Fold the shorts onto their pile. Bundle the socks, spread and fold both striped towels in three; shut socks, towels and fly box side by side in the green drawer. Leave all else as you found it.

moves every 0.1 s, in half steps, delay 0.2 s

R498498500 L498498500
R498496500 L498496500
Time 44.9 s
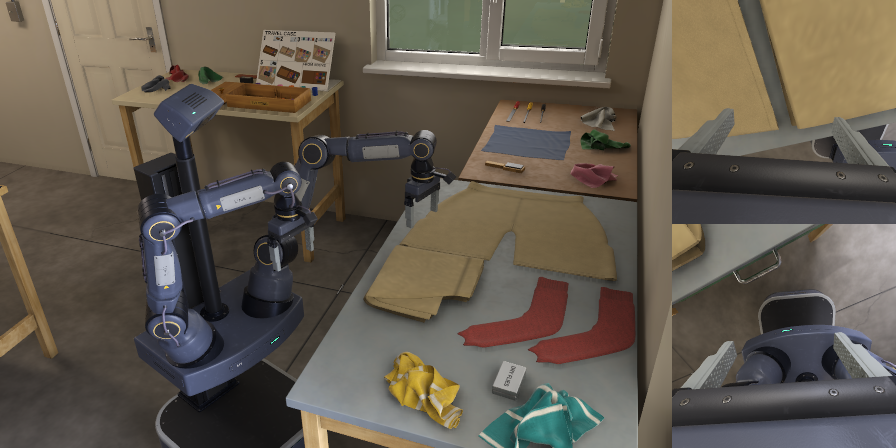C529 R458718593500600500433500426110e384670570 L549727652500600500433500426110e474677672

R498492500e500492500 L498490500e500492500
R496482501e500482500 L496480499e500482500
R496474499e500472500 L496472499e500472500
R498466498e500466500 L496466501e500466500
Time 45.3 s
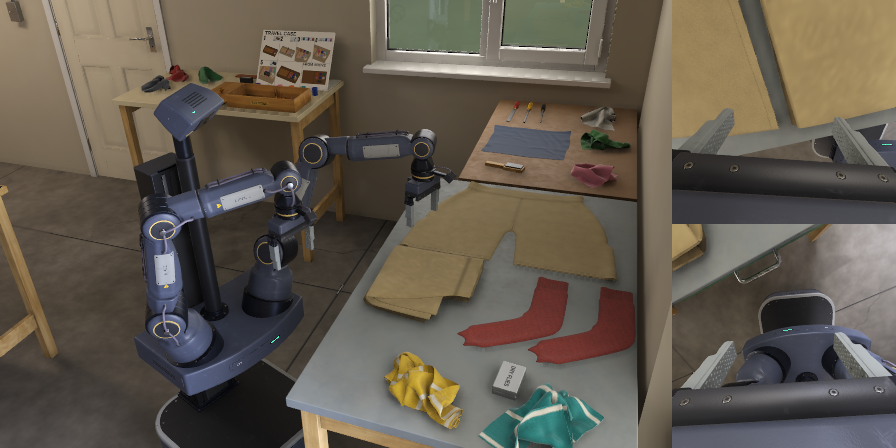C529 R459717593500600500433500426110e385670570 L550725652500600500433500426110e474677672

R498458500e500460500 L498458500e500460500
R498450500e502458500 L498450500e502458500
R496444501e502456500 L498442500e502458498
R498450500e500456500 L498446500e502456498
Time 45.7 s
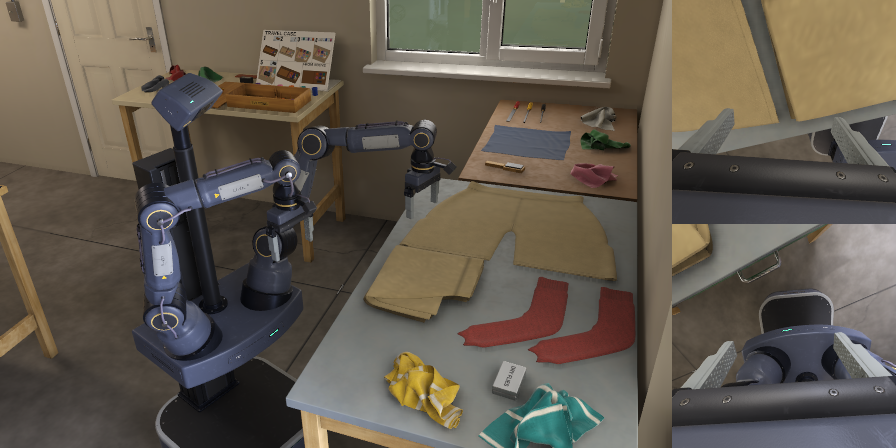C529 R459710593500600500433500426110e385663570 L549718652500600500433500426110e474670672

R496454501e500456500 L498454498e500456500
R498456500e500456500 L498456500e500456500
R498456498e500456500 L496454501e500456500
R498456498e500456500 L496452501e500456500
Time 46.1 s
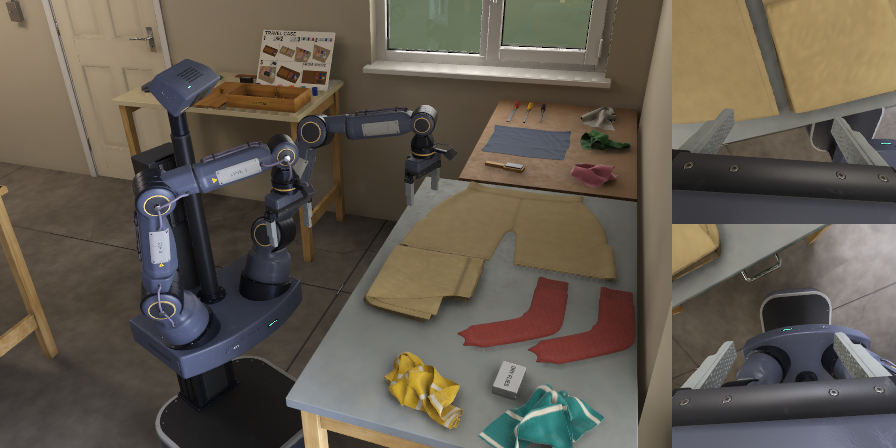C529 R458699593500600500433500426110e385654570 L550707652500600500433500426110e474661671

R496454501e500456500 L498452498e500456500
R496456501e500456500 L498456500e500456500
R498456500e500456500 L498456500e500456500
R498454500e500456500 L496454501e500456500
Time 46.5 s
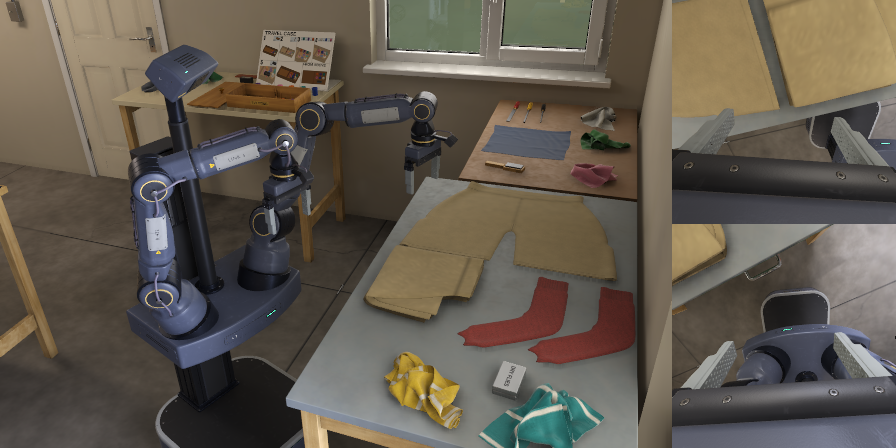C529 R459690593500600500433500426110e385645570 L550698652500600500433500426110e474651671

R496454501e500456500 L498452500e500456500
R496454501e500456500 L496452501e500456500
R496456499e500458500 L498456498e500458500
R498456498e500456500 L498456498e500456500
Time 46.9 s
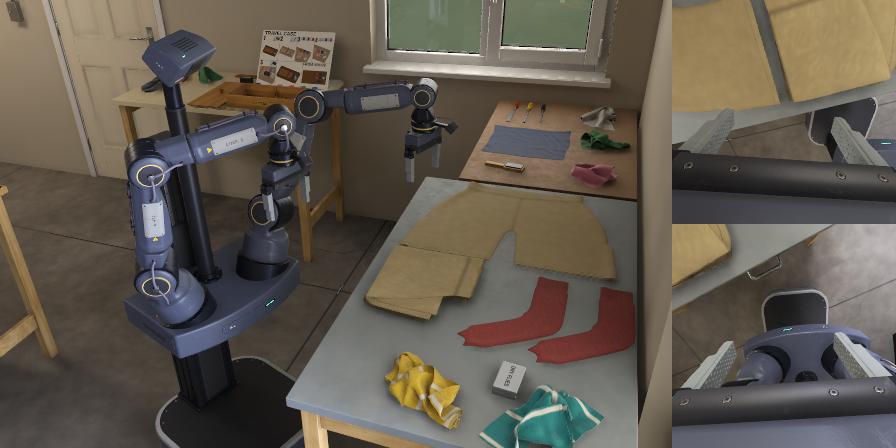C529 R458681593500600500433500426110e385635570 L550689652500600500433500426110e474642671

R498456500e500456500 L498456500e500456500
R498454500e500456500 L496454501e500456500
R496454501e500456500 L496452501e500456500
R496454501e500456500 L496450501e500456498
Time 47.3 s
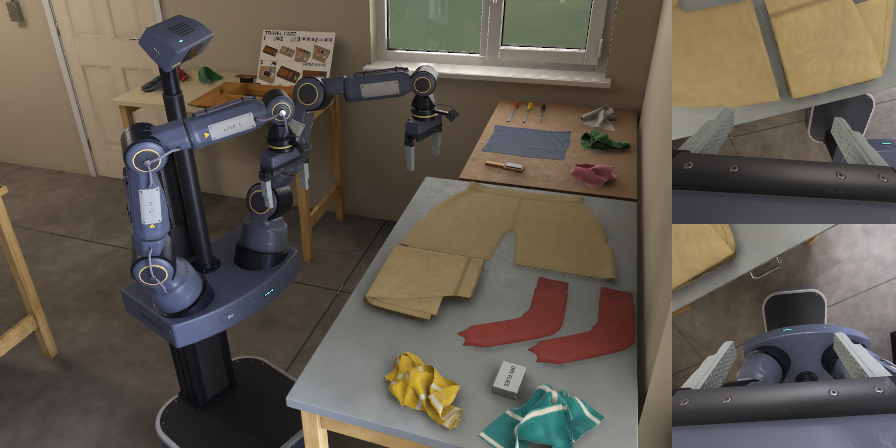C529 R459672593500600500433500426110e385626570 L550680652500600500433500426110e474633671

R496456501e500456500 L496452501e500456498
R496456501e500458500 L498456498e500458500
R496458499e500456498 L498458498e500456500
R498456498e500456500 L496456501e500456500
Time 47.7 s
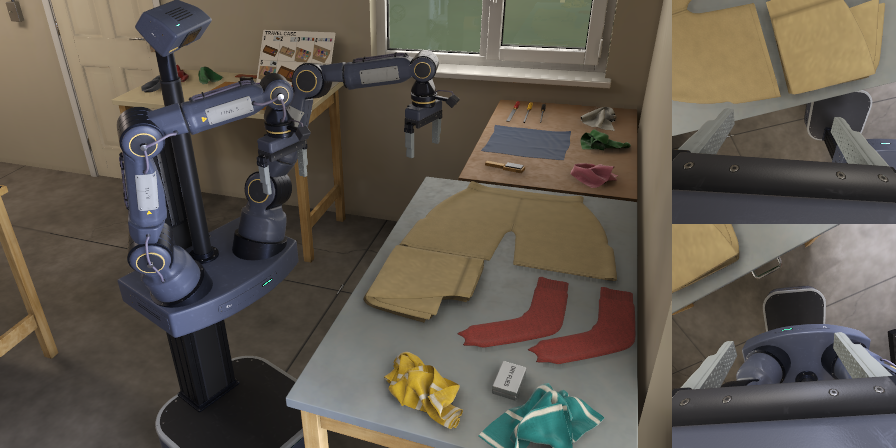C529 R459662593500600500433500426110e385617570 L549670652500600500433500426110e474624671

R498456500e500456500 L496456501e500456500
R496454501e502456500 L496454501e500456500
R496454501e500456500 L498452500e502456500
R496458499e500458500 L498456498e500458500
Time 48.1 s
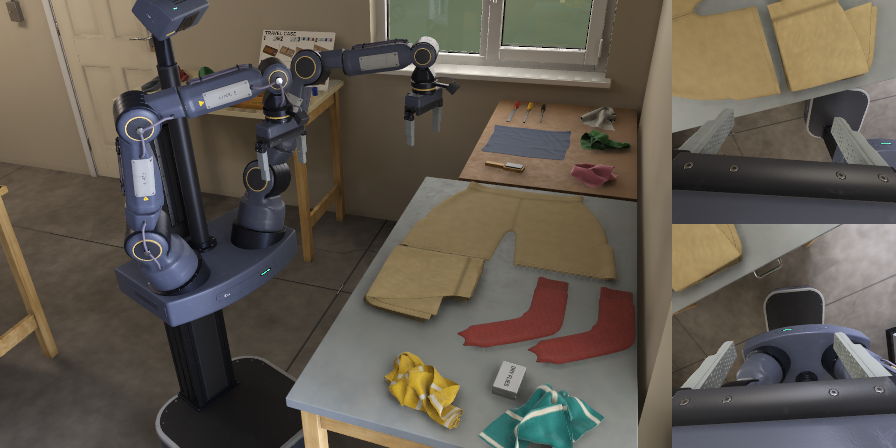C529 R459653593500600500433500426110e385608570 L550661652500600500433500426110e474615671

R496464501e500458498 L496464499e500458500
R496472501e500462498 L496472501e498460502
R498482498e500474500 L496480501e500474500
R498490498 L496488501
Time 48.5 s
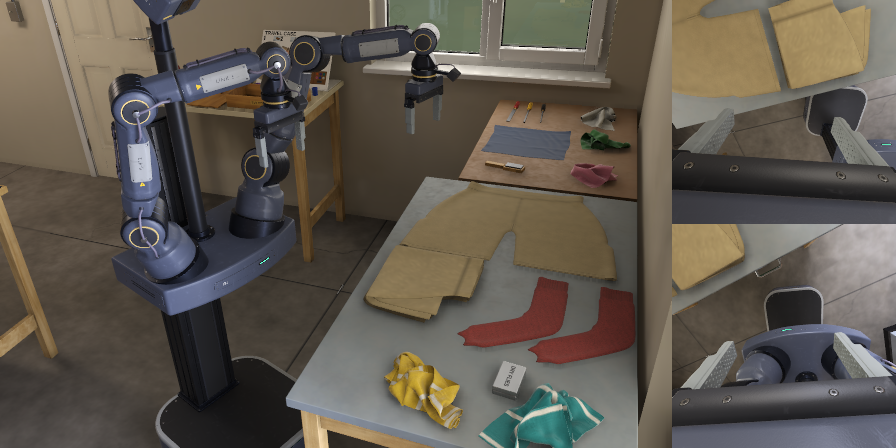C529 R459645593500600500433500426110e385599570 L550653652500600500433500426110e474605671

hold
R496496501
hold
hold
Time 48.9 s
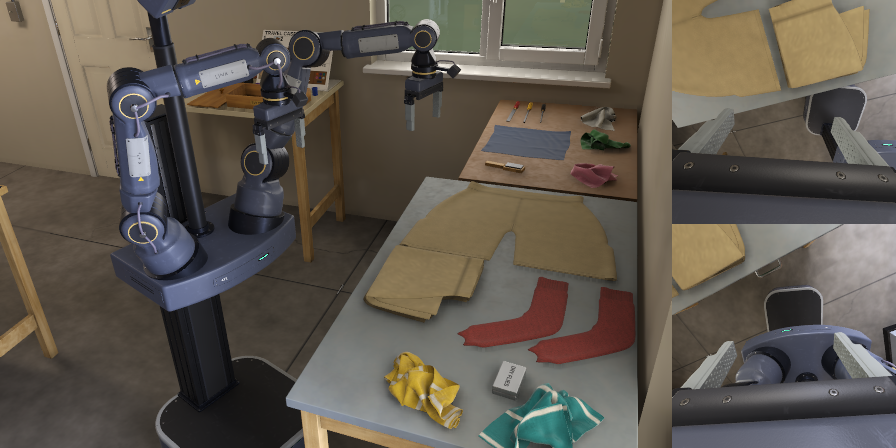C529 R459644593500600500433500426110e384595570 L550652652500600500433500426110e474602672

R489502493500494500460 L489498495500494500460
R482506484500486500460 L479500491500486500460
R472510472500476498460 L468502484500476500460
R467512464500470498500 L461504481500470498460
R462514461500468500460 L457504480500468498460
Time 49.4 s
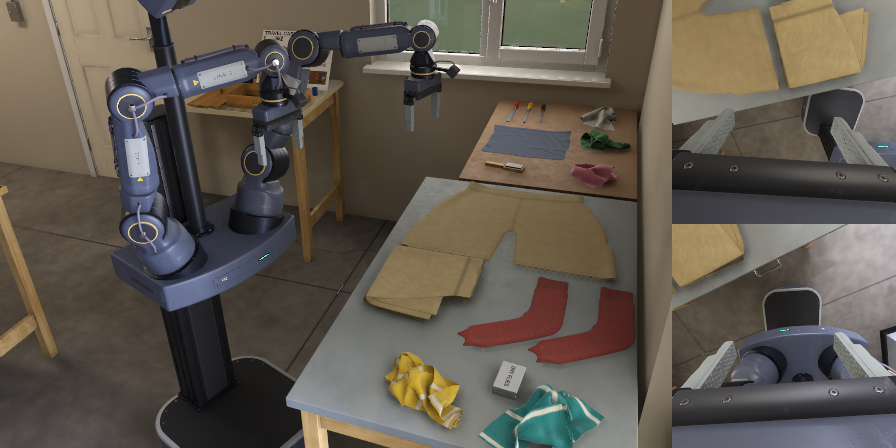C529 R457644591500600500436500423110e383595569 L548652651500600500436500423102e473602672

R462516461500468500464 L457504480500466500471
R463516463500466500500 L457504478500466500500
R465514463500466500500 L457506478500468500500
R465514463500468500500 L457504480500468500500
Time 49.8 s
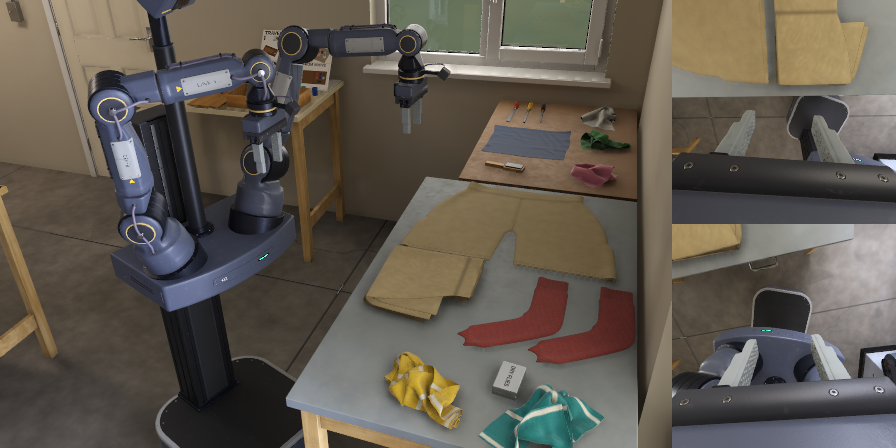C529 R450648583500600500455500411052e374595565 L540653647500600500456500410056e467599675

R462516461500468500500 L457504480500466500500
R462516461500466500500 L457504478500466500500
R465514463500466500500 L457506480498468500500
R465514463500466500500 L457506480498468500500
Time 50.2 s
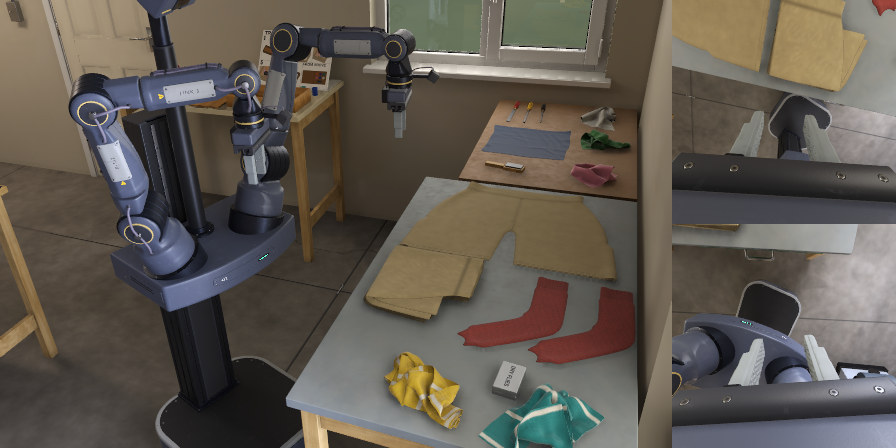C529 R444651575500600500478500402045e366596563 L532655642500600500478501402044e461598678

R463516463498468500500 L457504480500466500500
R463516463498468500500 L459504479500466500500
R465516463500468500500 L459506479500468500500
R465514463500466500500 L457506480500468500500
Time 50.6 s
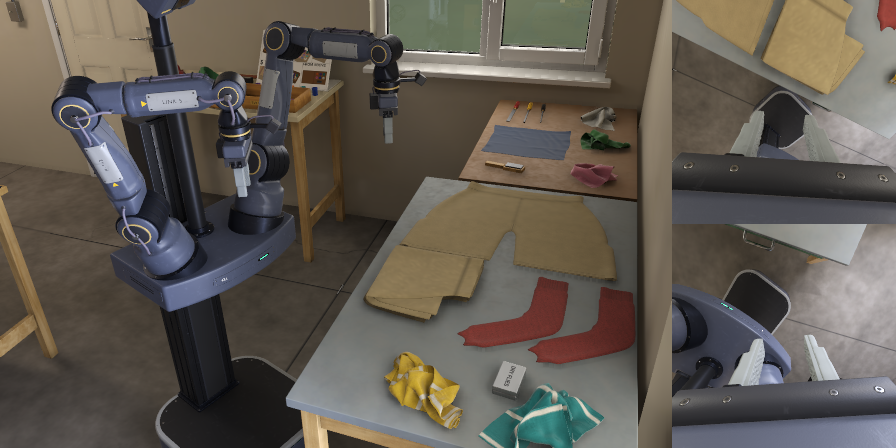C529 R437655567500600500502500400045e358596562 L523656638500600500502500400044e457598680

R465514463500466500500 L457506480500468500500
R465516463500466500500 L457506480498466500500
R465516463500468500500 L459504481498466500500
R465516463498468500500 L459506481500466500500
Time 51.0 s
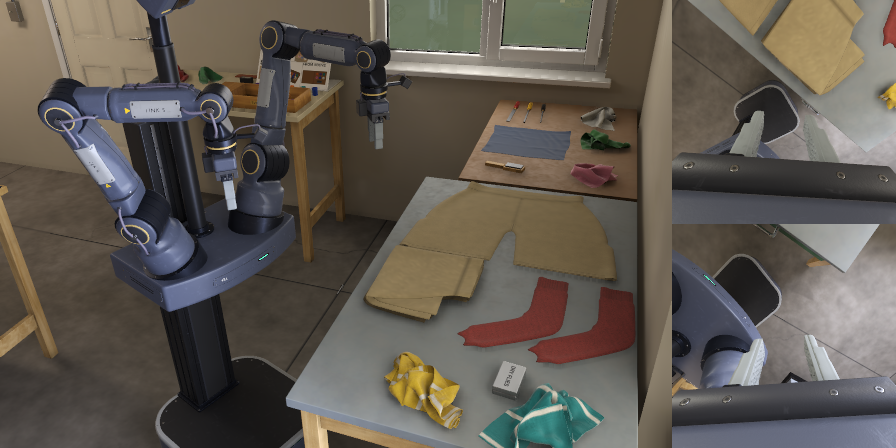C529 R430658559500600501526500404045e351597563 L515658633501600501526500403044e454598683

R465516463498466500500 L457506480500466500500
R465514463500466500500 L457506480500466502500
R465516463500466500500 L457506480500468502500
R465516463500466500500 L459506479500468500500
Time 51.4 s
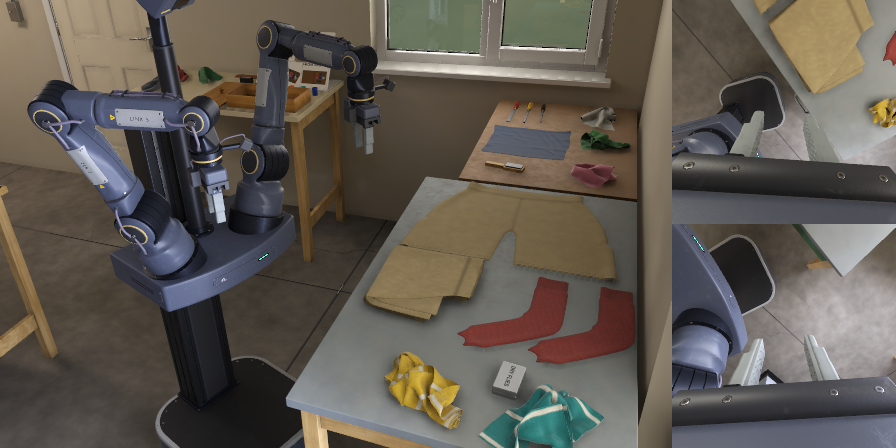C529 R423662551500600500548500412045e346599565 L507660629501600500548500412044e452598685

R465516464500468500500 L459506479500468500500
R472512470498474500500 L466504485498472500500
R479508479498482500500 L476502489498480500500
R488504489500490500500 L487500496500490500500
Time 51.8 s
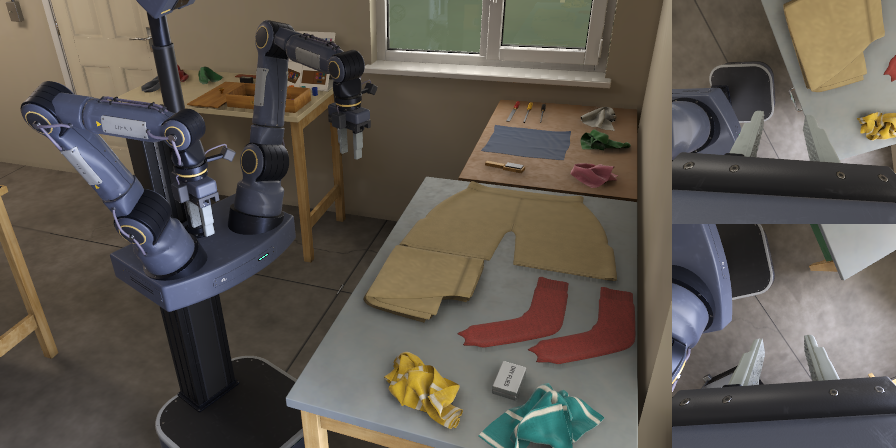C529 R416665543500600501568501426045e341599567 L498661625500600501567501426044e451598686

R495500497500496500500
hold
L500500500
hold
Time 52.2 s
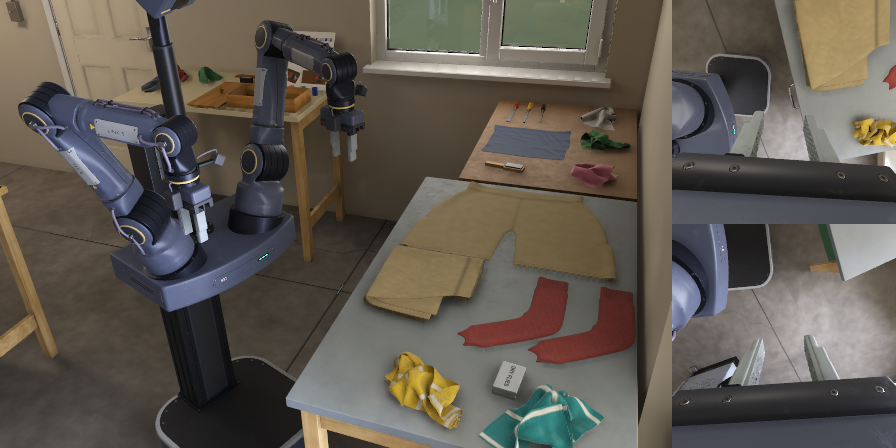C529 R413667540500600501574500433045e340600567 L495661623500600501574500433044e450598687

hold
R498498502
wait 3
B500502501
B499507503
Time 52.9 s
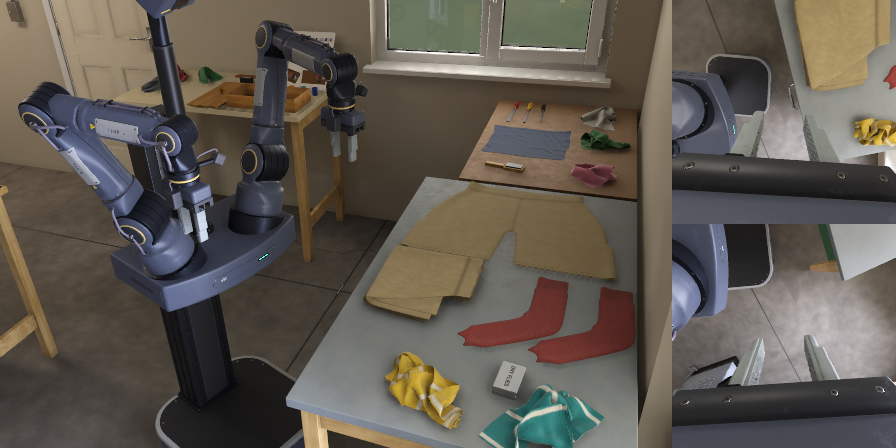C529 R413666540500600500574500433045e340600567 L495662623500600501574500433044e450598687

B497516506
R501498506 B496525510
B495533513
B494541517
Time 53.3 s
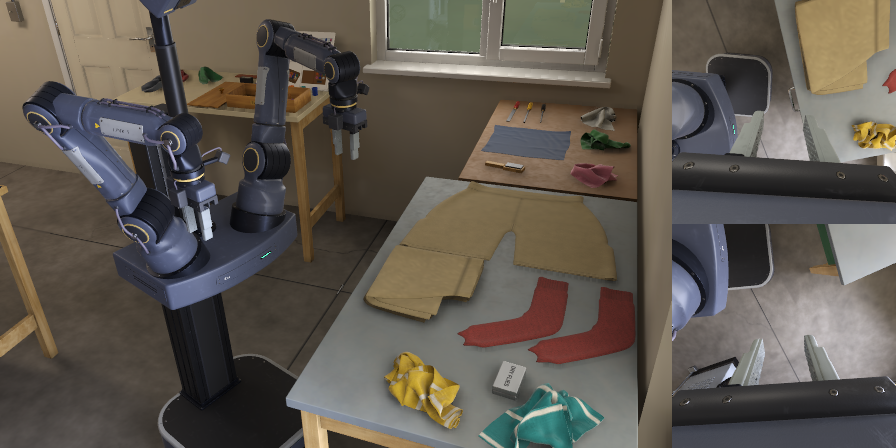C529 R416667544500600501575500434045e342600569 L497661627500600501575501434044e452598690

B492549520
B491554522
B489560524
B489564526
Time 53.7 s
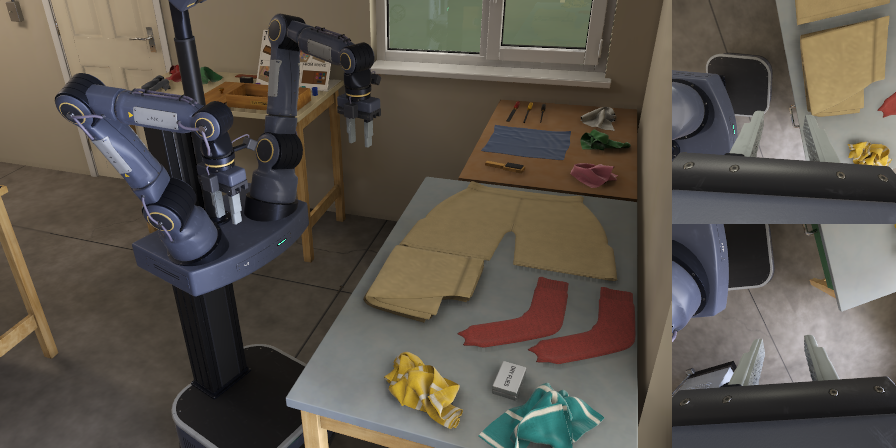C529 R431666561500600500578500438045e354600581 L507661648500600501578501437044e458598706

B488568527
B488571529
B487572530
B487572530
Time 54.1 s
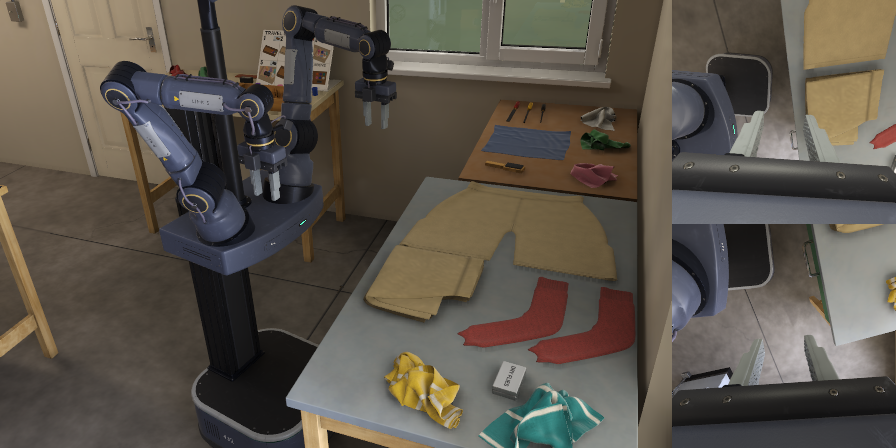C529 R450666587500600500583500444045e372600601 L520661680500600501583501444044e466598733

B487572529
B488571528
B489568527
B489563526
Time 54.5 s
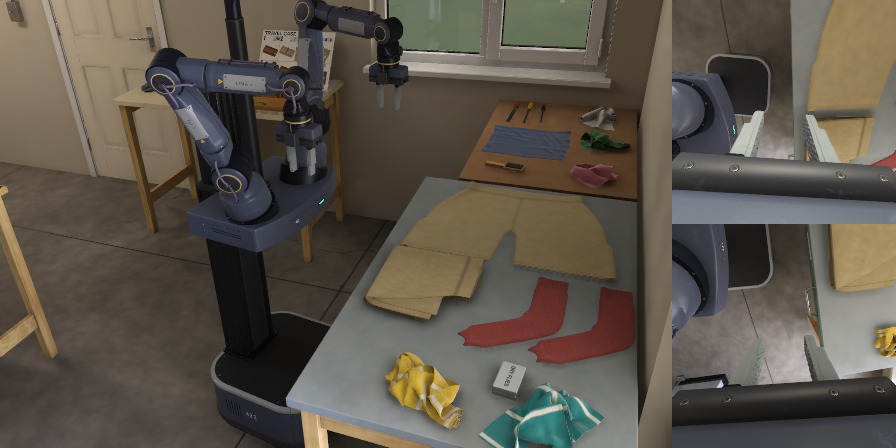C529 R470666619500600500587500451045e391600626 L531661717500600501587501451044e473598766

B490559524
L496498499 B491554522
B492547519
B493540517
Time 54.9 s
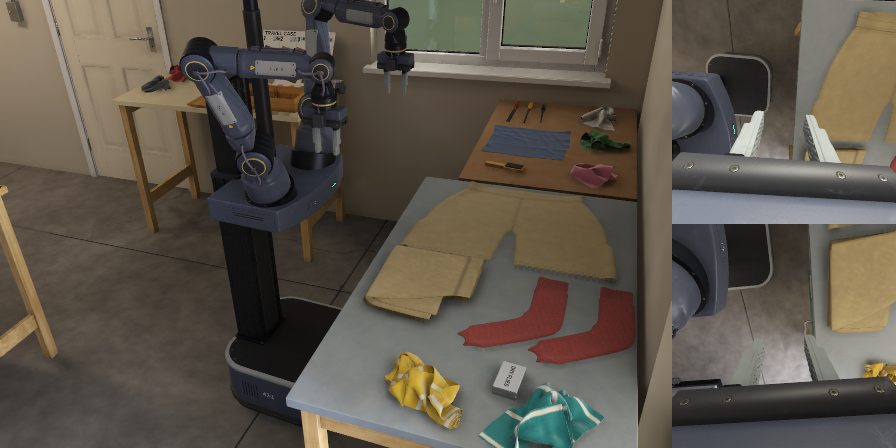C529 R485666647500600500590500457045e406600649 L539662750500600500590500457044e477598795

B495532513
B496524510
B497515506
B499507503
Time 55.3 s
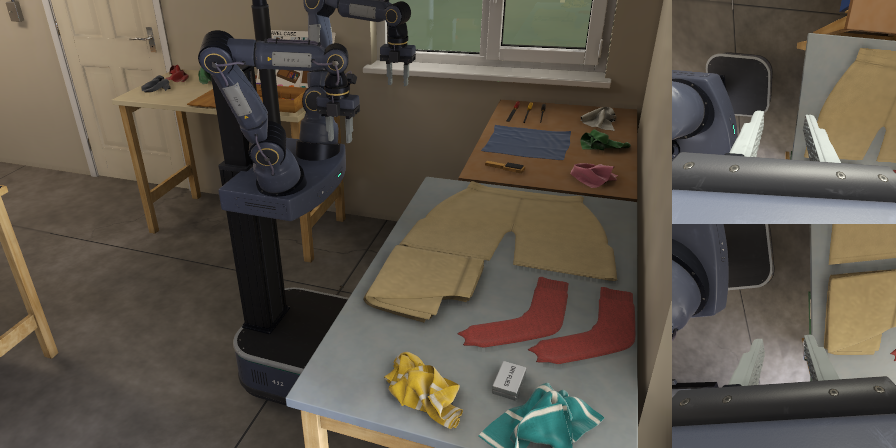C529 R493666665500600500592500462045e414600664 L542662770500600500592500462044e478598814

hold
hold
hold
hold
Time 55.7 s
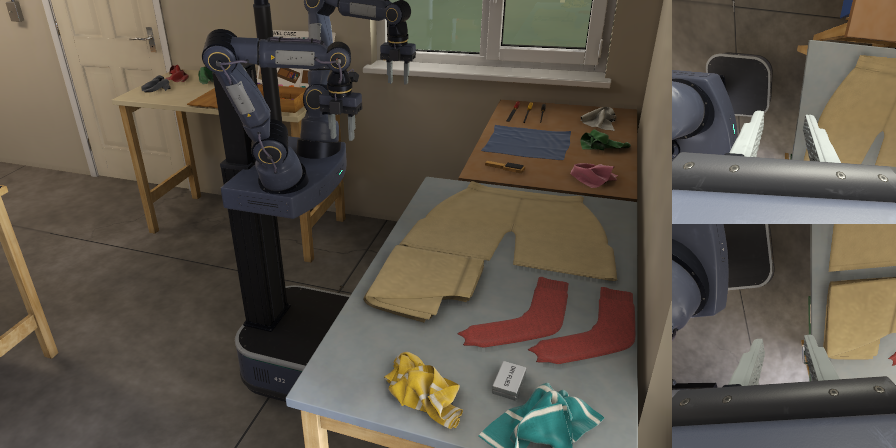C529 R494666668500600500593500462045e416600668 L542661773500600500593500462044e479598818

hold
B504500500
B513500500
B524499500
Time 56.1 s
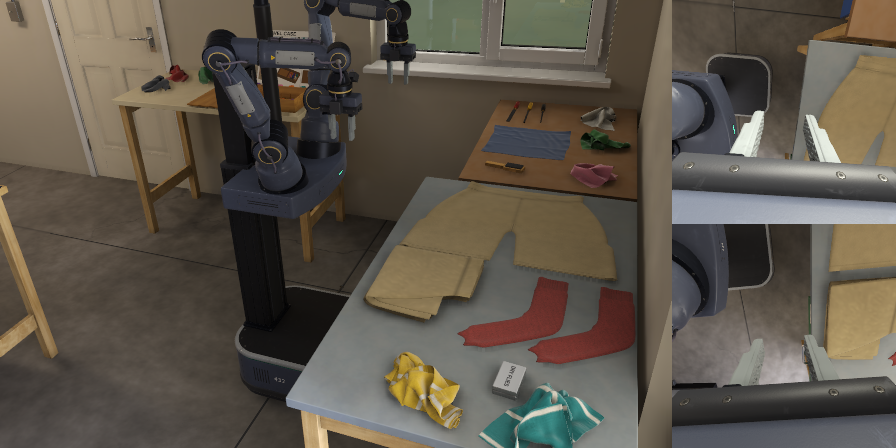C529 R494666668500600500593500462045e416600668 L542661774500600501593500462044e479598818

B534499501
B543498501
B551498501
B558498501
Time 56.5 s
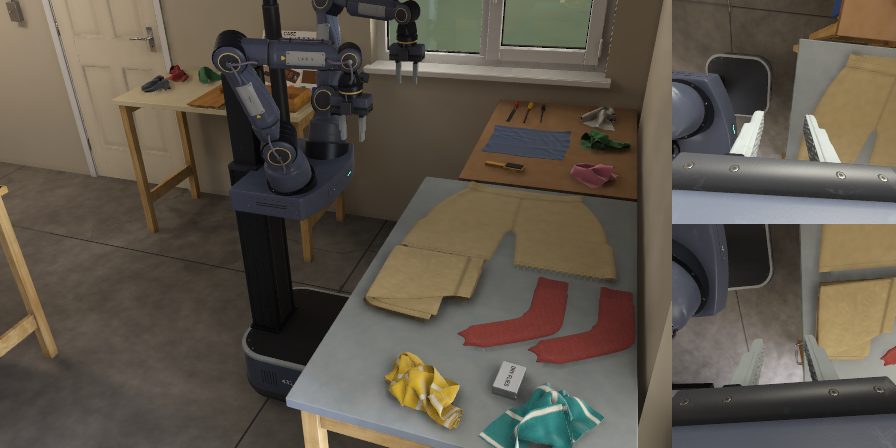C529 R503666664500600500593500463045e424600664 L552661769500600500593500462044e486598815

B563498501
B569498501
B571498501
B571498501
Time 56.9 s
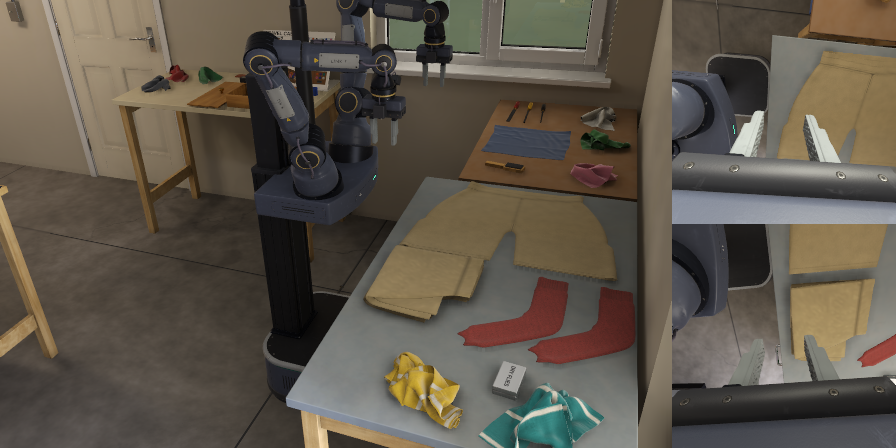C529 R526666654500600500593500463045e446600655 L574661760500600500593500463044e507598805

B571498501
B569498502
B566498502
B559498501
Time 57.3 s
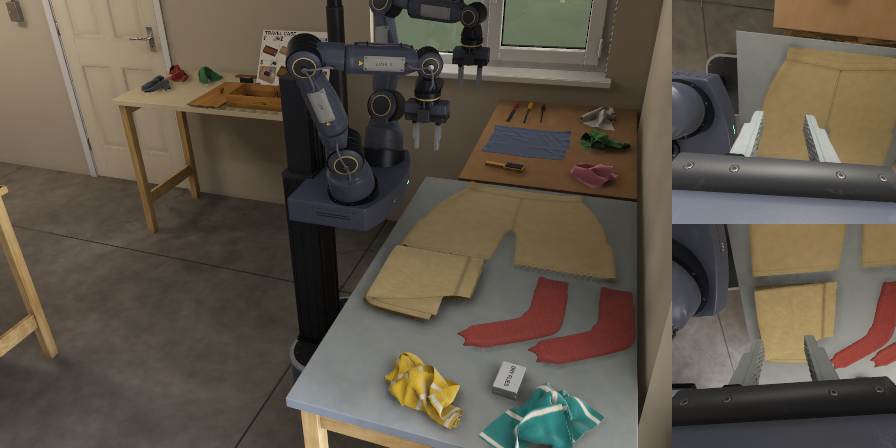C529 R554666642500600500593500463045e473600643 L602661748500600501593500463044e534598793

B553498500
B546498501
B537499501
B528499501
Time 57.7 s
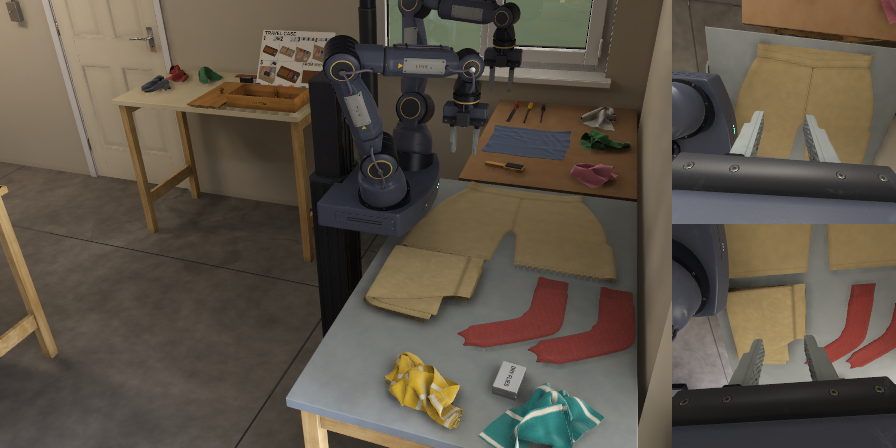C529 R576666632500600500593500463045e496600633 L624662739500600501593501463044e557598784

B517500500
hold
hold
hold
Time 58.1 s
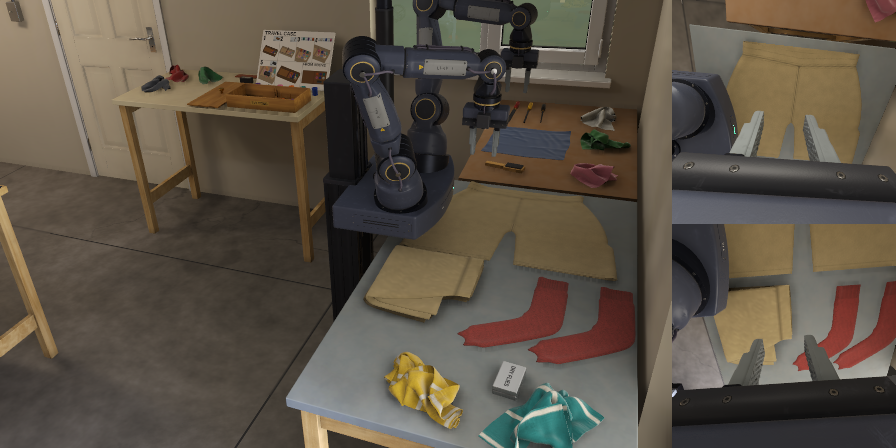C529 R586667628500600500593500464045e508600628 L634662735499600501593501463044e568598779

hold
hold
hold
hold
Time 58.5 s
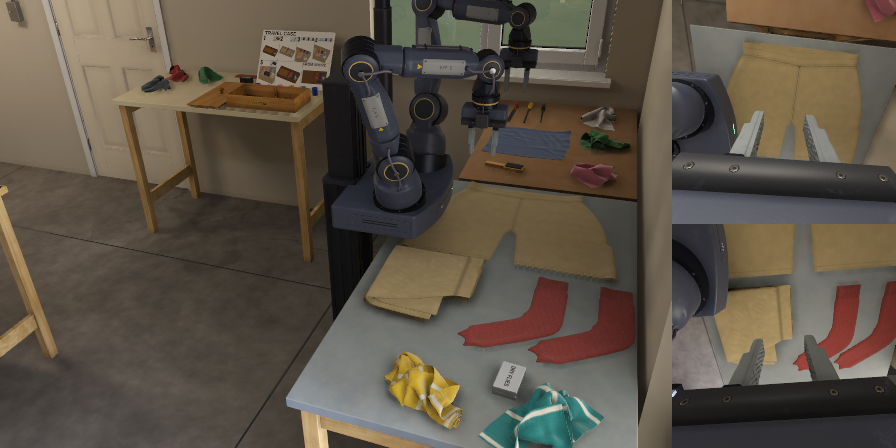C529 R586666629500600500593500464045e508600628 L633661735500600501593500463044e569598779

R500500500 L500500500
R512512498 L508512499
R528524496 L522526497
R548540495 L536544495
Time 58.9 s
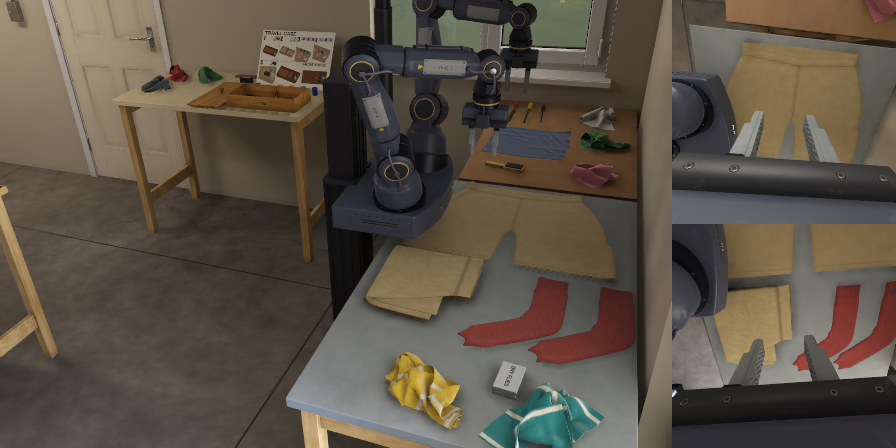C529 R586667629500600500593500464045e508600628 L633662735500600500593500463044e569598779

R562552493 L547556491
R570560492 L551562491
R569558490 L551562491
R568556493 L549560491
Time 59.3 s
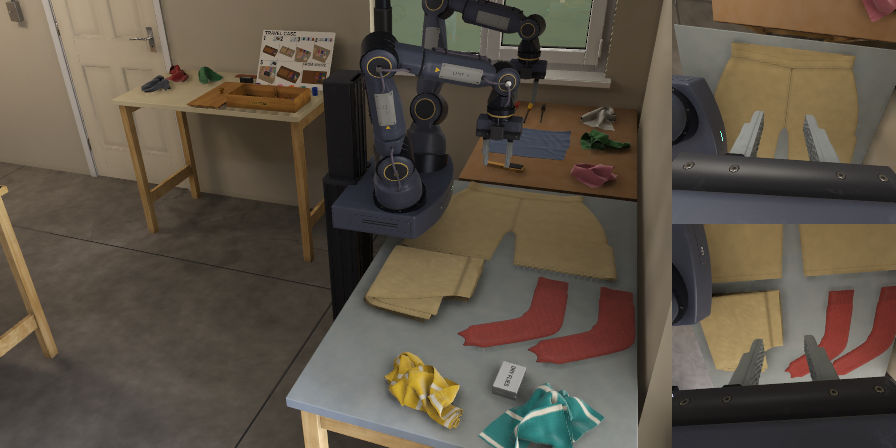C529 R597676627499600500593501464045e519598628 L642672734499600501593501463044e576598776

R568556493 L549560491
R568558493 L551562491
R567556491 L549560491
R567558491 L549562491
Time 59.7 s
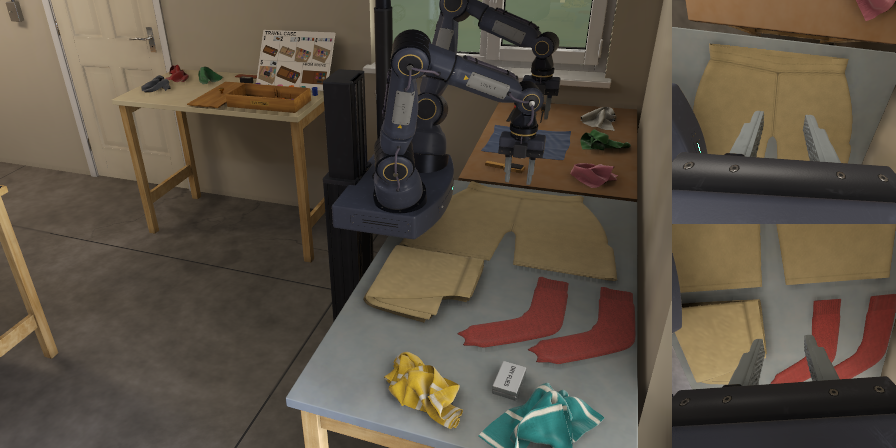C529 R612688626499600500593501464045e538598627 L653685732499600501593501463044e589599771

R567558491 L552562493
R568558493 L552562493
R568558493 L551562491
R568556493 L549560491
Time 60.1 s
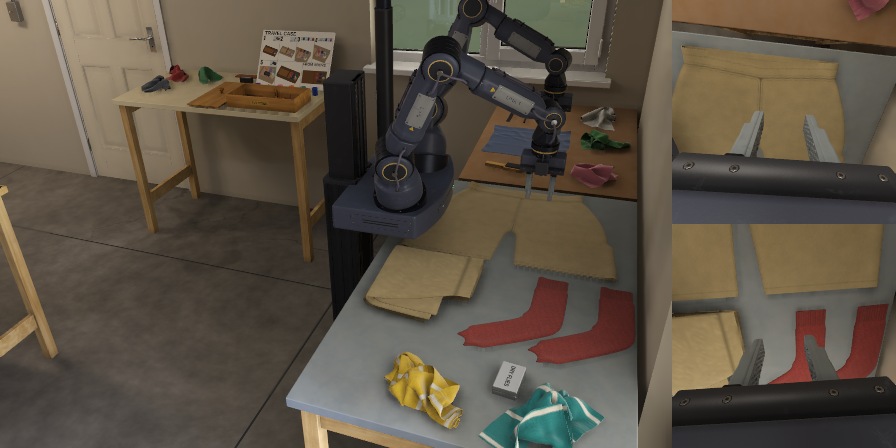C529 R626701624499600500593501463045e556602627 L664698730499600501593501463044e602603766

R567558491 L549560491
R567558491 L551562491
R568556493 L551560489
R568556493 L551560491
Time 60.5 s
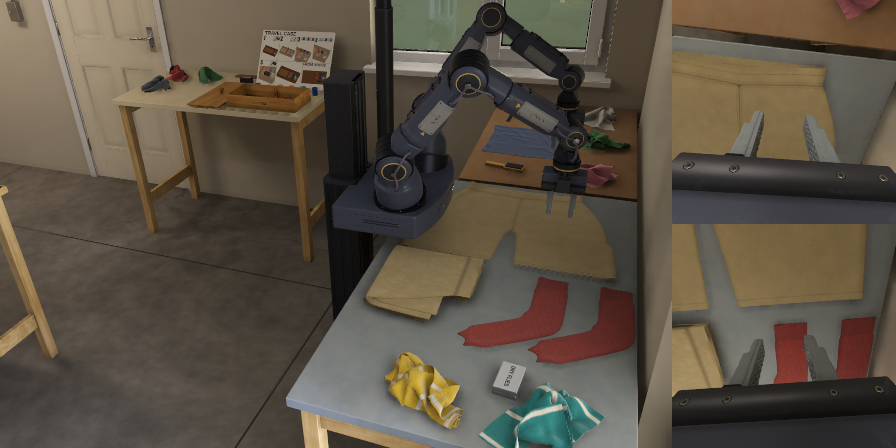C529 R641713622499600500593501464045e573611626 L675711728499600501593501464044e615610761

R568558493 L549560491
R567558491 L549562491
R565556491 L549560491
R552544493 L539548493
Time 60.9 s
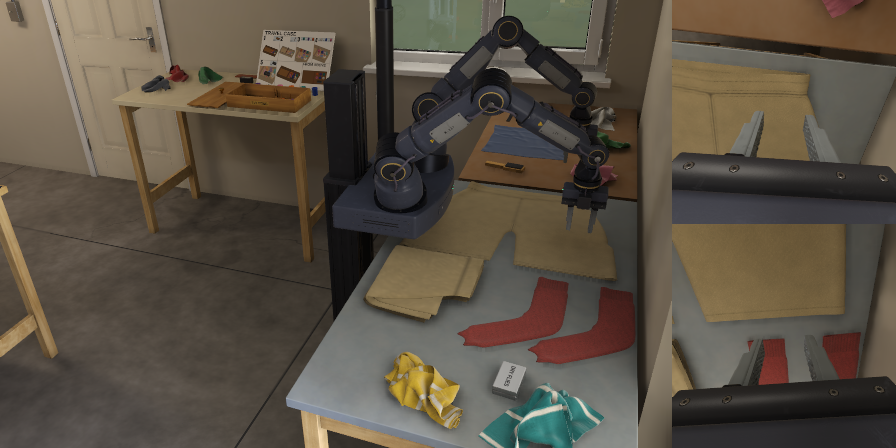C529 R655725621499600500593501464045e587623626 L686724726499600501593501463044e627619756

R538532495 L528534496
R520516497 L514516498
hold
hold
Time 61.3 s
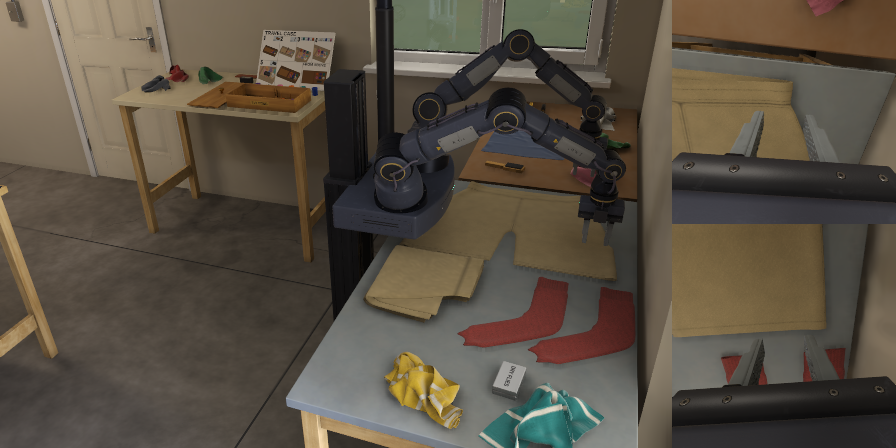C529 R666734619499600500593501464045e597636626 L694734725499600501593501464044e635629752

hold
L498498498
hold
L496498499
R496498499 L496496499e501502508
L496496499e501504508
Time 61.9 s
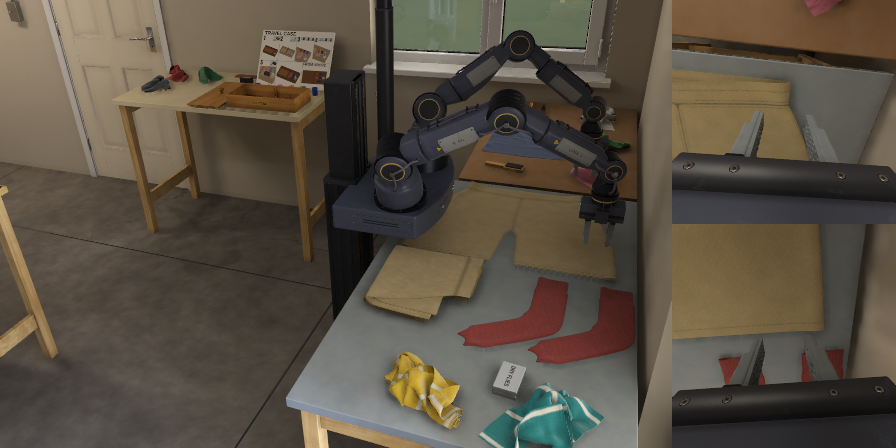C529 R666734619500600500593500464045e598637626 L694734725500600500593501463044e636630752

Le503504504
hold
hold
R509508493 L498508502
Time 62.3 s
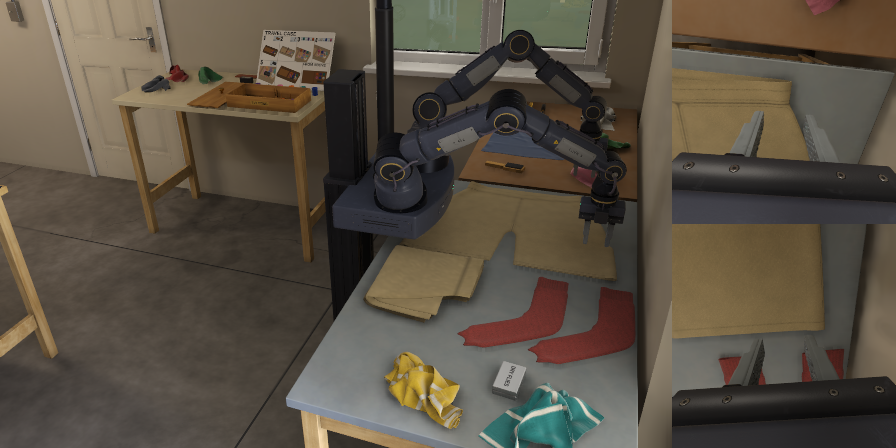C529 R666734619500600500593500464045e598637626 L693734724500600500593500463044e636630753

R520518487 L497518505
R532534481 L497532506
R537542479 L497542506
R535552479 L495550505
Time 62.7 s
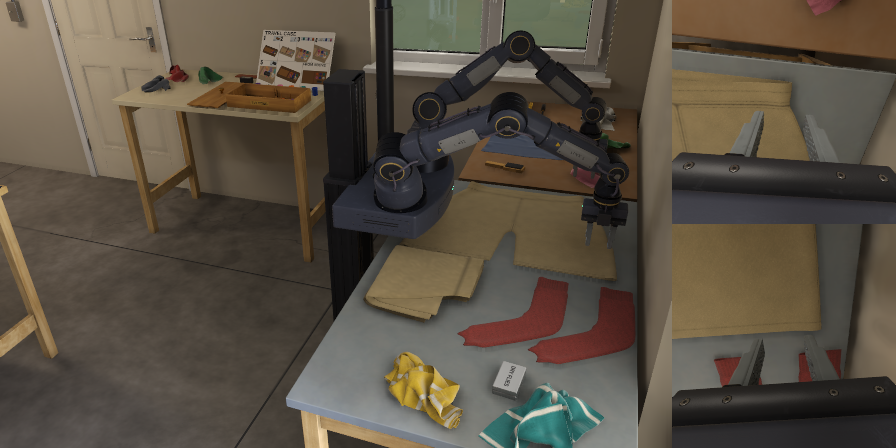C529 R668736618500600500593500463045e599640626 L693736725500600500593500463044e636631753

R528554484 L494554503
R519556491 L494556503
R511558494 L494558503
R506550497 L494550503
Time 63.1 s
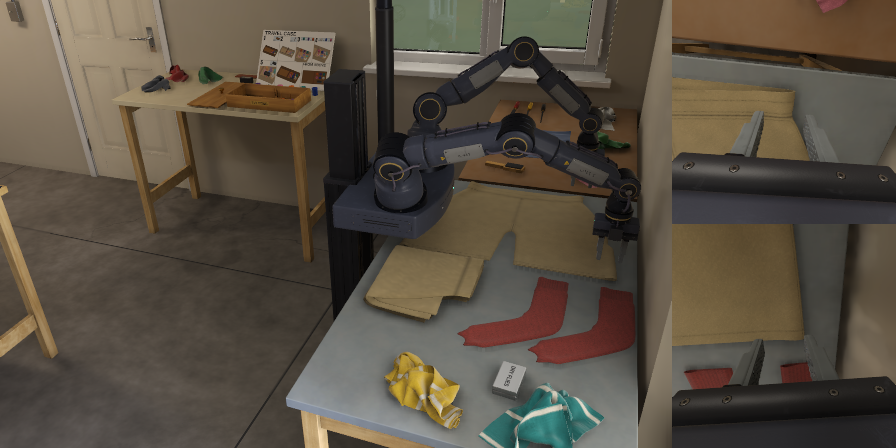C529 R676746614499600500593501464045e605655626 L693746726499600500593501463044e640636752

R502536498 L496536501
R498518498 L498518500
hold
hold
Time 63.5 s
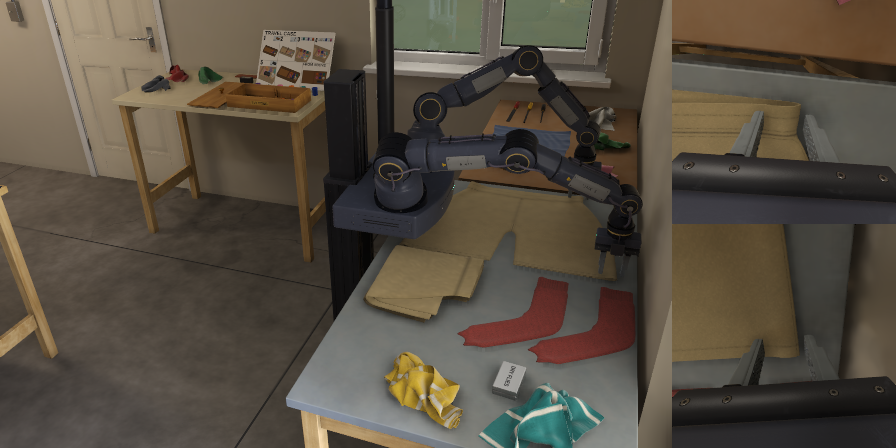C529 R678757613500600500593501464045e608665626 L692757726500600500593501463044e643642751

hold
R498502500 L498502498
R498506500 L498506498
R498510500 L498508500
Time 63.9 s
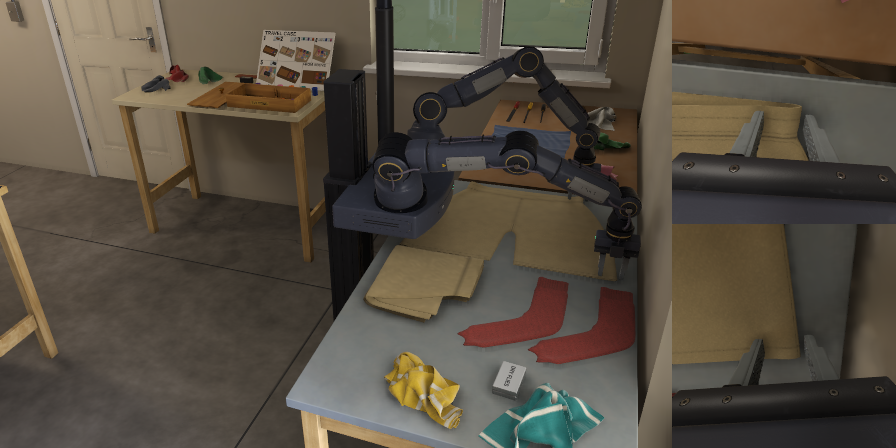C529 R678758613500600500593500463045e608665626 L692758726500600500593501463044e643642751

R496510501 L498508500
R496510501
hold
hold
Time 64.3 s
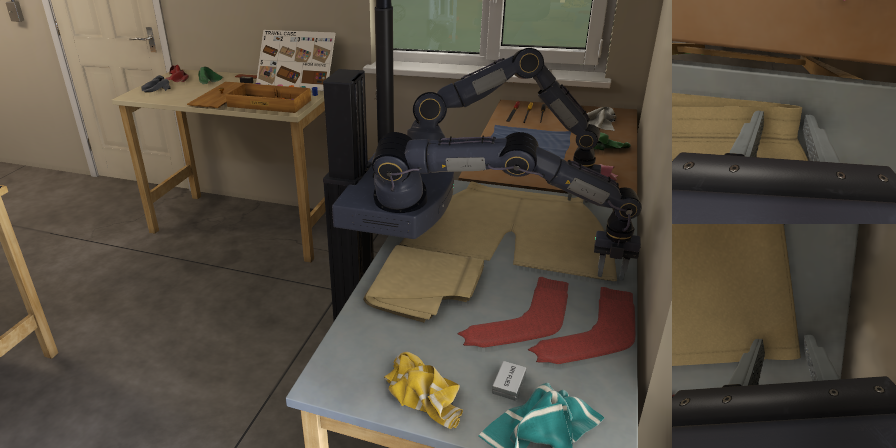C529 R678759613500600500593500463045e608666626 L692759726500600500593500463044e643643750

R498506500500500498478 L498504500498500498478
R498504500 L498502500
hold
hold
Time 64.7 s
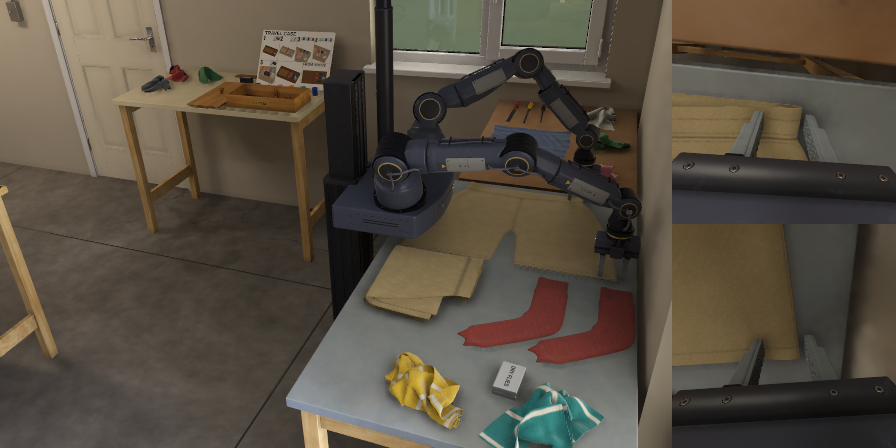C529 R678759613500600500593500463045e608667626 L692759726500600500593500463044e643644750

R498504500
R498504500500500500497
L500502500500500500497
hold
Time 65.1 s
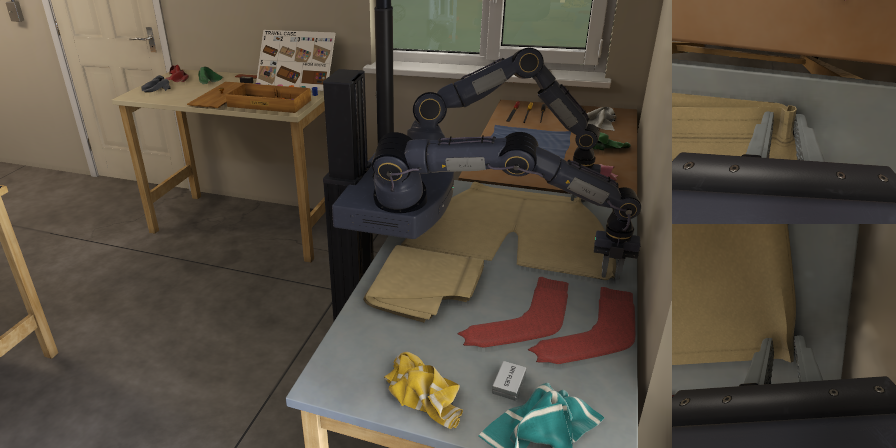C529 R678759613500600500593500463021e608666626 L692759726500600500593500463023e643643751

L498502500
hold
hold
R498504500500500498490 L498502500500500498490
R498504500500500498490 L498502500500500498490
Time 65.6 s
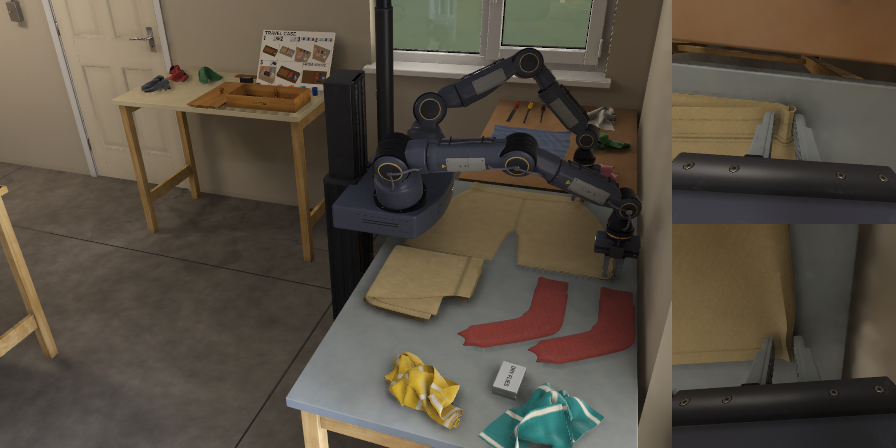C529 R678759613499600500593501463021e608667626 L692759726499600500593501463020e643643751

R498504500500500498490 L498504500502500500494
L498504500502500500494
R498504498500500500494 L498504500500500500494
R498504498500500500494
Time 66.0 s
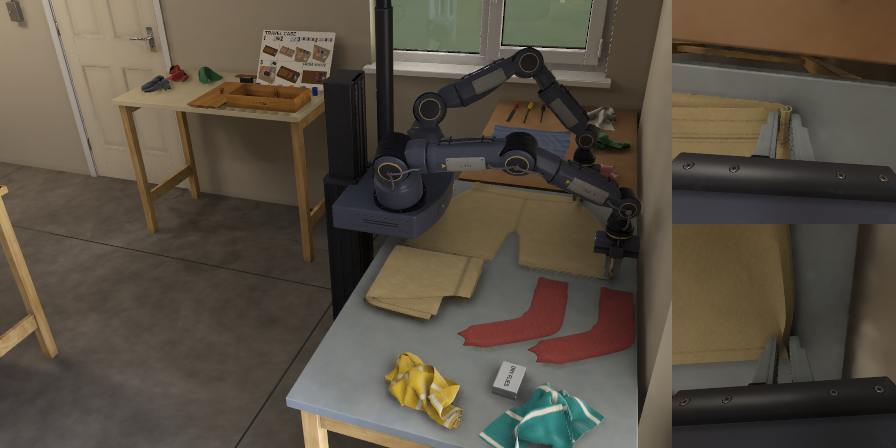C529 R678759613500600500593500463012e608666626 L692758726500600500593500463012e643643751

L498504500500500500495
L498504500500500500495
L498504500500500500495
R498504498498498500490
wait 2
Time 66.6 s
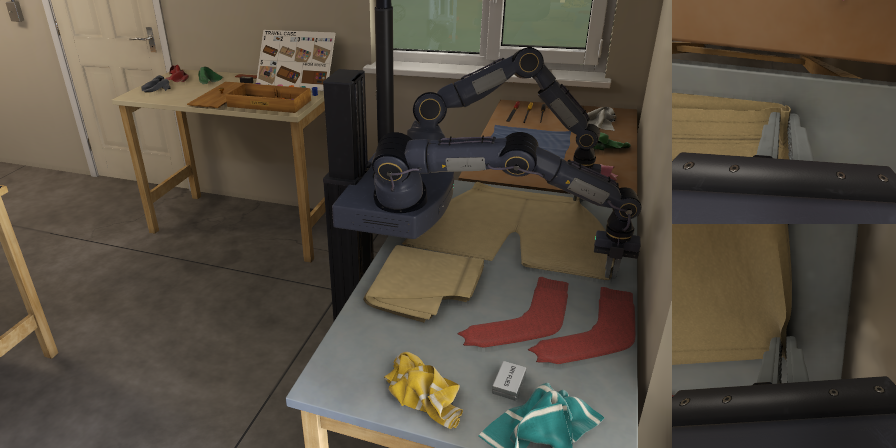C529 R678759613500600501593500463006e608666626 L692758726500600500593500463009e643643751

R498504498500500498500
hold
hold
hold
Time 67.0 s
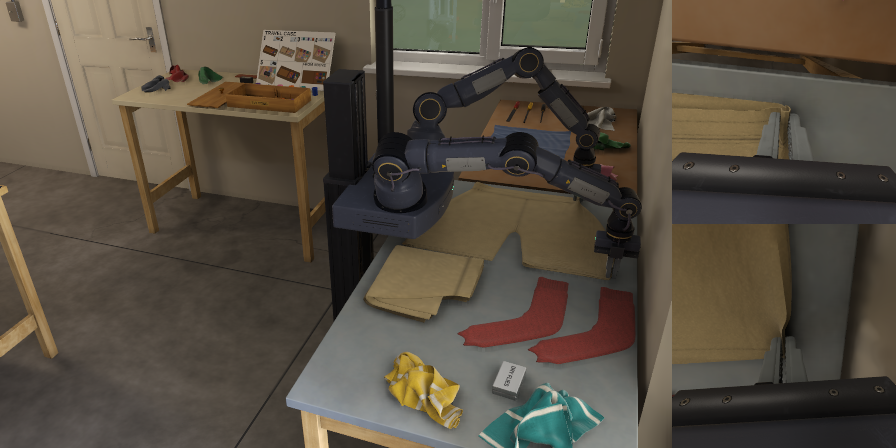C529 R678759613500600500593500464004e608666626 L692758726500600500593500463009e643643751

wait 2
R494490501 L496496501
R492472501 L494484501
R490450503 L492470501
R486434504 L488458504
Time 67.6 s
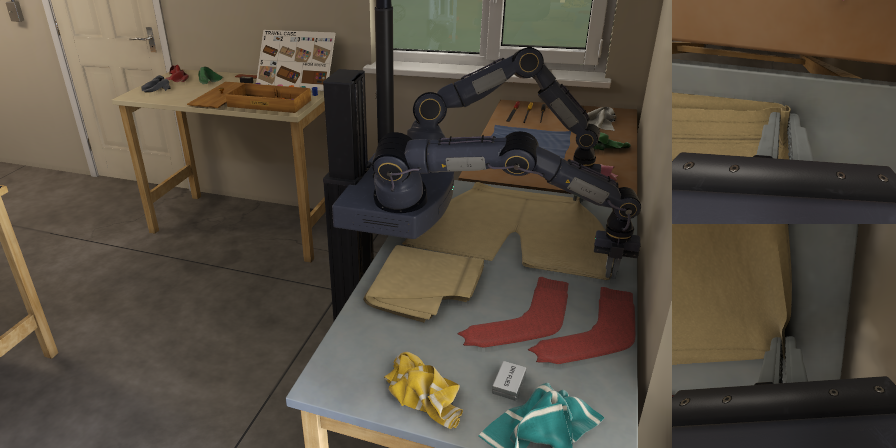C529 R678758613500600500593500464004e608665626 L692758726500600500593500463009e643643751

R481426507 L486454504
R477428507 L485456506
R475430510 L485456506
R471430510 L483456506
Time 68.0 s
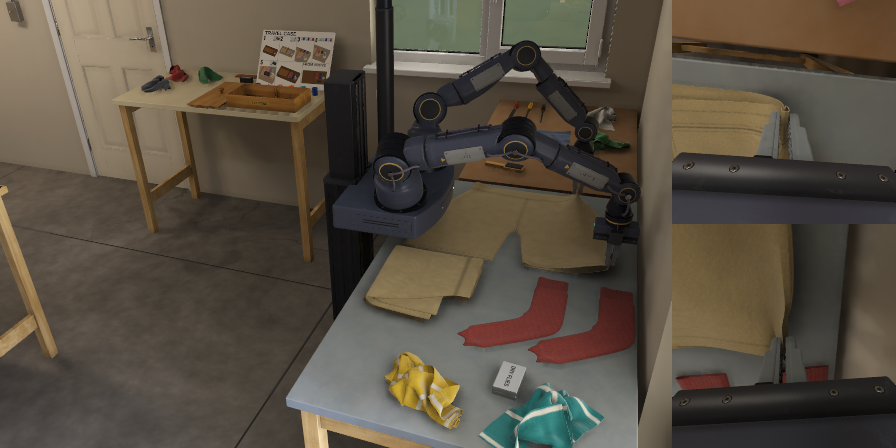C529 R675746614501600500593499464004e605653625 L691751726500600500593500463008e640637752

R467432513 L479458507
R463436513 L477460509e480474515
R459438514e467440511 L475462510500500498500e478472517
R458442516500500498500 L475466510499500496500
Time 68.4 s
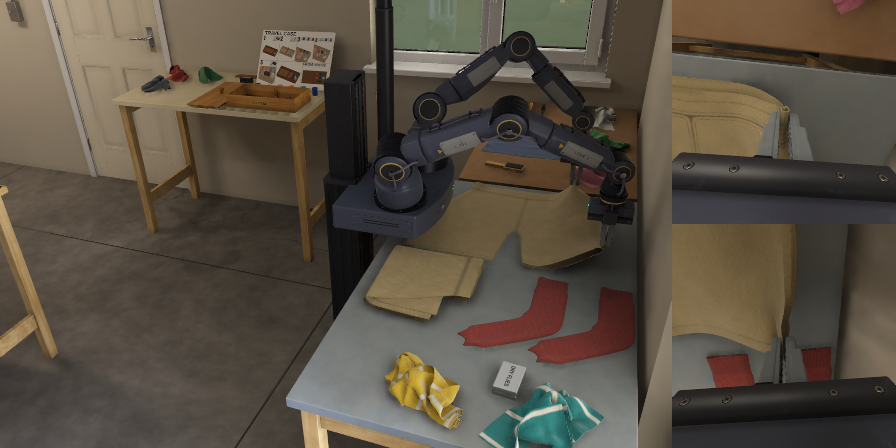C529 R670732616501600500593499464004e599639625 L687742728500600500593500463008e636630754

R456446516497500496500 L473466510499500496500
R452448517497500494500 L471468510497500496500
R446450520497500494500 L469468512497500494500
R442452522497500494500 L465470513497500494500
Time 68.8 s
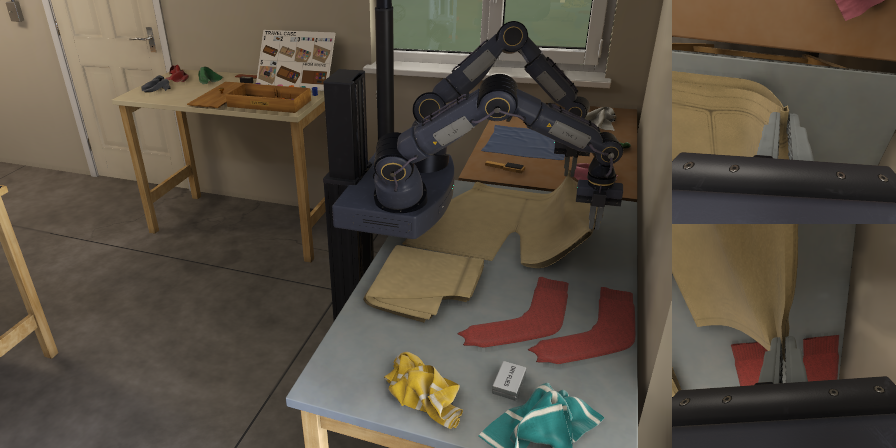C529 R662720620502600499593498464004e590626627 L682735730502600499593498463008e630623757

R441456522497500494500 L463472513497500494500
R442460522497500494500 L463476513497500494500
R441466522497500494500 L465480513499500492500
R439470523497500494500 L464482515499500492500
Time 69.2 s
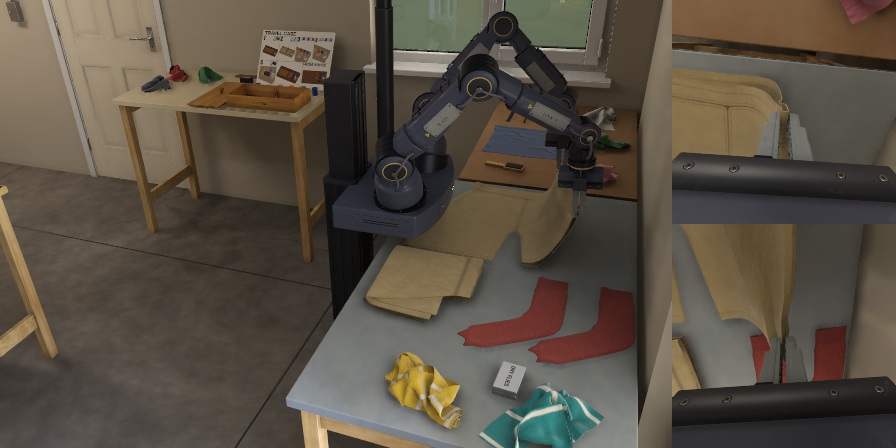C529 R651710624507600497593493464004e578613629 L676729732506600497593494463008e623616761

R437472523497500492500 L462482515497500492500
R437474525497500492500 L462482515497500492500
R435478525497500492500 L460486516497500492500
R433480525497500492500 L459488514497500492500
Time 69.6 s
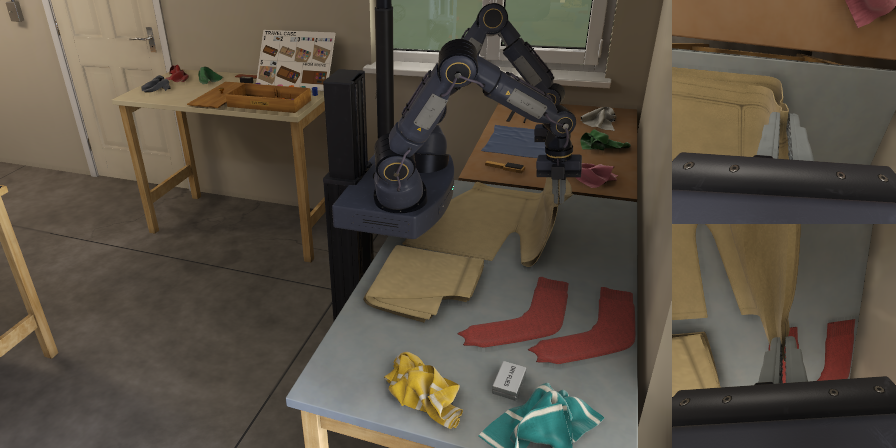C529 R638704629512599495592487464004e565604630 L669725735511599496592488464008e615610764

R433484525497500492500 L460490516497500492500
R433488525497500492500 L460492516497500492500
R433494525497500492500 L460494516497500490500
R435498525497500490500 L461498513497498490500
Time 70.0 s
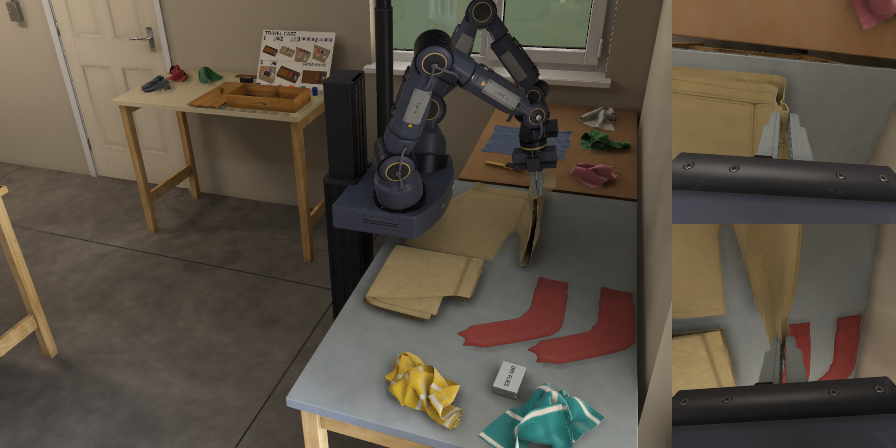C529 R625700634517598493591481464004e550599631 L661723738517598493591482464008e606605767

R433500525496500488500 L462500515497500490500
R435502523497500490500 L462500515497500490500
R448502519497500492500 L467500513497500490500
R462502515497500494500 L475500510497500492500
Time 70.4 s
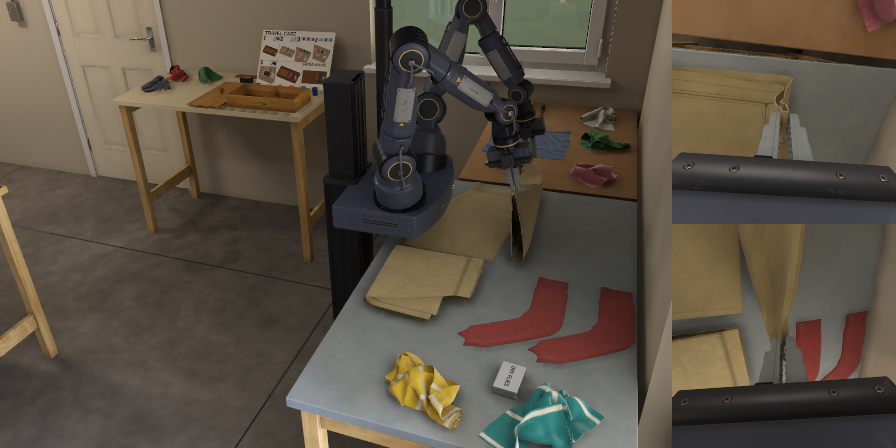C529 R611700639525596491590474465004e535596631 L653723741524597491590475465008e599602769

R479500507 L486500504
hold
R498500500
hold
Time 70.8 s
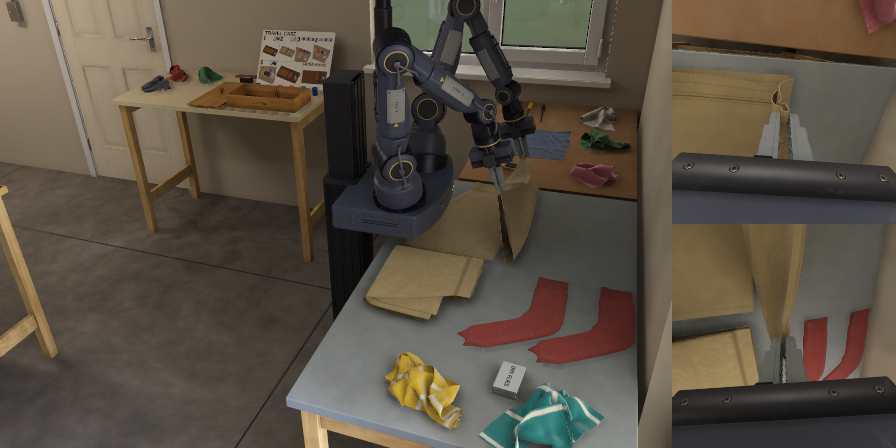C529 R603700642529595489589469465004e527596630 L648723743529595489588469465008e595601770

hold
hold
L498498502
hold
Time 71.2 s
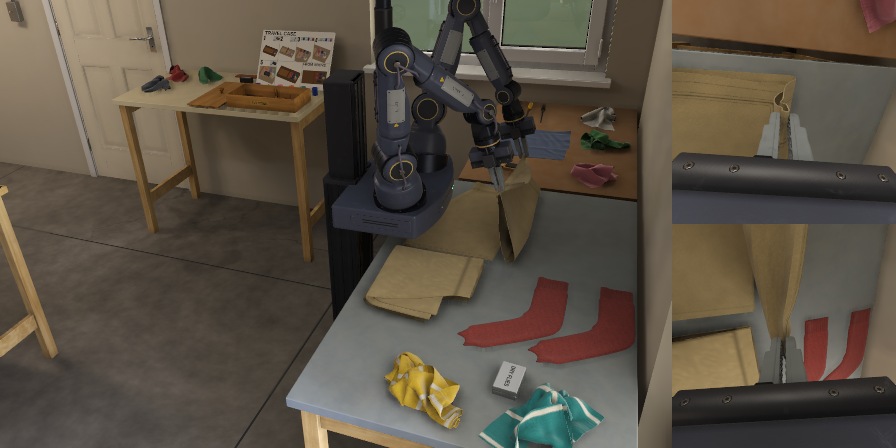C529 R603700642528595489589470465004e528596630 L648723743529595489589469465008e595601770

L498500502
hold
hold
hold
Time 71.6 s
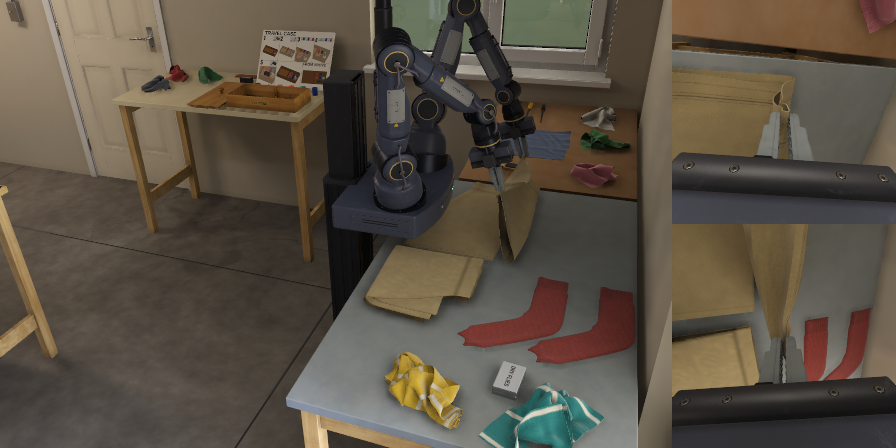C529 R603700642528595489589470465004e528596630 L648723743529595489589469465008e595601770

hold
hold
hold
R500498500 L500498500 B499500499
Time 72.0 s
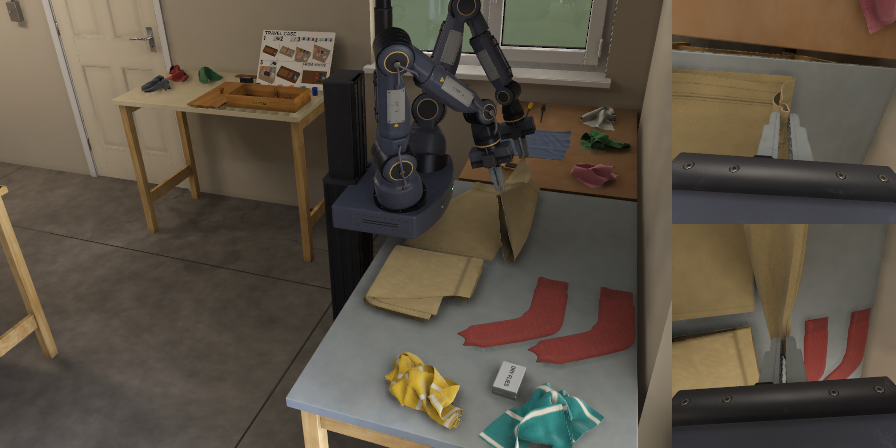C529 R603700642528595489589470465004e528596630 L648723744529595489589469465008e595601770

R504498499 L500498502500498500500 B498500498
R506498499 L502498502 B497500497
R508498499500498498500 L503498504 B496500497
R510498499 L505498503500498500500 B495501496
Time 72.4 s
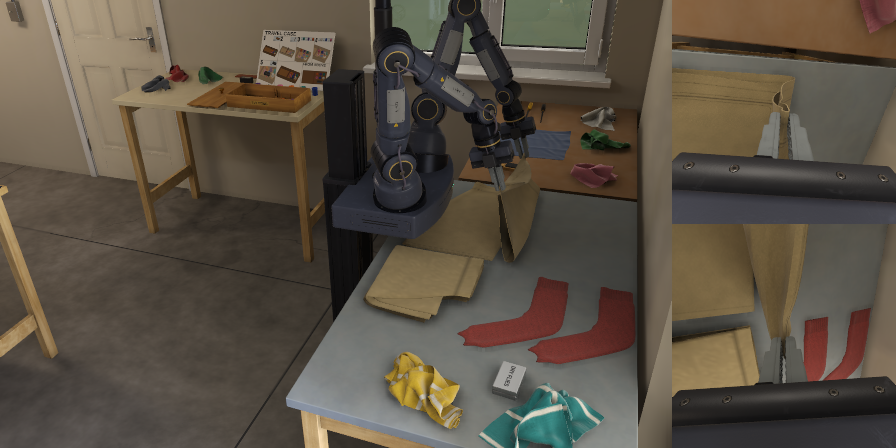C529 R603700642528595489589470465004e528596630 L648723743529595489589469465008e595601770

R512498498498498500500 L506498503 B494501495
R516498500498498500500 L508498503500498500500 B493501495
R518500500500496500500 L510500503500498500500 B492500494
R518500500 L510498503500496498500 B491501493
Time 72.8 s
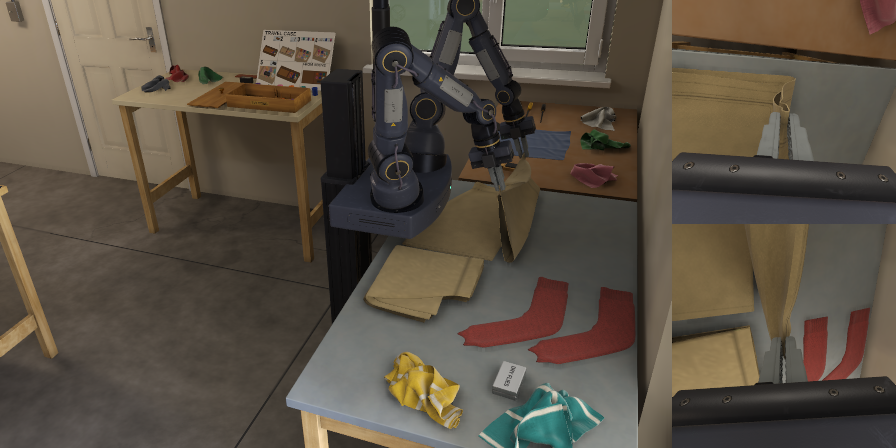C529 R603700642529595489588469465004e527596632 L648723744529595489589469465008e594601770

R522498499500496498500 L511498505 B490501492
R524498501 L511498507500496500500 B490501492
R526498500500496500500 L513498506500496500500 B489501491
R528498498500496500500 L517498504500496500500 B488501490
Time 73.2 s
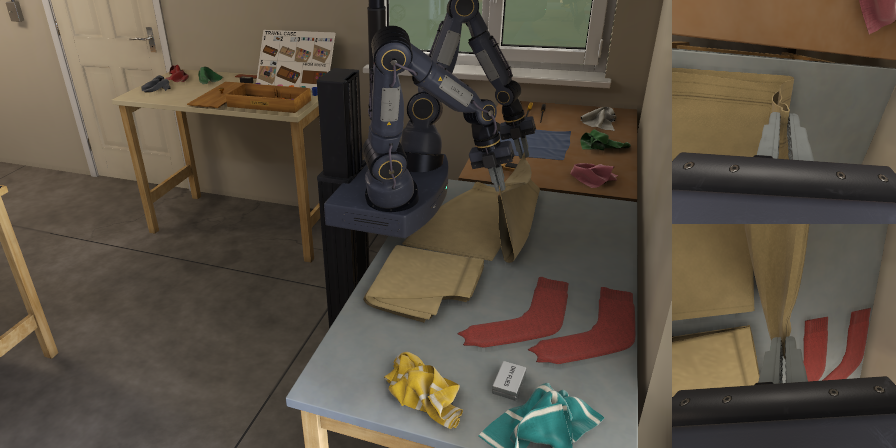C529 R603700642529595489589469465004e527596634 L648723744529595489588469465008e593601770

R530498498500496500500 L517498504500496500500 B487501490
R532498500500496498500 L515498506500496500500 B486501489
R534498499500496498500 L517498508500496500500 B486501489
R536498499500496500500 L519498507500496500500 B485501488
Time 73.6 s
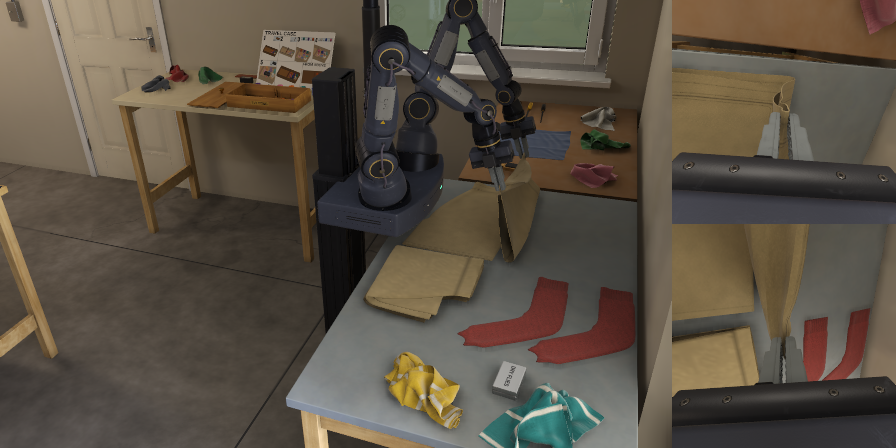C529 R603700642529595489589469465004e526596637 L648723744529595489589469466008e593602771

R536498497500494500500 L521498507500494498500 B485501488
R536498497 L519498507500494498500 B484502487
R538498499500494498500 L519498507500494500500 B484502487
R538498501498494498500 L519498507500494500500 B483502487
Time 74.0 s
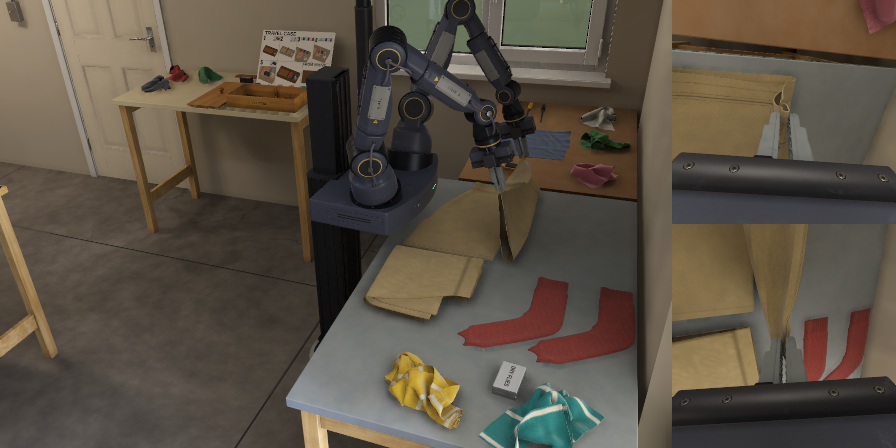C529 R603700642528595489589470465004e524597640 L648723744529595489589469466008e591603771

R542498498498494500500 L521500507 B483501486
R542498498500494500500 L523498507500494500500 B482501485
R542498498500494498500 L521498507500494500500 B483502486
R542500498500494498500 L521498507502494500500e513508504 B482502486
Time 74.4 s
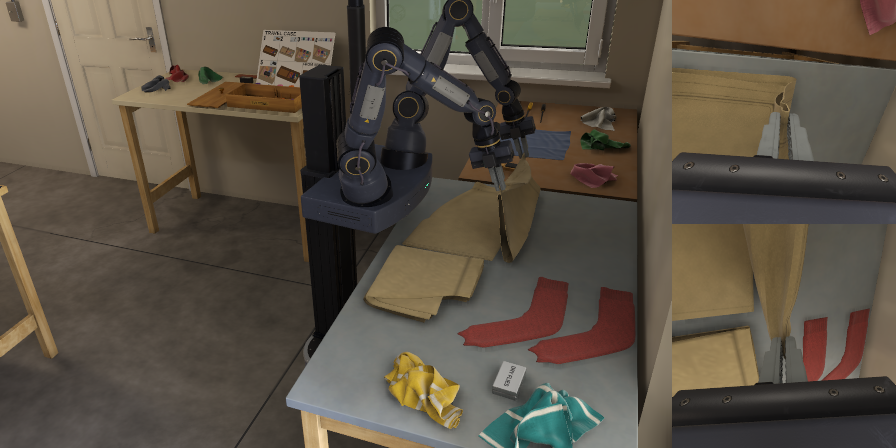C529 R603700643529595488589469466004e523599643 L648723744529595489589469466008e590604772

R542498500500494500500 L524498511502494498500e513508504 B482502486
R542498498500494500500 L523498509500494500500e512508502 B482501485
R542496498 L521496507500494500500 B482502486
R544500498500496498500e537514503 L523498507500494500500 B482502486
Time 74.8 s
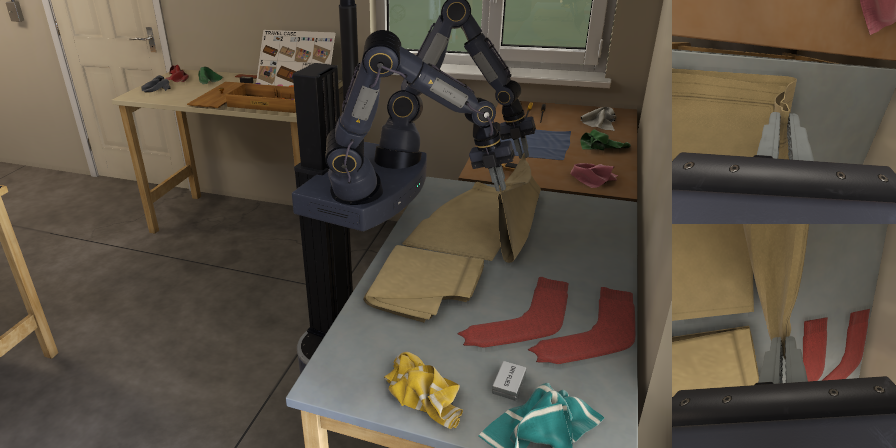C529 R603700643529595489589469466004e521602646 L648723744529595489589469466008e588606774

R542498498500494498500e535514503 L523498509500494498500 B482502486
R542498498500494500500 L521498509500494500500 B483501485
R540498498500494500500 L521498507500494500500 B483501486
R542500498500494500500 L523498505500494500500 B482502486
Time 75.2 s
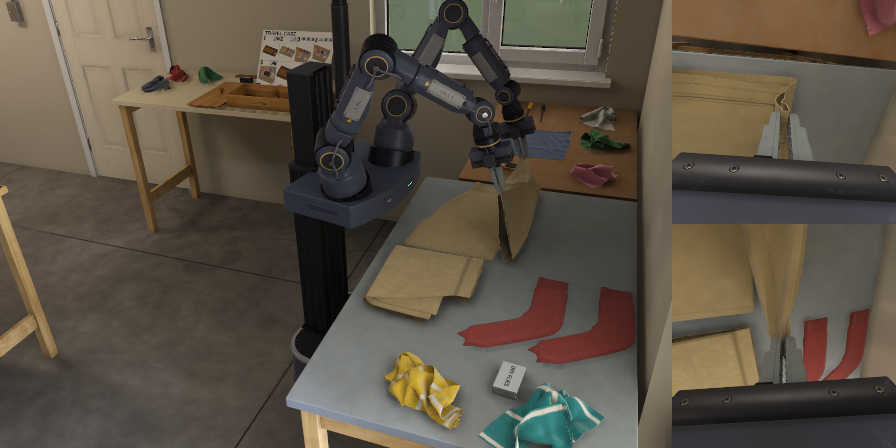C529 R604700643529595489589469465004e519604650 L648723744529595489589469466008e586607774

R538498499500494498500 L521498507 B483502486
R538496501500494498500 L519498509500496498500 B483502486
R538496499500494498500 L519498507500494498500 B484501487
R538500497 L519498505500494500500 B484501487
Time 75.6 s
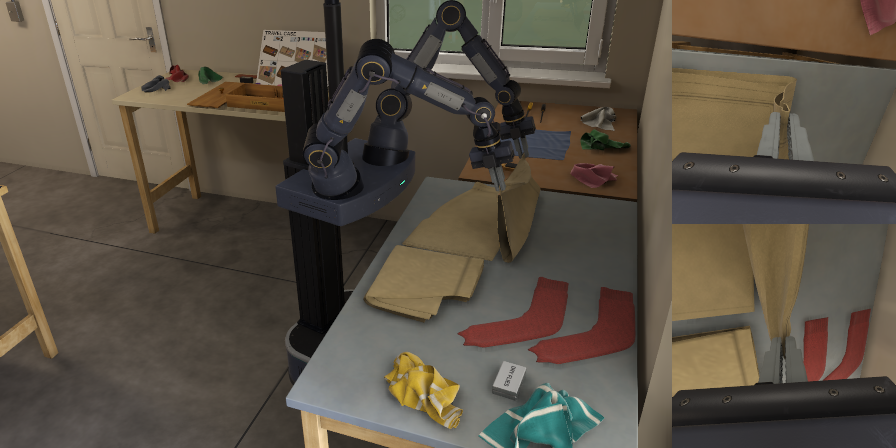C529 R603700643529595489589469465004e517608653 L648723744529595489589469465008e585608775

R536498497498496500500 L519496507500494500500 B484501487
R534498499498494500500 L519496507500496500500 B485502488
R532498500 L517498508500496500500 B486501489
R532500498500496498500 L517500506500496500500 B487501489
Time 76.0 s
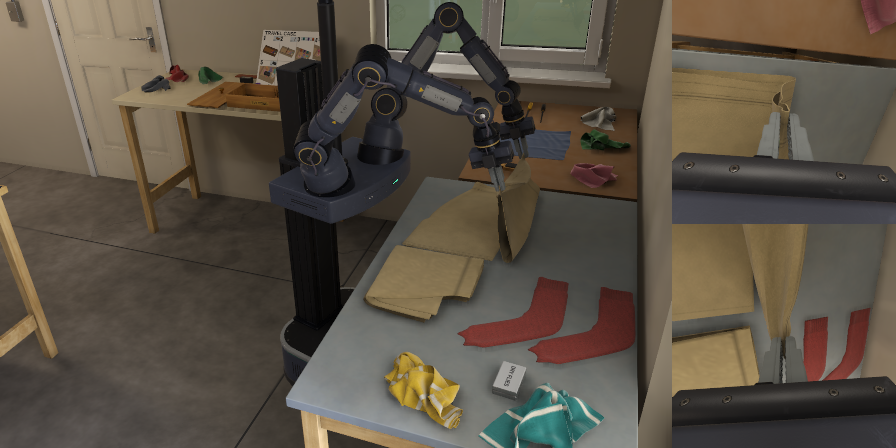C529 R603700642529595489589469465004e515613656 L648723744529595489589469466008e583610776

R530498498500496498500 L515498504500494500500 B487501490
R528496498500496500500 L513496504 B488501490
R526498500500496500500 L513496506500496498500 B488501491
R524498499 L511498505 B489501491
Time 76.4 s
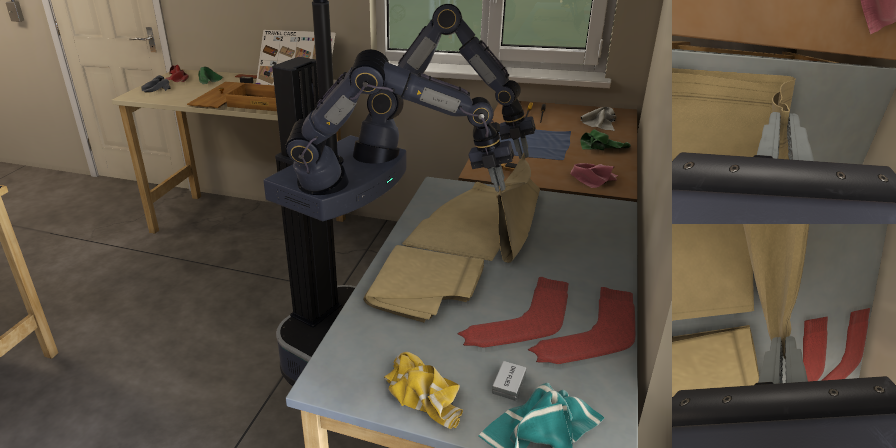C529 R603700642529595489589469466004e513617659 L648723744528595489589469466008e582611777

R520498499500498498500 L511498505500496500500 B490501492
R520496499500496498500 L511498505 B491501493
R516498498 L508498503 B492501494
R514498498500498500500 L506498503502498500500 B493501494
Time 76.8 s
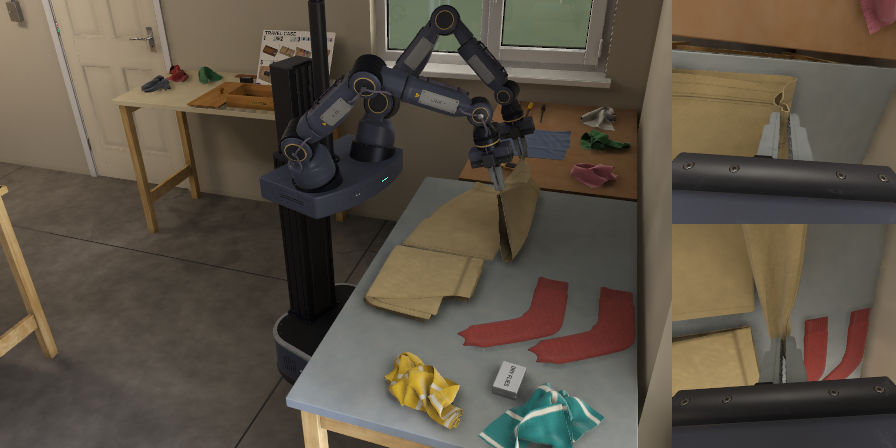C529 R603700643529595489588469465004e512620662 L647723744529595488589469466008e581612777

R512498498500498500500 L506498503 B494500495
R510500499 L504496501500498500500 B495500496
R508498499 L502496502 B496500496
R506498501 L502496502500498498500 B496501497
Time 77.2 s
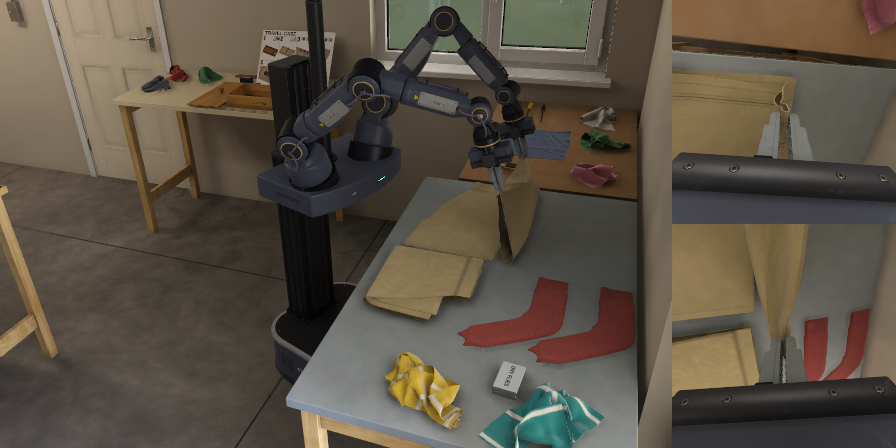C529 R603700643529595489589469465004e512623663 L648723744528595489589470465008e581613777

R502498502500498500500
R500496500 B499500499
L498498500
hold
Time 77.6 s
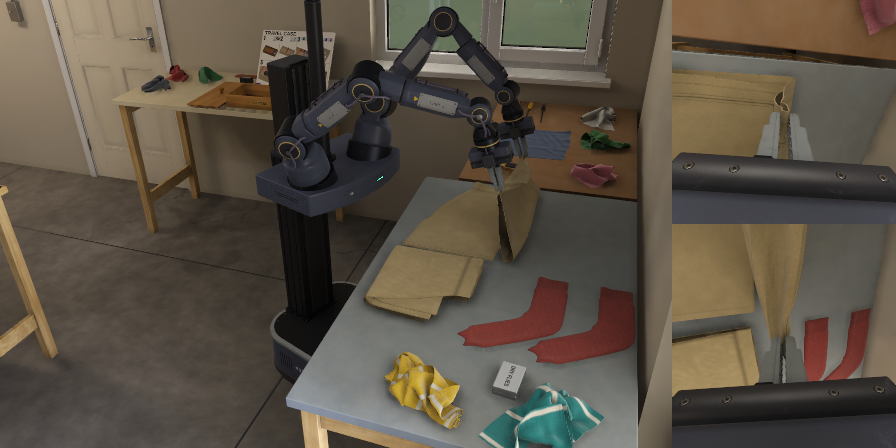C529 R603701643529595489589469465004e511625664 L648723744529595489589469466008e580613778

R496498501
hold
hold
hold
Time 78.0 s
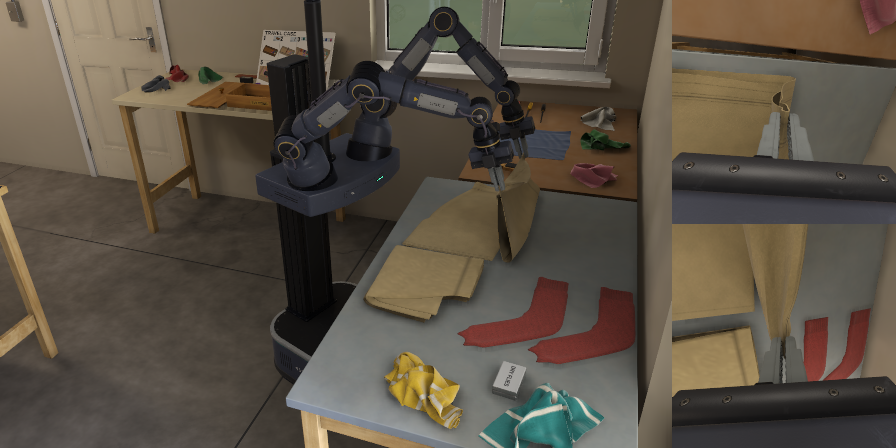C529 R603700642529595489589469465004e511625664 L648723744529595489588469465008e580613777

hold
hold
hold
hold
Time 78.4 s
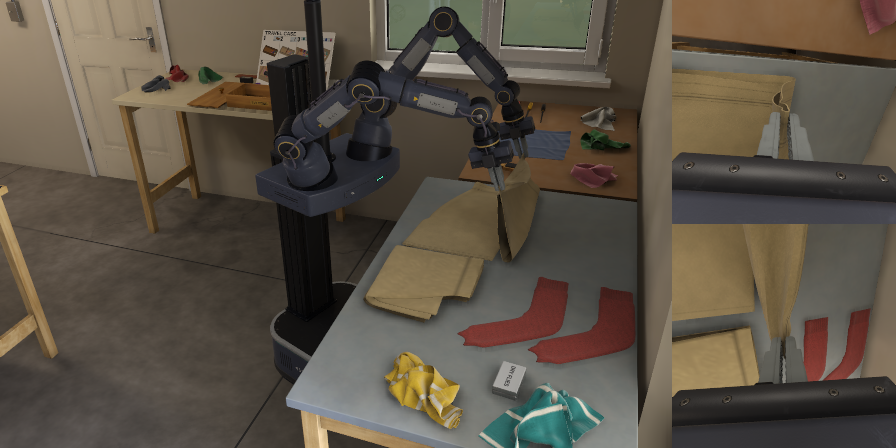C529 R603700643529595489589469465004e511625664 L648723744529595489588469465008e580613777

hold
hold
hold
hold
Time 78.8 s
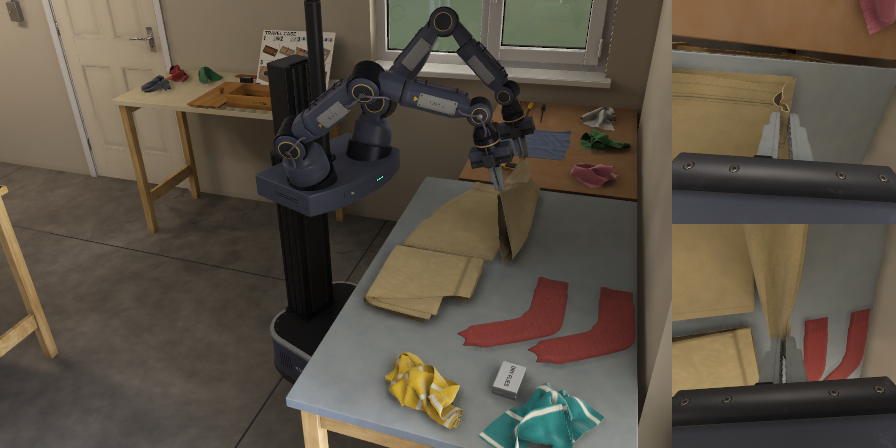C529 R603700643529595489589469465004e511625664 L648723744529595489588469465008e580613777

hold
hold
hold
hold
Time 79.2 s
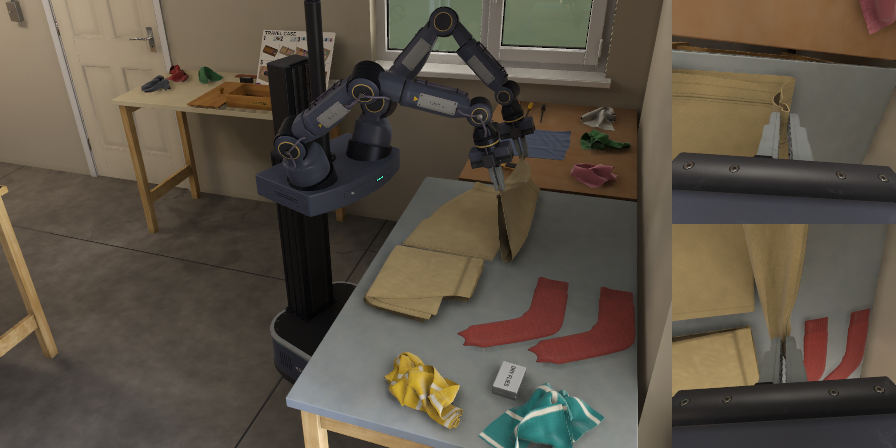C529 R603700643529595489589469465004e511625664 L648723744529595489588469465008e580613777

hold
R485502506500500498500 L490500503500500498500
R469506512497500496500 L485502506497500496500
R450510521497500492500 L475506510497500492500
R441514526497500490500 L472508514497500490500
R437520527497500490500 L468512515497500490500
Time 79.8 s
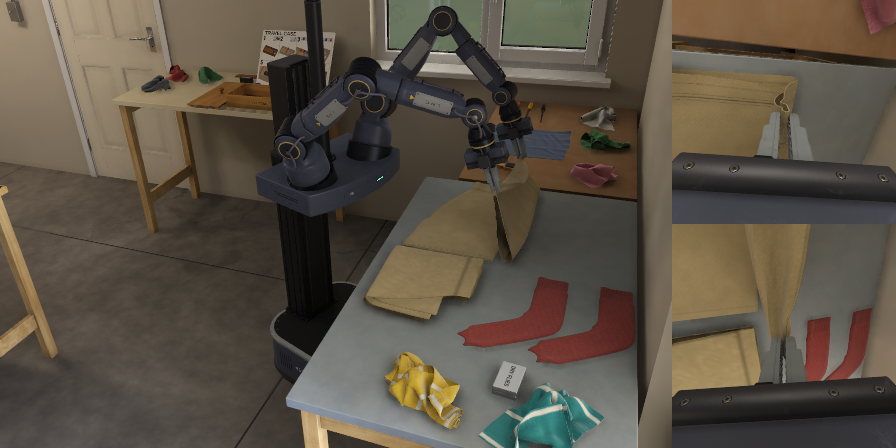C529 R599701644531594488588467466004e509622664 L646724745531594488588467466008e579612778

R439522527495500491500 L469512512497500490500
R441526526495502491500 L469516512497500490500
R443526526497502490500 L470514514497500490500
R445528524497500490500 L470516514497500490500
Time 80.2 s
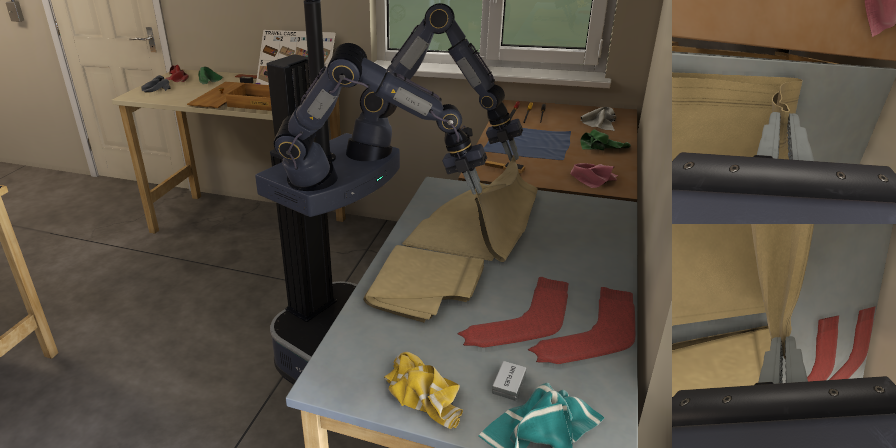C529 R587706650537592485585460467004e499613666 L640727747537592486585460466008e576610778

R445532524497500490500 L470518514497500490500
R449538523495500491500 L470520514497500490500
R449542523495500491500 L468522515494500489500
R451546525495500491500 L470522514494500489500
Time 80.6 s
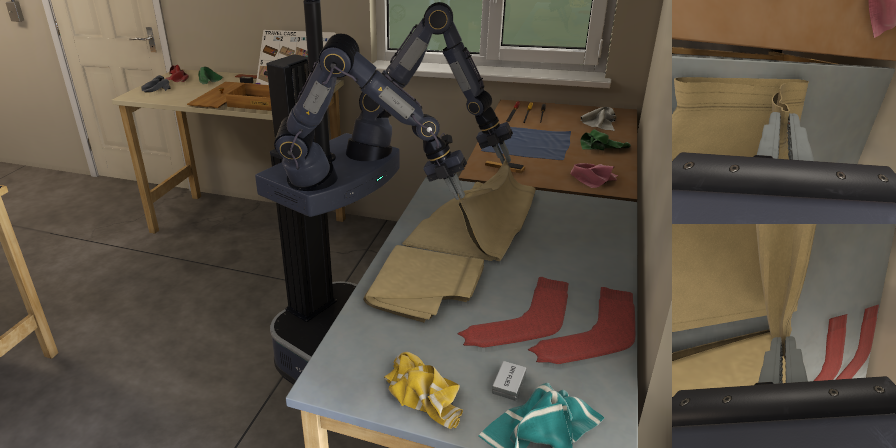C529 R576713655544588483582453467004e494608671 L634731750543588483582453468008e575609774

R451548523497500490500 L472522514497500490500
R453548523497500490500 L472524514497500490500
R454546520496500488500 L474524514497500490500
R456548520494500489500e563540592 L474526514496500488500
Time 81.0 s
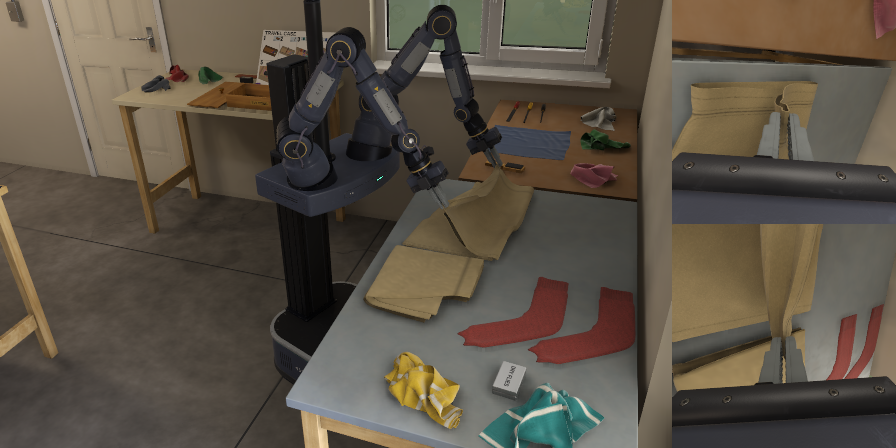C529 R566723660550585480579447469004e499606685 L628736753550584480578446469008e576610767

R458548518494500489500e561550576 L476526513496500488500
R458550518494500489500e564560568 L475526511496500488500e536540469
R458552520494500489500 L477528511497500490500e539546472
R460554520494500489500 L479528511495500491500e541552476
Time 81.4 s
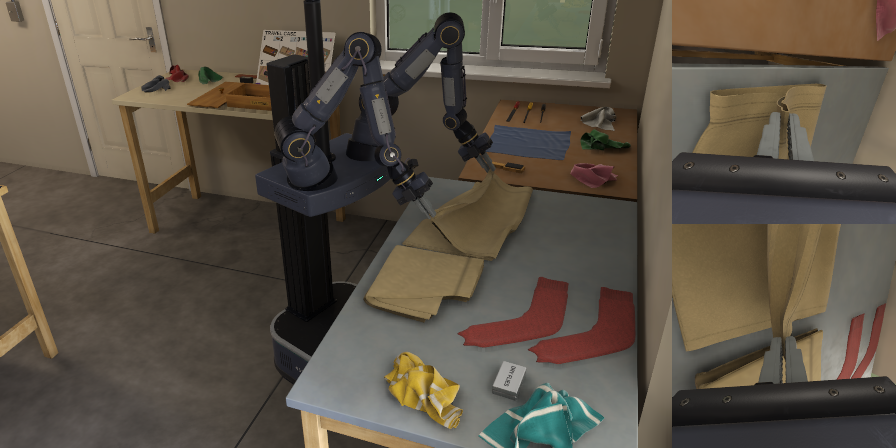C529 R558733664556580478574440471004e511613704 L623742756556580478574440470008e582616761

R462556515497500490500 L481530509494500489500e542558482
R467556513497500490500 L483528506496500488500
R471558512497500490500 L484528504497500490500
R475550510497500492500 L488524504497500492500
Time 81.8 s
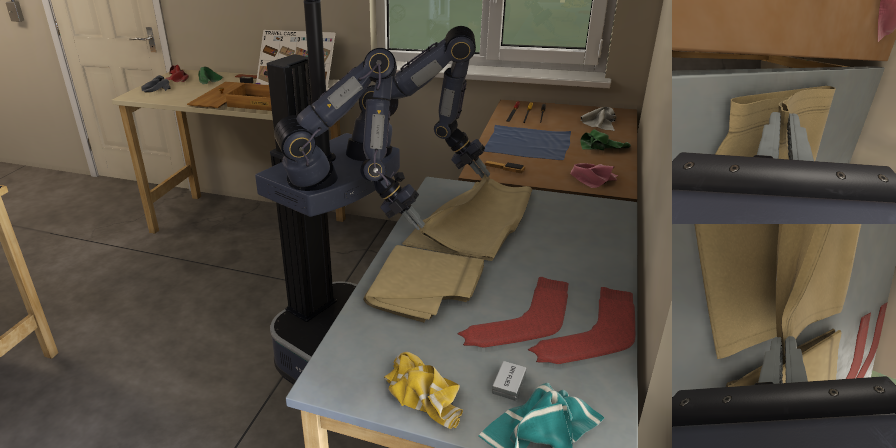C529 R550744668562575475570434473004e524629715 L620748758562574475569433473008e590626756

R483536506497500494500 L492518503497500494500
R490518503
hold
hold
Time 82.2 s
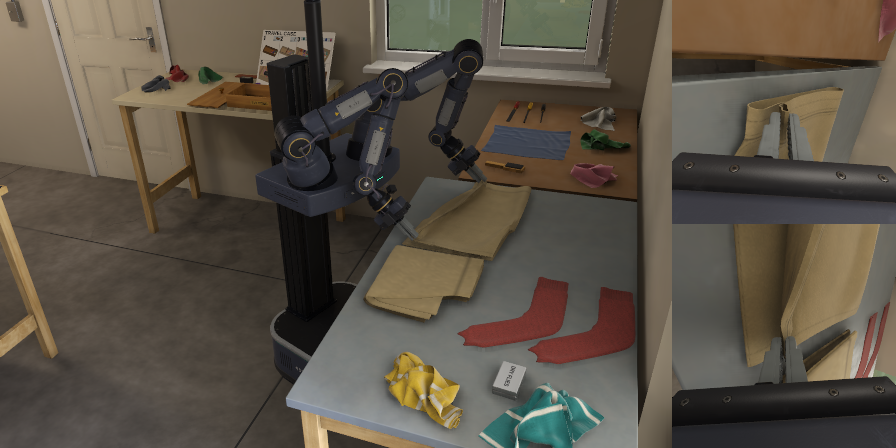C529 R546754669565571474566430475004e532645718 L618753758566571474566429474008e597637754

hold
hold
hold
L498498498
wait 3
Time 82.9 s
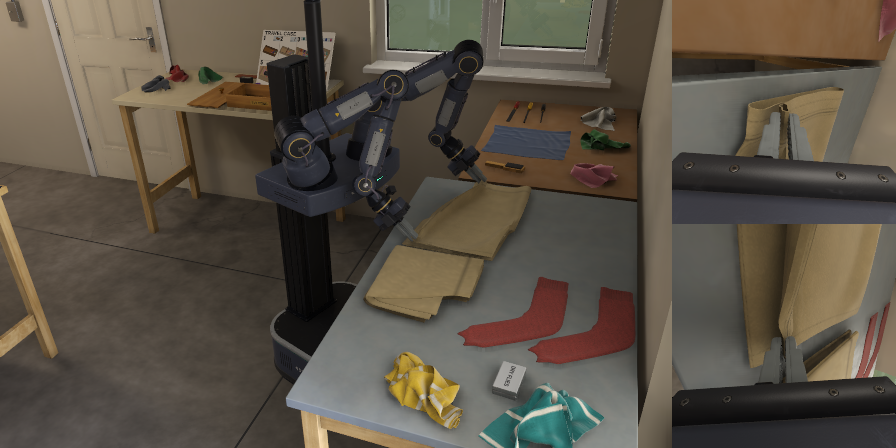C529 R546754669565571474566430475004e533647718 L618753758566571474566429474008e597637754

hold
R498500500
hold
R494500501
R490500501 L496500501
R486500502 L494500501
R484500500 L494500501
R488500500 L494500501
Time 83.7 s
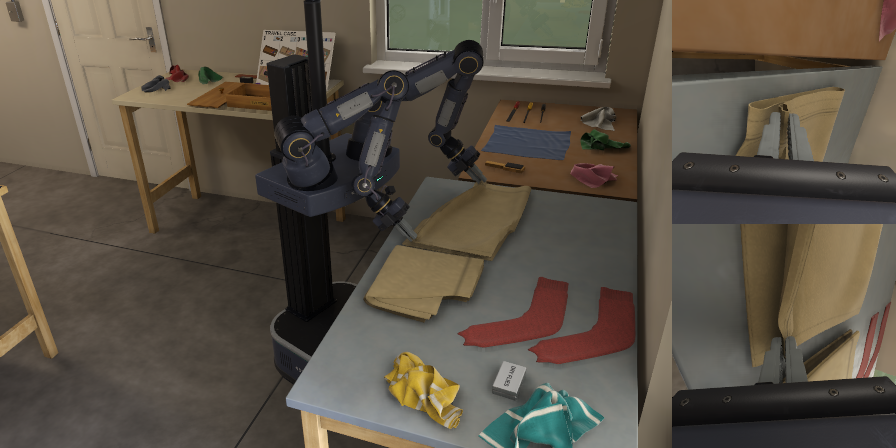C529 R545754670565571474566430475004e533647718 L618753758566571474566429474008e597637754

hold
R496500501
hold
hold
hold
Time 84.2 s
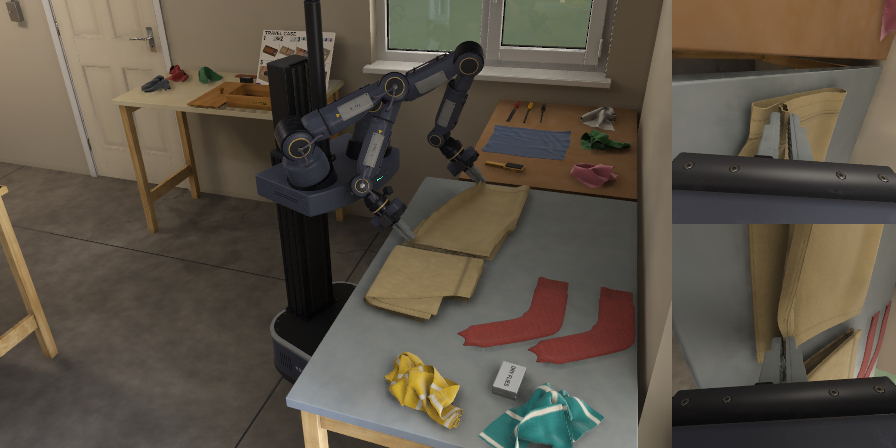C529 R544755670565571474566430475004e533648718 L617753758566571474566429474008e597638754

R498498498500500498517 L498498500500500500514
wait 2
R496500501
hold
L498498500
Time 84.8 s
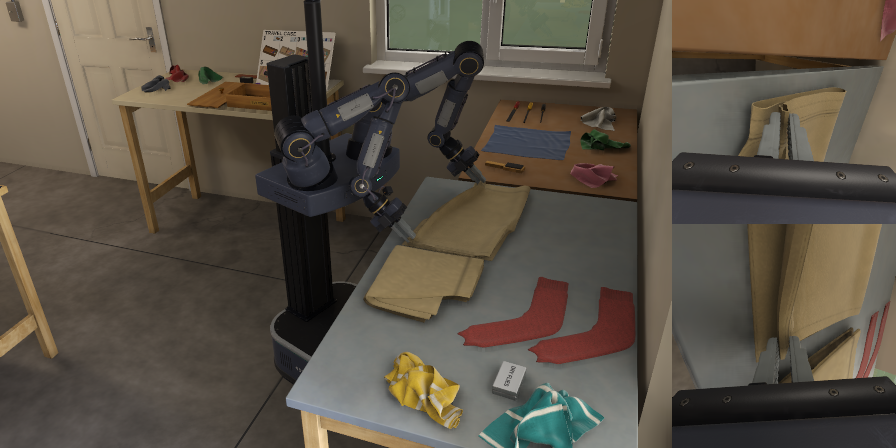C529 R544755670566570474566429475019e534649718 L617753758565571474566430474008e597638754

hold
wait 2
R481486507 L481484507
R463472513 L463470513
R454464518 L454464518e491480511
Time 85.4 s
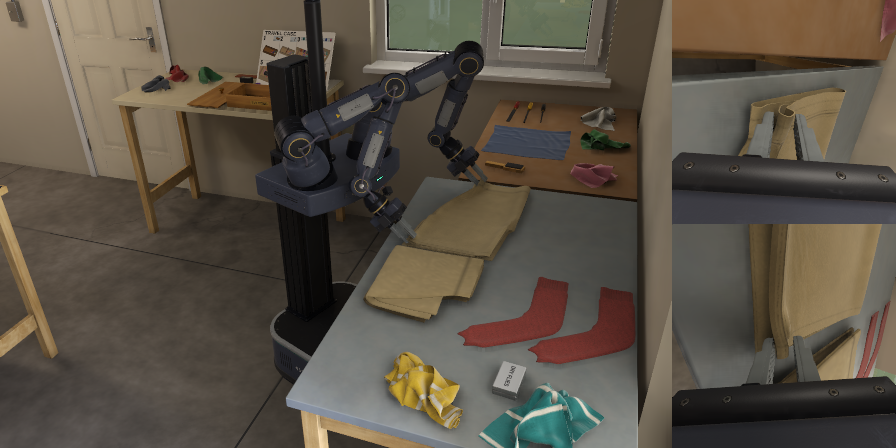C529 R544755670566570474566429475021e534649718 L617753758565571474566430474022e597638754

R458466516 L458468516
R475480510 L473480508
L488490504
R498498500
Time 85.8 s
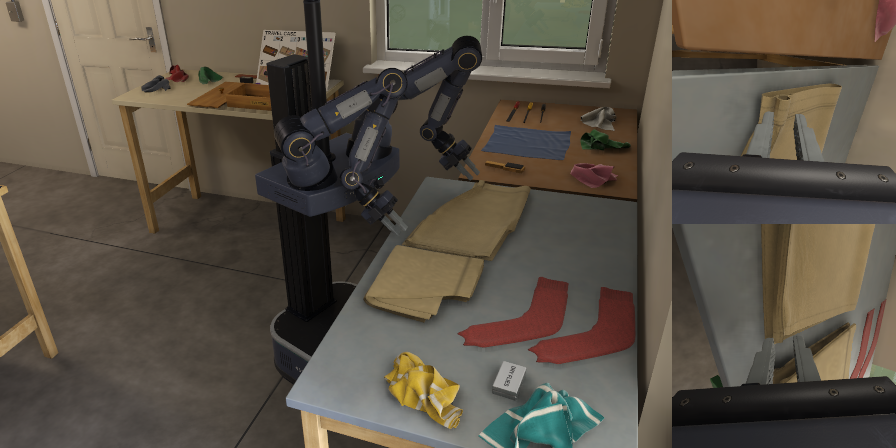C529 R536749673566570474566429475021e532645720 L610747761565571474566429474022e596634757

hold
R496498499502502502530 L496498499500500500528
R494492499503506504500 L495488493503504504500
R492484501505510509500 L494476483505510507500
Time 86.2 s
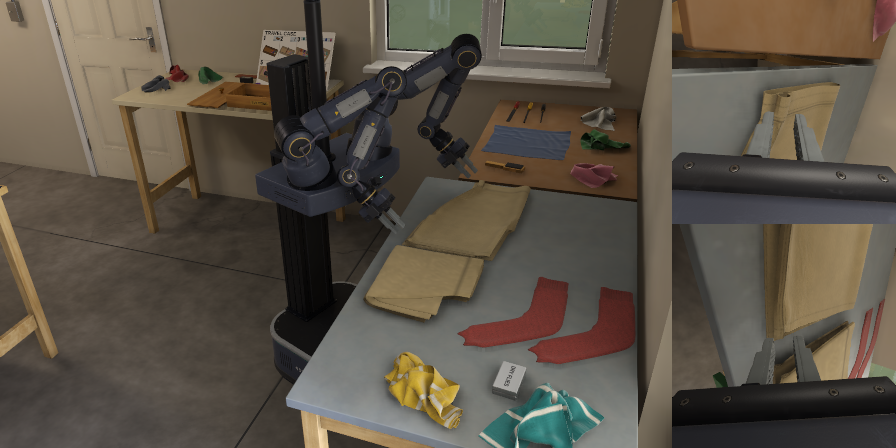C529 R535748673566570474566429475021e531644720 L608746762565571474566430474022e595633757

R488474502508516515500 L492460471508518515500
R484466502511522519500 L489452461511522519500
R484464502511524521500 L487450453511524521500
R486468502513526520500 L485458452513524520500
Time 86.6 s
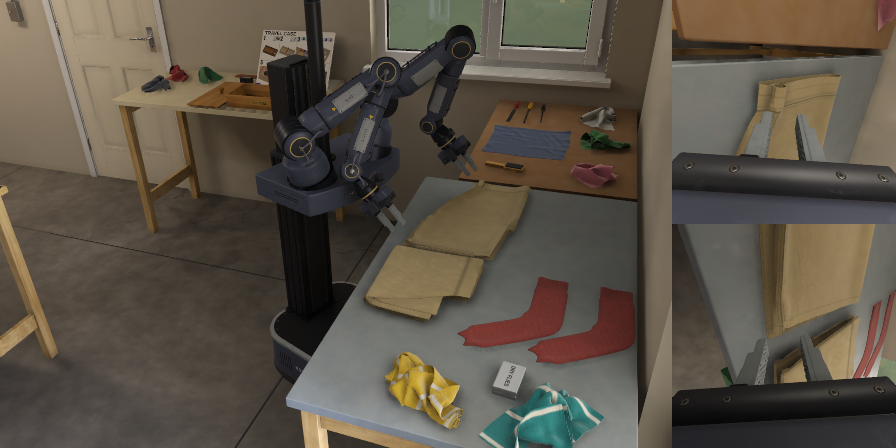C529 R534745673559575472568434467043e526634720 L608742758559575472568434467033e588623758

R490478499513526518500 L487472451514526516500
R492482499514528514500 L489482447516528512500
R494484499514530510500 L490488443515528506500
R494484501513532506500 L490490441514530502500
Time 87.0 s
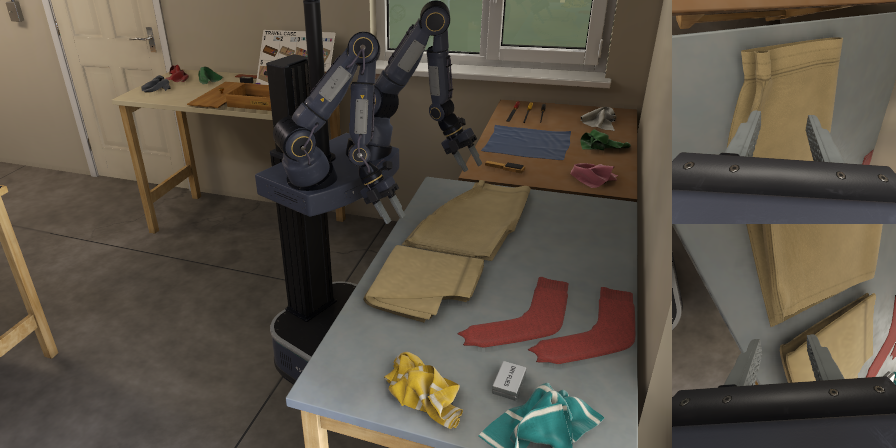C529 R532739674543585470569448450051e511615718 L606733748543585470568447449050e570606765

R496488501513532504500 L488492439514530498500
R498488500512532502500 L490492439514530498500
R500488498514532502500 L489492433514530498500
R502488498515530504500 L489494433514530498500
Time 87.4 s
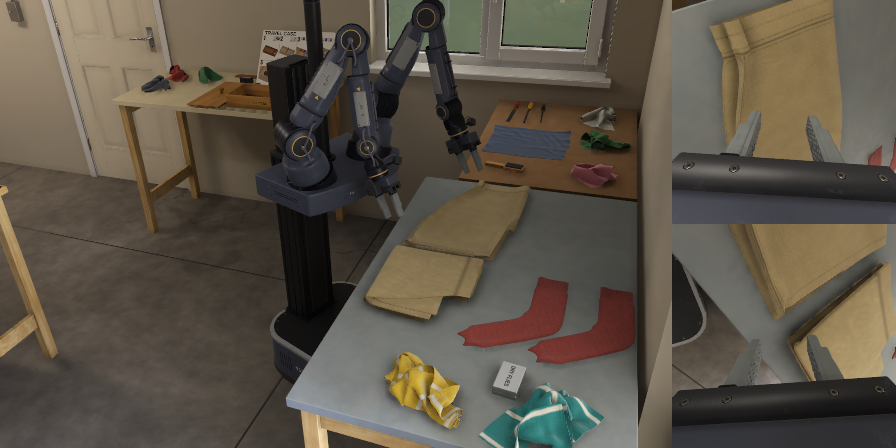C529 R531736674531590470558457431051e503608714 L604732736535589471557455431050e565604762

R502488498513530504500 L488494429516530498500
R504490499513532504500 L490494427516530498500
R504490499513532504500 L490494425514530498500
R506490497513532504500 L490494425514530498500
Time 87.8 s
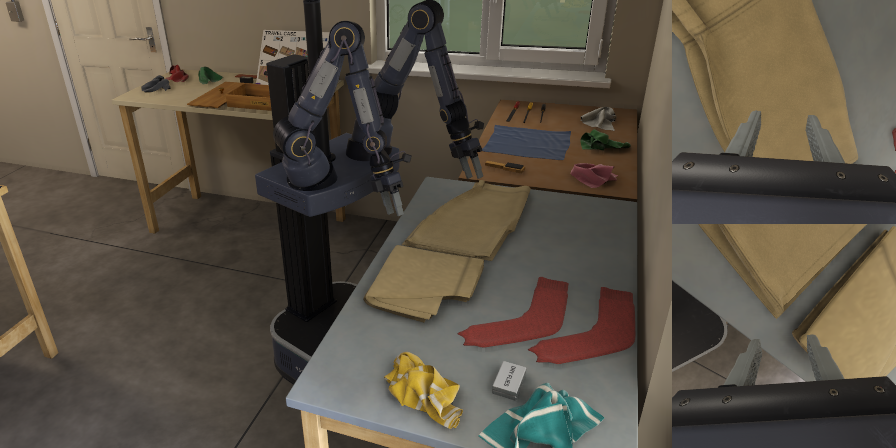C529 R532733673522594473542466416051e500605710 L602731722530592474540463416050e562604755

R508490497512532502500 L489494419514530498500e516516482
R510492497514532502500 L486496415514530498500e521520479
R512492496515532504500 L488496415514530498500e522522471
R512492496513532504500 L488496413514530500500e519526463
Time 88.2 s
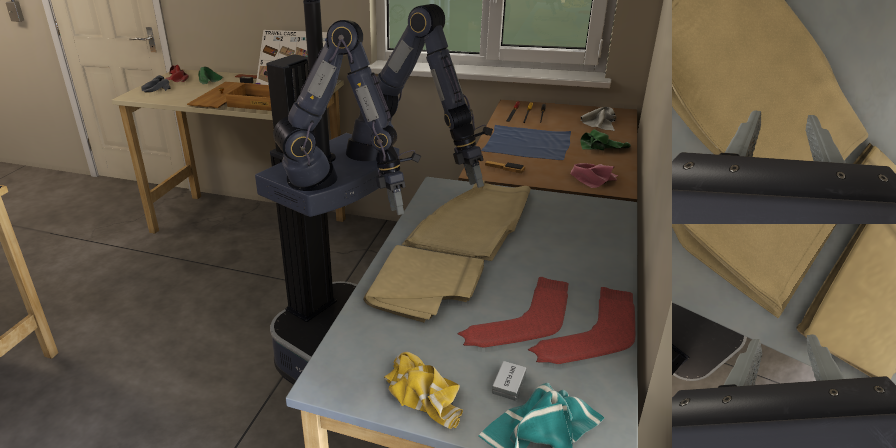C529 R533731673514597478521475405051e498604708 L600730706526594478519473406050e563606749

R514494496513532504500 L489496409514532500500
R514496496512530502500 L489496409514530498500
R518494496514532502500 L489496403514530498500
R518496496515532504500 L486498401514530498500
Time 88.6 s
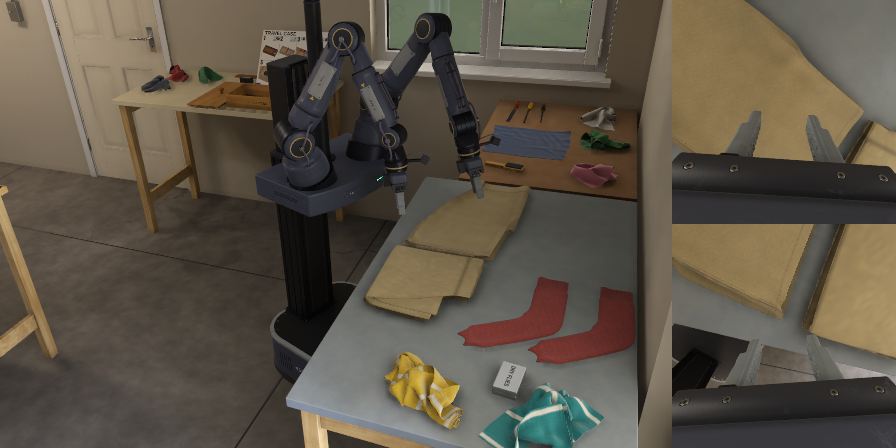C529 R536730672507599485499485401051e500605705 L599729688522596483498483401050e567611742

R520496495513532504500 L486498399514532498500
R520498495513530504500 L486498401514530498500
R518498496510524503500 L488498417510524499500
R512498496508518501500 L491498439508516499500
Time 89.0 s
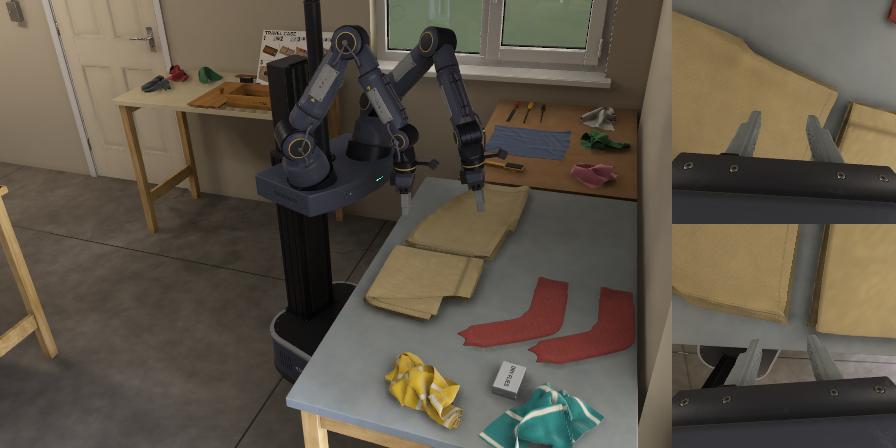C529 R540729671502600494476495403051e503607701 L596729667520597489476494403050e569620730

R506498499 L496498468504510497500
hold
R500498502500500500500
hold
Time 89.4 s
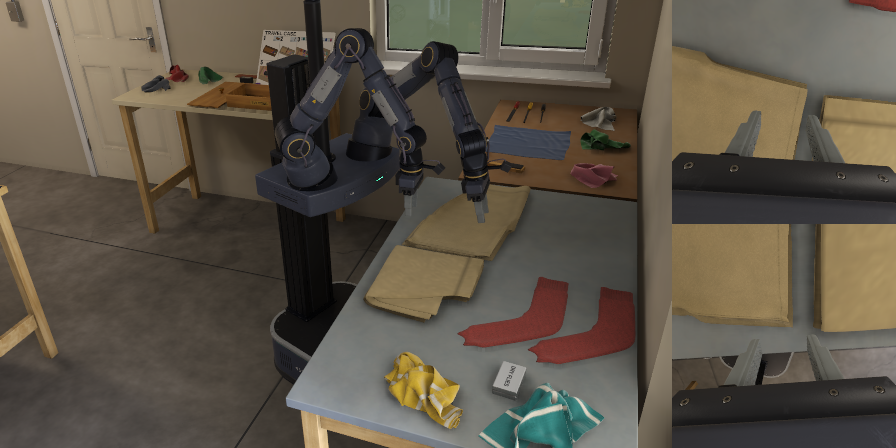C529 R543729670500600500463500407051e505608699 L595729653519598493463500407050e568628721

hold
hold
L498498500
R500506500 L500504498500500502500
R502516500 L499514492503498506500
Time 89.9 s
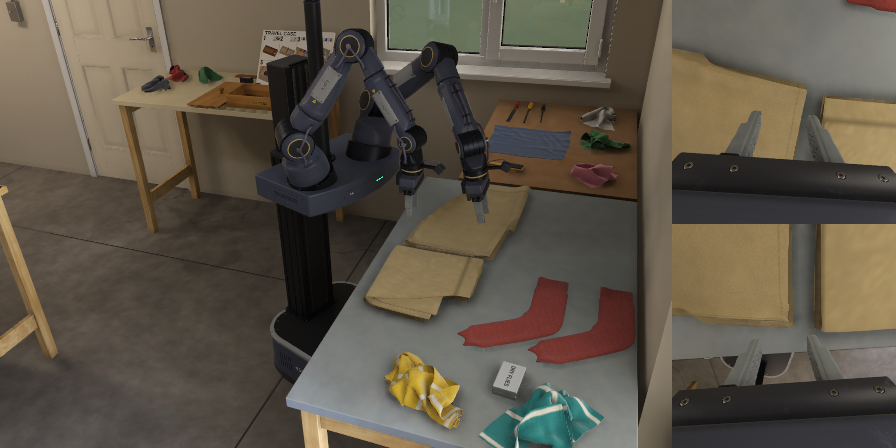C529 R543729670500600500463500407051e505608699 L595729653519598492463500407050e568627721

R508530499502498500500 L500530488507498507500
R512542496506498497500 L501544482510498511500
R513552494506498497500 L499554480510496513500
R512554496506498497500 L500554482510496513500
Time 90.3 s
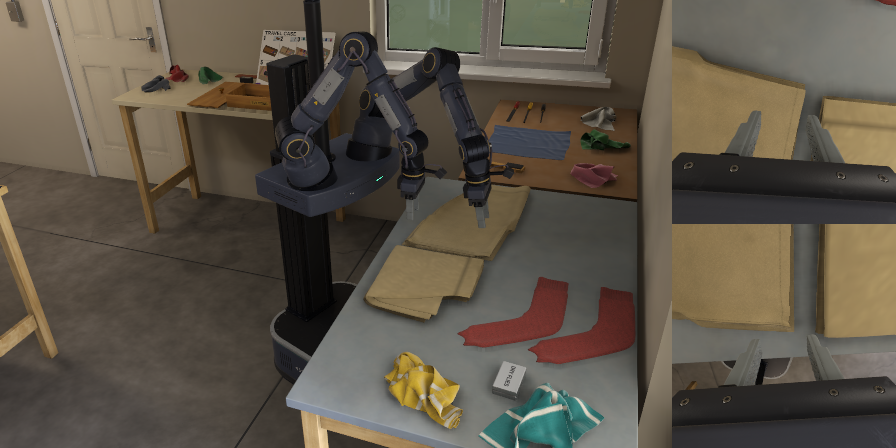C529 R545734670500600501464501407051e508610697 L595733651515599496464502407050e570631719

R510554499506496497500 L498554488510496513500
R506554499 L497554492510498513500
R504556499504498497500 L497558496510498511500
R500556500 L497556496
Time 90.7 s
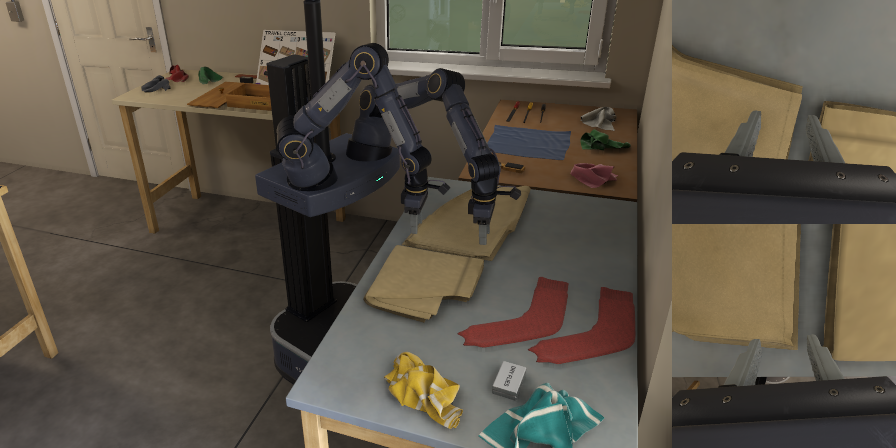C529 R547745669502600505466506406051e515617689 L595745648506600503466505406050e573645712

R498552498 L498552498
R500540500 L500540498
R500524502 L500524500
hold
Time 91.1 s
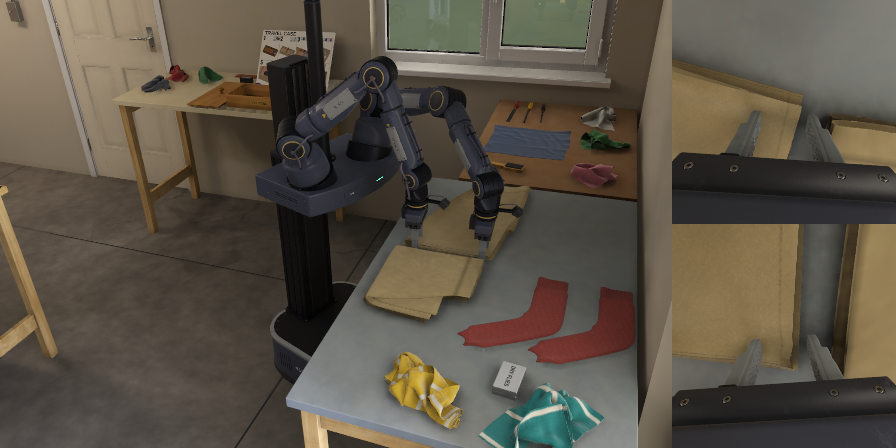C529 R548757668502600507467507406051e520625683 L595757647502600507466507406050e573658708

R498502500 L498500502
hold
hold
hold
R498504500500500500474 L498502500500500500474
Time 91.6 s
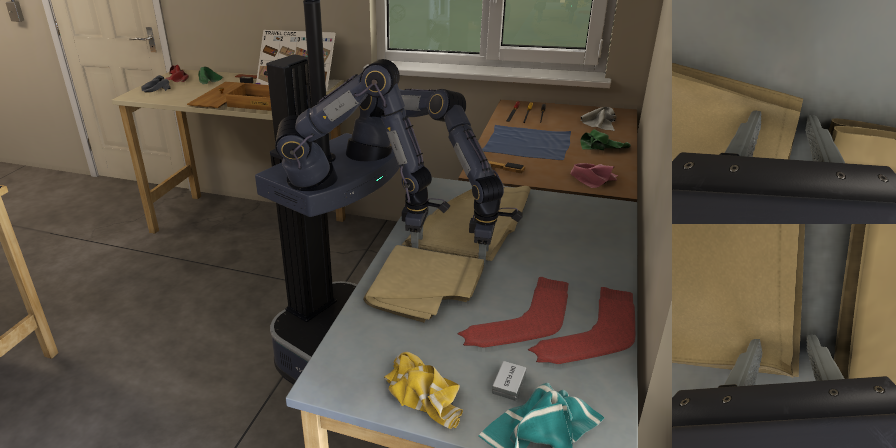C529 R548759668502600507466507406050e522628682 L595759647502600507466507406050e573660707

hold
L498502502
hold
hold
L496504501498500500500
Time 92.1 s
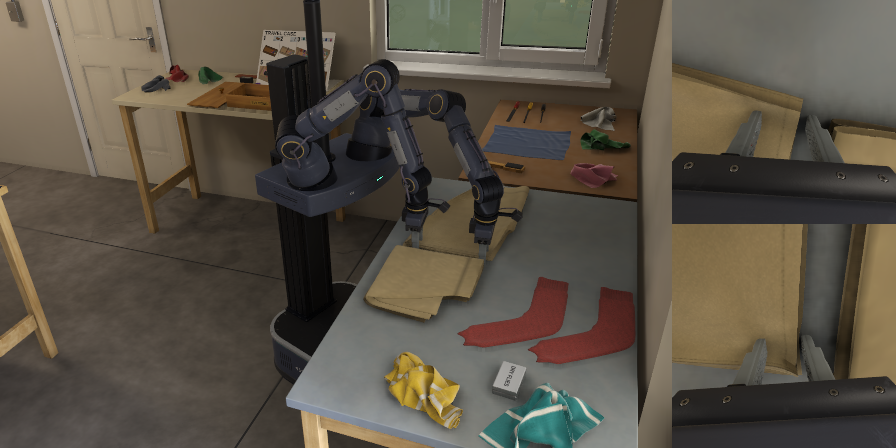C529 R548759668503600507467508406032e522628681 L595759647502600507466507406042e573660707

L498504500
hold
hold
hold
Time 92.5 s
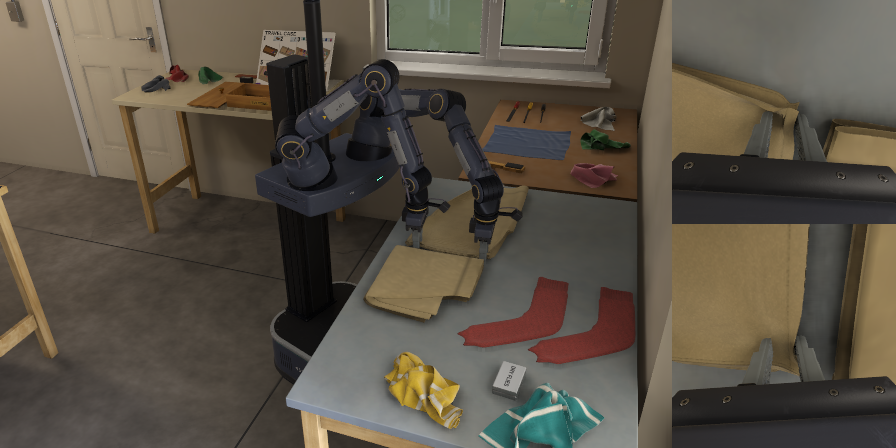C529 R548759668503600507467508406026e522628681 L596759647502600507467507406025e573660707

R496504499498500502490 L496504501500500500490
R496504499498500502490 L496504501500500500490
R496506499498500500490 L498504500498500500490
hold
L496504501498500500491
R496506499498500502491 L496504499500500500491
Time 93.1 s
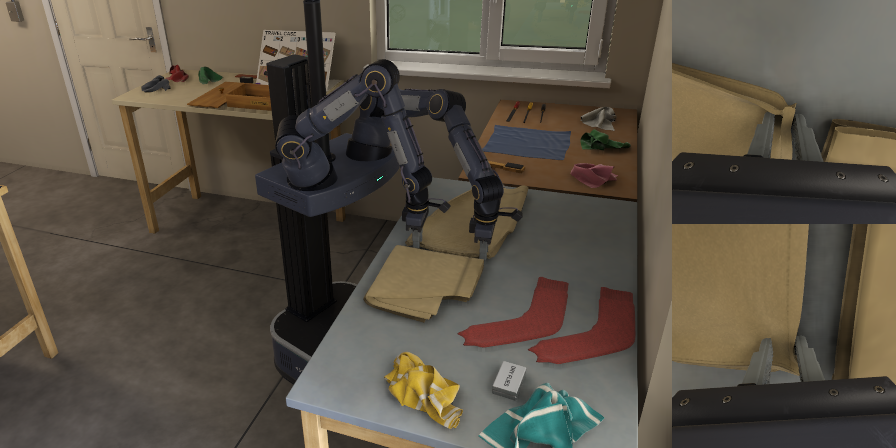C529 R548759668503600507467508406026e522628681 L596759647503600507467507406017e573660707

R496506499498500502491 L498504498500500500491
R494508499498500502495 L498504500
R494508499498500500495 L498504500498500500494
L498504500498500500494
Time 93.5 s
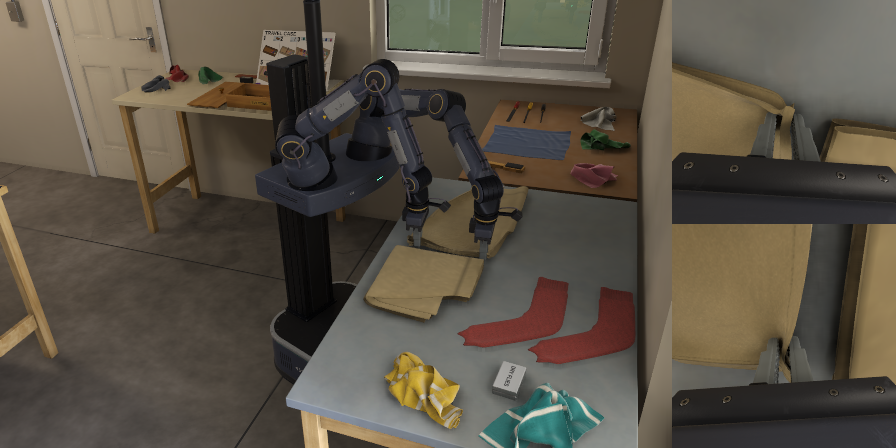C529 R549758668503600507466508406011e522628682 L595758647502600507467507406013e573660707

L498504500500500500494
L498504500500500500495
hold
hold
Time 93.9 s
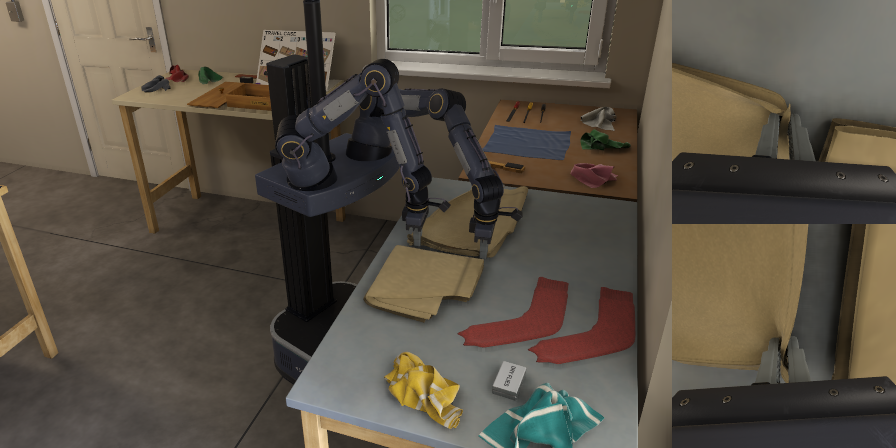C529 R549758668503600507466507406008e522627682 L595758647502600507467507406010e573660707

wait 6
R494494501498502502500 L498490500498502500500
R494476503498504502500 L498472502498506500500
R497454508500508502500e485470534 L501450508500510500500e508466517
R502436514500510500500 L504434516500510500500e511456523
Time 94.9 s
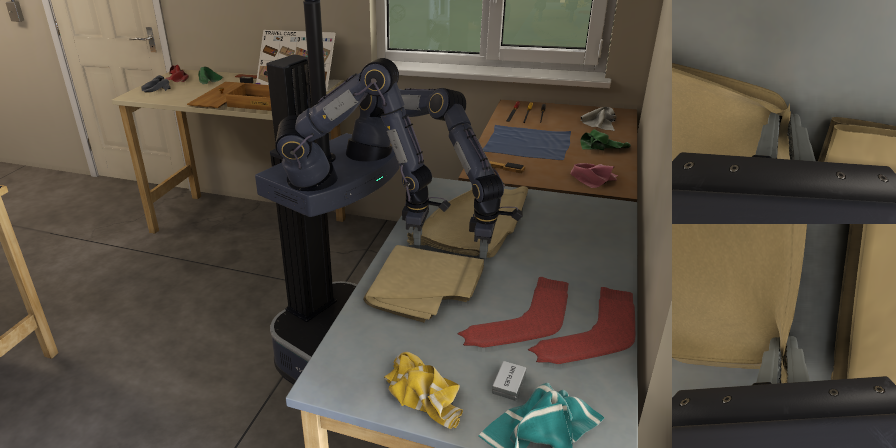C529 R548757668503600506465507406006e521627682 L595757647502600506466507406010e573659707

R507430521498508500500 L507430521498506500500
R510432525496504503490 L510430525
R510436531496500503500 L512434531496502501500
R515440536496500503500 L515440536496500503500
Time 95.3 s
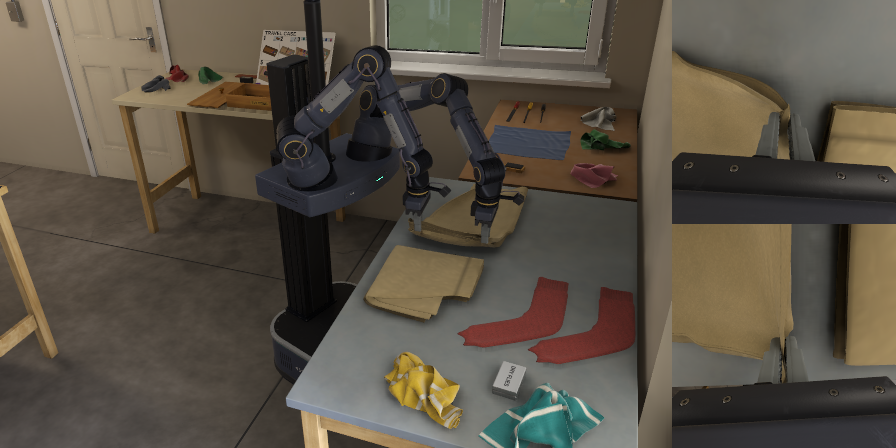C529 R549745671503600506460506409005e517619690 L597745650502600505460506408010e575650712

R516444542494500503500 L516444542496500503500
R518448544494500503500 L518448546494500503500
R519452550494500503500 L519452548494500503500
R522454554492500503500 L524456553494500503500
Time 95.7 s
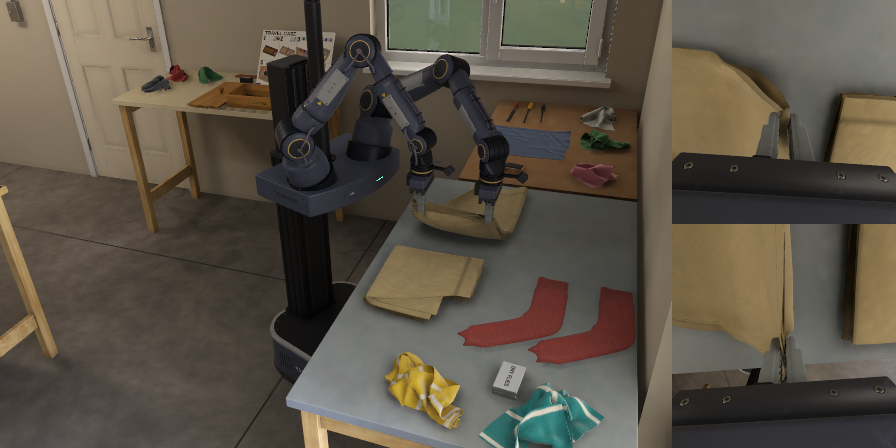C529 R553732679501600502460502408005e511613702 L600732657501600502460503409010e578638721

R524462557492500503500 L524462557492500503500
R524468559492500503500 L525468561492500503500
R524478559492500503500 L524476559491500505500
R524486559492500503500e502518556 L524484557491500505500
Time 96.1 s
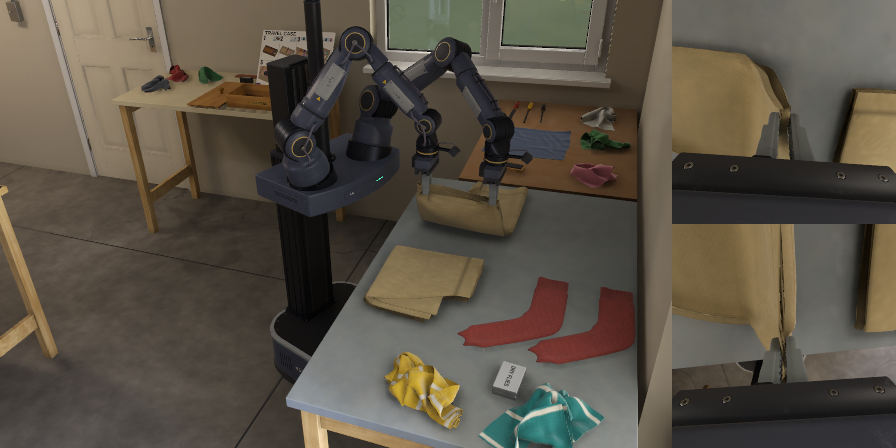C529 R558724690499600497460497408005e507611714 L605724669499600497460497409010e580628733

R525490561492500503500e506524556 L526490559489498506500
R525492561492500503500e505526552 L525492561489500506500
R525494561492500503500 L525494563489500506500
R524496559492500503500 L525494561488500504500
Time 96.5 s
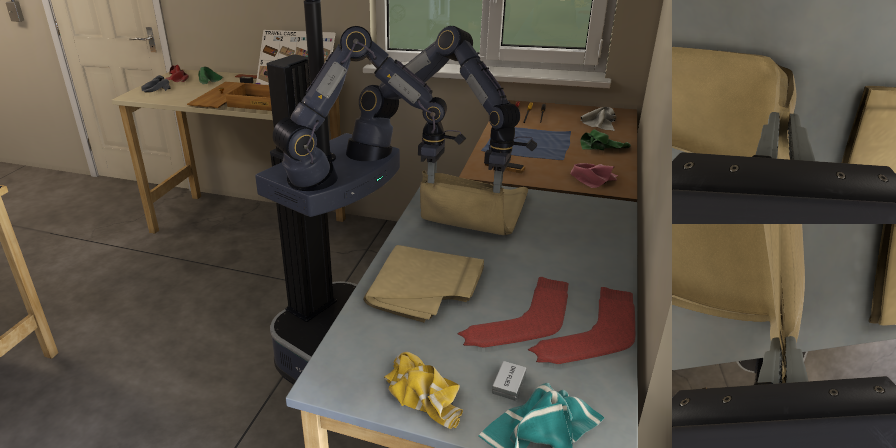C529 R563721703496600491460490409005e506614726 L611721681495599489460488409010e584623746

R519498552494500503500 L519496552490500503500
R513498539496500503500 L513498537494500503500
R507498519 L506498517
L501498506
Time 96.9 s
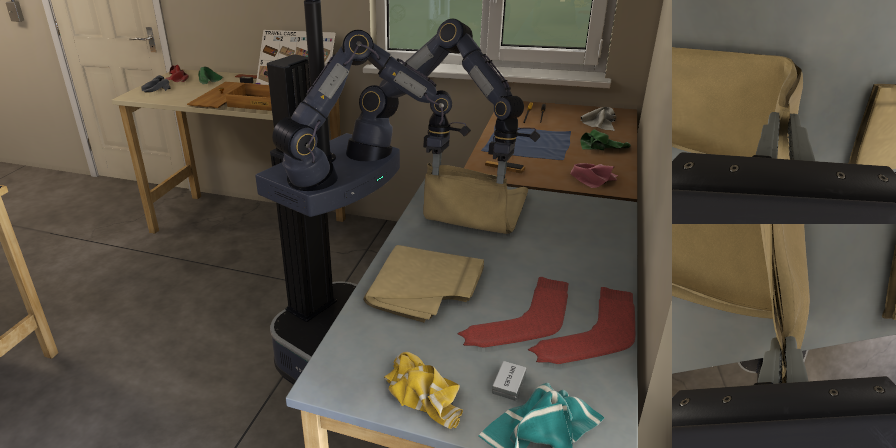C529 R568720714494599486460485409005e507619735 L616720693492598482460480410010e586621759

L498498500500500500500
hold
hold
hold
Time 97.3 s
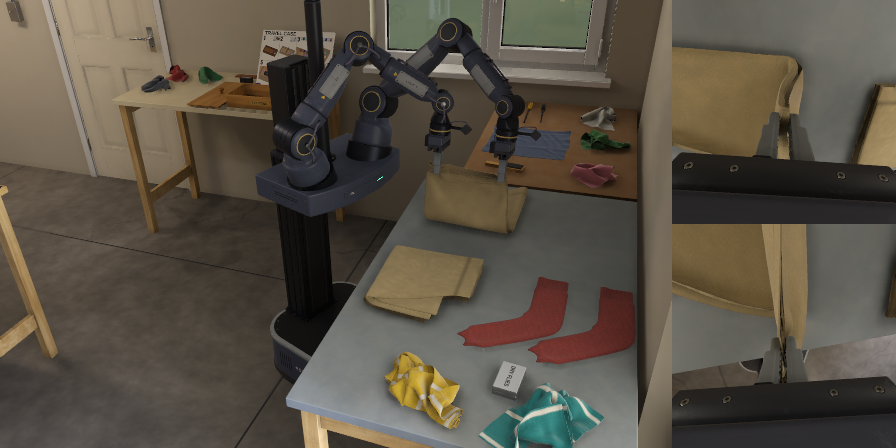C529 R569720716493599486460485409005e507620736 L617720694491598481461479410010e586621761

hold
hold
hold
hold
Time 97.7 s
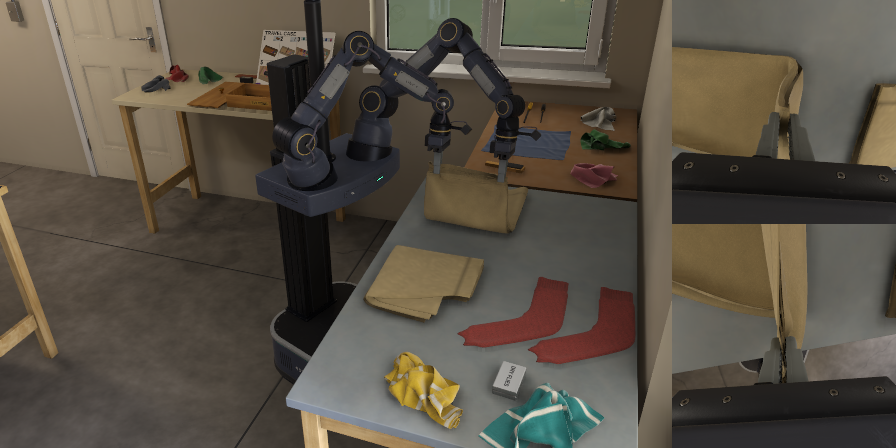C529 R569720716494599486460485409005e507620736 L617720694491598481461479410010e586621761

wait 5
Re504494487
Re508486469 Le507504505
Re508482456
Re508486454
R501500510498500500500e509494466 L501500508496500501500
R507502521496500501500e513508492 L507502521494500503500
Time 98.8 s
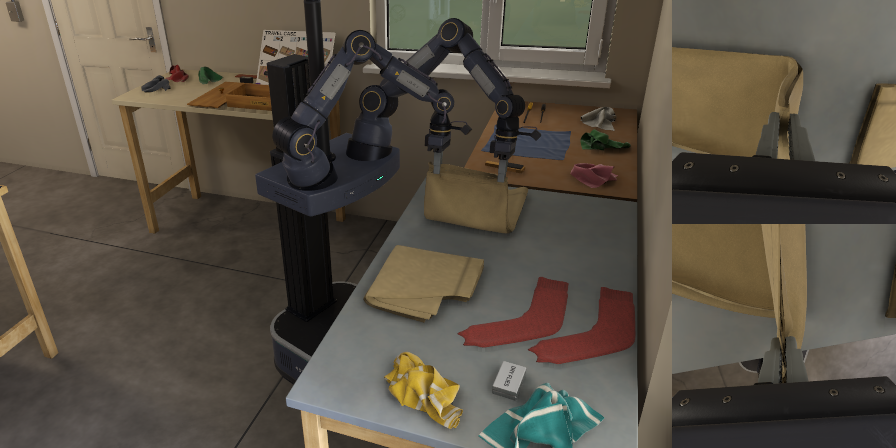C529 R569720716494599486460485409005e508618731 L617720694491598481461479410010e587621762

R513508539492500503500 L513508539492500503500
R519514550492500503500 L519514550488500504500
R522520554490500503500 L522518554487500506500
R519524552492500503500 L521522552487500506500
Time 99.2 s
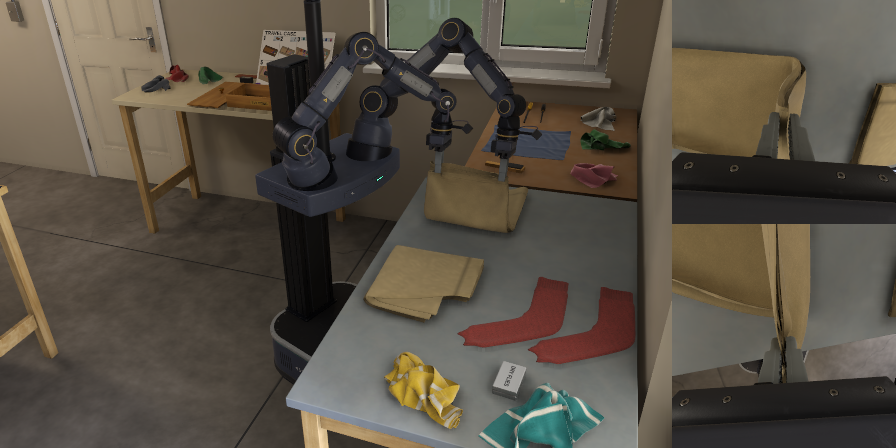C529 R571721720492598483461482410005e511619729 L618721698490597478461476411010e588621766

R519526548492500503500 L519526550489500506500
R518528546492500503500 L516528546489500506500
R516532544490500503500 L516530544489500506500
R516536542490500503500 L516534542487498506500
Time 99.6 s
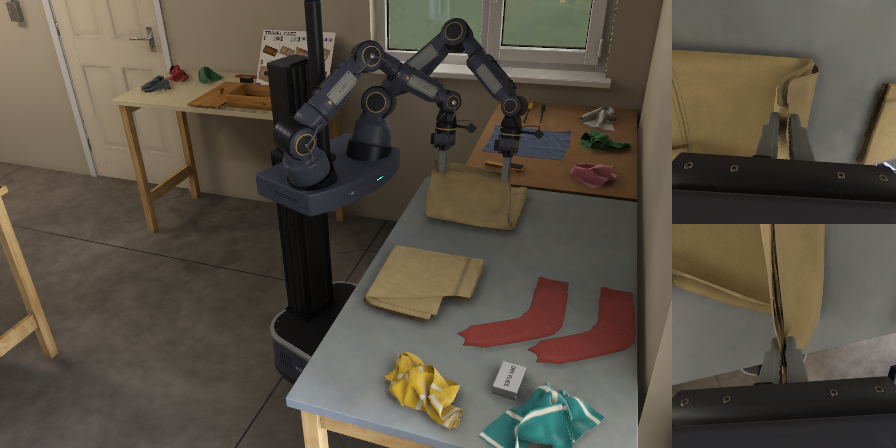C529 R576726731490597477461475411005e515628737 L623726709486594469462466414010e591625776

R516538540490500503500 L516538540487498506500
R515544538491500505500 L515544536486500504500
R513548533490500503500 L513546533488500504500
R510552529490500503500 L510548529489500506500
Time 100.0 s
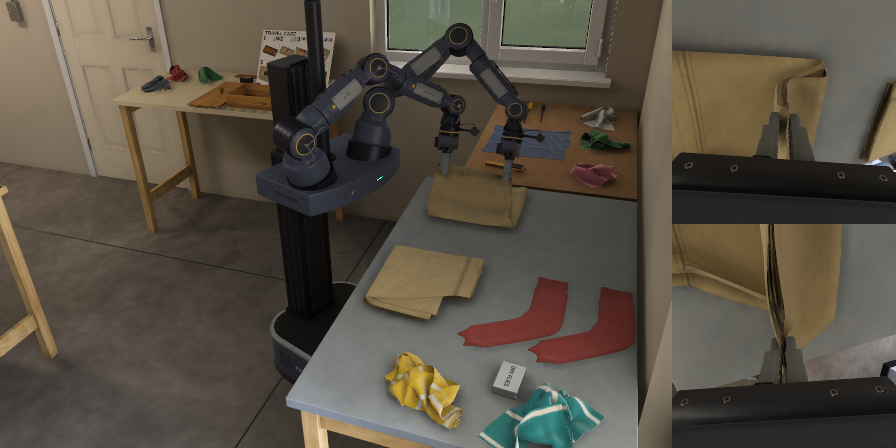C529 R580734740487595471462468413005e519641743 L627734718482590460464457417010e595631785

R508554525492500503500 L508552525489500506500
R505556520492500503500e522576499 L507554521489500506500
R504548514494500503500e517566494 L504548516488500504500
R501536510e515550492 L503536510492500503500
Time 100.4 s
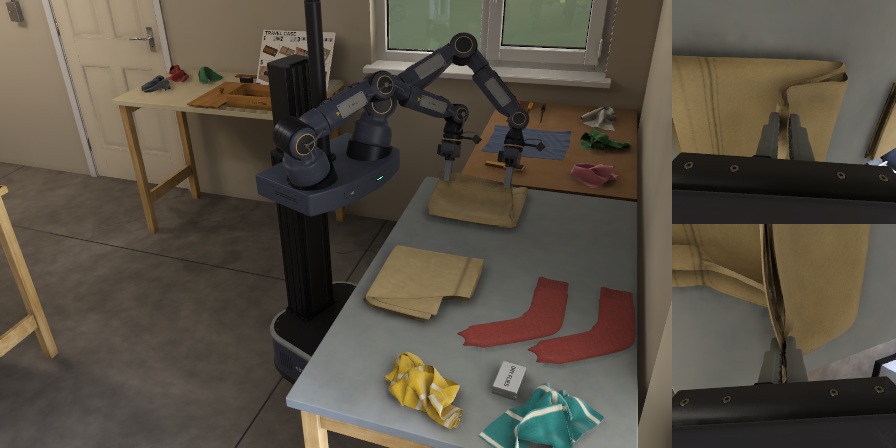C529 R583745746484592464463461416005e524657746 L630744724479586453466448422010e599641792

R499520504498500500500e513532492 L499520504496500501500
L498506500
R498498500
hold
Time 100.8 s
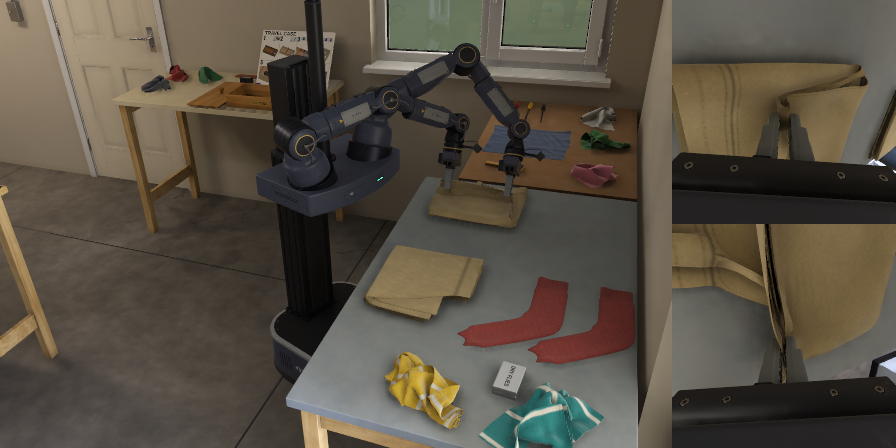C529 R584753748483591461464458417005e527667745 L631752727477582448467443425010e602650796

hold
R496498499500500500518 L498498500500500500514
hold
hold
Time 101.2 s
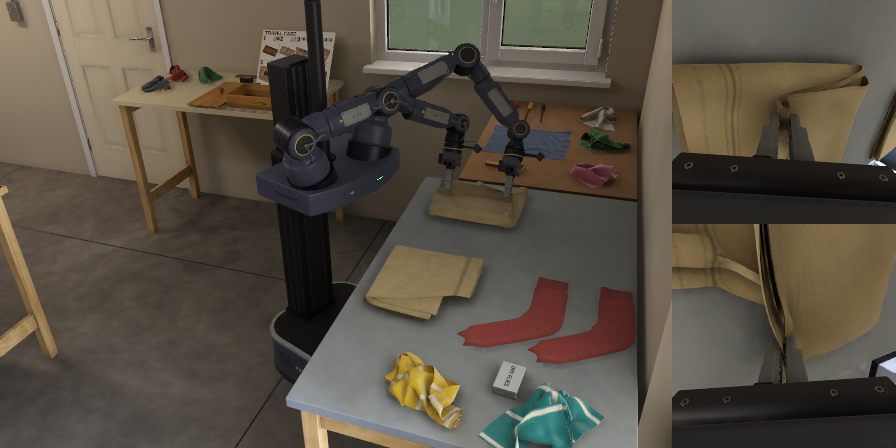C529 R584753748483591461464458417005e527667745 L631753727477582448467443425010e602650796

R498498500
hold
hold
hold
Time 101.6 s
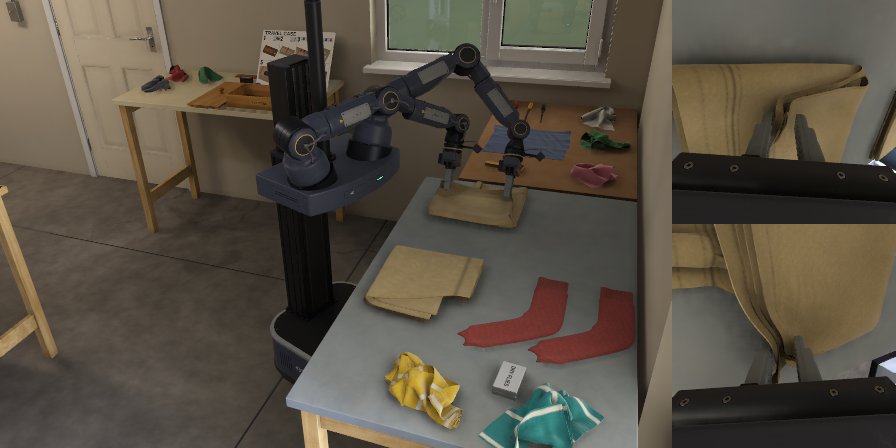C529 R584753748483591461464458417023e527667745 L631753727477582448467443425024e602650796

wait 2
R501496506504500497500 L501494506
R504492516509500495500 L504488516502500500500
R510486525515500494500 L510482527506500497500
R510484531519500491500 L513480533506500497500
R510486527517500492500 L512482527506500497500
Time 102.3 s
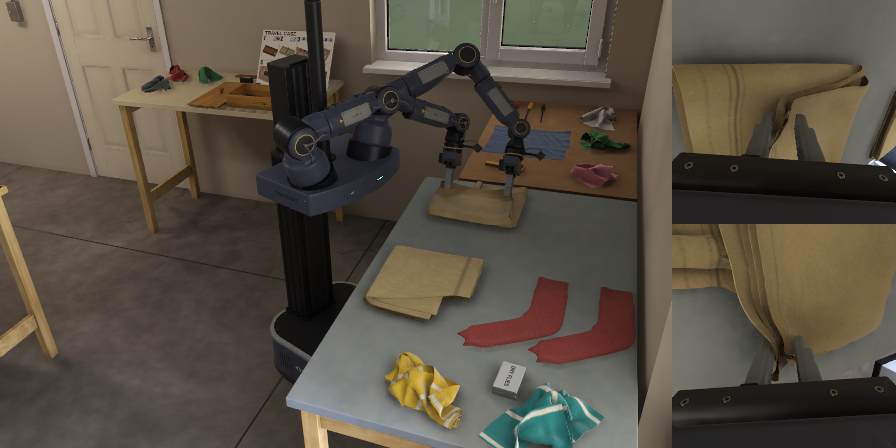C529 R584752750484592464463461416023e527666745 L632752728477582448467443425024e602650796

R507490521513500494500 L509486521
R503494510508500497500 L503492510
hold
L498498500
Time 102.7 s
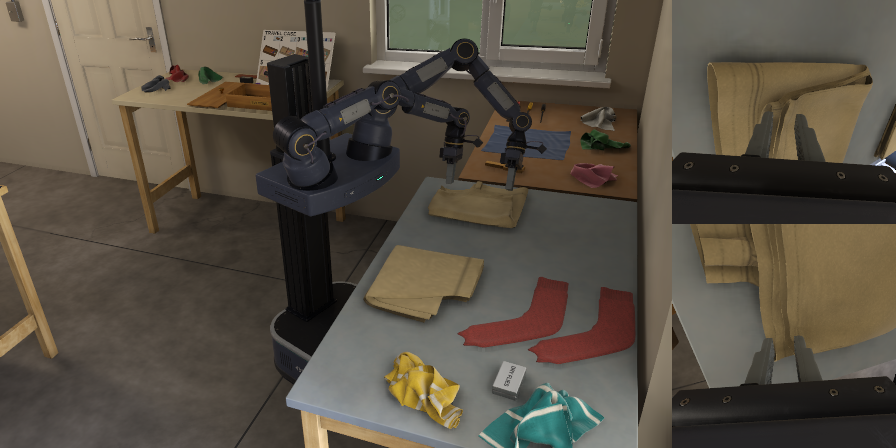C529 R587750755489596475461472412023e527661744 L634749734478585451466447423024e600646797

hold
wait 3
R496500499
hold
hold
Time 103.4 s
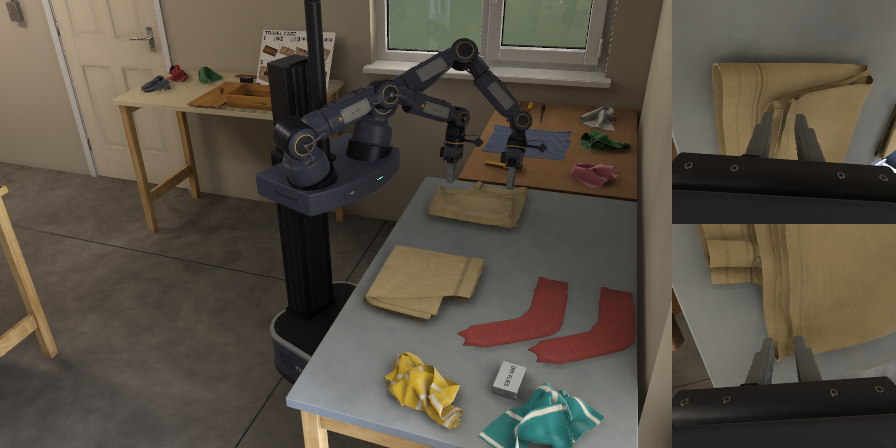C529 R587750756489597476461474412023e527660743 L635748734478585451466447423024e600646798

hold
R496484501504500497540 L498486500506500497538
R496470499506500497500 L498470500511500494500
R494454497509500495500 L498454500519500491500
R493448493513500494500 L496448501523500489500
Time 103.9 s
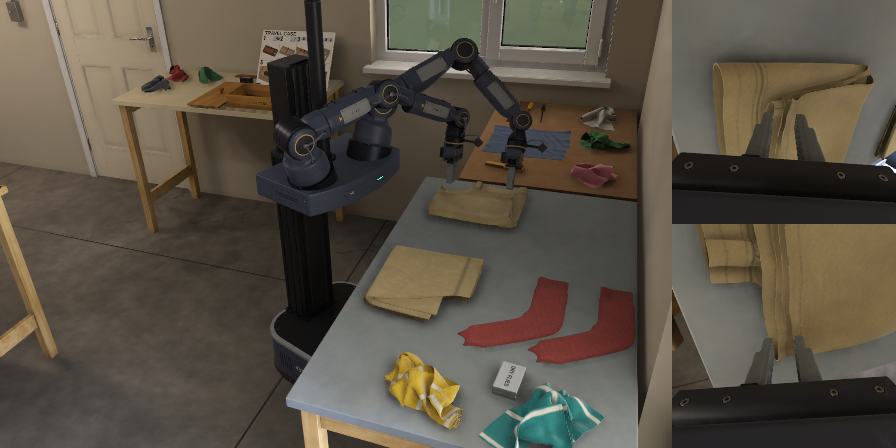C529 R587749756490597477461475411023e527659743 L635748734479585452466448422024e600645797

R490450489513500494500 L495454497523500489500
R490462485513500494500 L495464495523500491500
R489470479511500494500 L494472487521500491500
R486474470510500497500 L490474475519500491500
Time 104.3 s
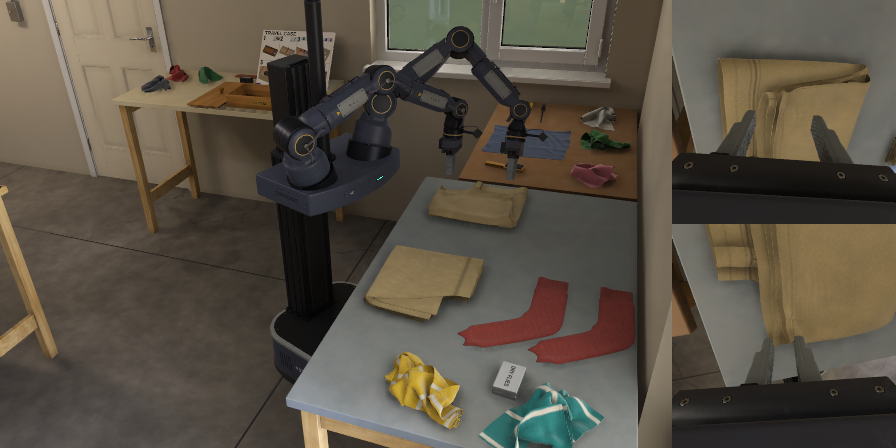C529 R586739754493599485461484410023e524646740 L635738734485593465463462415062e595633790

R480476460510500497500 L485478462519500491500
R480480454510500497500 L482480454519500491500
R476480445507500495500 L478480442517500492500e492486445
R473482437507500495500 L477484435517500492500e494492442
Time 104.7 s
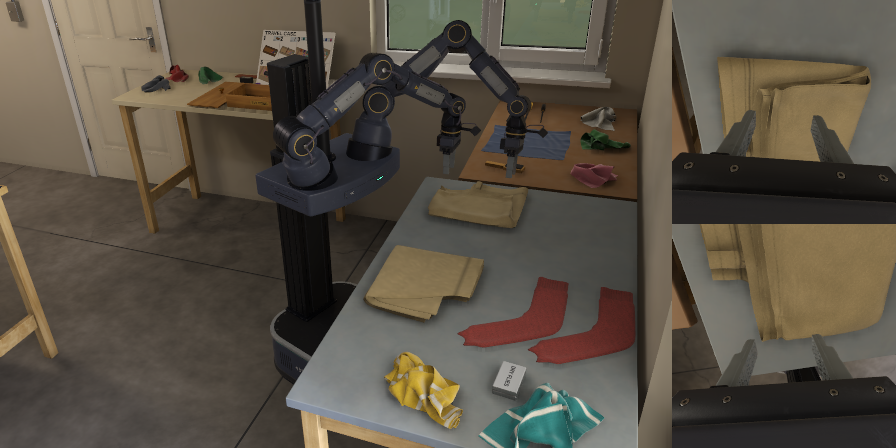C529 R584734749496600493460492409063e521635734 L633734730491597479461477411062e592626781

R468484430508500497500 L471486425517500492500
R465488422510500497500 L470486415519500491500
R464490414510500497500 L467490406519500493500
R464492414508500497500 L467492406517500494500
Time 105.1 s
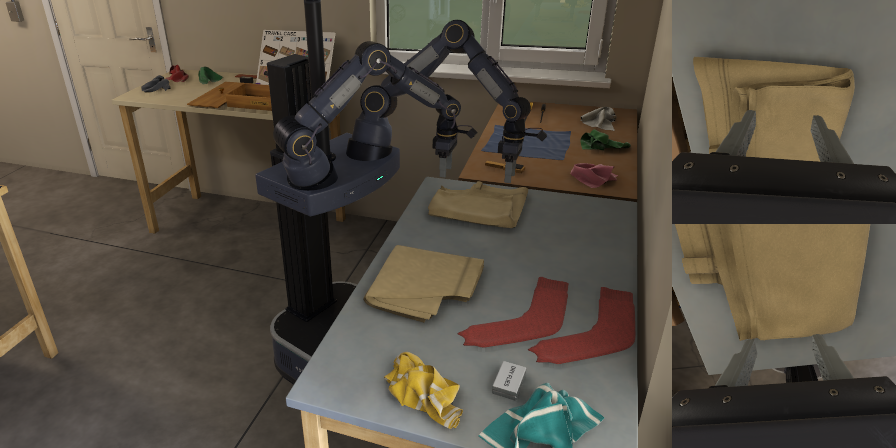C529 R579731736500600499460499408063e518624724 L629730716497600491460491409062e590624768

R468494426506500497500 L470494417513500494500
R474496445504500497500 L477496437509500495500
R484498472 L487498467
R493500491 L493498491502500498500
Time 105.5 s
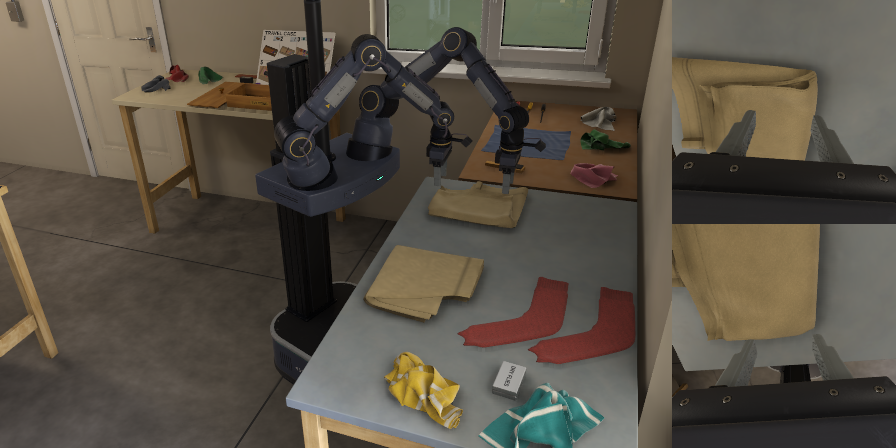C529 R572729719502600505460506408063e514616710 L623729697501600504460504408062e588626750

R498498500500500500500
R498498500 L498498500
R498500498 L498500498
R500510498 L496510499
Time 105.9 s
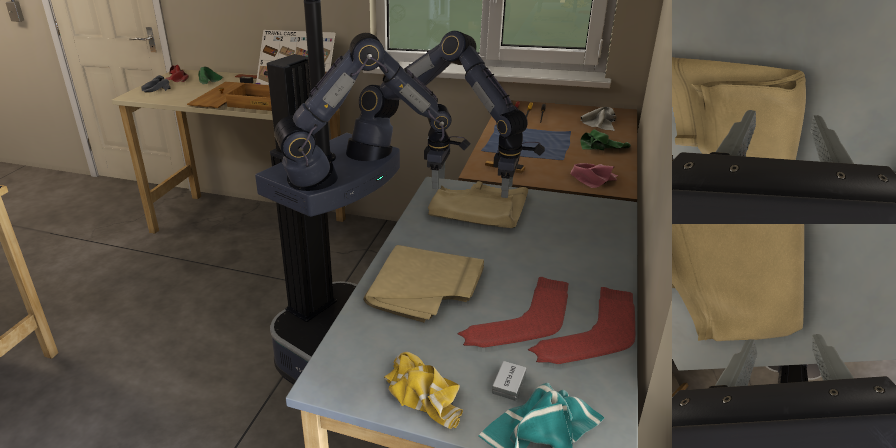C529 R570729715503600506460506408063e513615707 L621729693503600507460507408062e586626746

R503522495502500500500 L495522497
R507538493504500497500 L497536496502500500500
R511548490504500497500 L497548494504500497500
R509554493504500497500 L495554495506500497500
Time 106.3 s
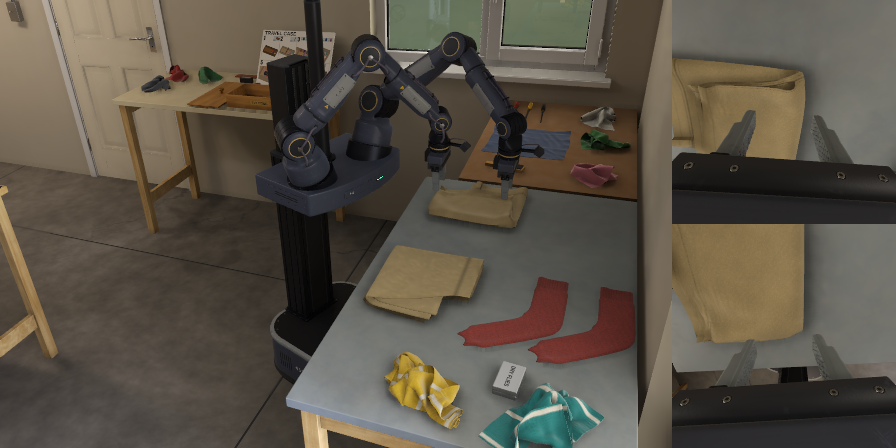C529 R571732715502600506460507409063e515617706 L621731693503600507460507409062e587628744

R507556495504500497500 L495554495
R503556495504500497500 L495554497504500497500
R501554496504500497500 L496554499
R499554496 L496554499
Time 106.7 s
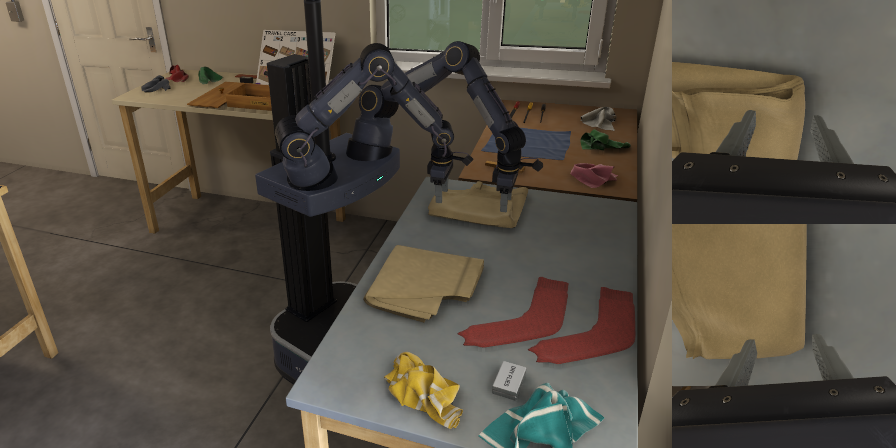C529 R573743713504599509460510409063e521623703 L621742691504599510460510409062e589634739

R500554498 L498554500
R498544500 L498544500
R498530500 L498530500
R496516501 L498514500
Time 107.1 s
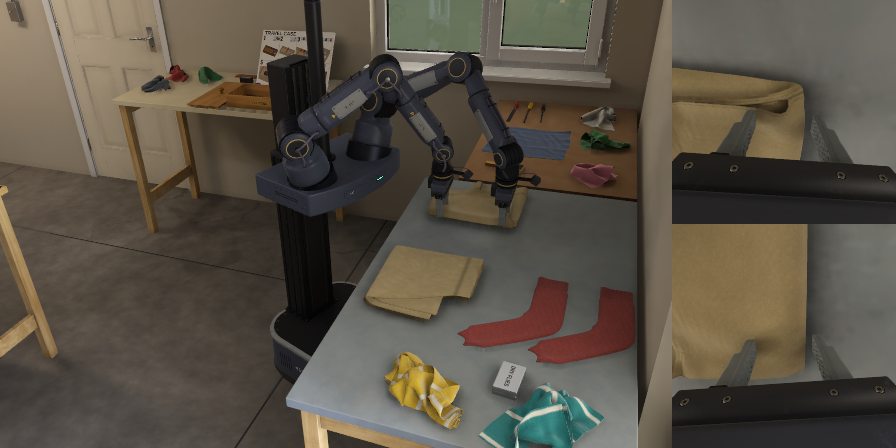C529 R574755712505599511460512409063e527631702 L621754691504599511460512409062e590641734

L498504500e504510501
Le505508503
hold
L498500500500500500500
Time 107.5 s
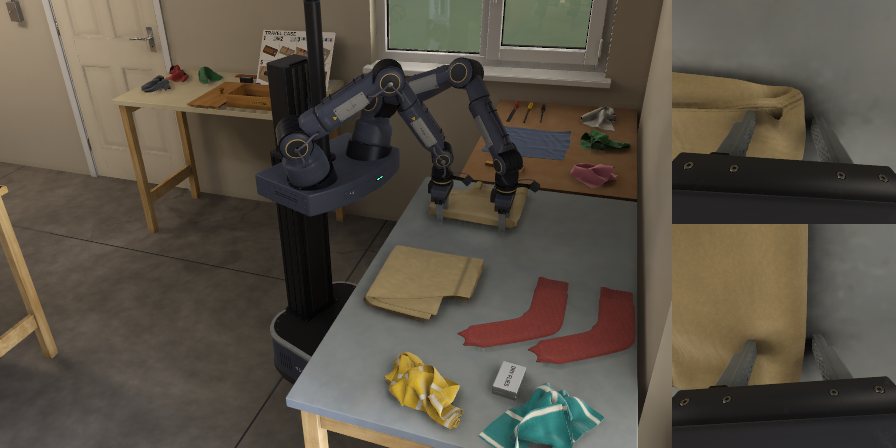C529 R574758712505599511460512409063e529634701 L621758691505599511460512409062e591644733

R496506501500500500472 L496500501500500500472
L498502500
R496508501
L498502500
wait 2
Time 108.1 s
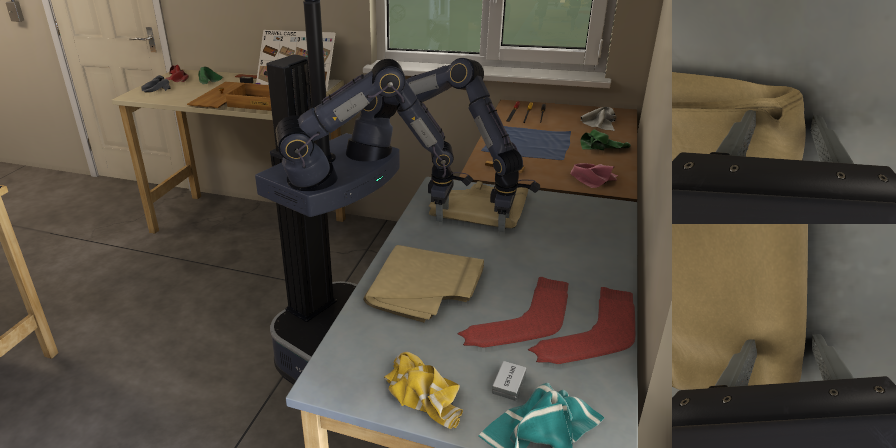C529 R574758712505599511460512409063e529634702 L621758691505599511460512409061e591644734

hold
hold
R493508495498500502496
hold
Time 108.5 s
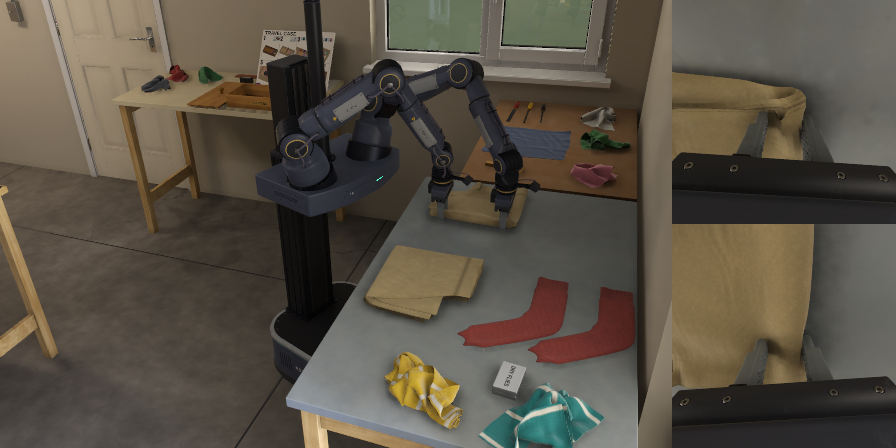C529 R575758713506599512461513409037e529634701 L621758691505599511460512409035e591644733

hold
hold
R494508497498500502490 L496504499500500500490
R494508497498500502490 L496504499500500500490
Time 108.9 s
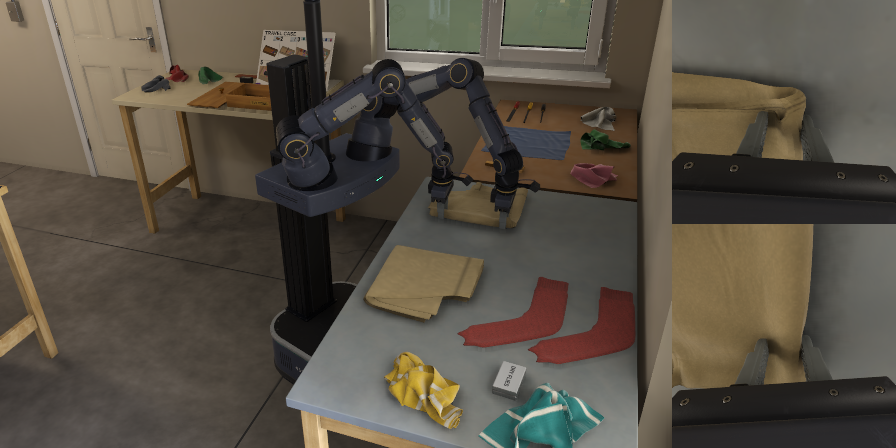C529 R574758713506599512461513409036e529634701 L621758691505599511460512409035e591644733

R496508499498500502490 L496504499498500500490
R496508501498500502490 L498504500498500500490
R496510503498500500490 L498506502498500500490
R496510503498500500490 L499508504500500500490
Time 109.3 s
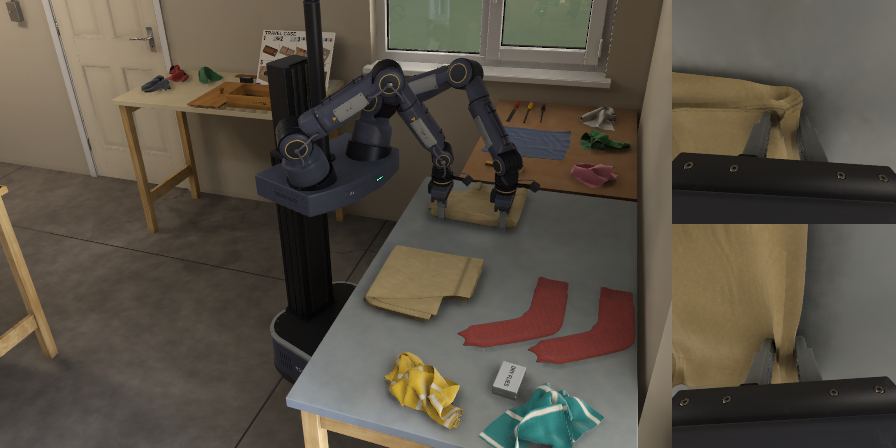C529 R574758712505599512461513409022e529634700 L621758691505599511460512409023e591644733

R496510503500500502491 L499506504500500500490
R496510503500500502491 L499508504500500502492
R496512503500500502492 L501510504500500502492
R496512503498500502493 L501512504500500500494
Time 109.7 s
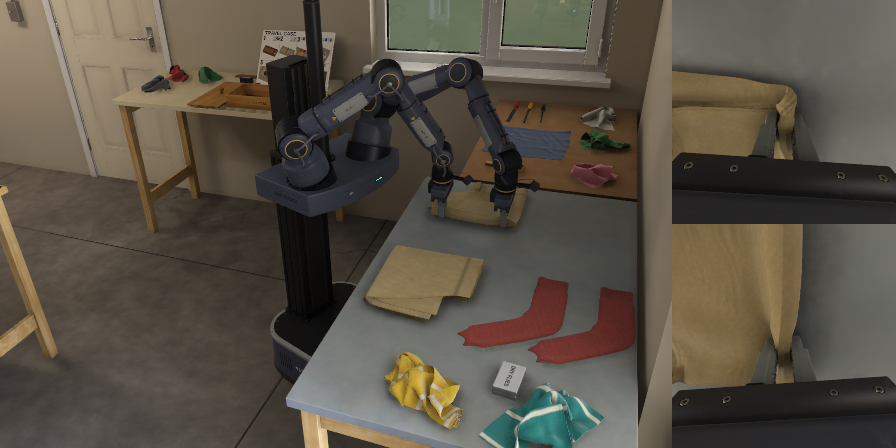C529 R574757712505599511461513409015e528634701 L620757691505599511461512409013e591644733

R494514501498500502493 L498510502500500500494
R494514501500500500493 L498512502500500500494
R494512501500500502493
R496512501500500502500
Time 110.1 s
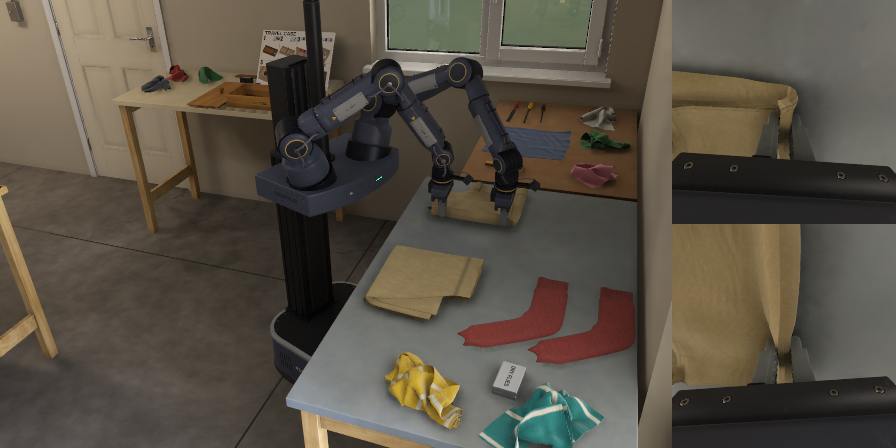C529 R574757712505599511460512409014e529634701 L621757691505599511461512409010e591644733

hold
hold
hold
R494514501
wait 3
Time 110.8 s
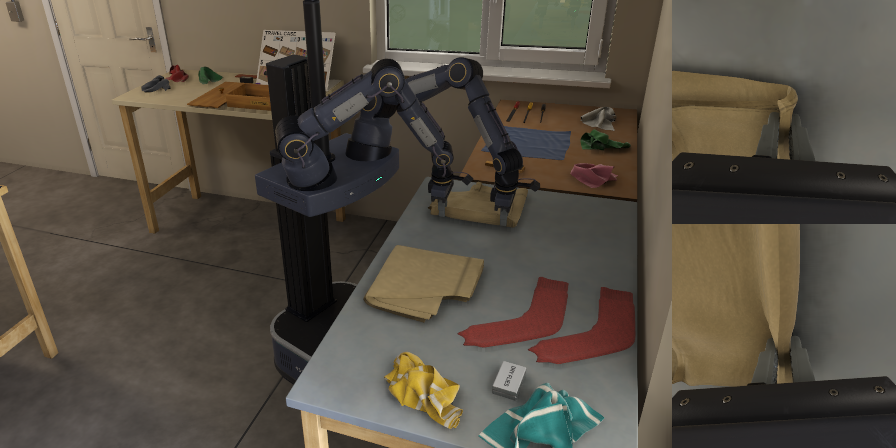C529 R574757712506599511460513409013e528634701 L621757691505599512461513409010e591644733

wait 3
R496500501498500502500 L498498502498502500500
R496486503 L498484502
R497466505496500503500e487478522 L499464504496500503500
R497446506496500503500 L499444506496500503500
R497436508496500503500 L499434508494500501500
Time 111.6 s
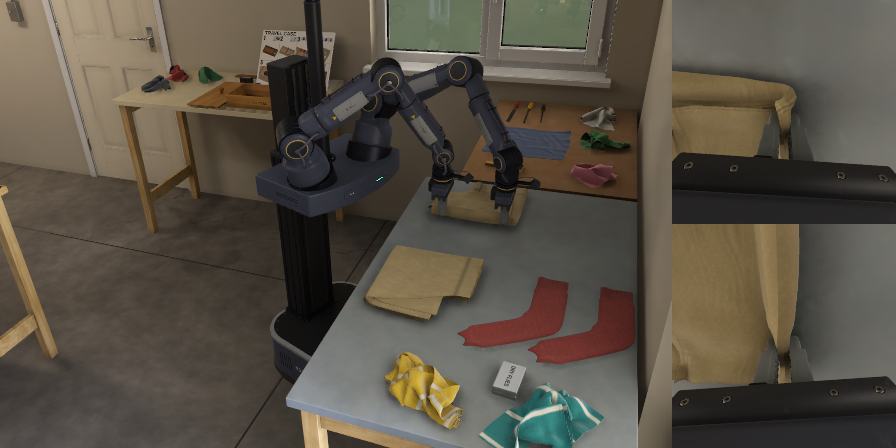C529 R574756712505599511460512409011e528633701 L621755691505599511460512409008e591643734

R499438508496500503500 L501436508496500501500
R502438512496500501500 L504438514496500503500
R504440516496500501500 L506442517
R507442521496500503500 L507442521496500501500
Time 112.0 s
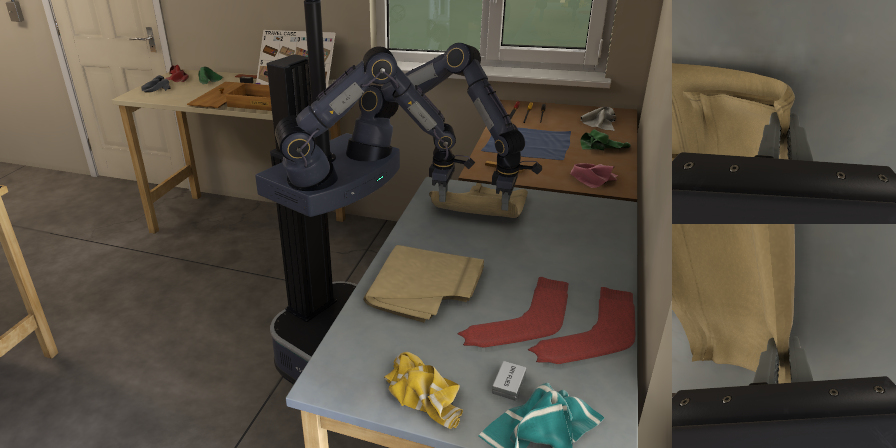C529 R575743714503600508460508409011e523626706 L621742693503600508460509409007e589634740

R510444525496500503500 L507442523496500501500
R508444527 L510444527
R510444527498500500500 L510444527498500502500
R510444525496500503500 L510442525
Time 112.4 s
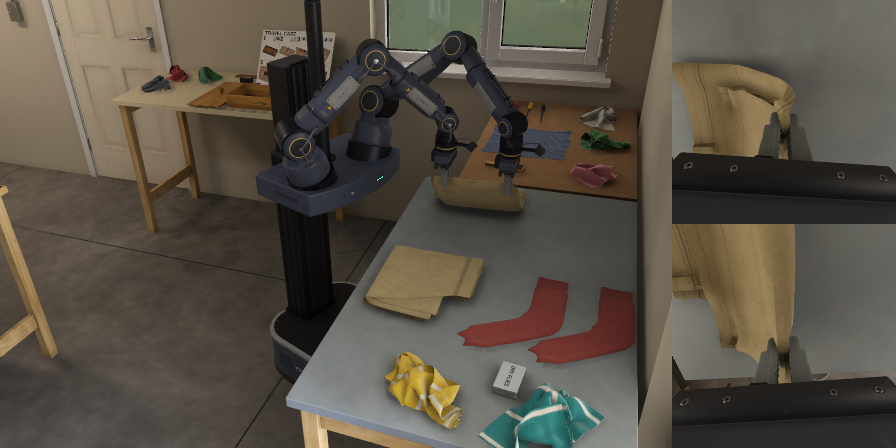C529 R577731719502600505460505408011e518620710 L623731698502600505460506409007e588627748

R510442525 L509440523496500501500
R507440523498500500500 L507440521496500501500e491478538
R505438520498500500500 L507438521
R505440520 L507440521498500500500
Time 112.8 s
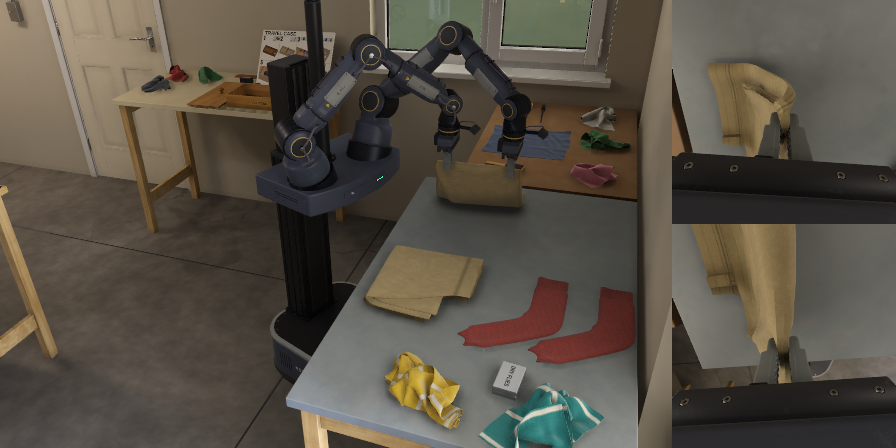C529 R579719724501600503460503408011e514617714 L626719703501600503460503408007e585621755

R507440519498500500500 L507440519
R506440517496500503500 L506438517498500502500
R504440514 L504438512498500502500
R501440508 L503440508498500500500
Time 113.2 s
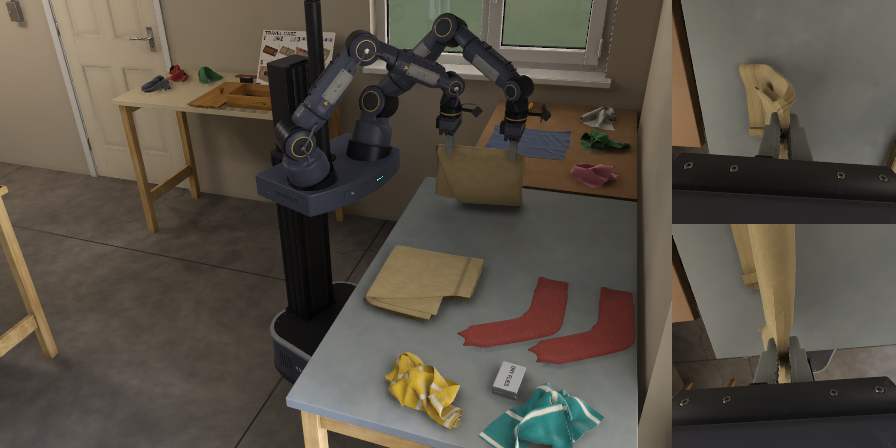C529 R581707728501600501460502408011e511614716 L628706707501600501460502408007e582616762

R498438500498498500500 L498438500498498500500
R493440491498496500500 L495438495498496500500
R490444483500496500500 L492442489500496500500
R489454479 L492454487500496500500
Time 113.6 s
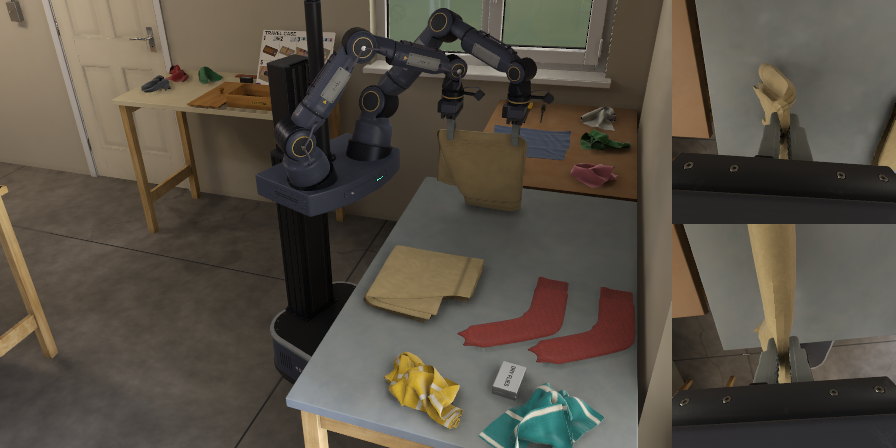C529 R582694729500600500461500408011e508613716 L628694708500600500461500408007e579613765

R489466481500498500500 L492466487
R492480489 L495480495
R495492497500498500500
hold
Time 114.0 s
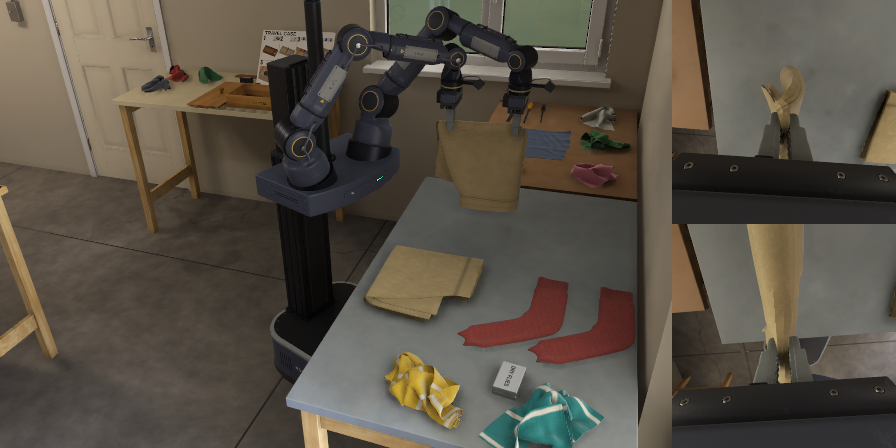C529 R580686725500600500463500407011e505609713 L628685706500600500463500407007e577611765

hold
hold
hold
hold
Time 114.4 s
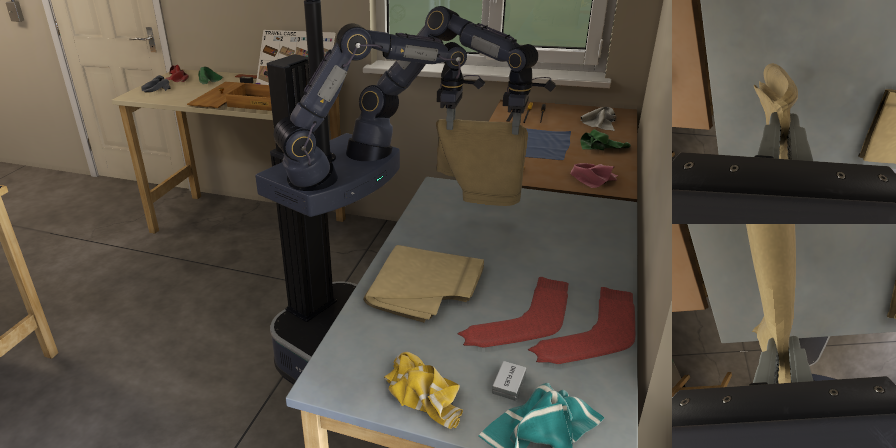C529 R580685725500600500463500407011e505609713 L628685706499600500463500407007e577611765

L496498499
hold
hold
L496498501
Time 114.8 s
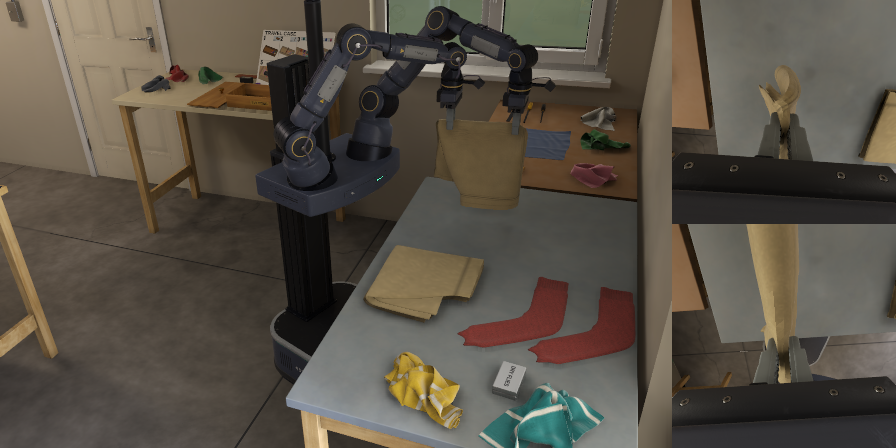C529 R580686725500600500463500407011e505609713 L628685706499600500463500407007e577611765

hold
hold
hold
R492498487500496500500 L495496495500494498500
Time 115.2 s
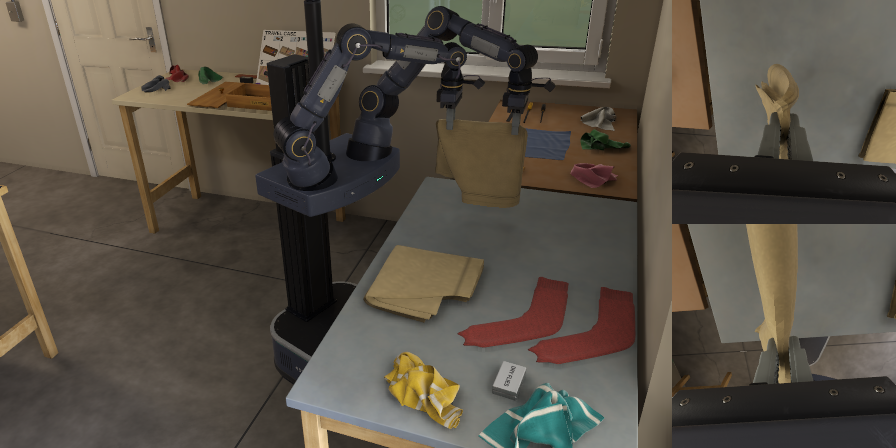C529 R580686725500600500463500407011e505609713 L627685706499600500463500407007e577611765

R488496469498490500500 L494494487500488498500
R485494448498482500500e489490479 L493494477498482500500
R483492434498478500500 L494492471496478501500
R480492428498476500500 L494492471496476501500
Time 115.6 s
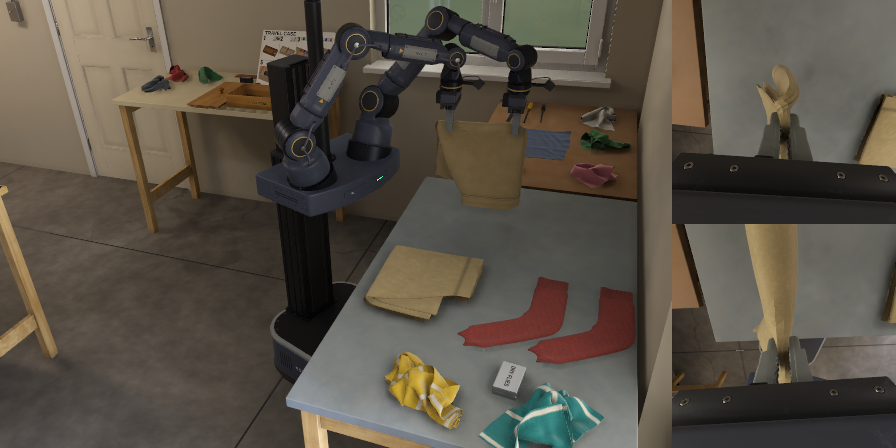C529 R579685721500600499468499405011e504608711 L627685704500600500468500405007e577611764

R480492428496476501500 L490492471498476500500
R482492428496476501500 L488492471498474500500
R484494428496476503500 L490492469496474501500
R484494428496474501500 L488492469496476501500
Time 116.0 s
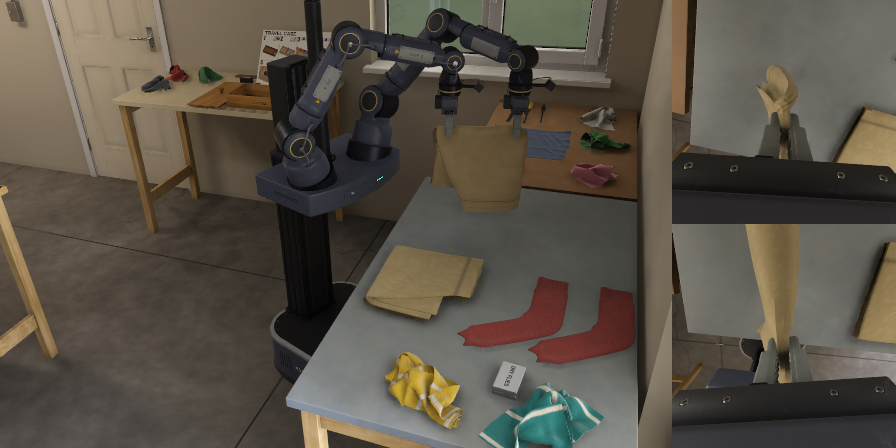C529 R576684706500600497485497401011e500605704 L626684698500600498484498401007e577612760

R484492428496474501500 L488492471498476500500
R484490426496476501500 L486490472498474498500
R486492425498476500500 L484492470496474499500
R488494429498476498500 L484492470496476499500
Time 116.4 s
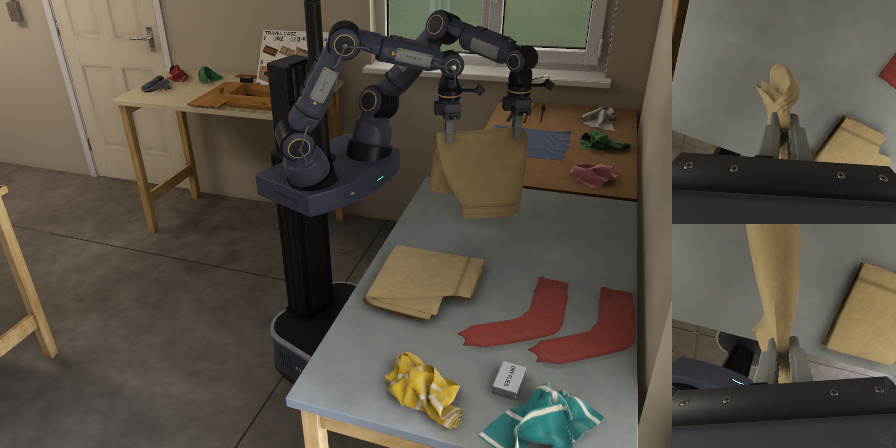C529 R573683691500600495503495400011e498604697 L624683692500600496503496400007e577613757

R490492427496474499500 L482492470496476501500
R490494429496476499500 L482494470498476500500
R492496426496476501500 L482496470498474498500
R492498426496474499500 L479498469498474498500
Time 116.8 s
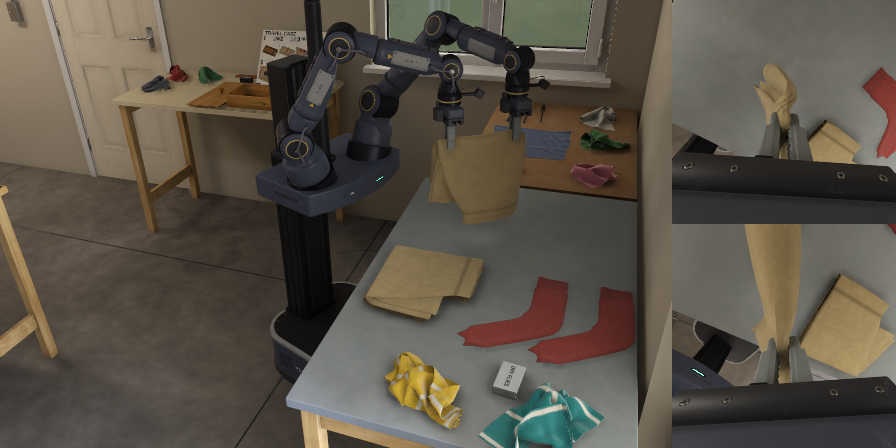C529 R572682676501600493521493402011e495603689 L621681686501600493520493402007e575612753

R492498426498474498500 L479496469496474499500
R494498428498474498500 L478496469496474499500
R496498426498476498500 L476498469498474498500
R496498426496474499500 L475498467498474498500e495504480
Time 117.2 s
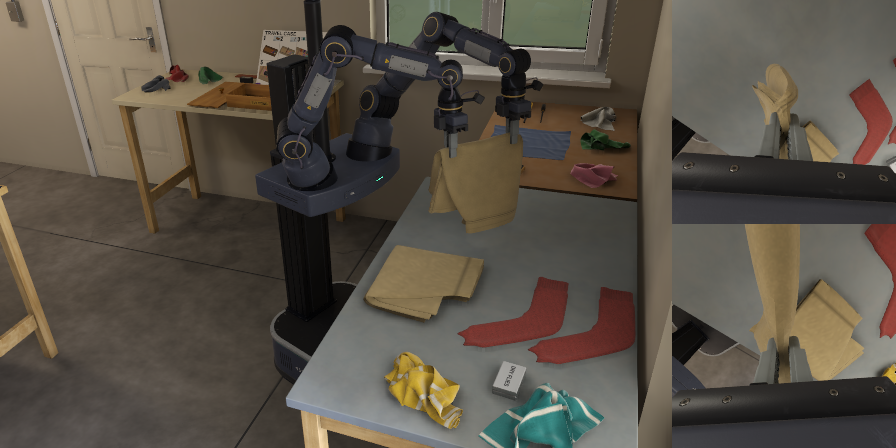C529 R571682660503600492538491408011e494604682 L618681679503600492538491408007e573612749

R498498426496474499500 L475498467496474499500
R498498428496474499500 L475496467496474499500
R500498429498474498500 L473498465498474498500
R500498427497474496500 L471498464498474498500
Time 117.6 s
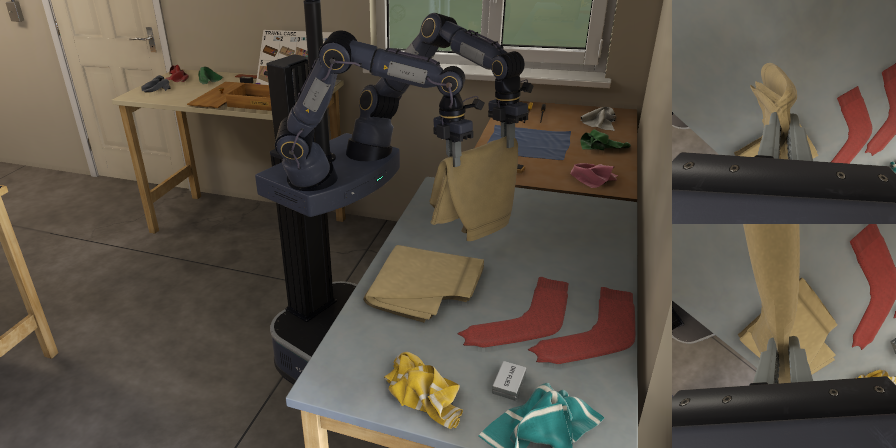C529 R571682645506599490554489417011e494606675 L613682672506599490554489417007e571612746

R500498429497474496500 L471498466498474498500
R500498443498478498500 L476496471498478498500
R500498460498486498500 L481496480498484498500
R499498480498492498500 L489498491
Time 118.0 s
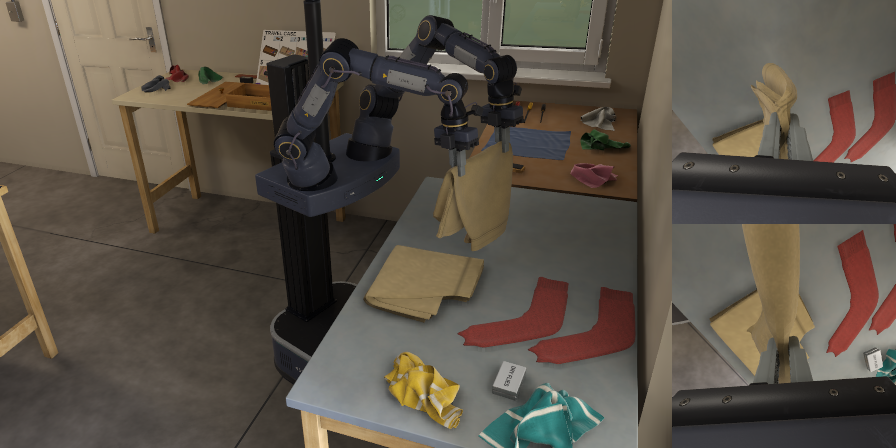C529 R571682630509599490569487429011e494609667 L608681664509599490569487428007e568612741

hold
R498496502
hold
hold
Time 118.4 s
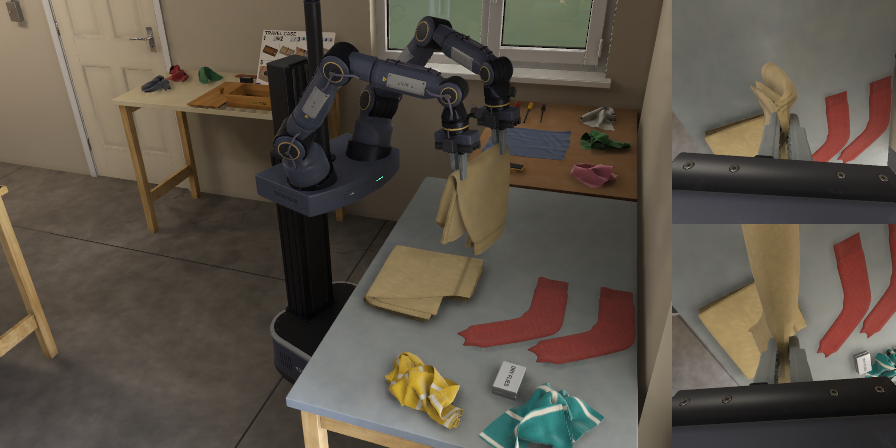C529 R571682626511599490572485432011e495611665 L606681662510599490572486432007e566613738

hold
R499498504 L500496502
hold
L501498504
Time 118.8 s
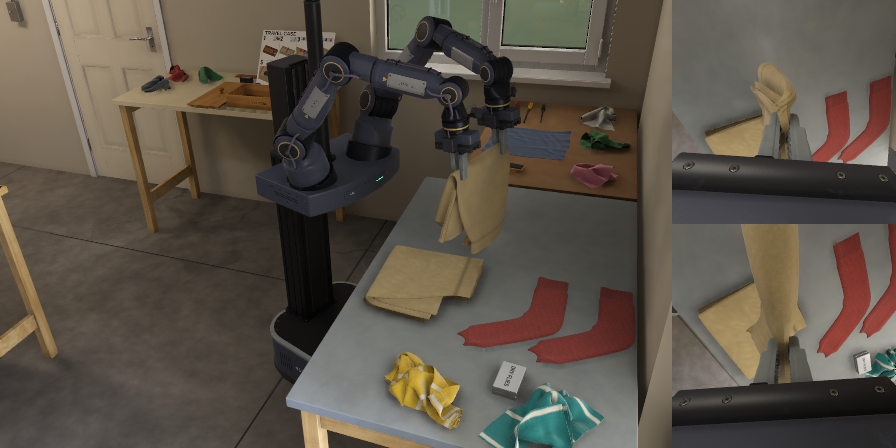C529 R571682626511599490572485432011e495611665 L606681662510599490572486432007e566613739

hold
hold
hold
hold
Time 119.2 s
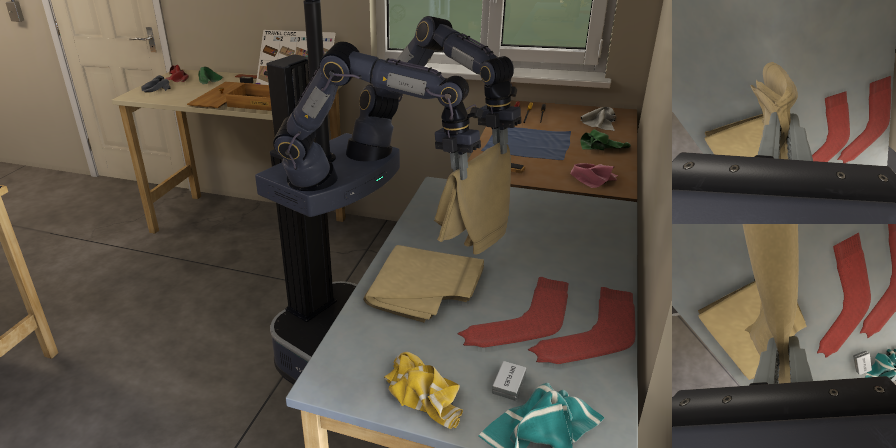C529 R571682626511599490572485432011e495611665 L606681662510599490572486432007e567613739

hold
hold
hold
hold
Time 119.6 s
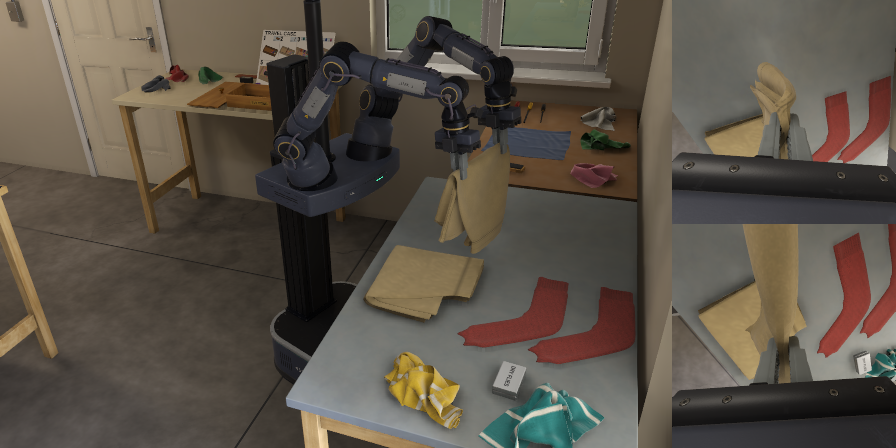C529 R571682626511599490572485432011e495611665 L606681662510599490572486432007e567613739

hold
hold
hold
hold
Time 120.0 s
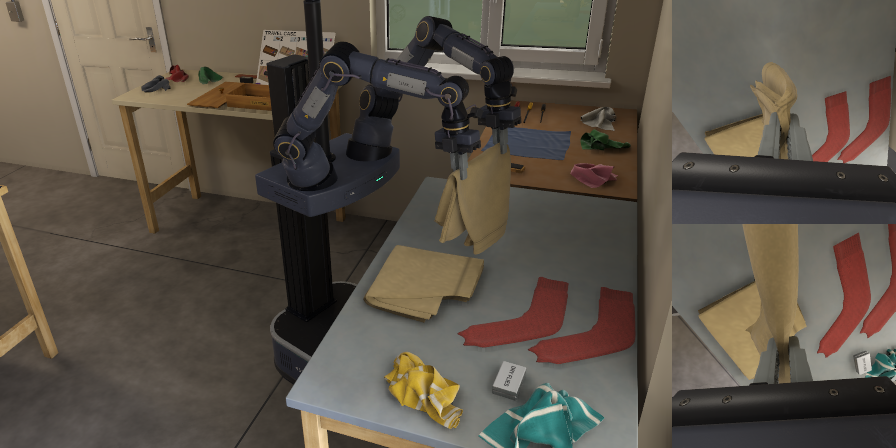C529 R571682626511599490572485432011e495611665 L606681662510599490572486432007e567613739

hold
hold
hold
hold
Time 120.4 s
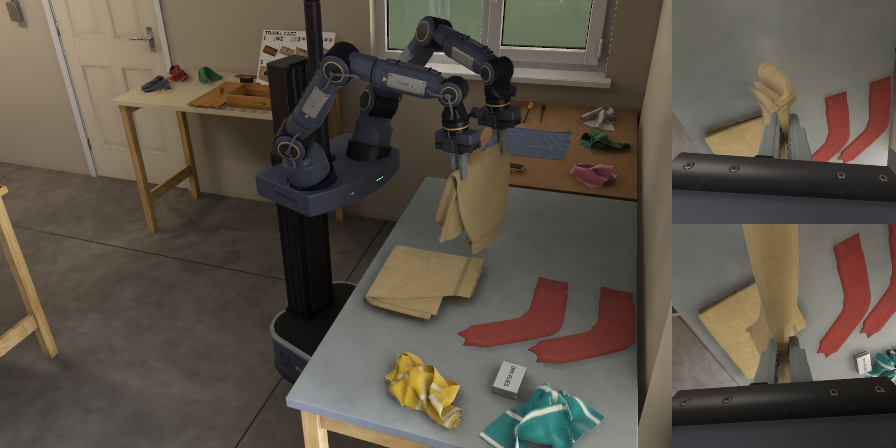C529 R571682626511599490572485432011e495611665 L606681662510599490572486432007e567613739

hold
hold
hold
hold
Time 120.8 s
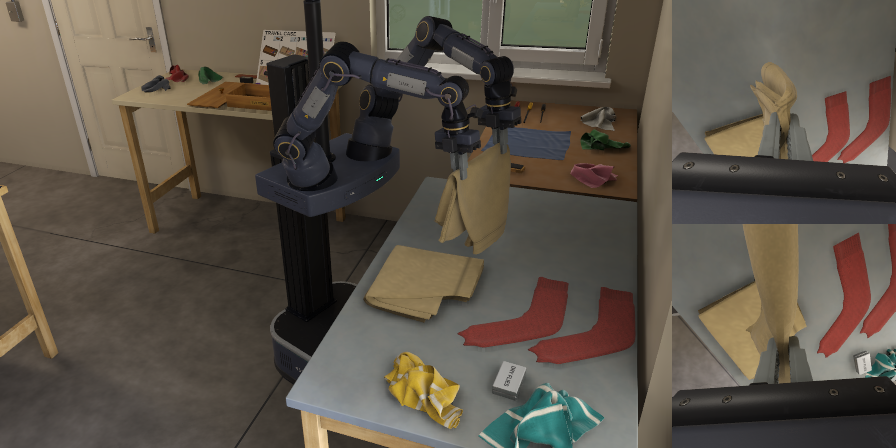C529 R571682626511599490572485432011e495611665 L606681662510599490572486432007e567613739

hold
hold
hold
hold
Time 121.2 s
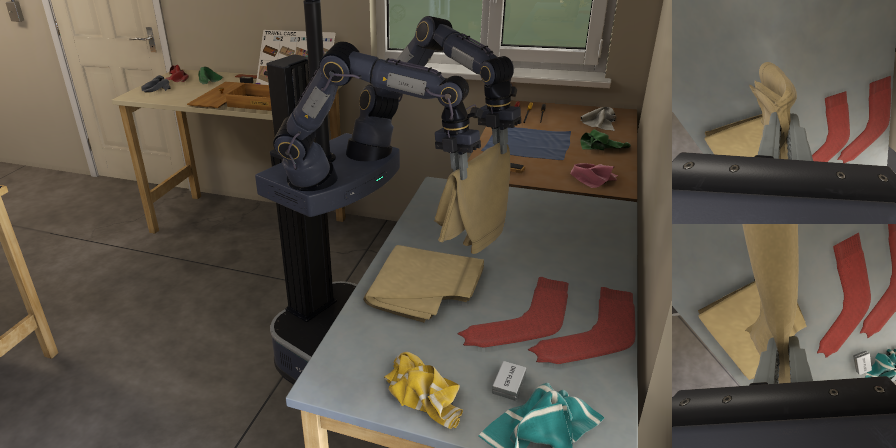C529 R571682626511599490572485432011e495611665 L606681662510599490572486432007e567613739

B500497501
B501490505
R498498500 B502480511
B504470517
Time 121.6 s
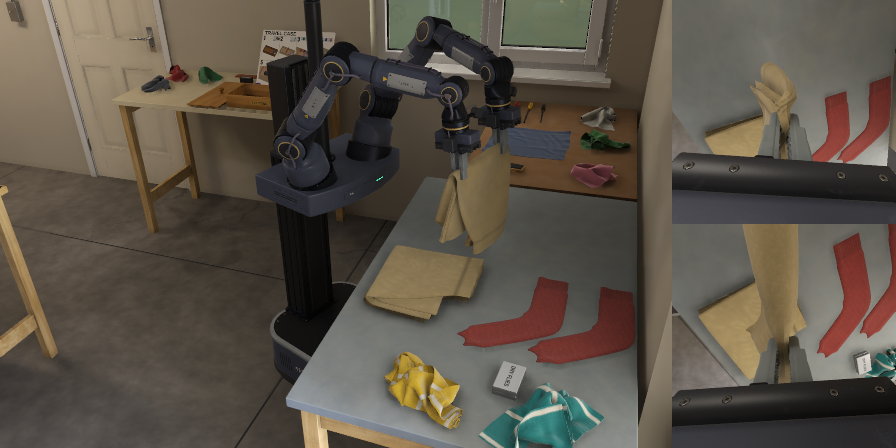C529 R571682626510599490572485432011e495611664 L606681662510599490572486432007e566613739

B505460522
B506452526
B507445530
B508439533
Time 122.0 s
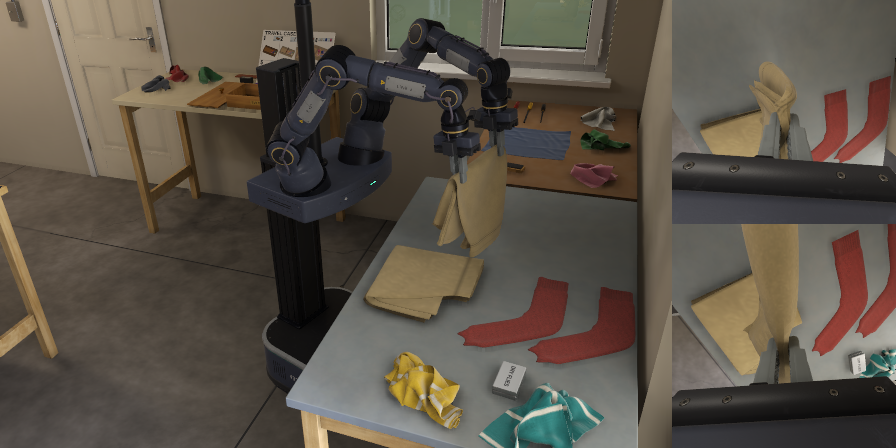C529 R570682620511599491576486436011e492611656 L603681658510599491576486436007e560613733

B509435535
B509430538
B509429539
B510430538
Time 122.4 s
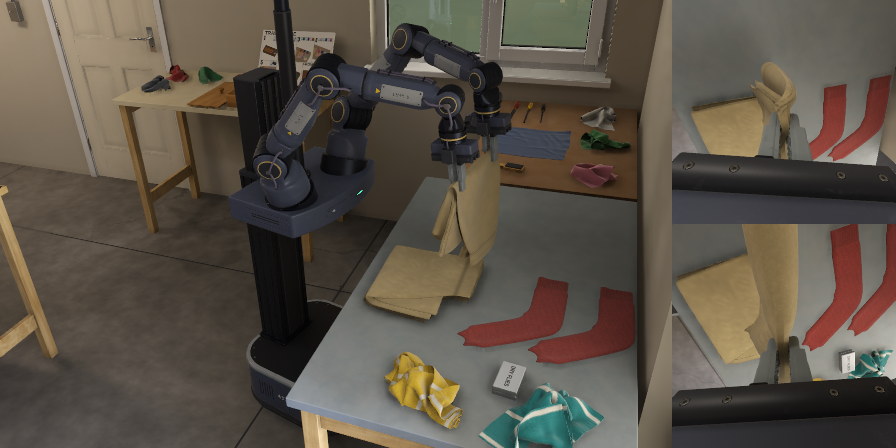C529 R567682608512599492582485444011e486611637 L596681649511599492582486444007e547613720

R499496504 B510430538
B509435535
B508439533
L499496504 B507444531
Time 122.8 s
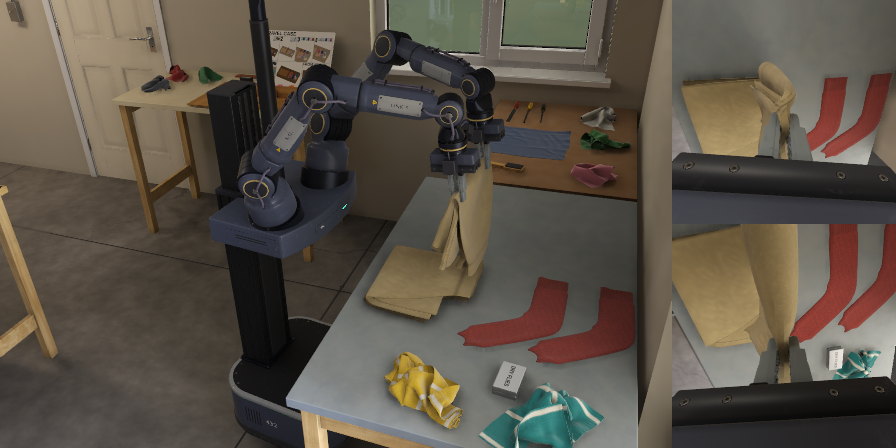C529 R565682593513599493587486453010e482611614 L589682638512599493587486453007e533613703

B506452526
B505459522
B504468518
B502479512
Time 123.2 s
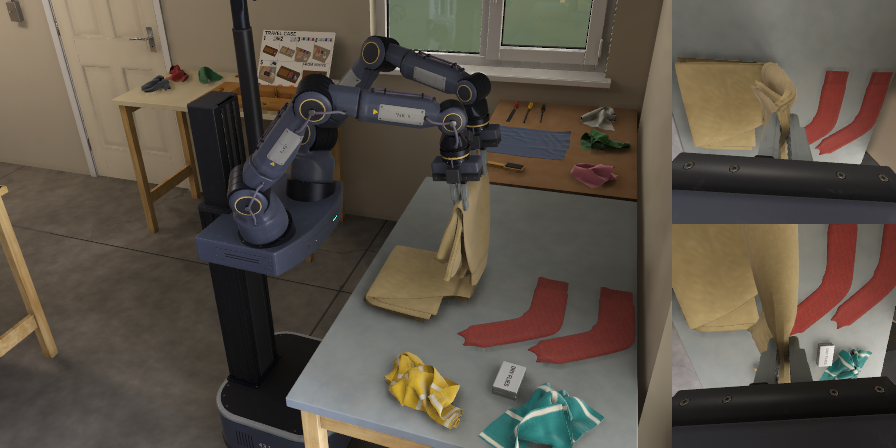C529 R565682583513599494591485461010e480611595 L585681629513599494591486461007e523613689

B501489506
hold
hold
hold
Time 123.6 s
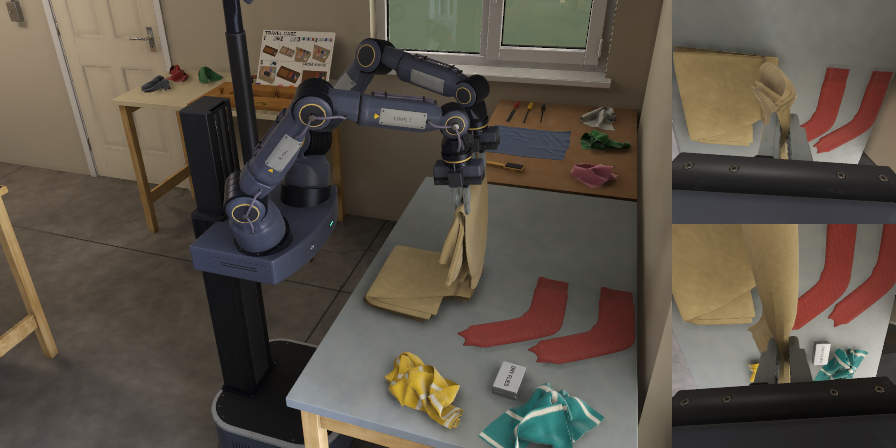C529 R565682579514599495592485464010e480611587 L584681626513599495592486463007e519613682

hold
hold
hold
hold
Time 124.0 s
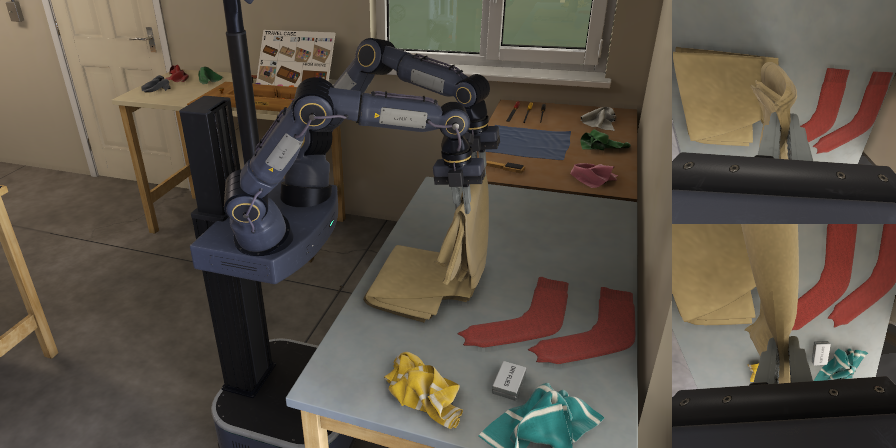C529 R565682579513599495592485464010e480611587 L584681626513599495592486463007e519613682

hold
hold
hold
hold
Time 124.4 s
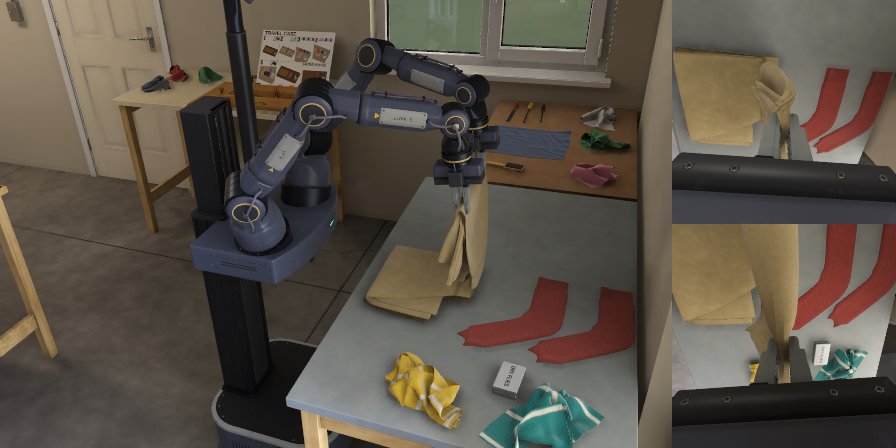C529 R565682579514599495592485464010e480611587 L584681626513599495592486463007e519613682

hold
hold
hold
hold
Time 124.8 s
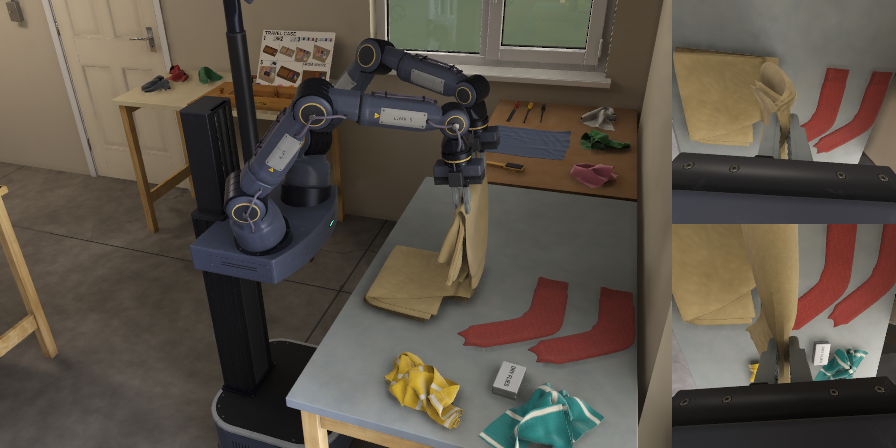C529 R565682579513599495592485464010e480611587 L584681626513599495592486463007e519613682

hold
hold
hold
R500498500 L500498500
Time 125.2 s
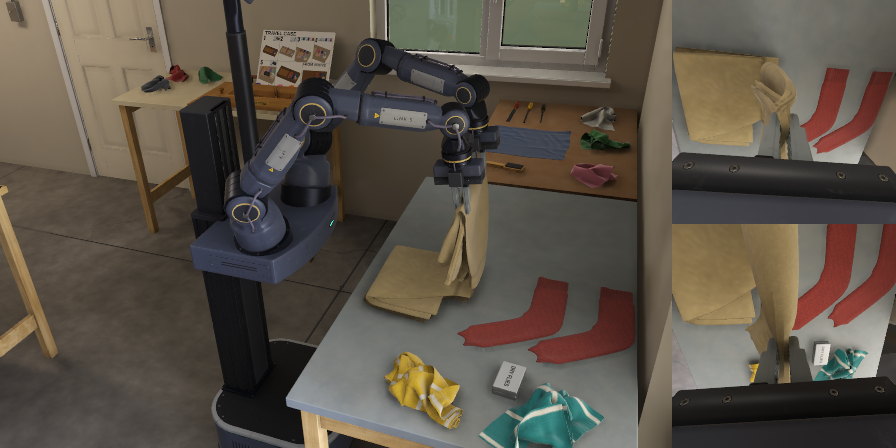C529 R565682579513599495592485464010e480611587 L584681626513599495592486463007e519613682

R513500494 L514500496
R529504488 L527506490
R535514487 L531516488500498500500
R529522488500498500500 L525524490
R504532497500498498500 L502532500499498496500
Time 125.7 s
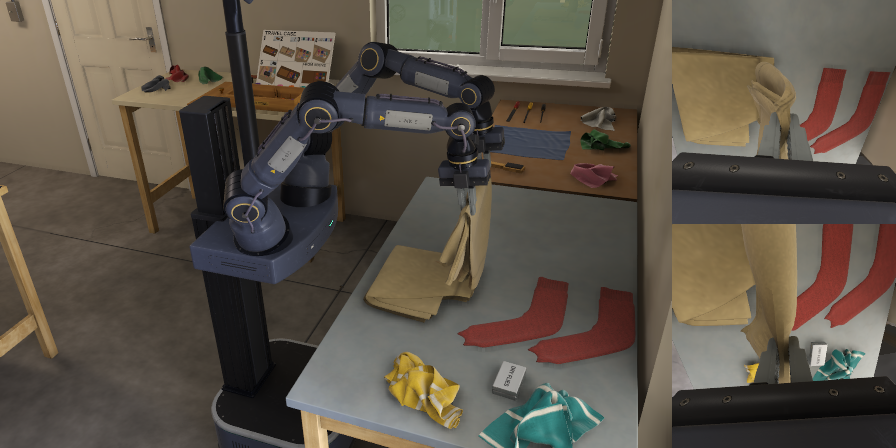C529 R569683578513599495592486464010e483614587 L588682625513599495592486463007e521615680

R479538509499500494500 L479540509499500492500
R464540515497500490500 L464542515497500490500
R460540516495500491500 L460540516497500490500
R460540516497500490500 L460538516497498490500
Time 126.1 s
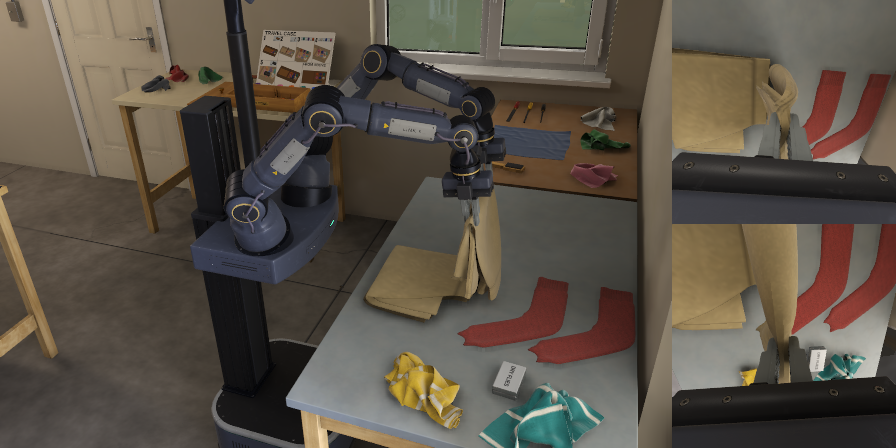C529 R570690578516599494592483464010e484615586 L588690625516599494592483464007e522616679

R460536516497500490500 L460534516497500490500
R456532516497500490500 L456534516495500493500
R456532516497500492500 L456532518495500493500
R458534516497500492500 L458534516497500490500
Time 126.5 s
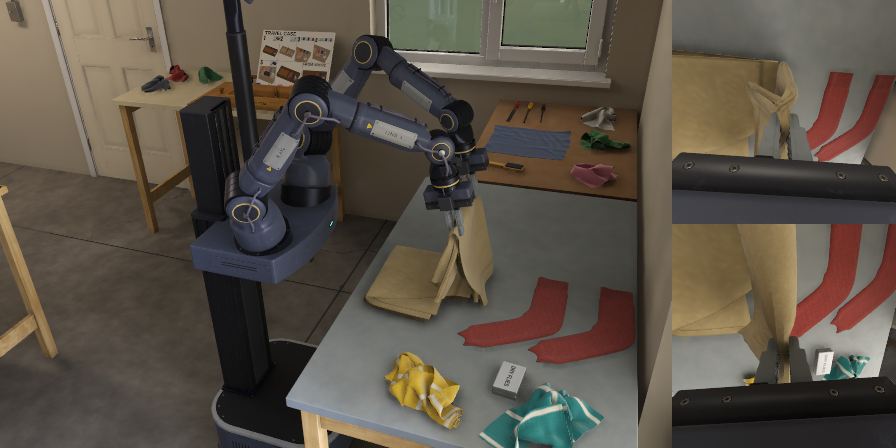C529 R562699581523597492590476465010e477610587 L580698628523597492590476465007e517610684

R460534516497500490500 L460534516497500490500
R460536516497500490500 L460536516497500490500
R460536516495500491500 L460538516497500490500
R460536516495500491500 L460536516496500488500
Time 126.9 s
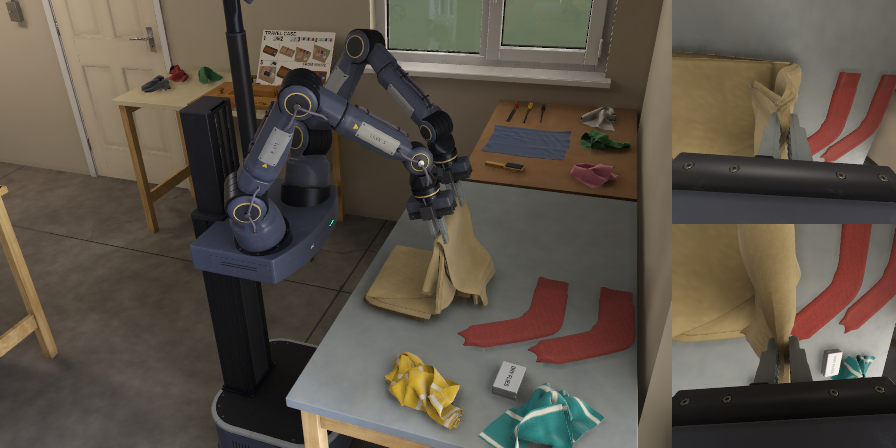C529 R553706584529595489589469466010e472606588 L571706631529595489589469465007e512606686

R462536515496500488500 L462536515496498488500
R460538516496500488500 L460538516496500488500
R461538513495500491500 L461538513495500491500
R469530512497500492500 L469528512497500492500
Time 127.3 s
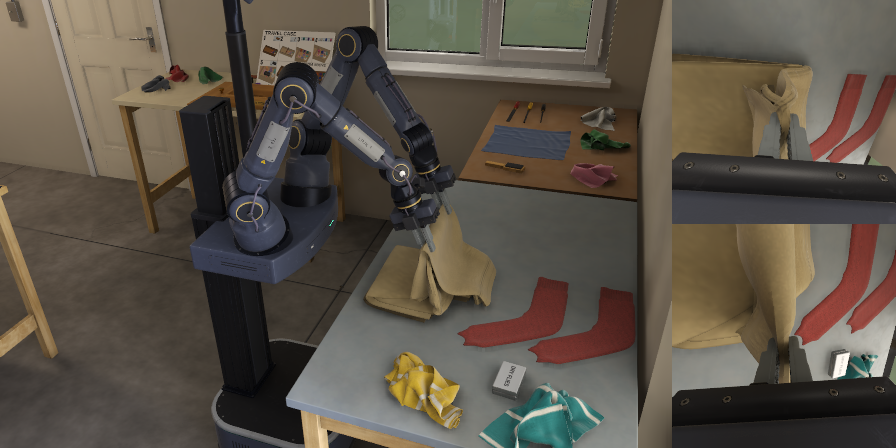C529 R545714587536592487586461467010e470604593 L563714634536592487586461467007e506604684

R477520509497500494500 L477520509497500494500
R486510504 L487510506
hold
R498498502
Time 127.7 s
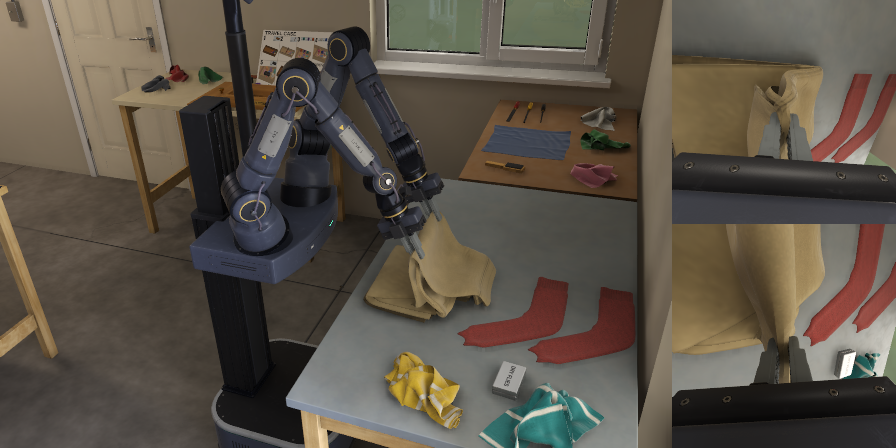C529 R540720589541590484584456468010e471603602 L558720636541590484584456467007e501603676

hold
hold
R498498500
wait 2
Le492500489
Le485500478
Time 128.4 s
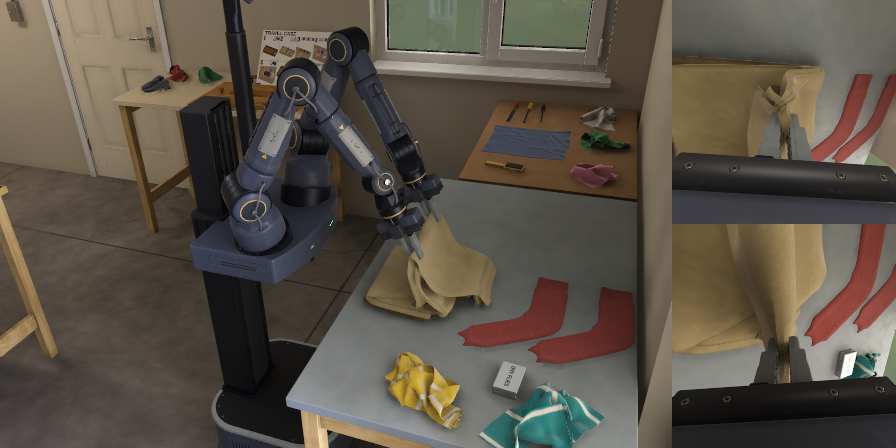C529 R539720589541590484584456468010e471603603 L558720637541590484584457467007e500603676

Le480502472
hold
Le483504478
hold
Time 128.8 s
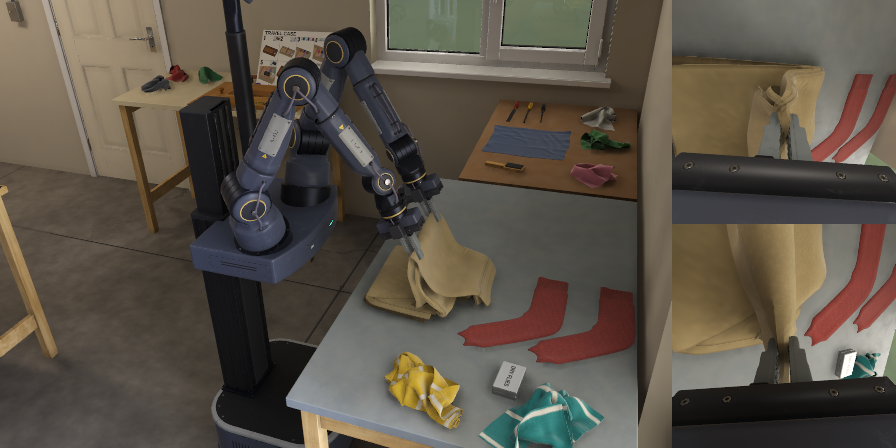C529 R539720589541590484584456468010e471603603 L558720637540590484584457467007e497603672

Le483504476
hold
Le485504476
hold
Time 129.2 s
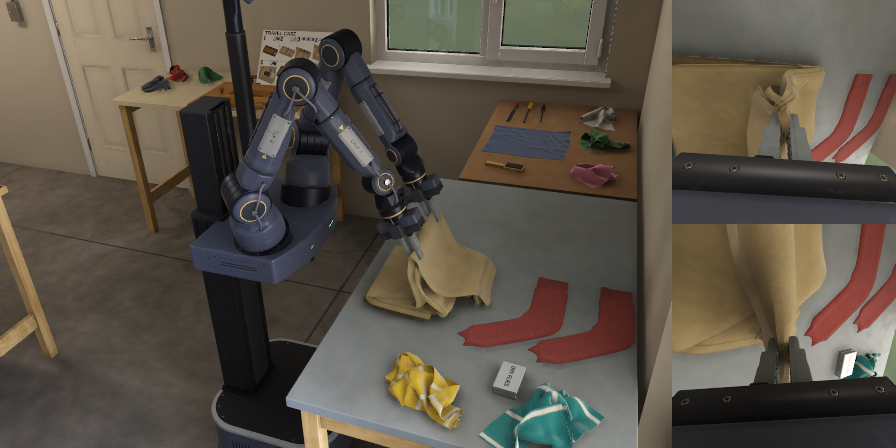C529 R539720589541590484584456468010e471603603 L558720637540590484584457467007e494603669

Le485506476
hold
Le483508476
Le480508474
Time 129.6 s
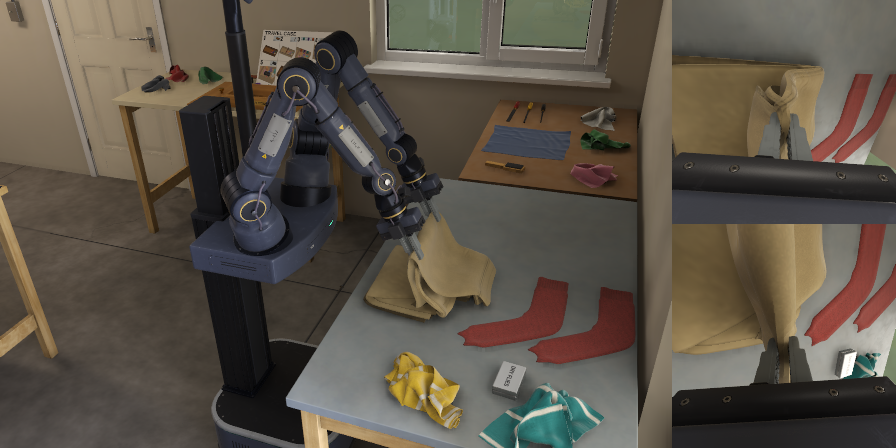C529 R539720589541590484584456468010e471603603 L558720636540590484584457467007e491604665

R492500503 L492500501
R483504506 L483504506
R471510512 L471510512
R460518516 L460516516
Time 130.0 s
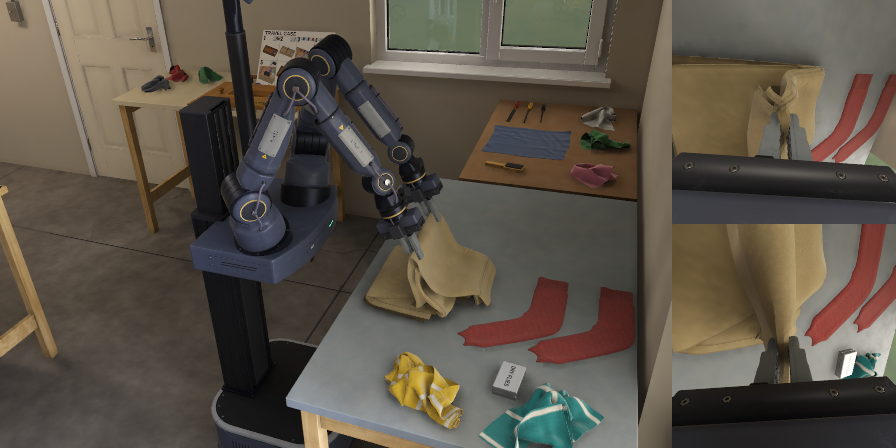C529 R539720589541590484584457468010e471603603 L557720636540590484584457467007e488605661

R454524518 L456522518
R454528518 L454528518
R458532518 L458532518
R460538516 L460538516
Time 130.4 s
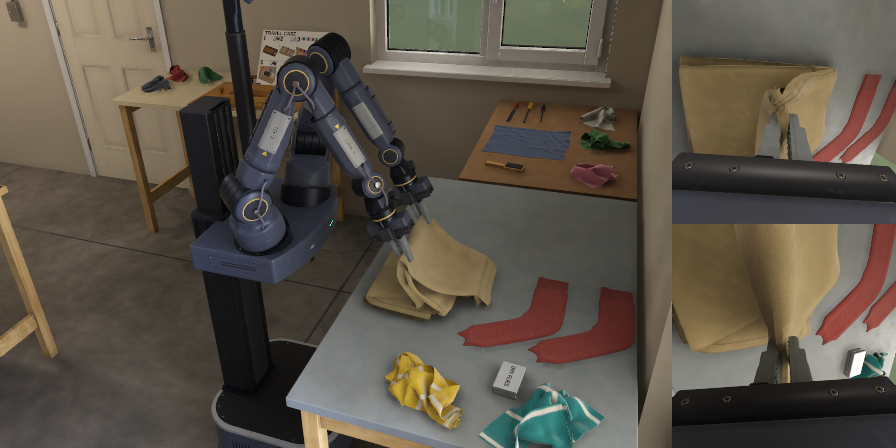C529 R532724592541590484584456468010e471603610 L550724639541590484584456467007e488604662

R462540515 L462540515
R461542513 L462542515
R463542513 L464542515
R463542513 L464542515
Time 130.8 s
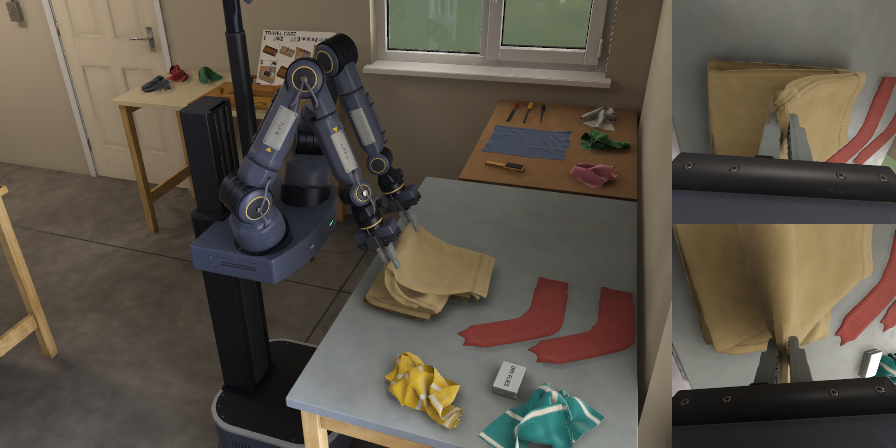C529 R524732595541590484584456468010e475607622 L542732642541590484584456467007e493605663

R464542515 L465542513
R466544515 L465546513
R473540510 L471542510
R479534507 L479534507e541534488
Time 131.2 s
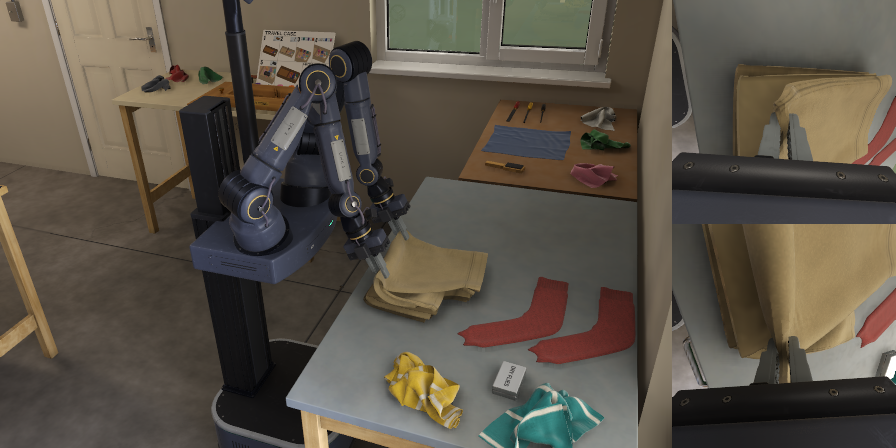C529 R517741598541590484584456468010e481616635 L535741645541590484584456467007e502610661

R486522504 L486522504e532524496
R492510501 Le518514500
hold
hold
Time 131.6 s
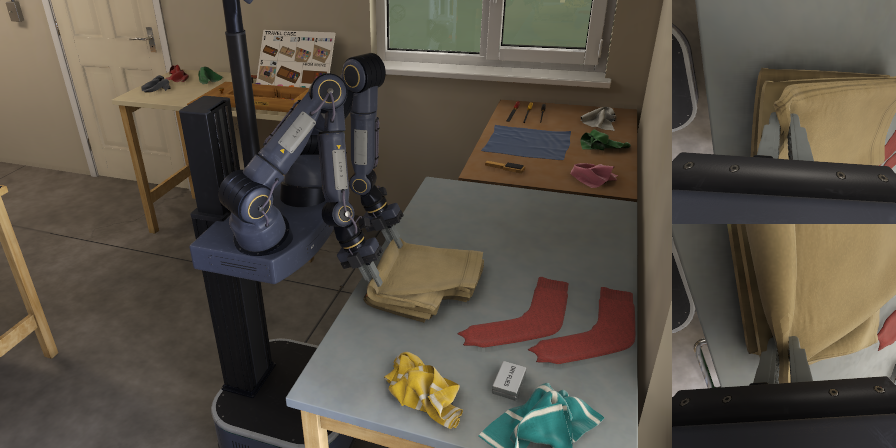C529 R513748600541590484584456468011e486625642 L531748647541590484584456468008e510617659

hold
R498502500500500500520 L498504502502500502519
hold
R496500501
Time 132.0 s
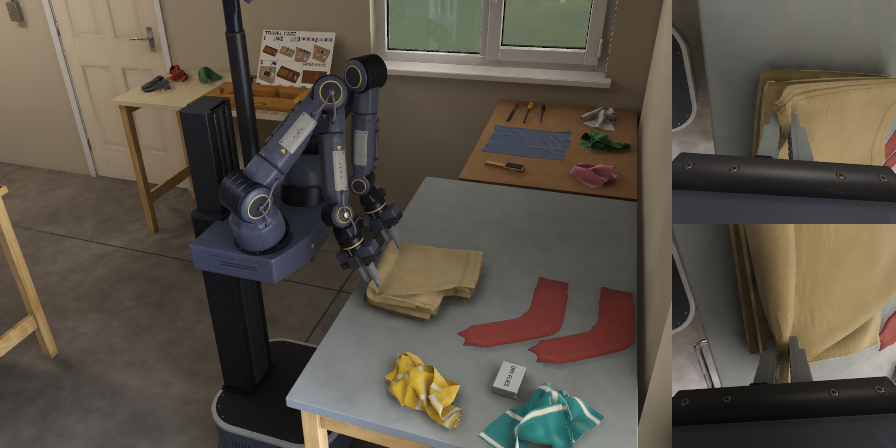C529 R512748600541590484584456468011e486625643 L530748647541590484584456468009e511617659

hold
hold
hold
hold
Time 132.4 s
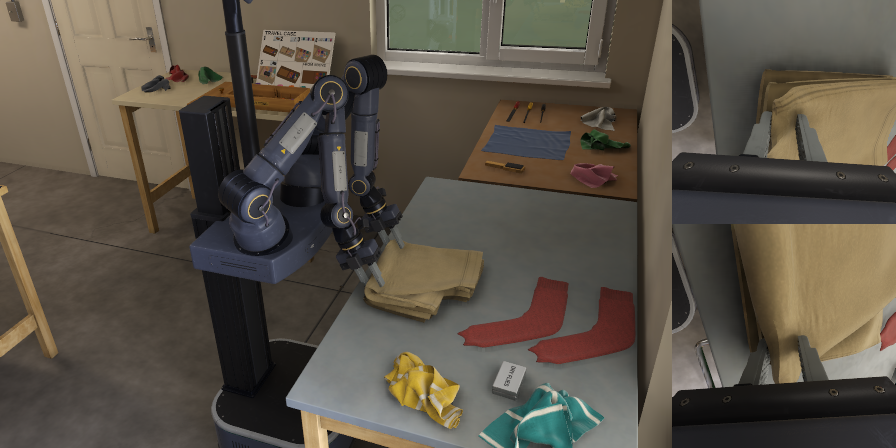C529 R512749600541590484584456468031e486626643 L530749647541590484584456467028e511618658

hold
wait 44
R492496503500500502500 L490494503
R483490506503500504500 L483490506500500502500
R475484510503500504500 L475482508501500504500
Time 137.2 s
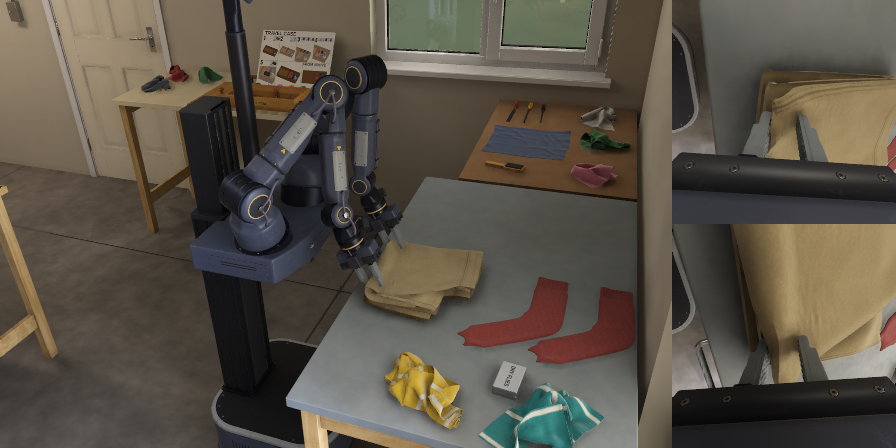C529 R512748600541590484584456468031e486625643 L530748647541590485584457467028e511618658

R471478512503500506500 L473478510503500506500
R475472510503500508500 L475472510503500508500
R477466507503500510500 L479468509503500510500
R485470506503500510500 L485470506503500510500
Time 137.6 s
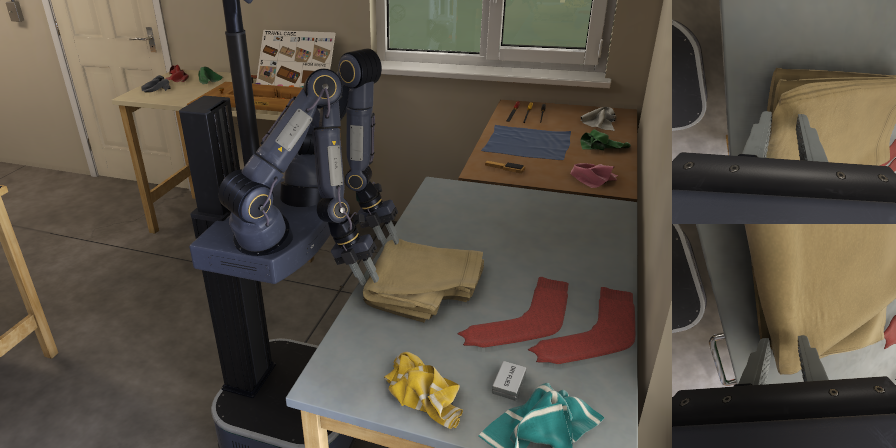C529 R507745602538592486585460467031e482620641 L526745649538591486585460467028e507614660

R490478503503500508500 L490476503503500508500
R496488501 L494486501
R498494500
hold
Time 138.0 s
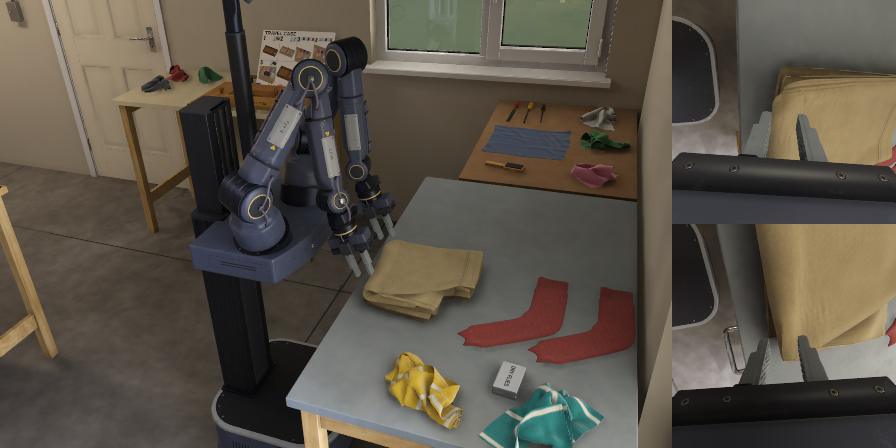C529 R505739603532594488588466466031e476610631 L523739650532594487588466466028e499607664

hold
R505486495501498504520 L512484498503506504516
R517468490503496508500 L525466494505512505500
R528446484506492513500 L541444490505520509500
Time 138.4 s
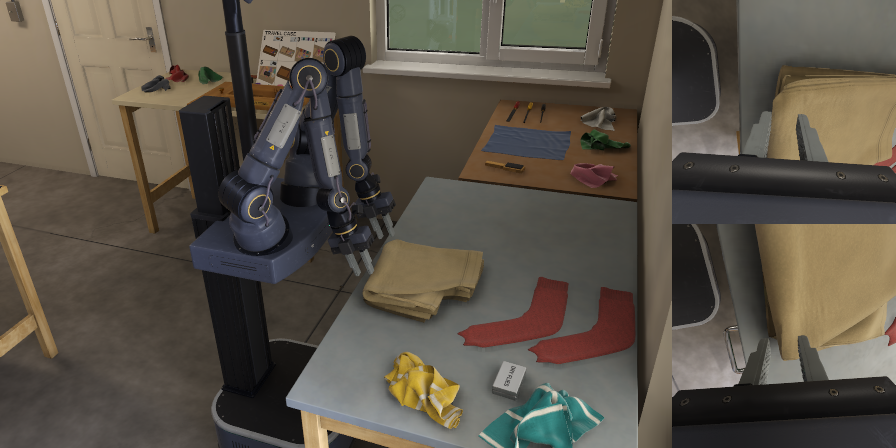C529 R505739603532594488588466466031e475609630 L523739650531594488588466466028e498606664

R535432477504490518500 L551432487508526513500
R540428470504488518500e442482341 L559430486510528515500
R539438472505488520500 L559440490510528515500
R539456474507488519500 L561456491510528513500
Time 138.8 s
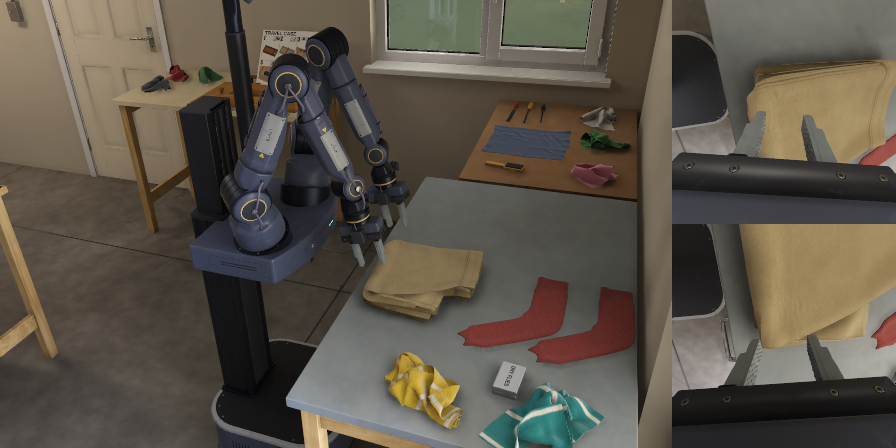C529 R512728599523597492593476471051e466600602 L533727648522597488583475451044e486601667

R539474476504490518500 L563474491509528509500
R539490474504490512500 L565490487508528501500
R541496474501488506500 L569496484509530491500
R541500474500488502500 L569498484508530487500
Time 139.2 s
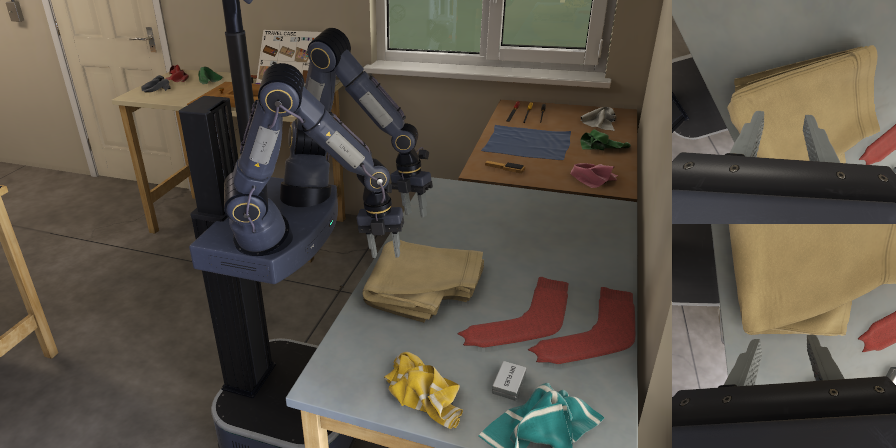C529 R520719593511599498597489478051e462602585 L546719645512599491573485433044e488602666

R541500476500490502500 L567498485506530485500
R543500474500490502500 L570500484506530485500
R543502474498490502500 L572502482506530485500
R541502474498490502500 L572502482506528485500
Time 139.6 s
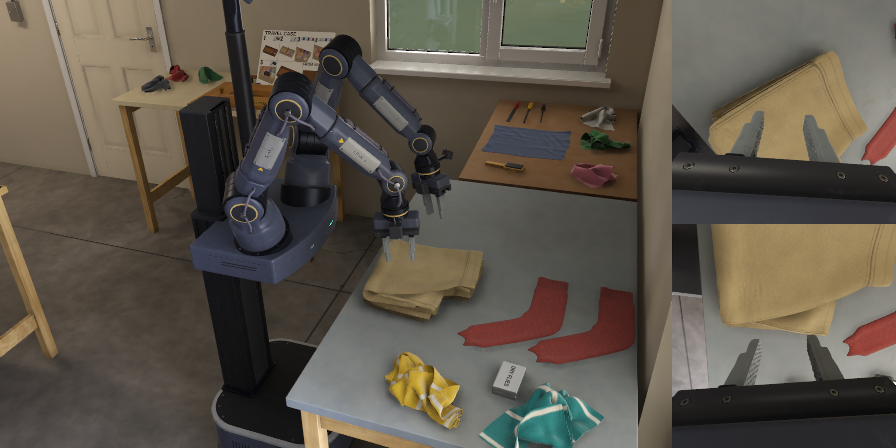C529 R529719587508600499599492485051e468606581 L561719642519598493555483418044e495606663

R541502474500488502500 L570502482506528485500
R541504472500488502500 L570502482506530485500
R543506474500490502500 L570504480508530485500
R543508474500490502500 L574506480508530485500
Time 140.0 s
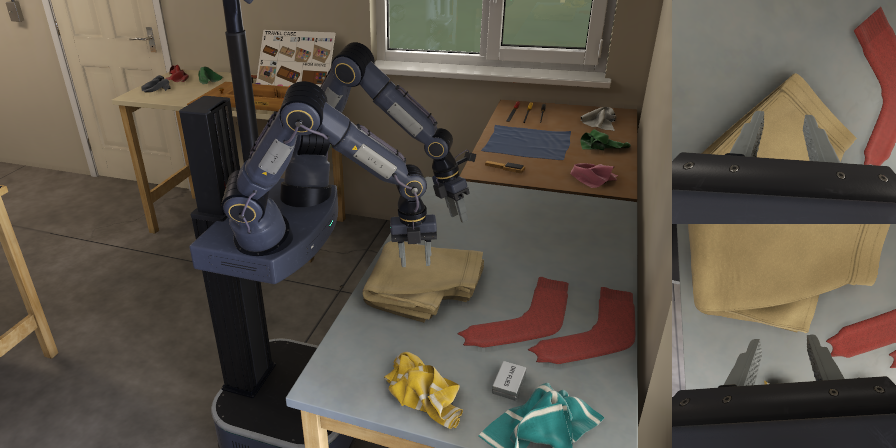C529 R538720582506600500600494494051e474610578 L576720638528596493535483408044e503611660

R543510474500490502500 L574508480506530485500
R541510474500490502500 L574510480506528485500
R541512474498488502500 L574512480506528485500
R541514472498488502500 L573514476506530485500
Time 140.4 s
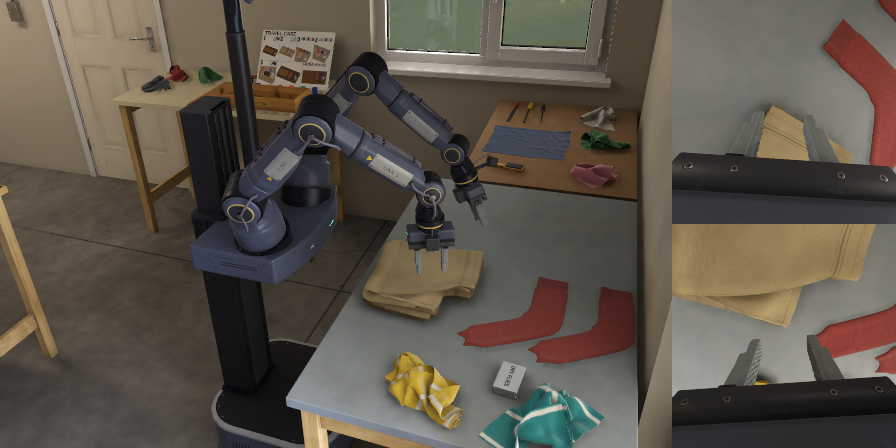C529 R548722576504600500600496501051e480617575 L592722634536593491513486402044e511617659

R541516474500490502500 L574516478506530487500
R541520472500490502500 L575520475508530485500
R541524472500490502500 L575522475508530485500
R541526474500490502500 L573526474506530485500
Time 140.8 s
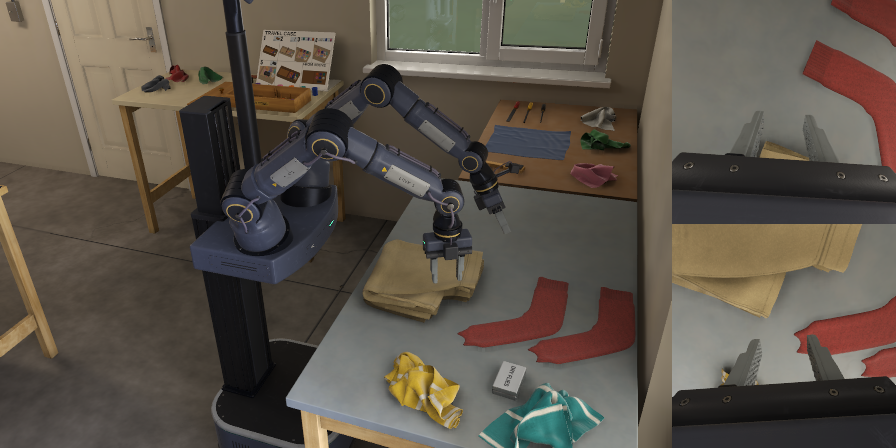C529 R557726570502600500600498509051e487624573 L608725629542590488490491401044e521626659

R541526474500490500500 L573526476506528485500
R533522479498490500500 L560524480504522487500
R522516485498494500500 L540518484503516492500
R509508493 L521508491501510496500
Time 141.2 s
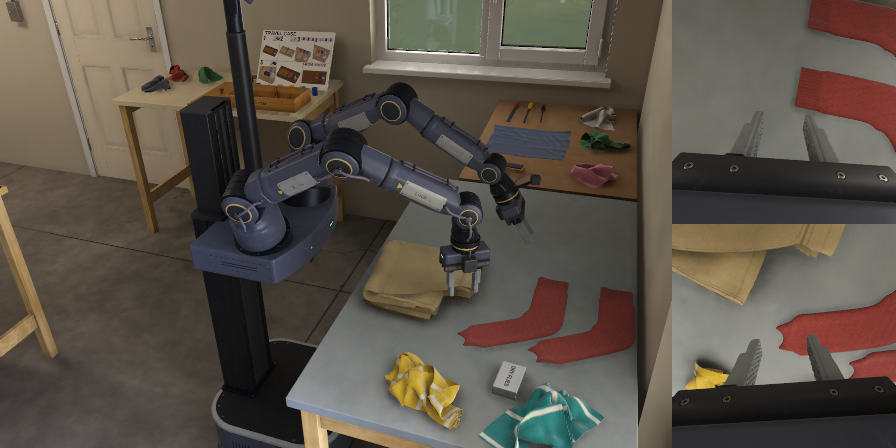C529 R565731565501600501599499517051e495635571 L624731623548586483470498405044e531639660

R502502498
R498498500 L498496500
R498498500500500500500
hold
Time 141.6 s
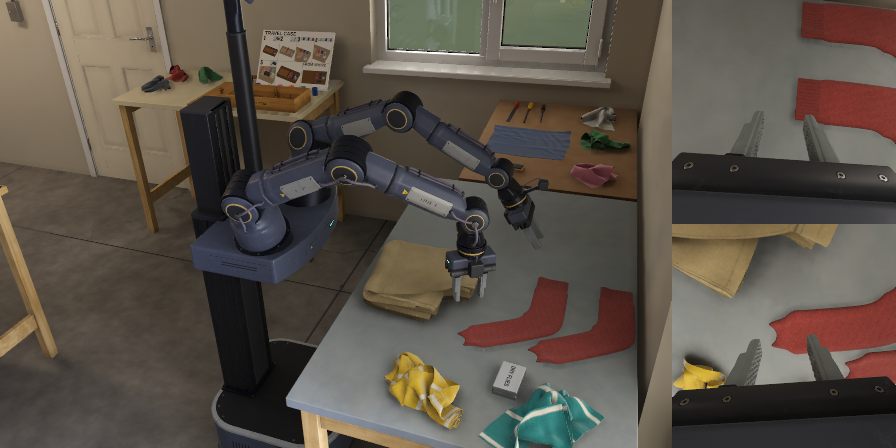C529 R568733563500600500598500518051e497639571 L628733621549585481464500407044e535645661

hold
B501500500
B507499500
B519498501
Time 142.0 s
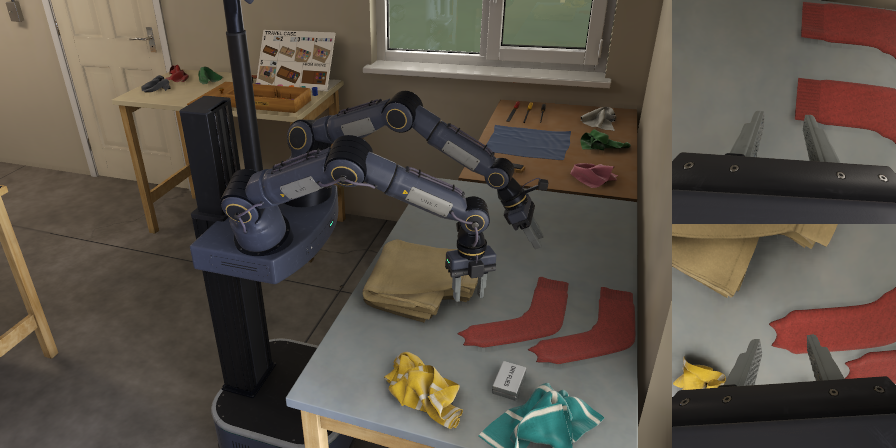C529 R568733563500600500598500518051e497640570 L628733622549585481464500407044e535645661

B533497501
B544496501
B552495501
B556494502
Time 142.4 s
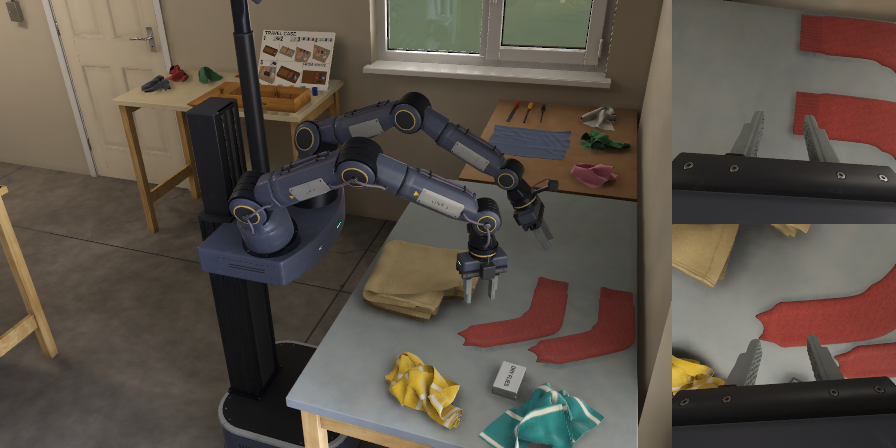C529 R576733559500600500598500519051e504640567 L636733618549585481464500407044e542646658

B553494501
B549494501
B540496501
B529497501
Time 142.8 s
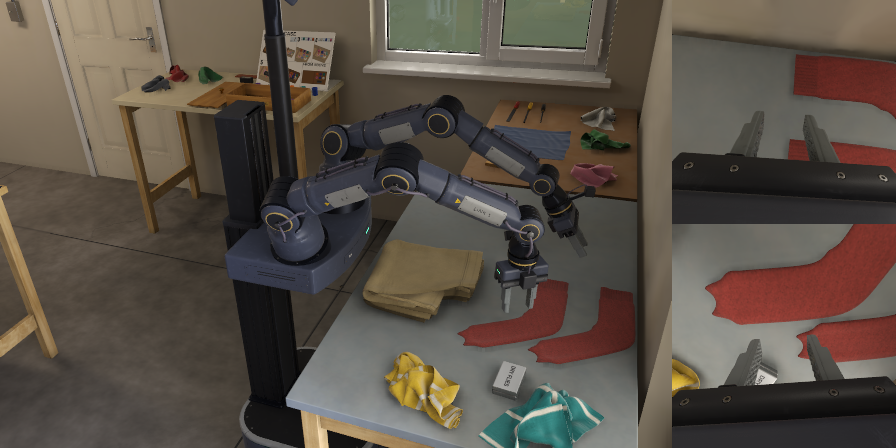C529 R597733549500600500598500519051e524640557 L657733608549585481464500407044e561646648

B514499500
hold
hold
hold
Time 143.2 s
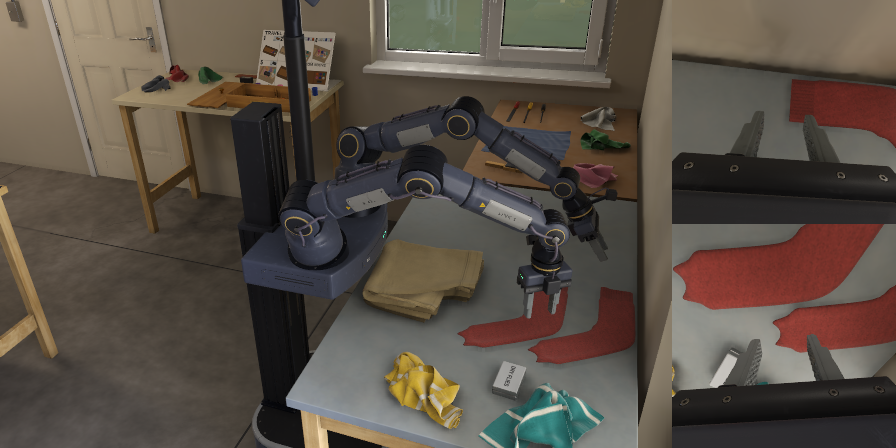C529 R606733544500600500598500519051e535639552 L666733603549585481465500406044e572645642

hold
hold
hold
hold
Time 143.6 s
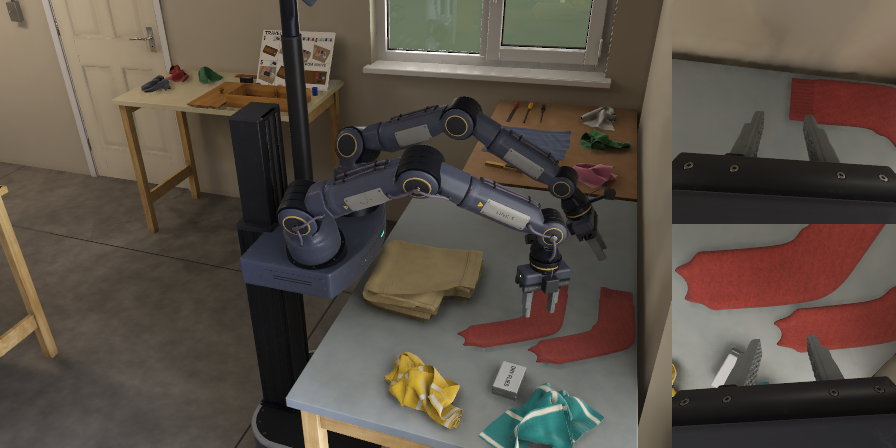C529 R606733545500600500598500519051e535640552 L665733604549585481465500406044e572645642

R501506496 L503508492
R507516489500500498500 L510518483498500498500
R509530481 L517532473497502496500
R513538478500500498500 L520540469495502495500
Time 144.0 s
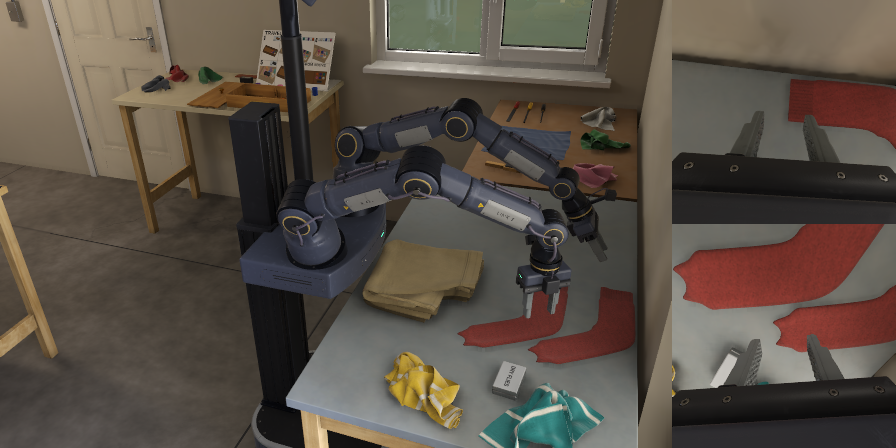C529 R606734544500600500598500519051e535640552 L666734602549585481465500406044e573646642

R511544478501500496500 L518546467495502495500
R510546483 L516546472495502495500
R506548487499500496500 L515544478495502495500
R505550491 L512546486495502495500
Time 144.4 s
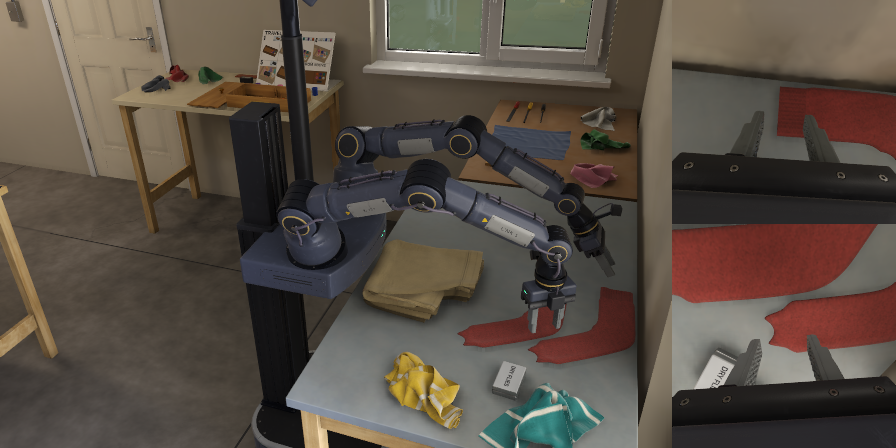C529 R609742539502600501598498519051e538647550 L670743596552583478463498407044e575658640

R503550495500500498500 L507546491
R502552498 L503546495
R500544500 L502536498
R498532500 L500528502
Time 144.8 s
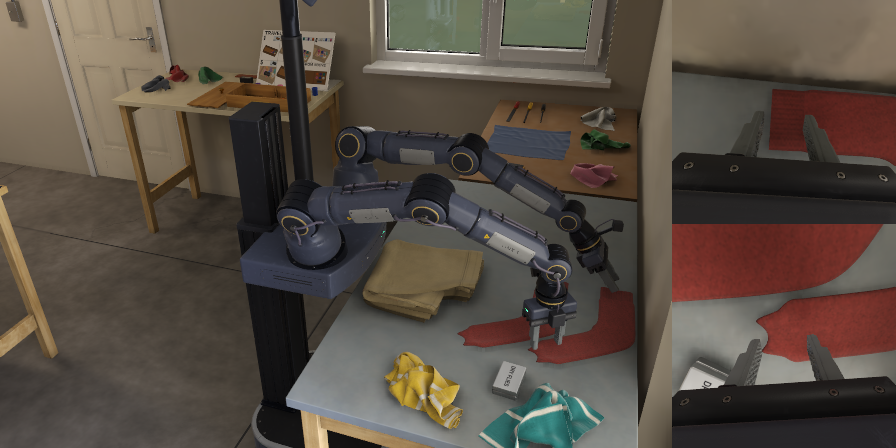C529 R610753538503600501598497519051e540655549 L673753593554581476462497407044e577670639

R498516500 L498514500
hold
hold
R498500502500500500497
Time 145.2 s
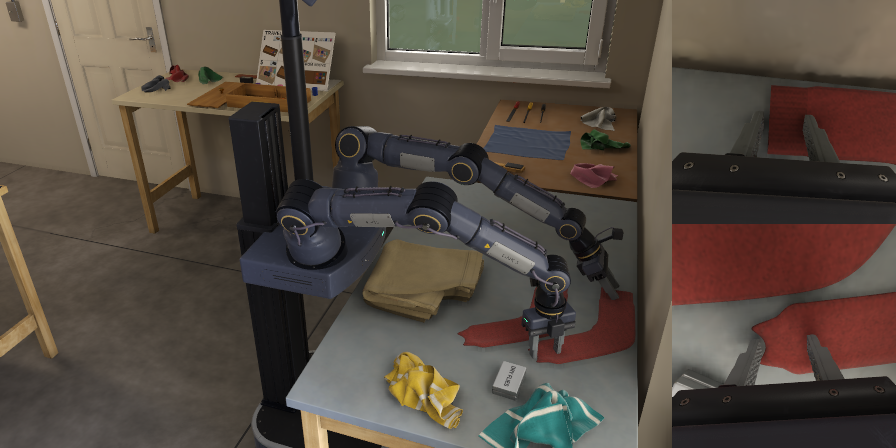C529 R610759537504600501598496519051e541660549 L673758592554581476462497407043e578677639

R498500502500500500490 L496502501500500500478
R505502503500500500490 L493502495
R513502504500500500490 L490504489
R511502505500500500490 L493504491
R503502504500500500490
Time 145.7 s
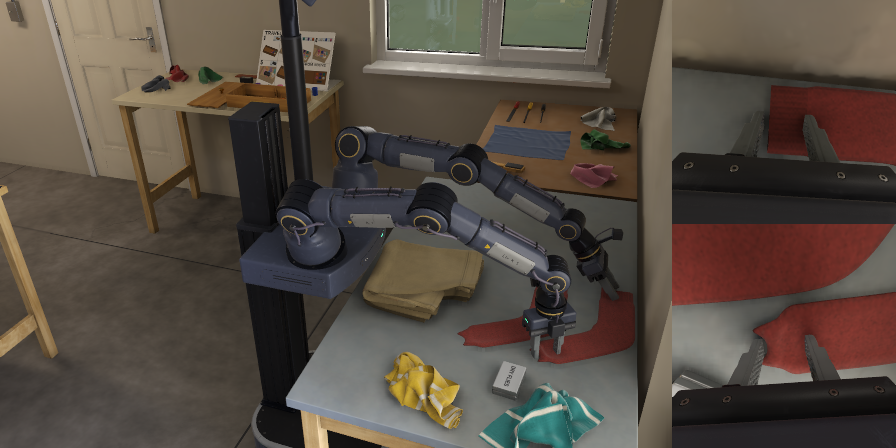C529 R611759538504600501598496519041e541661549 L673758592554580475462497407043e578678639

R498502502500500500490
R498502502500500500490
R496502503500500502493
hold
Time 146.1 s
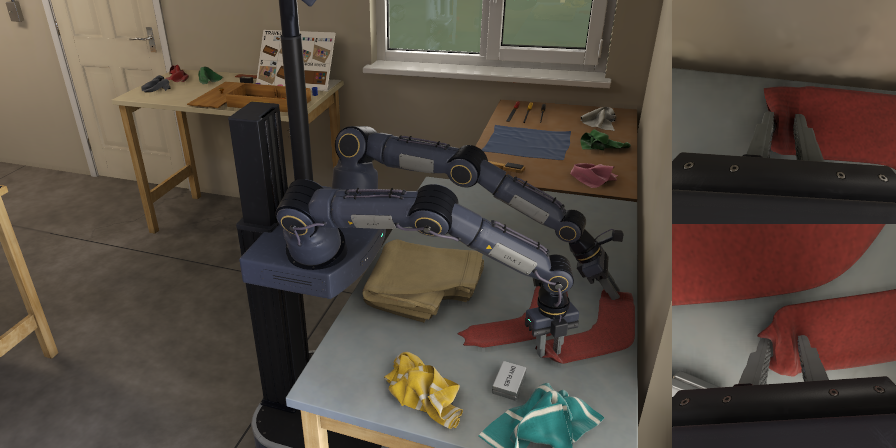C529 R613759538504600501598496519031e542662549 L673758590554580475462497407022e577679638

hold
hold
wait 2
R503504504500500502490 L494504499502500502490
R507504505500500502490 L491504495502500502490
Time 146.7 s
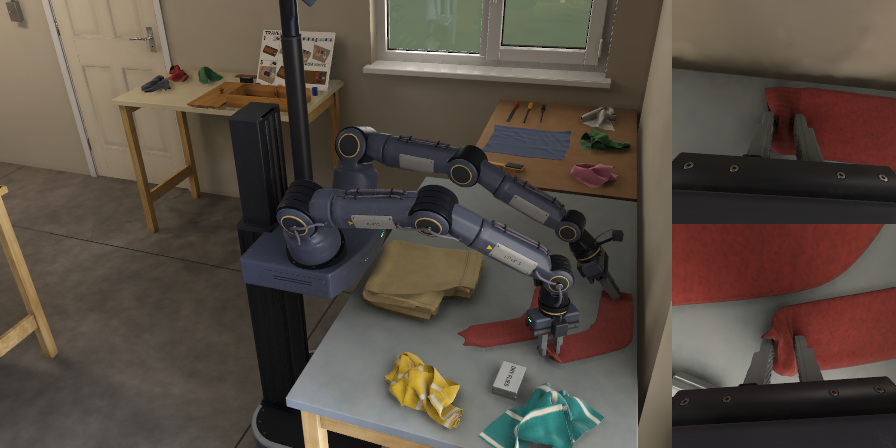C529 R613759538504600501598496519024e542662550 L673758590554580475462497407022e577679638

R505504505500500500493 L493504495502500500490
R501504504500500500493 L494504499
L495504505500500500494
L495504505500500502494
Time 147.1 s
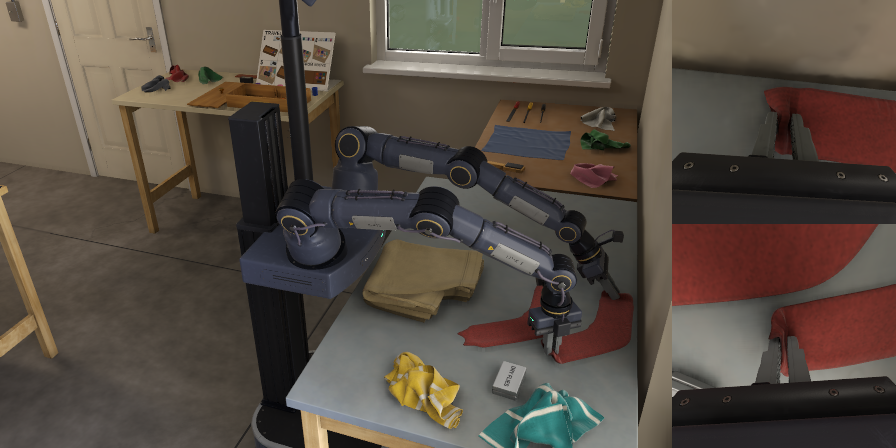C529 R614759538504600501598496519006e543664550 L672758589554580475462497407012e577679637

hold
R496504503500500500490
hold
hold
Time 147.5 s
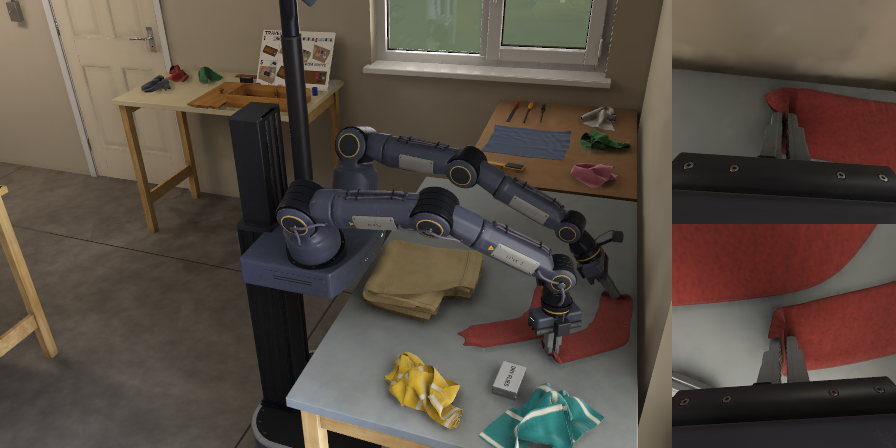C529 R614759538504600501598496519006e543664550 L672757589554580475462497407004e577679637

R496492503 L494492503
R494478503 L494478503
R492458503 L490458503
R489444506 L487444506
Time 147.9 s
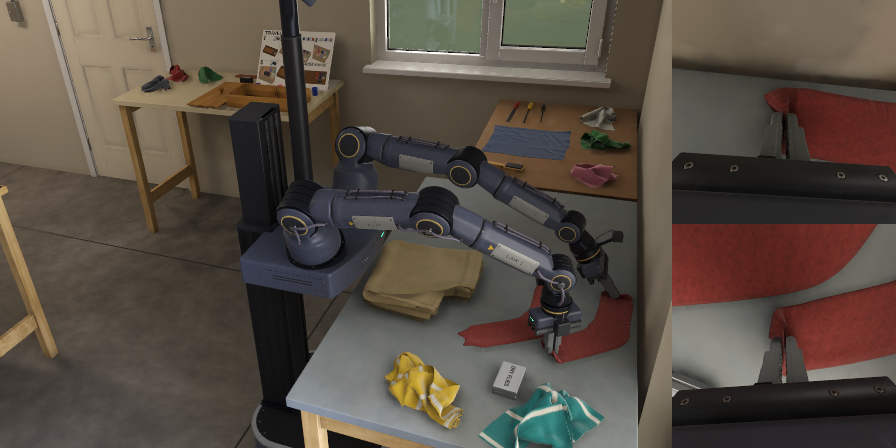C529 R614758538504600501598496519005e543664550 L672757589554581476462497407004e577678637

R483436508 L483434508
R479436511 L481436509
R475442511 L477444509
R471454512 L471454512
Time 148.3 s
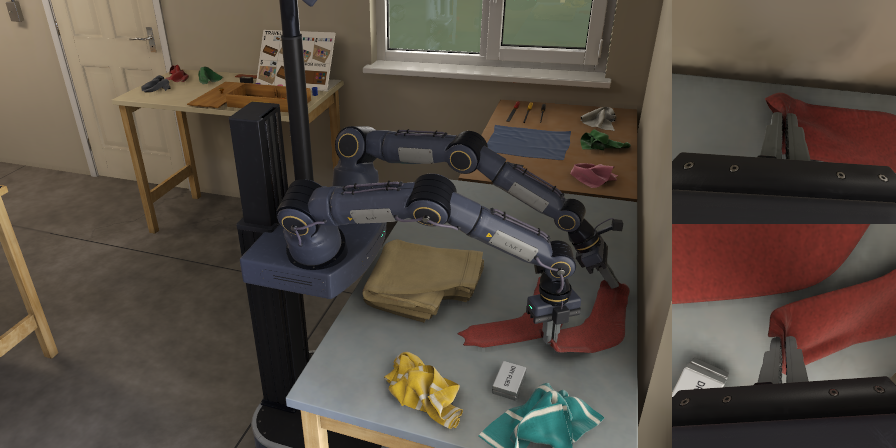C529 R612749539504600501598496519005e540654550 L670747590554581476462497407004e575665637

R462466515500500502500 L464466515
R454478520 L456478518
R447486526 L449486523
R441490526 L443490524
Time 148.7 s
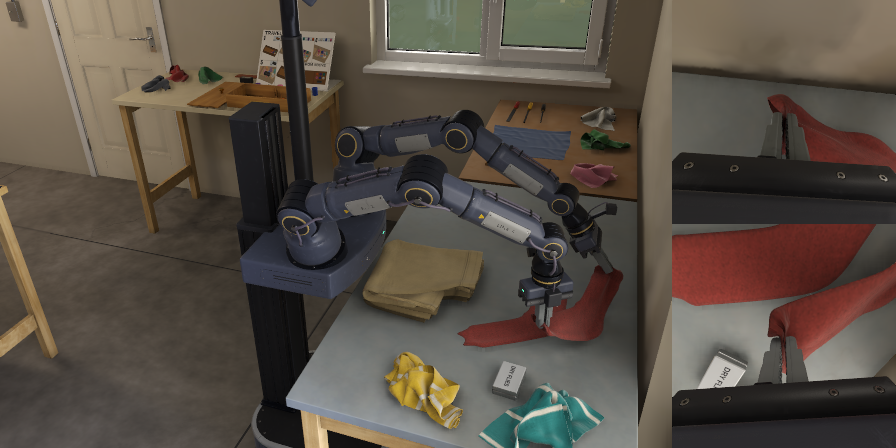C529 R607739541504600501598496519005e535643549 L665738592554581476462497407004e572651637

R441494526 L443496524
R443500526 L444500522
R445504526 L446504522
R447508524 L448508521
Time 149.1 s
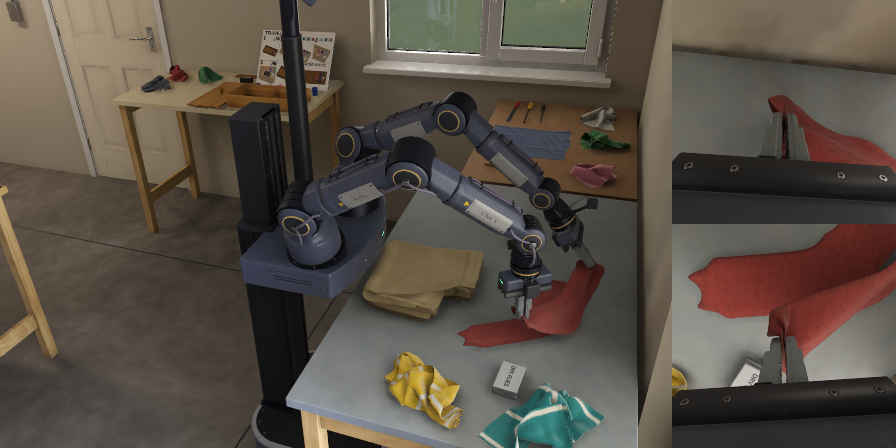C529 R595737546504600501598496519005e529632549 L654736596554581476462497407004e567639638

R452518521 L454518518
R458530518 L462528517
R464542515 L466542515
R468550515 L467552513
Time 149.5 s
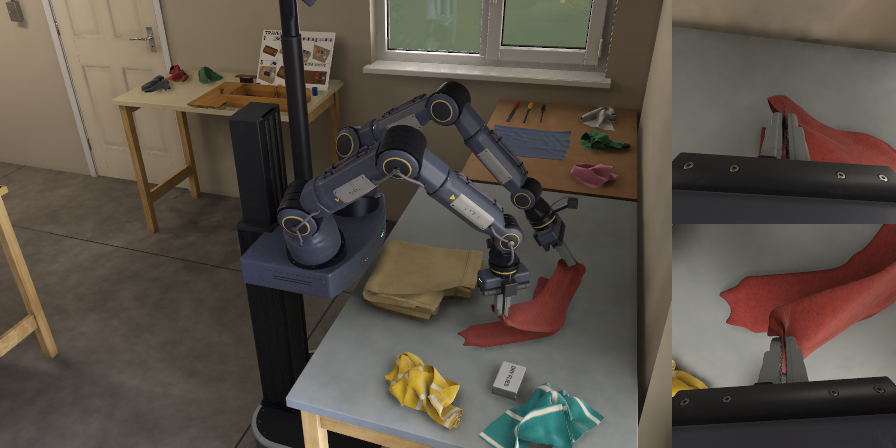C529 R584739551504600501598496519005e525627549 L643738601554581476462497407004e563633638

R470552514 L469554512
R472550514 L473550512
R479540511 L479540509
R485528508 L487528506
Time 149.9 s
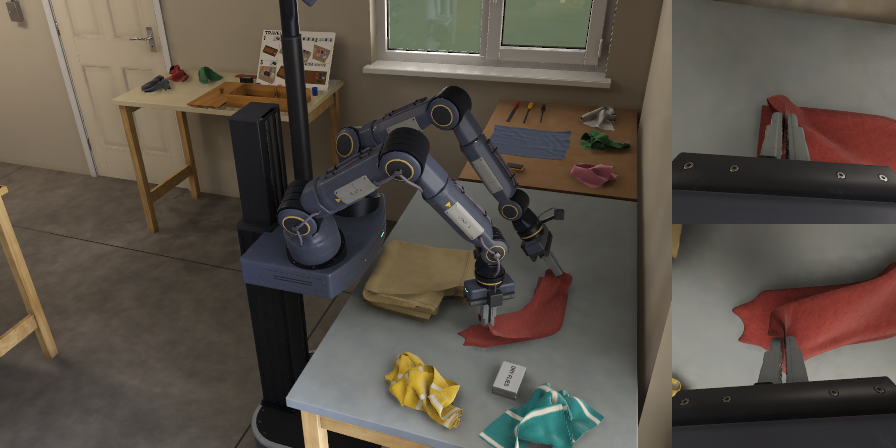C529 R578749554503600501598497519005e527629550 L637748603554581476462497407004e563636636

R492514503 L492516503
hold
L498498502
R498498502
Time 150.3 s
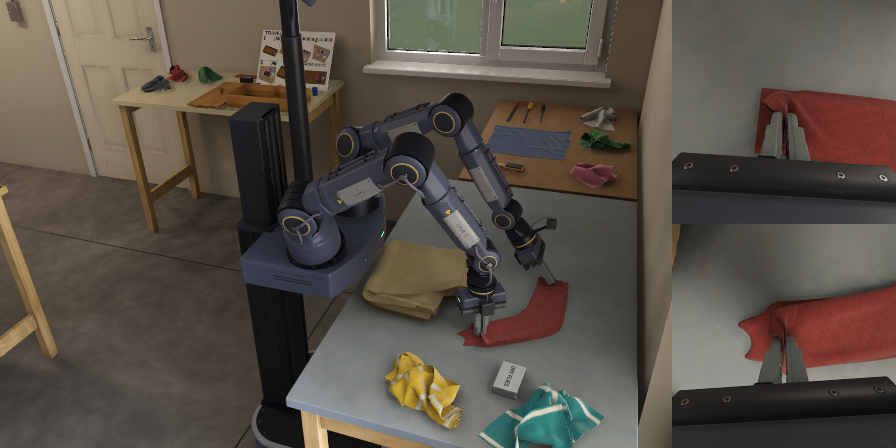C529 R575756555503600501598496519005e529632550 L634755604554581476462497407004e565640635

hold
hold
R498498500500500500526 L498498500500500500522
hold
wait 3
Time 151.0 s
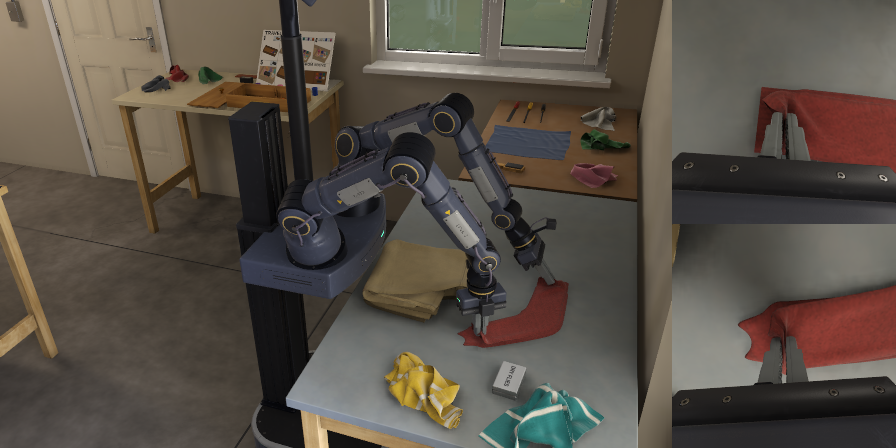C529 R575756555503600501598496519005e529632550 L634755604553581476462497407004e565640635

hold
hold
hold
R490500499500500498526 L501498510500500500510
R482500499499500496500 L504494518
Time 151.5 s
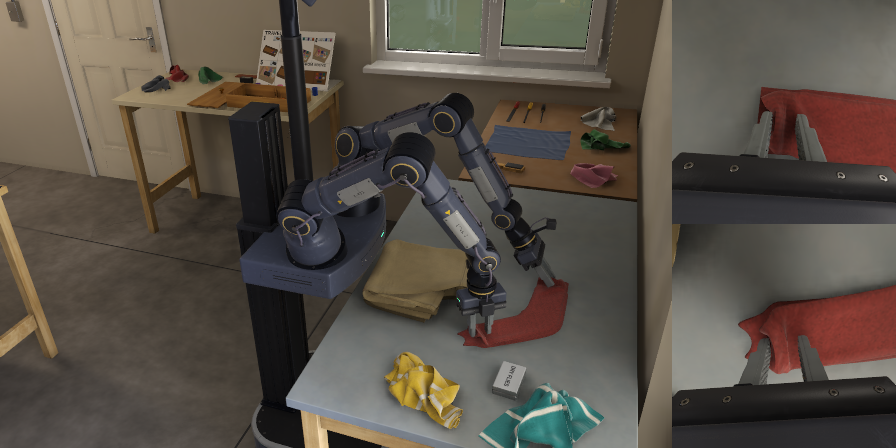C529 R575756555503600501598497519031e529632550 L634755604553581476462497407026e565640635

R482498499501500494500 L507488521
R488498500 L505482522
R492502499 L500478518
R496506501500500498500 L496472517
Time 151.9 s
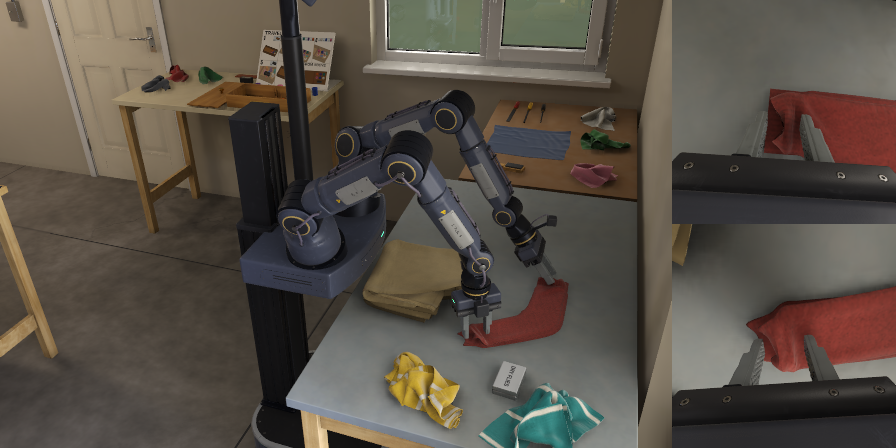C529 R572756555506600501598494519052e528630550 L635753607553581476462497407036e566639637

R496510501 L492464513
R496510501 L488458512
R498510500 L487462510
R498506500 L489470508
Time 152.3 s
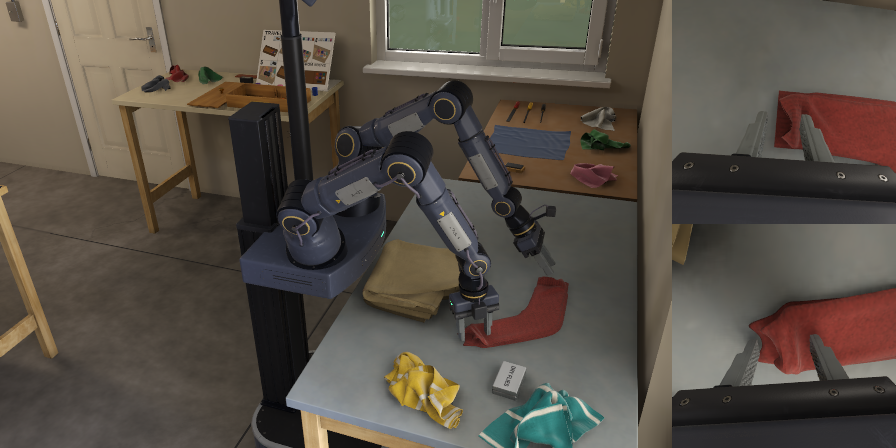C529 R571758555507600502598493519057e528631549 L634747610553581476462497407036e565634641

R498504500 L494484503
hold
hold
L498498502
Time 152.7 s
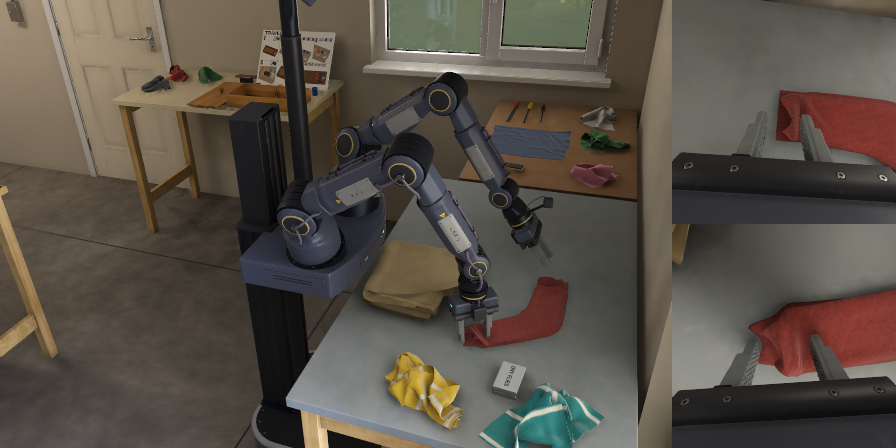C529 R571758555507600501598493519057e528632549 L632742612553581476462497407036e562629643

R500504500500500500472
R508504503
R517504504
R513504504
hold
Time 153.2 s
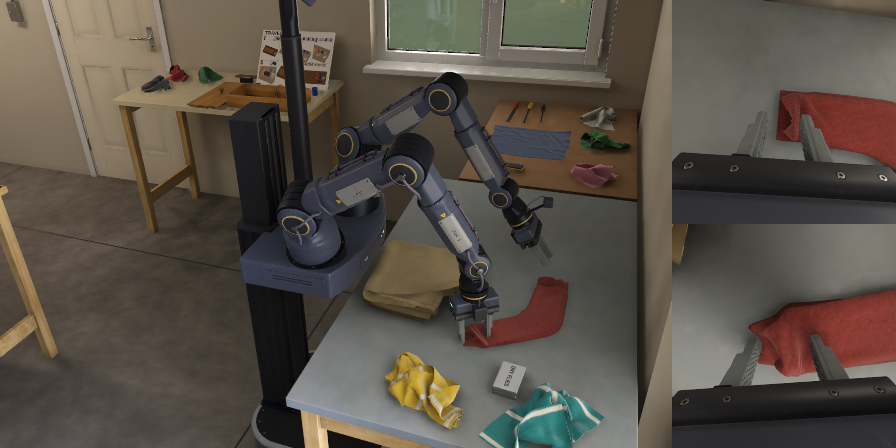C529 R572758555506600501598493519057e529632549 L632742612553581476462497407036e562629643

hold
R496504503500500500497 L498498500
hold
hold
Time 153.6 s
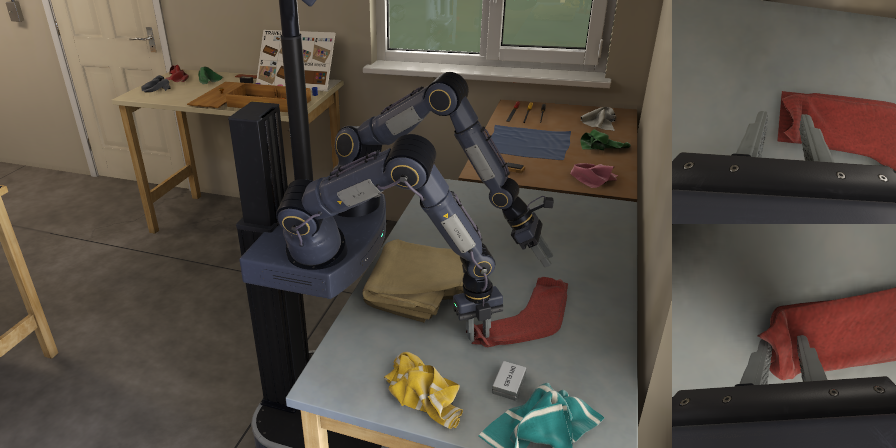C529 R574759555507600501598493519029e529633550 L633742612553581476462497407036e562629643

hold
hold
R502504502500500502490
R508504503500500502490
R506504503500500500492
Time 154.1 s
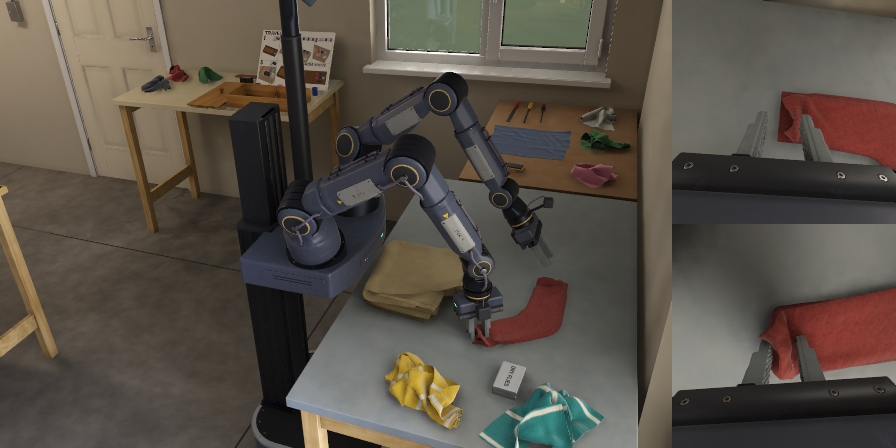C529 R574759555508600501598492518020e529633550 L633742612553581476462497407036e562629643

R503504504500498500492
R500504502500498500492
hold
R498504502500500500493
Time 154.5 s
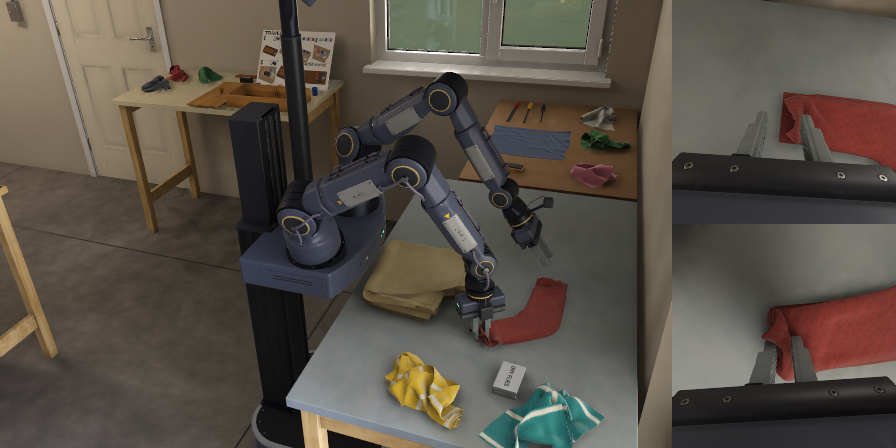C529 R575759555507600501598493519017e530633550 L632742612553581476462497407036e562629643

hold
hold
R494504501500500502500
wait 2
R496496501
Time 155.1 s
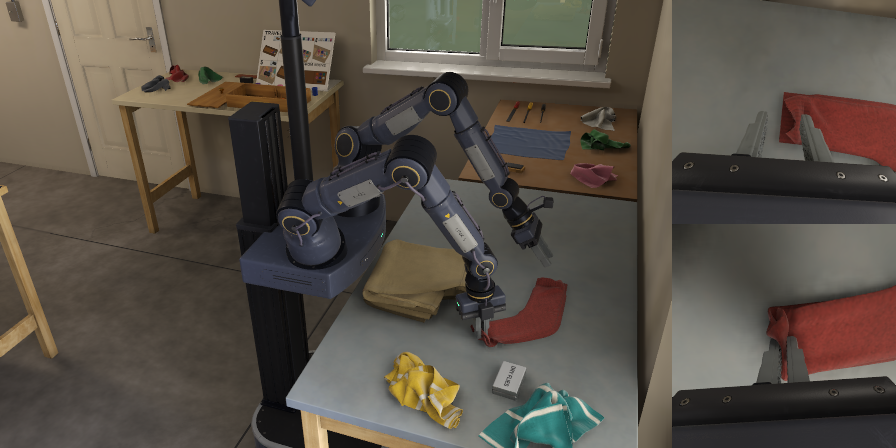C529 R576758555508600501598492519006e530633550 L633742612553581476462497407036e562629643

R498486502500500502500
R505472503499500504490
R510460503499500506500
R517456504499500506500
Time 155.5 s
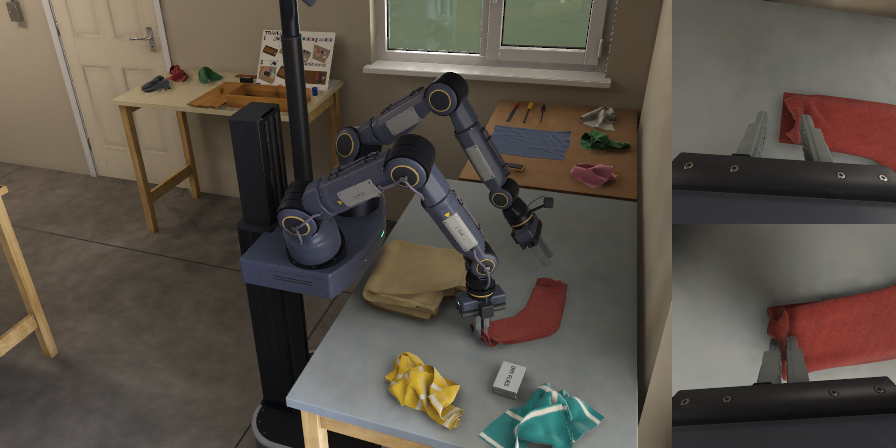C529 R576757556507600501598493519006e529633550 L633742612553581476462497407036e562629643

R519460505499500508500e502490514
R525464507499500508500
R529472508497500508500
R534476509497500508500
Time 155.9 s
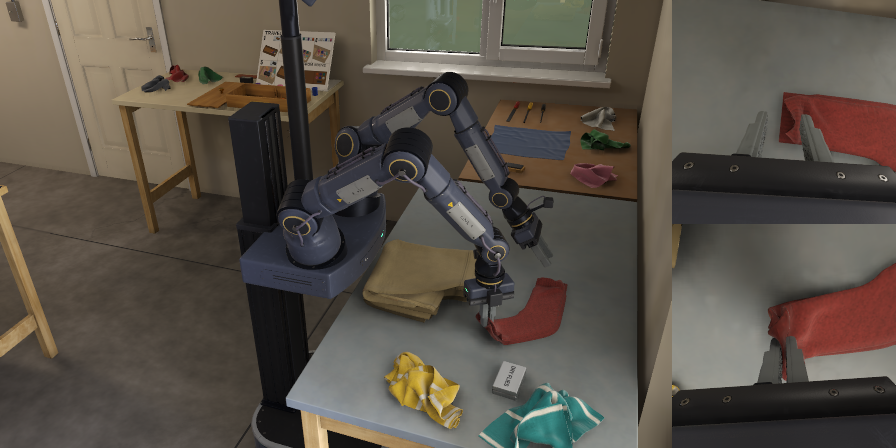C529 R579748556501600501598499519005e528630551 L632742612553581476462497407036e562628643

R536478509497500510500
R537486507497500510500
R539492507497500510500
R538500509497500510500
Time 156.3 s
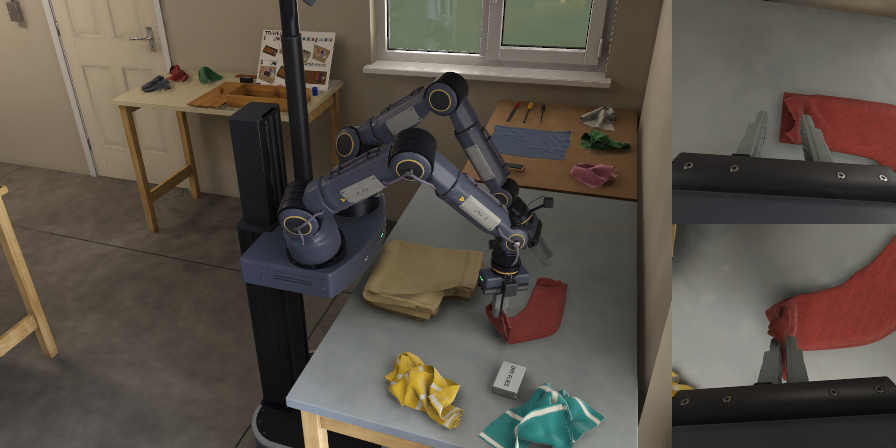C529 R587744558494600499598506519005e531631555 L633742612553581476462497407036e562628643

R538506509497500510500
R538514509498500512500
R535518507498500512500
R531522508497500510500
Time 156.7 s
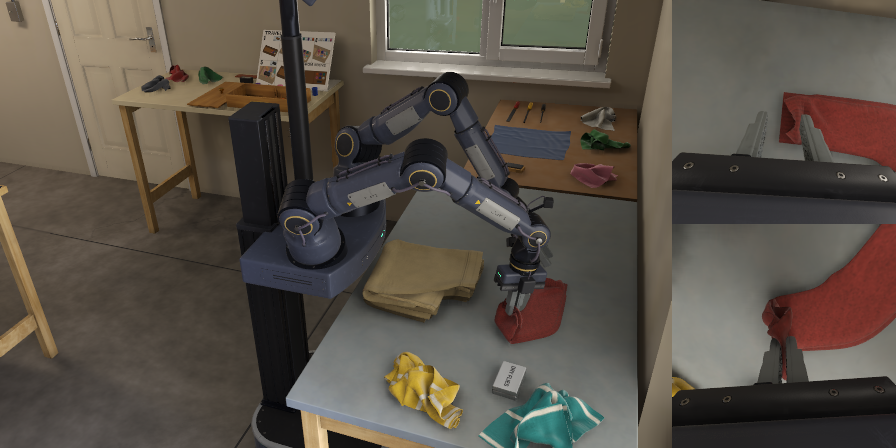C529 R595744559486599497597514518005e538639559 L633742612553581476462497407036e562628643

R529524506497498510500
R527528506497500510500
R525532505499500508500
R519526503499500504500
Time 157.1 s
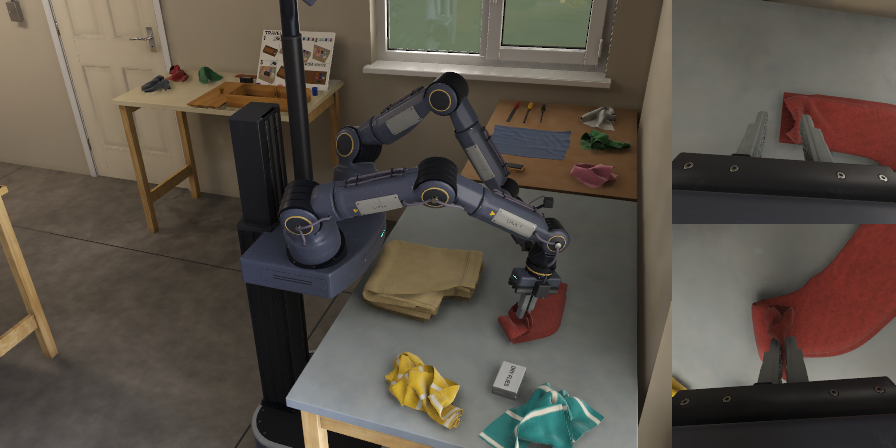C529 R602749561478597496596523518005e545652563 L632742612553581476462497407036e562628643

R510520503
R505510503
hold
R498498500
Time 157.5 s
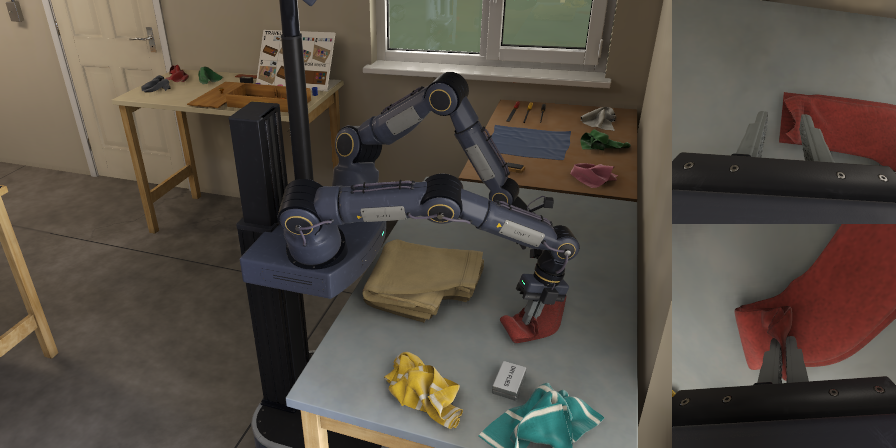C529 R606755561475597495595526518005e549665567 L633742612553581476462497407036e562628643

hold
hold
R498498500500500500521
hold
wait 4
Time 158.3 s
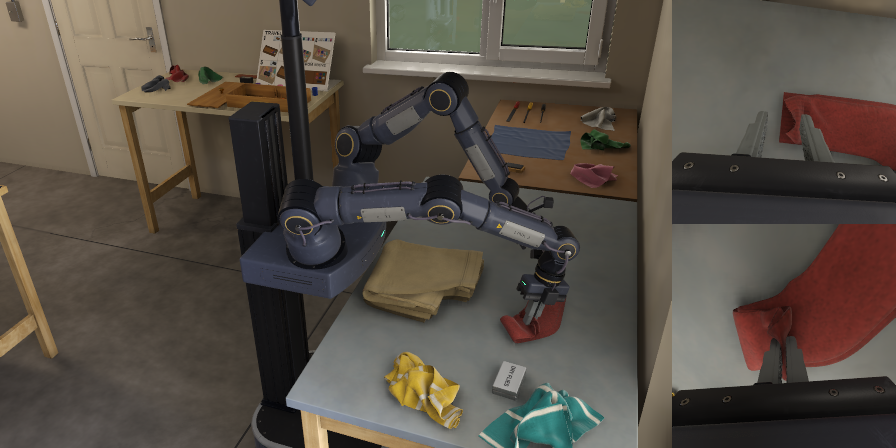C529 R606755561475597495595526518008e549665567 L633742612553581476462497407036e562628643

hold
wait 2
R508496503501500494500
R521492505502500488500
R525490507504500483500
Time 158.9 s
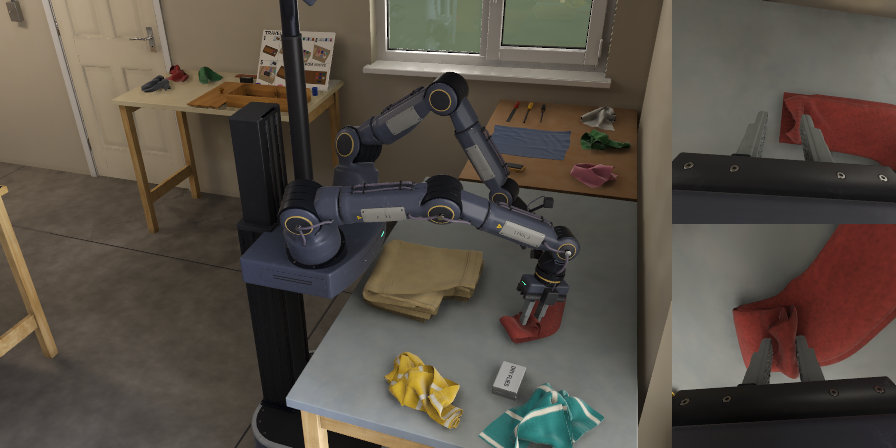C529 R607755561475597495595525518026e549665567 L633742612553581476462497407036e562628643

R523490507504500483500
R515494504503500490500
hold
R498498500
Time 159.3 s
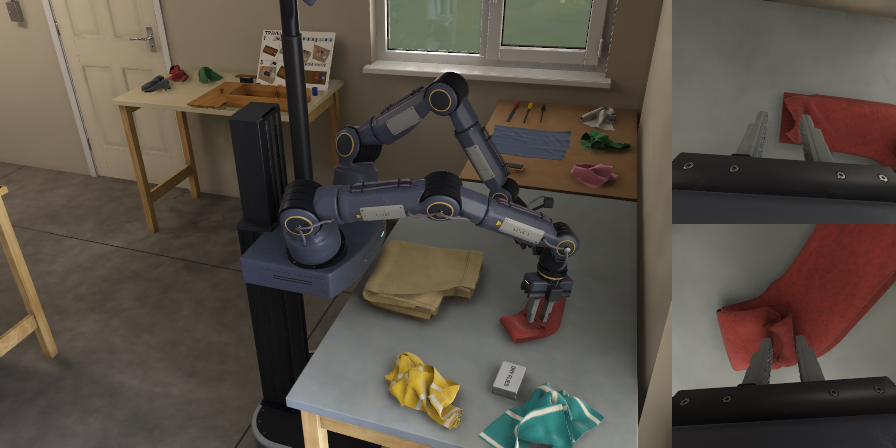C529 R612753563486599497597514519026e549663566 L633742612553581476462497407036e562628643

hold
hold
hold
R498496500500500498530 L498496502500500500518
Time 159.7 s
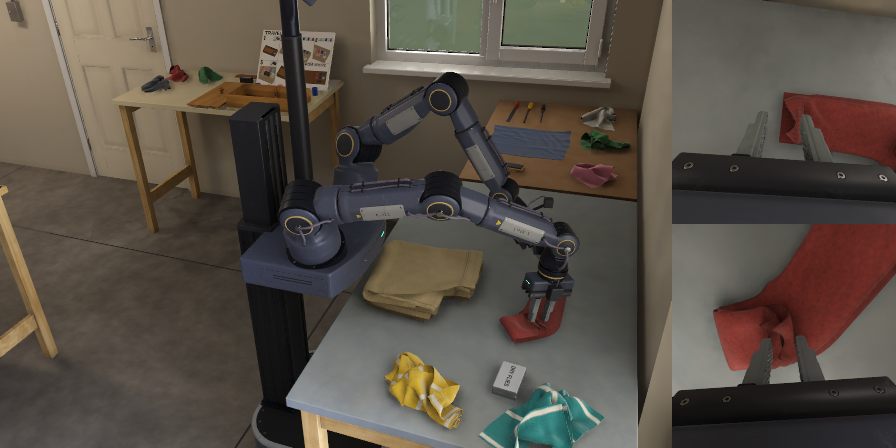C529 R612753563486599498597514519026e548662566 L633742612553581476462497407036e562628643

R498488500497500496500 L501488510
R496474499495500495500 L507478521503500504500
R494460499491500491500 L511466537507498507500
R488454500490498487500 L515460548508498511500
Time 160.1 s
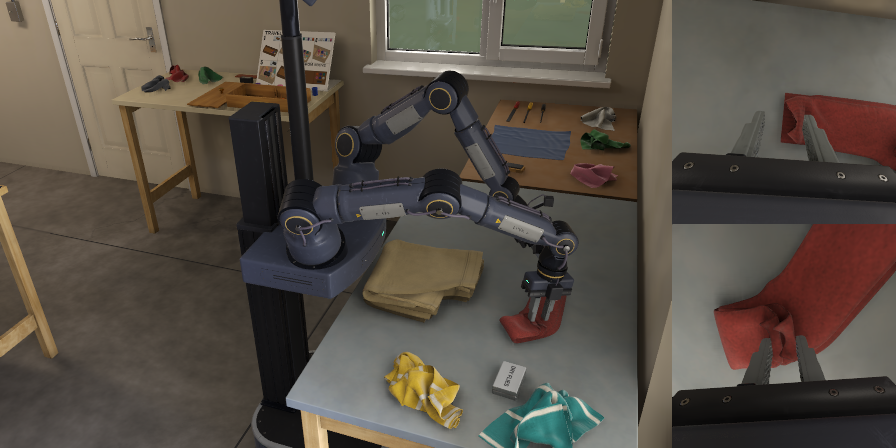C529 R612752563488599497597513518034e548661566 L633741613553581476462497407049e562628644

R484460500490498485500 L516462554508498511500
R479468497488500486500 L518468560508498513500
R473480496488498486500 L516474558508500515500
R465486495488498484500 L519478562509500519500
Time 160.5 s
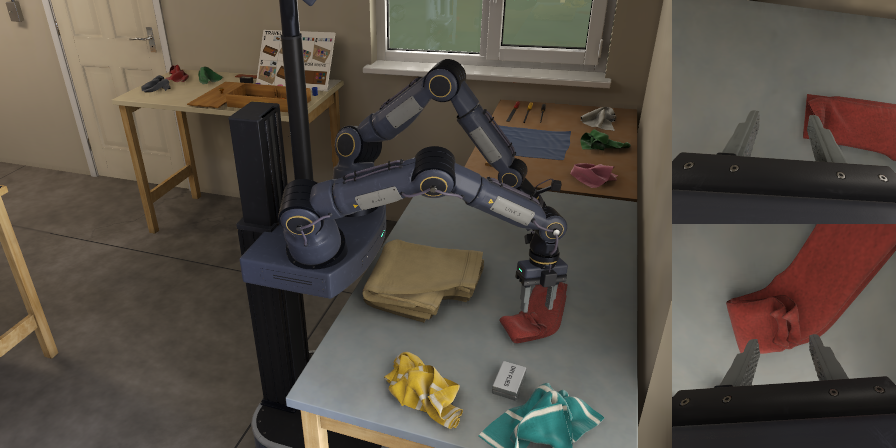C529 R610743562497599490598505519056e544647566 L636734623547586481464500407054e562623652

R454488492487496482500 L519480564509500519500
R448490491488498484500 L517486562506500517500
R452494490490498487500 L516490554504500516500
R461496495493498491500 L512494541504500512500
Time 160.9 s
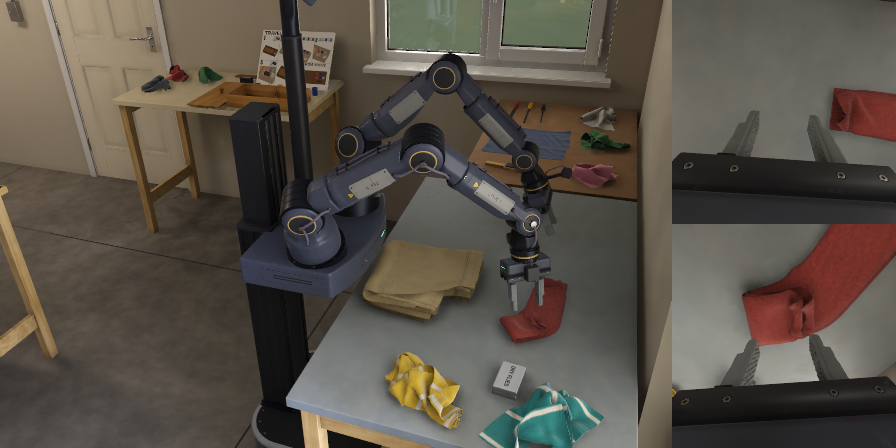C529 R603741561509598481598495520056e538634568 L640730636535593486464500407054e565621662

R477498497497498494500 L505498522
L499498506502500502500
hold
hold
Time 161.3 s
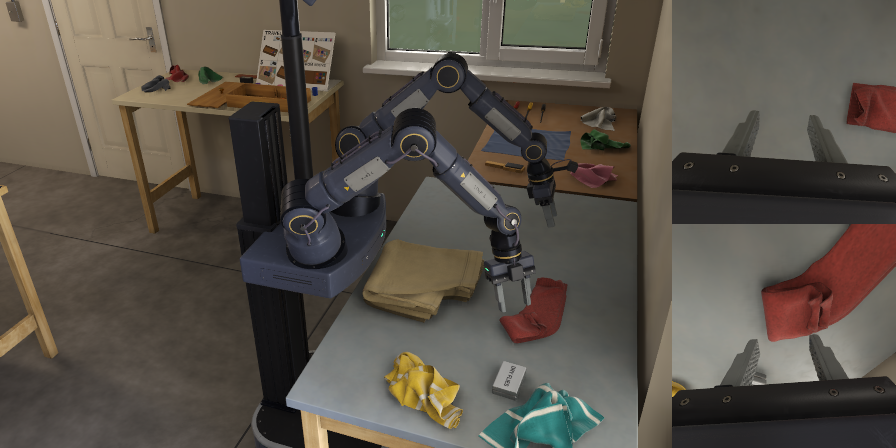C529 R596740560516596477597490522056e534626571 L643729643529595488464500407054e568623668

hold
hold
R498508500498502498500
R500518500496502499500
R502528502492502499500
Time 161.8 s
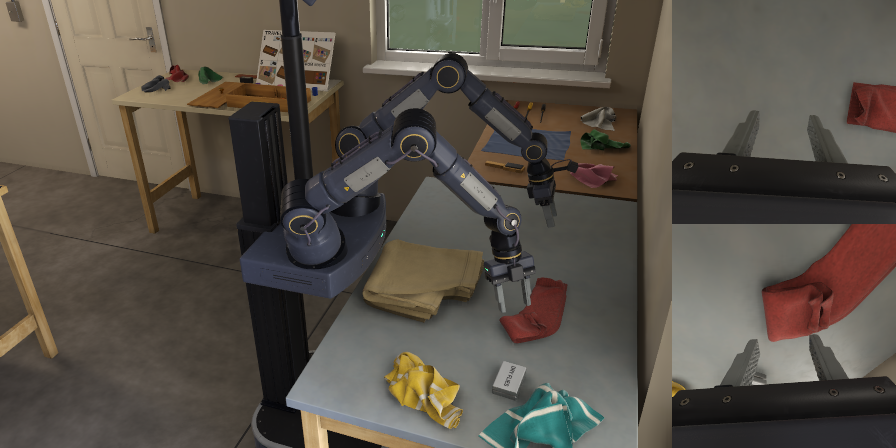C529 R596740560515596477597490522056e534626571 L643729643529595489464500407054e568623668

R504534501490502499500
R500540502490502497500
R500542498492500497500
R498542498496500499500
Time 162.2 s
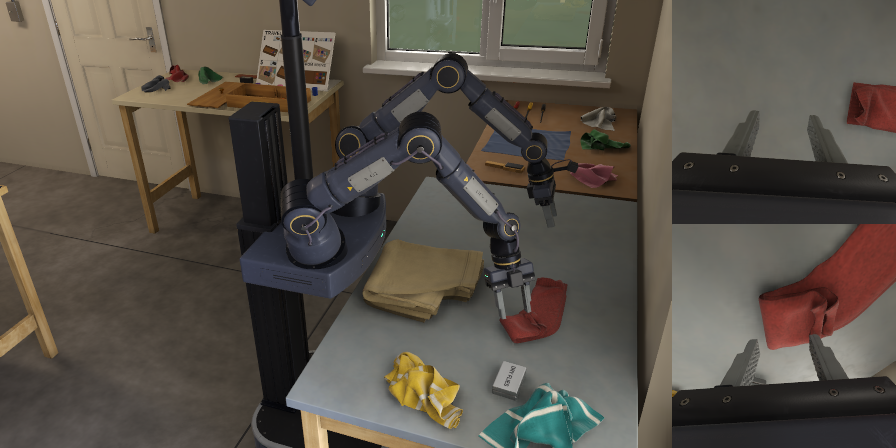C529 R597747560515595471597490521056e537630575 L643729643529595489464500407054e568623668

R498540500
R498532500
R498522498
R498512498
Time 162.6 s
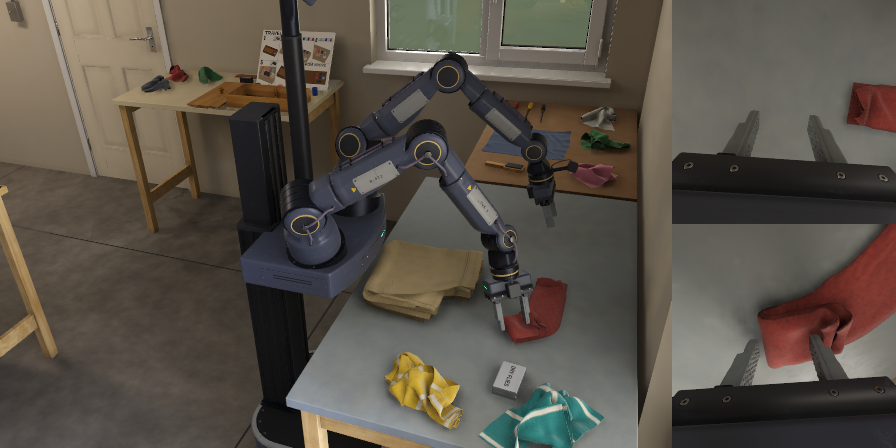C529 R597756560516594469597490521056e542636580 L643729643529595489464500407054e568623668

hold
hold
hold
R504506501500500500476
R510506503
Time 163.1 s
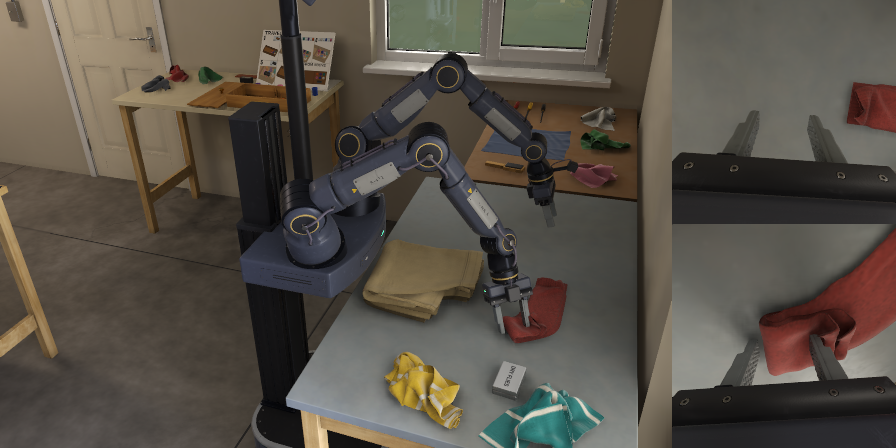C529 R597757560517593468597490521056e543638580 L643729643529595489464500407054e568623668

hold
hold
hold
hold
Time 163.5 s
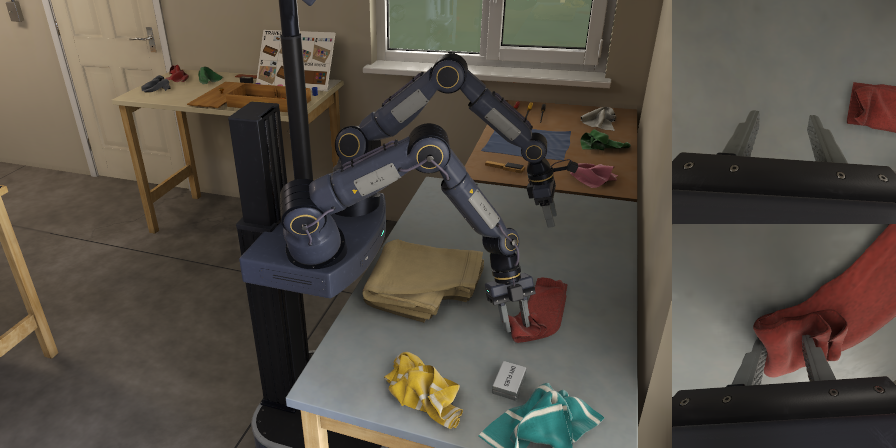C529 R600757560518593469597489521033e543639580 L643729643529595489464500407054e568623668

R494508499501500504490
R498508498501500504490
R500508500501502504490
R498508500498502502490
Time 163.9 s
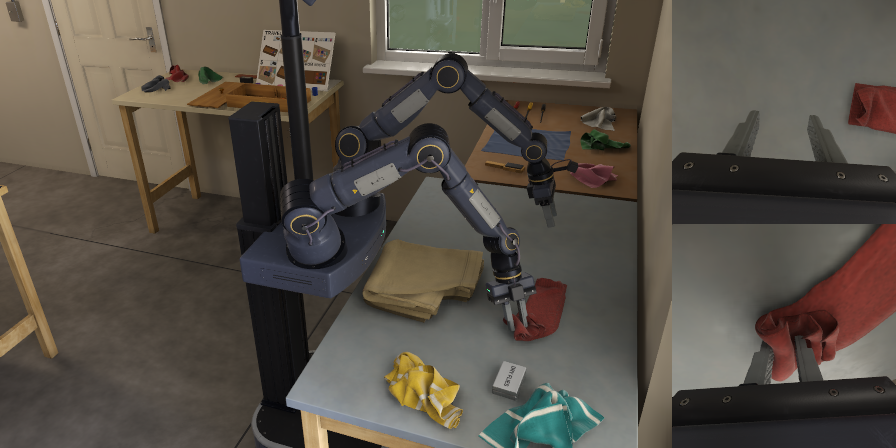C529 R600757560518593469597489521024e543639580 L643729643529595489464500407054e568623668

R496508499498500502492
R494508497500500502493
R494510497500500502495
R494510497500500502495
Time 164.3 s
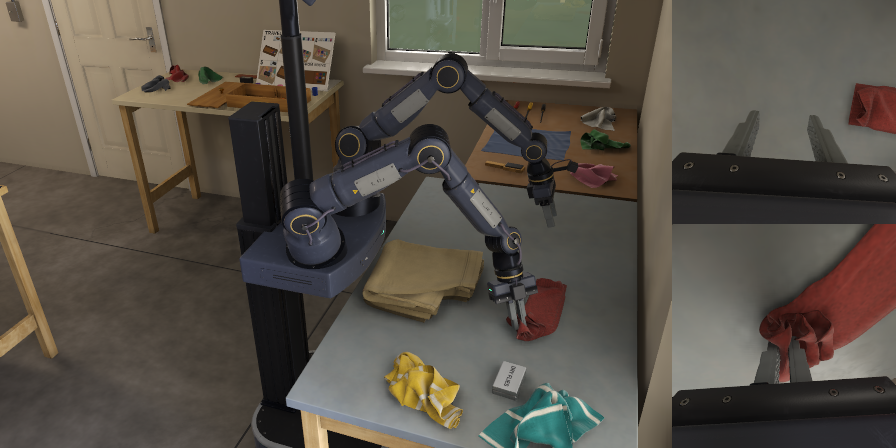C529 R601757561517593468597489521010e543640581 L643729643529595489464500407054e568623668

R492510497500500502495
hold
hold
hold
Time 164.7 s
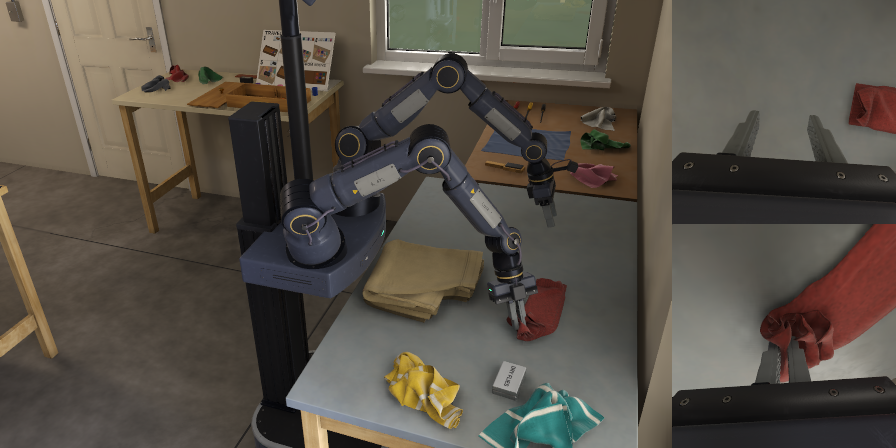C529 R601757561518593468597488521008e543640580 L643729643529595489464500407054e568623668

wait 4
R494500499499498504500
R494490499499496506500
R498476502497490510500
R505464505498484512500
R511458509496480515500
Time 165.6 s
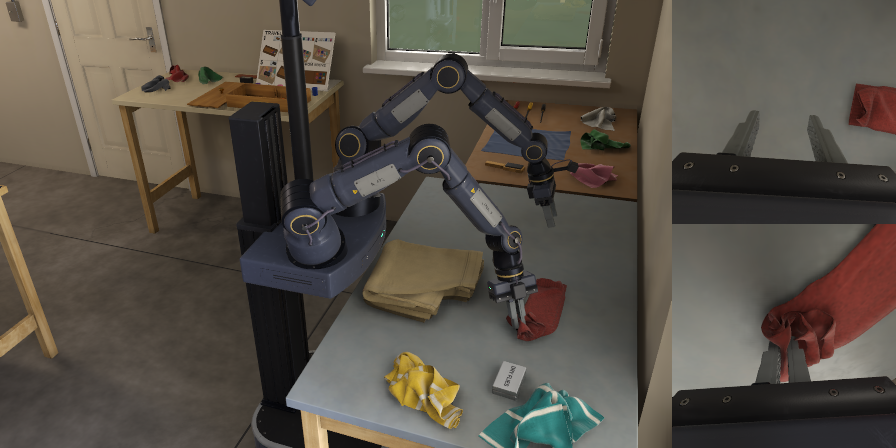C529 R600756560516593468597491523008e543639580 L643729643529595489464500407054e568623668

R516464512494476517500
R522468515493474519500
R525476517491474519500
R525482519490476517500
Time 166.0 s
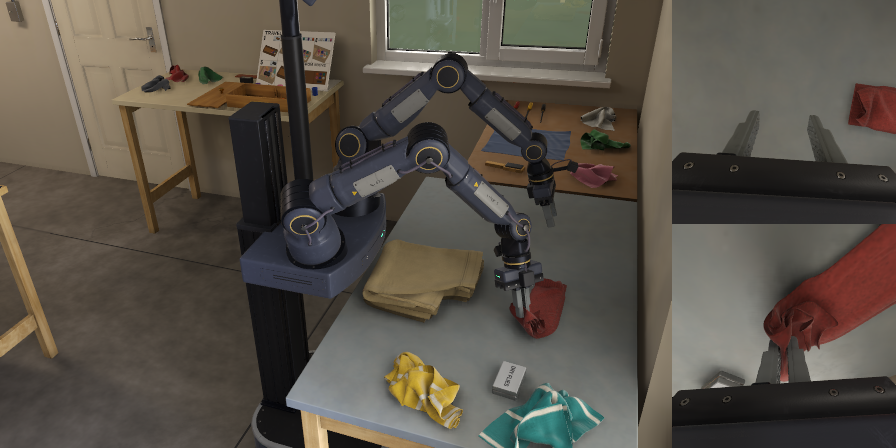C529 R604748563510594467593503538008e542637577 L643729643529595489464500407054e568623668

R525486521488474518500
R525490521486474518500
R525496521486474516500
R523502519486474514500
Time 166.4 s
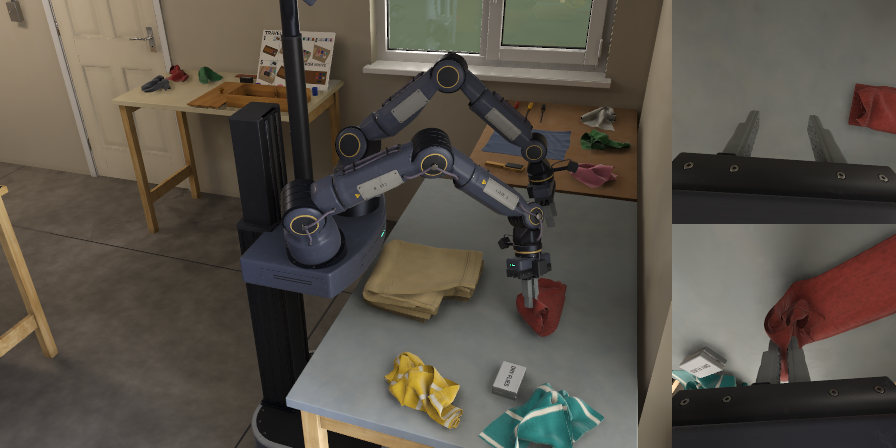C529 R609745566504592461583519553008e544642580 L643729643529595489464500407054e568623668

R523506517486476514500
R523508517484476514500
R521510517484476512500
R518514516482474513500
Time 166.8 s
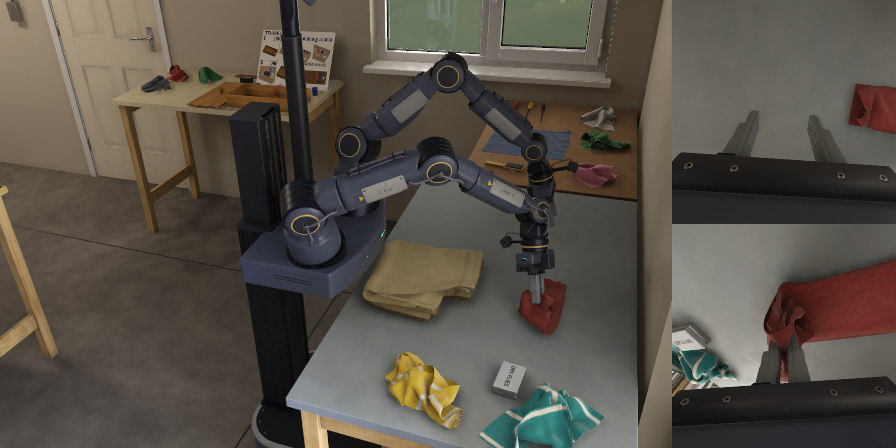C529 R615746571502588452570533564008e548650586 L643729643529595489464500407054e568623668

R518518516481476511500
R514518512485480508500
R509514509489486506500
R505508505494492503500
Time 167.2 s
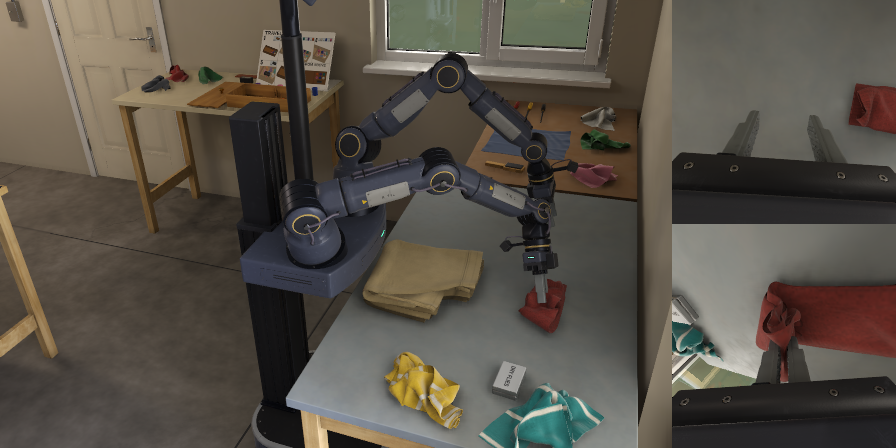C529 R619749574503581442555547569007e550660594 L643729643529595489464500407054e568623668

R500502502
hold
hold
hold
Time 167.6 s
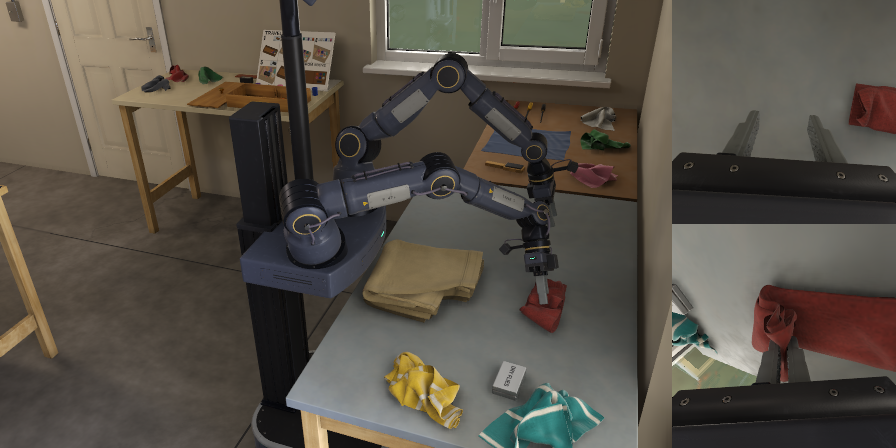C529 R620751575505579439550551570007e551665597 L643729643529595489464500407054e568623668

hold
R497498496
hold
hold
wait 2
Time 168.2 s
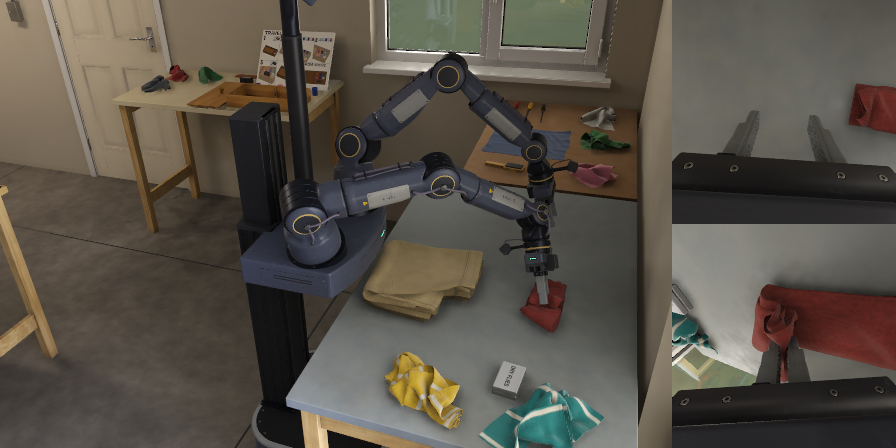C529 R620751575505579439550551570007e551664596 L643729643529595489464500407054e568623668

R499508504
R499516508
R499512508
R498502502
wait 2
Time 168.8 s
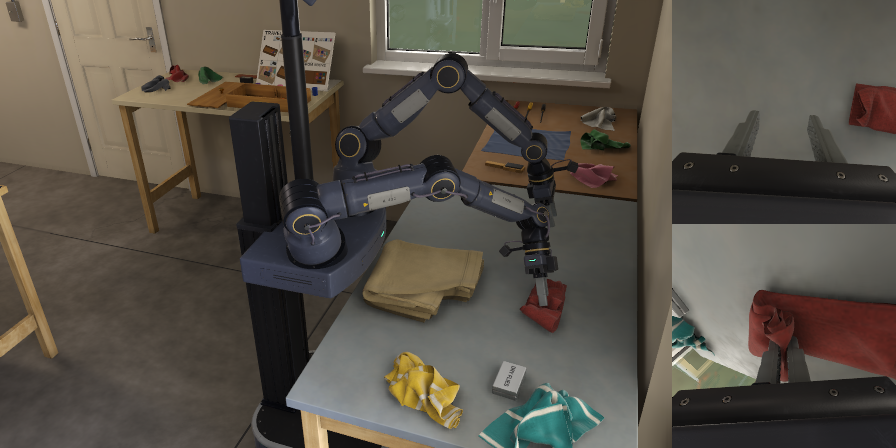C529 R621753576505579439550551570008e551667597 L643729643529595489464500407054e568623668

hold
R498500498500500500521
hold
hold
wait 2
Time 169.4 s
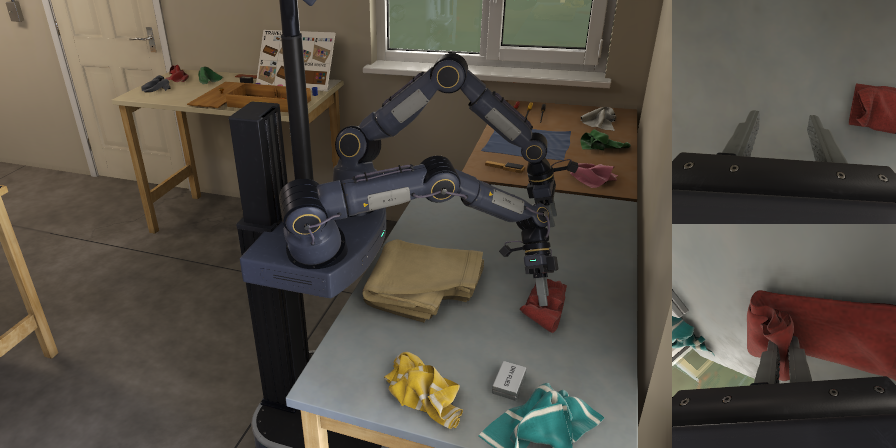C529 R621753576505579439550551570017e551667597 L643729643529595489464500407054e568623668

hold
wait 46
R501492510507496495500
R505488522515494492500
R508486525519492491500
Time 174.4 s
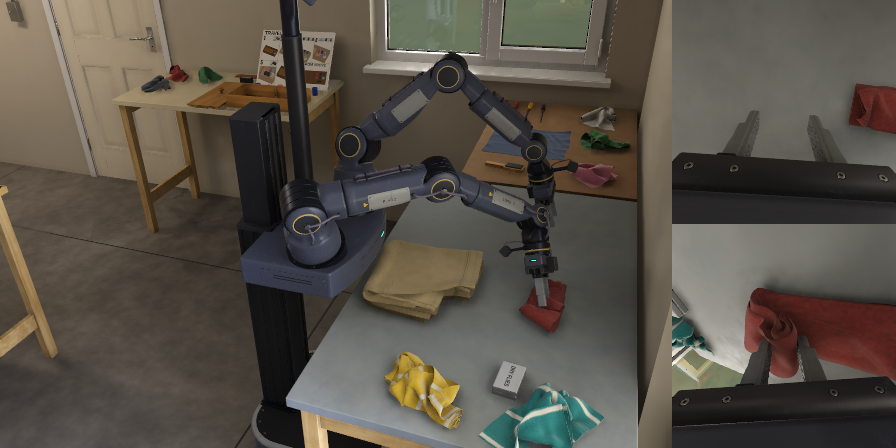C529 R621753576505579439550551570029e551667597 L643729643529595489464500407054e568623668

R507490523517492494500
R504492514512496496500
hold
hold
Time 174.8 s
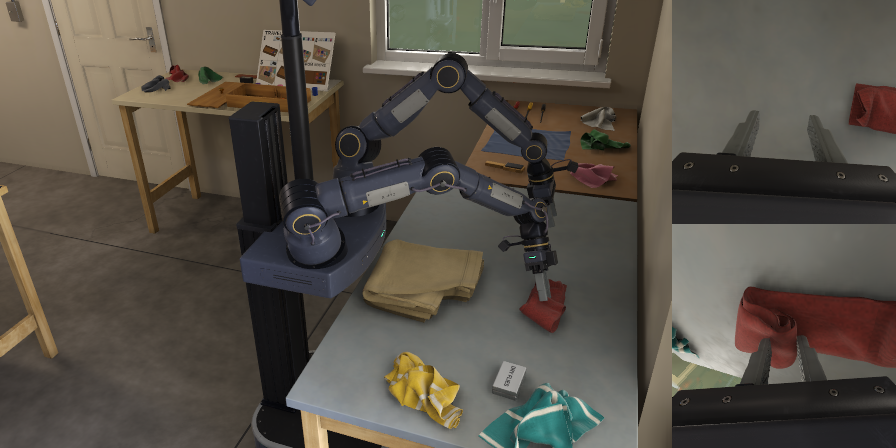C529 R622751581512585449549540578029e550660595 L643729643529595489464500407054e568623668

hold
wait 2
R494482499506504499500 L496498499
R487464496512508498500 L494498499
R483444490520512497500 L492498497
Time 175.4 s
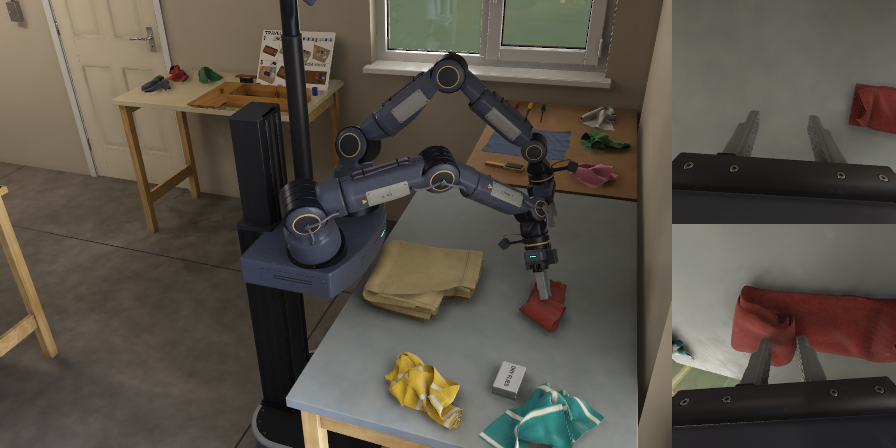C529 R623751582512586451549538579029e550659594 L643729643529595489464500407054e568623668

R476436489524516497500 L491500495
R472442486522522497500 L491500491
R467454482518528498500 L492502489
R465466479514532498500 L492504485500500502500
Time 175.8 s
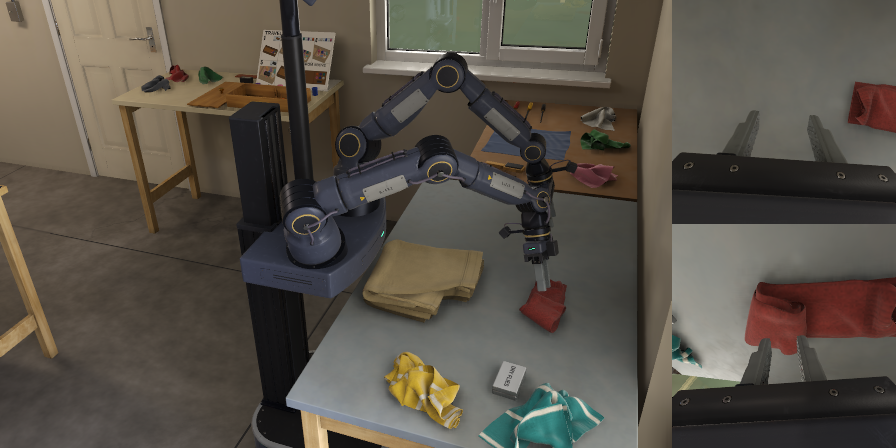C529 R620741580510591461556527578029e547648587 L642729643529595489464500407054e567622668

R462468477512532496500 L492506483501500504500
R459472477510532497500 L491504479
R456474474510532499500 L491504477502500502500
R454476472510532499500 L490506475503500504500
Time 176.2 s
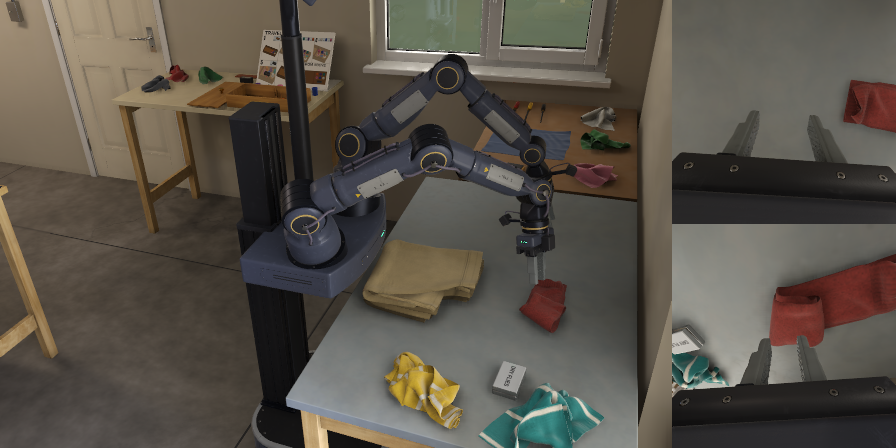C529 R613733576505595469572518567029e543639580 L640730640527596489464500407054e567623666

R455478470510532499500 L490508473
R456480472510532497500 L490508471500500502500
R455482470510532497500 L490508469500500502500
R456484472510532499500 L488506469501500504500
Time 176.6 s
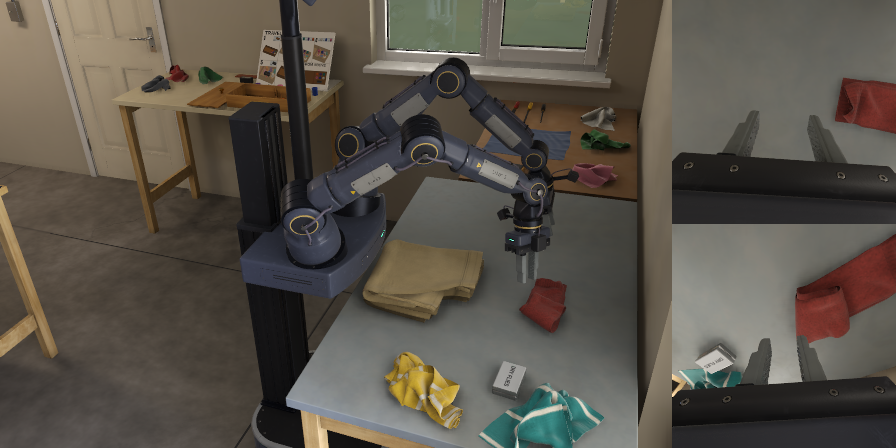C529 R605728571500597475585512550029e538631574 L639732635525596490464500407054e568624662

R455484468510532499500 L488506469
R455486470510532497500 L490506469500500502500
R457486470508532497500 L487506467
R459486469508532497500 L487502467498502502500
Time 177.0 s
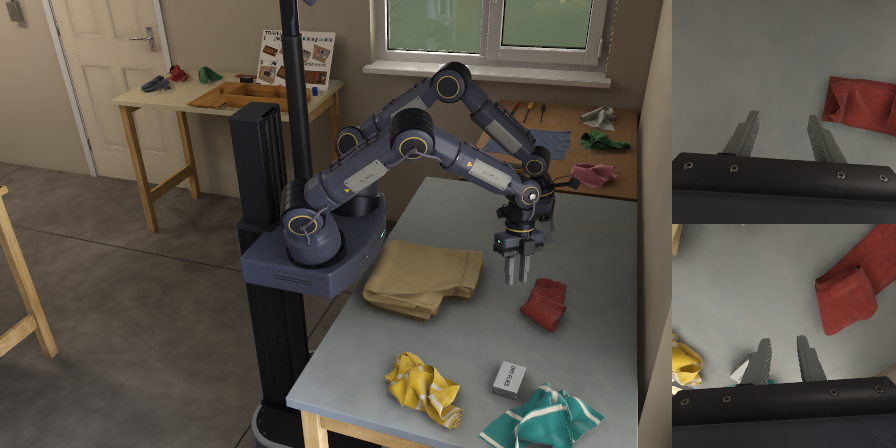C529 R596725565497598483595508530029e531624568 L637734628523597491464500407054e568626657

R459486469508532497500 L487504465499502504500
R459488467507532495500 L487504465499502504500
R459488465507532495500 L485504462498504502500
R459488463507534495500e470482484 L484502460
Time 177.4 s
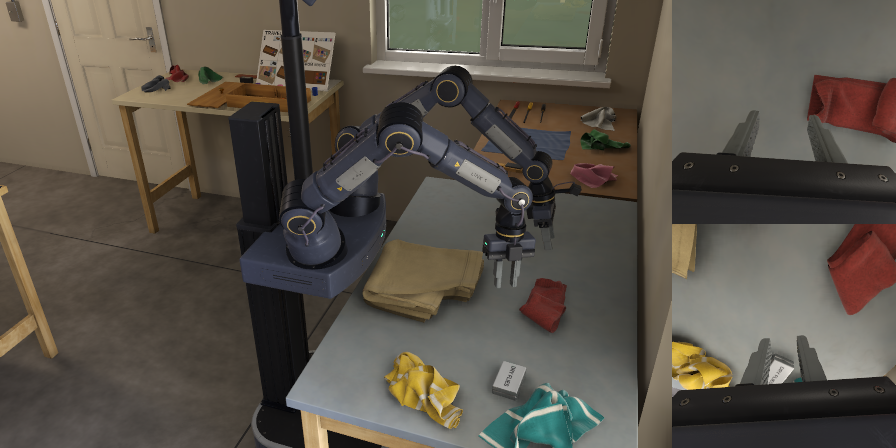C529 R588722558497599489600504507029e525619562 L635735622521597490463498407054e567628654

R461488465508532497500 L484502458498502502500
R461490465508532497500 L484502458496502503500
R459492463508532497500 L484502458496502503500
R466494472506526497500 L485502466498502502500
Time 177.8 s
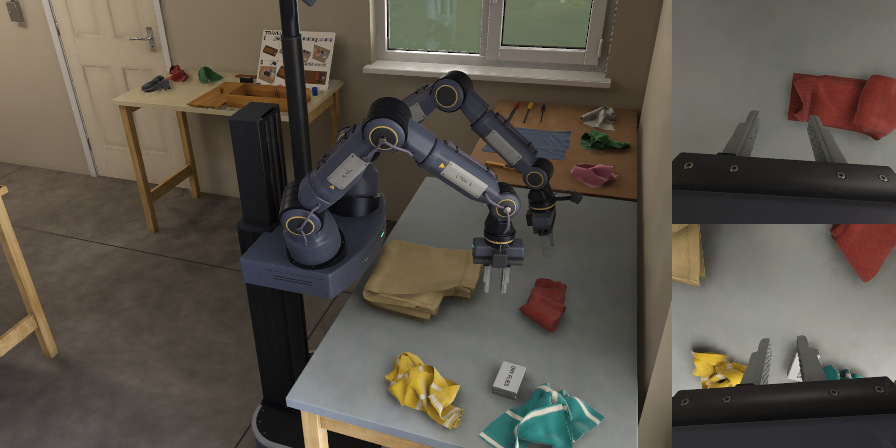C529 R579720551498600495599501484029e517615558 L632736613519598489461497408054e567630650

R477496479504518497500 L489500475
R489498491 L494500489
R494498497500504500500 L497500496
hold
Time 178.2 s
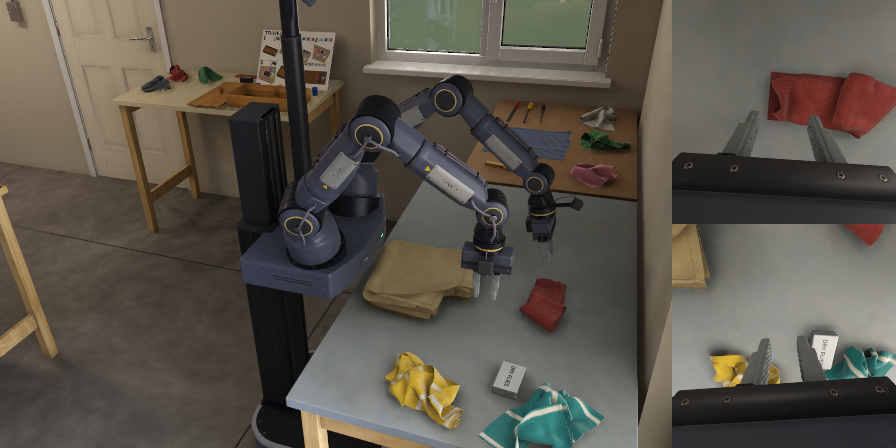C529 R573719544500600500594500465029e511612555 L630737606517598487460495408054e566631646

hold
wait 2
R500498502
R501498504
hold
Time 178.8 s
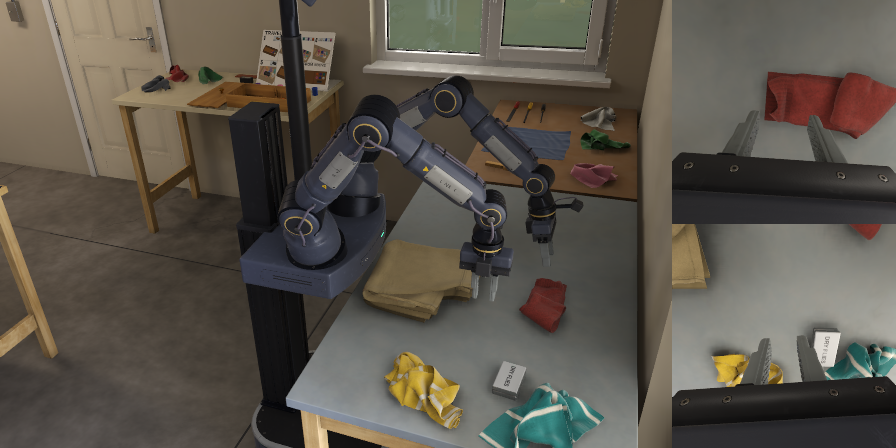C529 R572719544500600500593500464029e511612554 L629737605517598487460495408054e566631646

hold
hold
R491496495500506500512 L498502502498502498500
R486492486500514500500 L500508502
R477488477500524500500 L500516502497502494500
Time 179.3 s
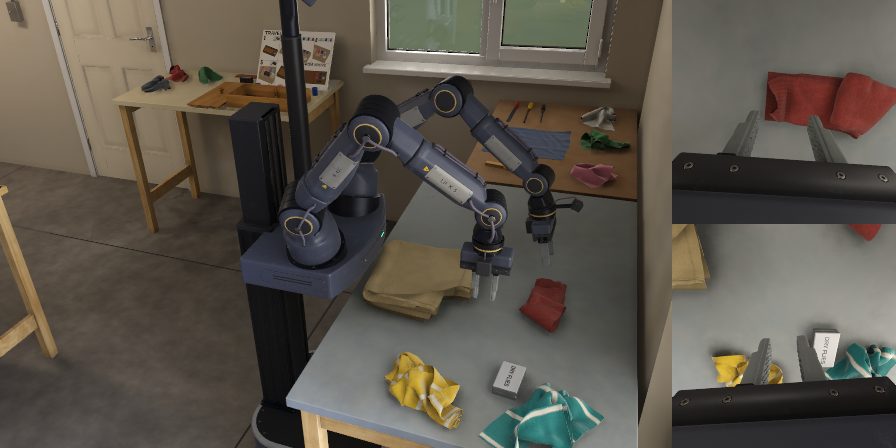C529 R573719544500600500593500464029e511612554 L629737605517598487460495408054e566631646

R472486472500530500500 L500522500497502492500
R470486470500532500500 L498524500497502492500
R469486468500534500500 L500522500495502493500
R471486468500534500500 L500520500495502493500
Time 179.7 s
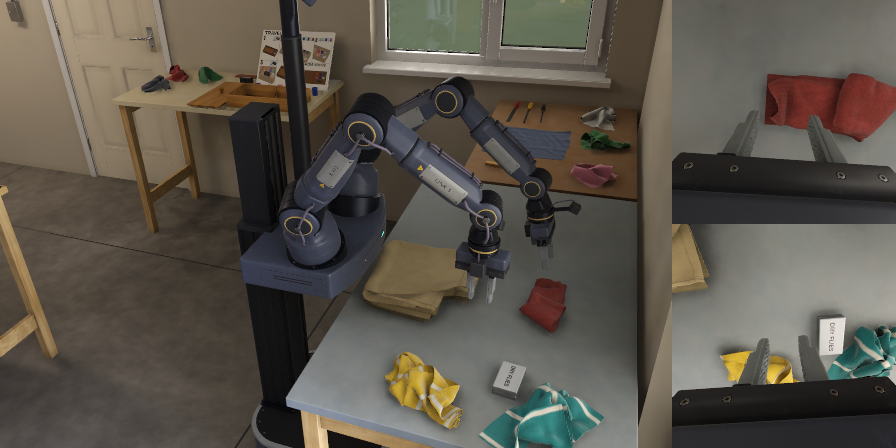C529 R569717540500600500587500450039e508610554 L630740605520597485459495409054e567632646

R469488468500534500500 L500522502495500493500
R469490468500534500500 L500522500495502493500
R469490466498534500500 L502520500495502493500
R471490468498532500500 L500518500495502493500
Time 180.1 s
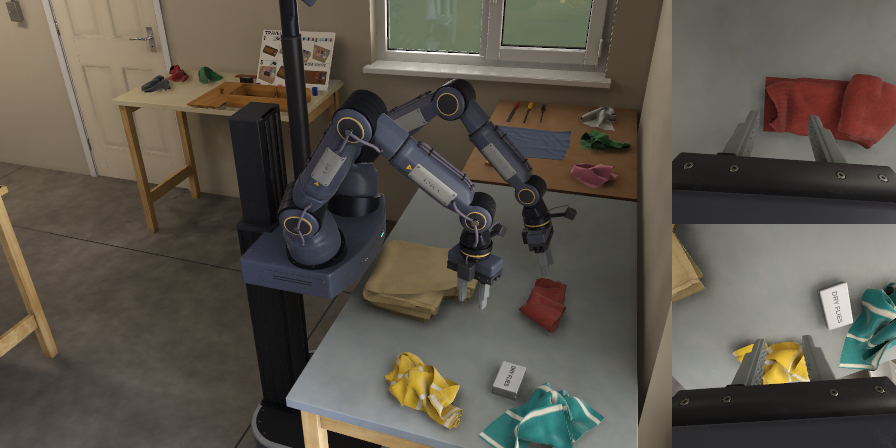C529 R563715533500600500572500431041e503608553 L630745605525595482457494410054e568634646

R469492468500532500500 L500518500497502492500
R469492468500534500500 L500518500497502494500
R469492464500534500500 L500518502
R469494466500534500500 L500520502
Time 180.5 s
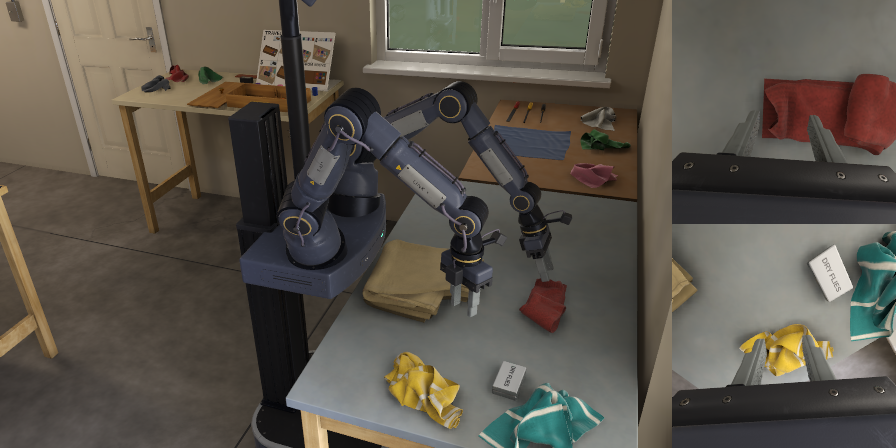C529 R557713526500600500553500415041e500607552 L630749604530593479456494411054e569636646

R469496464500534500500 L500518502
R469496466500534500500 L500516500
R469494464500534500500 L500516502
R469494466500532500500 L500516500
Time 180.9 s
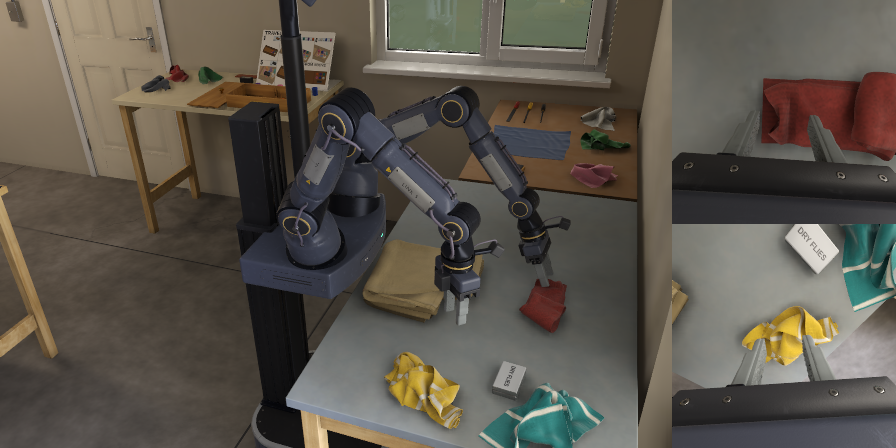C529 R551712518500600500531500405041e497606551 L631754604531593478455494411054e571639645

R471496466498532500500 L500514500
R474498471498526500500 L500510500
R481498480500518500500 L500508502
R491498491500510500500
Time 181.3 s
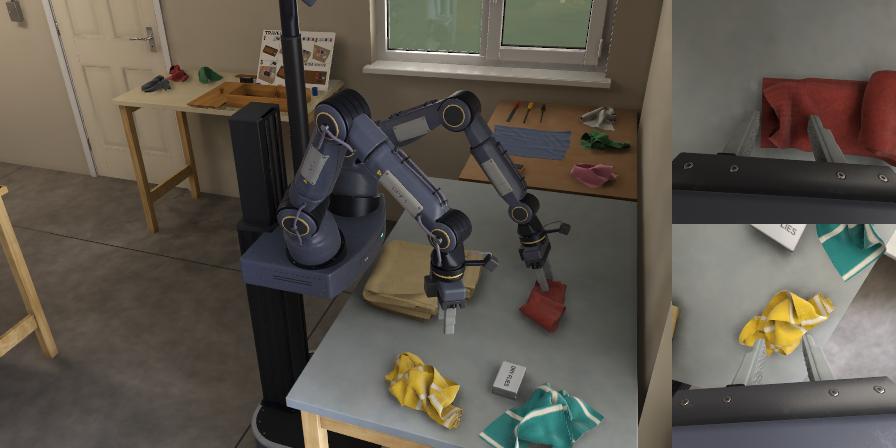C529 R544712510500600500507500400041e495606550 L631757604531593478455494411054e572642645

hold
hold
R498498502
L498502502500500500474
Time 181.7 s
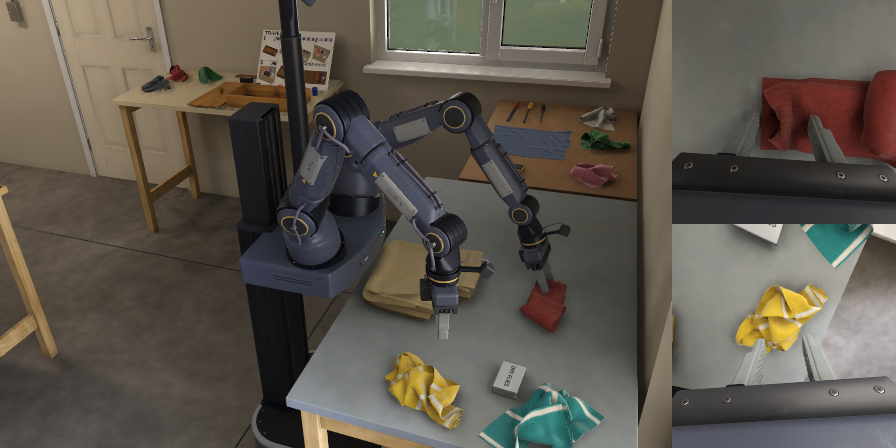C529 R542712507500600500498500400041e495606549 L631758604531593478455493411054e572642645

L495502495
L492504489
hold
hold
L499504504
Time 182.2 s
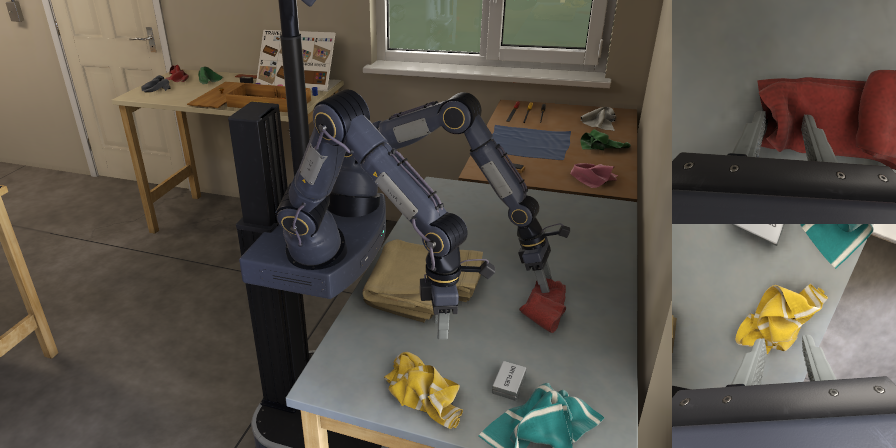C529 R542712507500600500498500400041e495606549 L630758602531592477455493411033e572642644

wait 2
L499504504502500500490
L496504499502500500490
L493504495502500500490
hold
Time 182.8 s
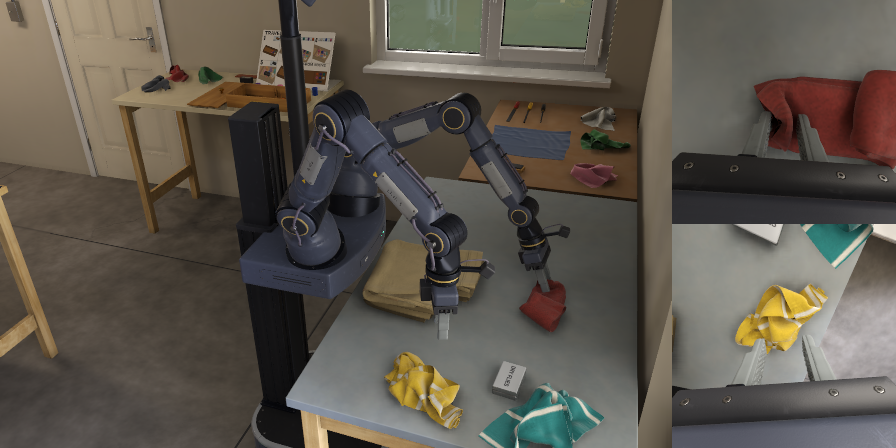C529 R542712507500600500498500400041e495606549 L630758602531592477455493411028e572642643

L496504499500500500490
L499504504500500500491
L499504504500500500491
L499504504500500500491
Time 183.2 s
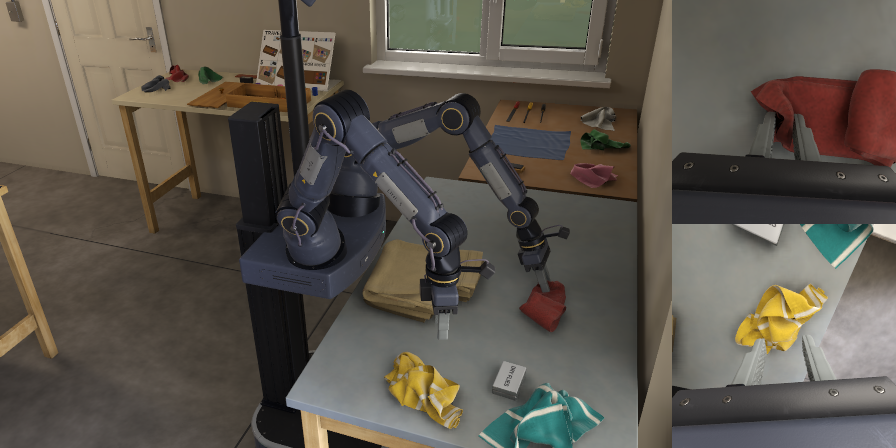C529 R542712507500600500498500400041e495606549 L630758601531592477455493411018e571642642

L499506504502500500495
L499506504502500500495
L499504504502500500495
hold
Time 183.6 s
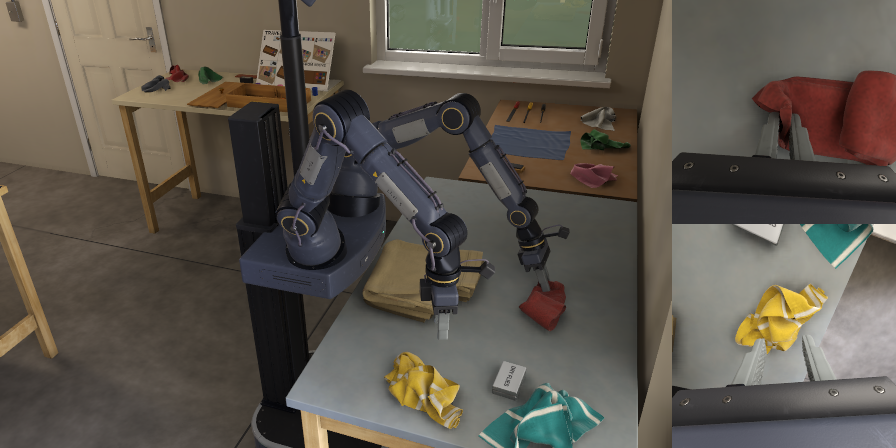C529 R542712507500600500498500400041e495606549 L630758601531592477455493411011e571642642

hold
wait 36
L499496504
L496484503502498500500
L496470499506496499500
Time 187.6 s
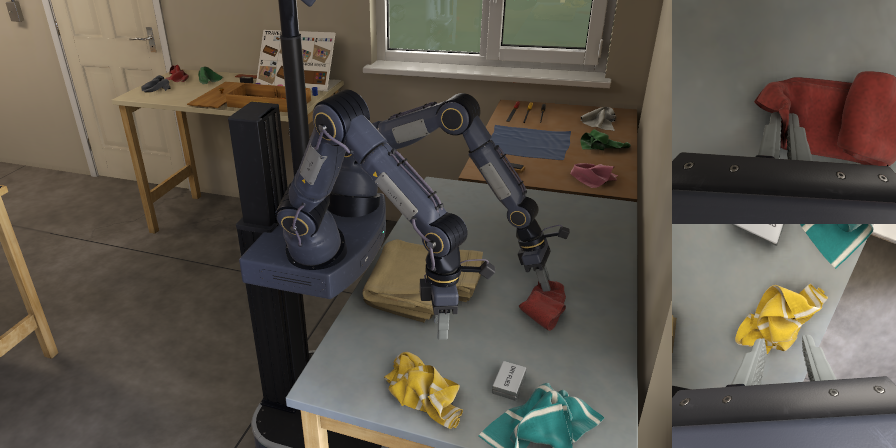C529 R542712507500600500498500400041e495606549 L630758601532592477455494411006e571642642

L495458491508496497500
L492456487507496495500
L490458483509496495500
L489460479509496495500
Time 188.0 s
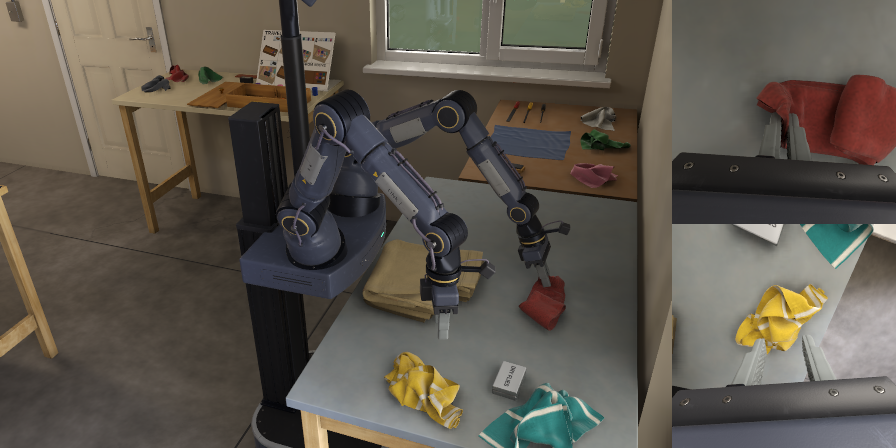C529 R542712507500600500498500400041e495606549 L629753600533593481457497410006e567639639

L489464475509496495500
L486470474511496494500
L486474470513496494500
L485480468513496494500
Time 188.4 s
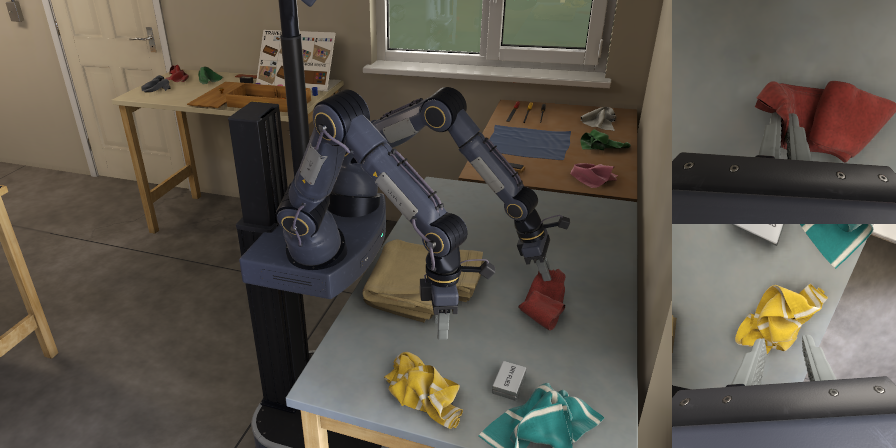C529 R542712507500600500498500400041e495606549 L627745595536592488459504409006e558635631

L485484464513496494500e454522448
L483490462513496494500
L483494462513496492500
L483502464513494492500
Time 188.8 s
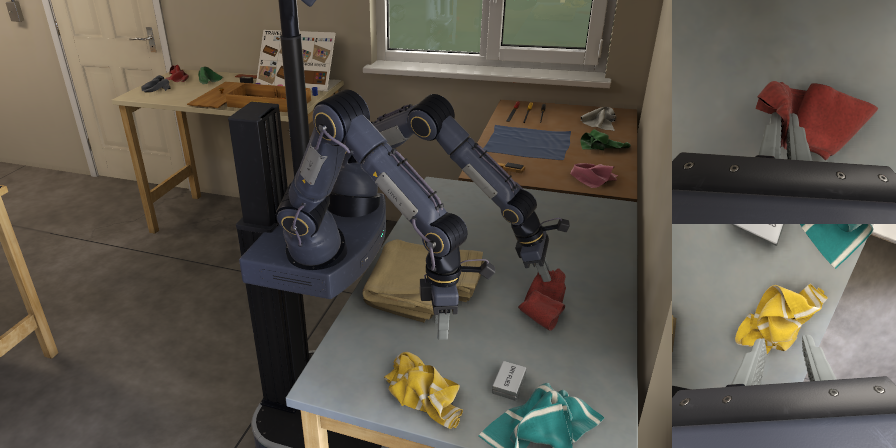C529 R542712507500600500498500400041e495606549 L625740588540592498462514409006e549637621

L483508464515494492500
L485512466515496492500
L485516468513496492500
L486522472513496492500
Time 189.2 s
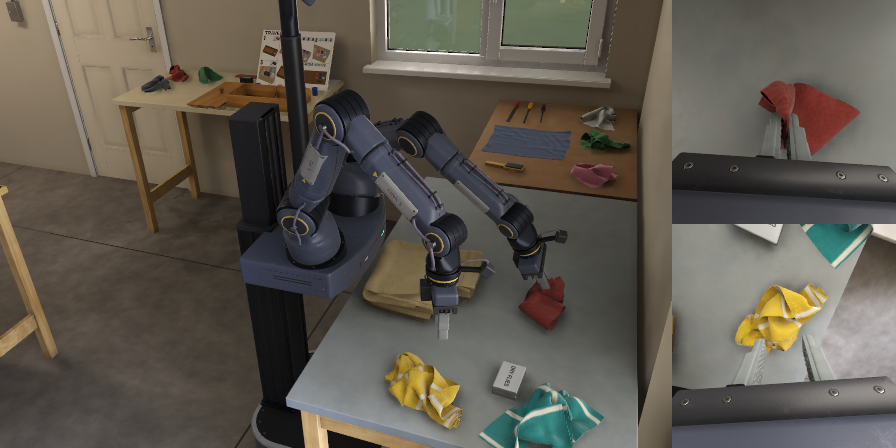C529 R542712507500600500498500400041e495606549 L621741580545589509467526409006e541645612

L489524475511496494500
L491524481509496495500
L494520487508496497500
L495510495504498497500
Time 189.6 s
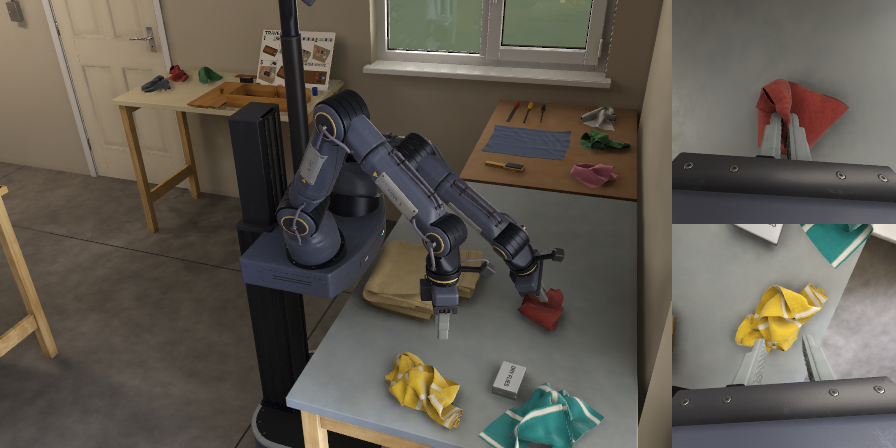C529 R542712507500600500498500400041e495606549 L619745573549585518471536411006e537656606

L498502500
hold
hold
hold
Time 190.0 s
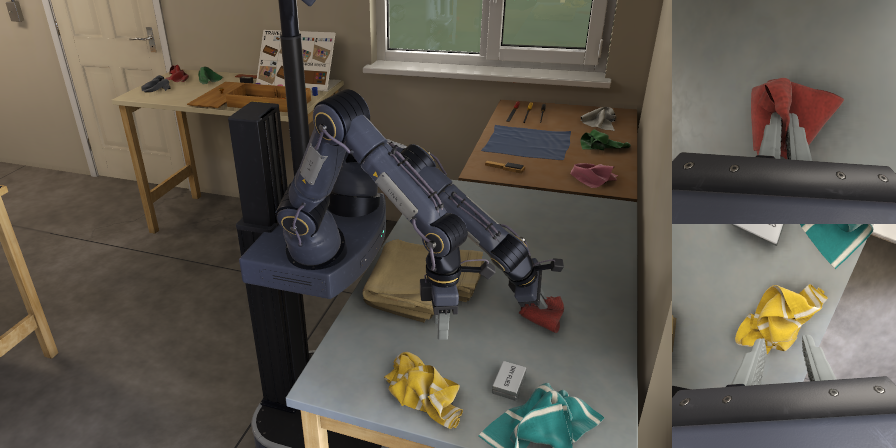C529 R542712507500600500498500400041e495606549 L618748571550584522473539412006e537661604

hold
L501498504
hold
hold
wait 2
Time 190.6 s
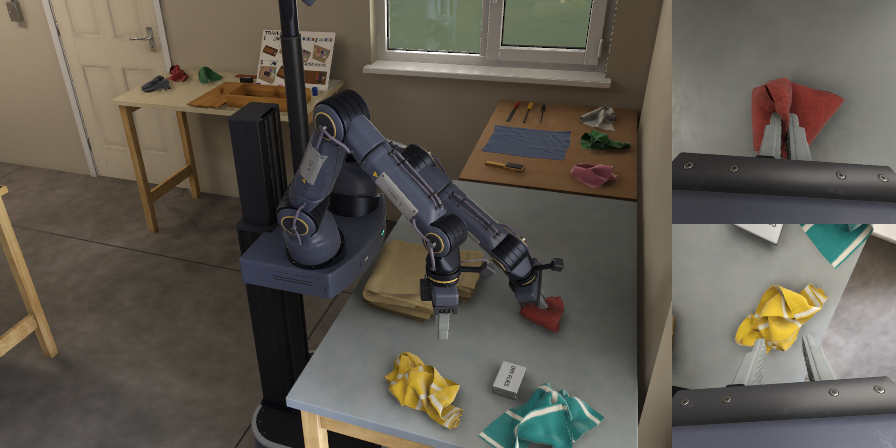C529 R542712507500600500498500400041e495606549 L618748571550584522473539412006e537661604

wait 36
L495506495
L492512487
L492510489
hold
hold
hold
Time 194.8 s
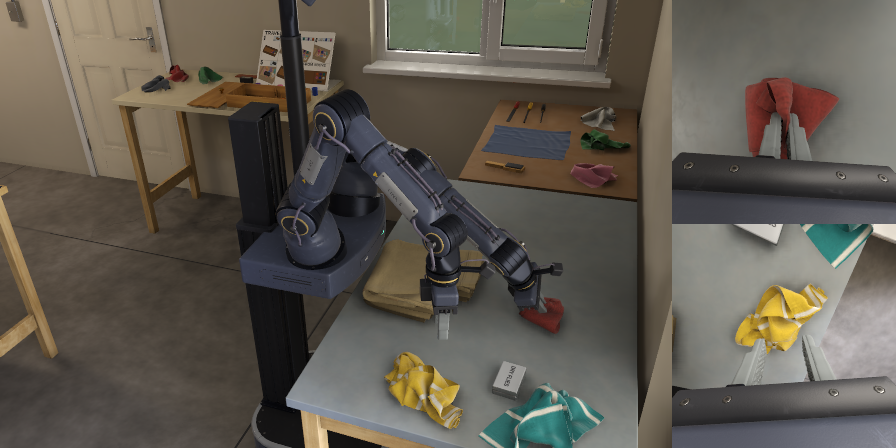C529 R542712507500600500498500400041e495606549 L617750569550584522473539412006e537664604

L498498502500500500520
hold
hold
hold
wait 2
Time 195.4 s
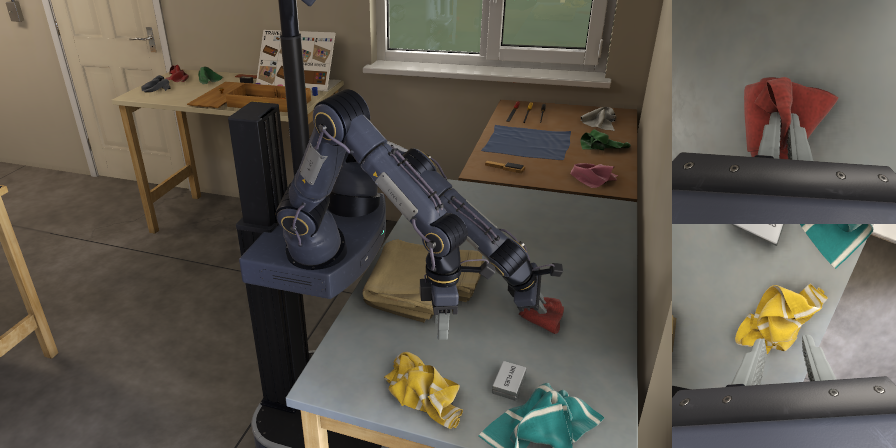C529 R542712507500600500498500400041e495606549 L617750569550584522473539412014e537664604

hold
hold
L498498502498500500500
L498498498494502503500
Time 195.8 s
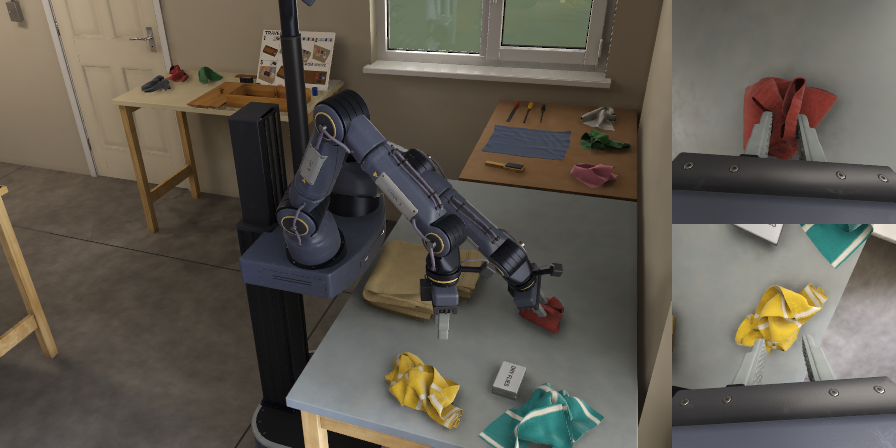C529 R542712507500600500498500400041e495606549 L617750569550584522473539412026e537664604

L497500492488504504500
L494502489482508504500
L490502483479510507500
L489500479477510507500
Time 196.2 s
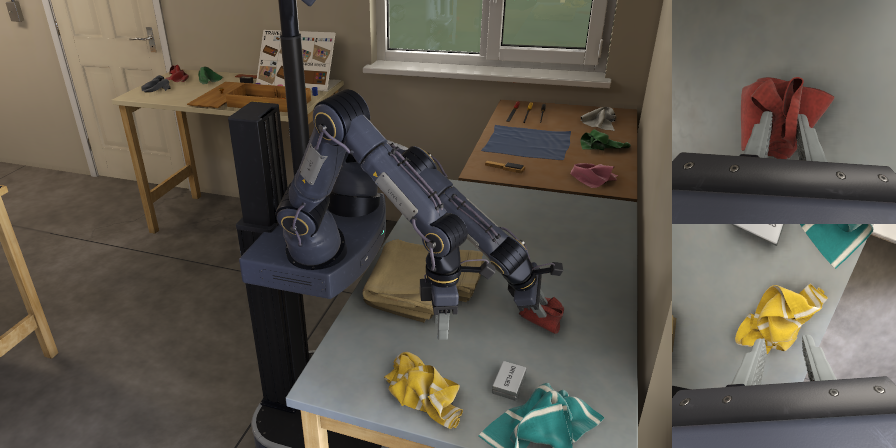C529 R542712507500600500498500400041e495606549 L617750568549585518471536411026e537662604

L489500477477510507500
L487498478477510507500
L485496476479510507500
L487496482485508506500
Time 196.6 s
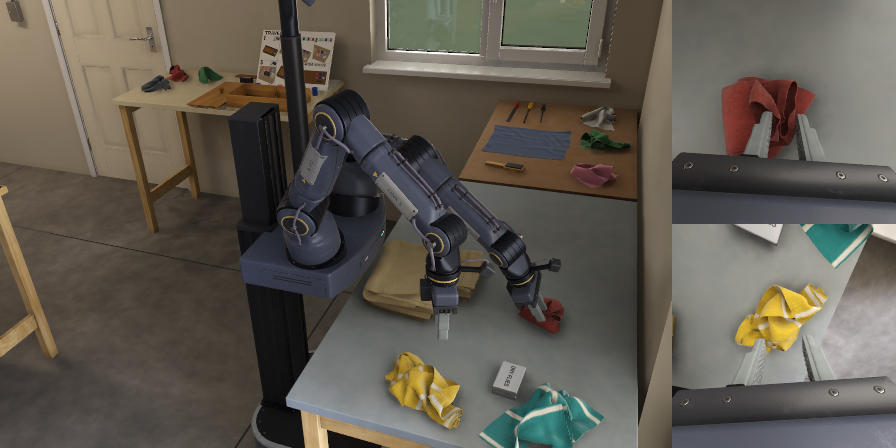C529 R542712507500600500498500400041e495606549 L615751564545589501463520409026e539656607

L490496485488506504500
L493496493
hold
hold
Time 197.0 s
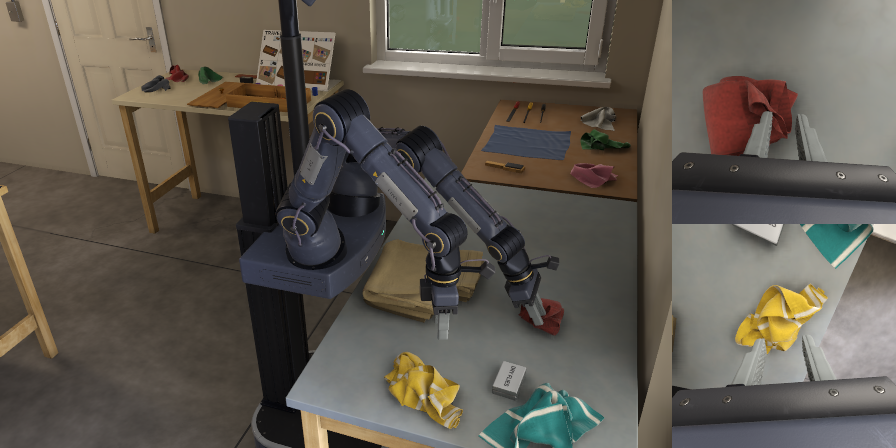C529 R542712507500600500498500400041e495606549 L613750559542590488458507410026e541651609

hold
hold
L499482504499500504500
L495464507499500508500
L492442513498498512500
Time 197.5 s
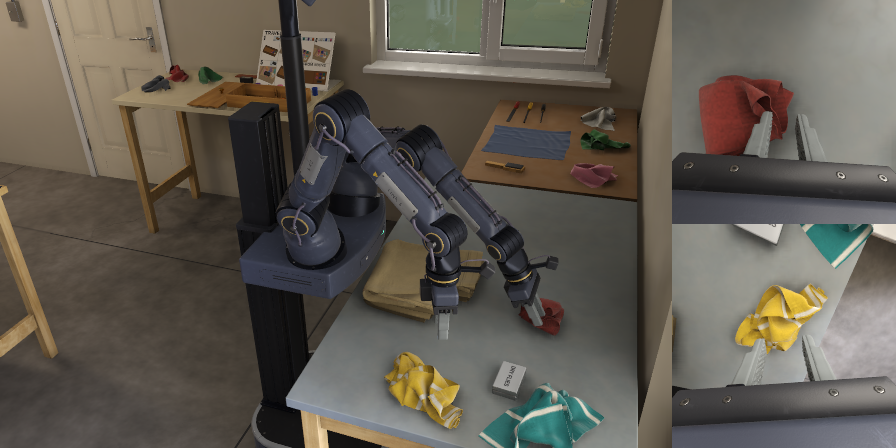C529 R542712507500600500498500400041e495606549 L612750559541590487457507410026e541651609

L487430520498498516500
L484428528498496516500
L481434535502496516500
L476440544504496514500
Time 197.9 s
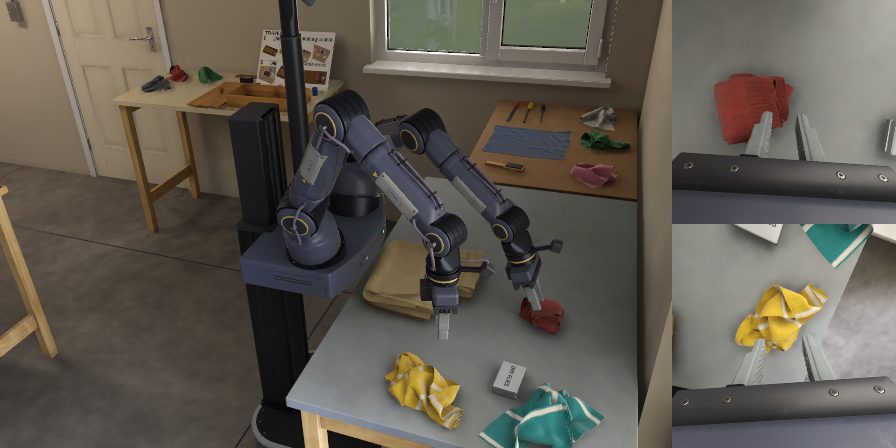C529 R542712507500600500498500400041e495606549 L611738561533593486458501409026e543642615

L473444552506494513500
L470448561506494513500
L469452567506494513500
L472464560506496511500
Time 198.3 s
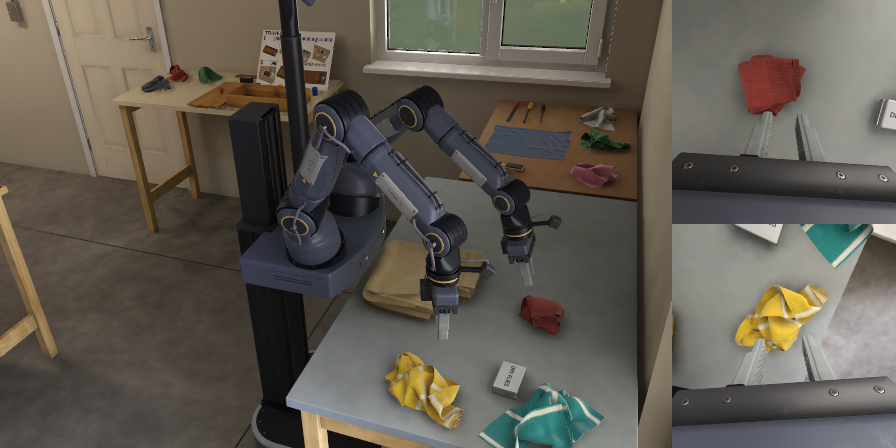C529 R542712507500600500498500400041e495606549 L605726570524597490461500408026e543630622

L478476547505496509500
L487488526
hold
hold
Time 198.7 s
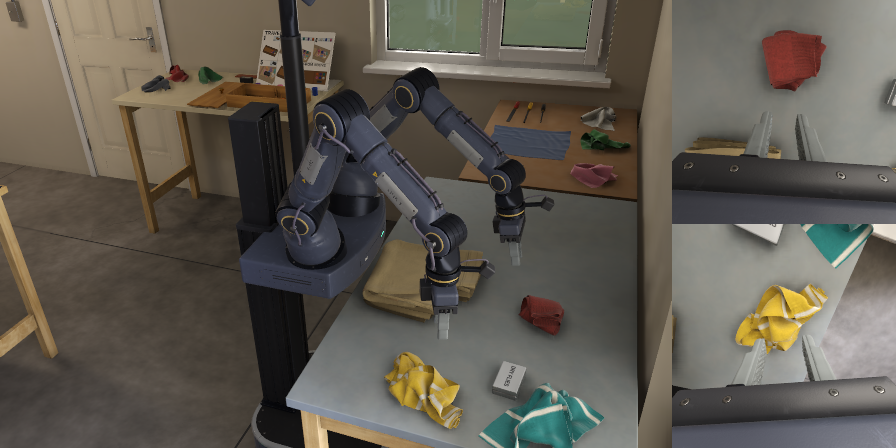C529 R542712507500600500498500400041e495606549 L600719581517598494464500407026e541621630

hold
B499497500
B496487500
B491474500
B487460500
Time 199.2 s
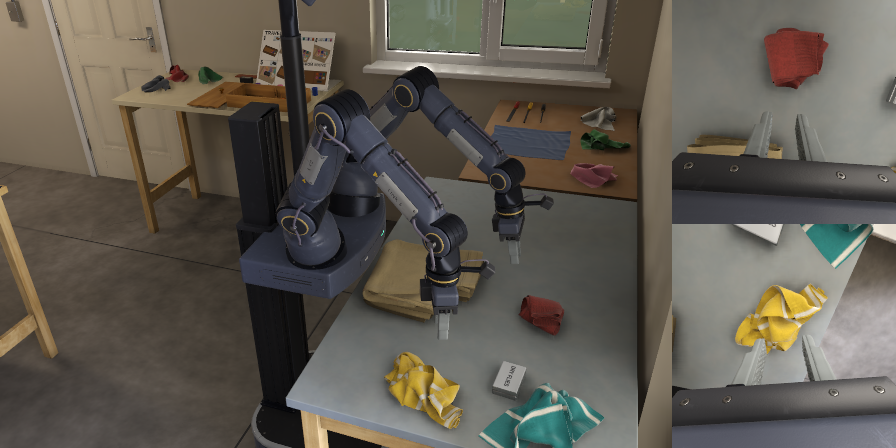C529 R542712507500600500498500400041e495606549 L600719581516598494464500407026e541620630

B484450500
B482442501
B481442501
B481442501
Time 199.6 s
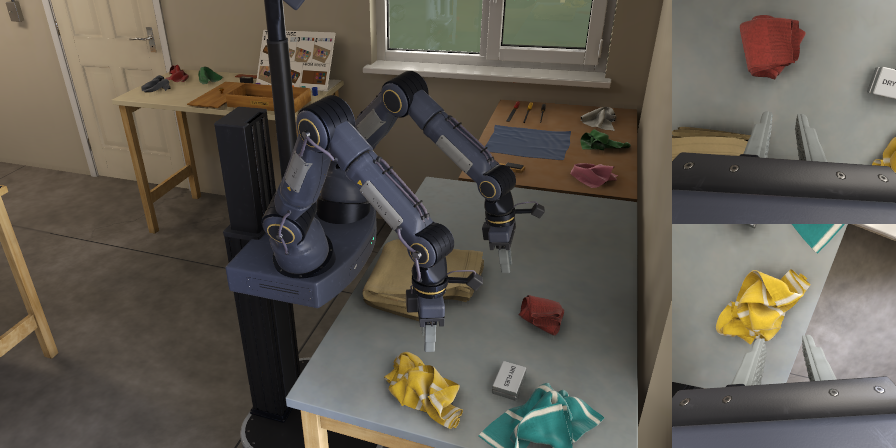C529 R532711495500600499498499400041e485606537 L590719570516598494464500407026e531620618

B483447500
B485454500
B489465500
B493479500
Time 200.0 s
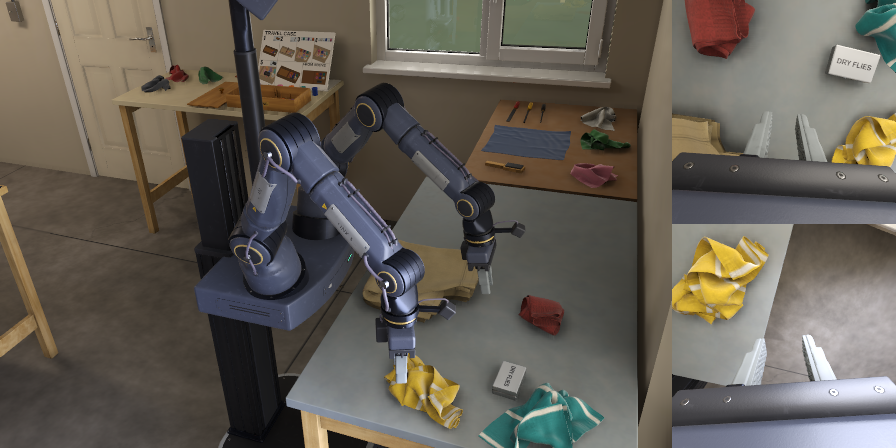C529 R516712475500600500498500400041e469606517 L574719549517598494464501407026e515620598

hold
hold
B500500500
B499497500
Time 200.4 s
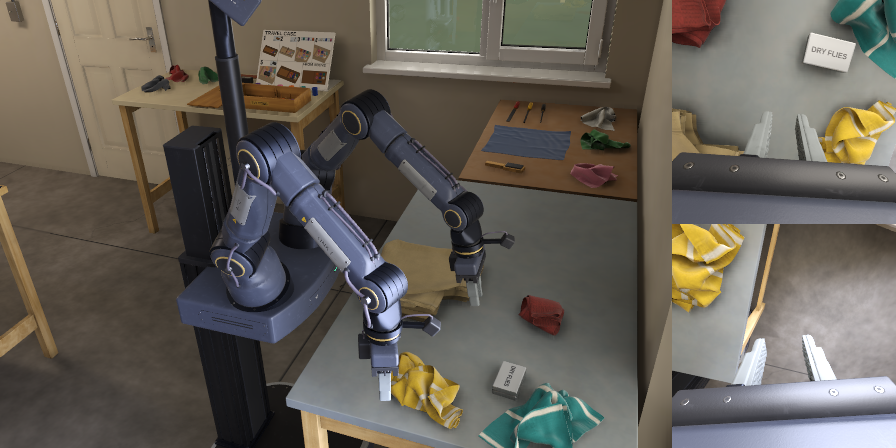C529 R510712467500600500498500400041e462606509 L568719541517598494464501407026e508620590

B499496500
B499495500
B498495500
B498494500
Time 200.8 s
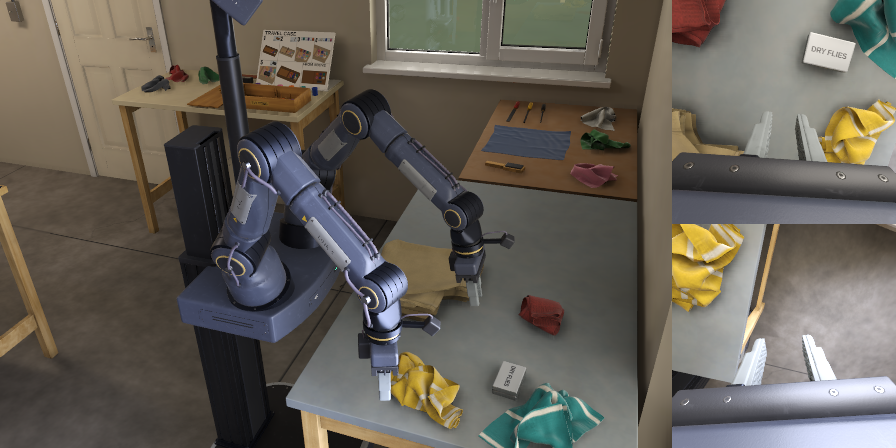C529 R509712466500600500498500400041e462606509 L567719541516598494464500407026e508620589

B498494500
B498493501
B497492501
B497491500
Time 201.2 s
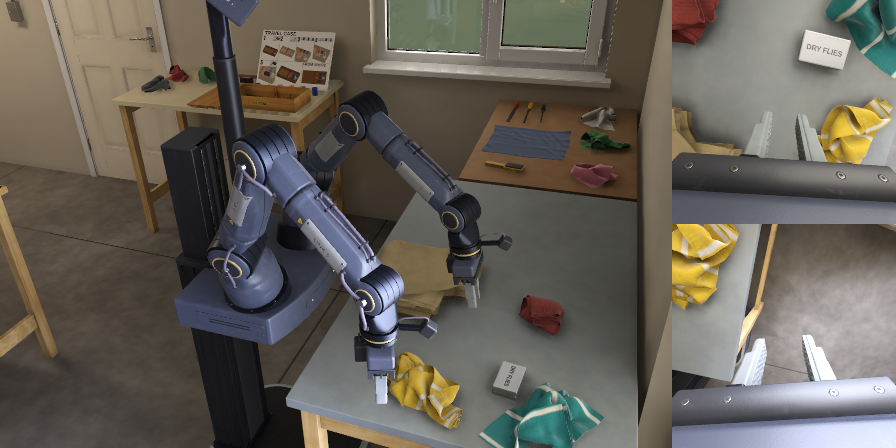C529 R508712464500600500498500400041e460606507 L566719539516598494464500407026e506620587

B497490499
B497490500
B497490500
B497490500
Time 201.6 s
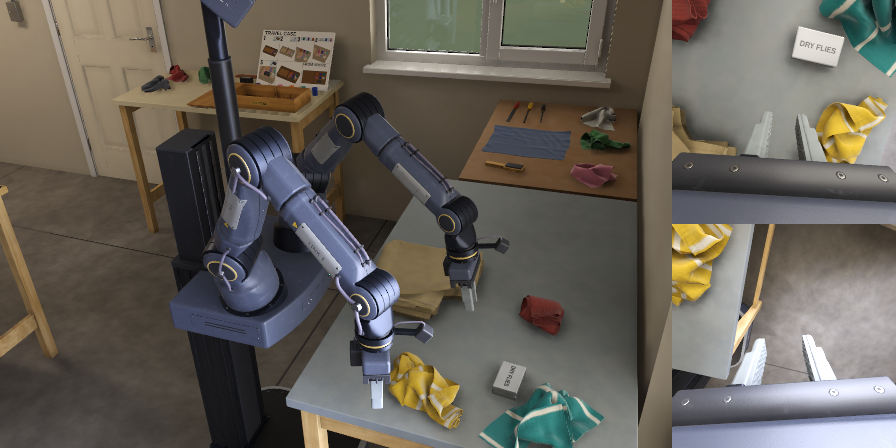C529 R505712462500600500498500400041e458606504 L563719536516598494464500407026e504620585

B496490500
B496489500
B497489500
B497489500
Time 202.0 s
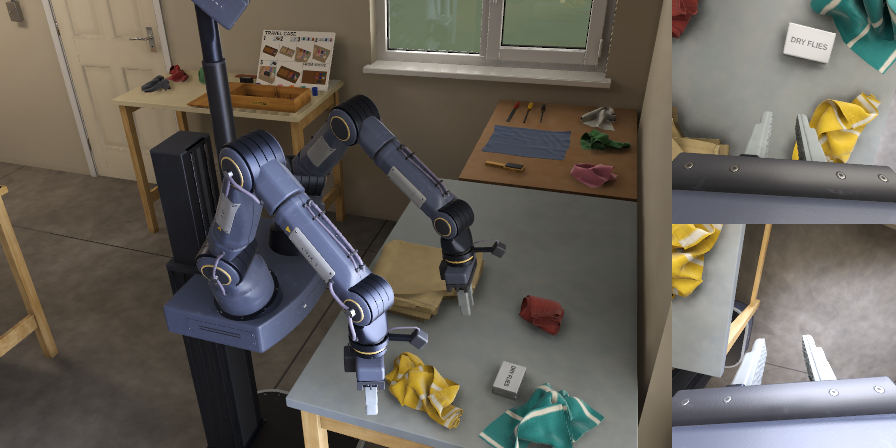C529 R503712458500600500498500400041e455606500 L561719533516598494464500407026e501620581

B496490500
B496490500
B497490500
B497490500
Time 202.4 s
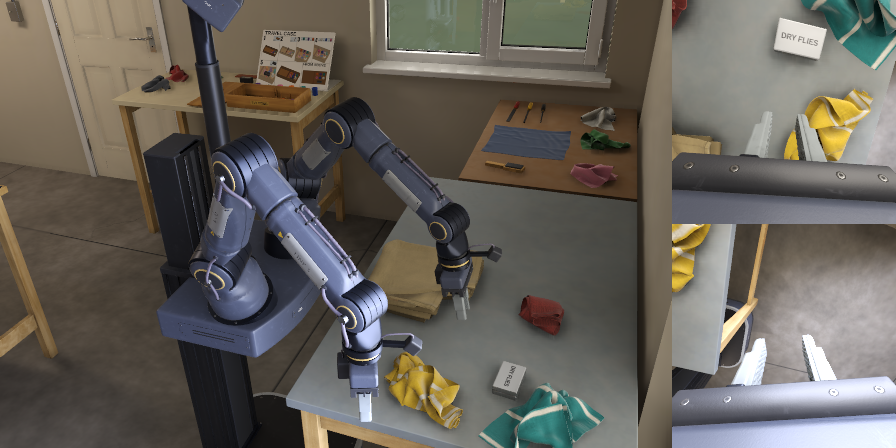C529 R500712454500600500498500400041e452606497 L558719529516598494464500407026e498620578

L500500502 B497490500
B497491501
B498492500
B498492500
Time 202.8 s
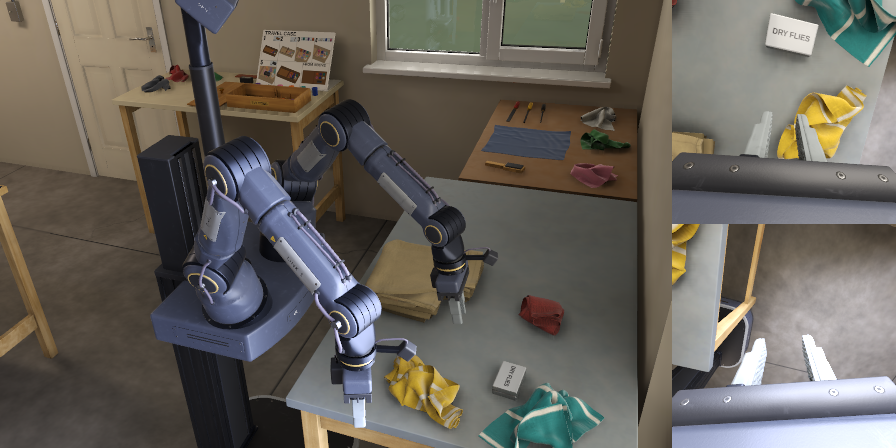C529 R497712451500600500498500400041e450606493 L555719526516598494464500407026e495620574

B498493500
B498494500
B498495500
B498495500
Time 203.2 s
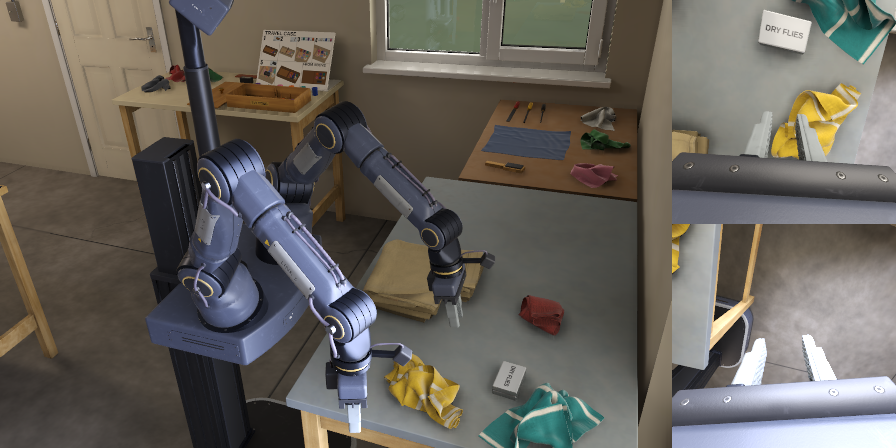C529 R495712448500600500499500400041e448606491 L553719523516598494464500407026e493620572

B498496500
B499497500
hold
B500499500
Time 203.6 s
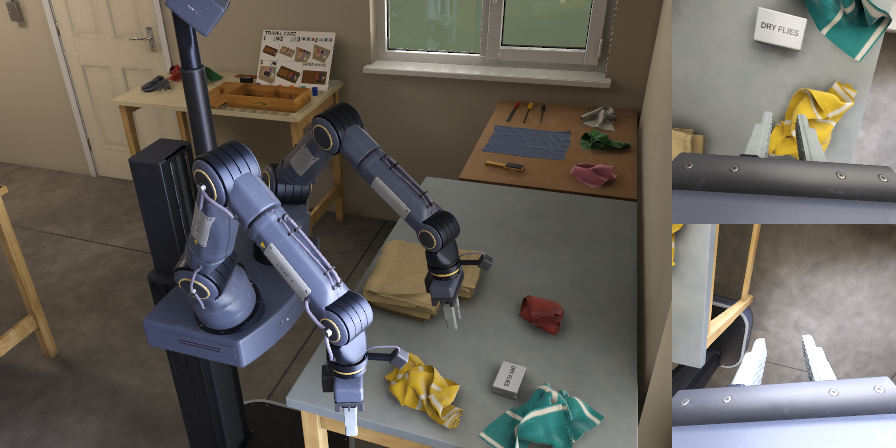C529 R494712447500600500499500400041e446606489 L551719521516598494464500407026e492620570

hold
hold
hold
hold
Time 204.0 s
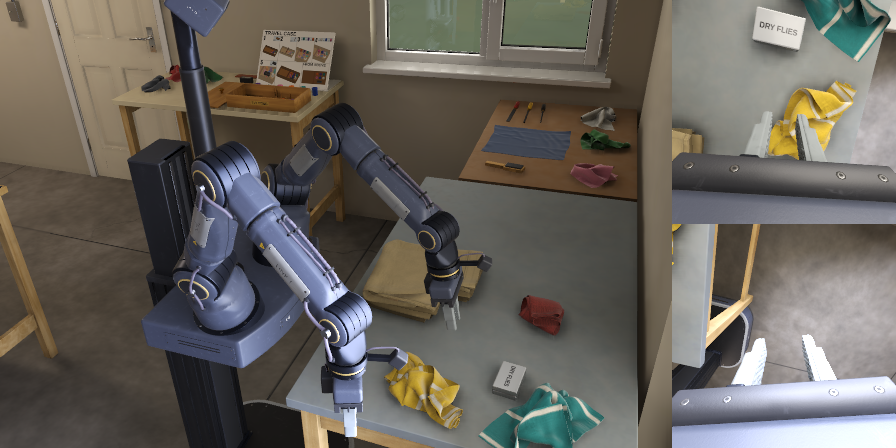C529 R493712446500600500499500400041e446606488 L551719521516598494464500407026e492620569

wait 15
R502502512500494500496 L495500505500506500510
R505504523502488498500 L491502509500514500500
R509508535501482496500 L486506514498524500500
R512512543501478496500 L482508517498530500500
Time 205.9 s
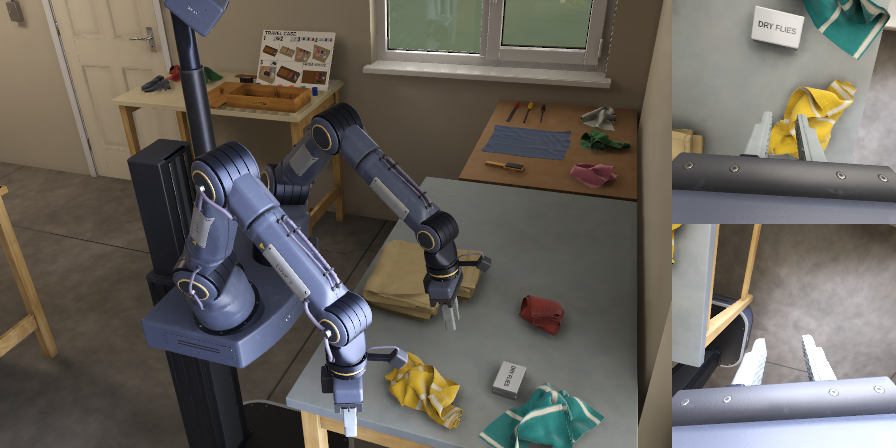C529 R494712448500600500501500400040e446606489 L551719521516598494462500408026e492620570

R511514549501474496500 L480508519500534498500
R513514549503474495500 L480508519500534498500
R513514549503474495500 L480508517498534500500
R513514549504474497500 L482508517498532500500
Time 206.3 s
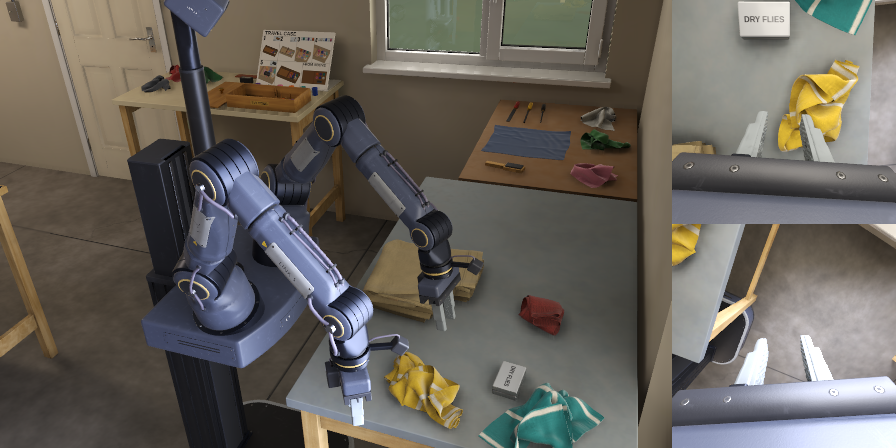C529 R496715456503600502518501402037e445605489 L547721524515598490442500418036e493617574

R513514549501474496500 L480510519500532500500
R511514549501474496500 L478510519500534500500
R511514549503474495500 L478508517500534500500
R513514549503474495500 L480508517498534500500
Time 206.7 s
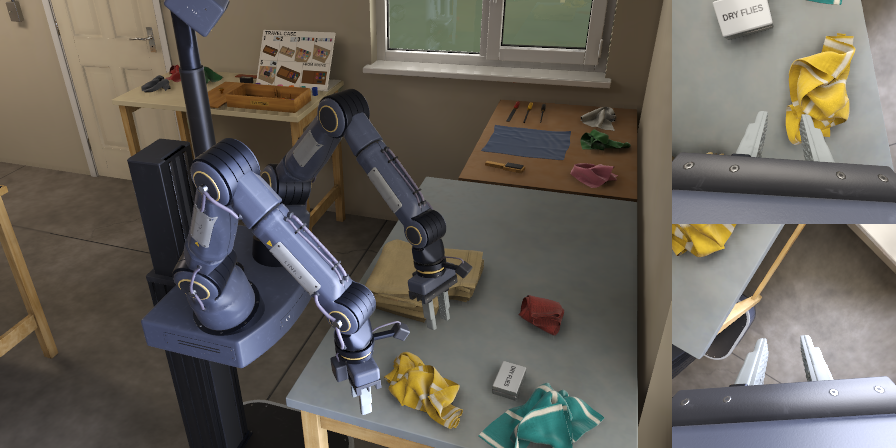C529 R499718466505600504535502406037e446605490 L543724527512598486425500434036e496615579

R513514547503476495500 L480508517498532500500
R511514549501476496500 L480510519500532500500
R511514549501474496500 L480508519500532500500
R513512547503474495500 L480508519498532500500
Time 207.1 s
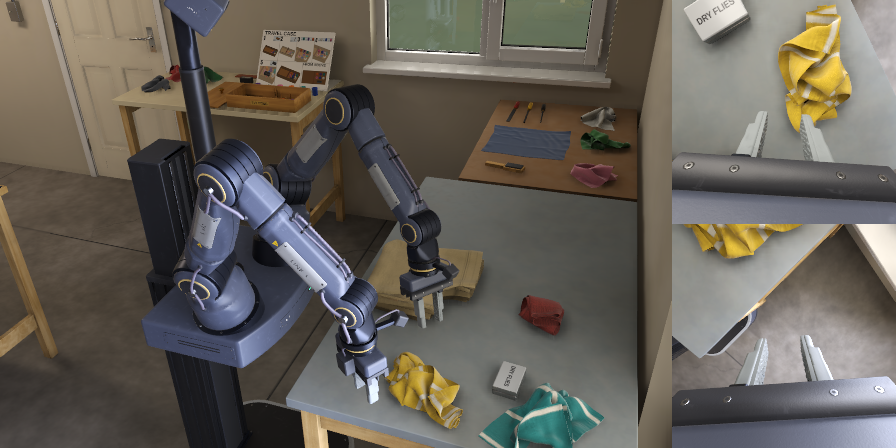C529 R502722475507599508552503415037e447606490 L539726531508598483411499454036e499614585

R513514549504474497500 L478508519498534500500
R511514549504474497500 L478510517500534500500
R511514549503474495500 L480508517500532498500
R513514547503474495500 L480510517500532500500
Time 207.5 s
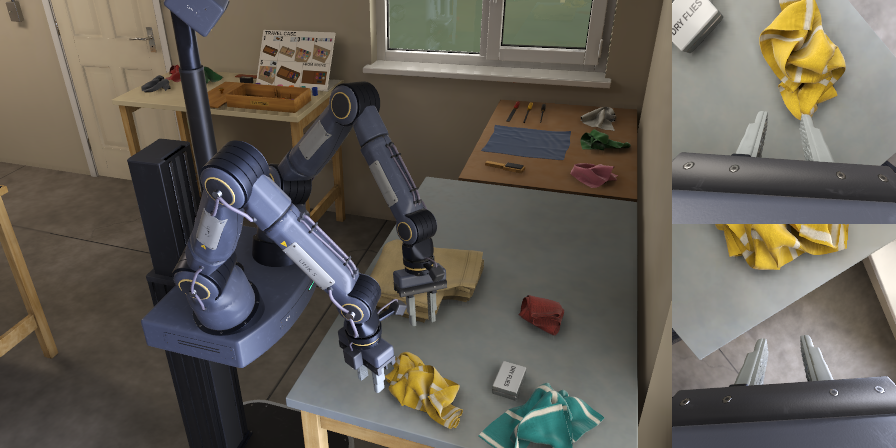C529 R504725485507599511567503426037e449607490 L535728534504598481403499477036e502614590

R511514547501476496500 L478508519498534500500
R513514549501476496500 L478510519498534500500
R511514549503474495500 L478508519500534500500
R511514547503474495500 L478508517500532500500
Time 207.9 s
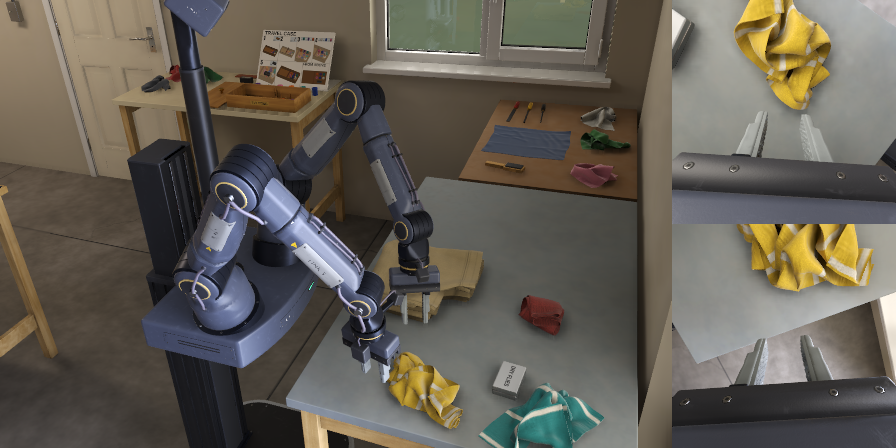C529 R507728495508599514580502440037e453609490 L531730537499598480400500501036e505614595

R511514547503474495500 L480510519500532500500
R511514547503476495500 L480510519498532500500
R509512539501480496500 L482506515498528500500
R506508527502484498500 L488504512500520500500
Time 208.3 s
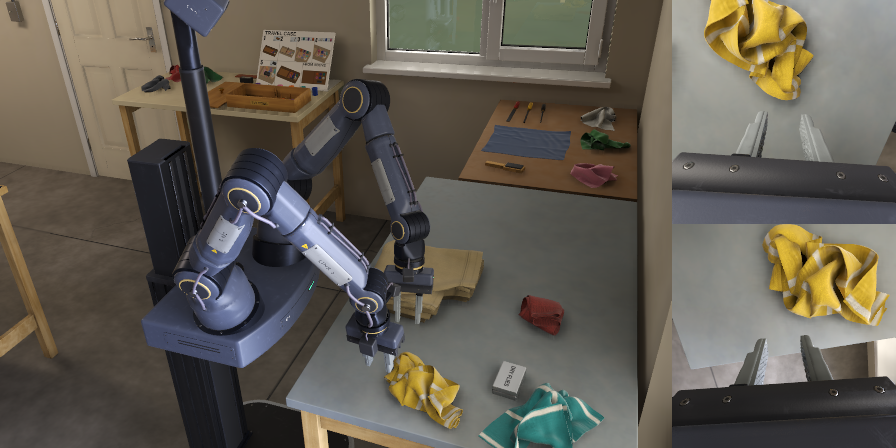C529 R510731505508598518590501456037e457611490 L527732541495598480403500524036e508615599

R502502516 L493502507
hold
hold
hold
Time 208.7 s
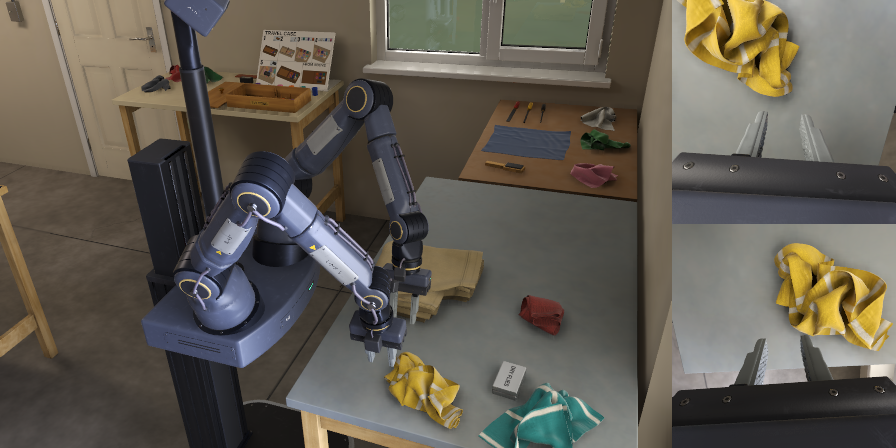C529 R511733509507598520593500464037e460613490 L525733543492598481407500536036e510616601

R502500500500506500504 L498500500
R508502497498514500500 L498502500498500500500
R514502496498524502500 L498504498
R518502496499530504500 L498504500496500501500
R519504493499532504500 L498504498
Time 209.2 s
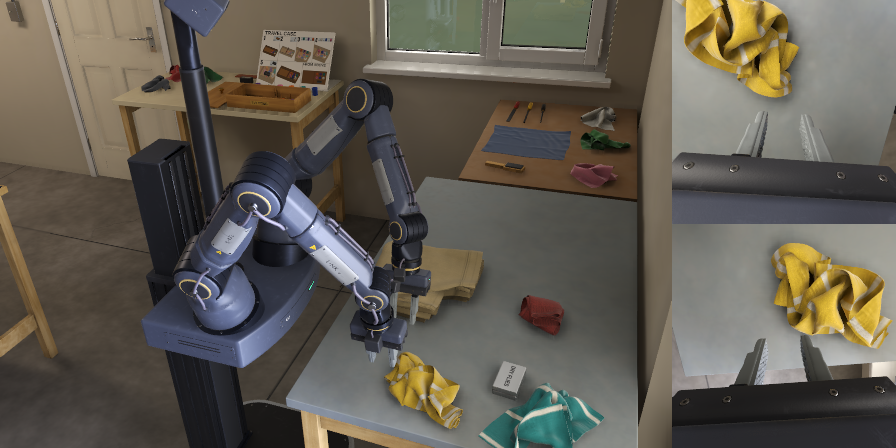C529 R512733509508598519592500460040e461613491 L525733542492598480407500536036e510616601

R519504493497532505500 L498504498496500501500
R519502493497534505500e522502529 L498506498
R519504493499534504500e522504527 L498506500498500500500
R519504493499534504500 L498506500498500500500
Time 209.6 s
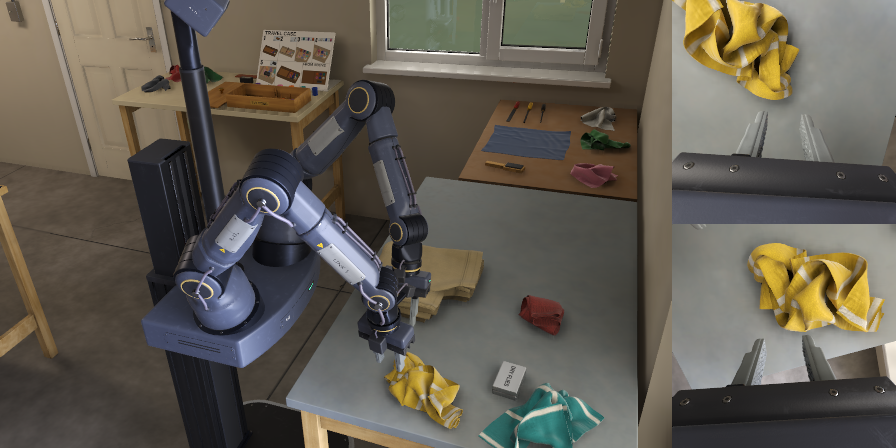C529 R516734507509598516580502440041e464613494 L525734542492597478407500536036e511617602

R519504493499532504500 L498506498496500503500
R519502493497532505500 L498506498
R519502493497534505500 L498504498496500501500
R519502493497534505500 L498504498
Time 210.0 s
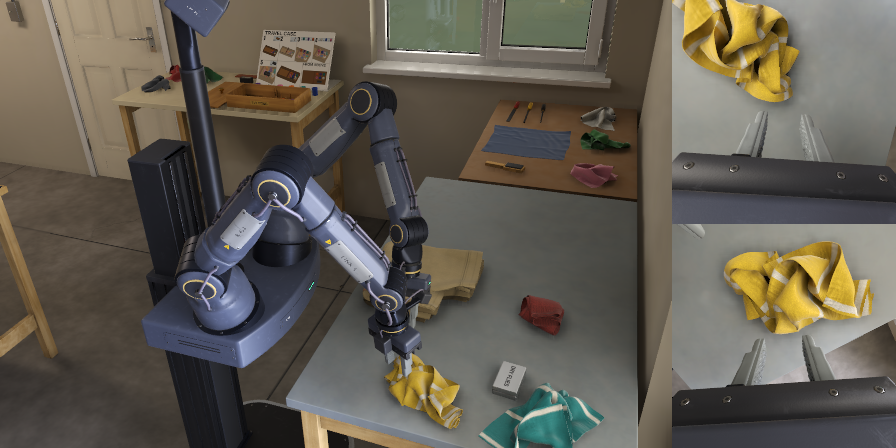C529 R520735506509599512564504423041e468614499 L525736542491597477407500536036e513618602

R517504494499534504500 L498504498498500500500
R519504493499532504500 L497506496498500500500
R519504493499532504500 L497506496496500501500
R519502493497532505500 L498506498496500503500
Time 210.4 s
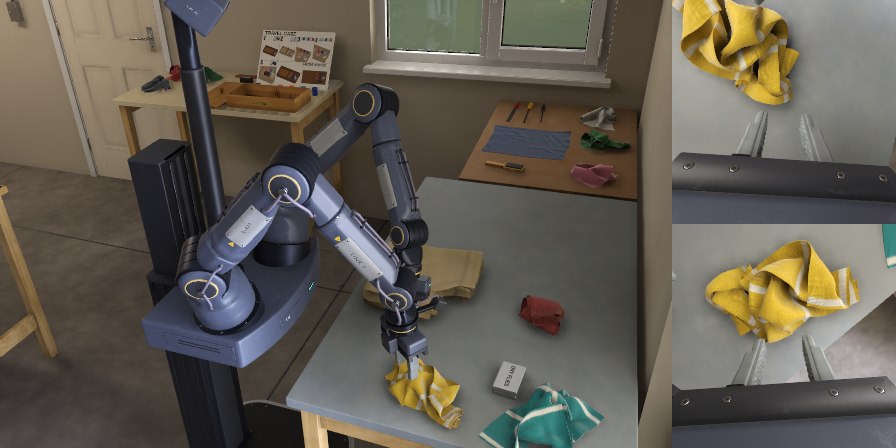C529 R525736504508599509543504410041e472615504 L525737541490596475407500536036e514619602

R517504494497534505500 L498504500
R517504494499532504500 L498504500498500500500
R517504492498534502500 L496504499496500501500
R519502493496532503500 L498506498
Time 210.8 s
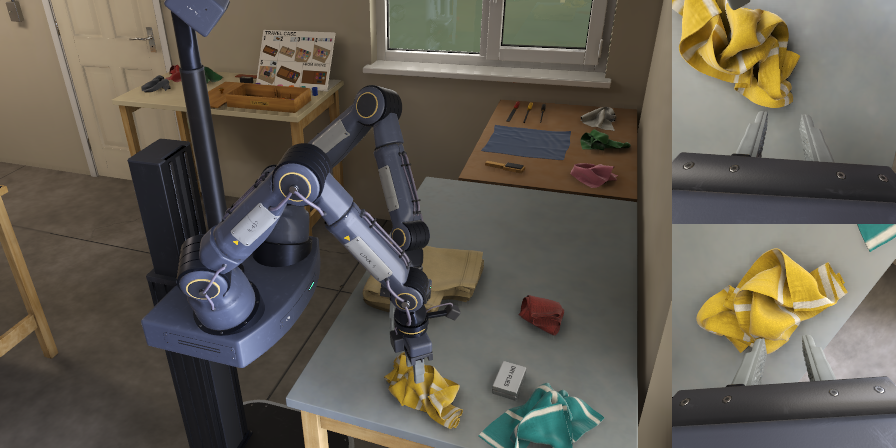C529 R529737503506600505520504402041e476618509 L525739540489596473407500536036e516621603

R518502496497532505500 L498506498496500501500
R517504494499534504500 L497506496
R517504494499534504500 L498504498498500500500
R519504491499532504500 L497504496498500502500
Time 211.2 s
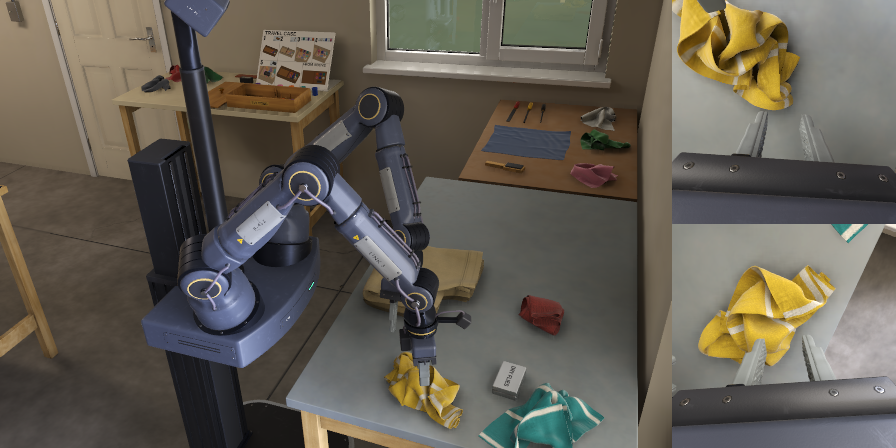C529 R533738501504600502496502400041e480620513 L524740540489595471407500536036e517622603

R517502494499532504500 L498504498496500503500
R513502494498526502500 L498504498
R510500499498518502500 L498504500
R504500499498510502500
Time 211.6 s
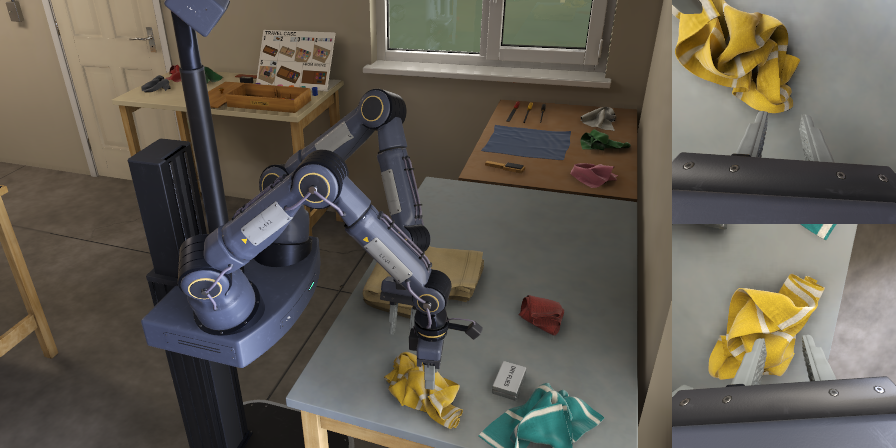C529 R537739500501600501472501404041e484624516 L524741539488594469407500536036e518624604

hold
L498498500
R498498500
hold
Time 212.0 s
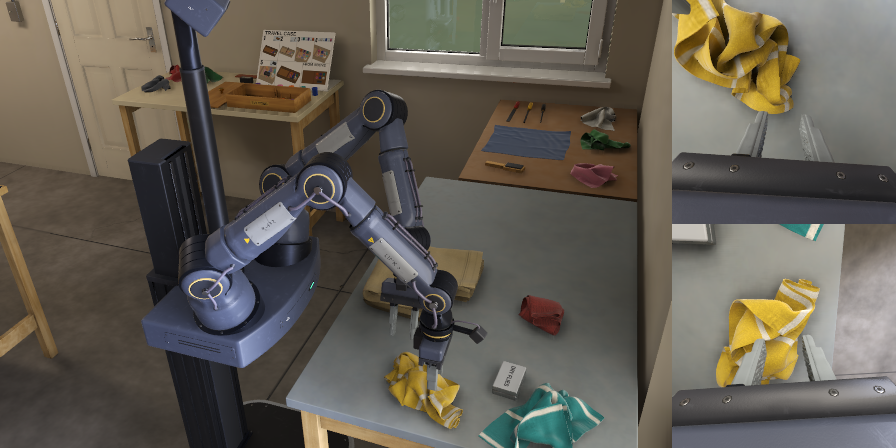C529 R539739499499600500464500407041e486626518 L524742539487594469407500536036e519624604

hold
hold
L498498498
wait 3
R500504500500500498506 L494508501498500500494
R504510499 L490516501
R506520499500500500500 L486528502500500500500
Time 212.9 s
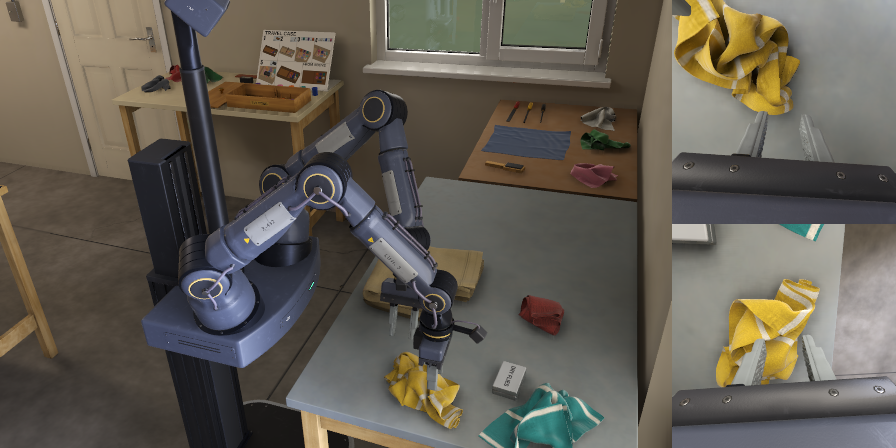C529 R538739499500600500464500407041e485626518 L524742539487594469407500536036e519624604

R506526499 L488534502
R504528499 L490538501
R502528500 L496538499
R500530500 L496540499
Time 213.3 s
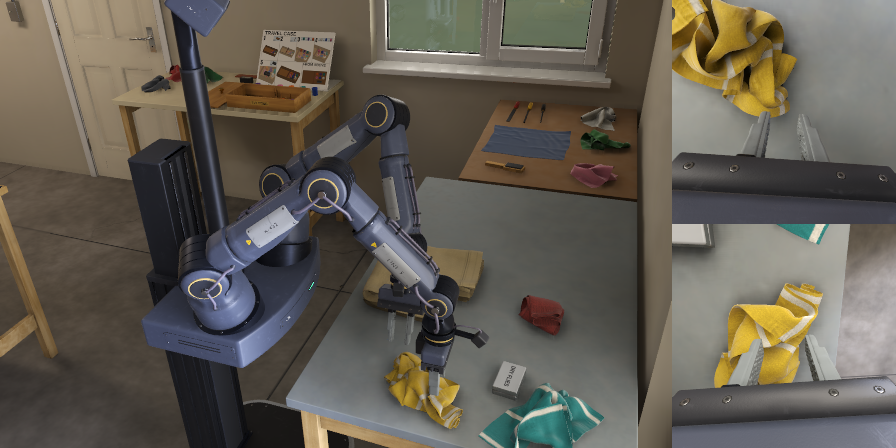C529 R540743499500600500464500407047e488629518 L522747539487594468407499536030e521627601

R500532500 L498540498
R500526500 L498530500
R498518500 L498522500
R498510500 L498512500
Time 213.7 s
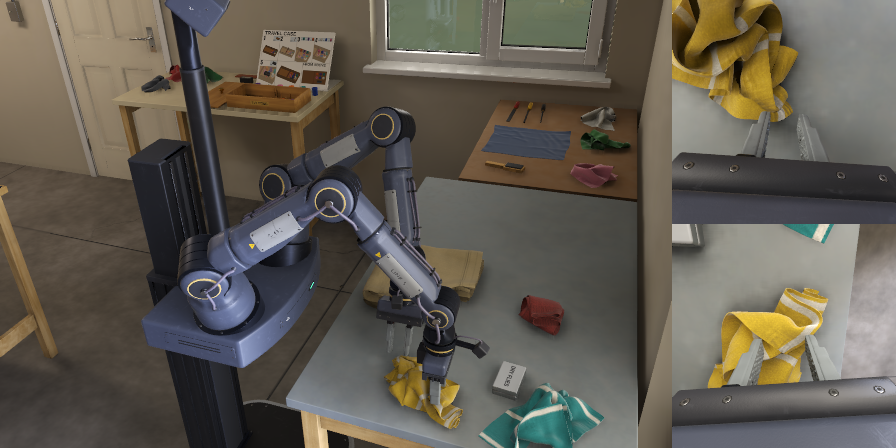C529 R540750499500600500464500407047e490633517 L522756539487594468407500536030e524633598

hold
hold
hold
hold
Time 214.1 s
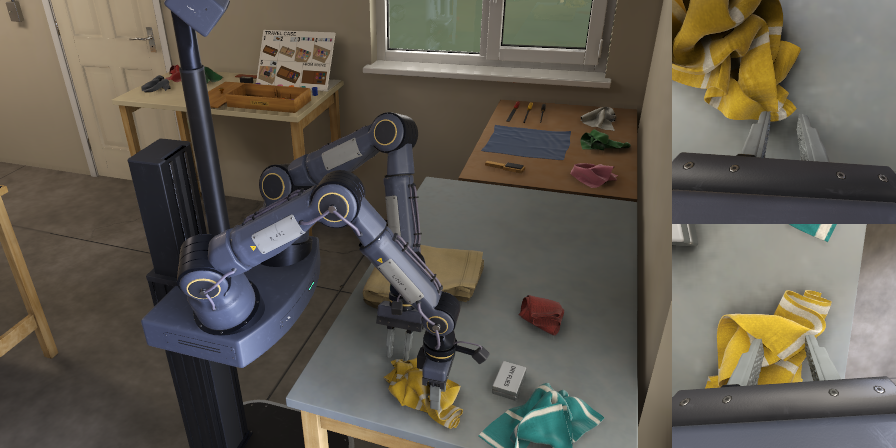C529 R541753499500600500464500407047e492635517 L522758539487594468407500536030e525635596

R498498502500500500490 L498502498500500500470
R498498502500500500490 L497504496
R498498500500500500490
R498498498500500500490
R498498498500500500490
R498498500500500500490
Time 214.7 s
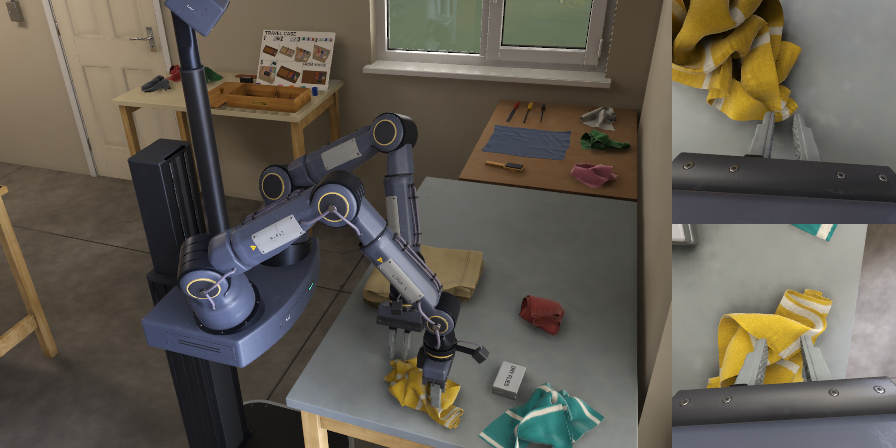C529 R541753499500600500464500407037e492635517 L522758538488594468407500536013e524635596

R498498500500500500490
R498498500500500500490
R498500500500500500490
R498500500500500500490
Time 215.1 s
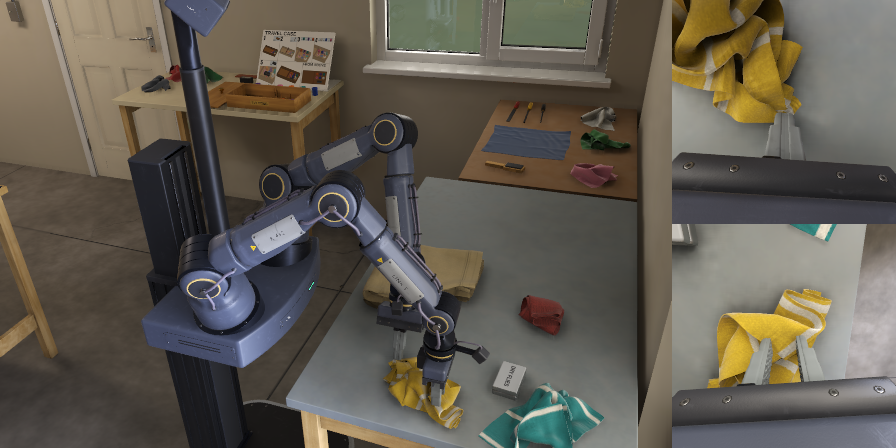C529 R540753499500600500464500407027e492635517 L522758538488594468407500536000e524635596

R498498500500500500492
R500498500500500498492
R500498500500500498492
R498498500500500500495
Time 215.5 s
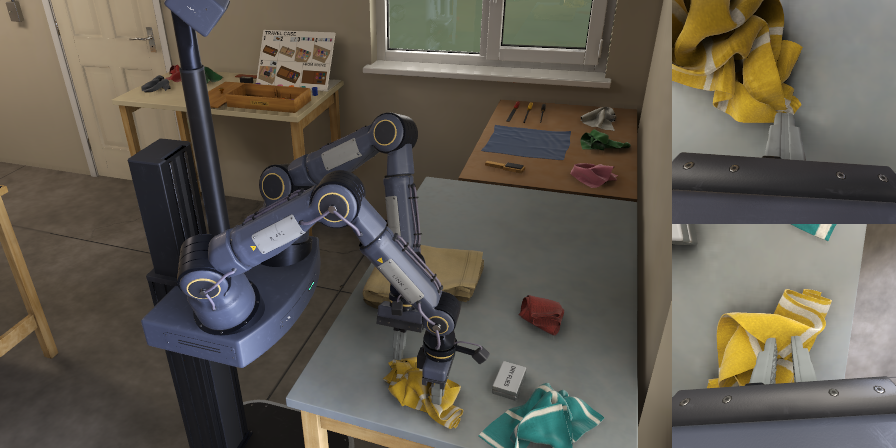C529 R540753499500600500464500407009e492635517 L522758538488594468407500536000e524635596

hold
hold
hold
hold
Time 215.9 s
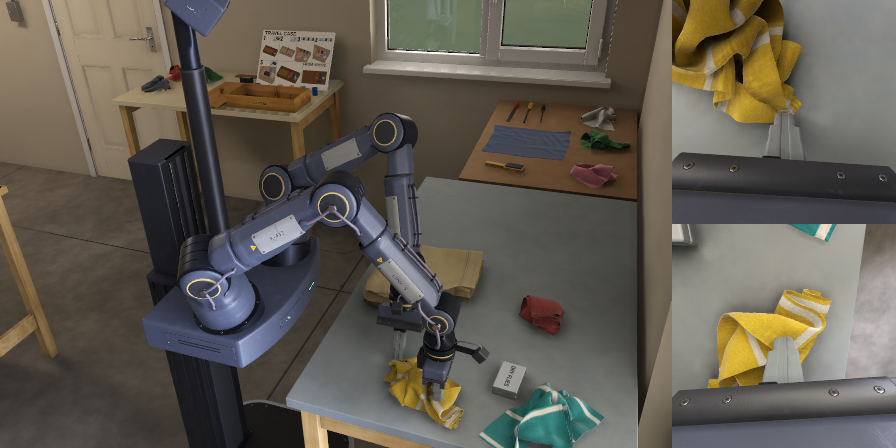C529 R541753499500600500464500407000e491635517 L522758538488594468407500536000e524635596

R498492500 L494496501
R500482498 L492486503
R499470496 L491472507
R499462496 L489462512
R499458496 L490458514
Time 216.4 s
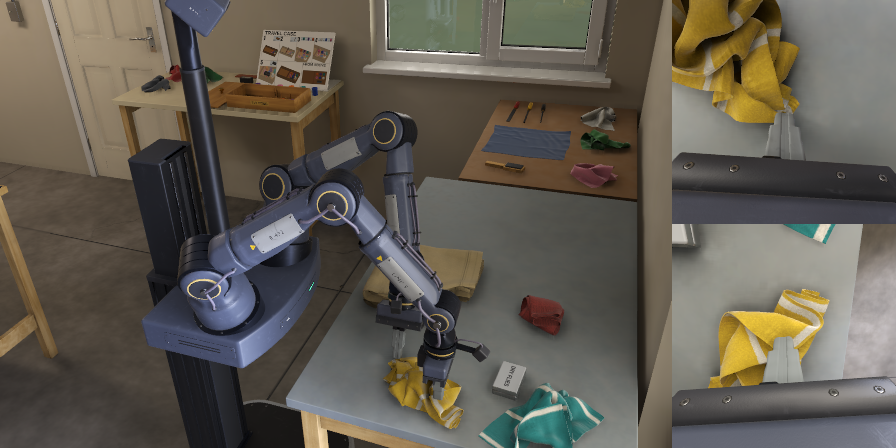C529 R541750499500600500464500407000e491634517 L521757539487594468407500536000e524635596

R501460496 L491460511
R499468496e493488505 L493468509
R500476498e495492507 L493476507
R500486498 L495486505
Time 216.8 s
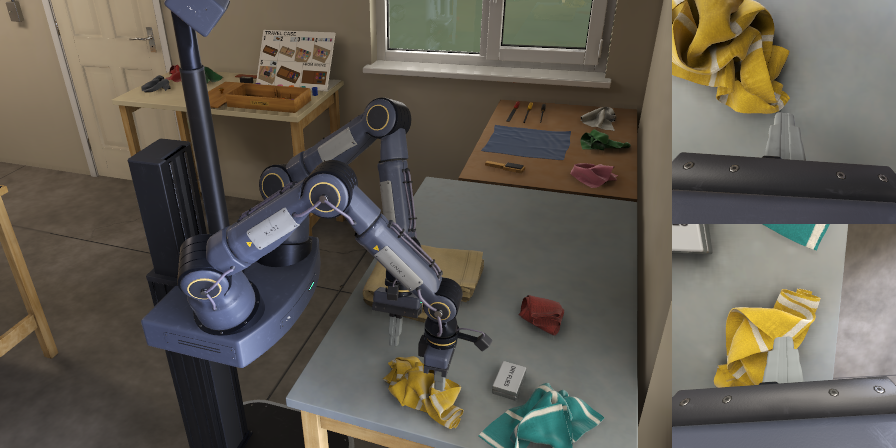C529 R541742498500600500464500407000e488629517 L519749541488594468407500536000e521628601

hold
hold
hold
R498500502500500500540 L498498500500500500536
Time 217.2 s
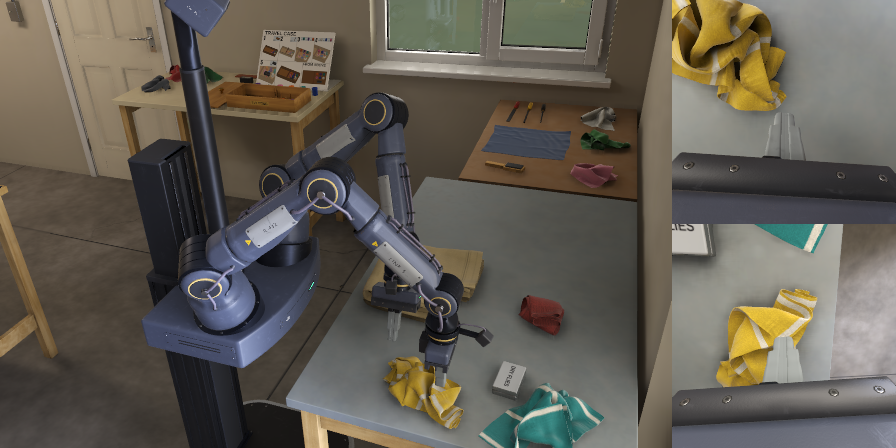C529 R541740497500600500464500407000e487628517 L519747542487594468407500536000e519625603

R498498502500500500540
R498498500500500500540
R498498500500500500540
R498500500500500500540
R498500500500500500535
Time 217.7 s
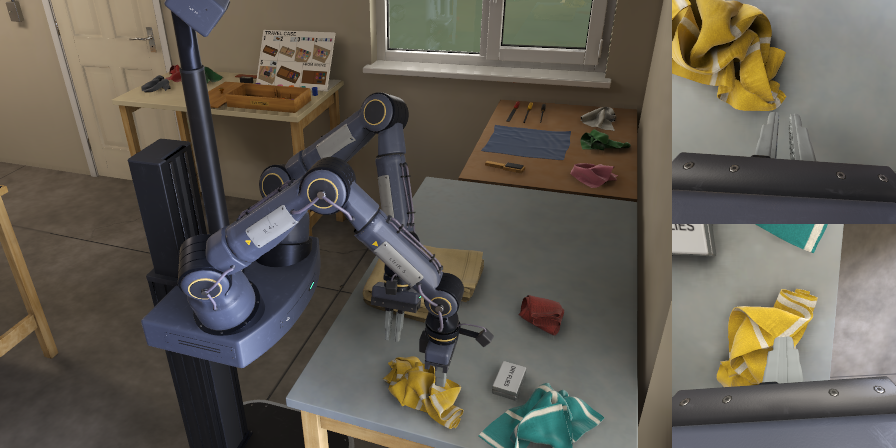C529 R541740497500600500464500407002e487628517 L519746542487594468407500536019e519625603

R498498500
hold
hold
hold
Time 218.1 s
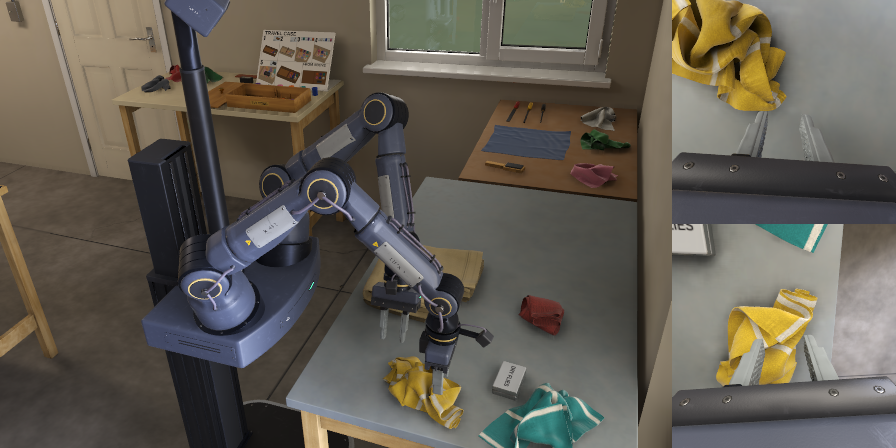C529 R541740497499600500464500407044e487628517 L519746542487594468407500536036e519625603

R494494497502506502506 L500500500502498498504
R489486491505514503500 L500500498506496497500
R482478486507522507500 L499500494510492497500
R477474483508528511500 L499500494512490496500
R475472481508530513500 L499500494512490496500
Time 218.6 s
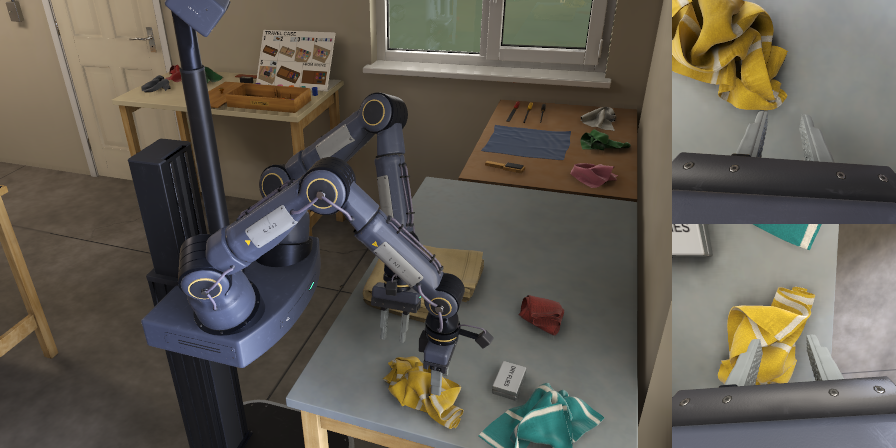C529 R540739497498600501460501408050e487628517 L519747542489595469406500535036e518625601

R475470483510532513500 L501500494512490496500
R476470485510532513500 L501500494512490496500
R478470485510530513500 L499500494512490496500
R478472487510530513500 L499500496512490496500e472494457
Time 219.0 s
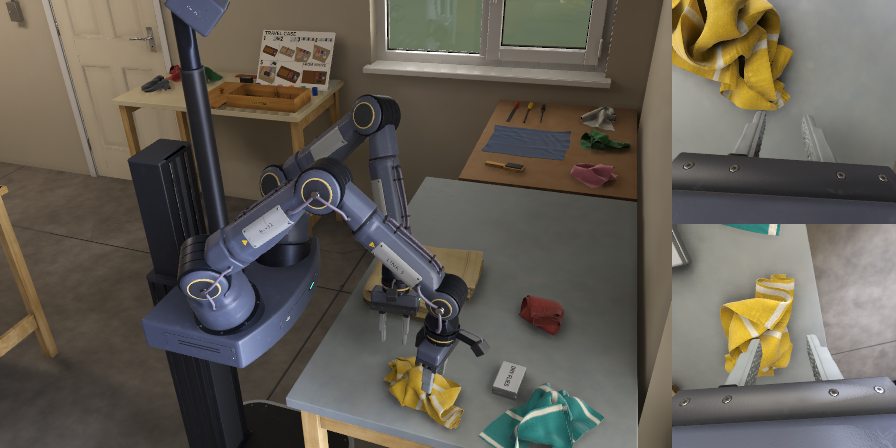C529 R536734493491599509442502419050e485626513 L519747540493597477404499528040e513622592

R478472487510530513500 L500500498512490496500
R476472489514530512500 L499502496510490497500
R477472491516528510500 L499502496508492497500
R479470493519528507500 L497502496506494499500
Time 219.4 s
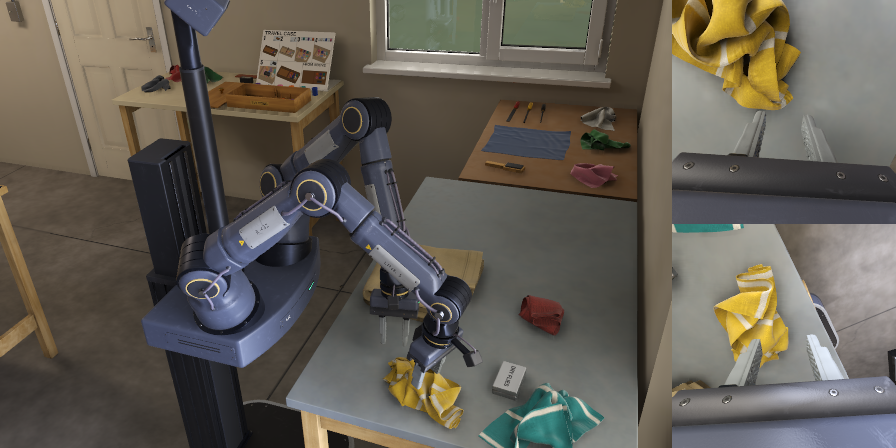C529 R532728490485597518425501434050e484625510 L519747539496599485402500521040e507621584

R479470493519526507500 L498502498506494499500
R479470493521526507500 L500504498506492499500
R479472495521526507500 L497504496506492499500
R479472495521528505500 L497506496506492499500
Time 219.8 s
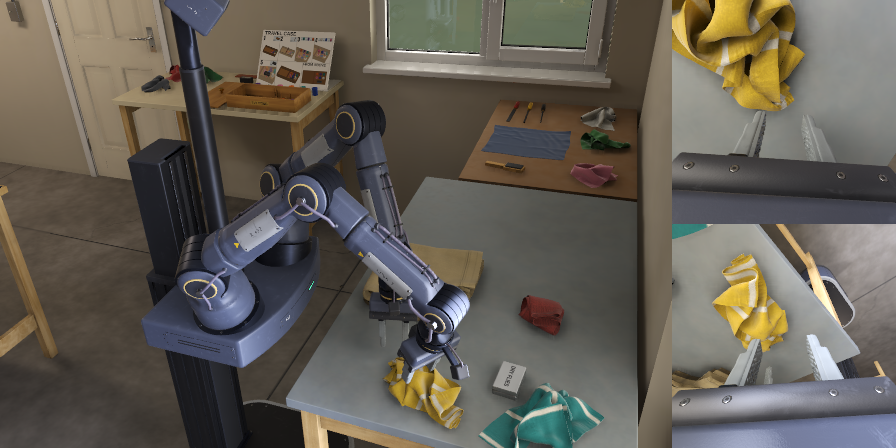C529 R527722488484593534413503451050e481624503 L519748538498599490401500515040e504621580

R479470495519528505500 L498506498506494499500
R479470495519526507500 L498506498504494499500
R481472497521526507500 L498506500504494499500
R484472498521528507500 L498508500506492499500
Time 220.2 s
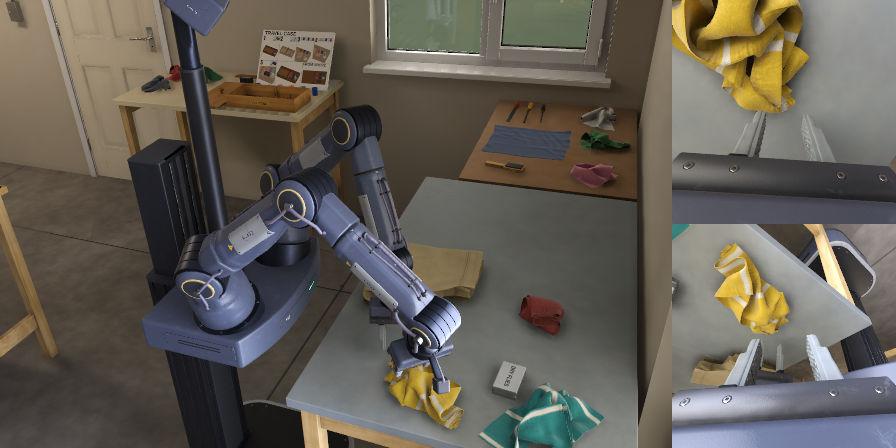C529 R523716486488586550405505469050e477623497 L519749537499600494400500510040e502622575

R484472498521528507500e487500482 L498508500506492499500
R484474500519526507500 L500508500504494499500
R486474502521526505500 L500508502504494499500
R488474502523526503500 L498510502504496499500
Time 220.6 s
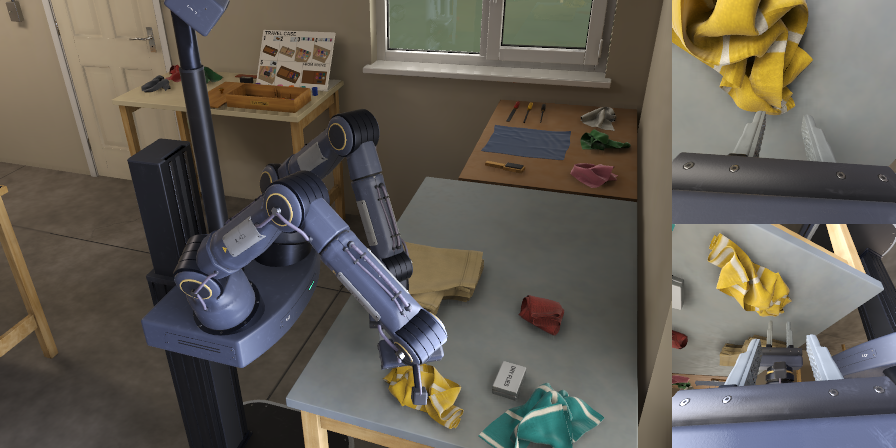C529 R520710485495577564401503489050e474622492 L519751537500600498400500505040e500624572

R488474502526524498500 L498510502
R490476503525522494500 L498512502
R490474503525520494500 L500512502
R493476505527520494500 L498514502
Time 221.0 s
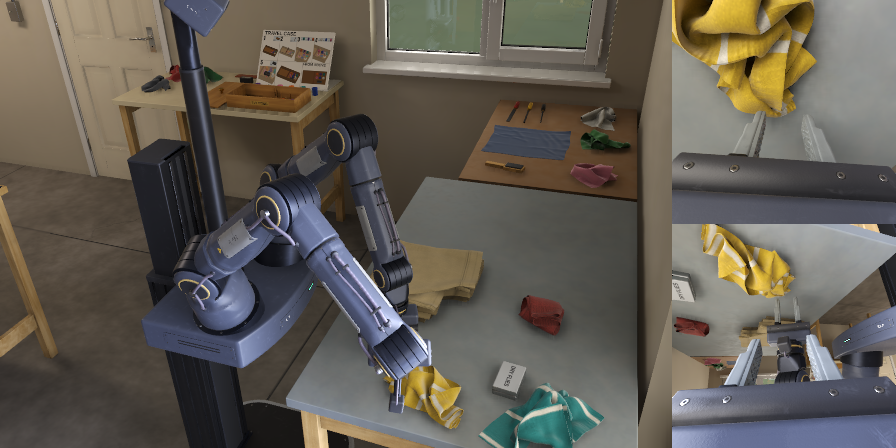C529 R518706485506566575400501508050e470622487 L519753537500600500400500502040e500626570

R493476505527520494500 L498516502
R493478505525522494500 L498516502
R492478503525522494500 L500516502
R495482505522516497500 L498514502
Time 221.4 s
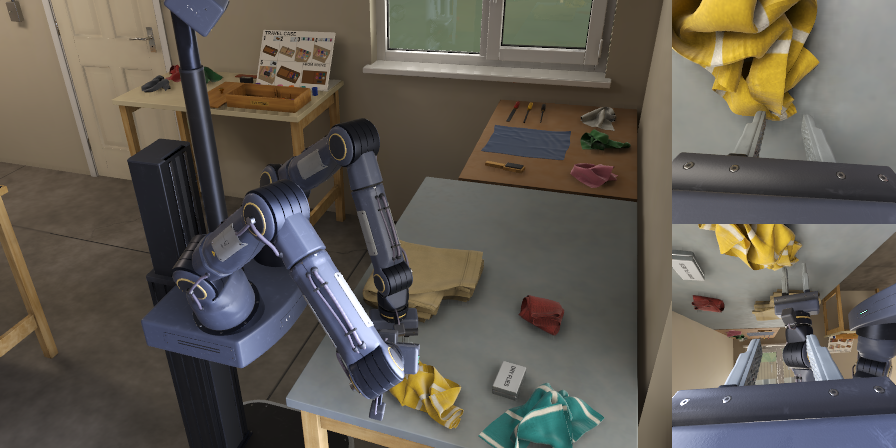C529 R516701485520549585403502523050e465621482 L519756537500600500400500502040e501628568

R497486505516512498500 L498512502
hold
L499508504
R500498502500500500500
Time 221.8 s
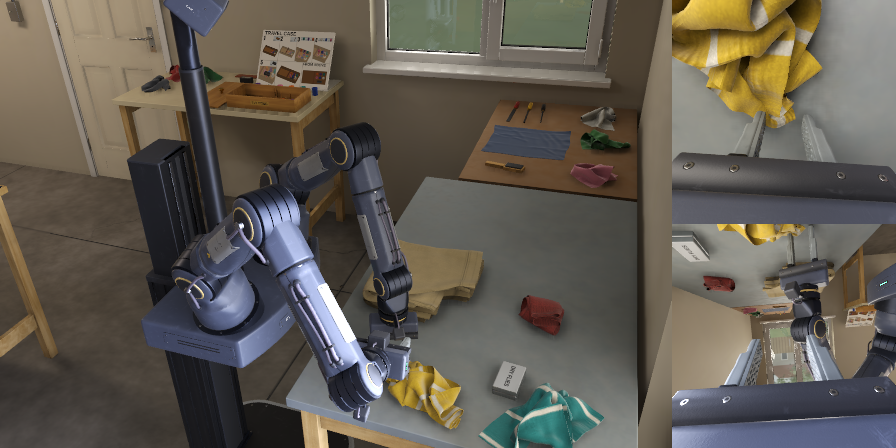C529 R515697485533535588406500535050e462621479 L519759537500600500400500502040e501630567

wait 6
R499498504 L499508504500500502480
L499506504
hold
hold
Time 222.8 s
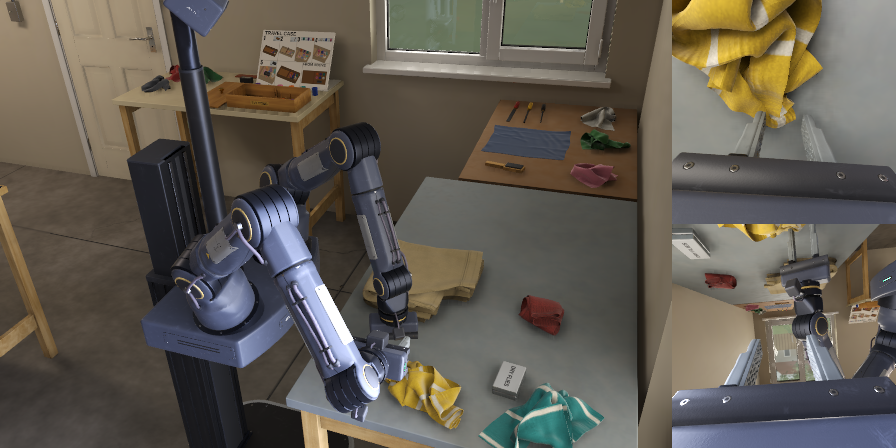C529 R515697486534534588407499536050e462621479 L519759537501600499400501502039e501630567

hold
hold
hold
hold
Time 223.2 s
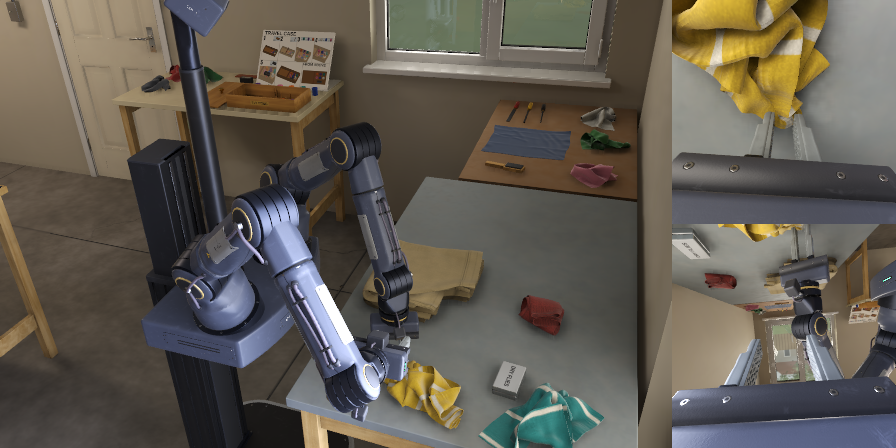C529 R515697486534534588407499536050e462621479 L520759536501600499400501502020e501630567

hold
L495506505502500502490
L495506505502500502490
L495506505502500502490
L495506505500500502491
L495508505500500502494
L497508505500500502495
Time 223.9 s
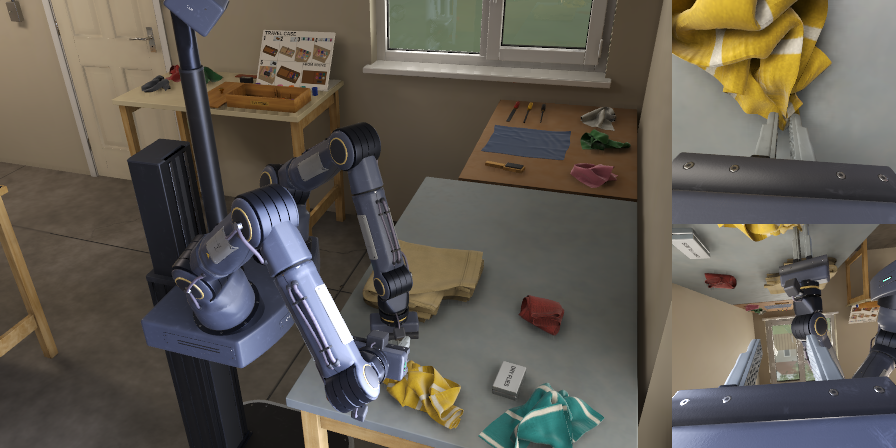C529 R515697486534534588407499536050e462621479 L520758537501600500400501502011e501630567

L497506505
hold
hold
hold
hold
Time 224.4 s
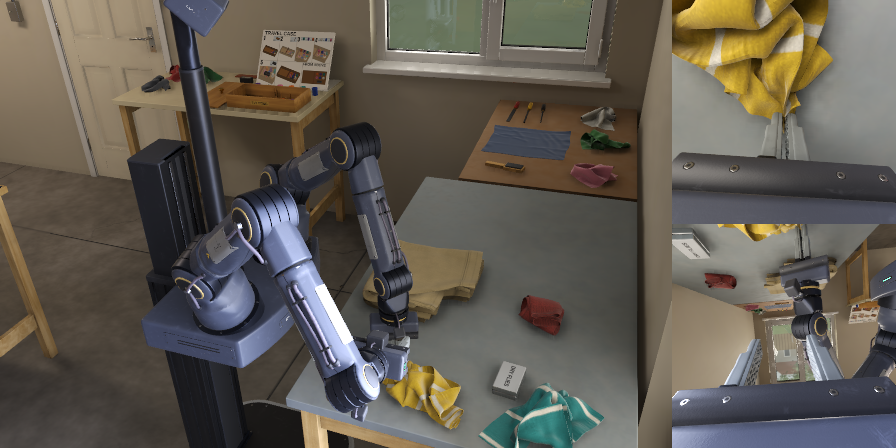C529 R515697486534534588407499536050e462621479 L519759536500600499400500502004e501630567

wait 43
L499490504
L501472504
L502446502
L504426499
L506418499
L508418499
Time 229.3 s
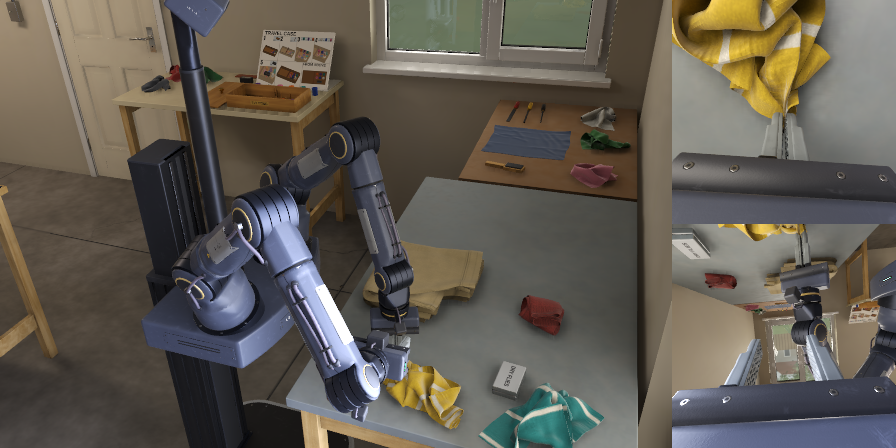C529 R515697486533534588407499536050e462621479 L520753537500600500400500502003e500626570

L510420499500500498500
L512420496499500494500
L512418496501500494500
L512420498501500494500e469468524
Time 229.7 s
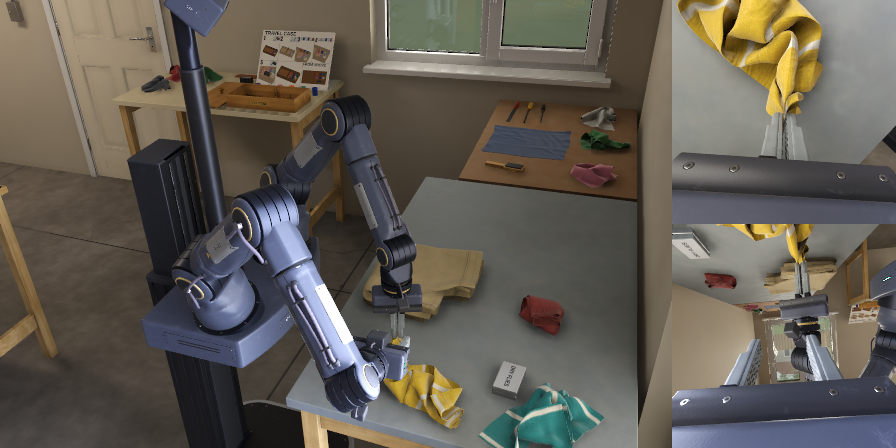C529 R515697486533534588407499536050e462621479 L522736536500600500400500502003e496616578

L514418498501500494500e469470526
L514422498499500494500e476474528
L516420498499500494500
L516420498499500494500
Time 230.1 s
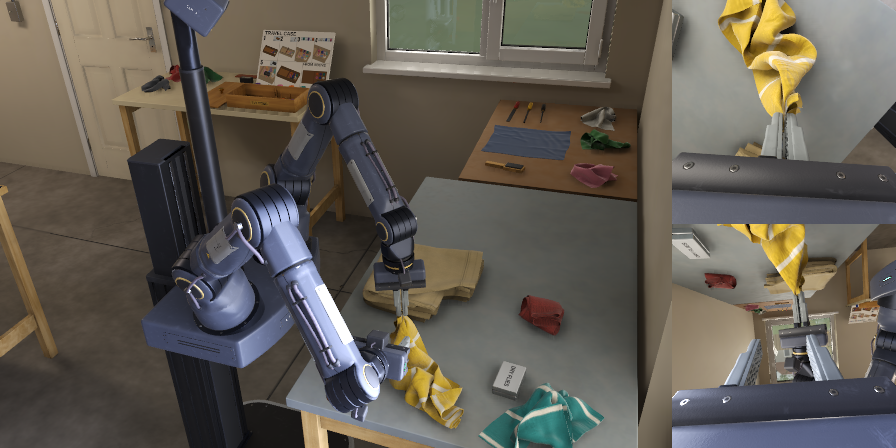C529 R515697486533534588407499536050e462621479 L524719535505600500400505502003e489608584

L512420498501500494500
L512420500501500494500
L508420501499500494500
L508420501499500494500
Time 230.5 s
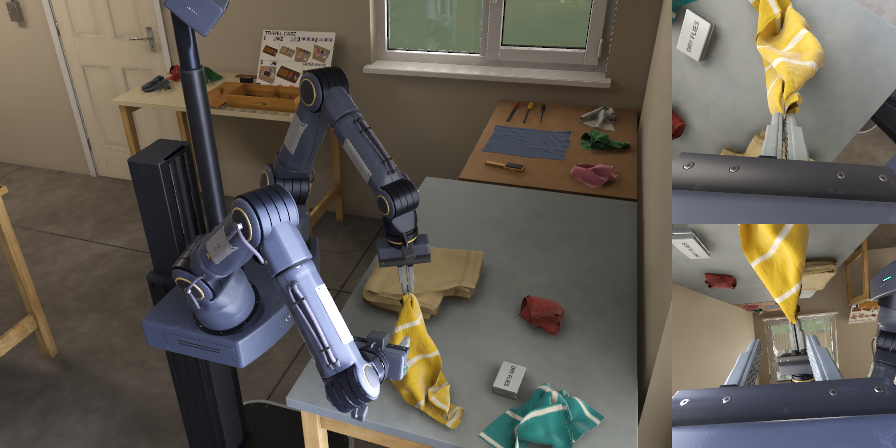C529 R515697486533534588407499536050e462621479 L528703534509600500400509502003e485604591

L506420503499500494500
L505418503501500492500
L503418504501500492500
L501420504499500492500
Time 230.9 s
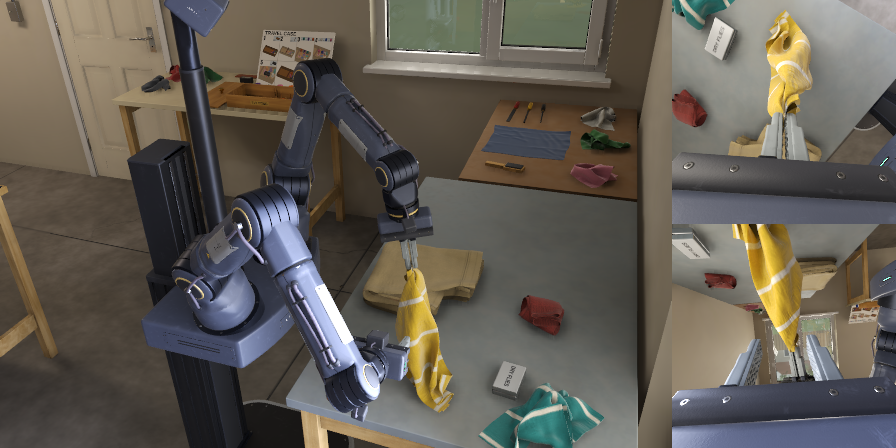C529 R515697486533534588407499536050e462621479 L530686534513599499401513502003e481600596

L503420506499500490500
L503420508501500490500
L503418506501500490500
L503418506501500490500
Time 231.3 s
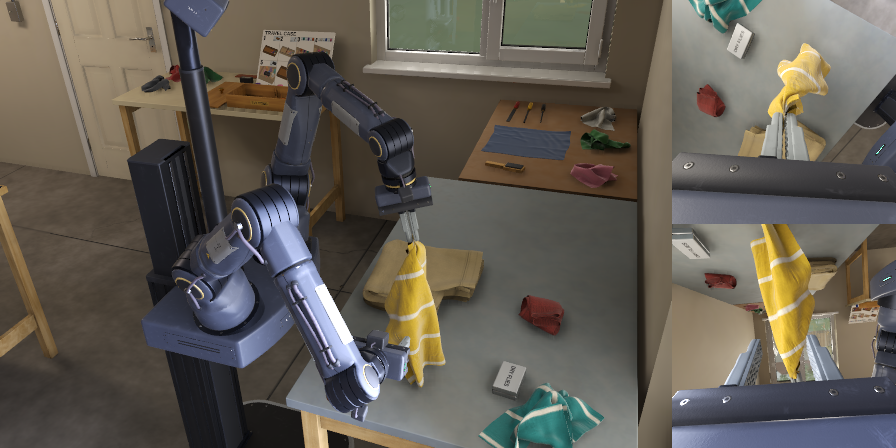C529 R515697486533534588407499536050e462621479 L530669534520598499402520502003e478598601

L503416508499500490500e482494504
L503420508499500490500
L501434506499500492500
L501454506501500494500
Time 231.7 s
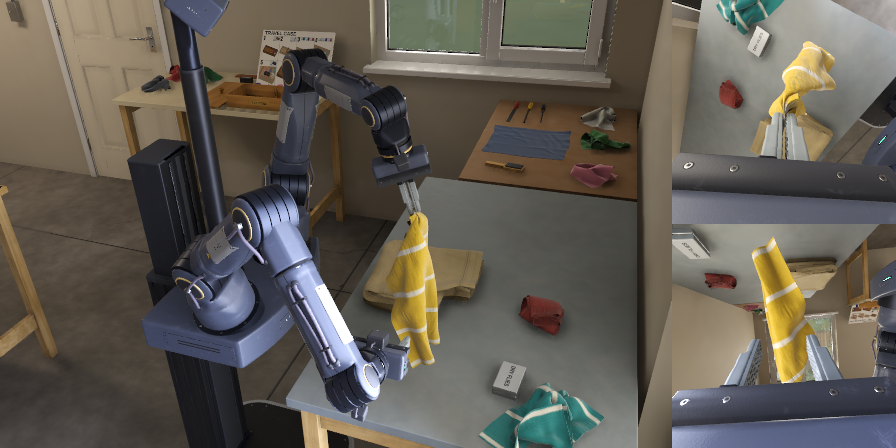C529 R515697486533534588407499536050e462621479 L531652535527596499404527502003e475597603

L501474504
hold
hold
hold
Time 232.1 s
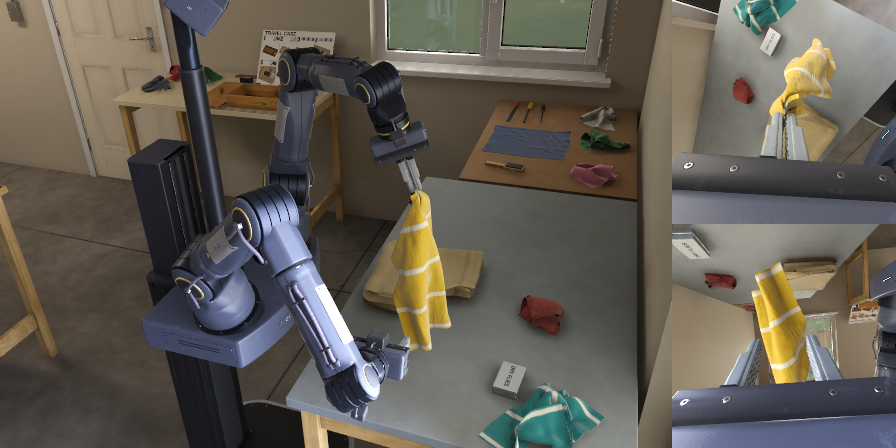C529 R515697486533534588407499536050e462621479 L532642536531595500405531502003e473596603

hold
hold
L499500504
hold
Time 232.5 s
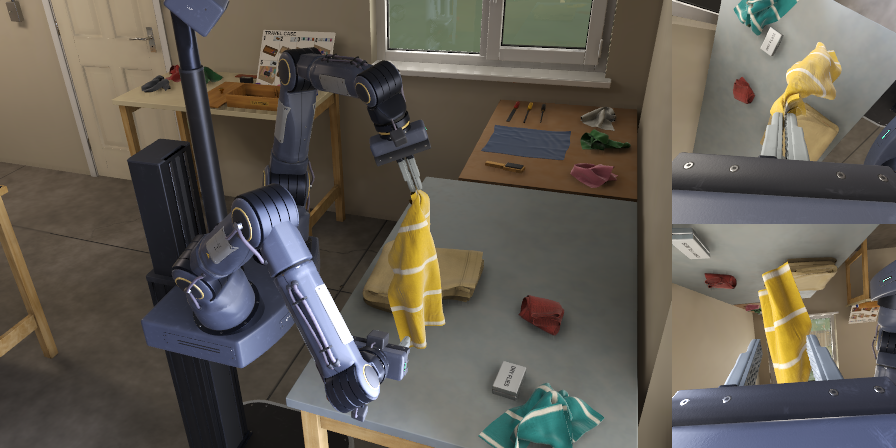C529 R515697486533534588407499536050e462621479 L532642536531595500405531502003e473596603

hold
L499498504
hold
hold
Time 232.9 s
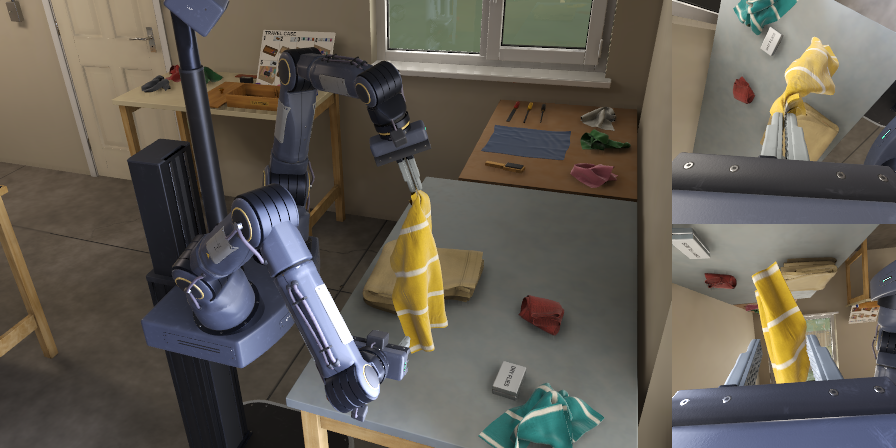C529 R515697486534534588407499536050e462621479 L532642536531595500405531502003e473596603

hold
hold
hold
hold
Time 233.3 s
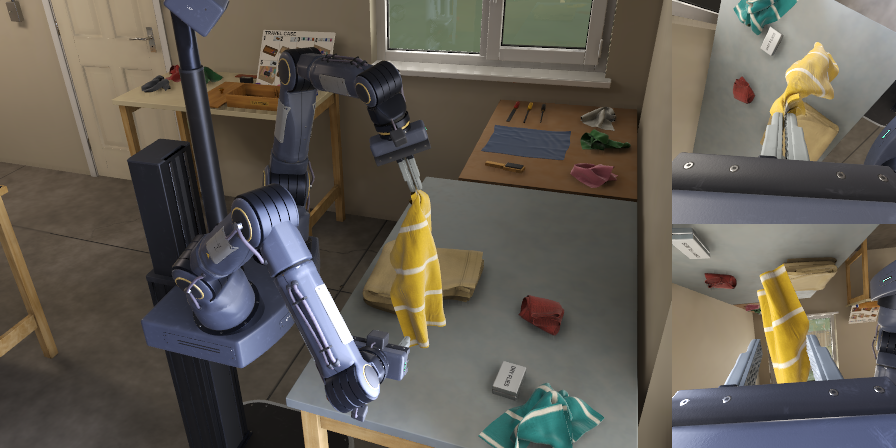C529 R515697486534534588407499536050e462621479 L532642536531595500405531502003e473596603

hold
hold
hold
hold
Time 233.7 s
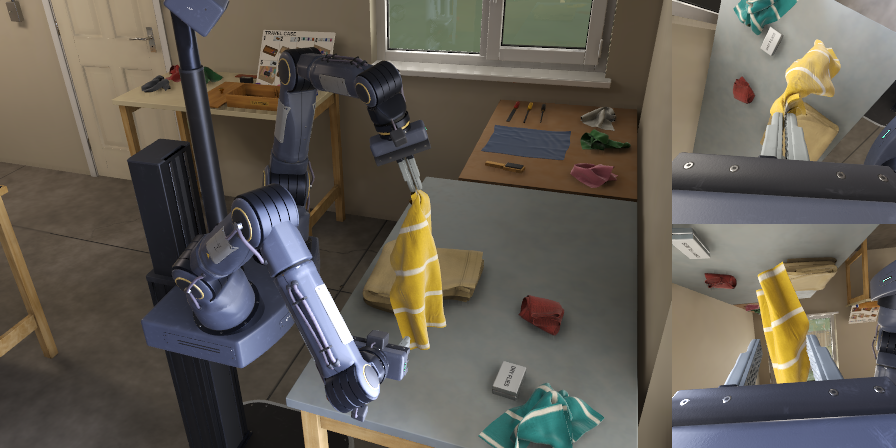C529 R515697486534534588407499536050e462621479 L532642536531595500405531502003e473596603

hold
hold
hold
hold
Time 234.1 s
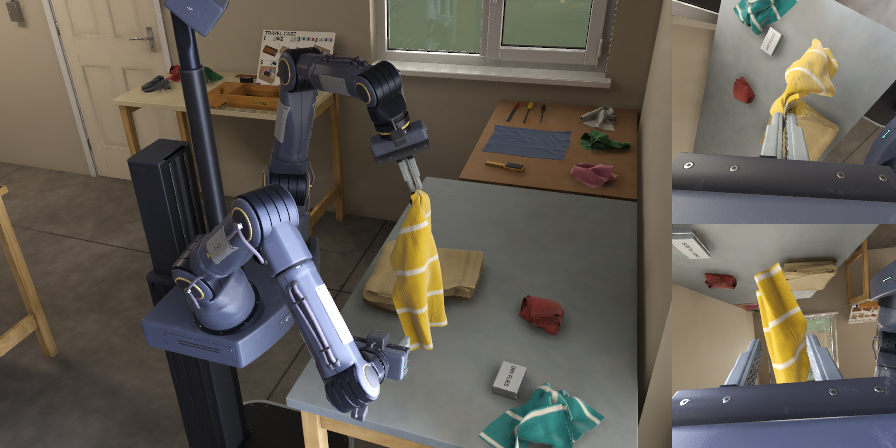C529 R515697486533534588407499536050e462621479 L532642536531595500405531502003e473596603

hold
hold
hold
hold
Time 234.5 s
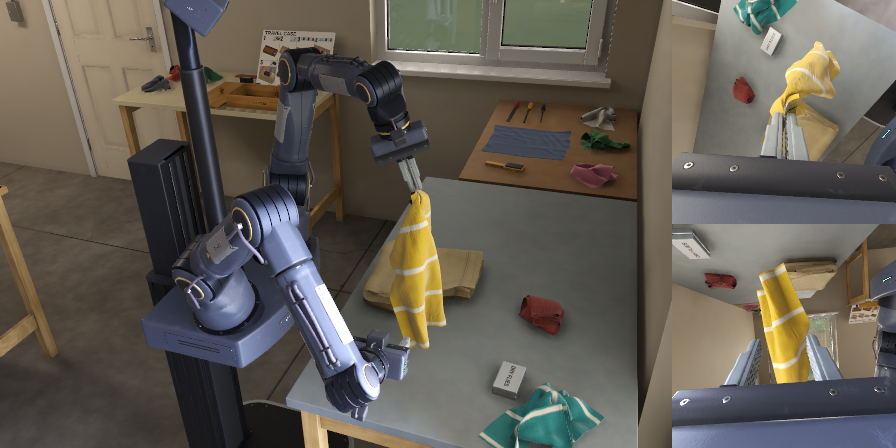C529 R515697486534534588407499536050e462621479 L532642536531595500405531502003e473596603

hold
hold
hold
hold
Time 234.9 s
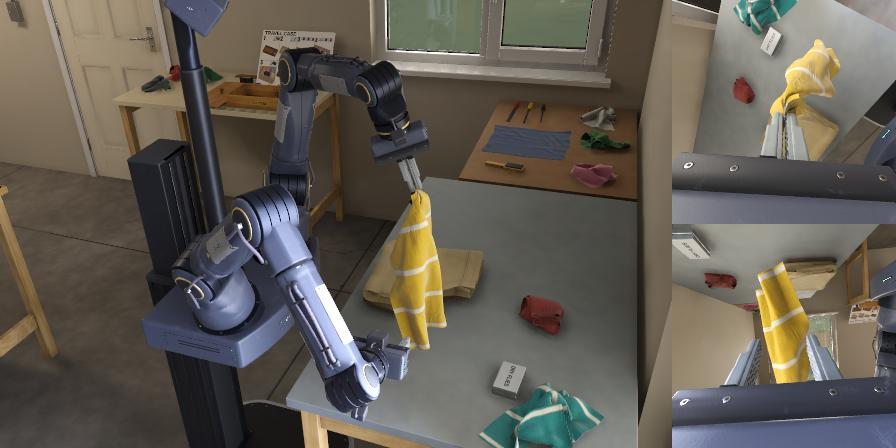C529 R515697486533534588407499536050e462621479 L532642536531595500405531502003e473596603

hold
hold
hold
hold
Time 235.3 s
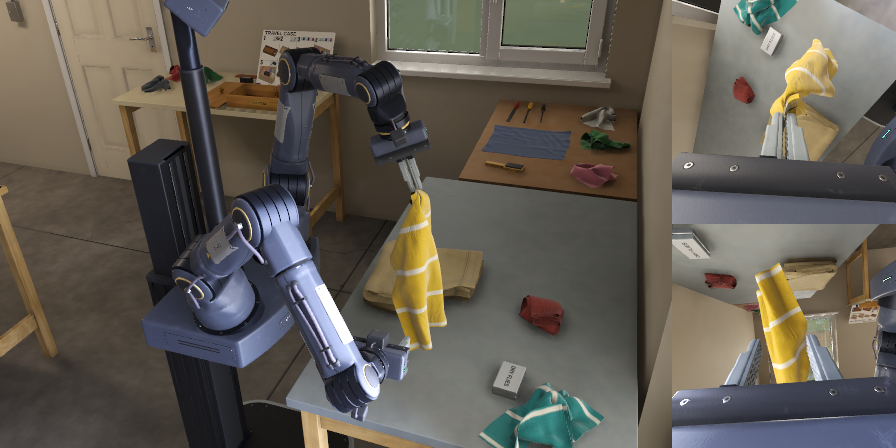C529 R515697486534534588407499536050e462621479 L532642536531595500405531502003e473596603

hold
hold
hold
hold
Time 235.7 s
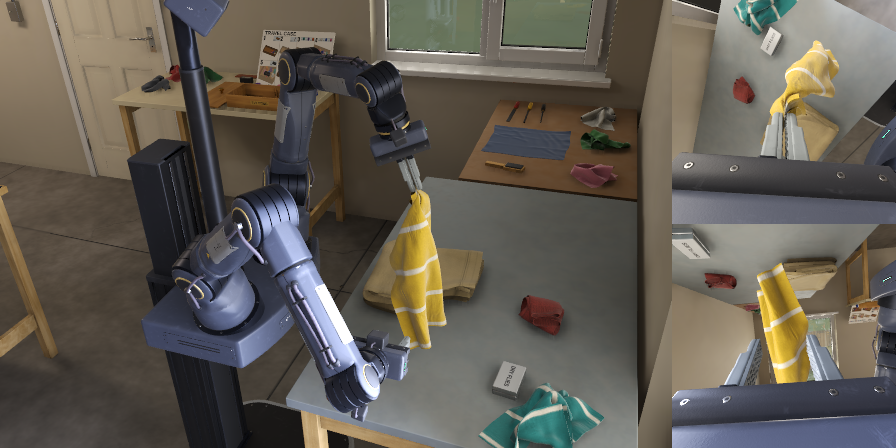C529 R515697486533534588407499536050e462621479 L532642536531595500405531502003e473596603

hold
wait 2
R499500504500502500500 L501498504498494500500
R499500506500504500500 L501500504494488501500
R497500510500508500500 L503502504492480501500
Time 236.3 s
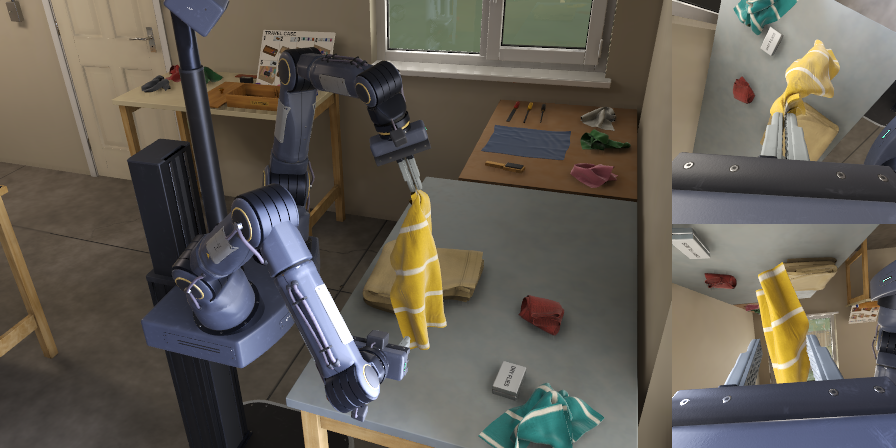C529 R515697486534534588407499536050e462621479 L532642536531595500405531502003e473596603

R496502515500510500500 L505502505490476501500
R496504517500510500500 L505502505490474501500
R496504517500510498500 L505502505490474501500
R496504517500510498500 L505502503490472501500
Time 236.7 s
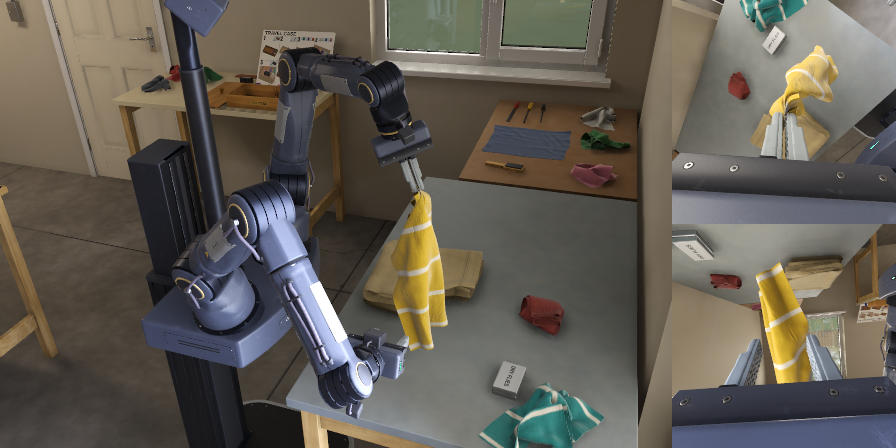C529 R515698488539534586409499541050e460620479 L533643536530595499405530486003e473596603

R497506519500510500500 L505502505490472501500
R497506521500510500500 L505502505490474501500
R497506521498510500500 L505504505490474501500
R497508523498510500500 L505504505490472501500
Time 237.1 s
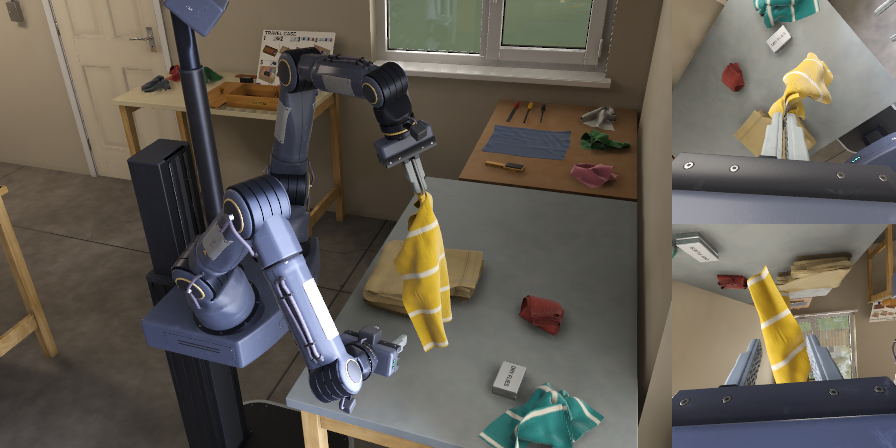C529 R514699491545534583412500548050e458618480 L534643537529596498410527466003e473596603

R497508523500510500500 L507502505490472501500
R495508523500510500500 L506502503490474503500
R495508523500510500500 L505504503490474503500
R497508525500510500500e501494510 L505504505490474501500
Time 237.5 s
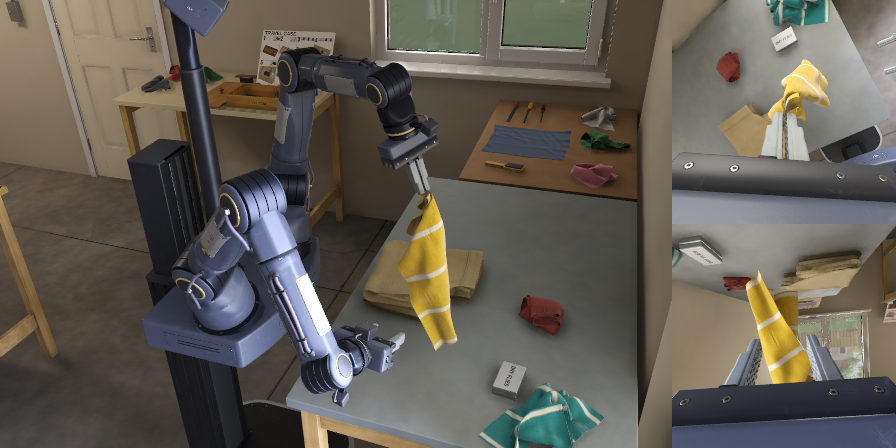C529 R514701495551534579416500554050e457616482 L536644537529596497418523447003e473596602

R498510527500510500500 L505504505490472501500
R496510527500510500500 L505502505490472501500
R496510527500510500500 L505504503490474501500
R495510525500510500500 L505504505490474501500
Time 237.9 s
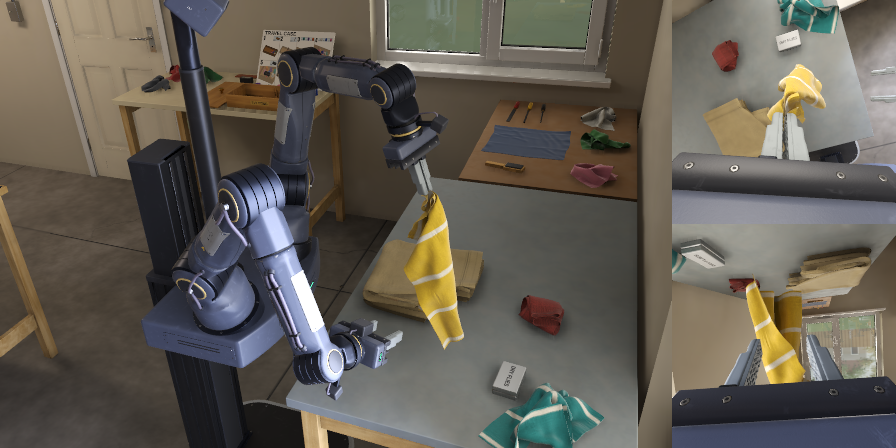C529 R513703500556534575420500560050e456614483 L537645538527596496430517431003e473596602

R496510527500510500500 L507504505490474503500
R496512529500510500500 L507502505490472503500
R496512531498512500500 L505504505492472503500
R494514531498512500500 L505504505492474503500
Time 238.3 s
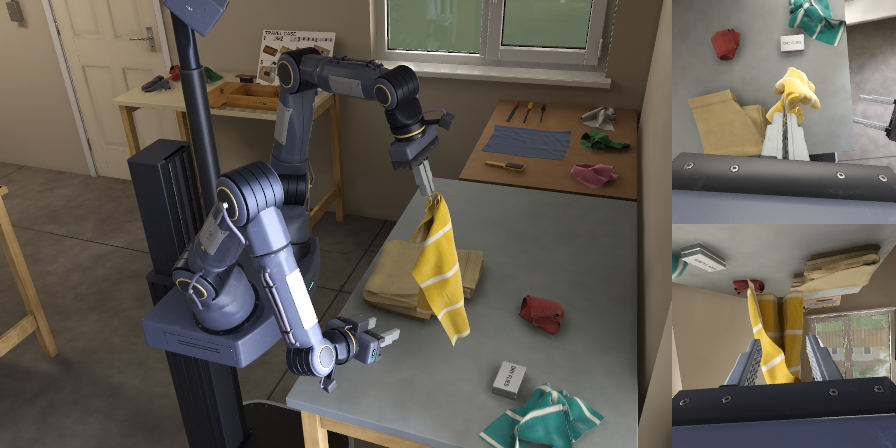C529 R513706505562534571425499566050e456613484 L539646538527596495444511418003e473596602

R494514533500512500500 L505504505490474503500
R497516535500510500500 L505504503490474501500
R497516537500510500500 L505504503492474501500
R495516537500510500500 L505504503492474503500
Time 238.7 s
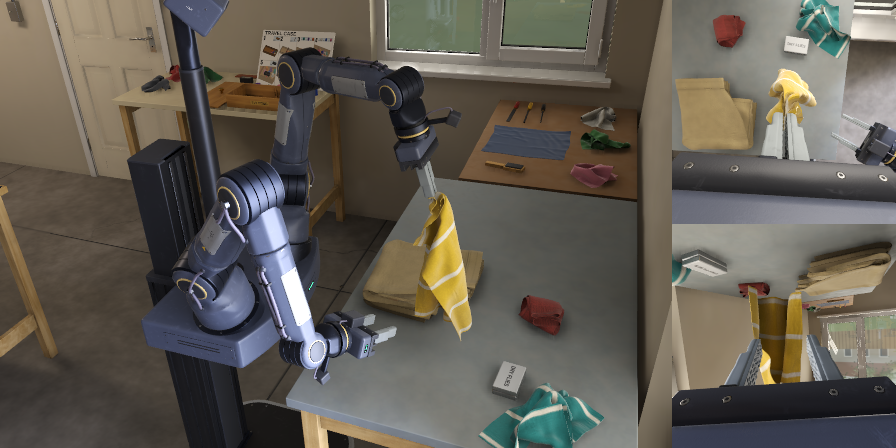C529 R512709511568534565431500572050e456613485 L540647538526596494461504408003e473597601

R495518539500512500500 L507504505490472503500
R496518541500512500500 L507504505490472503500
R496520543500512500500 L505504505490472503500
R496520541500510500500 L505504503492474503500
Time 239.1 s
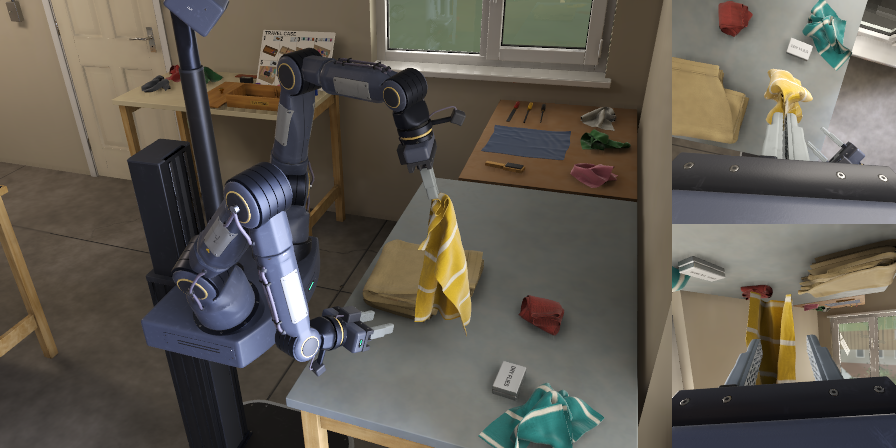C529 R512713519573534559437500578050e459615485 L541649539525597493480498402003e473597601

R496522543500510500500 L505504503492474503500
R496522543500512500500e547530516 L505504503490474501500
R496520543500512500500e549532517 L505504505490474501500
R495516537500510500500 L503502506492478503500
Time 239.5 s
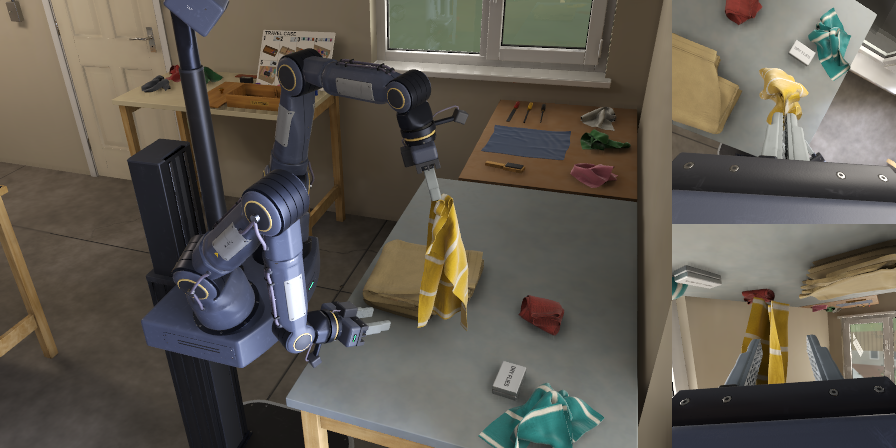C529 R511718527577534554443500582050e466619486 L543650539524597492499492400003e473597600

R496512527500506500500 L503502504496484503500
R496506515 L500502502498492500500
hold
R498498502
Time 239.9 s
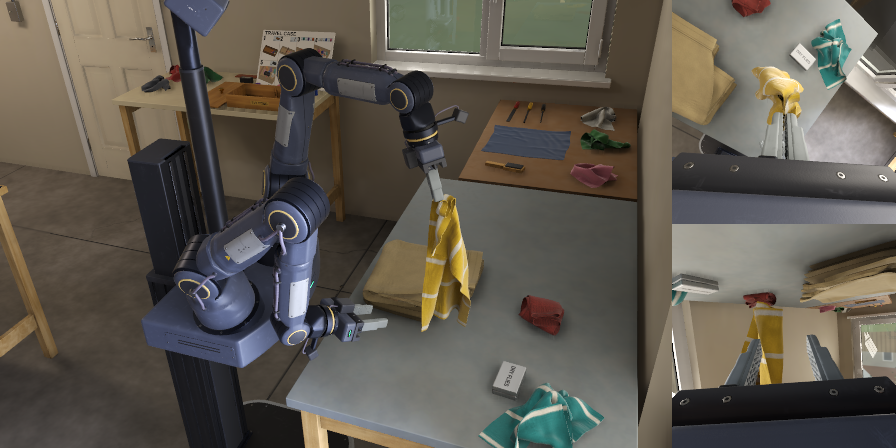C529 R510721534580534549448499586050e474625489 L544651540524597491514488402003e473597600

hold
hold
hold
hold
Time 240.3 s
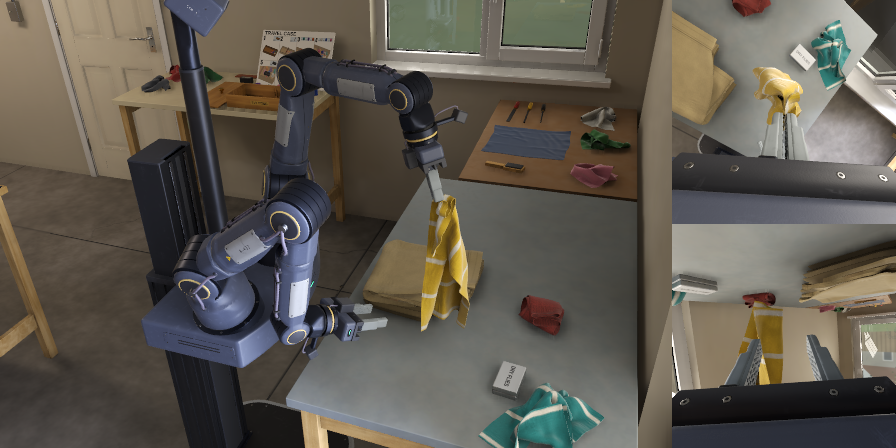C529 R510721534580534549448499586050e475625489 L544651540524597491514487402003e473597600

R498500500
hold
hold
hold
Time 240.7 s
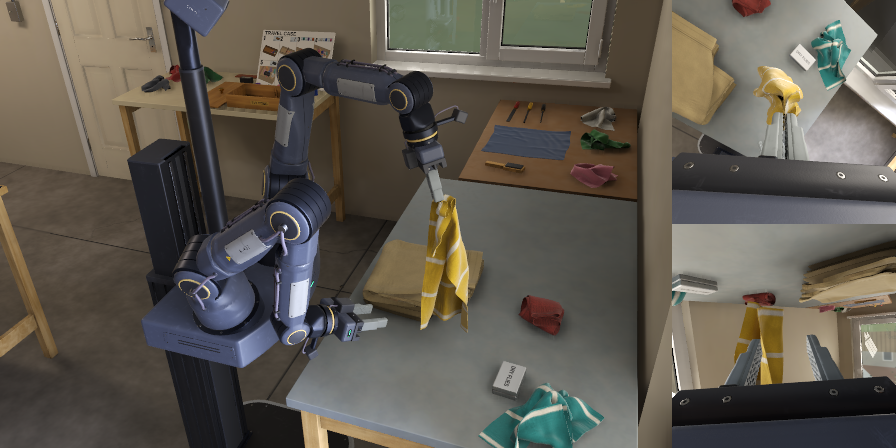C529 R510721534580534549448499586050e475626489 L544651540524597491514487402003e473597600

hold
hold
hold
hold
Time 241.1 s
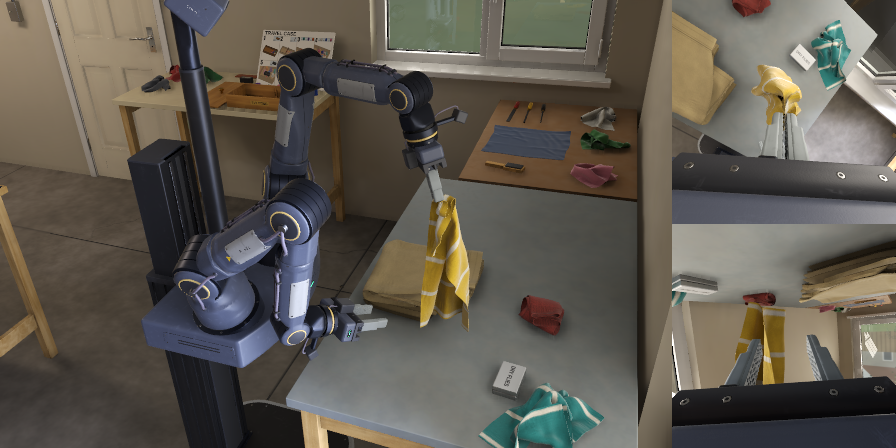C529 R510721534580534549448499586050e475626489 L544651540524597491514487402003e473597600

hold
hold
hold
hold
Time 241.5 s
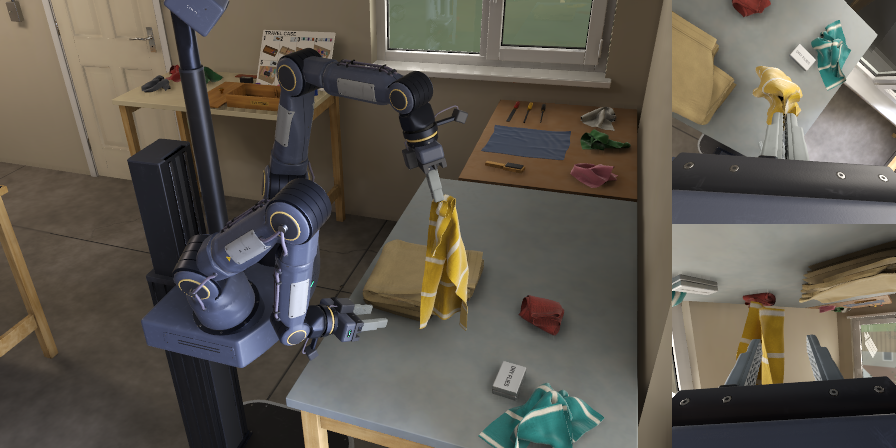C529 R510721534580534549448499586050e475626489 L544651540524597491514487402003e473597600

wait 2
R508502497500500500492
R521504493
R533508491
R543510490498498500500
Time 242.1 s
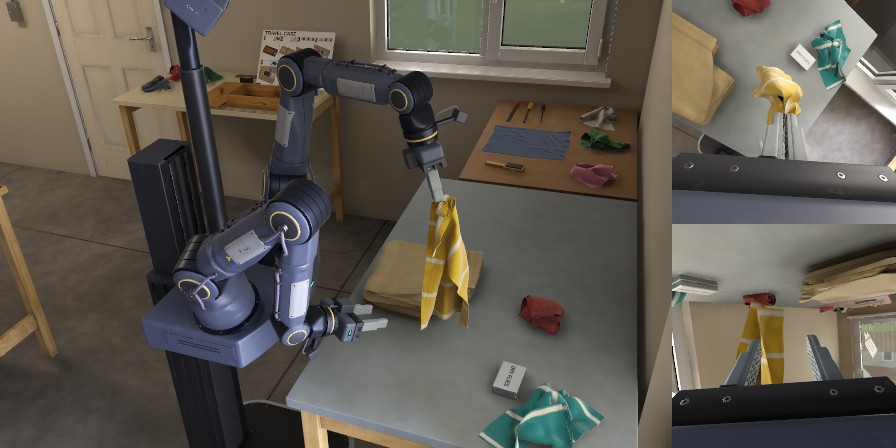C529 R511721534580534549448499586050e475626489 L544651540524597491514487402003e473597600

R545512492
R544512494500498500500
R542514496500498500500
R540514498500498500500
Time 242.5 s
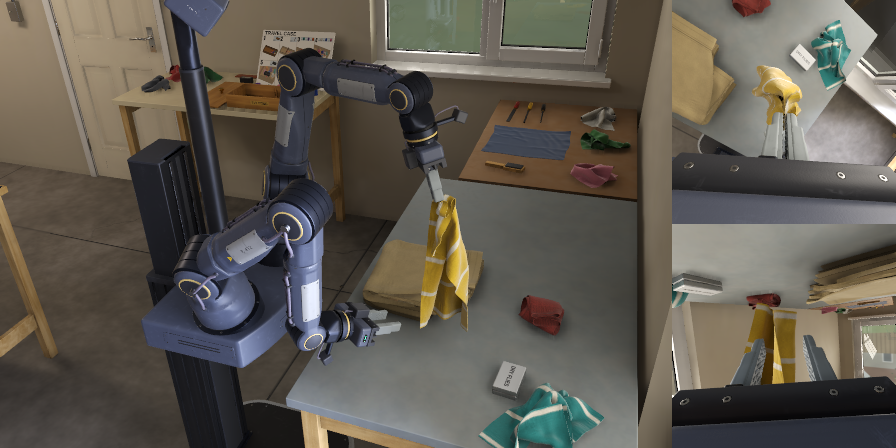C529 R519724531580535550447500585042e476626490 L544651540524597491514487402003e473597600

R537514503500498500500
R535514505
R534514511
R537514517
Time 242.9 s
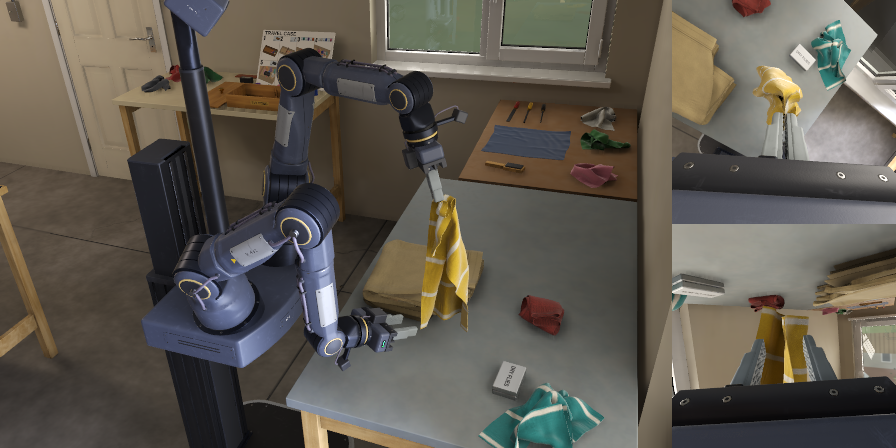C529 R528727531579534551446499584042e479629490 L544651540524597491514487402003e473597600

R538514523
R534514528
R526512527
R519506522
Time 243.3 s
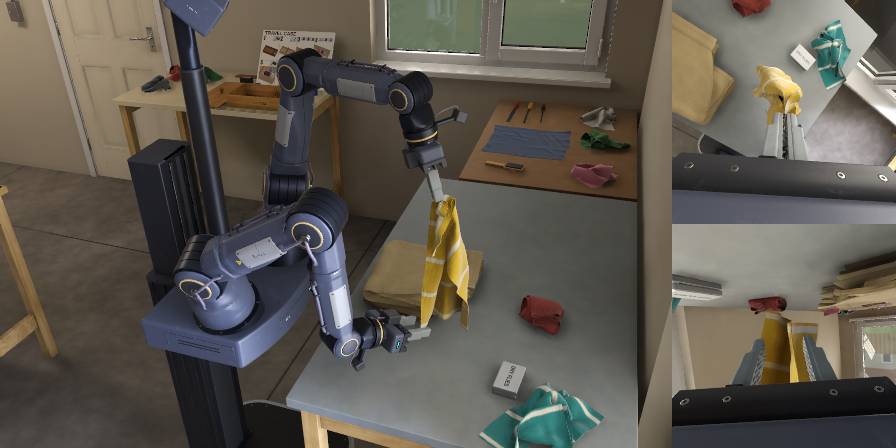C529 R536730534579534551446499584042e483633493 L544651540524597491514487402003e473597600

R510504511
hold
hold
hold
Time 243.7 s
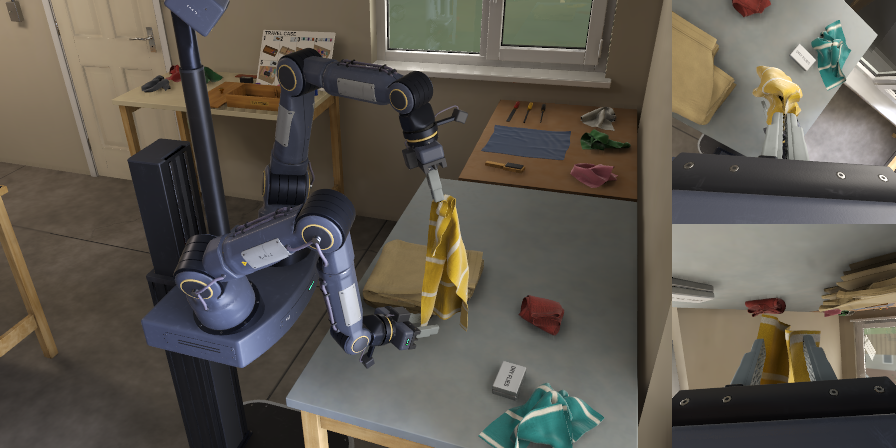C529 R541732538579534551446499584042e486635496 L544651540524597491514487402003e473597600

R498498500500500498460
R498498500500500498460
R498498500500500500460
hold
R498498502500500500473
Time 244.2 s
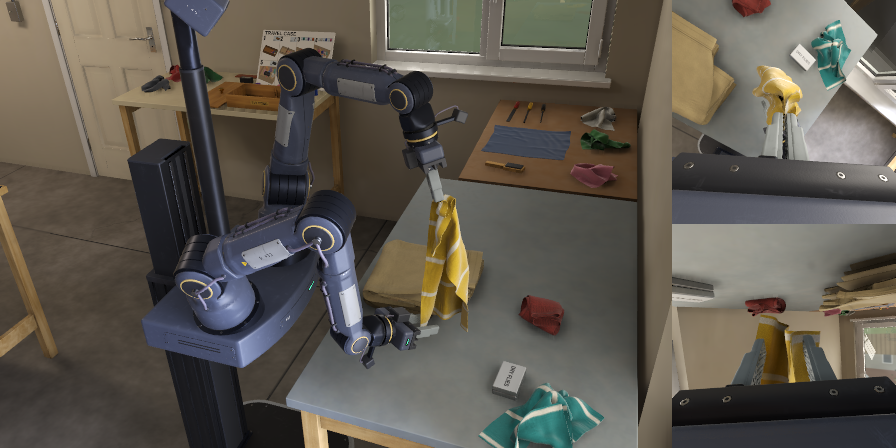C529 R541732538579534551446500584034e486635496 L544651540524597491514487402003e473597600

hold
hold
hold
hold
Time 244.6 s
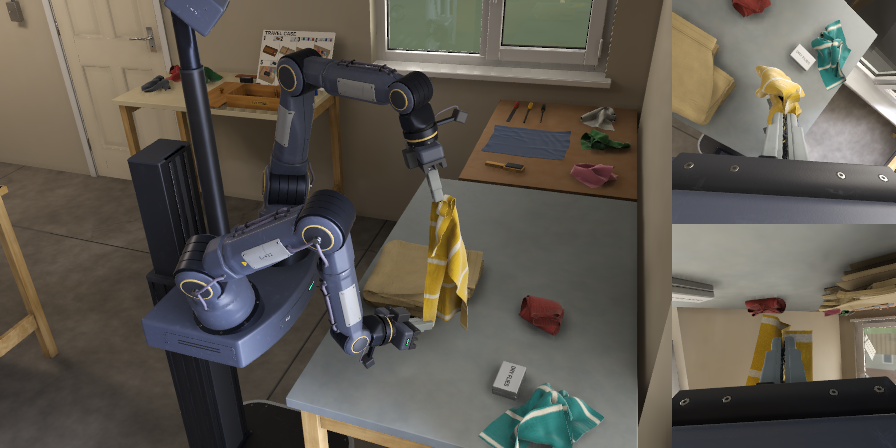C529 R541732538579534551446500584002e486635496 L544651540524597491514487402003e473597600

hold
hold
hold
hold
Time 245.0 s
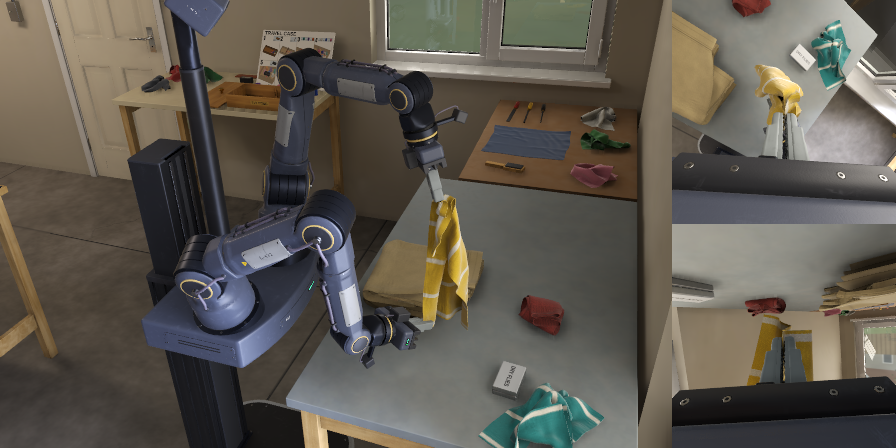C529 R541732538579534551446500584002e486635496 L544651540524597491514487402003e473597600

hold
hold
hold
hold
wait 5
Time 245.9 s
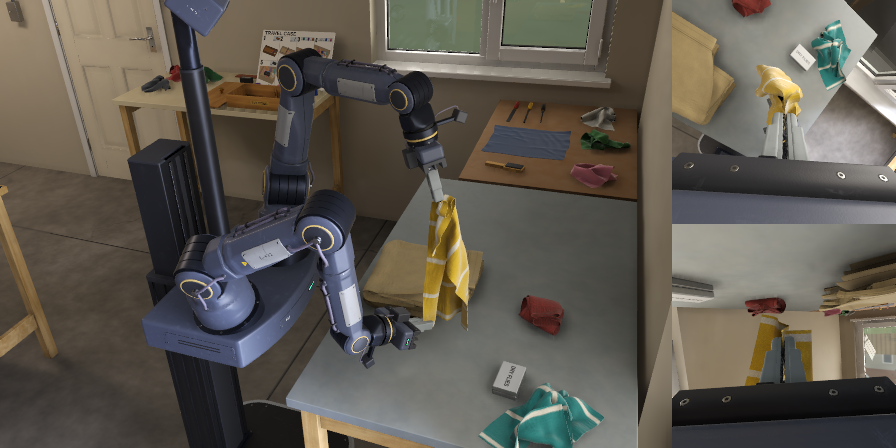C529 R541732538579534551446500584002e486635496 L544651540524597491514487402003e473597600

R492498503501498506500 L502498500500496500500
R485496506504498512500 L506498499498492498500
R475490511507498519500 L512500500498488498500e500504484
R468486517507498523500 L514502500497486496500
R466484517510498525500 L516504498497484496500
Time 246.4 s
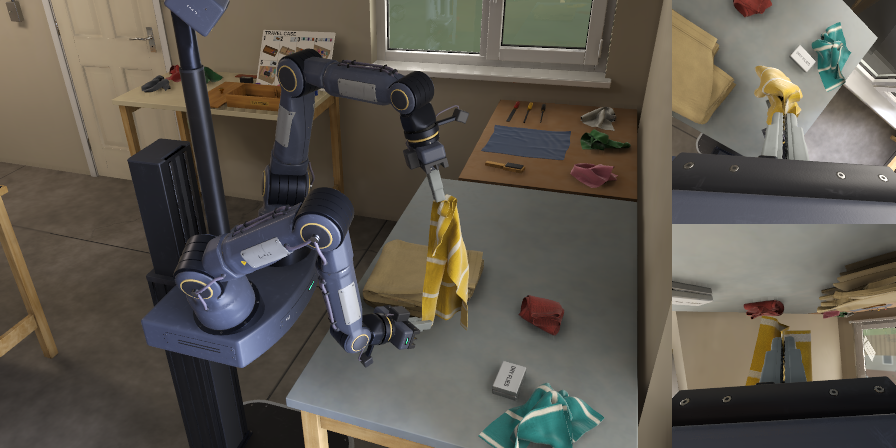C529 R540732539577537552445496584002e485634496 L545651539525596491517487402003e473597599

R464482519510498527500 L516506498495484497500
R464480519510498527500e468460504 L516508500495484497500
R466478519510498527500 L516508502497484496500
R465478521510498527500 L516508502497484496500
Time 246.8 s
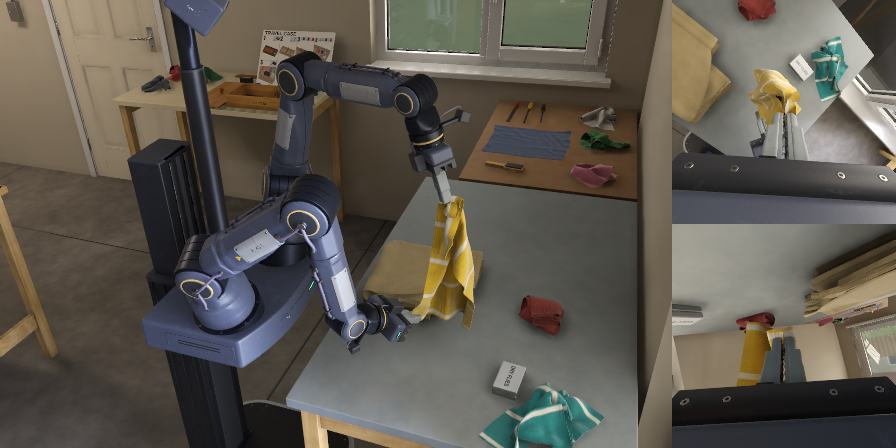C529 R533729542569546556446481582002e479626496 L548652539528596492527484405003e473598596

R467476523510498527500 L516510502497484496500
R465472523510498527500 L516514502495484497500
R465470523510498527500 L517514504495484497500
R465472523510498527500 L517512504497484496500
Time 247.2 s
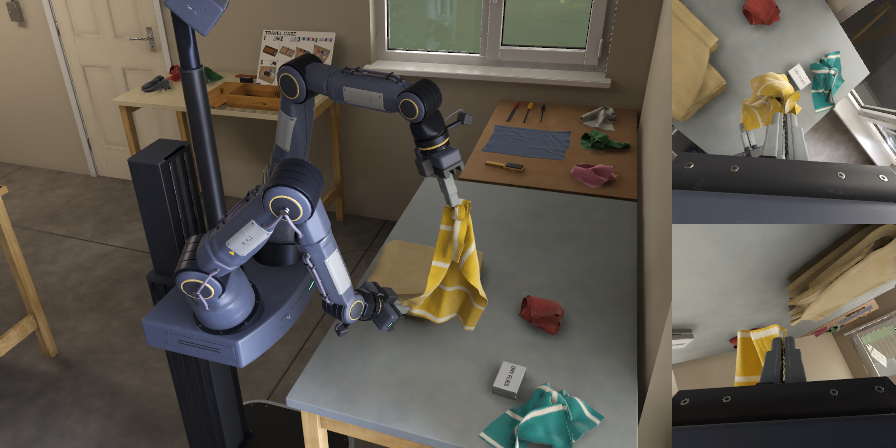C529 R526725546559555560451466580002e472618496 L552654539531595493537482409003e474599593

R465470525510496527500 L517514504497484496500
R465470523510498527500 L516514502497486496500
R465468523508500527500 L517516504495484497500
R465468525504504526500 L517516504495482497500
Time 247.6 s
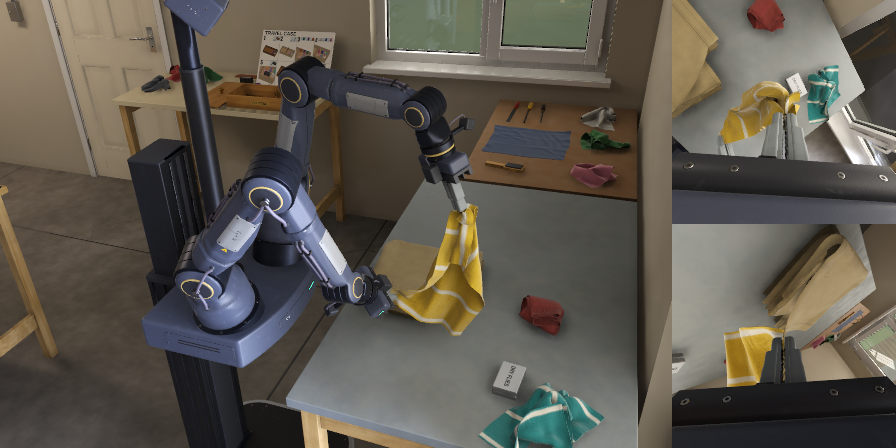C529 R519719550546561565457451576002e463612494 L556657539534594495547479414003e475600591

R467466525499510524500 L515518506495480497500
R467464525497514525500 L515522506495478497500
R469460524495516525500 L517524506495476497500
R470458528493518523500 L517528506495476497500
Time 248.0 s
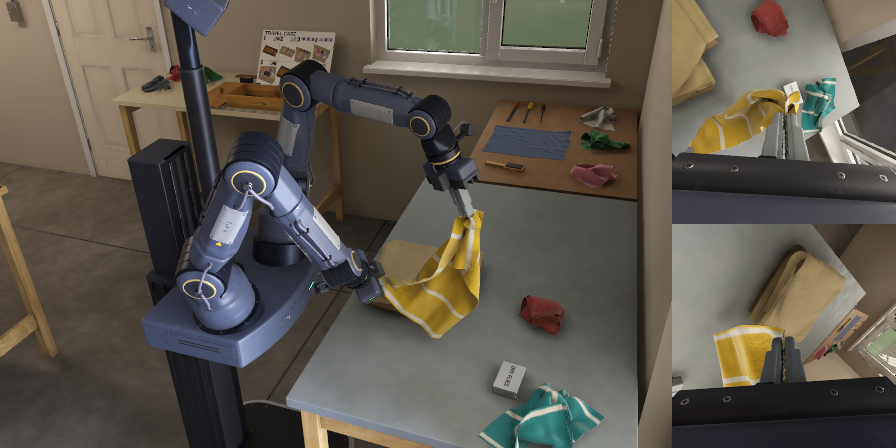C529 R512712555537566565469443576002e455605499 L560661540536593497557475422003e475601588

R470456528493518523500 L517530508495478497500
R470454530495516523500 L516534510495478497500
R472452532495516525500 L517536510495478497500
R474454530495516523500 L515534508495480497500
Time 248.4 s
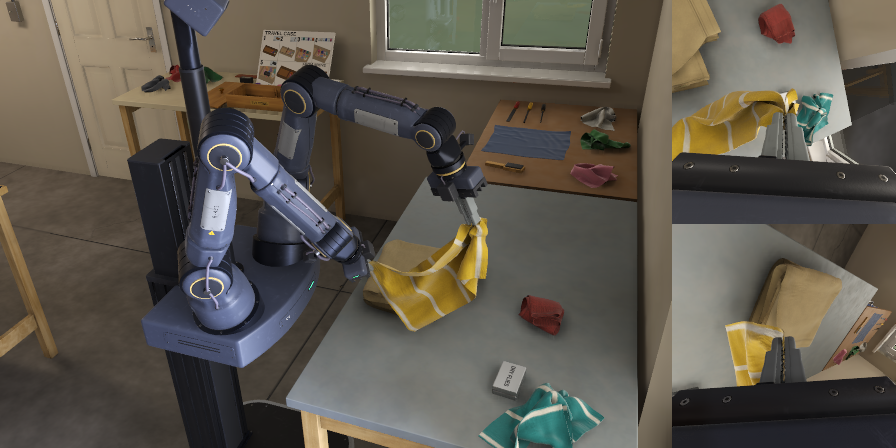C529 R506704560532575558487443581002e443598508 L564667541538592500569472433003e476603584

R476458528497514521500 L513532508495482497500
R477464525497512519500e456490548 L511528507495484497500
R481470521496510515500e456490577 L509524505495488497500
R483474521498508512500e459494595 L507518507498490498500
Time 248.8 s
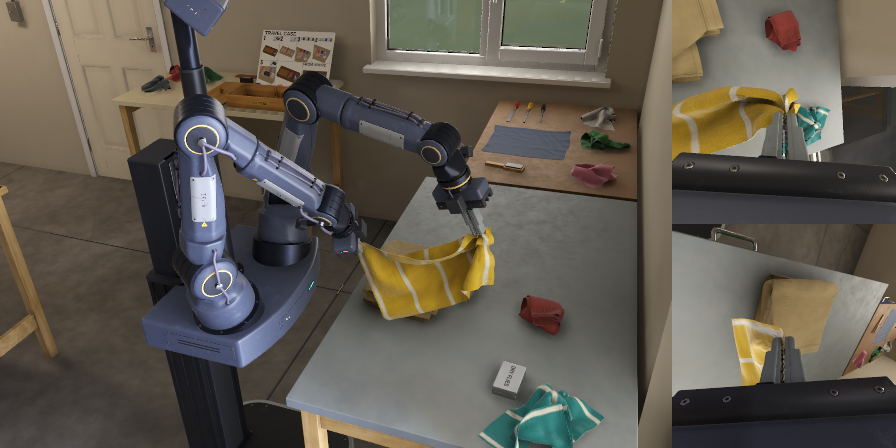C529 R501694566526581553505445583002e431594515 L567675542540592503577468445003e478606580

R486474518497508510500e461500598 L505516507498490498500
R488472518497508508500e460508606 L507518505498490498500
R486472518497508508500e461518614 L507520505498490498500
R484472518497506510500e464528622 L507520505498490498500
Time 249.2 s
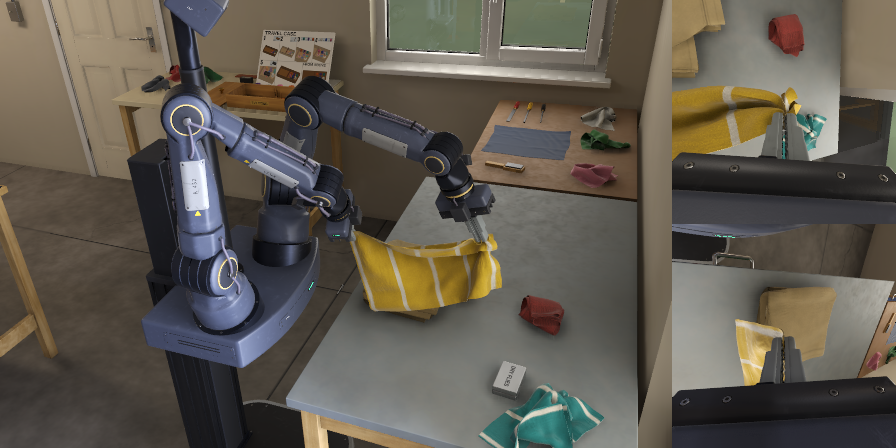C529 R497689570521585549516447584002e422593532 L569679543541591505581466452003e478608578

R489480512499504506500e479524584 L505512505498492498500
R497490505 L500504502
hold
hold
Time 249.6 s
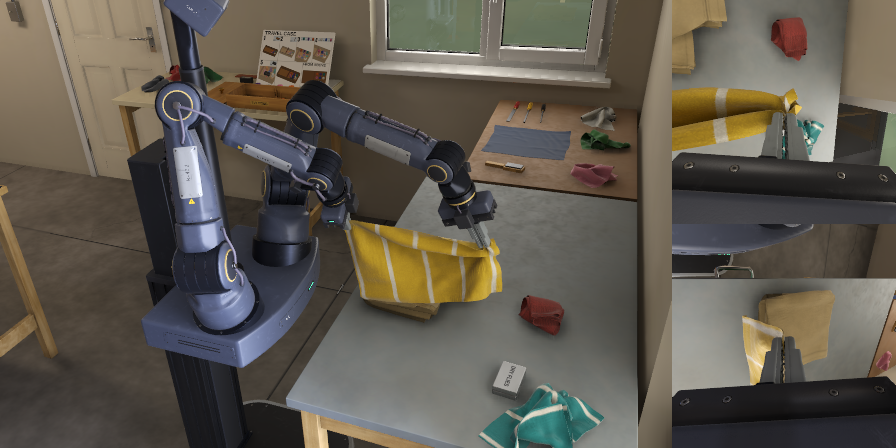C529 R495683573518587547522450584002e415597554 L571683544541591506584465459003e479609575

hold
hold
hold
hold
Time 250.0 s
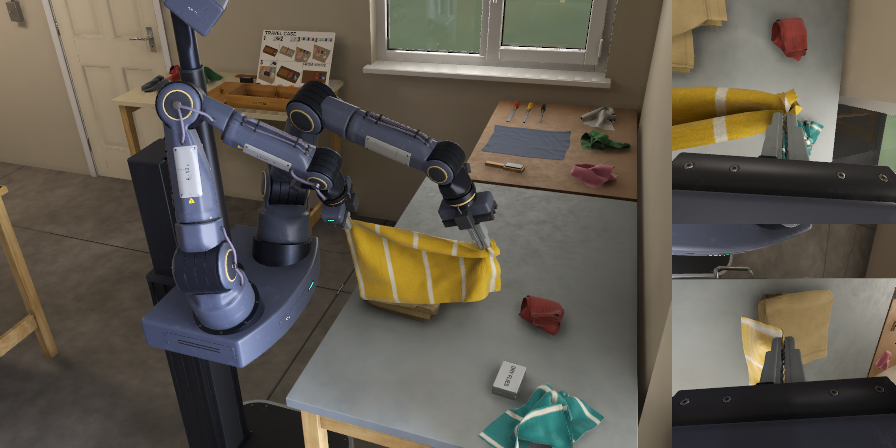C529 R495683573518586547523450583002e415597554 L571683544542591506584464459003e479609575

L498498498
hold
hold
hold
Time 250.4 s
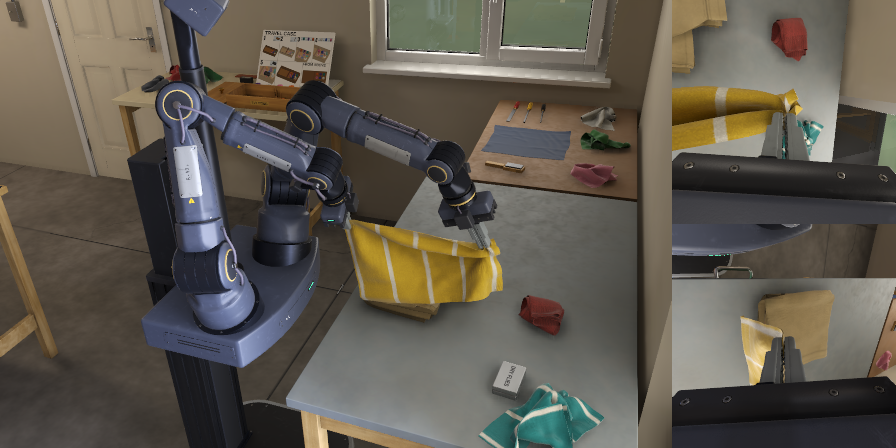C529 R495683573518586547523450583002e415597554 L571683544542591506584464459003e479609575

hold
hold
hold
hold
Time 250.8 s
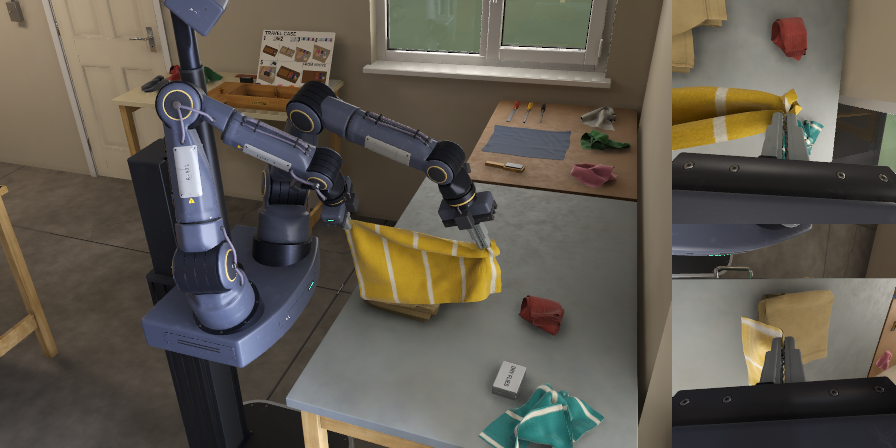C529 R495683573518586547523450583002e415597554 L571683544542591506584464459003e479609575

hold
hold
hold
hold
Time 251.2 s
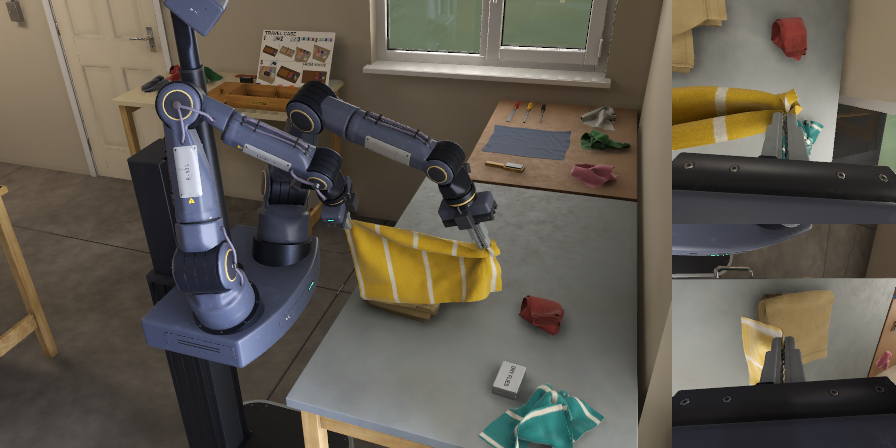C529 R495683573518586547523450583002e415597554 L571683544542591506584464459003e479609575

hold
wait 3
Le512494516
Le525490533
L498496502500500500500e530488540
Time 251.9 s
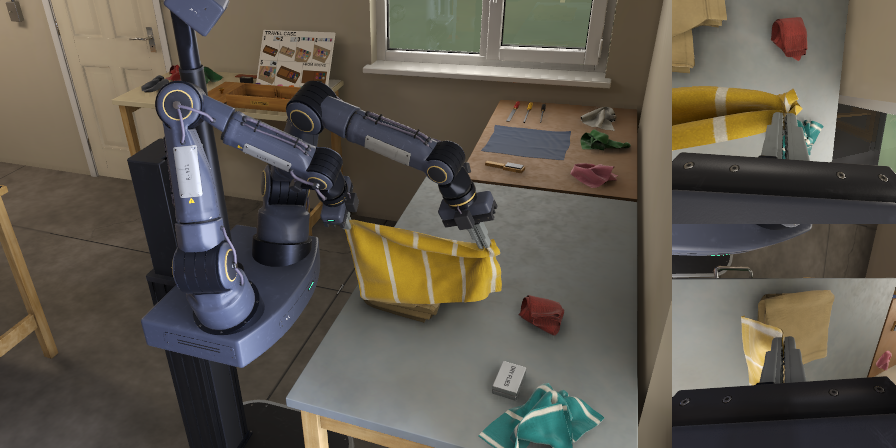C529 R495683573518586547523450583002e415597554 L571683544542591506584464459003e479609575

Le530490538
L498498500e532492538
Le534496538
Le534498538
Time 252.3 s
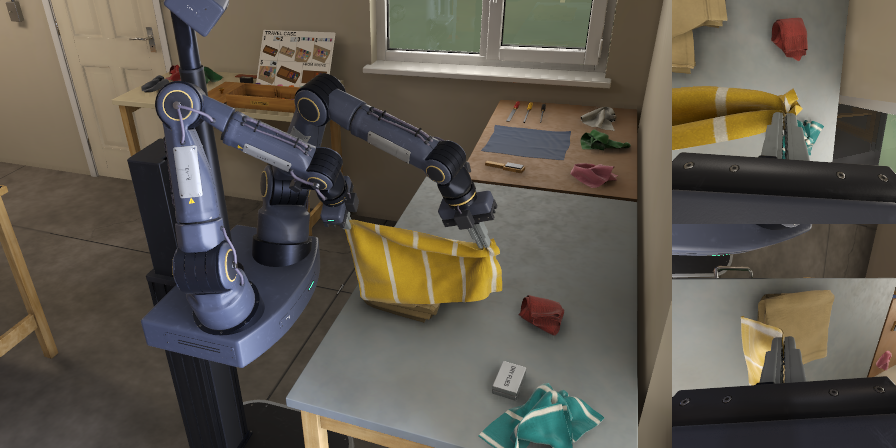C529 R495683573518586547523450583002e415597554 L571683544541591506584465459003e484607582

Le533500536
Le531502534
R496500503 L498500502e531504532
R497510506 L499510506e521504523
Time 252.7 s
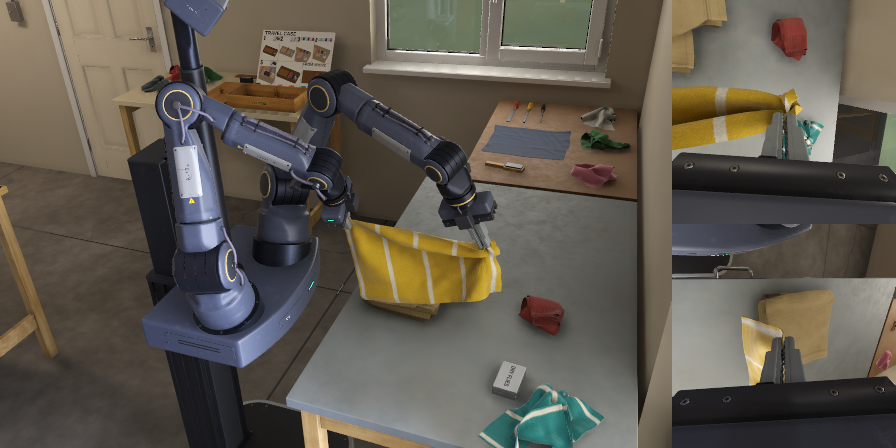C529 R495683573518586547523450583002e415597554 L571683544541591506584465459003e491606590

R498524512498496498500 L498522512498498500500e512502511
R496540515497494496500 L496540515498496500500
R492550515499492496500 L496550517498494498500
R493556509499492496500 L493556511498494498500
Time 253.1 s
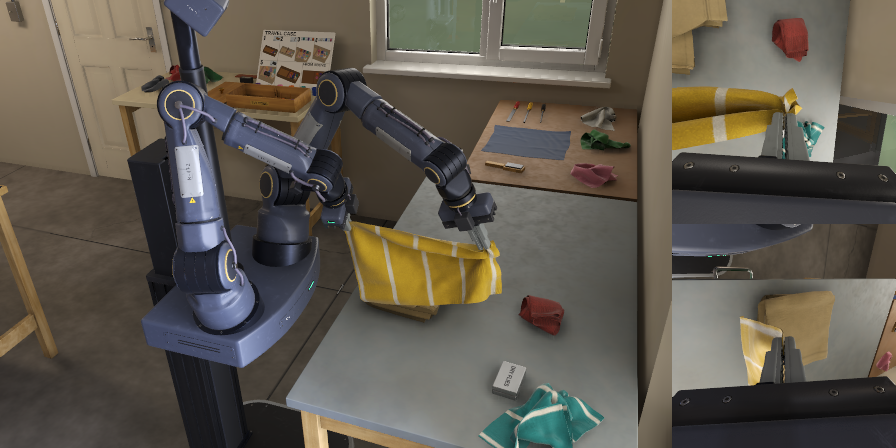C529 R495685574518587547522450584002e416598555 L571686545541591506584464459003e495607595

R494554503499494496500 L494554503
R490552489501496496500 L492552487500498498500
R487550476503498495500 L489550475
R485546466506500497500e543500490 L483546466502498498500
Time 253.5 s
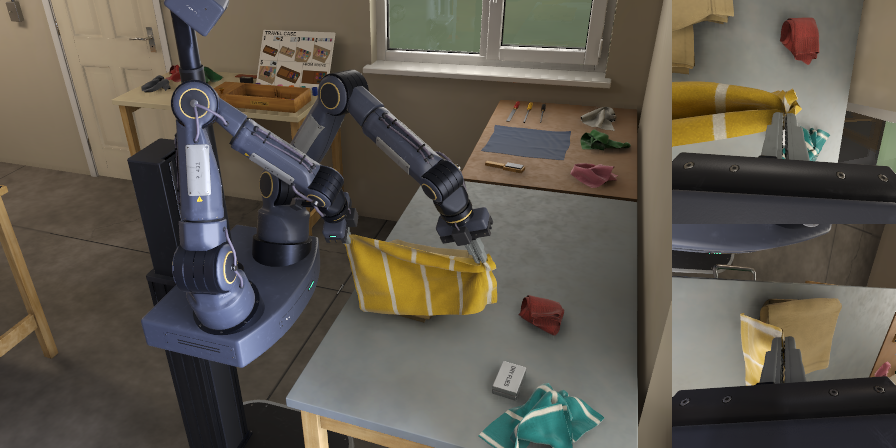C529 R494697576518586547516450585002e422599558 L570697547542591506585463463003e496608593

R485544466506500497500 L483544466502498498500
R483544464 L483542464
R483542464504500499500 L485542464499500496500
R483540462504500499500 L485540462
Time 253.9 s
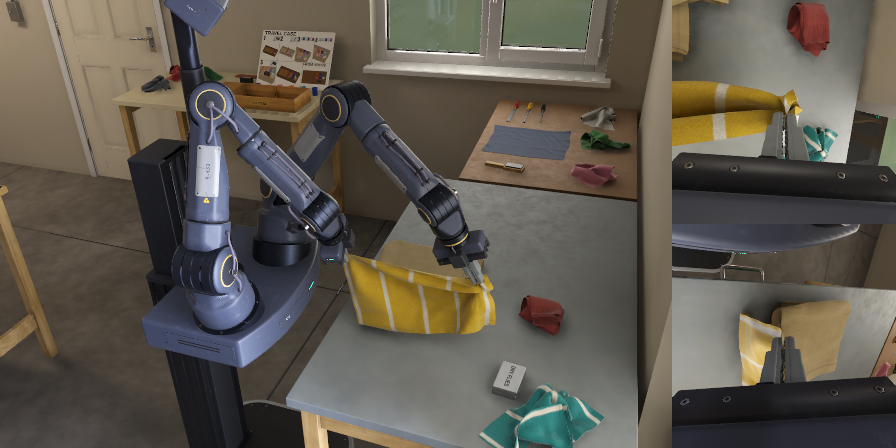C529 R492707570519584550514447584002e431599556 L568707541543590508585463464003e497613585

R482542460504500497500 L482540460501500496500
R482538460504500497500e563518489 L483538462
R480540460506500497500e571522488 L480538458
R482538460e574526482 L482536458500498498500
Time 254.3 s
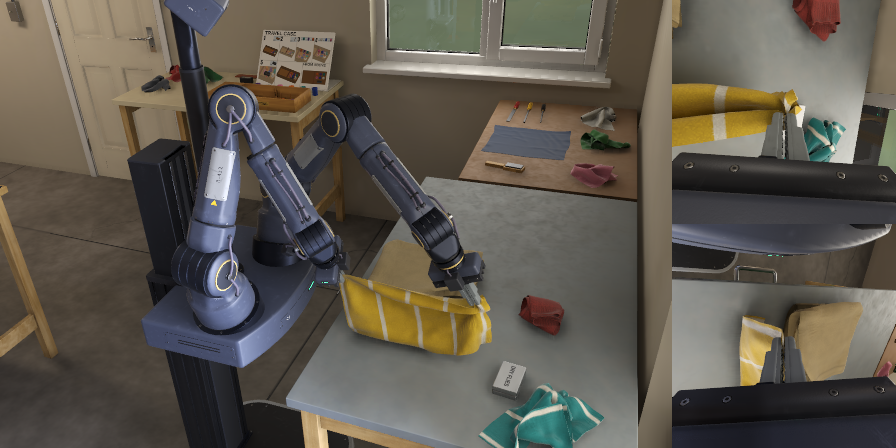C529 R489716562520583553513445582002e442600552 L565716533545589508585461464003e496618576

R482538458504500499500e576530477 L482538458499498496500
R480538458504500499500 L482538460
R480540458506500497500 L482538460500500498500
R483538462 L482536460500500498500e504538471
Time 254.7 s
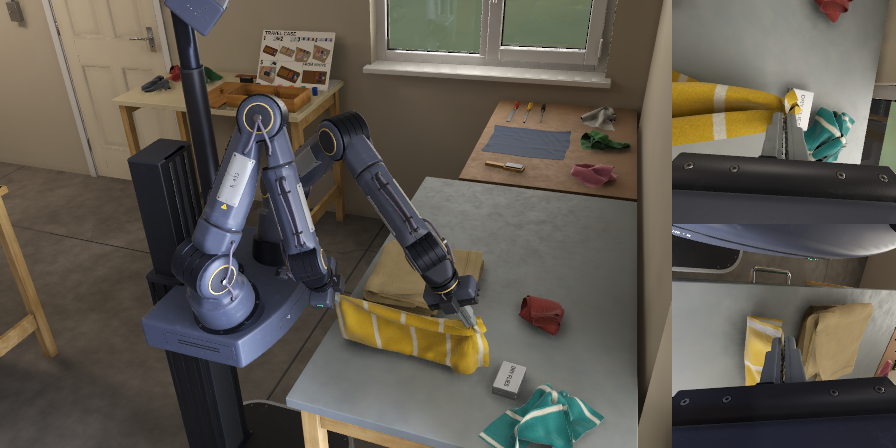C529 R486724554521581555513442580002e457605549 L562724524546588509584460464003e495624567

R483538462504500499500 L482538460499500496500e511540476
R483538462504500499500e568546434 L485538462e509542475
R483540462504500497500e561544419 L485538462
R482540460504500497500e554550426 L482540460498500498500
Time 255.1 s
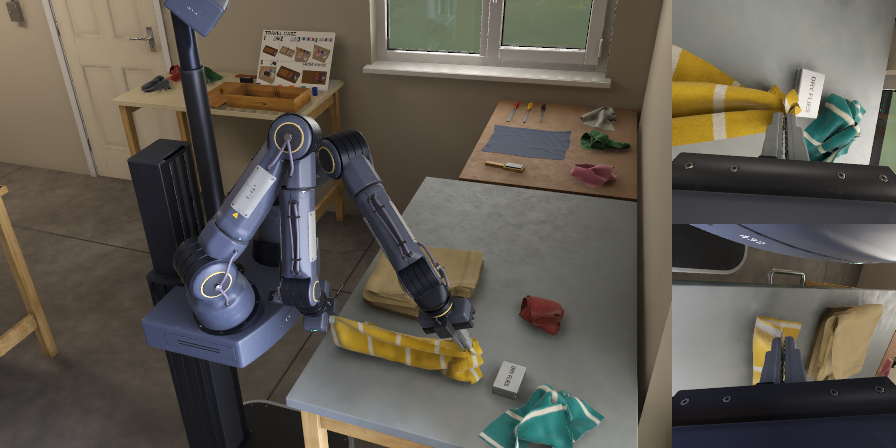C529 R482732545522578558512439578002e473614541 L558733516548587510584458464003e495632561

R482540460e550560439 L482540460
R482540460504500499500e547562443 L482538460499500496500
R482538460504500499500 L483538462
R482538458504500497500 L482538460497502496500
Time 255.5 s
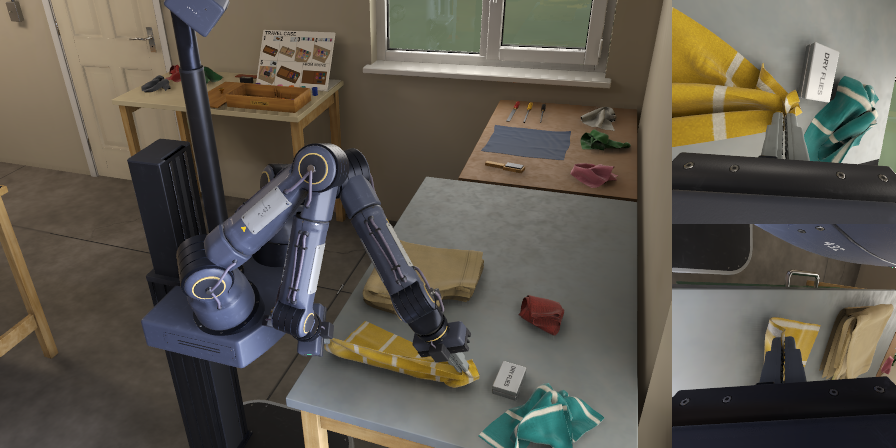C529 R479741536523577560511437576002e485625526 L555741507548587509583457465003e494641554

R482536458504500497500 L482534460
R480536458 L482534458
R482532458 L482532456500500498500
R485526466e509540466 L485526464
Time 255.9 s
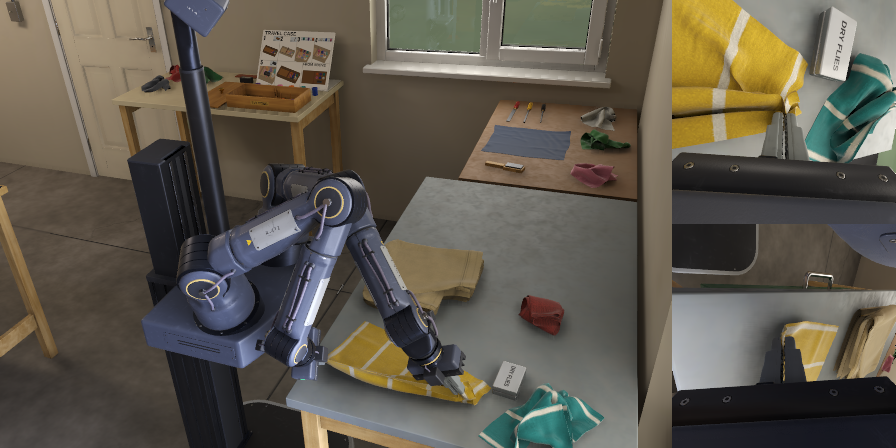C529 R475749528524574562510434574002e492637513 L552749498550586508582455465003e492651549

R486518474e509530481 L486518474498500498500
R492510487e505516489 L494508487
L497502496
hold
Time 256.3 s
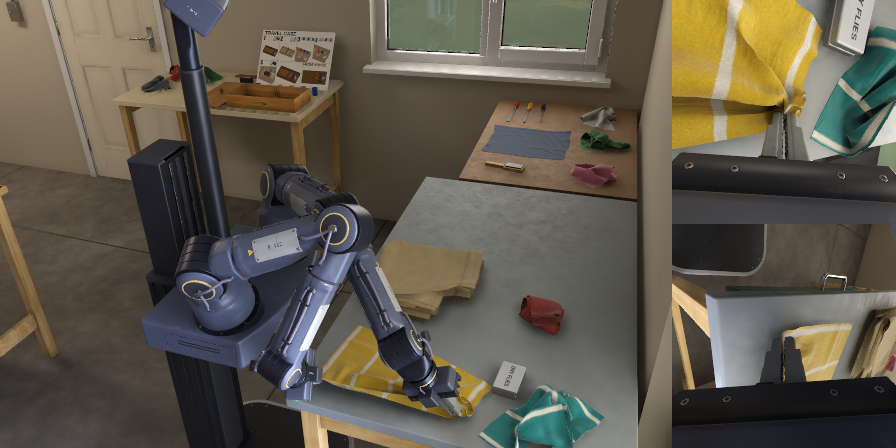C529 R472755520524574563510434574002e494646505 L549755491551586508582455465003e490661545

hold
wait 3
L501498504
hold
hold
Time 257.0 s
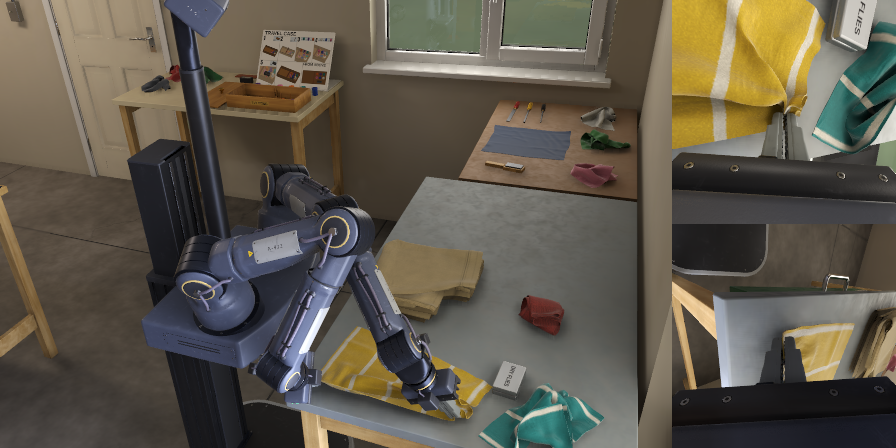C529 R472755519524574562510434574002e494646504 L548755490551586508582454465003e490662544

hold
hold
L500498502500500500521
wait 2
L498498502
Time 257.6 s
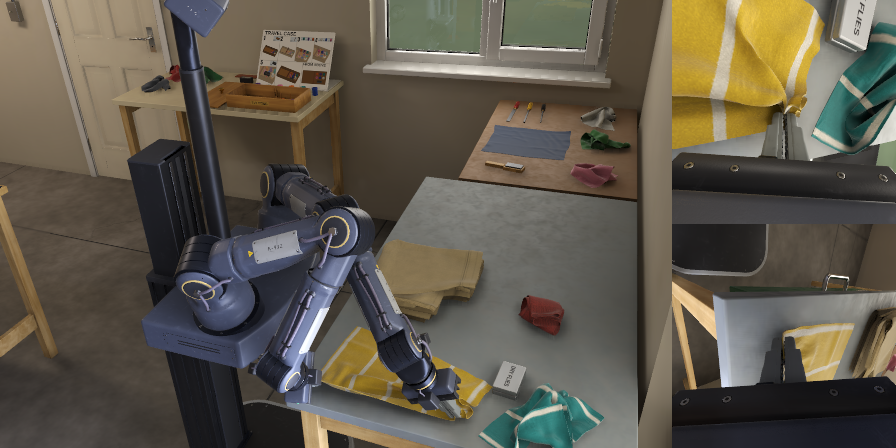C529 R472755519524574562510434574002e494646504 L549755490551586508582454465003e490662545

hold
hold
hold
hold
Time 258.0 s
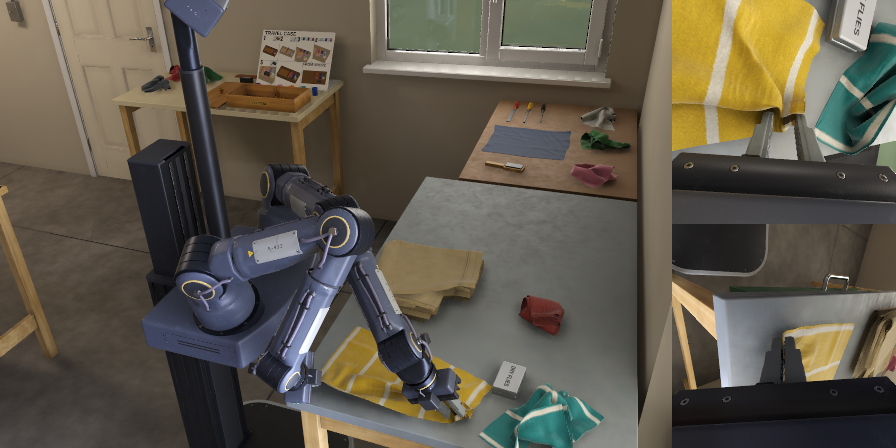C529 R472755519524574563510434574002e494646504 L549755490551586508582454465024e490662545

hold
L494486499498502502500
R498502500 L489472493497502506500
L487456492494504513500
R500502500 L490450497492506517500
R500500502 L497446508491510521500
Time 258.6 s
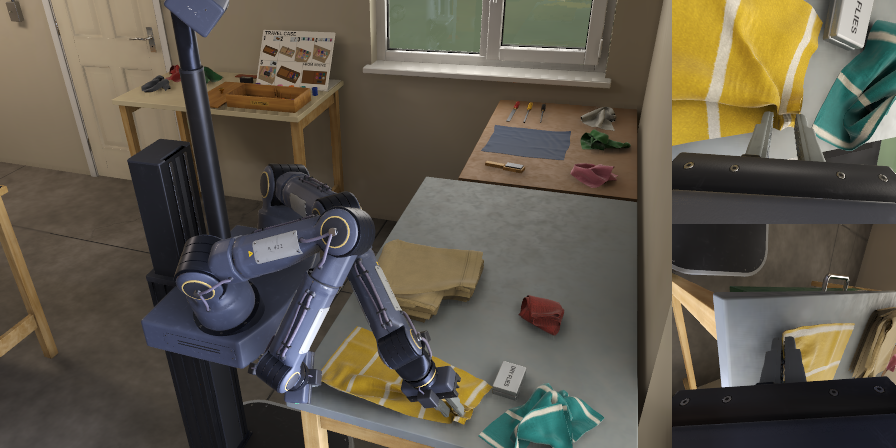C529 R472756519524574562510434574002e494646504 L548753489550587506582456465024e490659545

L505450520493510523500
R498500502 L515452534493510525500
L518458544493510525500
L521468552493508525500
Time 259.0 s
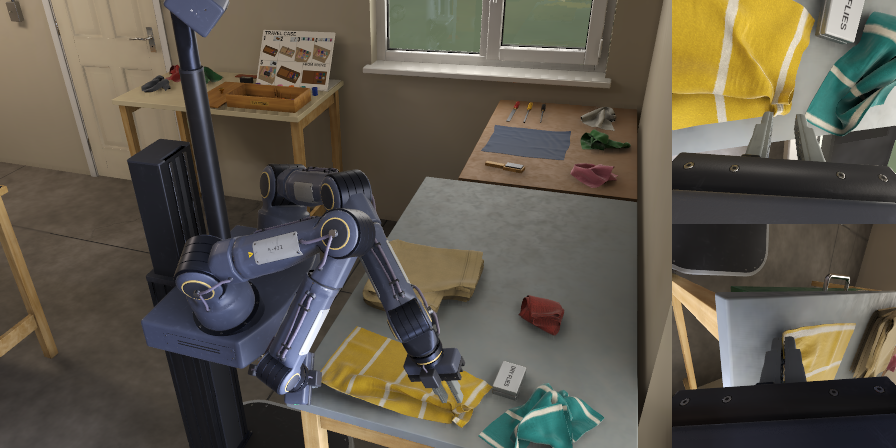C529 R472756519524574563510434574002e495647504 L547743490537593499586465462024e496648552

L523476549493508523500
L527484549493506519500
L529488547492504515500
L526494539494502513500
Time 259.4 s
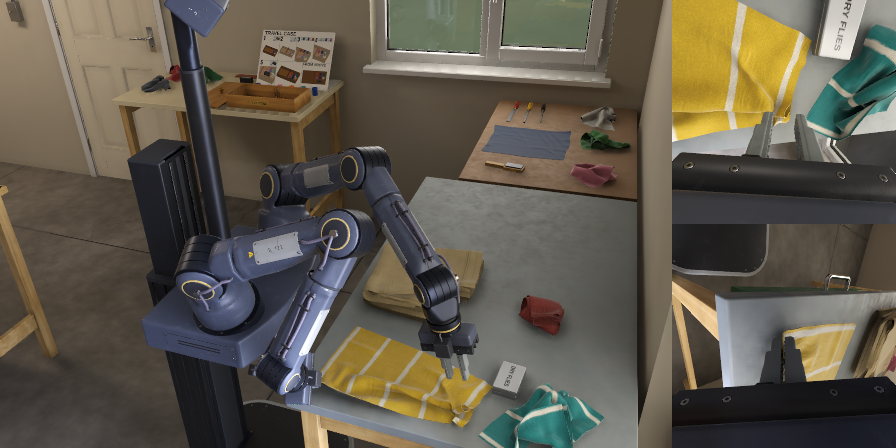C529 R472756519524574563510434574002e495647504 L551736499520598492588479457024e508641565

L518496530495500509500e533506534
L508498517499500504500e521506519
Le509504507
hold
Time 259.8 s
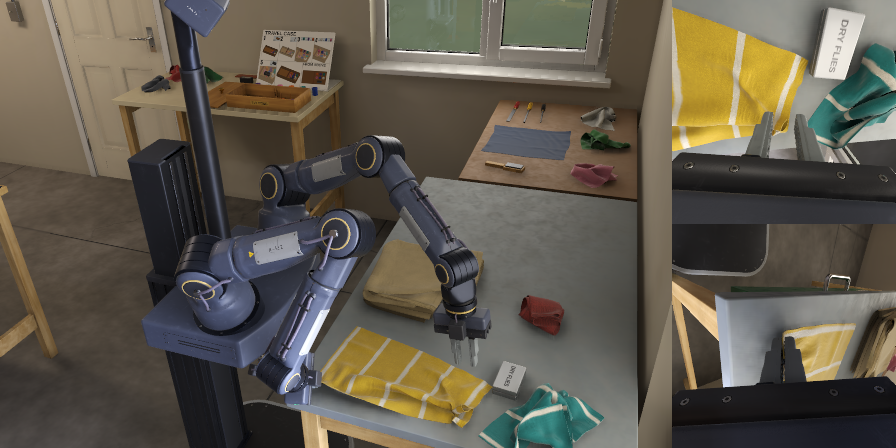C529 R472756519524574562510434574002e495647504 L557735507511599487589485457024e515640574

hold
L507508507502502502500
L514516514505504503500
L523530521507506505500
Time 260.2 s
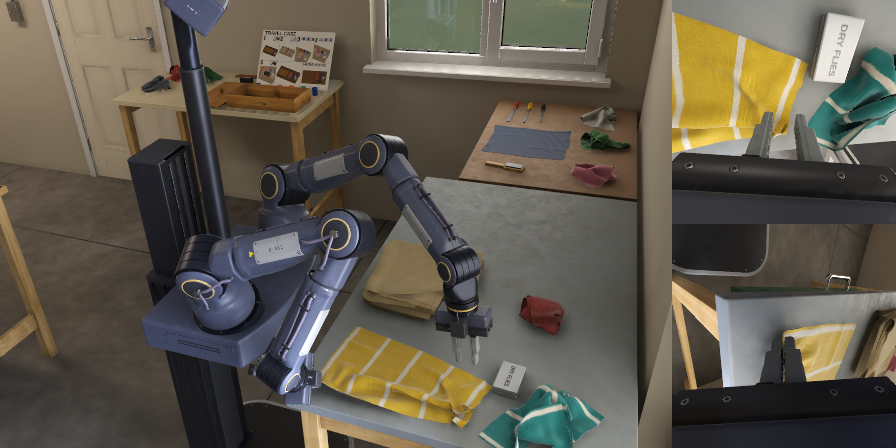C529 R472756519524574562510434574002e495647504 L557734508510599487589485457024e516640575

L528538524509508507500
L526544525511510507500
L521544521511510507500
L513546518511508507500
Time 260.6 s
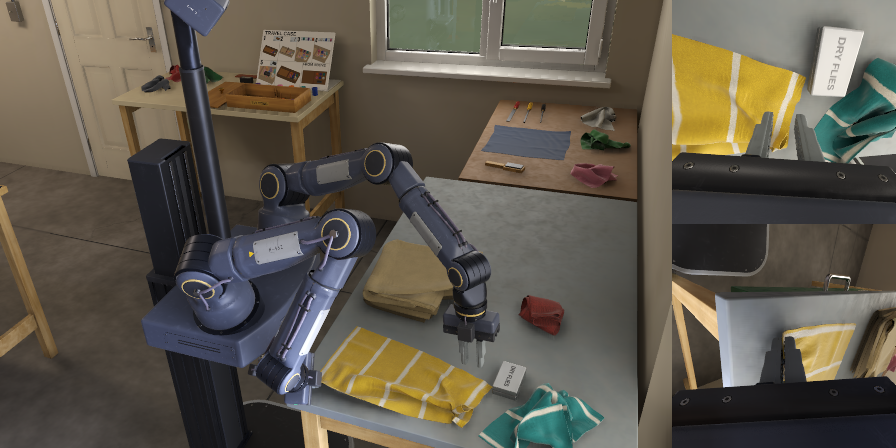C529 R472756519524574562510434574002e495647504 L562740511506599492587491452024e520647575

L508548515509508507500
L503550510
L501548506502502502500
L499540504
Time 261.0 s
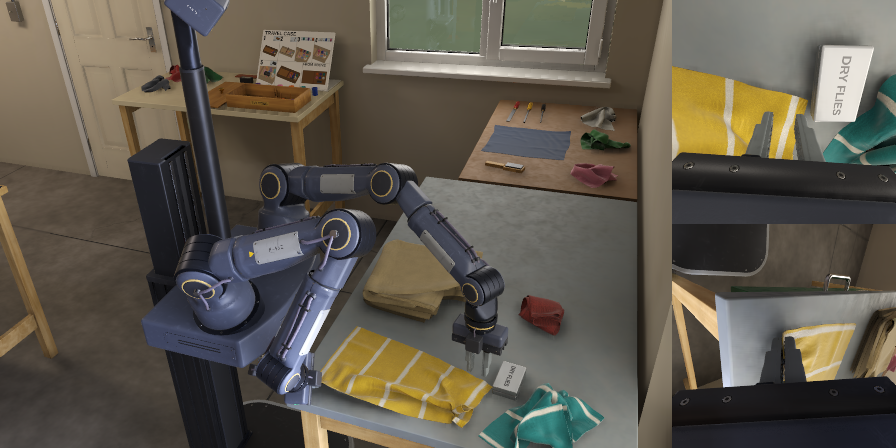C529 R472756519524574562510434574002e495647504 L565750515500600499584499446024e522658572

L501530504
L498516502
hold
hold
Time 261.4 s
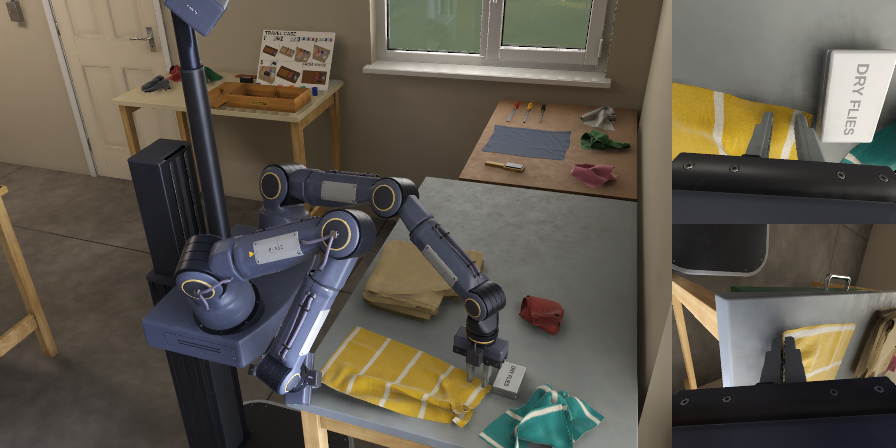C529 R472756519524574562510434574002e495647504 L565759515499600500584501445024e522665571

L499504508500498500500
L502504516500496500500
L504504528500494500500
L505504536500492500500
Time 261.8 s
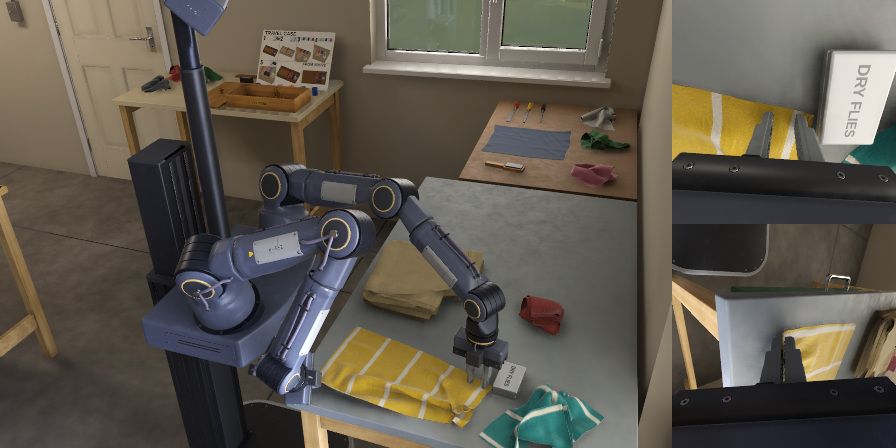C529 R472756519524574562510434574002e495647504 L566759515500600500584500446024e522665571

L505504540500492500500
L505504540502492500500
L505504540502492500500
L505504538500492500500
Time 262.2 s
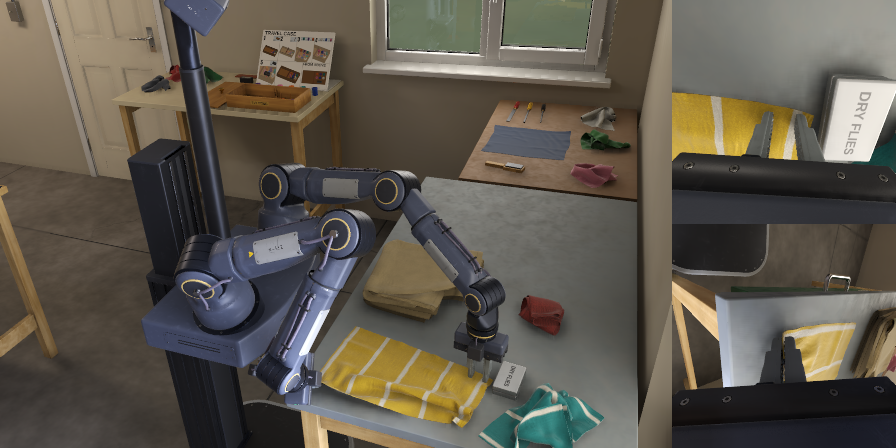C529 R472756519524574562510434574002e495647504 L567759521500600499587500450024e524661575

L505504540500492500500
L504504540500492502500
L502504540500492502500
L502504540500490500500
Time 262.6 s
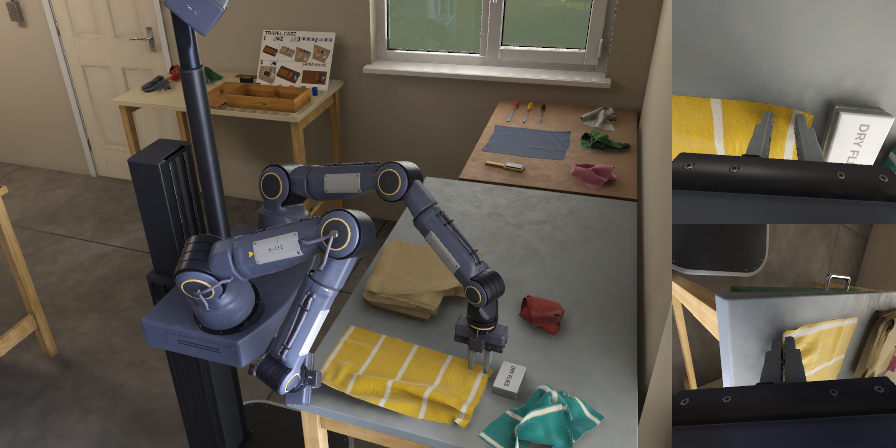C529 R472756519524574562510434574002e495647504 L569759528500600500589500455024e526657579

L502504540502490500500
L501504538502492500500
L501504534502494500500
L498504527500496500500
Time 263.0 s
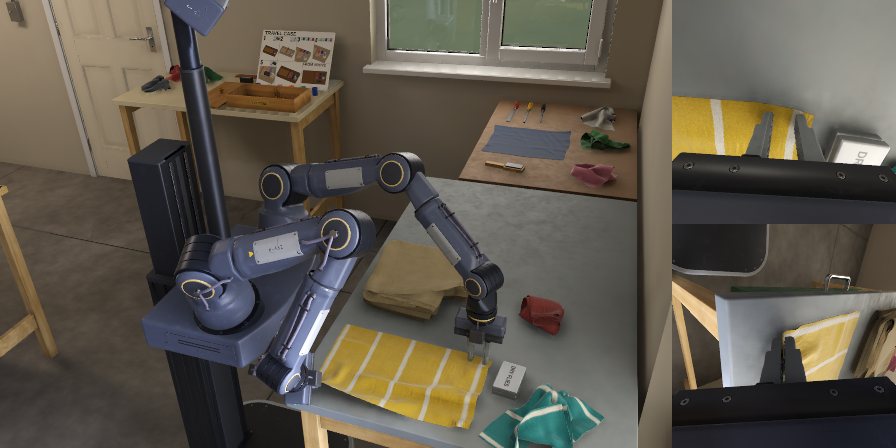C529 R472756519524574562510434574002e495647504 L569759535500600499592500461024e527654583

hold
L497504508
hold
hold
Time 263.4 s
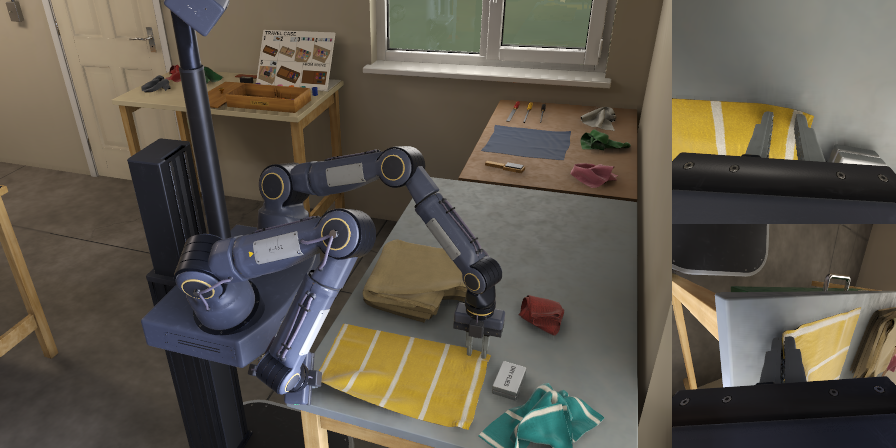C529 R472756519524574562510434574002e495647504 L570759539500600499593500464024e528652586

R498498502500500500518
hold
hold
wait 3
R500502498
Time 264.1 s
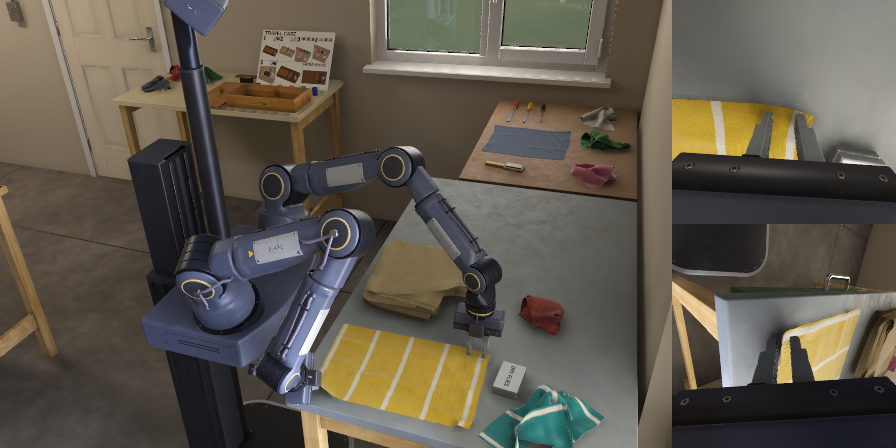C529 R472756519524574563510434574018e495647504 L570759539500600500593500464024e528652586

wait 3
R494494485494500501500 L499488504502504500500
R488486473490500503500 L499474504502508500500
R486478470490500503500 L498462502500512500500
R486478472492500503500 L496464501500512500500e500484514
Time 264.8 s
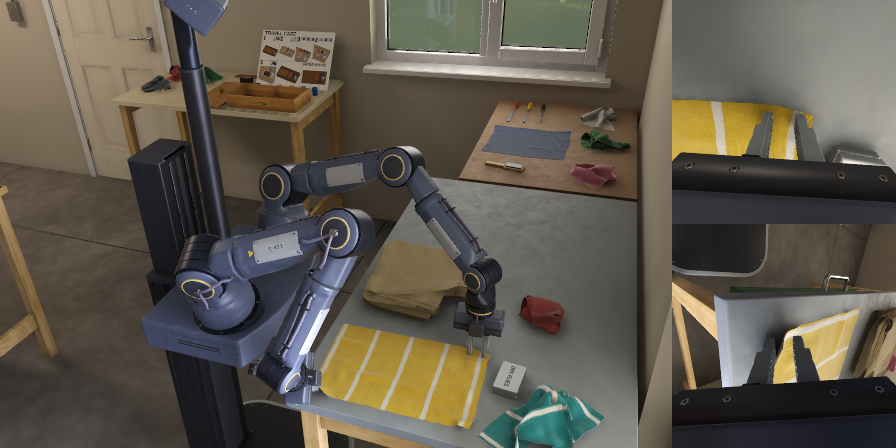C529 R472755518524575562511435575020e494646504 L570758540500600500593500463024e528652586

R491486481 L498476500
L498490500500502500500
R498500500498500500500
R498500502
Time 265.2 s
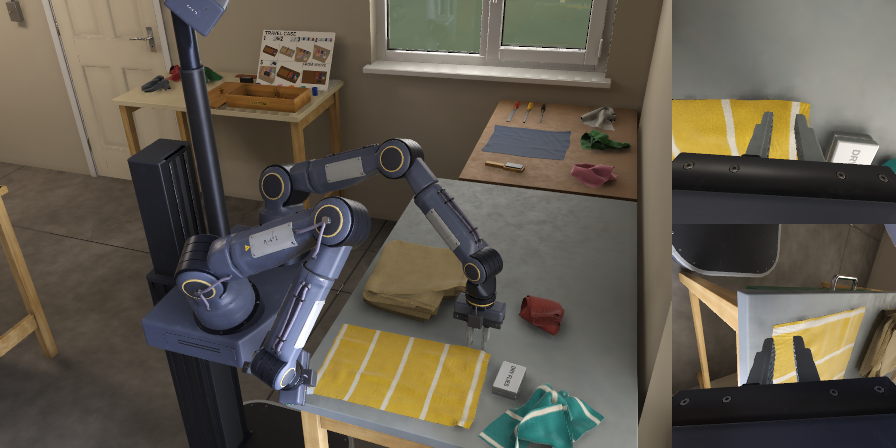C529 R470752512522578558512439578020e492641504 L569752540500600500590500456024e527648588

hold
R500498500500498500516 L498498502500502500512
R502492500498496498500 L498494502500508500500
R504486497494494499500 L498488502500516500500
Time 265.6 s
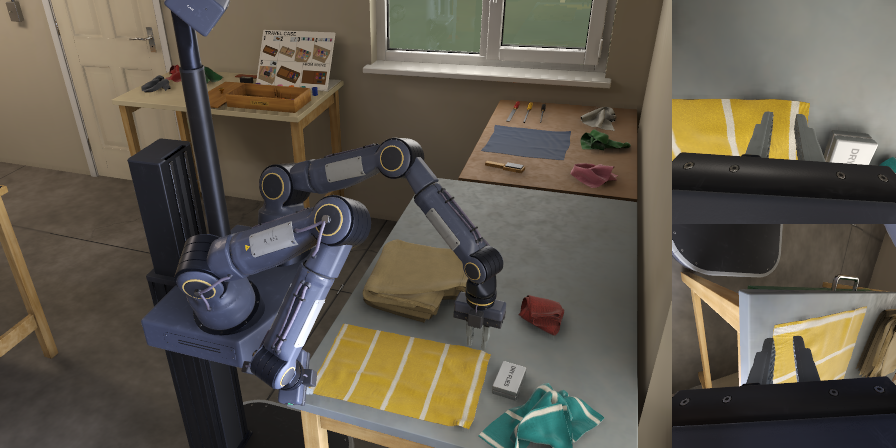C529 R469752512522579557512439579020e492641504 L570752540500600500590500456024e527648588

R506476497490490497500 L497480505500526500500
R509470495485486496500e489460552 L495474505500534500500
R513468492483486496500 L495472505500538500500
R513468492484486498500 L496474503500538500500
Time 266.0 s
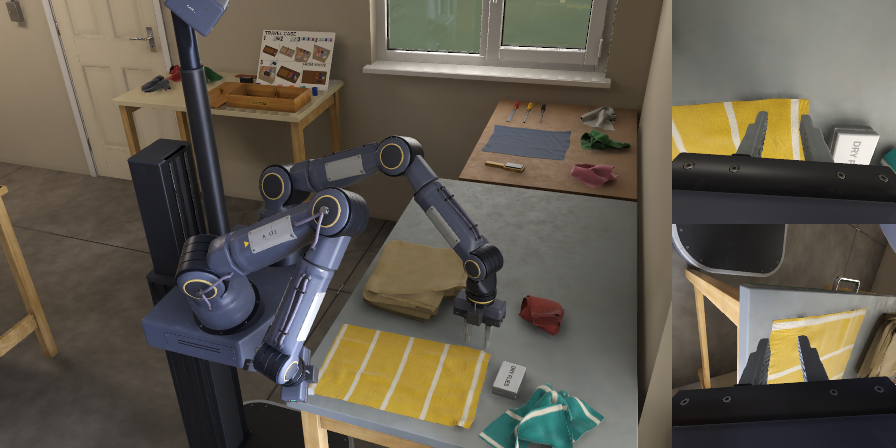C529 R470749511520581555508442581036e491637508 L569750540500600500585500447036e527646589

R515470492484486498500 L496476503500538500500
R517472492483484496500 L496476503500538500500
R519476491485484496500 L496478503500538500500
R521476489485484496500 L496480503500538500500
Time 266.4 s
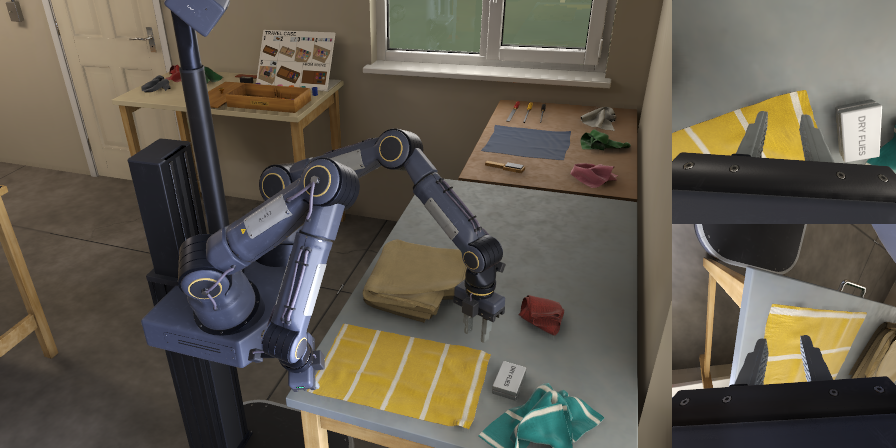C529 R474743510517587547498453588036e487628520 L569745540500600500567500426036e527643592

R520480487485486496500 L498482500500538500500
R521484489483486496500 L498484502500538500500
R525488489486486498500e494496541 L498488502500538500500
R527490490490484499500e497502535 L498490502500538500500
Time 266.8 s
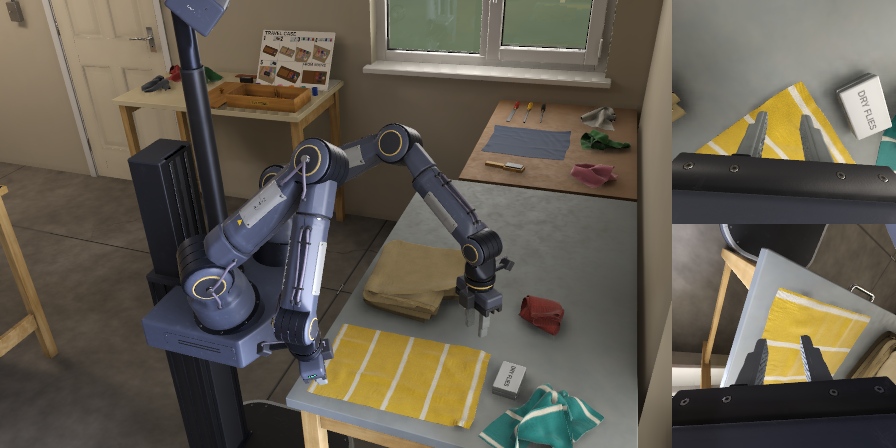C529 R478738507514591539487462592036e483622529 L569741541500600500544500410036e527642594

R529490490492484499500e498502527 L500490500500538500500
R531490490492484497500e497502523 L498490498500538500500
R533490489492484497500 L498490500500538500500
R537492489492484499500 L498492500500538500500
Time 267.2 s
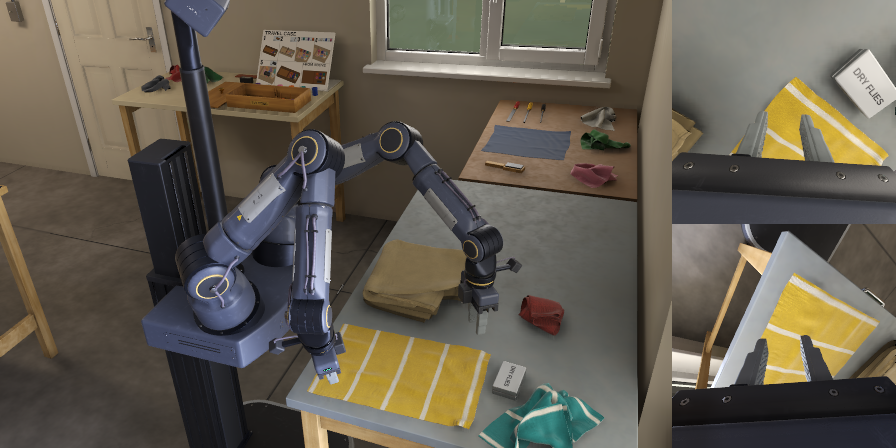C529 R484736505511594533476470593036e481621536 L569739541500600500518500402036e528642596

R539492491492484499500 L500492498500538500500
R541492490492484497500 L498492498500538500500
R543492490490484497500 L498492498500538500500
R545494490490486499500 L498492500500538500500
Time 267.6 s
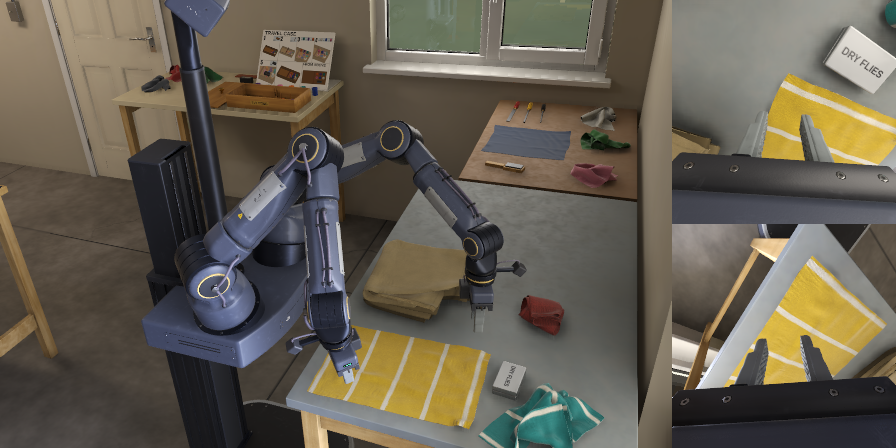C529 R492734503509595528465476591036e481622540 L569737541500600500490500401036e528642597

R545494492492486499500e510518517 L500492498500538500500e507510509
R547494491492484497500e512518514 L500494498500538500500
R547494489492484497500e512518511 L500496498500538500500
R547496489492484497500 L498494498500538500500
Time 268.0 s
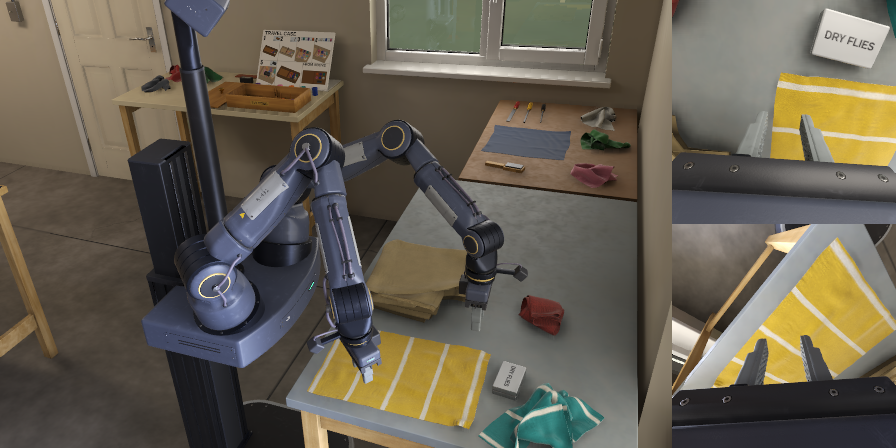C529 R501733501507597523455482588036e482624544 L569735540500600500463500407036e529643599

R545496490492484499500 L498494498500538500500
R543496490492484499500 L500496498500536500500
R543498490492484499500 L500498498500538500500
R543500490492484497500 L500498498500538500500
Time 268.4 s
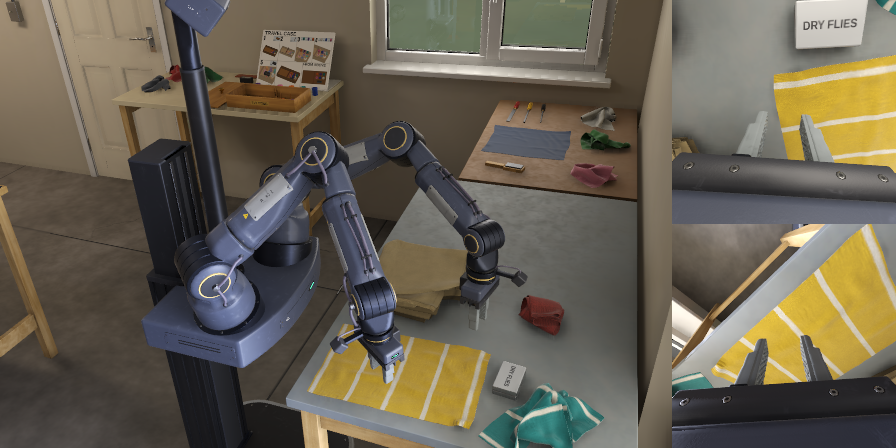C529 R511732498505598518445488583036e484627546 L569735540500600500439500421036e530644600

R541498488494484497500 L500498500500538500500
R541500488494482499500e518524498 L500498498500538500500
R539500489494482501500 L499498496500536498500
R541502490494480501500 L500500498500538498500
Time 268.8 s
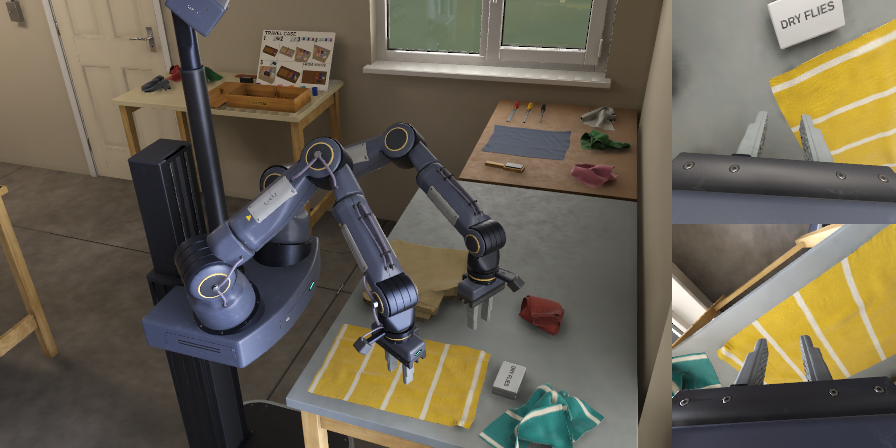C529 R521732496505599513435493576036e486630546 L569735539500600500419500441036e530645600

R539502491496480501500 L498500498500538500500
R539502489496482499500 L498500498500538500500
R539504489494482499500 L499500496500538500500
R539504491494482499500 L502502498500538500500
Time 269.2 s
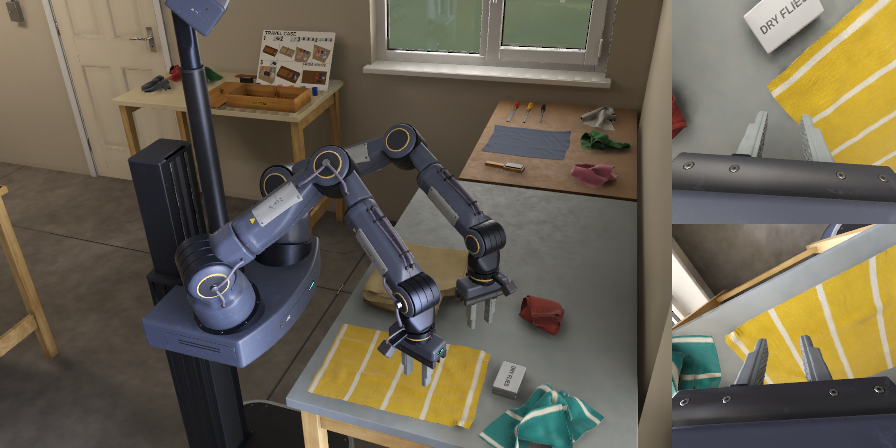C529 R529732494502600510425495566036e490635545 L570735539500600500406500465036e531646601

R539506491496480501500 L502502498500538500500
R541506488496480501500e518532487 L500502498500538500500e506518501
R541508488494480501500 L499502496500538500500
R539508489494482499500 L500504498500536500500
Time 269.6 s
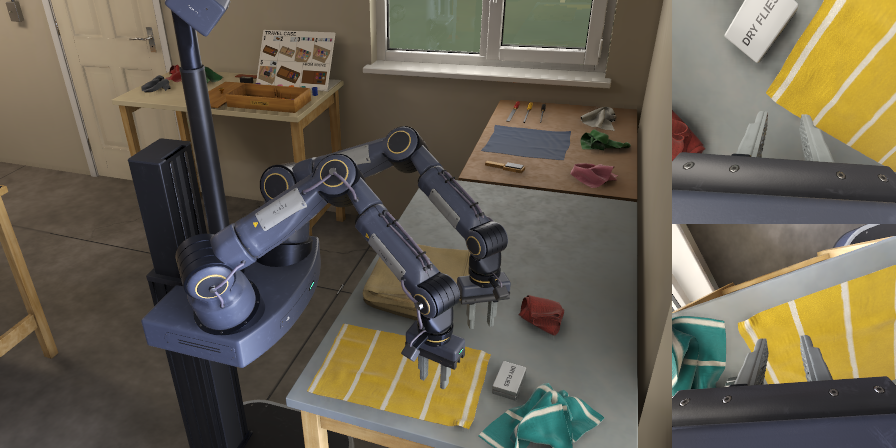C529 R538734492501600506417497556036e492639542 L570735538500600500400500492036e532648601

R539508489496482499500 L499504496500538500500
R537508489496482499500 L501504496500538500500
R531506492496484501500 L501502496500530498500
R522504495496490501500 L500502498500520498500
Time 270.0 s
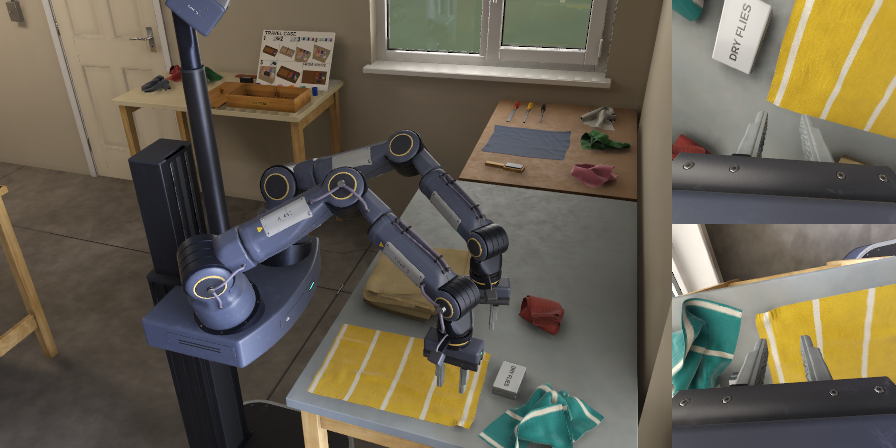C529 R547736490500600503410499544036e496645539 L571736537500600500402500519036e533651601

R512502498498494500500 L498500500500512500500
hold
hold
hold
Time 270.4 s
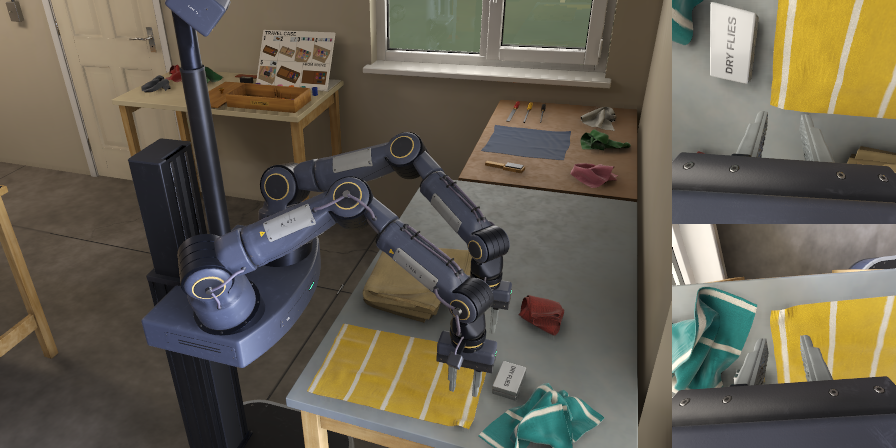C529 R552737488499600500407499536036e498649537 L571737537500600500407500536036e533652601

hold
hold
R496498499 L496498499
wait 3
R500508500 L500510502
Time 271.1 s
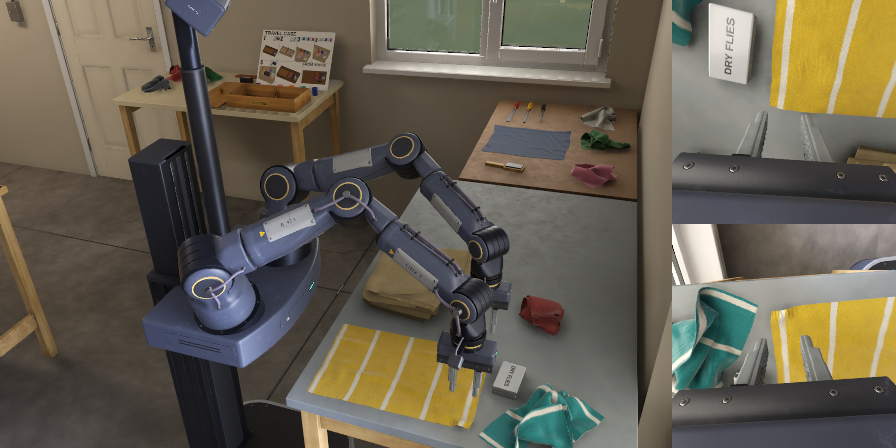C529 R552737488500600500407499536036e498649537 L571737537500600500407500536036e533652600

R502522500 L500522502
R504538499500500502500 L505538503500500502500
R504548501501500504500 L506546503503500504500
R504552499e514546488 L505554503503500504500
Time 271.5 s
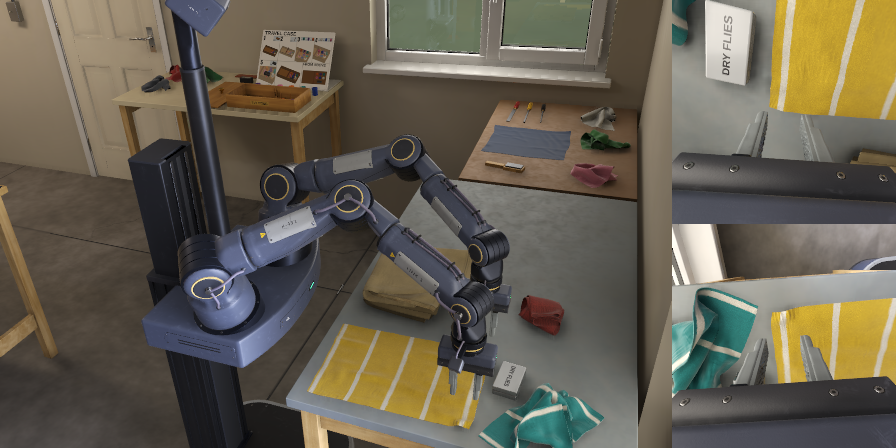C529 R553740488499600500407499536036e498650536 L571740537500600500407500536036e533653600

R502554500502500502500e512548488 L502554502
R500552500 L502552502500500502500
R500552500 L500550500
R500542500500500500500 L498542500
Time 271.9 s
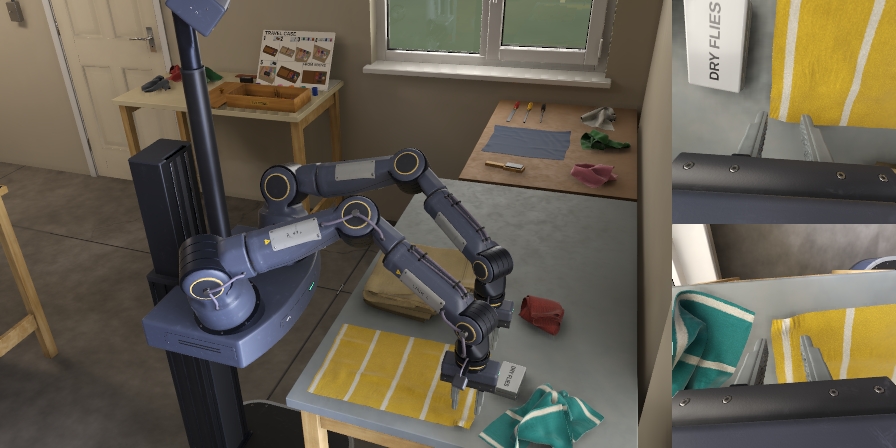C529 R554751488497600501407497536036e501658534 L573751537497600501407497536036e535661598

R498530500 L498530500
R498514500 L500514500
hold
hold
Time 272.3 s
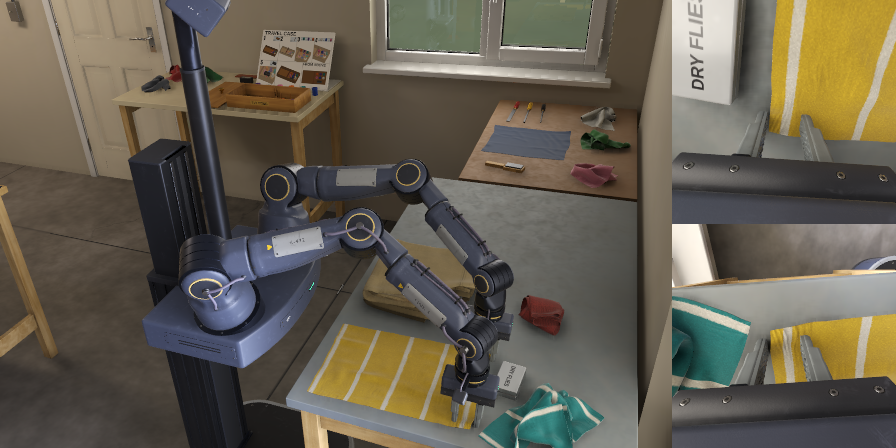C529 R554759488497600501407497536036e502664532 L573759537497600501407496536035e535667596

R492502503500500500482 L492504503500500500490
R487502506 L487504506500500500490
R487502506 L485504506500500500490
L490504503500500500490
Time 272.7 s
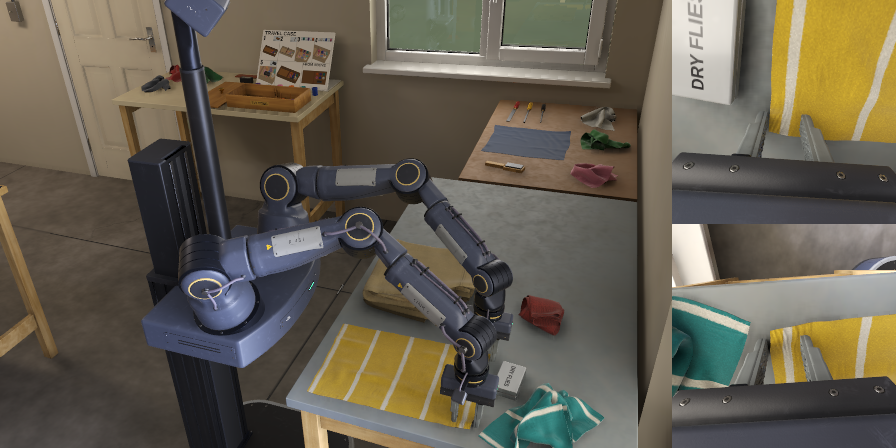C529 R553759488497600501407497536036e502664532 L573759537497600501407497536035e535667596

L496504503500500500490
L496504501500500500490
L496504501500500500490
hold
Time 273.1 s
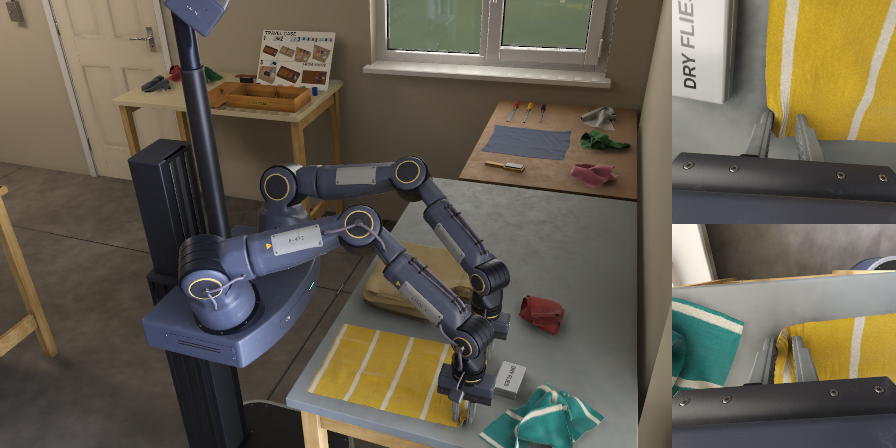C529 R552759488497600501407496536018e502663533 L571759538497600501407497536025e535666597

hold
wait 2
R492502501500500500491 L494504503500500500492e503508506
R490502503500500500491 L490504503500500500492
R490504503500500500491 L490504503500500500492
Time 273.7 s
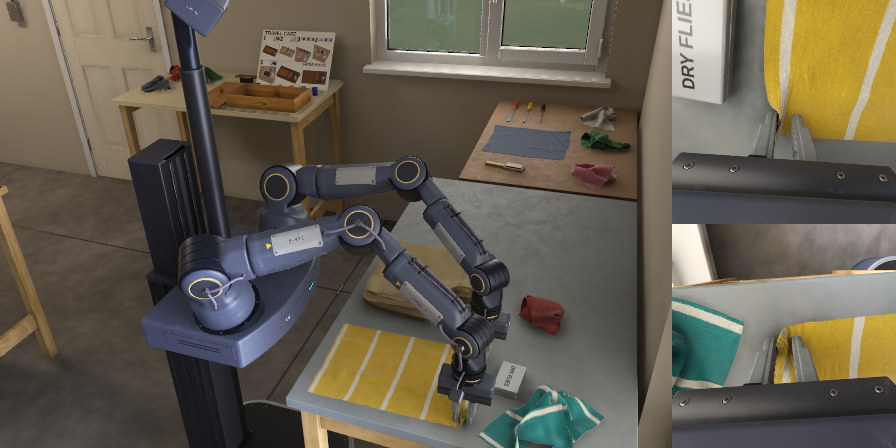C529 R552759488497600501407496536018e502663533 L571759538497600501407496535016e535666596

hold
R496504501502500500495
R496504501502500500495
R498504500500500500495
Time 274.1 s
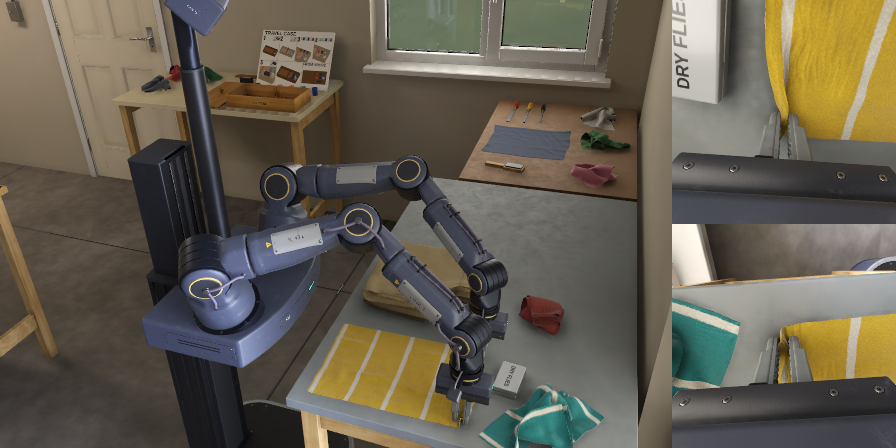C529 R551759489497600501407496536010e502663534 L570759538497600501407496535007e535666598

R498504500500500500495
hold
hold
hold
hold
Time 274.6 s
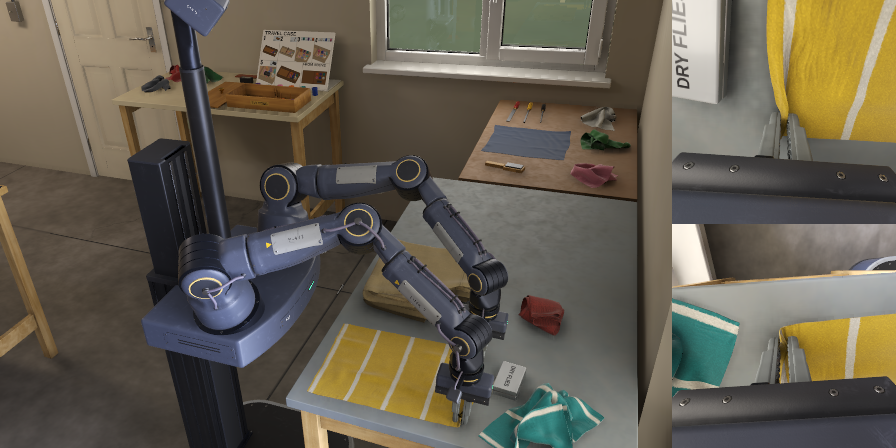C529 R551759489496600501407496536009e502663534 L570759538497600501407496535007e535666598

R496492501500500498500 L496494503500500498500
R496480501499500496500 L496480503497500496500
R492462503497500494500 L492462503497500494495
R489450506497500492500 L488450504497500492500
R481448507497500490500e482452531 L481448507497500490500
R475450510497500490500e481454535 L475450510496500488500
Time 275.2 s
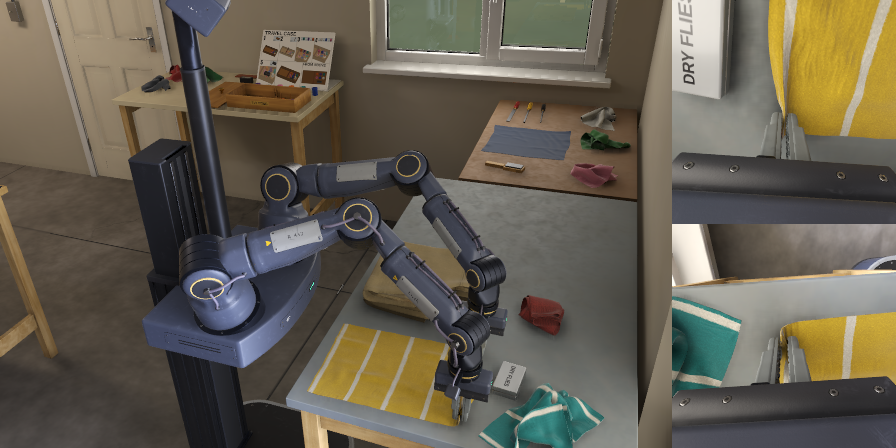C529 R551755489499600501407499536009e501658535 L570756539499600500407499535005e535662600

R469456512494500489500 L467456513496500488500
R463462513494500489500 L463462513494500489500
R459470514494500489500 L459470514494500489500
R458472516494500487500 L460474516494500487500
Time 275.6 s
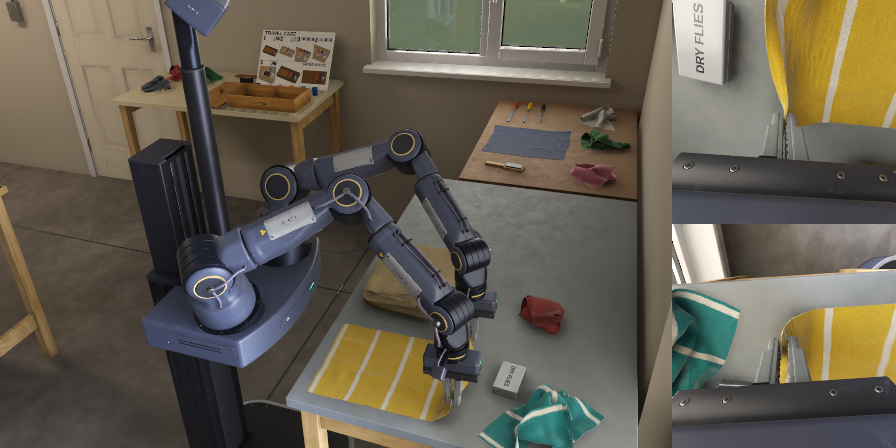C529 R546745491506600498407507536009e496648543 L565746540507600498407507535002e533649605

R456476516494500485500 L456478516496500486500e480454519
R454480516496500484500 L454480516496500484500e478454515
R452484517496502486500 L450484519494500485500
R452490519494502487500 L452488519494500485500
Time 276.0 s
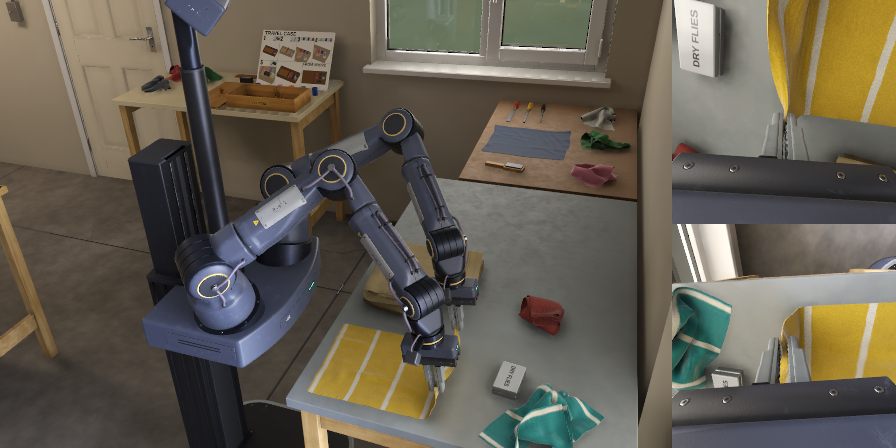C529 R538740494516598494408517535009e489636549 L557740543516599494408517535002e529638609

R452496519494500485500e466456501 L452494519494500485500
R452500519494498483500e468454486 L452500517494500485500
R454506516494500485500e474458471 L452506517494500485500
R454510518494500485500e482468472 L454510516496500484500
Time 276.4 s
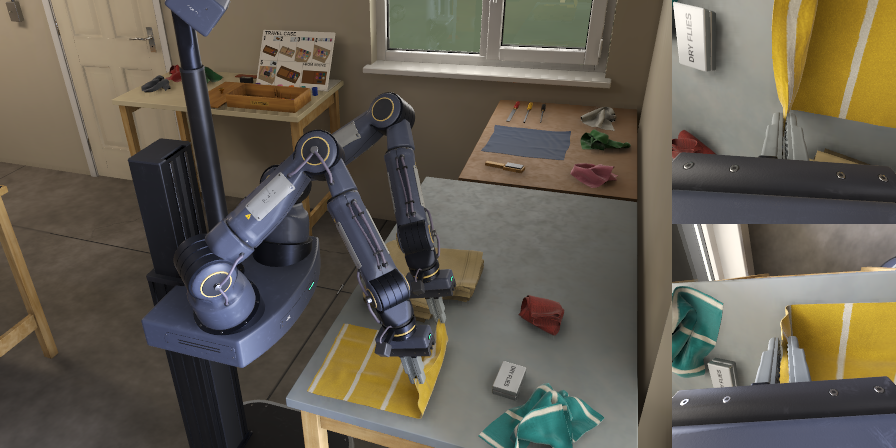C529 R528738498527596490411529535008e482626550 L547738547527596490411529534002e523628610

R452518519494500487500e496502517 L454516516496500484500
R452520517494500487500 L456518518494500483500
R460522516494500483500 L460522518494500483500
R463524513493500481500e517592605 L462526515494500483500
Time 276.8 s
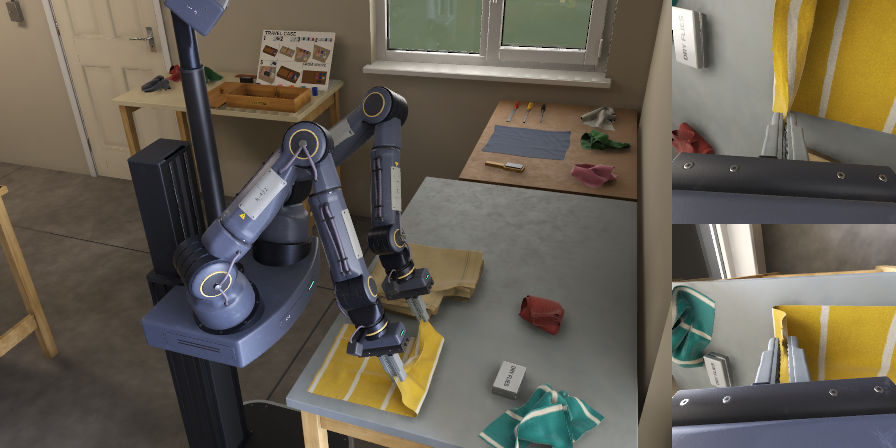C529 R519740502537592486415540533008e477620548 L538740551538592486415540533002e519624606

R467530511493500481500 L465532513494500483500
R471536510493500481500 L469538510492500483500
R477542509494500483500 L475542508492500485500
R481544507494500487500 L480544505494500487500
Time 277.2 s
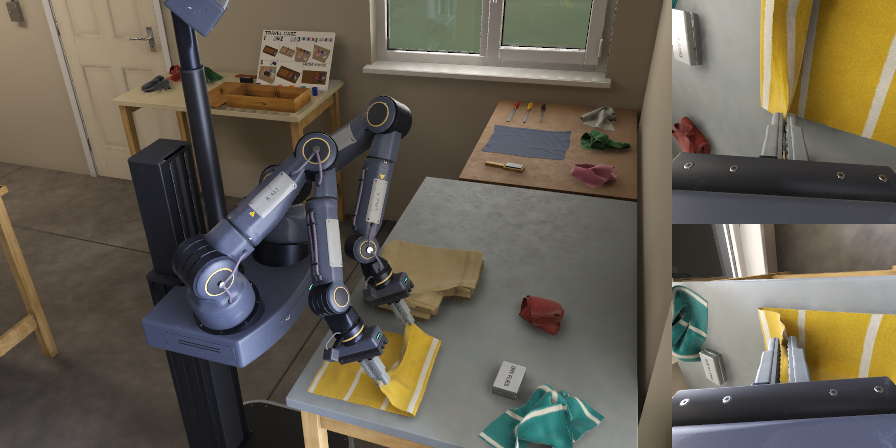C529 R511745505548586482420551531008e480637568 L530745554549586482420552531002e522630601

R488538504497500490500e504584532 L488538504497500490500
R494530501499500494500e500570526 L492530501497500492500e520554487
R496518501499500496500e498542516 L496516501e516536500
Re499516508
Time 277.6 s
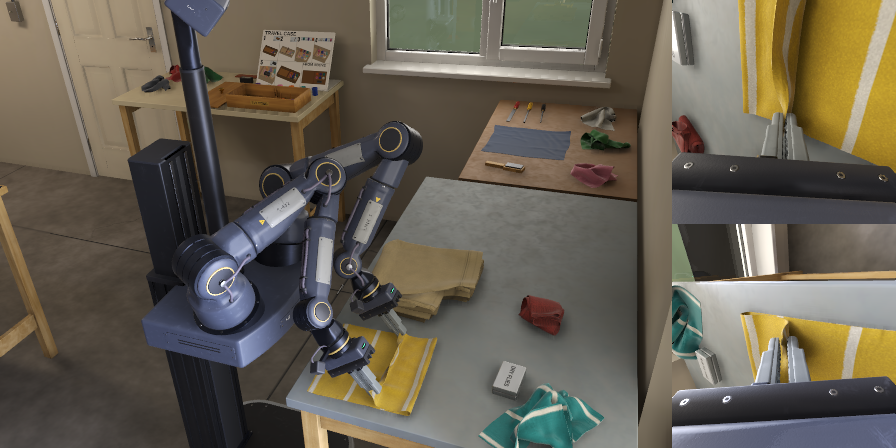C529 R507754506556580478425560528008e482658578 L526754555556580478425560529002e528643595

hold
hold
hold
hold
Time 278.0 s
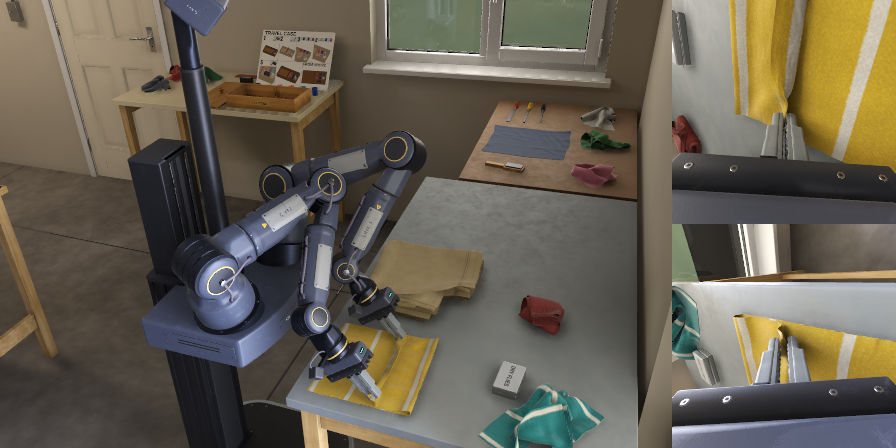C529 R507756506558579478426562528008e482663581 L526757555558579478427562528002e530647595

hold
R498500500500500500514 L498500500500500500517
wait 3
R496502501
L496504501
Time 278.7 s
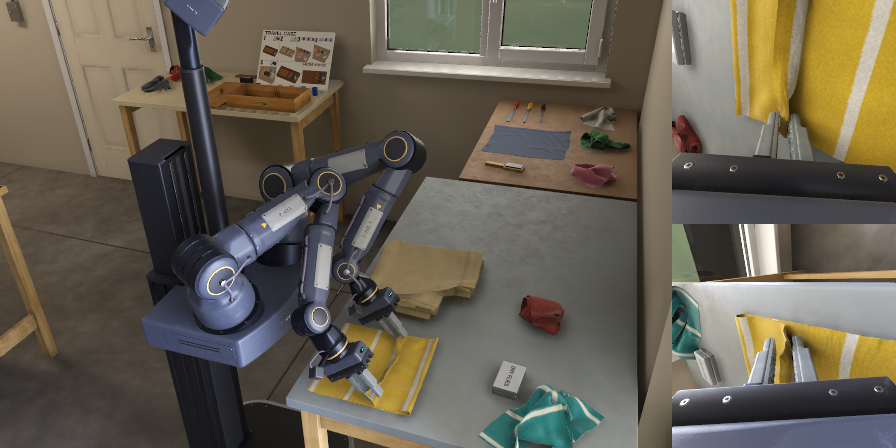C529 R507756506558578478427562528021e481663581 L526756555558578477427562528017e530647595

hold
hold
hold
hold
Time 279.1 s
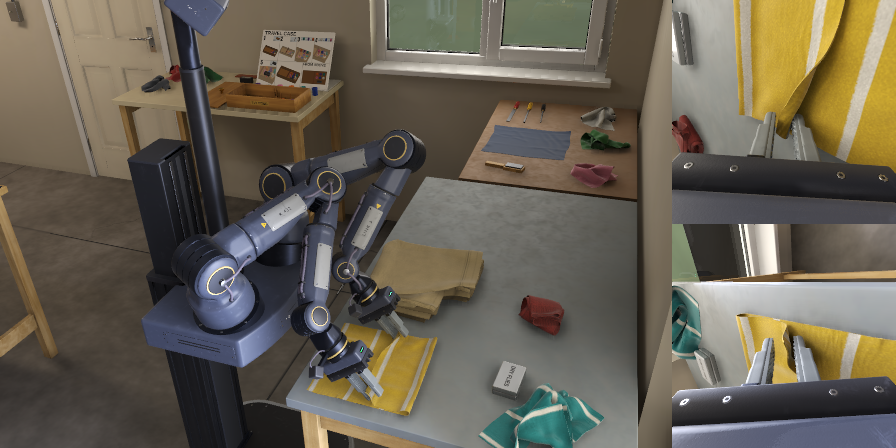C529 R507756506558579478427562528021e481663581 L526756555558578478427562528018e530647595

hold
R490502503503500508500 L490502503503500508500
R483500506506500513500 L483500506506500515500
R475498510509500521500 L473498510509500521500
R467496511510500527500 L465496513510500527500
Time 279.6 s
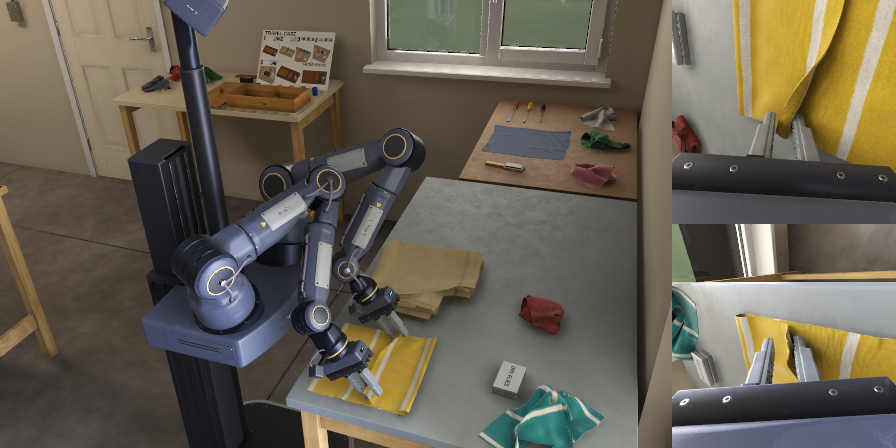C529 R506756506555581479425559529022e481661580 L525756556555580479425559529019e529646595

R463494513512500531500 L459496514512500531500
R465496513512500529500 L459498514512500529500
R473498510509500523500 L467500511509500523500
R479498507506500517500 L475500510506500517500
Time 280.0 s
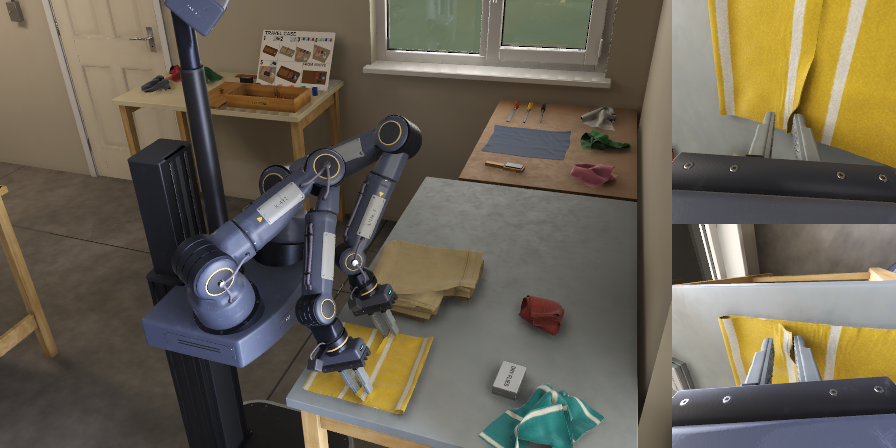C529 R500755509539591485415541533022e483648573 L518756558539591485415542533019e527639599

L485500506503498510500
hold
hold
R498500500
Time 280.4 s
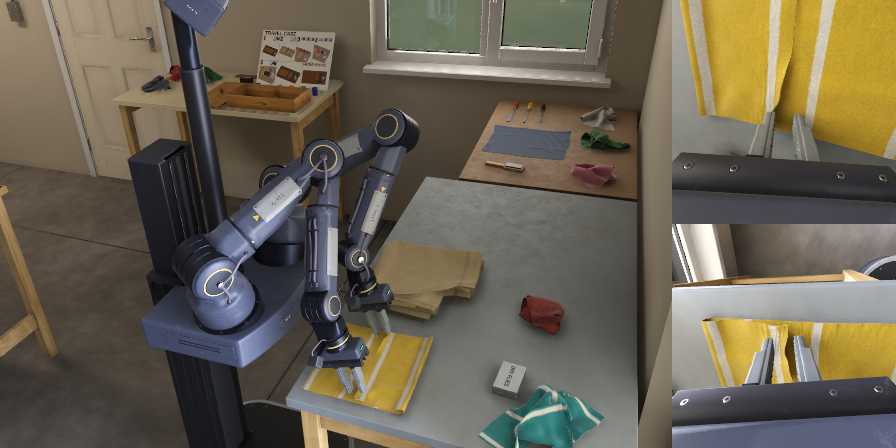C529 R496755510529595489411531534022e483638566 L514756560529595489411531534019e526636600

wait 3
R498500500
hold
R498500500500500502500
hold
hold
R494486501500500502514 L496486501501500504516
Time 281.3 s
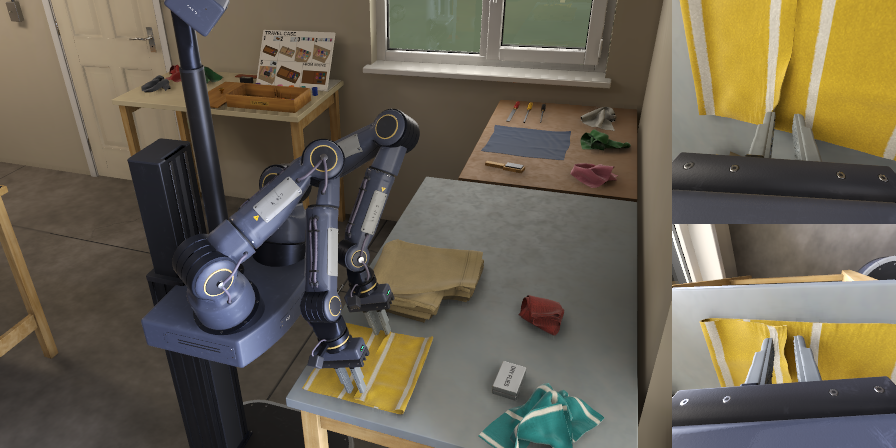C529 R496755510529595489411531534022e483638565 L514756560529595489411531534019e526636600

R490472503503500504500 L492472503503500506500
R483458506503500508500 L484456504503502510500
R475452508506500511500 L479448507504502512500
R469452510506500513500 L473450508504500514500
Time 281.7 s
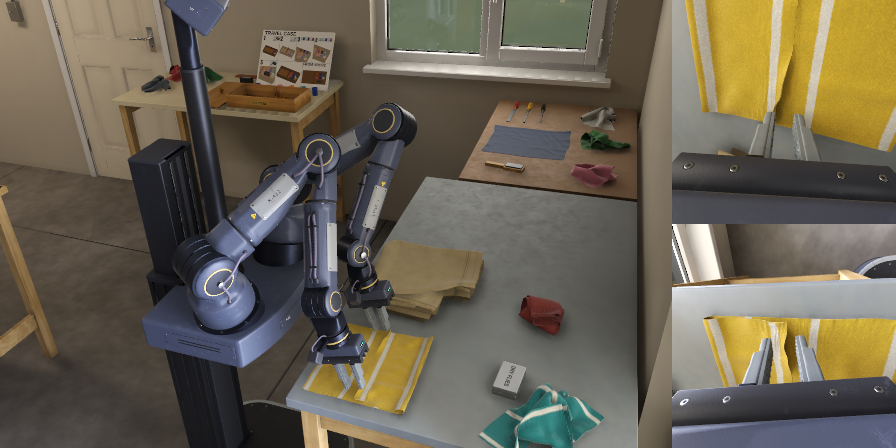C529 R495752510527596490411528534033e481634563 L513752560527596490410528534019e524633601

R465460513506500513500 L469460510506500513500
R462470515506500515500e459448465 L463470513506500515500
R458480516506500517500e470470490 L458478516506500517500
R450486519507500519500e477486511 L450484519509500519500
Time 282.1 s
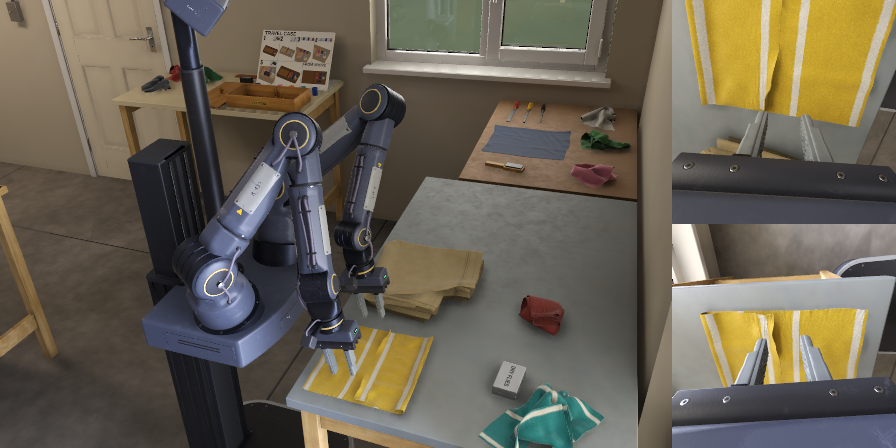C529 R489742513518598494408519535036e472617552 L508743562517598493408519535035e518623607

R444488520507500519500e483496523 L446488520509500519500
R450494517504500518500e489502524 L452494517506500515500
R461496513504500514500e494504517 L463496513504500512500
R477498509e499504510 L479500509
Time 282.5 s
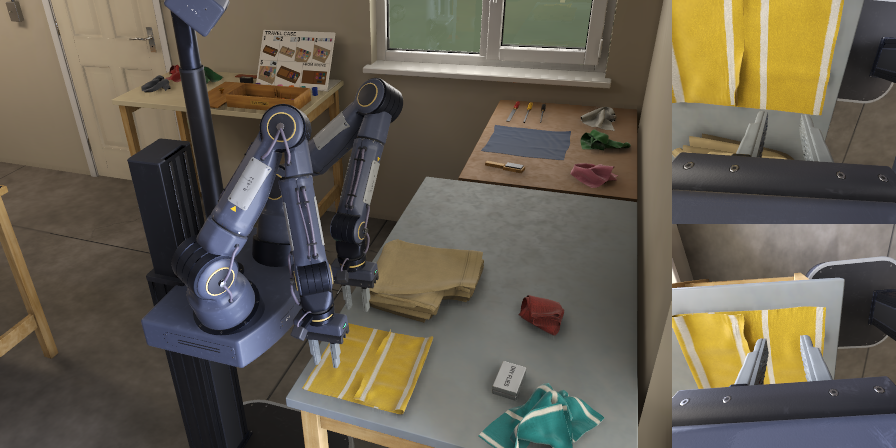C529 R479740516505600498407505536036e466612553 L498740566504600498407504536035e517620611

Re501502504
R498500500 L496500501
hold
R498502500
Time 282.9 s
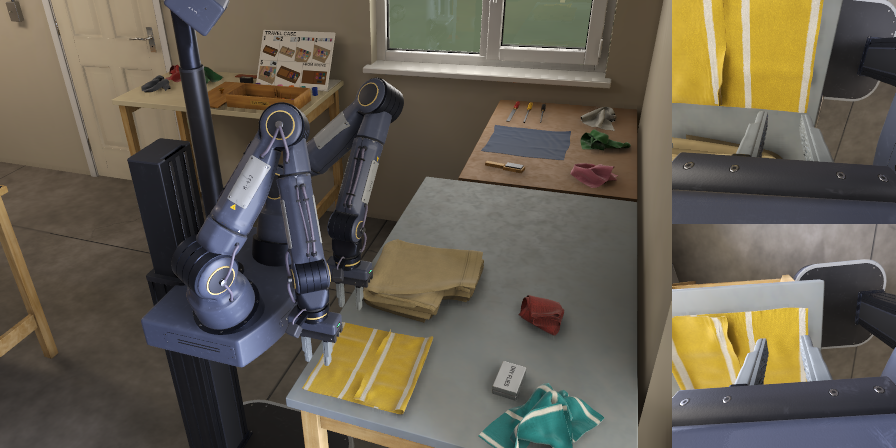C529 R475739518500600500407500536036e465612555 L494740567500600500407500536035e517621611

R492508503 L494508503
R485518506500500498500 L487518506500500498500
R479530509499500496500 L479530511
R475540510e538518466 L475540511499500496500
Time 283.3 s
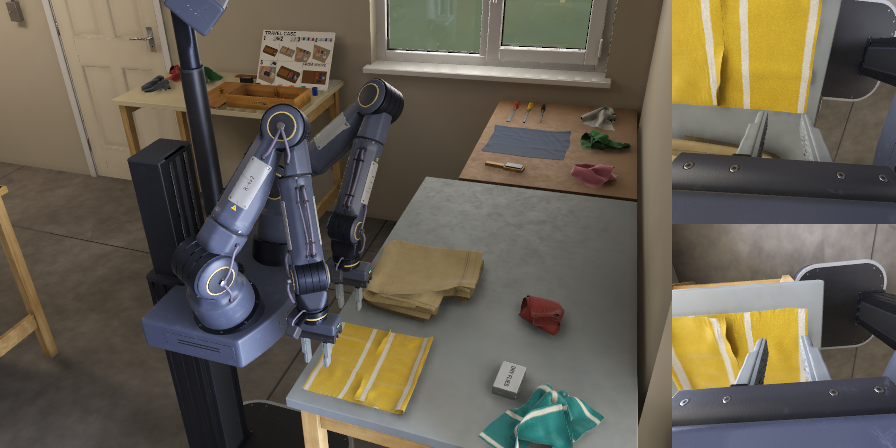C529 R474741518500600500407500536036e466613554 L493741568500600500407500536035e517621611

R477544509500500498500e548542497 L479546511
R483546506499500496500e553564533 L483546508499500496500
R488548504 L487548506
R494548501498500498500 L490548503
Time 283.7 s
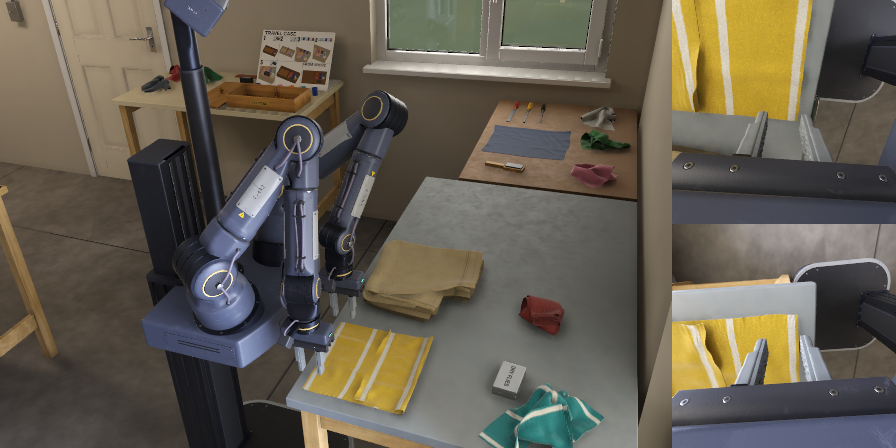C529 R470749520502600500407502536036e473617550 L490749570503600499407503536035e519625602

R498540500 L496540501498500500500
R498530500 L498528502
R498516500 L498514500
hold
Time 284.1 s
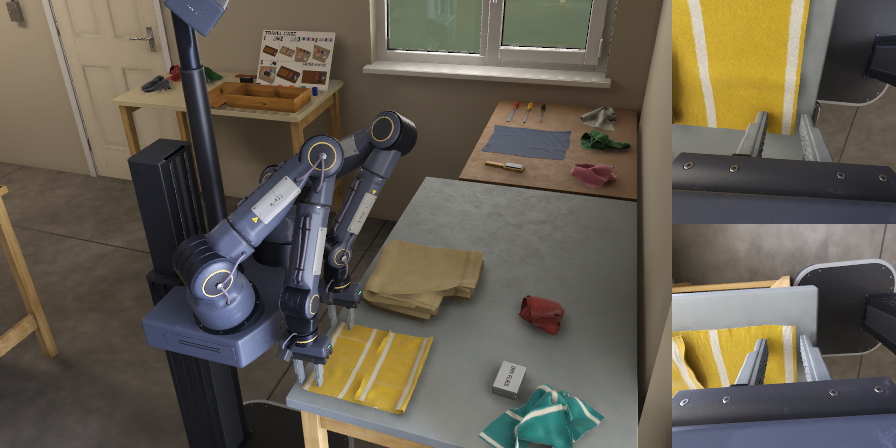C529 R469758520503600498407503536036e482632559 L488759570503600499407503536035e524635595

hold
R506504497500500500482 L506506497500500500483
R513504494 L511504494
R513504494500500498500 L513504494
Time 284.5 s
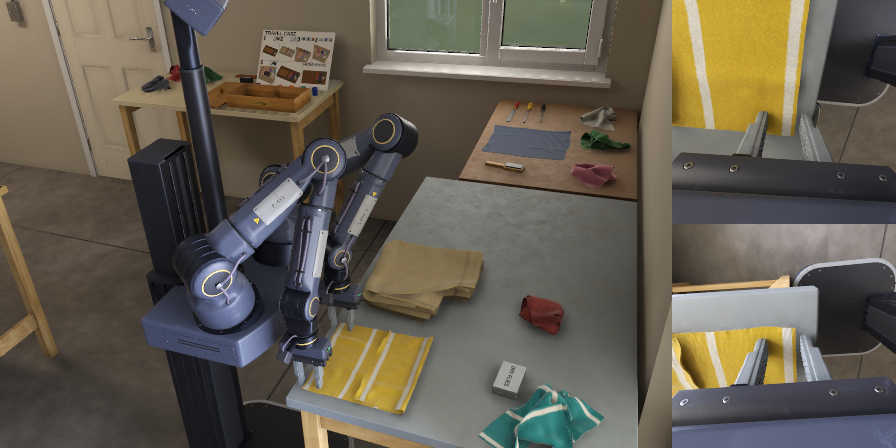C529 R469759520503600499407503536036e484634559 L488759570503600499407503536035e524636594

R508504497
hold
L496506501500500500497
hold
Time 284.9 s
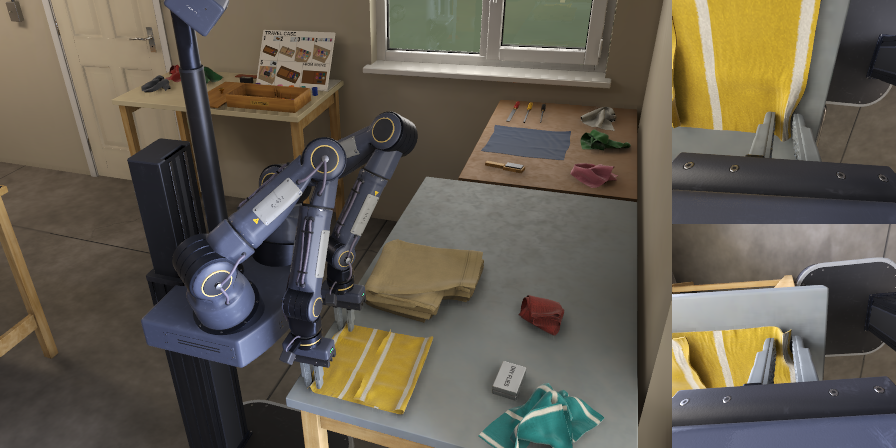C529 R471759520504600498407504536018e484633558 L490759569503600499407504536018e524636595

hold
hold
hold
R502504500502500502491 L500506500500500502492
R508504497502500502491 L506506497500500502492
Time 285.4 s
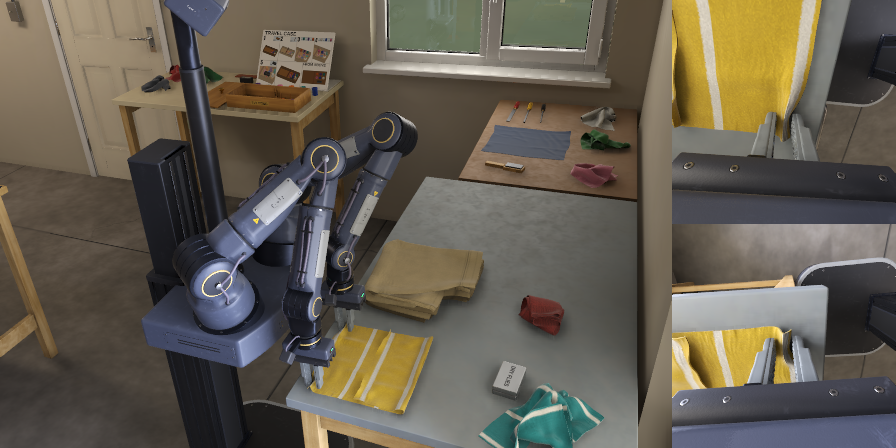C529 R471759520504600498407504536018e484634558 L490759569504600498407505536016e524636595

R508504497500500500491 L504506499500500502495
hold
R498504500500500502495
hold
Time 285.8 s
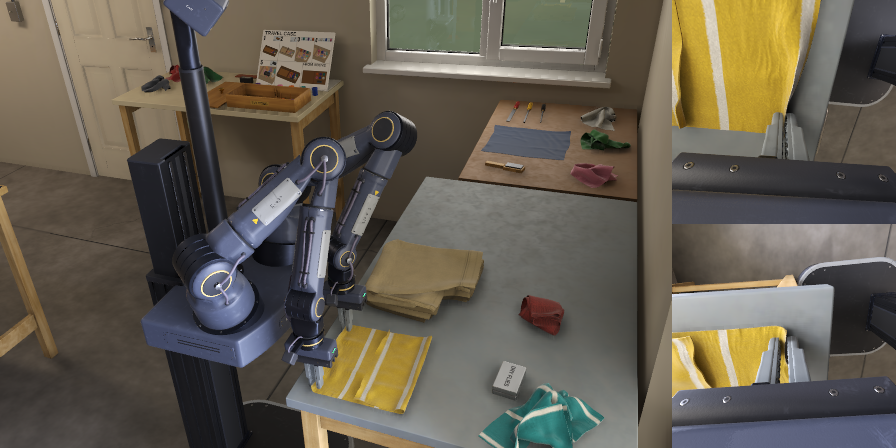C529 R473759519504600498407504536008e484633557 L491759569504600498407504536002e524635595

R500504500502500500500
hold
hold
hold
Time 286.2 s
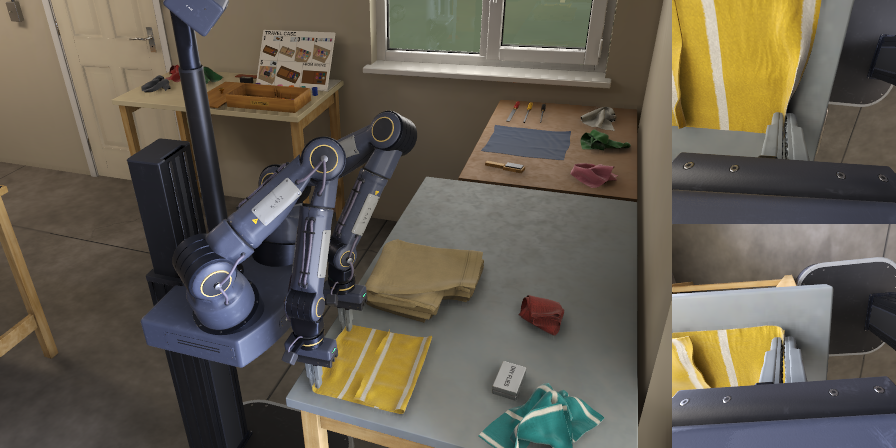C529 R472759519503600499407504536003e484632556 L491759569503600498407504536002e524635595

hold
R498506500
hold
hold
hold
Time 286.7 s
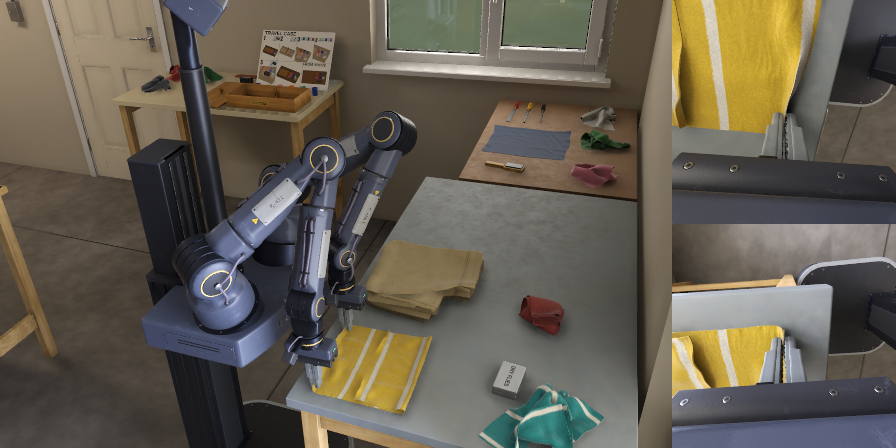C529 R472759519503600499407504536003e484632556 L491759569503600498407504536002e524635595

hold
hold
R500504500 L500504500
R500494500500500502500 L502494500
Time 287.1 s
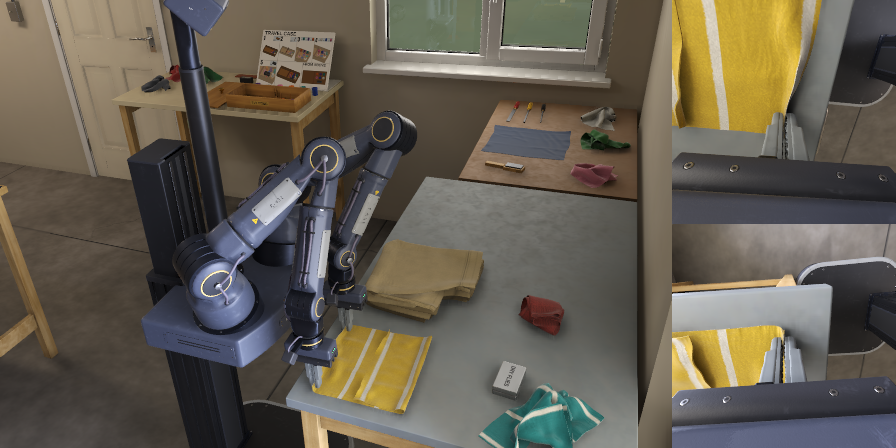C529 R472759519503600499407504536003e484632556 L491759569503600498407504536002e524635595

R500482500501500504500 L504482499503500504500
R502464500503500506500 L504464497503500506500
R506454497503500508500e461420423 L507452495503500506500
R515452492503500508500e458436447 L513452492503500508500
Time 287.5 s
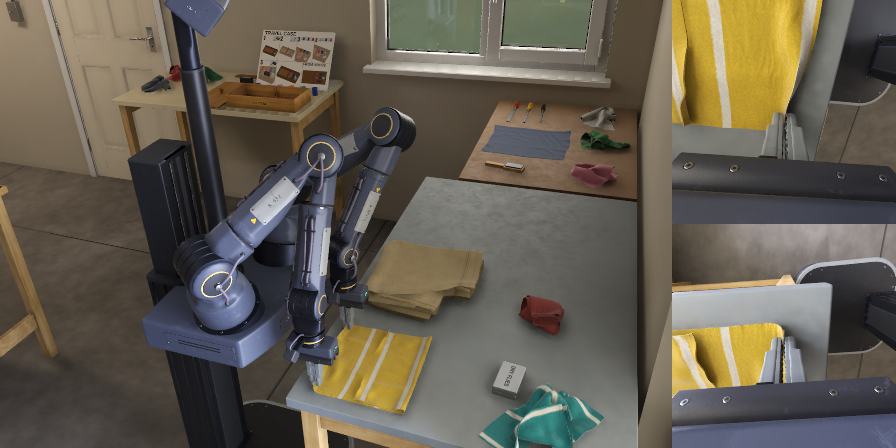C529 R473757520501600499407501536003e483629554 L492757569502600499407502536002e523633596

R521456491503500508500e464464499 L517458492503500510500
R523460491503500510500 L523462493504500512500
R527462488504500512500 L529462490504500512500
R532466485504500512500 L533466487506500511500
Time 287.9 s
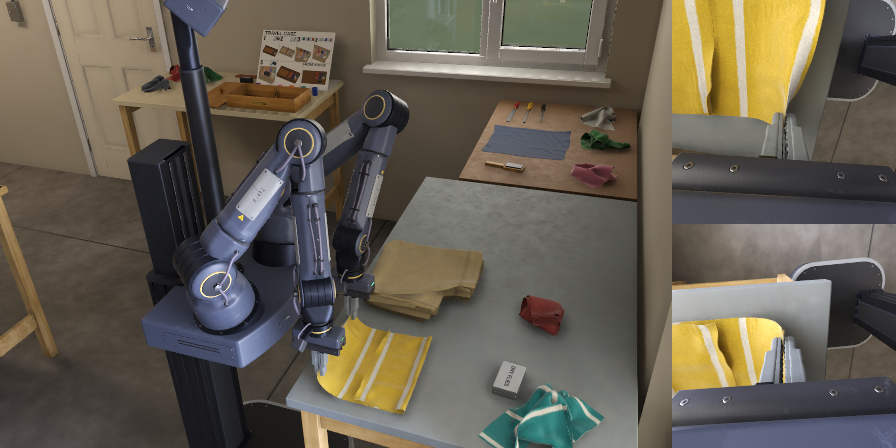C529 R476747518496600502407495536003e474616544 L495747567496600502407496536002e520626605

R536472485504500514500 L534472485506500513500
R538476483506500515500 L538476485506500513500
R540478482506500515500 L542478484506500515500
R542482482506500515500 L544482482506500515500
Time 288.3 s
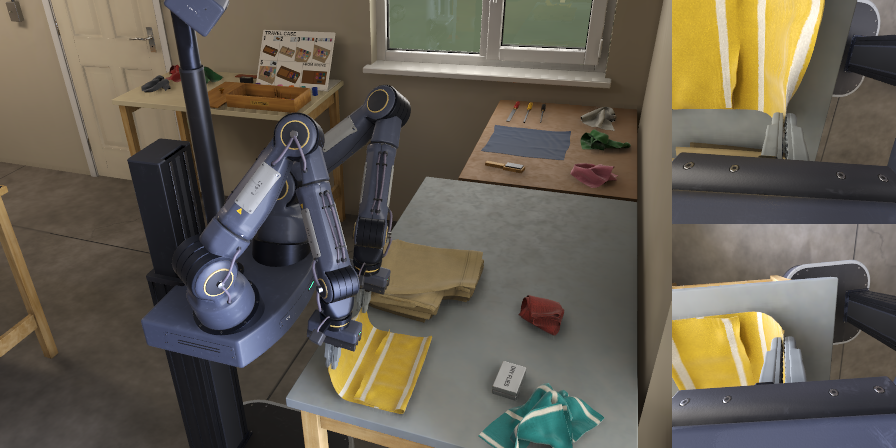C529 R484740515487599505408486536003e473618553 L502741565487599505408486535002e522626614

R544486482506500513500 L544486482506500515500
R544492482506500515500 L544492482506500515500
R544498482506500515500 L544498482506500515500
R544506482506500515500 L544506482506500515500
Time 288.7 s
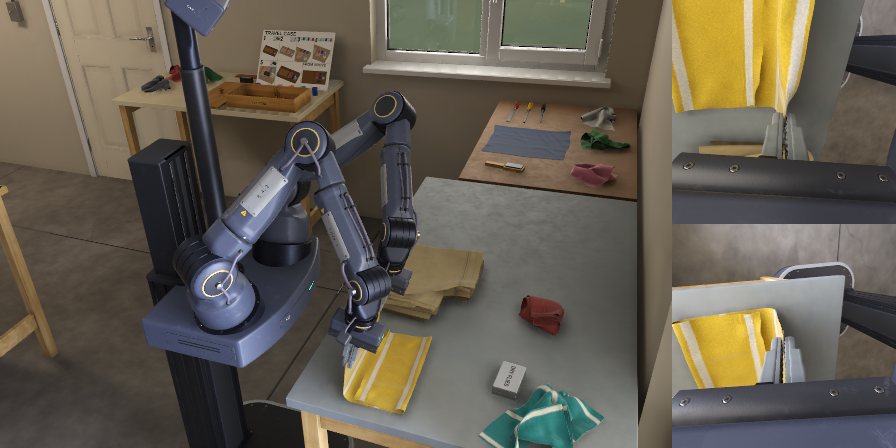C529 R493737511476597509410474535003e478623552 L512737561476597509410474535002e526631617

R546508482506500515500 L544508482506500515500
R544512482506500515500e545554474 L542512484506500515500
R544516484506500515500 L542516484506500515500
R540520484506500515500 L540520484506500515500
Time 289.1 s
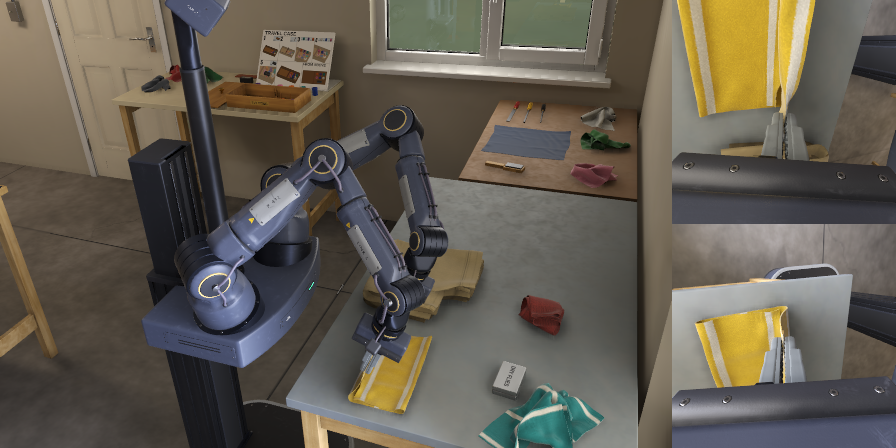C529 R503738508465593513414462534003e486631547 L522738557464592514414462533002e530640615

R536522485508500517500 L538522485506500515500
R532528485508500517500 L532528485506500515500
R531536488506500517500 L530536486506500517500
R523542491506500515500 L523542489506500515500
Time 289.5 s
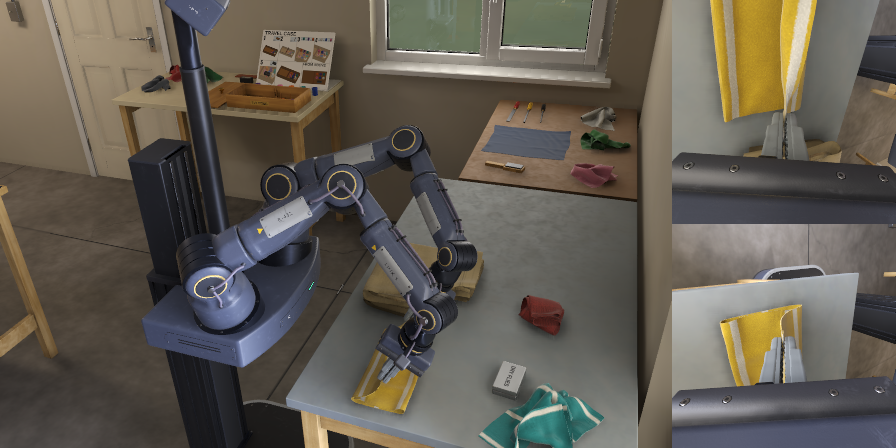C529 R512742504453587518419450531003e495643541 L531742554454587517419450531002e534651609

R517546494506500513500 L517544494506500513500
R510542497505500509500 L510540497505500509500
R504534497503500506500 L504534499503500506500
R500520500 L500520500
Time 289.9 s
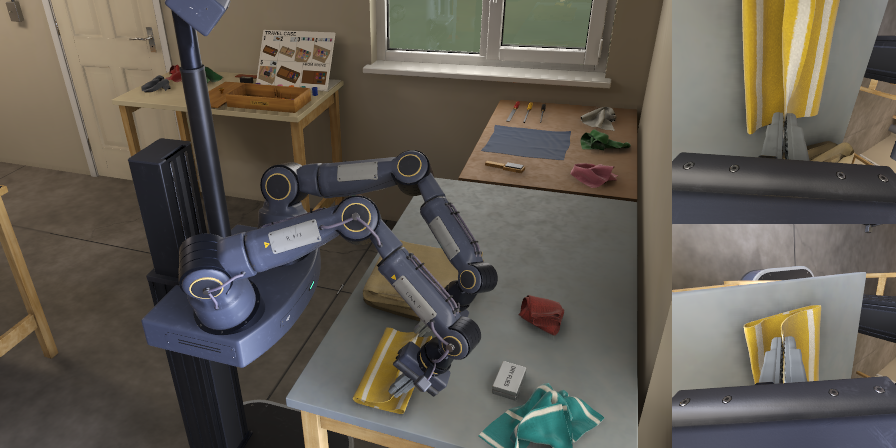C529 R517751502444580521425440529003e500656532 L535751552444580521425440529002e536664601

L500508500500500502500
L500500500
hold
hold
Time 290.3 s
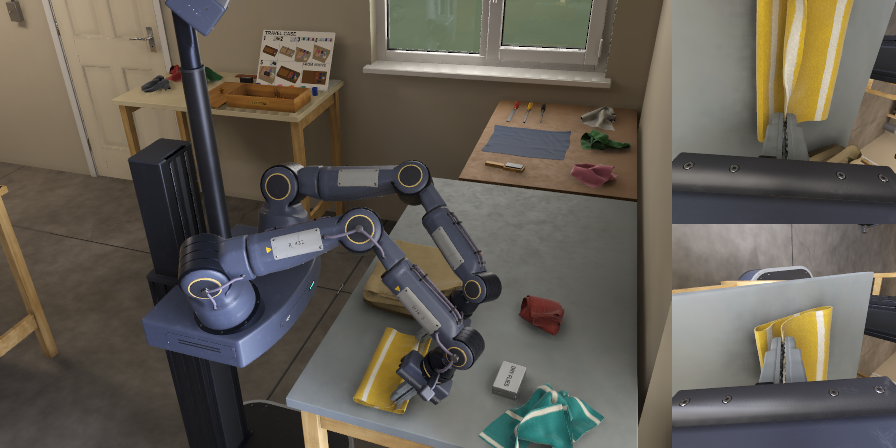C529 R517755502443579522426439528003e502662530 L536755552442579522427438528002e536669599

hold
R500498500497500494517 L498496500497500492517e503494508
R500496500494500487500 L500496500496500486500e502484516
R500494500 L500494500496500488500
hold
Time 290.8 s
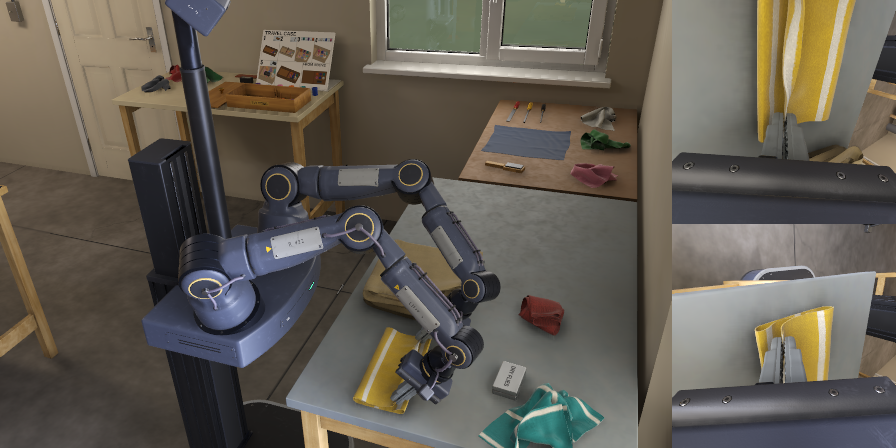C529 R517755502445581521425441529003e502661530 L536755552445581521425441529002e536669599

hold
L498500500
hold
hold
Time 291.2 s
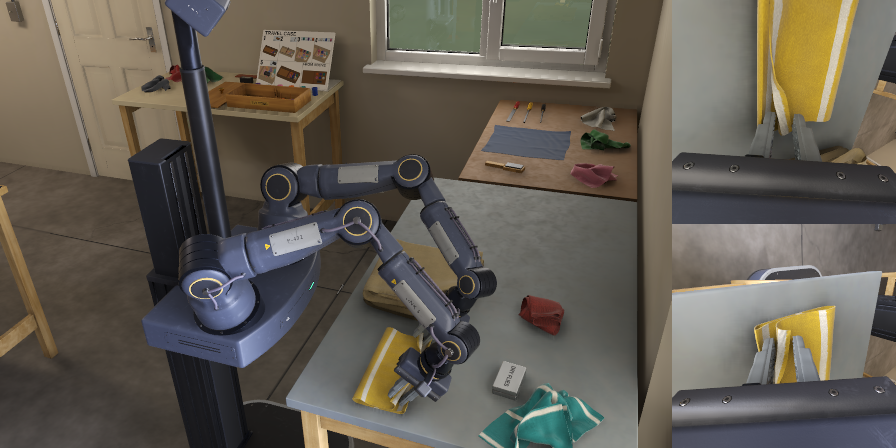C529 R518754502447583520423444530020e501659532 L536755552448583520423444530019e536667601

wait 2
R500500500497500492500 L500498500497500494500
R502500498494500487500 L502498500494500487500
R504498497491500479500 L504498499491500479500
R508500497490500473500e488468528 L510500497490500471500
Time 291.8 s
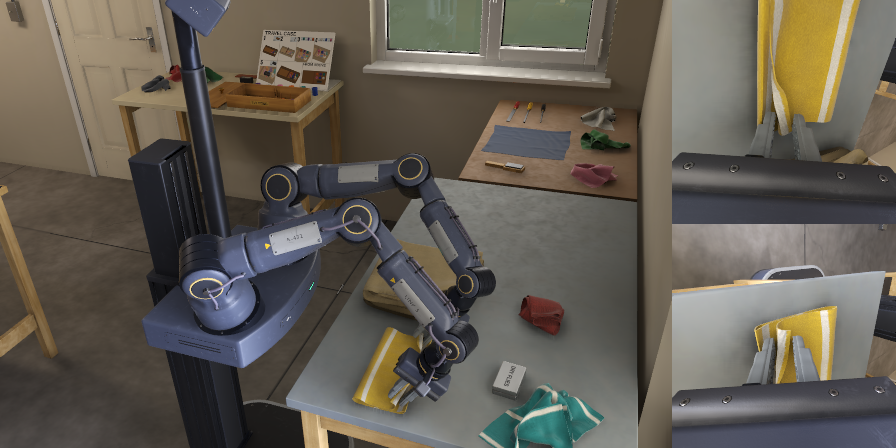C529 R518755502450585519421447530020e501658533 L537755552450584519421446530019e536666601

R512500496489500467500e486464530 L511500494488500469500
R513500494487500467500 L513500492488500469500
R515500494488500469500 L515500494488500469500
R519500493488500469500 L519500491488500469500
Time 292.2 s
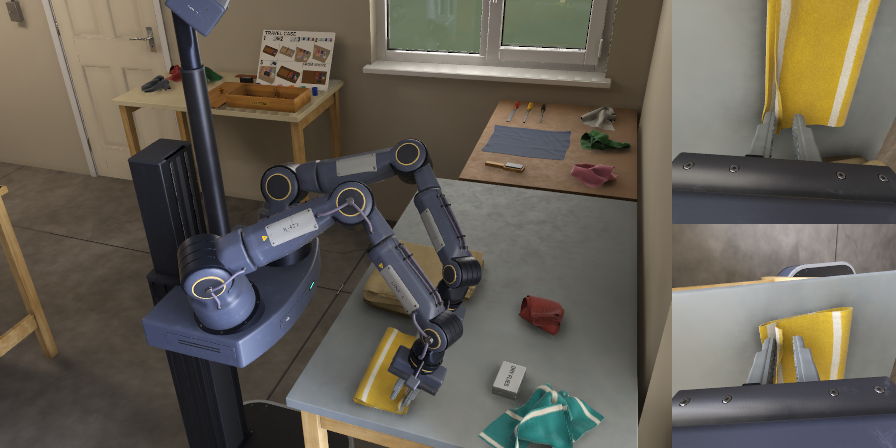C529 R520755501468594513412465534020e498651538 L539755551467594512413465534019e536658605

R523500491488500469500 L525500490488500469500
R525500489488500471500 L527500490490500469500
R523500489490500475500 L523500491490500475500
R519498491494500483500 L517498492494500483500
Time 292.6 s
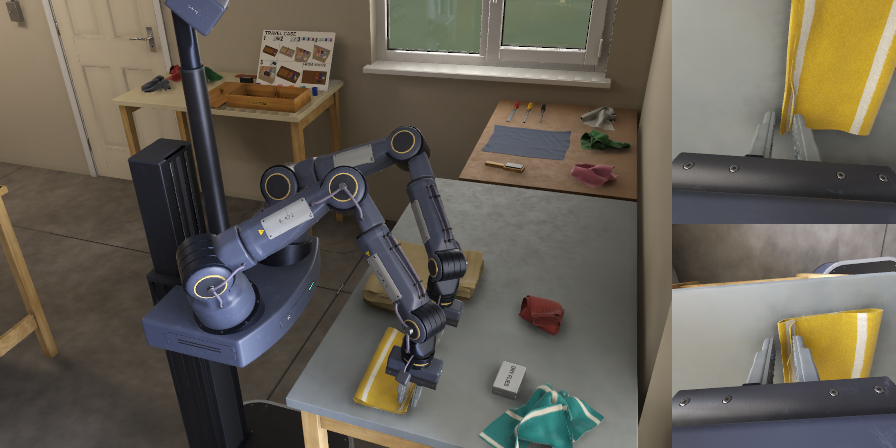C529 R524755499489599504407488536020e495644541 L544755549489599504407488536019e534650607

R512498496497500490500 L509498495497500490500
hold
hold
hold
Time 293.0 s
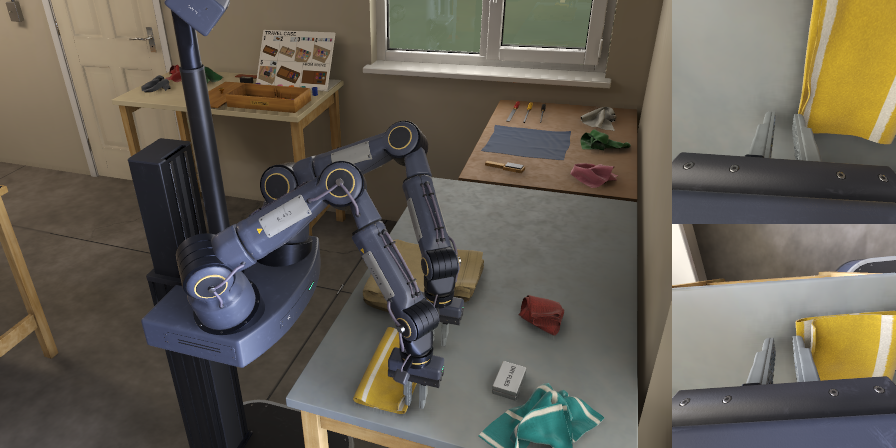C529 R528755498500600500407500536020e494641541 L547755548500600500407500536019e532646606

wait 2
R509480495500504500518 L504482501500494500524
R524460487500508500500 L510462503500490500500
R540440480500514500500 L517440506500484500500
R547432477500518500500 L519430509498478500500
R547446477500516498500e505508493 L518432514498474500500e488470530
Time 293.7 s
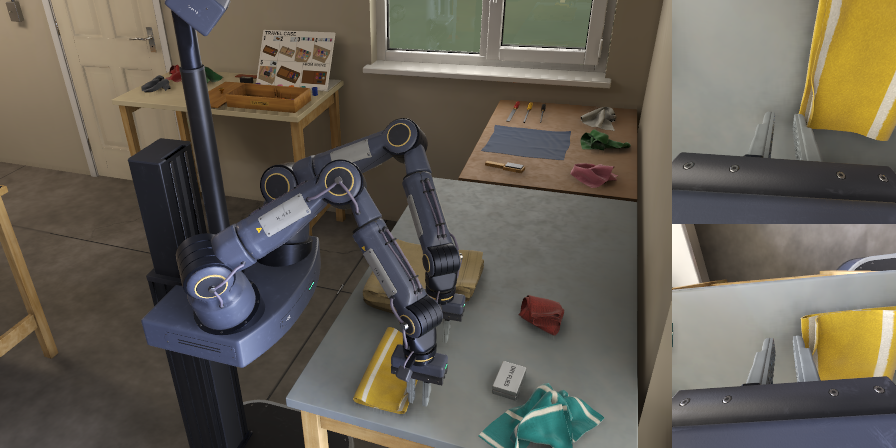C529 R531751497500600500408500538026e493640541 L548752548500600500405500532027e532644607

R542468480500514498500 L512438516498472502500
R534488483500512500500 L507446519497470505500
R532494483500510500500 L505446520495470507500
R530498484500510498500 L505450523495470507500
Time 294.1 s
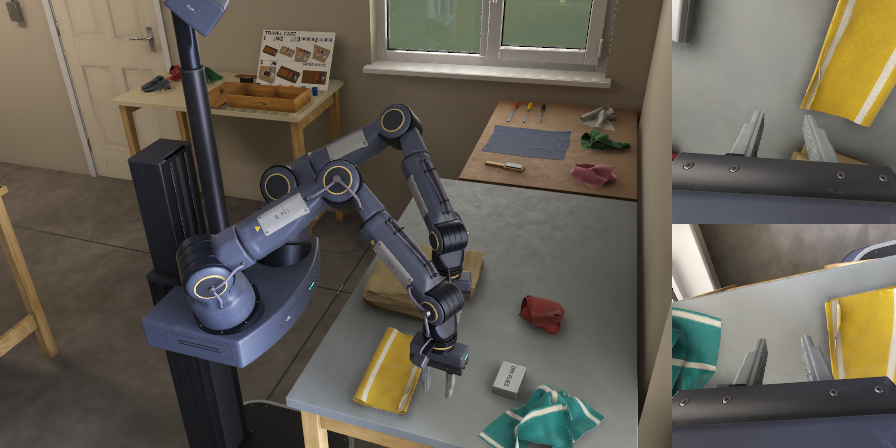C529 R540741492500600500413500549038e494641540 L552738551499600499401500515043e529637613

R530498482498510498500 L507450523495468507500
R530496484498508498500 L505452523495468507500
R528496484500508498500 L508452525495468507500
R526496484500510498500 L508456527495468507500
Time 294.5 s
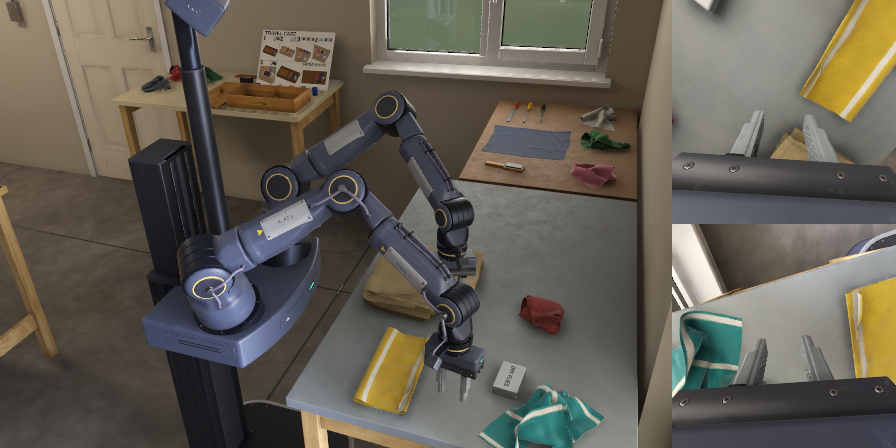C529 R547740489500600499417500555038e496645537 L554728555496600495400495493043e526631620

R524498485500510498500 L508458527495470507500
R524498487500508498500 L508460531495468507500
R520498487500508498500 L508462531495468507500
R518498487498508498500 L509466533495468507500
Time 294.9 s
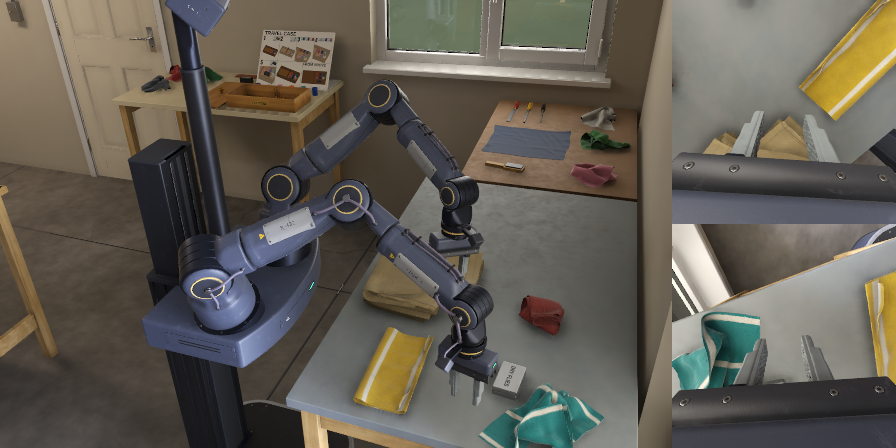C529 R553740486501600499421501561038e498649533 L556719561493599489405490471043e522626626

R516498488500510498500 L509468533495468507500
R513498490500510498500 L509474535497470506500
R511498488500510500500 L511476537495468507500
R507498493500508500500 L509482539495468507500
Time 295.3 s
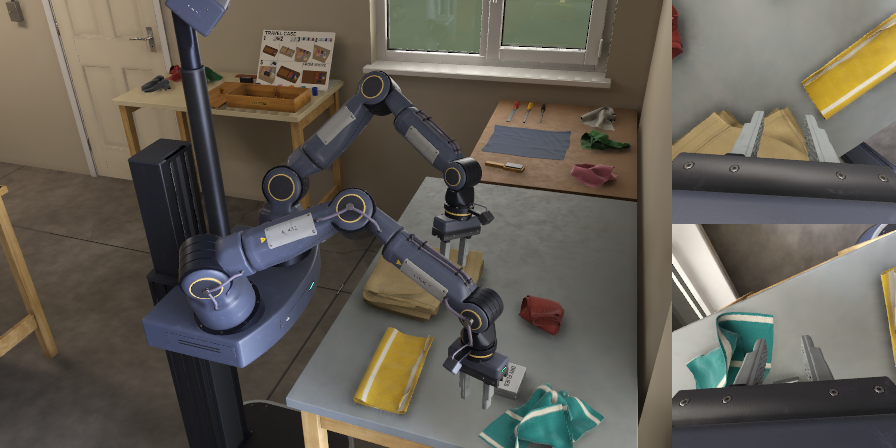C529 R558740483502600498424502565038e499652529 L558711567491598483415484450043e518622633

R505498493500508498500 L509486539495470507500
R501498494498508498500 L508492531497476505500
L507494523496482503500e497502519
R498498498500502500500 L502498512498490502500
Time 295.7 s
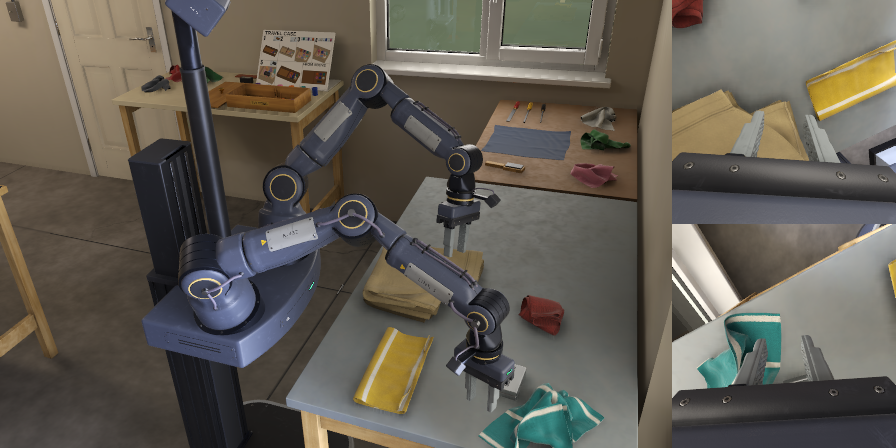C529 R560739482502600498429503570038e500654527 L560708575490597478429478433043e514619638

L499498504
hold
hold
hold
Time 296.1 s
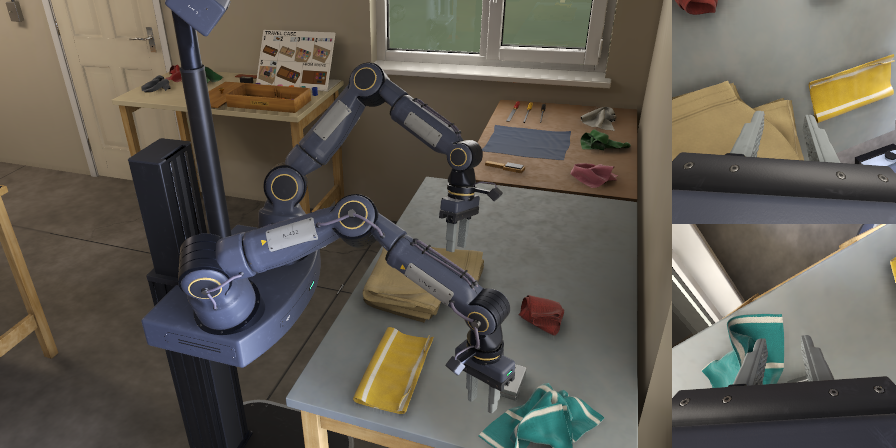C529 R560739481502600498431503572038e500654527 L561707579491597476436475428043e513619641

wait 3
R499508494500502500500
R505518489500504500500
R508532485500508500500
R510540484500510498500
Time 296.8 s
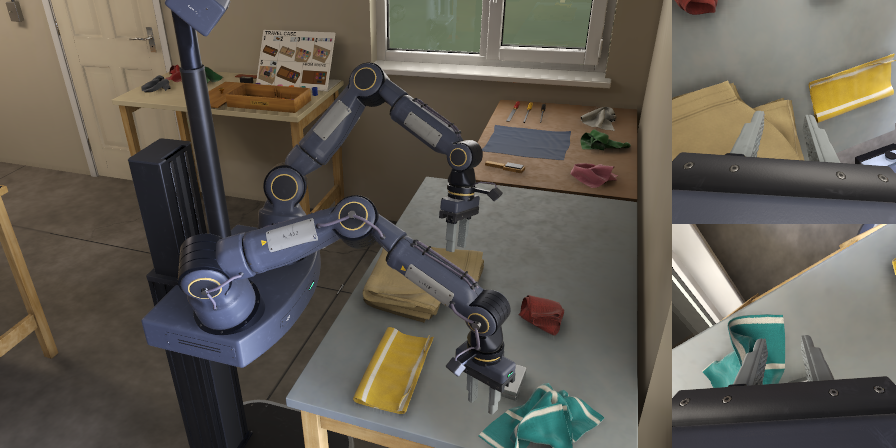C529 R561741480502600497431503573038e500655527 L561707579491597476435476428043e513619641

R506546487500510498500
R505546491500508500500e506546485
R501548496500506500500e507546489
R500548498e503540492
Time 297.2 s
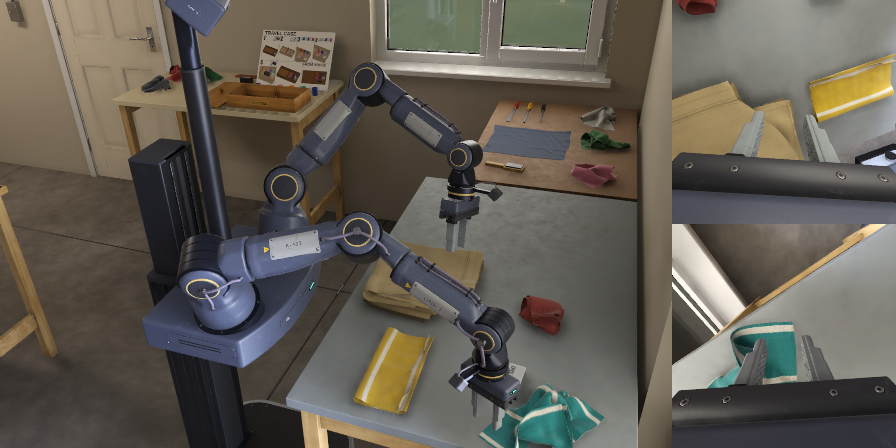C529 R563749477502600497436503577038e502661523 L561707578491597476435476428043e513619641

R498538500
R498528500
hold
R498504500
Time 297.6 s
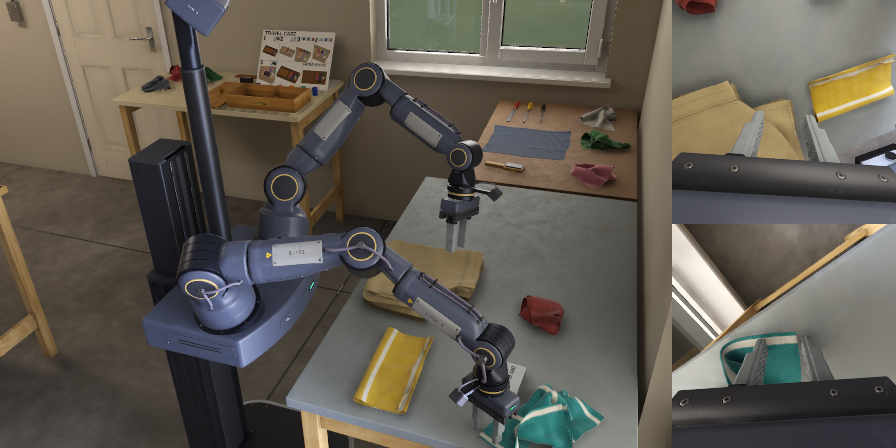C529 R563758477502600497438503578038e503669521 L561707579491597476435476428043e513619641

hold
hold
R501502496500500500481
R505502491
hold
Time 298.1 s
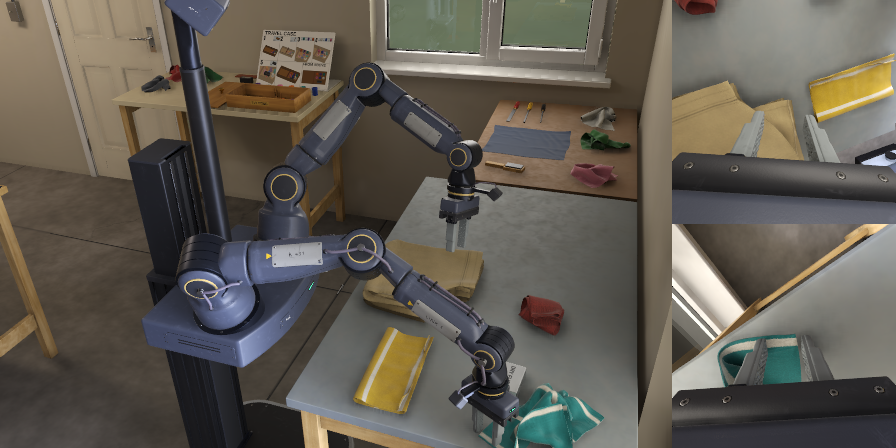C529 R563759477502600497438503578038e503670521 L561707579491597476435476428043e513619641

hold
hold
hold
hold
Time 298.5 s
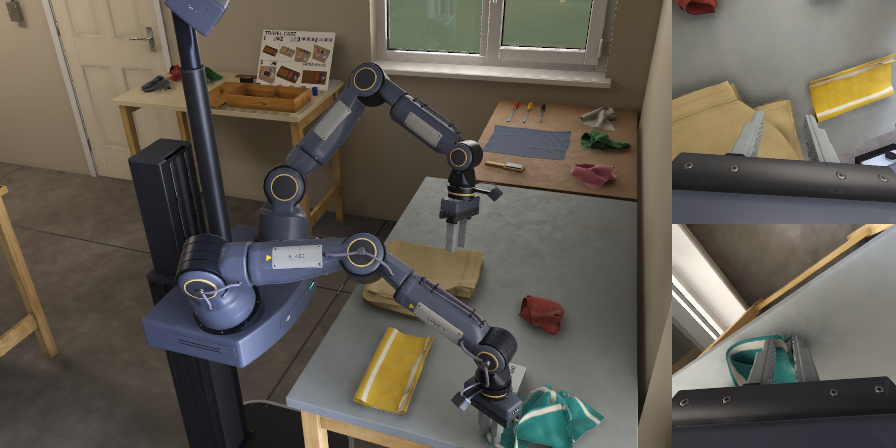C529 R564759476502600497438504578019e503671519 L561707578491597476435476428043e513619641

hold
hold
R497504496502500500490
R499504494502500500490
R499504496500500500491
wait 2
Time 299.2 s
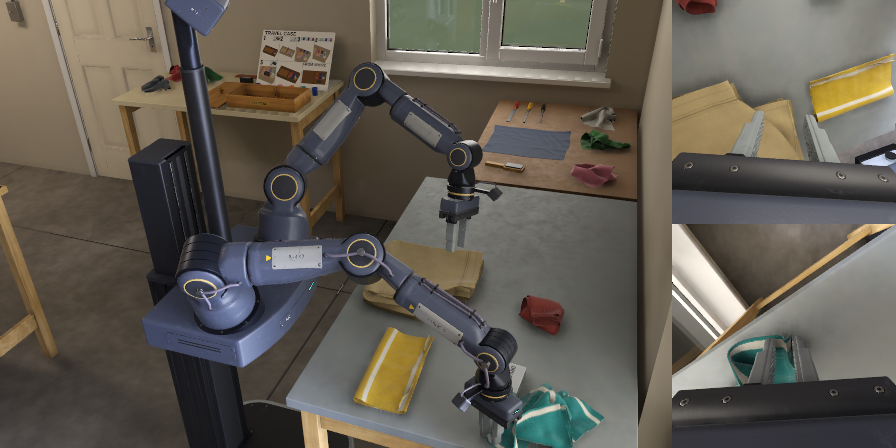C529 R565759475502600497438504578019e503672518 L561707579491597476435476428043e513619641

hold
hold
R496504501502500502495
R494504501502500502495
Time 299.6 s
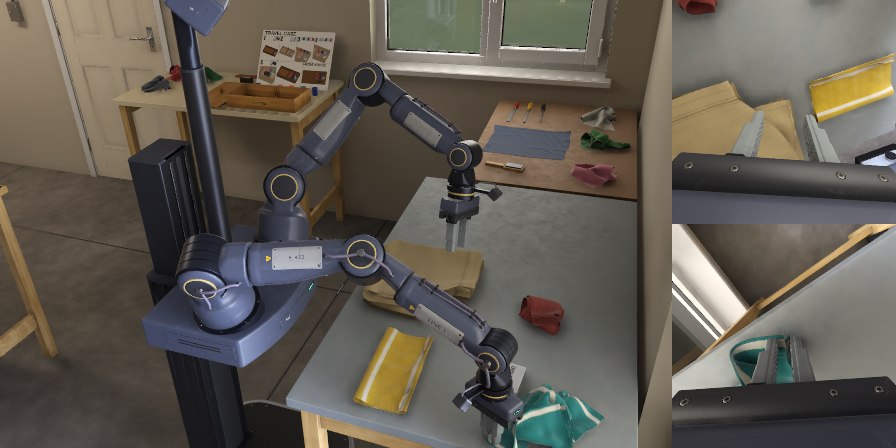C529 R565759475503600497438504578010e503672518 L561707579491597476435476428043e513619641

R494504501500500500495
hold
R496504501
hold
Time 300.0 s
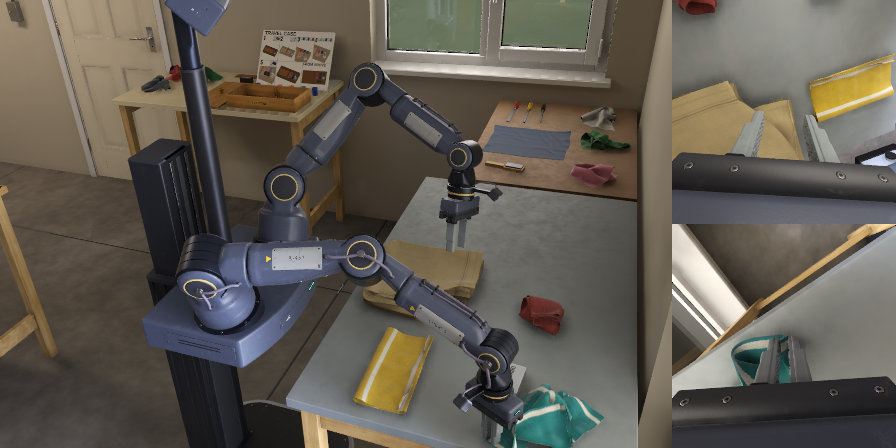C529 R565759475502600497438504578006e503672518 L561707578491597476435476428043e513619641

hold
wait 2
R498502498 L498498498500498500500
R498496500 L496496501500492502500
R500486500 L494494501499486504500
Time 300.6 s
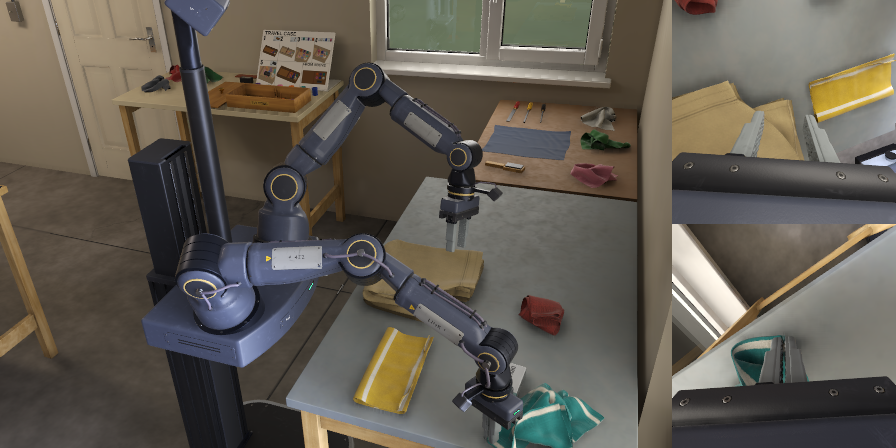C529 R565759475502600497438504578003e503672518 L561707579491597476435476428043e513619641

R502472502502500498500 L492492503497478508500
R504460501501500496500 L490490503497470510500
R506456503499500496500 L490490503498468512500
R506456501499500496500 L490490501498468512500
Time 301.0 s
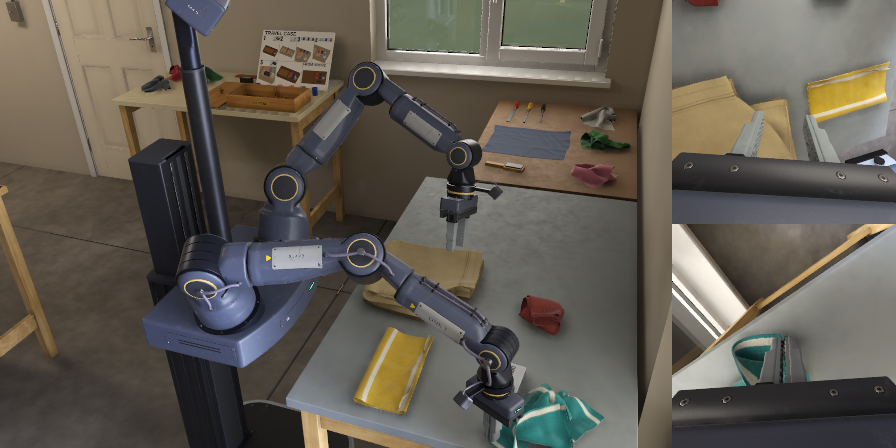C529 R565757475503600497438504578003e503670518 L561707579490596474444473422043e512619641

R506454501499498496500 L492492501498466512500
R505454503499498496500 L492490499497468510500
R507452505499498494500 L492490499497468510500
R508452503497498492500 L492492499497466510500
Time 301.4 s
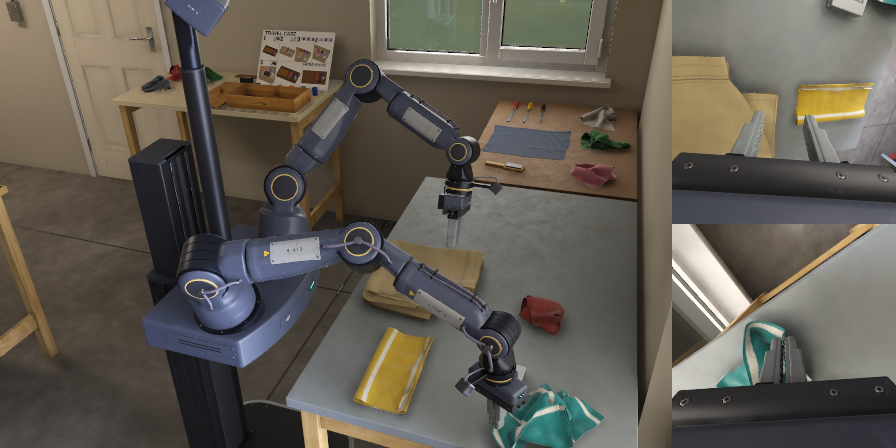C529 R567748476506600497438506578003e502664519 L560705579488595470466467412043e510617642

R510448503497496492500e496478515 L494494499497466510500
R510448503497496492500 L495492497497466510500
R511448505497496492500 L494492497497466510500
R511450505495496493500 L494492497497466508500
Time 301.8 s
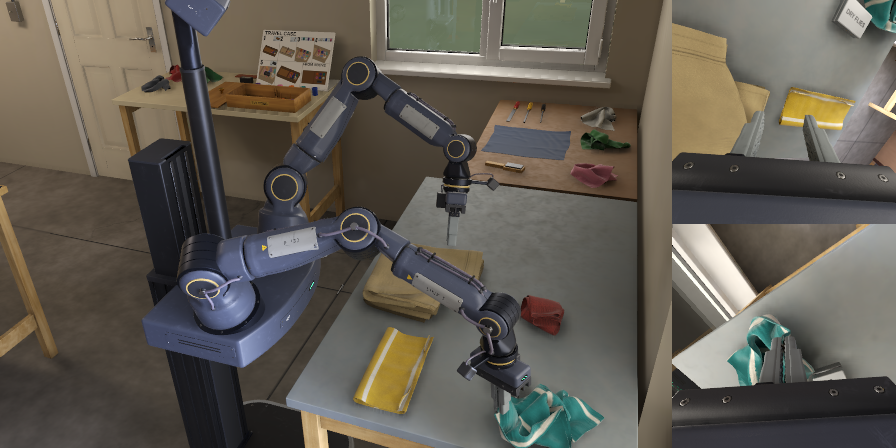C529 R569738476510599496436510577003e501658522 L558703579489593465491464407043e508615642

R511446505495496491500 L493492495497466508500
R511446505497496490500 L493492495497466510500
R510444503497496492500 L493494495497466510500
R511446505497496492500 L495492495497468510500
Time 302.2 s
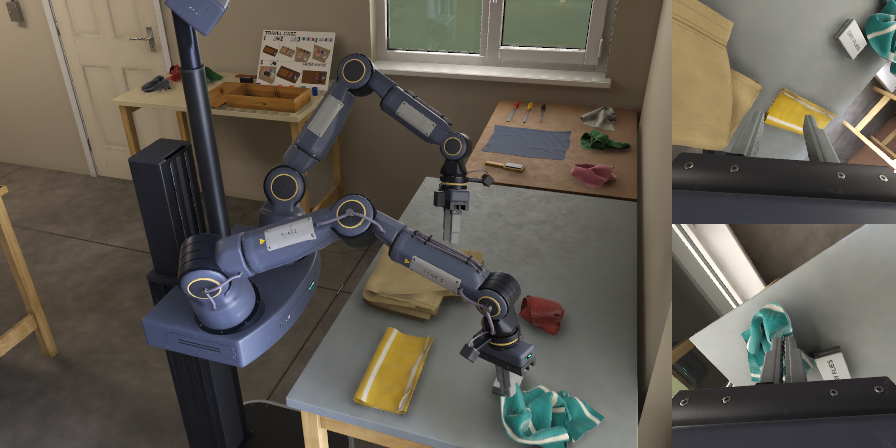C529 R572727478516598493435516574003e499652525 L558702578492592461517462409043e505613642

R509444505495498491500 L495492495497466508500
R505446503495498491500 L493494495497466510500
R503442504497496492500 L491492495495468511500
R501442504497494494500 L491492495492470513500
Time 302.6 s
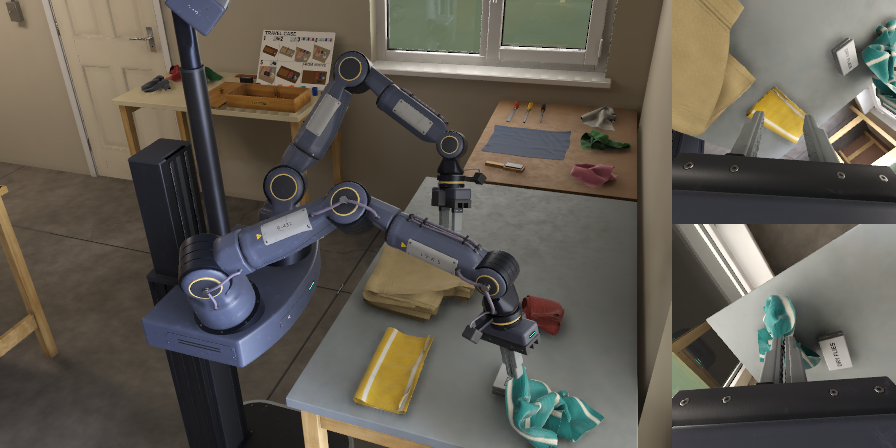C529 R575716478522597491434522572003e497645527 L557701577495590457541463417043e503611642

R499444504495494495500 L491492495488472516500
R496444503495494495500e489480512 L493492495486474518500e504508514
R493444505495494497500 L491492493487476520500e504510516
R491442505495494497500 L491492493487474520500
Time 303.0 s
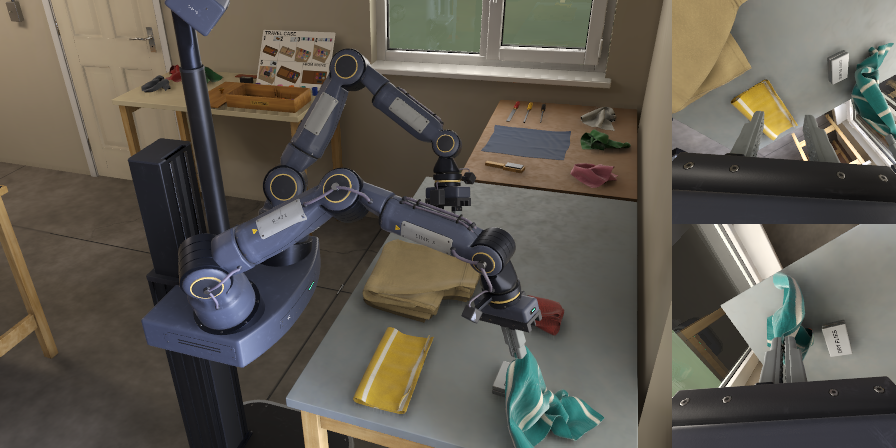C529 R575704479527596489433527569003e494639529 L556700576496587451562464430043e501610643

R489444506497494496500 L491490493486474518500
R486444504497492494500 L491490493484474518500
R485442506495492495500 L491490493484474518500
R485440508495494497500 L493490495486474518500
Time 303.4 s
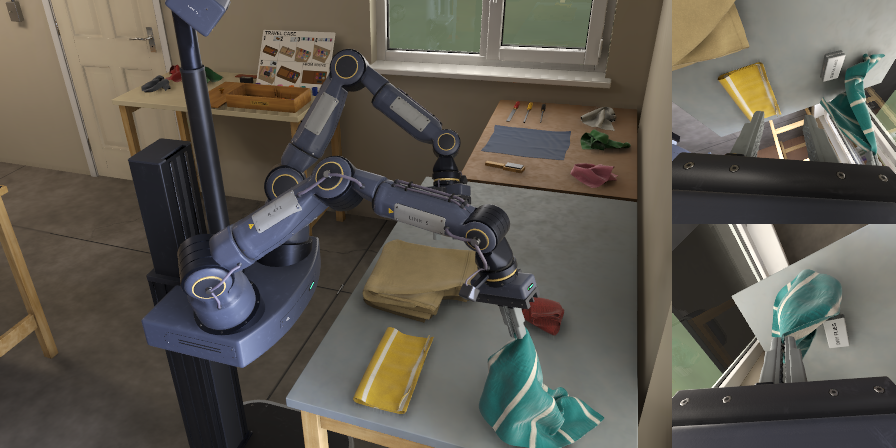C529 R574693481530595488431531565003e491633531 L555698575494581442578468447043e500611645

R485440508495494497500 L491490493486474518500
R485440508495494497500 L491492493486474518500
R481438509495494495500 L491492493486474518500
R481436511495494497500 L491490493484474518500
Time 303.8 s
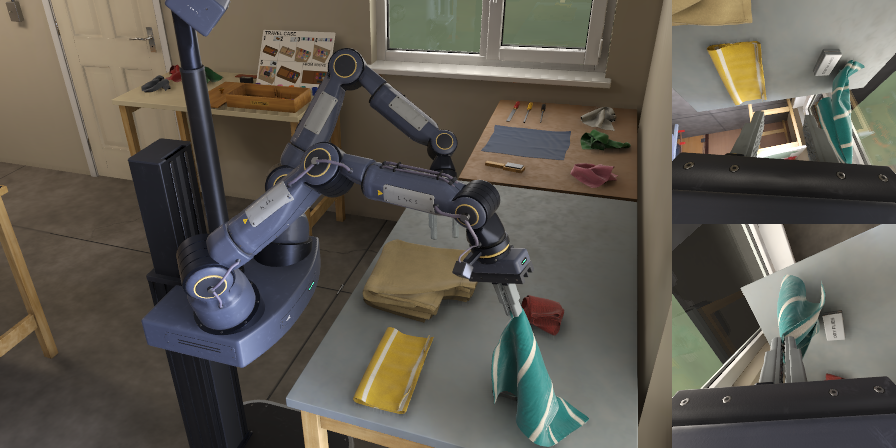C529 R572681482534593487429535561003e486627533 L553696574496574433591475466043e499610648

R480434513497494496500e479478509 L489488491482478519500
R480434513498494498500e481480507 L488490489480482515500
R476432517498494500500e479478507 L488490488475486511500
R475428522498494500500e477476505 L488488488473488510500
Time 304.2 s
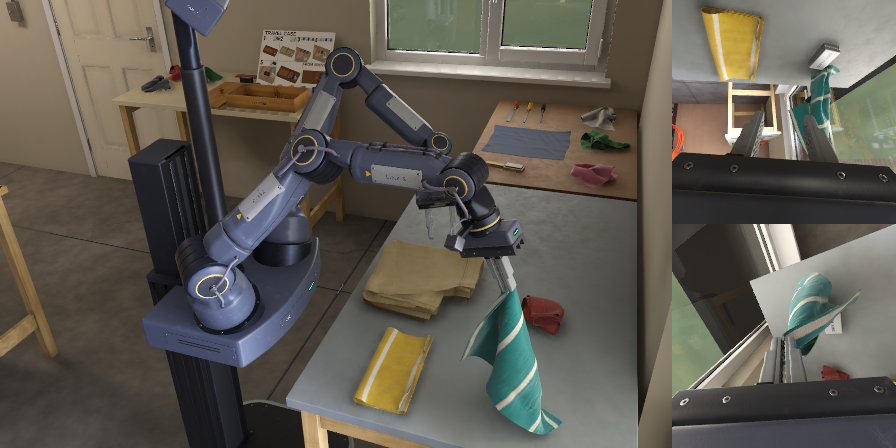C529 R568668484537592485427539557003e481620536 L552695573499565424598485486043e497610650

R472428528498494500500e473476508 L486486486473490510500
R468426529498494500500e473478508 L484486484473490510500
R464424533498494500500 L482486484473490510500
R464426533498496500500 L484486486473490510500
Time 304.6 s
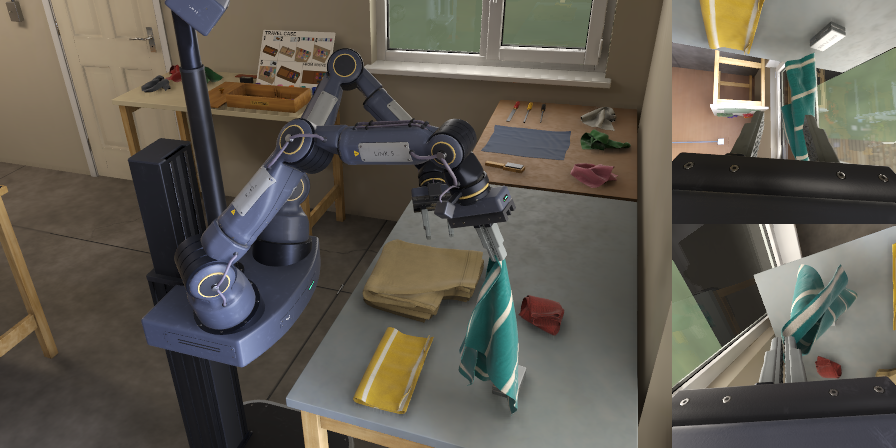C529 R564653489538591486425539553003e475615537 L550692570502551414600491497043e498613654

R470438528498496500500 L486488488477492509500
R477454521 L490492489485494506500
R487476510 L493496493492496503500
L495498497
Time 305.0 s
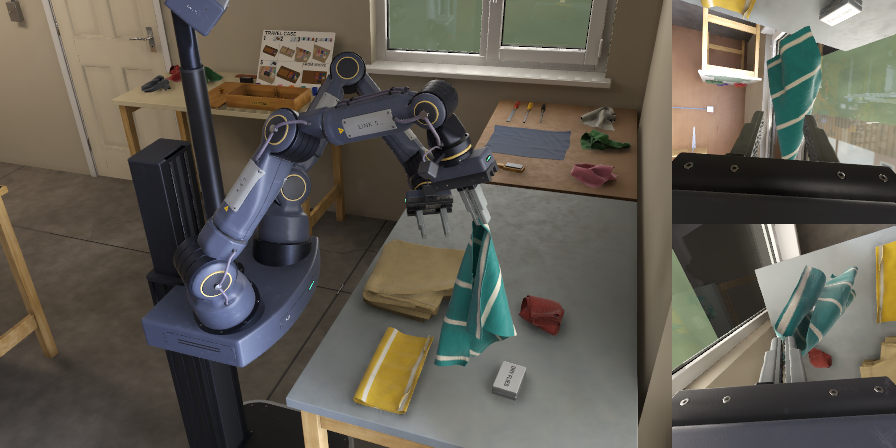C529 R557638496538591486423540549003e469610539 L547690567505534406600499505043e499616659

hold
hold
R496498499
hold
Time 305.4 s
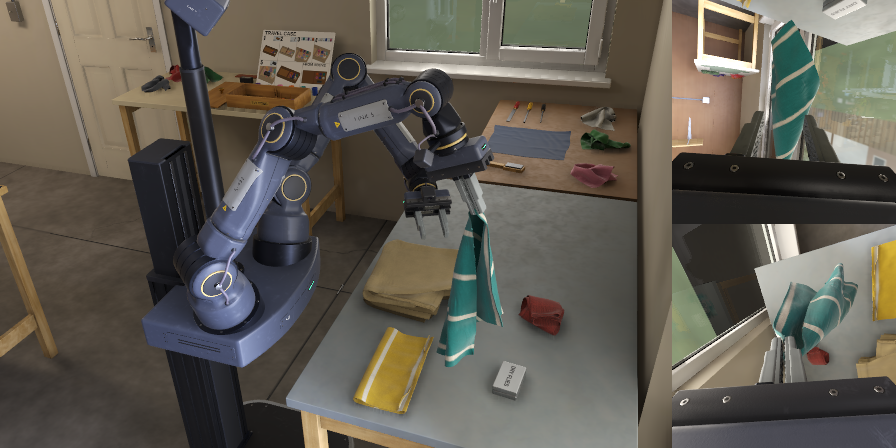C529 R556635497538591486423540549003e468610539 L547690567507531405600501507043e500617660

hold
hold
R495500497
hold
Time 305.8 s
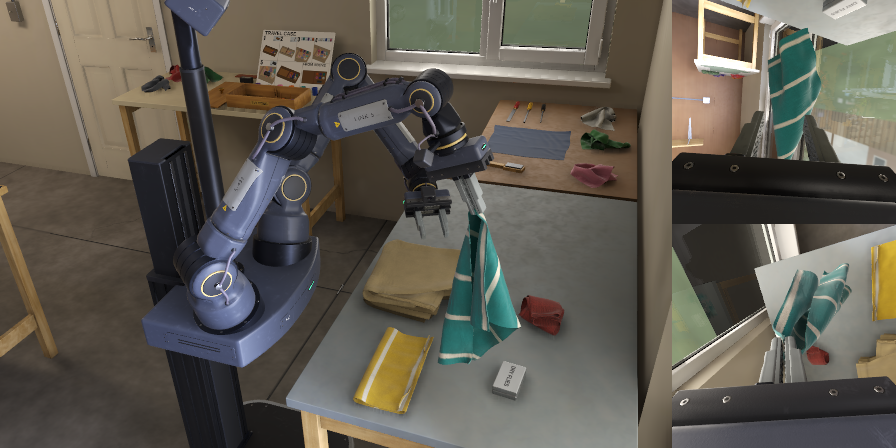C529 R556635497538591486423540549003e468609539 L547690567506531405600501507043e500617660

R496498499
hold
hold
hold
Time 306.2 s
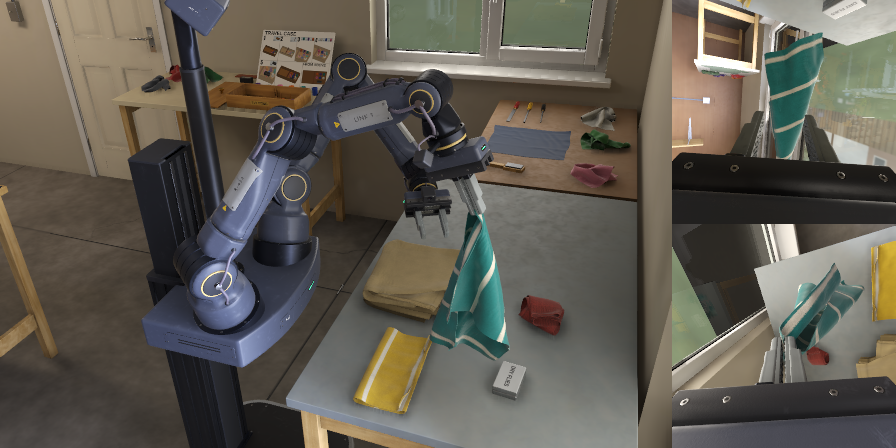C529 R556636497538591486423540549003e468609539 L547690567506531405600500507043e500617660

B500502500
B500506500
B500513500
B500521500
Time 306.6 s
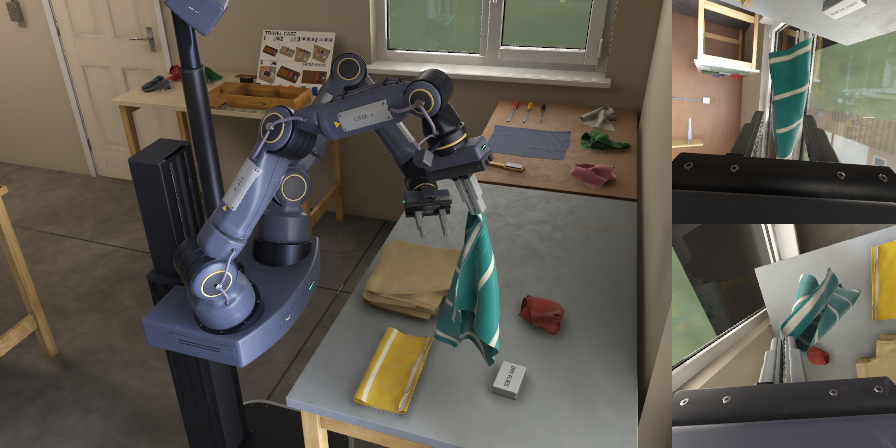C529 R556635497538591486423540549003e468609539 L547690567506531405600500507043e500617660

B500529500
B500535500
B499540500
B499547500
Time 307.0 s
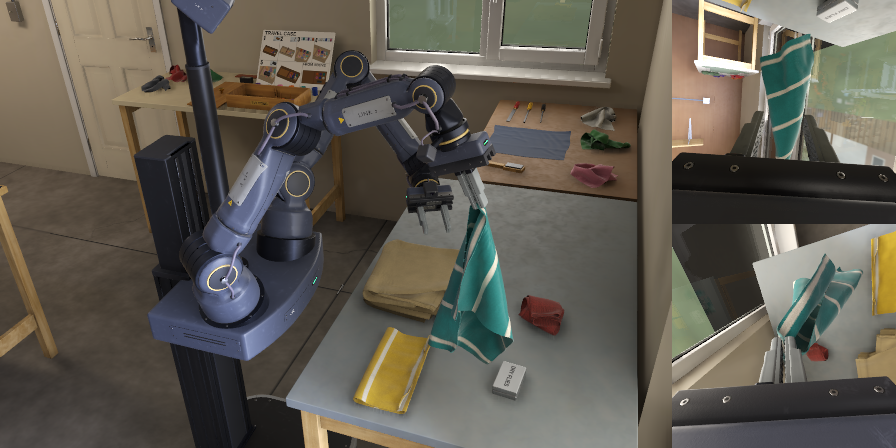C529 R558635504538591486423540549003e471609547 L549690574506531405600500507043e503617667

B499552501
B500558501
B500562500
B500567500
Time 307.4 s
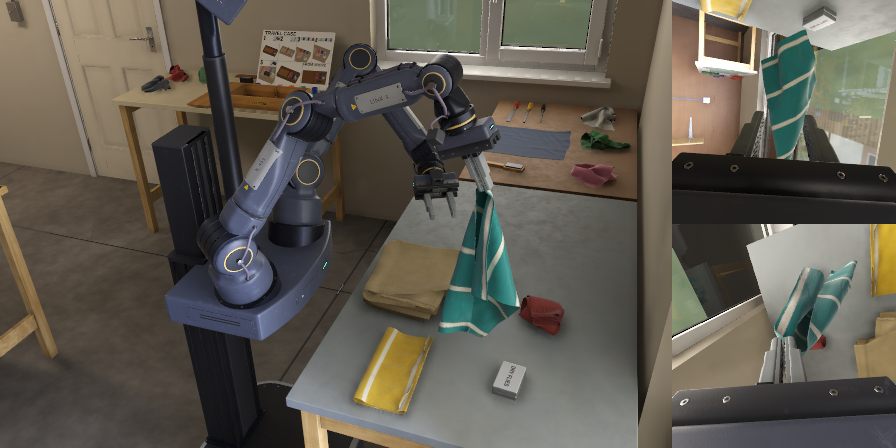C529 R565635522538591486423540549003e477609565 L556689592507531405600500507043e509617685

B499569501
B499573501
B499573500
B499576500
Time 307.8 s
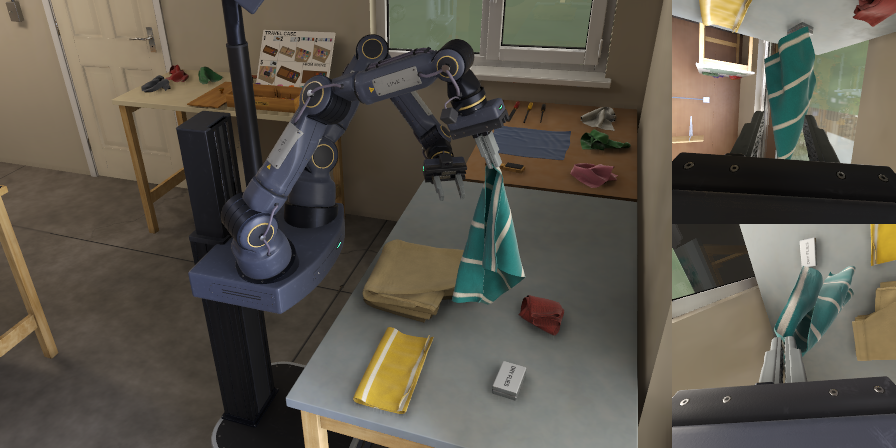C529 R575636548538591486422540549003e487609590 L566690617507531405600500507043e519617711

B499577500
B500577501
B500574501
B499571501
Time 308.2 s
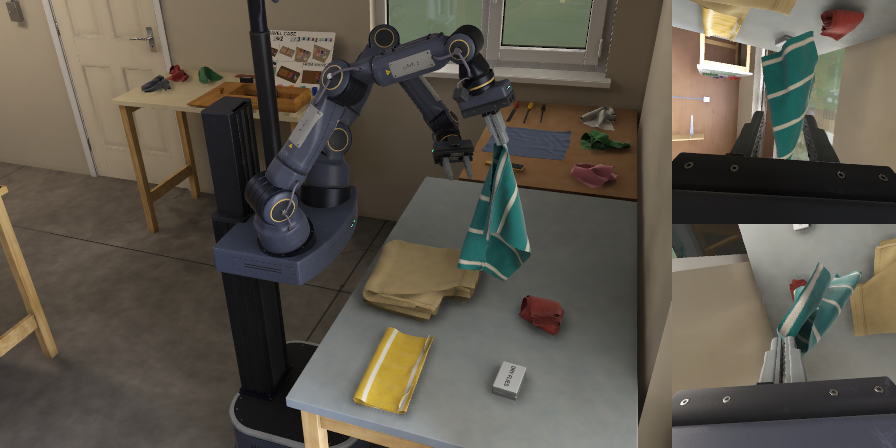C529 R585635577538591486422540549003e498609620 L576690647507531405600500507043e529617740

R495500493500500500500 B499571500
R496498503 B499567500
B500564500
B500559500
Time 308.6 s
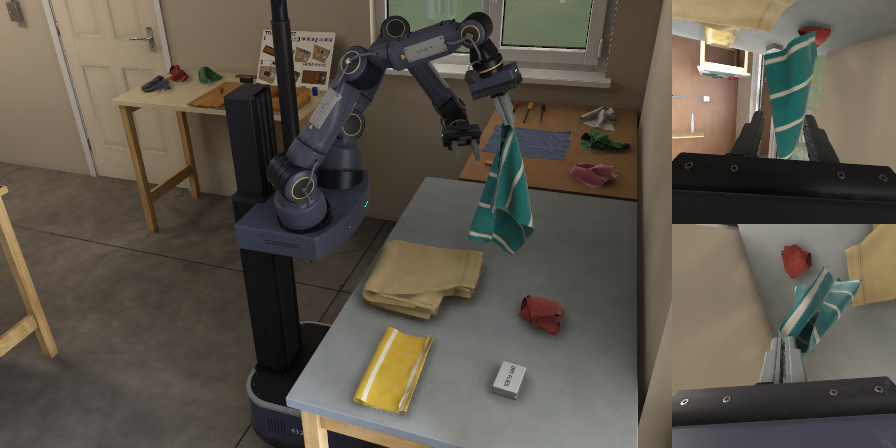C529 R596635607538591486422540548003e508609648 L587690676507531405600501507043e540617769

B500554500
B499550500
B499543501
B499538501
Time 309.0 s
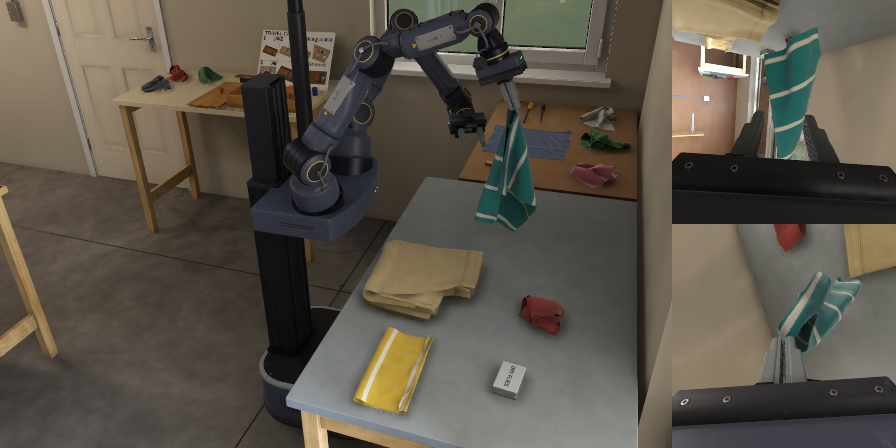C529 R605636630538591486422540549003e517609672 L596690699507531405600500507043e549617792

B500530500
B500524500
B500517500
B500509500
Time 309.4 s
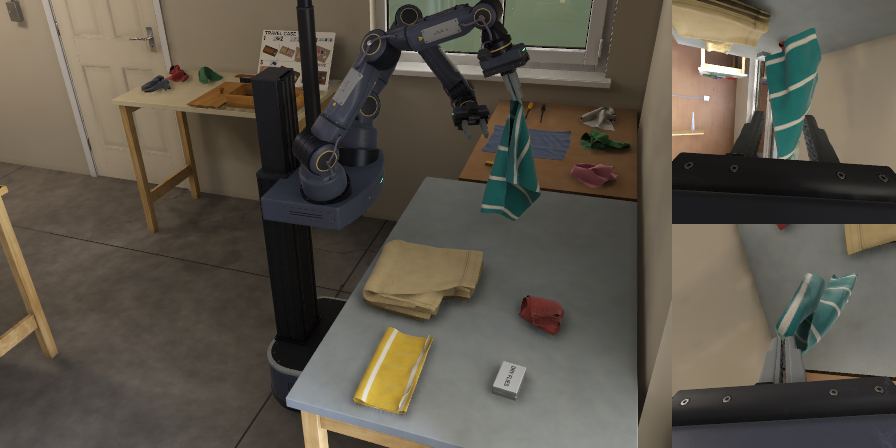C529 R611635646538591486422540548003e523609687 L601690715507531405600500508043e554617808

hold
hold
hold
hold
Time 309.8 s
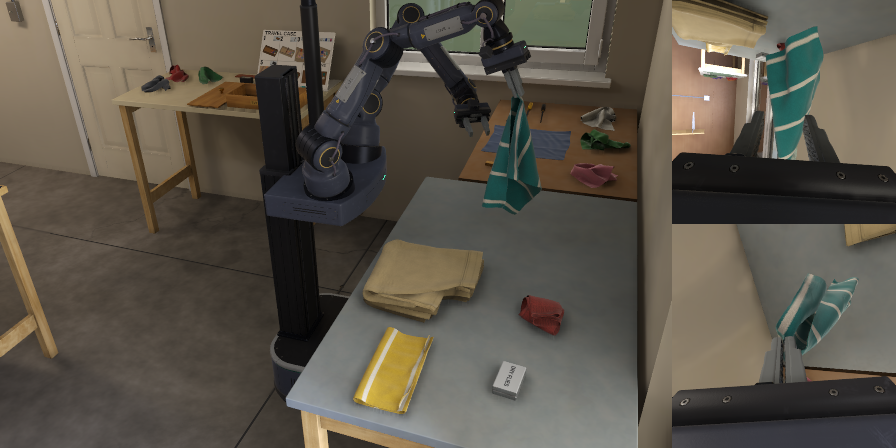C529 R612635650538591486422540548003e524609692 L603690719507531405600501508043e556617812

hold
hold
hold
hold
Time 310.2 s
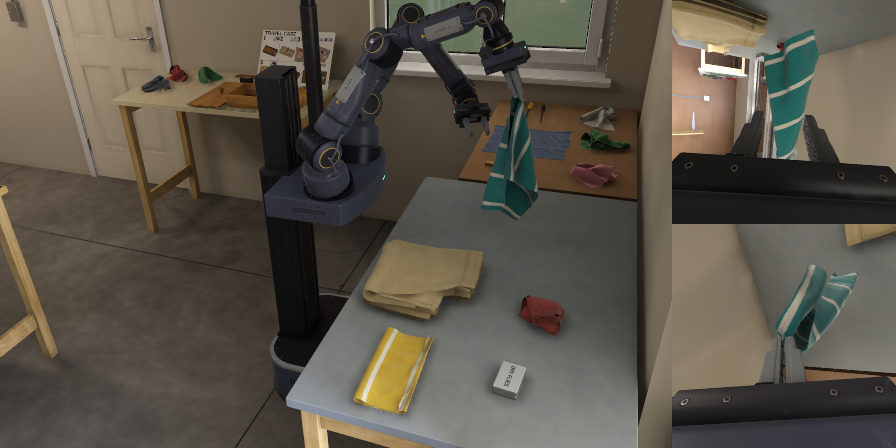C529 R612635650538591486422540548003e524609692 L603690719507531405600501508043e555617812

hold
hold
hold
hold
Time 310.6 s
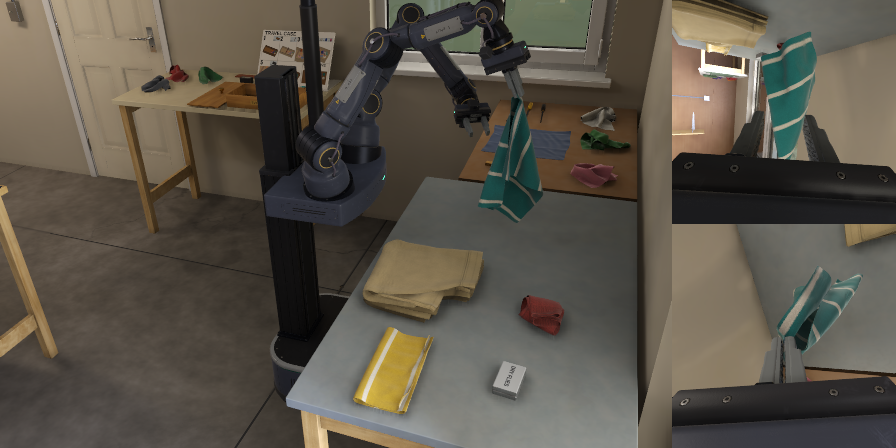C529 R612635650538591486422540548003e524609692 L603690719507531405600501508043e555617812

hold
hold
hold
hold
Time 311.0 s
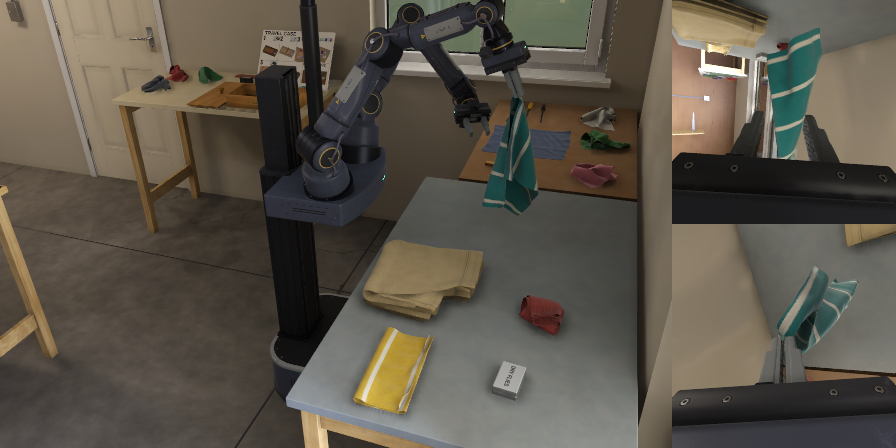C529 R612635650538591486422540548003e524609692 L603690719507531405600501508043e555617812

hold
hold
hold
hold
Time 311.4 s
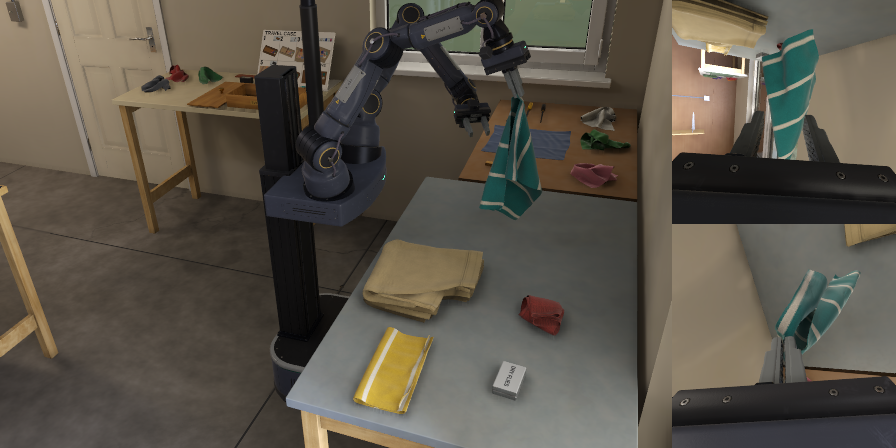C529 R612635650538591486422540548003e524609692 L603690719507531405600501508043e555617812

hold
hold
hold
hold
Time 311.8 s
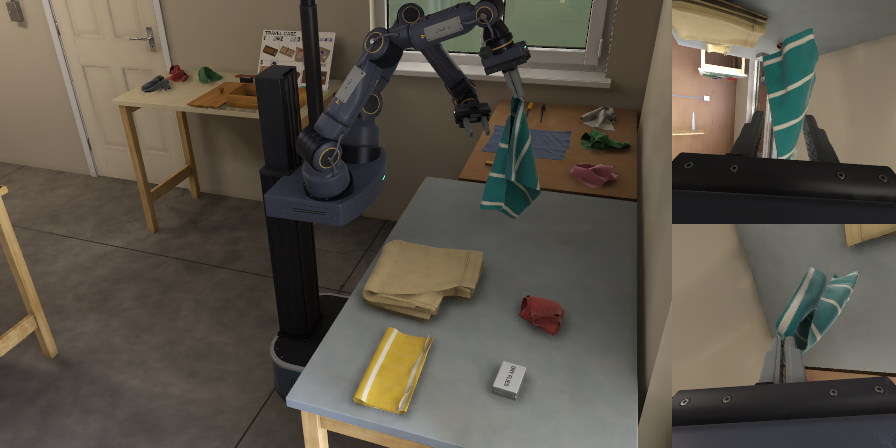C529 R612635650538591486422540548003e524609692 L603690719507531405600501508043e555617812

hold
hold
hold
hold
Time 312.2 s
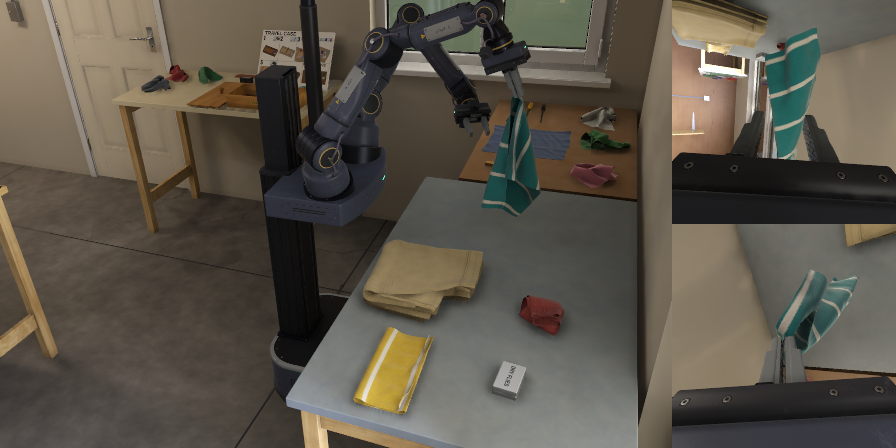C529 R612635650538591486422540548003e524609692 L603690719507531405600501508043e555617812

hold
hold
hold
hold
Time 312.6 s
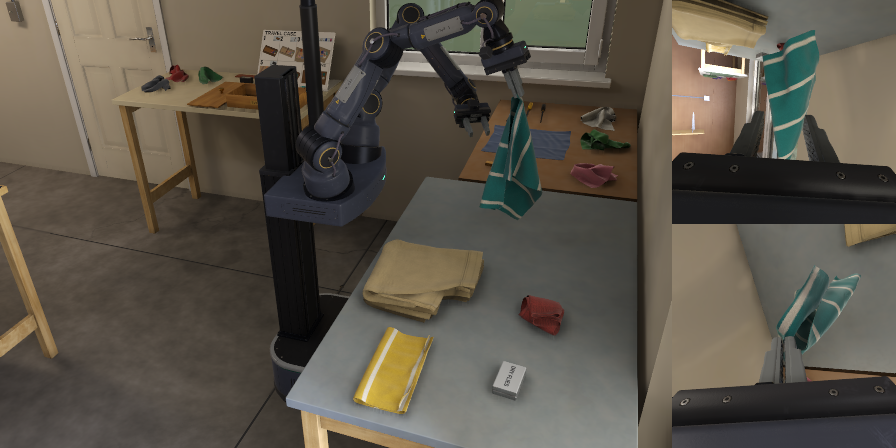C529 R612635650538591486422540548003e524609692 L603690719507531405600501508043e555617812

hold
hold
hold
hold
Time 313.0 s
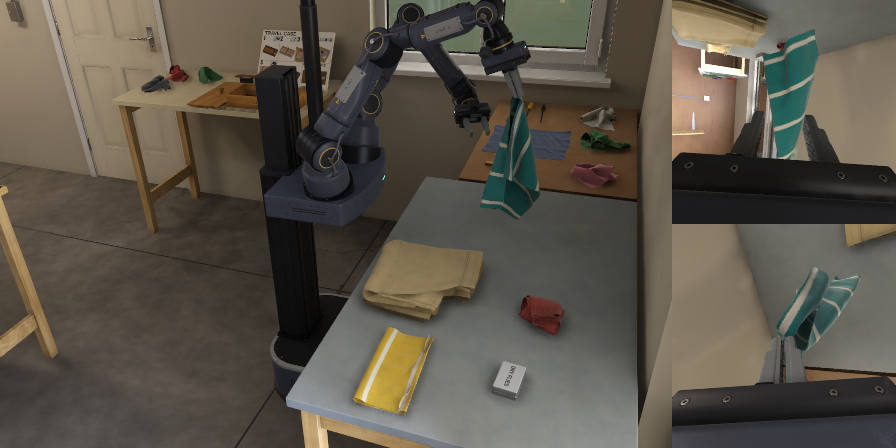C529 R612635650538591486422540548003e524609692 L603690719507531405600501508043e555617812

hold
hold
hold
hold
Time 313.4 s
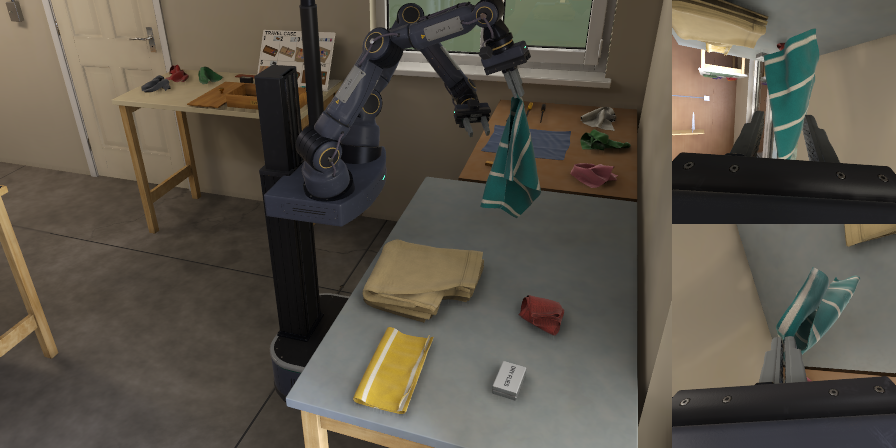C529 R612635650538591486422540548003e524609692 L603690719507531405600501508043e555617812

hold
hold
hold
hold
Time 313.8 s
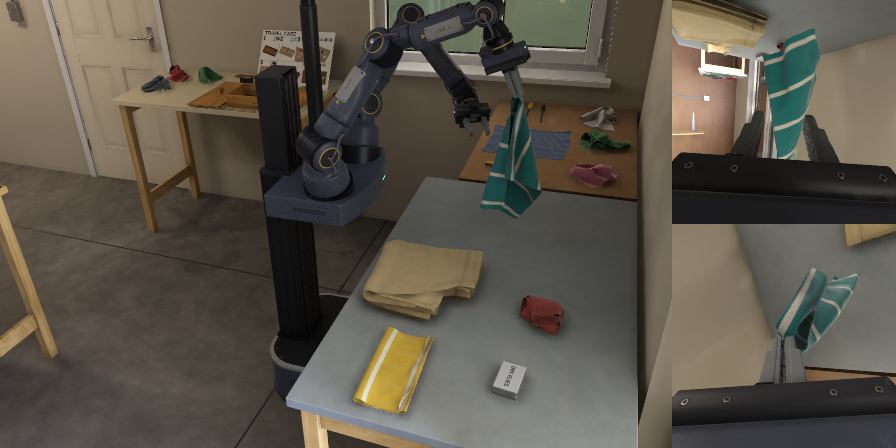C529 R612635650538591486422540548003e524609692 L603690719507531405600501508043e555617812

hold
hold
R496498501498494500500
R494498503496488501500
R493498507494480503500
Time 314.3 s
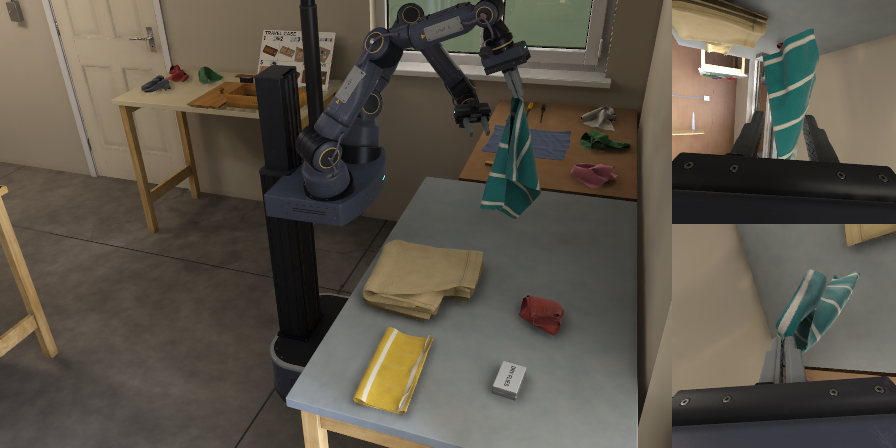C529 R612635650538591486422540548003e524609692 L603690719507531405600501508043e555617812

R493500509492474503500
R493500509490470503500
R493498509490470503500
R491498507490472503500
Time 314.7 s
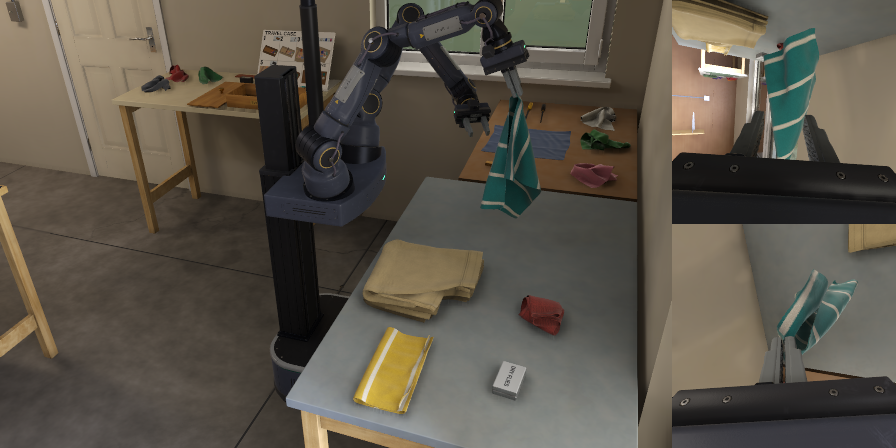C529 R612636651538591487416540536003e523609692 L603690719507531405600501508043e555617812

R491500507490472503500
R491500509490470503500
R493500509492470503500
R493500507492472503500
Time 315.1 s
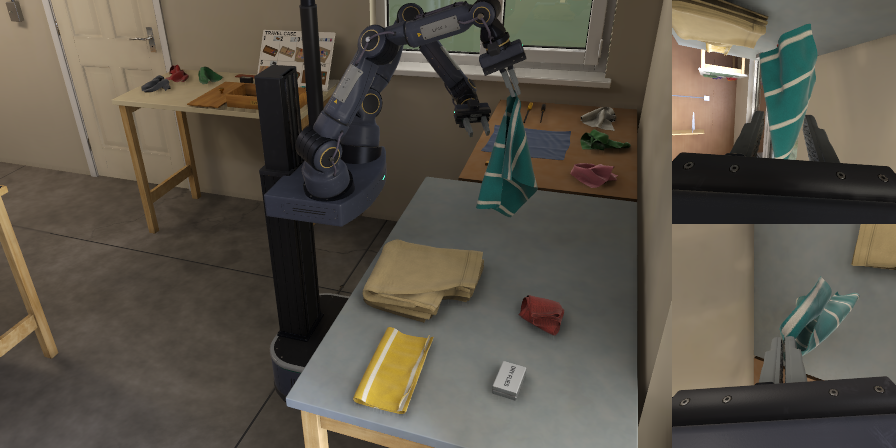C529 R611636653538592488409540514003e521607692 L603690719507531405600501508043e555617812

R493500507490472503500
R491498509490470503500
R491500509490470503500
R491500507490472503500e498500502
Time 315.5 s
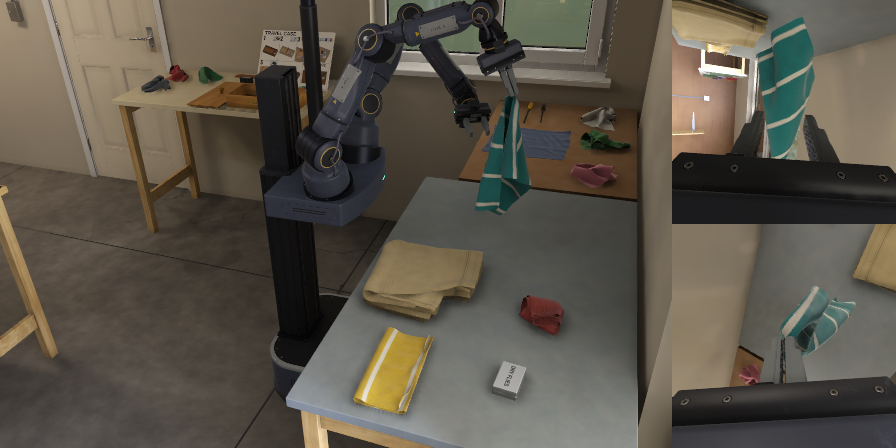C529 R610636655538592491408538493003e519606691 L603690719507531405600501508043e556617812

R493500507492472503500
R493500507492472503500
R491498507490472503500
R491500509490470503500
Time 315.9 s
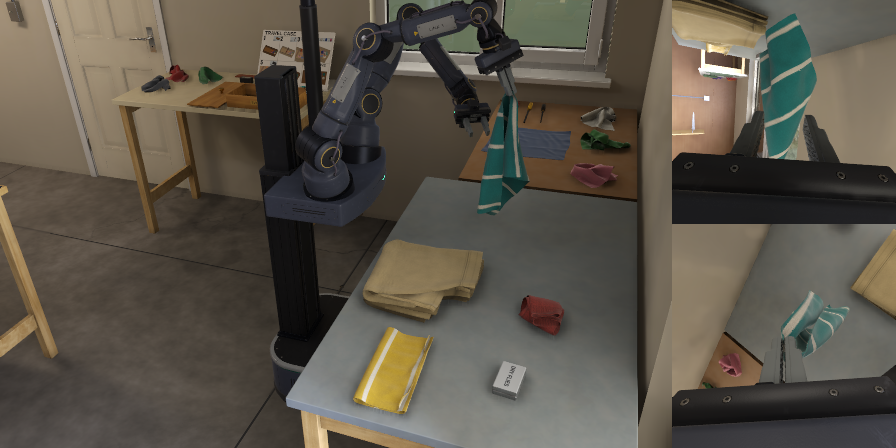C529 R609636657538592493411534471003e518605691 L603690719507531405600501508043e555617812

R491500509490470501500
R493500507490472501500
R491500509490472501500
R491500507492472501500
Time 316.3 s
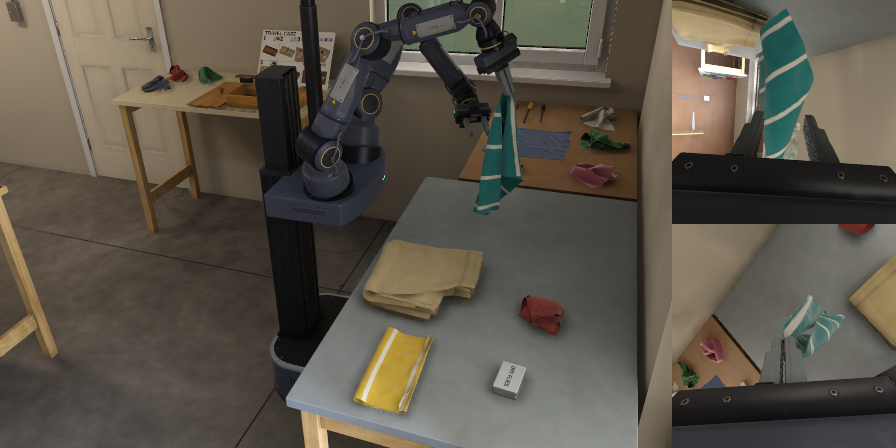C529 R608637659537593494419530450003e516604691 L603690719507531405600500508043e555617812

R491500507492470501500
R493500507492470501500
R493500507490470501500
R493500507490472501500
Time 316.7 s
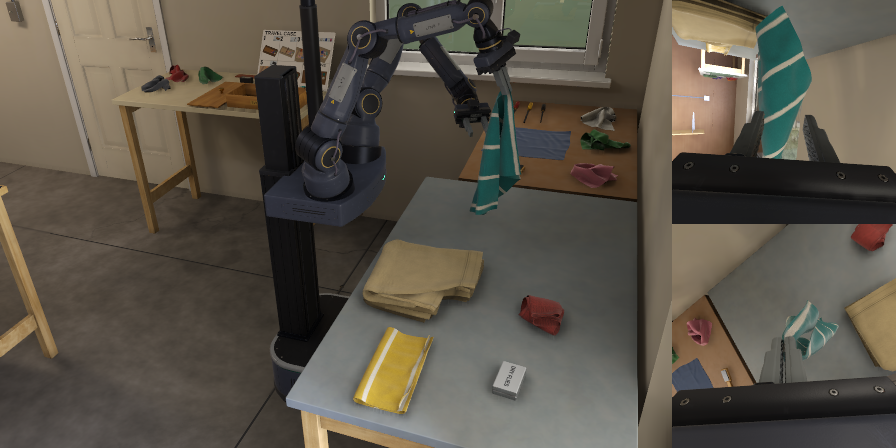C529 R607637661538593496431525433003e514603690 L603690719507531405600500508043e555617812

R491500507490472501500
R491500507490470501500e494496501
R491500507492470499500e494496501
R491500507492470499500
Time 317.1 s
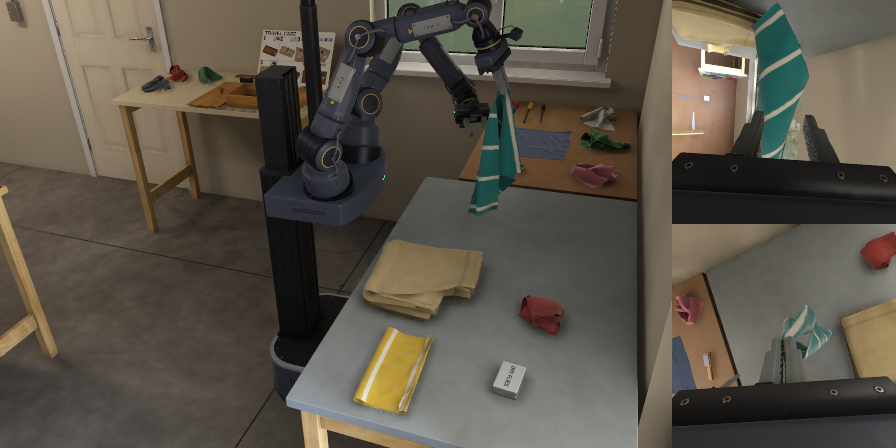C529 R606637663537593497446519418003e512602689 L603690719507531405600501508043e555617812

R491502507490472501500
R493500507490470501500
R493500507490472501500
R491500507492472501500
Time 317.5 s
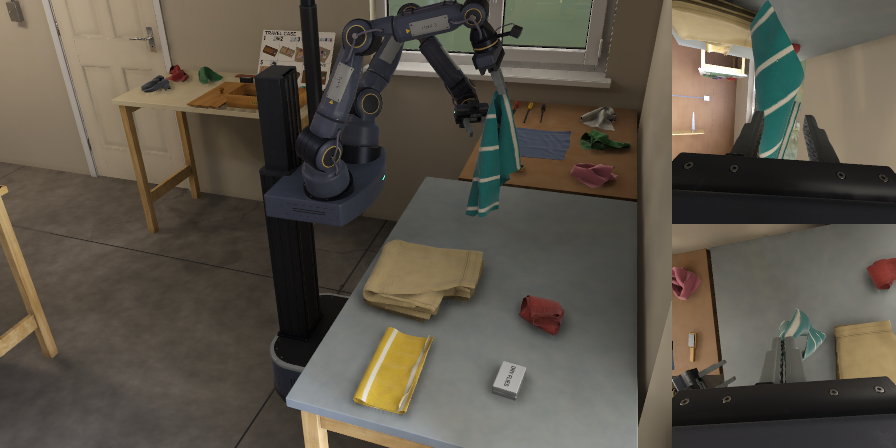C529 R605638665537593499465513407003e510601689 L603690719507531405600501508043e556617812

R491502507492472501500
R493500505492476501500
R494500503494482501500
hold
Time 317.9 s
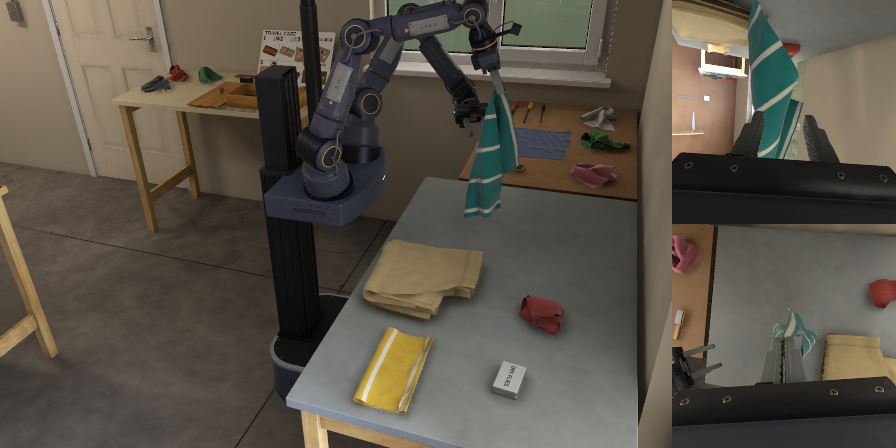C529 R604638666537593501485507401003e509600687 L603690719507531405600500508043e556617812

hold
R496498499500500500500
hold
hold
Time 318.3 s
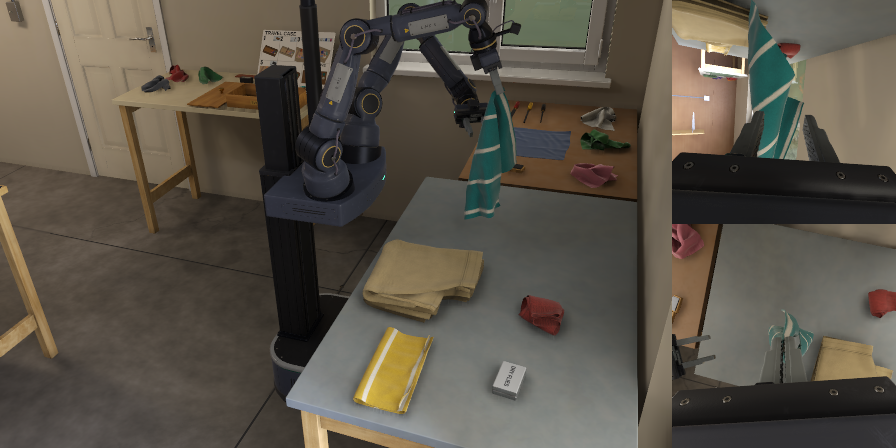C529 R604638667536593501493504400003e508600687 L603690719507531405600500508043e556617812

hold
hold
hold
hold
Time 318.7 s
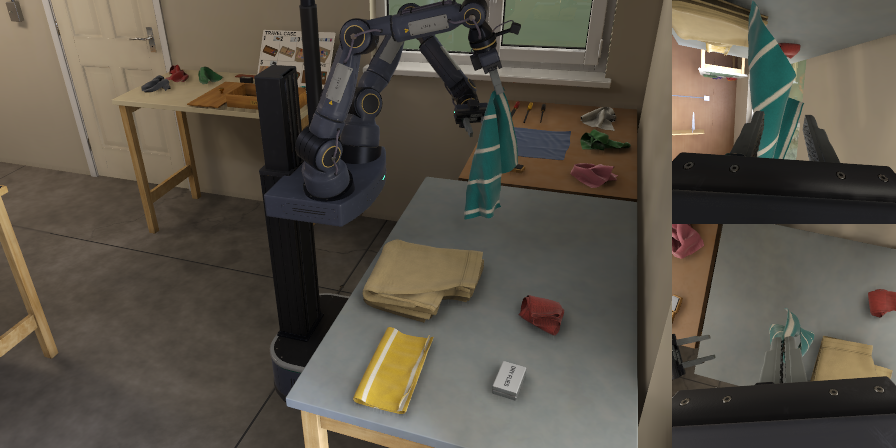C529 R604638667536593501493504400003e508600687 L603690719507531405600500508043e556617812

R498500500
hold
hold
hold
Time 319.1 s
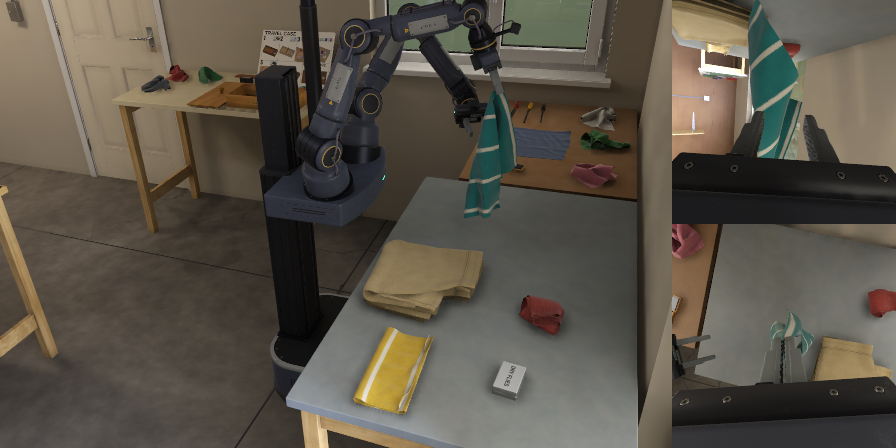C529 R604638667536593501493504400003e508600687 L603690719507531405600500508043e556617812

hold
hold
hold
hold
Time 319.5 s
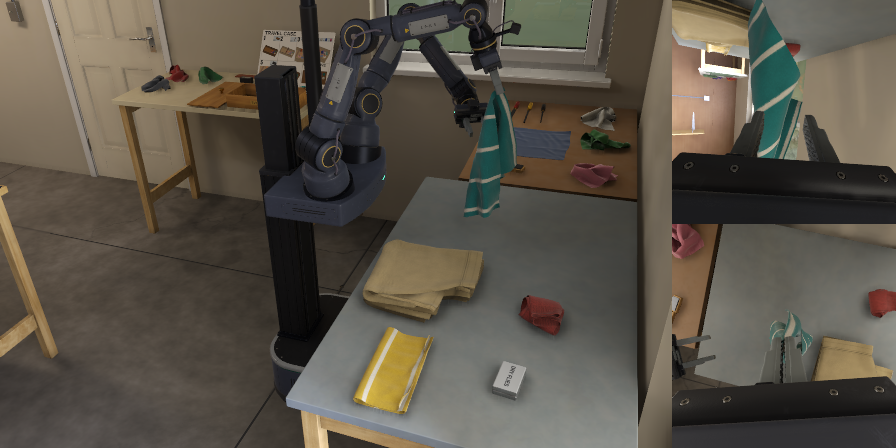C529 R604638667536593501493504400003e508600687 L603690719507531405600501508043e555617812

R494500499498496498500 L499498496500502500490
R494500499496490499500 L501496494
R492498499494484501500 L503494490498504500500
R492498499494480501500 L504494485498504500500
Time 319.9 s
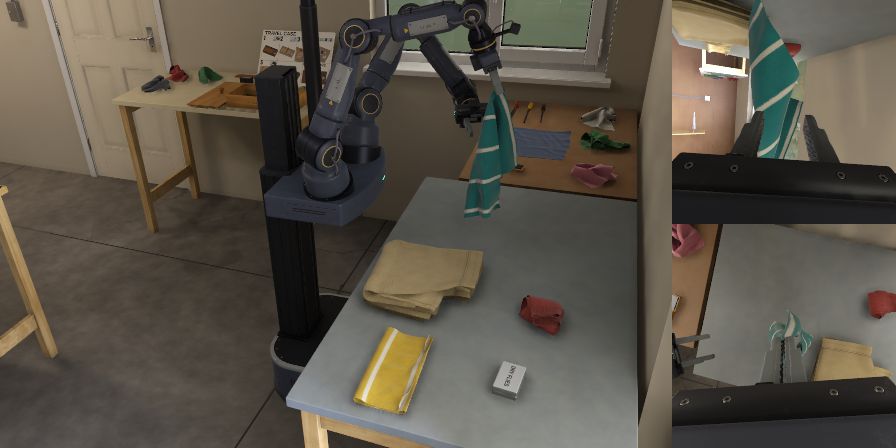C529 R603638667537593501495503400003e508599687 L603690719506531405600501507041e556617812

R492498497492480499500 L506494485498504498500
R492498497492478499500 L506492485500506498500
R490498499492478499500 L504492485500506500500
R490498499492478499500 L506492485498506500500
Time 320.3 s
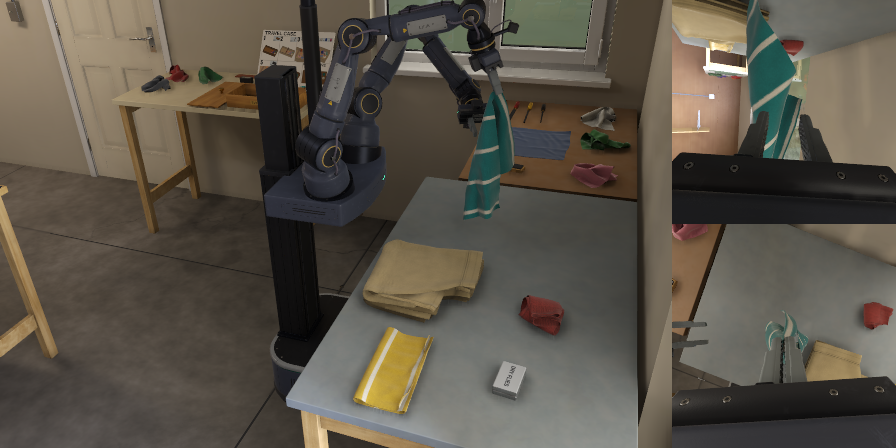C529 R603638667536593501508498400003e507599686 L605689716504530405600500504033e558619811

R490498497492478499500 L506494485
R492498499492478499500 L506494485498504500500
R492498499492480501500 L504492485498506500500
R490498497492480501500e498498502 L506492485498506498500
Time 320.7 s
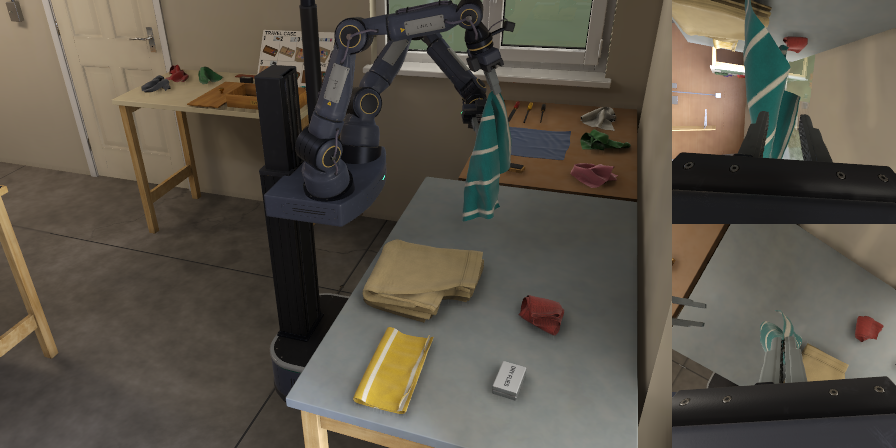C529 R601638667536593501524492403003e505598684 L607687713500529404600501500033e561620810

R490500497492480499500e496498501 L506494485498506498500
R490500499492478499500 L504494485
R492498499492478499500 L504492485500504500500
R492498497492478499500 L506492485500506500500
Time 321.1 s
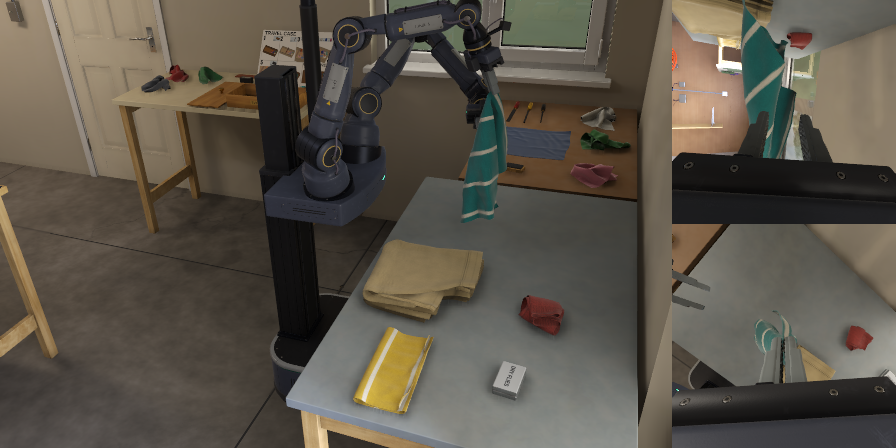C529 R600638667536593501538486409003e503597684 L608686710496527404600500496033e564622808

R492498497492480499500 L506494485498506500500
R492498497492480499500 L506494487498504500500
R492498499492482501500 L505492489498504498500
R492500499494488501500 L501494492
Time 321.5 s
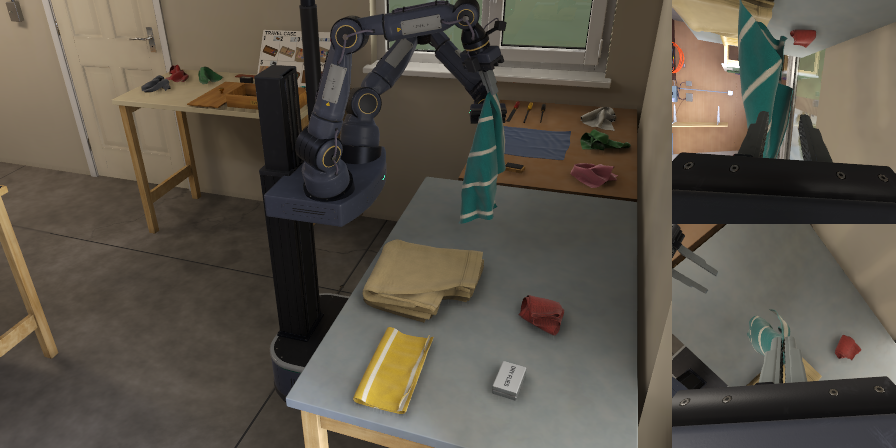C529 R599638667536593501552481417003e502597682 L610685708492527404600500492033e566623806

L499498494500502500500
R496498501500498500500
hold
hold
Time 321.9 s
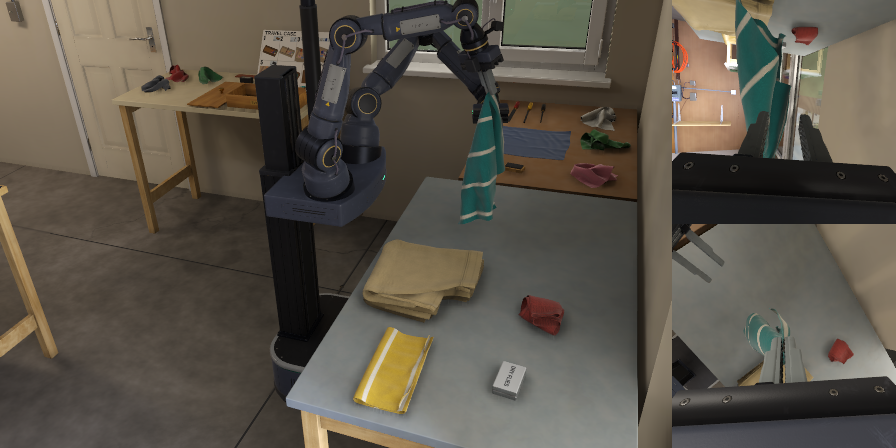C529 R598638667536593501558478422003e501596681 L611685706490526404600500490033e568624805

hold
hold
hold
hold
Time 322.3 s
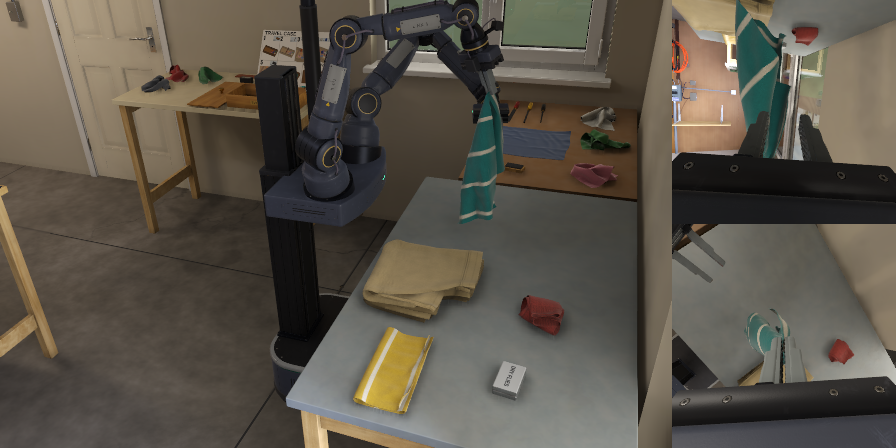C529 R598638667536593501558478422003e501596681 L611685706490526404600500490033e568624805

hold
hold
hold
hold
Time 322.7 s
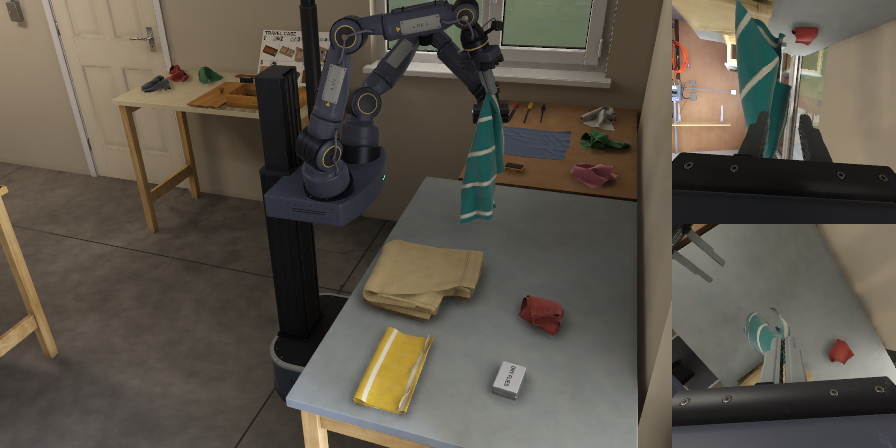C529 R598638667536593501558478422003e501596681 L611685706490526404600500490033e568624805

hold
hold
hold
hold
hold
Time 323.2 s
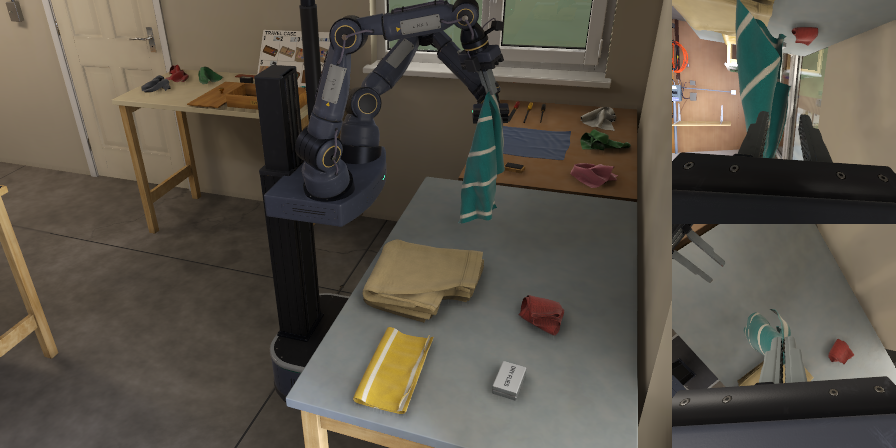C529 R598638667536593501558478422003e501596681 L611685706490526404600500490033e568624805

L499498490500500500496
L501498478
L505500465500502500500
L506502457
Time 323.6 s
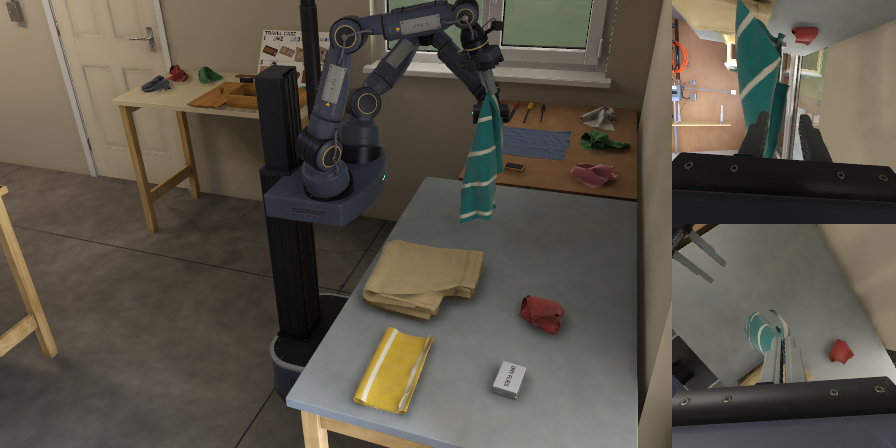C529 R598638667536593501558478422003e501596681 L611685705490526404600500490033e568624805

L505504451
L503502451500502498500
L501504451
L502504453500502500500
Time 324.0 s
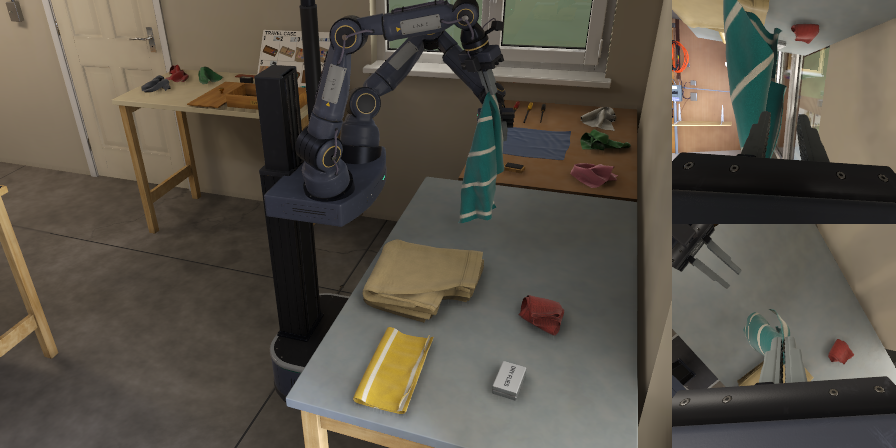C529 R598638667536593501558478422003e501596681 L613685696489526404599500489029e572627800

L500506454
L498506454
L496506454
L496506454500502500500
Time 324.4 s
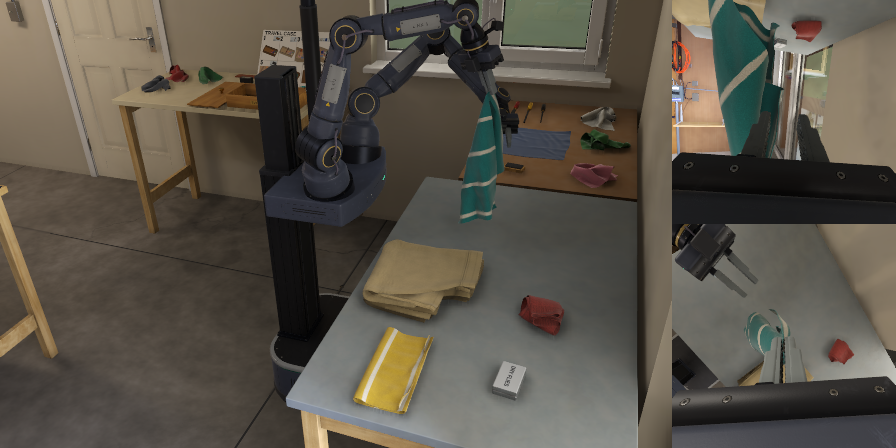C529 R598638667536593501558478422003e501596681 L613687686488526404599500487029e577630795

L494508454
L492510455
L492510455
L490510457
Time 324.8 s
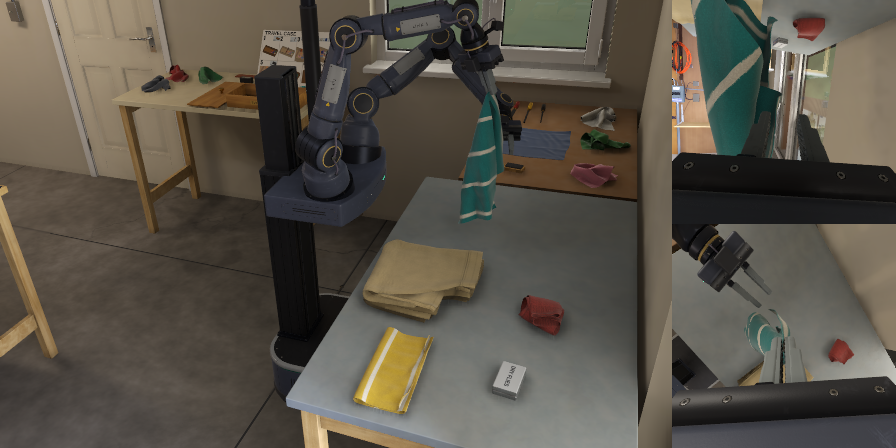C529 R598638667536593501558478422003e501596681 L613689677487526404599500486029e581633789

L491510465
L492508475
L494502487
hold
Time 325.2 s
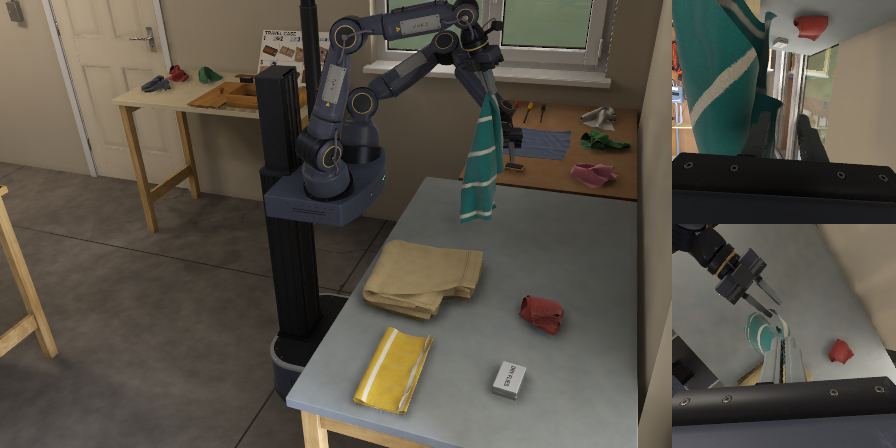C529 R598638666536593501558478422003e501596681 L612691669487526404599500486029e584636783

hold
hold
L496496501500500500470
L492494501
hold
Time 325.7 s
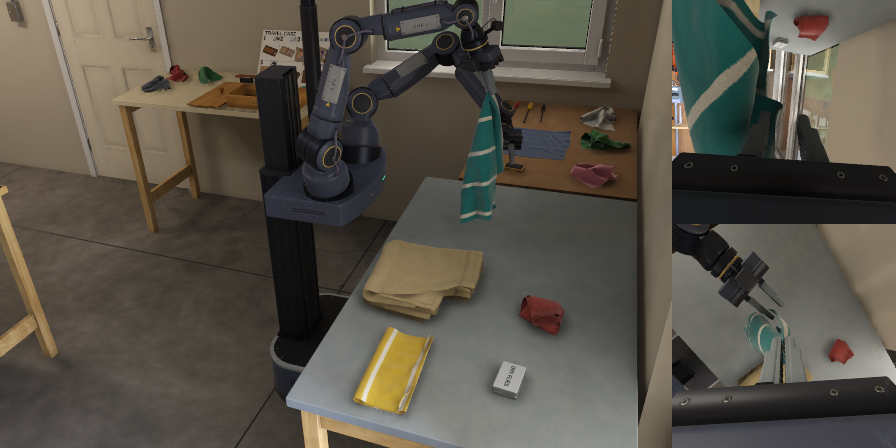C529 R598638667536593501558478422003e501596681 L611691667487526404599500487029e584636782

hold
hold
hold
hold
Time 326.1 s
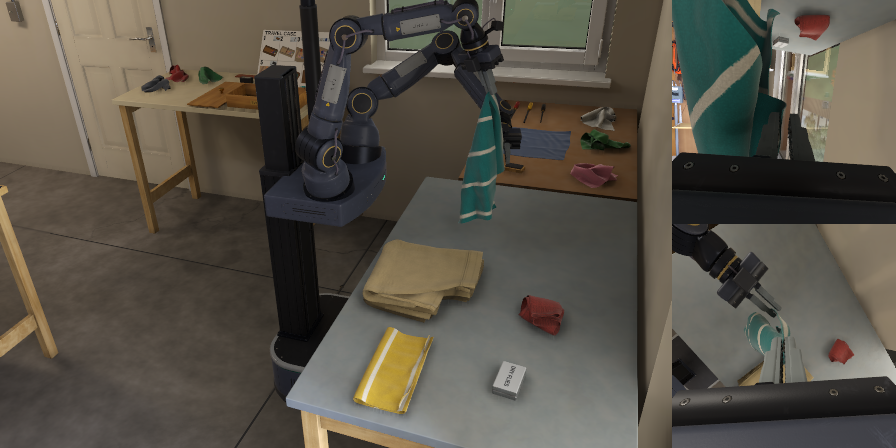C529 R598638667536593501558478422003e501596681 L611691668487526404599500487003e584636782

hold
hold
hold
hold
hold
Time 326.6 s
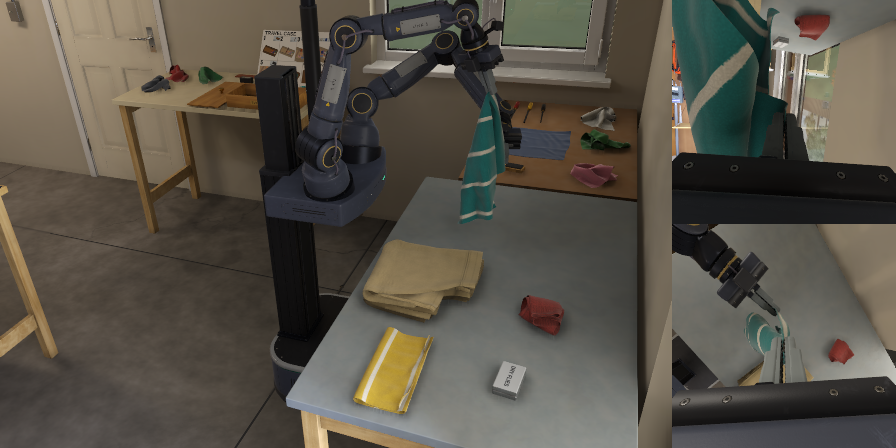C529 R598638667536593501558478422003e501596681 L611691668487526404599500487002e584636782

hold
hold
hold
hold
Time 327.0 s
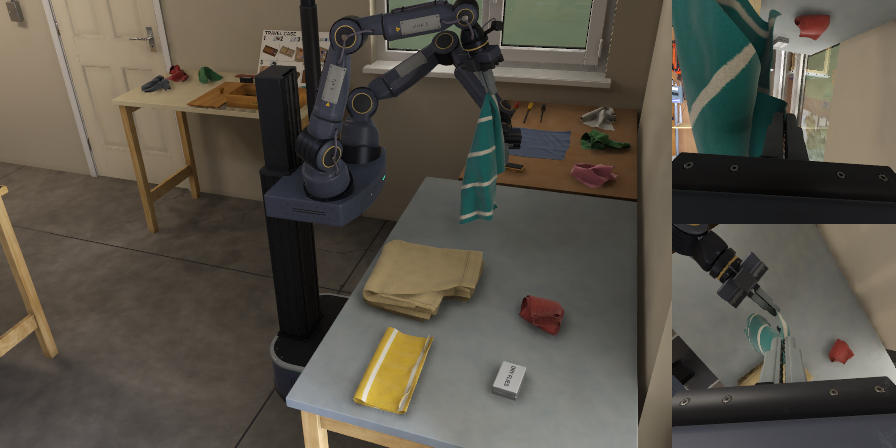C529 R598638667536593501558478422003e501596681 L611691668487526404599500487002e584636782

hold
hold
R496500499500498498500 L498498500
R499500496498494498500 L503494508504500497500
R503500494494490499500 L508490517508500497500
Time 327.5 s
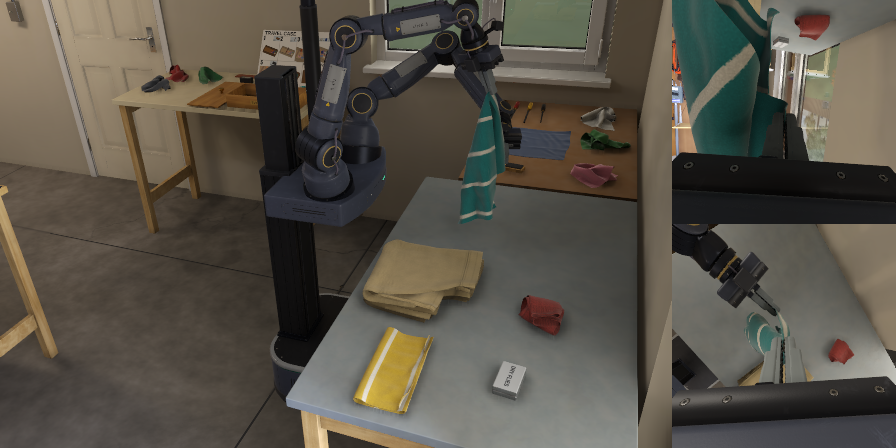C529 R598638667536593501558478422003e501596681 L611691668487526404599500487002e584636782

R509502491492484499500 L516486528514500496500
R511506490490478499500 L523484535519500493500
R512506486488476500500 L525480537521500493500
R512506486488476500500 L525480537521500493500
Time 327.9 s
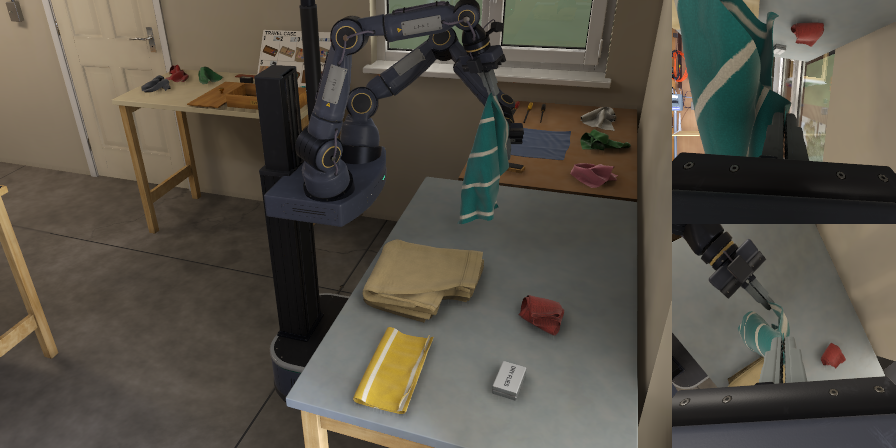C529 R600639665537593500565475428003e502597681 L613689672488533406599499487002e581632782

R514506486488476500500 L523480537522500495500
R514508488488476500500 L523480535522500495500
R514508486488476498500 L522482531522500495500
R512508488488476498500 L522482529521500493500
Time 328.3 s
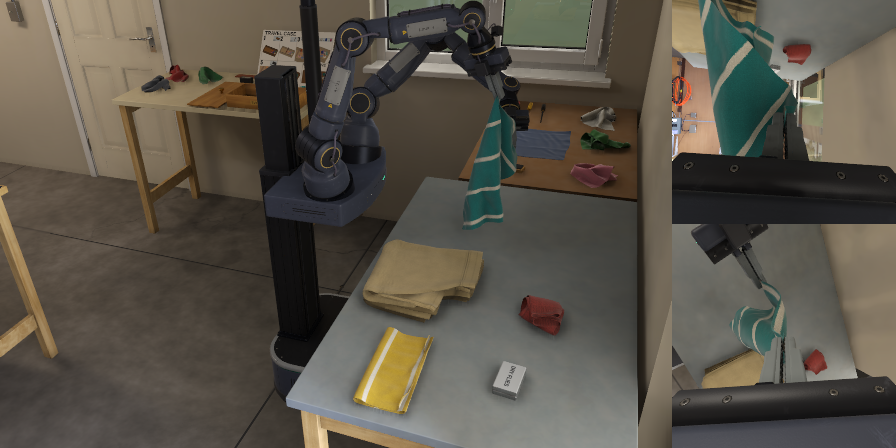C529 R603641662537593499576469443003e505598679 L619685680489547413599497486002e575623780

R512510488488476500500 L520480526521502493500
R514510488488476500500 L519480524521502493500
R514510488488476500500 L517482522521500493500
R514510488490478499500e520508501 L517480520521500491500
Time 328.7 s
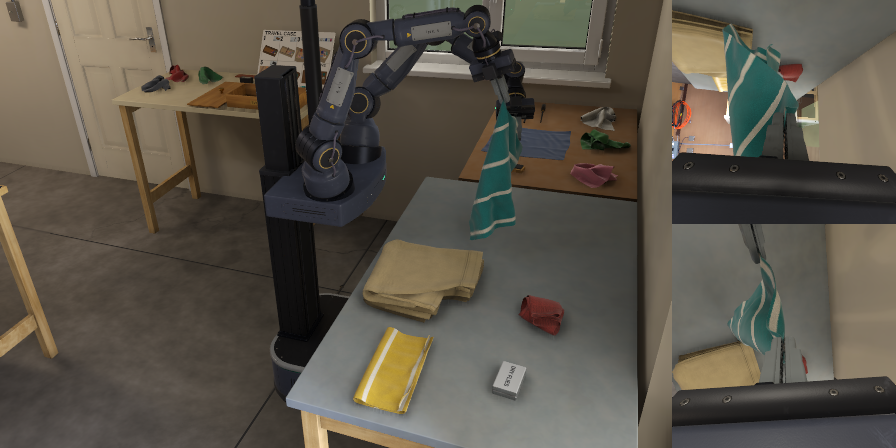C529 R606643660538593497585464460003e508599678 L624681686491560421599495485002e571618777

R513510490490482501500 L517478518520500487500
R513510490490484501500 L518480516522500485500
R513514490490484501500 L518480516522500483500
R514514488490484501500 L518480516522500483500
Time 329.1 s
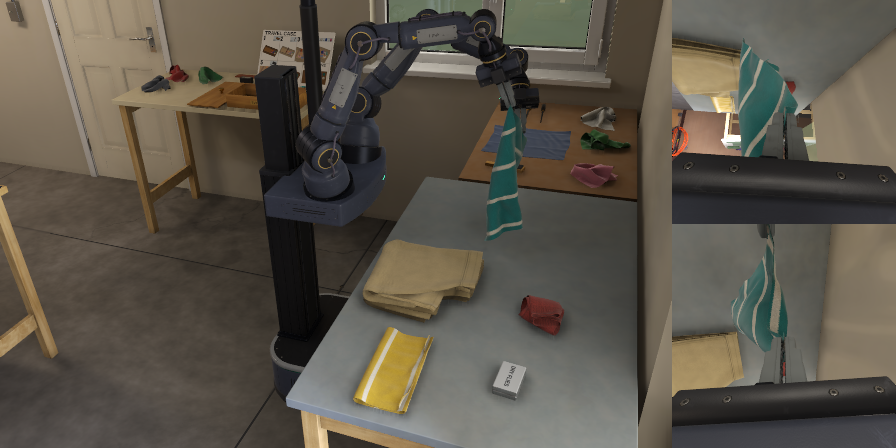C529 R610645657537593495590463476003e511600678 L628677690496572431598490484002e568615773

R514514488490484503500 L518480516522500483500
R515514490490486503500 L516480514522500485500
R515516490492486501500 L518478514522500485500
R515514490492484501500 L516478514524500485500
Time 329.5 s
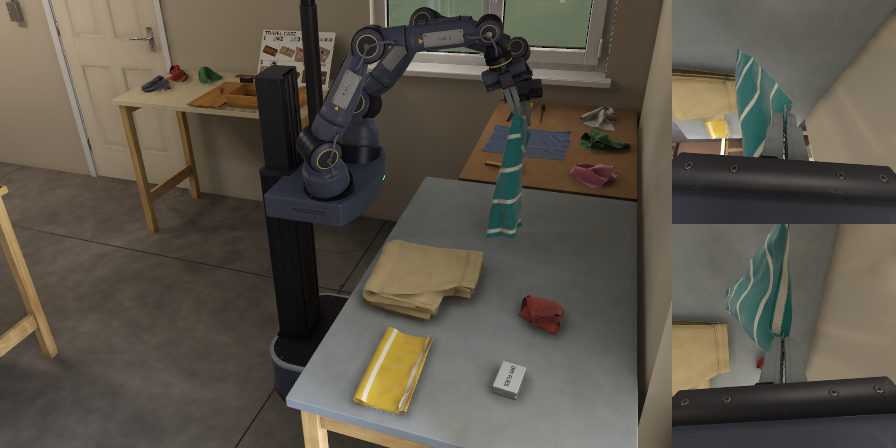C529 R614648655536593493592463489003e515602677 L632674693505582443597482482002e565612769

R514516488490484501500 L516478512524500483500
R515518490490484501500 L516478510522500483500
R515518492490486501500 L516480512522500483500
R515518490490486503500 L516478512522500483500
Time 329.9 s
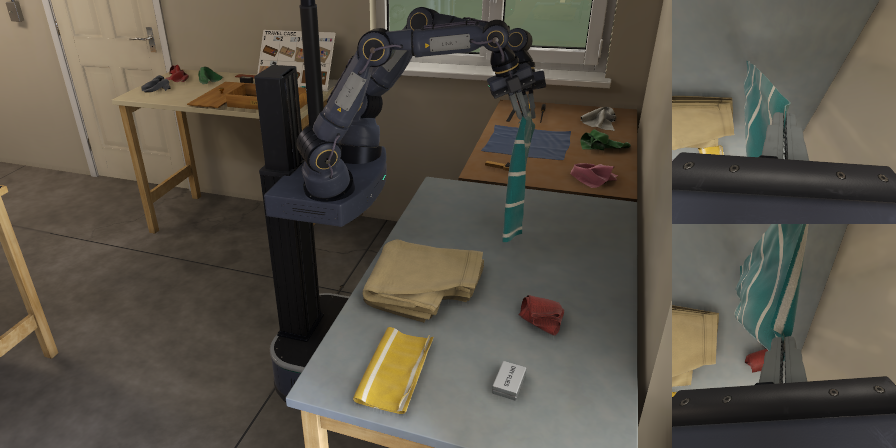C529 R617652653536593491593464502003e519605676 L636669695514589458594474478002e562610764

R515518490490484503500 L515478508522500485500
R515520490490484503500 L515476508522500485500
R515520490490484501500 L515476506524500483500
R515518492492486501500 L513478506522500483500
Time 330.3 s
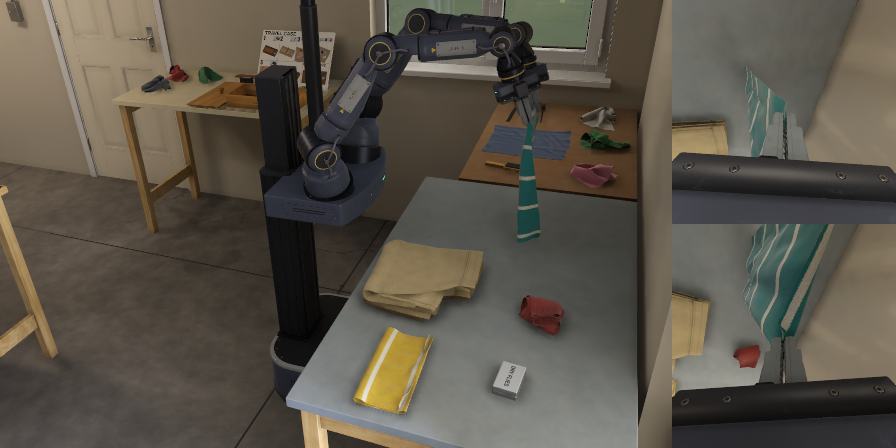C529 R621656651535593489593467515003e523607675 L640665698525593472591468473002e560610759

R513516492492488501500 L511480505518500487500
R507510495494492501500 L509486505513500490500
R501506496
L498496502504500497500
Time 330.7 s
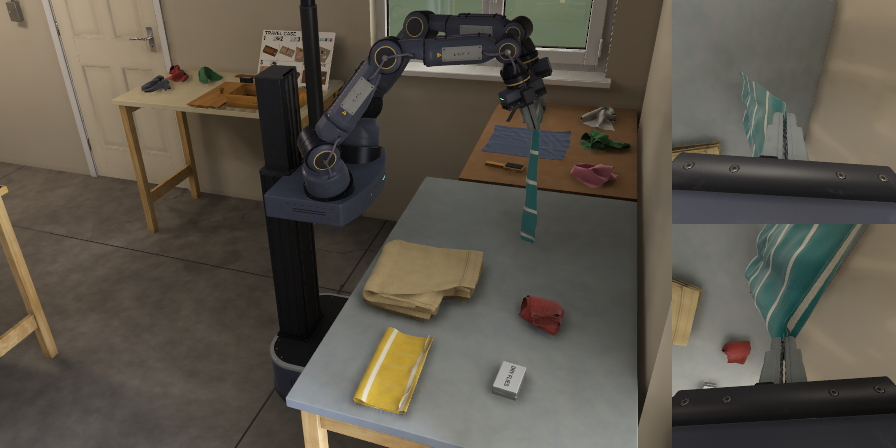C529 R625660649535593487592469526003e527610675 L643661698534593485587463468002e559610753

hold
hold
hold
L499498504
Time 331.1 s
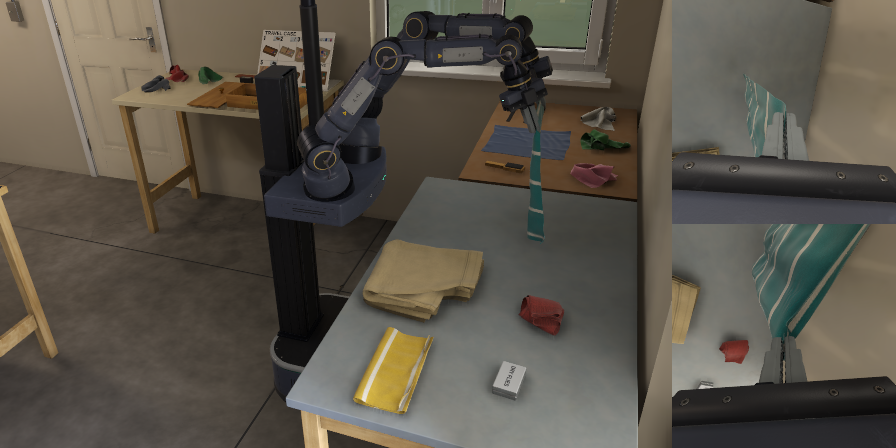C529 R625661649535593487591469527003e527610675 L643660698535593487587462467002e558610751

R496498499
hold
hold
hold
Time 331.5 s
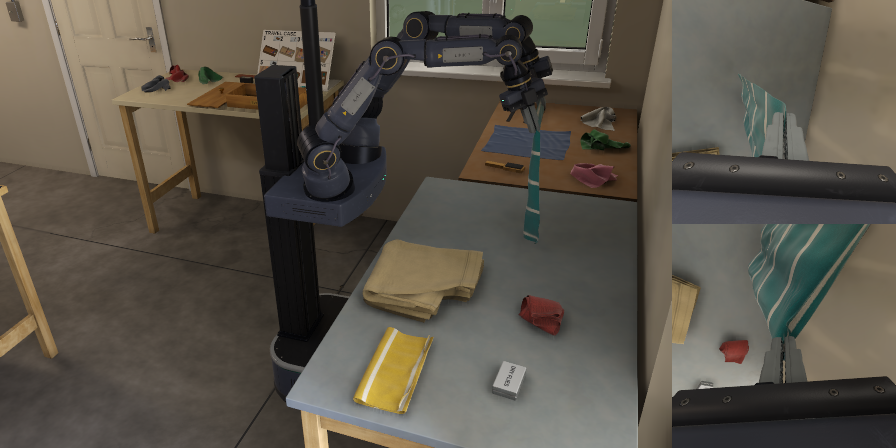C529 R625661649535593487591469527003e527610675 L643660698535593487587462467002e558610751

hold
hold
hold
hold
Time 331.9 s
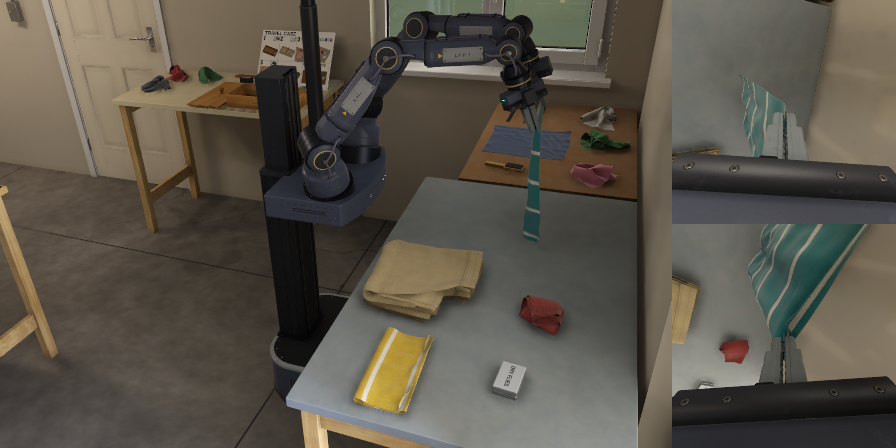C529 R625661649535593487591469527003e527610675 L643660698535593487587462467002e558610751

hold
hold
hold
hold
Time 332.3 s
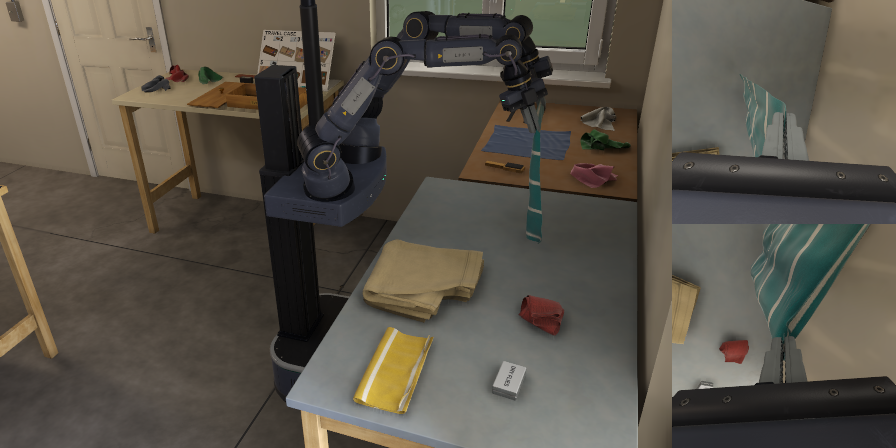C529 R625661649535593487591469527003e527610675 L643660698535593487587462467002e558610751

hold
hold
hold
hold
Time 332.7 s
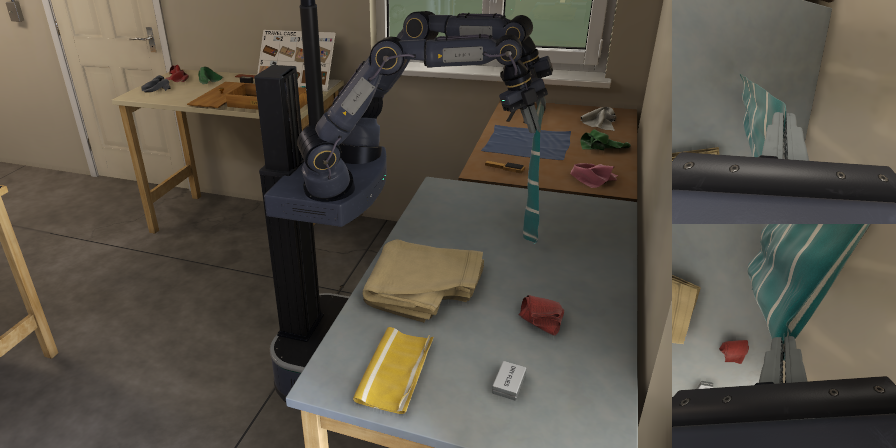C529 R625661649535593487591469527003e527610675 L643660698535593487587462467002e558610751

hold
hold
hold
hold
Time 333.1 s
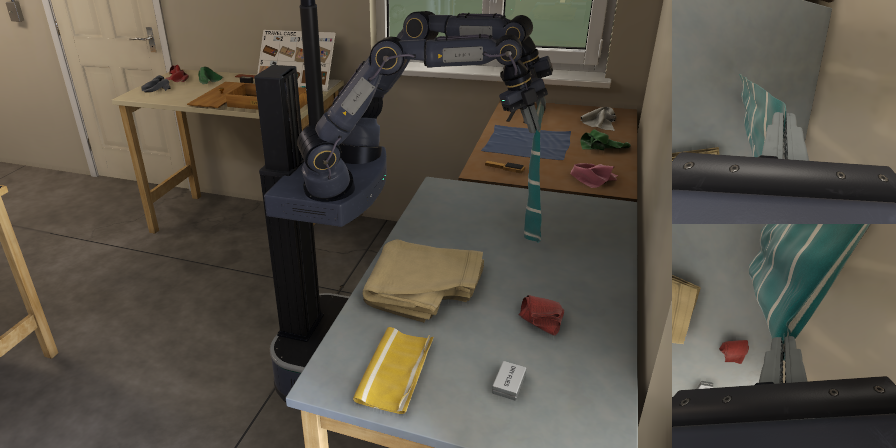C529 R625661649535593487591469527003e527610675 L643660698535593487587462467002e558610751

hold
hold
hold
hold
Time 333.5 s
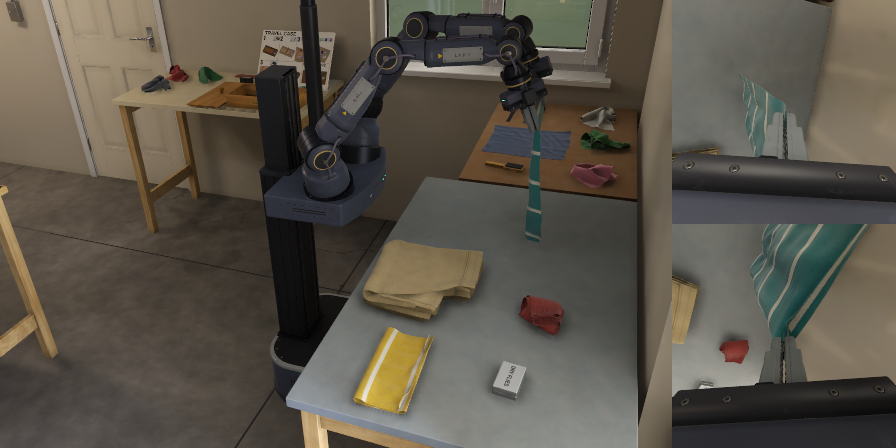C529 R625661649535593487591469527003e527610675 L643660698535593487587462467002e558610751

hold
hold
hold
hold
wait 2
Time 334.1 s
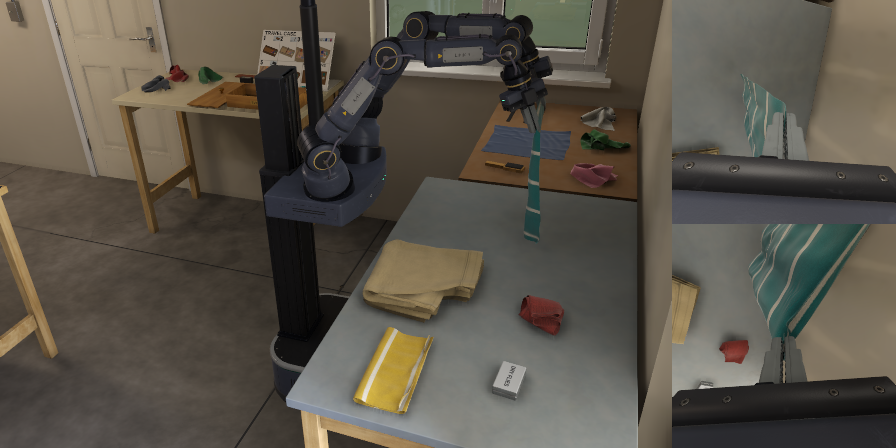C529 R625661649535593487591469527003e527610675 L643660698535593487587462467002e558610751

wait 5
L498500502e496502488
Le489500477
Le486500474
Le486500474
Le486502472
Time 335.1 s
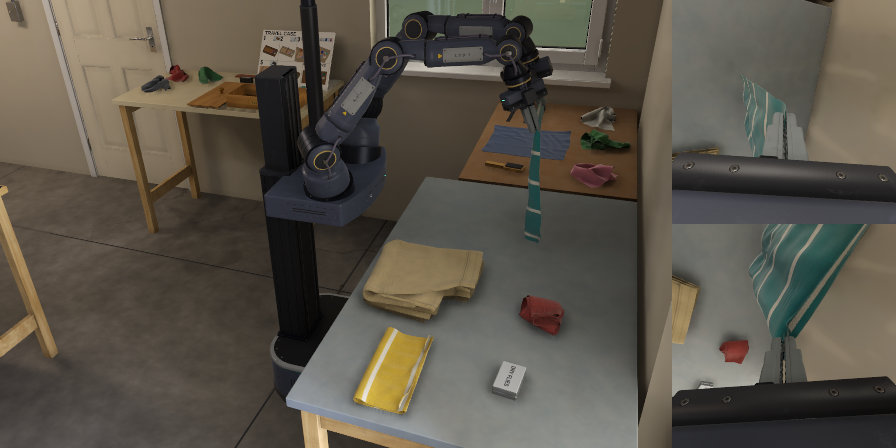C529 R625661649535593487591469527003e527610675 L643660698535593487587462467002e557610749

R500504498 L500504502e490506473
R505516495 L506516497e501512478
R509532493 L509532495e510514484
R503550495 L506550497e509510491
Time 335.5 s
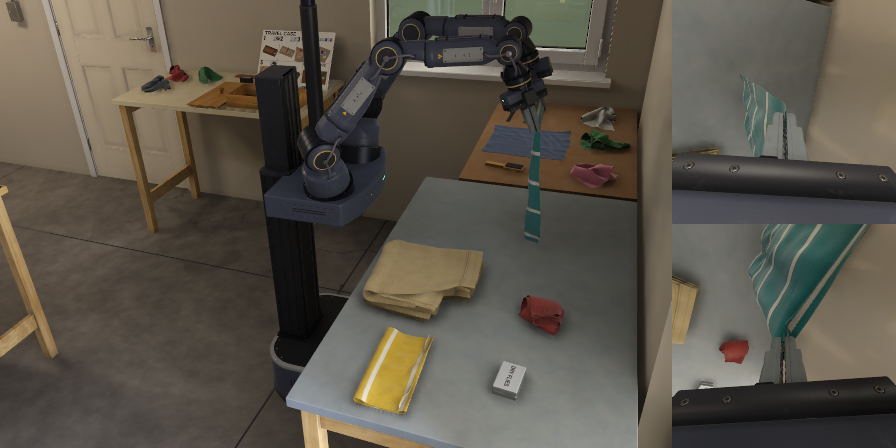C529 R625661649535593487591469527003e528611675 L644661698535593487587462467002e554610744

R490560501 L492560503e498498498
R469560510 L469562512e481484507
R452554517 L454558518
R446552520 L448554521
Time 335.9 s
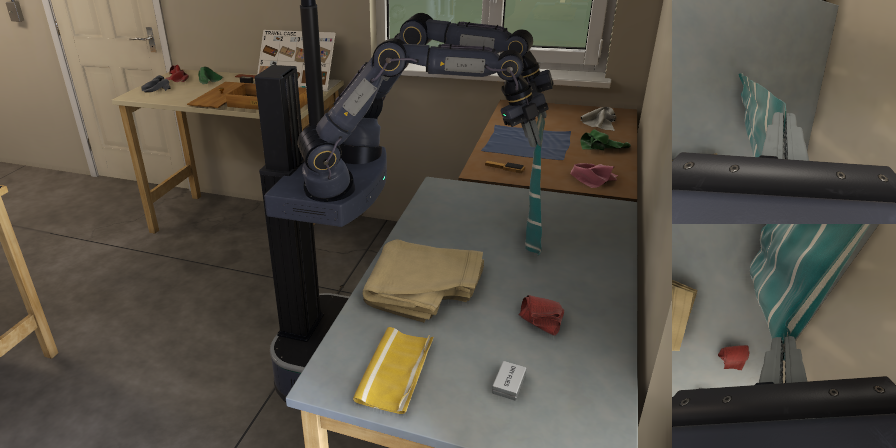C529 R626672649535593487591469526003e529612675 L644672697535593487587463467002e554611742

R448554519500500502500 L448554521500500502500
R450554517e482488515 L450554519
R450552517 L450554519
R446552520 L446552522
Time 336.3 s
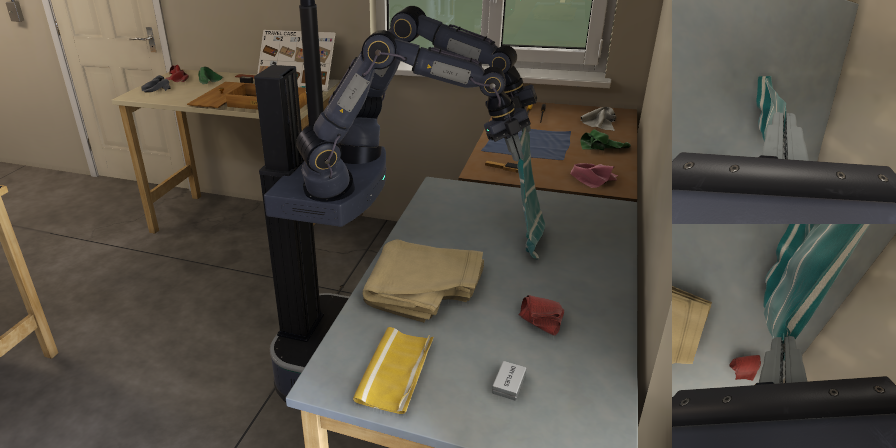C529 R616684653535593487591469526003e522607677 L634683701535593487587463467002e548606745

R446550520500500502500 L446550522500500502500
R446550520 L446550522
R446550520 L448550521
R446548520500500502500 L446548522
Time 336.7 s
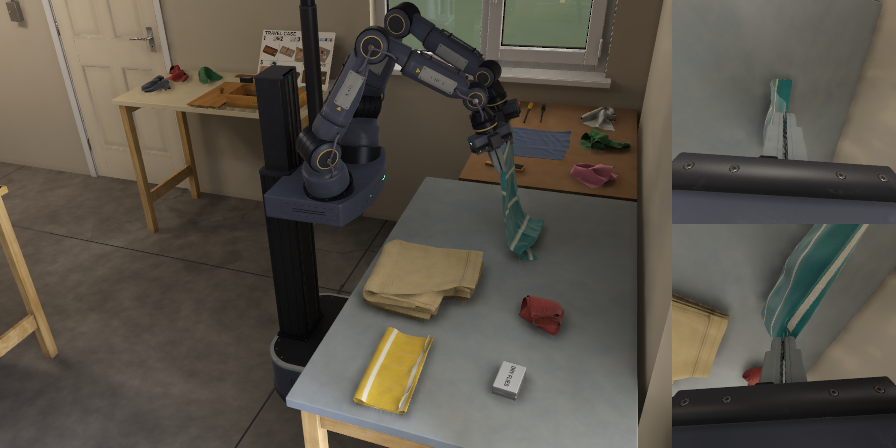C529 R605695657534593487592470527003e518604679 L623695705534593487587464467002e543603747

R446548520 L444548522502500502500
R446550520 L446548520
R444550520500500502500 L446550522
R446550520 L446550522500500502500
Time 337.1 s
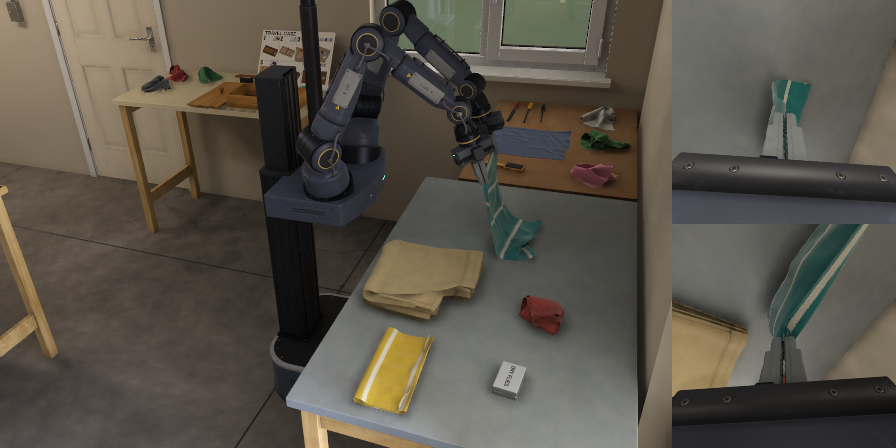C529 R594705661533593488592471527003e514602681 L612705709533594488588465467002e540601748

R448548519500500502500e505504520 L448550521
R448550519e509506521 L448550519500500502500
R446552520501500504500 L446552520503500504500
R448552519501500504500 L446552522
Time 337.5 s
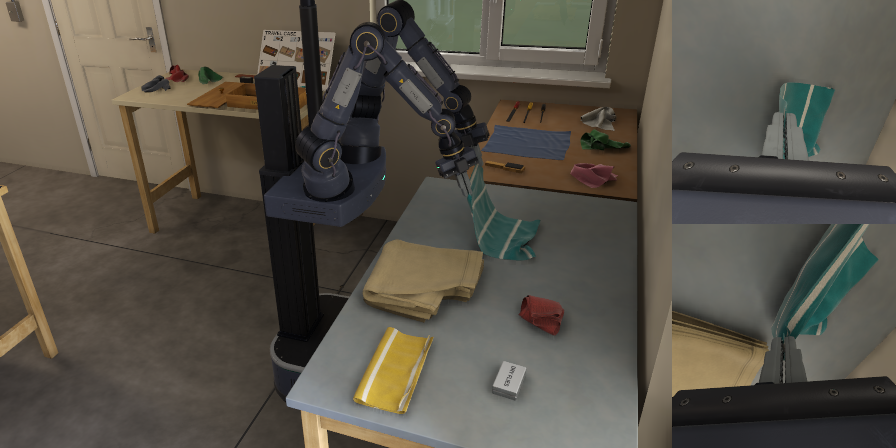C529 R583716665532594488592472526003e514602683 L602716713532594488588465467002e538601746

R448552517501500504500 L448552521501500504500
R446552520501500504500 L448550519
R446552520 L448550519503500504500
R448552519501502504500 L448552519
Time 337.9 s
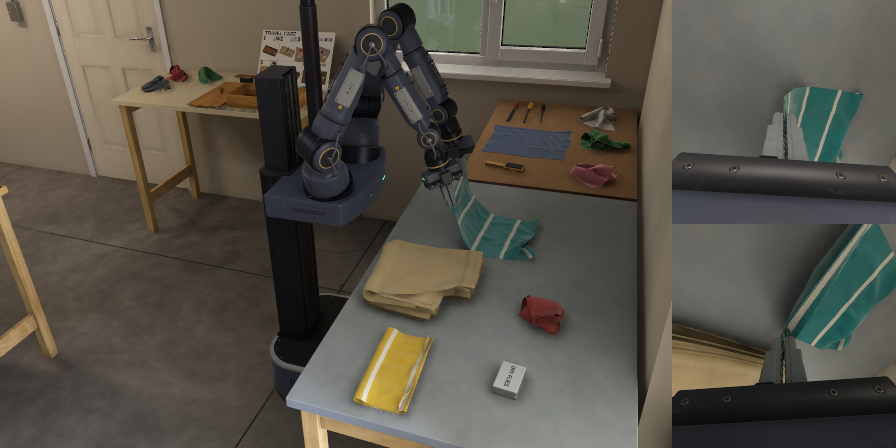C529 R573727669530595489593474527003e517604685 L591727717530595489589468467002e539603742

R448550519 L448552521501500504500
R446552520501500504500 L446552522501500504500
R448550519 L446550522
R446552520503500504500 L446552522502500502500
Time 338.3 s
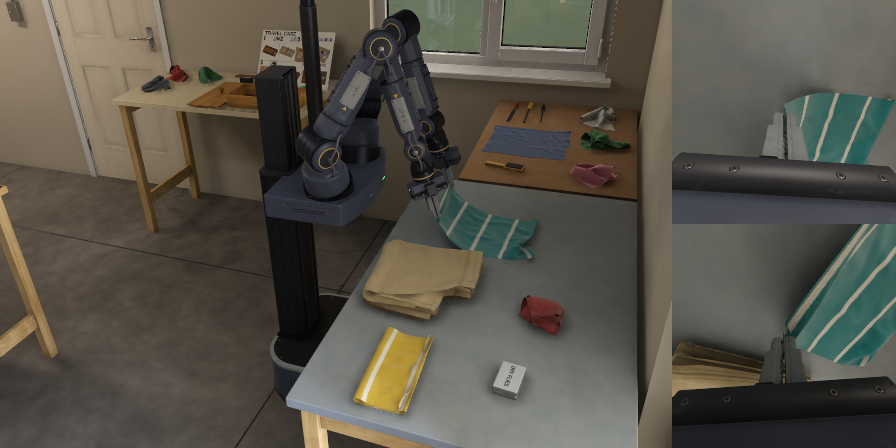C529 R562738673528595489593476526003e522607688 L581738721528595490589470466002e541607736

R446550520503500504500 L446550522503500504500
R444550520503500506500 L444550522503500506500
R446548520501500506500 L448548519501500506500
R458538516501500504500 L458538516501500504500
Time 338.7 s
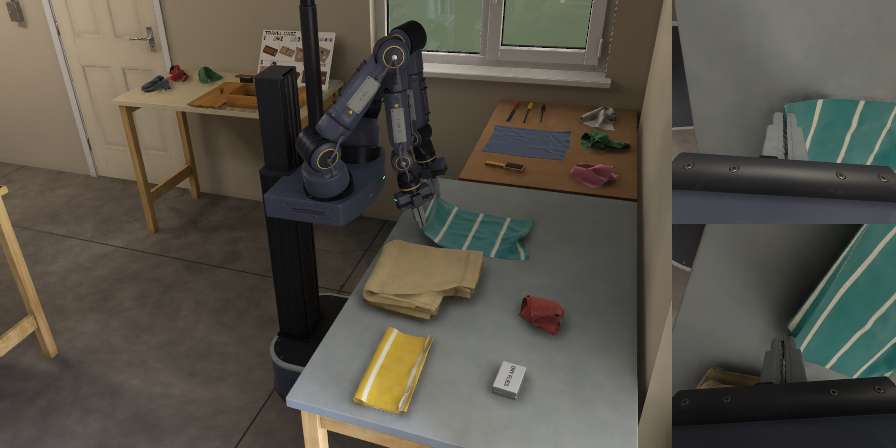C529 R551749677526596490594477526003e530614690 L570749725526596491590472466002e545613728

R469526512501500504500 L469526512501500504500
R485512506 L483512506
hold
R498500500
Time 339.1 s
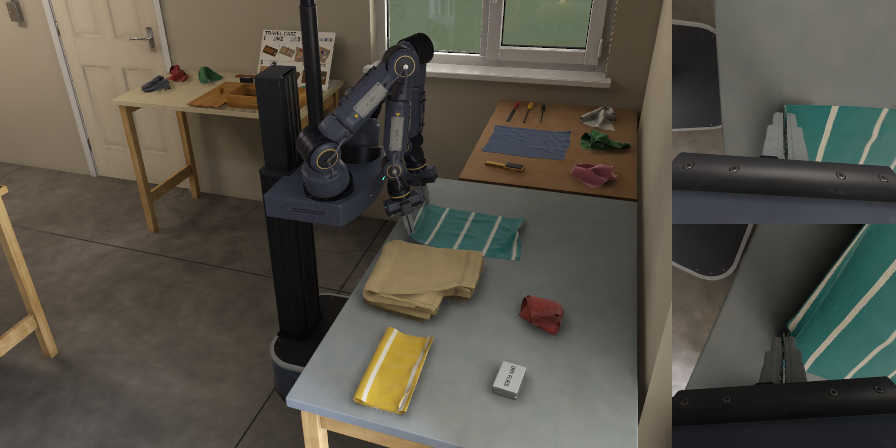C529 R544756680523597491595480526003e537621693 L562756728523597491591475466002e550621722

hold
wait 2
R492500503503500504500 L492498503503500504500
R485500506503500508500 L483500506505500507500
R473498508504500512500 L473500510506500511500
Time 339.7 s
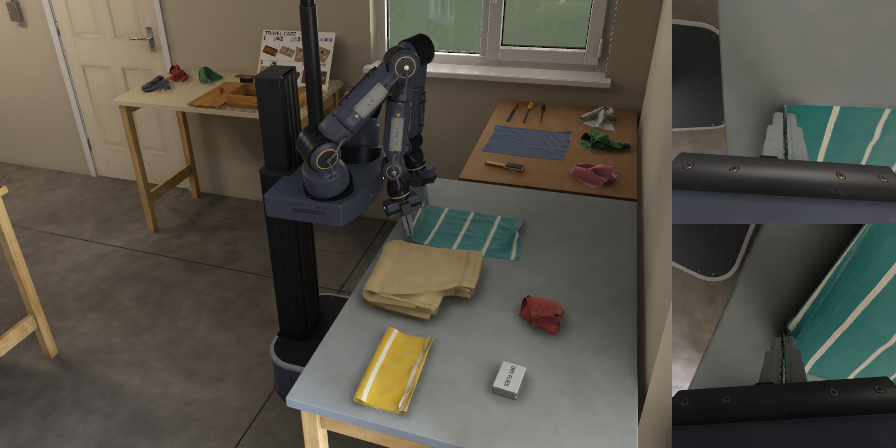C529 R543756680523597491595480526003e538622693 L562756728523597491591476466002e551622722

R465498511506500515500 L468500515506500515500
R463498513506500517500 L464498515506500517500
R465500513506500517500 L464498515507500519500
R469500512504500516500 L469498512506500515500
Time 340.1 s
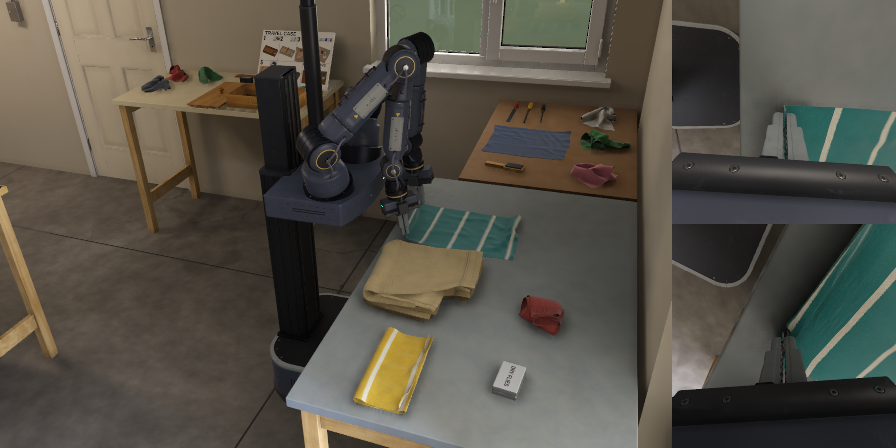C529 R539756681515599494596487525003e537621690 L557756730515599495592484465002e551620724

R477500507504500512500 L477500509504500512500
R488498504
L494498503
L498498502
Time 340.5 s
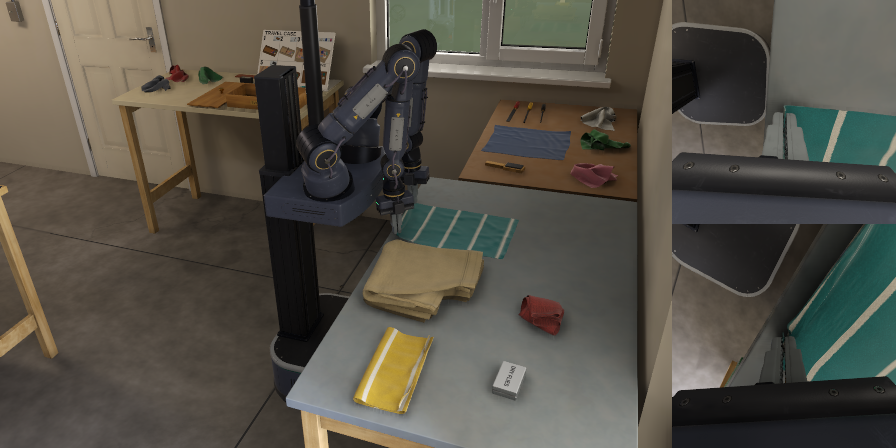C529 R533756684504600498597496525003e537620687 L551756732505600498594495465002e553619727

hold
R498500500
R498500500500502502521 L498500500502500500522
hold
R498498498500500500500
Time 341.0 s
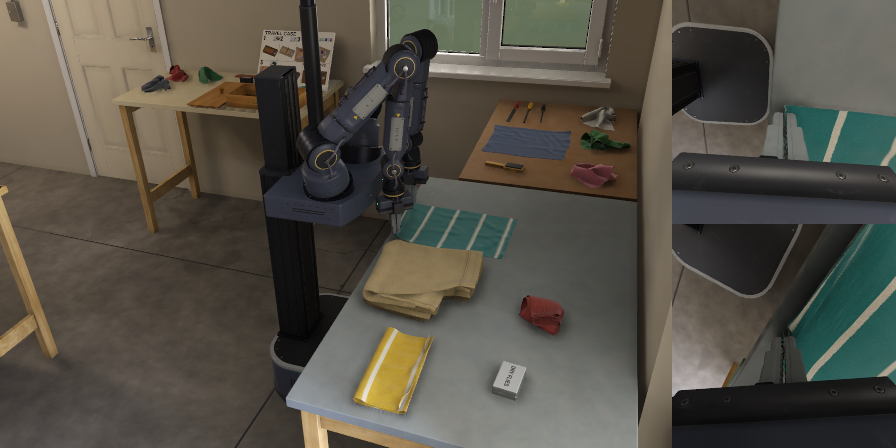C529 R532756684504600499597497525003e537620687 L551756733504600498594496465002e554619727

hold
hold
R500500502
hold
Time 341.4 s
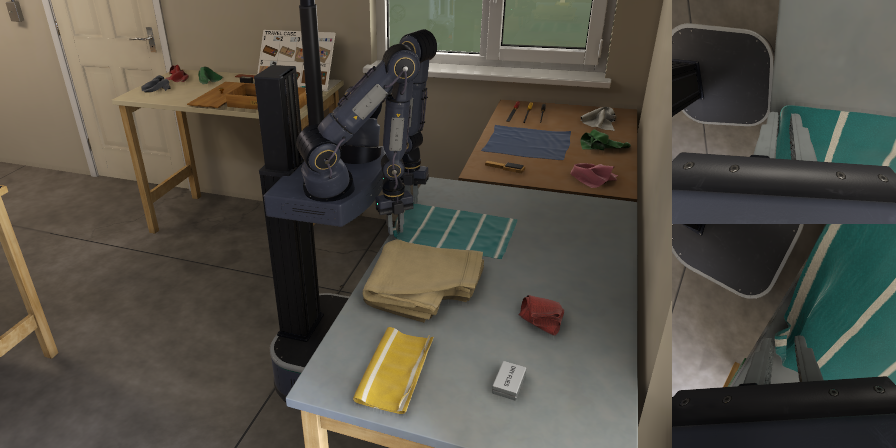C529 R532756684503600499597497525024e537620686 L551756733504600499594496465020e553619727

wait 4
R498500502 L500500502
hold
hold
hold
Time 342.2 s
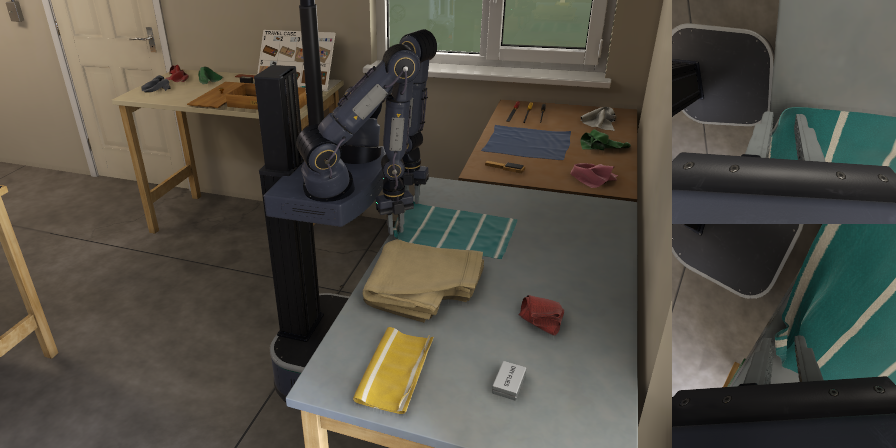C529 R532756684503600499597497525024e537620686 L551756733504600499594496465024e553620727

hold
R492498501501504504500 L490498503501500506500
R484498502503510510500 L483498506503500510500
R478498503504512512500 L479498509504500512500
R478498501503512510500 L479498507503500510500
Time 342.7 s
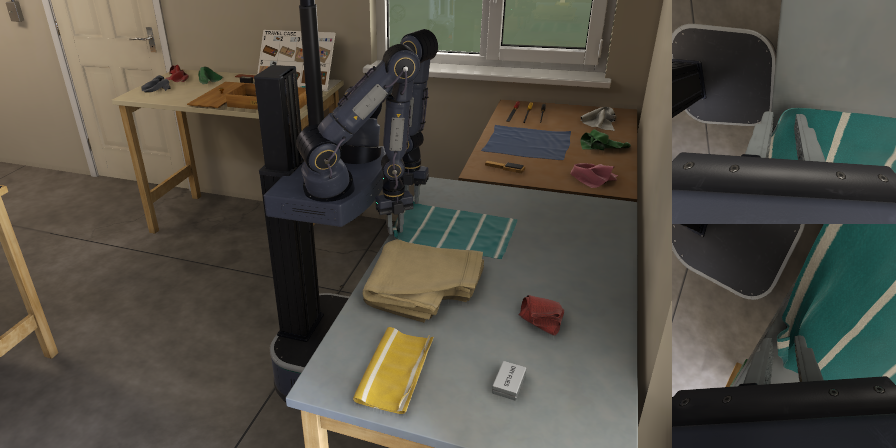C529 R532756684501600499597499523024e537620686 L550756733501600500594499465024e554620727

R484498500503508508500
L492498503
R498498500500500500500 L498498502500500502500
hold
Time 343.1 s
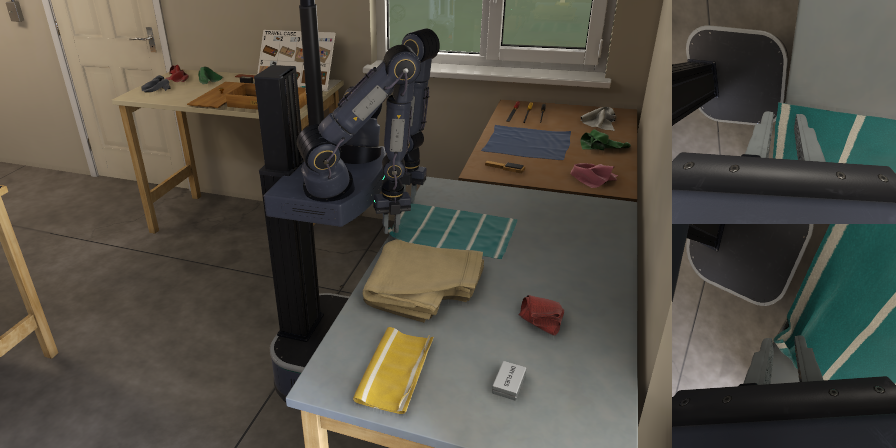C529 R528756684495600502599505516024e537619683 L547756734496600502594504465024e555619729

hold
R500482500500504500512 L500482498500500500512
R502462498500508500500 L502460498
R506438497498514500500 L503438495
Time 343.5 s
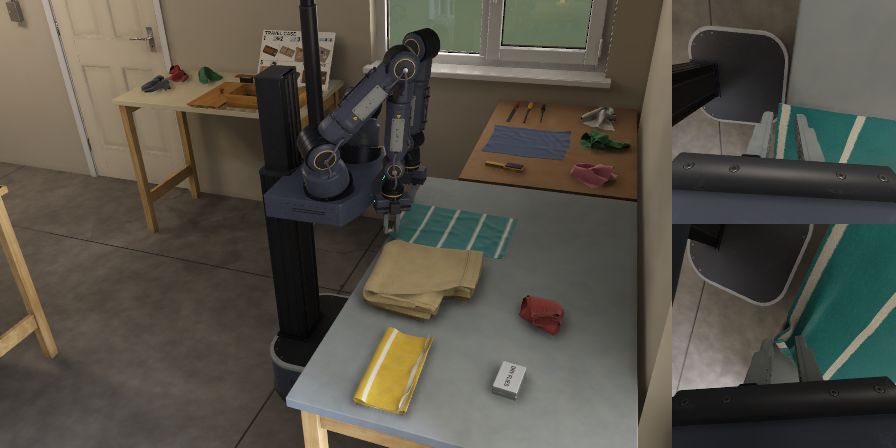C529 R528756684495600501599505516024e537619683 L547755735495600502593506465024e556619730

R510428497498516500500 L509428495
R514442496500516500500e433452509 L513442492
R517464494500516500500e461474507 L519464489
R523482491500514500500 L525482489500500498500
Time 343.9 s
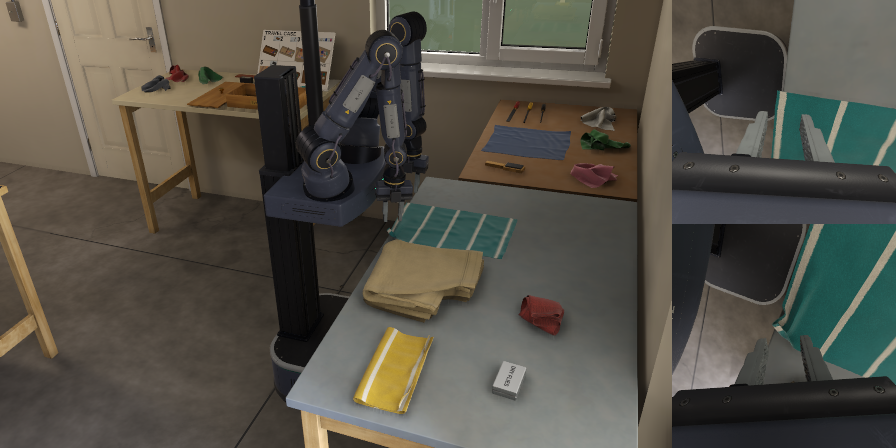C529 R530743684495600501600505506036e525608683 L548743733495600502593505465036e546608738

R527490488498510498500 L528490486
R529494488498510498500 L530494486
R533494487498510498500 L534494483500500498500
R538494485500510498500 L540492482e513504504
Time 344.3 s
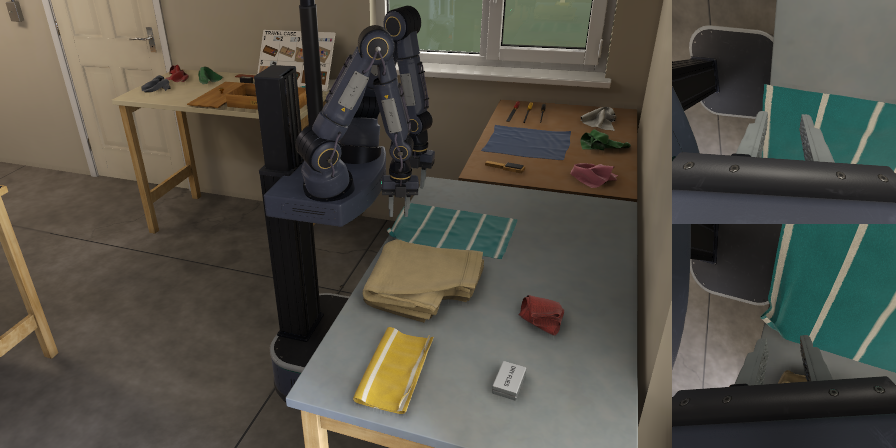C529 R535740682496600501600504497036e519605683 L554739731496600501593505465036e543605742

R542494482500508498500 L544494480500500498500e517506504
R548494479500510498500 L549494477
R551494477500510500500 L551496477
R555496476498510500500 L555496476500500498500
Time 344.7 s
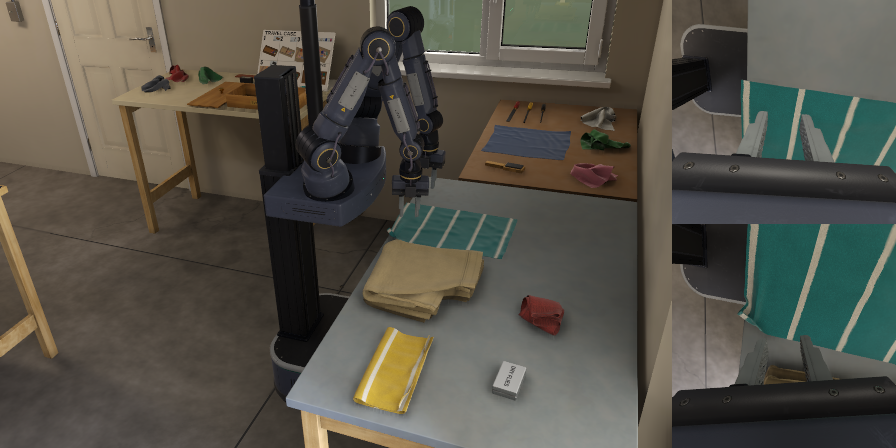C529 R544739678497600501599503490036e521606683 L563738727497600501594504465036e545605743

R561496473498510498500 L561496473
R565496473500508498500 L565496473500500498500
R569496470500508498500 L569496470
R573498470500510498500e532526498 L574496468500500498500
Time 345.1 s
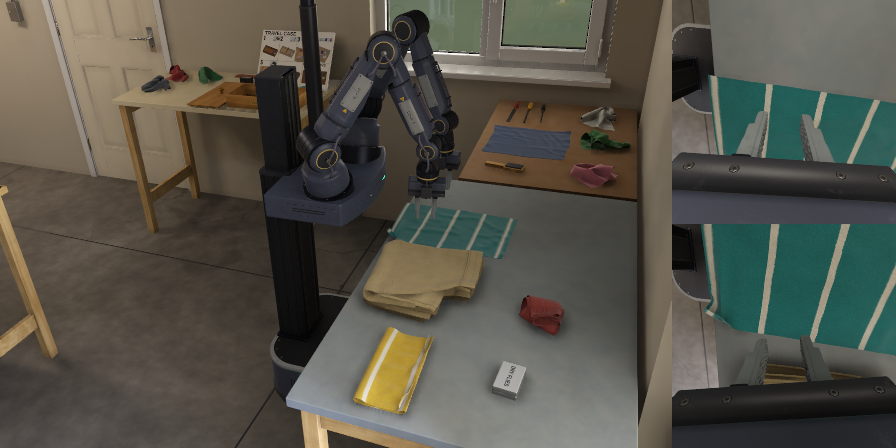C529 R556738673497600501598503483036e524608682 L575738721497600501594503465036e549608742

R578496467498510498500 L580496465
R582496464498510498500 L582498464498500498500
R586498462500510498500 L586498464
R590498461500510498500 L592498461499500496500
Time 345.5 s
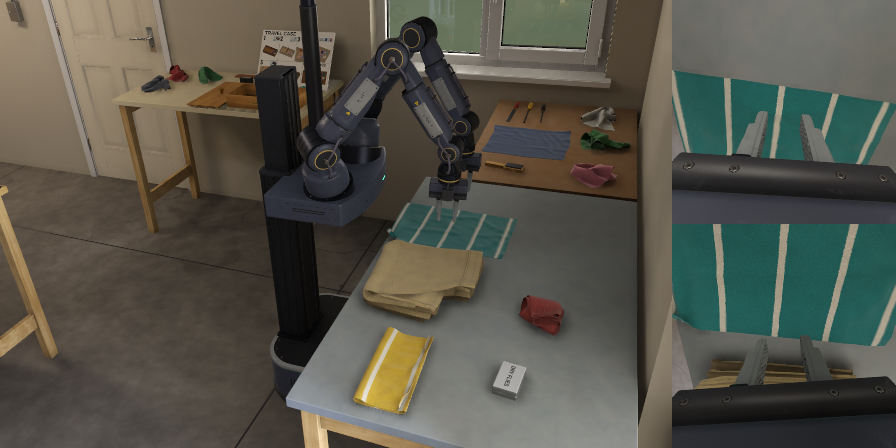C529 R572737666498600500597502476036e530613680 L591737714498600501594502465036e555613739

R595498459500510498500e545548488 L595498459
R597498458500508498500e547556487 L597498458
R597498458500508498500 L597498460498500498500
R582498464498508498500 L582498464
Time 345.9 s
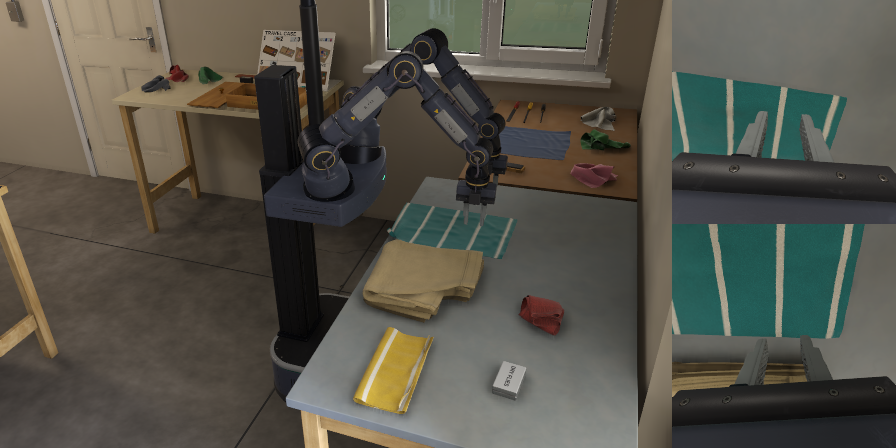C529 R592737658498600500595502469036e539621677 L611737706499600501594501465036e563621735

R563498473498506498500 L563498473
R531498488 L530496486
R509498495 L510496497
R500498500500500498500
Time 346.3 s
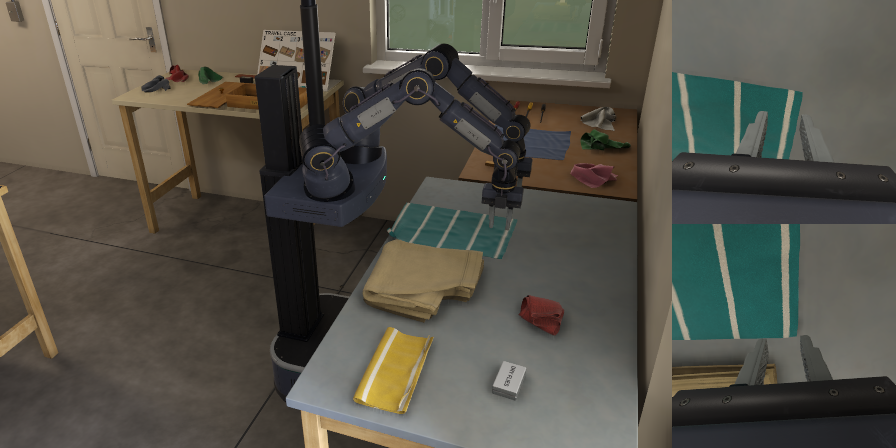C529 R608737651499600500594501465036e547633674 L627737700499600500594501465036e571633732

hold
L498502500
R496508499500502500500 L499510496500502500500
R495520495 L501522492
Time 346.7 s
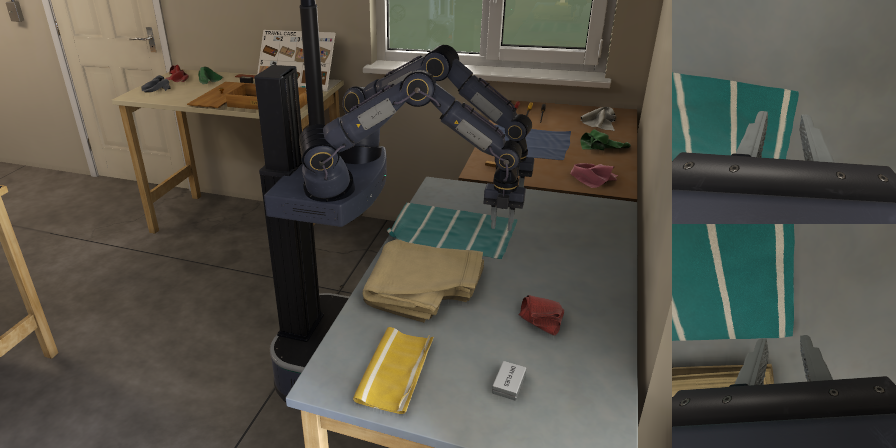C529 R608737651499600500594501465036e548634673 L628737699500600500594500465036e571634732

R495538491502504502500 L502536486500504502500
R496548488502506502500 L504546485500506502500
R496552488501506504500 L502552488503506504500
R497552492501506504500 L501552492503506504500
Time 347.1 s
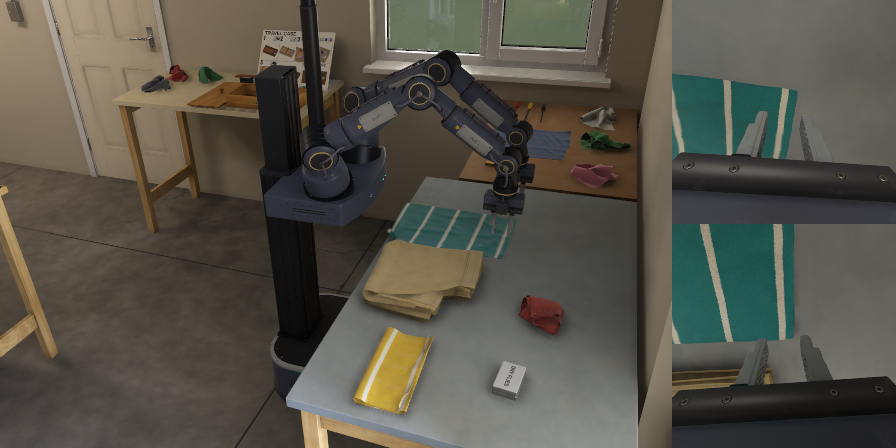C529 R608743649498600501593502463036e549636672 L628742697499600500593501463036e573637731

R495552497 L499552494
R496550501e516540500 L498552498
R498542502 L496542501
R498530502 L498530502
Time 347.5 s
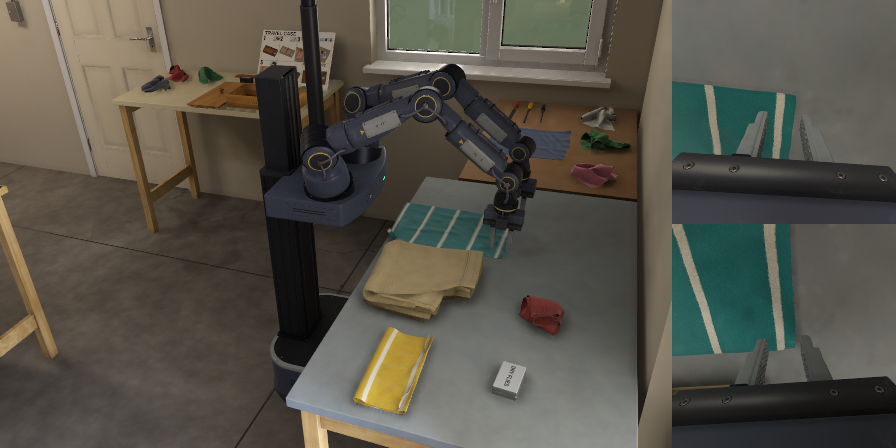C529 R607754648496600501591504460036e553644670 L629754695497600502591504460036e576647728

R498514500 L500514500
L498504500
hold
hold
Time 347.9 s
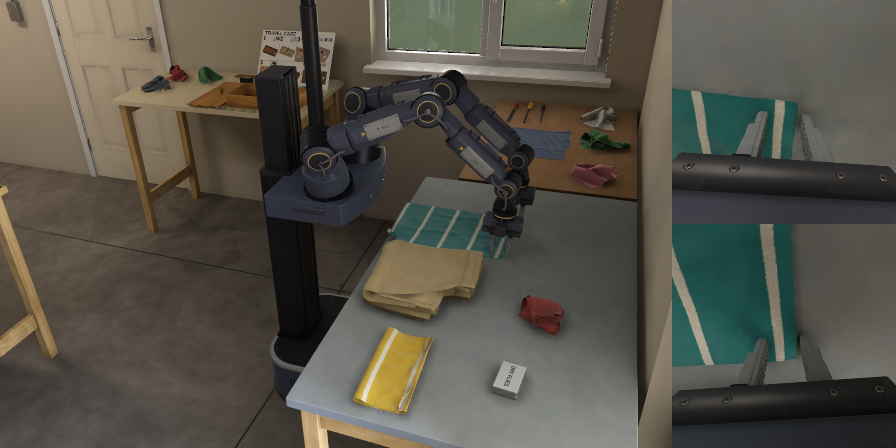C529 R607759648497600501591503460036e554649670 L629759695497600502591503460036e577652727

R498504500500500500483 L498502500500500500482
hold
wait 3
R498504498500502500497
hold
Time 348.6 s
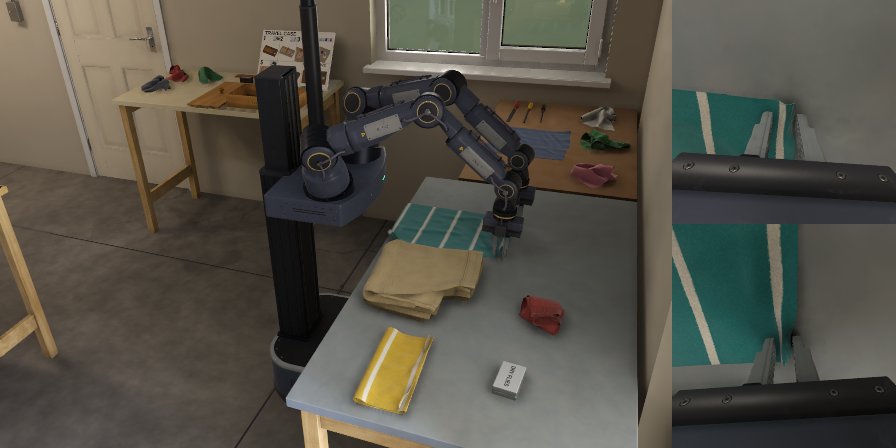C529 R607759648496600501591504460019e554649670 L629759695497600501591503460018e577652727

hold
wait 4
R498504500500498500492 L498502502500500500491
R498504500500498500492 L498502502500500500491
R498504500500500498492 L498502502500500500491
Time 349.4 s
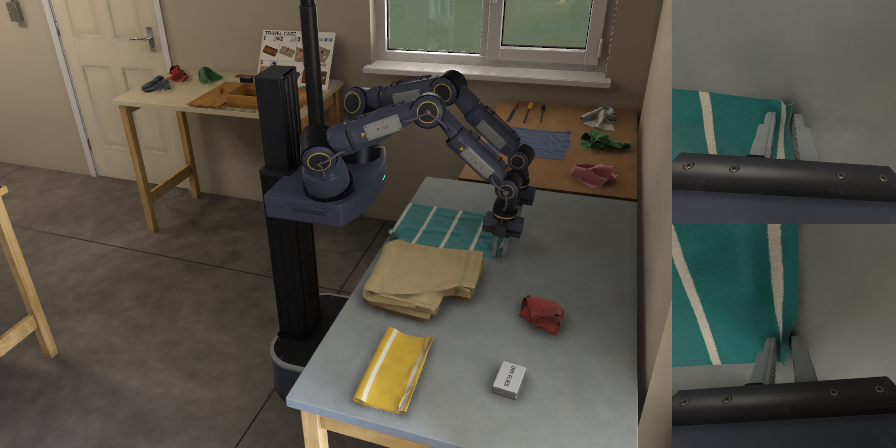C529 R607759648496600501591504459017e555649670 L629759695497600502591503460018e578652727

L498502502500500500494
hold
R500506498500500500495
hold
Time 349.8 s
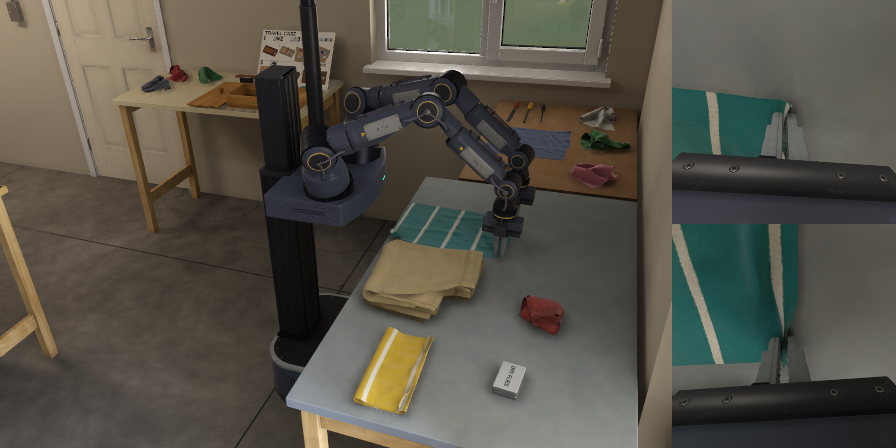C529 R607759648496600501591504459008e554649670 L629759695497600501591504459003e578652727

hold
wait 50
R496494501500500498500 L496490503500500498500
R494480503497500496500 L494478503497500496500
R493462505497500494500 L491460505497500494500
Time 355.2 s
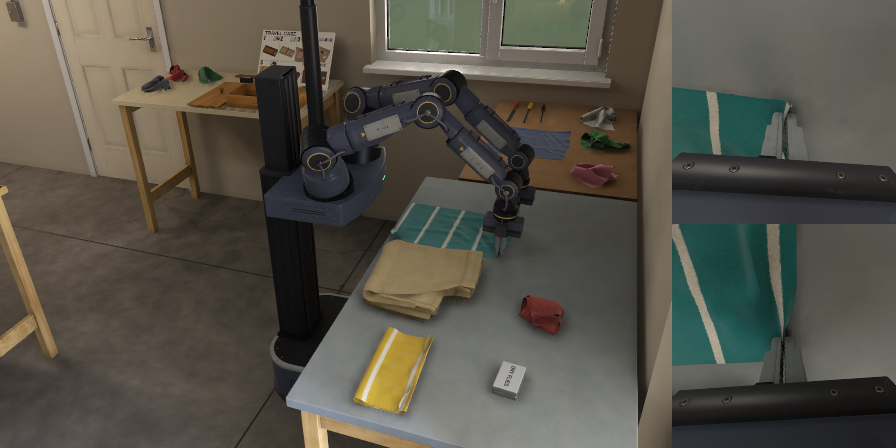C529 R608759648496600501591504459003e555649670 L629759695497600501591503459003e578652727

R487450508497500492500 L487450508497500492500
R479446509497500490500 L481446511497500490500
R471450512494500489500 L474450514496500488500
R466456515494500489500 L466456515496500488500
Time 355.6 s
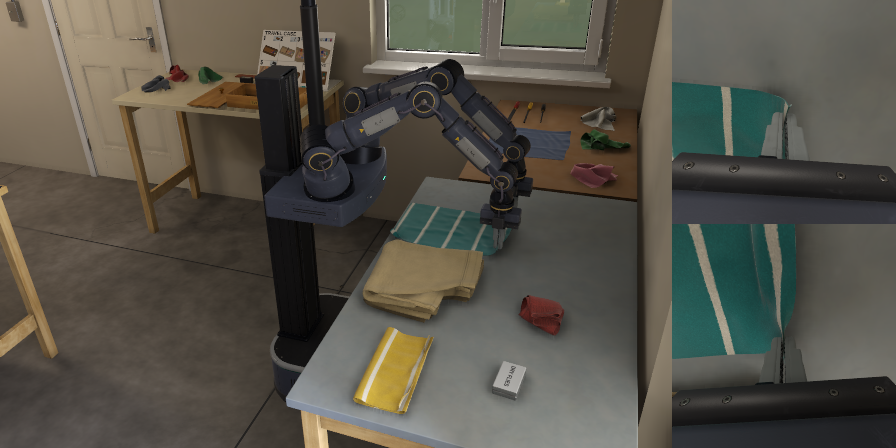C529 R606751649501600500591499459003e552642671 L627751696501600499591498459003e575644728

R462462517494500489500 L462462517496500488500
R460468518494500487500e467450521 L460470518494500487500e468444519
R456472518494500485500e465450521 L456472518494500485500
R454478520494500485500e464456517 L454478520494500485500
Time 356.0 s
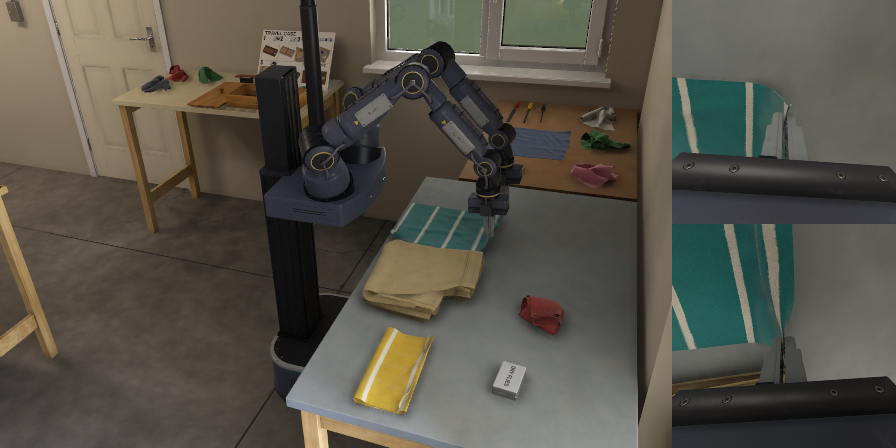C529 R599743652510599496591490460003e544629675 L620743699510599496591489460003e568630730

R452482521494500485500e463460513 L452480521494500485500
R452488521496500484500e467466511 L452488521496500484500
R450494521494500485500 L450492519496500484500
R450500519494500485500 L448502519494500485500
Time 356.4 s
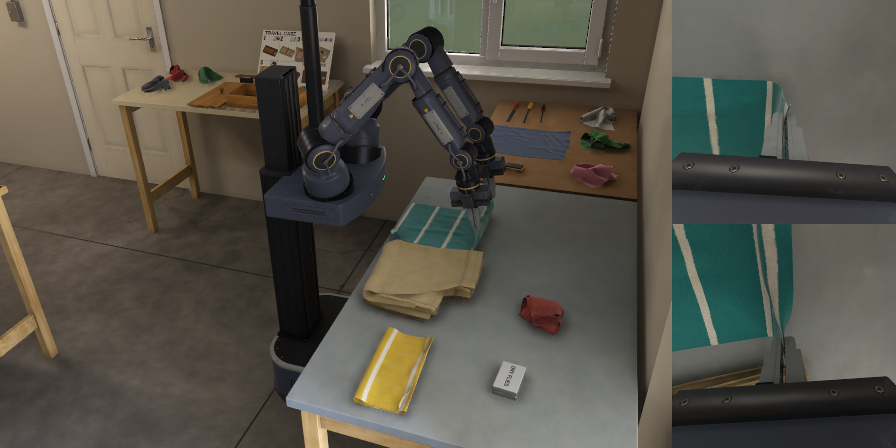C529 R590738656521597491589478460003e536618679 L611738703521597492589477460003e559619734

R450506521494500483500 L450506521494500483500
R450512521494500483500 L450512521494500483500
R452516521494500483500 L452516521494500483500
R458518520494500483500 L456520520494500483500
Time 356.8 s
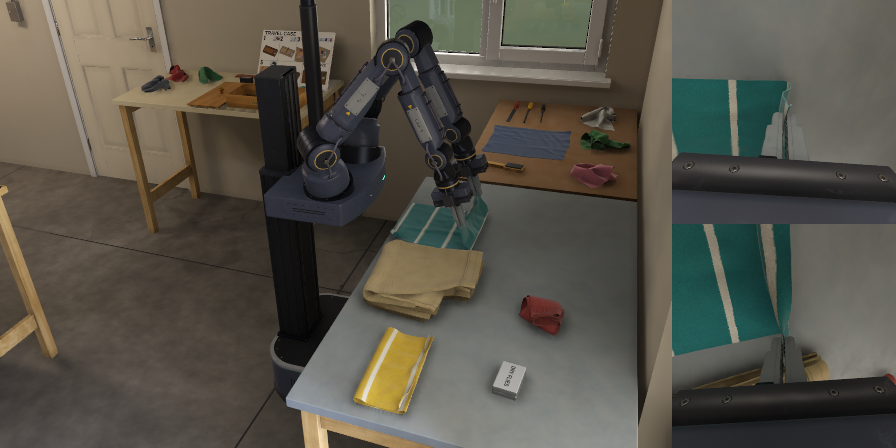C529 R580739660532594487585465461003e531613680 L601739707533594488585465461003e550614731

R460522518494500483500 L460522518494500483500
R462530515494500483500 L462530515494500483500
R466538515494500483500 L466538515494500483500
R474544514494500483500 L474544514494500485500e493560436
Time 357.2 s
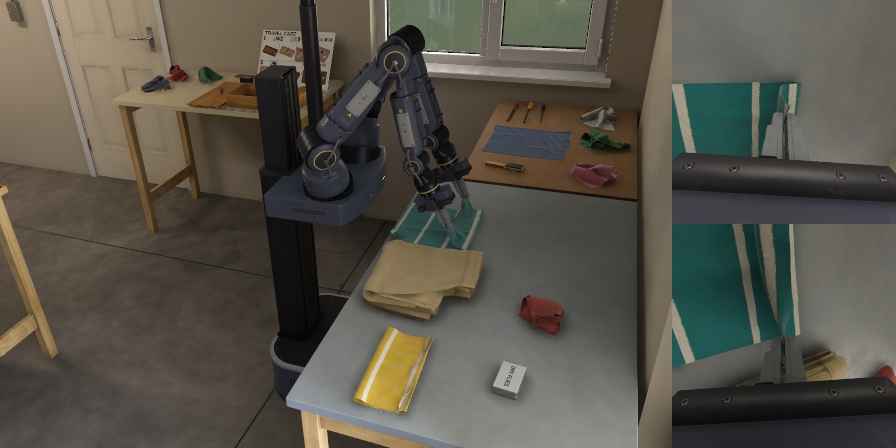C529 R571743664543589483581454463003e532614679 L592743711544588483580453463003e544616724

R481544511494500485500 L481544511494500487500e498564442
R487538508496500488500 L487540508497500490500e508556458
R495528505 L493528505497500492500e515540478
R498516502499500496500 L496516503
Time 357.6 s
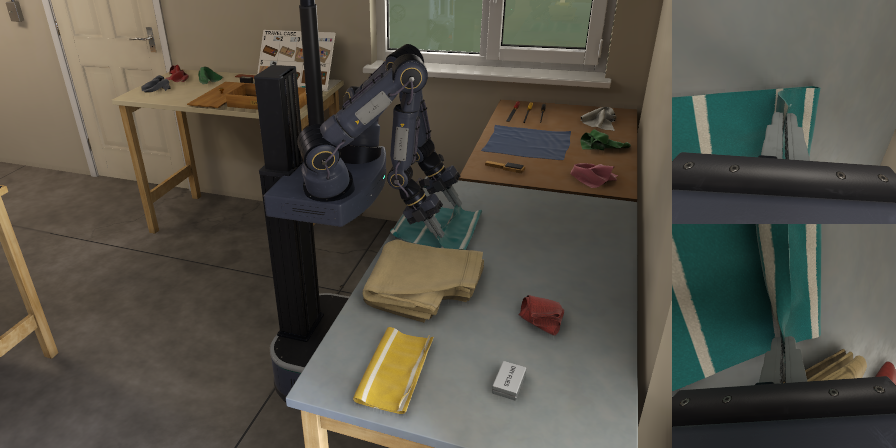C529 R566753666553582479575443465003e542625679 L587752714553582480575443465003e542627711

hold
hold
R498498500 L500498500
hold
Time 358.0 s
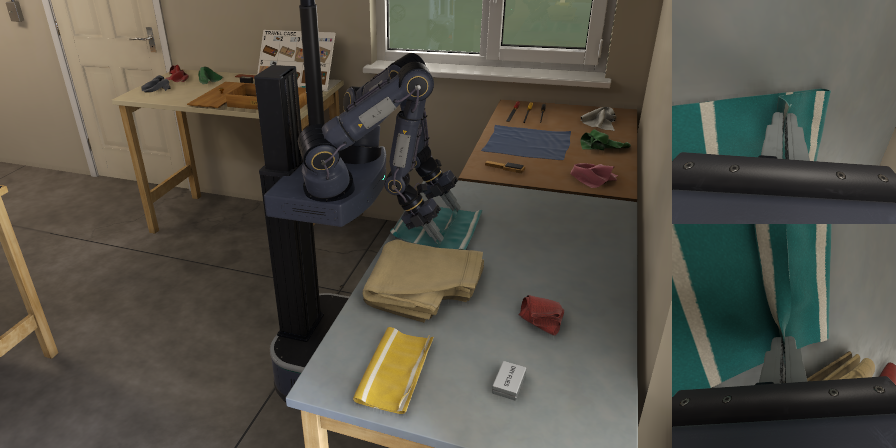C529 R566756666555581479573441465003e546631680 L587755714555581479573441466003e544633708

hold
hold
hold
R498498500501500508517 L498498500503500508517
R498496502504500514500 L496496501506500513500
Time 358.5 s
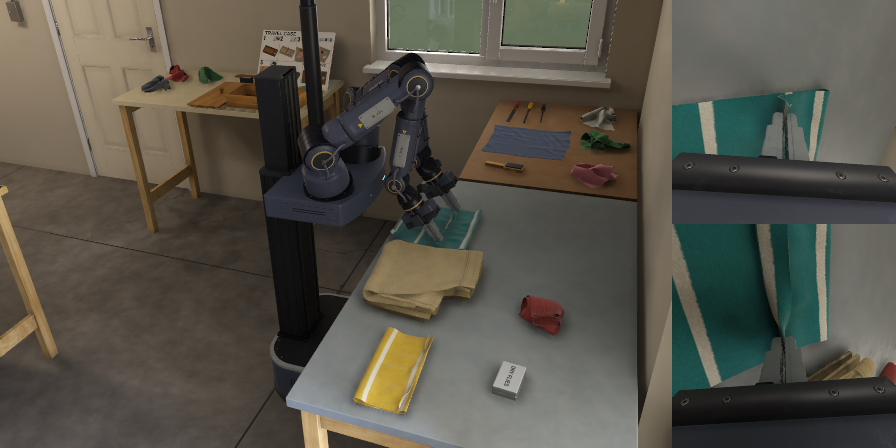C529 R566755666555581479573441466003e546631680 L587755714555581479573441466003e544632708

R498494502503500510500 L496494503503500510500
hold
hold
hold
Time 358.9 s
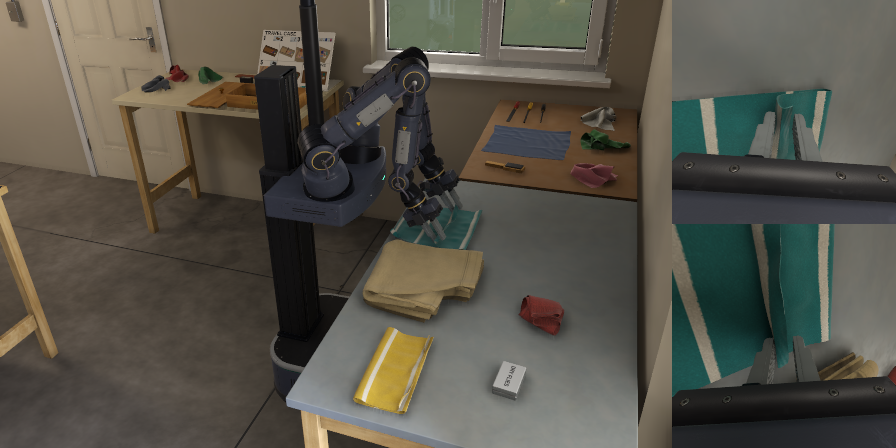C529 R565755666549585481577447464020e544627679 L587755714550585481577447465020e545629711

hold
hold
R498500502500500502500 L498500500500500502500
R496500503503500508500 L498500500503500506500
R496500503506500513500 L496500503506500513500
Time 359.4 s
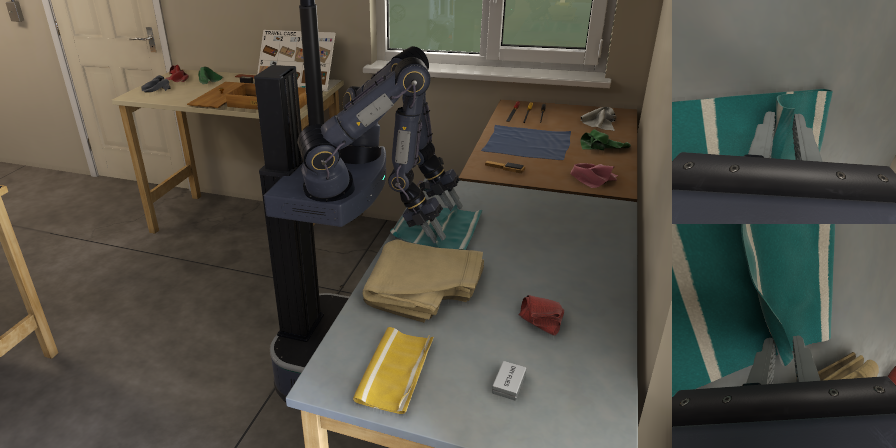C529 R565755666549585481577447465020e544627679 L587755714550585481577447465020e545629712

R492502503509500521500 L492502503507500521500
R488504504510500527500 L488502504510500527500
R487502506510500529500 L489502506512500531500
R487502506512500531500 L487502508512500531500
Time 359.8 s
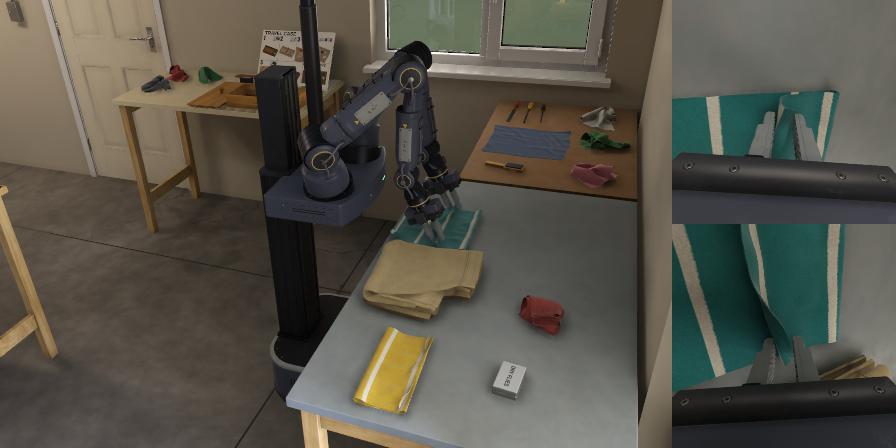C529 R564756667539591485583458462020e542625678 L586755714540590485583457463020e548626716

R487502508512500531500 L485504508510500531500
R485504506513500533500 L485504506512500531500
R483506508512500531500 L485504506512500531500
R479506509512500529500 L481506509510500531500
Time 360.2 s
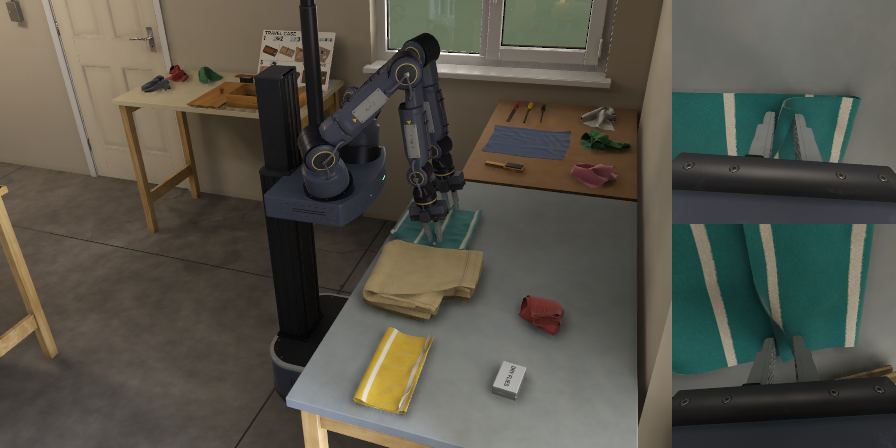C529 R562756668518598493589480460020e539622677 L583756716519598493589480460020e555622725

R475504511507500521500 L475504511507500521500
R471500512504500512500 L472500514504500512500
R471498512 L469498512
R475498510 L475498511
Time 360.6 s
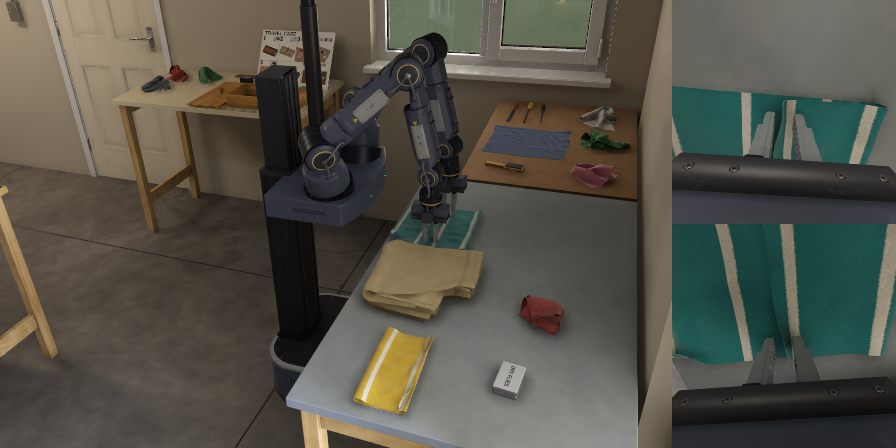C529 R558758670500600499591499459020e540623677 L579757717501600500591499459020e562623731

R485498506 L485500506
hold
R498500502
hold
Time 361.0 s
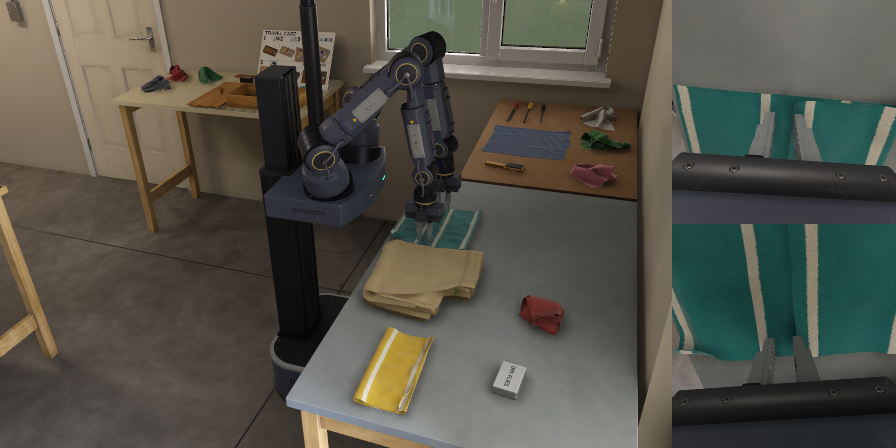C529 R554757672500600500591500459020e539622677 L575757719500600500591500459020e561622731

hold
hold
R496482503500500500516 L494482503500500500516
R490464503 L489464506
R481446509 L479446509
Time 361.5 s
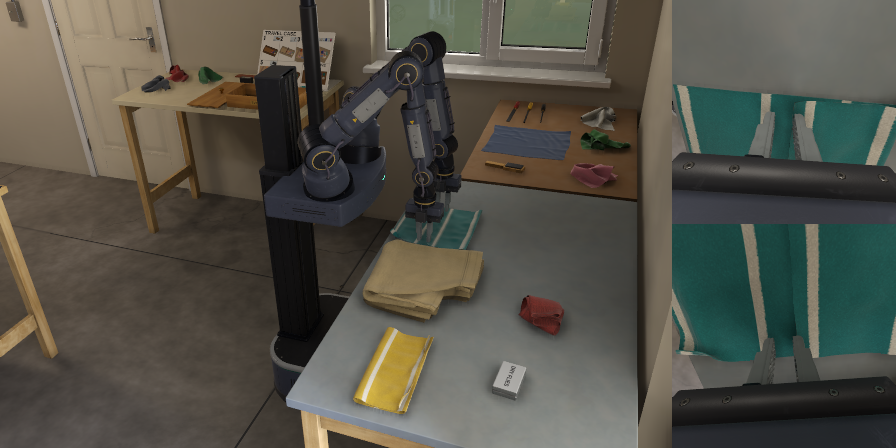C529 R554757672500600500591500459020e539622677 L575757719500600500591500459020e561622731

R473440512e449452525 L470440514
R470446514 L464446515
R464456517 L456454520
R454466520 L449466523
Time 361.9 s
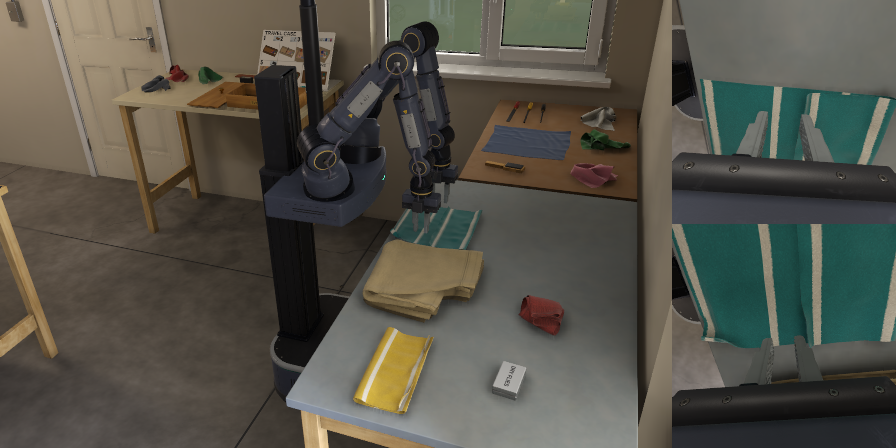C529 R551748673500600500591500459031e531614680 L571748721500600500591500459036e554614736

R448474521 L443474526e465472521
R452484521 L449484523e472480514
R464492517 L460492518e481488507
R479496509 L477496509e490494501
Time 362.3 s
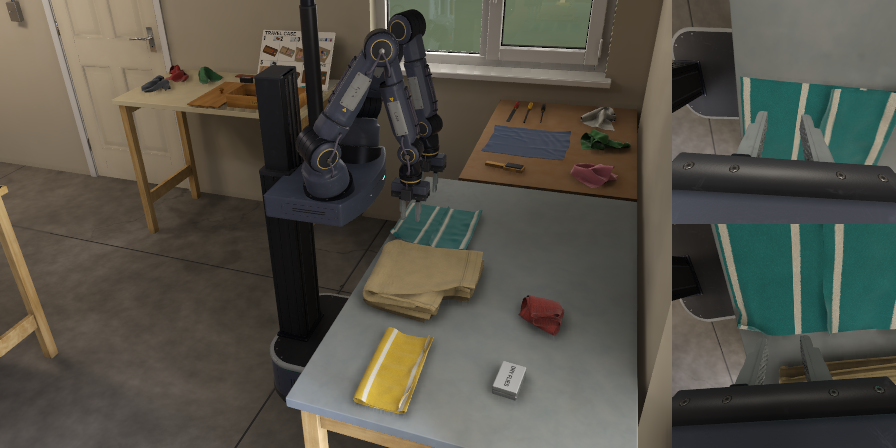C529 R542740677500600500591500459036e522606684 L561740725500600500591500459036e545606741

Le496498501
hold
hold
R497502510 L496504503
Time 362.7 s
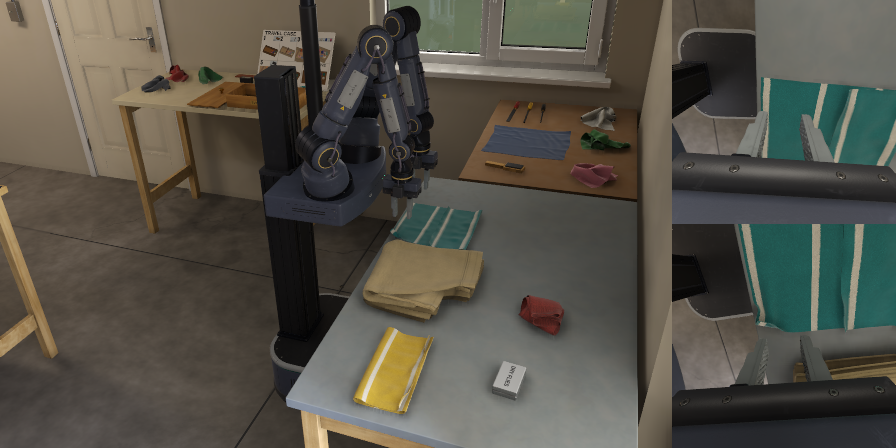C529 R537739679500600500591500459036e519605685 L556739728500600500591500459036e542604742

R495508521 L495508505500500498500
R493516533 L493514507
R493520537 L491518505499500496500
R493524537 L491522507
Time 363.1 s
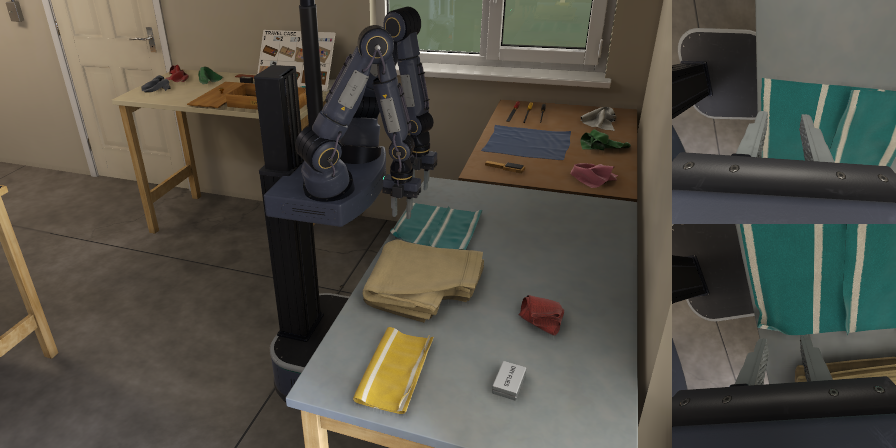C529 R537740681500600500591500459036e520605686 L556740728500600500591500459036e543605741

R492526531 L491522507497500496500
R491530525 L493524507
R491534519 L493524505
R492540515 L493526505
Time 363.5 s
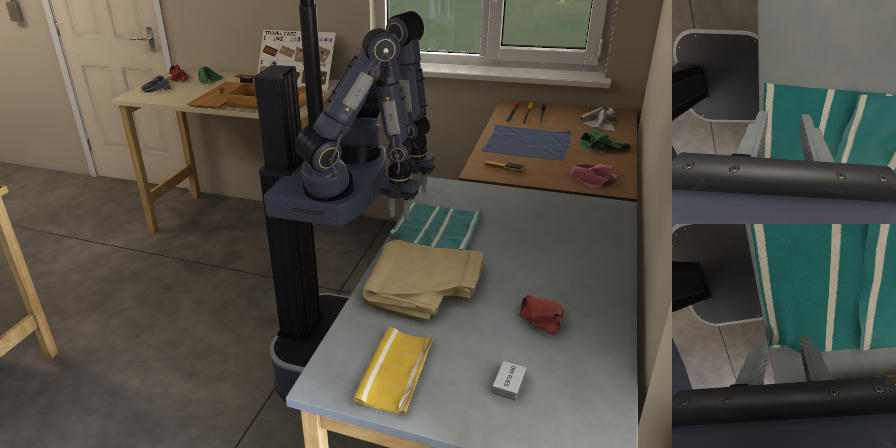C529 R535745688500600500591500459036e524609692 L554744729502600499591497459036e545608736

R491546511 L493528507
R493538505 L495528505
R492528499 L495526505
R487516482 L494524503
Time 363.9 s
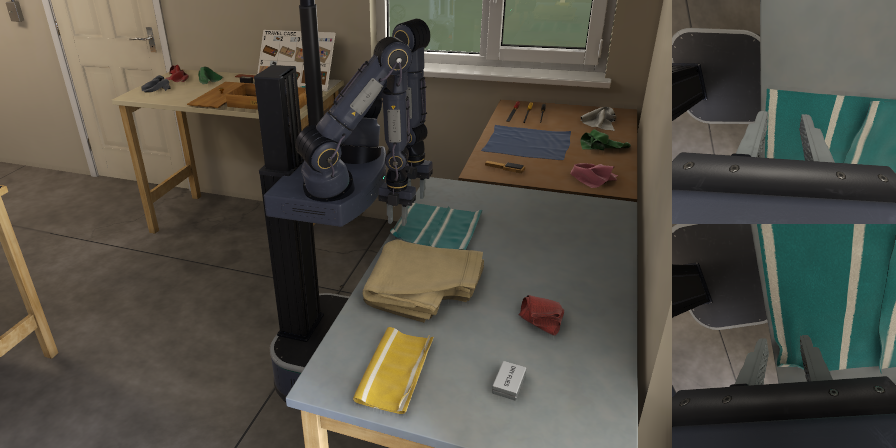C529 R534754692500600500591500459036e533617693 L553750730503600499591497459036e549613732

R483508464 L494522503
R481502452 L496518501
R482502454 L498516500
R486504470 L500516500
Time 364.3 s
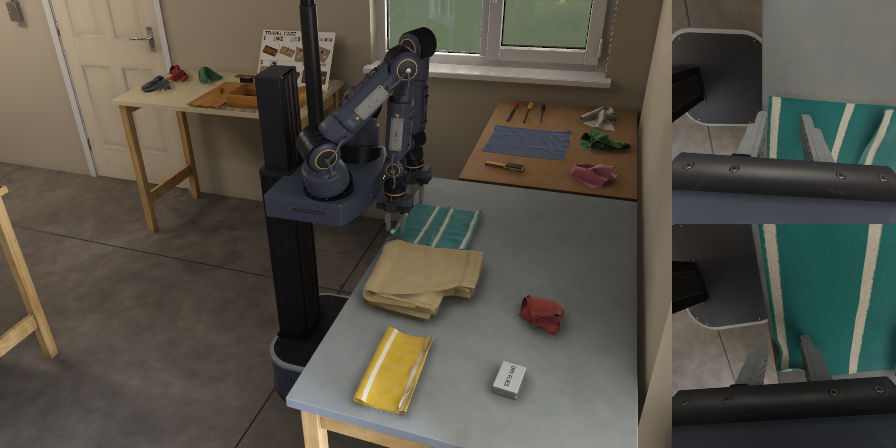C529 R532758688500600500591500459036e538622687 L552756731503600499591497459036e553619728

R492508487 L498514500
L498508500
hold
hold
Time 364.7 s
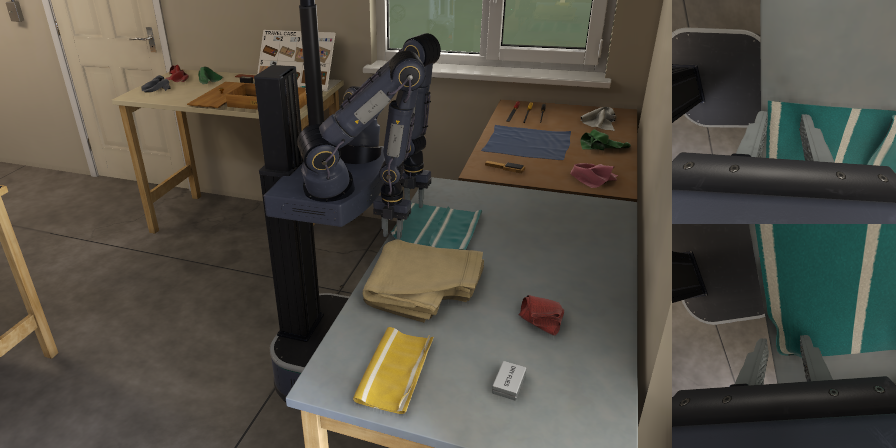C529 R529759682500600500591500459036e540623679 L552759731503600499591497459035e556622726

hold
hold
R498500502 L498504500500500498500
R497496505
R493494507
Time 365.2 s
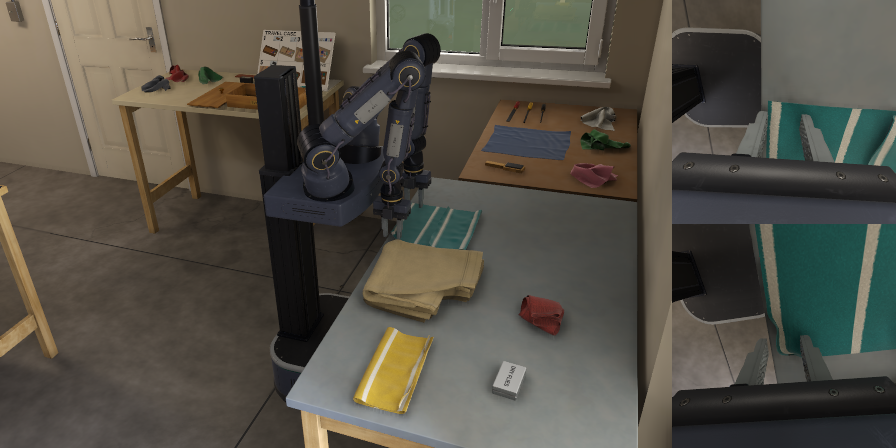C529 R529759682500600500591500459036e540623679 L552759731503600499591497459036e556622726

R487496508
R483498506
R483498506
R486498504
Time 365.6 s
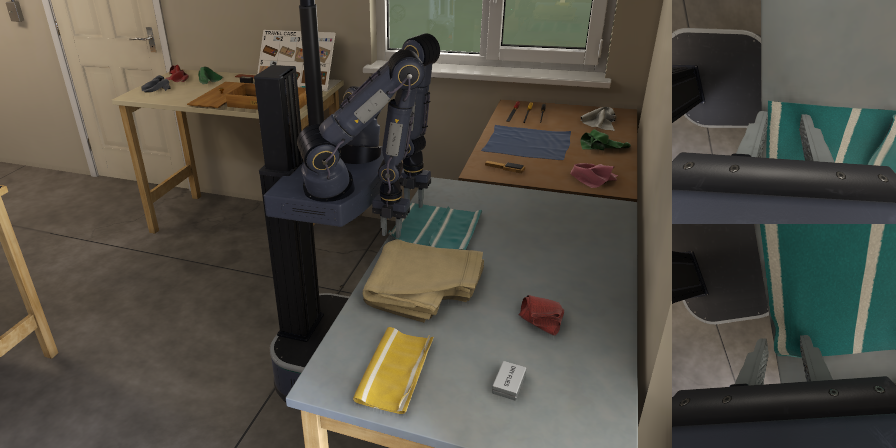C529 R528758682500600500591500459036e540622680 L552759731503600499591497459035e555622725

hold
R496500501
R498500500
hold
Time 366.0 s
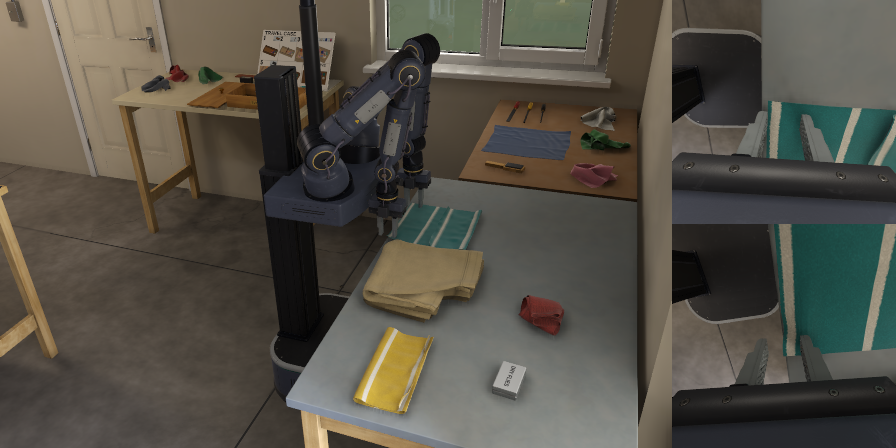C529 R526758683500600500591500459036e540623680 L552759731503600499591497459035e555622725

hold
R506498499
R512496500
R516496500
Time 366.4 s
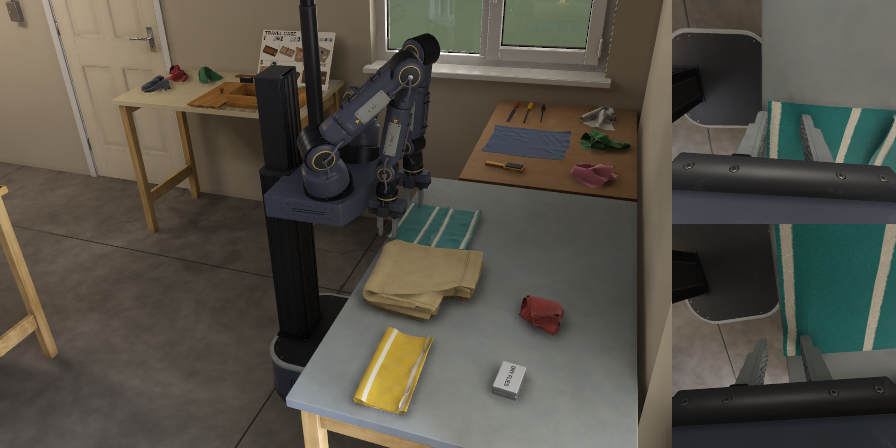C529 R526758683500600500591500459036e540623680 L552759731503600499591497459036e555622725

R516496500
R510498499
hold
hold
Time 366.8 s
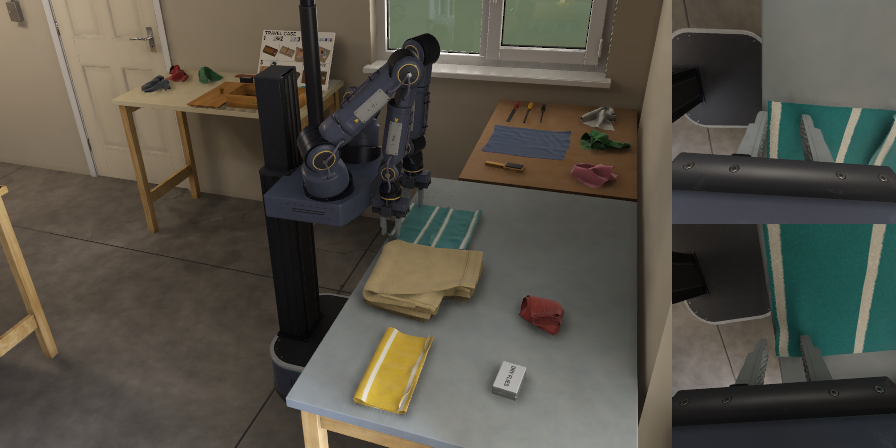C529 R529758683500600500591500459036e539622681 L552759731503600499591497459036e555622725

hold
R499504504
R499510504
R501508504
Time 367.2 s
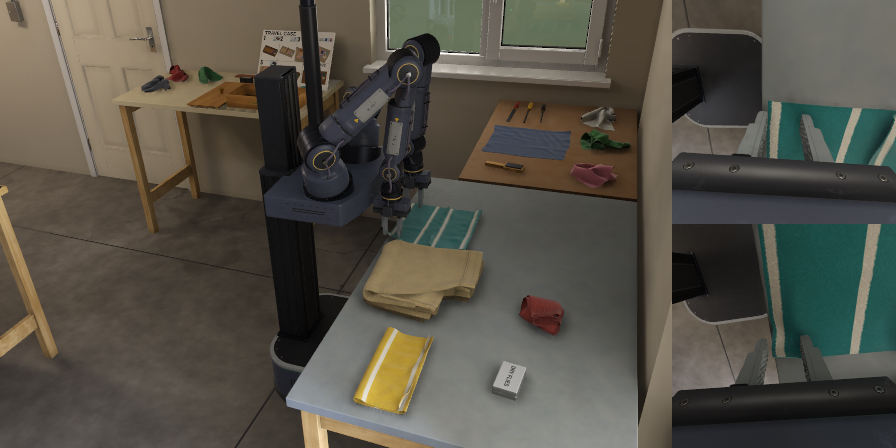C529 R529758683500600500591500459036e539622681 L552759731503600499591497459036e555622725

hold
hold
R498504500
hold
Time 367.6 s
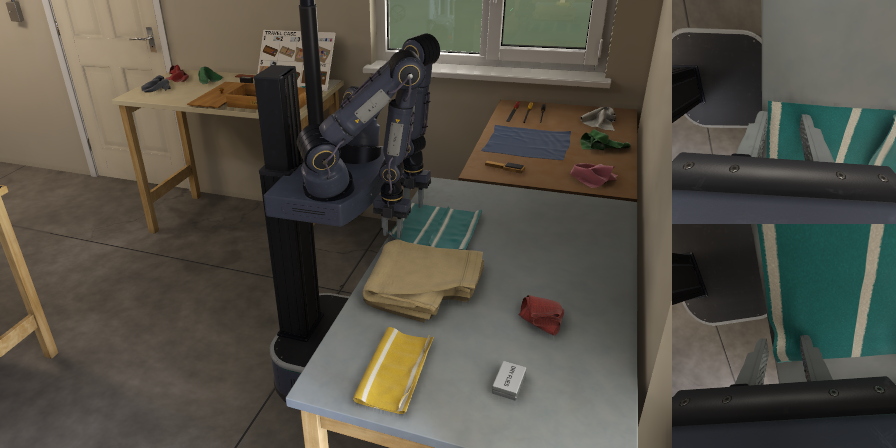C529 R530759683500600500591500459036e540623681 L552759731503600499591497459036e555622725

R500504500502498500483 L502504500500500500482
R506504497 L508504497
R512502496 L514504496
R510502497
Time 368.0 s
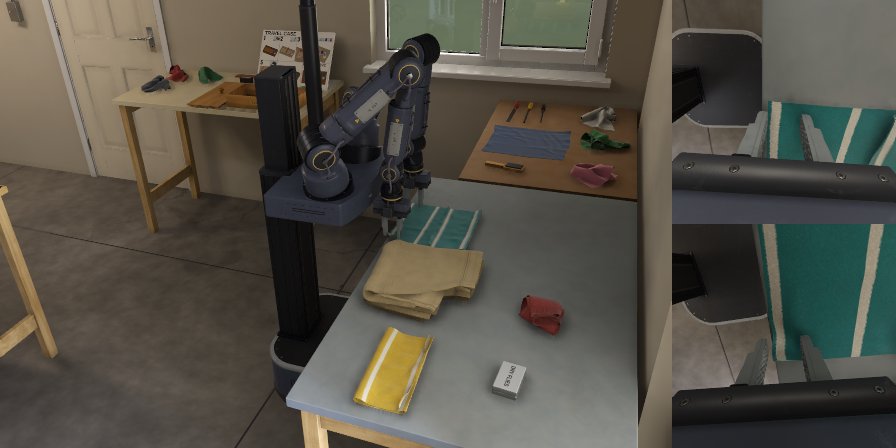C529 R530759683500600500591500459035e540623681 L552759731503600499591497459036e556622726

L504504499
hold
hold
hold
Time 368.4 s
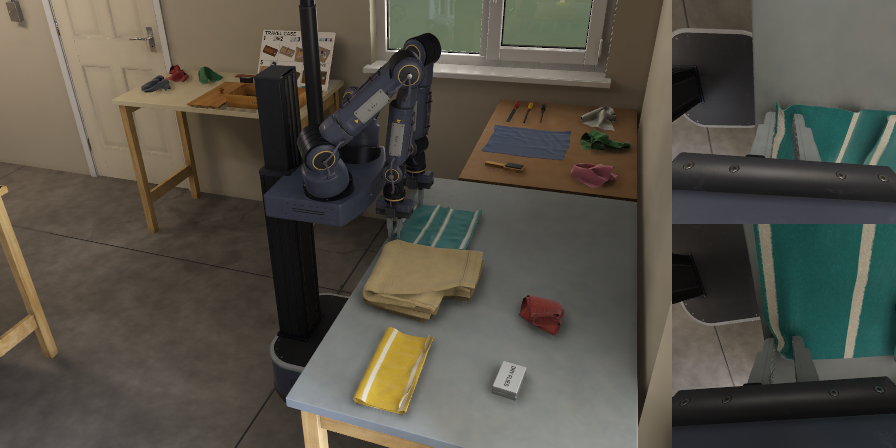C529 R531759683500600500592500460019e540623680 L554759730502600499591497459018e556622726

hold
hold
R504504499500500500491 L506502497500500498491
R510504497500500500491 L510502497500500498491
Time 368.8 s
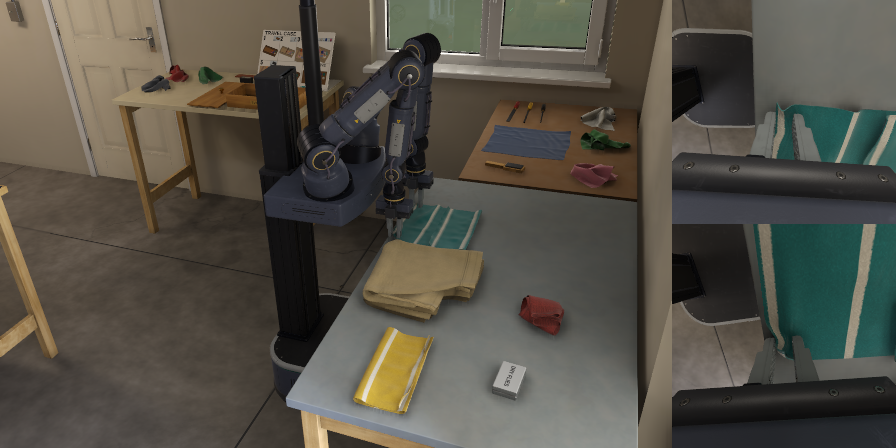C529 R531759683500600500592500460019e540623680 L554759730503600499591497459018e556622726

R508504497500500500491 L508504497500500500491
L502504500
L498504500500500498493
R496502503500500502495
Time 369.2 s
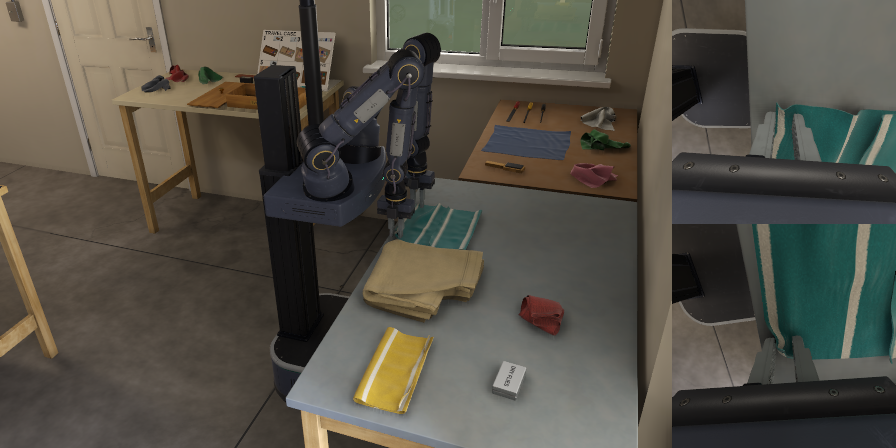C529 R533759682500600500592500460018e540622680 L556759730503600499591497459014e556622727

L498504500500500500495
hold
hold
R498504500
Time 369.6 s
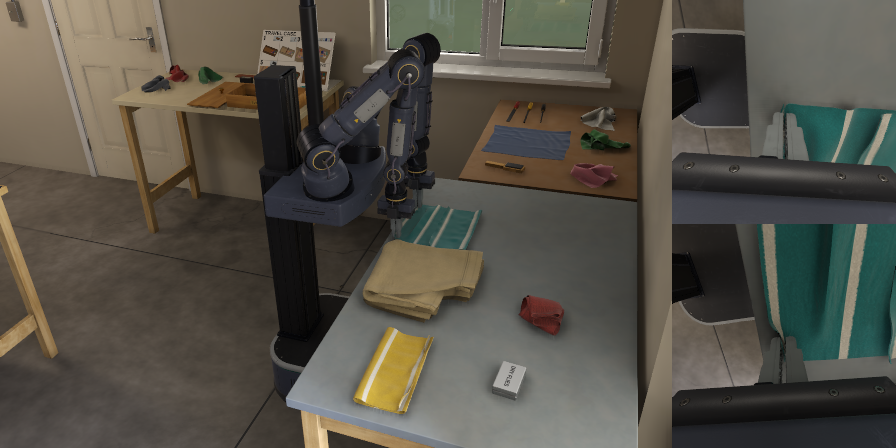C529 R533759682500600500592500460004e540622681 L556759730503600499591496459002e556622726

hold
hold
hold
hold
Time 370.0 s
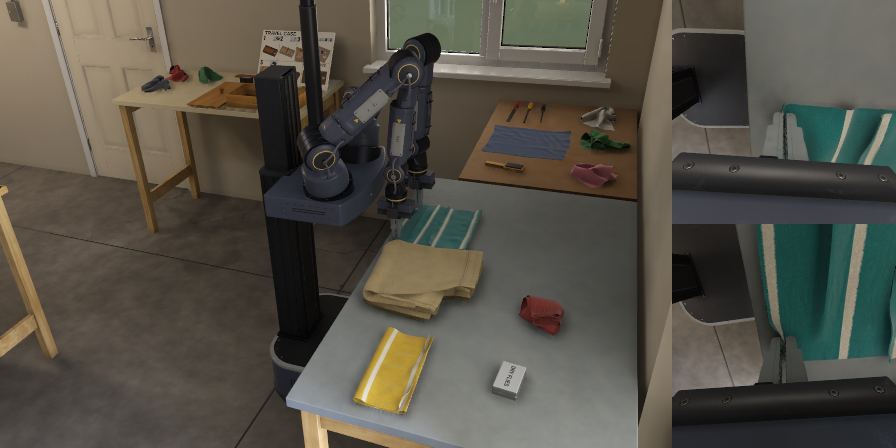C529 R533759682500600500592500460004e540622681 L556759730503600499591497459002e556622726

R498492500 L500492500
R500480500 L500480500500500502500
R504464497 L502464500501500506500
R507454495500500502500 L506454497503500508500
R515450492503500506500 L513452492503500510500
R521452489503500510500e457462508 L521454489505500509500e492466546
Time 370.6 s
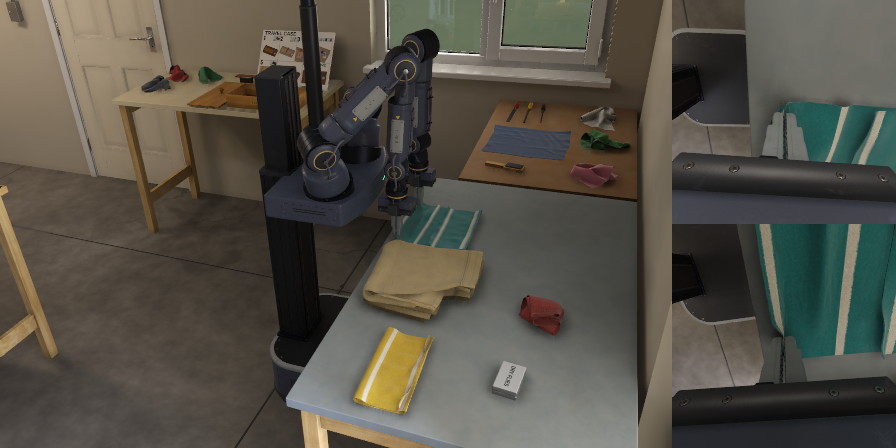C529 R533755682500600500592500460003e536618681 L556755730501600499591498459002e555618730

R527458488503500510500e465472511 L527460488505500509500e500476542
R531462488503500510500e477482507 L531464488505500509500e503486536
R534468485504500512500e488492500 L532470485504500512500e510494529
R536472483506500513500e499500496 L534474483504500514500
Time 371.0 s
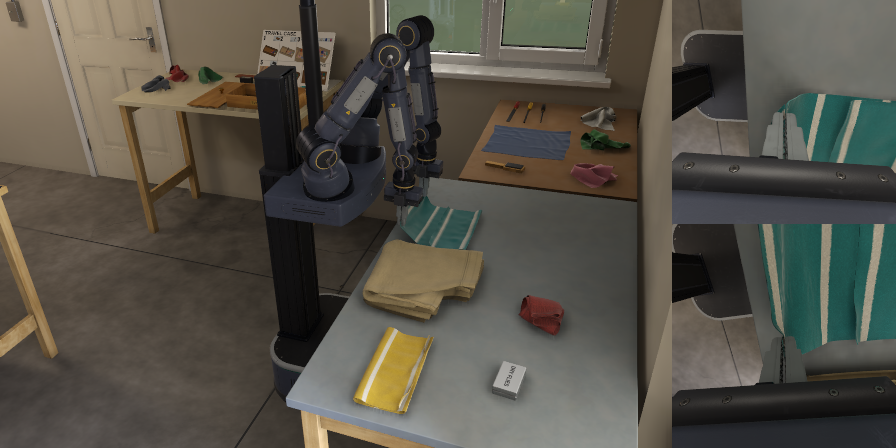C529 R538745680494600502591506460003e527610683 L560746728495600502591506459002e552611739

R540478482506500515500e509506493 L536478483504500516500
R542480482506500513500 L538480483506500515500
R542484480504500514500 L540484482506500513500
R544486480504500514500 L542488482506500513500
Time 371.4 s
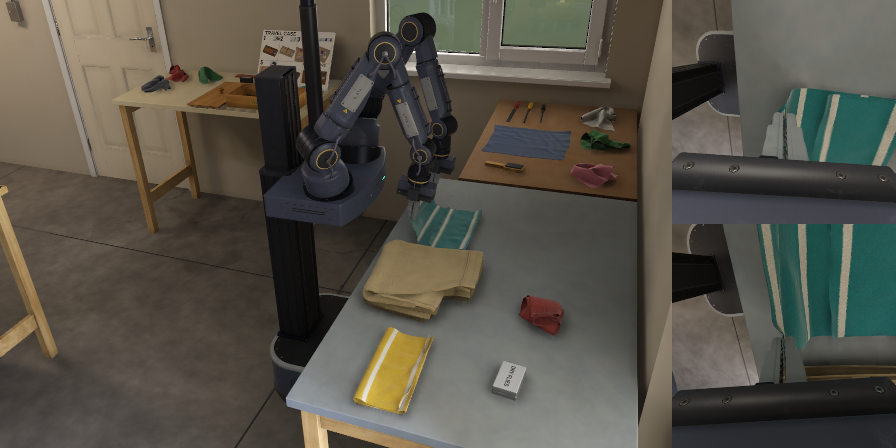C529 R545739676485599506590516460003e526609682 L568740724485599505590516460002e555610745

R544494480504500516500 L542494482506500513500
R544500482506500515500 L542500482506500515500
R542508482506500515500 L542506482506500515500
R542510482506500515500 L540508482504500516500
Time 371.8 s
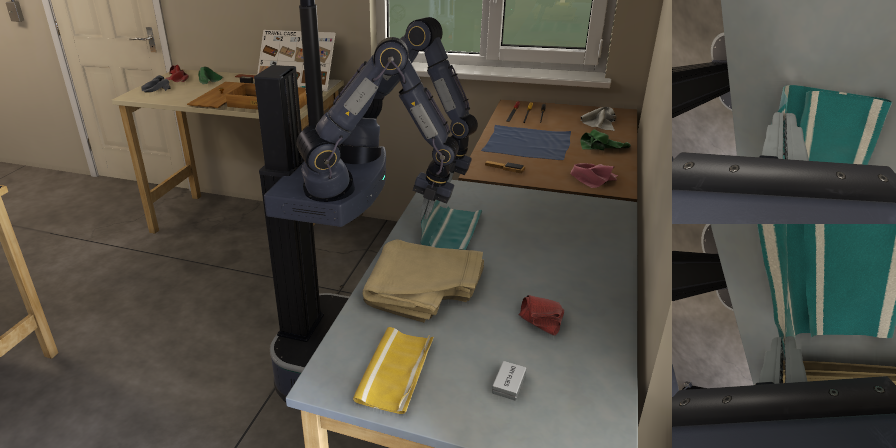C529 R555737672475596509588527461003e531613679 L577738721475596510588527461002e561615744

R542512482506500515500 L540512482504500516500
R542516482506500515500e547556487 L538516485506500515500
R538520483506500515500e547562489 L534520485506500515500
R534524485506500515500 L532522485506500515500
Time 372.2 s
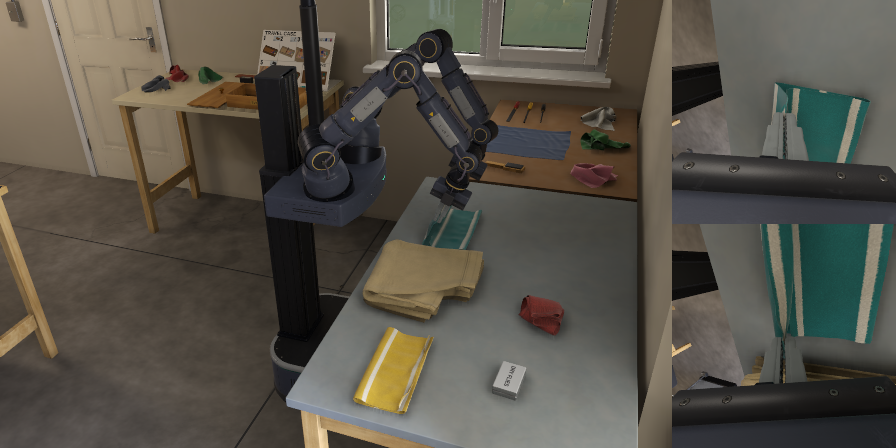C529 R564739668464592513584539462003e540622676 L586739717464592513584538462002e568624740

R531530488506502515500 L528528486506500515500
R527538488506502515500 L526534486506500515500
R521544489506500513500 L521540491506500515500
R515544492506500511500 L513542494504500512500
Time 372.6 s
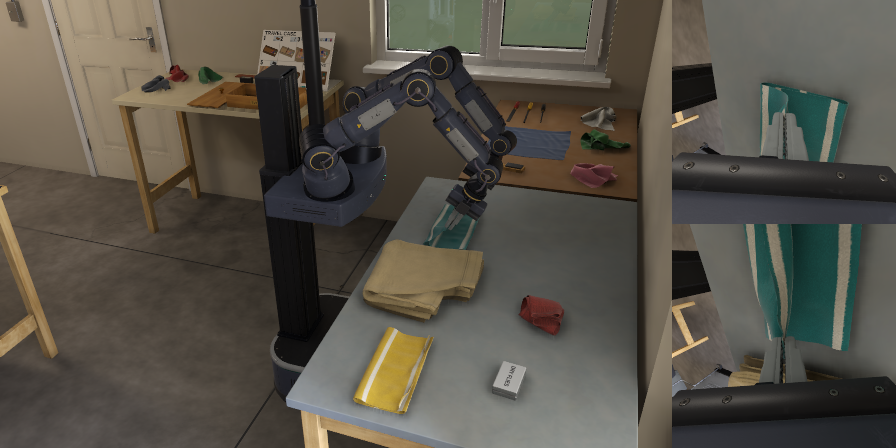C529 R572744665453587517579550464003e549635673 L593744714454587517579549464002e576637736

R505536495503500508500 L505536495503500508500
R502528498501500506500 L502526498503500506500
R500514500 L500514498
hold
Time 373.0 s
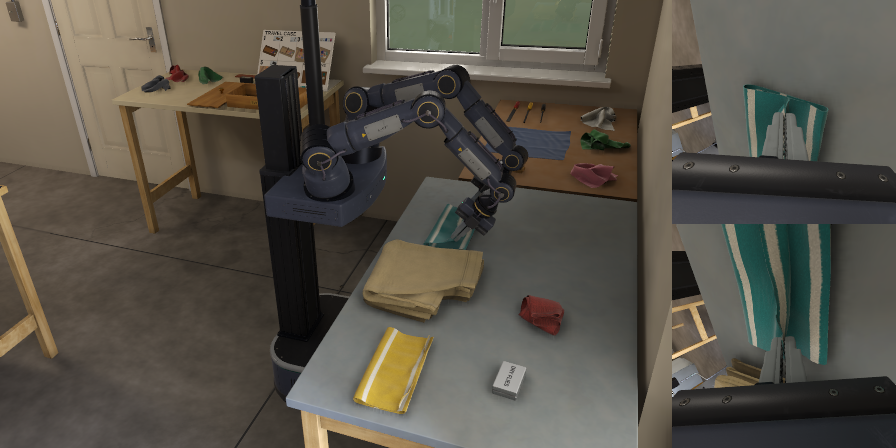C529 R576753663446582521574558466003e555649669 L597753712446582520574557466002e581651733

hold
hold
R498500500
hold
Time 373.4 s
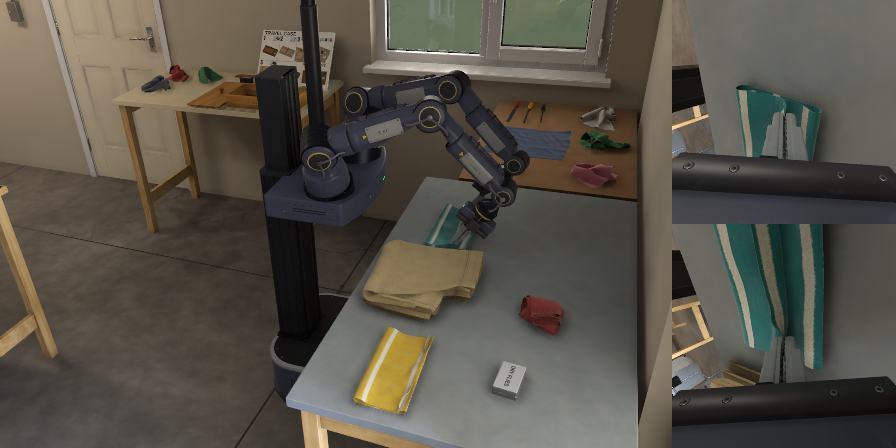C529 R576754663445581521573559466003e555651669 L597755712445581521573559466002e581653732

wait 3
R498498500502500500517 L498498502500500500518
hold
R498498500500500500500
hold
hold
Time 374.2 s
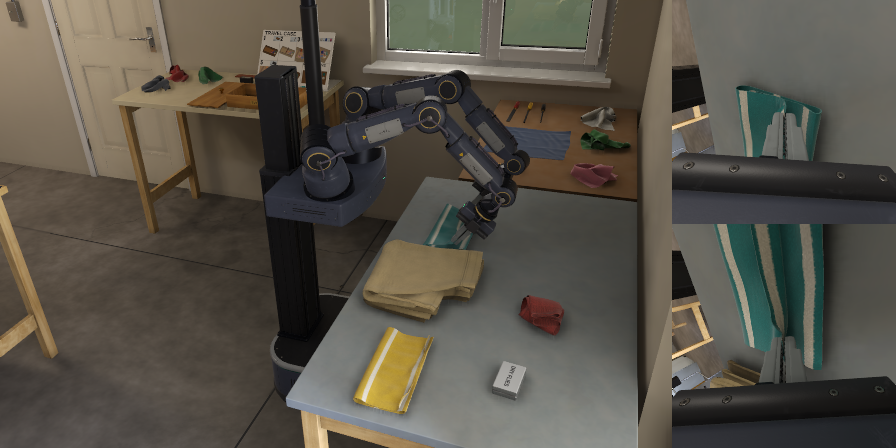C529 R576755663445581521574559466005e555652669 L597754712445581521573559466002e581653732

hold
hold
hold
hold
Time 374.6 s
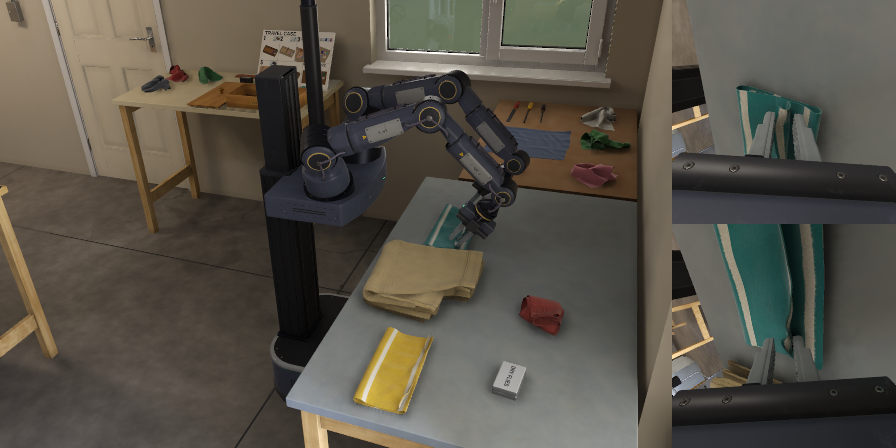C529 R576755663445581521573559466020e555652669 L597754712445581521573559466020e581653732

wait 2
R500496500497500494500 L498496500497500494500
R502492500496500488500 L500494498494500489500
R506492497493498479500 L506492497493498479500
R511498494490498471500 L511498494490498471500
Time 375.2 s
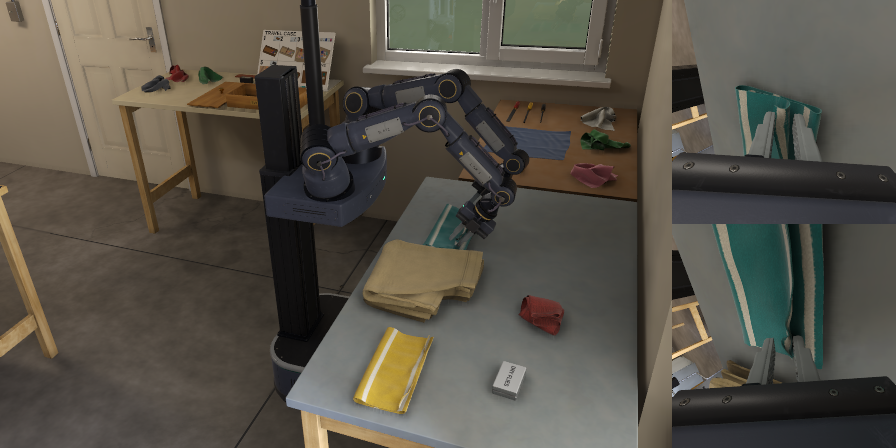C529 R576754663447582520575557466020e555651669 L597754712447582520575557465020e581652732

R515502492487500467500 L515500494487500467500
R519502491487500467500e484462518 L517502492487500467500
R523502491487500465500 L523502491487500465500
R525502489487500465500 L525502489487500465500
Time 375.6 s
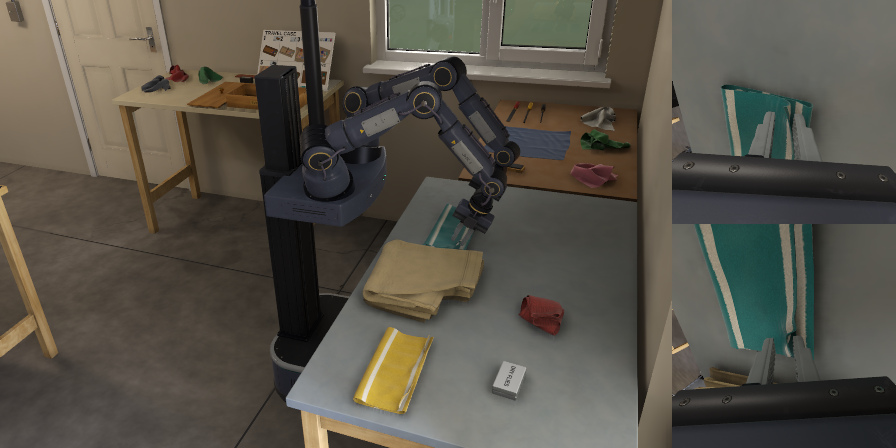C529 R579754662464592514584538463020e552642671 L600754710464592513584538462020e578643733

R527500488487500467500 L529500488487500467500
R530496486487500467500 L530496486487500467500
R527486488490500475500 L525486489490500475500
R515478492494500485500 L515478492494500485500
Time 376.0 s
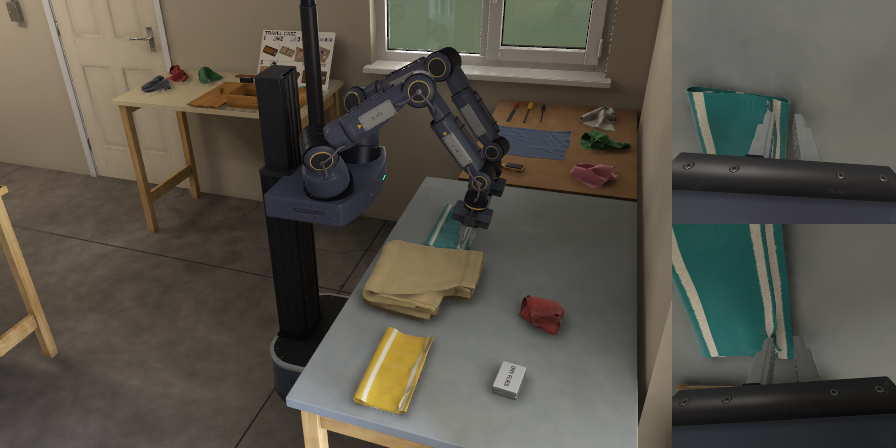C529 R584755659487599505591514460020e548634674 L605755708487599504591513460020e573635734

R508470497497500492500 L510470497497500490500
R504464499497500494500 L504464499499500494500
R500462500497500494500 L500460500499500496500
R498462498 L498462500
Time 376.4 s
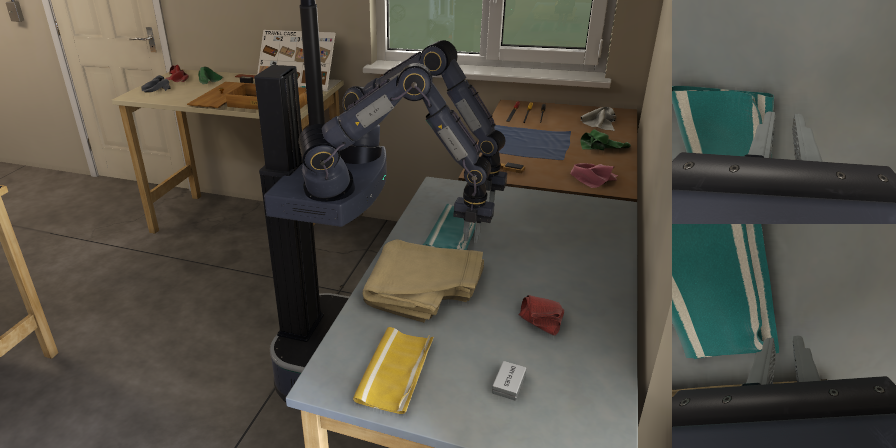C529 R588750658498600501592502460020e545629674 L609750706499600500592501460020e570630734

R498464500 L498466500
R500466502e487486510 L498468500500500500500
R498468502 L498466502
R496466501 L496466503
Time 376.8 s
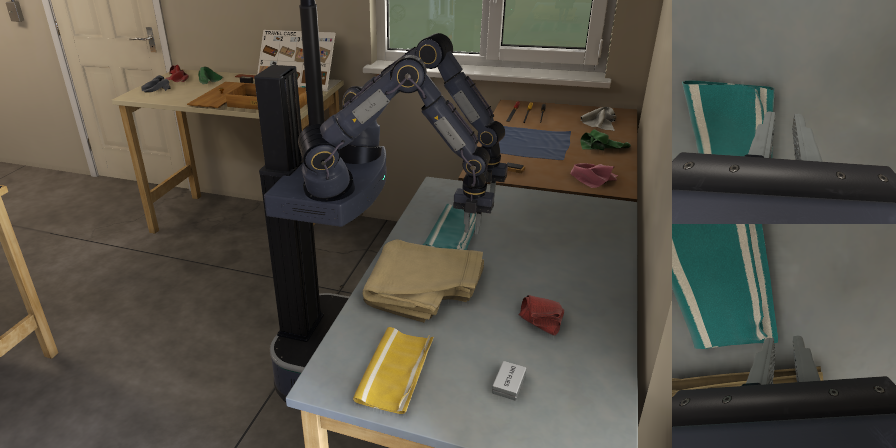C529 R588743657500600500592500460020e541624675 L609743706500600500592500460020e567625736

R494464501 L496466501
R494466501 L494466501
R496470503 L494470503
R496478503 L496476503
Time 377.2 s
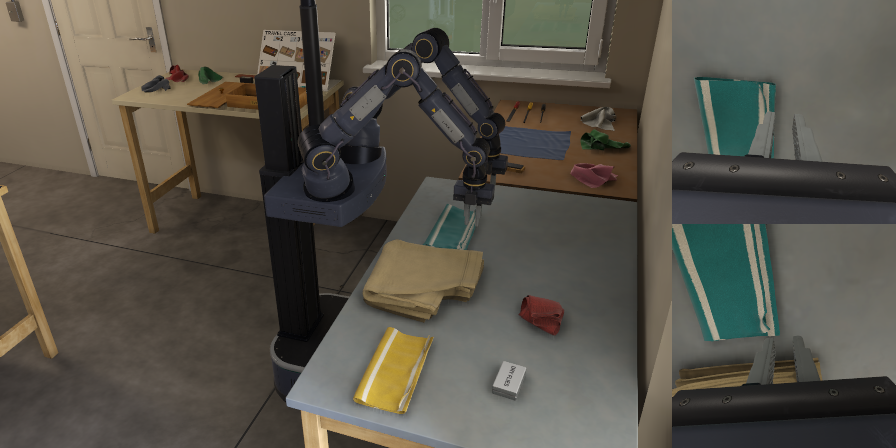C529 R588736658500600500592500460020e538620677 L609736706500600500592500460020e564621738

R496486501 L496486501
L498494500
hold
hold
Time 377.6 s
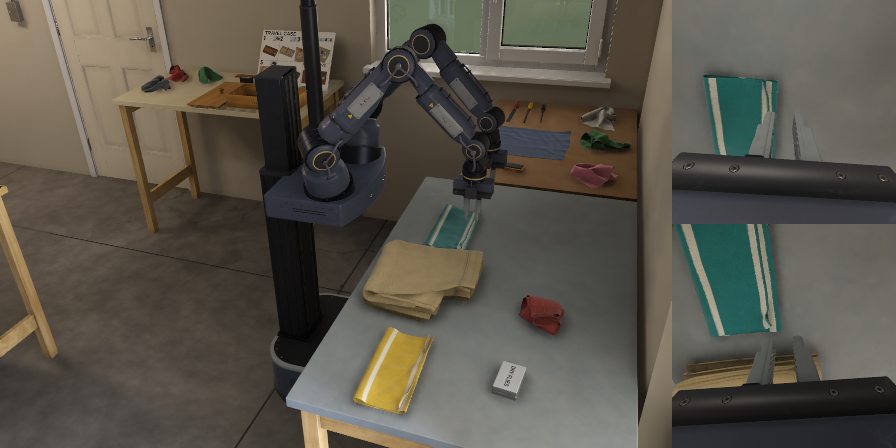C529 R587732658500600500592500460020e535617677 L608732707500600500592500460020e562618739

hold
L498498502
L501498506 B500500498
L503498510500498500500 B499499496
L504500514 B498498494
L505498520500496500500 B498497492
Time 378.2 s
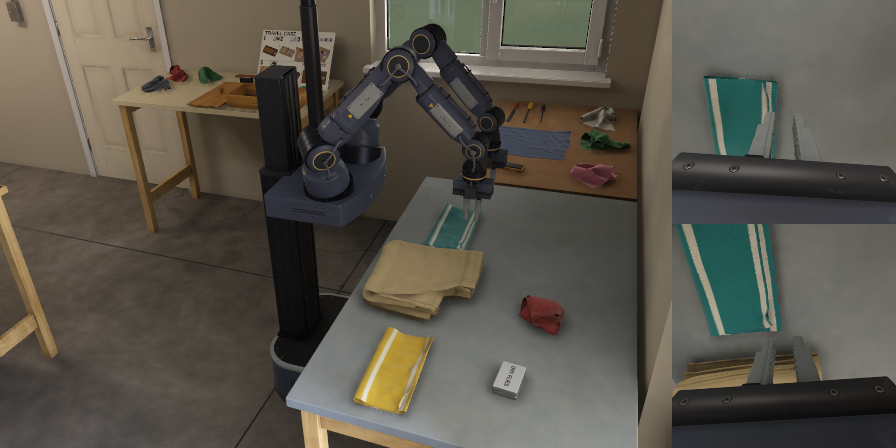C529 R587732657500600500592500460020e535617677 L608732707500600500591500460020e562618739

L507498523500496498500 B498497490
L512498527500496498500 B497496489
L510498531500494500500 B497495488
L511498535500494500500 B497495486
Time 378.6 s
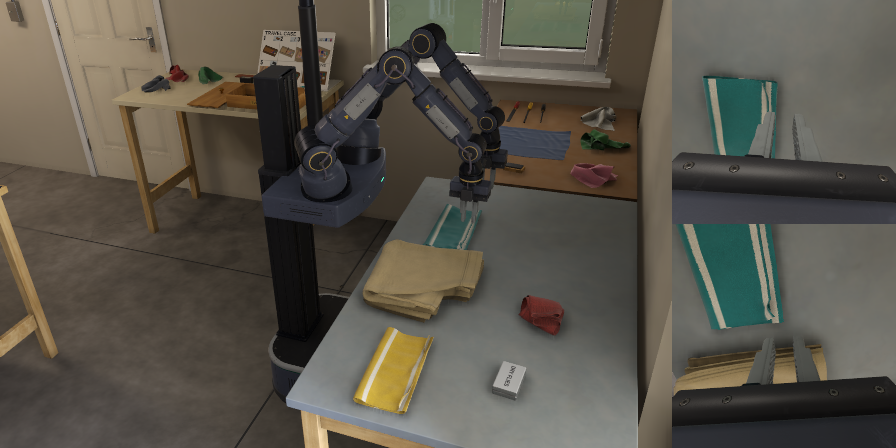C529 R584732654500600500591500458020e533617675 L608732707500600500592500460020e562618739

L513500539500494500500e515500524 B496495484
L518500542500492500500 B496494482
R498498502 L516498546500492500500 B495493481
L516498546500492500500 B495493480
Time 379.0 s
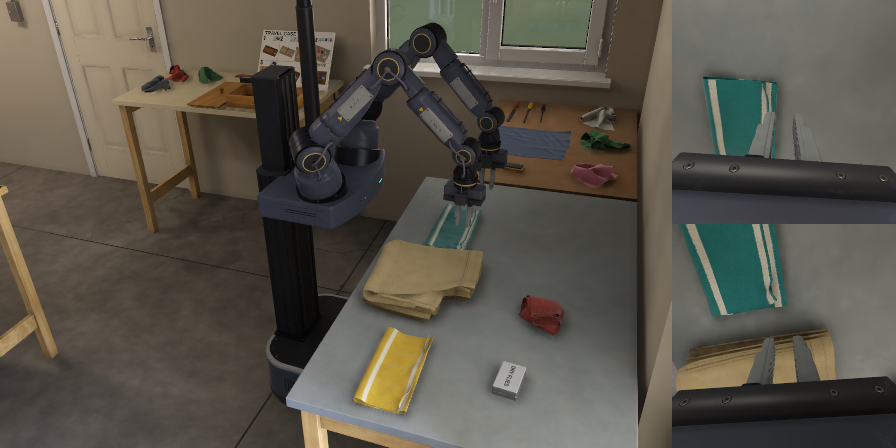C529 R578732648500600500589500454020e528617671 L608732707500600500592500460020e562617738

L519498550500492500500 B495493479
L521498552500490500500 B495492477
L522500554500490500500 B494492477
L520498556500490500500 B494492476
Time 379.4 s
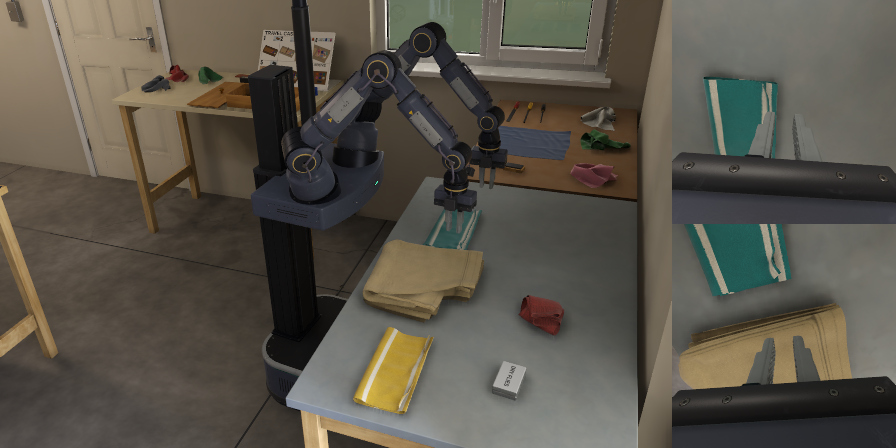C529 R570732641500600500586500449020e522617667 L608732707500600500592500460020e562617737

L520496558500490500500 B494492476
L522498558500490500500 B494491475
L522500559502490500500 B494491475
L522498559502490498500 B494491474
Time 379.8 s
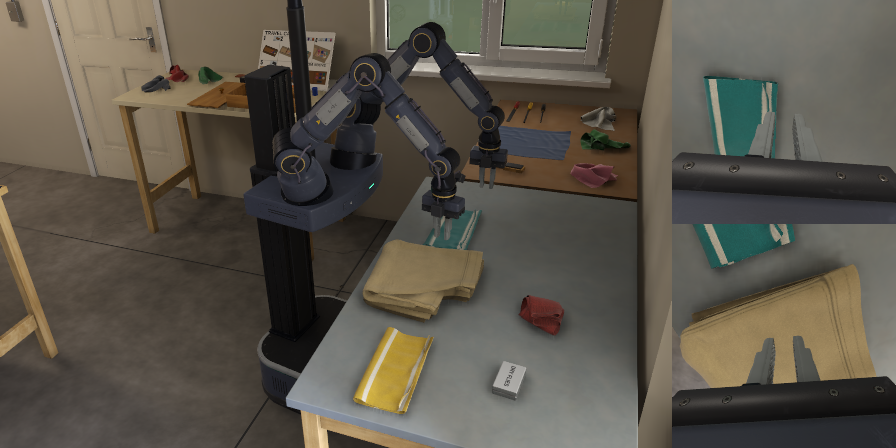C529 R560732632500600500582500443020e514617662 L608732707500600500592500460020e561616734

L522498559500490500500 B494491475
L523498561500490500500 B494491474
L522498558500490500500 B494492475
L522500556500490500500 B494492475
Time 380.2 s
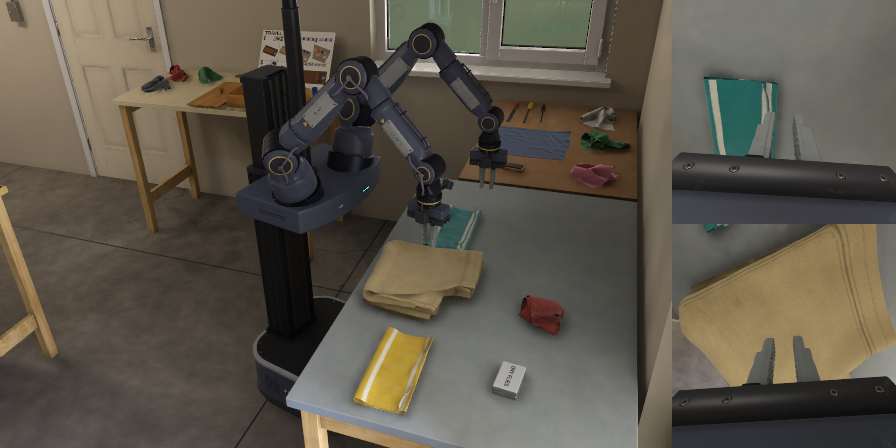C529 R549732624500600500578500437020e505617657 L608732707500600500592500460020e560616731

L522498558500490500500 B494492476
L522498554500492498500 B494492477
L519498552500492498500 B495492478
L519498550500492500500 B495492478
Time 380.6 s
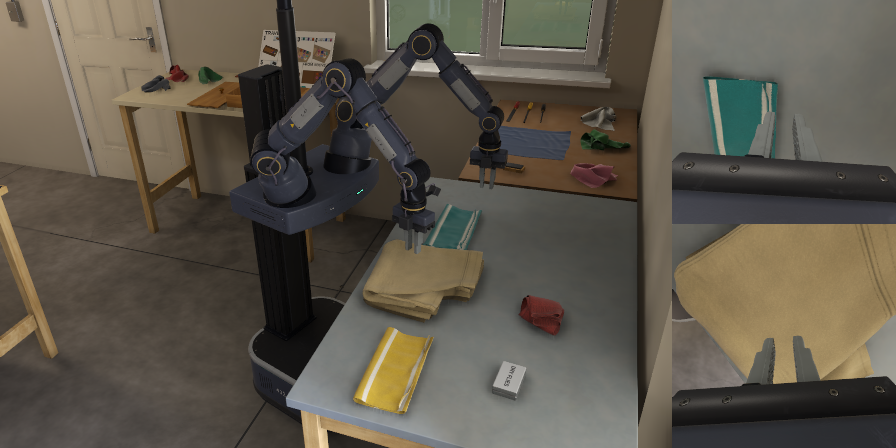C529 R538732617500600500573500431020e496617653 L609732707500600500592500460020e559616729

L519498548500492500500 B495493479
L516498544500492500500 B495493481
L514498542500492500500 B496494483
L513498539500492500500 B496494483
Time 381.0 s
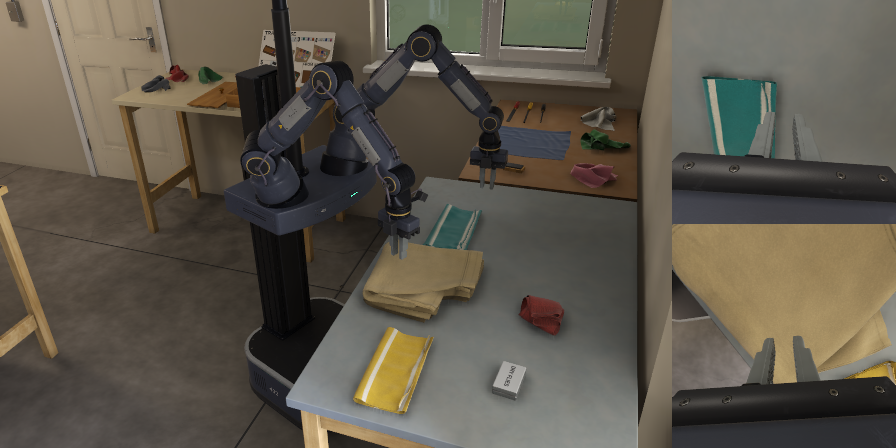C529 R528732611500600500568500427020e488617649 L609732707500600500591500460020e558616726

L513498533500494500500 B496495485
L510498531500496500500 B497495487
L510498527500496500500 B497496489
L509498521500496500500 B498497490
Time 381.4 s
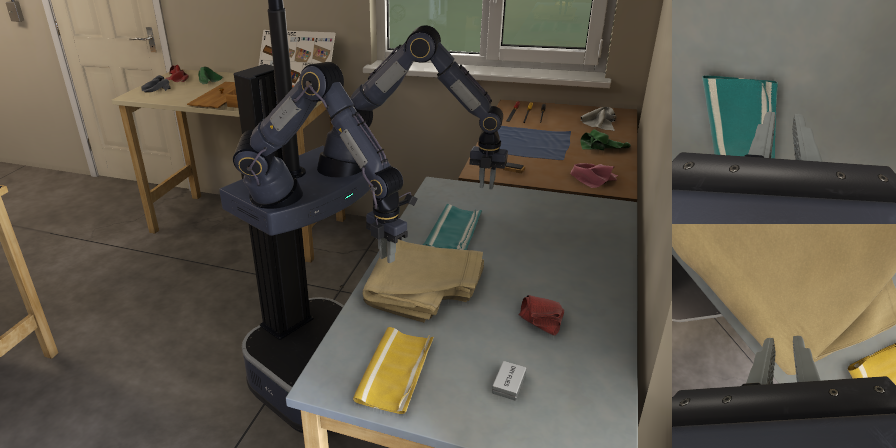C529 R520732607500600500565500424020e482617647 L608732707500600500592500460020e557616724

L507498519 B498497491
L504498516502498498500 B499498493
L501498510 B499498496
L501498506500498500500
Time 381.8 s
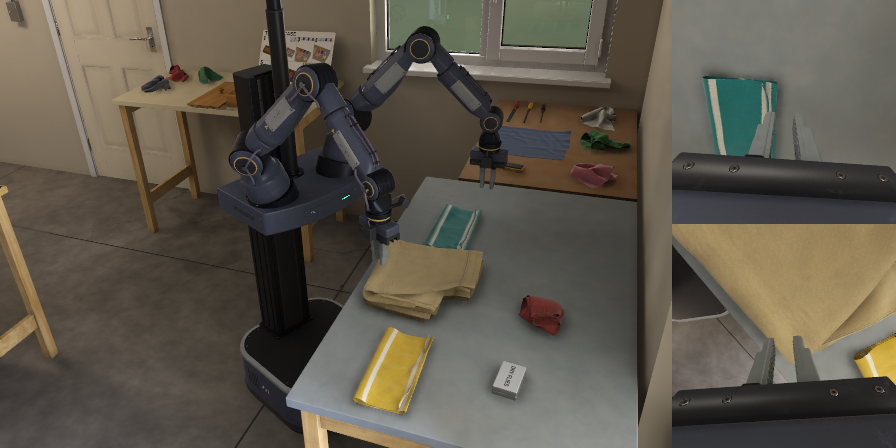C529 R515732605500600500563500422020e478617646 L608732707500600500591500460020e556617723

hold
L498498500
hold
hold
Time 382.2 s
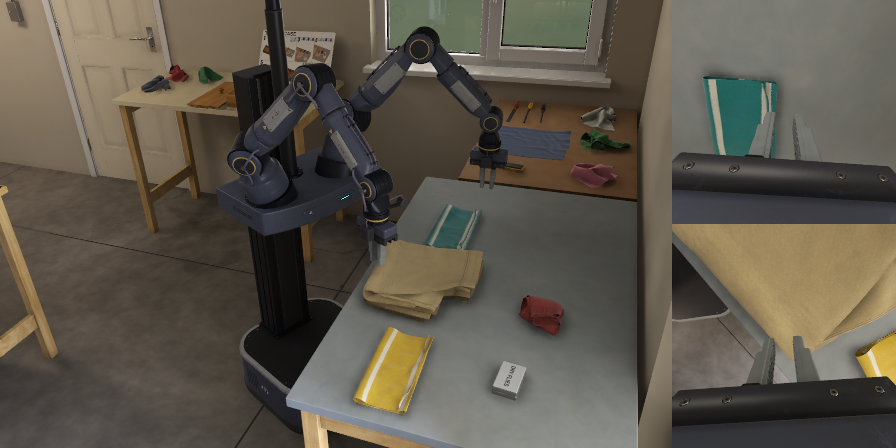C529 R514732605500600500562500422020e477617646 L609732707500600500592500460020e556617723

R488498498500498498514 L496498503500506500540
R475500495497496496500 L492500503500514500500
R463500493495492493500 L489500506500524500500
R454500490495490491500 L487502506500530500500
R450502489495488491500 L485502508500534500500
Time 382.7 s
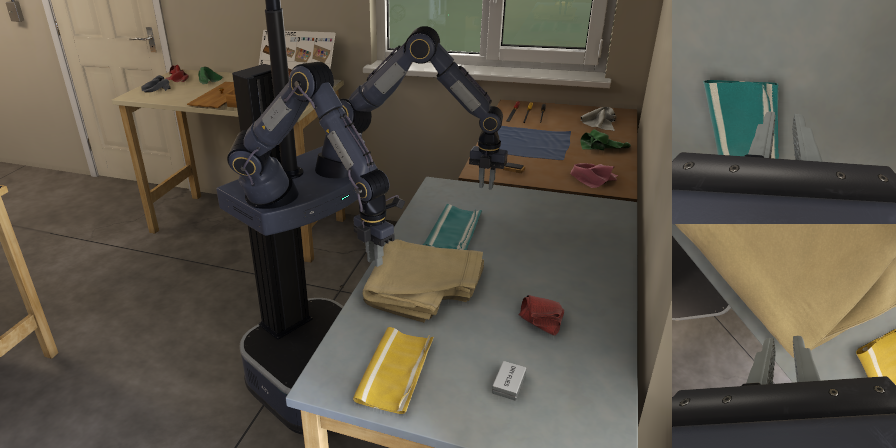C529 R511732604502600499564498423020e475616645 L608732707500600500589500454020e556617723

R450504489495488491500 L485504508500534500500
R454504490497488490500 L487504508500534498500
R454506488497490490500 L487504508500534498500
R454506488495490491500 L487502508500534500500
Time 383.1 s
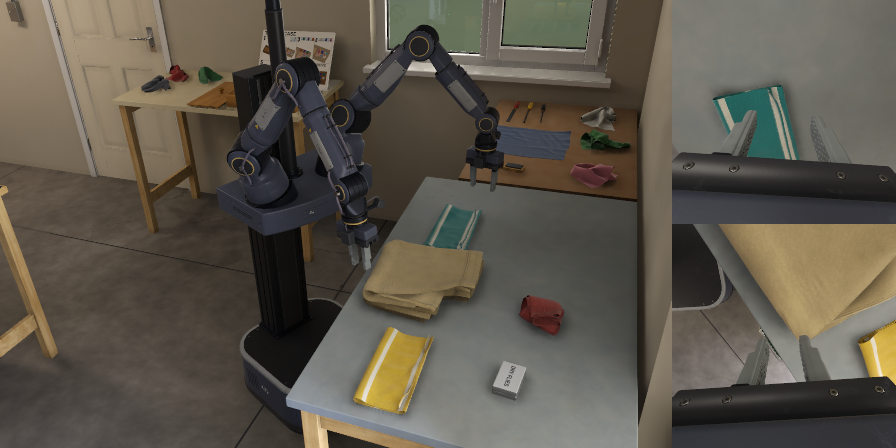C529 R501733602509600495570491429034e467612641 L606733709500600500576500434060e556616726

R456506488495488491500 L487502508500532500500
R458508490495488493500 L487504508500532500500
R458510488495488493500 L487504508500534500500
R462510489495490491500 L487504508500534500500
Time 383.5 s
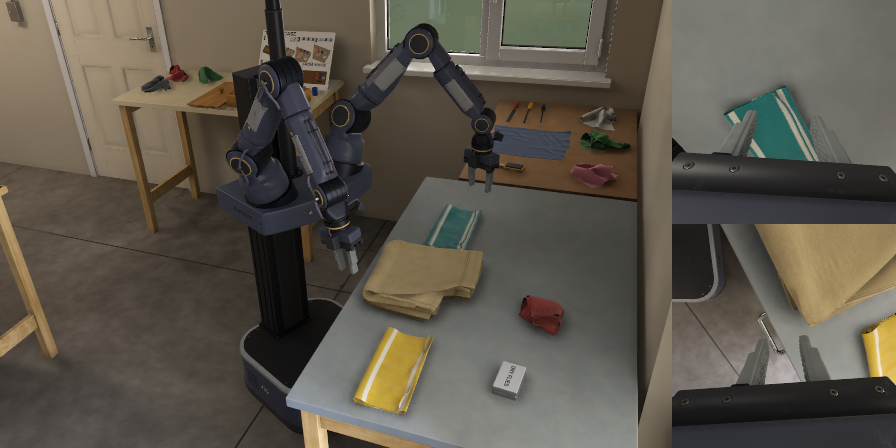C529 R493734599516599493575484435034e457610635 L603734711500600500558500418060e556615729

R462508487495490491500 L487504508500532500500
R462512487495490491500 L487506510500534500500
R464514487492488489500 L487506508500534500500
R466518489492490489500 L487506510500534500500
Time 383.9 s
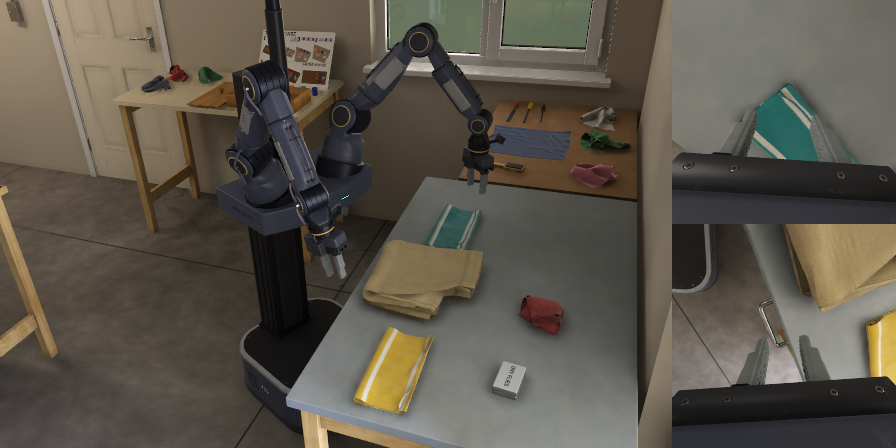C529 R485736597522597491578477442034e447610629 L601735712500600500536500407060e556615731

R468522488493490491500 L489504508500532500500
R468526488491490491500 L489504510500532500500
R468530488491490491500 L489506508500532500500
R468532488492490489500 L487506508500534500500
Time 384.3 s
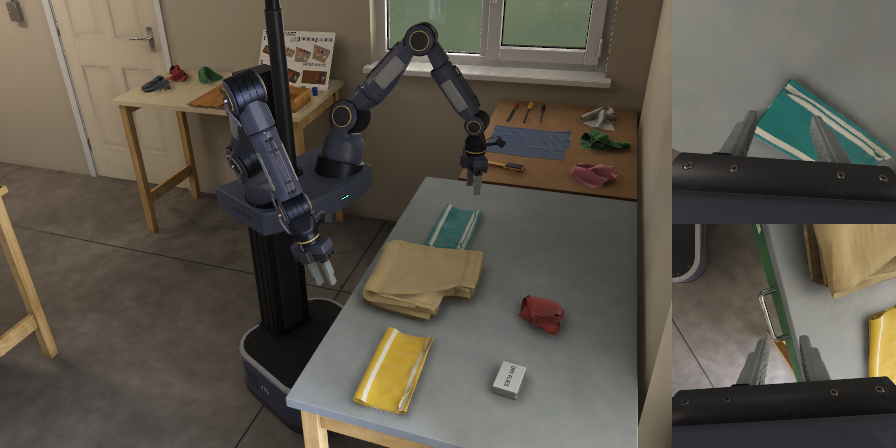C529 R478741594530595488580468450034e436613620 L599737714500600500512500401060e557615734

R470536488492490489500 L487506510500534500500
R470538488493490491500 L487506510500534500500
R474540489493490491500 L489506510500532500500
R474542489490488489500 L491506509500534500500
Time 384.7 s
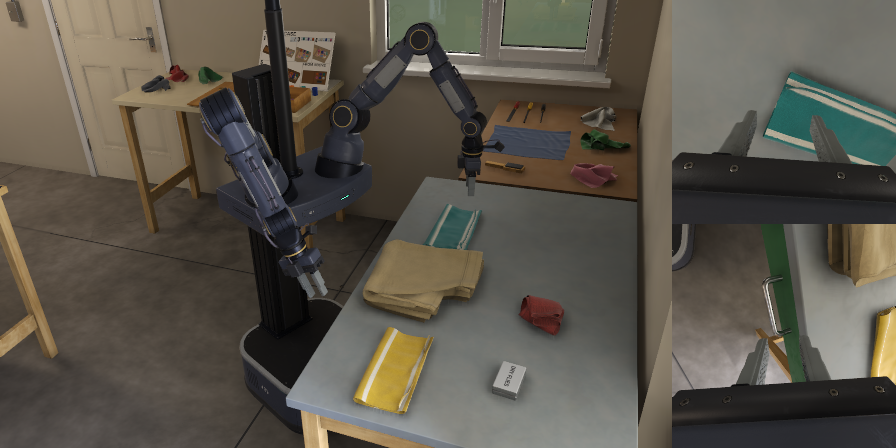C529 R472748591537591485581460458034e422621611 L596738715500600500488500401060e557615736

R476542489490490489500 L489506508500532500500
R480534489493492493500 L489506508500526500500
R487524492495496495500 L493504505500518500500
R492512497497498496500 L499502504500510500500
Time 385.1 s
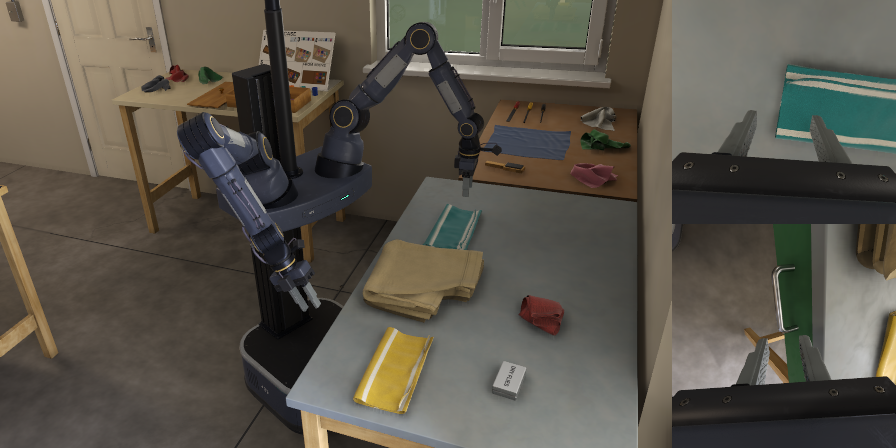C529 R467757589545588482581452467034e409633604 L594740717500600500465500406060e558616739

L499500504
hold
R500498502
R500500502
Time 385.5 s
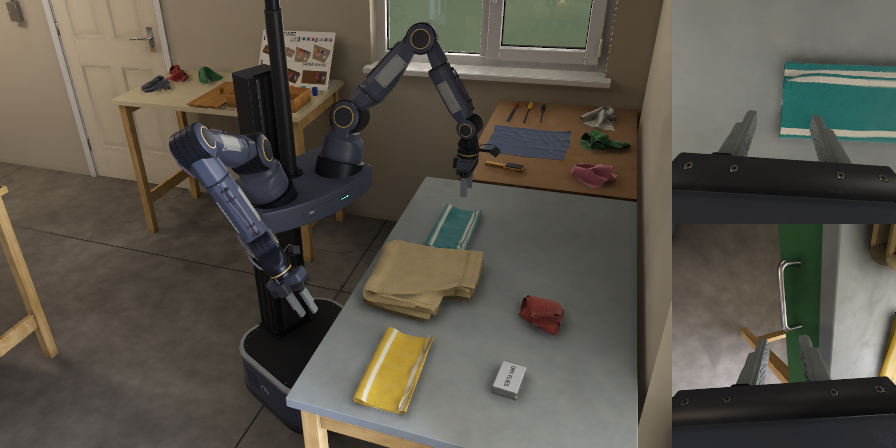C529 R466759588547587482581450469034e403639602 L594740717500600500459500409060e558616739

R506506503
R513516506
R521526509
R526532511
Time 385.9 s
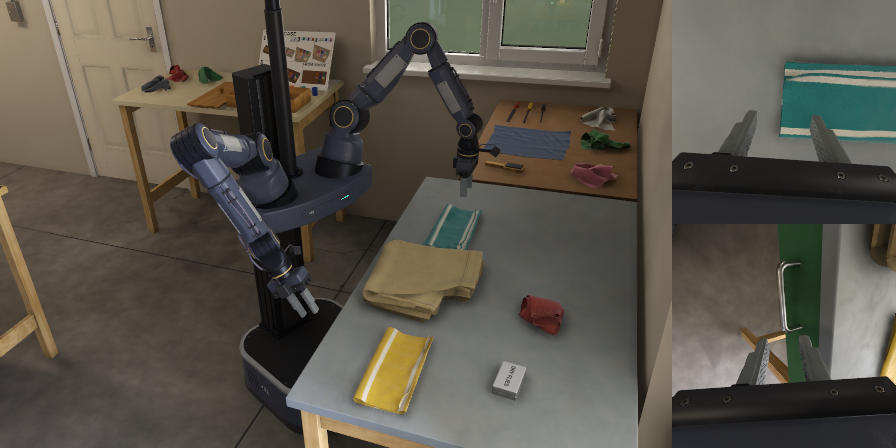C529 R467760588547586482581450469034e404639602 L594740717500600500459500409060e558616739

R530536510
R530536510e533538479
R523528509
R517518506
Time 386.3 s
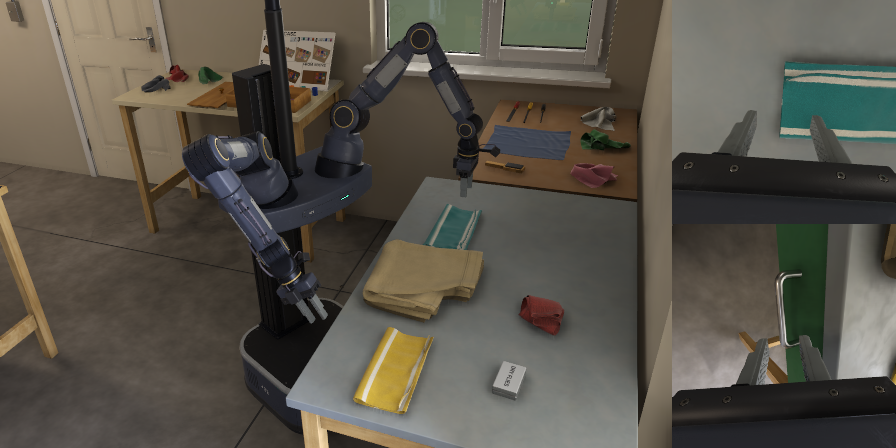C529 R473768590547587482581450469034e411645598 L594740717500600500459500409060e558616739

R508508503
hold
hold
hold
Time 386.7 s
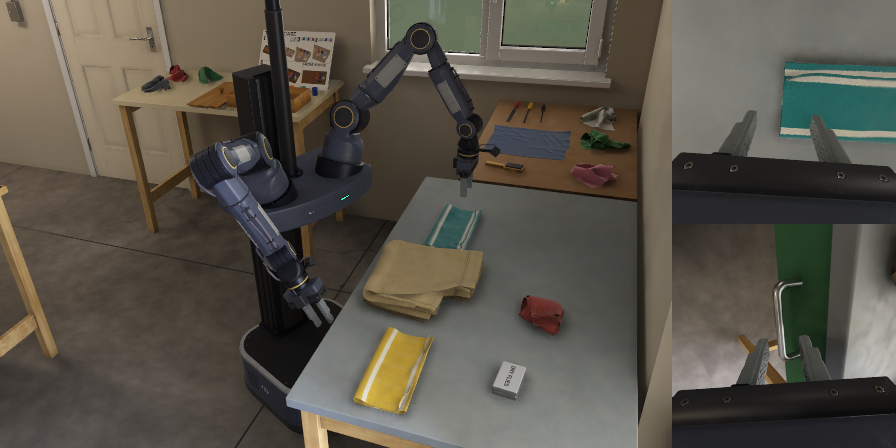C529 R476771591547587482581450469034e415650595 L594740717500600500459500409060e558616740

hold
hold
R498498500
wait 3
R500508502499500496495
R503518504497500492500
R506528503496502486500
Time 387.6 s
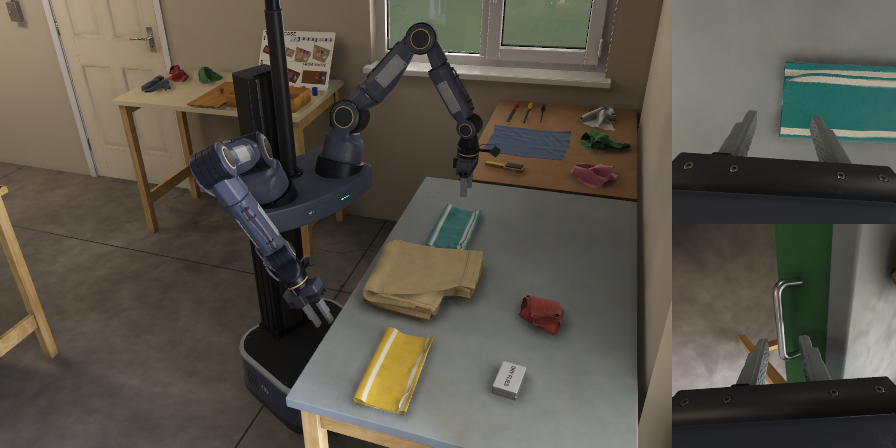C529 R476771591547586482581450469034e415650595 L594740717500600500459500409060e558616740

R510532503496502484500
R512536500496502484500e473570492
R516534498496502488500e489560493
R520534495
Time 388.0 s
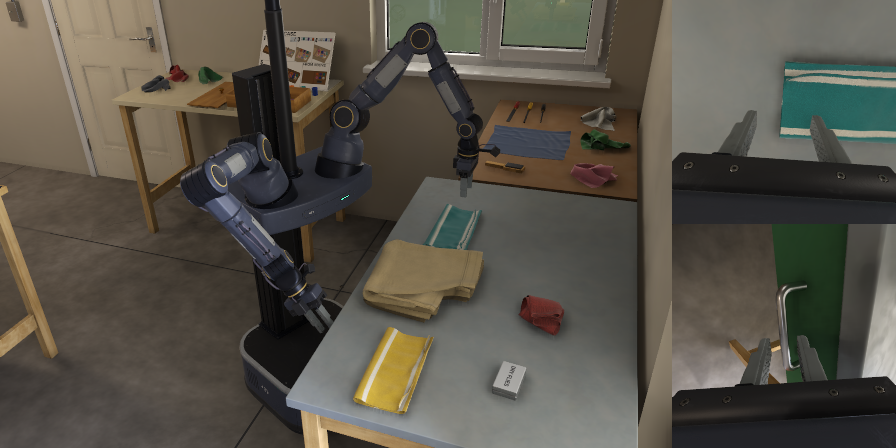C529 R478778591554581479575442469029e408660593 L594740717500600500459500409060e558616740

R521532493
R519522493
R516516496
R508508497
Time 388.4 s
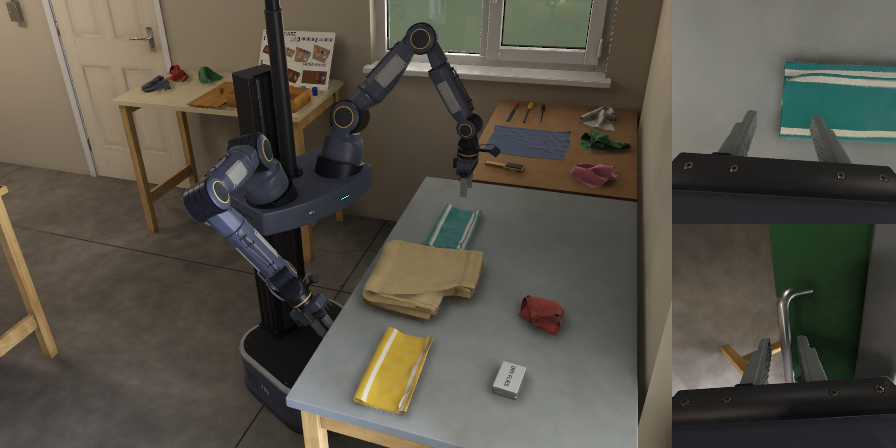C529 R482785590557579478573439469029e409671592 L594740717500600500459500409060e558616740

R502502500
hold
hold
R498498500498500498471
hold
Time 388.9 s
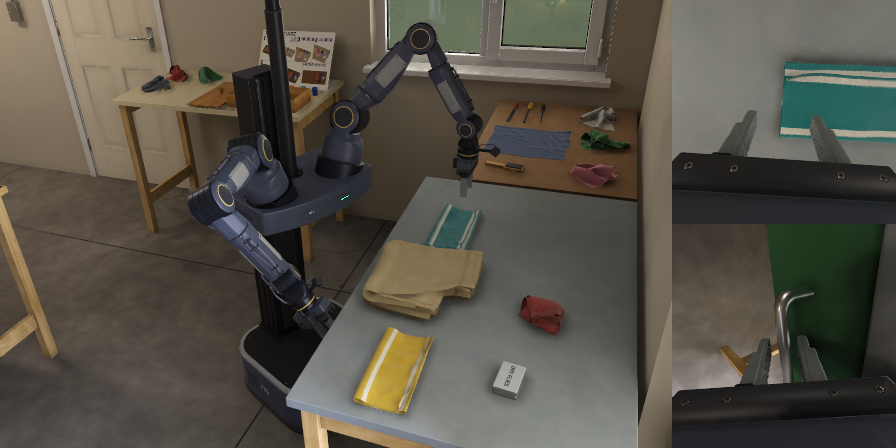C529 R483786589557579478573439469029e411673591 L594740717500600500459500409060e558616740

R498500502500500500500
hold
hold
hold
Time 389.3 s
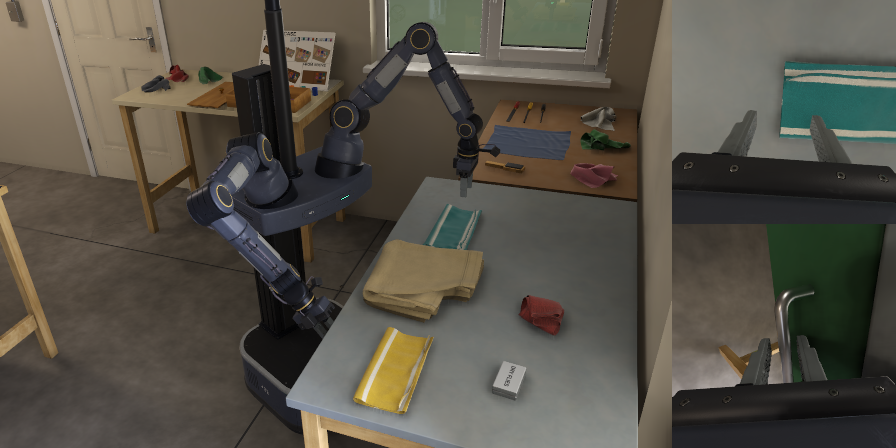C529 R483786589558579478573438470023e411673591 L594740717500600500459500409060e558616740

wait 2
R492502503
R489502506
R483502506
R477502509
R473502512
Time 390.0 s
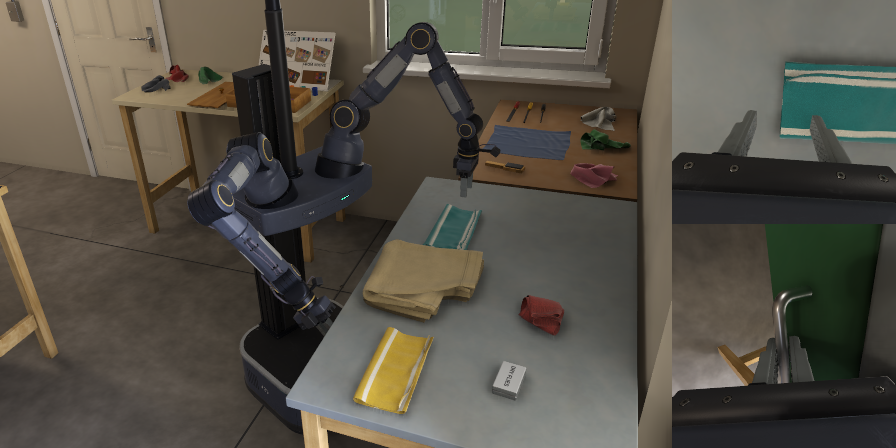C529 R484786589558578477573438470012e411673591 L594740717500600500459500409060e558616740

R473502512
R473502512
R475502511
R479502509
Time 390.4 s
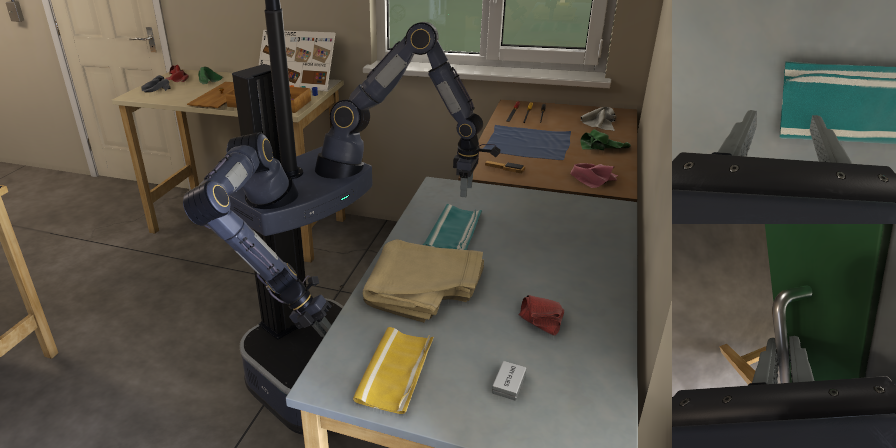C529 R481786590558578477573438471012e408673592 L594740717500600500459500409060e558616740

R481502509
hold
hold
hold
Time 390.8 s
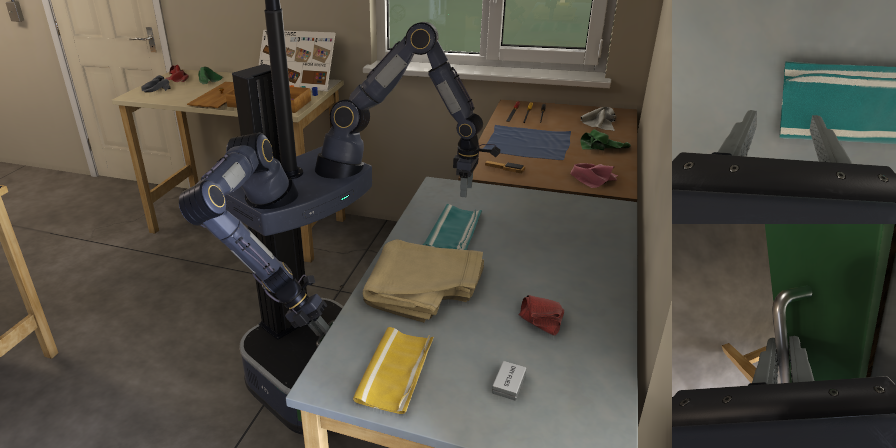C529 R478786591558578477573438471012e405673593 L594740717500600500459500409060e558616740

R483502506
R471502512
R458502518e457506512
R450502521e452506515
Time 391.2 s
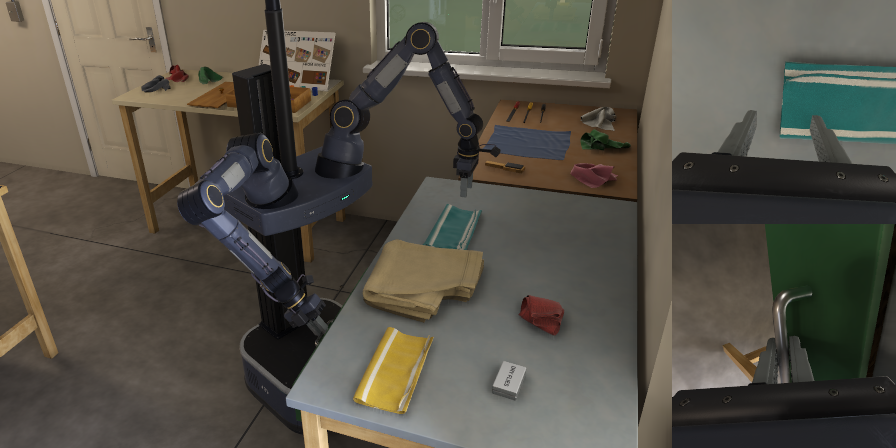C529 R476786592558578477573438471012e404673593 L594740717500600500459500409060e558616740

R446502522
R446500522
R446500522
R446500522
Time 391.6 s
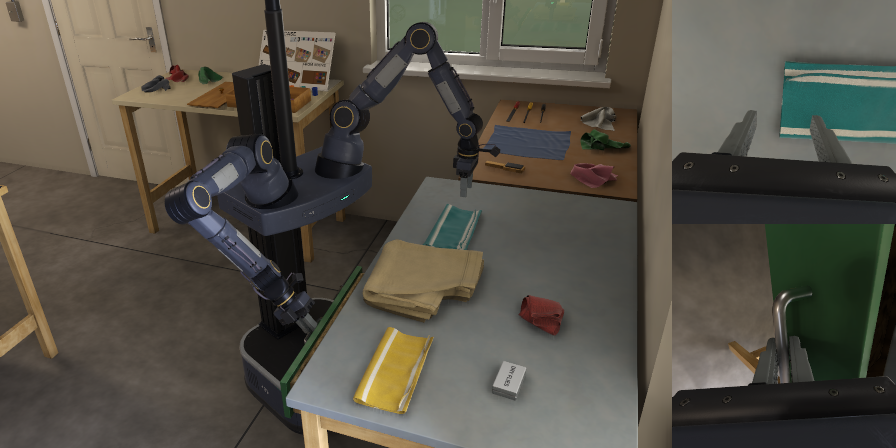C529 R468786595558578477573438471012e396674595 L594740717500600500459500409060e558616740

R446500522
R446500522
R446500522
R448500521e444498532
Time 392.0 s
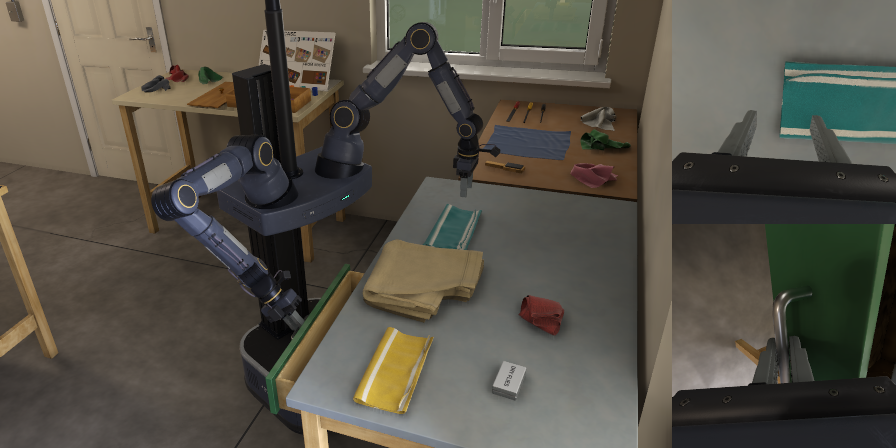C529 R459786599558578478573438471012e386674599 L594740717500600500459500409060e558616740

R446500522e446502536
R446500522
R446500522
R446500522
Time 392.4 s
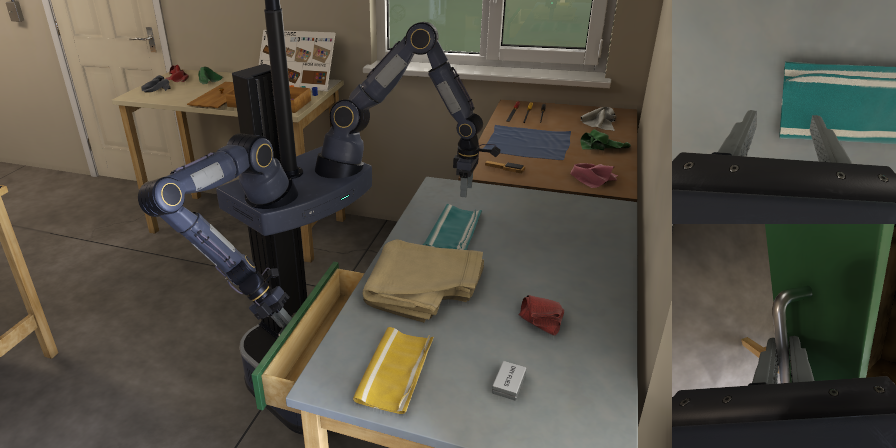C529 R450786603558578478573438471012e376674605 L594741717500600500459500409060e558616740

R446500522
R446500522
R446500522
R446500522e446502562
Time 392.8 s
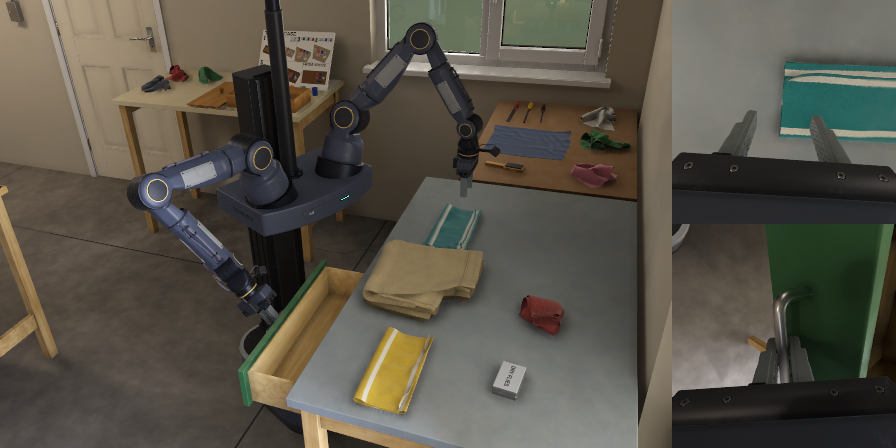C529 R440786607558578478573438471012e367674613 L594740717500600500459500409060e558616740

R454500518
R463500513
R477500507
hold
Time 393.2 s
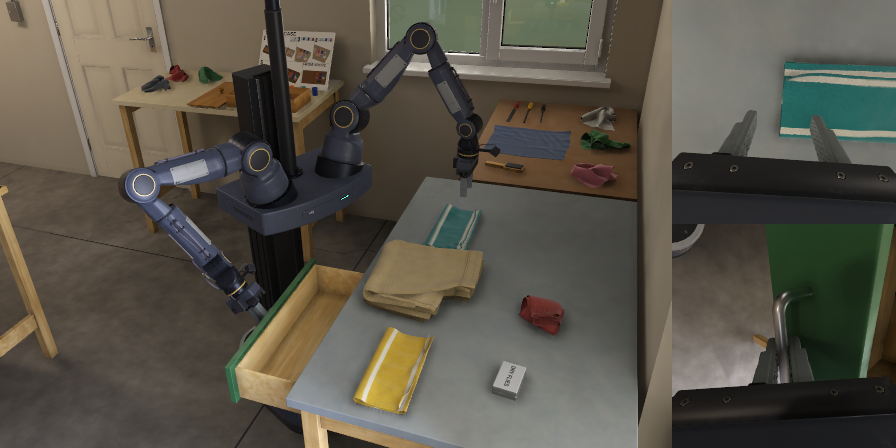C529 R432786610558579478573438471012e357674624 L594740717500600500459500409060e558616739

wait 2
R488500504
R483500506
R477500509
R475500510
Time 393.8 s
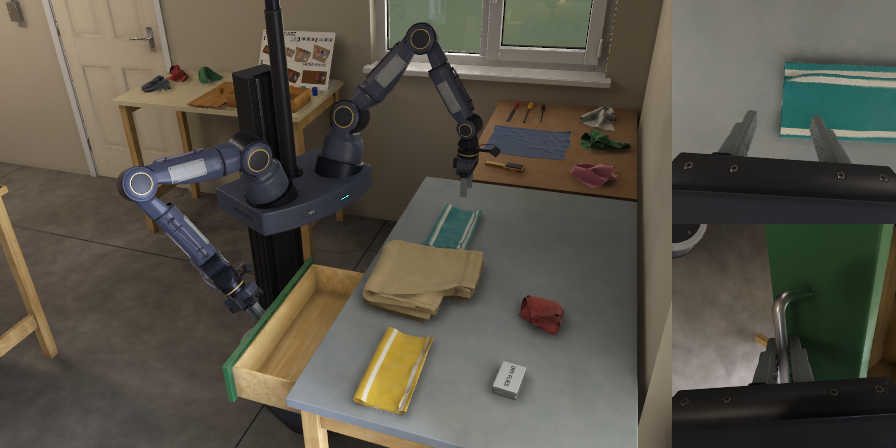C529 R431786611558579478573438471012e354674627 L594740717500600500459500409060e558616739

R473500510
R473500512
R471500512
R471500512
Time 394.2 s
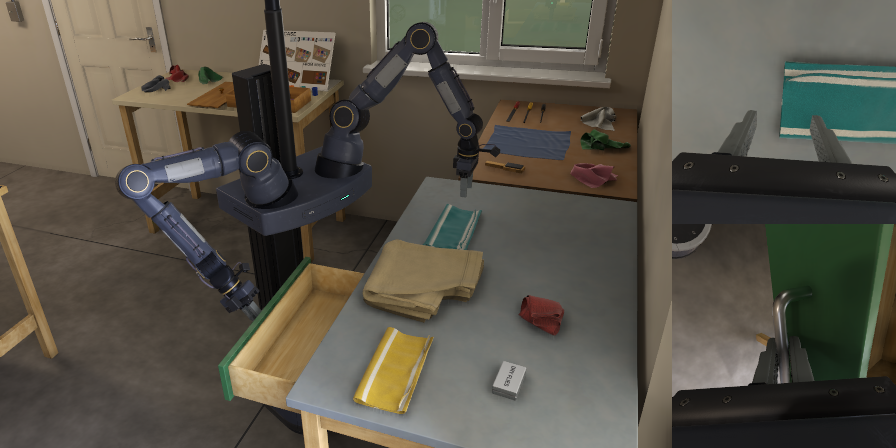C529 R428786612558579478573438471012e350675634 L594740717500600500459500409060e558616739

R471500512
R471500510
R471500510
R471500510
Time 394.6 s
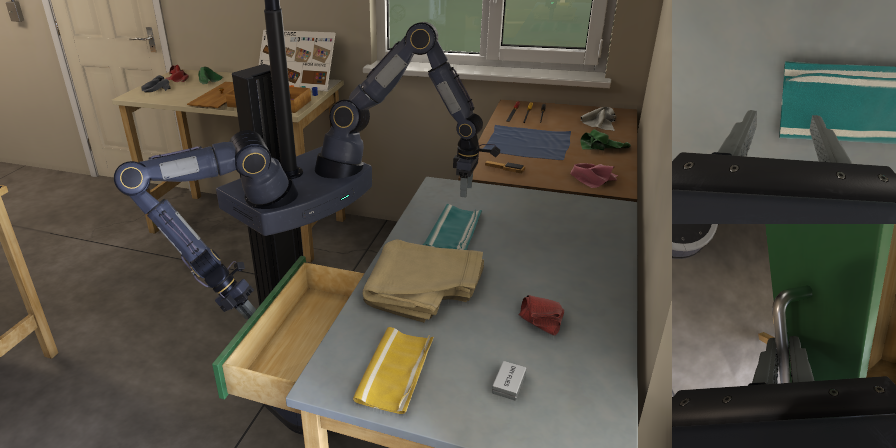C529 R424786614558579478573438471012e344680648 L594740717500600500459500409060e558616739

R471500510
R473498510500502500500
R475500510
R481500507
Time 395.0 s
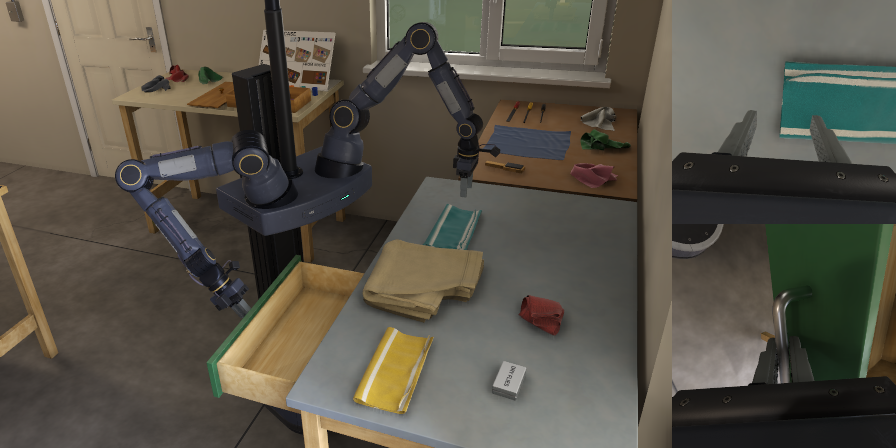C529 R420786615558579478573438471012e341685661 L594740717500600500459500409060e558616739

hold
hold
hold
R488500504
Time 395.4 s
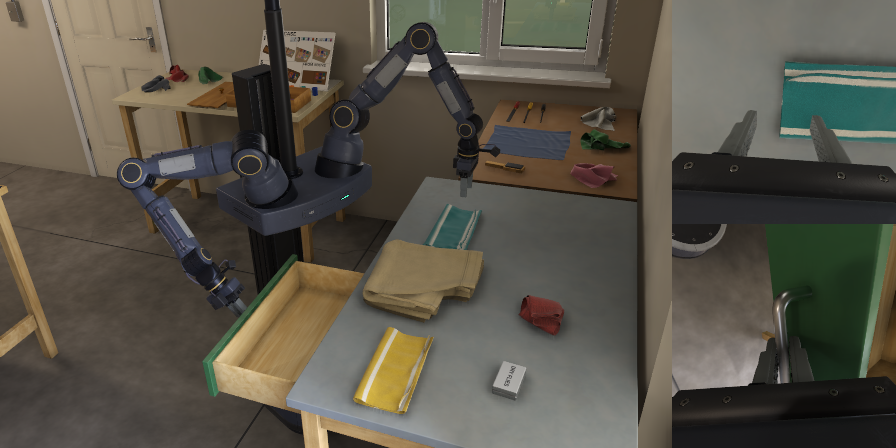C529 R417786616558578478573438471012e340686666 L594740717500600500459500409060e558616739

R483500506
R479500507
R477500509
R475500510e498490516
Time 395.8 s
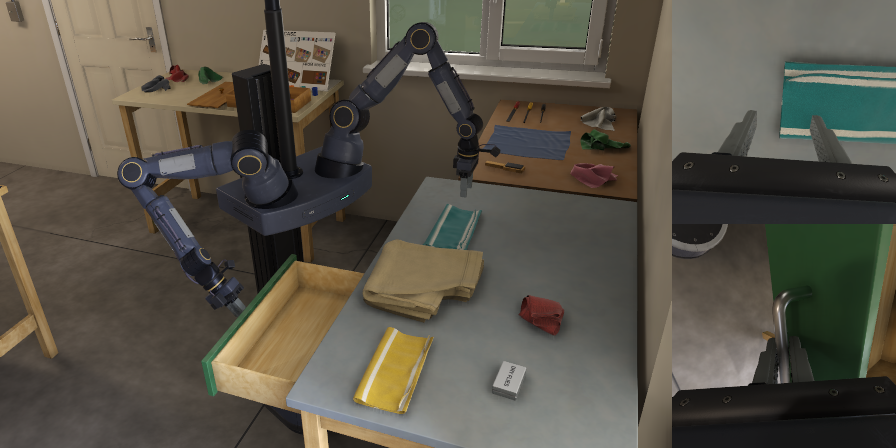C529 R416786617558578478573438471012e340686668 L594740717500600500459500409060e558616739

R473500510e499482504
R473500510e498478500
R475500510e498476498
R479500507e500484498
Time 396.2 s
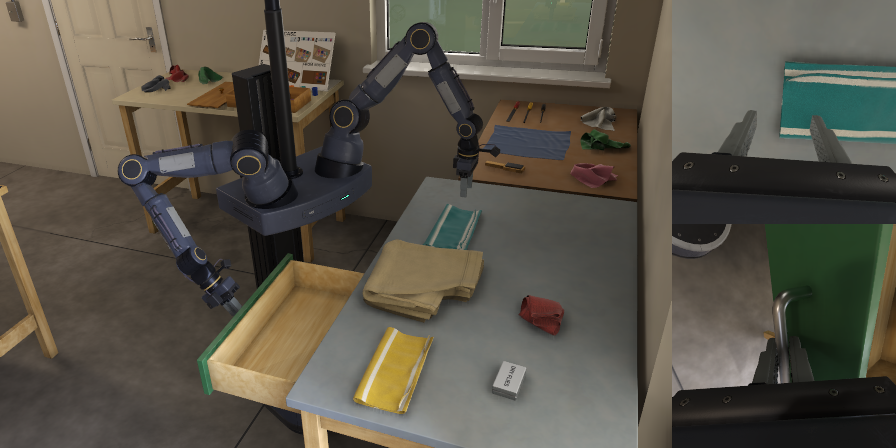C529 R413786618558578478573438471012e340685671 L594740717500600500459500409060e558616739

R485500506502502502500e498486500
R486500504e500496502
Re499494504
hold
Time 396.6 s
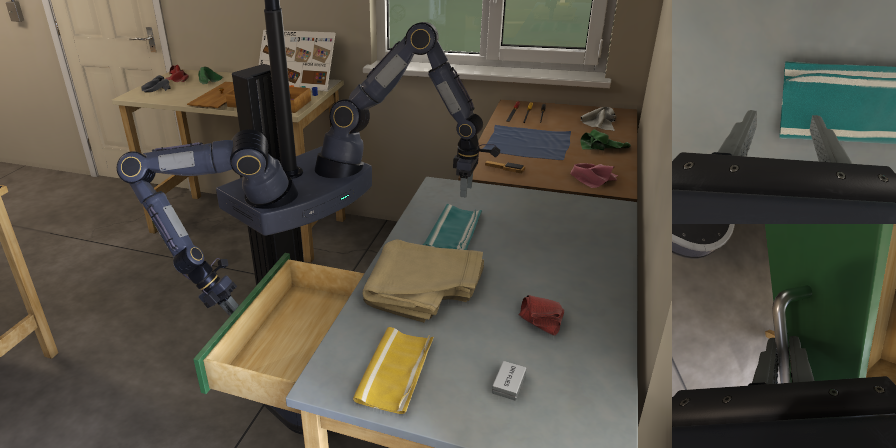C529 R411786619558578478573438471012e340683670 L594740717500600500459500409060e558616739

hold
R488500504503502504500
R484500504503502508500
R481502507506502511500
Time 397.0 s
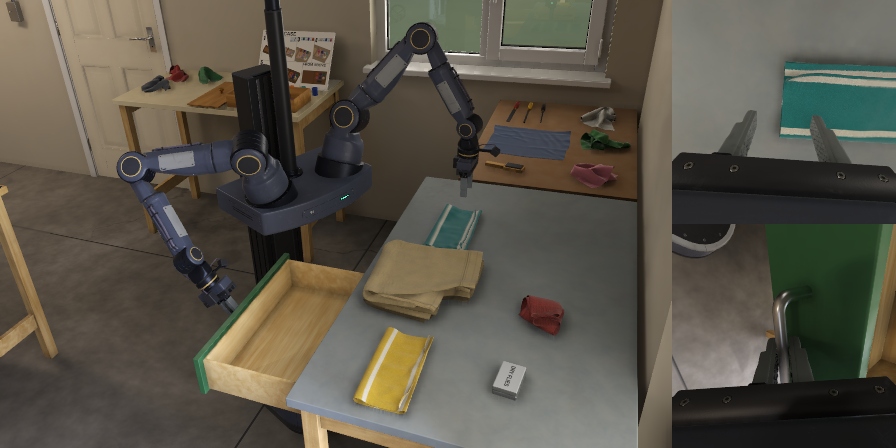C529 R411786619558579478573438471012e340683670 L594740717500600500459500409060e558616739

R477502509506502513500e506460453
R473504510508502515500e507454449
R473504512508502515500e513450436
R475504511508502515500e523450420
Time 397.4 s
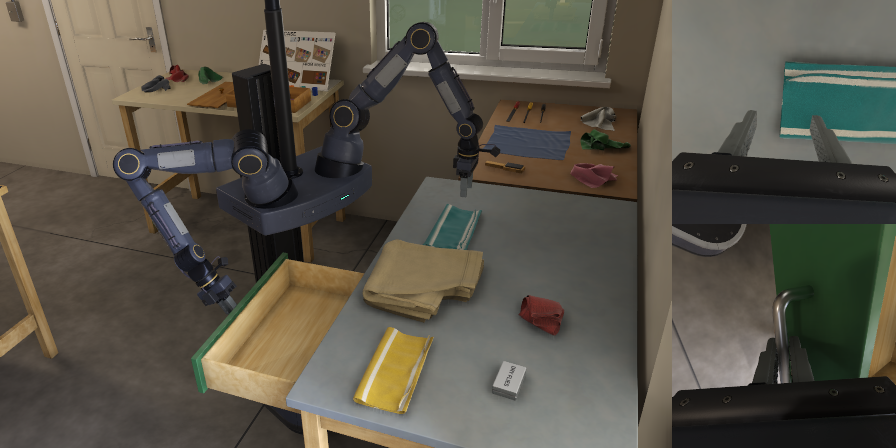C529 R408786620552583480577444469012e340677663 L594740717500600500459500409060e558616739

R475504511508502515500
R477504509508502513500
R479504509505502509500
R485502506505504505500
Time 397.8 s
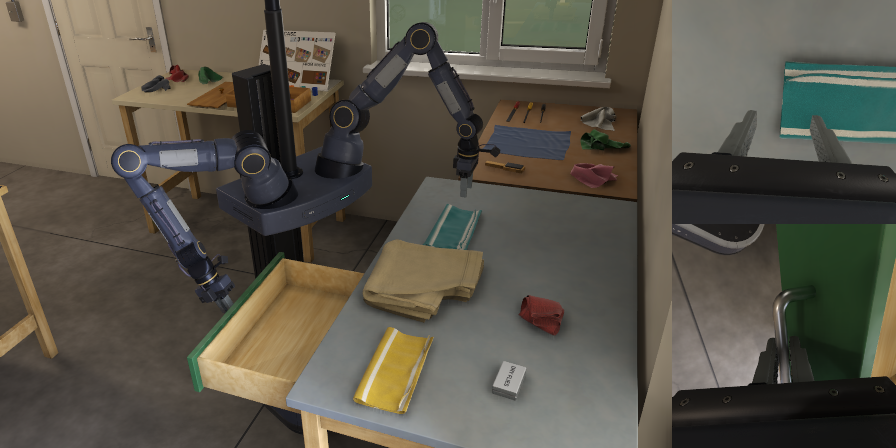C529 R405786621543588483582453467012e345667648 L594740717500600500459500409060e558616739

hold
R490502503
hold
R490502503502502502517
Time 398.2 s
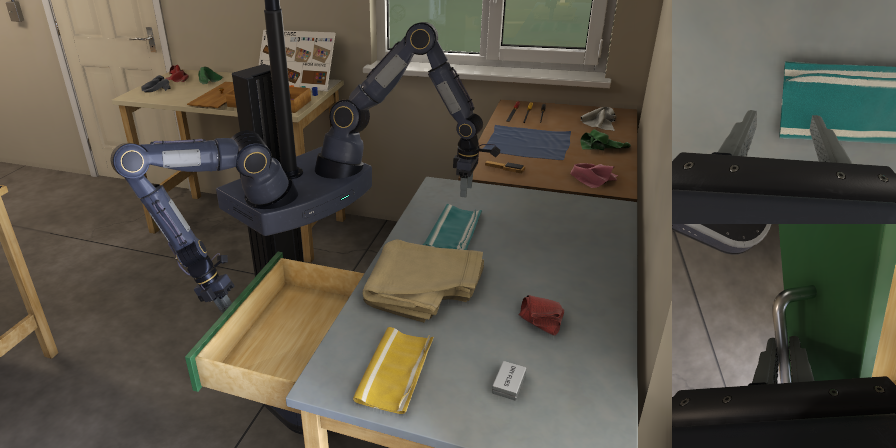C529 R404786622541590483583456466012e348663640 L594740717500600500459500409060e558616739

hold
hold
hold
hold
hold
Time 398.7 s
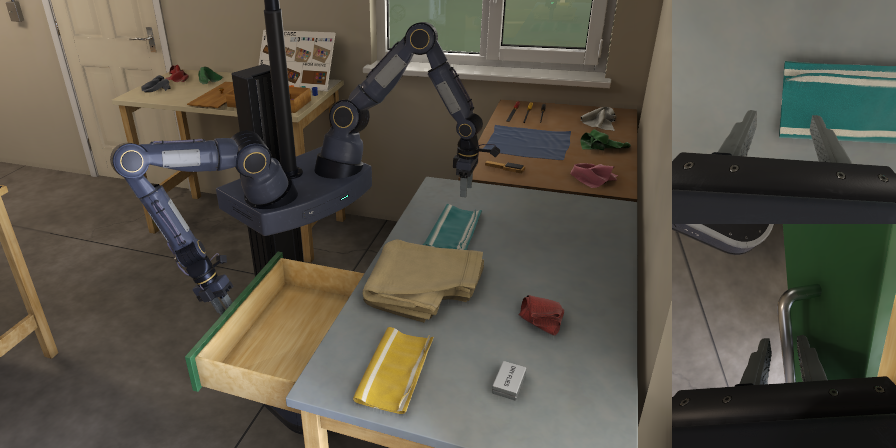C529 R403787622540590484583457465029e348662640 L594740717500600500459500409060e558616739

hold
hold
R498498502
R492488503
R485476506
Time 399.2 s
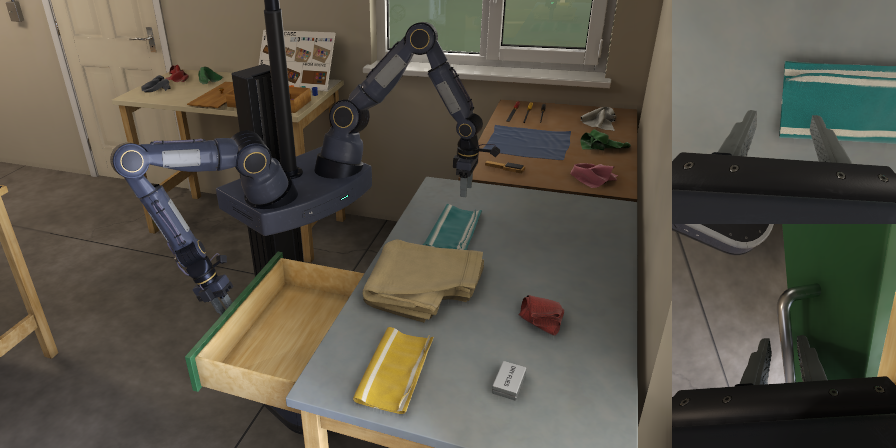C529 R403787622540590484583457465029e348662640 L594740717500600500459500409060e558616739

R479460509
R481448511
R489442508505504507500
R494442503510510515500
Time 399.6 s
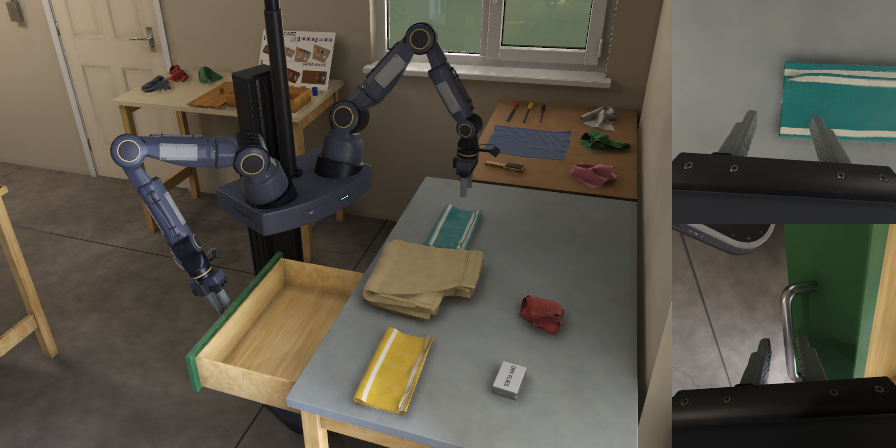C529 R400781623540590484583457465029e345660649 L594740717500600500459500409060e558616739

R501442494512512516500
R503442492512512516500
R505450493508510515500
R509462493506508511500
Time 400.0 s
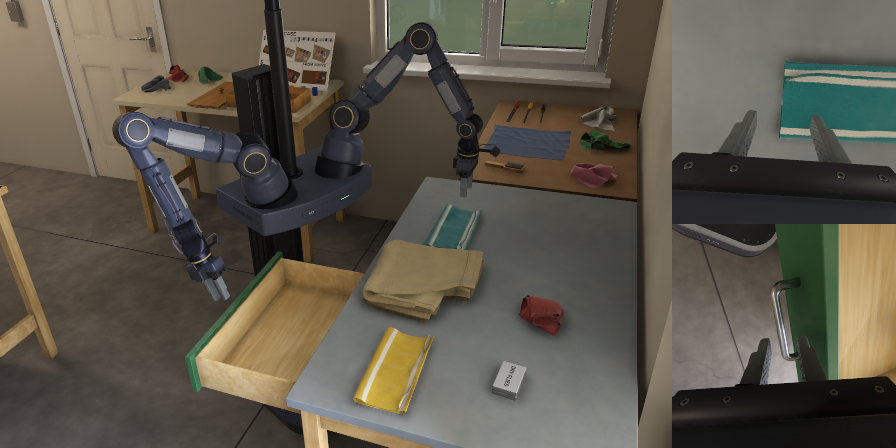C529 R399769623530595488584468457029e355641641 L594740717500600500459500409060e558616739

R506482497
R502494500
hold
hold
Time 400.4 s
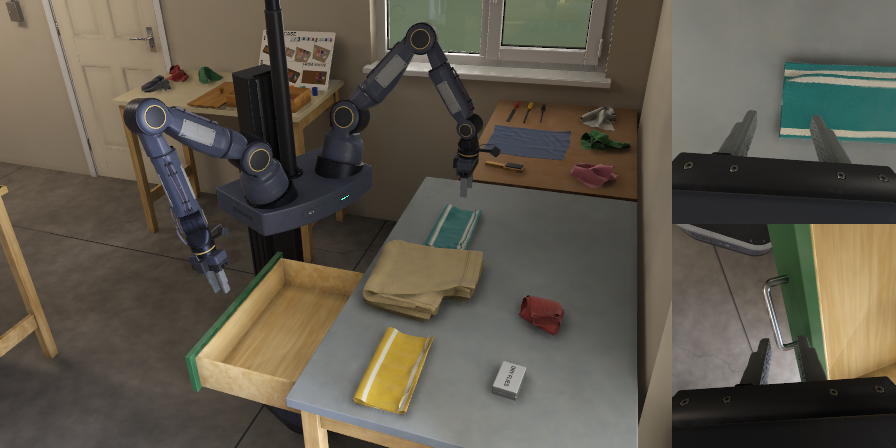C529 R400762622523597490584475452029e369629632 L594740717500600500459500409060e558616739

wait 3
R500500502
hold
hold
R498500502
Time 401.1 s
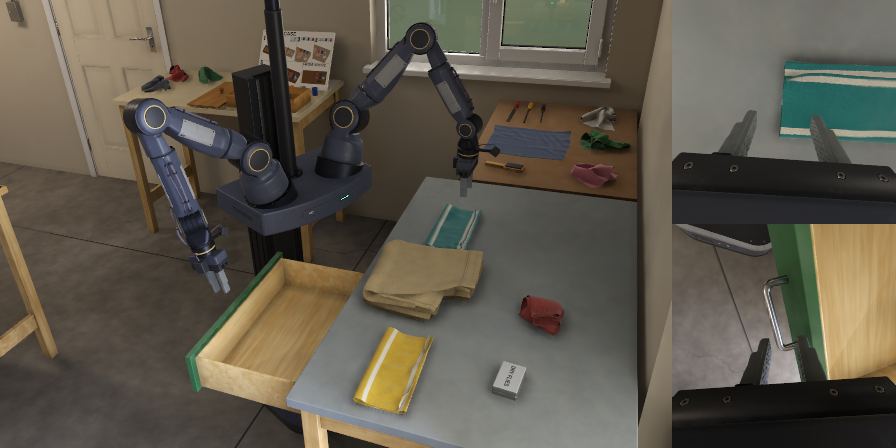C529 R400762622523597490584475452029e369629632 L594740717500600500459500409060e558616739

hold
R507498495502502502531
R526492482505508503500
R547486471505514505500
R560482465505518509500
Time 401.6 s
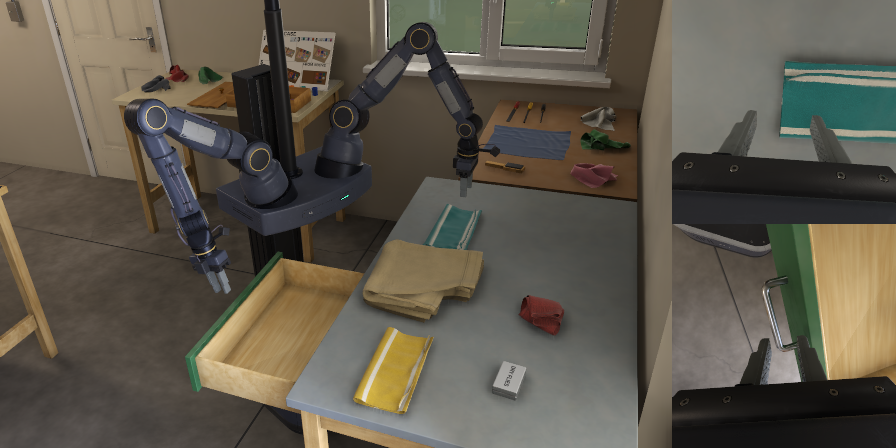C529 R401762621523597491584476451029e370629631 L594740717500600500459500409060e558616739

R565480463507520509500
R572478464507522509500
R576478467510522511500
R584474468508522511500
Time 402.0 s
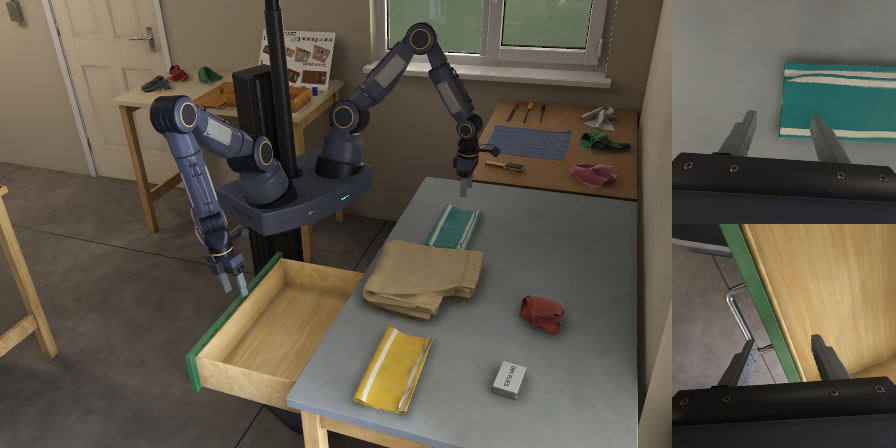C529 R414759614516598493577483439060e391624618 L594740717500600500459500409060e558616739

R591472469507524509500
R595468475505524507500
R599466484505524505500
R600464496503522506500
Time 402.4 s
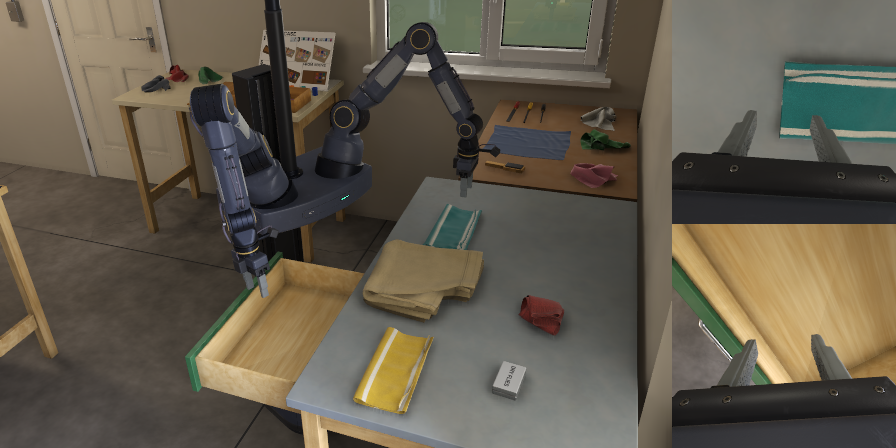C529 R431753607508600497566492425060e416618615 L594740717500600500459500409060e558616739

R604464506503522506500e608474548
R603464512503522506500
R603466518505522505500
R600470521503522506500
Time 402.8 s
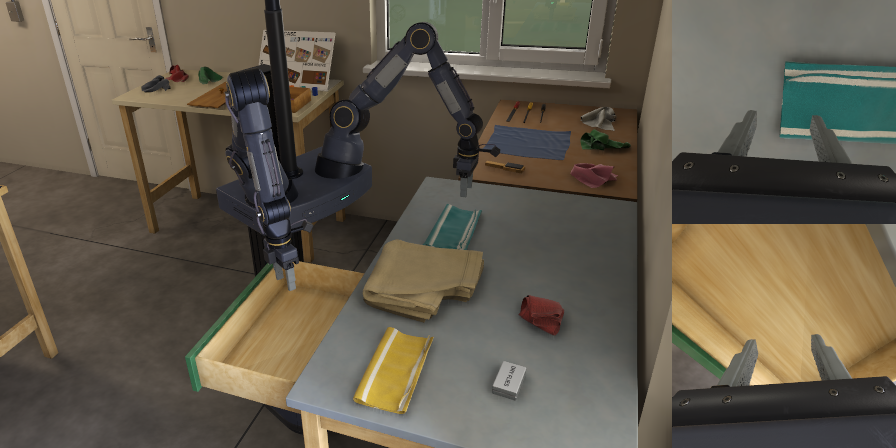C529 R452746606503600498552497415060e438612622 L594740717500600500459500409060e558616740

R598474523503522504500 L498498500
R594478525502522502500
R595478529502522500500
R596480537500522500500
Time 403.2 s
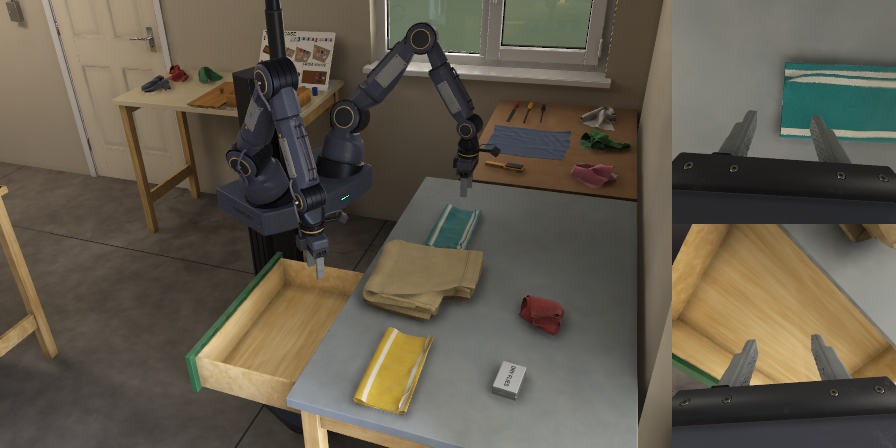C529 R473740611499600500538501407060e454609634 L594740718500600500459500409060e558616739

R595482541500522498500e557504559
R593484546500522498500e555506559
R594484550500522498500
R592486552500522500500
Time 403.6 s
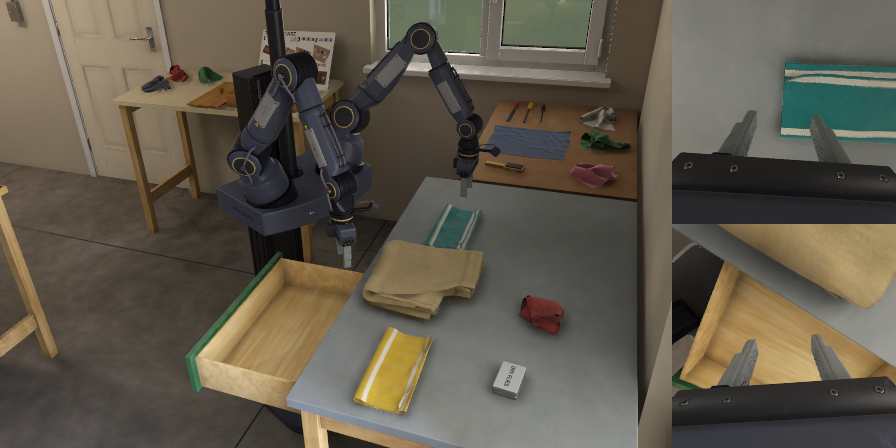C529 R493736619499600501522501403060e466610645 L594740717500600500459500409060e558616739

R592488554500522500500
R592490552500522500500
R590494552500522498500
R592496554500524498500
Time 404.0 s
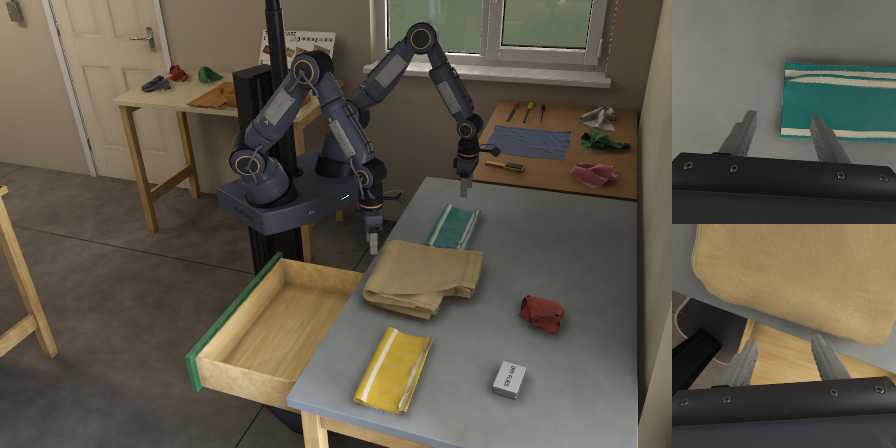C529 R513734630499600501507501400060e476612658 L594740718500600500459500409060e558616739

R588500554500524498500e543536551
R588502554500524498500e543542551
R589504556502522498500e543546547
R589506556502522500500
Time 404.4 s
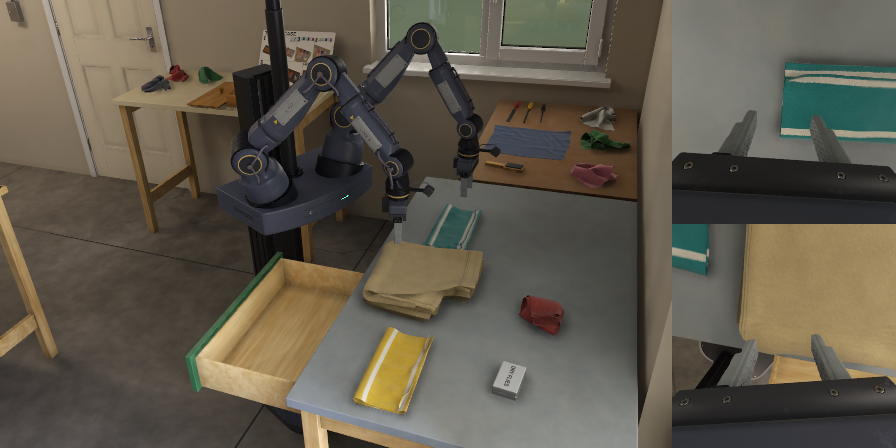C529 R533734641499600500489500401060e485618669 L594740718500600500459500409060e558616739

R588508552500524500500
R587514546500524498500
R586518539500524498500
R575524528500522498500
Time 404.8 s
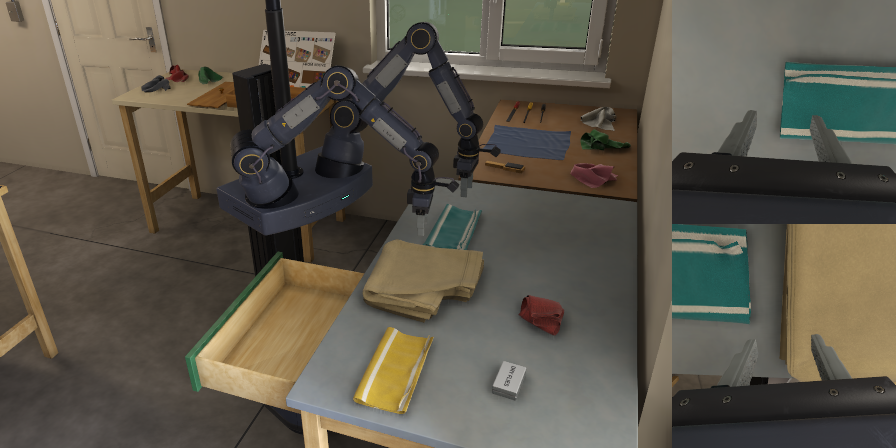C529 R552735653499600501472501404060e494629678 L594740718500600500459500409060e558616739

R559526516500516498500
R535518507500510498500
hold
hold
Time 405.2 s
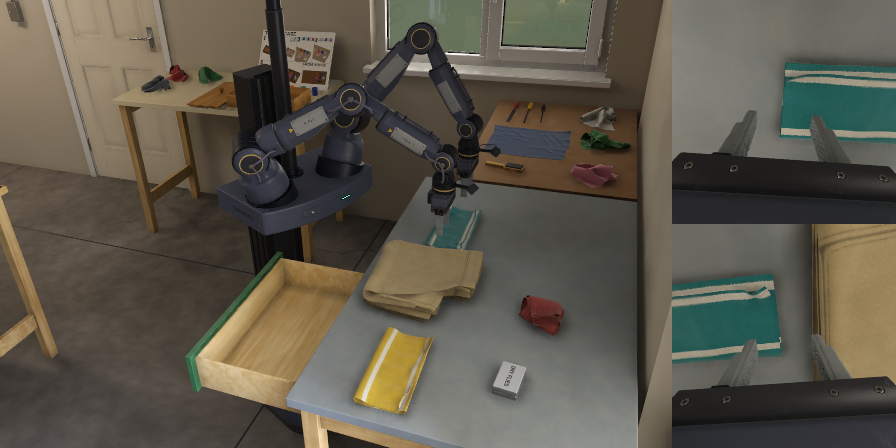C529 R567741658500600501459500409060e501642680 L594740718500600500459500409060e558616739

hold
hold
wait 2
R496498499
hold
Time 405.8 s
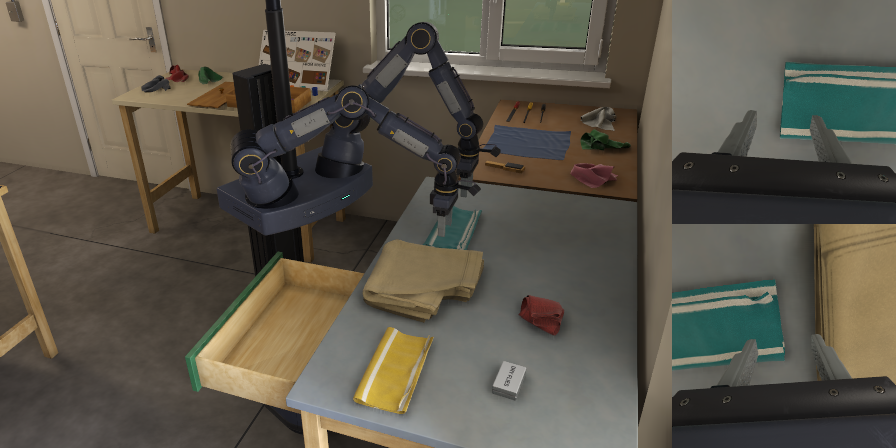C529 R567741658500600501459501409060e502644680 L594740718500600500459500409060e558616739

R496498499
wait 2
R499504504502500500484 L495504497498500500484
R501512510504500499500 L493512495496500501500
R504522516506500499500 L491524491494500501500
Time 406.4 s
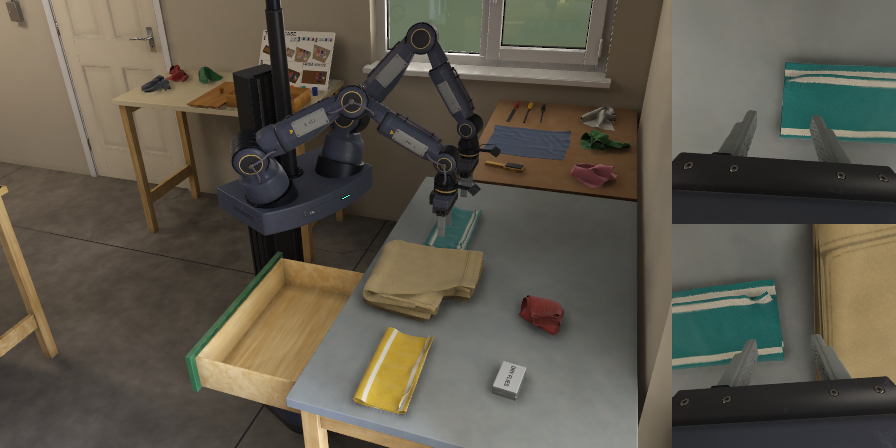C529 R567741658500600501459501409060e502644680 L594740717500600500459500409060e558616739

R506528517506498497500 L488528488494498501500
R506532517506498497500 L488532488494498503500
R504534514506498497500 L491532491492498503500
R503534510506500497500 L495534495492500503500
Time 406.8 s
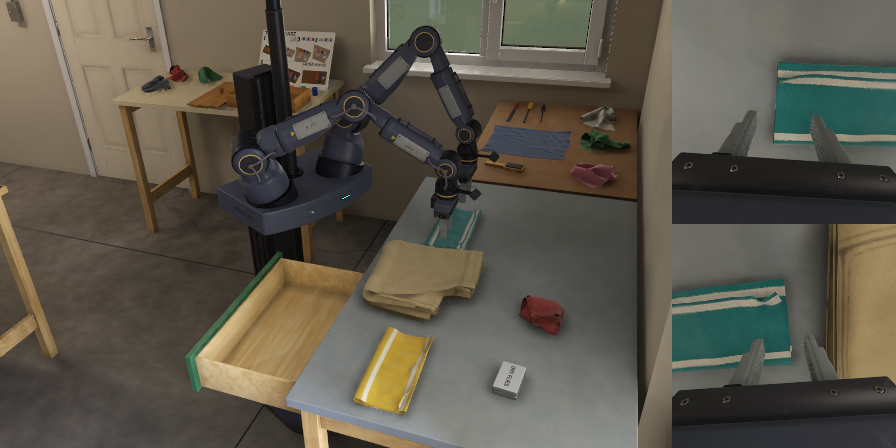C529 R569746661501600504459504409044e503647679 L593746715499600496460496408060e560618739

R501532506506500497500 L495534497494500501500
R498534502504498497500 L495534497
R498534500 L498532498
R498528502e505524505 L498526500
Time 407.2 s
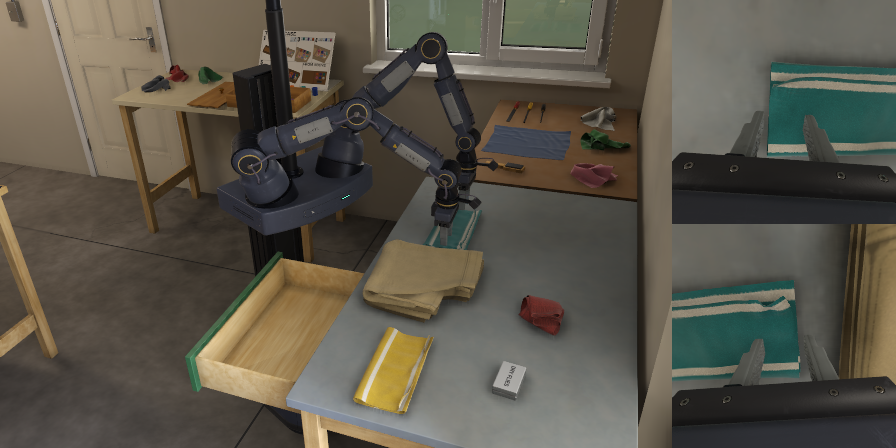C529 R570753663502600508460509409044e505652677 L592753714497600492460491409044e565624740

R498520500 L498520502
R498508500 L498510500
hold
hold
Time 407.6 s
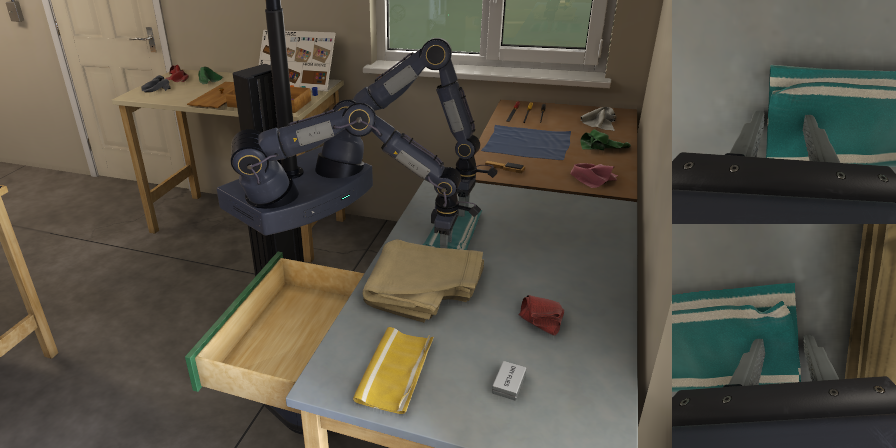C529 R570758663503600509461509409044e506656677 L592759714497600492460491409043e568628738

R498502500500500500478 L498500498498500500478
R498502502 L495502497
R499502504 L495502495
R499504506 L495502493500500500500
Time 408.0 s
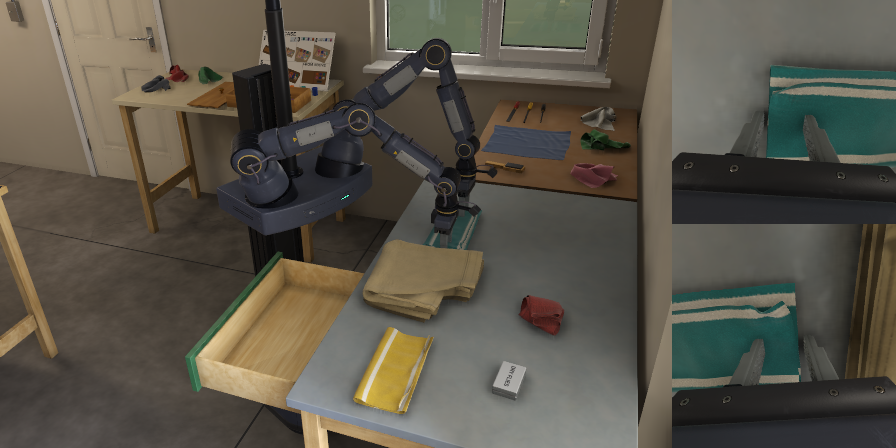C529 R570759663503600508460509409044e506656677 L592759714497600492460491409044e569628738

R501504506 L495500493
R501502510 L495500495
hold
hold
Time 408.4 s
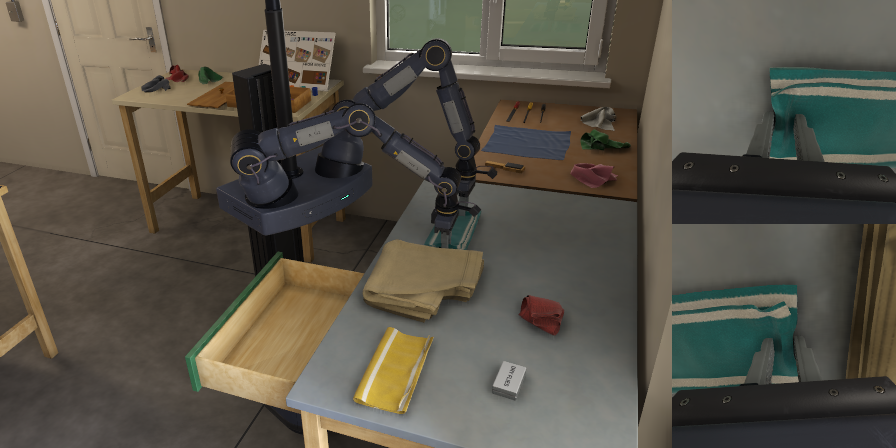C529 R570759663502600508460508409023e506657678 L592759713497600492460492409022e569628737

hold
R499502504502500500490 L496502499500500500490
R499502506502500500490 L496502499500500500490
R499502506502500500490 L495502497500500500490
R499504508 L493502495500500500491
R499504508 L494502497500500500493
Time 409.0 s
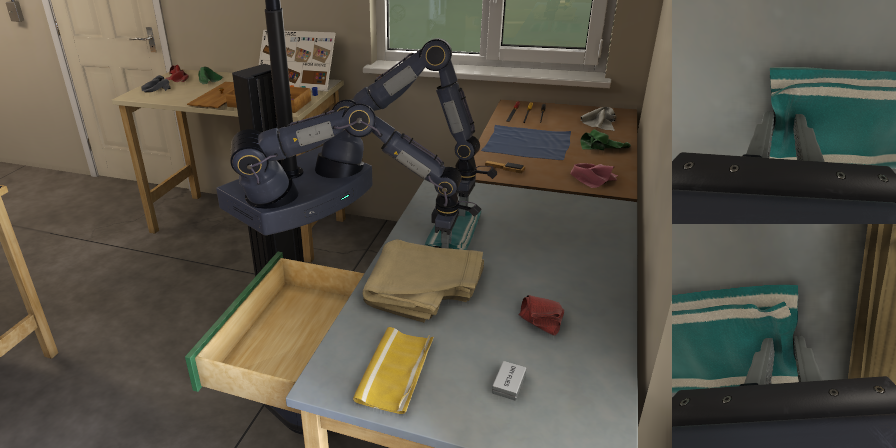C529 R570759663502600508460508409023e506657678 L592759713497600492461492409017e569628737

R498504502500500500493 L494504497500500500493
R496504503500500500494 L496504499500500500494
R496504501500500500494
hold
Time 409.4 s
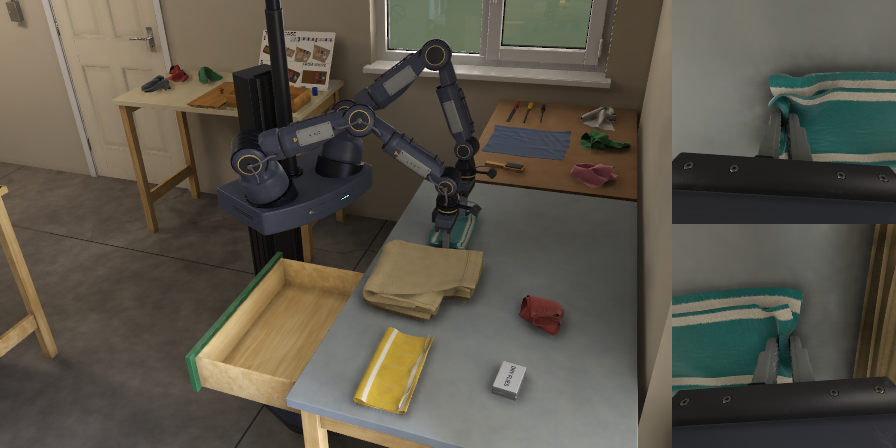C529 R571759665503600509461509409013e506657678 L591759712497600492461491409005e568628737

hold
hold
L498504502500500500490
hold
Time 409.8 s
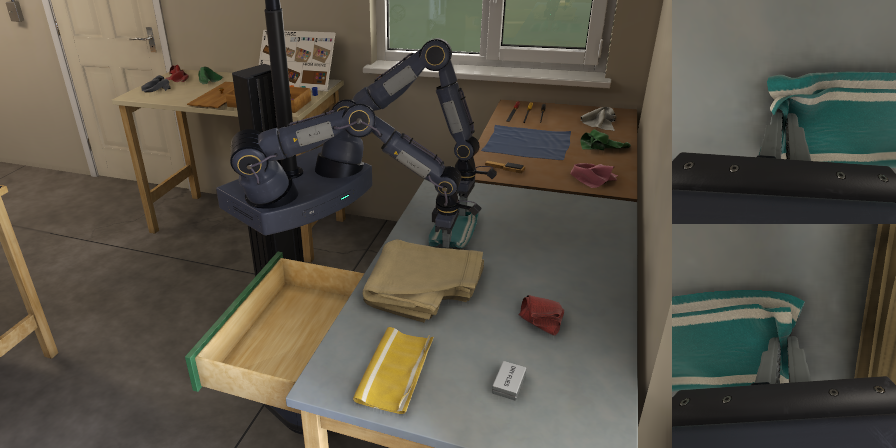C529 R571759665503600509461510409008e506657678 L591759712497600491461491409004e568628737

hold
R496500499 L498500502
R496494499502500500500 L499494504498500502500
R496486499506500497500 L498486502496500503500
R496476499508502497500 L498476502492502501500
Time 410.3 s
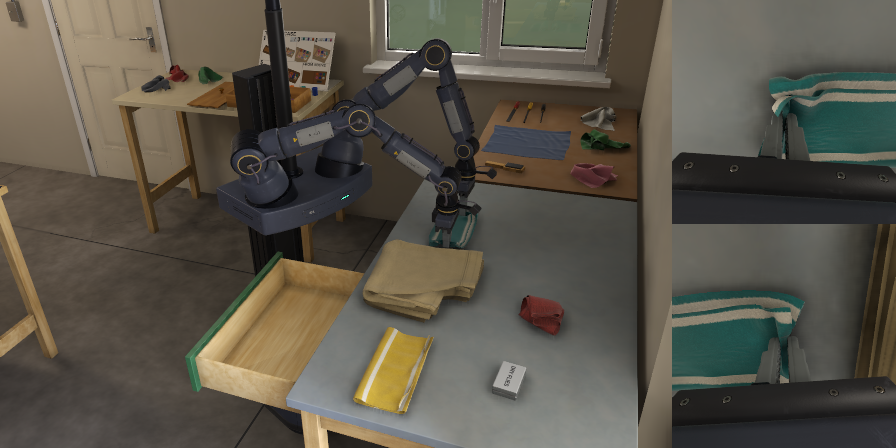C529 R571759665503600509461510409008e506657678 L591759712497600491461490409003e568628737

R496472499508500497500 L496472503492502501500
R496474499506500497500 L496472503492500503500
R497474496506500497500 L498474500492500503500
R497474496508500497500 L498474502492500503500
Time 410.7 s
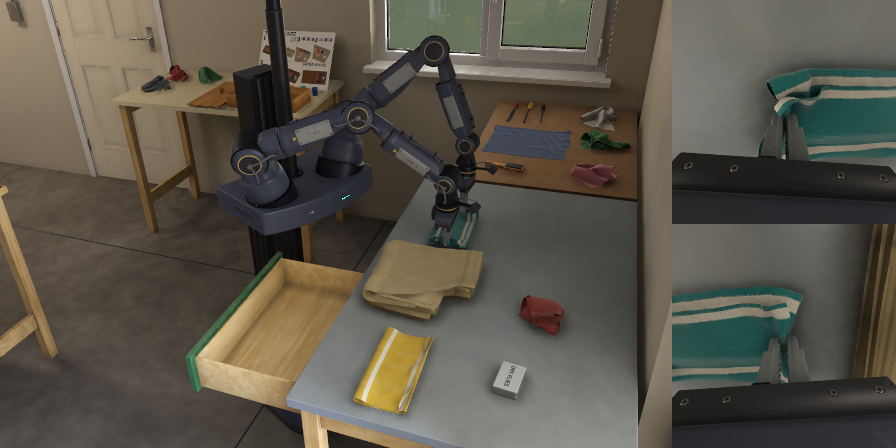C529 R571755665505599514461515409007e505653676 L591755712495599487460486409003e567626742

R496480499 L498478502494500503500
R496484501504500499500 L498482502496500503500
L498492502498500500500
hold
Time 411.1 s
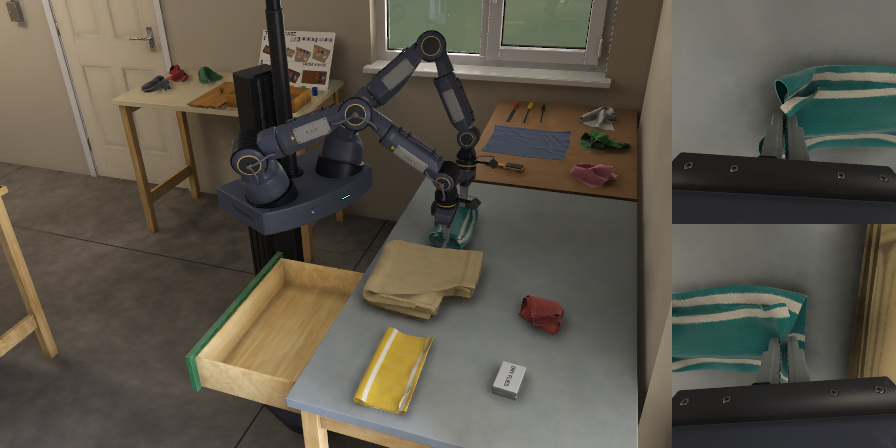C529 R571750665507598519461520410007e504649673 L591750712493598481461480410003e565624748

hold
R498498498500500498500
hold
hold
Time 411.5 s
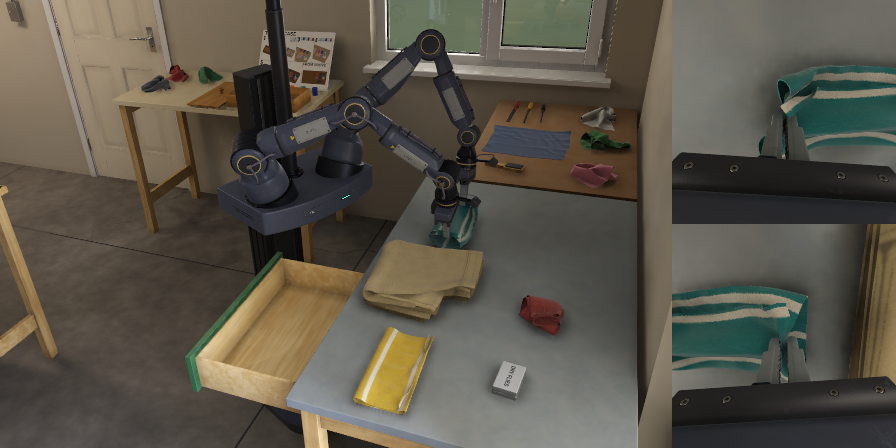C529 R571749665507598520461521410007e504649672 L591750712492598480461479410003e565624749

hold
R496504499498500500500 L498502502
R496510499 L498508502504500499500
R498518498496500503500 L498516502506500497500
R498522498494500503500 L500520502506502497500
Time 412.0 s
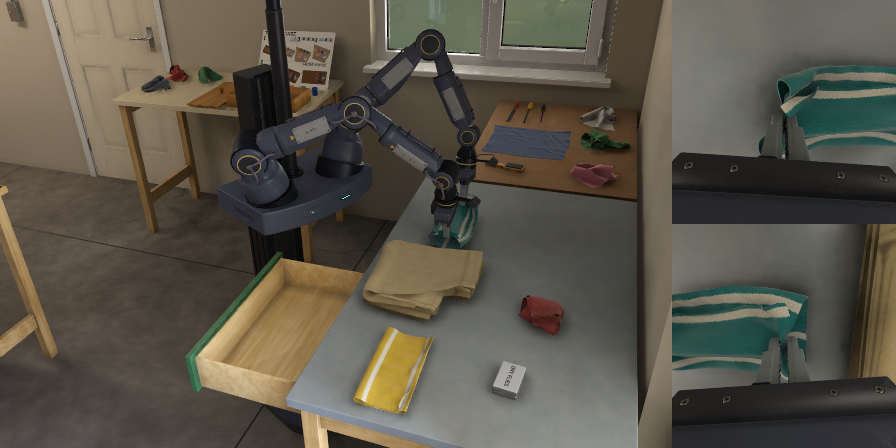C529 R571750665508598520461521410007e504648672 L591750712493598480461479410003e565624749

R496526499492500503500 L499522504506502497500
R496524499492500503500 L499520504506500497500
R498520498 L498518502506500497500
R498514498496500501500 L498512502506500497500
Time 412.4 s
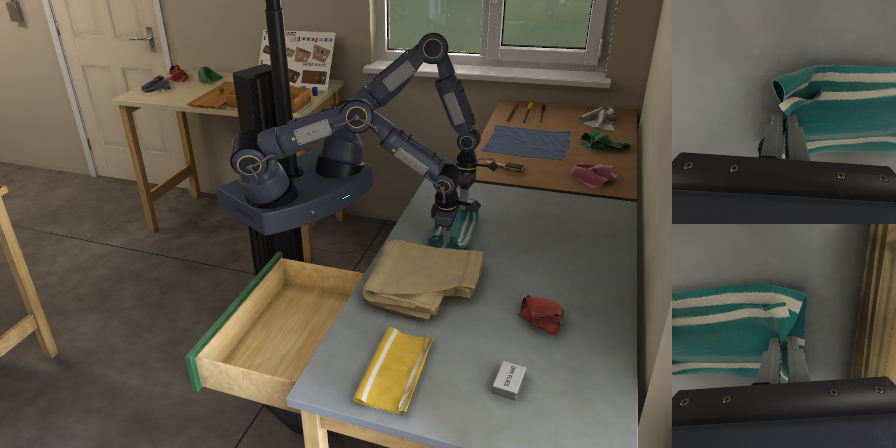C529 R571754665506598517460518410007e505652674 L591754712494598484461482410003e567626745

R496508499 L498506502
hold
hold
hold
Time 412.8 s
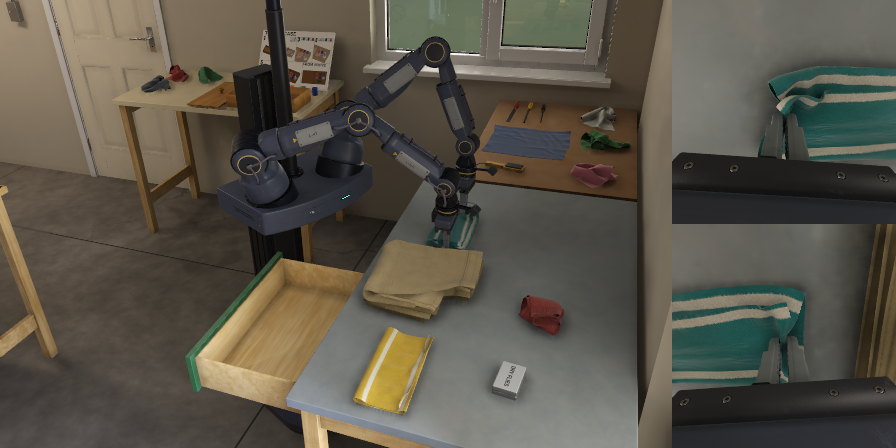C529 R571758665505599514460515410007e506655675 L591757712495599487461486409003e568628742

L498498502500500500540
L498498502500500500540
L499498504500500500540
L496498503502502500540
L496498501500502500540
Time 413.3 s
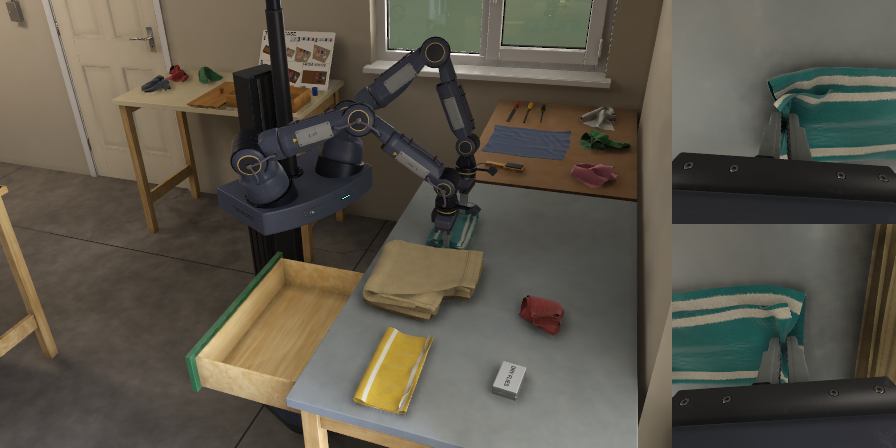C529 R571758665505599514460515410007e506655675 L591757712495599486461486409013e568628742

L496498499500500500531
hold
hold
hold
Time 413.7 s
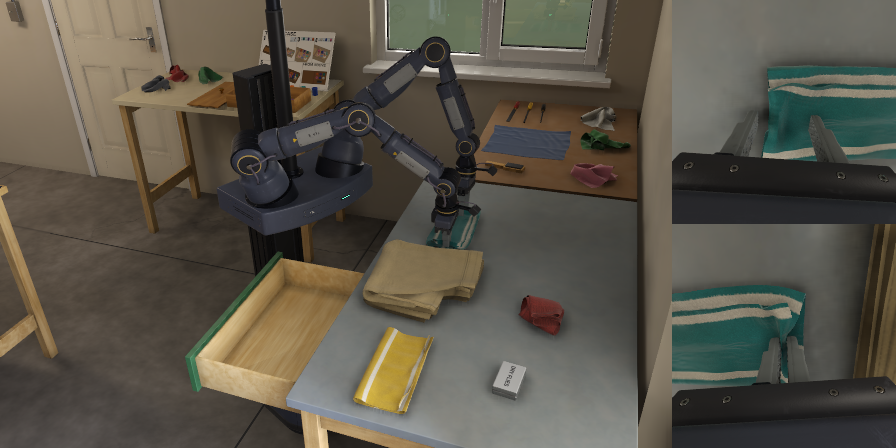C529 R571758665505599514460515409007e506655675 L591757713495599487461486409064e568628742

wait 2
L498498502502500500500
L501494506506500497500
L501488506508500497500
L499484504506500497500
L498480500504500497500
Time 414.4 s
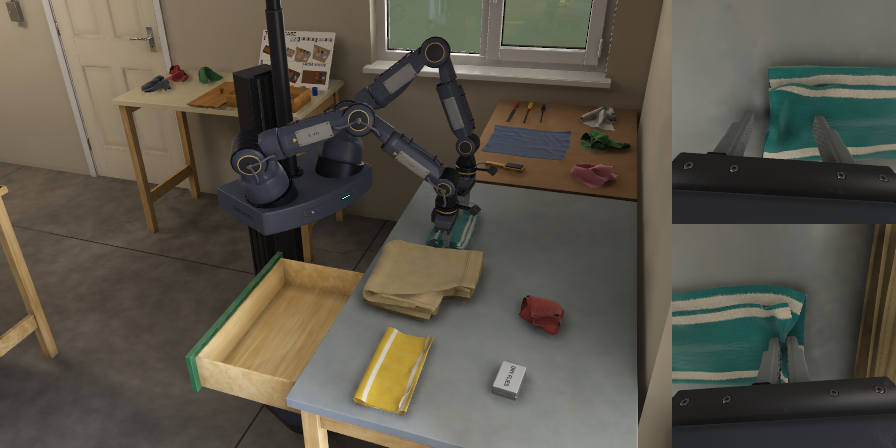C529 R571758665505599514460515409007e506655675 L591757713495599488461488409066e568627741

L498476500504500497500
L498476498
L496482499502500500500
L496488499502500500500
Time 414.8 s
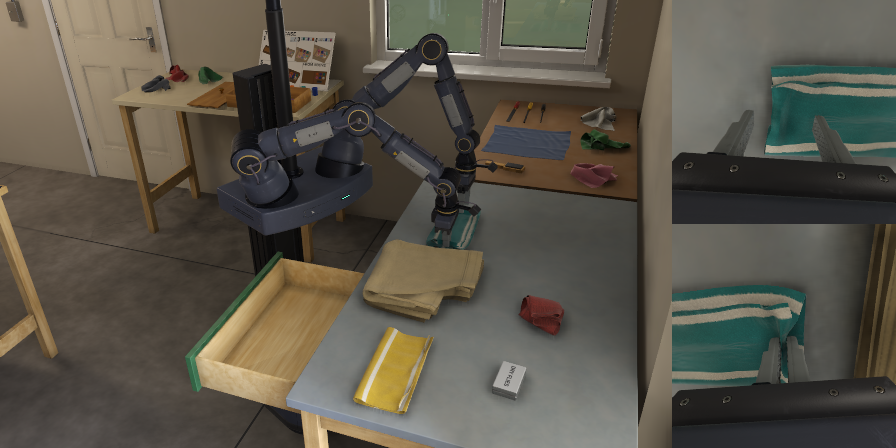C529 R571758665505599514460515409007e506655675 L592753713497600492461492409066e565624739

hold
L498496500
hold
hold
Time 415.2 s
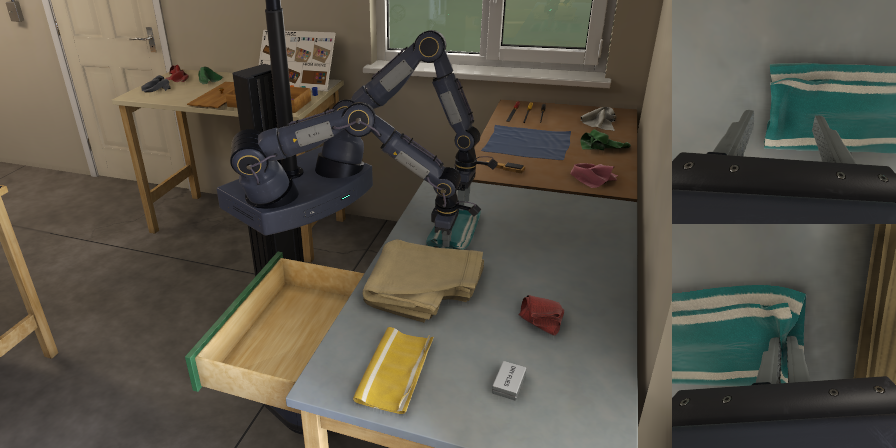C529 R571758665505599514460515409007e506655675 L591750713497600493460493408066e564622738

hold
hold
L496498499
hold
L496498499
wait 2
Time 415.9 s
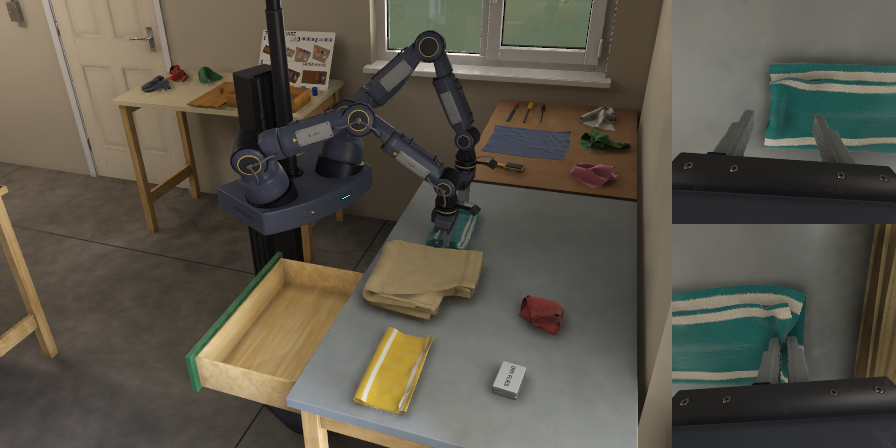C529 R571758665505599514460515409007e506655675 L591750713497600493460493408066e564622738

L497502496502500500484
L497506494
L499512490502500498500
L499516492504500497500
L499520494
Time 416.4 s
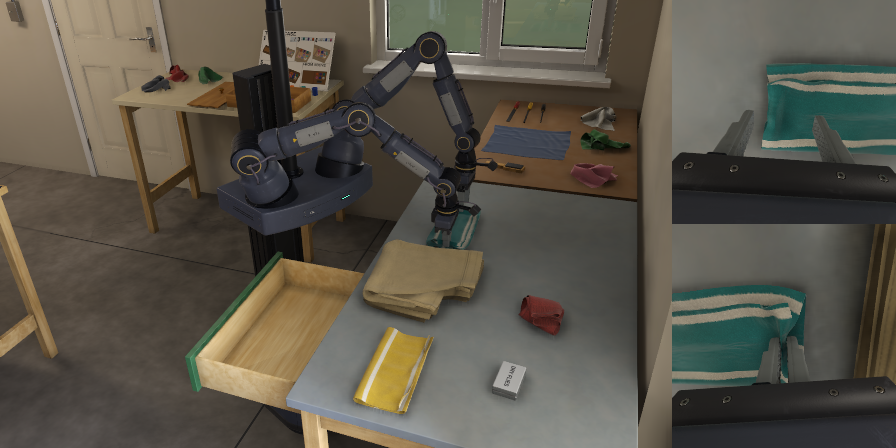C529 R571758665505599514460515409007e506655675 L591752712497600494461494408066e564622737

L497520494504500499500
L498520498
L498520500
L498516502500500498500
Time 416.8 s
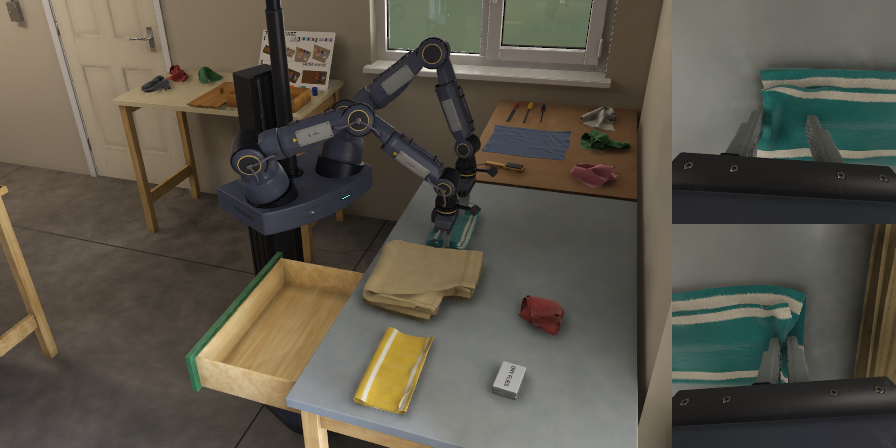C529 R571758665505599514460515409007e506655675 L591756711498600497460496408050e566625732

L498512500
hold
hold
hold
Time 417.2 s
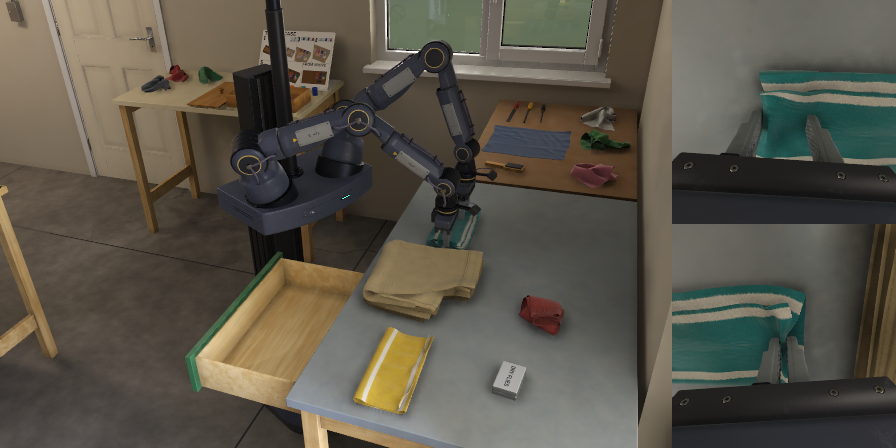C529 R571758665505599514460515409007e506655675 L591759711499600497460497408049e567628731

L495502497500500500490
L495502495500500500490
L495504493500500500490
L493504493
L496504499500500500494
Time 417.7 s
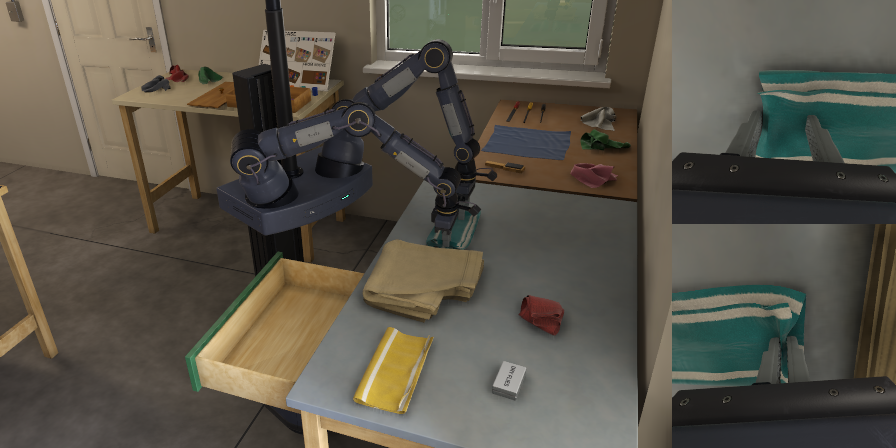C529 R571758665505599514460515409007e506655675 L591759710499600496460496408047e568628731

hold
hold
hold
hold
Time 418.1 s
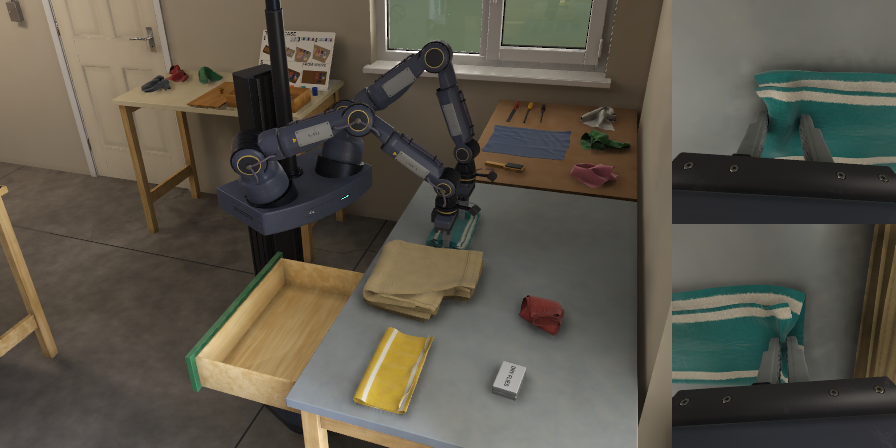C529 R571758665505599514460515409007e506655675 L591759709498600495460495408035e568628731

hold
L496504501500500500490
L495504497498500500490
L493504495498500500490
L493504493498500502500
L494504497500500502494
L494504497500500500500
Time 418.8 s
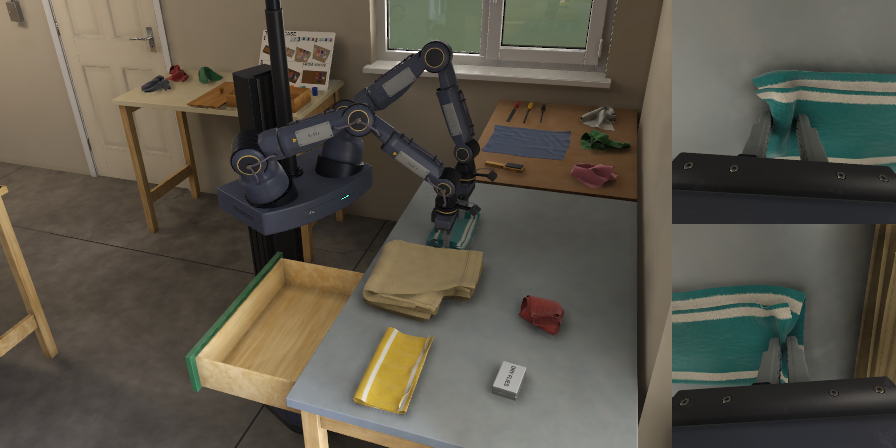C529 R571758665505599514460515409007e506655675 L591759708498600494460494409025e568628732

hold
hold
hold
hold
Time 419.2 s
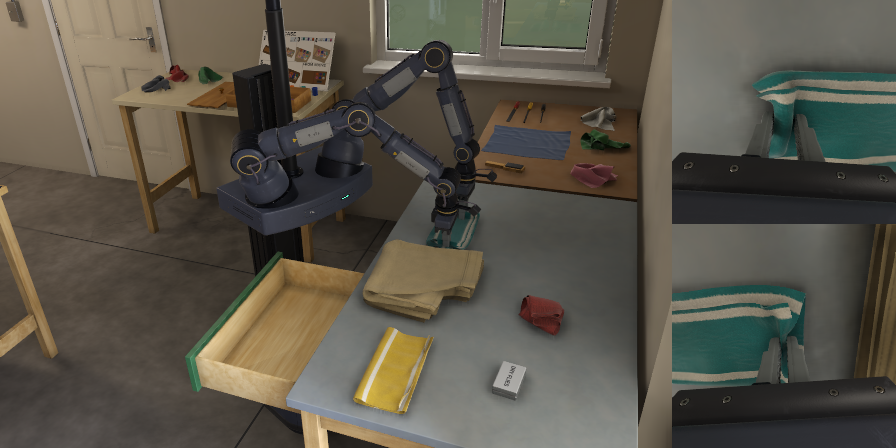C529 R571758665505599514460515409007e506655675 L590759708498600494460493409020e568628732

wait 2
L496504501500500500480
L496504499498500502500
L495504497494500503500
L493504495492500503500
hold
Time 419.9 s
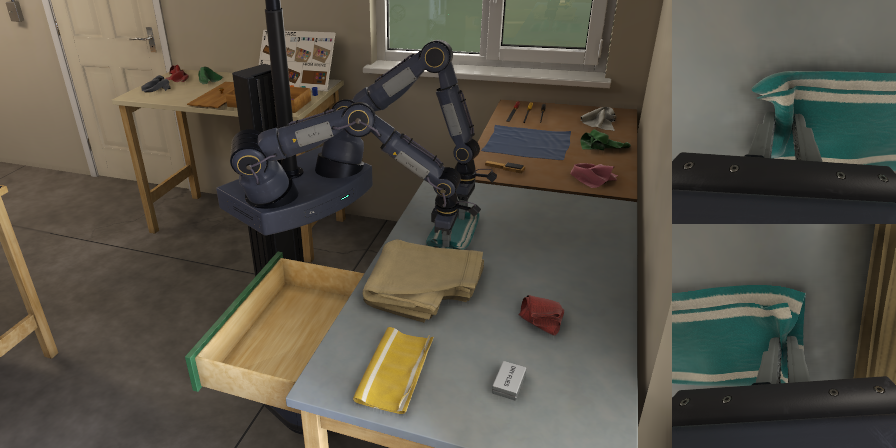C529 R571758665505599514460515409007e506655675 L590759708497600493460492409019e568628732

L494504497496500501500
hold
L496504499
hold
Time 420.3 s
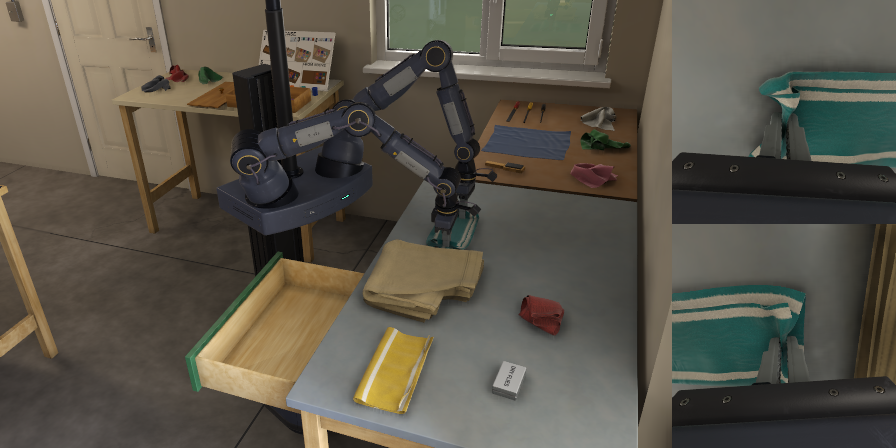C529 R571758665505599514460515409007e506655675 L590759707496599489460488409005e569629736

hold
R498494500 L496500501
R498490500502500500500 L496494501498500502500
R498486500504500497500 L496488501494500503500
R496484499506500497500 L496480501494500503500
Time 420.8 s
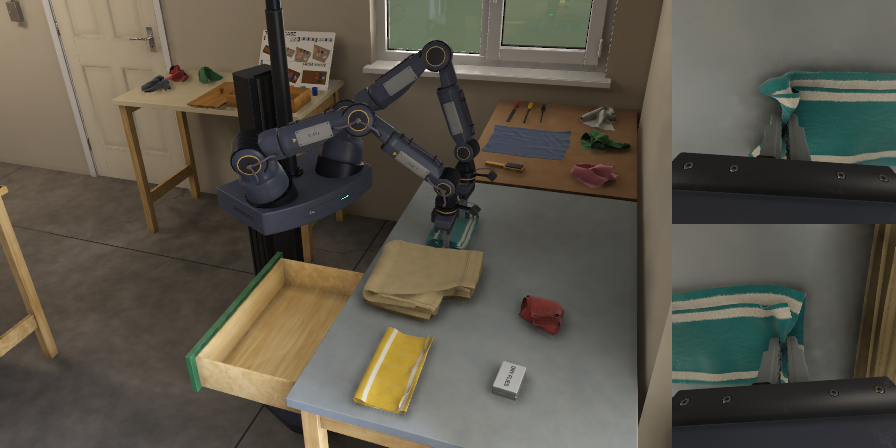C529 R571758665505599514460515409007e506655675 L590759707496599488460488409005e569629736

R496482501 L496476503494500503500
R496480499506500497500 L498476500494500503500
R498480498506500497500 L500476502492500501500
R498480498506500497500 L498476500492500501500
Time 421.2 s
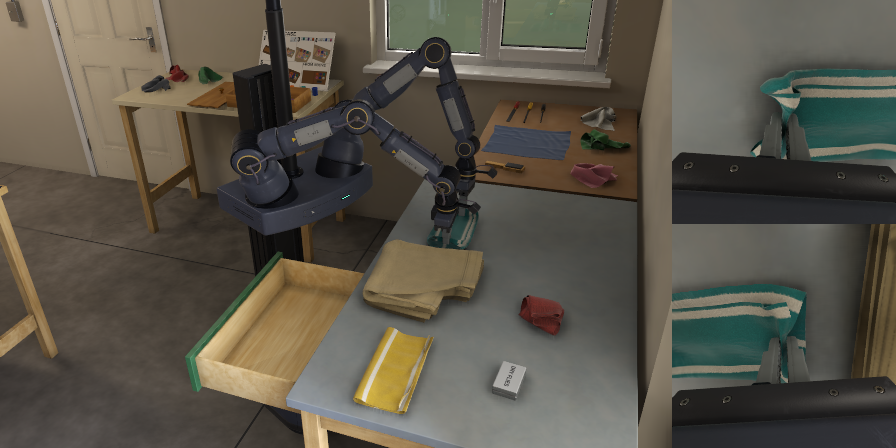C529 R571755665506598517460518410007e505652673 L590756707494599485461484410005e568627740

R496482501506498499500 L498476502494500503500
R496482499506500499500 L498478502494500503500e496498527
R498486498 L498482500e497498525
R498488500502500498500 L498486502496500501500e498500516
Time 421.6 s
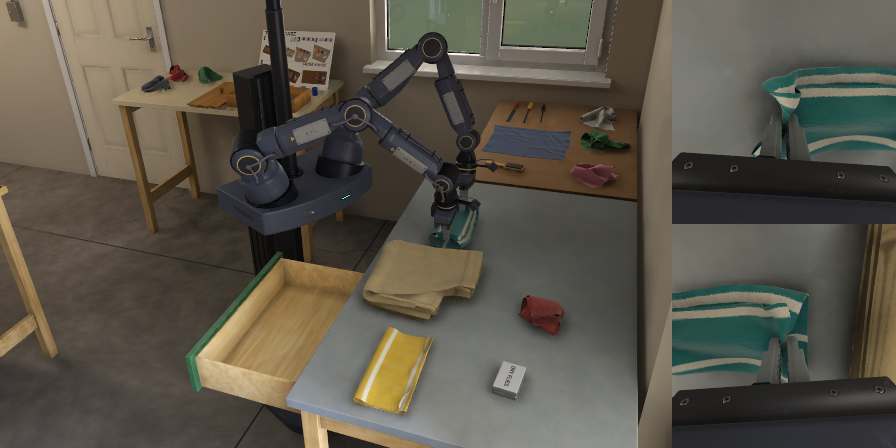C529 R570751665508597521461522411007e504649671 L590751707492598480461479410005e566625746

hold
hold
hold
hold
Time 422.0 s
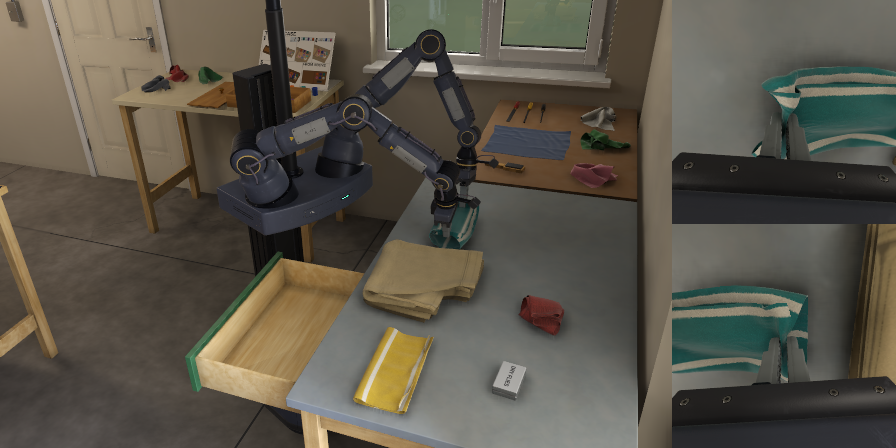C529 R571749665509597523461525411007e503648670 L590749707491597477461476411005e565625749

R492482497500502500500 L494482499
R487464496500504500500e491474509 L490464497500502500500
R481444495500504500500 L485444494500504500500
R475434495500506500500 L481434493500506502500
R469432492498508498500 L477432491500508502500
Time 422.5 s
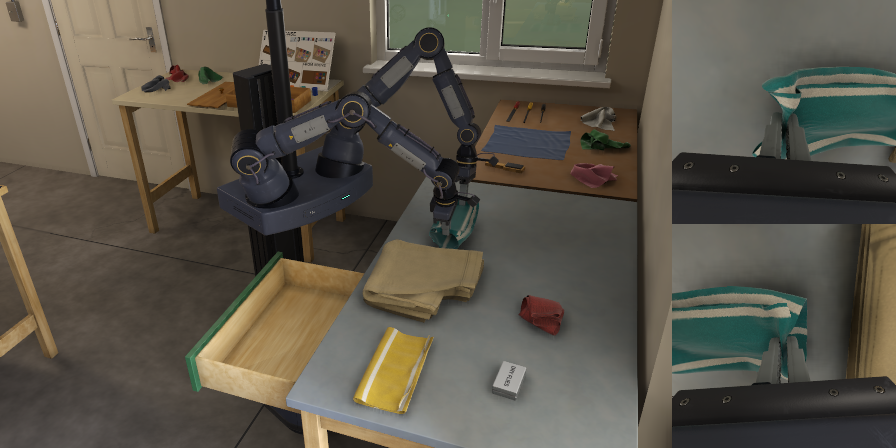C529 R570745664509597523460525412007e502645670 L589745707491597477461476411005e563622750

R465438493498508498500 L474438489500508502500
R462452491500506500500 L470452490500508500500
R460466491500506500500 L470466488502508500500
R456480490500508500500 L468480486502508500500
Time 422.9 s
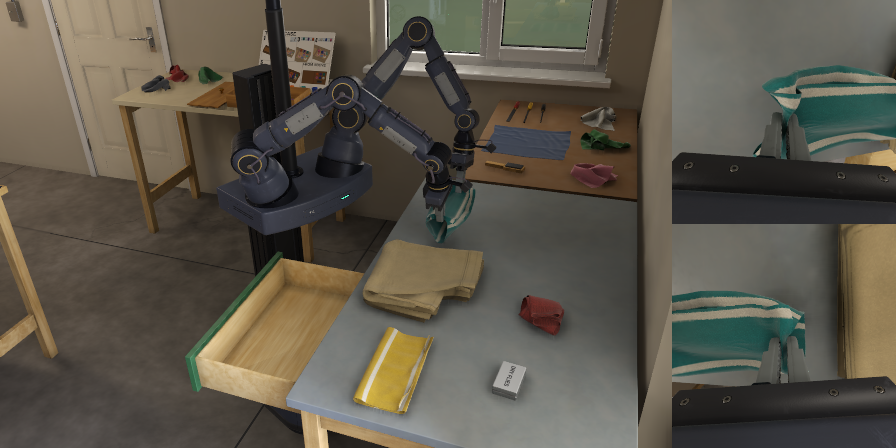C529 R564732663511597522456525414007e496632672 L585732705489597478457475413005e555614751

R452488490500510500500 L464490485500510500500
R444494492500510502500 L459494483500510500500
R440496492498510500500 L455494484500510500500
R436496491498510500500e471468506 L451494483500512500500
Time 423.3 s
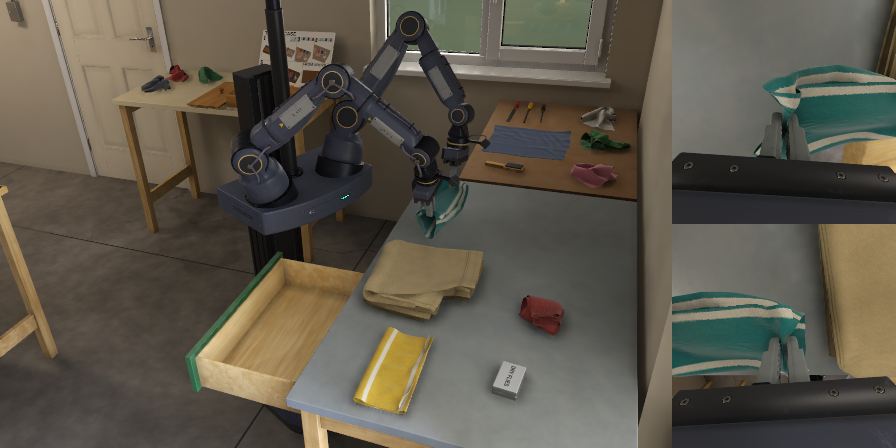C529 R556728661512597522451525416007e490624672 L579728702488597479451476416005e551610751

R432496489500512500500e468468502 L449496481500512500500
R430496488500512500500 L447496479500512500500
R430496488500510500500 L446496477500510500500
R430496490500510502500 L446496477500510500500
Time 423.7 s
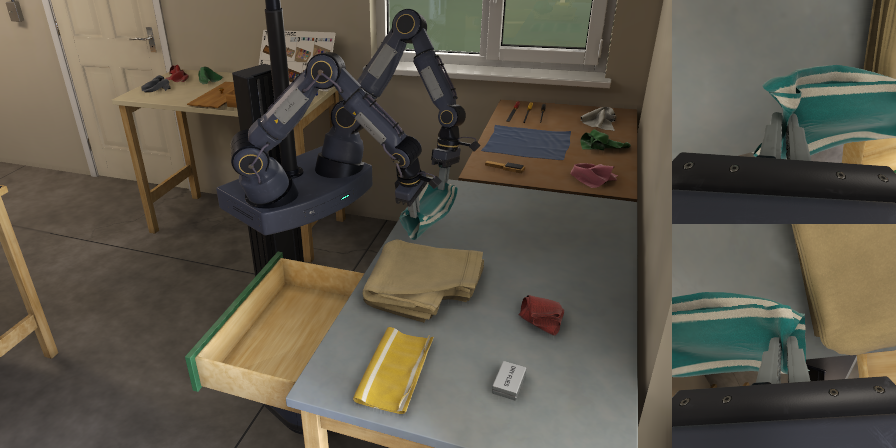C529 R543727659514597521445525420007e483617672 L570727698486597480445476420005e549608749

R430498490500512502500 L446498477500512500500
R432498489498510500500 L447498479500512500500
R434500487498510500500 L447500479500510500500
R436502489498510502500 L449502479500510498500
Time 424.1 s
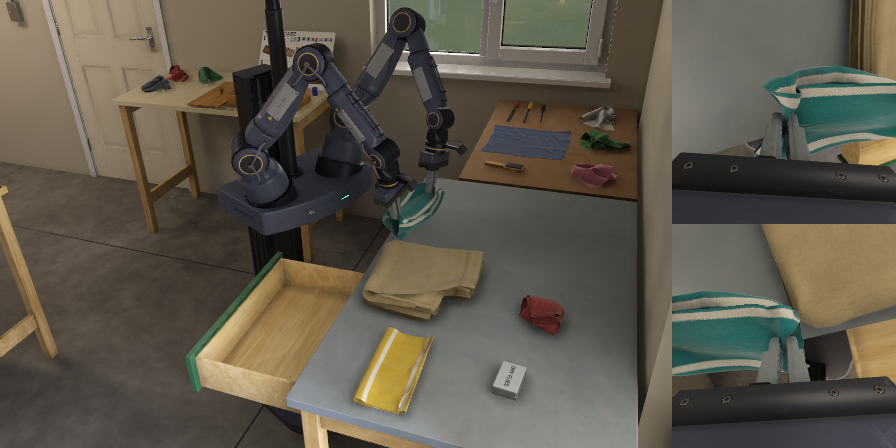C529 R529727657515597520439525425007e475610669 L559727693485597481439476425005e547607747

R436504487498510502500 L446504477502510498500
R436506489498510502500 L449506479502510498500
R436508487498510502500e479488493 L448508477502510498500
R436510487498510502500 L446510477502510500500
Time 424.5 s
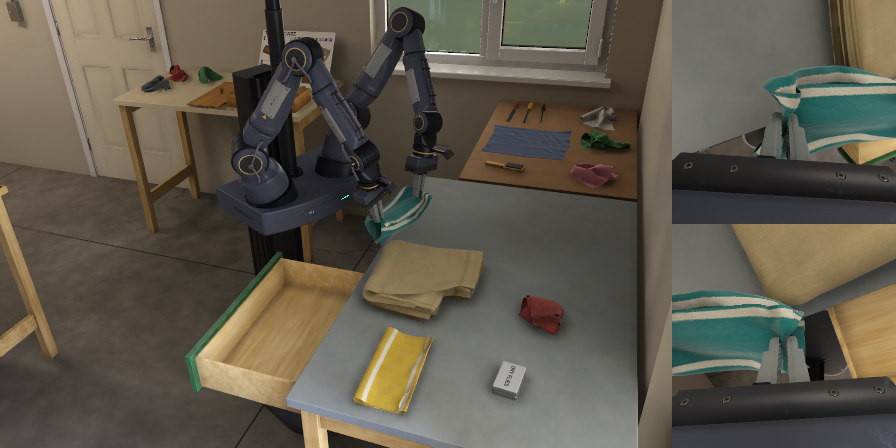C529 R516727654516597518433524429007e469605667 L548727689484597483433477429005e546606743

R436510489496508503500 L449510479502510498500
R448510491498506502500 L457508484502508498500
R461506493498506502500 L466508489
R479504495 L483504492502502500500
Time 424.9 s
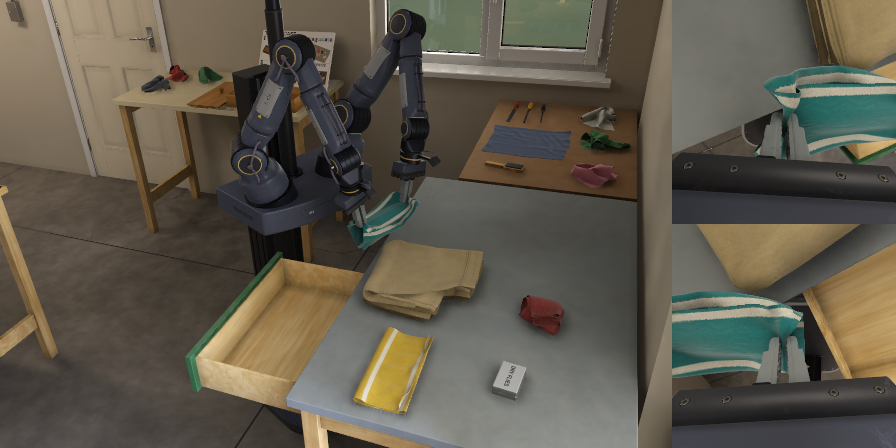C529 R503729652516597515428522434007e464603664 L538729684484598485428478434005e546606735

hold
hold
hold
hold
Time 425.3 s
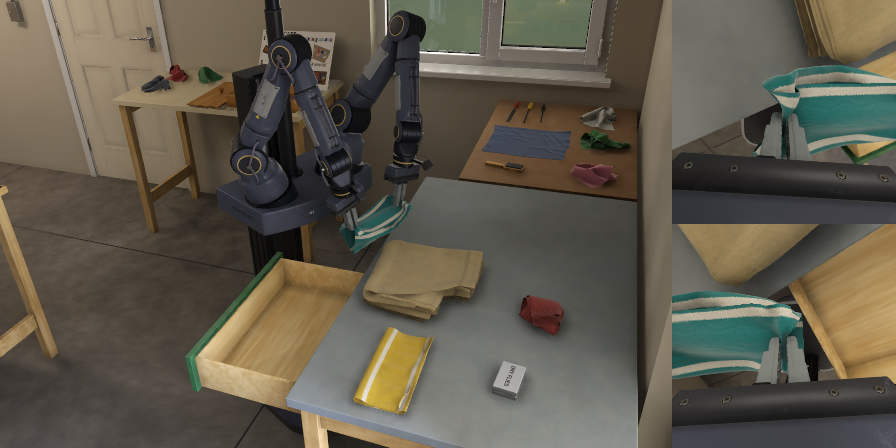C529 R498730651516598514426522436007e462602662 L533730682484598486427479435005e545606731

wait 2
B499496502
B498489505
B497480509
B496472512
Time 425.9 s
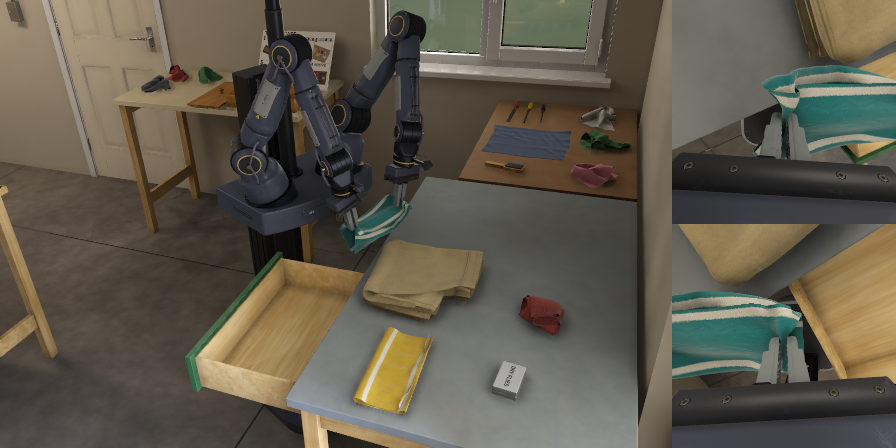C529 R498730651516598514427521436007e462602662 L533730682484598486427479435005e545606731

B495465516
B495459519
B494452522
B493446525
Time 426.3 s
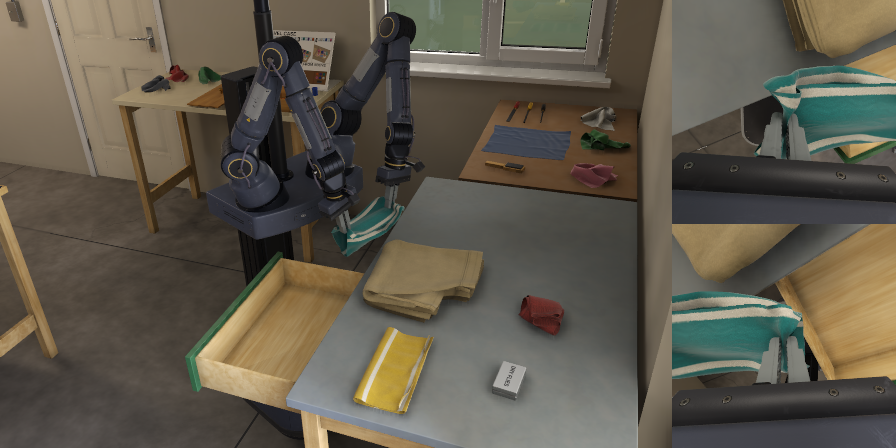C529 R491730646515598515429521433007e455602656 L525730679485598486429479433005e535606728

B492442527
B491436529
B491432531
B491429532
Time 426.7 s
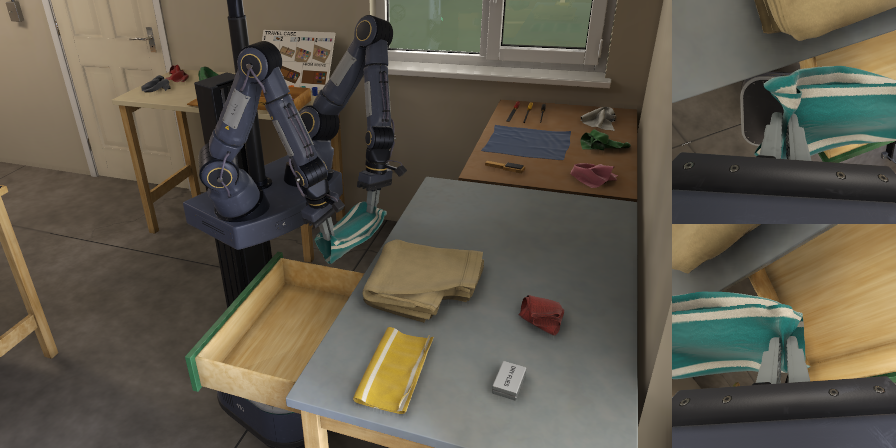C529 R479730637514598516434521428007e441602644 L510730672486598485434479428005e517606722

B491427533
B491426534
B491425535
B491426534
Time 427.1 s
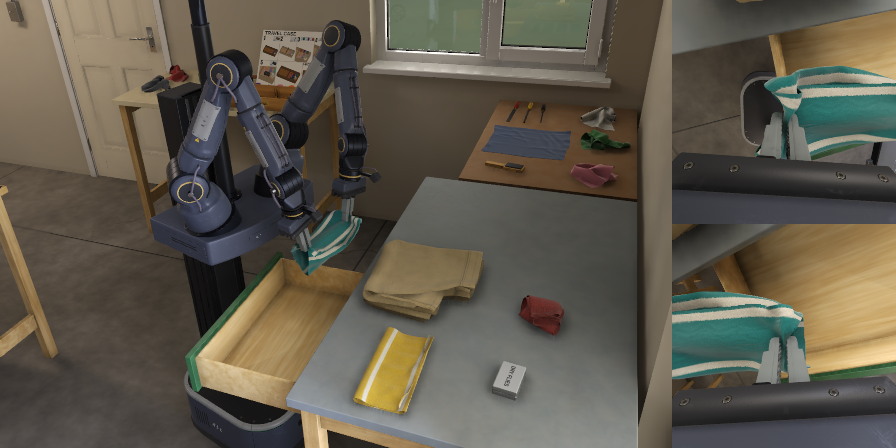C529 R462730623513598517440521423007e424602627 L491730660487598484441479422005e492606711

B490427533
B491429533
B492433531
L501500504 B492435530
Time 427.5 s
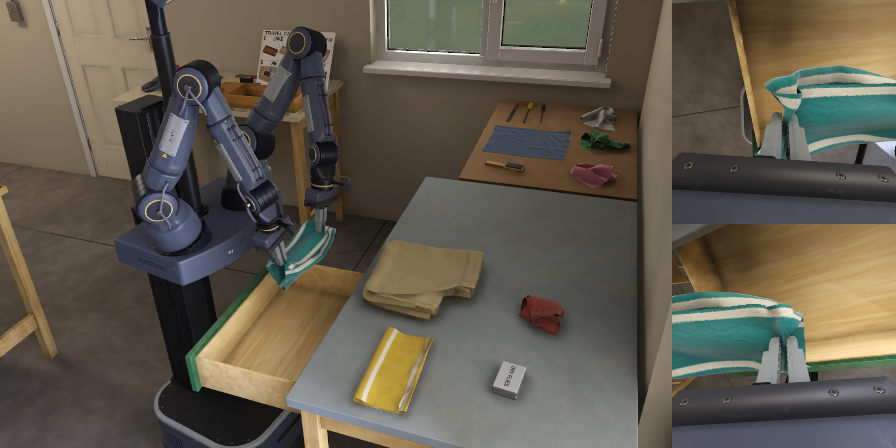C529 R446730606511598518448521417007e408602607 L471730646489598482449479417005e468607697

B492440527
R496498501 B492446524
B493452522
B494458520
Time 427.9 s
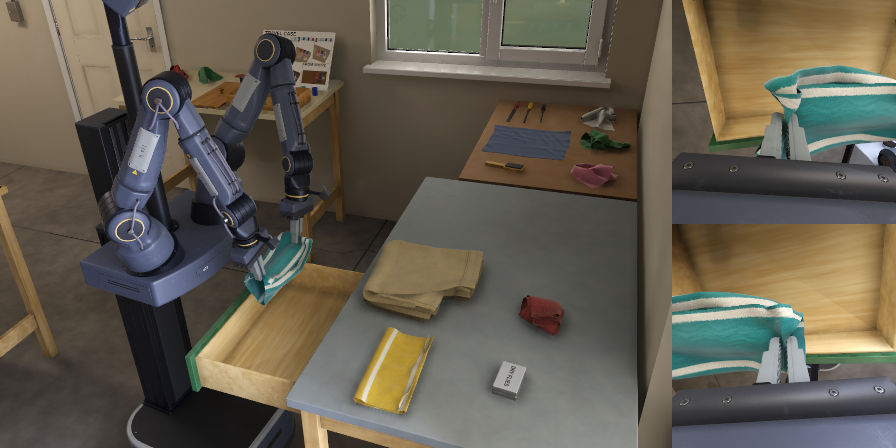C529 R434730590509598519456522413007e396602588 L454730632490598482456479413005e447606683

B496466516
B496473512
B497480509
B498487506
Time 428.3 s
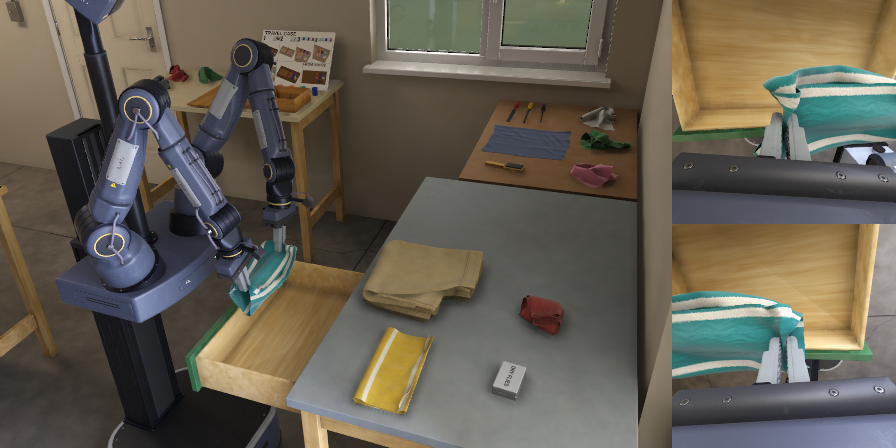C529 R426730579508598520461522411007e389602574 L444730622492598481461479410005e434606672

hold
hold
hold
hold
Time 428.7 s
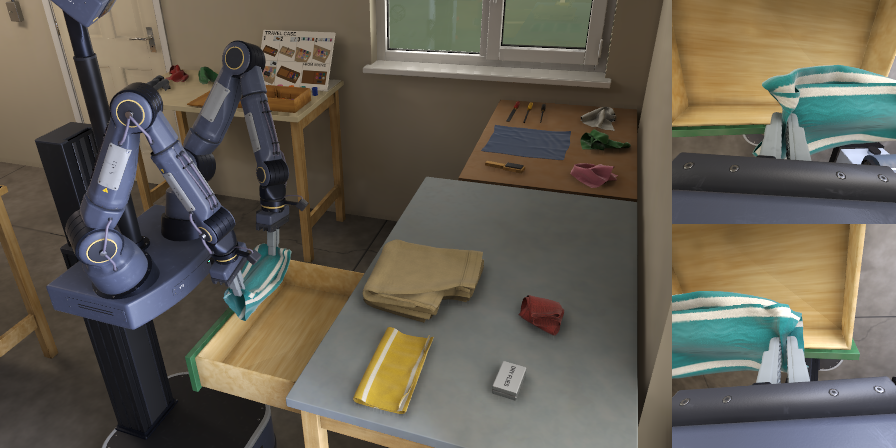C529 R424730575508598520463522410007e386602570 L441730619492598481463479409005e430606669

hold
R498500498 L498500498
R498512500 L498512500
R500526500 L500524502
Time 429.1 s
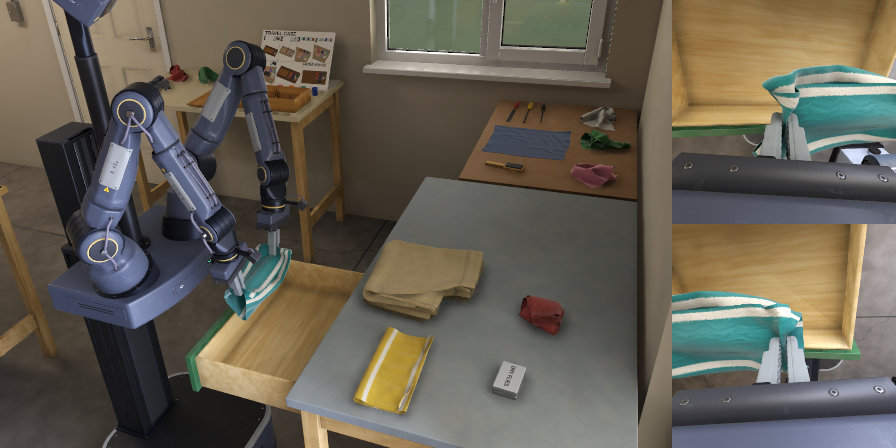C529 R424730576508598520463521410007e386602570 L442730619492598481463479409005e430606669

R500542500 L500540502
R500552500 L500554502
R498558498498500500500 L500560502
R498560498 L500560502502500498500
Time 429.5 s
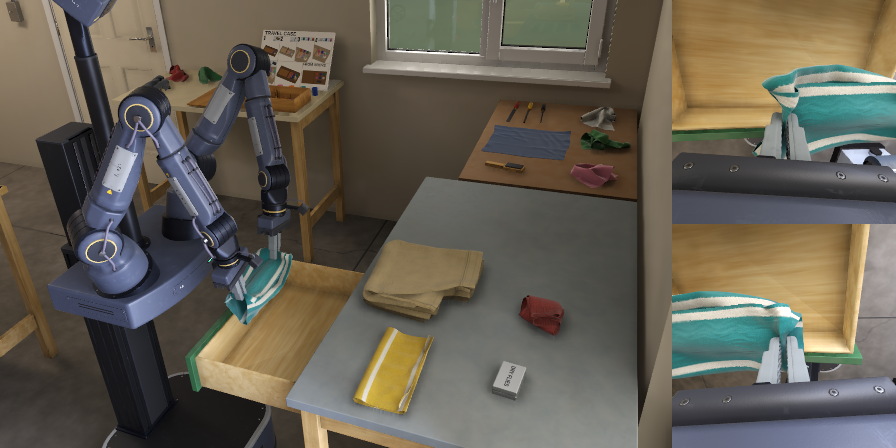C529 R424735576508598520463521410007e391605568 L442735619492598481463479410005e434609666

R498560500 L500558502
R498562498498500500500 L500560500
R500560498 L500560502
R500558498 L498558502502500498500
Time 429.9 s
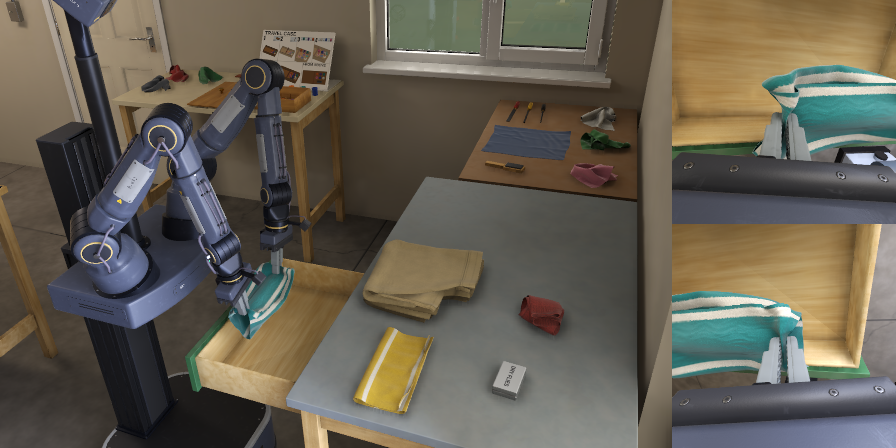C529 R424748576507598519463520410007e403614561 L442748620492598481463480409005e444616656

R498560498498498500500 L498558502
R498560498 L498560500
R498560500498500500500 L500560502502498500500
R498560498 L498560502
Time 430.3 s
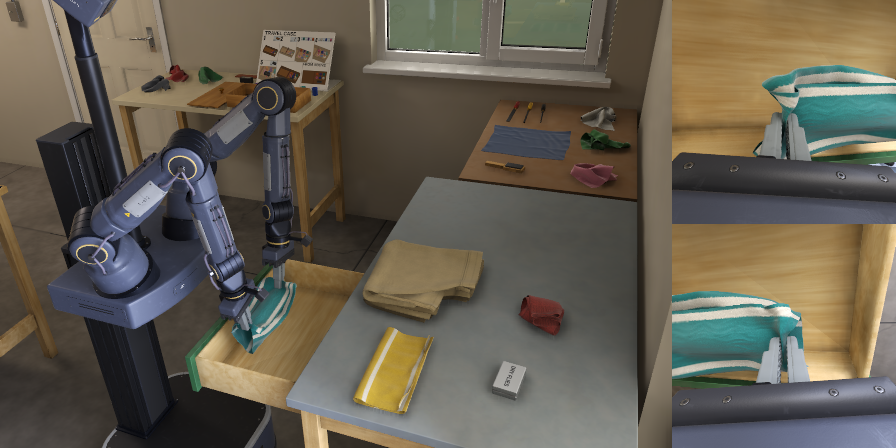C529 R425761576507598518463519409007e413626553 L442761620493598482462480409005e451626645

R498560498 L498558502504500499500
R498558498498500500500 L498556500
R498548498 L500546500502500498500
R498534498 L498534502
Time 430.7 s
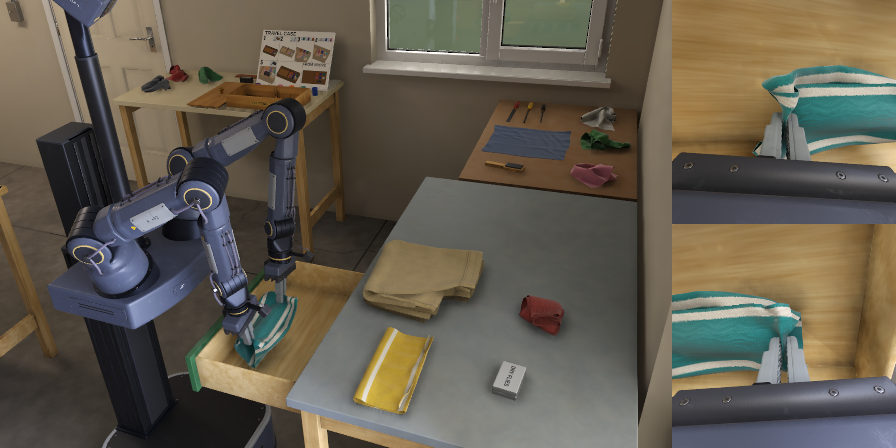C529 R425774576507598517463519409007e421640546 L442774620493598483463482409005e457639636

R498518498 L498516500
hold
hold
hold
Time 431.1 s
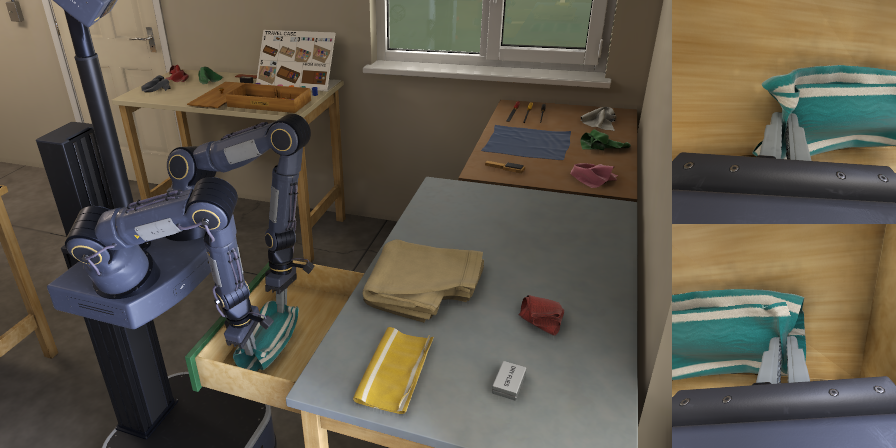C529 R425781576506598517463518409007e423649543 L442781620493598484463482409005e459646631

R498500498 L498500502
R498504498 L498504502
R496508501 L496508503
R494514501 L494514503
R492518501 L494518503
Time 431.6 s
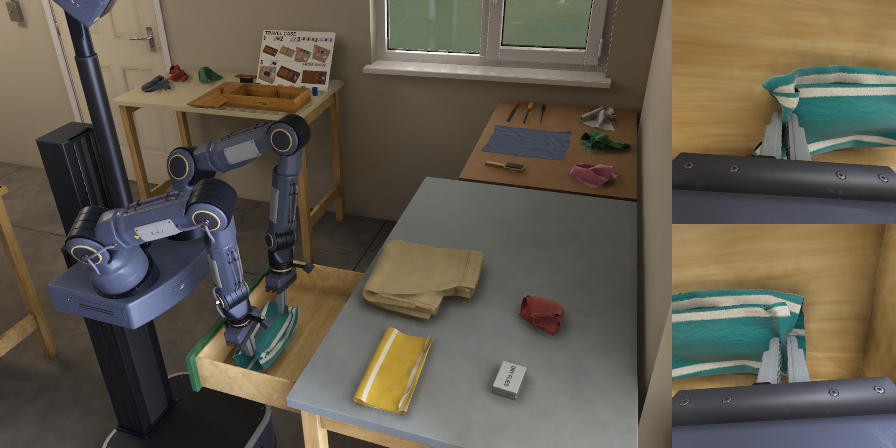C529 R424782576506598517463518409007e424649543 L442782620493598484463482409005e459647631

R492518501 L494518503
R492520501 L492520503
R494520501 L492520503
R494520501e502528486 L492518503
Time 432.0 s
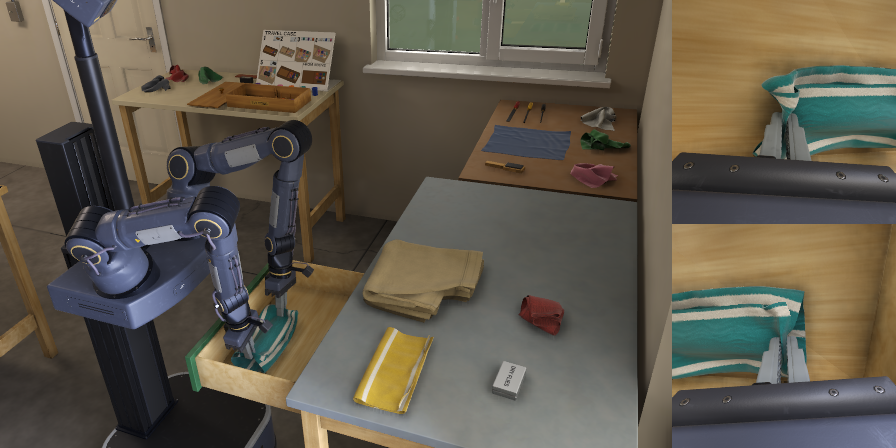C529 R423785577506598517463518409007e424654541 L441785620493598484463482409005e460651629

R494516501e503522490 L494514503
R494510501e501516494 L496510503
R496506501e502508498 L498506502
Re500506498 L498502502
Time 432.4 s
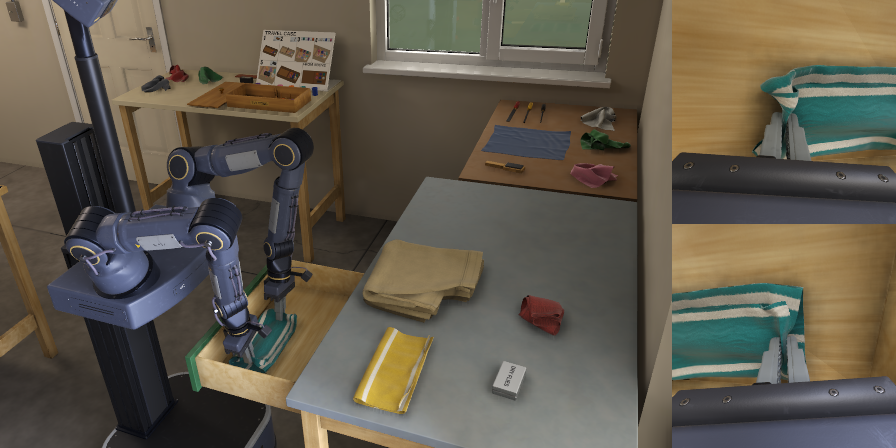C529 R422789577506598517463518409007e425659539 L440789620493598484463482409005e460655627

hold
hold
hold
R498498498498500500540 L498500502500500500540
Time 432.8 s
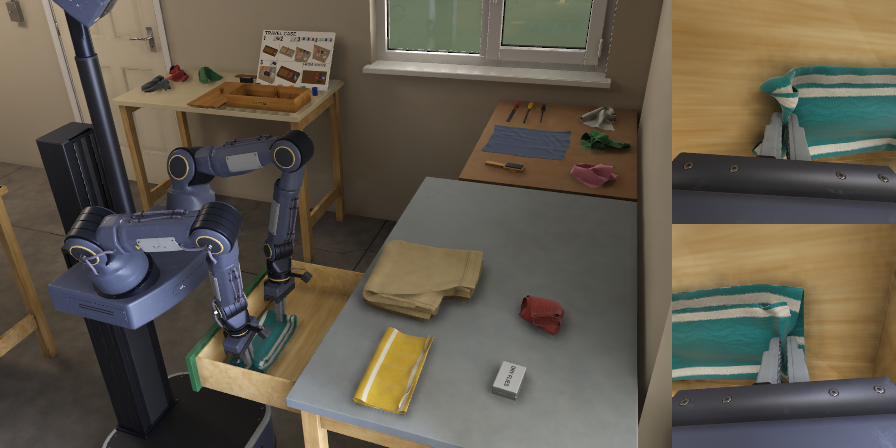C529 R422790577506598517463518409007e425660538 L440790621493598484463482409005e460656627

R498498498498500500540 L498500502500500500540
R498498500500500498540 L498498500502500500540
R498498500500500498540 L498498500502500500540
R498500500500500500540 L498498498500500500530
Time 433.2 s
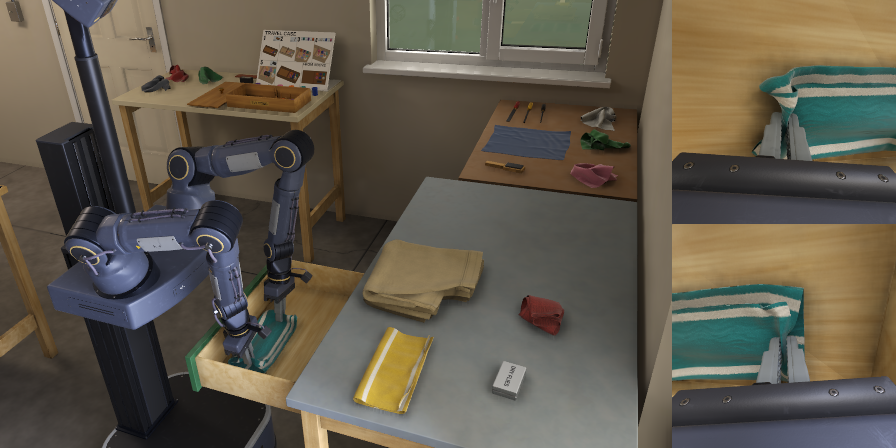C529 R422790577506598516463517409007e425660539 L440790621493598483463482409012e461656627

R498500502500500500527
hold
R498498500
hold
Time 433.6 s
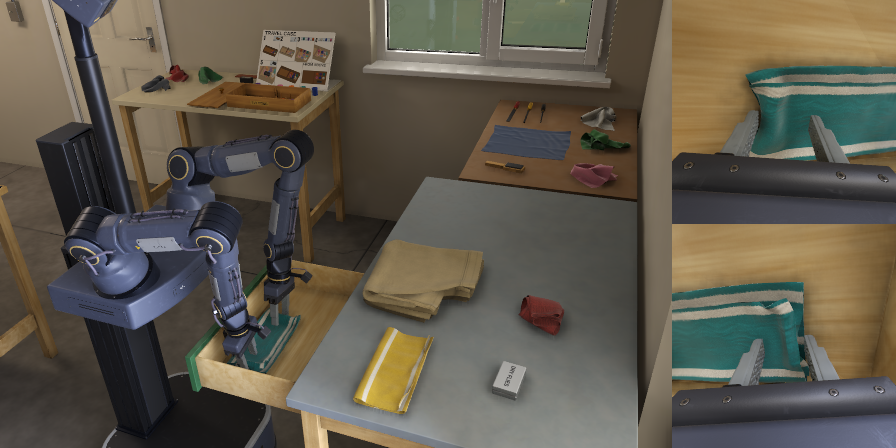C529 R422790577507598516463518409047e425660538 L440790621493598484463483409056e460656627

R498498498496500503500 L501498504504500497500
R497498496492500503500 L503498510508500497500
R497496494489500506500 L504496516511500494500
R495496491487500506500 L505496520513500494500
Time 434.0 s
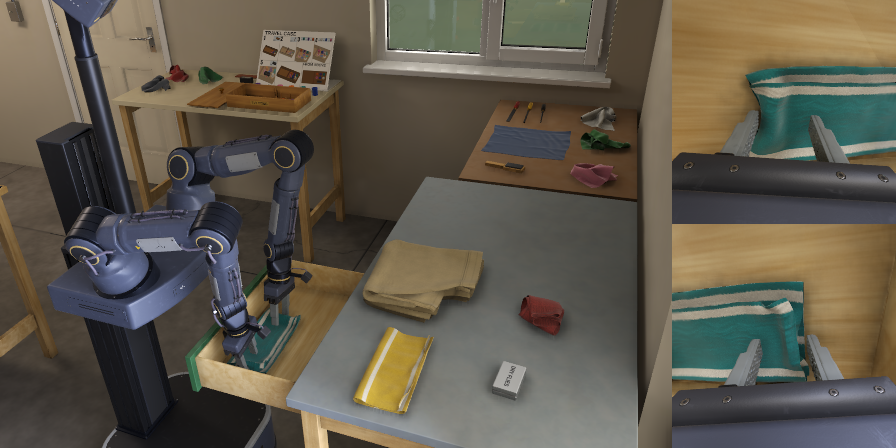C529 R422790577506599515463517409050e425660539 L440790621494599485463483409056e460656626

R495492493488500504500 L504492518511500494500
R495488493490500503500 L506488513510500497500
R497484496492500503500 L503484510508500497500
R498482498 L501482506506500497500
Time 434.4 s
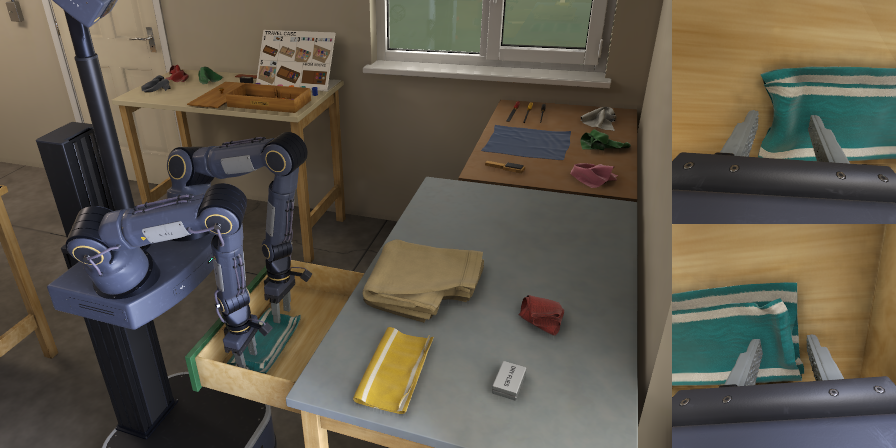C529 R421789575503600507462508408050e427655551 L441789624497600493462492408056e456654618

R498482498496500501500 L501482504
R498482498 L500482502502500500500
R498482500498500500500 L498482502502500500500
R498482498498500502500 L498482500502500498500
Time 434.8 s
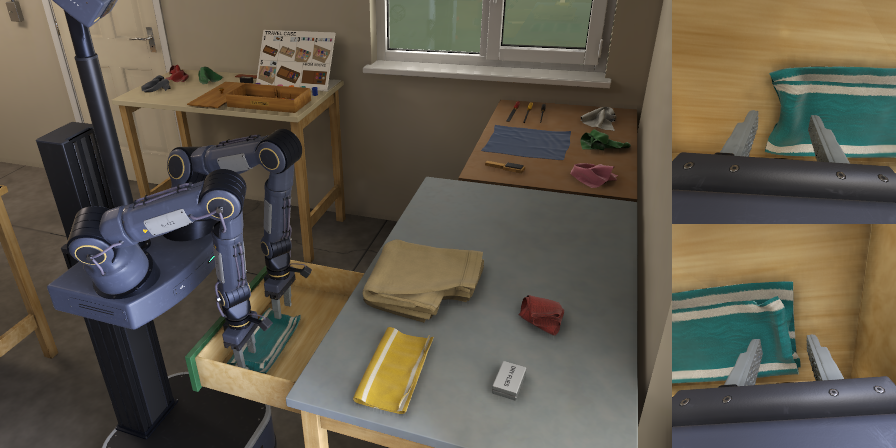C529 R421786575502600503462504407050e427651559 L442786626499600497462497408056e453651616

R500482498 L500482498502500498500
R500482500498500500500 L500482498
R500482500 L500480500502500500500
R500480500498500500500 L500480500
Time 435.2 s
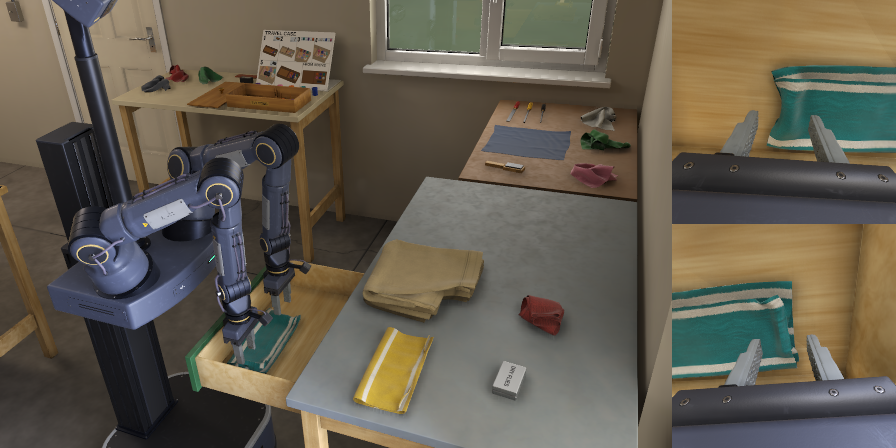C529 R421782574501600502463502407050e425646565 L442782626499600498462498408056e451647616

R498484500 L500484500502500500500
R498488500498500500500 L500488498
L498494498502500500500
hold
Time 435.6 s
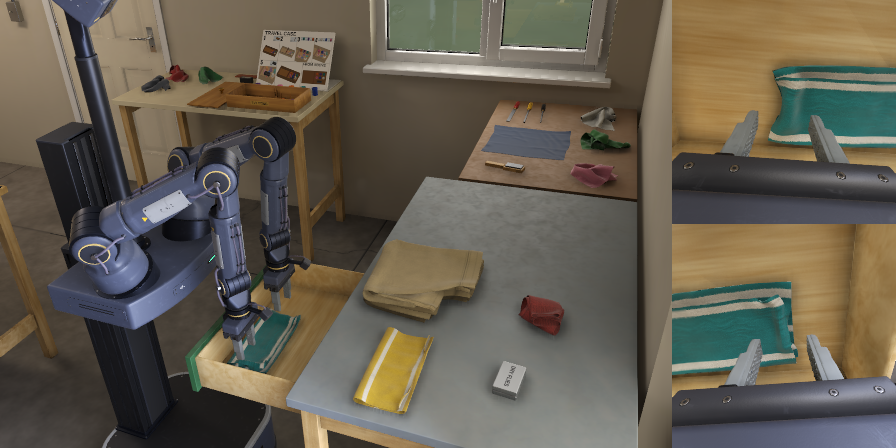C529 R422779574501600501462501407050e423642569 L443779626500600499462499407056e450643616

hold
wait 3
R498498502 L498498502
R500500502
hold
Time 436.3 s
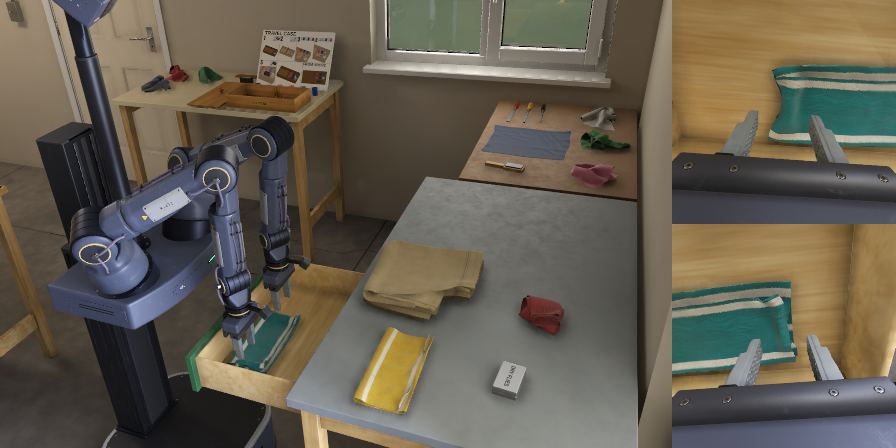C529 R422778574500600500462500407050e423641571 L442778625500600500462500407056e449642616

R498500500
hold
L498500500
L498502500
L500508500
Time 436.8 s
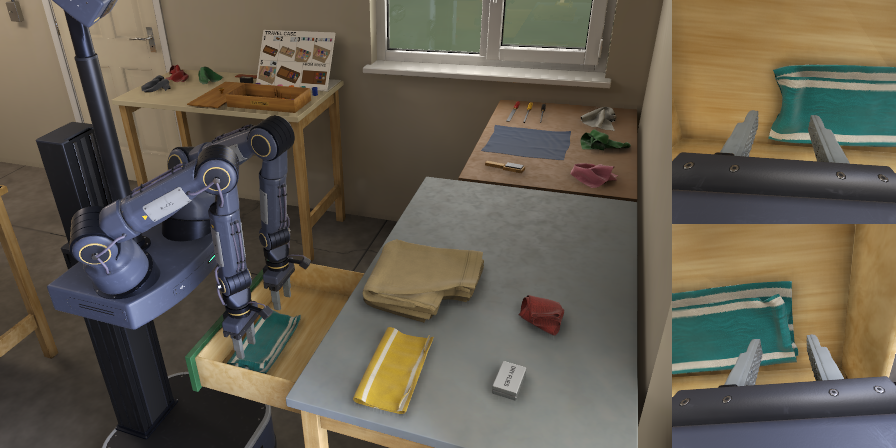C529 R422778575500600500462500407050e423641571 L442778626500600500462500407056e449642616

L500514500
L498520500
L498522500
L498524502
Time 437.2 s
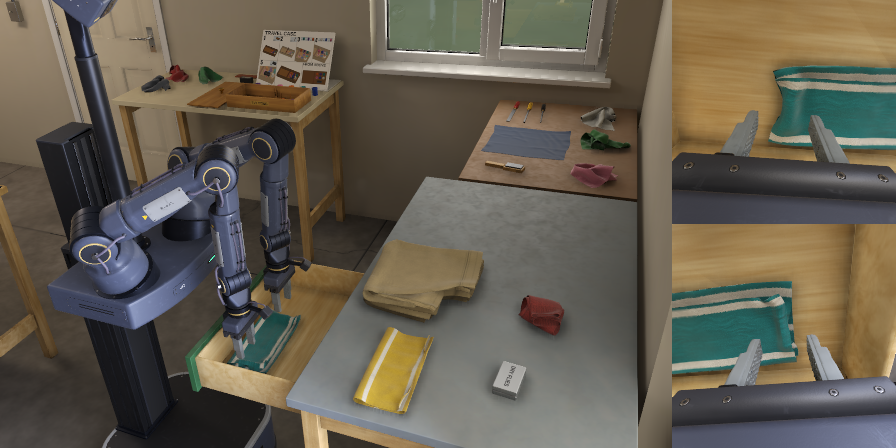C529 R422778575500600500462500407050e423641571 L443780626500600500462500407056e450644615

L500524502
L500524502e504526487
L501522504
L501522508
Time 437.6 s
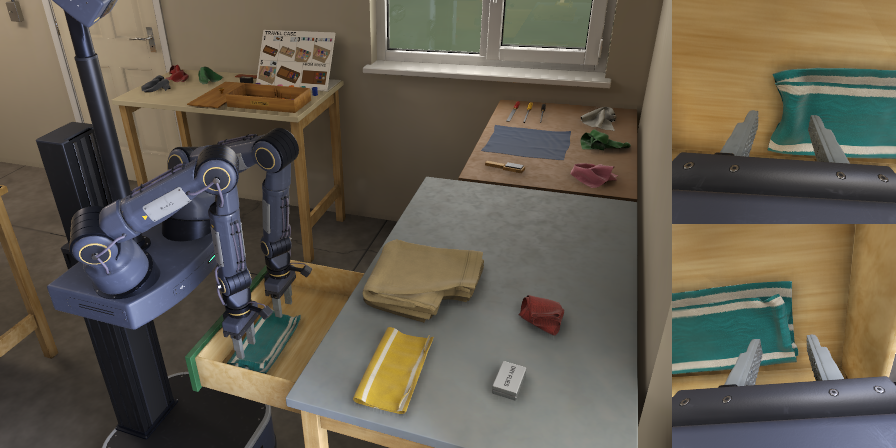C529 R422778575500600500462500407050e423641571 L443786626500600500462500407056e451649614

L504520512
L504516516
L504510518
L507506521
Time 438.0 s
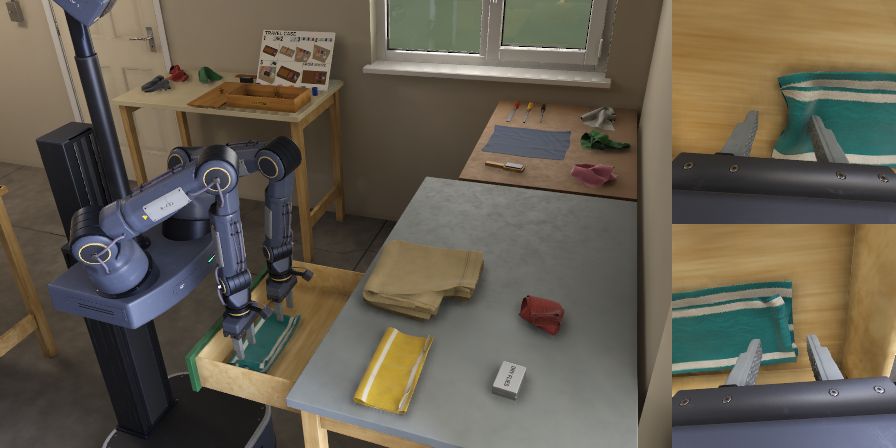C529 R422778575500600500462500407050e423641571 L443790628500600500462500407056e453655613

L508502525
L510500527
L510498527
L509498523
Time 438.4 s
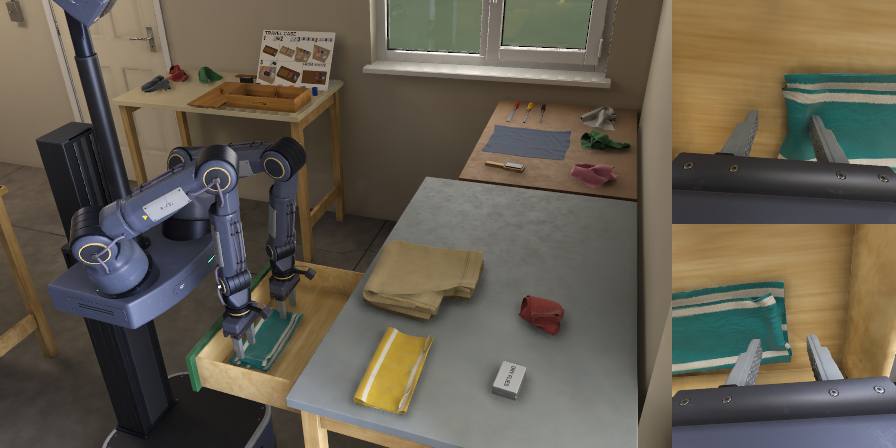C529 R422778575500600500462500407050e423641571 L445792633500600500462500407056e456657616

L506496517
L503492510
L501486504
L500476502
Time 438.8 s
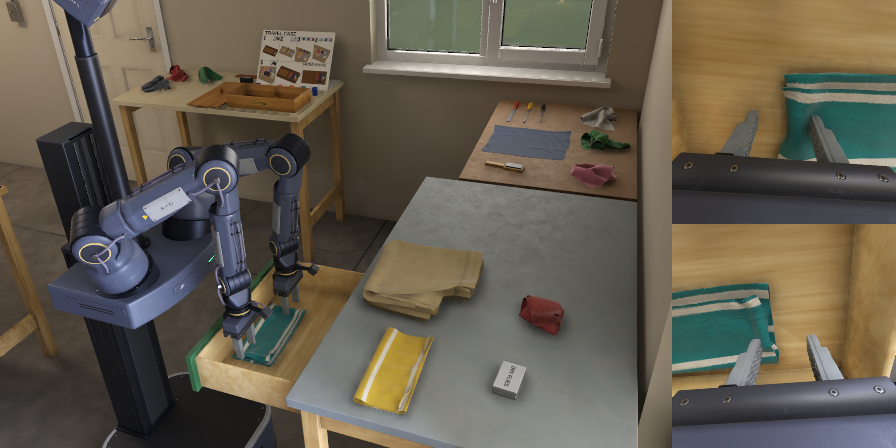C529 R422778575500600500462500407050e423641571 L447791637500600500462500407056e458657621

L502470500
L500470500
L500472498
L499474496
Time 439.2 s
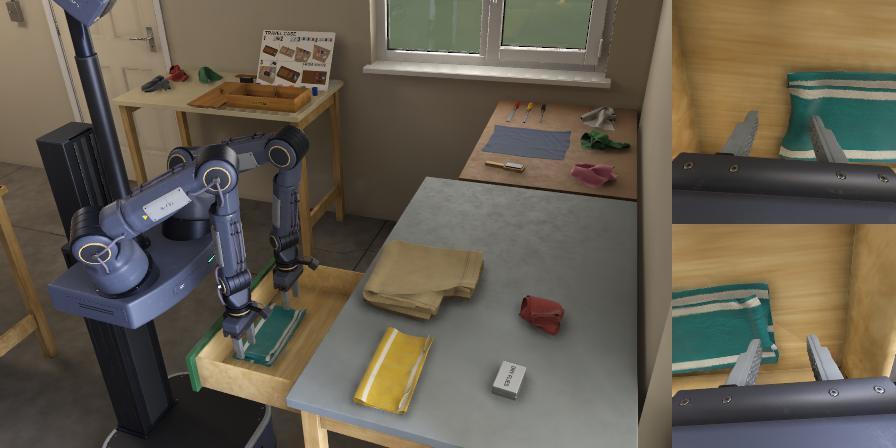C529 R422778575500600500462500407050e423641571 L448786637500600500462500407056e458652623

L499476494
L497476492
L496478488
L496478486
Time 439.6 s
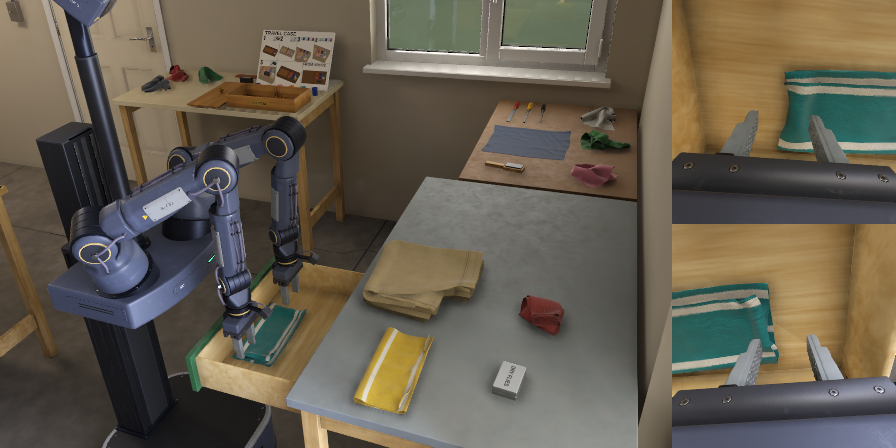C529 R422778575500600500462500407050e423641571 L448781636500600500462500408056e456646625

L496478484
L494478483
L495482480
L496486484
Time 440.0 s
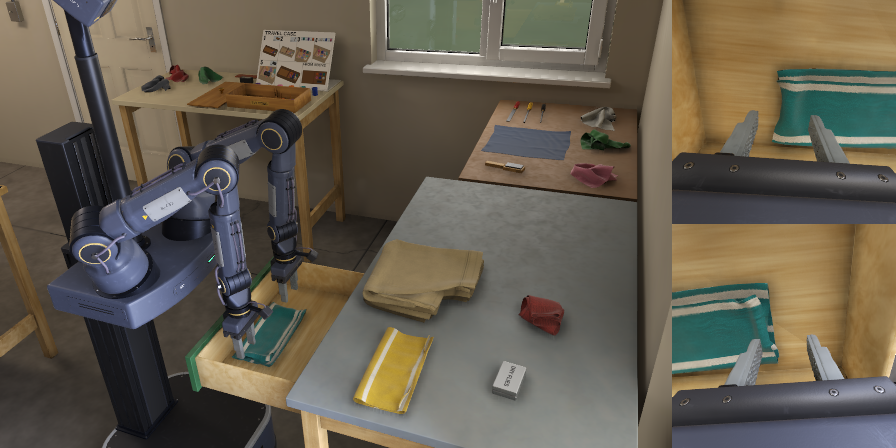C529 R422778575500600500462500407050e423641571 L447777634500600500462500407056e454641625

L497490490
hold
hold
hold
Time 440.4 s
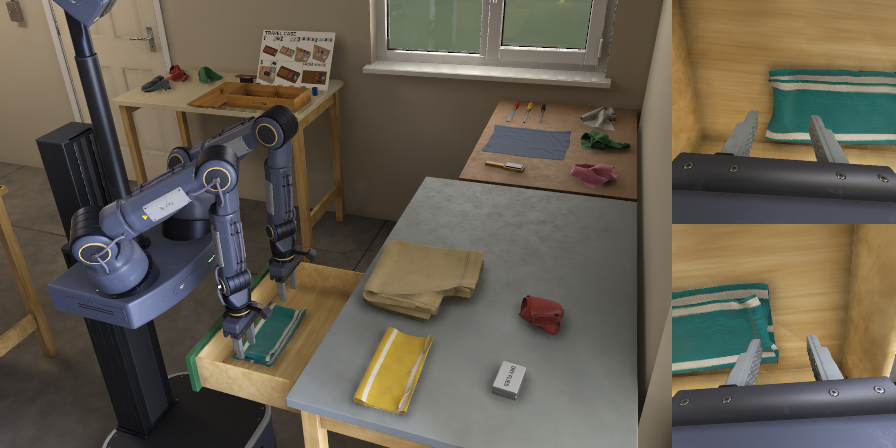C529 R422778575500600500462500407050e423641571 L447774631500600500462500407056e452638624

R500474500500500500496 L498478500500500500490
R500446500 L498454498
R502416500 L497426494
R503400495 L499412492
R507400493 L500412488
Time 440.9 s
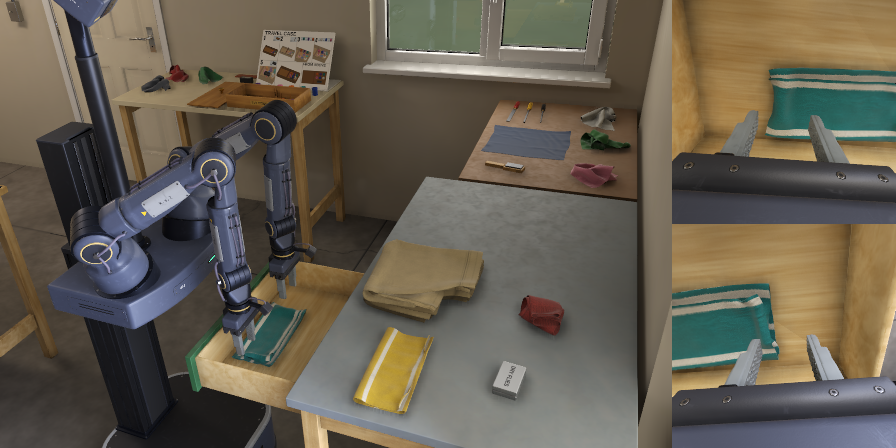C529 R422773575500600500463501407050e420636575 L447770631499600500462500407051e450633626

R511410490 L502422486
R514428486 L505434481
R520440483 L509444479
R530454472 L520454469
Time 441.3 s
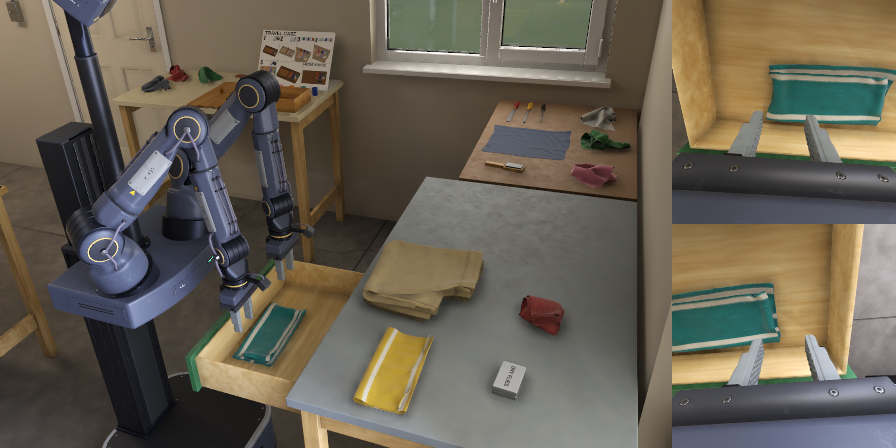C529 R424753573501600501462501407046e404621590 L447753628500600500462500407046e440617637

R543460460 L535462459
R555466446e512504484 L555466446498500500500e505500520
R566468434502500500500e523510475 L568468438e516510512
R573474427 L577472433
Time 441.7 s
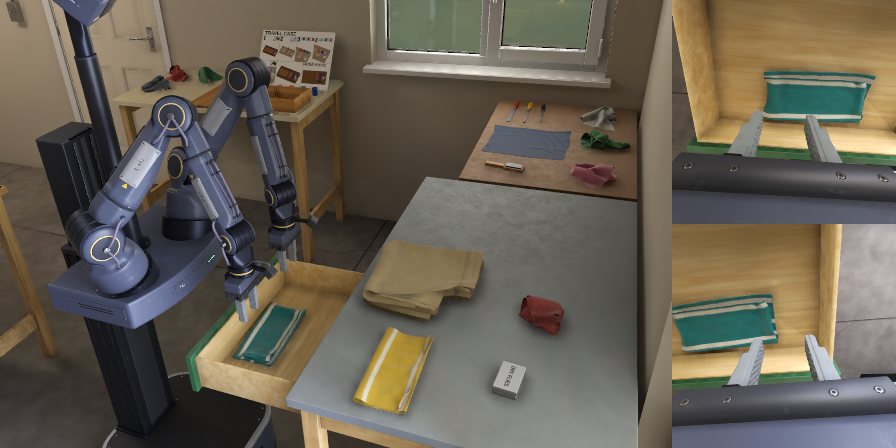C529 R430743568500600501462501407046e399616592 L452743622500600500462500408046e435610643

R578478423 L581478428
R576484425500500498500 L579484428498500500500
R575490427 L577488429
R567496432e543538458 L572494436
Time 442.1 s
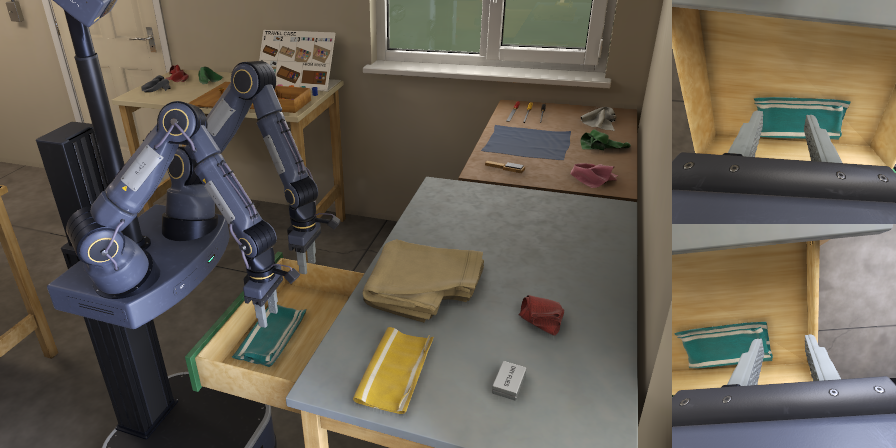C529 R445737554500600502462501407046e405619585 L467737609499600500462499408046e439614643

R566500434502500498500e543542458 L566498438
R564504439 L564504439498498498500
R566506438 L564506437
R568508436502498500500 L566510436
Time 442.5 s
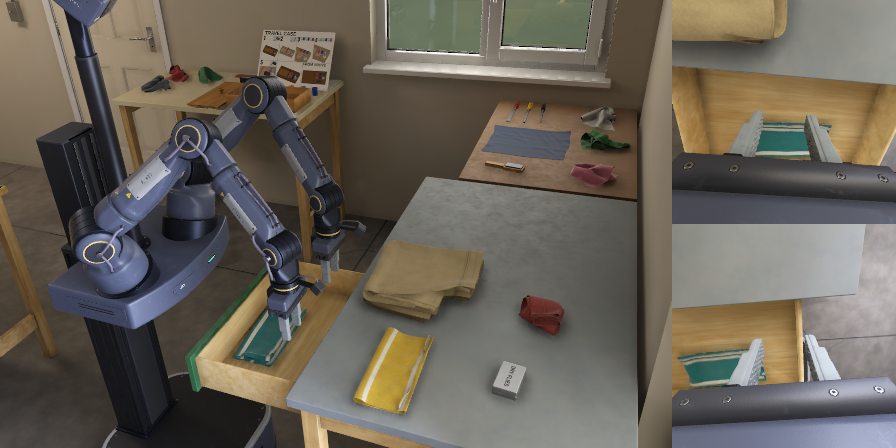C529 R461736539501600502462502407046e414626576 L483736595499600499462498408046e445622637

R564512439 L564512439498500500500
R553514448 L551512448
R537510465500500498500 L536510465
R520504481 L518504481
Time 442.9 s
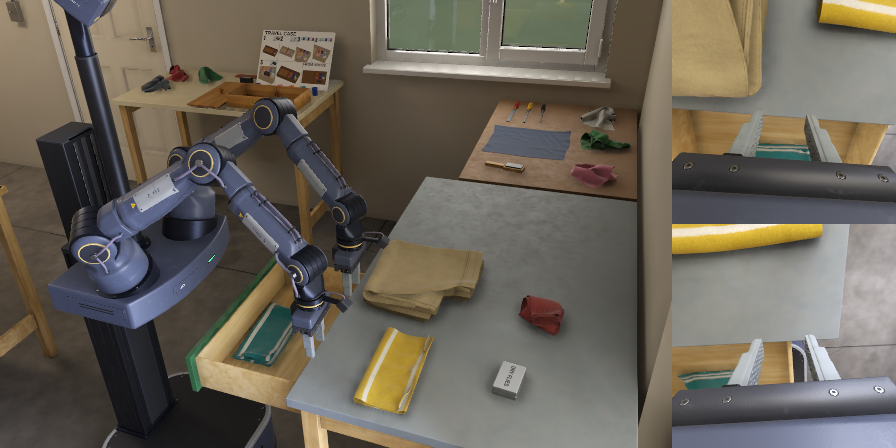C529 R475738526500600503463503407046e421637564 L497738582498600498463497407046e452634628

hold
hold
hold
hold
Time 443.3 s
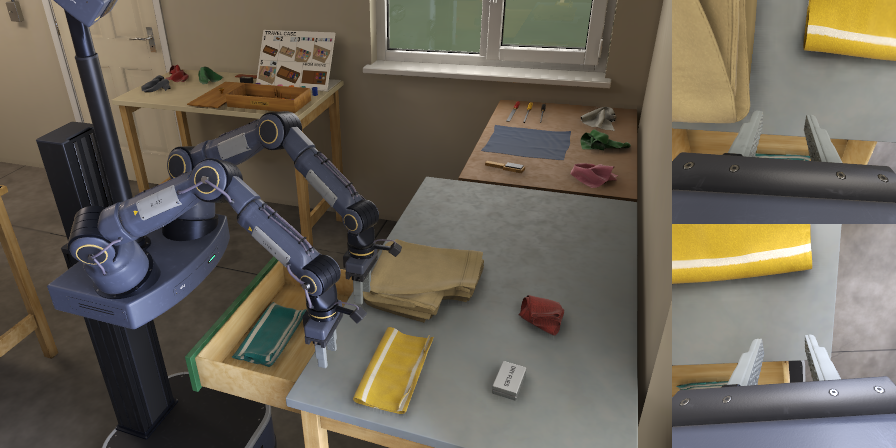C529 R480740521501600504463504407046e424643560 L502739577498600497463497407046e453640625

hold
B504499500
B514496500
B529492500
B542489500
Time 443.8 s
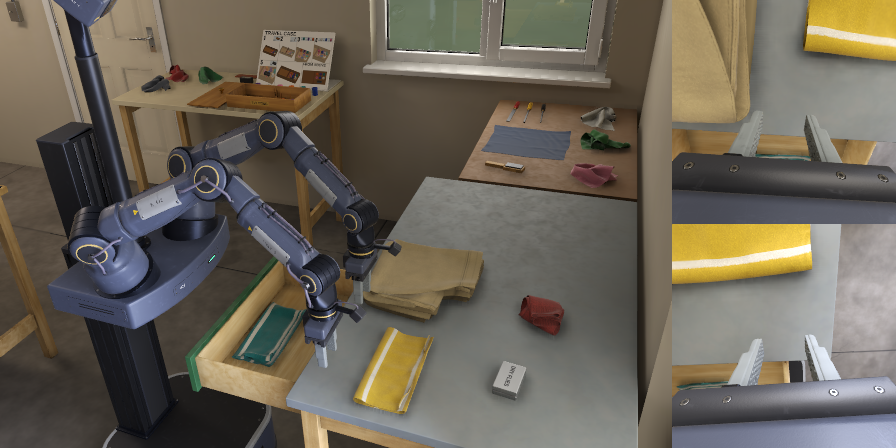C529 R481739521501600503463504407046e424643559 L503739576499600497463497407046e454640624

B550487500
B549487500
B543488500
L494494503 B532491500
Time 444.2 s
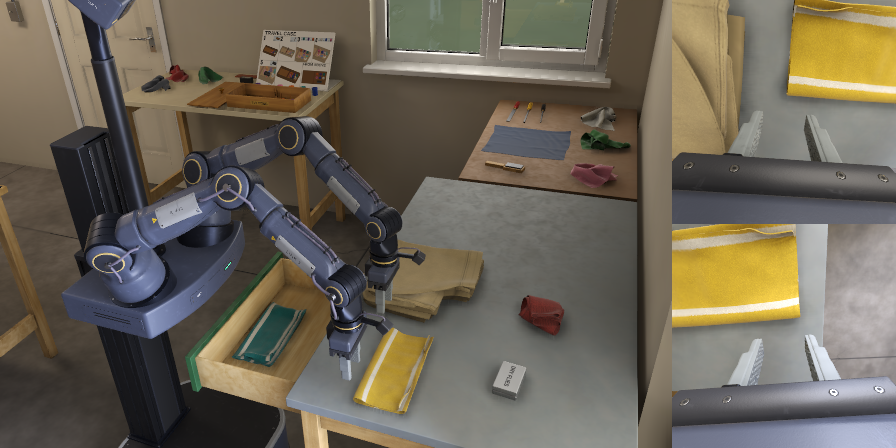C529 R496740509501600503463504407046e437643550 L518740565498600497463497407046e467641615

B518495500
hold
hold
hold
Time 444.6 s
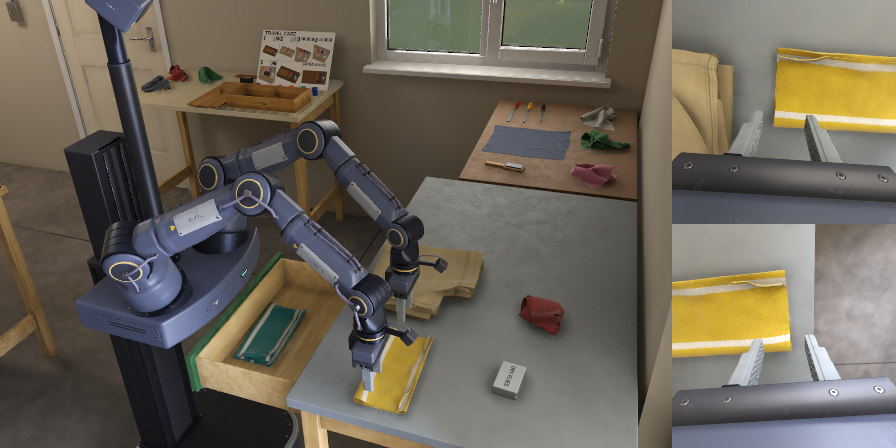C529 R505740502501600504463504407046e448642541 L527740557498600497463497407046e478640606

hold
hold
hold
hold
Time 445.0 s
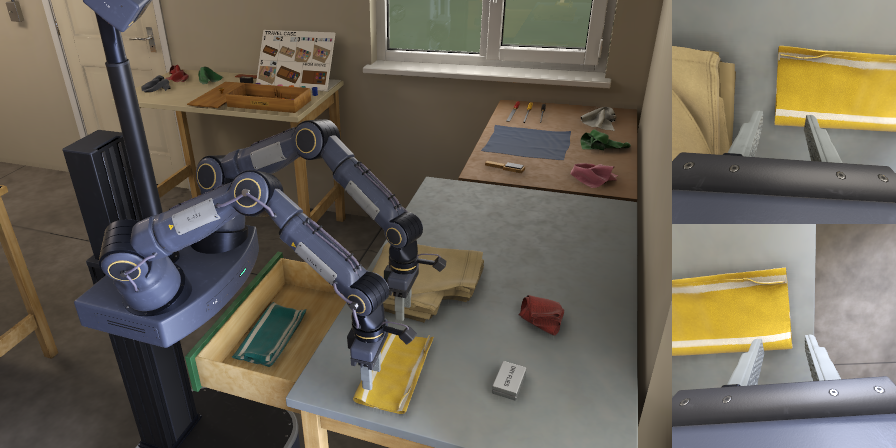C529 R505740502501600503463504407046e448643541 L527739558499600497463497407046e478640606

R502504502 L500504498
R508512501 L503512495
R512522502 L507522491
R514526502 L509526489
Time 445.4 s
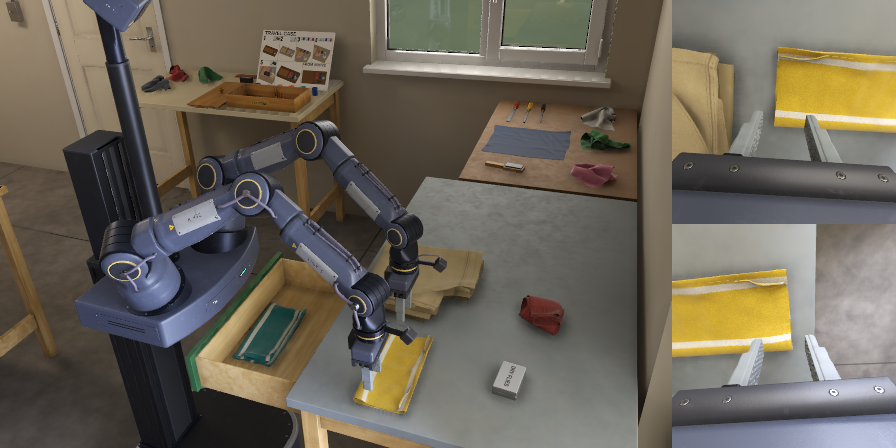C529 R505740502501600503463504407046e449643541 L527740558499600497463497407046e478641606

R514528502 L507528489500498500500
R512528502 L507528491
R512528502500498498500 L505530493
R508530503 L503530495
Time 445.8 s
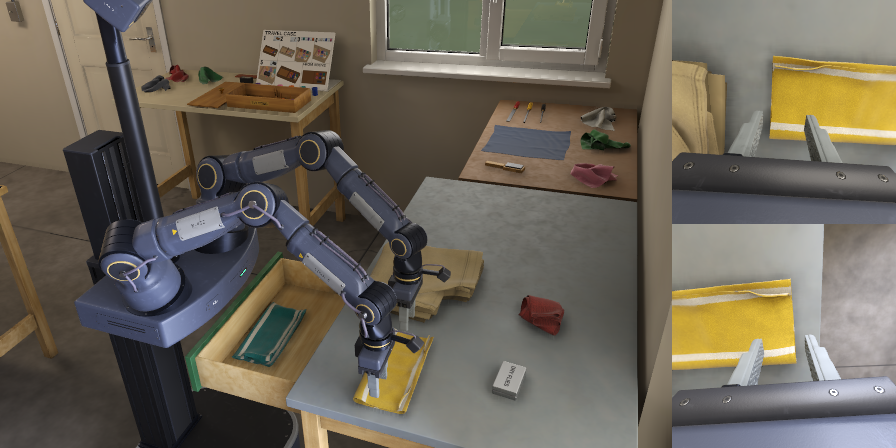C529 R509746503501600503463504407046e451648540 L529746555498600497463497407046e480646603

R504530501 L502530498
R502530502 L500532498498498498500
R500530500 L500532500
R498532500 L498532500500500500500
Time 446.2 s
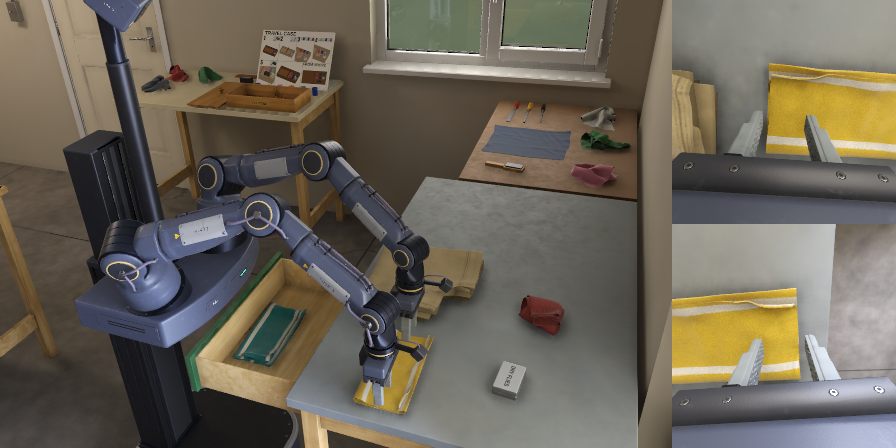C529 R511753503501600503464504407046e452654538 L530753554498600497464497407046e481652601

R498524500 L498524500
R498518500 L496518501
R498508500
L498504502
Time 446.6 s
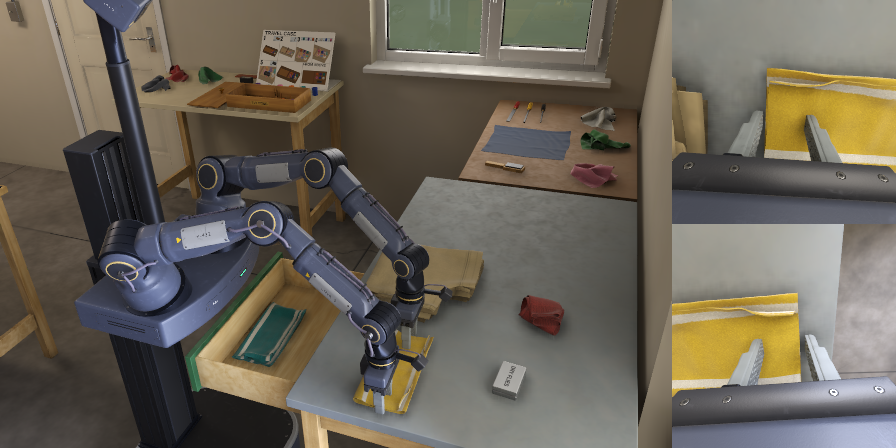C529 R511759503501600503464504407046e453658537 L530759554499600497464497407046e482657600

hold
hold
R499504504500500500487 L498504498500500500487
R499504506 L495504497
R499504508 L495504495
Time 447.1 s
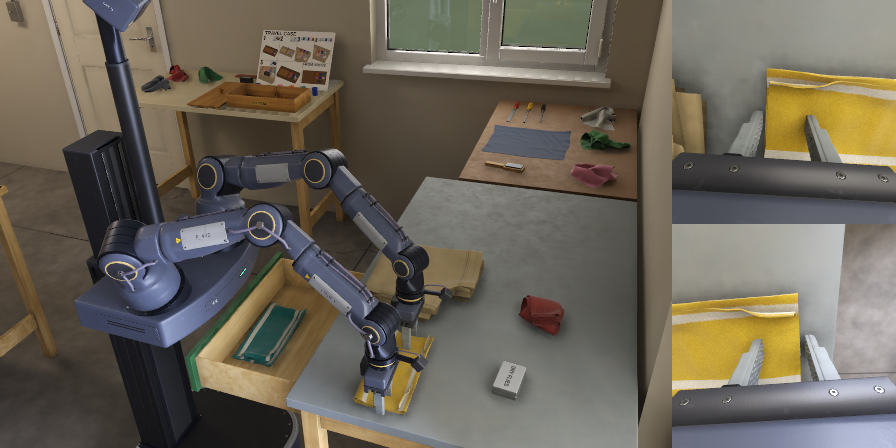C529 R511759503502600504464504407046e453659537 L530759554499600496464496407046e482657600

R499506508 L495504495
R499506506
L496504503500500500497
L496504503
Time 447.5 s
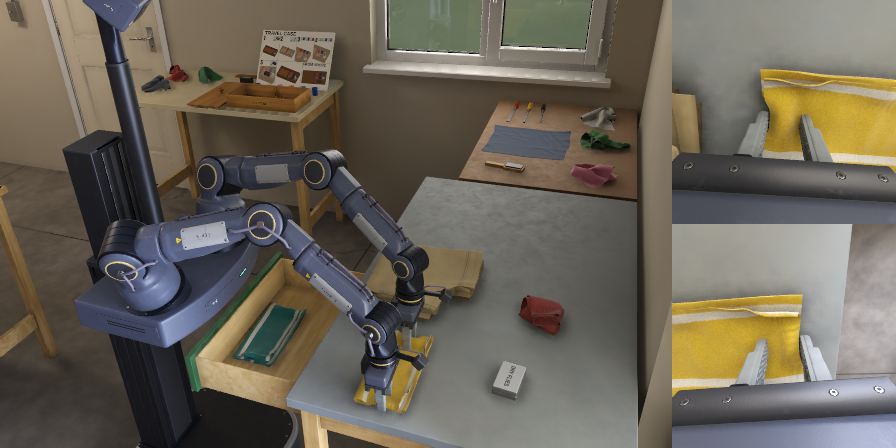C529 R511759504502600504464505407034e453659537 L530759553499600496464496407034e482658600

hold
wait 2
R496506503500500500490 L496504501500500500490
R499506504502500500490 L494504499500500502490
R499506506502500500490 L494504499498500502497
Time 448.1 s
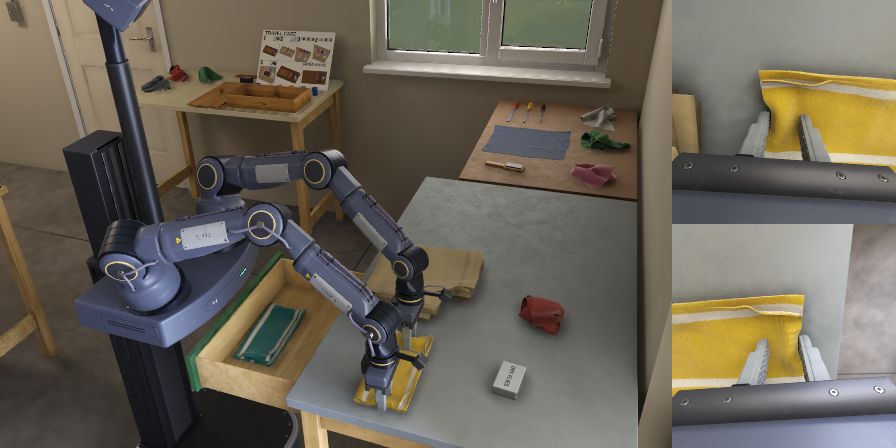C529 R511759504502600504464505407033e453659537 L530759553499600495464495407032e482658600

R499506508502500500500 L494504497
hold
R496506501500500500496
hold
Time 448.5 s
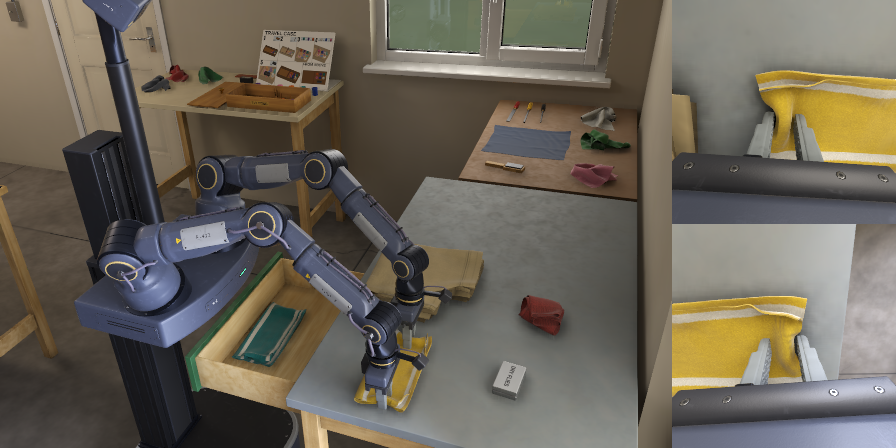C529 R512759505503600506464506407024e453659537 L530759552498600493464493407022e482658600

hold
hold
hold
hold
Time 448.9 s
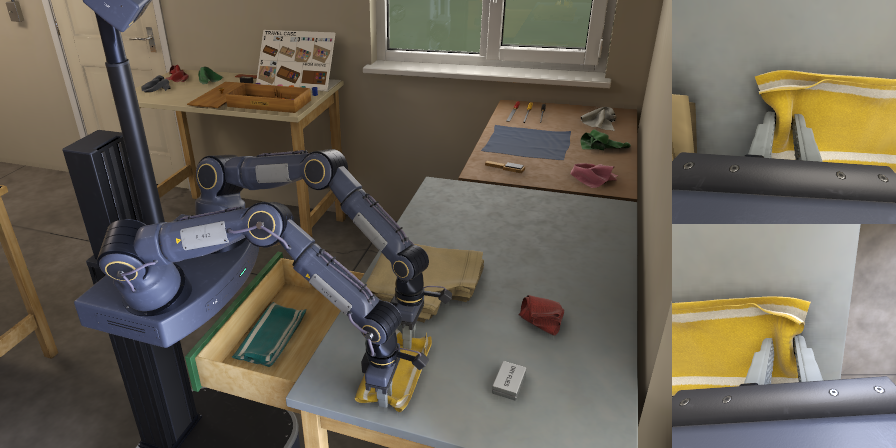C529 R512759506503600506465507407020e453659537 L530759552498600493464493407020e482658600

hold
R496506501502500500490 L496504499498500502490
R496506503506500499490 L494504497494500503490
R497506505508500499494 L494504497492500503490
R499506506506500499494 L494504497494500503500
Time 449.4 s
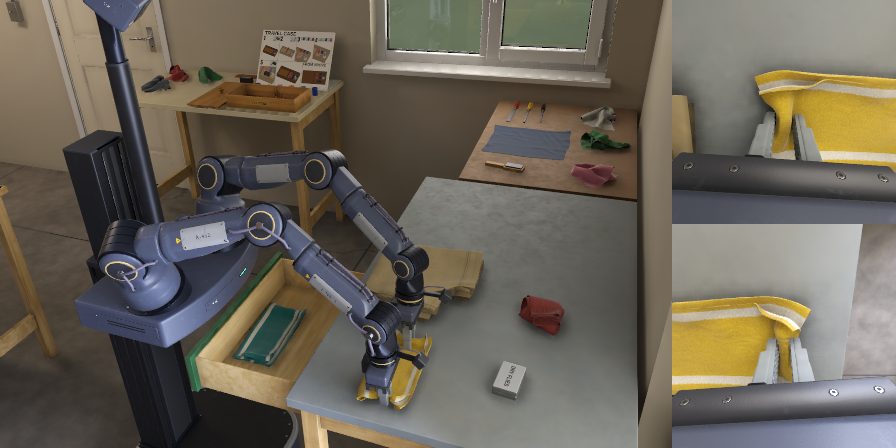C529 R512759506503600508465508407013e453659537 L530759551497600492464492407020e482658600

R499506506504500499494
L495504497498498500494
R497506505502500500495 L495504497498500500494
R496506503500500500495 L495504497498500500494
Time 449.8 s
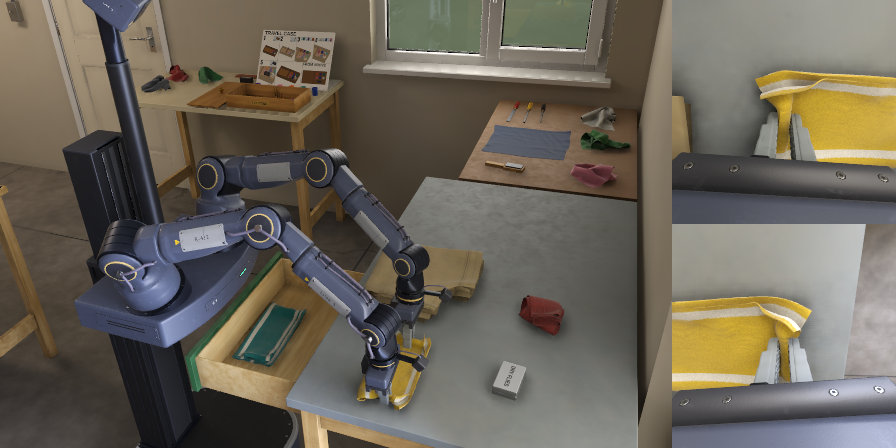C529 R512759506504599511465512407010e453659534 L529759551496599489464489407012e483658602

hold
L496504499498500500494
L496504499498500500494
L496504499500500500495
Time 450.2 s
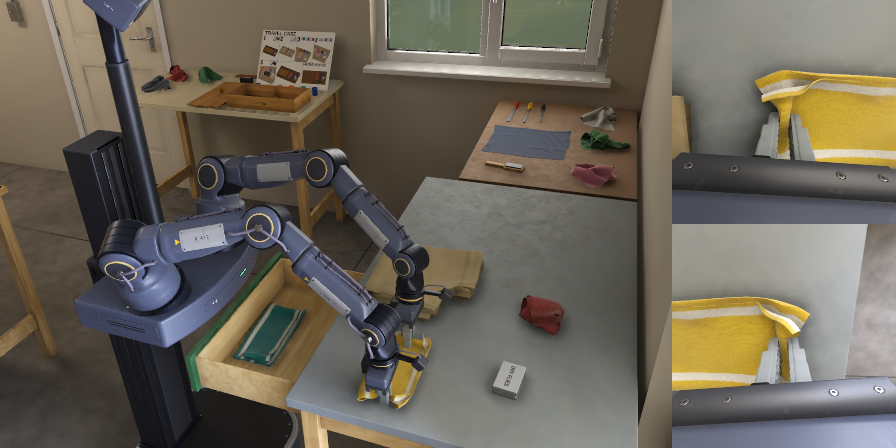C529 R512759506505599511465512407009e453658534 L529759551496599489464488407011e483658602

hold
hold
hold
hold
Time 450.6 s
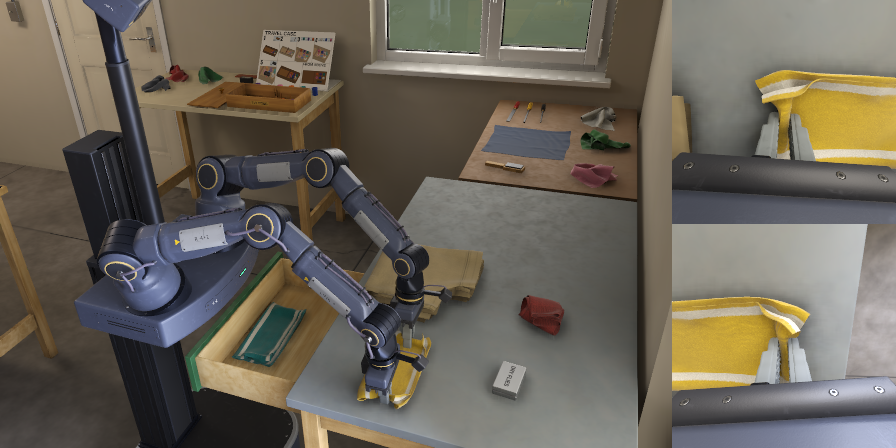C529 R512759506505599511465512407009e453658534 L529759551497599489464489407011e483658602

hold
L496504499498500502500
R496500503502500500500 L496500499
R496494503504500499500 L496492499496500501500
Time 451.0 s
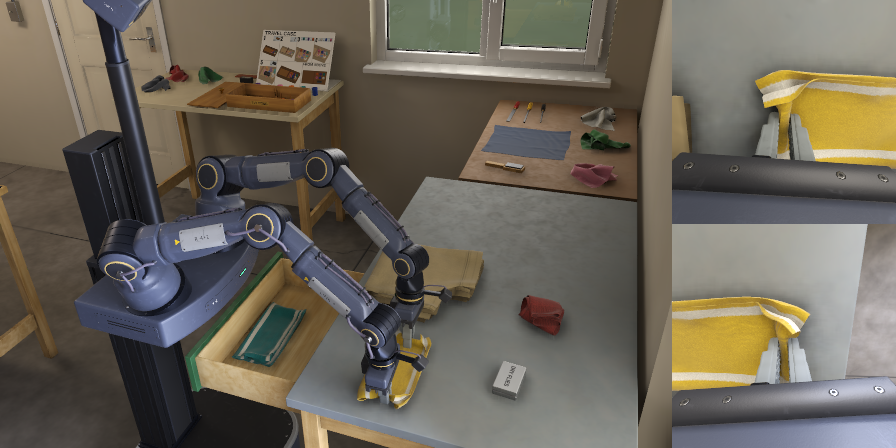C529 R512759506505599511465512407009e453658534 L529759551497599489464489407010e483658602

R496484501506500499500 L496482499494500501500
R496474499506500497500e497490496 L496474503492500503500
R498470498506500497500 L496472503492500503500
R498472500506500497500 L499470504494500503500
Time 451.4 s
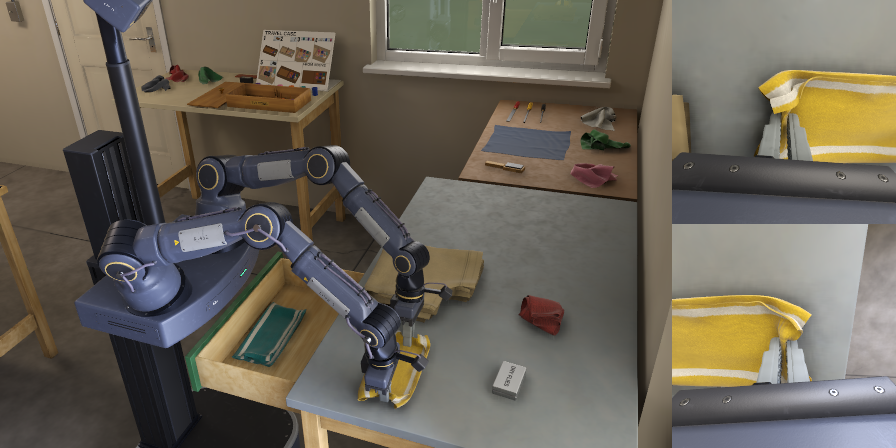C529 R512757507505599514465515408006e452657533 L529757550495599486464485408007e483656604

R498472498506500497500 L498472502494500503500
R496472499506500497500 L500472502494500503500
R496476499506500497500 L498476502494500501500
R498482498 L499482504496500501500
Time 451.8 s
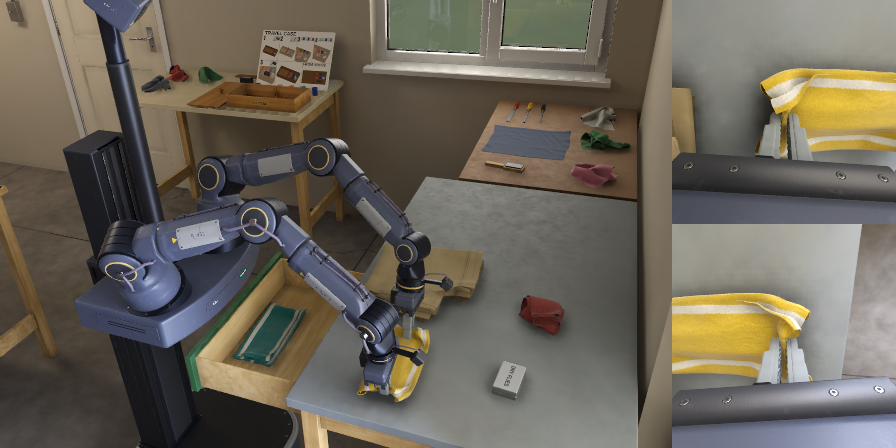C529 R512751506507598519465520408006e451654533 L529751550493598481465480409007e484653607

hold
hold
hold
hold
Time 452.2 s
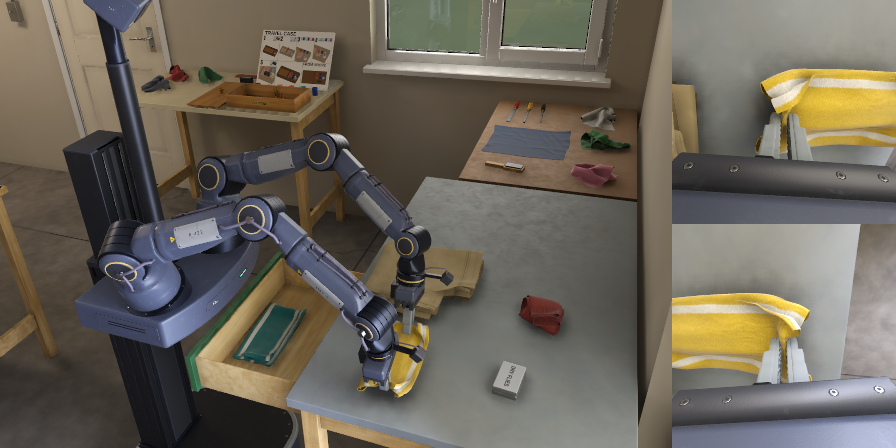C529 R512749506508597521465523409006e450651531 L529748551492597479465477409007e484650609

R484490504 L489490506
R471478508 L475480511
R456466516500500500500 L458468520
R444464520 L447464524
R441470522 L443468526
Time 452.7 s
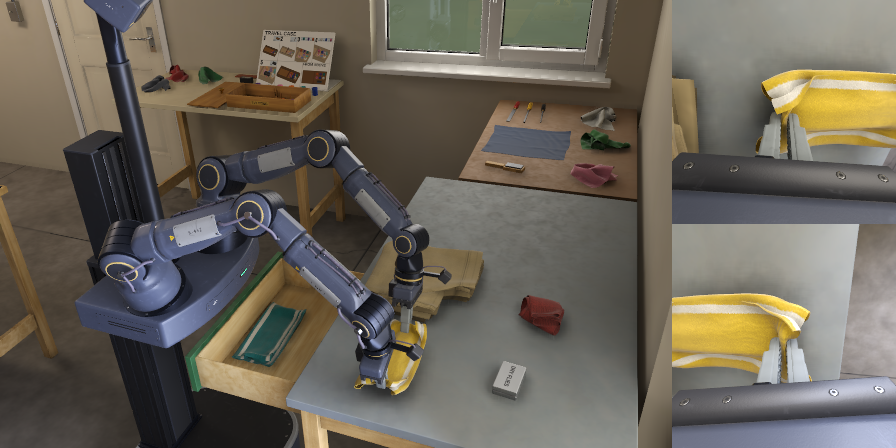C529 R510747507508597521465523409006e449647532 L527747551492597479465477409007e483647611

R439478525 L439478529
R435486527498502500500e477454525 L438488531
R434492531 L438494535
R432494536 L437494539
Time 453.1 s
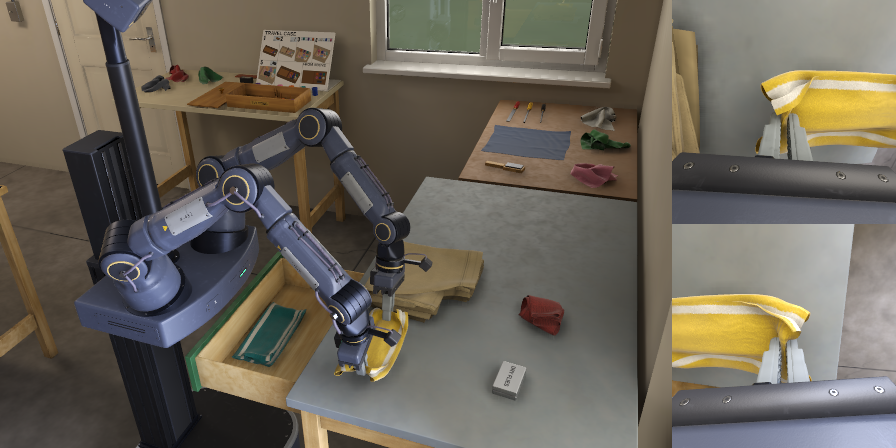C529 R498741512508597521465523409006e444634536 L515741556493597478465477409007e479635615

R435496537 L435496541502502500500
R435496539498500502500 L435496543
R435496541 L438496545
R437496543e475470526 L440498549502500500500
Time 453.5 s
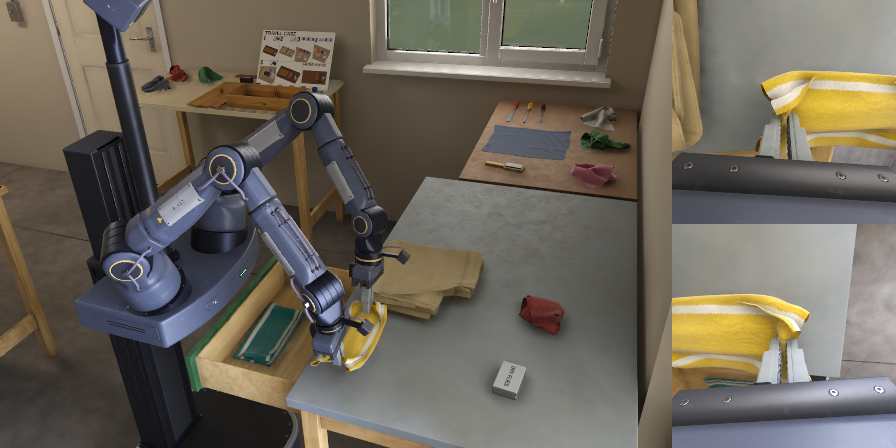C529 R485740519509597521465523409006e438625540 L503740563493597479464478409007e474626620

R440498545498500500500 L440498549
R444500546 L444500550504500499500
R448500548 L449500552
R449500554498502502500 L451500557
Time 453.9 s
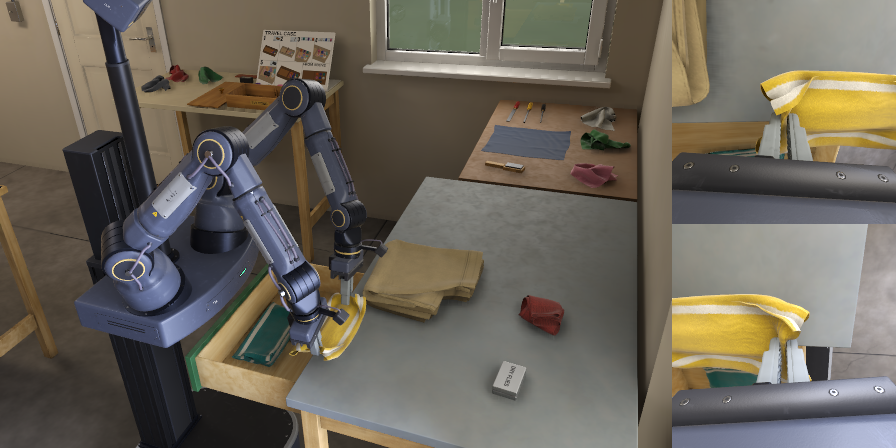C529 R473739528508598520464522409006e432618545 L490739572493598479464478409007e470619625

R452502561 L454502565
R453504569 L456504575
R458506573498500500500 L460506576502502500500
R463508572 L466508575
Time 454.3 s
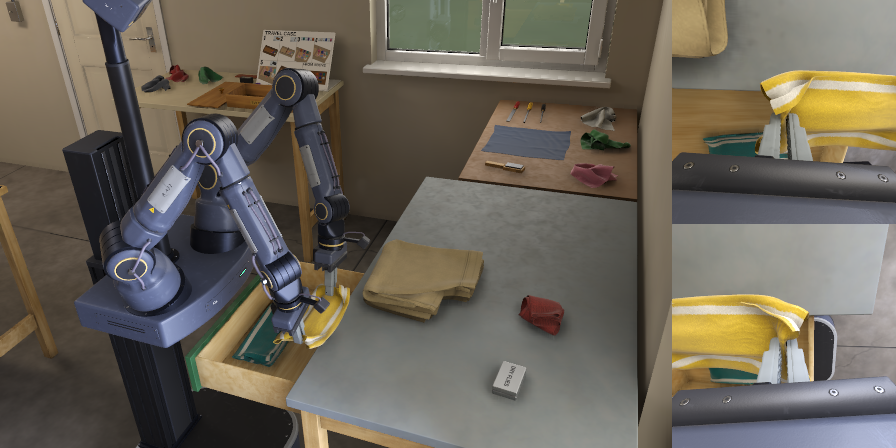C529 R462739539508598519463521409006e427613549 L480739583493598480464479409007e466614630

R469510569498500500500e492498546 L470510573504500499500
R480512559e498504543 L481512563
R487518548e505512536 L489518552
R495536535498502502500e525526519 L498536541504500499500
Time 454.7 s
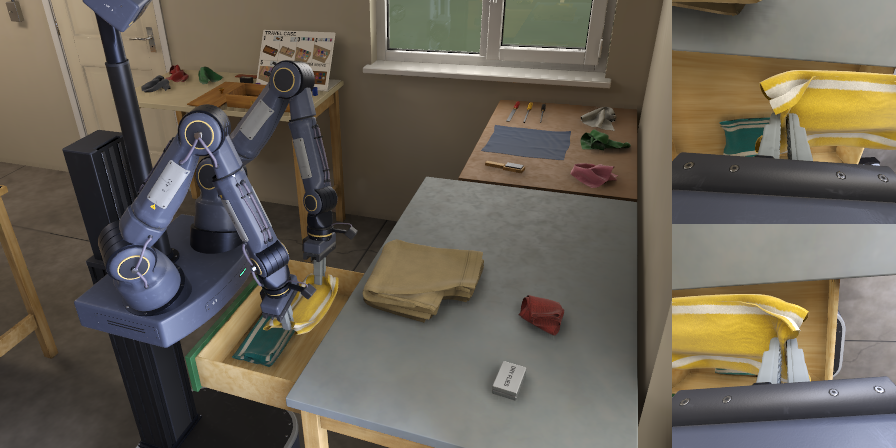C529 R455741554508598518463520409006e424611556 L473741598493598481463480409007e464612638

R500552526496502503500e541538506 L500552530
R502554516e546540496 L503554522
R501546510498500500500e537536491 L502544514504500497500
R499528504e523522493 L499526508
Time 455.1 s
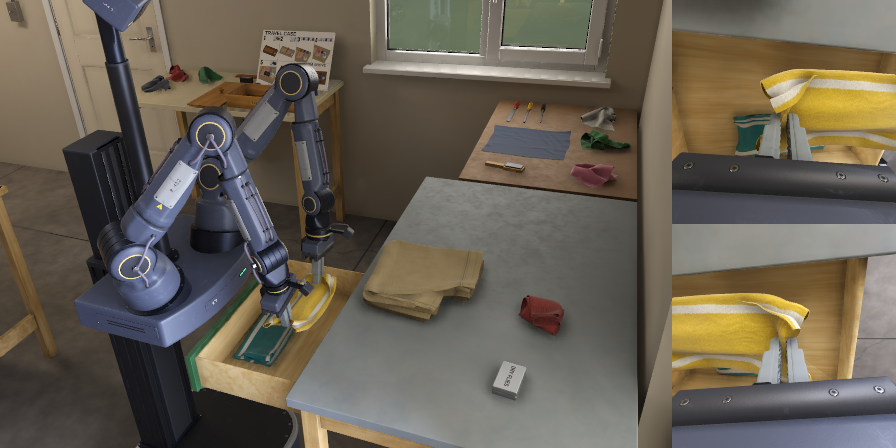C529 R454748563507598517463518409006e428615560 L472748606493598483463481409007e468616639

Re508510499
L500500502500500500500
hold
hold
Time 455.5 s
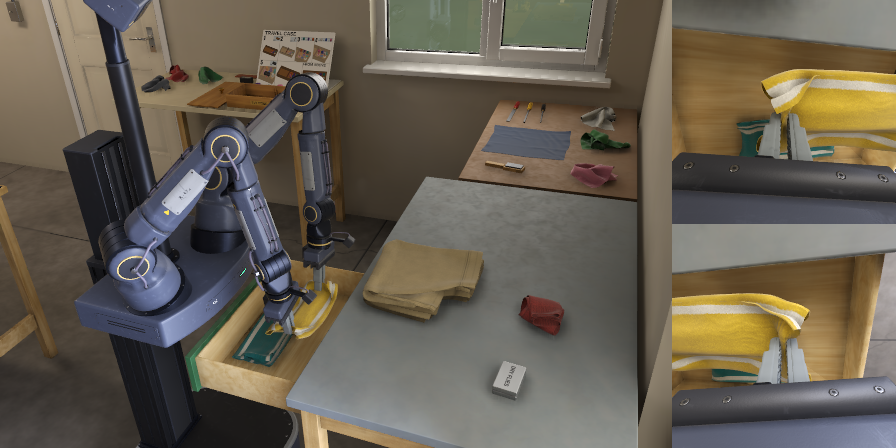C529 R454754564507598517463518409006e433620559 L472754608494598484463482409007e472620636

hold
R497512496 L498512500
R498528498 L498528502
R500546498 L500546502
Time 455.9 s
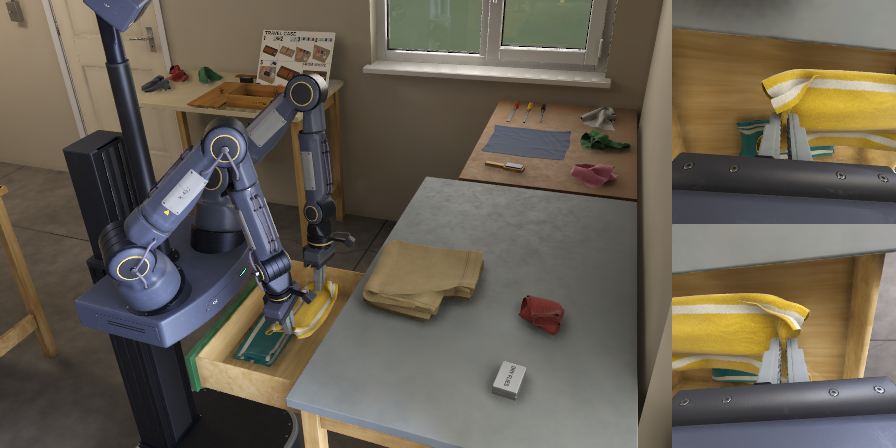C529 R454754564507598517463518409006e433620559 L472754608493598483463482409007e472620637

R499558496 L500558502
R497566496 L498564500
R497566496 L500564500
R498566498 L500566502
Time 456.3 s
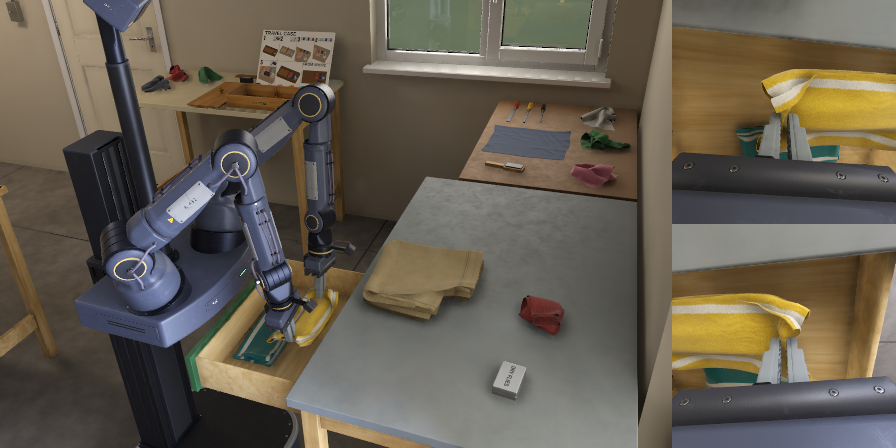C529 R454762564507598516463518409006e439627551 L472763608493598483463482409007e478628633

R498564498 L498562502
R498552498 L498550502
R498538498 L500536502
R498520498 L500520502
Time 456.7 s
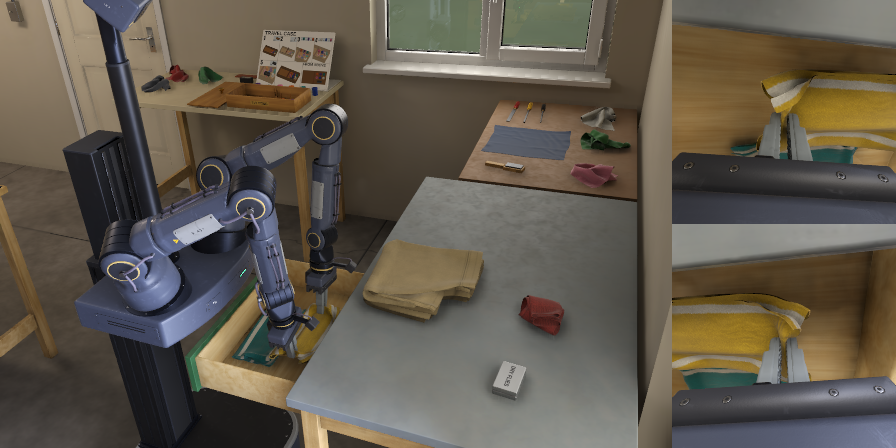C529 R454776564507598516463518409006e448642535 L472776608493598483463482409007e485641628

hold
R500500498
hold
hold
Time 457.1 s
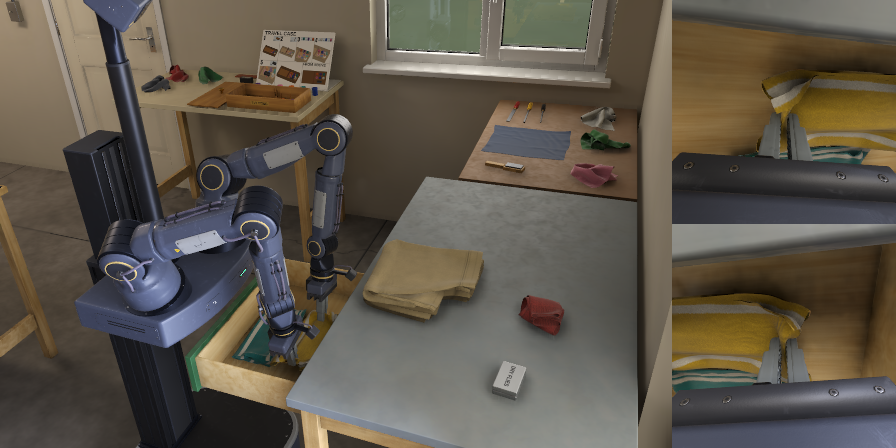C529 R454781564507598516463518409006e449649531 L472781608493598483463482409007e487646627

R500504498 L500504502
R500510498 L502508502
R501516496 L502514502
R503520495 L504518499
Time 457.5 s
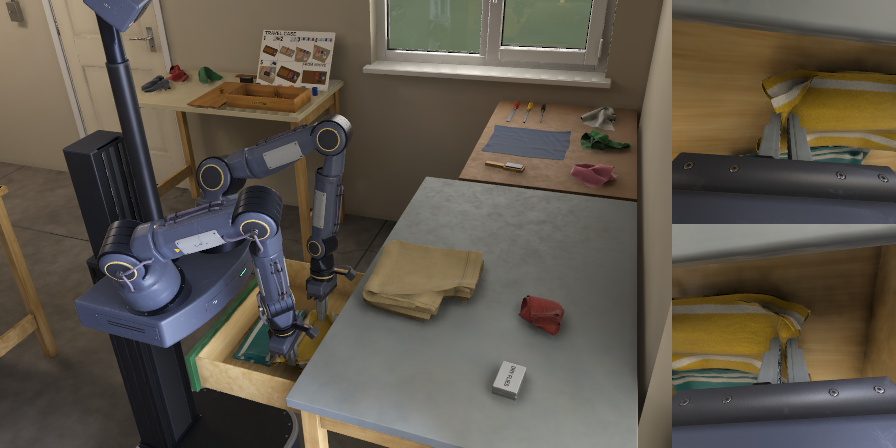C529 R454781564507598516463518409006e450649531 L472781608493598483463482409007e487647626

R503522495 L506522499
R503520495 L506520499
R503522495 L504520501
R503520495 L506520499
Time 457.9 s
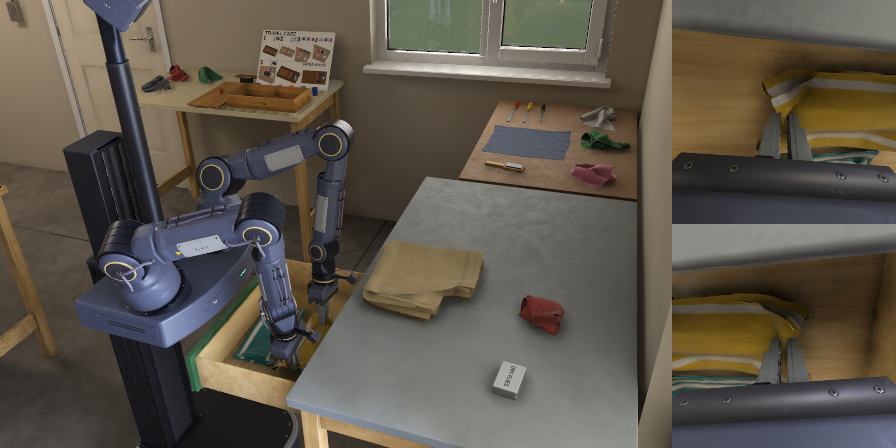C529 R455785564507598516463518409006e451653530 L473785607493598483463482409007e488650626

R503518495 L504518499
R501514496 L504512501
hold
R500502498
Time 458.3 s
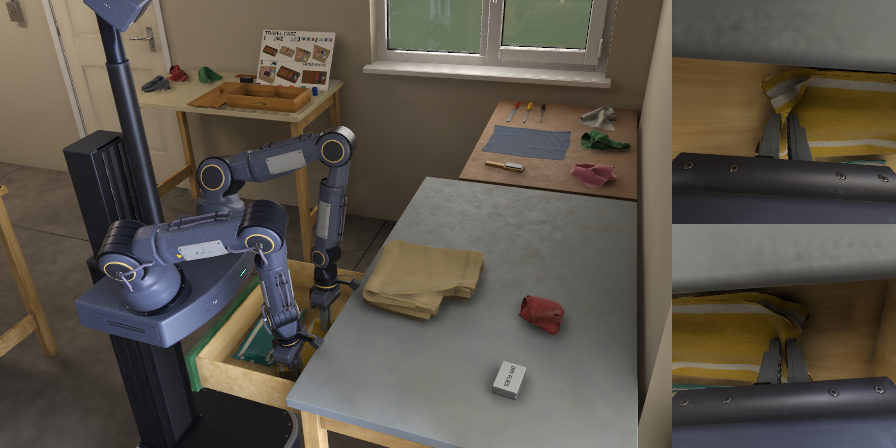C529 R456789563507598516463518409006e452657530 L474789607493598483463482409007e490654626

L498500502
hold
R498500498498500500534 L498500502502500500533
hold
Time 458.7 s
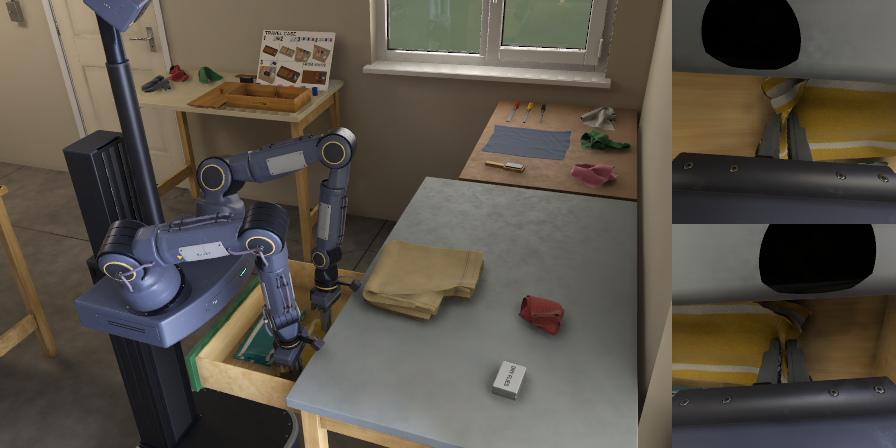C529 R457790563507598517463518409006e452658530 L475790607493598483463482409007e490655626

hold
hold
hold
hold
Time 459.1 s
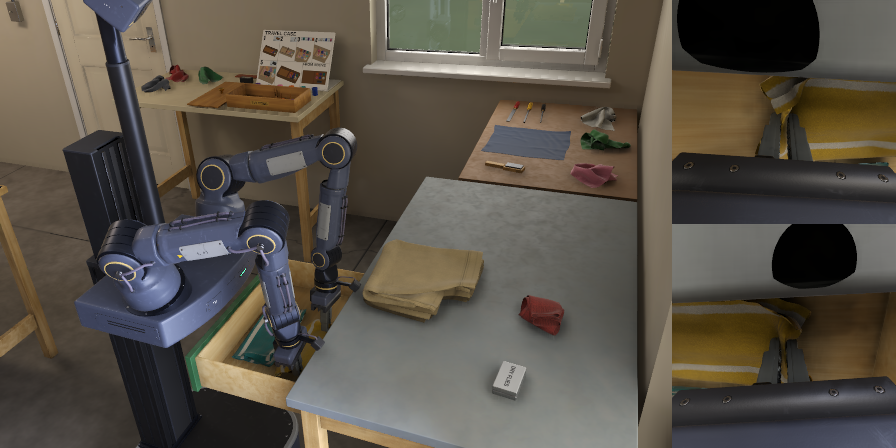C529 R457790563507598516463517409012e452657531 L475790607493598484463482409007e490655625

hold
hold
R498500498 L500498500
R495500495496500503500 L501498504504500497500
R493500491491500505500 L503498508507500495500
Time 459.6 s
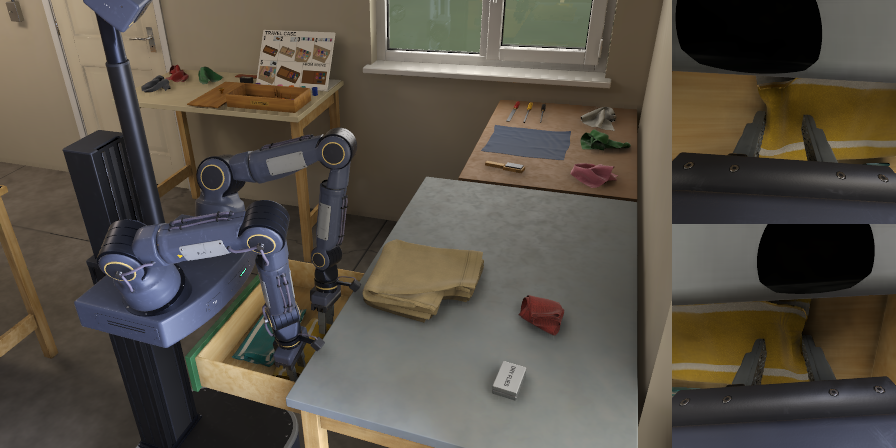C529 R457790563507599516463517409040e452657531 L475790607493598484463483409040e490655625

R490500487483500506500 L504500514513500494500
R490500483477500509500 L507498519515500494500
R491496481475500510500 L507496523515500494500
R496492482477500507500 L507496523513500494500
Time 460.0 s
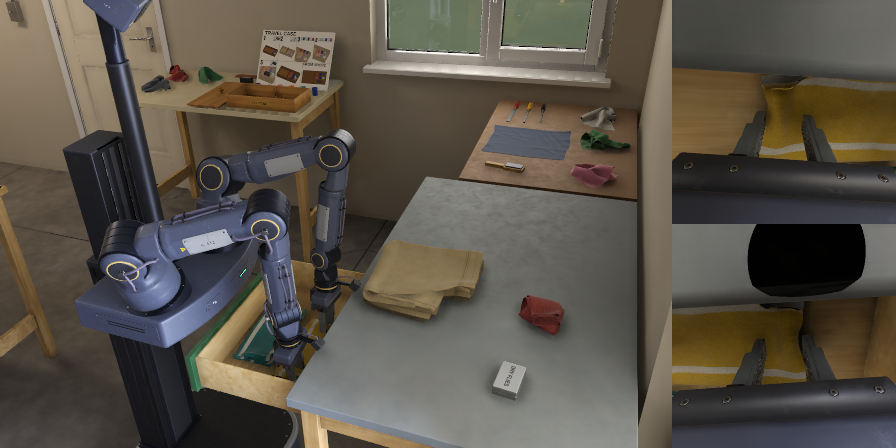C529 R456790561503599510462510408040e453655543 L476790609496599489462488408040e488654619

R494490487482500504500 L504494514511500494500
R497490490490500503500 L503490506
R497488496 L500486502
R496486501500500500500 L498484502502500500500
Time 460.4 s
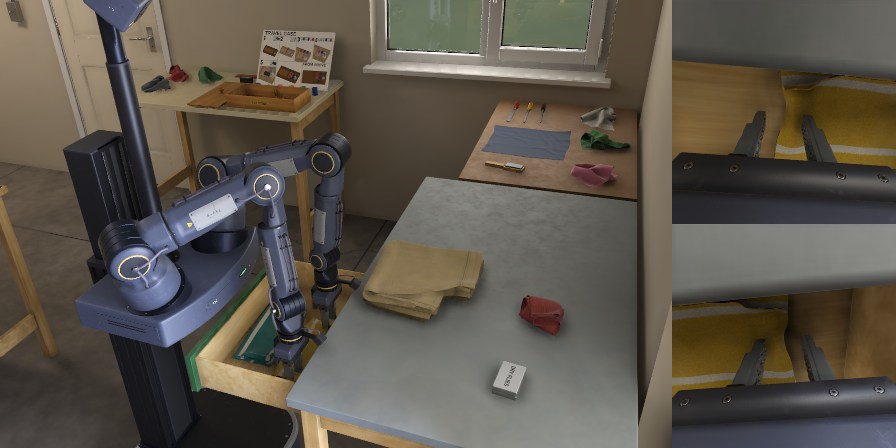C529 R455789558498600494462494408040e445655580 L477789613500600498462498408040e485653609

R494484503502500500500 L496482501
R496482501504500499500 L496480499
R498478502 L496478499
R496478503502500498500 L496478501
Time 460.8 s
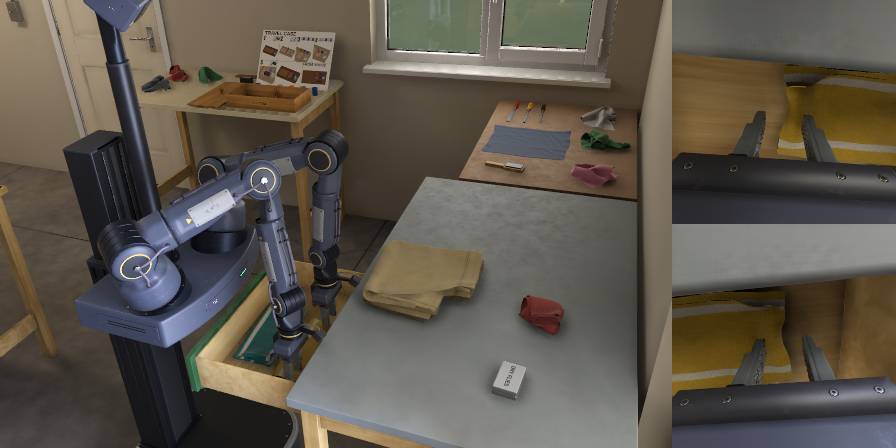C529 R454786558497600493462492408040e443654583 L477786614500600500462500407040e483650608

R497480505 L496480501
R498484502502500500500 L496484501
L498490500
R498496500
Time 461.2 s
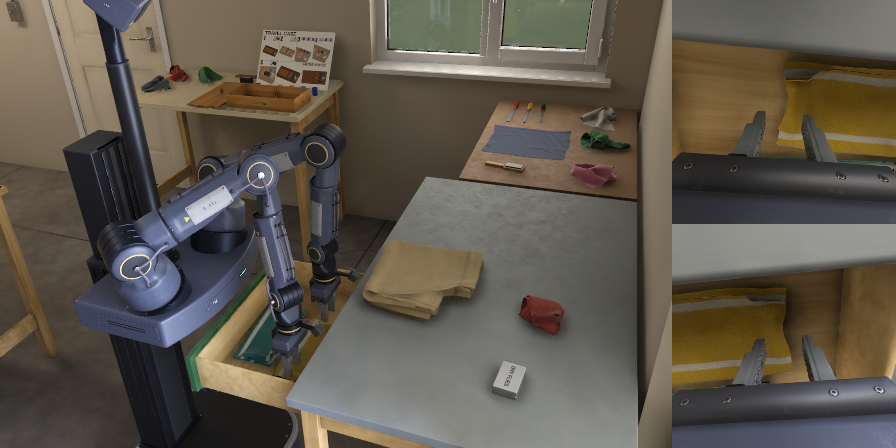C529 R454782559498600495462494408040e442649582 L477782614500600500462500408040e482646609

hold
hold
R498484500 L498484500
R498466502502500498500 L498466500
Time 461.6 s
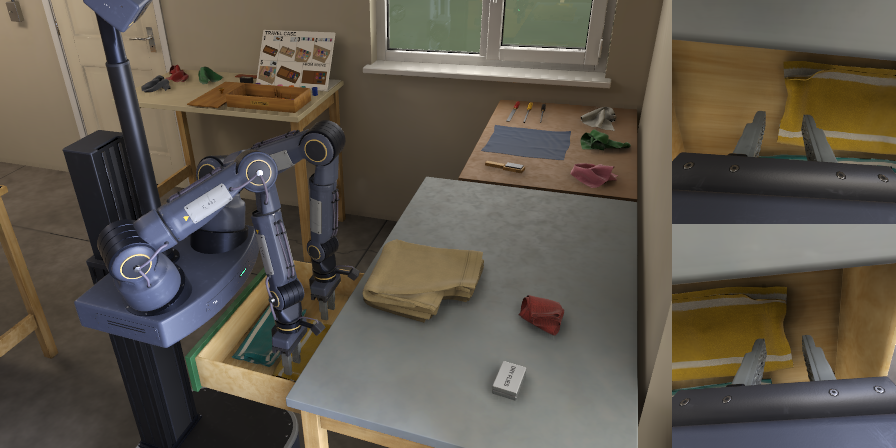C529 R454781559498600495462495408040e442648582 L477781614500600500462500408040e482644609

R499444504 L496442503
R497430505504500497500 L496430503
R499422504 L497422505
R499424504504500499500 L497424505
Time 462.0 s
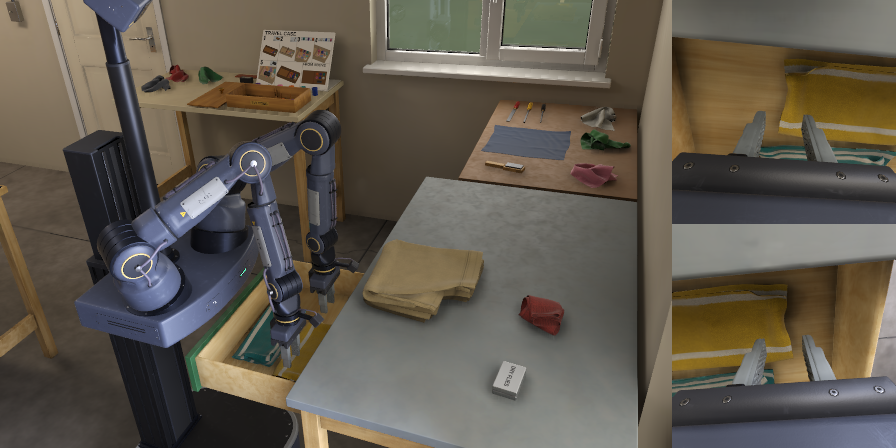C529 R454773559499600496462496408040e439643582 L476773614500600500462500408040e479638611

R499422504e448448521 L499422504
R497426505502500500500e450452519 L498426502
R497440505502500500500e458462514 L498438502
R498456502502500500500e471472506 L496454503
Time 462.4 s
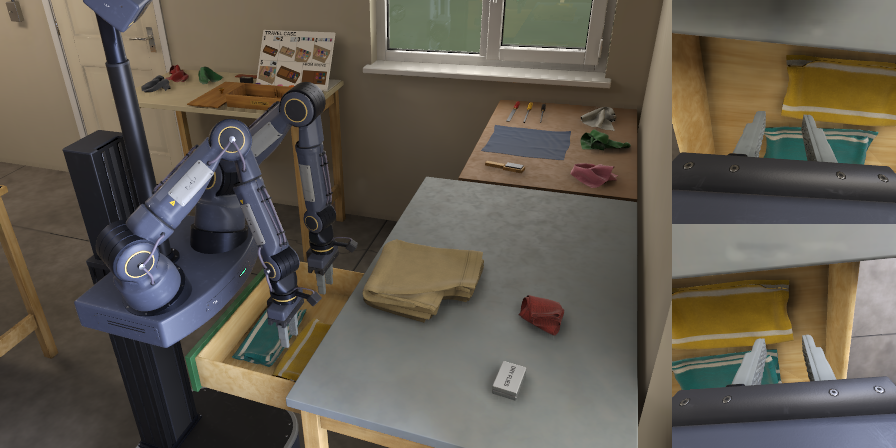C529 R454757560500600499462499408040e429630585 L476757615500600500462500407040e471622619

R498478500e484488504 L498476500
Re496496501
hold
hold
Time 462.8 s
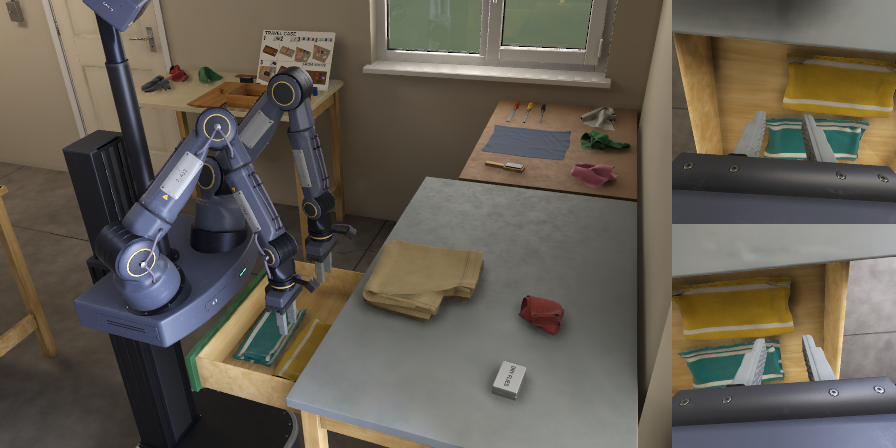C529 R454749561500600500462500407040e423623587 L476749616500600500462500408040e464614624

R514486496499500496540 L512484500497498496540
R533474491499500494540 L530468500497496494540
R555460488497502490540e488498514 L554450499497496492540e478474543
R569454486494504489540 L570442498497494490540e474474548
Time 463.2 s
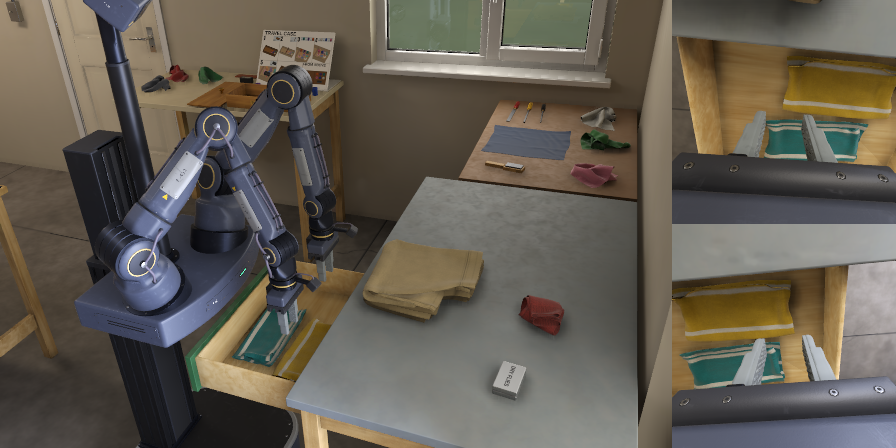C529 R456748560501600499462500408040e422623587 L478747616501600499463500407040e463613625

R579454485494504487540 L582440497496494486540e477480541
R580462483494502489540 L584450494496494486534e487490526
R584476480494502487534 L585466490496492486500
R582486481494502487500 L587478488496492486500
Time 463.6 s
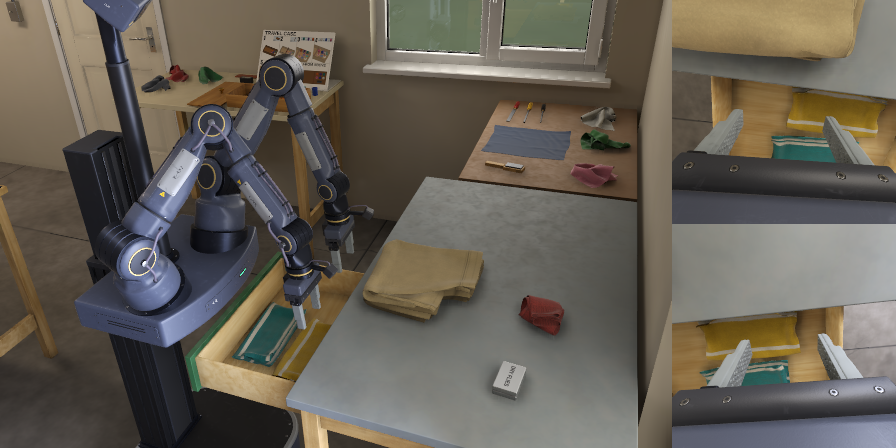C529 R471739558509600496460500408080e420623589 L493736615509600497466500406097e458608634

R584492480494504487500 L591486487496492486500
R582494481494504487500 L591490487496492486500
R584496480494502487500e534536497 L595492485496492484500
R586496480494502485500e534538495 L599492482496492484500
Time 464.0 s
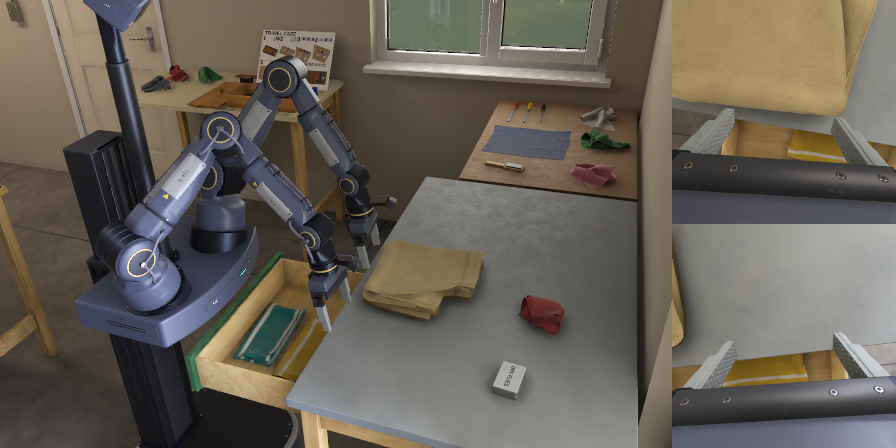C529 R489736554517598491458499409108e425628589 L512732613518598495472500404109e460609635

R582496481494502485500e533540493 L596492481496494484500
R582496481494502487500e533542491 L594494481496494486500
R584496482494502487500e535546489 L596496479496492486500
R581500485494502489500e535548487 L592500479498492488500
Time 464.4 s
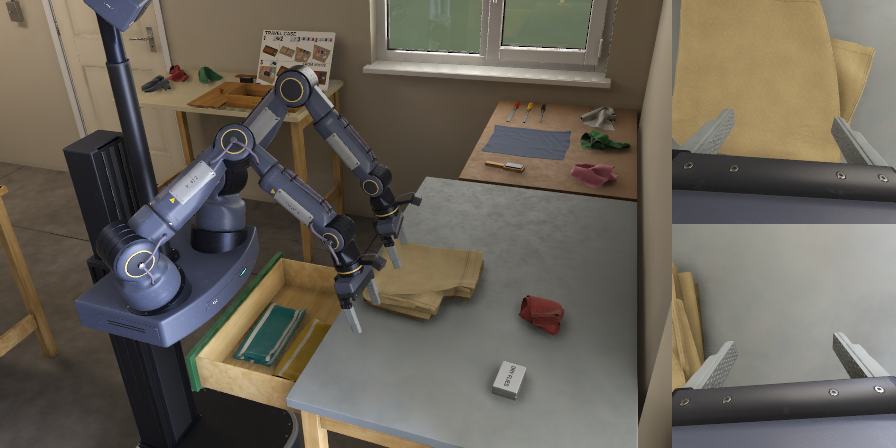C529 R507736550527595487457499410108e432635588 L533731610529596493477500403109e467615632

R583502485494502489500e536556485 L594502477498494488500
R579504487496502488500 L591504475498494488500
R579506487496502488500 L589506475498494488500
R577506489494502489500 L587506474498496488500
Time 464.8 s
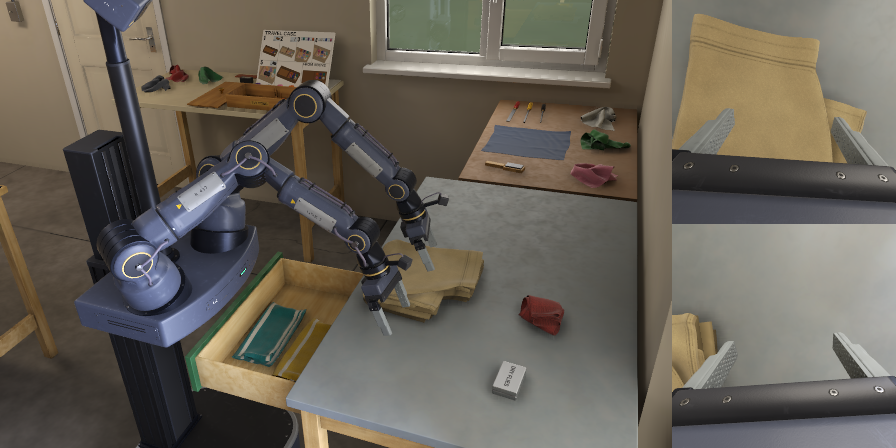C529 R525736547533593482455499411108e439646586 L554731606536593493482500402109e474624628

R563506491495502491500 L572508480499496492500
R546504496497502492500 L552506485499496494500
R522500497 L525500492
L506498497
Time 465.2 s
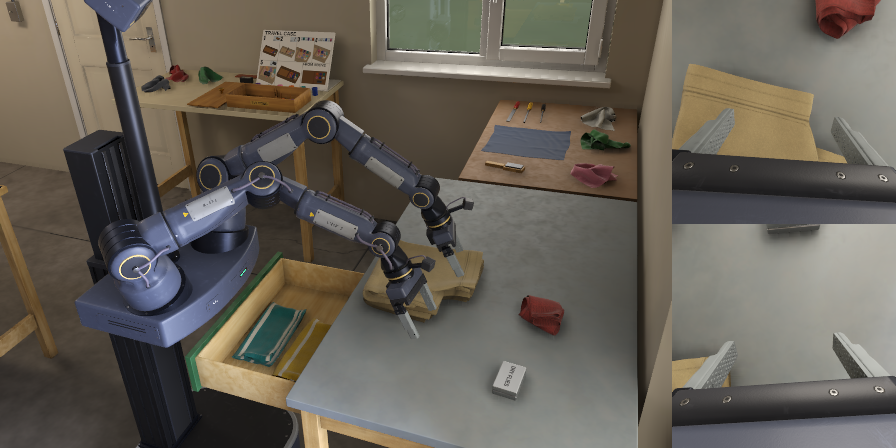C529 R540738545539590479453499411108e446657581 L571734601542591494485500401109e482636624

L498498500500500498500
R498498498
hold
hold
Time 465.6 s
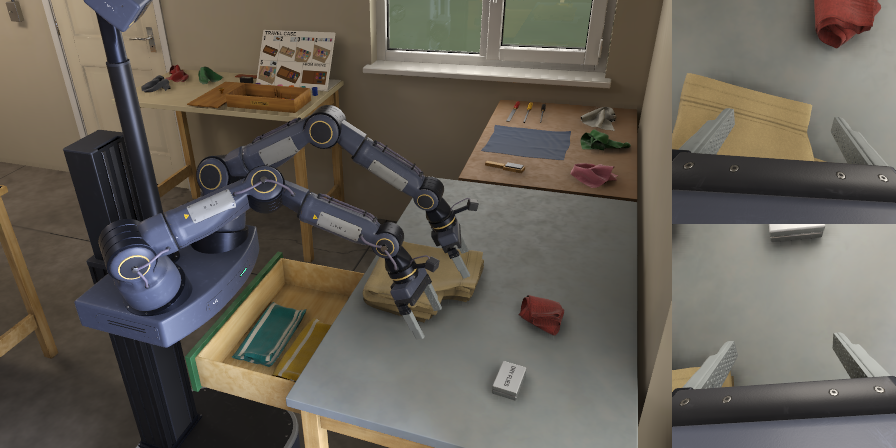C529 R542738545540589479453500412108e447659579 L573734600543590494486500401109e483639623

hold
R496498499 L496496499
R495496497
L498496498
hold
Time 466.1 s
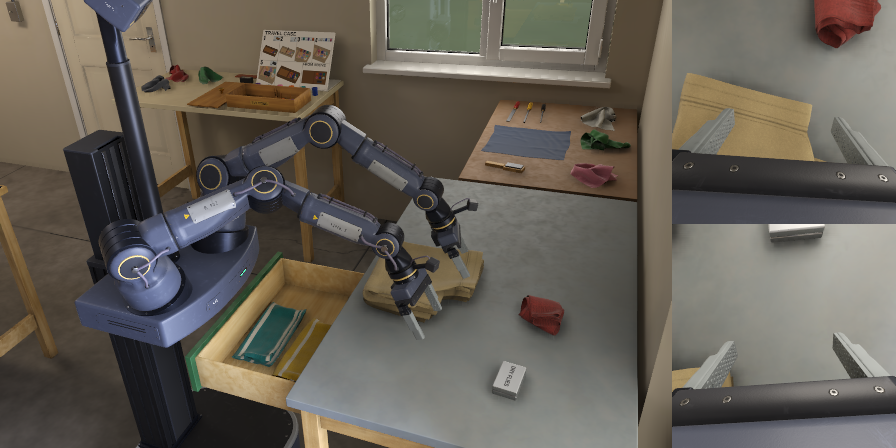C529 R542738545540589479453500412108e447659579 L573734600543590494486500401109e483639623

hold
hold
B503499500
B513496500
B528491500
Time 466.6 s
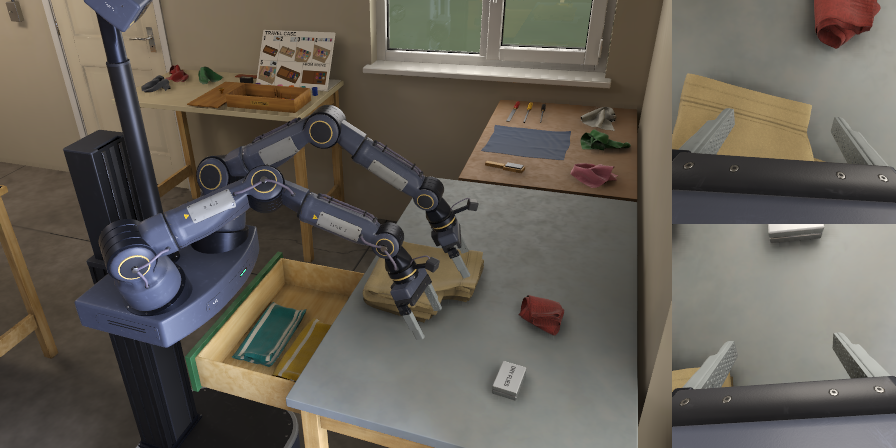C529 R542738545540589479453500412108e447659579 L573734600543590494486500401109e483639623

B542486500
B551483499
R500500498 B554482499
B555482499
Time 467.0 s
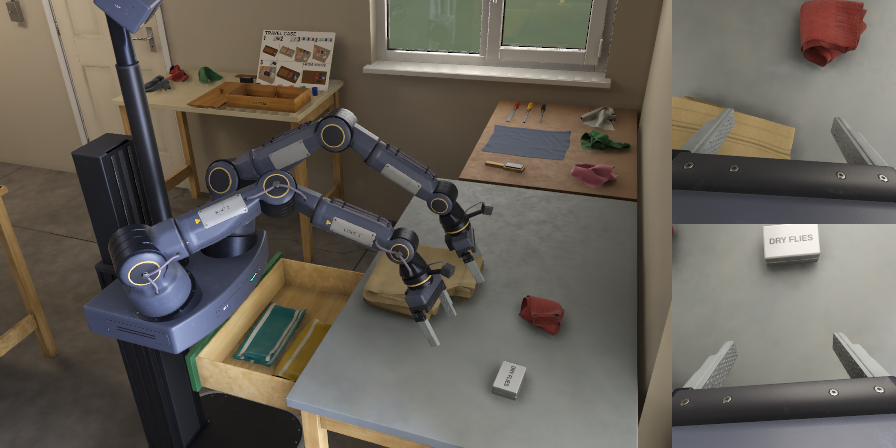C529 R552738536540589479453500412108e455659571 L583734592543590494486500401109e491639616

B549484500
B539487500
B528491500
B513496500
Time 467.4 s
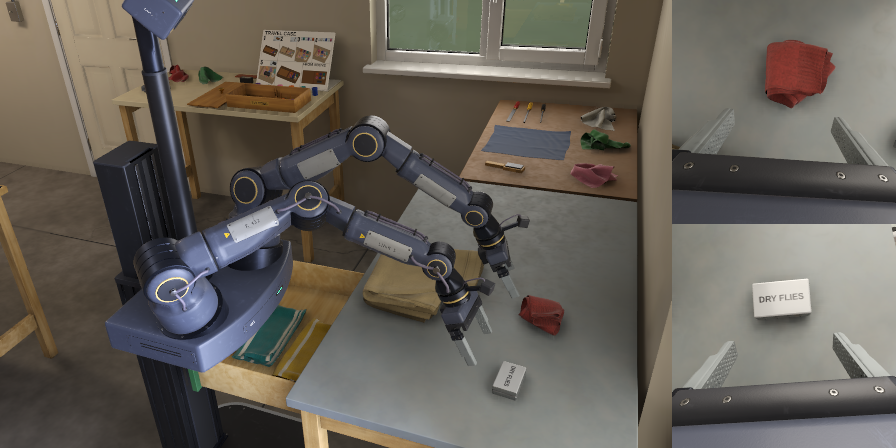C529 R569738521540589479453500412108e472659557 L601734576543590494486500401109e509639601

hold
hold
hold
hold
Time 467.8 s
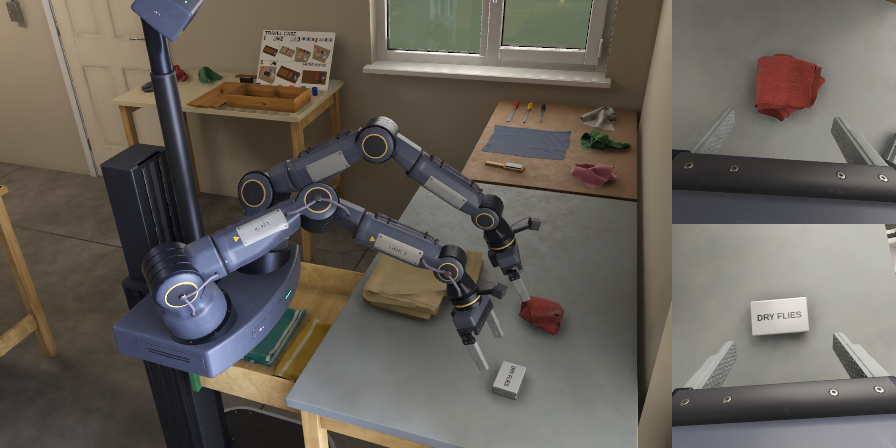C529 R573738518540589479453500412108e478659552 L604733573543590494486500401109e514638596

hold
hold
hold
R500500498 L498504500500502500500
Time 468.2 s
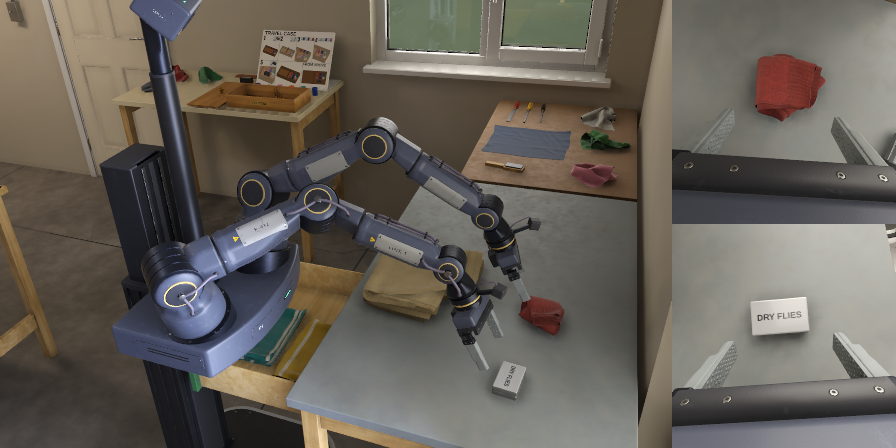C529 R573738518540589478453500412108e478659552 L604734573543590494486500401109e515639596

R506506497 L500512502500504500500
R509512495 L505524503500506500500
R514514496 L506530501500508500500
R513516494 L506532501500510498500
R513518494 L508530503500510498500
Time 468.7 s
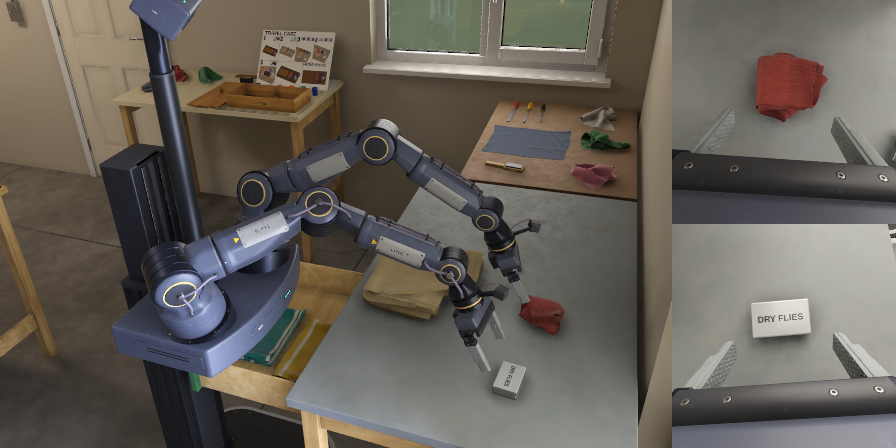C529 R574739518540589479453500412108e479661551 L605736574543590493483500401109e516641597

R511516492 L508530501500510500500
R511518494 L508530501500510500500
R511520494 L508530497500508500500
R511520494 L510528497500508498500
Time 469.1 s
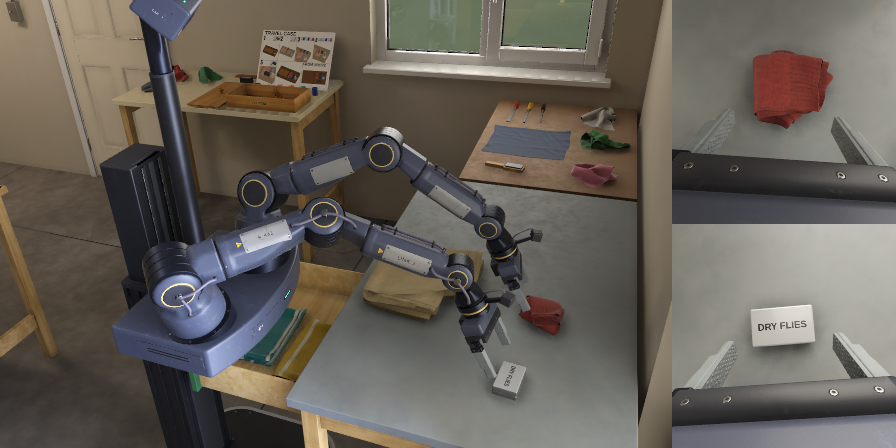C529 R578743516540589478453500412108e481666547 L607743574543590490476500403109e519647599

R509522493 L510530497500508500500
R509524493 L512530496500506500500
R509526493 L513528494500504500500
R509526493 L515526494500504498500
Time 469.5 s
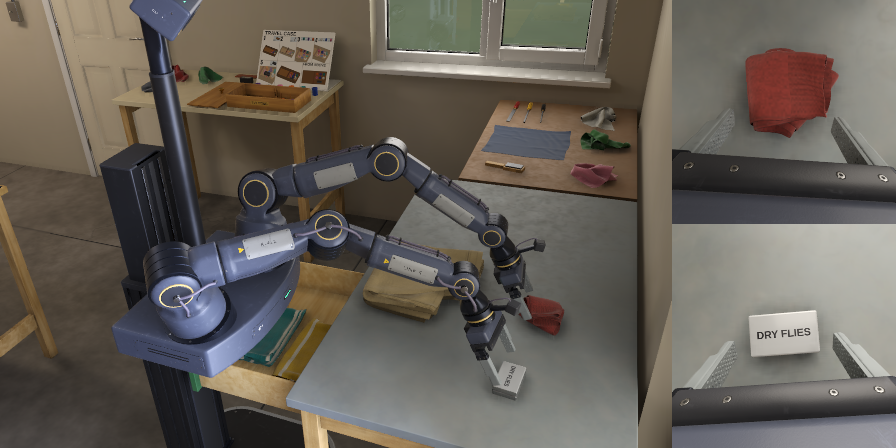C529 R581748515540589478453500412108e483672543 L610750574542590487470500404109e522655601

R509526493 L517520494500504498500
R507526491 L521516491
R505520493 L521508491
R503514495 L515504492
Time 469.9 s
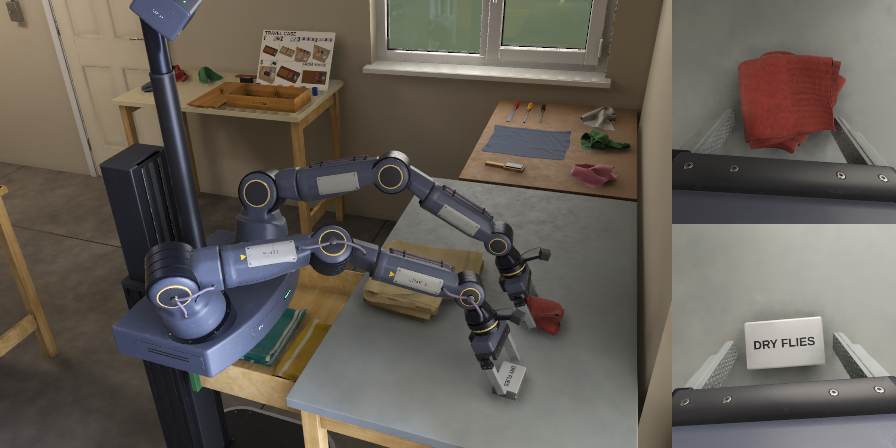C529 R583754514540589478453500412108e485679537 L613756573542590486468500405109e523664601

R502506498 L508500497
L500498498
hold
hold
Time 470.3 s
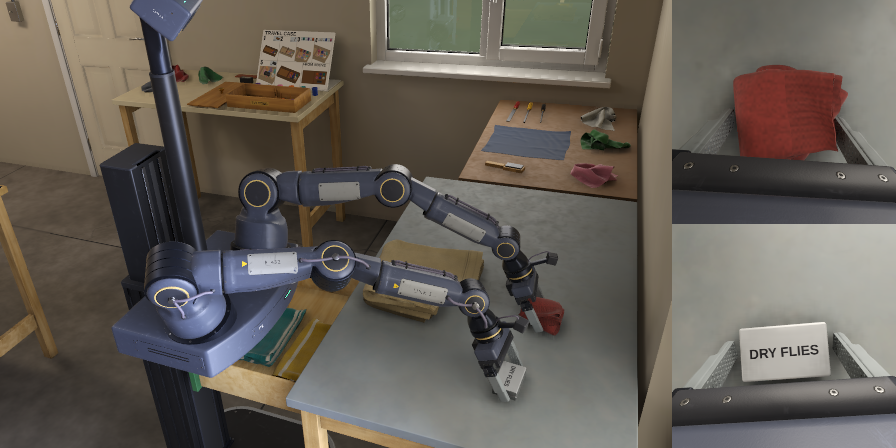C529 R585758513540589478453500412108e486685532 L617758571542590485467500405109e524671599

hold
hold
R494496499
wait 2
R494498499
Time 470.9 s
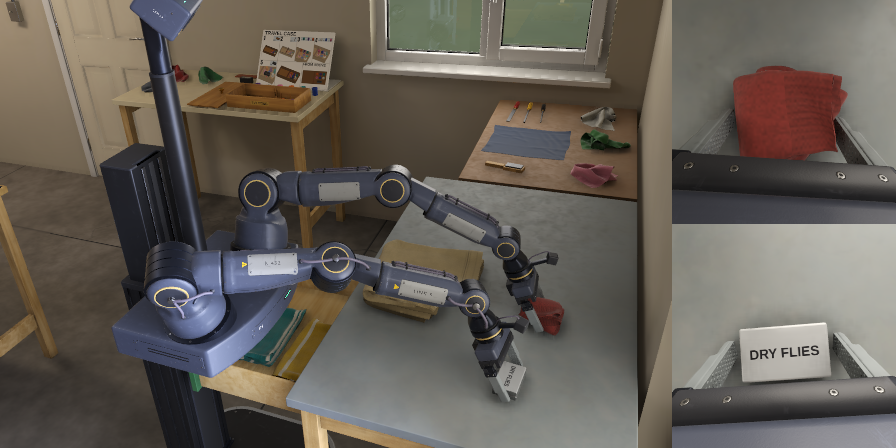C529 R585758513540589478453500412108e486684532 L617758571542590485467500405109e524671599

hold
hold
R496498499500500500497 L498498500500500500497
L500498498
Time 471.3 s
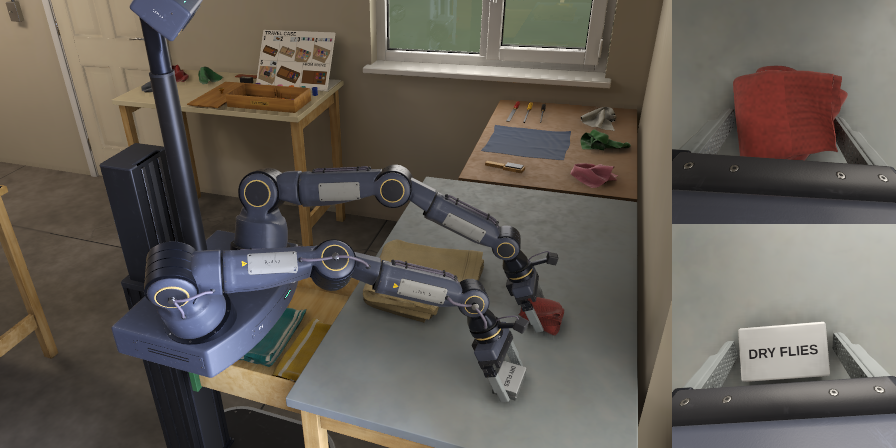C529 R585757513540589478453500412108e485684533 L617758571542590485467500405109e524671599

R494498499 L502498498
L502496498
R496496501500500498497 L502496498
L502496498500500500497
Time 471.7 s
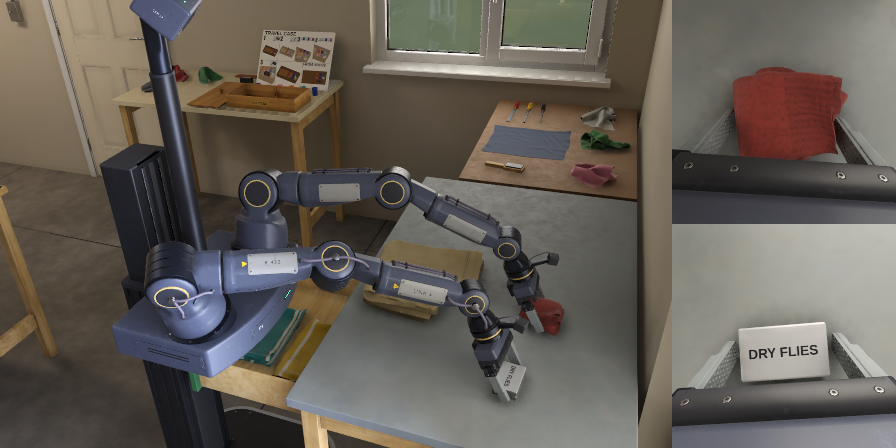C529 R585758513540589478453500412105e486684532 L618758571542590485467500406109e524673599

R496498499500500500497 L502498498
L500498498500500500497
R494498499500500500497
L496496499500500500497
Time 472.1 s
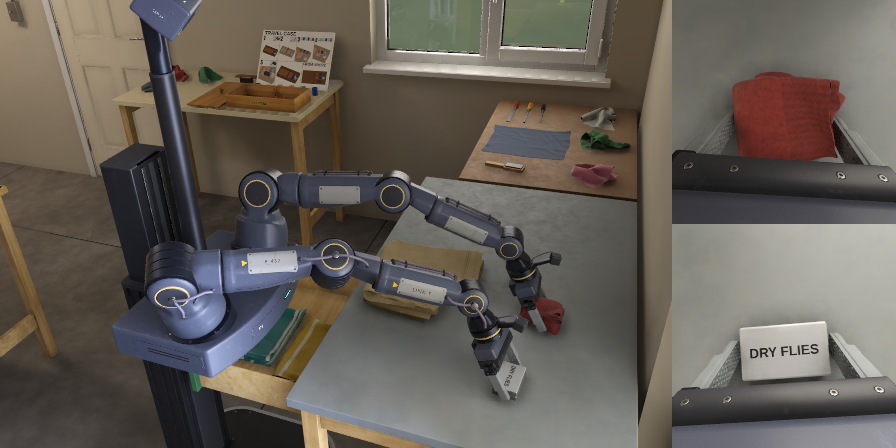C529 R585757513540589478453500412099e485684533 L619758571542590485467500406103e524675598

R496496501500500500497 L496496501
L496496501500500500497
R495500497500500500497
L496498499500500498497
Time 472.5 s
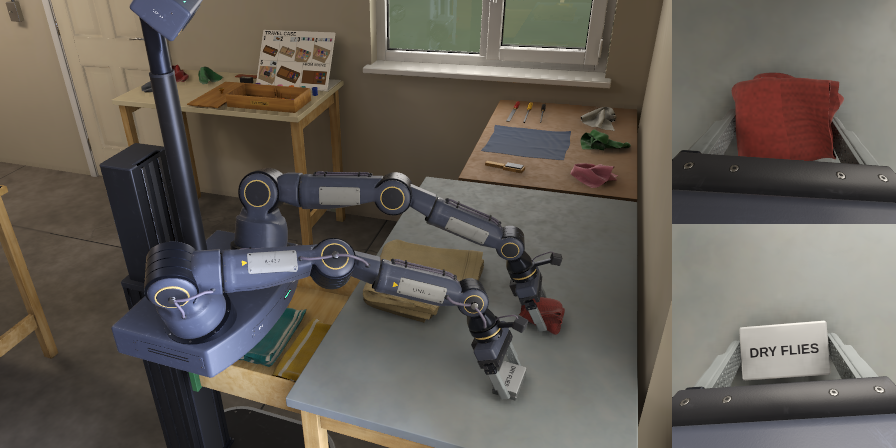C529 R585757513540589478453500412093e485684533 L619758571541590485467500406097e524676598

R494498499502500500497
L496496499502500500497
L496496501
L496498499500500500497
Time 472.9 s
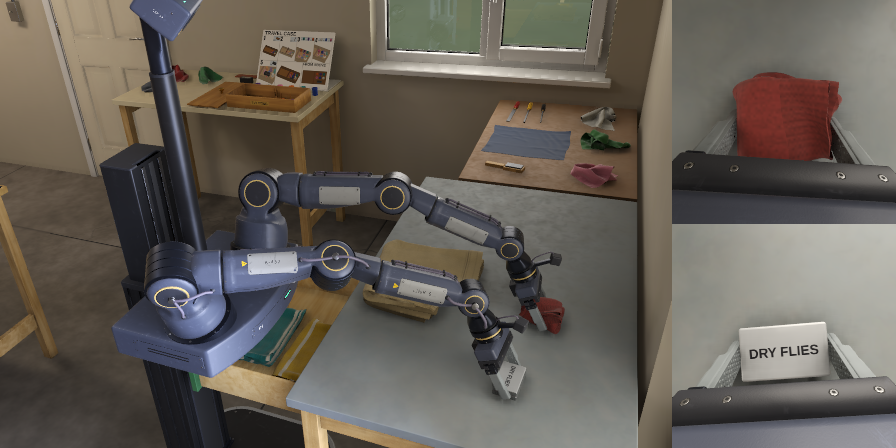C529 R585758513540589479453500412090e486684533 L619758571542590485467500406092e524676598

R496498499500500498497 L496498501
L496498501500500500497
hold
L496498499500500500497
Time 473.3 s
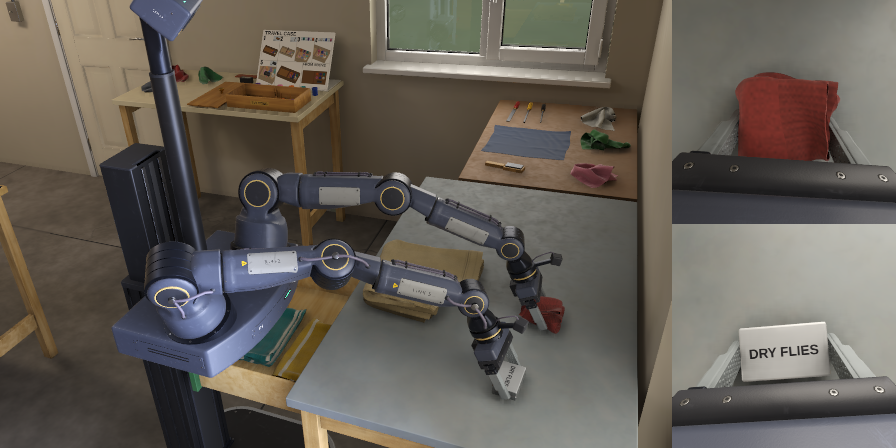C529 R585757513540589479453500412090e485683533 L619758571542590486467500406086e524676598

hold
L496496499500500500497
R496498499500500500500
L494498501500500500497
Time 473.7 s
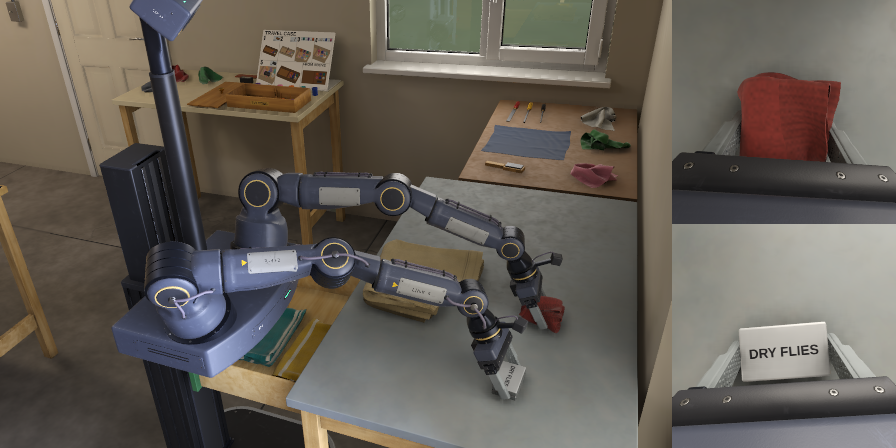C529 R585757513540589479453500412090e485683534 L620758571541590486467500406080e524676598

L494498501
L496496501500500500497
hold
L496498499
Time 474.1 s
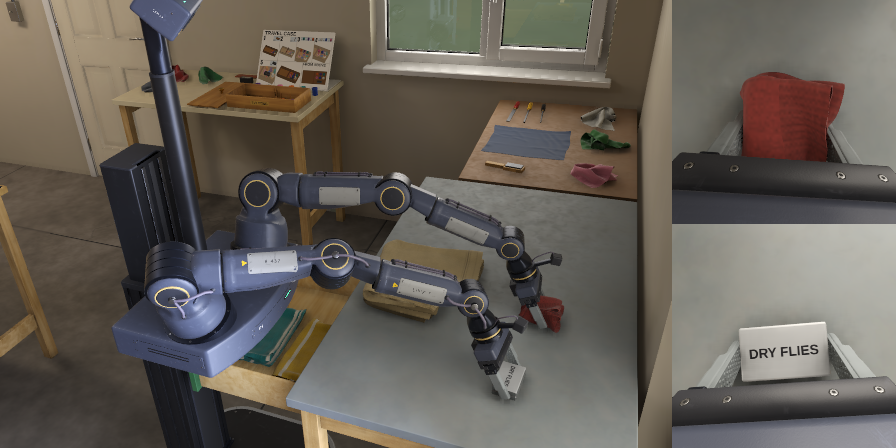C529 R584757513540589478453500412090e485683533 L619758571541590486467500406074e524676598

hold
hold
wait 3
L496498499500500498497
hold
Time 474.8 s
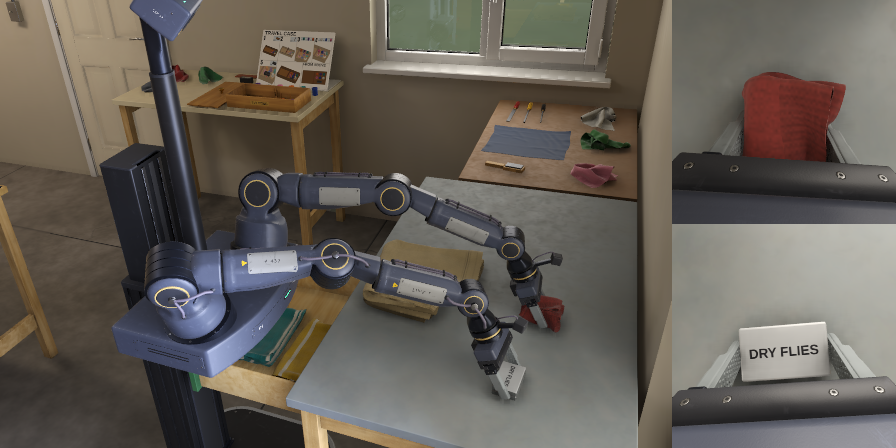C529 R584757513540589478453500412090e485683533 L619758571541590486467500406072e524676598

L496496501
hold
hold
L496498499500500500497
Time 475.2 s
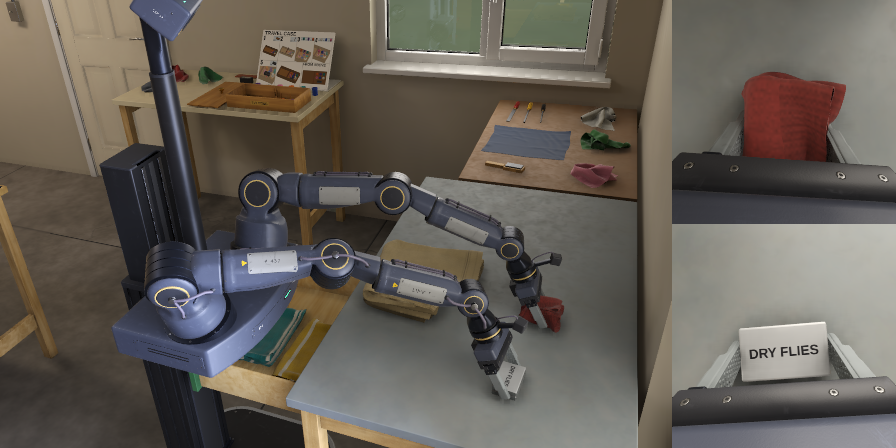C529 R584757513540589479453500412090e485683533 L619758571542590485467500406069e524676598

hold
L496496499500500500497
hold
L496496501500500500497
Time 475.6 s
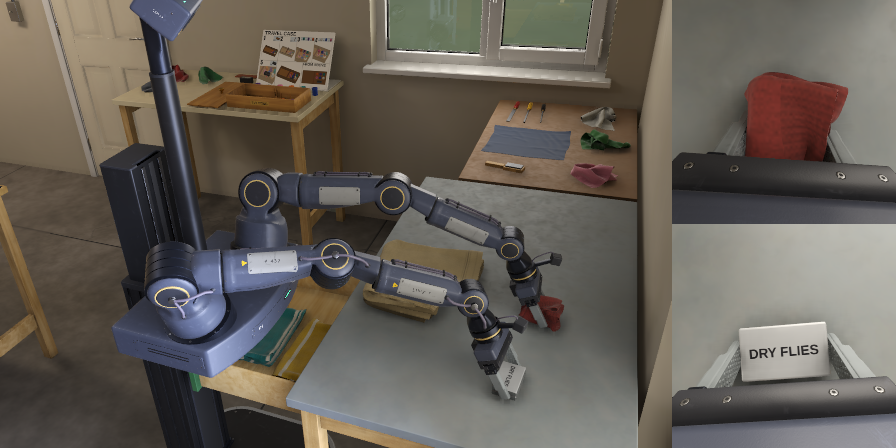C529 R584757513540589478453500412090e485683533 L619758571542590485467500406063e524676598

hold
L496498501500500500497
hold
L496498499500500500497
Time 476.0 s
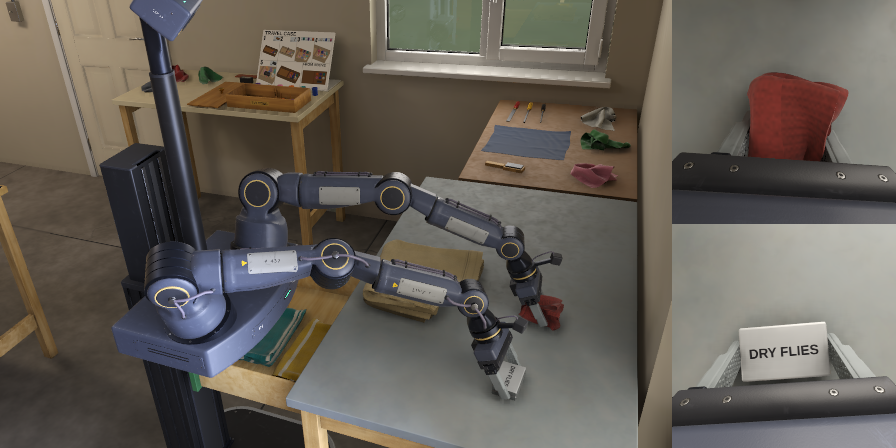C529 R584757513540589478453500412090e485683533 L619758571542590485467500406058e524676598

hold
L496498499500500500497
hold
L494498501500500500497
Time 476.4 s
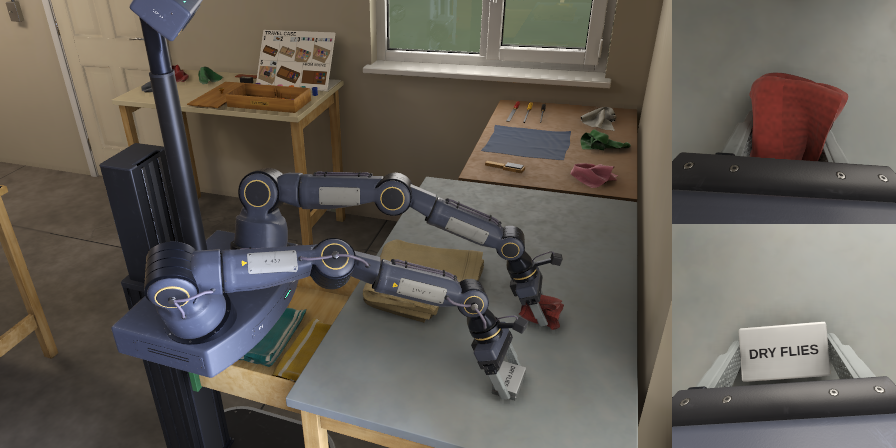C529 R584757513540589479453500412090e485683533 L620758571541590485467500406053e524676598

hold
L496496501502500500497
hold
L496498499500500500497
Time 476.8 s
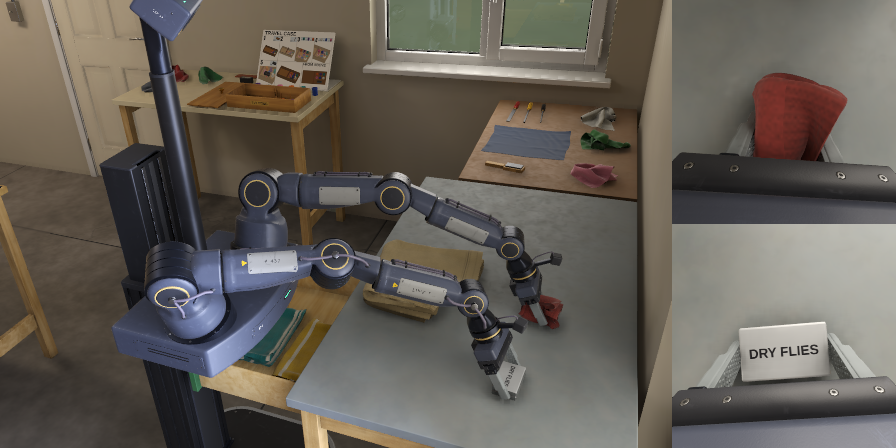C529 R584757513540589479453500412090e485683533 L619758571541590485467500406048e524676598

hold
L496498499500500500497
hold
L496498499500500498497
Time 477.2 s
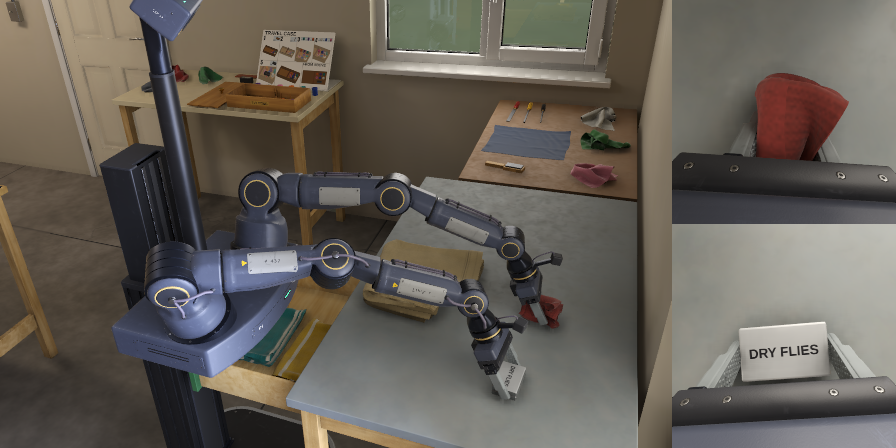C529 R584757513540589478453500412090e485683533 L619758571541590486467500406043e524676598

hold
L496498501500500500497
hold
L496498501500500500497
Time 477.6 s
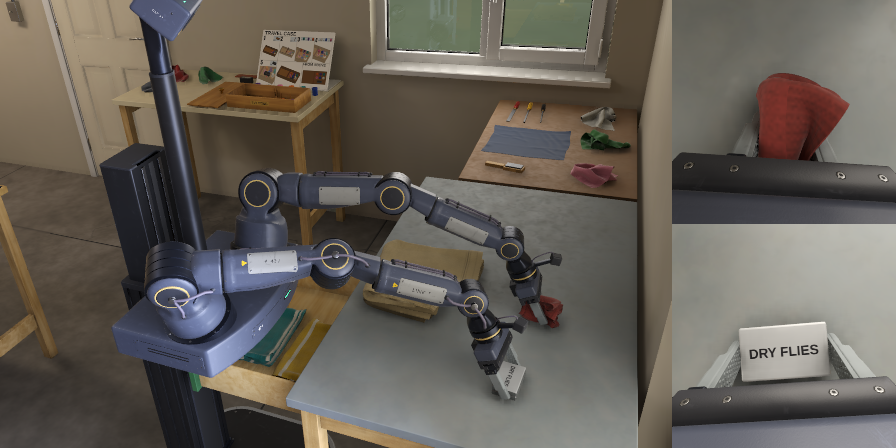C529 R584757513540589479453500412090e485683533 L619758571542590486467500405040e524676598

hold
L494498499500500500497
hold
L496498499500500500497
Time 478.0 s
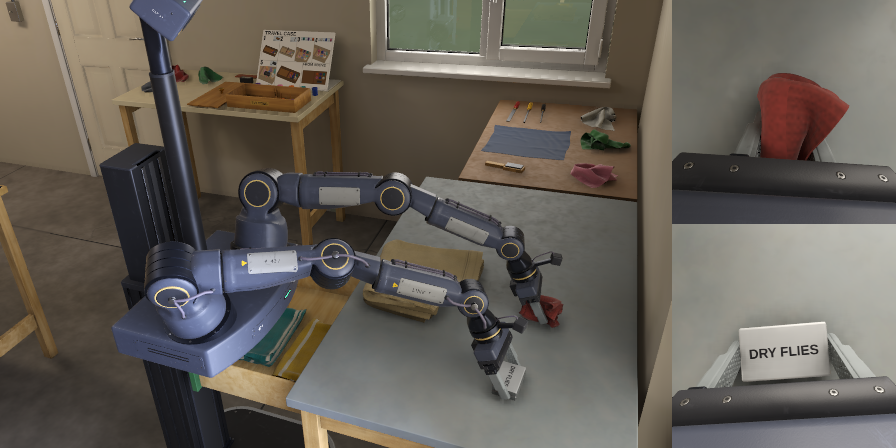C529 R584757513540589479453500412090e485683533 L620758571542590486467500405036e524676598

hold
L496498501500500500497
hold
L496498501500500500497
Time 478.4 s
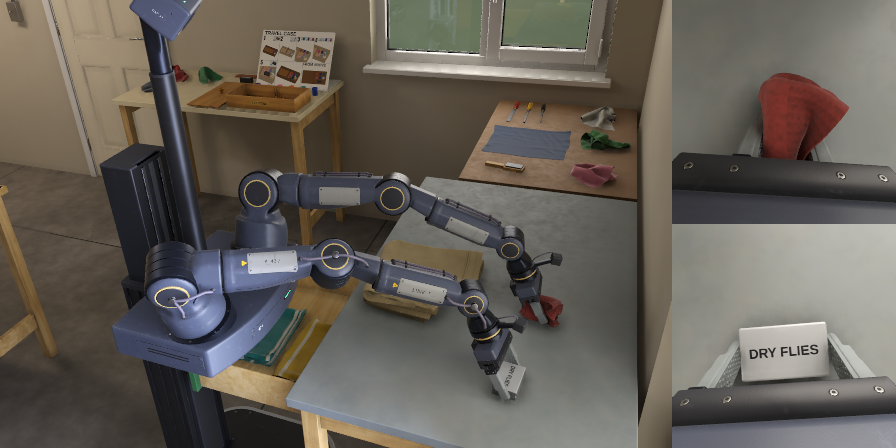C529 R584757513540589479453500412090e485683533 L619758571542590486467500405034e524676598

hold
L496498499500500500497
hold
L496498499500500500497
hold
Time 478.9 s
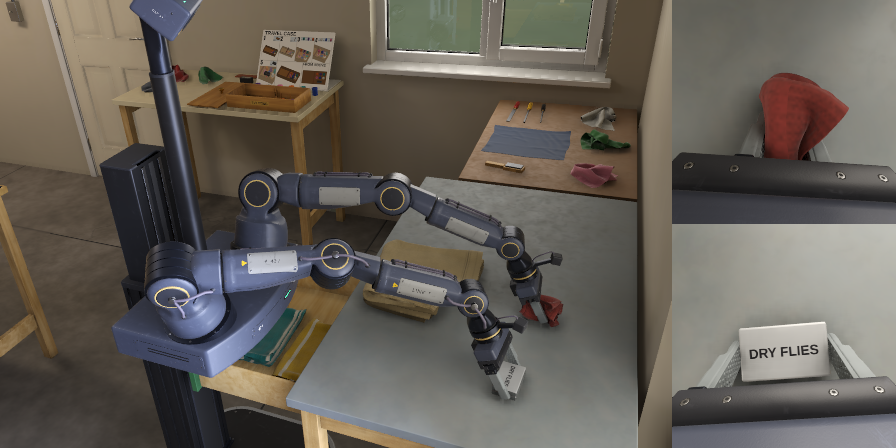C529 R584757513540589479453500412090e485683533 L620758571541590486467500405032e524676598

L496498499500500500497
hold
L494498501500502500497
hold
L496498501500500498497
hold
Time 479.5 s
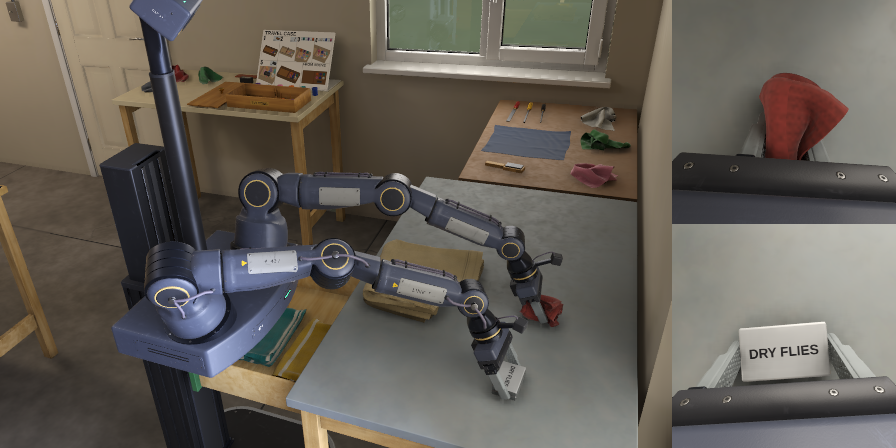C529 R584757513540589479453500412090e485683533 L619758571541590485467500406030e524676598

L496498499500500500497
hold
L496498499500500500497
hold
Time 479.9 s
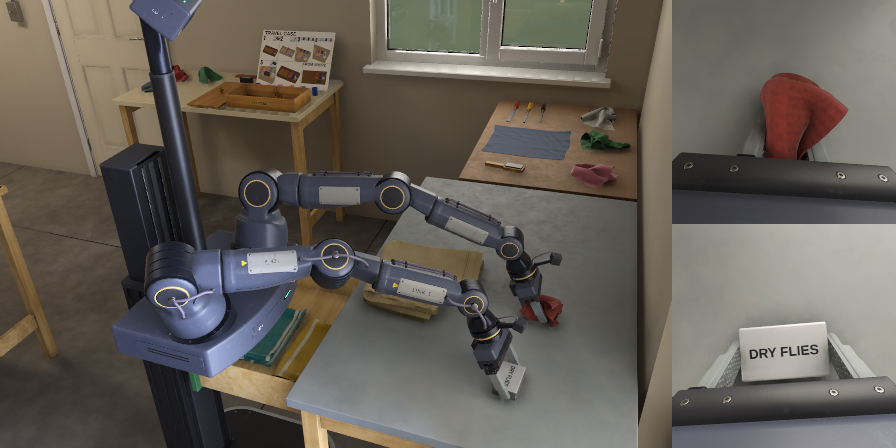C529 R584757513540589479453500412090e485683533 L619758571542590485467500406030e524676598

hold
Le503514504
Re501504494 Le502514512
L496498501500500500497e502516516
Re501504494 Le502516516
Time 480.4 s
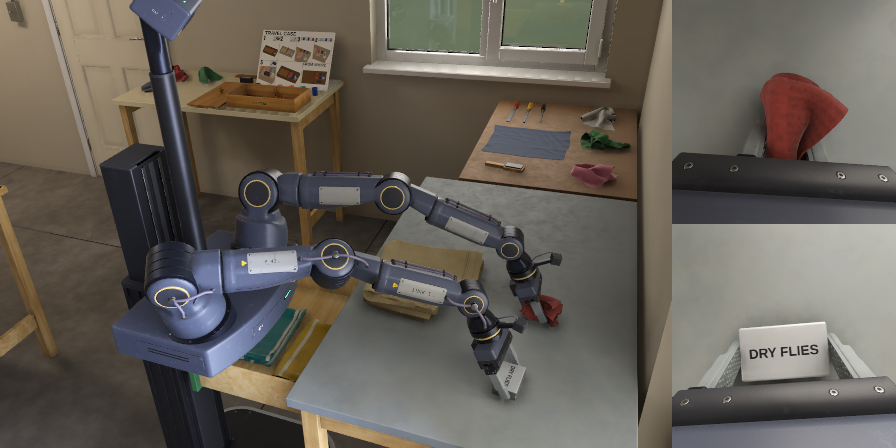C529 R584757513540589479453500412090e485683533 L619758571542590485467500406029e524676598

hold
R496490501 L494490501500500500497e502506512
R492474501 L490476501
R484454504e497458535 L484456504500500498497
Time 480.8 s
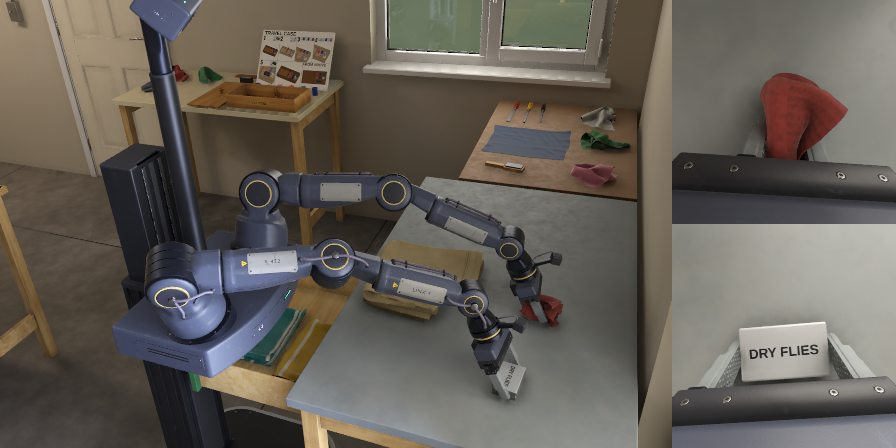C529 R585757513540589478453500412090e485683533 L619758571541590485467500406029e525677602

R475442506 L475442508502500498497
R465442507500506500500 L469436506500500500497
R452454503500520500500 L464442505500500500497
R439466496500530500500 L460448502500502500497
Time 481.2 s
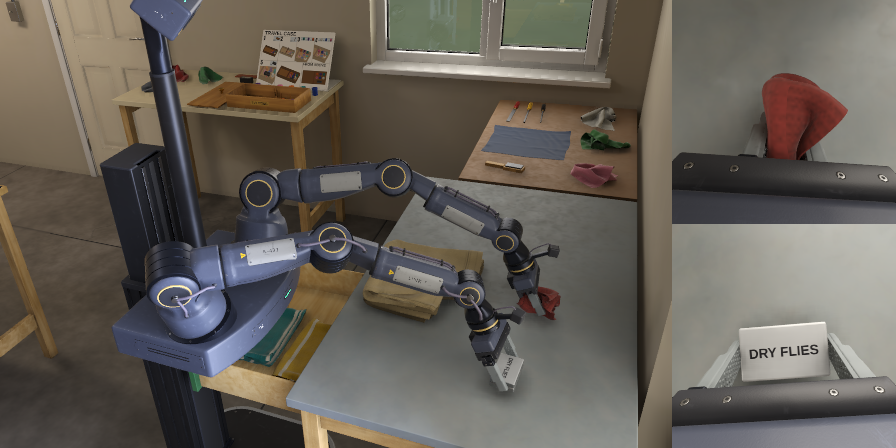C529 R582750514540589479453500412090e484675540 L617751572542590486467500406027e524667607

R428472488500534500500 L455454498500502500497
R421474483500534500500 L453460496
R414480480500534500500e467474555 L451466495500502502497
R412484478500534500500 L449472495
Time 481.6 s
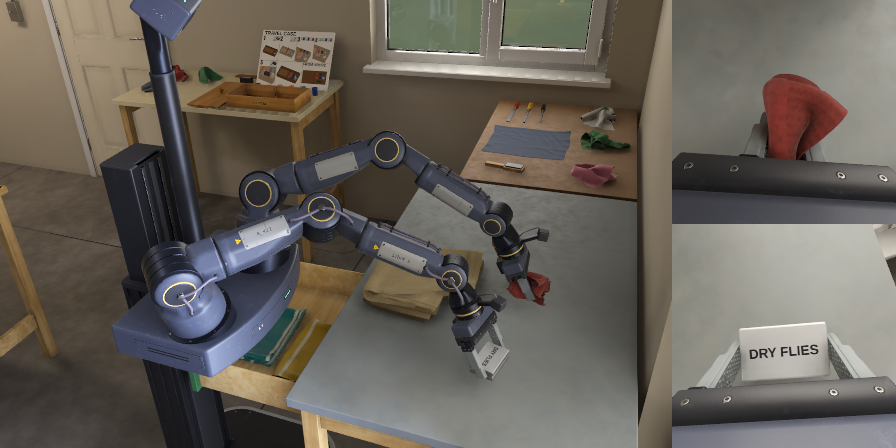C529 R571742513536589472438500421090e479663553 L609740572542590485466500406026e521651611

R412490478498536502500 L449480495500502500497
R416492479498536502500 L449488493
R421498483500536500500 L451496495
R423498484500536500500 L451498493
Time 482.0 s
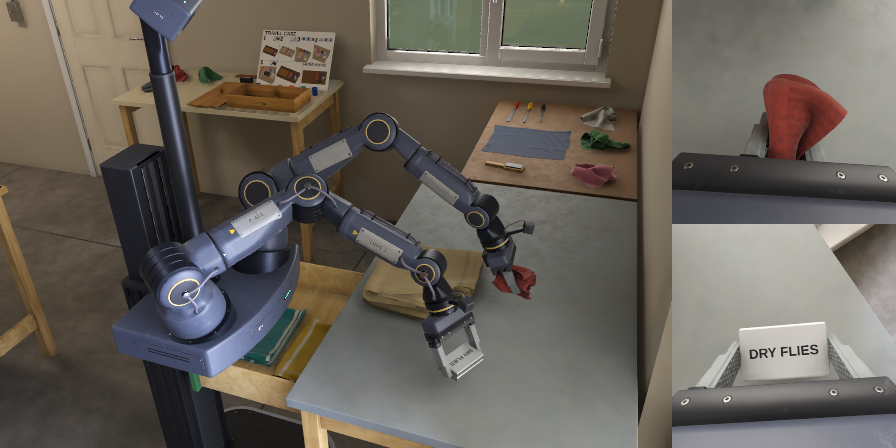C529 R554739509528589464421500439090e472658563 L599734571542590485465500406026e517639612

R423498482500536500500 L451498495
R423498482500536500500e480510529 L449498493500502500500
R425500484500536500500 L451498493
R425500486500536502500 L450498491e485476494
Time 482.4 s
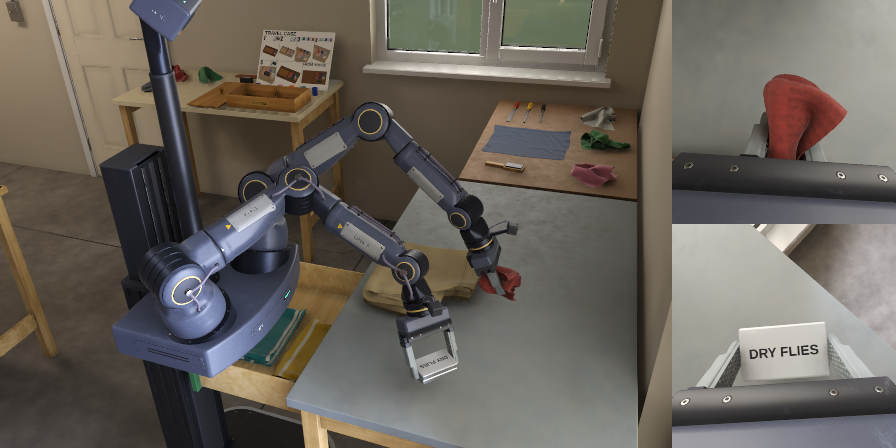C529 R538739506518589458408500461090e466656570 L590734570542590484465500406026e513632611

R425498484500536502500 L448498491500502502500
R425498484500536500500 L448498491
R425500486500536500500 L448498491
R425498486500536500500 L446496489502502500500
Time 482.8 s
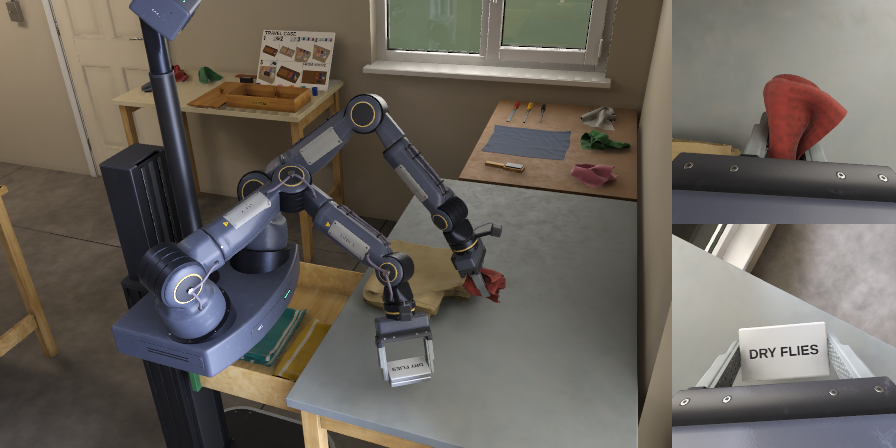C529 R523739503506589455401500486090e462657575 L580734569541590484464500407026e509626610

R427498484500536500500e491510511 L448498489
R429498486500536500500 L448498489
R429500486500534500500 L448498489500502500497
R434500487500532502500 L450498489
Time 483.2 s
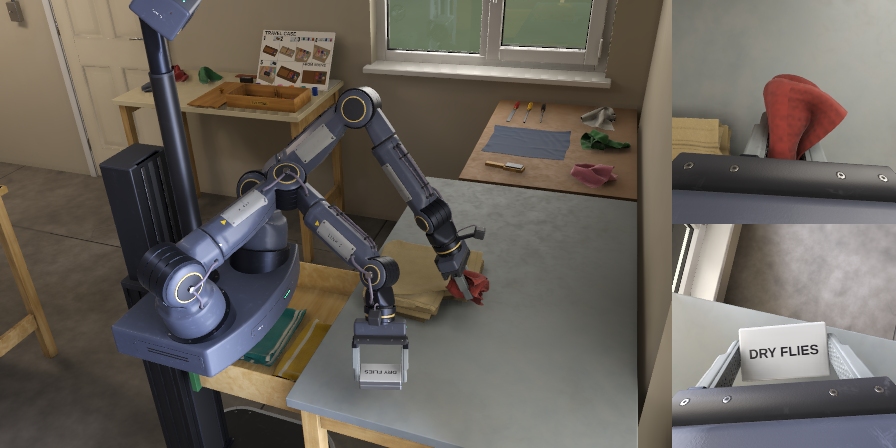C529 R508739500495589455401500512090e460658578 L569734567541590484463500407026e504621605

R446498489500526502500 L460498491
R467498493500518500500 L473498494
R485498496
hold
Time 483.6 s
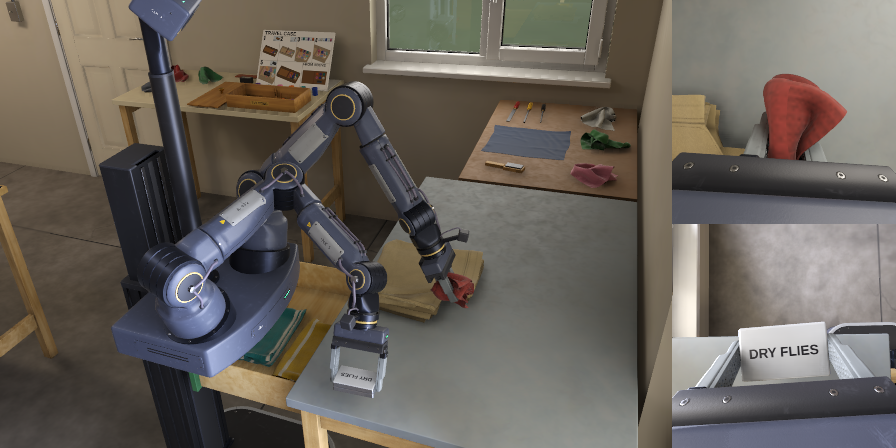C529 R495739497484589457406500534090e459658579 L560734565541590484462500407026e499616599

hold
hold
hold
hold
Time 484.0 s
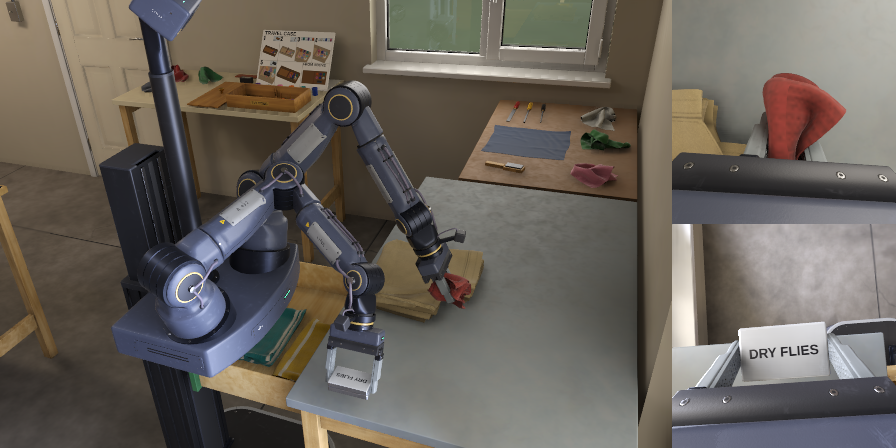C529 R493739497483589458407500537090e459658579 L559734565541590484463500407026e498616598

hold
R500500500 L497500496
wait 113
Re503490494
Re506470483
R498500498e507456477
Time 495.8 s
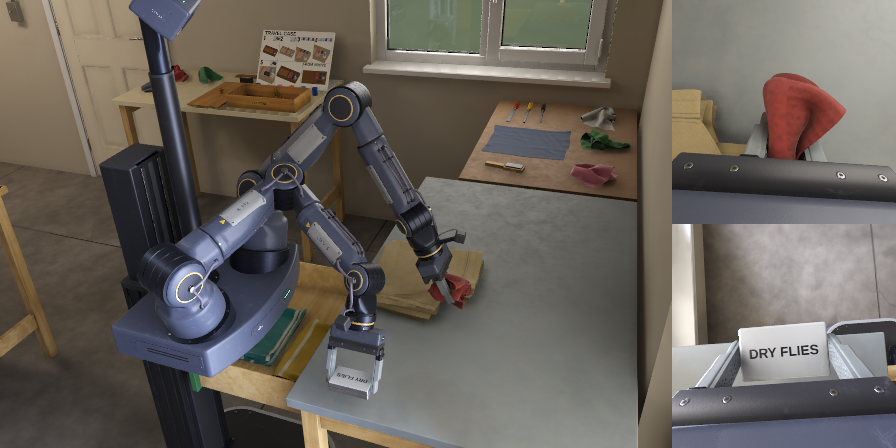C529 R493739497483589458407500537090e459658579 L559734564541590484463500407026e498616598

Re507460477
hold
hold
hold
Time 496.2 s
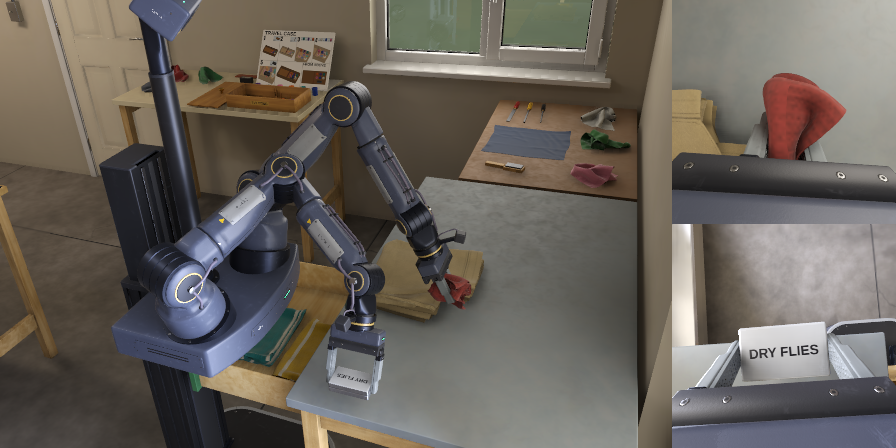C529 R493739497483589458407500537090e460651576 L559734564541590484463500407026e498616598

hold
R498498500 B499500500
B497501500
B496502500
B495502500
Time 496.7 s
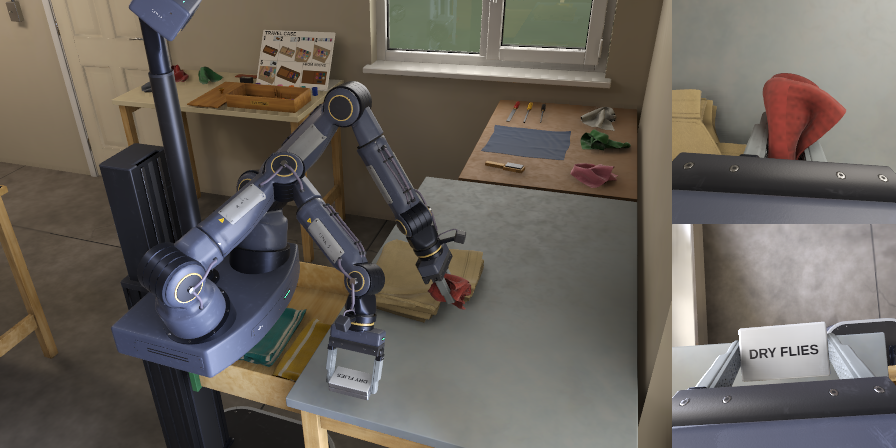C529 R493739497483589458407500537090e460650575 L558734564541590484463500407026e498616598

B494502500
B493502500
B492503500
B492503500
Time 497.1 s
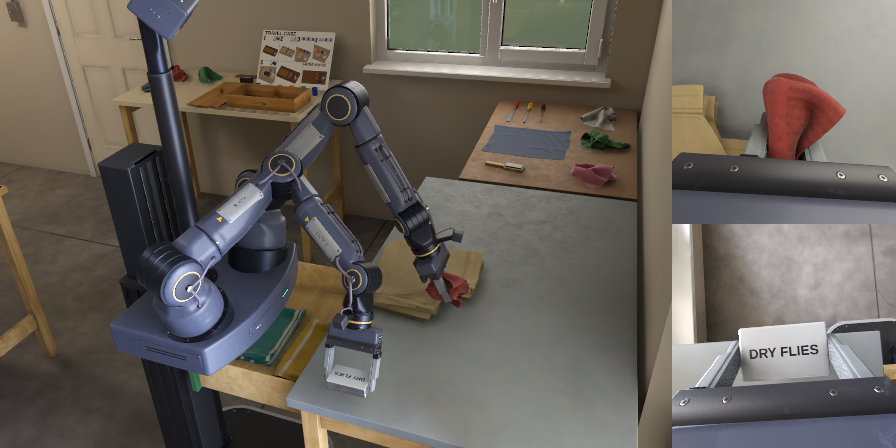C529 R492739498483589458407500537090e458650577 L557734566541590484463500407026e496616599

B491504500
B490504500
B489504500
B490503500
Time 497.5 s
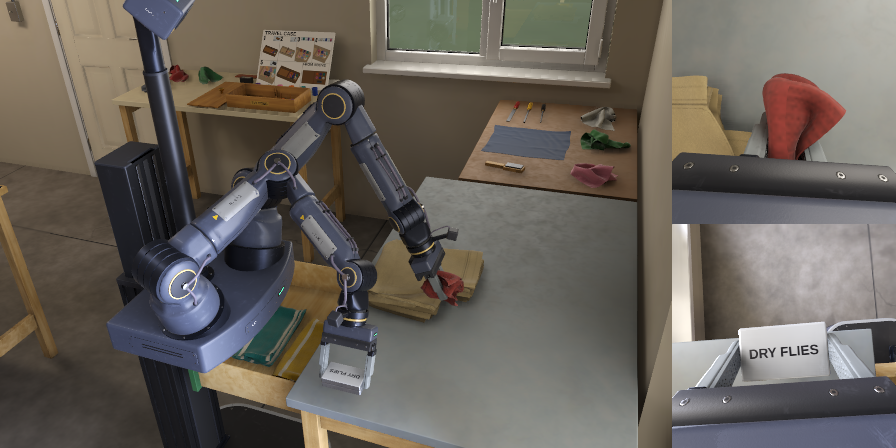C529 R489739501483589458407500537090e455650579 L554734568541590484463500407026e494616602

B490503500
B490504500
B490504500
L496498501 B490504500
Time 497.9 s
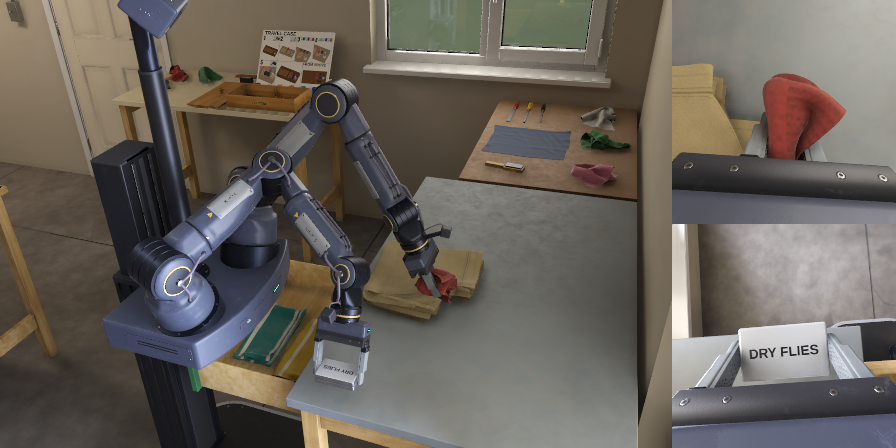C529 R486739504483589458407500537090e452650582 L551734571541590484463500407026e490616605

B491503500
B491503500
B492503500
B493503500
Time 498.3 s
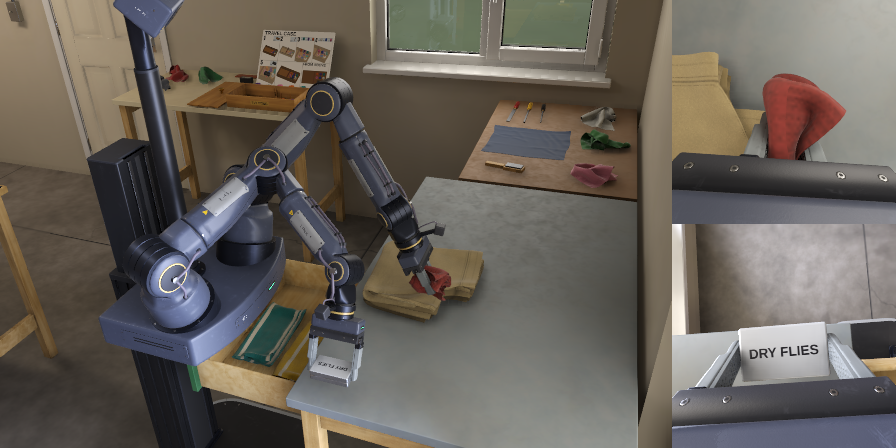C529 R483739507483589458407500537090e449650585 L547734574541590484463500407026e487616608

B495502500
B496501500
B497501500
B497501500
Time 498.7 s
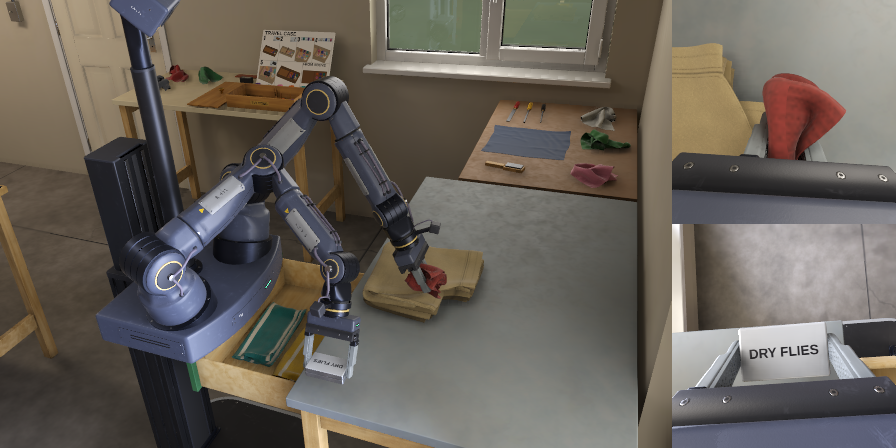C529 R480739509483589458407500537090e446650587 L545734577541590484463500407026e485616610

hold
hold
B499501500
B498501500
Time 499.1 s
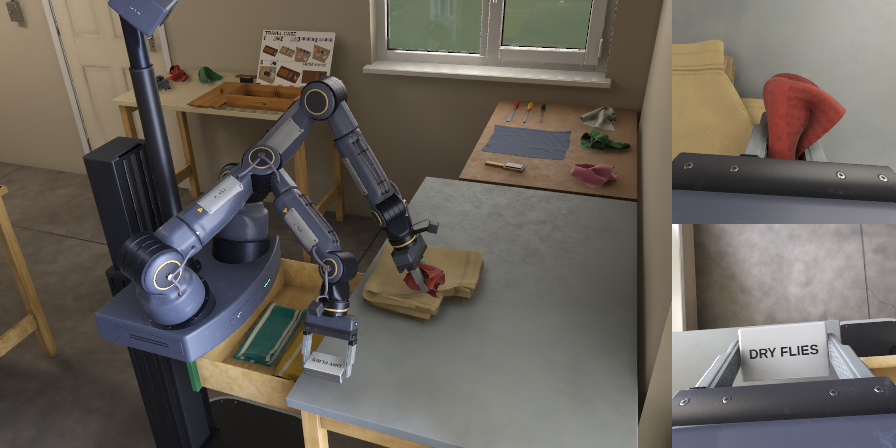C529 R479739510483589458407500537090e446650588 L544734577541590484463500407026e484616610

B496501500
B495501500
B494502500
B494503500
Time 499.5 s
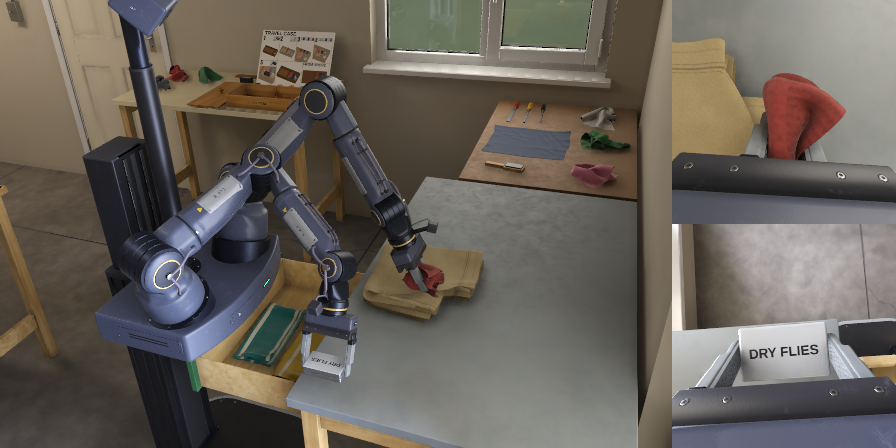C529 R479739510483589458407500537090e445650589 L544734578541590484463500407026e483616611

B493503500
B492503500
B491503500
B490503500
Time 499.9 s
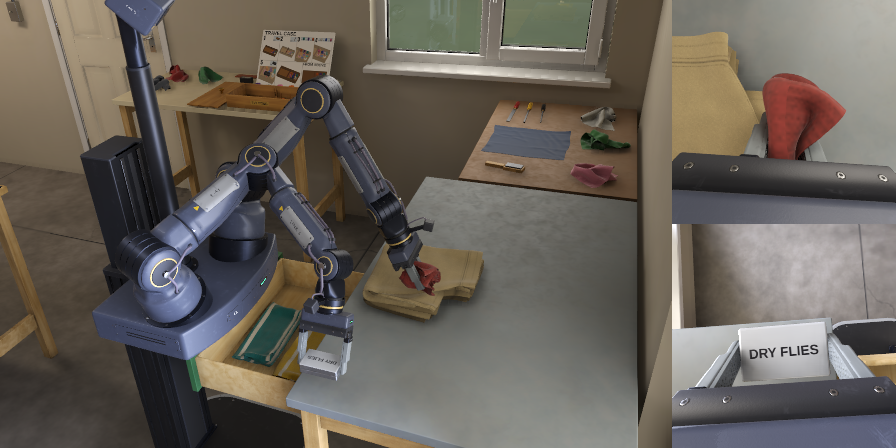C529 R477739512483589458407500537090e443650591 L542734580541590484463500407026e481616613

B490504500
B490504500
B490504500
B489504500
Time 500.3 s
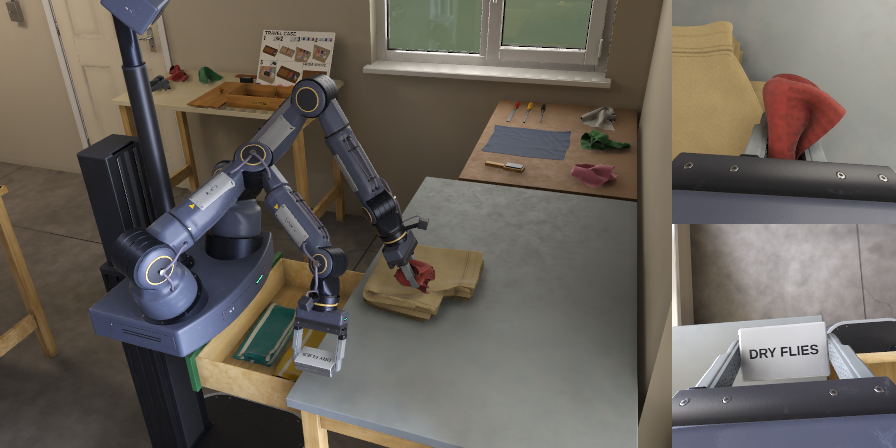C529 R473739515483589458407500537090e440650593 L538734582541590484463500407026e478616616

B490504500
B490503500
B490503500
B490504500
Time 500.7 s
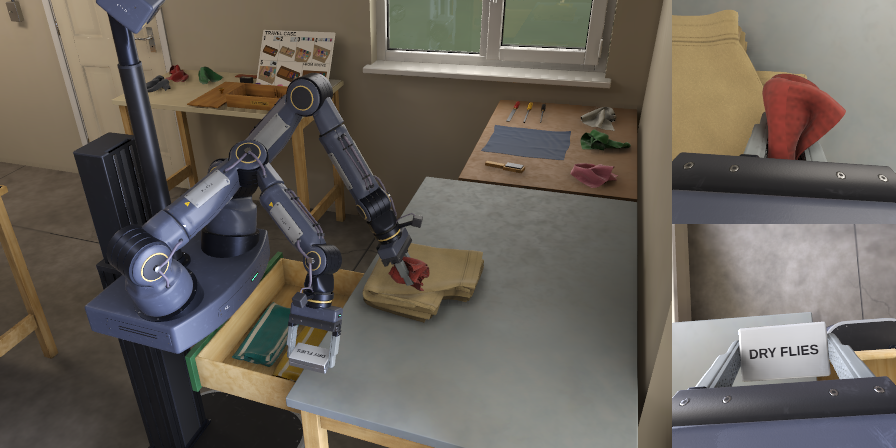C529 R470739518483589458407500537090e436650597 L535734586541590484463500407026e475616619

B491504500
B492503500
B493502500
B493502500
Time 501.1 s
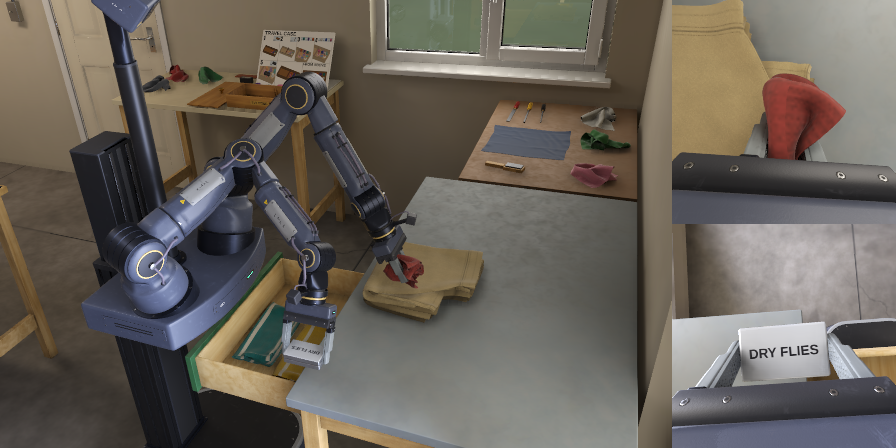C529 R467739521483589458407500537090e433650599 L532734589541590484463500407026e472616622

B494502500
B495502500
B496502500
hold
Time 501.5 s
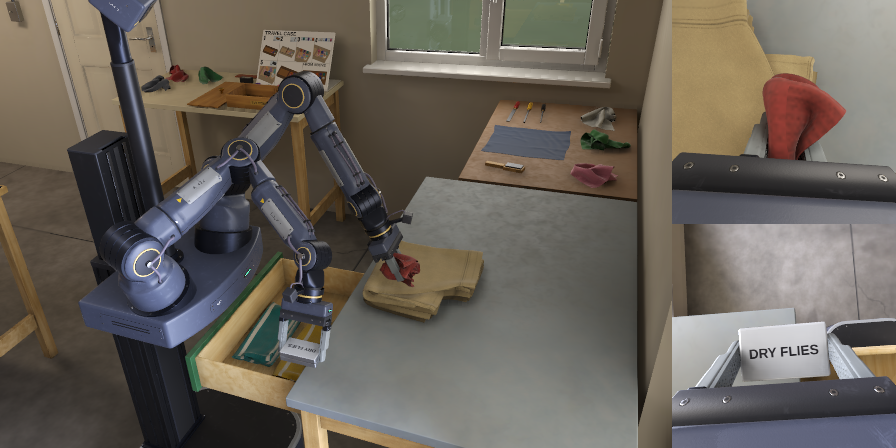C529 R465739523483589458407500537090e431650601 L530734590541590484463500407026e469616624

B499501500
hold
B498500500
B497500500
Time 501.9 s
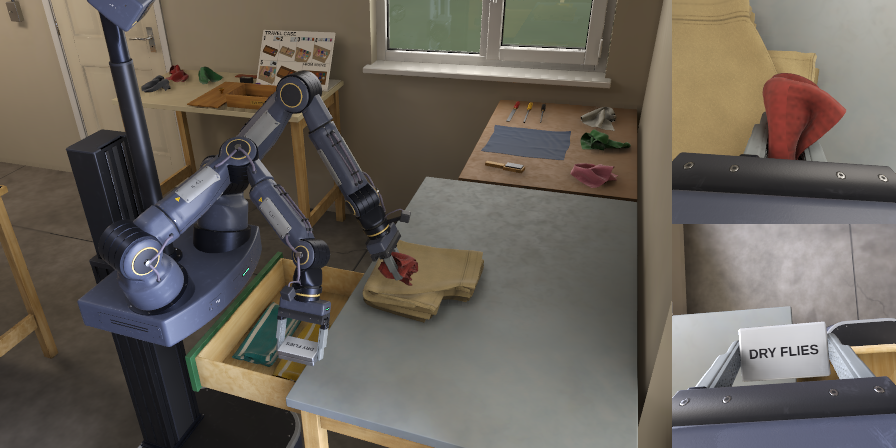C529 R464739524483589458407500537090e430650602 L529734592541590484463500407026e468616625

B496501500
B495502500
B493503500
B491503500
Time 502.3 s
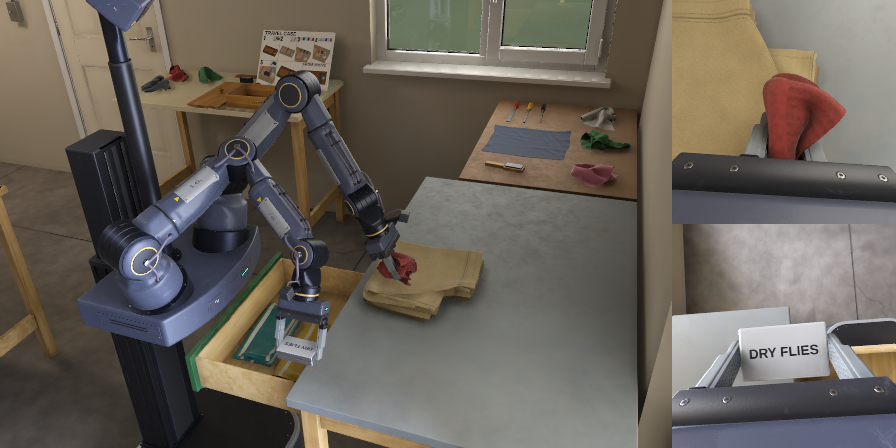C529 R463739524483589458407500537090e429650603 L528734592541590484463500407026e468616625

B491504500
B490504500
B490504500
B490503500
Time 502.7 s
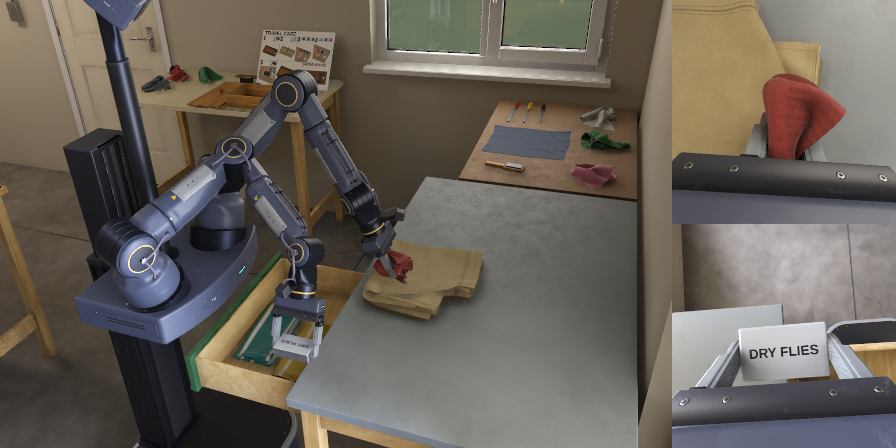C529 R460739527483589458407500537090e427650605 L525734595541590484463500407026e465616628

B491503500
B491503500
B491503500
B492503500
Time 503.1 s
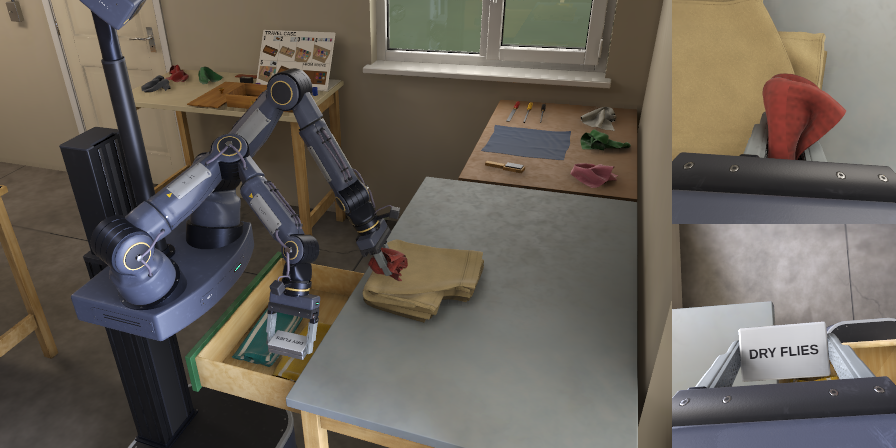C529 R457739530483589458407500537090e423650608 L522734597541590484463500407026e462616631

B493503500
B495502500
B497501500
B498501500
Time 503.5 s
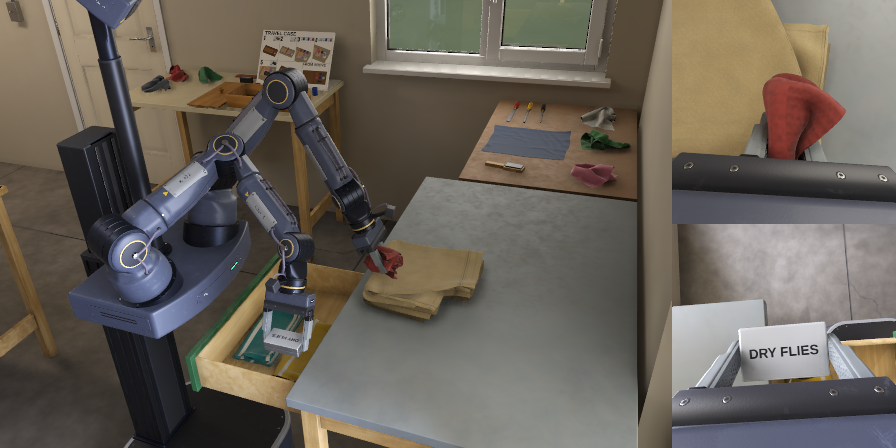C529 R455739532483589458407500537090e421650611 L520734600541590484463500407026e459616633

B496501500
B488504500
B475509500
B461515500
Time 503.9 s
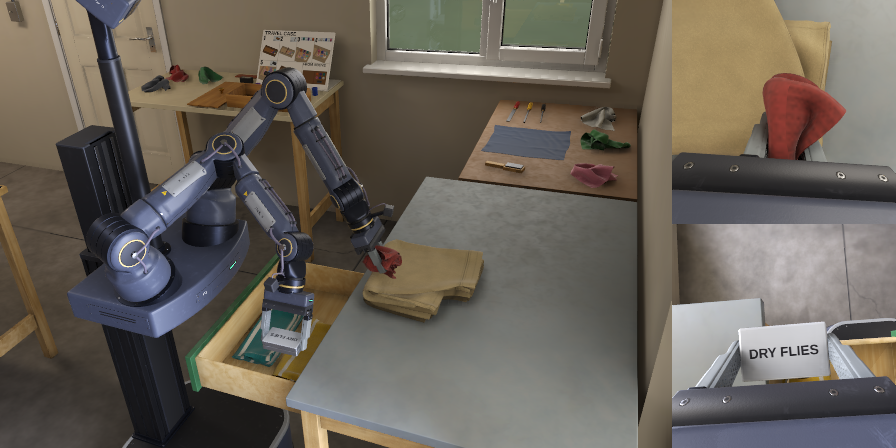C529 R454739533483589458407500537090e420650612 L519735601540590484463500407026e458616634

B449519500
B443521500
B443521500
B446520500
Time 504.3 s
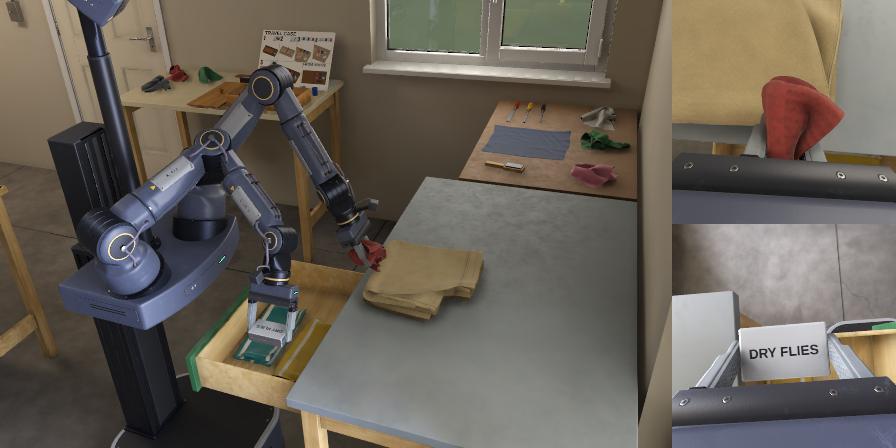C529 R442739544483589458407500537090e408650623 L507734611540590484463500407026e446616644

B453517500
B464513500
B476509500
hold
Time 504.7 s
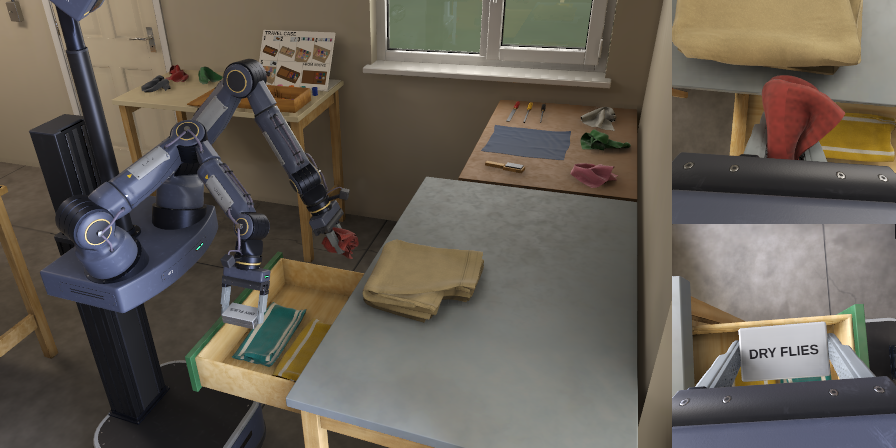C529 R424739560483589458407500537090e391650638 L489734628541590484463500407026e429616661

hold
hold
hold
hold
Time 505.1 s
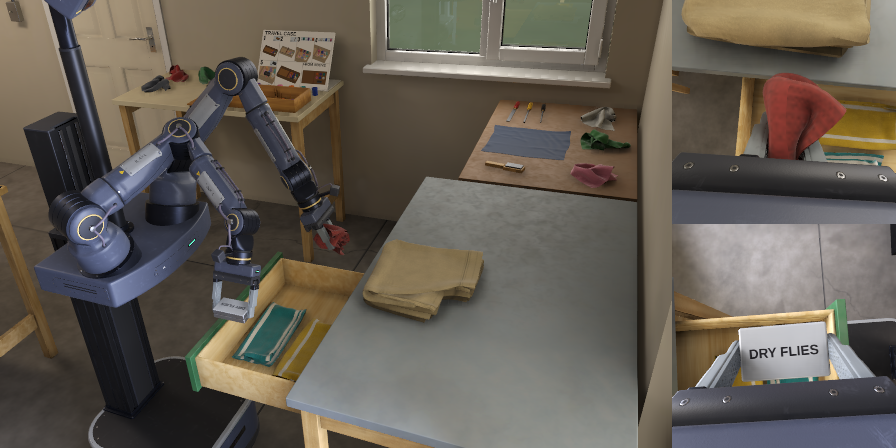C529 R420739564483589458407500537090e386650643 L485734632541590484463500407026e424616665

hold
hold
hold
hold
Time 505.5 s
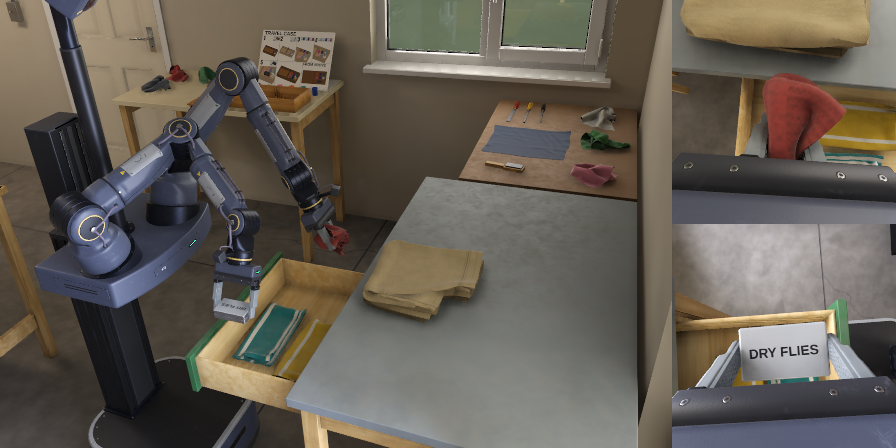C529 R420739564483589458407500537090e386650643 L485734632541590484463500407026e424616665

Le506502511
Le511504523
Le514506530
Le515510532
Le515512536
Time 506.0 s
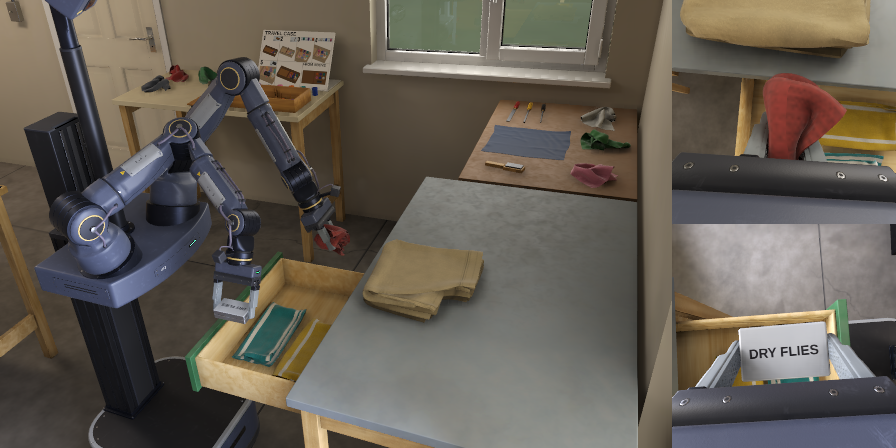C529 R420739564483589458407500537090e386650643 L485734632541590484463500407026e425616667

Le518514542
R496502501 L496504501e516514530
R496512499 L496516501502500500500e514514502
R494526499 L496532499e515520480
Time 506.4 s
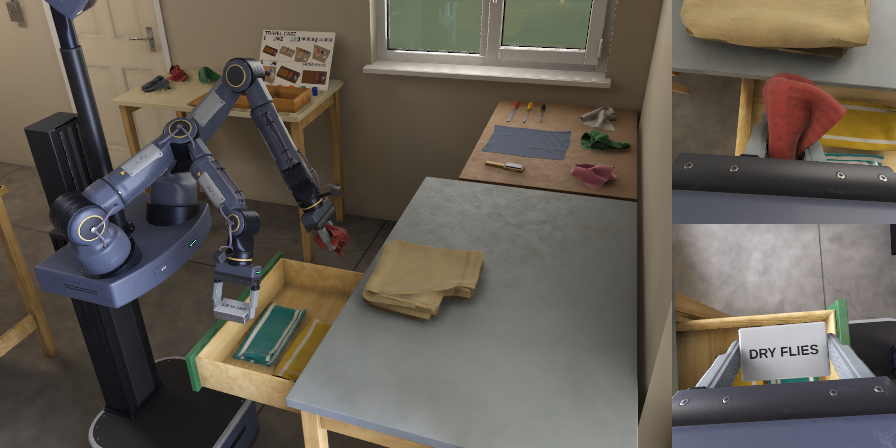C529 R420739564483589458407500537090e386650643 L485734632541590484463500407026e428618674

R494540499 L500546498504500497500e519526461
R494548499 L498556500506500497500e519532449
R494548499 L498558500506500497500e519534449
R494550499500502500500 L498558500506500497500e523540462
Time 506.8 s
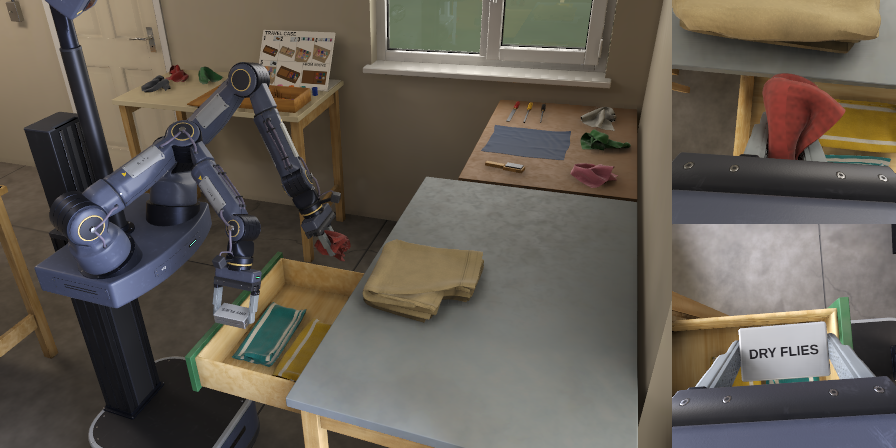C529 R419744564483589458407500537090e387653643 L485741632541590485463502407026e431622672

R494550501 L498558502506500497500
R496552501 L498558502506500497500
R496552501 L498558502
R498552498 L498556498502502498497
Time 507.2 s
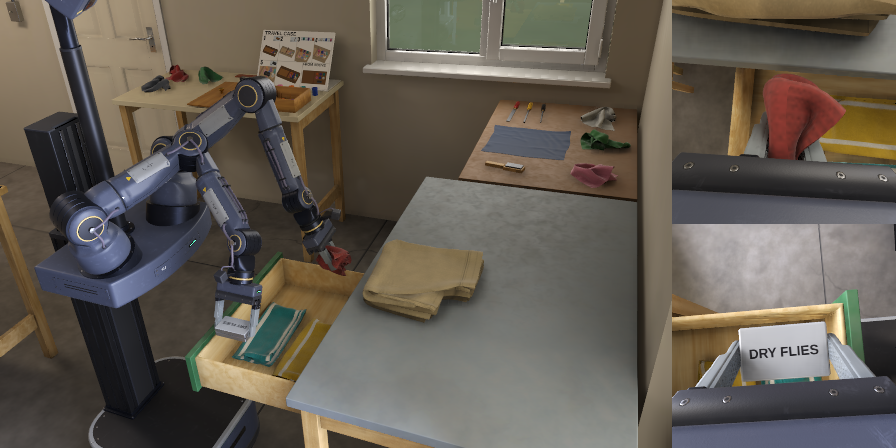C529 R418755564482589458408500538090e390659642 L485753632542590489463506407026e436630664

R498554498 L498558500
R498556500 L500558500
R498556500 L502556500e522556497
R498556500 L502558498
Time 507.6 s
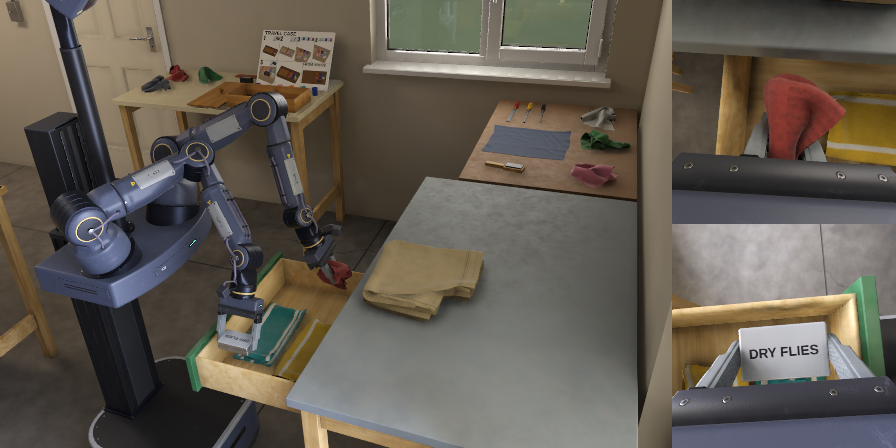C529 R418767564482589458408500538090e393666640 L485766632543590490462508408026e443642666

R498558498 L502558500
R498550498e516526482 L502550500
R498540500e516516482 L502538500
R498526500e508514487 L500524498e504520499
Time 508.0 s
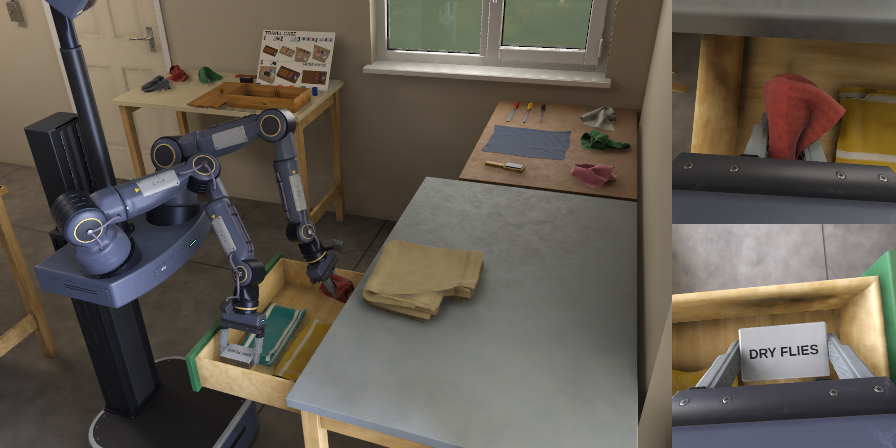C529 R418779564482589458408500538090e396675638 L486778632543590490462508408026e447654666

Re503508495
hold
hold
L498498500
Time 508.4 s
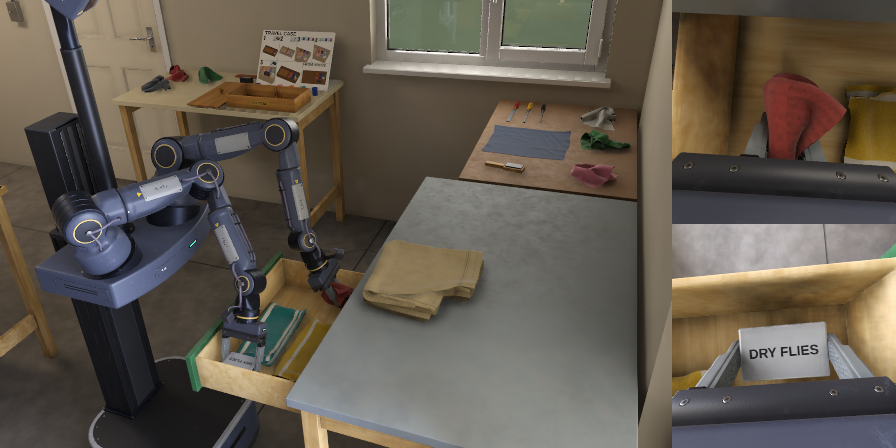C529 R418785564482589458408500538090e397678636 L486784632543590490462508408026e449659666

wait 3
L498498502
hold
L498498500
hold
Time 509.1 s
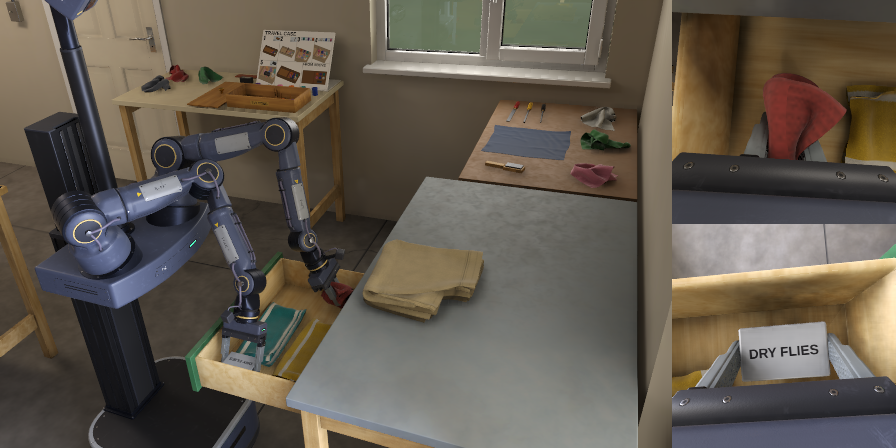C529 R418785564483589458408500538090e397678636 L487784633543590490462508408026e449660667

hold
R498502500 L498502500
R498506500 L498506500
R498510498e510498486 L498510498
R500514498e510500484 L498512498
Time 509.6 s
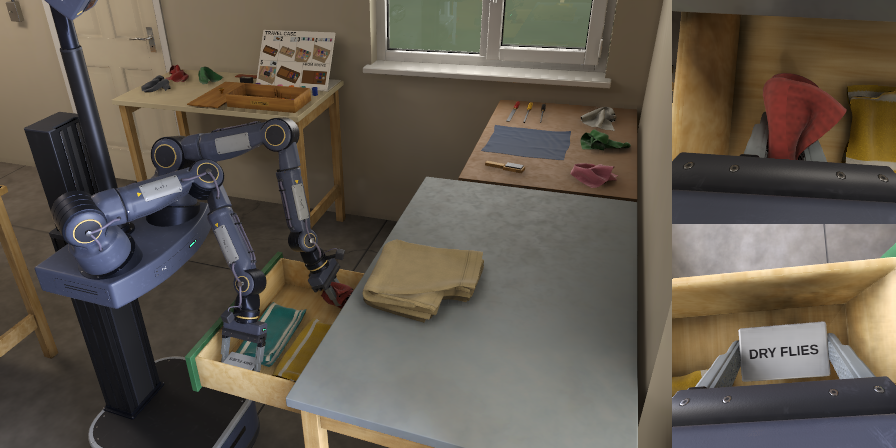C529 R418785564483589458408500538090e397678636 L487785633543590490462508408026e449660667

R500514500 L498514498
R498514500 L500514500
R496514501 L500514500
R498514498 L498514500
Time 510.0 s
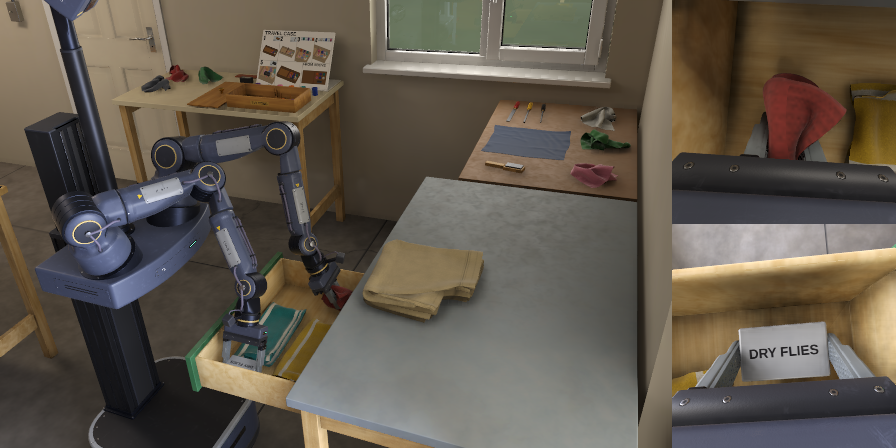C529 R418788564483589458408500538090e399678634 L487788632543590490462508408026e449663667

R498512498 L498512500
R498508500e507500489 L498508500
Re508496487
R500500500 L498500498
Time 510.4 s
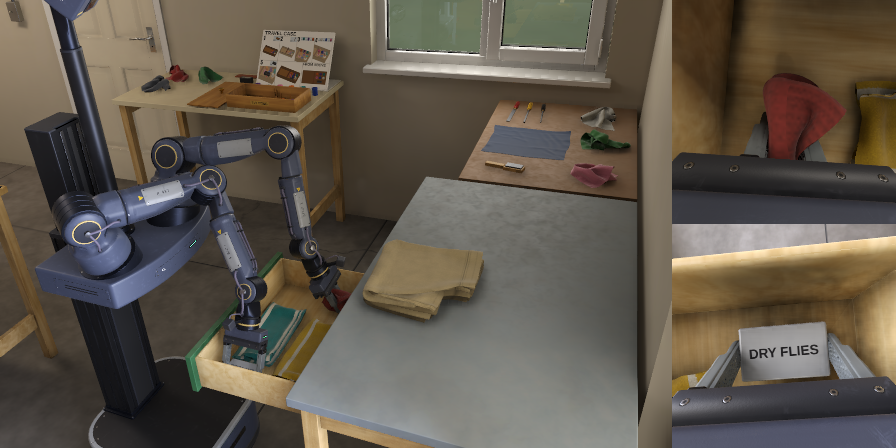C529 R418791564483589458408500538090e399681633 L487791633543590490462508408026e450666667

hold
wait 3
R498500498 L498500500
R498502498
hold
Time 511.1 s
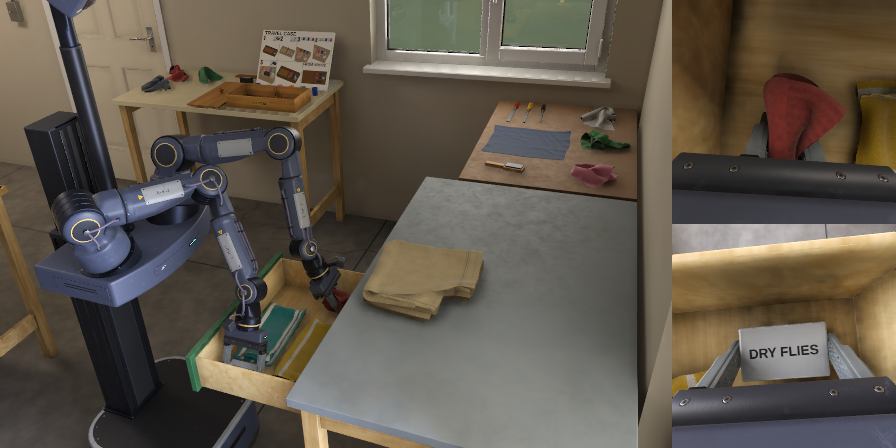C529 R418792564483589458408500538090e400680632 L487791632544590490462508408026e450667667

hold
hold
R498498500500500500514 L498500498502500500540
L498500498500500500540
L498500500500500500540
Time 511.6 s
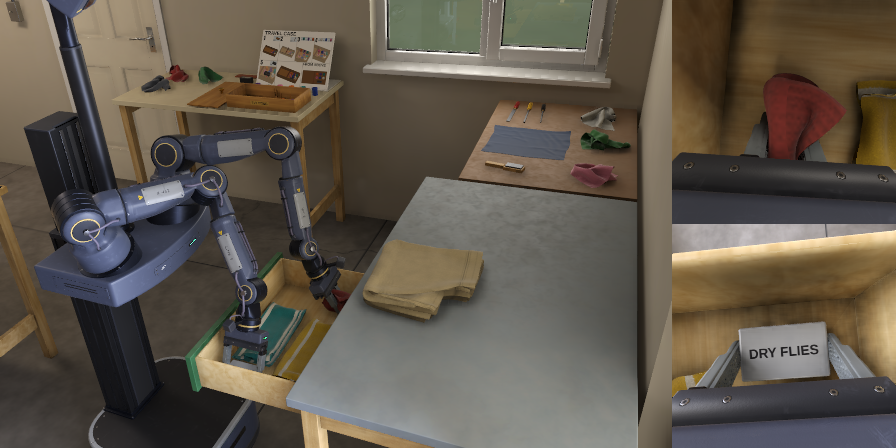C529 R418792564483589458408500538090e400680632 L487791633544590490462508408026e450667667

L498500502500498500540
L498498498500500500536
hold
hold
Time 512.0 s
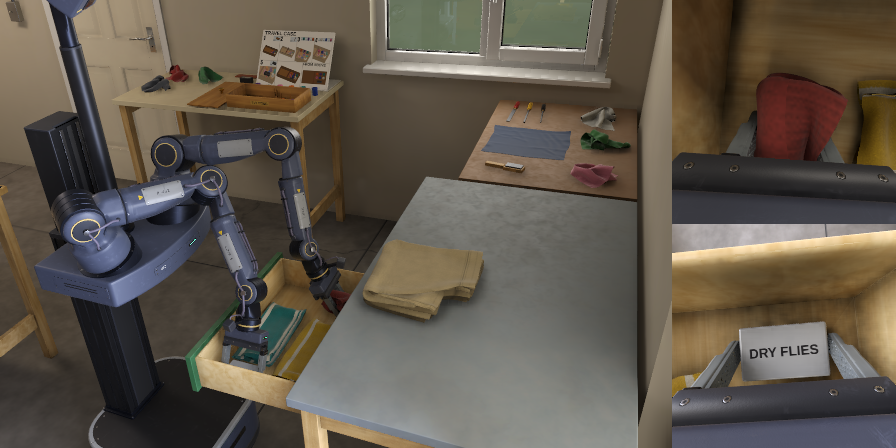C529 R418792564482589458408500538103e400680632 L487792633543590491463509408056e450667667

hold
hold
hold
hold
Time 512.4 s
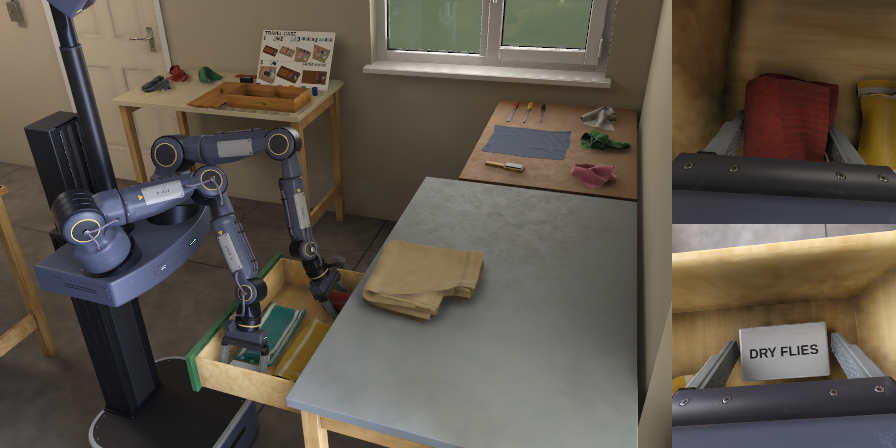C529 R418792564482589458408500538104e400680632 L487792632543590491462508408078e450667667

hold
hold
L498498500
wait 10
L498498500500500500526
hold
hold
hold
hold
hold
hold
hold
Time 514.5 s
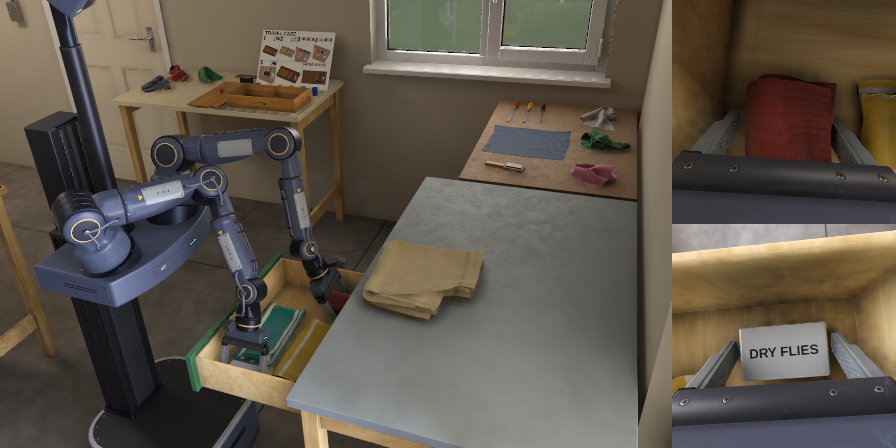C529 R418792564482589458408500538104e400680632 L487792633543590491462508408102e450667667

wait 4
R498496500 L496494499
R501486504 L492484501
R503472508 L486472502
R503460510 L480462503
R504452514 L476458503e492460503
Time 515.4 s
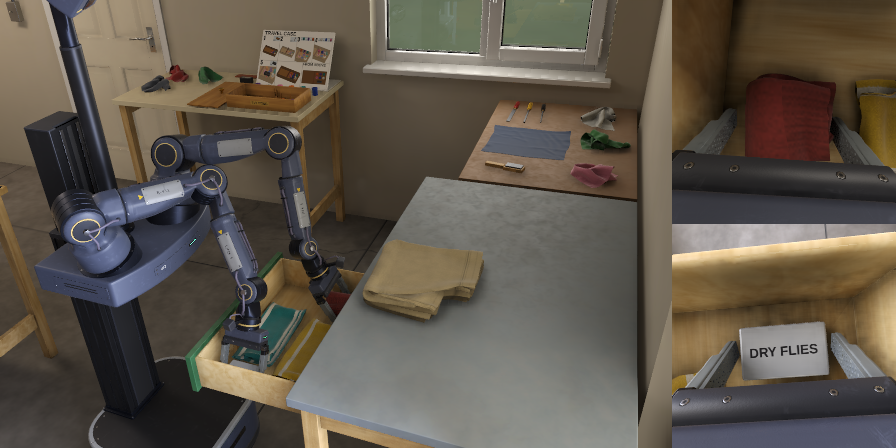C529 R418791565482589458408500538104e400679632 L486790633543590491462508408104e450666667

R504448516 L476456503
R504448514 L478460505
R504448514 L480460503
R504450516504500497500 L480460505
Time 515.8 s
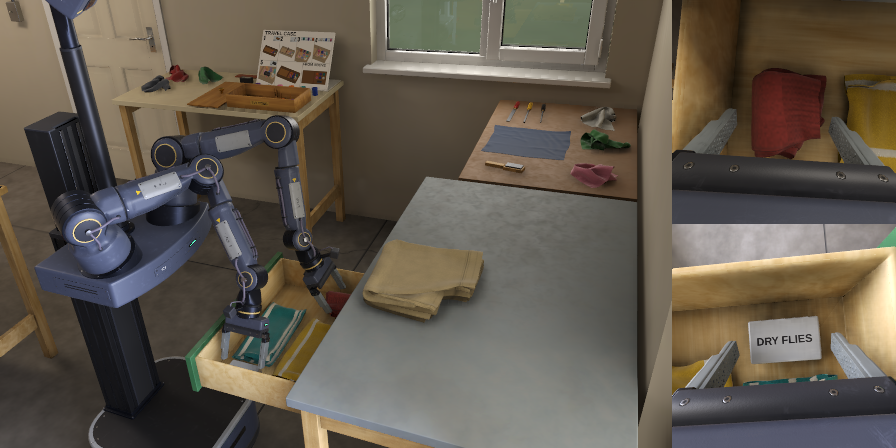C529 R419782567483589458408500538104e398672635 L482783633543590490462508408104e449658669

R505452522510500497500e490450501 L480458505501500504500
R506452525513500494500e493442493 L480456505499498510500
R504454528515500494500e492440489 L481454507500498512500
R504454530517500494500 L483452508500500512500
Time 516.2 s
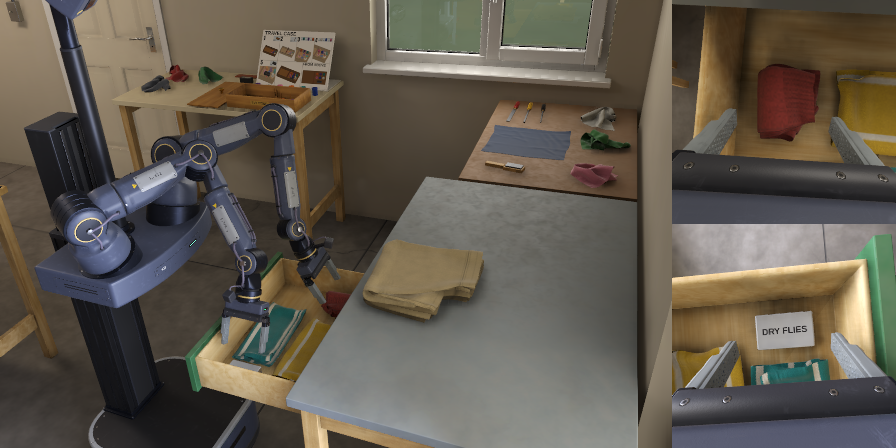C529 R421771571484590461407500538104e395663637 L478774634542590490462508408104e447649671

R502456532517500494500 L481454509500500512500e462438459
R502458532517500492500 L483454508500500512500e457440451
R500462530515500494500 L487454508499500510500e464450473
R500464530515500494500 L491456509499500510500e480464517
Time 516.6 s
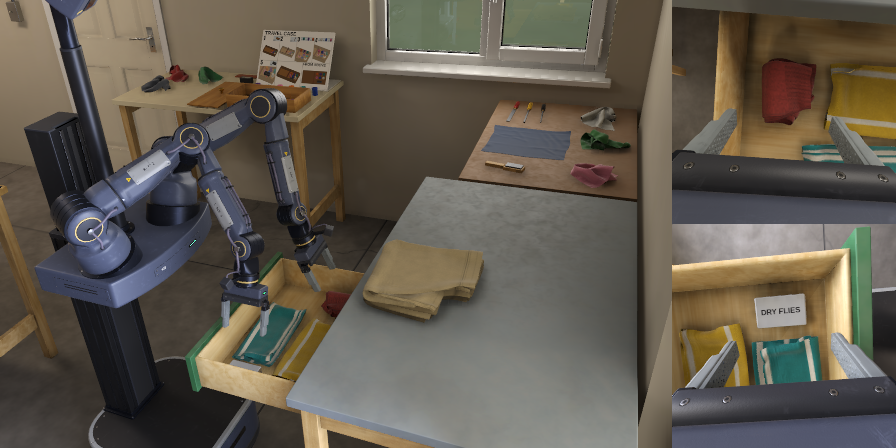C529 R422762577488595472407500538104e393649634 L475765636534593490462504407104e440637666

R500470528513500494500 L489466508499498508500e497480549
R501476522510500497500 L489474508501500508500e504490560
R500486512 L492484503501500504500e504498540
R498494502502500500500 L496492501e502500518
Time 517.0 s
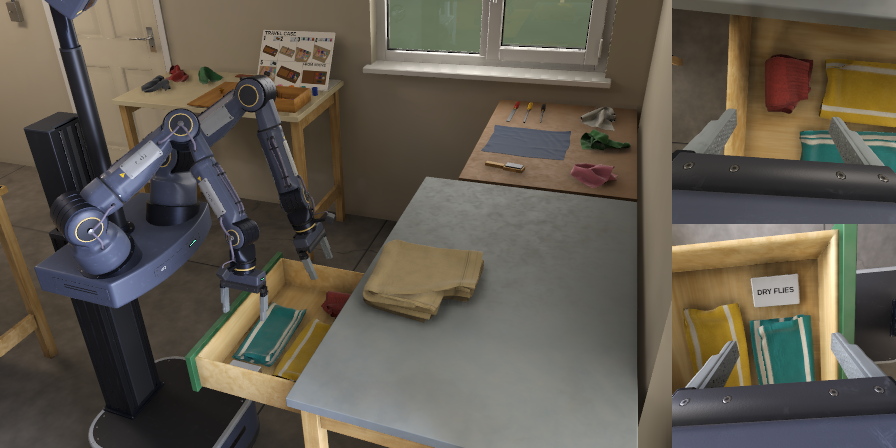C529 R422755584493598482407500538104e390638631 L473756638528596490463501407104e435628667

Le503502504
hold
hold
hold
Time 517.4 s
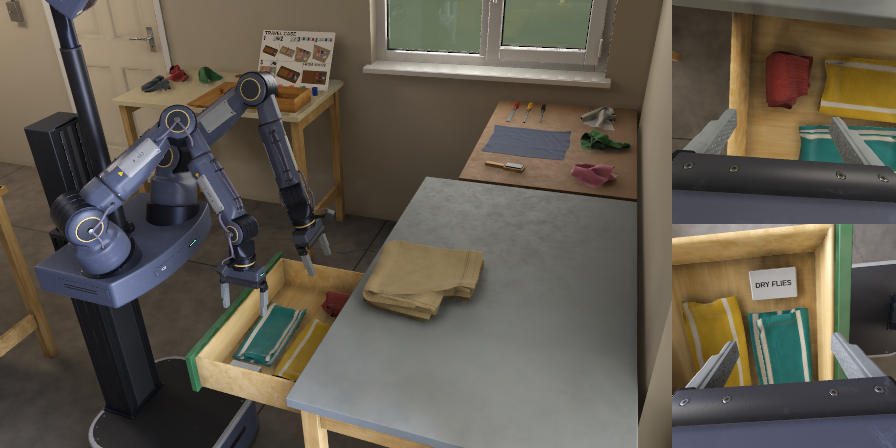C529 R423753585493599484407500538104e389636630 L473754638526596490463500407104e436628672

R490500514502500498497 L499492510500500502500
R482500531505500495500 L501482522503500504500
R473498552509500493500 L503472538503500506500
R465498565511500490497 L505468548503500508500
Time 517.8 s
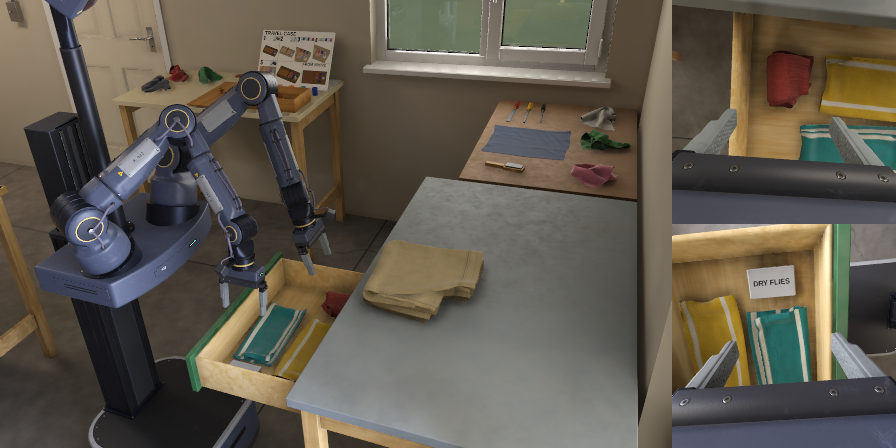C529 R422753587494599485407500538104e388636631 L473753640525596490463500407104e436628674

R461498570513500490497 L504468556503500510500
R461500566513500490500 L501470554503500510500
R460500564511500490497 L502470556503500508500
R458502562509500491500 L502472558503500508500
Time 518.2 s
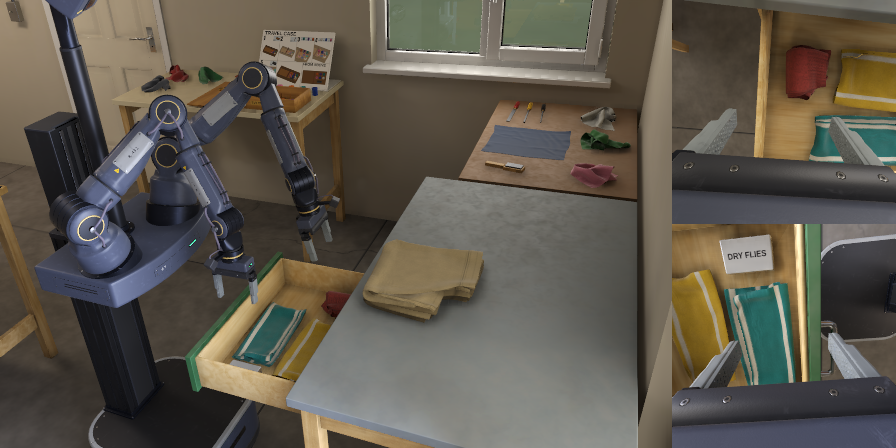C529 R415753600500600493408503538098e383629631 L474747650519598492463500407104e434626688

R460512558503500492497e478492513 L500474561503500508500
R461524554499500494500e485506522 L498476561503500508500
R459538552499500494497e499516518 L495478563505500507500
R460544550499500494500e520518499 L492480562505500507500
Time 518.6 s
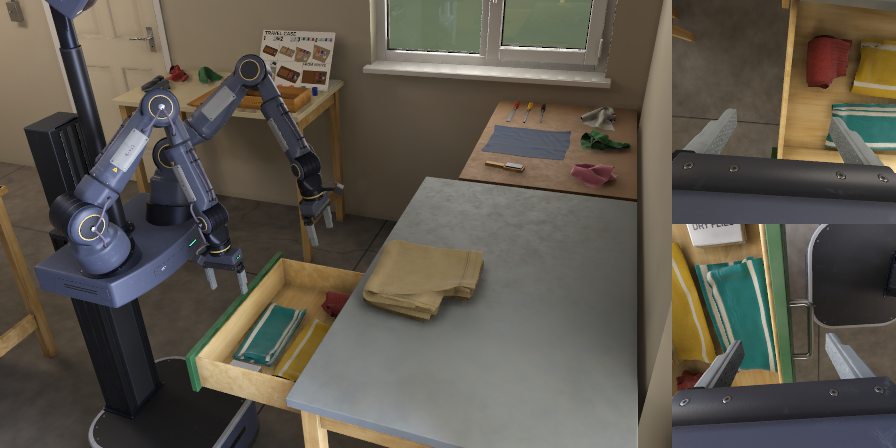C529 R407755613507600497408508538092e378624631 L474742662514599494462500407104e430624700

R465540537497500494497 L493484551503500506500
R476530528 L495488537501500504500
R486516514500500498497 L497494519
hold
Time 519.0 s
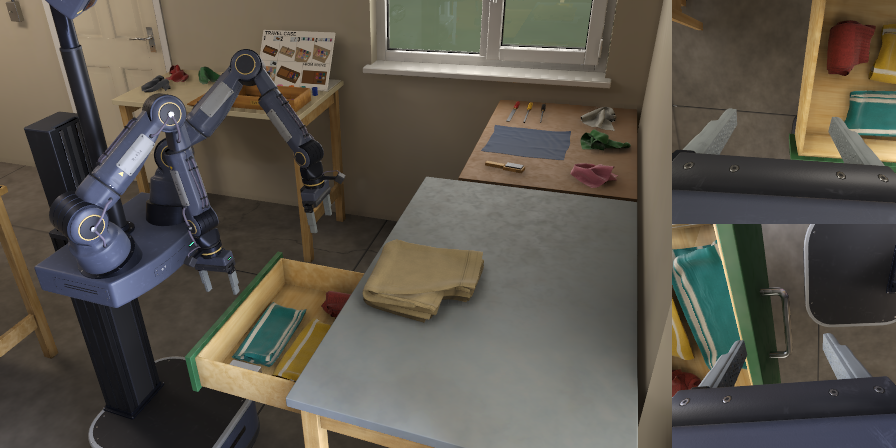C529 R400763622511599495408512538086e380628632 L473738674509600496462500407104e426622707

R498500498502500500497
hold
R498500498500500500497
R498498500
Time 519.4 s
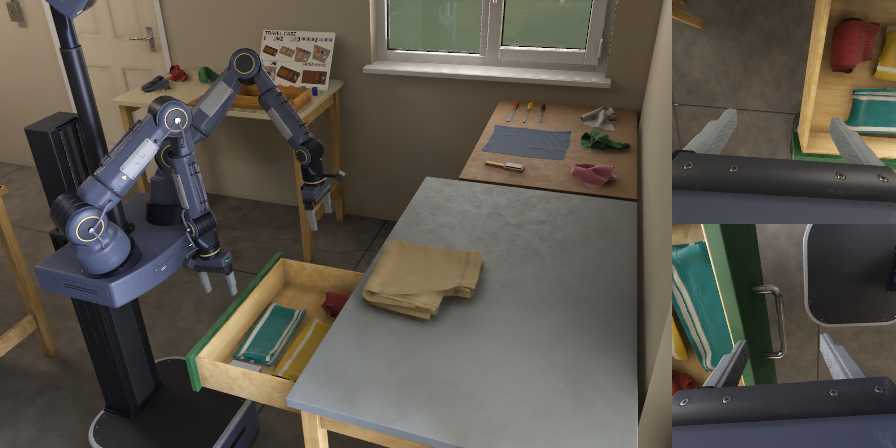C529 R399765624511599495408512538080e385629628 L473738676508600496462500407104e425622709

R498498500500500500497
hold
R498500498500500500497
hold
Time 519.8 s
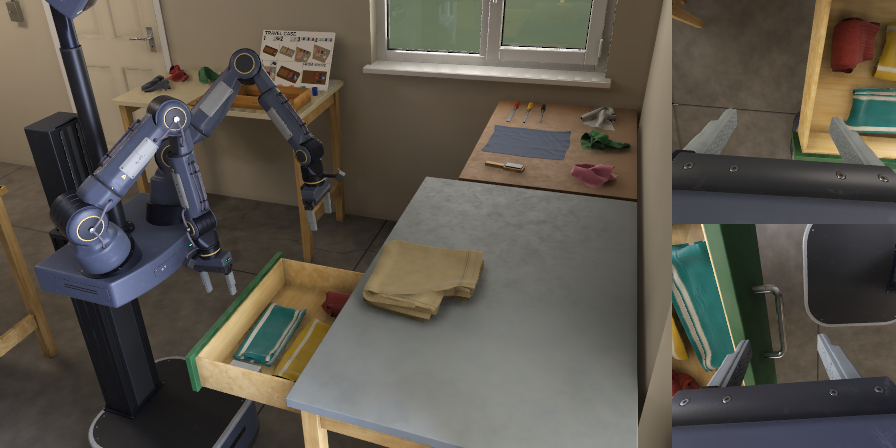C529 R399765624511599495408512538074e384629629 L473738676508600496462500407104e425622709

R498500498500500500497
R498500498
R498500498500500500497
hold
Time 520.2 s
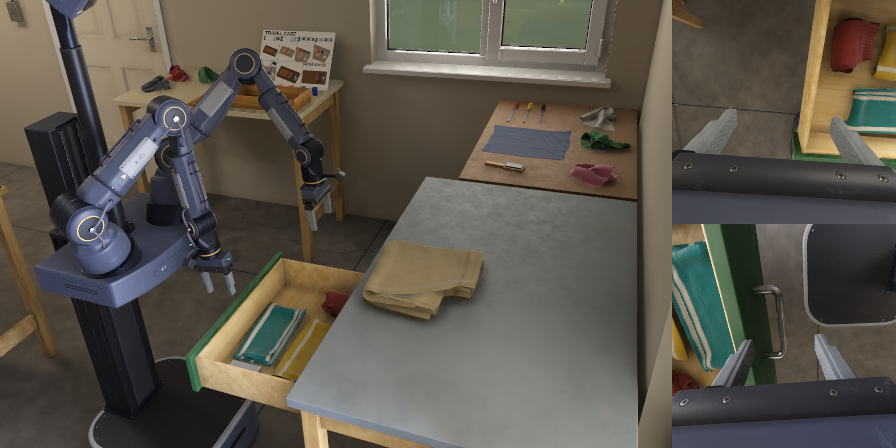C529 R399765624511599495408512538068e383629630 L473738676508600496462500407104e425622709

R498498498500500500497
hold
R496500499502500498497
R496500499
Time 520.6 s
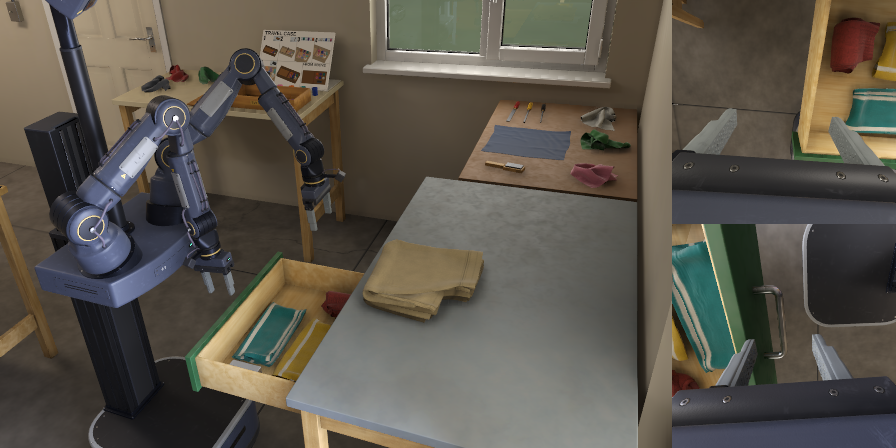C529 R399765624511599495408512538062e383629631 L473738676508600496462500407104e425622709

R500498498500500500497
hold
R496498503500500500497
hold
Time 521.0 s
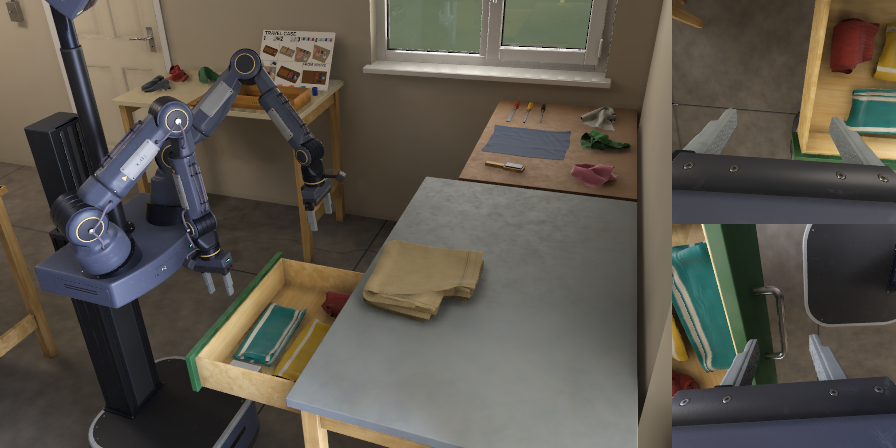C529 R399765623511599495408512538056e385629627 L474738675508600496462500407104e425622709

R499500496500500500497
R498500498
R496500501500500500497
hold
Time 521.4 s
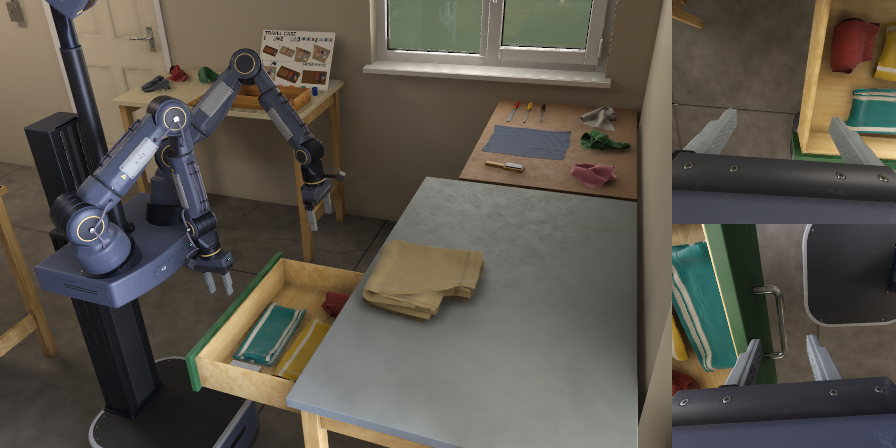C529 R399765623511599495408512538050e383629630 L473738676508600496462500407104e425622709

R498500498500500498497
hold
R498498498502500500497
hold
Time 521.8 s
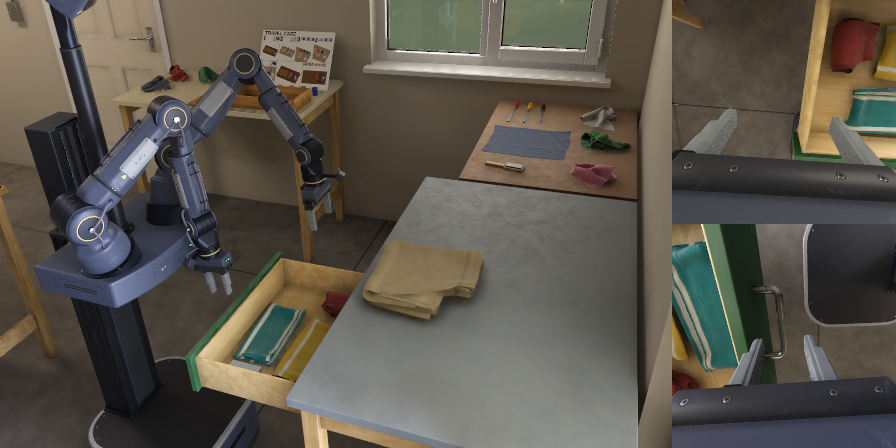C529 R399765624511599495408512538044e384629629 L473738676508600496462500407104e425622709

R498500498500500500497
hold
R498500500500500500497
hold
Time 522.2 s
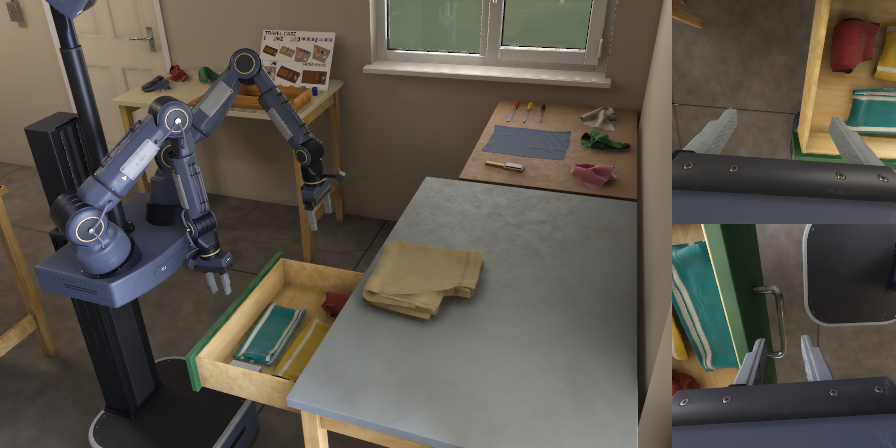C529 R399765624511599495408512538038e385628627 L473738676508600496462500407104e425622709

R498500498500500500497
hold
R498502498500500500494e507504493
R498510498e523510477
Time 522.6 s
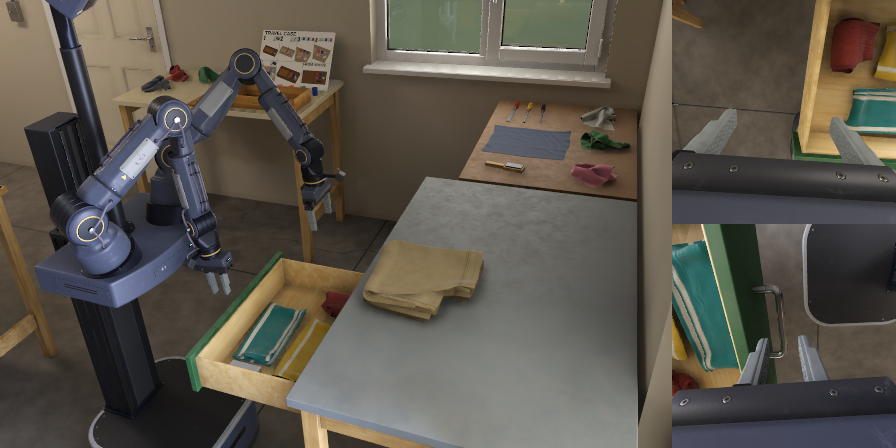C529 R399765624511599496408512538032e384629629 L473738676508600496462500407104e425622709

R501520496500500498500e539520464
R503532495e551532459
R506538497500500498500e551540459
R504540497500500498500e546546465
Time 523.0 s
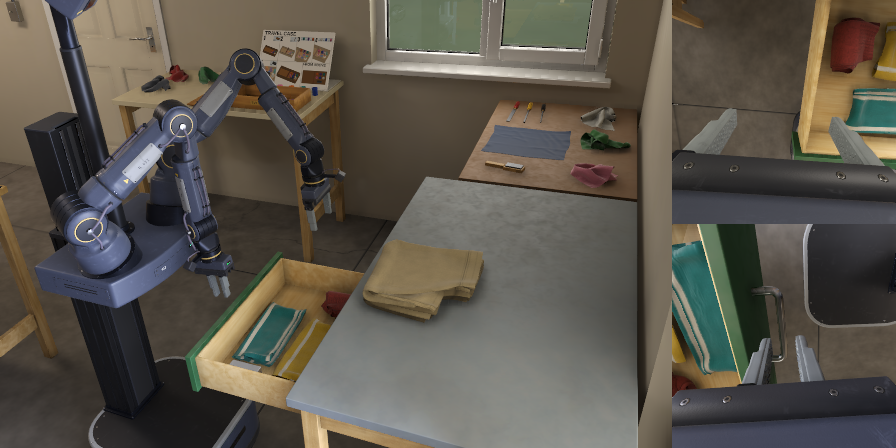C529 R399768623511599495408512538026e388631625 L473738676508600496462500407104e425622709

R504538497
R504538497500500498500
R503540495
R503540495
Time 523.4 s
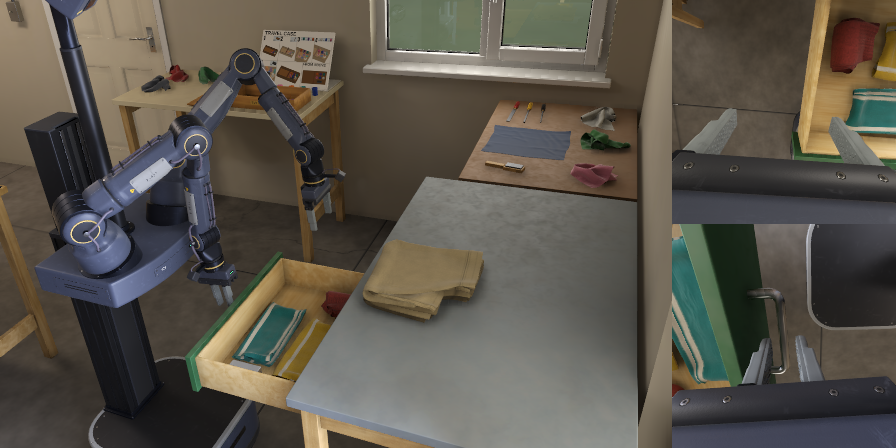C529 R401776623512599495408513538026e398639618 L473738676509600496462500407104e425622709

R502536498
R502526498
R502516498
R498508498
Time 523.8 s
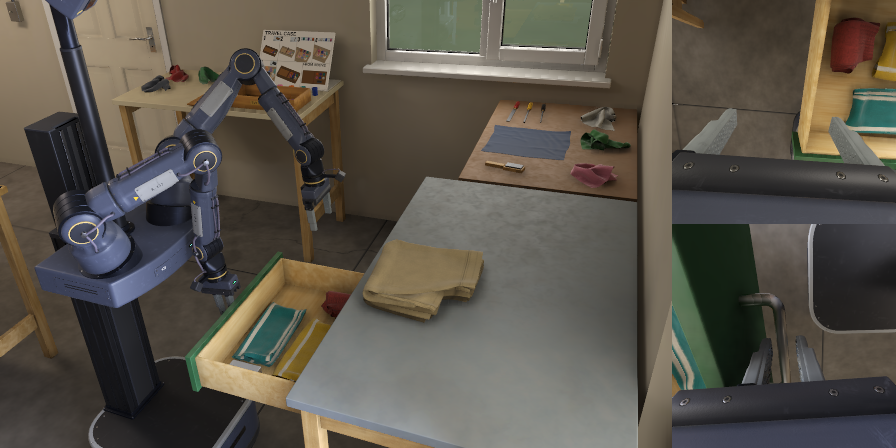C529 R402784622513599495408514538026e403649615 L473738676508600496462500407104e425622709

hold
hold
R498498500500500500492
hold
hold
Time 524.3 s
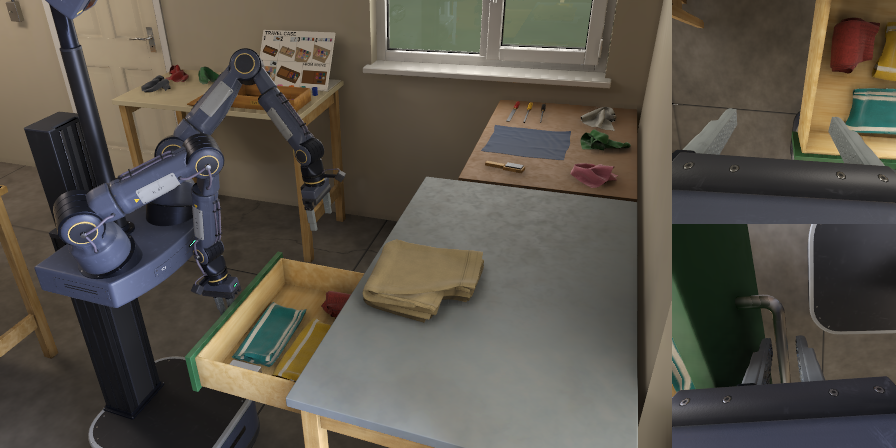C529 R402786622513599495408514538026e404651614 L473738676508600496462500407104e425622709

hold
R500498498500500500492
hold
R494500501500500500495
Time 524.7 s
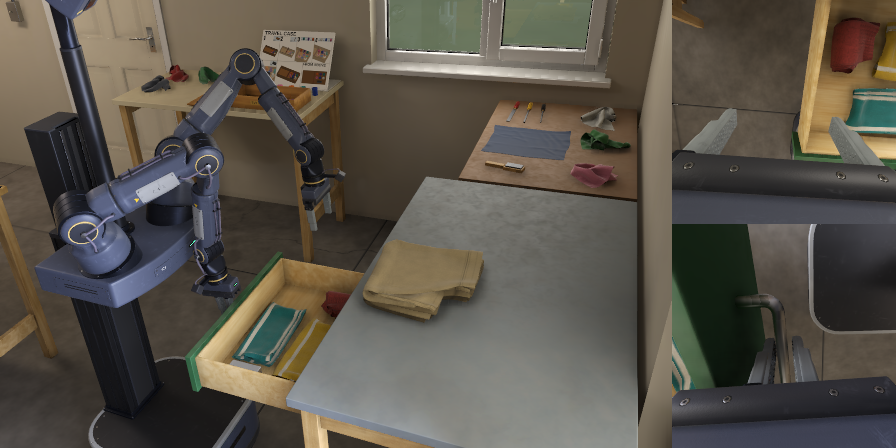C529 R402786622513599495408514538018e404651615 L473738676508600496462500407104e425622709

hold
hold
hold
R503500495
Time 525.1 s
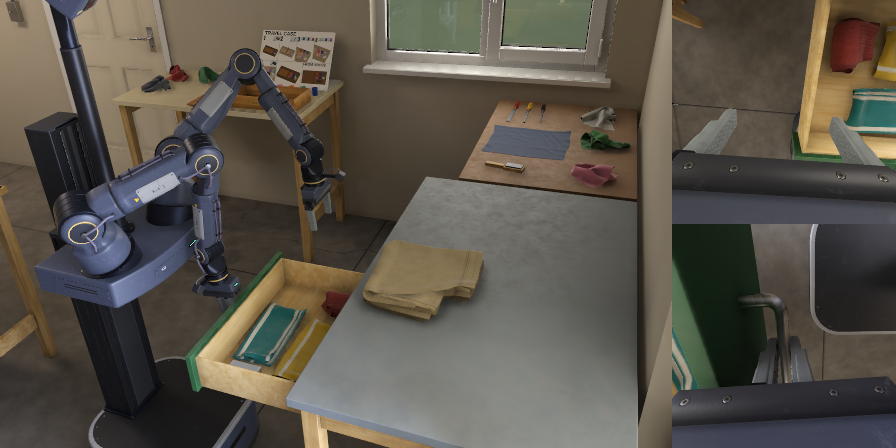C529 R402786622513599494408514537012e404651615 L473738676508600496462500407104e425622709

R515500492499502496500
R532500485497502490500
R547498477494502485500
R555498476494502483500
R555498476493502481500
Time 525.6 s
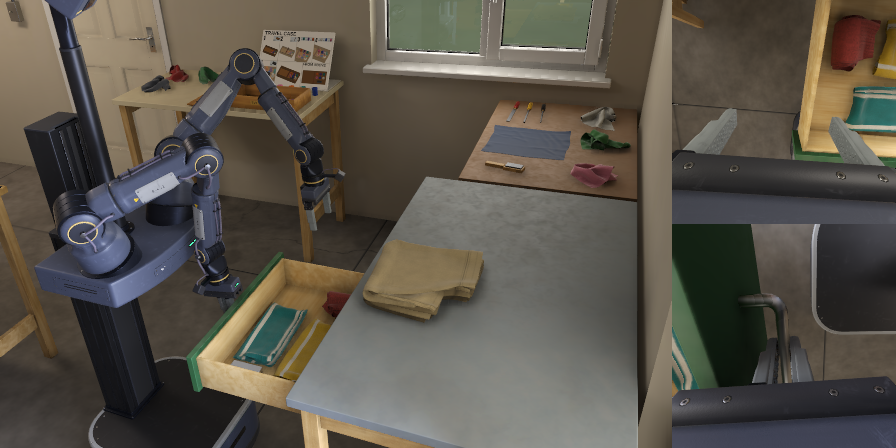C529 R404786621514599494408516537012e404651614 L473738676509600496462500407104e425622709

R555498476491502481500
R553498476491502481500
R555498476493502481500
R553498476493502481500
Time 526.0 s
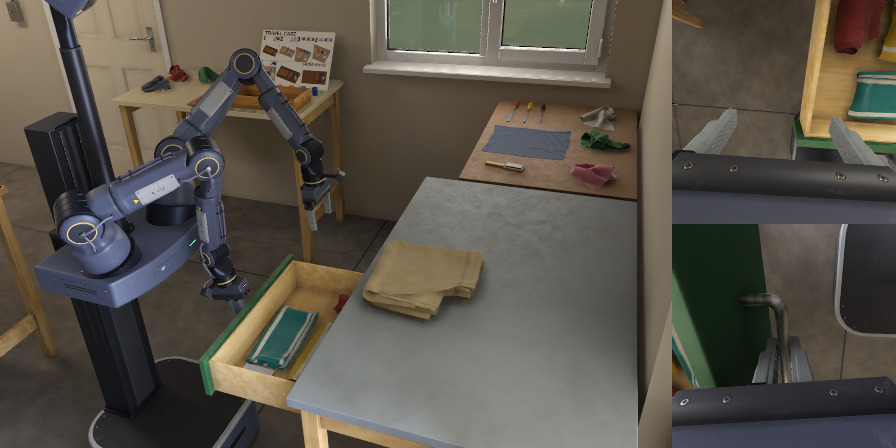C529 R414786618525596490410526536012e405652612 L473738676508600496462500407104e425622709

R553498476494502483500
R553498476494502483500
R555498476493502481500e503512504
R555498476493502481500
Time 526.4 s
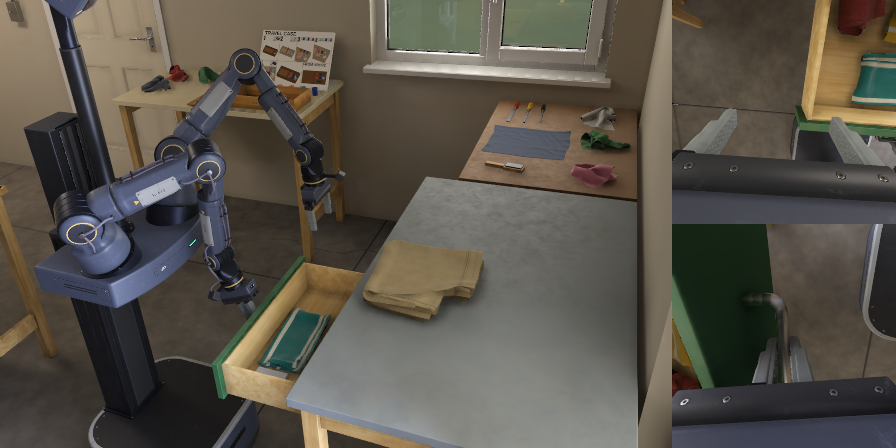C529 R423786614535593486414538534012e406654611 L473738676508600496462500407104e425622709

R553498476494502483500
R553496476494502485500
R553496476494502487500
R551496477494502489500
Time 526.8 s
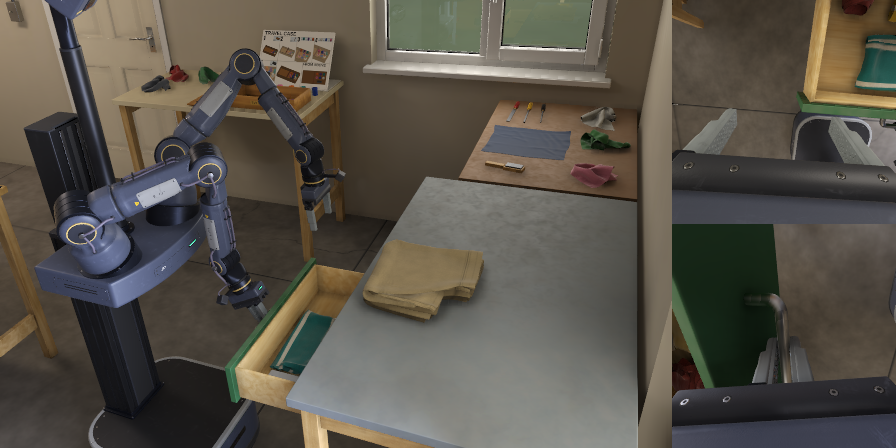C529 R433786610545588483419548533012e407656611 L473738676508600496462500407104e425622709

R552496479496502488500
R552496479496502488500
R552496479496502488500
R552496479497502490500
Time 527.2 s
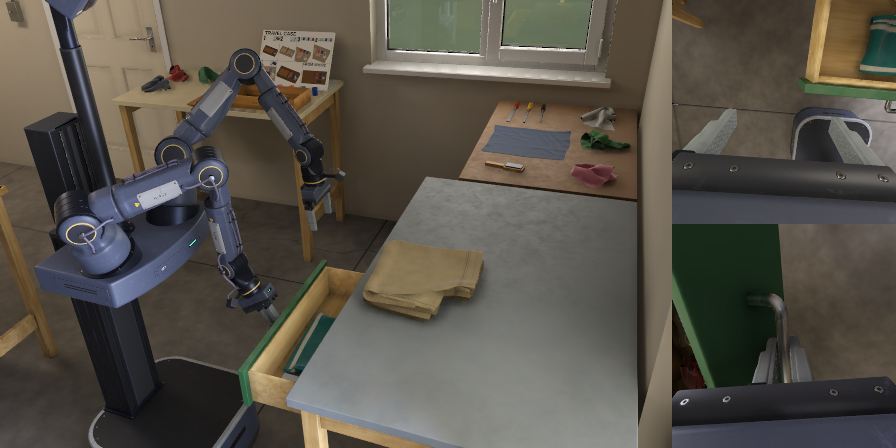C529 R442785606550584480422554531012e408658610 L473738676508600496462500407104e425622709

R550496479497502490500
R552496479497502490500
R552496479
R552496479e502510500
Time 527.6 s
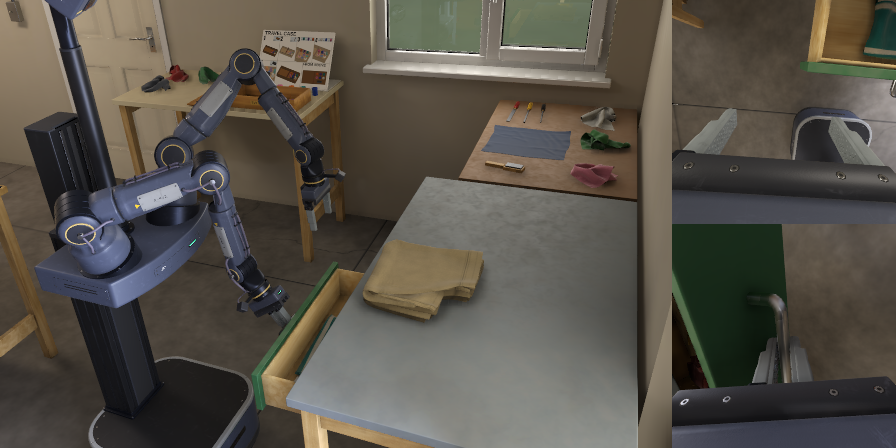C529 R451785602554581478425559530012e409661609 L473738676508600496462500407104e425622709

R550496479
R548496481
R548496481
R550496481
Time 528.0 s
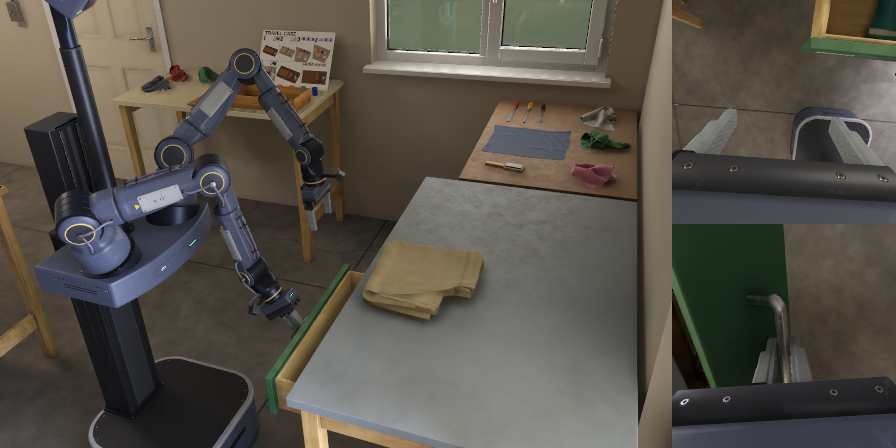C529 R460785598556580477426560530012e409663608 L473738676509600496462500407104e425622709

R550496481
R550496481
R548498481
R548498481e499522510
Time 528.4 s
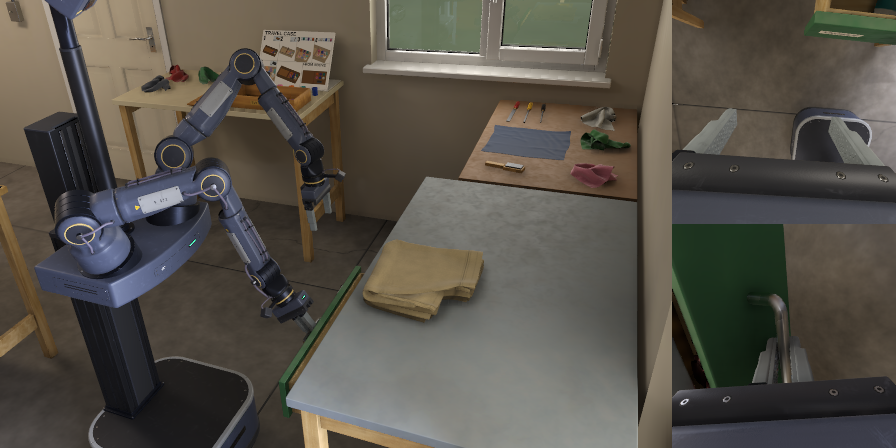C529 R469785595556580477426560530012e410665607 L473738676508600496462500407104e425622709

R540498484e500524512
R529498488e499520510
R517496494e501512504
Re500506502
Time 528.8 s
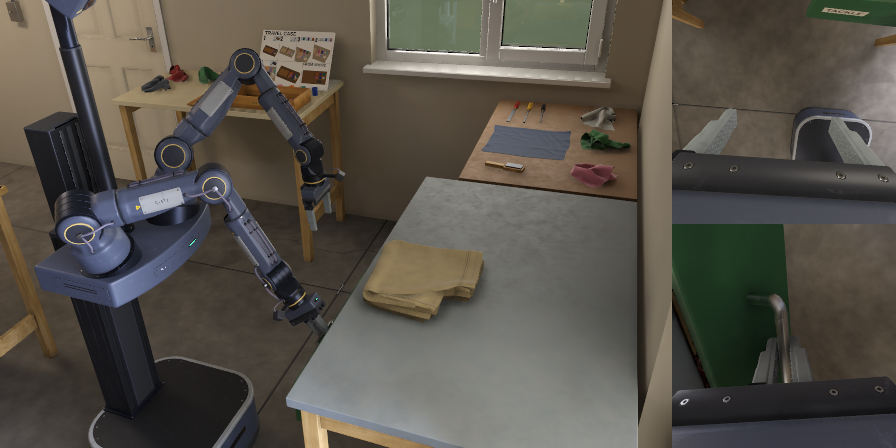C529 R477785591556580477426561530012e410669609 L473738676509600496462500407104e425622709

hold
hold
hold
hold
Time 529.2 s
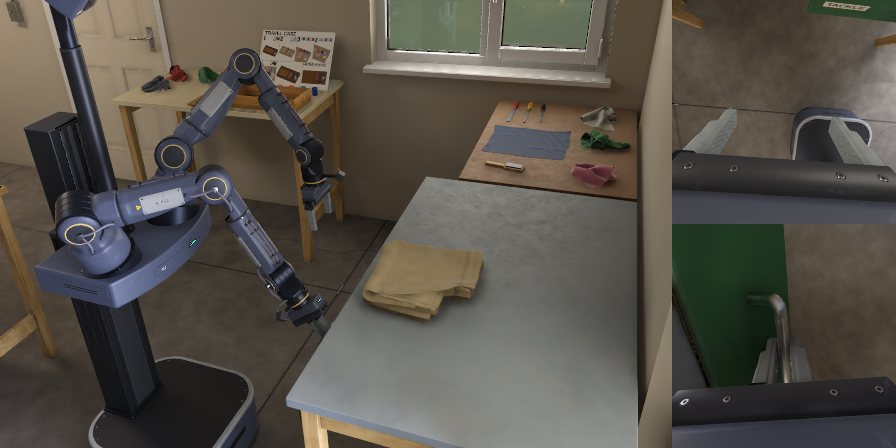C529 R479785591556579477426561530012e410669610 L473738676508600496462500407104e425622709

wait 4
R508496497
R512496496
R516496496
R518496496
R518496496
R518496496
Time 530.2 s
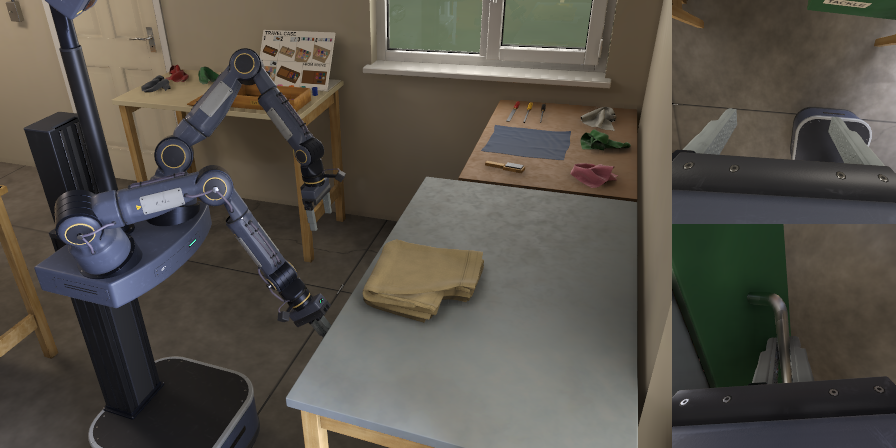C529 R480785590556580477426561530012e410670610 L473738676508600496462500407104e425622709

R518496496e504506485
R518496496e505506481
R516496496e506506483
R512496496
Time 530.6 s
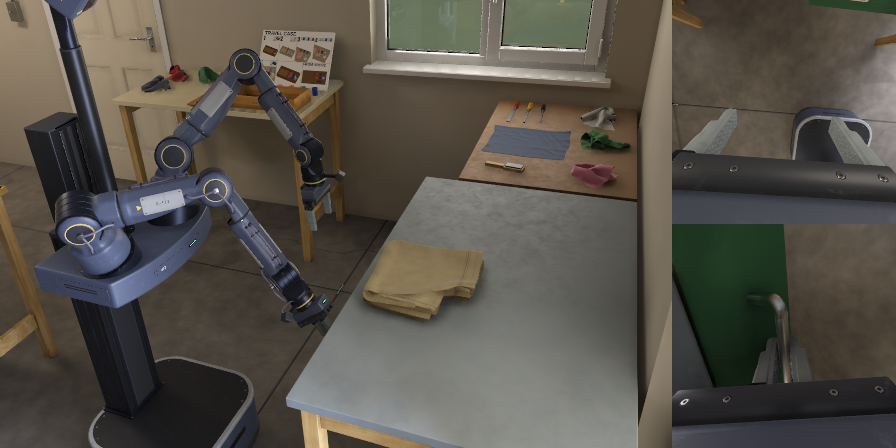C529 R483785589556579476426561530012e410672610 L473738676508600496462500407104e425622709

R510496497
hold
hold
hold
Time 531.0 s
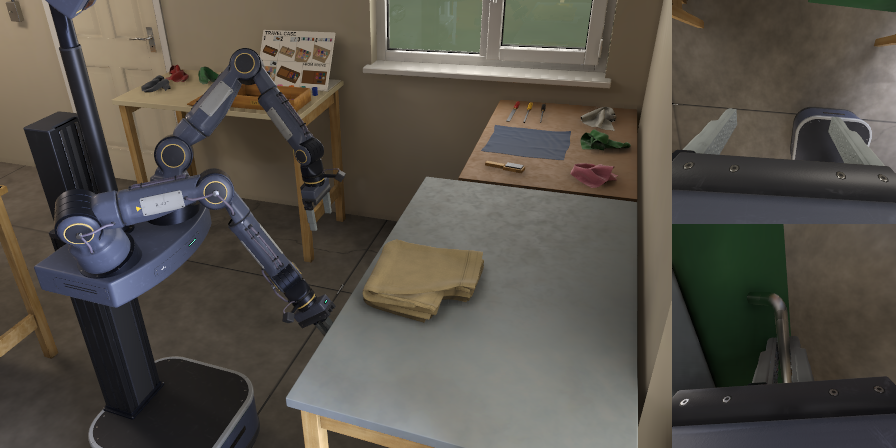C529 R483785589556580476426561530012e410672608 L473738676509600496462500407104e425622709

R514496496
R515496494
hold
R515496494
hold
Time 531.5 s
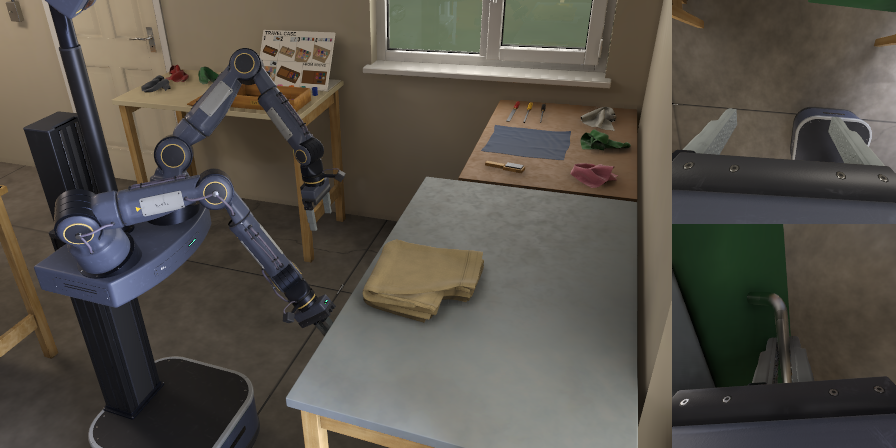C529 R483785589556580477426560530012e410672608 L473738676509600496462500407104e425622709

hold
R512496496
R508496497e500502498
R504496499e501498492
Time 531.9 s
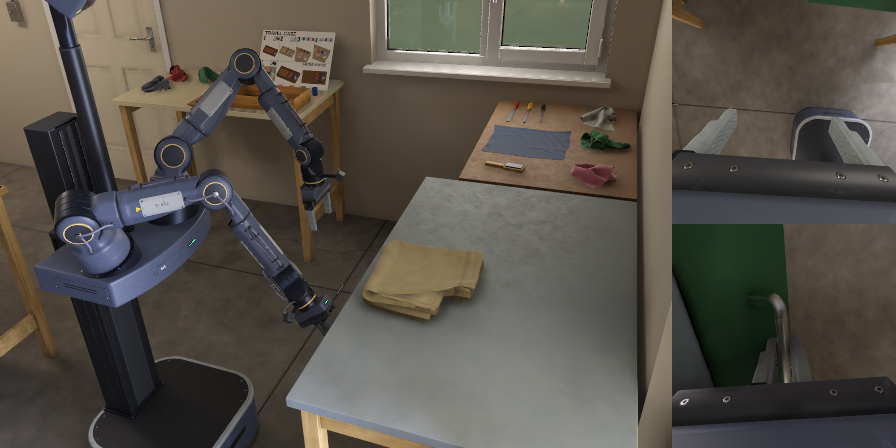C529 R484786589555580477426560530012e410672607 L473738676508600496462500407104e425622709

R500496500e503498490
Re502498488
hold
R500496500
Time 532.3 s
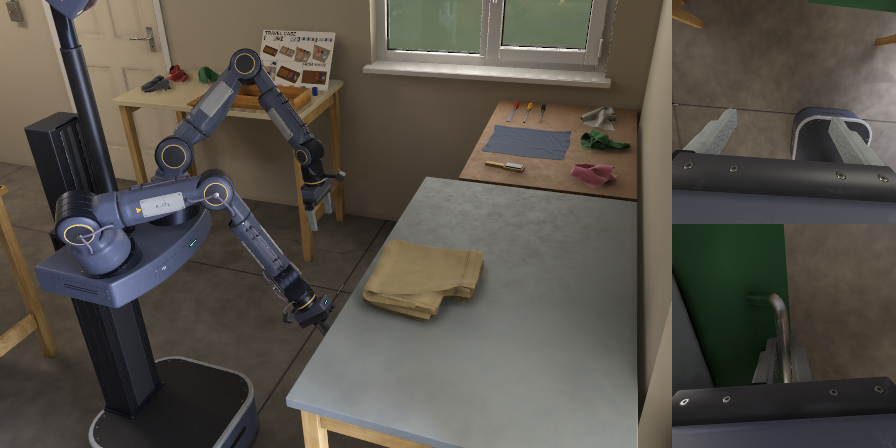C529 R484786589556579477426561530012e411671607 L474738676508600496462500407104e425622709

hold
R500496500502500498512
hold
hold
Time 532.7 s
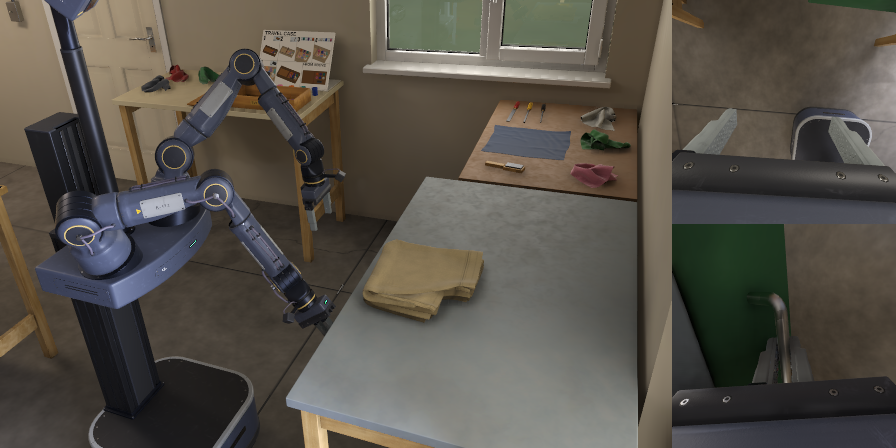C529 R484786589556579477427561530012e411671606 L473738676508600496462500407104e424622709

hold
hold
hold
hold
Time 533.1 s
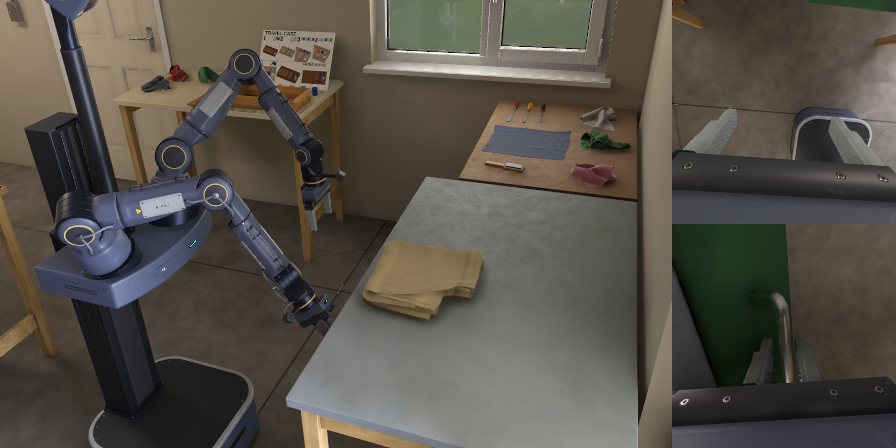C529 R484785589557579477427561530024e411671606 L473738676508600496462500407104e424622709

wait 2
R496496499
R492494501
R486484504
R481476507
R479472507
R477474507
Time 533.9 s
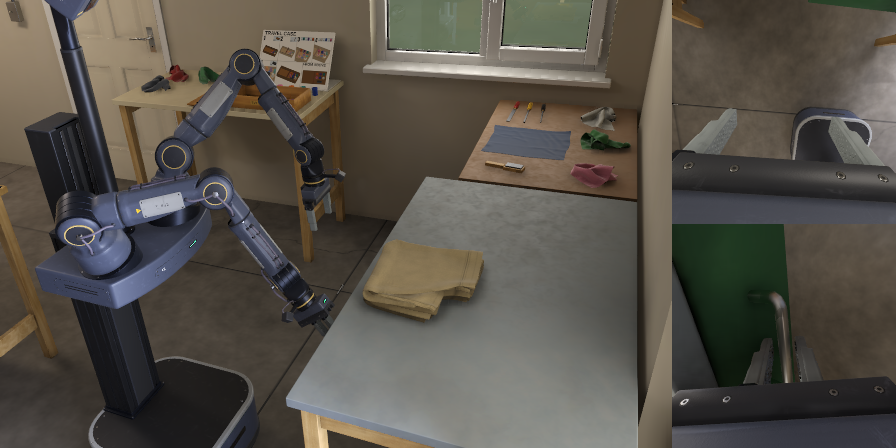C529 R483784590557579477427561530024e411669606 L473738676508600496462500407104e424622709

R479474507
R480474505
R480476505
R480476505
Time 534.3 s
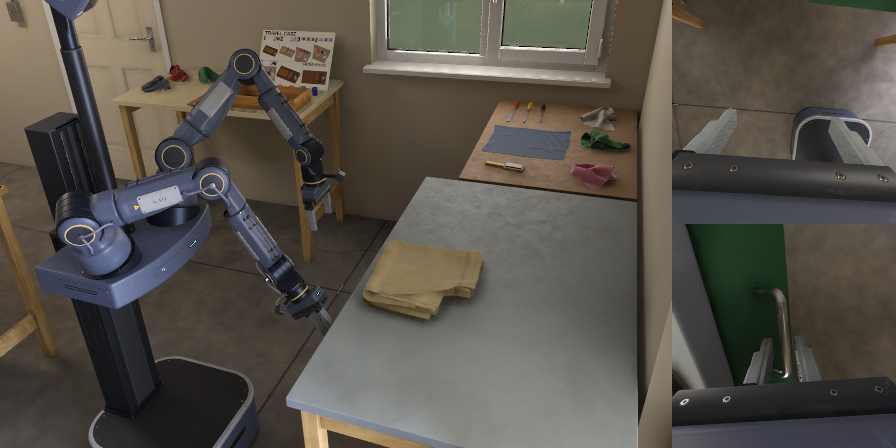C529 R479779591557579477427561530024e410662605 L473738676508600496462500407104e424622709

R482480504
R486486504
R492492501
hold
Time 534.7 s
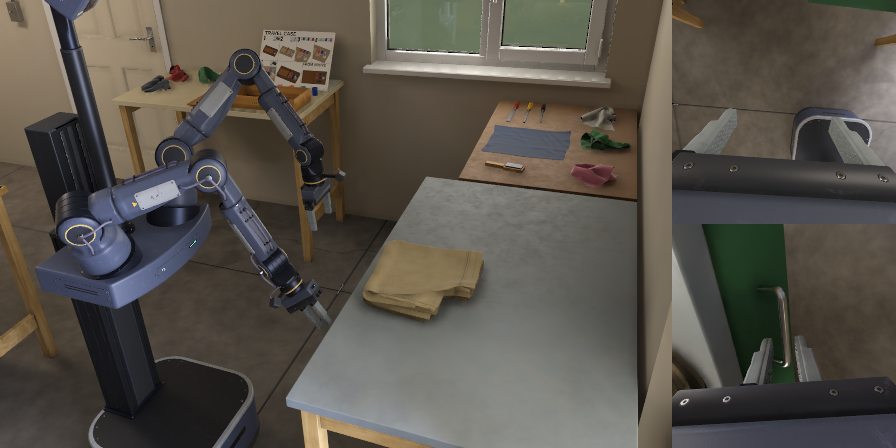C529 R475774592557579477427562530024e409657605 L473738676508600496462500407104e424622709

hold
hold
R488488498501500504540
R477476495503500510540
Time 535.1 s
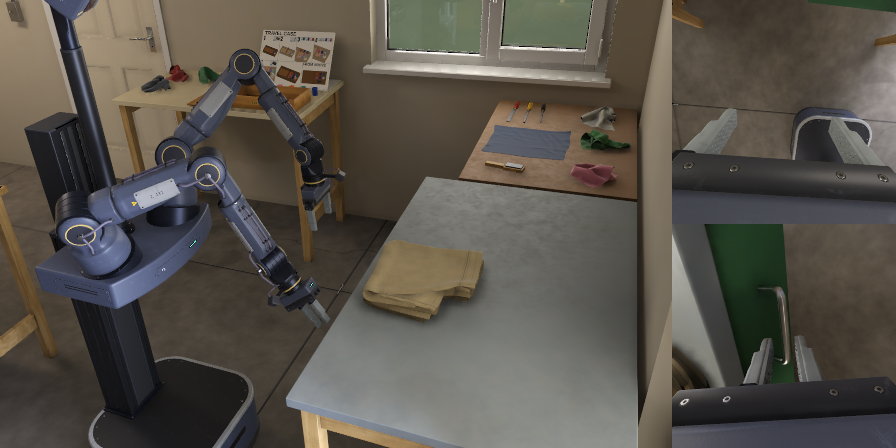C529 R475773593557579477427561530024e408656605 L473738676508600496462500407104e424622709

R471466494506500511540
R469466492506500511540e480462531
R467466493504500514540e479464535
R465462493506502515540e487452476
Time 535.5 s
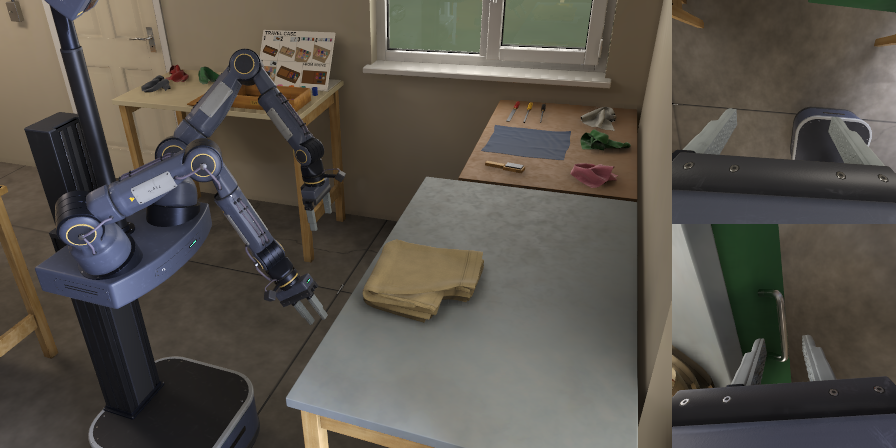C529 R471768592552583479423556532048e406650606 L473738676508600496462500407104e424622709

R458454492508500517540e494436396
R448448487509500521526
R446442489509500521500
R448444491509500521500
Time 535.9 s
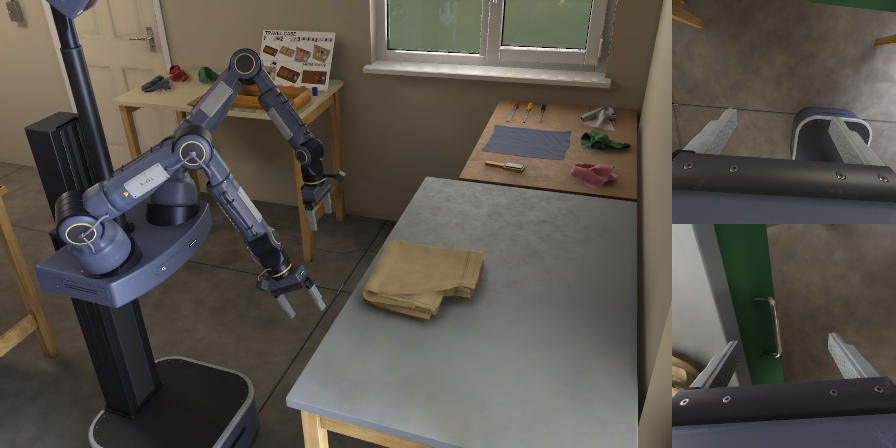C529 R463760591542589483418545534106e403639601 L473738676508600496462500407104e425622709

R461456493506498517500
R473470494504500512500
R486488498503500506500
hold
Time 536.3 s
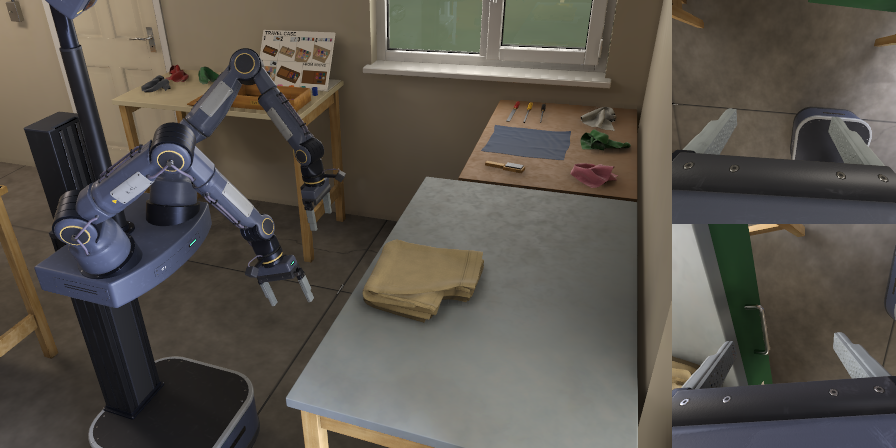C529 R454750589530595488412532536110e398629577 L473738676508600496462500407104e425622709

hold
hold
hold
hold
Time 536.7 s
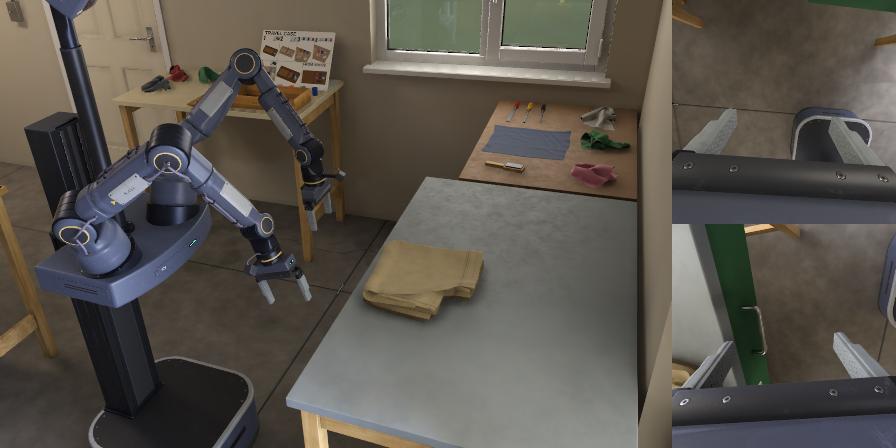C529 R454749589529595489412531536110e397629574 L473738676508600496462500407104e425622709

hold
hold
hold
hold
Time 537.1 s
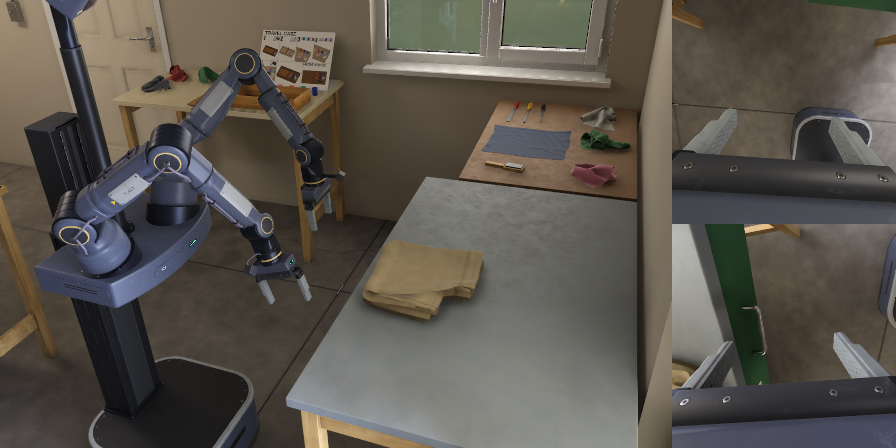C529 R454749589529595489412531536110e397629574 L473738676508600496462500407104e425622709

hold
hold
hold
hold
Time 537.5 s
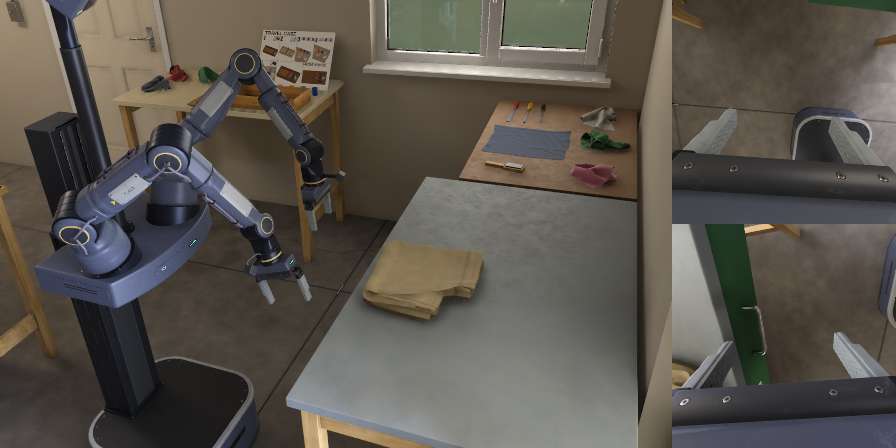C529 R454749589529595489412531536110e397629574 L473738676508600496462500407104e425622709

done
